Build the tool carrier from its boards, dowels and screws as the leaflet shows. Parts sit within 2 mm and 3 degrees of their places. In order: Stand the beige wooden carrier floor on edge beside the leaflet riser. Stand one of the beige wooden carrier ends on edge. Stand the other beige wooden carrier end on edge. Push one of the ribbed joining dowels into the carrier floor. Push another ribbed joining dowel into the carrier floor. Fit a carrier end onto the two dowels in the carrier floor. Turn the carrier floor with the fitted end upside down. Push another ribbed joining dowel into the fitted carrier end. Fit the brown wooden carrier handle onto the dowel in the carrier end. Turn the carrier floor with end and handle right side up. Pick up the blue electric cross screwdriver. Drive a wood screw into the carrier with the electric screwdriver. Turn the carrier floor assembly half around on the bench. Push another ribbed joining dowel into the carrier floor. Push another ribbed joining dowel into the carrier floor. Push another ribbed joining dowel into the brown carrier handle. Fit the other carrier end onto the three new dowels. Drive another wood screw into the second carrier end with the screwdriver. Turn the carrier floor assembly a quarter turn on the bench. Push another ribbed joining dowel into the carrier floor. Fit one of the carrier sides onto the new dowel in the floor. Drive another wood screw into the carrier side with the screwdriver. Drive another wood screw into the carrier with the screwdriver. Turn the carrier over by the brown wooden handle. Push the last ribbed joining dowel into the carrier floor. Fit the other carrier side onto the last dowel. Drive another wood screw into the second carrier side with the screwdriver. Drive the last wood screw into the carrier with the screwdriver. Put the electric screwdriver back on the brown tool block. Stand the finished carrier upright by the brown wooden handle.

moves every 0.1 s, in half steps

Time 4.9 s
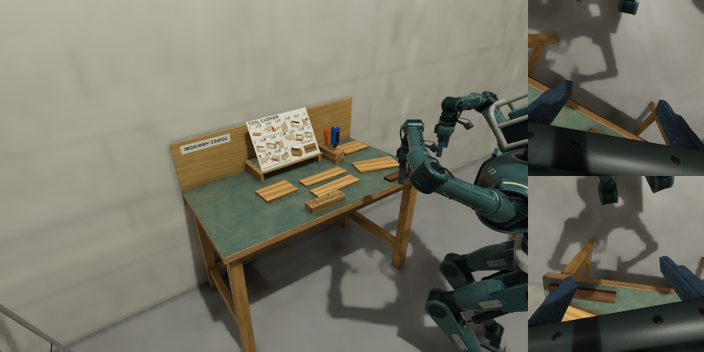C528 R689662570501600500437501422110e752619609 L632667529500600501437500422110e615625457

hold
R499500498
R498500494496504501500
R495502486488508501500
R492504476481514505500e507504502
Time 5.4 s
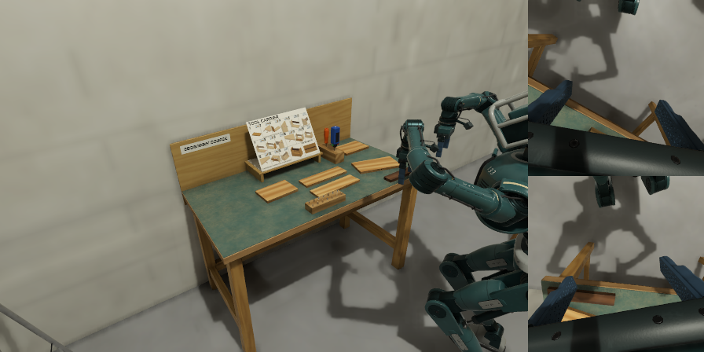C528 R688662569500600496435497424110e752620610 L632667529500600501437500422110e615625457

R487502467474522505500e510504503
R482498458465528504500e509506505
R475494451458534505500e511510507
R469486448450542504500e513512507
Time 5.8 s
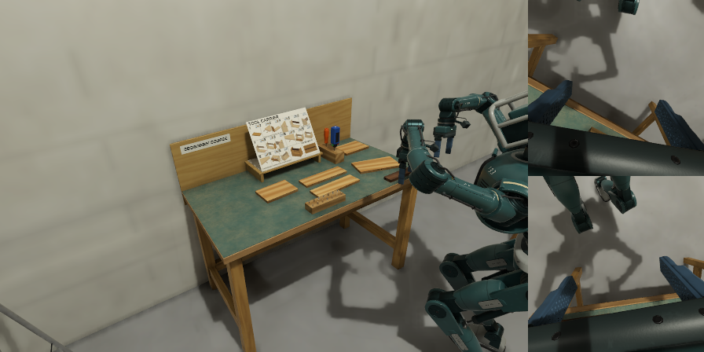C528 R684662560493596473421478442110e754621610 L632666529500600501437500422110e615625457

R464474447443548501500e516514508
R455462449436554499500e516514508
R447450455429560494500e517516509
R438436469423566489500e520518510
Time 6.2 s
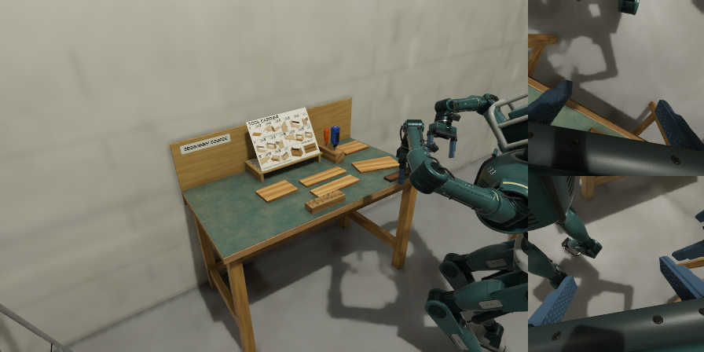C528 R675654549476575439407464492110e757624612 L632666529500600501437500422110e615625457

R430426488418570485500e520520510
R424418513411574480500e523522510
R418416541406576477500e526522510
R417420572402576475500e525522509
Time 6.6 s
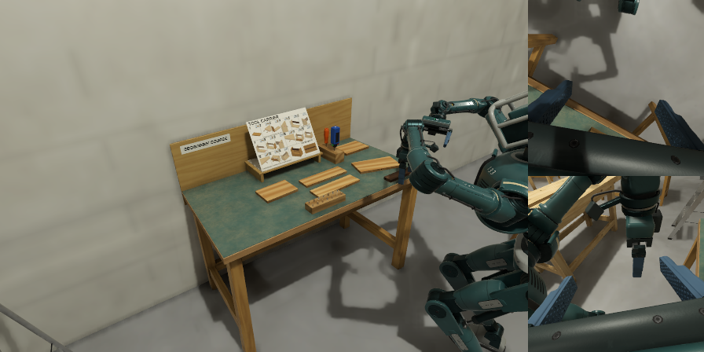C528 R659637551444535425419494558110e761628614 L632666529500600501437500422110e615625457

R422432601398574473500e525524509
R430448628395574473500e525522506
R440468651395572473500
R454492662396570474500
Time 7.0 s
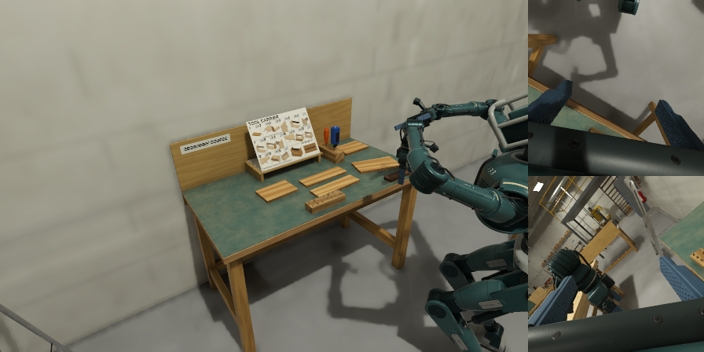C528 R643626577412501453464561570110e766632615 L632667529500600501437500422110e615626457

R472518669398568476500
R490540670400568479500
R506556665407566481500
R521572651414562484500
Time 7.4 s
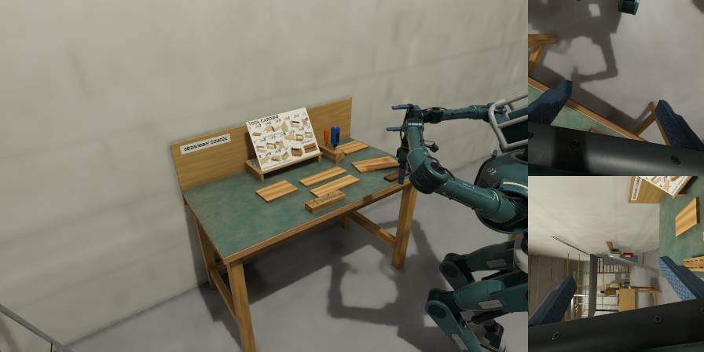C528 R640633613400500503501599517110e771636616 L632666529500600501437500422110e615626457

R535580633421558486500
R543584611429554487500e516512501
R546582591439550489500e514506499
R545574571450544491500
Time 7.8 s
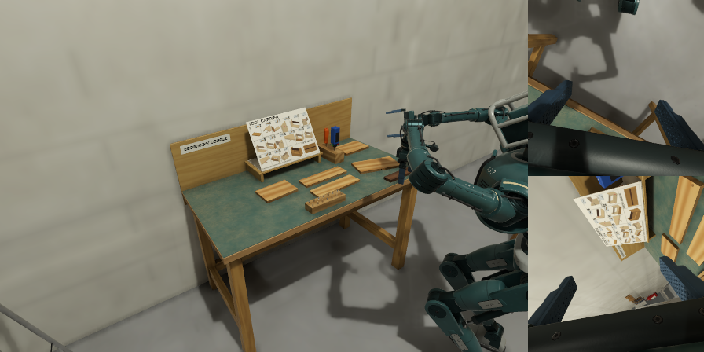C528 R649651638410521538505592462110e774639616 L632666529500600501437500422110e615625457

R543566555458536492500
R538554542467530493500
R529540528475522494500
R518524514485514497500
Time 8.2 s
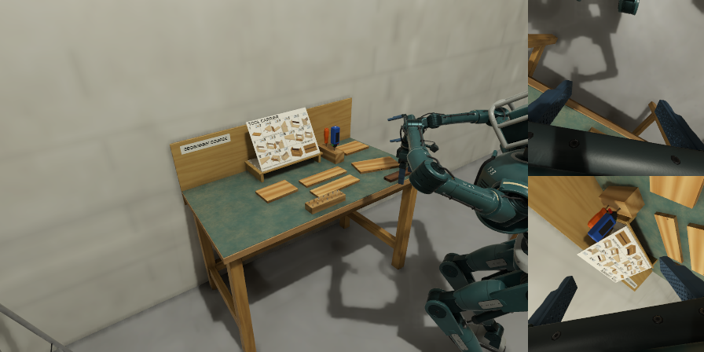C528 R657663647421536550498579439110e776642616 L632667529500600501437500422110e615625457

R508510507
R501502502
R500500500
hold
R500500500
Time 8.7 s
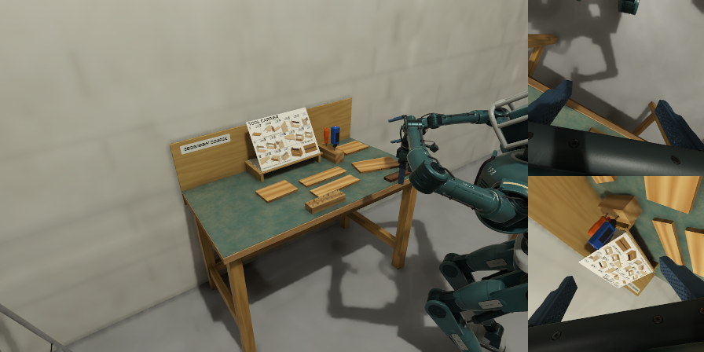C528 R659664648423538551497578437110e776642616 L632666529500600501437500422110e615625457

R500494500e499488498 L500494500e500494500
R500480500e499474498 L500480500e500480500
R500466500e500464500 L500466500e500466500
R500462500e498460501 L500462500e500460500
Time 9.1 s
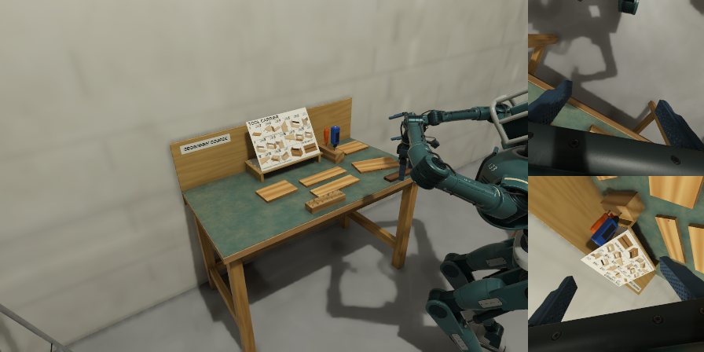C528 R659659648423538551497578437110e776637616 L632661529500600501437500422110e615621457

R500468500e498466501 L500468500e500466500
R500482500 L500484500
R500496500
hold
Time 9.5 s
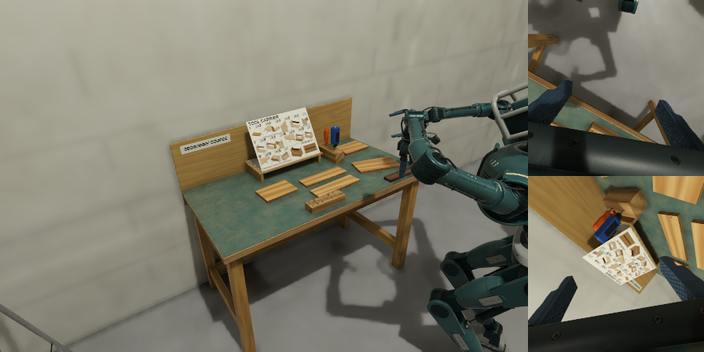C528 R659656648423538551497578437110e776633616 L632658529500600501437500422110e615617457

hold
hold
hold
B504500499
B512499498
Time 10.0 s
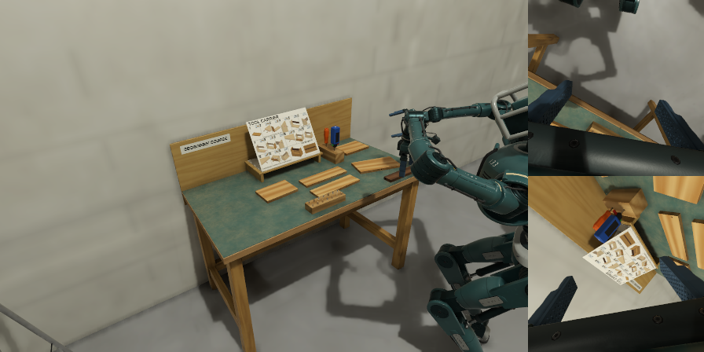C528 R659655648423538551497578437110e776633616 L631658529500600501437500422110e614617457

B523497497
B534495496
B543495495
B550494494
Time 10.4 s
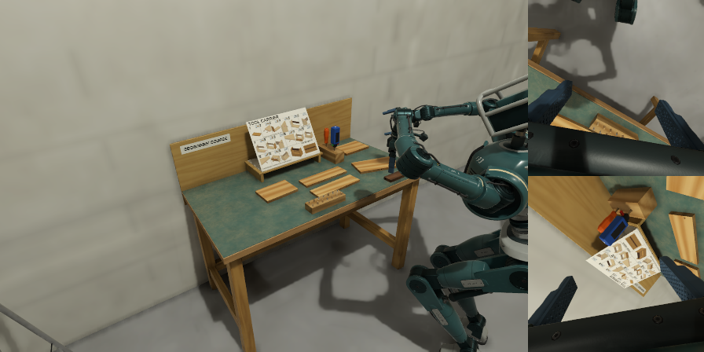C528 R651656659424538552496578437110e768633626 L623658540500600501436500423110e604617468

B556493493
B562492492
B565492491
B567492491
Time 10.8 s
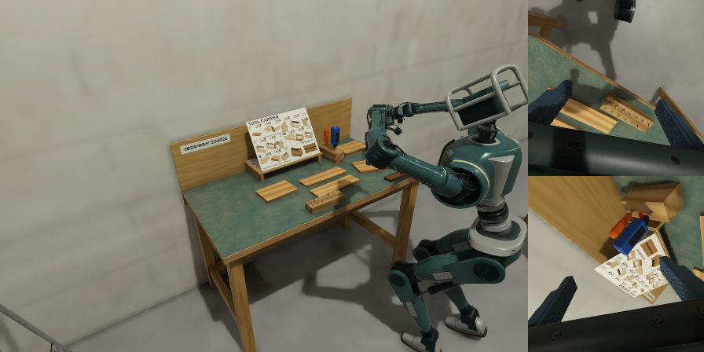C528 R637656680425538554494578437110e753633644 L606658562500600501434500425110e586617491

B567492492
B565492492
B561492492
B557493492
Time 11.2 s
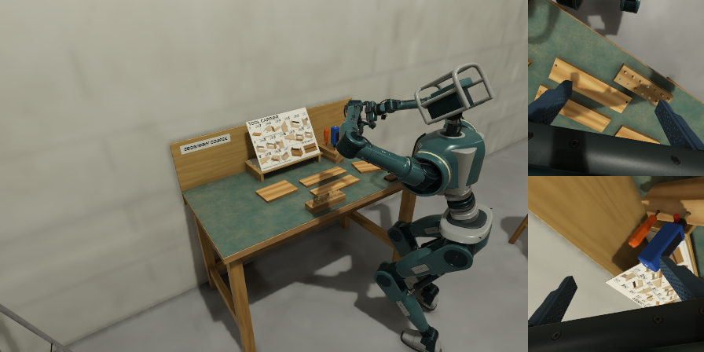C528 R622656703426538556493578438110e737633664 L588658586500600501433500426110e566617515

B550494494
B543495495
B534496496
B524497496
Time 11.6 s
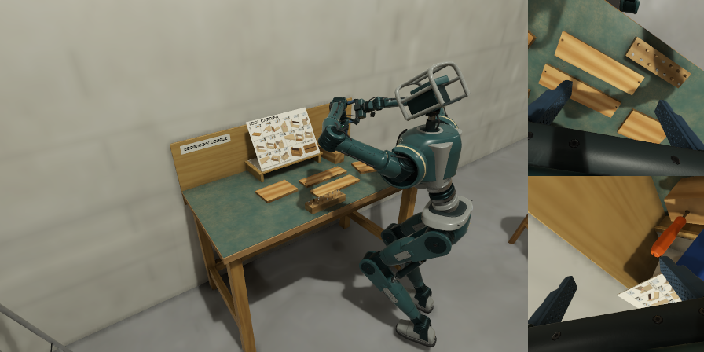C528 R612656719427538557492578438110e727633678 L576658602500600500431500427110e553617532

B513498498
hold
hold
hold
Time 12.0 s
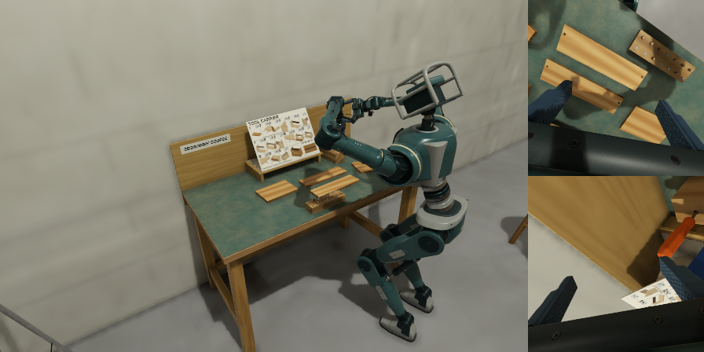C528 R611656722427538557492578438110e725633680 L574658605500600501431500428110e551617535

hold
hold
hold
R506510485499494496460 L507512502500500500460
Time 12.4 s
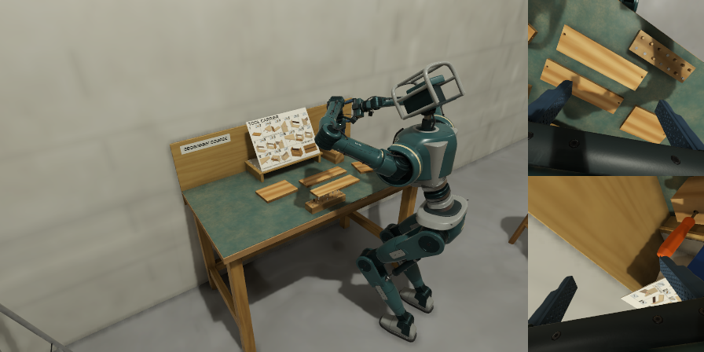C528 R611656722427538557492578438110e725633680 L574658605500600501431500428110e551617535

R511520469498488491460 L515526503500500500460
R516528455496480485460 L525540506500502500460
R518532448497474480460 L533552510500504500460
R518532451497470477462e521514494 L539560511500506500460
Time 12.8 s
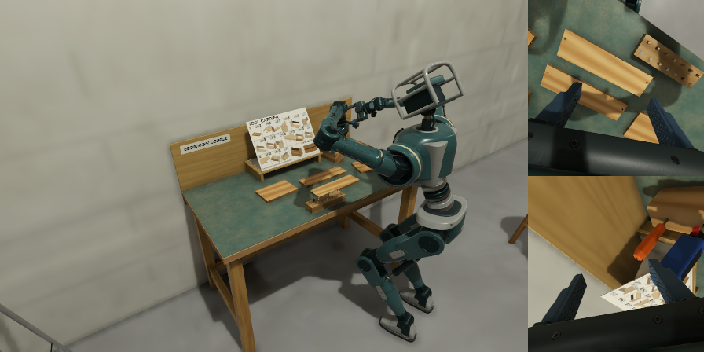C528 R614661713425547546508576436079e730634679 L579666606500600501430500428082e551619537

R517532456499470476500 L543564512500508500468
R516530459502470476500 L544566514500508500500
R516528462504468476500 L544566514500508500500e501514537
R514530466504468476500 L545564516500508500500e504512540
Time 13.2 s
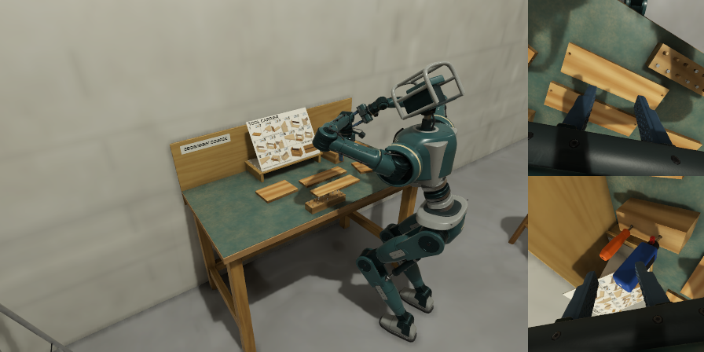C528 R618668704426560529536573442050e733636678 L588680609500600500426500433050e550623545

R514530469504470476500 L546560517502510499500e507516545
R515530471506470475500 L549560520502512499500
R515528473507470477500 L550558522500512500500
R514528476507470477500 L552554525500512500500
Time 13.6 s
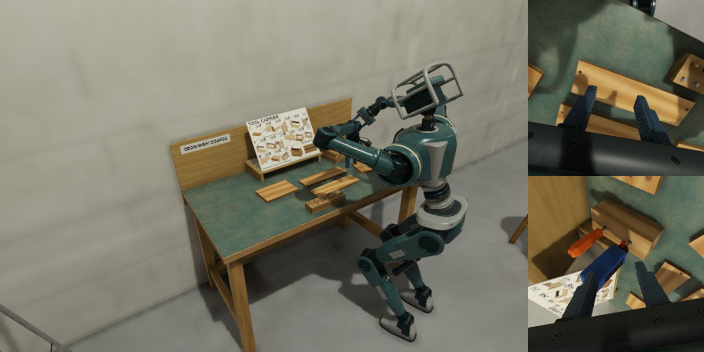C528 R621674697433572516560566455050e733636678 L599694614500600500421500439050e553627556

R514530479508470474500 L553552529500512500500
R514532479508470474500 L555548531502514499500
R514534479508472474500 L557542534502516499500
R514534482508474474500 L559536537500516500500e540514565
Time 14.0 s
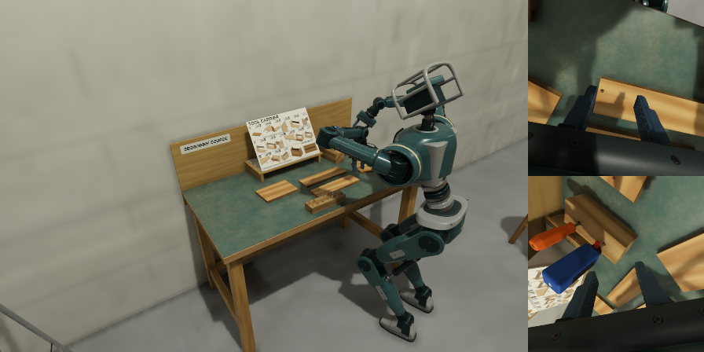C528 R624681692445583506580555474050e729635679 L611704620500600501415500448050e558632570

R515536483508474474500 L560532542500516500500
R516540485506474472500e469482506 L560526545502518499500
R516542488508474471500 L560520547502518499500
R514544489507476469500 L561512552500518500500
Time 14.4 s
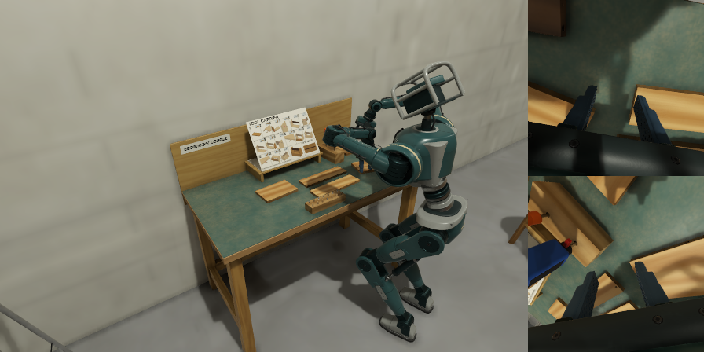C528 R627689689463593502593537494050e723631681 L624710630500600500409500459050e569636583

R514550492504476469500e457504513 L562506553500518500500
R514556492504478469500 L559502553502520499500
R514562495504480469500 L553500552502522499500
R512568496501482469500 L540506542500520500500
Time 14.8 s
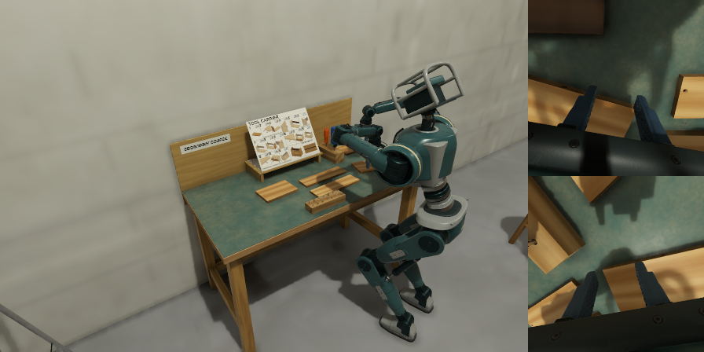C528 R631701687485599500598515511050e713632684 L637711642500600500404500473050e581640594

R510574497501484472500 L526516528500516500500e534512521
R506566498501490482500 L514522515503510500500e519506511
R502548499501496492500e479530509 L505522504
R501526502 L500516500
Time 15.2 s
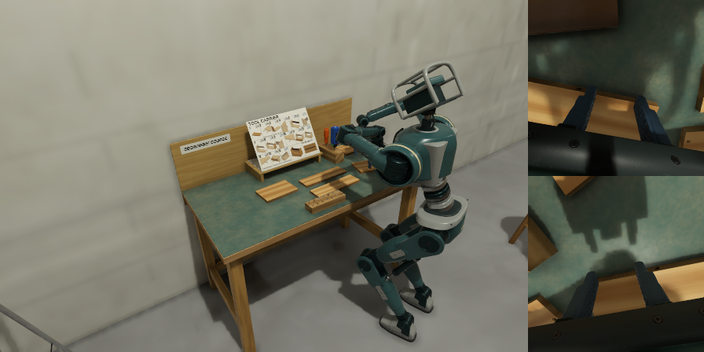C528 R632715687500600500598500519050e704636686 L640715645500600501402500481050e586642597

hold
hold
hold
hold
R507516492 L499516498499498498500
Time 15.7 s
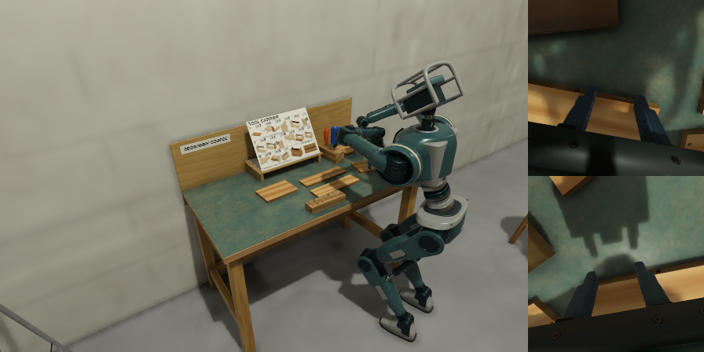C528 R632716687500600500598500519050e704637686 L640716645500600501402500481050e586643597

R513532487 L498534497
R510542490 L498540497
R505542496 L500538497
R500536497 L500532500
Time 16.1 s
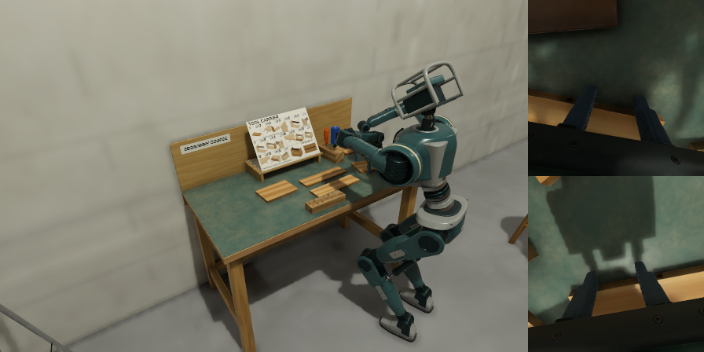C528 R634724685500600500598500519050e704640686 L640723645500600500402500480050e586647597

R500524500 L500524500
R498512501
L500516500
hold
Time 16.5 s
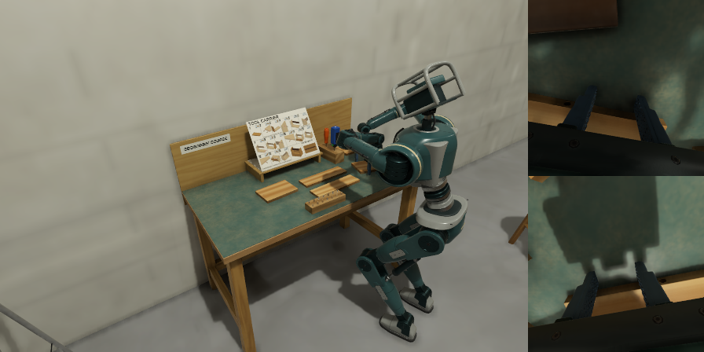C528 R634726685500600500598500519050e703641687 L640724645500600501402500480050e586648597

R500510503498502501500
hold
R500508500498500501500 L498514501
R501502494 L498506504
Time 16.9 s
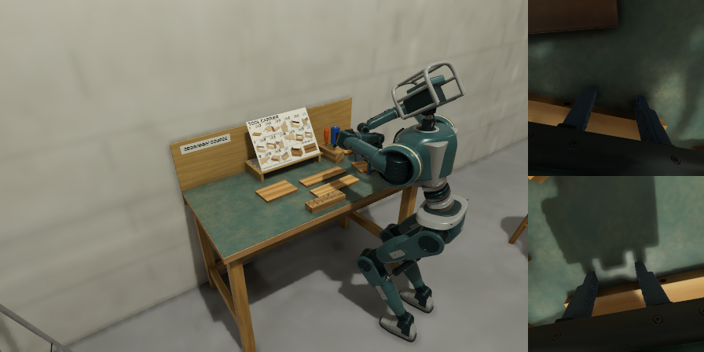C528 R634726685501600500598499519050e703641687 L640724645500600500402500480050e586648597

R503496488 L497498510
R504496479 L495496519
R504496479 L494496522
R504498479e502490499 L496496524
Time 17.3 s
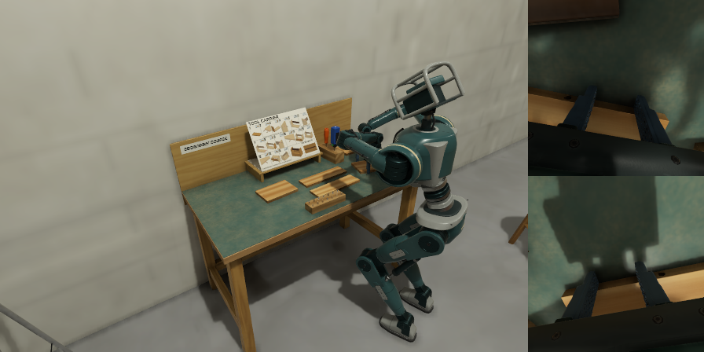C528 R635725683500600501598500519050e704641687 L639724647500600499402500481050e587649598

R505500471 L495498529
R503502468 L492498529
L492498529
hold
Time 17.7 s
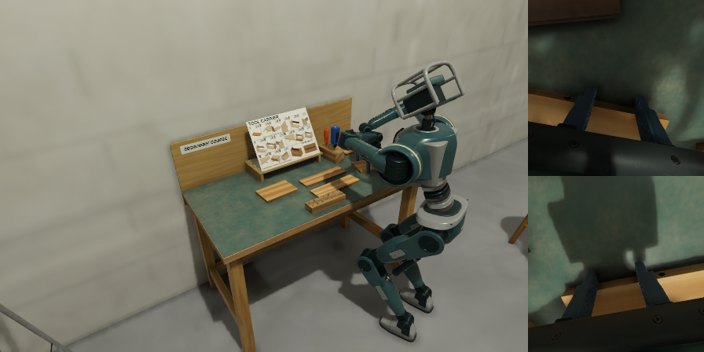C528 R635725683499600503598500519050e704640686 L640724647501600496402500481050e588649598

hold
R503502468 L492494529
R504496469 L492490526
R502486470 L492480526
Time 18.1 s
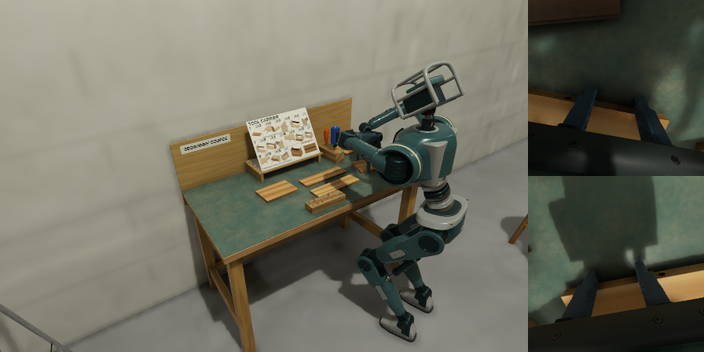C528 R635724683499600503598500519050e705640686 L640724647501600496402500481050e588649598

R502474470 L492464526
R498462468 L488452524
R491452469 L478442524
R475448471496504498500 L461444525514502502500
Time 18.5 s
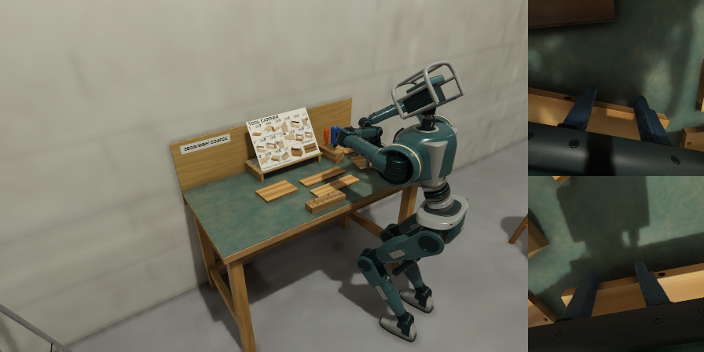C528 R633714683499600504598500519050e706637686 L638715647500600497402500481050e586645597

R459450474502508499500 L440454527521506501500
R451454472510514500500 L428464528530510502500
R448458475515516503500 L423470532534514504500
R448460475516518505500 L422472533535516506500
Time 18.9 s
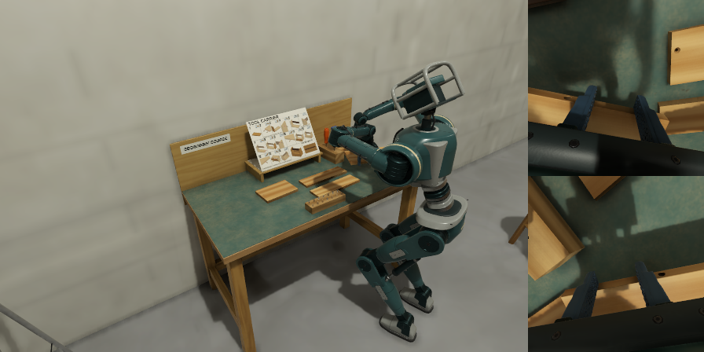C528 R622704684498598519600500509050e697631684 L623709648498599511400499491050e575640590

R446460476516518508500 L421472536536516507500
R443462476517516512500 L423470537537516509500
R442462474517516515500 L424464536537514512500
R442462474515514516500 L427460536535514513500
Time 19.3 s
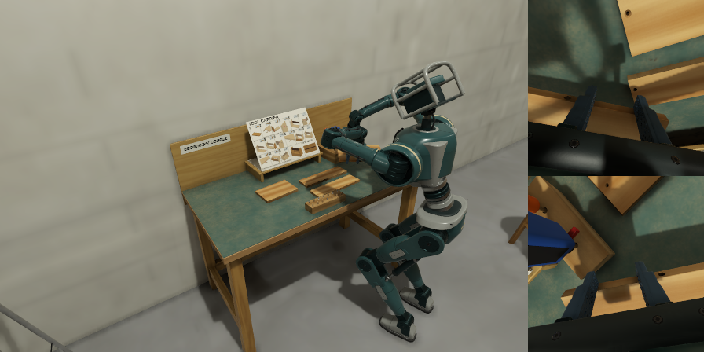C528 R611694685493593537600508498050e687625681 L607706650492595531400491502050e564638580

R442464474515514516500 L428456538534516514500
R441464473515514519500 L430452537532516515500
R442464471513512523500 L431448536532516518500
R442466471512512526500 L436446535532516518500
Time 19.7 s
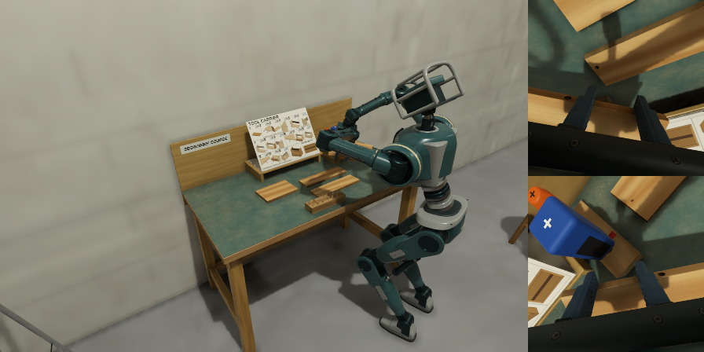C528 R600685685486584553597523490050e679620677 L590701653483587547403476510050e557635570

R444468473512510526500 L439442535530516519500
R442468471511510527500 L443440534529514521500
R444470470509508528500 L447440533527514522500
R445470472508508529500 L450438534526516523500
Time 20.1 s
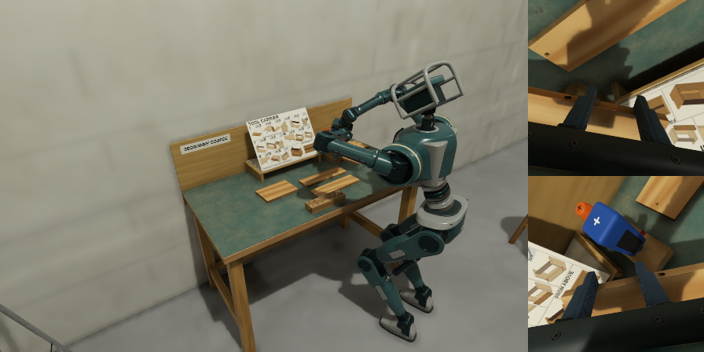C528 R590676684477572565590541486050e672617673 L574693656473576559410458514050e553634561

R445472472509506531500 L455436533527516525500
R447474471509506531500 L458436530525516526500
R448476469507504532500 L464436528522516526500
R449478471506504534500 L466434529521516527500
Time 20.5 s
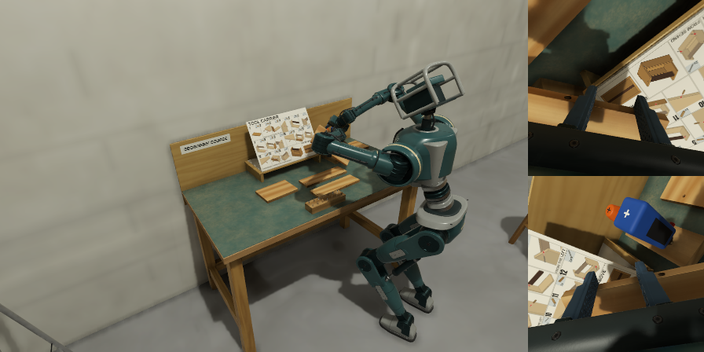C528 R582668684468559575578561486050e667615670 L561685658463562569422439514050e550632555

R449480471506502534500 L472436529521516527500
R449484471506502534500 L476438528521516527500
R451486472504500535500 L482440526519516528500
R454488473504500535500 L487442525518516529500
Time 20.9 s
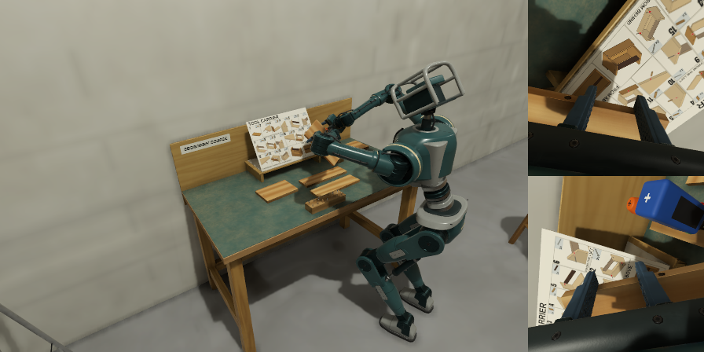C528 R575663683461544581562577488050e663615668 L549676659454547575439422512050e549632550

R454492473504500535500 L491446525516518528500
R455494474503498533500 L494450522516518528500
R458496475503496533500 L500454523515518526500
R460500475503496533500 L507458522514518527500
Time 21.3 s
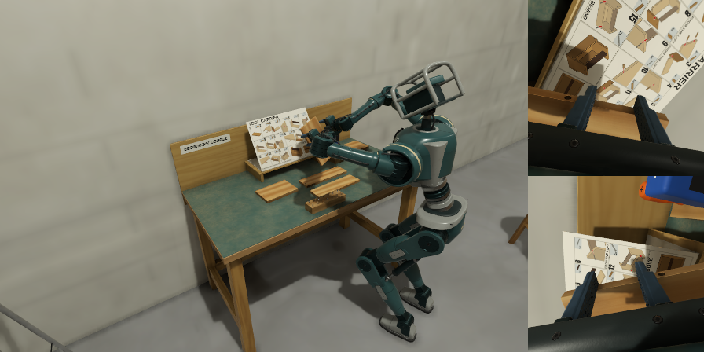C528 R571661683457531585546588491050e659618666 L541670660449534580455411509050e548633548

R462504474505496532500 L512464521512518526500
R463506475503496530500 L516470521511518524500
R463510475503496530500 L519476521511518524500
R466512476504494528500 L524482522510518523500
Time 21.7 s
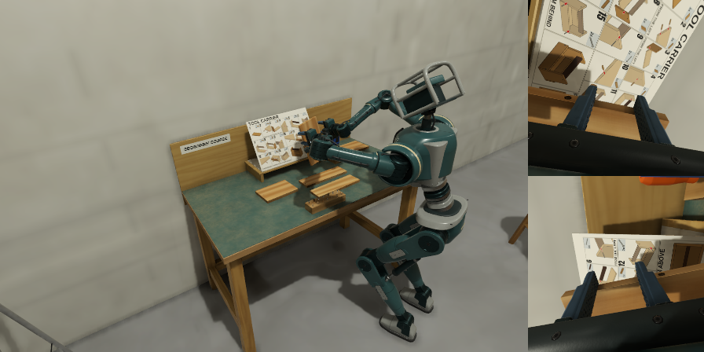C528 R567662682455516588524597495050e654622665 L535665661446517582477403505050e547635546

R468516475504494528500 L529488521509518521500
R470520475504494528500 L533492520509518521500
R472526474504492525500 L536502520508518519500
R473530475504492522500 L540510519506520518500
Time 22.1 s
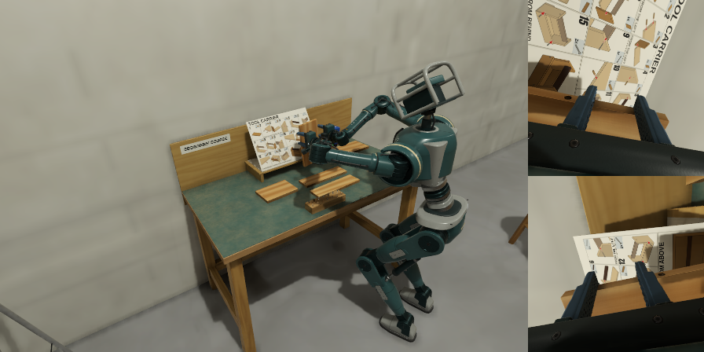C528 R565667682455505589508600498050e650629665 L533666661445505583494400502050e546640546

R476534476502492519500 L543518520505520514500
R476534476503490513500 L545524518505518509500
R476532476 L546526520502516503500
R478524474 L544522521
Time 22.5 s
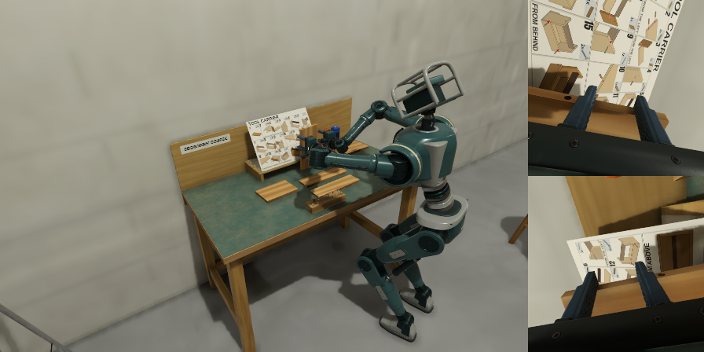C528 R565674682455500590501600500050e647636664 L532672661446500584501400500050e545646547

hold
L546500520
hold
R477496477
R477500477500490503500 L546500520
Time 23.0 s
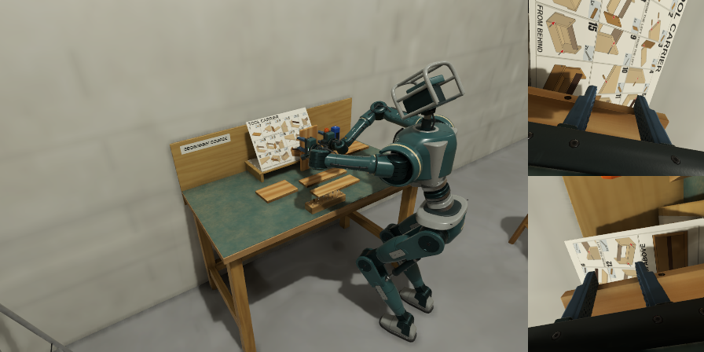C528 R565675682455500589501600500050e646637664 L532673661446500584501400500050e545647547

R477506477 L546506520
R477508477 L546508520
hold
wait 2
R476498476 L546498520
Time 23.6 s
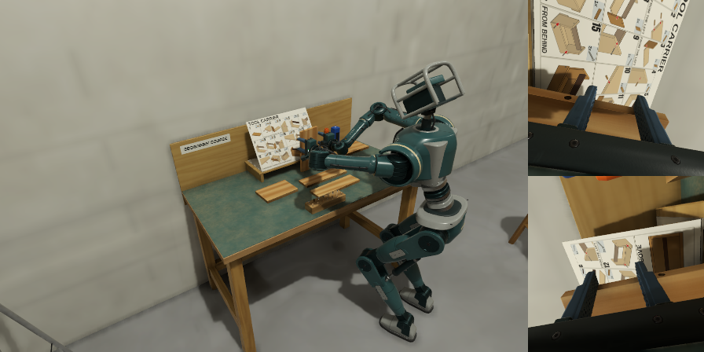C528 R565677682456500590500600500050e646638664 L532674661446500584501400500050e545648547

R476502476 L546502520
R478504474 L546504520
R479506476 L546506520
R477508477 L546508520
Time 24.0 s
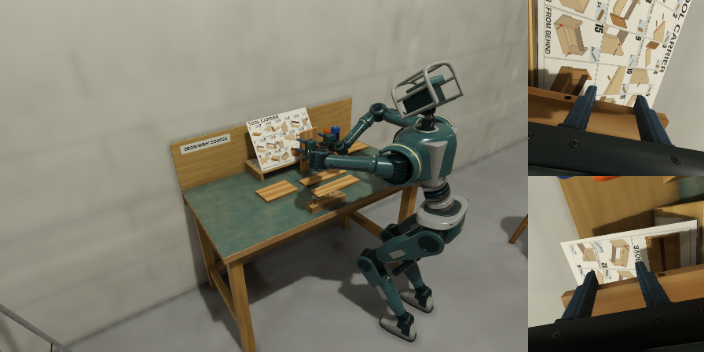C528 R565678682456500590500600500050e646639664 L533676661446500584501400500050e545649547

R477508477 L544508521
R476508476 L544508521
R500500500500500500500 L500500500500500500500
hold
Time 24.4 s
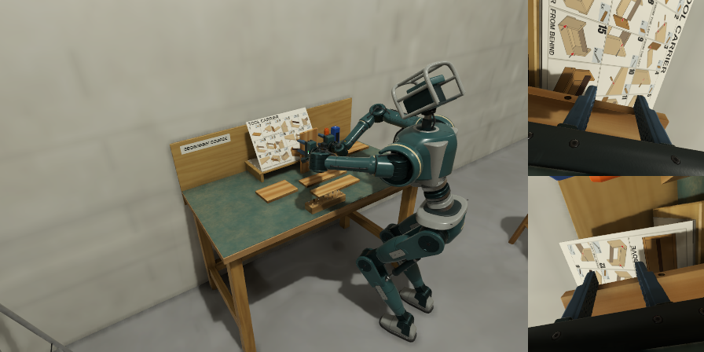C528 R565680682456500590500600500050e646640664 L532677661445499583501400500050e545650548

hold
hold
hold
hold
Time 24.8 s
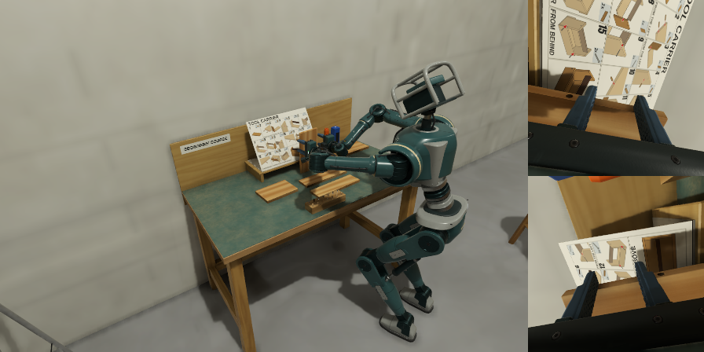C528 R565680682456500590500600500050e646640664 L532677661445499584501400500050e545650547

hold
R504498502 L499498498
R509500505 L494500495
R513500510 L487500493
R515500509 L484500489
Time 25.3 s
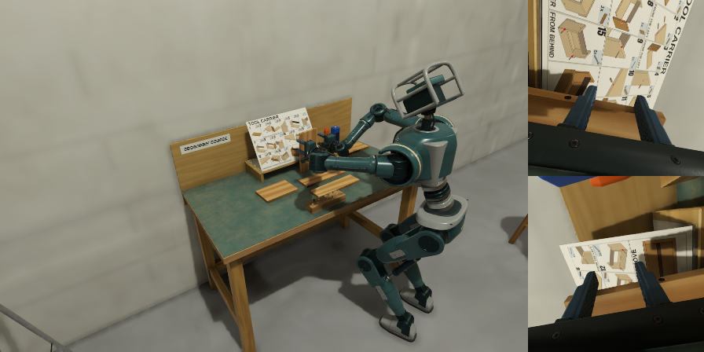C528 R567680683456500590500600500050e647640666 L531677660446500584501400500050e544650546

R515500506 L485500487
R518498496 L495500484e496492482
R521500484 L506500475e496492478
R526500462 L522498457e494494466
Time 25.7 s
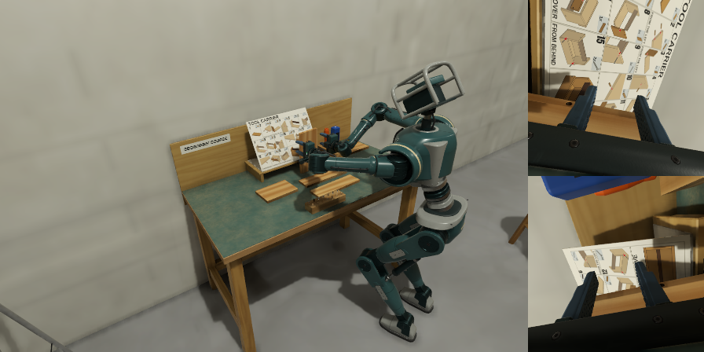C528 R570679682455500589500600500050e649639667 L530677656446500584501400500050e544650542

R532500447 L532500447e494494459
R523500462 L522502463e496500472
hold
L500500500
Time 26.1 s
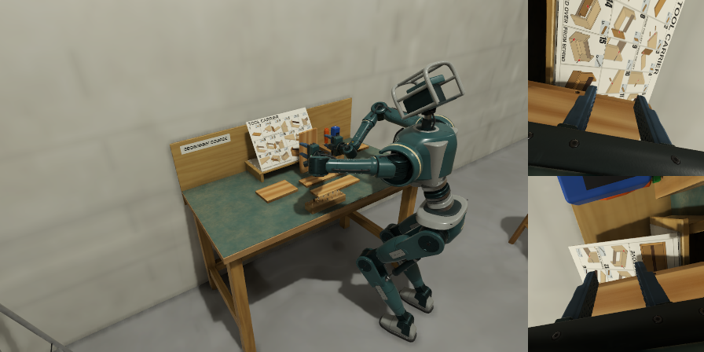C528 R575679675455500589500600500050e648639667 L534677649446500584501400500050e543649536

hold
R503500500500500500520
R522500506
R547500514e528484519
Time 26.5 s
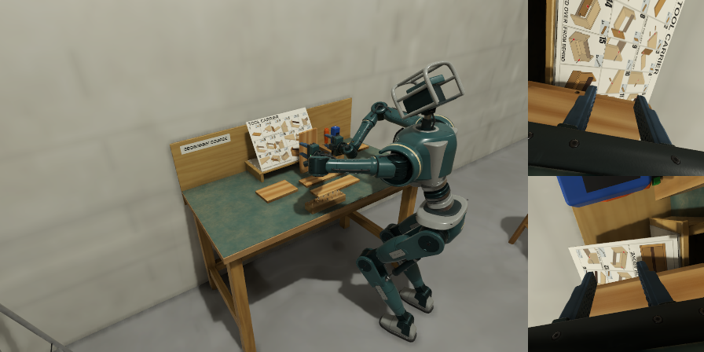C528 R577680675455500589500600500058e649638668 L534677649446499584501400500050e543649536

R574500526
R591500536499500498500
R596504545491500495500
R592506550481500489500e600474544
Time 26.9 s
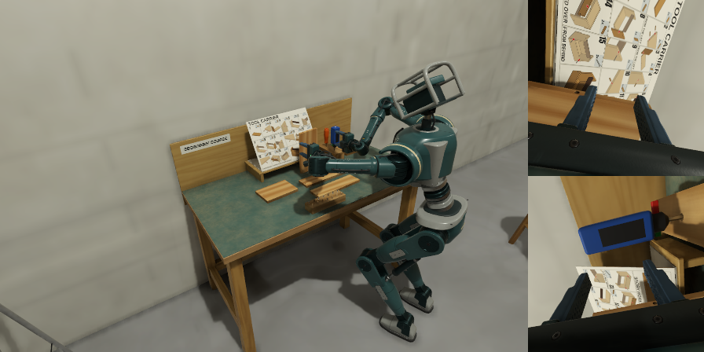C528 R595680683455504589502600497070e664634676 L534677649446499584501400500050e543649536

R579510553473500485500e609468536
R568512551468502485500
R556514550465502481500e618500528
R548514552465500481500e616510522
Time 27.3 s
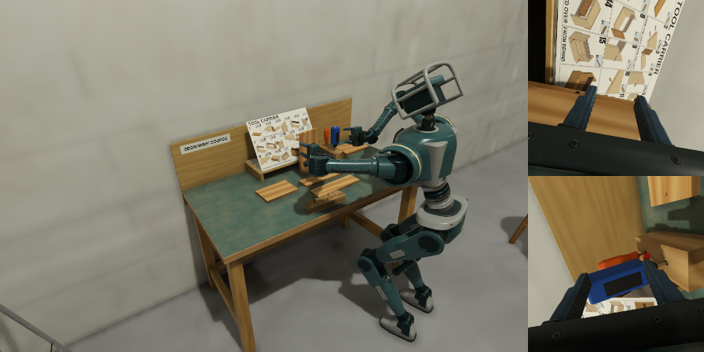C528 R610682693458529586514596475070e688630683 L534677649446499584501400500050e543649536

R543516552465498481500e600506508
R538516552466500483500e584498501
R533516553465500484500e572506498
R531518552464498483500e560522499
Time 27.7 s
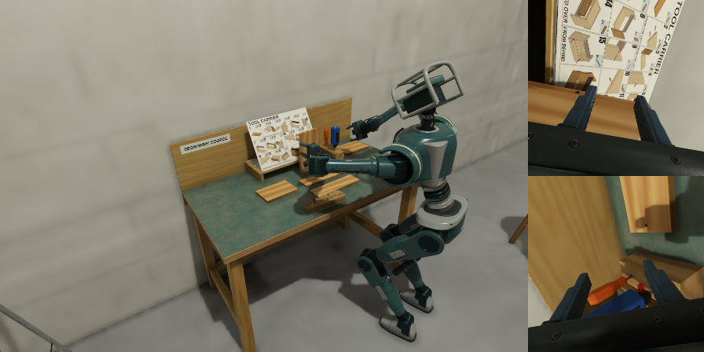C528 R619686705463555575526583451070e707631684 L534677649446499584501400500050e543649536

R529518554465498481500
R525520552465498481500
R522518551466500483500
R521520552466500483500
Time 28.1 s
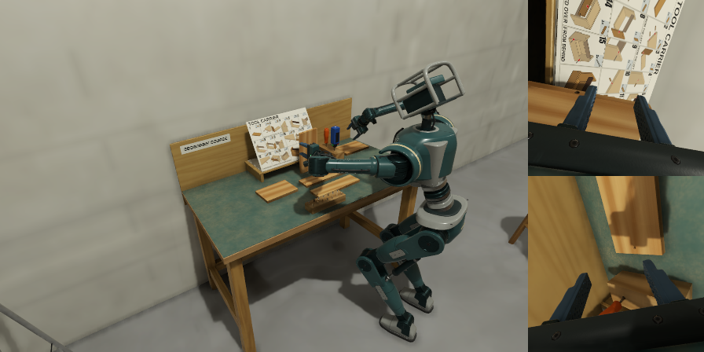C528 R624690716472577557536564432070e714634684 L534677649446499584501400500050e543649536

R518524552465498481500
R515526552465498481500
R514528550466498483500
R512530549466498483500
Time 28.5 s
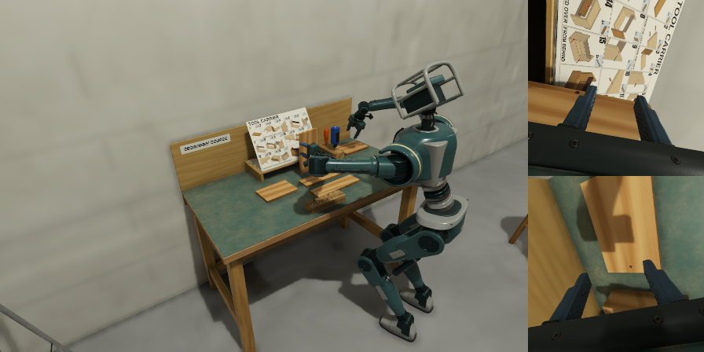C528 R628696728483592534544538419070e708635685 L534677649446500584501400500050e543649536

R512534544465498481500
R508538539466500483500
R506544531468500485500
R504548522471498485500
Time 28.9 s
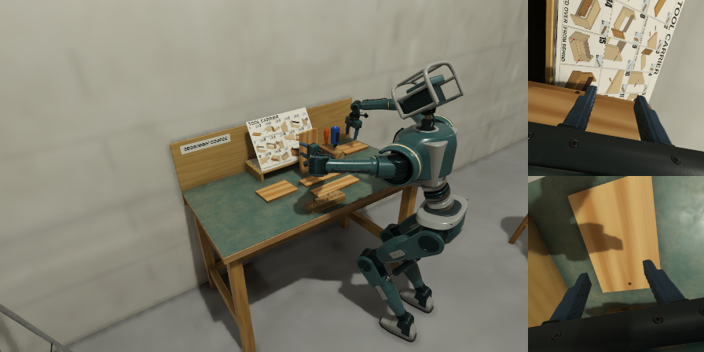C528 R630704736495599509547510413070e693640686 L534677649446500584501400500050e543649536

R503548513481498489500
R501542504494500495500
R501524502
R501506502
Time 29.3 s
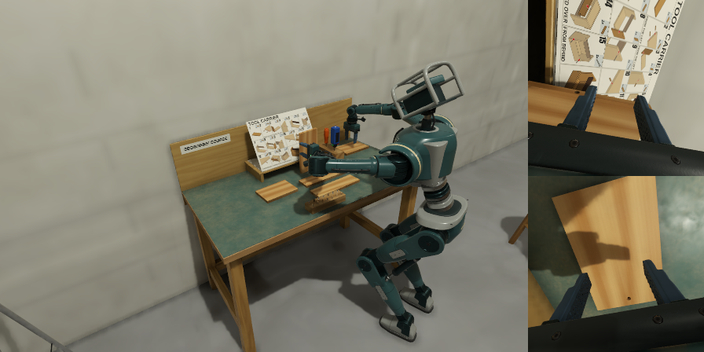C528 R630712737500600500548500412070e684647686 L534677649446499584501400500050e543649536

hold
hold
hold
hold
R502516499e500502500
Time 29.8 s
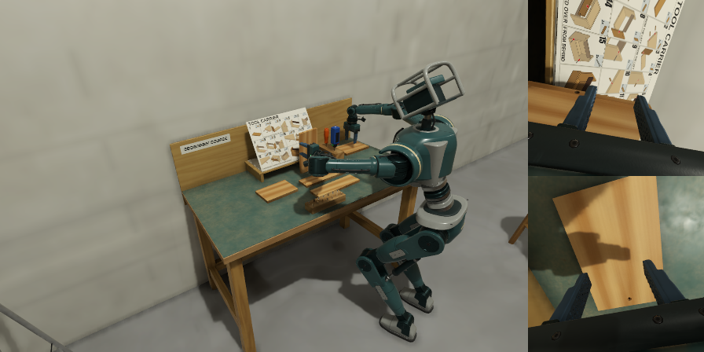C528 R630713737500600501548500412070e685646686 L534677649446499584501400500050e543649536

R505534496498500501500e501506502
R506542495e502512503
R508542497e505520504
R504534499e501516502
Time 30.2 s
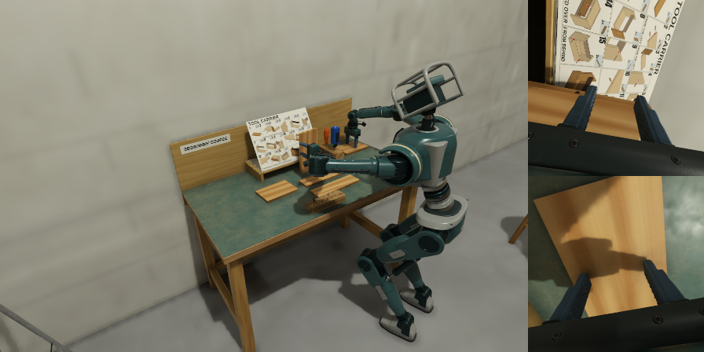C528 R632721736500600500548500412070e685649686 L534677649446499584501400500050e543649536

R503524500e497512502
R500514500
L500502503
hold
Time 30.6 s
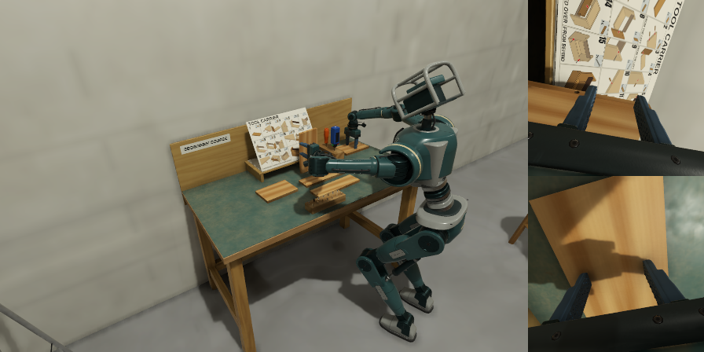C528 R632722736500600499548499412070e685650686 L534677649446499584501400500050e543649537

hold
R507516489
R516520478
R526520462
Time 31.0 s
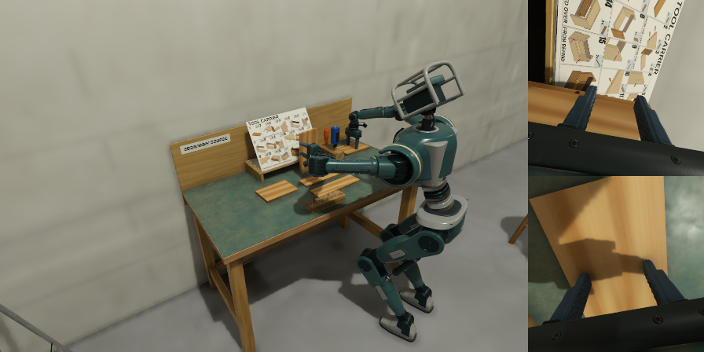C528 R633722734499600500548500412069e688649687 L534677649446499584501400500050e543649537

R534520453
R538520448
R538522448
R539522447e557492499
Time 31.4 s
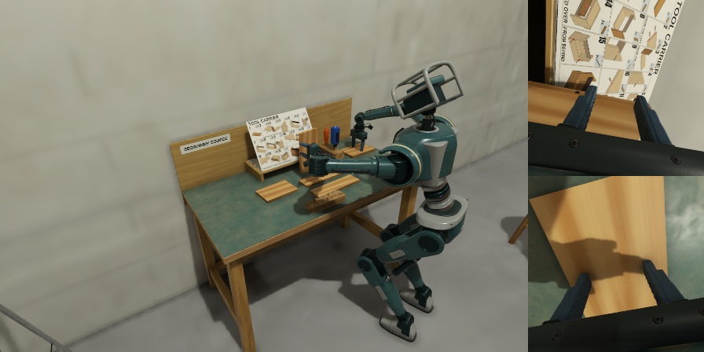C528 R640722723499600500548500412069e701646687 L534677649446499584501400500050e543649537

R541522445e553490497
R541522445e556498494
R541522445e555502493
R541522445
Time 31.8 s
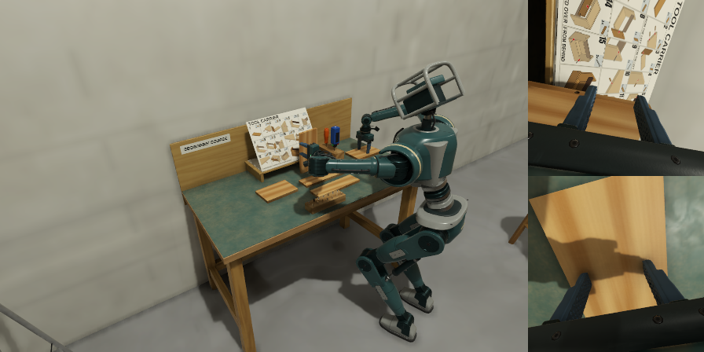C528 R647722713499600500548500413069e713644686 L534677649446499584501400500050e543649537

R541522445
R541522445
R543522444
R544522446
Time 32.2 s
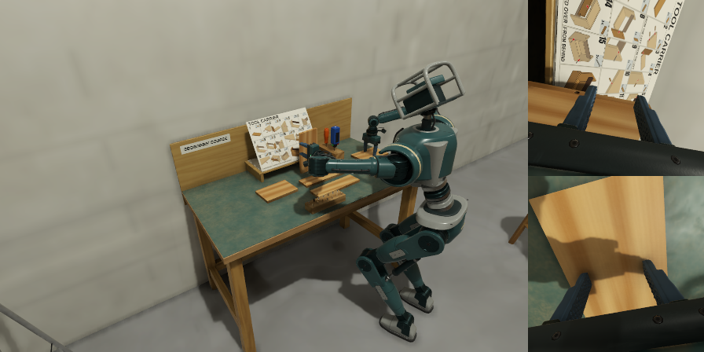C528 R653722703499600500548500412069e723645684 L534677649446499584501400500050e543649537

R541524445
R541524445
R543524444
R543524444
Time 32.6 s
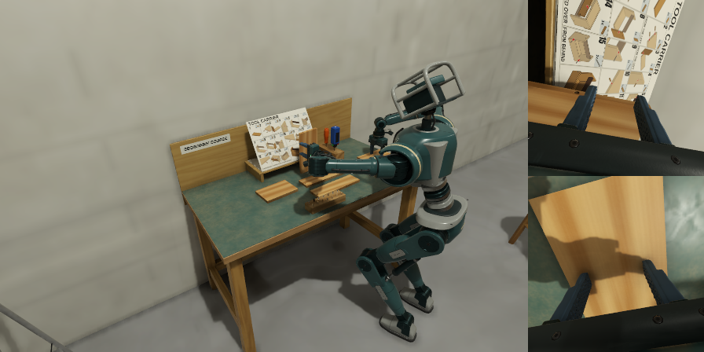C528 R661722691499600500548500413069e732647680 L534677649446499584501400500050e543649537

R543524444
R541524445
R541520448
R530500464
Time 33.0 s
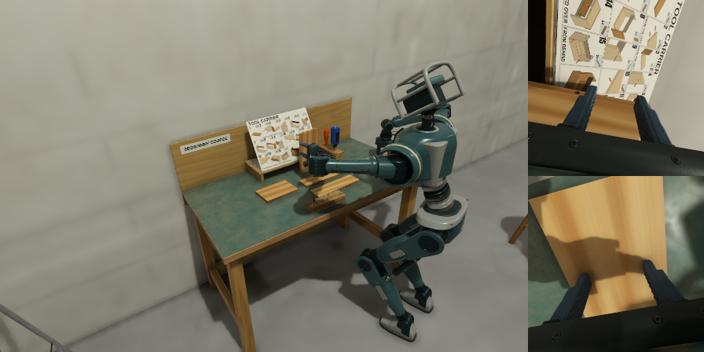C528 R668722681500600499548499413069e741650676 L534677649446499584501400500050e543649537

R516474482
R502456496
R499456498
R500474500
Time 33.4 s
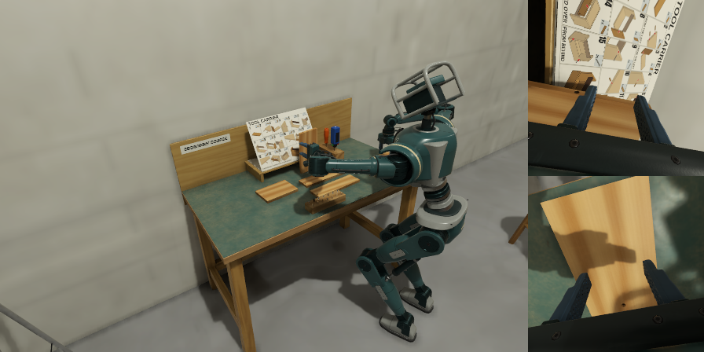C528 R669714680499600500548500412070e744651673 L534676649446499584501400500050e543649537

hold
hold
hold
L518506504494502499500
L539512508489502499500
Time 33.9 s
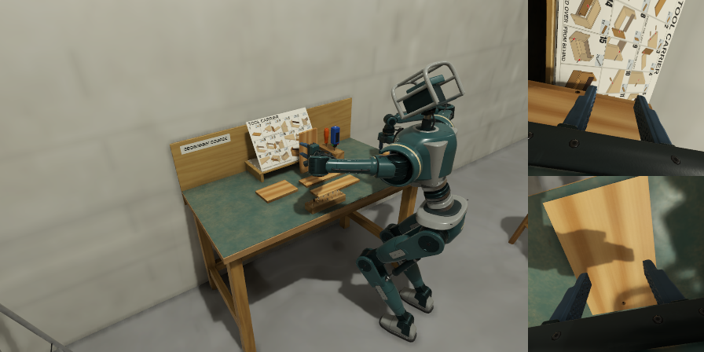C528 R669713680499600500548500412070e745650673 L536677649446501584501400502050e543649537

L560518512482506496500
L572524515475508494500e508472537
L577526514469510493500
L577524514468510495500
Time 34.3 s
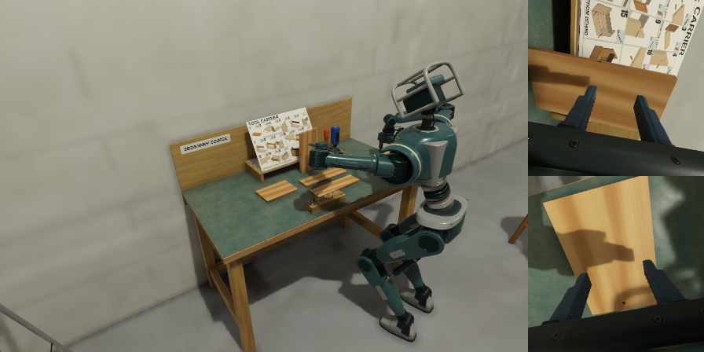C528 R669713680499600500548500412070e744650673 L550681652451517585498402519050e544644544

L577524514468510492500
L577524514468512492500e521462547
L577524514471512492500e524462547
L575522512472512494500e525470549
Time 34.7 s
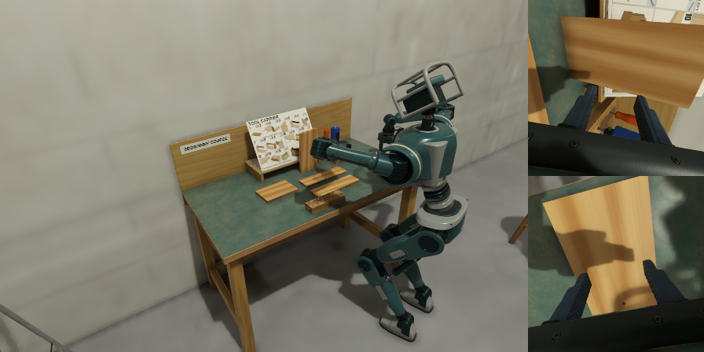C528 R669713680499600500548500412070e744651673 L567687655459539583495409541050e549636554

L561518511481508495500e521478540
L542512508488506497500
L521508504
hold
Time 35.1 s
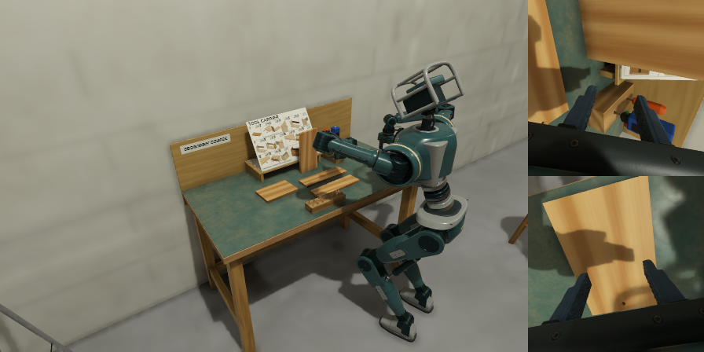C528 R669713680499600500548500412070e745650673 L577690657464549580495414551050e552633560

hold
hold
B500500498
B499500491
B499500480
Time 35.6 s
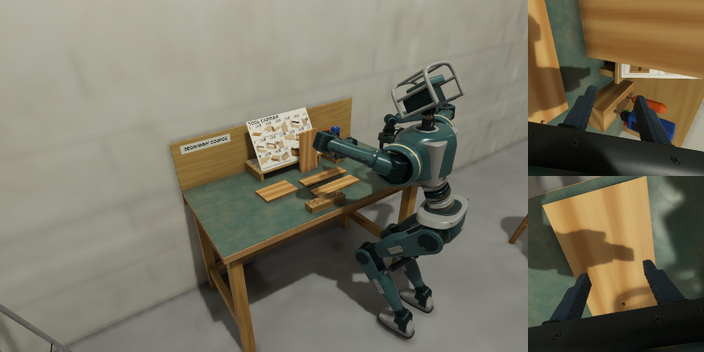C528 R671713679499600500547500412070e746650672 L578689658465549580496414551050e552633561

L502500499 B498500469
B498500459
B497500451
B496499443
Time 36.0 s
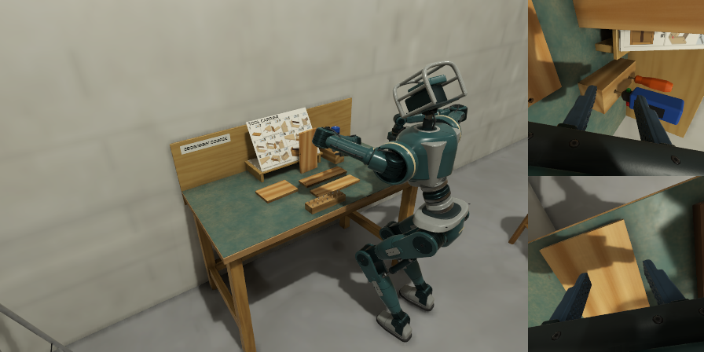C528 R685713678499600500537500407070e759650662 L590690667475549584502414551050e554633574

B496499436
B496500429
R500500500499500498500 B495500425
R500500500 B495500422
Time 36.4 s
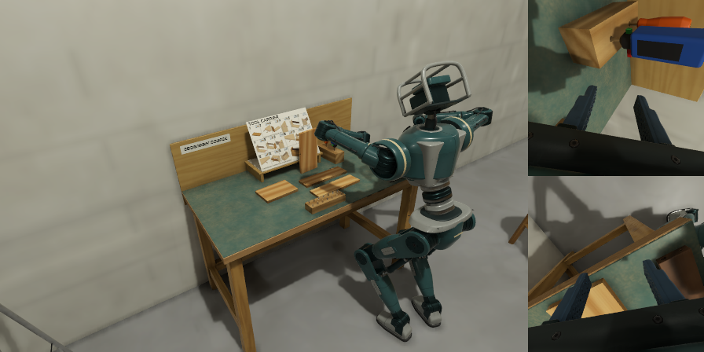C528 R711713671499600500517500401070e779650640 L616690679493549587512414549050e561633596

B495500421
B495500420
B495499421
B495499424
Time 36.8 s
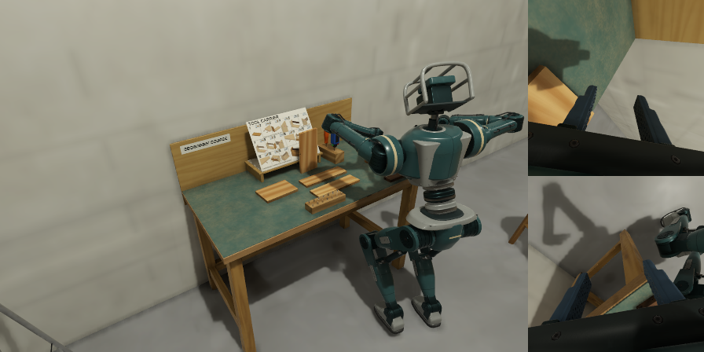C528 R738713656499600500493500400070e797650610 L647689687514549586524414545050e574633620

B495500427
B496500433
B496500439
B497500447
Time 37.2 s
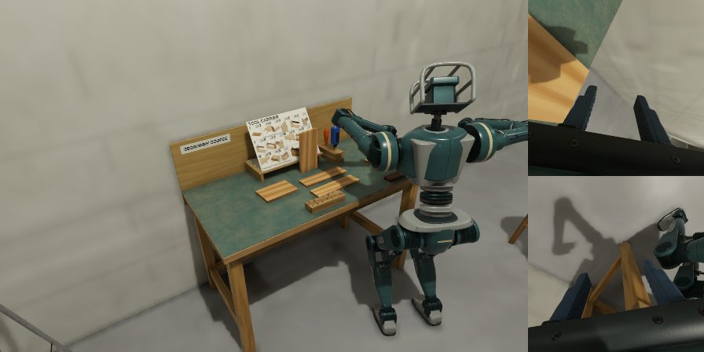C528 R757713638499600500472500404070e806650581 L675690688531549582532414539050e590633636

B497500455
B498500465
B498500474
B499500485
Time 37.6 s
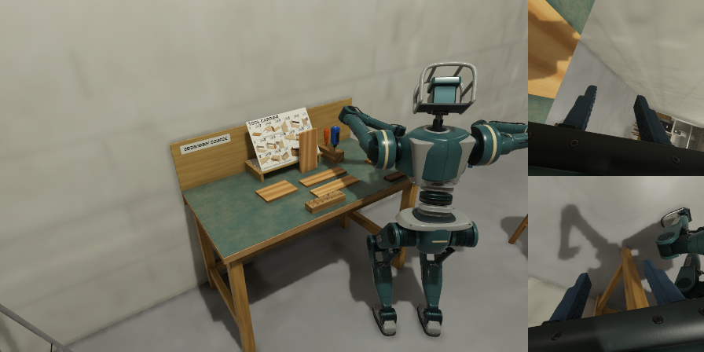C528 R766713627499600500462500408070e808650565 L690689685540549578537414535050e600633644

hold
hold
R489500506500504500490 L494504505497500502510 B500500500
R476500511500508503500 L488508507493502508500
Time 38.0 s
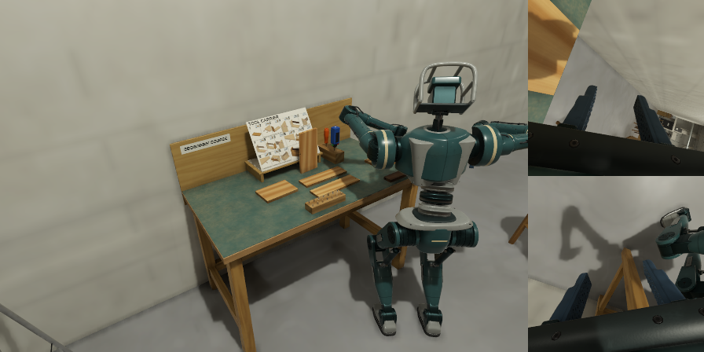C528 R766713627499600500460500408066e808650565 L691690685540550577537414536052e600633645

R461500518500512503500 L481514512487504513500
R448498525500516503500 L475518514482504516500
R439496529498520504500 L472520516482506519500
R435496530498522504500 L472520516480506520500
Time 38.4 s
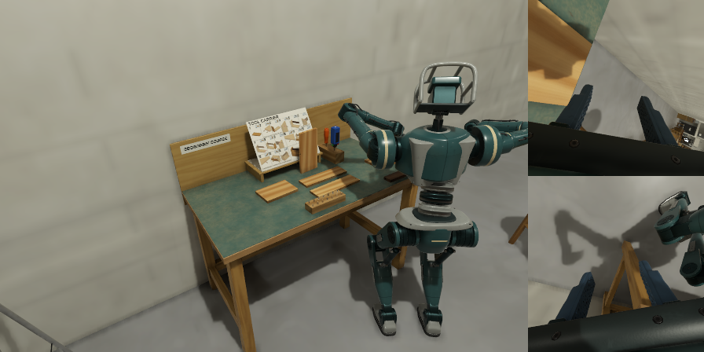C528 R755713632497600499449498414060e806646576 L686693688536562569548424543060e598628643

R429496532498522504500 L472518516479506519500
R421494536500522503500e470472579 L471518515479508519500
R417492539500522503500e461470583 L468518517478508520500
R414492539500522503500 L468516517476508518500
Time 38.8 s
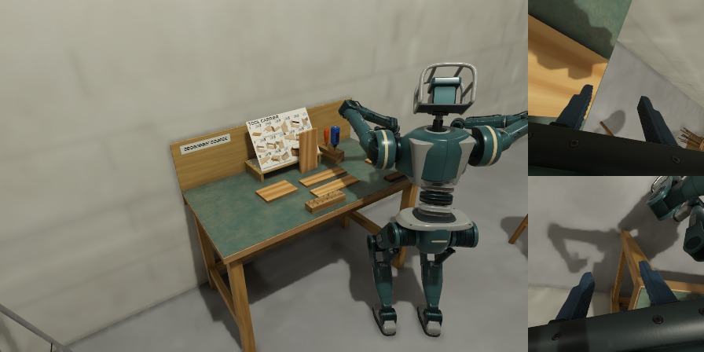C528 R739712639495600499436496424060e799641594 L680697692529577556561439551060e599624641

R411492539498520501500 L469516516476508518500
R409492540500518500500 L467518516476510518500e507502502
R408492541500518500500 L465520517476510518500
R409492540500516500500 L466518519478510517500
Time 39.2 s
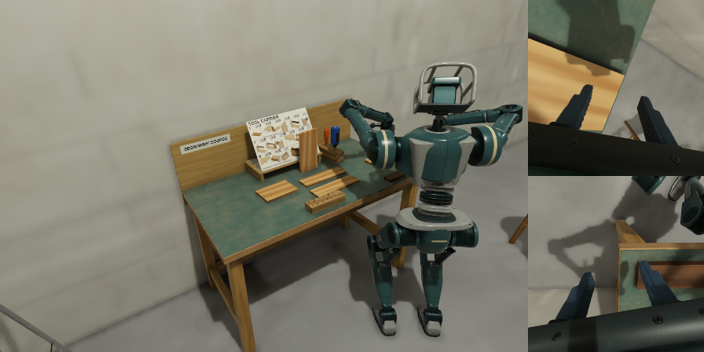C528 R720710648496600499425496434060e786638612 L673701696521589540571458556060e600624641

R411492542500514500500e422486566 L466518519476510518500
R411492542500514500500e417486559 L468518517475510517500
R411494542502514499500 L467520516477510516500
R411498539500512497500 L467520516477510516500
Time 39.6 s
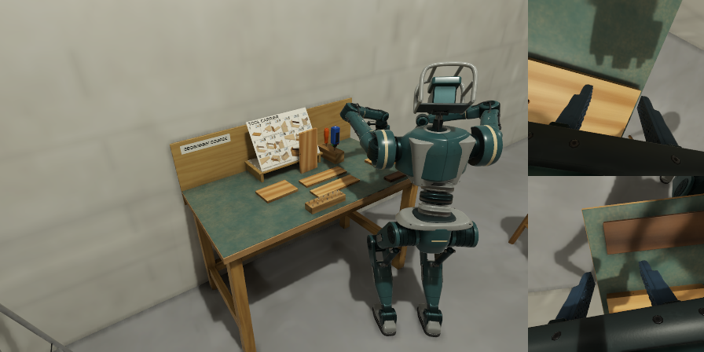C528 R700709657497600500418497442060e768636625 L665705700512597522580478556060e602630644

R411500539500512497500 L471520515478510514500
R415504538500510497500 L474522512478510514500
R436512529502506499500e430508524 L479522509479510512500
R459520519502504499500e453508514 L485522504482508509500
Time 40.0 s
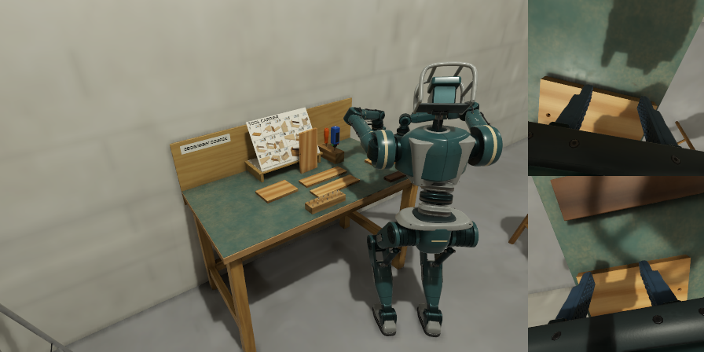C528 R683710665499600500414499448060e750637633 L659710702503600504585495552060e608637647

R480528510e478512507 L491528502489504506500
R492530503 L498532501497502502500
R500520500 L498522501
hold
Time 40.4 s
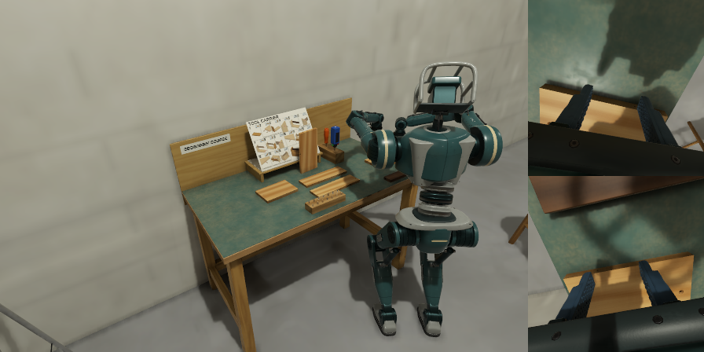C528 R680715666500600500414500449060e746640635 L658715702500600499586500550060e611641648

hold
hold
R511516494500502500500 L514512502501502502500
R518534491500506500500 L525526503501506502500
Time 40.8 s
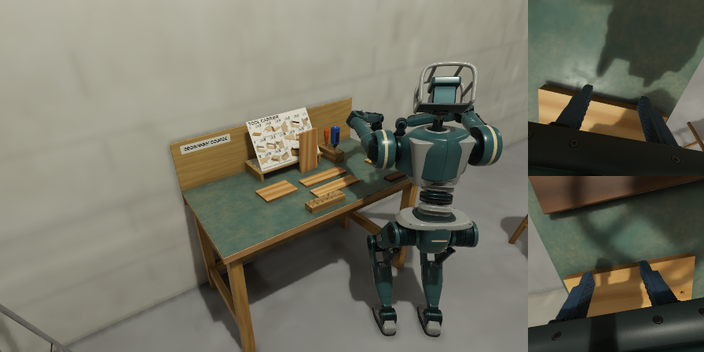C528 R681717666500600500414500450060e747641634 L659716703500600500587500550060e612642648

R515544493 L522538498
R502544503 L511540494e512518503
R493530513 L509526485e507504502
R489512521 L511508479
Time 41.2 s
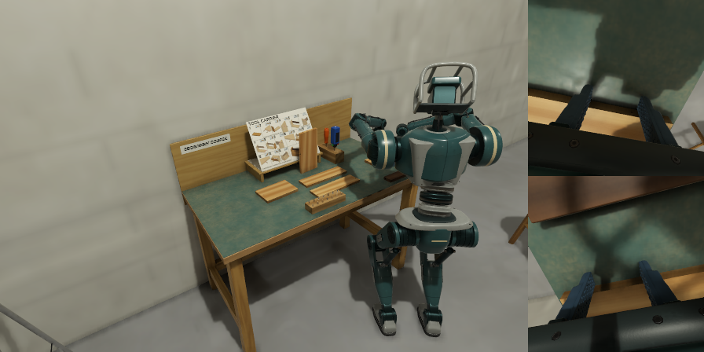C528 R682725666500600500413500451060e747645635 L663724701500600500588500548060e615646649

R489500521 L510498477
R487498523 L513502475
R488498524 L518504474
L522504473
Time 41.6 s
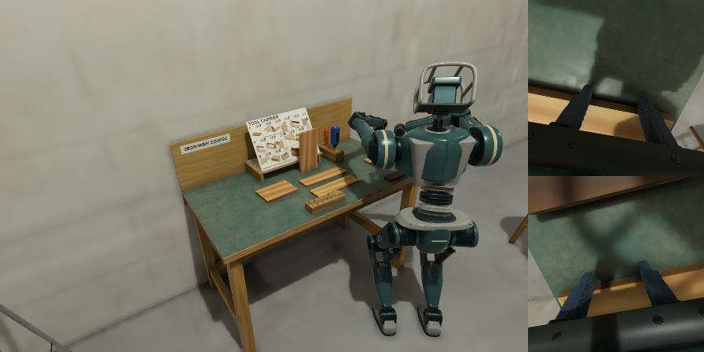C528 R681725667501600497413500450060e744646636 L662723701498600503587500549060e614644648

hold
R490498523508504504500
L522506473
hold
L522504473
R490494523 L522500473
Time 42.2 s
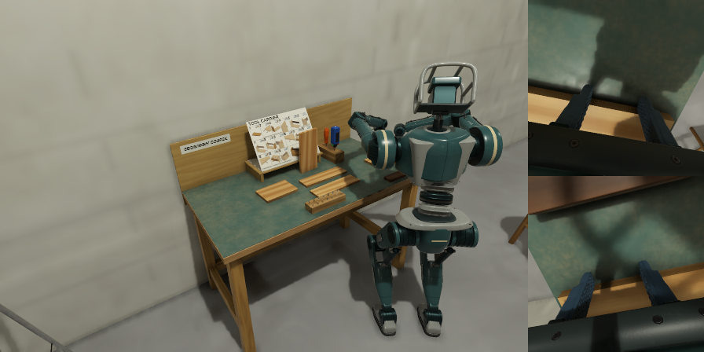C528 R681725667501600497413500451060e744647636 L662723701498600504587500549060e614644648

R490488523 L522494473
R488476524 L522486473
R488464524 L520478474
R487458525 L518474474
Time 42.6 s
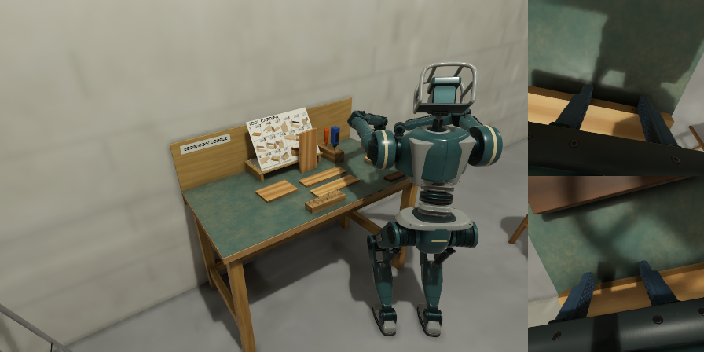C528 R681722667502600497413500451060e744645636 L662718701498600504587500549060e613642648

R486458528509500505500 L516474475489500496500
R482462532 L510478477
R479466534508498504500 L507482479490500497500
R477470533 L505486481492500496500
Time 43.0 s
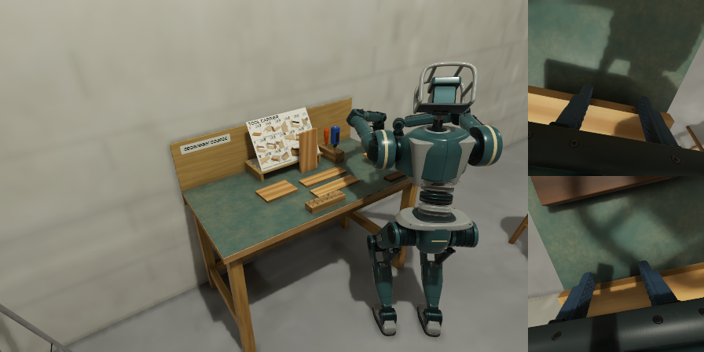C528 R679717669502600497414500449060e743643636 L659713702498600504586500551060e611639648

R479472532 L508488481489500496500
R481476530509500505500 L511492479
R484480528 L514496476
L519500475492502496500
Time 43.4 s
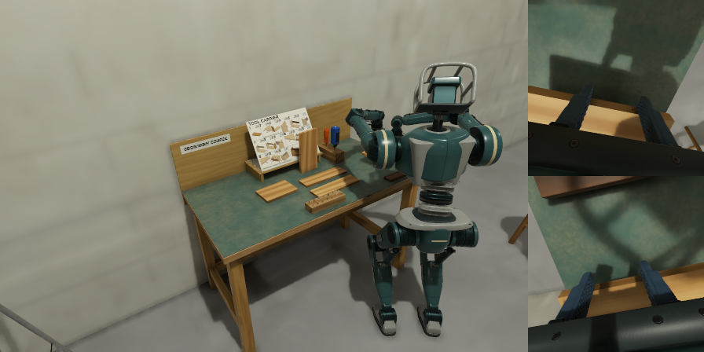C528 R678714670502600497415500448060e741642636 L657711703498600503585500552060e610638647

R488488524 L522502473
hold
hold
B499500501
B493497506
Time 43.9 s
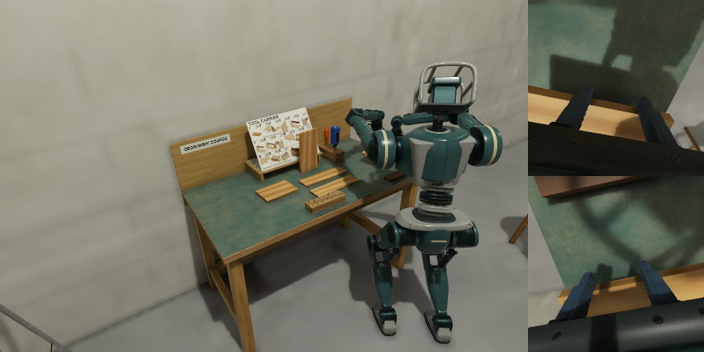C528 R677714670502600497415500448060e741642636 L657711703498600504585500552060e609638647

B483491517
B470483530
B459477541
B452473548
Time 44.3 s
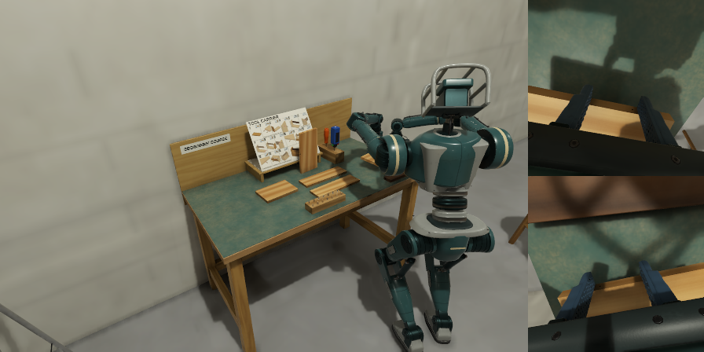C528 R672714655502600497420500440060e739642629 L649711686498600504580500560060e607638630

B448470553
B447469554
B449471551
B455475545
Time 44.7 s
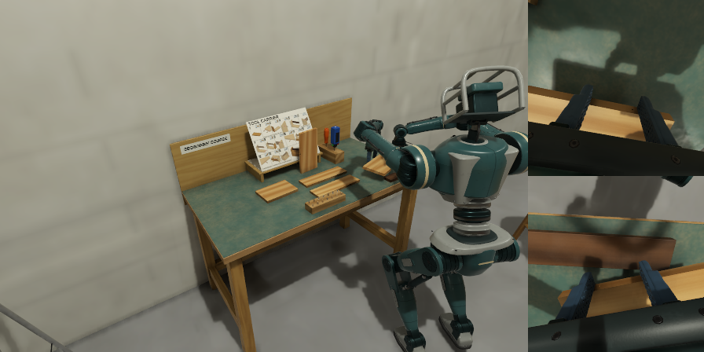C528 R668714630503600498431500428060e738642615 L640710657497600503569500572060e607638595

B463479538
B474485528
B486492515
hold
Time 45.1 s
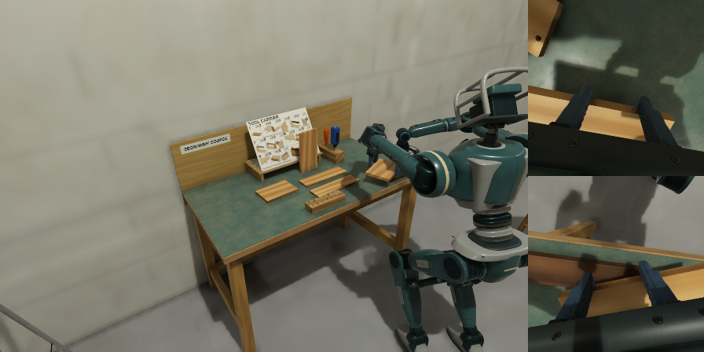C528 R667714619503600498436500423060e738642608 L637710644497600503564499577060e609638576

hold
hold
hold
hold
hold
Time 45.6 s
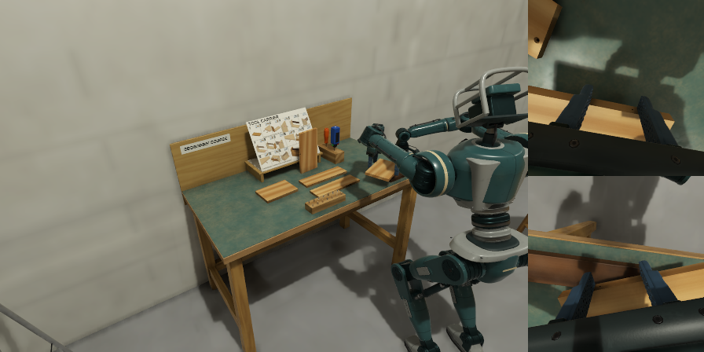C528 R667714620503600498436500423060e738642608 L637710645497600503564500577060e609638577

hold
R485486519 L533502484
R488482524 L536498487
R492476529 L539490492492502493500
R497470535510500510500 L543482497496500495500
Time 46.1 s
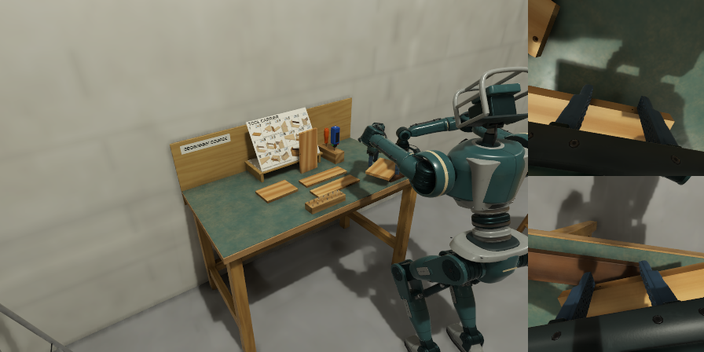C528 R668712621503600498436500423060e739642608 L638709646497600503564500577060e611638577

R503466543517494512500 L546470500502494499500
R506464551522488516500 L546462500508490501500
R506460556528486519500 L547456502514486505500
R505458559530484519500 L547454502518486504500
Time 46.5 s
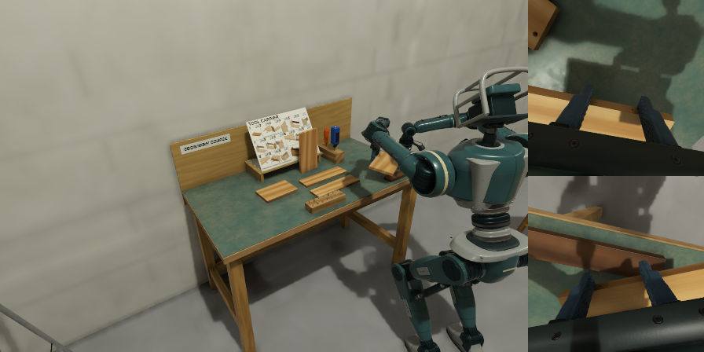C528 R672708628497600508443505418060e747638608 L641700650490599513557495582060e614632577

R504458560533484520500 L548456503521486504500
R499456561535484519500 L547460502522488503500
R497456558536486517500 L548464500524490502500
R495452555536488517500 L548466500526492500500
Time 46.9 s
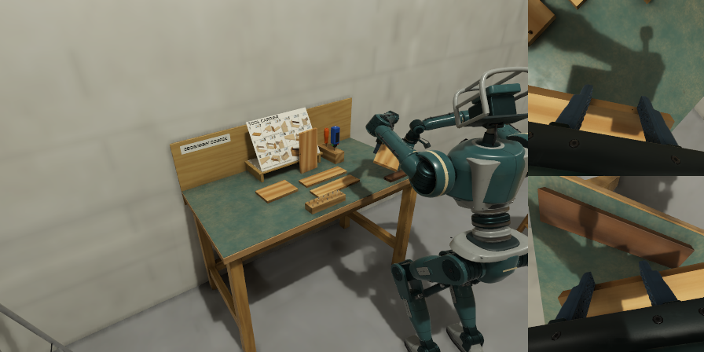C528 R677703638488595528453519414060e756635608 L644689654480593531547481586060e615624575

R493452553538488516500 L547470499526494498500
R491450550537490515500 L547476499525496496500
R488450547537492512500 L544482498525498493500
R486452544536492510500 L544486498525500493500
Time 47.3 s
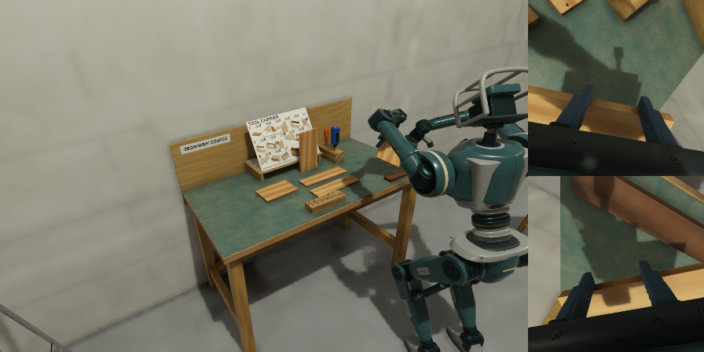C528 R681698647483586547459538417060e762633607 L647680657475583550541462583060e616617572

R485452539536494510500 L543492500524502492500
R485450537533496510500 L543494500521506491500
R483452534532496508500 L542498498520506490500
R482452529531496507500 L540502496520508490500
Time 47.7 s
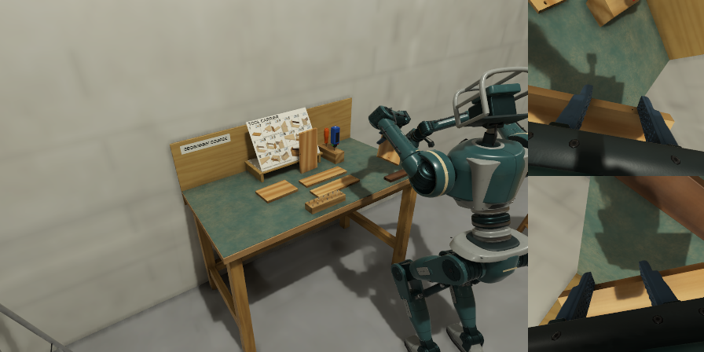C528 R683693654482575564463555425060e764631606 L648675659474571566538445574060e615614569

R482454526529496505500 L539508498519508488500
R480456523528498504500 L539510498517510489500
R478456520525498503500 L539512498514512489500
R478458517525498503500 L538514496514512489500
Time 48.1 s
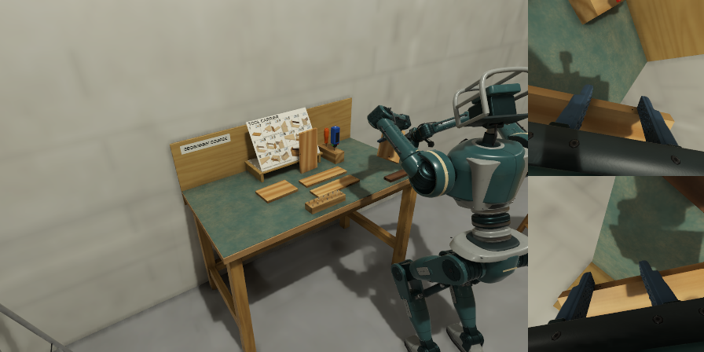C528 R684690659485564575466568435060e763631606 L649672661477559577535431563060e614613568

R477460516525498503500 L538516496513512490500
R475460514522498503500 L539518498511514489500
R475460514522496503500 L539520498511514489500
R474462512522496503500 L538520496511514489500
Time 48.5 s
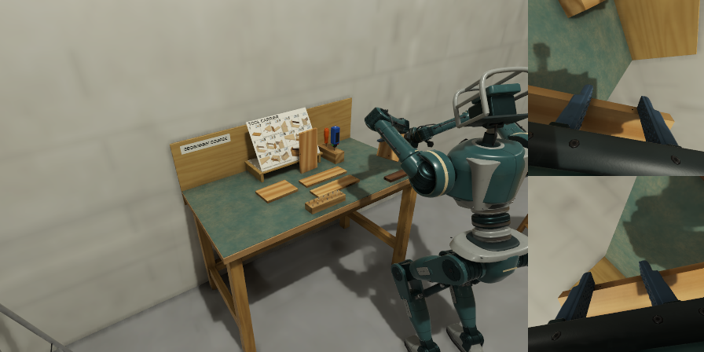C528 R685687662490554584469578446060e761630606 L650671663481549585531421553060e611615568

R475464510522498503500 L538522496510516490500
R473464508521498501500 L538522496510516490500
R472464506521496501500 L539524495510516490500
R472466506521496501500 L540524496510516490500
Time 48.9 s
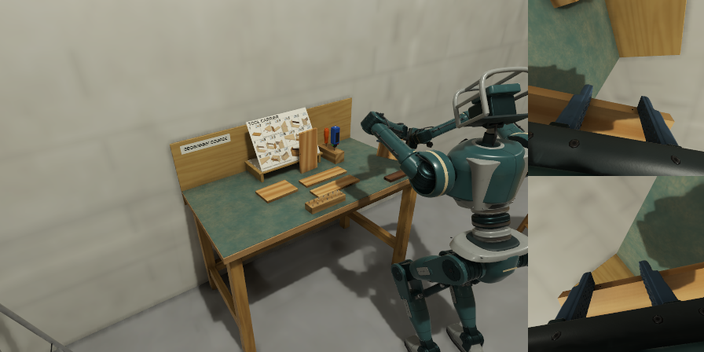C528 R686685664494544590474586456060e758630606 L650672664485539591527413542060e607620569

R472468506520496502500 L540524496508516491500
R471470505518496501500 L540526496508518491500
R471470502520498500500 L540526496508518491500
R468472502520498500500 L539528495508518491500
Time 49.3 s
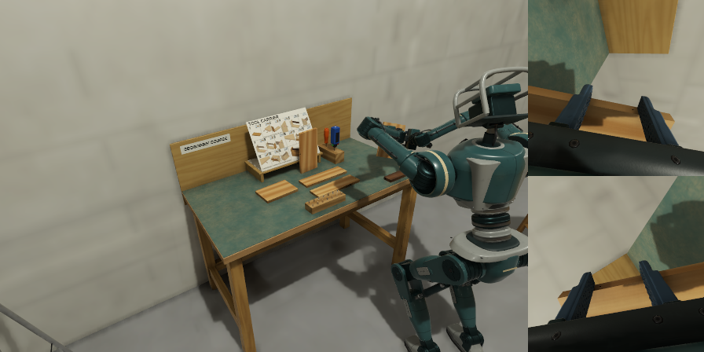C528 R687684666498535594478591465060e754631607 L650673665489531594522408533061e603626570

R468474502520496500500 L540528496508518491500
R470476501519496498500 L542530495508520491500
R469478499517496499500 L542530495508520491500
R466480499517496499500 L542532495508520491500
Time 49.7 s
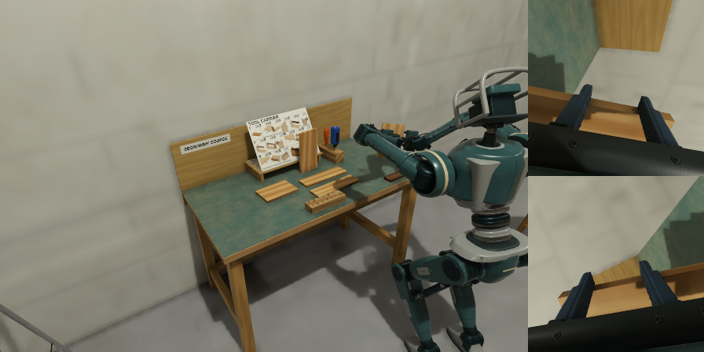C528 R687684667504524597486596477060e750632607 L649676667494520598515403520061e600633570

R466482499519494498500 L542532495508518491500
R468484497519494498500 L544532494507520492500
R466486496516496498500 L544532494507520492500
R466488496516496498500 L544534494508520494500
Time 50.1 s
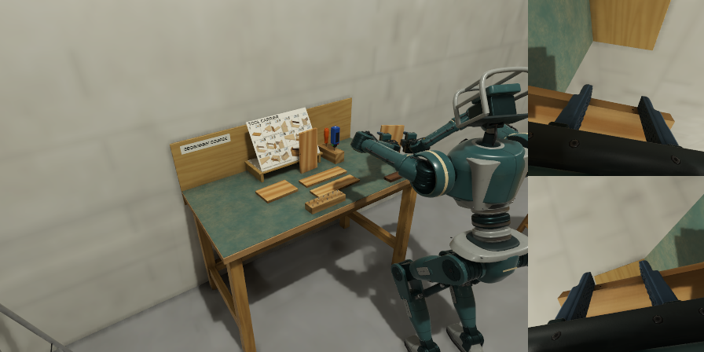C528 R687684668508514599493599487060e745634607 L649680668498511599508401511061e597642570

R465492494516494498500 L544536494508520494500
R465494494516494498500 L545538493508520494500
R464496493514494499500 L545538493506520495500
R464498493513494500500 L547536492505520496500
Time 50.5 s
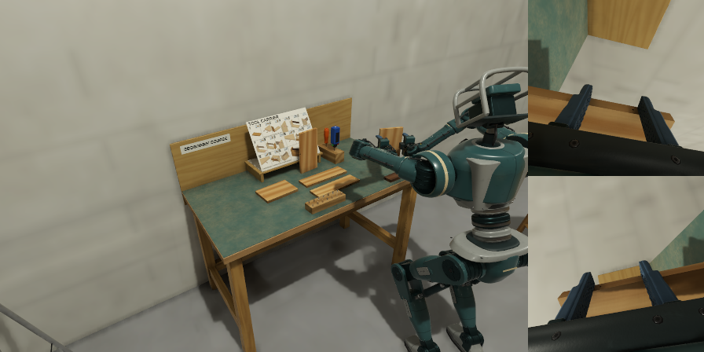C528 R687686668512505599501600495060e740637607 L648685668502501600500400501061e596651570

R464502493510492503500 L548534490502518499500
R465504494506490505500 L547534489
R467498493505490506500
hold
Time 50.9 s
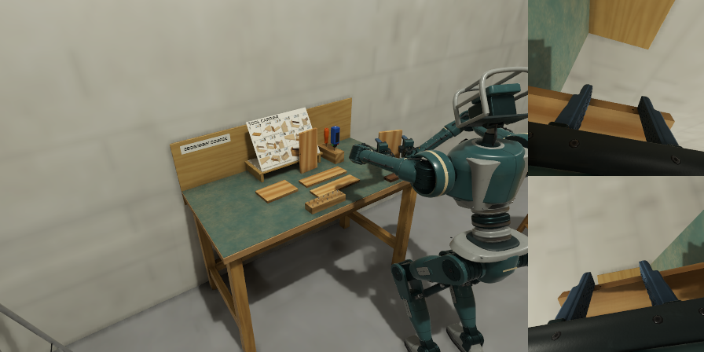C528 R687689667513501599504600498060e738640608 L648689668503499600497400499061e596656570

hold
R466486496 L548512490
R466488496
R466496496503490510500 L548518490496516508500
R468504495504490512500e497522502 L550526489497516510500
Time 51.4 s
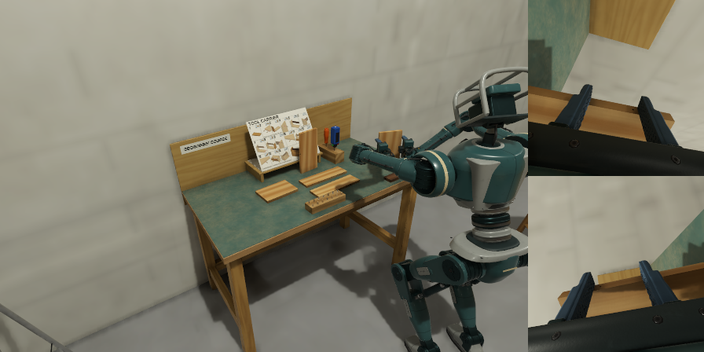C528 R687690667513501599503600498060e737641608 L648690668503499600498400499061e596656570

R468508495503490513500e501530504 L550530489496516511500
R468506495503490513500e500524503 L550528489496516511500
R466496496 L548520490
R466490496
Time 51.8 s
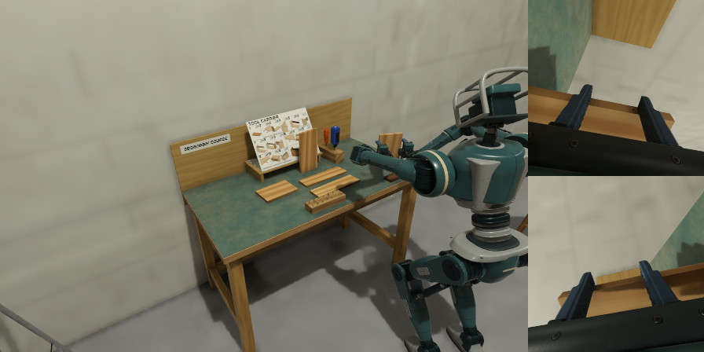C528 R687694667513502599500600498060e739646609 L648693668502499600501400499061e597658571

hold
hold
R465486494 L547514489
R465488494 L547516489
R465492494 L548520490
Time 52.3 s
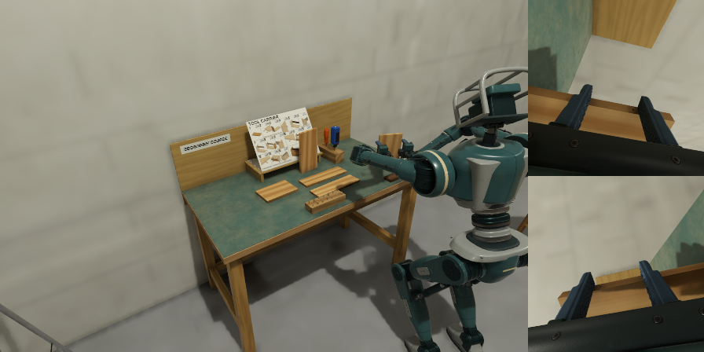C528 R687695667513502599500600498060e739647609 L648693668503499600501400499061e597658571

R466494496 L548522490
R466496496 L548524490
R500500500500500500500 L500500500500500500500
hold
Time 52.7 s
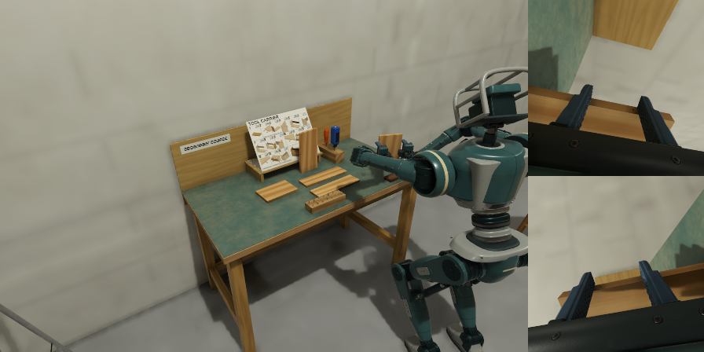C528 R687695667514502599501600498060e739648609 L648694668501498600499400498060e597660571

hold
hold
hold
hold
hold
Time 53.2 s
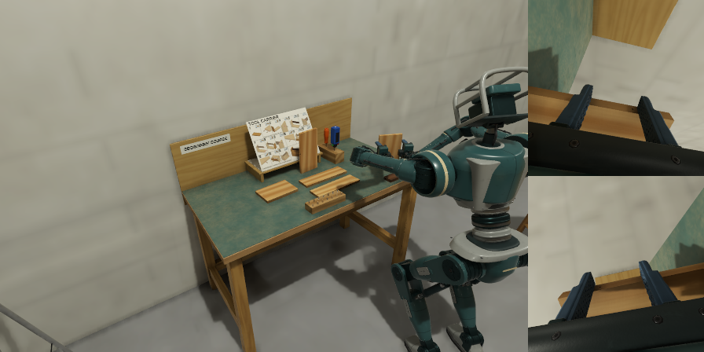C528 R687695667514501599500600498060e739648609 L648694668502499600501400499060e597659571

R503500500 L497500500
R510500500 L492500499
R517500499 L484500499
R520500500 L481500502e491490495
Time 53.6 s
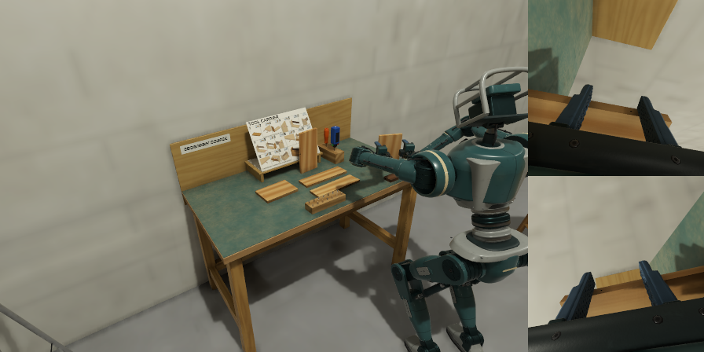C528 R689695667513502599500600498060e741648609 L647694668503499600501400499060e596659570

R517500499 L482500499
R511500489e517504502 L486500488
R508498474e515512503 L490498475
R503500452e508508501 L496500452
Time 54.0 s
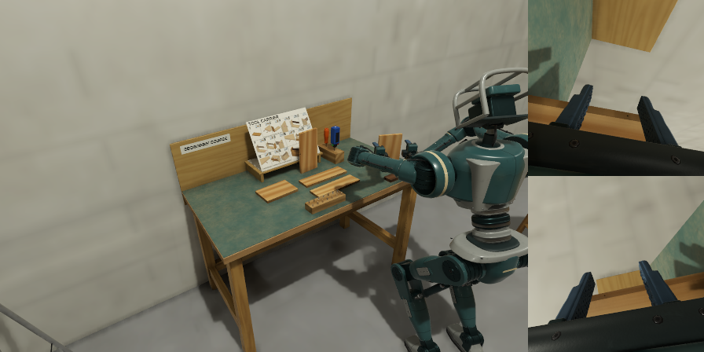C528 R691695664513502599500600498060e744648609 L644694666503499600501400499060e593657568

R501500439e497502500 L498500438
R497500457 L497502457
R499498486 L499496486
hold
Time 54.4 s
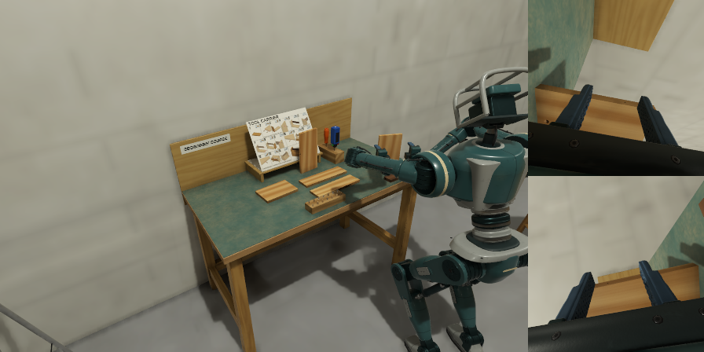C528 R691695656513502599500600498060e744649609 L643694657502499600501400499060e589657565

hold
hold
B501502502
B503505504
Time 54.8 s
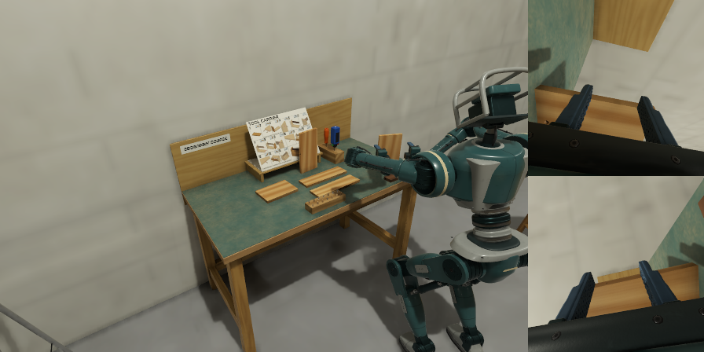C528 R691695656513502599500600498060e744649610 L642694657502499600501400499060e589657565

B506509507
B508512510
B510515514
B512519517
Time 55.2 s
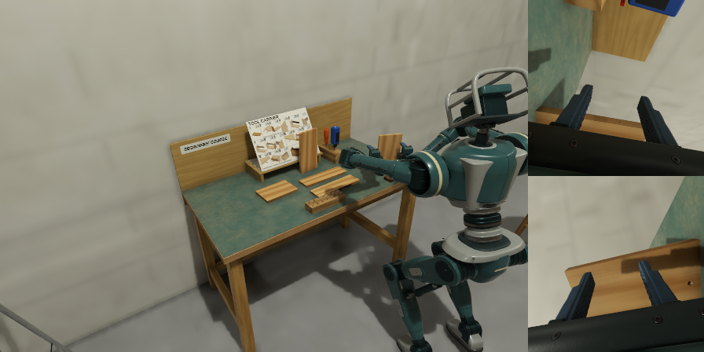C528 R679695658510502600500600499060e735649613 L631694657499499600501400499060e581657563

B514522519
B516525521
B518528523
B519530526
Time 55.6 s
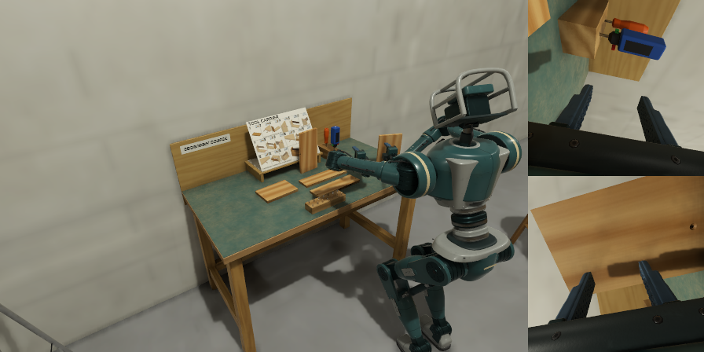C528 R656695661503502600500600498060e716649619 L608694657492499600501400499060e566657560

B520532528
B521534530
B522536531
B523538532
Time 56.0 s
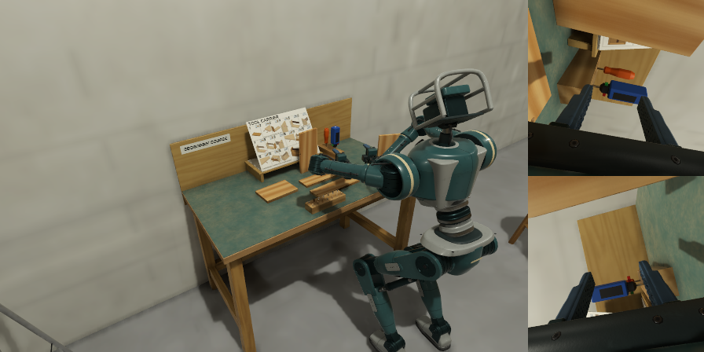C528 R626695662494502600500600498060e690649625 L578694654483499599501400499060e546657553

B524539533
B525539534
B525540534
B525540534
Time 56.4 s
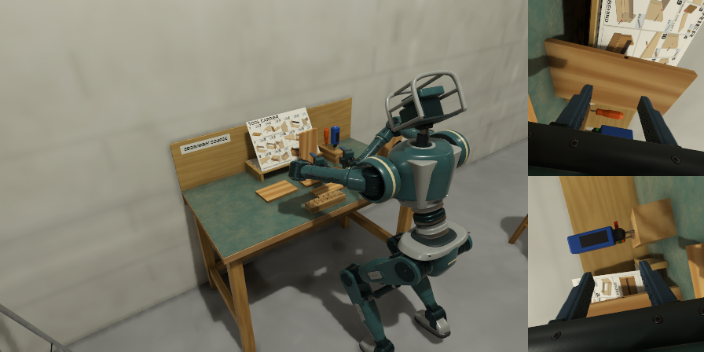C528 R591695660484502599500600498060e659649630 L545694647473499596501400499060e523657544

B524540534
B524539534
B523538533
B523537532
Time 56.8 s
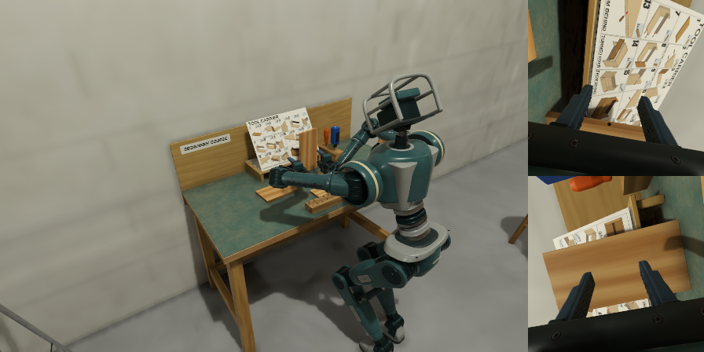C528 R557695654474502597500600498060e627649631 L512694636463499593502400499060e501657532

B522535530
B521534528
B520532527
B519529525
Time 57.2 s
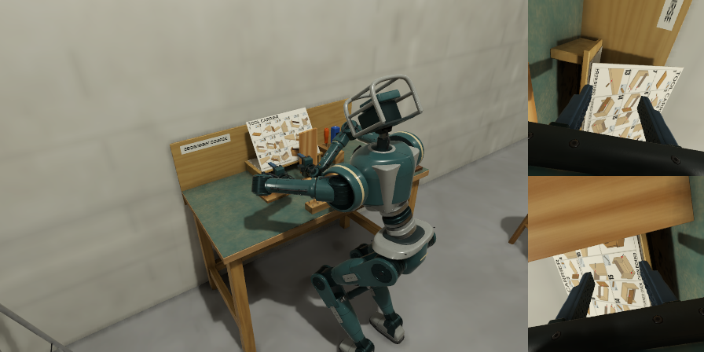C528 R532695648467502594500600499060e600649630 L489694627457499590502400499060e483657519

B517526523
B515523520
B513521518
B511518515
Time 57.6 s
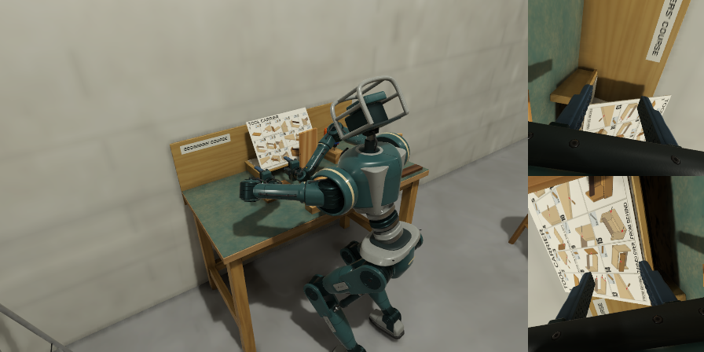C528 R510695640460502592501600499060e581649628 L468694616450499587502400499060e471657510

B509514513
B507510510
B505507506
hold
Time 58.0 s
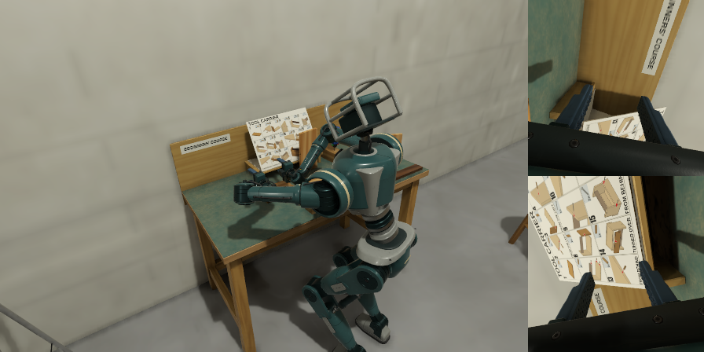C528 R502695637458502591501600499060e572649626 L461694612448499586502400499060e465657505

hold
hold
hold
hold
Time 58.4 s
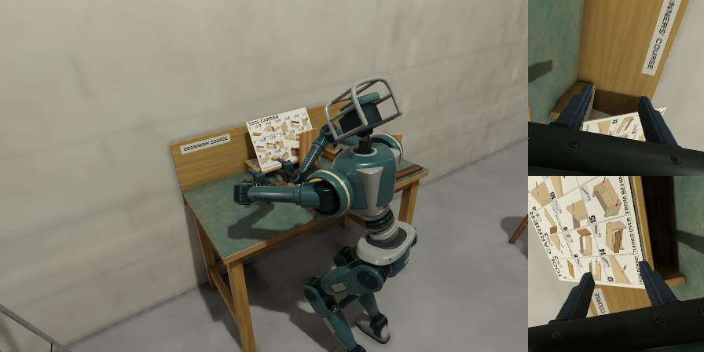C528 R502695637458502591501600499060e572649626 L461694612448499586502400499060e465657505

R504504502495500496478 L500504500495500496478
R506510505487500493500 L503510500487500493500
R509514505479500489500 L504514502477500487500
R511518504473498485500 L506516501472500484500
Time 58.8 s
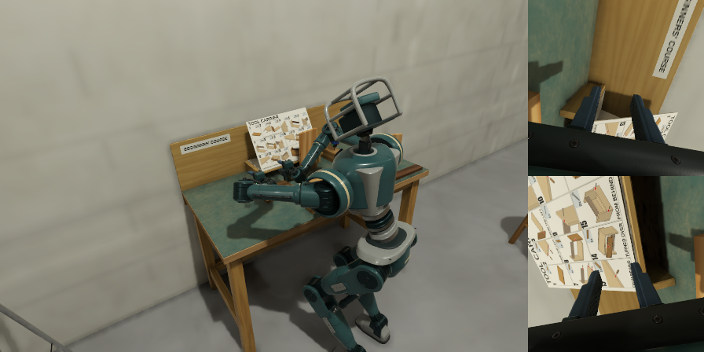C528 R504697638458512590506599490039e575648628 L461696612448509585496400509040e465654505

R514518505469498483500 L507516499471500482500
R514518505468500485500 L506518498468500482500e505454509
R514516505466500483500 L506518498467500480500e508446514
R514516505466498483500 L506518498467500480500e512446519
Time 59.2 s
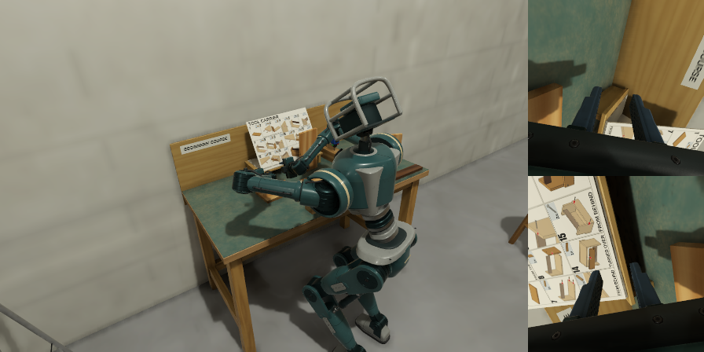C528 R507701639462541583519591464038e582645633 L463700612452539579481408534038e466645506

R515514503468498485500 L506516498468500482500e515446519
R516514501468498485500 L506516498468500482500e517450522
R516514501466498483500 L508516497467500480500e514464517
R516512501468498482500 L506516495467500480500e512472516
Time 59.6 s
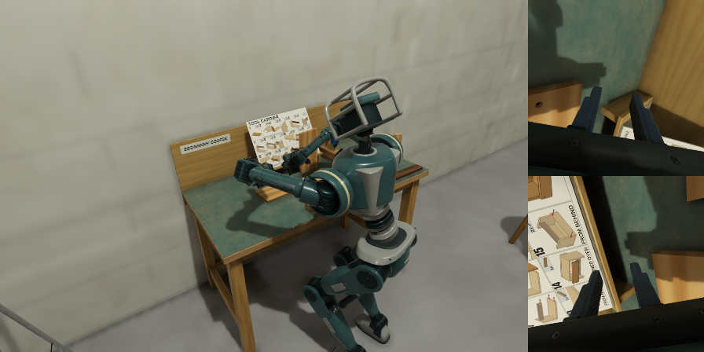C528 R511705640467564569530577443038e589643636 L464703612459563567469422554038e469635510

R516512501468498482500 L506514495467500480500e511484517
R516512501468498485500 L508514494467500480500e511490517
R517510499466498486500 L509514495467500480500
R518508501466498483500e523494507 L509512495468500479500
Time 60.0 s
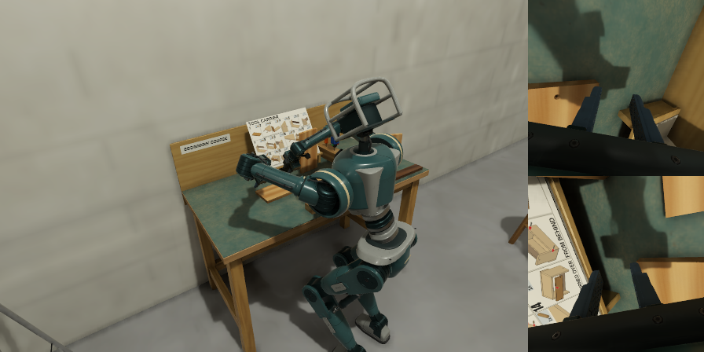C528 R514707639476583551539556427038e595642638 L466706611470582549459442571038e471632515

R519508498466496483500e516494505 L511512494468500479500
R519510498468496485500 L509514493467500480500
R519510498468498485500 L509514493468500482500
R517510499468498485500 L509512493468500482500
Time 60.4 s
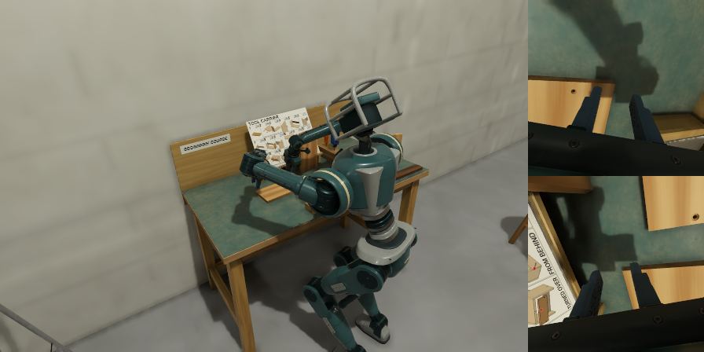C528 R518709639486595528546532417038e598643639 L468709609483594528453467582038e474635521

R515508496468498485500 L509512493468500482500
R516510495468498485500 L508512494470500481500
R512512496469498486500 L508512494471500482500
R510514497473498488500 L506512495473502485500
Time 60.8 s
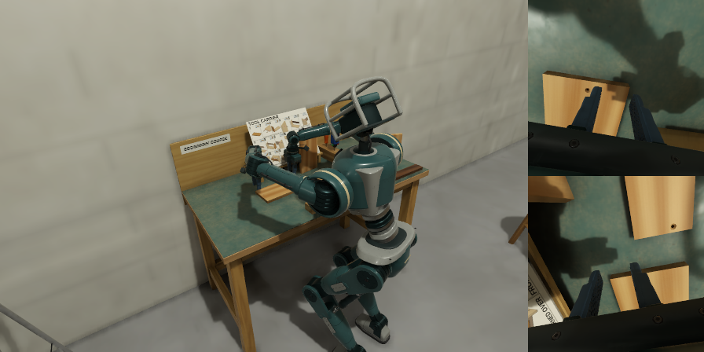C528 R521711638496600505550506413038e598646640 L470711608497600506450493586038e479641530

R506522498484498492500 L505520496483502491500
R502530499494498495500 L500528497494500495500
R499522498499500498500 L499520498
L500508500
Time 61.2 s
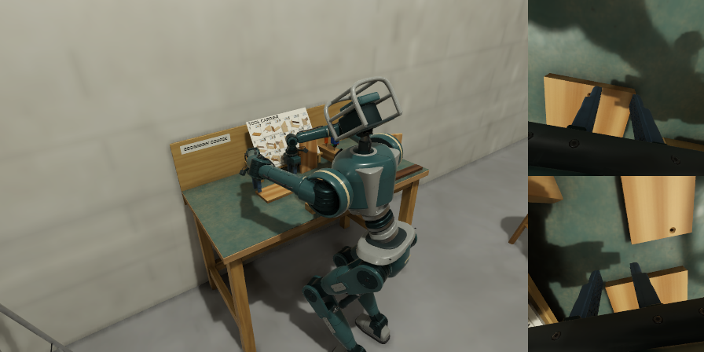C528 R522716638499600500550500414038e597649639 L470716607501600501450500587038e481646535

hold
hold
R494510492500498500500 L487506493498498501500
R486522485 L478516484498496501500e494502492
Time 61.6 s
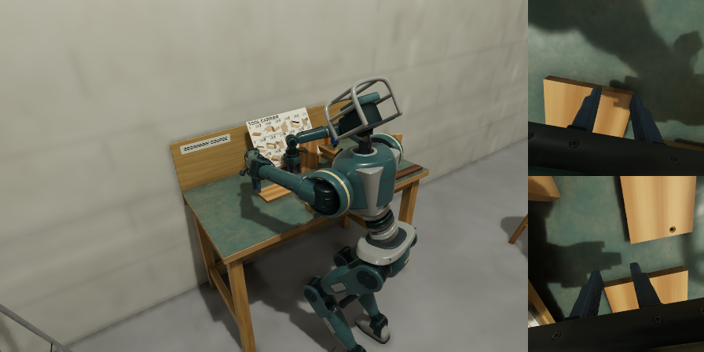C528 R521717637499600500551500414038e596650639 L468716606500600500450500586038e481646534

R485536484499498498500e479510493 L479528483500494500500e491508492
R487540487 L486534488e493514498
R488534491500498500500 L498532497
R487524493 L509522505
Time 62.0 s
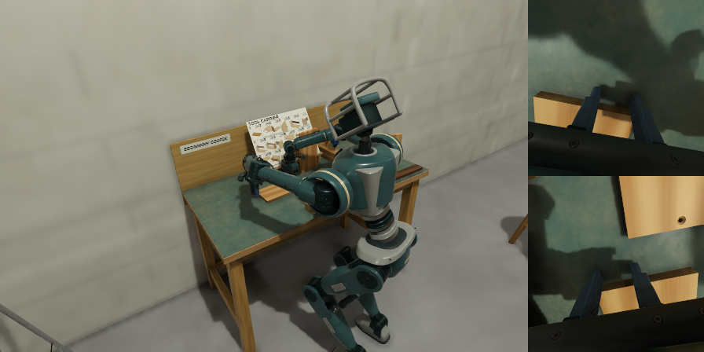C528 R518725634500600499552499415038e592653638 L467723605500600500448500585038e480648533

R485510491 L516510511
R483502488 L516502511
R483500488 L517500509
R479500486 L523500513500500497500
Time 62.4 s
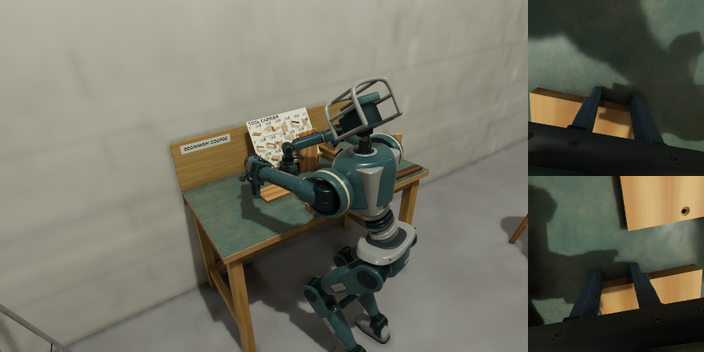C528 R516725633501600500552499415038e589653637 L468724605498600499447500585038e481649535

L527500515
hold
hold
R479496483 L528498516
R478490482 L531492517
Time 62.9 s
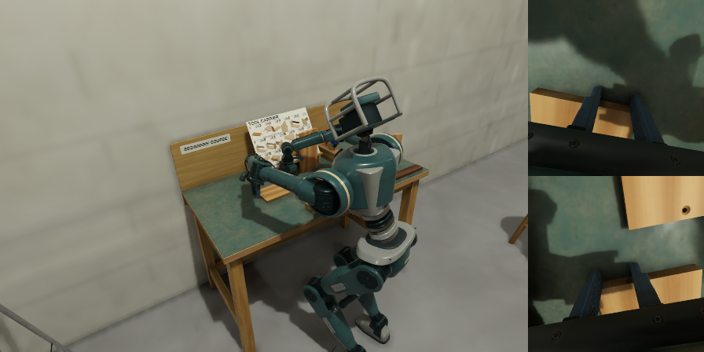C528 R516725633502600501552499415038e588654636 L467724605497600498447500585038e481649535

R478478482 L531480517
R477462480 L534466517
R476456478499500508500 L534462517506500495500
R474460480501500512500 L535464516509500498500
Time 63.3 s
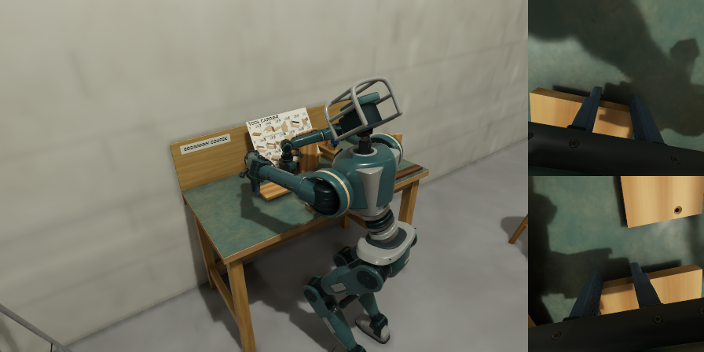C528 R516721634503600501552500415038e589651636 L467719606497600498447500585038e481646534

R471464479505498516500 L534466514513498500500
R470466478506498521500 L533466513516498501500
R468466475507498522500 L530468509518498504500
R465468474510496523500 L528470506519498505500
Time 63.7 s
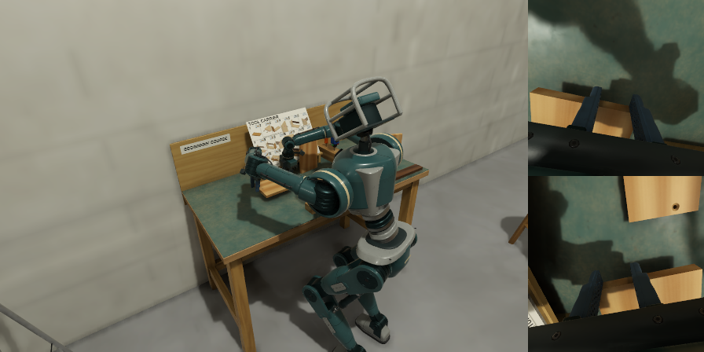C528 R515715633495599510553511416038e591648637 L467711604489599506447489584038e477639528

R462472471510496523500 L526472505519498505500
R461474469510496523500 L524474502519500505500
R460476468511496524500 L521476501522500506500
R460476468514496525500 L519478498523500507500
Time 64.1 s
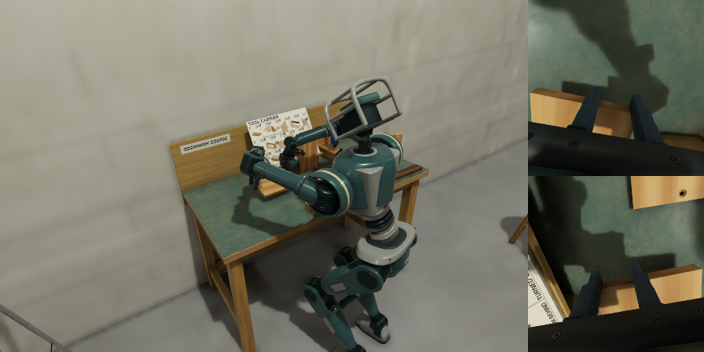C528 R512712632485597521553526419038e592645638 L465706601478596517447474580038e474633520

R460478468513496523500 L520482497521500507500
R461480467510494523500 L518484496521500507500
R461480467510494523500 L516486495519502505500
R461480467510494523500 L515486493519502505500
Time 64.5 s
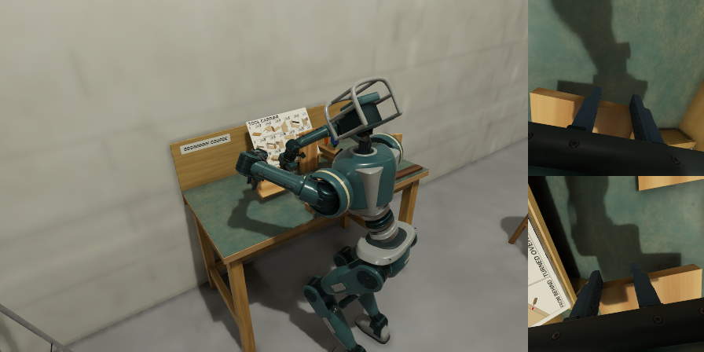C528 R508710629474591531551540424038e591644637 L462703597468591528449459575038e471629512

R461480467512494521500 L514488495519502505500
R464482467510496520500 L514490495519502505500
R464482467510494520500 L514490495518502506500
R464482467510494520500 L512490493516502505500
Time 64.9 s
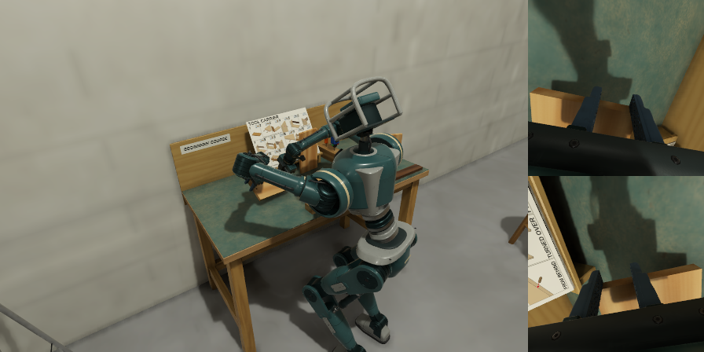C528 R504708626466585540549553430038e589643636 L459700593459584537452446569038e469627504

R464482467510494520500 L512490493518504504500
R466482466509494518500 L512490493518504504500
R466482466509494518500 L512490493516504505500
R466482466509494518500 L511492494516504505500
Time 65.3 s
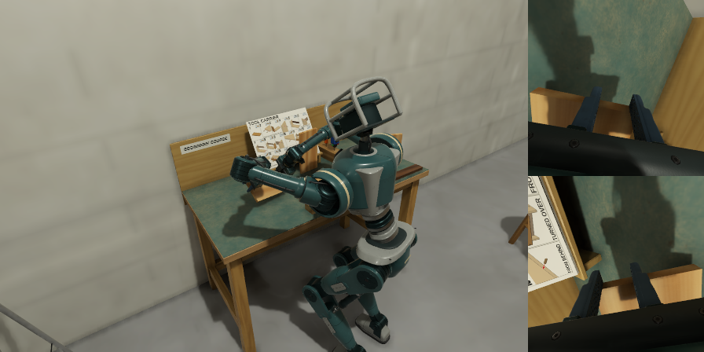C528 R500706623458577548545563437038e586643634 L457698588452576544456436563038e468627497

R467484465509494518500 L511492494516504505500
R467484465508494517500 L511492494516504505500
R469484466508494517500 L512492496515504503500
R467484465509494515500 L511494494515506503500
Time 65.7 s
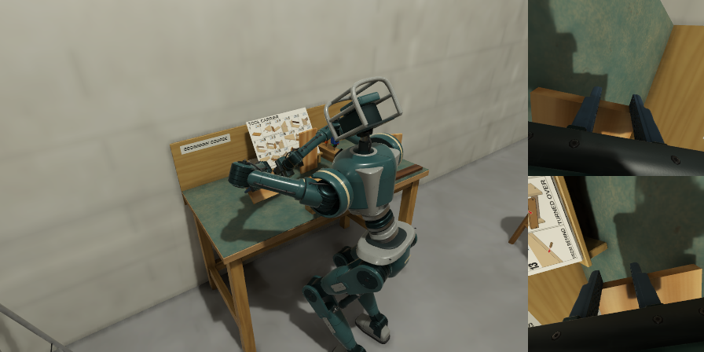C528 R496704620452569554540572444038e582644632 L454697584446568550460427556038e466629491

R469484463509494515500 L511494494516506505500
R469484463508494517500 L511494494516506505500
R469484463508492517500 L512492496515506503500
R469484463509492515500 L511492494515506503500
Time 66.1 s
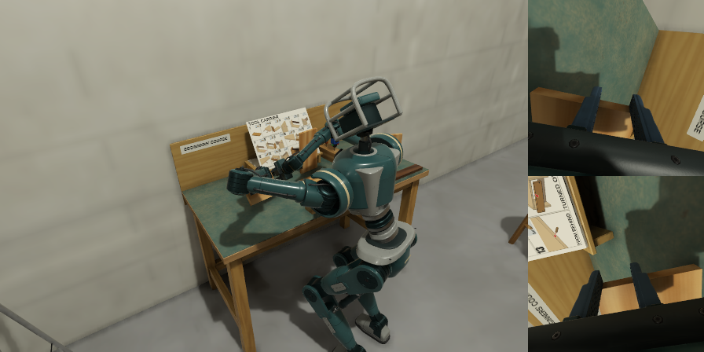C528 R493702617447560559535580451038e577645630 L451695580441559555465420549038e465633484

R469484463509494515500 L511492494516506505500
R469484463509494515500 L512494496516506505500
R472484464509492515500 L512494496515508503500
R471484462508492514500 L512494496515508503500
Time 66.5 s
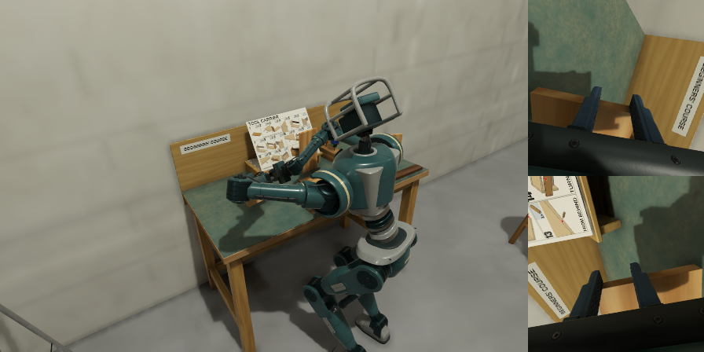C528 R490701614443551564531586458038e573645626 L449694576437551559470414542038e464637477

R471484462508492514500 L512492496515508506500
R471484462509492515500 L512492496515508506500
R471486462509492515500 L512492496515508506500
R471486462508492514500 L512494496515508503500
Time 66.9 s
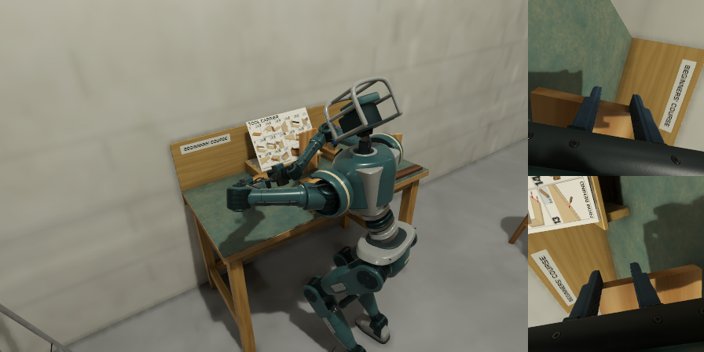C528 R486699610438540568524592468038e568647623 L446693571433539563477408533038e464641471

R473484462508492514500 L510494497515508503500
R473484462510492513500 L512492499515510506500
R472486461511494514500 L510492497515510506500
R472488461511494514500 L512494496515510506500
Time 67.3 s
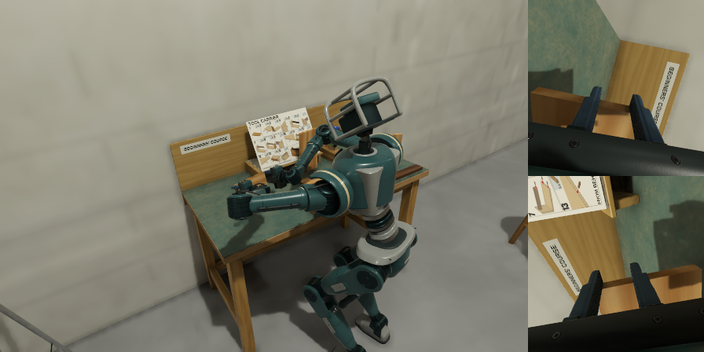C528 R483696606436529571518596476038e564648618 L444692567431529566483405524038e465645464

R473486462510492513500 L513494497516510508500
R475486461510492513500 L512494499516510508500
R475488461511492514500 L512494499515510506500
R475488461511492514500 L512494499515510506500
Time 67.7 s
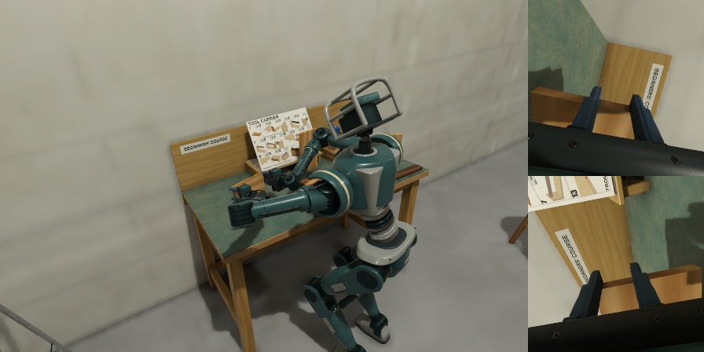C528 R480695603434518573511598486038e559650614 L441691563429517568490402515038e466650459

R475490461513492513500 L513496500516510508500
R478492462513492513500 L514498502516510508500
R479496463511492511500 L516500505515510506500
R480498465509492511500 L519502508513510507500
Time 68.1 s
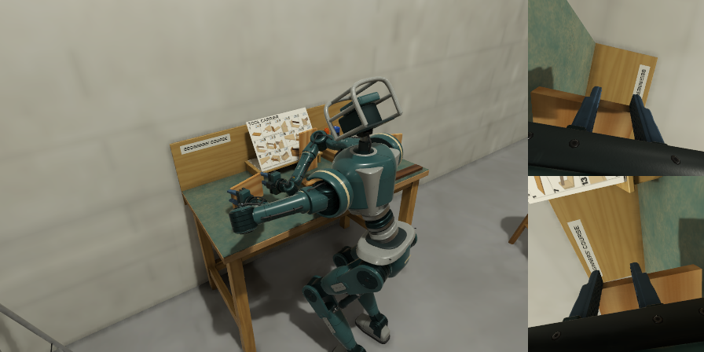C528 R478694599433505574504600496038e556652609 L439691559427506569497400505039e467653456

R481504466507492509500 L523506513511512504500
R482512471 L525514519507512502500
R484514472500490503500 L527514522
hold
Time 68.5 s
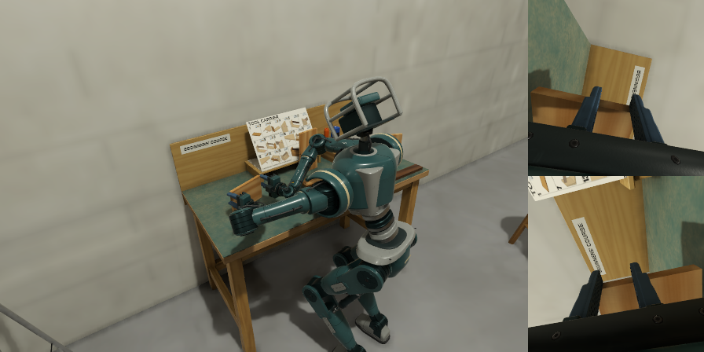C528 R477696598433500575500600500038e554655606 L438694558427500568501400500038e467656457

hold
hold
hold
R486508473 L527508525500514497500
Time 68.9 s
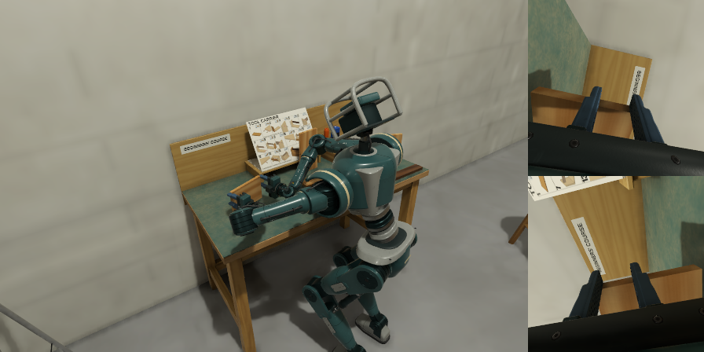C528 R477696598433500575500600500038e554655606 L439694558427500568501400500038e467656457

R486516473497490500500e498520494 L527516525
R485512474 L527512525e498510507
L527502525500514497500e500508503
R486498473 Le500504503
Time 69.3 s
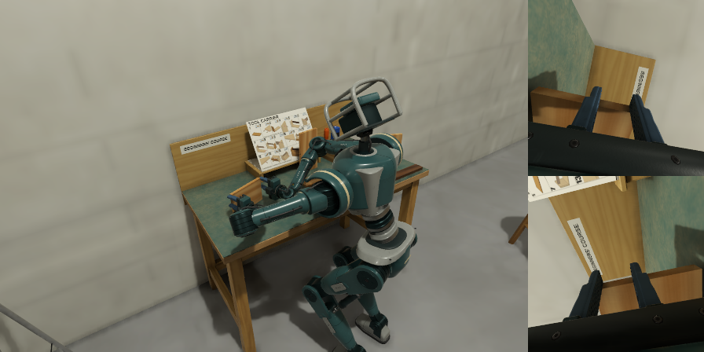C528 R477699598433501574501600500038e554658606 L438697558427501568500400501038e467657458

hold
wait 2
R485500474 L528498524
R485502474 L528502524
R486506473 L528506524e499510508
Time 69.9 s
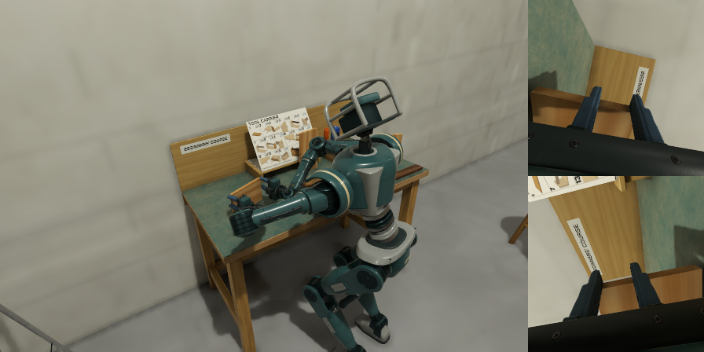C528 R477700598433501574501600499038e554659606 L438698558427501568500400501038e467657458

R486508473 L527508525e500514503
R486508473 L527508525
R485508474 L528508524
R486512475e498514494 L530510525
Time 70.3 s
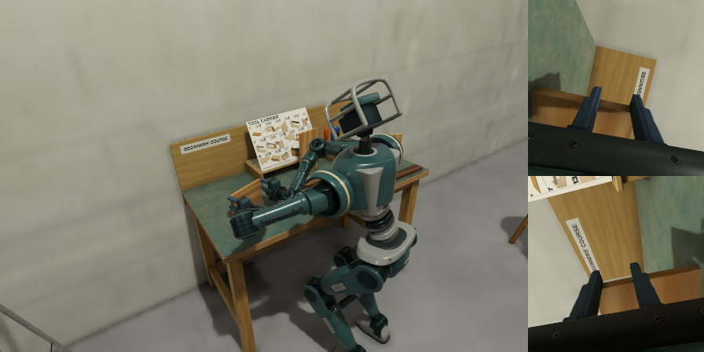C528 R477701598433500574501600500038e554660606 L438700557427501568500400501038e467660458

R500500500500500500500e501498502 L498500501500500500500
R498500501499500498500
hold
hold
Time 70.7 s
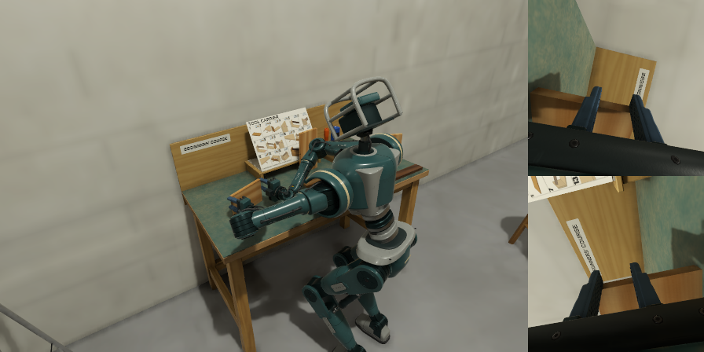C528 R476701598434500575501600500037e554660606 L438700557426501568500400500038e467660458

L501498502
hold
hold
R501500502 L500500500
R504500502 L498500497
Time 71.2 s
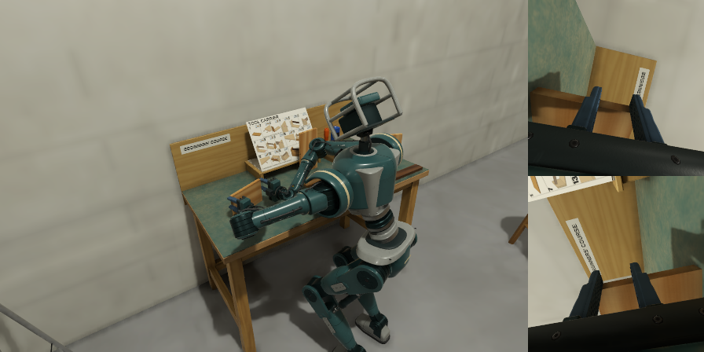C528 R477701598433501574501600500038e554660606 L438699558427501568500400500038e467660458

R509500508 L493500491
R511500514 L489500486
R512500516 L487500487
R515500509 L492500486
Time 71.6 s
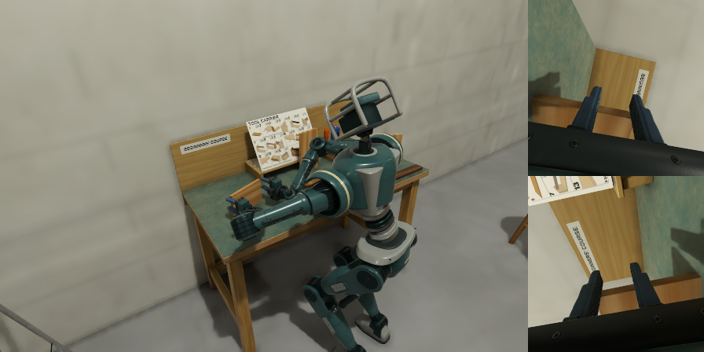C528 R479701600433501574501600500038e556659608 L436699555427501568500400501038e468659455

R519498498 L504498482
R526498482 L520500474
R540500464 L538500461
R543502461e495500494 L542500460
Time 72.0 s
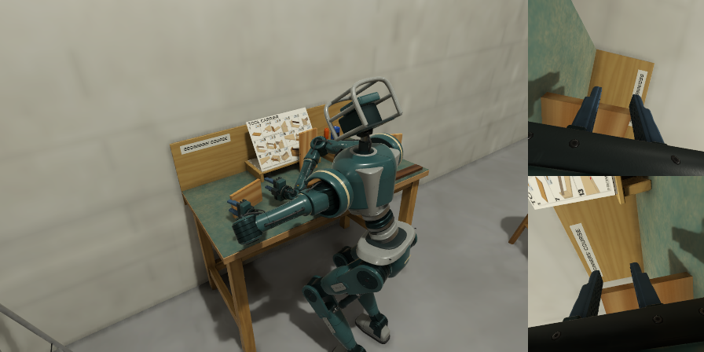C528 R483701598433501574501600500038e556660609 L439699551427501568500400501038e471659449

R526500478 L524498476
hold
R498500501
hold
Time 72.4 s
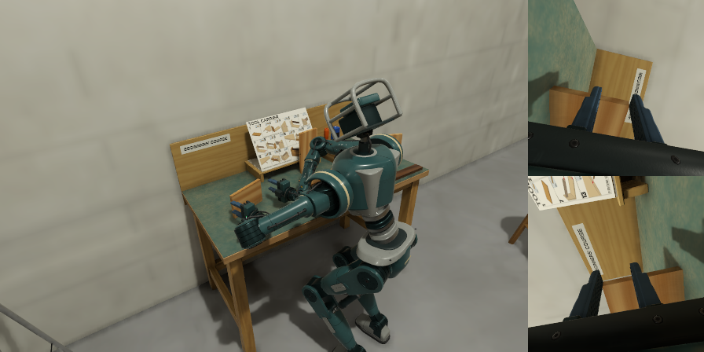C528 R488701594433501574501600500038e556659608 L443699546427501568500400501038e472660446

hold
hold
L501502502
L504502505497504500500
L506500508496508498500
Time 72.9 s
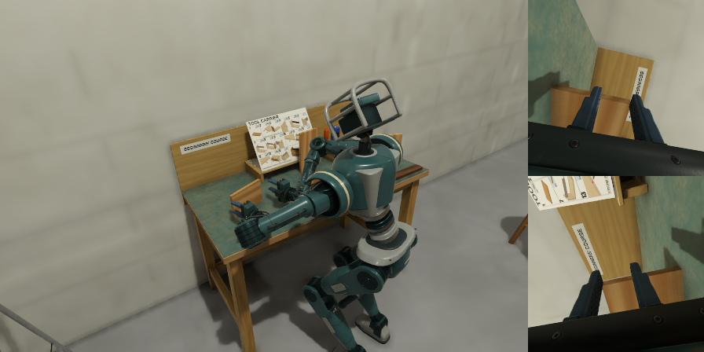C528 R488701594433501574501600500038e556659608 L444700547428502570500400502038e472660446

L510500513494512499500
L516500521493516501500
L521500524492520499500
L527500525489526499500
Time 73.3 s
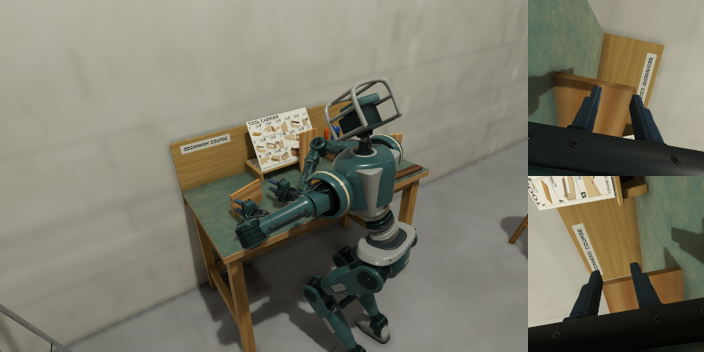C528 R488701594433501574501600500038e556659608 L448700551438506578499400508038e473659445

L534500524487530500500
L540500525486532501500
L547500524483536501500
L553502519481540502500
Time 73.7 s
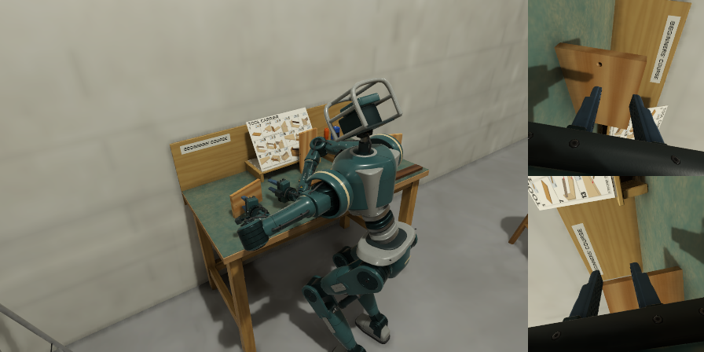C528 R488701594433501574501600500038e556659608 L457700557459516590503402519038e475657441

L558502513482542504500
L563502506481544505500
L567502498479546506500
L570504489479548506500
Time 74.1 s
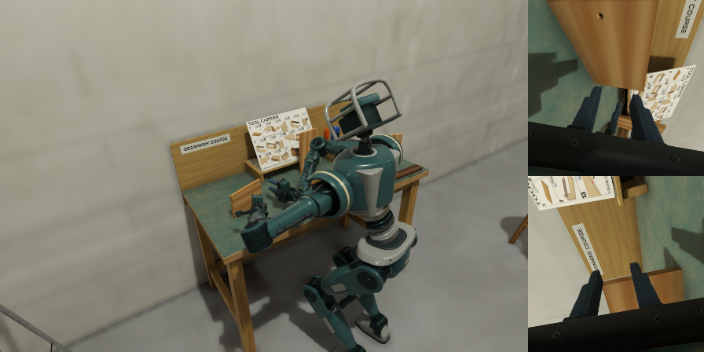C528 R488701594433501574501600500038e556659608 L470700557489529595516406531038e478656436

L570504479481548508500
L568504470479548509500
L566506461479548509500
L563506454479548509500e516492482
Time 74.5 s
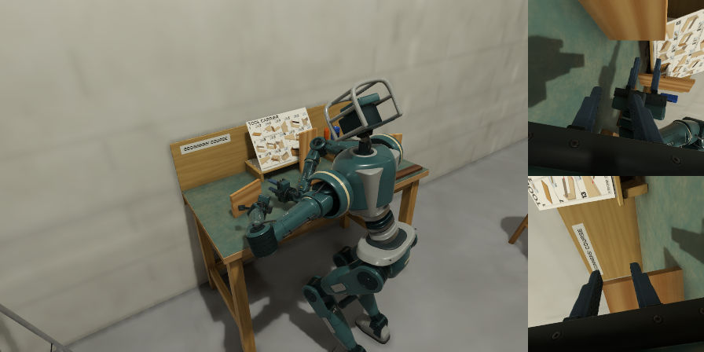C528 R488701594433501574501600500038e556659608 L485702550520544588534413536038e483656431

L561506448481546508500e514492482
L554506443481544508500e515496483
L546506439479542506500e513500485
L539504439482538506500e512498486
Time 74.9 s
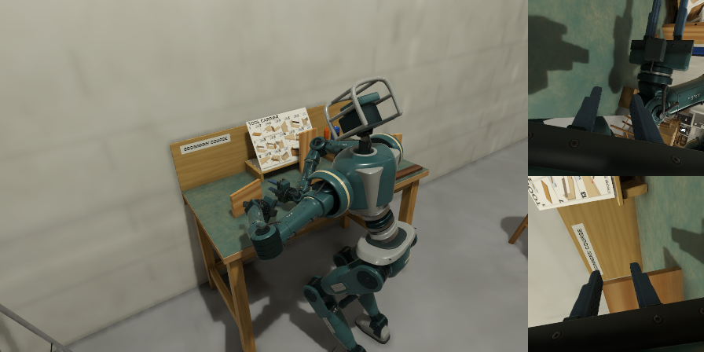C528 R488701594433501574501600500038e556659608 L496703537542557570550421535038e486655428

L532504440484534505500e511498489
L529502442484532505500e510498490
L522500447485528504500
L518500455488524501500
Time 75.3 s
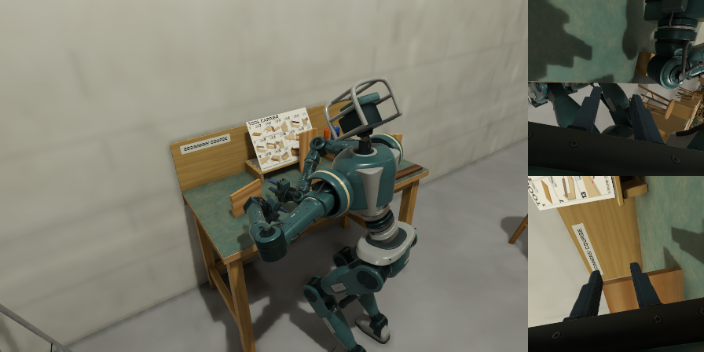C528 R488701594433501574501600500038e556659608 L501703525553566553560426531038e489654425

L513500465491518502500
L508500471493514501500
L505500481496510501500
L503500490
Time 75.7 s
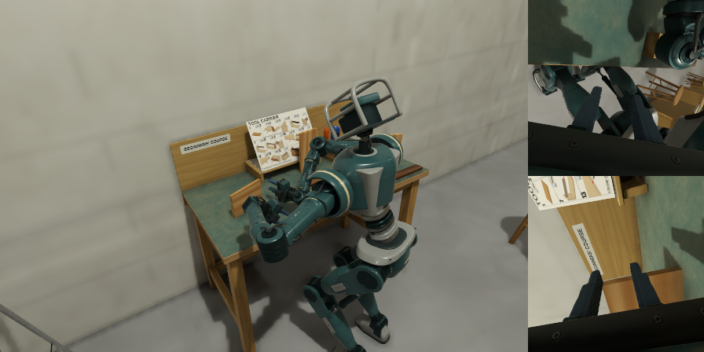C528 R488701594433501574501600500038e556659608 L503703520557569545564428529038e491654424

hold
hold
hold
R511486514 L496490505
R522468531 L492480509
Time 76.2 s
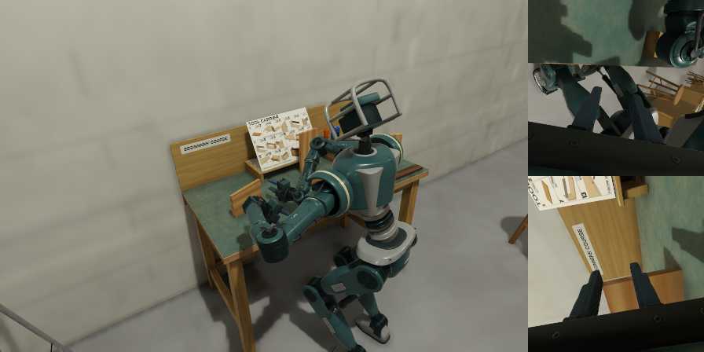C528 R489700595433501574501600500038e556658609 L503702520557568545563428529038e491654424

R534450550 L487466515
R542438561 L482456519
R548432569 L479448522
R551430572e571434559 L477442526
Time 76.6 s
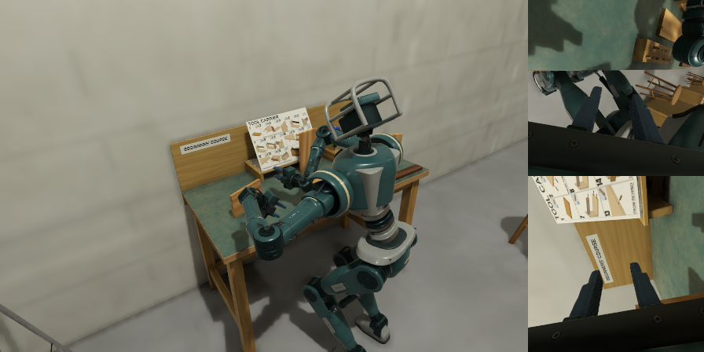C528 R498688607433501574501600500038e567647622 L499693524557569545563428529038e487654427

R551432572e579432553 L475440527
R551432572e588438548 L475440527
R552434571e597446544 L475440527498500501500
R554434572e609446539 L475438527
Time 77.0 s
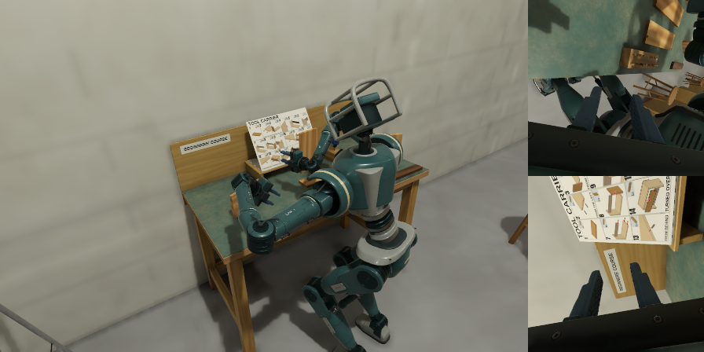C528 R509673623433501574501600500038e586634633 L494680530557569545564429529038e481652433

R558438574e615456530 L475440527
R558442574e622464524 L476440524
R561444575 L474440525
R565448574e642510516 L477442526
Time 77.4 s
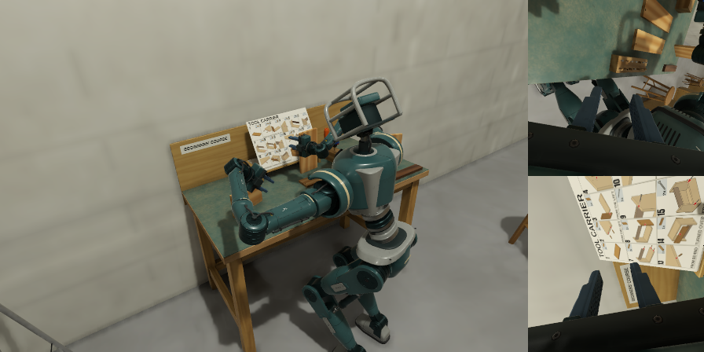C528 R521660639433501575501600500038e613626638 L488667535557569545564429529038e475649441

R568454574e643530508 L478446524
R565460571501500502500e633542498 L483454521
R553470555e602538491 L485468514
R537482537 L490480510
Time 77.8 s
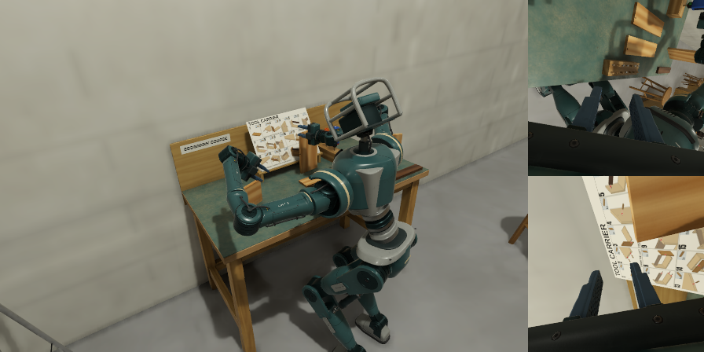C528 R535652653433501574501600500038e640633638 L484657539557569545564429529038e471646448

R519490518 L495490504
L498496501
hold
hold
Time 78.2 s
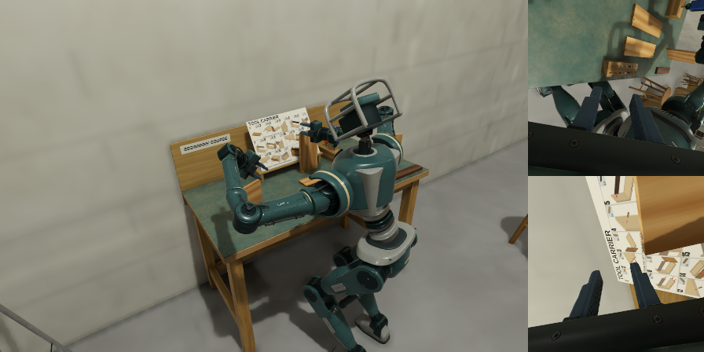C528 R537650656433501575501600500038e644635637 L484655540557569545564429529038e471646449

hold
R497498500500498500500
R491490495506494501500
R484476489511488501500
R476464483517482502500
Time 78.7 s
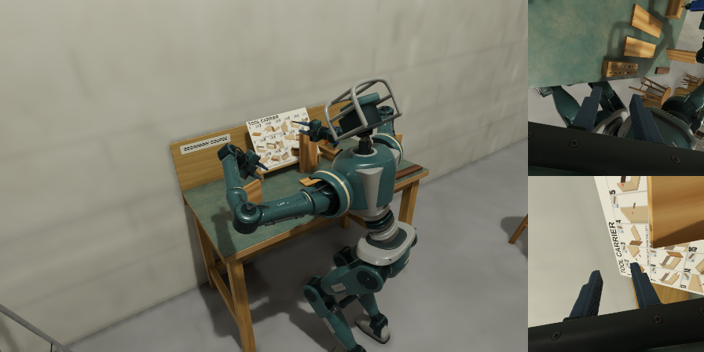C528 R535647654429496570500600505038e645635637 L484655540557569545564429529038e471646449

R472454476522476503500
R466446466528472501500
R466438456537468499500
R467436447544464498500
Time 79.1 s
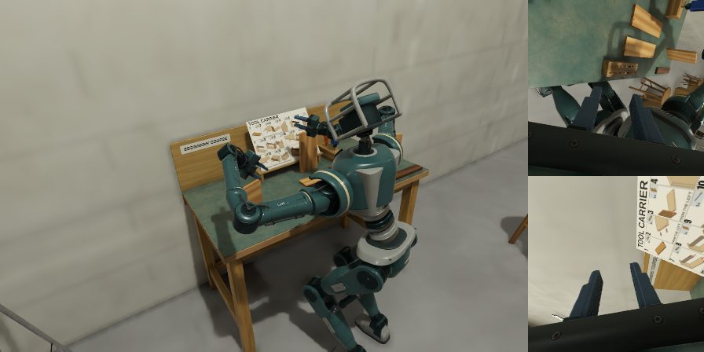C528 R528637647417484554497597525038e646635636 L484655540557569545564429529038e471646449

R472438441552464495500
R477444434558464493500
R483454429564466488500
R490472432569468484500
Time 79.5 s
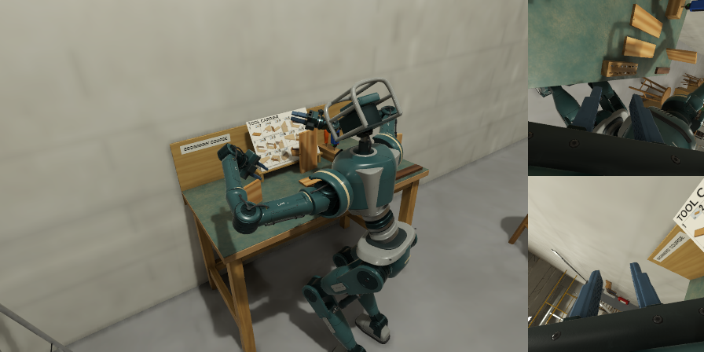C528 R522624632405474515490575566038e649635635 L484655540557569545564429529038e471646449

R498488438572470482500
R504504449574476478500
R507520464576482474500
R510530480575486472500
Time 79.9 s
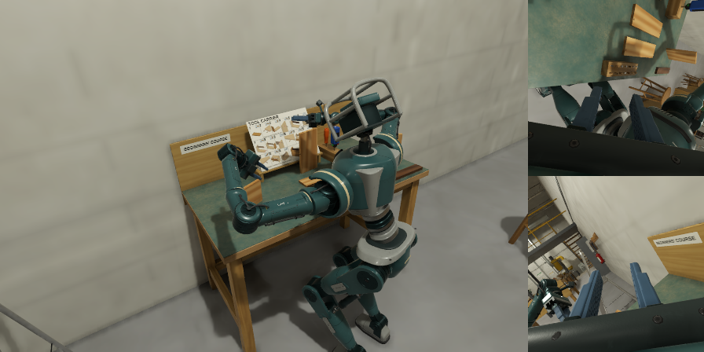C528 R523625623401488490486537592038e652636634 L484655540557569545564429529038e471646449

R516540501572492469500
R521546517568496467500e514504495
R525546532563500467500e512506496
R527544545555504467500e510508497
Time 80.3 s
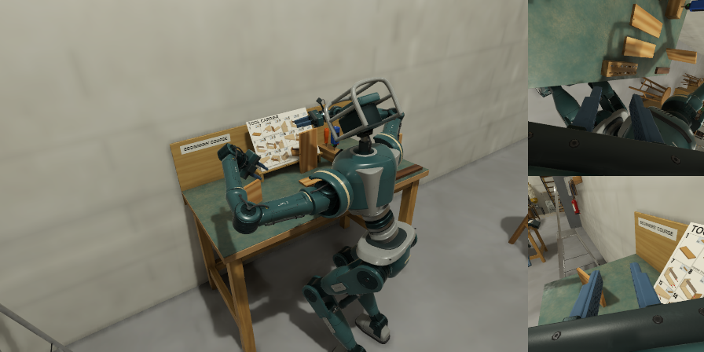C528 R528635627403521489485485598038e655637633 L484655540557569545564429529038e471645449

R528536552551506471500
R529532554542508472500
R529524551536510475500
R526516543530508479500
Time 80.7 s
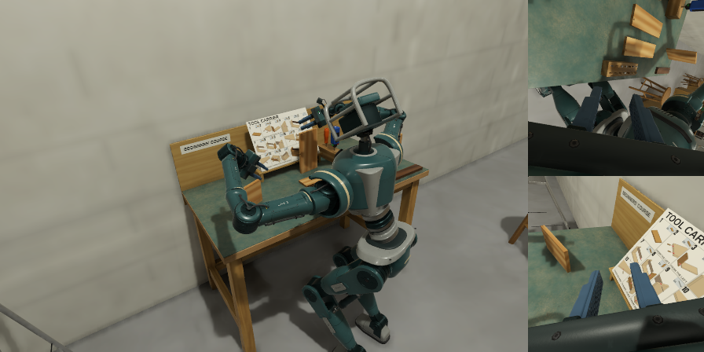C528 R534641638409541504485459590038e657638632 L484655540557569545564429529038e471645449

R521512534521506484500
R516508523513506490500
R508504514506504495500
hold
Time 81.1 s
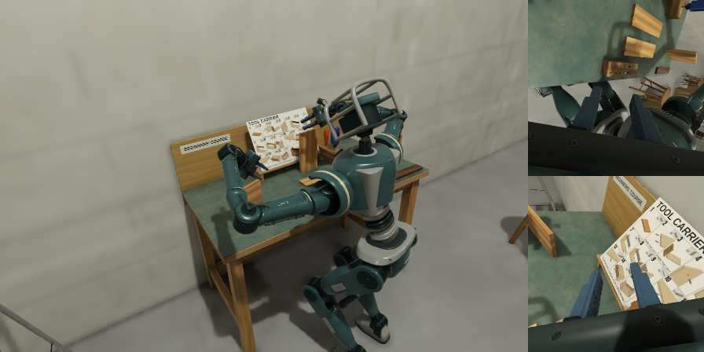C528 R537643643412546510485452587038e658638632 L484655540557569545564429529038e471645449

R500500500
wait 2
B500499500
B498493500
B495484500
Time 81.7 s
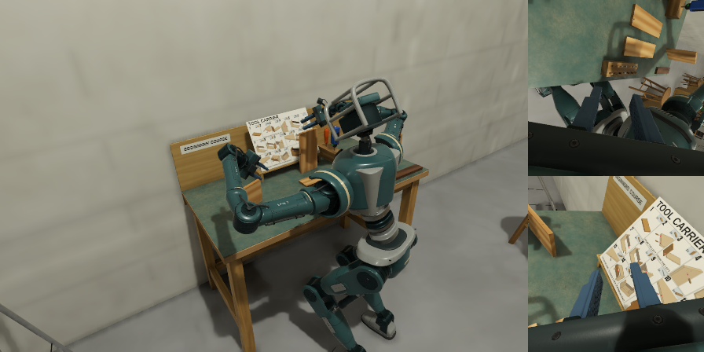C528 R538643643412546510485452587038e659638632 L484656540557569545564428529038e472645449

B492477500
B491474500
B491475500
B493479500
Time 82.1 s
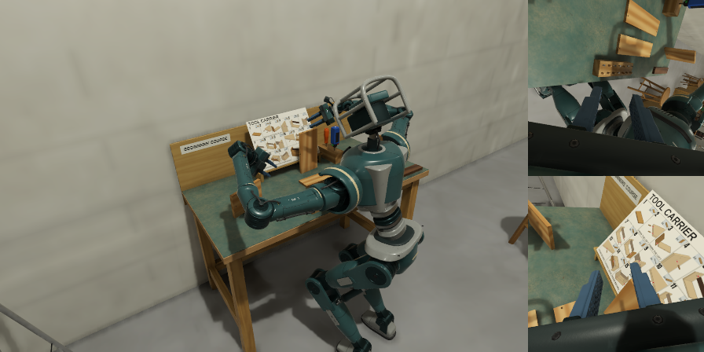C528 R548643648412546510485452587038e669638637 L494655545557569545564429529038e482645454

B496487500
hold
hold
hold
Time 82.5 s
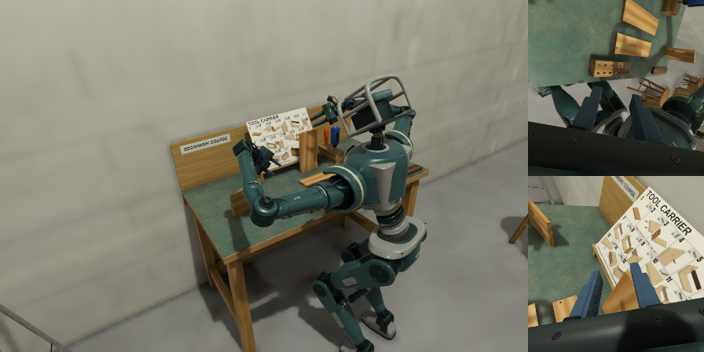C528 R551643650412546510485452587038e672638639 L497656547557569545564429529038e485645456

hold
hold
hold
R501516482498502494482
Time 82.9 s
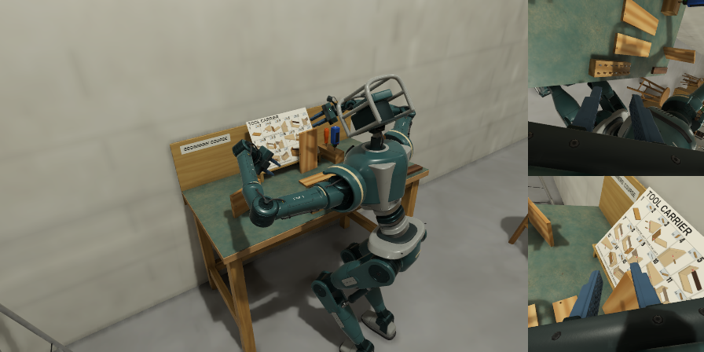C528 R551643650412546510485452587038e672638639 L497655547557569545564429529038e485645456

R503534462493502488500
R503550439488504479500
R507564424485508471500
R509568417485510468500
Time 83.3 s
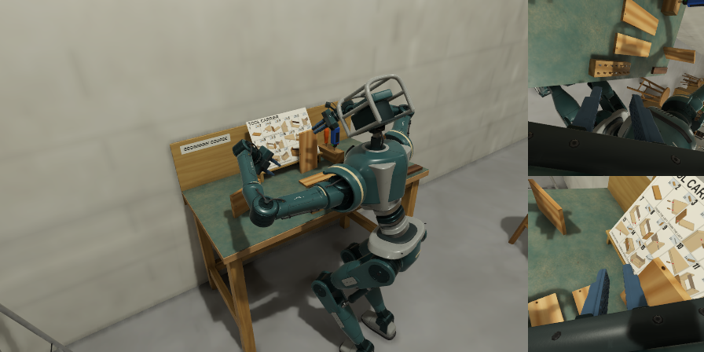C528 R552651640418557509482460590020e669636639 L497655547557569545564429529038e485645456

R512566417484510467500
R513566416484510467500e456456506
R515564415486512465500e445448505
R518564412486512465500e437448504
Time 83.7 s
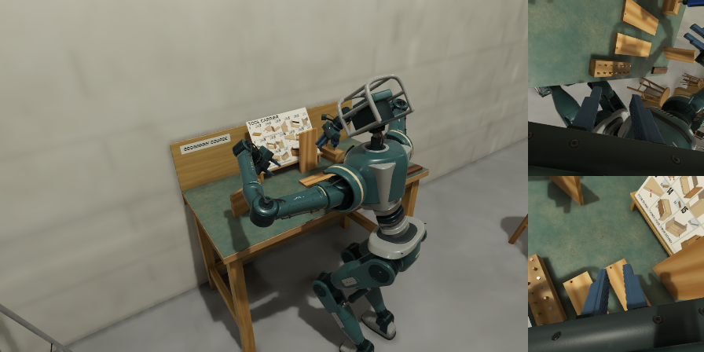C528 R555665622435576508482475595020e660627641 L497655547557569545564429529038e485645456

R520564411486512465500e427448501
R521564410487512467500
R521562410489514466500
R523562409489514466500
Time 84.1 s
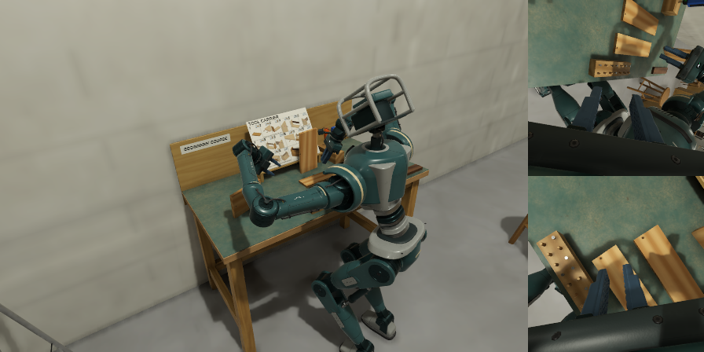C528 R560681600460592505488489599020e642616640 L497655547557569545564429529038e485645456

R523566409490514465500
R525568412491516466500e376468467
R523568416491516466500e377482462
R522566427493514468500
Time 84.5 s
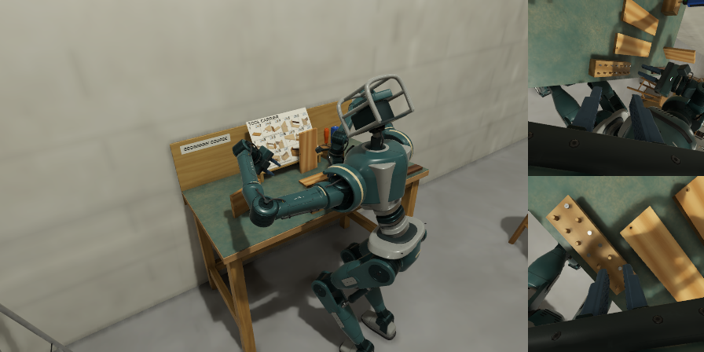C528 R565695581485599502498497600020e615609634 L497655547557569545564429529038e485645456

R518564445494512469500
R511556469496508482500
R504544489498504494500
R502524499
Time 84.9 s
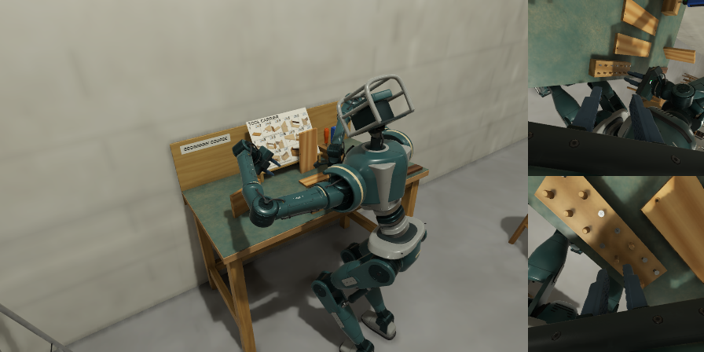C528 R567707573500600500504500600020e599614630 L497655547557569545564429529038e485645456

R500508500
hold
hold
R500514503500496500500
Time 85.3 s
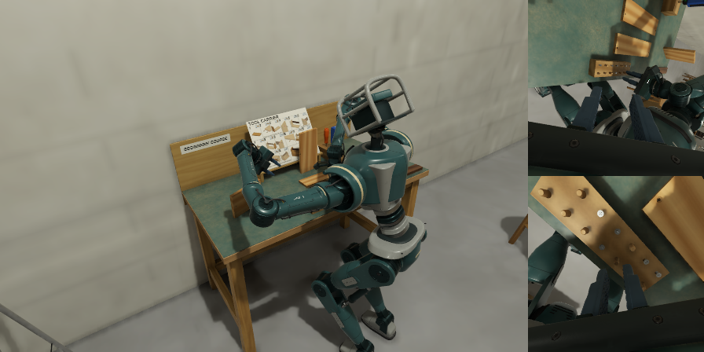C528 R567709573500600500504500600020e599614630 L497655547557569545564429529038e485645456

R499530506
R498534504500498500500
R498530501
R500518500
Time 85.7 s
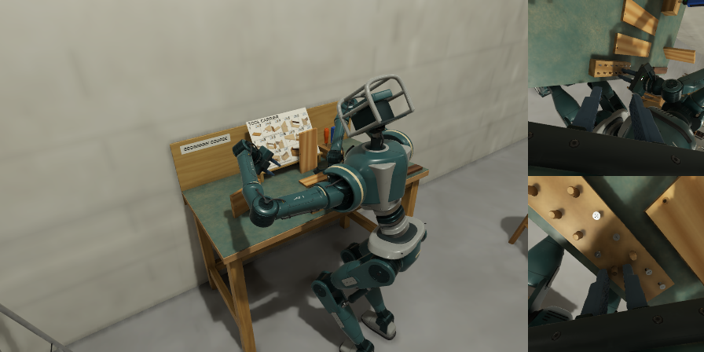C528 R567715574500600500502500600020e595618630 L497655547557569545564429529038e485645456

hold
hold
R500500500500500500480
R500500500
hold
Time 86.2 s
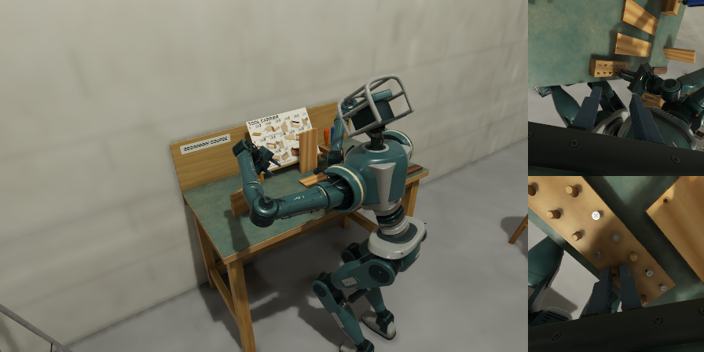C528 R567716574500600500502500600007e595618630 L497655547557569545564429529038e485645456

hold
hold
hold
R500480500
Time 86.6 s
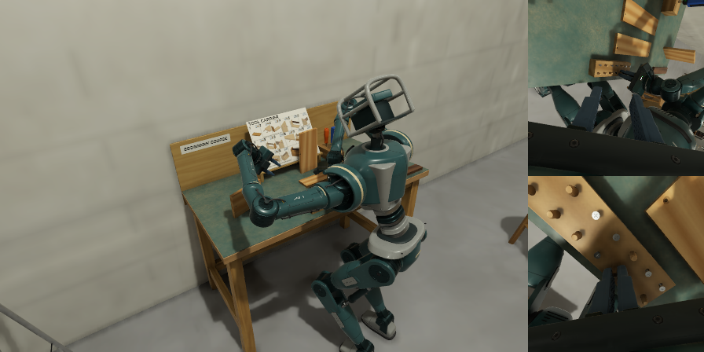C528 R567716574500600500502500600006e595618630 L497655547557569545564429529038e485645456

R500458500e524472499
R501442502
R498434507
R488428527500512500500
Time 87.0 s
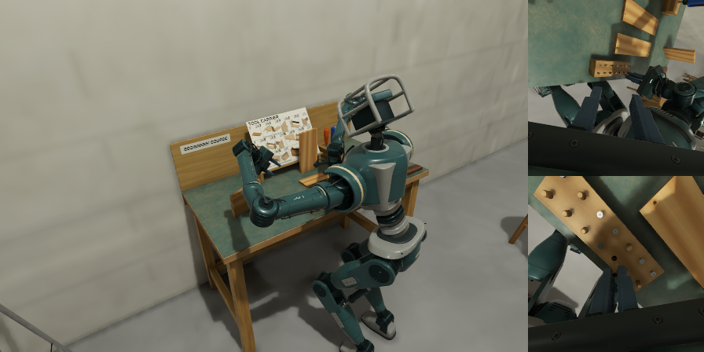C528 R567706574500600500502500600006e602612631 L497655547557569545564429529038e485645456

R477424548500524500500
R471426563499530498500
R470432572499530498500
R470438579500528500500
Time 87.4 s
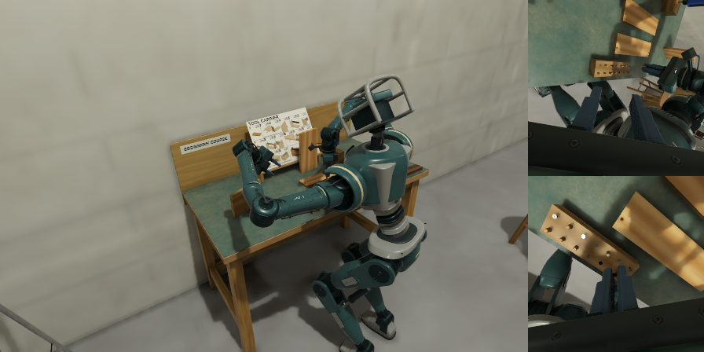C528 R561688587500600499522501598006e616610635 L497655547557569545564429529038e485645456

R470440582500528500500e542492505
R469442585500528500500
R469444585502528499500
R471446586503528500500
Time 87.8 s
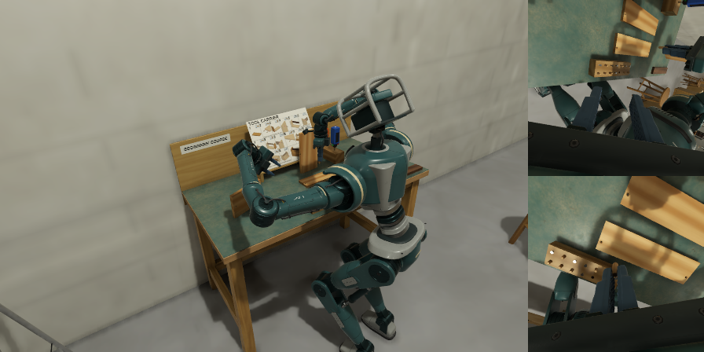C528 R555676605500600499542501591006e623609636 L497655547557569545564429529038e485645456

R472446588503528500500
R475448588500528500500
R476448590500528500500
R476450590500528500500
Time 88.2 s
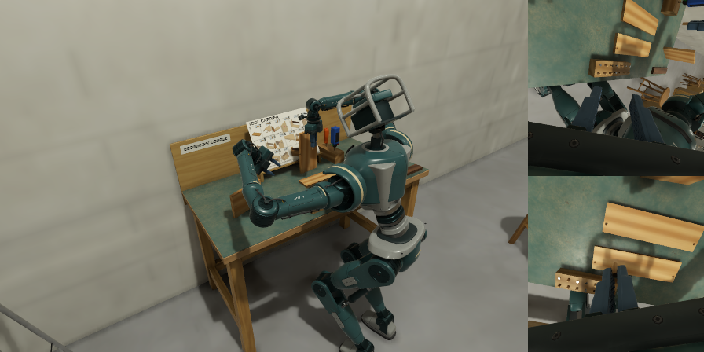C528 R549664625500600499560501580006e624609636 L497655547557569545564429529038e485645456

R477450591501528502500e483492491
R480452592503528500500
R480452592502528499500
R481456593500530500500
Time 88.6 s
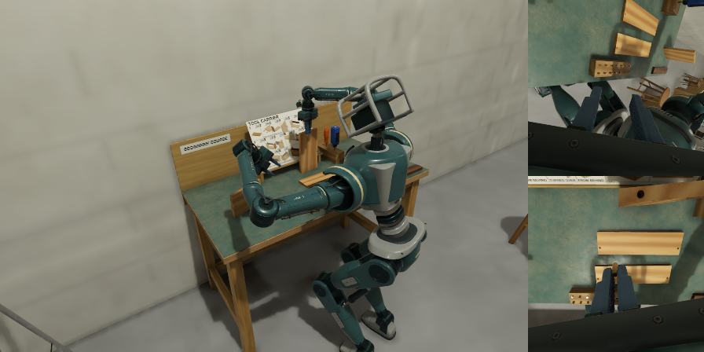C528 R545654642500600500574500567006e619609634 L497655547557569545564429529038e485646456

R484462593500532500500
R488476583503528500500
R490496566503522500500
R494518538
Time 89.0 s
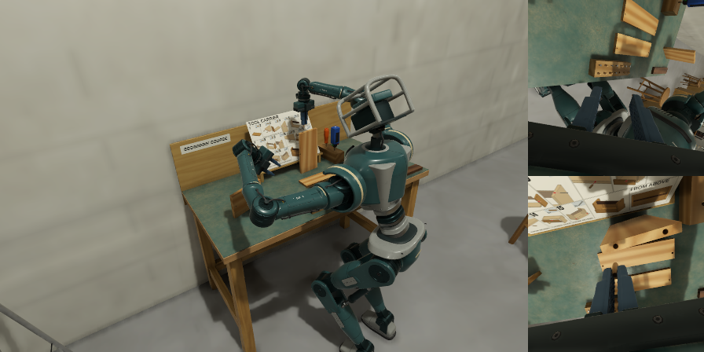C528 R542648661500600500587500550006e609611633 L497655547557569545564429529038e485646456

R497532512
R501524502
hold
R499500498
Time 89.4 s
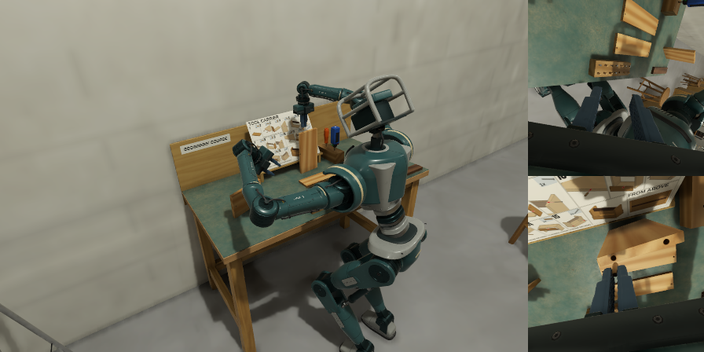C528 R542652664500600500588500547006e610613634 L497655547557569545564429529038e485646456

hold
hold
hold
R497512502
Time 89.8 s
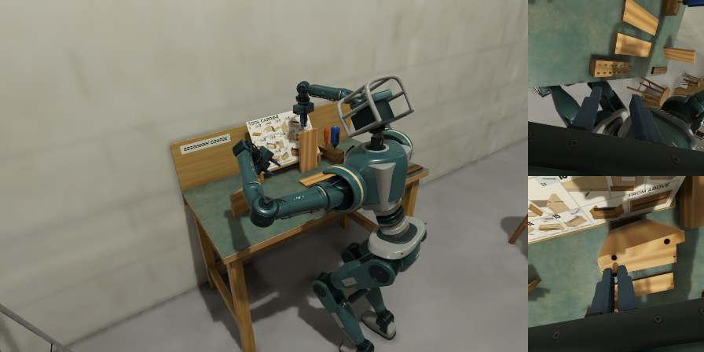C528 R542652664500600500588500547006e610613634 L497655547557569545564429529038e485646456

R494522505
R496520505
R498512501500502500500
R500512500
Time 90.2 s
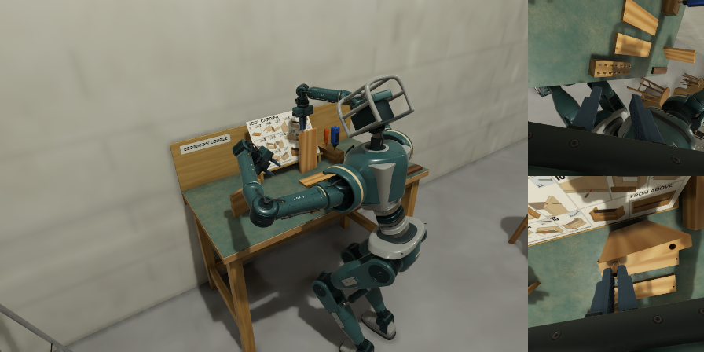C528 R541656664500600500588500547006e610614635 L497655547557569545564429529038e485646456

R500516500
R500520500
R500520500
R500518500
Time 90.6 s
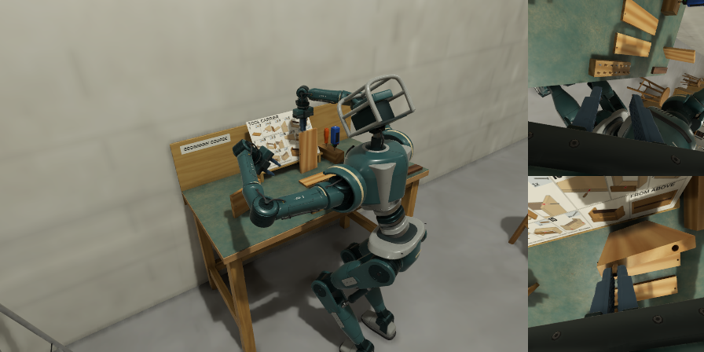C528 R541658664499600501588500547006e610615636 L498655547557569545564429529038e485645456

hold
hold
R498508501
R498502501499500498510
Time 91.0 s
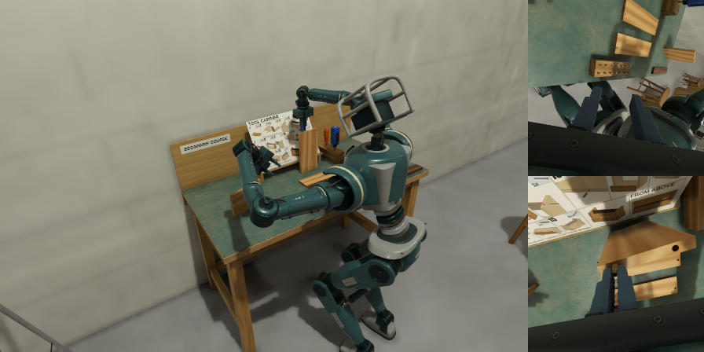C528 R541658664500600501588500547006e610615636 L497656547557569545564429529038e485646456

R500500500499500498508
hold
hold
R500496500
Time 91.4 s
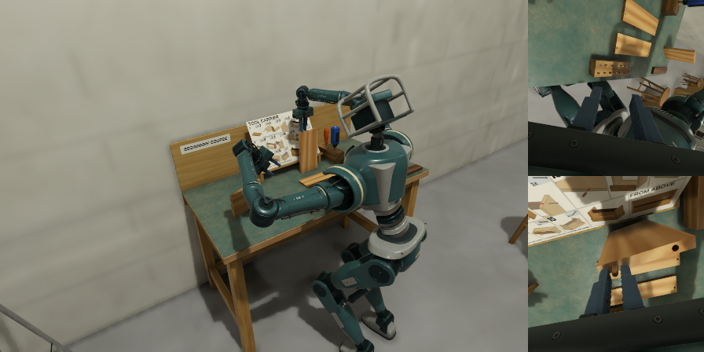C528 R541658664500600500588500547014e610615636 L497655547557569545564429529038e485646456

R500484500
R500472500
R500476500
R500488500
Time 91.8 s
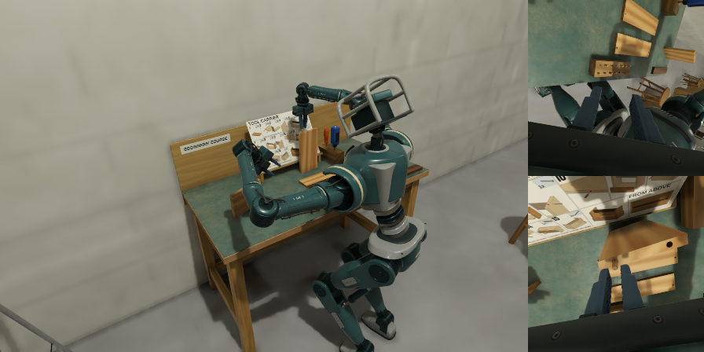C528 R541654664500600500589500546014e609614635 L497655547557569545564429529038e485646456

hold
hold
R500500500500500500486
hold
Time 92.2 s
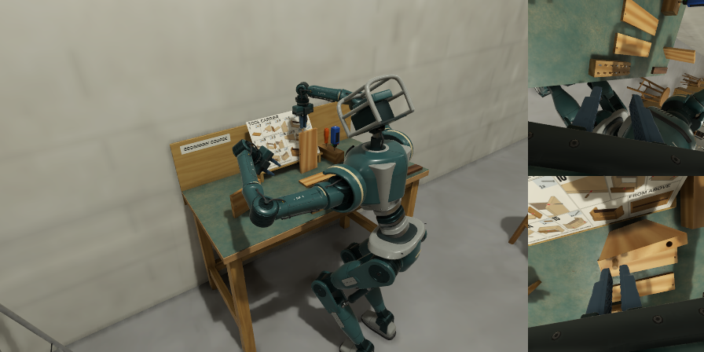C528 R541654664500600500589500547007e609614634 L497655547557569545564429529038e485646456

hold
hold
R500502500
R500512500
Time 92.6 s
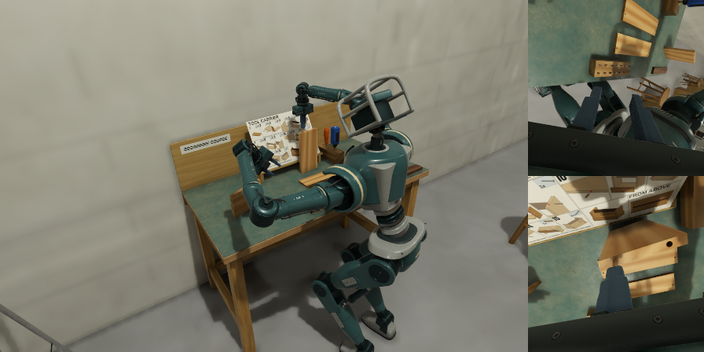C528 R541654664500600500589500547000e609614634 L497655547557569545564429529038e485646456

R500522500
R500528500
R500534500e508504507
R498544501e506508508
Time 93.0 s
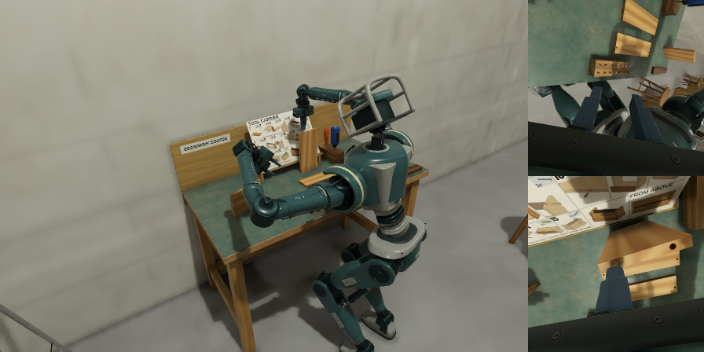C528 R541657664499600501589500547000e610614635 L498655547557569545564429529038e485645456

R498550501e505514509
R500558503e504518512
R500562503
R500560503
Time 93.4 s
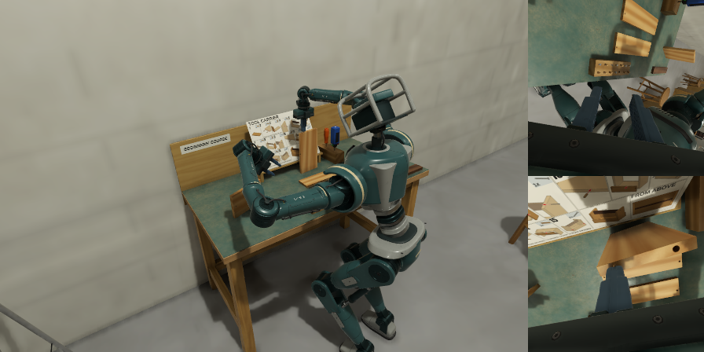C528 R541659664498600502589501546000e612614636 L498655546557569545564429529038e485645456

hold
hold
R498558504
R498560504
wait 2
R500546503
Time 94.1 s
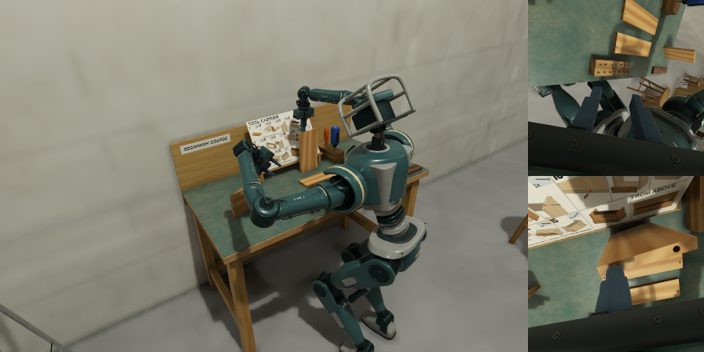C528 R541659664497600503589501546000e612614636 L498655546557569545564429529038e485645455

R500530503
R498516501
R500502500
R500490500
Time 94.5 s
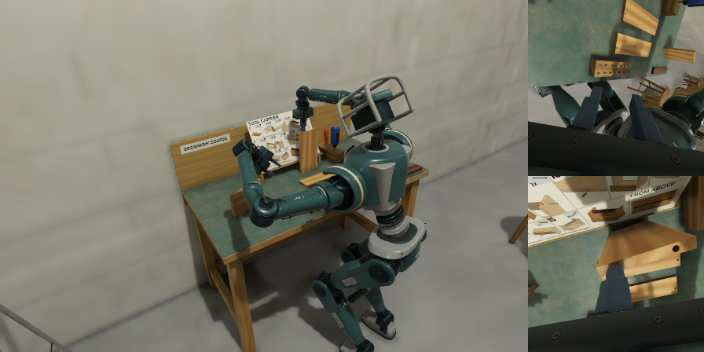C528 R541659664500600500589500547000e610614636 L497655547557569545564429529038e485646456

R500478500
R500472500
R500476500
R500486500
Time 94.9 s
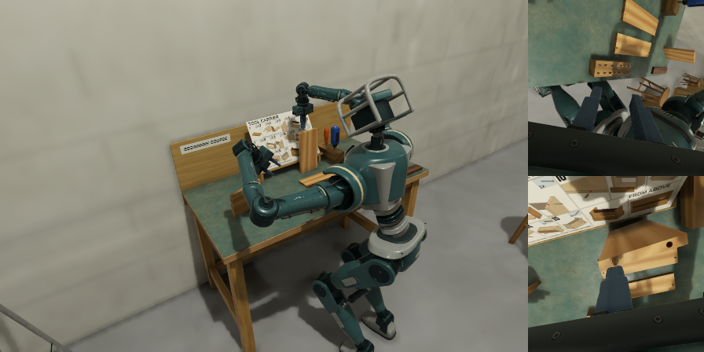C528 R541653664500600500589500546000e609613634 L497655547557569545564429529038e485645456

hold
hold
hold
R506510482500494500520
R515522458500486500500
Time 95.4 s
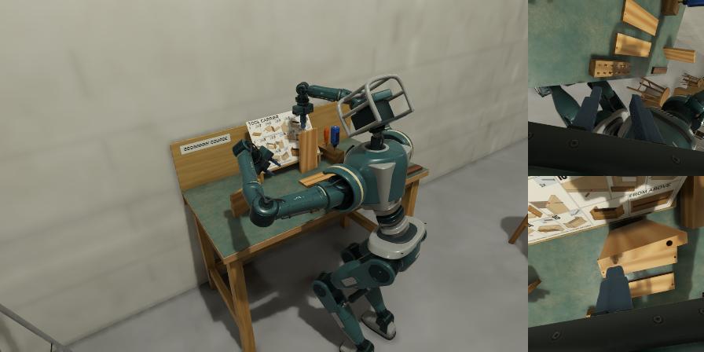C528 R542654663500600500588500548000e610613635 L497655547557569545564429529038e485645456

R524532433500478500500
R529542414500470500500
R530546405500466500500e555494508
R531548403500462500500e545496506
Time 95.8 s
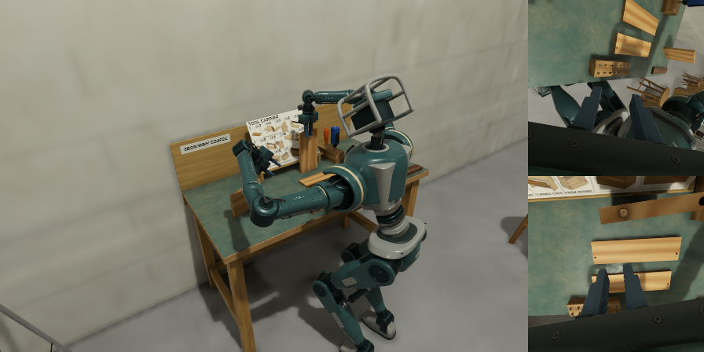C528 R547662646500600501576500565020e622611637 L497655547557569545564429529038e485645456

R529548401500462500500e535502506
R528548402497462500500e522506506
R526548404497462500500e512504503
R526550404500462500500
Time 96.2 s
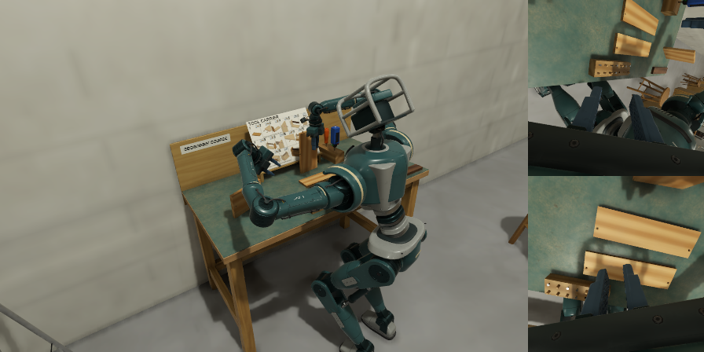C528 R554673625500600500554500584020e628612638 L497655547557569545564429529038e485645456

R524552403500464500500
R522554404499464498500
R522556404499464498500
R520556406500466500500
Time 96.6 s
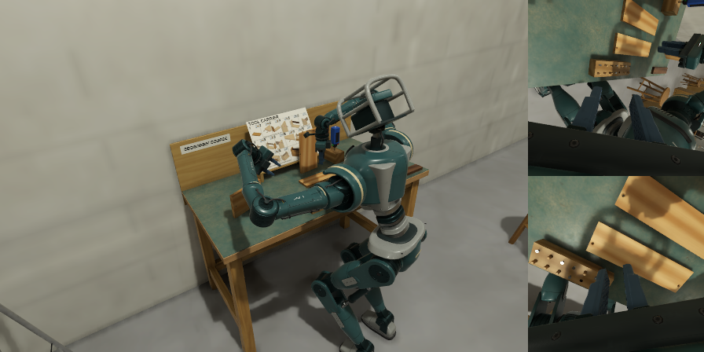C528 R559684604500600501529499596020e624613638 L497655547557569545564429529038e485645456

R519560407500466500500
R518564412499468498500e438502485
R514570423497470500500e434506483
R512572440498476501500
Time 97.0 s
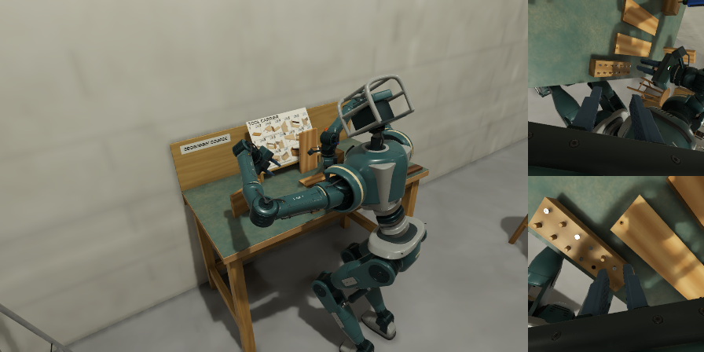C528 R562698585500600500505500600020e611613635 L497655547557569545564429529038e485645456

R507564464500486500500
R503548488
R500526500
R500508500498500501500
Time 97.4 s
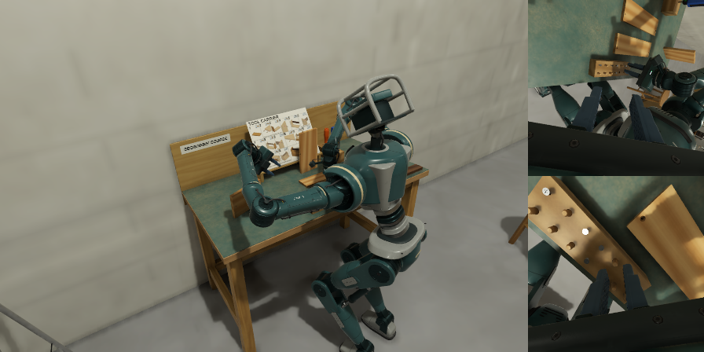C528 R563708580500600500499500600020e602617634 L497655547557569545564429529038e485645456

hold
hold
hold
hold
R501516502500504500500
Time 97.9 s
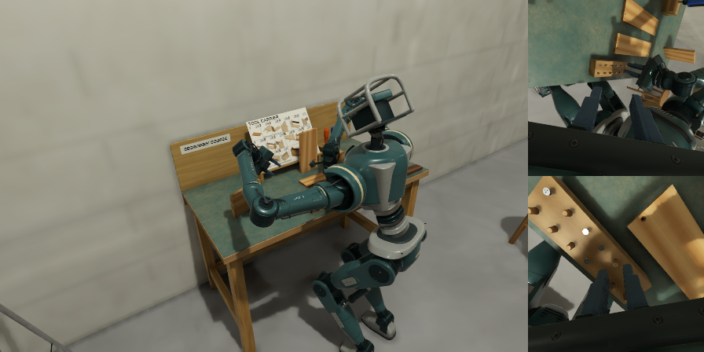C528 R563708580500600500499500600020e603617634 L497655547557569545564429529038e485645456

R504532502500506500500
R503536500
R501530502500502500500
R500518500
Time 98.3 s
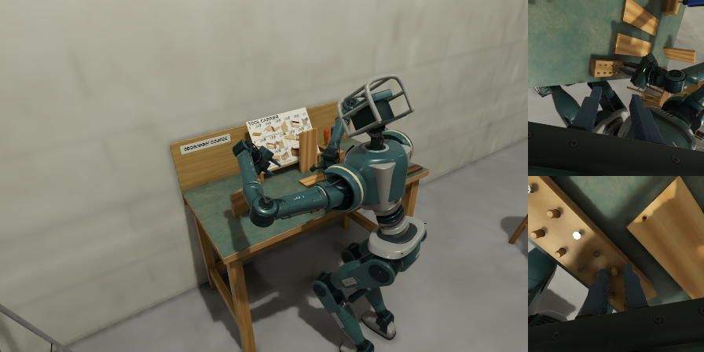C528 R564716581500600500502500600020e600620634 L497655547557569545564429529038e485645456

hold
hold
R500500500500500500480
hold
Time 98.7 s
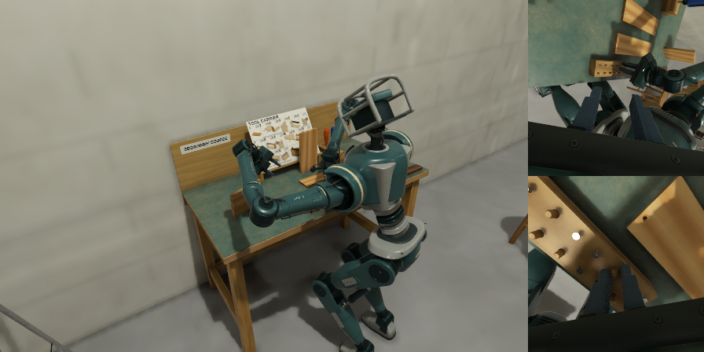C528 R564716581500600500502500600011e599621634 L497655547557569545564429529038e485645456

hold
hold
hold
hold
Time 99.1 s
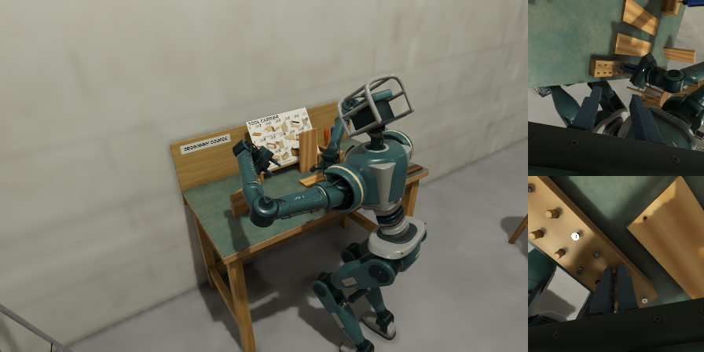C528 R564716580500600500502500600006e599621634 L497655547557569545564429529038e485645456

hold
hold
hold
hold
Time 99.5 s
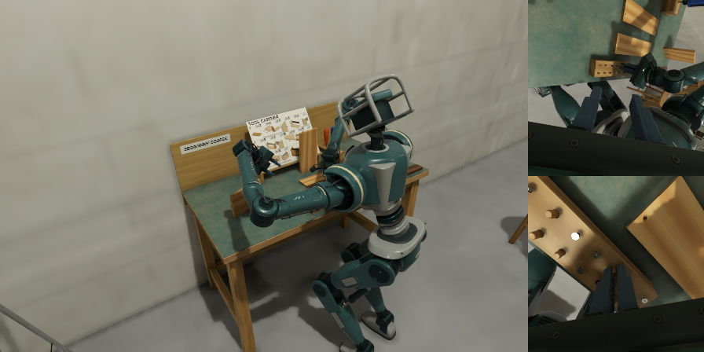C528 R564716580500600500502500600006e599621634 L497655547557569545564429529038e485645456

hold
hold
hold
R500480500
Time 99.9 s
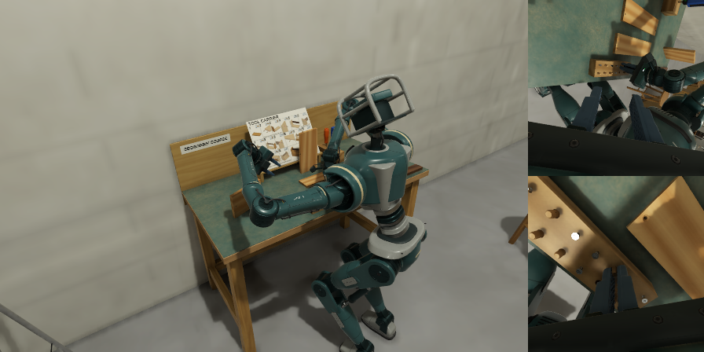C528 R564715580500600500502500600006e599621634 L497655547557569545564429529038e485645456

R500460500
R501444502
R499436508
R496430531500504500500e555472505
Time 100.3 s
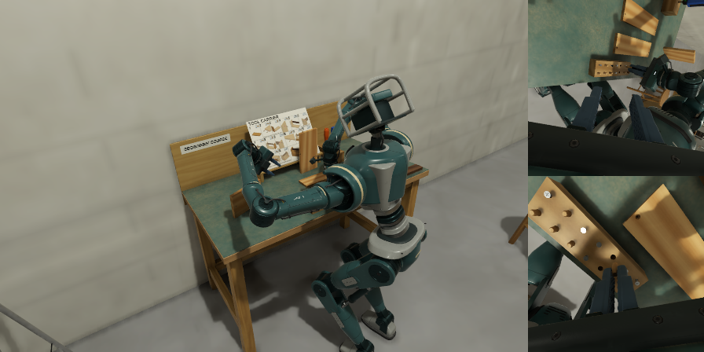C528 R564703582500600500502500600006e606616635 L497655547557569545564429529038e485645456

R493428556500508500500
R491434576500510500500
R489442587502512499500
R490448591502514499500
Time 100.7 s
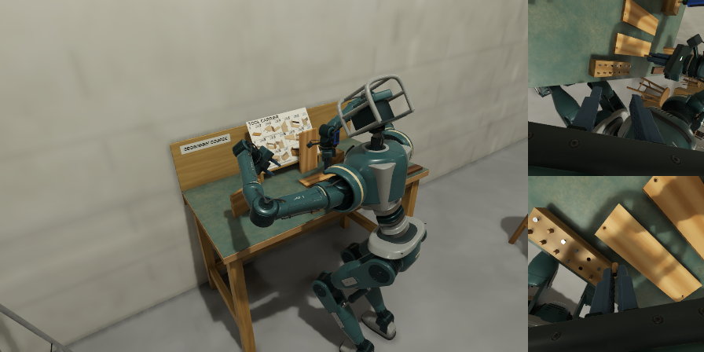C528 R562689599500600500511500599006e621614638 L497655547557569545564429529038e485646456

R493450592500514500500
R492450595500512500500
R491450593500512500500e535500503
R493450592502514499500
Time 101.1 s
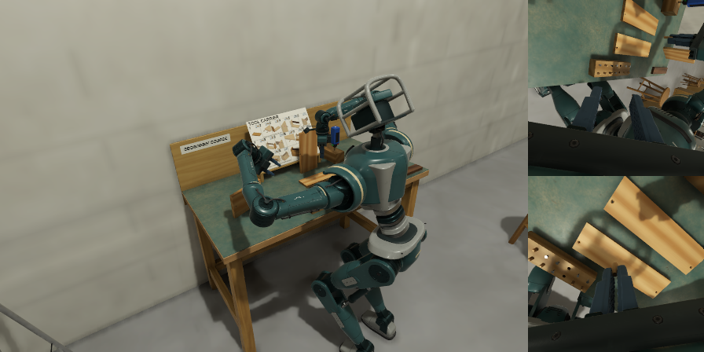C528 R560678619500600499521501598006e632615640 L497655547557569545564429529038e485645456

R496450592502514499500
R494450593502512499500
R494450593501512502500
R496448592501514502500
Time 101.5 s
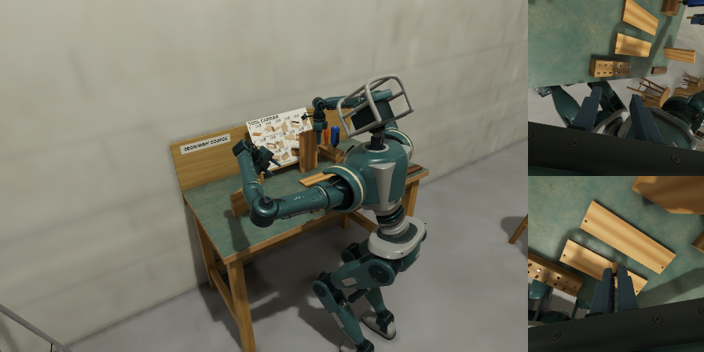C528 R559667639500600499530501595006e635616641 L497655547557569545564429529038e485645456

R497448591500514500500
R497446591502514499500
R497446591502514499500e475486491
R499446590503514500500
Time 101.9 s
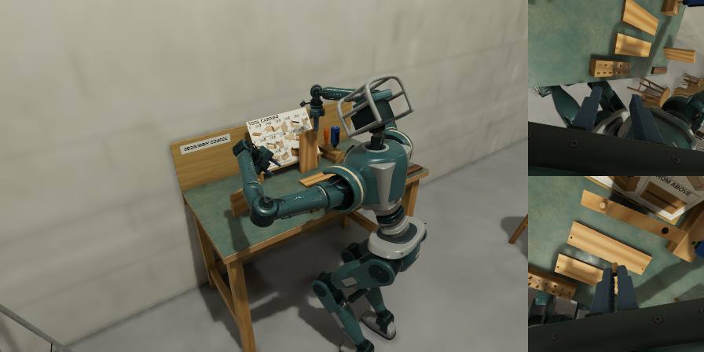C528 R559655659500600499540501592006e631614640 L497655547557569545564429529038e485645456

R499450590503514500500
R500464581500514500500
R500482566500512500500
R499508538503508500500
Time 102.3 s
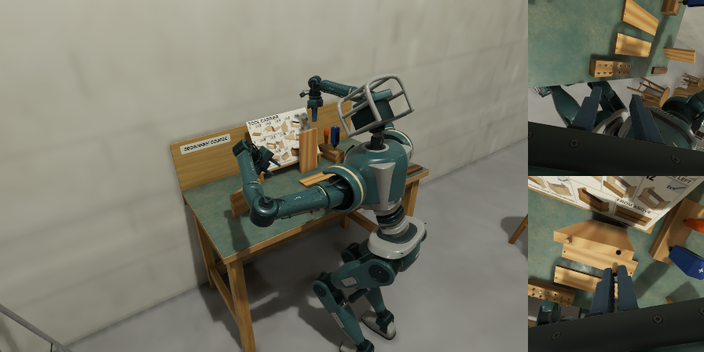C528 R559649675500600499549501587006e622614639 L497655547557569545564429529038e485645456

R500528513
R500522503
R499508498
hold
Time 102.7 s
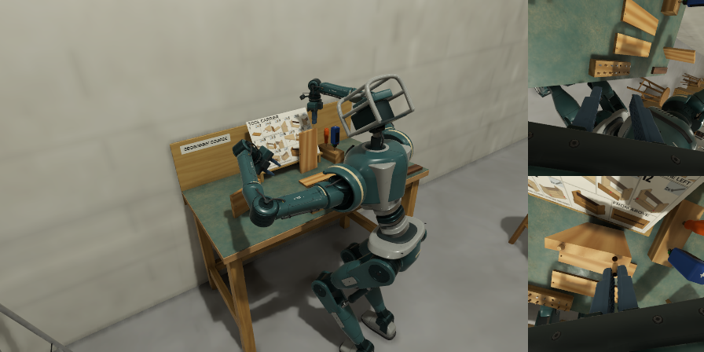C528 R559652676500600500549500587006e623615640 L497655547557569545564429529038e485645456

hold
R498510501
R497520502
R498520501
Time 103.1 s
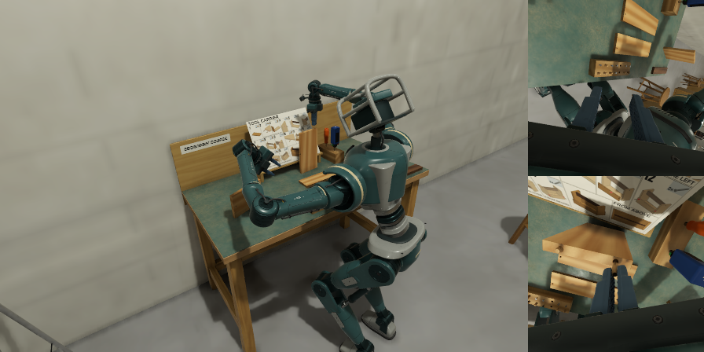C528 R558655676500600500549500587006e623616640 L497655547557569545564429529038e485645456

R500512500
R500510500
R500516500
R500520500
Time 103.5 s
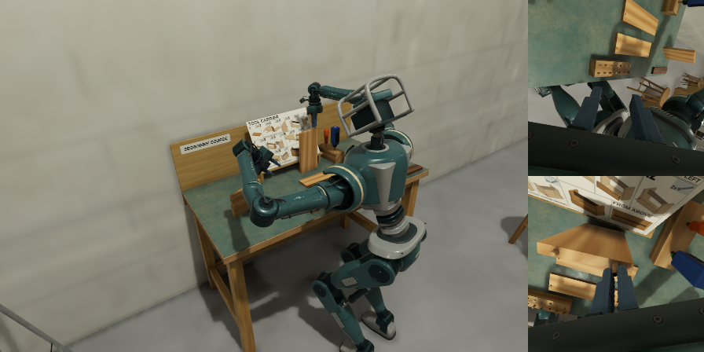C528 R559658676500600500549500587006e624617641 L497655547557569545564429529038e485645456

R500518500
R498518501
hold
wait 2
R498508501
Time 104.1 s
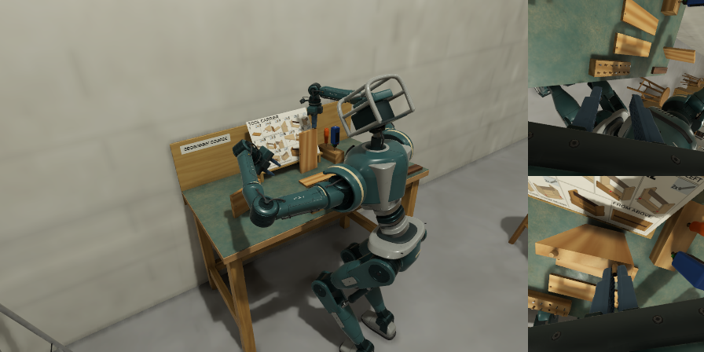C528 R559658676499600501549500587006e625618641 L498655547557569545564429529038e485645456

R498502501499500498510
R500500500499500498508
R500498500
hold
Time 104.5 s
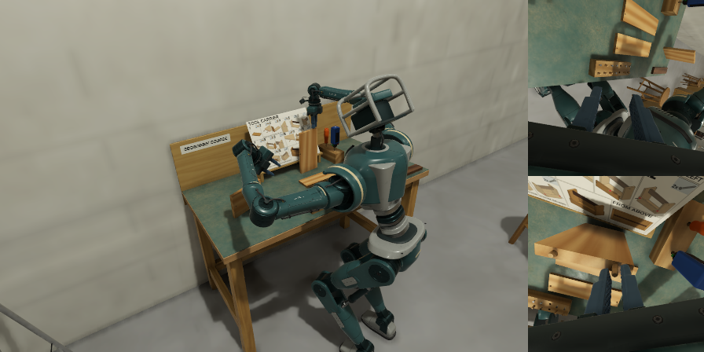C528 R559658676500600500550500587014e624618641 L497655547557569545564429529038e485645456

R500496500
R500486500
R500474500
R499476498
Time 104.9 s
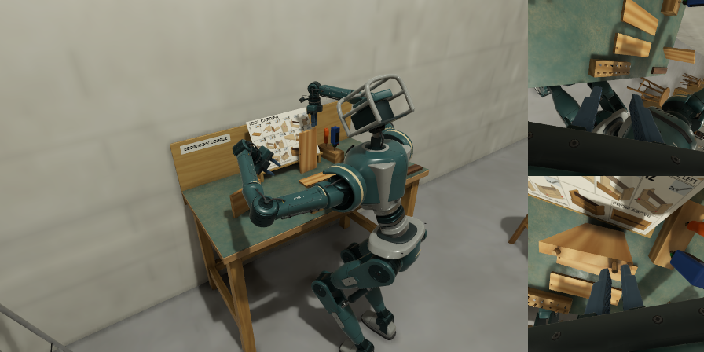C528 R559656676500600500549500587014e623617640 L497655547557569545564429529038e485645456

R500486500
hold
hold
R500500500500500500486
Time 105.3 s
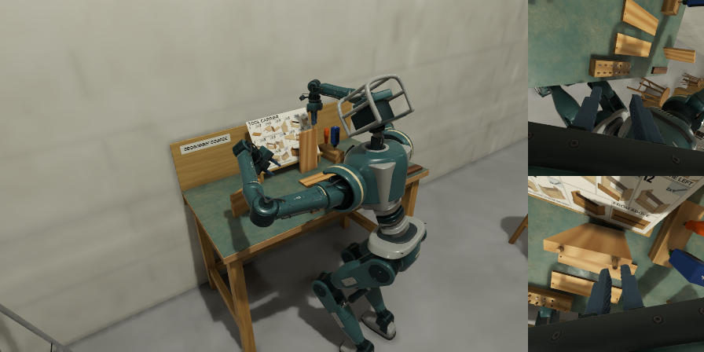C528 R559654676500600500549500587014e623616640 L497655547557569545564429529038e485645456

hold
hold
hold
R500502500
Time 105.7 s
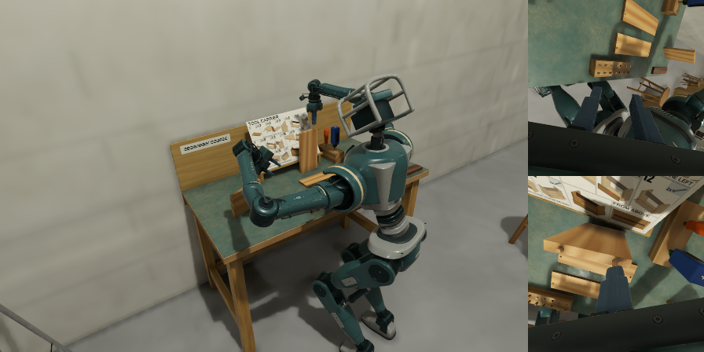C528 R559654676500600500549500587000e623616640 L497655547557569545564429529038e485645456

R500512500
R500524500
R500528500
R500534500
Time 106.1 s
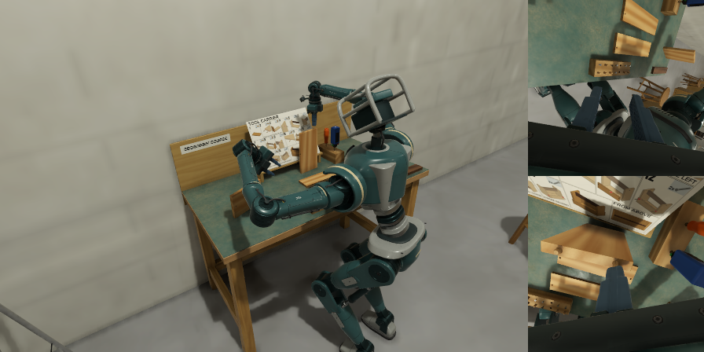C528 R559656675499600501549500587000e624617641 L498655547557569545564429529038e485645456

R500544503
R500552503e506512505
R500558503
R500562503
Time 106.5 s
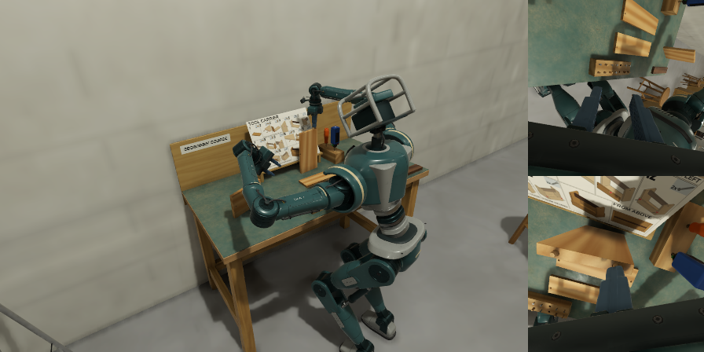C528 R559658675498600502549499587000e625617641 L498655546557569545564429529038e485645456

R500560503
R500556503
hold
hold
R498542504
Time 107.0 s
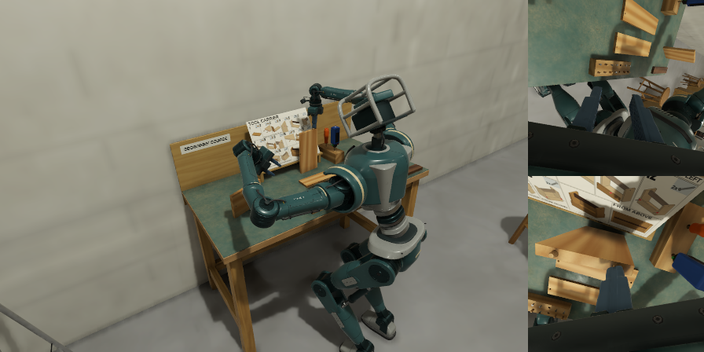C528 R559659675497600503549499587000e626618641 L498655546557569545564429529038e485646456

R500528503
R500514503
R498500501
R500490500
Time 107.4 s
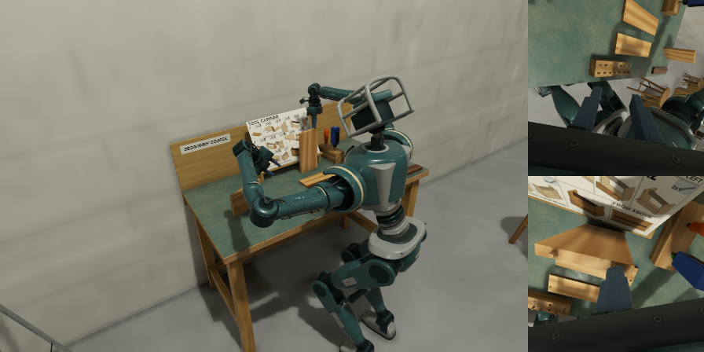C528 R558658676500600500549500587000e624617641 L497656547557569545564429529038e485646456

R502478499
R502472499
R500476500
R497488500
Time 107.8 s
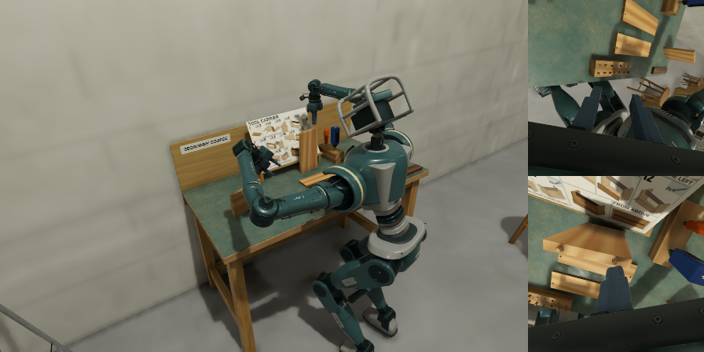C528 R559653676500600500550500587000e623616640 L497655547557569545564429529038e485645456

R499496498
R500500500
hold
B500500499
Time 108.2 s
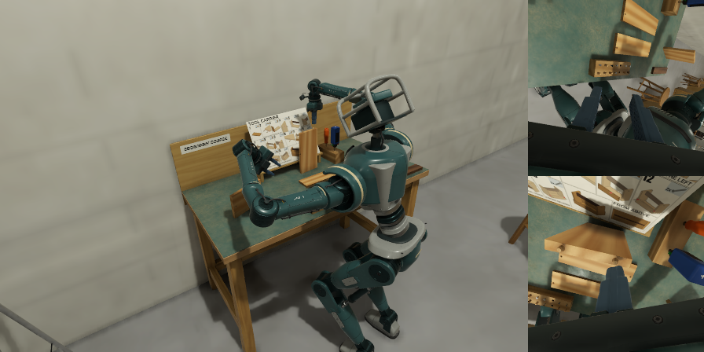C528 R559653676500600500550500587000e622616639 L497655547557569545564429529038e485645456

B498496490
B494489474
B490481457
B488476444
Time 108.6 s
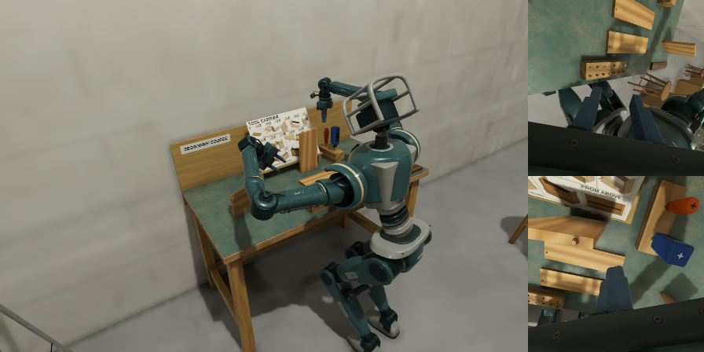C528 R579653681500600500557500582000e635616639 L506655558561569539566428523038e485646465

B486474438
B486474438
B488477446
B491483459
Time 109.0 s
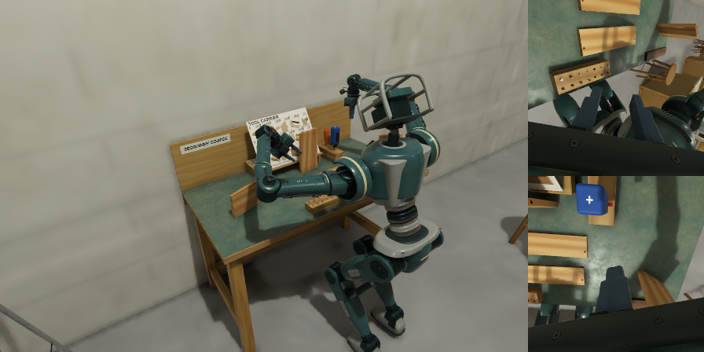C528 R619653686500600500571500571000e668616635 L526655578567569528569429511038e488645491

B495490476
hold
hold
hold
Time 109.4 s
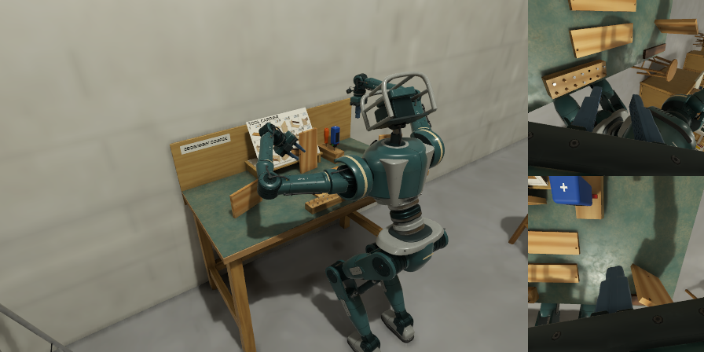C528 R624653686500600500572500569000e675616633 L528655581567569526569429509038e490645497

hold
hold
hold
hold
R512514509501498507540
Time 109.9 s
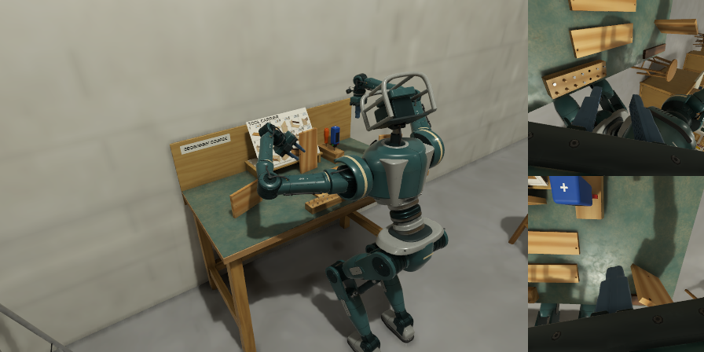C528 R624653686500600500572500569000e675616633 L528655581567569526569429509038e490645497

R526532520501494514540
R539548531501490524540
R546556533502486532535
R549556530503486536500
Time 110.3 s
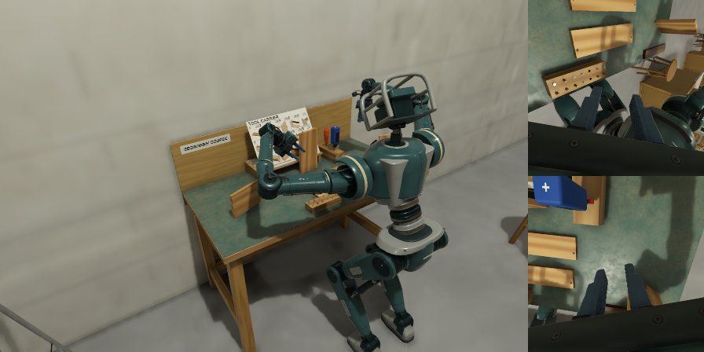C528 R630661691487599500568509573025e687623634 L528655581567569526569429509038e490646497

R550552525505486536500
R550548519505486536500
R549546515505486536500
R551542511507486535500
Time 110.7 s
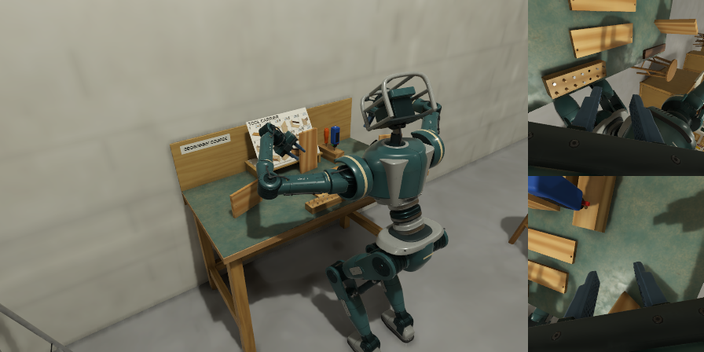C528 R642673696458591500553525581046e703635631 L528655581567569526569429509038e490646497

R554540504507488535500
R554538498509488534500
R555536495510488535500
R555534493510488535500
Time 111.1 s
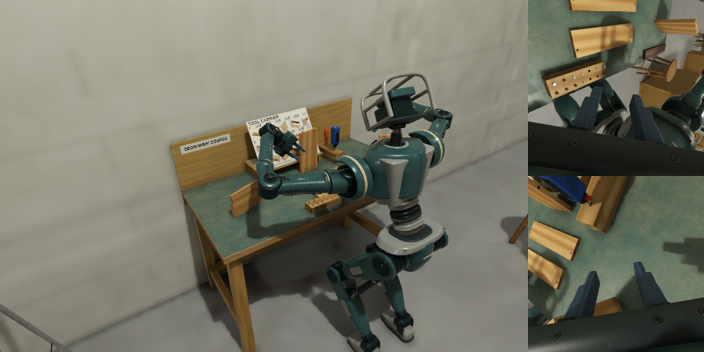C528 R654682696435576501538531587046e716645625 L528655581567569526569429509038e490646497

R557532489510490535500
R559532485513490536500
R559530482513490536500
R558528477511492534500
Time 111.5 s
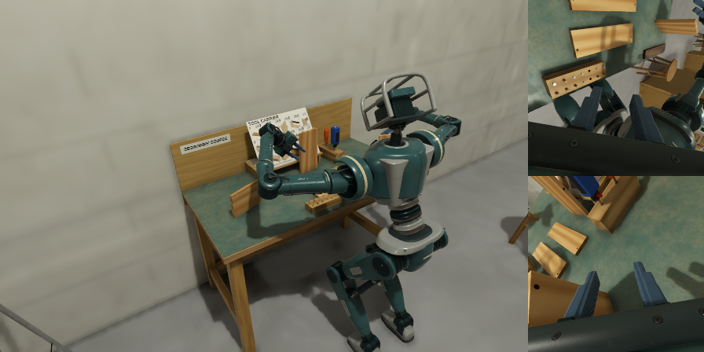C528 R665688693419559501524532592046e724652618 L528655581567569526569429509038e490646497

R559526475513492536500
R559526472514492535500
R559524469514494535500
R557520466514496535500
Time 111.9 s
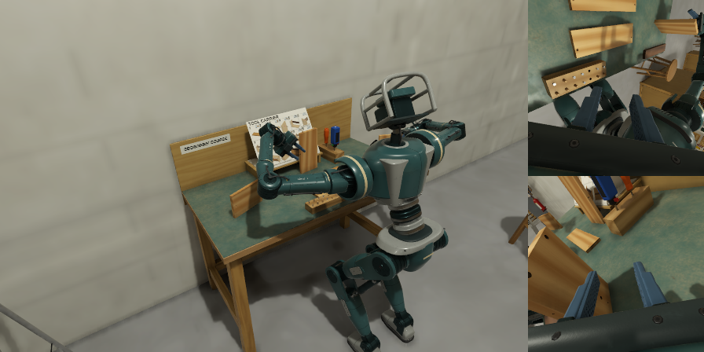C528 R677694687407536500511528595046e727656614 L528655581567569526569429509038e490645497

R556518464515496536500
R552516462515496536500
R547514463517498535500
R543508461517498535500
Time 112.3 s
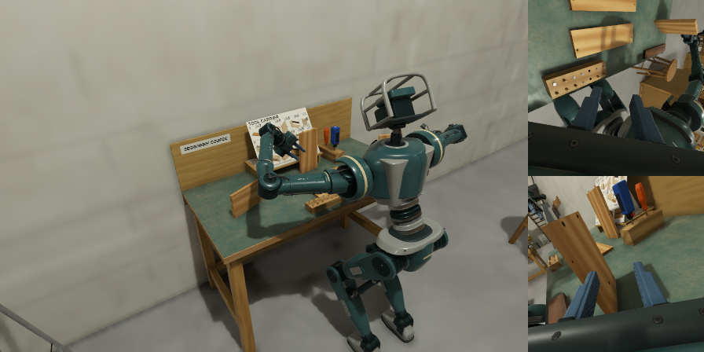C528 R691698678400507501502517599046e727659613 L528655581567569526569429509038e490646497

R535504460514498535500
R521502461514500535500
R507496464514502535500
R482484471513502533500
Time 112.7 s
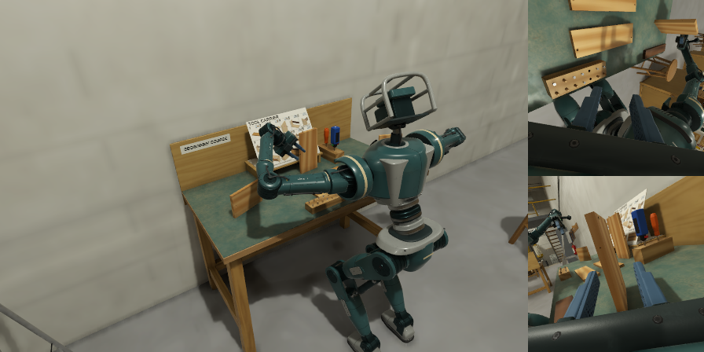C528 R696698670402481501500506600046e727664613 L528655581567569526569429509038e490645497

R464478480511502530500
R456478489508502519500
R459484496503500508500
R477490500
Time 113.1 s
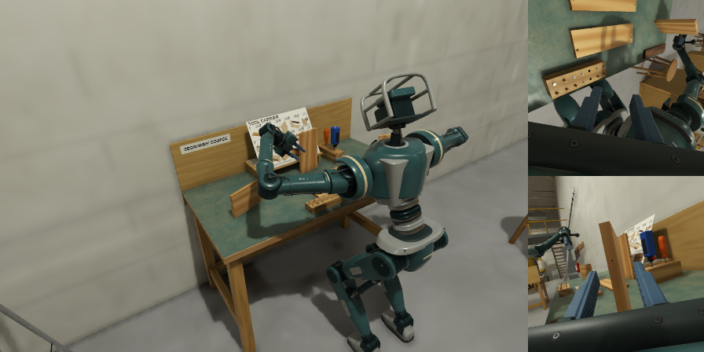C528 R687693667406466501501500600046e728662611 L528655581567569526569429509038e490645497

R493496501
R500500500500500500500
hold
R497500500
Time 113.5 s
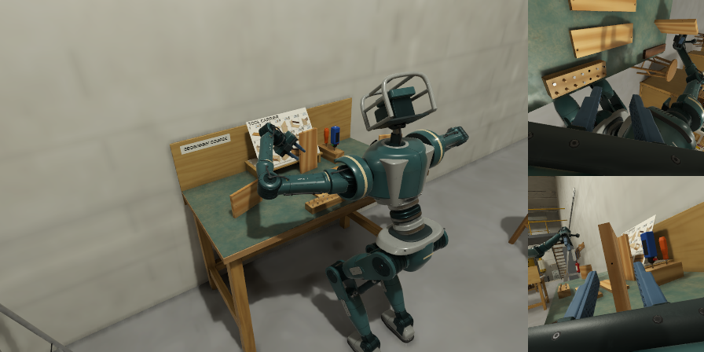C528 R686693667406466500501500600046e729662611 L528655581567569526569429509038e490645497

R486498498
R472494496
R459490496
R452486497
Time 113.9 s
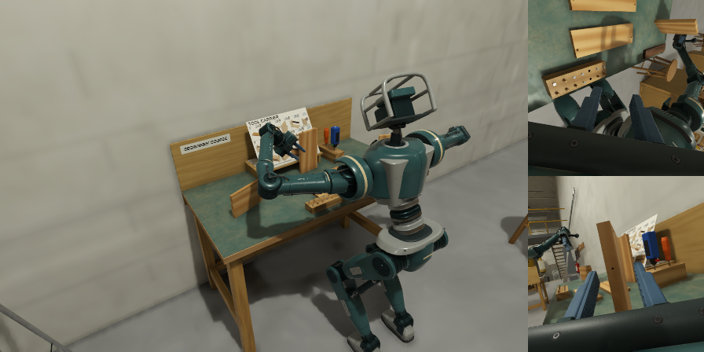C528 R679691666406466500500500600046e730660610 L528655581567569526569429509038e490645497

R452484497
R458486498
R464488500
R473490501
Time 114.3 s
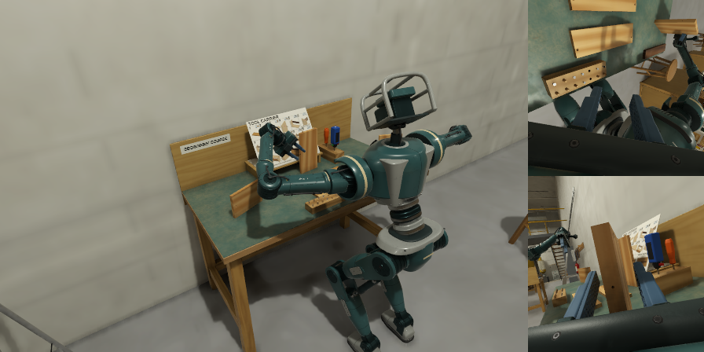C528 R671688666406466500500500600046e731659609 L528655581567569526569429509038e490645497

R484494499
hold
hold
R501500502500500500460
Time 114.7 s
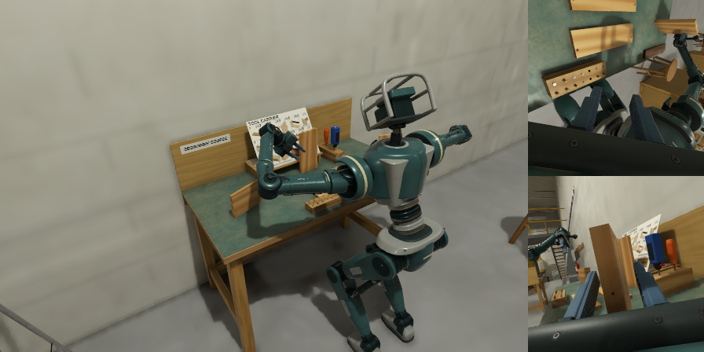C528 R669688666406466500500500600046e731658609 L528655581567569526569429509038e490645497

R501500502500500500460
R500500500500500500460
R499500498500500500464
hold
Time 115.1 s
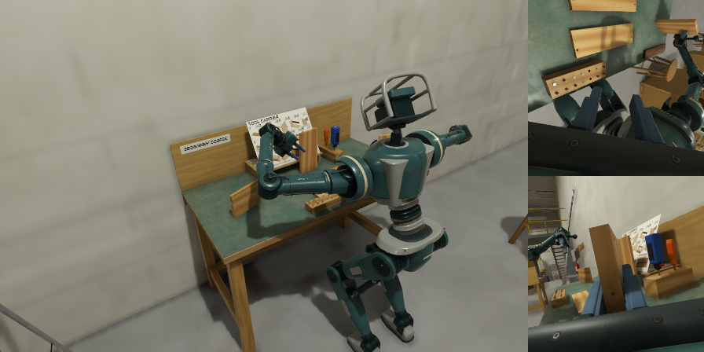C528 R669688666406466500500500600016e731658609 L528655581567569526569429509038e490645497

hold
hold
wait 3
L499508516496494495508
L497516535493488491500
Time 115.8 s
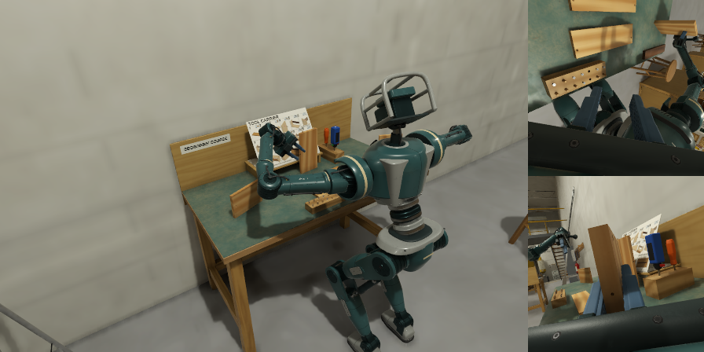C528 R669688666406466500500500600016e731658609 L528656582568568527568428511042e490646497

L496524551489484486500
L497528561486478483500
L496528564484476479500
L495528559484476477500
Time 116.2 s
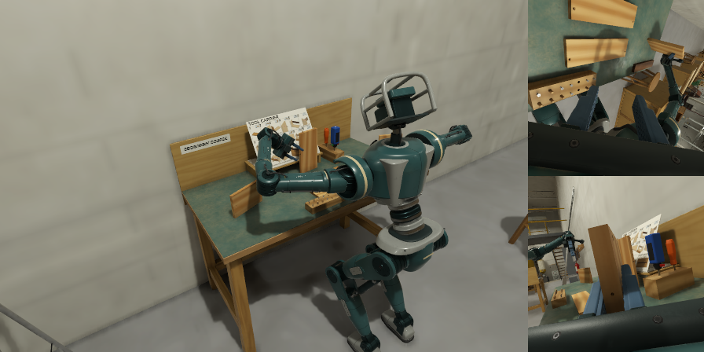C528 R669688666406466500500500600016e731658609 L528661592571563530558423525046e489647505

L496526556484476477500
L497526555483476478500
L499526554483476478500
L498526552482478476500
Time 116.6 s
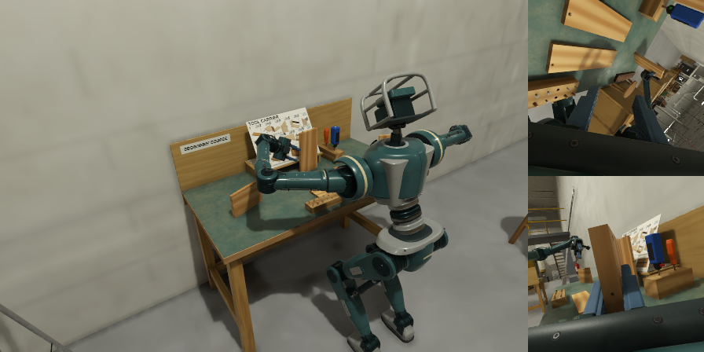C528 R669688666406466500501500600016e731658609 L527667606576554536535419546046e488649512

L496524551482478476500
L496524551482480476500
L498524550483480475500e503508530
L498526550482482474500
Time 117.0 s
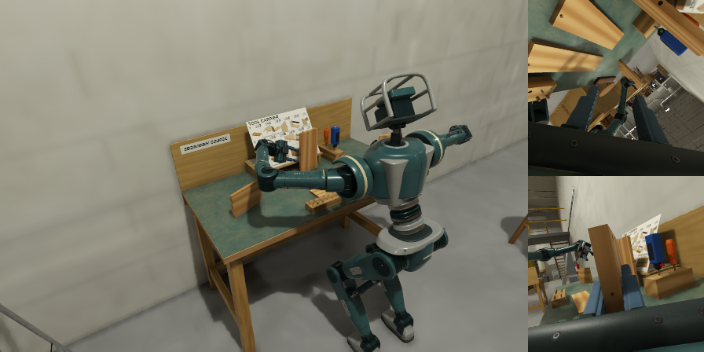C528 R669688666406466500500500600016e731658609 L526673617580544541512422561046e489651520

L498526547480482475500
L500526548480484475500
L500524548482484474500
L500524548481484472500
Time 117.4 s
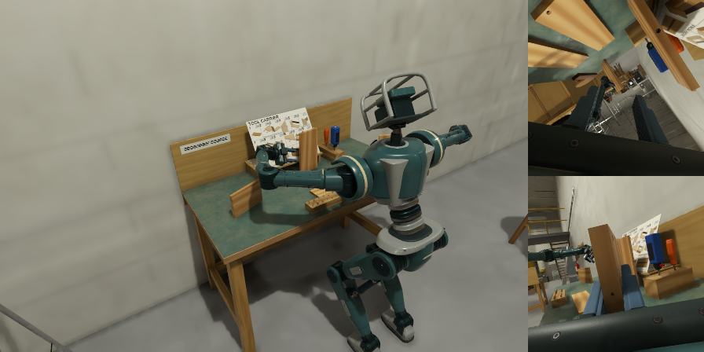C528 R669688666406466500500500600016e731658609 L526678628582534545489432572046e490655529

L500524546479486473500
L500524546479486473500
L503524546481488472500
L503526546481488472500
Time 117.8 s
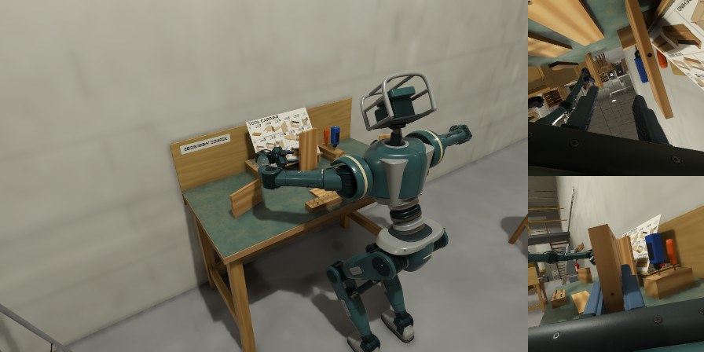C528 R669688666406466500501500600016e731658609 L526684638584524549469448579046e493660538

L503526546479488473500
L503524546478490472500
L504522545479492470500
L508522542481492472500
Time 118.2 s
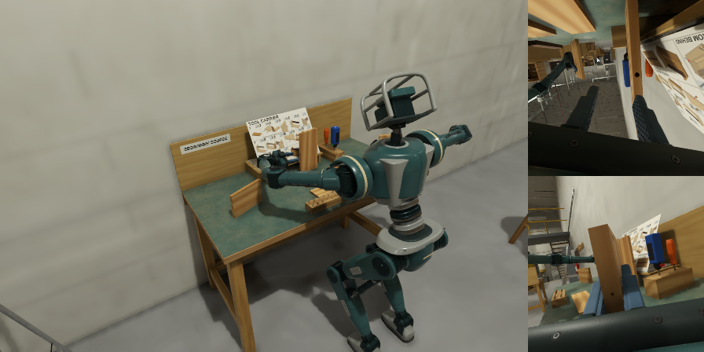C528 R669688666406466500501500600016e731658609 L527689647584514552454469583046e499666548

L509520541481492472500
L511518540479494470500
L514514537481494472500
L519510534483496475500
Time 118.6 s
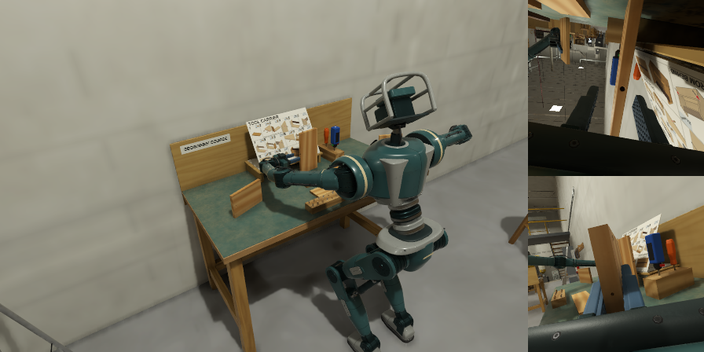C528 R669688666406466500501500600016e731658609 L529692655584505554447490584046e506672557

L524506527491498485500
L528504524496498495500
L518500514
L508498504
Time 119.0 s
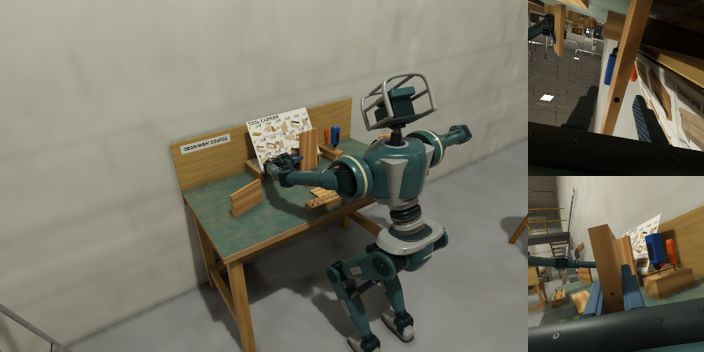C528 R669688666406466500500500600016e731658609 L534694661583500555445500583046e511674561

hold
hold
hold
hold
L510500510
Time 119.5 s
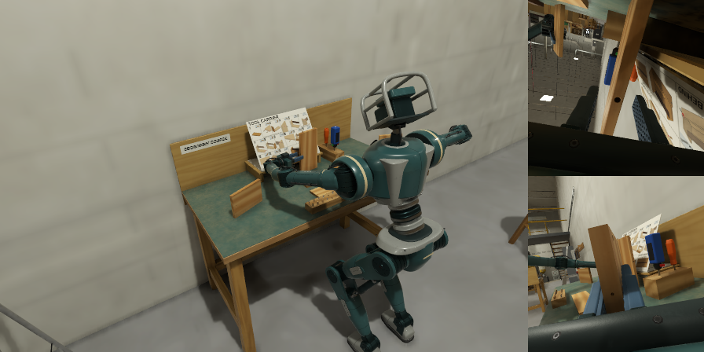C528 R669688666406466500500500600016e731658609 L534693661583501556444500583046e510674561

L522498518
L535496526502500499500
L538496529
L539498528
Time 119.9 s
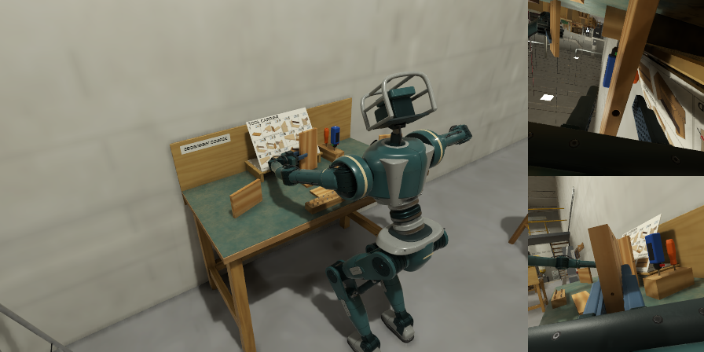C528 R669688666406466500500500600016e731658609 L542693666583500555445500583046e515674565

L535498526
L529500521
L525500516
L515500509
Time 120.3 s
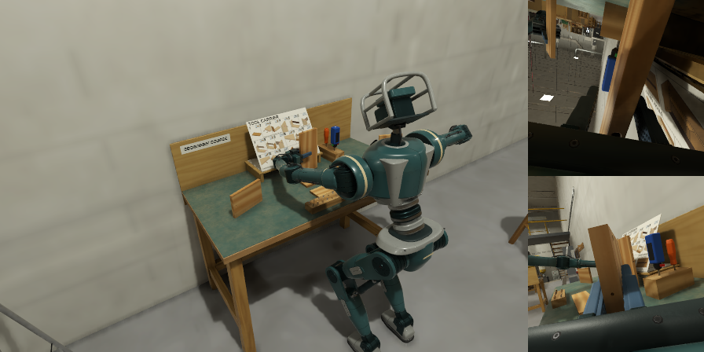C528 R669688666406466500500500600016e731658609 L548693670583500555445500583046e519674569

hold
hold
L500500500500500500460
L500500500500500500460
L500500500500500500460
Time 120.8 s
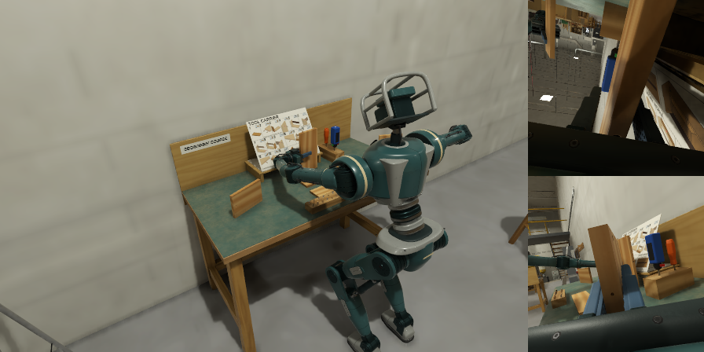C528 R669688666406466500500500600016e731658609 L548693671583500556444500583035e519674569

L500500500500500500465
hold
hold
hold
hold
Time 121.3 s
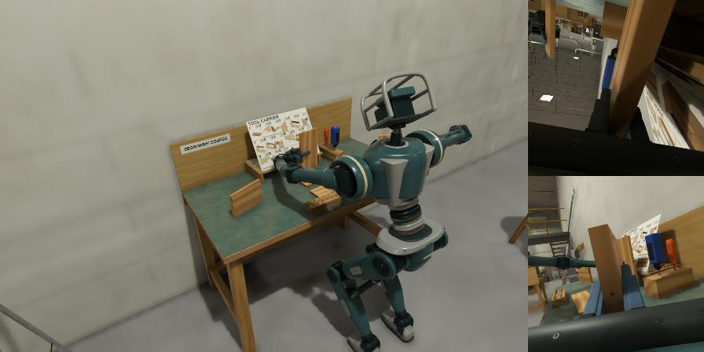C528 R669688666406466500500500600016e731658609 L548693671583500556444500583016e519674569

R500480500
R497460500498498501500
R476450501492494499500
R451452502483490498500
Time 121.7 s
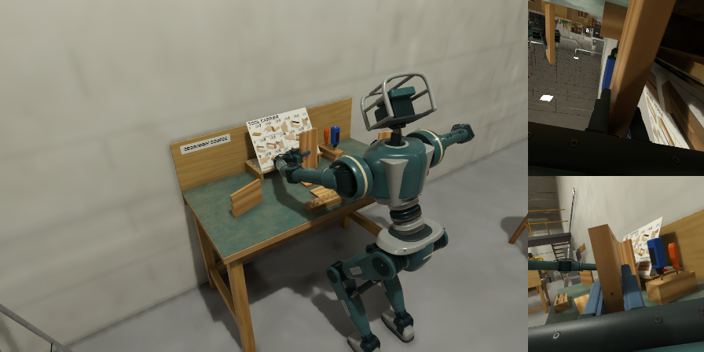C528 R667682666406467500499503600016e732656606 L548693671583500556444500583016e519674569

R431456503476488496500
R422464500471486492500
R414466501467484490500
R410464502465484491500
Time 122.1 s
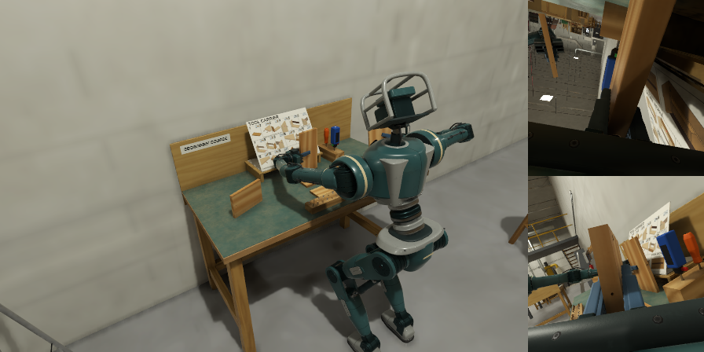C528 R651673667404471496489524597016e732656607 L548693671583500556444500583016e519674569

R406462500465484491500
R403462499467486490500
R400462499467486490500
R400462499466486489500
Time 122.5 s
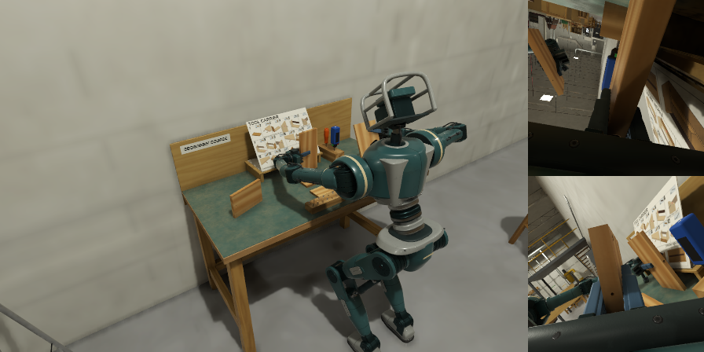C528 R630665667403477492481548586016e727657614 L548693671583500556444500583016e519674569

R399460497466486489500
R398458499466488489500e457498546
R398458499466488489500e451490548
R398458496466488489500e445482550
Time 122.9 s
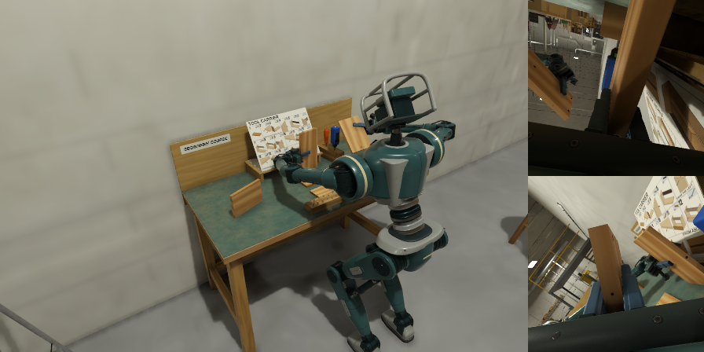C528 R608657666402483487479569569016e718657624 L548693671583500556444500583016e519674569

R398458496465490487500e437482549
R401456496465490487500e434476546
R401458496465490487500e429468542 Le504496505
R401460496466492486500e422462540
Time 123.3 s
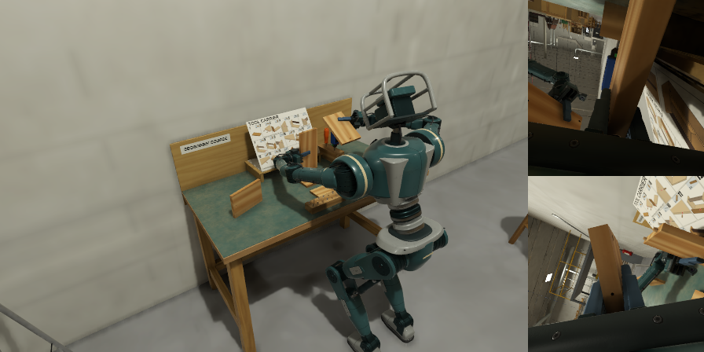C528 R587648665402488483482586548016e704652634 L548693671583500556444500583016e520674570

R402460495466492486500e422458533
R407460494466492486500
R414464494465492484500
R419468494465494484500
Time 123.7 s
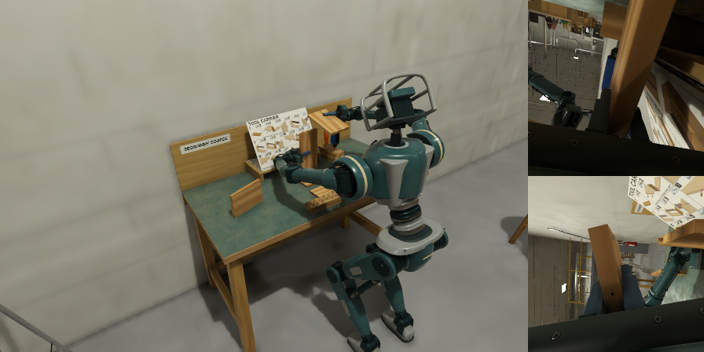C528 R566640664402495479490597523016e687642640 L548693671583500556444500583016e519674569

R432476494466494486500
R446488496469494486500
R469506499479496489500
R486518498488500494500
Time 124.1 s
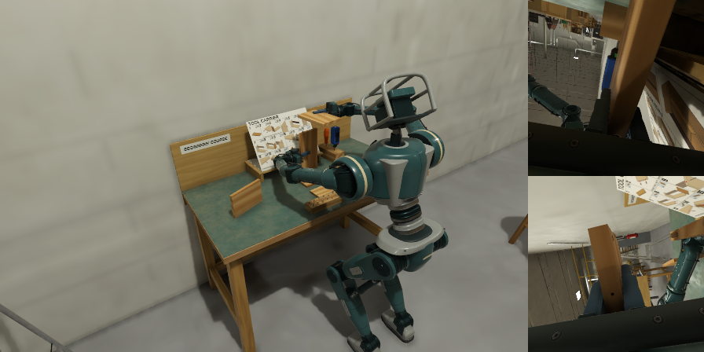C528 R555637663403499476498600503016e675636641 L548693671583500556444500583016e519674569

R497516500
hold
hold
hold
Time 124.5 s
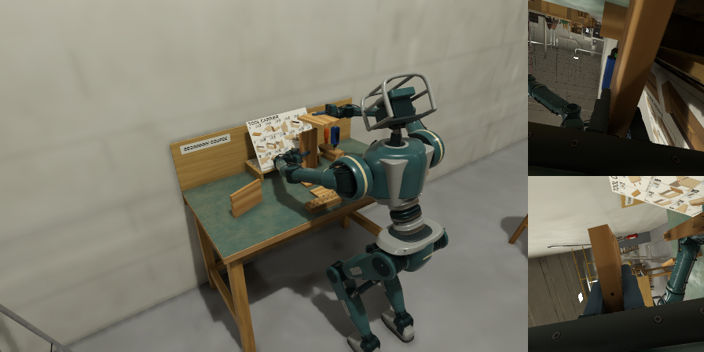C528 R554639663403500477500600500016e675637641 L548693671583500556444500583016e519674569

R503520500
R504542499
R506556501
R507556499
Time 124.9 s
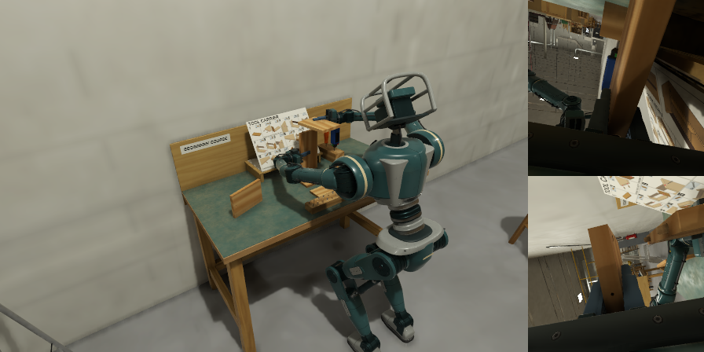C528 R555648663403500477500600500016e676642642 L548693671583500556444500583016e519674569

R506552498499498498500e502522503
R504542499e501516502
R500524500e498512501
Re500504500
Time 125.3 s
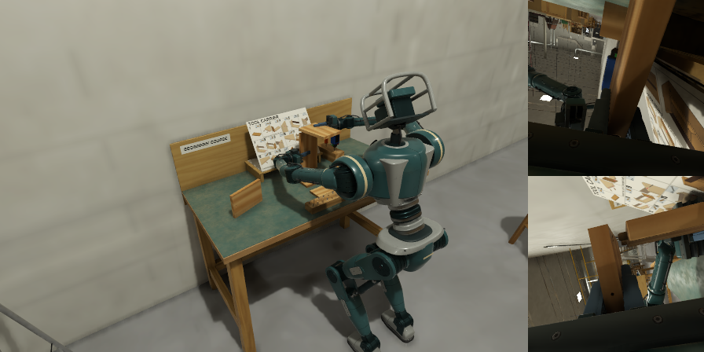C528 R556656663403500476500600500016e676646642 L548693671583500556444500583016e519674569

hold
hold
R502500499500502500500
R500500500502504499500
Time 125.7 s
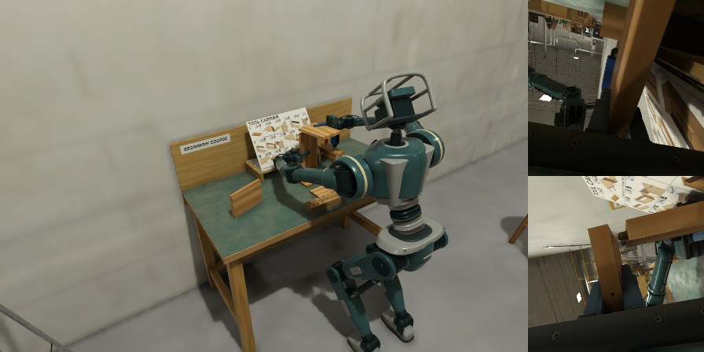C528 R556656663403501477501600501016e676646642 L548693671583500556444500583016e519674569

R500500500
R500504500
R500514500499500498500
R500524500498500497500
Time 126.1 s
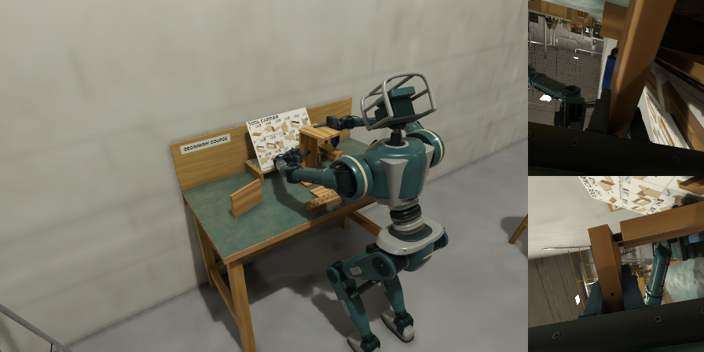C528 R556658663403502477502600501016e677646642 L548693671583500556444500583016e519674569

R499528498496500495500
R501532502497500492500
R501532502
R500530503
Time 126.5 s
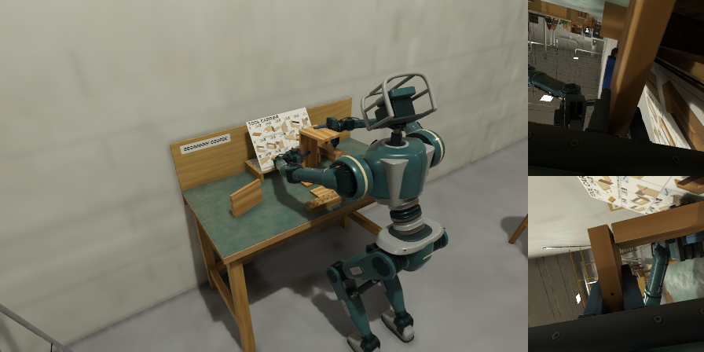C528 R556659663403501477500600501016e677648642 L548693670583500556444499583016e520674570

hold
hold
R500542503496500488500
R500552503495500486500
R500552503
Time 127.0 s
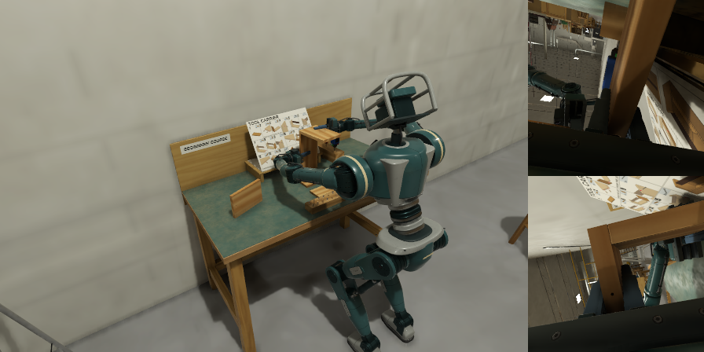C528 R556660662403500477500600501016e677649642 L548693670583500556444499583016e520674570

hold
hold
R498536507496500488500
R498524507497500492500
R498512504498500494500
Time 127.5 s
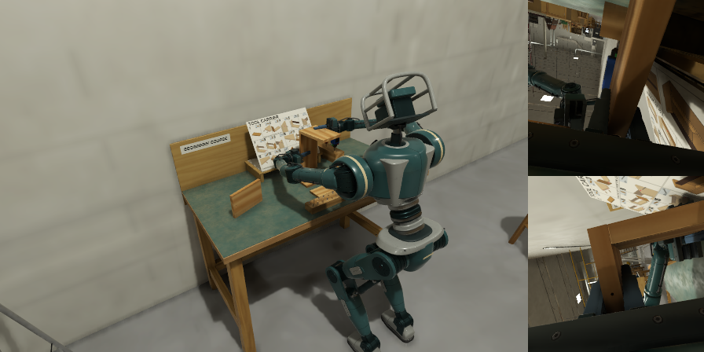C528 R556660663403501477501600501016e677649642 L548693670583500556444499583016e520674570

R500504503500500497522
R500502503502500499500
hold
hold
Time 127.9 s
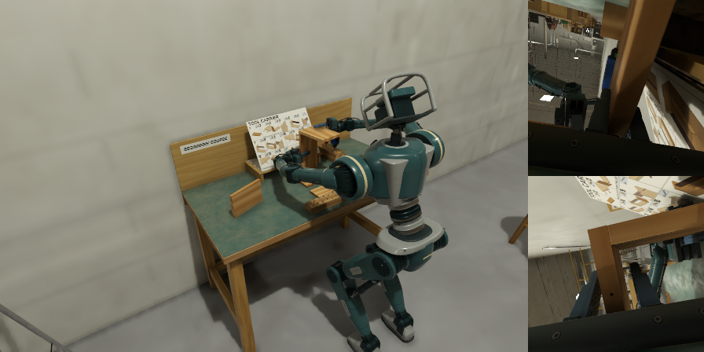C528 R556660663403501477501600501038e677649642 L548693671583500556444500583016e519674569

R503500500
R515500503
R533500507
R550500512
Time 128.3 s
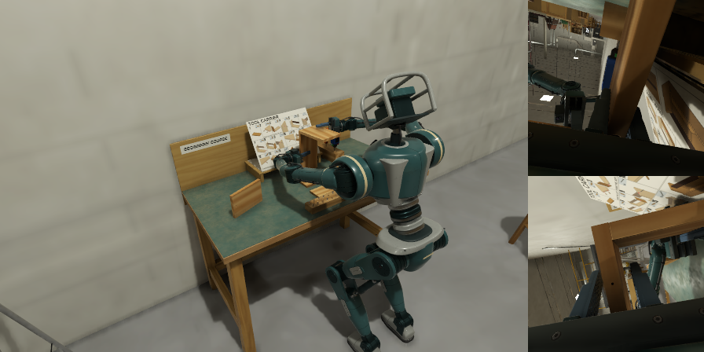C528 R561660664403501477501600501038e680648642 L548693671583500556444500583016e519674569

R559500515e547492489
R561500513e544490488
R558500513
R550500512
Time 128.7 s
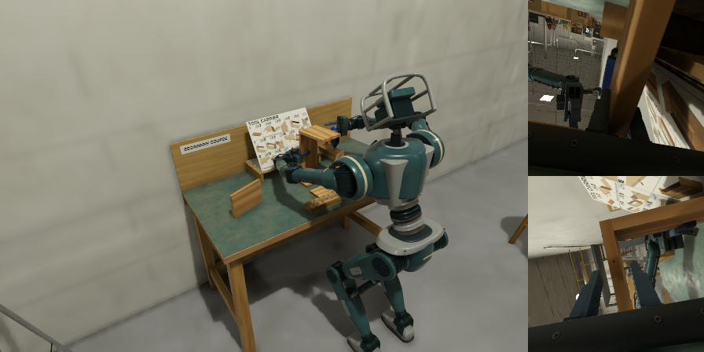C528 R574660667403501478501600501038e689647640 L548693671583500556444499583016e519674569

R537500509
R520500502
R506500501
hold
hold
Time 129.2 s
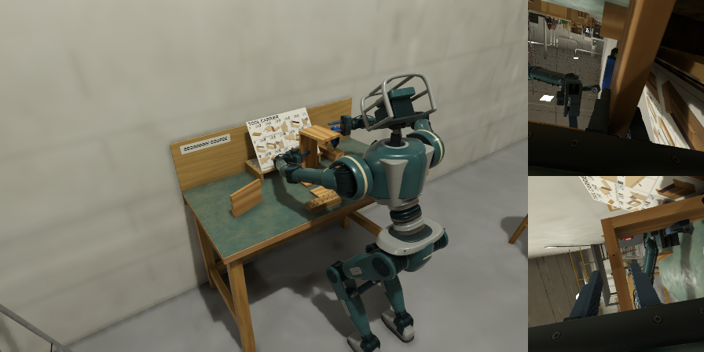C528 R577660668403501477501600501038e693647638 L548693671583500556444499583016e519674569

hold
hold
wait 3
L500480500
L499456498
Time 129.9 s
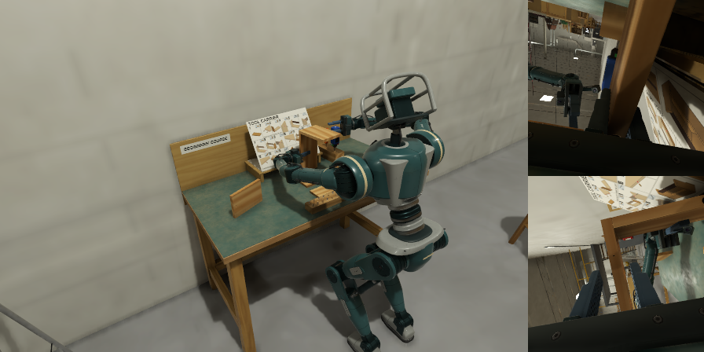C528 R577660668403501477501600501038e693647638 L548692671583500556444500583016e518674569

L497424492
L492406481504500502500e451448470
L484400467516502508500e448446459
L479406453525502513500
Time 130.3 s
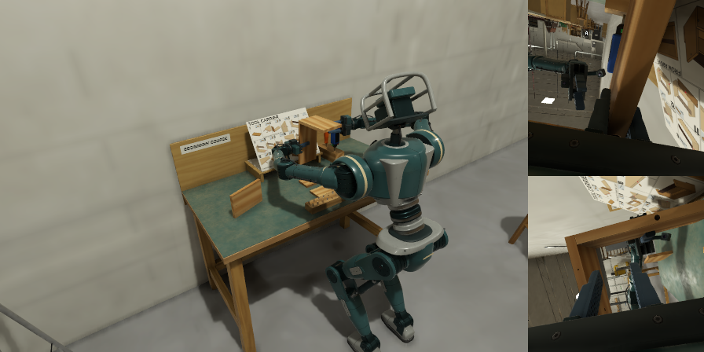C528 R577660668403501477501600501038e693647638 L546674667583501556444493583016e509664562

L475418446529502518500
L473428442532502518500
L472438441532502518500
L472446438531502517500
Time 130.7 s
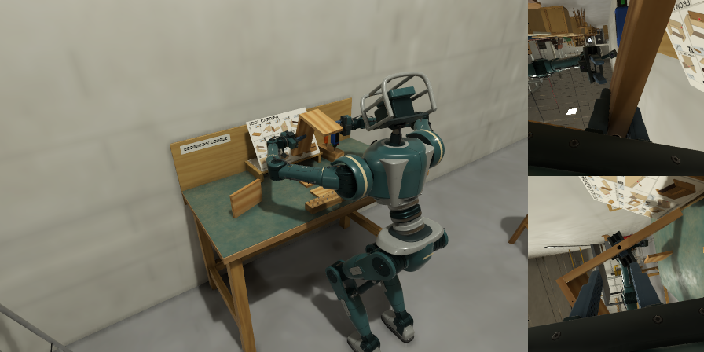C528 R577660668403501477501600501038e693647638 L540659655584500555449466579016e499657550

L472450438529502518500
L472456438529502518500
L472462441532502518500
L472466441532500518500
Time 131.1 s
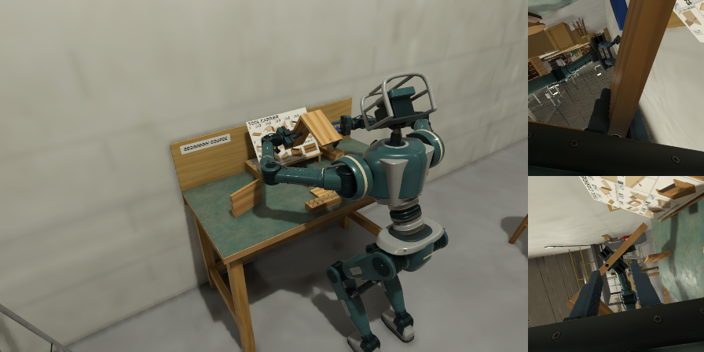C528 R577660668403501477501600501038e693647638 L534649641584500554457440568016e493655537

L475472441529500518500
L475474441529502518500
L474478444531502517500
L475482446529502515500
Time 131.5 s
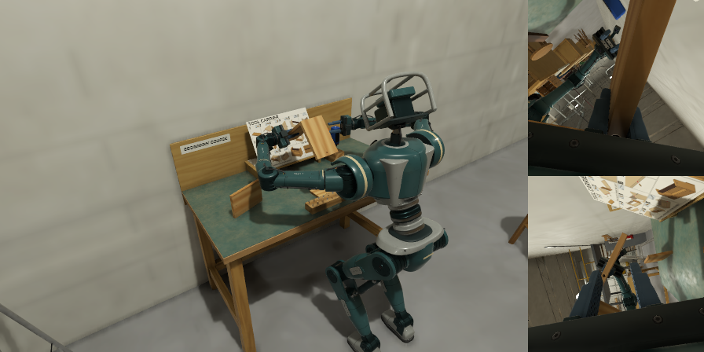C528 R577660668403501477501600501038e693647638 L529644629584501554468420551016e490655526

L479484448531502517500
L479486450531500517500
L479490450529500518500
L479494453529502518500
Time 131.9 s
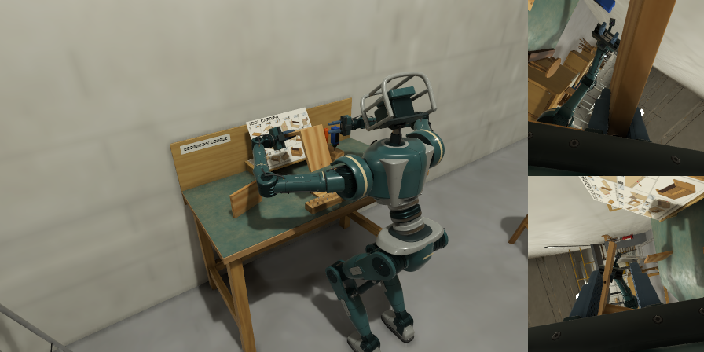C528 R577660668403501477501600501038e693647638 L524642618585500553482406530016e488656516

L480494455531502517500
L482498458531502517500
L485500458531500517500e501498462
L484504459531500517500
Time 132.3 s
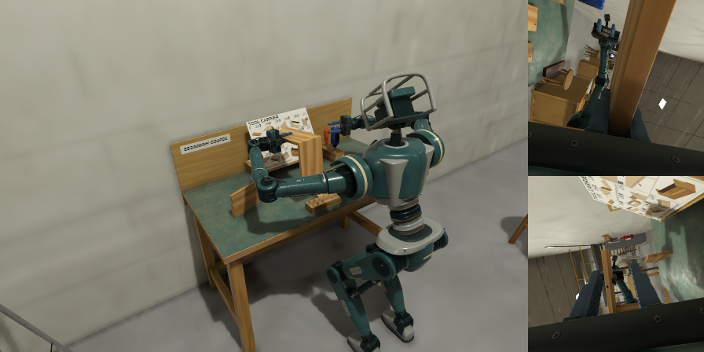C528 R577660668403501477501600501038e693647638 L520641608585500552497400506016e488657508

L485504461529502515500
L486506465531502517500
L488510469531500517500
L490512467531502517500
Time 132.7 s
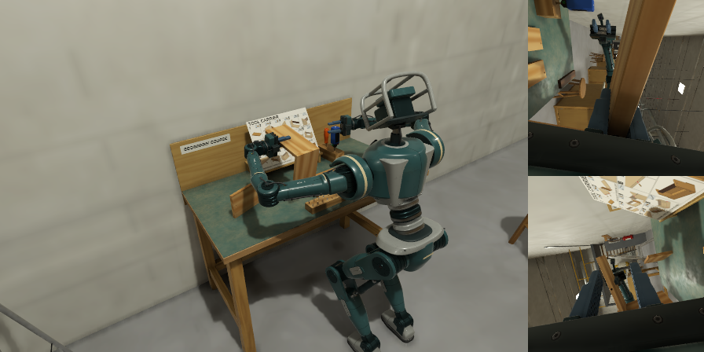C528 R577660668403501477501600501038e693647638 L517643600586500552512402481016e489658501

L491514469529502515500
L490516475529500515500
L492518476531500517500
L494518476531502517500
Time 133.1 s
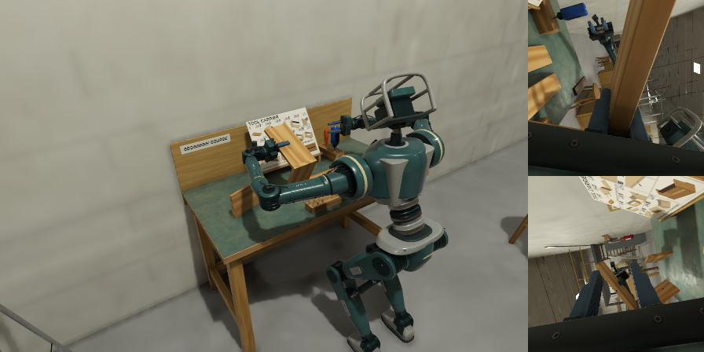C528 R577660668403501477501600501038e693647638 L515647594586500551524412459016e490658496

L496522478531502517500
L495526481531502517500
L495526484531502517500
L497528487531502517500
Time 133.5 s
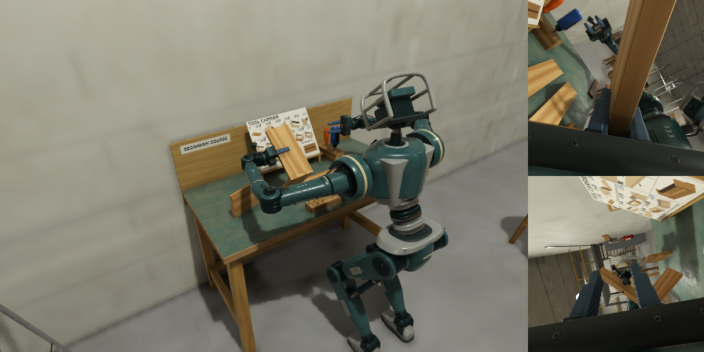C528 R577660668403501477501600501038e693647638 L513653590587500550535429439016e491659492

L500532490531500517500
L501534492534500517500
L501534492534502517500
L502536493532502518500
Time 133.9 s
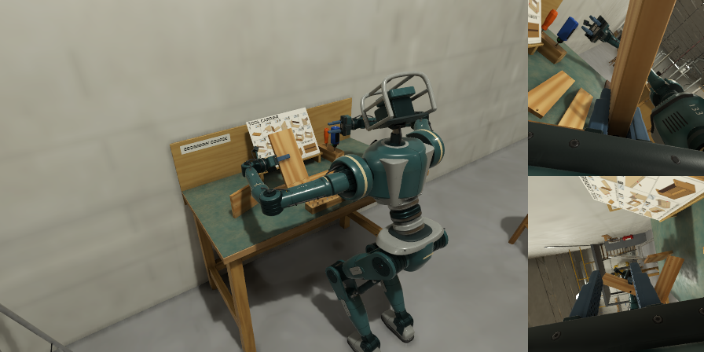C528 R577660668403501477501600501038e693647638 L513661588587499549543452424016e491661491

L503540498532500518500
L504542499534500517500
L506544501534502517500e499508506
L507546502532502518500e499510508
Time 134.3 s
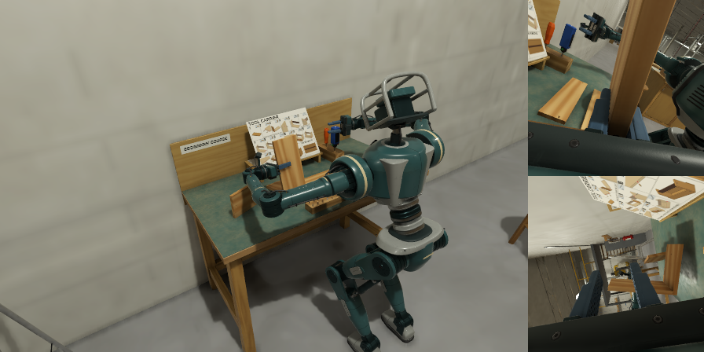C528 R577660668403501477501600501038e693647638 L514670588587500549547478415016e491663491

L506550505531500517500e499512511
L506554505525500513500
L504552502516500508500
L503544500
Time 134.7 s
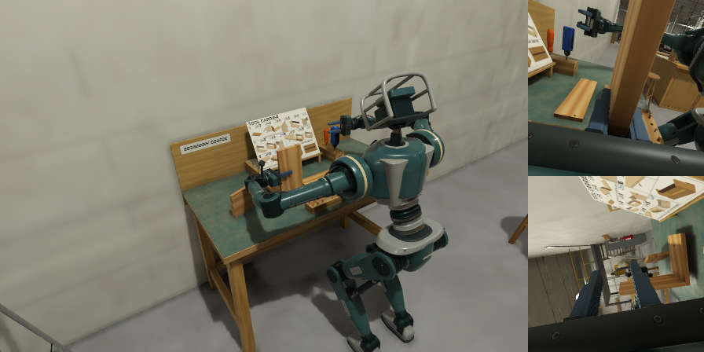C528 R577660668403501477501600501038e693647638 L515682589587500548548499413016e491666493

L500524500
L500506500
hold
hold
L500498500503500500500
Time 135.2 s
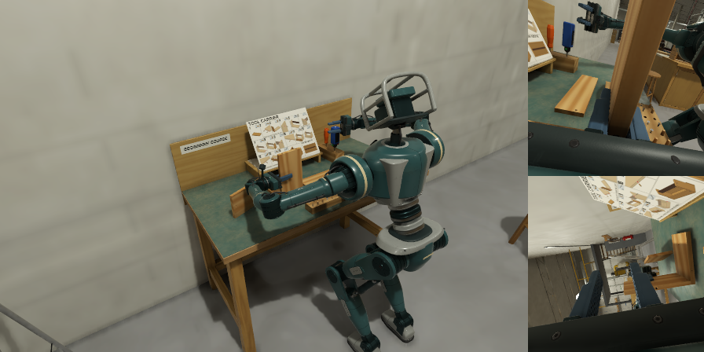C528 R577660668403501477501600501038e693647638 L515685589588500548548499412016e491667494

hold
hold
L500502500506500501500
L500506500507500499500
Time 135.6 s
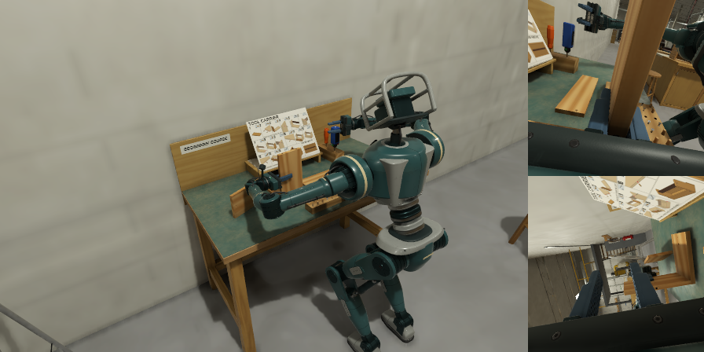C528 R577660668403501477501600501038e693647638 L515686589588500548548500412016e491667494

L502508499
L502510499
L502510499
L500510500
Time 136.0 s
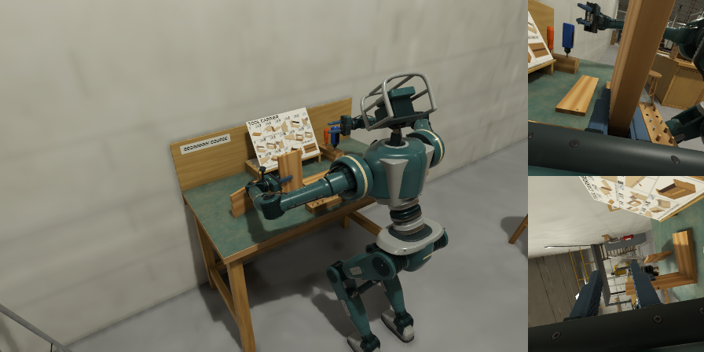C528 R577660668403501477501600501038e693647638 L515687589588499548548502412016e491668494

L500498500
hold
hold
hold
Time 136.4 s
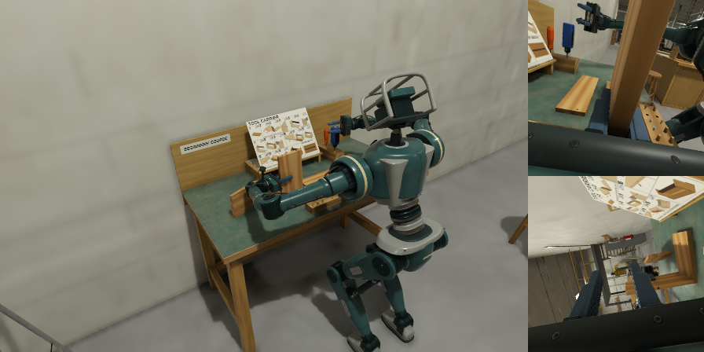C528 R577660668403501477501600501038e693647638 L515687589588499548548501412016e491668494

hold
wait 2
Re504514499
Re506532501
Re506538501 L500498500
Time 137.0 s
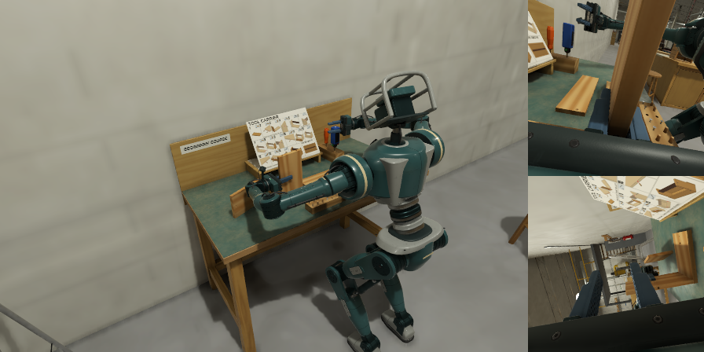C528 R577659668403501477501600501038e693650638 L515687589588499548548501412016e491668494

Re502538499 Le500506500
Re503540498
Re500542497 Le500498500
Re498542497
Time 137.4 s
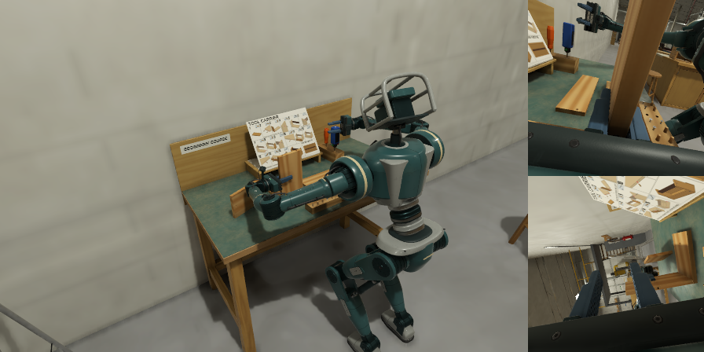C528 R577659668403501477501600501038e693659638 L515687589588499548548501412016e491669494

Re495540496
Re492546496 L500500500
R502500499e492542496
Re491542495
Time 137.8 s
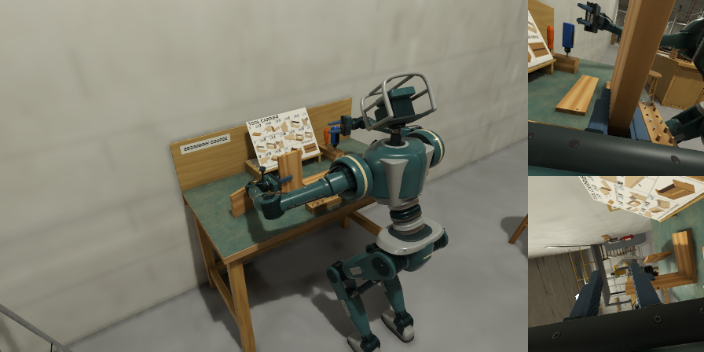C528 R577660668403501477501600501038e692668637 L515687589588499548548501412016e491668494

R500500500e485544494
Re482546494
Re479544493
R499502496500500497482e480544490
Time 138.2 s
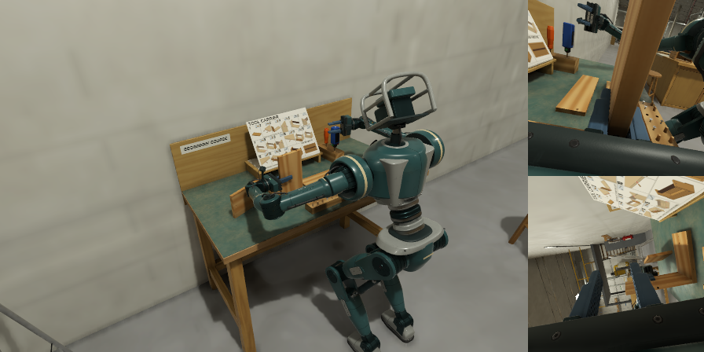C528 R577660668403501477501600501036e689677636 L515687589588499548548501412016e491668494

R497508480502498493500e489526493
R493514465506496488500e505504496
R490518452510496477500
R489524443512494470500
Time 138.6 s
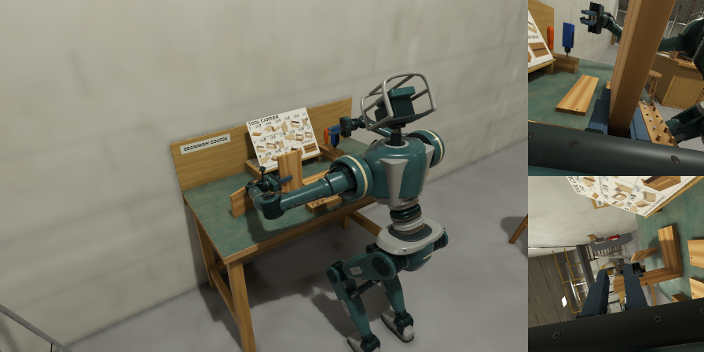C528 R576663660404515475514599507020e689679635 L515687589588499548548501412016e491668494

R488526439514492466500
R489526440516492465500
R490524442516492465500
R493524445516492465500
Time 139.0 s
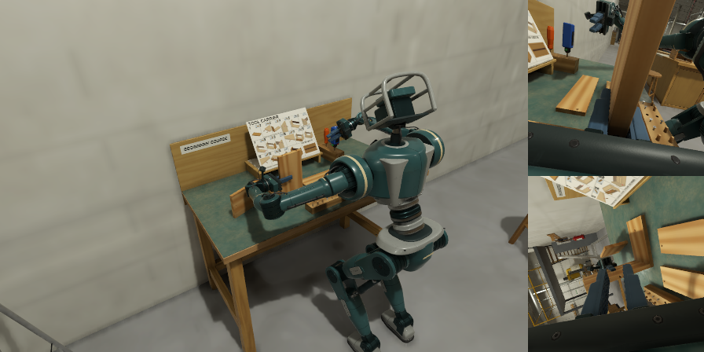C528 R573668648412539473535592517020e689670638 L515687589588499548548501412016e491668494

R493524445517492466500
R491522443517492466500
R490522442516494465500
R491522443516494465500
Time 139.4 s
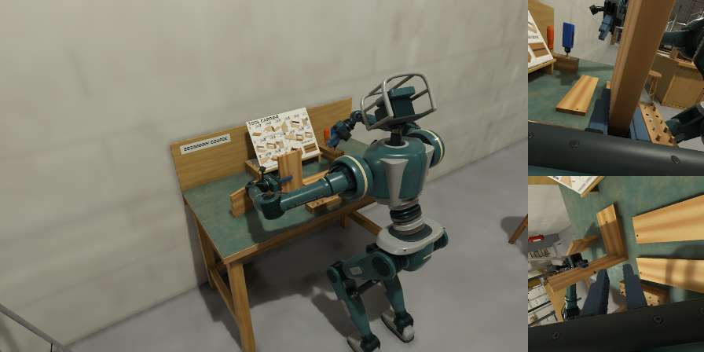C528 R571674635428565476558575532020e683662641 L515687589588499548548501412016e491668494

R490520442517492466500
R489520440515492468500
R489520437517494466500
R490520435517494466500
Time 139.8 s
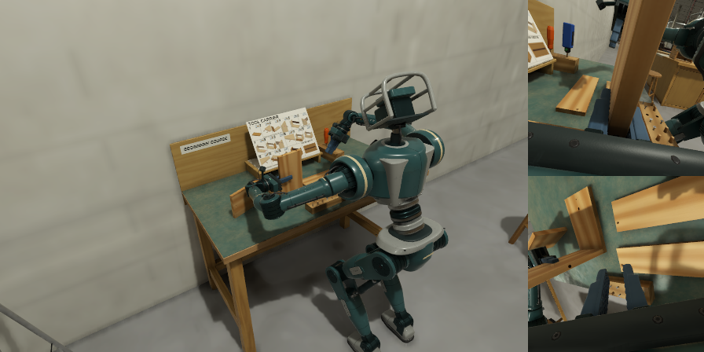C528 R569678622448584482572554543020e671653643 L515687589588499548548501412016e491668494

R486520430516494465500
R485522425516494465500
R483522419517494466500
R481524414517494466500
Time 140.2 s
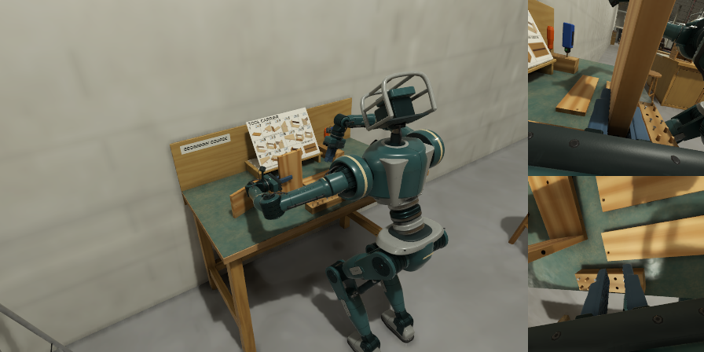C528 R566683605472596492581528552020e652644641 L515687589588499548548501412016e491668494

R476526407515496468500
R472526402512500470500
R472528402510502474500
R472534402507502479500
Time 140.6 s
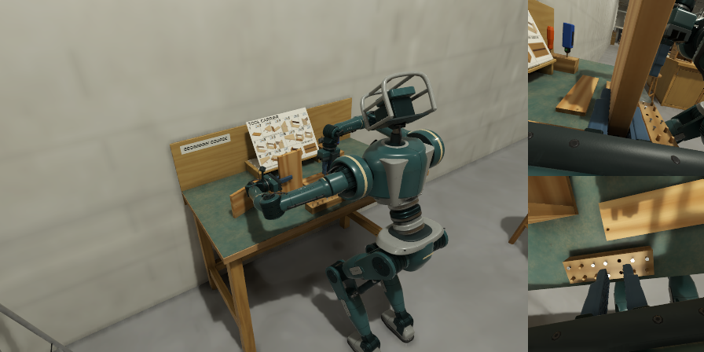C528 R560689584493600501584505554020e627638631 L515687589588499548548501412016e491668494

R471542404503504485500
R470550409501506489500
R474562427498508494500
R481570446496508498500
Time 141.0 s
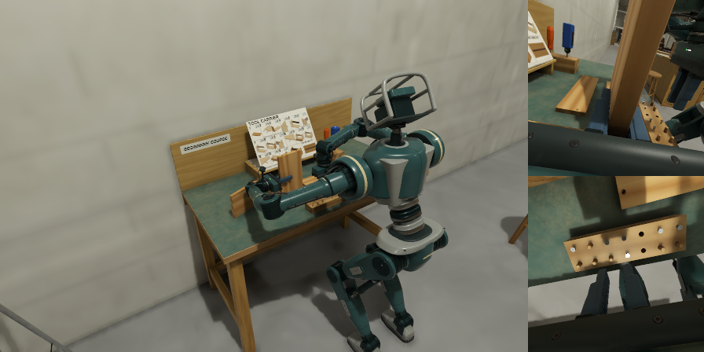C528 R554701567501600501587498549020e610641618 L515687589588499548548501412016e491668494

R490562475
R497546492498502501500
R500524500
hold
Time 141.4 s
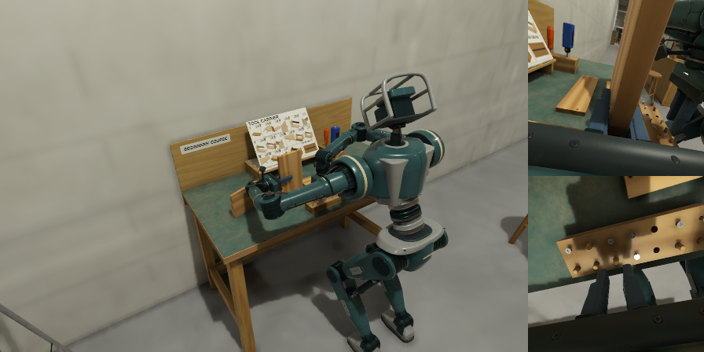C528 R553709565501600500588499548020e608647616 L515687589588499548548501412016e491668494

hold
R501500502
R500514503
R501528504500498503500
R500532503
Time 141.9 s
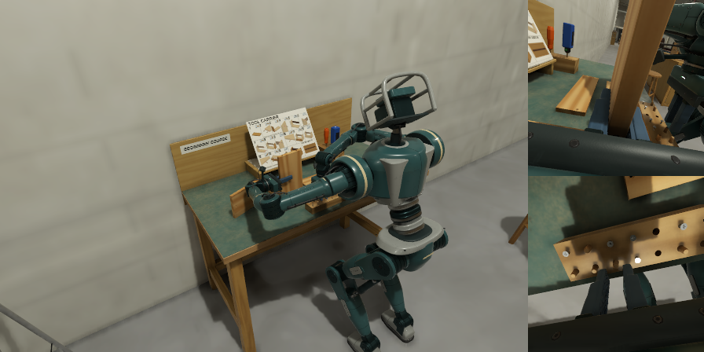C528 R553712565500600500587500549020e608648617 L515687589588499548548501412016e491668494

R500528500500500500500
R502516499
R500504500
hold
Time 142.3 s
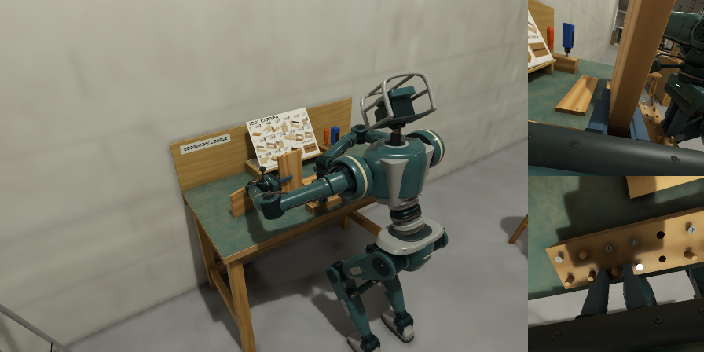C528 R553716565500600500587500549020e608650616 L515687589588499548548501412016e491668494

R500500500500500500480
hold
hold
hold
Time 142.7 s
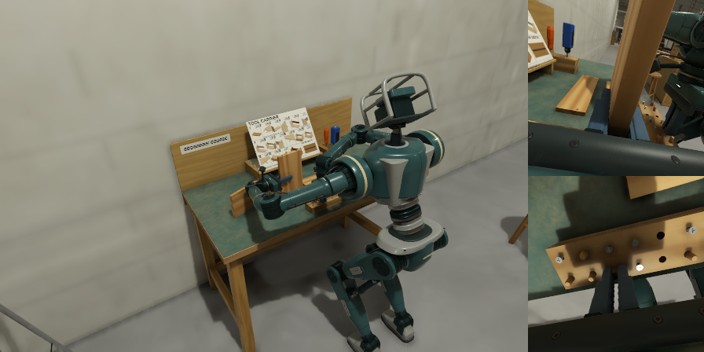C528 R553716565500600500587500549006e608650616 L515687589588499548548501412016e491668494

hold
hold
hold
hold
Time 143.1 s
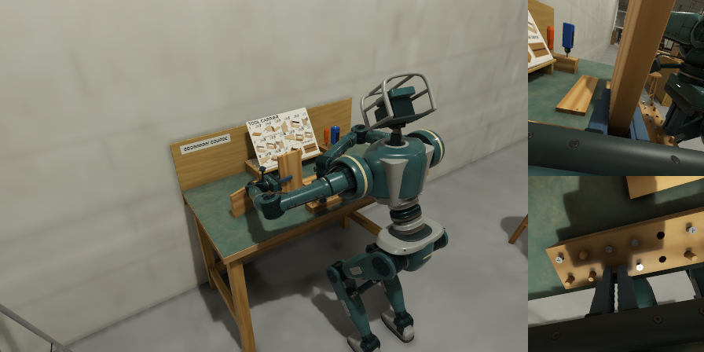C528 R553716565500600500587500549006e608650616 L515687589588499548548501412016e491668494

R500480500
R500458500
R501442502500496500500
R502438506500490500500
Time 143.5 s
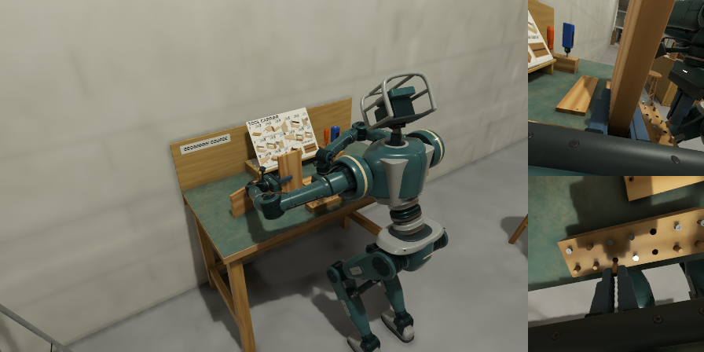C528 R553706566500600500586500550006e608646617 L515687589588499548548501412016e491668494

R504444528500480500500
R506454551500470500500
R507470571500466500500
R508484582500464500500
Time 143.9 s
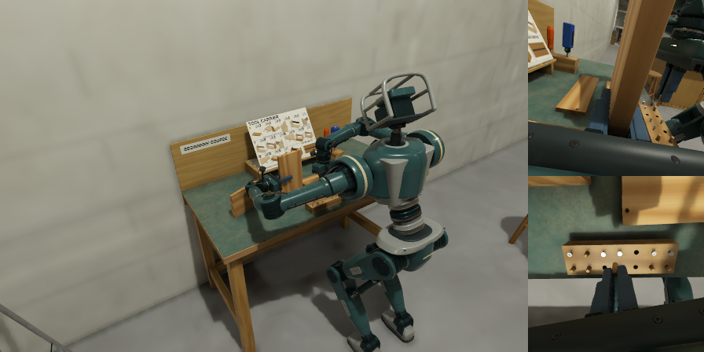C528 R555698578500600500573500568006e614642622 L515687589588499548548501412016e491668494

R508496588500464500500
R509502589502464499500
R507508591502462499500
R507510591500462500500
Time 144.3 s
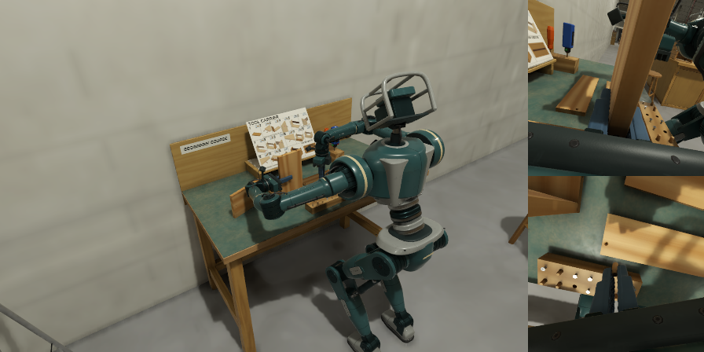C528 R556699597500600500551500586006e623644629 L515687589588499548548501412016e491668494

R506514589500464500500
R505516588501464502500
R503518586501462502500
R502518587502462499500
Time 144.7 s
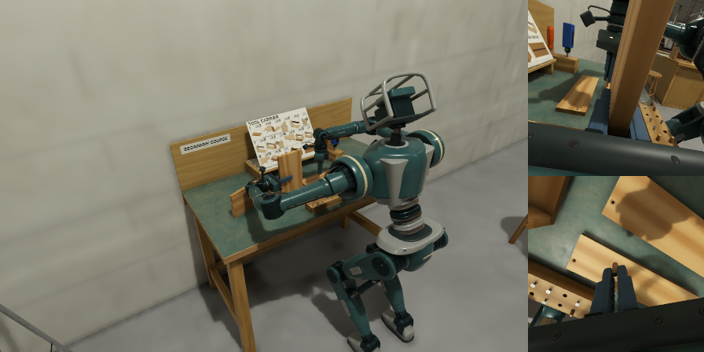C528 R557702616500600500526500597006e630647634 L515687589588499548548501412016e491668494

R501520586502464499500
R498520582500466500500
R499516567501474502500
R500512548501484502500
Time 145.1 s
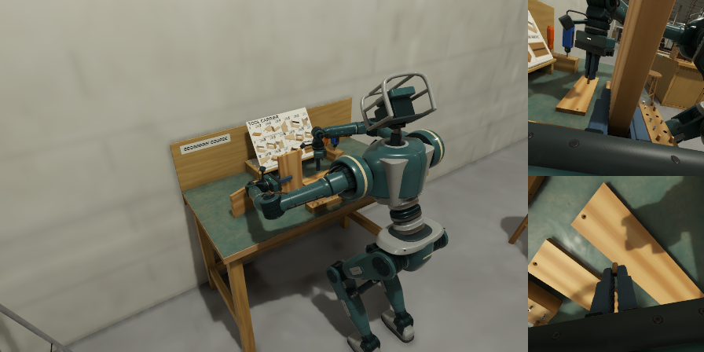C528 R557706632500600500505500600006e632649635 L515687589588499548548501412016e491668494

R500506526501492502500
hold
hold
hold
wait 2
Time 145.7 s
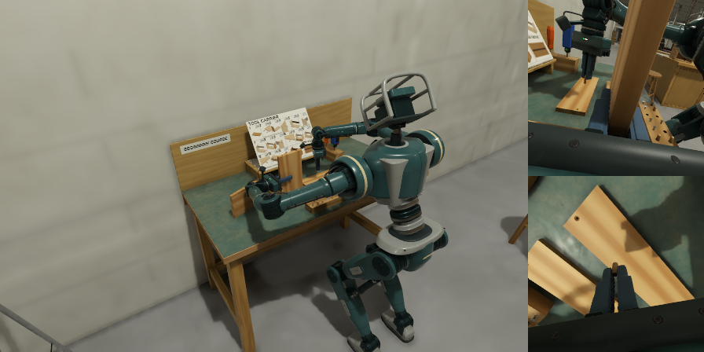C528 R557707634500600500502500600006e633650635 L515687589588499548548501412016e491668494

L502498499
L503498500 B500501500
L506498501 B501503500
L508498501 B501504500
L510498503 B502505500
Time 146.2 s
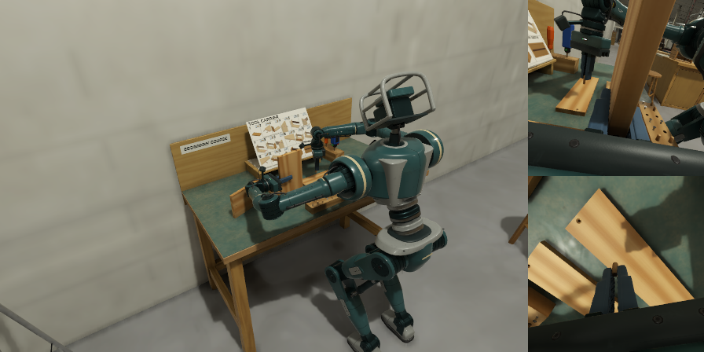C528 R556707634500600500502500600006e632650635 L515687589588499548548501412016e490668494

L512498503 B502505500
L512498503 B502506500
L515498503 B502508500
L518498504 B502509500
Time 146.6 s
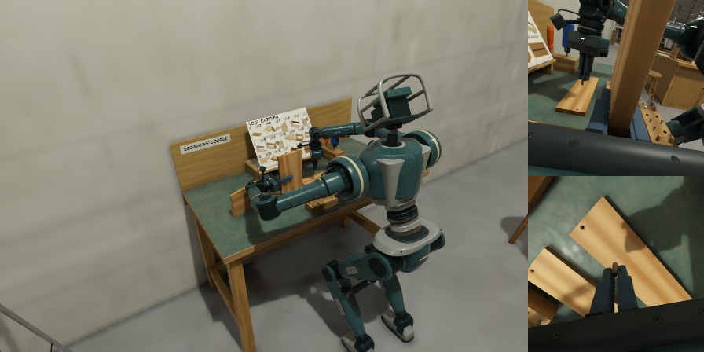C528 R553707633500600500502500600006e629650635 L515687589588499548548501412016e488668493

L518498504 B503509501
L521498504 B503510501
L524498504 B503511500
L524498504 B503512500
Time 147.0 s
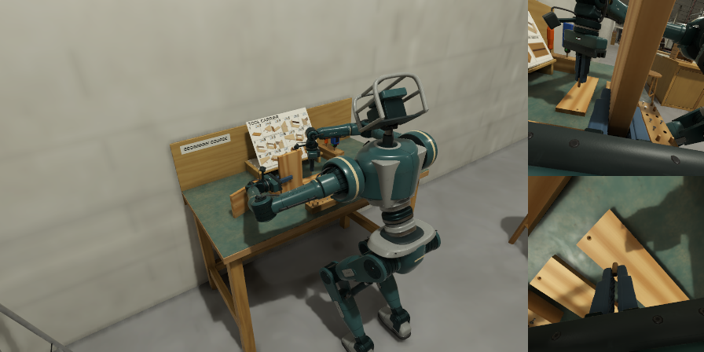C528 R548707632500600500502500600006e624650634 L515687589588499548548501412016e483668492

L525498503 B504512500
L526498505 B504513500
L528498506 B504514500
L529498505 B504514501
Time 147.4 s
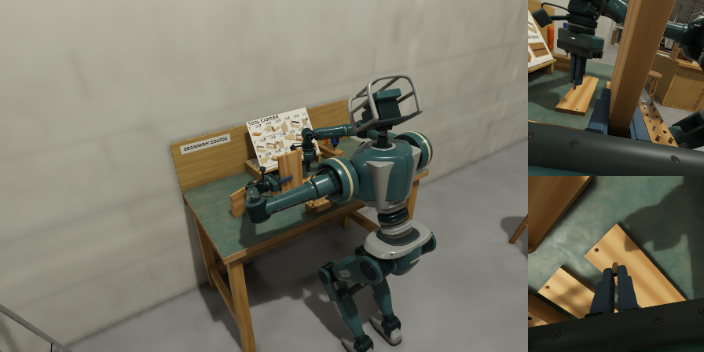C528 R543707631500600500502500600006e618650632 L515687589587499549549501413016e478669490

L529498505 B505514501
L531498507 B505515500
L532498505 B505516500
L532498505 B505516500
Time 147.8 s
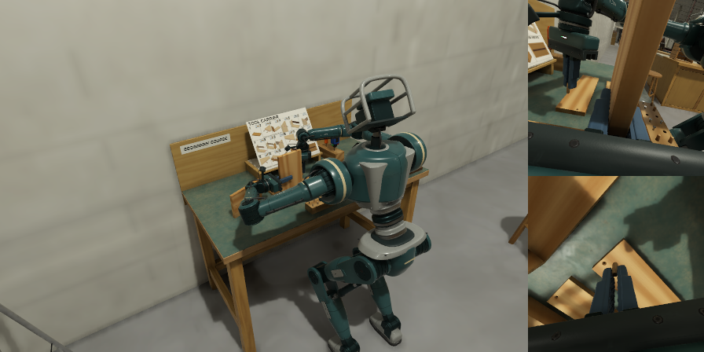C528 R535707629500600500502500600006e612650631 L515687589587499549549501413016e471669490

L533498507 B505516500
L533498507 B505516500
L533498507 B504517501
L535498506 B505517501
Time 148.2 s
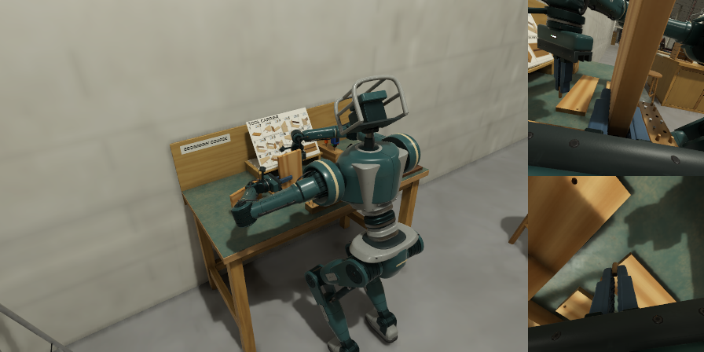C528 R528707628500600500502500600006e604650630 L515687589587499549549501413016e464671489

L535498506 B505517500
L533498507 B505516500
L533498507 B505516500
L532498505 B505516501
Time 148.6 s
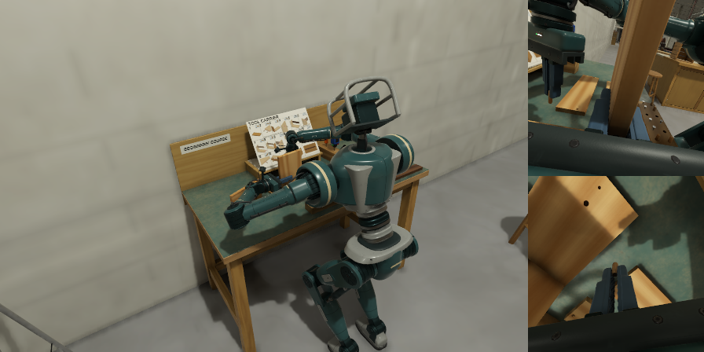C528 R521707626500600500502500600006e597650628 L515687589587499549549501413016e457673489

L531498507 B505516501
L531498507 B504515500
L531498507 B504515500
L531498507e498502514 B504515500
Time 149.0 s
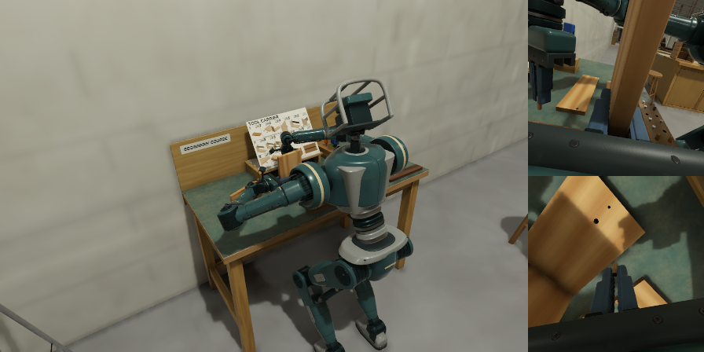C528 R515707625500600500502500600006e590650626 L515687588587499549549502413016e450675490

L529496505 B505514501
L528498504 B504514500
L526498505 B504513500
L525496503 B504512500
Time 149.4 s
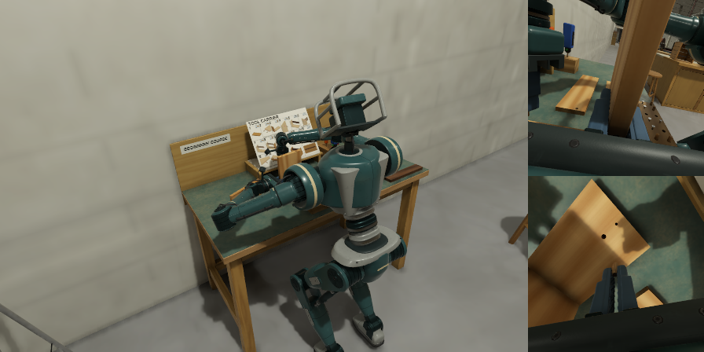C528 R508707623500600500502500600006e584650625 L515687588587499549549501413016e444675491

L522498506 B504512501
L522498506 B503511500
L521498504 B503510500
L521498504 B503509500
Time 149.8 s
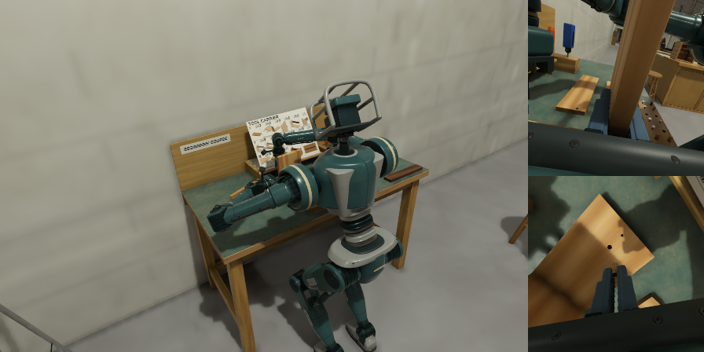C528 R503707622500600500502500600006e579650624 L515687588587499549549501413016e439677493

L518498504 B502508500
L514496502 B502508500
L514496502 B502507501
L511498501 B502506501
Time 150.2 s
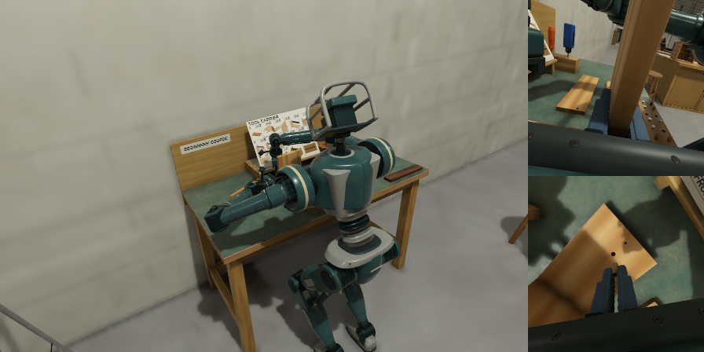C528 R499707621500600500502500600006e575650623 L514687588587499549549501413016e436678493

L508498501 B501504500
L508498501 B501503500
B501502500
L503498500
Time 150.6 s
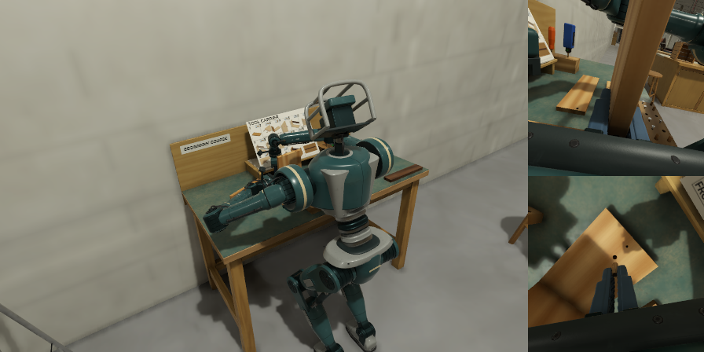C528 R498707621500600500502500600006e574650623 L514687588587499549549501413016e435679494

hold
hold
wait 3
R501500502
hold
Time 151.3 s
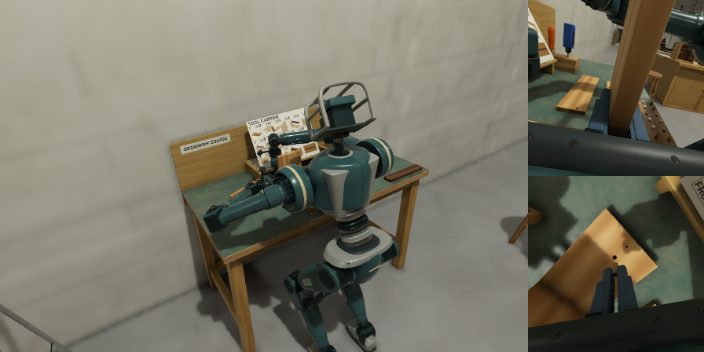C528 R498707621500600500502500600006e574650623 L515687588587499549549501413016e435679494

R503500500
R503500500
hold
R501500502
R501500502500502500500
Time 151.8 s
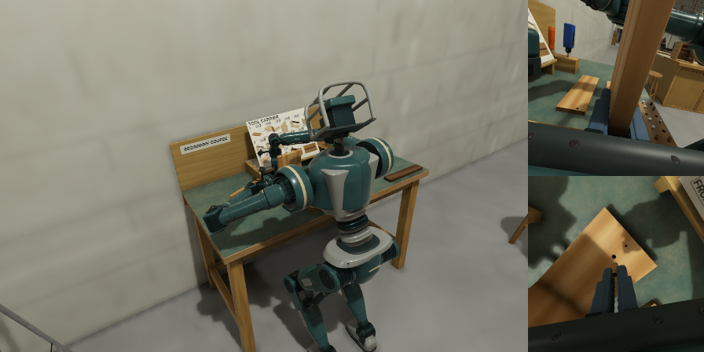C528 R499707621500600500502500600006e574650623 L515687588587499549549501413016e435679494

R501500502
R503498500
R503500500
hold
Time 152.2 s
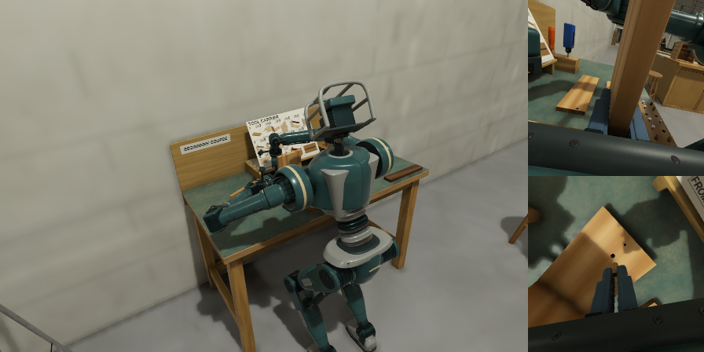C528 R499707622500600500502500600006e575650624 L515687588587499549549501413016e435679494

R500506500
R500520500
R500532500
R500524500
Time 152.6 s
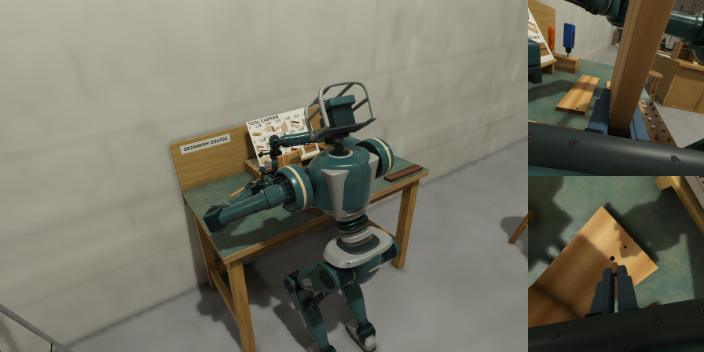C528 R499711622500600500502500600006e574652624 L515687588587499549549501413016e435679494

hold
R500500500
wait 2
R500506497
R501514494
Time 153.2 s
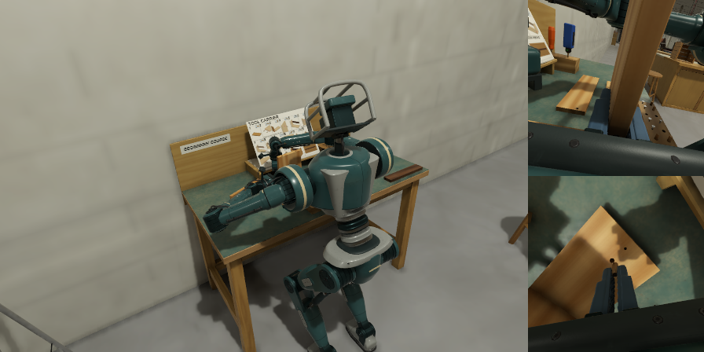C528 R499712622500600500502500600006e574653624 L515687588587499549549501413016e435679494

R502516493
R502514493
R502510496
R500508500
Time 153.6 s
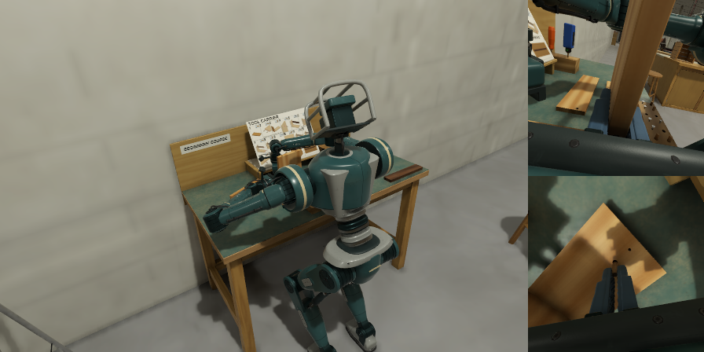C528 R499715620500600500502500600006e575654624 L515687588587499549549501413016e435679494

R500510500
R500516500
R500520500
R500518500
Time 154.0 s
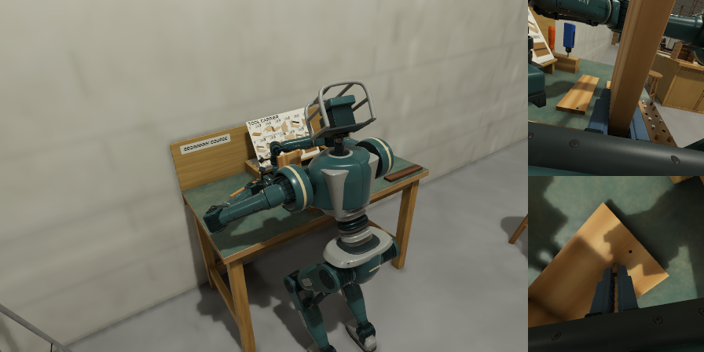C528 R499718620500600500502500600006e574656624 L515688588587499549549501413016e435679494

R501514502
hold
hold
R501506502
R501502502500500500510
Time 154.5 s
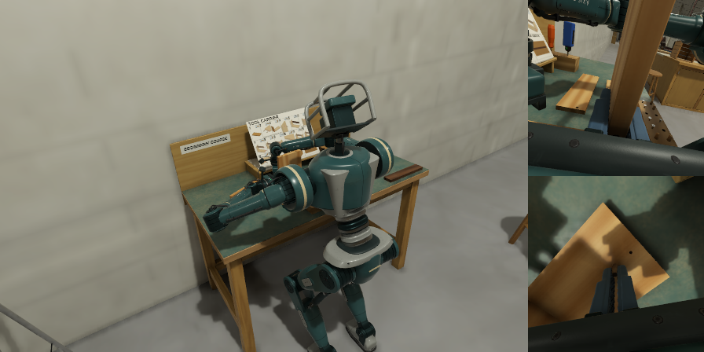C528 R499719620500600500502500600006e574656624 L515688588587500549549501413016e435678494

R501502502500500500508
hold
hold
R500496500
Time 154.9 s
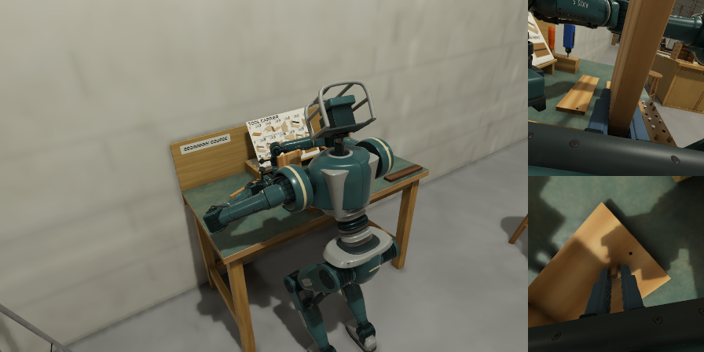C528 R499719620500600500502500600014e575656624 L515687588587498549549501413016e435679494

R500484500
R500472500
R500476500
R500488500
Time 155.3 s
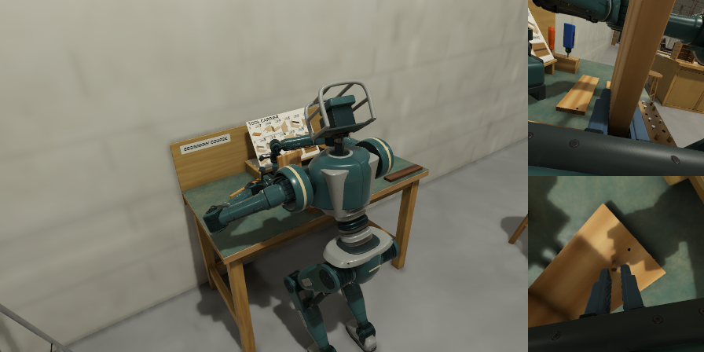C528 R499715621500600500502500600014e575654624 L515687588587499549549501413016e435679494

hold
hold
R500500497500500500486
hold
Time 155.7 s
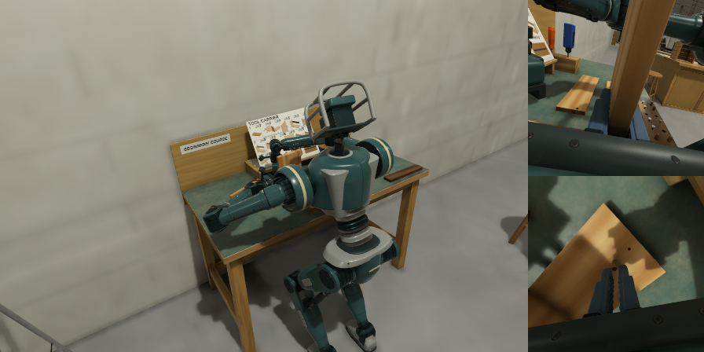C528 R499715621500600500502500600009e575654624 L515687588587499549549501413016e435679494

R500500500
hold
hold
R500510500
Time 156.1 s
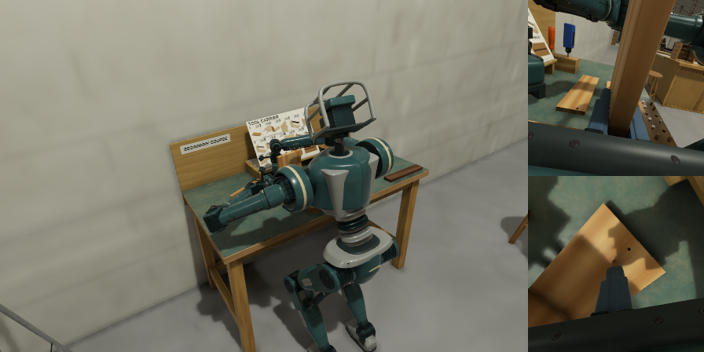C528 R499715621500600500502500600000e575654624 L515687588587499549549501413016e435679494

R500522500
R500530500
R500536500
R500532500
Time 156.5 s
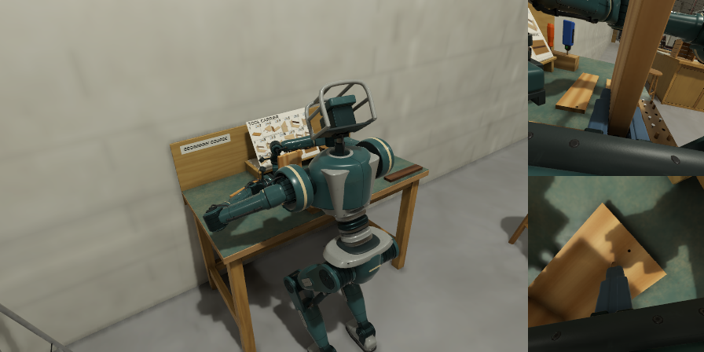C528 R499717620499600500503500600000e575655624 L515688588587501549549501413016e435678495

hold
hold
R501532502
R501538502
R501540502500500497500
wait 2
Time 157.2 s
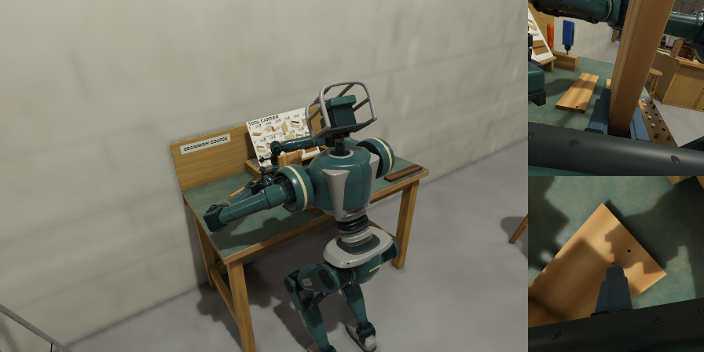C528 R499717620499600500503500600000e575656624 L515688588587500549549501413016e435678495

R500526500
R500514500
R500504500
R500492500
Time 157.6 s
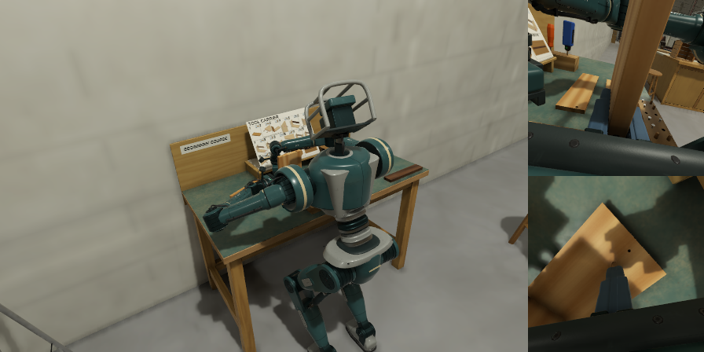C528 R499717620500600500503500600000e574655624 L515688588587500549549501413016e435678494

R500482500
R500474500
R500472500
R500476500
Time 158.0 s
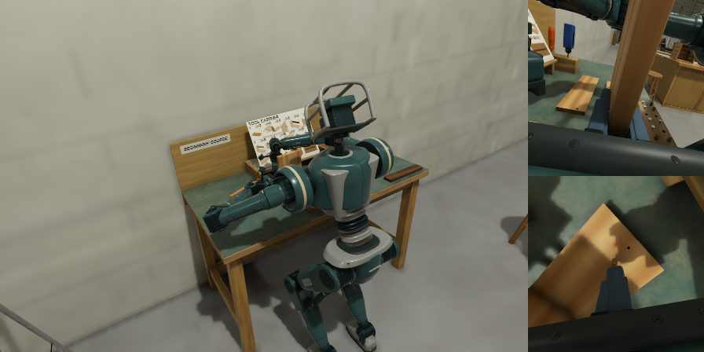C528 R499713620500600500503500600000e575653624 L515687588587498549549502413016e435679494

R502486499
hold
R500500500
hold
R503500500500500500540
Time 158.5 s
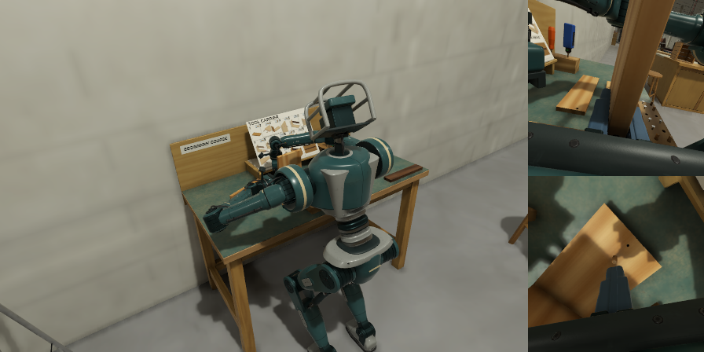C528 R499711620500600500503500600000e575652624 L515687588587499549549501413016e435679494

R521496504500500500540
R543490507500500500540
R571484510500500500540
R591482513500500500540
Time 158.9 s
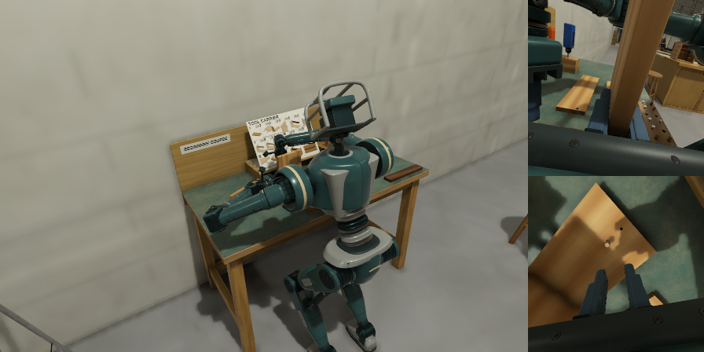C528 R508709622500600500502500600028e584651627 L515687588587498549549501413016e435679494

R601482515500500500540
R605480515500498500539
R607480513500492500500
R605480512500486497500
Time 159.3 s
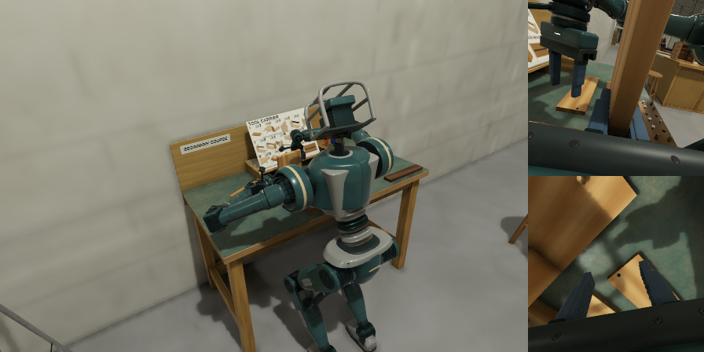C528 R531704625499600501500499600064e606649631 L515687588587499549549501413016e435679494

R607480511500482497500
R606482509500478497500
R607484508502476496500e602488479
R608484505502476496500
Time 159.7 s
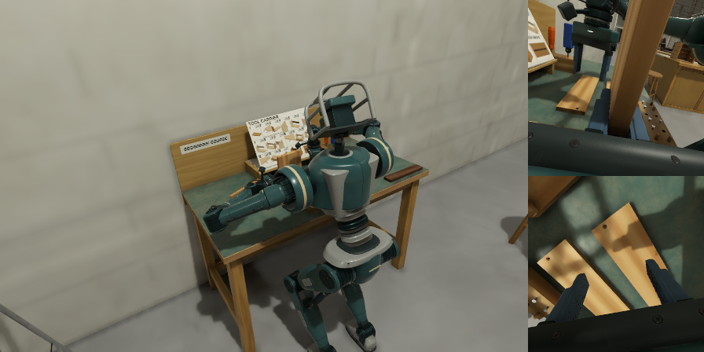C528 R553700627501600502485498599076e628647628 L515687588587499549549501413016e435679494

R608484502500474497500
R608484499500472497500
R609486497502470496500
R608488495502470496500
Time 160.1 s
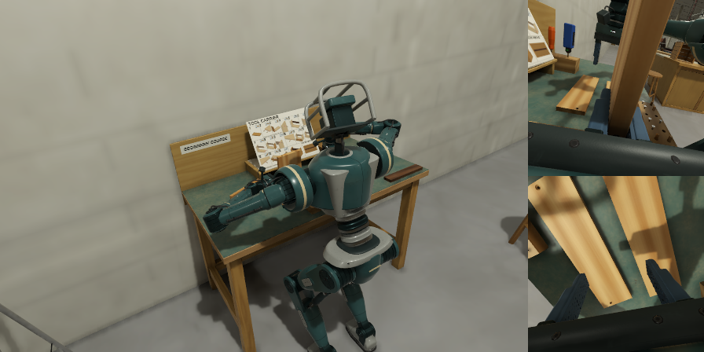C528 R577697627502600503465497594076e651648618 L515687588587499549549501413016e435679494

R608490492502470496500
R608490489502468496500
R607490485502468496500
R605492482502468496500
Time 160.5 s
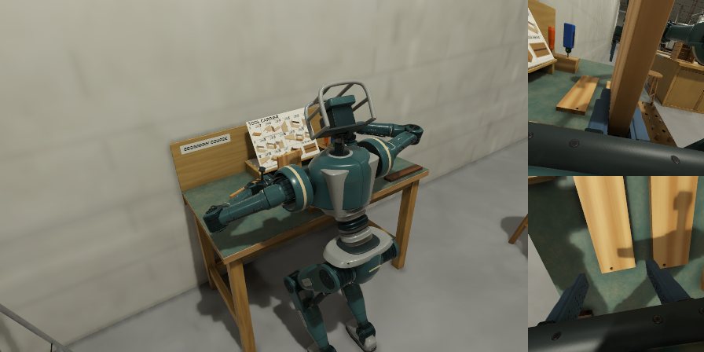C528 R600695624502600505444497583076e670651600 L515687588587499549549501413016e435679494

R605494479501468494500
R606496476501470494500
R605498472501470494500e543532386
R603498470502472496500e535524376
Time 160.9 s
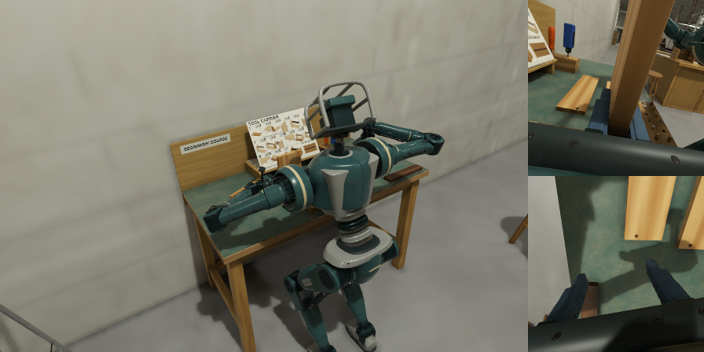C528 R623694619504600507426498568076e682656576 L515687588587499549549501413016e435679494

R601500470502476496500e523502376
R595500469501480494500e515478377
R574498475499486496500e505470405 Le501502502
R551498484500492497500e498480438
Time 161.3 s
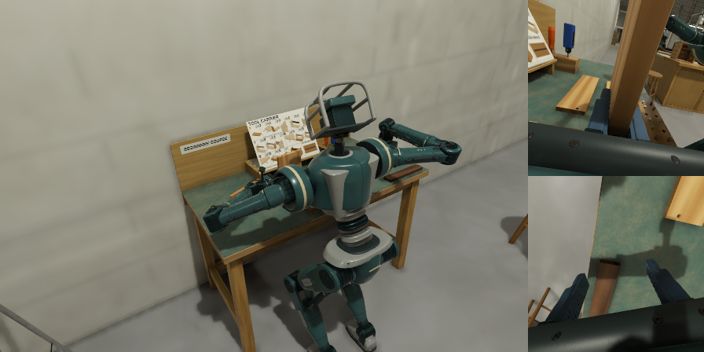C528 R642693613505600508417500556076e685653551 L515687588587499549549501413016e435679494

R525500493
R508500497500498500500
R500500500
hold
R500500500500502500500
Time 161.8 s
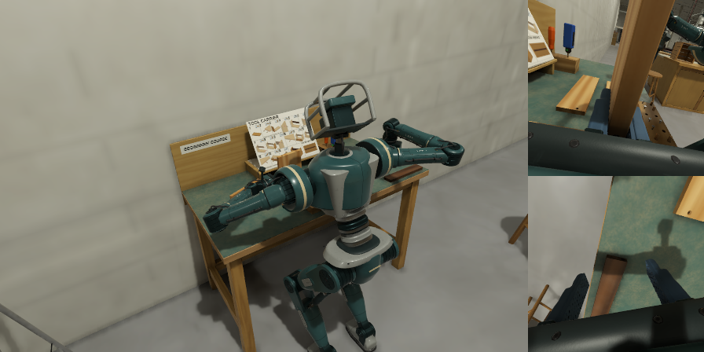C528 R645693612505599509416500554076e685653547 L515687588587499549549501413016e435679494

R504500502500508500500
R508498504500514503500
R509498505499524506500
R506498505498532507500
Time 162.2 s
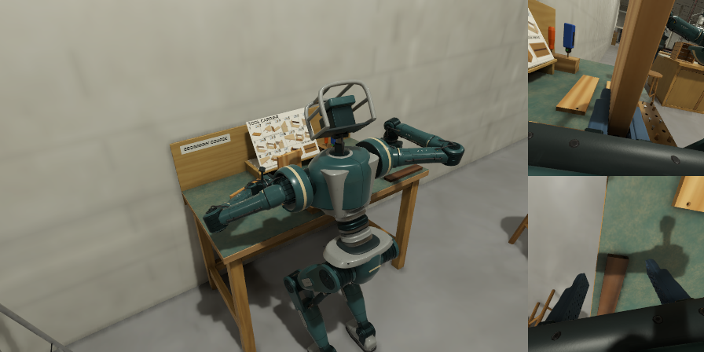C528 R647693613504600508422498563076e685652546 L515687588587499549549501413016e435679494

R506500505496536508500
R506500505497538510500
R507500502496536508500e501506502
R507500502498536507500
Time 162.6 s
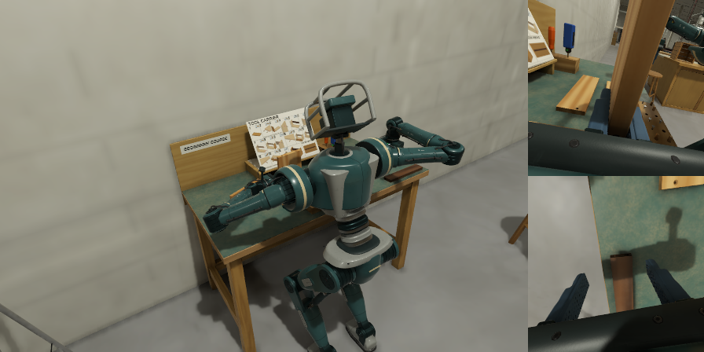C528 R648693613500600505443496582076e685652547 L515687588587499549549501413016e435679494

R506502505498536507500
R508502504495538506500
R508500504495538506500
R506500505495536506500
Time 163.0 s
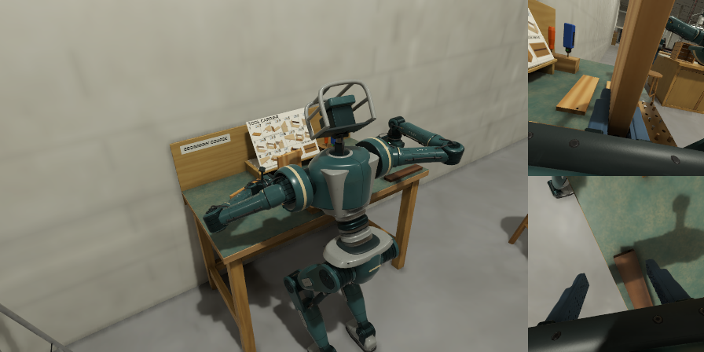C528 R649693615496600502468496595076e685652547 L515687588587499549549501413016e435679494

R509502505495536506500
R509502505495536506500e500502503
R509502505494538505500e501506504
R508504507494538505500
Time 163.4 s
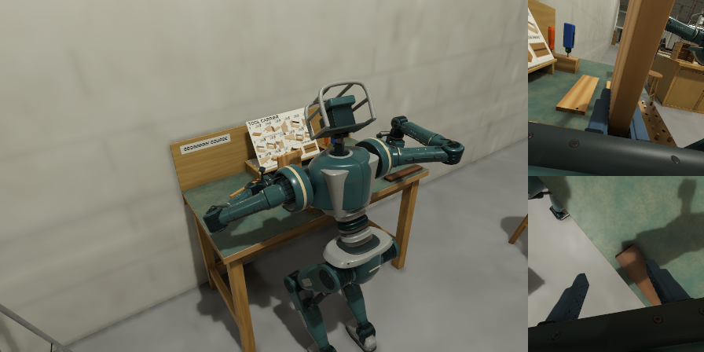C528 R651694616492600500495500600076e685652547 L515687588587499549549501413016e435679494

R508504507494536505500 L500498500
R509504505494536505500
R509504505492536506500
R509504505491536505500
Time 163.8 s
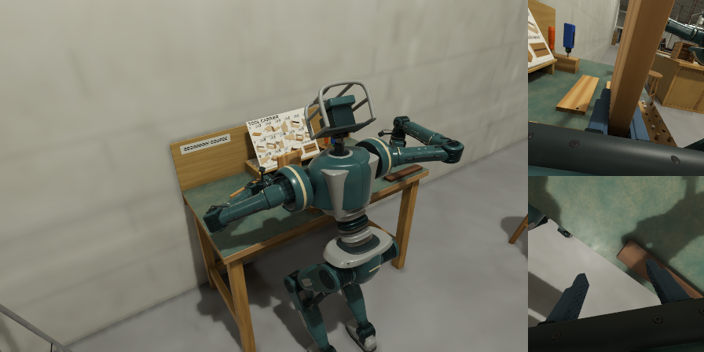C528 R653695617488599497523505597076e685650548 L515687588587499549549501413016e435679494

R509504505492536503500
R511504507492538503500
R511504507491538505500e501504507
R511504507490536503500
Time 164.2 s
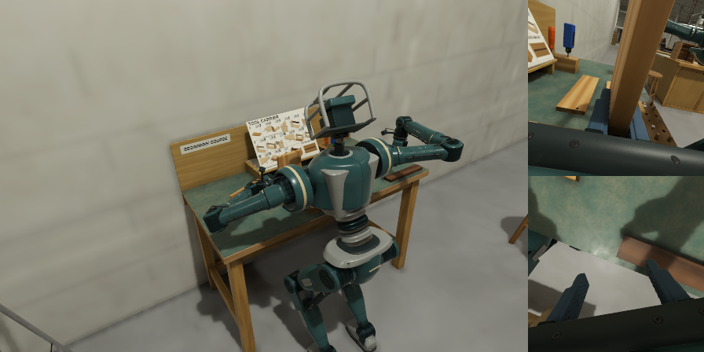C528 R655696619484599495549512586076e685650549 L515687588587499549549501413016e435679494

R511506507490536503500
R511506507490536503500
R511506507490536503500
R511506507490536503500
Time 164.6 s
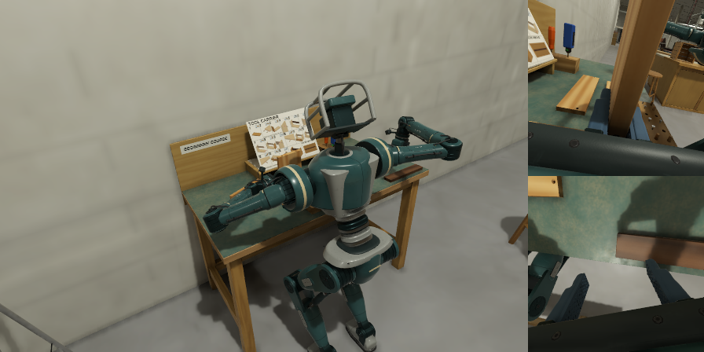C528 R658697620480598492570520569076e685649551 L515687588587499549549501413016e435679494

R511506507490536503500
R512506509488534501500
R512508509488534501500e500500510
R512508509488536501500e500502510
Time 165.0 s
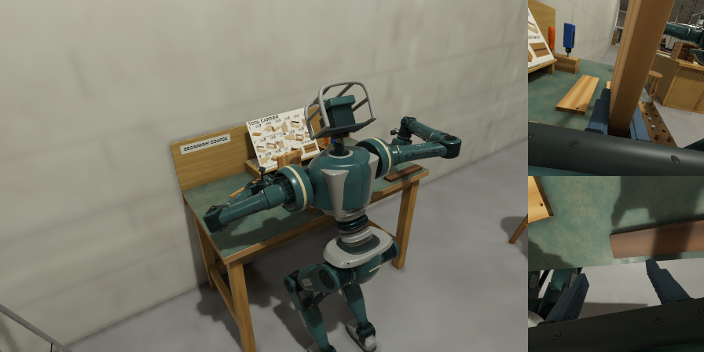C528 R660698622476597489585526546076e685648553 L515687588587499549549501413016e435679494

R512506509488536501500e500502510
R511508507487534500500
R511508507487534500500
R512508509486534501500
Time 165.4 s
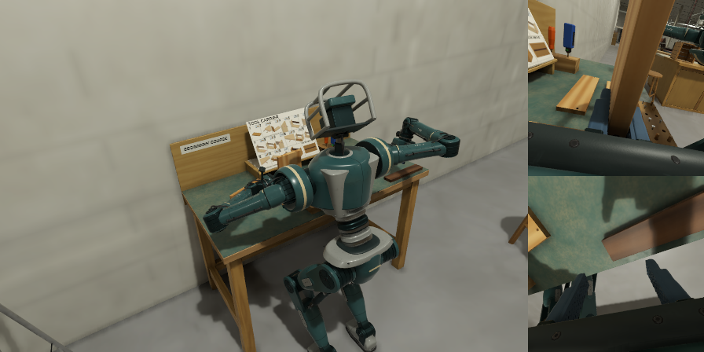C528 R662700624473595487594529519076e685647555 L515687588587499549549501413016e435679494

R512508509486536501500
R512508509487534500500
R512508509487534500500
R512510509486534501500
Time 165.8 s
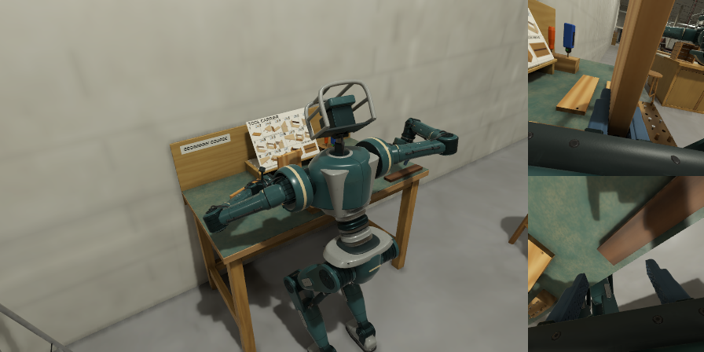C528 R665702625469594485595530491076e685646558 L515687588587499549549501413016e435679494

R513510507484534499500
R511510507484532499500e499506516
R511510507484532499500
R512510509484532499500
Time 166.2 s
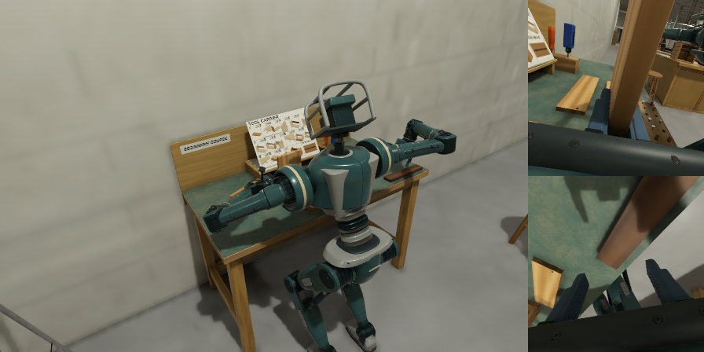C528 R667704627465592482589527464076e685646562 L515687588587499549549501413016e435678494

R511510507485532497500
R509508508485532497500
R511510507483532498500
R509510505483530498500
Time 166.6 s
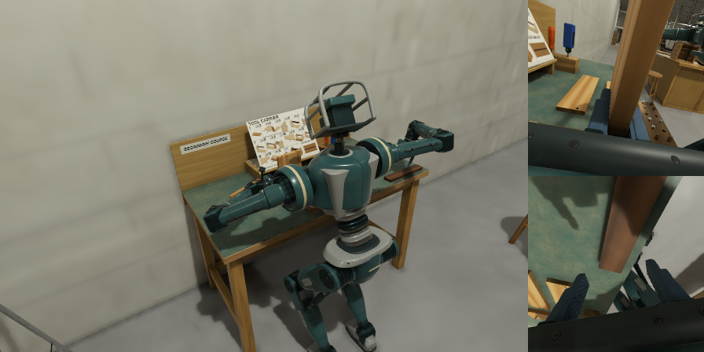C528 R670706629462590480578520441076e684646565 L515687588587499549549501413016e435679494

R506510505484530499500
R506510505483530498500
R505510504483530498500
R505512504483530498500
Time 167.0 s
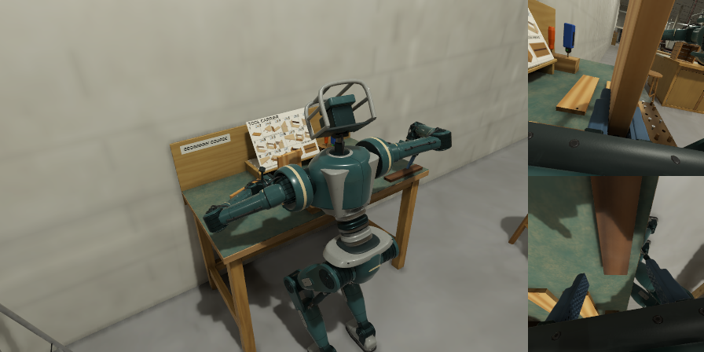C528 R671708630459588478563510423076e684645569 L515687588587499549549501413016e435679494

R504510502485528497500
R498510501486524498500e499508508
R492520496492514499500
R488528494496506498500
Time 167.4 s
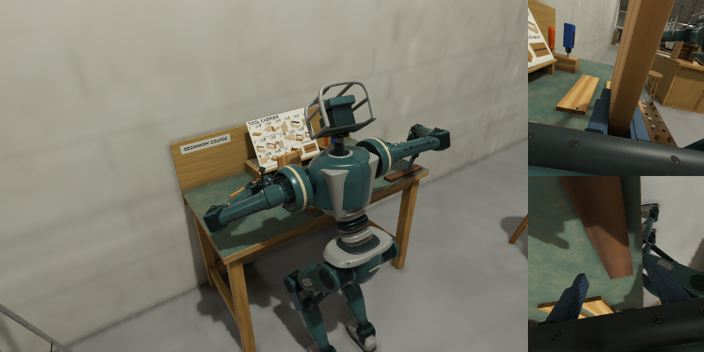C528 R671712630456587477548501412076e683646570 L515687588587499549549501413016e435679494

R491518495
hold
hold
hold
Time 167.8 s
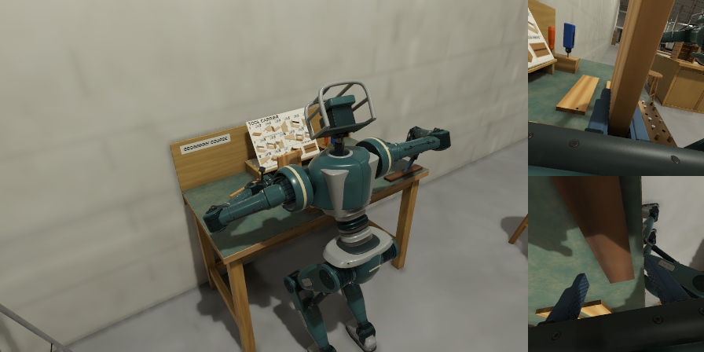C528 R670714629457587476548500412076e683646570 L515687588587499549549501413016e435679494

R495512496
R487524493
R481534489500500503500
R480536490
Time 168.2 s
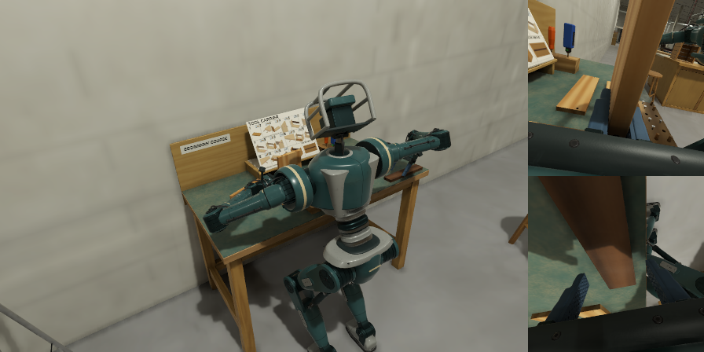C528 R667720627456587476548500412076e684646570 L515687588587499549549501413016e435679494

R483532491
R488524494
R495514496
hold
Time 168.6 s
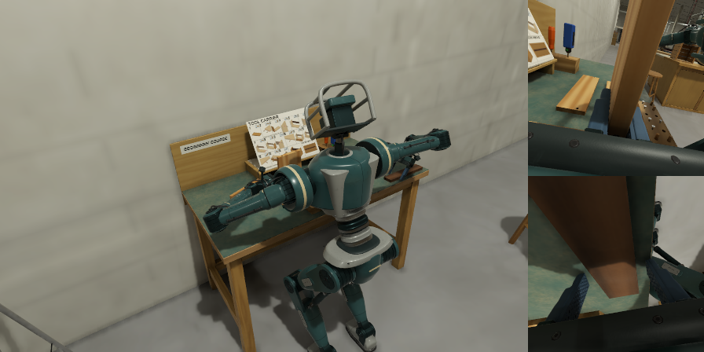C528 R664724626456586476548500412076e683646570 L515687588587499549549501413016e435679494

hold
R500500500500500500460
R500500500500500500460
R500500500500500500460
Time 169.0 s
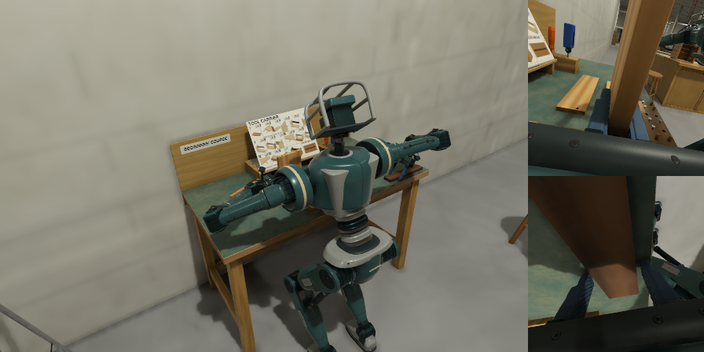C528 R664724626456586476548500412058e683646570 L515687588587499549549501413016e435679494

R500500500500500500460
R500500500500500500460
R500500500500500500490
R500500500500500500490
R500500500500500500490
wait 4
R502480499
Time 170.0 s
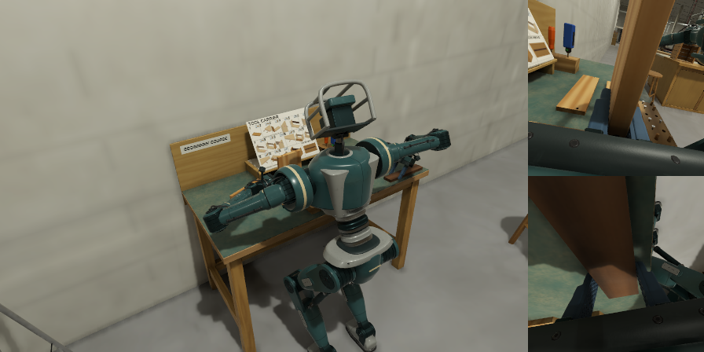C528 R664724626456586476548500412050e683646571 L515687588587499549549501413016e435679494

R499460498502498499500
R490452497505488504500
R482456496509480508500e503504485
R472464496513474513500
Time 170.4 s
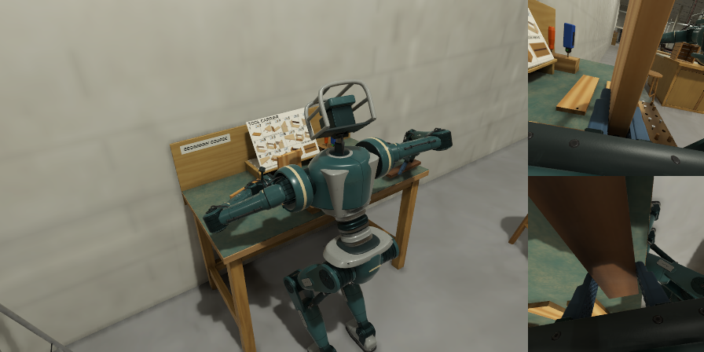C528 R662715626455586476554505416050e684645567 L515687588587499549549501413016e435679494

R464474495514470515500
R457480493514468515500
R451480492514468515500
R448482492515470513500
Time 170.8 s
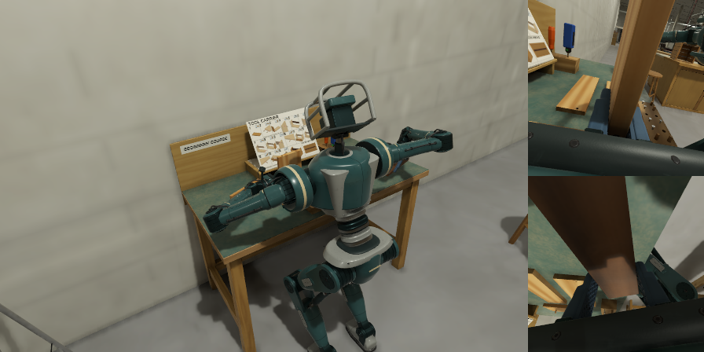C528 R653710625452583473571520432050e684646566 L515687588587499549549501413016e435679494

R447484491517470515500
R445486492515470516500
R441486493515470516500
R438488492517470515500e501516502
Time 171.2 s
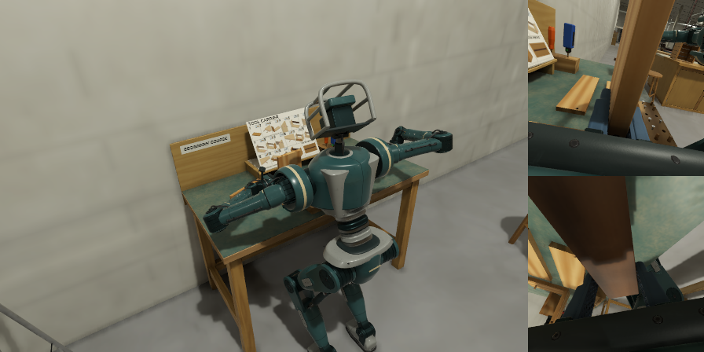C528 R643708623449581472580533450050e684647566 L515687588587499549549501413016e435679494

R440488491518472516500e499512506
R438488492518472516500e499510508
R437488491518472516500
R437490491518472516500
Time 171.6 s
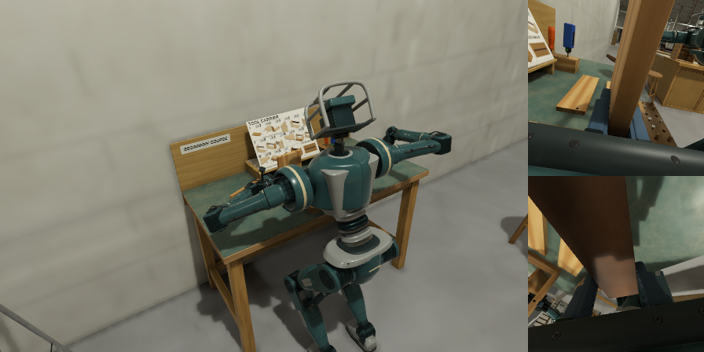C528 R627705621445578470584550477050e684650568 L515687588587499549549501413016e435679494

R435490492518472516500
R435488492518472516500
R435488492518472516500
R435490492519472518500
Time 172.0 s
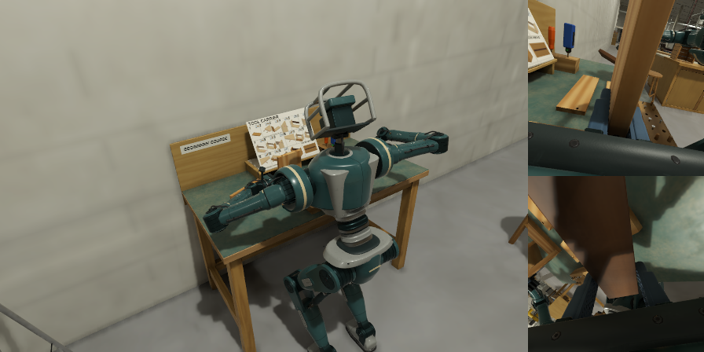C528 R613703619442575468579561502050e683651573 L515687588587499549549501413016e435679494

R435490492519474518500
R434488493519474518500
R434488493521474517500
R434488493521474517500
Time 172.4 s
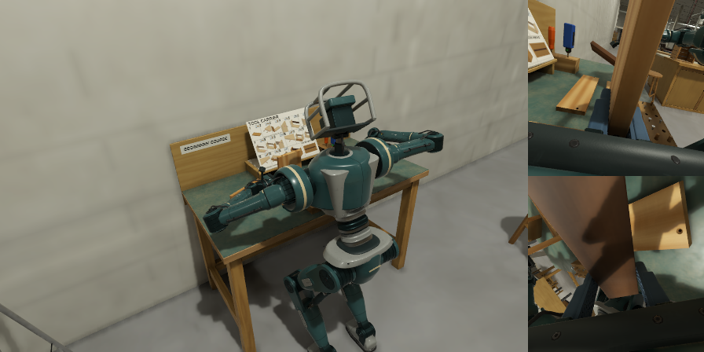C528 R599701618439572466568569526050e681652580 L515687588587499549549501413016e435679494

R435490492520474520500
R435490492520474520500
R435490492521476517500
R434488493522476518500
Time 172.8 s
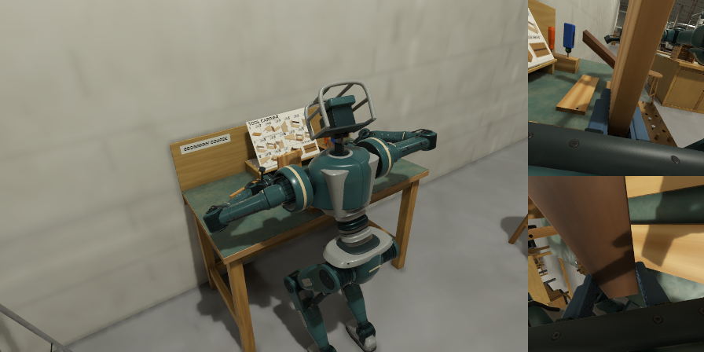C528 R585699616437569465551571548050e678653588 L515687588587499549549501413016e435679494

R434488493522476518500
R435488495520476520500
R437488494520476520500
R437488494522478518500
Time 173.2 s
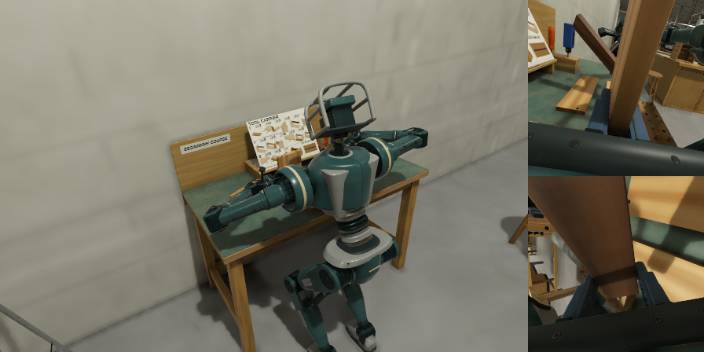C528 R570696615434565463530568567050e672654598 L515687588587499549549501413016e435679494

R437490494523478520500
R438490495523478520500e465498543
R438488495522478518500e463496544
R439488497523478520500e461498541
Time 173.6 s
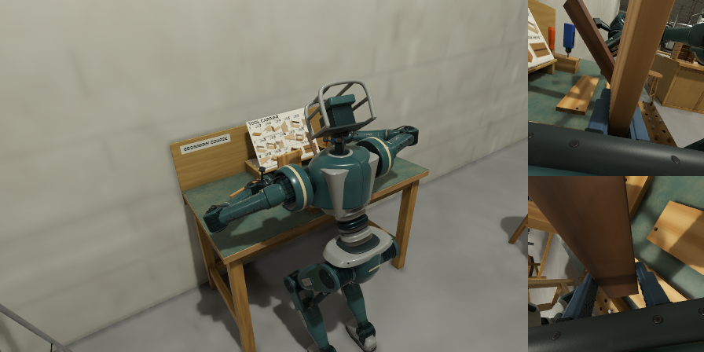C528 R557694614431562462508558581050e664654607 L515687588587499549549501413016e435678494

R439490497523478520500
R440488498523480520500
R440490498523480520500
R442492497523480520500
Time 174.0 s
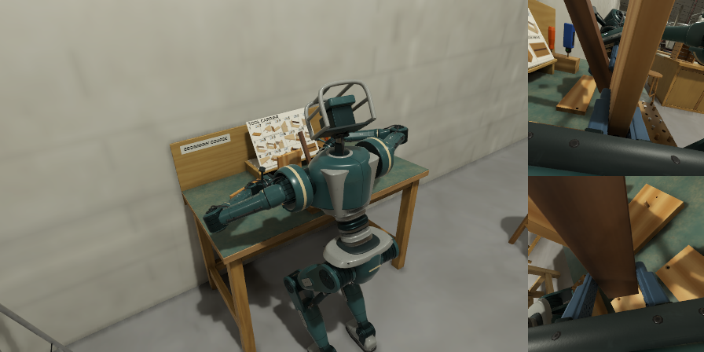C528 R543692613429559461486543589050e655655615 L515687588587499549549501413016e435679494

R443492499523480520500
R444492500523480520500
R447494501523480520500
R448496502523482520500
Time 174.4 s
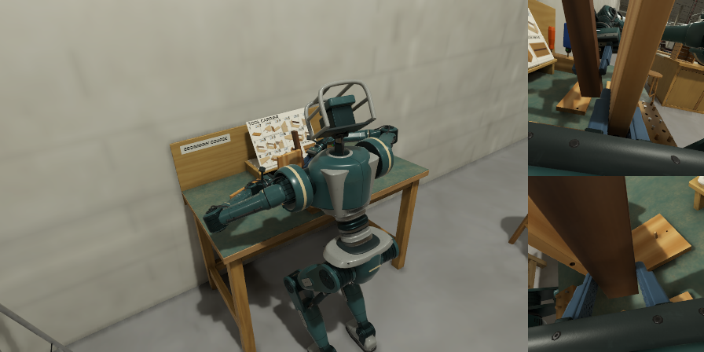C528 R531691613427555460467524591050e645657621 L515687588587499549549501413016e435679494

R450498504523482520500e458510520
R454500506522482518500e461510518
R456504506519484518500e465514514
R462508509513490513500
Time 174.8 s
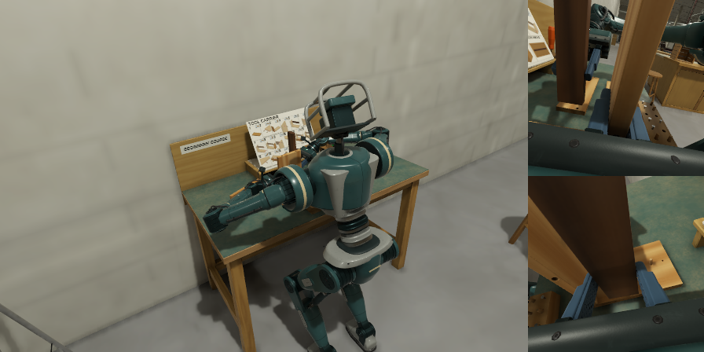C528 R521692614425551458453503588050e637660625 L515687588587499549549501413016e435679494

R469512509508496507500
R482510506
R494502502501500502500
hold
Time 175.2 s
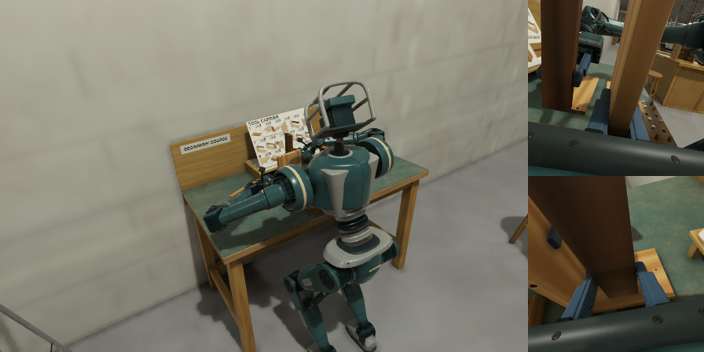C528 R516694616424550458451499587050e632661627 L515687588587499549549501413016e435679494

hold
R484504505
R466508511502500499500
R451514515500498497500
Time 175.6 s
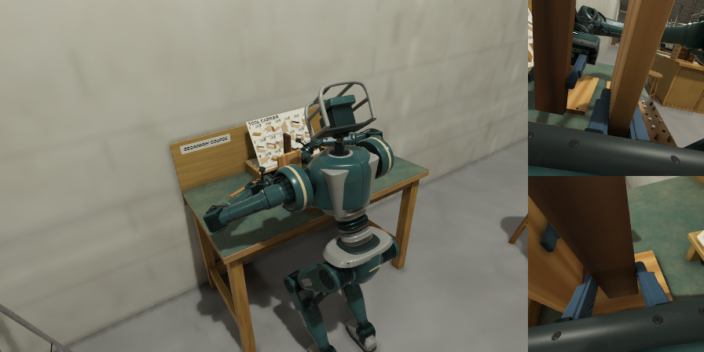C528 R513694617424550458451499587050e629662628 L515687588587499549549501413016e435679494

R444516519
R439516519500500497500
R439516519
R453516514502500499500
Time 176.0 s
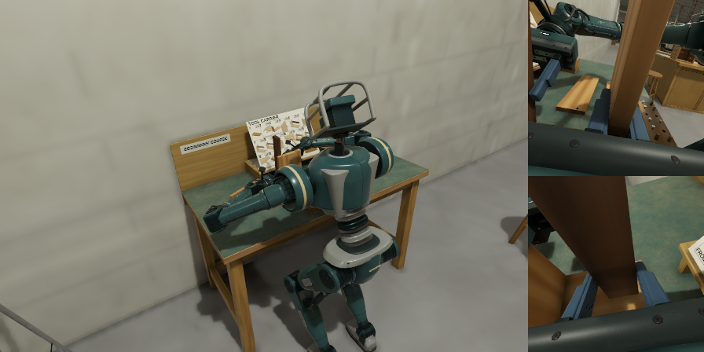C528 R502698620426552458450500587050e615664630 L515687588587499549549501413016e435679494

R470516511
R486510505
hold
hold
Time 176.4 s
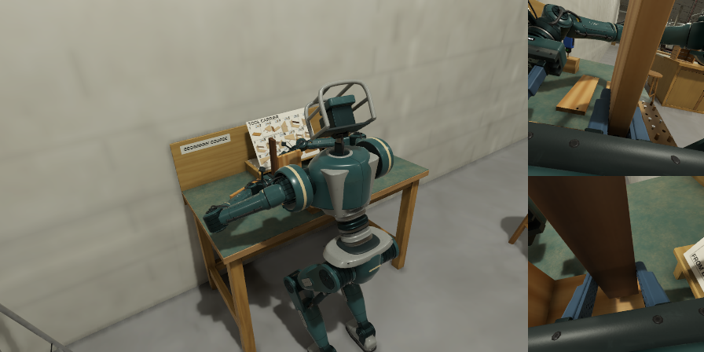C528 R496701622426552458450499587050e610666630 L515687588587499549549501413016e435679494

hold
R501498502
R500498503
hold
R500504500
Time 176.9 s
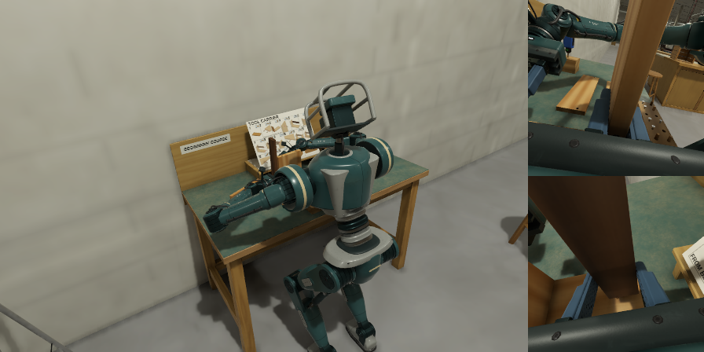C528 R496701623426552458450499587050e610666630 L515687588587499549549501413016e435679494

R500514500
R500522500502500499500
R500526500
R501530502
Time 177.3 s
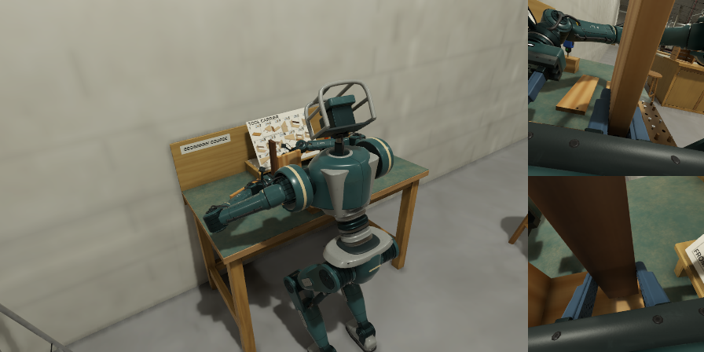C528 R496704622426553458450499587050e610667630 L515688588587499549549501413016e435679494

R502534503503500498500
R501538502
R501536502
R501532502
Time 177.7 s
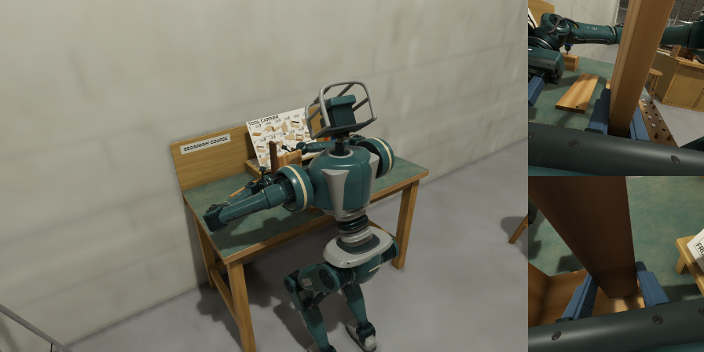C528 R496706623426551457450500587050e609669629 L515688588587500549549501413016e435678495

hold
hold
R501538502508500494500
R501546502
R501552502
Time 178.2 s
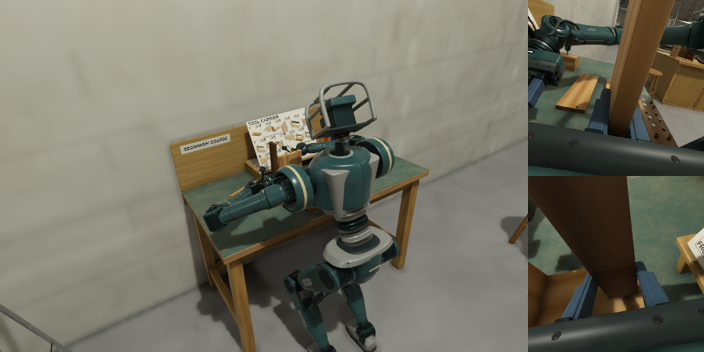C528 R496707623425551457450499587050e609670629 L515688588587500549549501413016e435678495

R501554502
R501552502
R501550502508500491500
R501550502
hold
R501548502
R501538502507500492500
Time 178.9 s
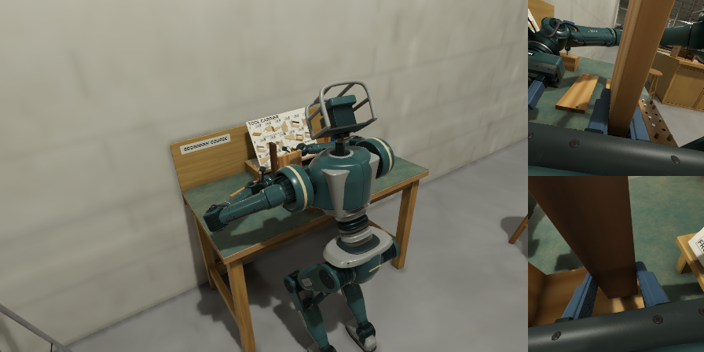C528 R496708623425551457450499587050e609671629 L515688588587500549549501413016e435678495

R501526502505500494500
R501514502504500495500
R500504500502500496520
R500502500
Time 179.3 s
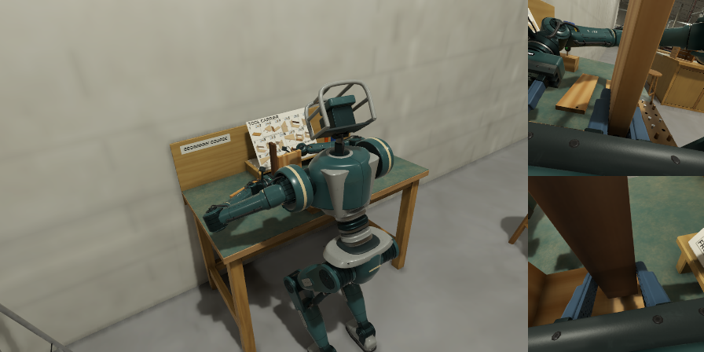C528 R496708623426552457450499586055e610671629 L515688588587499549549501413016e435679494

R500498500
hold
R503498500
R513490507e512486503
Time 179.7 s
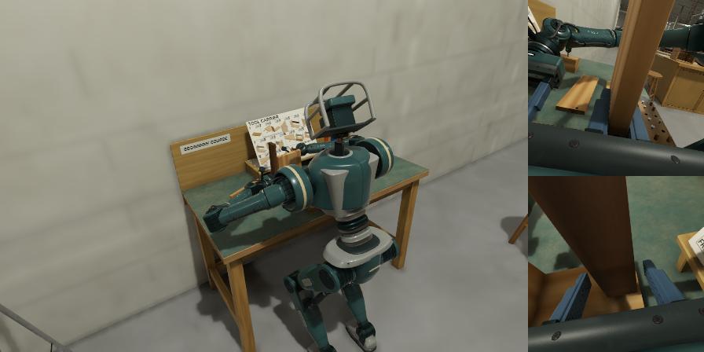C528 R496708623426552458450499586070e610670629 L515687588587499549549501413016e435679494

R527482515
R532478518
R532476518
R531478517
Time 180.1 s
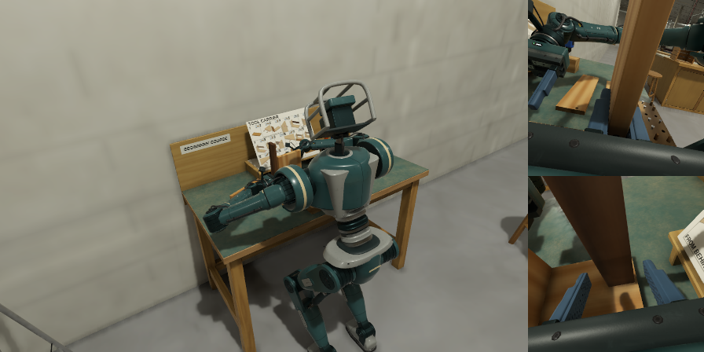C528 R502703626426552458450499587070e615667630 L515687588587499549549501413016e435679494

R529480515
R519488508
hold
hold
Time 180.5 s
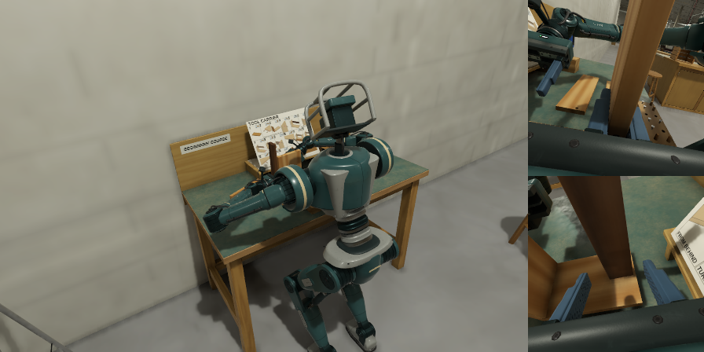C528 R506700628426552458450499587070e619666629 L515687588587499549549501413016e435679494

R506482498502500493460
R514460495505502486460
R517436489510502477460
R517424486512504470460
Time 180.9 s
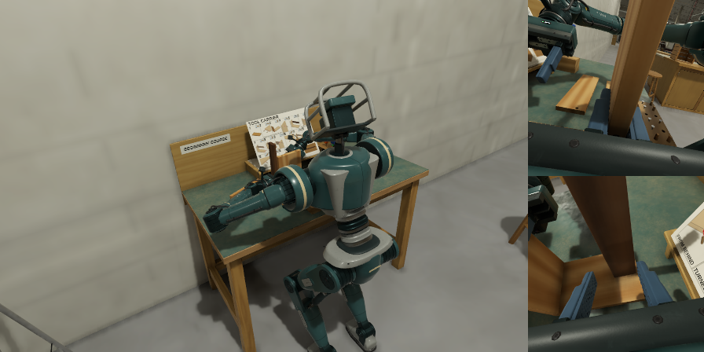C528 R508693628431561461451501587049e619657630 L515687588587499549549501413016e435679494

R512418486514504466460
R504420489514504466460e465410497
R495422491514504466500e450408491
R490422490514506466500
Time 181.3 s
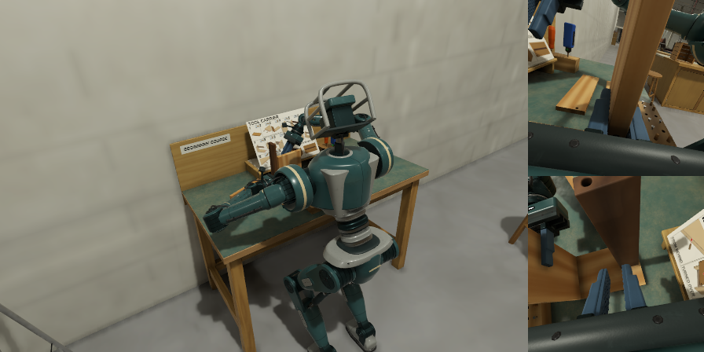C528 R509675626448580470454503589013e612638630 L515687588587499549549501413016e435679494

R481424489516506465500
R477424490517506466500
R470428491515506468500
R467430493515506468500
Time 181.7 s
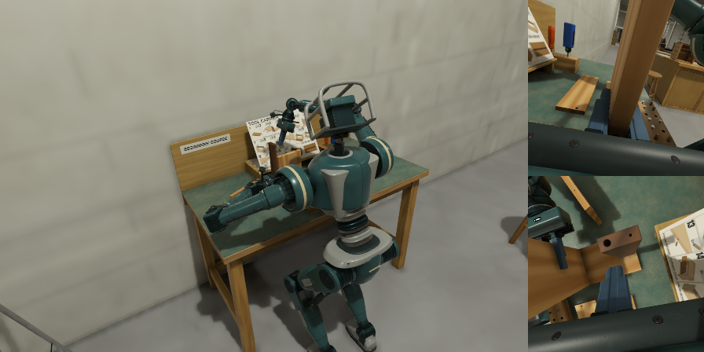C528 R505659624469593482460504591000e595621623 L515687588587499549549501413016e435679494

R462438494517506466500
R461446492518504468500
R467468493517504469500
R476490498515506473500
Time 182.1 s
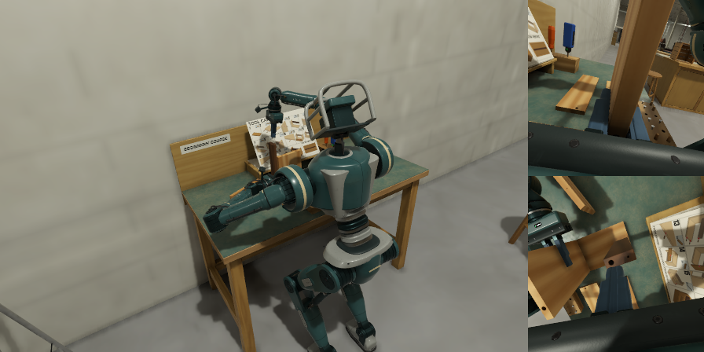C528 R497648623492600495464502593000e572613610 L515687588587499549549501413016e435679494

R487514500511504484500
R497528500505502494500
R501522502
hold
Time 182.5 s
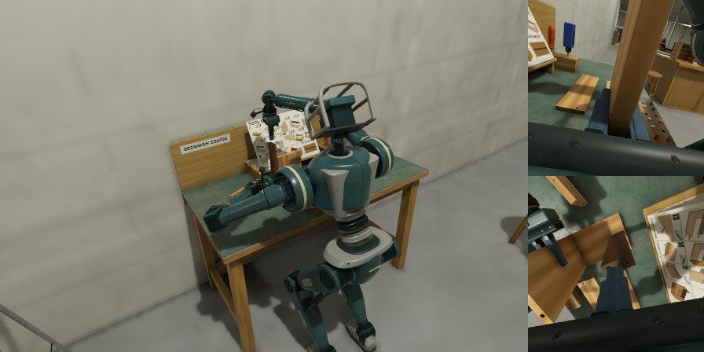C528 R495651623500600500466500594000e567614607 L515687588587499549549501413016e435679494

R499502498
hold
R500502500
R501508502
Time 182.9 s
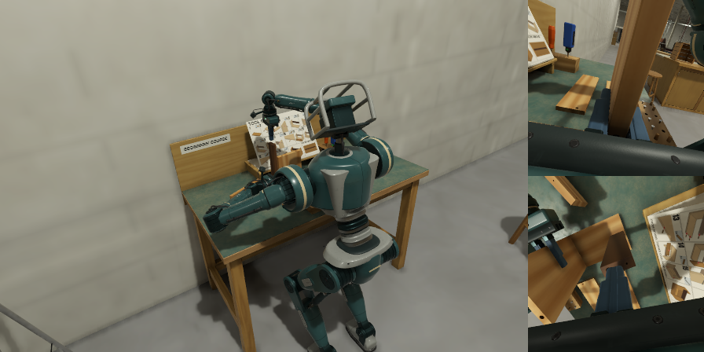C528 R495652623500600500466500594000e567614607 L515687588587499549549501413016e435679494

R503516500
R503520500
R501520502
R501522502
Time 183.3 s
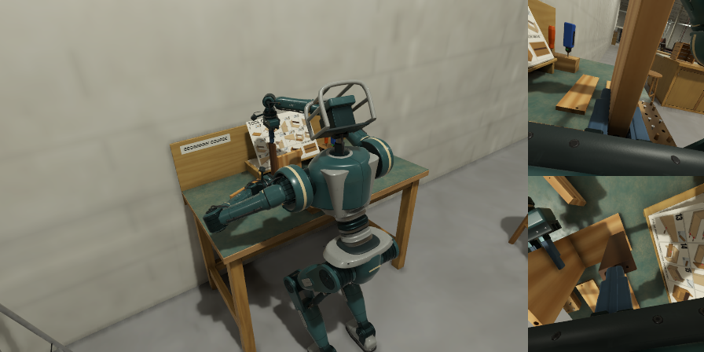C528 R495656623500600500466500594000e568615609 L515687588587499549549501413016e435679494

R500524500
R500528500
R499536498
R496536498
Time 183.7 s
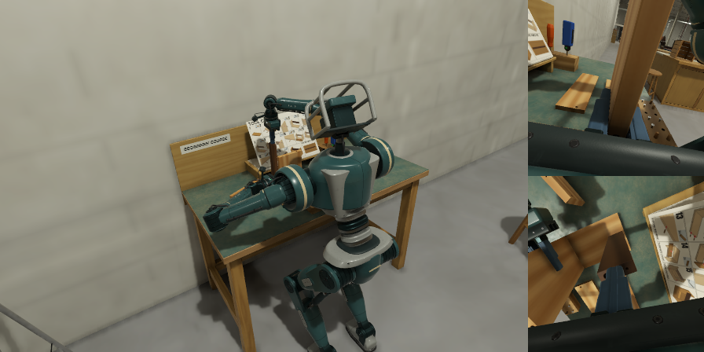C528 R496657623499600501466499594000e569616610 L515688588587500549549501413016e435678495

hold
hold
hold
R494542499
R494548499
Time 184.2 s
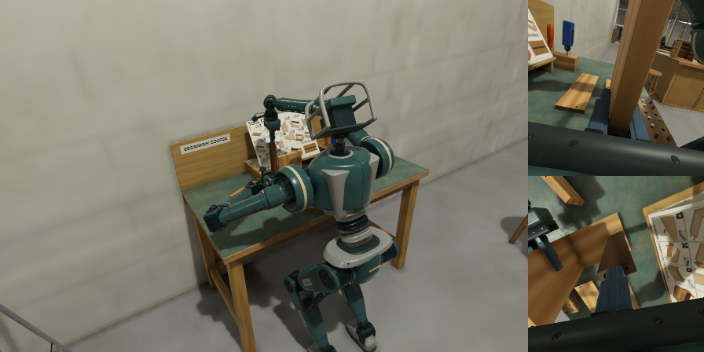C528 R496657623499600501466499594000e569616610 L515688588587500549549501413016e435678495

hold
R494548499
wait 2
R494536499
R494524499
R494512499499498498500
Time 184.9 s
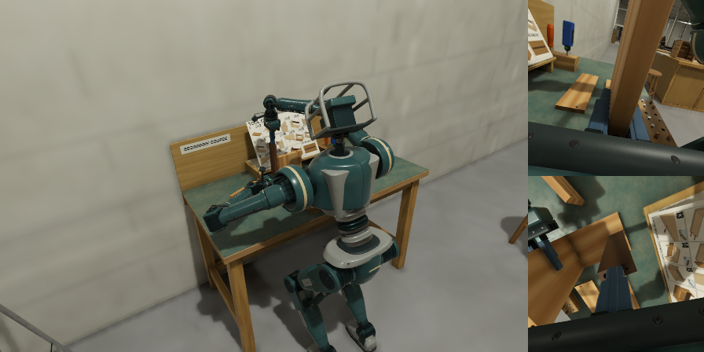C528 R496657623500600501466499594000e569616610 L515688588587500549549501413016e434678495

R496500498
R496488498
R499476498
R499470498
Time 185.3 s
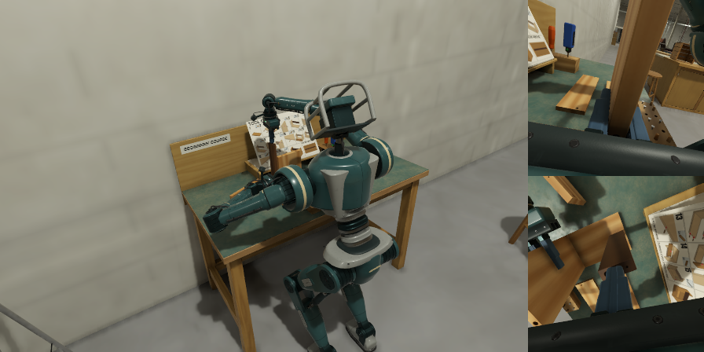C528 R496654623500600500466500594000e568615608 L515687588587499549549501413016e435679494

R500472500
R500484500
hold
hold
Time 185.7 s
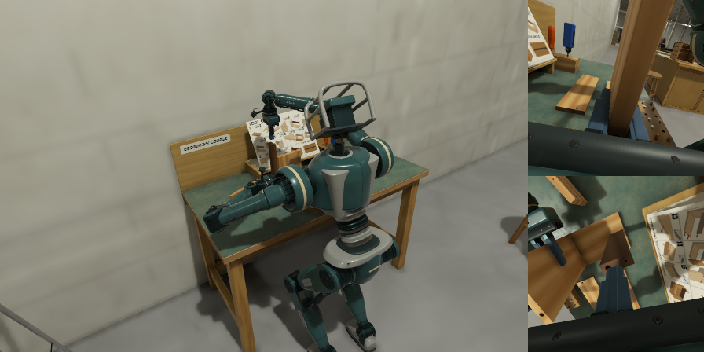C528 R496651623500600500466500594000e567614607 L515687588587499549549501413016e435679494

R502498499 L500478500
R503496500 L502456499502500499500
R503494500501500502500 L502444503494500495500
R501494502 L505446509481500489500
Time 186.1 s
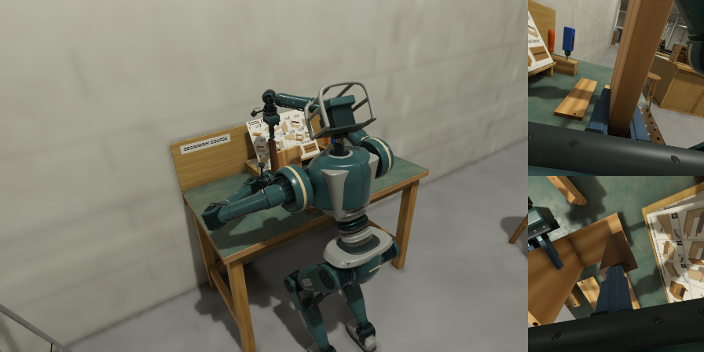C528 R496650623500600500466499594000e567614607 L515680588587499549549497413016e434675494

R502492503503500500500 L505448516475502484500
R505492504503500500500 L506450521474502482500
R507490502 L506454524472500484500
R505488504502500503500 L507456525471500482500
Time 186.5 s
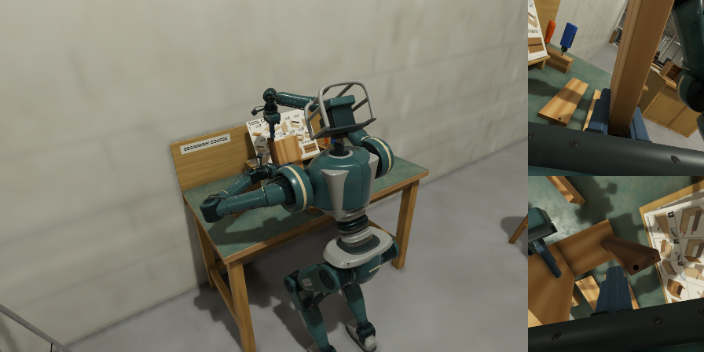C528 R497649624499600502466498594000e568613607 L516671592587499549547474415016e432669500

R505486504504500502500 L508460527471500482500
R506486505504500502500e510484497 L506462531471500482500
R506486505504500502500 L505464529471500482500
R508484504504500502500 L505468529471500482500
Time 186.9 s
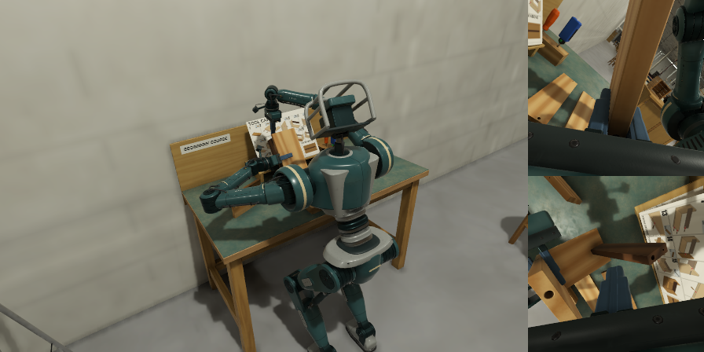C528 R498645625498600505466495594000e570610606 L517662599587499549540445427016e431663507

R508482504505500504500 L505472529469500483500
R509480505505500504500 L505472529469500483500
R509480505505500504500 L504476528469500483500
R506480505505500504500 L502478529470500481500
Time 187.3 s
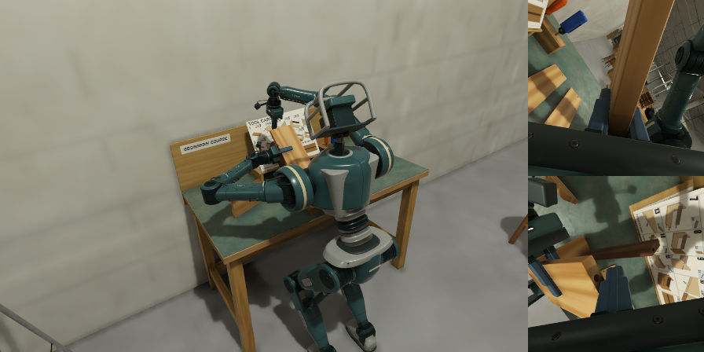C528 R500641626495599509466490593000e573608607 L519656605588500548531424443016e432658514

R508480504505500504500e506494501 L501482530467498480500e505472526
R509478498505500504500e515488496 L495488536461498479500
R509478495505500504500 L495490539457498480500
R508480491504498502500 L492490539456498479500
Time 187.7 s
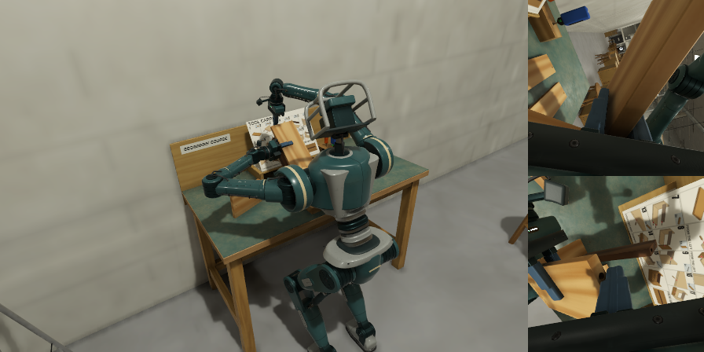C528 R501637629492599514467484593000e576606606 L520653609588499548522413456020e433653519

R507482489504498502500 L491494540454498477500
R507480489504498502500 L488496543454498477500
R507478487502500503500 L486500544453498476500
R511476484501500502500 L483506544450496475500
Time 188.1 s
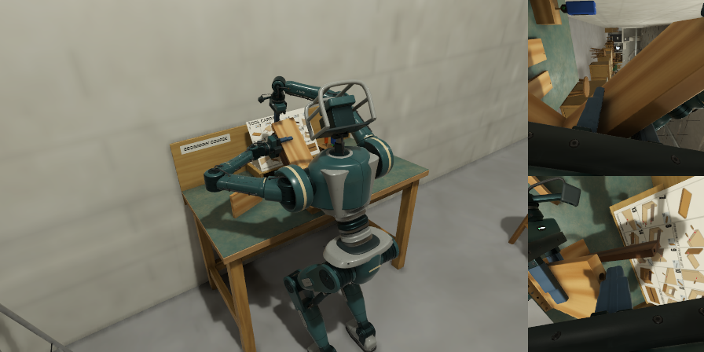C528 R503634632489597521468477592000e579604606 L520650615589498546509403479033e435649524

R511472481501498502500 L480514546445494475500
R511466481501498502500 L475520550441494473500
R513462477501498502500 L471528553437492471500
R514458472501498502500 L467534556431490470500
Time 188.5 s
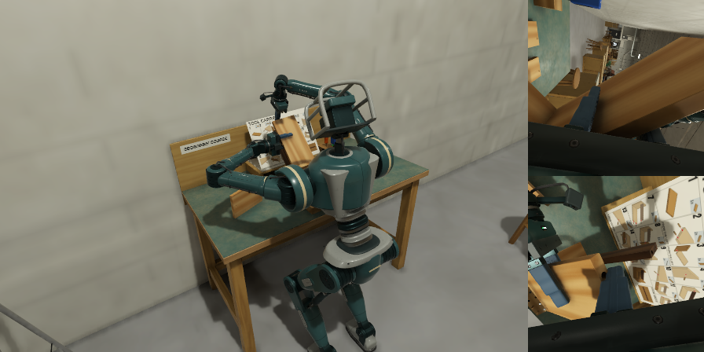C528 R504632635486596526468471590000e582603607 L521648618590498544500400495043e436647528

R515454468501500502500 L461542558424490468500
R500500497500500500510 L502498499503500500500
R497506490495498496505
R502504493
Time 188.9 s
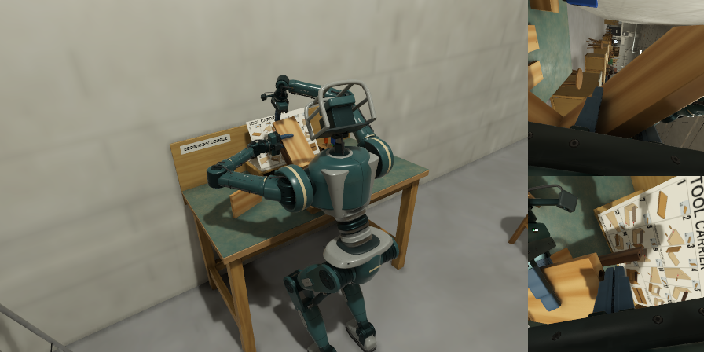C528 R504632637484594529468467589000e583603608 L522648617591498542503401488031e437648529

hold
L495500504
hold
hold
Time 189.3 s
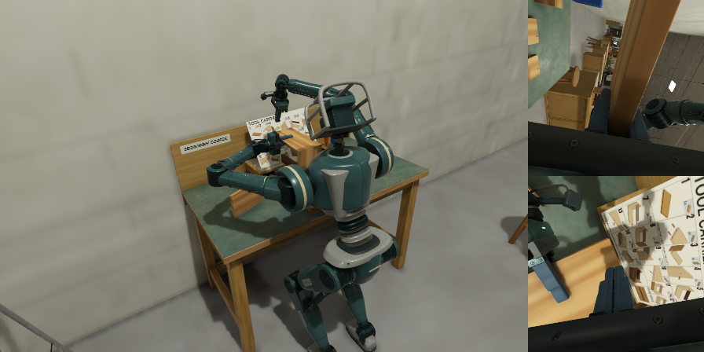C528 R504631636485595528468469589000e583603607 L521648619590498543500400496016e437647529

L500498500496500495500
L502496499496500495500
hold
L499498498498500497500
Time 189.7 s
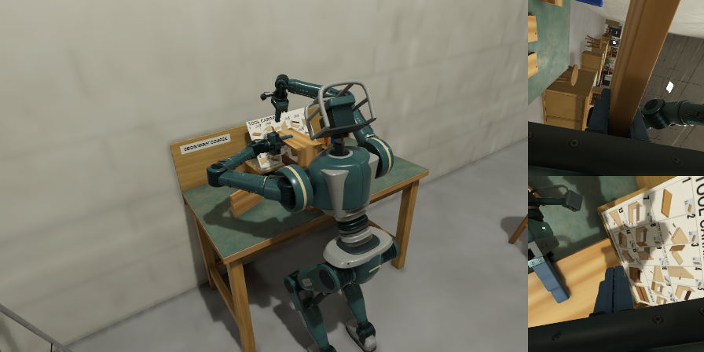C528 R504631636485595527468469590000e583603607 L522648619590498543499400498016e437647529

hold
L500498500
hold
hold
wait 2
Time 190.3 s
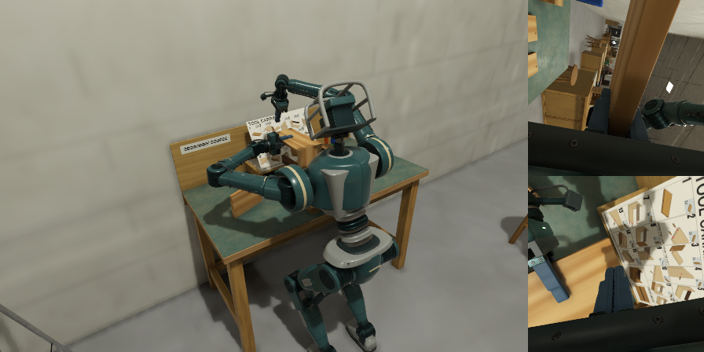C528 R504631636485595527468469590000e583603607 L521648619590498543498400498016e437647529

R503498500 L497496500490496500500
R504496502 L493494501483490501500
R506494501 L488492501477486503500
R506494501 L487494503471482505500
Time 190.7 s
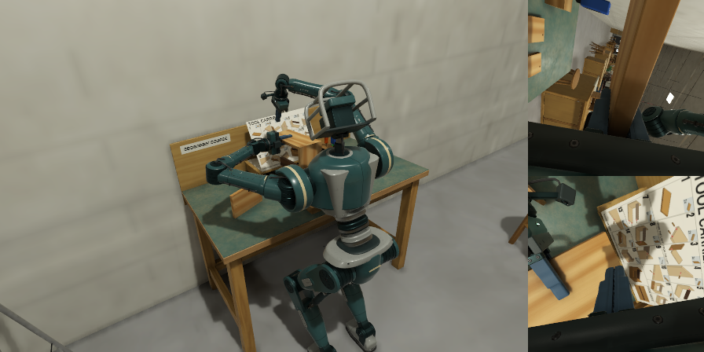C528 R505631636485595527468469590000e583603607 L520648619587504549500400508016e437642526

R508492504 L485496504467480503500
R509490505 L484498505467478500500
R509490505 L482500506466478499500
R511490504 L482500506466478496500
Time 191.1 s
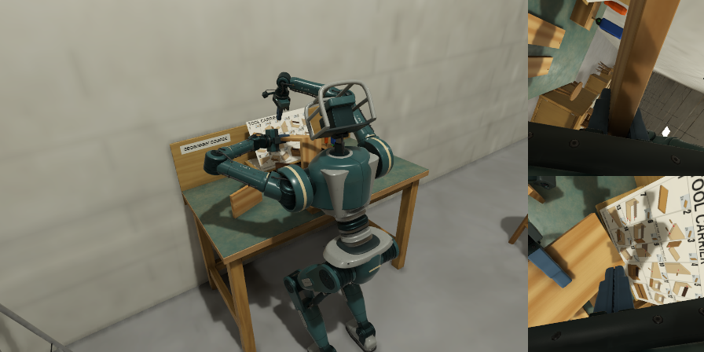C528 R507629637485595527468469590000e584602607 L516648620578519560499405532016e439628522

R512488506 L482502506467478493500
R513486507 L481506508468478492500
R516486508 L479510509469480489500
R516484508 L476514508469480483500
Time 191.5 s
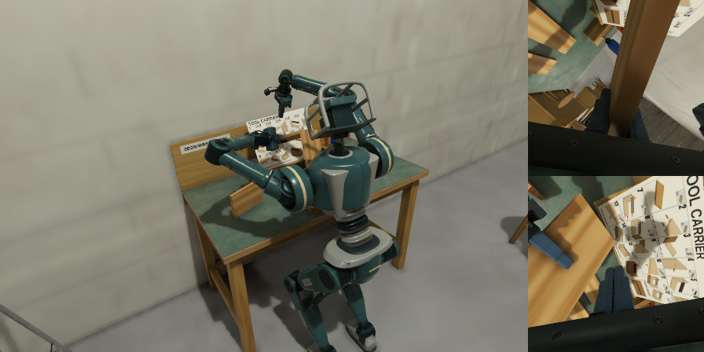C528 R510626639485595527468469590000e586601607 L512650622569530566488415551016e443616520

R516484508 L475516510470480481500
R516484508 L473520511470482478500
R516484508 L474524512473484475500
R517482509 L475528514475486471500
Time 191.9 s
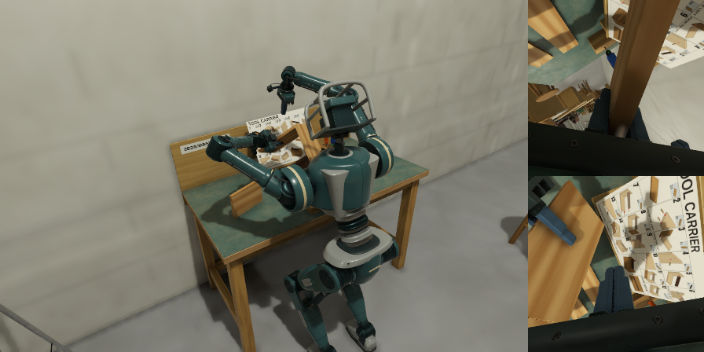C528 R513623640485595527468469590000e588601607 L507653624565534568471429564016e444614520

R517482509 L475530514477490467500
R516484508 L475532514479494466500e487536515
R515486509 L477536513480498465500e485542517
R515484509 L479538512482500464500e485548519
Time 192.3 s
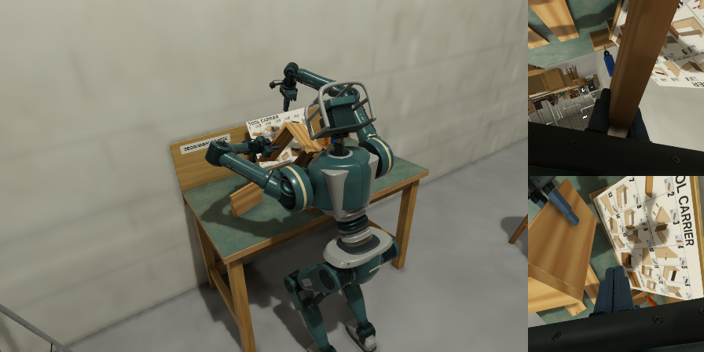C528 R517619643485595527468469590000e589600607 L501662628569529567451451572016e442622524

R513486507 L479540512485500464500
R514488505 L480544510485502464500
R512488506 L483546511485506464500
R511488504 L485548509486510465500
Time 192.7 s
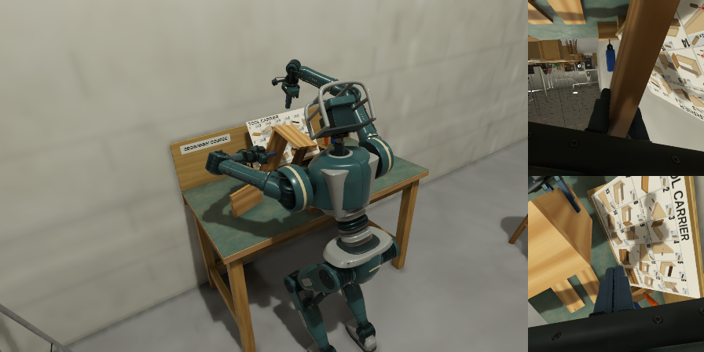C528 R519616644485595527468469590000e590599607 L497672630577517562443473578016e439634529

R508490504 L488552507486510465500
R508492504 L491554507487512467500
R508494504 L494556505488514469500
R507494502 L496558501488514471500
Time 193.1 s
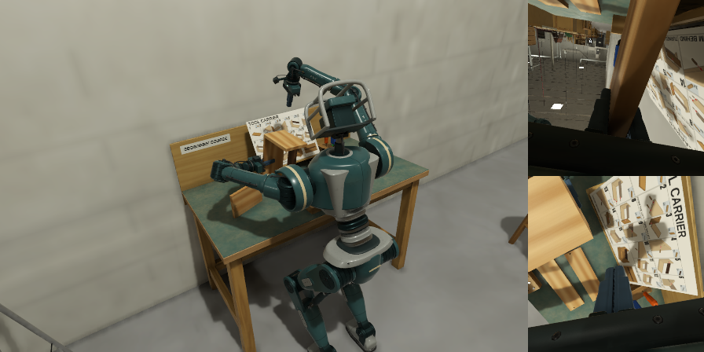C528 R521615645485595527468469590000e591599607 L494684632585503552448493585016e441648537

R504496502 L500550500491508479500
R503496500 L500538500496504488500
R503498500 L502520499
hold
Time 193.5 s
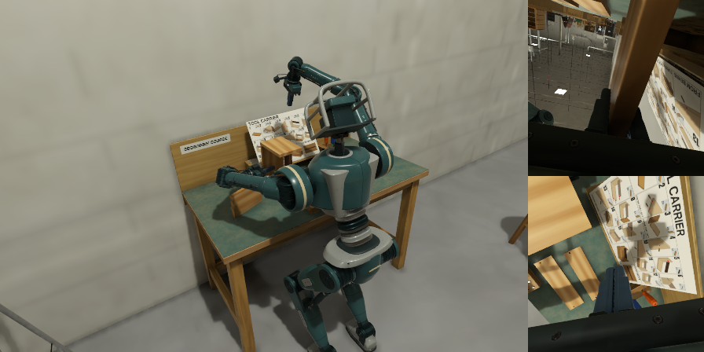C528 R522614646486595527468469590000e591599607 L494694632588496548452500588016e443657541

hold
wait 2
L500498500498500497500
L500500500
L502502499496500495500
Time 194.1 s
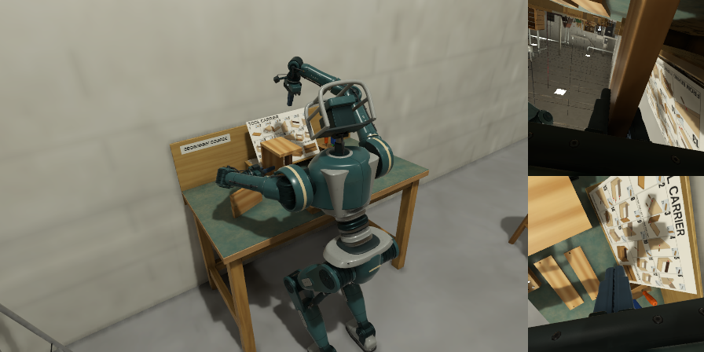C528 R522614646486595527468469590000e591599607 L494694632588497548452500588016e443657541

L502506499
L500508500
L500508500e504500505
L500508500
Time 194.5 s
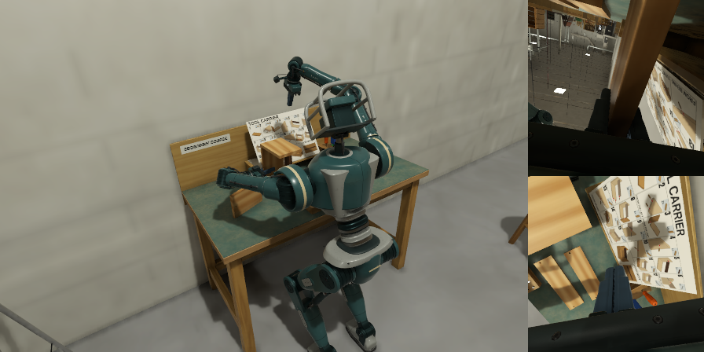C528 R522614646486595527468469590000e591599606 L494696632587496548452501588016e444658542

L502510499
L502516499
L500498500
hold
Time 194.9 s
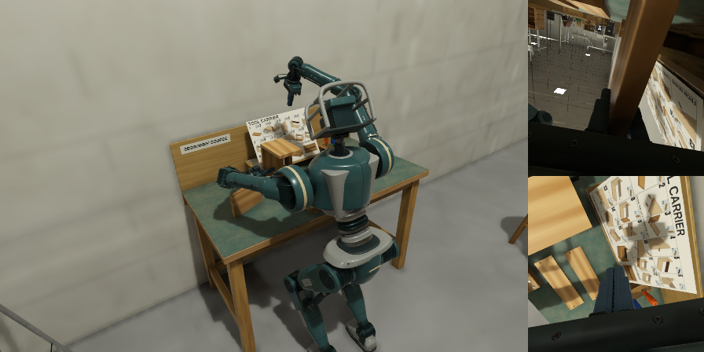C528 R522614645486595528468469590000e591599606 L494696632587496548452501588016e444658542

hold
hold
hold
hold
R500498500 L502500499
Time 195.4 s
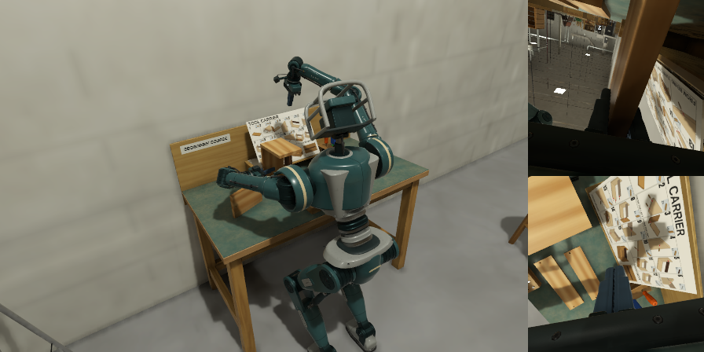C528 R522614646486595527468469590000e591599606 L494696632587496548452501588016e444658542

R500494500e500494500 Le502496503
R500486500e501484502 Le504494505
R500478500e501476502 Le505492506
R500472500e501472502 Le508492507
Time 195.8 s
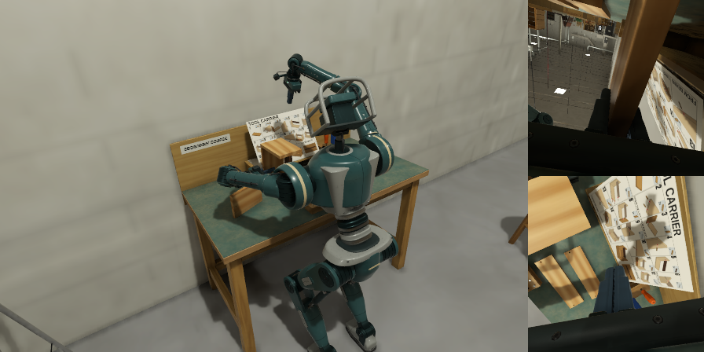C528 R522610646486595527468469590000e591596606 L494696632588496548452501588016e445657542

R500468500e500468500 Le509490508
R500464500e500464500 Le509490508
R500460500e500460500 Le512490509
R500460500e501458502 Le512488509
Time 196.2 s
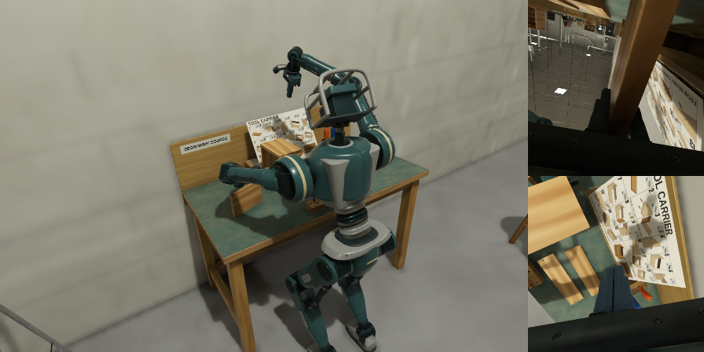C528 R522603646486595527468469590000e591588606 L494696632588496548452501588016e447654544

R500462500e501460502 Le515488509
R502464499e500464500 Le513490507
R502466499e500466500 Le512492506
R500470500e500470500 Le512492506
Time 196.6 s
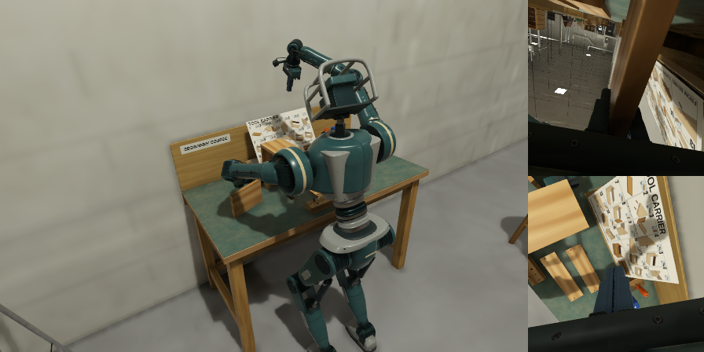C528 R522594645486595527468469590000e591580606 L494696632588496548452501588016e449652546

R500476500e500476500 L501498502e508494504
R500484500e500484500 Le507498502
R500492500e500492500
L500498500
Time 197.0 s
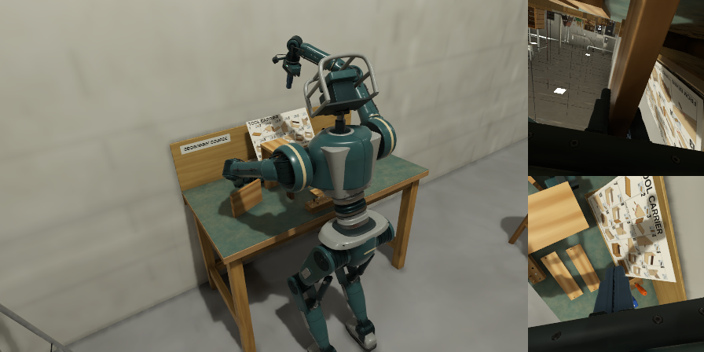C528 R522591645486595527468469590000e591576606 L494696632588496548452501588016e451651547

hold
hold
R512512509498506501540
R525526519496512501540
R539542531492520503540
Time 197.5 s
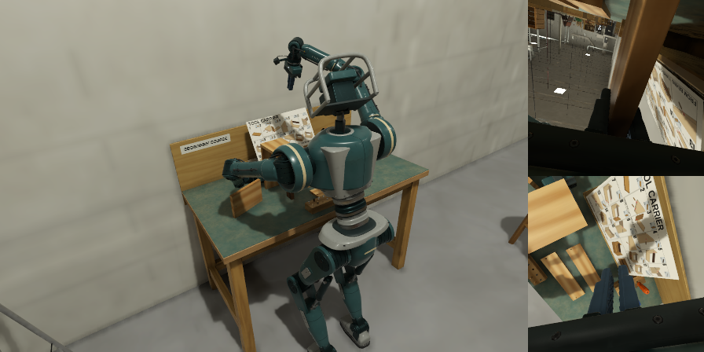C528 R524594647486595527472470591013e594577608 L494696632588496548452501588016e451651547

R547550537491526505540
R551552539489530506540
R553552539488532504535
R555550541490532503500
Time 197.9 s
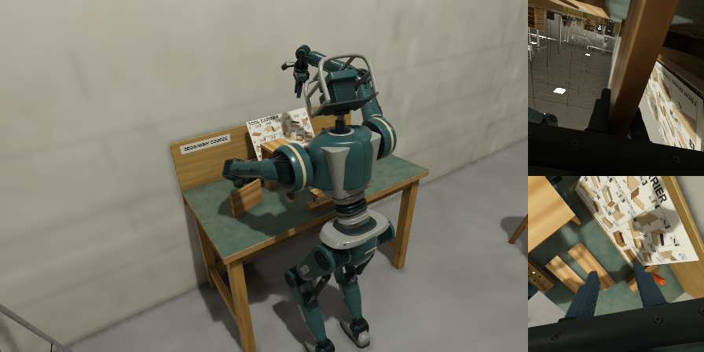C528 R535606656488597522494477597049e604583615 L494696632587496548452501588016e451651547

R555548541490532503500
R558548541490534503500
R559548543490534503500
R560548545490532503500
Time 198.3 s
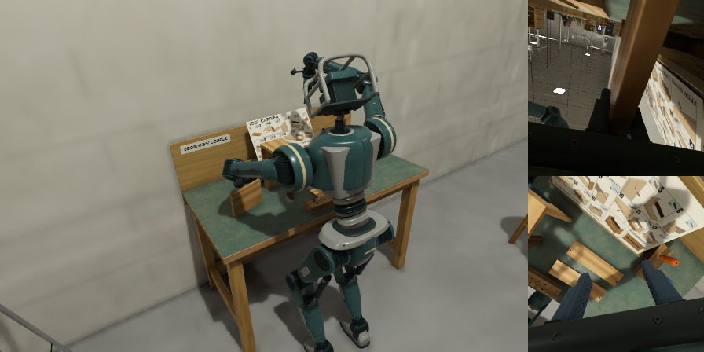C528 R547616665491598517519484597066e613588619 L494696632587496548452501588016e451651547

R561548546491532502500e533520510
R565548548490534500500e529520508
R565548548490534500500e525524509
R566552550491534502500
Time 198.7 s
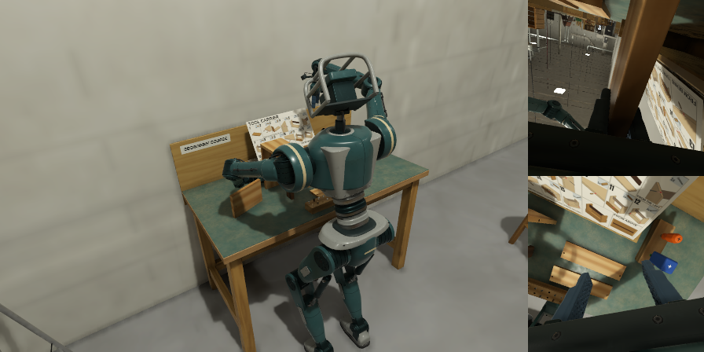C528 R561627675494599512542492590066e620593621 L494696632587496548452501588016e451651547

R569552550493534501500
R569554550492532499500
R569554550492532499500
R566558550492534499500
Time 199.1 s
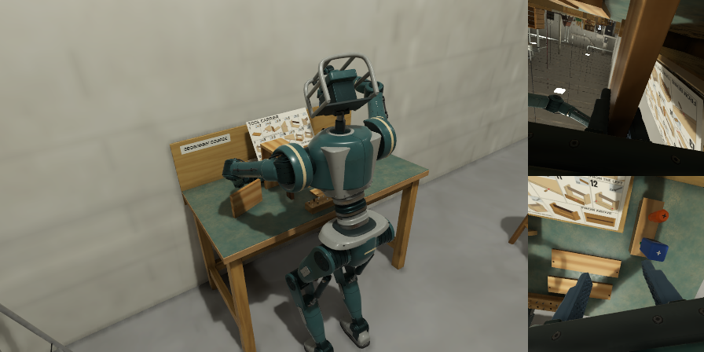C528 R576639686496600507563497577066e623600623 L494696632587496548452501588016e451651547

R565560548493534498500
R563564545493532498500
R556566540493532498500
R543568532495530496500
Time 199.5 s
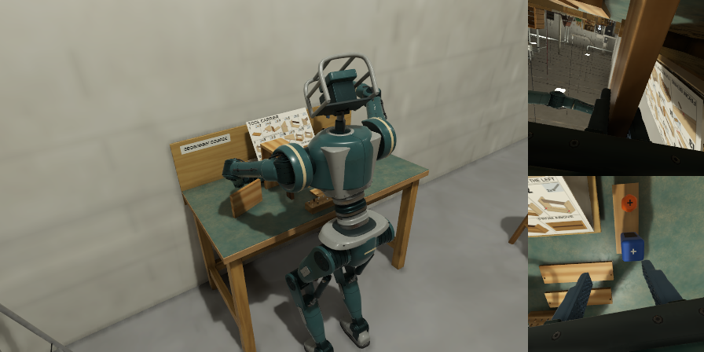C528 R590652695498600502581500559066e622608626 L494696632587496548452501588016e451651547

R530568522495526496500
R516558511498516497500
R505544504500508500500
R502522499
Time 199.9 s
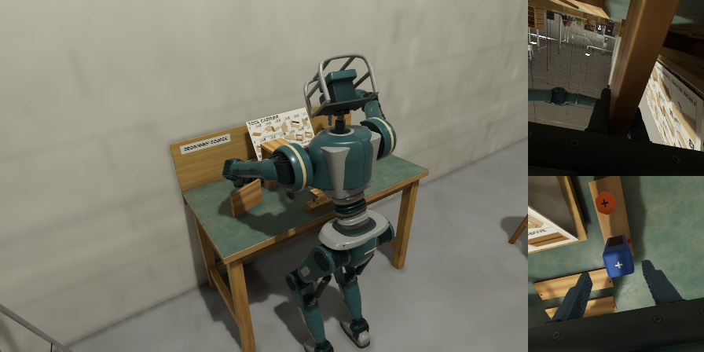C528 R594665698500600500588500548066e621614628 L494696632587496548452501588016e451651547

R500508500
hold
hold
R501518502499500498500
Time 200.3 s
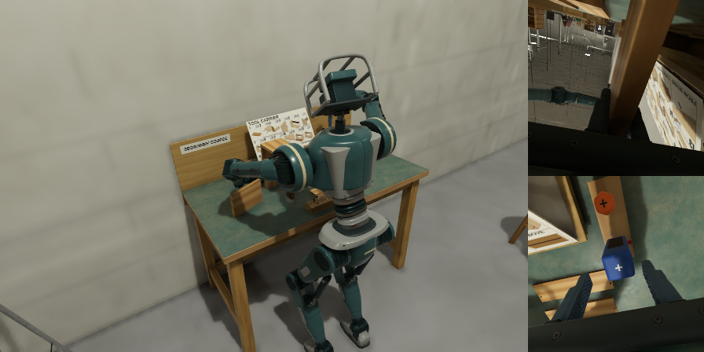C528 R594666698500600500588500548066e622614628 L494696632587496548452501588016e451651547

R504540502498500497500
R504558502
R502564503499500498500
R503560500
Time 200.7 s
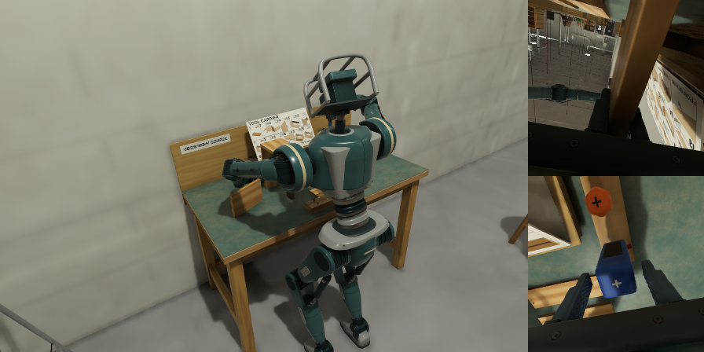C528 R595677699502600498588500548066e621619629 L494696632587496548452501588016e451651546

R500554500
R502546499
R502538499e500512503
R500520500e497504502
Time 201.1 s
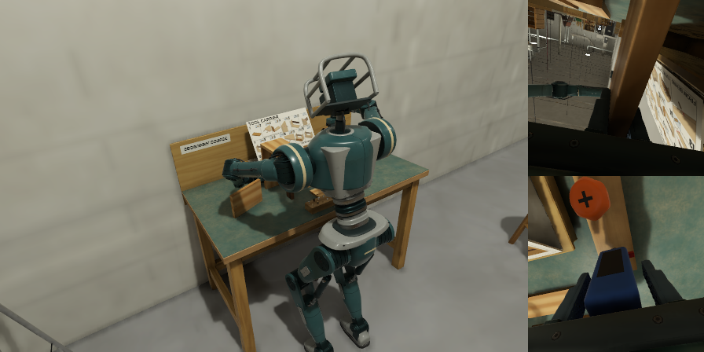C528 R595687698502600498588500548066e621623630 L494696632588496548452501588016e451651547

Re497496500
hold
R500500500500500500460
R500500500500500500460
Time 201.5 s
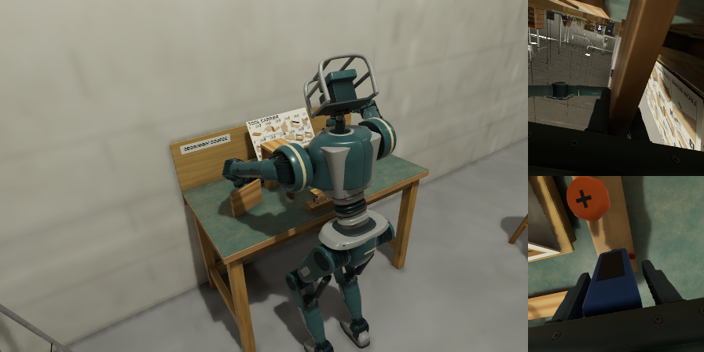C528 R595688699502600498588499548066e621623630 L494696632588496548452501588016e451651547

R502500499500500500460
R502498499500500500460
R500500500500500500460
R500500500500500500490
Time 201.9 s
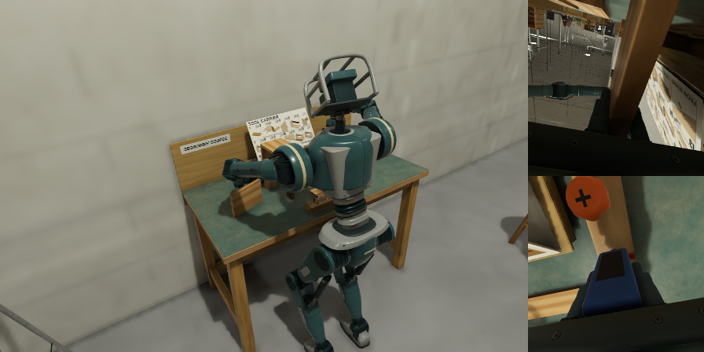C528 R595688698502600498588500548042e621623630 L494696632587496548452501588016e451651547

R500500500500500500490
R500500500500500500490
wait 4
R500478500
R500458500
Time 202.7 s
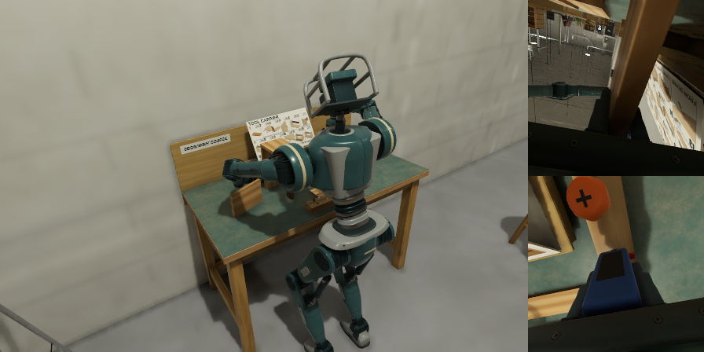C528 R595687698502600498588499548042e621622630 L494696632588496548452501588016e451651547

R502438499
R502430499
R500426500
R498430497500498500500
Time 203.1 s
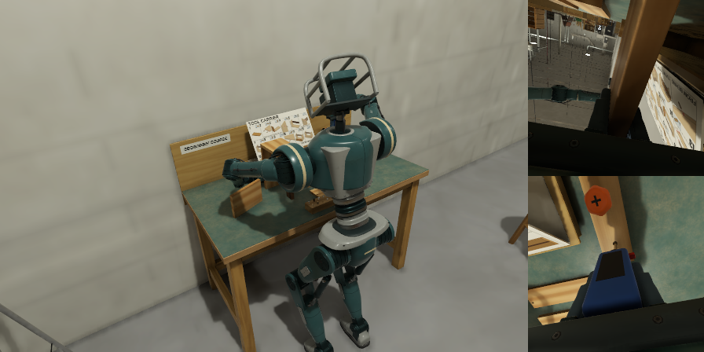C528 R595673699502600498588500548042e620617629 L494696632588496548452501588016e451651547

R496442488500488500500
R492456476500478500500
R485470458500470500500
R477480442500464503500
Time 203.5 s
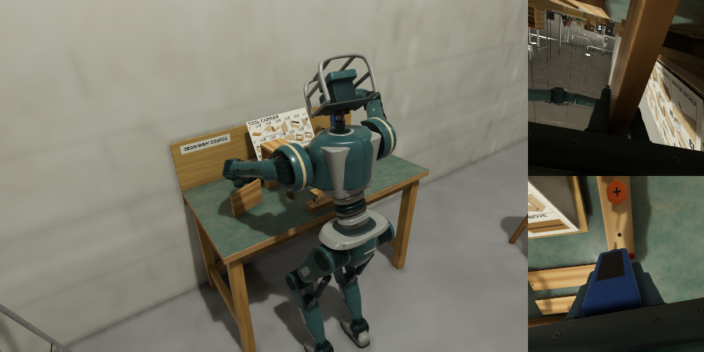C528 R593664694502600498580499560042e625611627 L494696632588496548452501588016e451651547

R472488428500462503500
R469492421500462500500
R465494413500462500500
R464496409498462501500
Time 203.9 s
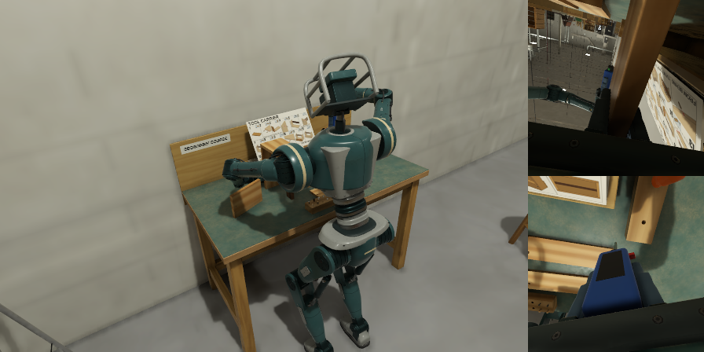C528 R586662677502600499560500580042e637609622 L494696632588496548452501588016e451651547

R462500405498462501500
R459500402498462501500e525494486
R459500398498462501500e517492489
R457500396498462501500e509494493
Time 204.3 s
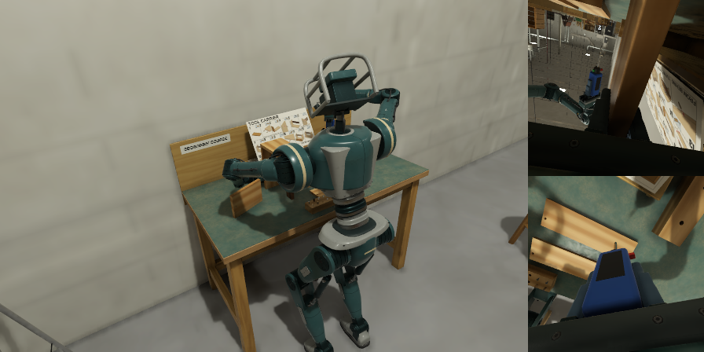C528 R578663656501600499534500594042e643608619 L494696632588496548452501588016e451651547

R456502398498462501500e500494497
R454502399498462501500e491490502
R453502397498464501500e484488505
R455504396498464501500e475486507
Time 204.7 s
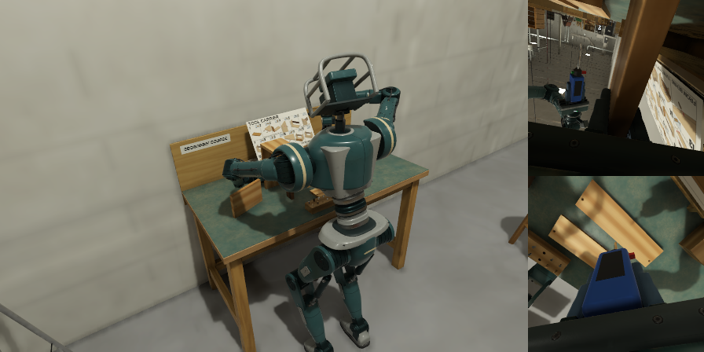C528 R570663637501600499510501599042e642606619 L494696632588496548452501588016e451651547

R455504396500462500500e466482509
R454502399500462500500e456480512
R453502397498462501500e446478512
R453504397498462501500e436476512
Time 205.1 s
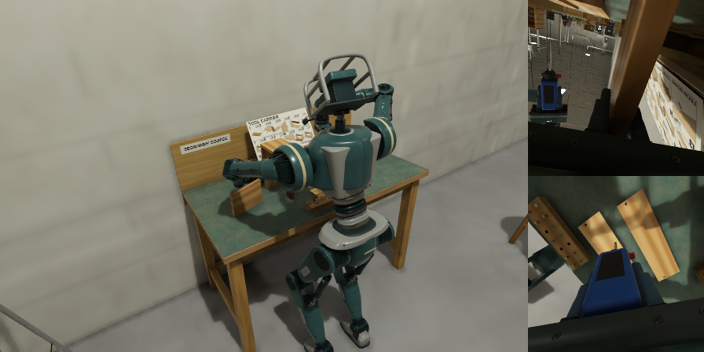C528 R559664613501600500479500598042e633602621 L494696632588496548452501588016e451651547

R453504400498462501500e426474509
R453504400497462500500
R454504402497462500500
R454504404498462501500
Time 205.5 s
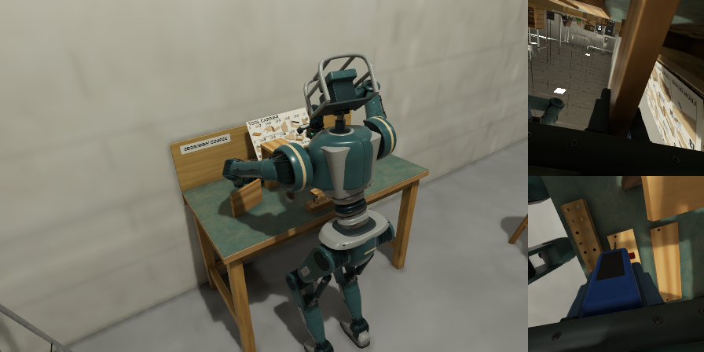C528 R549665592501600500452501588042e616597623 L494696632588496548452501588016e451651547

R456506410498462501500
R458508416498462501500
R461508424498462501500e412488482
R464510431498462501500
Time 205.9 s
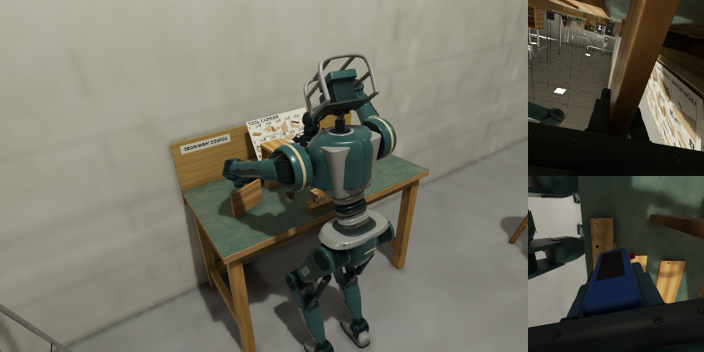C528 R540667574501600500429501571042e596594621 L494696632588496548452501588016e451651547

R474512447500464500500
R482516464500468500500
R490524480498480501500
R495530494498492501500
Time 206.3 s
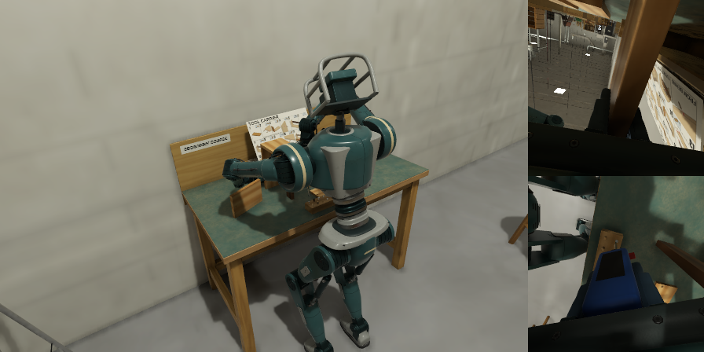C528 R536671565501600500415501553042e585595619 L494696632588496548452501588016e451651547

R500520500
hold
hold
hold
hold
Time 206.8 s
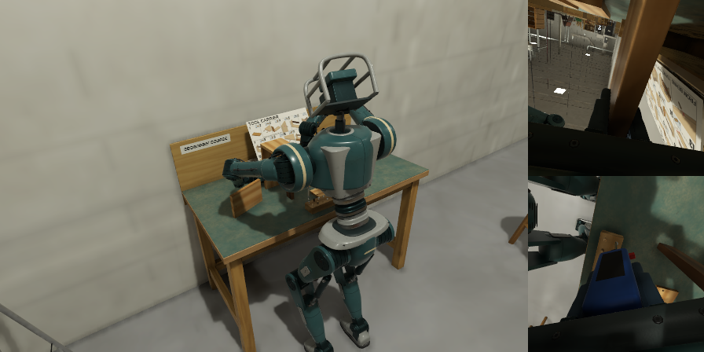C528 R536674565500600499415501552042e584597619 L494696632588496548452501588016e451651547

R501504502
R502510506501498502500
R503512508
R503510508500500500500
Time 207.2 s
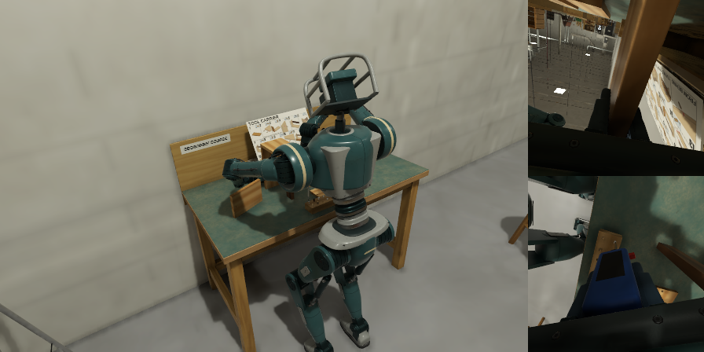C528 R536676567500600500414500552042e584598620 L494696632587496548452501588016e451651547

R504508505
R501506502
R499508498
R499510498
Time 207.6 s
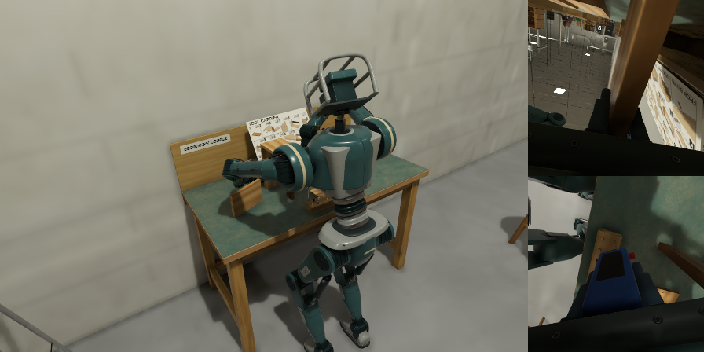C528 R536678567500600500414500552042e584599620 L494696632587496548452501588016e451651547

R500506500
R500506500
hold
hold
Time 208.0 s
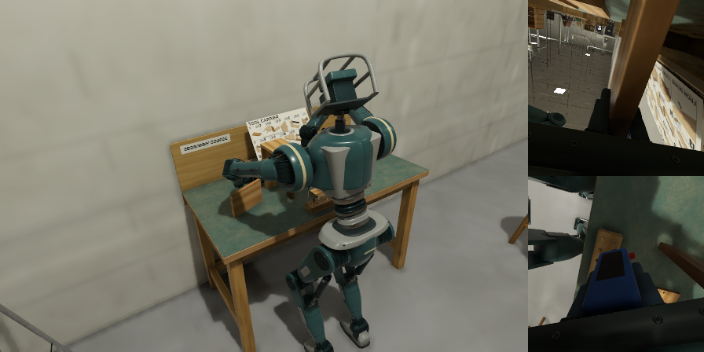C528 R536679567500600500414501552042e584599621 L494696632587496548452501588016e451651547

R500502500
hold
hold
hold
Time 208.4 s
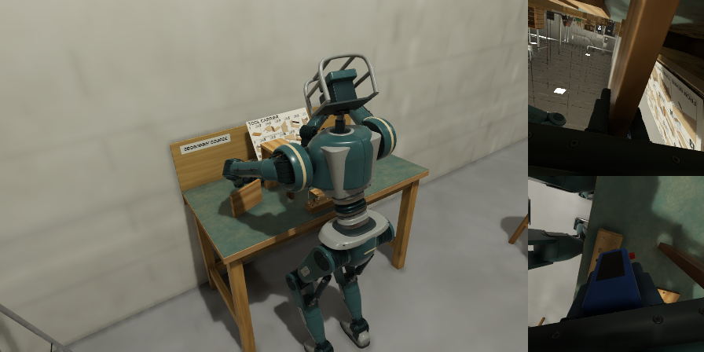C528 R536679567500600500414500552042e584599621 L494696632587496548452501588016e451651547

hold
hold
R500498500
R500492500
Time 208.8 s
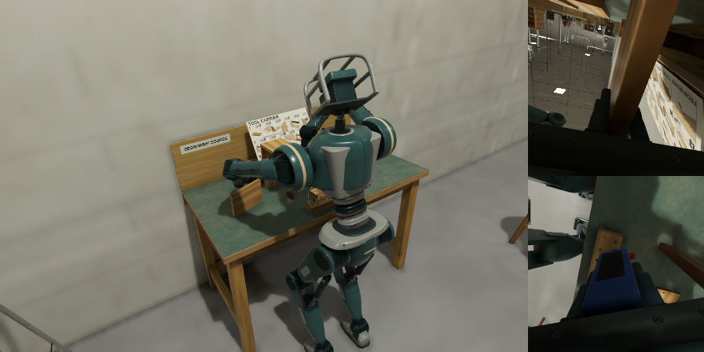C528 R536679567500600500414500552042e584599621 L494696632587496548452501588016e451651547

R500480500
R500470500
R502460499
R502452499
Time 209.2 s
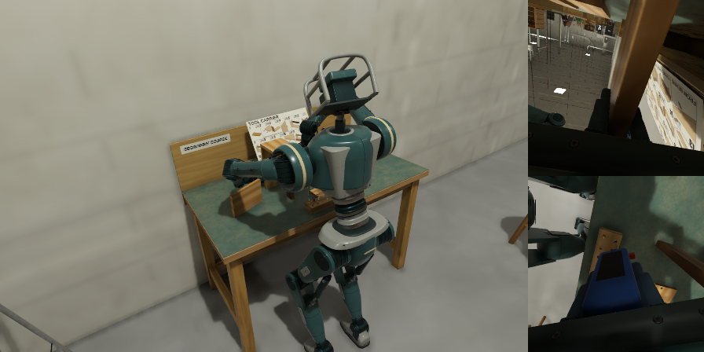C528 R536672567500600500414500552042e586597620 L494696632588496548452501588016e451651547

R500448500
R500452500e515476491
R499470498
hold
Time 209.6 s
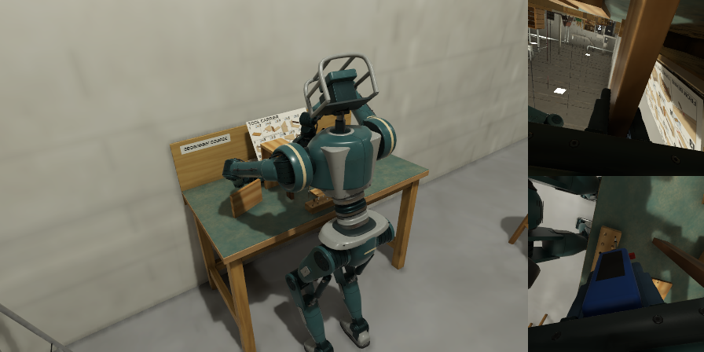C528 R536664567500600500414500552042e589593619 L494696632588496548452501588016e451651547

R500498500
hold
hold
R497478502500496500500
R494452505500492500500
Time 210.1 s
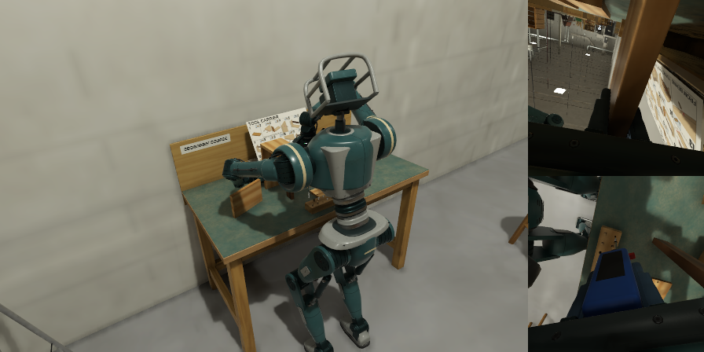C528 R536663567500600500414500551042e589592619 L494696632587496548452501588016e451651547

R490424510500488500500
R487408515500482500500
R480400523500480500500
R475398527500480500500e507476487
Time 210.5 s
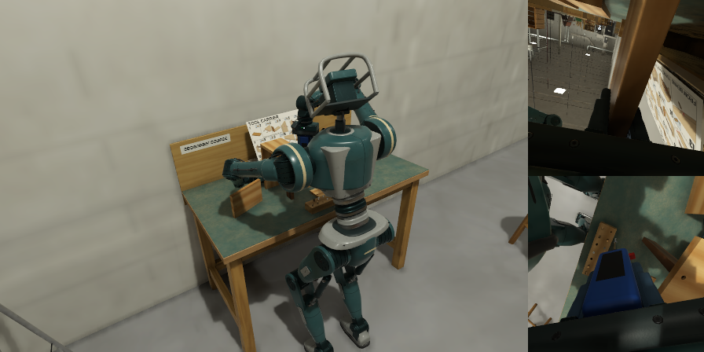C528 R533644571500600500408500540042e592589617 L494696632588496548452501588016e451651547

R473400531500480500500e501476484
R471402535500478500500e495480484
R469406539500478500500
R468406543501480502500e488472474
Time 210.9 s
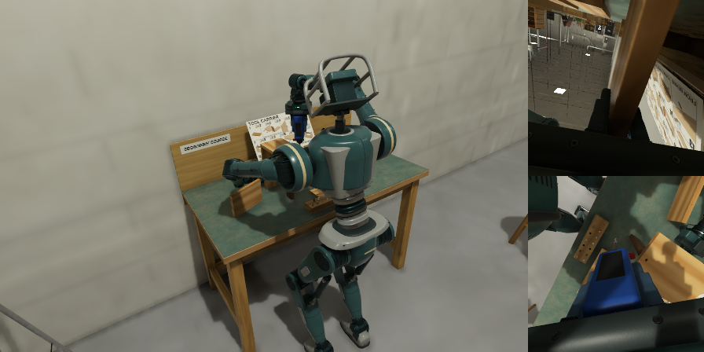C528 R527626578500600499404501527042e591585614 L494696632588496548452501588016e451651547

R466410547501480502500e491454459
R464414548501480502500e489446447
R462426549501478502500e481456449
R464446548501476502500e475472458
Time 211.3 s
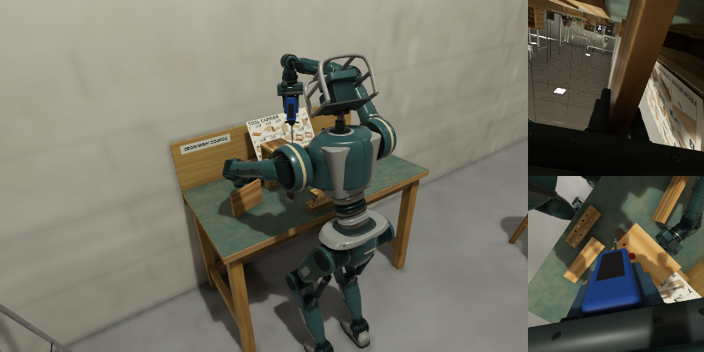C528 R519605589500600499401500510042e588575604 L494696632588496548452501588016e451651547

R476486531501484502500e484490482
R491518512503492500500e498502504
R500522500e503504508
R500508500500500500500
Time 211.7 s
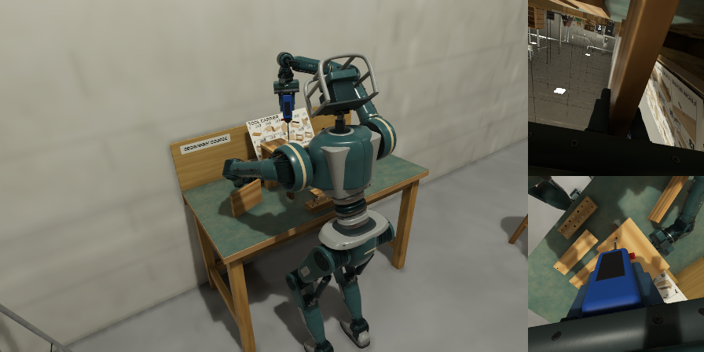C528 R516606594500600500400500502042e587574603 L494696632588496548452501588016e451651547

hold
hold
R501506502
R501516504
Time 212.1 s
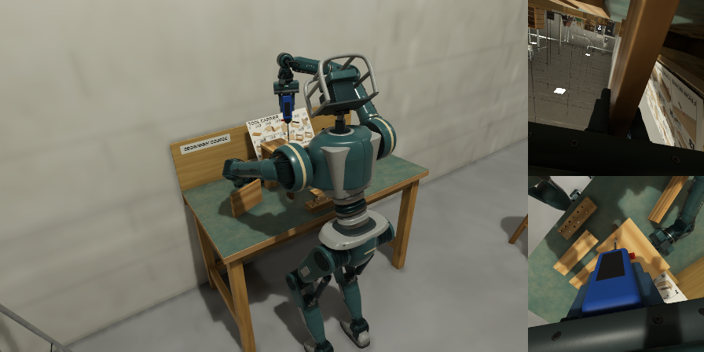C528 R516606594500600500400500502042e587575603 L494696632588496548452501588016e451651547

R499520506
R499518506
R500510503
R500506500
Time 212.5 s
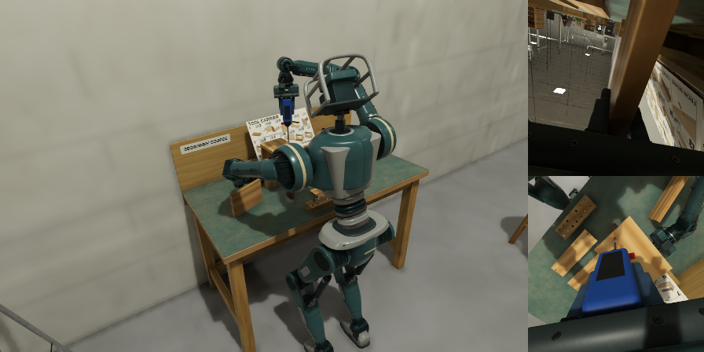C528 R516610595500600500400500502042e587576605 L494696632588496548452501588016e451651547

R502512499
R502522499
R500526500
R500522500
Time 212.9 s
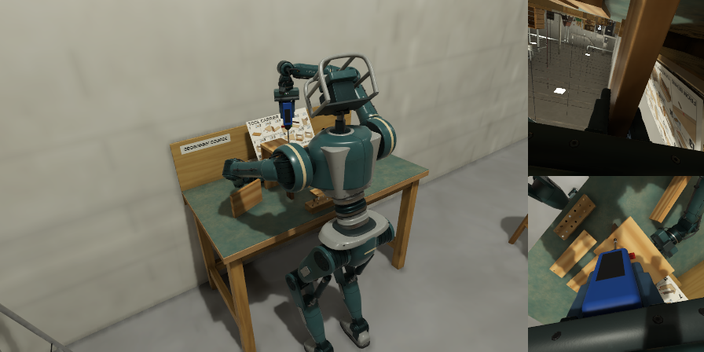C528 R516615595500600500400500502042e588578607 L494696632587496548452501588016e451651547

R500512500
R500504500
hold
hold
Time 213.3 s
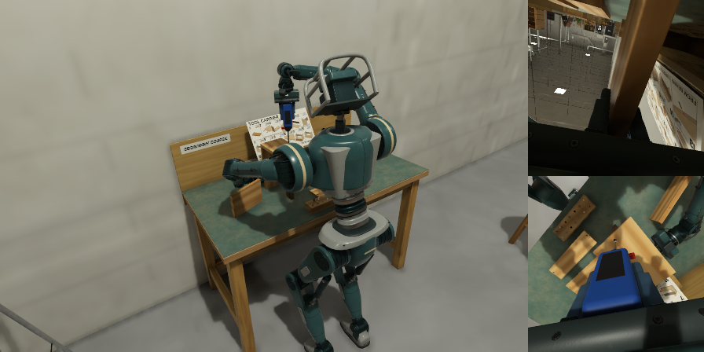C528 R516616595500600499400500502042e588578607 L494696632588496548452501588016e451651547

hold
hold
hold
R500506500
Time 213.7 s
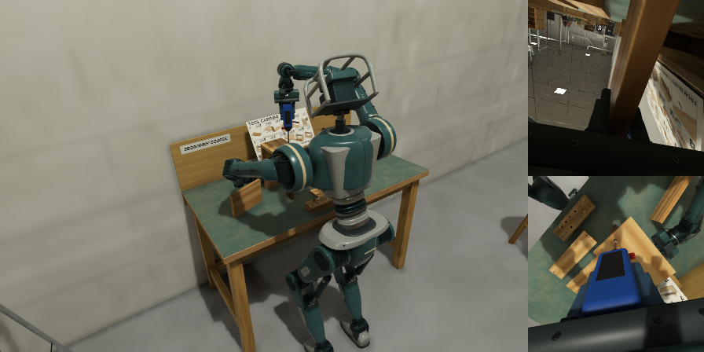C528 R516616595500600499400500502042e588578607 L494696632588496548452501588016e451651547

R500510500
R498516501
R498522501
R498528501
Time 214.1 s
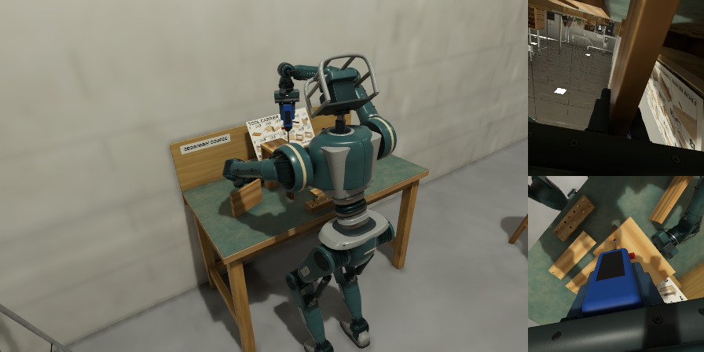C528 R516616595499600499400499502042e588578608 L494696632588496548452501588016e451651547

R500532503
R500534503
R497536502
R497536502
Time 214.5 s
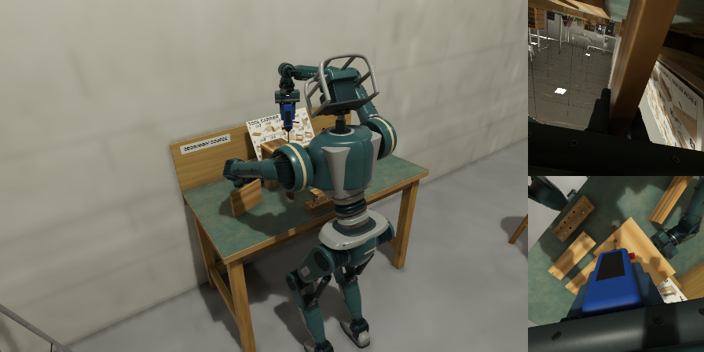C528 R516616594499600499400499502042e589579608 L494696632588496548452501588016e451652547

hold
R498536504
R498536504
hold
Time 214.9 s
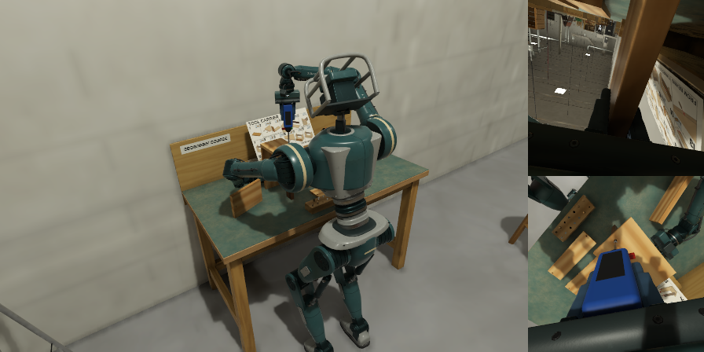C528 R516617594499600499400499501042e589579608 L494696632588496548452501588016e451652547

R495536504
R495536504
R497536502
R498536504
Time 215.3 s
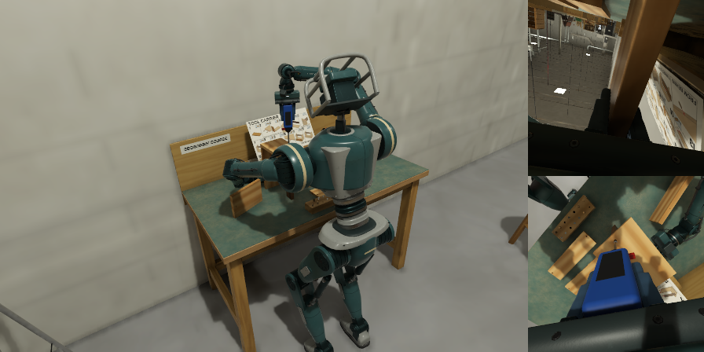C528 R516617594499600499400499501042e588579608 L494696632588496548452501588016e451652547

R498536504
hold
R495536504
R495536504
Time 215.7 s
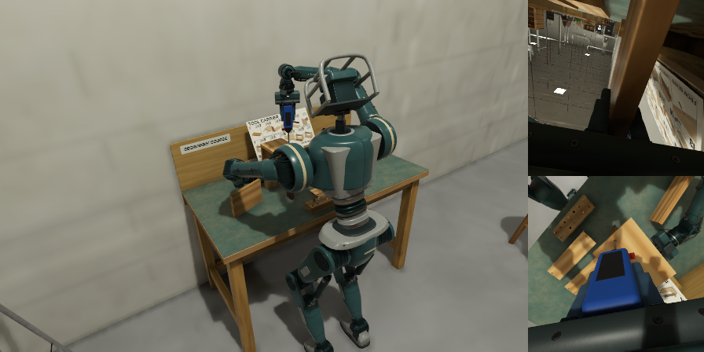C528 R516618594499600499400499501042e589579608 L494696632587496548452501587016e451652547

R497536502
R498536504
R498538504
hold
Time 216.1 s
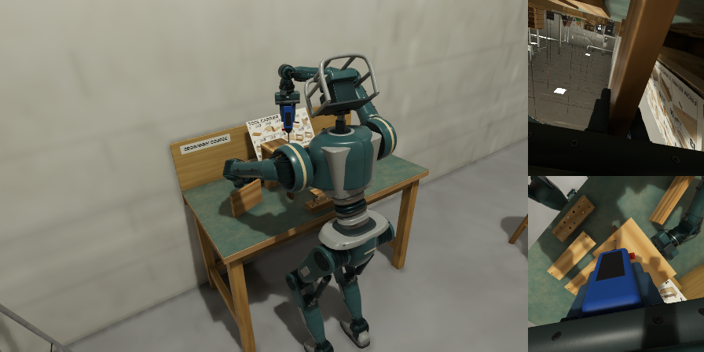C528 R516618594499600499400499501042e589579609 L494696632587496548452501588016e451652547

hold
hold
R496536505
R496538505
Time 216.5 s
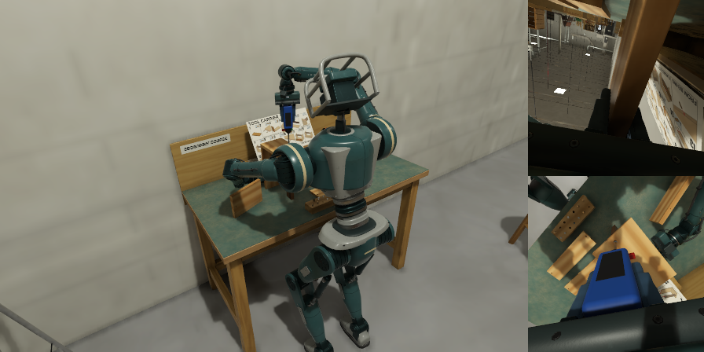C528 R516618594499600499400499501042e589579609 L494696632587496548452501588016e451652547

hold
hold
R497538502
hold
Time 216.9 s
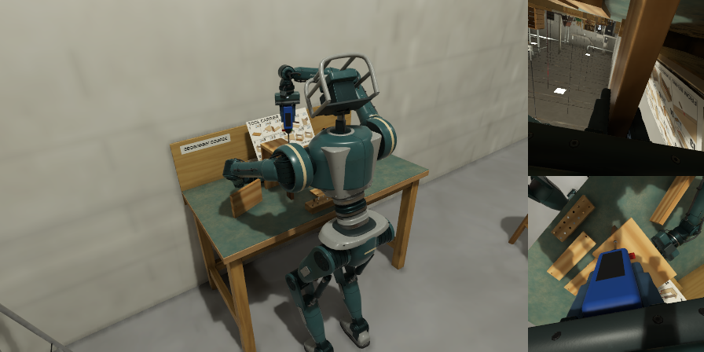C528 R516619594499600499400499501042e589580609 L494696632588496548452501588016e451652547

hold
hold
hold
hold
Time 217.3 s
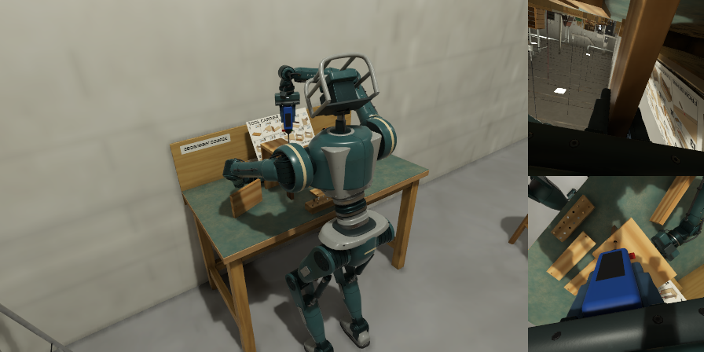C528 R516619594499600499400499501042e589580609 L494696632588496548452501588016e451652547

hold
R498536504
hold
R496536505
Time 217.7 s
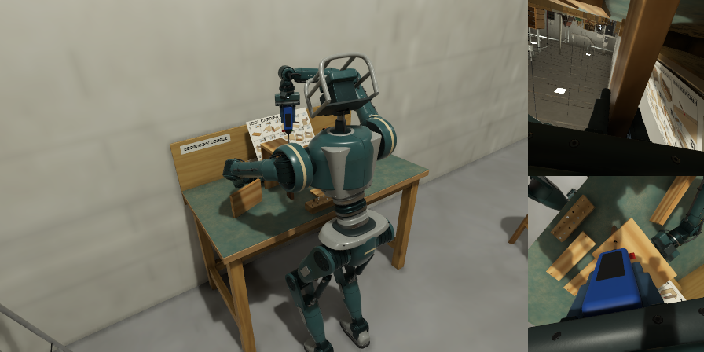C528 R516619594499600499400499501042e589580609 L494696632588496548452501588016e451652547

R496536505
R498538504
hold
hold
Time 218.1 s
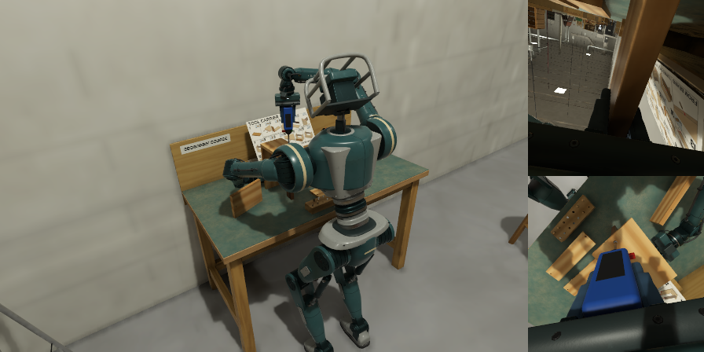C528 R516620594499600499400499500042e589580609 L494696632588496548452501588016e451652547

R496538505
hold
hold
hold
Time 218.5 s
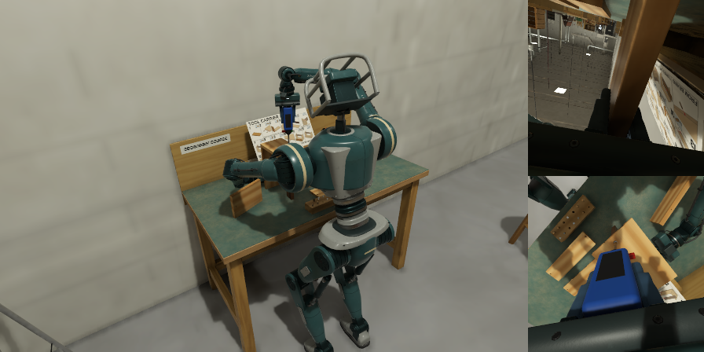C528 R516620594499600499400499500042e589580609 L494696632588496548452501588016e451652547

R498538504
hold
hold
R496536505
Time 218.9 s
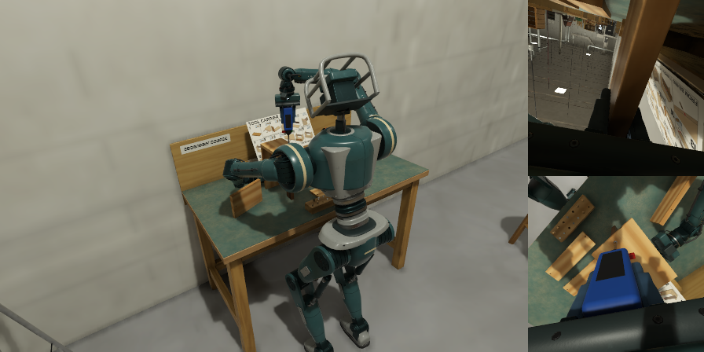C528 R516620594499600499400499500042e589580609 L494696632588496548452501588016e451652547

hold
hold
R498536504
R498536504
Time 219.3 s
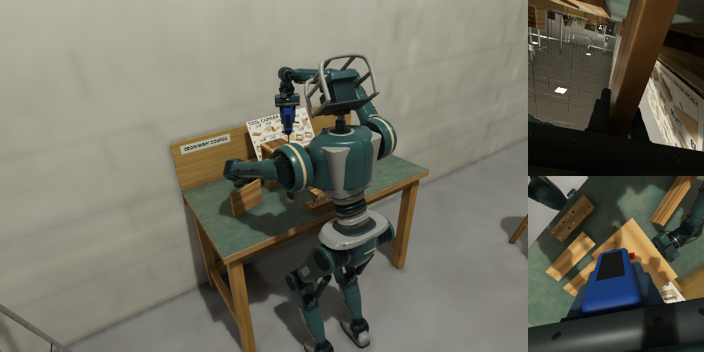C528 R516621594499600499400499500042e589580610 L494696632588496548452501588016e451652547

hold
R496536505
hold
R498538504
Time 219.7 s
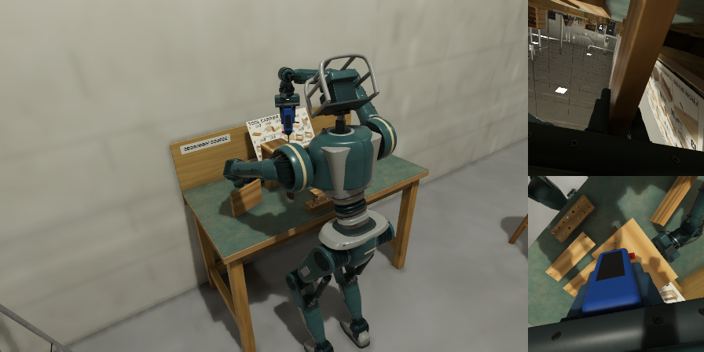C528 R516621594499600499400499500042e589580610 L494696632588496548452501588016e452652547

hold
hold
hold
hold
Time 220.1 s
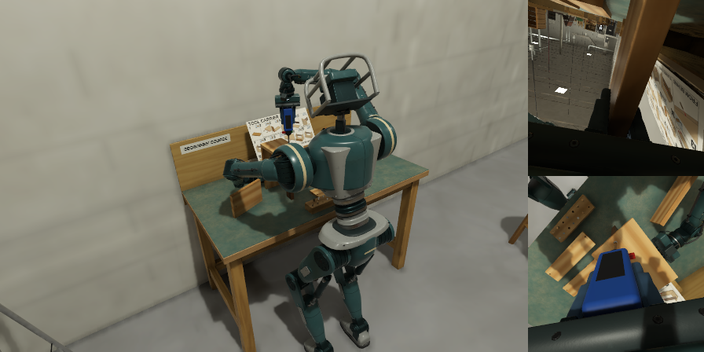C528 R516621594499600499400499500042e589580610 L494696632588496548452501588016e451652547

R496536505
hold
hold
hold
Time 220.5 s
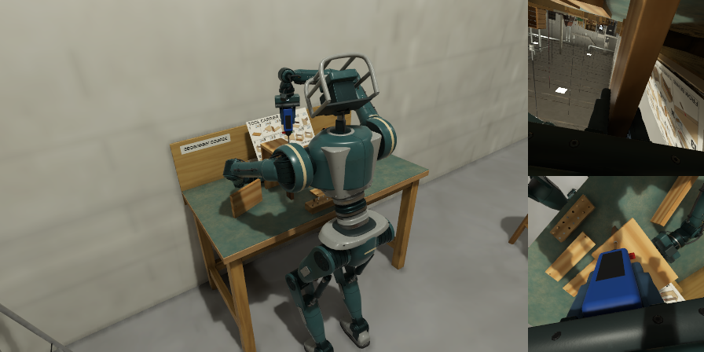C528 R516621594499600499400499500042e589581610 L494696632588496547453501588016e452652547

hold
R498536504
R498536504
hold
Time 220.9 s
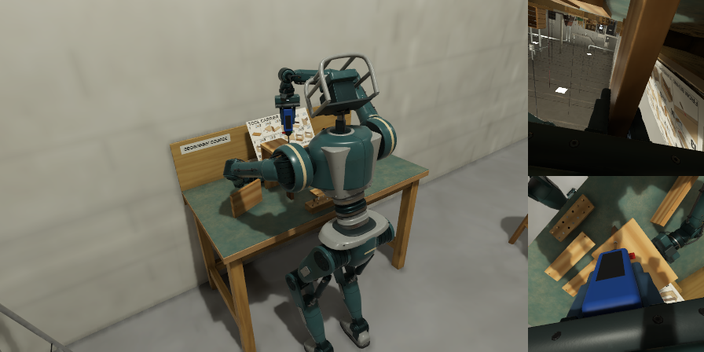C528 R516622594499600499400499499042e589581610 L494696632588496547453501588016e452652547

R498538504
hold
hold
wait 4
R498522504
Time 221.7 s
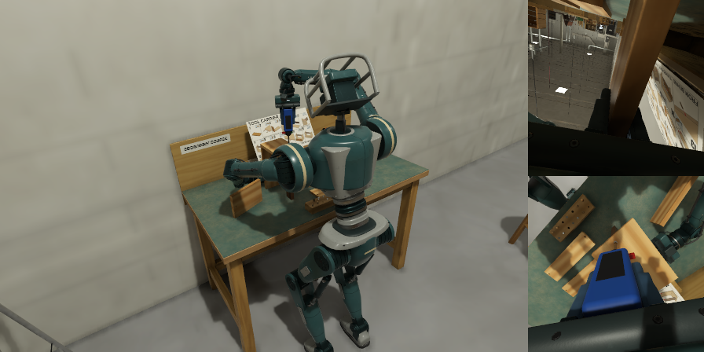C528 R516622594499600499400499499042e589581610 L494696632588496547453501588016e452652547

R498508504
R500492503
R500478500
R500466500
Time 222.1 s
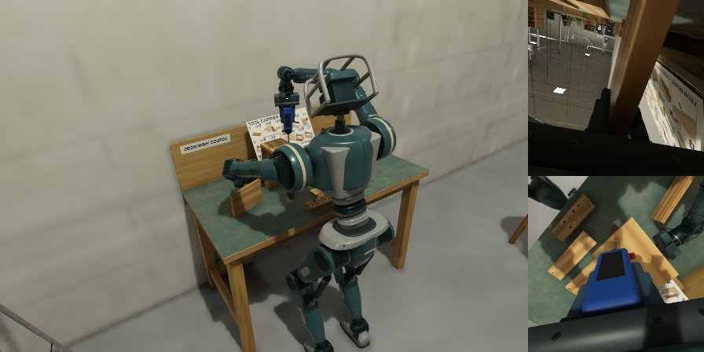C528 R516619595500600500400500502042e588580609 L494696632588496548452502588016e451651546

R502464499
R502478499
hold
hold
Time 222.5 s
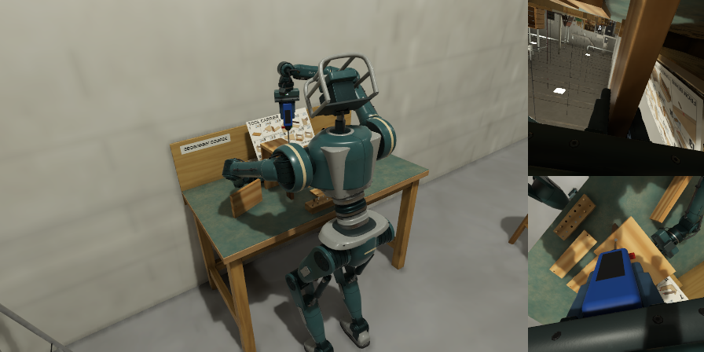C528 R516615595500600500400500502042e588579608 L494696632588496548452502588016e451651547

R519508505
R544518514
R571530523e573512529
R588538528e590518531
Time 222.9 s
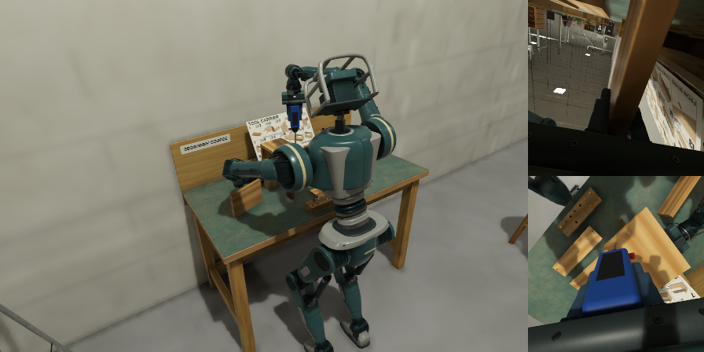C528 R527620598500600500400500502042e597580612 L494696632588496548452501588016e451651547

R596542532e599526529
R600546534e599534527
R603562539e594542520
R600570541e589548514
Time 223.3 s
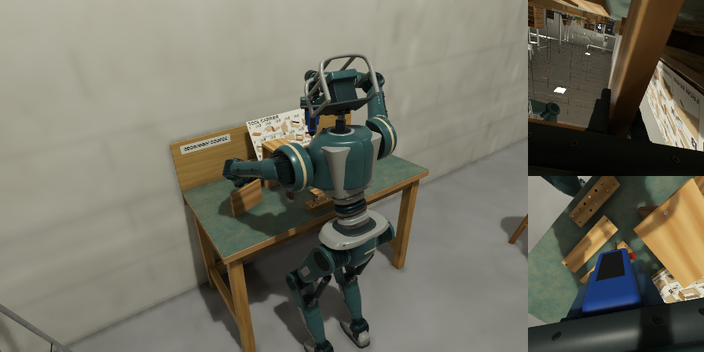C528 R548630606499600500400499502042e619587617 L494695632588494548452501588016e451651546

R594544533e595546505
R595536528e592546497
R573532522e573540494
R546522517
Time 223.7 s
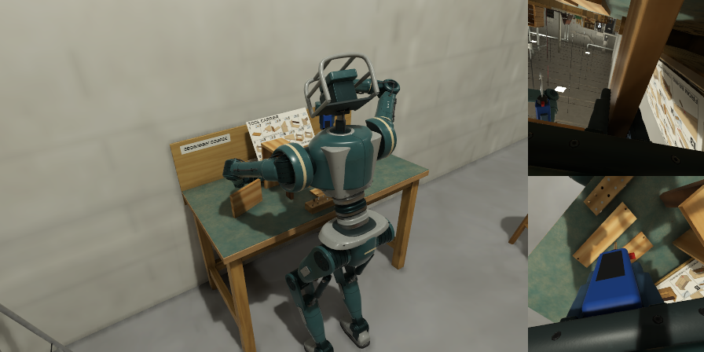C528 R566638611500600500400500502042e638597617 L494695632587495548452501587016e451652546

R522510508
R507502502
hold
R500498500
L502500499
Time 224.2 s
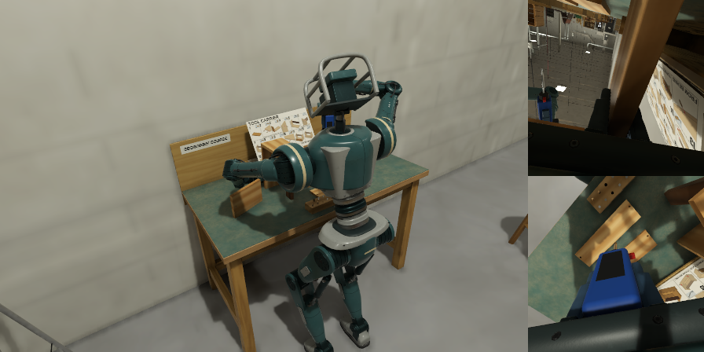C528 R567639612500600500400500502042e641599617 L494695632587494548451501587016e451652546

L502482499
L500458500493500498500
L494422502497496487500
L490402503502492473500
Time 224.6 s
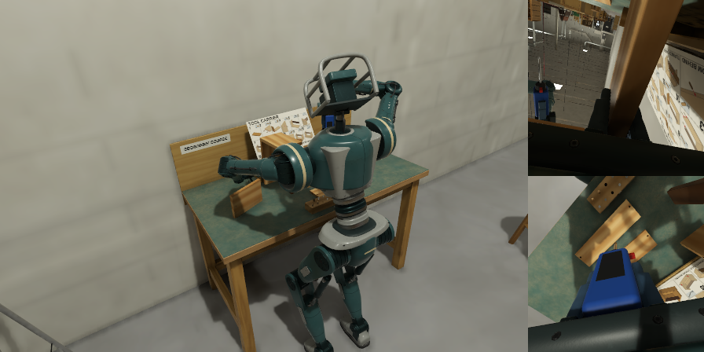C528 R567639612500600499400500502042e641599617 L494687632586494550450504587016e447646544

L481398502503490465500
L472404499502490463500e478486472
L465414497502490463500e482490476
L462422497503490462500e486498478
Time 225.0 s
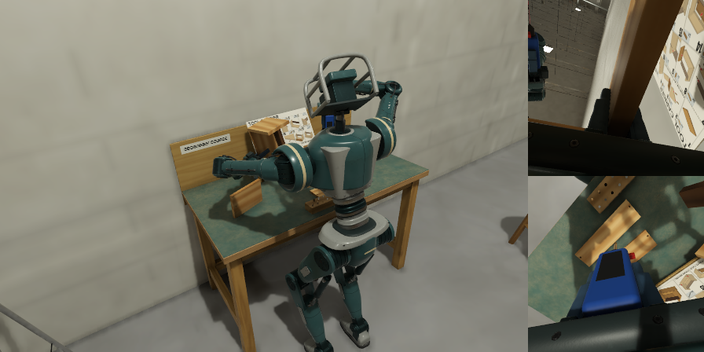C528 R567639612500600499400500502042e641599617 L487665632576469557446517582016e442643538

L462432497503490462500
L459436496503490462500
L458440495503492465500
L457444493505494464500
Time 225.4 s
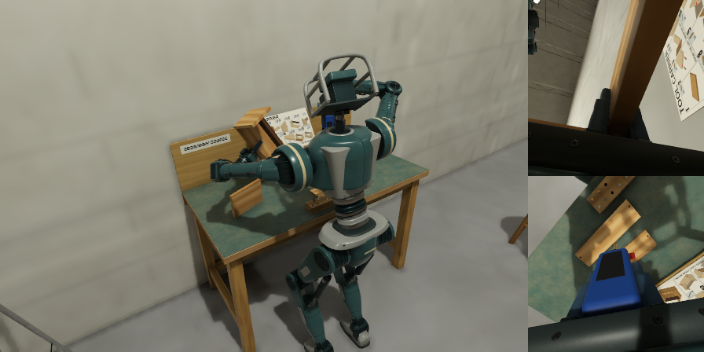C528 R567639612500600499400500502042e641599617 L478652631561448560447529580016e440645533

L458446492505494464500
L458448492505494464500
L458448492506494465500e495504491
L458452492506494465500e497504492
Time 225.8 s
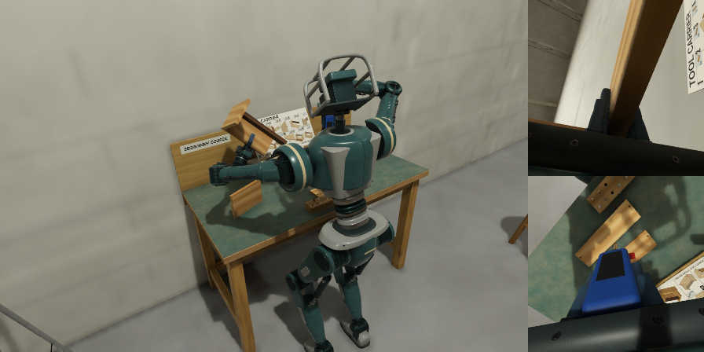C528 R567639612500600499400500502042e641599617 L469641629541430559453539579016e439647530

L460452491509494465500e498508491
L459452489509496465500e499508496
L460452488509498465500
L461452489509498465500
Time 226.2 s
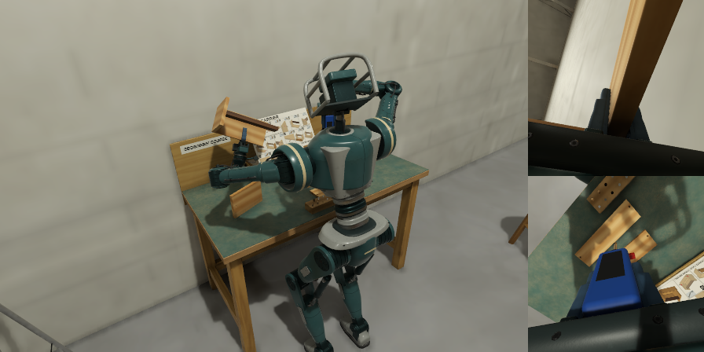C528 R567639612500600499400500502042e641599617 L459632626518417553463545581016e439649528

L463452488510496467500
L465452487511496469500
L465452487511498469500
L465452487511500469500e501496507
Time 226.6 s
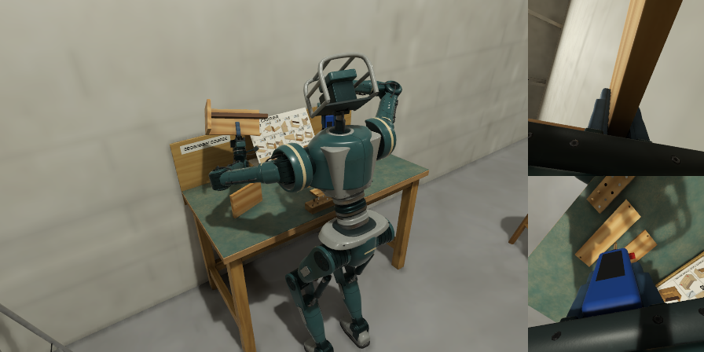C528 R567639612500600499400500502042e641599617 L451622624494411545473545585016e439652528

L466452486514498469500
L468448485515498471500
L469446483514498472500
L469444483514498472500
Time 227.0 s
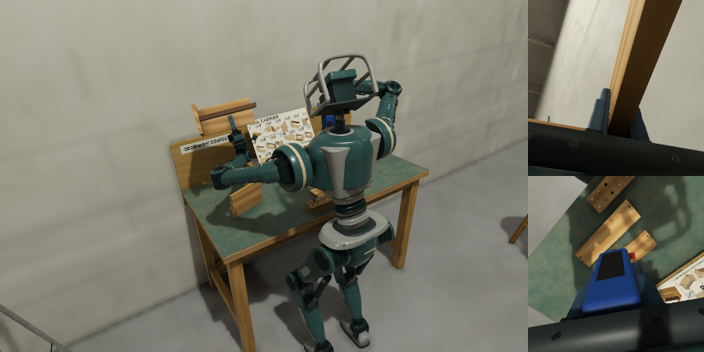C528 R567639612500600499400500502042e641599617 L444613620474410535482540590016e440652530

L471442482516498472500
L472438481516498472500e504486518
L474436480516498475500e502480516
L474434480516498478500e502480516
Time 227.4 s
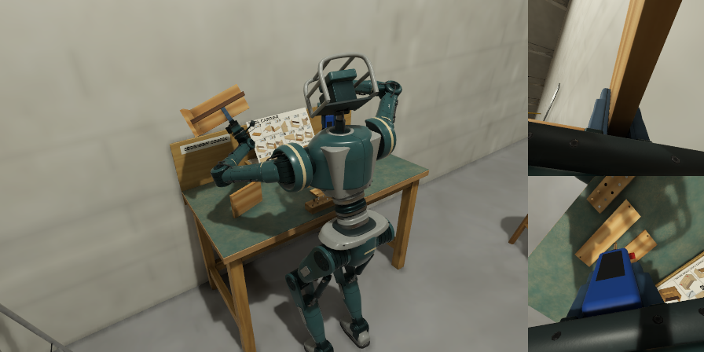C528 R567639612500600500400500502042e641599617 L437599616451415520489529595016e441650533

L479444483512498483500e501484512
L486458488507498489500e499486506
L495474494502500496500e498490501
L499488498498500501500e498496497
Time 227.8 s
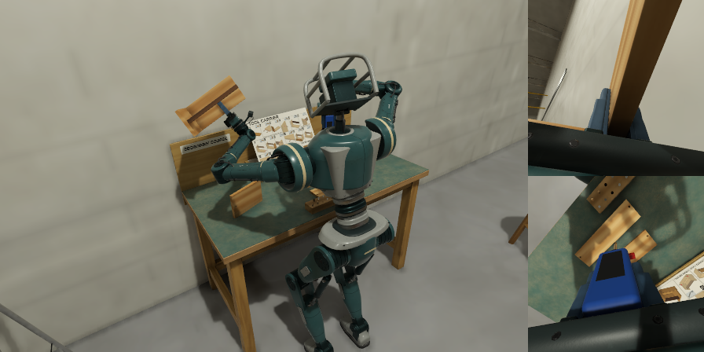C528 R567639612500600500400500502042e641599617 L435592613443419514491523597016e442647536

L500496500496500505500e498498497
Le498496497
hold
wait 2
L503496500496500505500
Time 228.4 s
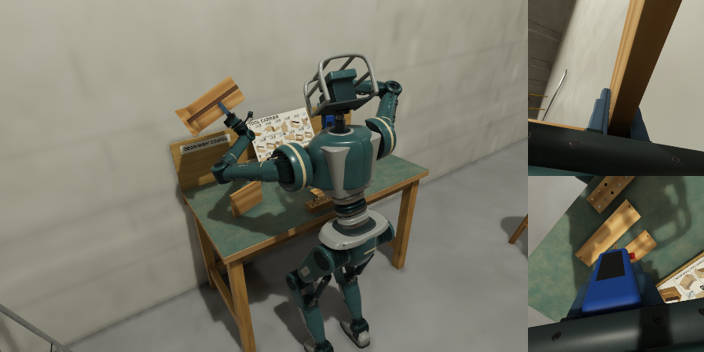C528 R567639612500600499400500502042e641599617 L434592614444418514491523597016e442647535

L503494500
L502494499
hold
hold
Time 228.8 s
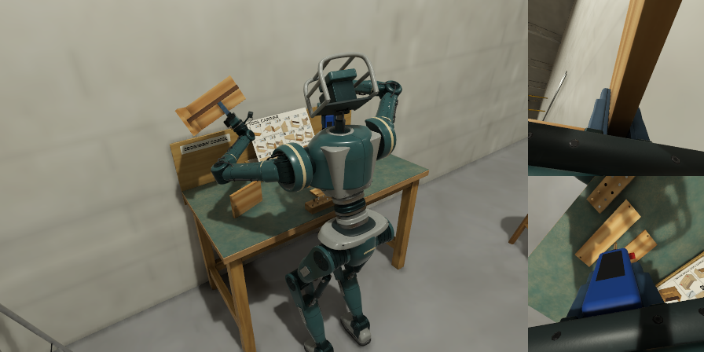C528 R567639612500600499400500502042e641599617 L435592613445418514490523597016e442647535

hold
B498498500
B494494500
B487488500
B480481499
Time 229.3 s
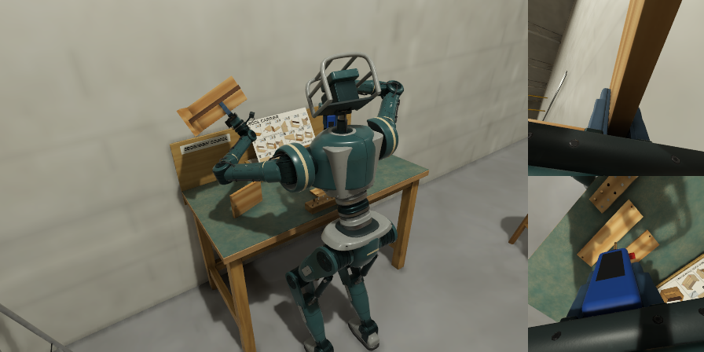C528 R570639611501600499400501502042e644599616 L438592613445418514490523597016e445647534

B474475499
B470471499
B467468499
B465466499
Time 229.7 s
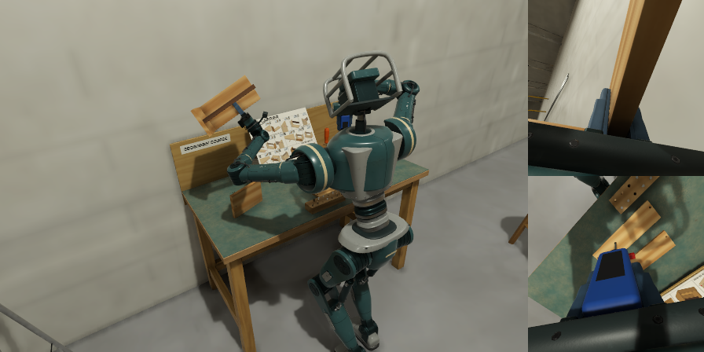C528 R588639605500600499400500502042e661599610 L455592608445418514491523597016e462647529

B465465499
B466466499
B469469500
B472473500
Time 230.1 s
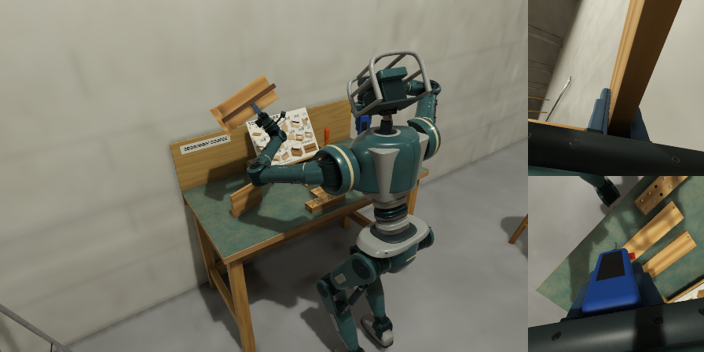C528 R608639600500600499400500502042e681599604 L476591602445418514491523597016e482647524

B477478499
B483484499
B490490500
hold
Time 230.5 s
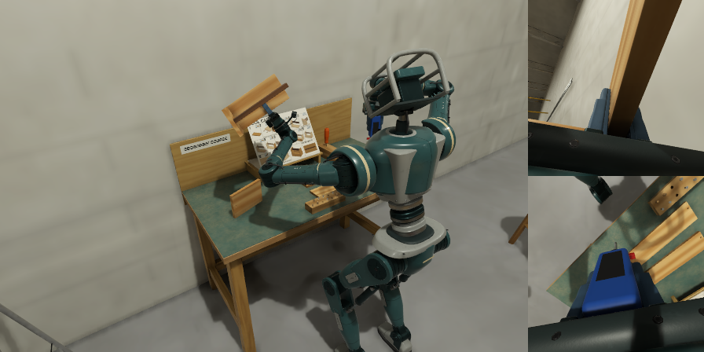C528 R619639596500600500400500502042e692599601 L486591599445418514491523597016e493647521

hold
L497498500 B500500500
hold
L504494499
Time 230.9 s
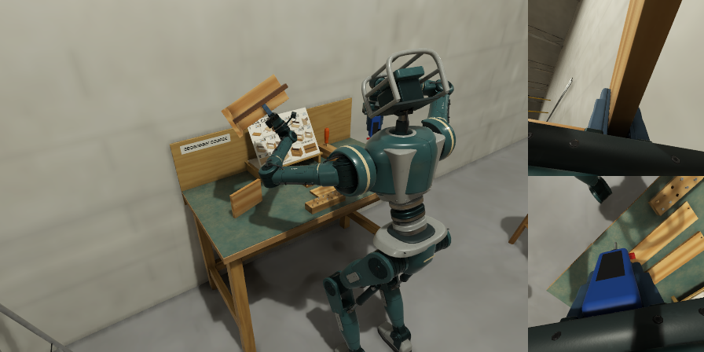C528 R618639596500600499400500502042e692599601 L486592599445418514491523597016e493647520

hold
hold
hold
L503498500497500502500
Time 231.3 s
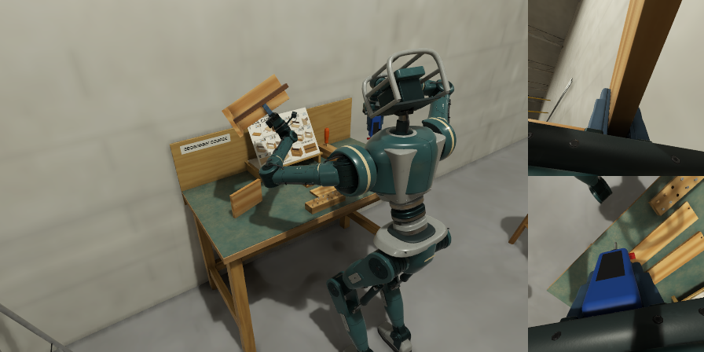C528 R619639596500600499400500502042e692599601 L486592599445418514491523597016e493647521

L508516504498500494500
L515538506499502486500
L520558510500502477500
L524568512502502470500e532534531
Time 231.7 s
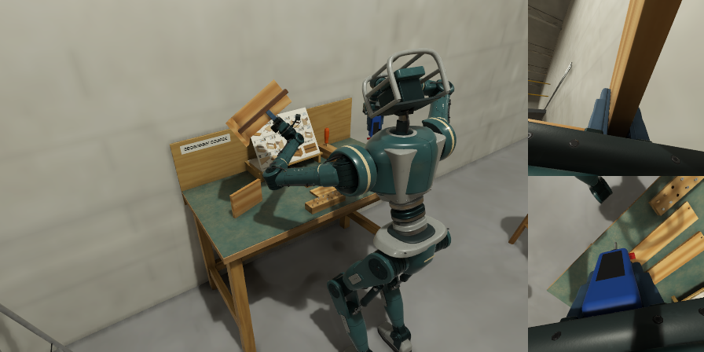C528 R619639596500600499400500502042e692599601 L489602600433427513495522597016e496652524

L523568513503502468500e537532535
L520564512503502468500e537530532
L519560511503502468500e546546527
L516558511504502466500e556556527
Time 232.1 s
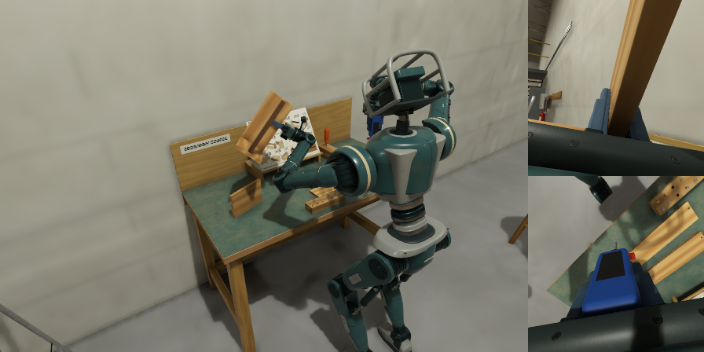C528 R619639596500600499400500502042e692599601 L494617603415448511502517598016e506661531

L514558512504500466500e565556525
L514558512504500466500e571554523
L514560512505500468500e576548522
L514560512507498467500e577542521
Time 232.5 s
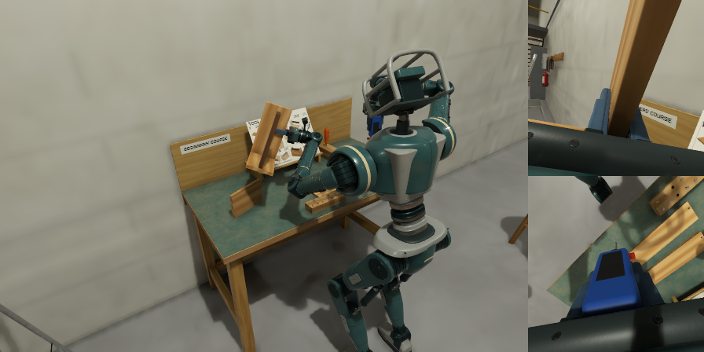C528 R619639596500600499400500502042e692599601 L496631606404472508505510599016e522673536

L514564512507496467500e582536520
L514570515505498468500e582530517
L514582517505498471500e564520511
L513596520503496475500e545512506
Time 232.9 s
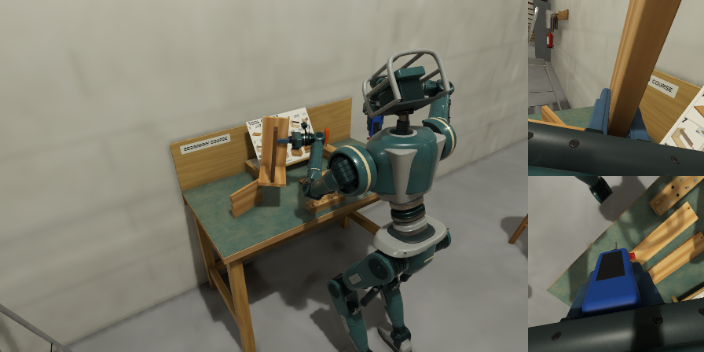C528 R619639596500600500400500502042e692599601 L499648609400497504504502600016e538680539

L510604520501498484500e530516497
L505604516e521520488
L503602510e515520486
L502594506e513516487
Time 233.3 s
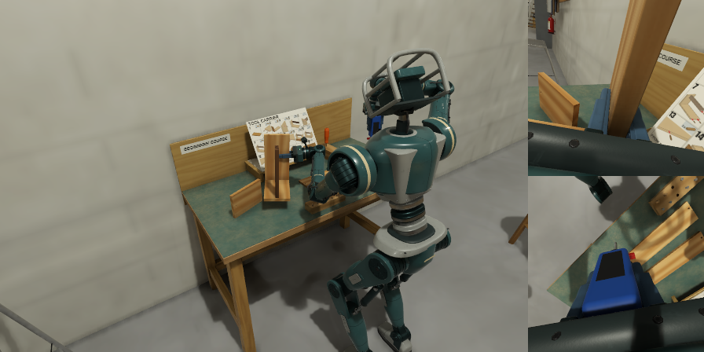C528 R619639596500600500400500502042e692599601 L500671612400502504504500600016e544683538

L501574502e511512491
L502548499e506508495
L500524497e502504499
hold
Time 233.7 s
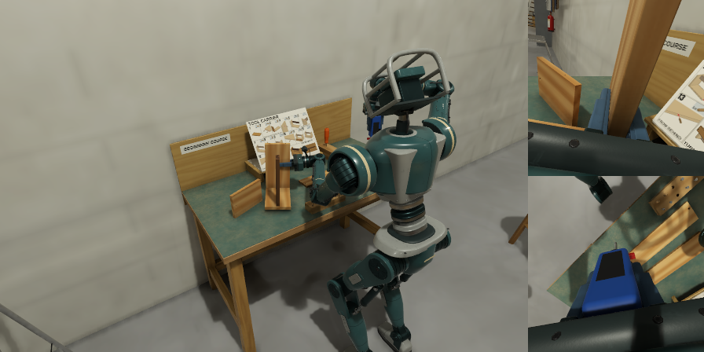C528 R619639596500600499400500502042e692599601 L500681612400502504504501600016e545686536

hold
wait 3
L500494500
hold
hold
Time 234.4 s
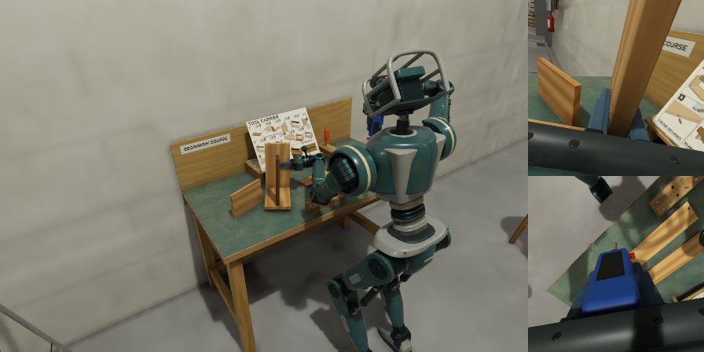C528 R619639596500600499400500502042e692599601 L500681613400502504504501600016e545685536

hold
L499500498497500500500
L499504498499500496500
L499506498
L502508499
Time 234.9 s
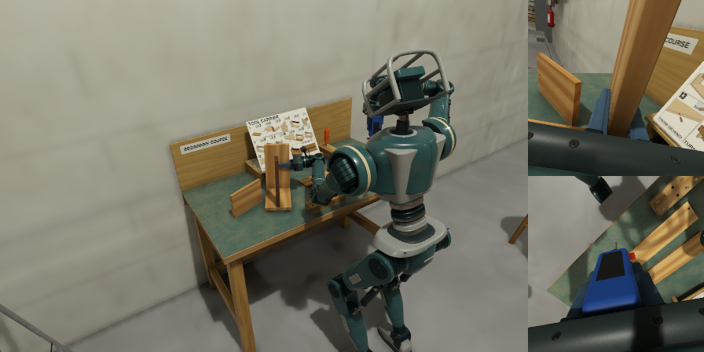C528 R619639596500600499400500502042e692599601 L499682612400504504504500600016e545686536

L502510499498500501500
L503510500
L500508500
L500508500
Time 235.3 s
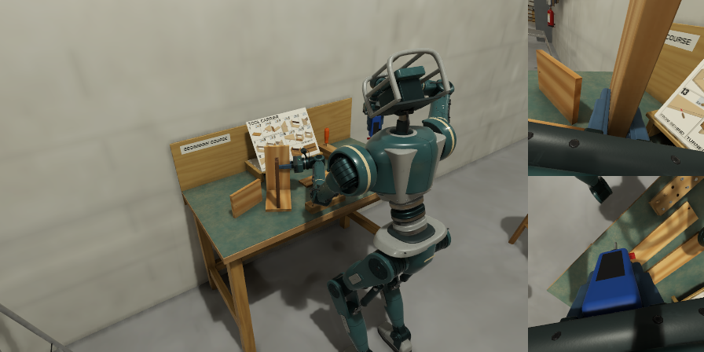C528 R619639596500600499400500502042e692599601 L500684612400505504504500600016e546686536

L500510497
L500514497
L500498500497500502500
L500498500498500501500
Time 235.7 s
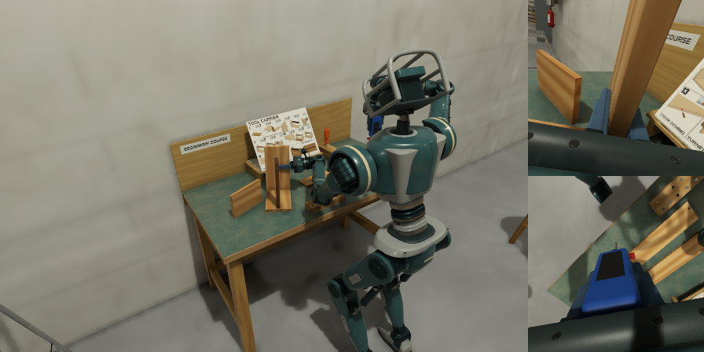C528 R619639596500600500400500502042e692599601 L500684613400505504504501600016e546686536

hold
hold
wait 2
L500500497503500500528
hold
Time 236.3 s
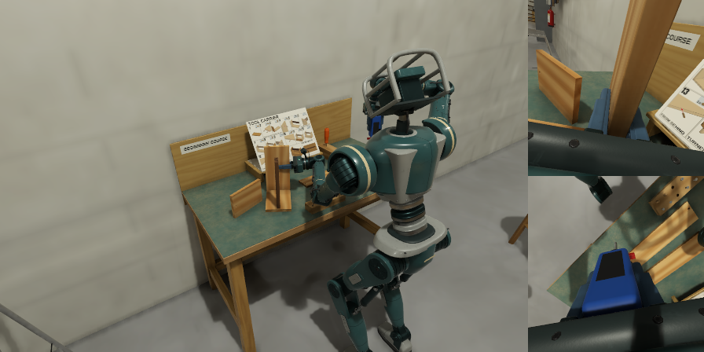C528 R619639596500600499400500502042e692599601 L500684612400505504504500600018e546686536

hold
hold
hold
hold
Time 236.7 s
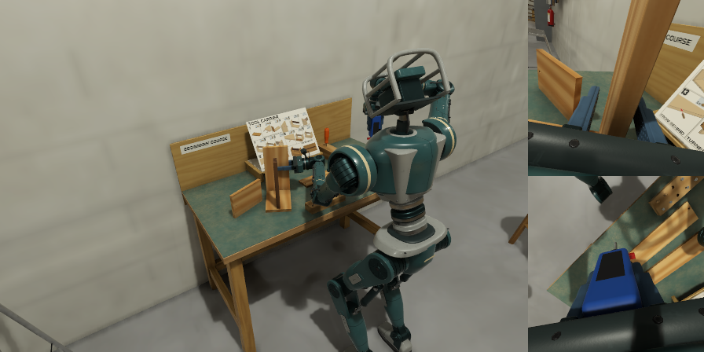C528 R619639596500600500400500502042e692599601 L500684612400504504504499600044e546686535

L503500500
L520498500
L542496498
L566496497
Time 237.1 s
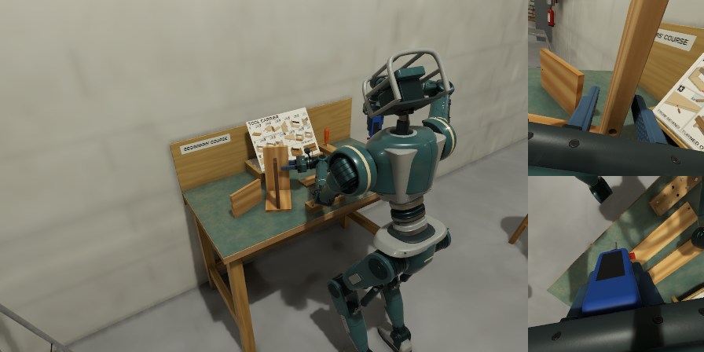C528 R619639596500600499400500502042e692599601 L506684612400504504504499600044e549686536

L579496497
L569496497
L549498498e521496507
L524500499
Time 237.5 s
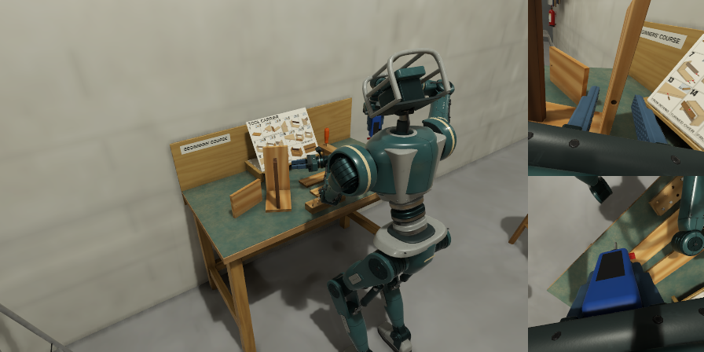C528 R619639596500600500400500502042e692599601 L519683612400504504504499600044e556687536

hold
L500500500
hold
L500498500
hold
B500499499
B500496498
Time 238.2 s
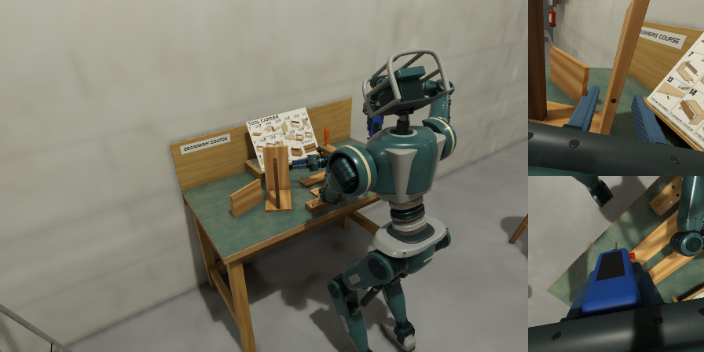C528 R619639596500600500400500502042e693599601 L519683612400504504504499600044e556686537

B500492496
B500488493
B500484491
B500480489
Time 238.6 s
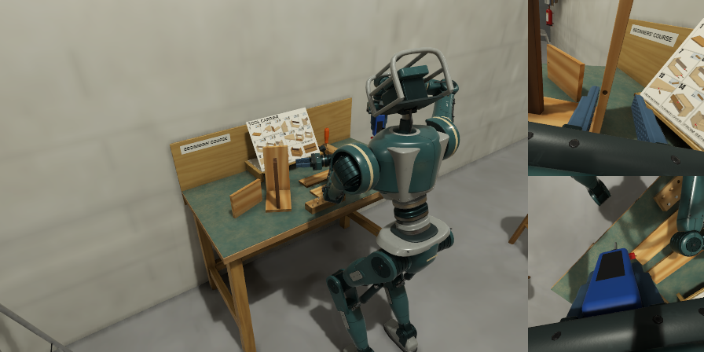C528 R625639598500600500400500504042e699599602 L526683616400504506506499600044e561686540

B500477487
B500474484
B499471483
B499468482
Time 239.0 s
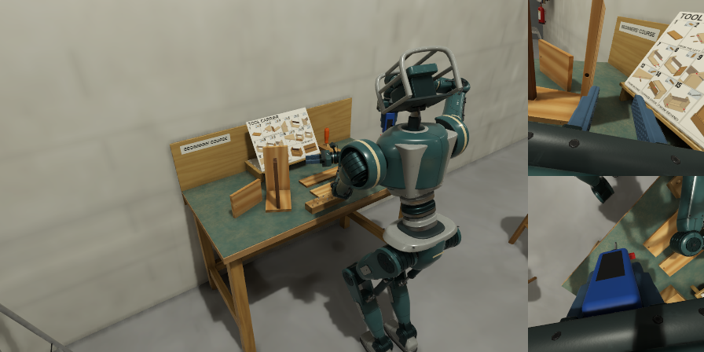C528 R639639603500600500400500509042e713599603 L541683625401504511511499599044e573686548

B499466481
B500464479
B500463478
B499462478
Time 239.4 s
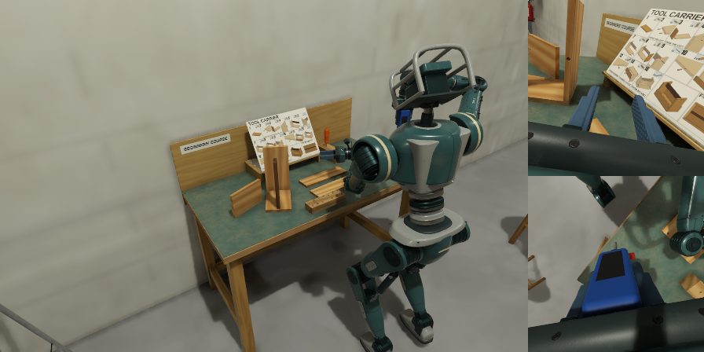C528 R657639608500600500401500514042e733599604 L559683635401504516516499599044e590686557

B499461478
B499461478
B500462478
B500463479
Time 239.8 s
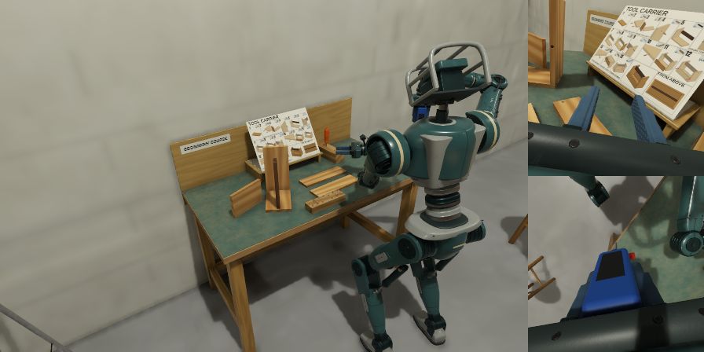C528 R682639613500600499402500521042e755599603 L587683647403504523523499597044e609686566

B499465480
B499467481
B499469482
B500471483
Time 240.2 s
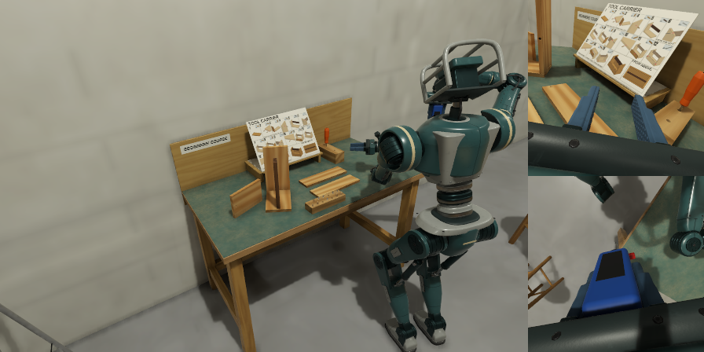C528 R701639615500600499404500527042e773599601 L608683655404504529529499596044e626686573

B500474485
B500477487
B500480489
B500484491
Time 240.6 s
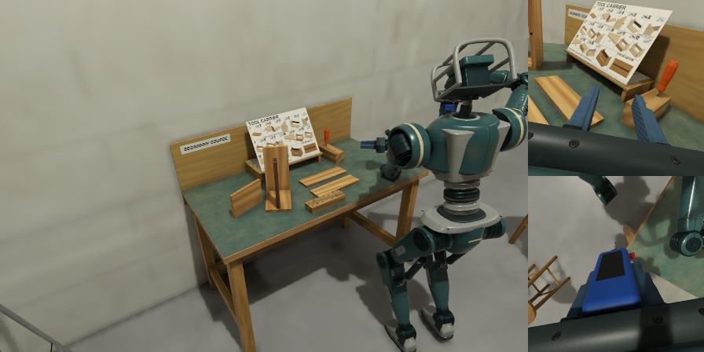C528 R714639616500600499405500531042e787599600 L622683659405504532532499595044e638686577

B500489493
B500493495
hold
hold
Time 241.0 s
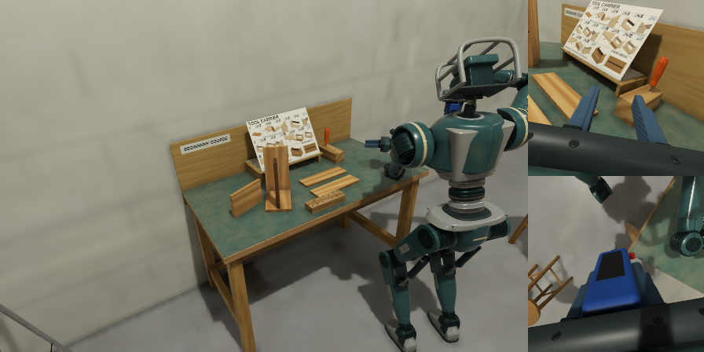C528 R720639617500600499405500533042e791599599 L629683661406504534534499594044e642686579

hold
hold
hold
L482502486499500496476
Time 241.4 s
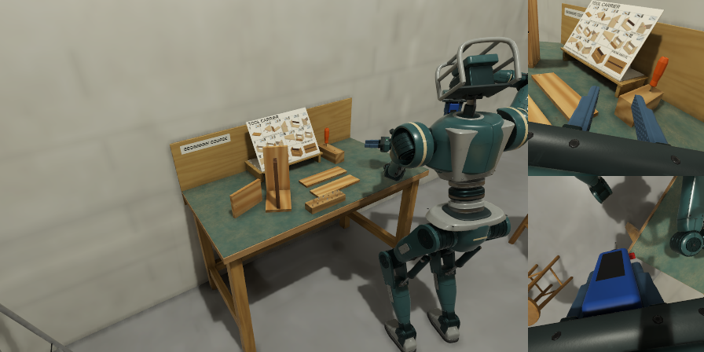C528 R719639617500600499405500532042e791599599 L629683661406504534534499594044e642686579

L461504472500500490500
L437508455498500484500
L423510443497500477500
L418510437496498472500e464544437
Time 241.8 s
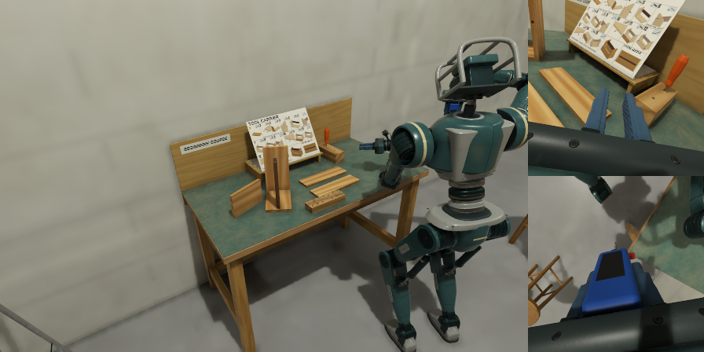C528 R719639617500600499405500532042e791599599 L617685653408516534534497594020e633695570

L416510434496498472500e474538437
L419510431495498471500e489532437
L423508431497496470500e501526443
L425506429495496468500
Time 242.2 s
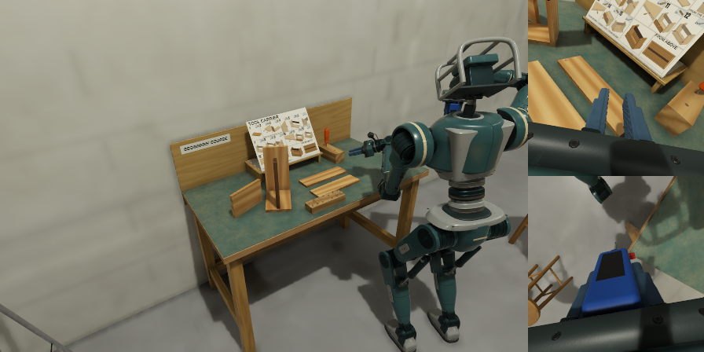C528 R719639617500600499405500532042e791599599 L600687638413537532532492594020e630702556

L429506428494496469500
L432506429494496469500
L436506428495496468500
L438504427495496468500
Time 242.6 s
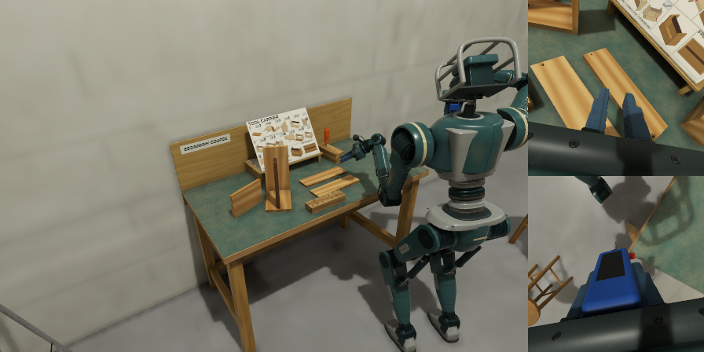C528 R719639617500600499405500532042e791599599 L586688625422556529528489595020e628705549

L439504425494494469500
L441504424493494468500
L445504423493494468500e497496515
L447502422494494469500e517488535
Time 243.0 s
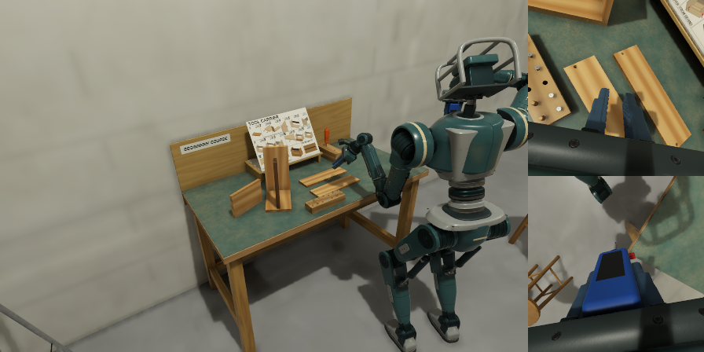C528 R719639617500600499405500532042e791599599 L572689606440576523521487597020e627704550

L450504422492494471500e522480554
L450506422491494469500e519470574
L450508422491492469500e520448601
L455510423489492470500e515430617
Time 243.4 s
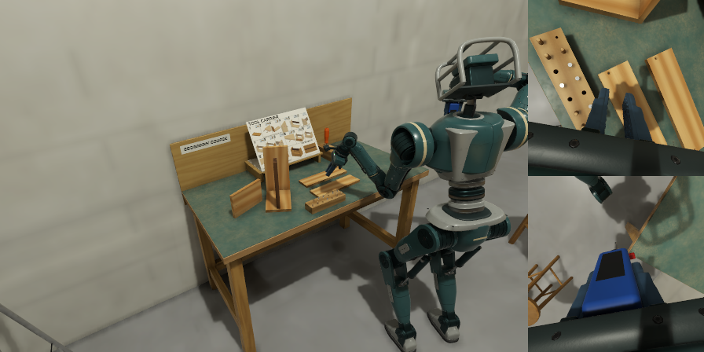C528 R719639617500600500405500532042e791599599 L560690589458589517514488598020e631698565

L461514424489494470500e492420613
L464518427489494470500e464424591
L466520430489494470500e448434566
L471528436488494471500e441450541
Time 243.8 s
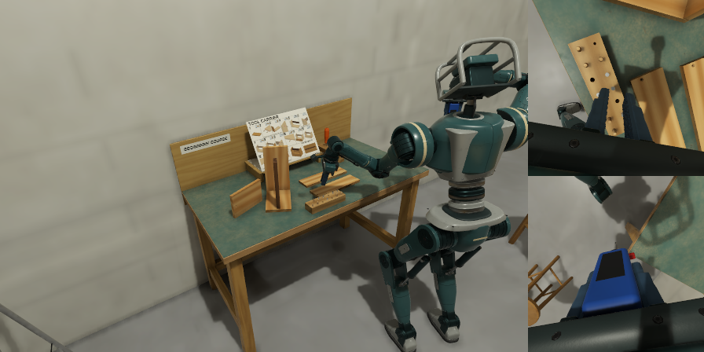C528 R719639617500600499405500532042e791599599 L553694573479597510508491599020e625682585

L476536443489492473500e443462524
L480546455489492476500e458468518
L488554469491494479500e472472516
L495552484493498488500e492476516
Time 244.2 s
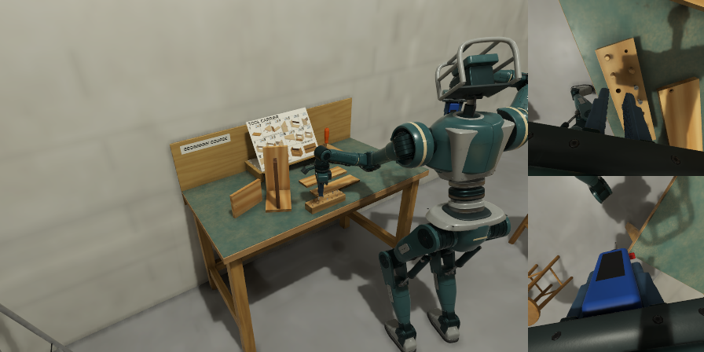C528 R719639617500600499405500532042e791599599 L549704564498600503502497600020e615675589

L499542496496500495500e505482514
L500524500e507488509
Le502496503
hold
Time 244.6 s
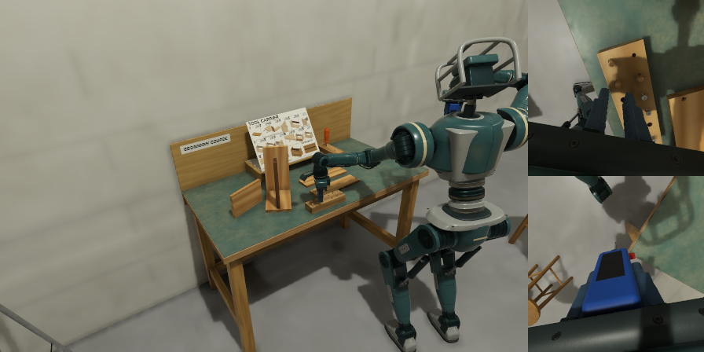C528 R719639617500600499405500532042e791599599 L549710563500600501502499600020e616672591

hold
hold
hold
L498502501
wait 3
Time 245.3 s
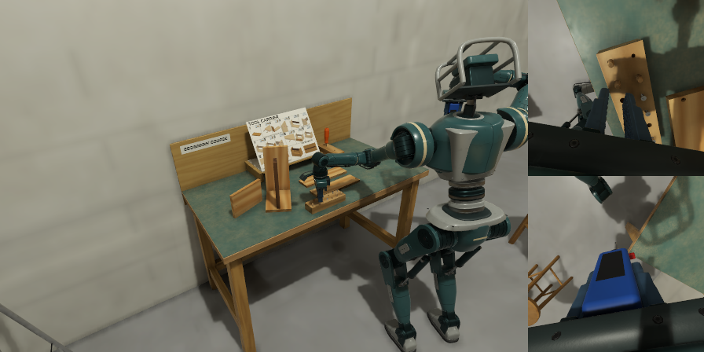C528 R719639617500600499405500532042e791599599 L548710563500600501502499600020e616672591

L494510499498500501500
L490520497e500496503
L493524498497500500500e499490506
L497520500e502490506
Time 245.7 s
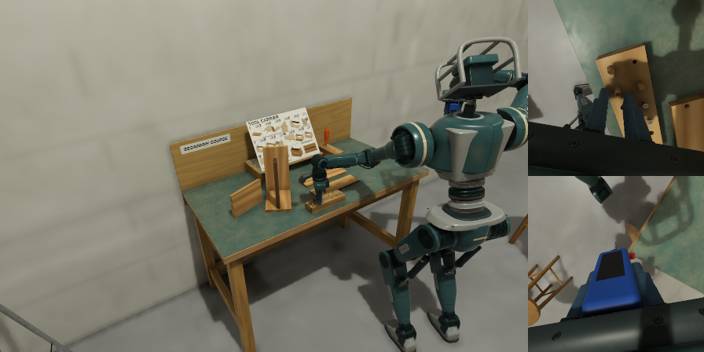C528 R719639617500600499405500532042e791599599 L547714563500600500502500600020e616671592

L500512500e502496503
Le501498502
L500500500
L500500500500500500480
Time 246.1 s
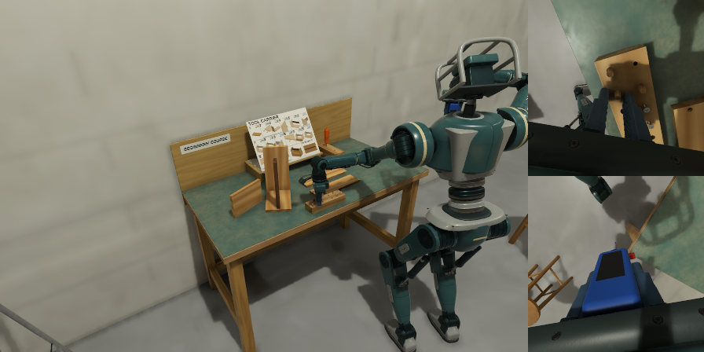C528 R719639617500600499405500532042e791599599 L547715563500600500502500600020e616671592

hold
hold
hold
hold
hold
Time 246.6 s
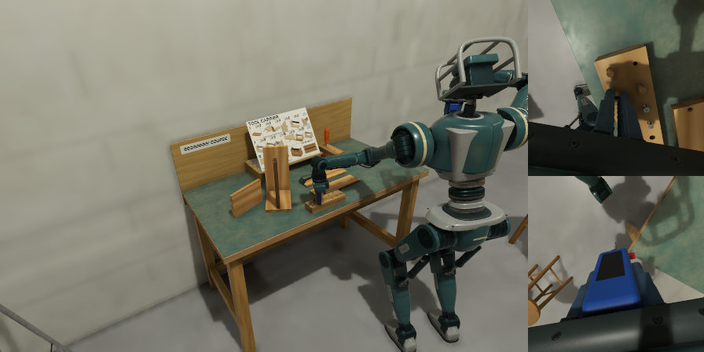C528 R719639617500600499405500532042e791599599 L547715563500600500502500600006e616671592

L500480500e494480512
L500460500e491456525
L498444501e486436531
L495436504500502500500e485434527
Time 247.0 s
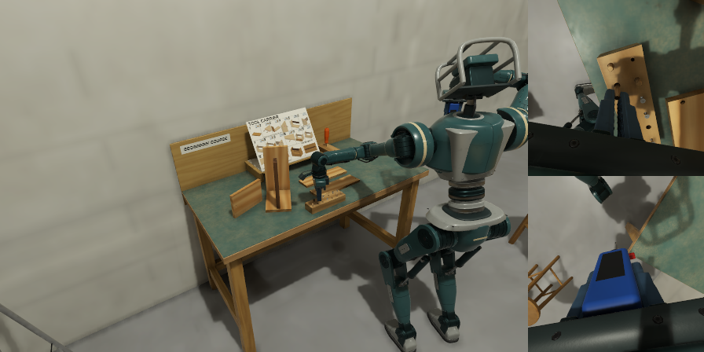C528 R719639617500600499405500532042e791599599 L547708563500600500502500600006e614662596

L484428518500506500500e481426525
L470422533500508500500e478426520
L460422546500512500500e477424516
L453428554500516500500e475426510
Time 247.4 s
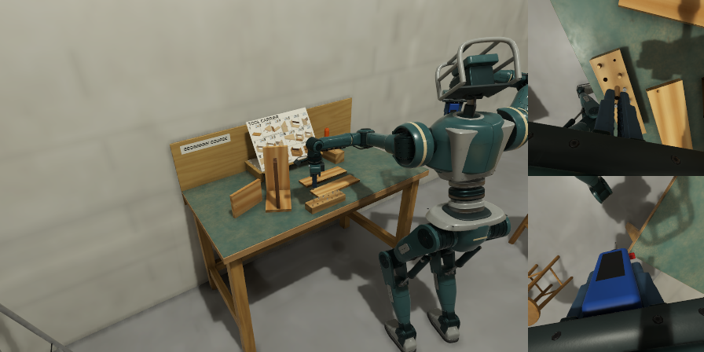C528 R719639617500600499405500532042e791599599 L542692569500600500508500600006e610647601

L450432559500518500500e475438504
L448432561500518500500
L450432559500518500500e468442495
Re502500499 L451432561500518500500e468432492
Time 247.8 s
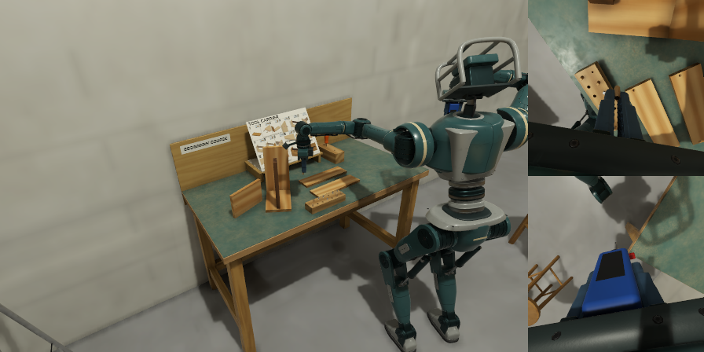C528 R719639617500600499405500532042e791599599 L531677582500600499521501598006e603634600

L452430562501518502500e467440487
L453430560501518502500
L454430558501518502500
L457428559503518500500
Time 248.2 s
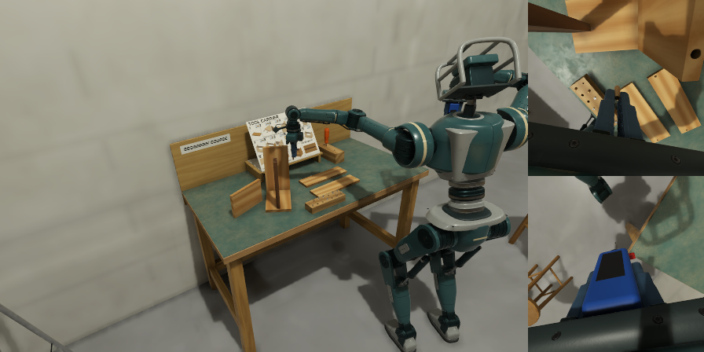C528 R719639617500600499405500532042e791599599 L520661595500600499535501594006e594622597

L457426559502518499500
L459430558500518500500
L462444552501520502500
L470466543503518500500
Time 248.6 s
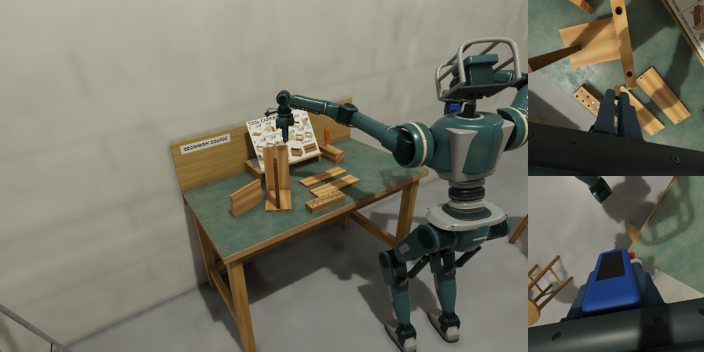C528 R719639617500600499405500532042e791599599 L512647607500600499547501588006e581612586

L484500525
L495526509
L501524504
hold
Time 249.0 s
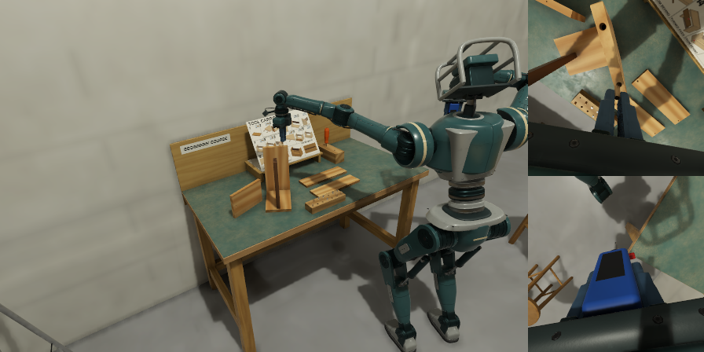C528 R719639617500600499405500532042e791599599 L510649611500600500551500586006e578612584

hold
hold
L500506500
L500510503
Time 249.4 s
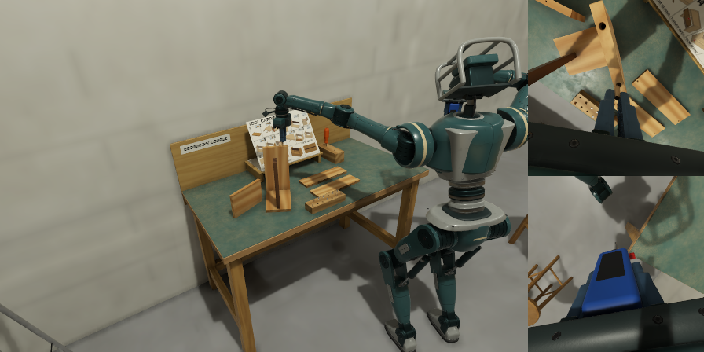C528 R719639617500600499405500532042e791599599 L510649611500600500551500586006e578613584

L501510504
L501506502
L500510500
L500516500
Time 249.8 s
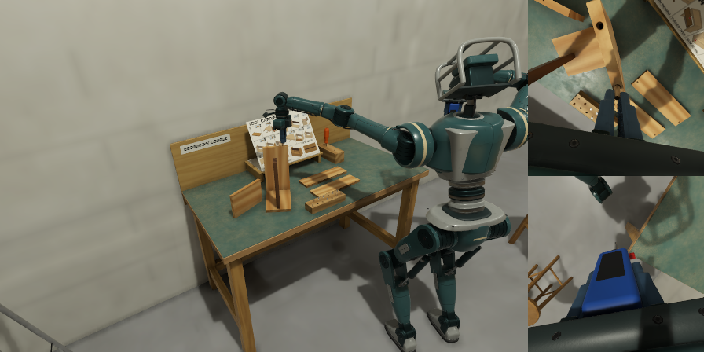C528 R719639617500600499405500532042e791599599 L510651611500600500551500586006e578614585

L500520500
L500520500
L497518500
hold
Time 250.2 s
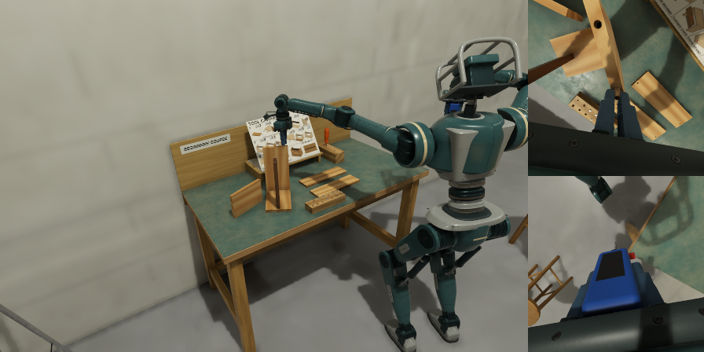C528 R720639617500600500405500532042e791599599 L510653611499600500551500586006e579615586

hold
L497506500
L497502500499502498510
L499500498500500500508
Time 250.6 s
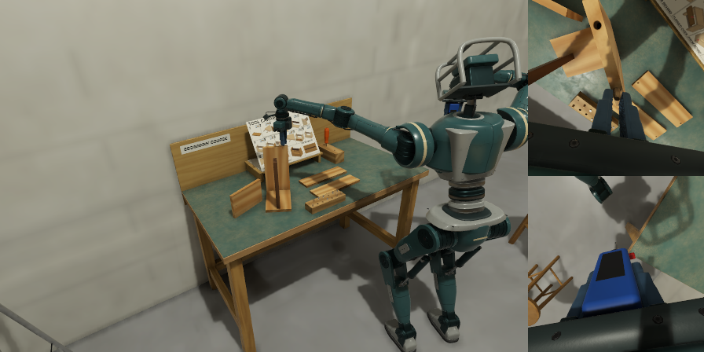C528 R719639617500600499405500532042e791599599 L510654611500600500551500586015e579615585

L499500498500500500500
hold
L499496498
L500484500
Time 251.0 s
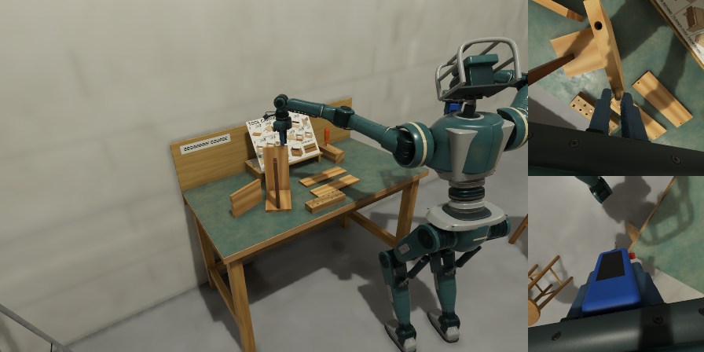C528 R719639617500600499405500532042e791599599 L510653611500600500551500586014e579615585

L500472500
L500476500
L500488500
hold
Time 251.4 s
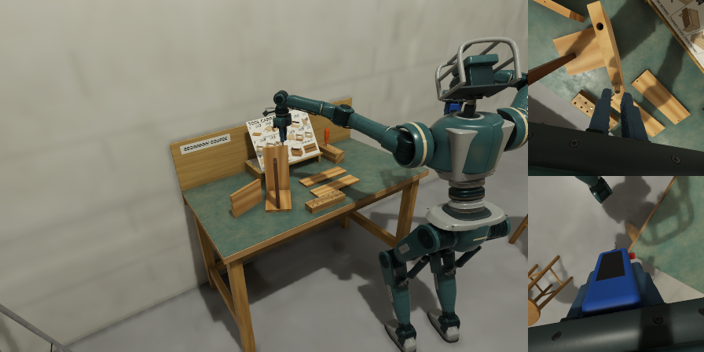C528 R719639617500600499405500532042e791599599 L510649611500600500551500586014e578612583

hold
L499500498500500500486
hold
hold
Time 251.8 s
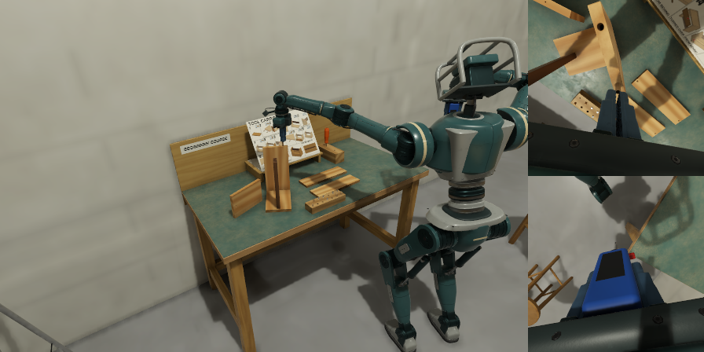C528 R719639617500600499405500532042e791599599 L510649611500600500551500586000e577612583

hold
L500502500
L500514500
L500526500
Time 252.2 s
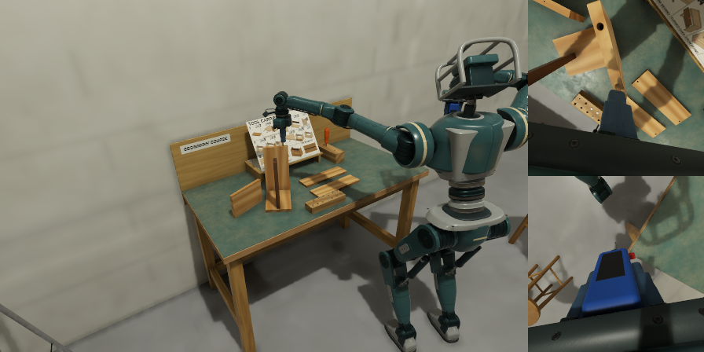C528 R719639617500600499405500532042e791599599 L510650611500600500551500586000e578613584

L500532500
L500542500
L498550501
L498556501
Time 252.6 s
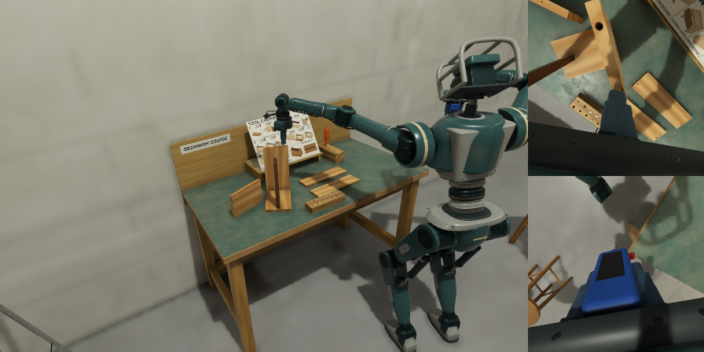C528 R720639616500600500405500532042e791599599 L510653611498600501551500586000e579615586

L498552501
L498548501
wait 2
L498550501
L498552501
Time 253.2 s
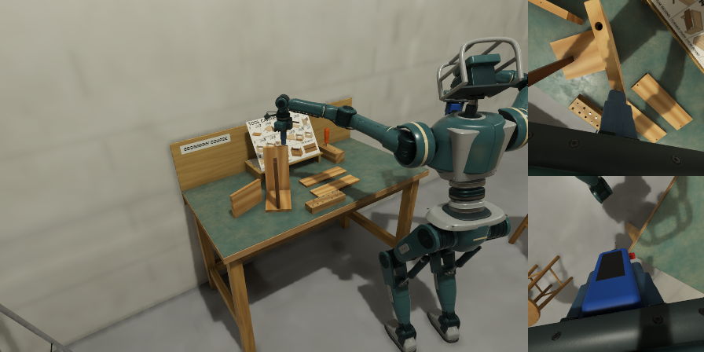C528 R720639616500600500405500532042e791599599 L510653611497600501551500586000e580616587

L498552501
hold
hold
L498538501
L498524501
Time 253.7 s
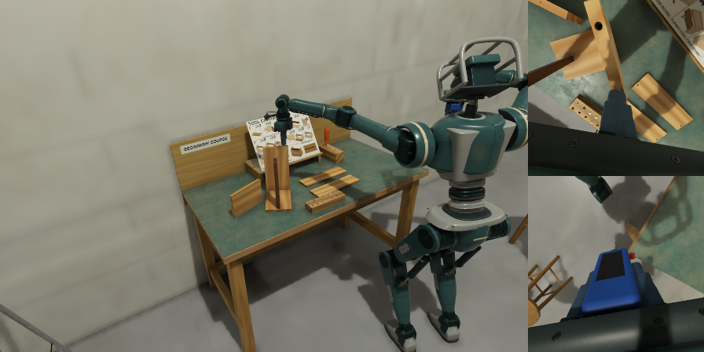C528 R720639616500600500405500532042e791599599 L510654611497600501551500586000e580616587

L497512500
L500500500
L500488500
L500478500
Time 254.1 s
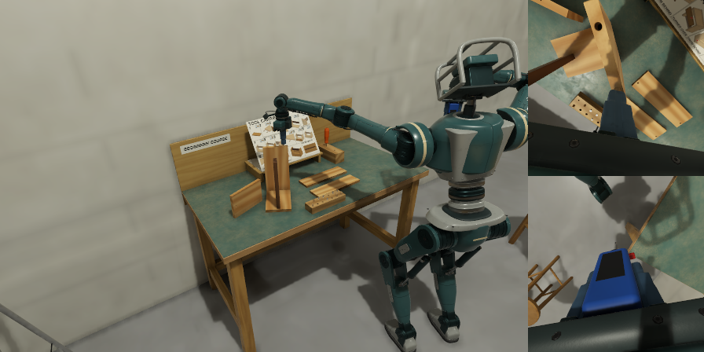C528 R719639617500600499405500532042e791599599 L510652611500600500551500586000e579615585

L502474499
L502476499
L500486500
hold
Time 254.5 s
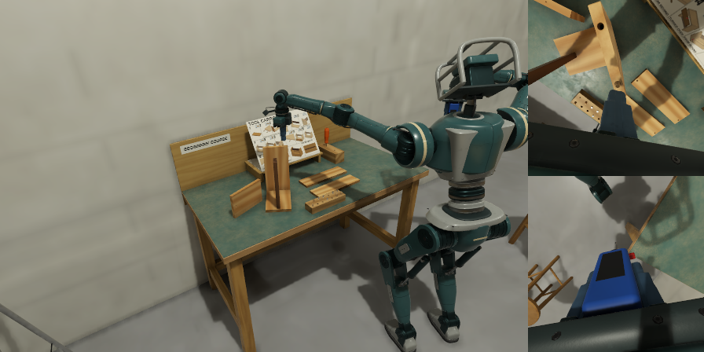C528 R719639617500600499405500532042e791599599 L510648611500600500551500586000e578612583

hold
hold
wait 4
L506508482500508500520
L517518464500516500500
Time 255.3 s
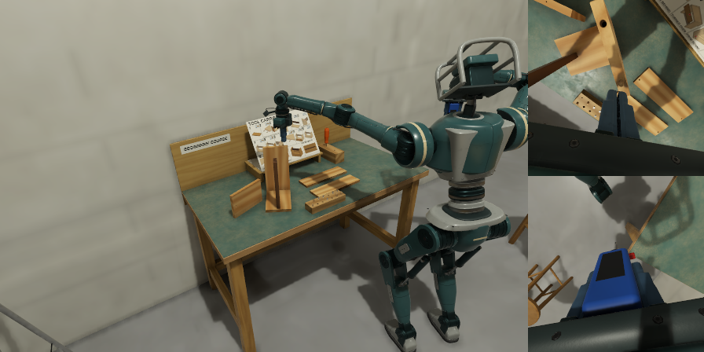C528 R719639617500600499405500532042e791599599 L511649608500600500555500584006e579612585

L528526448500526500500
L533534439500534500500
L538544438500538500500e554514537
L541552438500540500500e552512531
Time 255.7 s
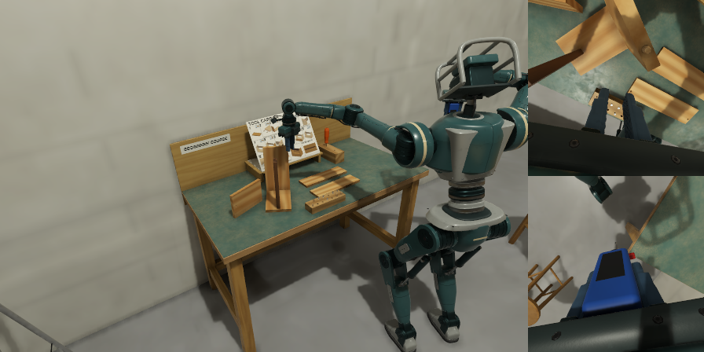C528 R719639617500600499405500532042e791599599 L518657596500600501574500568020e591616594

L542558440499540498500
L543566441497538500500
L544576443497538500500
L545580444499538498500
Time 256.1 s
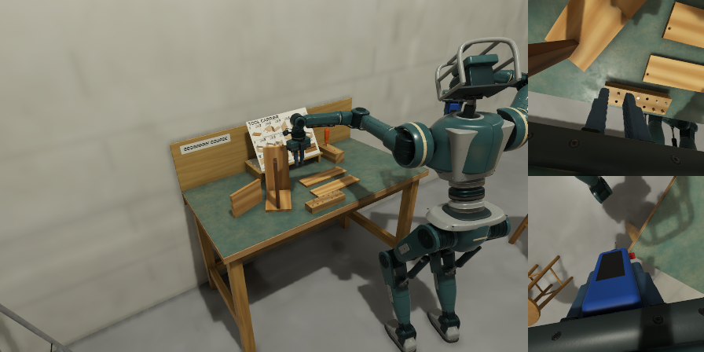C528 R719639617500600499405500532042e791599599 L526670585500600500588500547020e600622599

L545582447500538500500
L546586449500538500500
L546590454499536498500
L542592457499536498500
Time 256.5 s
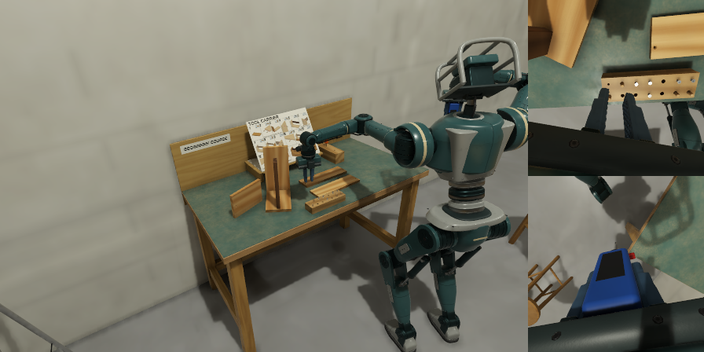C528 R719639617500600499405500532042e791599599 L538691573500600500598500518020e607631602

L537588463498536501500
L529580472498532501500
L516564485500520500500
L505546494499508498500
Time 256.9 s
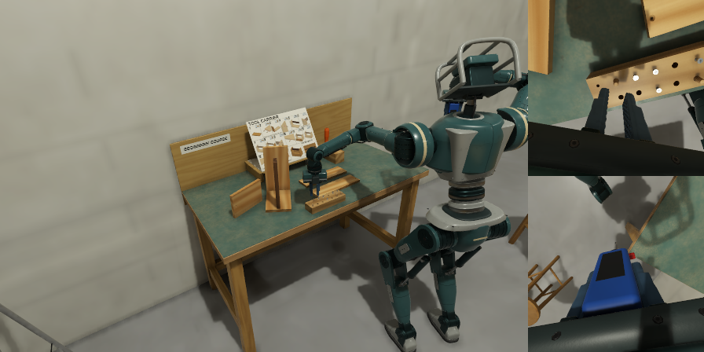C528 R719639617500600499405500532042e791599599 L543707568500600500600500498020e610641602

L502524499
L498508501500502500500
hold
hold
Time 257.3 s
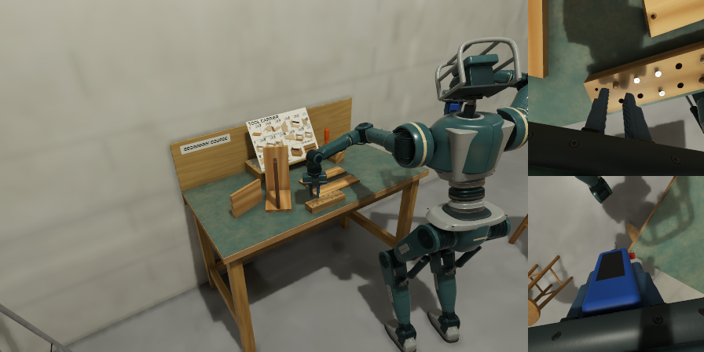C528 R719639617500600499405500532042e791599599 L543709568500600500600500497020e609643601

L497512500502498499500
L496524501
L497530500
L498526501
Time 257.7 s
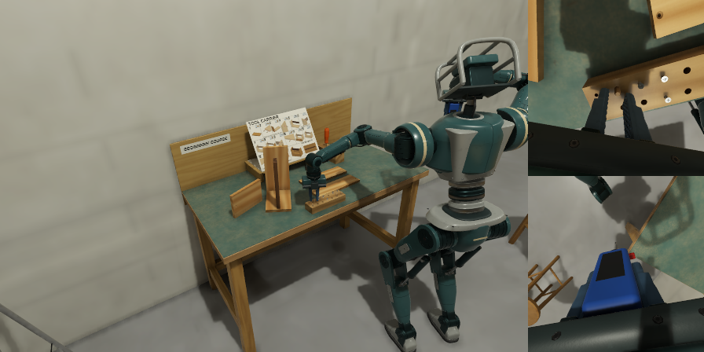C528 R719639617500600499405500532042e791599599 L542714568500600500600500498020e608645601

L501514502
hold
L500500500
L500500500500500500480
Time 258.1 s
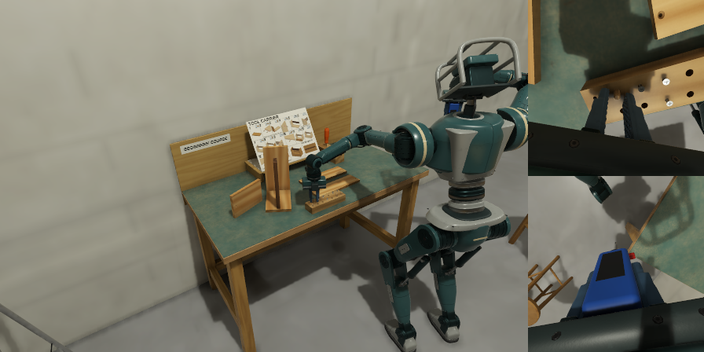C528 R719639617500600499405500532042e791599599 L542715568500600500600500498020e608646601

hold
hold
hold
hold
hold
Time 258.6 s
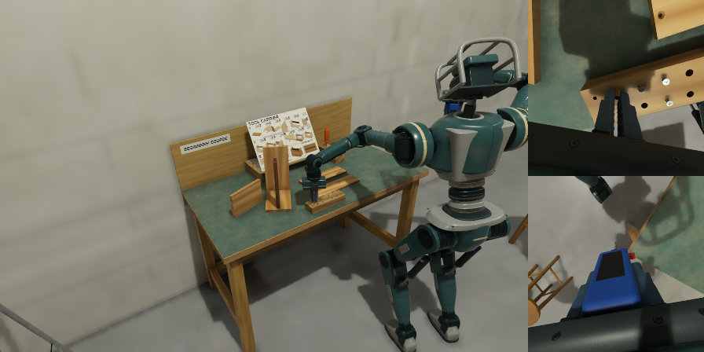C528 R719639617500600499405500532042e791599599 L542715568500600500600500498006e608646601

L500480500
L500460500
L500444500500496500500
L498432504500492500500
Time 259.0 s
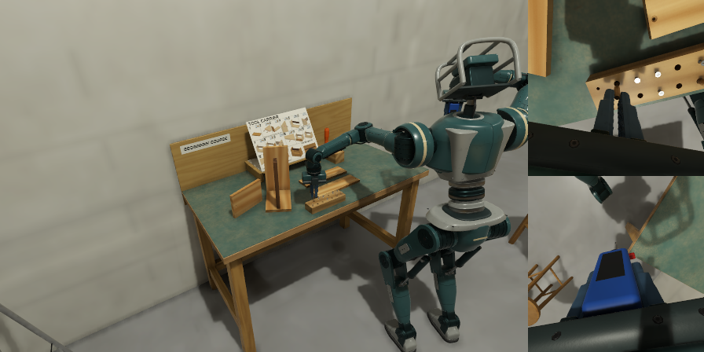C528 R719639617500600499405500532042e791599599 L542706568500600500600500500008e609642601

L491420515500480500500
L484412528500470500500
L479412539500466500500
L476416544500464500500
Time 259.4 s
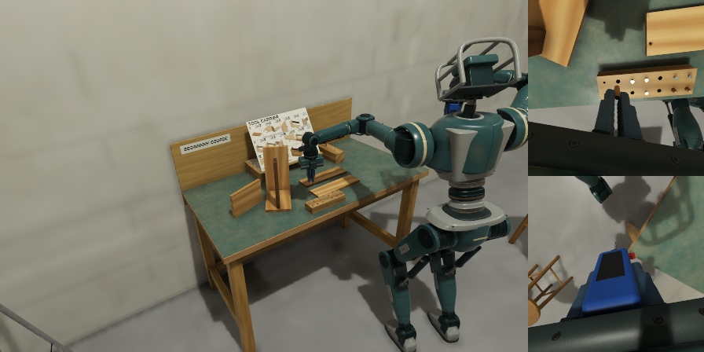C528 R719639617500600499405500532042e791599599 L539687575500600500598500522006e609631602

L473422546500462500500
L470426549500464500500
L470430549500464500500
L468432547500462500500
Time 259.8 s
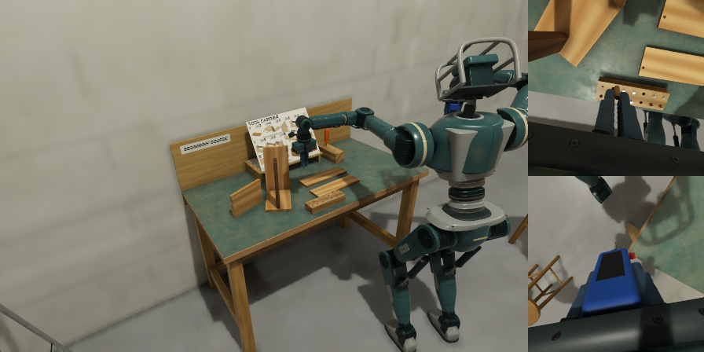C528 R719639617500600499405500532042e791599599 L532671585500600500588500548006e606623601

L467434546500462500500
L466436544500464500500
L465440543501464502500
L462440542501464502500
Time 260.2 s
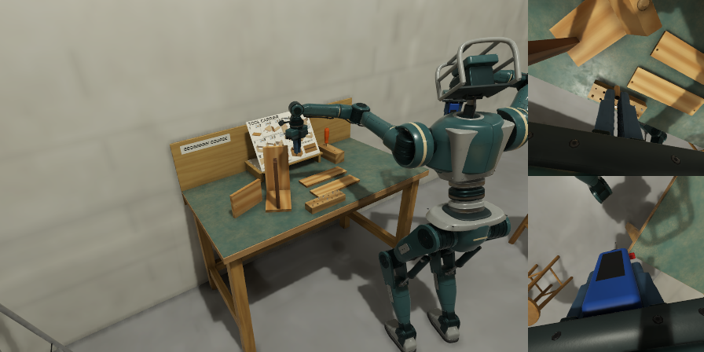C528 R719639617500600499405500532042e791599599 L525657595500600499572501570006e600617598

L462438542503464500500
L461440541503466500500
L466452531501474502500
L474466522500482500500
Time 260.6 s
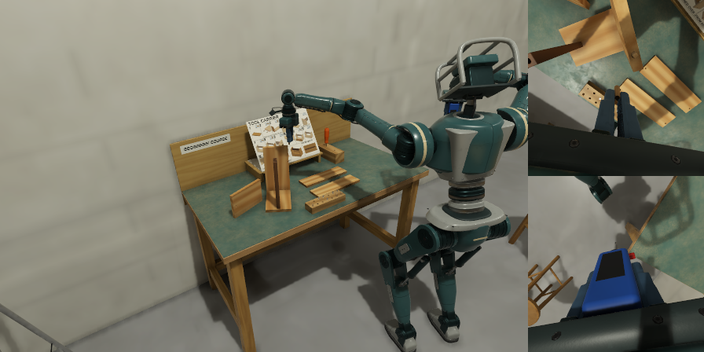C528 R719639617500600499405500532042e791599599 L517645602500600499555501584006e590610592

L487482513
hold
L500500500501500502500
hold
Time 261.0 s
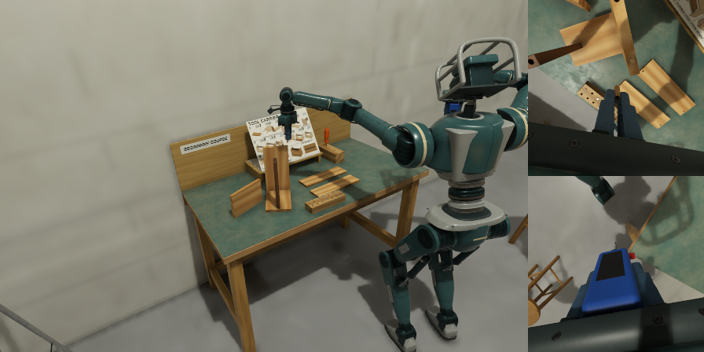C528 R719639617500600499405500532042e791599599 L516644604500600500552500585006e588609590

hold
L500500500
B502505500
B507512500
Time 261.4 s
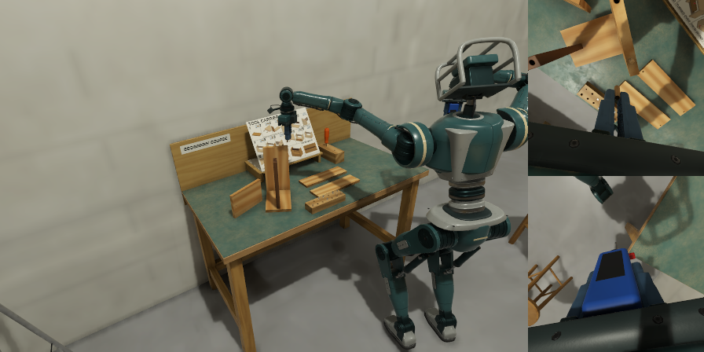C528 R719639617500600500405500532042e790599599 L515643604499600500553501585006e587609590

B512520500
B515526501
B517530501
B518531501
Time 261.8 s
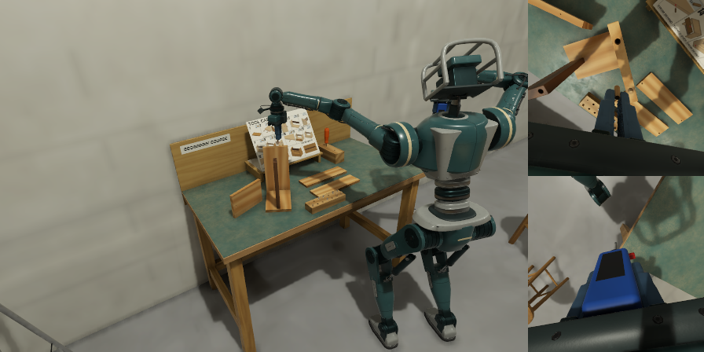C528 R705639621500600499405500532042e779599603 L502644608500600500552500585006e576609594

B517530500
B515526500
B511520500
B507513500
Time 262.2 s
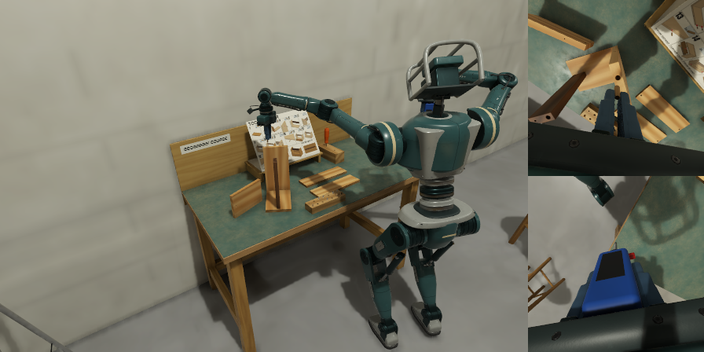C528 R694639625500600499405501532042e766599607 L490644612500600500552500585006e563609598

hold
hold
hold
hold
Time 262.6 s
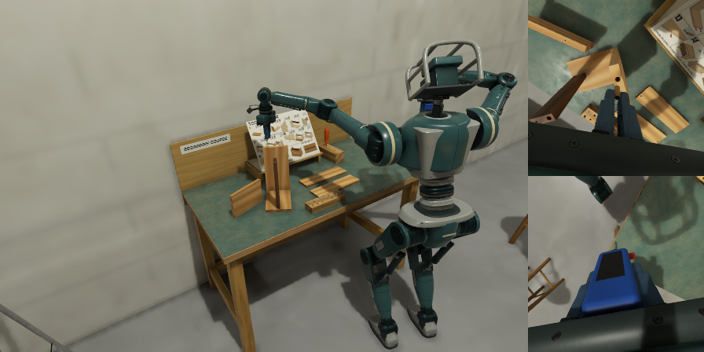C528 R694639625500600499405500532042e765599607 L490644612499600500552500585006e562609598

hold
hold
hold
L500510500
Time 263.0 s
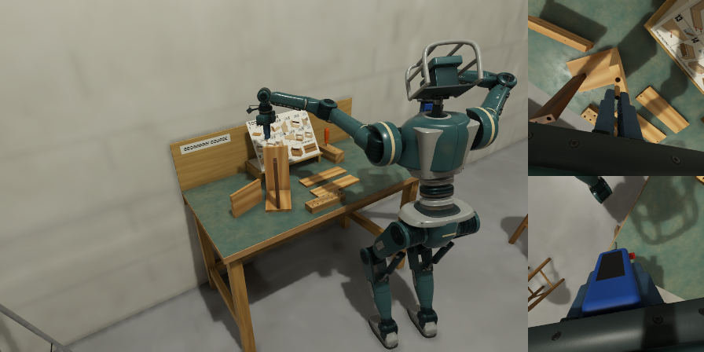C528 R693639625500600499405500532042e765599607 L490644612499600500552500585006e562609598

L500520500
L500524500
L500520500
L500512500
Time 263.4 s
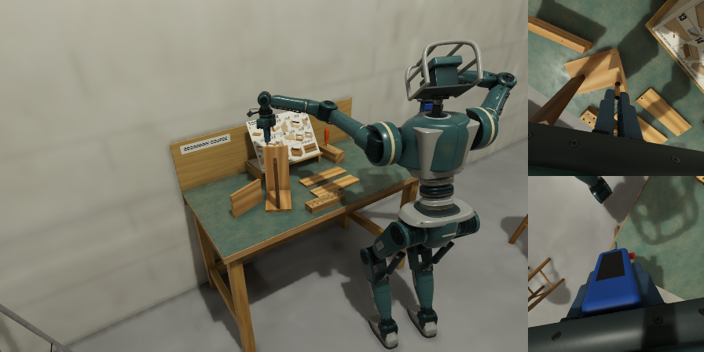C528 R693639625500600499405500532042e765599607 L490649612500600500552500585006e563611600

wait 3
L499500498
L500500497
hold
hold
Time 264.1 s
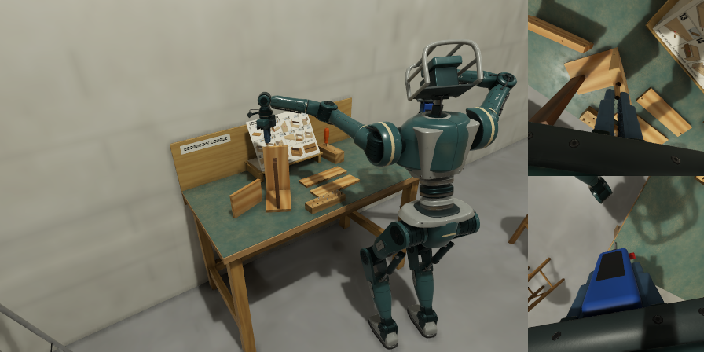C528 R693639625500600499405500532042e765599607 L490649612500600500552500585006e563611600

hold
L500504503
L500506503
L500508503
L500508500
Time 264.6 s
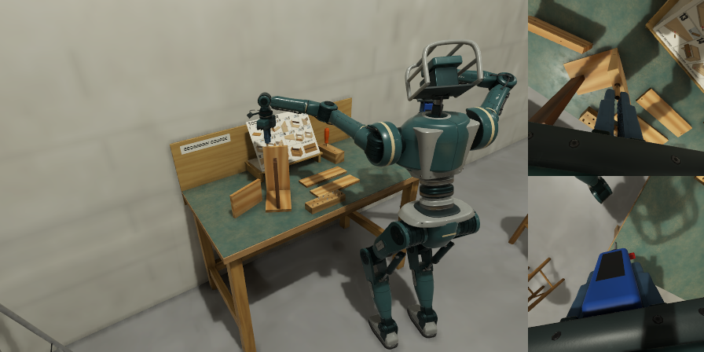C528 R693639625500600499405500532042e765599607 L490650612500600500552500585006e563612600

L500512500
L500516500
L500518500
L500518500
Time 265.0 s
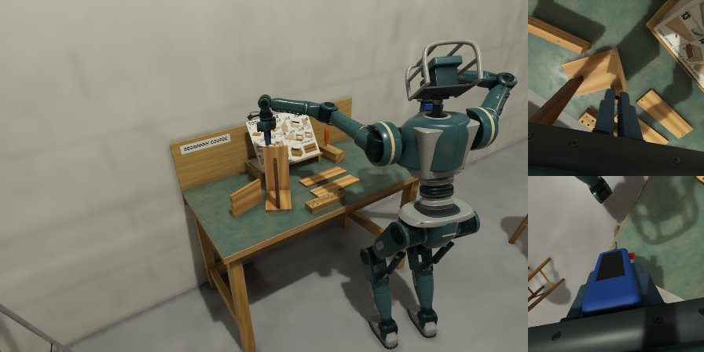C528 R694639625500600499405500532042e765599607 L490652612499600500552500585006e563613601

L497518500
hold
hold
L500508500
L500502500500500500510
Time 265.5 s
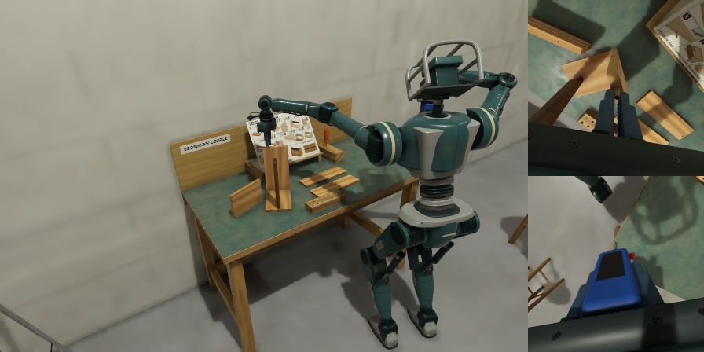C528 R694639625500600500405500532042e765599608 L490653612499600500552500585006e563614601

L498502501500500500508
hold
hold
L500496497
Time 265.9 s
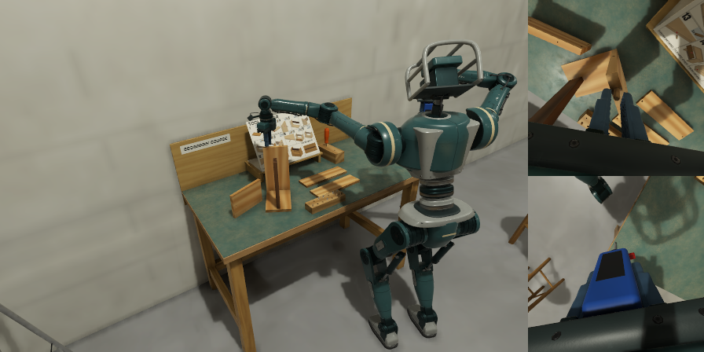C528 R693639625500600499405500532042e765599607 L490653612499600500552500585014e564614601

L499484498
L500474500
L500478500
L500488500
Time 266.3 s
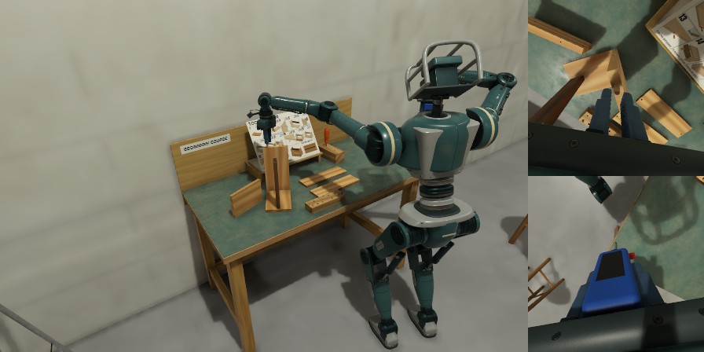C528 R693639625500600499405500532042e765599607 L490649612499600500552500585014e563612600

hold
hold
L502500499499500498486
hold
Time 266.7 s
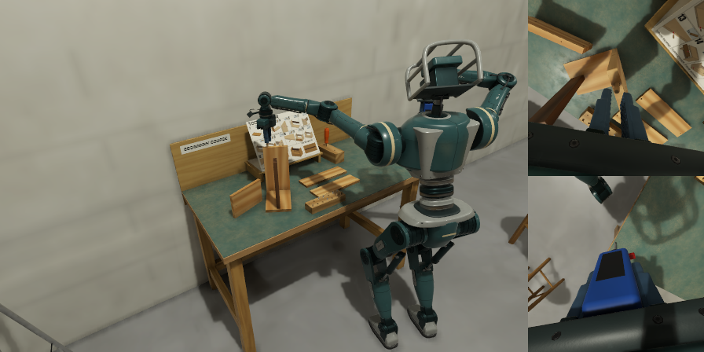C528 R693639625500600499405500532042e765599607 L490649612499600500552500585010e563611600

L499500498500500500500
hold
L500502500
L500514500
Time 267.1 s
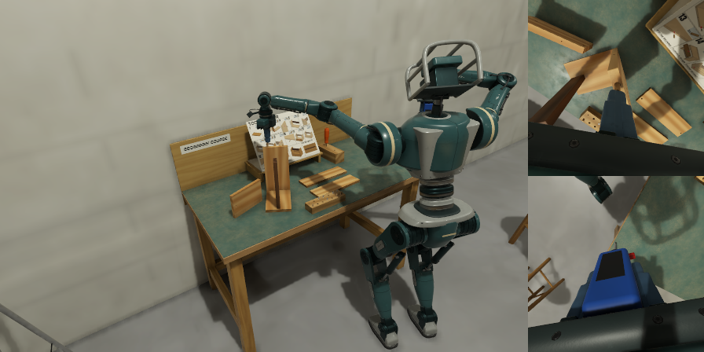C528 R693639625500600499405500532042e765599607 L490649612499600500552500585000e563611600

L500526500
L500534500
L500544500
L498554501
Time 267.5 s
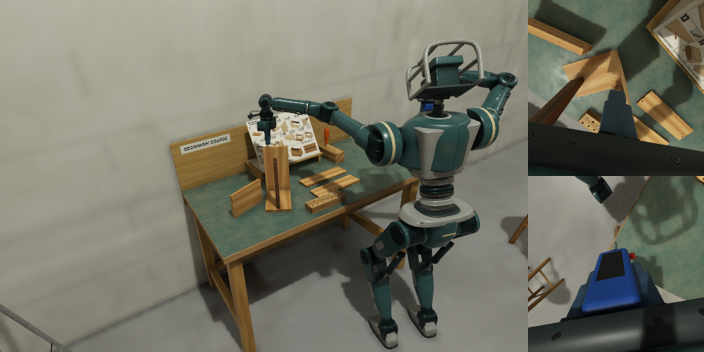C528 R694639625500600500405500532042e765599608 L490652612498600501552501585000e564613601

L498558501
L500554500
hold
hold
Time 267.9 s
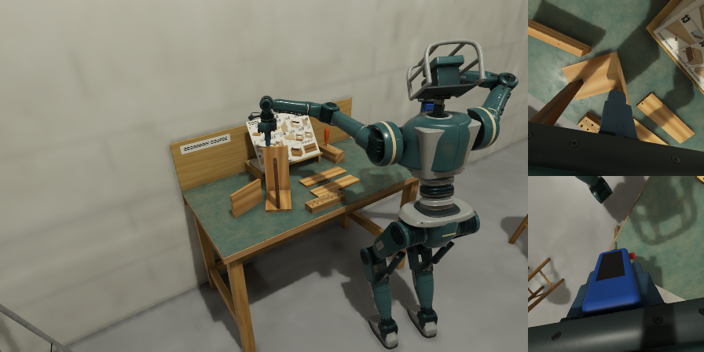C528 R694639625500600500405500532042e765599608 L490653612496600501552501585000e564614602

hold
L498552501
L498554501
L500554500
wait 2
L498540501
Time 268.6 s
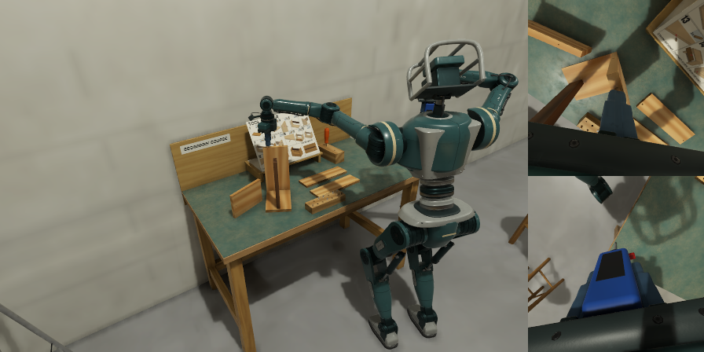C528 R694639625500600500405500532042e765599608 L490654612496600502552501585000e565615602

L498526501
L500512500
L500500500
L500488500
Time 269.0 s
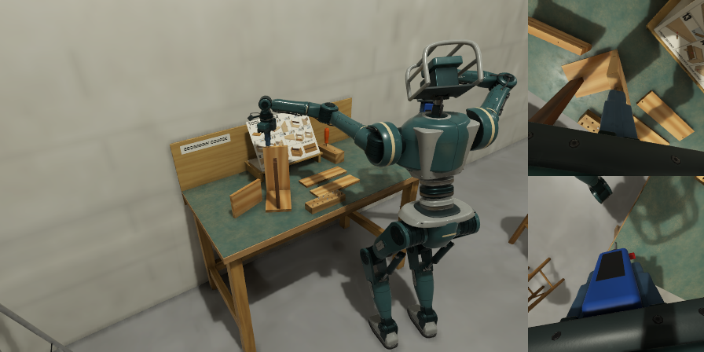C528 R693639625500600499405500532042e765599607 L490653612499600500552500585000e564614601

L500476500
L500472500
L500478500
L500488500
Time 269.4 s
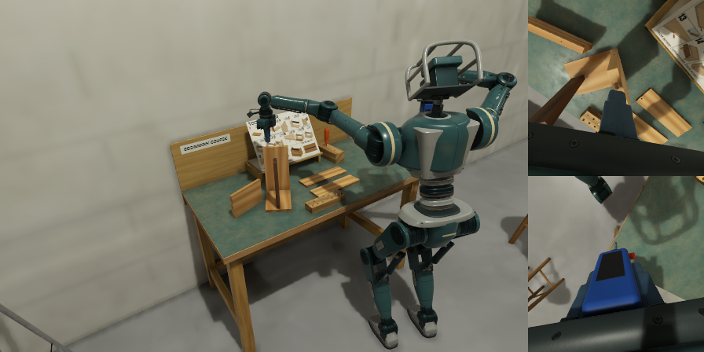C528 R693639625500600500405500532042e765599607 L490648612499600500553501585000e563611600

hold
hold
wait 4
L501502502
hold
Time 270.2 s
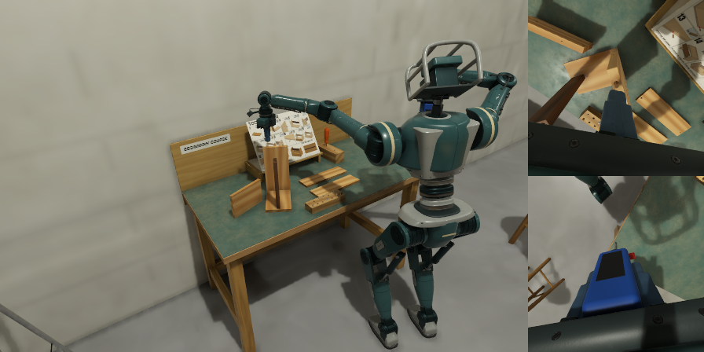C528 R693639625500600499405500532042e765599607 L490648612499600500552501585000e563611600

hold
hold
L512504483500500500520
L529508465
L548516448500502500500e559502530
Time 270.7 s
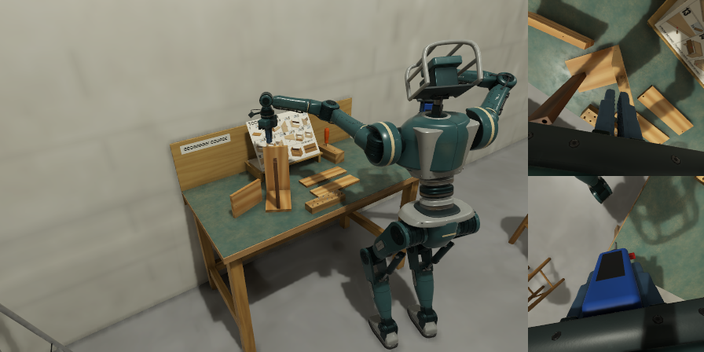C528 R693639625500600499405500532042e765599608 L493649609499600500552500585010e567611602

L561526432500504500500e569494530
L566536426500512500500e565496525
L566542426499518498500e557508521
L564550430499522498500
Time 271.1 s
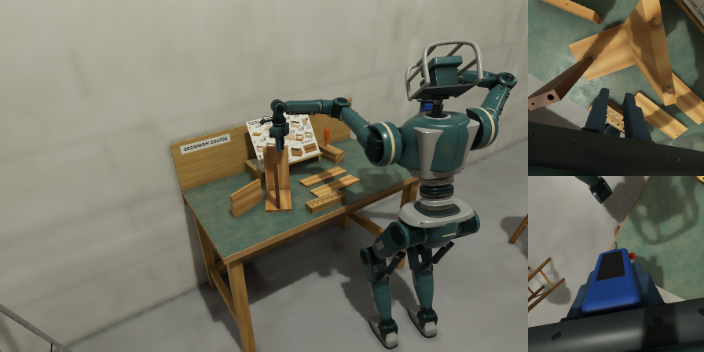C528 R693639625500600499405500532042e765599608 L505655596499600501557500582020e581611608

L563554431497522500500
L561558432497522500500
L560562433499522498500
L559566436500522500500
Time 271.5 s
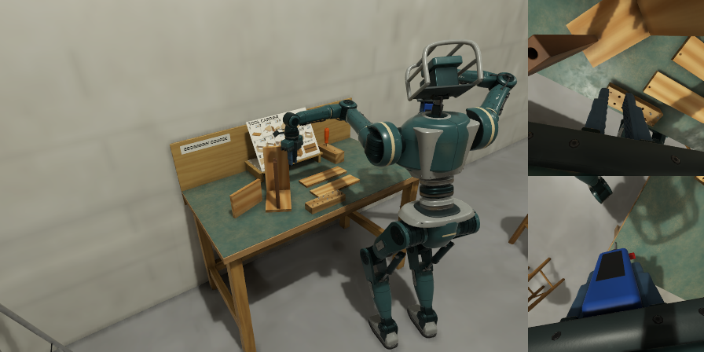C528 R693639625500600499405500532042e765599608 L520668579499600500571500570020e589616611

L556568439500520500500
L553572441497520500500
L553576444497520500500
L548580448499520498500
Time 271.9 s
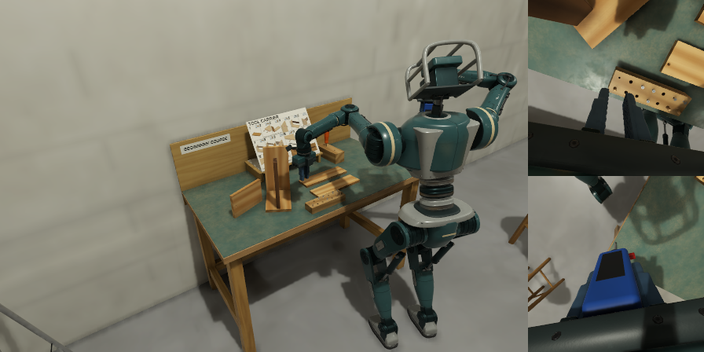C528 R693639625500600499405500532042e765599607 L532684567499600500581501558020e592622612

L543584454500518500500
L535586463500516500500
L525582473500514500500
L512566486
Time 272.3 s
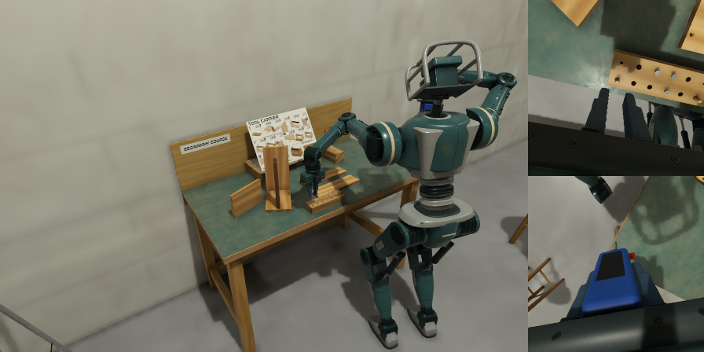C528 R693639625500600499405500532042e765599607 L540703558499600500588501548020e591633612

L504548495
L500524500
L500508500
hold
hold
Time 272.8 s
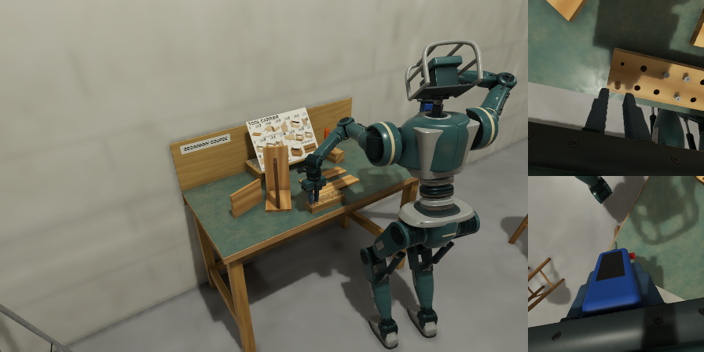C528 R693639625500600499405500532042e765599607 L540709558499600500588501547020e590637612

hold
hold
L498498501
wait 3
L500512500499500498500
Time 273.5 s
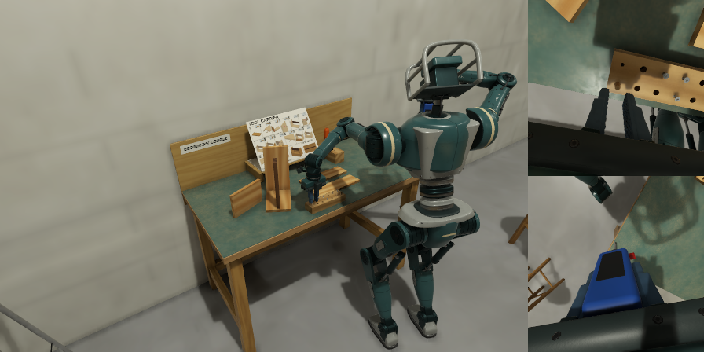C528 R693639625500600499405500532042e765599607 L540709558499600500588501547020e590637612

L498526501
L498530501
L500526500
L502514499
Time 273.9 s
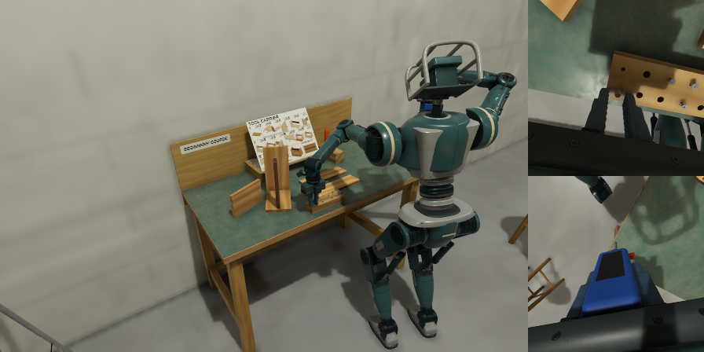C528 R693639625500600499405500532042e765599607 L540714558500600500588500547020e590641611

hold
L500500500
L500500500499500498480
hold
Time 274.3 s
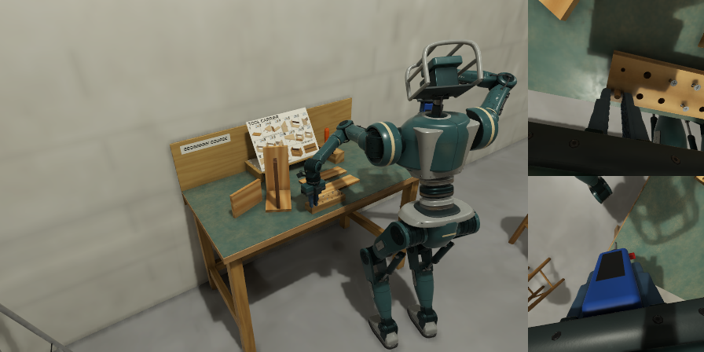C528 R693639625500600499405500532042e765599607 L540715558501600499588500547011e590641611

hold
hold
hold
hold
L500482500
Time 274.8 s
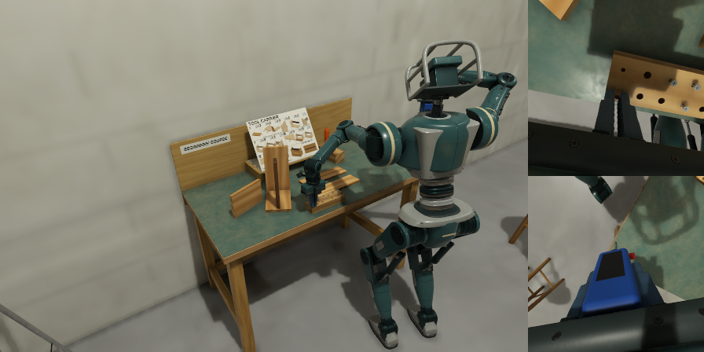C528 R693639625500600499405500532042e765599607 L540715558501600499588500547006e590641611

L500460500
L500446503501498502500
L497438502500494500500
L488428507500482500500
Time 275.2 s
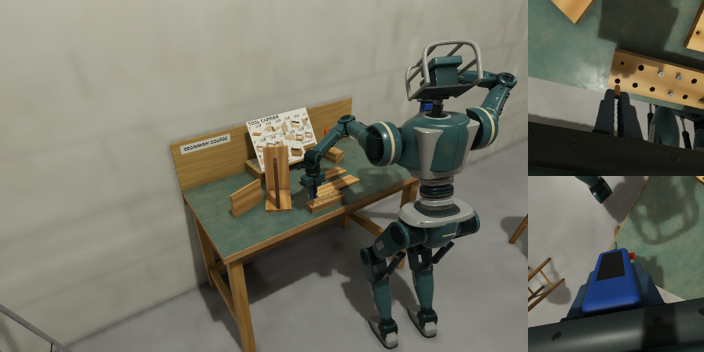C528 R693639625500600499405500532042e765599607 L539702559500600499586500551006e591635612

L478422514500470500500
L466420519500466500500
L457418523500466500500
L451416525500464500500
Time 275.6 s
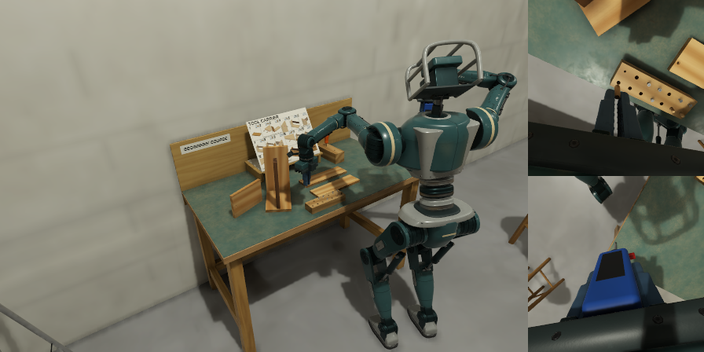C528 R693639625500600499405500532042e765599607 L531684563500600499571501571006e589624612

L448414525500464500500
L446416525500466500500
L443418524501466502500
L443418524501466502500
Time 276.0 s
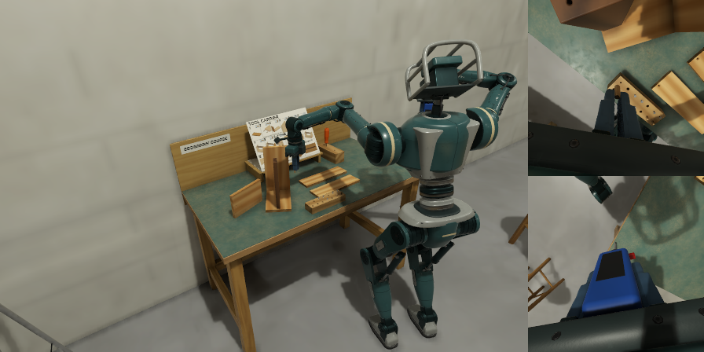C528 R693639625500600499405500532042e765599607 L520666568500600499550501587006e584615610

L442418523501464502500
L440422524500464500500
L439426522502464499500
L442434520501464502500e458462472
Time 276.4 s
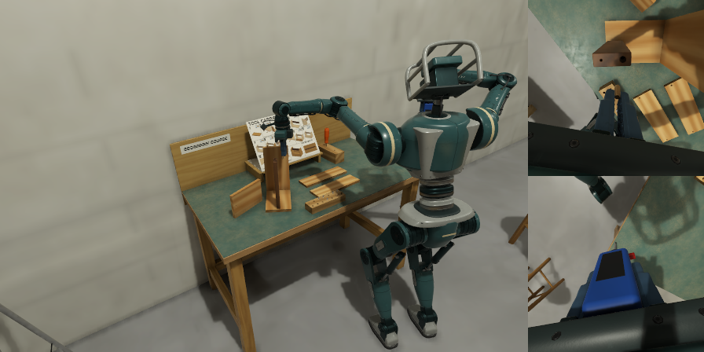C528 R693639625500600499405500532042e765599607 L507649573500600499525501597006e575609605

L449448516501466502500e469456471
L461474512501470502500e478472479
L475500507501474502500
L488522504501484502500
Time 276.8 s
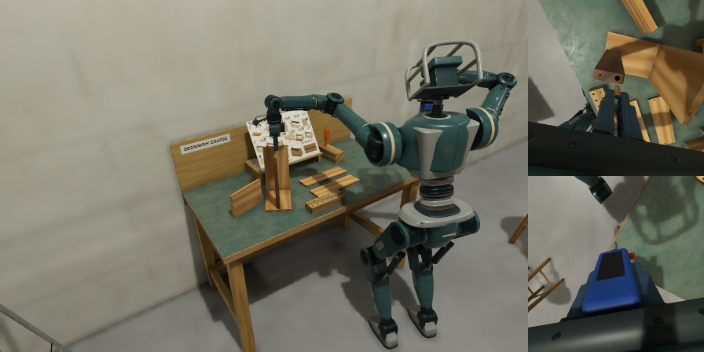C528 R693639625500600499405500532042e765599607 L499645575500600500504500600006e570603601

L496532501
L500522500
hold
hold
hold
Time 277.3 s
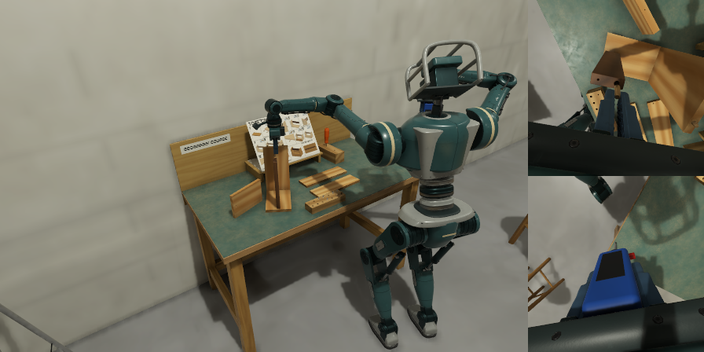C528 R693639625500600499405500532042e765599607 L499649576499600500503500600006e570605601

L500506500
L502512499
L502512499
L500508500
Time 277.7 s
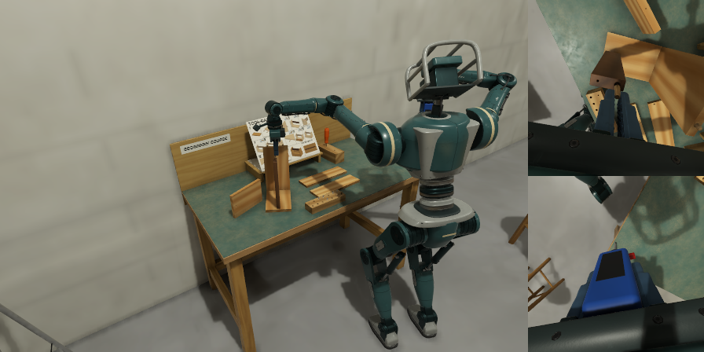C528 R693639625500600499405500532042e765599607 L499651576499600500503500600006e570606602

L499512498
L499516498
L499520498
L502520499
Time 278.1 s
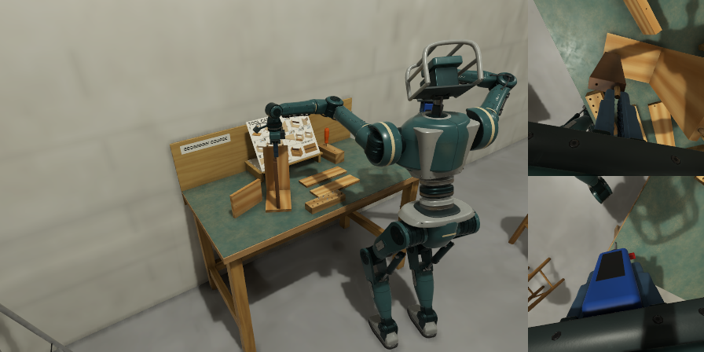C528 R694639625500600499405500532042e765599607 L499653576499600500503500600006e570607602

L502518499499500498500
hold
hold
L502508499
L502502499500500497510
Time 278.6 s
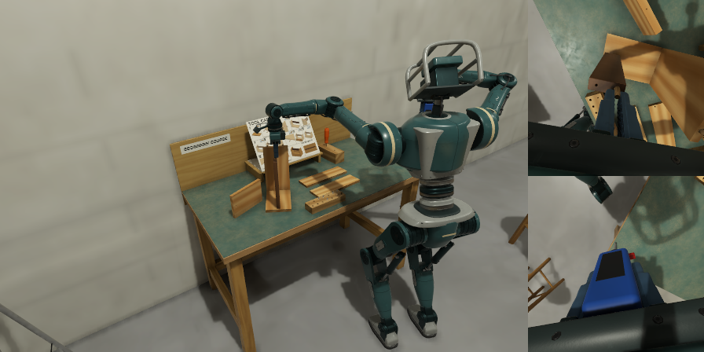C528 R694639625500600499405500532042e765599607 L499653576498600500503500600006e570608602

L502502499500500497508
hold
L500498500
L500496500
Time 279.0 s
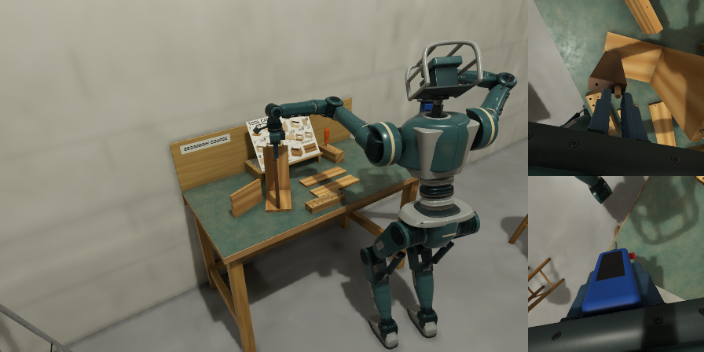C528 R693639625500600499405500532042e765599607 L499653575499600500503500600014e570608602

L500484500
L500474500
L500476500
L500488500
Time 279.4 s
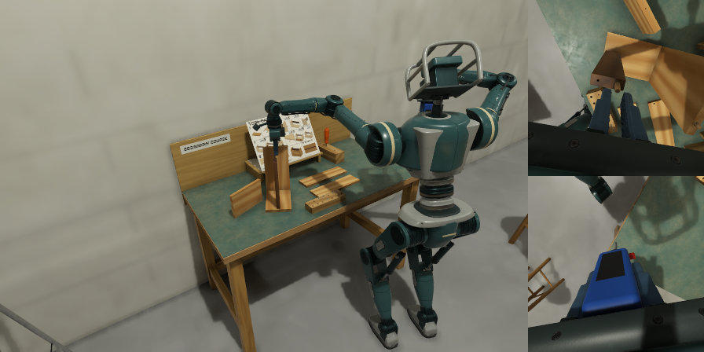C528 R693639625500600499405500532042e765599607 L499649575500600500503500600014e570606602

L500496500
hold
L500500500500500500486
hold
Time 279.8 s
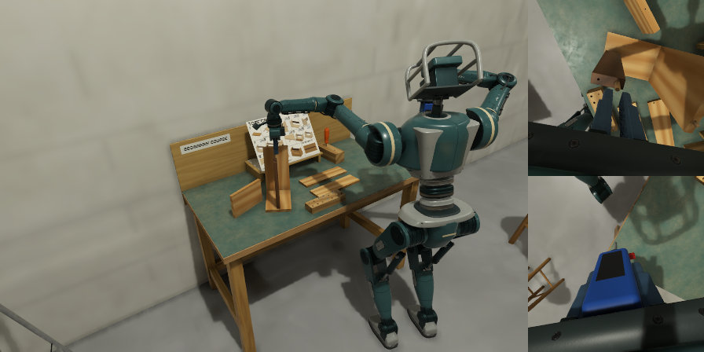C528 R693639625500600499405500532042e765599607 L499649575500600500503500600006e570605601

hold
hold
L500508500
L499522498
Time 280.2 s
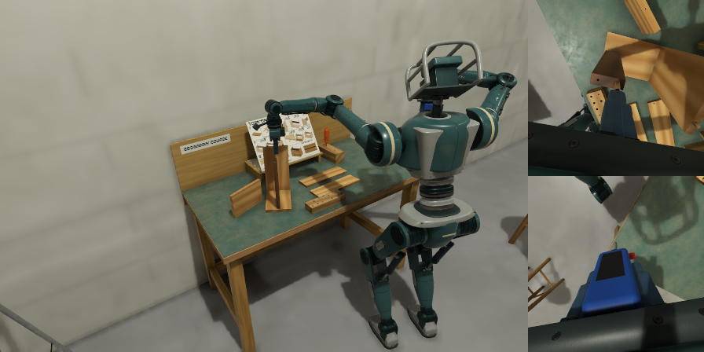C528 R693639625500600499405500532042e765599607 L499650575500600500503500600000e570606602

L499530498
L500536500
L499550498
L499556498
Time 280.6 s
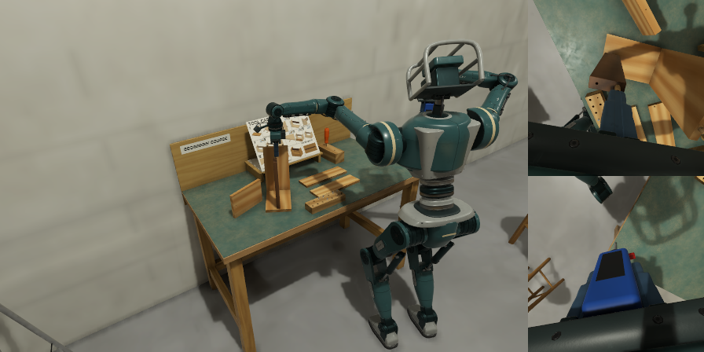C528 R694639625500600500405500532042e765599608 L499653575497600500503500600000e570608602

L499556498
L499552498
hold
hold
L499536498
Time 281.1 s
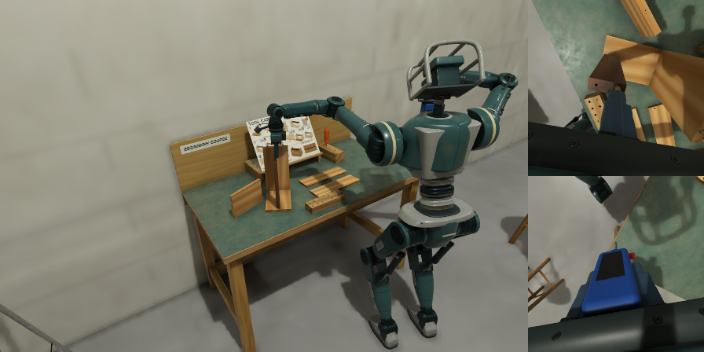C528 R694639625500600500405500532042e765599608 L499654575496600501503500600000e570608603

L499524498
L499512498
L499500498
L499490498
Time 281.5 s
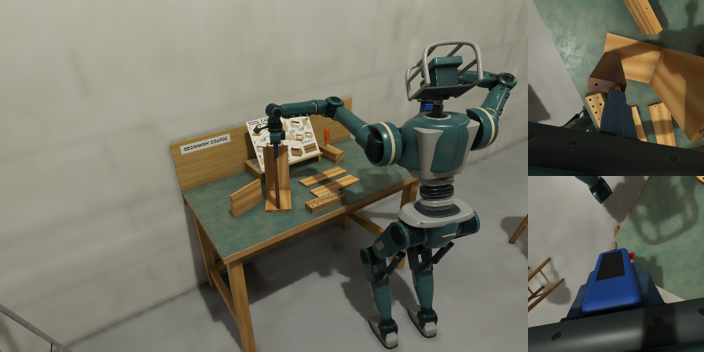C528 R693639625500600499405500532042e765599607 L499654575499600500503500600000e570608602

L500478500
L502474499
L500476500
L500486500
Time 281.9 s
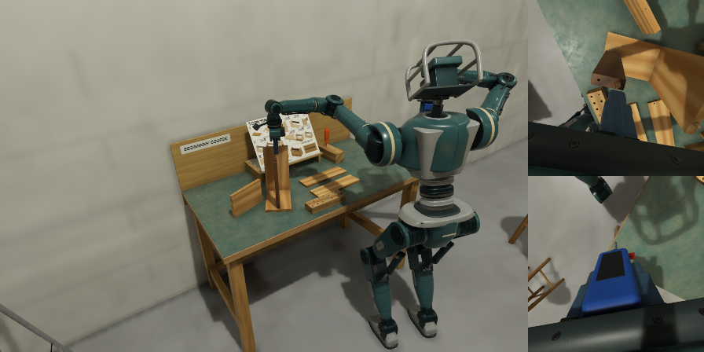C528 R693639625500600500405500532042e765599607 L499649575499600500503500600000e570605601

L500496500
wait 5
L500502500
hold
hold
hold
hold
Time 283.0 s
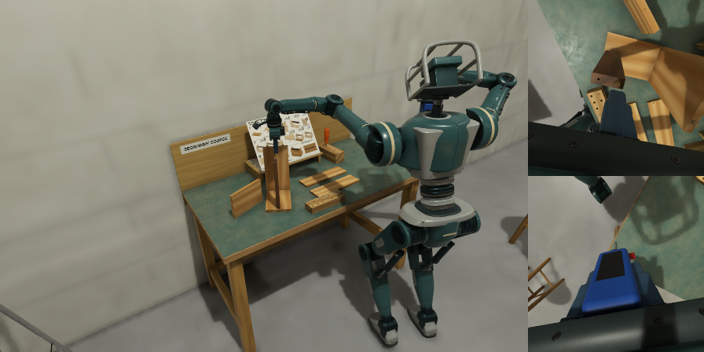C528 R693639625500600499405500532042e765599607 L499648575500600500503500600000e570605601

B498502499
B495506498
B493510496
B491512495
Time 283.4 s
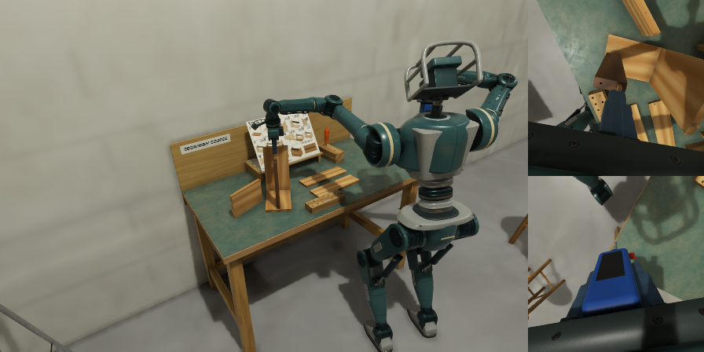C528 R692639622500600499406500533042e764599605 L497648574500600500504500600000e568605600

B489515494
B486518493
B484521491
B483523490
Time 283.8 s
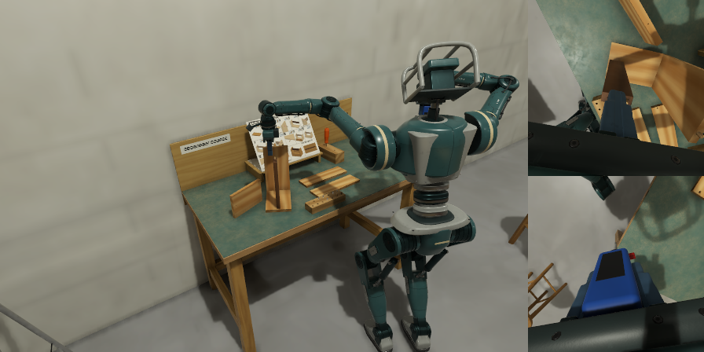C528 R687639614500600499406500535042e759599595 L492648570500600500507500600000e563605595

B481526490
B479528489
B478531488
B477532487
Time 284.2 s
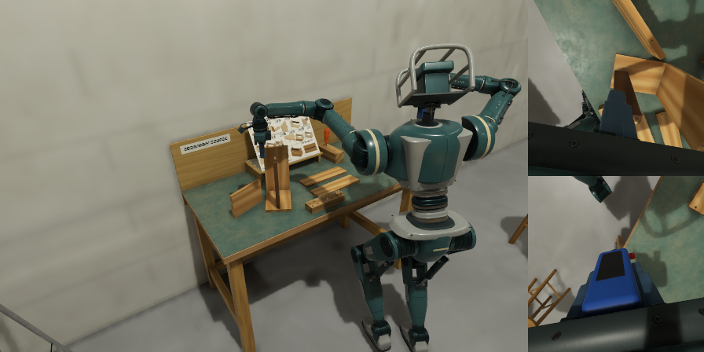C528 R679639602500600499408500538042e751599581 L482648565499600500510500600000e555605587

B475534486
B473536485
B473537485
B472538485
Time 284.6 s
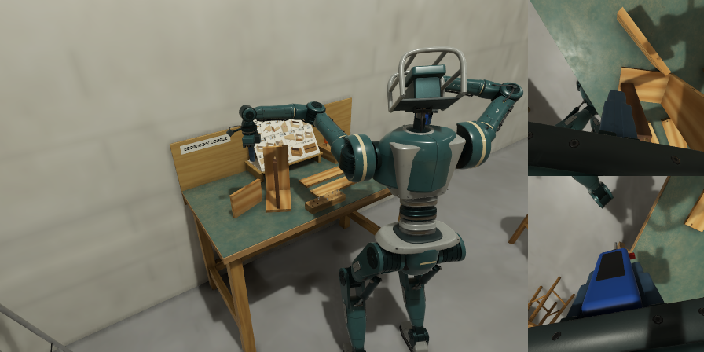C528 R669639586500600500409500543042e740599563 L471648558500600500514500599000e545605578

B472539484
B471540484
B471540484
B471540484
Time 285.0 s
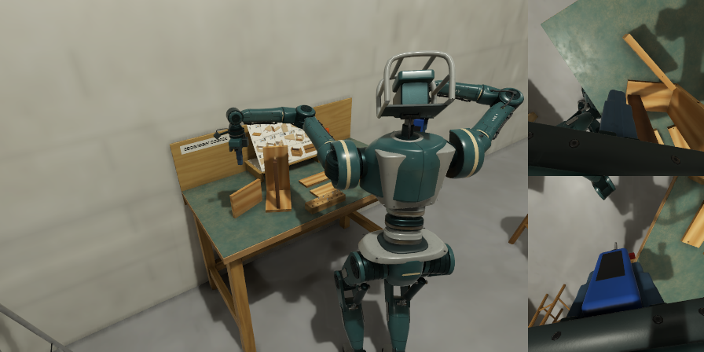C528 R657639570500600499412500547042e726599544 L457648552500600500519500598000e532605568

B471540484
B471539484
B471539484
B472538485
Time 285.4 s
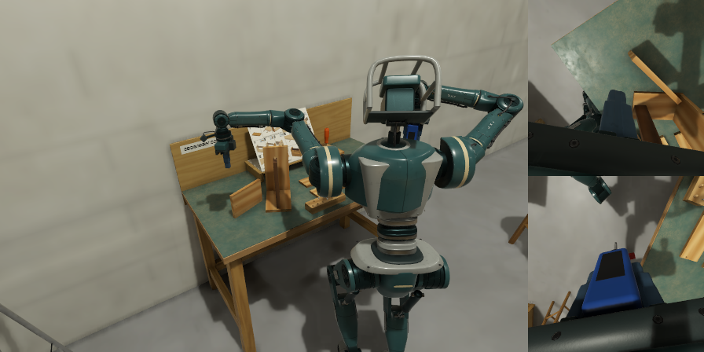C528 R644639555500600499414500551042e712599525 L444648546500600500524500597000e519605558

B473537485
B474535486
B475534486
B477532487
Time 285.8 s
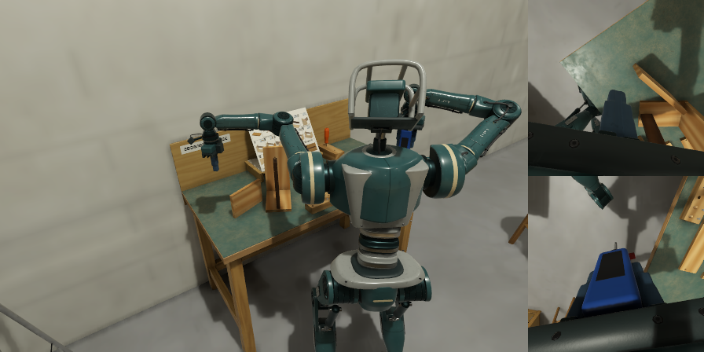C528 R632639542500600500416500555042e698599509 L432648542500600500528500596000e507605550

B478530488
B479528489
B481526489
B483524490
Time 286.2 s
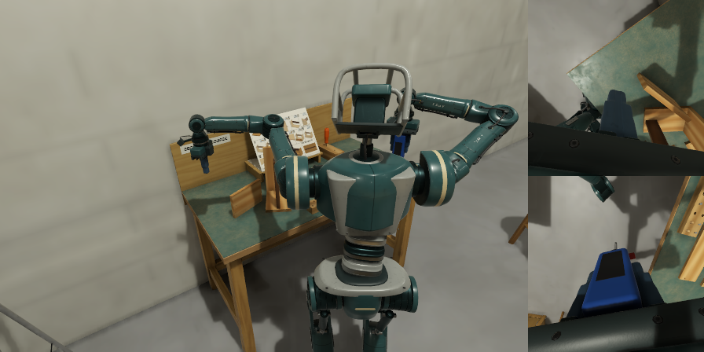C528 R622639532500600500418500558042e687599496 L422648539500600500531500595000e498605545

B485521492
L500500500 B486518493
B488515494
B491512495
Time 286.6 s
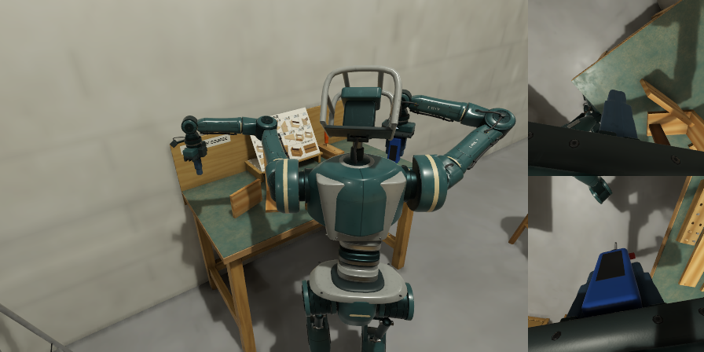C528 R616639526500600500419500559042e679599488 L416648537500600500533500594000e491605541

B494509496
B496506497
hold
hold
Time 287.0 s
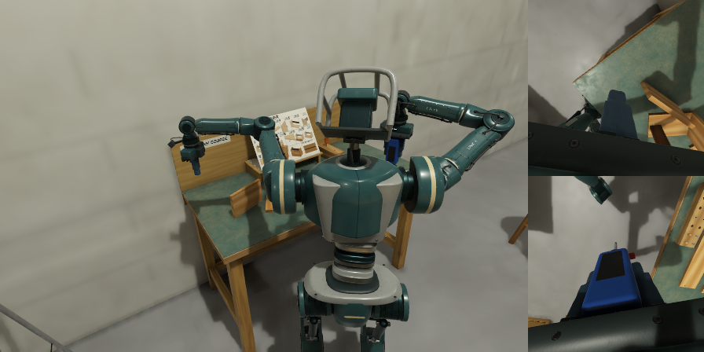C528 R614639524500600500420500560042e677599486 L414648536500600500534500594000e489605540

hold
hold
hold
R500500500 L500502500
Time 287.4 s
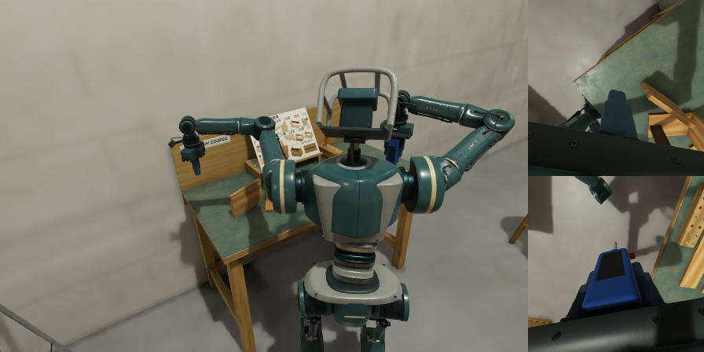C528 R614639525500600499420500560042e677599486 L414648536500600500534500594000e489605540

R500510500e500510500 L500512500e500512500
R500524500e500526500 L500526500e500528500
R500538500e500540500 L500542500e500540500
R500548500e500546500 L500552500e501546502
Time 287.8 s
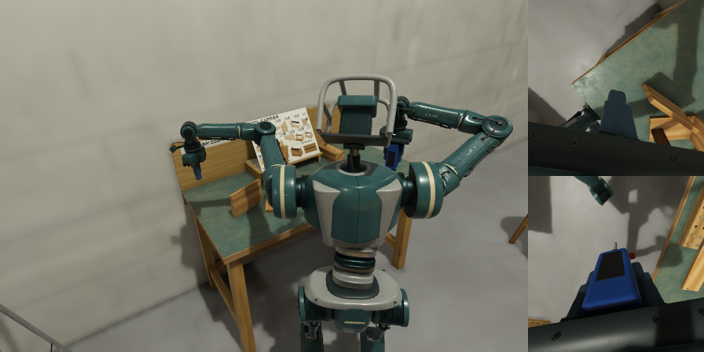C528 R614646525500600499420500560042e677604486 L414655536500600500534500594000e489610540

R500550500e501546502 L500552500e501548502
R500542500e500542500 L500544500e500542500
R499540498e500540500 L500540500e500540500
R499538498e500538500 L500538500e500540500
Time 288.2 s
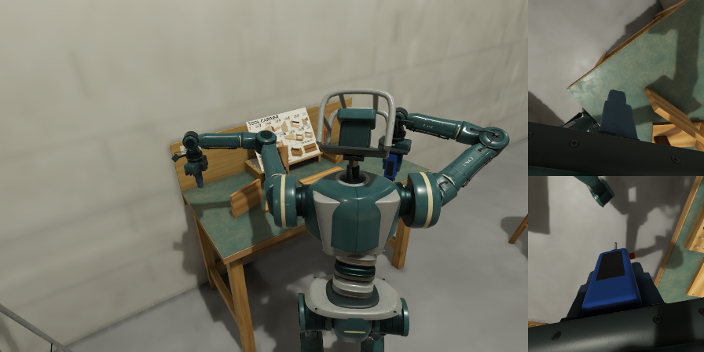C528 R614656524500600499420500560042e677614486 L414665537500600500534500594000e489620540

R500534500e500538500 L499536498e500538500
R500528500e497536500 L499532498e499536498
R499518498e497526500 L500520500e498526497
L500506500
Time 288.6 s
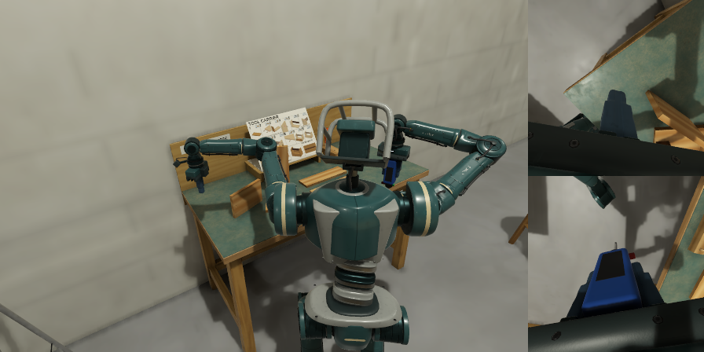C528 R614661524500600499420500560042e677621486 L414671537500600500534500594000e489628540

hold
hold
hold
hold
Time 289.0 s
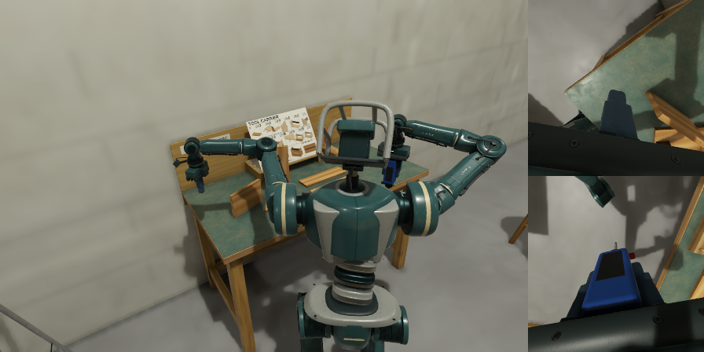C528 R614661524500600499420500560042e677622486 L414671536500600500534500594000e489627540

L505504506502506499540
R500498500 L511508511502514499540
L516510518503522498540
L522510521503528498538
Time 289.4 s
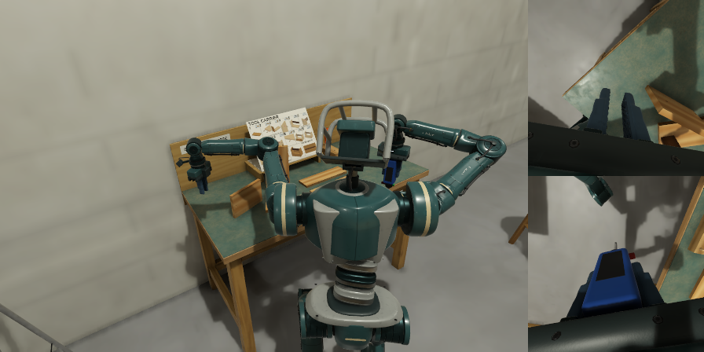C528 R614661524500600499420500560042e677622486 L416672539501600501543498590018e491627540

L523510523505532496500
L523510523505534496500
L523510523506534498500
L523510523506534498500
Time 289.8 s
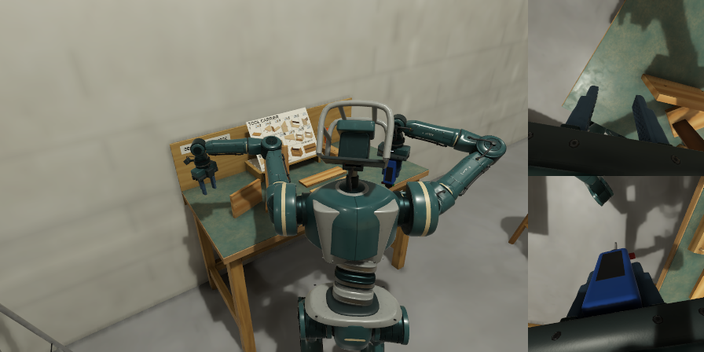C528 R614661524500600499420500560042e677622486 L422675544504600505566494575047e495627540

L524508522506534498500
L526506523506534498500
L524504524506534498500
L524506524506534498500
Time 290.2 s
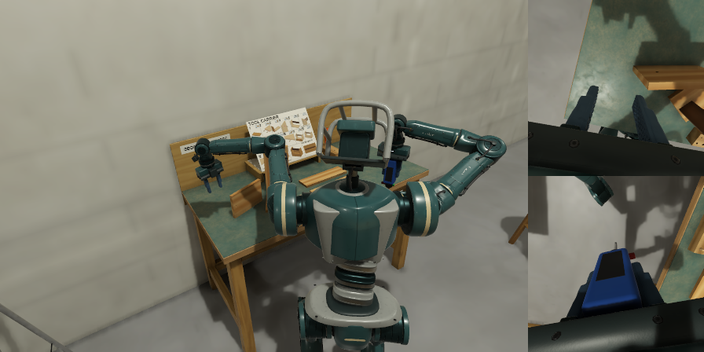C528 R614661524500600499420500560042e677622486 L427676549507599508583490555047e498625540

L527506525509534498500
L528504524509534498500
L530502525507534499500
L528502526507534499500
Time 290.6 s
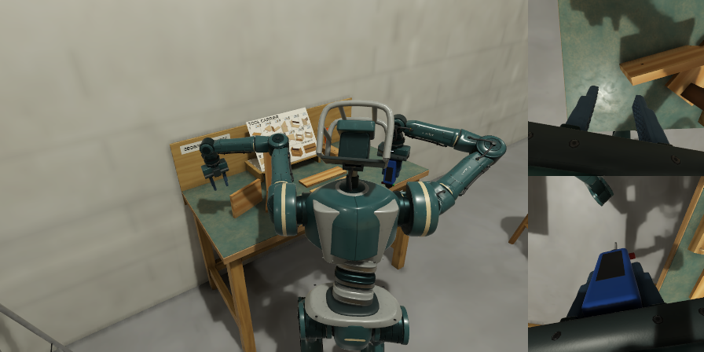C528 R614661524500600499420500560042e677622486 L434677555510599511594487531047e502624539

L529504528508534501500
L529504528510534500500
L531502527510532500500
L532502528508534501500
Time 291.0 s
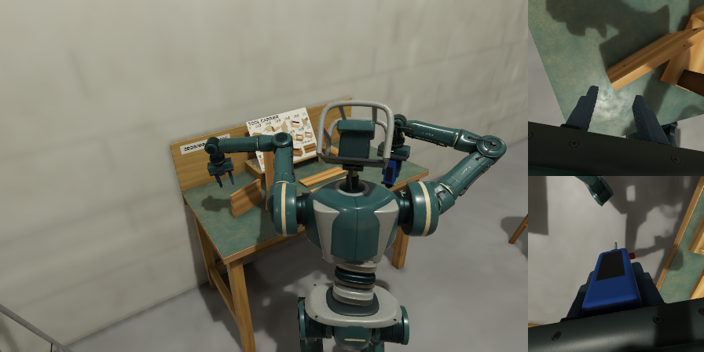C528 R614661524500600499420500560042e677622486 L440677561513598515599486506047e506623539

L532504528508534501500
L533504530508534501500
L533504530511534501500
L533504530511532501500
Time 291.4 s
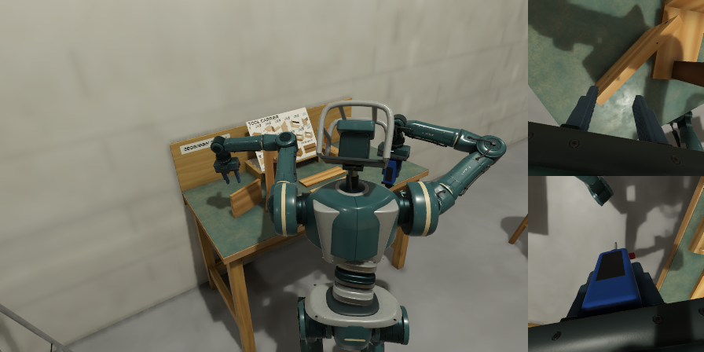C528 R614661524500600499420500560042e677622486 L446678567516597518598487482047e511623538

L533506530511532501500
L532508531510532503500
L532510528510532503500
L532514528511532504500
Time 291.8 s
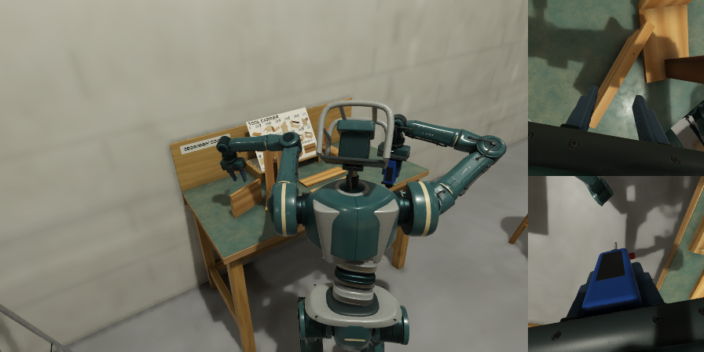C528 R614661524500600499420500560042e677622486 L454680573519596521591491459047e514623537

L531516527512532503500
L529520528512532503500
L523526523511530504500
L520532520510526503500
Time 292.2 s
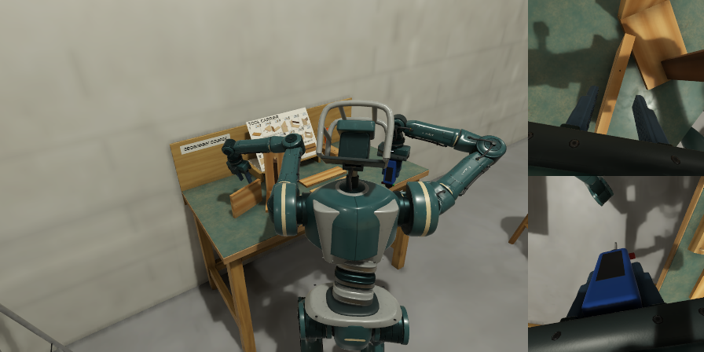C528 R614661524500600499420500560042e677622486 L460685579522594525577499436047e517625537

L515534513506516501500
L510532510503506500500
L505520506
L501508502
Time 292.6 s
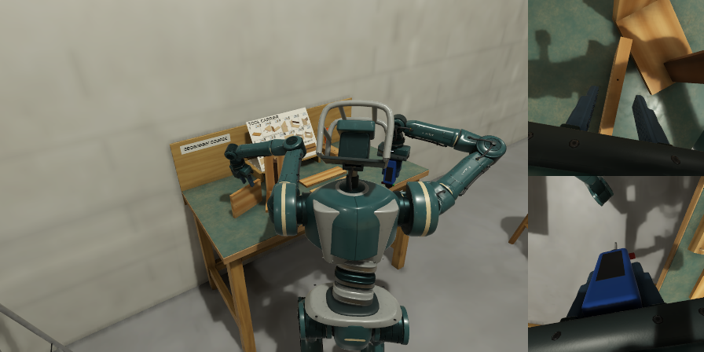C528 R614661524500600499420500560042e677622486 L462691581523594526573500432047e518628538

L500500500500500500500
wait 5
L500498500
hold
hold
hold
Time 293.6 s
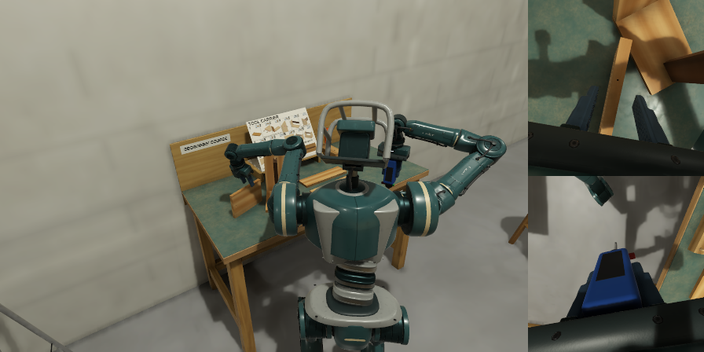C528 R614661524500600499420500560042e677622486 L462690581523594526573500432047e518628538

L504514505
L506530511
L509542515
L509546515
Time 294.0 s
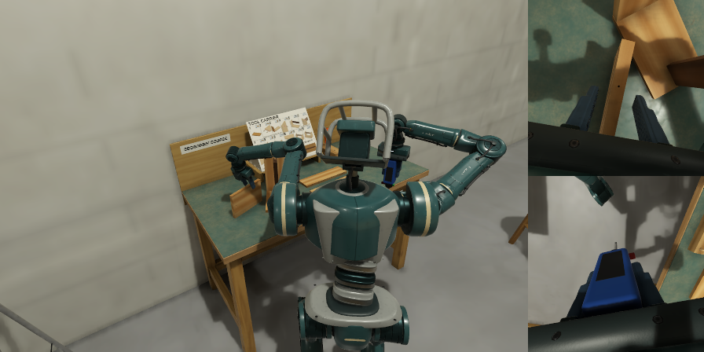C528 R614661524500600499420500560042e677622486 L464696583523594525573500432047e519631539

L513548513499500498500
L511544511
L507536509
L506528508
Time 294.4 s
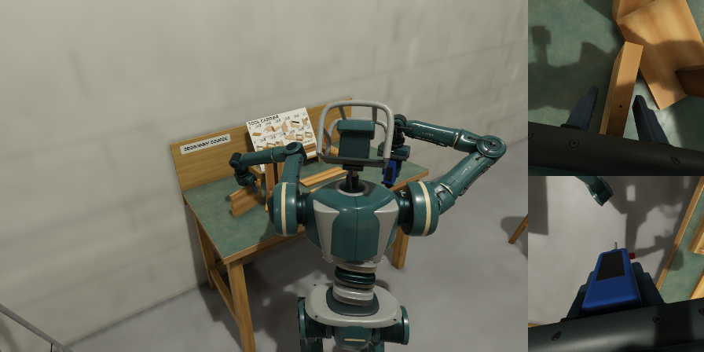C528 R614661524500600499420500560042e677622486 L466705586524594525573499432047e519636540

L504516505
hold
hold
L500500500500500500460
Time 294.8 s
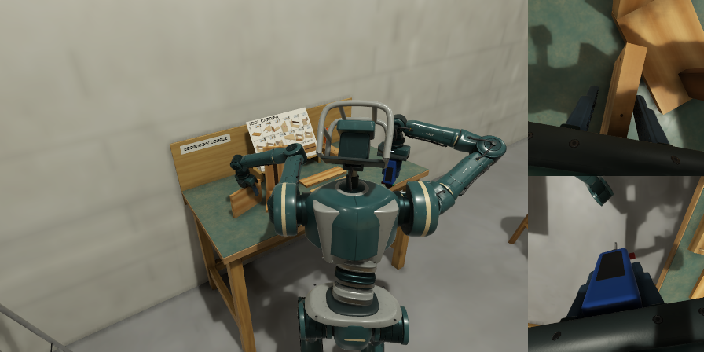C528 R614661524500600499420500560042e677622486 L466707587524594525573500432047e519637541

L500500500500500500460
L500500500500500500460
hold
hold
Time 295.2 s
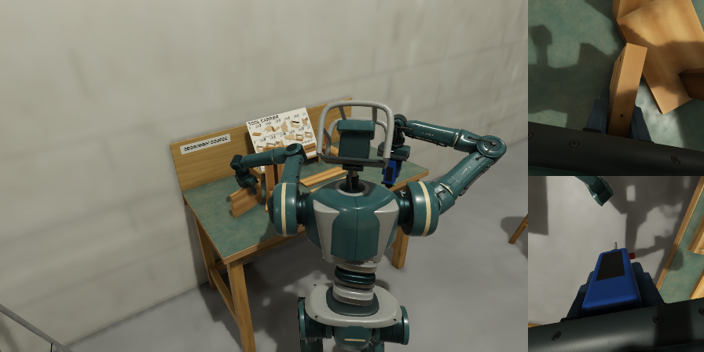C528 R614661524500600499420500560042e677622486 L466707587524594525573500432016e519637541

hold
hold
hold
L500478500
L500456500500498500500
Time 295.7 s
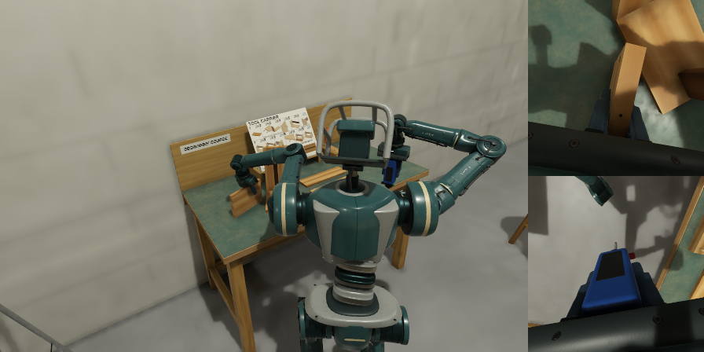C528 R614661525500600499420500560042e677622486 L466706587524594525573499432016e519636540

L503440500501492489500
L507434502502486476500
L508438504499482470500
L509444505497482467500
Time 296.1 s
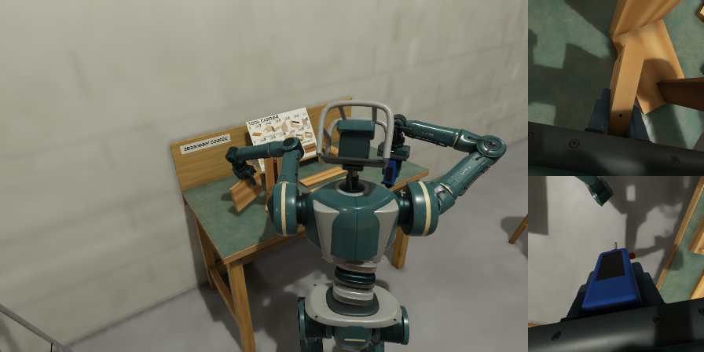C528 R614661524500600499420500560042e677622486 L468693587534590528579489439016e515629539

L509448505499482466500
L508448507499482466500
L509450505496484465500
L509452505493486465500
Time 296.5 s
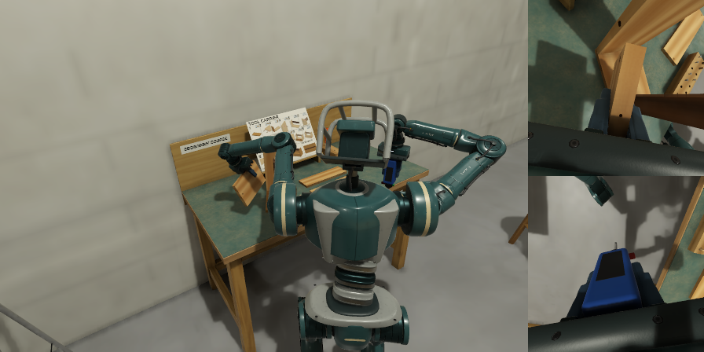C528 R614661524500600499420500560042e677622486 L470682588553579532580466450016e507622538

L508454507493486465500e455468487
L506452508493486465500e450460481
L505452506491486466500e451466482
L505452506490488465500e452472481
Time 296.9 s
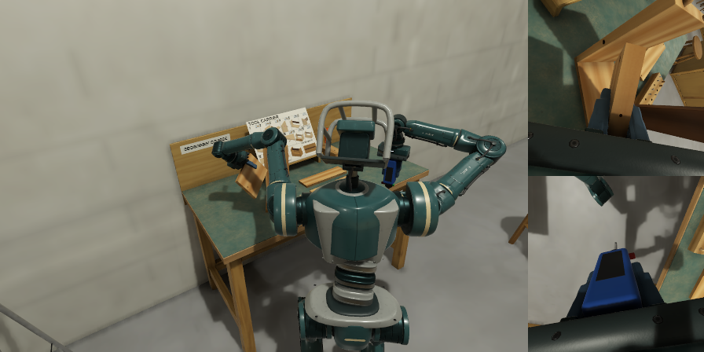C528 R614661524500600499420500560042e677622486 L471672590568565534573444461016e497615535

L506452505490488465500e450472478
R500498500 L505450506487490464500e455480482
L505450506487492464500e460490488
L506452508487492464500
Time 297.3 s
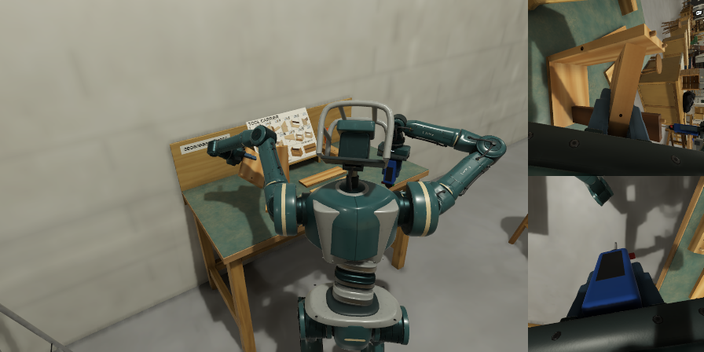C528 R614661525500600500420500560042e677621486 L472661591581548535558423472016e487611532

L506452508487494464500
L506452505486496465500
L508456507486496465500
L509458508485496464500
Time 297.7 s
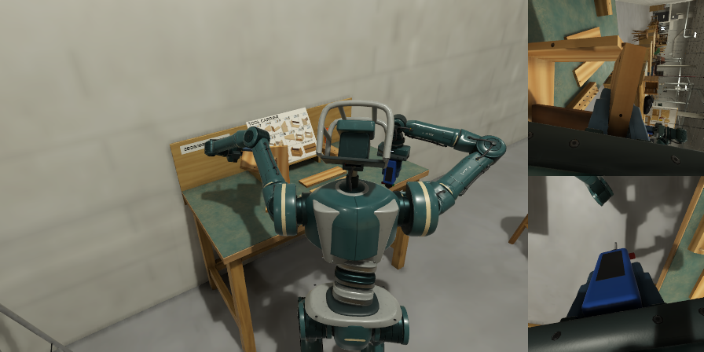C528 R614661525500600499420500560042e677622486 L474651593589529534536408483016e480611530

L512460509485498464500
L515466509485500464500
L523476510484502467500
L529488511484502469500
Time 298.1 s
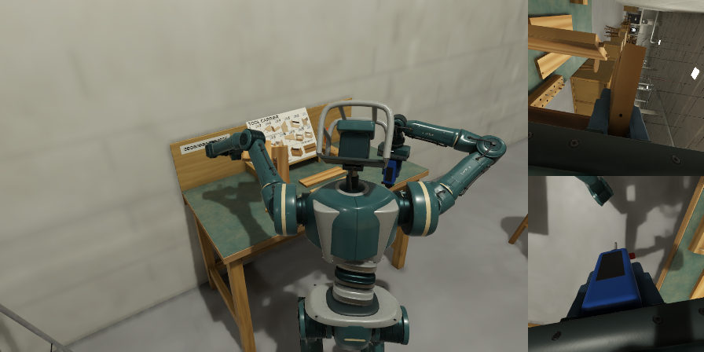C528 R614661525500600499420500560042e677622486 L478644595594508532511401495016e476612529

L533502513490502480500
L531512511494500489500
L519512505
hold
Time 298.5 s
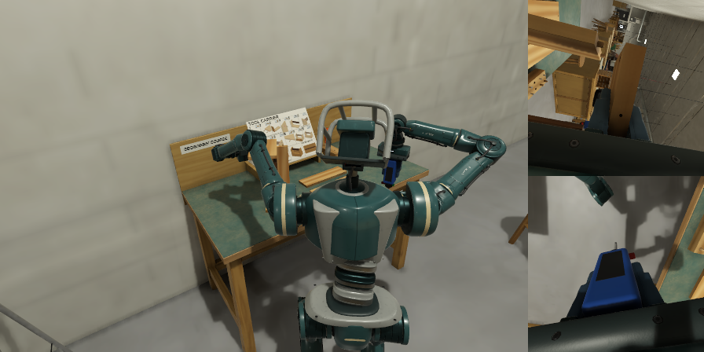C528 R614661525500600499420500560042e677622486 L484646597595501531500400500016e478614531

L500500500
L500498500
L503498500
L519502505502500499500
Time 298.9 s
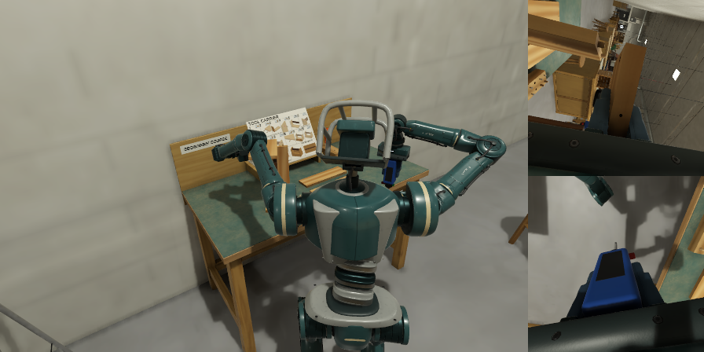C528 R614661525500600499420500560042e677622486 L484646597595501531501400500016e478614531

L537506512
L549508518500502497500
L552510518
L544512514
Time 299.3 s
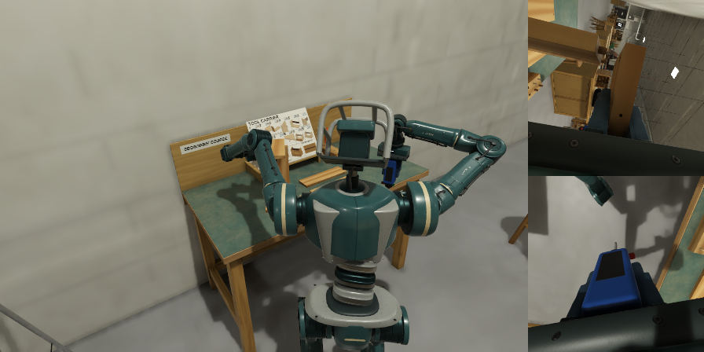C528 R614661525500600499420500560042e677622486 L495648601595499530499400499016e483614532

L530514509
L515508503
L504502502
L500498500
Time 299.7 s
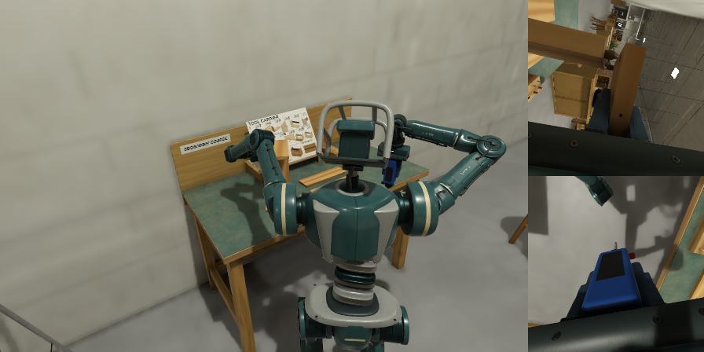C528 R614661525500600499420500560042e677622486 L498650602595499530499400499016e486614533

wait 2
L500500500
L498502501
L498504501
L499504498
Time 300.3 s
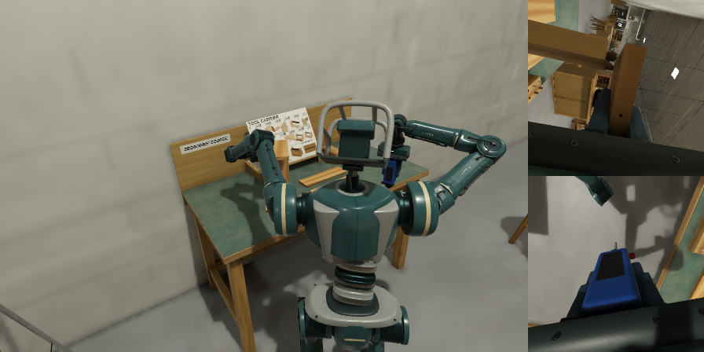C528 R614661525500600499420500560042e677622486 L497650602595499530499400499016e486615533

L499510498
L500518500498500501500
L500522500
L500526500500500503500
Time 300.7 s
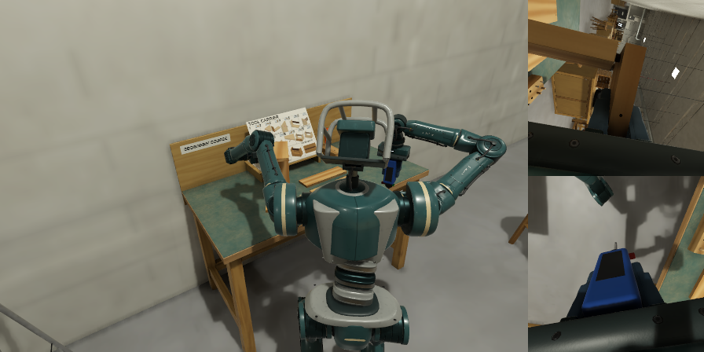C528 R614661524500600500420500560042e677621486 L497652602595499530499400499016e485616534

L500534500499500506500
L500540500
hold
hold
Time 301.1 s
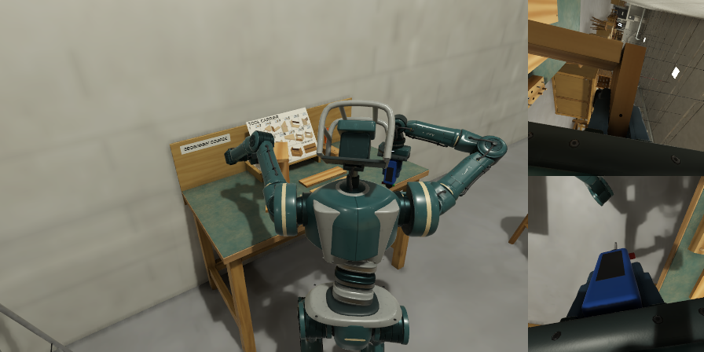C528 R614661524500600500420500560042e677621486 L497653602595499530499400499016e485617535

L500548500498500507500
L500556500
L500556500
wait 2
L500542500
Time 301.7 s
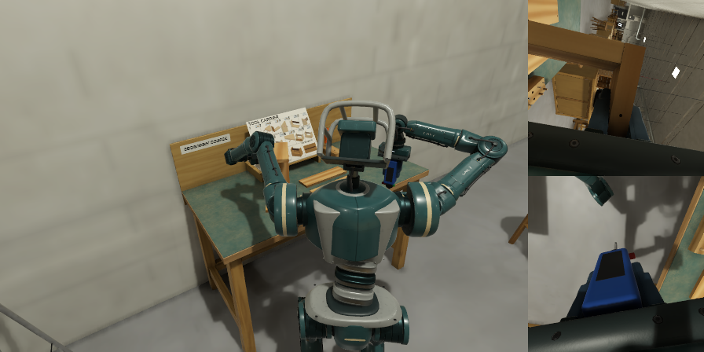C528 R614661524500600500420500560042e677622486 L497653602595499530500400498016e485618535

L500528500498500504500
L500514500498500501500
L500504500499500498522
L500502500
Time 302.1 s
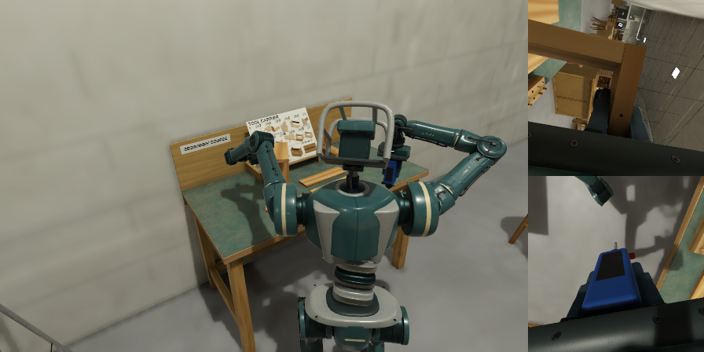C528 R614661524500600499420500560042e677622486 L497654602595499530499400500021e485617534

hold
hold
L499500498
L481500495
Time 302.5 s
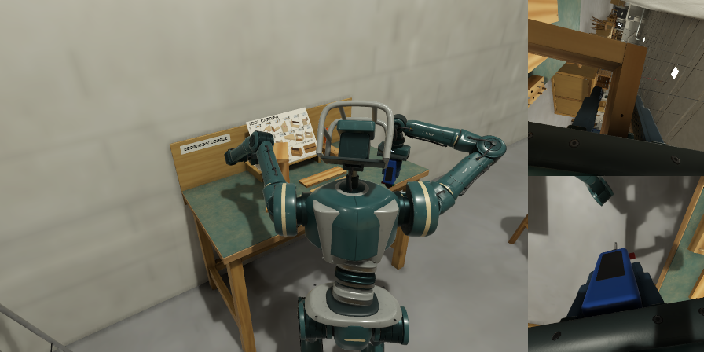C528 R614661525500600499420500560042e677622486 L497654602595499530499400499038e485617534

L460500488
L438502479
L426502476
L433502479
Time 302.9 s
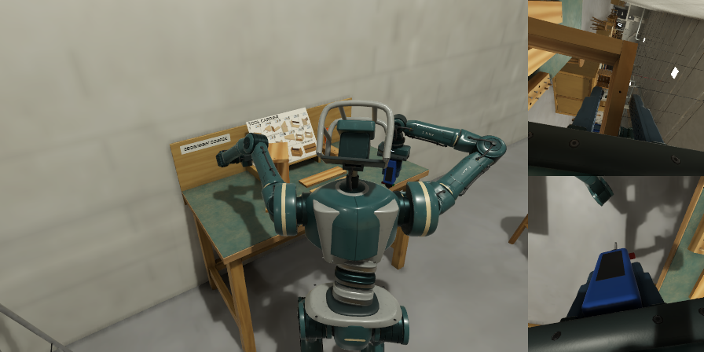C528 R614661525500600499420500560042e677622486 L485654598595499530499400499038e478619533

L452502484
L475500491
L493500498
hold
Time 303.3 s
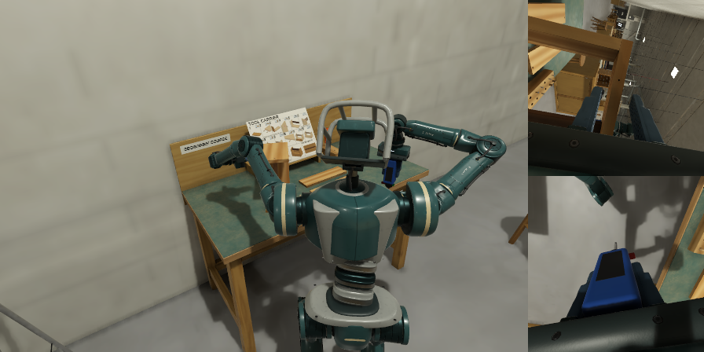C528 R614661524500600499420500560042e677622486 L479654596595499530499400499038e474620533

hold
L486488495
L471474489e474488482
L459464486e462486474
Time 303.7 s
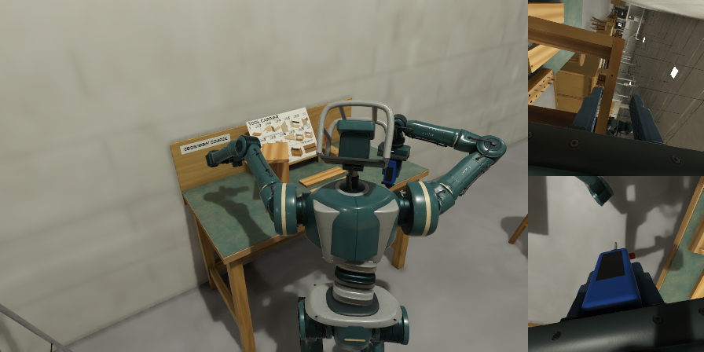C528 R614661525500600499420500560042e677622486 L475650595595499530499400499038e471619531

L455460487e459488474
L453458486e459492474
L456460486e462494474
L472472494e475498484
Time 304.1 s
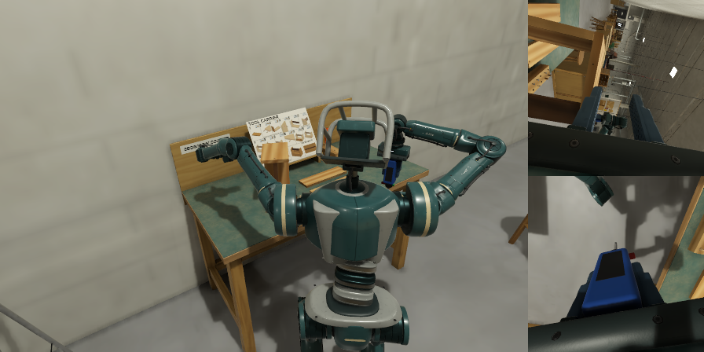C528 R614661524500600499420500560042e677622486 L465642592595499530499400499038e463617525

L494486502
L516504511
L528514514
L520514510
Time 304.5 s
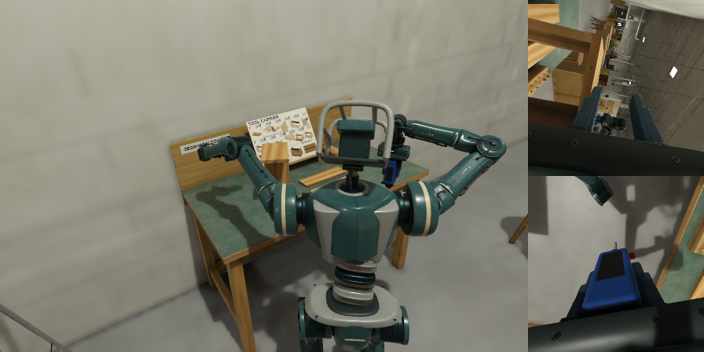C528 R614661525500600499420500560042e677622486 L469642594595499530499400499038e463617526

hold
L500500500
hold
R500496500
R500482500
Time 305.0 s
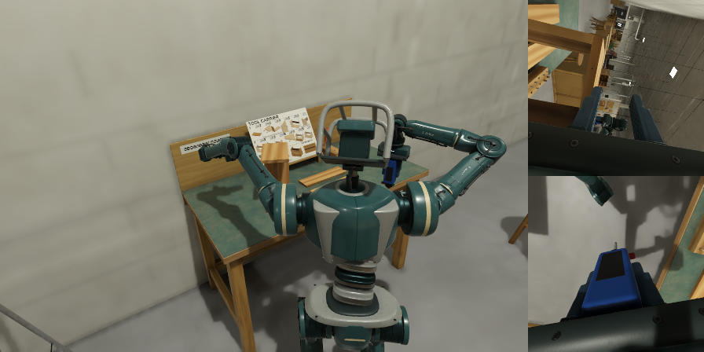C528 R614661525500600499420500560042e677622486 L469643594595499530499400499038e464617526

R500464500
R499452498
R499444498
R500440500
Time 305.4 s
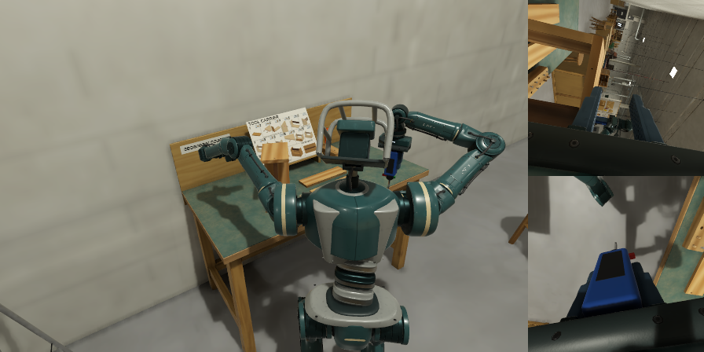C528 R614650525500600499420500560042e675618486 L469643594595499530499400499038e464617526

R500438500e485472497
R500436500e481466492
R499436498e481458485
R499436498e477452477
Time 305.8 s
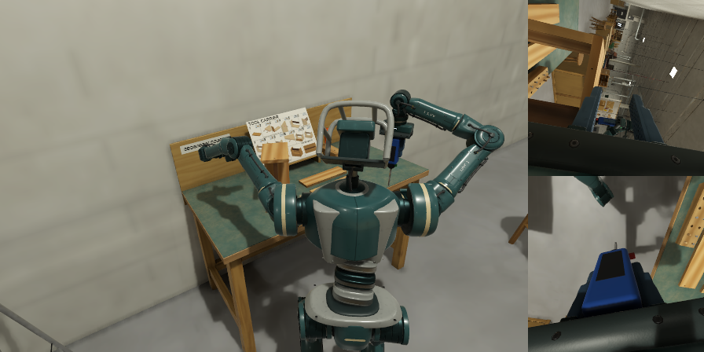C528 R614638525500600499420500560042e671611484 L469643594595499530499400499038e464617526

R500444500e478460482
R500478500e491484492
R500514500e506504498
R501534502e512514499
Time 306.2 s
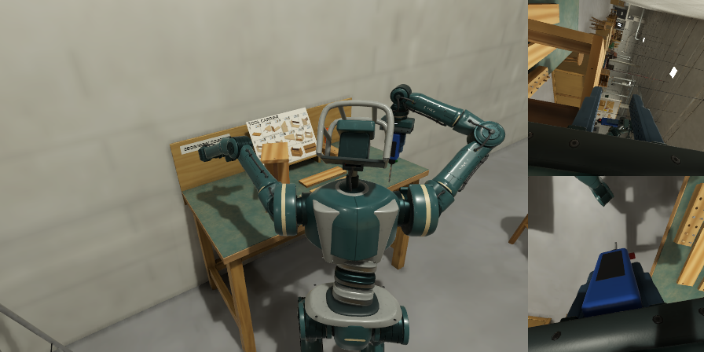C528 R614634525500600500420500560042e669607482 L469643594595499530499400499038e464617526

R501536502e510514500
R500522500
hold
hold
hold
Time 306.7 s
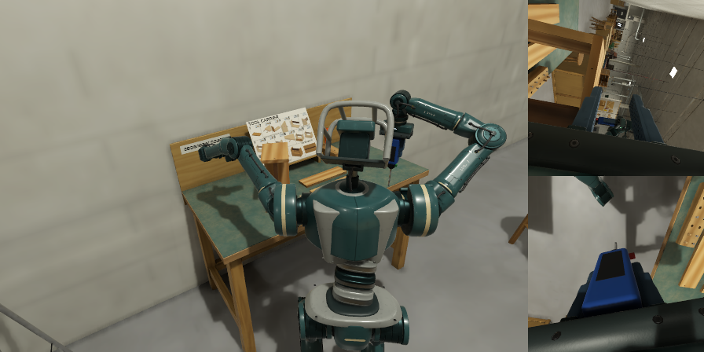C528 R614638525500600499420500560042e671609482 L469643594595499530499400499038e464617526

R481506512500492500500
R464514525500484500500
R445522540500474500500
R437526549501468502500
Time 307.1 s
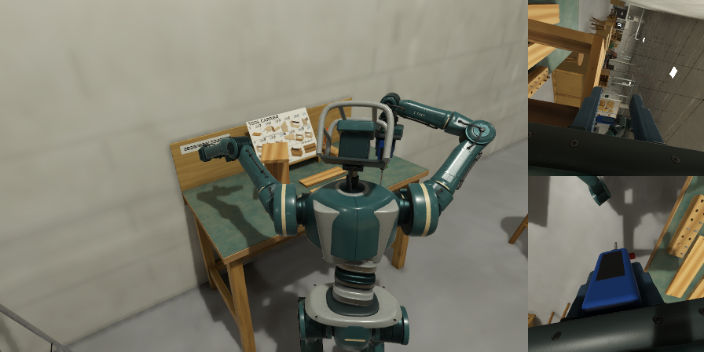C528 R606642531500600499412500548042e666608488 L469643594595499530499400499038e464617526

R431528554501464502500e449492558
R429528555501462502500e444494559
R427530556503462500500e441502561
R429532558503462500500e438510561
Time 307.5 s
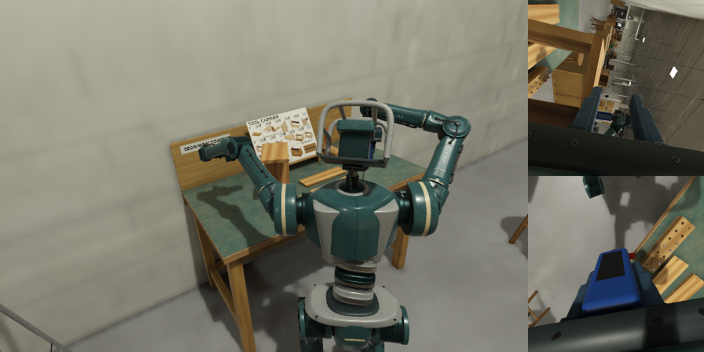C528 R590649543500600500402500521042e655607501 L469643594595499530499400499038e464617526

R427534559501462502500e434514559
R424536562501462502500e429518558
R424538565503462500500e423522555
R424540565503462500500e421526551
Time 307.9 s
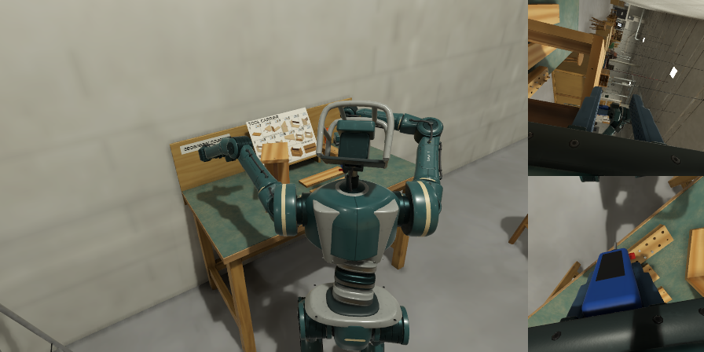C528 R574658557499600500400499493042e639611514 L469643594595499530499400499038e464617526

R427542562501464502500e419530545
R430544560501464502500
R444548551503464500500
R457548539503468500500
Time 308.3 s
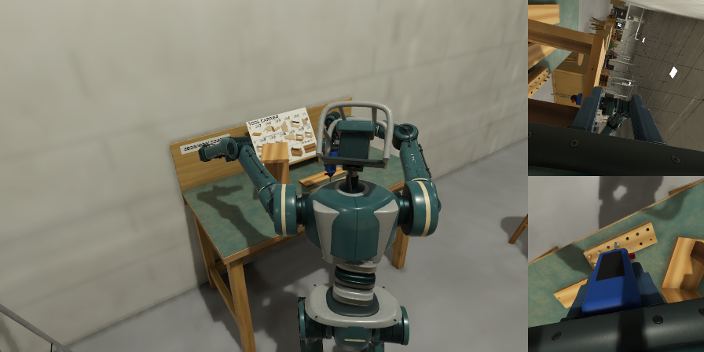C528 R561668568499600500406499467042e623619523 L469643595595499530499400499038e464617526

R477544523503478500500
R493536508
R500520500500498500500
hold
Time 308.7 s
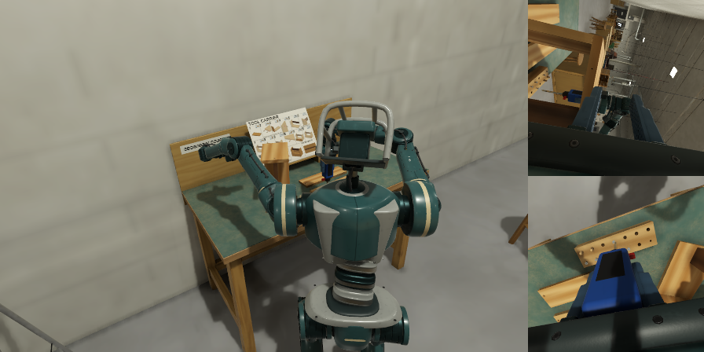C528 R559675570499600500408499460042e620624525 L469643594595499530499400499038e464617526

hold
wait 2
R504508505
R506518508
R506516505
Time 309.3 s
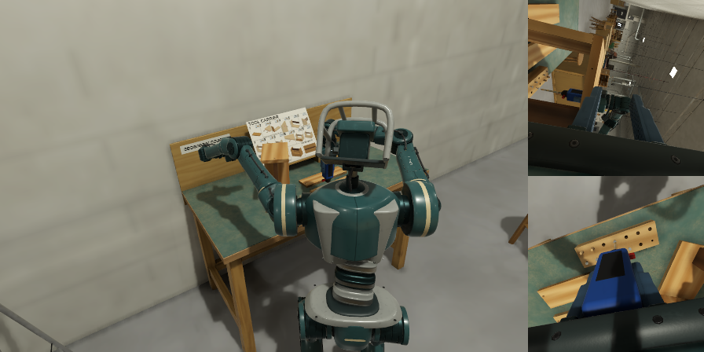C528 R559677571499600500408499460042e620625526 L469643594595499530499400499038e464617526

R503508500
R500508500
R500512500
hold
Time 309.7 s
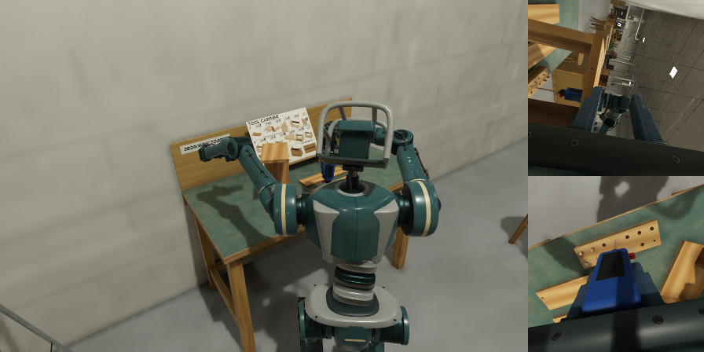C528 R559679571499600501408499460042e621626526 L469643594595499530499400499038e464617526

hold
hold
hold
R500504500
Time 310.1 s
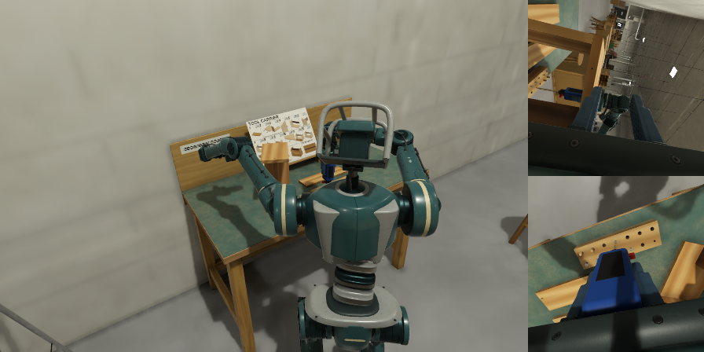C528 R560679571499600501408499460042e621626526 L469643594595499530499400499038e464617526

hold
hold
R500506500
R500508500
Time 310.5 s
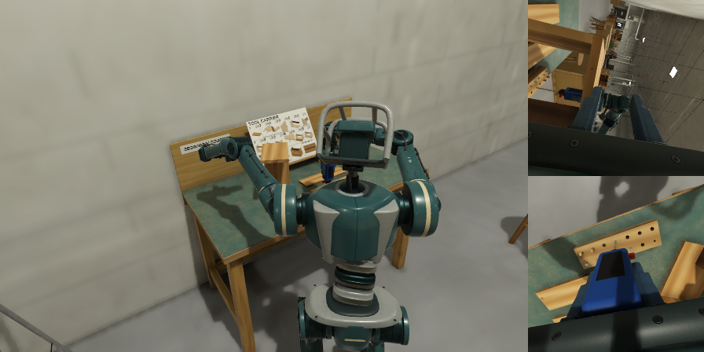C528 R560679571499600501408499460042e621626526 L469643594595499530499400499038e464617526

hold
hold
R500502500
R500496500
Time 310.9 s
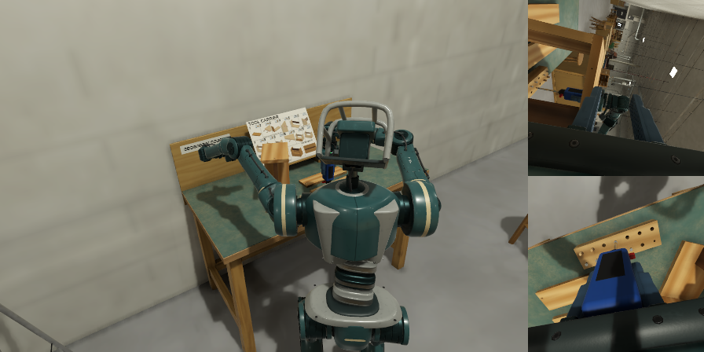C528 R560679571499600500408499460042e621626526 L469643594595499530499400499038e464617526

R500484500
R500470500
R499456498
R499450498
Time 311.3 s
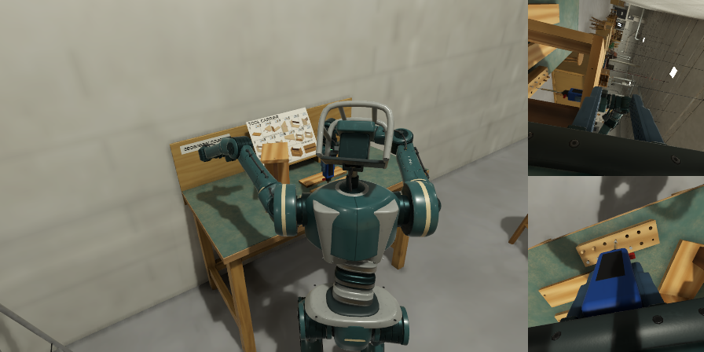C528 R559674571499600500408499460042e620624525 L469643594595499530499400499038e464617526

R500448500
R500452500
R500468500
hold
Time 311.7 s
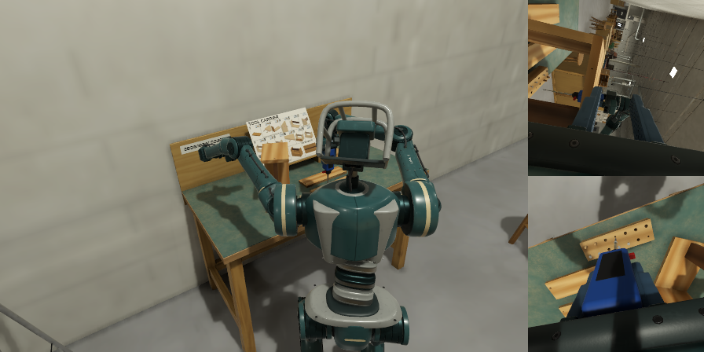C528 R559665571499600500408499460042e618620524 L469643594595499530499400499038e464617526

hold
hold
hold
R500490480e509484493
R498480458500502500500
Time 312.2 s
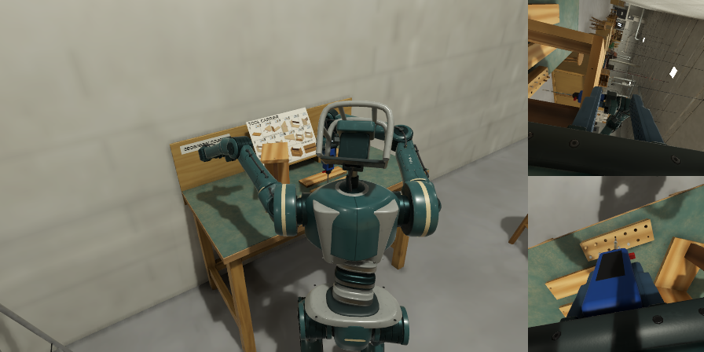C528 R559664570499600500408499461042e619619523 L469643595595499530499400499038e464617526

R498466436
R496458417500504500500
R496454407500506500500
R496454404500508500500e527460469
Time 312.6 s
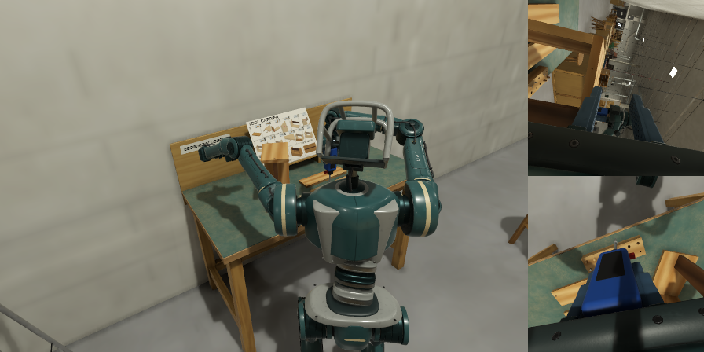C528 R559657553499600501407499463042e626612519 L469643594595499530499400499038e464617526

R496454404499508498500e520458467
R495454402497510500500e517460466
R495456402498510501500e514462466
R497458401500512500500e513462465
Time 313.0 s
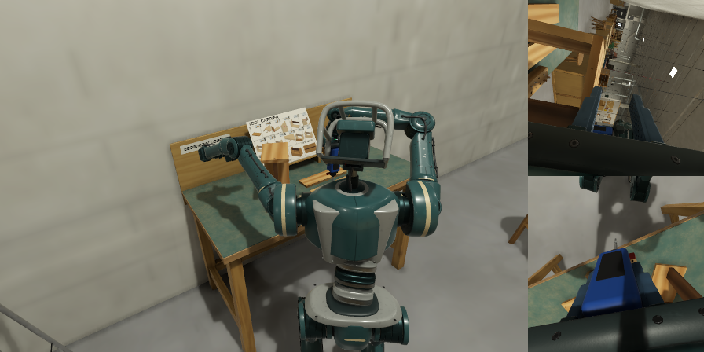C528 R558647533499600501405499470042e630604511 L469643594595499530499400499038e464617526

R495462402499512498500e507464464
R496468410497512500500e506466465
R496478427498510501500
R496486450500506500500
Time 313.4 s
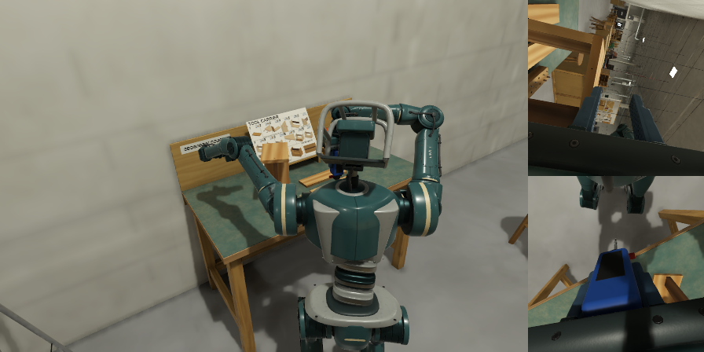C528 R557641514499600501402499478042e632597504 L469643594595499530499400499038e464617526

R498492474
hold
hold
hold
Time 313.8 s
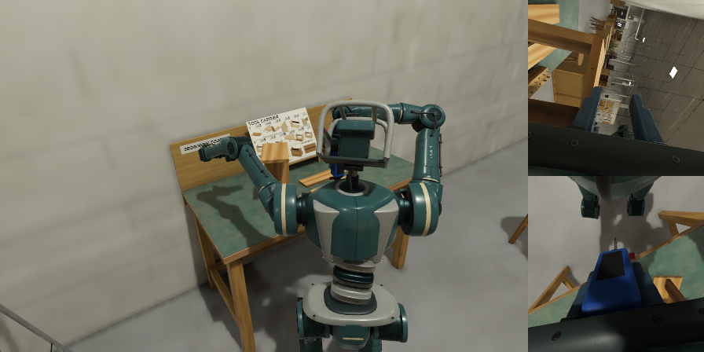C528 R557640511499600501402500479042e631596503 L469643594595499530499400499038e464617526

B502500503
B508502512
B516505525
B524508539
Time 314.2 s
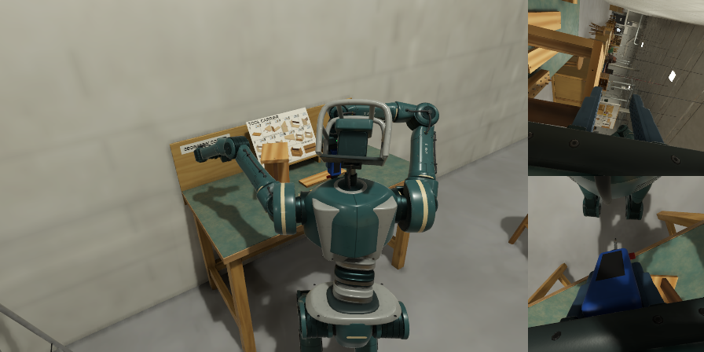C528 R553640515499600501403500474042e629596509 L461643594594499535499400499038e461617526

B531510551
B537512561
B541514567
B544515572
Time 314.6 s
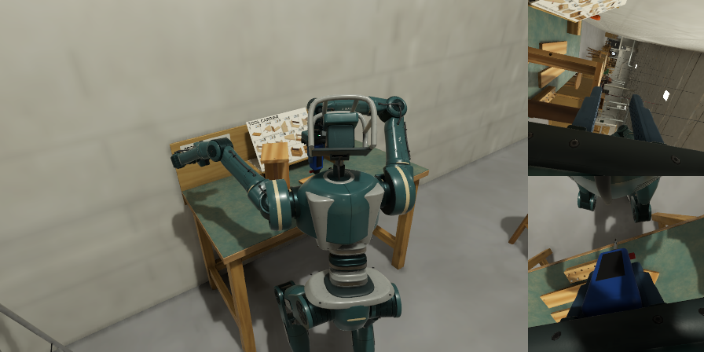C528 R536640531499600501410500457042e613596537 L431643591585499552499400499038e445617524

B545515575
B545516575
B544515572
B540514566
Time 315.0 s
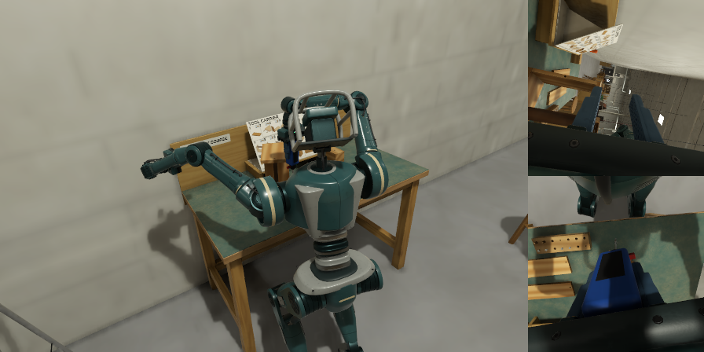C528 R513640544499600500422500438042e586596568 L397643580572499570500400499038e425617517

B535512559
B530510549
B523507538
B515504525
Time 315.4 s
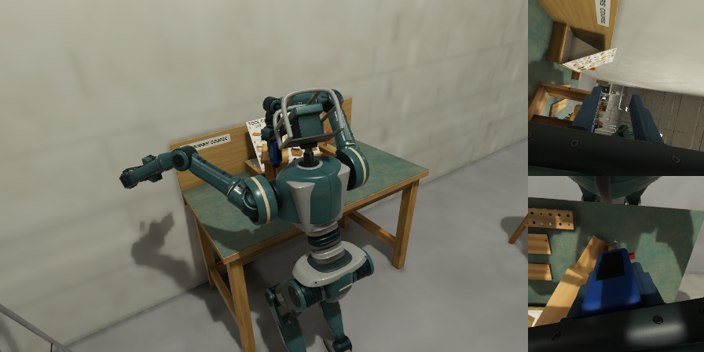C528 R497640550499600500431500428042e565596585 L377643569562499579500400499038e413617511

B507502511
hold
hold
hold
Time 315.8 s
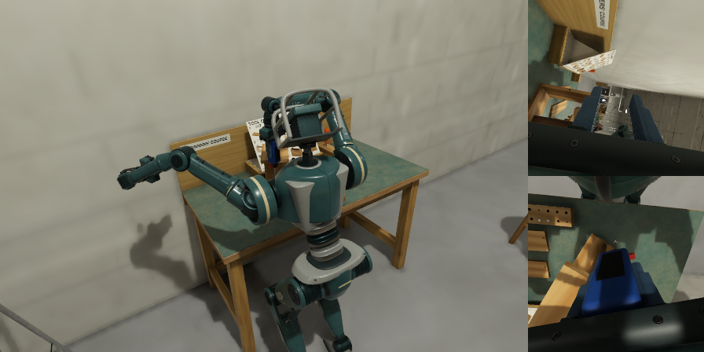C528 R496640550499600500432500427042e562596587 L376643568561499579500400499038e411617510

hold
R496482501500504500500
R496476501
hold
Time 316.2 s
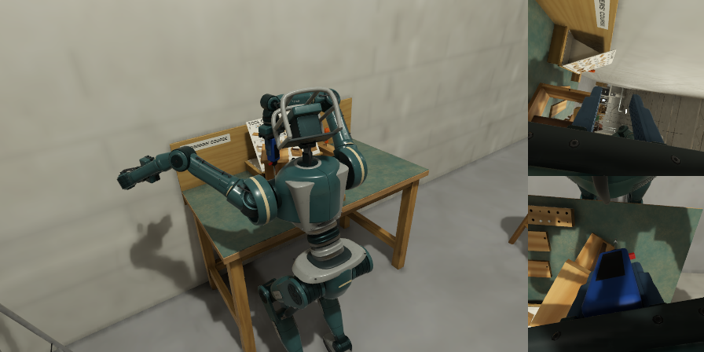C528 R496637550499600500430500428042e561595586 L376643568561499579500400499038e412617510

hold
hold
R500494500 L500496500
R500482500e502482499 L500484500e500484500
R500466500e502464499 L500466500e500466500
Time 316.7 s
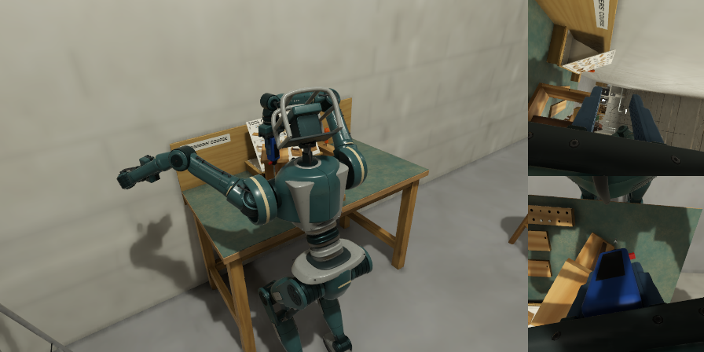C528 R496636550499600500430500428042e561594586 L376641569561499579500400499038e412616510

R500452500e500456500 L502452499e500454500
R500498500e500494503 L500500500e498496501
Re500518500 Le500520500
hold
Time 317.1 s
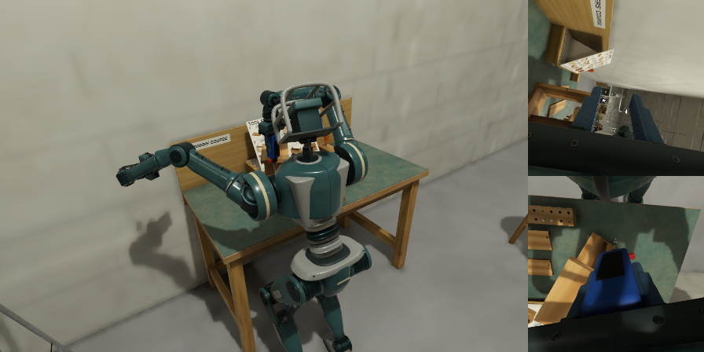C528 R496634550499600501430500428042e561591586 L376640569561499579500400499038e411613510

hold
hold
hold
R492496503500494500500
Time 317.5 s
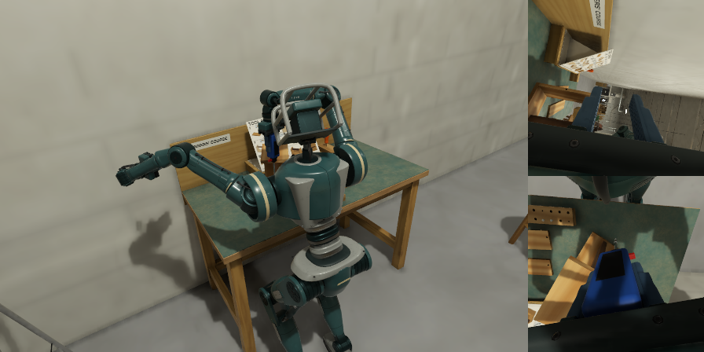C528 R495634550499600501430500428042e561591585 L376639569561499579500400499038e411613509

R488492507500486500500
R480490510500478500500
R474488512500472500500
R471484515500468500500
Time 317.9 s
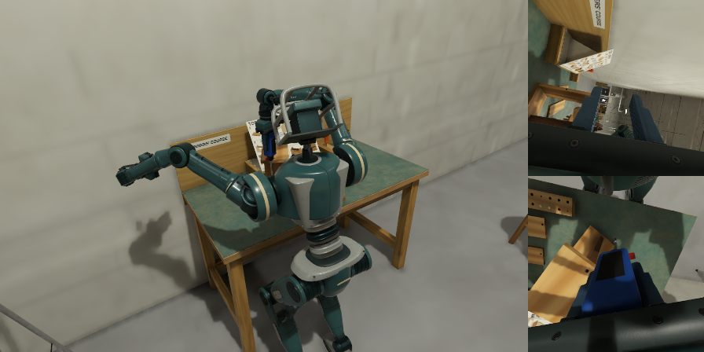C528 R491632552499600500442500418042e557593586 L376639569561499579500400499038e411613510

R473476514500468500500
R478458514500466500500
R486436511500466500500e489482473
R495416509501468502500e498466458
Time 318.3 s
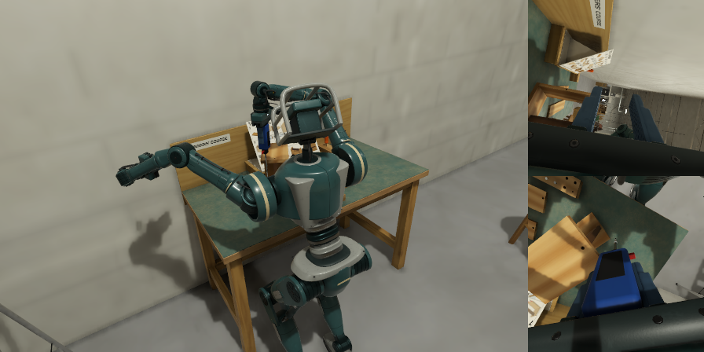C528 R487623556499600499464499407042e552593584 L376639569561499579500400499038e411613509

R503404508501472502500e495470458
R516412521500474500500e506472465
R529430534500478500500e532464463
R542458544501484502500e552470479
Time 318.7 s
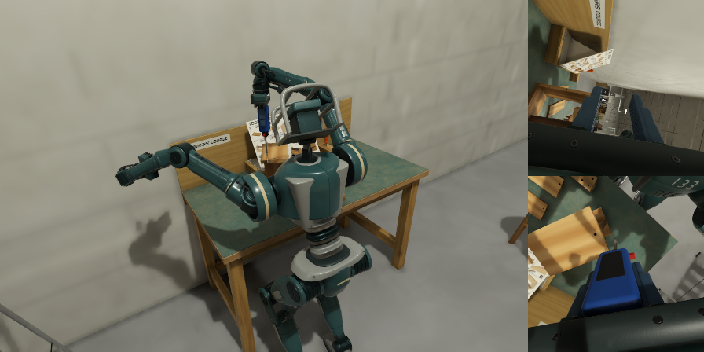C528 R489605560499600499483499401042e555586576 L376639569561499579500400499038e411613509

R551482546503490500500e558488503
R543498542e548500516
R529502531500498500500e533502513
R514500515
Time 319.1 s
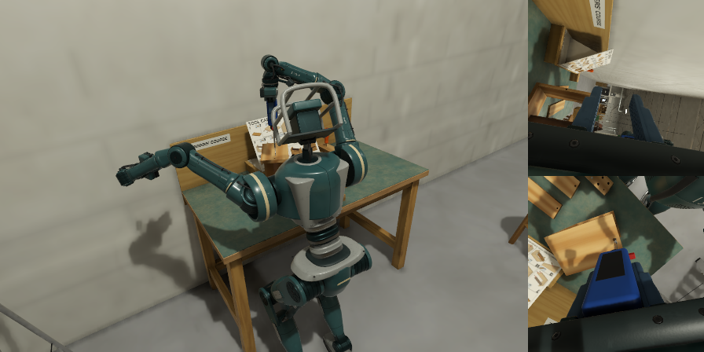C528 R498604569499600500488500401042e565585578 L376639569561499579500400499038e411613509

R505498504
hold
hold
R496504501
R491510502
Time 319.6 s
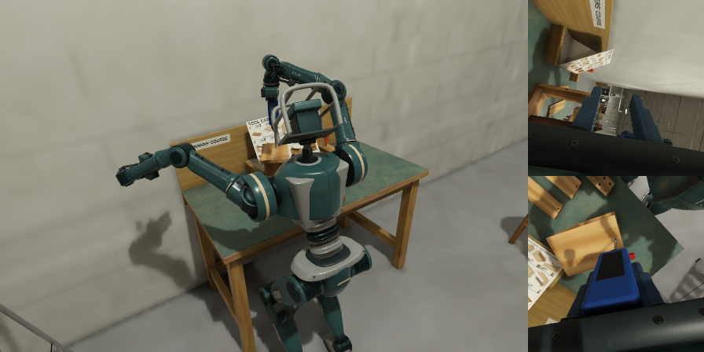C528 R499604569499600500488500401042e565585578 L376639569561499579500400499038e411613509

R488514501
R488512501
R493508501
R498506501
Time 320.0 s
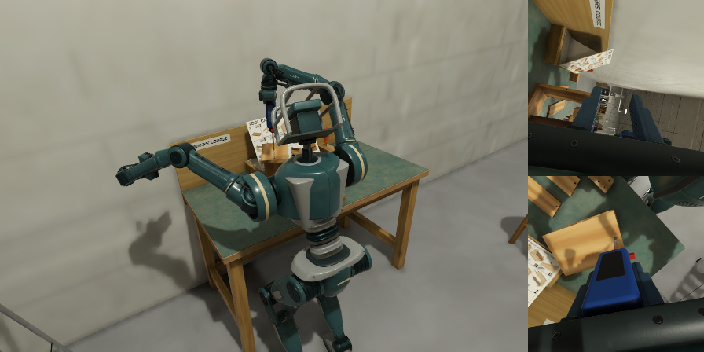C528 R497607570499600500488500401042e564586579 L376639569561499579500400499038e411613509

R501512502
R502520499
R500524500
R500524500
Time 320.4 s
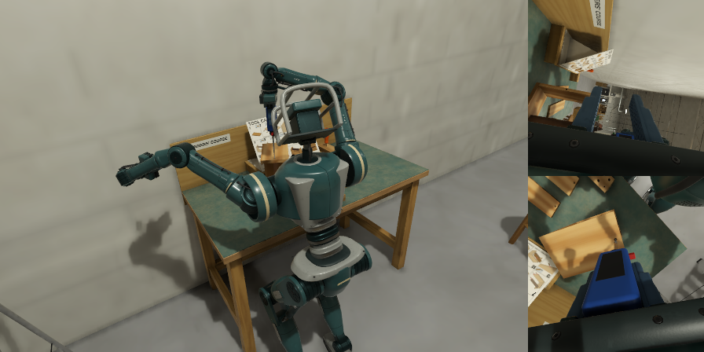C528 R497611570499600500488500401042e565587581 L376639569561499579500400499038e411613509

R500514500
hold
hold
hold
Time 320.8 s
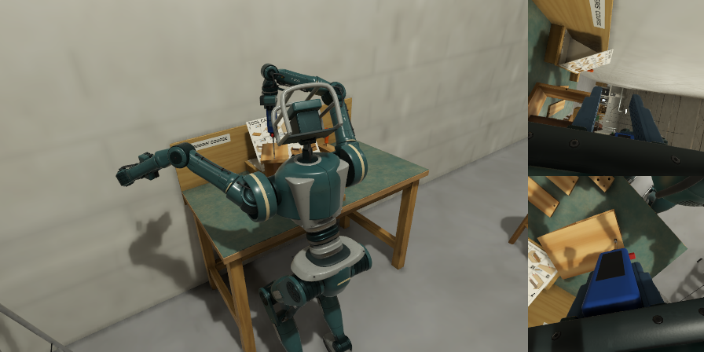C528 R497612569498600500488500401042e566587582 L376639568561499579500400499038e411613509

hold
hold
hold
hold
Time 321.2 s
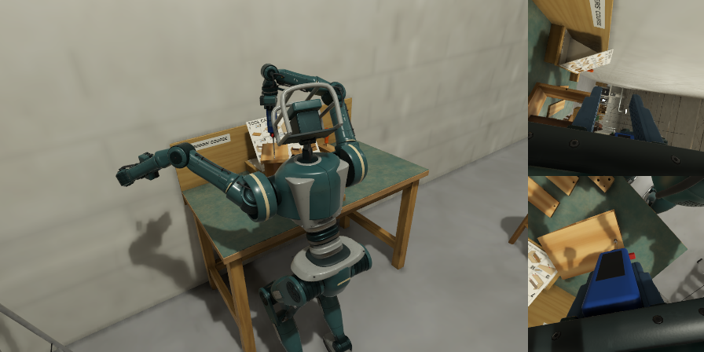C528 R497612569499600500488500401042e566587582 L376639568561499579500400499038e411613509

R498508501
R498512501
R498518501
R498524501
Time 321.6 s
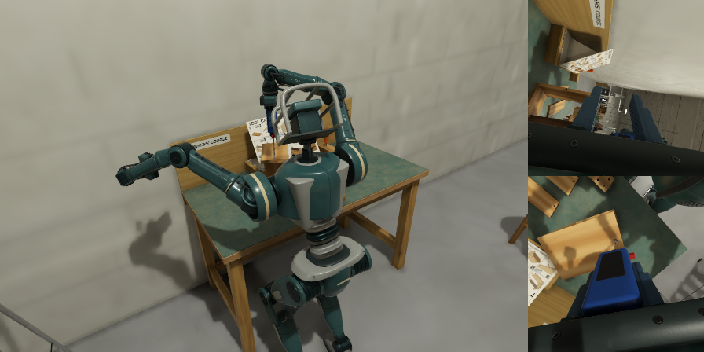C528 R497612569498600500488500401042e566587582 L376639568561499579500400499038e411613509

R497528502
R497532502
R495534504
hold
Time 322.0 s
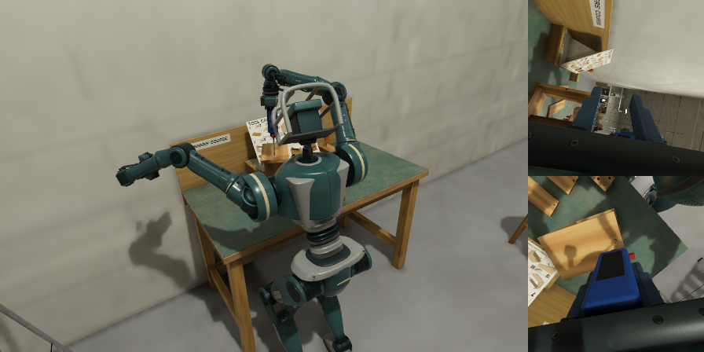C528 R497612569497600501488501401042e567587582 L376639568561499579500400499038e411613510

hold
R495534504
hold
hold
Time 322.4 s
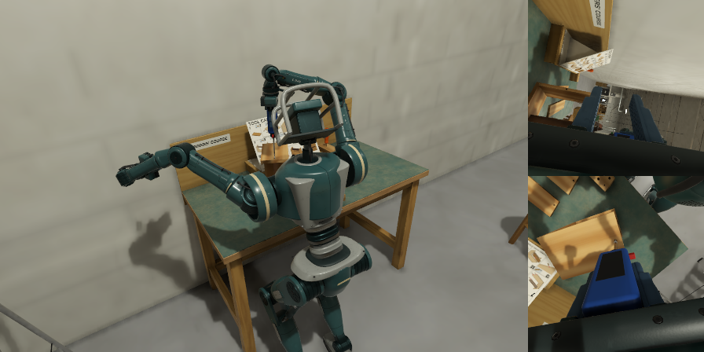C528 R497613569497600501488500401042e567588582 L376639568561499579500400499038e411613510

R495534504
hold
hold
R495534504
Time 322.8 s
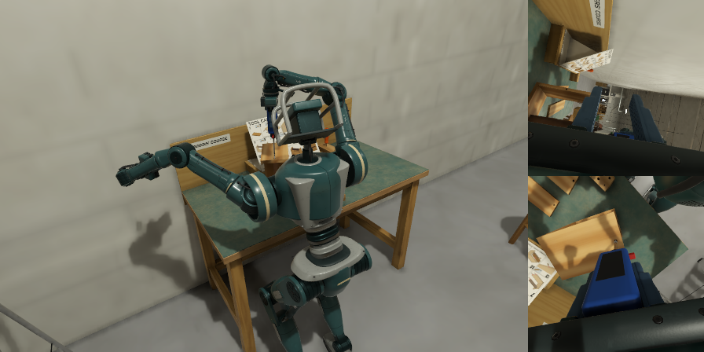C528 R497613569498600501489500401042e567588582 L376639568561499579500400499038e411613509

hold
R494534502
hold
R495534504
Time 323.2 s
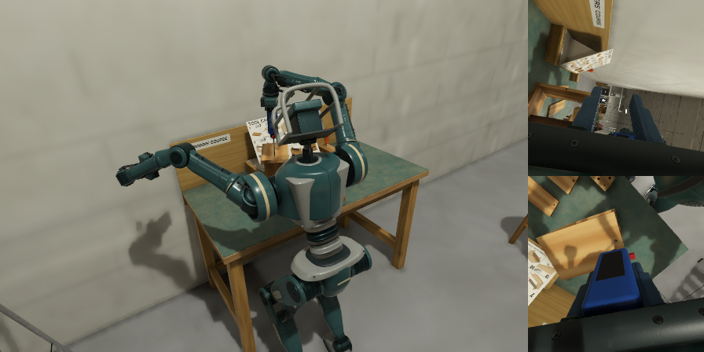C528 R497614569498600501489501401042e567588583 L376639568561499579500400499038e411613509

R495534504
hold
R495534504
hold
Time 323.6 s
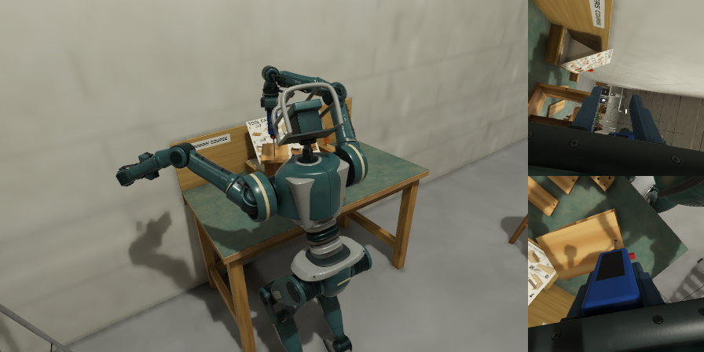C528 R497614569498600501489501401042e567588583 L376639568561499579500400499038e411613509

R495534504
hold
R495534504
R495534504
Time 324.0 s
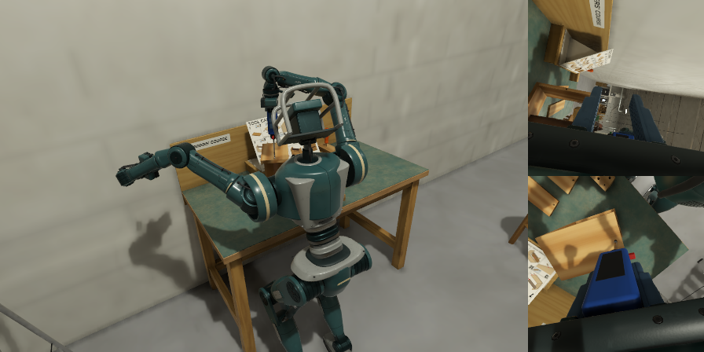C528 R497614569498600501489501401042e567588583 L376639568561499579500400499038e411613509

R495534504
R495534504
R495534504
R495534504
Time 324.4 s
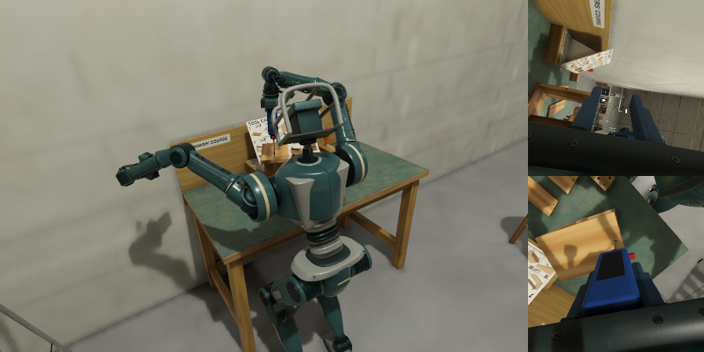C528 R497615569498600501489501401042e567588583 L376639568561499579500400499038e411613509

R495534504
hold
hold
hold
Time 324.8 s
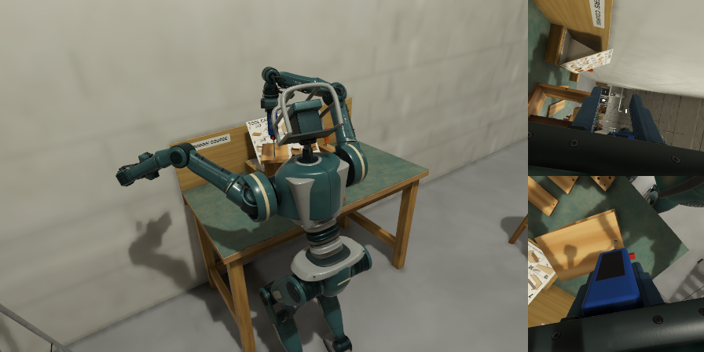C528 R497615569498600501489501401042e567588583 L376639568561499579500400499038e411613509

R495532504
hold
R495532504
R495534504
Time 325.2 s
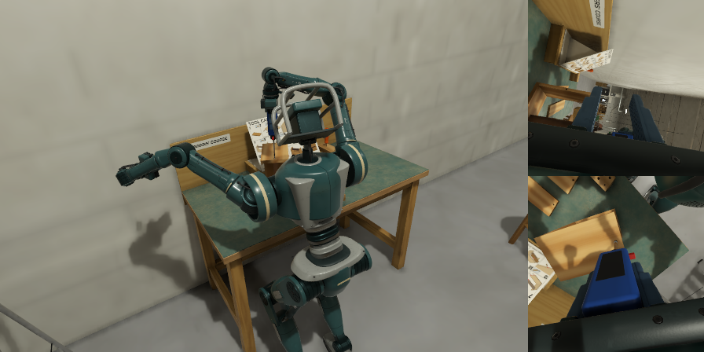C528 R497615569498600501489501401042e567588583 L376639568561499579500400499038e411613509

hold
R495534504
R495534504
R495534504
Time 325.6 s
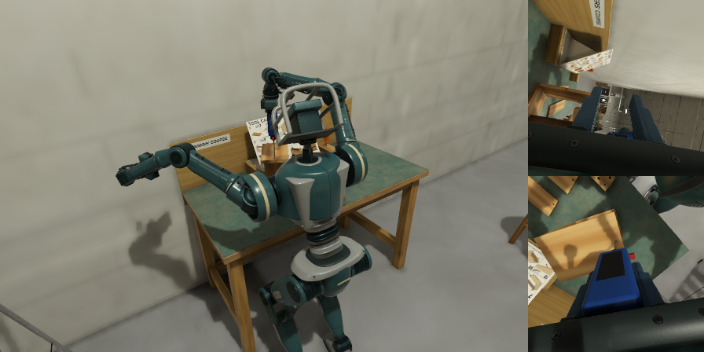C528 R497616569498600501489501401042e567588583 L376639568561499579500400499038e411613509

R495534504
R495534504
R495536504
hold
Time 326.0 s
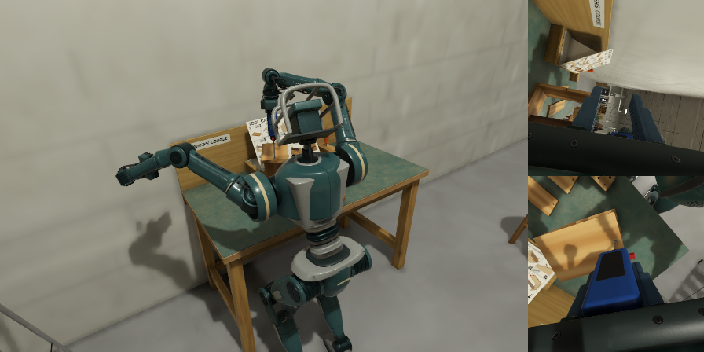C528 R497616569498600501490501401042e567588584 L376639568561499579500400499038e411613509

hold
hold
hold
R495534504
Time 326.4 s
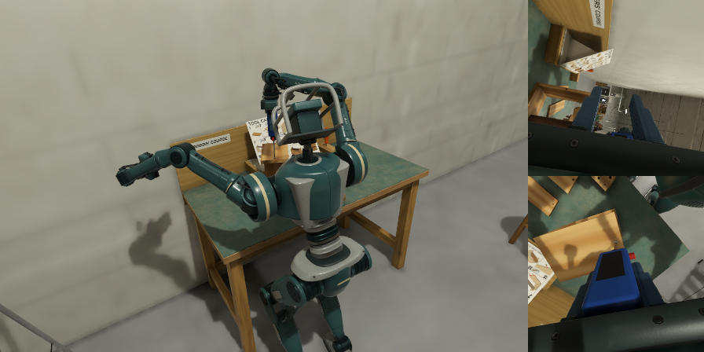C528 R497616569498600501490501401042e567589584 L376639568561499579500400499038e411613509

hold
hold
hold
R495534504
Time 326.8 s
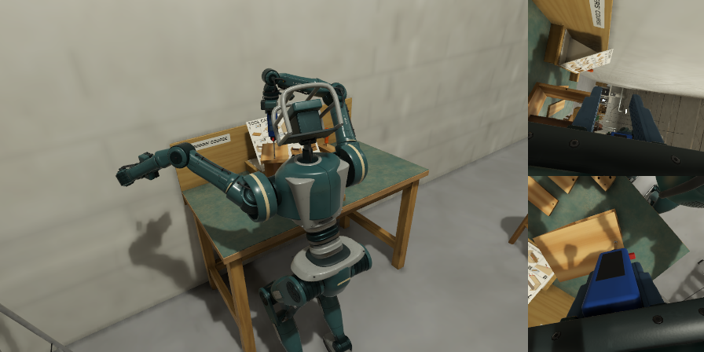C528 R497617569498600501490501401042e567589584 L376639568561499579500400499038e411613509

hold
R495534504
hold
R495534504
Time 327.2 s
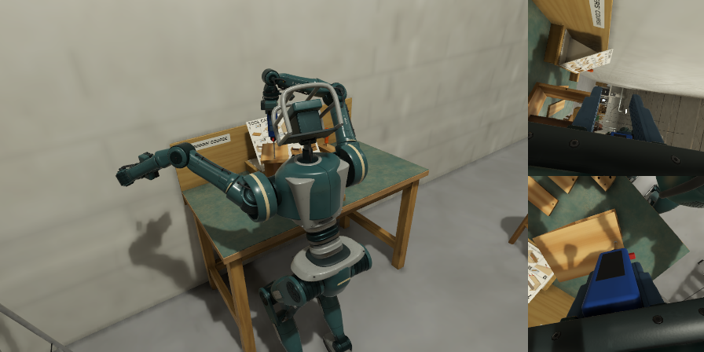C528 R497617569498600501490501401042e567589584 L376639568561499579500400499038e411613509

R495536504
hold
hold
hold
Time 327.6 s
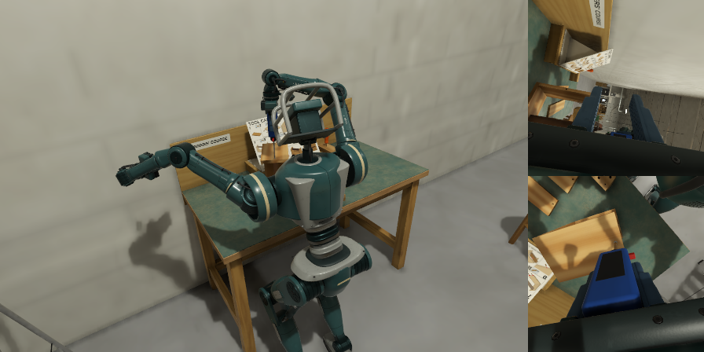C528 R497617569498600501490501400042e567589584 L376639568561499579500400499038e411613509

hold
R495534504
hold
hold
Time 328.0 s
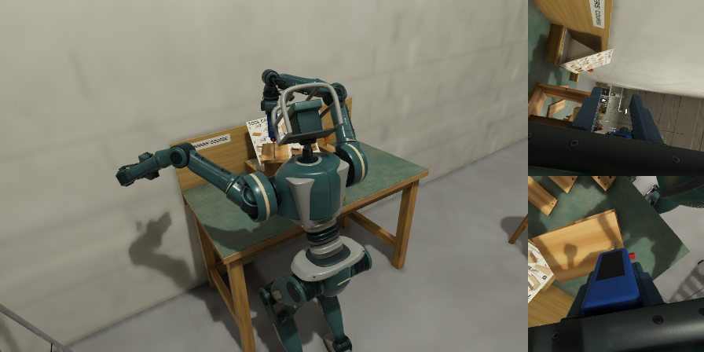C528 R497617569498600501490501400042e567589584 L376639568561499579500400499038e411613509

R495534504
hold
hold
hold
R494536505
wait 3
R495536504
hold
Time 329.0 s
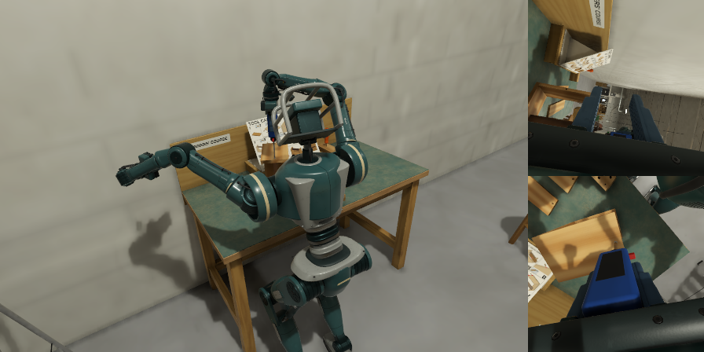C528 R497617569498600501491501400042e567589584 L376639568561499579500400499038e411613509

hold
R495520504
R495506504
R498490504
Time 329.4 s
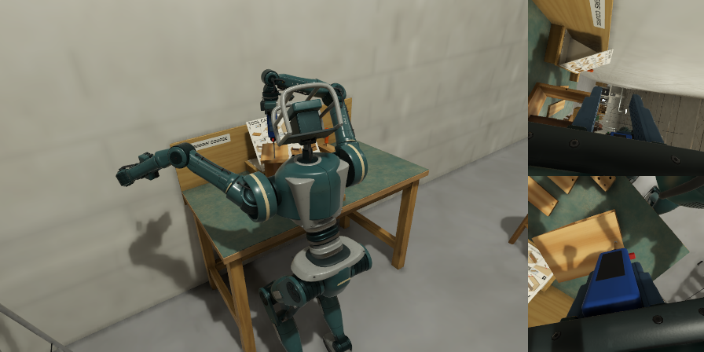C528 R497617569498600501490500400042e566589584 L376639568561499579500400499038e411613509

R500476503
R500464500
R502464499
R500478500
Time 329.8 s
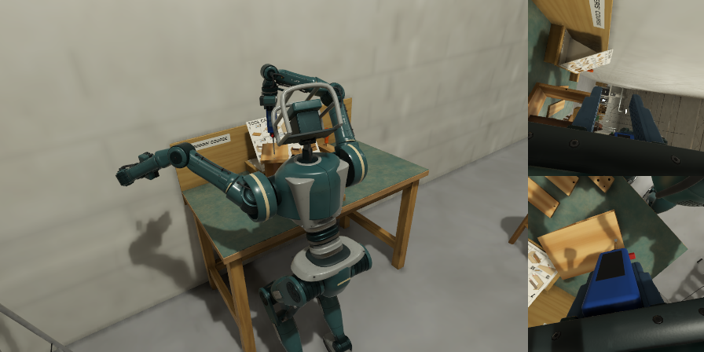C528 R497611570499600500488500401042e565588582 L376639569561499579500400499038e412613509

R500492500
hold
hold
hold
L492502506495494504500
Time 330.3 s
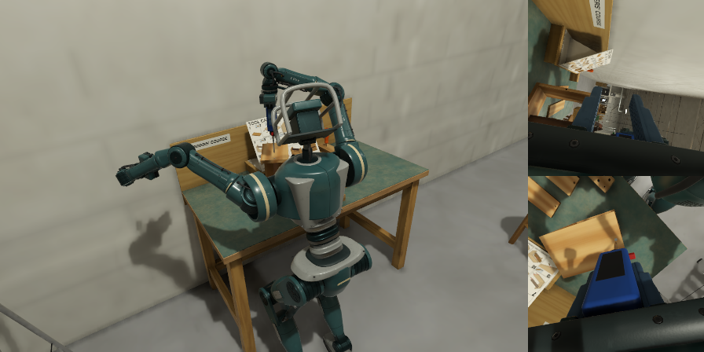C528 R497610570499600500488500401042e565588582 L376639569560499580500400499038e411613509

L481504512491488507500
L474506518486484511500
L469508522483478514500
L467508523479476516500
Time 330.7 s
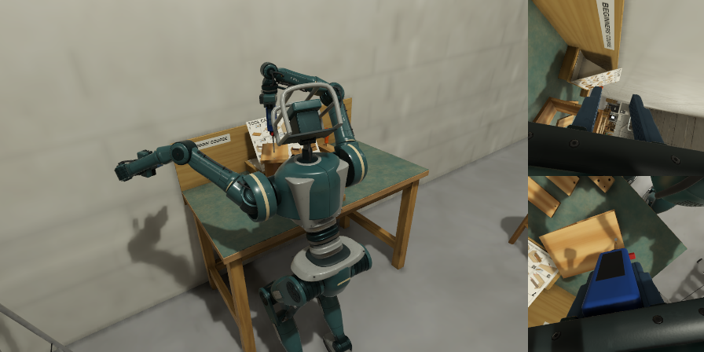C528 R497611570499600500488500401042e565588582 L370640573549513586508401511038e413611511

L468508520479474516500
L466508519479474516500
L468506517479474516500e529482528
L469508516478474517500e535486539
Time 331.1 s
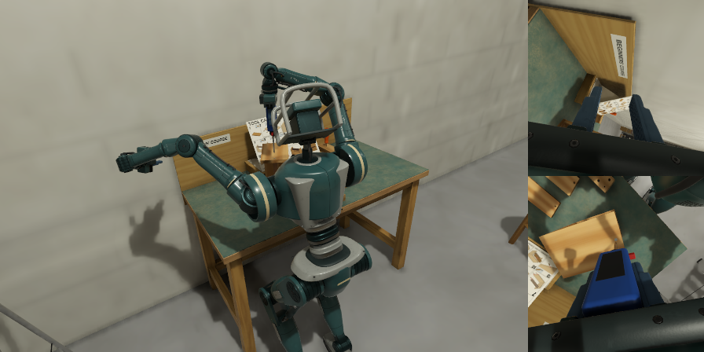C528 R497611570499600500488500401042e565588582 L363641577529532590516406529038e419607515

L471508515478474517500e534488537
L471506515479474516500
L470504513479474516500
L471506512478476517500
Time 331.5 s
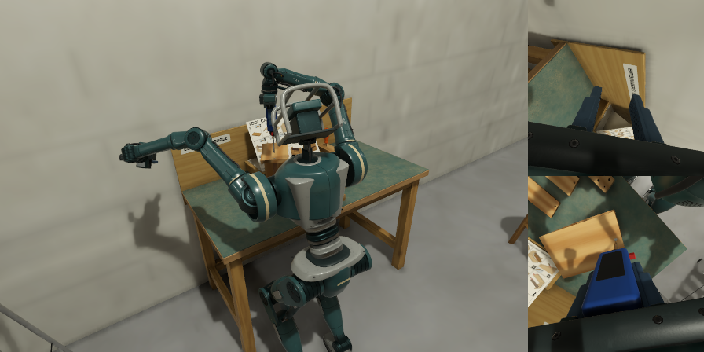C528 R497611570499600500488500401042e565588582 L357643580507549587520414547038e426604522

L471506512478476517500
L471506512479474516500
L470506511479474516500
L472504509478474517500
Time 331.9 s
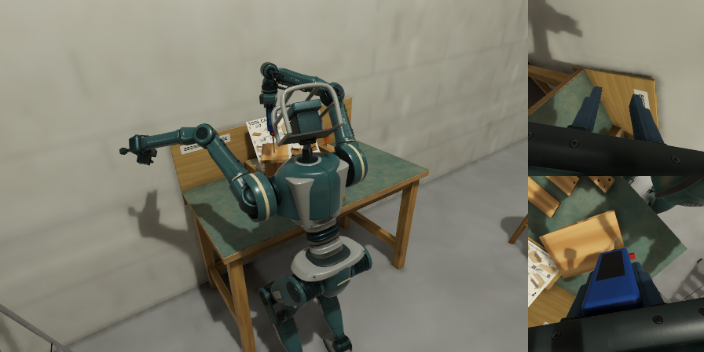C528 R497611570499600500488500401042e565588582 L350644582484562577520425564038e433604529

L470504511478474517500
L470504511479474516500
L470504511479476516500
L472502509479476516500
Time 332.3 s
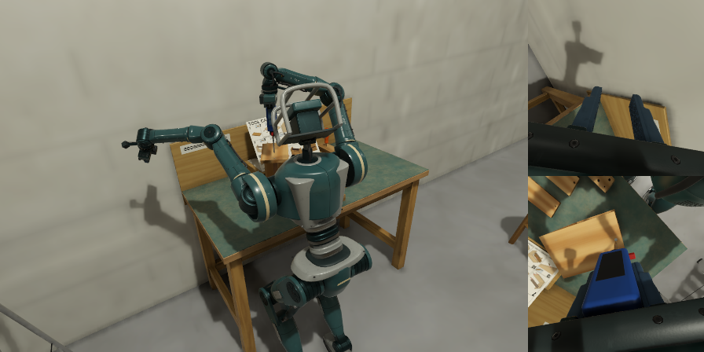C528 R497611570499600500488500401042e565588582 L344644585463570562515439578038e438608536

L470502511479474516500
L469502512478474517500
L469500512478474517500
L466500511479476516500
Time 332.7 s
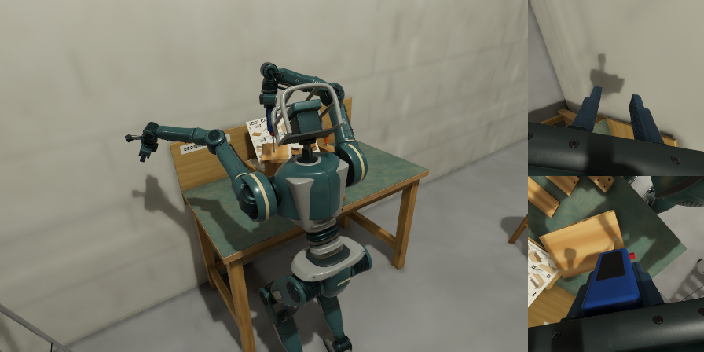C528 R497611570499600500488500401042e565588582 L337644587445572541505454588038e439615542

L467500513481478515500
L473502511486482511500
L481502508491488507500
L490500503494494505500
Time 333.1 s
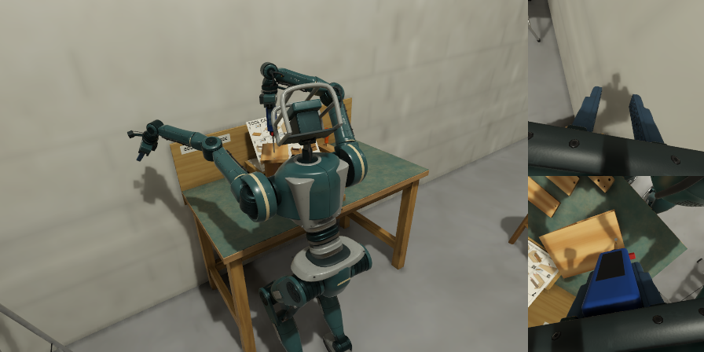C528 R497611570499600500488500401042e565588582 L332645589435571527498463593038e434623542

hold
hold
hold
B497498496
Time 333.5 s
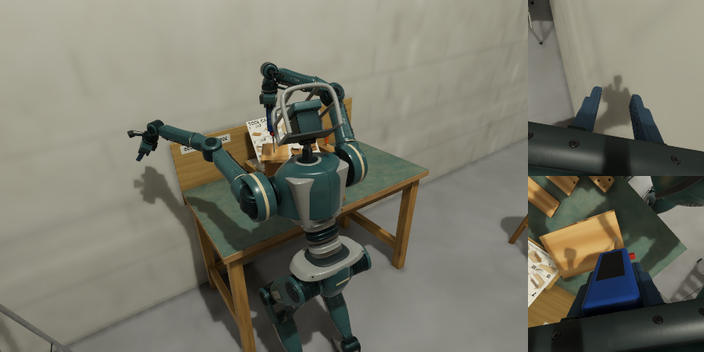C528 R497611570499600500488500401042e565588582 L332645589435571526498463593038e433623542

B493493490
B487488483
B481483476
B476479469
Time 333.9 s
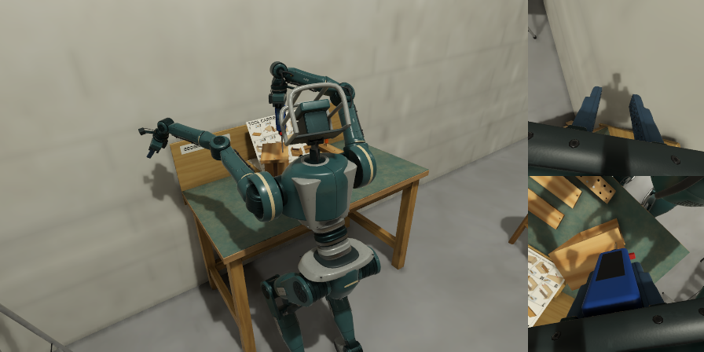C528 R509611569499600500482500402042e575588578 L345645598437571530503463593038e442623544

B472476463
B468473458
B465470454
B462468450
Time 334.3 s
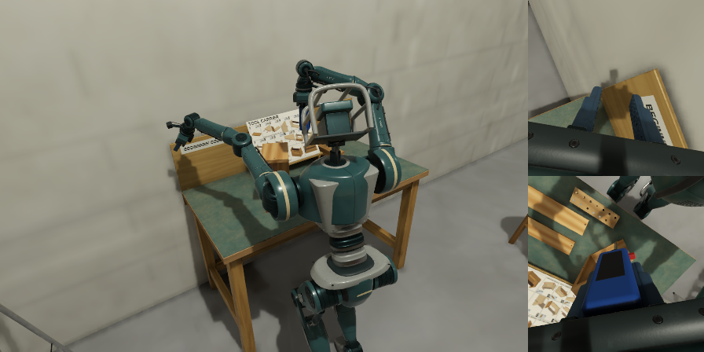C528 R536611564499600500470500405042e601588565 L377645614441571538515463592038e465623548

B460466447
B458465446
B458465446
B458465446
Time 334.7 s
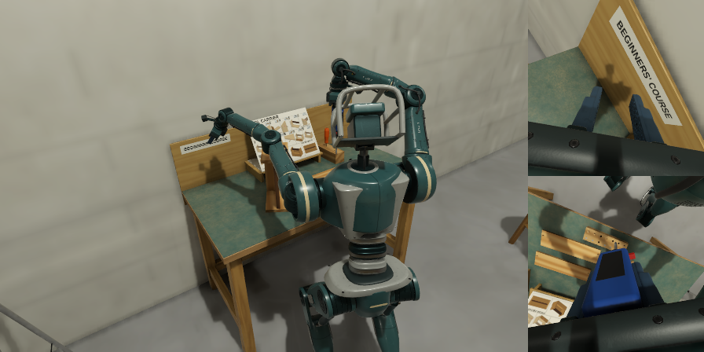C528 R568611552499600500454500411042e632588544 L420645628448571547530463588038e495623549

B459466447
B461467449
B464470452
B467472457
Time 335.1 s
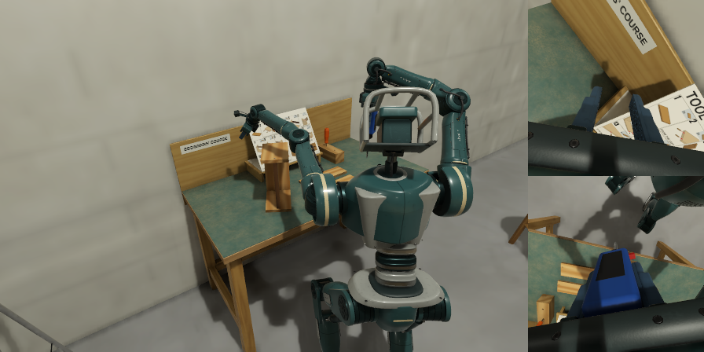C528 R596611537499600501442500419042e659588518 L461644634456571555543463583038e524623545

B471475462
B476479467
B481483473
B485487481
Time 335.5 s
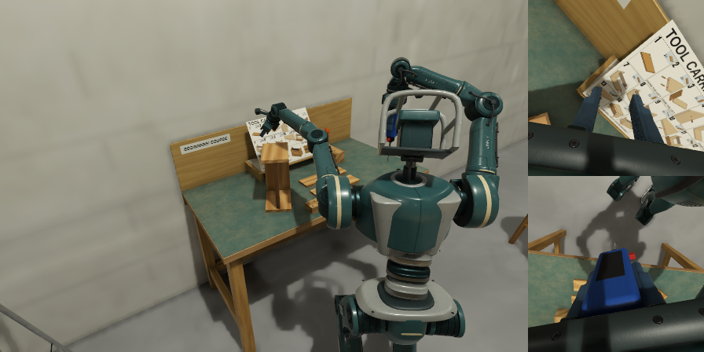C528 R612611526499600501434500425042e674588500 L486644635461571559551463578038e542623540

B490491488
hold
hold
hold
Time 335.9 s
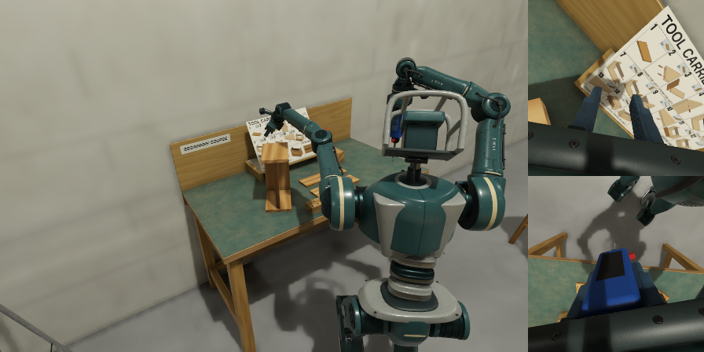C528 R614611525499600501433500426042e677588495 L490645635462571559552463577038e546623538

hold
hold
hold
hold
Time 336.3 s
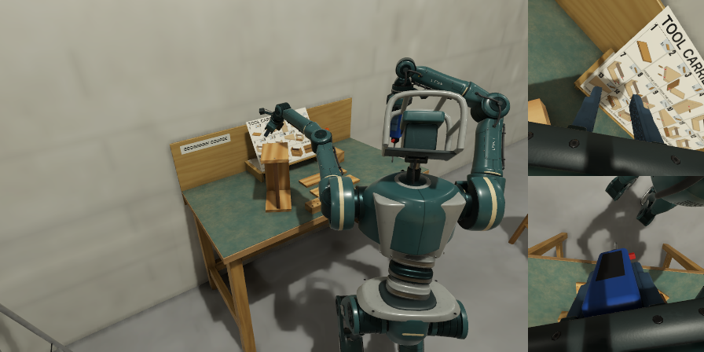C528 R614611525499600501433500426042e676588496 L490645635462571559552463577038e546623538

L508508504499494506508
L521518507496488511500
L538528506494482518500
L550534499493478523500
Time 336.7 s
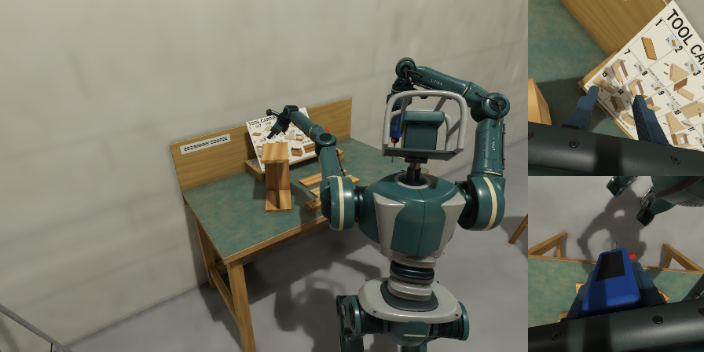C528 R614611525499600501433500426042e677588496 L496649636449569552547471583046e550628540

L564534488492476526500
L574536478492474526500
L581538467491474525500
L585540459491474525500
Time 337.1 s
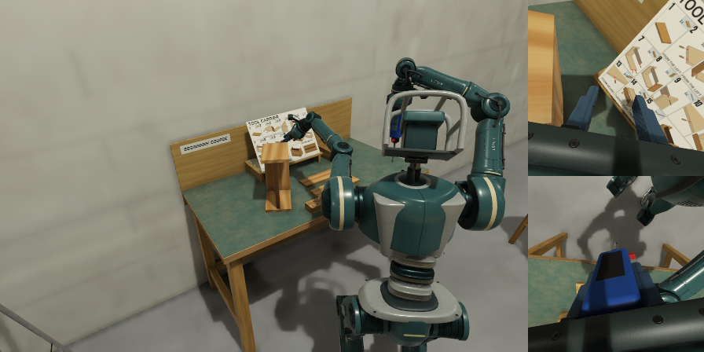C528 R614611525499600501433500426042e677588496 L512657631429560537534484592046e566639539

L586542454493474523500
L579544451492476522500
L561540455492480519500
L545536460494484515500e527546486
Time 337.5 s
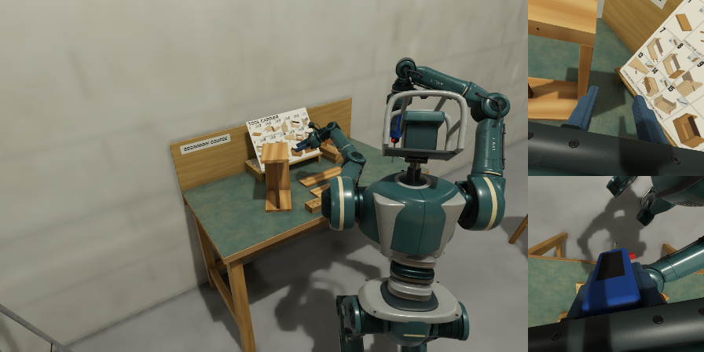C528 R614611525499600501433500426042e677588496 L527666621415549522521493597046e579649535

L536534462495486514500e515562491
L521546458495484516500e507570492
L493564452492480519500e497574490
L461566459494480518500
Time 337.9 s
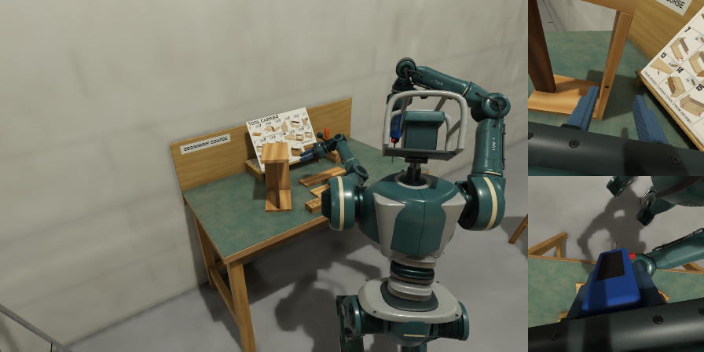C528 R614611524499600501433500426042e677588496 L529677612408538509509499600046e581664533

L432556477497486512500
L428536492498494507500
L442524497
L467512500
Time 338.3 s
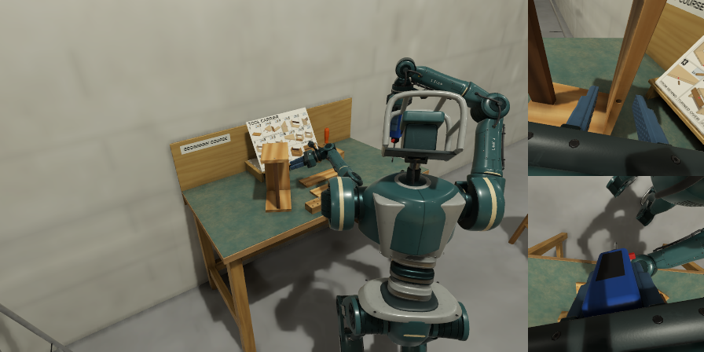C528 R614611524499600501433500426042e676588496 L516684610406534504504501600046e576671533

hold
hold
L498500501
L482506506
L466512511502500499500
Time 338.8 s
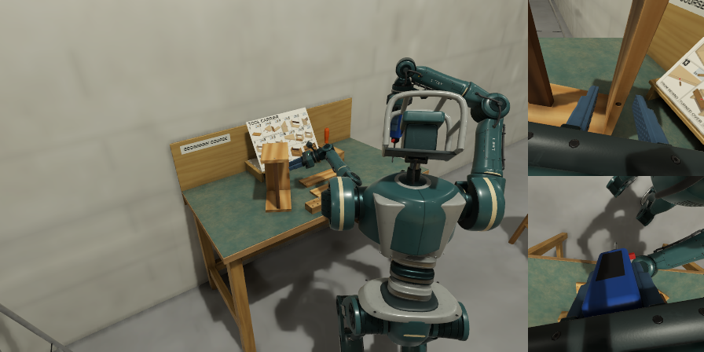C528 R614611524499600501433500426042e676588496 L514685611406534504505501600046e574672534

L452516510
L448518508
L452518504
L462514504
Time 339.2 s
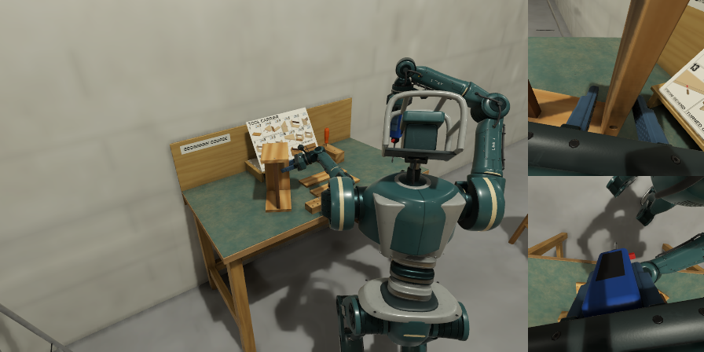C528 R614611524499600501433500426042e676588496 L503689612406534504505500600046e568673536

L480508500
hold
hold
L501498502500500500460
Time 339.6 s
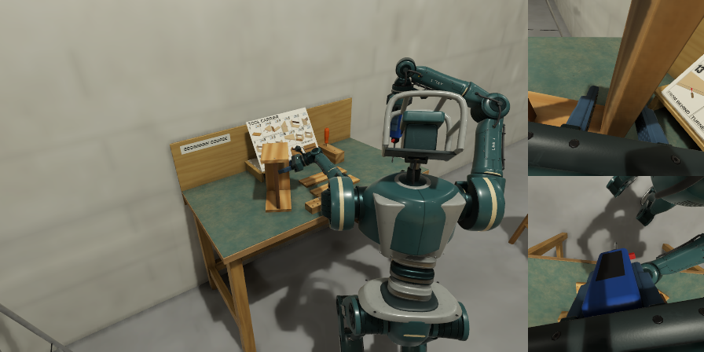C528 R614611524499600501433500426042e676588496 L501690612406534504505500600046e566673536

L500498500500500500460
L500498500500500500460
L500500500500500500466
hold
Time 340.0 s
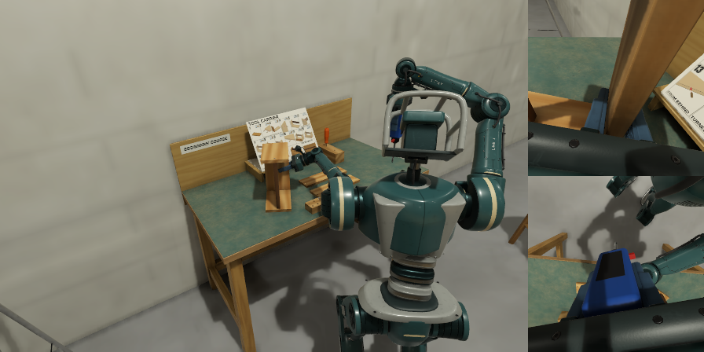C528 R614611524499600501433500426042e676588496 L501690613406534504505500600016e566673536

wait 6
L497500500
hold
hold
L497480500
L497462500499500498500
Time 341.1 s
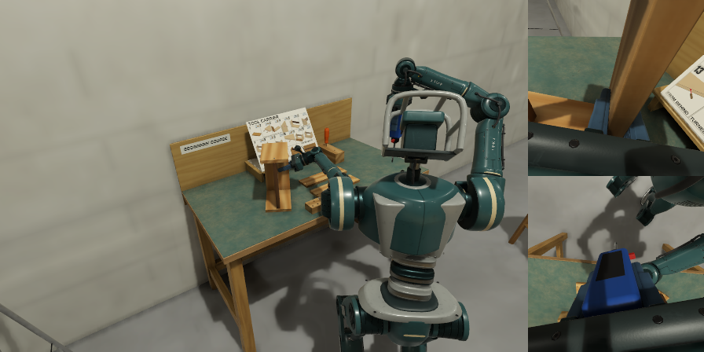C528 R614611525499600501433500426042e676588496 L500688613407536505505499600016e566673536

L499458498489502496500
L502468493474502492500
L501482492467504487500
L498490491466506486500
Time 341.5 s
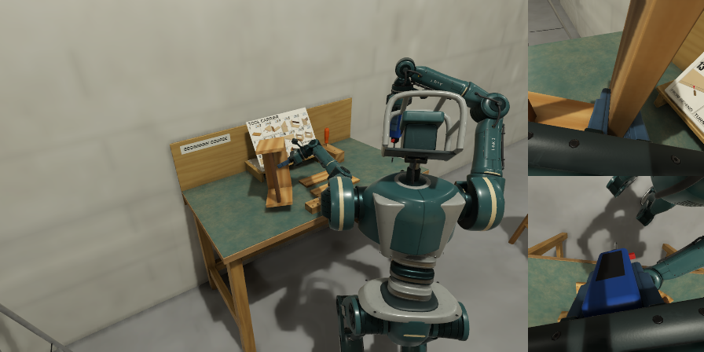C528 R614611525499600501433500426042e676588496 L500684612411545500508515598016e566667538

L499496488468508485500
L500496487468508485500
L503498485469508483500
L505498486469508483500
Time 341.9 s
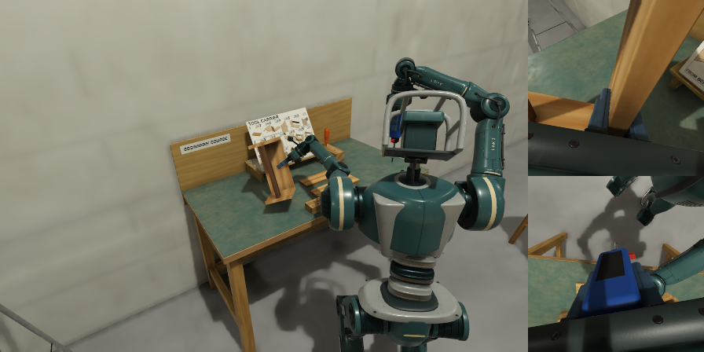C528 R614611525499600501433500426042e676588496 L500685609418557494518535592016e564662540

L506498485469510483500
L505498484471512482500
L506498482472512481500
L508498481472512481500
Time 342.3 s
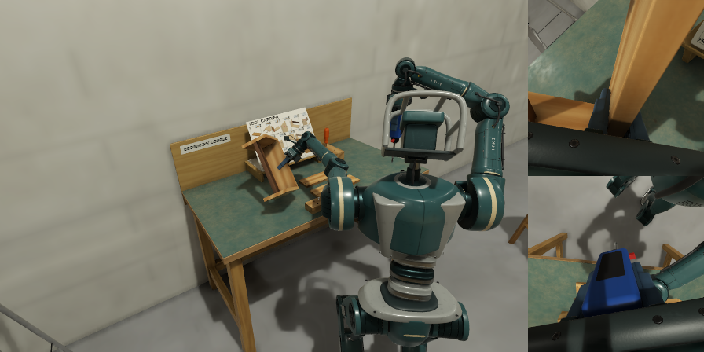C528 R614611525499600501433500426042e676588496 L502685606428568489533548581016e562657541

L509498483472512481500
L510498480472512481500
L512496480475514481500
L514498479477516480500
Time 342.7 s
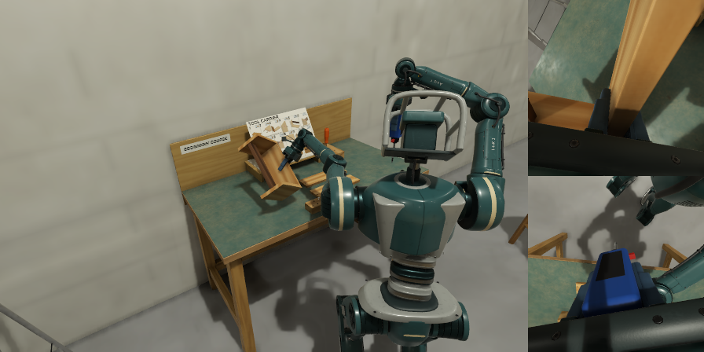C528 R614611525499600501433500426042e676588496 L504686603439577483550555567016e561654541

L514496479477516480500
L514496479477516480500
L516498478480516480500
L516498478481516479500
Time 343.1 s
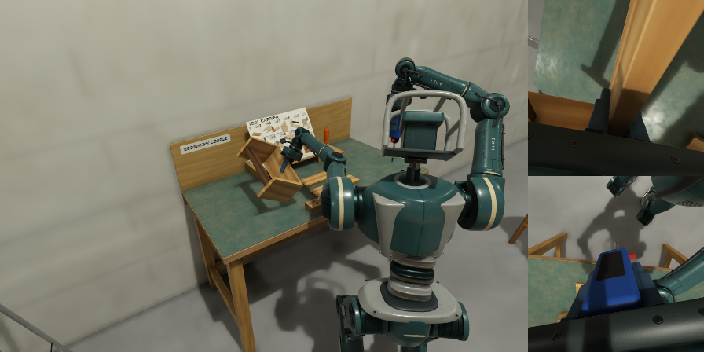C528 R614611525499600501433500426042e676588496 L507687598452585477568552551016e561651541

L518498478481516479500
L517498476483518478500
L518500478486518478500
L518500478486518478500
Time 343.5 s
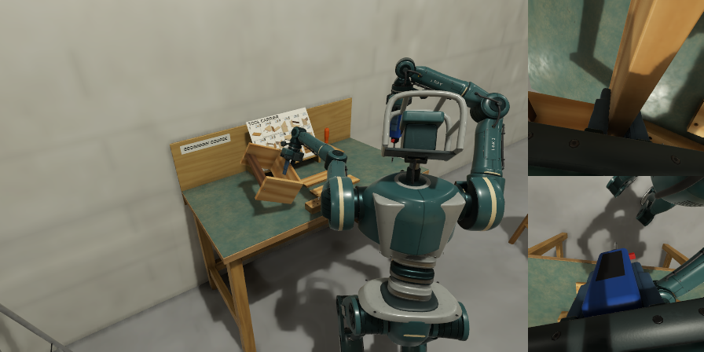C528 R614611525499600501433500426042e676588496 L510688594465590474583543536016e562648541

L518502478486518478500
L518506478486518478500
L520508480488518479500
L520510480491520479500
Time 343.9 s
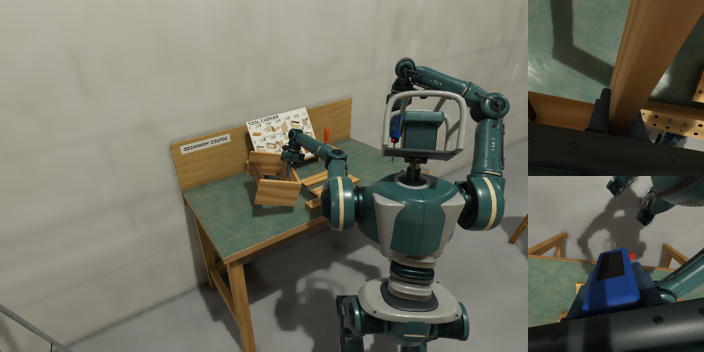C528 R614611525499600501433500426042e676588496 L515691589481593469595525517016e562647541

L518512481491520479500
L516518482491518479500
L513526487493516478500
L510532490495516481500
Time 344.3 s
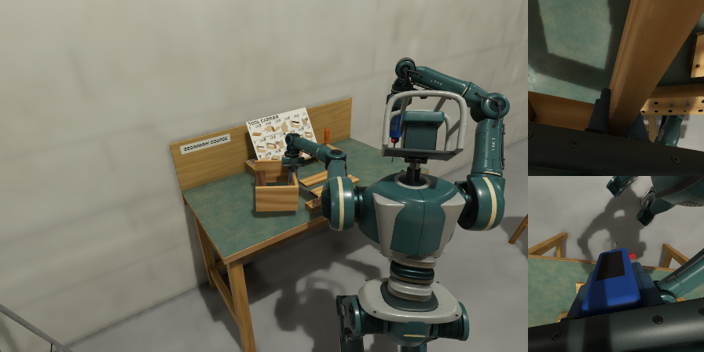C528 R614611525499600501433500426042e676588496 L518697586495594465600506502016e562648541

L505534494497512490500
L503530498500506497500
L500516500
hold
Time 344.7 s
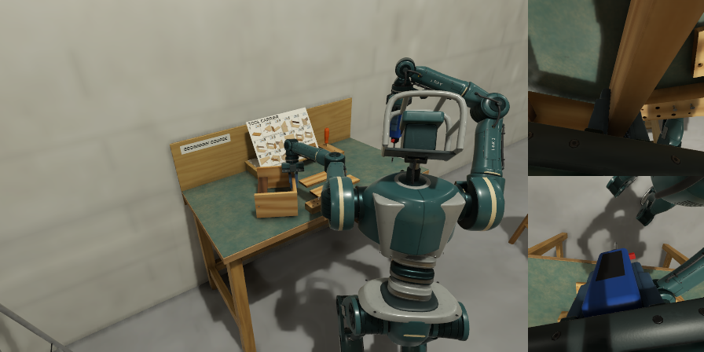C528 R614611525499600501433500426042e676588496 L519704586499594465600501498016e561651541

hold
hold
L500494500500500503500
hold
L500498500
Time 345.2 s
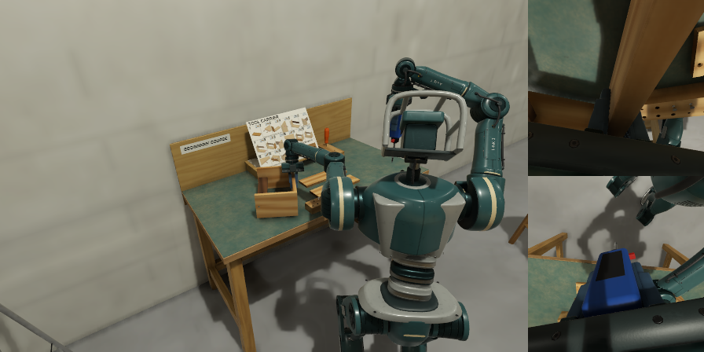C528 R614611525499600501433500426042e676588496 L519704586499594465600500498016e560651541

L500502500502500503500
L500504500
L499504498
L499506498
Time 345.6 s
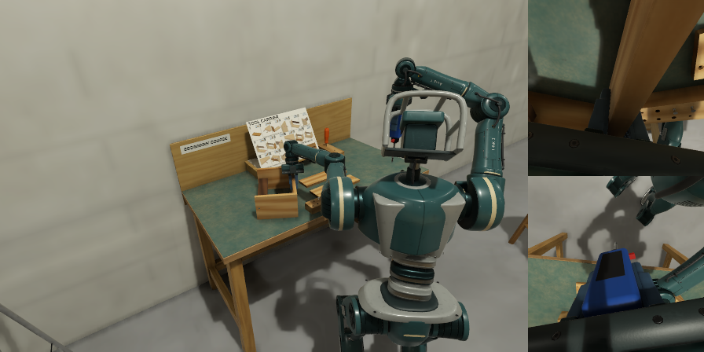C528 R614611525499600501433500426042e676588496 L519705586500594466600499498016e561651541

L499506498
L500506500
L500510500
L500514500
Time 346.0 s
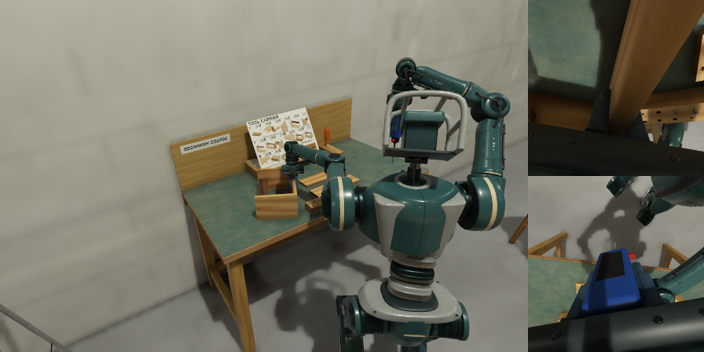C528 R614611524499600501433500426042e676588496 L519706585499594465600500498016e560652541

L500496500500500503500
hold
hold
L500496500
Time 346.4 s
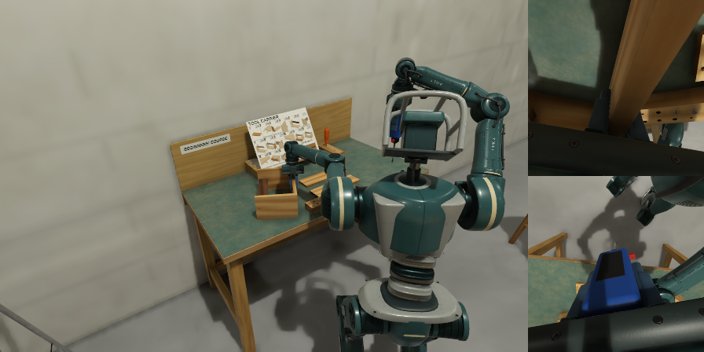C528 R614611525499600501433500426042e676588496 L519706585499594465600500498016e561652541

hold
hold
L500494500501500504500
hold
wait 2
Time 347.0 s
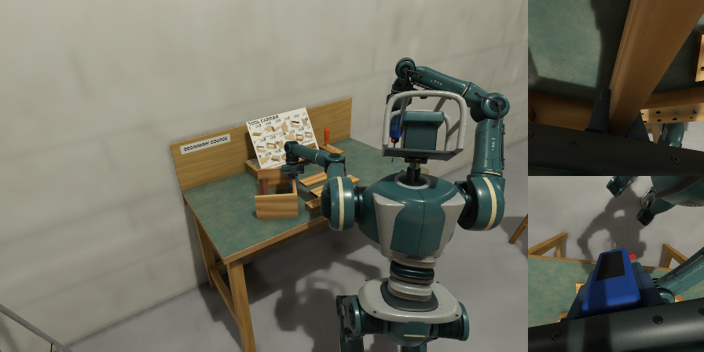C528 R614611525499600501433500426042e676588496 L519706585499594465600500498016e561652541

L500500500500500500528
hold
hold
hold
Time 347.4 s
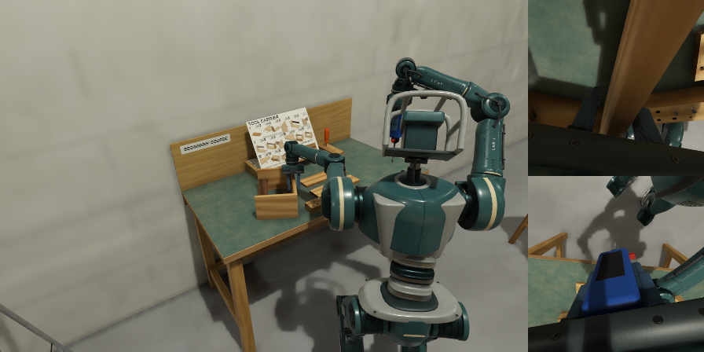C528 R614611524499600501433500426042e676588496 L519706585499594465600500498043e560652541

hold
hold
L500496500
L499478508502500499500
L498458517
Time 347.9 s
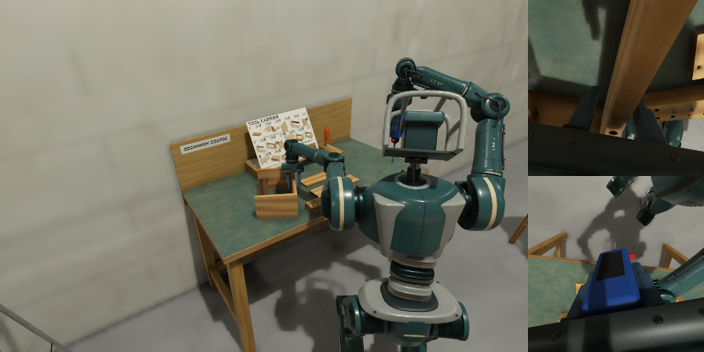C528 R614611525499600501433500426042e676588496 L519703587499594466600500498044e560651541

L497438522
L500428526
L500436523
L499456516
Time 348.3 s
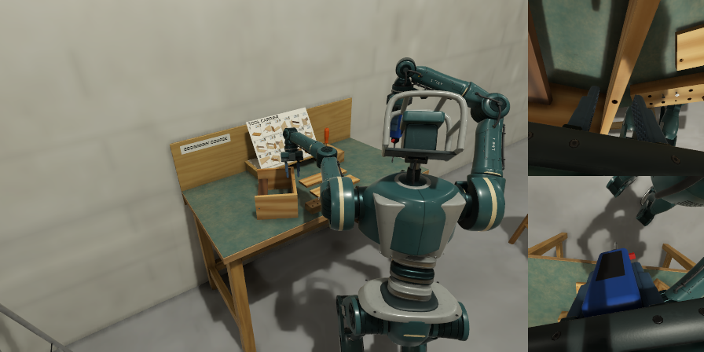C528 R614611524499600501433500426042e676588496 L519690592499594466600500498044e552644542

L501478507
hold
hold
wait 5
R500496500 L500498500
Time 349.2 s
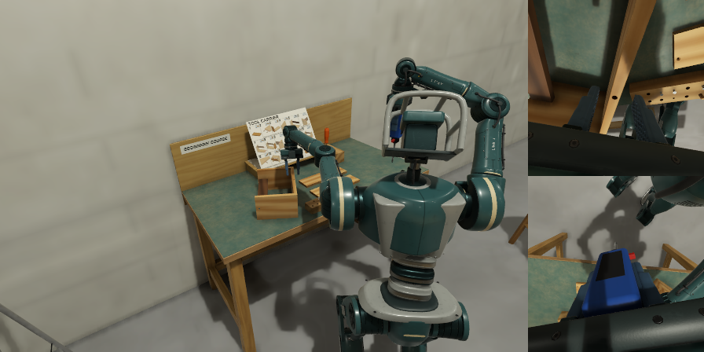C528 R614611524499600501433500426042e676588496 L519688592499594466600500498044e550643542

R500488500e500488500 L500490500e496490501
R500472500e500472500 L500474500e496472501
R499456498e497460500 L500458500e497458500
R499446498e494456499 L500448500e497454500
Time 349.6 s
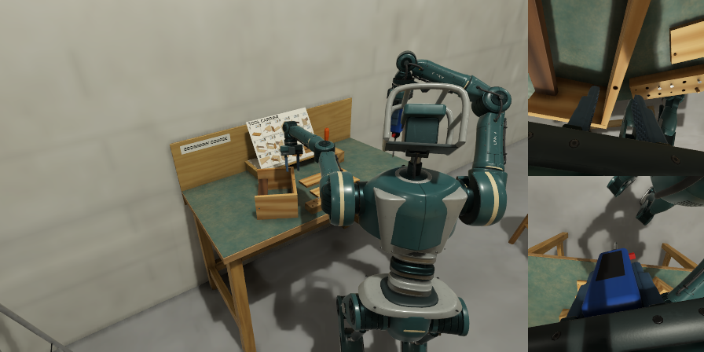C528 R614604524499600501433500426042e676583496 L519681592500594466600500498044e550637542

R500446500e494456499 L500448500e497454500
R500454500e499458498 L500456500e497458500
R502460499e502460499 L500462500e500460500
R502462499e502460499 L500464500e500462500
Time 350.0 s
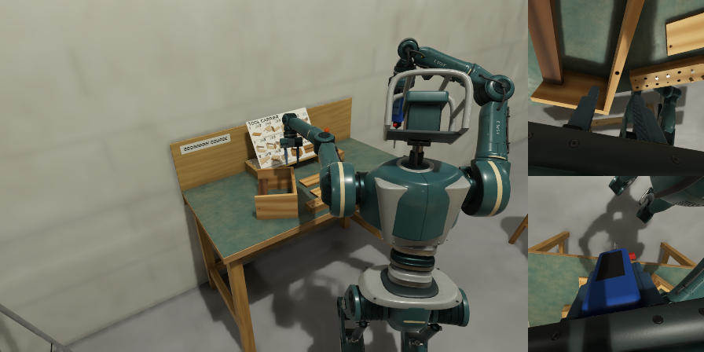C528 R614594524499600501433500426042e676574495 L519672592500594466600500498044e549628542

R500470500e506462501 L500470500e503466500
R500484500e506476501 Le503480500
hold
L502502499499500498500
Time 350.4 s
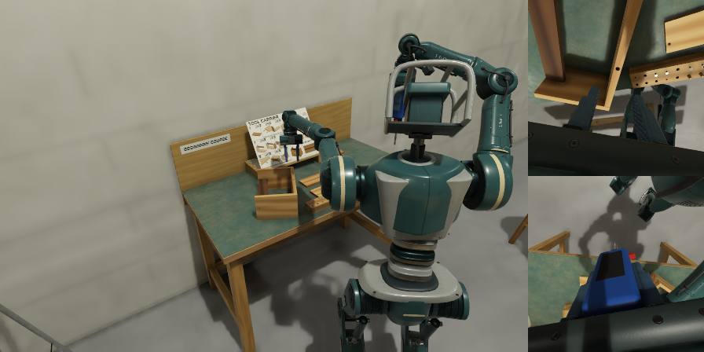C528 R614592525499600501433500426042e677569496 L519669592500594466600500498044e550623542

hold
hold
B499499500
B492495501
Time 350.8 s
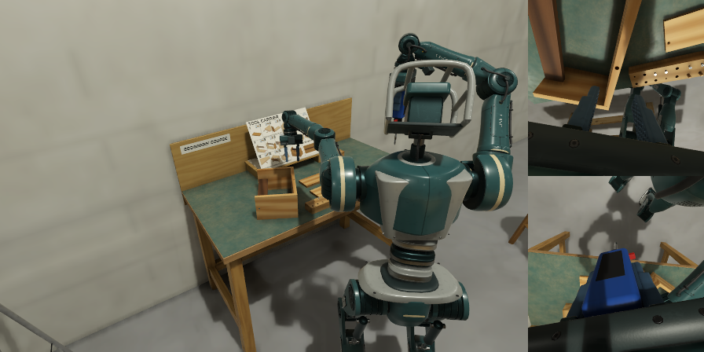C528 R614591524499600501433500426042e677569495 L519669592500594466600499498044e550623542

L500498500 B481487502
B470479503
B466475503
B469478503
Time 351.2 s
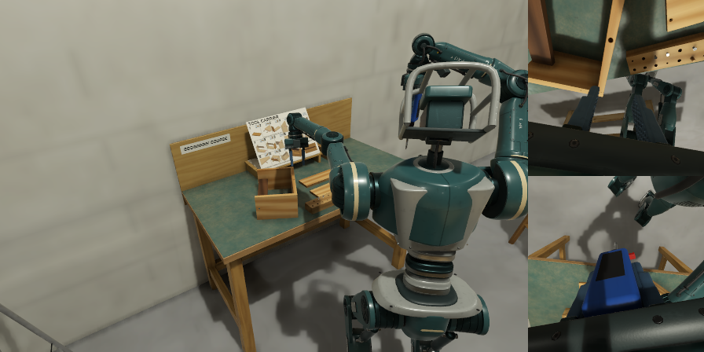C528 R620591512499600501434500425042e682569484 L524669579500594466600499499044e555623530

B479486502
hold
hold
hold
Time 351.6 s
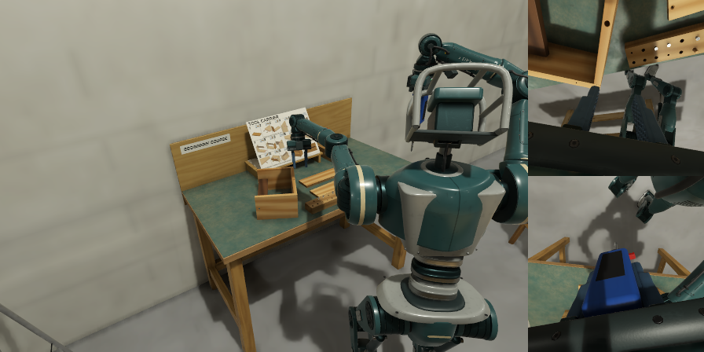C528 R622591507499600501434500425042e685569478 L526669574500594466600499499044e558623524

hold
hold
hold
hold
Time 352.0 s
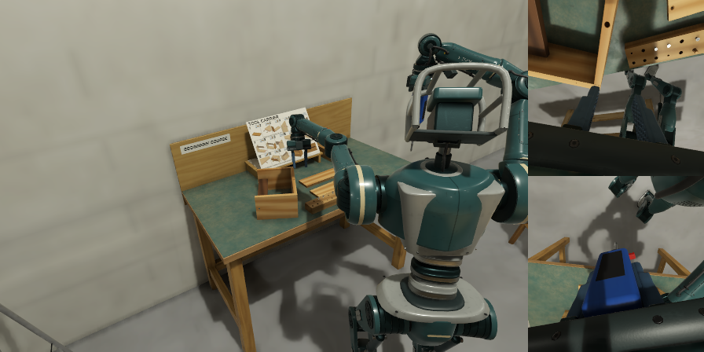C528 R622591507499600501434500425042e685569479 L527669574500594466600499499044e558623524

hold
hold
L495516509503500500476
L489536521506500501500
L493560533512500499500
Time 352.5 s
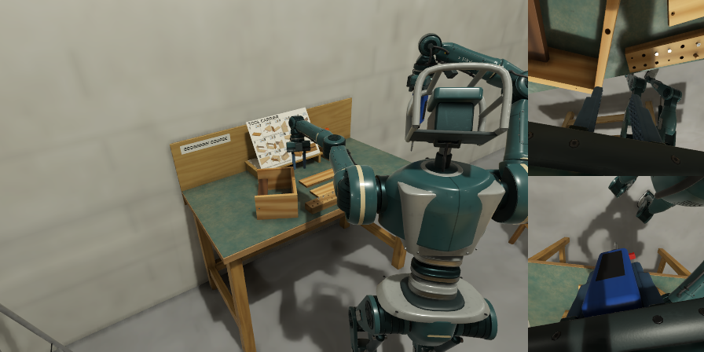C528 R623591507499600501434500425042e685569479 L525672576500595468600500499031e555625525

L506574541516500498500
L537572532520502500500
L571558516520502500500
L594540500520502500500
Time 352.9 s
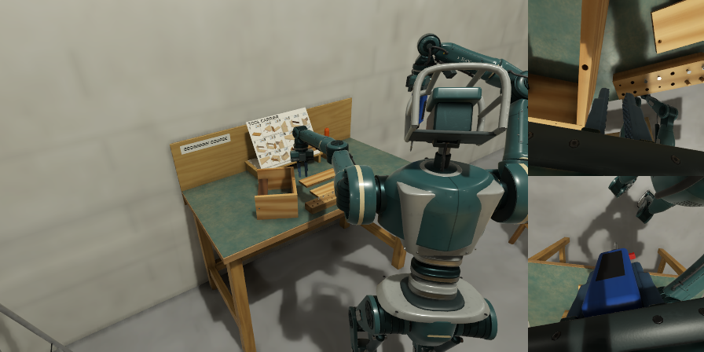C528 R622591507499600501434500425042e685569479 L533687582501598480600498498020e563631524

L594530490516500501500
L580520489513500500500
L563514489508500501500
L553512489507500499500e552488479
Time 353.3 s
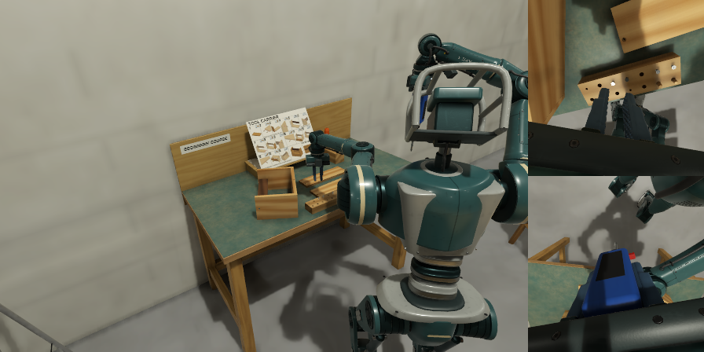C528 R623591507499600501434500425042e685569479 L550692580501599490600499498020e584632519

Re503498500 L545514490504500499500e533448484
L541512491504500499500e513420490
L541510494504502499500e506428488
L539510492504502502500e506446488
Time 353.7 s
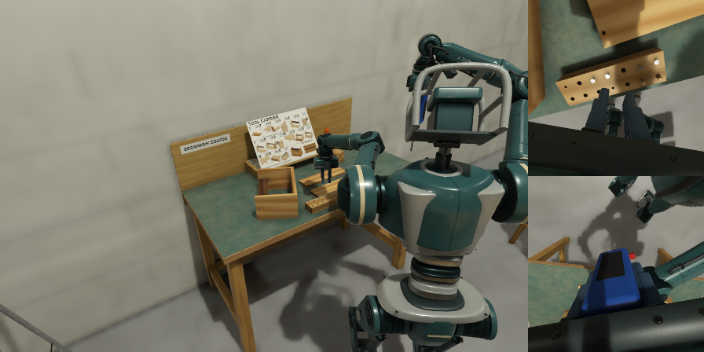C528 R623591507499600501434500425042e685569479 L560695578502600494600498497020e589619516

L537512492504500502500e506458488
L538516491504500499500e502468493
L543534490506500498500e504476492
L545550490507500499500e504488495
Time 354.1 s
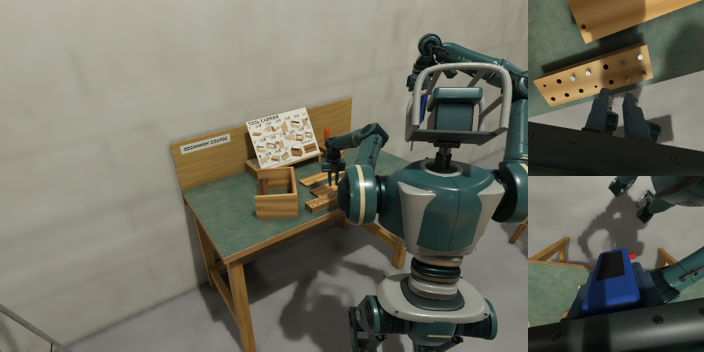C528 R623591507499600501434500425042e685569479 L568700577502600498600498497020e590612514

L531550494506502501500e500502500
L509538498
L499520498
hold
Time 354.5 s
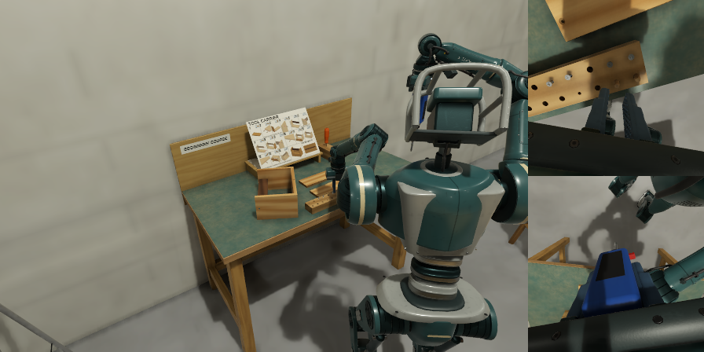C528 R623591507499600501434500425042e685569479 L572708576501600500600499496020e589613514

L500500500
hold
L500504500500498500500
L500516503
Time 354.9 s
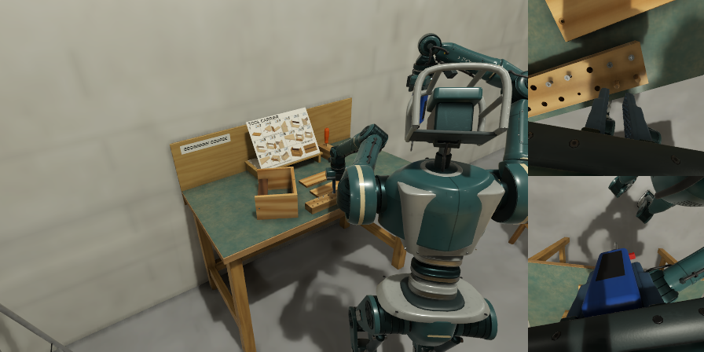C528 R623591507499600501434500425042e685569479 L572708576501600500600499497020e589613514

L499528506500498503500
L500532503
L500528500
L500514500
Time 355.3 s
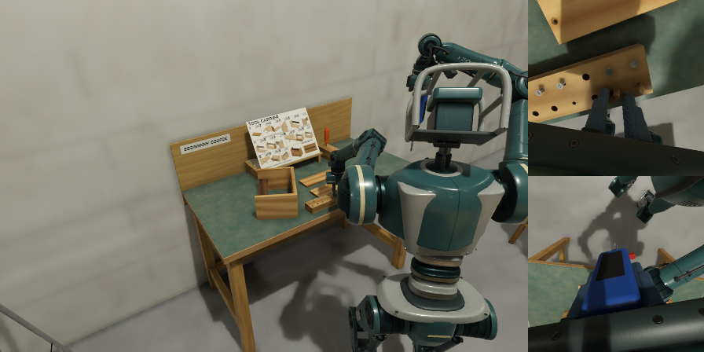C528 R623591507499600501434500425042e685569479 L572715576500600500600500498020e589618515

L500504500
hold
L500500500500498500480
hold
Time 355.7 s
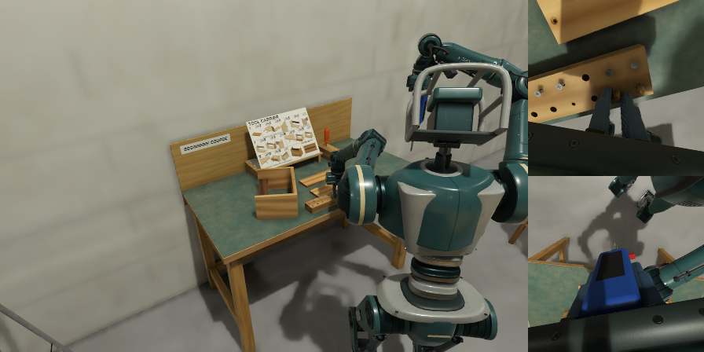C528 R623591507499600501434500425042e685569479 L572715577500600500600500498010e589619516

hold
hold
hold
hold
L500480500
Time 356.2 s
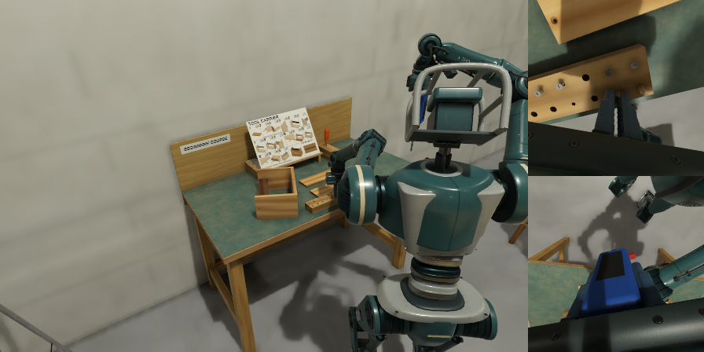C528 R623591507499600501434500425042e685569479 L572715576500600500600500498006e589619516

L500460500
L498444501500502500500
L491440505500504500500
L462454519500514500500
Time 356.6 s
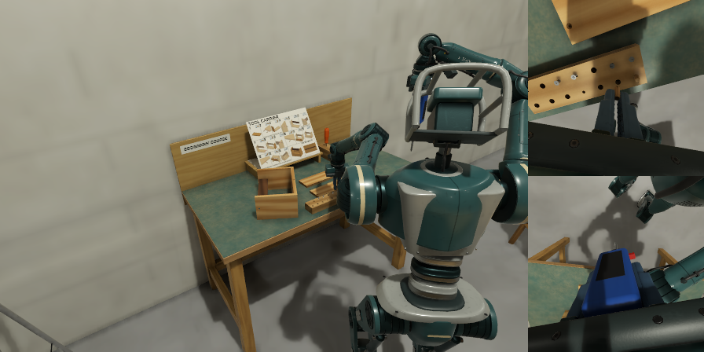C528 R623591507499600501434500425042e685569479 L571703577500600501600500496006e590612514

L432474533499524498500
L411488539499526498500e438520531
L404488536502524499500e444530529
L404480526502524499500e447526523
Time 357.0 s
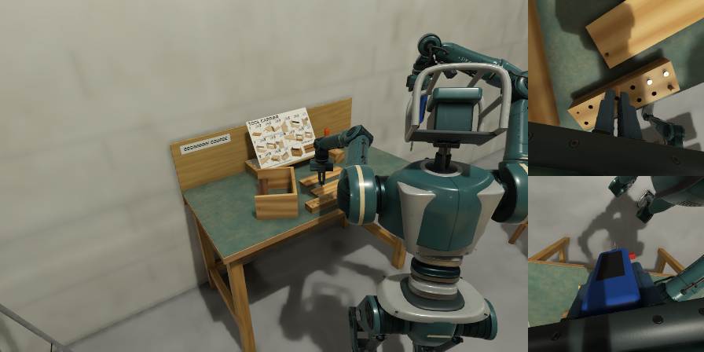C528 R623591507499600501434500425042e685569479 L551699585501600500597499477006e578615519

L404470519500524500500e445516517
L406460512500522500500e446504512
L411450506502522499500e449494509
L414440501502522499500
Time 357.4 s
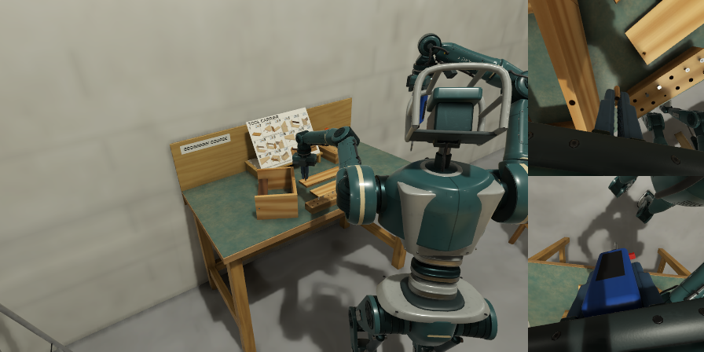C528 R623591507499600501434500425042e685569479 L531690587502600500592499460006e566617523

L422438497501520502500
L434454493501520502500
L450474491500520500500
L472504494500512500500
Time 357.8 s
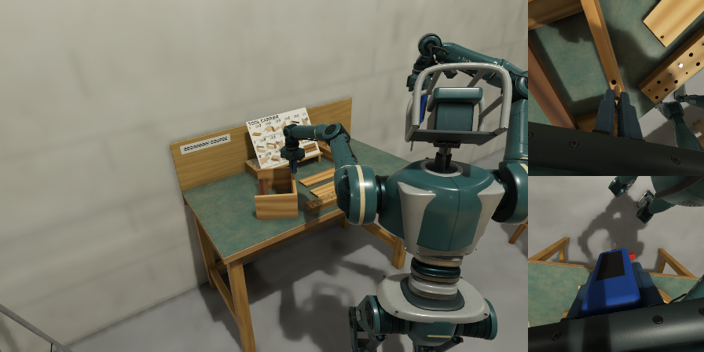C528 R623591507499600501434500425042e685569479 L518681586501600500585499448006e557613523

L492524499500504500500
L500522500
hold
hold
hold
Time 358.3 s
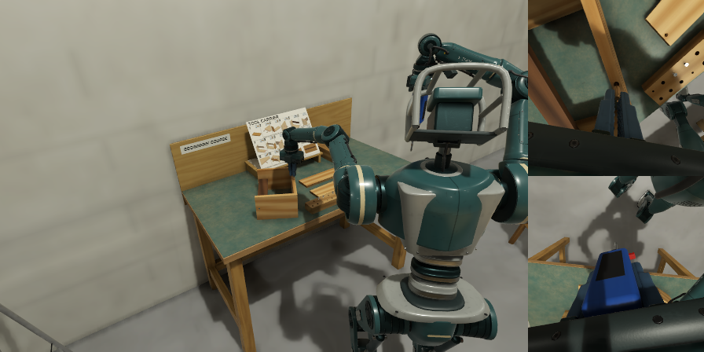C528 R623591507499600501434500425042e685569479 L518685586501600500585499447006e556614523

hold
L501506502
L501512502
L500512500
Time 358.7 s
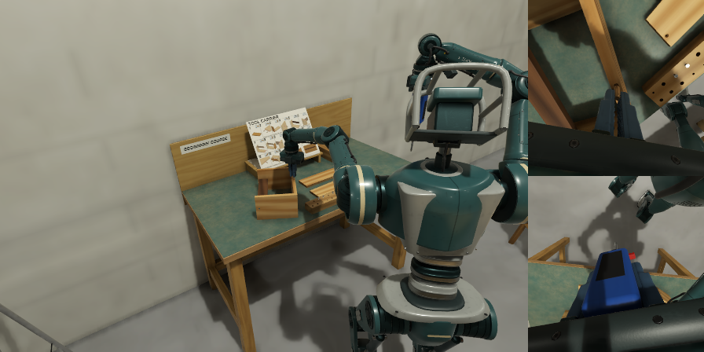C528 R623591507499600501434500425042e685569479 L518686586501600500585499447006e556615523

L500508500
L500510500
L500516500
L500520500
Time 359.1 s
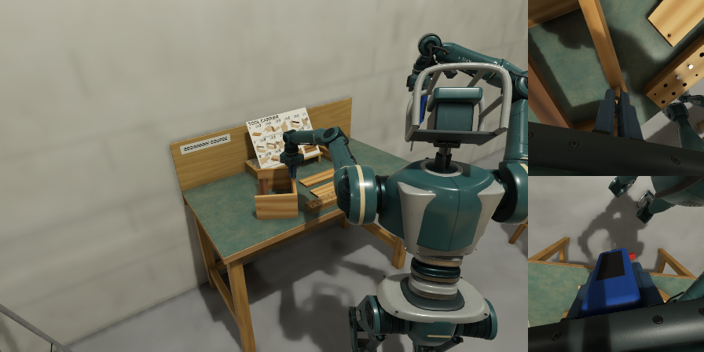C528 R623591507499600501434500425042e685569479 L518689586501600500585499447006e556616523

L500520500
L500518500
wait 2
L501508502
L501502502499500498510
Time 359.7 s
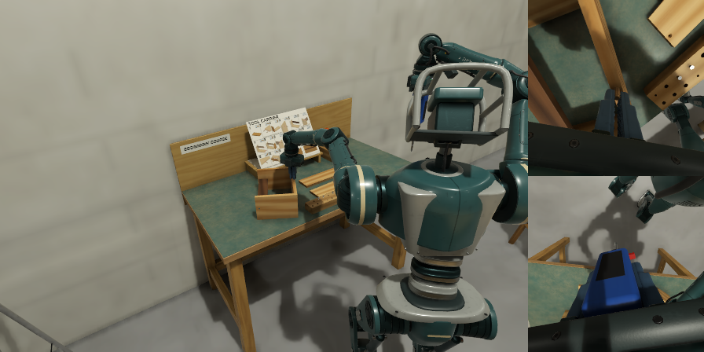C528 R623591507499600501434500425042e685569479 L518689586501600501585500447006e556617524

L500500500499500498508
L500500500
hold
L502496499
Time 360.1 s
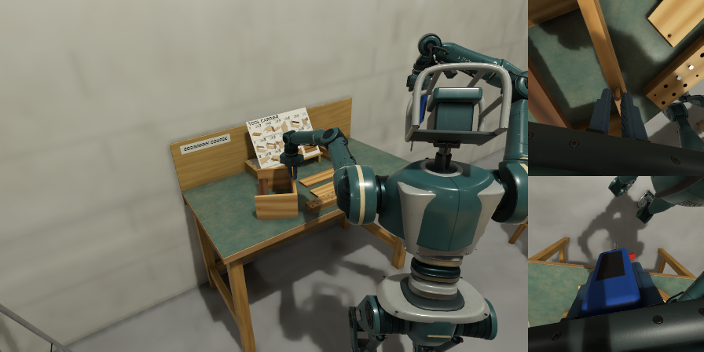C528 R623591507499600501434500425042e685569479 L518690586502600500585499447014e556617524

L500484500
L500472500
L500476500
L500488500
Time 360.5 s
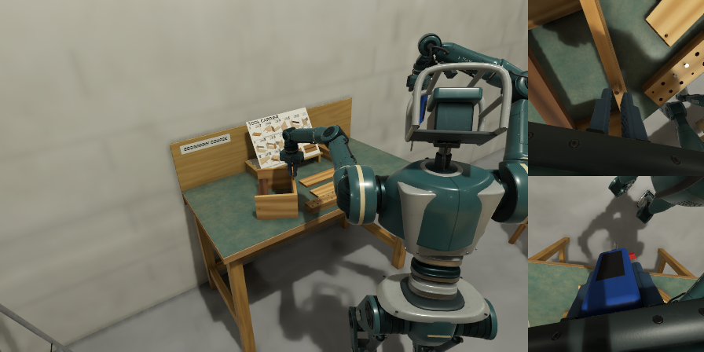C528 R623591507499600501434500425042e685569479 L518685586502600500585499447014e556615523

hold
hold
L500500500500500500486
hold
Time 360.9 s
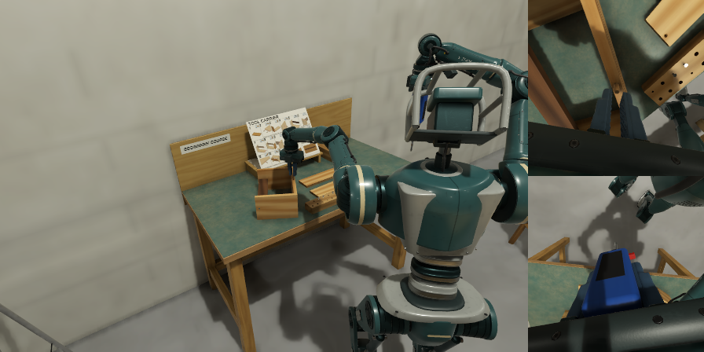C528 R623591507499600501434500425042e685569479 L518685586502600500585499447008e556615523

hold
hold
hold
L499512498
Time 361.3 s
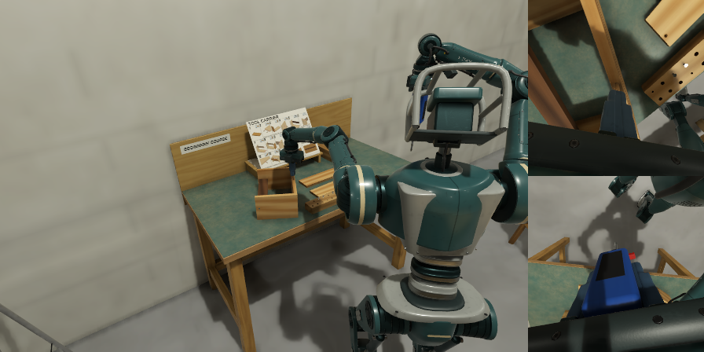C528 R623591507499600501434500425042e685569479 L518685586502600500585499447000e556615523

L500524500
L500530500
L500538500
L502548499
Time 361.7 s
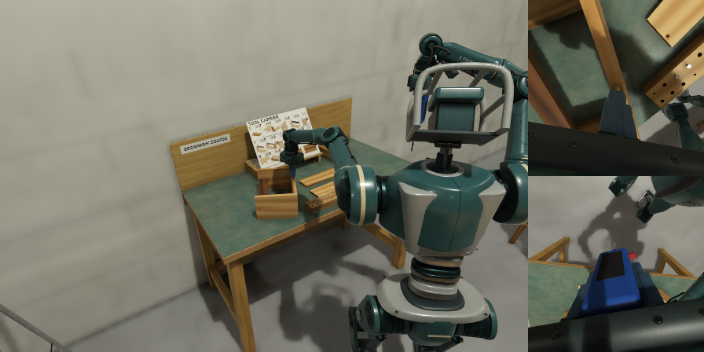C528 R623591506499600501434500425042e685569479 L518687586501600501585500447000e556616523

L502554499
L502562499
L502566499
L502564499
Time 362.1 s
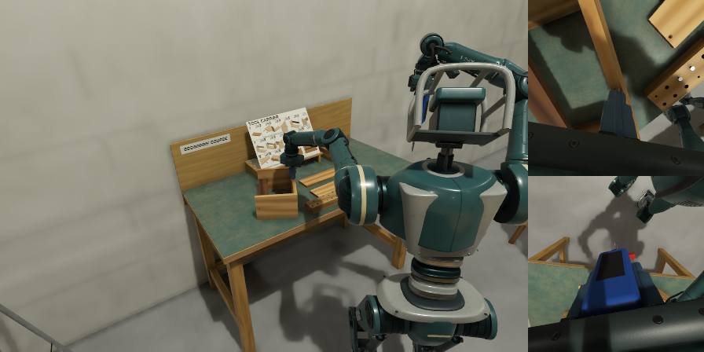C528 R623591506499600501434500425042e685569479 L518690586501600502585501447000e556618524

hold
hold
L502544499
L502530499
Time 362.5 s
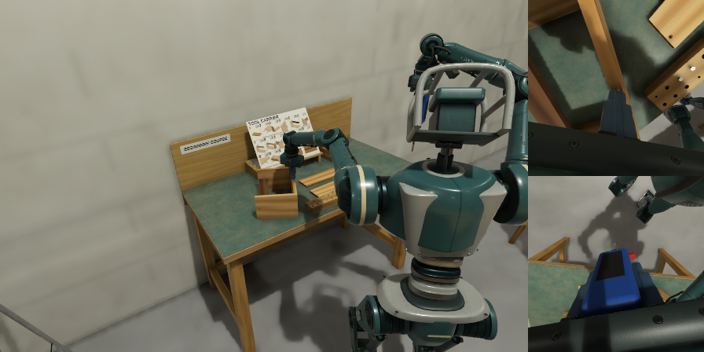C528 R623591506499600501434500425042e685569479 L518690586501600502585500447000e556618524

L502516499
L500504500
L500492500
L500480500
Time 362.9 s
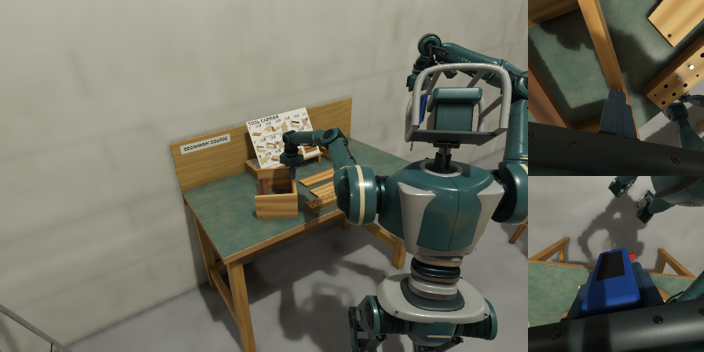C528 R623591507499600501434500425042e685569479 L518689586502600500585499447000e556617524

L502472499
L502474499
hold
hold
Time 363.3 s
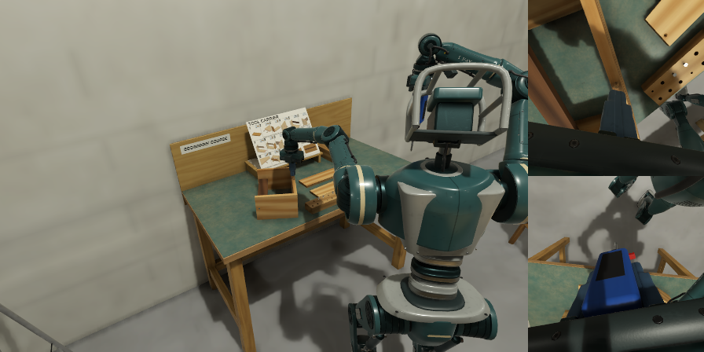C528 R623591507499600501434500425042e685569479 L518685586501600500585499447000e556615523

L500500500
hold
B501500500
B508501500
B521504500
B535506500
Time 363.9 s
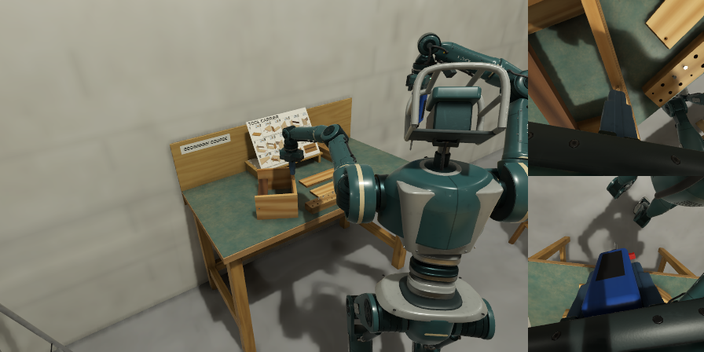C528 R622591510499600501434500425042e685569483 L518684589501600501585499447000e556615527

B547508500
B555510500
B559510500
B557510500
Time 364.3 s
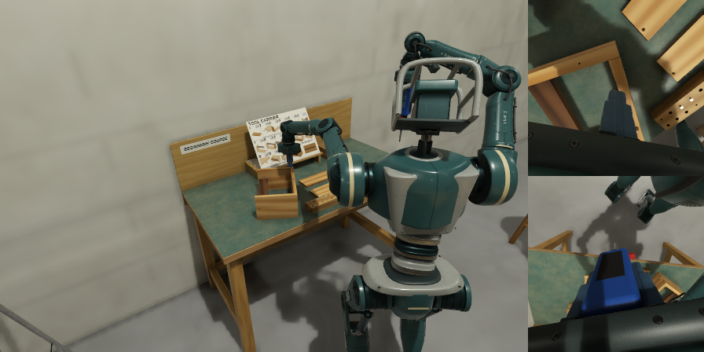C528 R621591534499600501434500425042e684569506 L517685613502600500585499447000e555615550

B551509500
B542507500
B530505500
B515503500
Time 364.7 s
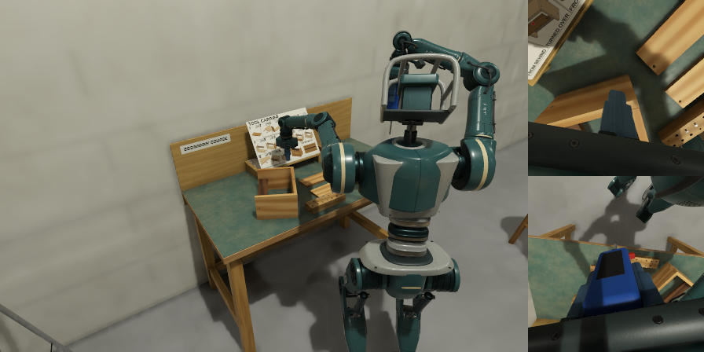C528 R620591554499600500434500425042e682569525 L515685632502600500585499447000e553615569

hold
hold
hold
hold
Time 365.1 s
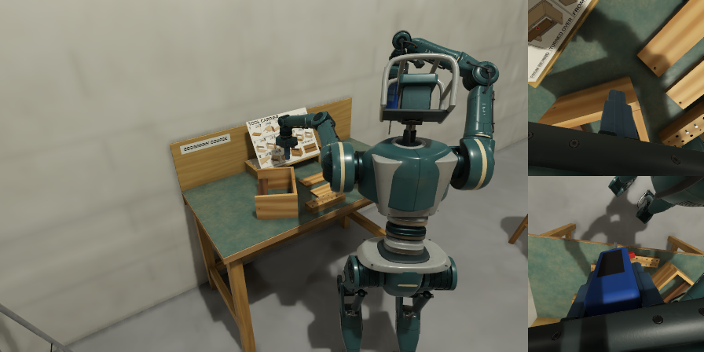C528 R620591553499600501434500425042e682569525 L515685632501600500585499447000e553615570

hold
hold
L502500499500498500540
L507504502502492499540
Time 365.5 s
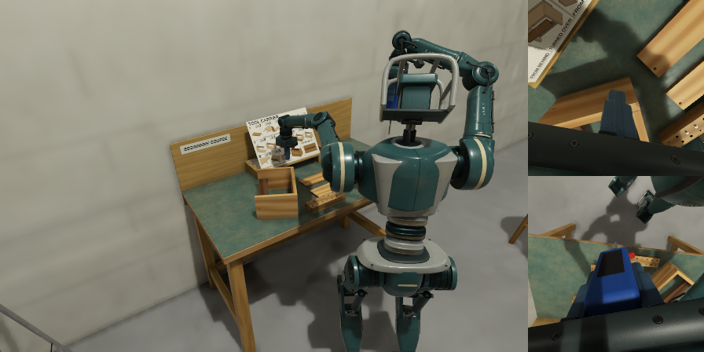C528 R620591554499600501434500425042e682569526 L515685633502600500585499448001e553615570

L512508506500484497540
L520510510500474497540
L526512510502466496540
L527512509502464493540
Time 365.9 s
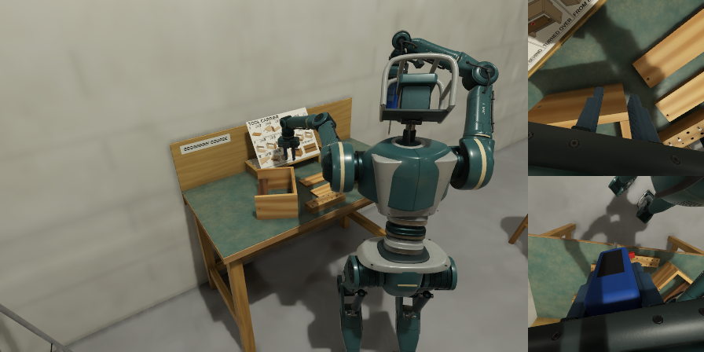C528 R619591554499600501434500425042e682569526 L519687634504600501593497464037e555616570

L526512510502462493540
L526512510501462494540
L526510508499462493540
L525510506499462493538
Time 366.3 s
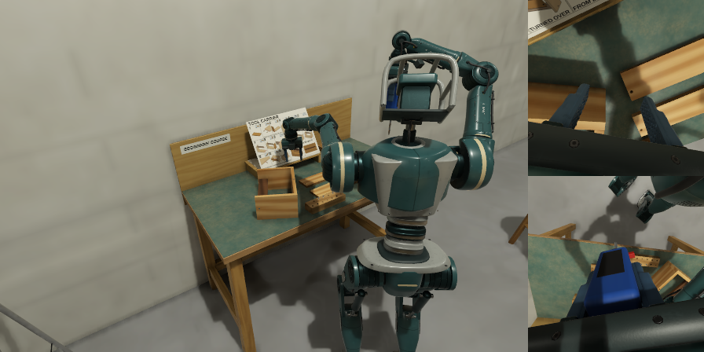C528 R619591554499600501434500425042e682569526 L524689636507600503599493488069e556618570

L523510507499464493500
L525510509499464493500
L526510508499462493500
L526510508498462494500
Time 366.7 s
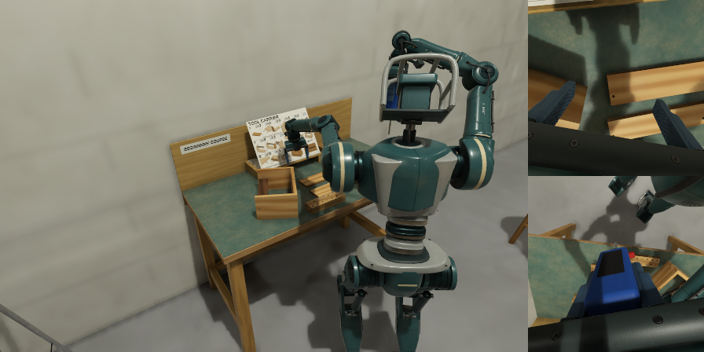C528 R619591554499600501434500425042e682569526 L530692638512599506597487520102e558619570

L526508508497464492500
L525508506498464491500
L526510505498462491500
L526508505497462492500
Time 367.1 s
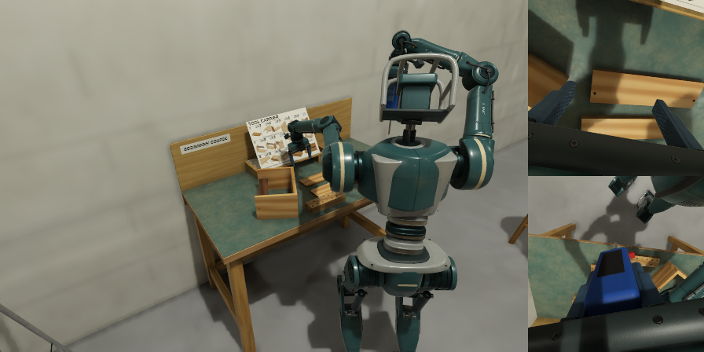C528 R619591554499600501434500425042e682569526 L536693639516598508587482546102e561620570

L528508506495464491500
L526508505495464491500
L526510505495464491500
L526508505495464491500
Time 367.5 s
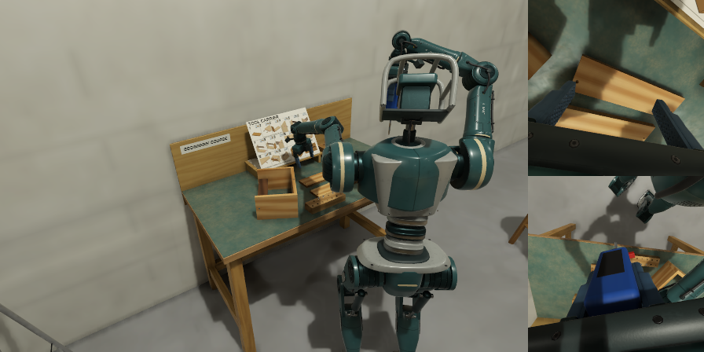C528 R619591554499600501434500425042e682569526 L542695641520597510569479569102e563621570

L529508505495464491500
L529508505495462491500
L526510505495462491500
L528510504494464489500
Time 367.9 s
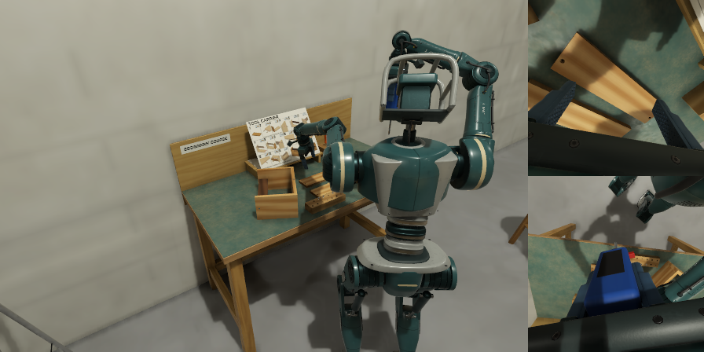C528 R620591554499600501434500425042e682569526 L548697642524596513546477586102e565622570

L529508505493464491500
L529508505493464491500
L528510504493466491500
L528512504493466488500
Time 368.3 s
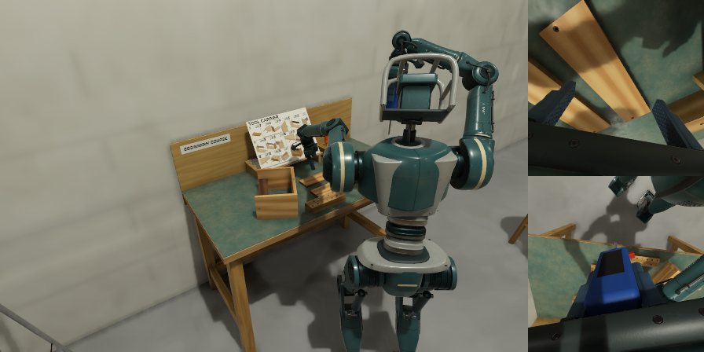C528 R620591554499600501434500425042e682569526 L553699643527595514523480595102e568623569

L528510504493464488500
L527510502491464489500
L528510504491466489500
L527512502491466489500
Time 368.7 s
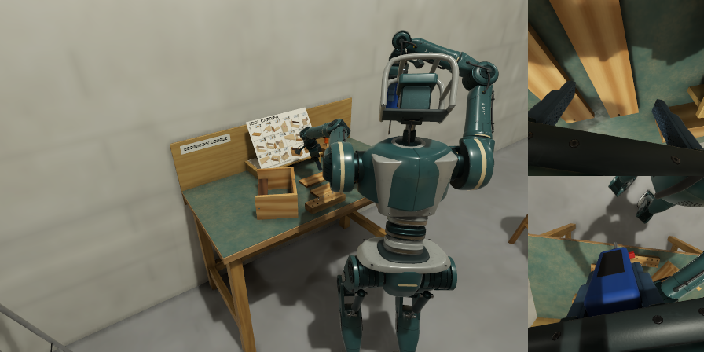C528 R620591554499600501434500425042e682569526 L560702643532593516492486599102e570625569

L527512502491466489500
L524514502491464489500
L521516501490466487500
L518518501489468489500
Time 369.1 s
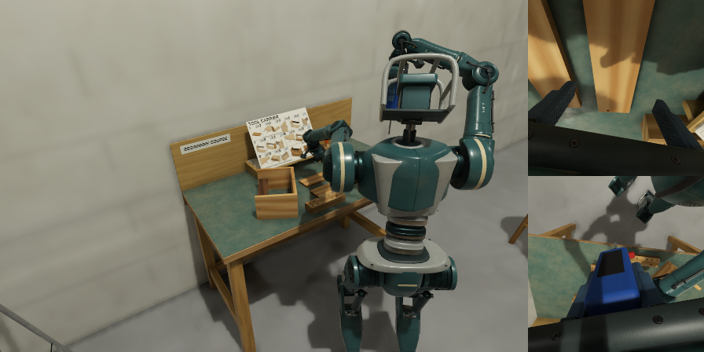C528 R620591554499600501434500425042e682569526 L566705644535592519465494594102e572626569

L514520502490472490500e493504501
L508526501495482494500e491510505
L501530502
L500524500500498500500
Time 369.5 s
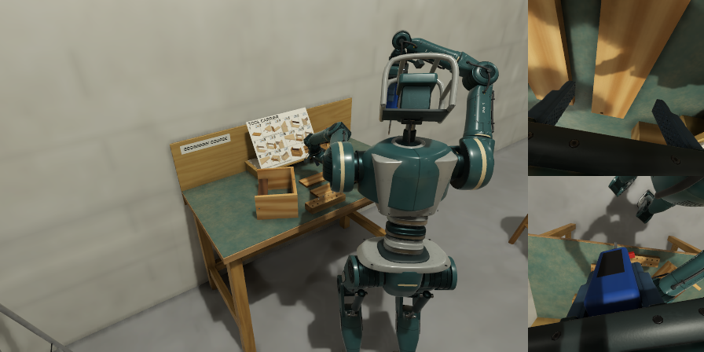C528 R620591554499600501434500425042e682569526 L568710644537591519452501588102e570629569

hold
hold
hold
hold
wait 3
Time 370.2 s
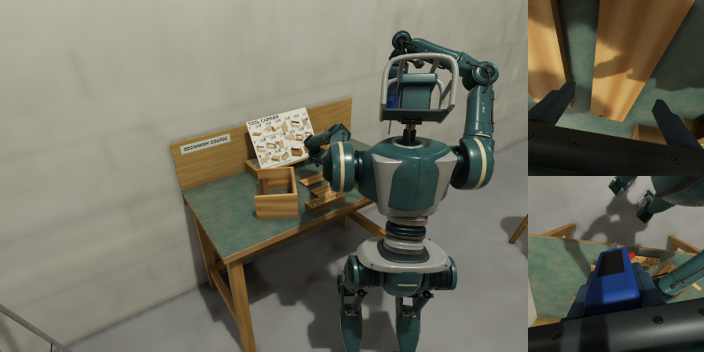C528 R620591554499600501434500425042e682569526 L568711644537591520452500588102e570629569

Re499500498 L500512500e502516499
L498526501e500532500
L498538501498500501500
L500542503
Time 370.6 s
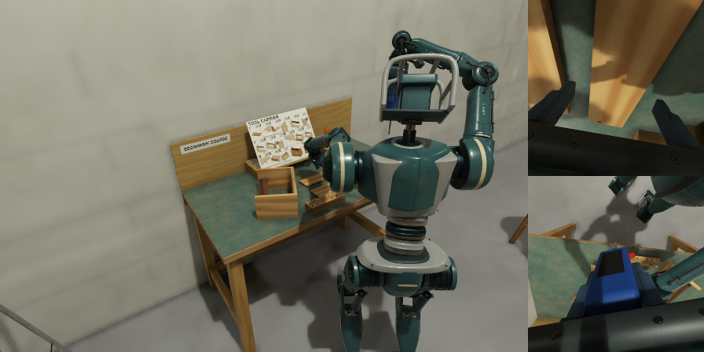C528 R620591554499600501434500425042e682569525 L567716644537591519452501588102e570635569

L500538500
L500528500
L500514500
L500506500
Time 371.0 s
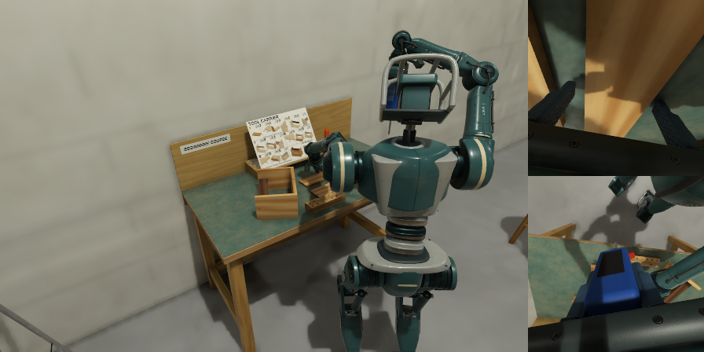C528 R620591554499600501434500425042e682569525 L567722644536591519452501588102e568640569

hold
L500500500500500500460
L500498500500500500460
L500500500500500500460
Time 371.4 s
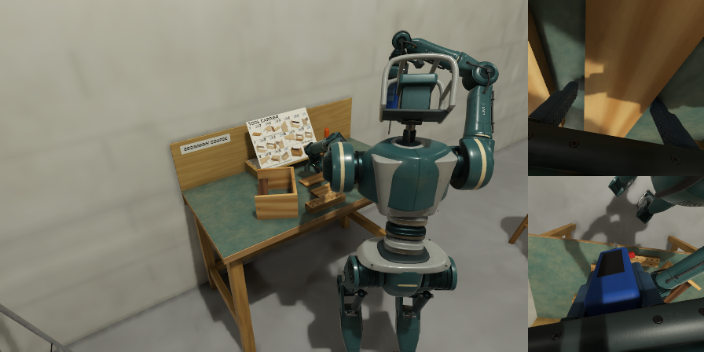C528 R620591554499600501434500425042e682569525 L567723644536591519452501588092e568640569

L500500500500500500460
L500500500500500500460
L500500500500500500490
L500500500500500500490
L500500500500500500490
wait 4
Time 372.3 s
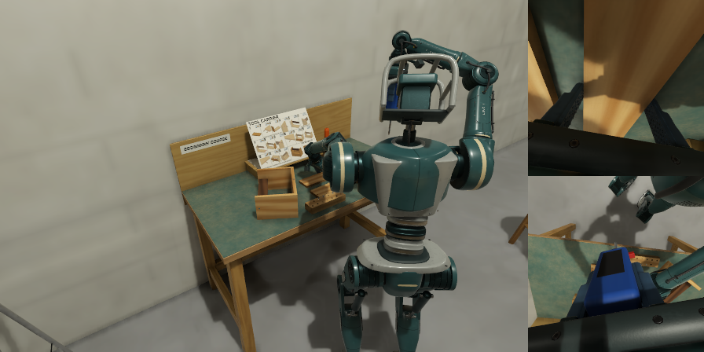C528 R620591554499600501434500425042e682569525 L568723644536591519452501588079e568640569

L500480500
L499458498501502502500
L496442498501514504500
L492438496502526509500
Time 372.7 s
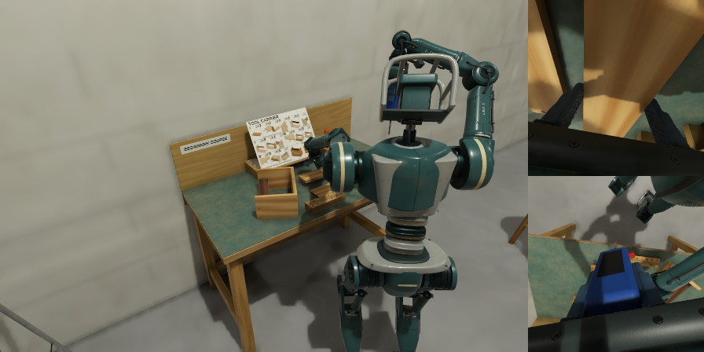C528 R620591554499600501434500425042e682569525 L567715644536592518456499590079e570634569

L486438495501532512500
L482442494501534512500
L477446490500536510500
L473448488499536508500
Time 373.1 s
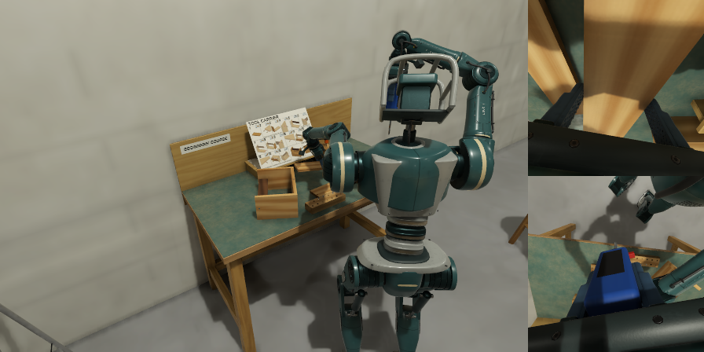C528 R620591554499600501434500425042e682569525 L563702642531595509483496599079e570628569

L470450488501536507500
L469456486501536507500
L466458483499536508500
L462460481499538508500
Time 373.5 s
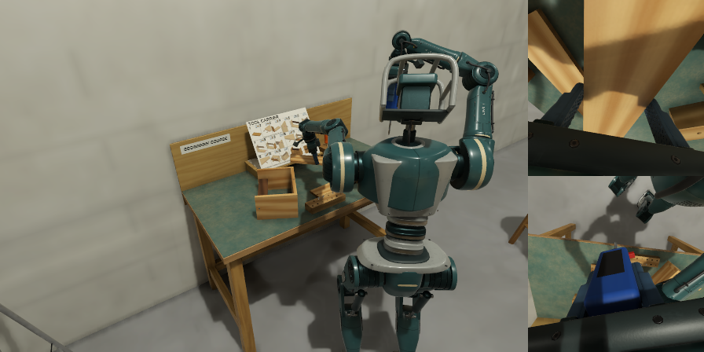C528 R620591554499600501434500425042e682569525 L556692639527596501511496599079e567624569

L461460482499538506500
L460462481498536504500
L457466478498536504500
L456468476498536504500
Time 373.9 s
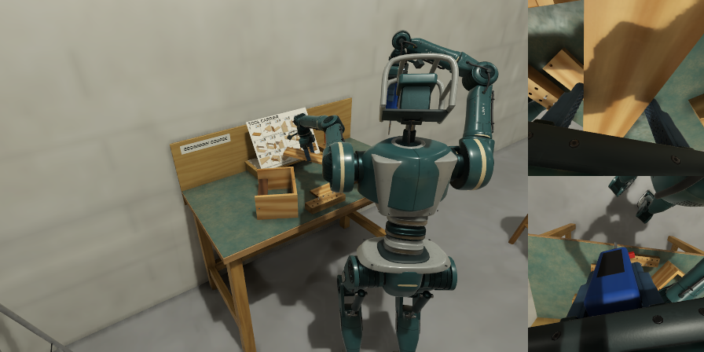C528 R619591554499600501434500425042e682569525 L547684635522597493539497592079e564620570

L453468476497536502500
L450470475497538502500
L449472474497538502500
L448474472496536501500
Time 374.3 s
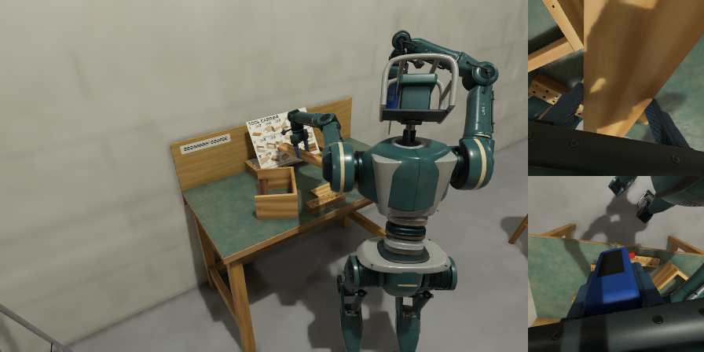C528 R620591554499600501434500425042e682569525 L536678629518597485563501578079e560617570

L448476469496536501500
L444478467496538501500
L443478466494536499500
L442480464493536498500
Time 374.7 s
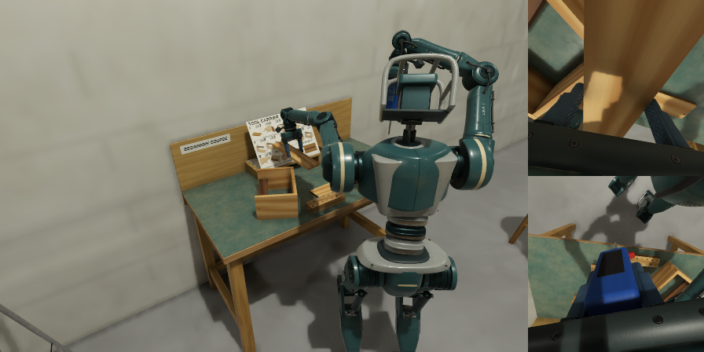C528 R620591554499600501434500425042e682569525 L524674622513597477582503557079e555615570

L439484464493536498500
L439486464493536498500
L439488461492536496500e475488497
L437488458492536496500
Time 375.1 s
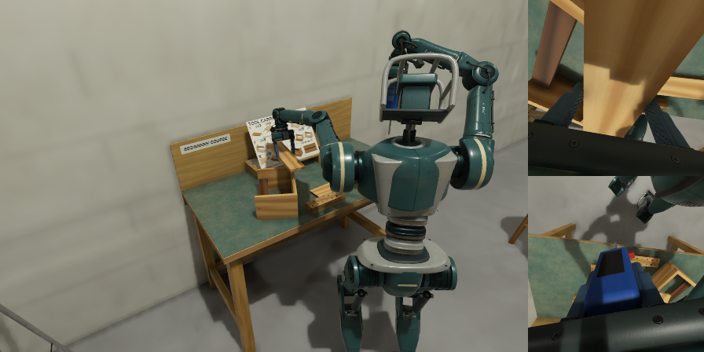C528 R619591554499600501434500425042e682569525 L510671614508595469595503532079e550613570

L434492455492536496500
L435496452491536495500
L432498449491536495500
L433504446492532493500
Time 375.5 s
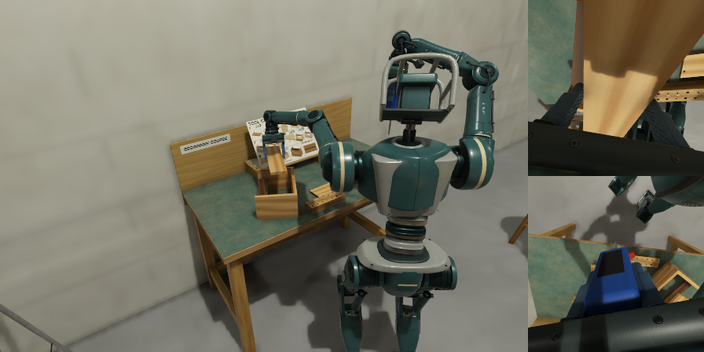C528 R619591554499600501434500425042e682569526 L496671603502592462600500506079e546612569

L432514436494522495500
L439526431496512498500
L477540434497506500500
L517550447
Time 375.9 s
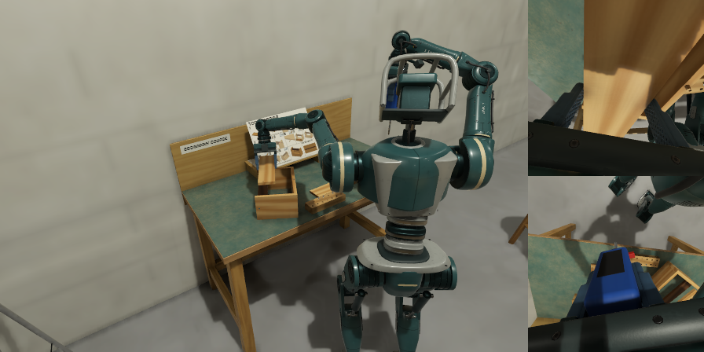C528 R619591554499600501434500425042e682569526 L487678589501591459600498497079e546612569

L539542469
L540526489
L524512499
hold
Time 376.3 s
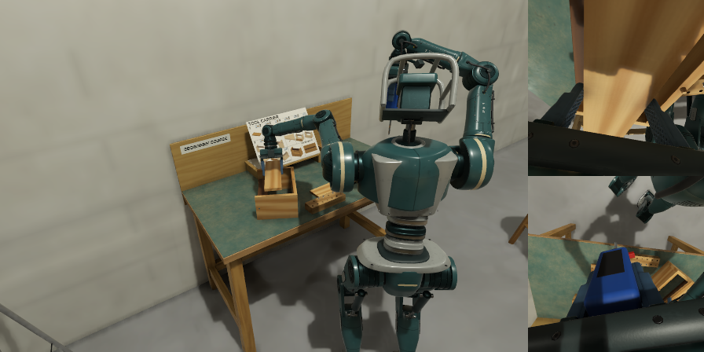C528 R620591554499600501434500425042e682569526 L493683587500591459600499497079e554613569

hold
hold
L522500498
L544504498501500502500
L563508499
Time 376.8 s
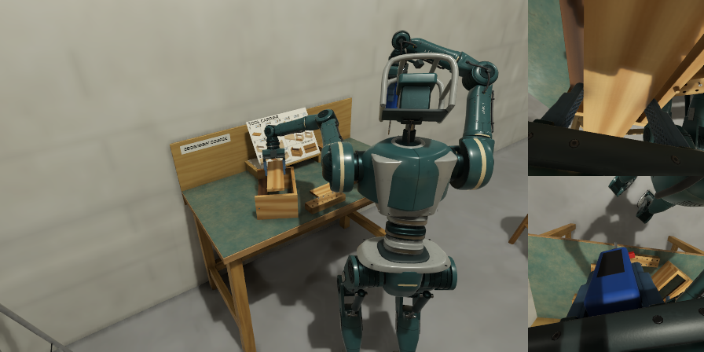C528 R619591554499600501434500425042e682569526 L498684586500591459600499497079e559613569

L569510497500498503500
L559512497
L542514498e534500491
L522510498500500500500e516498495
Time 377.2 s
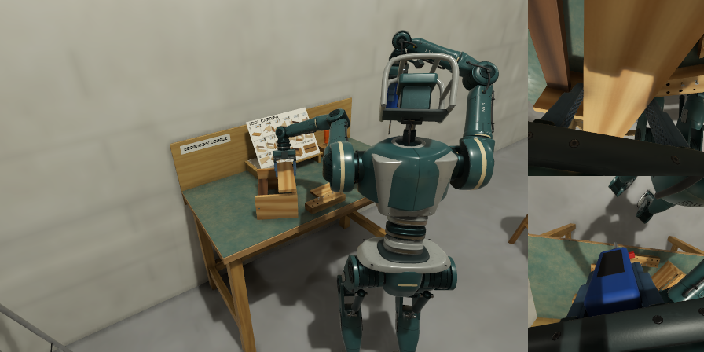C528 R620591554499600501434500425042e682569526 L510686586499591459600500498079e569613567

Le503494498
hold
hold
L498500501
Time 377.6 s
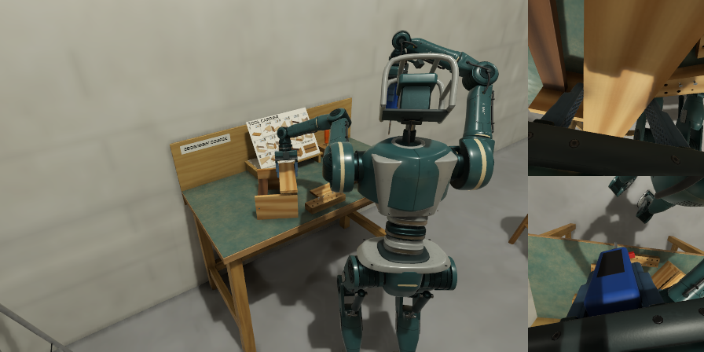C528 R619591554499600501434500425042e682569525 L511687586499591459600500498079e570612567

L497502502498500501500
hold
L498504501
L500512500
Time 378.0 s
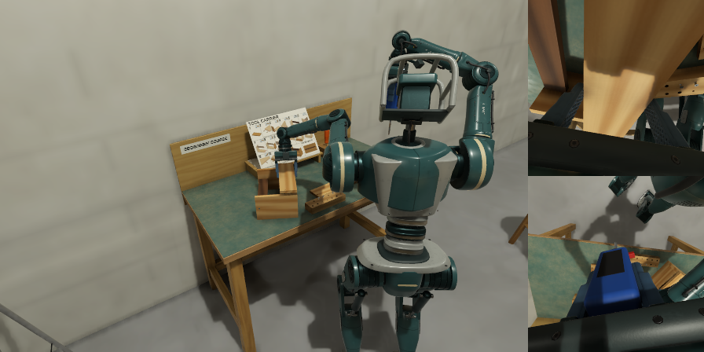C528 R619591554499600501434500425042e682569525 L511688586498591459600501498079e569613567

L500520500501500502500
L500522500
L498522501501500504500
L498522501
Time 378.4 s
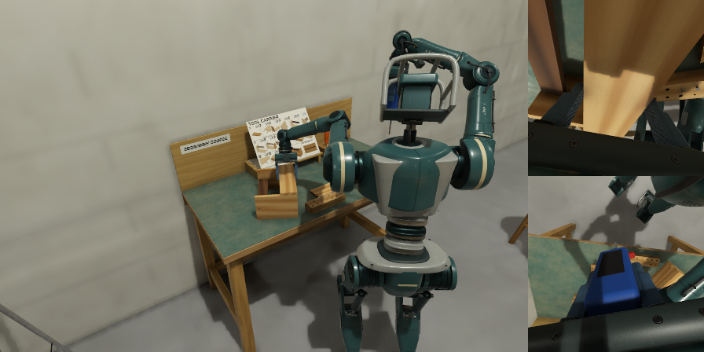C528 R620591553499600501434500425042e682569525 L511690586498591459600501498080e569614568

hold
hold
L498526501501500504500
L498530501
L498532501
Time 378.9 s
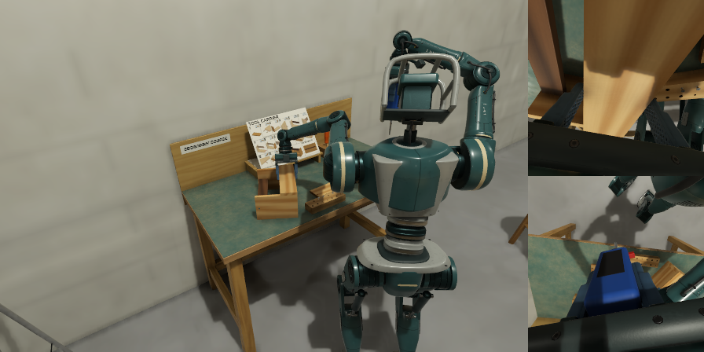C528 R620591553499600501434500425042e682569526 L511690586498591459600501498080e569615568

hold
hold
L498524501
L498514501500500500500
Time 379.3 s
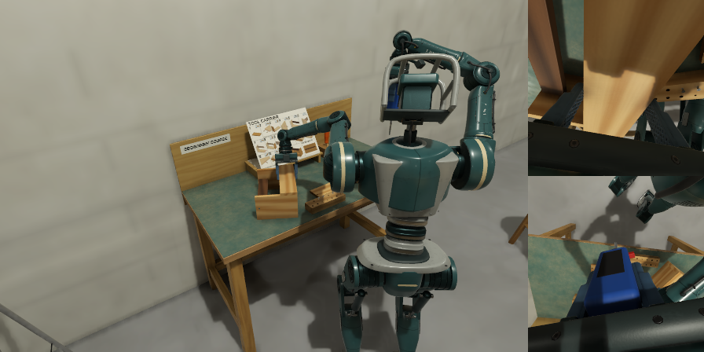C528 R620591553499600501434500425042e682569526 L511690586498591459600502498080e569615568

L498506501
L500502500500500497518
L500500500
hold
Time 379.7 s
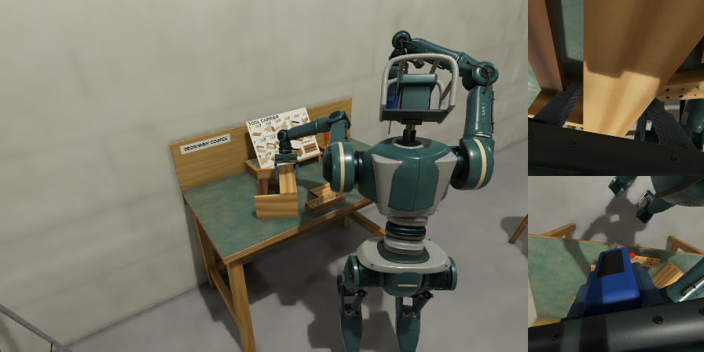C528 R619591554499600501434500425042e682569525 L511691586498591459600501498094e569615568

hold
L500496500
L500482500
L498468501
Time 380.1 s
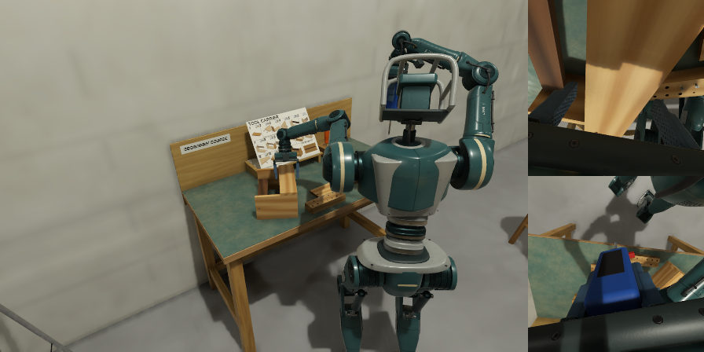C528 R619591554499600501434500425042e682569525 L511688586499591459600501498098e569614567

L500462500
L500462500
L500462500
L500466500
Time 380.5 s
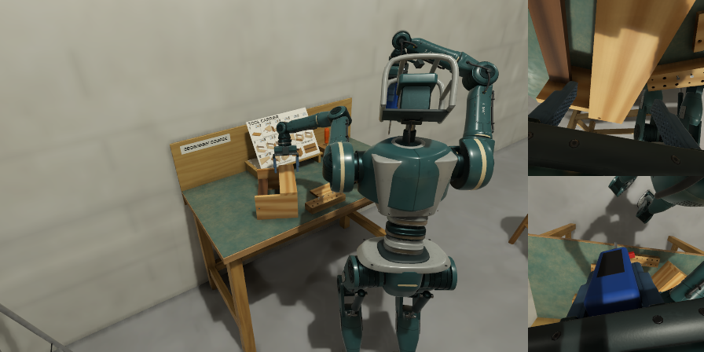C528 R620591554499600501434500425042e682569525 L511680586499591459600501498098e570609566

L499480498
L499492498
L500500500
hold
hold
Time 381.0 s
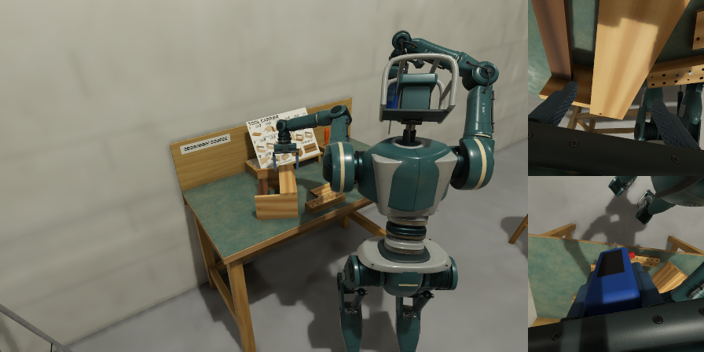C528 R620591554499600501434500425042e682569525 L511678586499591459600501498098e570608566

hold
B499501501
B498505504
B496510508
B494516513
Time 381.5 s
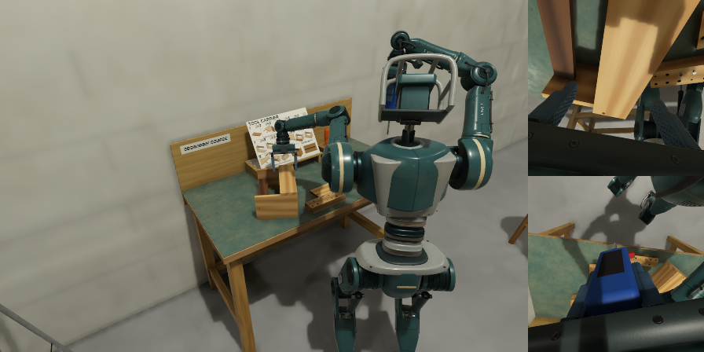C528 R617591553499600501435500424042e680569526 L507678584499591459600501499098e567608565

B493521517
B491525521
B490528524
B489531526
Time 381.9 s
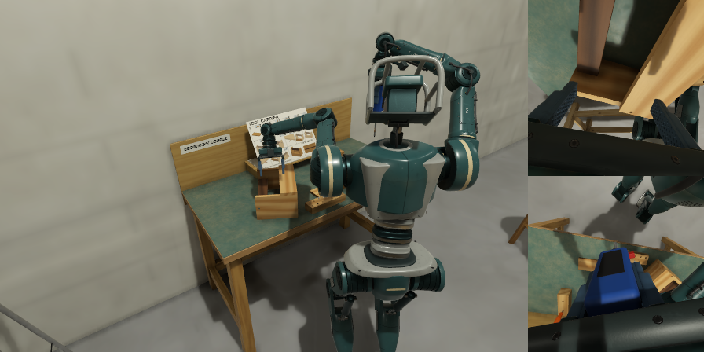C528 R601591551499600501440500420042e666569527 L490678576502591459600501505098e551608559

B488534528
B487535530
B486536531
B486536530
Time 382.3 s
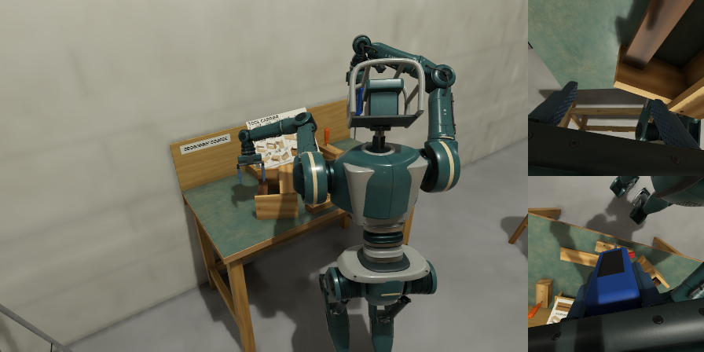C528 R579591546499600500447500415042e645569528 L466678561505591459599501514098e528608550

B487535529
B488534528
B489531526
B490528523
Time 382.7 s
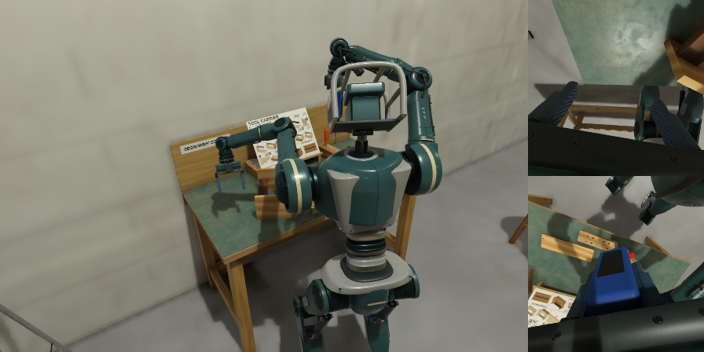C528 R557591539499600500454500411042e625569527 L444678544509591460597500523098e507608539

B491524521
B493520517
B495515513
B497510508
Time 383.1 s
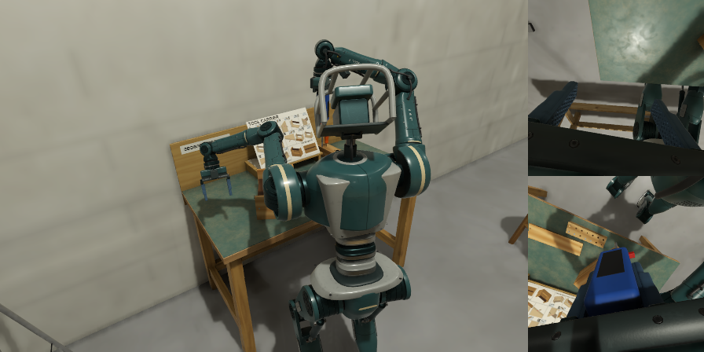C528 R546591535499600500459500409042e613569526 L432678534511591460596500527098e494608531

hold
hold
hold
hold
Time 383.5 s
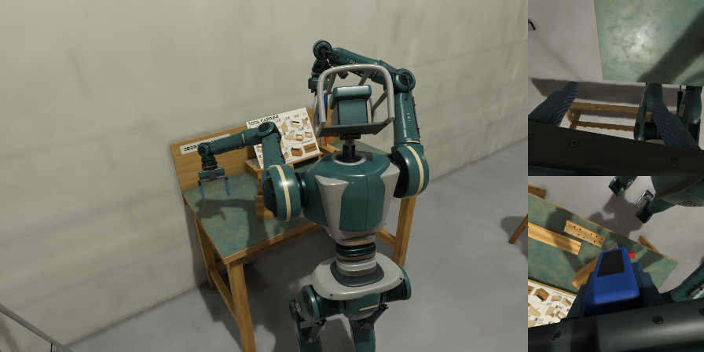C528 R544591534499600500460500409042e612569526 L430678532511591460596501528098e493608531

hold
hold
hold
R498516507500508500500
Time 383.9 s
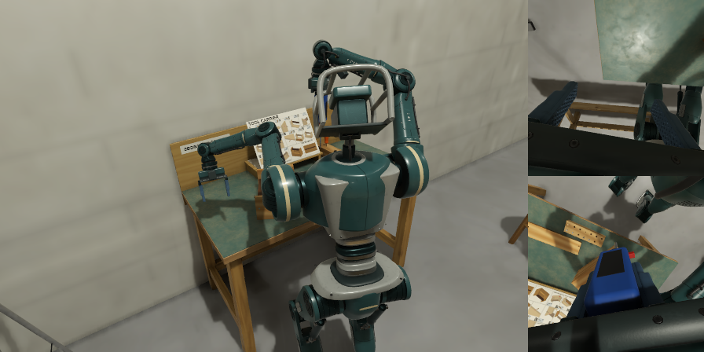C528 R544591534499600500460500409042e612569526 L430678532511591460596501528098e493608531

R495536514500518500500
R494554522500526500500
R494562528500532500500
R495566529499538498500e510512513
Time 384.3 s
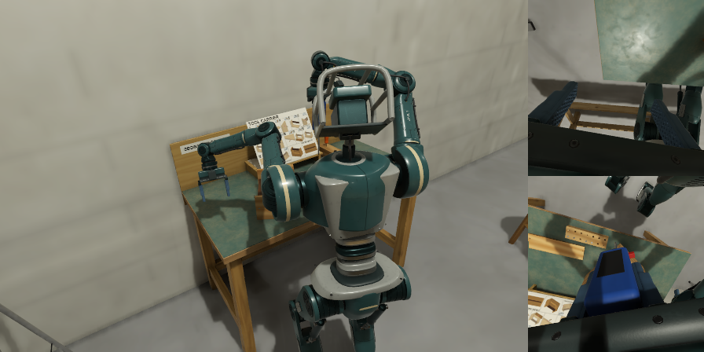C528 R543602538499600501444500417042e614572529 L430678532511591460596501528098e493608531

R496566531500540500500e510510510
R499564534500538500500e510512513
R501564537498538501500e508514514
R502564539498538501500e508516514
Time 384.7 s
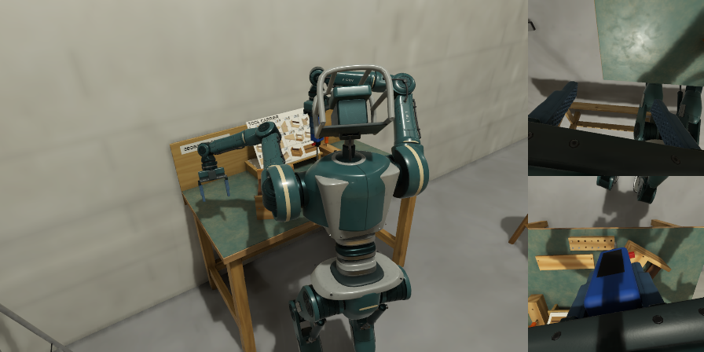C528 R542617546499600500422500437042e616574532 L430678532511591460596501528098e493608531

R506566541500538500500e507516515
R508566542500538500500e505516516
R509568544500538500500
R508570547500538500500
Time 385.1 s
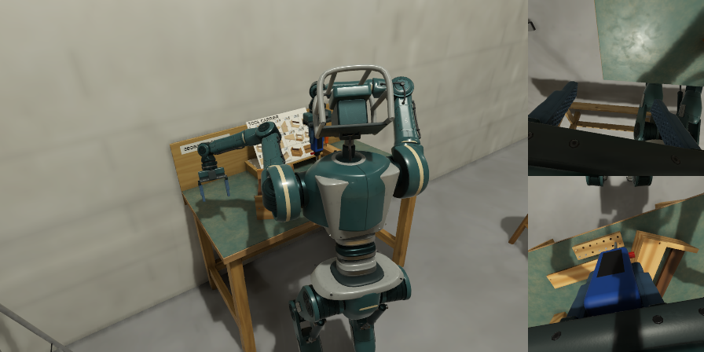C528 R544632555499600500408500462042e617578536 L430678532511591460596501528098e493608531

R510572548500538500500
R512574549500538500500e499522518
R515576549500538500500e498522517
R514576547502538499500e495524519
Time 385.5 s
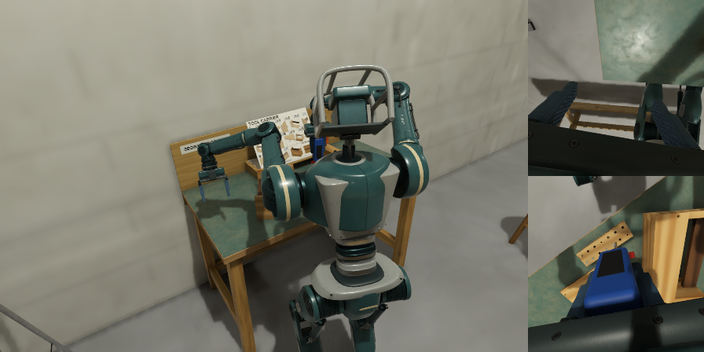C528 R546647564500600500401500486042e617584540 L430678532511591460596501528098e493608531

R513576546502538499500e493528521
R511574537500536500500e492526519
R508570527500532500500e492524516
R504556515501520502500e493520513
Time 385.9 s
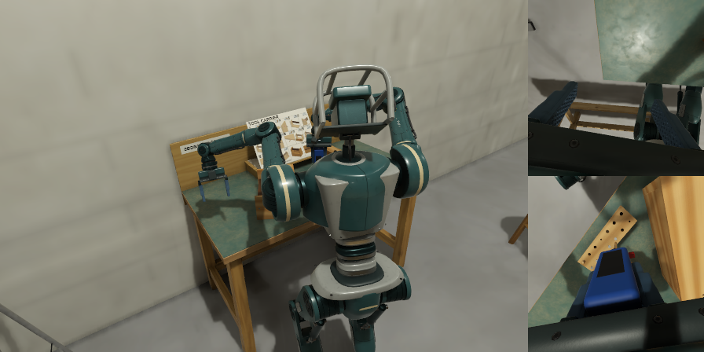C528 R549666573501600501401501517042e616590544 L430678532511591460596501528098e493608531

R501540504501508502500
R500520500
hold
R499498498
hold
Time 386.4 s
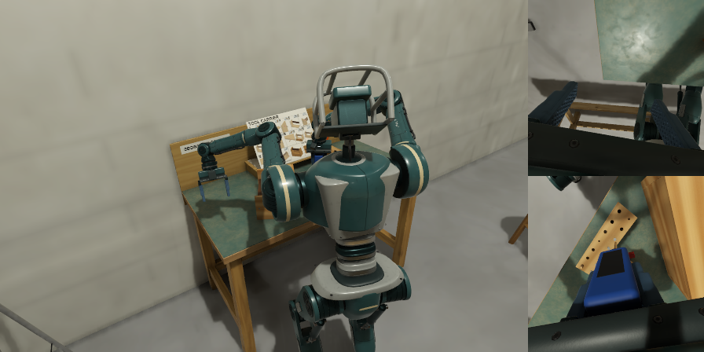C528 R549672574500600501402500520042e615592546 L430678532511591460596501528098e493608531

R500500500
R502506499
R502512499
R502516496
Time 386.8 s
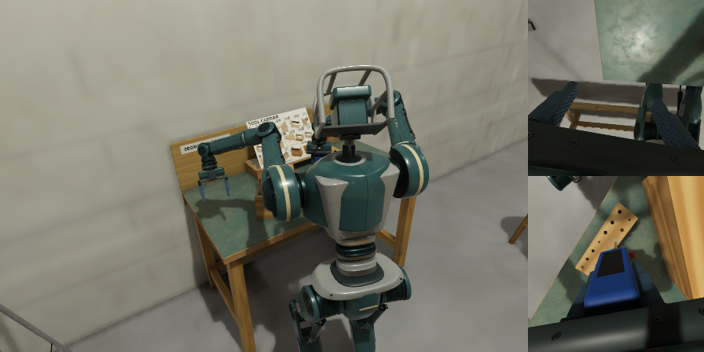C528 R549674574500600501402500520042e615592546 L430678532511591460596501528098e493608531

R502516496
R502510499
R500506500
R500508500
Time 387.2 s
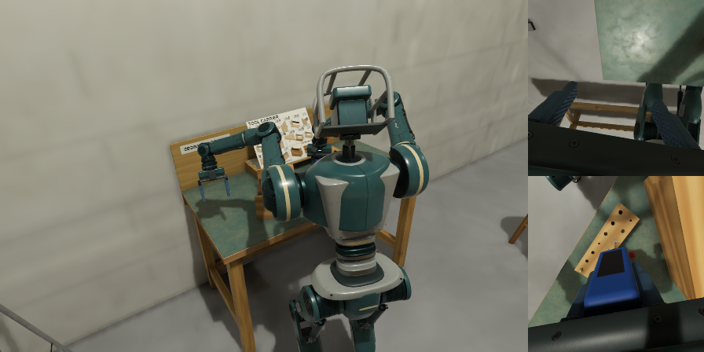C528 R550676573500600501402500520042e615594547 L430678532511591460596501528098e493608531

R500510500
R500506500
hold
hold
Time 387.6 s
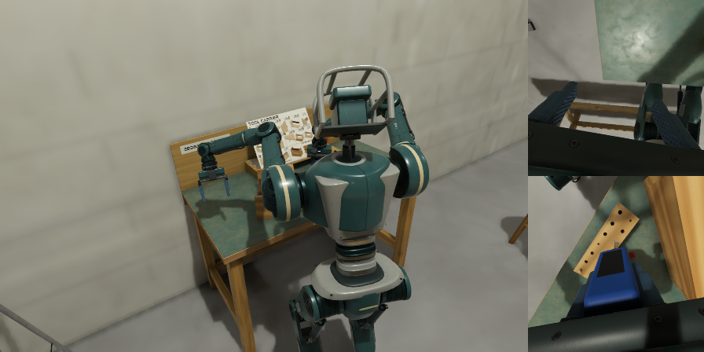C528 R549677573500600501402500520042e615594547 L430678532511591460596501528098e493608531

R502506499
R502508499
hold
hold
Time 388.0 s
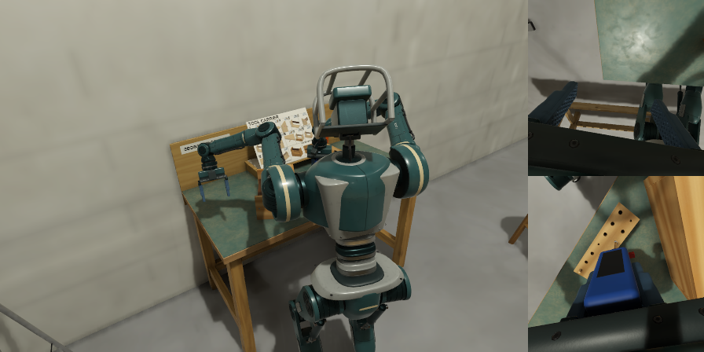C528 R550678573500600501402500520042e615594547 L430678532511591460596501528098e493608531

R500500500
R500494500
R500480500
R500466500
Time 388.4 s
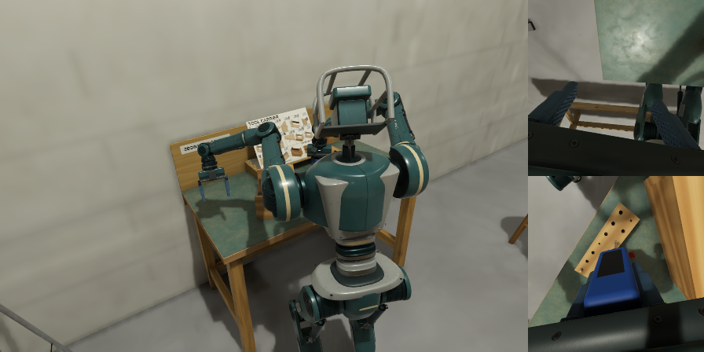C528 R550676573500600501402500520042e615594547 L430678532511591460596501528098e493608531

R500456500
R499450498e502476486
R499448498
R500452500
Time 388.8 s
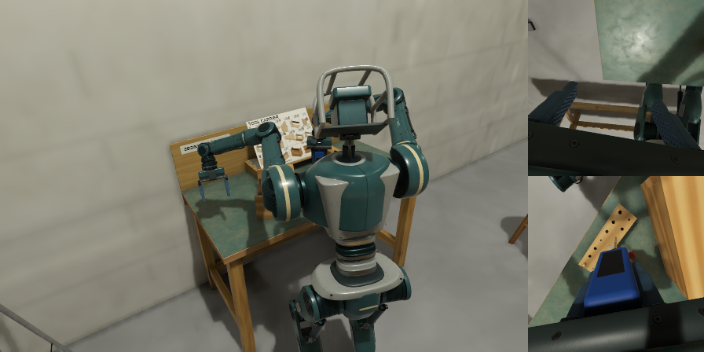C528 R550665573500600501402500520042e616589544 L430678532511591460596501528098e493608531

R500470500
R500488500
hold
R500498500
R499496498
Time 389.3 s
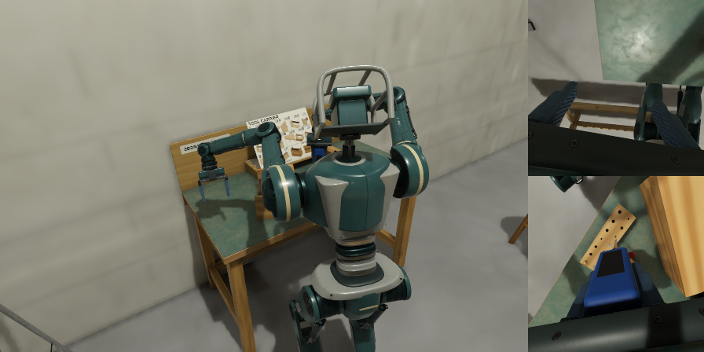C528 R550663573500600501402500520042e617588543 L430678532511591460596501528098e493608531

R489482496 L494500499
R477466493 L488500497
R459448486 L481500495
R443436479 L475500494
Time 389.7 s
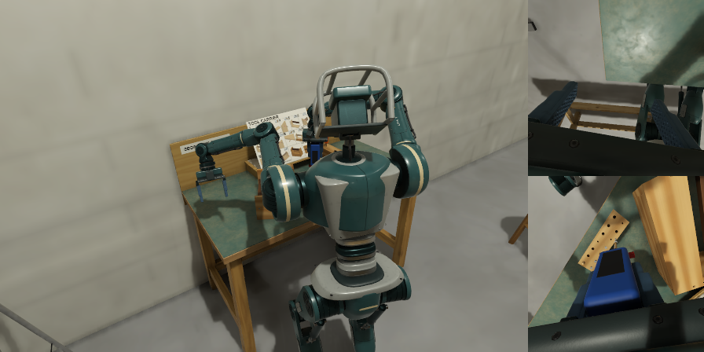C528 R545657572500600501402500520042e613586542 L428678532511591460596501528098e491609530

R431432473e441474483 L469500493
R427438468e436476479 L467502493
R425442465e434480478 L464502493
R424446461e432486477 L464500493
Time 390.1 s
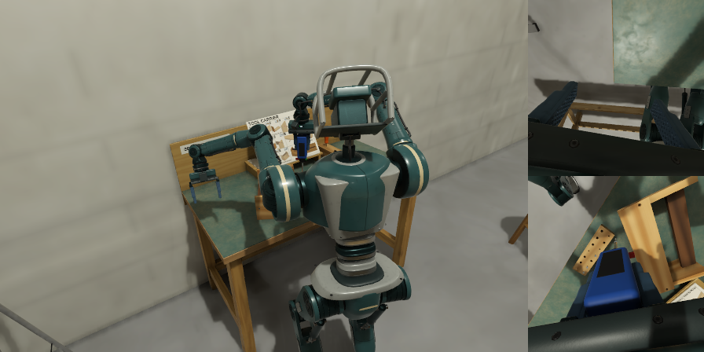C528 R527642564500600501402500520042e599582538 L420678530511591460596500528098e484610530

R422452459e429492477 L464500493
R420458459500500500500e425498475 L465500491
R422472459e428502475 L469500493
R432490462e437508478 L475500494
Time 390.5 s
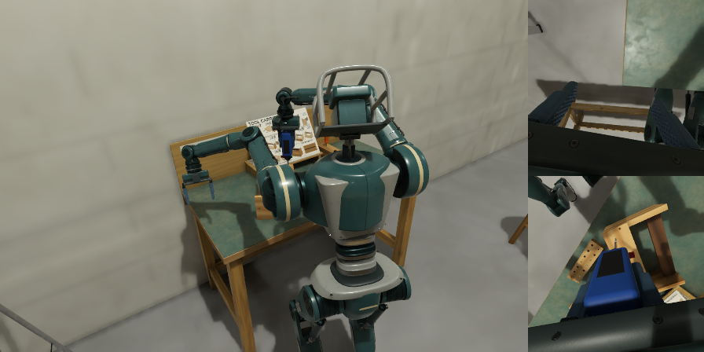C528 R510634556501600501402500520042e584581533 L413678529511591460596501528098e477611529

R460512478e464510490 L482502496
R488526494e490508503 L489500499
R501520502e502504506
Re501502502
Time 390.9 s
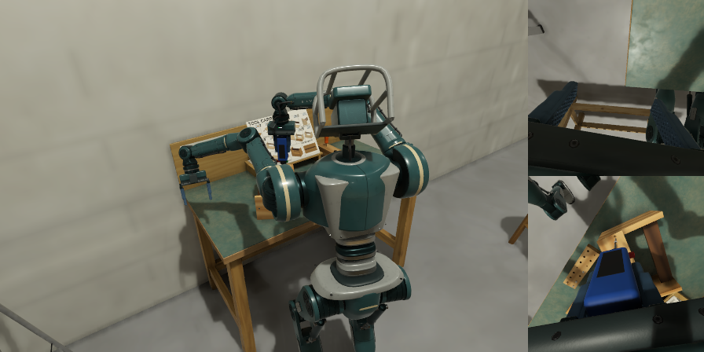C528 R507638554500600501402500521042e579583532 L411678528511591460596501528098e475611528

L499500498
hold
R500498500 L500500500
R500504500
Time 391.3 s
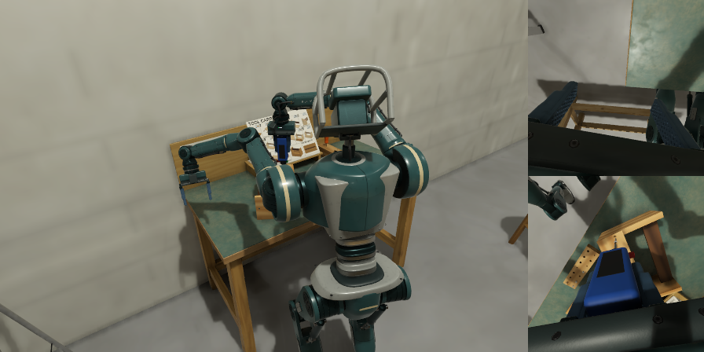C528 R507638554500600501402500521042e579583532 L410678528511591460596501528098e475612528

R502512499
R502514499
R502512499
R502508499
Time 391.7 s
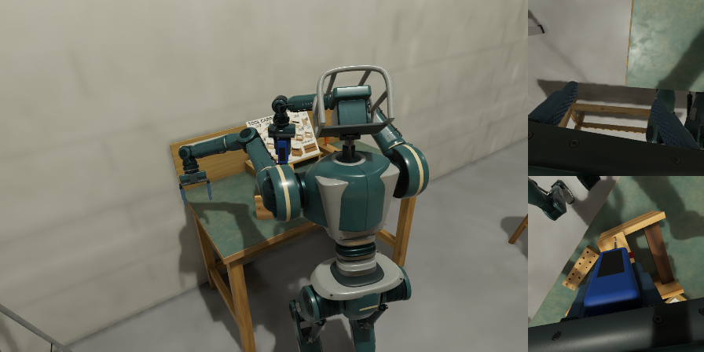C528 R507642553500600501402500520042e580583533 L410678528511591460596501528098e475612528

R502506499
R500512500
R500522500
R500526500
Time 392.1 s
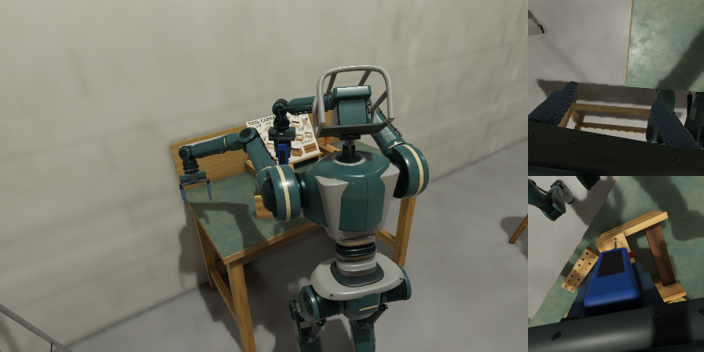C528 R507646553500600501402500520042e580584534 L410678528511591460596501528098e475612528

R500524500
R500512500
hold
R500502500
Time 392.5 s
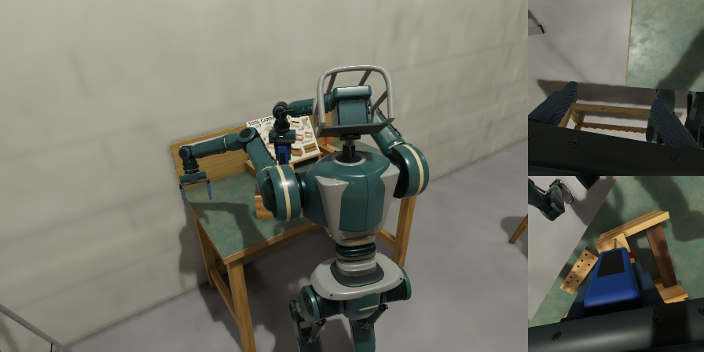C528 R507648554500600501402500520042e580585535 L411678528511591460596501528098e475612528

hold
R500504500
R500508500
R500514500
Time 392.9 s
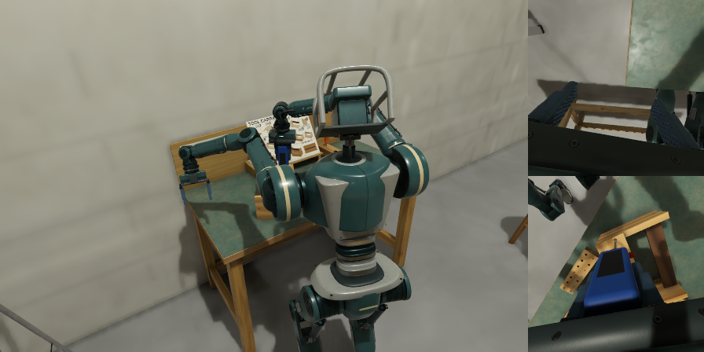C528 R507648554500600501402500520042e580585535 L411678528511591460596501528098e475612528

R500520500
R500526500
R500532500
R500536500
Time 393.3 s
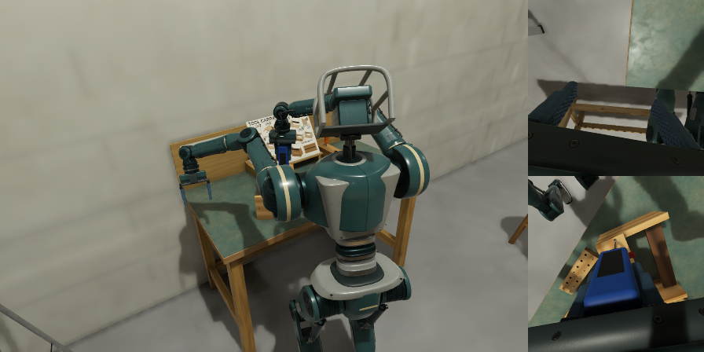C528 R507648553499600502402499520042e580585535 L411678528511591461596501528098e475612528

R498538501
R498538501
R498540501
hold
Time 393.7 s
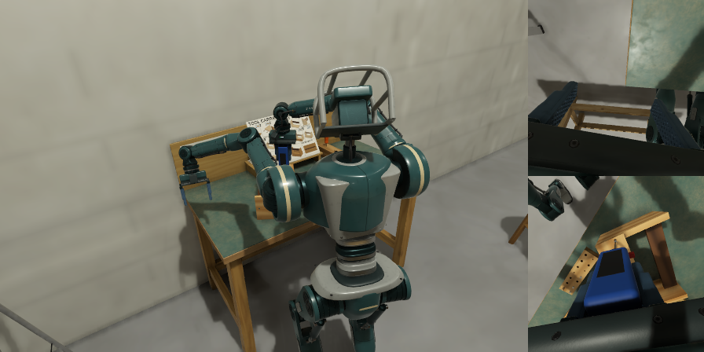C528 R507648553500600502402499520042e580586535 L411678528511591461596501528098e475612528

hold
R498540501
hold
hold
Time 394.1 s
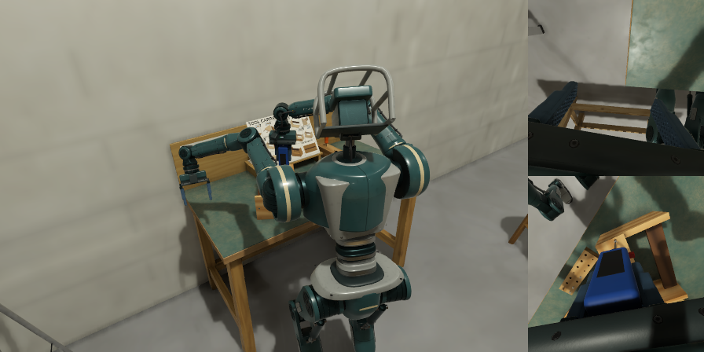C528 R507649553500600502402499520042e580586535 L411678528511591461596501528098e475612528

R498540504
hold
hold
R498538501
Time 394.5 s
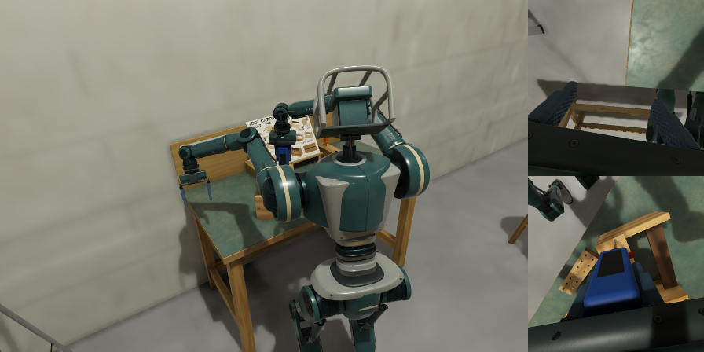C528 R507649553500600501402499520042e580586536 L411678528511591461596501528098e475612528

R498540501
hold
hold
R498540501
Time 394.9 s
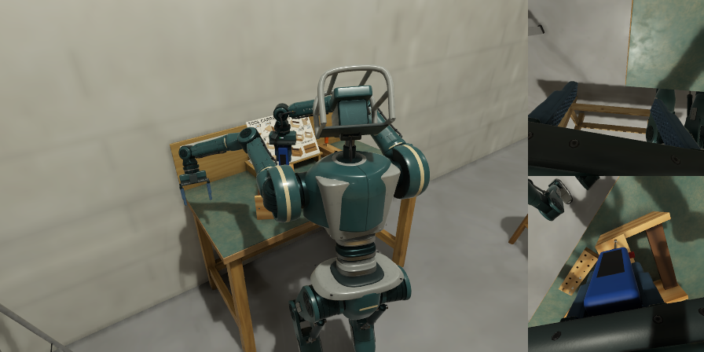C528 R507649553500600501402499520042e580586536 L411678528511591461596501528098e475612528

hold
hold
R498540504
hold
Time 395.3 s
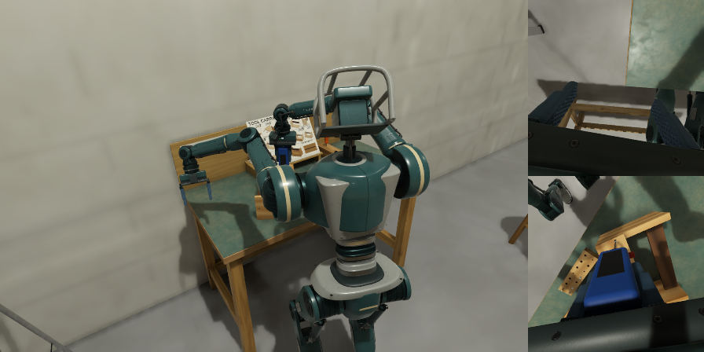C528 R507650553500600501402499520042e580586536 L411678528511591461596501528098e475612528

R498540501
hold
R498540501
hold
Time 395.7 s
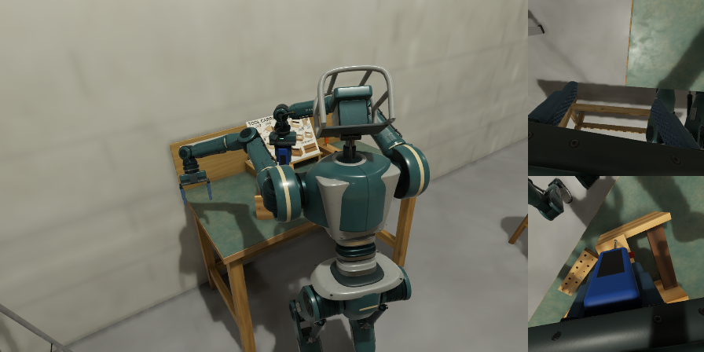C528 R507650553500600502402499520042e580586536 L411678528511591461596501528098e475612528

hold
R500540503
hold
hold
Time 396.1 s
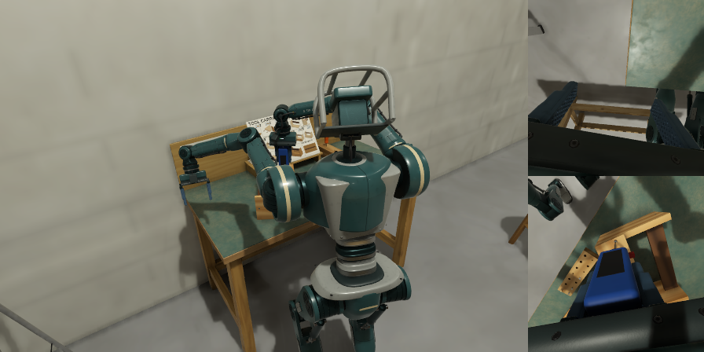C528 R507651553499600501402499519042e580587536 L411678528511591461596501528098e475612528

hold
hold
hold
R498538501
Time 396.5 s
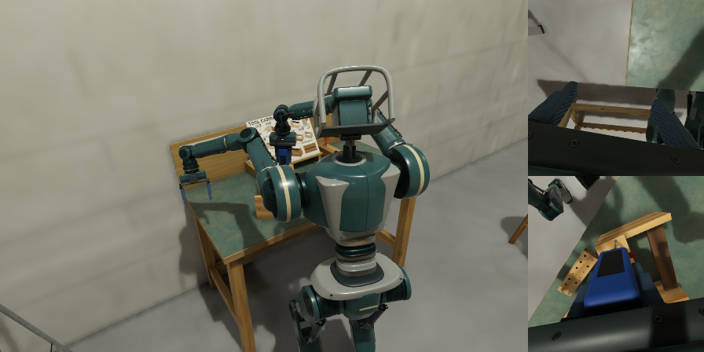C528 R507651553499600501402499519042e580587536 L411678528511591461596501528098e475612528

R498538501
R498540501
hold
hold
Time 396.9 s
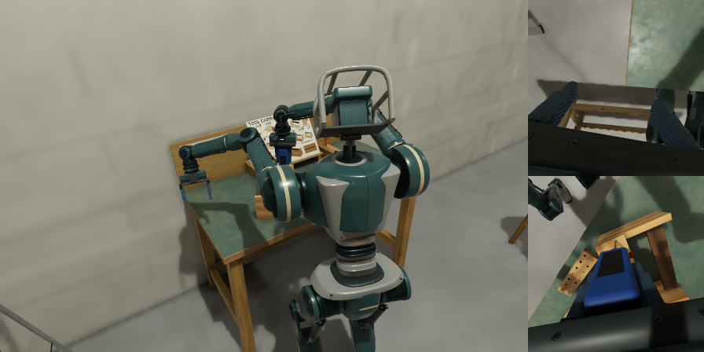C528 R507651553500600501402499519042e580587536 L411678528511591461596501528098e475612528

R498540504
hold
R498542501
hold
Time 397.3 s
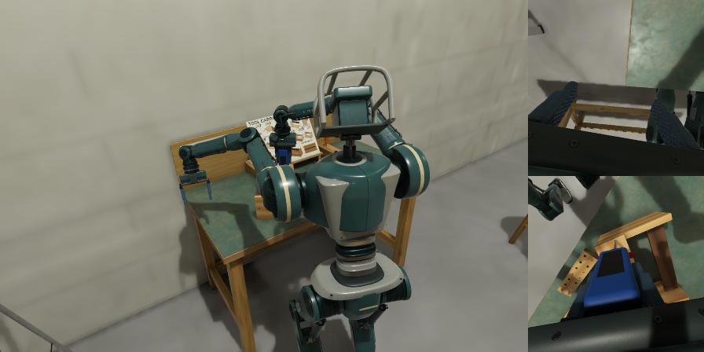C528 R507652553500600501402499519042e580587536 L411678528511591461596501528098e475612528

hold
hold
hold
hold
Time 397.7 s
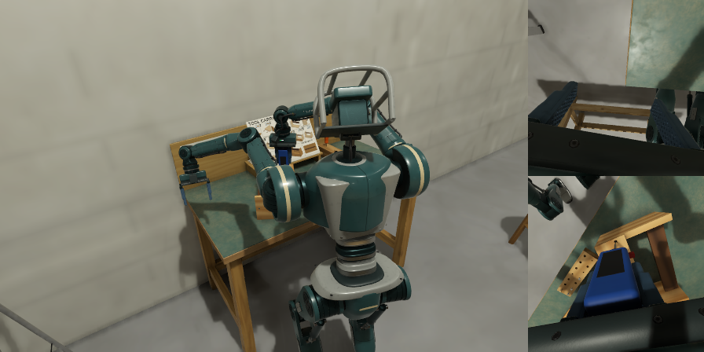C528 R507652553500600501402499519042e580587536 L411678528511591461596501528098e475612528

hold
hold
R500538503
hold
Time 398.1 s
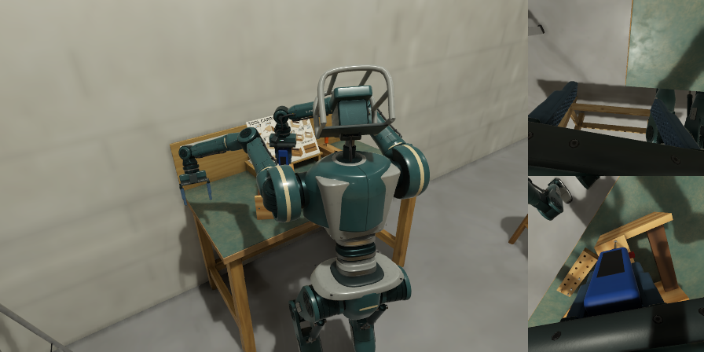C528 R507652553500600501402499519042e580587536 L411678528511591461596501528098e475612528

R500538503
R498540501
hold
hold
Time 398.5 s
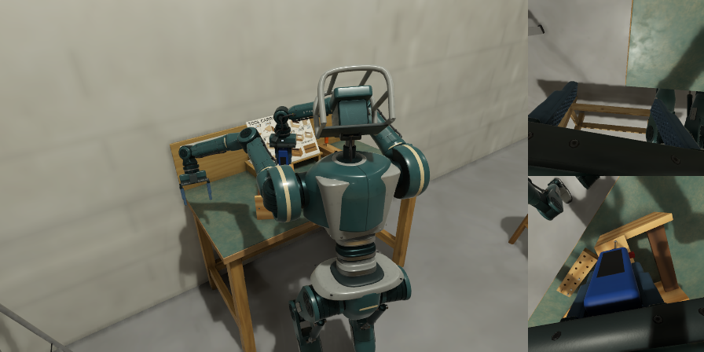C528 R507652553500600501402499519042e580587536 L411678528511591461596501528098e475612528

R500540503
R500540503
hold
R497542502
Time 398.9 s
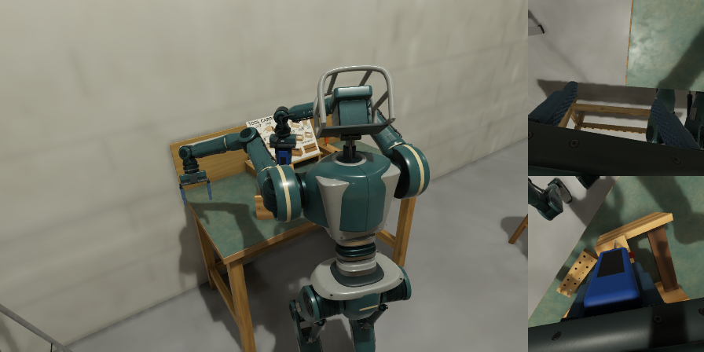C528 R507653553500600501402499519042e580587536 L411678528511591461596501528098e475612528

hold
hold
R500540503
hold
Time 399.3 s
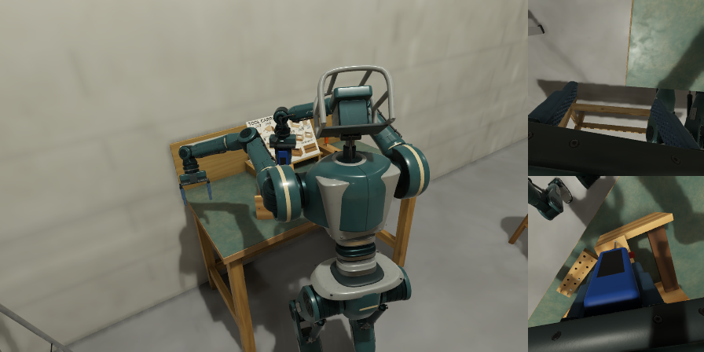C528 R507653553500600501402499519042e580588536 L411678528511591461596501528098e475612528

hold
hold
R498540501
hold
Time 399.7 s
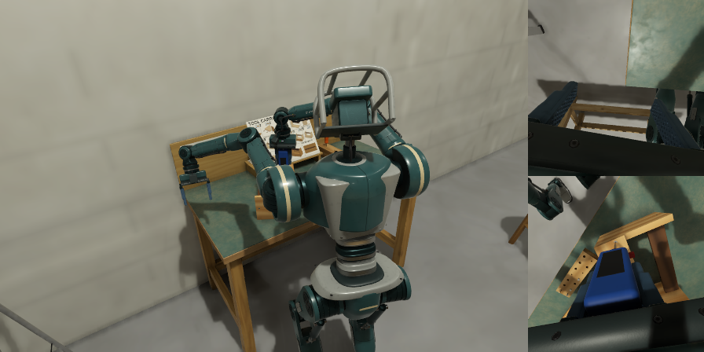C528 R507653553500600501402499518042e580588537 L411678528511591461596501528098e475612528

hold
hold
R500540503
hold
R500542503
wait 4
R500526503
R500510503
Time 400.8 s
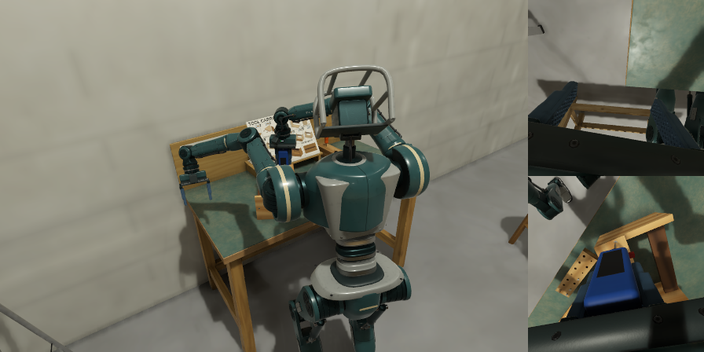C528 R507653553500600501402499518042e580588537 L411678528511591461596501528098e475612528

R500496503
R500480500
R502470499
R502464499
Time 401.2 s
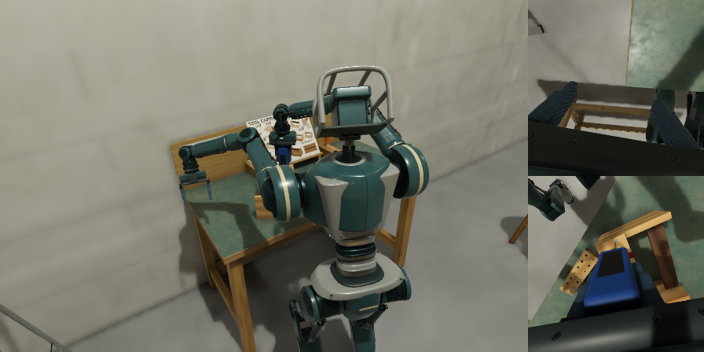C528 R508649553500600501402500520042e580587536 L411678528511591460596501528098e475612528

R500476500
hold
hold
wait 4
R502502499
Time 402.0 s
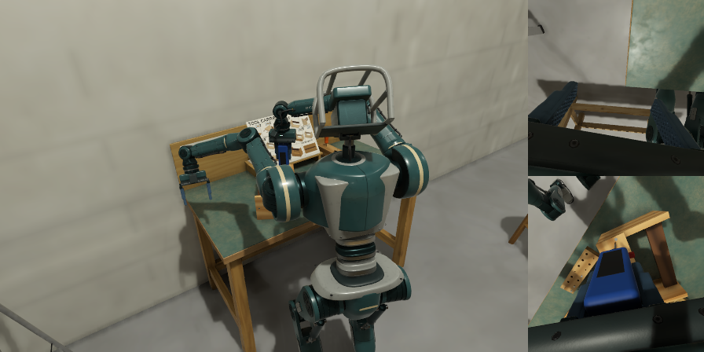C528 R507647554500600501402500520042e580586535 L410678528511591460596501528098e475612528

hold
hold
R500498500
R501496502
R517494509500504500500
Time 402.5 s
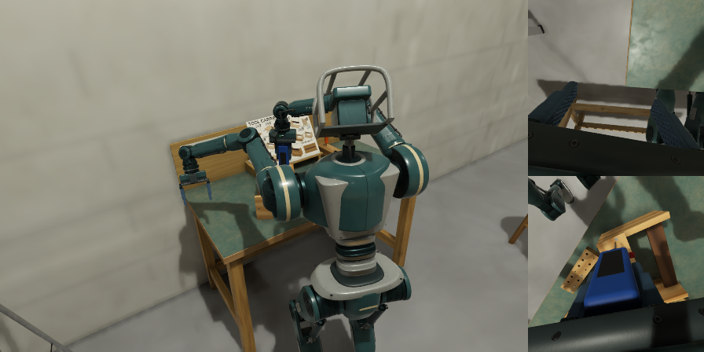C528 R508647554500600501402500521042e581586535 L410678528511591460596501528098e475612528

R537490522500510500500
R561494536500520500500e551484511
R579504543500528500500e565484512
R588518545500530500500e574490514
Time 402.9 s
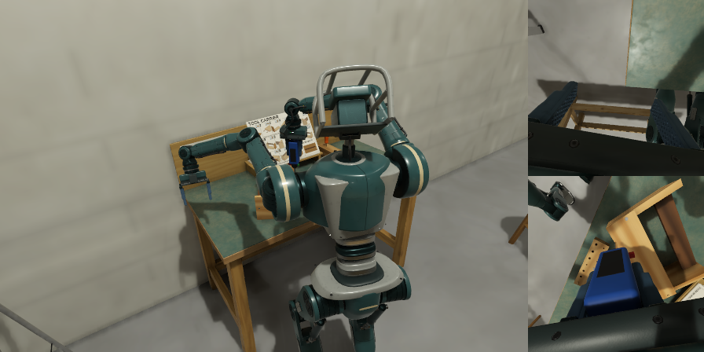C528 R522647562500600501407500536042e591583538 L410678528511591460596501528098e475611528

R588528545500528500500e572498515
R586536542499526498500e568504513
R585542541499524498500e565508512
R583548539500524500500e561512511
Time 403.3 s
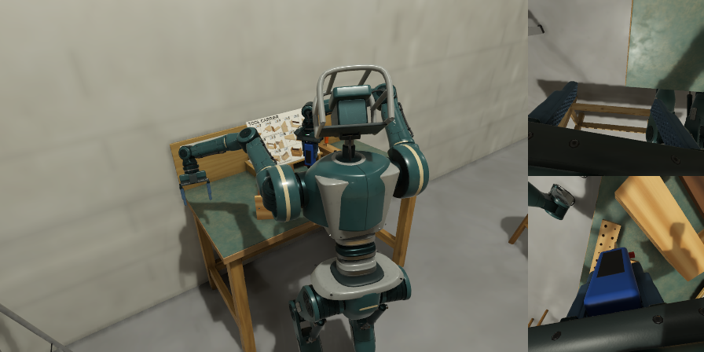C528 R539655570501600501414500552042e606584541 L410678528511591460596501528098e475612528

R579552537500522500500e557514509
R571556533500522500500e546518510
R558558529500520500500e541528516
R534552517500512500500e529536521
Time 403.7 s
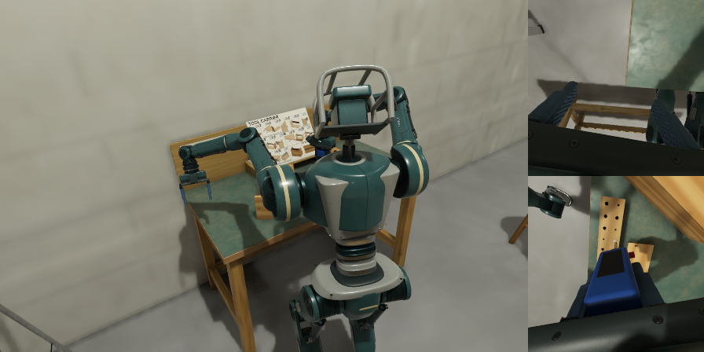C528 R555669577501600501425500566042e617588543 L411678528511591460596501528098e475611528

R512540506
R500520500
hold
hold
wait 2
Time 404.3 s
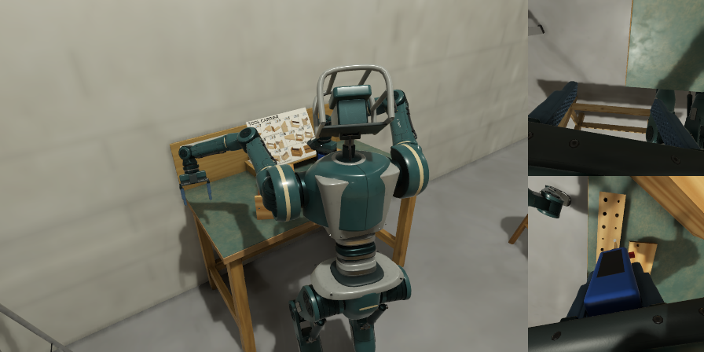C528 R556673577501600501425500566042e619592545 L410678528511591460596501528098e475611528

hold
R499496498
hold
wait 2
R503510498
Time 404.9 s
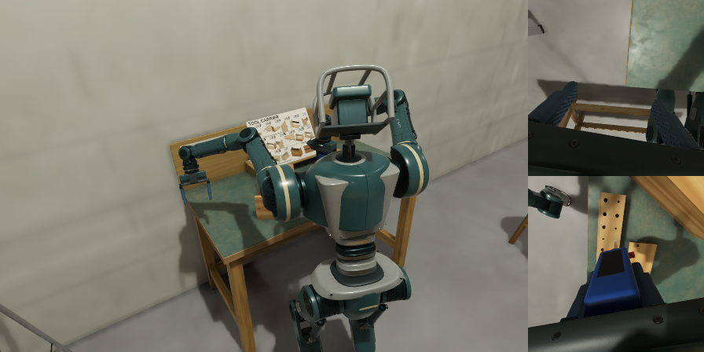C528 R556673577501600501425500566042e619592545 L411678528511591460596501528098e475612528

R505520496
R503518498
R500508500
R500508500
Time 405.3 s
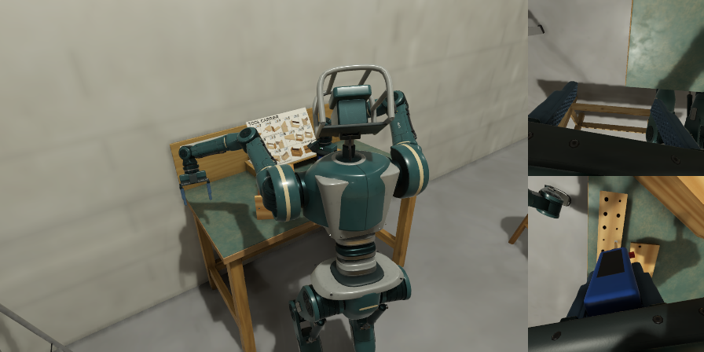C528 R556676577501600501425500566042e619593546 L411678528511591460596501528098e475611528

R500510500
hold
R500502500
hold
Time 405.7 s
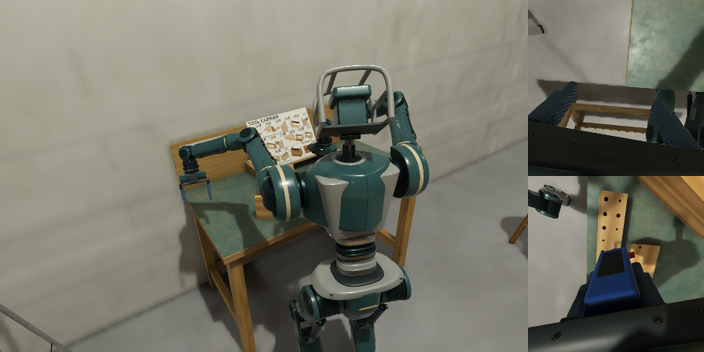C528 R556678577501600501425500566042e619594546 L411678528511591460596501528098e475611528

hold
R500504500
R500506500
hold
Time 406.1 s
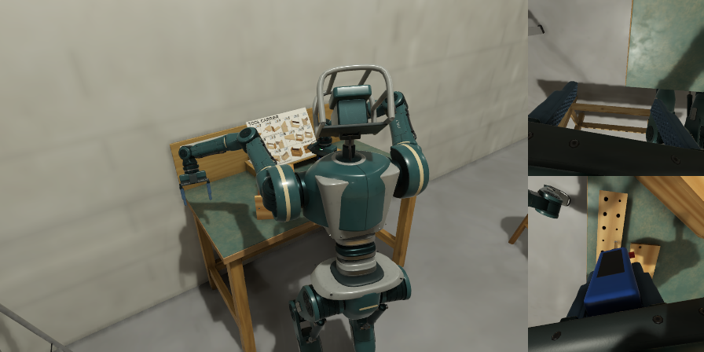C528 R556678577501600501425500566042e619594546 L411678528511591460596501528098e475611528

hold
R500502500
R500496500
R500482500
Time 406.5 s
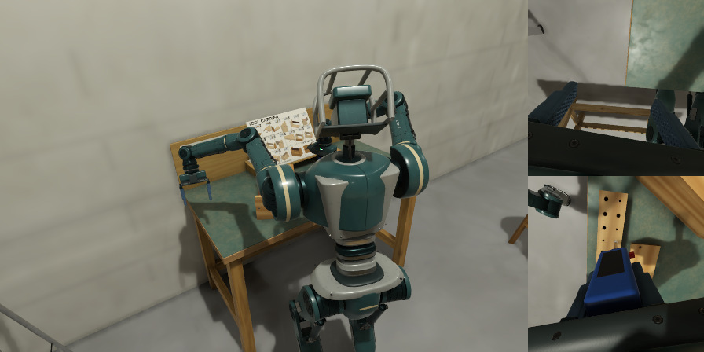C528 R556678577501600501425500566042e619594546 L410678528511591460596501528098e475612528

R500466500
R499454498
R500450497
R500448500
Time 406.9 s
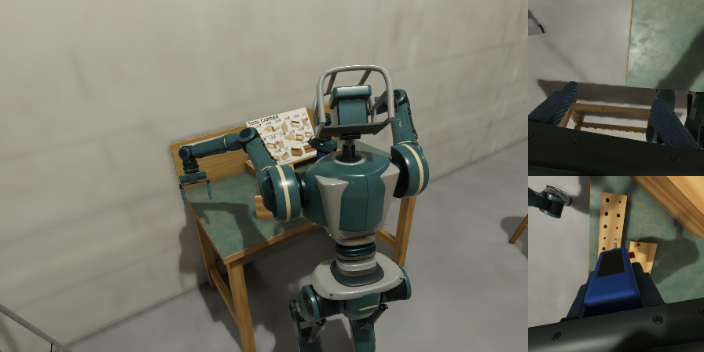C528 R556669577501600501425500566042e620591544 L410678528511591460596501528098e475612528

R500452500
R500470500
R500488500e496490495
hold
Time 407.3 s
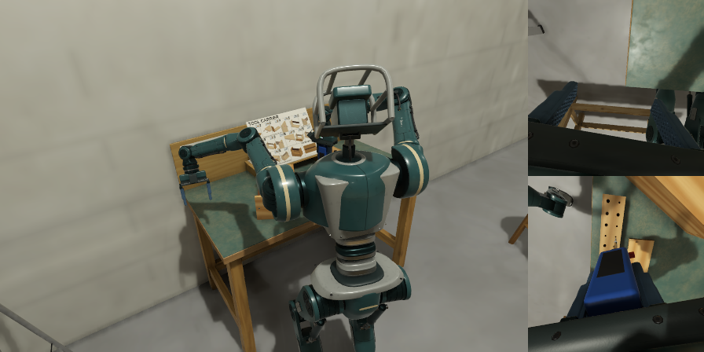C528 R556663577501600501425500566042e621588543 L411678528511591460596501528098e475611528

hold
hold
hold
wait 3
R491490505500508500500
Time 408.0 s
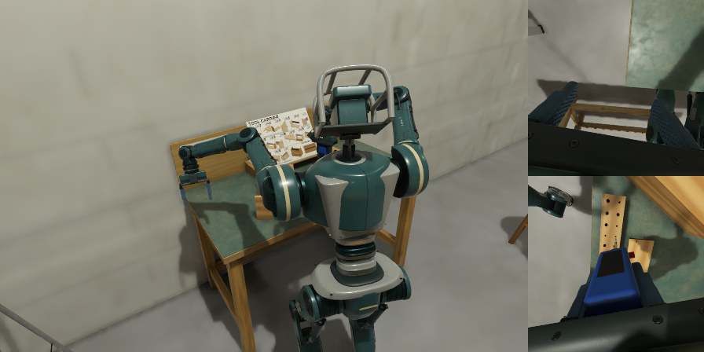C528 R556663577501600501426500567042e620588543 L411678528511591460596501528098e475611528

R479480509500516500500
R470470511500524500500
R465466514500530500500
R465464514500534500500
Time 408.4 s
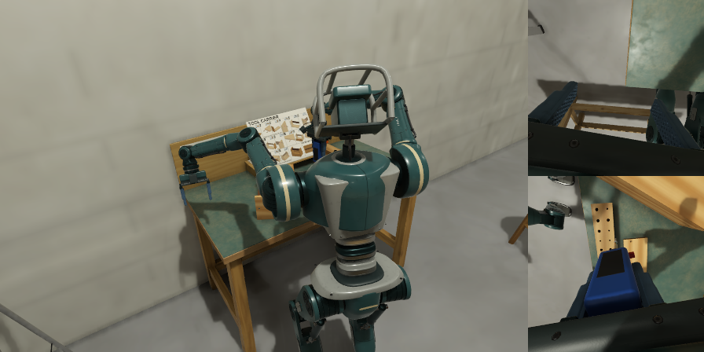C528 R550657580501600500440501580042e614587543 L410678528511591460596501528098e475611528

R467468513500534500500
R469470512500536500500
R470470513501536502500
R470470513501536502500
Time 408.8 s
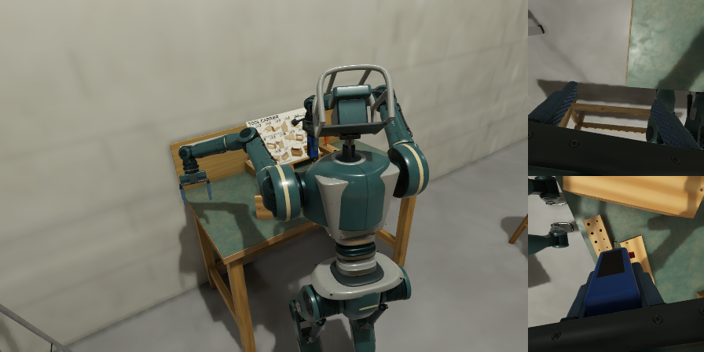C528 R543650583501600500464500593042e606585542 L410678528511591460596501528098e475611528

R470470513500534500500
R470472511498534501500e457496490
R470472511500536500500
R470470513500536500500
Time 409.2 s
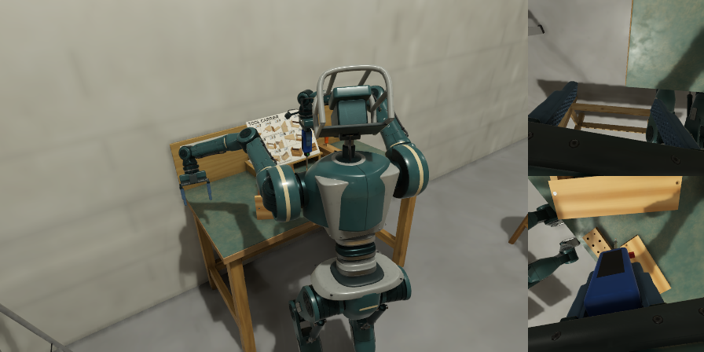C528 R536644586501600500490500599042e597585540 L411678528511591460596501528098e475612528

R467468513500534500500
R467468516500534500500
R465466517500532500500
R470472513500526500500
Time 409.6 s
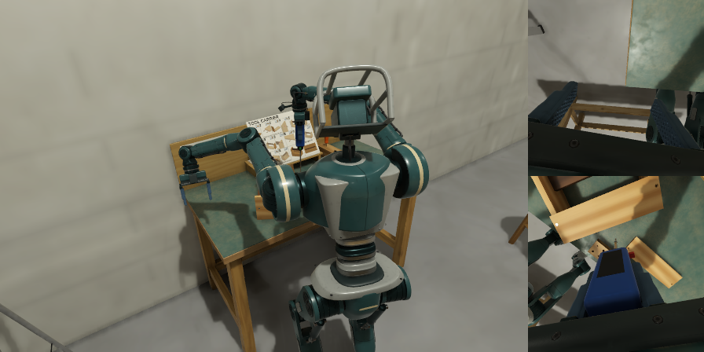C528 R530638589501600499512501599042e586588539 L410678528511591460596501528098e475612528

R478480507500516500500e467520500
R490488503500508500500e485514504
hold
hold
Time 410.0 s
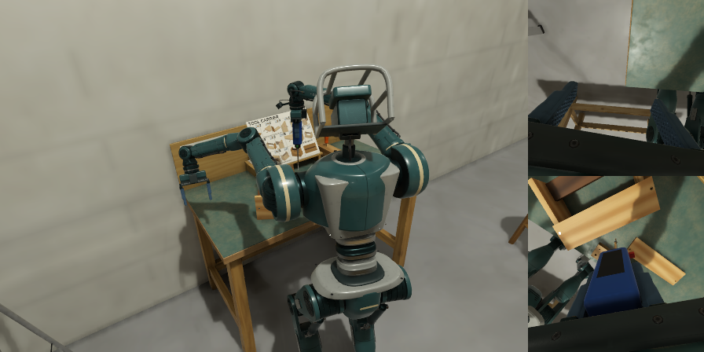C528 R527636590501600499520501598042e581591540 L411678528511591460596501528098e475611528

R500496500
hold
R500498500
B501500500
B508502500
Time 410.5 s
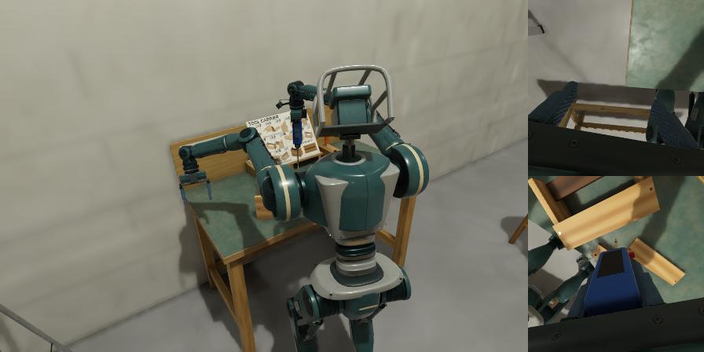C528 R527636590501600499520501598042e581591540 L410678528511591460596501528098e475612528

B521507500
B536512499
B547515499
B553516499
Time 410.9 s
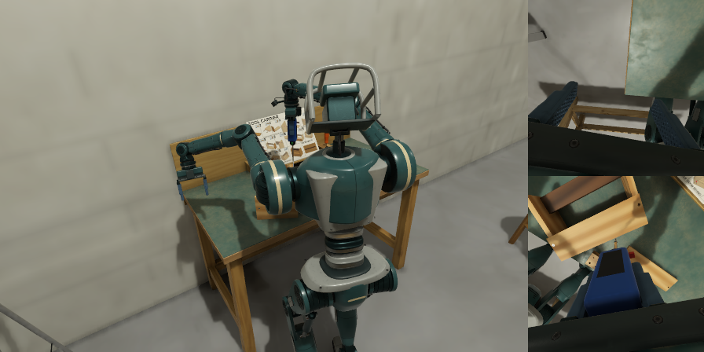C528 R521636599501600499520500598042e575591552 L405678538511591461596501528098e468611541

B552516499
B547515499
B536512500
B522507500
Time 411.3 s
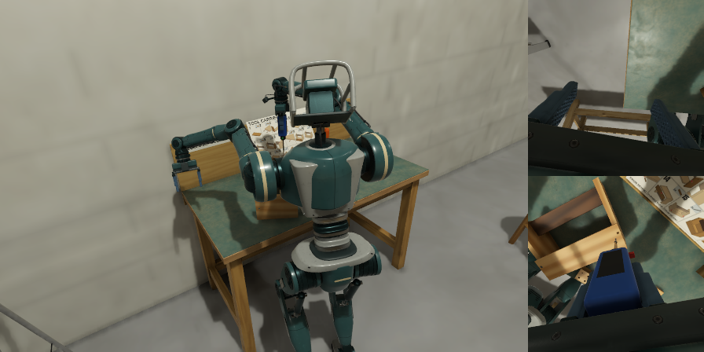C528 R510636622501600499520501598042e564591571 L393679561511591460596501528098e458612560

hold
hold
hold
hold
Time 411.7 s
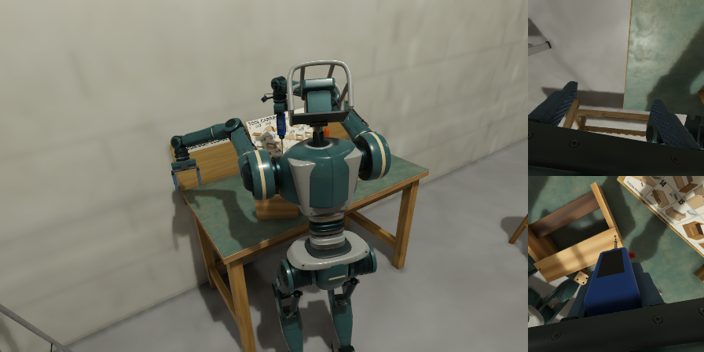C528 R509636623501600499520501598042e564591573 L393678561511591460596501528098e457612562

hold
hold
hold
R500504500
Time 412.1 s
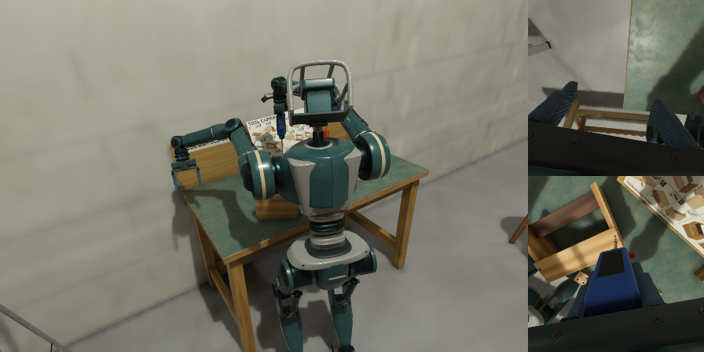C528 R509636623501600499520501598042e564591573 L393678562511591460596501528098e457612562

R498512501
R500516503
R500514500
hold
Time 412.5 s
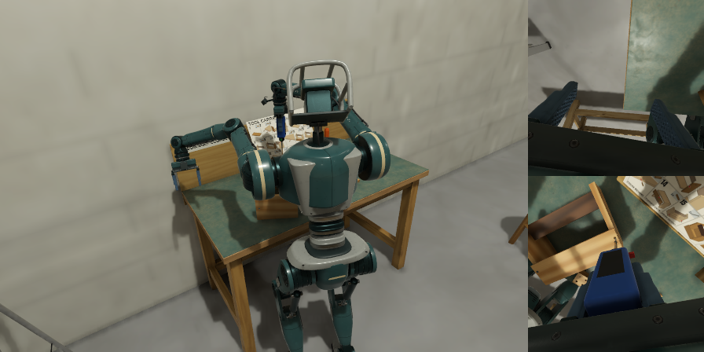C528 R509639623501600499520501598042e564592573 L393678562511591460596501528098e457611562

hold
R500498500
hold
R500500500
R500508497
R501516494
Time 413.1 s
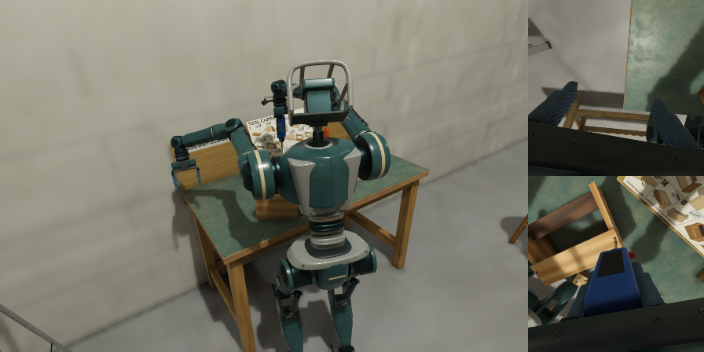C528 R509640623501600499520501598042e565592574 L393678562511591460596501528098e457611562

R501514494
R500508497
R500512500
R500520500
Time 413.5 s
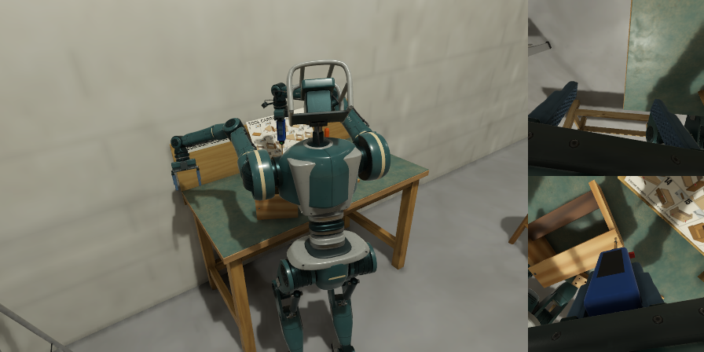C528 R509644622501600499520501598042e566592574 L393678562511591460596501528098e457611562

R500524500
R502522499
R502514499
hold
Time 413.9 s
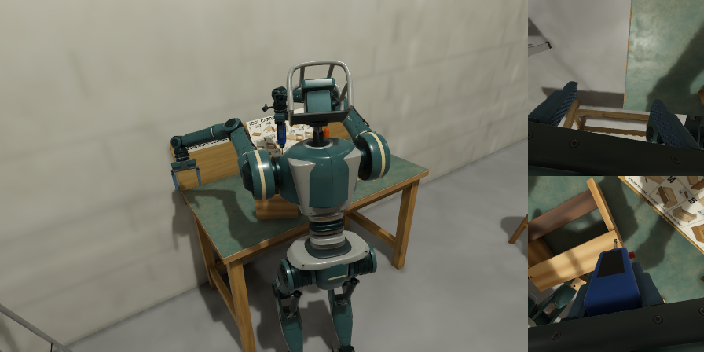C528 R509648622501600499520500598042e568593575 L393678562511591460596501528098e457611562

hold
hold
hold
hold
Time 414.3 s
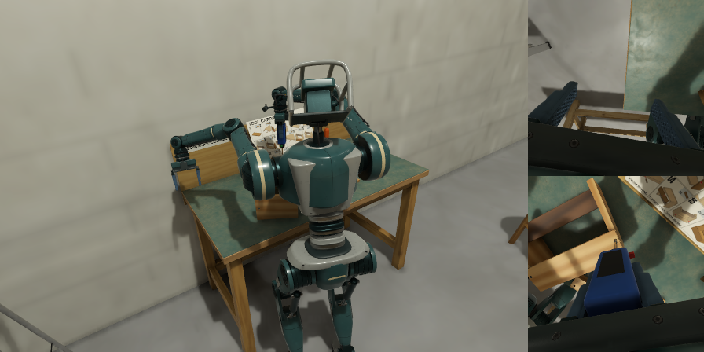C528 R509648622501600499520501598042e568593575 L393678562511591460596501528098e457612562

hold
hold
R500510500
R500514500
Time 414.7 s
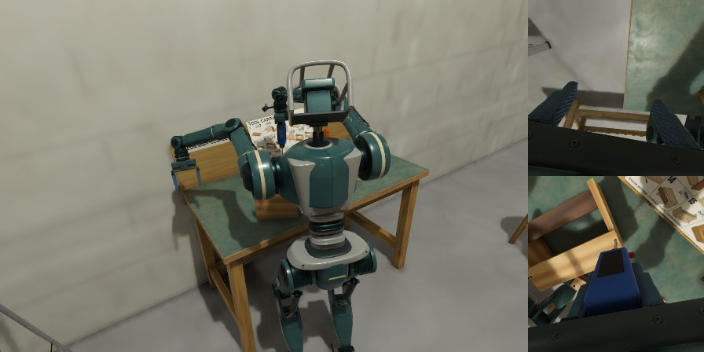C528 R509648622501600499520500598042e568593575 L393678562511591460596501528098e457612562

R500520500
R500526500
R500532500
R498538501
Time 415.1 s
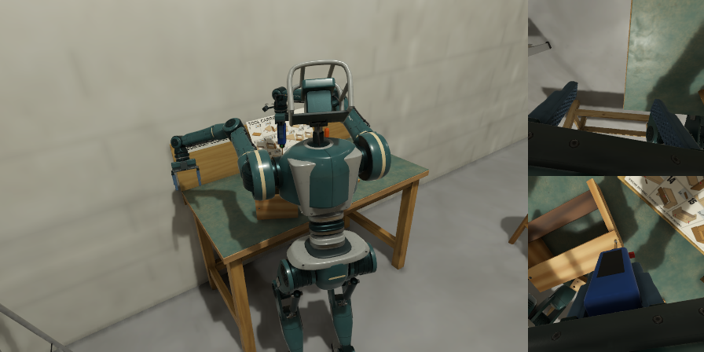C528 R509648622500600500520500598042e568593575 L393678561511591461596501528098e457611562

R498540501
R498542501
R498544501
hold
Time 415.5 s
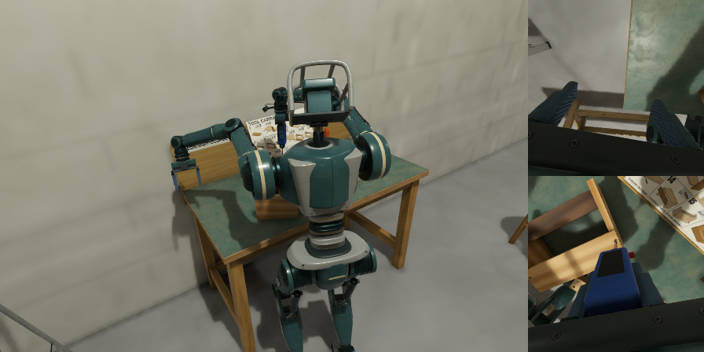C528 R509648622500600500520500598042e568593576 L393678561511591461596501528098e457612562

R497544502
R498544504
R497546502
hold
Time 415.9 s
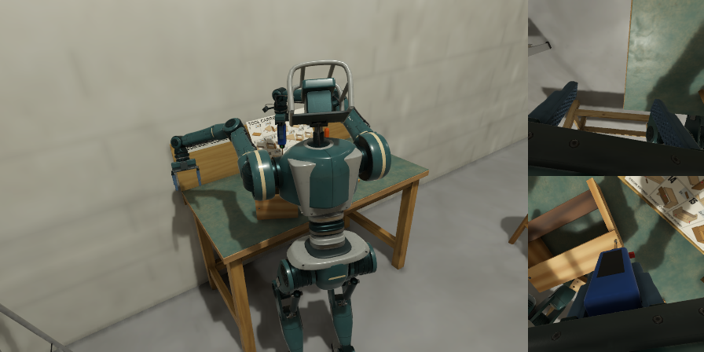C528 R509649622500600500520500598042e568593576 L393678561511591461596501528098e457612562

hold
hold
R500544503
R500546503
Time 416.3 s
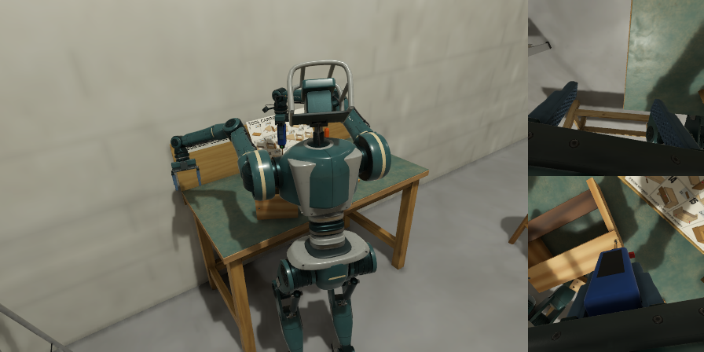C528 R509649622500600500520500598042e568593576 L393678561511591461596501528098e457612562

hold
hold
R497544502
R497546502
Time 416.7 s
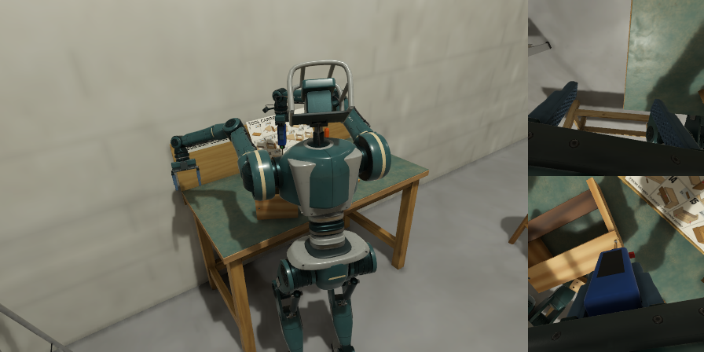C528 R510649622500600500520500598042e568593576 L393678561511591461596501528098e457612562

hold
hold
hold
R498546501
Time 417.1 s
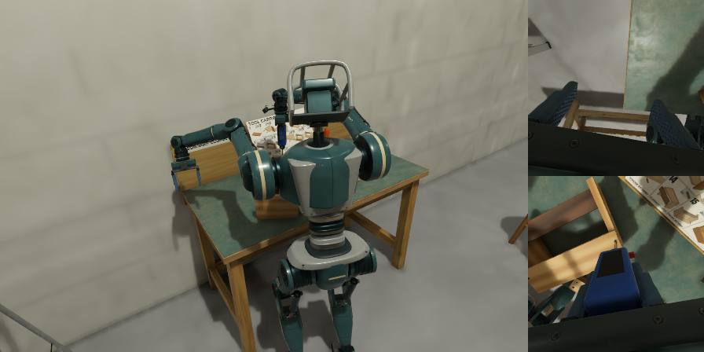C528 R509650622500600500519500598042e568593576 L393678561511591461596501528098e457612562

hold
R498546504
hold
R497546502
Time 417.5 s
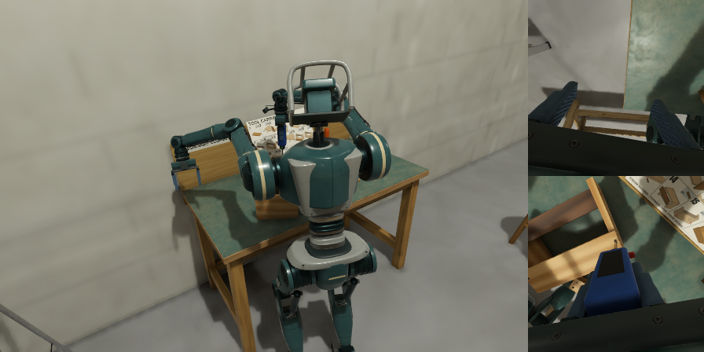C528 R510650622500600500519500598042e568594576 L393678561511591461596501528098e457612562

hold
hold
hold
hold
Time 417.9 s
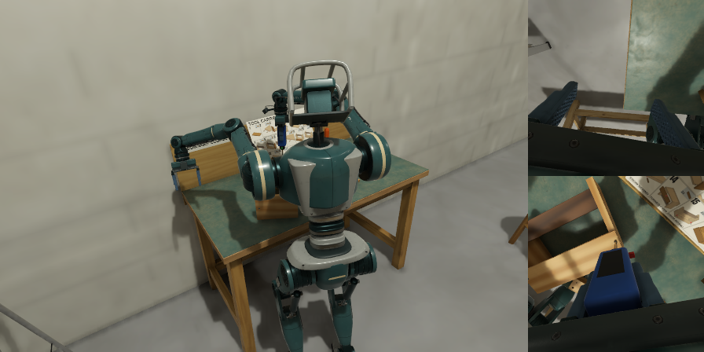C528 R509651622500600500519500598042e568594576 L393678561511591461596501528098e457612562

hold
hold
R500542503
R500542503
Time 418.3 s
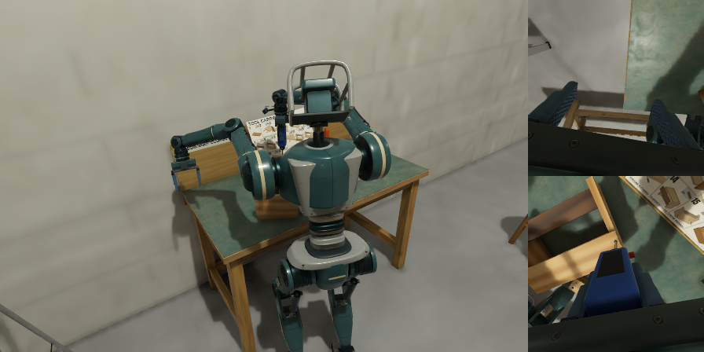C528 R509651622500600500519500598042e568594576 L393678561511591461596501528098e457611562

R498544501
R497544502
hold
R497544502
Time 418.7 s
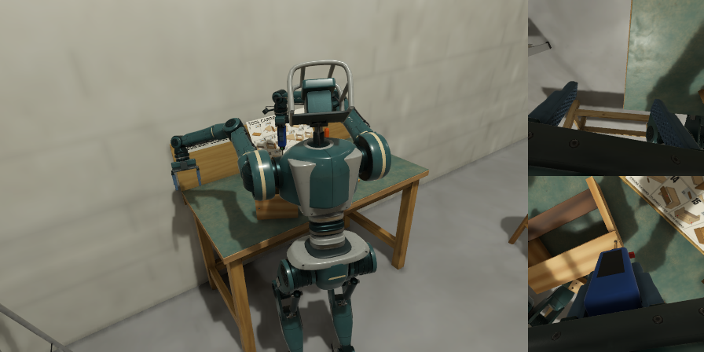C528 R509651622500600500519500598042e568594576 L393678561511591461596501528098e457611562

R498546501
hold
hold
R498546504
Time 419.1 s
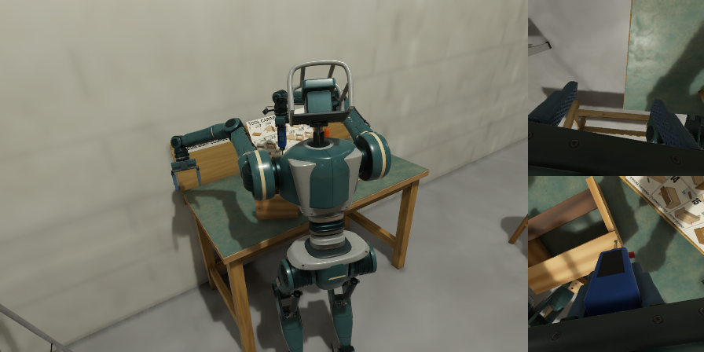C528 R509651622500600500519500598042e569594576 L393678561511591461596501528098e457611562

hold
hold
R498546501
hold
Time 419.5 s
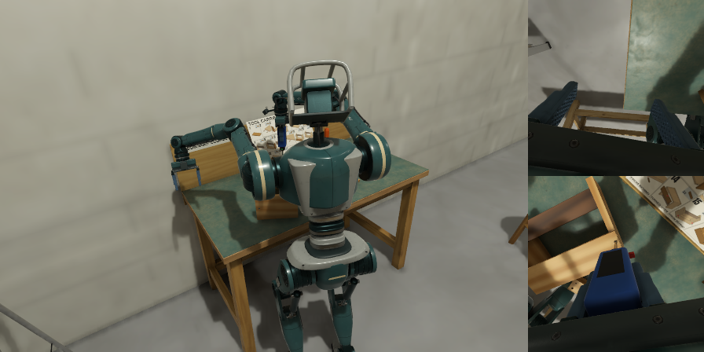C528 R509652622500600500519500598042e569594576 L393678561511591461596501528098e457611562

hold
hold
hold
hold
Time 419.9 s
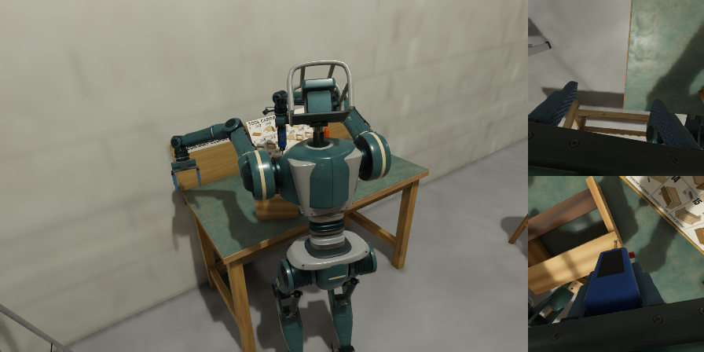C528 R510652622500600500519500598042e569594576 L393678561511591461596501528098e457612562

R497544502
R497544502
hold
R500546503
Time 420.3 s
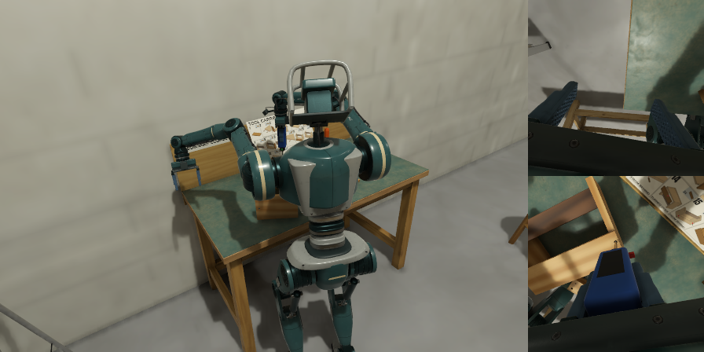C528 R509652622500600500519500598042e569594576 L393678561511591461596501528098e457611562

hold
hold
R497546502
hold
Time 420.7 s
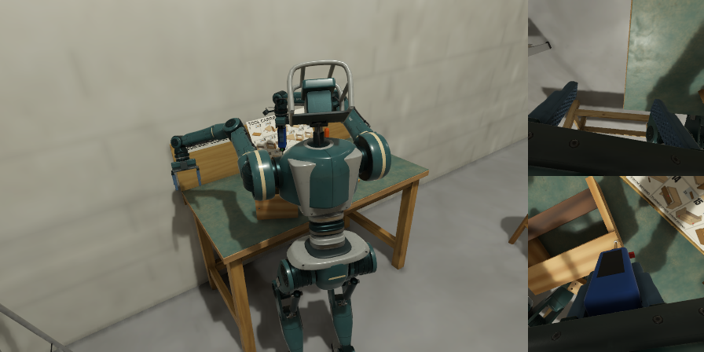C528 R510653622500600500519500598042e569594577 L393678561511591461596501528098e457611562

R498546501
hold
hold
hold
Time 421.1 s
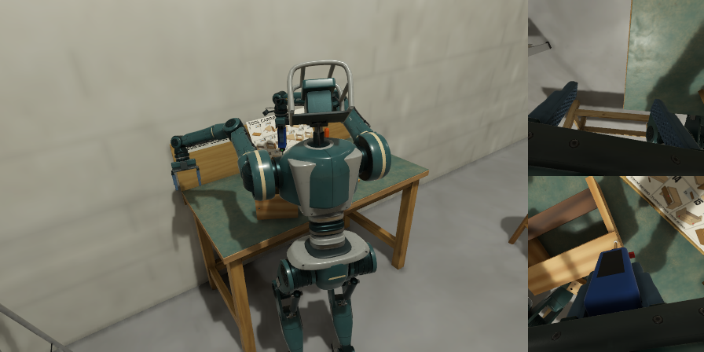C528 R510653622500600500518500598042e569594577 L393678561511591461596501528098e457611562

hold
R497546502
hold
hold
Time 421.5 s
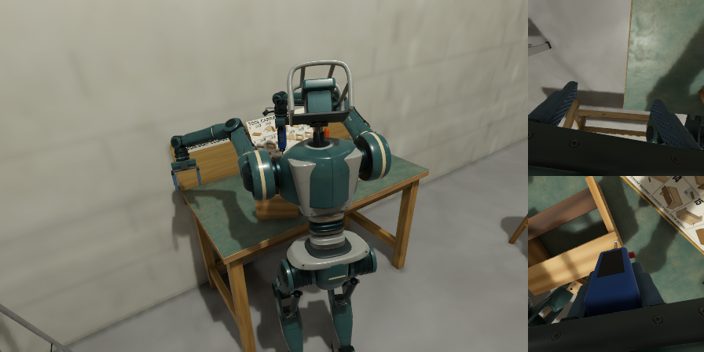C528 R509653622500600500518500598042e569595577 L393678561511591461596501528098e457611562

hold
hold
R500546503
hold
hold
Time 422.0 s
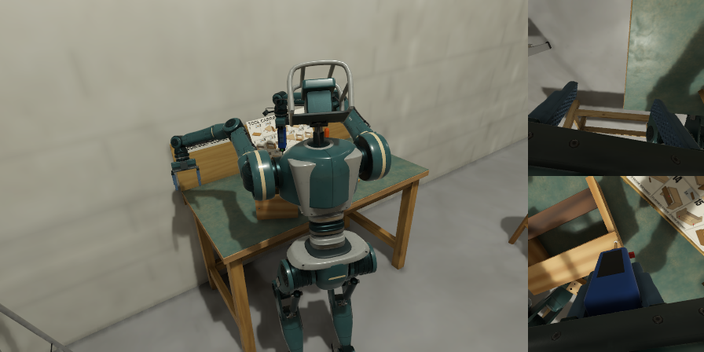C528 R510653622500600500518500598042e569595577 L393678561511591461596501528098e457611562

hold
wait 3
R498532501
R498516501
R498502501
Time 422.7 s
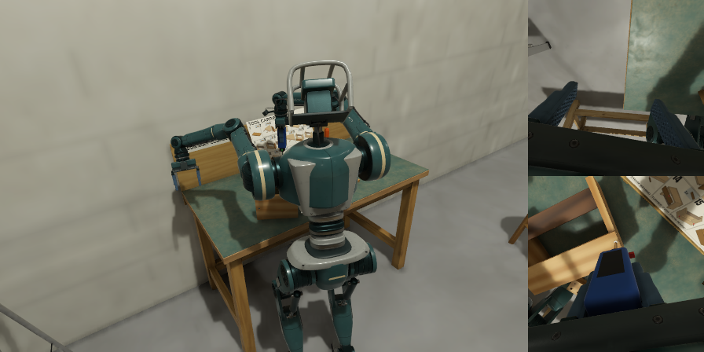C528 R509653622500600499518500598042e569594577 L393678562511591460596501528098e457612562

R500486500
R502474499
R502464496
R500478497
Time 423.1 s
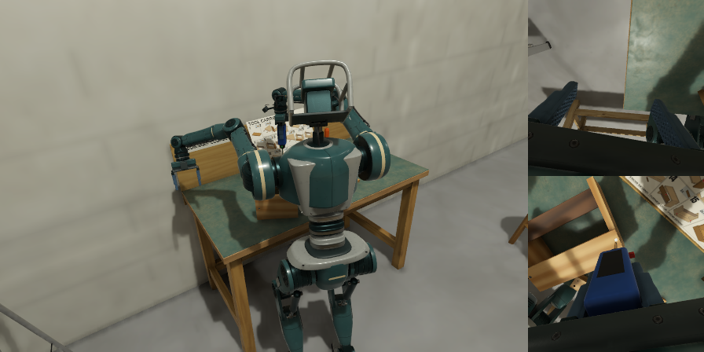C528 R510648622501600499520501598042e568593576 L393678562511591460596501528098e457611562

R500492500
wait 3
R500500500
hold
R499500498
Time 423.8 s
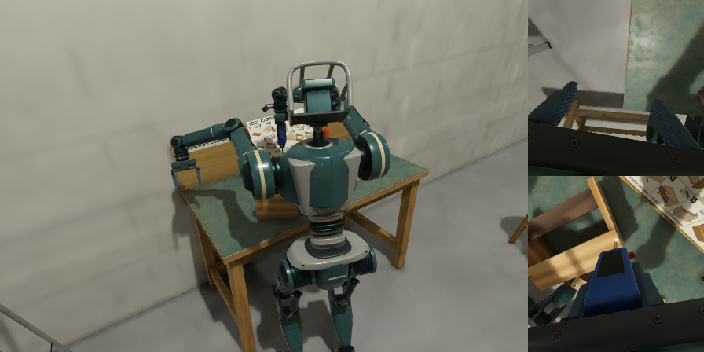C528 R509648622501600499520501598042e568593576 L393678562511591460596501528098e457611562

R499500498
hold
hold
R502486499
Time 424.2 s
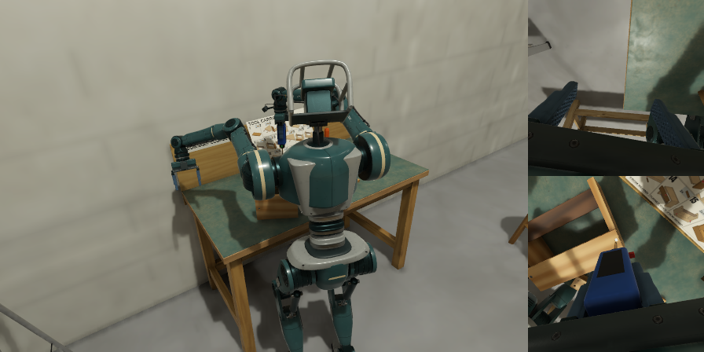C528 R509648622501600499520501598042e568593576 L393678562511591460596501528098e457611562

R502470499
R500454500
R500448500
R500456500
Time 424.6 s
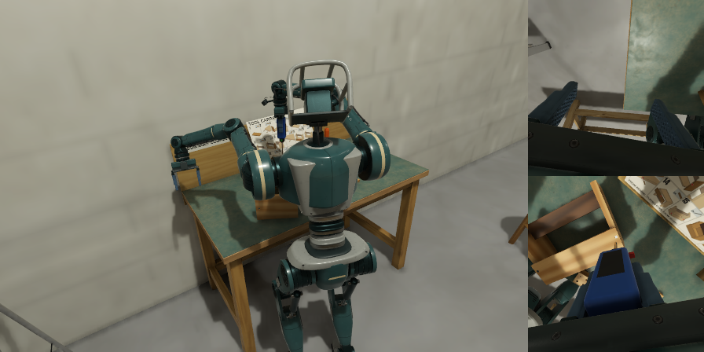C528 R509639622501600499520501598042e566591574 L393678562511591460596501528098e457611562

R500470497
R500484500
R500492500
R500498500
hold
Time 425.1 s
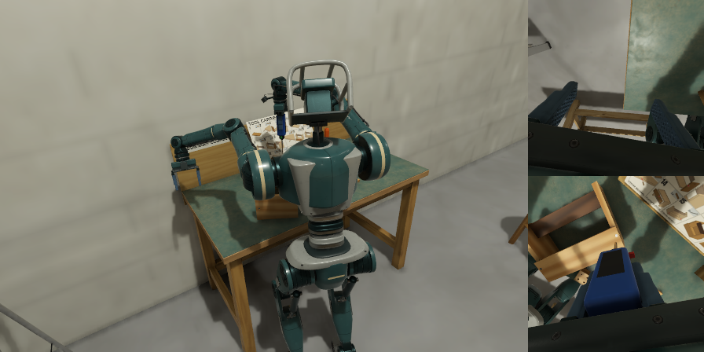C528 R509636622501600499520501598042e565591573 L393678562511591460596501528098e457611562

B499500499
B498500492
B495499478
B492499462
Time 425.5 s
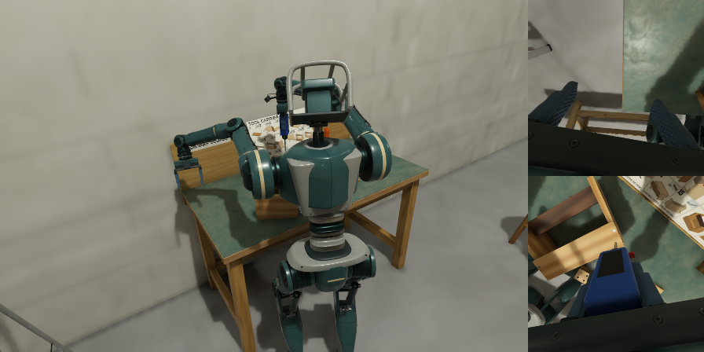C528 R515636622501600499524501597042e568591571 L396679567509591460597500524098e459611563

B490499448
B488499438
B486499431
B485499429
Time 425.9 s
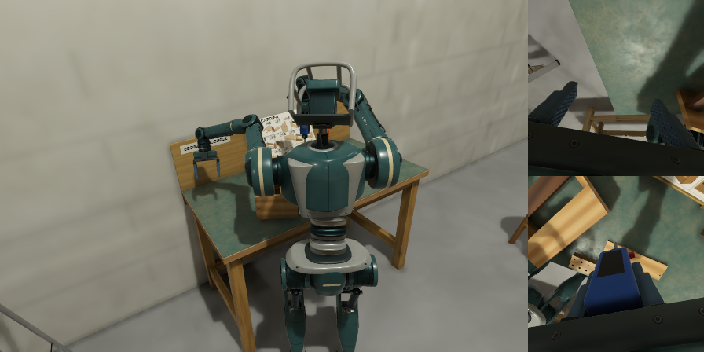C528 R543636618501600499542501591042e584591560 L415678587501591459600501505098e475612571

B486499431
B487499437
B489499446
B492499458
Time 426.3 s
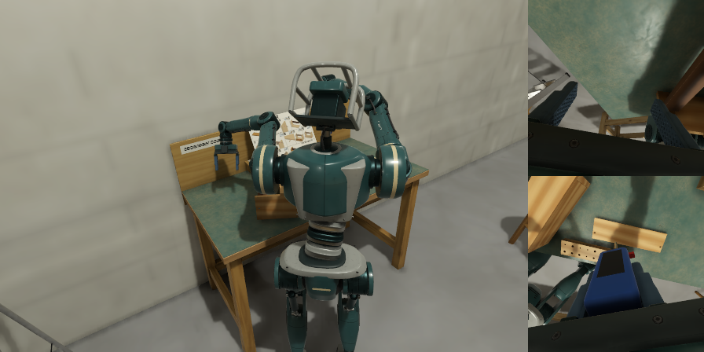C528 R567636610500600499558501582042e598591544 L436678602494591459599501487098e493612575

B495500473
B498500488
B500501490
B500502479
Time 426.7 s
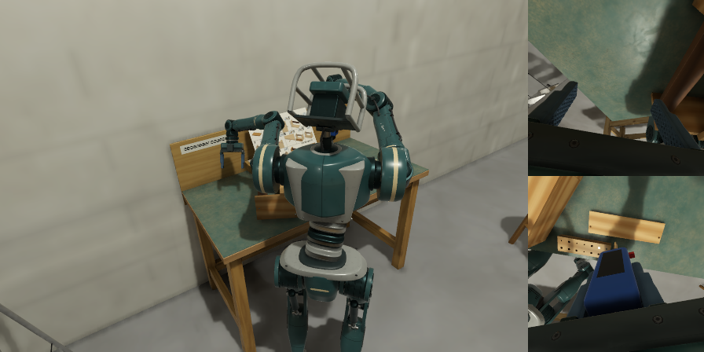C528 R573636607501600499562501579042e601591539 L442678606492591460598501482098e499612577

B499503462
B498504448
B497505438
B497506432
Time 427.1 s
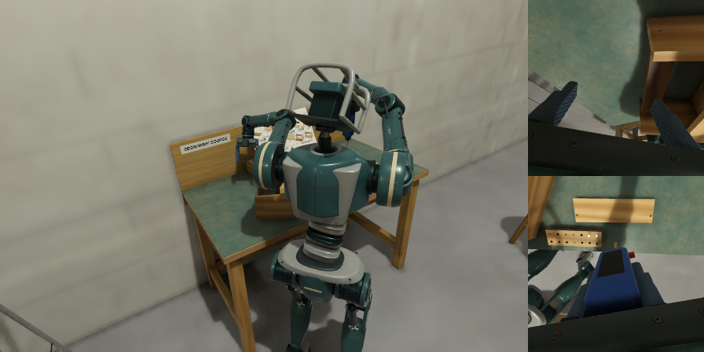C528 R592636600500600499574501567042e608591529 L463678619486591461594501466098e512611581

B498506430
B498505431
B498505437
B498504447
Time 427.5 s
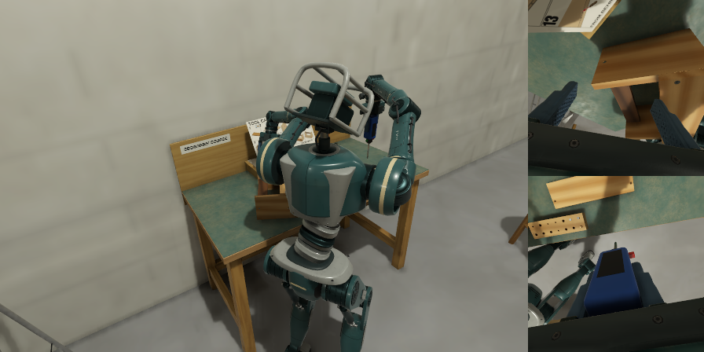C528 R614636586500600499586501552042e615591514 L490678631478591465586501448098e532612584

B498504459
B499502473
hold
hold
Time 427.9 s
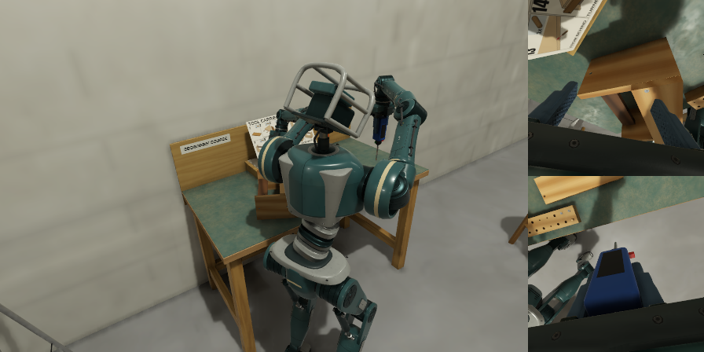C528 R620636581500600499589501546042e617591507 L500678634476591467582501443098e540612584

hold
hold
hold
hold
hold
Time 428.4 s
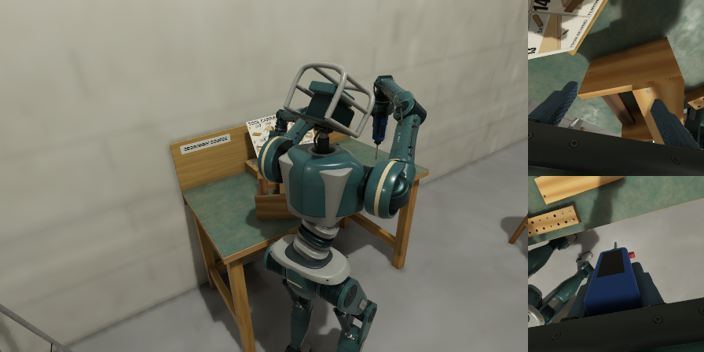C528 R620636581500600499589501546042e617591507 L500678634476591467582501443098e540612584

L488502484501496494469
L474504467502492486500
L463506453502488476500
L459510444502484470500
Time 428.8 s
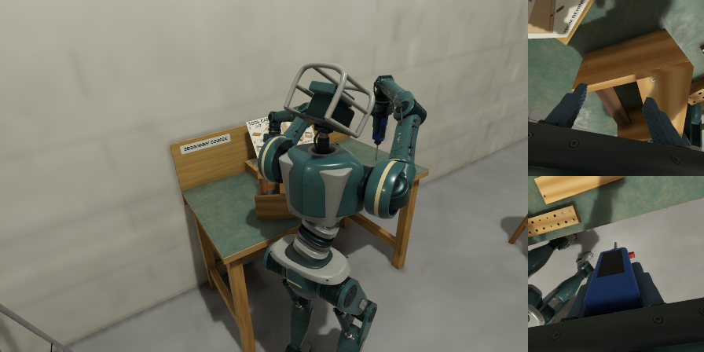C528 R620636581500600499589501546042e617591507 L494680626490594466585490449070e538607584

L456512443501484469500
L459512448500484467500
L462514451500482467500
L462514454500482467500
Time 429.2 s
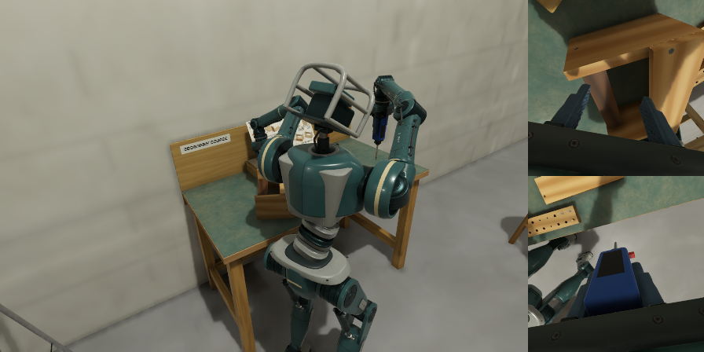C528 R620636581500600499589501546042e617591507 L485683615518593467586469460067e527599586

L463516455500482467500
L462518458499482466500
L465518461499482466500
L463518463498484468500
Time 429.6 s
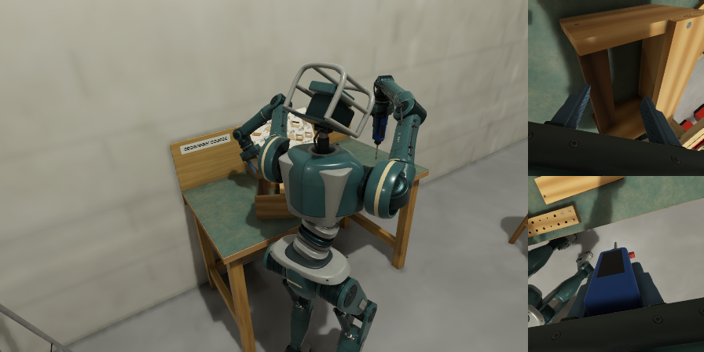C528 R620636581500600499589501546042e617591507 L477686606545584471580447471067e509597591

L463520463498484468500
L463522465499482466500
L464524467499482466500
L465524469497484467500
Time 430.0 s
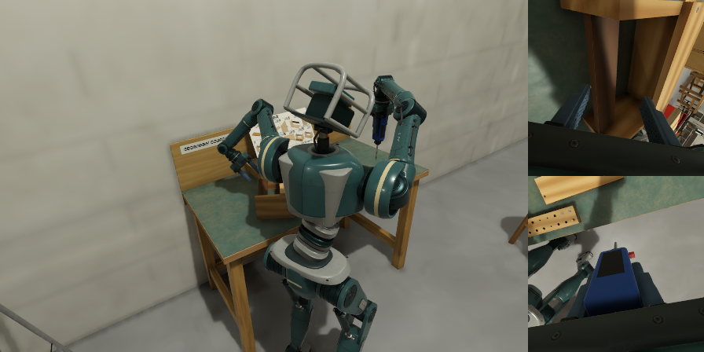C528 R619636581500600499589501546042e617591507 L469691599568570477567428482067e487602593

L467524470497486467500
L468524472497484467500
L471526472497484467500
L472526474497484467500
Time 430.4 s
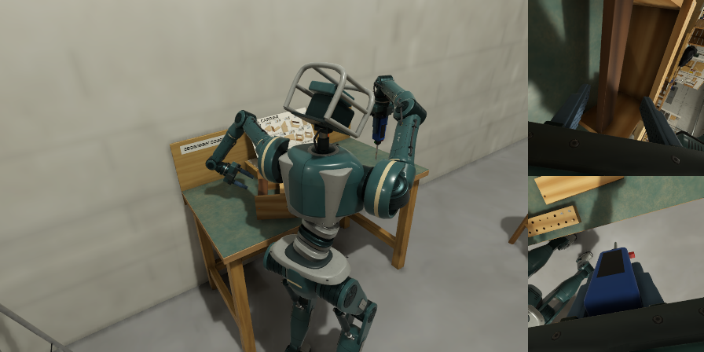C528 R620636581500600499589501546042e617591507 L463697593585549484548413490067e467612591

L475526474497484467500
L477524477496486465500e407550448
L485524481496486465500e408548437
L495522484497486467500e423554441
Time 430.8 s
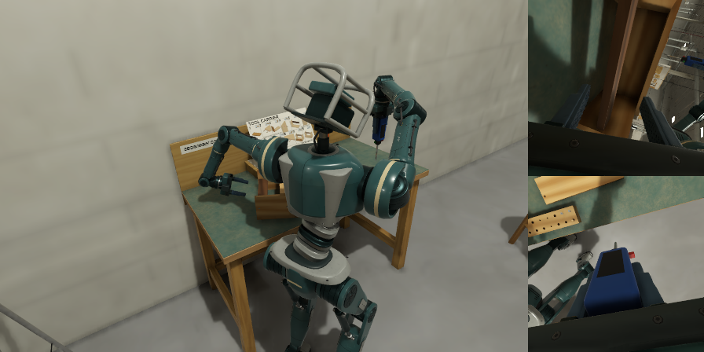C528 R619636581500600499589501546042e617591507 L459702588597525493525403497067e447624581

L511518489495486468500e448552452
L525512493495488471500
L533506497498492481500
L534504499499498493500
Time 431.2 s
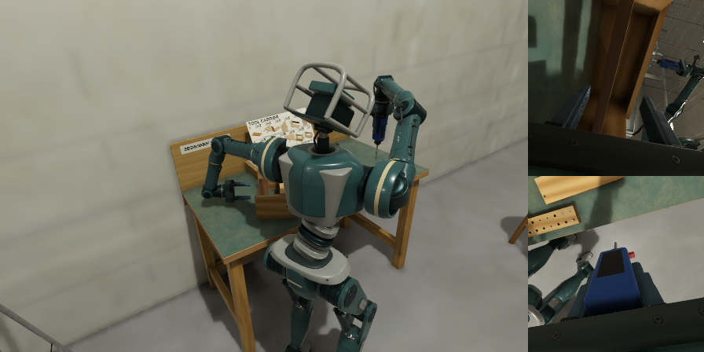C528 R620636581500600499589501546042e617591507 L464704587600508500508400501067e439632573

L522502498
L507500499500500500500
hold
hold
L514498502501502502500
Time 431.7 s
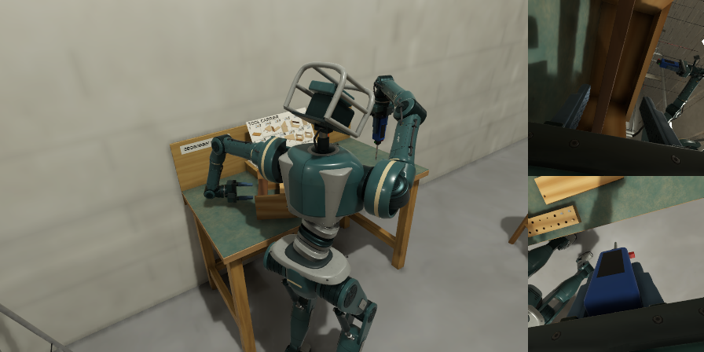C528 R620636581500600499589501546042e617591507 L466705587600507500507400501067e439632574

L534498504502502503500
L548498506501504504500
L552498502
L551500501e505486504
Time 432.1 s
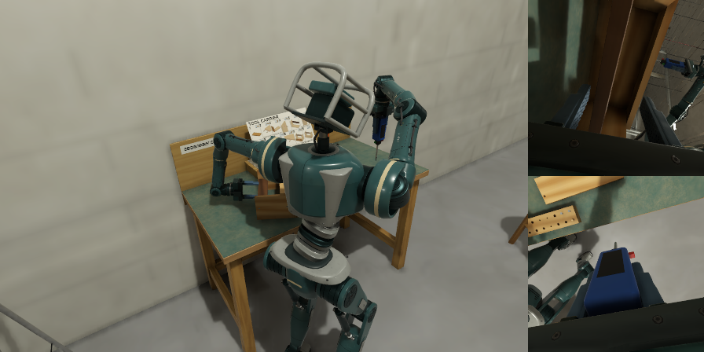C528 R620636581500600499589501546042e617591507 L475704587600510498510400500067e442628576

L546504500e500488497
L540504499
L532502498
L517502499
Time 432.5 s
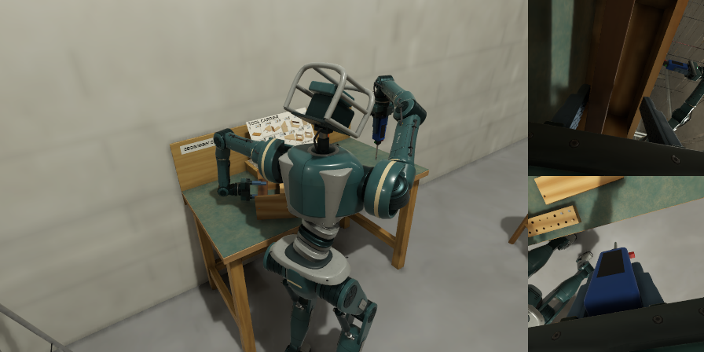C528 R620636581500600499589501546042e617591507 L484705587600510498510400500067e442626576

hold
L500500500
L500500500501500502460
L500500500501500502460
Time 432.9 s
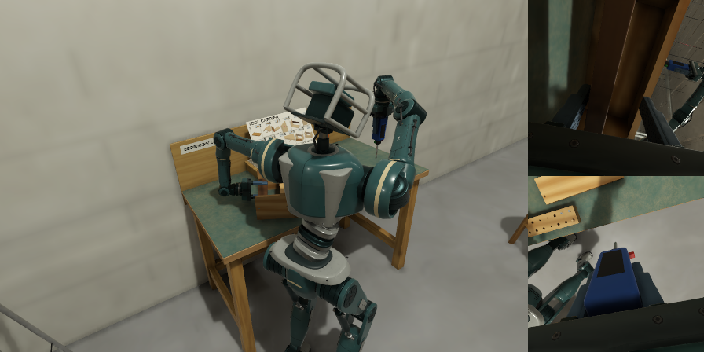C528 R620636581500600499589501546042e617591507 L485705587599510498510400500061e442626576

L500500500500500500460
L500498500499500498460
L497498500500500500460
L497498500500500500466
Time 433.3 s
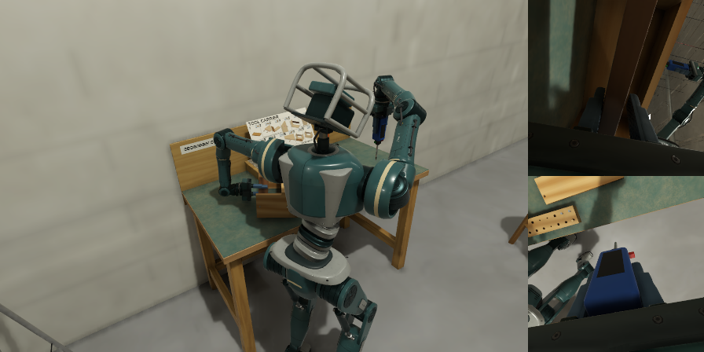C528 R620636581500600499589501546042e617591507 L485705587600510498510400500026e442626576

hold
hold
hold
hold
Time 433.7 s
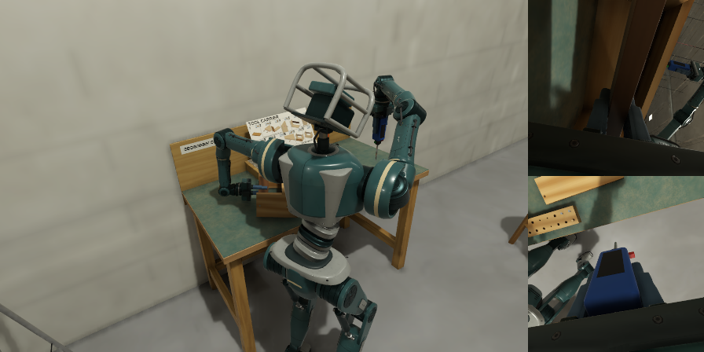C528 R620636581500600499589501546042e617591507 L485705587599511498511401500018e442626576

hold
hold
L500496500
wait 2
L500476500
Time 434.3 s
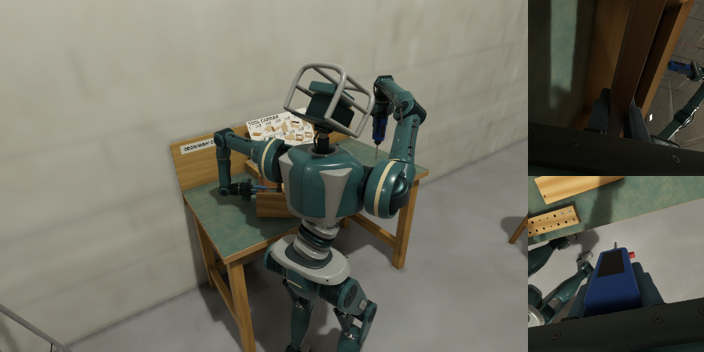C528 R620636581500600499589501546042e617591507 L485705587599511498511401500018e442626577

L500456500
L506446498488500491500
L510448497473500485500
L515450496468500485500
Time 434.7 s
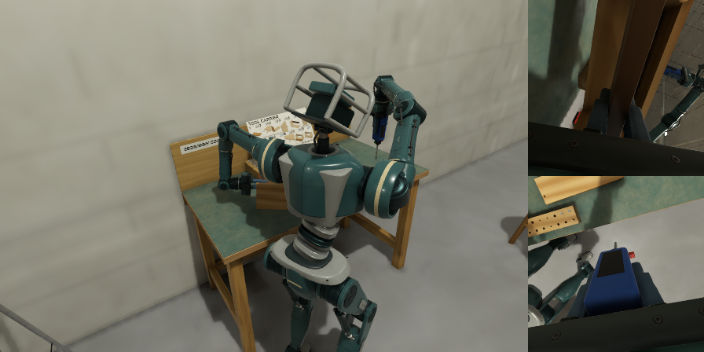C528 R620636581500600499589501546042e617591507 L486695588599510497510401514018e447618580

L518454496466500486500
L522456496463500485500
L522458496465500484500
L520460497466500486500
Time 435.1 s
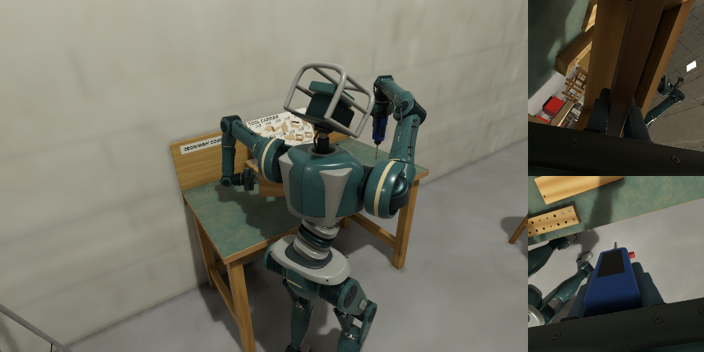C528 R620636581500600499589501546042e617591507 L490688587600504496505409540018e451612582

L519460498466502486500
L517462499465502484500
L516464501465502484500e494498495
L514468502465502487500e487498490
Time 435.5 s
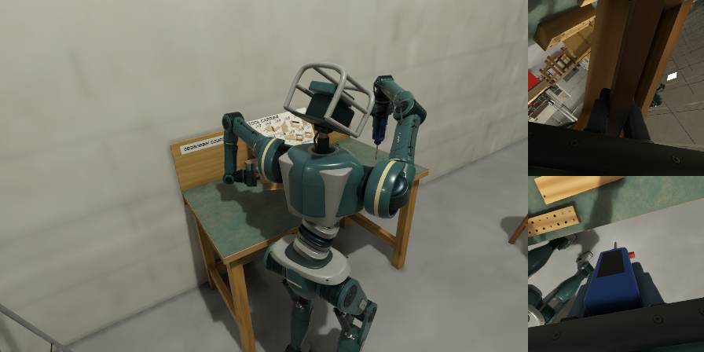C528 R620636581500600499589501546042e617591507 L494681587600497495501423564018e454609583

L511470501465504487500e494500495
L508472504466504486500
L506472505466504486500
L502474506466504489500e489502493
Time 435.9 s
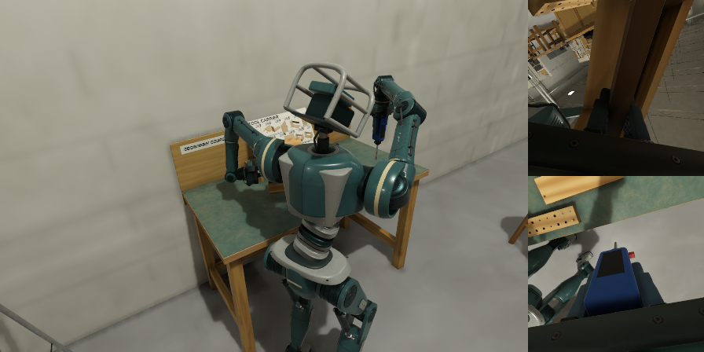C528 R620636581500600499589501546042e617591507 L495677588599492494500441581018e454608583

L501476507466506489500e481508489
L496478508466506486500e485514494
L495480509466506486500e493516501
L491482512467506487500e489520499
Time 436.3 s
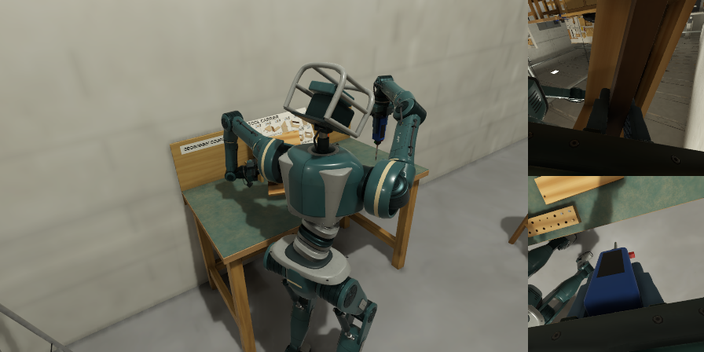C528 R620636581500600499589501546042e617591507 L494673590599485493502469595018e453608582

L487484513467508487500e481518492
L482486516465508487500e478524492
L479488516465508487500
L475490520467508487500
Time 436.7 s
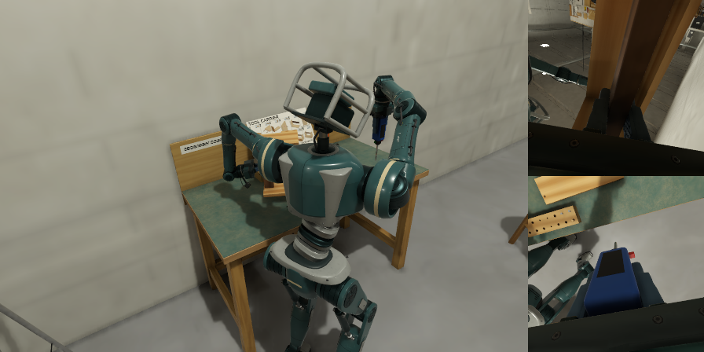C528 R619636581500600499589501546042e617591507 L490672594597479492508496600017e451611581

L473492521470508488500e477530490
L474492518477506487500e476530488
L480492513484504489500e479526489
L489492506493504491500e485522494
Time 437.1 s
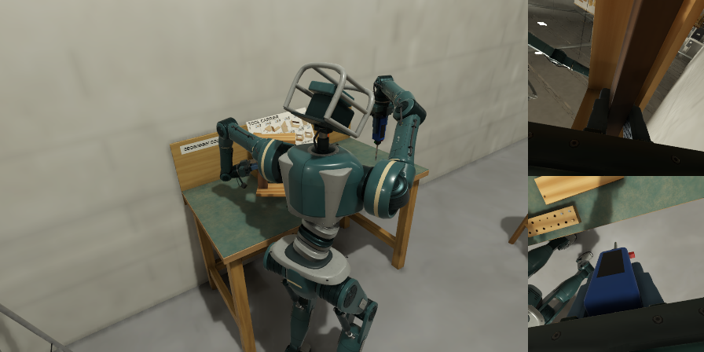C528 R620636581500600499589501546042e617591507 L485672598596475491512512599018e447615579

hold
hold
hold
L502492499500500490500
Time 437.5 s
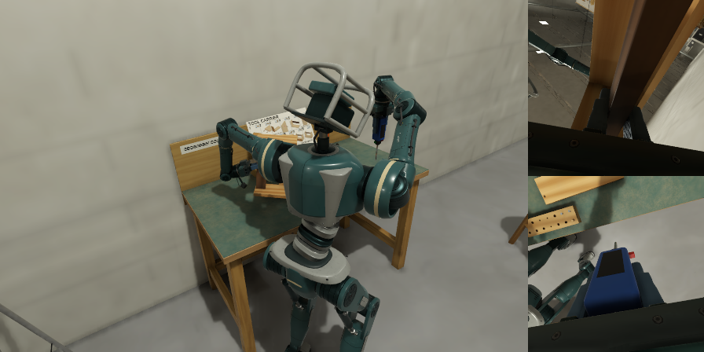C528 R620636581500600499589501546042e617591507 L485672598596475491513512598018e447615579

L502494499
B504498501
B516494502
B530489503
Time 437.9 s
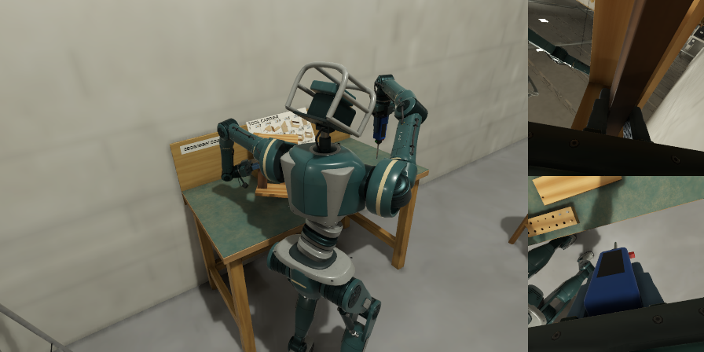C528 R622635583500600499589500546042e619591508 L488672600596473491512512599018e448616580

B540485504
B541485505
B532488504
B517493502
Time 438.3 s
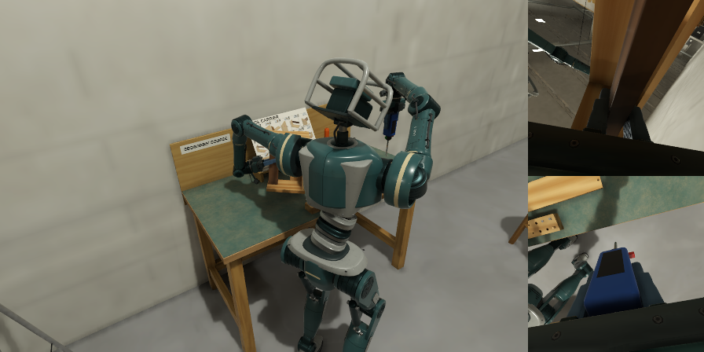C528 R637636593500600498588501547042e634591518 L502672608596474493511512599018e462616587

hold
hold
hold
hold
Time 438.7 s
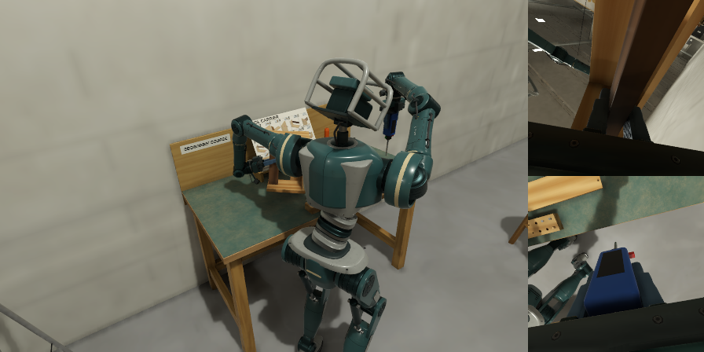C528 R636636593500600499588501547042e635591519 L501672608596474492511512599018e463616588

hold
hold
hold
hold
L503496498494500499500
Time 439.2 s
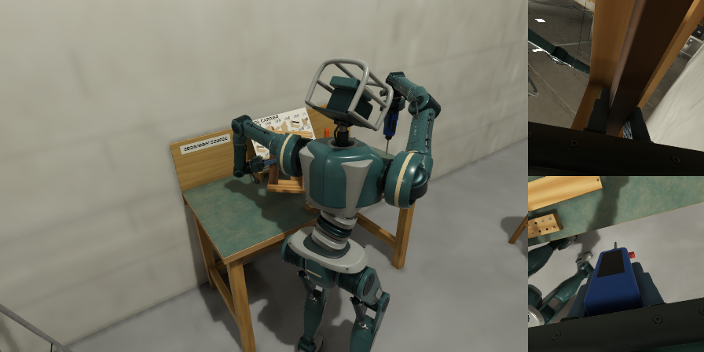C528 R636636593500600499588501547042e635591519 L502672608596474493511513599018e463616588

L506498495487500500500
L509498493479500499500
L511500491472502494500
L511502489471504495500
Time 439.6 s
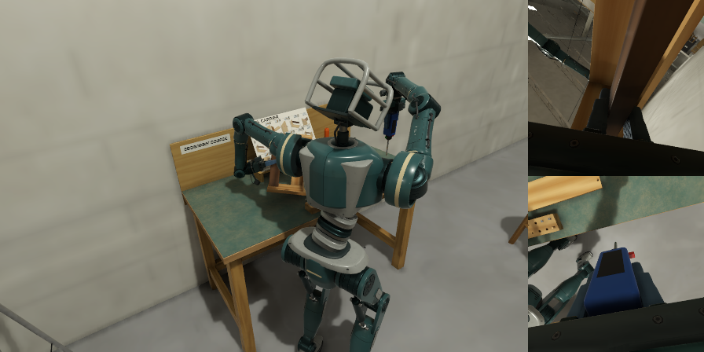C528 R636636593500600499588501547042e635591519 L504673607597477497511531595018e465614589

L510502487470504498500
L507500487470506498500
L503500488470506498500
L499500486470508498500
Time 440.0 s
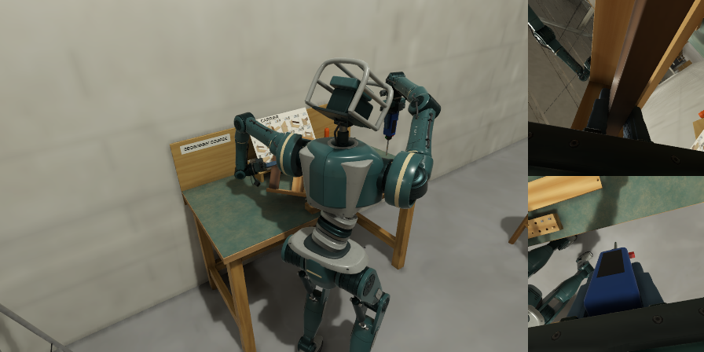C528 R636636593500600499588501547042e635591519 L505675604598480498512552585018e466613590

L496500485470508498500e498498497
L494498482470508498500e491500492
L490496480470508498500e492500493
L485496481469510499500
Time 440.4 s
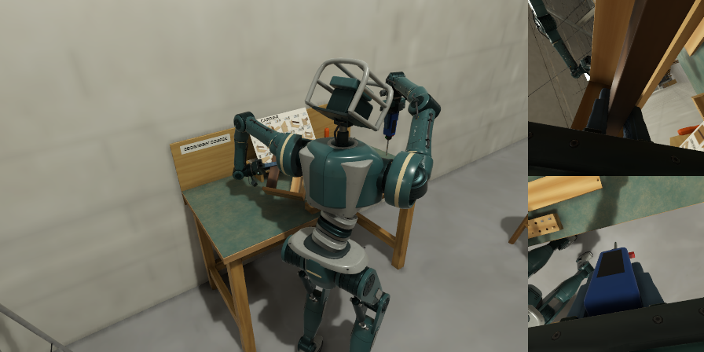C528 R636636593500600499588501547042e635591519 L503675600599484495515570570018e466612589

L482498481470510501500
L478498479470508501500
L474496477470508501500
L473500478470508501500e495504496
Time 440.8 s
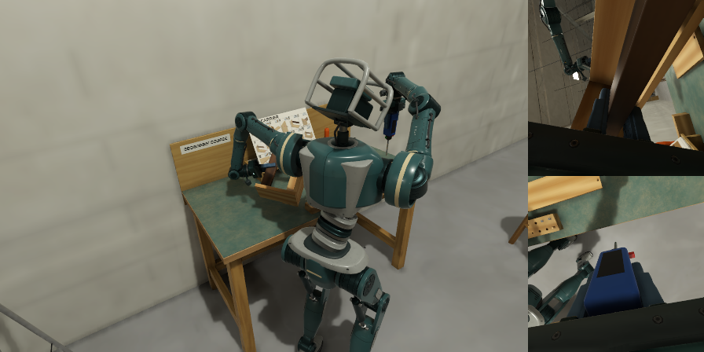C528 R636636593500600499588501547042e635591519 L498676596599489492514585551018e468612590

L471502479471506502500e487504490
L468506479468506502500e485512491
L467512480468504502500e489518496
L467520480468502502500e489522496
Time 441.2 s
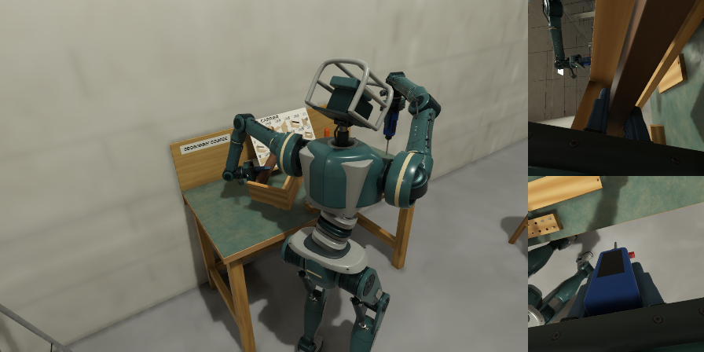C528 R636636593500600499588501547042e635591519 L490680592599493490509595531018e466614589

L470528481470500503500e484528492
L474538482470498503500
L477548487470496503500
L484560492471492502500
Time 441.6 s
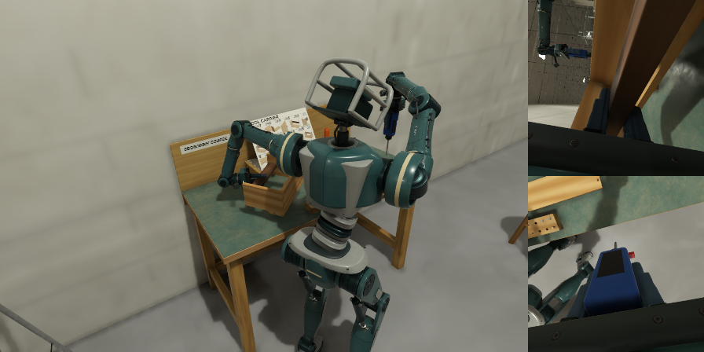C528 R636636593500600499588501547042e635591519 L485690589600499493501600510018e462621588

L489564496474490500500
L496554498483490498500
L499538498491494495500
L502516499
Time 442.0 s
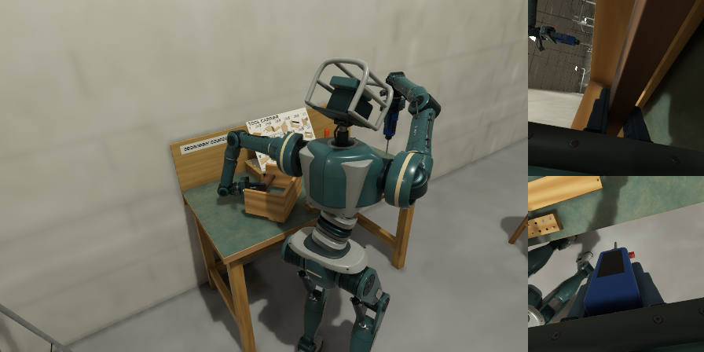C528 R636636593500600499588501547042e635591519 L484702589600501499499600500018e456630583

L502500499498500494500
L503494500498500494500
L502494499497500492500
hold
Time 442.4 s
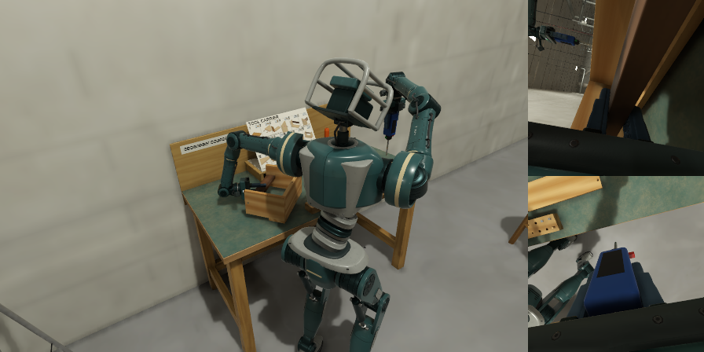C528 R636636593500600499588501547042e635591519 L484702589600501499499600500018e456631582

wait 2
L503496498
L505500496
L505504496
L502506499497500492500
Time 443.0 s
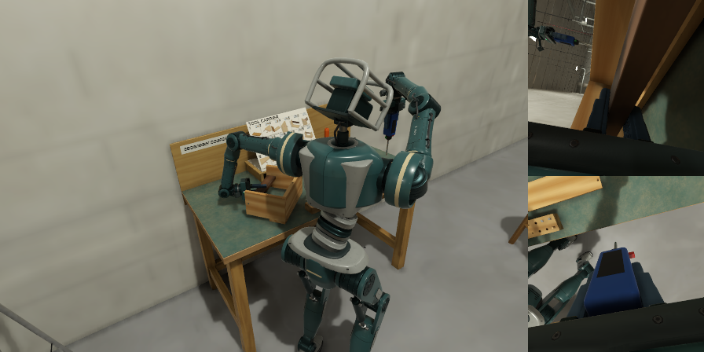C528 R636636593500600499588501547042e635591519 L484703589600501499499600500018e455632582

L500506500
L502506499
L502508499
L500496500498500494500
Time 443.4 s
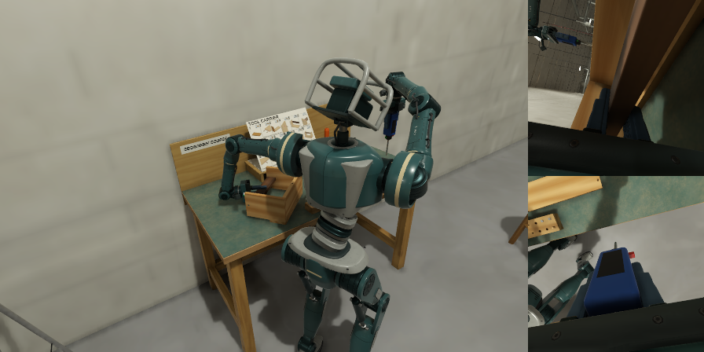C528 R636636593500600499588501547042e635591519 L484705589600497499503600499018e454636580

L500492500499500498500
hold
hold
hold
hold
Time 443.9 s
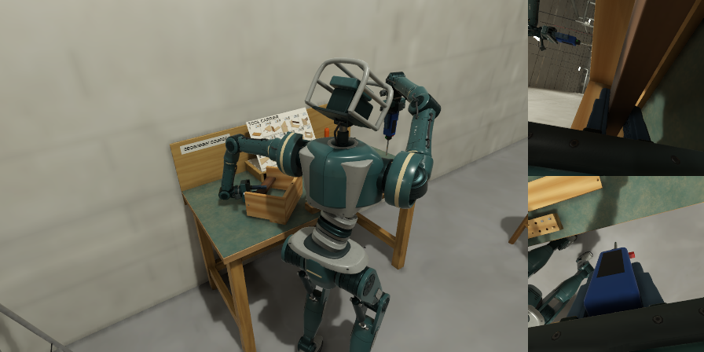C528 R636636593500600499588501547042e635591519 L484705589600498499502600499018e454635580

L502498499500500503540
L502498499500500503540
L499502498500500503540
L500502497498500501533
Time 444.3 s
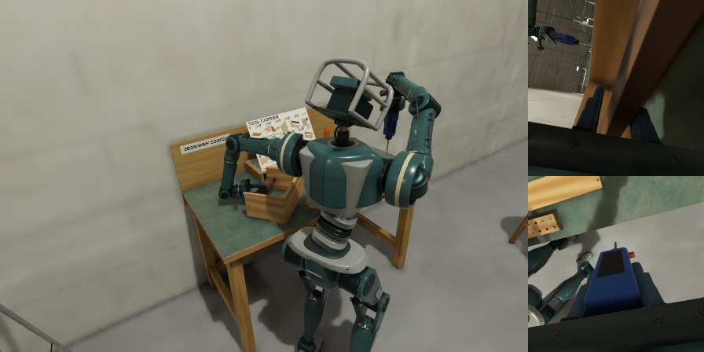C528 R636636593500600499588501547042e635591519 L484705589600500499500600500037e455634581

hold
hold
hold
hold
L498500501
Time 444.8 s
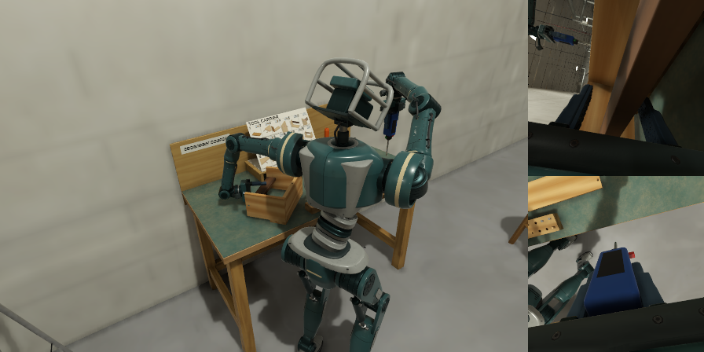C528 R636636593500600499588501547042e635591519 L484705588600500499500600499060e455634581

L484500499
L467500500
L449500499
L442500500
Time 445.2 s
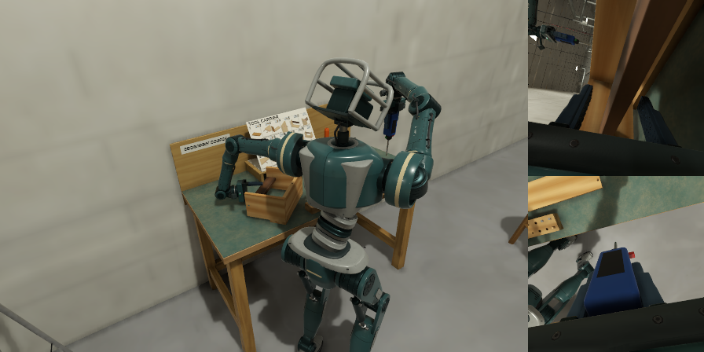C528 R636636593500600499588501547042e635591519 L478705589600501499499600499060e454636579

L456502499
L474500500e483512478
L481500502e482508474
L477500500e484506472
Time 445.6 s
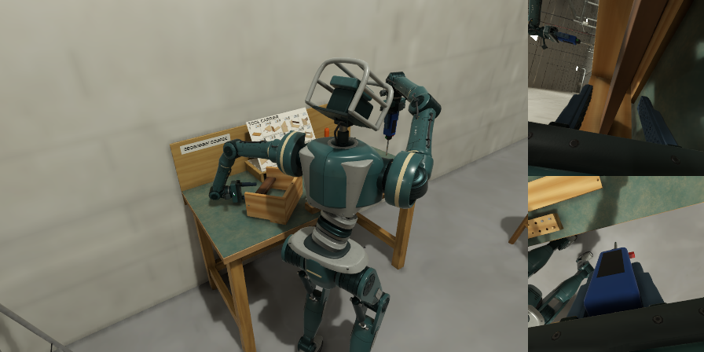C528 R636636593500600499588501547042e635591519 L471705589600501499499600499060e451640575

L483500501e488510481
Le495504491
hold
hold
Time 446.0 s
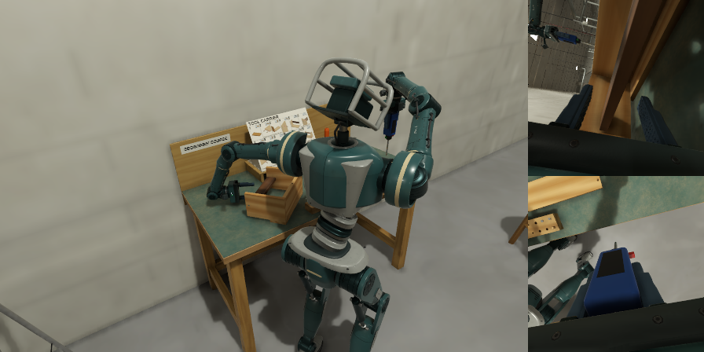C528 R636636593500600499588501547042e635590519 L469705589600501499499600499060e449641572

hold
hold
L503492500501504504500
L508484504503510510500
L515480506504518518500
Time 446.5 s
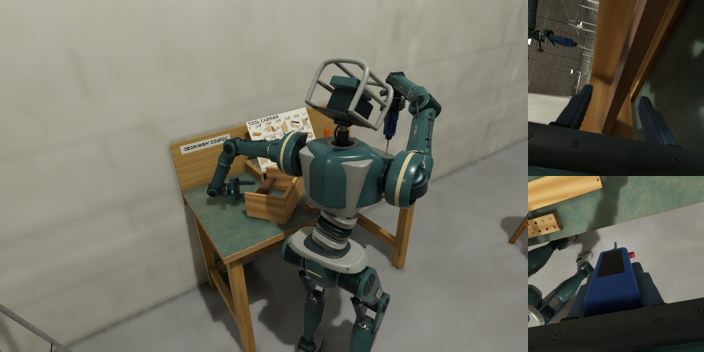C528 R636636593500600499588501547042e635590519 L470703589600506494494600500060e452637576

L518478506506522524500
Re500502500 L518476506507524525500e565444571
L518474506507526525500e558440551
L515474509507528525500e547436534
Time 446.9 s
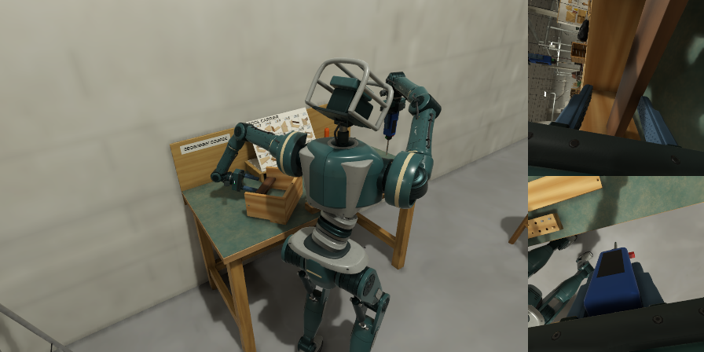C528 R636636593500600499588501547042e635591519 L474698591594525477476597508060e465625591

L513476507508528524500e548440529
L513476507510528523500
L513476507508528524500
L515476509509528521500
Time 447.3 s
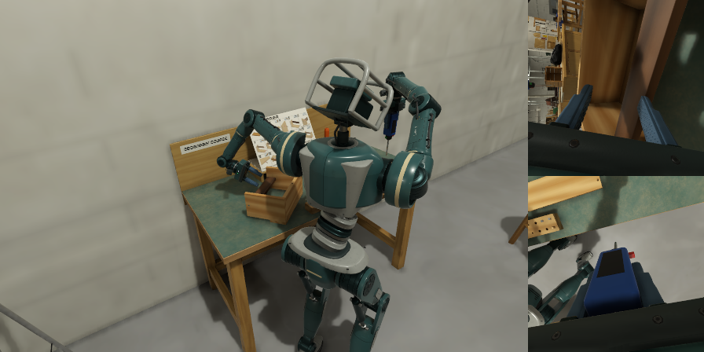C528 R636636593500600499588501547042e635591519 L477692593581543461462590521060e477613597

L515478509510528520500
L512478509510530520500
L513476510510530520500
L514474512512530519500
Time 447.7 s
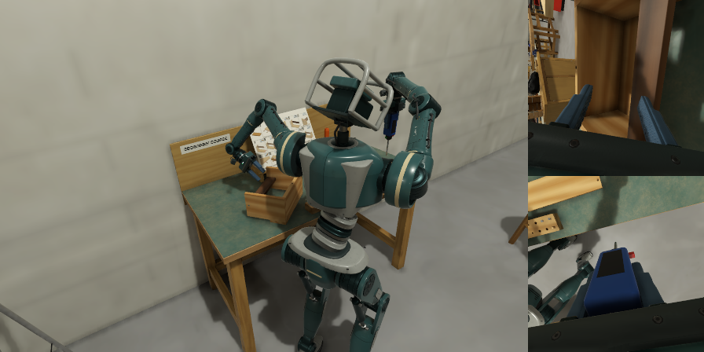C528 R636636593500600499588501547042e635591519 L480687595564558449456582537060e491603600

L514474515512532516500
L515472516514532515500
L516472518514530512500
L519468521516530511500
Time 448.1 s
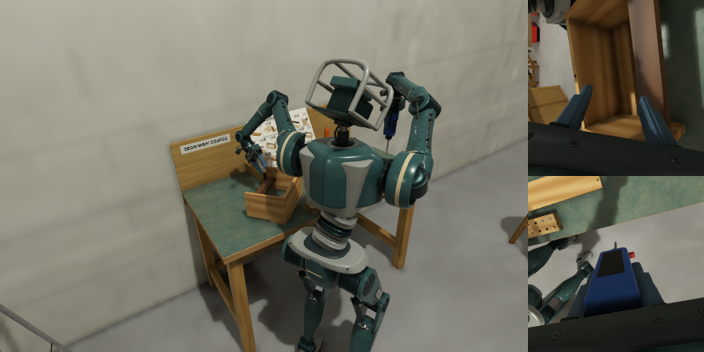C528 R636636593500600499588501547042e635591519 L483681598544569443459572556060e505595600

L522466526517530509500
L527462532521528504500
L533460535523526500500
L537456545526520495500
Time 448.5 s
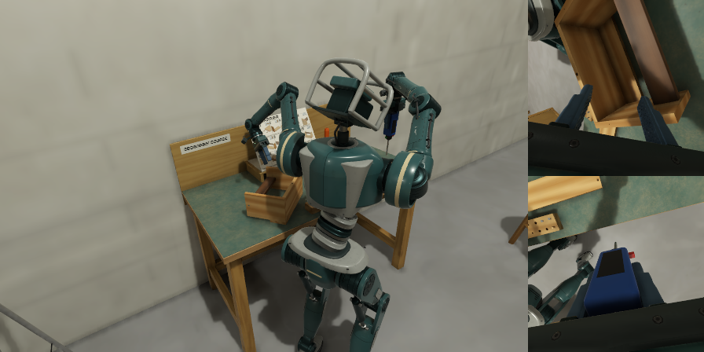C528 R636636593500600499588501547042e635591519 L489673606531580448470560574060e517585595

L544454550528512491500
L545456551527502486500
L544458550525494483500
L535466541519492485500e486474478
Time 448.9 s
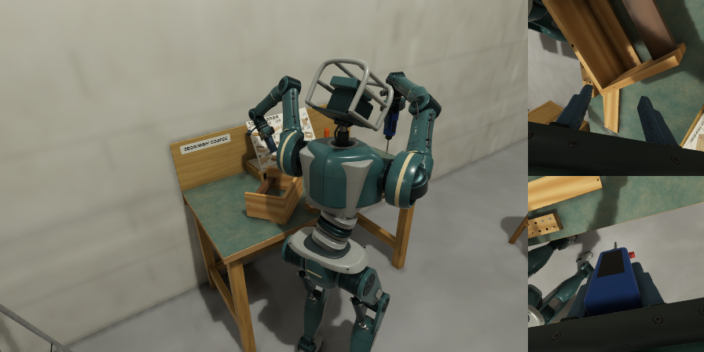C528 R636636593500600499588501547042e635591519 L499663617539585464476547585060e519578589

L525476529513492490500
L512490516507496492500
L504498505
L500500500500500500500
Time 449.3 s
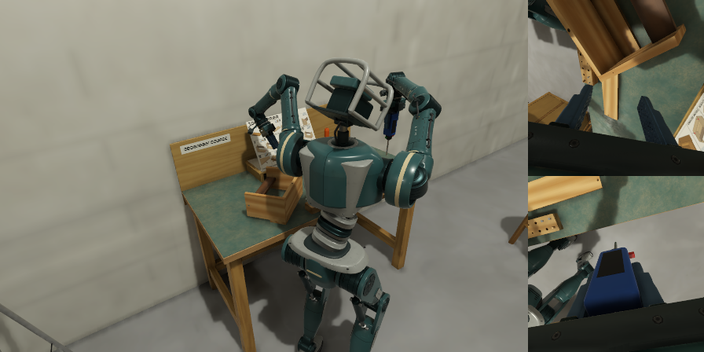C528 R636636593500600499588501547042e635591519 L501661619543584468476545586060e517575587

hold
hold
B500499501
B501497502
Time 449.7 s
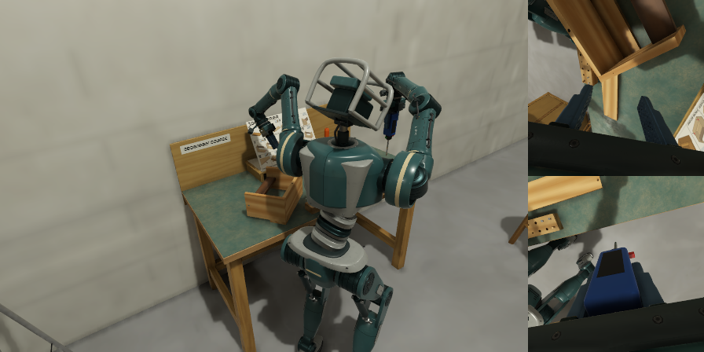C528 R636636593500600499588501547042e635591519 L501661619543585468475545586060e518575586

B502494504
B503491505
B504488507
B505486509
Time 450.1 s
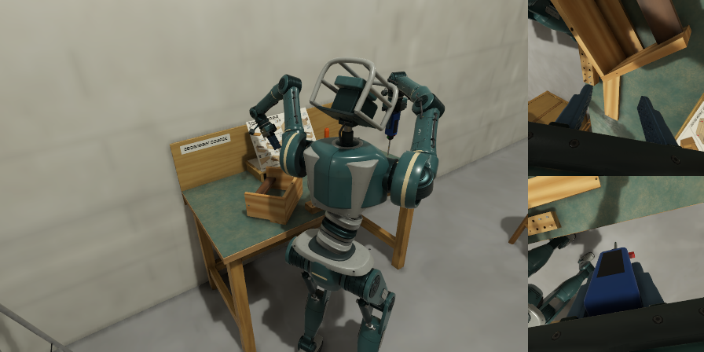C528 R639636593500600499587501549042e638591519 L503661617543585469474545586060e520575585

B505484510
B506482511
B507480513
B508477515
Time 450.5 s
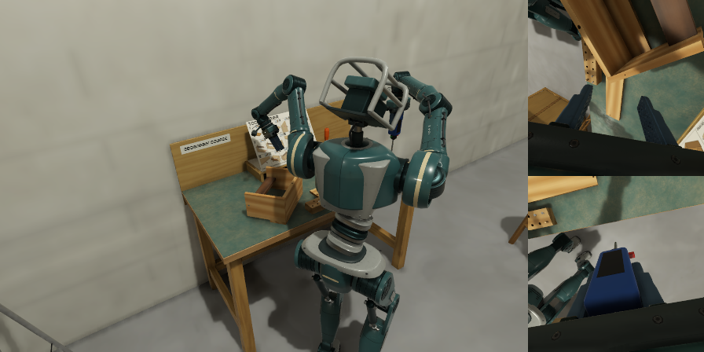C528 R643636593500600499585501552042e644591519 L506661612544585471471545585060e524575581

B508475516
B509473517
B510472518
B511470519
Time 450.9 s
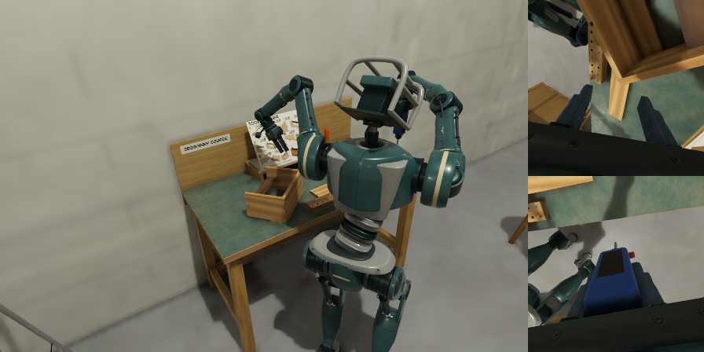C528 R649636593500600499582501557042e654591519 L512661605546585473466545583060e530575575

B511468520
B511467521
B512466521
B512464522
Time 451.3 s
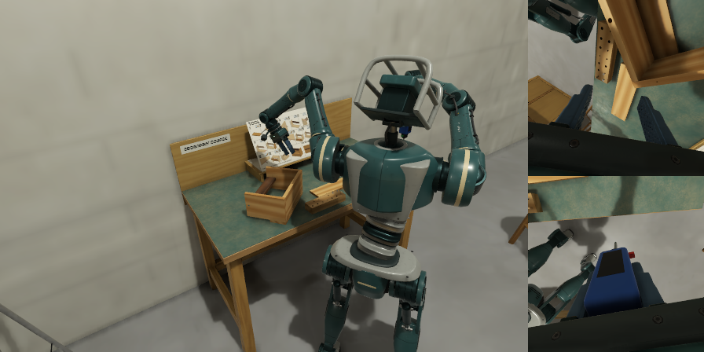C528 R656636594500600499579501562042e666591521 L519661597548585476461545581060e539575569

B513463523
B513462524
B514461525
B514461525
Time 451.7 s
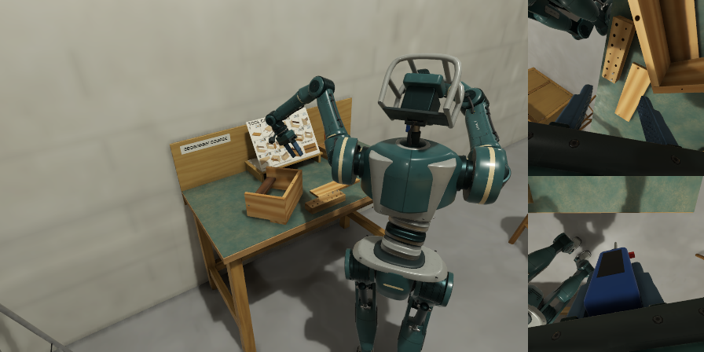C528 R665636596500600499574501567042e680591523 L527661589549585480455545578060e550575562

B514461525
B513460525
B514460525
B514460525
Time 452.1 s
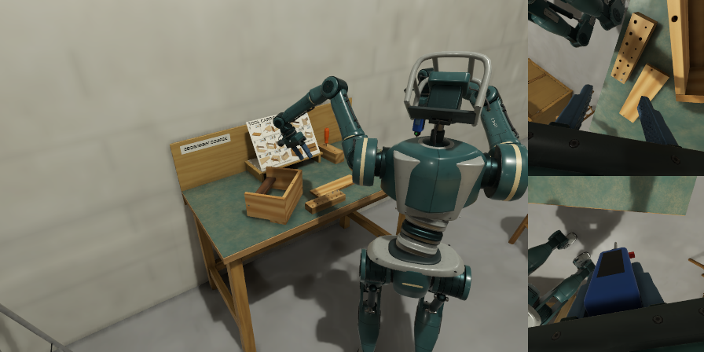C528 R673636598500600499569501573042e694591527 L537661581551585483450545574060e561575555

B514460525
B514460525
B514461525
B513462524
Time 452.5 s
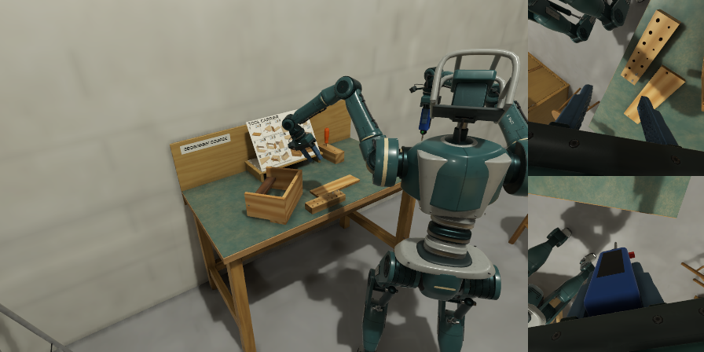C528 R682636601500600499563501578042e707591532 L547661573552585487444545570060e573575550

B513463524
B512464523
B512465522
B512466521
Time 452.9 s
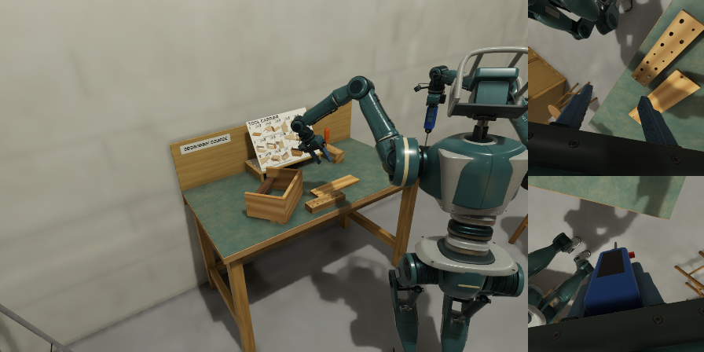C528 R689636604501600499557501582042e720591537 L556661567552585491439545566060e584575546

B512467521
B511469520
B510471519
B509473517
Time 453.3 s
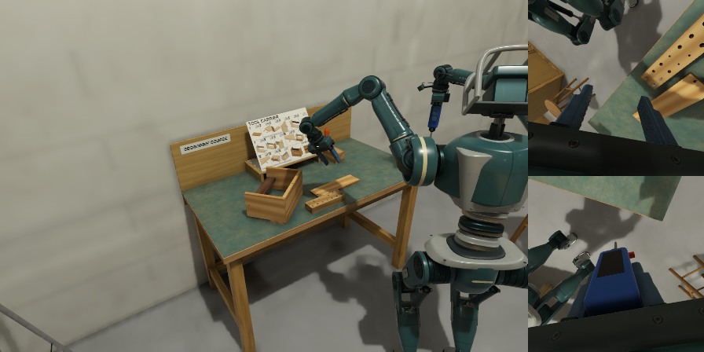C528 R695636608501600499552501585042e730591542 L565661563553585494436545562060e594575543

B508474516
B508476515
B507478514
B507481512
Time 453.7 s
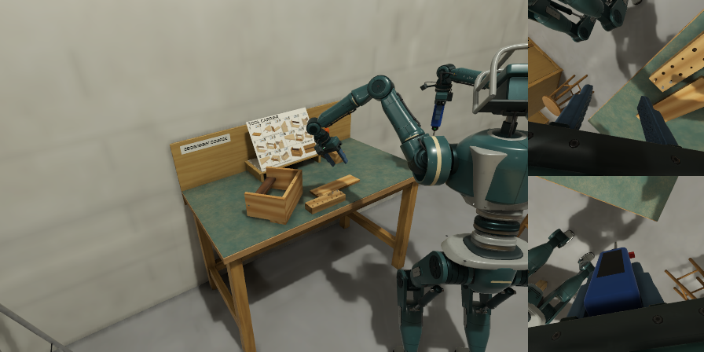C528 R700636610501600499549501587042e738591547 L571661560553585496433545559060e602575541

B506483511
B505485509
B504487508
B503490506
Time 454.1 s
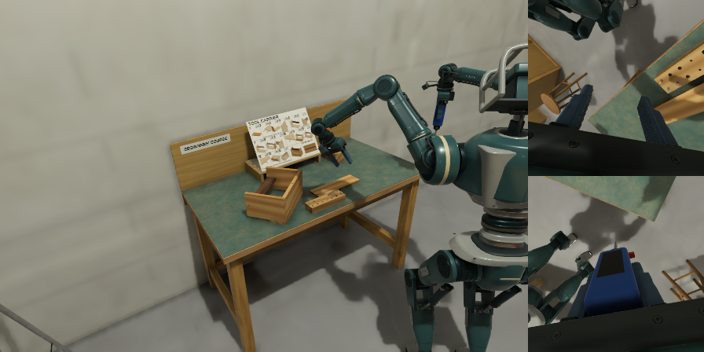C528 R702636612501600499546501589042e742591550 L576661558553585498431545558060e607575540

B502493505
B502495503
hold
hold
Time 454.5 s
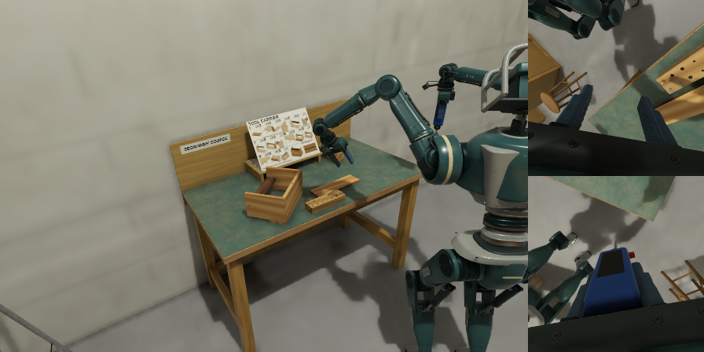C528 R703636613501600499546501589042e744591551 L577661558553585498431545557060e609575540

hold
hold
hold
L513510510501504504460
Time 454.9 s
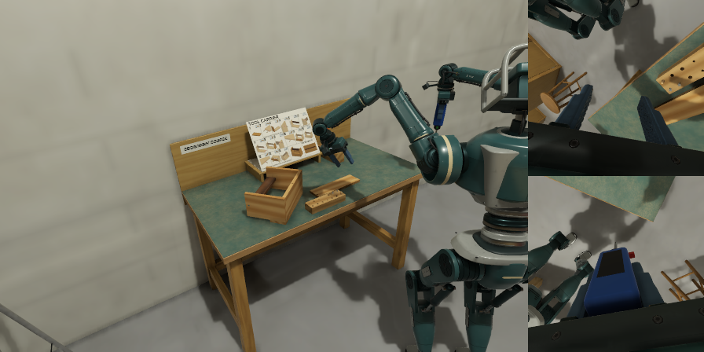C528 R703636612501600499546501589042e744591551 L577662558553585498431544557059e609575540

L526522523505506509500
L534536534507510515500
L538544539508516519500
L533548543508518524500
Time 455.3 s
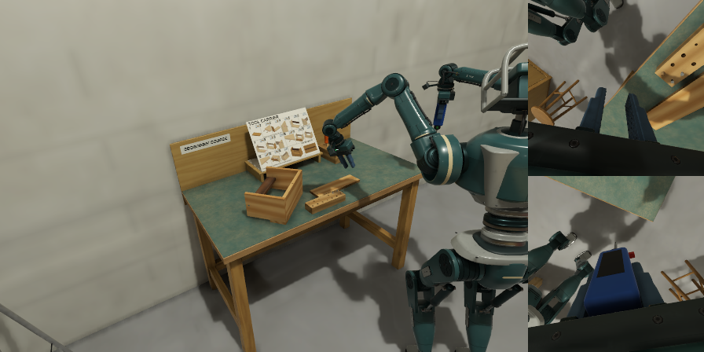C528 R703636612501600499546501589042e744591551 L584670566542591498432533566023e617575544

L524550544508518524500
L515554542508520524500e531514524
L506558541507520525500e527518525
L499560538505520526500e522526528
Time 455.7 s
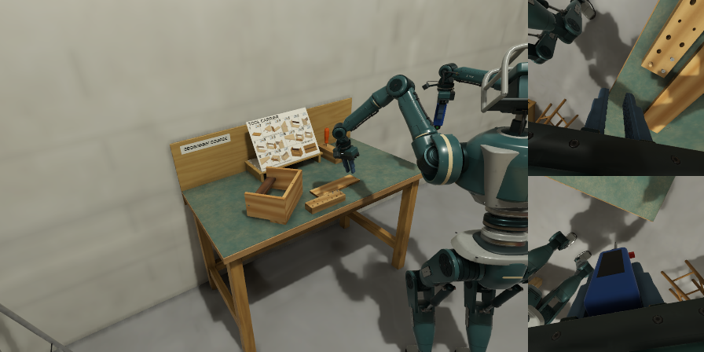C528 R703636612501600499546501589042e744591551 L587680574527596498437519575020e624578550

L494564541505520526500
L487568538506520524500
L483572534503520523500e527558545
L482574526502518522500e538570549
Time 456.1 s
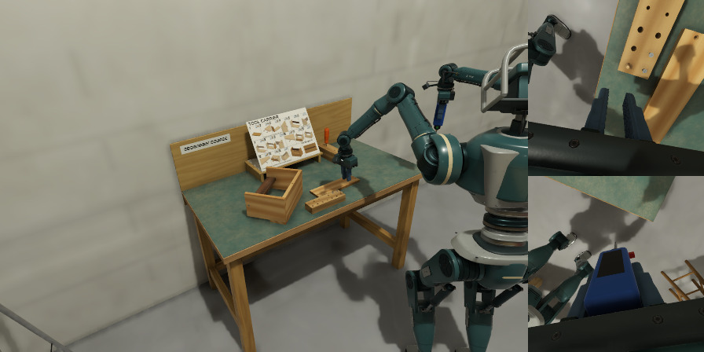C528 R703636612501600499546501589042e744591551 L584697583506600498449505586020e629588558

L485572517502516519500e537572545
L489560509503510513500e525560532
L494544502e516546521
L500522500
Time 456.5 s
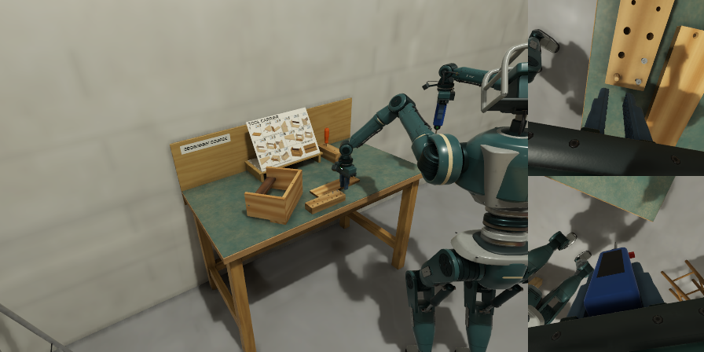C528 R703636613501600499546501589042e744591551 L582709584499600499454501589020e635602566

L500506500
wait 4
L500500500
L500502500
hold
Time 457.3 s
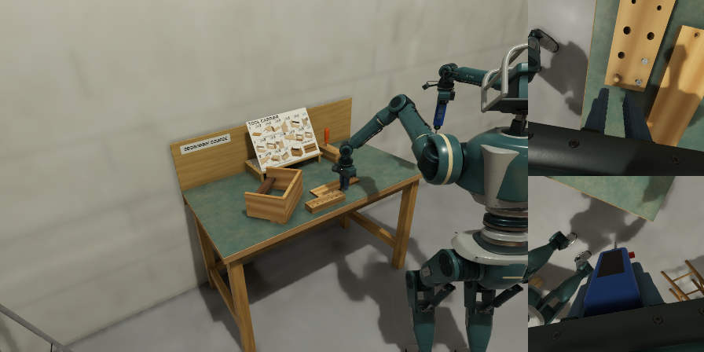C528 R703636612501600499546501589042e744591551 L582709584499600499453500589020e635603566

hold
hold
L491508492e498510504
L482516484502498499500e492520506
L486524485e491524507
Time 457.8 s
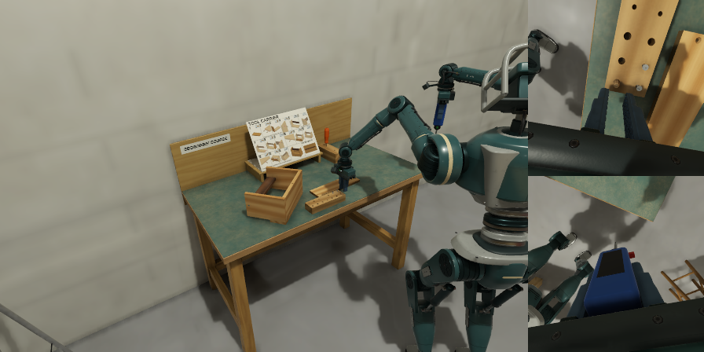C528 R703636612501600499546501589042e744591551 L581711583499600499453500588020e634605567

L494528492502498499500e496526508
L499518498e501522507
Le502510503
hold
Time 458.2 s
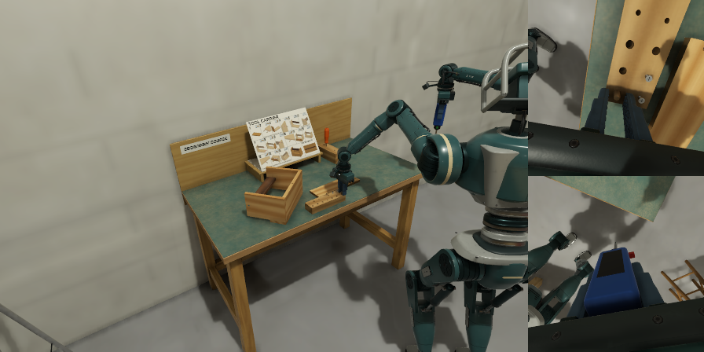C528 R703636613501600499546501589042e744591551 L580715582500600500452500588020e634609568

L500500500500500500480
L500500500
hold
hold
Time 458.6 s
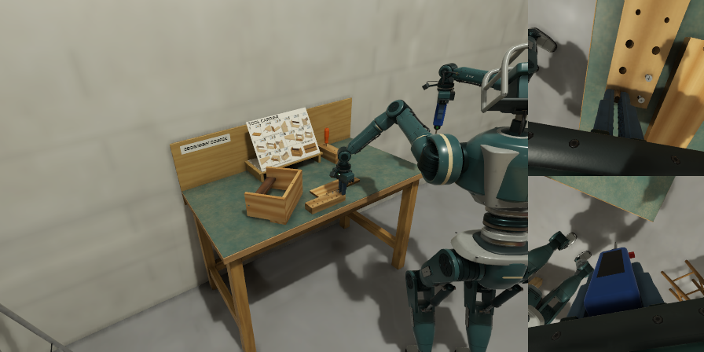C528 R703636612501600499546501589042e744591551 L580715582500600500452500588007e634609568

hold
hold
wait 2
L500478500
L500454500
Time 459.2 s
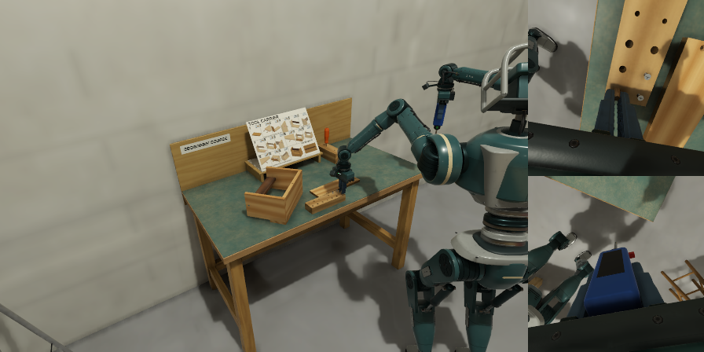C528 R703636613501600499546501589042e744591551 L580712582500600500452500588006e634608568

L498440501500496500500
L493436501500490500500
L472438499500478500500
L450442498500468500500
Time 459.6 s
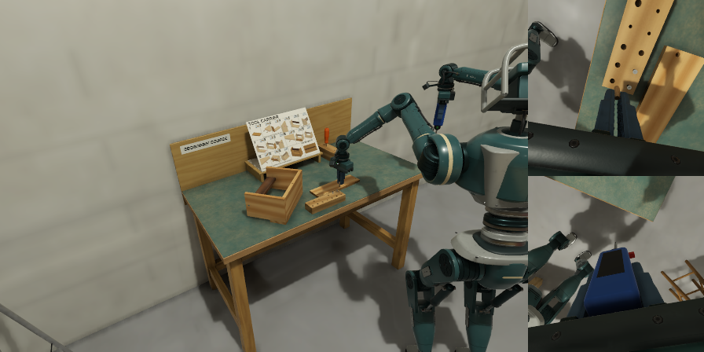C528 R703636612501600499546501589042e744591551 L577700582499600500445499583006e637601565

L434450496499462498500
L421454496500460500500
L412458495498462501500
L409458494498462501500e435506492
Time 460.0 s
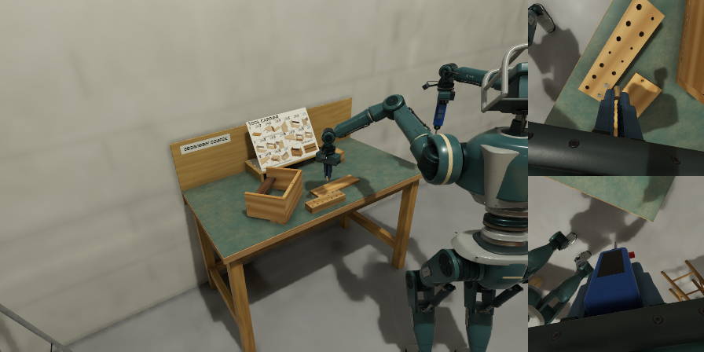C528 R703636612501600499546501589042e744591551 L558688581500600499421501562006e627602565

L405458492501462502500
L403456492501462502500
L403460492501462502500
L404462494501460502500
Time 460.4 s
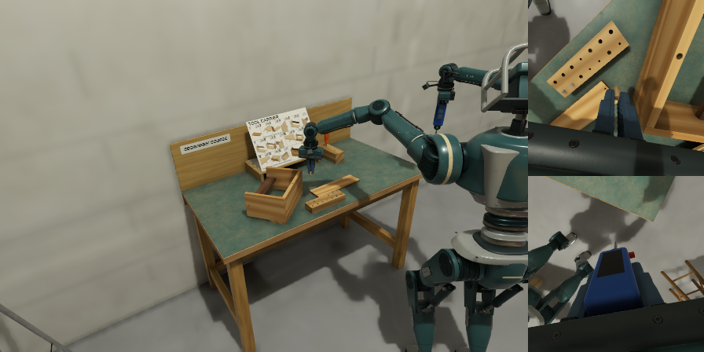C528 R703636613501600499546501589042e744590551 L538679579499600499407500536006e611605562

L408468493501460502500
L415476492501462502500
L434492493501466502500
L456510496501470502500
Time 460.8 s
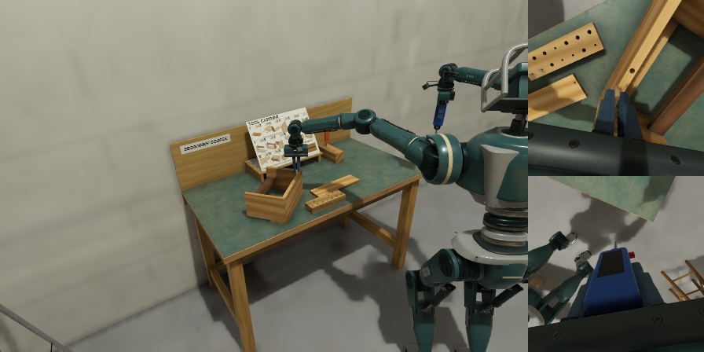C528 R703636612501600499546501589042e744590551 L521676578499600499400499509006e594611555

L477526500501482502500
L493536501
L498526501
hold
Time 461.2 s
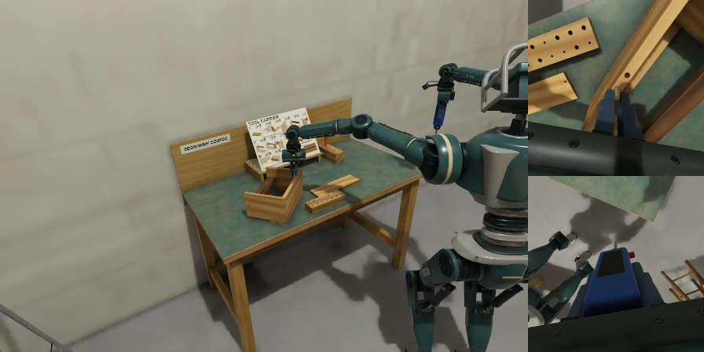C528 R703636613501600499546501589042e744590551 L519681578499600499400499504006e591616554

hold
hold
L493502491
L488506481
L486508478
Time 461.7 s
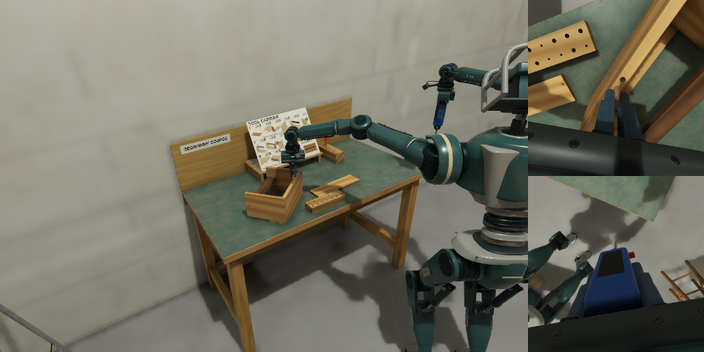C528 R703636612501600499546501589042e744590551 L518682575499600499400499504006e590616553

L486508483
L491506489
L496506495
L500512497
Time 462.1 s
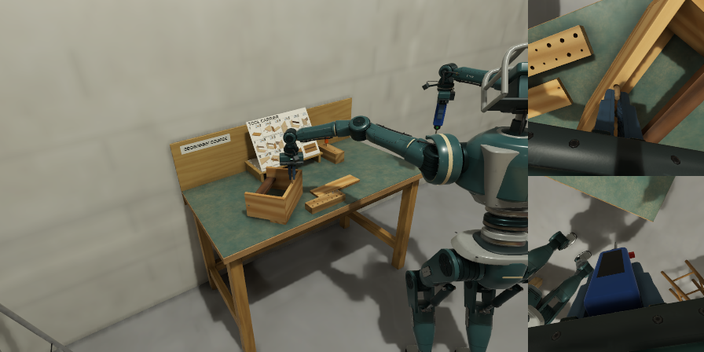C528 R703636612501600499546501589042e744590551 L516683573499600499400499504006e588617552

L500516500
L500518500
L499520498
L499518498
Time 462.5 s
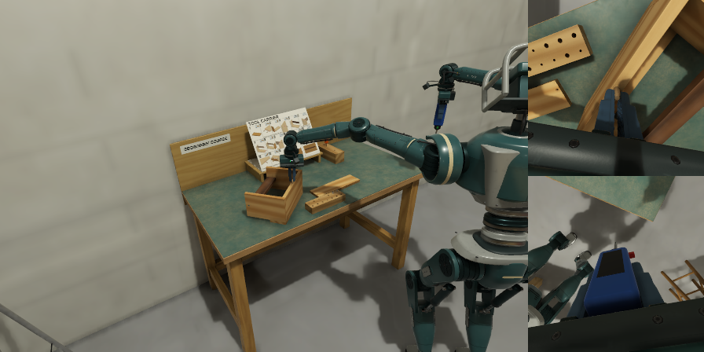C528 R703636612501600499546501589042e744590551 L516686574498600499400498505006e588619552

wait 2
L499506498
L499498498500500500510
L499498498500500500508
hold
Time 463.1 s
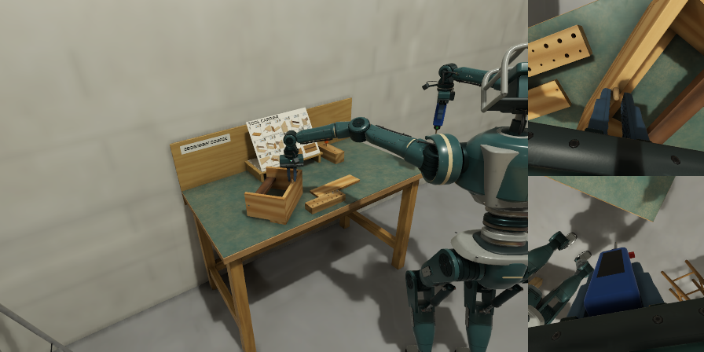C528 R703636613501600499546501589042e744591551 L516686573498600499400498505015e588619552

L502498499
L500496500
L501484502
L500474500
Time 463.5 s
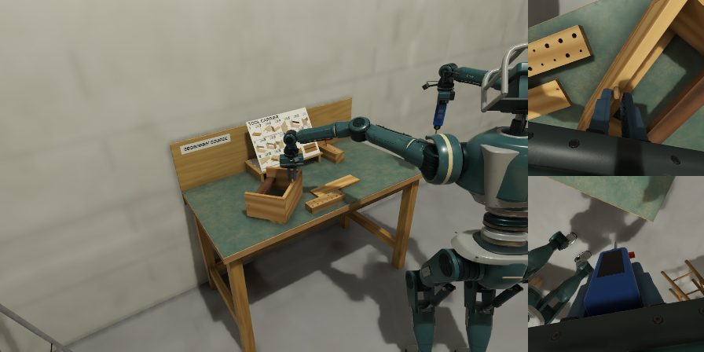C528 R703636613501600499546501589042e744590551 L516685573498600499400499505014e588618552

L500476500
L500488500
L500496500
hold
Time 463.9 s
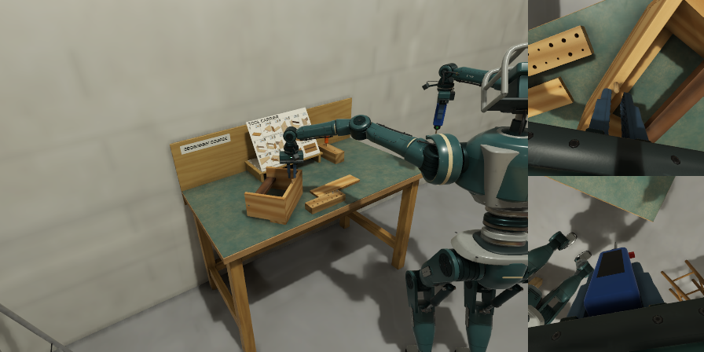C528 R703636612501600499546501589042e744590551 L516681573498600499400499505014e588616552

L500500500500500500486
hold
L500500500
hold
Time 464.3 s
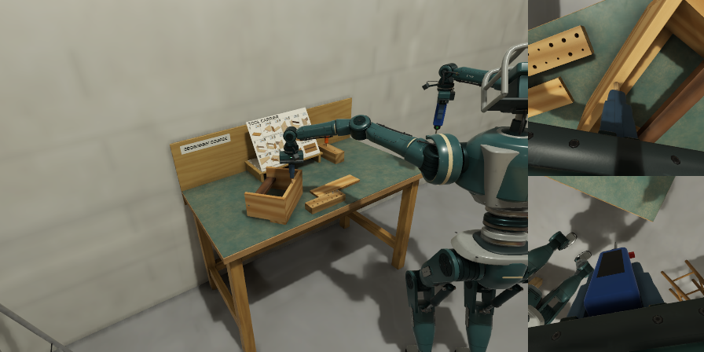C528 R703636612501600499546501589042e744590551 L516681574498600499400499505000e588616552

L500506500
L500518500
L499528498
L499530498
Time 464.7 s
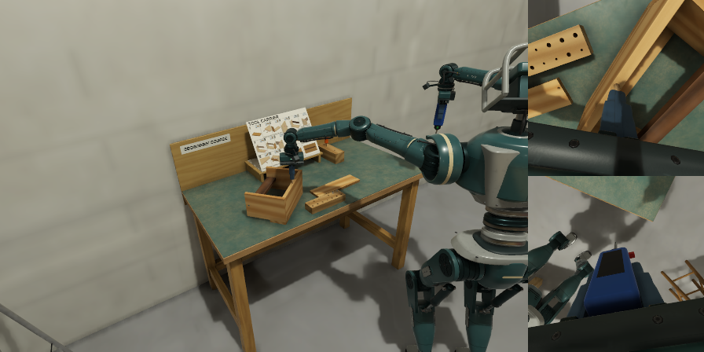C528 R703636612500600499546501589042e744590551 L516683574498600499400498505000e588618552

L499540498
L499548498
L498554497
L498562497
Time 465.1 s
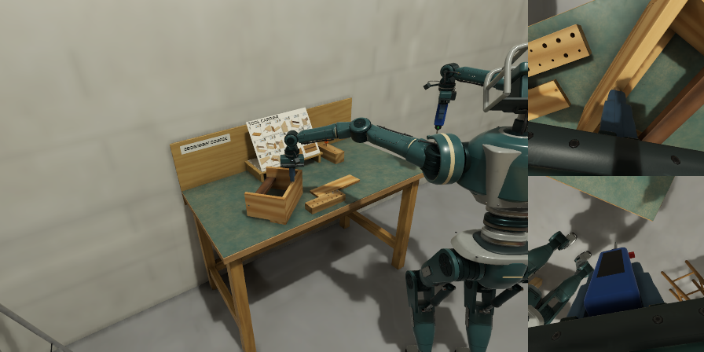C528 R704636612500600499546501589042e744590551 L516687574497600499400497505000e588620552

L498562497
hold
hold
L498540497
L499526498
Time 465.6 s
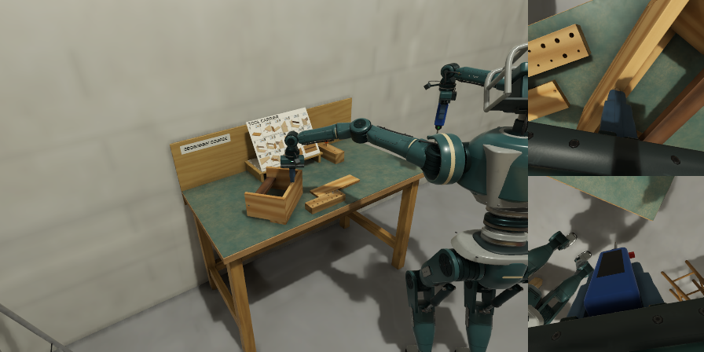C528 R704636612500600499546501589042e744591551 L516687574496600499400496505000e588621552

L499514498
L499500498
L499488498
L500478497
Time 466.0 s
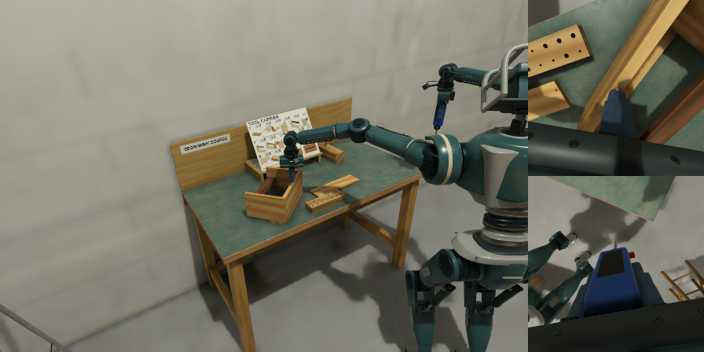C528 R703636613501600499546501589042e744591551 L516686574498600499400499505000e588619552

L502472499
L500474500
hold
L500496500
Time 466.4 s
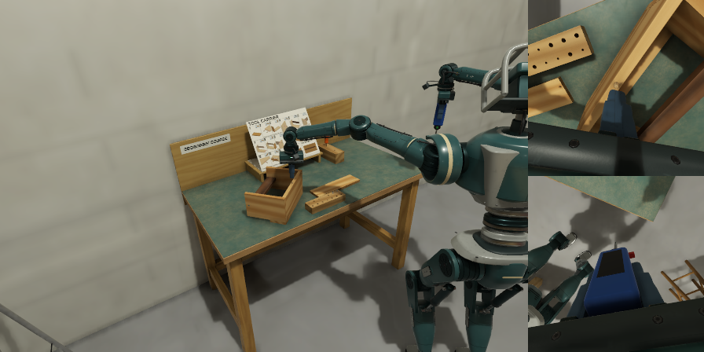C528 R703636612501600499546501589042e744590551 L516681573498600499400499505000e588617552

hold
hold
L517498512500504497540e511490504
L535496526502512496540e523480513
L554494544505520494540
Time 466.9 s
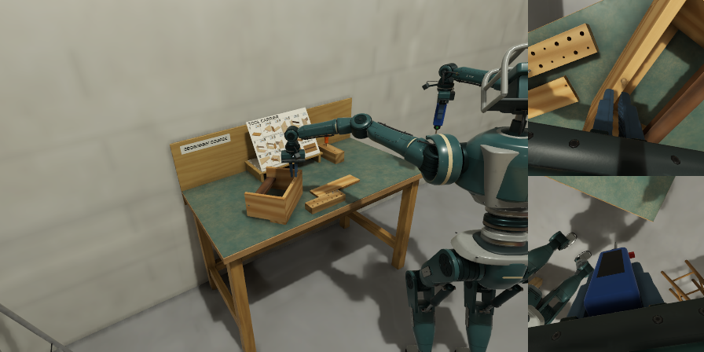C528 R703636612501600499546501589042e744591551 L520681576500600500400500509013e591614553

L569494553505526491540
L576498555507532489540
L576502552509532488540
L575506551510532487540
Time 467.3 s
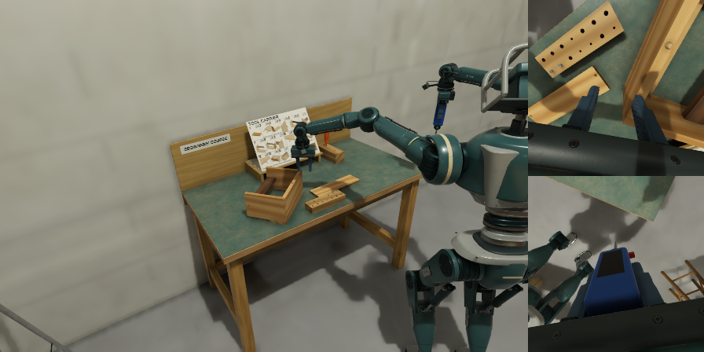C528 R703636613501600499546501589042e744591551 L535680588508600504405506530049e600610558

L573510552511532489540
L574516549511532491540
L574522549511532491535
L575528548513532490500
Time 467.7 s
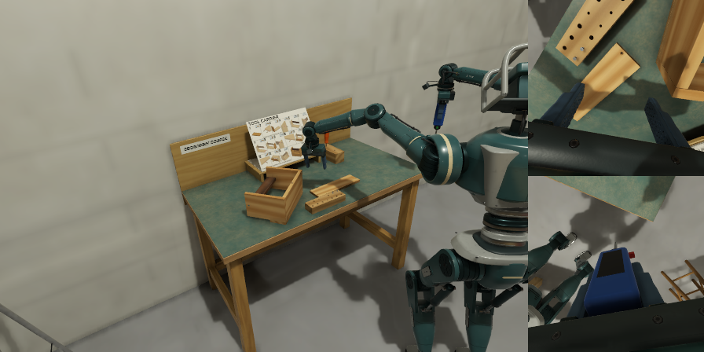C528 R703636612501600499546501589042e744591551 L552684599517598510416509553085e608609562

L574534546514532492500
L573540545514532492500
L572548543514530492500
L568558541515530493500
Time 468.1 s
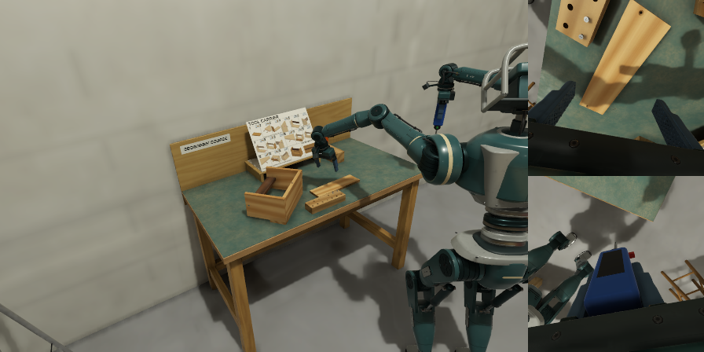C528 R703636612501600499546501589042e744591551 L567692608525596514431507572102e613611564

L562566538515530493500e519548518
L548572529515528493500e522568518
L530574519514522495500e510572513
L515562509510514497500e496554505
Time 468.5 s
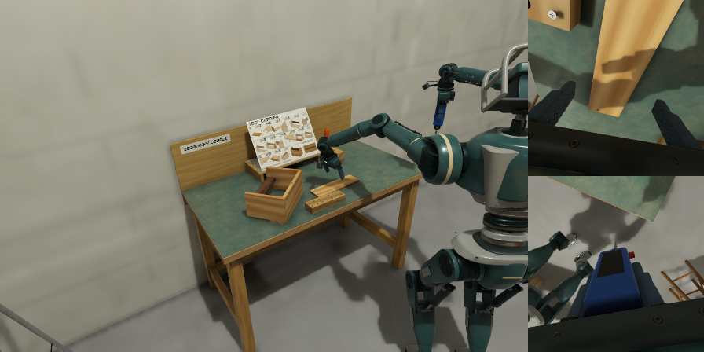C528 R703636613501600499546501589042e744591551 L578707615533593518448502585102e617624568

L503544500e493534501
L499522498
hold
hold
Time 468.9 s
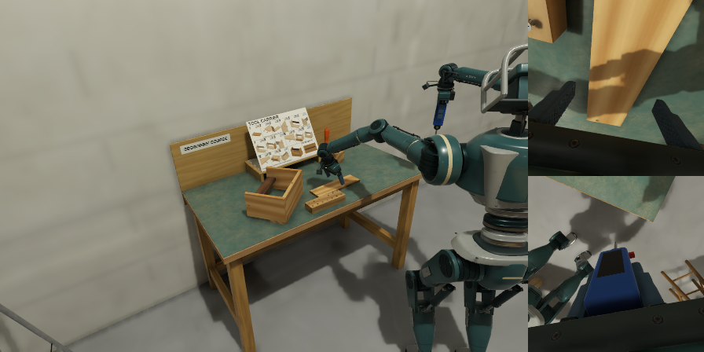C528 R703636613501600499546501589042e744591551 L578714615534592520450500586102e616628568

hold
Re500498500 L502518499500500497500e500522500
L503538498e500542500
L502546499
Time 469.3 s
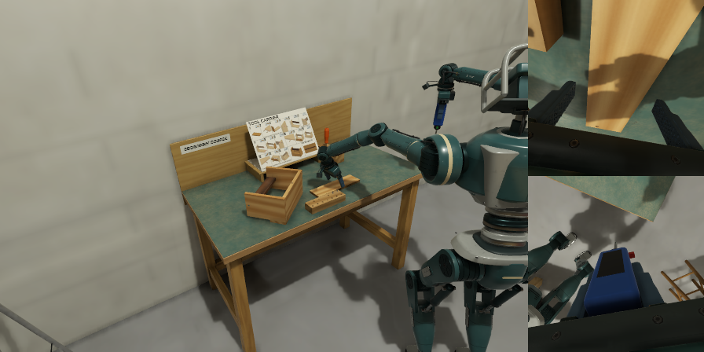C528 R703636612501600499546501589042e744591551 L579719615535592519450501586102e616633568

L500538500
L499522498
L499508498
hold
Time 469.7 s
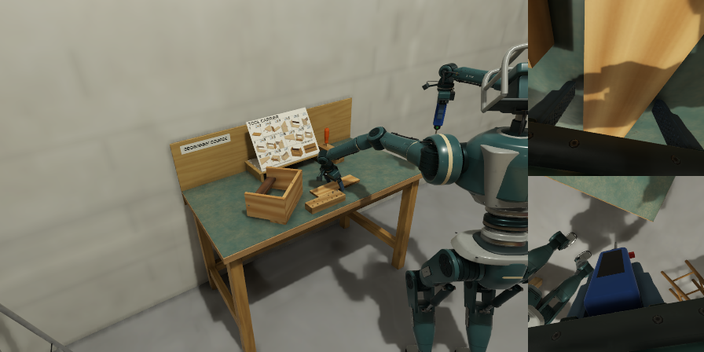C528 R703636612501600499546501589042e744591551 L579723615535592520450500586102e615637567

L500500500502500499460
L500500500502500499460
L500500500500500500460
L500498500500500500460
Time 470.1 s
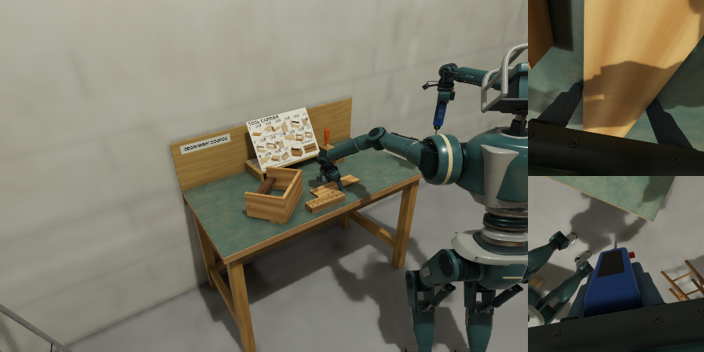C528 R703636612501600499546501589042e744591551 L579723615535591520450500586080e615637567

L500498500500500500460
L500500500500500500490
L500500500500500500490
L500500500500500500490
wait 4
L500480500
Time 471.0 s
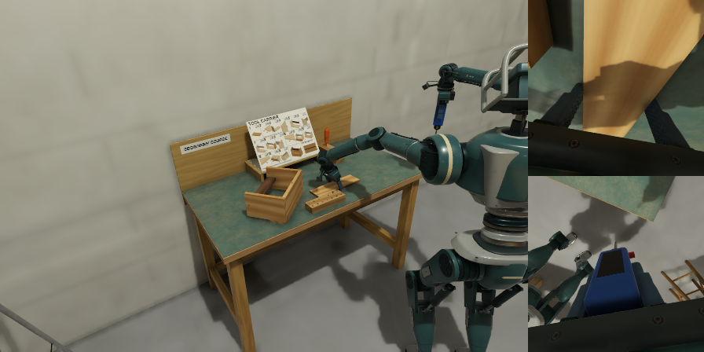C528 R703636612501600499546501589042e744591551 L579723615535591520450500586079e615637567

L502462499500502500500
L504452499500512503500
L509456498498524504500
L516462501498530504500
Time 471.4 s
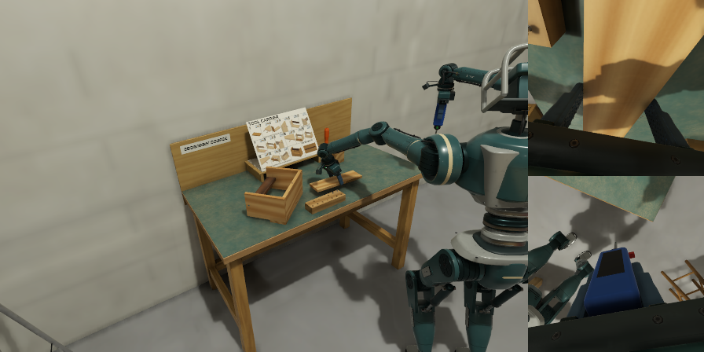C528 R703636612501600499546501589042e744591551 L580713615535592515460500592079e617631568

L518468501498534501500
L521472501498536501500
L523474500498534501500
L524476502498534501500
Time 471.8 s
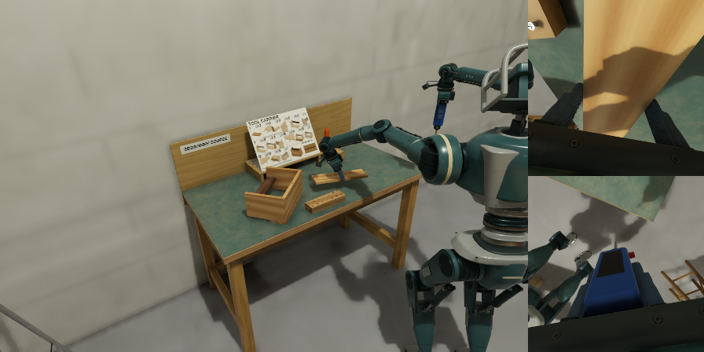C528 R703636613501600499546501589042e744591551 L585708615537593505485501599079e619629569

L523476500500536500500
L523474500499536498500
L523472500499534498500
L523472500500534497500
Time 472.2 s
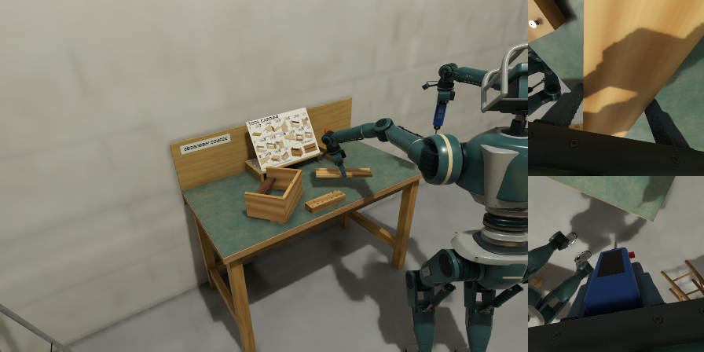C528 R703636613501600499546501589042e744591551 L590702615537593494512501599079e621628569

L523472500499532496500
L518474501498524497500
L513480500499516498500
L507488499
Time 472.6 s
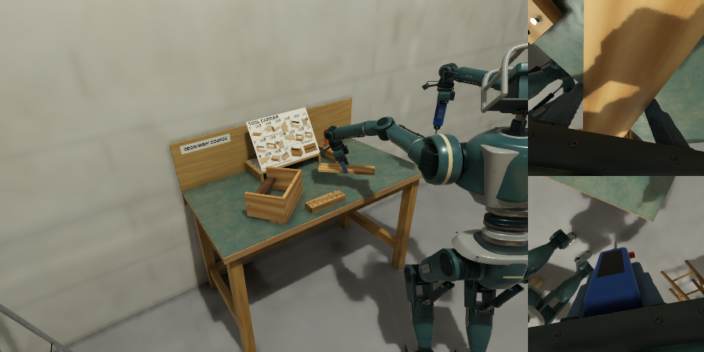C528 R703636613501600499546501589042e744591551 L593698615537592487528502596079e622627569

hold
hold
hold
B503502500
B511508499
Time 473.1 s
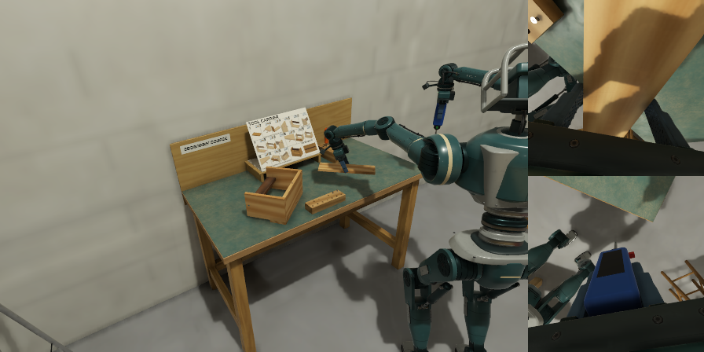C528 R703636613501600499546501589042e744591551 L593697616537592487528502596079e622626570

B522516498
L498504504499502498500 B533523497
B541528497
B544530496
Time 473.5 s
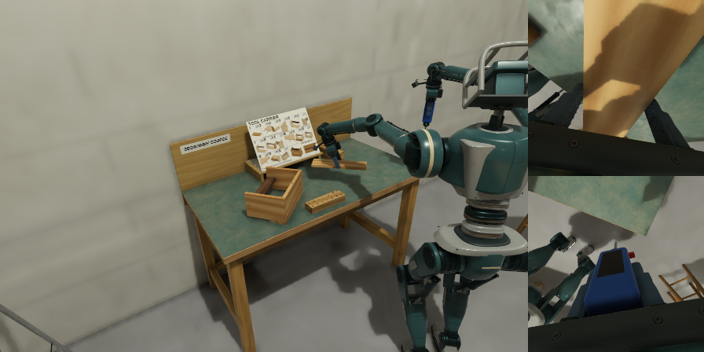C528 R695636629501600499546501589042e736591564 L585698633538592486530502595079e615627584

B544530496
B541528497
B535524497
B525517498
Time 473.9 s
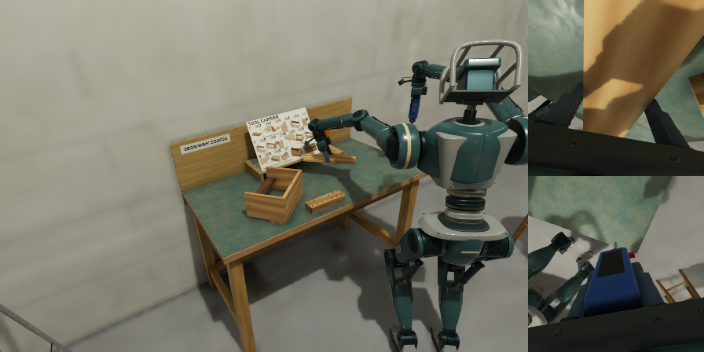C528 R686636647501600499547501588042e727591582 L576698652538592486531502595079e605627603

B513509499
L502494496
hold
hold
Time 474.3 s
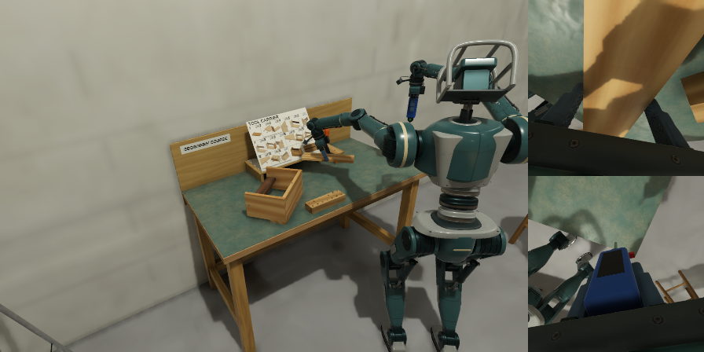C528 R685636648501600499547501588042e725591586 L576697653537592486531502595079e603627607

hold
hold
hold
hold
L489488486501508502500
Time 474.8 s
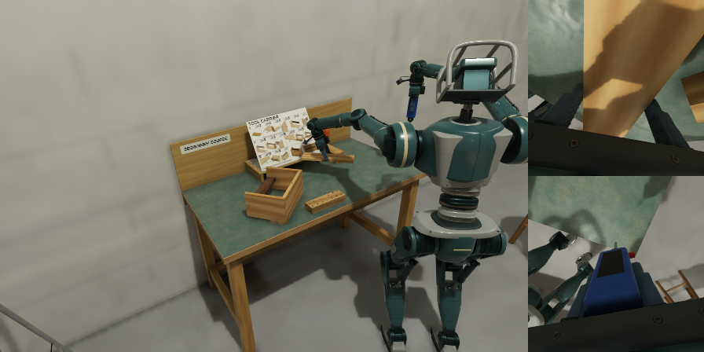C528 R685636648501600499547501588042e725591586 L576697653537592486531502595079e603627607

L475478471502516503500
L462468458505524504500
L455464449506532505500
L449462448505536506500
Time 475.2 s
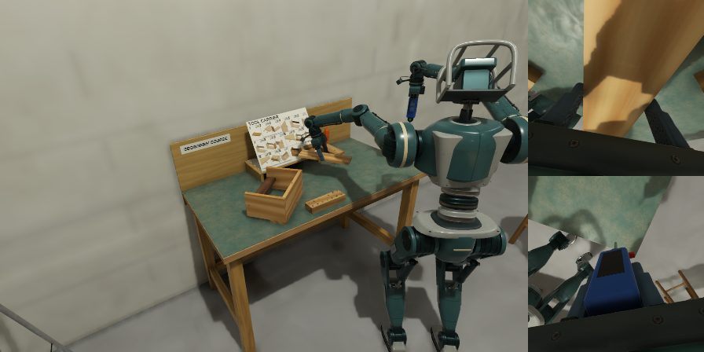C528 R685636648501600499547501588042e725591586 L568692645532593483547500588079e606621607

L448466452504538505500
L444470455504538505500
L441474457502538506500
L440476458501538504500
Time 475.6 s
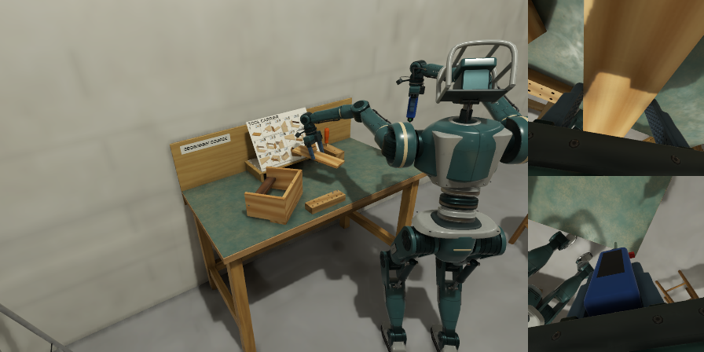C528 R685636648501600499547501588042e725591586 L556685635523595478570500571079e605616606

L435476459500538503500
L434478460500536503500
L432480462500536503500
L429482461500538503500
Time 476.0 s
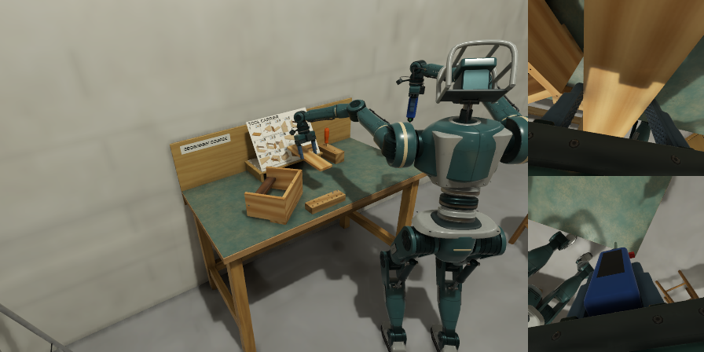C528 R685636648501600499547501588042e725591586 L542681627514595473587501549079e599615604

L428484462500538503500
L426486464498538501500
L425486462496538501500
L422488462496538501500
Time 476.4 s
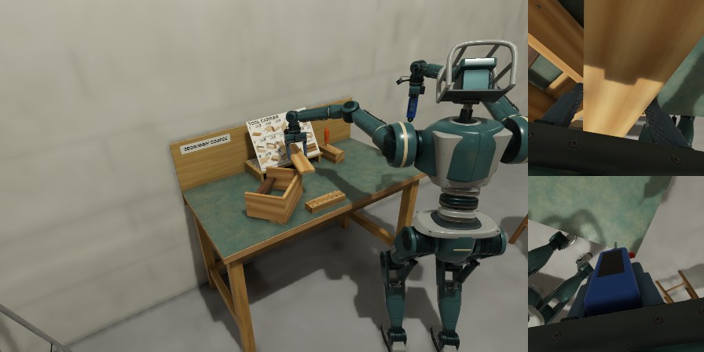C528 R685636648501600499547501588042e725591586 L526678618504595469598503522079e590615602

L422490462496536501500
L424492461494536502500
L425494459493536501500
L430498458493536501500
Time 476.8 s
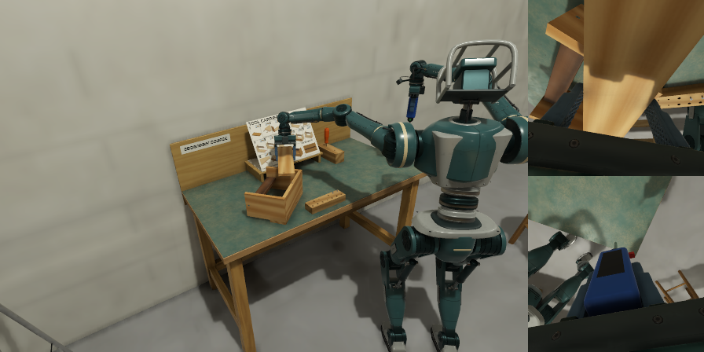C528 R685636648501600499547501588042e725591586 L509676610495593465600503494079e580617597

L436500456492536499500
L450502455492536499500
L466506453492534499500
L489508460494524499500
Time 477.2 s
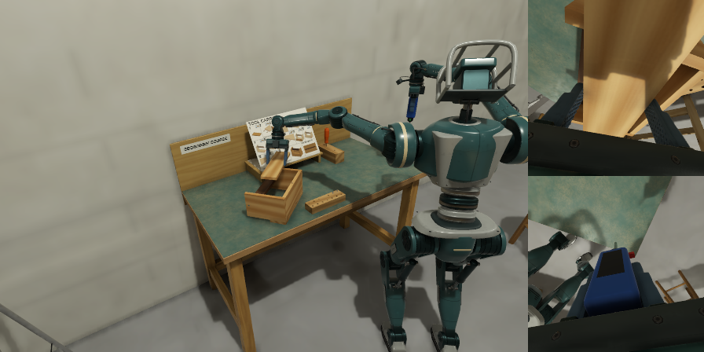C528 R685636648501600499547501588042e725591586 L498677600486591462595501468079e576618595

L505508468496512501500e524484512
L508504481
hold
hold
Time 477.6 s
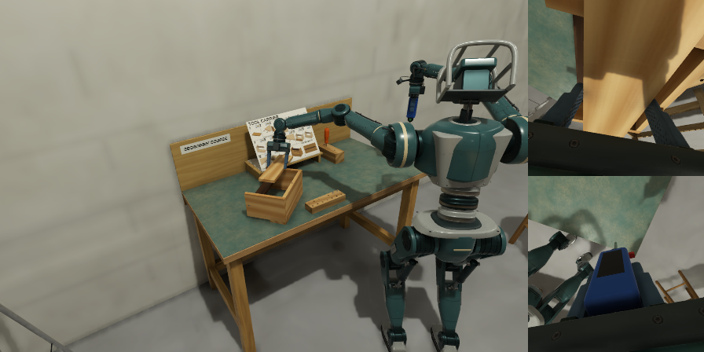C528 R685636648501600499547501588042e725591586 L499678596483590461593501463079e579616597

hold
L508502484
L516506465
L524508449502500499500
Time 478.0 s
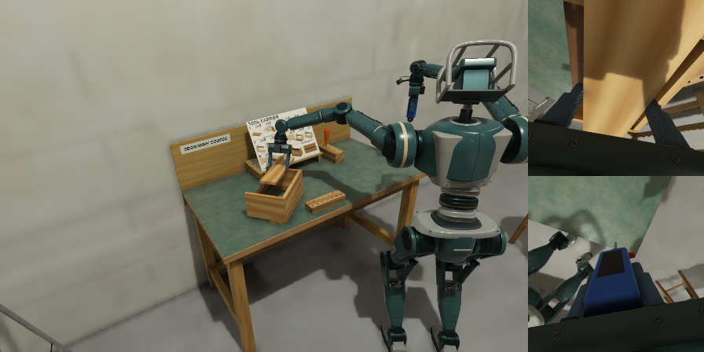C528 R685636648501600499547501588042e725591586 L500679592483591461593501463079e581614597

L529510437
L530510431502500499500
L528510435
L524512449
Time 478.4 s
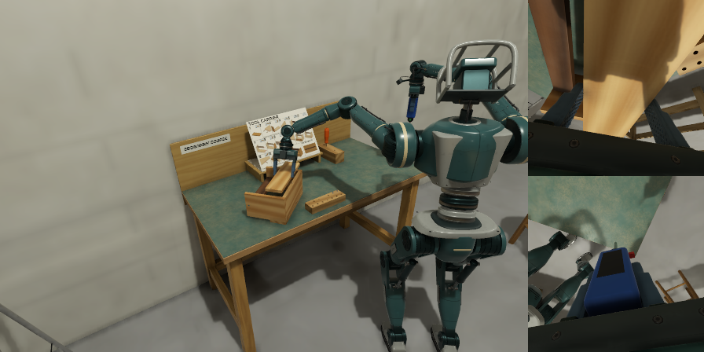C528 R685636648501600499547501588042e725591586 L507682577484591462593501462079e587609599

L515514468
L508510484
hold
hold
hold
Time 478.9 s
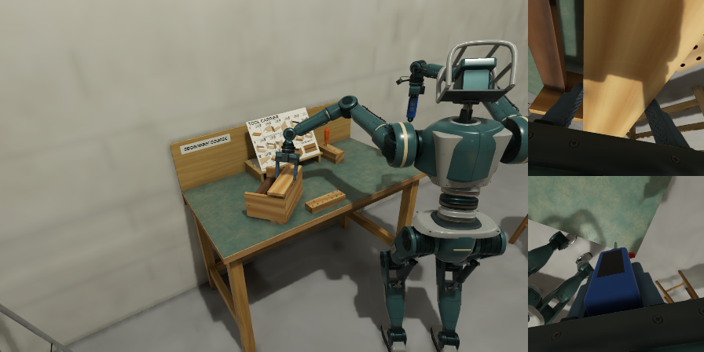C528 R685636648501600499547501588042e725591586 L508684574484591462593501463079e588608599

L500498500502500499500
L498500501
L498502501
L500504500
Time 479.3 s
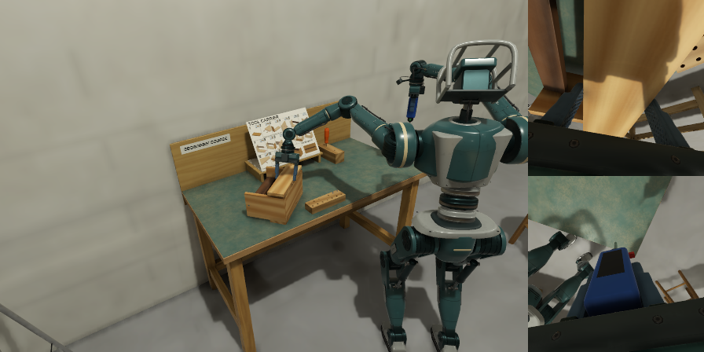C528 R685636648501600499547501588042e725591586 L508685574485591463593500463079e587608598

L500512500
L500518500
L500522500501500502500
L499522498
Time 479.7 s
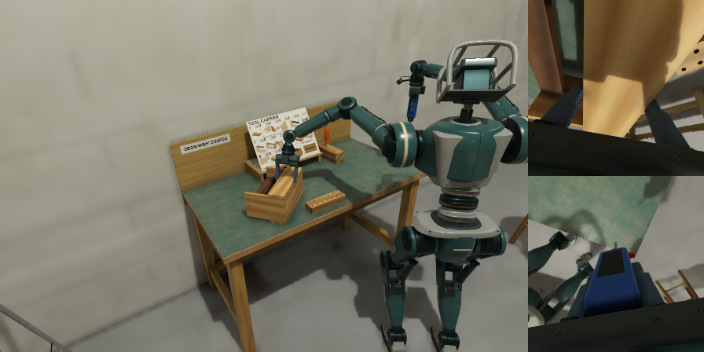C528 R685636648501600499547501588042e725591586 L508687574484591463593500462079e587609599

L497520500
hold
hold
L497526500502500503500
L497532500
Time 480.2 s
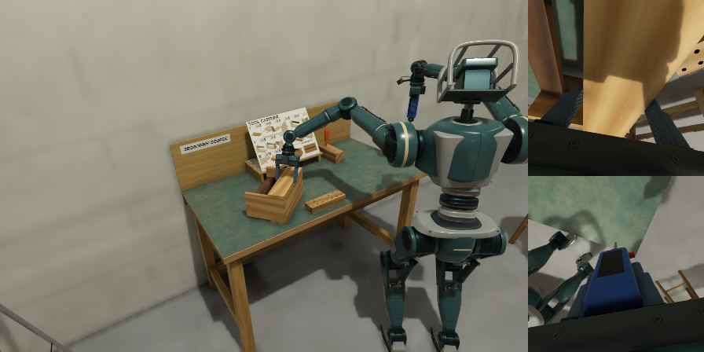C528 R686636648500600499547501588042e725591586 L508687574484591462593501462080e586610599

hold
L497532500
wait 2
L497522500
L497512500502500499500
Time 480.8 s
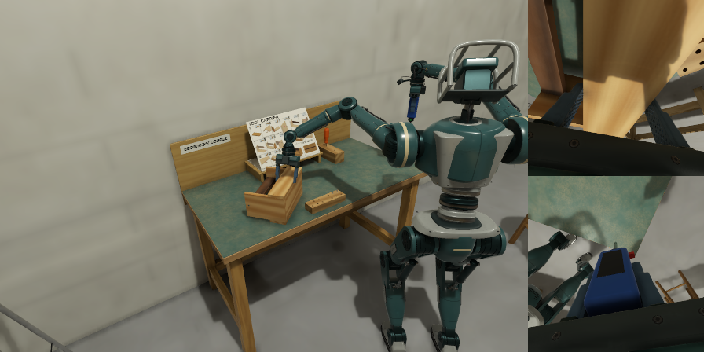C528 R686636648500600499547501588042e725591586 L508687574483591462593501462080e587610599

L499502498500500497500
L499496498500500497518
L500494500
hold
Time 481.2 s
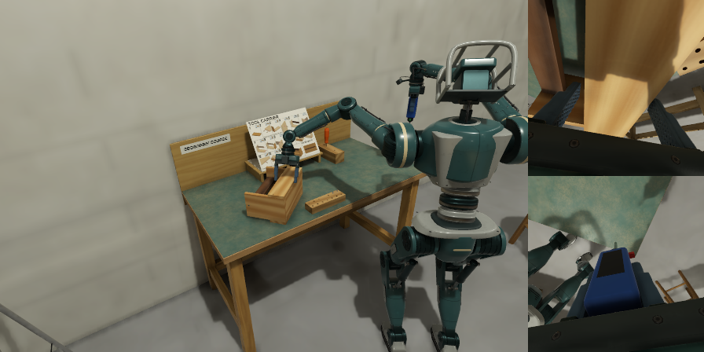C528 R685636648501600499547501588042e725591586 L508687574484591462593500462095e587609599

L500498500502500499500
L500498500
L500484500
L503468500
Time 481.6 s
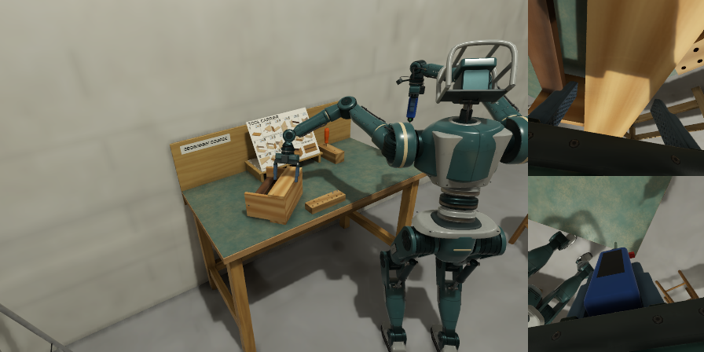C528 R685636648501600499547501588042e725591586 L508685574485591463593500462098e587608598

L503460500
L500462500
L500464500
L500466500
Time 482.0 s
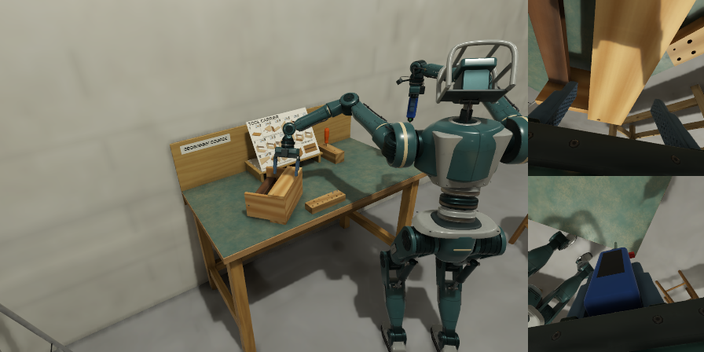C528 R685636648501600499547501588042e725591586 L508677574485591463593500462098e589604598

L500478500
hold
hold
hold
hold
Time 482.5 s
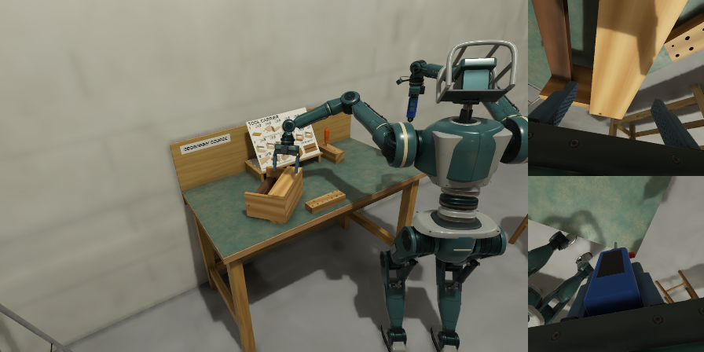C528 R685636648501600499547501588042e725591586 L508674574485591463593500462098e589603597

hold
hold
L502502499
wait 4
B500503501
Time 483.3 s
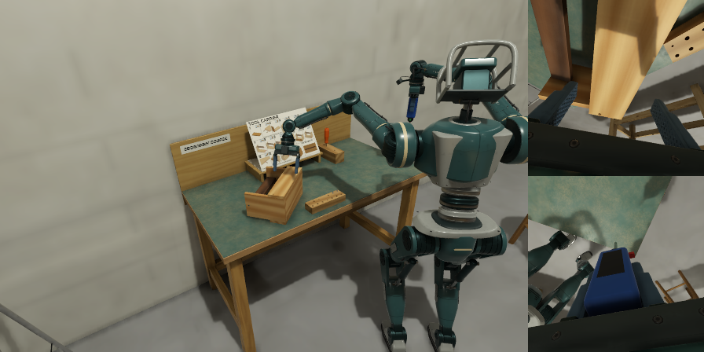C528 R685636648501600499547501588042e725591586 L509674574485591462593500462098e589603597

B499506503
B499510504
B500513505
B500516507
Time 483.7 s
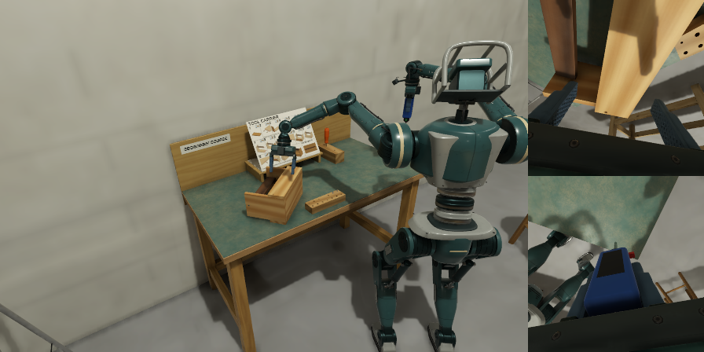C528 R679636649501600499546501589042e720591587 L503674572485591462593500464098e585603597

B500519508
B499521509
B499524510
B499527511
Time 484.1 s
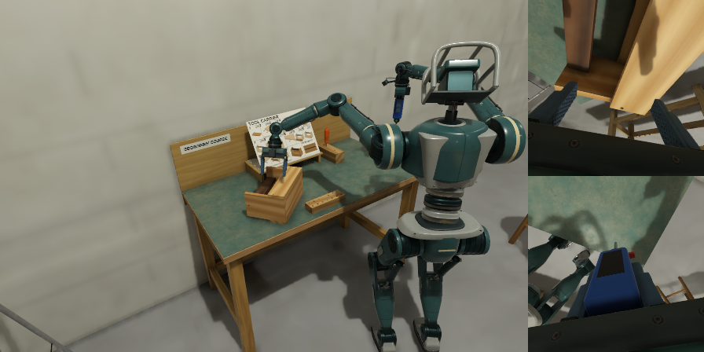C528 R665636649501600499544501590042e709591588 L492674568486591462594500466098e573603595

B500529512
B500531513
B499533514
B499535515
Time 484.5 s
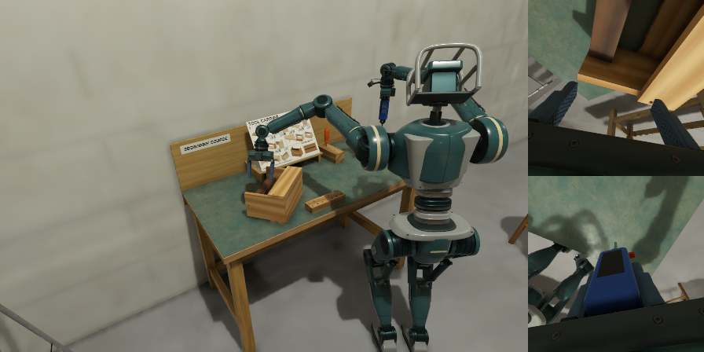C528 R646636650501600499540501592042e693591591 L476674562488591461595500470098e557603592

L499500498 B499537516
B499538516
B499538516
B499539516
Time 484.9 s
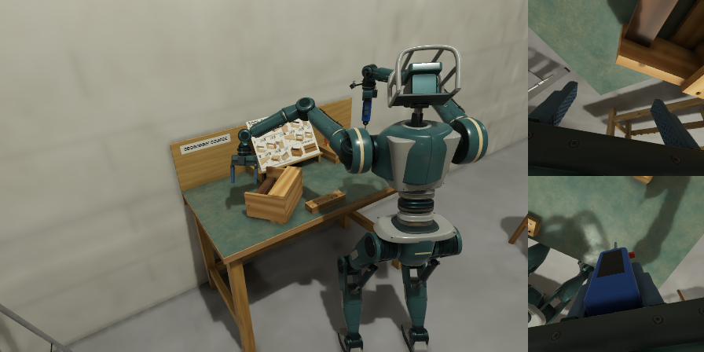C528 R623636650501600499535501593042e673591593 L457674553490591461597500475098e537603587

B499539516
B498540516
B498539517
B499539517
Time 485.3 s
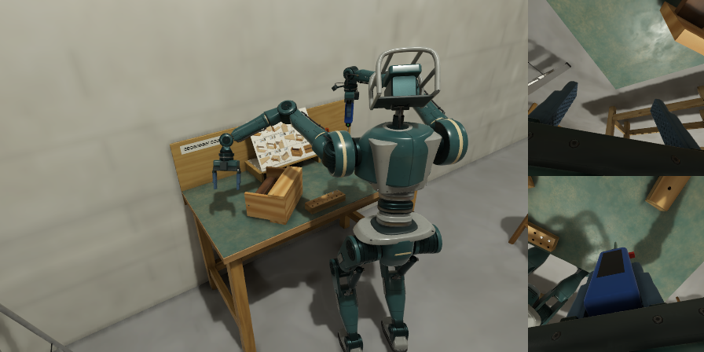C528 R599636648501600499531501595042e651591593 L438674543492591460598500480098e516603581

B499538516
B499537515
B499536515
B499535515
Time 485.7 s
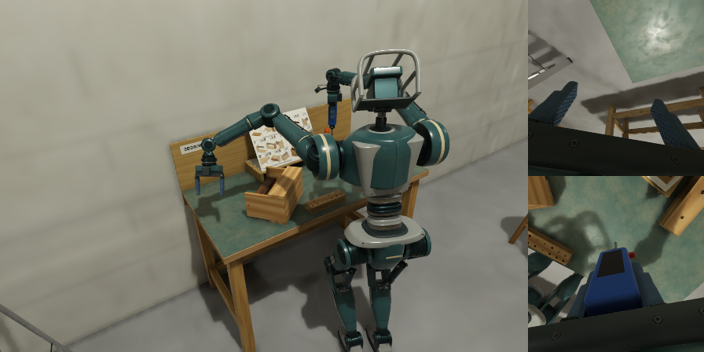C528 R576636645501600499526501596042e631591593 L421674533494591460599500484098e497603575

B499533514
B499530513
B500528511
B500526511
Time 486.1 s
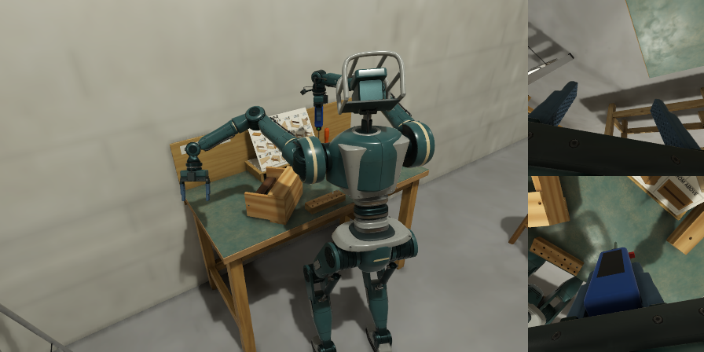C528 R559636642501600499523501597042e615591592 L408674524495591460599500488098e481603569

B499524510
B499521509
B500518507
B500514506
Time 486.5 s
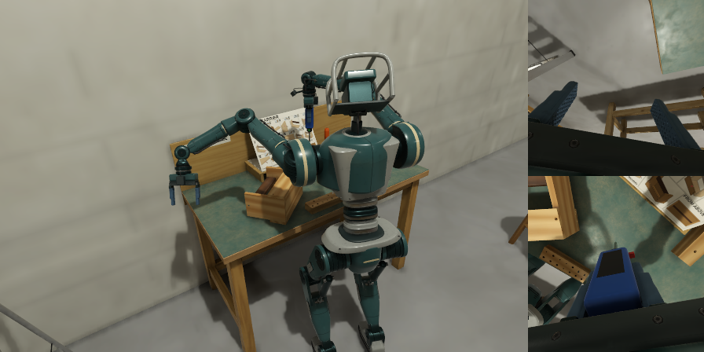C528 R546636640501600499520501598042e603591591 L399674518496591460600500491098e470603564

B500511505
B500509504
B500506502
hold
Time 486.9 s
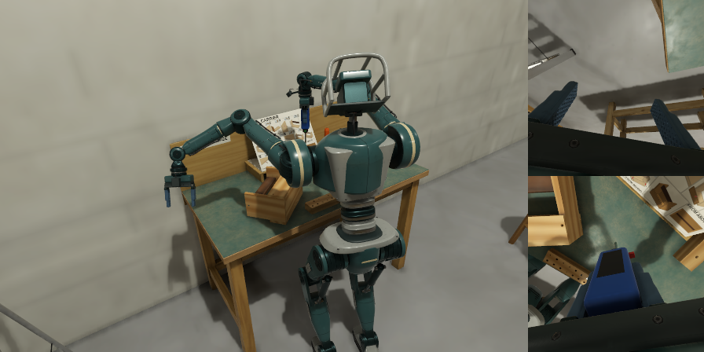C528 R542636639501600499519501598042e598591591 L395674516497591460600500492098e466603562

hold
hold
hold
hold
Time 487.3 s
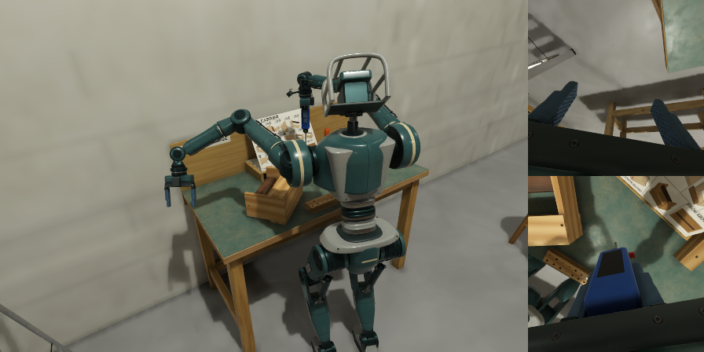C528 R542636639501600499519501598042e599591591 L395674516497591460600500491098e466603562

hold
hold
R511506484500508500500
R524514466500516500500
R538520451500526500500
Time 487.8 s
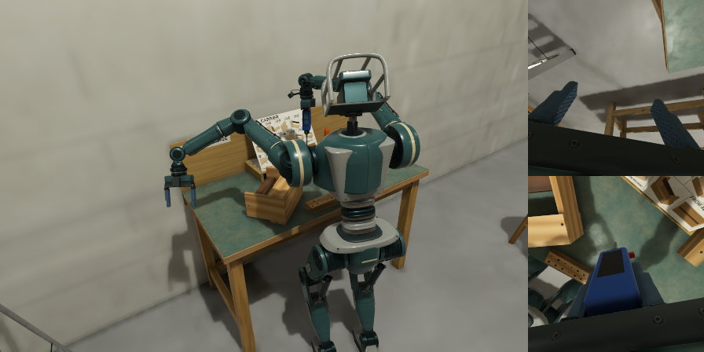C528 R545638636501600499525500597042e604587591 L395674516497591460600500491098e466603562

R541526442500534500500
R542528440500538500500
R540526441498538501500
R539524442497538500500e546468477
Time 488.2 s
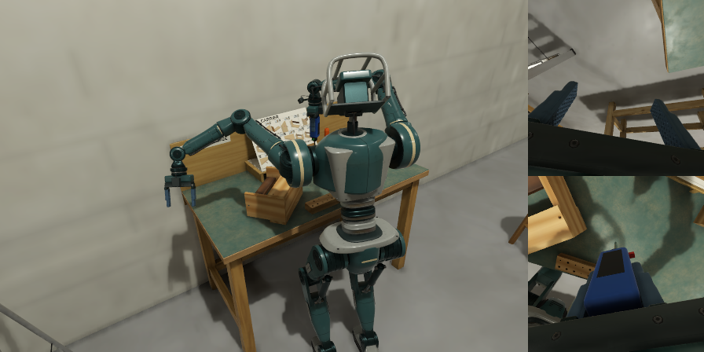C528 R553644623500600500550500587042e619579588 L395674516497591460600500492098e466603562

R537524446499538498500e538470473
R535526447499538498500e535472473
R536526449500538500500
R535524450500538500500
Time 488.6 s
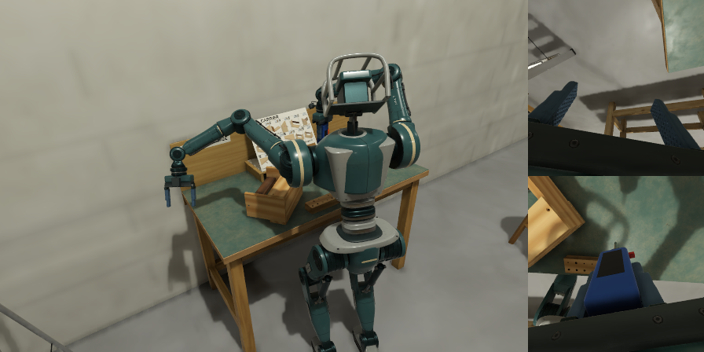C528 R561650612500600499572500569042e627573582 L395674516497591460600500492098e466603562

R534524449499538498500e531486481
R532526450499538498500e534494489
R532526453500538500500e535500493
R533526454500538500500e534500494
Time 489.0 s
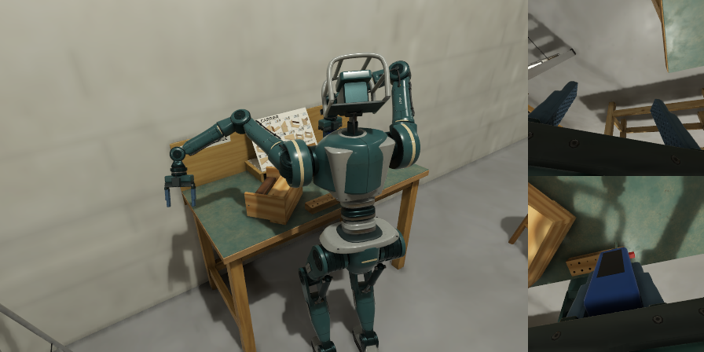C528 R568656601500600499589500546042e634571579 L395674516497591460600500492098e466603562

R530528454498538501500e530502497
R528532455498538501500e524504499
R526534462499538498500e520508502
R521534468499536498500e512510506
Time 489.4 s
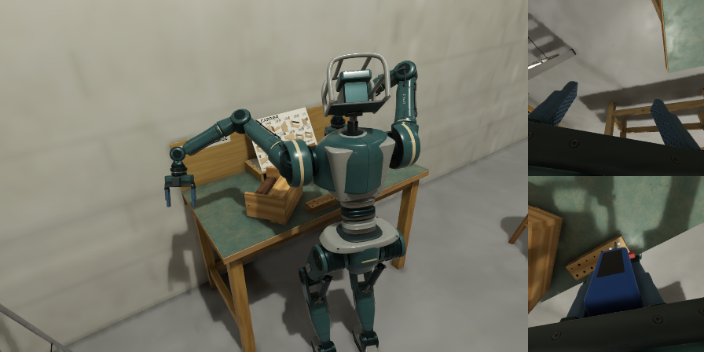C528 R575663592500600499598501519042e640572579 L395674516497591460600500491098e466603562

R514534476500532500500e501506504
R507534487500522500500e489502506
R502532496e485504509
R500520500500502500500e489504509
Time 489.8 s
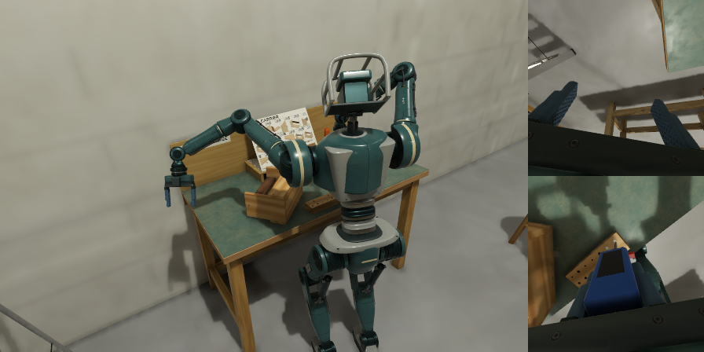C528 R577671588500600499600500502042e639573580 L395674516496591460600500491098e466603562

R500506500e497502502
Re499500498
hold
hold
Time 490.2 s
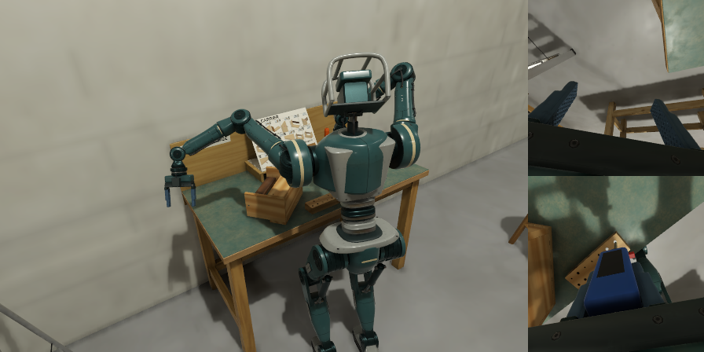C528 R577672588500600499600500502042e638573581 L395674516496591460600500491098e466603562

hold
hold
R500496503
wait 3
R499506496
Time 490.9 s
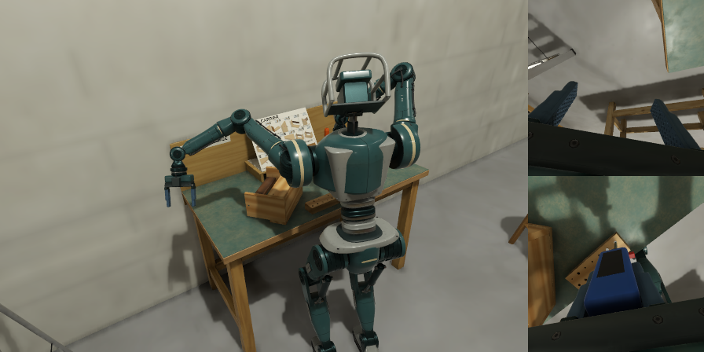C528 R577672589500600499600500502042e638573581 L395674516496591460600500491098e466603562

R498514494
R498518491
R498516494
R499510496
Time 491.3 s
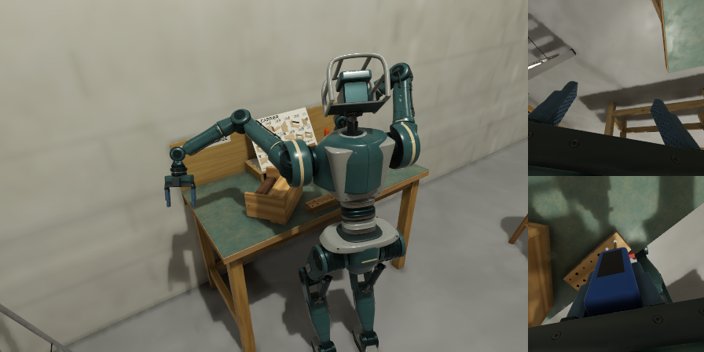C528 R576675587500600499600500502042e636574582 L395674516496591460600500491098e466603562

R500506500
R500508500
R500510500
R499506498
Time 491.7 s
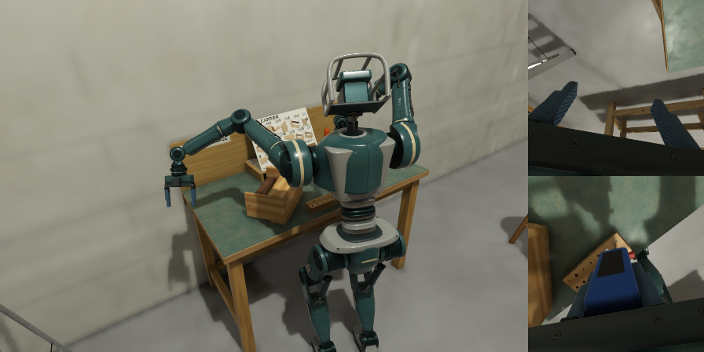C528 R576677587499600499600501502042e635574582 L395674516496591460600500491098e466602562

R502506499
hold
hold
hold
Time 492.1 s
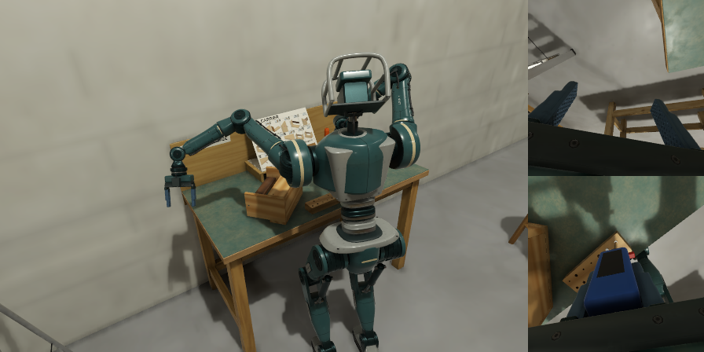C528 R576677587499600499600501502042e635574583 L395674516496591460600500491098e466603562

hold
hold
hold
hold
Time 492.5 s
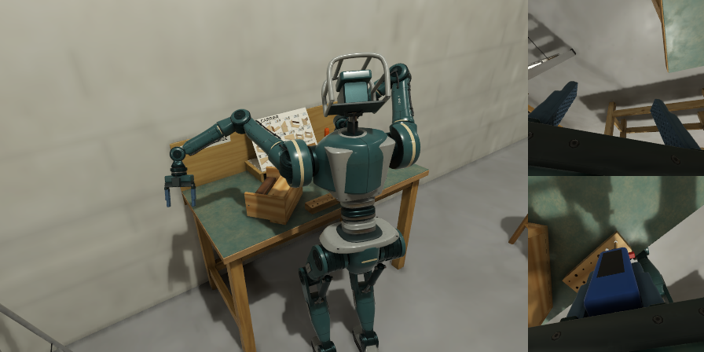C528 R576677587499600499600501502042e635574583 L395674516496591460600500491098e466603562

hold
R500498500
R500492500
R500482500
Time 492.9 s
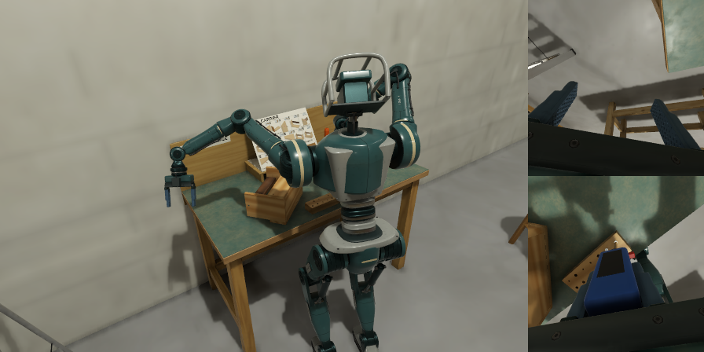C528 R576677587500600499600500502042e635574582 L395674516496591460600500491098e466603562

R500470500
R500458500
R500452500
R500450500
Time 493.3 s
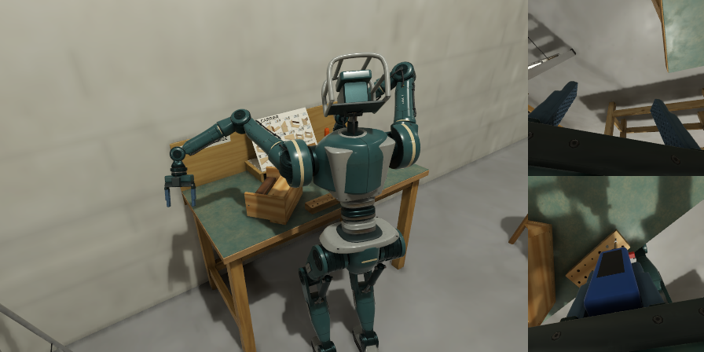C528 R576669587499600499600501502042e639573580 L395674516496591460600500491098e466603562

R500452500
R499470498
hold
R500498500
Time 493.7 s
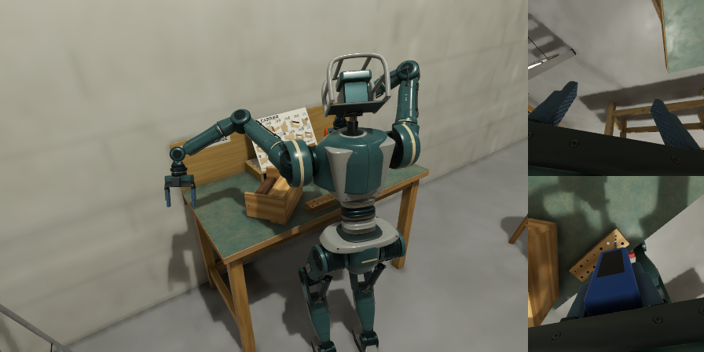C528 R576663587500600499600500502042e642571577 L395674516496591460600500491098e466603562

hold
R498496501
R484486505500504500500
R466474511500510500500
R446460519500518500500
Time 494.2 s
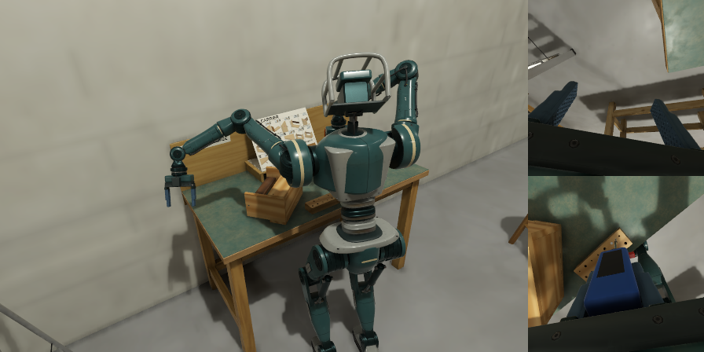C528 R573660588500600499600500499042e639571577 L396674516496591460600500491098e466603562

R431448526500526500500
R424442529500530500500
R419440530498534501500
R419442530498534501500
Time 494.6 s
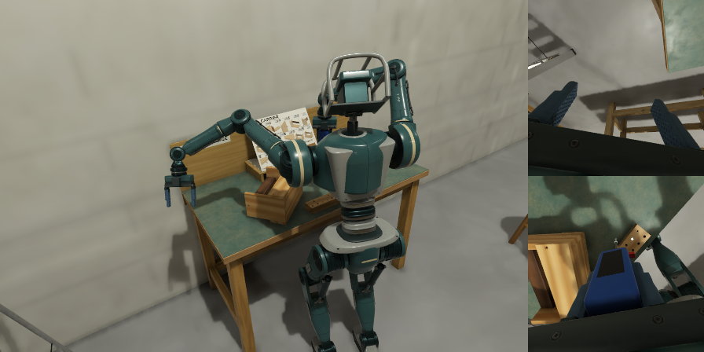C528 R557649595500600499597500477042e626569577 L395674516496591460600500491098e466603562

R418442531501534502500e425496488
R419442533501532502500e422500487
R419444533500528500500
R417448534500518500500
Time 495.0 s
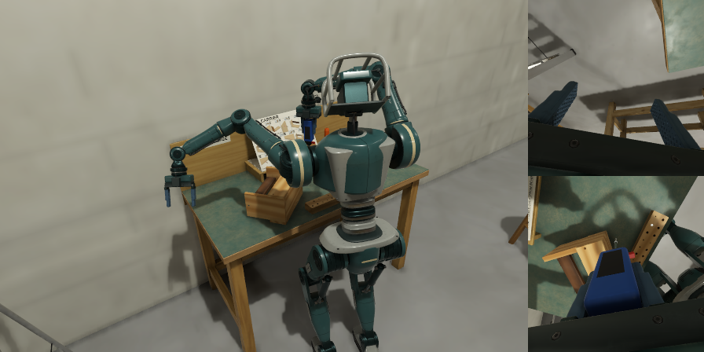C528 R539637601500600499589500454042e609569575 L395674516496591460600500491098e466602562

R416454535
R419470535
R429490532e425556515
R458514520e459542516
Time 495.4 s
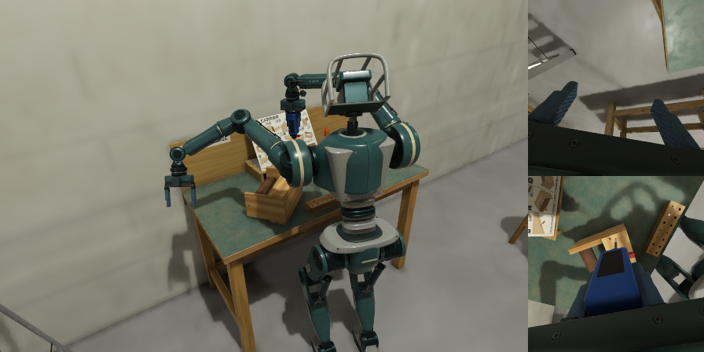C528 R522630609500600499588499452042e590579577 L395674516496591460600500491098e466602562

R486528508
R501520502
hold
hold
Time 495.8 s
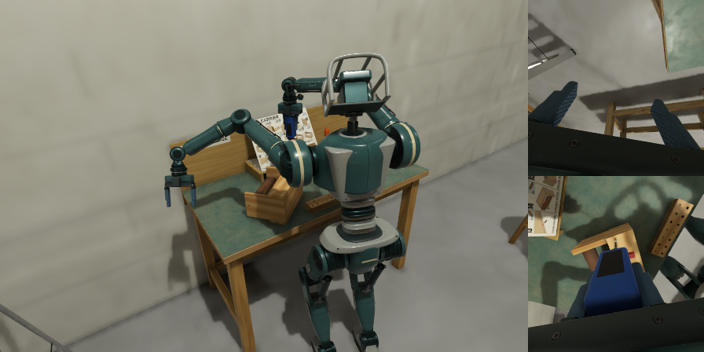C528 R520635609500600499588500452042e589582579 L395674516496591460600500491098e466603562

hold
R497504500
R494512499
R493516498
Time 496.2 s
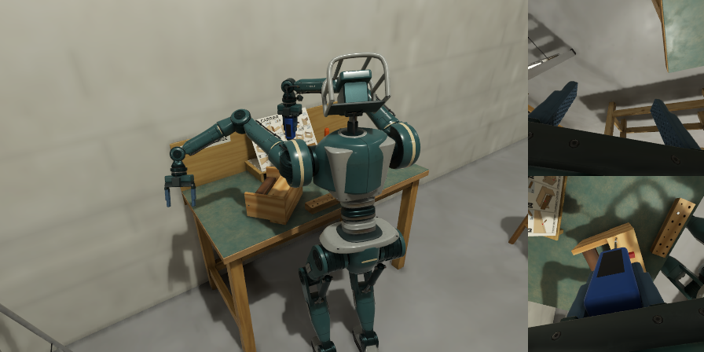C528 R519637609499600499588500452042e589582579 L395674516496591460600500491098e466603562

R495514496
R498510497e506510511
R500506500
R500512500
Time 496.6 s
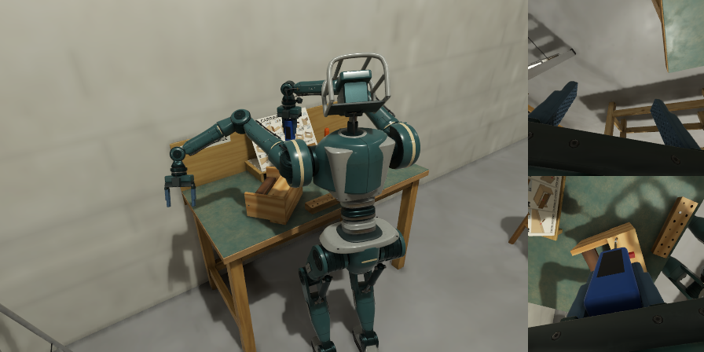C528 R519639609499600499588500452042e589584581 L395674516497591460600500491098e466603562

R500520500
R500526500
R500524500
R500514500
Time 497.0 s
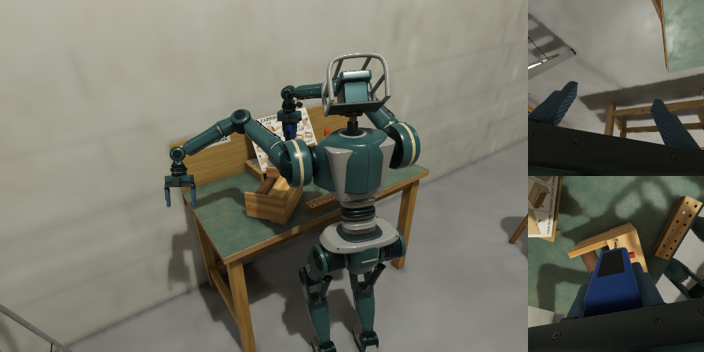C528 R519644609499600499588500452042e589585582 L395674516496591460600500491098e466603562

hold
hold
hold
R500506500
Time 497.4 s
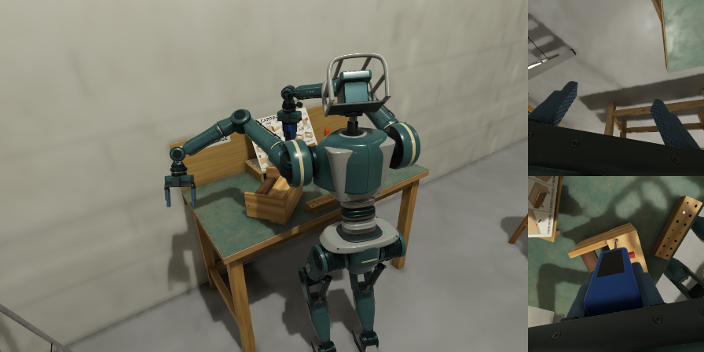C528 R519644609499600499588500452042e590585582 L395674516496591460600500491098e466603562

R500512500
R500518500
R500524500
R500530500
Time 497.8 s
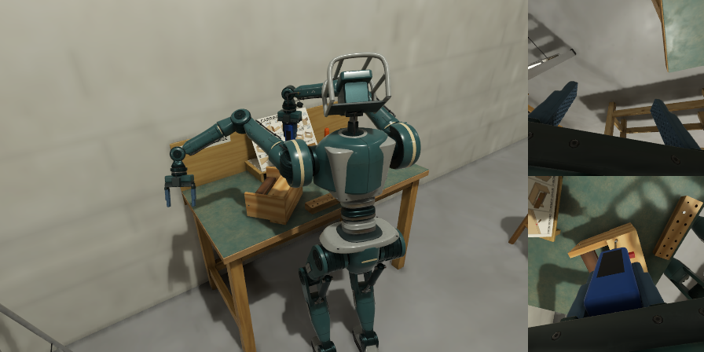C528 R519644609499600500588501452042e590585582 L396674516496592460600500491098e466603562

R498534501
R498538501
R498540501
hold
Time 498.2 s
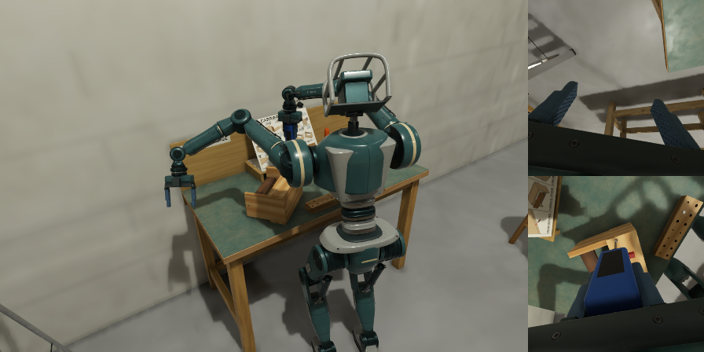C528 R519645609498600499588501452042e590585583 L396674515496592460600500491098e466603562

R497540502
R497540502
R496540501
R496540501
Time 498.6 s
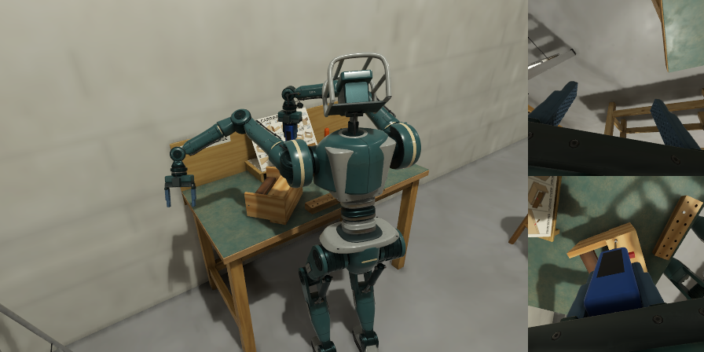C528 R519645609499600499588501452042e590586583 L396674515496592460600500491098e466603562

R497540502
R497540502
R497540502
R497542502
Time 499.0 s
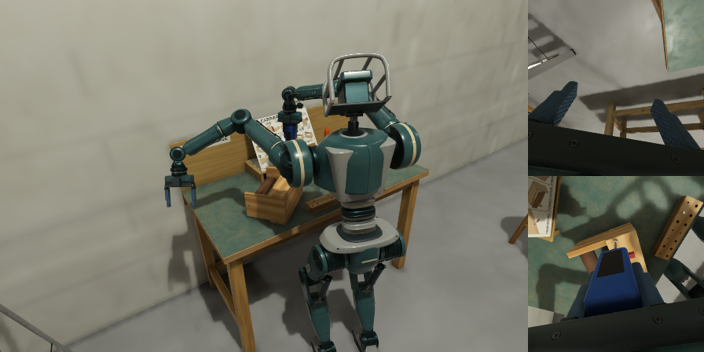C528 R519645609499600499588501452042e590586583 L396674515496592460600500491098e466603562

hold
hold
R497540502500502500500
R497540502
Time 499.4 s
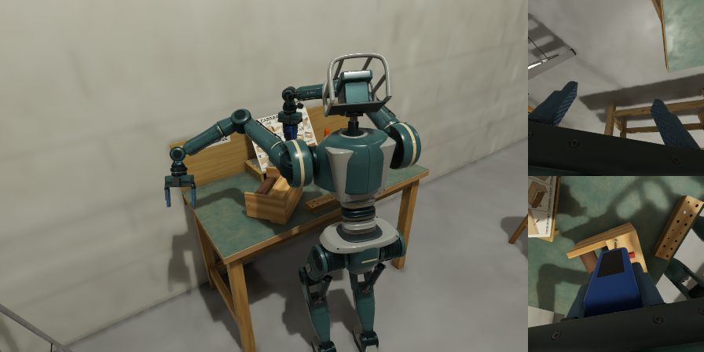C528 R519646609498600499588501452042e590586583 L396674516496592460600500491098e466603562

hold
R496542501
hold
hold
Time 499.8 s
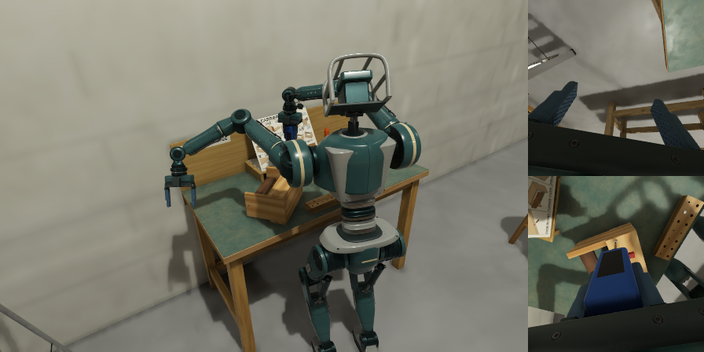C528 R519646609499600499588501452042e590586583 L396674515496592460600500491098e466603562

hold
R495540504
R495540504
R497542502
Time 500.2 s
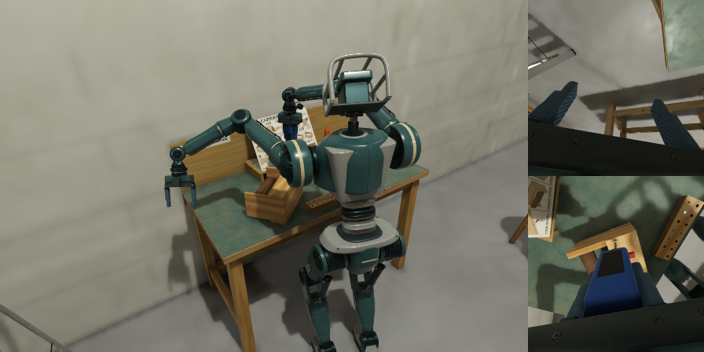C528 R519647609499600499588501452042e590586583 L396674515496592460600500491098e466603562

hold
hold
hold
hold
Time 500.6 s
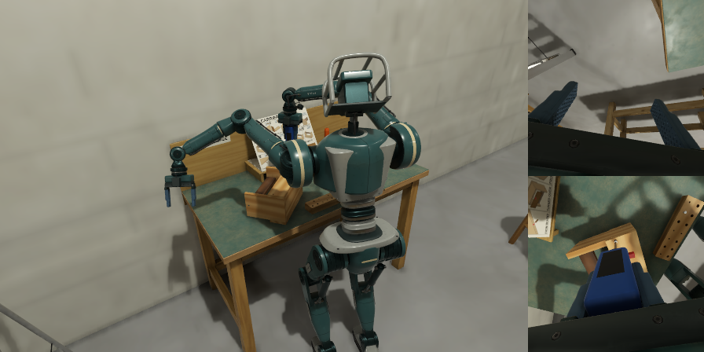C528 R519647609498600499588501452042e590586583 L396674516496592460600500491098e466603562

R496540501
hold
hold
hold
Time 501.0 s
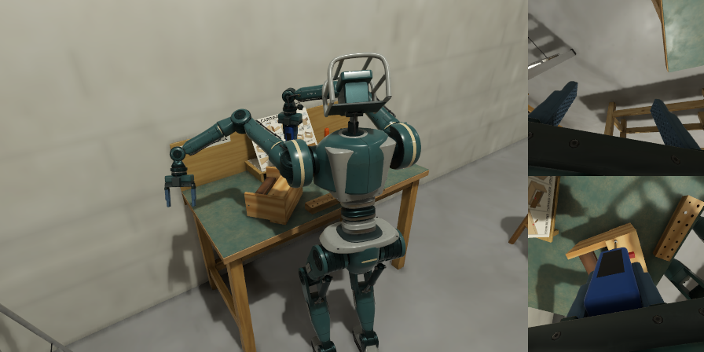C528 R519647609499600499588501452042e590586583 L396674516496592460600500491098e466603562

hold
R497540502
hold
R497540502
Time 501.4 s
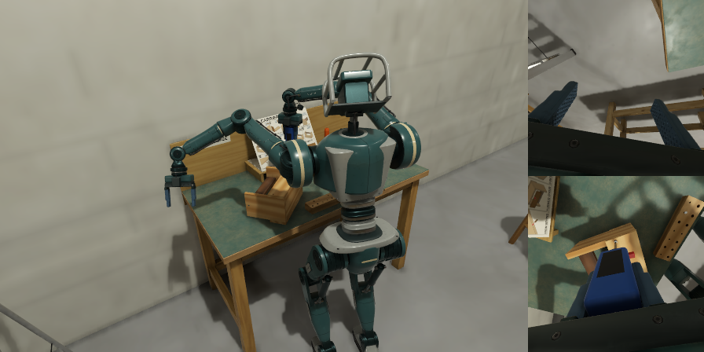C528 R519648609499600499588501452042e590586583 L396674515496592460600500491098e466603562

R494540502
R494542502
hold
R497542502
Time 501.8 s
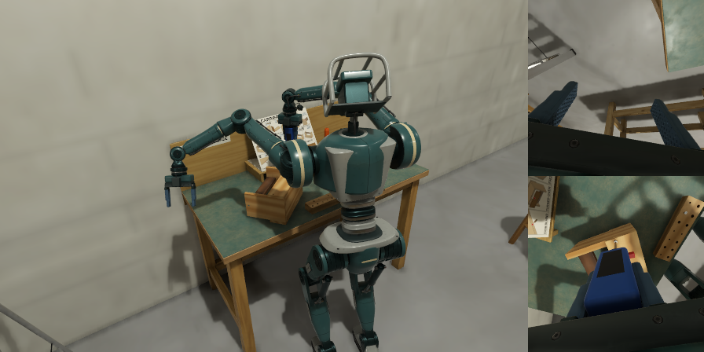C528 R519648609499600499588501453042e590586583 L396674515496592460600500491098e466603562

hold
hold
R496542501
hold
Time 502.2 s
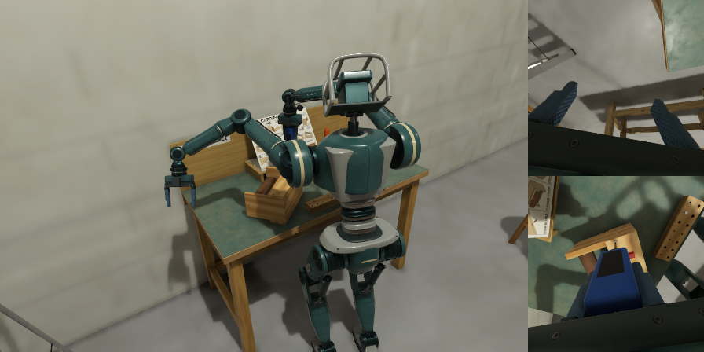C528 R519648609499600499588501453042e590586583 L396674515496592460600500491098e466603562

hold
hold
hold
hold
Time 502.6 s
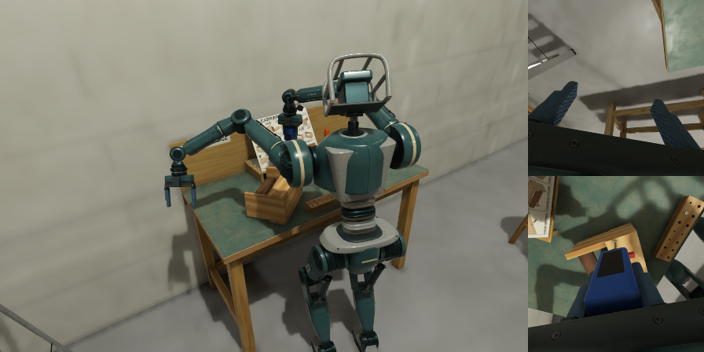C528 R519648609499600499588501453042e590586583 L396674516496592460600500491098e466603562

hold
R497540502
R497540502
hold
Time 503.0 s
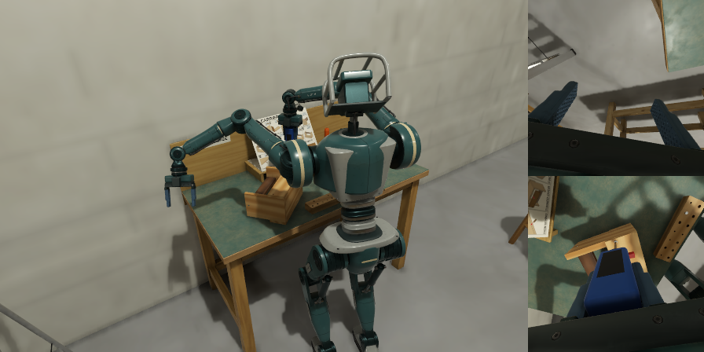C528 R519649609499600499588501453042e590586584 L396674515496592460600500491098e466603562

R494542502
hold
hold
R497542502
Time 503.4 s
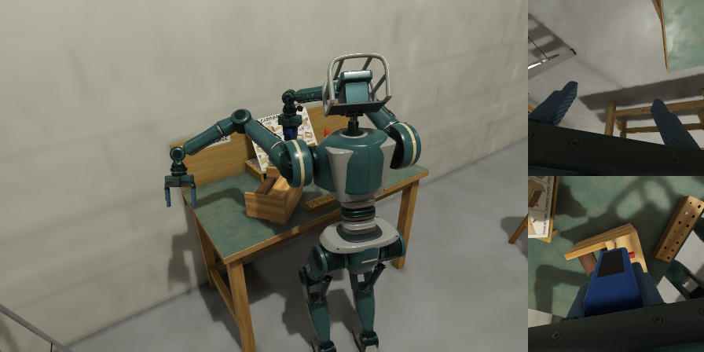C528 R519649609499600499588501453042e590587584 L396674516496592460600500491098e466603562

hold
hold
hold
hold
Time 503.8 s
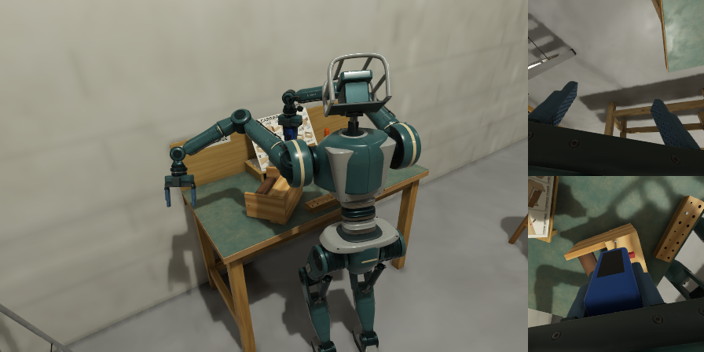C528 R519649609499600499588501453042e590587584 L396674515496592460600500491098e466603562

hold
R496540501
R496540501
hold
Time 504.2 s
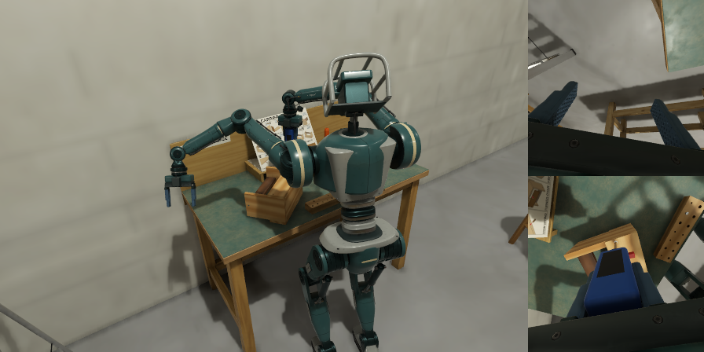C528 R519650609499600499588501453042e590587584 L396674515496592460600500491098e466603562

R497540502
R497540502
R497542502
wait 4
R497526502
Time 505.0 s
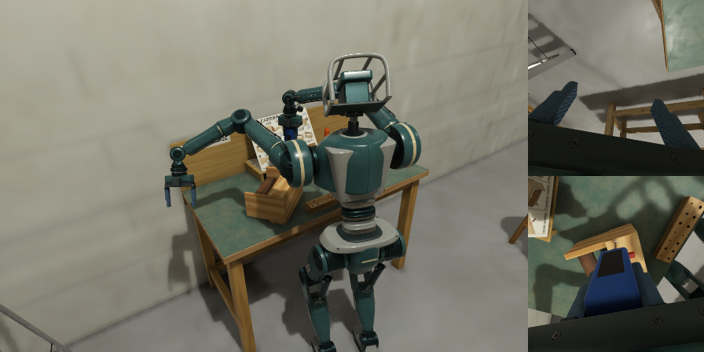C528 R519650609499600499589501454042e590587584 L396674515496592460600500491098e466603562

R496512501
R497496500
R499482498
R500468500
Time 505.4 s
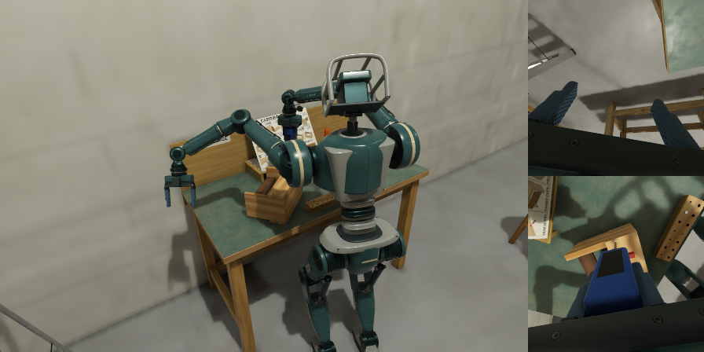C528 R519649609499600499588500452042e590586583 L395674516497591460600500491098e466603562

R500462500
R502478499
R500492500
hold
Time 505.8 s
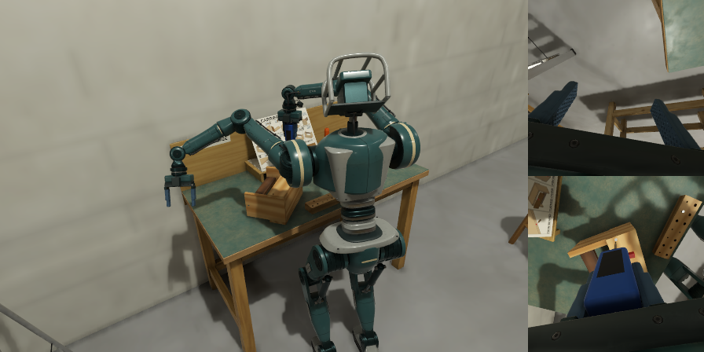C528 R519644609499600499587501452042e590585582 L395674516496591460600500491098e466602562

hold
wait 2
R500500497
R500502497
hold
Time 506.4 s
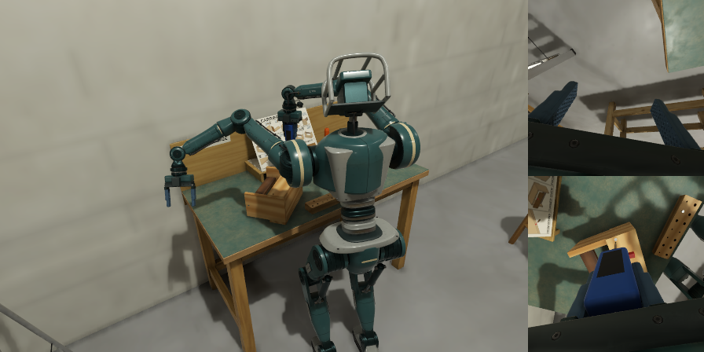C528 R519644608499600499588501452042e590585582 L395674516496591460600500491098e466603562

hold
hold
R516496485500496500500
R535494467500490500500
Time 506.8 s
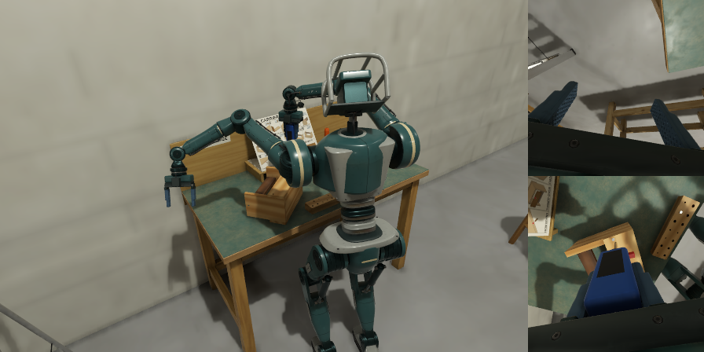C528 R521644606499600499588501453042e592584582 L395674516497591460600500491098e466603562

R560498453500482500500
R578508447500474500500
R589522448500472500500
R592532452502472499500
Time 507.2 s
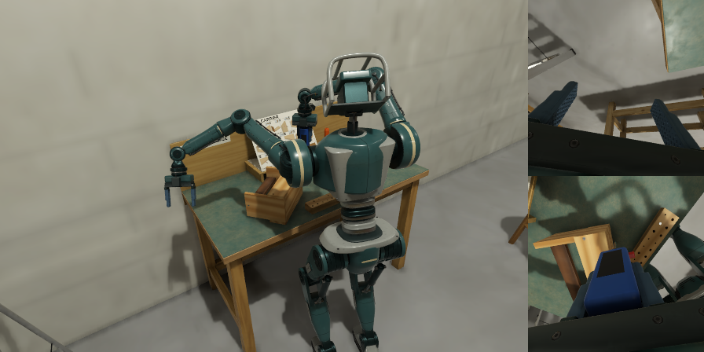C528 R538647596498600499596501470042e609576583 L395674516497591460600500492098e466603562

R592542459500472497500
R591548464499474498500e576494504
R588554470499476498500
R586558474500476500500
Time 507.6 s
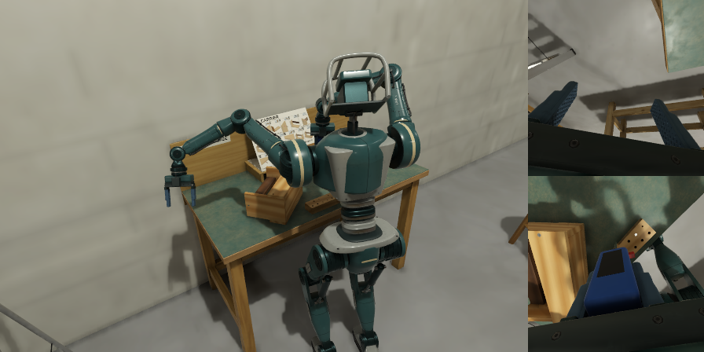C528 R558658588499600499599501490042e626574583 L395674516497591460600500491098e466602562

R577564478500478500500
R562564482499480498500
R537556489499488498500
R513544497500494500500
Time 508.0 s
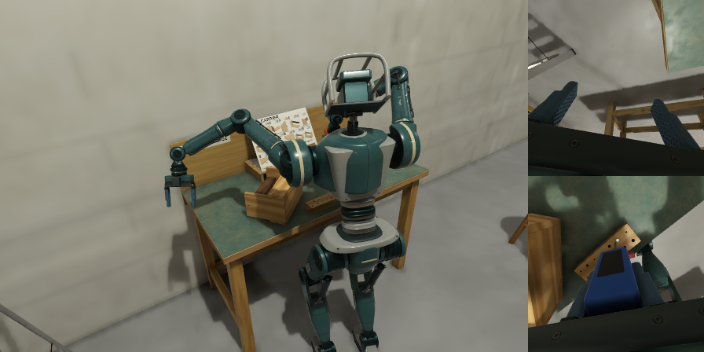C528 R569671585499600499600501502042e635578586 L396674516497591460600500492098e466602562

R502524499
hold
hold
hold
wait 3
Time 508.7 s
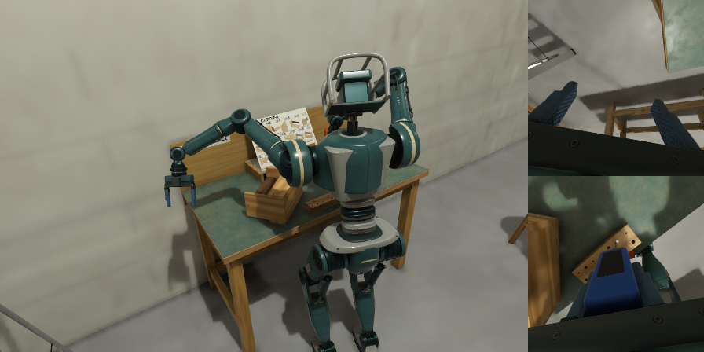C528 R569673584499600499600501502042e634579587 L395674516496591460600500491098e466602562

R500496503
hold
hold
hold
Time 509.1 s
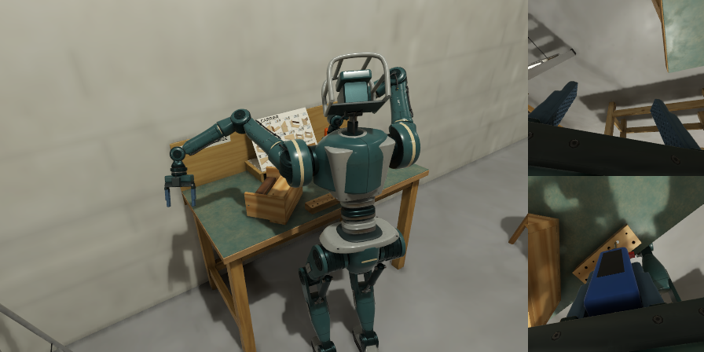C528 R569673585499600499600501502042e634579587 L395674516496591460600500491098e466602562

R504510495
R505518491
R505514494
R502506499
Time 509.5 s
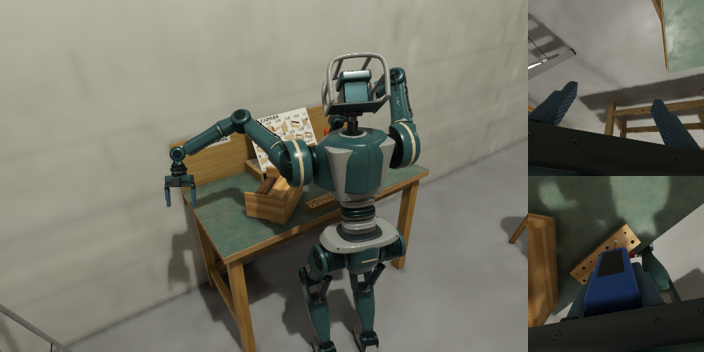C528 R570676584499600499600501502042e633579588 L395674516496591460600500491098e466602562

R500508500
R500512500
R500508500
hold
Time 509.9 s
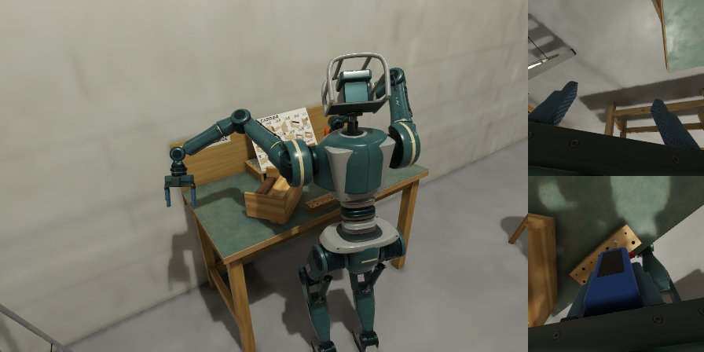C528 R569677584499600499600501502042e632580588 L395674516496591460600500491098e466602562

hold
hold
hold
hold
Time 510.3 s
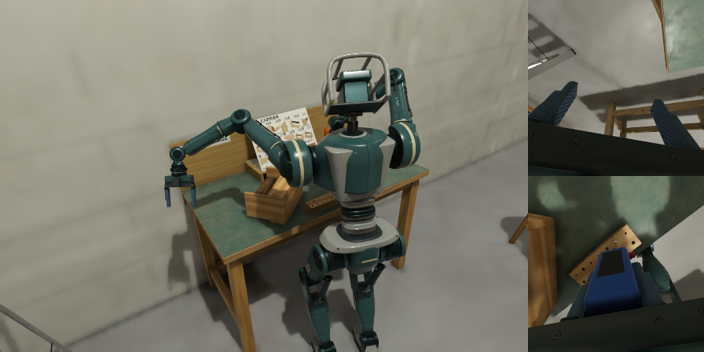C528 R570677584499600499600501502042e632580588 L395674516496591460600500491098e466603562

hold
hold
hold
R500498500
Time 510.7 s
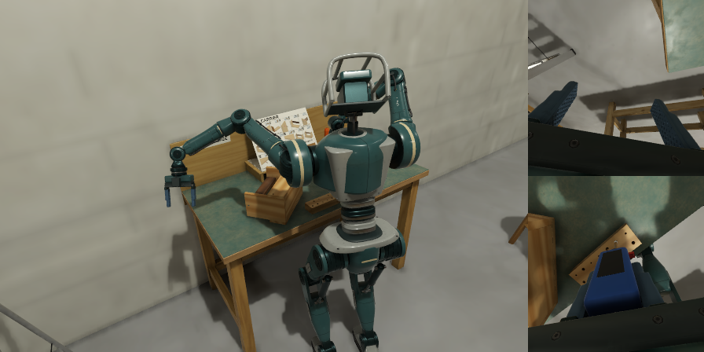C528 R570677584499600499600501502042e632580588 L395674516496591460600500491098e466602562

R500492500
R500482500
R500470500
R500460500
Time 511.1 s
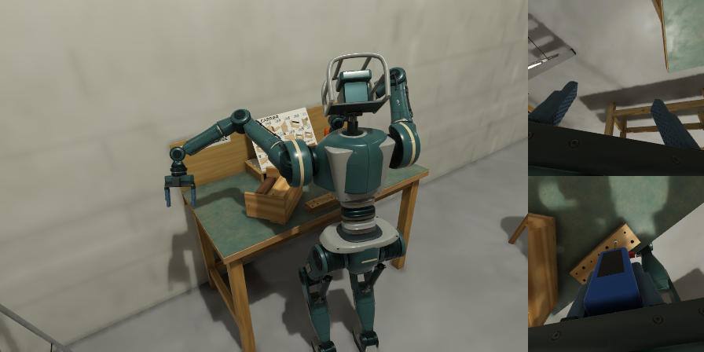C528 R570674584499600499600501502042e634579587 L395674516496591460600500491098e466602562

R500452500
R500448500
R499452498
R499472498
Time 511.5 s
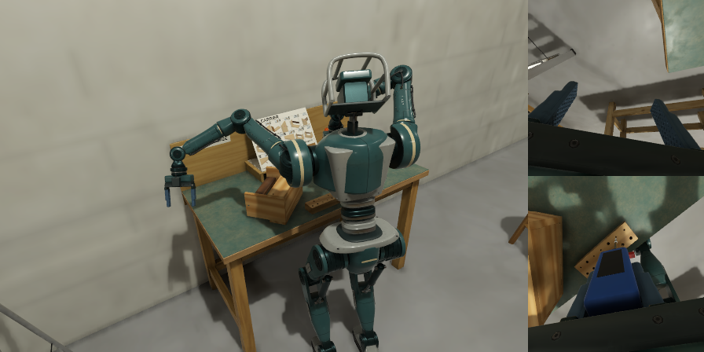C528 R570664584499600499600501502042e638576584 L395674516496591460600500491098e466602562

R500490500
hold
hold
R481490495e478490494
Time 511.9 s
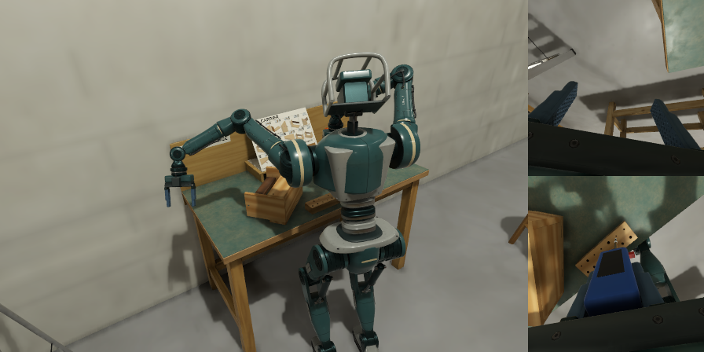C528 R570663584499600499600501502042e639576584 L395674516496591460600500491098e466602562

R456478489
R429464484
R414456478
R408450473500500500500
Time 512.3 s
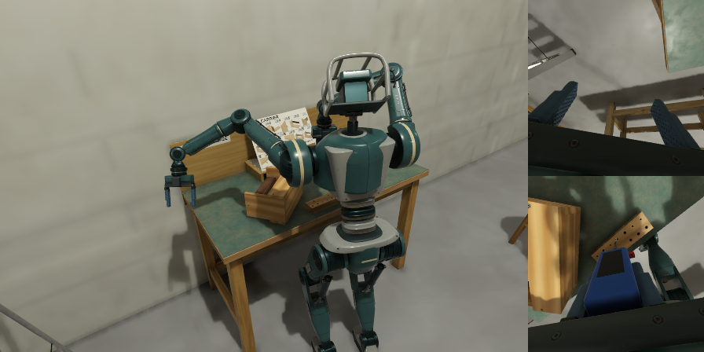C528 R556656580499600499600501502042e626573582 L395674516496591460600500491098e466602562

R407446468
R412442462
R419438454
R429436448
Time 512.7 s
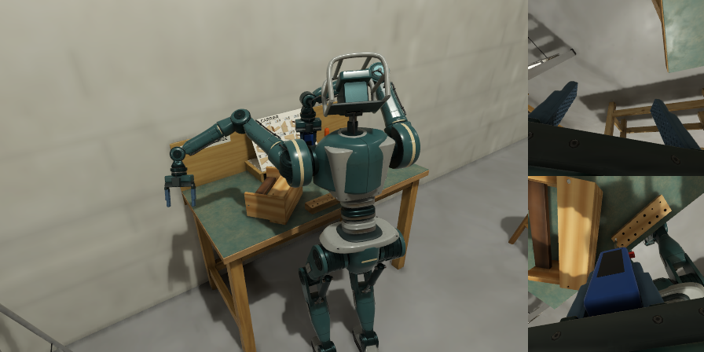C528 R535642571500600499600500502042e610570577 L395674516496591460600500491098e466602562

R440436445
R457448455
R473464468
R488482484
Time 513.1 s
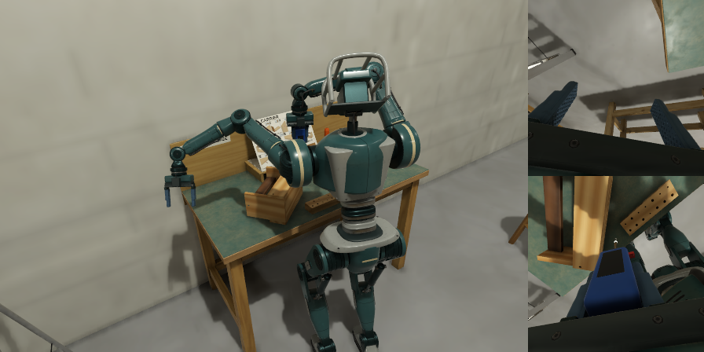C528 R526633563499600499600501502042e602568570 L395674516496591460600500491098e466602562

hold
R500498500
hold
hold
B499503500
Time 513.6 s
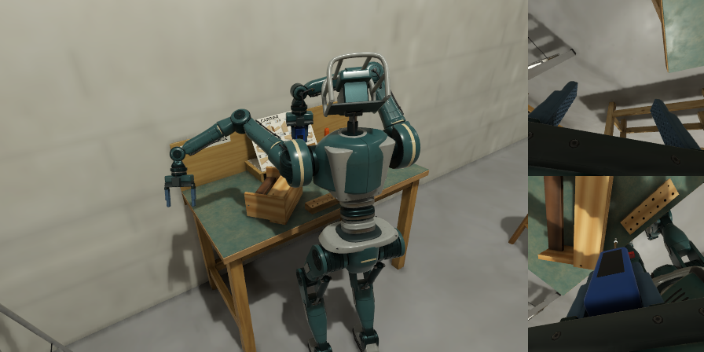C528 R526633563499600499600501502042e601568570 L395674516496591460600500491098e466602562

B497509500
B495516500
B494522500
B492528499
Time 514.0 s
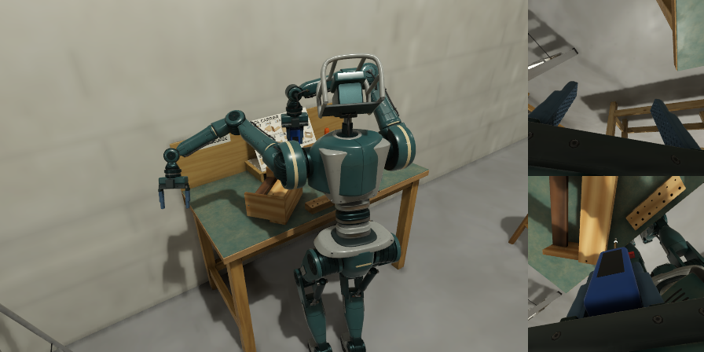C528 R519633559499600499600501502042e596568567 L389674512496591460600500491098e460602559

B491531499
B490533500
B490534500
B490534499
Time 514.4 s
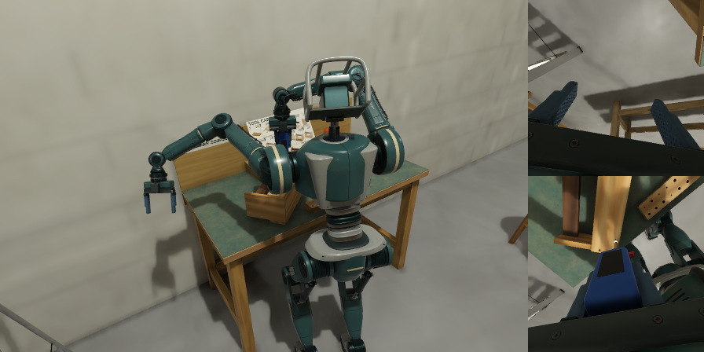C528 R506633552499600499600501502042e583568560 L375674506496591460600500491098e447602552

B491533499
B492530500
B493525500
B494519500
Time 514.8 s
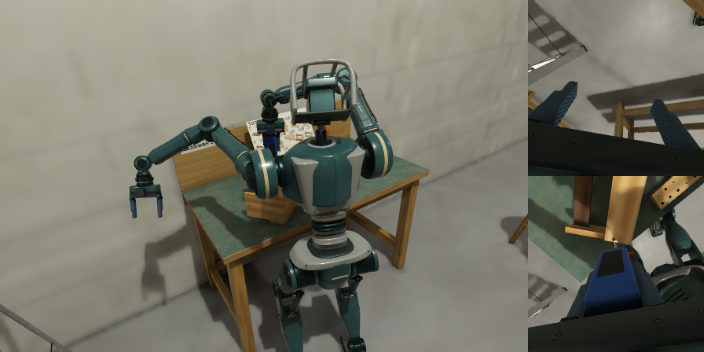C528 R494633546500600499600501502042e571568554 L363675500497591460600500491098e435602546

B496514500
B498508500
hold
hold
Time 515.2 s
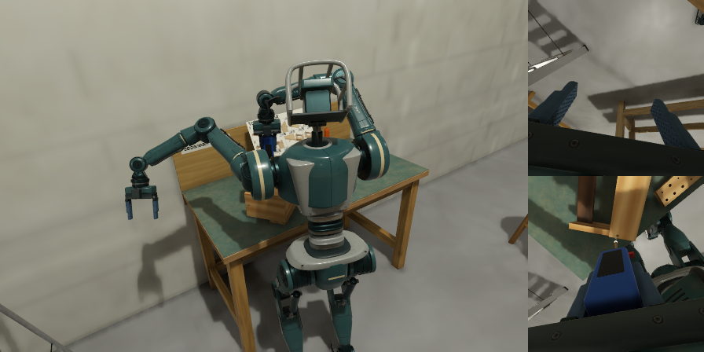C528 R492633545499600499600501502042e567568552 L361674499496591460600500491098e431602544

hold
hold
hold
R502494503
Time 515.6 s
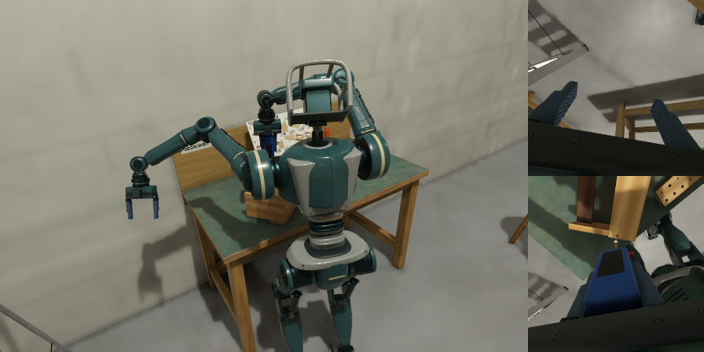C528 R492633545499600499600501502042e567568552 L361674499496591460600500491098e431602544

R502490506
R502488506
hold
R500502497
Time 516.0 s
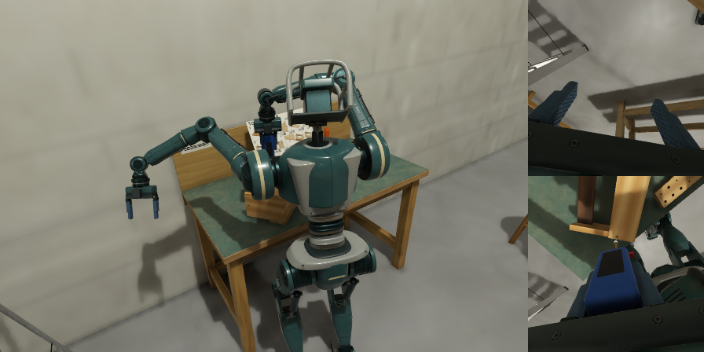C528 R492631546499600499600501502042e568568552 L361674499496591460600500491098e431602544

R501512494
R499522496
R499526498
R500516500
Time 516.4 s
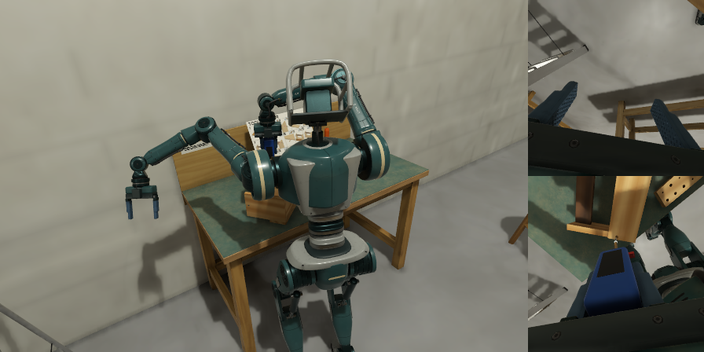C528 R492636545499600499600501502042e567569553 L361674499496591460600500491098e431602544

R500504500
hold
hold
R503506500
R504514502
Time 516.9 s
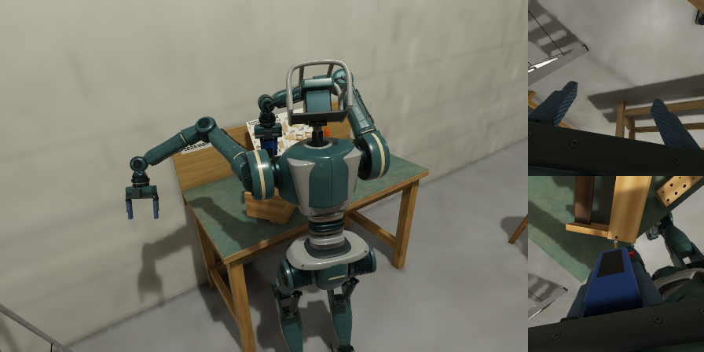C528 R493638545499600499600501502042e567569553 L361674499496591460600500491098e431602544

R504512502
R501506502
R500512500
R500522500
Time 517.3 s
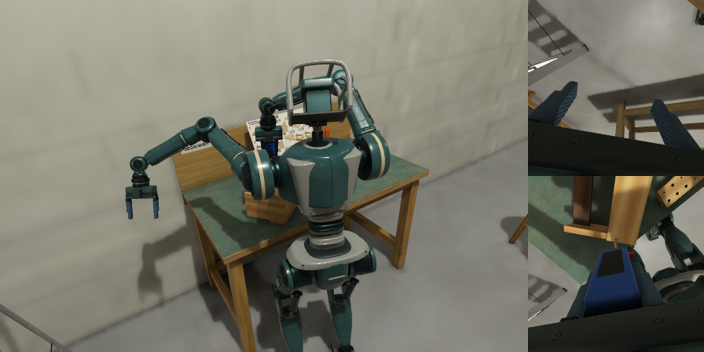C528 R493641545499600499600501502042e567569554 L361674499496591460600500491098e431602544

R500526500
R500522500
R502514499
hold
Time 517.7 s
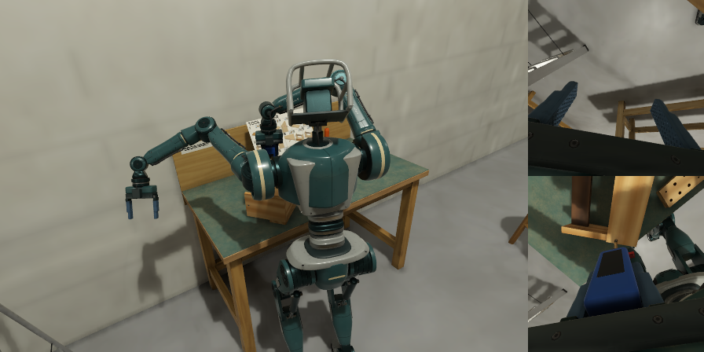C528 R493644545499600500600501502042e566570555 L361674499496591460600500491098e431602544

hold
hold
hold
hold
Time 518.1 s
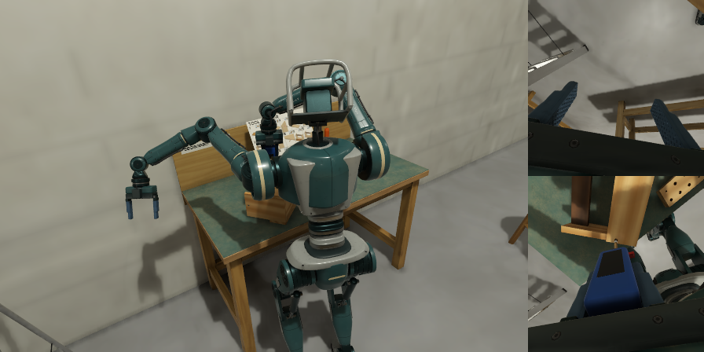C528 R493644545499600499600501502042e566570555 L361674499496591460600500491098e431602544

hold
hold
R498510501
R498516501
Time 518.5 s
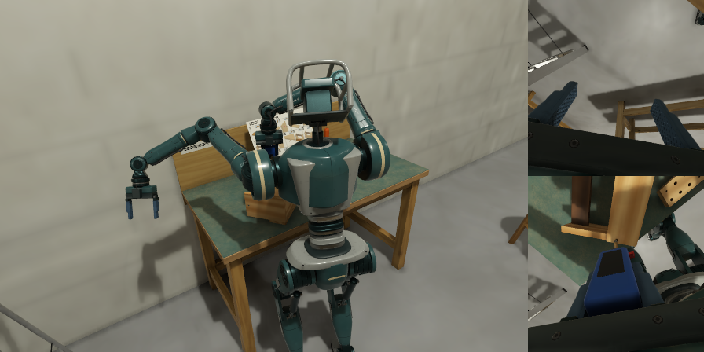C528 R493644545499600499600501502042e566570555 L361674498496591460600500491098e431602544

R501522502
R501528502
R501532502
R501534502
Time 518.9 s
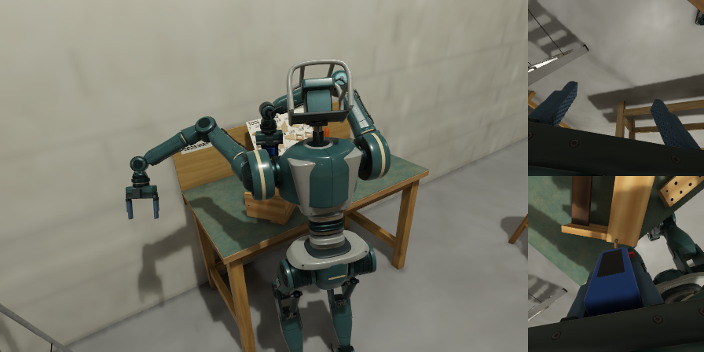C528 R493644545499600499600501502042e566571555 L361674498496592460600500491098e431602544

hold
R500536503
hold
hold
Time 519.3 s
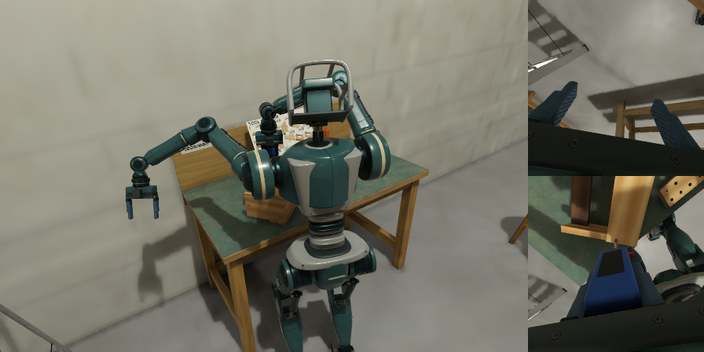C528 R493645545499600499600501502042e566571555 L361674498496591460600500491098e431602544

hold
hold
R500534500
R500534500
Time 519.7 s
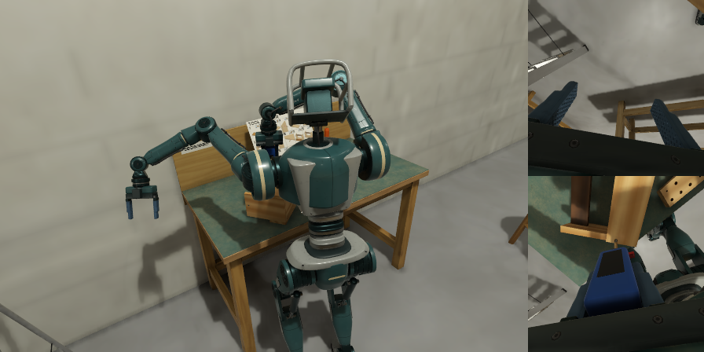C528 R493645545499600499600501502042e566571555 L361674498496591460600500491098e431603544

R500534503
R500534503
R500534503
hold
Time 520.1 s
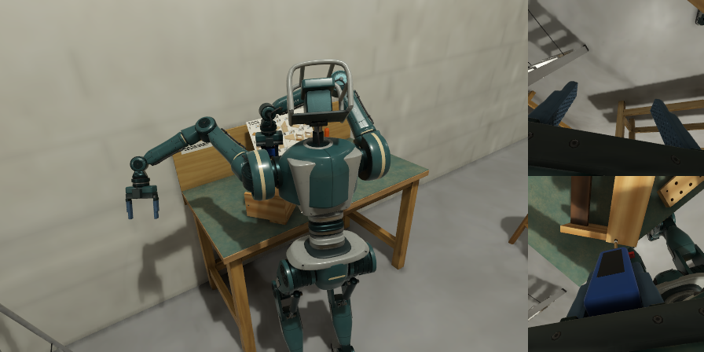C528 R493645545499600499600501502042e565571555 L361674498496591460600500491098e431602544

R498536501
hold
hold
R501534502
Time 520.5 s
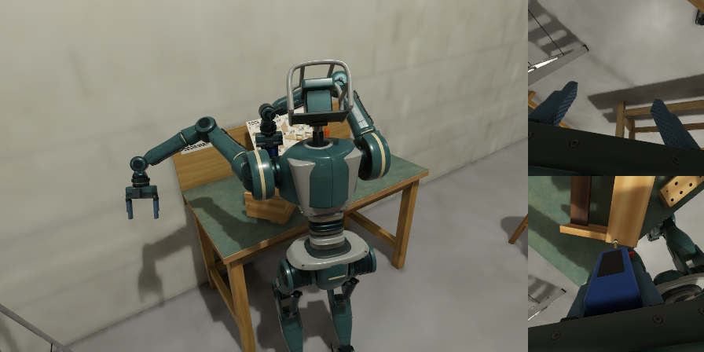C528 R493646545499600499600501502042e565571555 L361674498496591460600500491098e431602544

R501534502
R500536503
hold
hold
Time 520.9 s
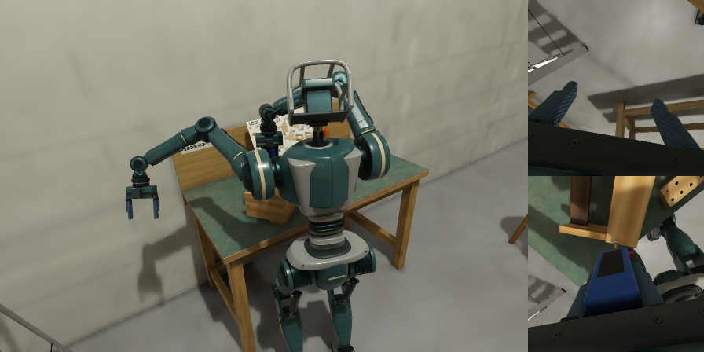C528 R493646545499600499600501502042e565571556 L361674498496591460600500491098e431602544

hold
hold
R500536500
hold
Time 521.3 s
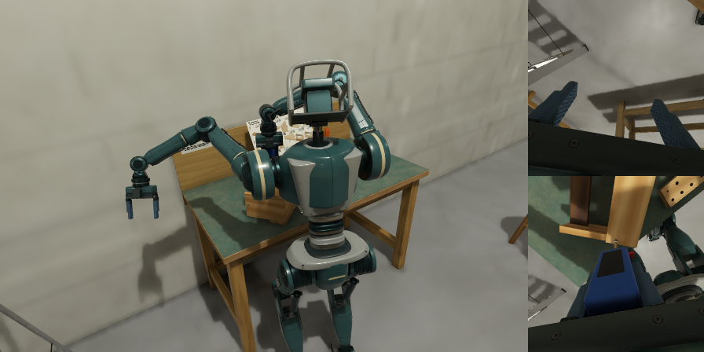C528 R493647545499600499600501503042e565571556 L361674498496591460600500491098e431602544

hold
R500534503
R500534503
hold
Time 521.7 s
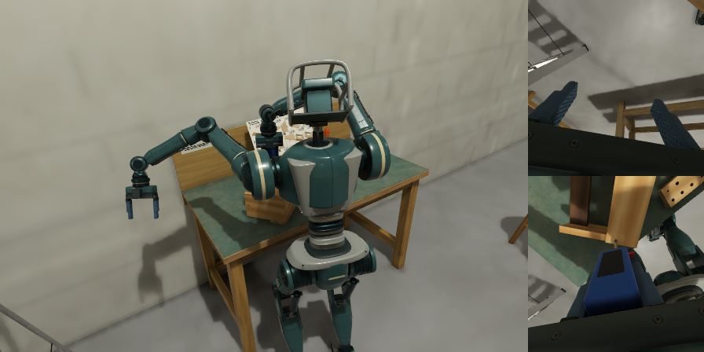C528 R493647545499600499600501503042e565571556 L361674498496591460600500491098e431602544

hold
hold
hold
R498534501
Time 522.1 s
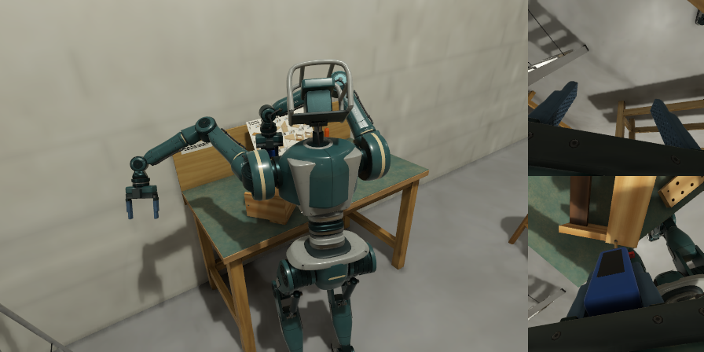C528 R493647545499600499600501503042e565571556 L361674498496591460600500491098e431602544

hold
R501534502
R501534502
R500536503
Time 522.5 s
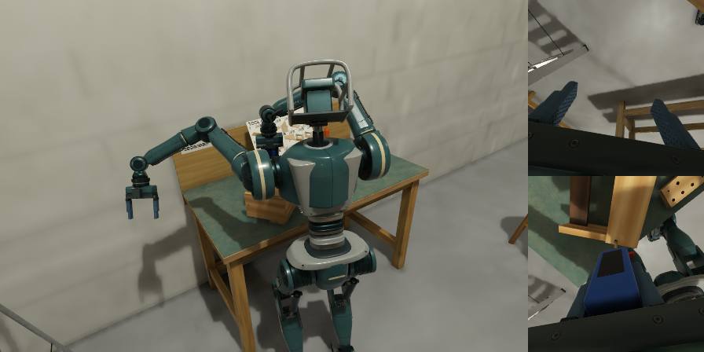C528 R493648545499600499600501503042e565571556 L361674498496591460600500491098e431602544

hold
hold
hold
R500536500
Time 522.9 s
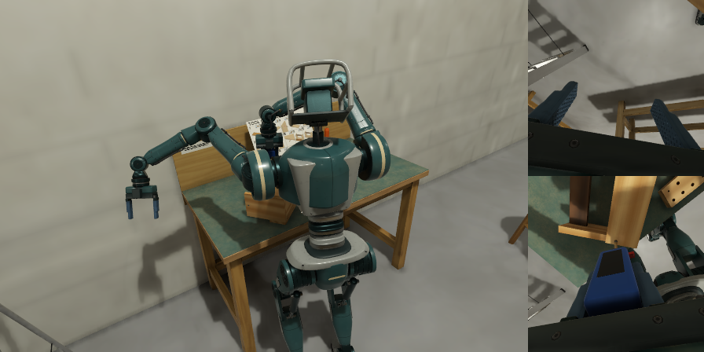C528 R493648545499600499600501503042e565572556 L361674498496591460600500491098e431602544

hold
R501536502
R500536503
hold
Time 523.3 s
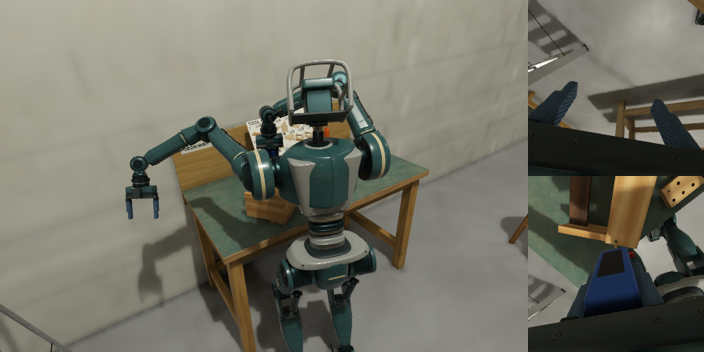C528 R493648545499600499600501503042e565572556 L361674498496591460600500491098e431602544

hold
hold
hold
hold
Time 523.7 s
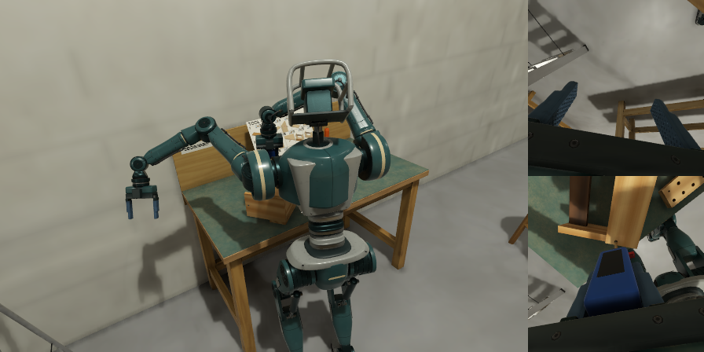C528 R493649545499600499600501503042e565572556 L361674498496591460600500491098e431602544

R501536502
hold
hold
hold
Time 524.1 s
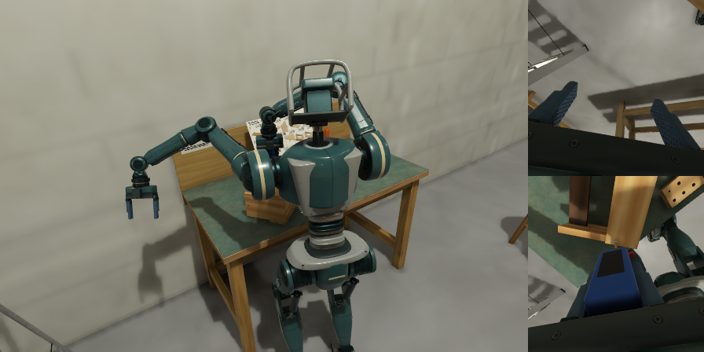C528 R493649545499600499600501503042e565572556 L361674498496591460600500491098e431602544

R500534503
R498536501
hold
hold
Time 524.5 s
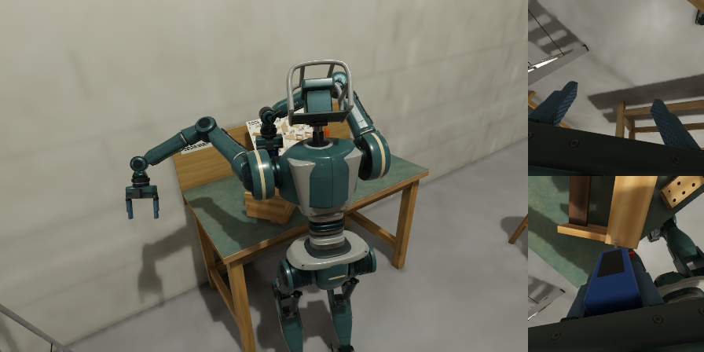C528 R493649545499600499600501503042e564572556 L361674498496591460600500491098e431602544

R500536503
hold
hold
hold
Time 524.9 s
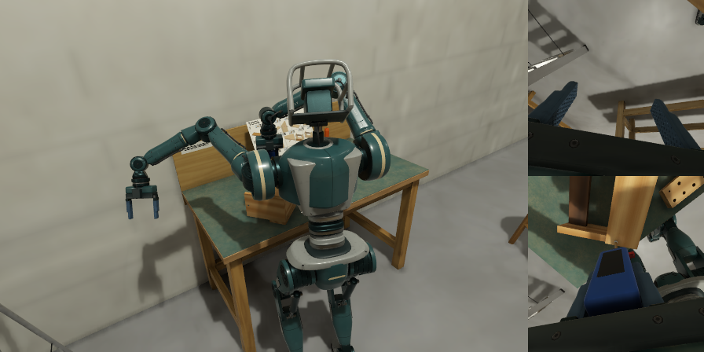C528 R493649545499600499600501504042e564572556 L361674498496591460600500491098e431602544

hold
R501536502
hold
hold
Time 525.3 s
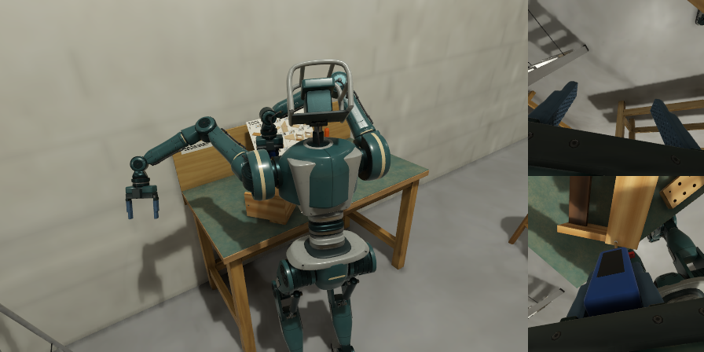C528 R493650545499600499600501504042e564572556 L361674498496592460600500491098e431602544

hold
hold
R500536503
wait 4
R501522502
R501506502
R500492500
R502478499
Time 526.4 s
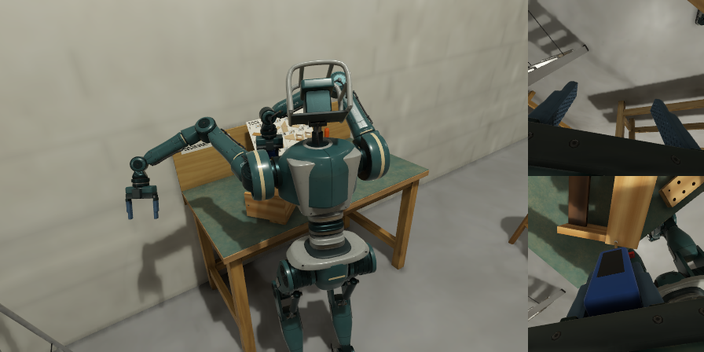C528 R493649545499600499600501502042e565572556 L361674499496591460600500491098e431603544

R502464499
R502464499
R500478500
hold
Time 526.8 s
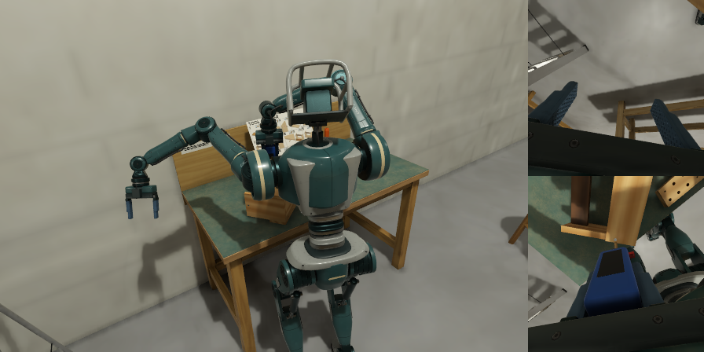C528 R493643545499600499600501502042e566570555 L361674499496591460600500491098e432602544

hold
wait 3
R503500500
hold
hold
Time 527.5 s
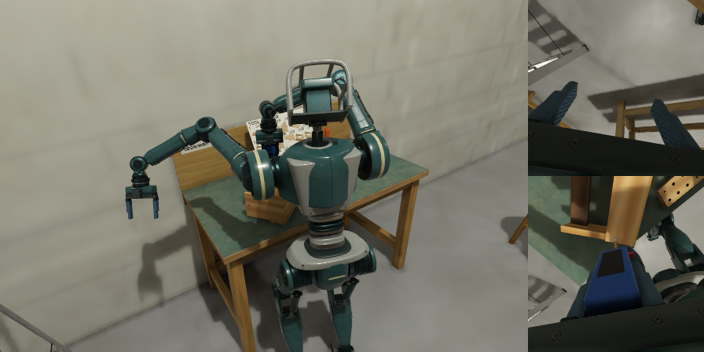C528 R493643545499600499600501502042e567570555 L361674499496591460600500491098e431602544

R500500500
hold
R501500502
R514496515
R530494532
R549490553500498500500
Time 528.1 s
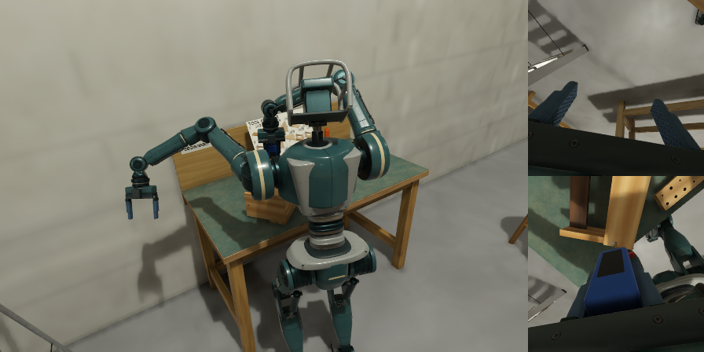C528 R496643548499600499600501502042e570570556 L361674499496591460600500491098e431602544

R563488568
R571488574500498500500
R573490575500496500500
R575492576
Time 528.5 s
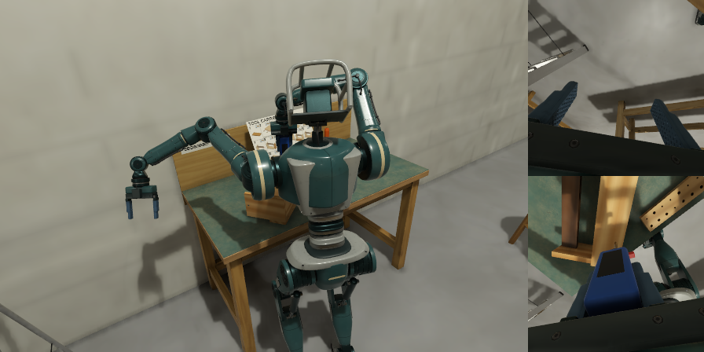C528 R511641564499600499600501504042e586572563 L361674499496591460600500491098e431602544

R575494576502496499500
R576496575502496499500e570516512
R575498574500496500500e567518508
R576500572e566522507
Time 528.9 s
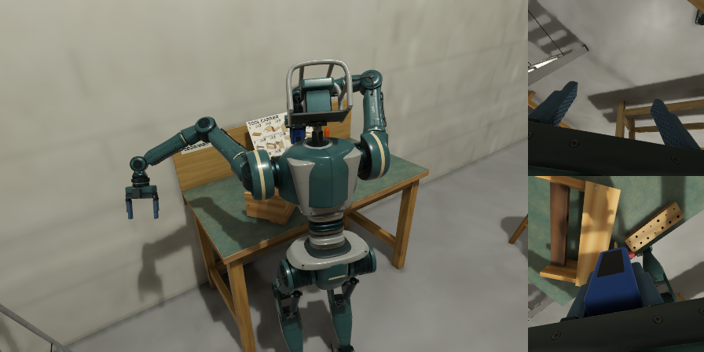C528 R528640580499600499600501507042e602576566 L361674499496591460600500491098e431602544

R578504574502496499500e563526506
R578506571e559528505
R578508571500496500500e556528504
R580510570e552528502
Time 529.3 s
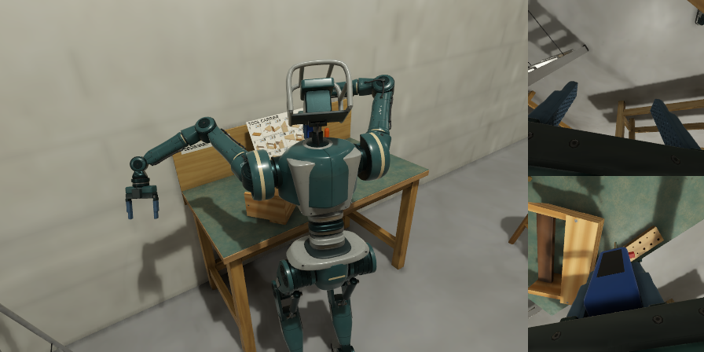C528 R545642595499600499600501510042e615582567 L361674499496591460600500491098e431602544

R580512567502496499500e548528500
R580514567e544530498
R580514567500498500500e540530499
R580518564500496500500e536530500
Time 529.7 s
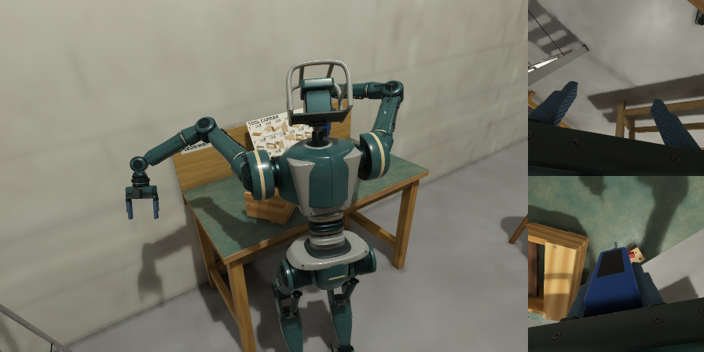C528 R562645610499600499599501512042e625589567 L361674499496591460600500491098e431603544

R580520564e530528499
R580520564502498499500e524526502
R580520564500498500500e520526502
R580522564501496502500e516526505
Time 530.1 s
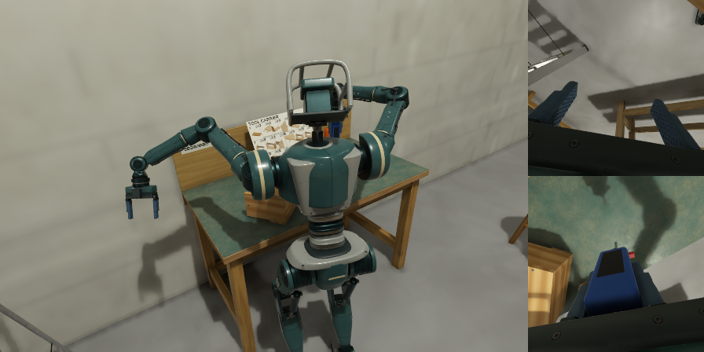C528 R580650624499600499599501514042e630595568 L361674499496591460600500491098e431602544

R582524563
R582524563502498499500
R581524561502498499500
R581524561502498499500
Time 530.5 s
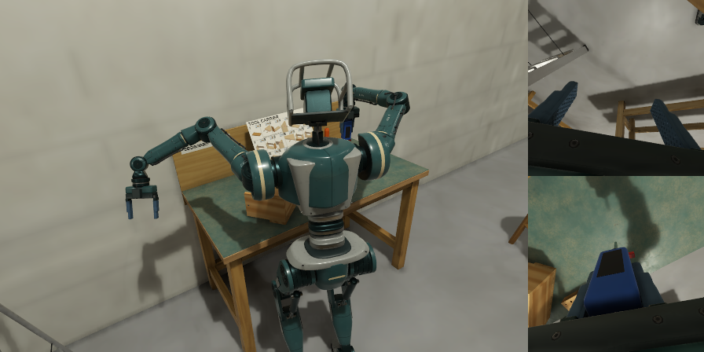C528 R598656637499600499599501516042e632601570 L361674499496591460600500491098e431602544

R581524561
R577524559502498499500
R571524556
R554518544
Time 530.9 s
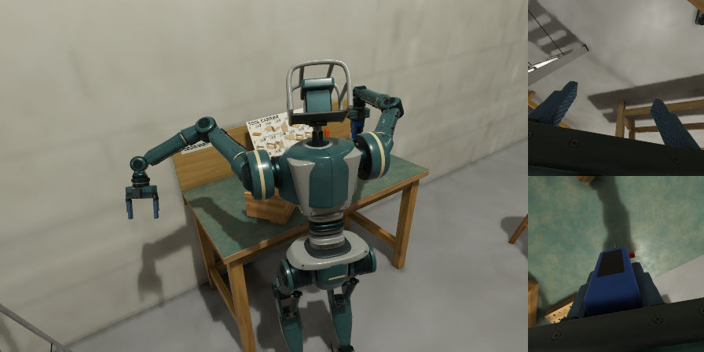C528 R615662650499600499598501518042e627608576 L361674499496591460600500491098e431602544

R536510530
R515502516503498500500
R502498506
R498498501500500500500
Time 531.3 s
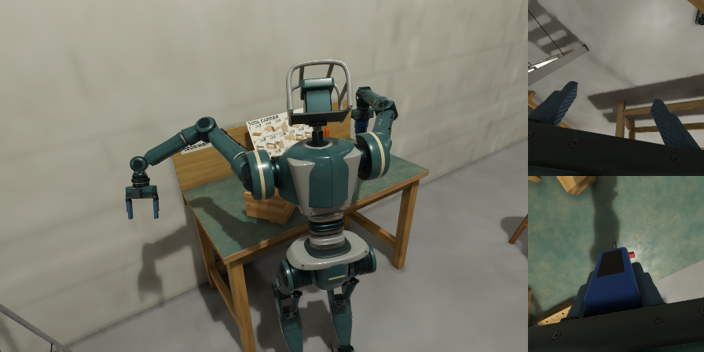C528 R621663654499600500598501518042e624611579 L361674499496591460600500491098e431602544

hold
hold
hold
hold
R499494498
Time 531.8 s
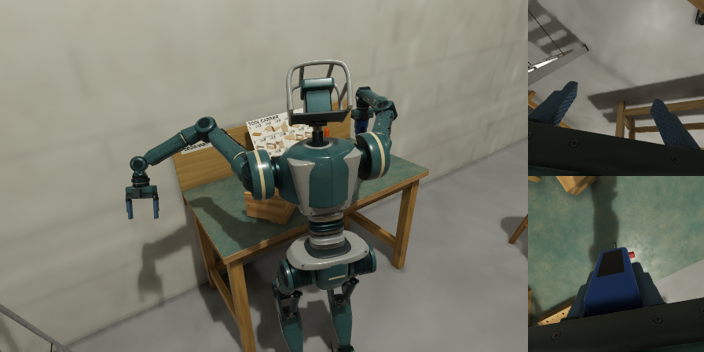C528 R620663654500600499598501518042e623611579 L361674499496591460600500491098e431602544

hold
R500496500
hold
hold
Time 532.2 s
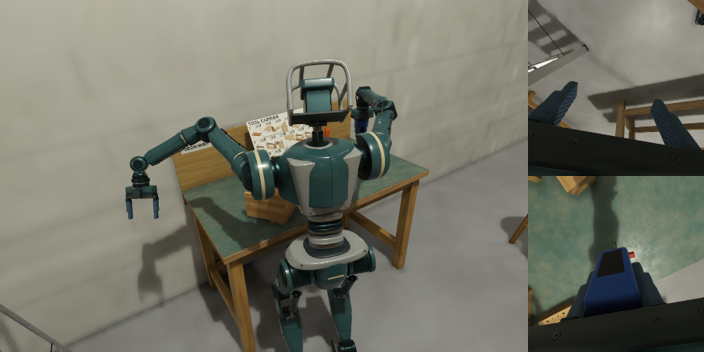C528 R620663654500600499598501518042e623611579 L361674499496591460600500491098e431602544

hold
B501498502
B503493507
B506487515
B510481523
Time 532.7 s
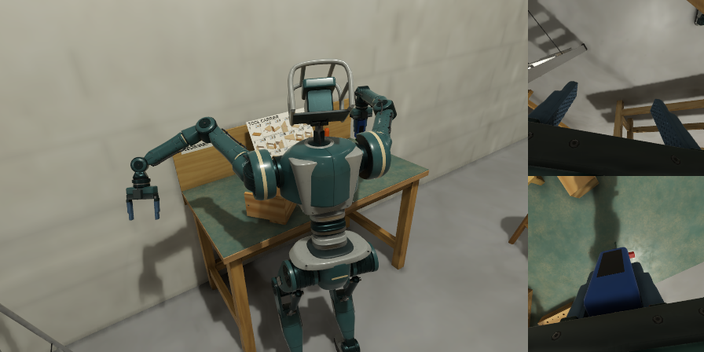C528 R619663657500600499598501520042e624611583 L363674496497591460600500493098e433602544

B513475530
B515471535
R500498500 B516468539
B517466541
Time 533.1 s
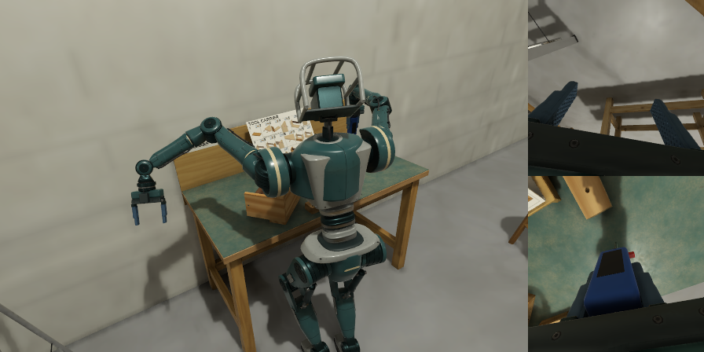C528 R612663674500600499595501530042e624611600 L374674488501591460600500503098e438602542

B517466540
B517468538
B515472535
B513476531
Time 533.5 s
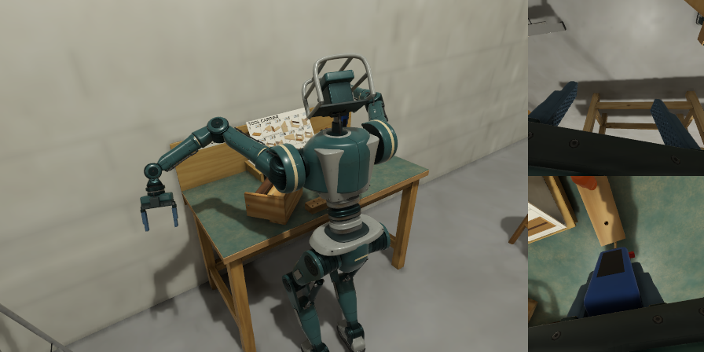C528 R602663691500600499591501541042e622611619 L387674479506591460599500515098e444602540

B510480524
B507486516
B503493508
hold
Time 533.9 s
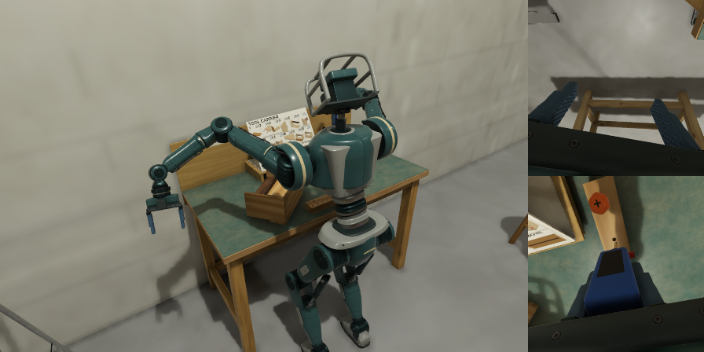C528 R597663699500600499589501546042e621611628 L393674475508591460598500520098e447602539

hold
hold
hold
hold
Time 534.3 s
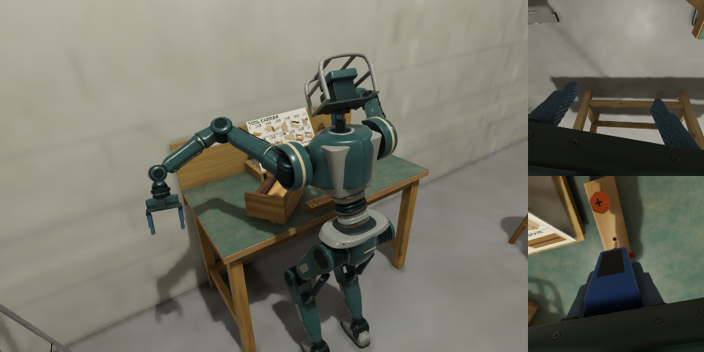C528 R596663699500600499589501546042e621611628 L393674475508591460598500520098e447602539

hold
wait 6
R501498502
hold
hold
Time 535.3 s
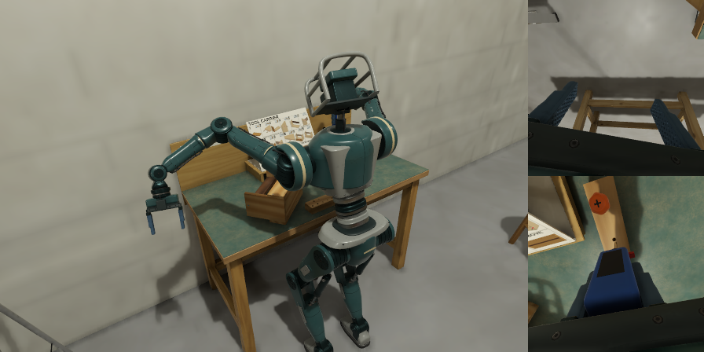C528 R597663699500600499589501546042e620611628 L393674475508591460598500520098e447602539

hold
R502496499
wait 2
R500498500
hold
R500500500
R500512500
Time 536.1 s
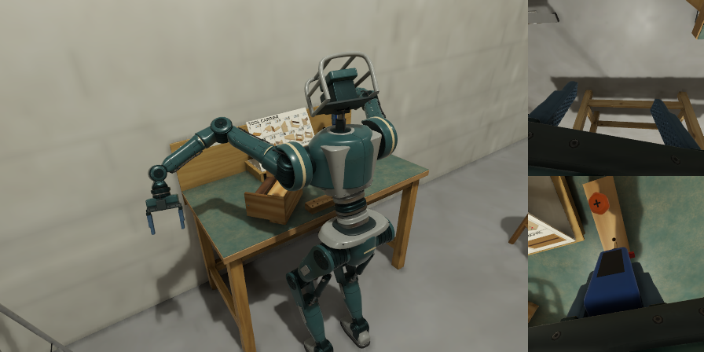C528 R597663699500600499589501546042e620611628 L393674475508591460598500520098e447602539

R500522500
R500518500
hold
hold
hold
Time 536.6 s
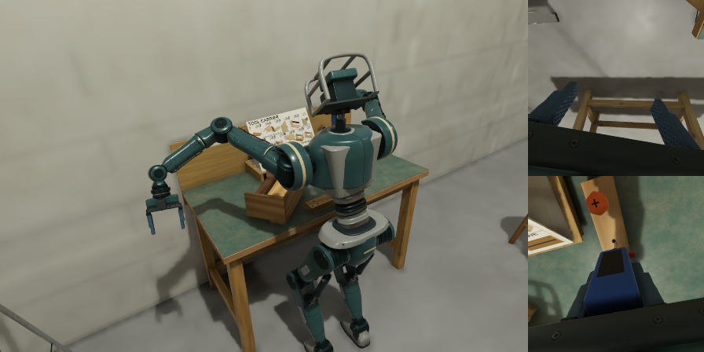C528 R597667699500600499589501546042e621613628 L393674475508591460598500520098e447602539

hold
R496508498
R491516495
R494514495
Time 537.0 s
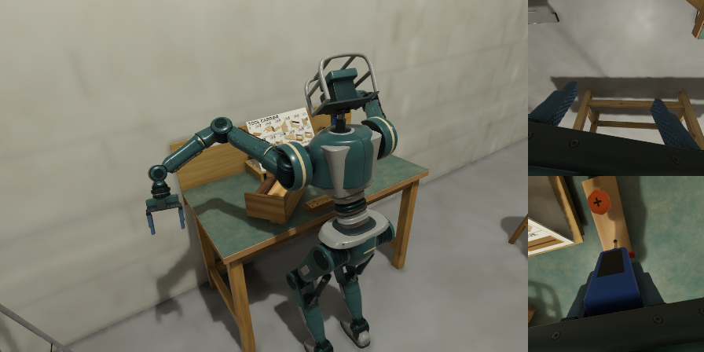C528 R596669698500600499589501546042e622613628 L393674475508591460598500520098e447602539

R499508498
R500514500
R500522500
R500516500
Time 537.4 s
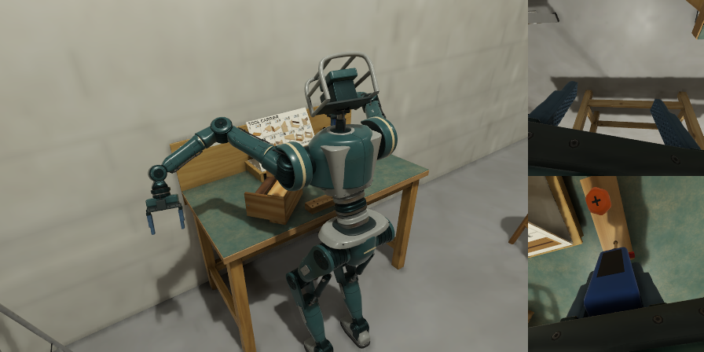C528 R596673698500600499589501546042e622615628 L393674475508591460598500520098e447602539

hold
hold
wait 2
R500512500
R500526500
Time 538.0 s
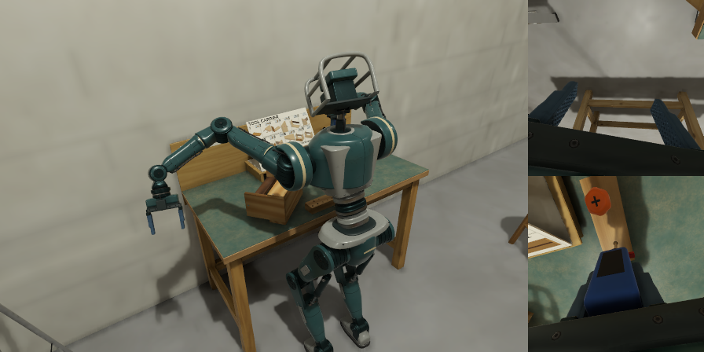C528 R596674698500600499589501546042e622615628 L393674475508591460598500520098e447602539

R500532500
R500530500
R500530500
R500528500
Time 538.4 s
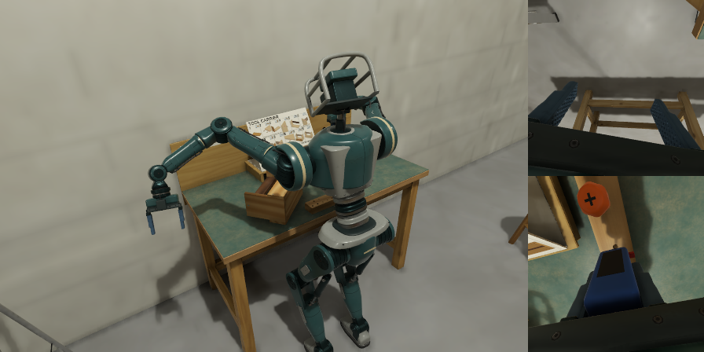C528 R596682698499600499589501546042e623619629 L393674475508591460598500520098e447602539

R500528500
R500526500
R501516502
hold
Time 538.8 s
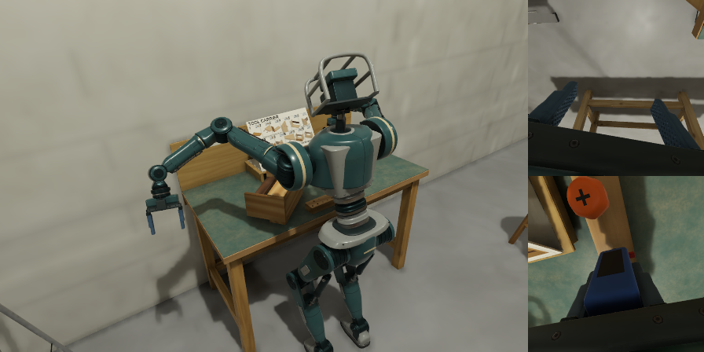C528 R595687698499600499589501546042e623621629 L393674475508591460598500520098e447602539

hold
R500502500502500499522
hold
hold
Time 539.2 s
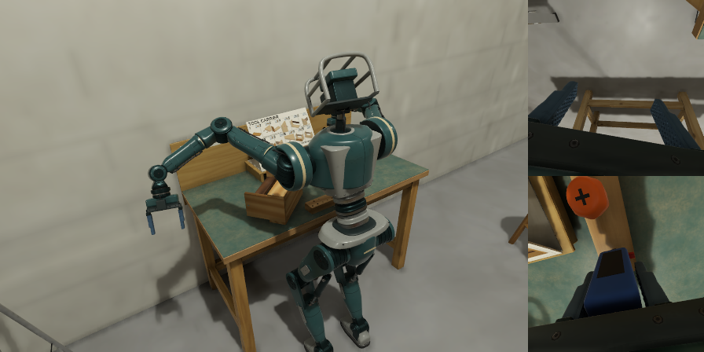C528 R596687698500600499589501546053e623621629 L393674475508591460598500520098e447602539

R500500500
hold
hold
R500490500
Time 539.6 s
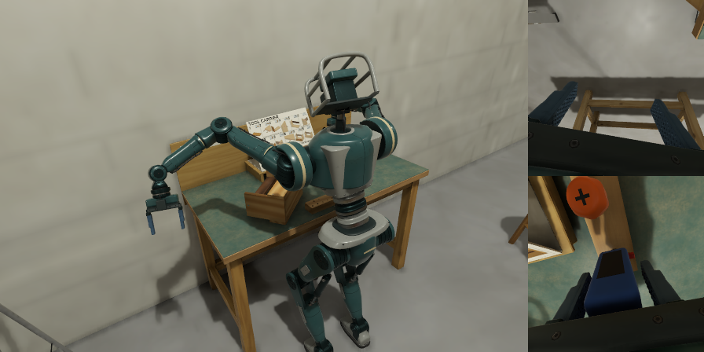C528 R596687698500600500589500546064e623621629 L393674475508591460598500520098e447602539

R500474500
R500456500
R500438500
R499428498
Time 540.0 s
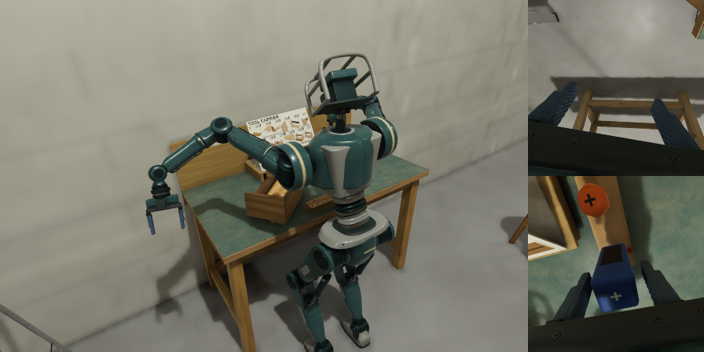C528 R596678699500600500589500546064e623617629 L393674475508591460598500520098e447602539

R500428497
R502438499
R500454500
R500472500
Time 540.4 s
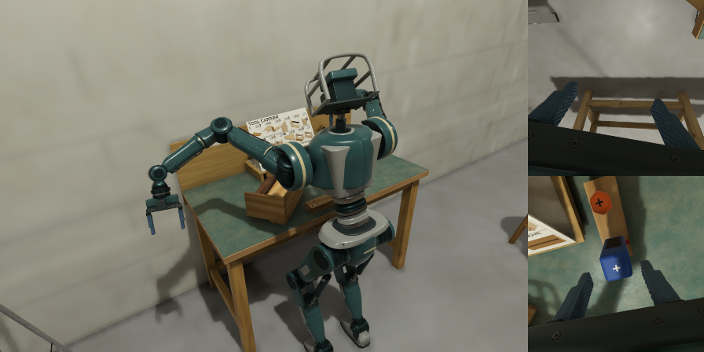C528 R596665698500600500589500546064e622612628 L393674475508591460598500520098e447602539

R500488500
hold
hold
R500500500
R500492500
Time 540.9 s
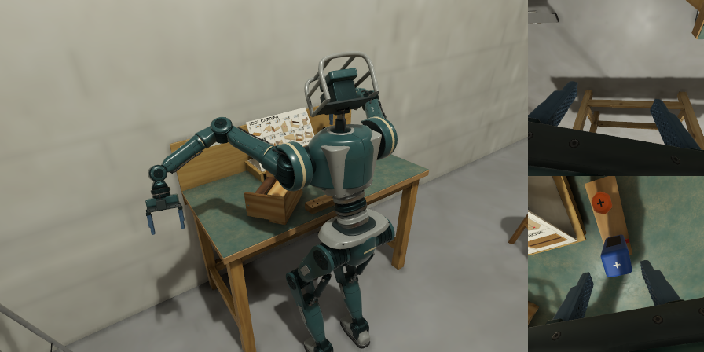C528 R596663698500600500589500546064e621612628 L393674475508591460598500520098e447602539

R500480500
R500466500
R500454500
R502452499
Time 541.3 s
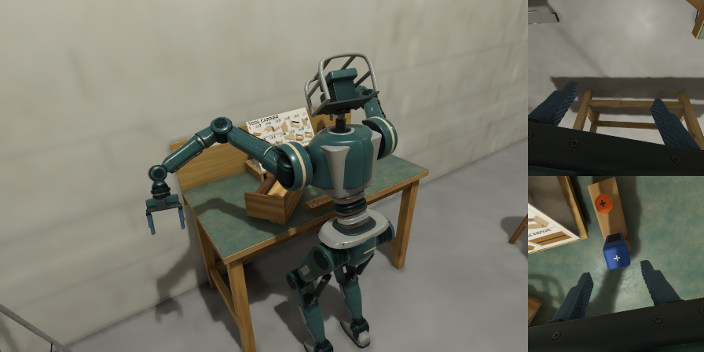C528 R596657698500600500589500546064e619609627 L393674475508591460598500520098e447602539

R500460500
R500478500
R500492500
hold
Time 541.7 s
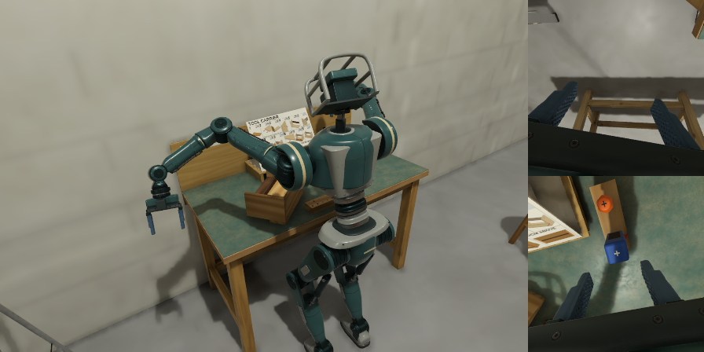C528 R596651698500600500589500546064e617607627 L393674475508591460598500520098e447602539

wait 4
R500502500
hold
hold
hold
B499501498
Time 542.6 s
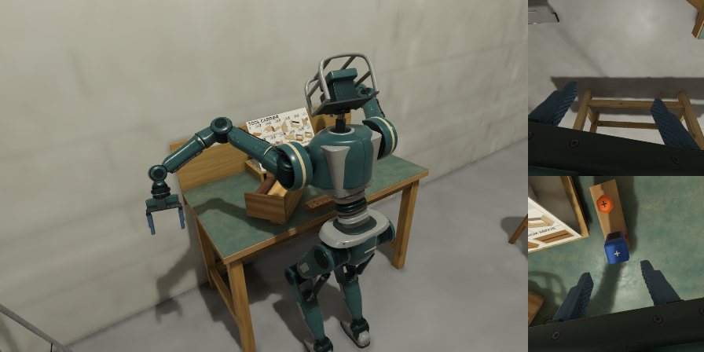C528 R596651698500600500589500546064e617607627 L393674475508591460598500520098e447602539

B498502492
B496503484
B494504476
B492505467
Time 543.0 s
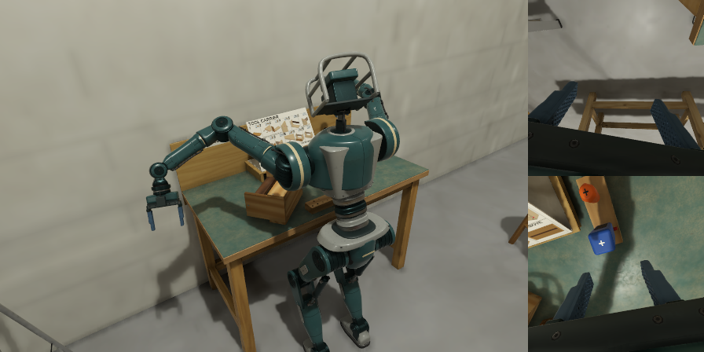C528 R605651694500600500591500541064e622607623 L391674482506591460599500515098e448602542

B490507459
B488509452
B486510446
B484511440
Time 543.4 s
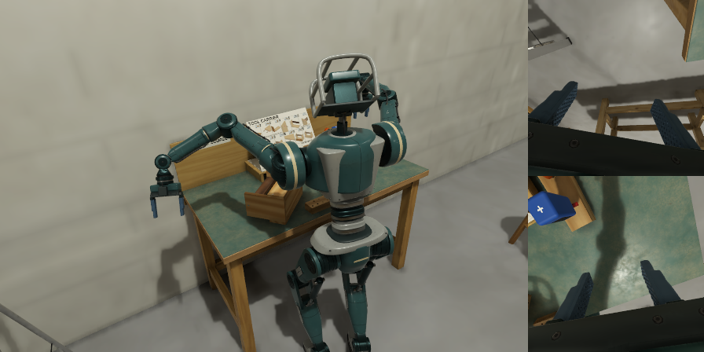C528 R631651679500600500596500526064e635607608 L387674502500591459600500500098e452602552

B483512434
B482513429
B482514425
B481515422
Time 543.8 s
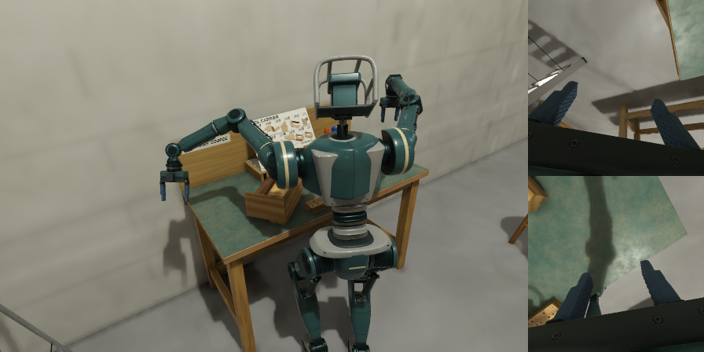C528 R663651651500600500600500505064e651607581 L386674531491591460598500478098e461603566

B480515419
B480515418
B480516417
B480516417
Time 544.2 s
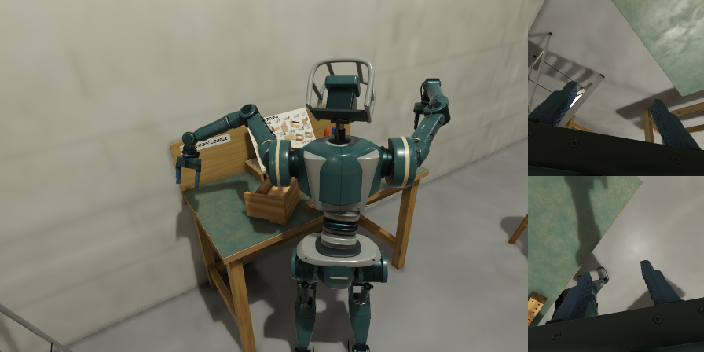C528 R691651612500600500598500480064e663607547 L393674564482591464589500455098e474603579

B480515418
B480514421
B481514423
B482514427
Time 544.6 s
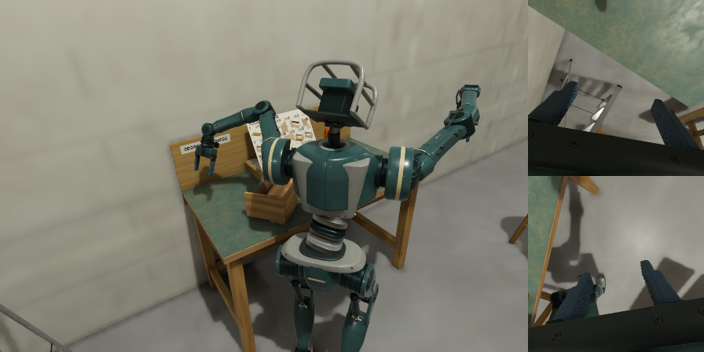C528 R708651569500600500590500457064e665607512 L408674593474591469576500435098e490603588

B483513432
B484511438
B486510443
B488509449
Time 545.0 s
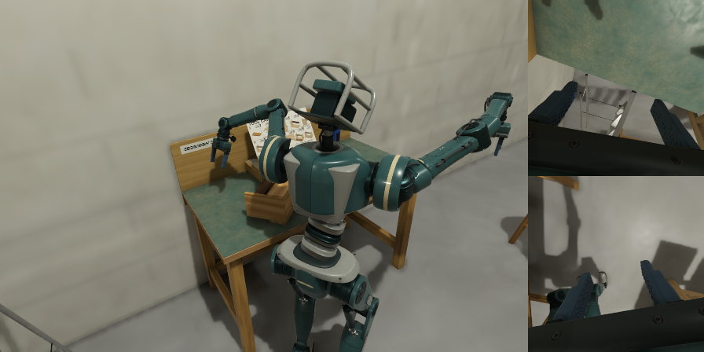C528 R714651533500600500581500442064e661607484 L423674612468591475563500422098e504603593

B489508456
B491507464
B493505472
B495503481
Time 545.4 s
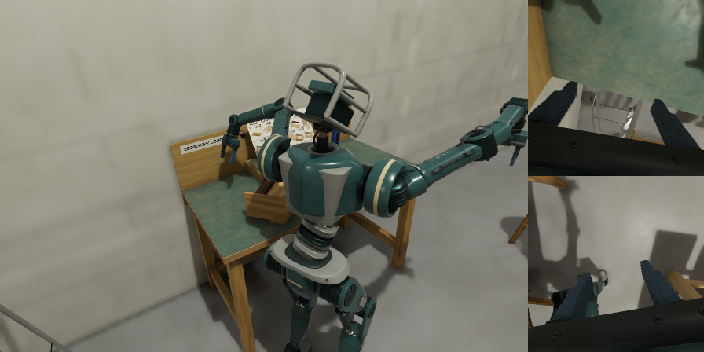C528 R715651514500600500575500434064e656607469 L433674622466591478554500416098e512603594

B497502489
hold
hold
hold
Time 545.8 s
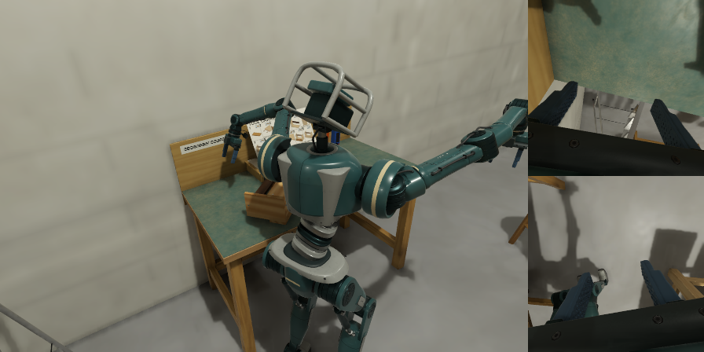C528 R714651512500600500574500433064e655607466 L434674623466591478553500415098e513602595

hold
hold
hold
L507502479500500500469
L516502455500498500500
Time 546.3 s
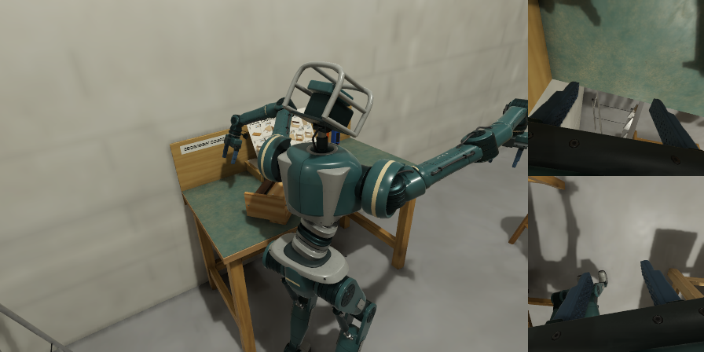C528 R714651512500600500574500433064e655607466 L435675620466591478554500416090e514602594

L524504436502488499500
L528506425504478495500
L526506426505470494500
L524506433502466493500
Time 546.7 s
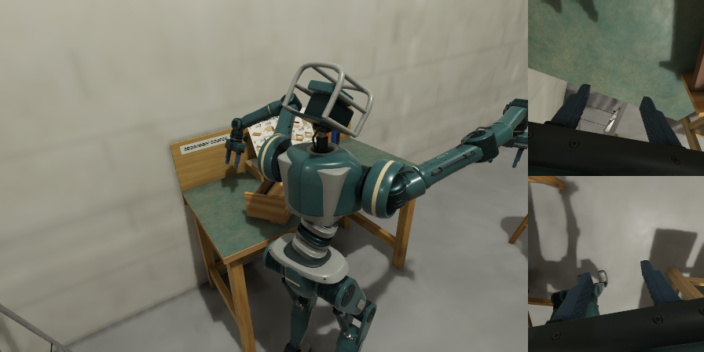C528 R714651511500600500574500433064e655607466 L441676604473593476567500426067e520597590

L523506439502464493500
L523506444501464494500
L521506448501464494500
L517508454501464494500
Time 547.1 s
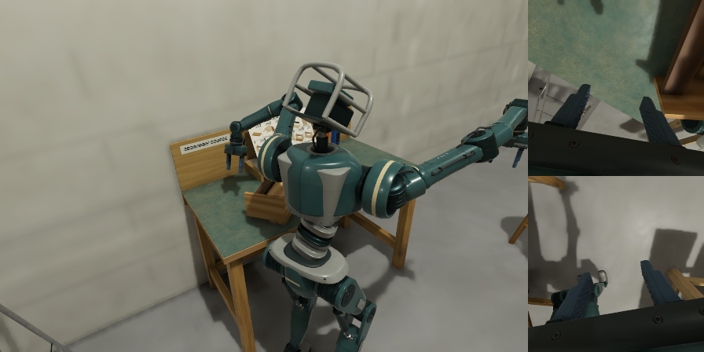C528 R714651511500600500574500433064e655607466 L445677592484594471585498447067e521595589

L515508458498462494500
L515508461496462495500
L515508463496464495500
L514508466496464495500
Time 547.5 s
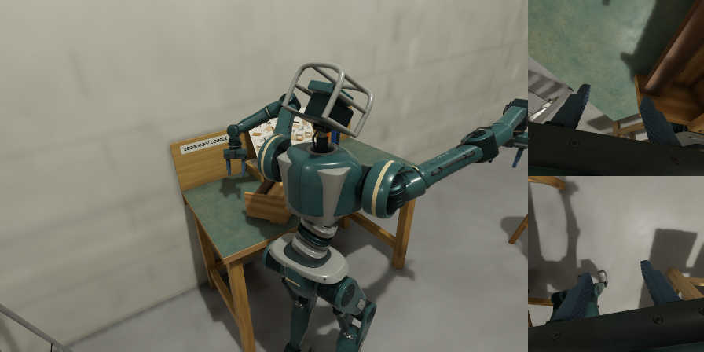C528 R714651511500600500574500433064e655607466 L448679584497594466596494472067e519596590

L514508469495464496500
L514508472495464496500
L510508474493464498500
L508508478490462497500
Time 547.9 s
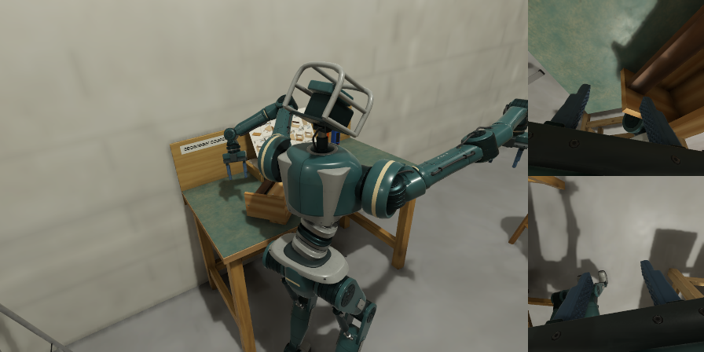C528 R714651511500600500574500433064e655607466 L451681578508592463600491500067e516599592

L508508481490464497500
L509508483490464497500
L508508484490464497500
L507510487489466499500
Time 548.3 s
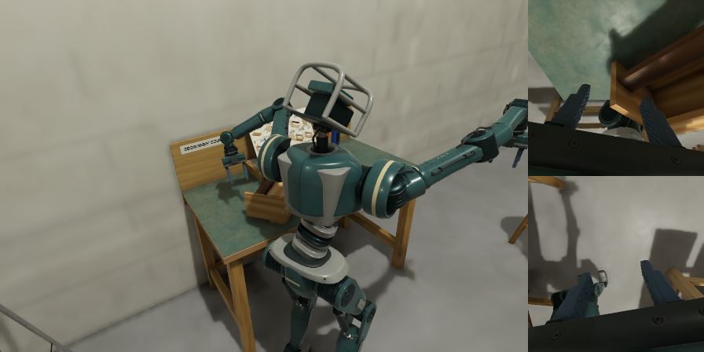C528 R714651511500600500574500433064e655607466 L453682574521589460596490528067e511602595

L506510488486466498500
L507508489486466498500
L504508492486466498500
L504510495484466499500
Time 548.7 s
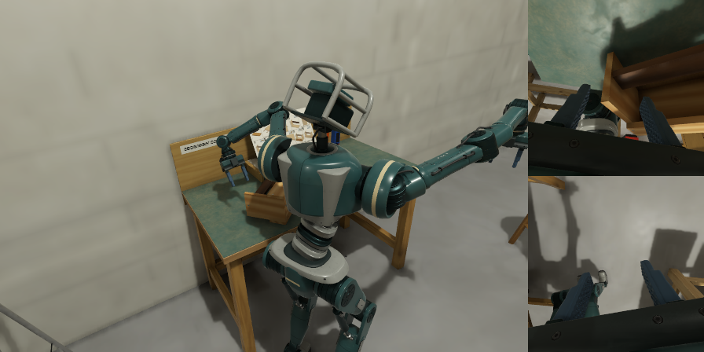C528 R714651511500600500574500433064e655607466 L454684572532584457585494552067e506607597

L504510495483466501500
L505510496482466499500
L504510499482468499500
L501510502482468499500
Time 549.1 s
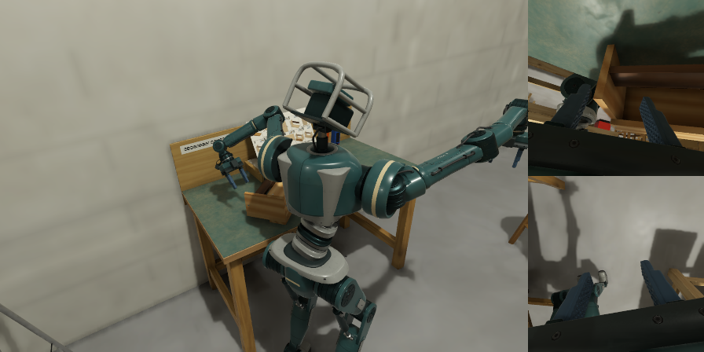C528 R714651511500600500574500433064e655607466 L455687572543578455569503572067e500612599

L502510503480468500500
L502510503480472500500
L501506502487484500500
L498502501497494500500
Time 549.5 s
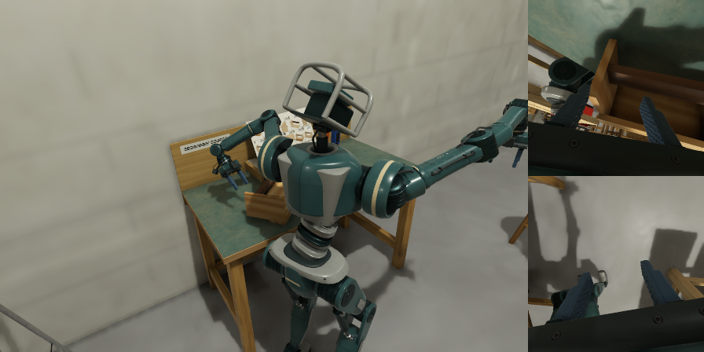C528 R714651512500600500574500433064e655607466 L455688572551573454557512582067e496617600

L500500500
hold
L500500500498498501500
L500504503490488500500
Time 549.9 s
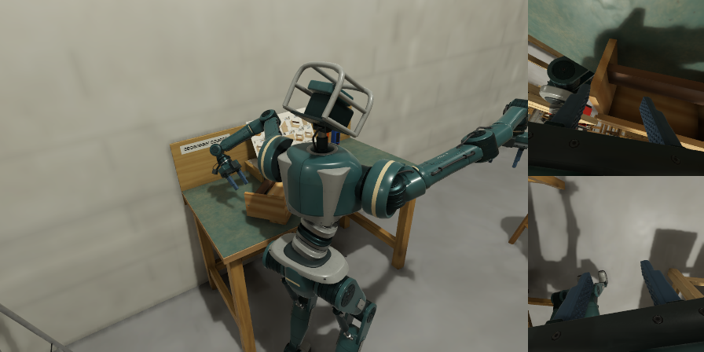C528 R714651511500600500574500433064e655607466 L455688572551573455556512582067e495617600

L501508507482478499500
L499512508477474500500
L499512508477472500500e469514499
L500510510477472500500e462504497
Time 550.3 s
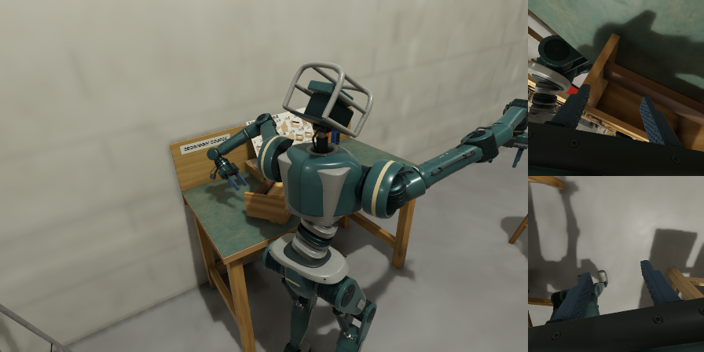C528 R714651512500600500574500433064e655608466 L455691574561565454538527589067e490621600

L501510512474474500500e457494493
L500510513474476500500e458492492
L498510514474476500500e457496490
L498510514474478500500e457502490
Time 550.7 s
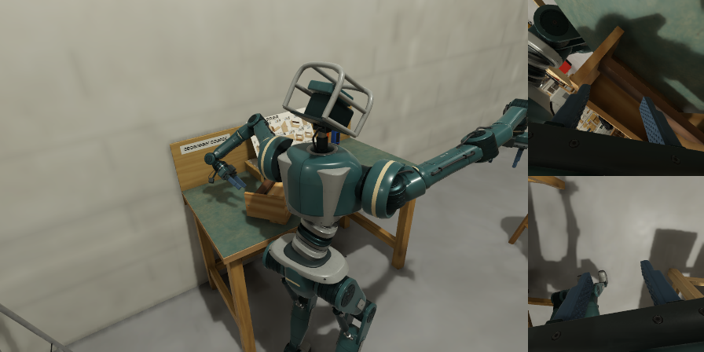C528 R714651511500600500574500433064e655607466 L455693577569556454522544587067e481620599

L498512514474478500500e459504489
L499510516473478501500e457502488
L499510516473480501500e456502486
L501510517474482500500e455504484
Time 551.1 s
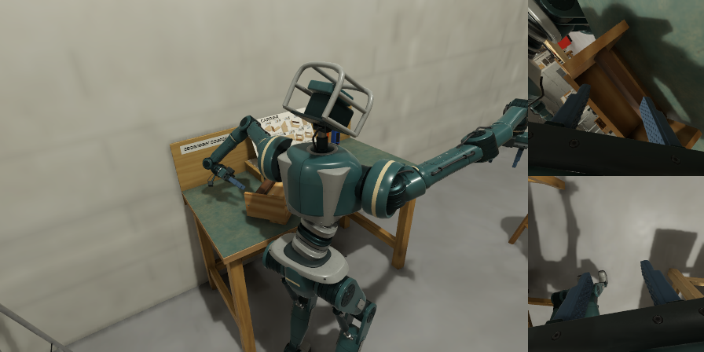C528 R714651511500600500574500433064e655607466 L455695580576547455509561579067e471621596

L501510517474482500500e456506483
L499510516473482501500e455510482
L499510516473482501500e457512480
L501508517474484500500e456512479
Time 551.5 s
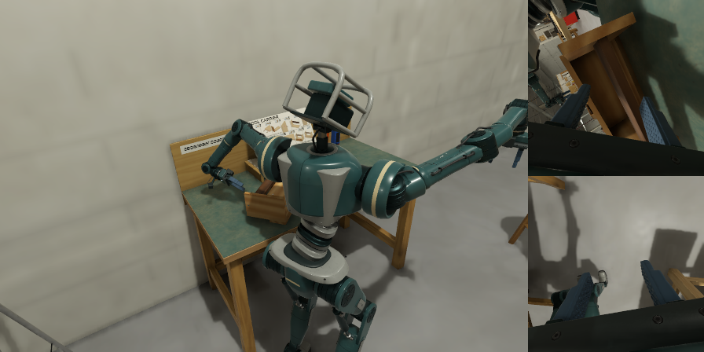C528 R714651511500600500574500433064e655608466 L455697584582538457499576565067e462623592

L501508517473486498500e459514476
L501510517472486499500e454518473
L502510516473486501500e454516470
L505508516474488500500e457518470
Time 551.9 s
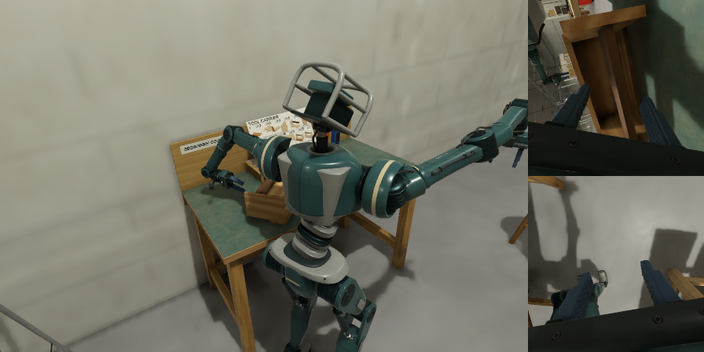C528 R714651512500600500574500433064e655607466 L455699587586530458494586550067e452626586

L505508516473488498500e457524468
L504506515473490498500e456526463
L505506514474490500500e456528463
L507508512474490500500
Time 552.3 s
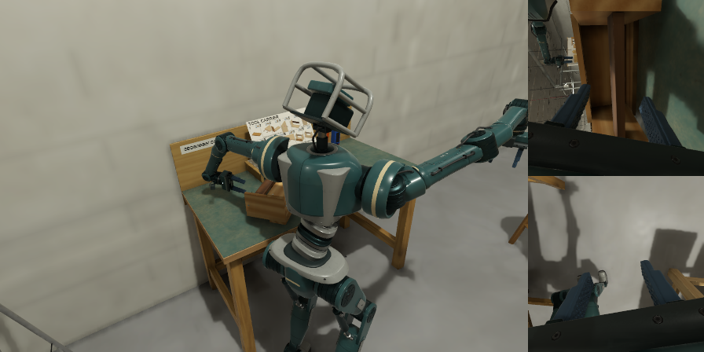C528 R714651512500600500574500433064e655607466 L456700591590520460492595529067e443631579

L509506511474490500500
L512506509474492500500
L515504506475492497500
L517504502478492497500
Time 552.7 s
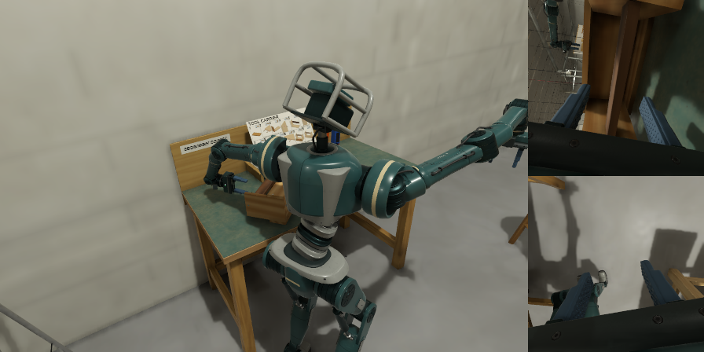C528 R714651511500600500574500433064e655607466 L459702592592511463492599510067e438638573

L519504498479494499500
L528504494
L533504490494498499500
L521500491
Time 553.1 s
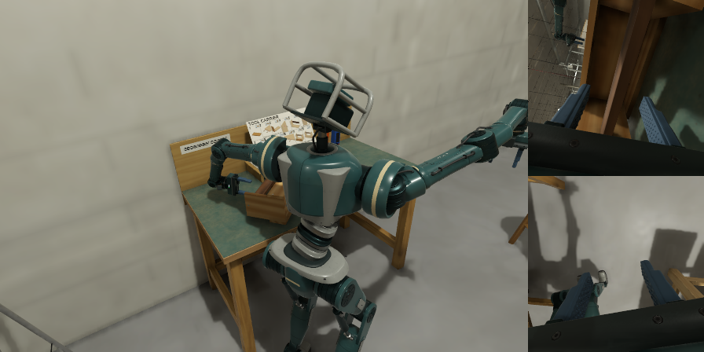C528 R714651511500600500574500433064e655607466 L465702591593508464492600501067e438638573

L508500497
hold
L500500500
L503500500
L517500499502502499500
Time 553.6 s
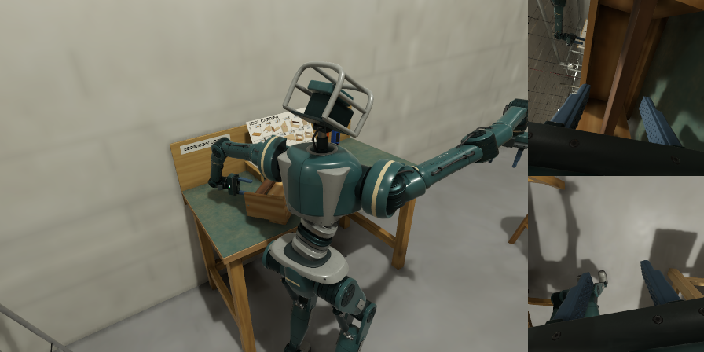C528 R714651511500600500574500433064e655607466 L466702590593508464492600501067e439637574

L533502500
L548502496502502496500
L554502491502502496500
L553502487
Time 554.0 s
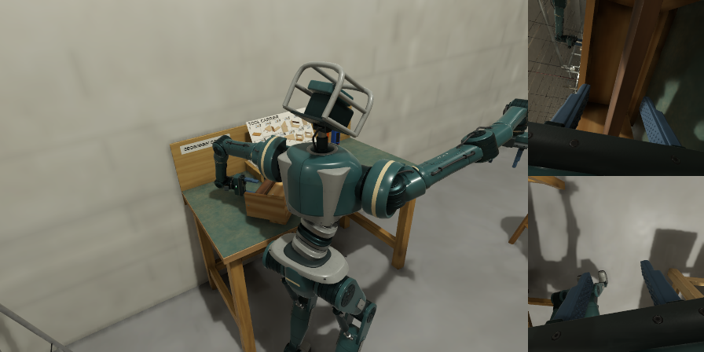C528 R714651511500600500574500433064e655607466 L475703589593506463495600503067e440634576

L546504484e505484509
Re499496498 L539504485e500488500
L529502488
L518500494
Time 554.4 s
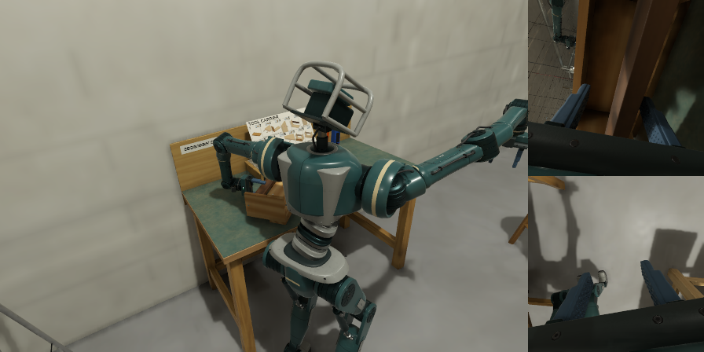C528 R714651511500600500574500433064e655607466 L484703586593506463495600503067e441632577

hold
hold
L499500498500500500460
L500500500500500500460
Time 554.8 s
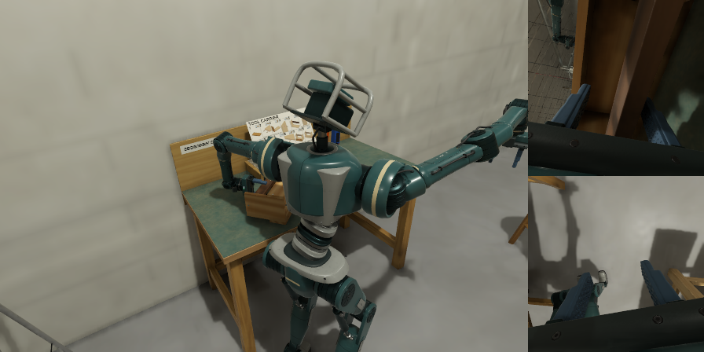C528 R714651511500600500574500433064e655607466 L484703586593506463495600503061e441631577

L500500500500500500460
L500500500500500500460
L500500500500500500460
L500498500500500500465
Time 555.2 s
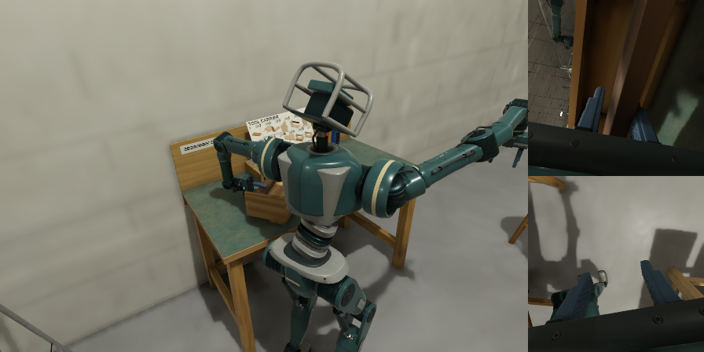C528 R714651512500600500574500433064e655607466 L485704586593506463495600503026e441631577

hold
hold
hold
hold
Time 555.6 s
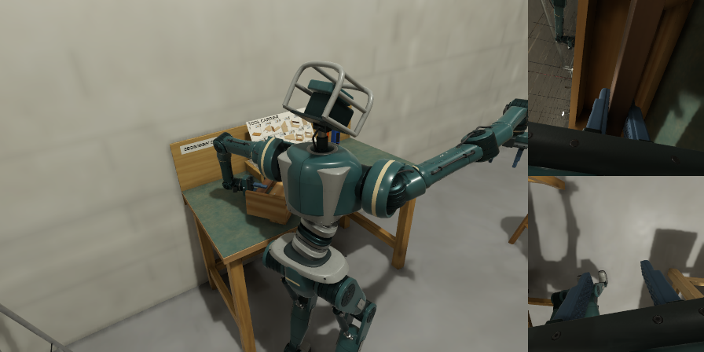C528 R714651512500600500574500433064e655607466 L485703586593504463496600502018e441632577

hold
L498482501
L498458501502500506500
L498432501504506512500
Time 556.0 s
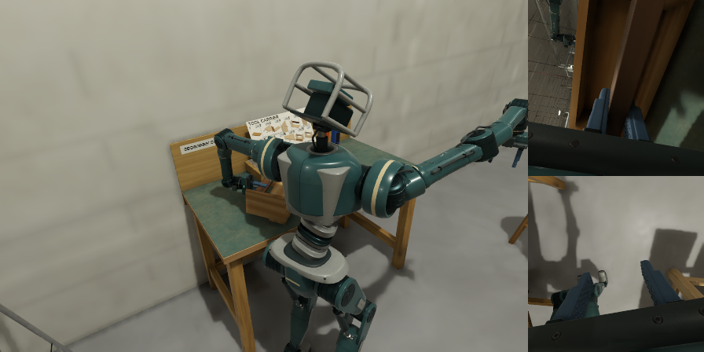C528 R714651512500600500574500433064e655607466 L484701586593510464491600504018e444625580

L499414496507510515500e552392525
L494410492508514517500
L487420490510514520500
L481434489509516521500
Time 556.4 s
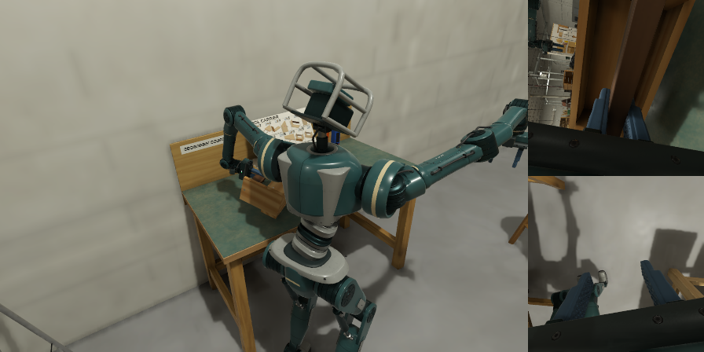C528 R714651512500600500574500433064e655607466 L482684585585532458472595515018e458599583

L480448490512514521500e559434497
L477458490512516521500e564448501
L474464490512516521500e559458497
L473470491512516521500e545462490
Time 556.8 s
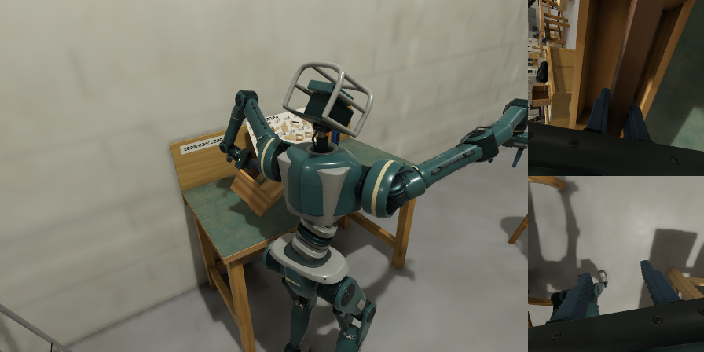C528 R714651512500600500574500433064e655607466 L477676583570554454455584530018e473585582

L474474492513516520500e536464485
L475478494513518520500e535468483
L476482496515518519500
L478484497518516519500
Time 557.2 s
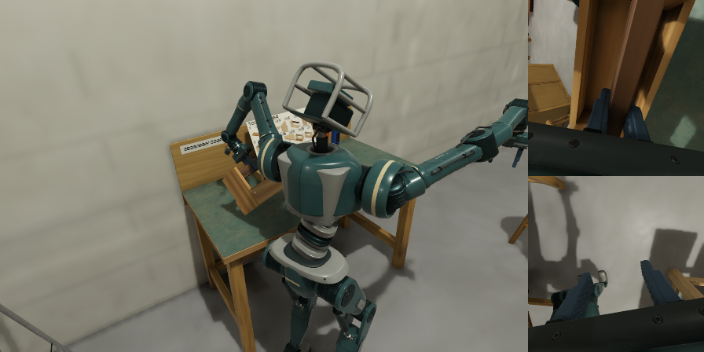C528 R714651512500600500574500433064e655607466 L471673582552573455445569547018e483576578

L479486499518516519500
L480488500516516521500
L482490504518516519500
L484492505518516516500
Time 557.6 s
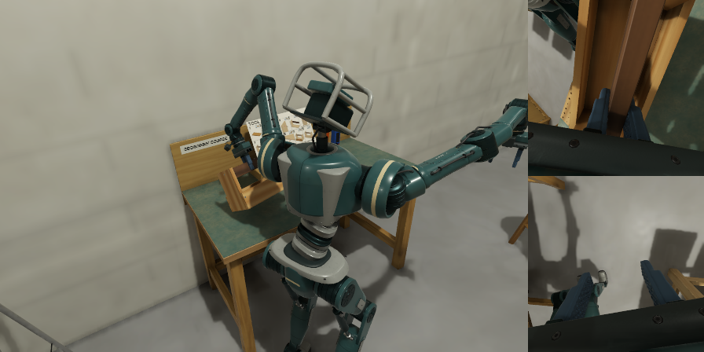C528 R714651512500600500574500433064e655607466 L467672583532587463441549564018e492570572

L486494505518516516500e540488486
L488498507519514515500e543490487
L490500510521514517500e532486480
L493506511522514518500e520482474
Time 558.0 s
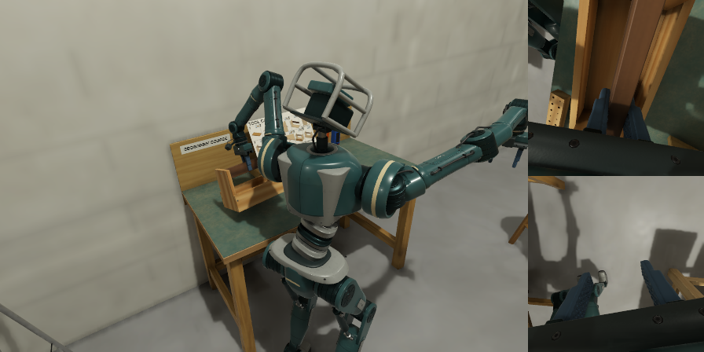C528 R714651512500600500574500433064e655607467 L464673584516596477444528578018e500566568

L495512509524514517500
L496520508524512514500
L496526508521508514500
L495528504513504510500
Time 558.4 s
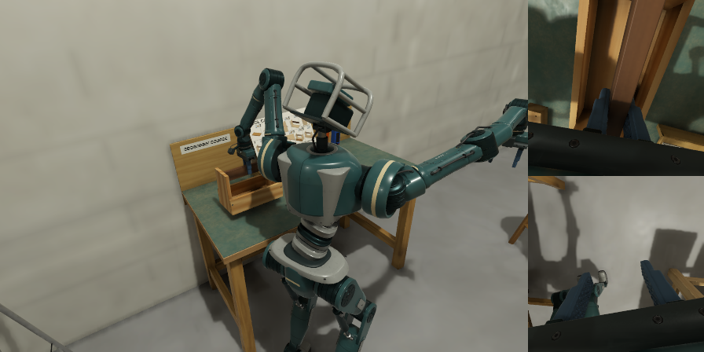C528 R714651512500600500574500433064e655607466 L463679587501600495449504586018e500563563

L498524501506502505500
L500512500
hold
L500492497
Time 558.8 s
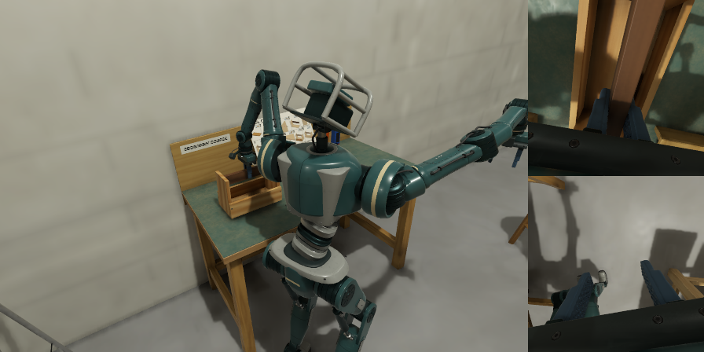C528 R714651512500600500574500433064e655607466 L463683587499600498450501587018e496564565

L500492497501500502500
hold
hold
L500492500501500502500
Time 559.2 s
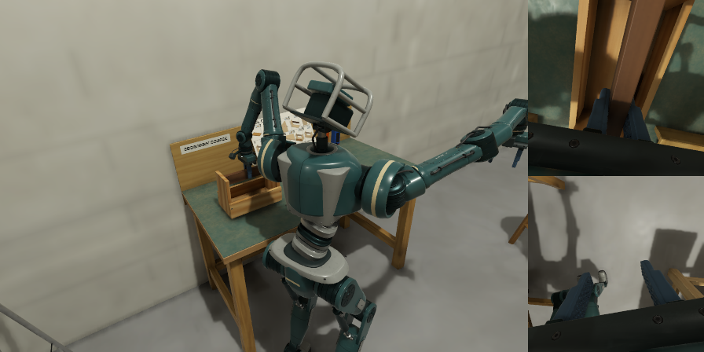C528 R714651512500600500574500433064e655607466 L463683587499600499450500587018e496564565

L500492500
L502494499
L502498499500500497500
L499502498
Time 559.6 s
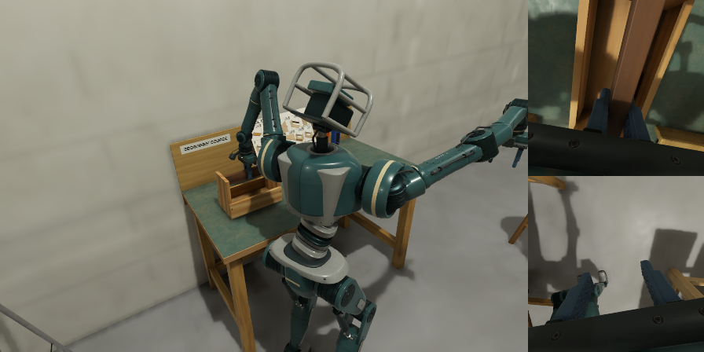C528 R714651512500600500574500433064e655607466 L463684587499600499450500587018e495564565

L497504500
L500504500
L502502499
L499502498
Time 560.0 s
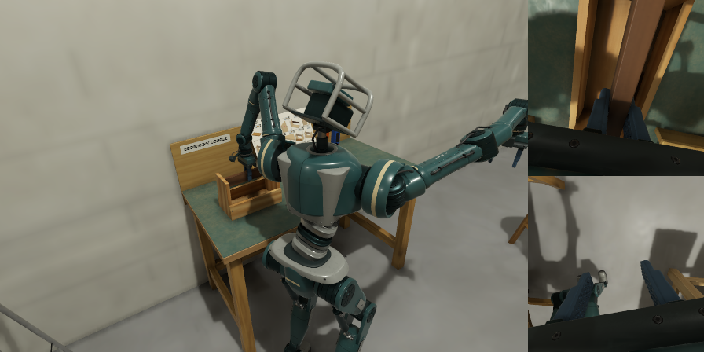C528 R714651512500600500574500433064e655607466 L463686587499600500450500587018e493565566

L499504498
L502506499500500500500
L502508499
L500492500500500500500
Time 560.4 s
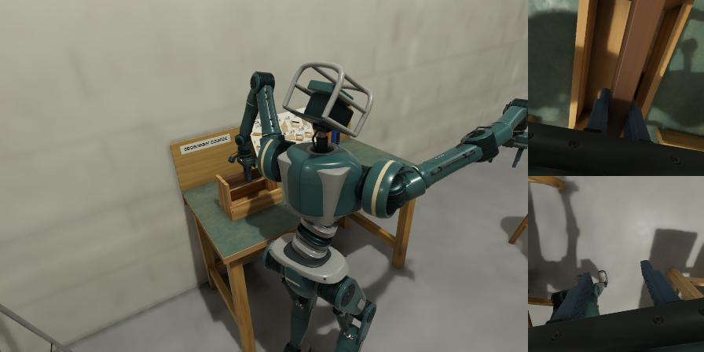C528 R714651511500600500574500433064e655607466 L462687587501600499450502587018e491566567

L502492499500500503500
hold
hold
hold
hold
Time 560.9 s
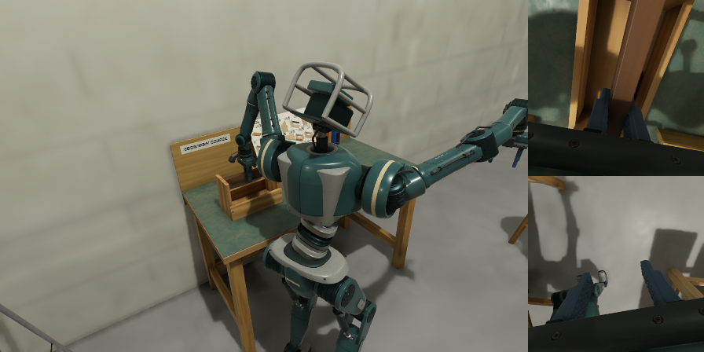C528 R714651512500600500574500433064e655607466 L463687587501600499450501587018e492566567

L502500499501502502540
L502500499501502502540
L500500497500500503538
hold
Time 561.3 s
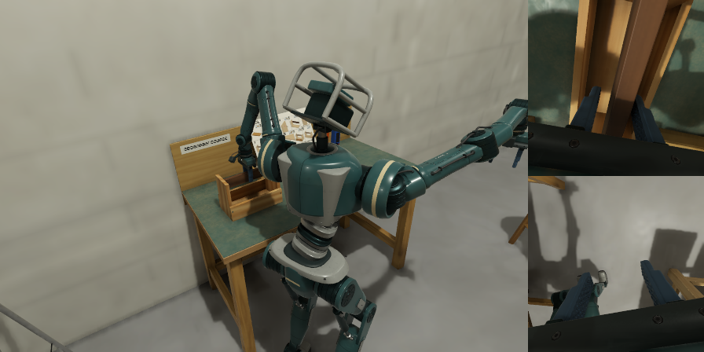C528 R714651511500600500574500433064e655607466 L463687587500600500450500587045e492566567

hold
hold
hold
L500486500
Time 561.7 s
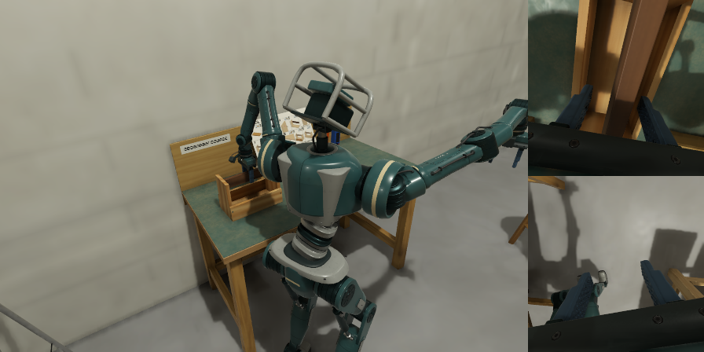C528 R714651511500600500574500433064e655607466 L463687587500600500450500587060e492566567

L500468500
L502446499
L502426499e566480464
L501414502e577484463
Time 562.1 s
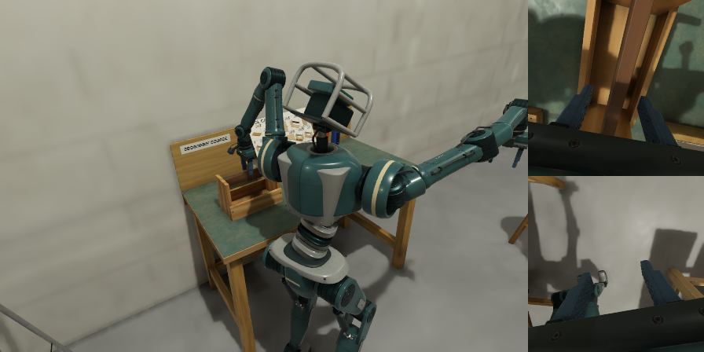C528 R714651511500600500574500433064e655607466 L463674587499600500450500587060e501562561

L501416502e578494470
L501432502e558500477
L501450502e535500483
L498472501
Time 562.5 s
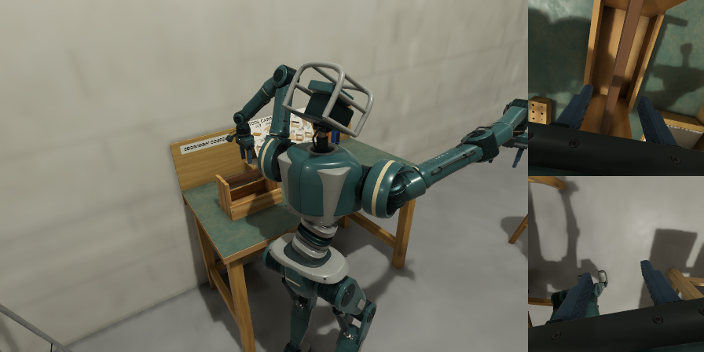C528 R715651511500600500574500433064e655607466 L463660587499600500450500587060e514561555

L499490498
L500498500
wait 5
L500500503
hold
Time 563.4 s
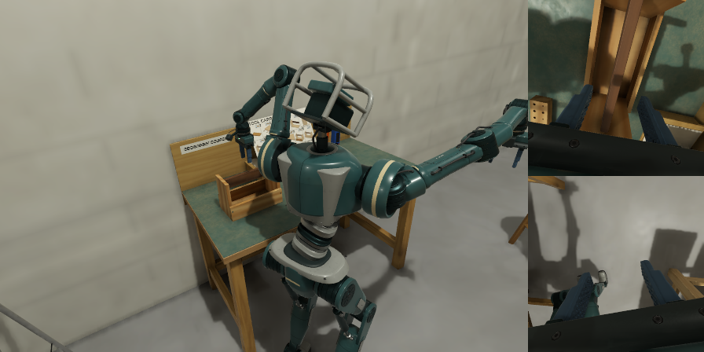C528 R714651511500600500574500433064e655607466 L463660587499600499450500587060e515561555

hold
hold
hold
hold
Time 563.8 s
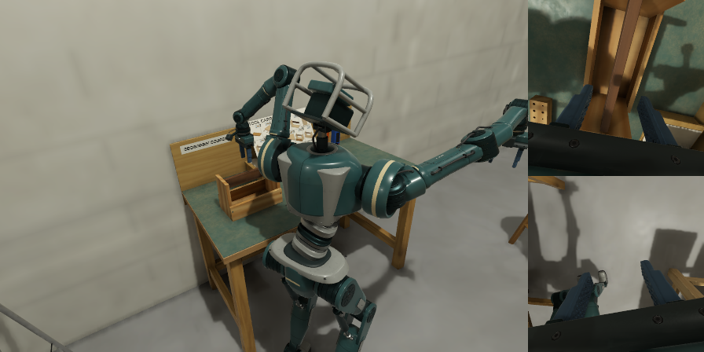C528 R714651511500600500574500433064e655607466 L463660587499600499450500587060e515561555

hold
hold
hold
hold
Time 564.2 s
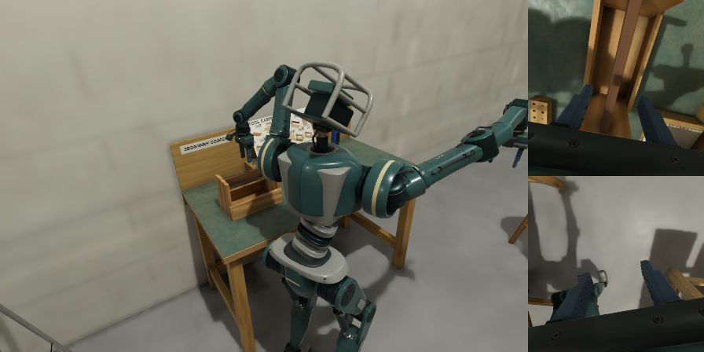C528 R714651511500600500574500433064e655607466 L463660587499600499450500587060e515561555

done
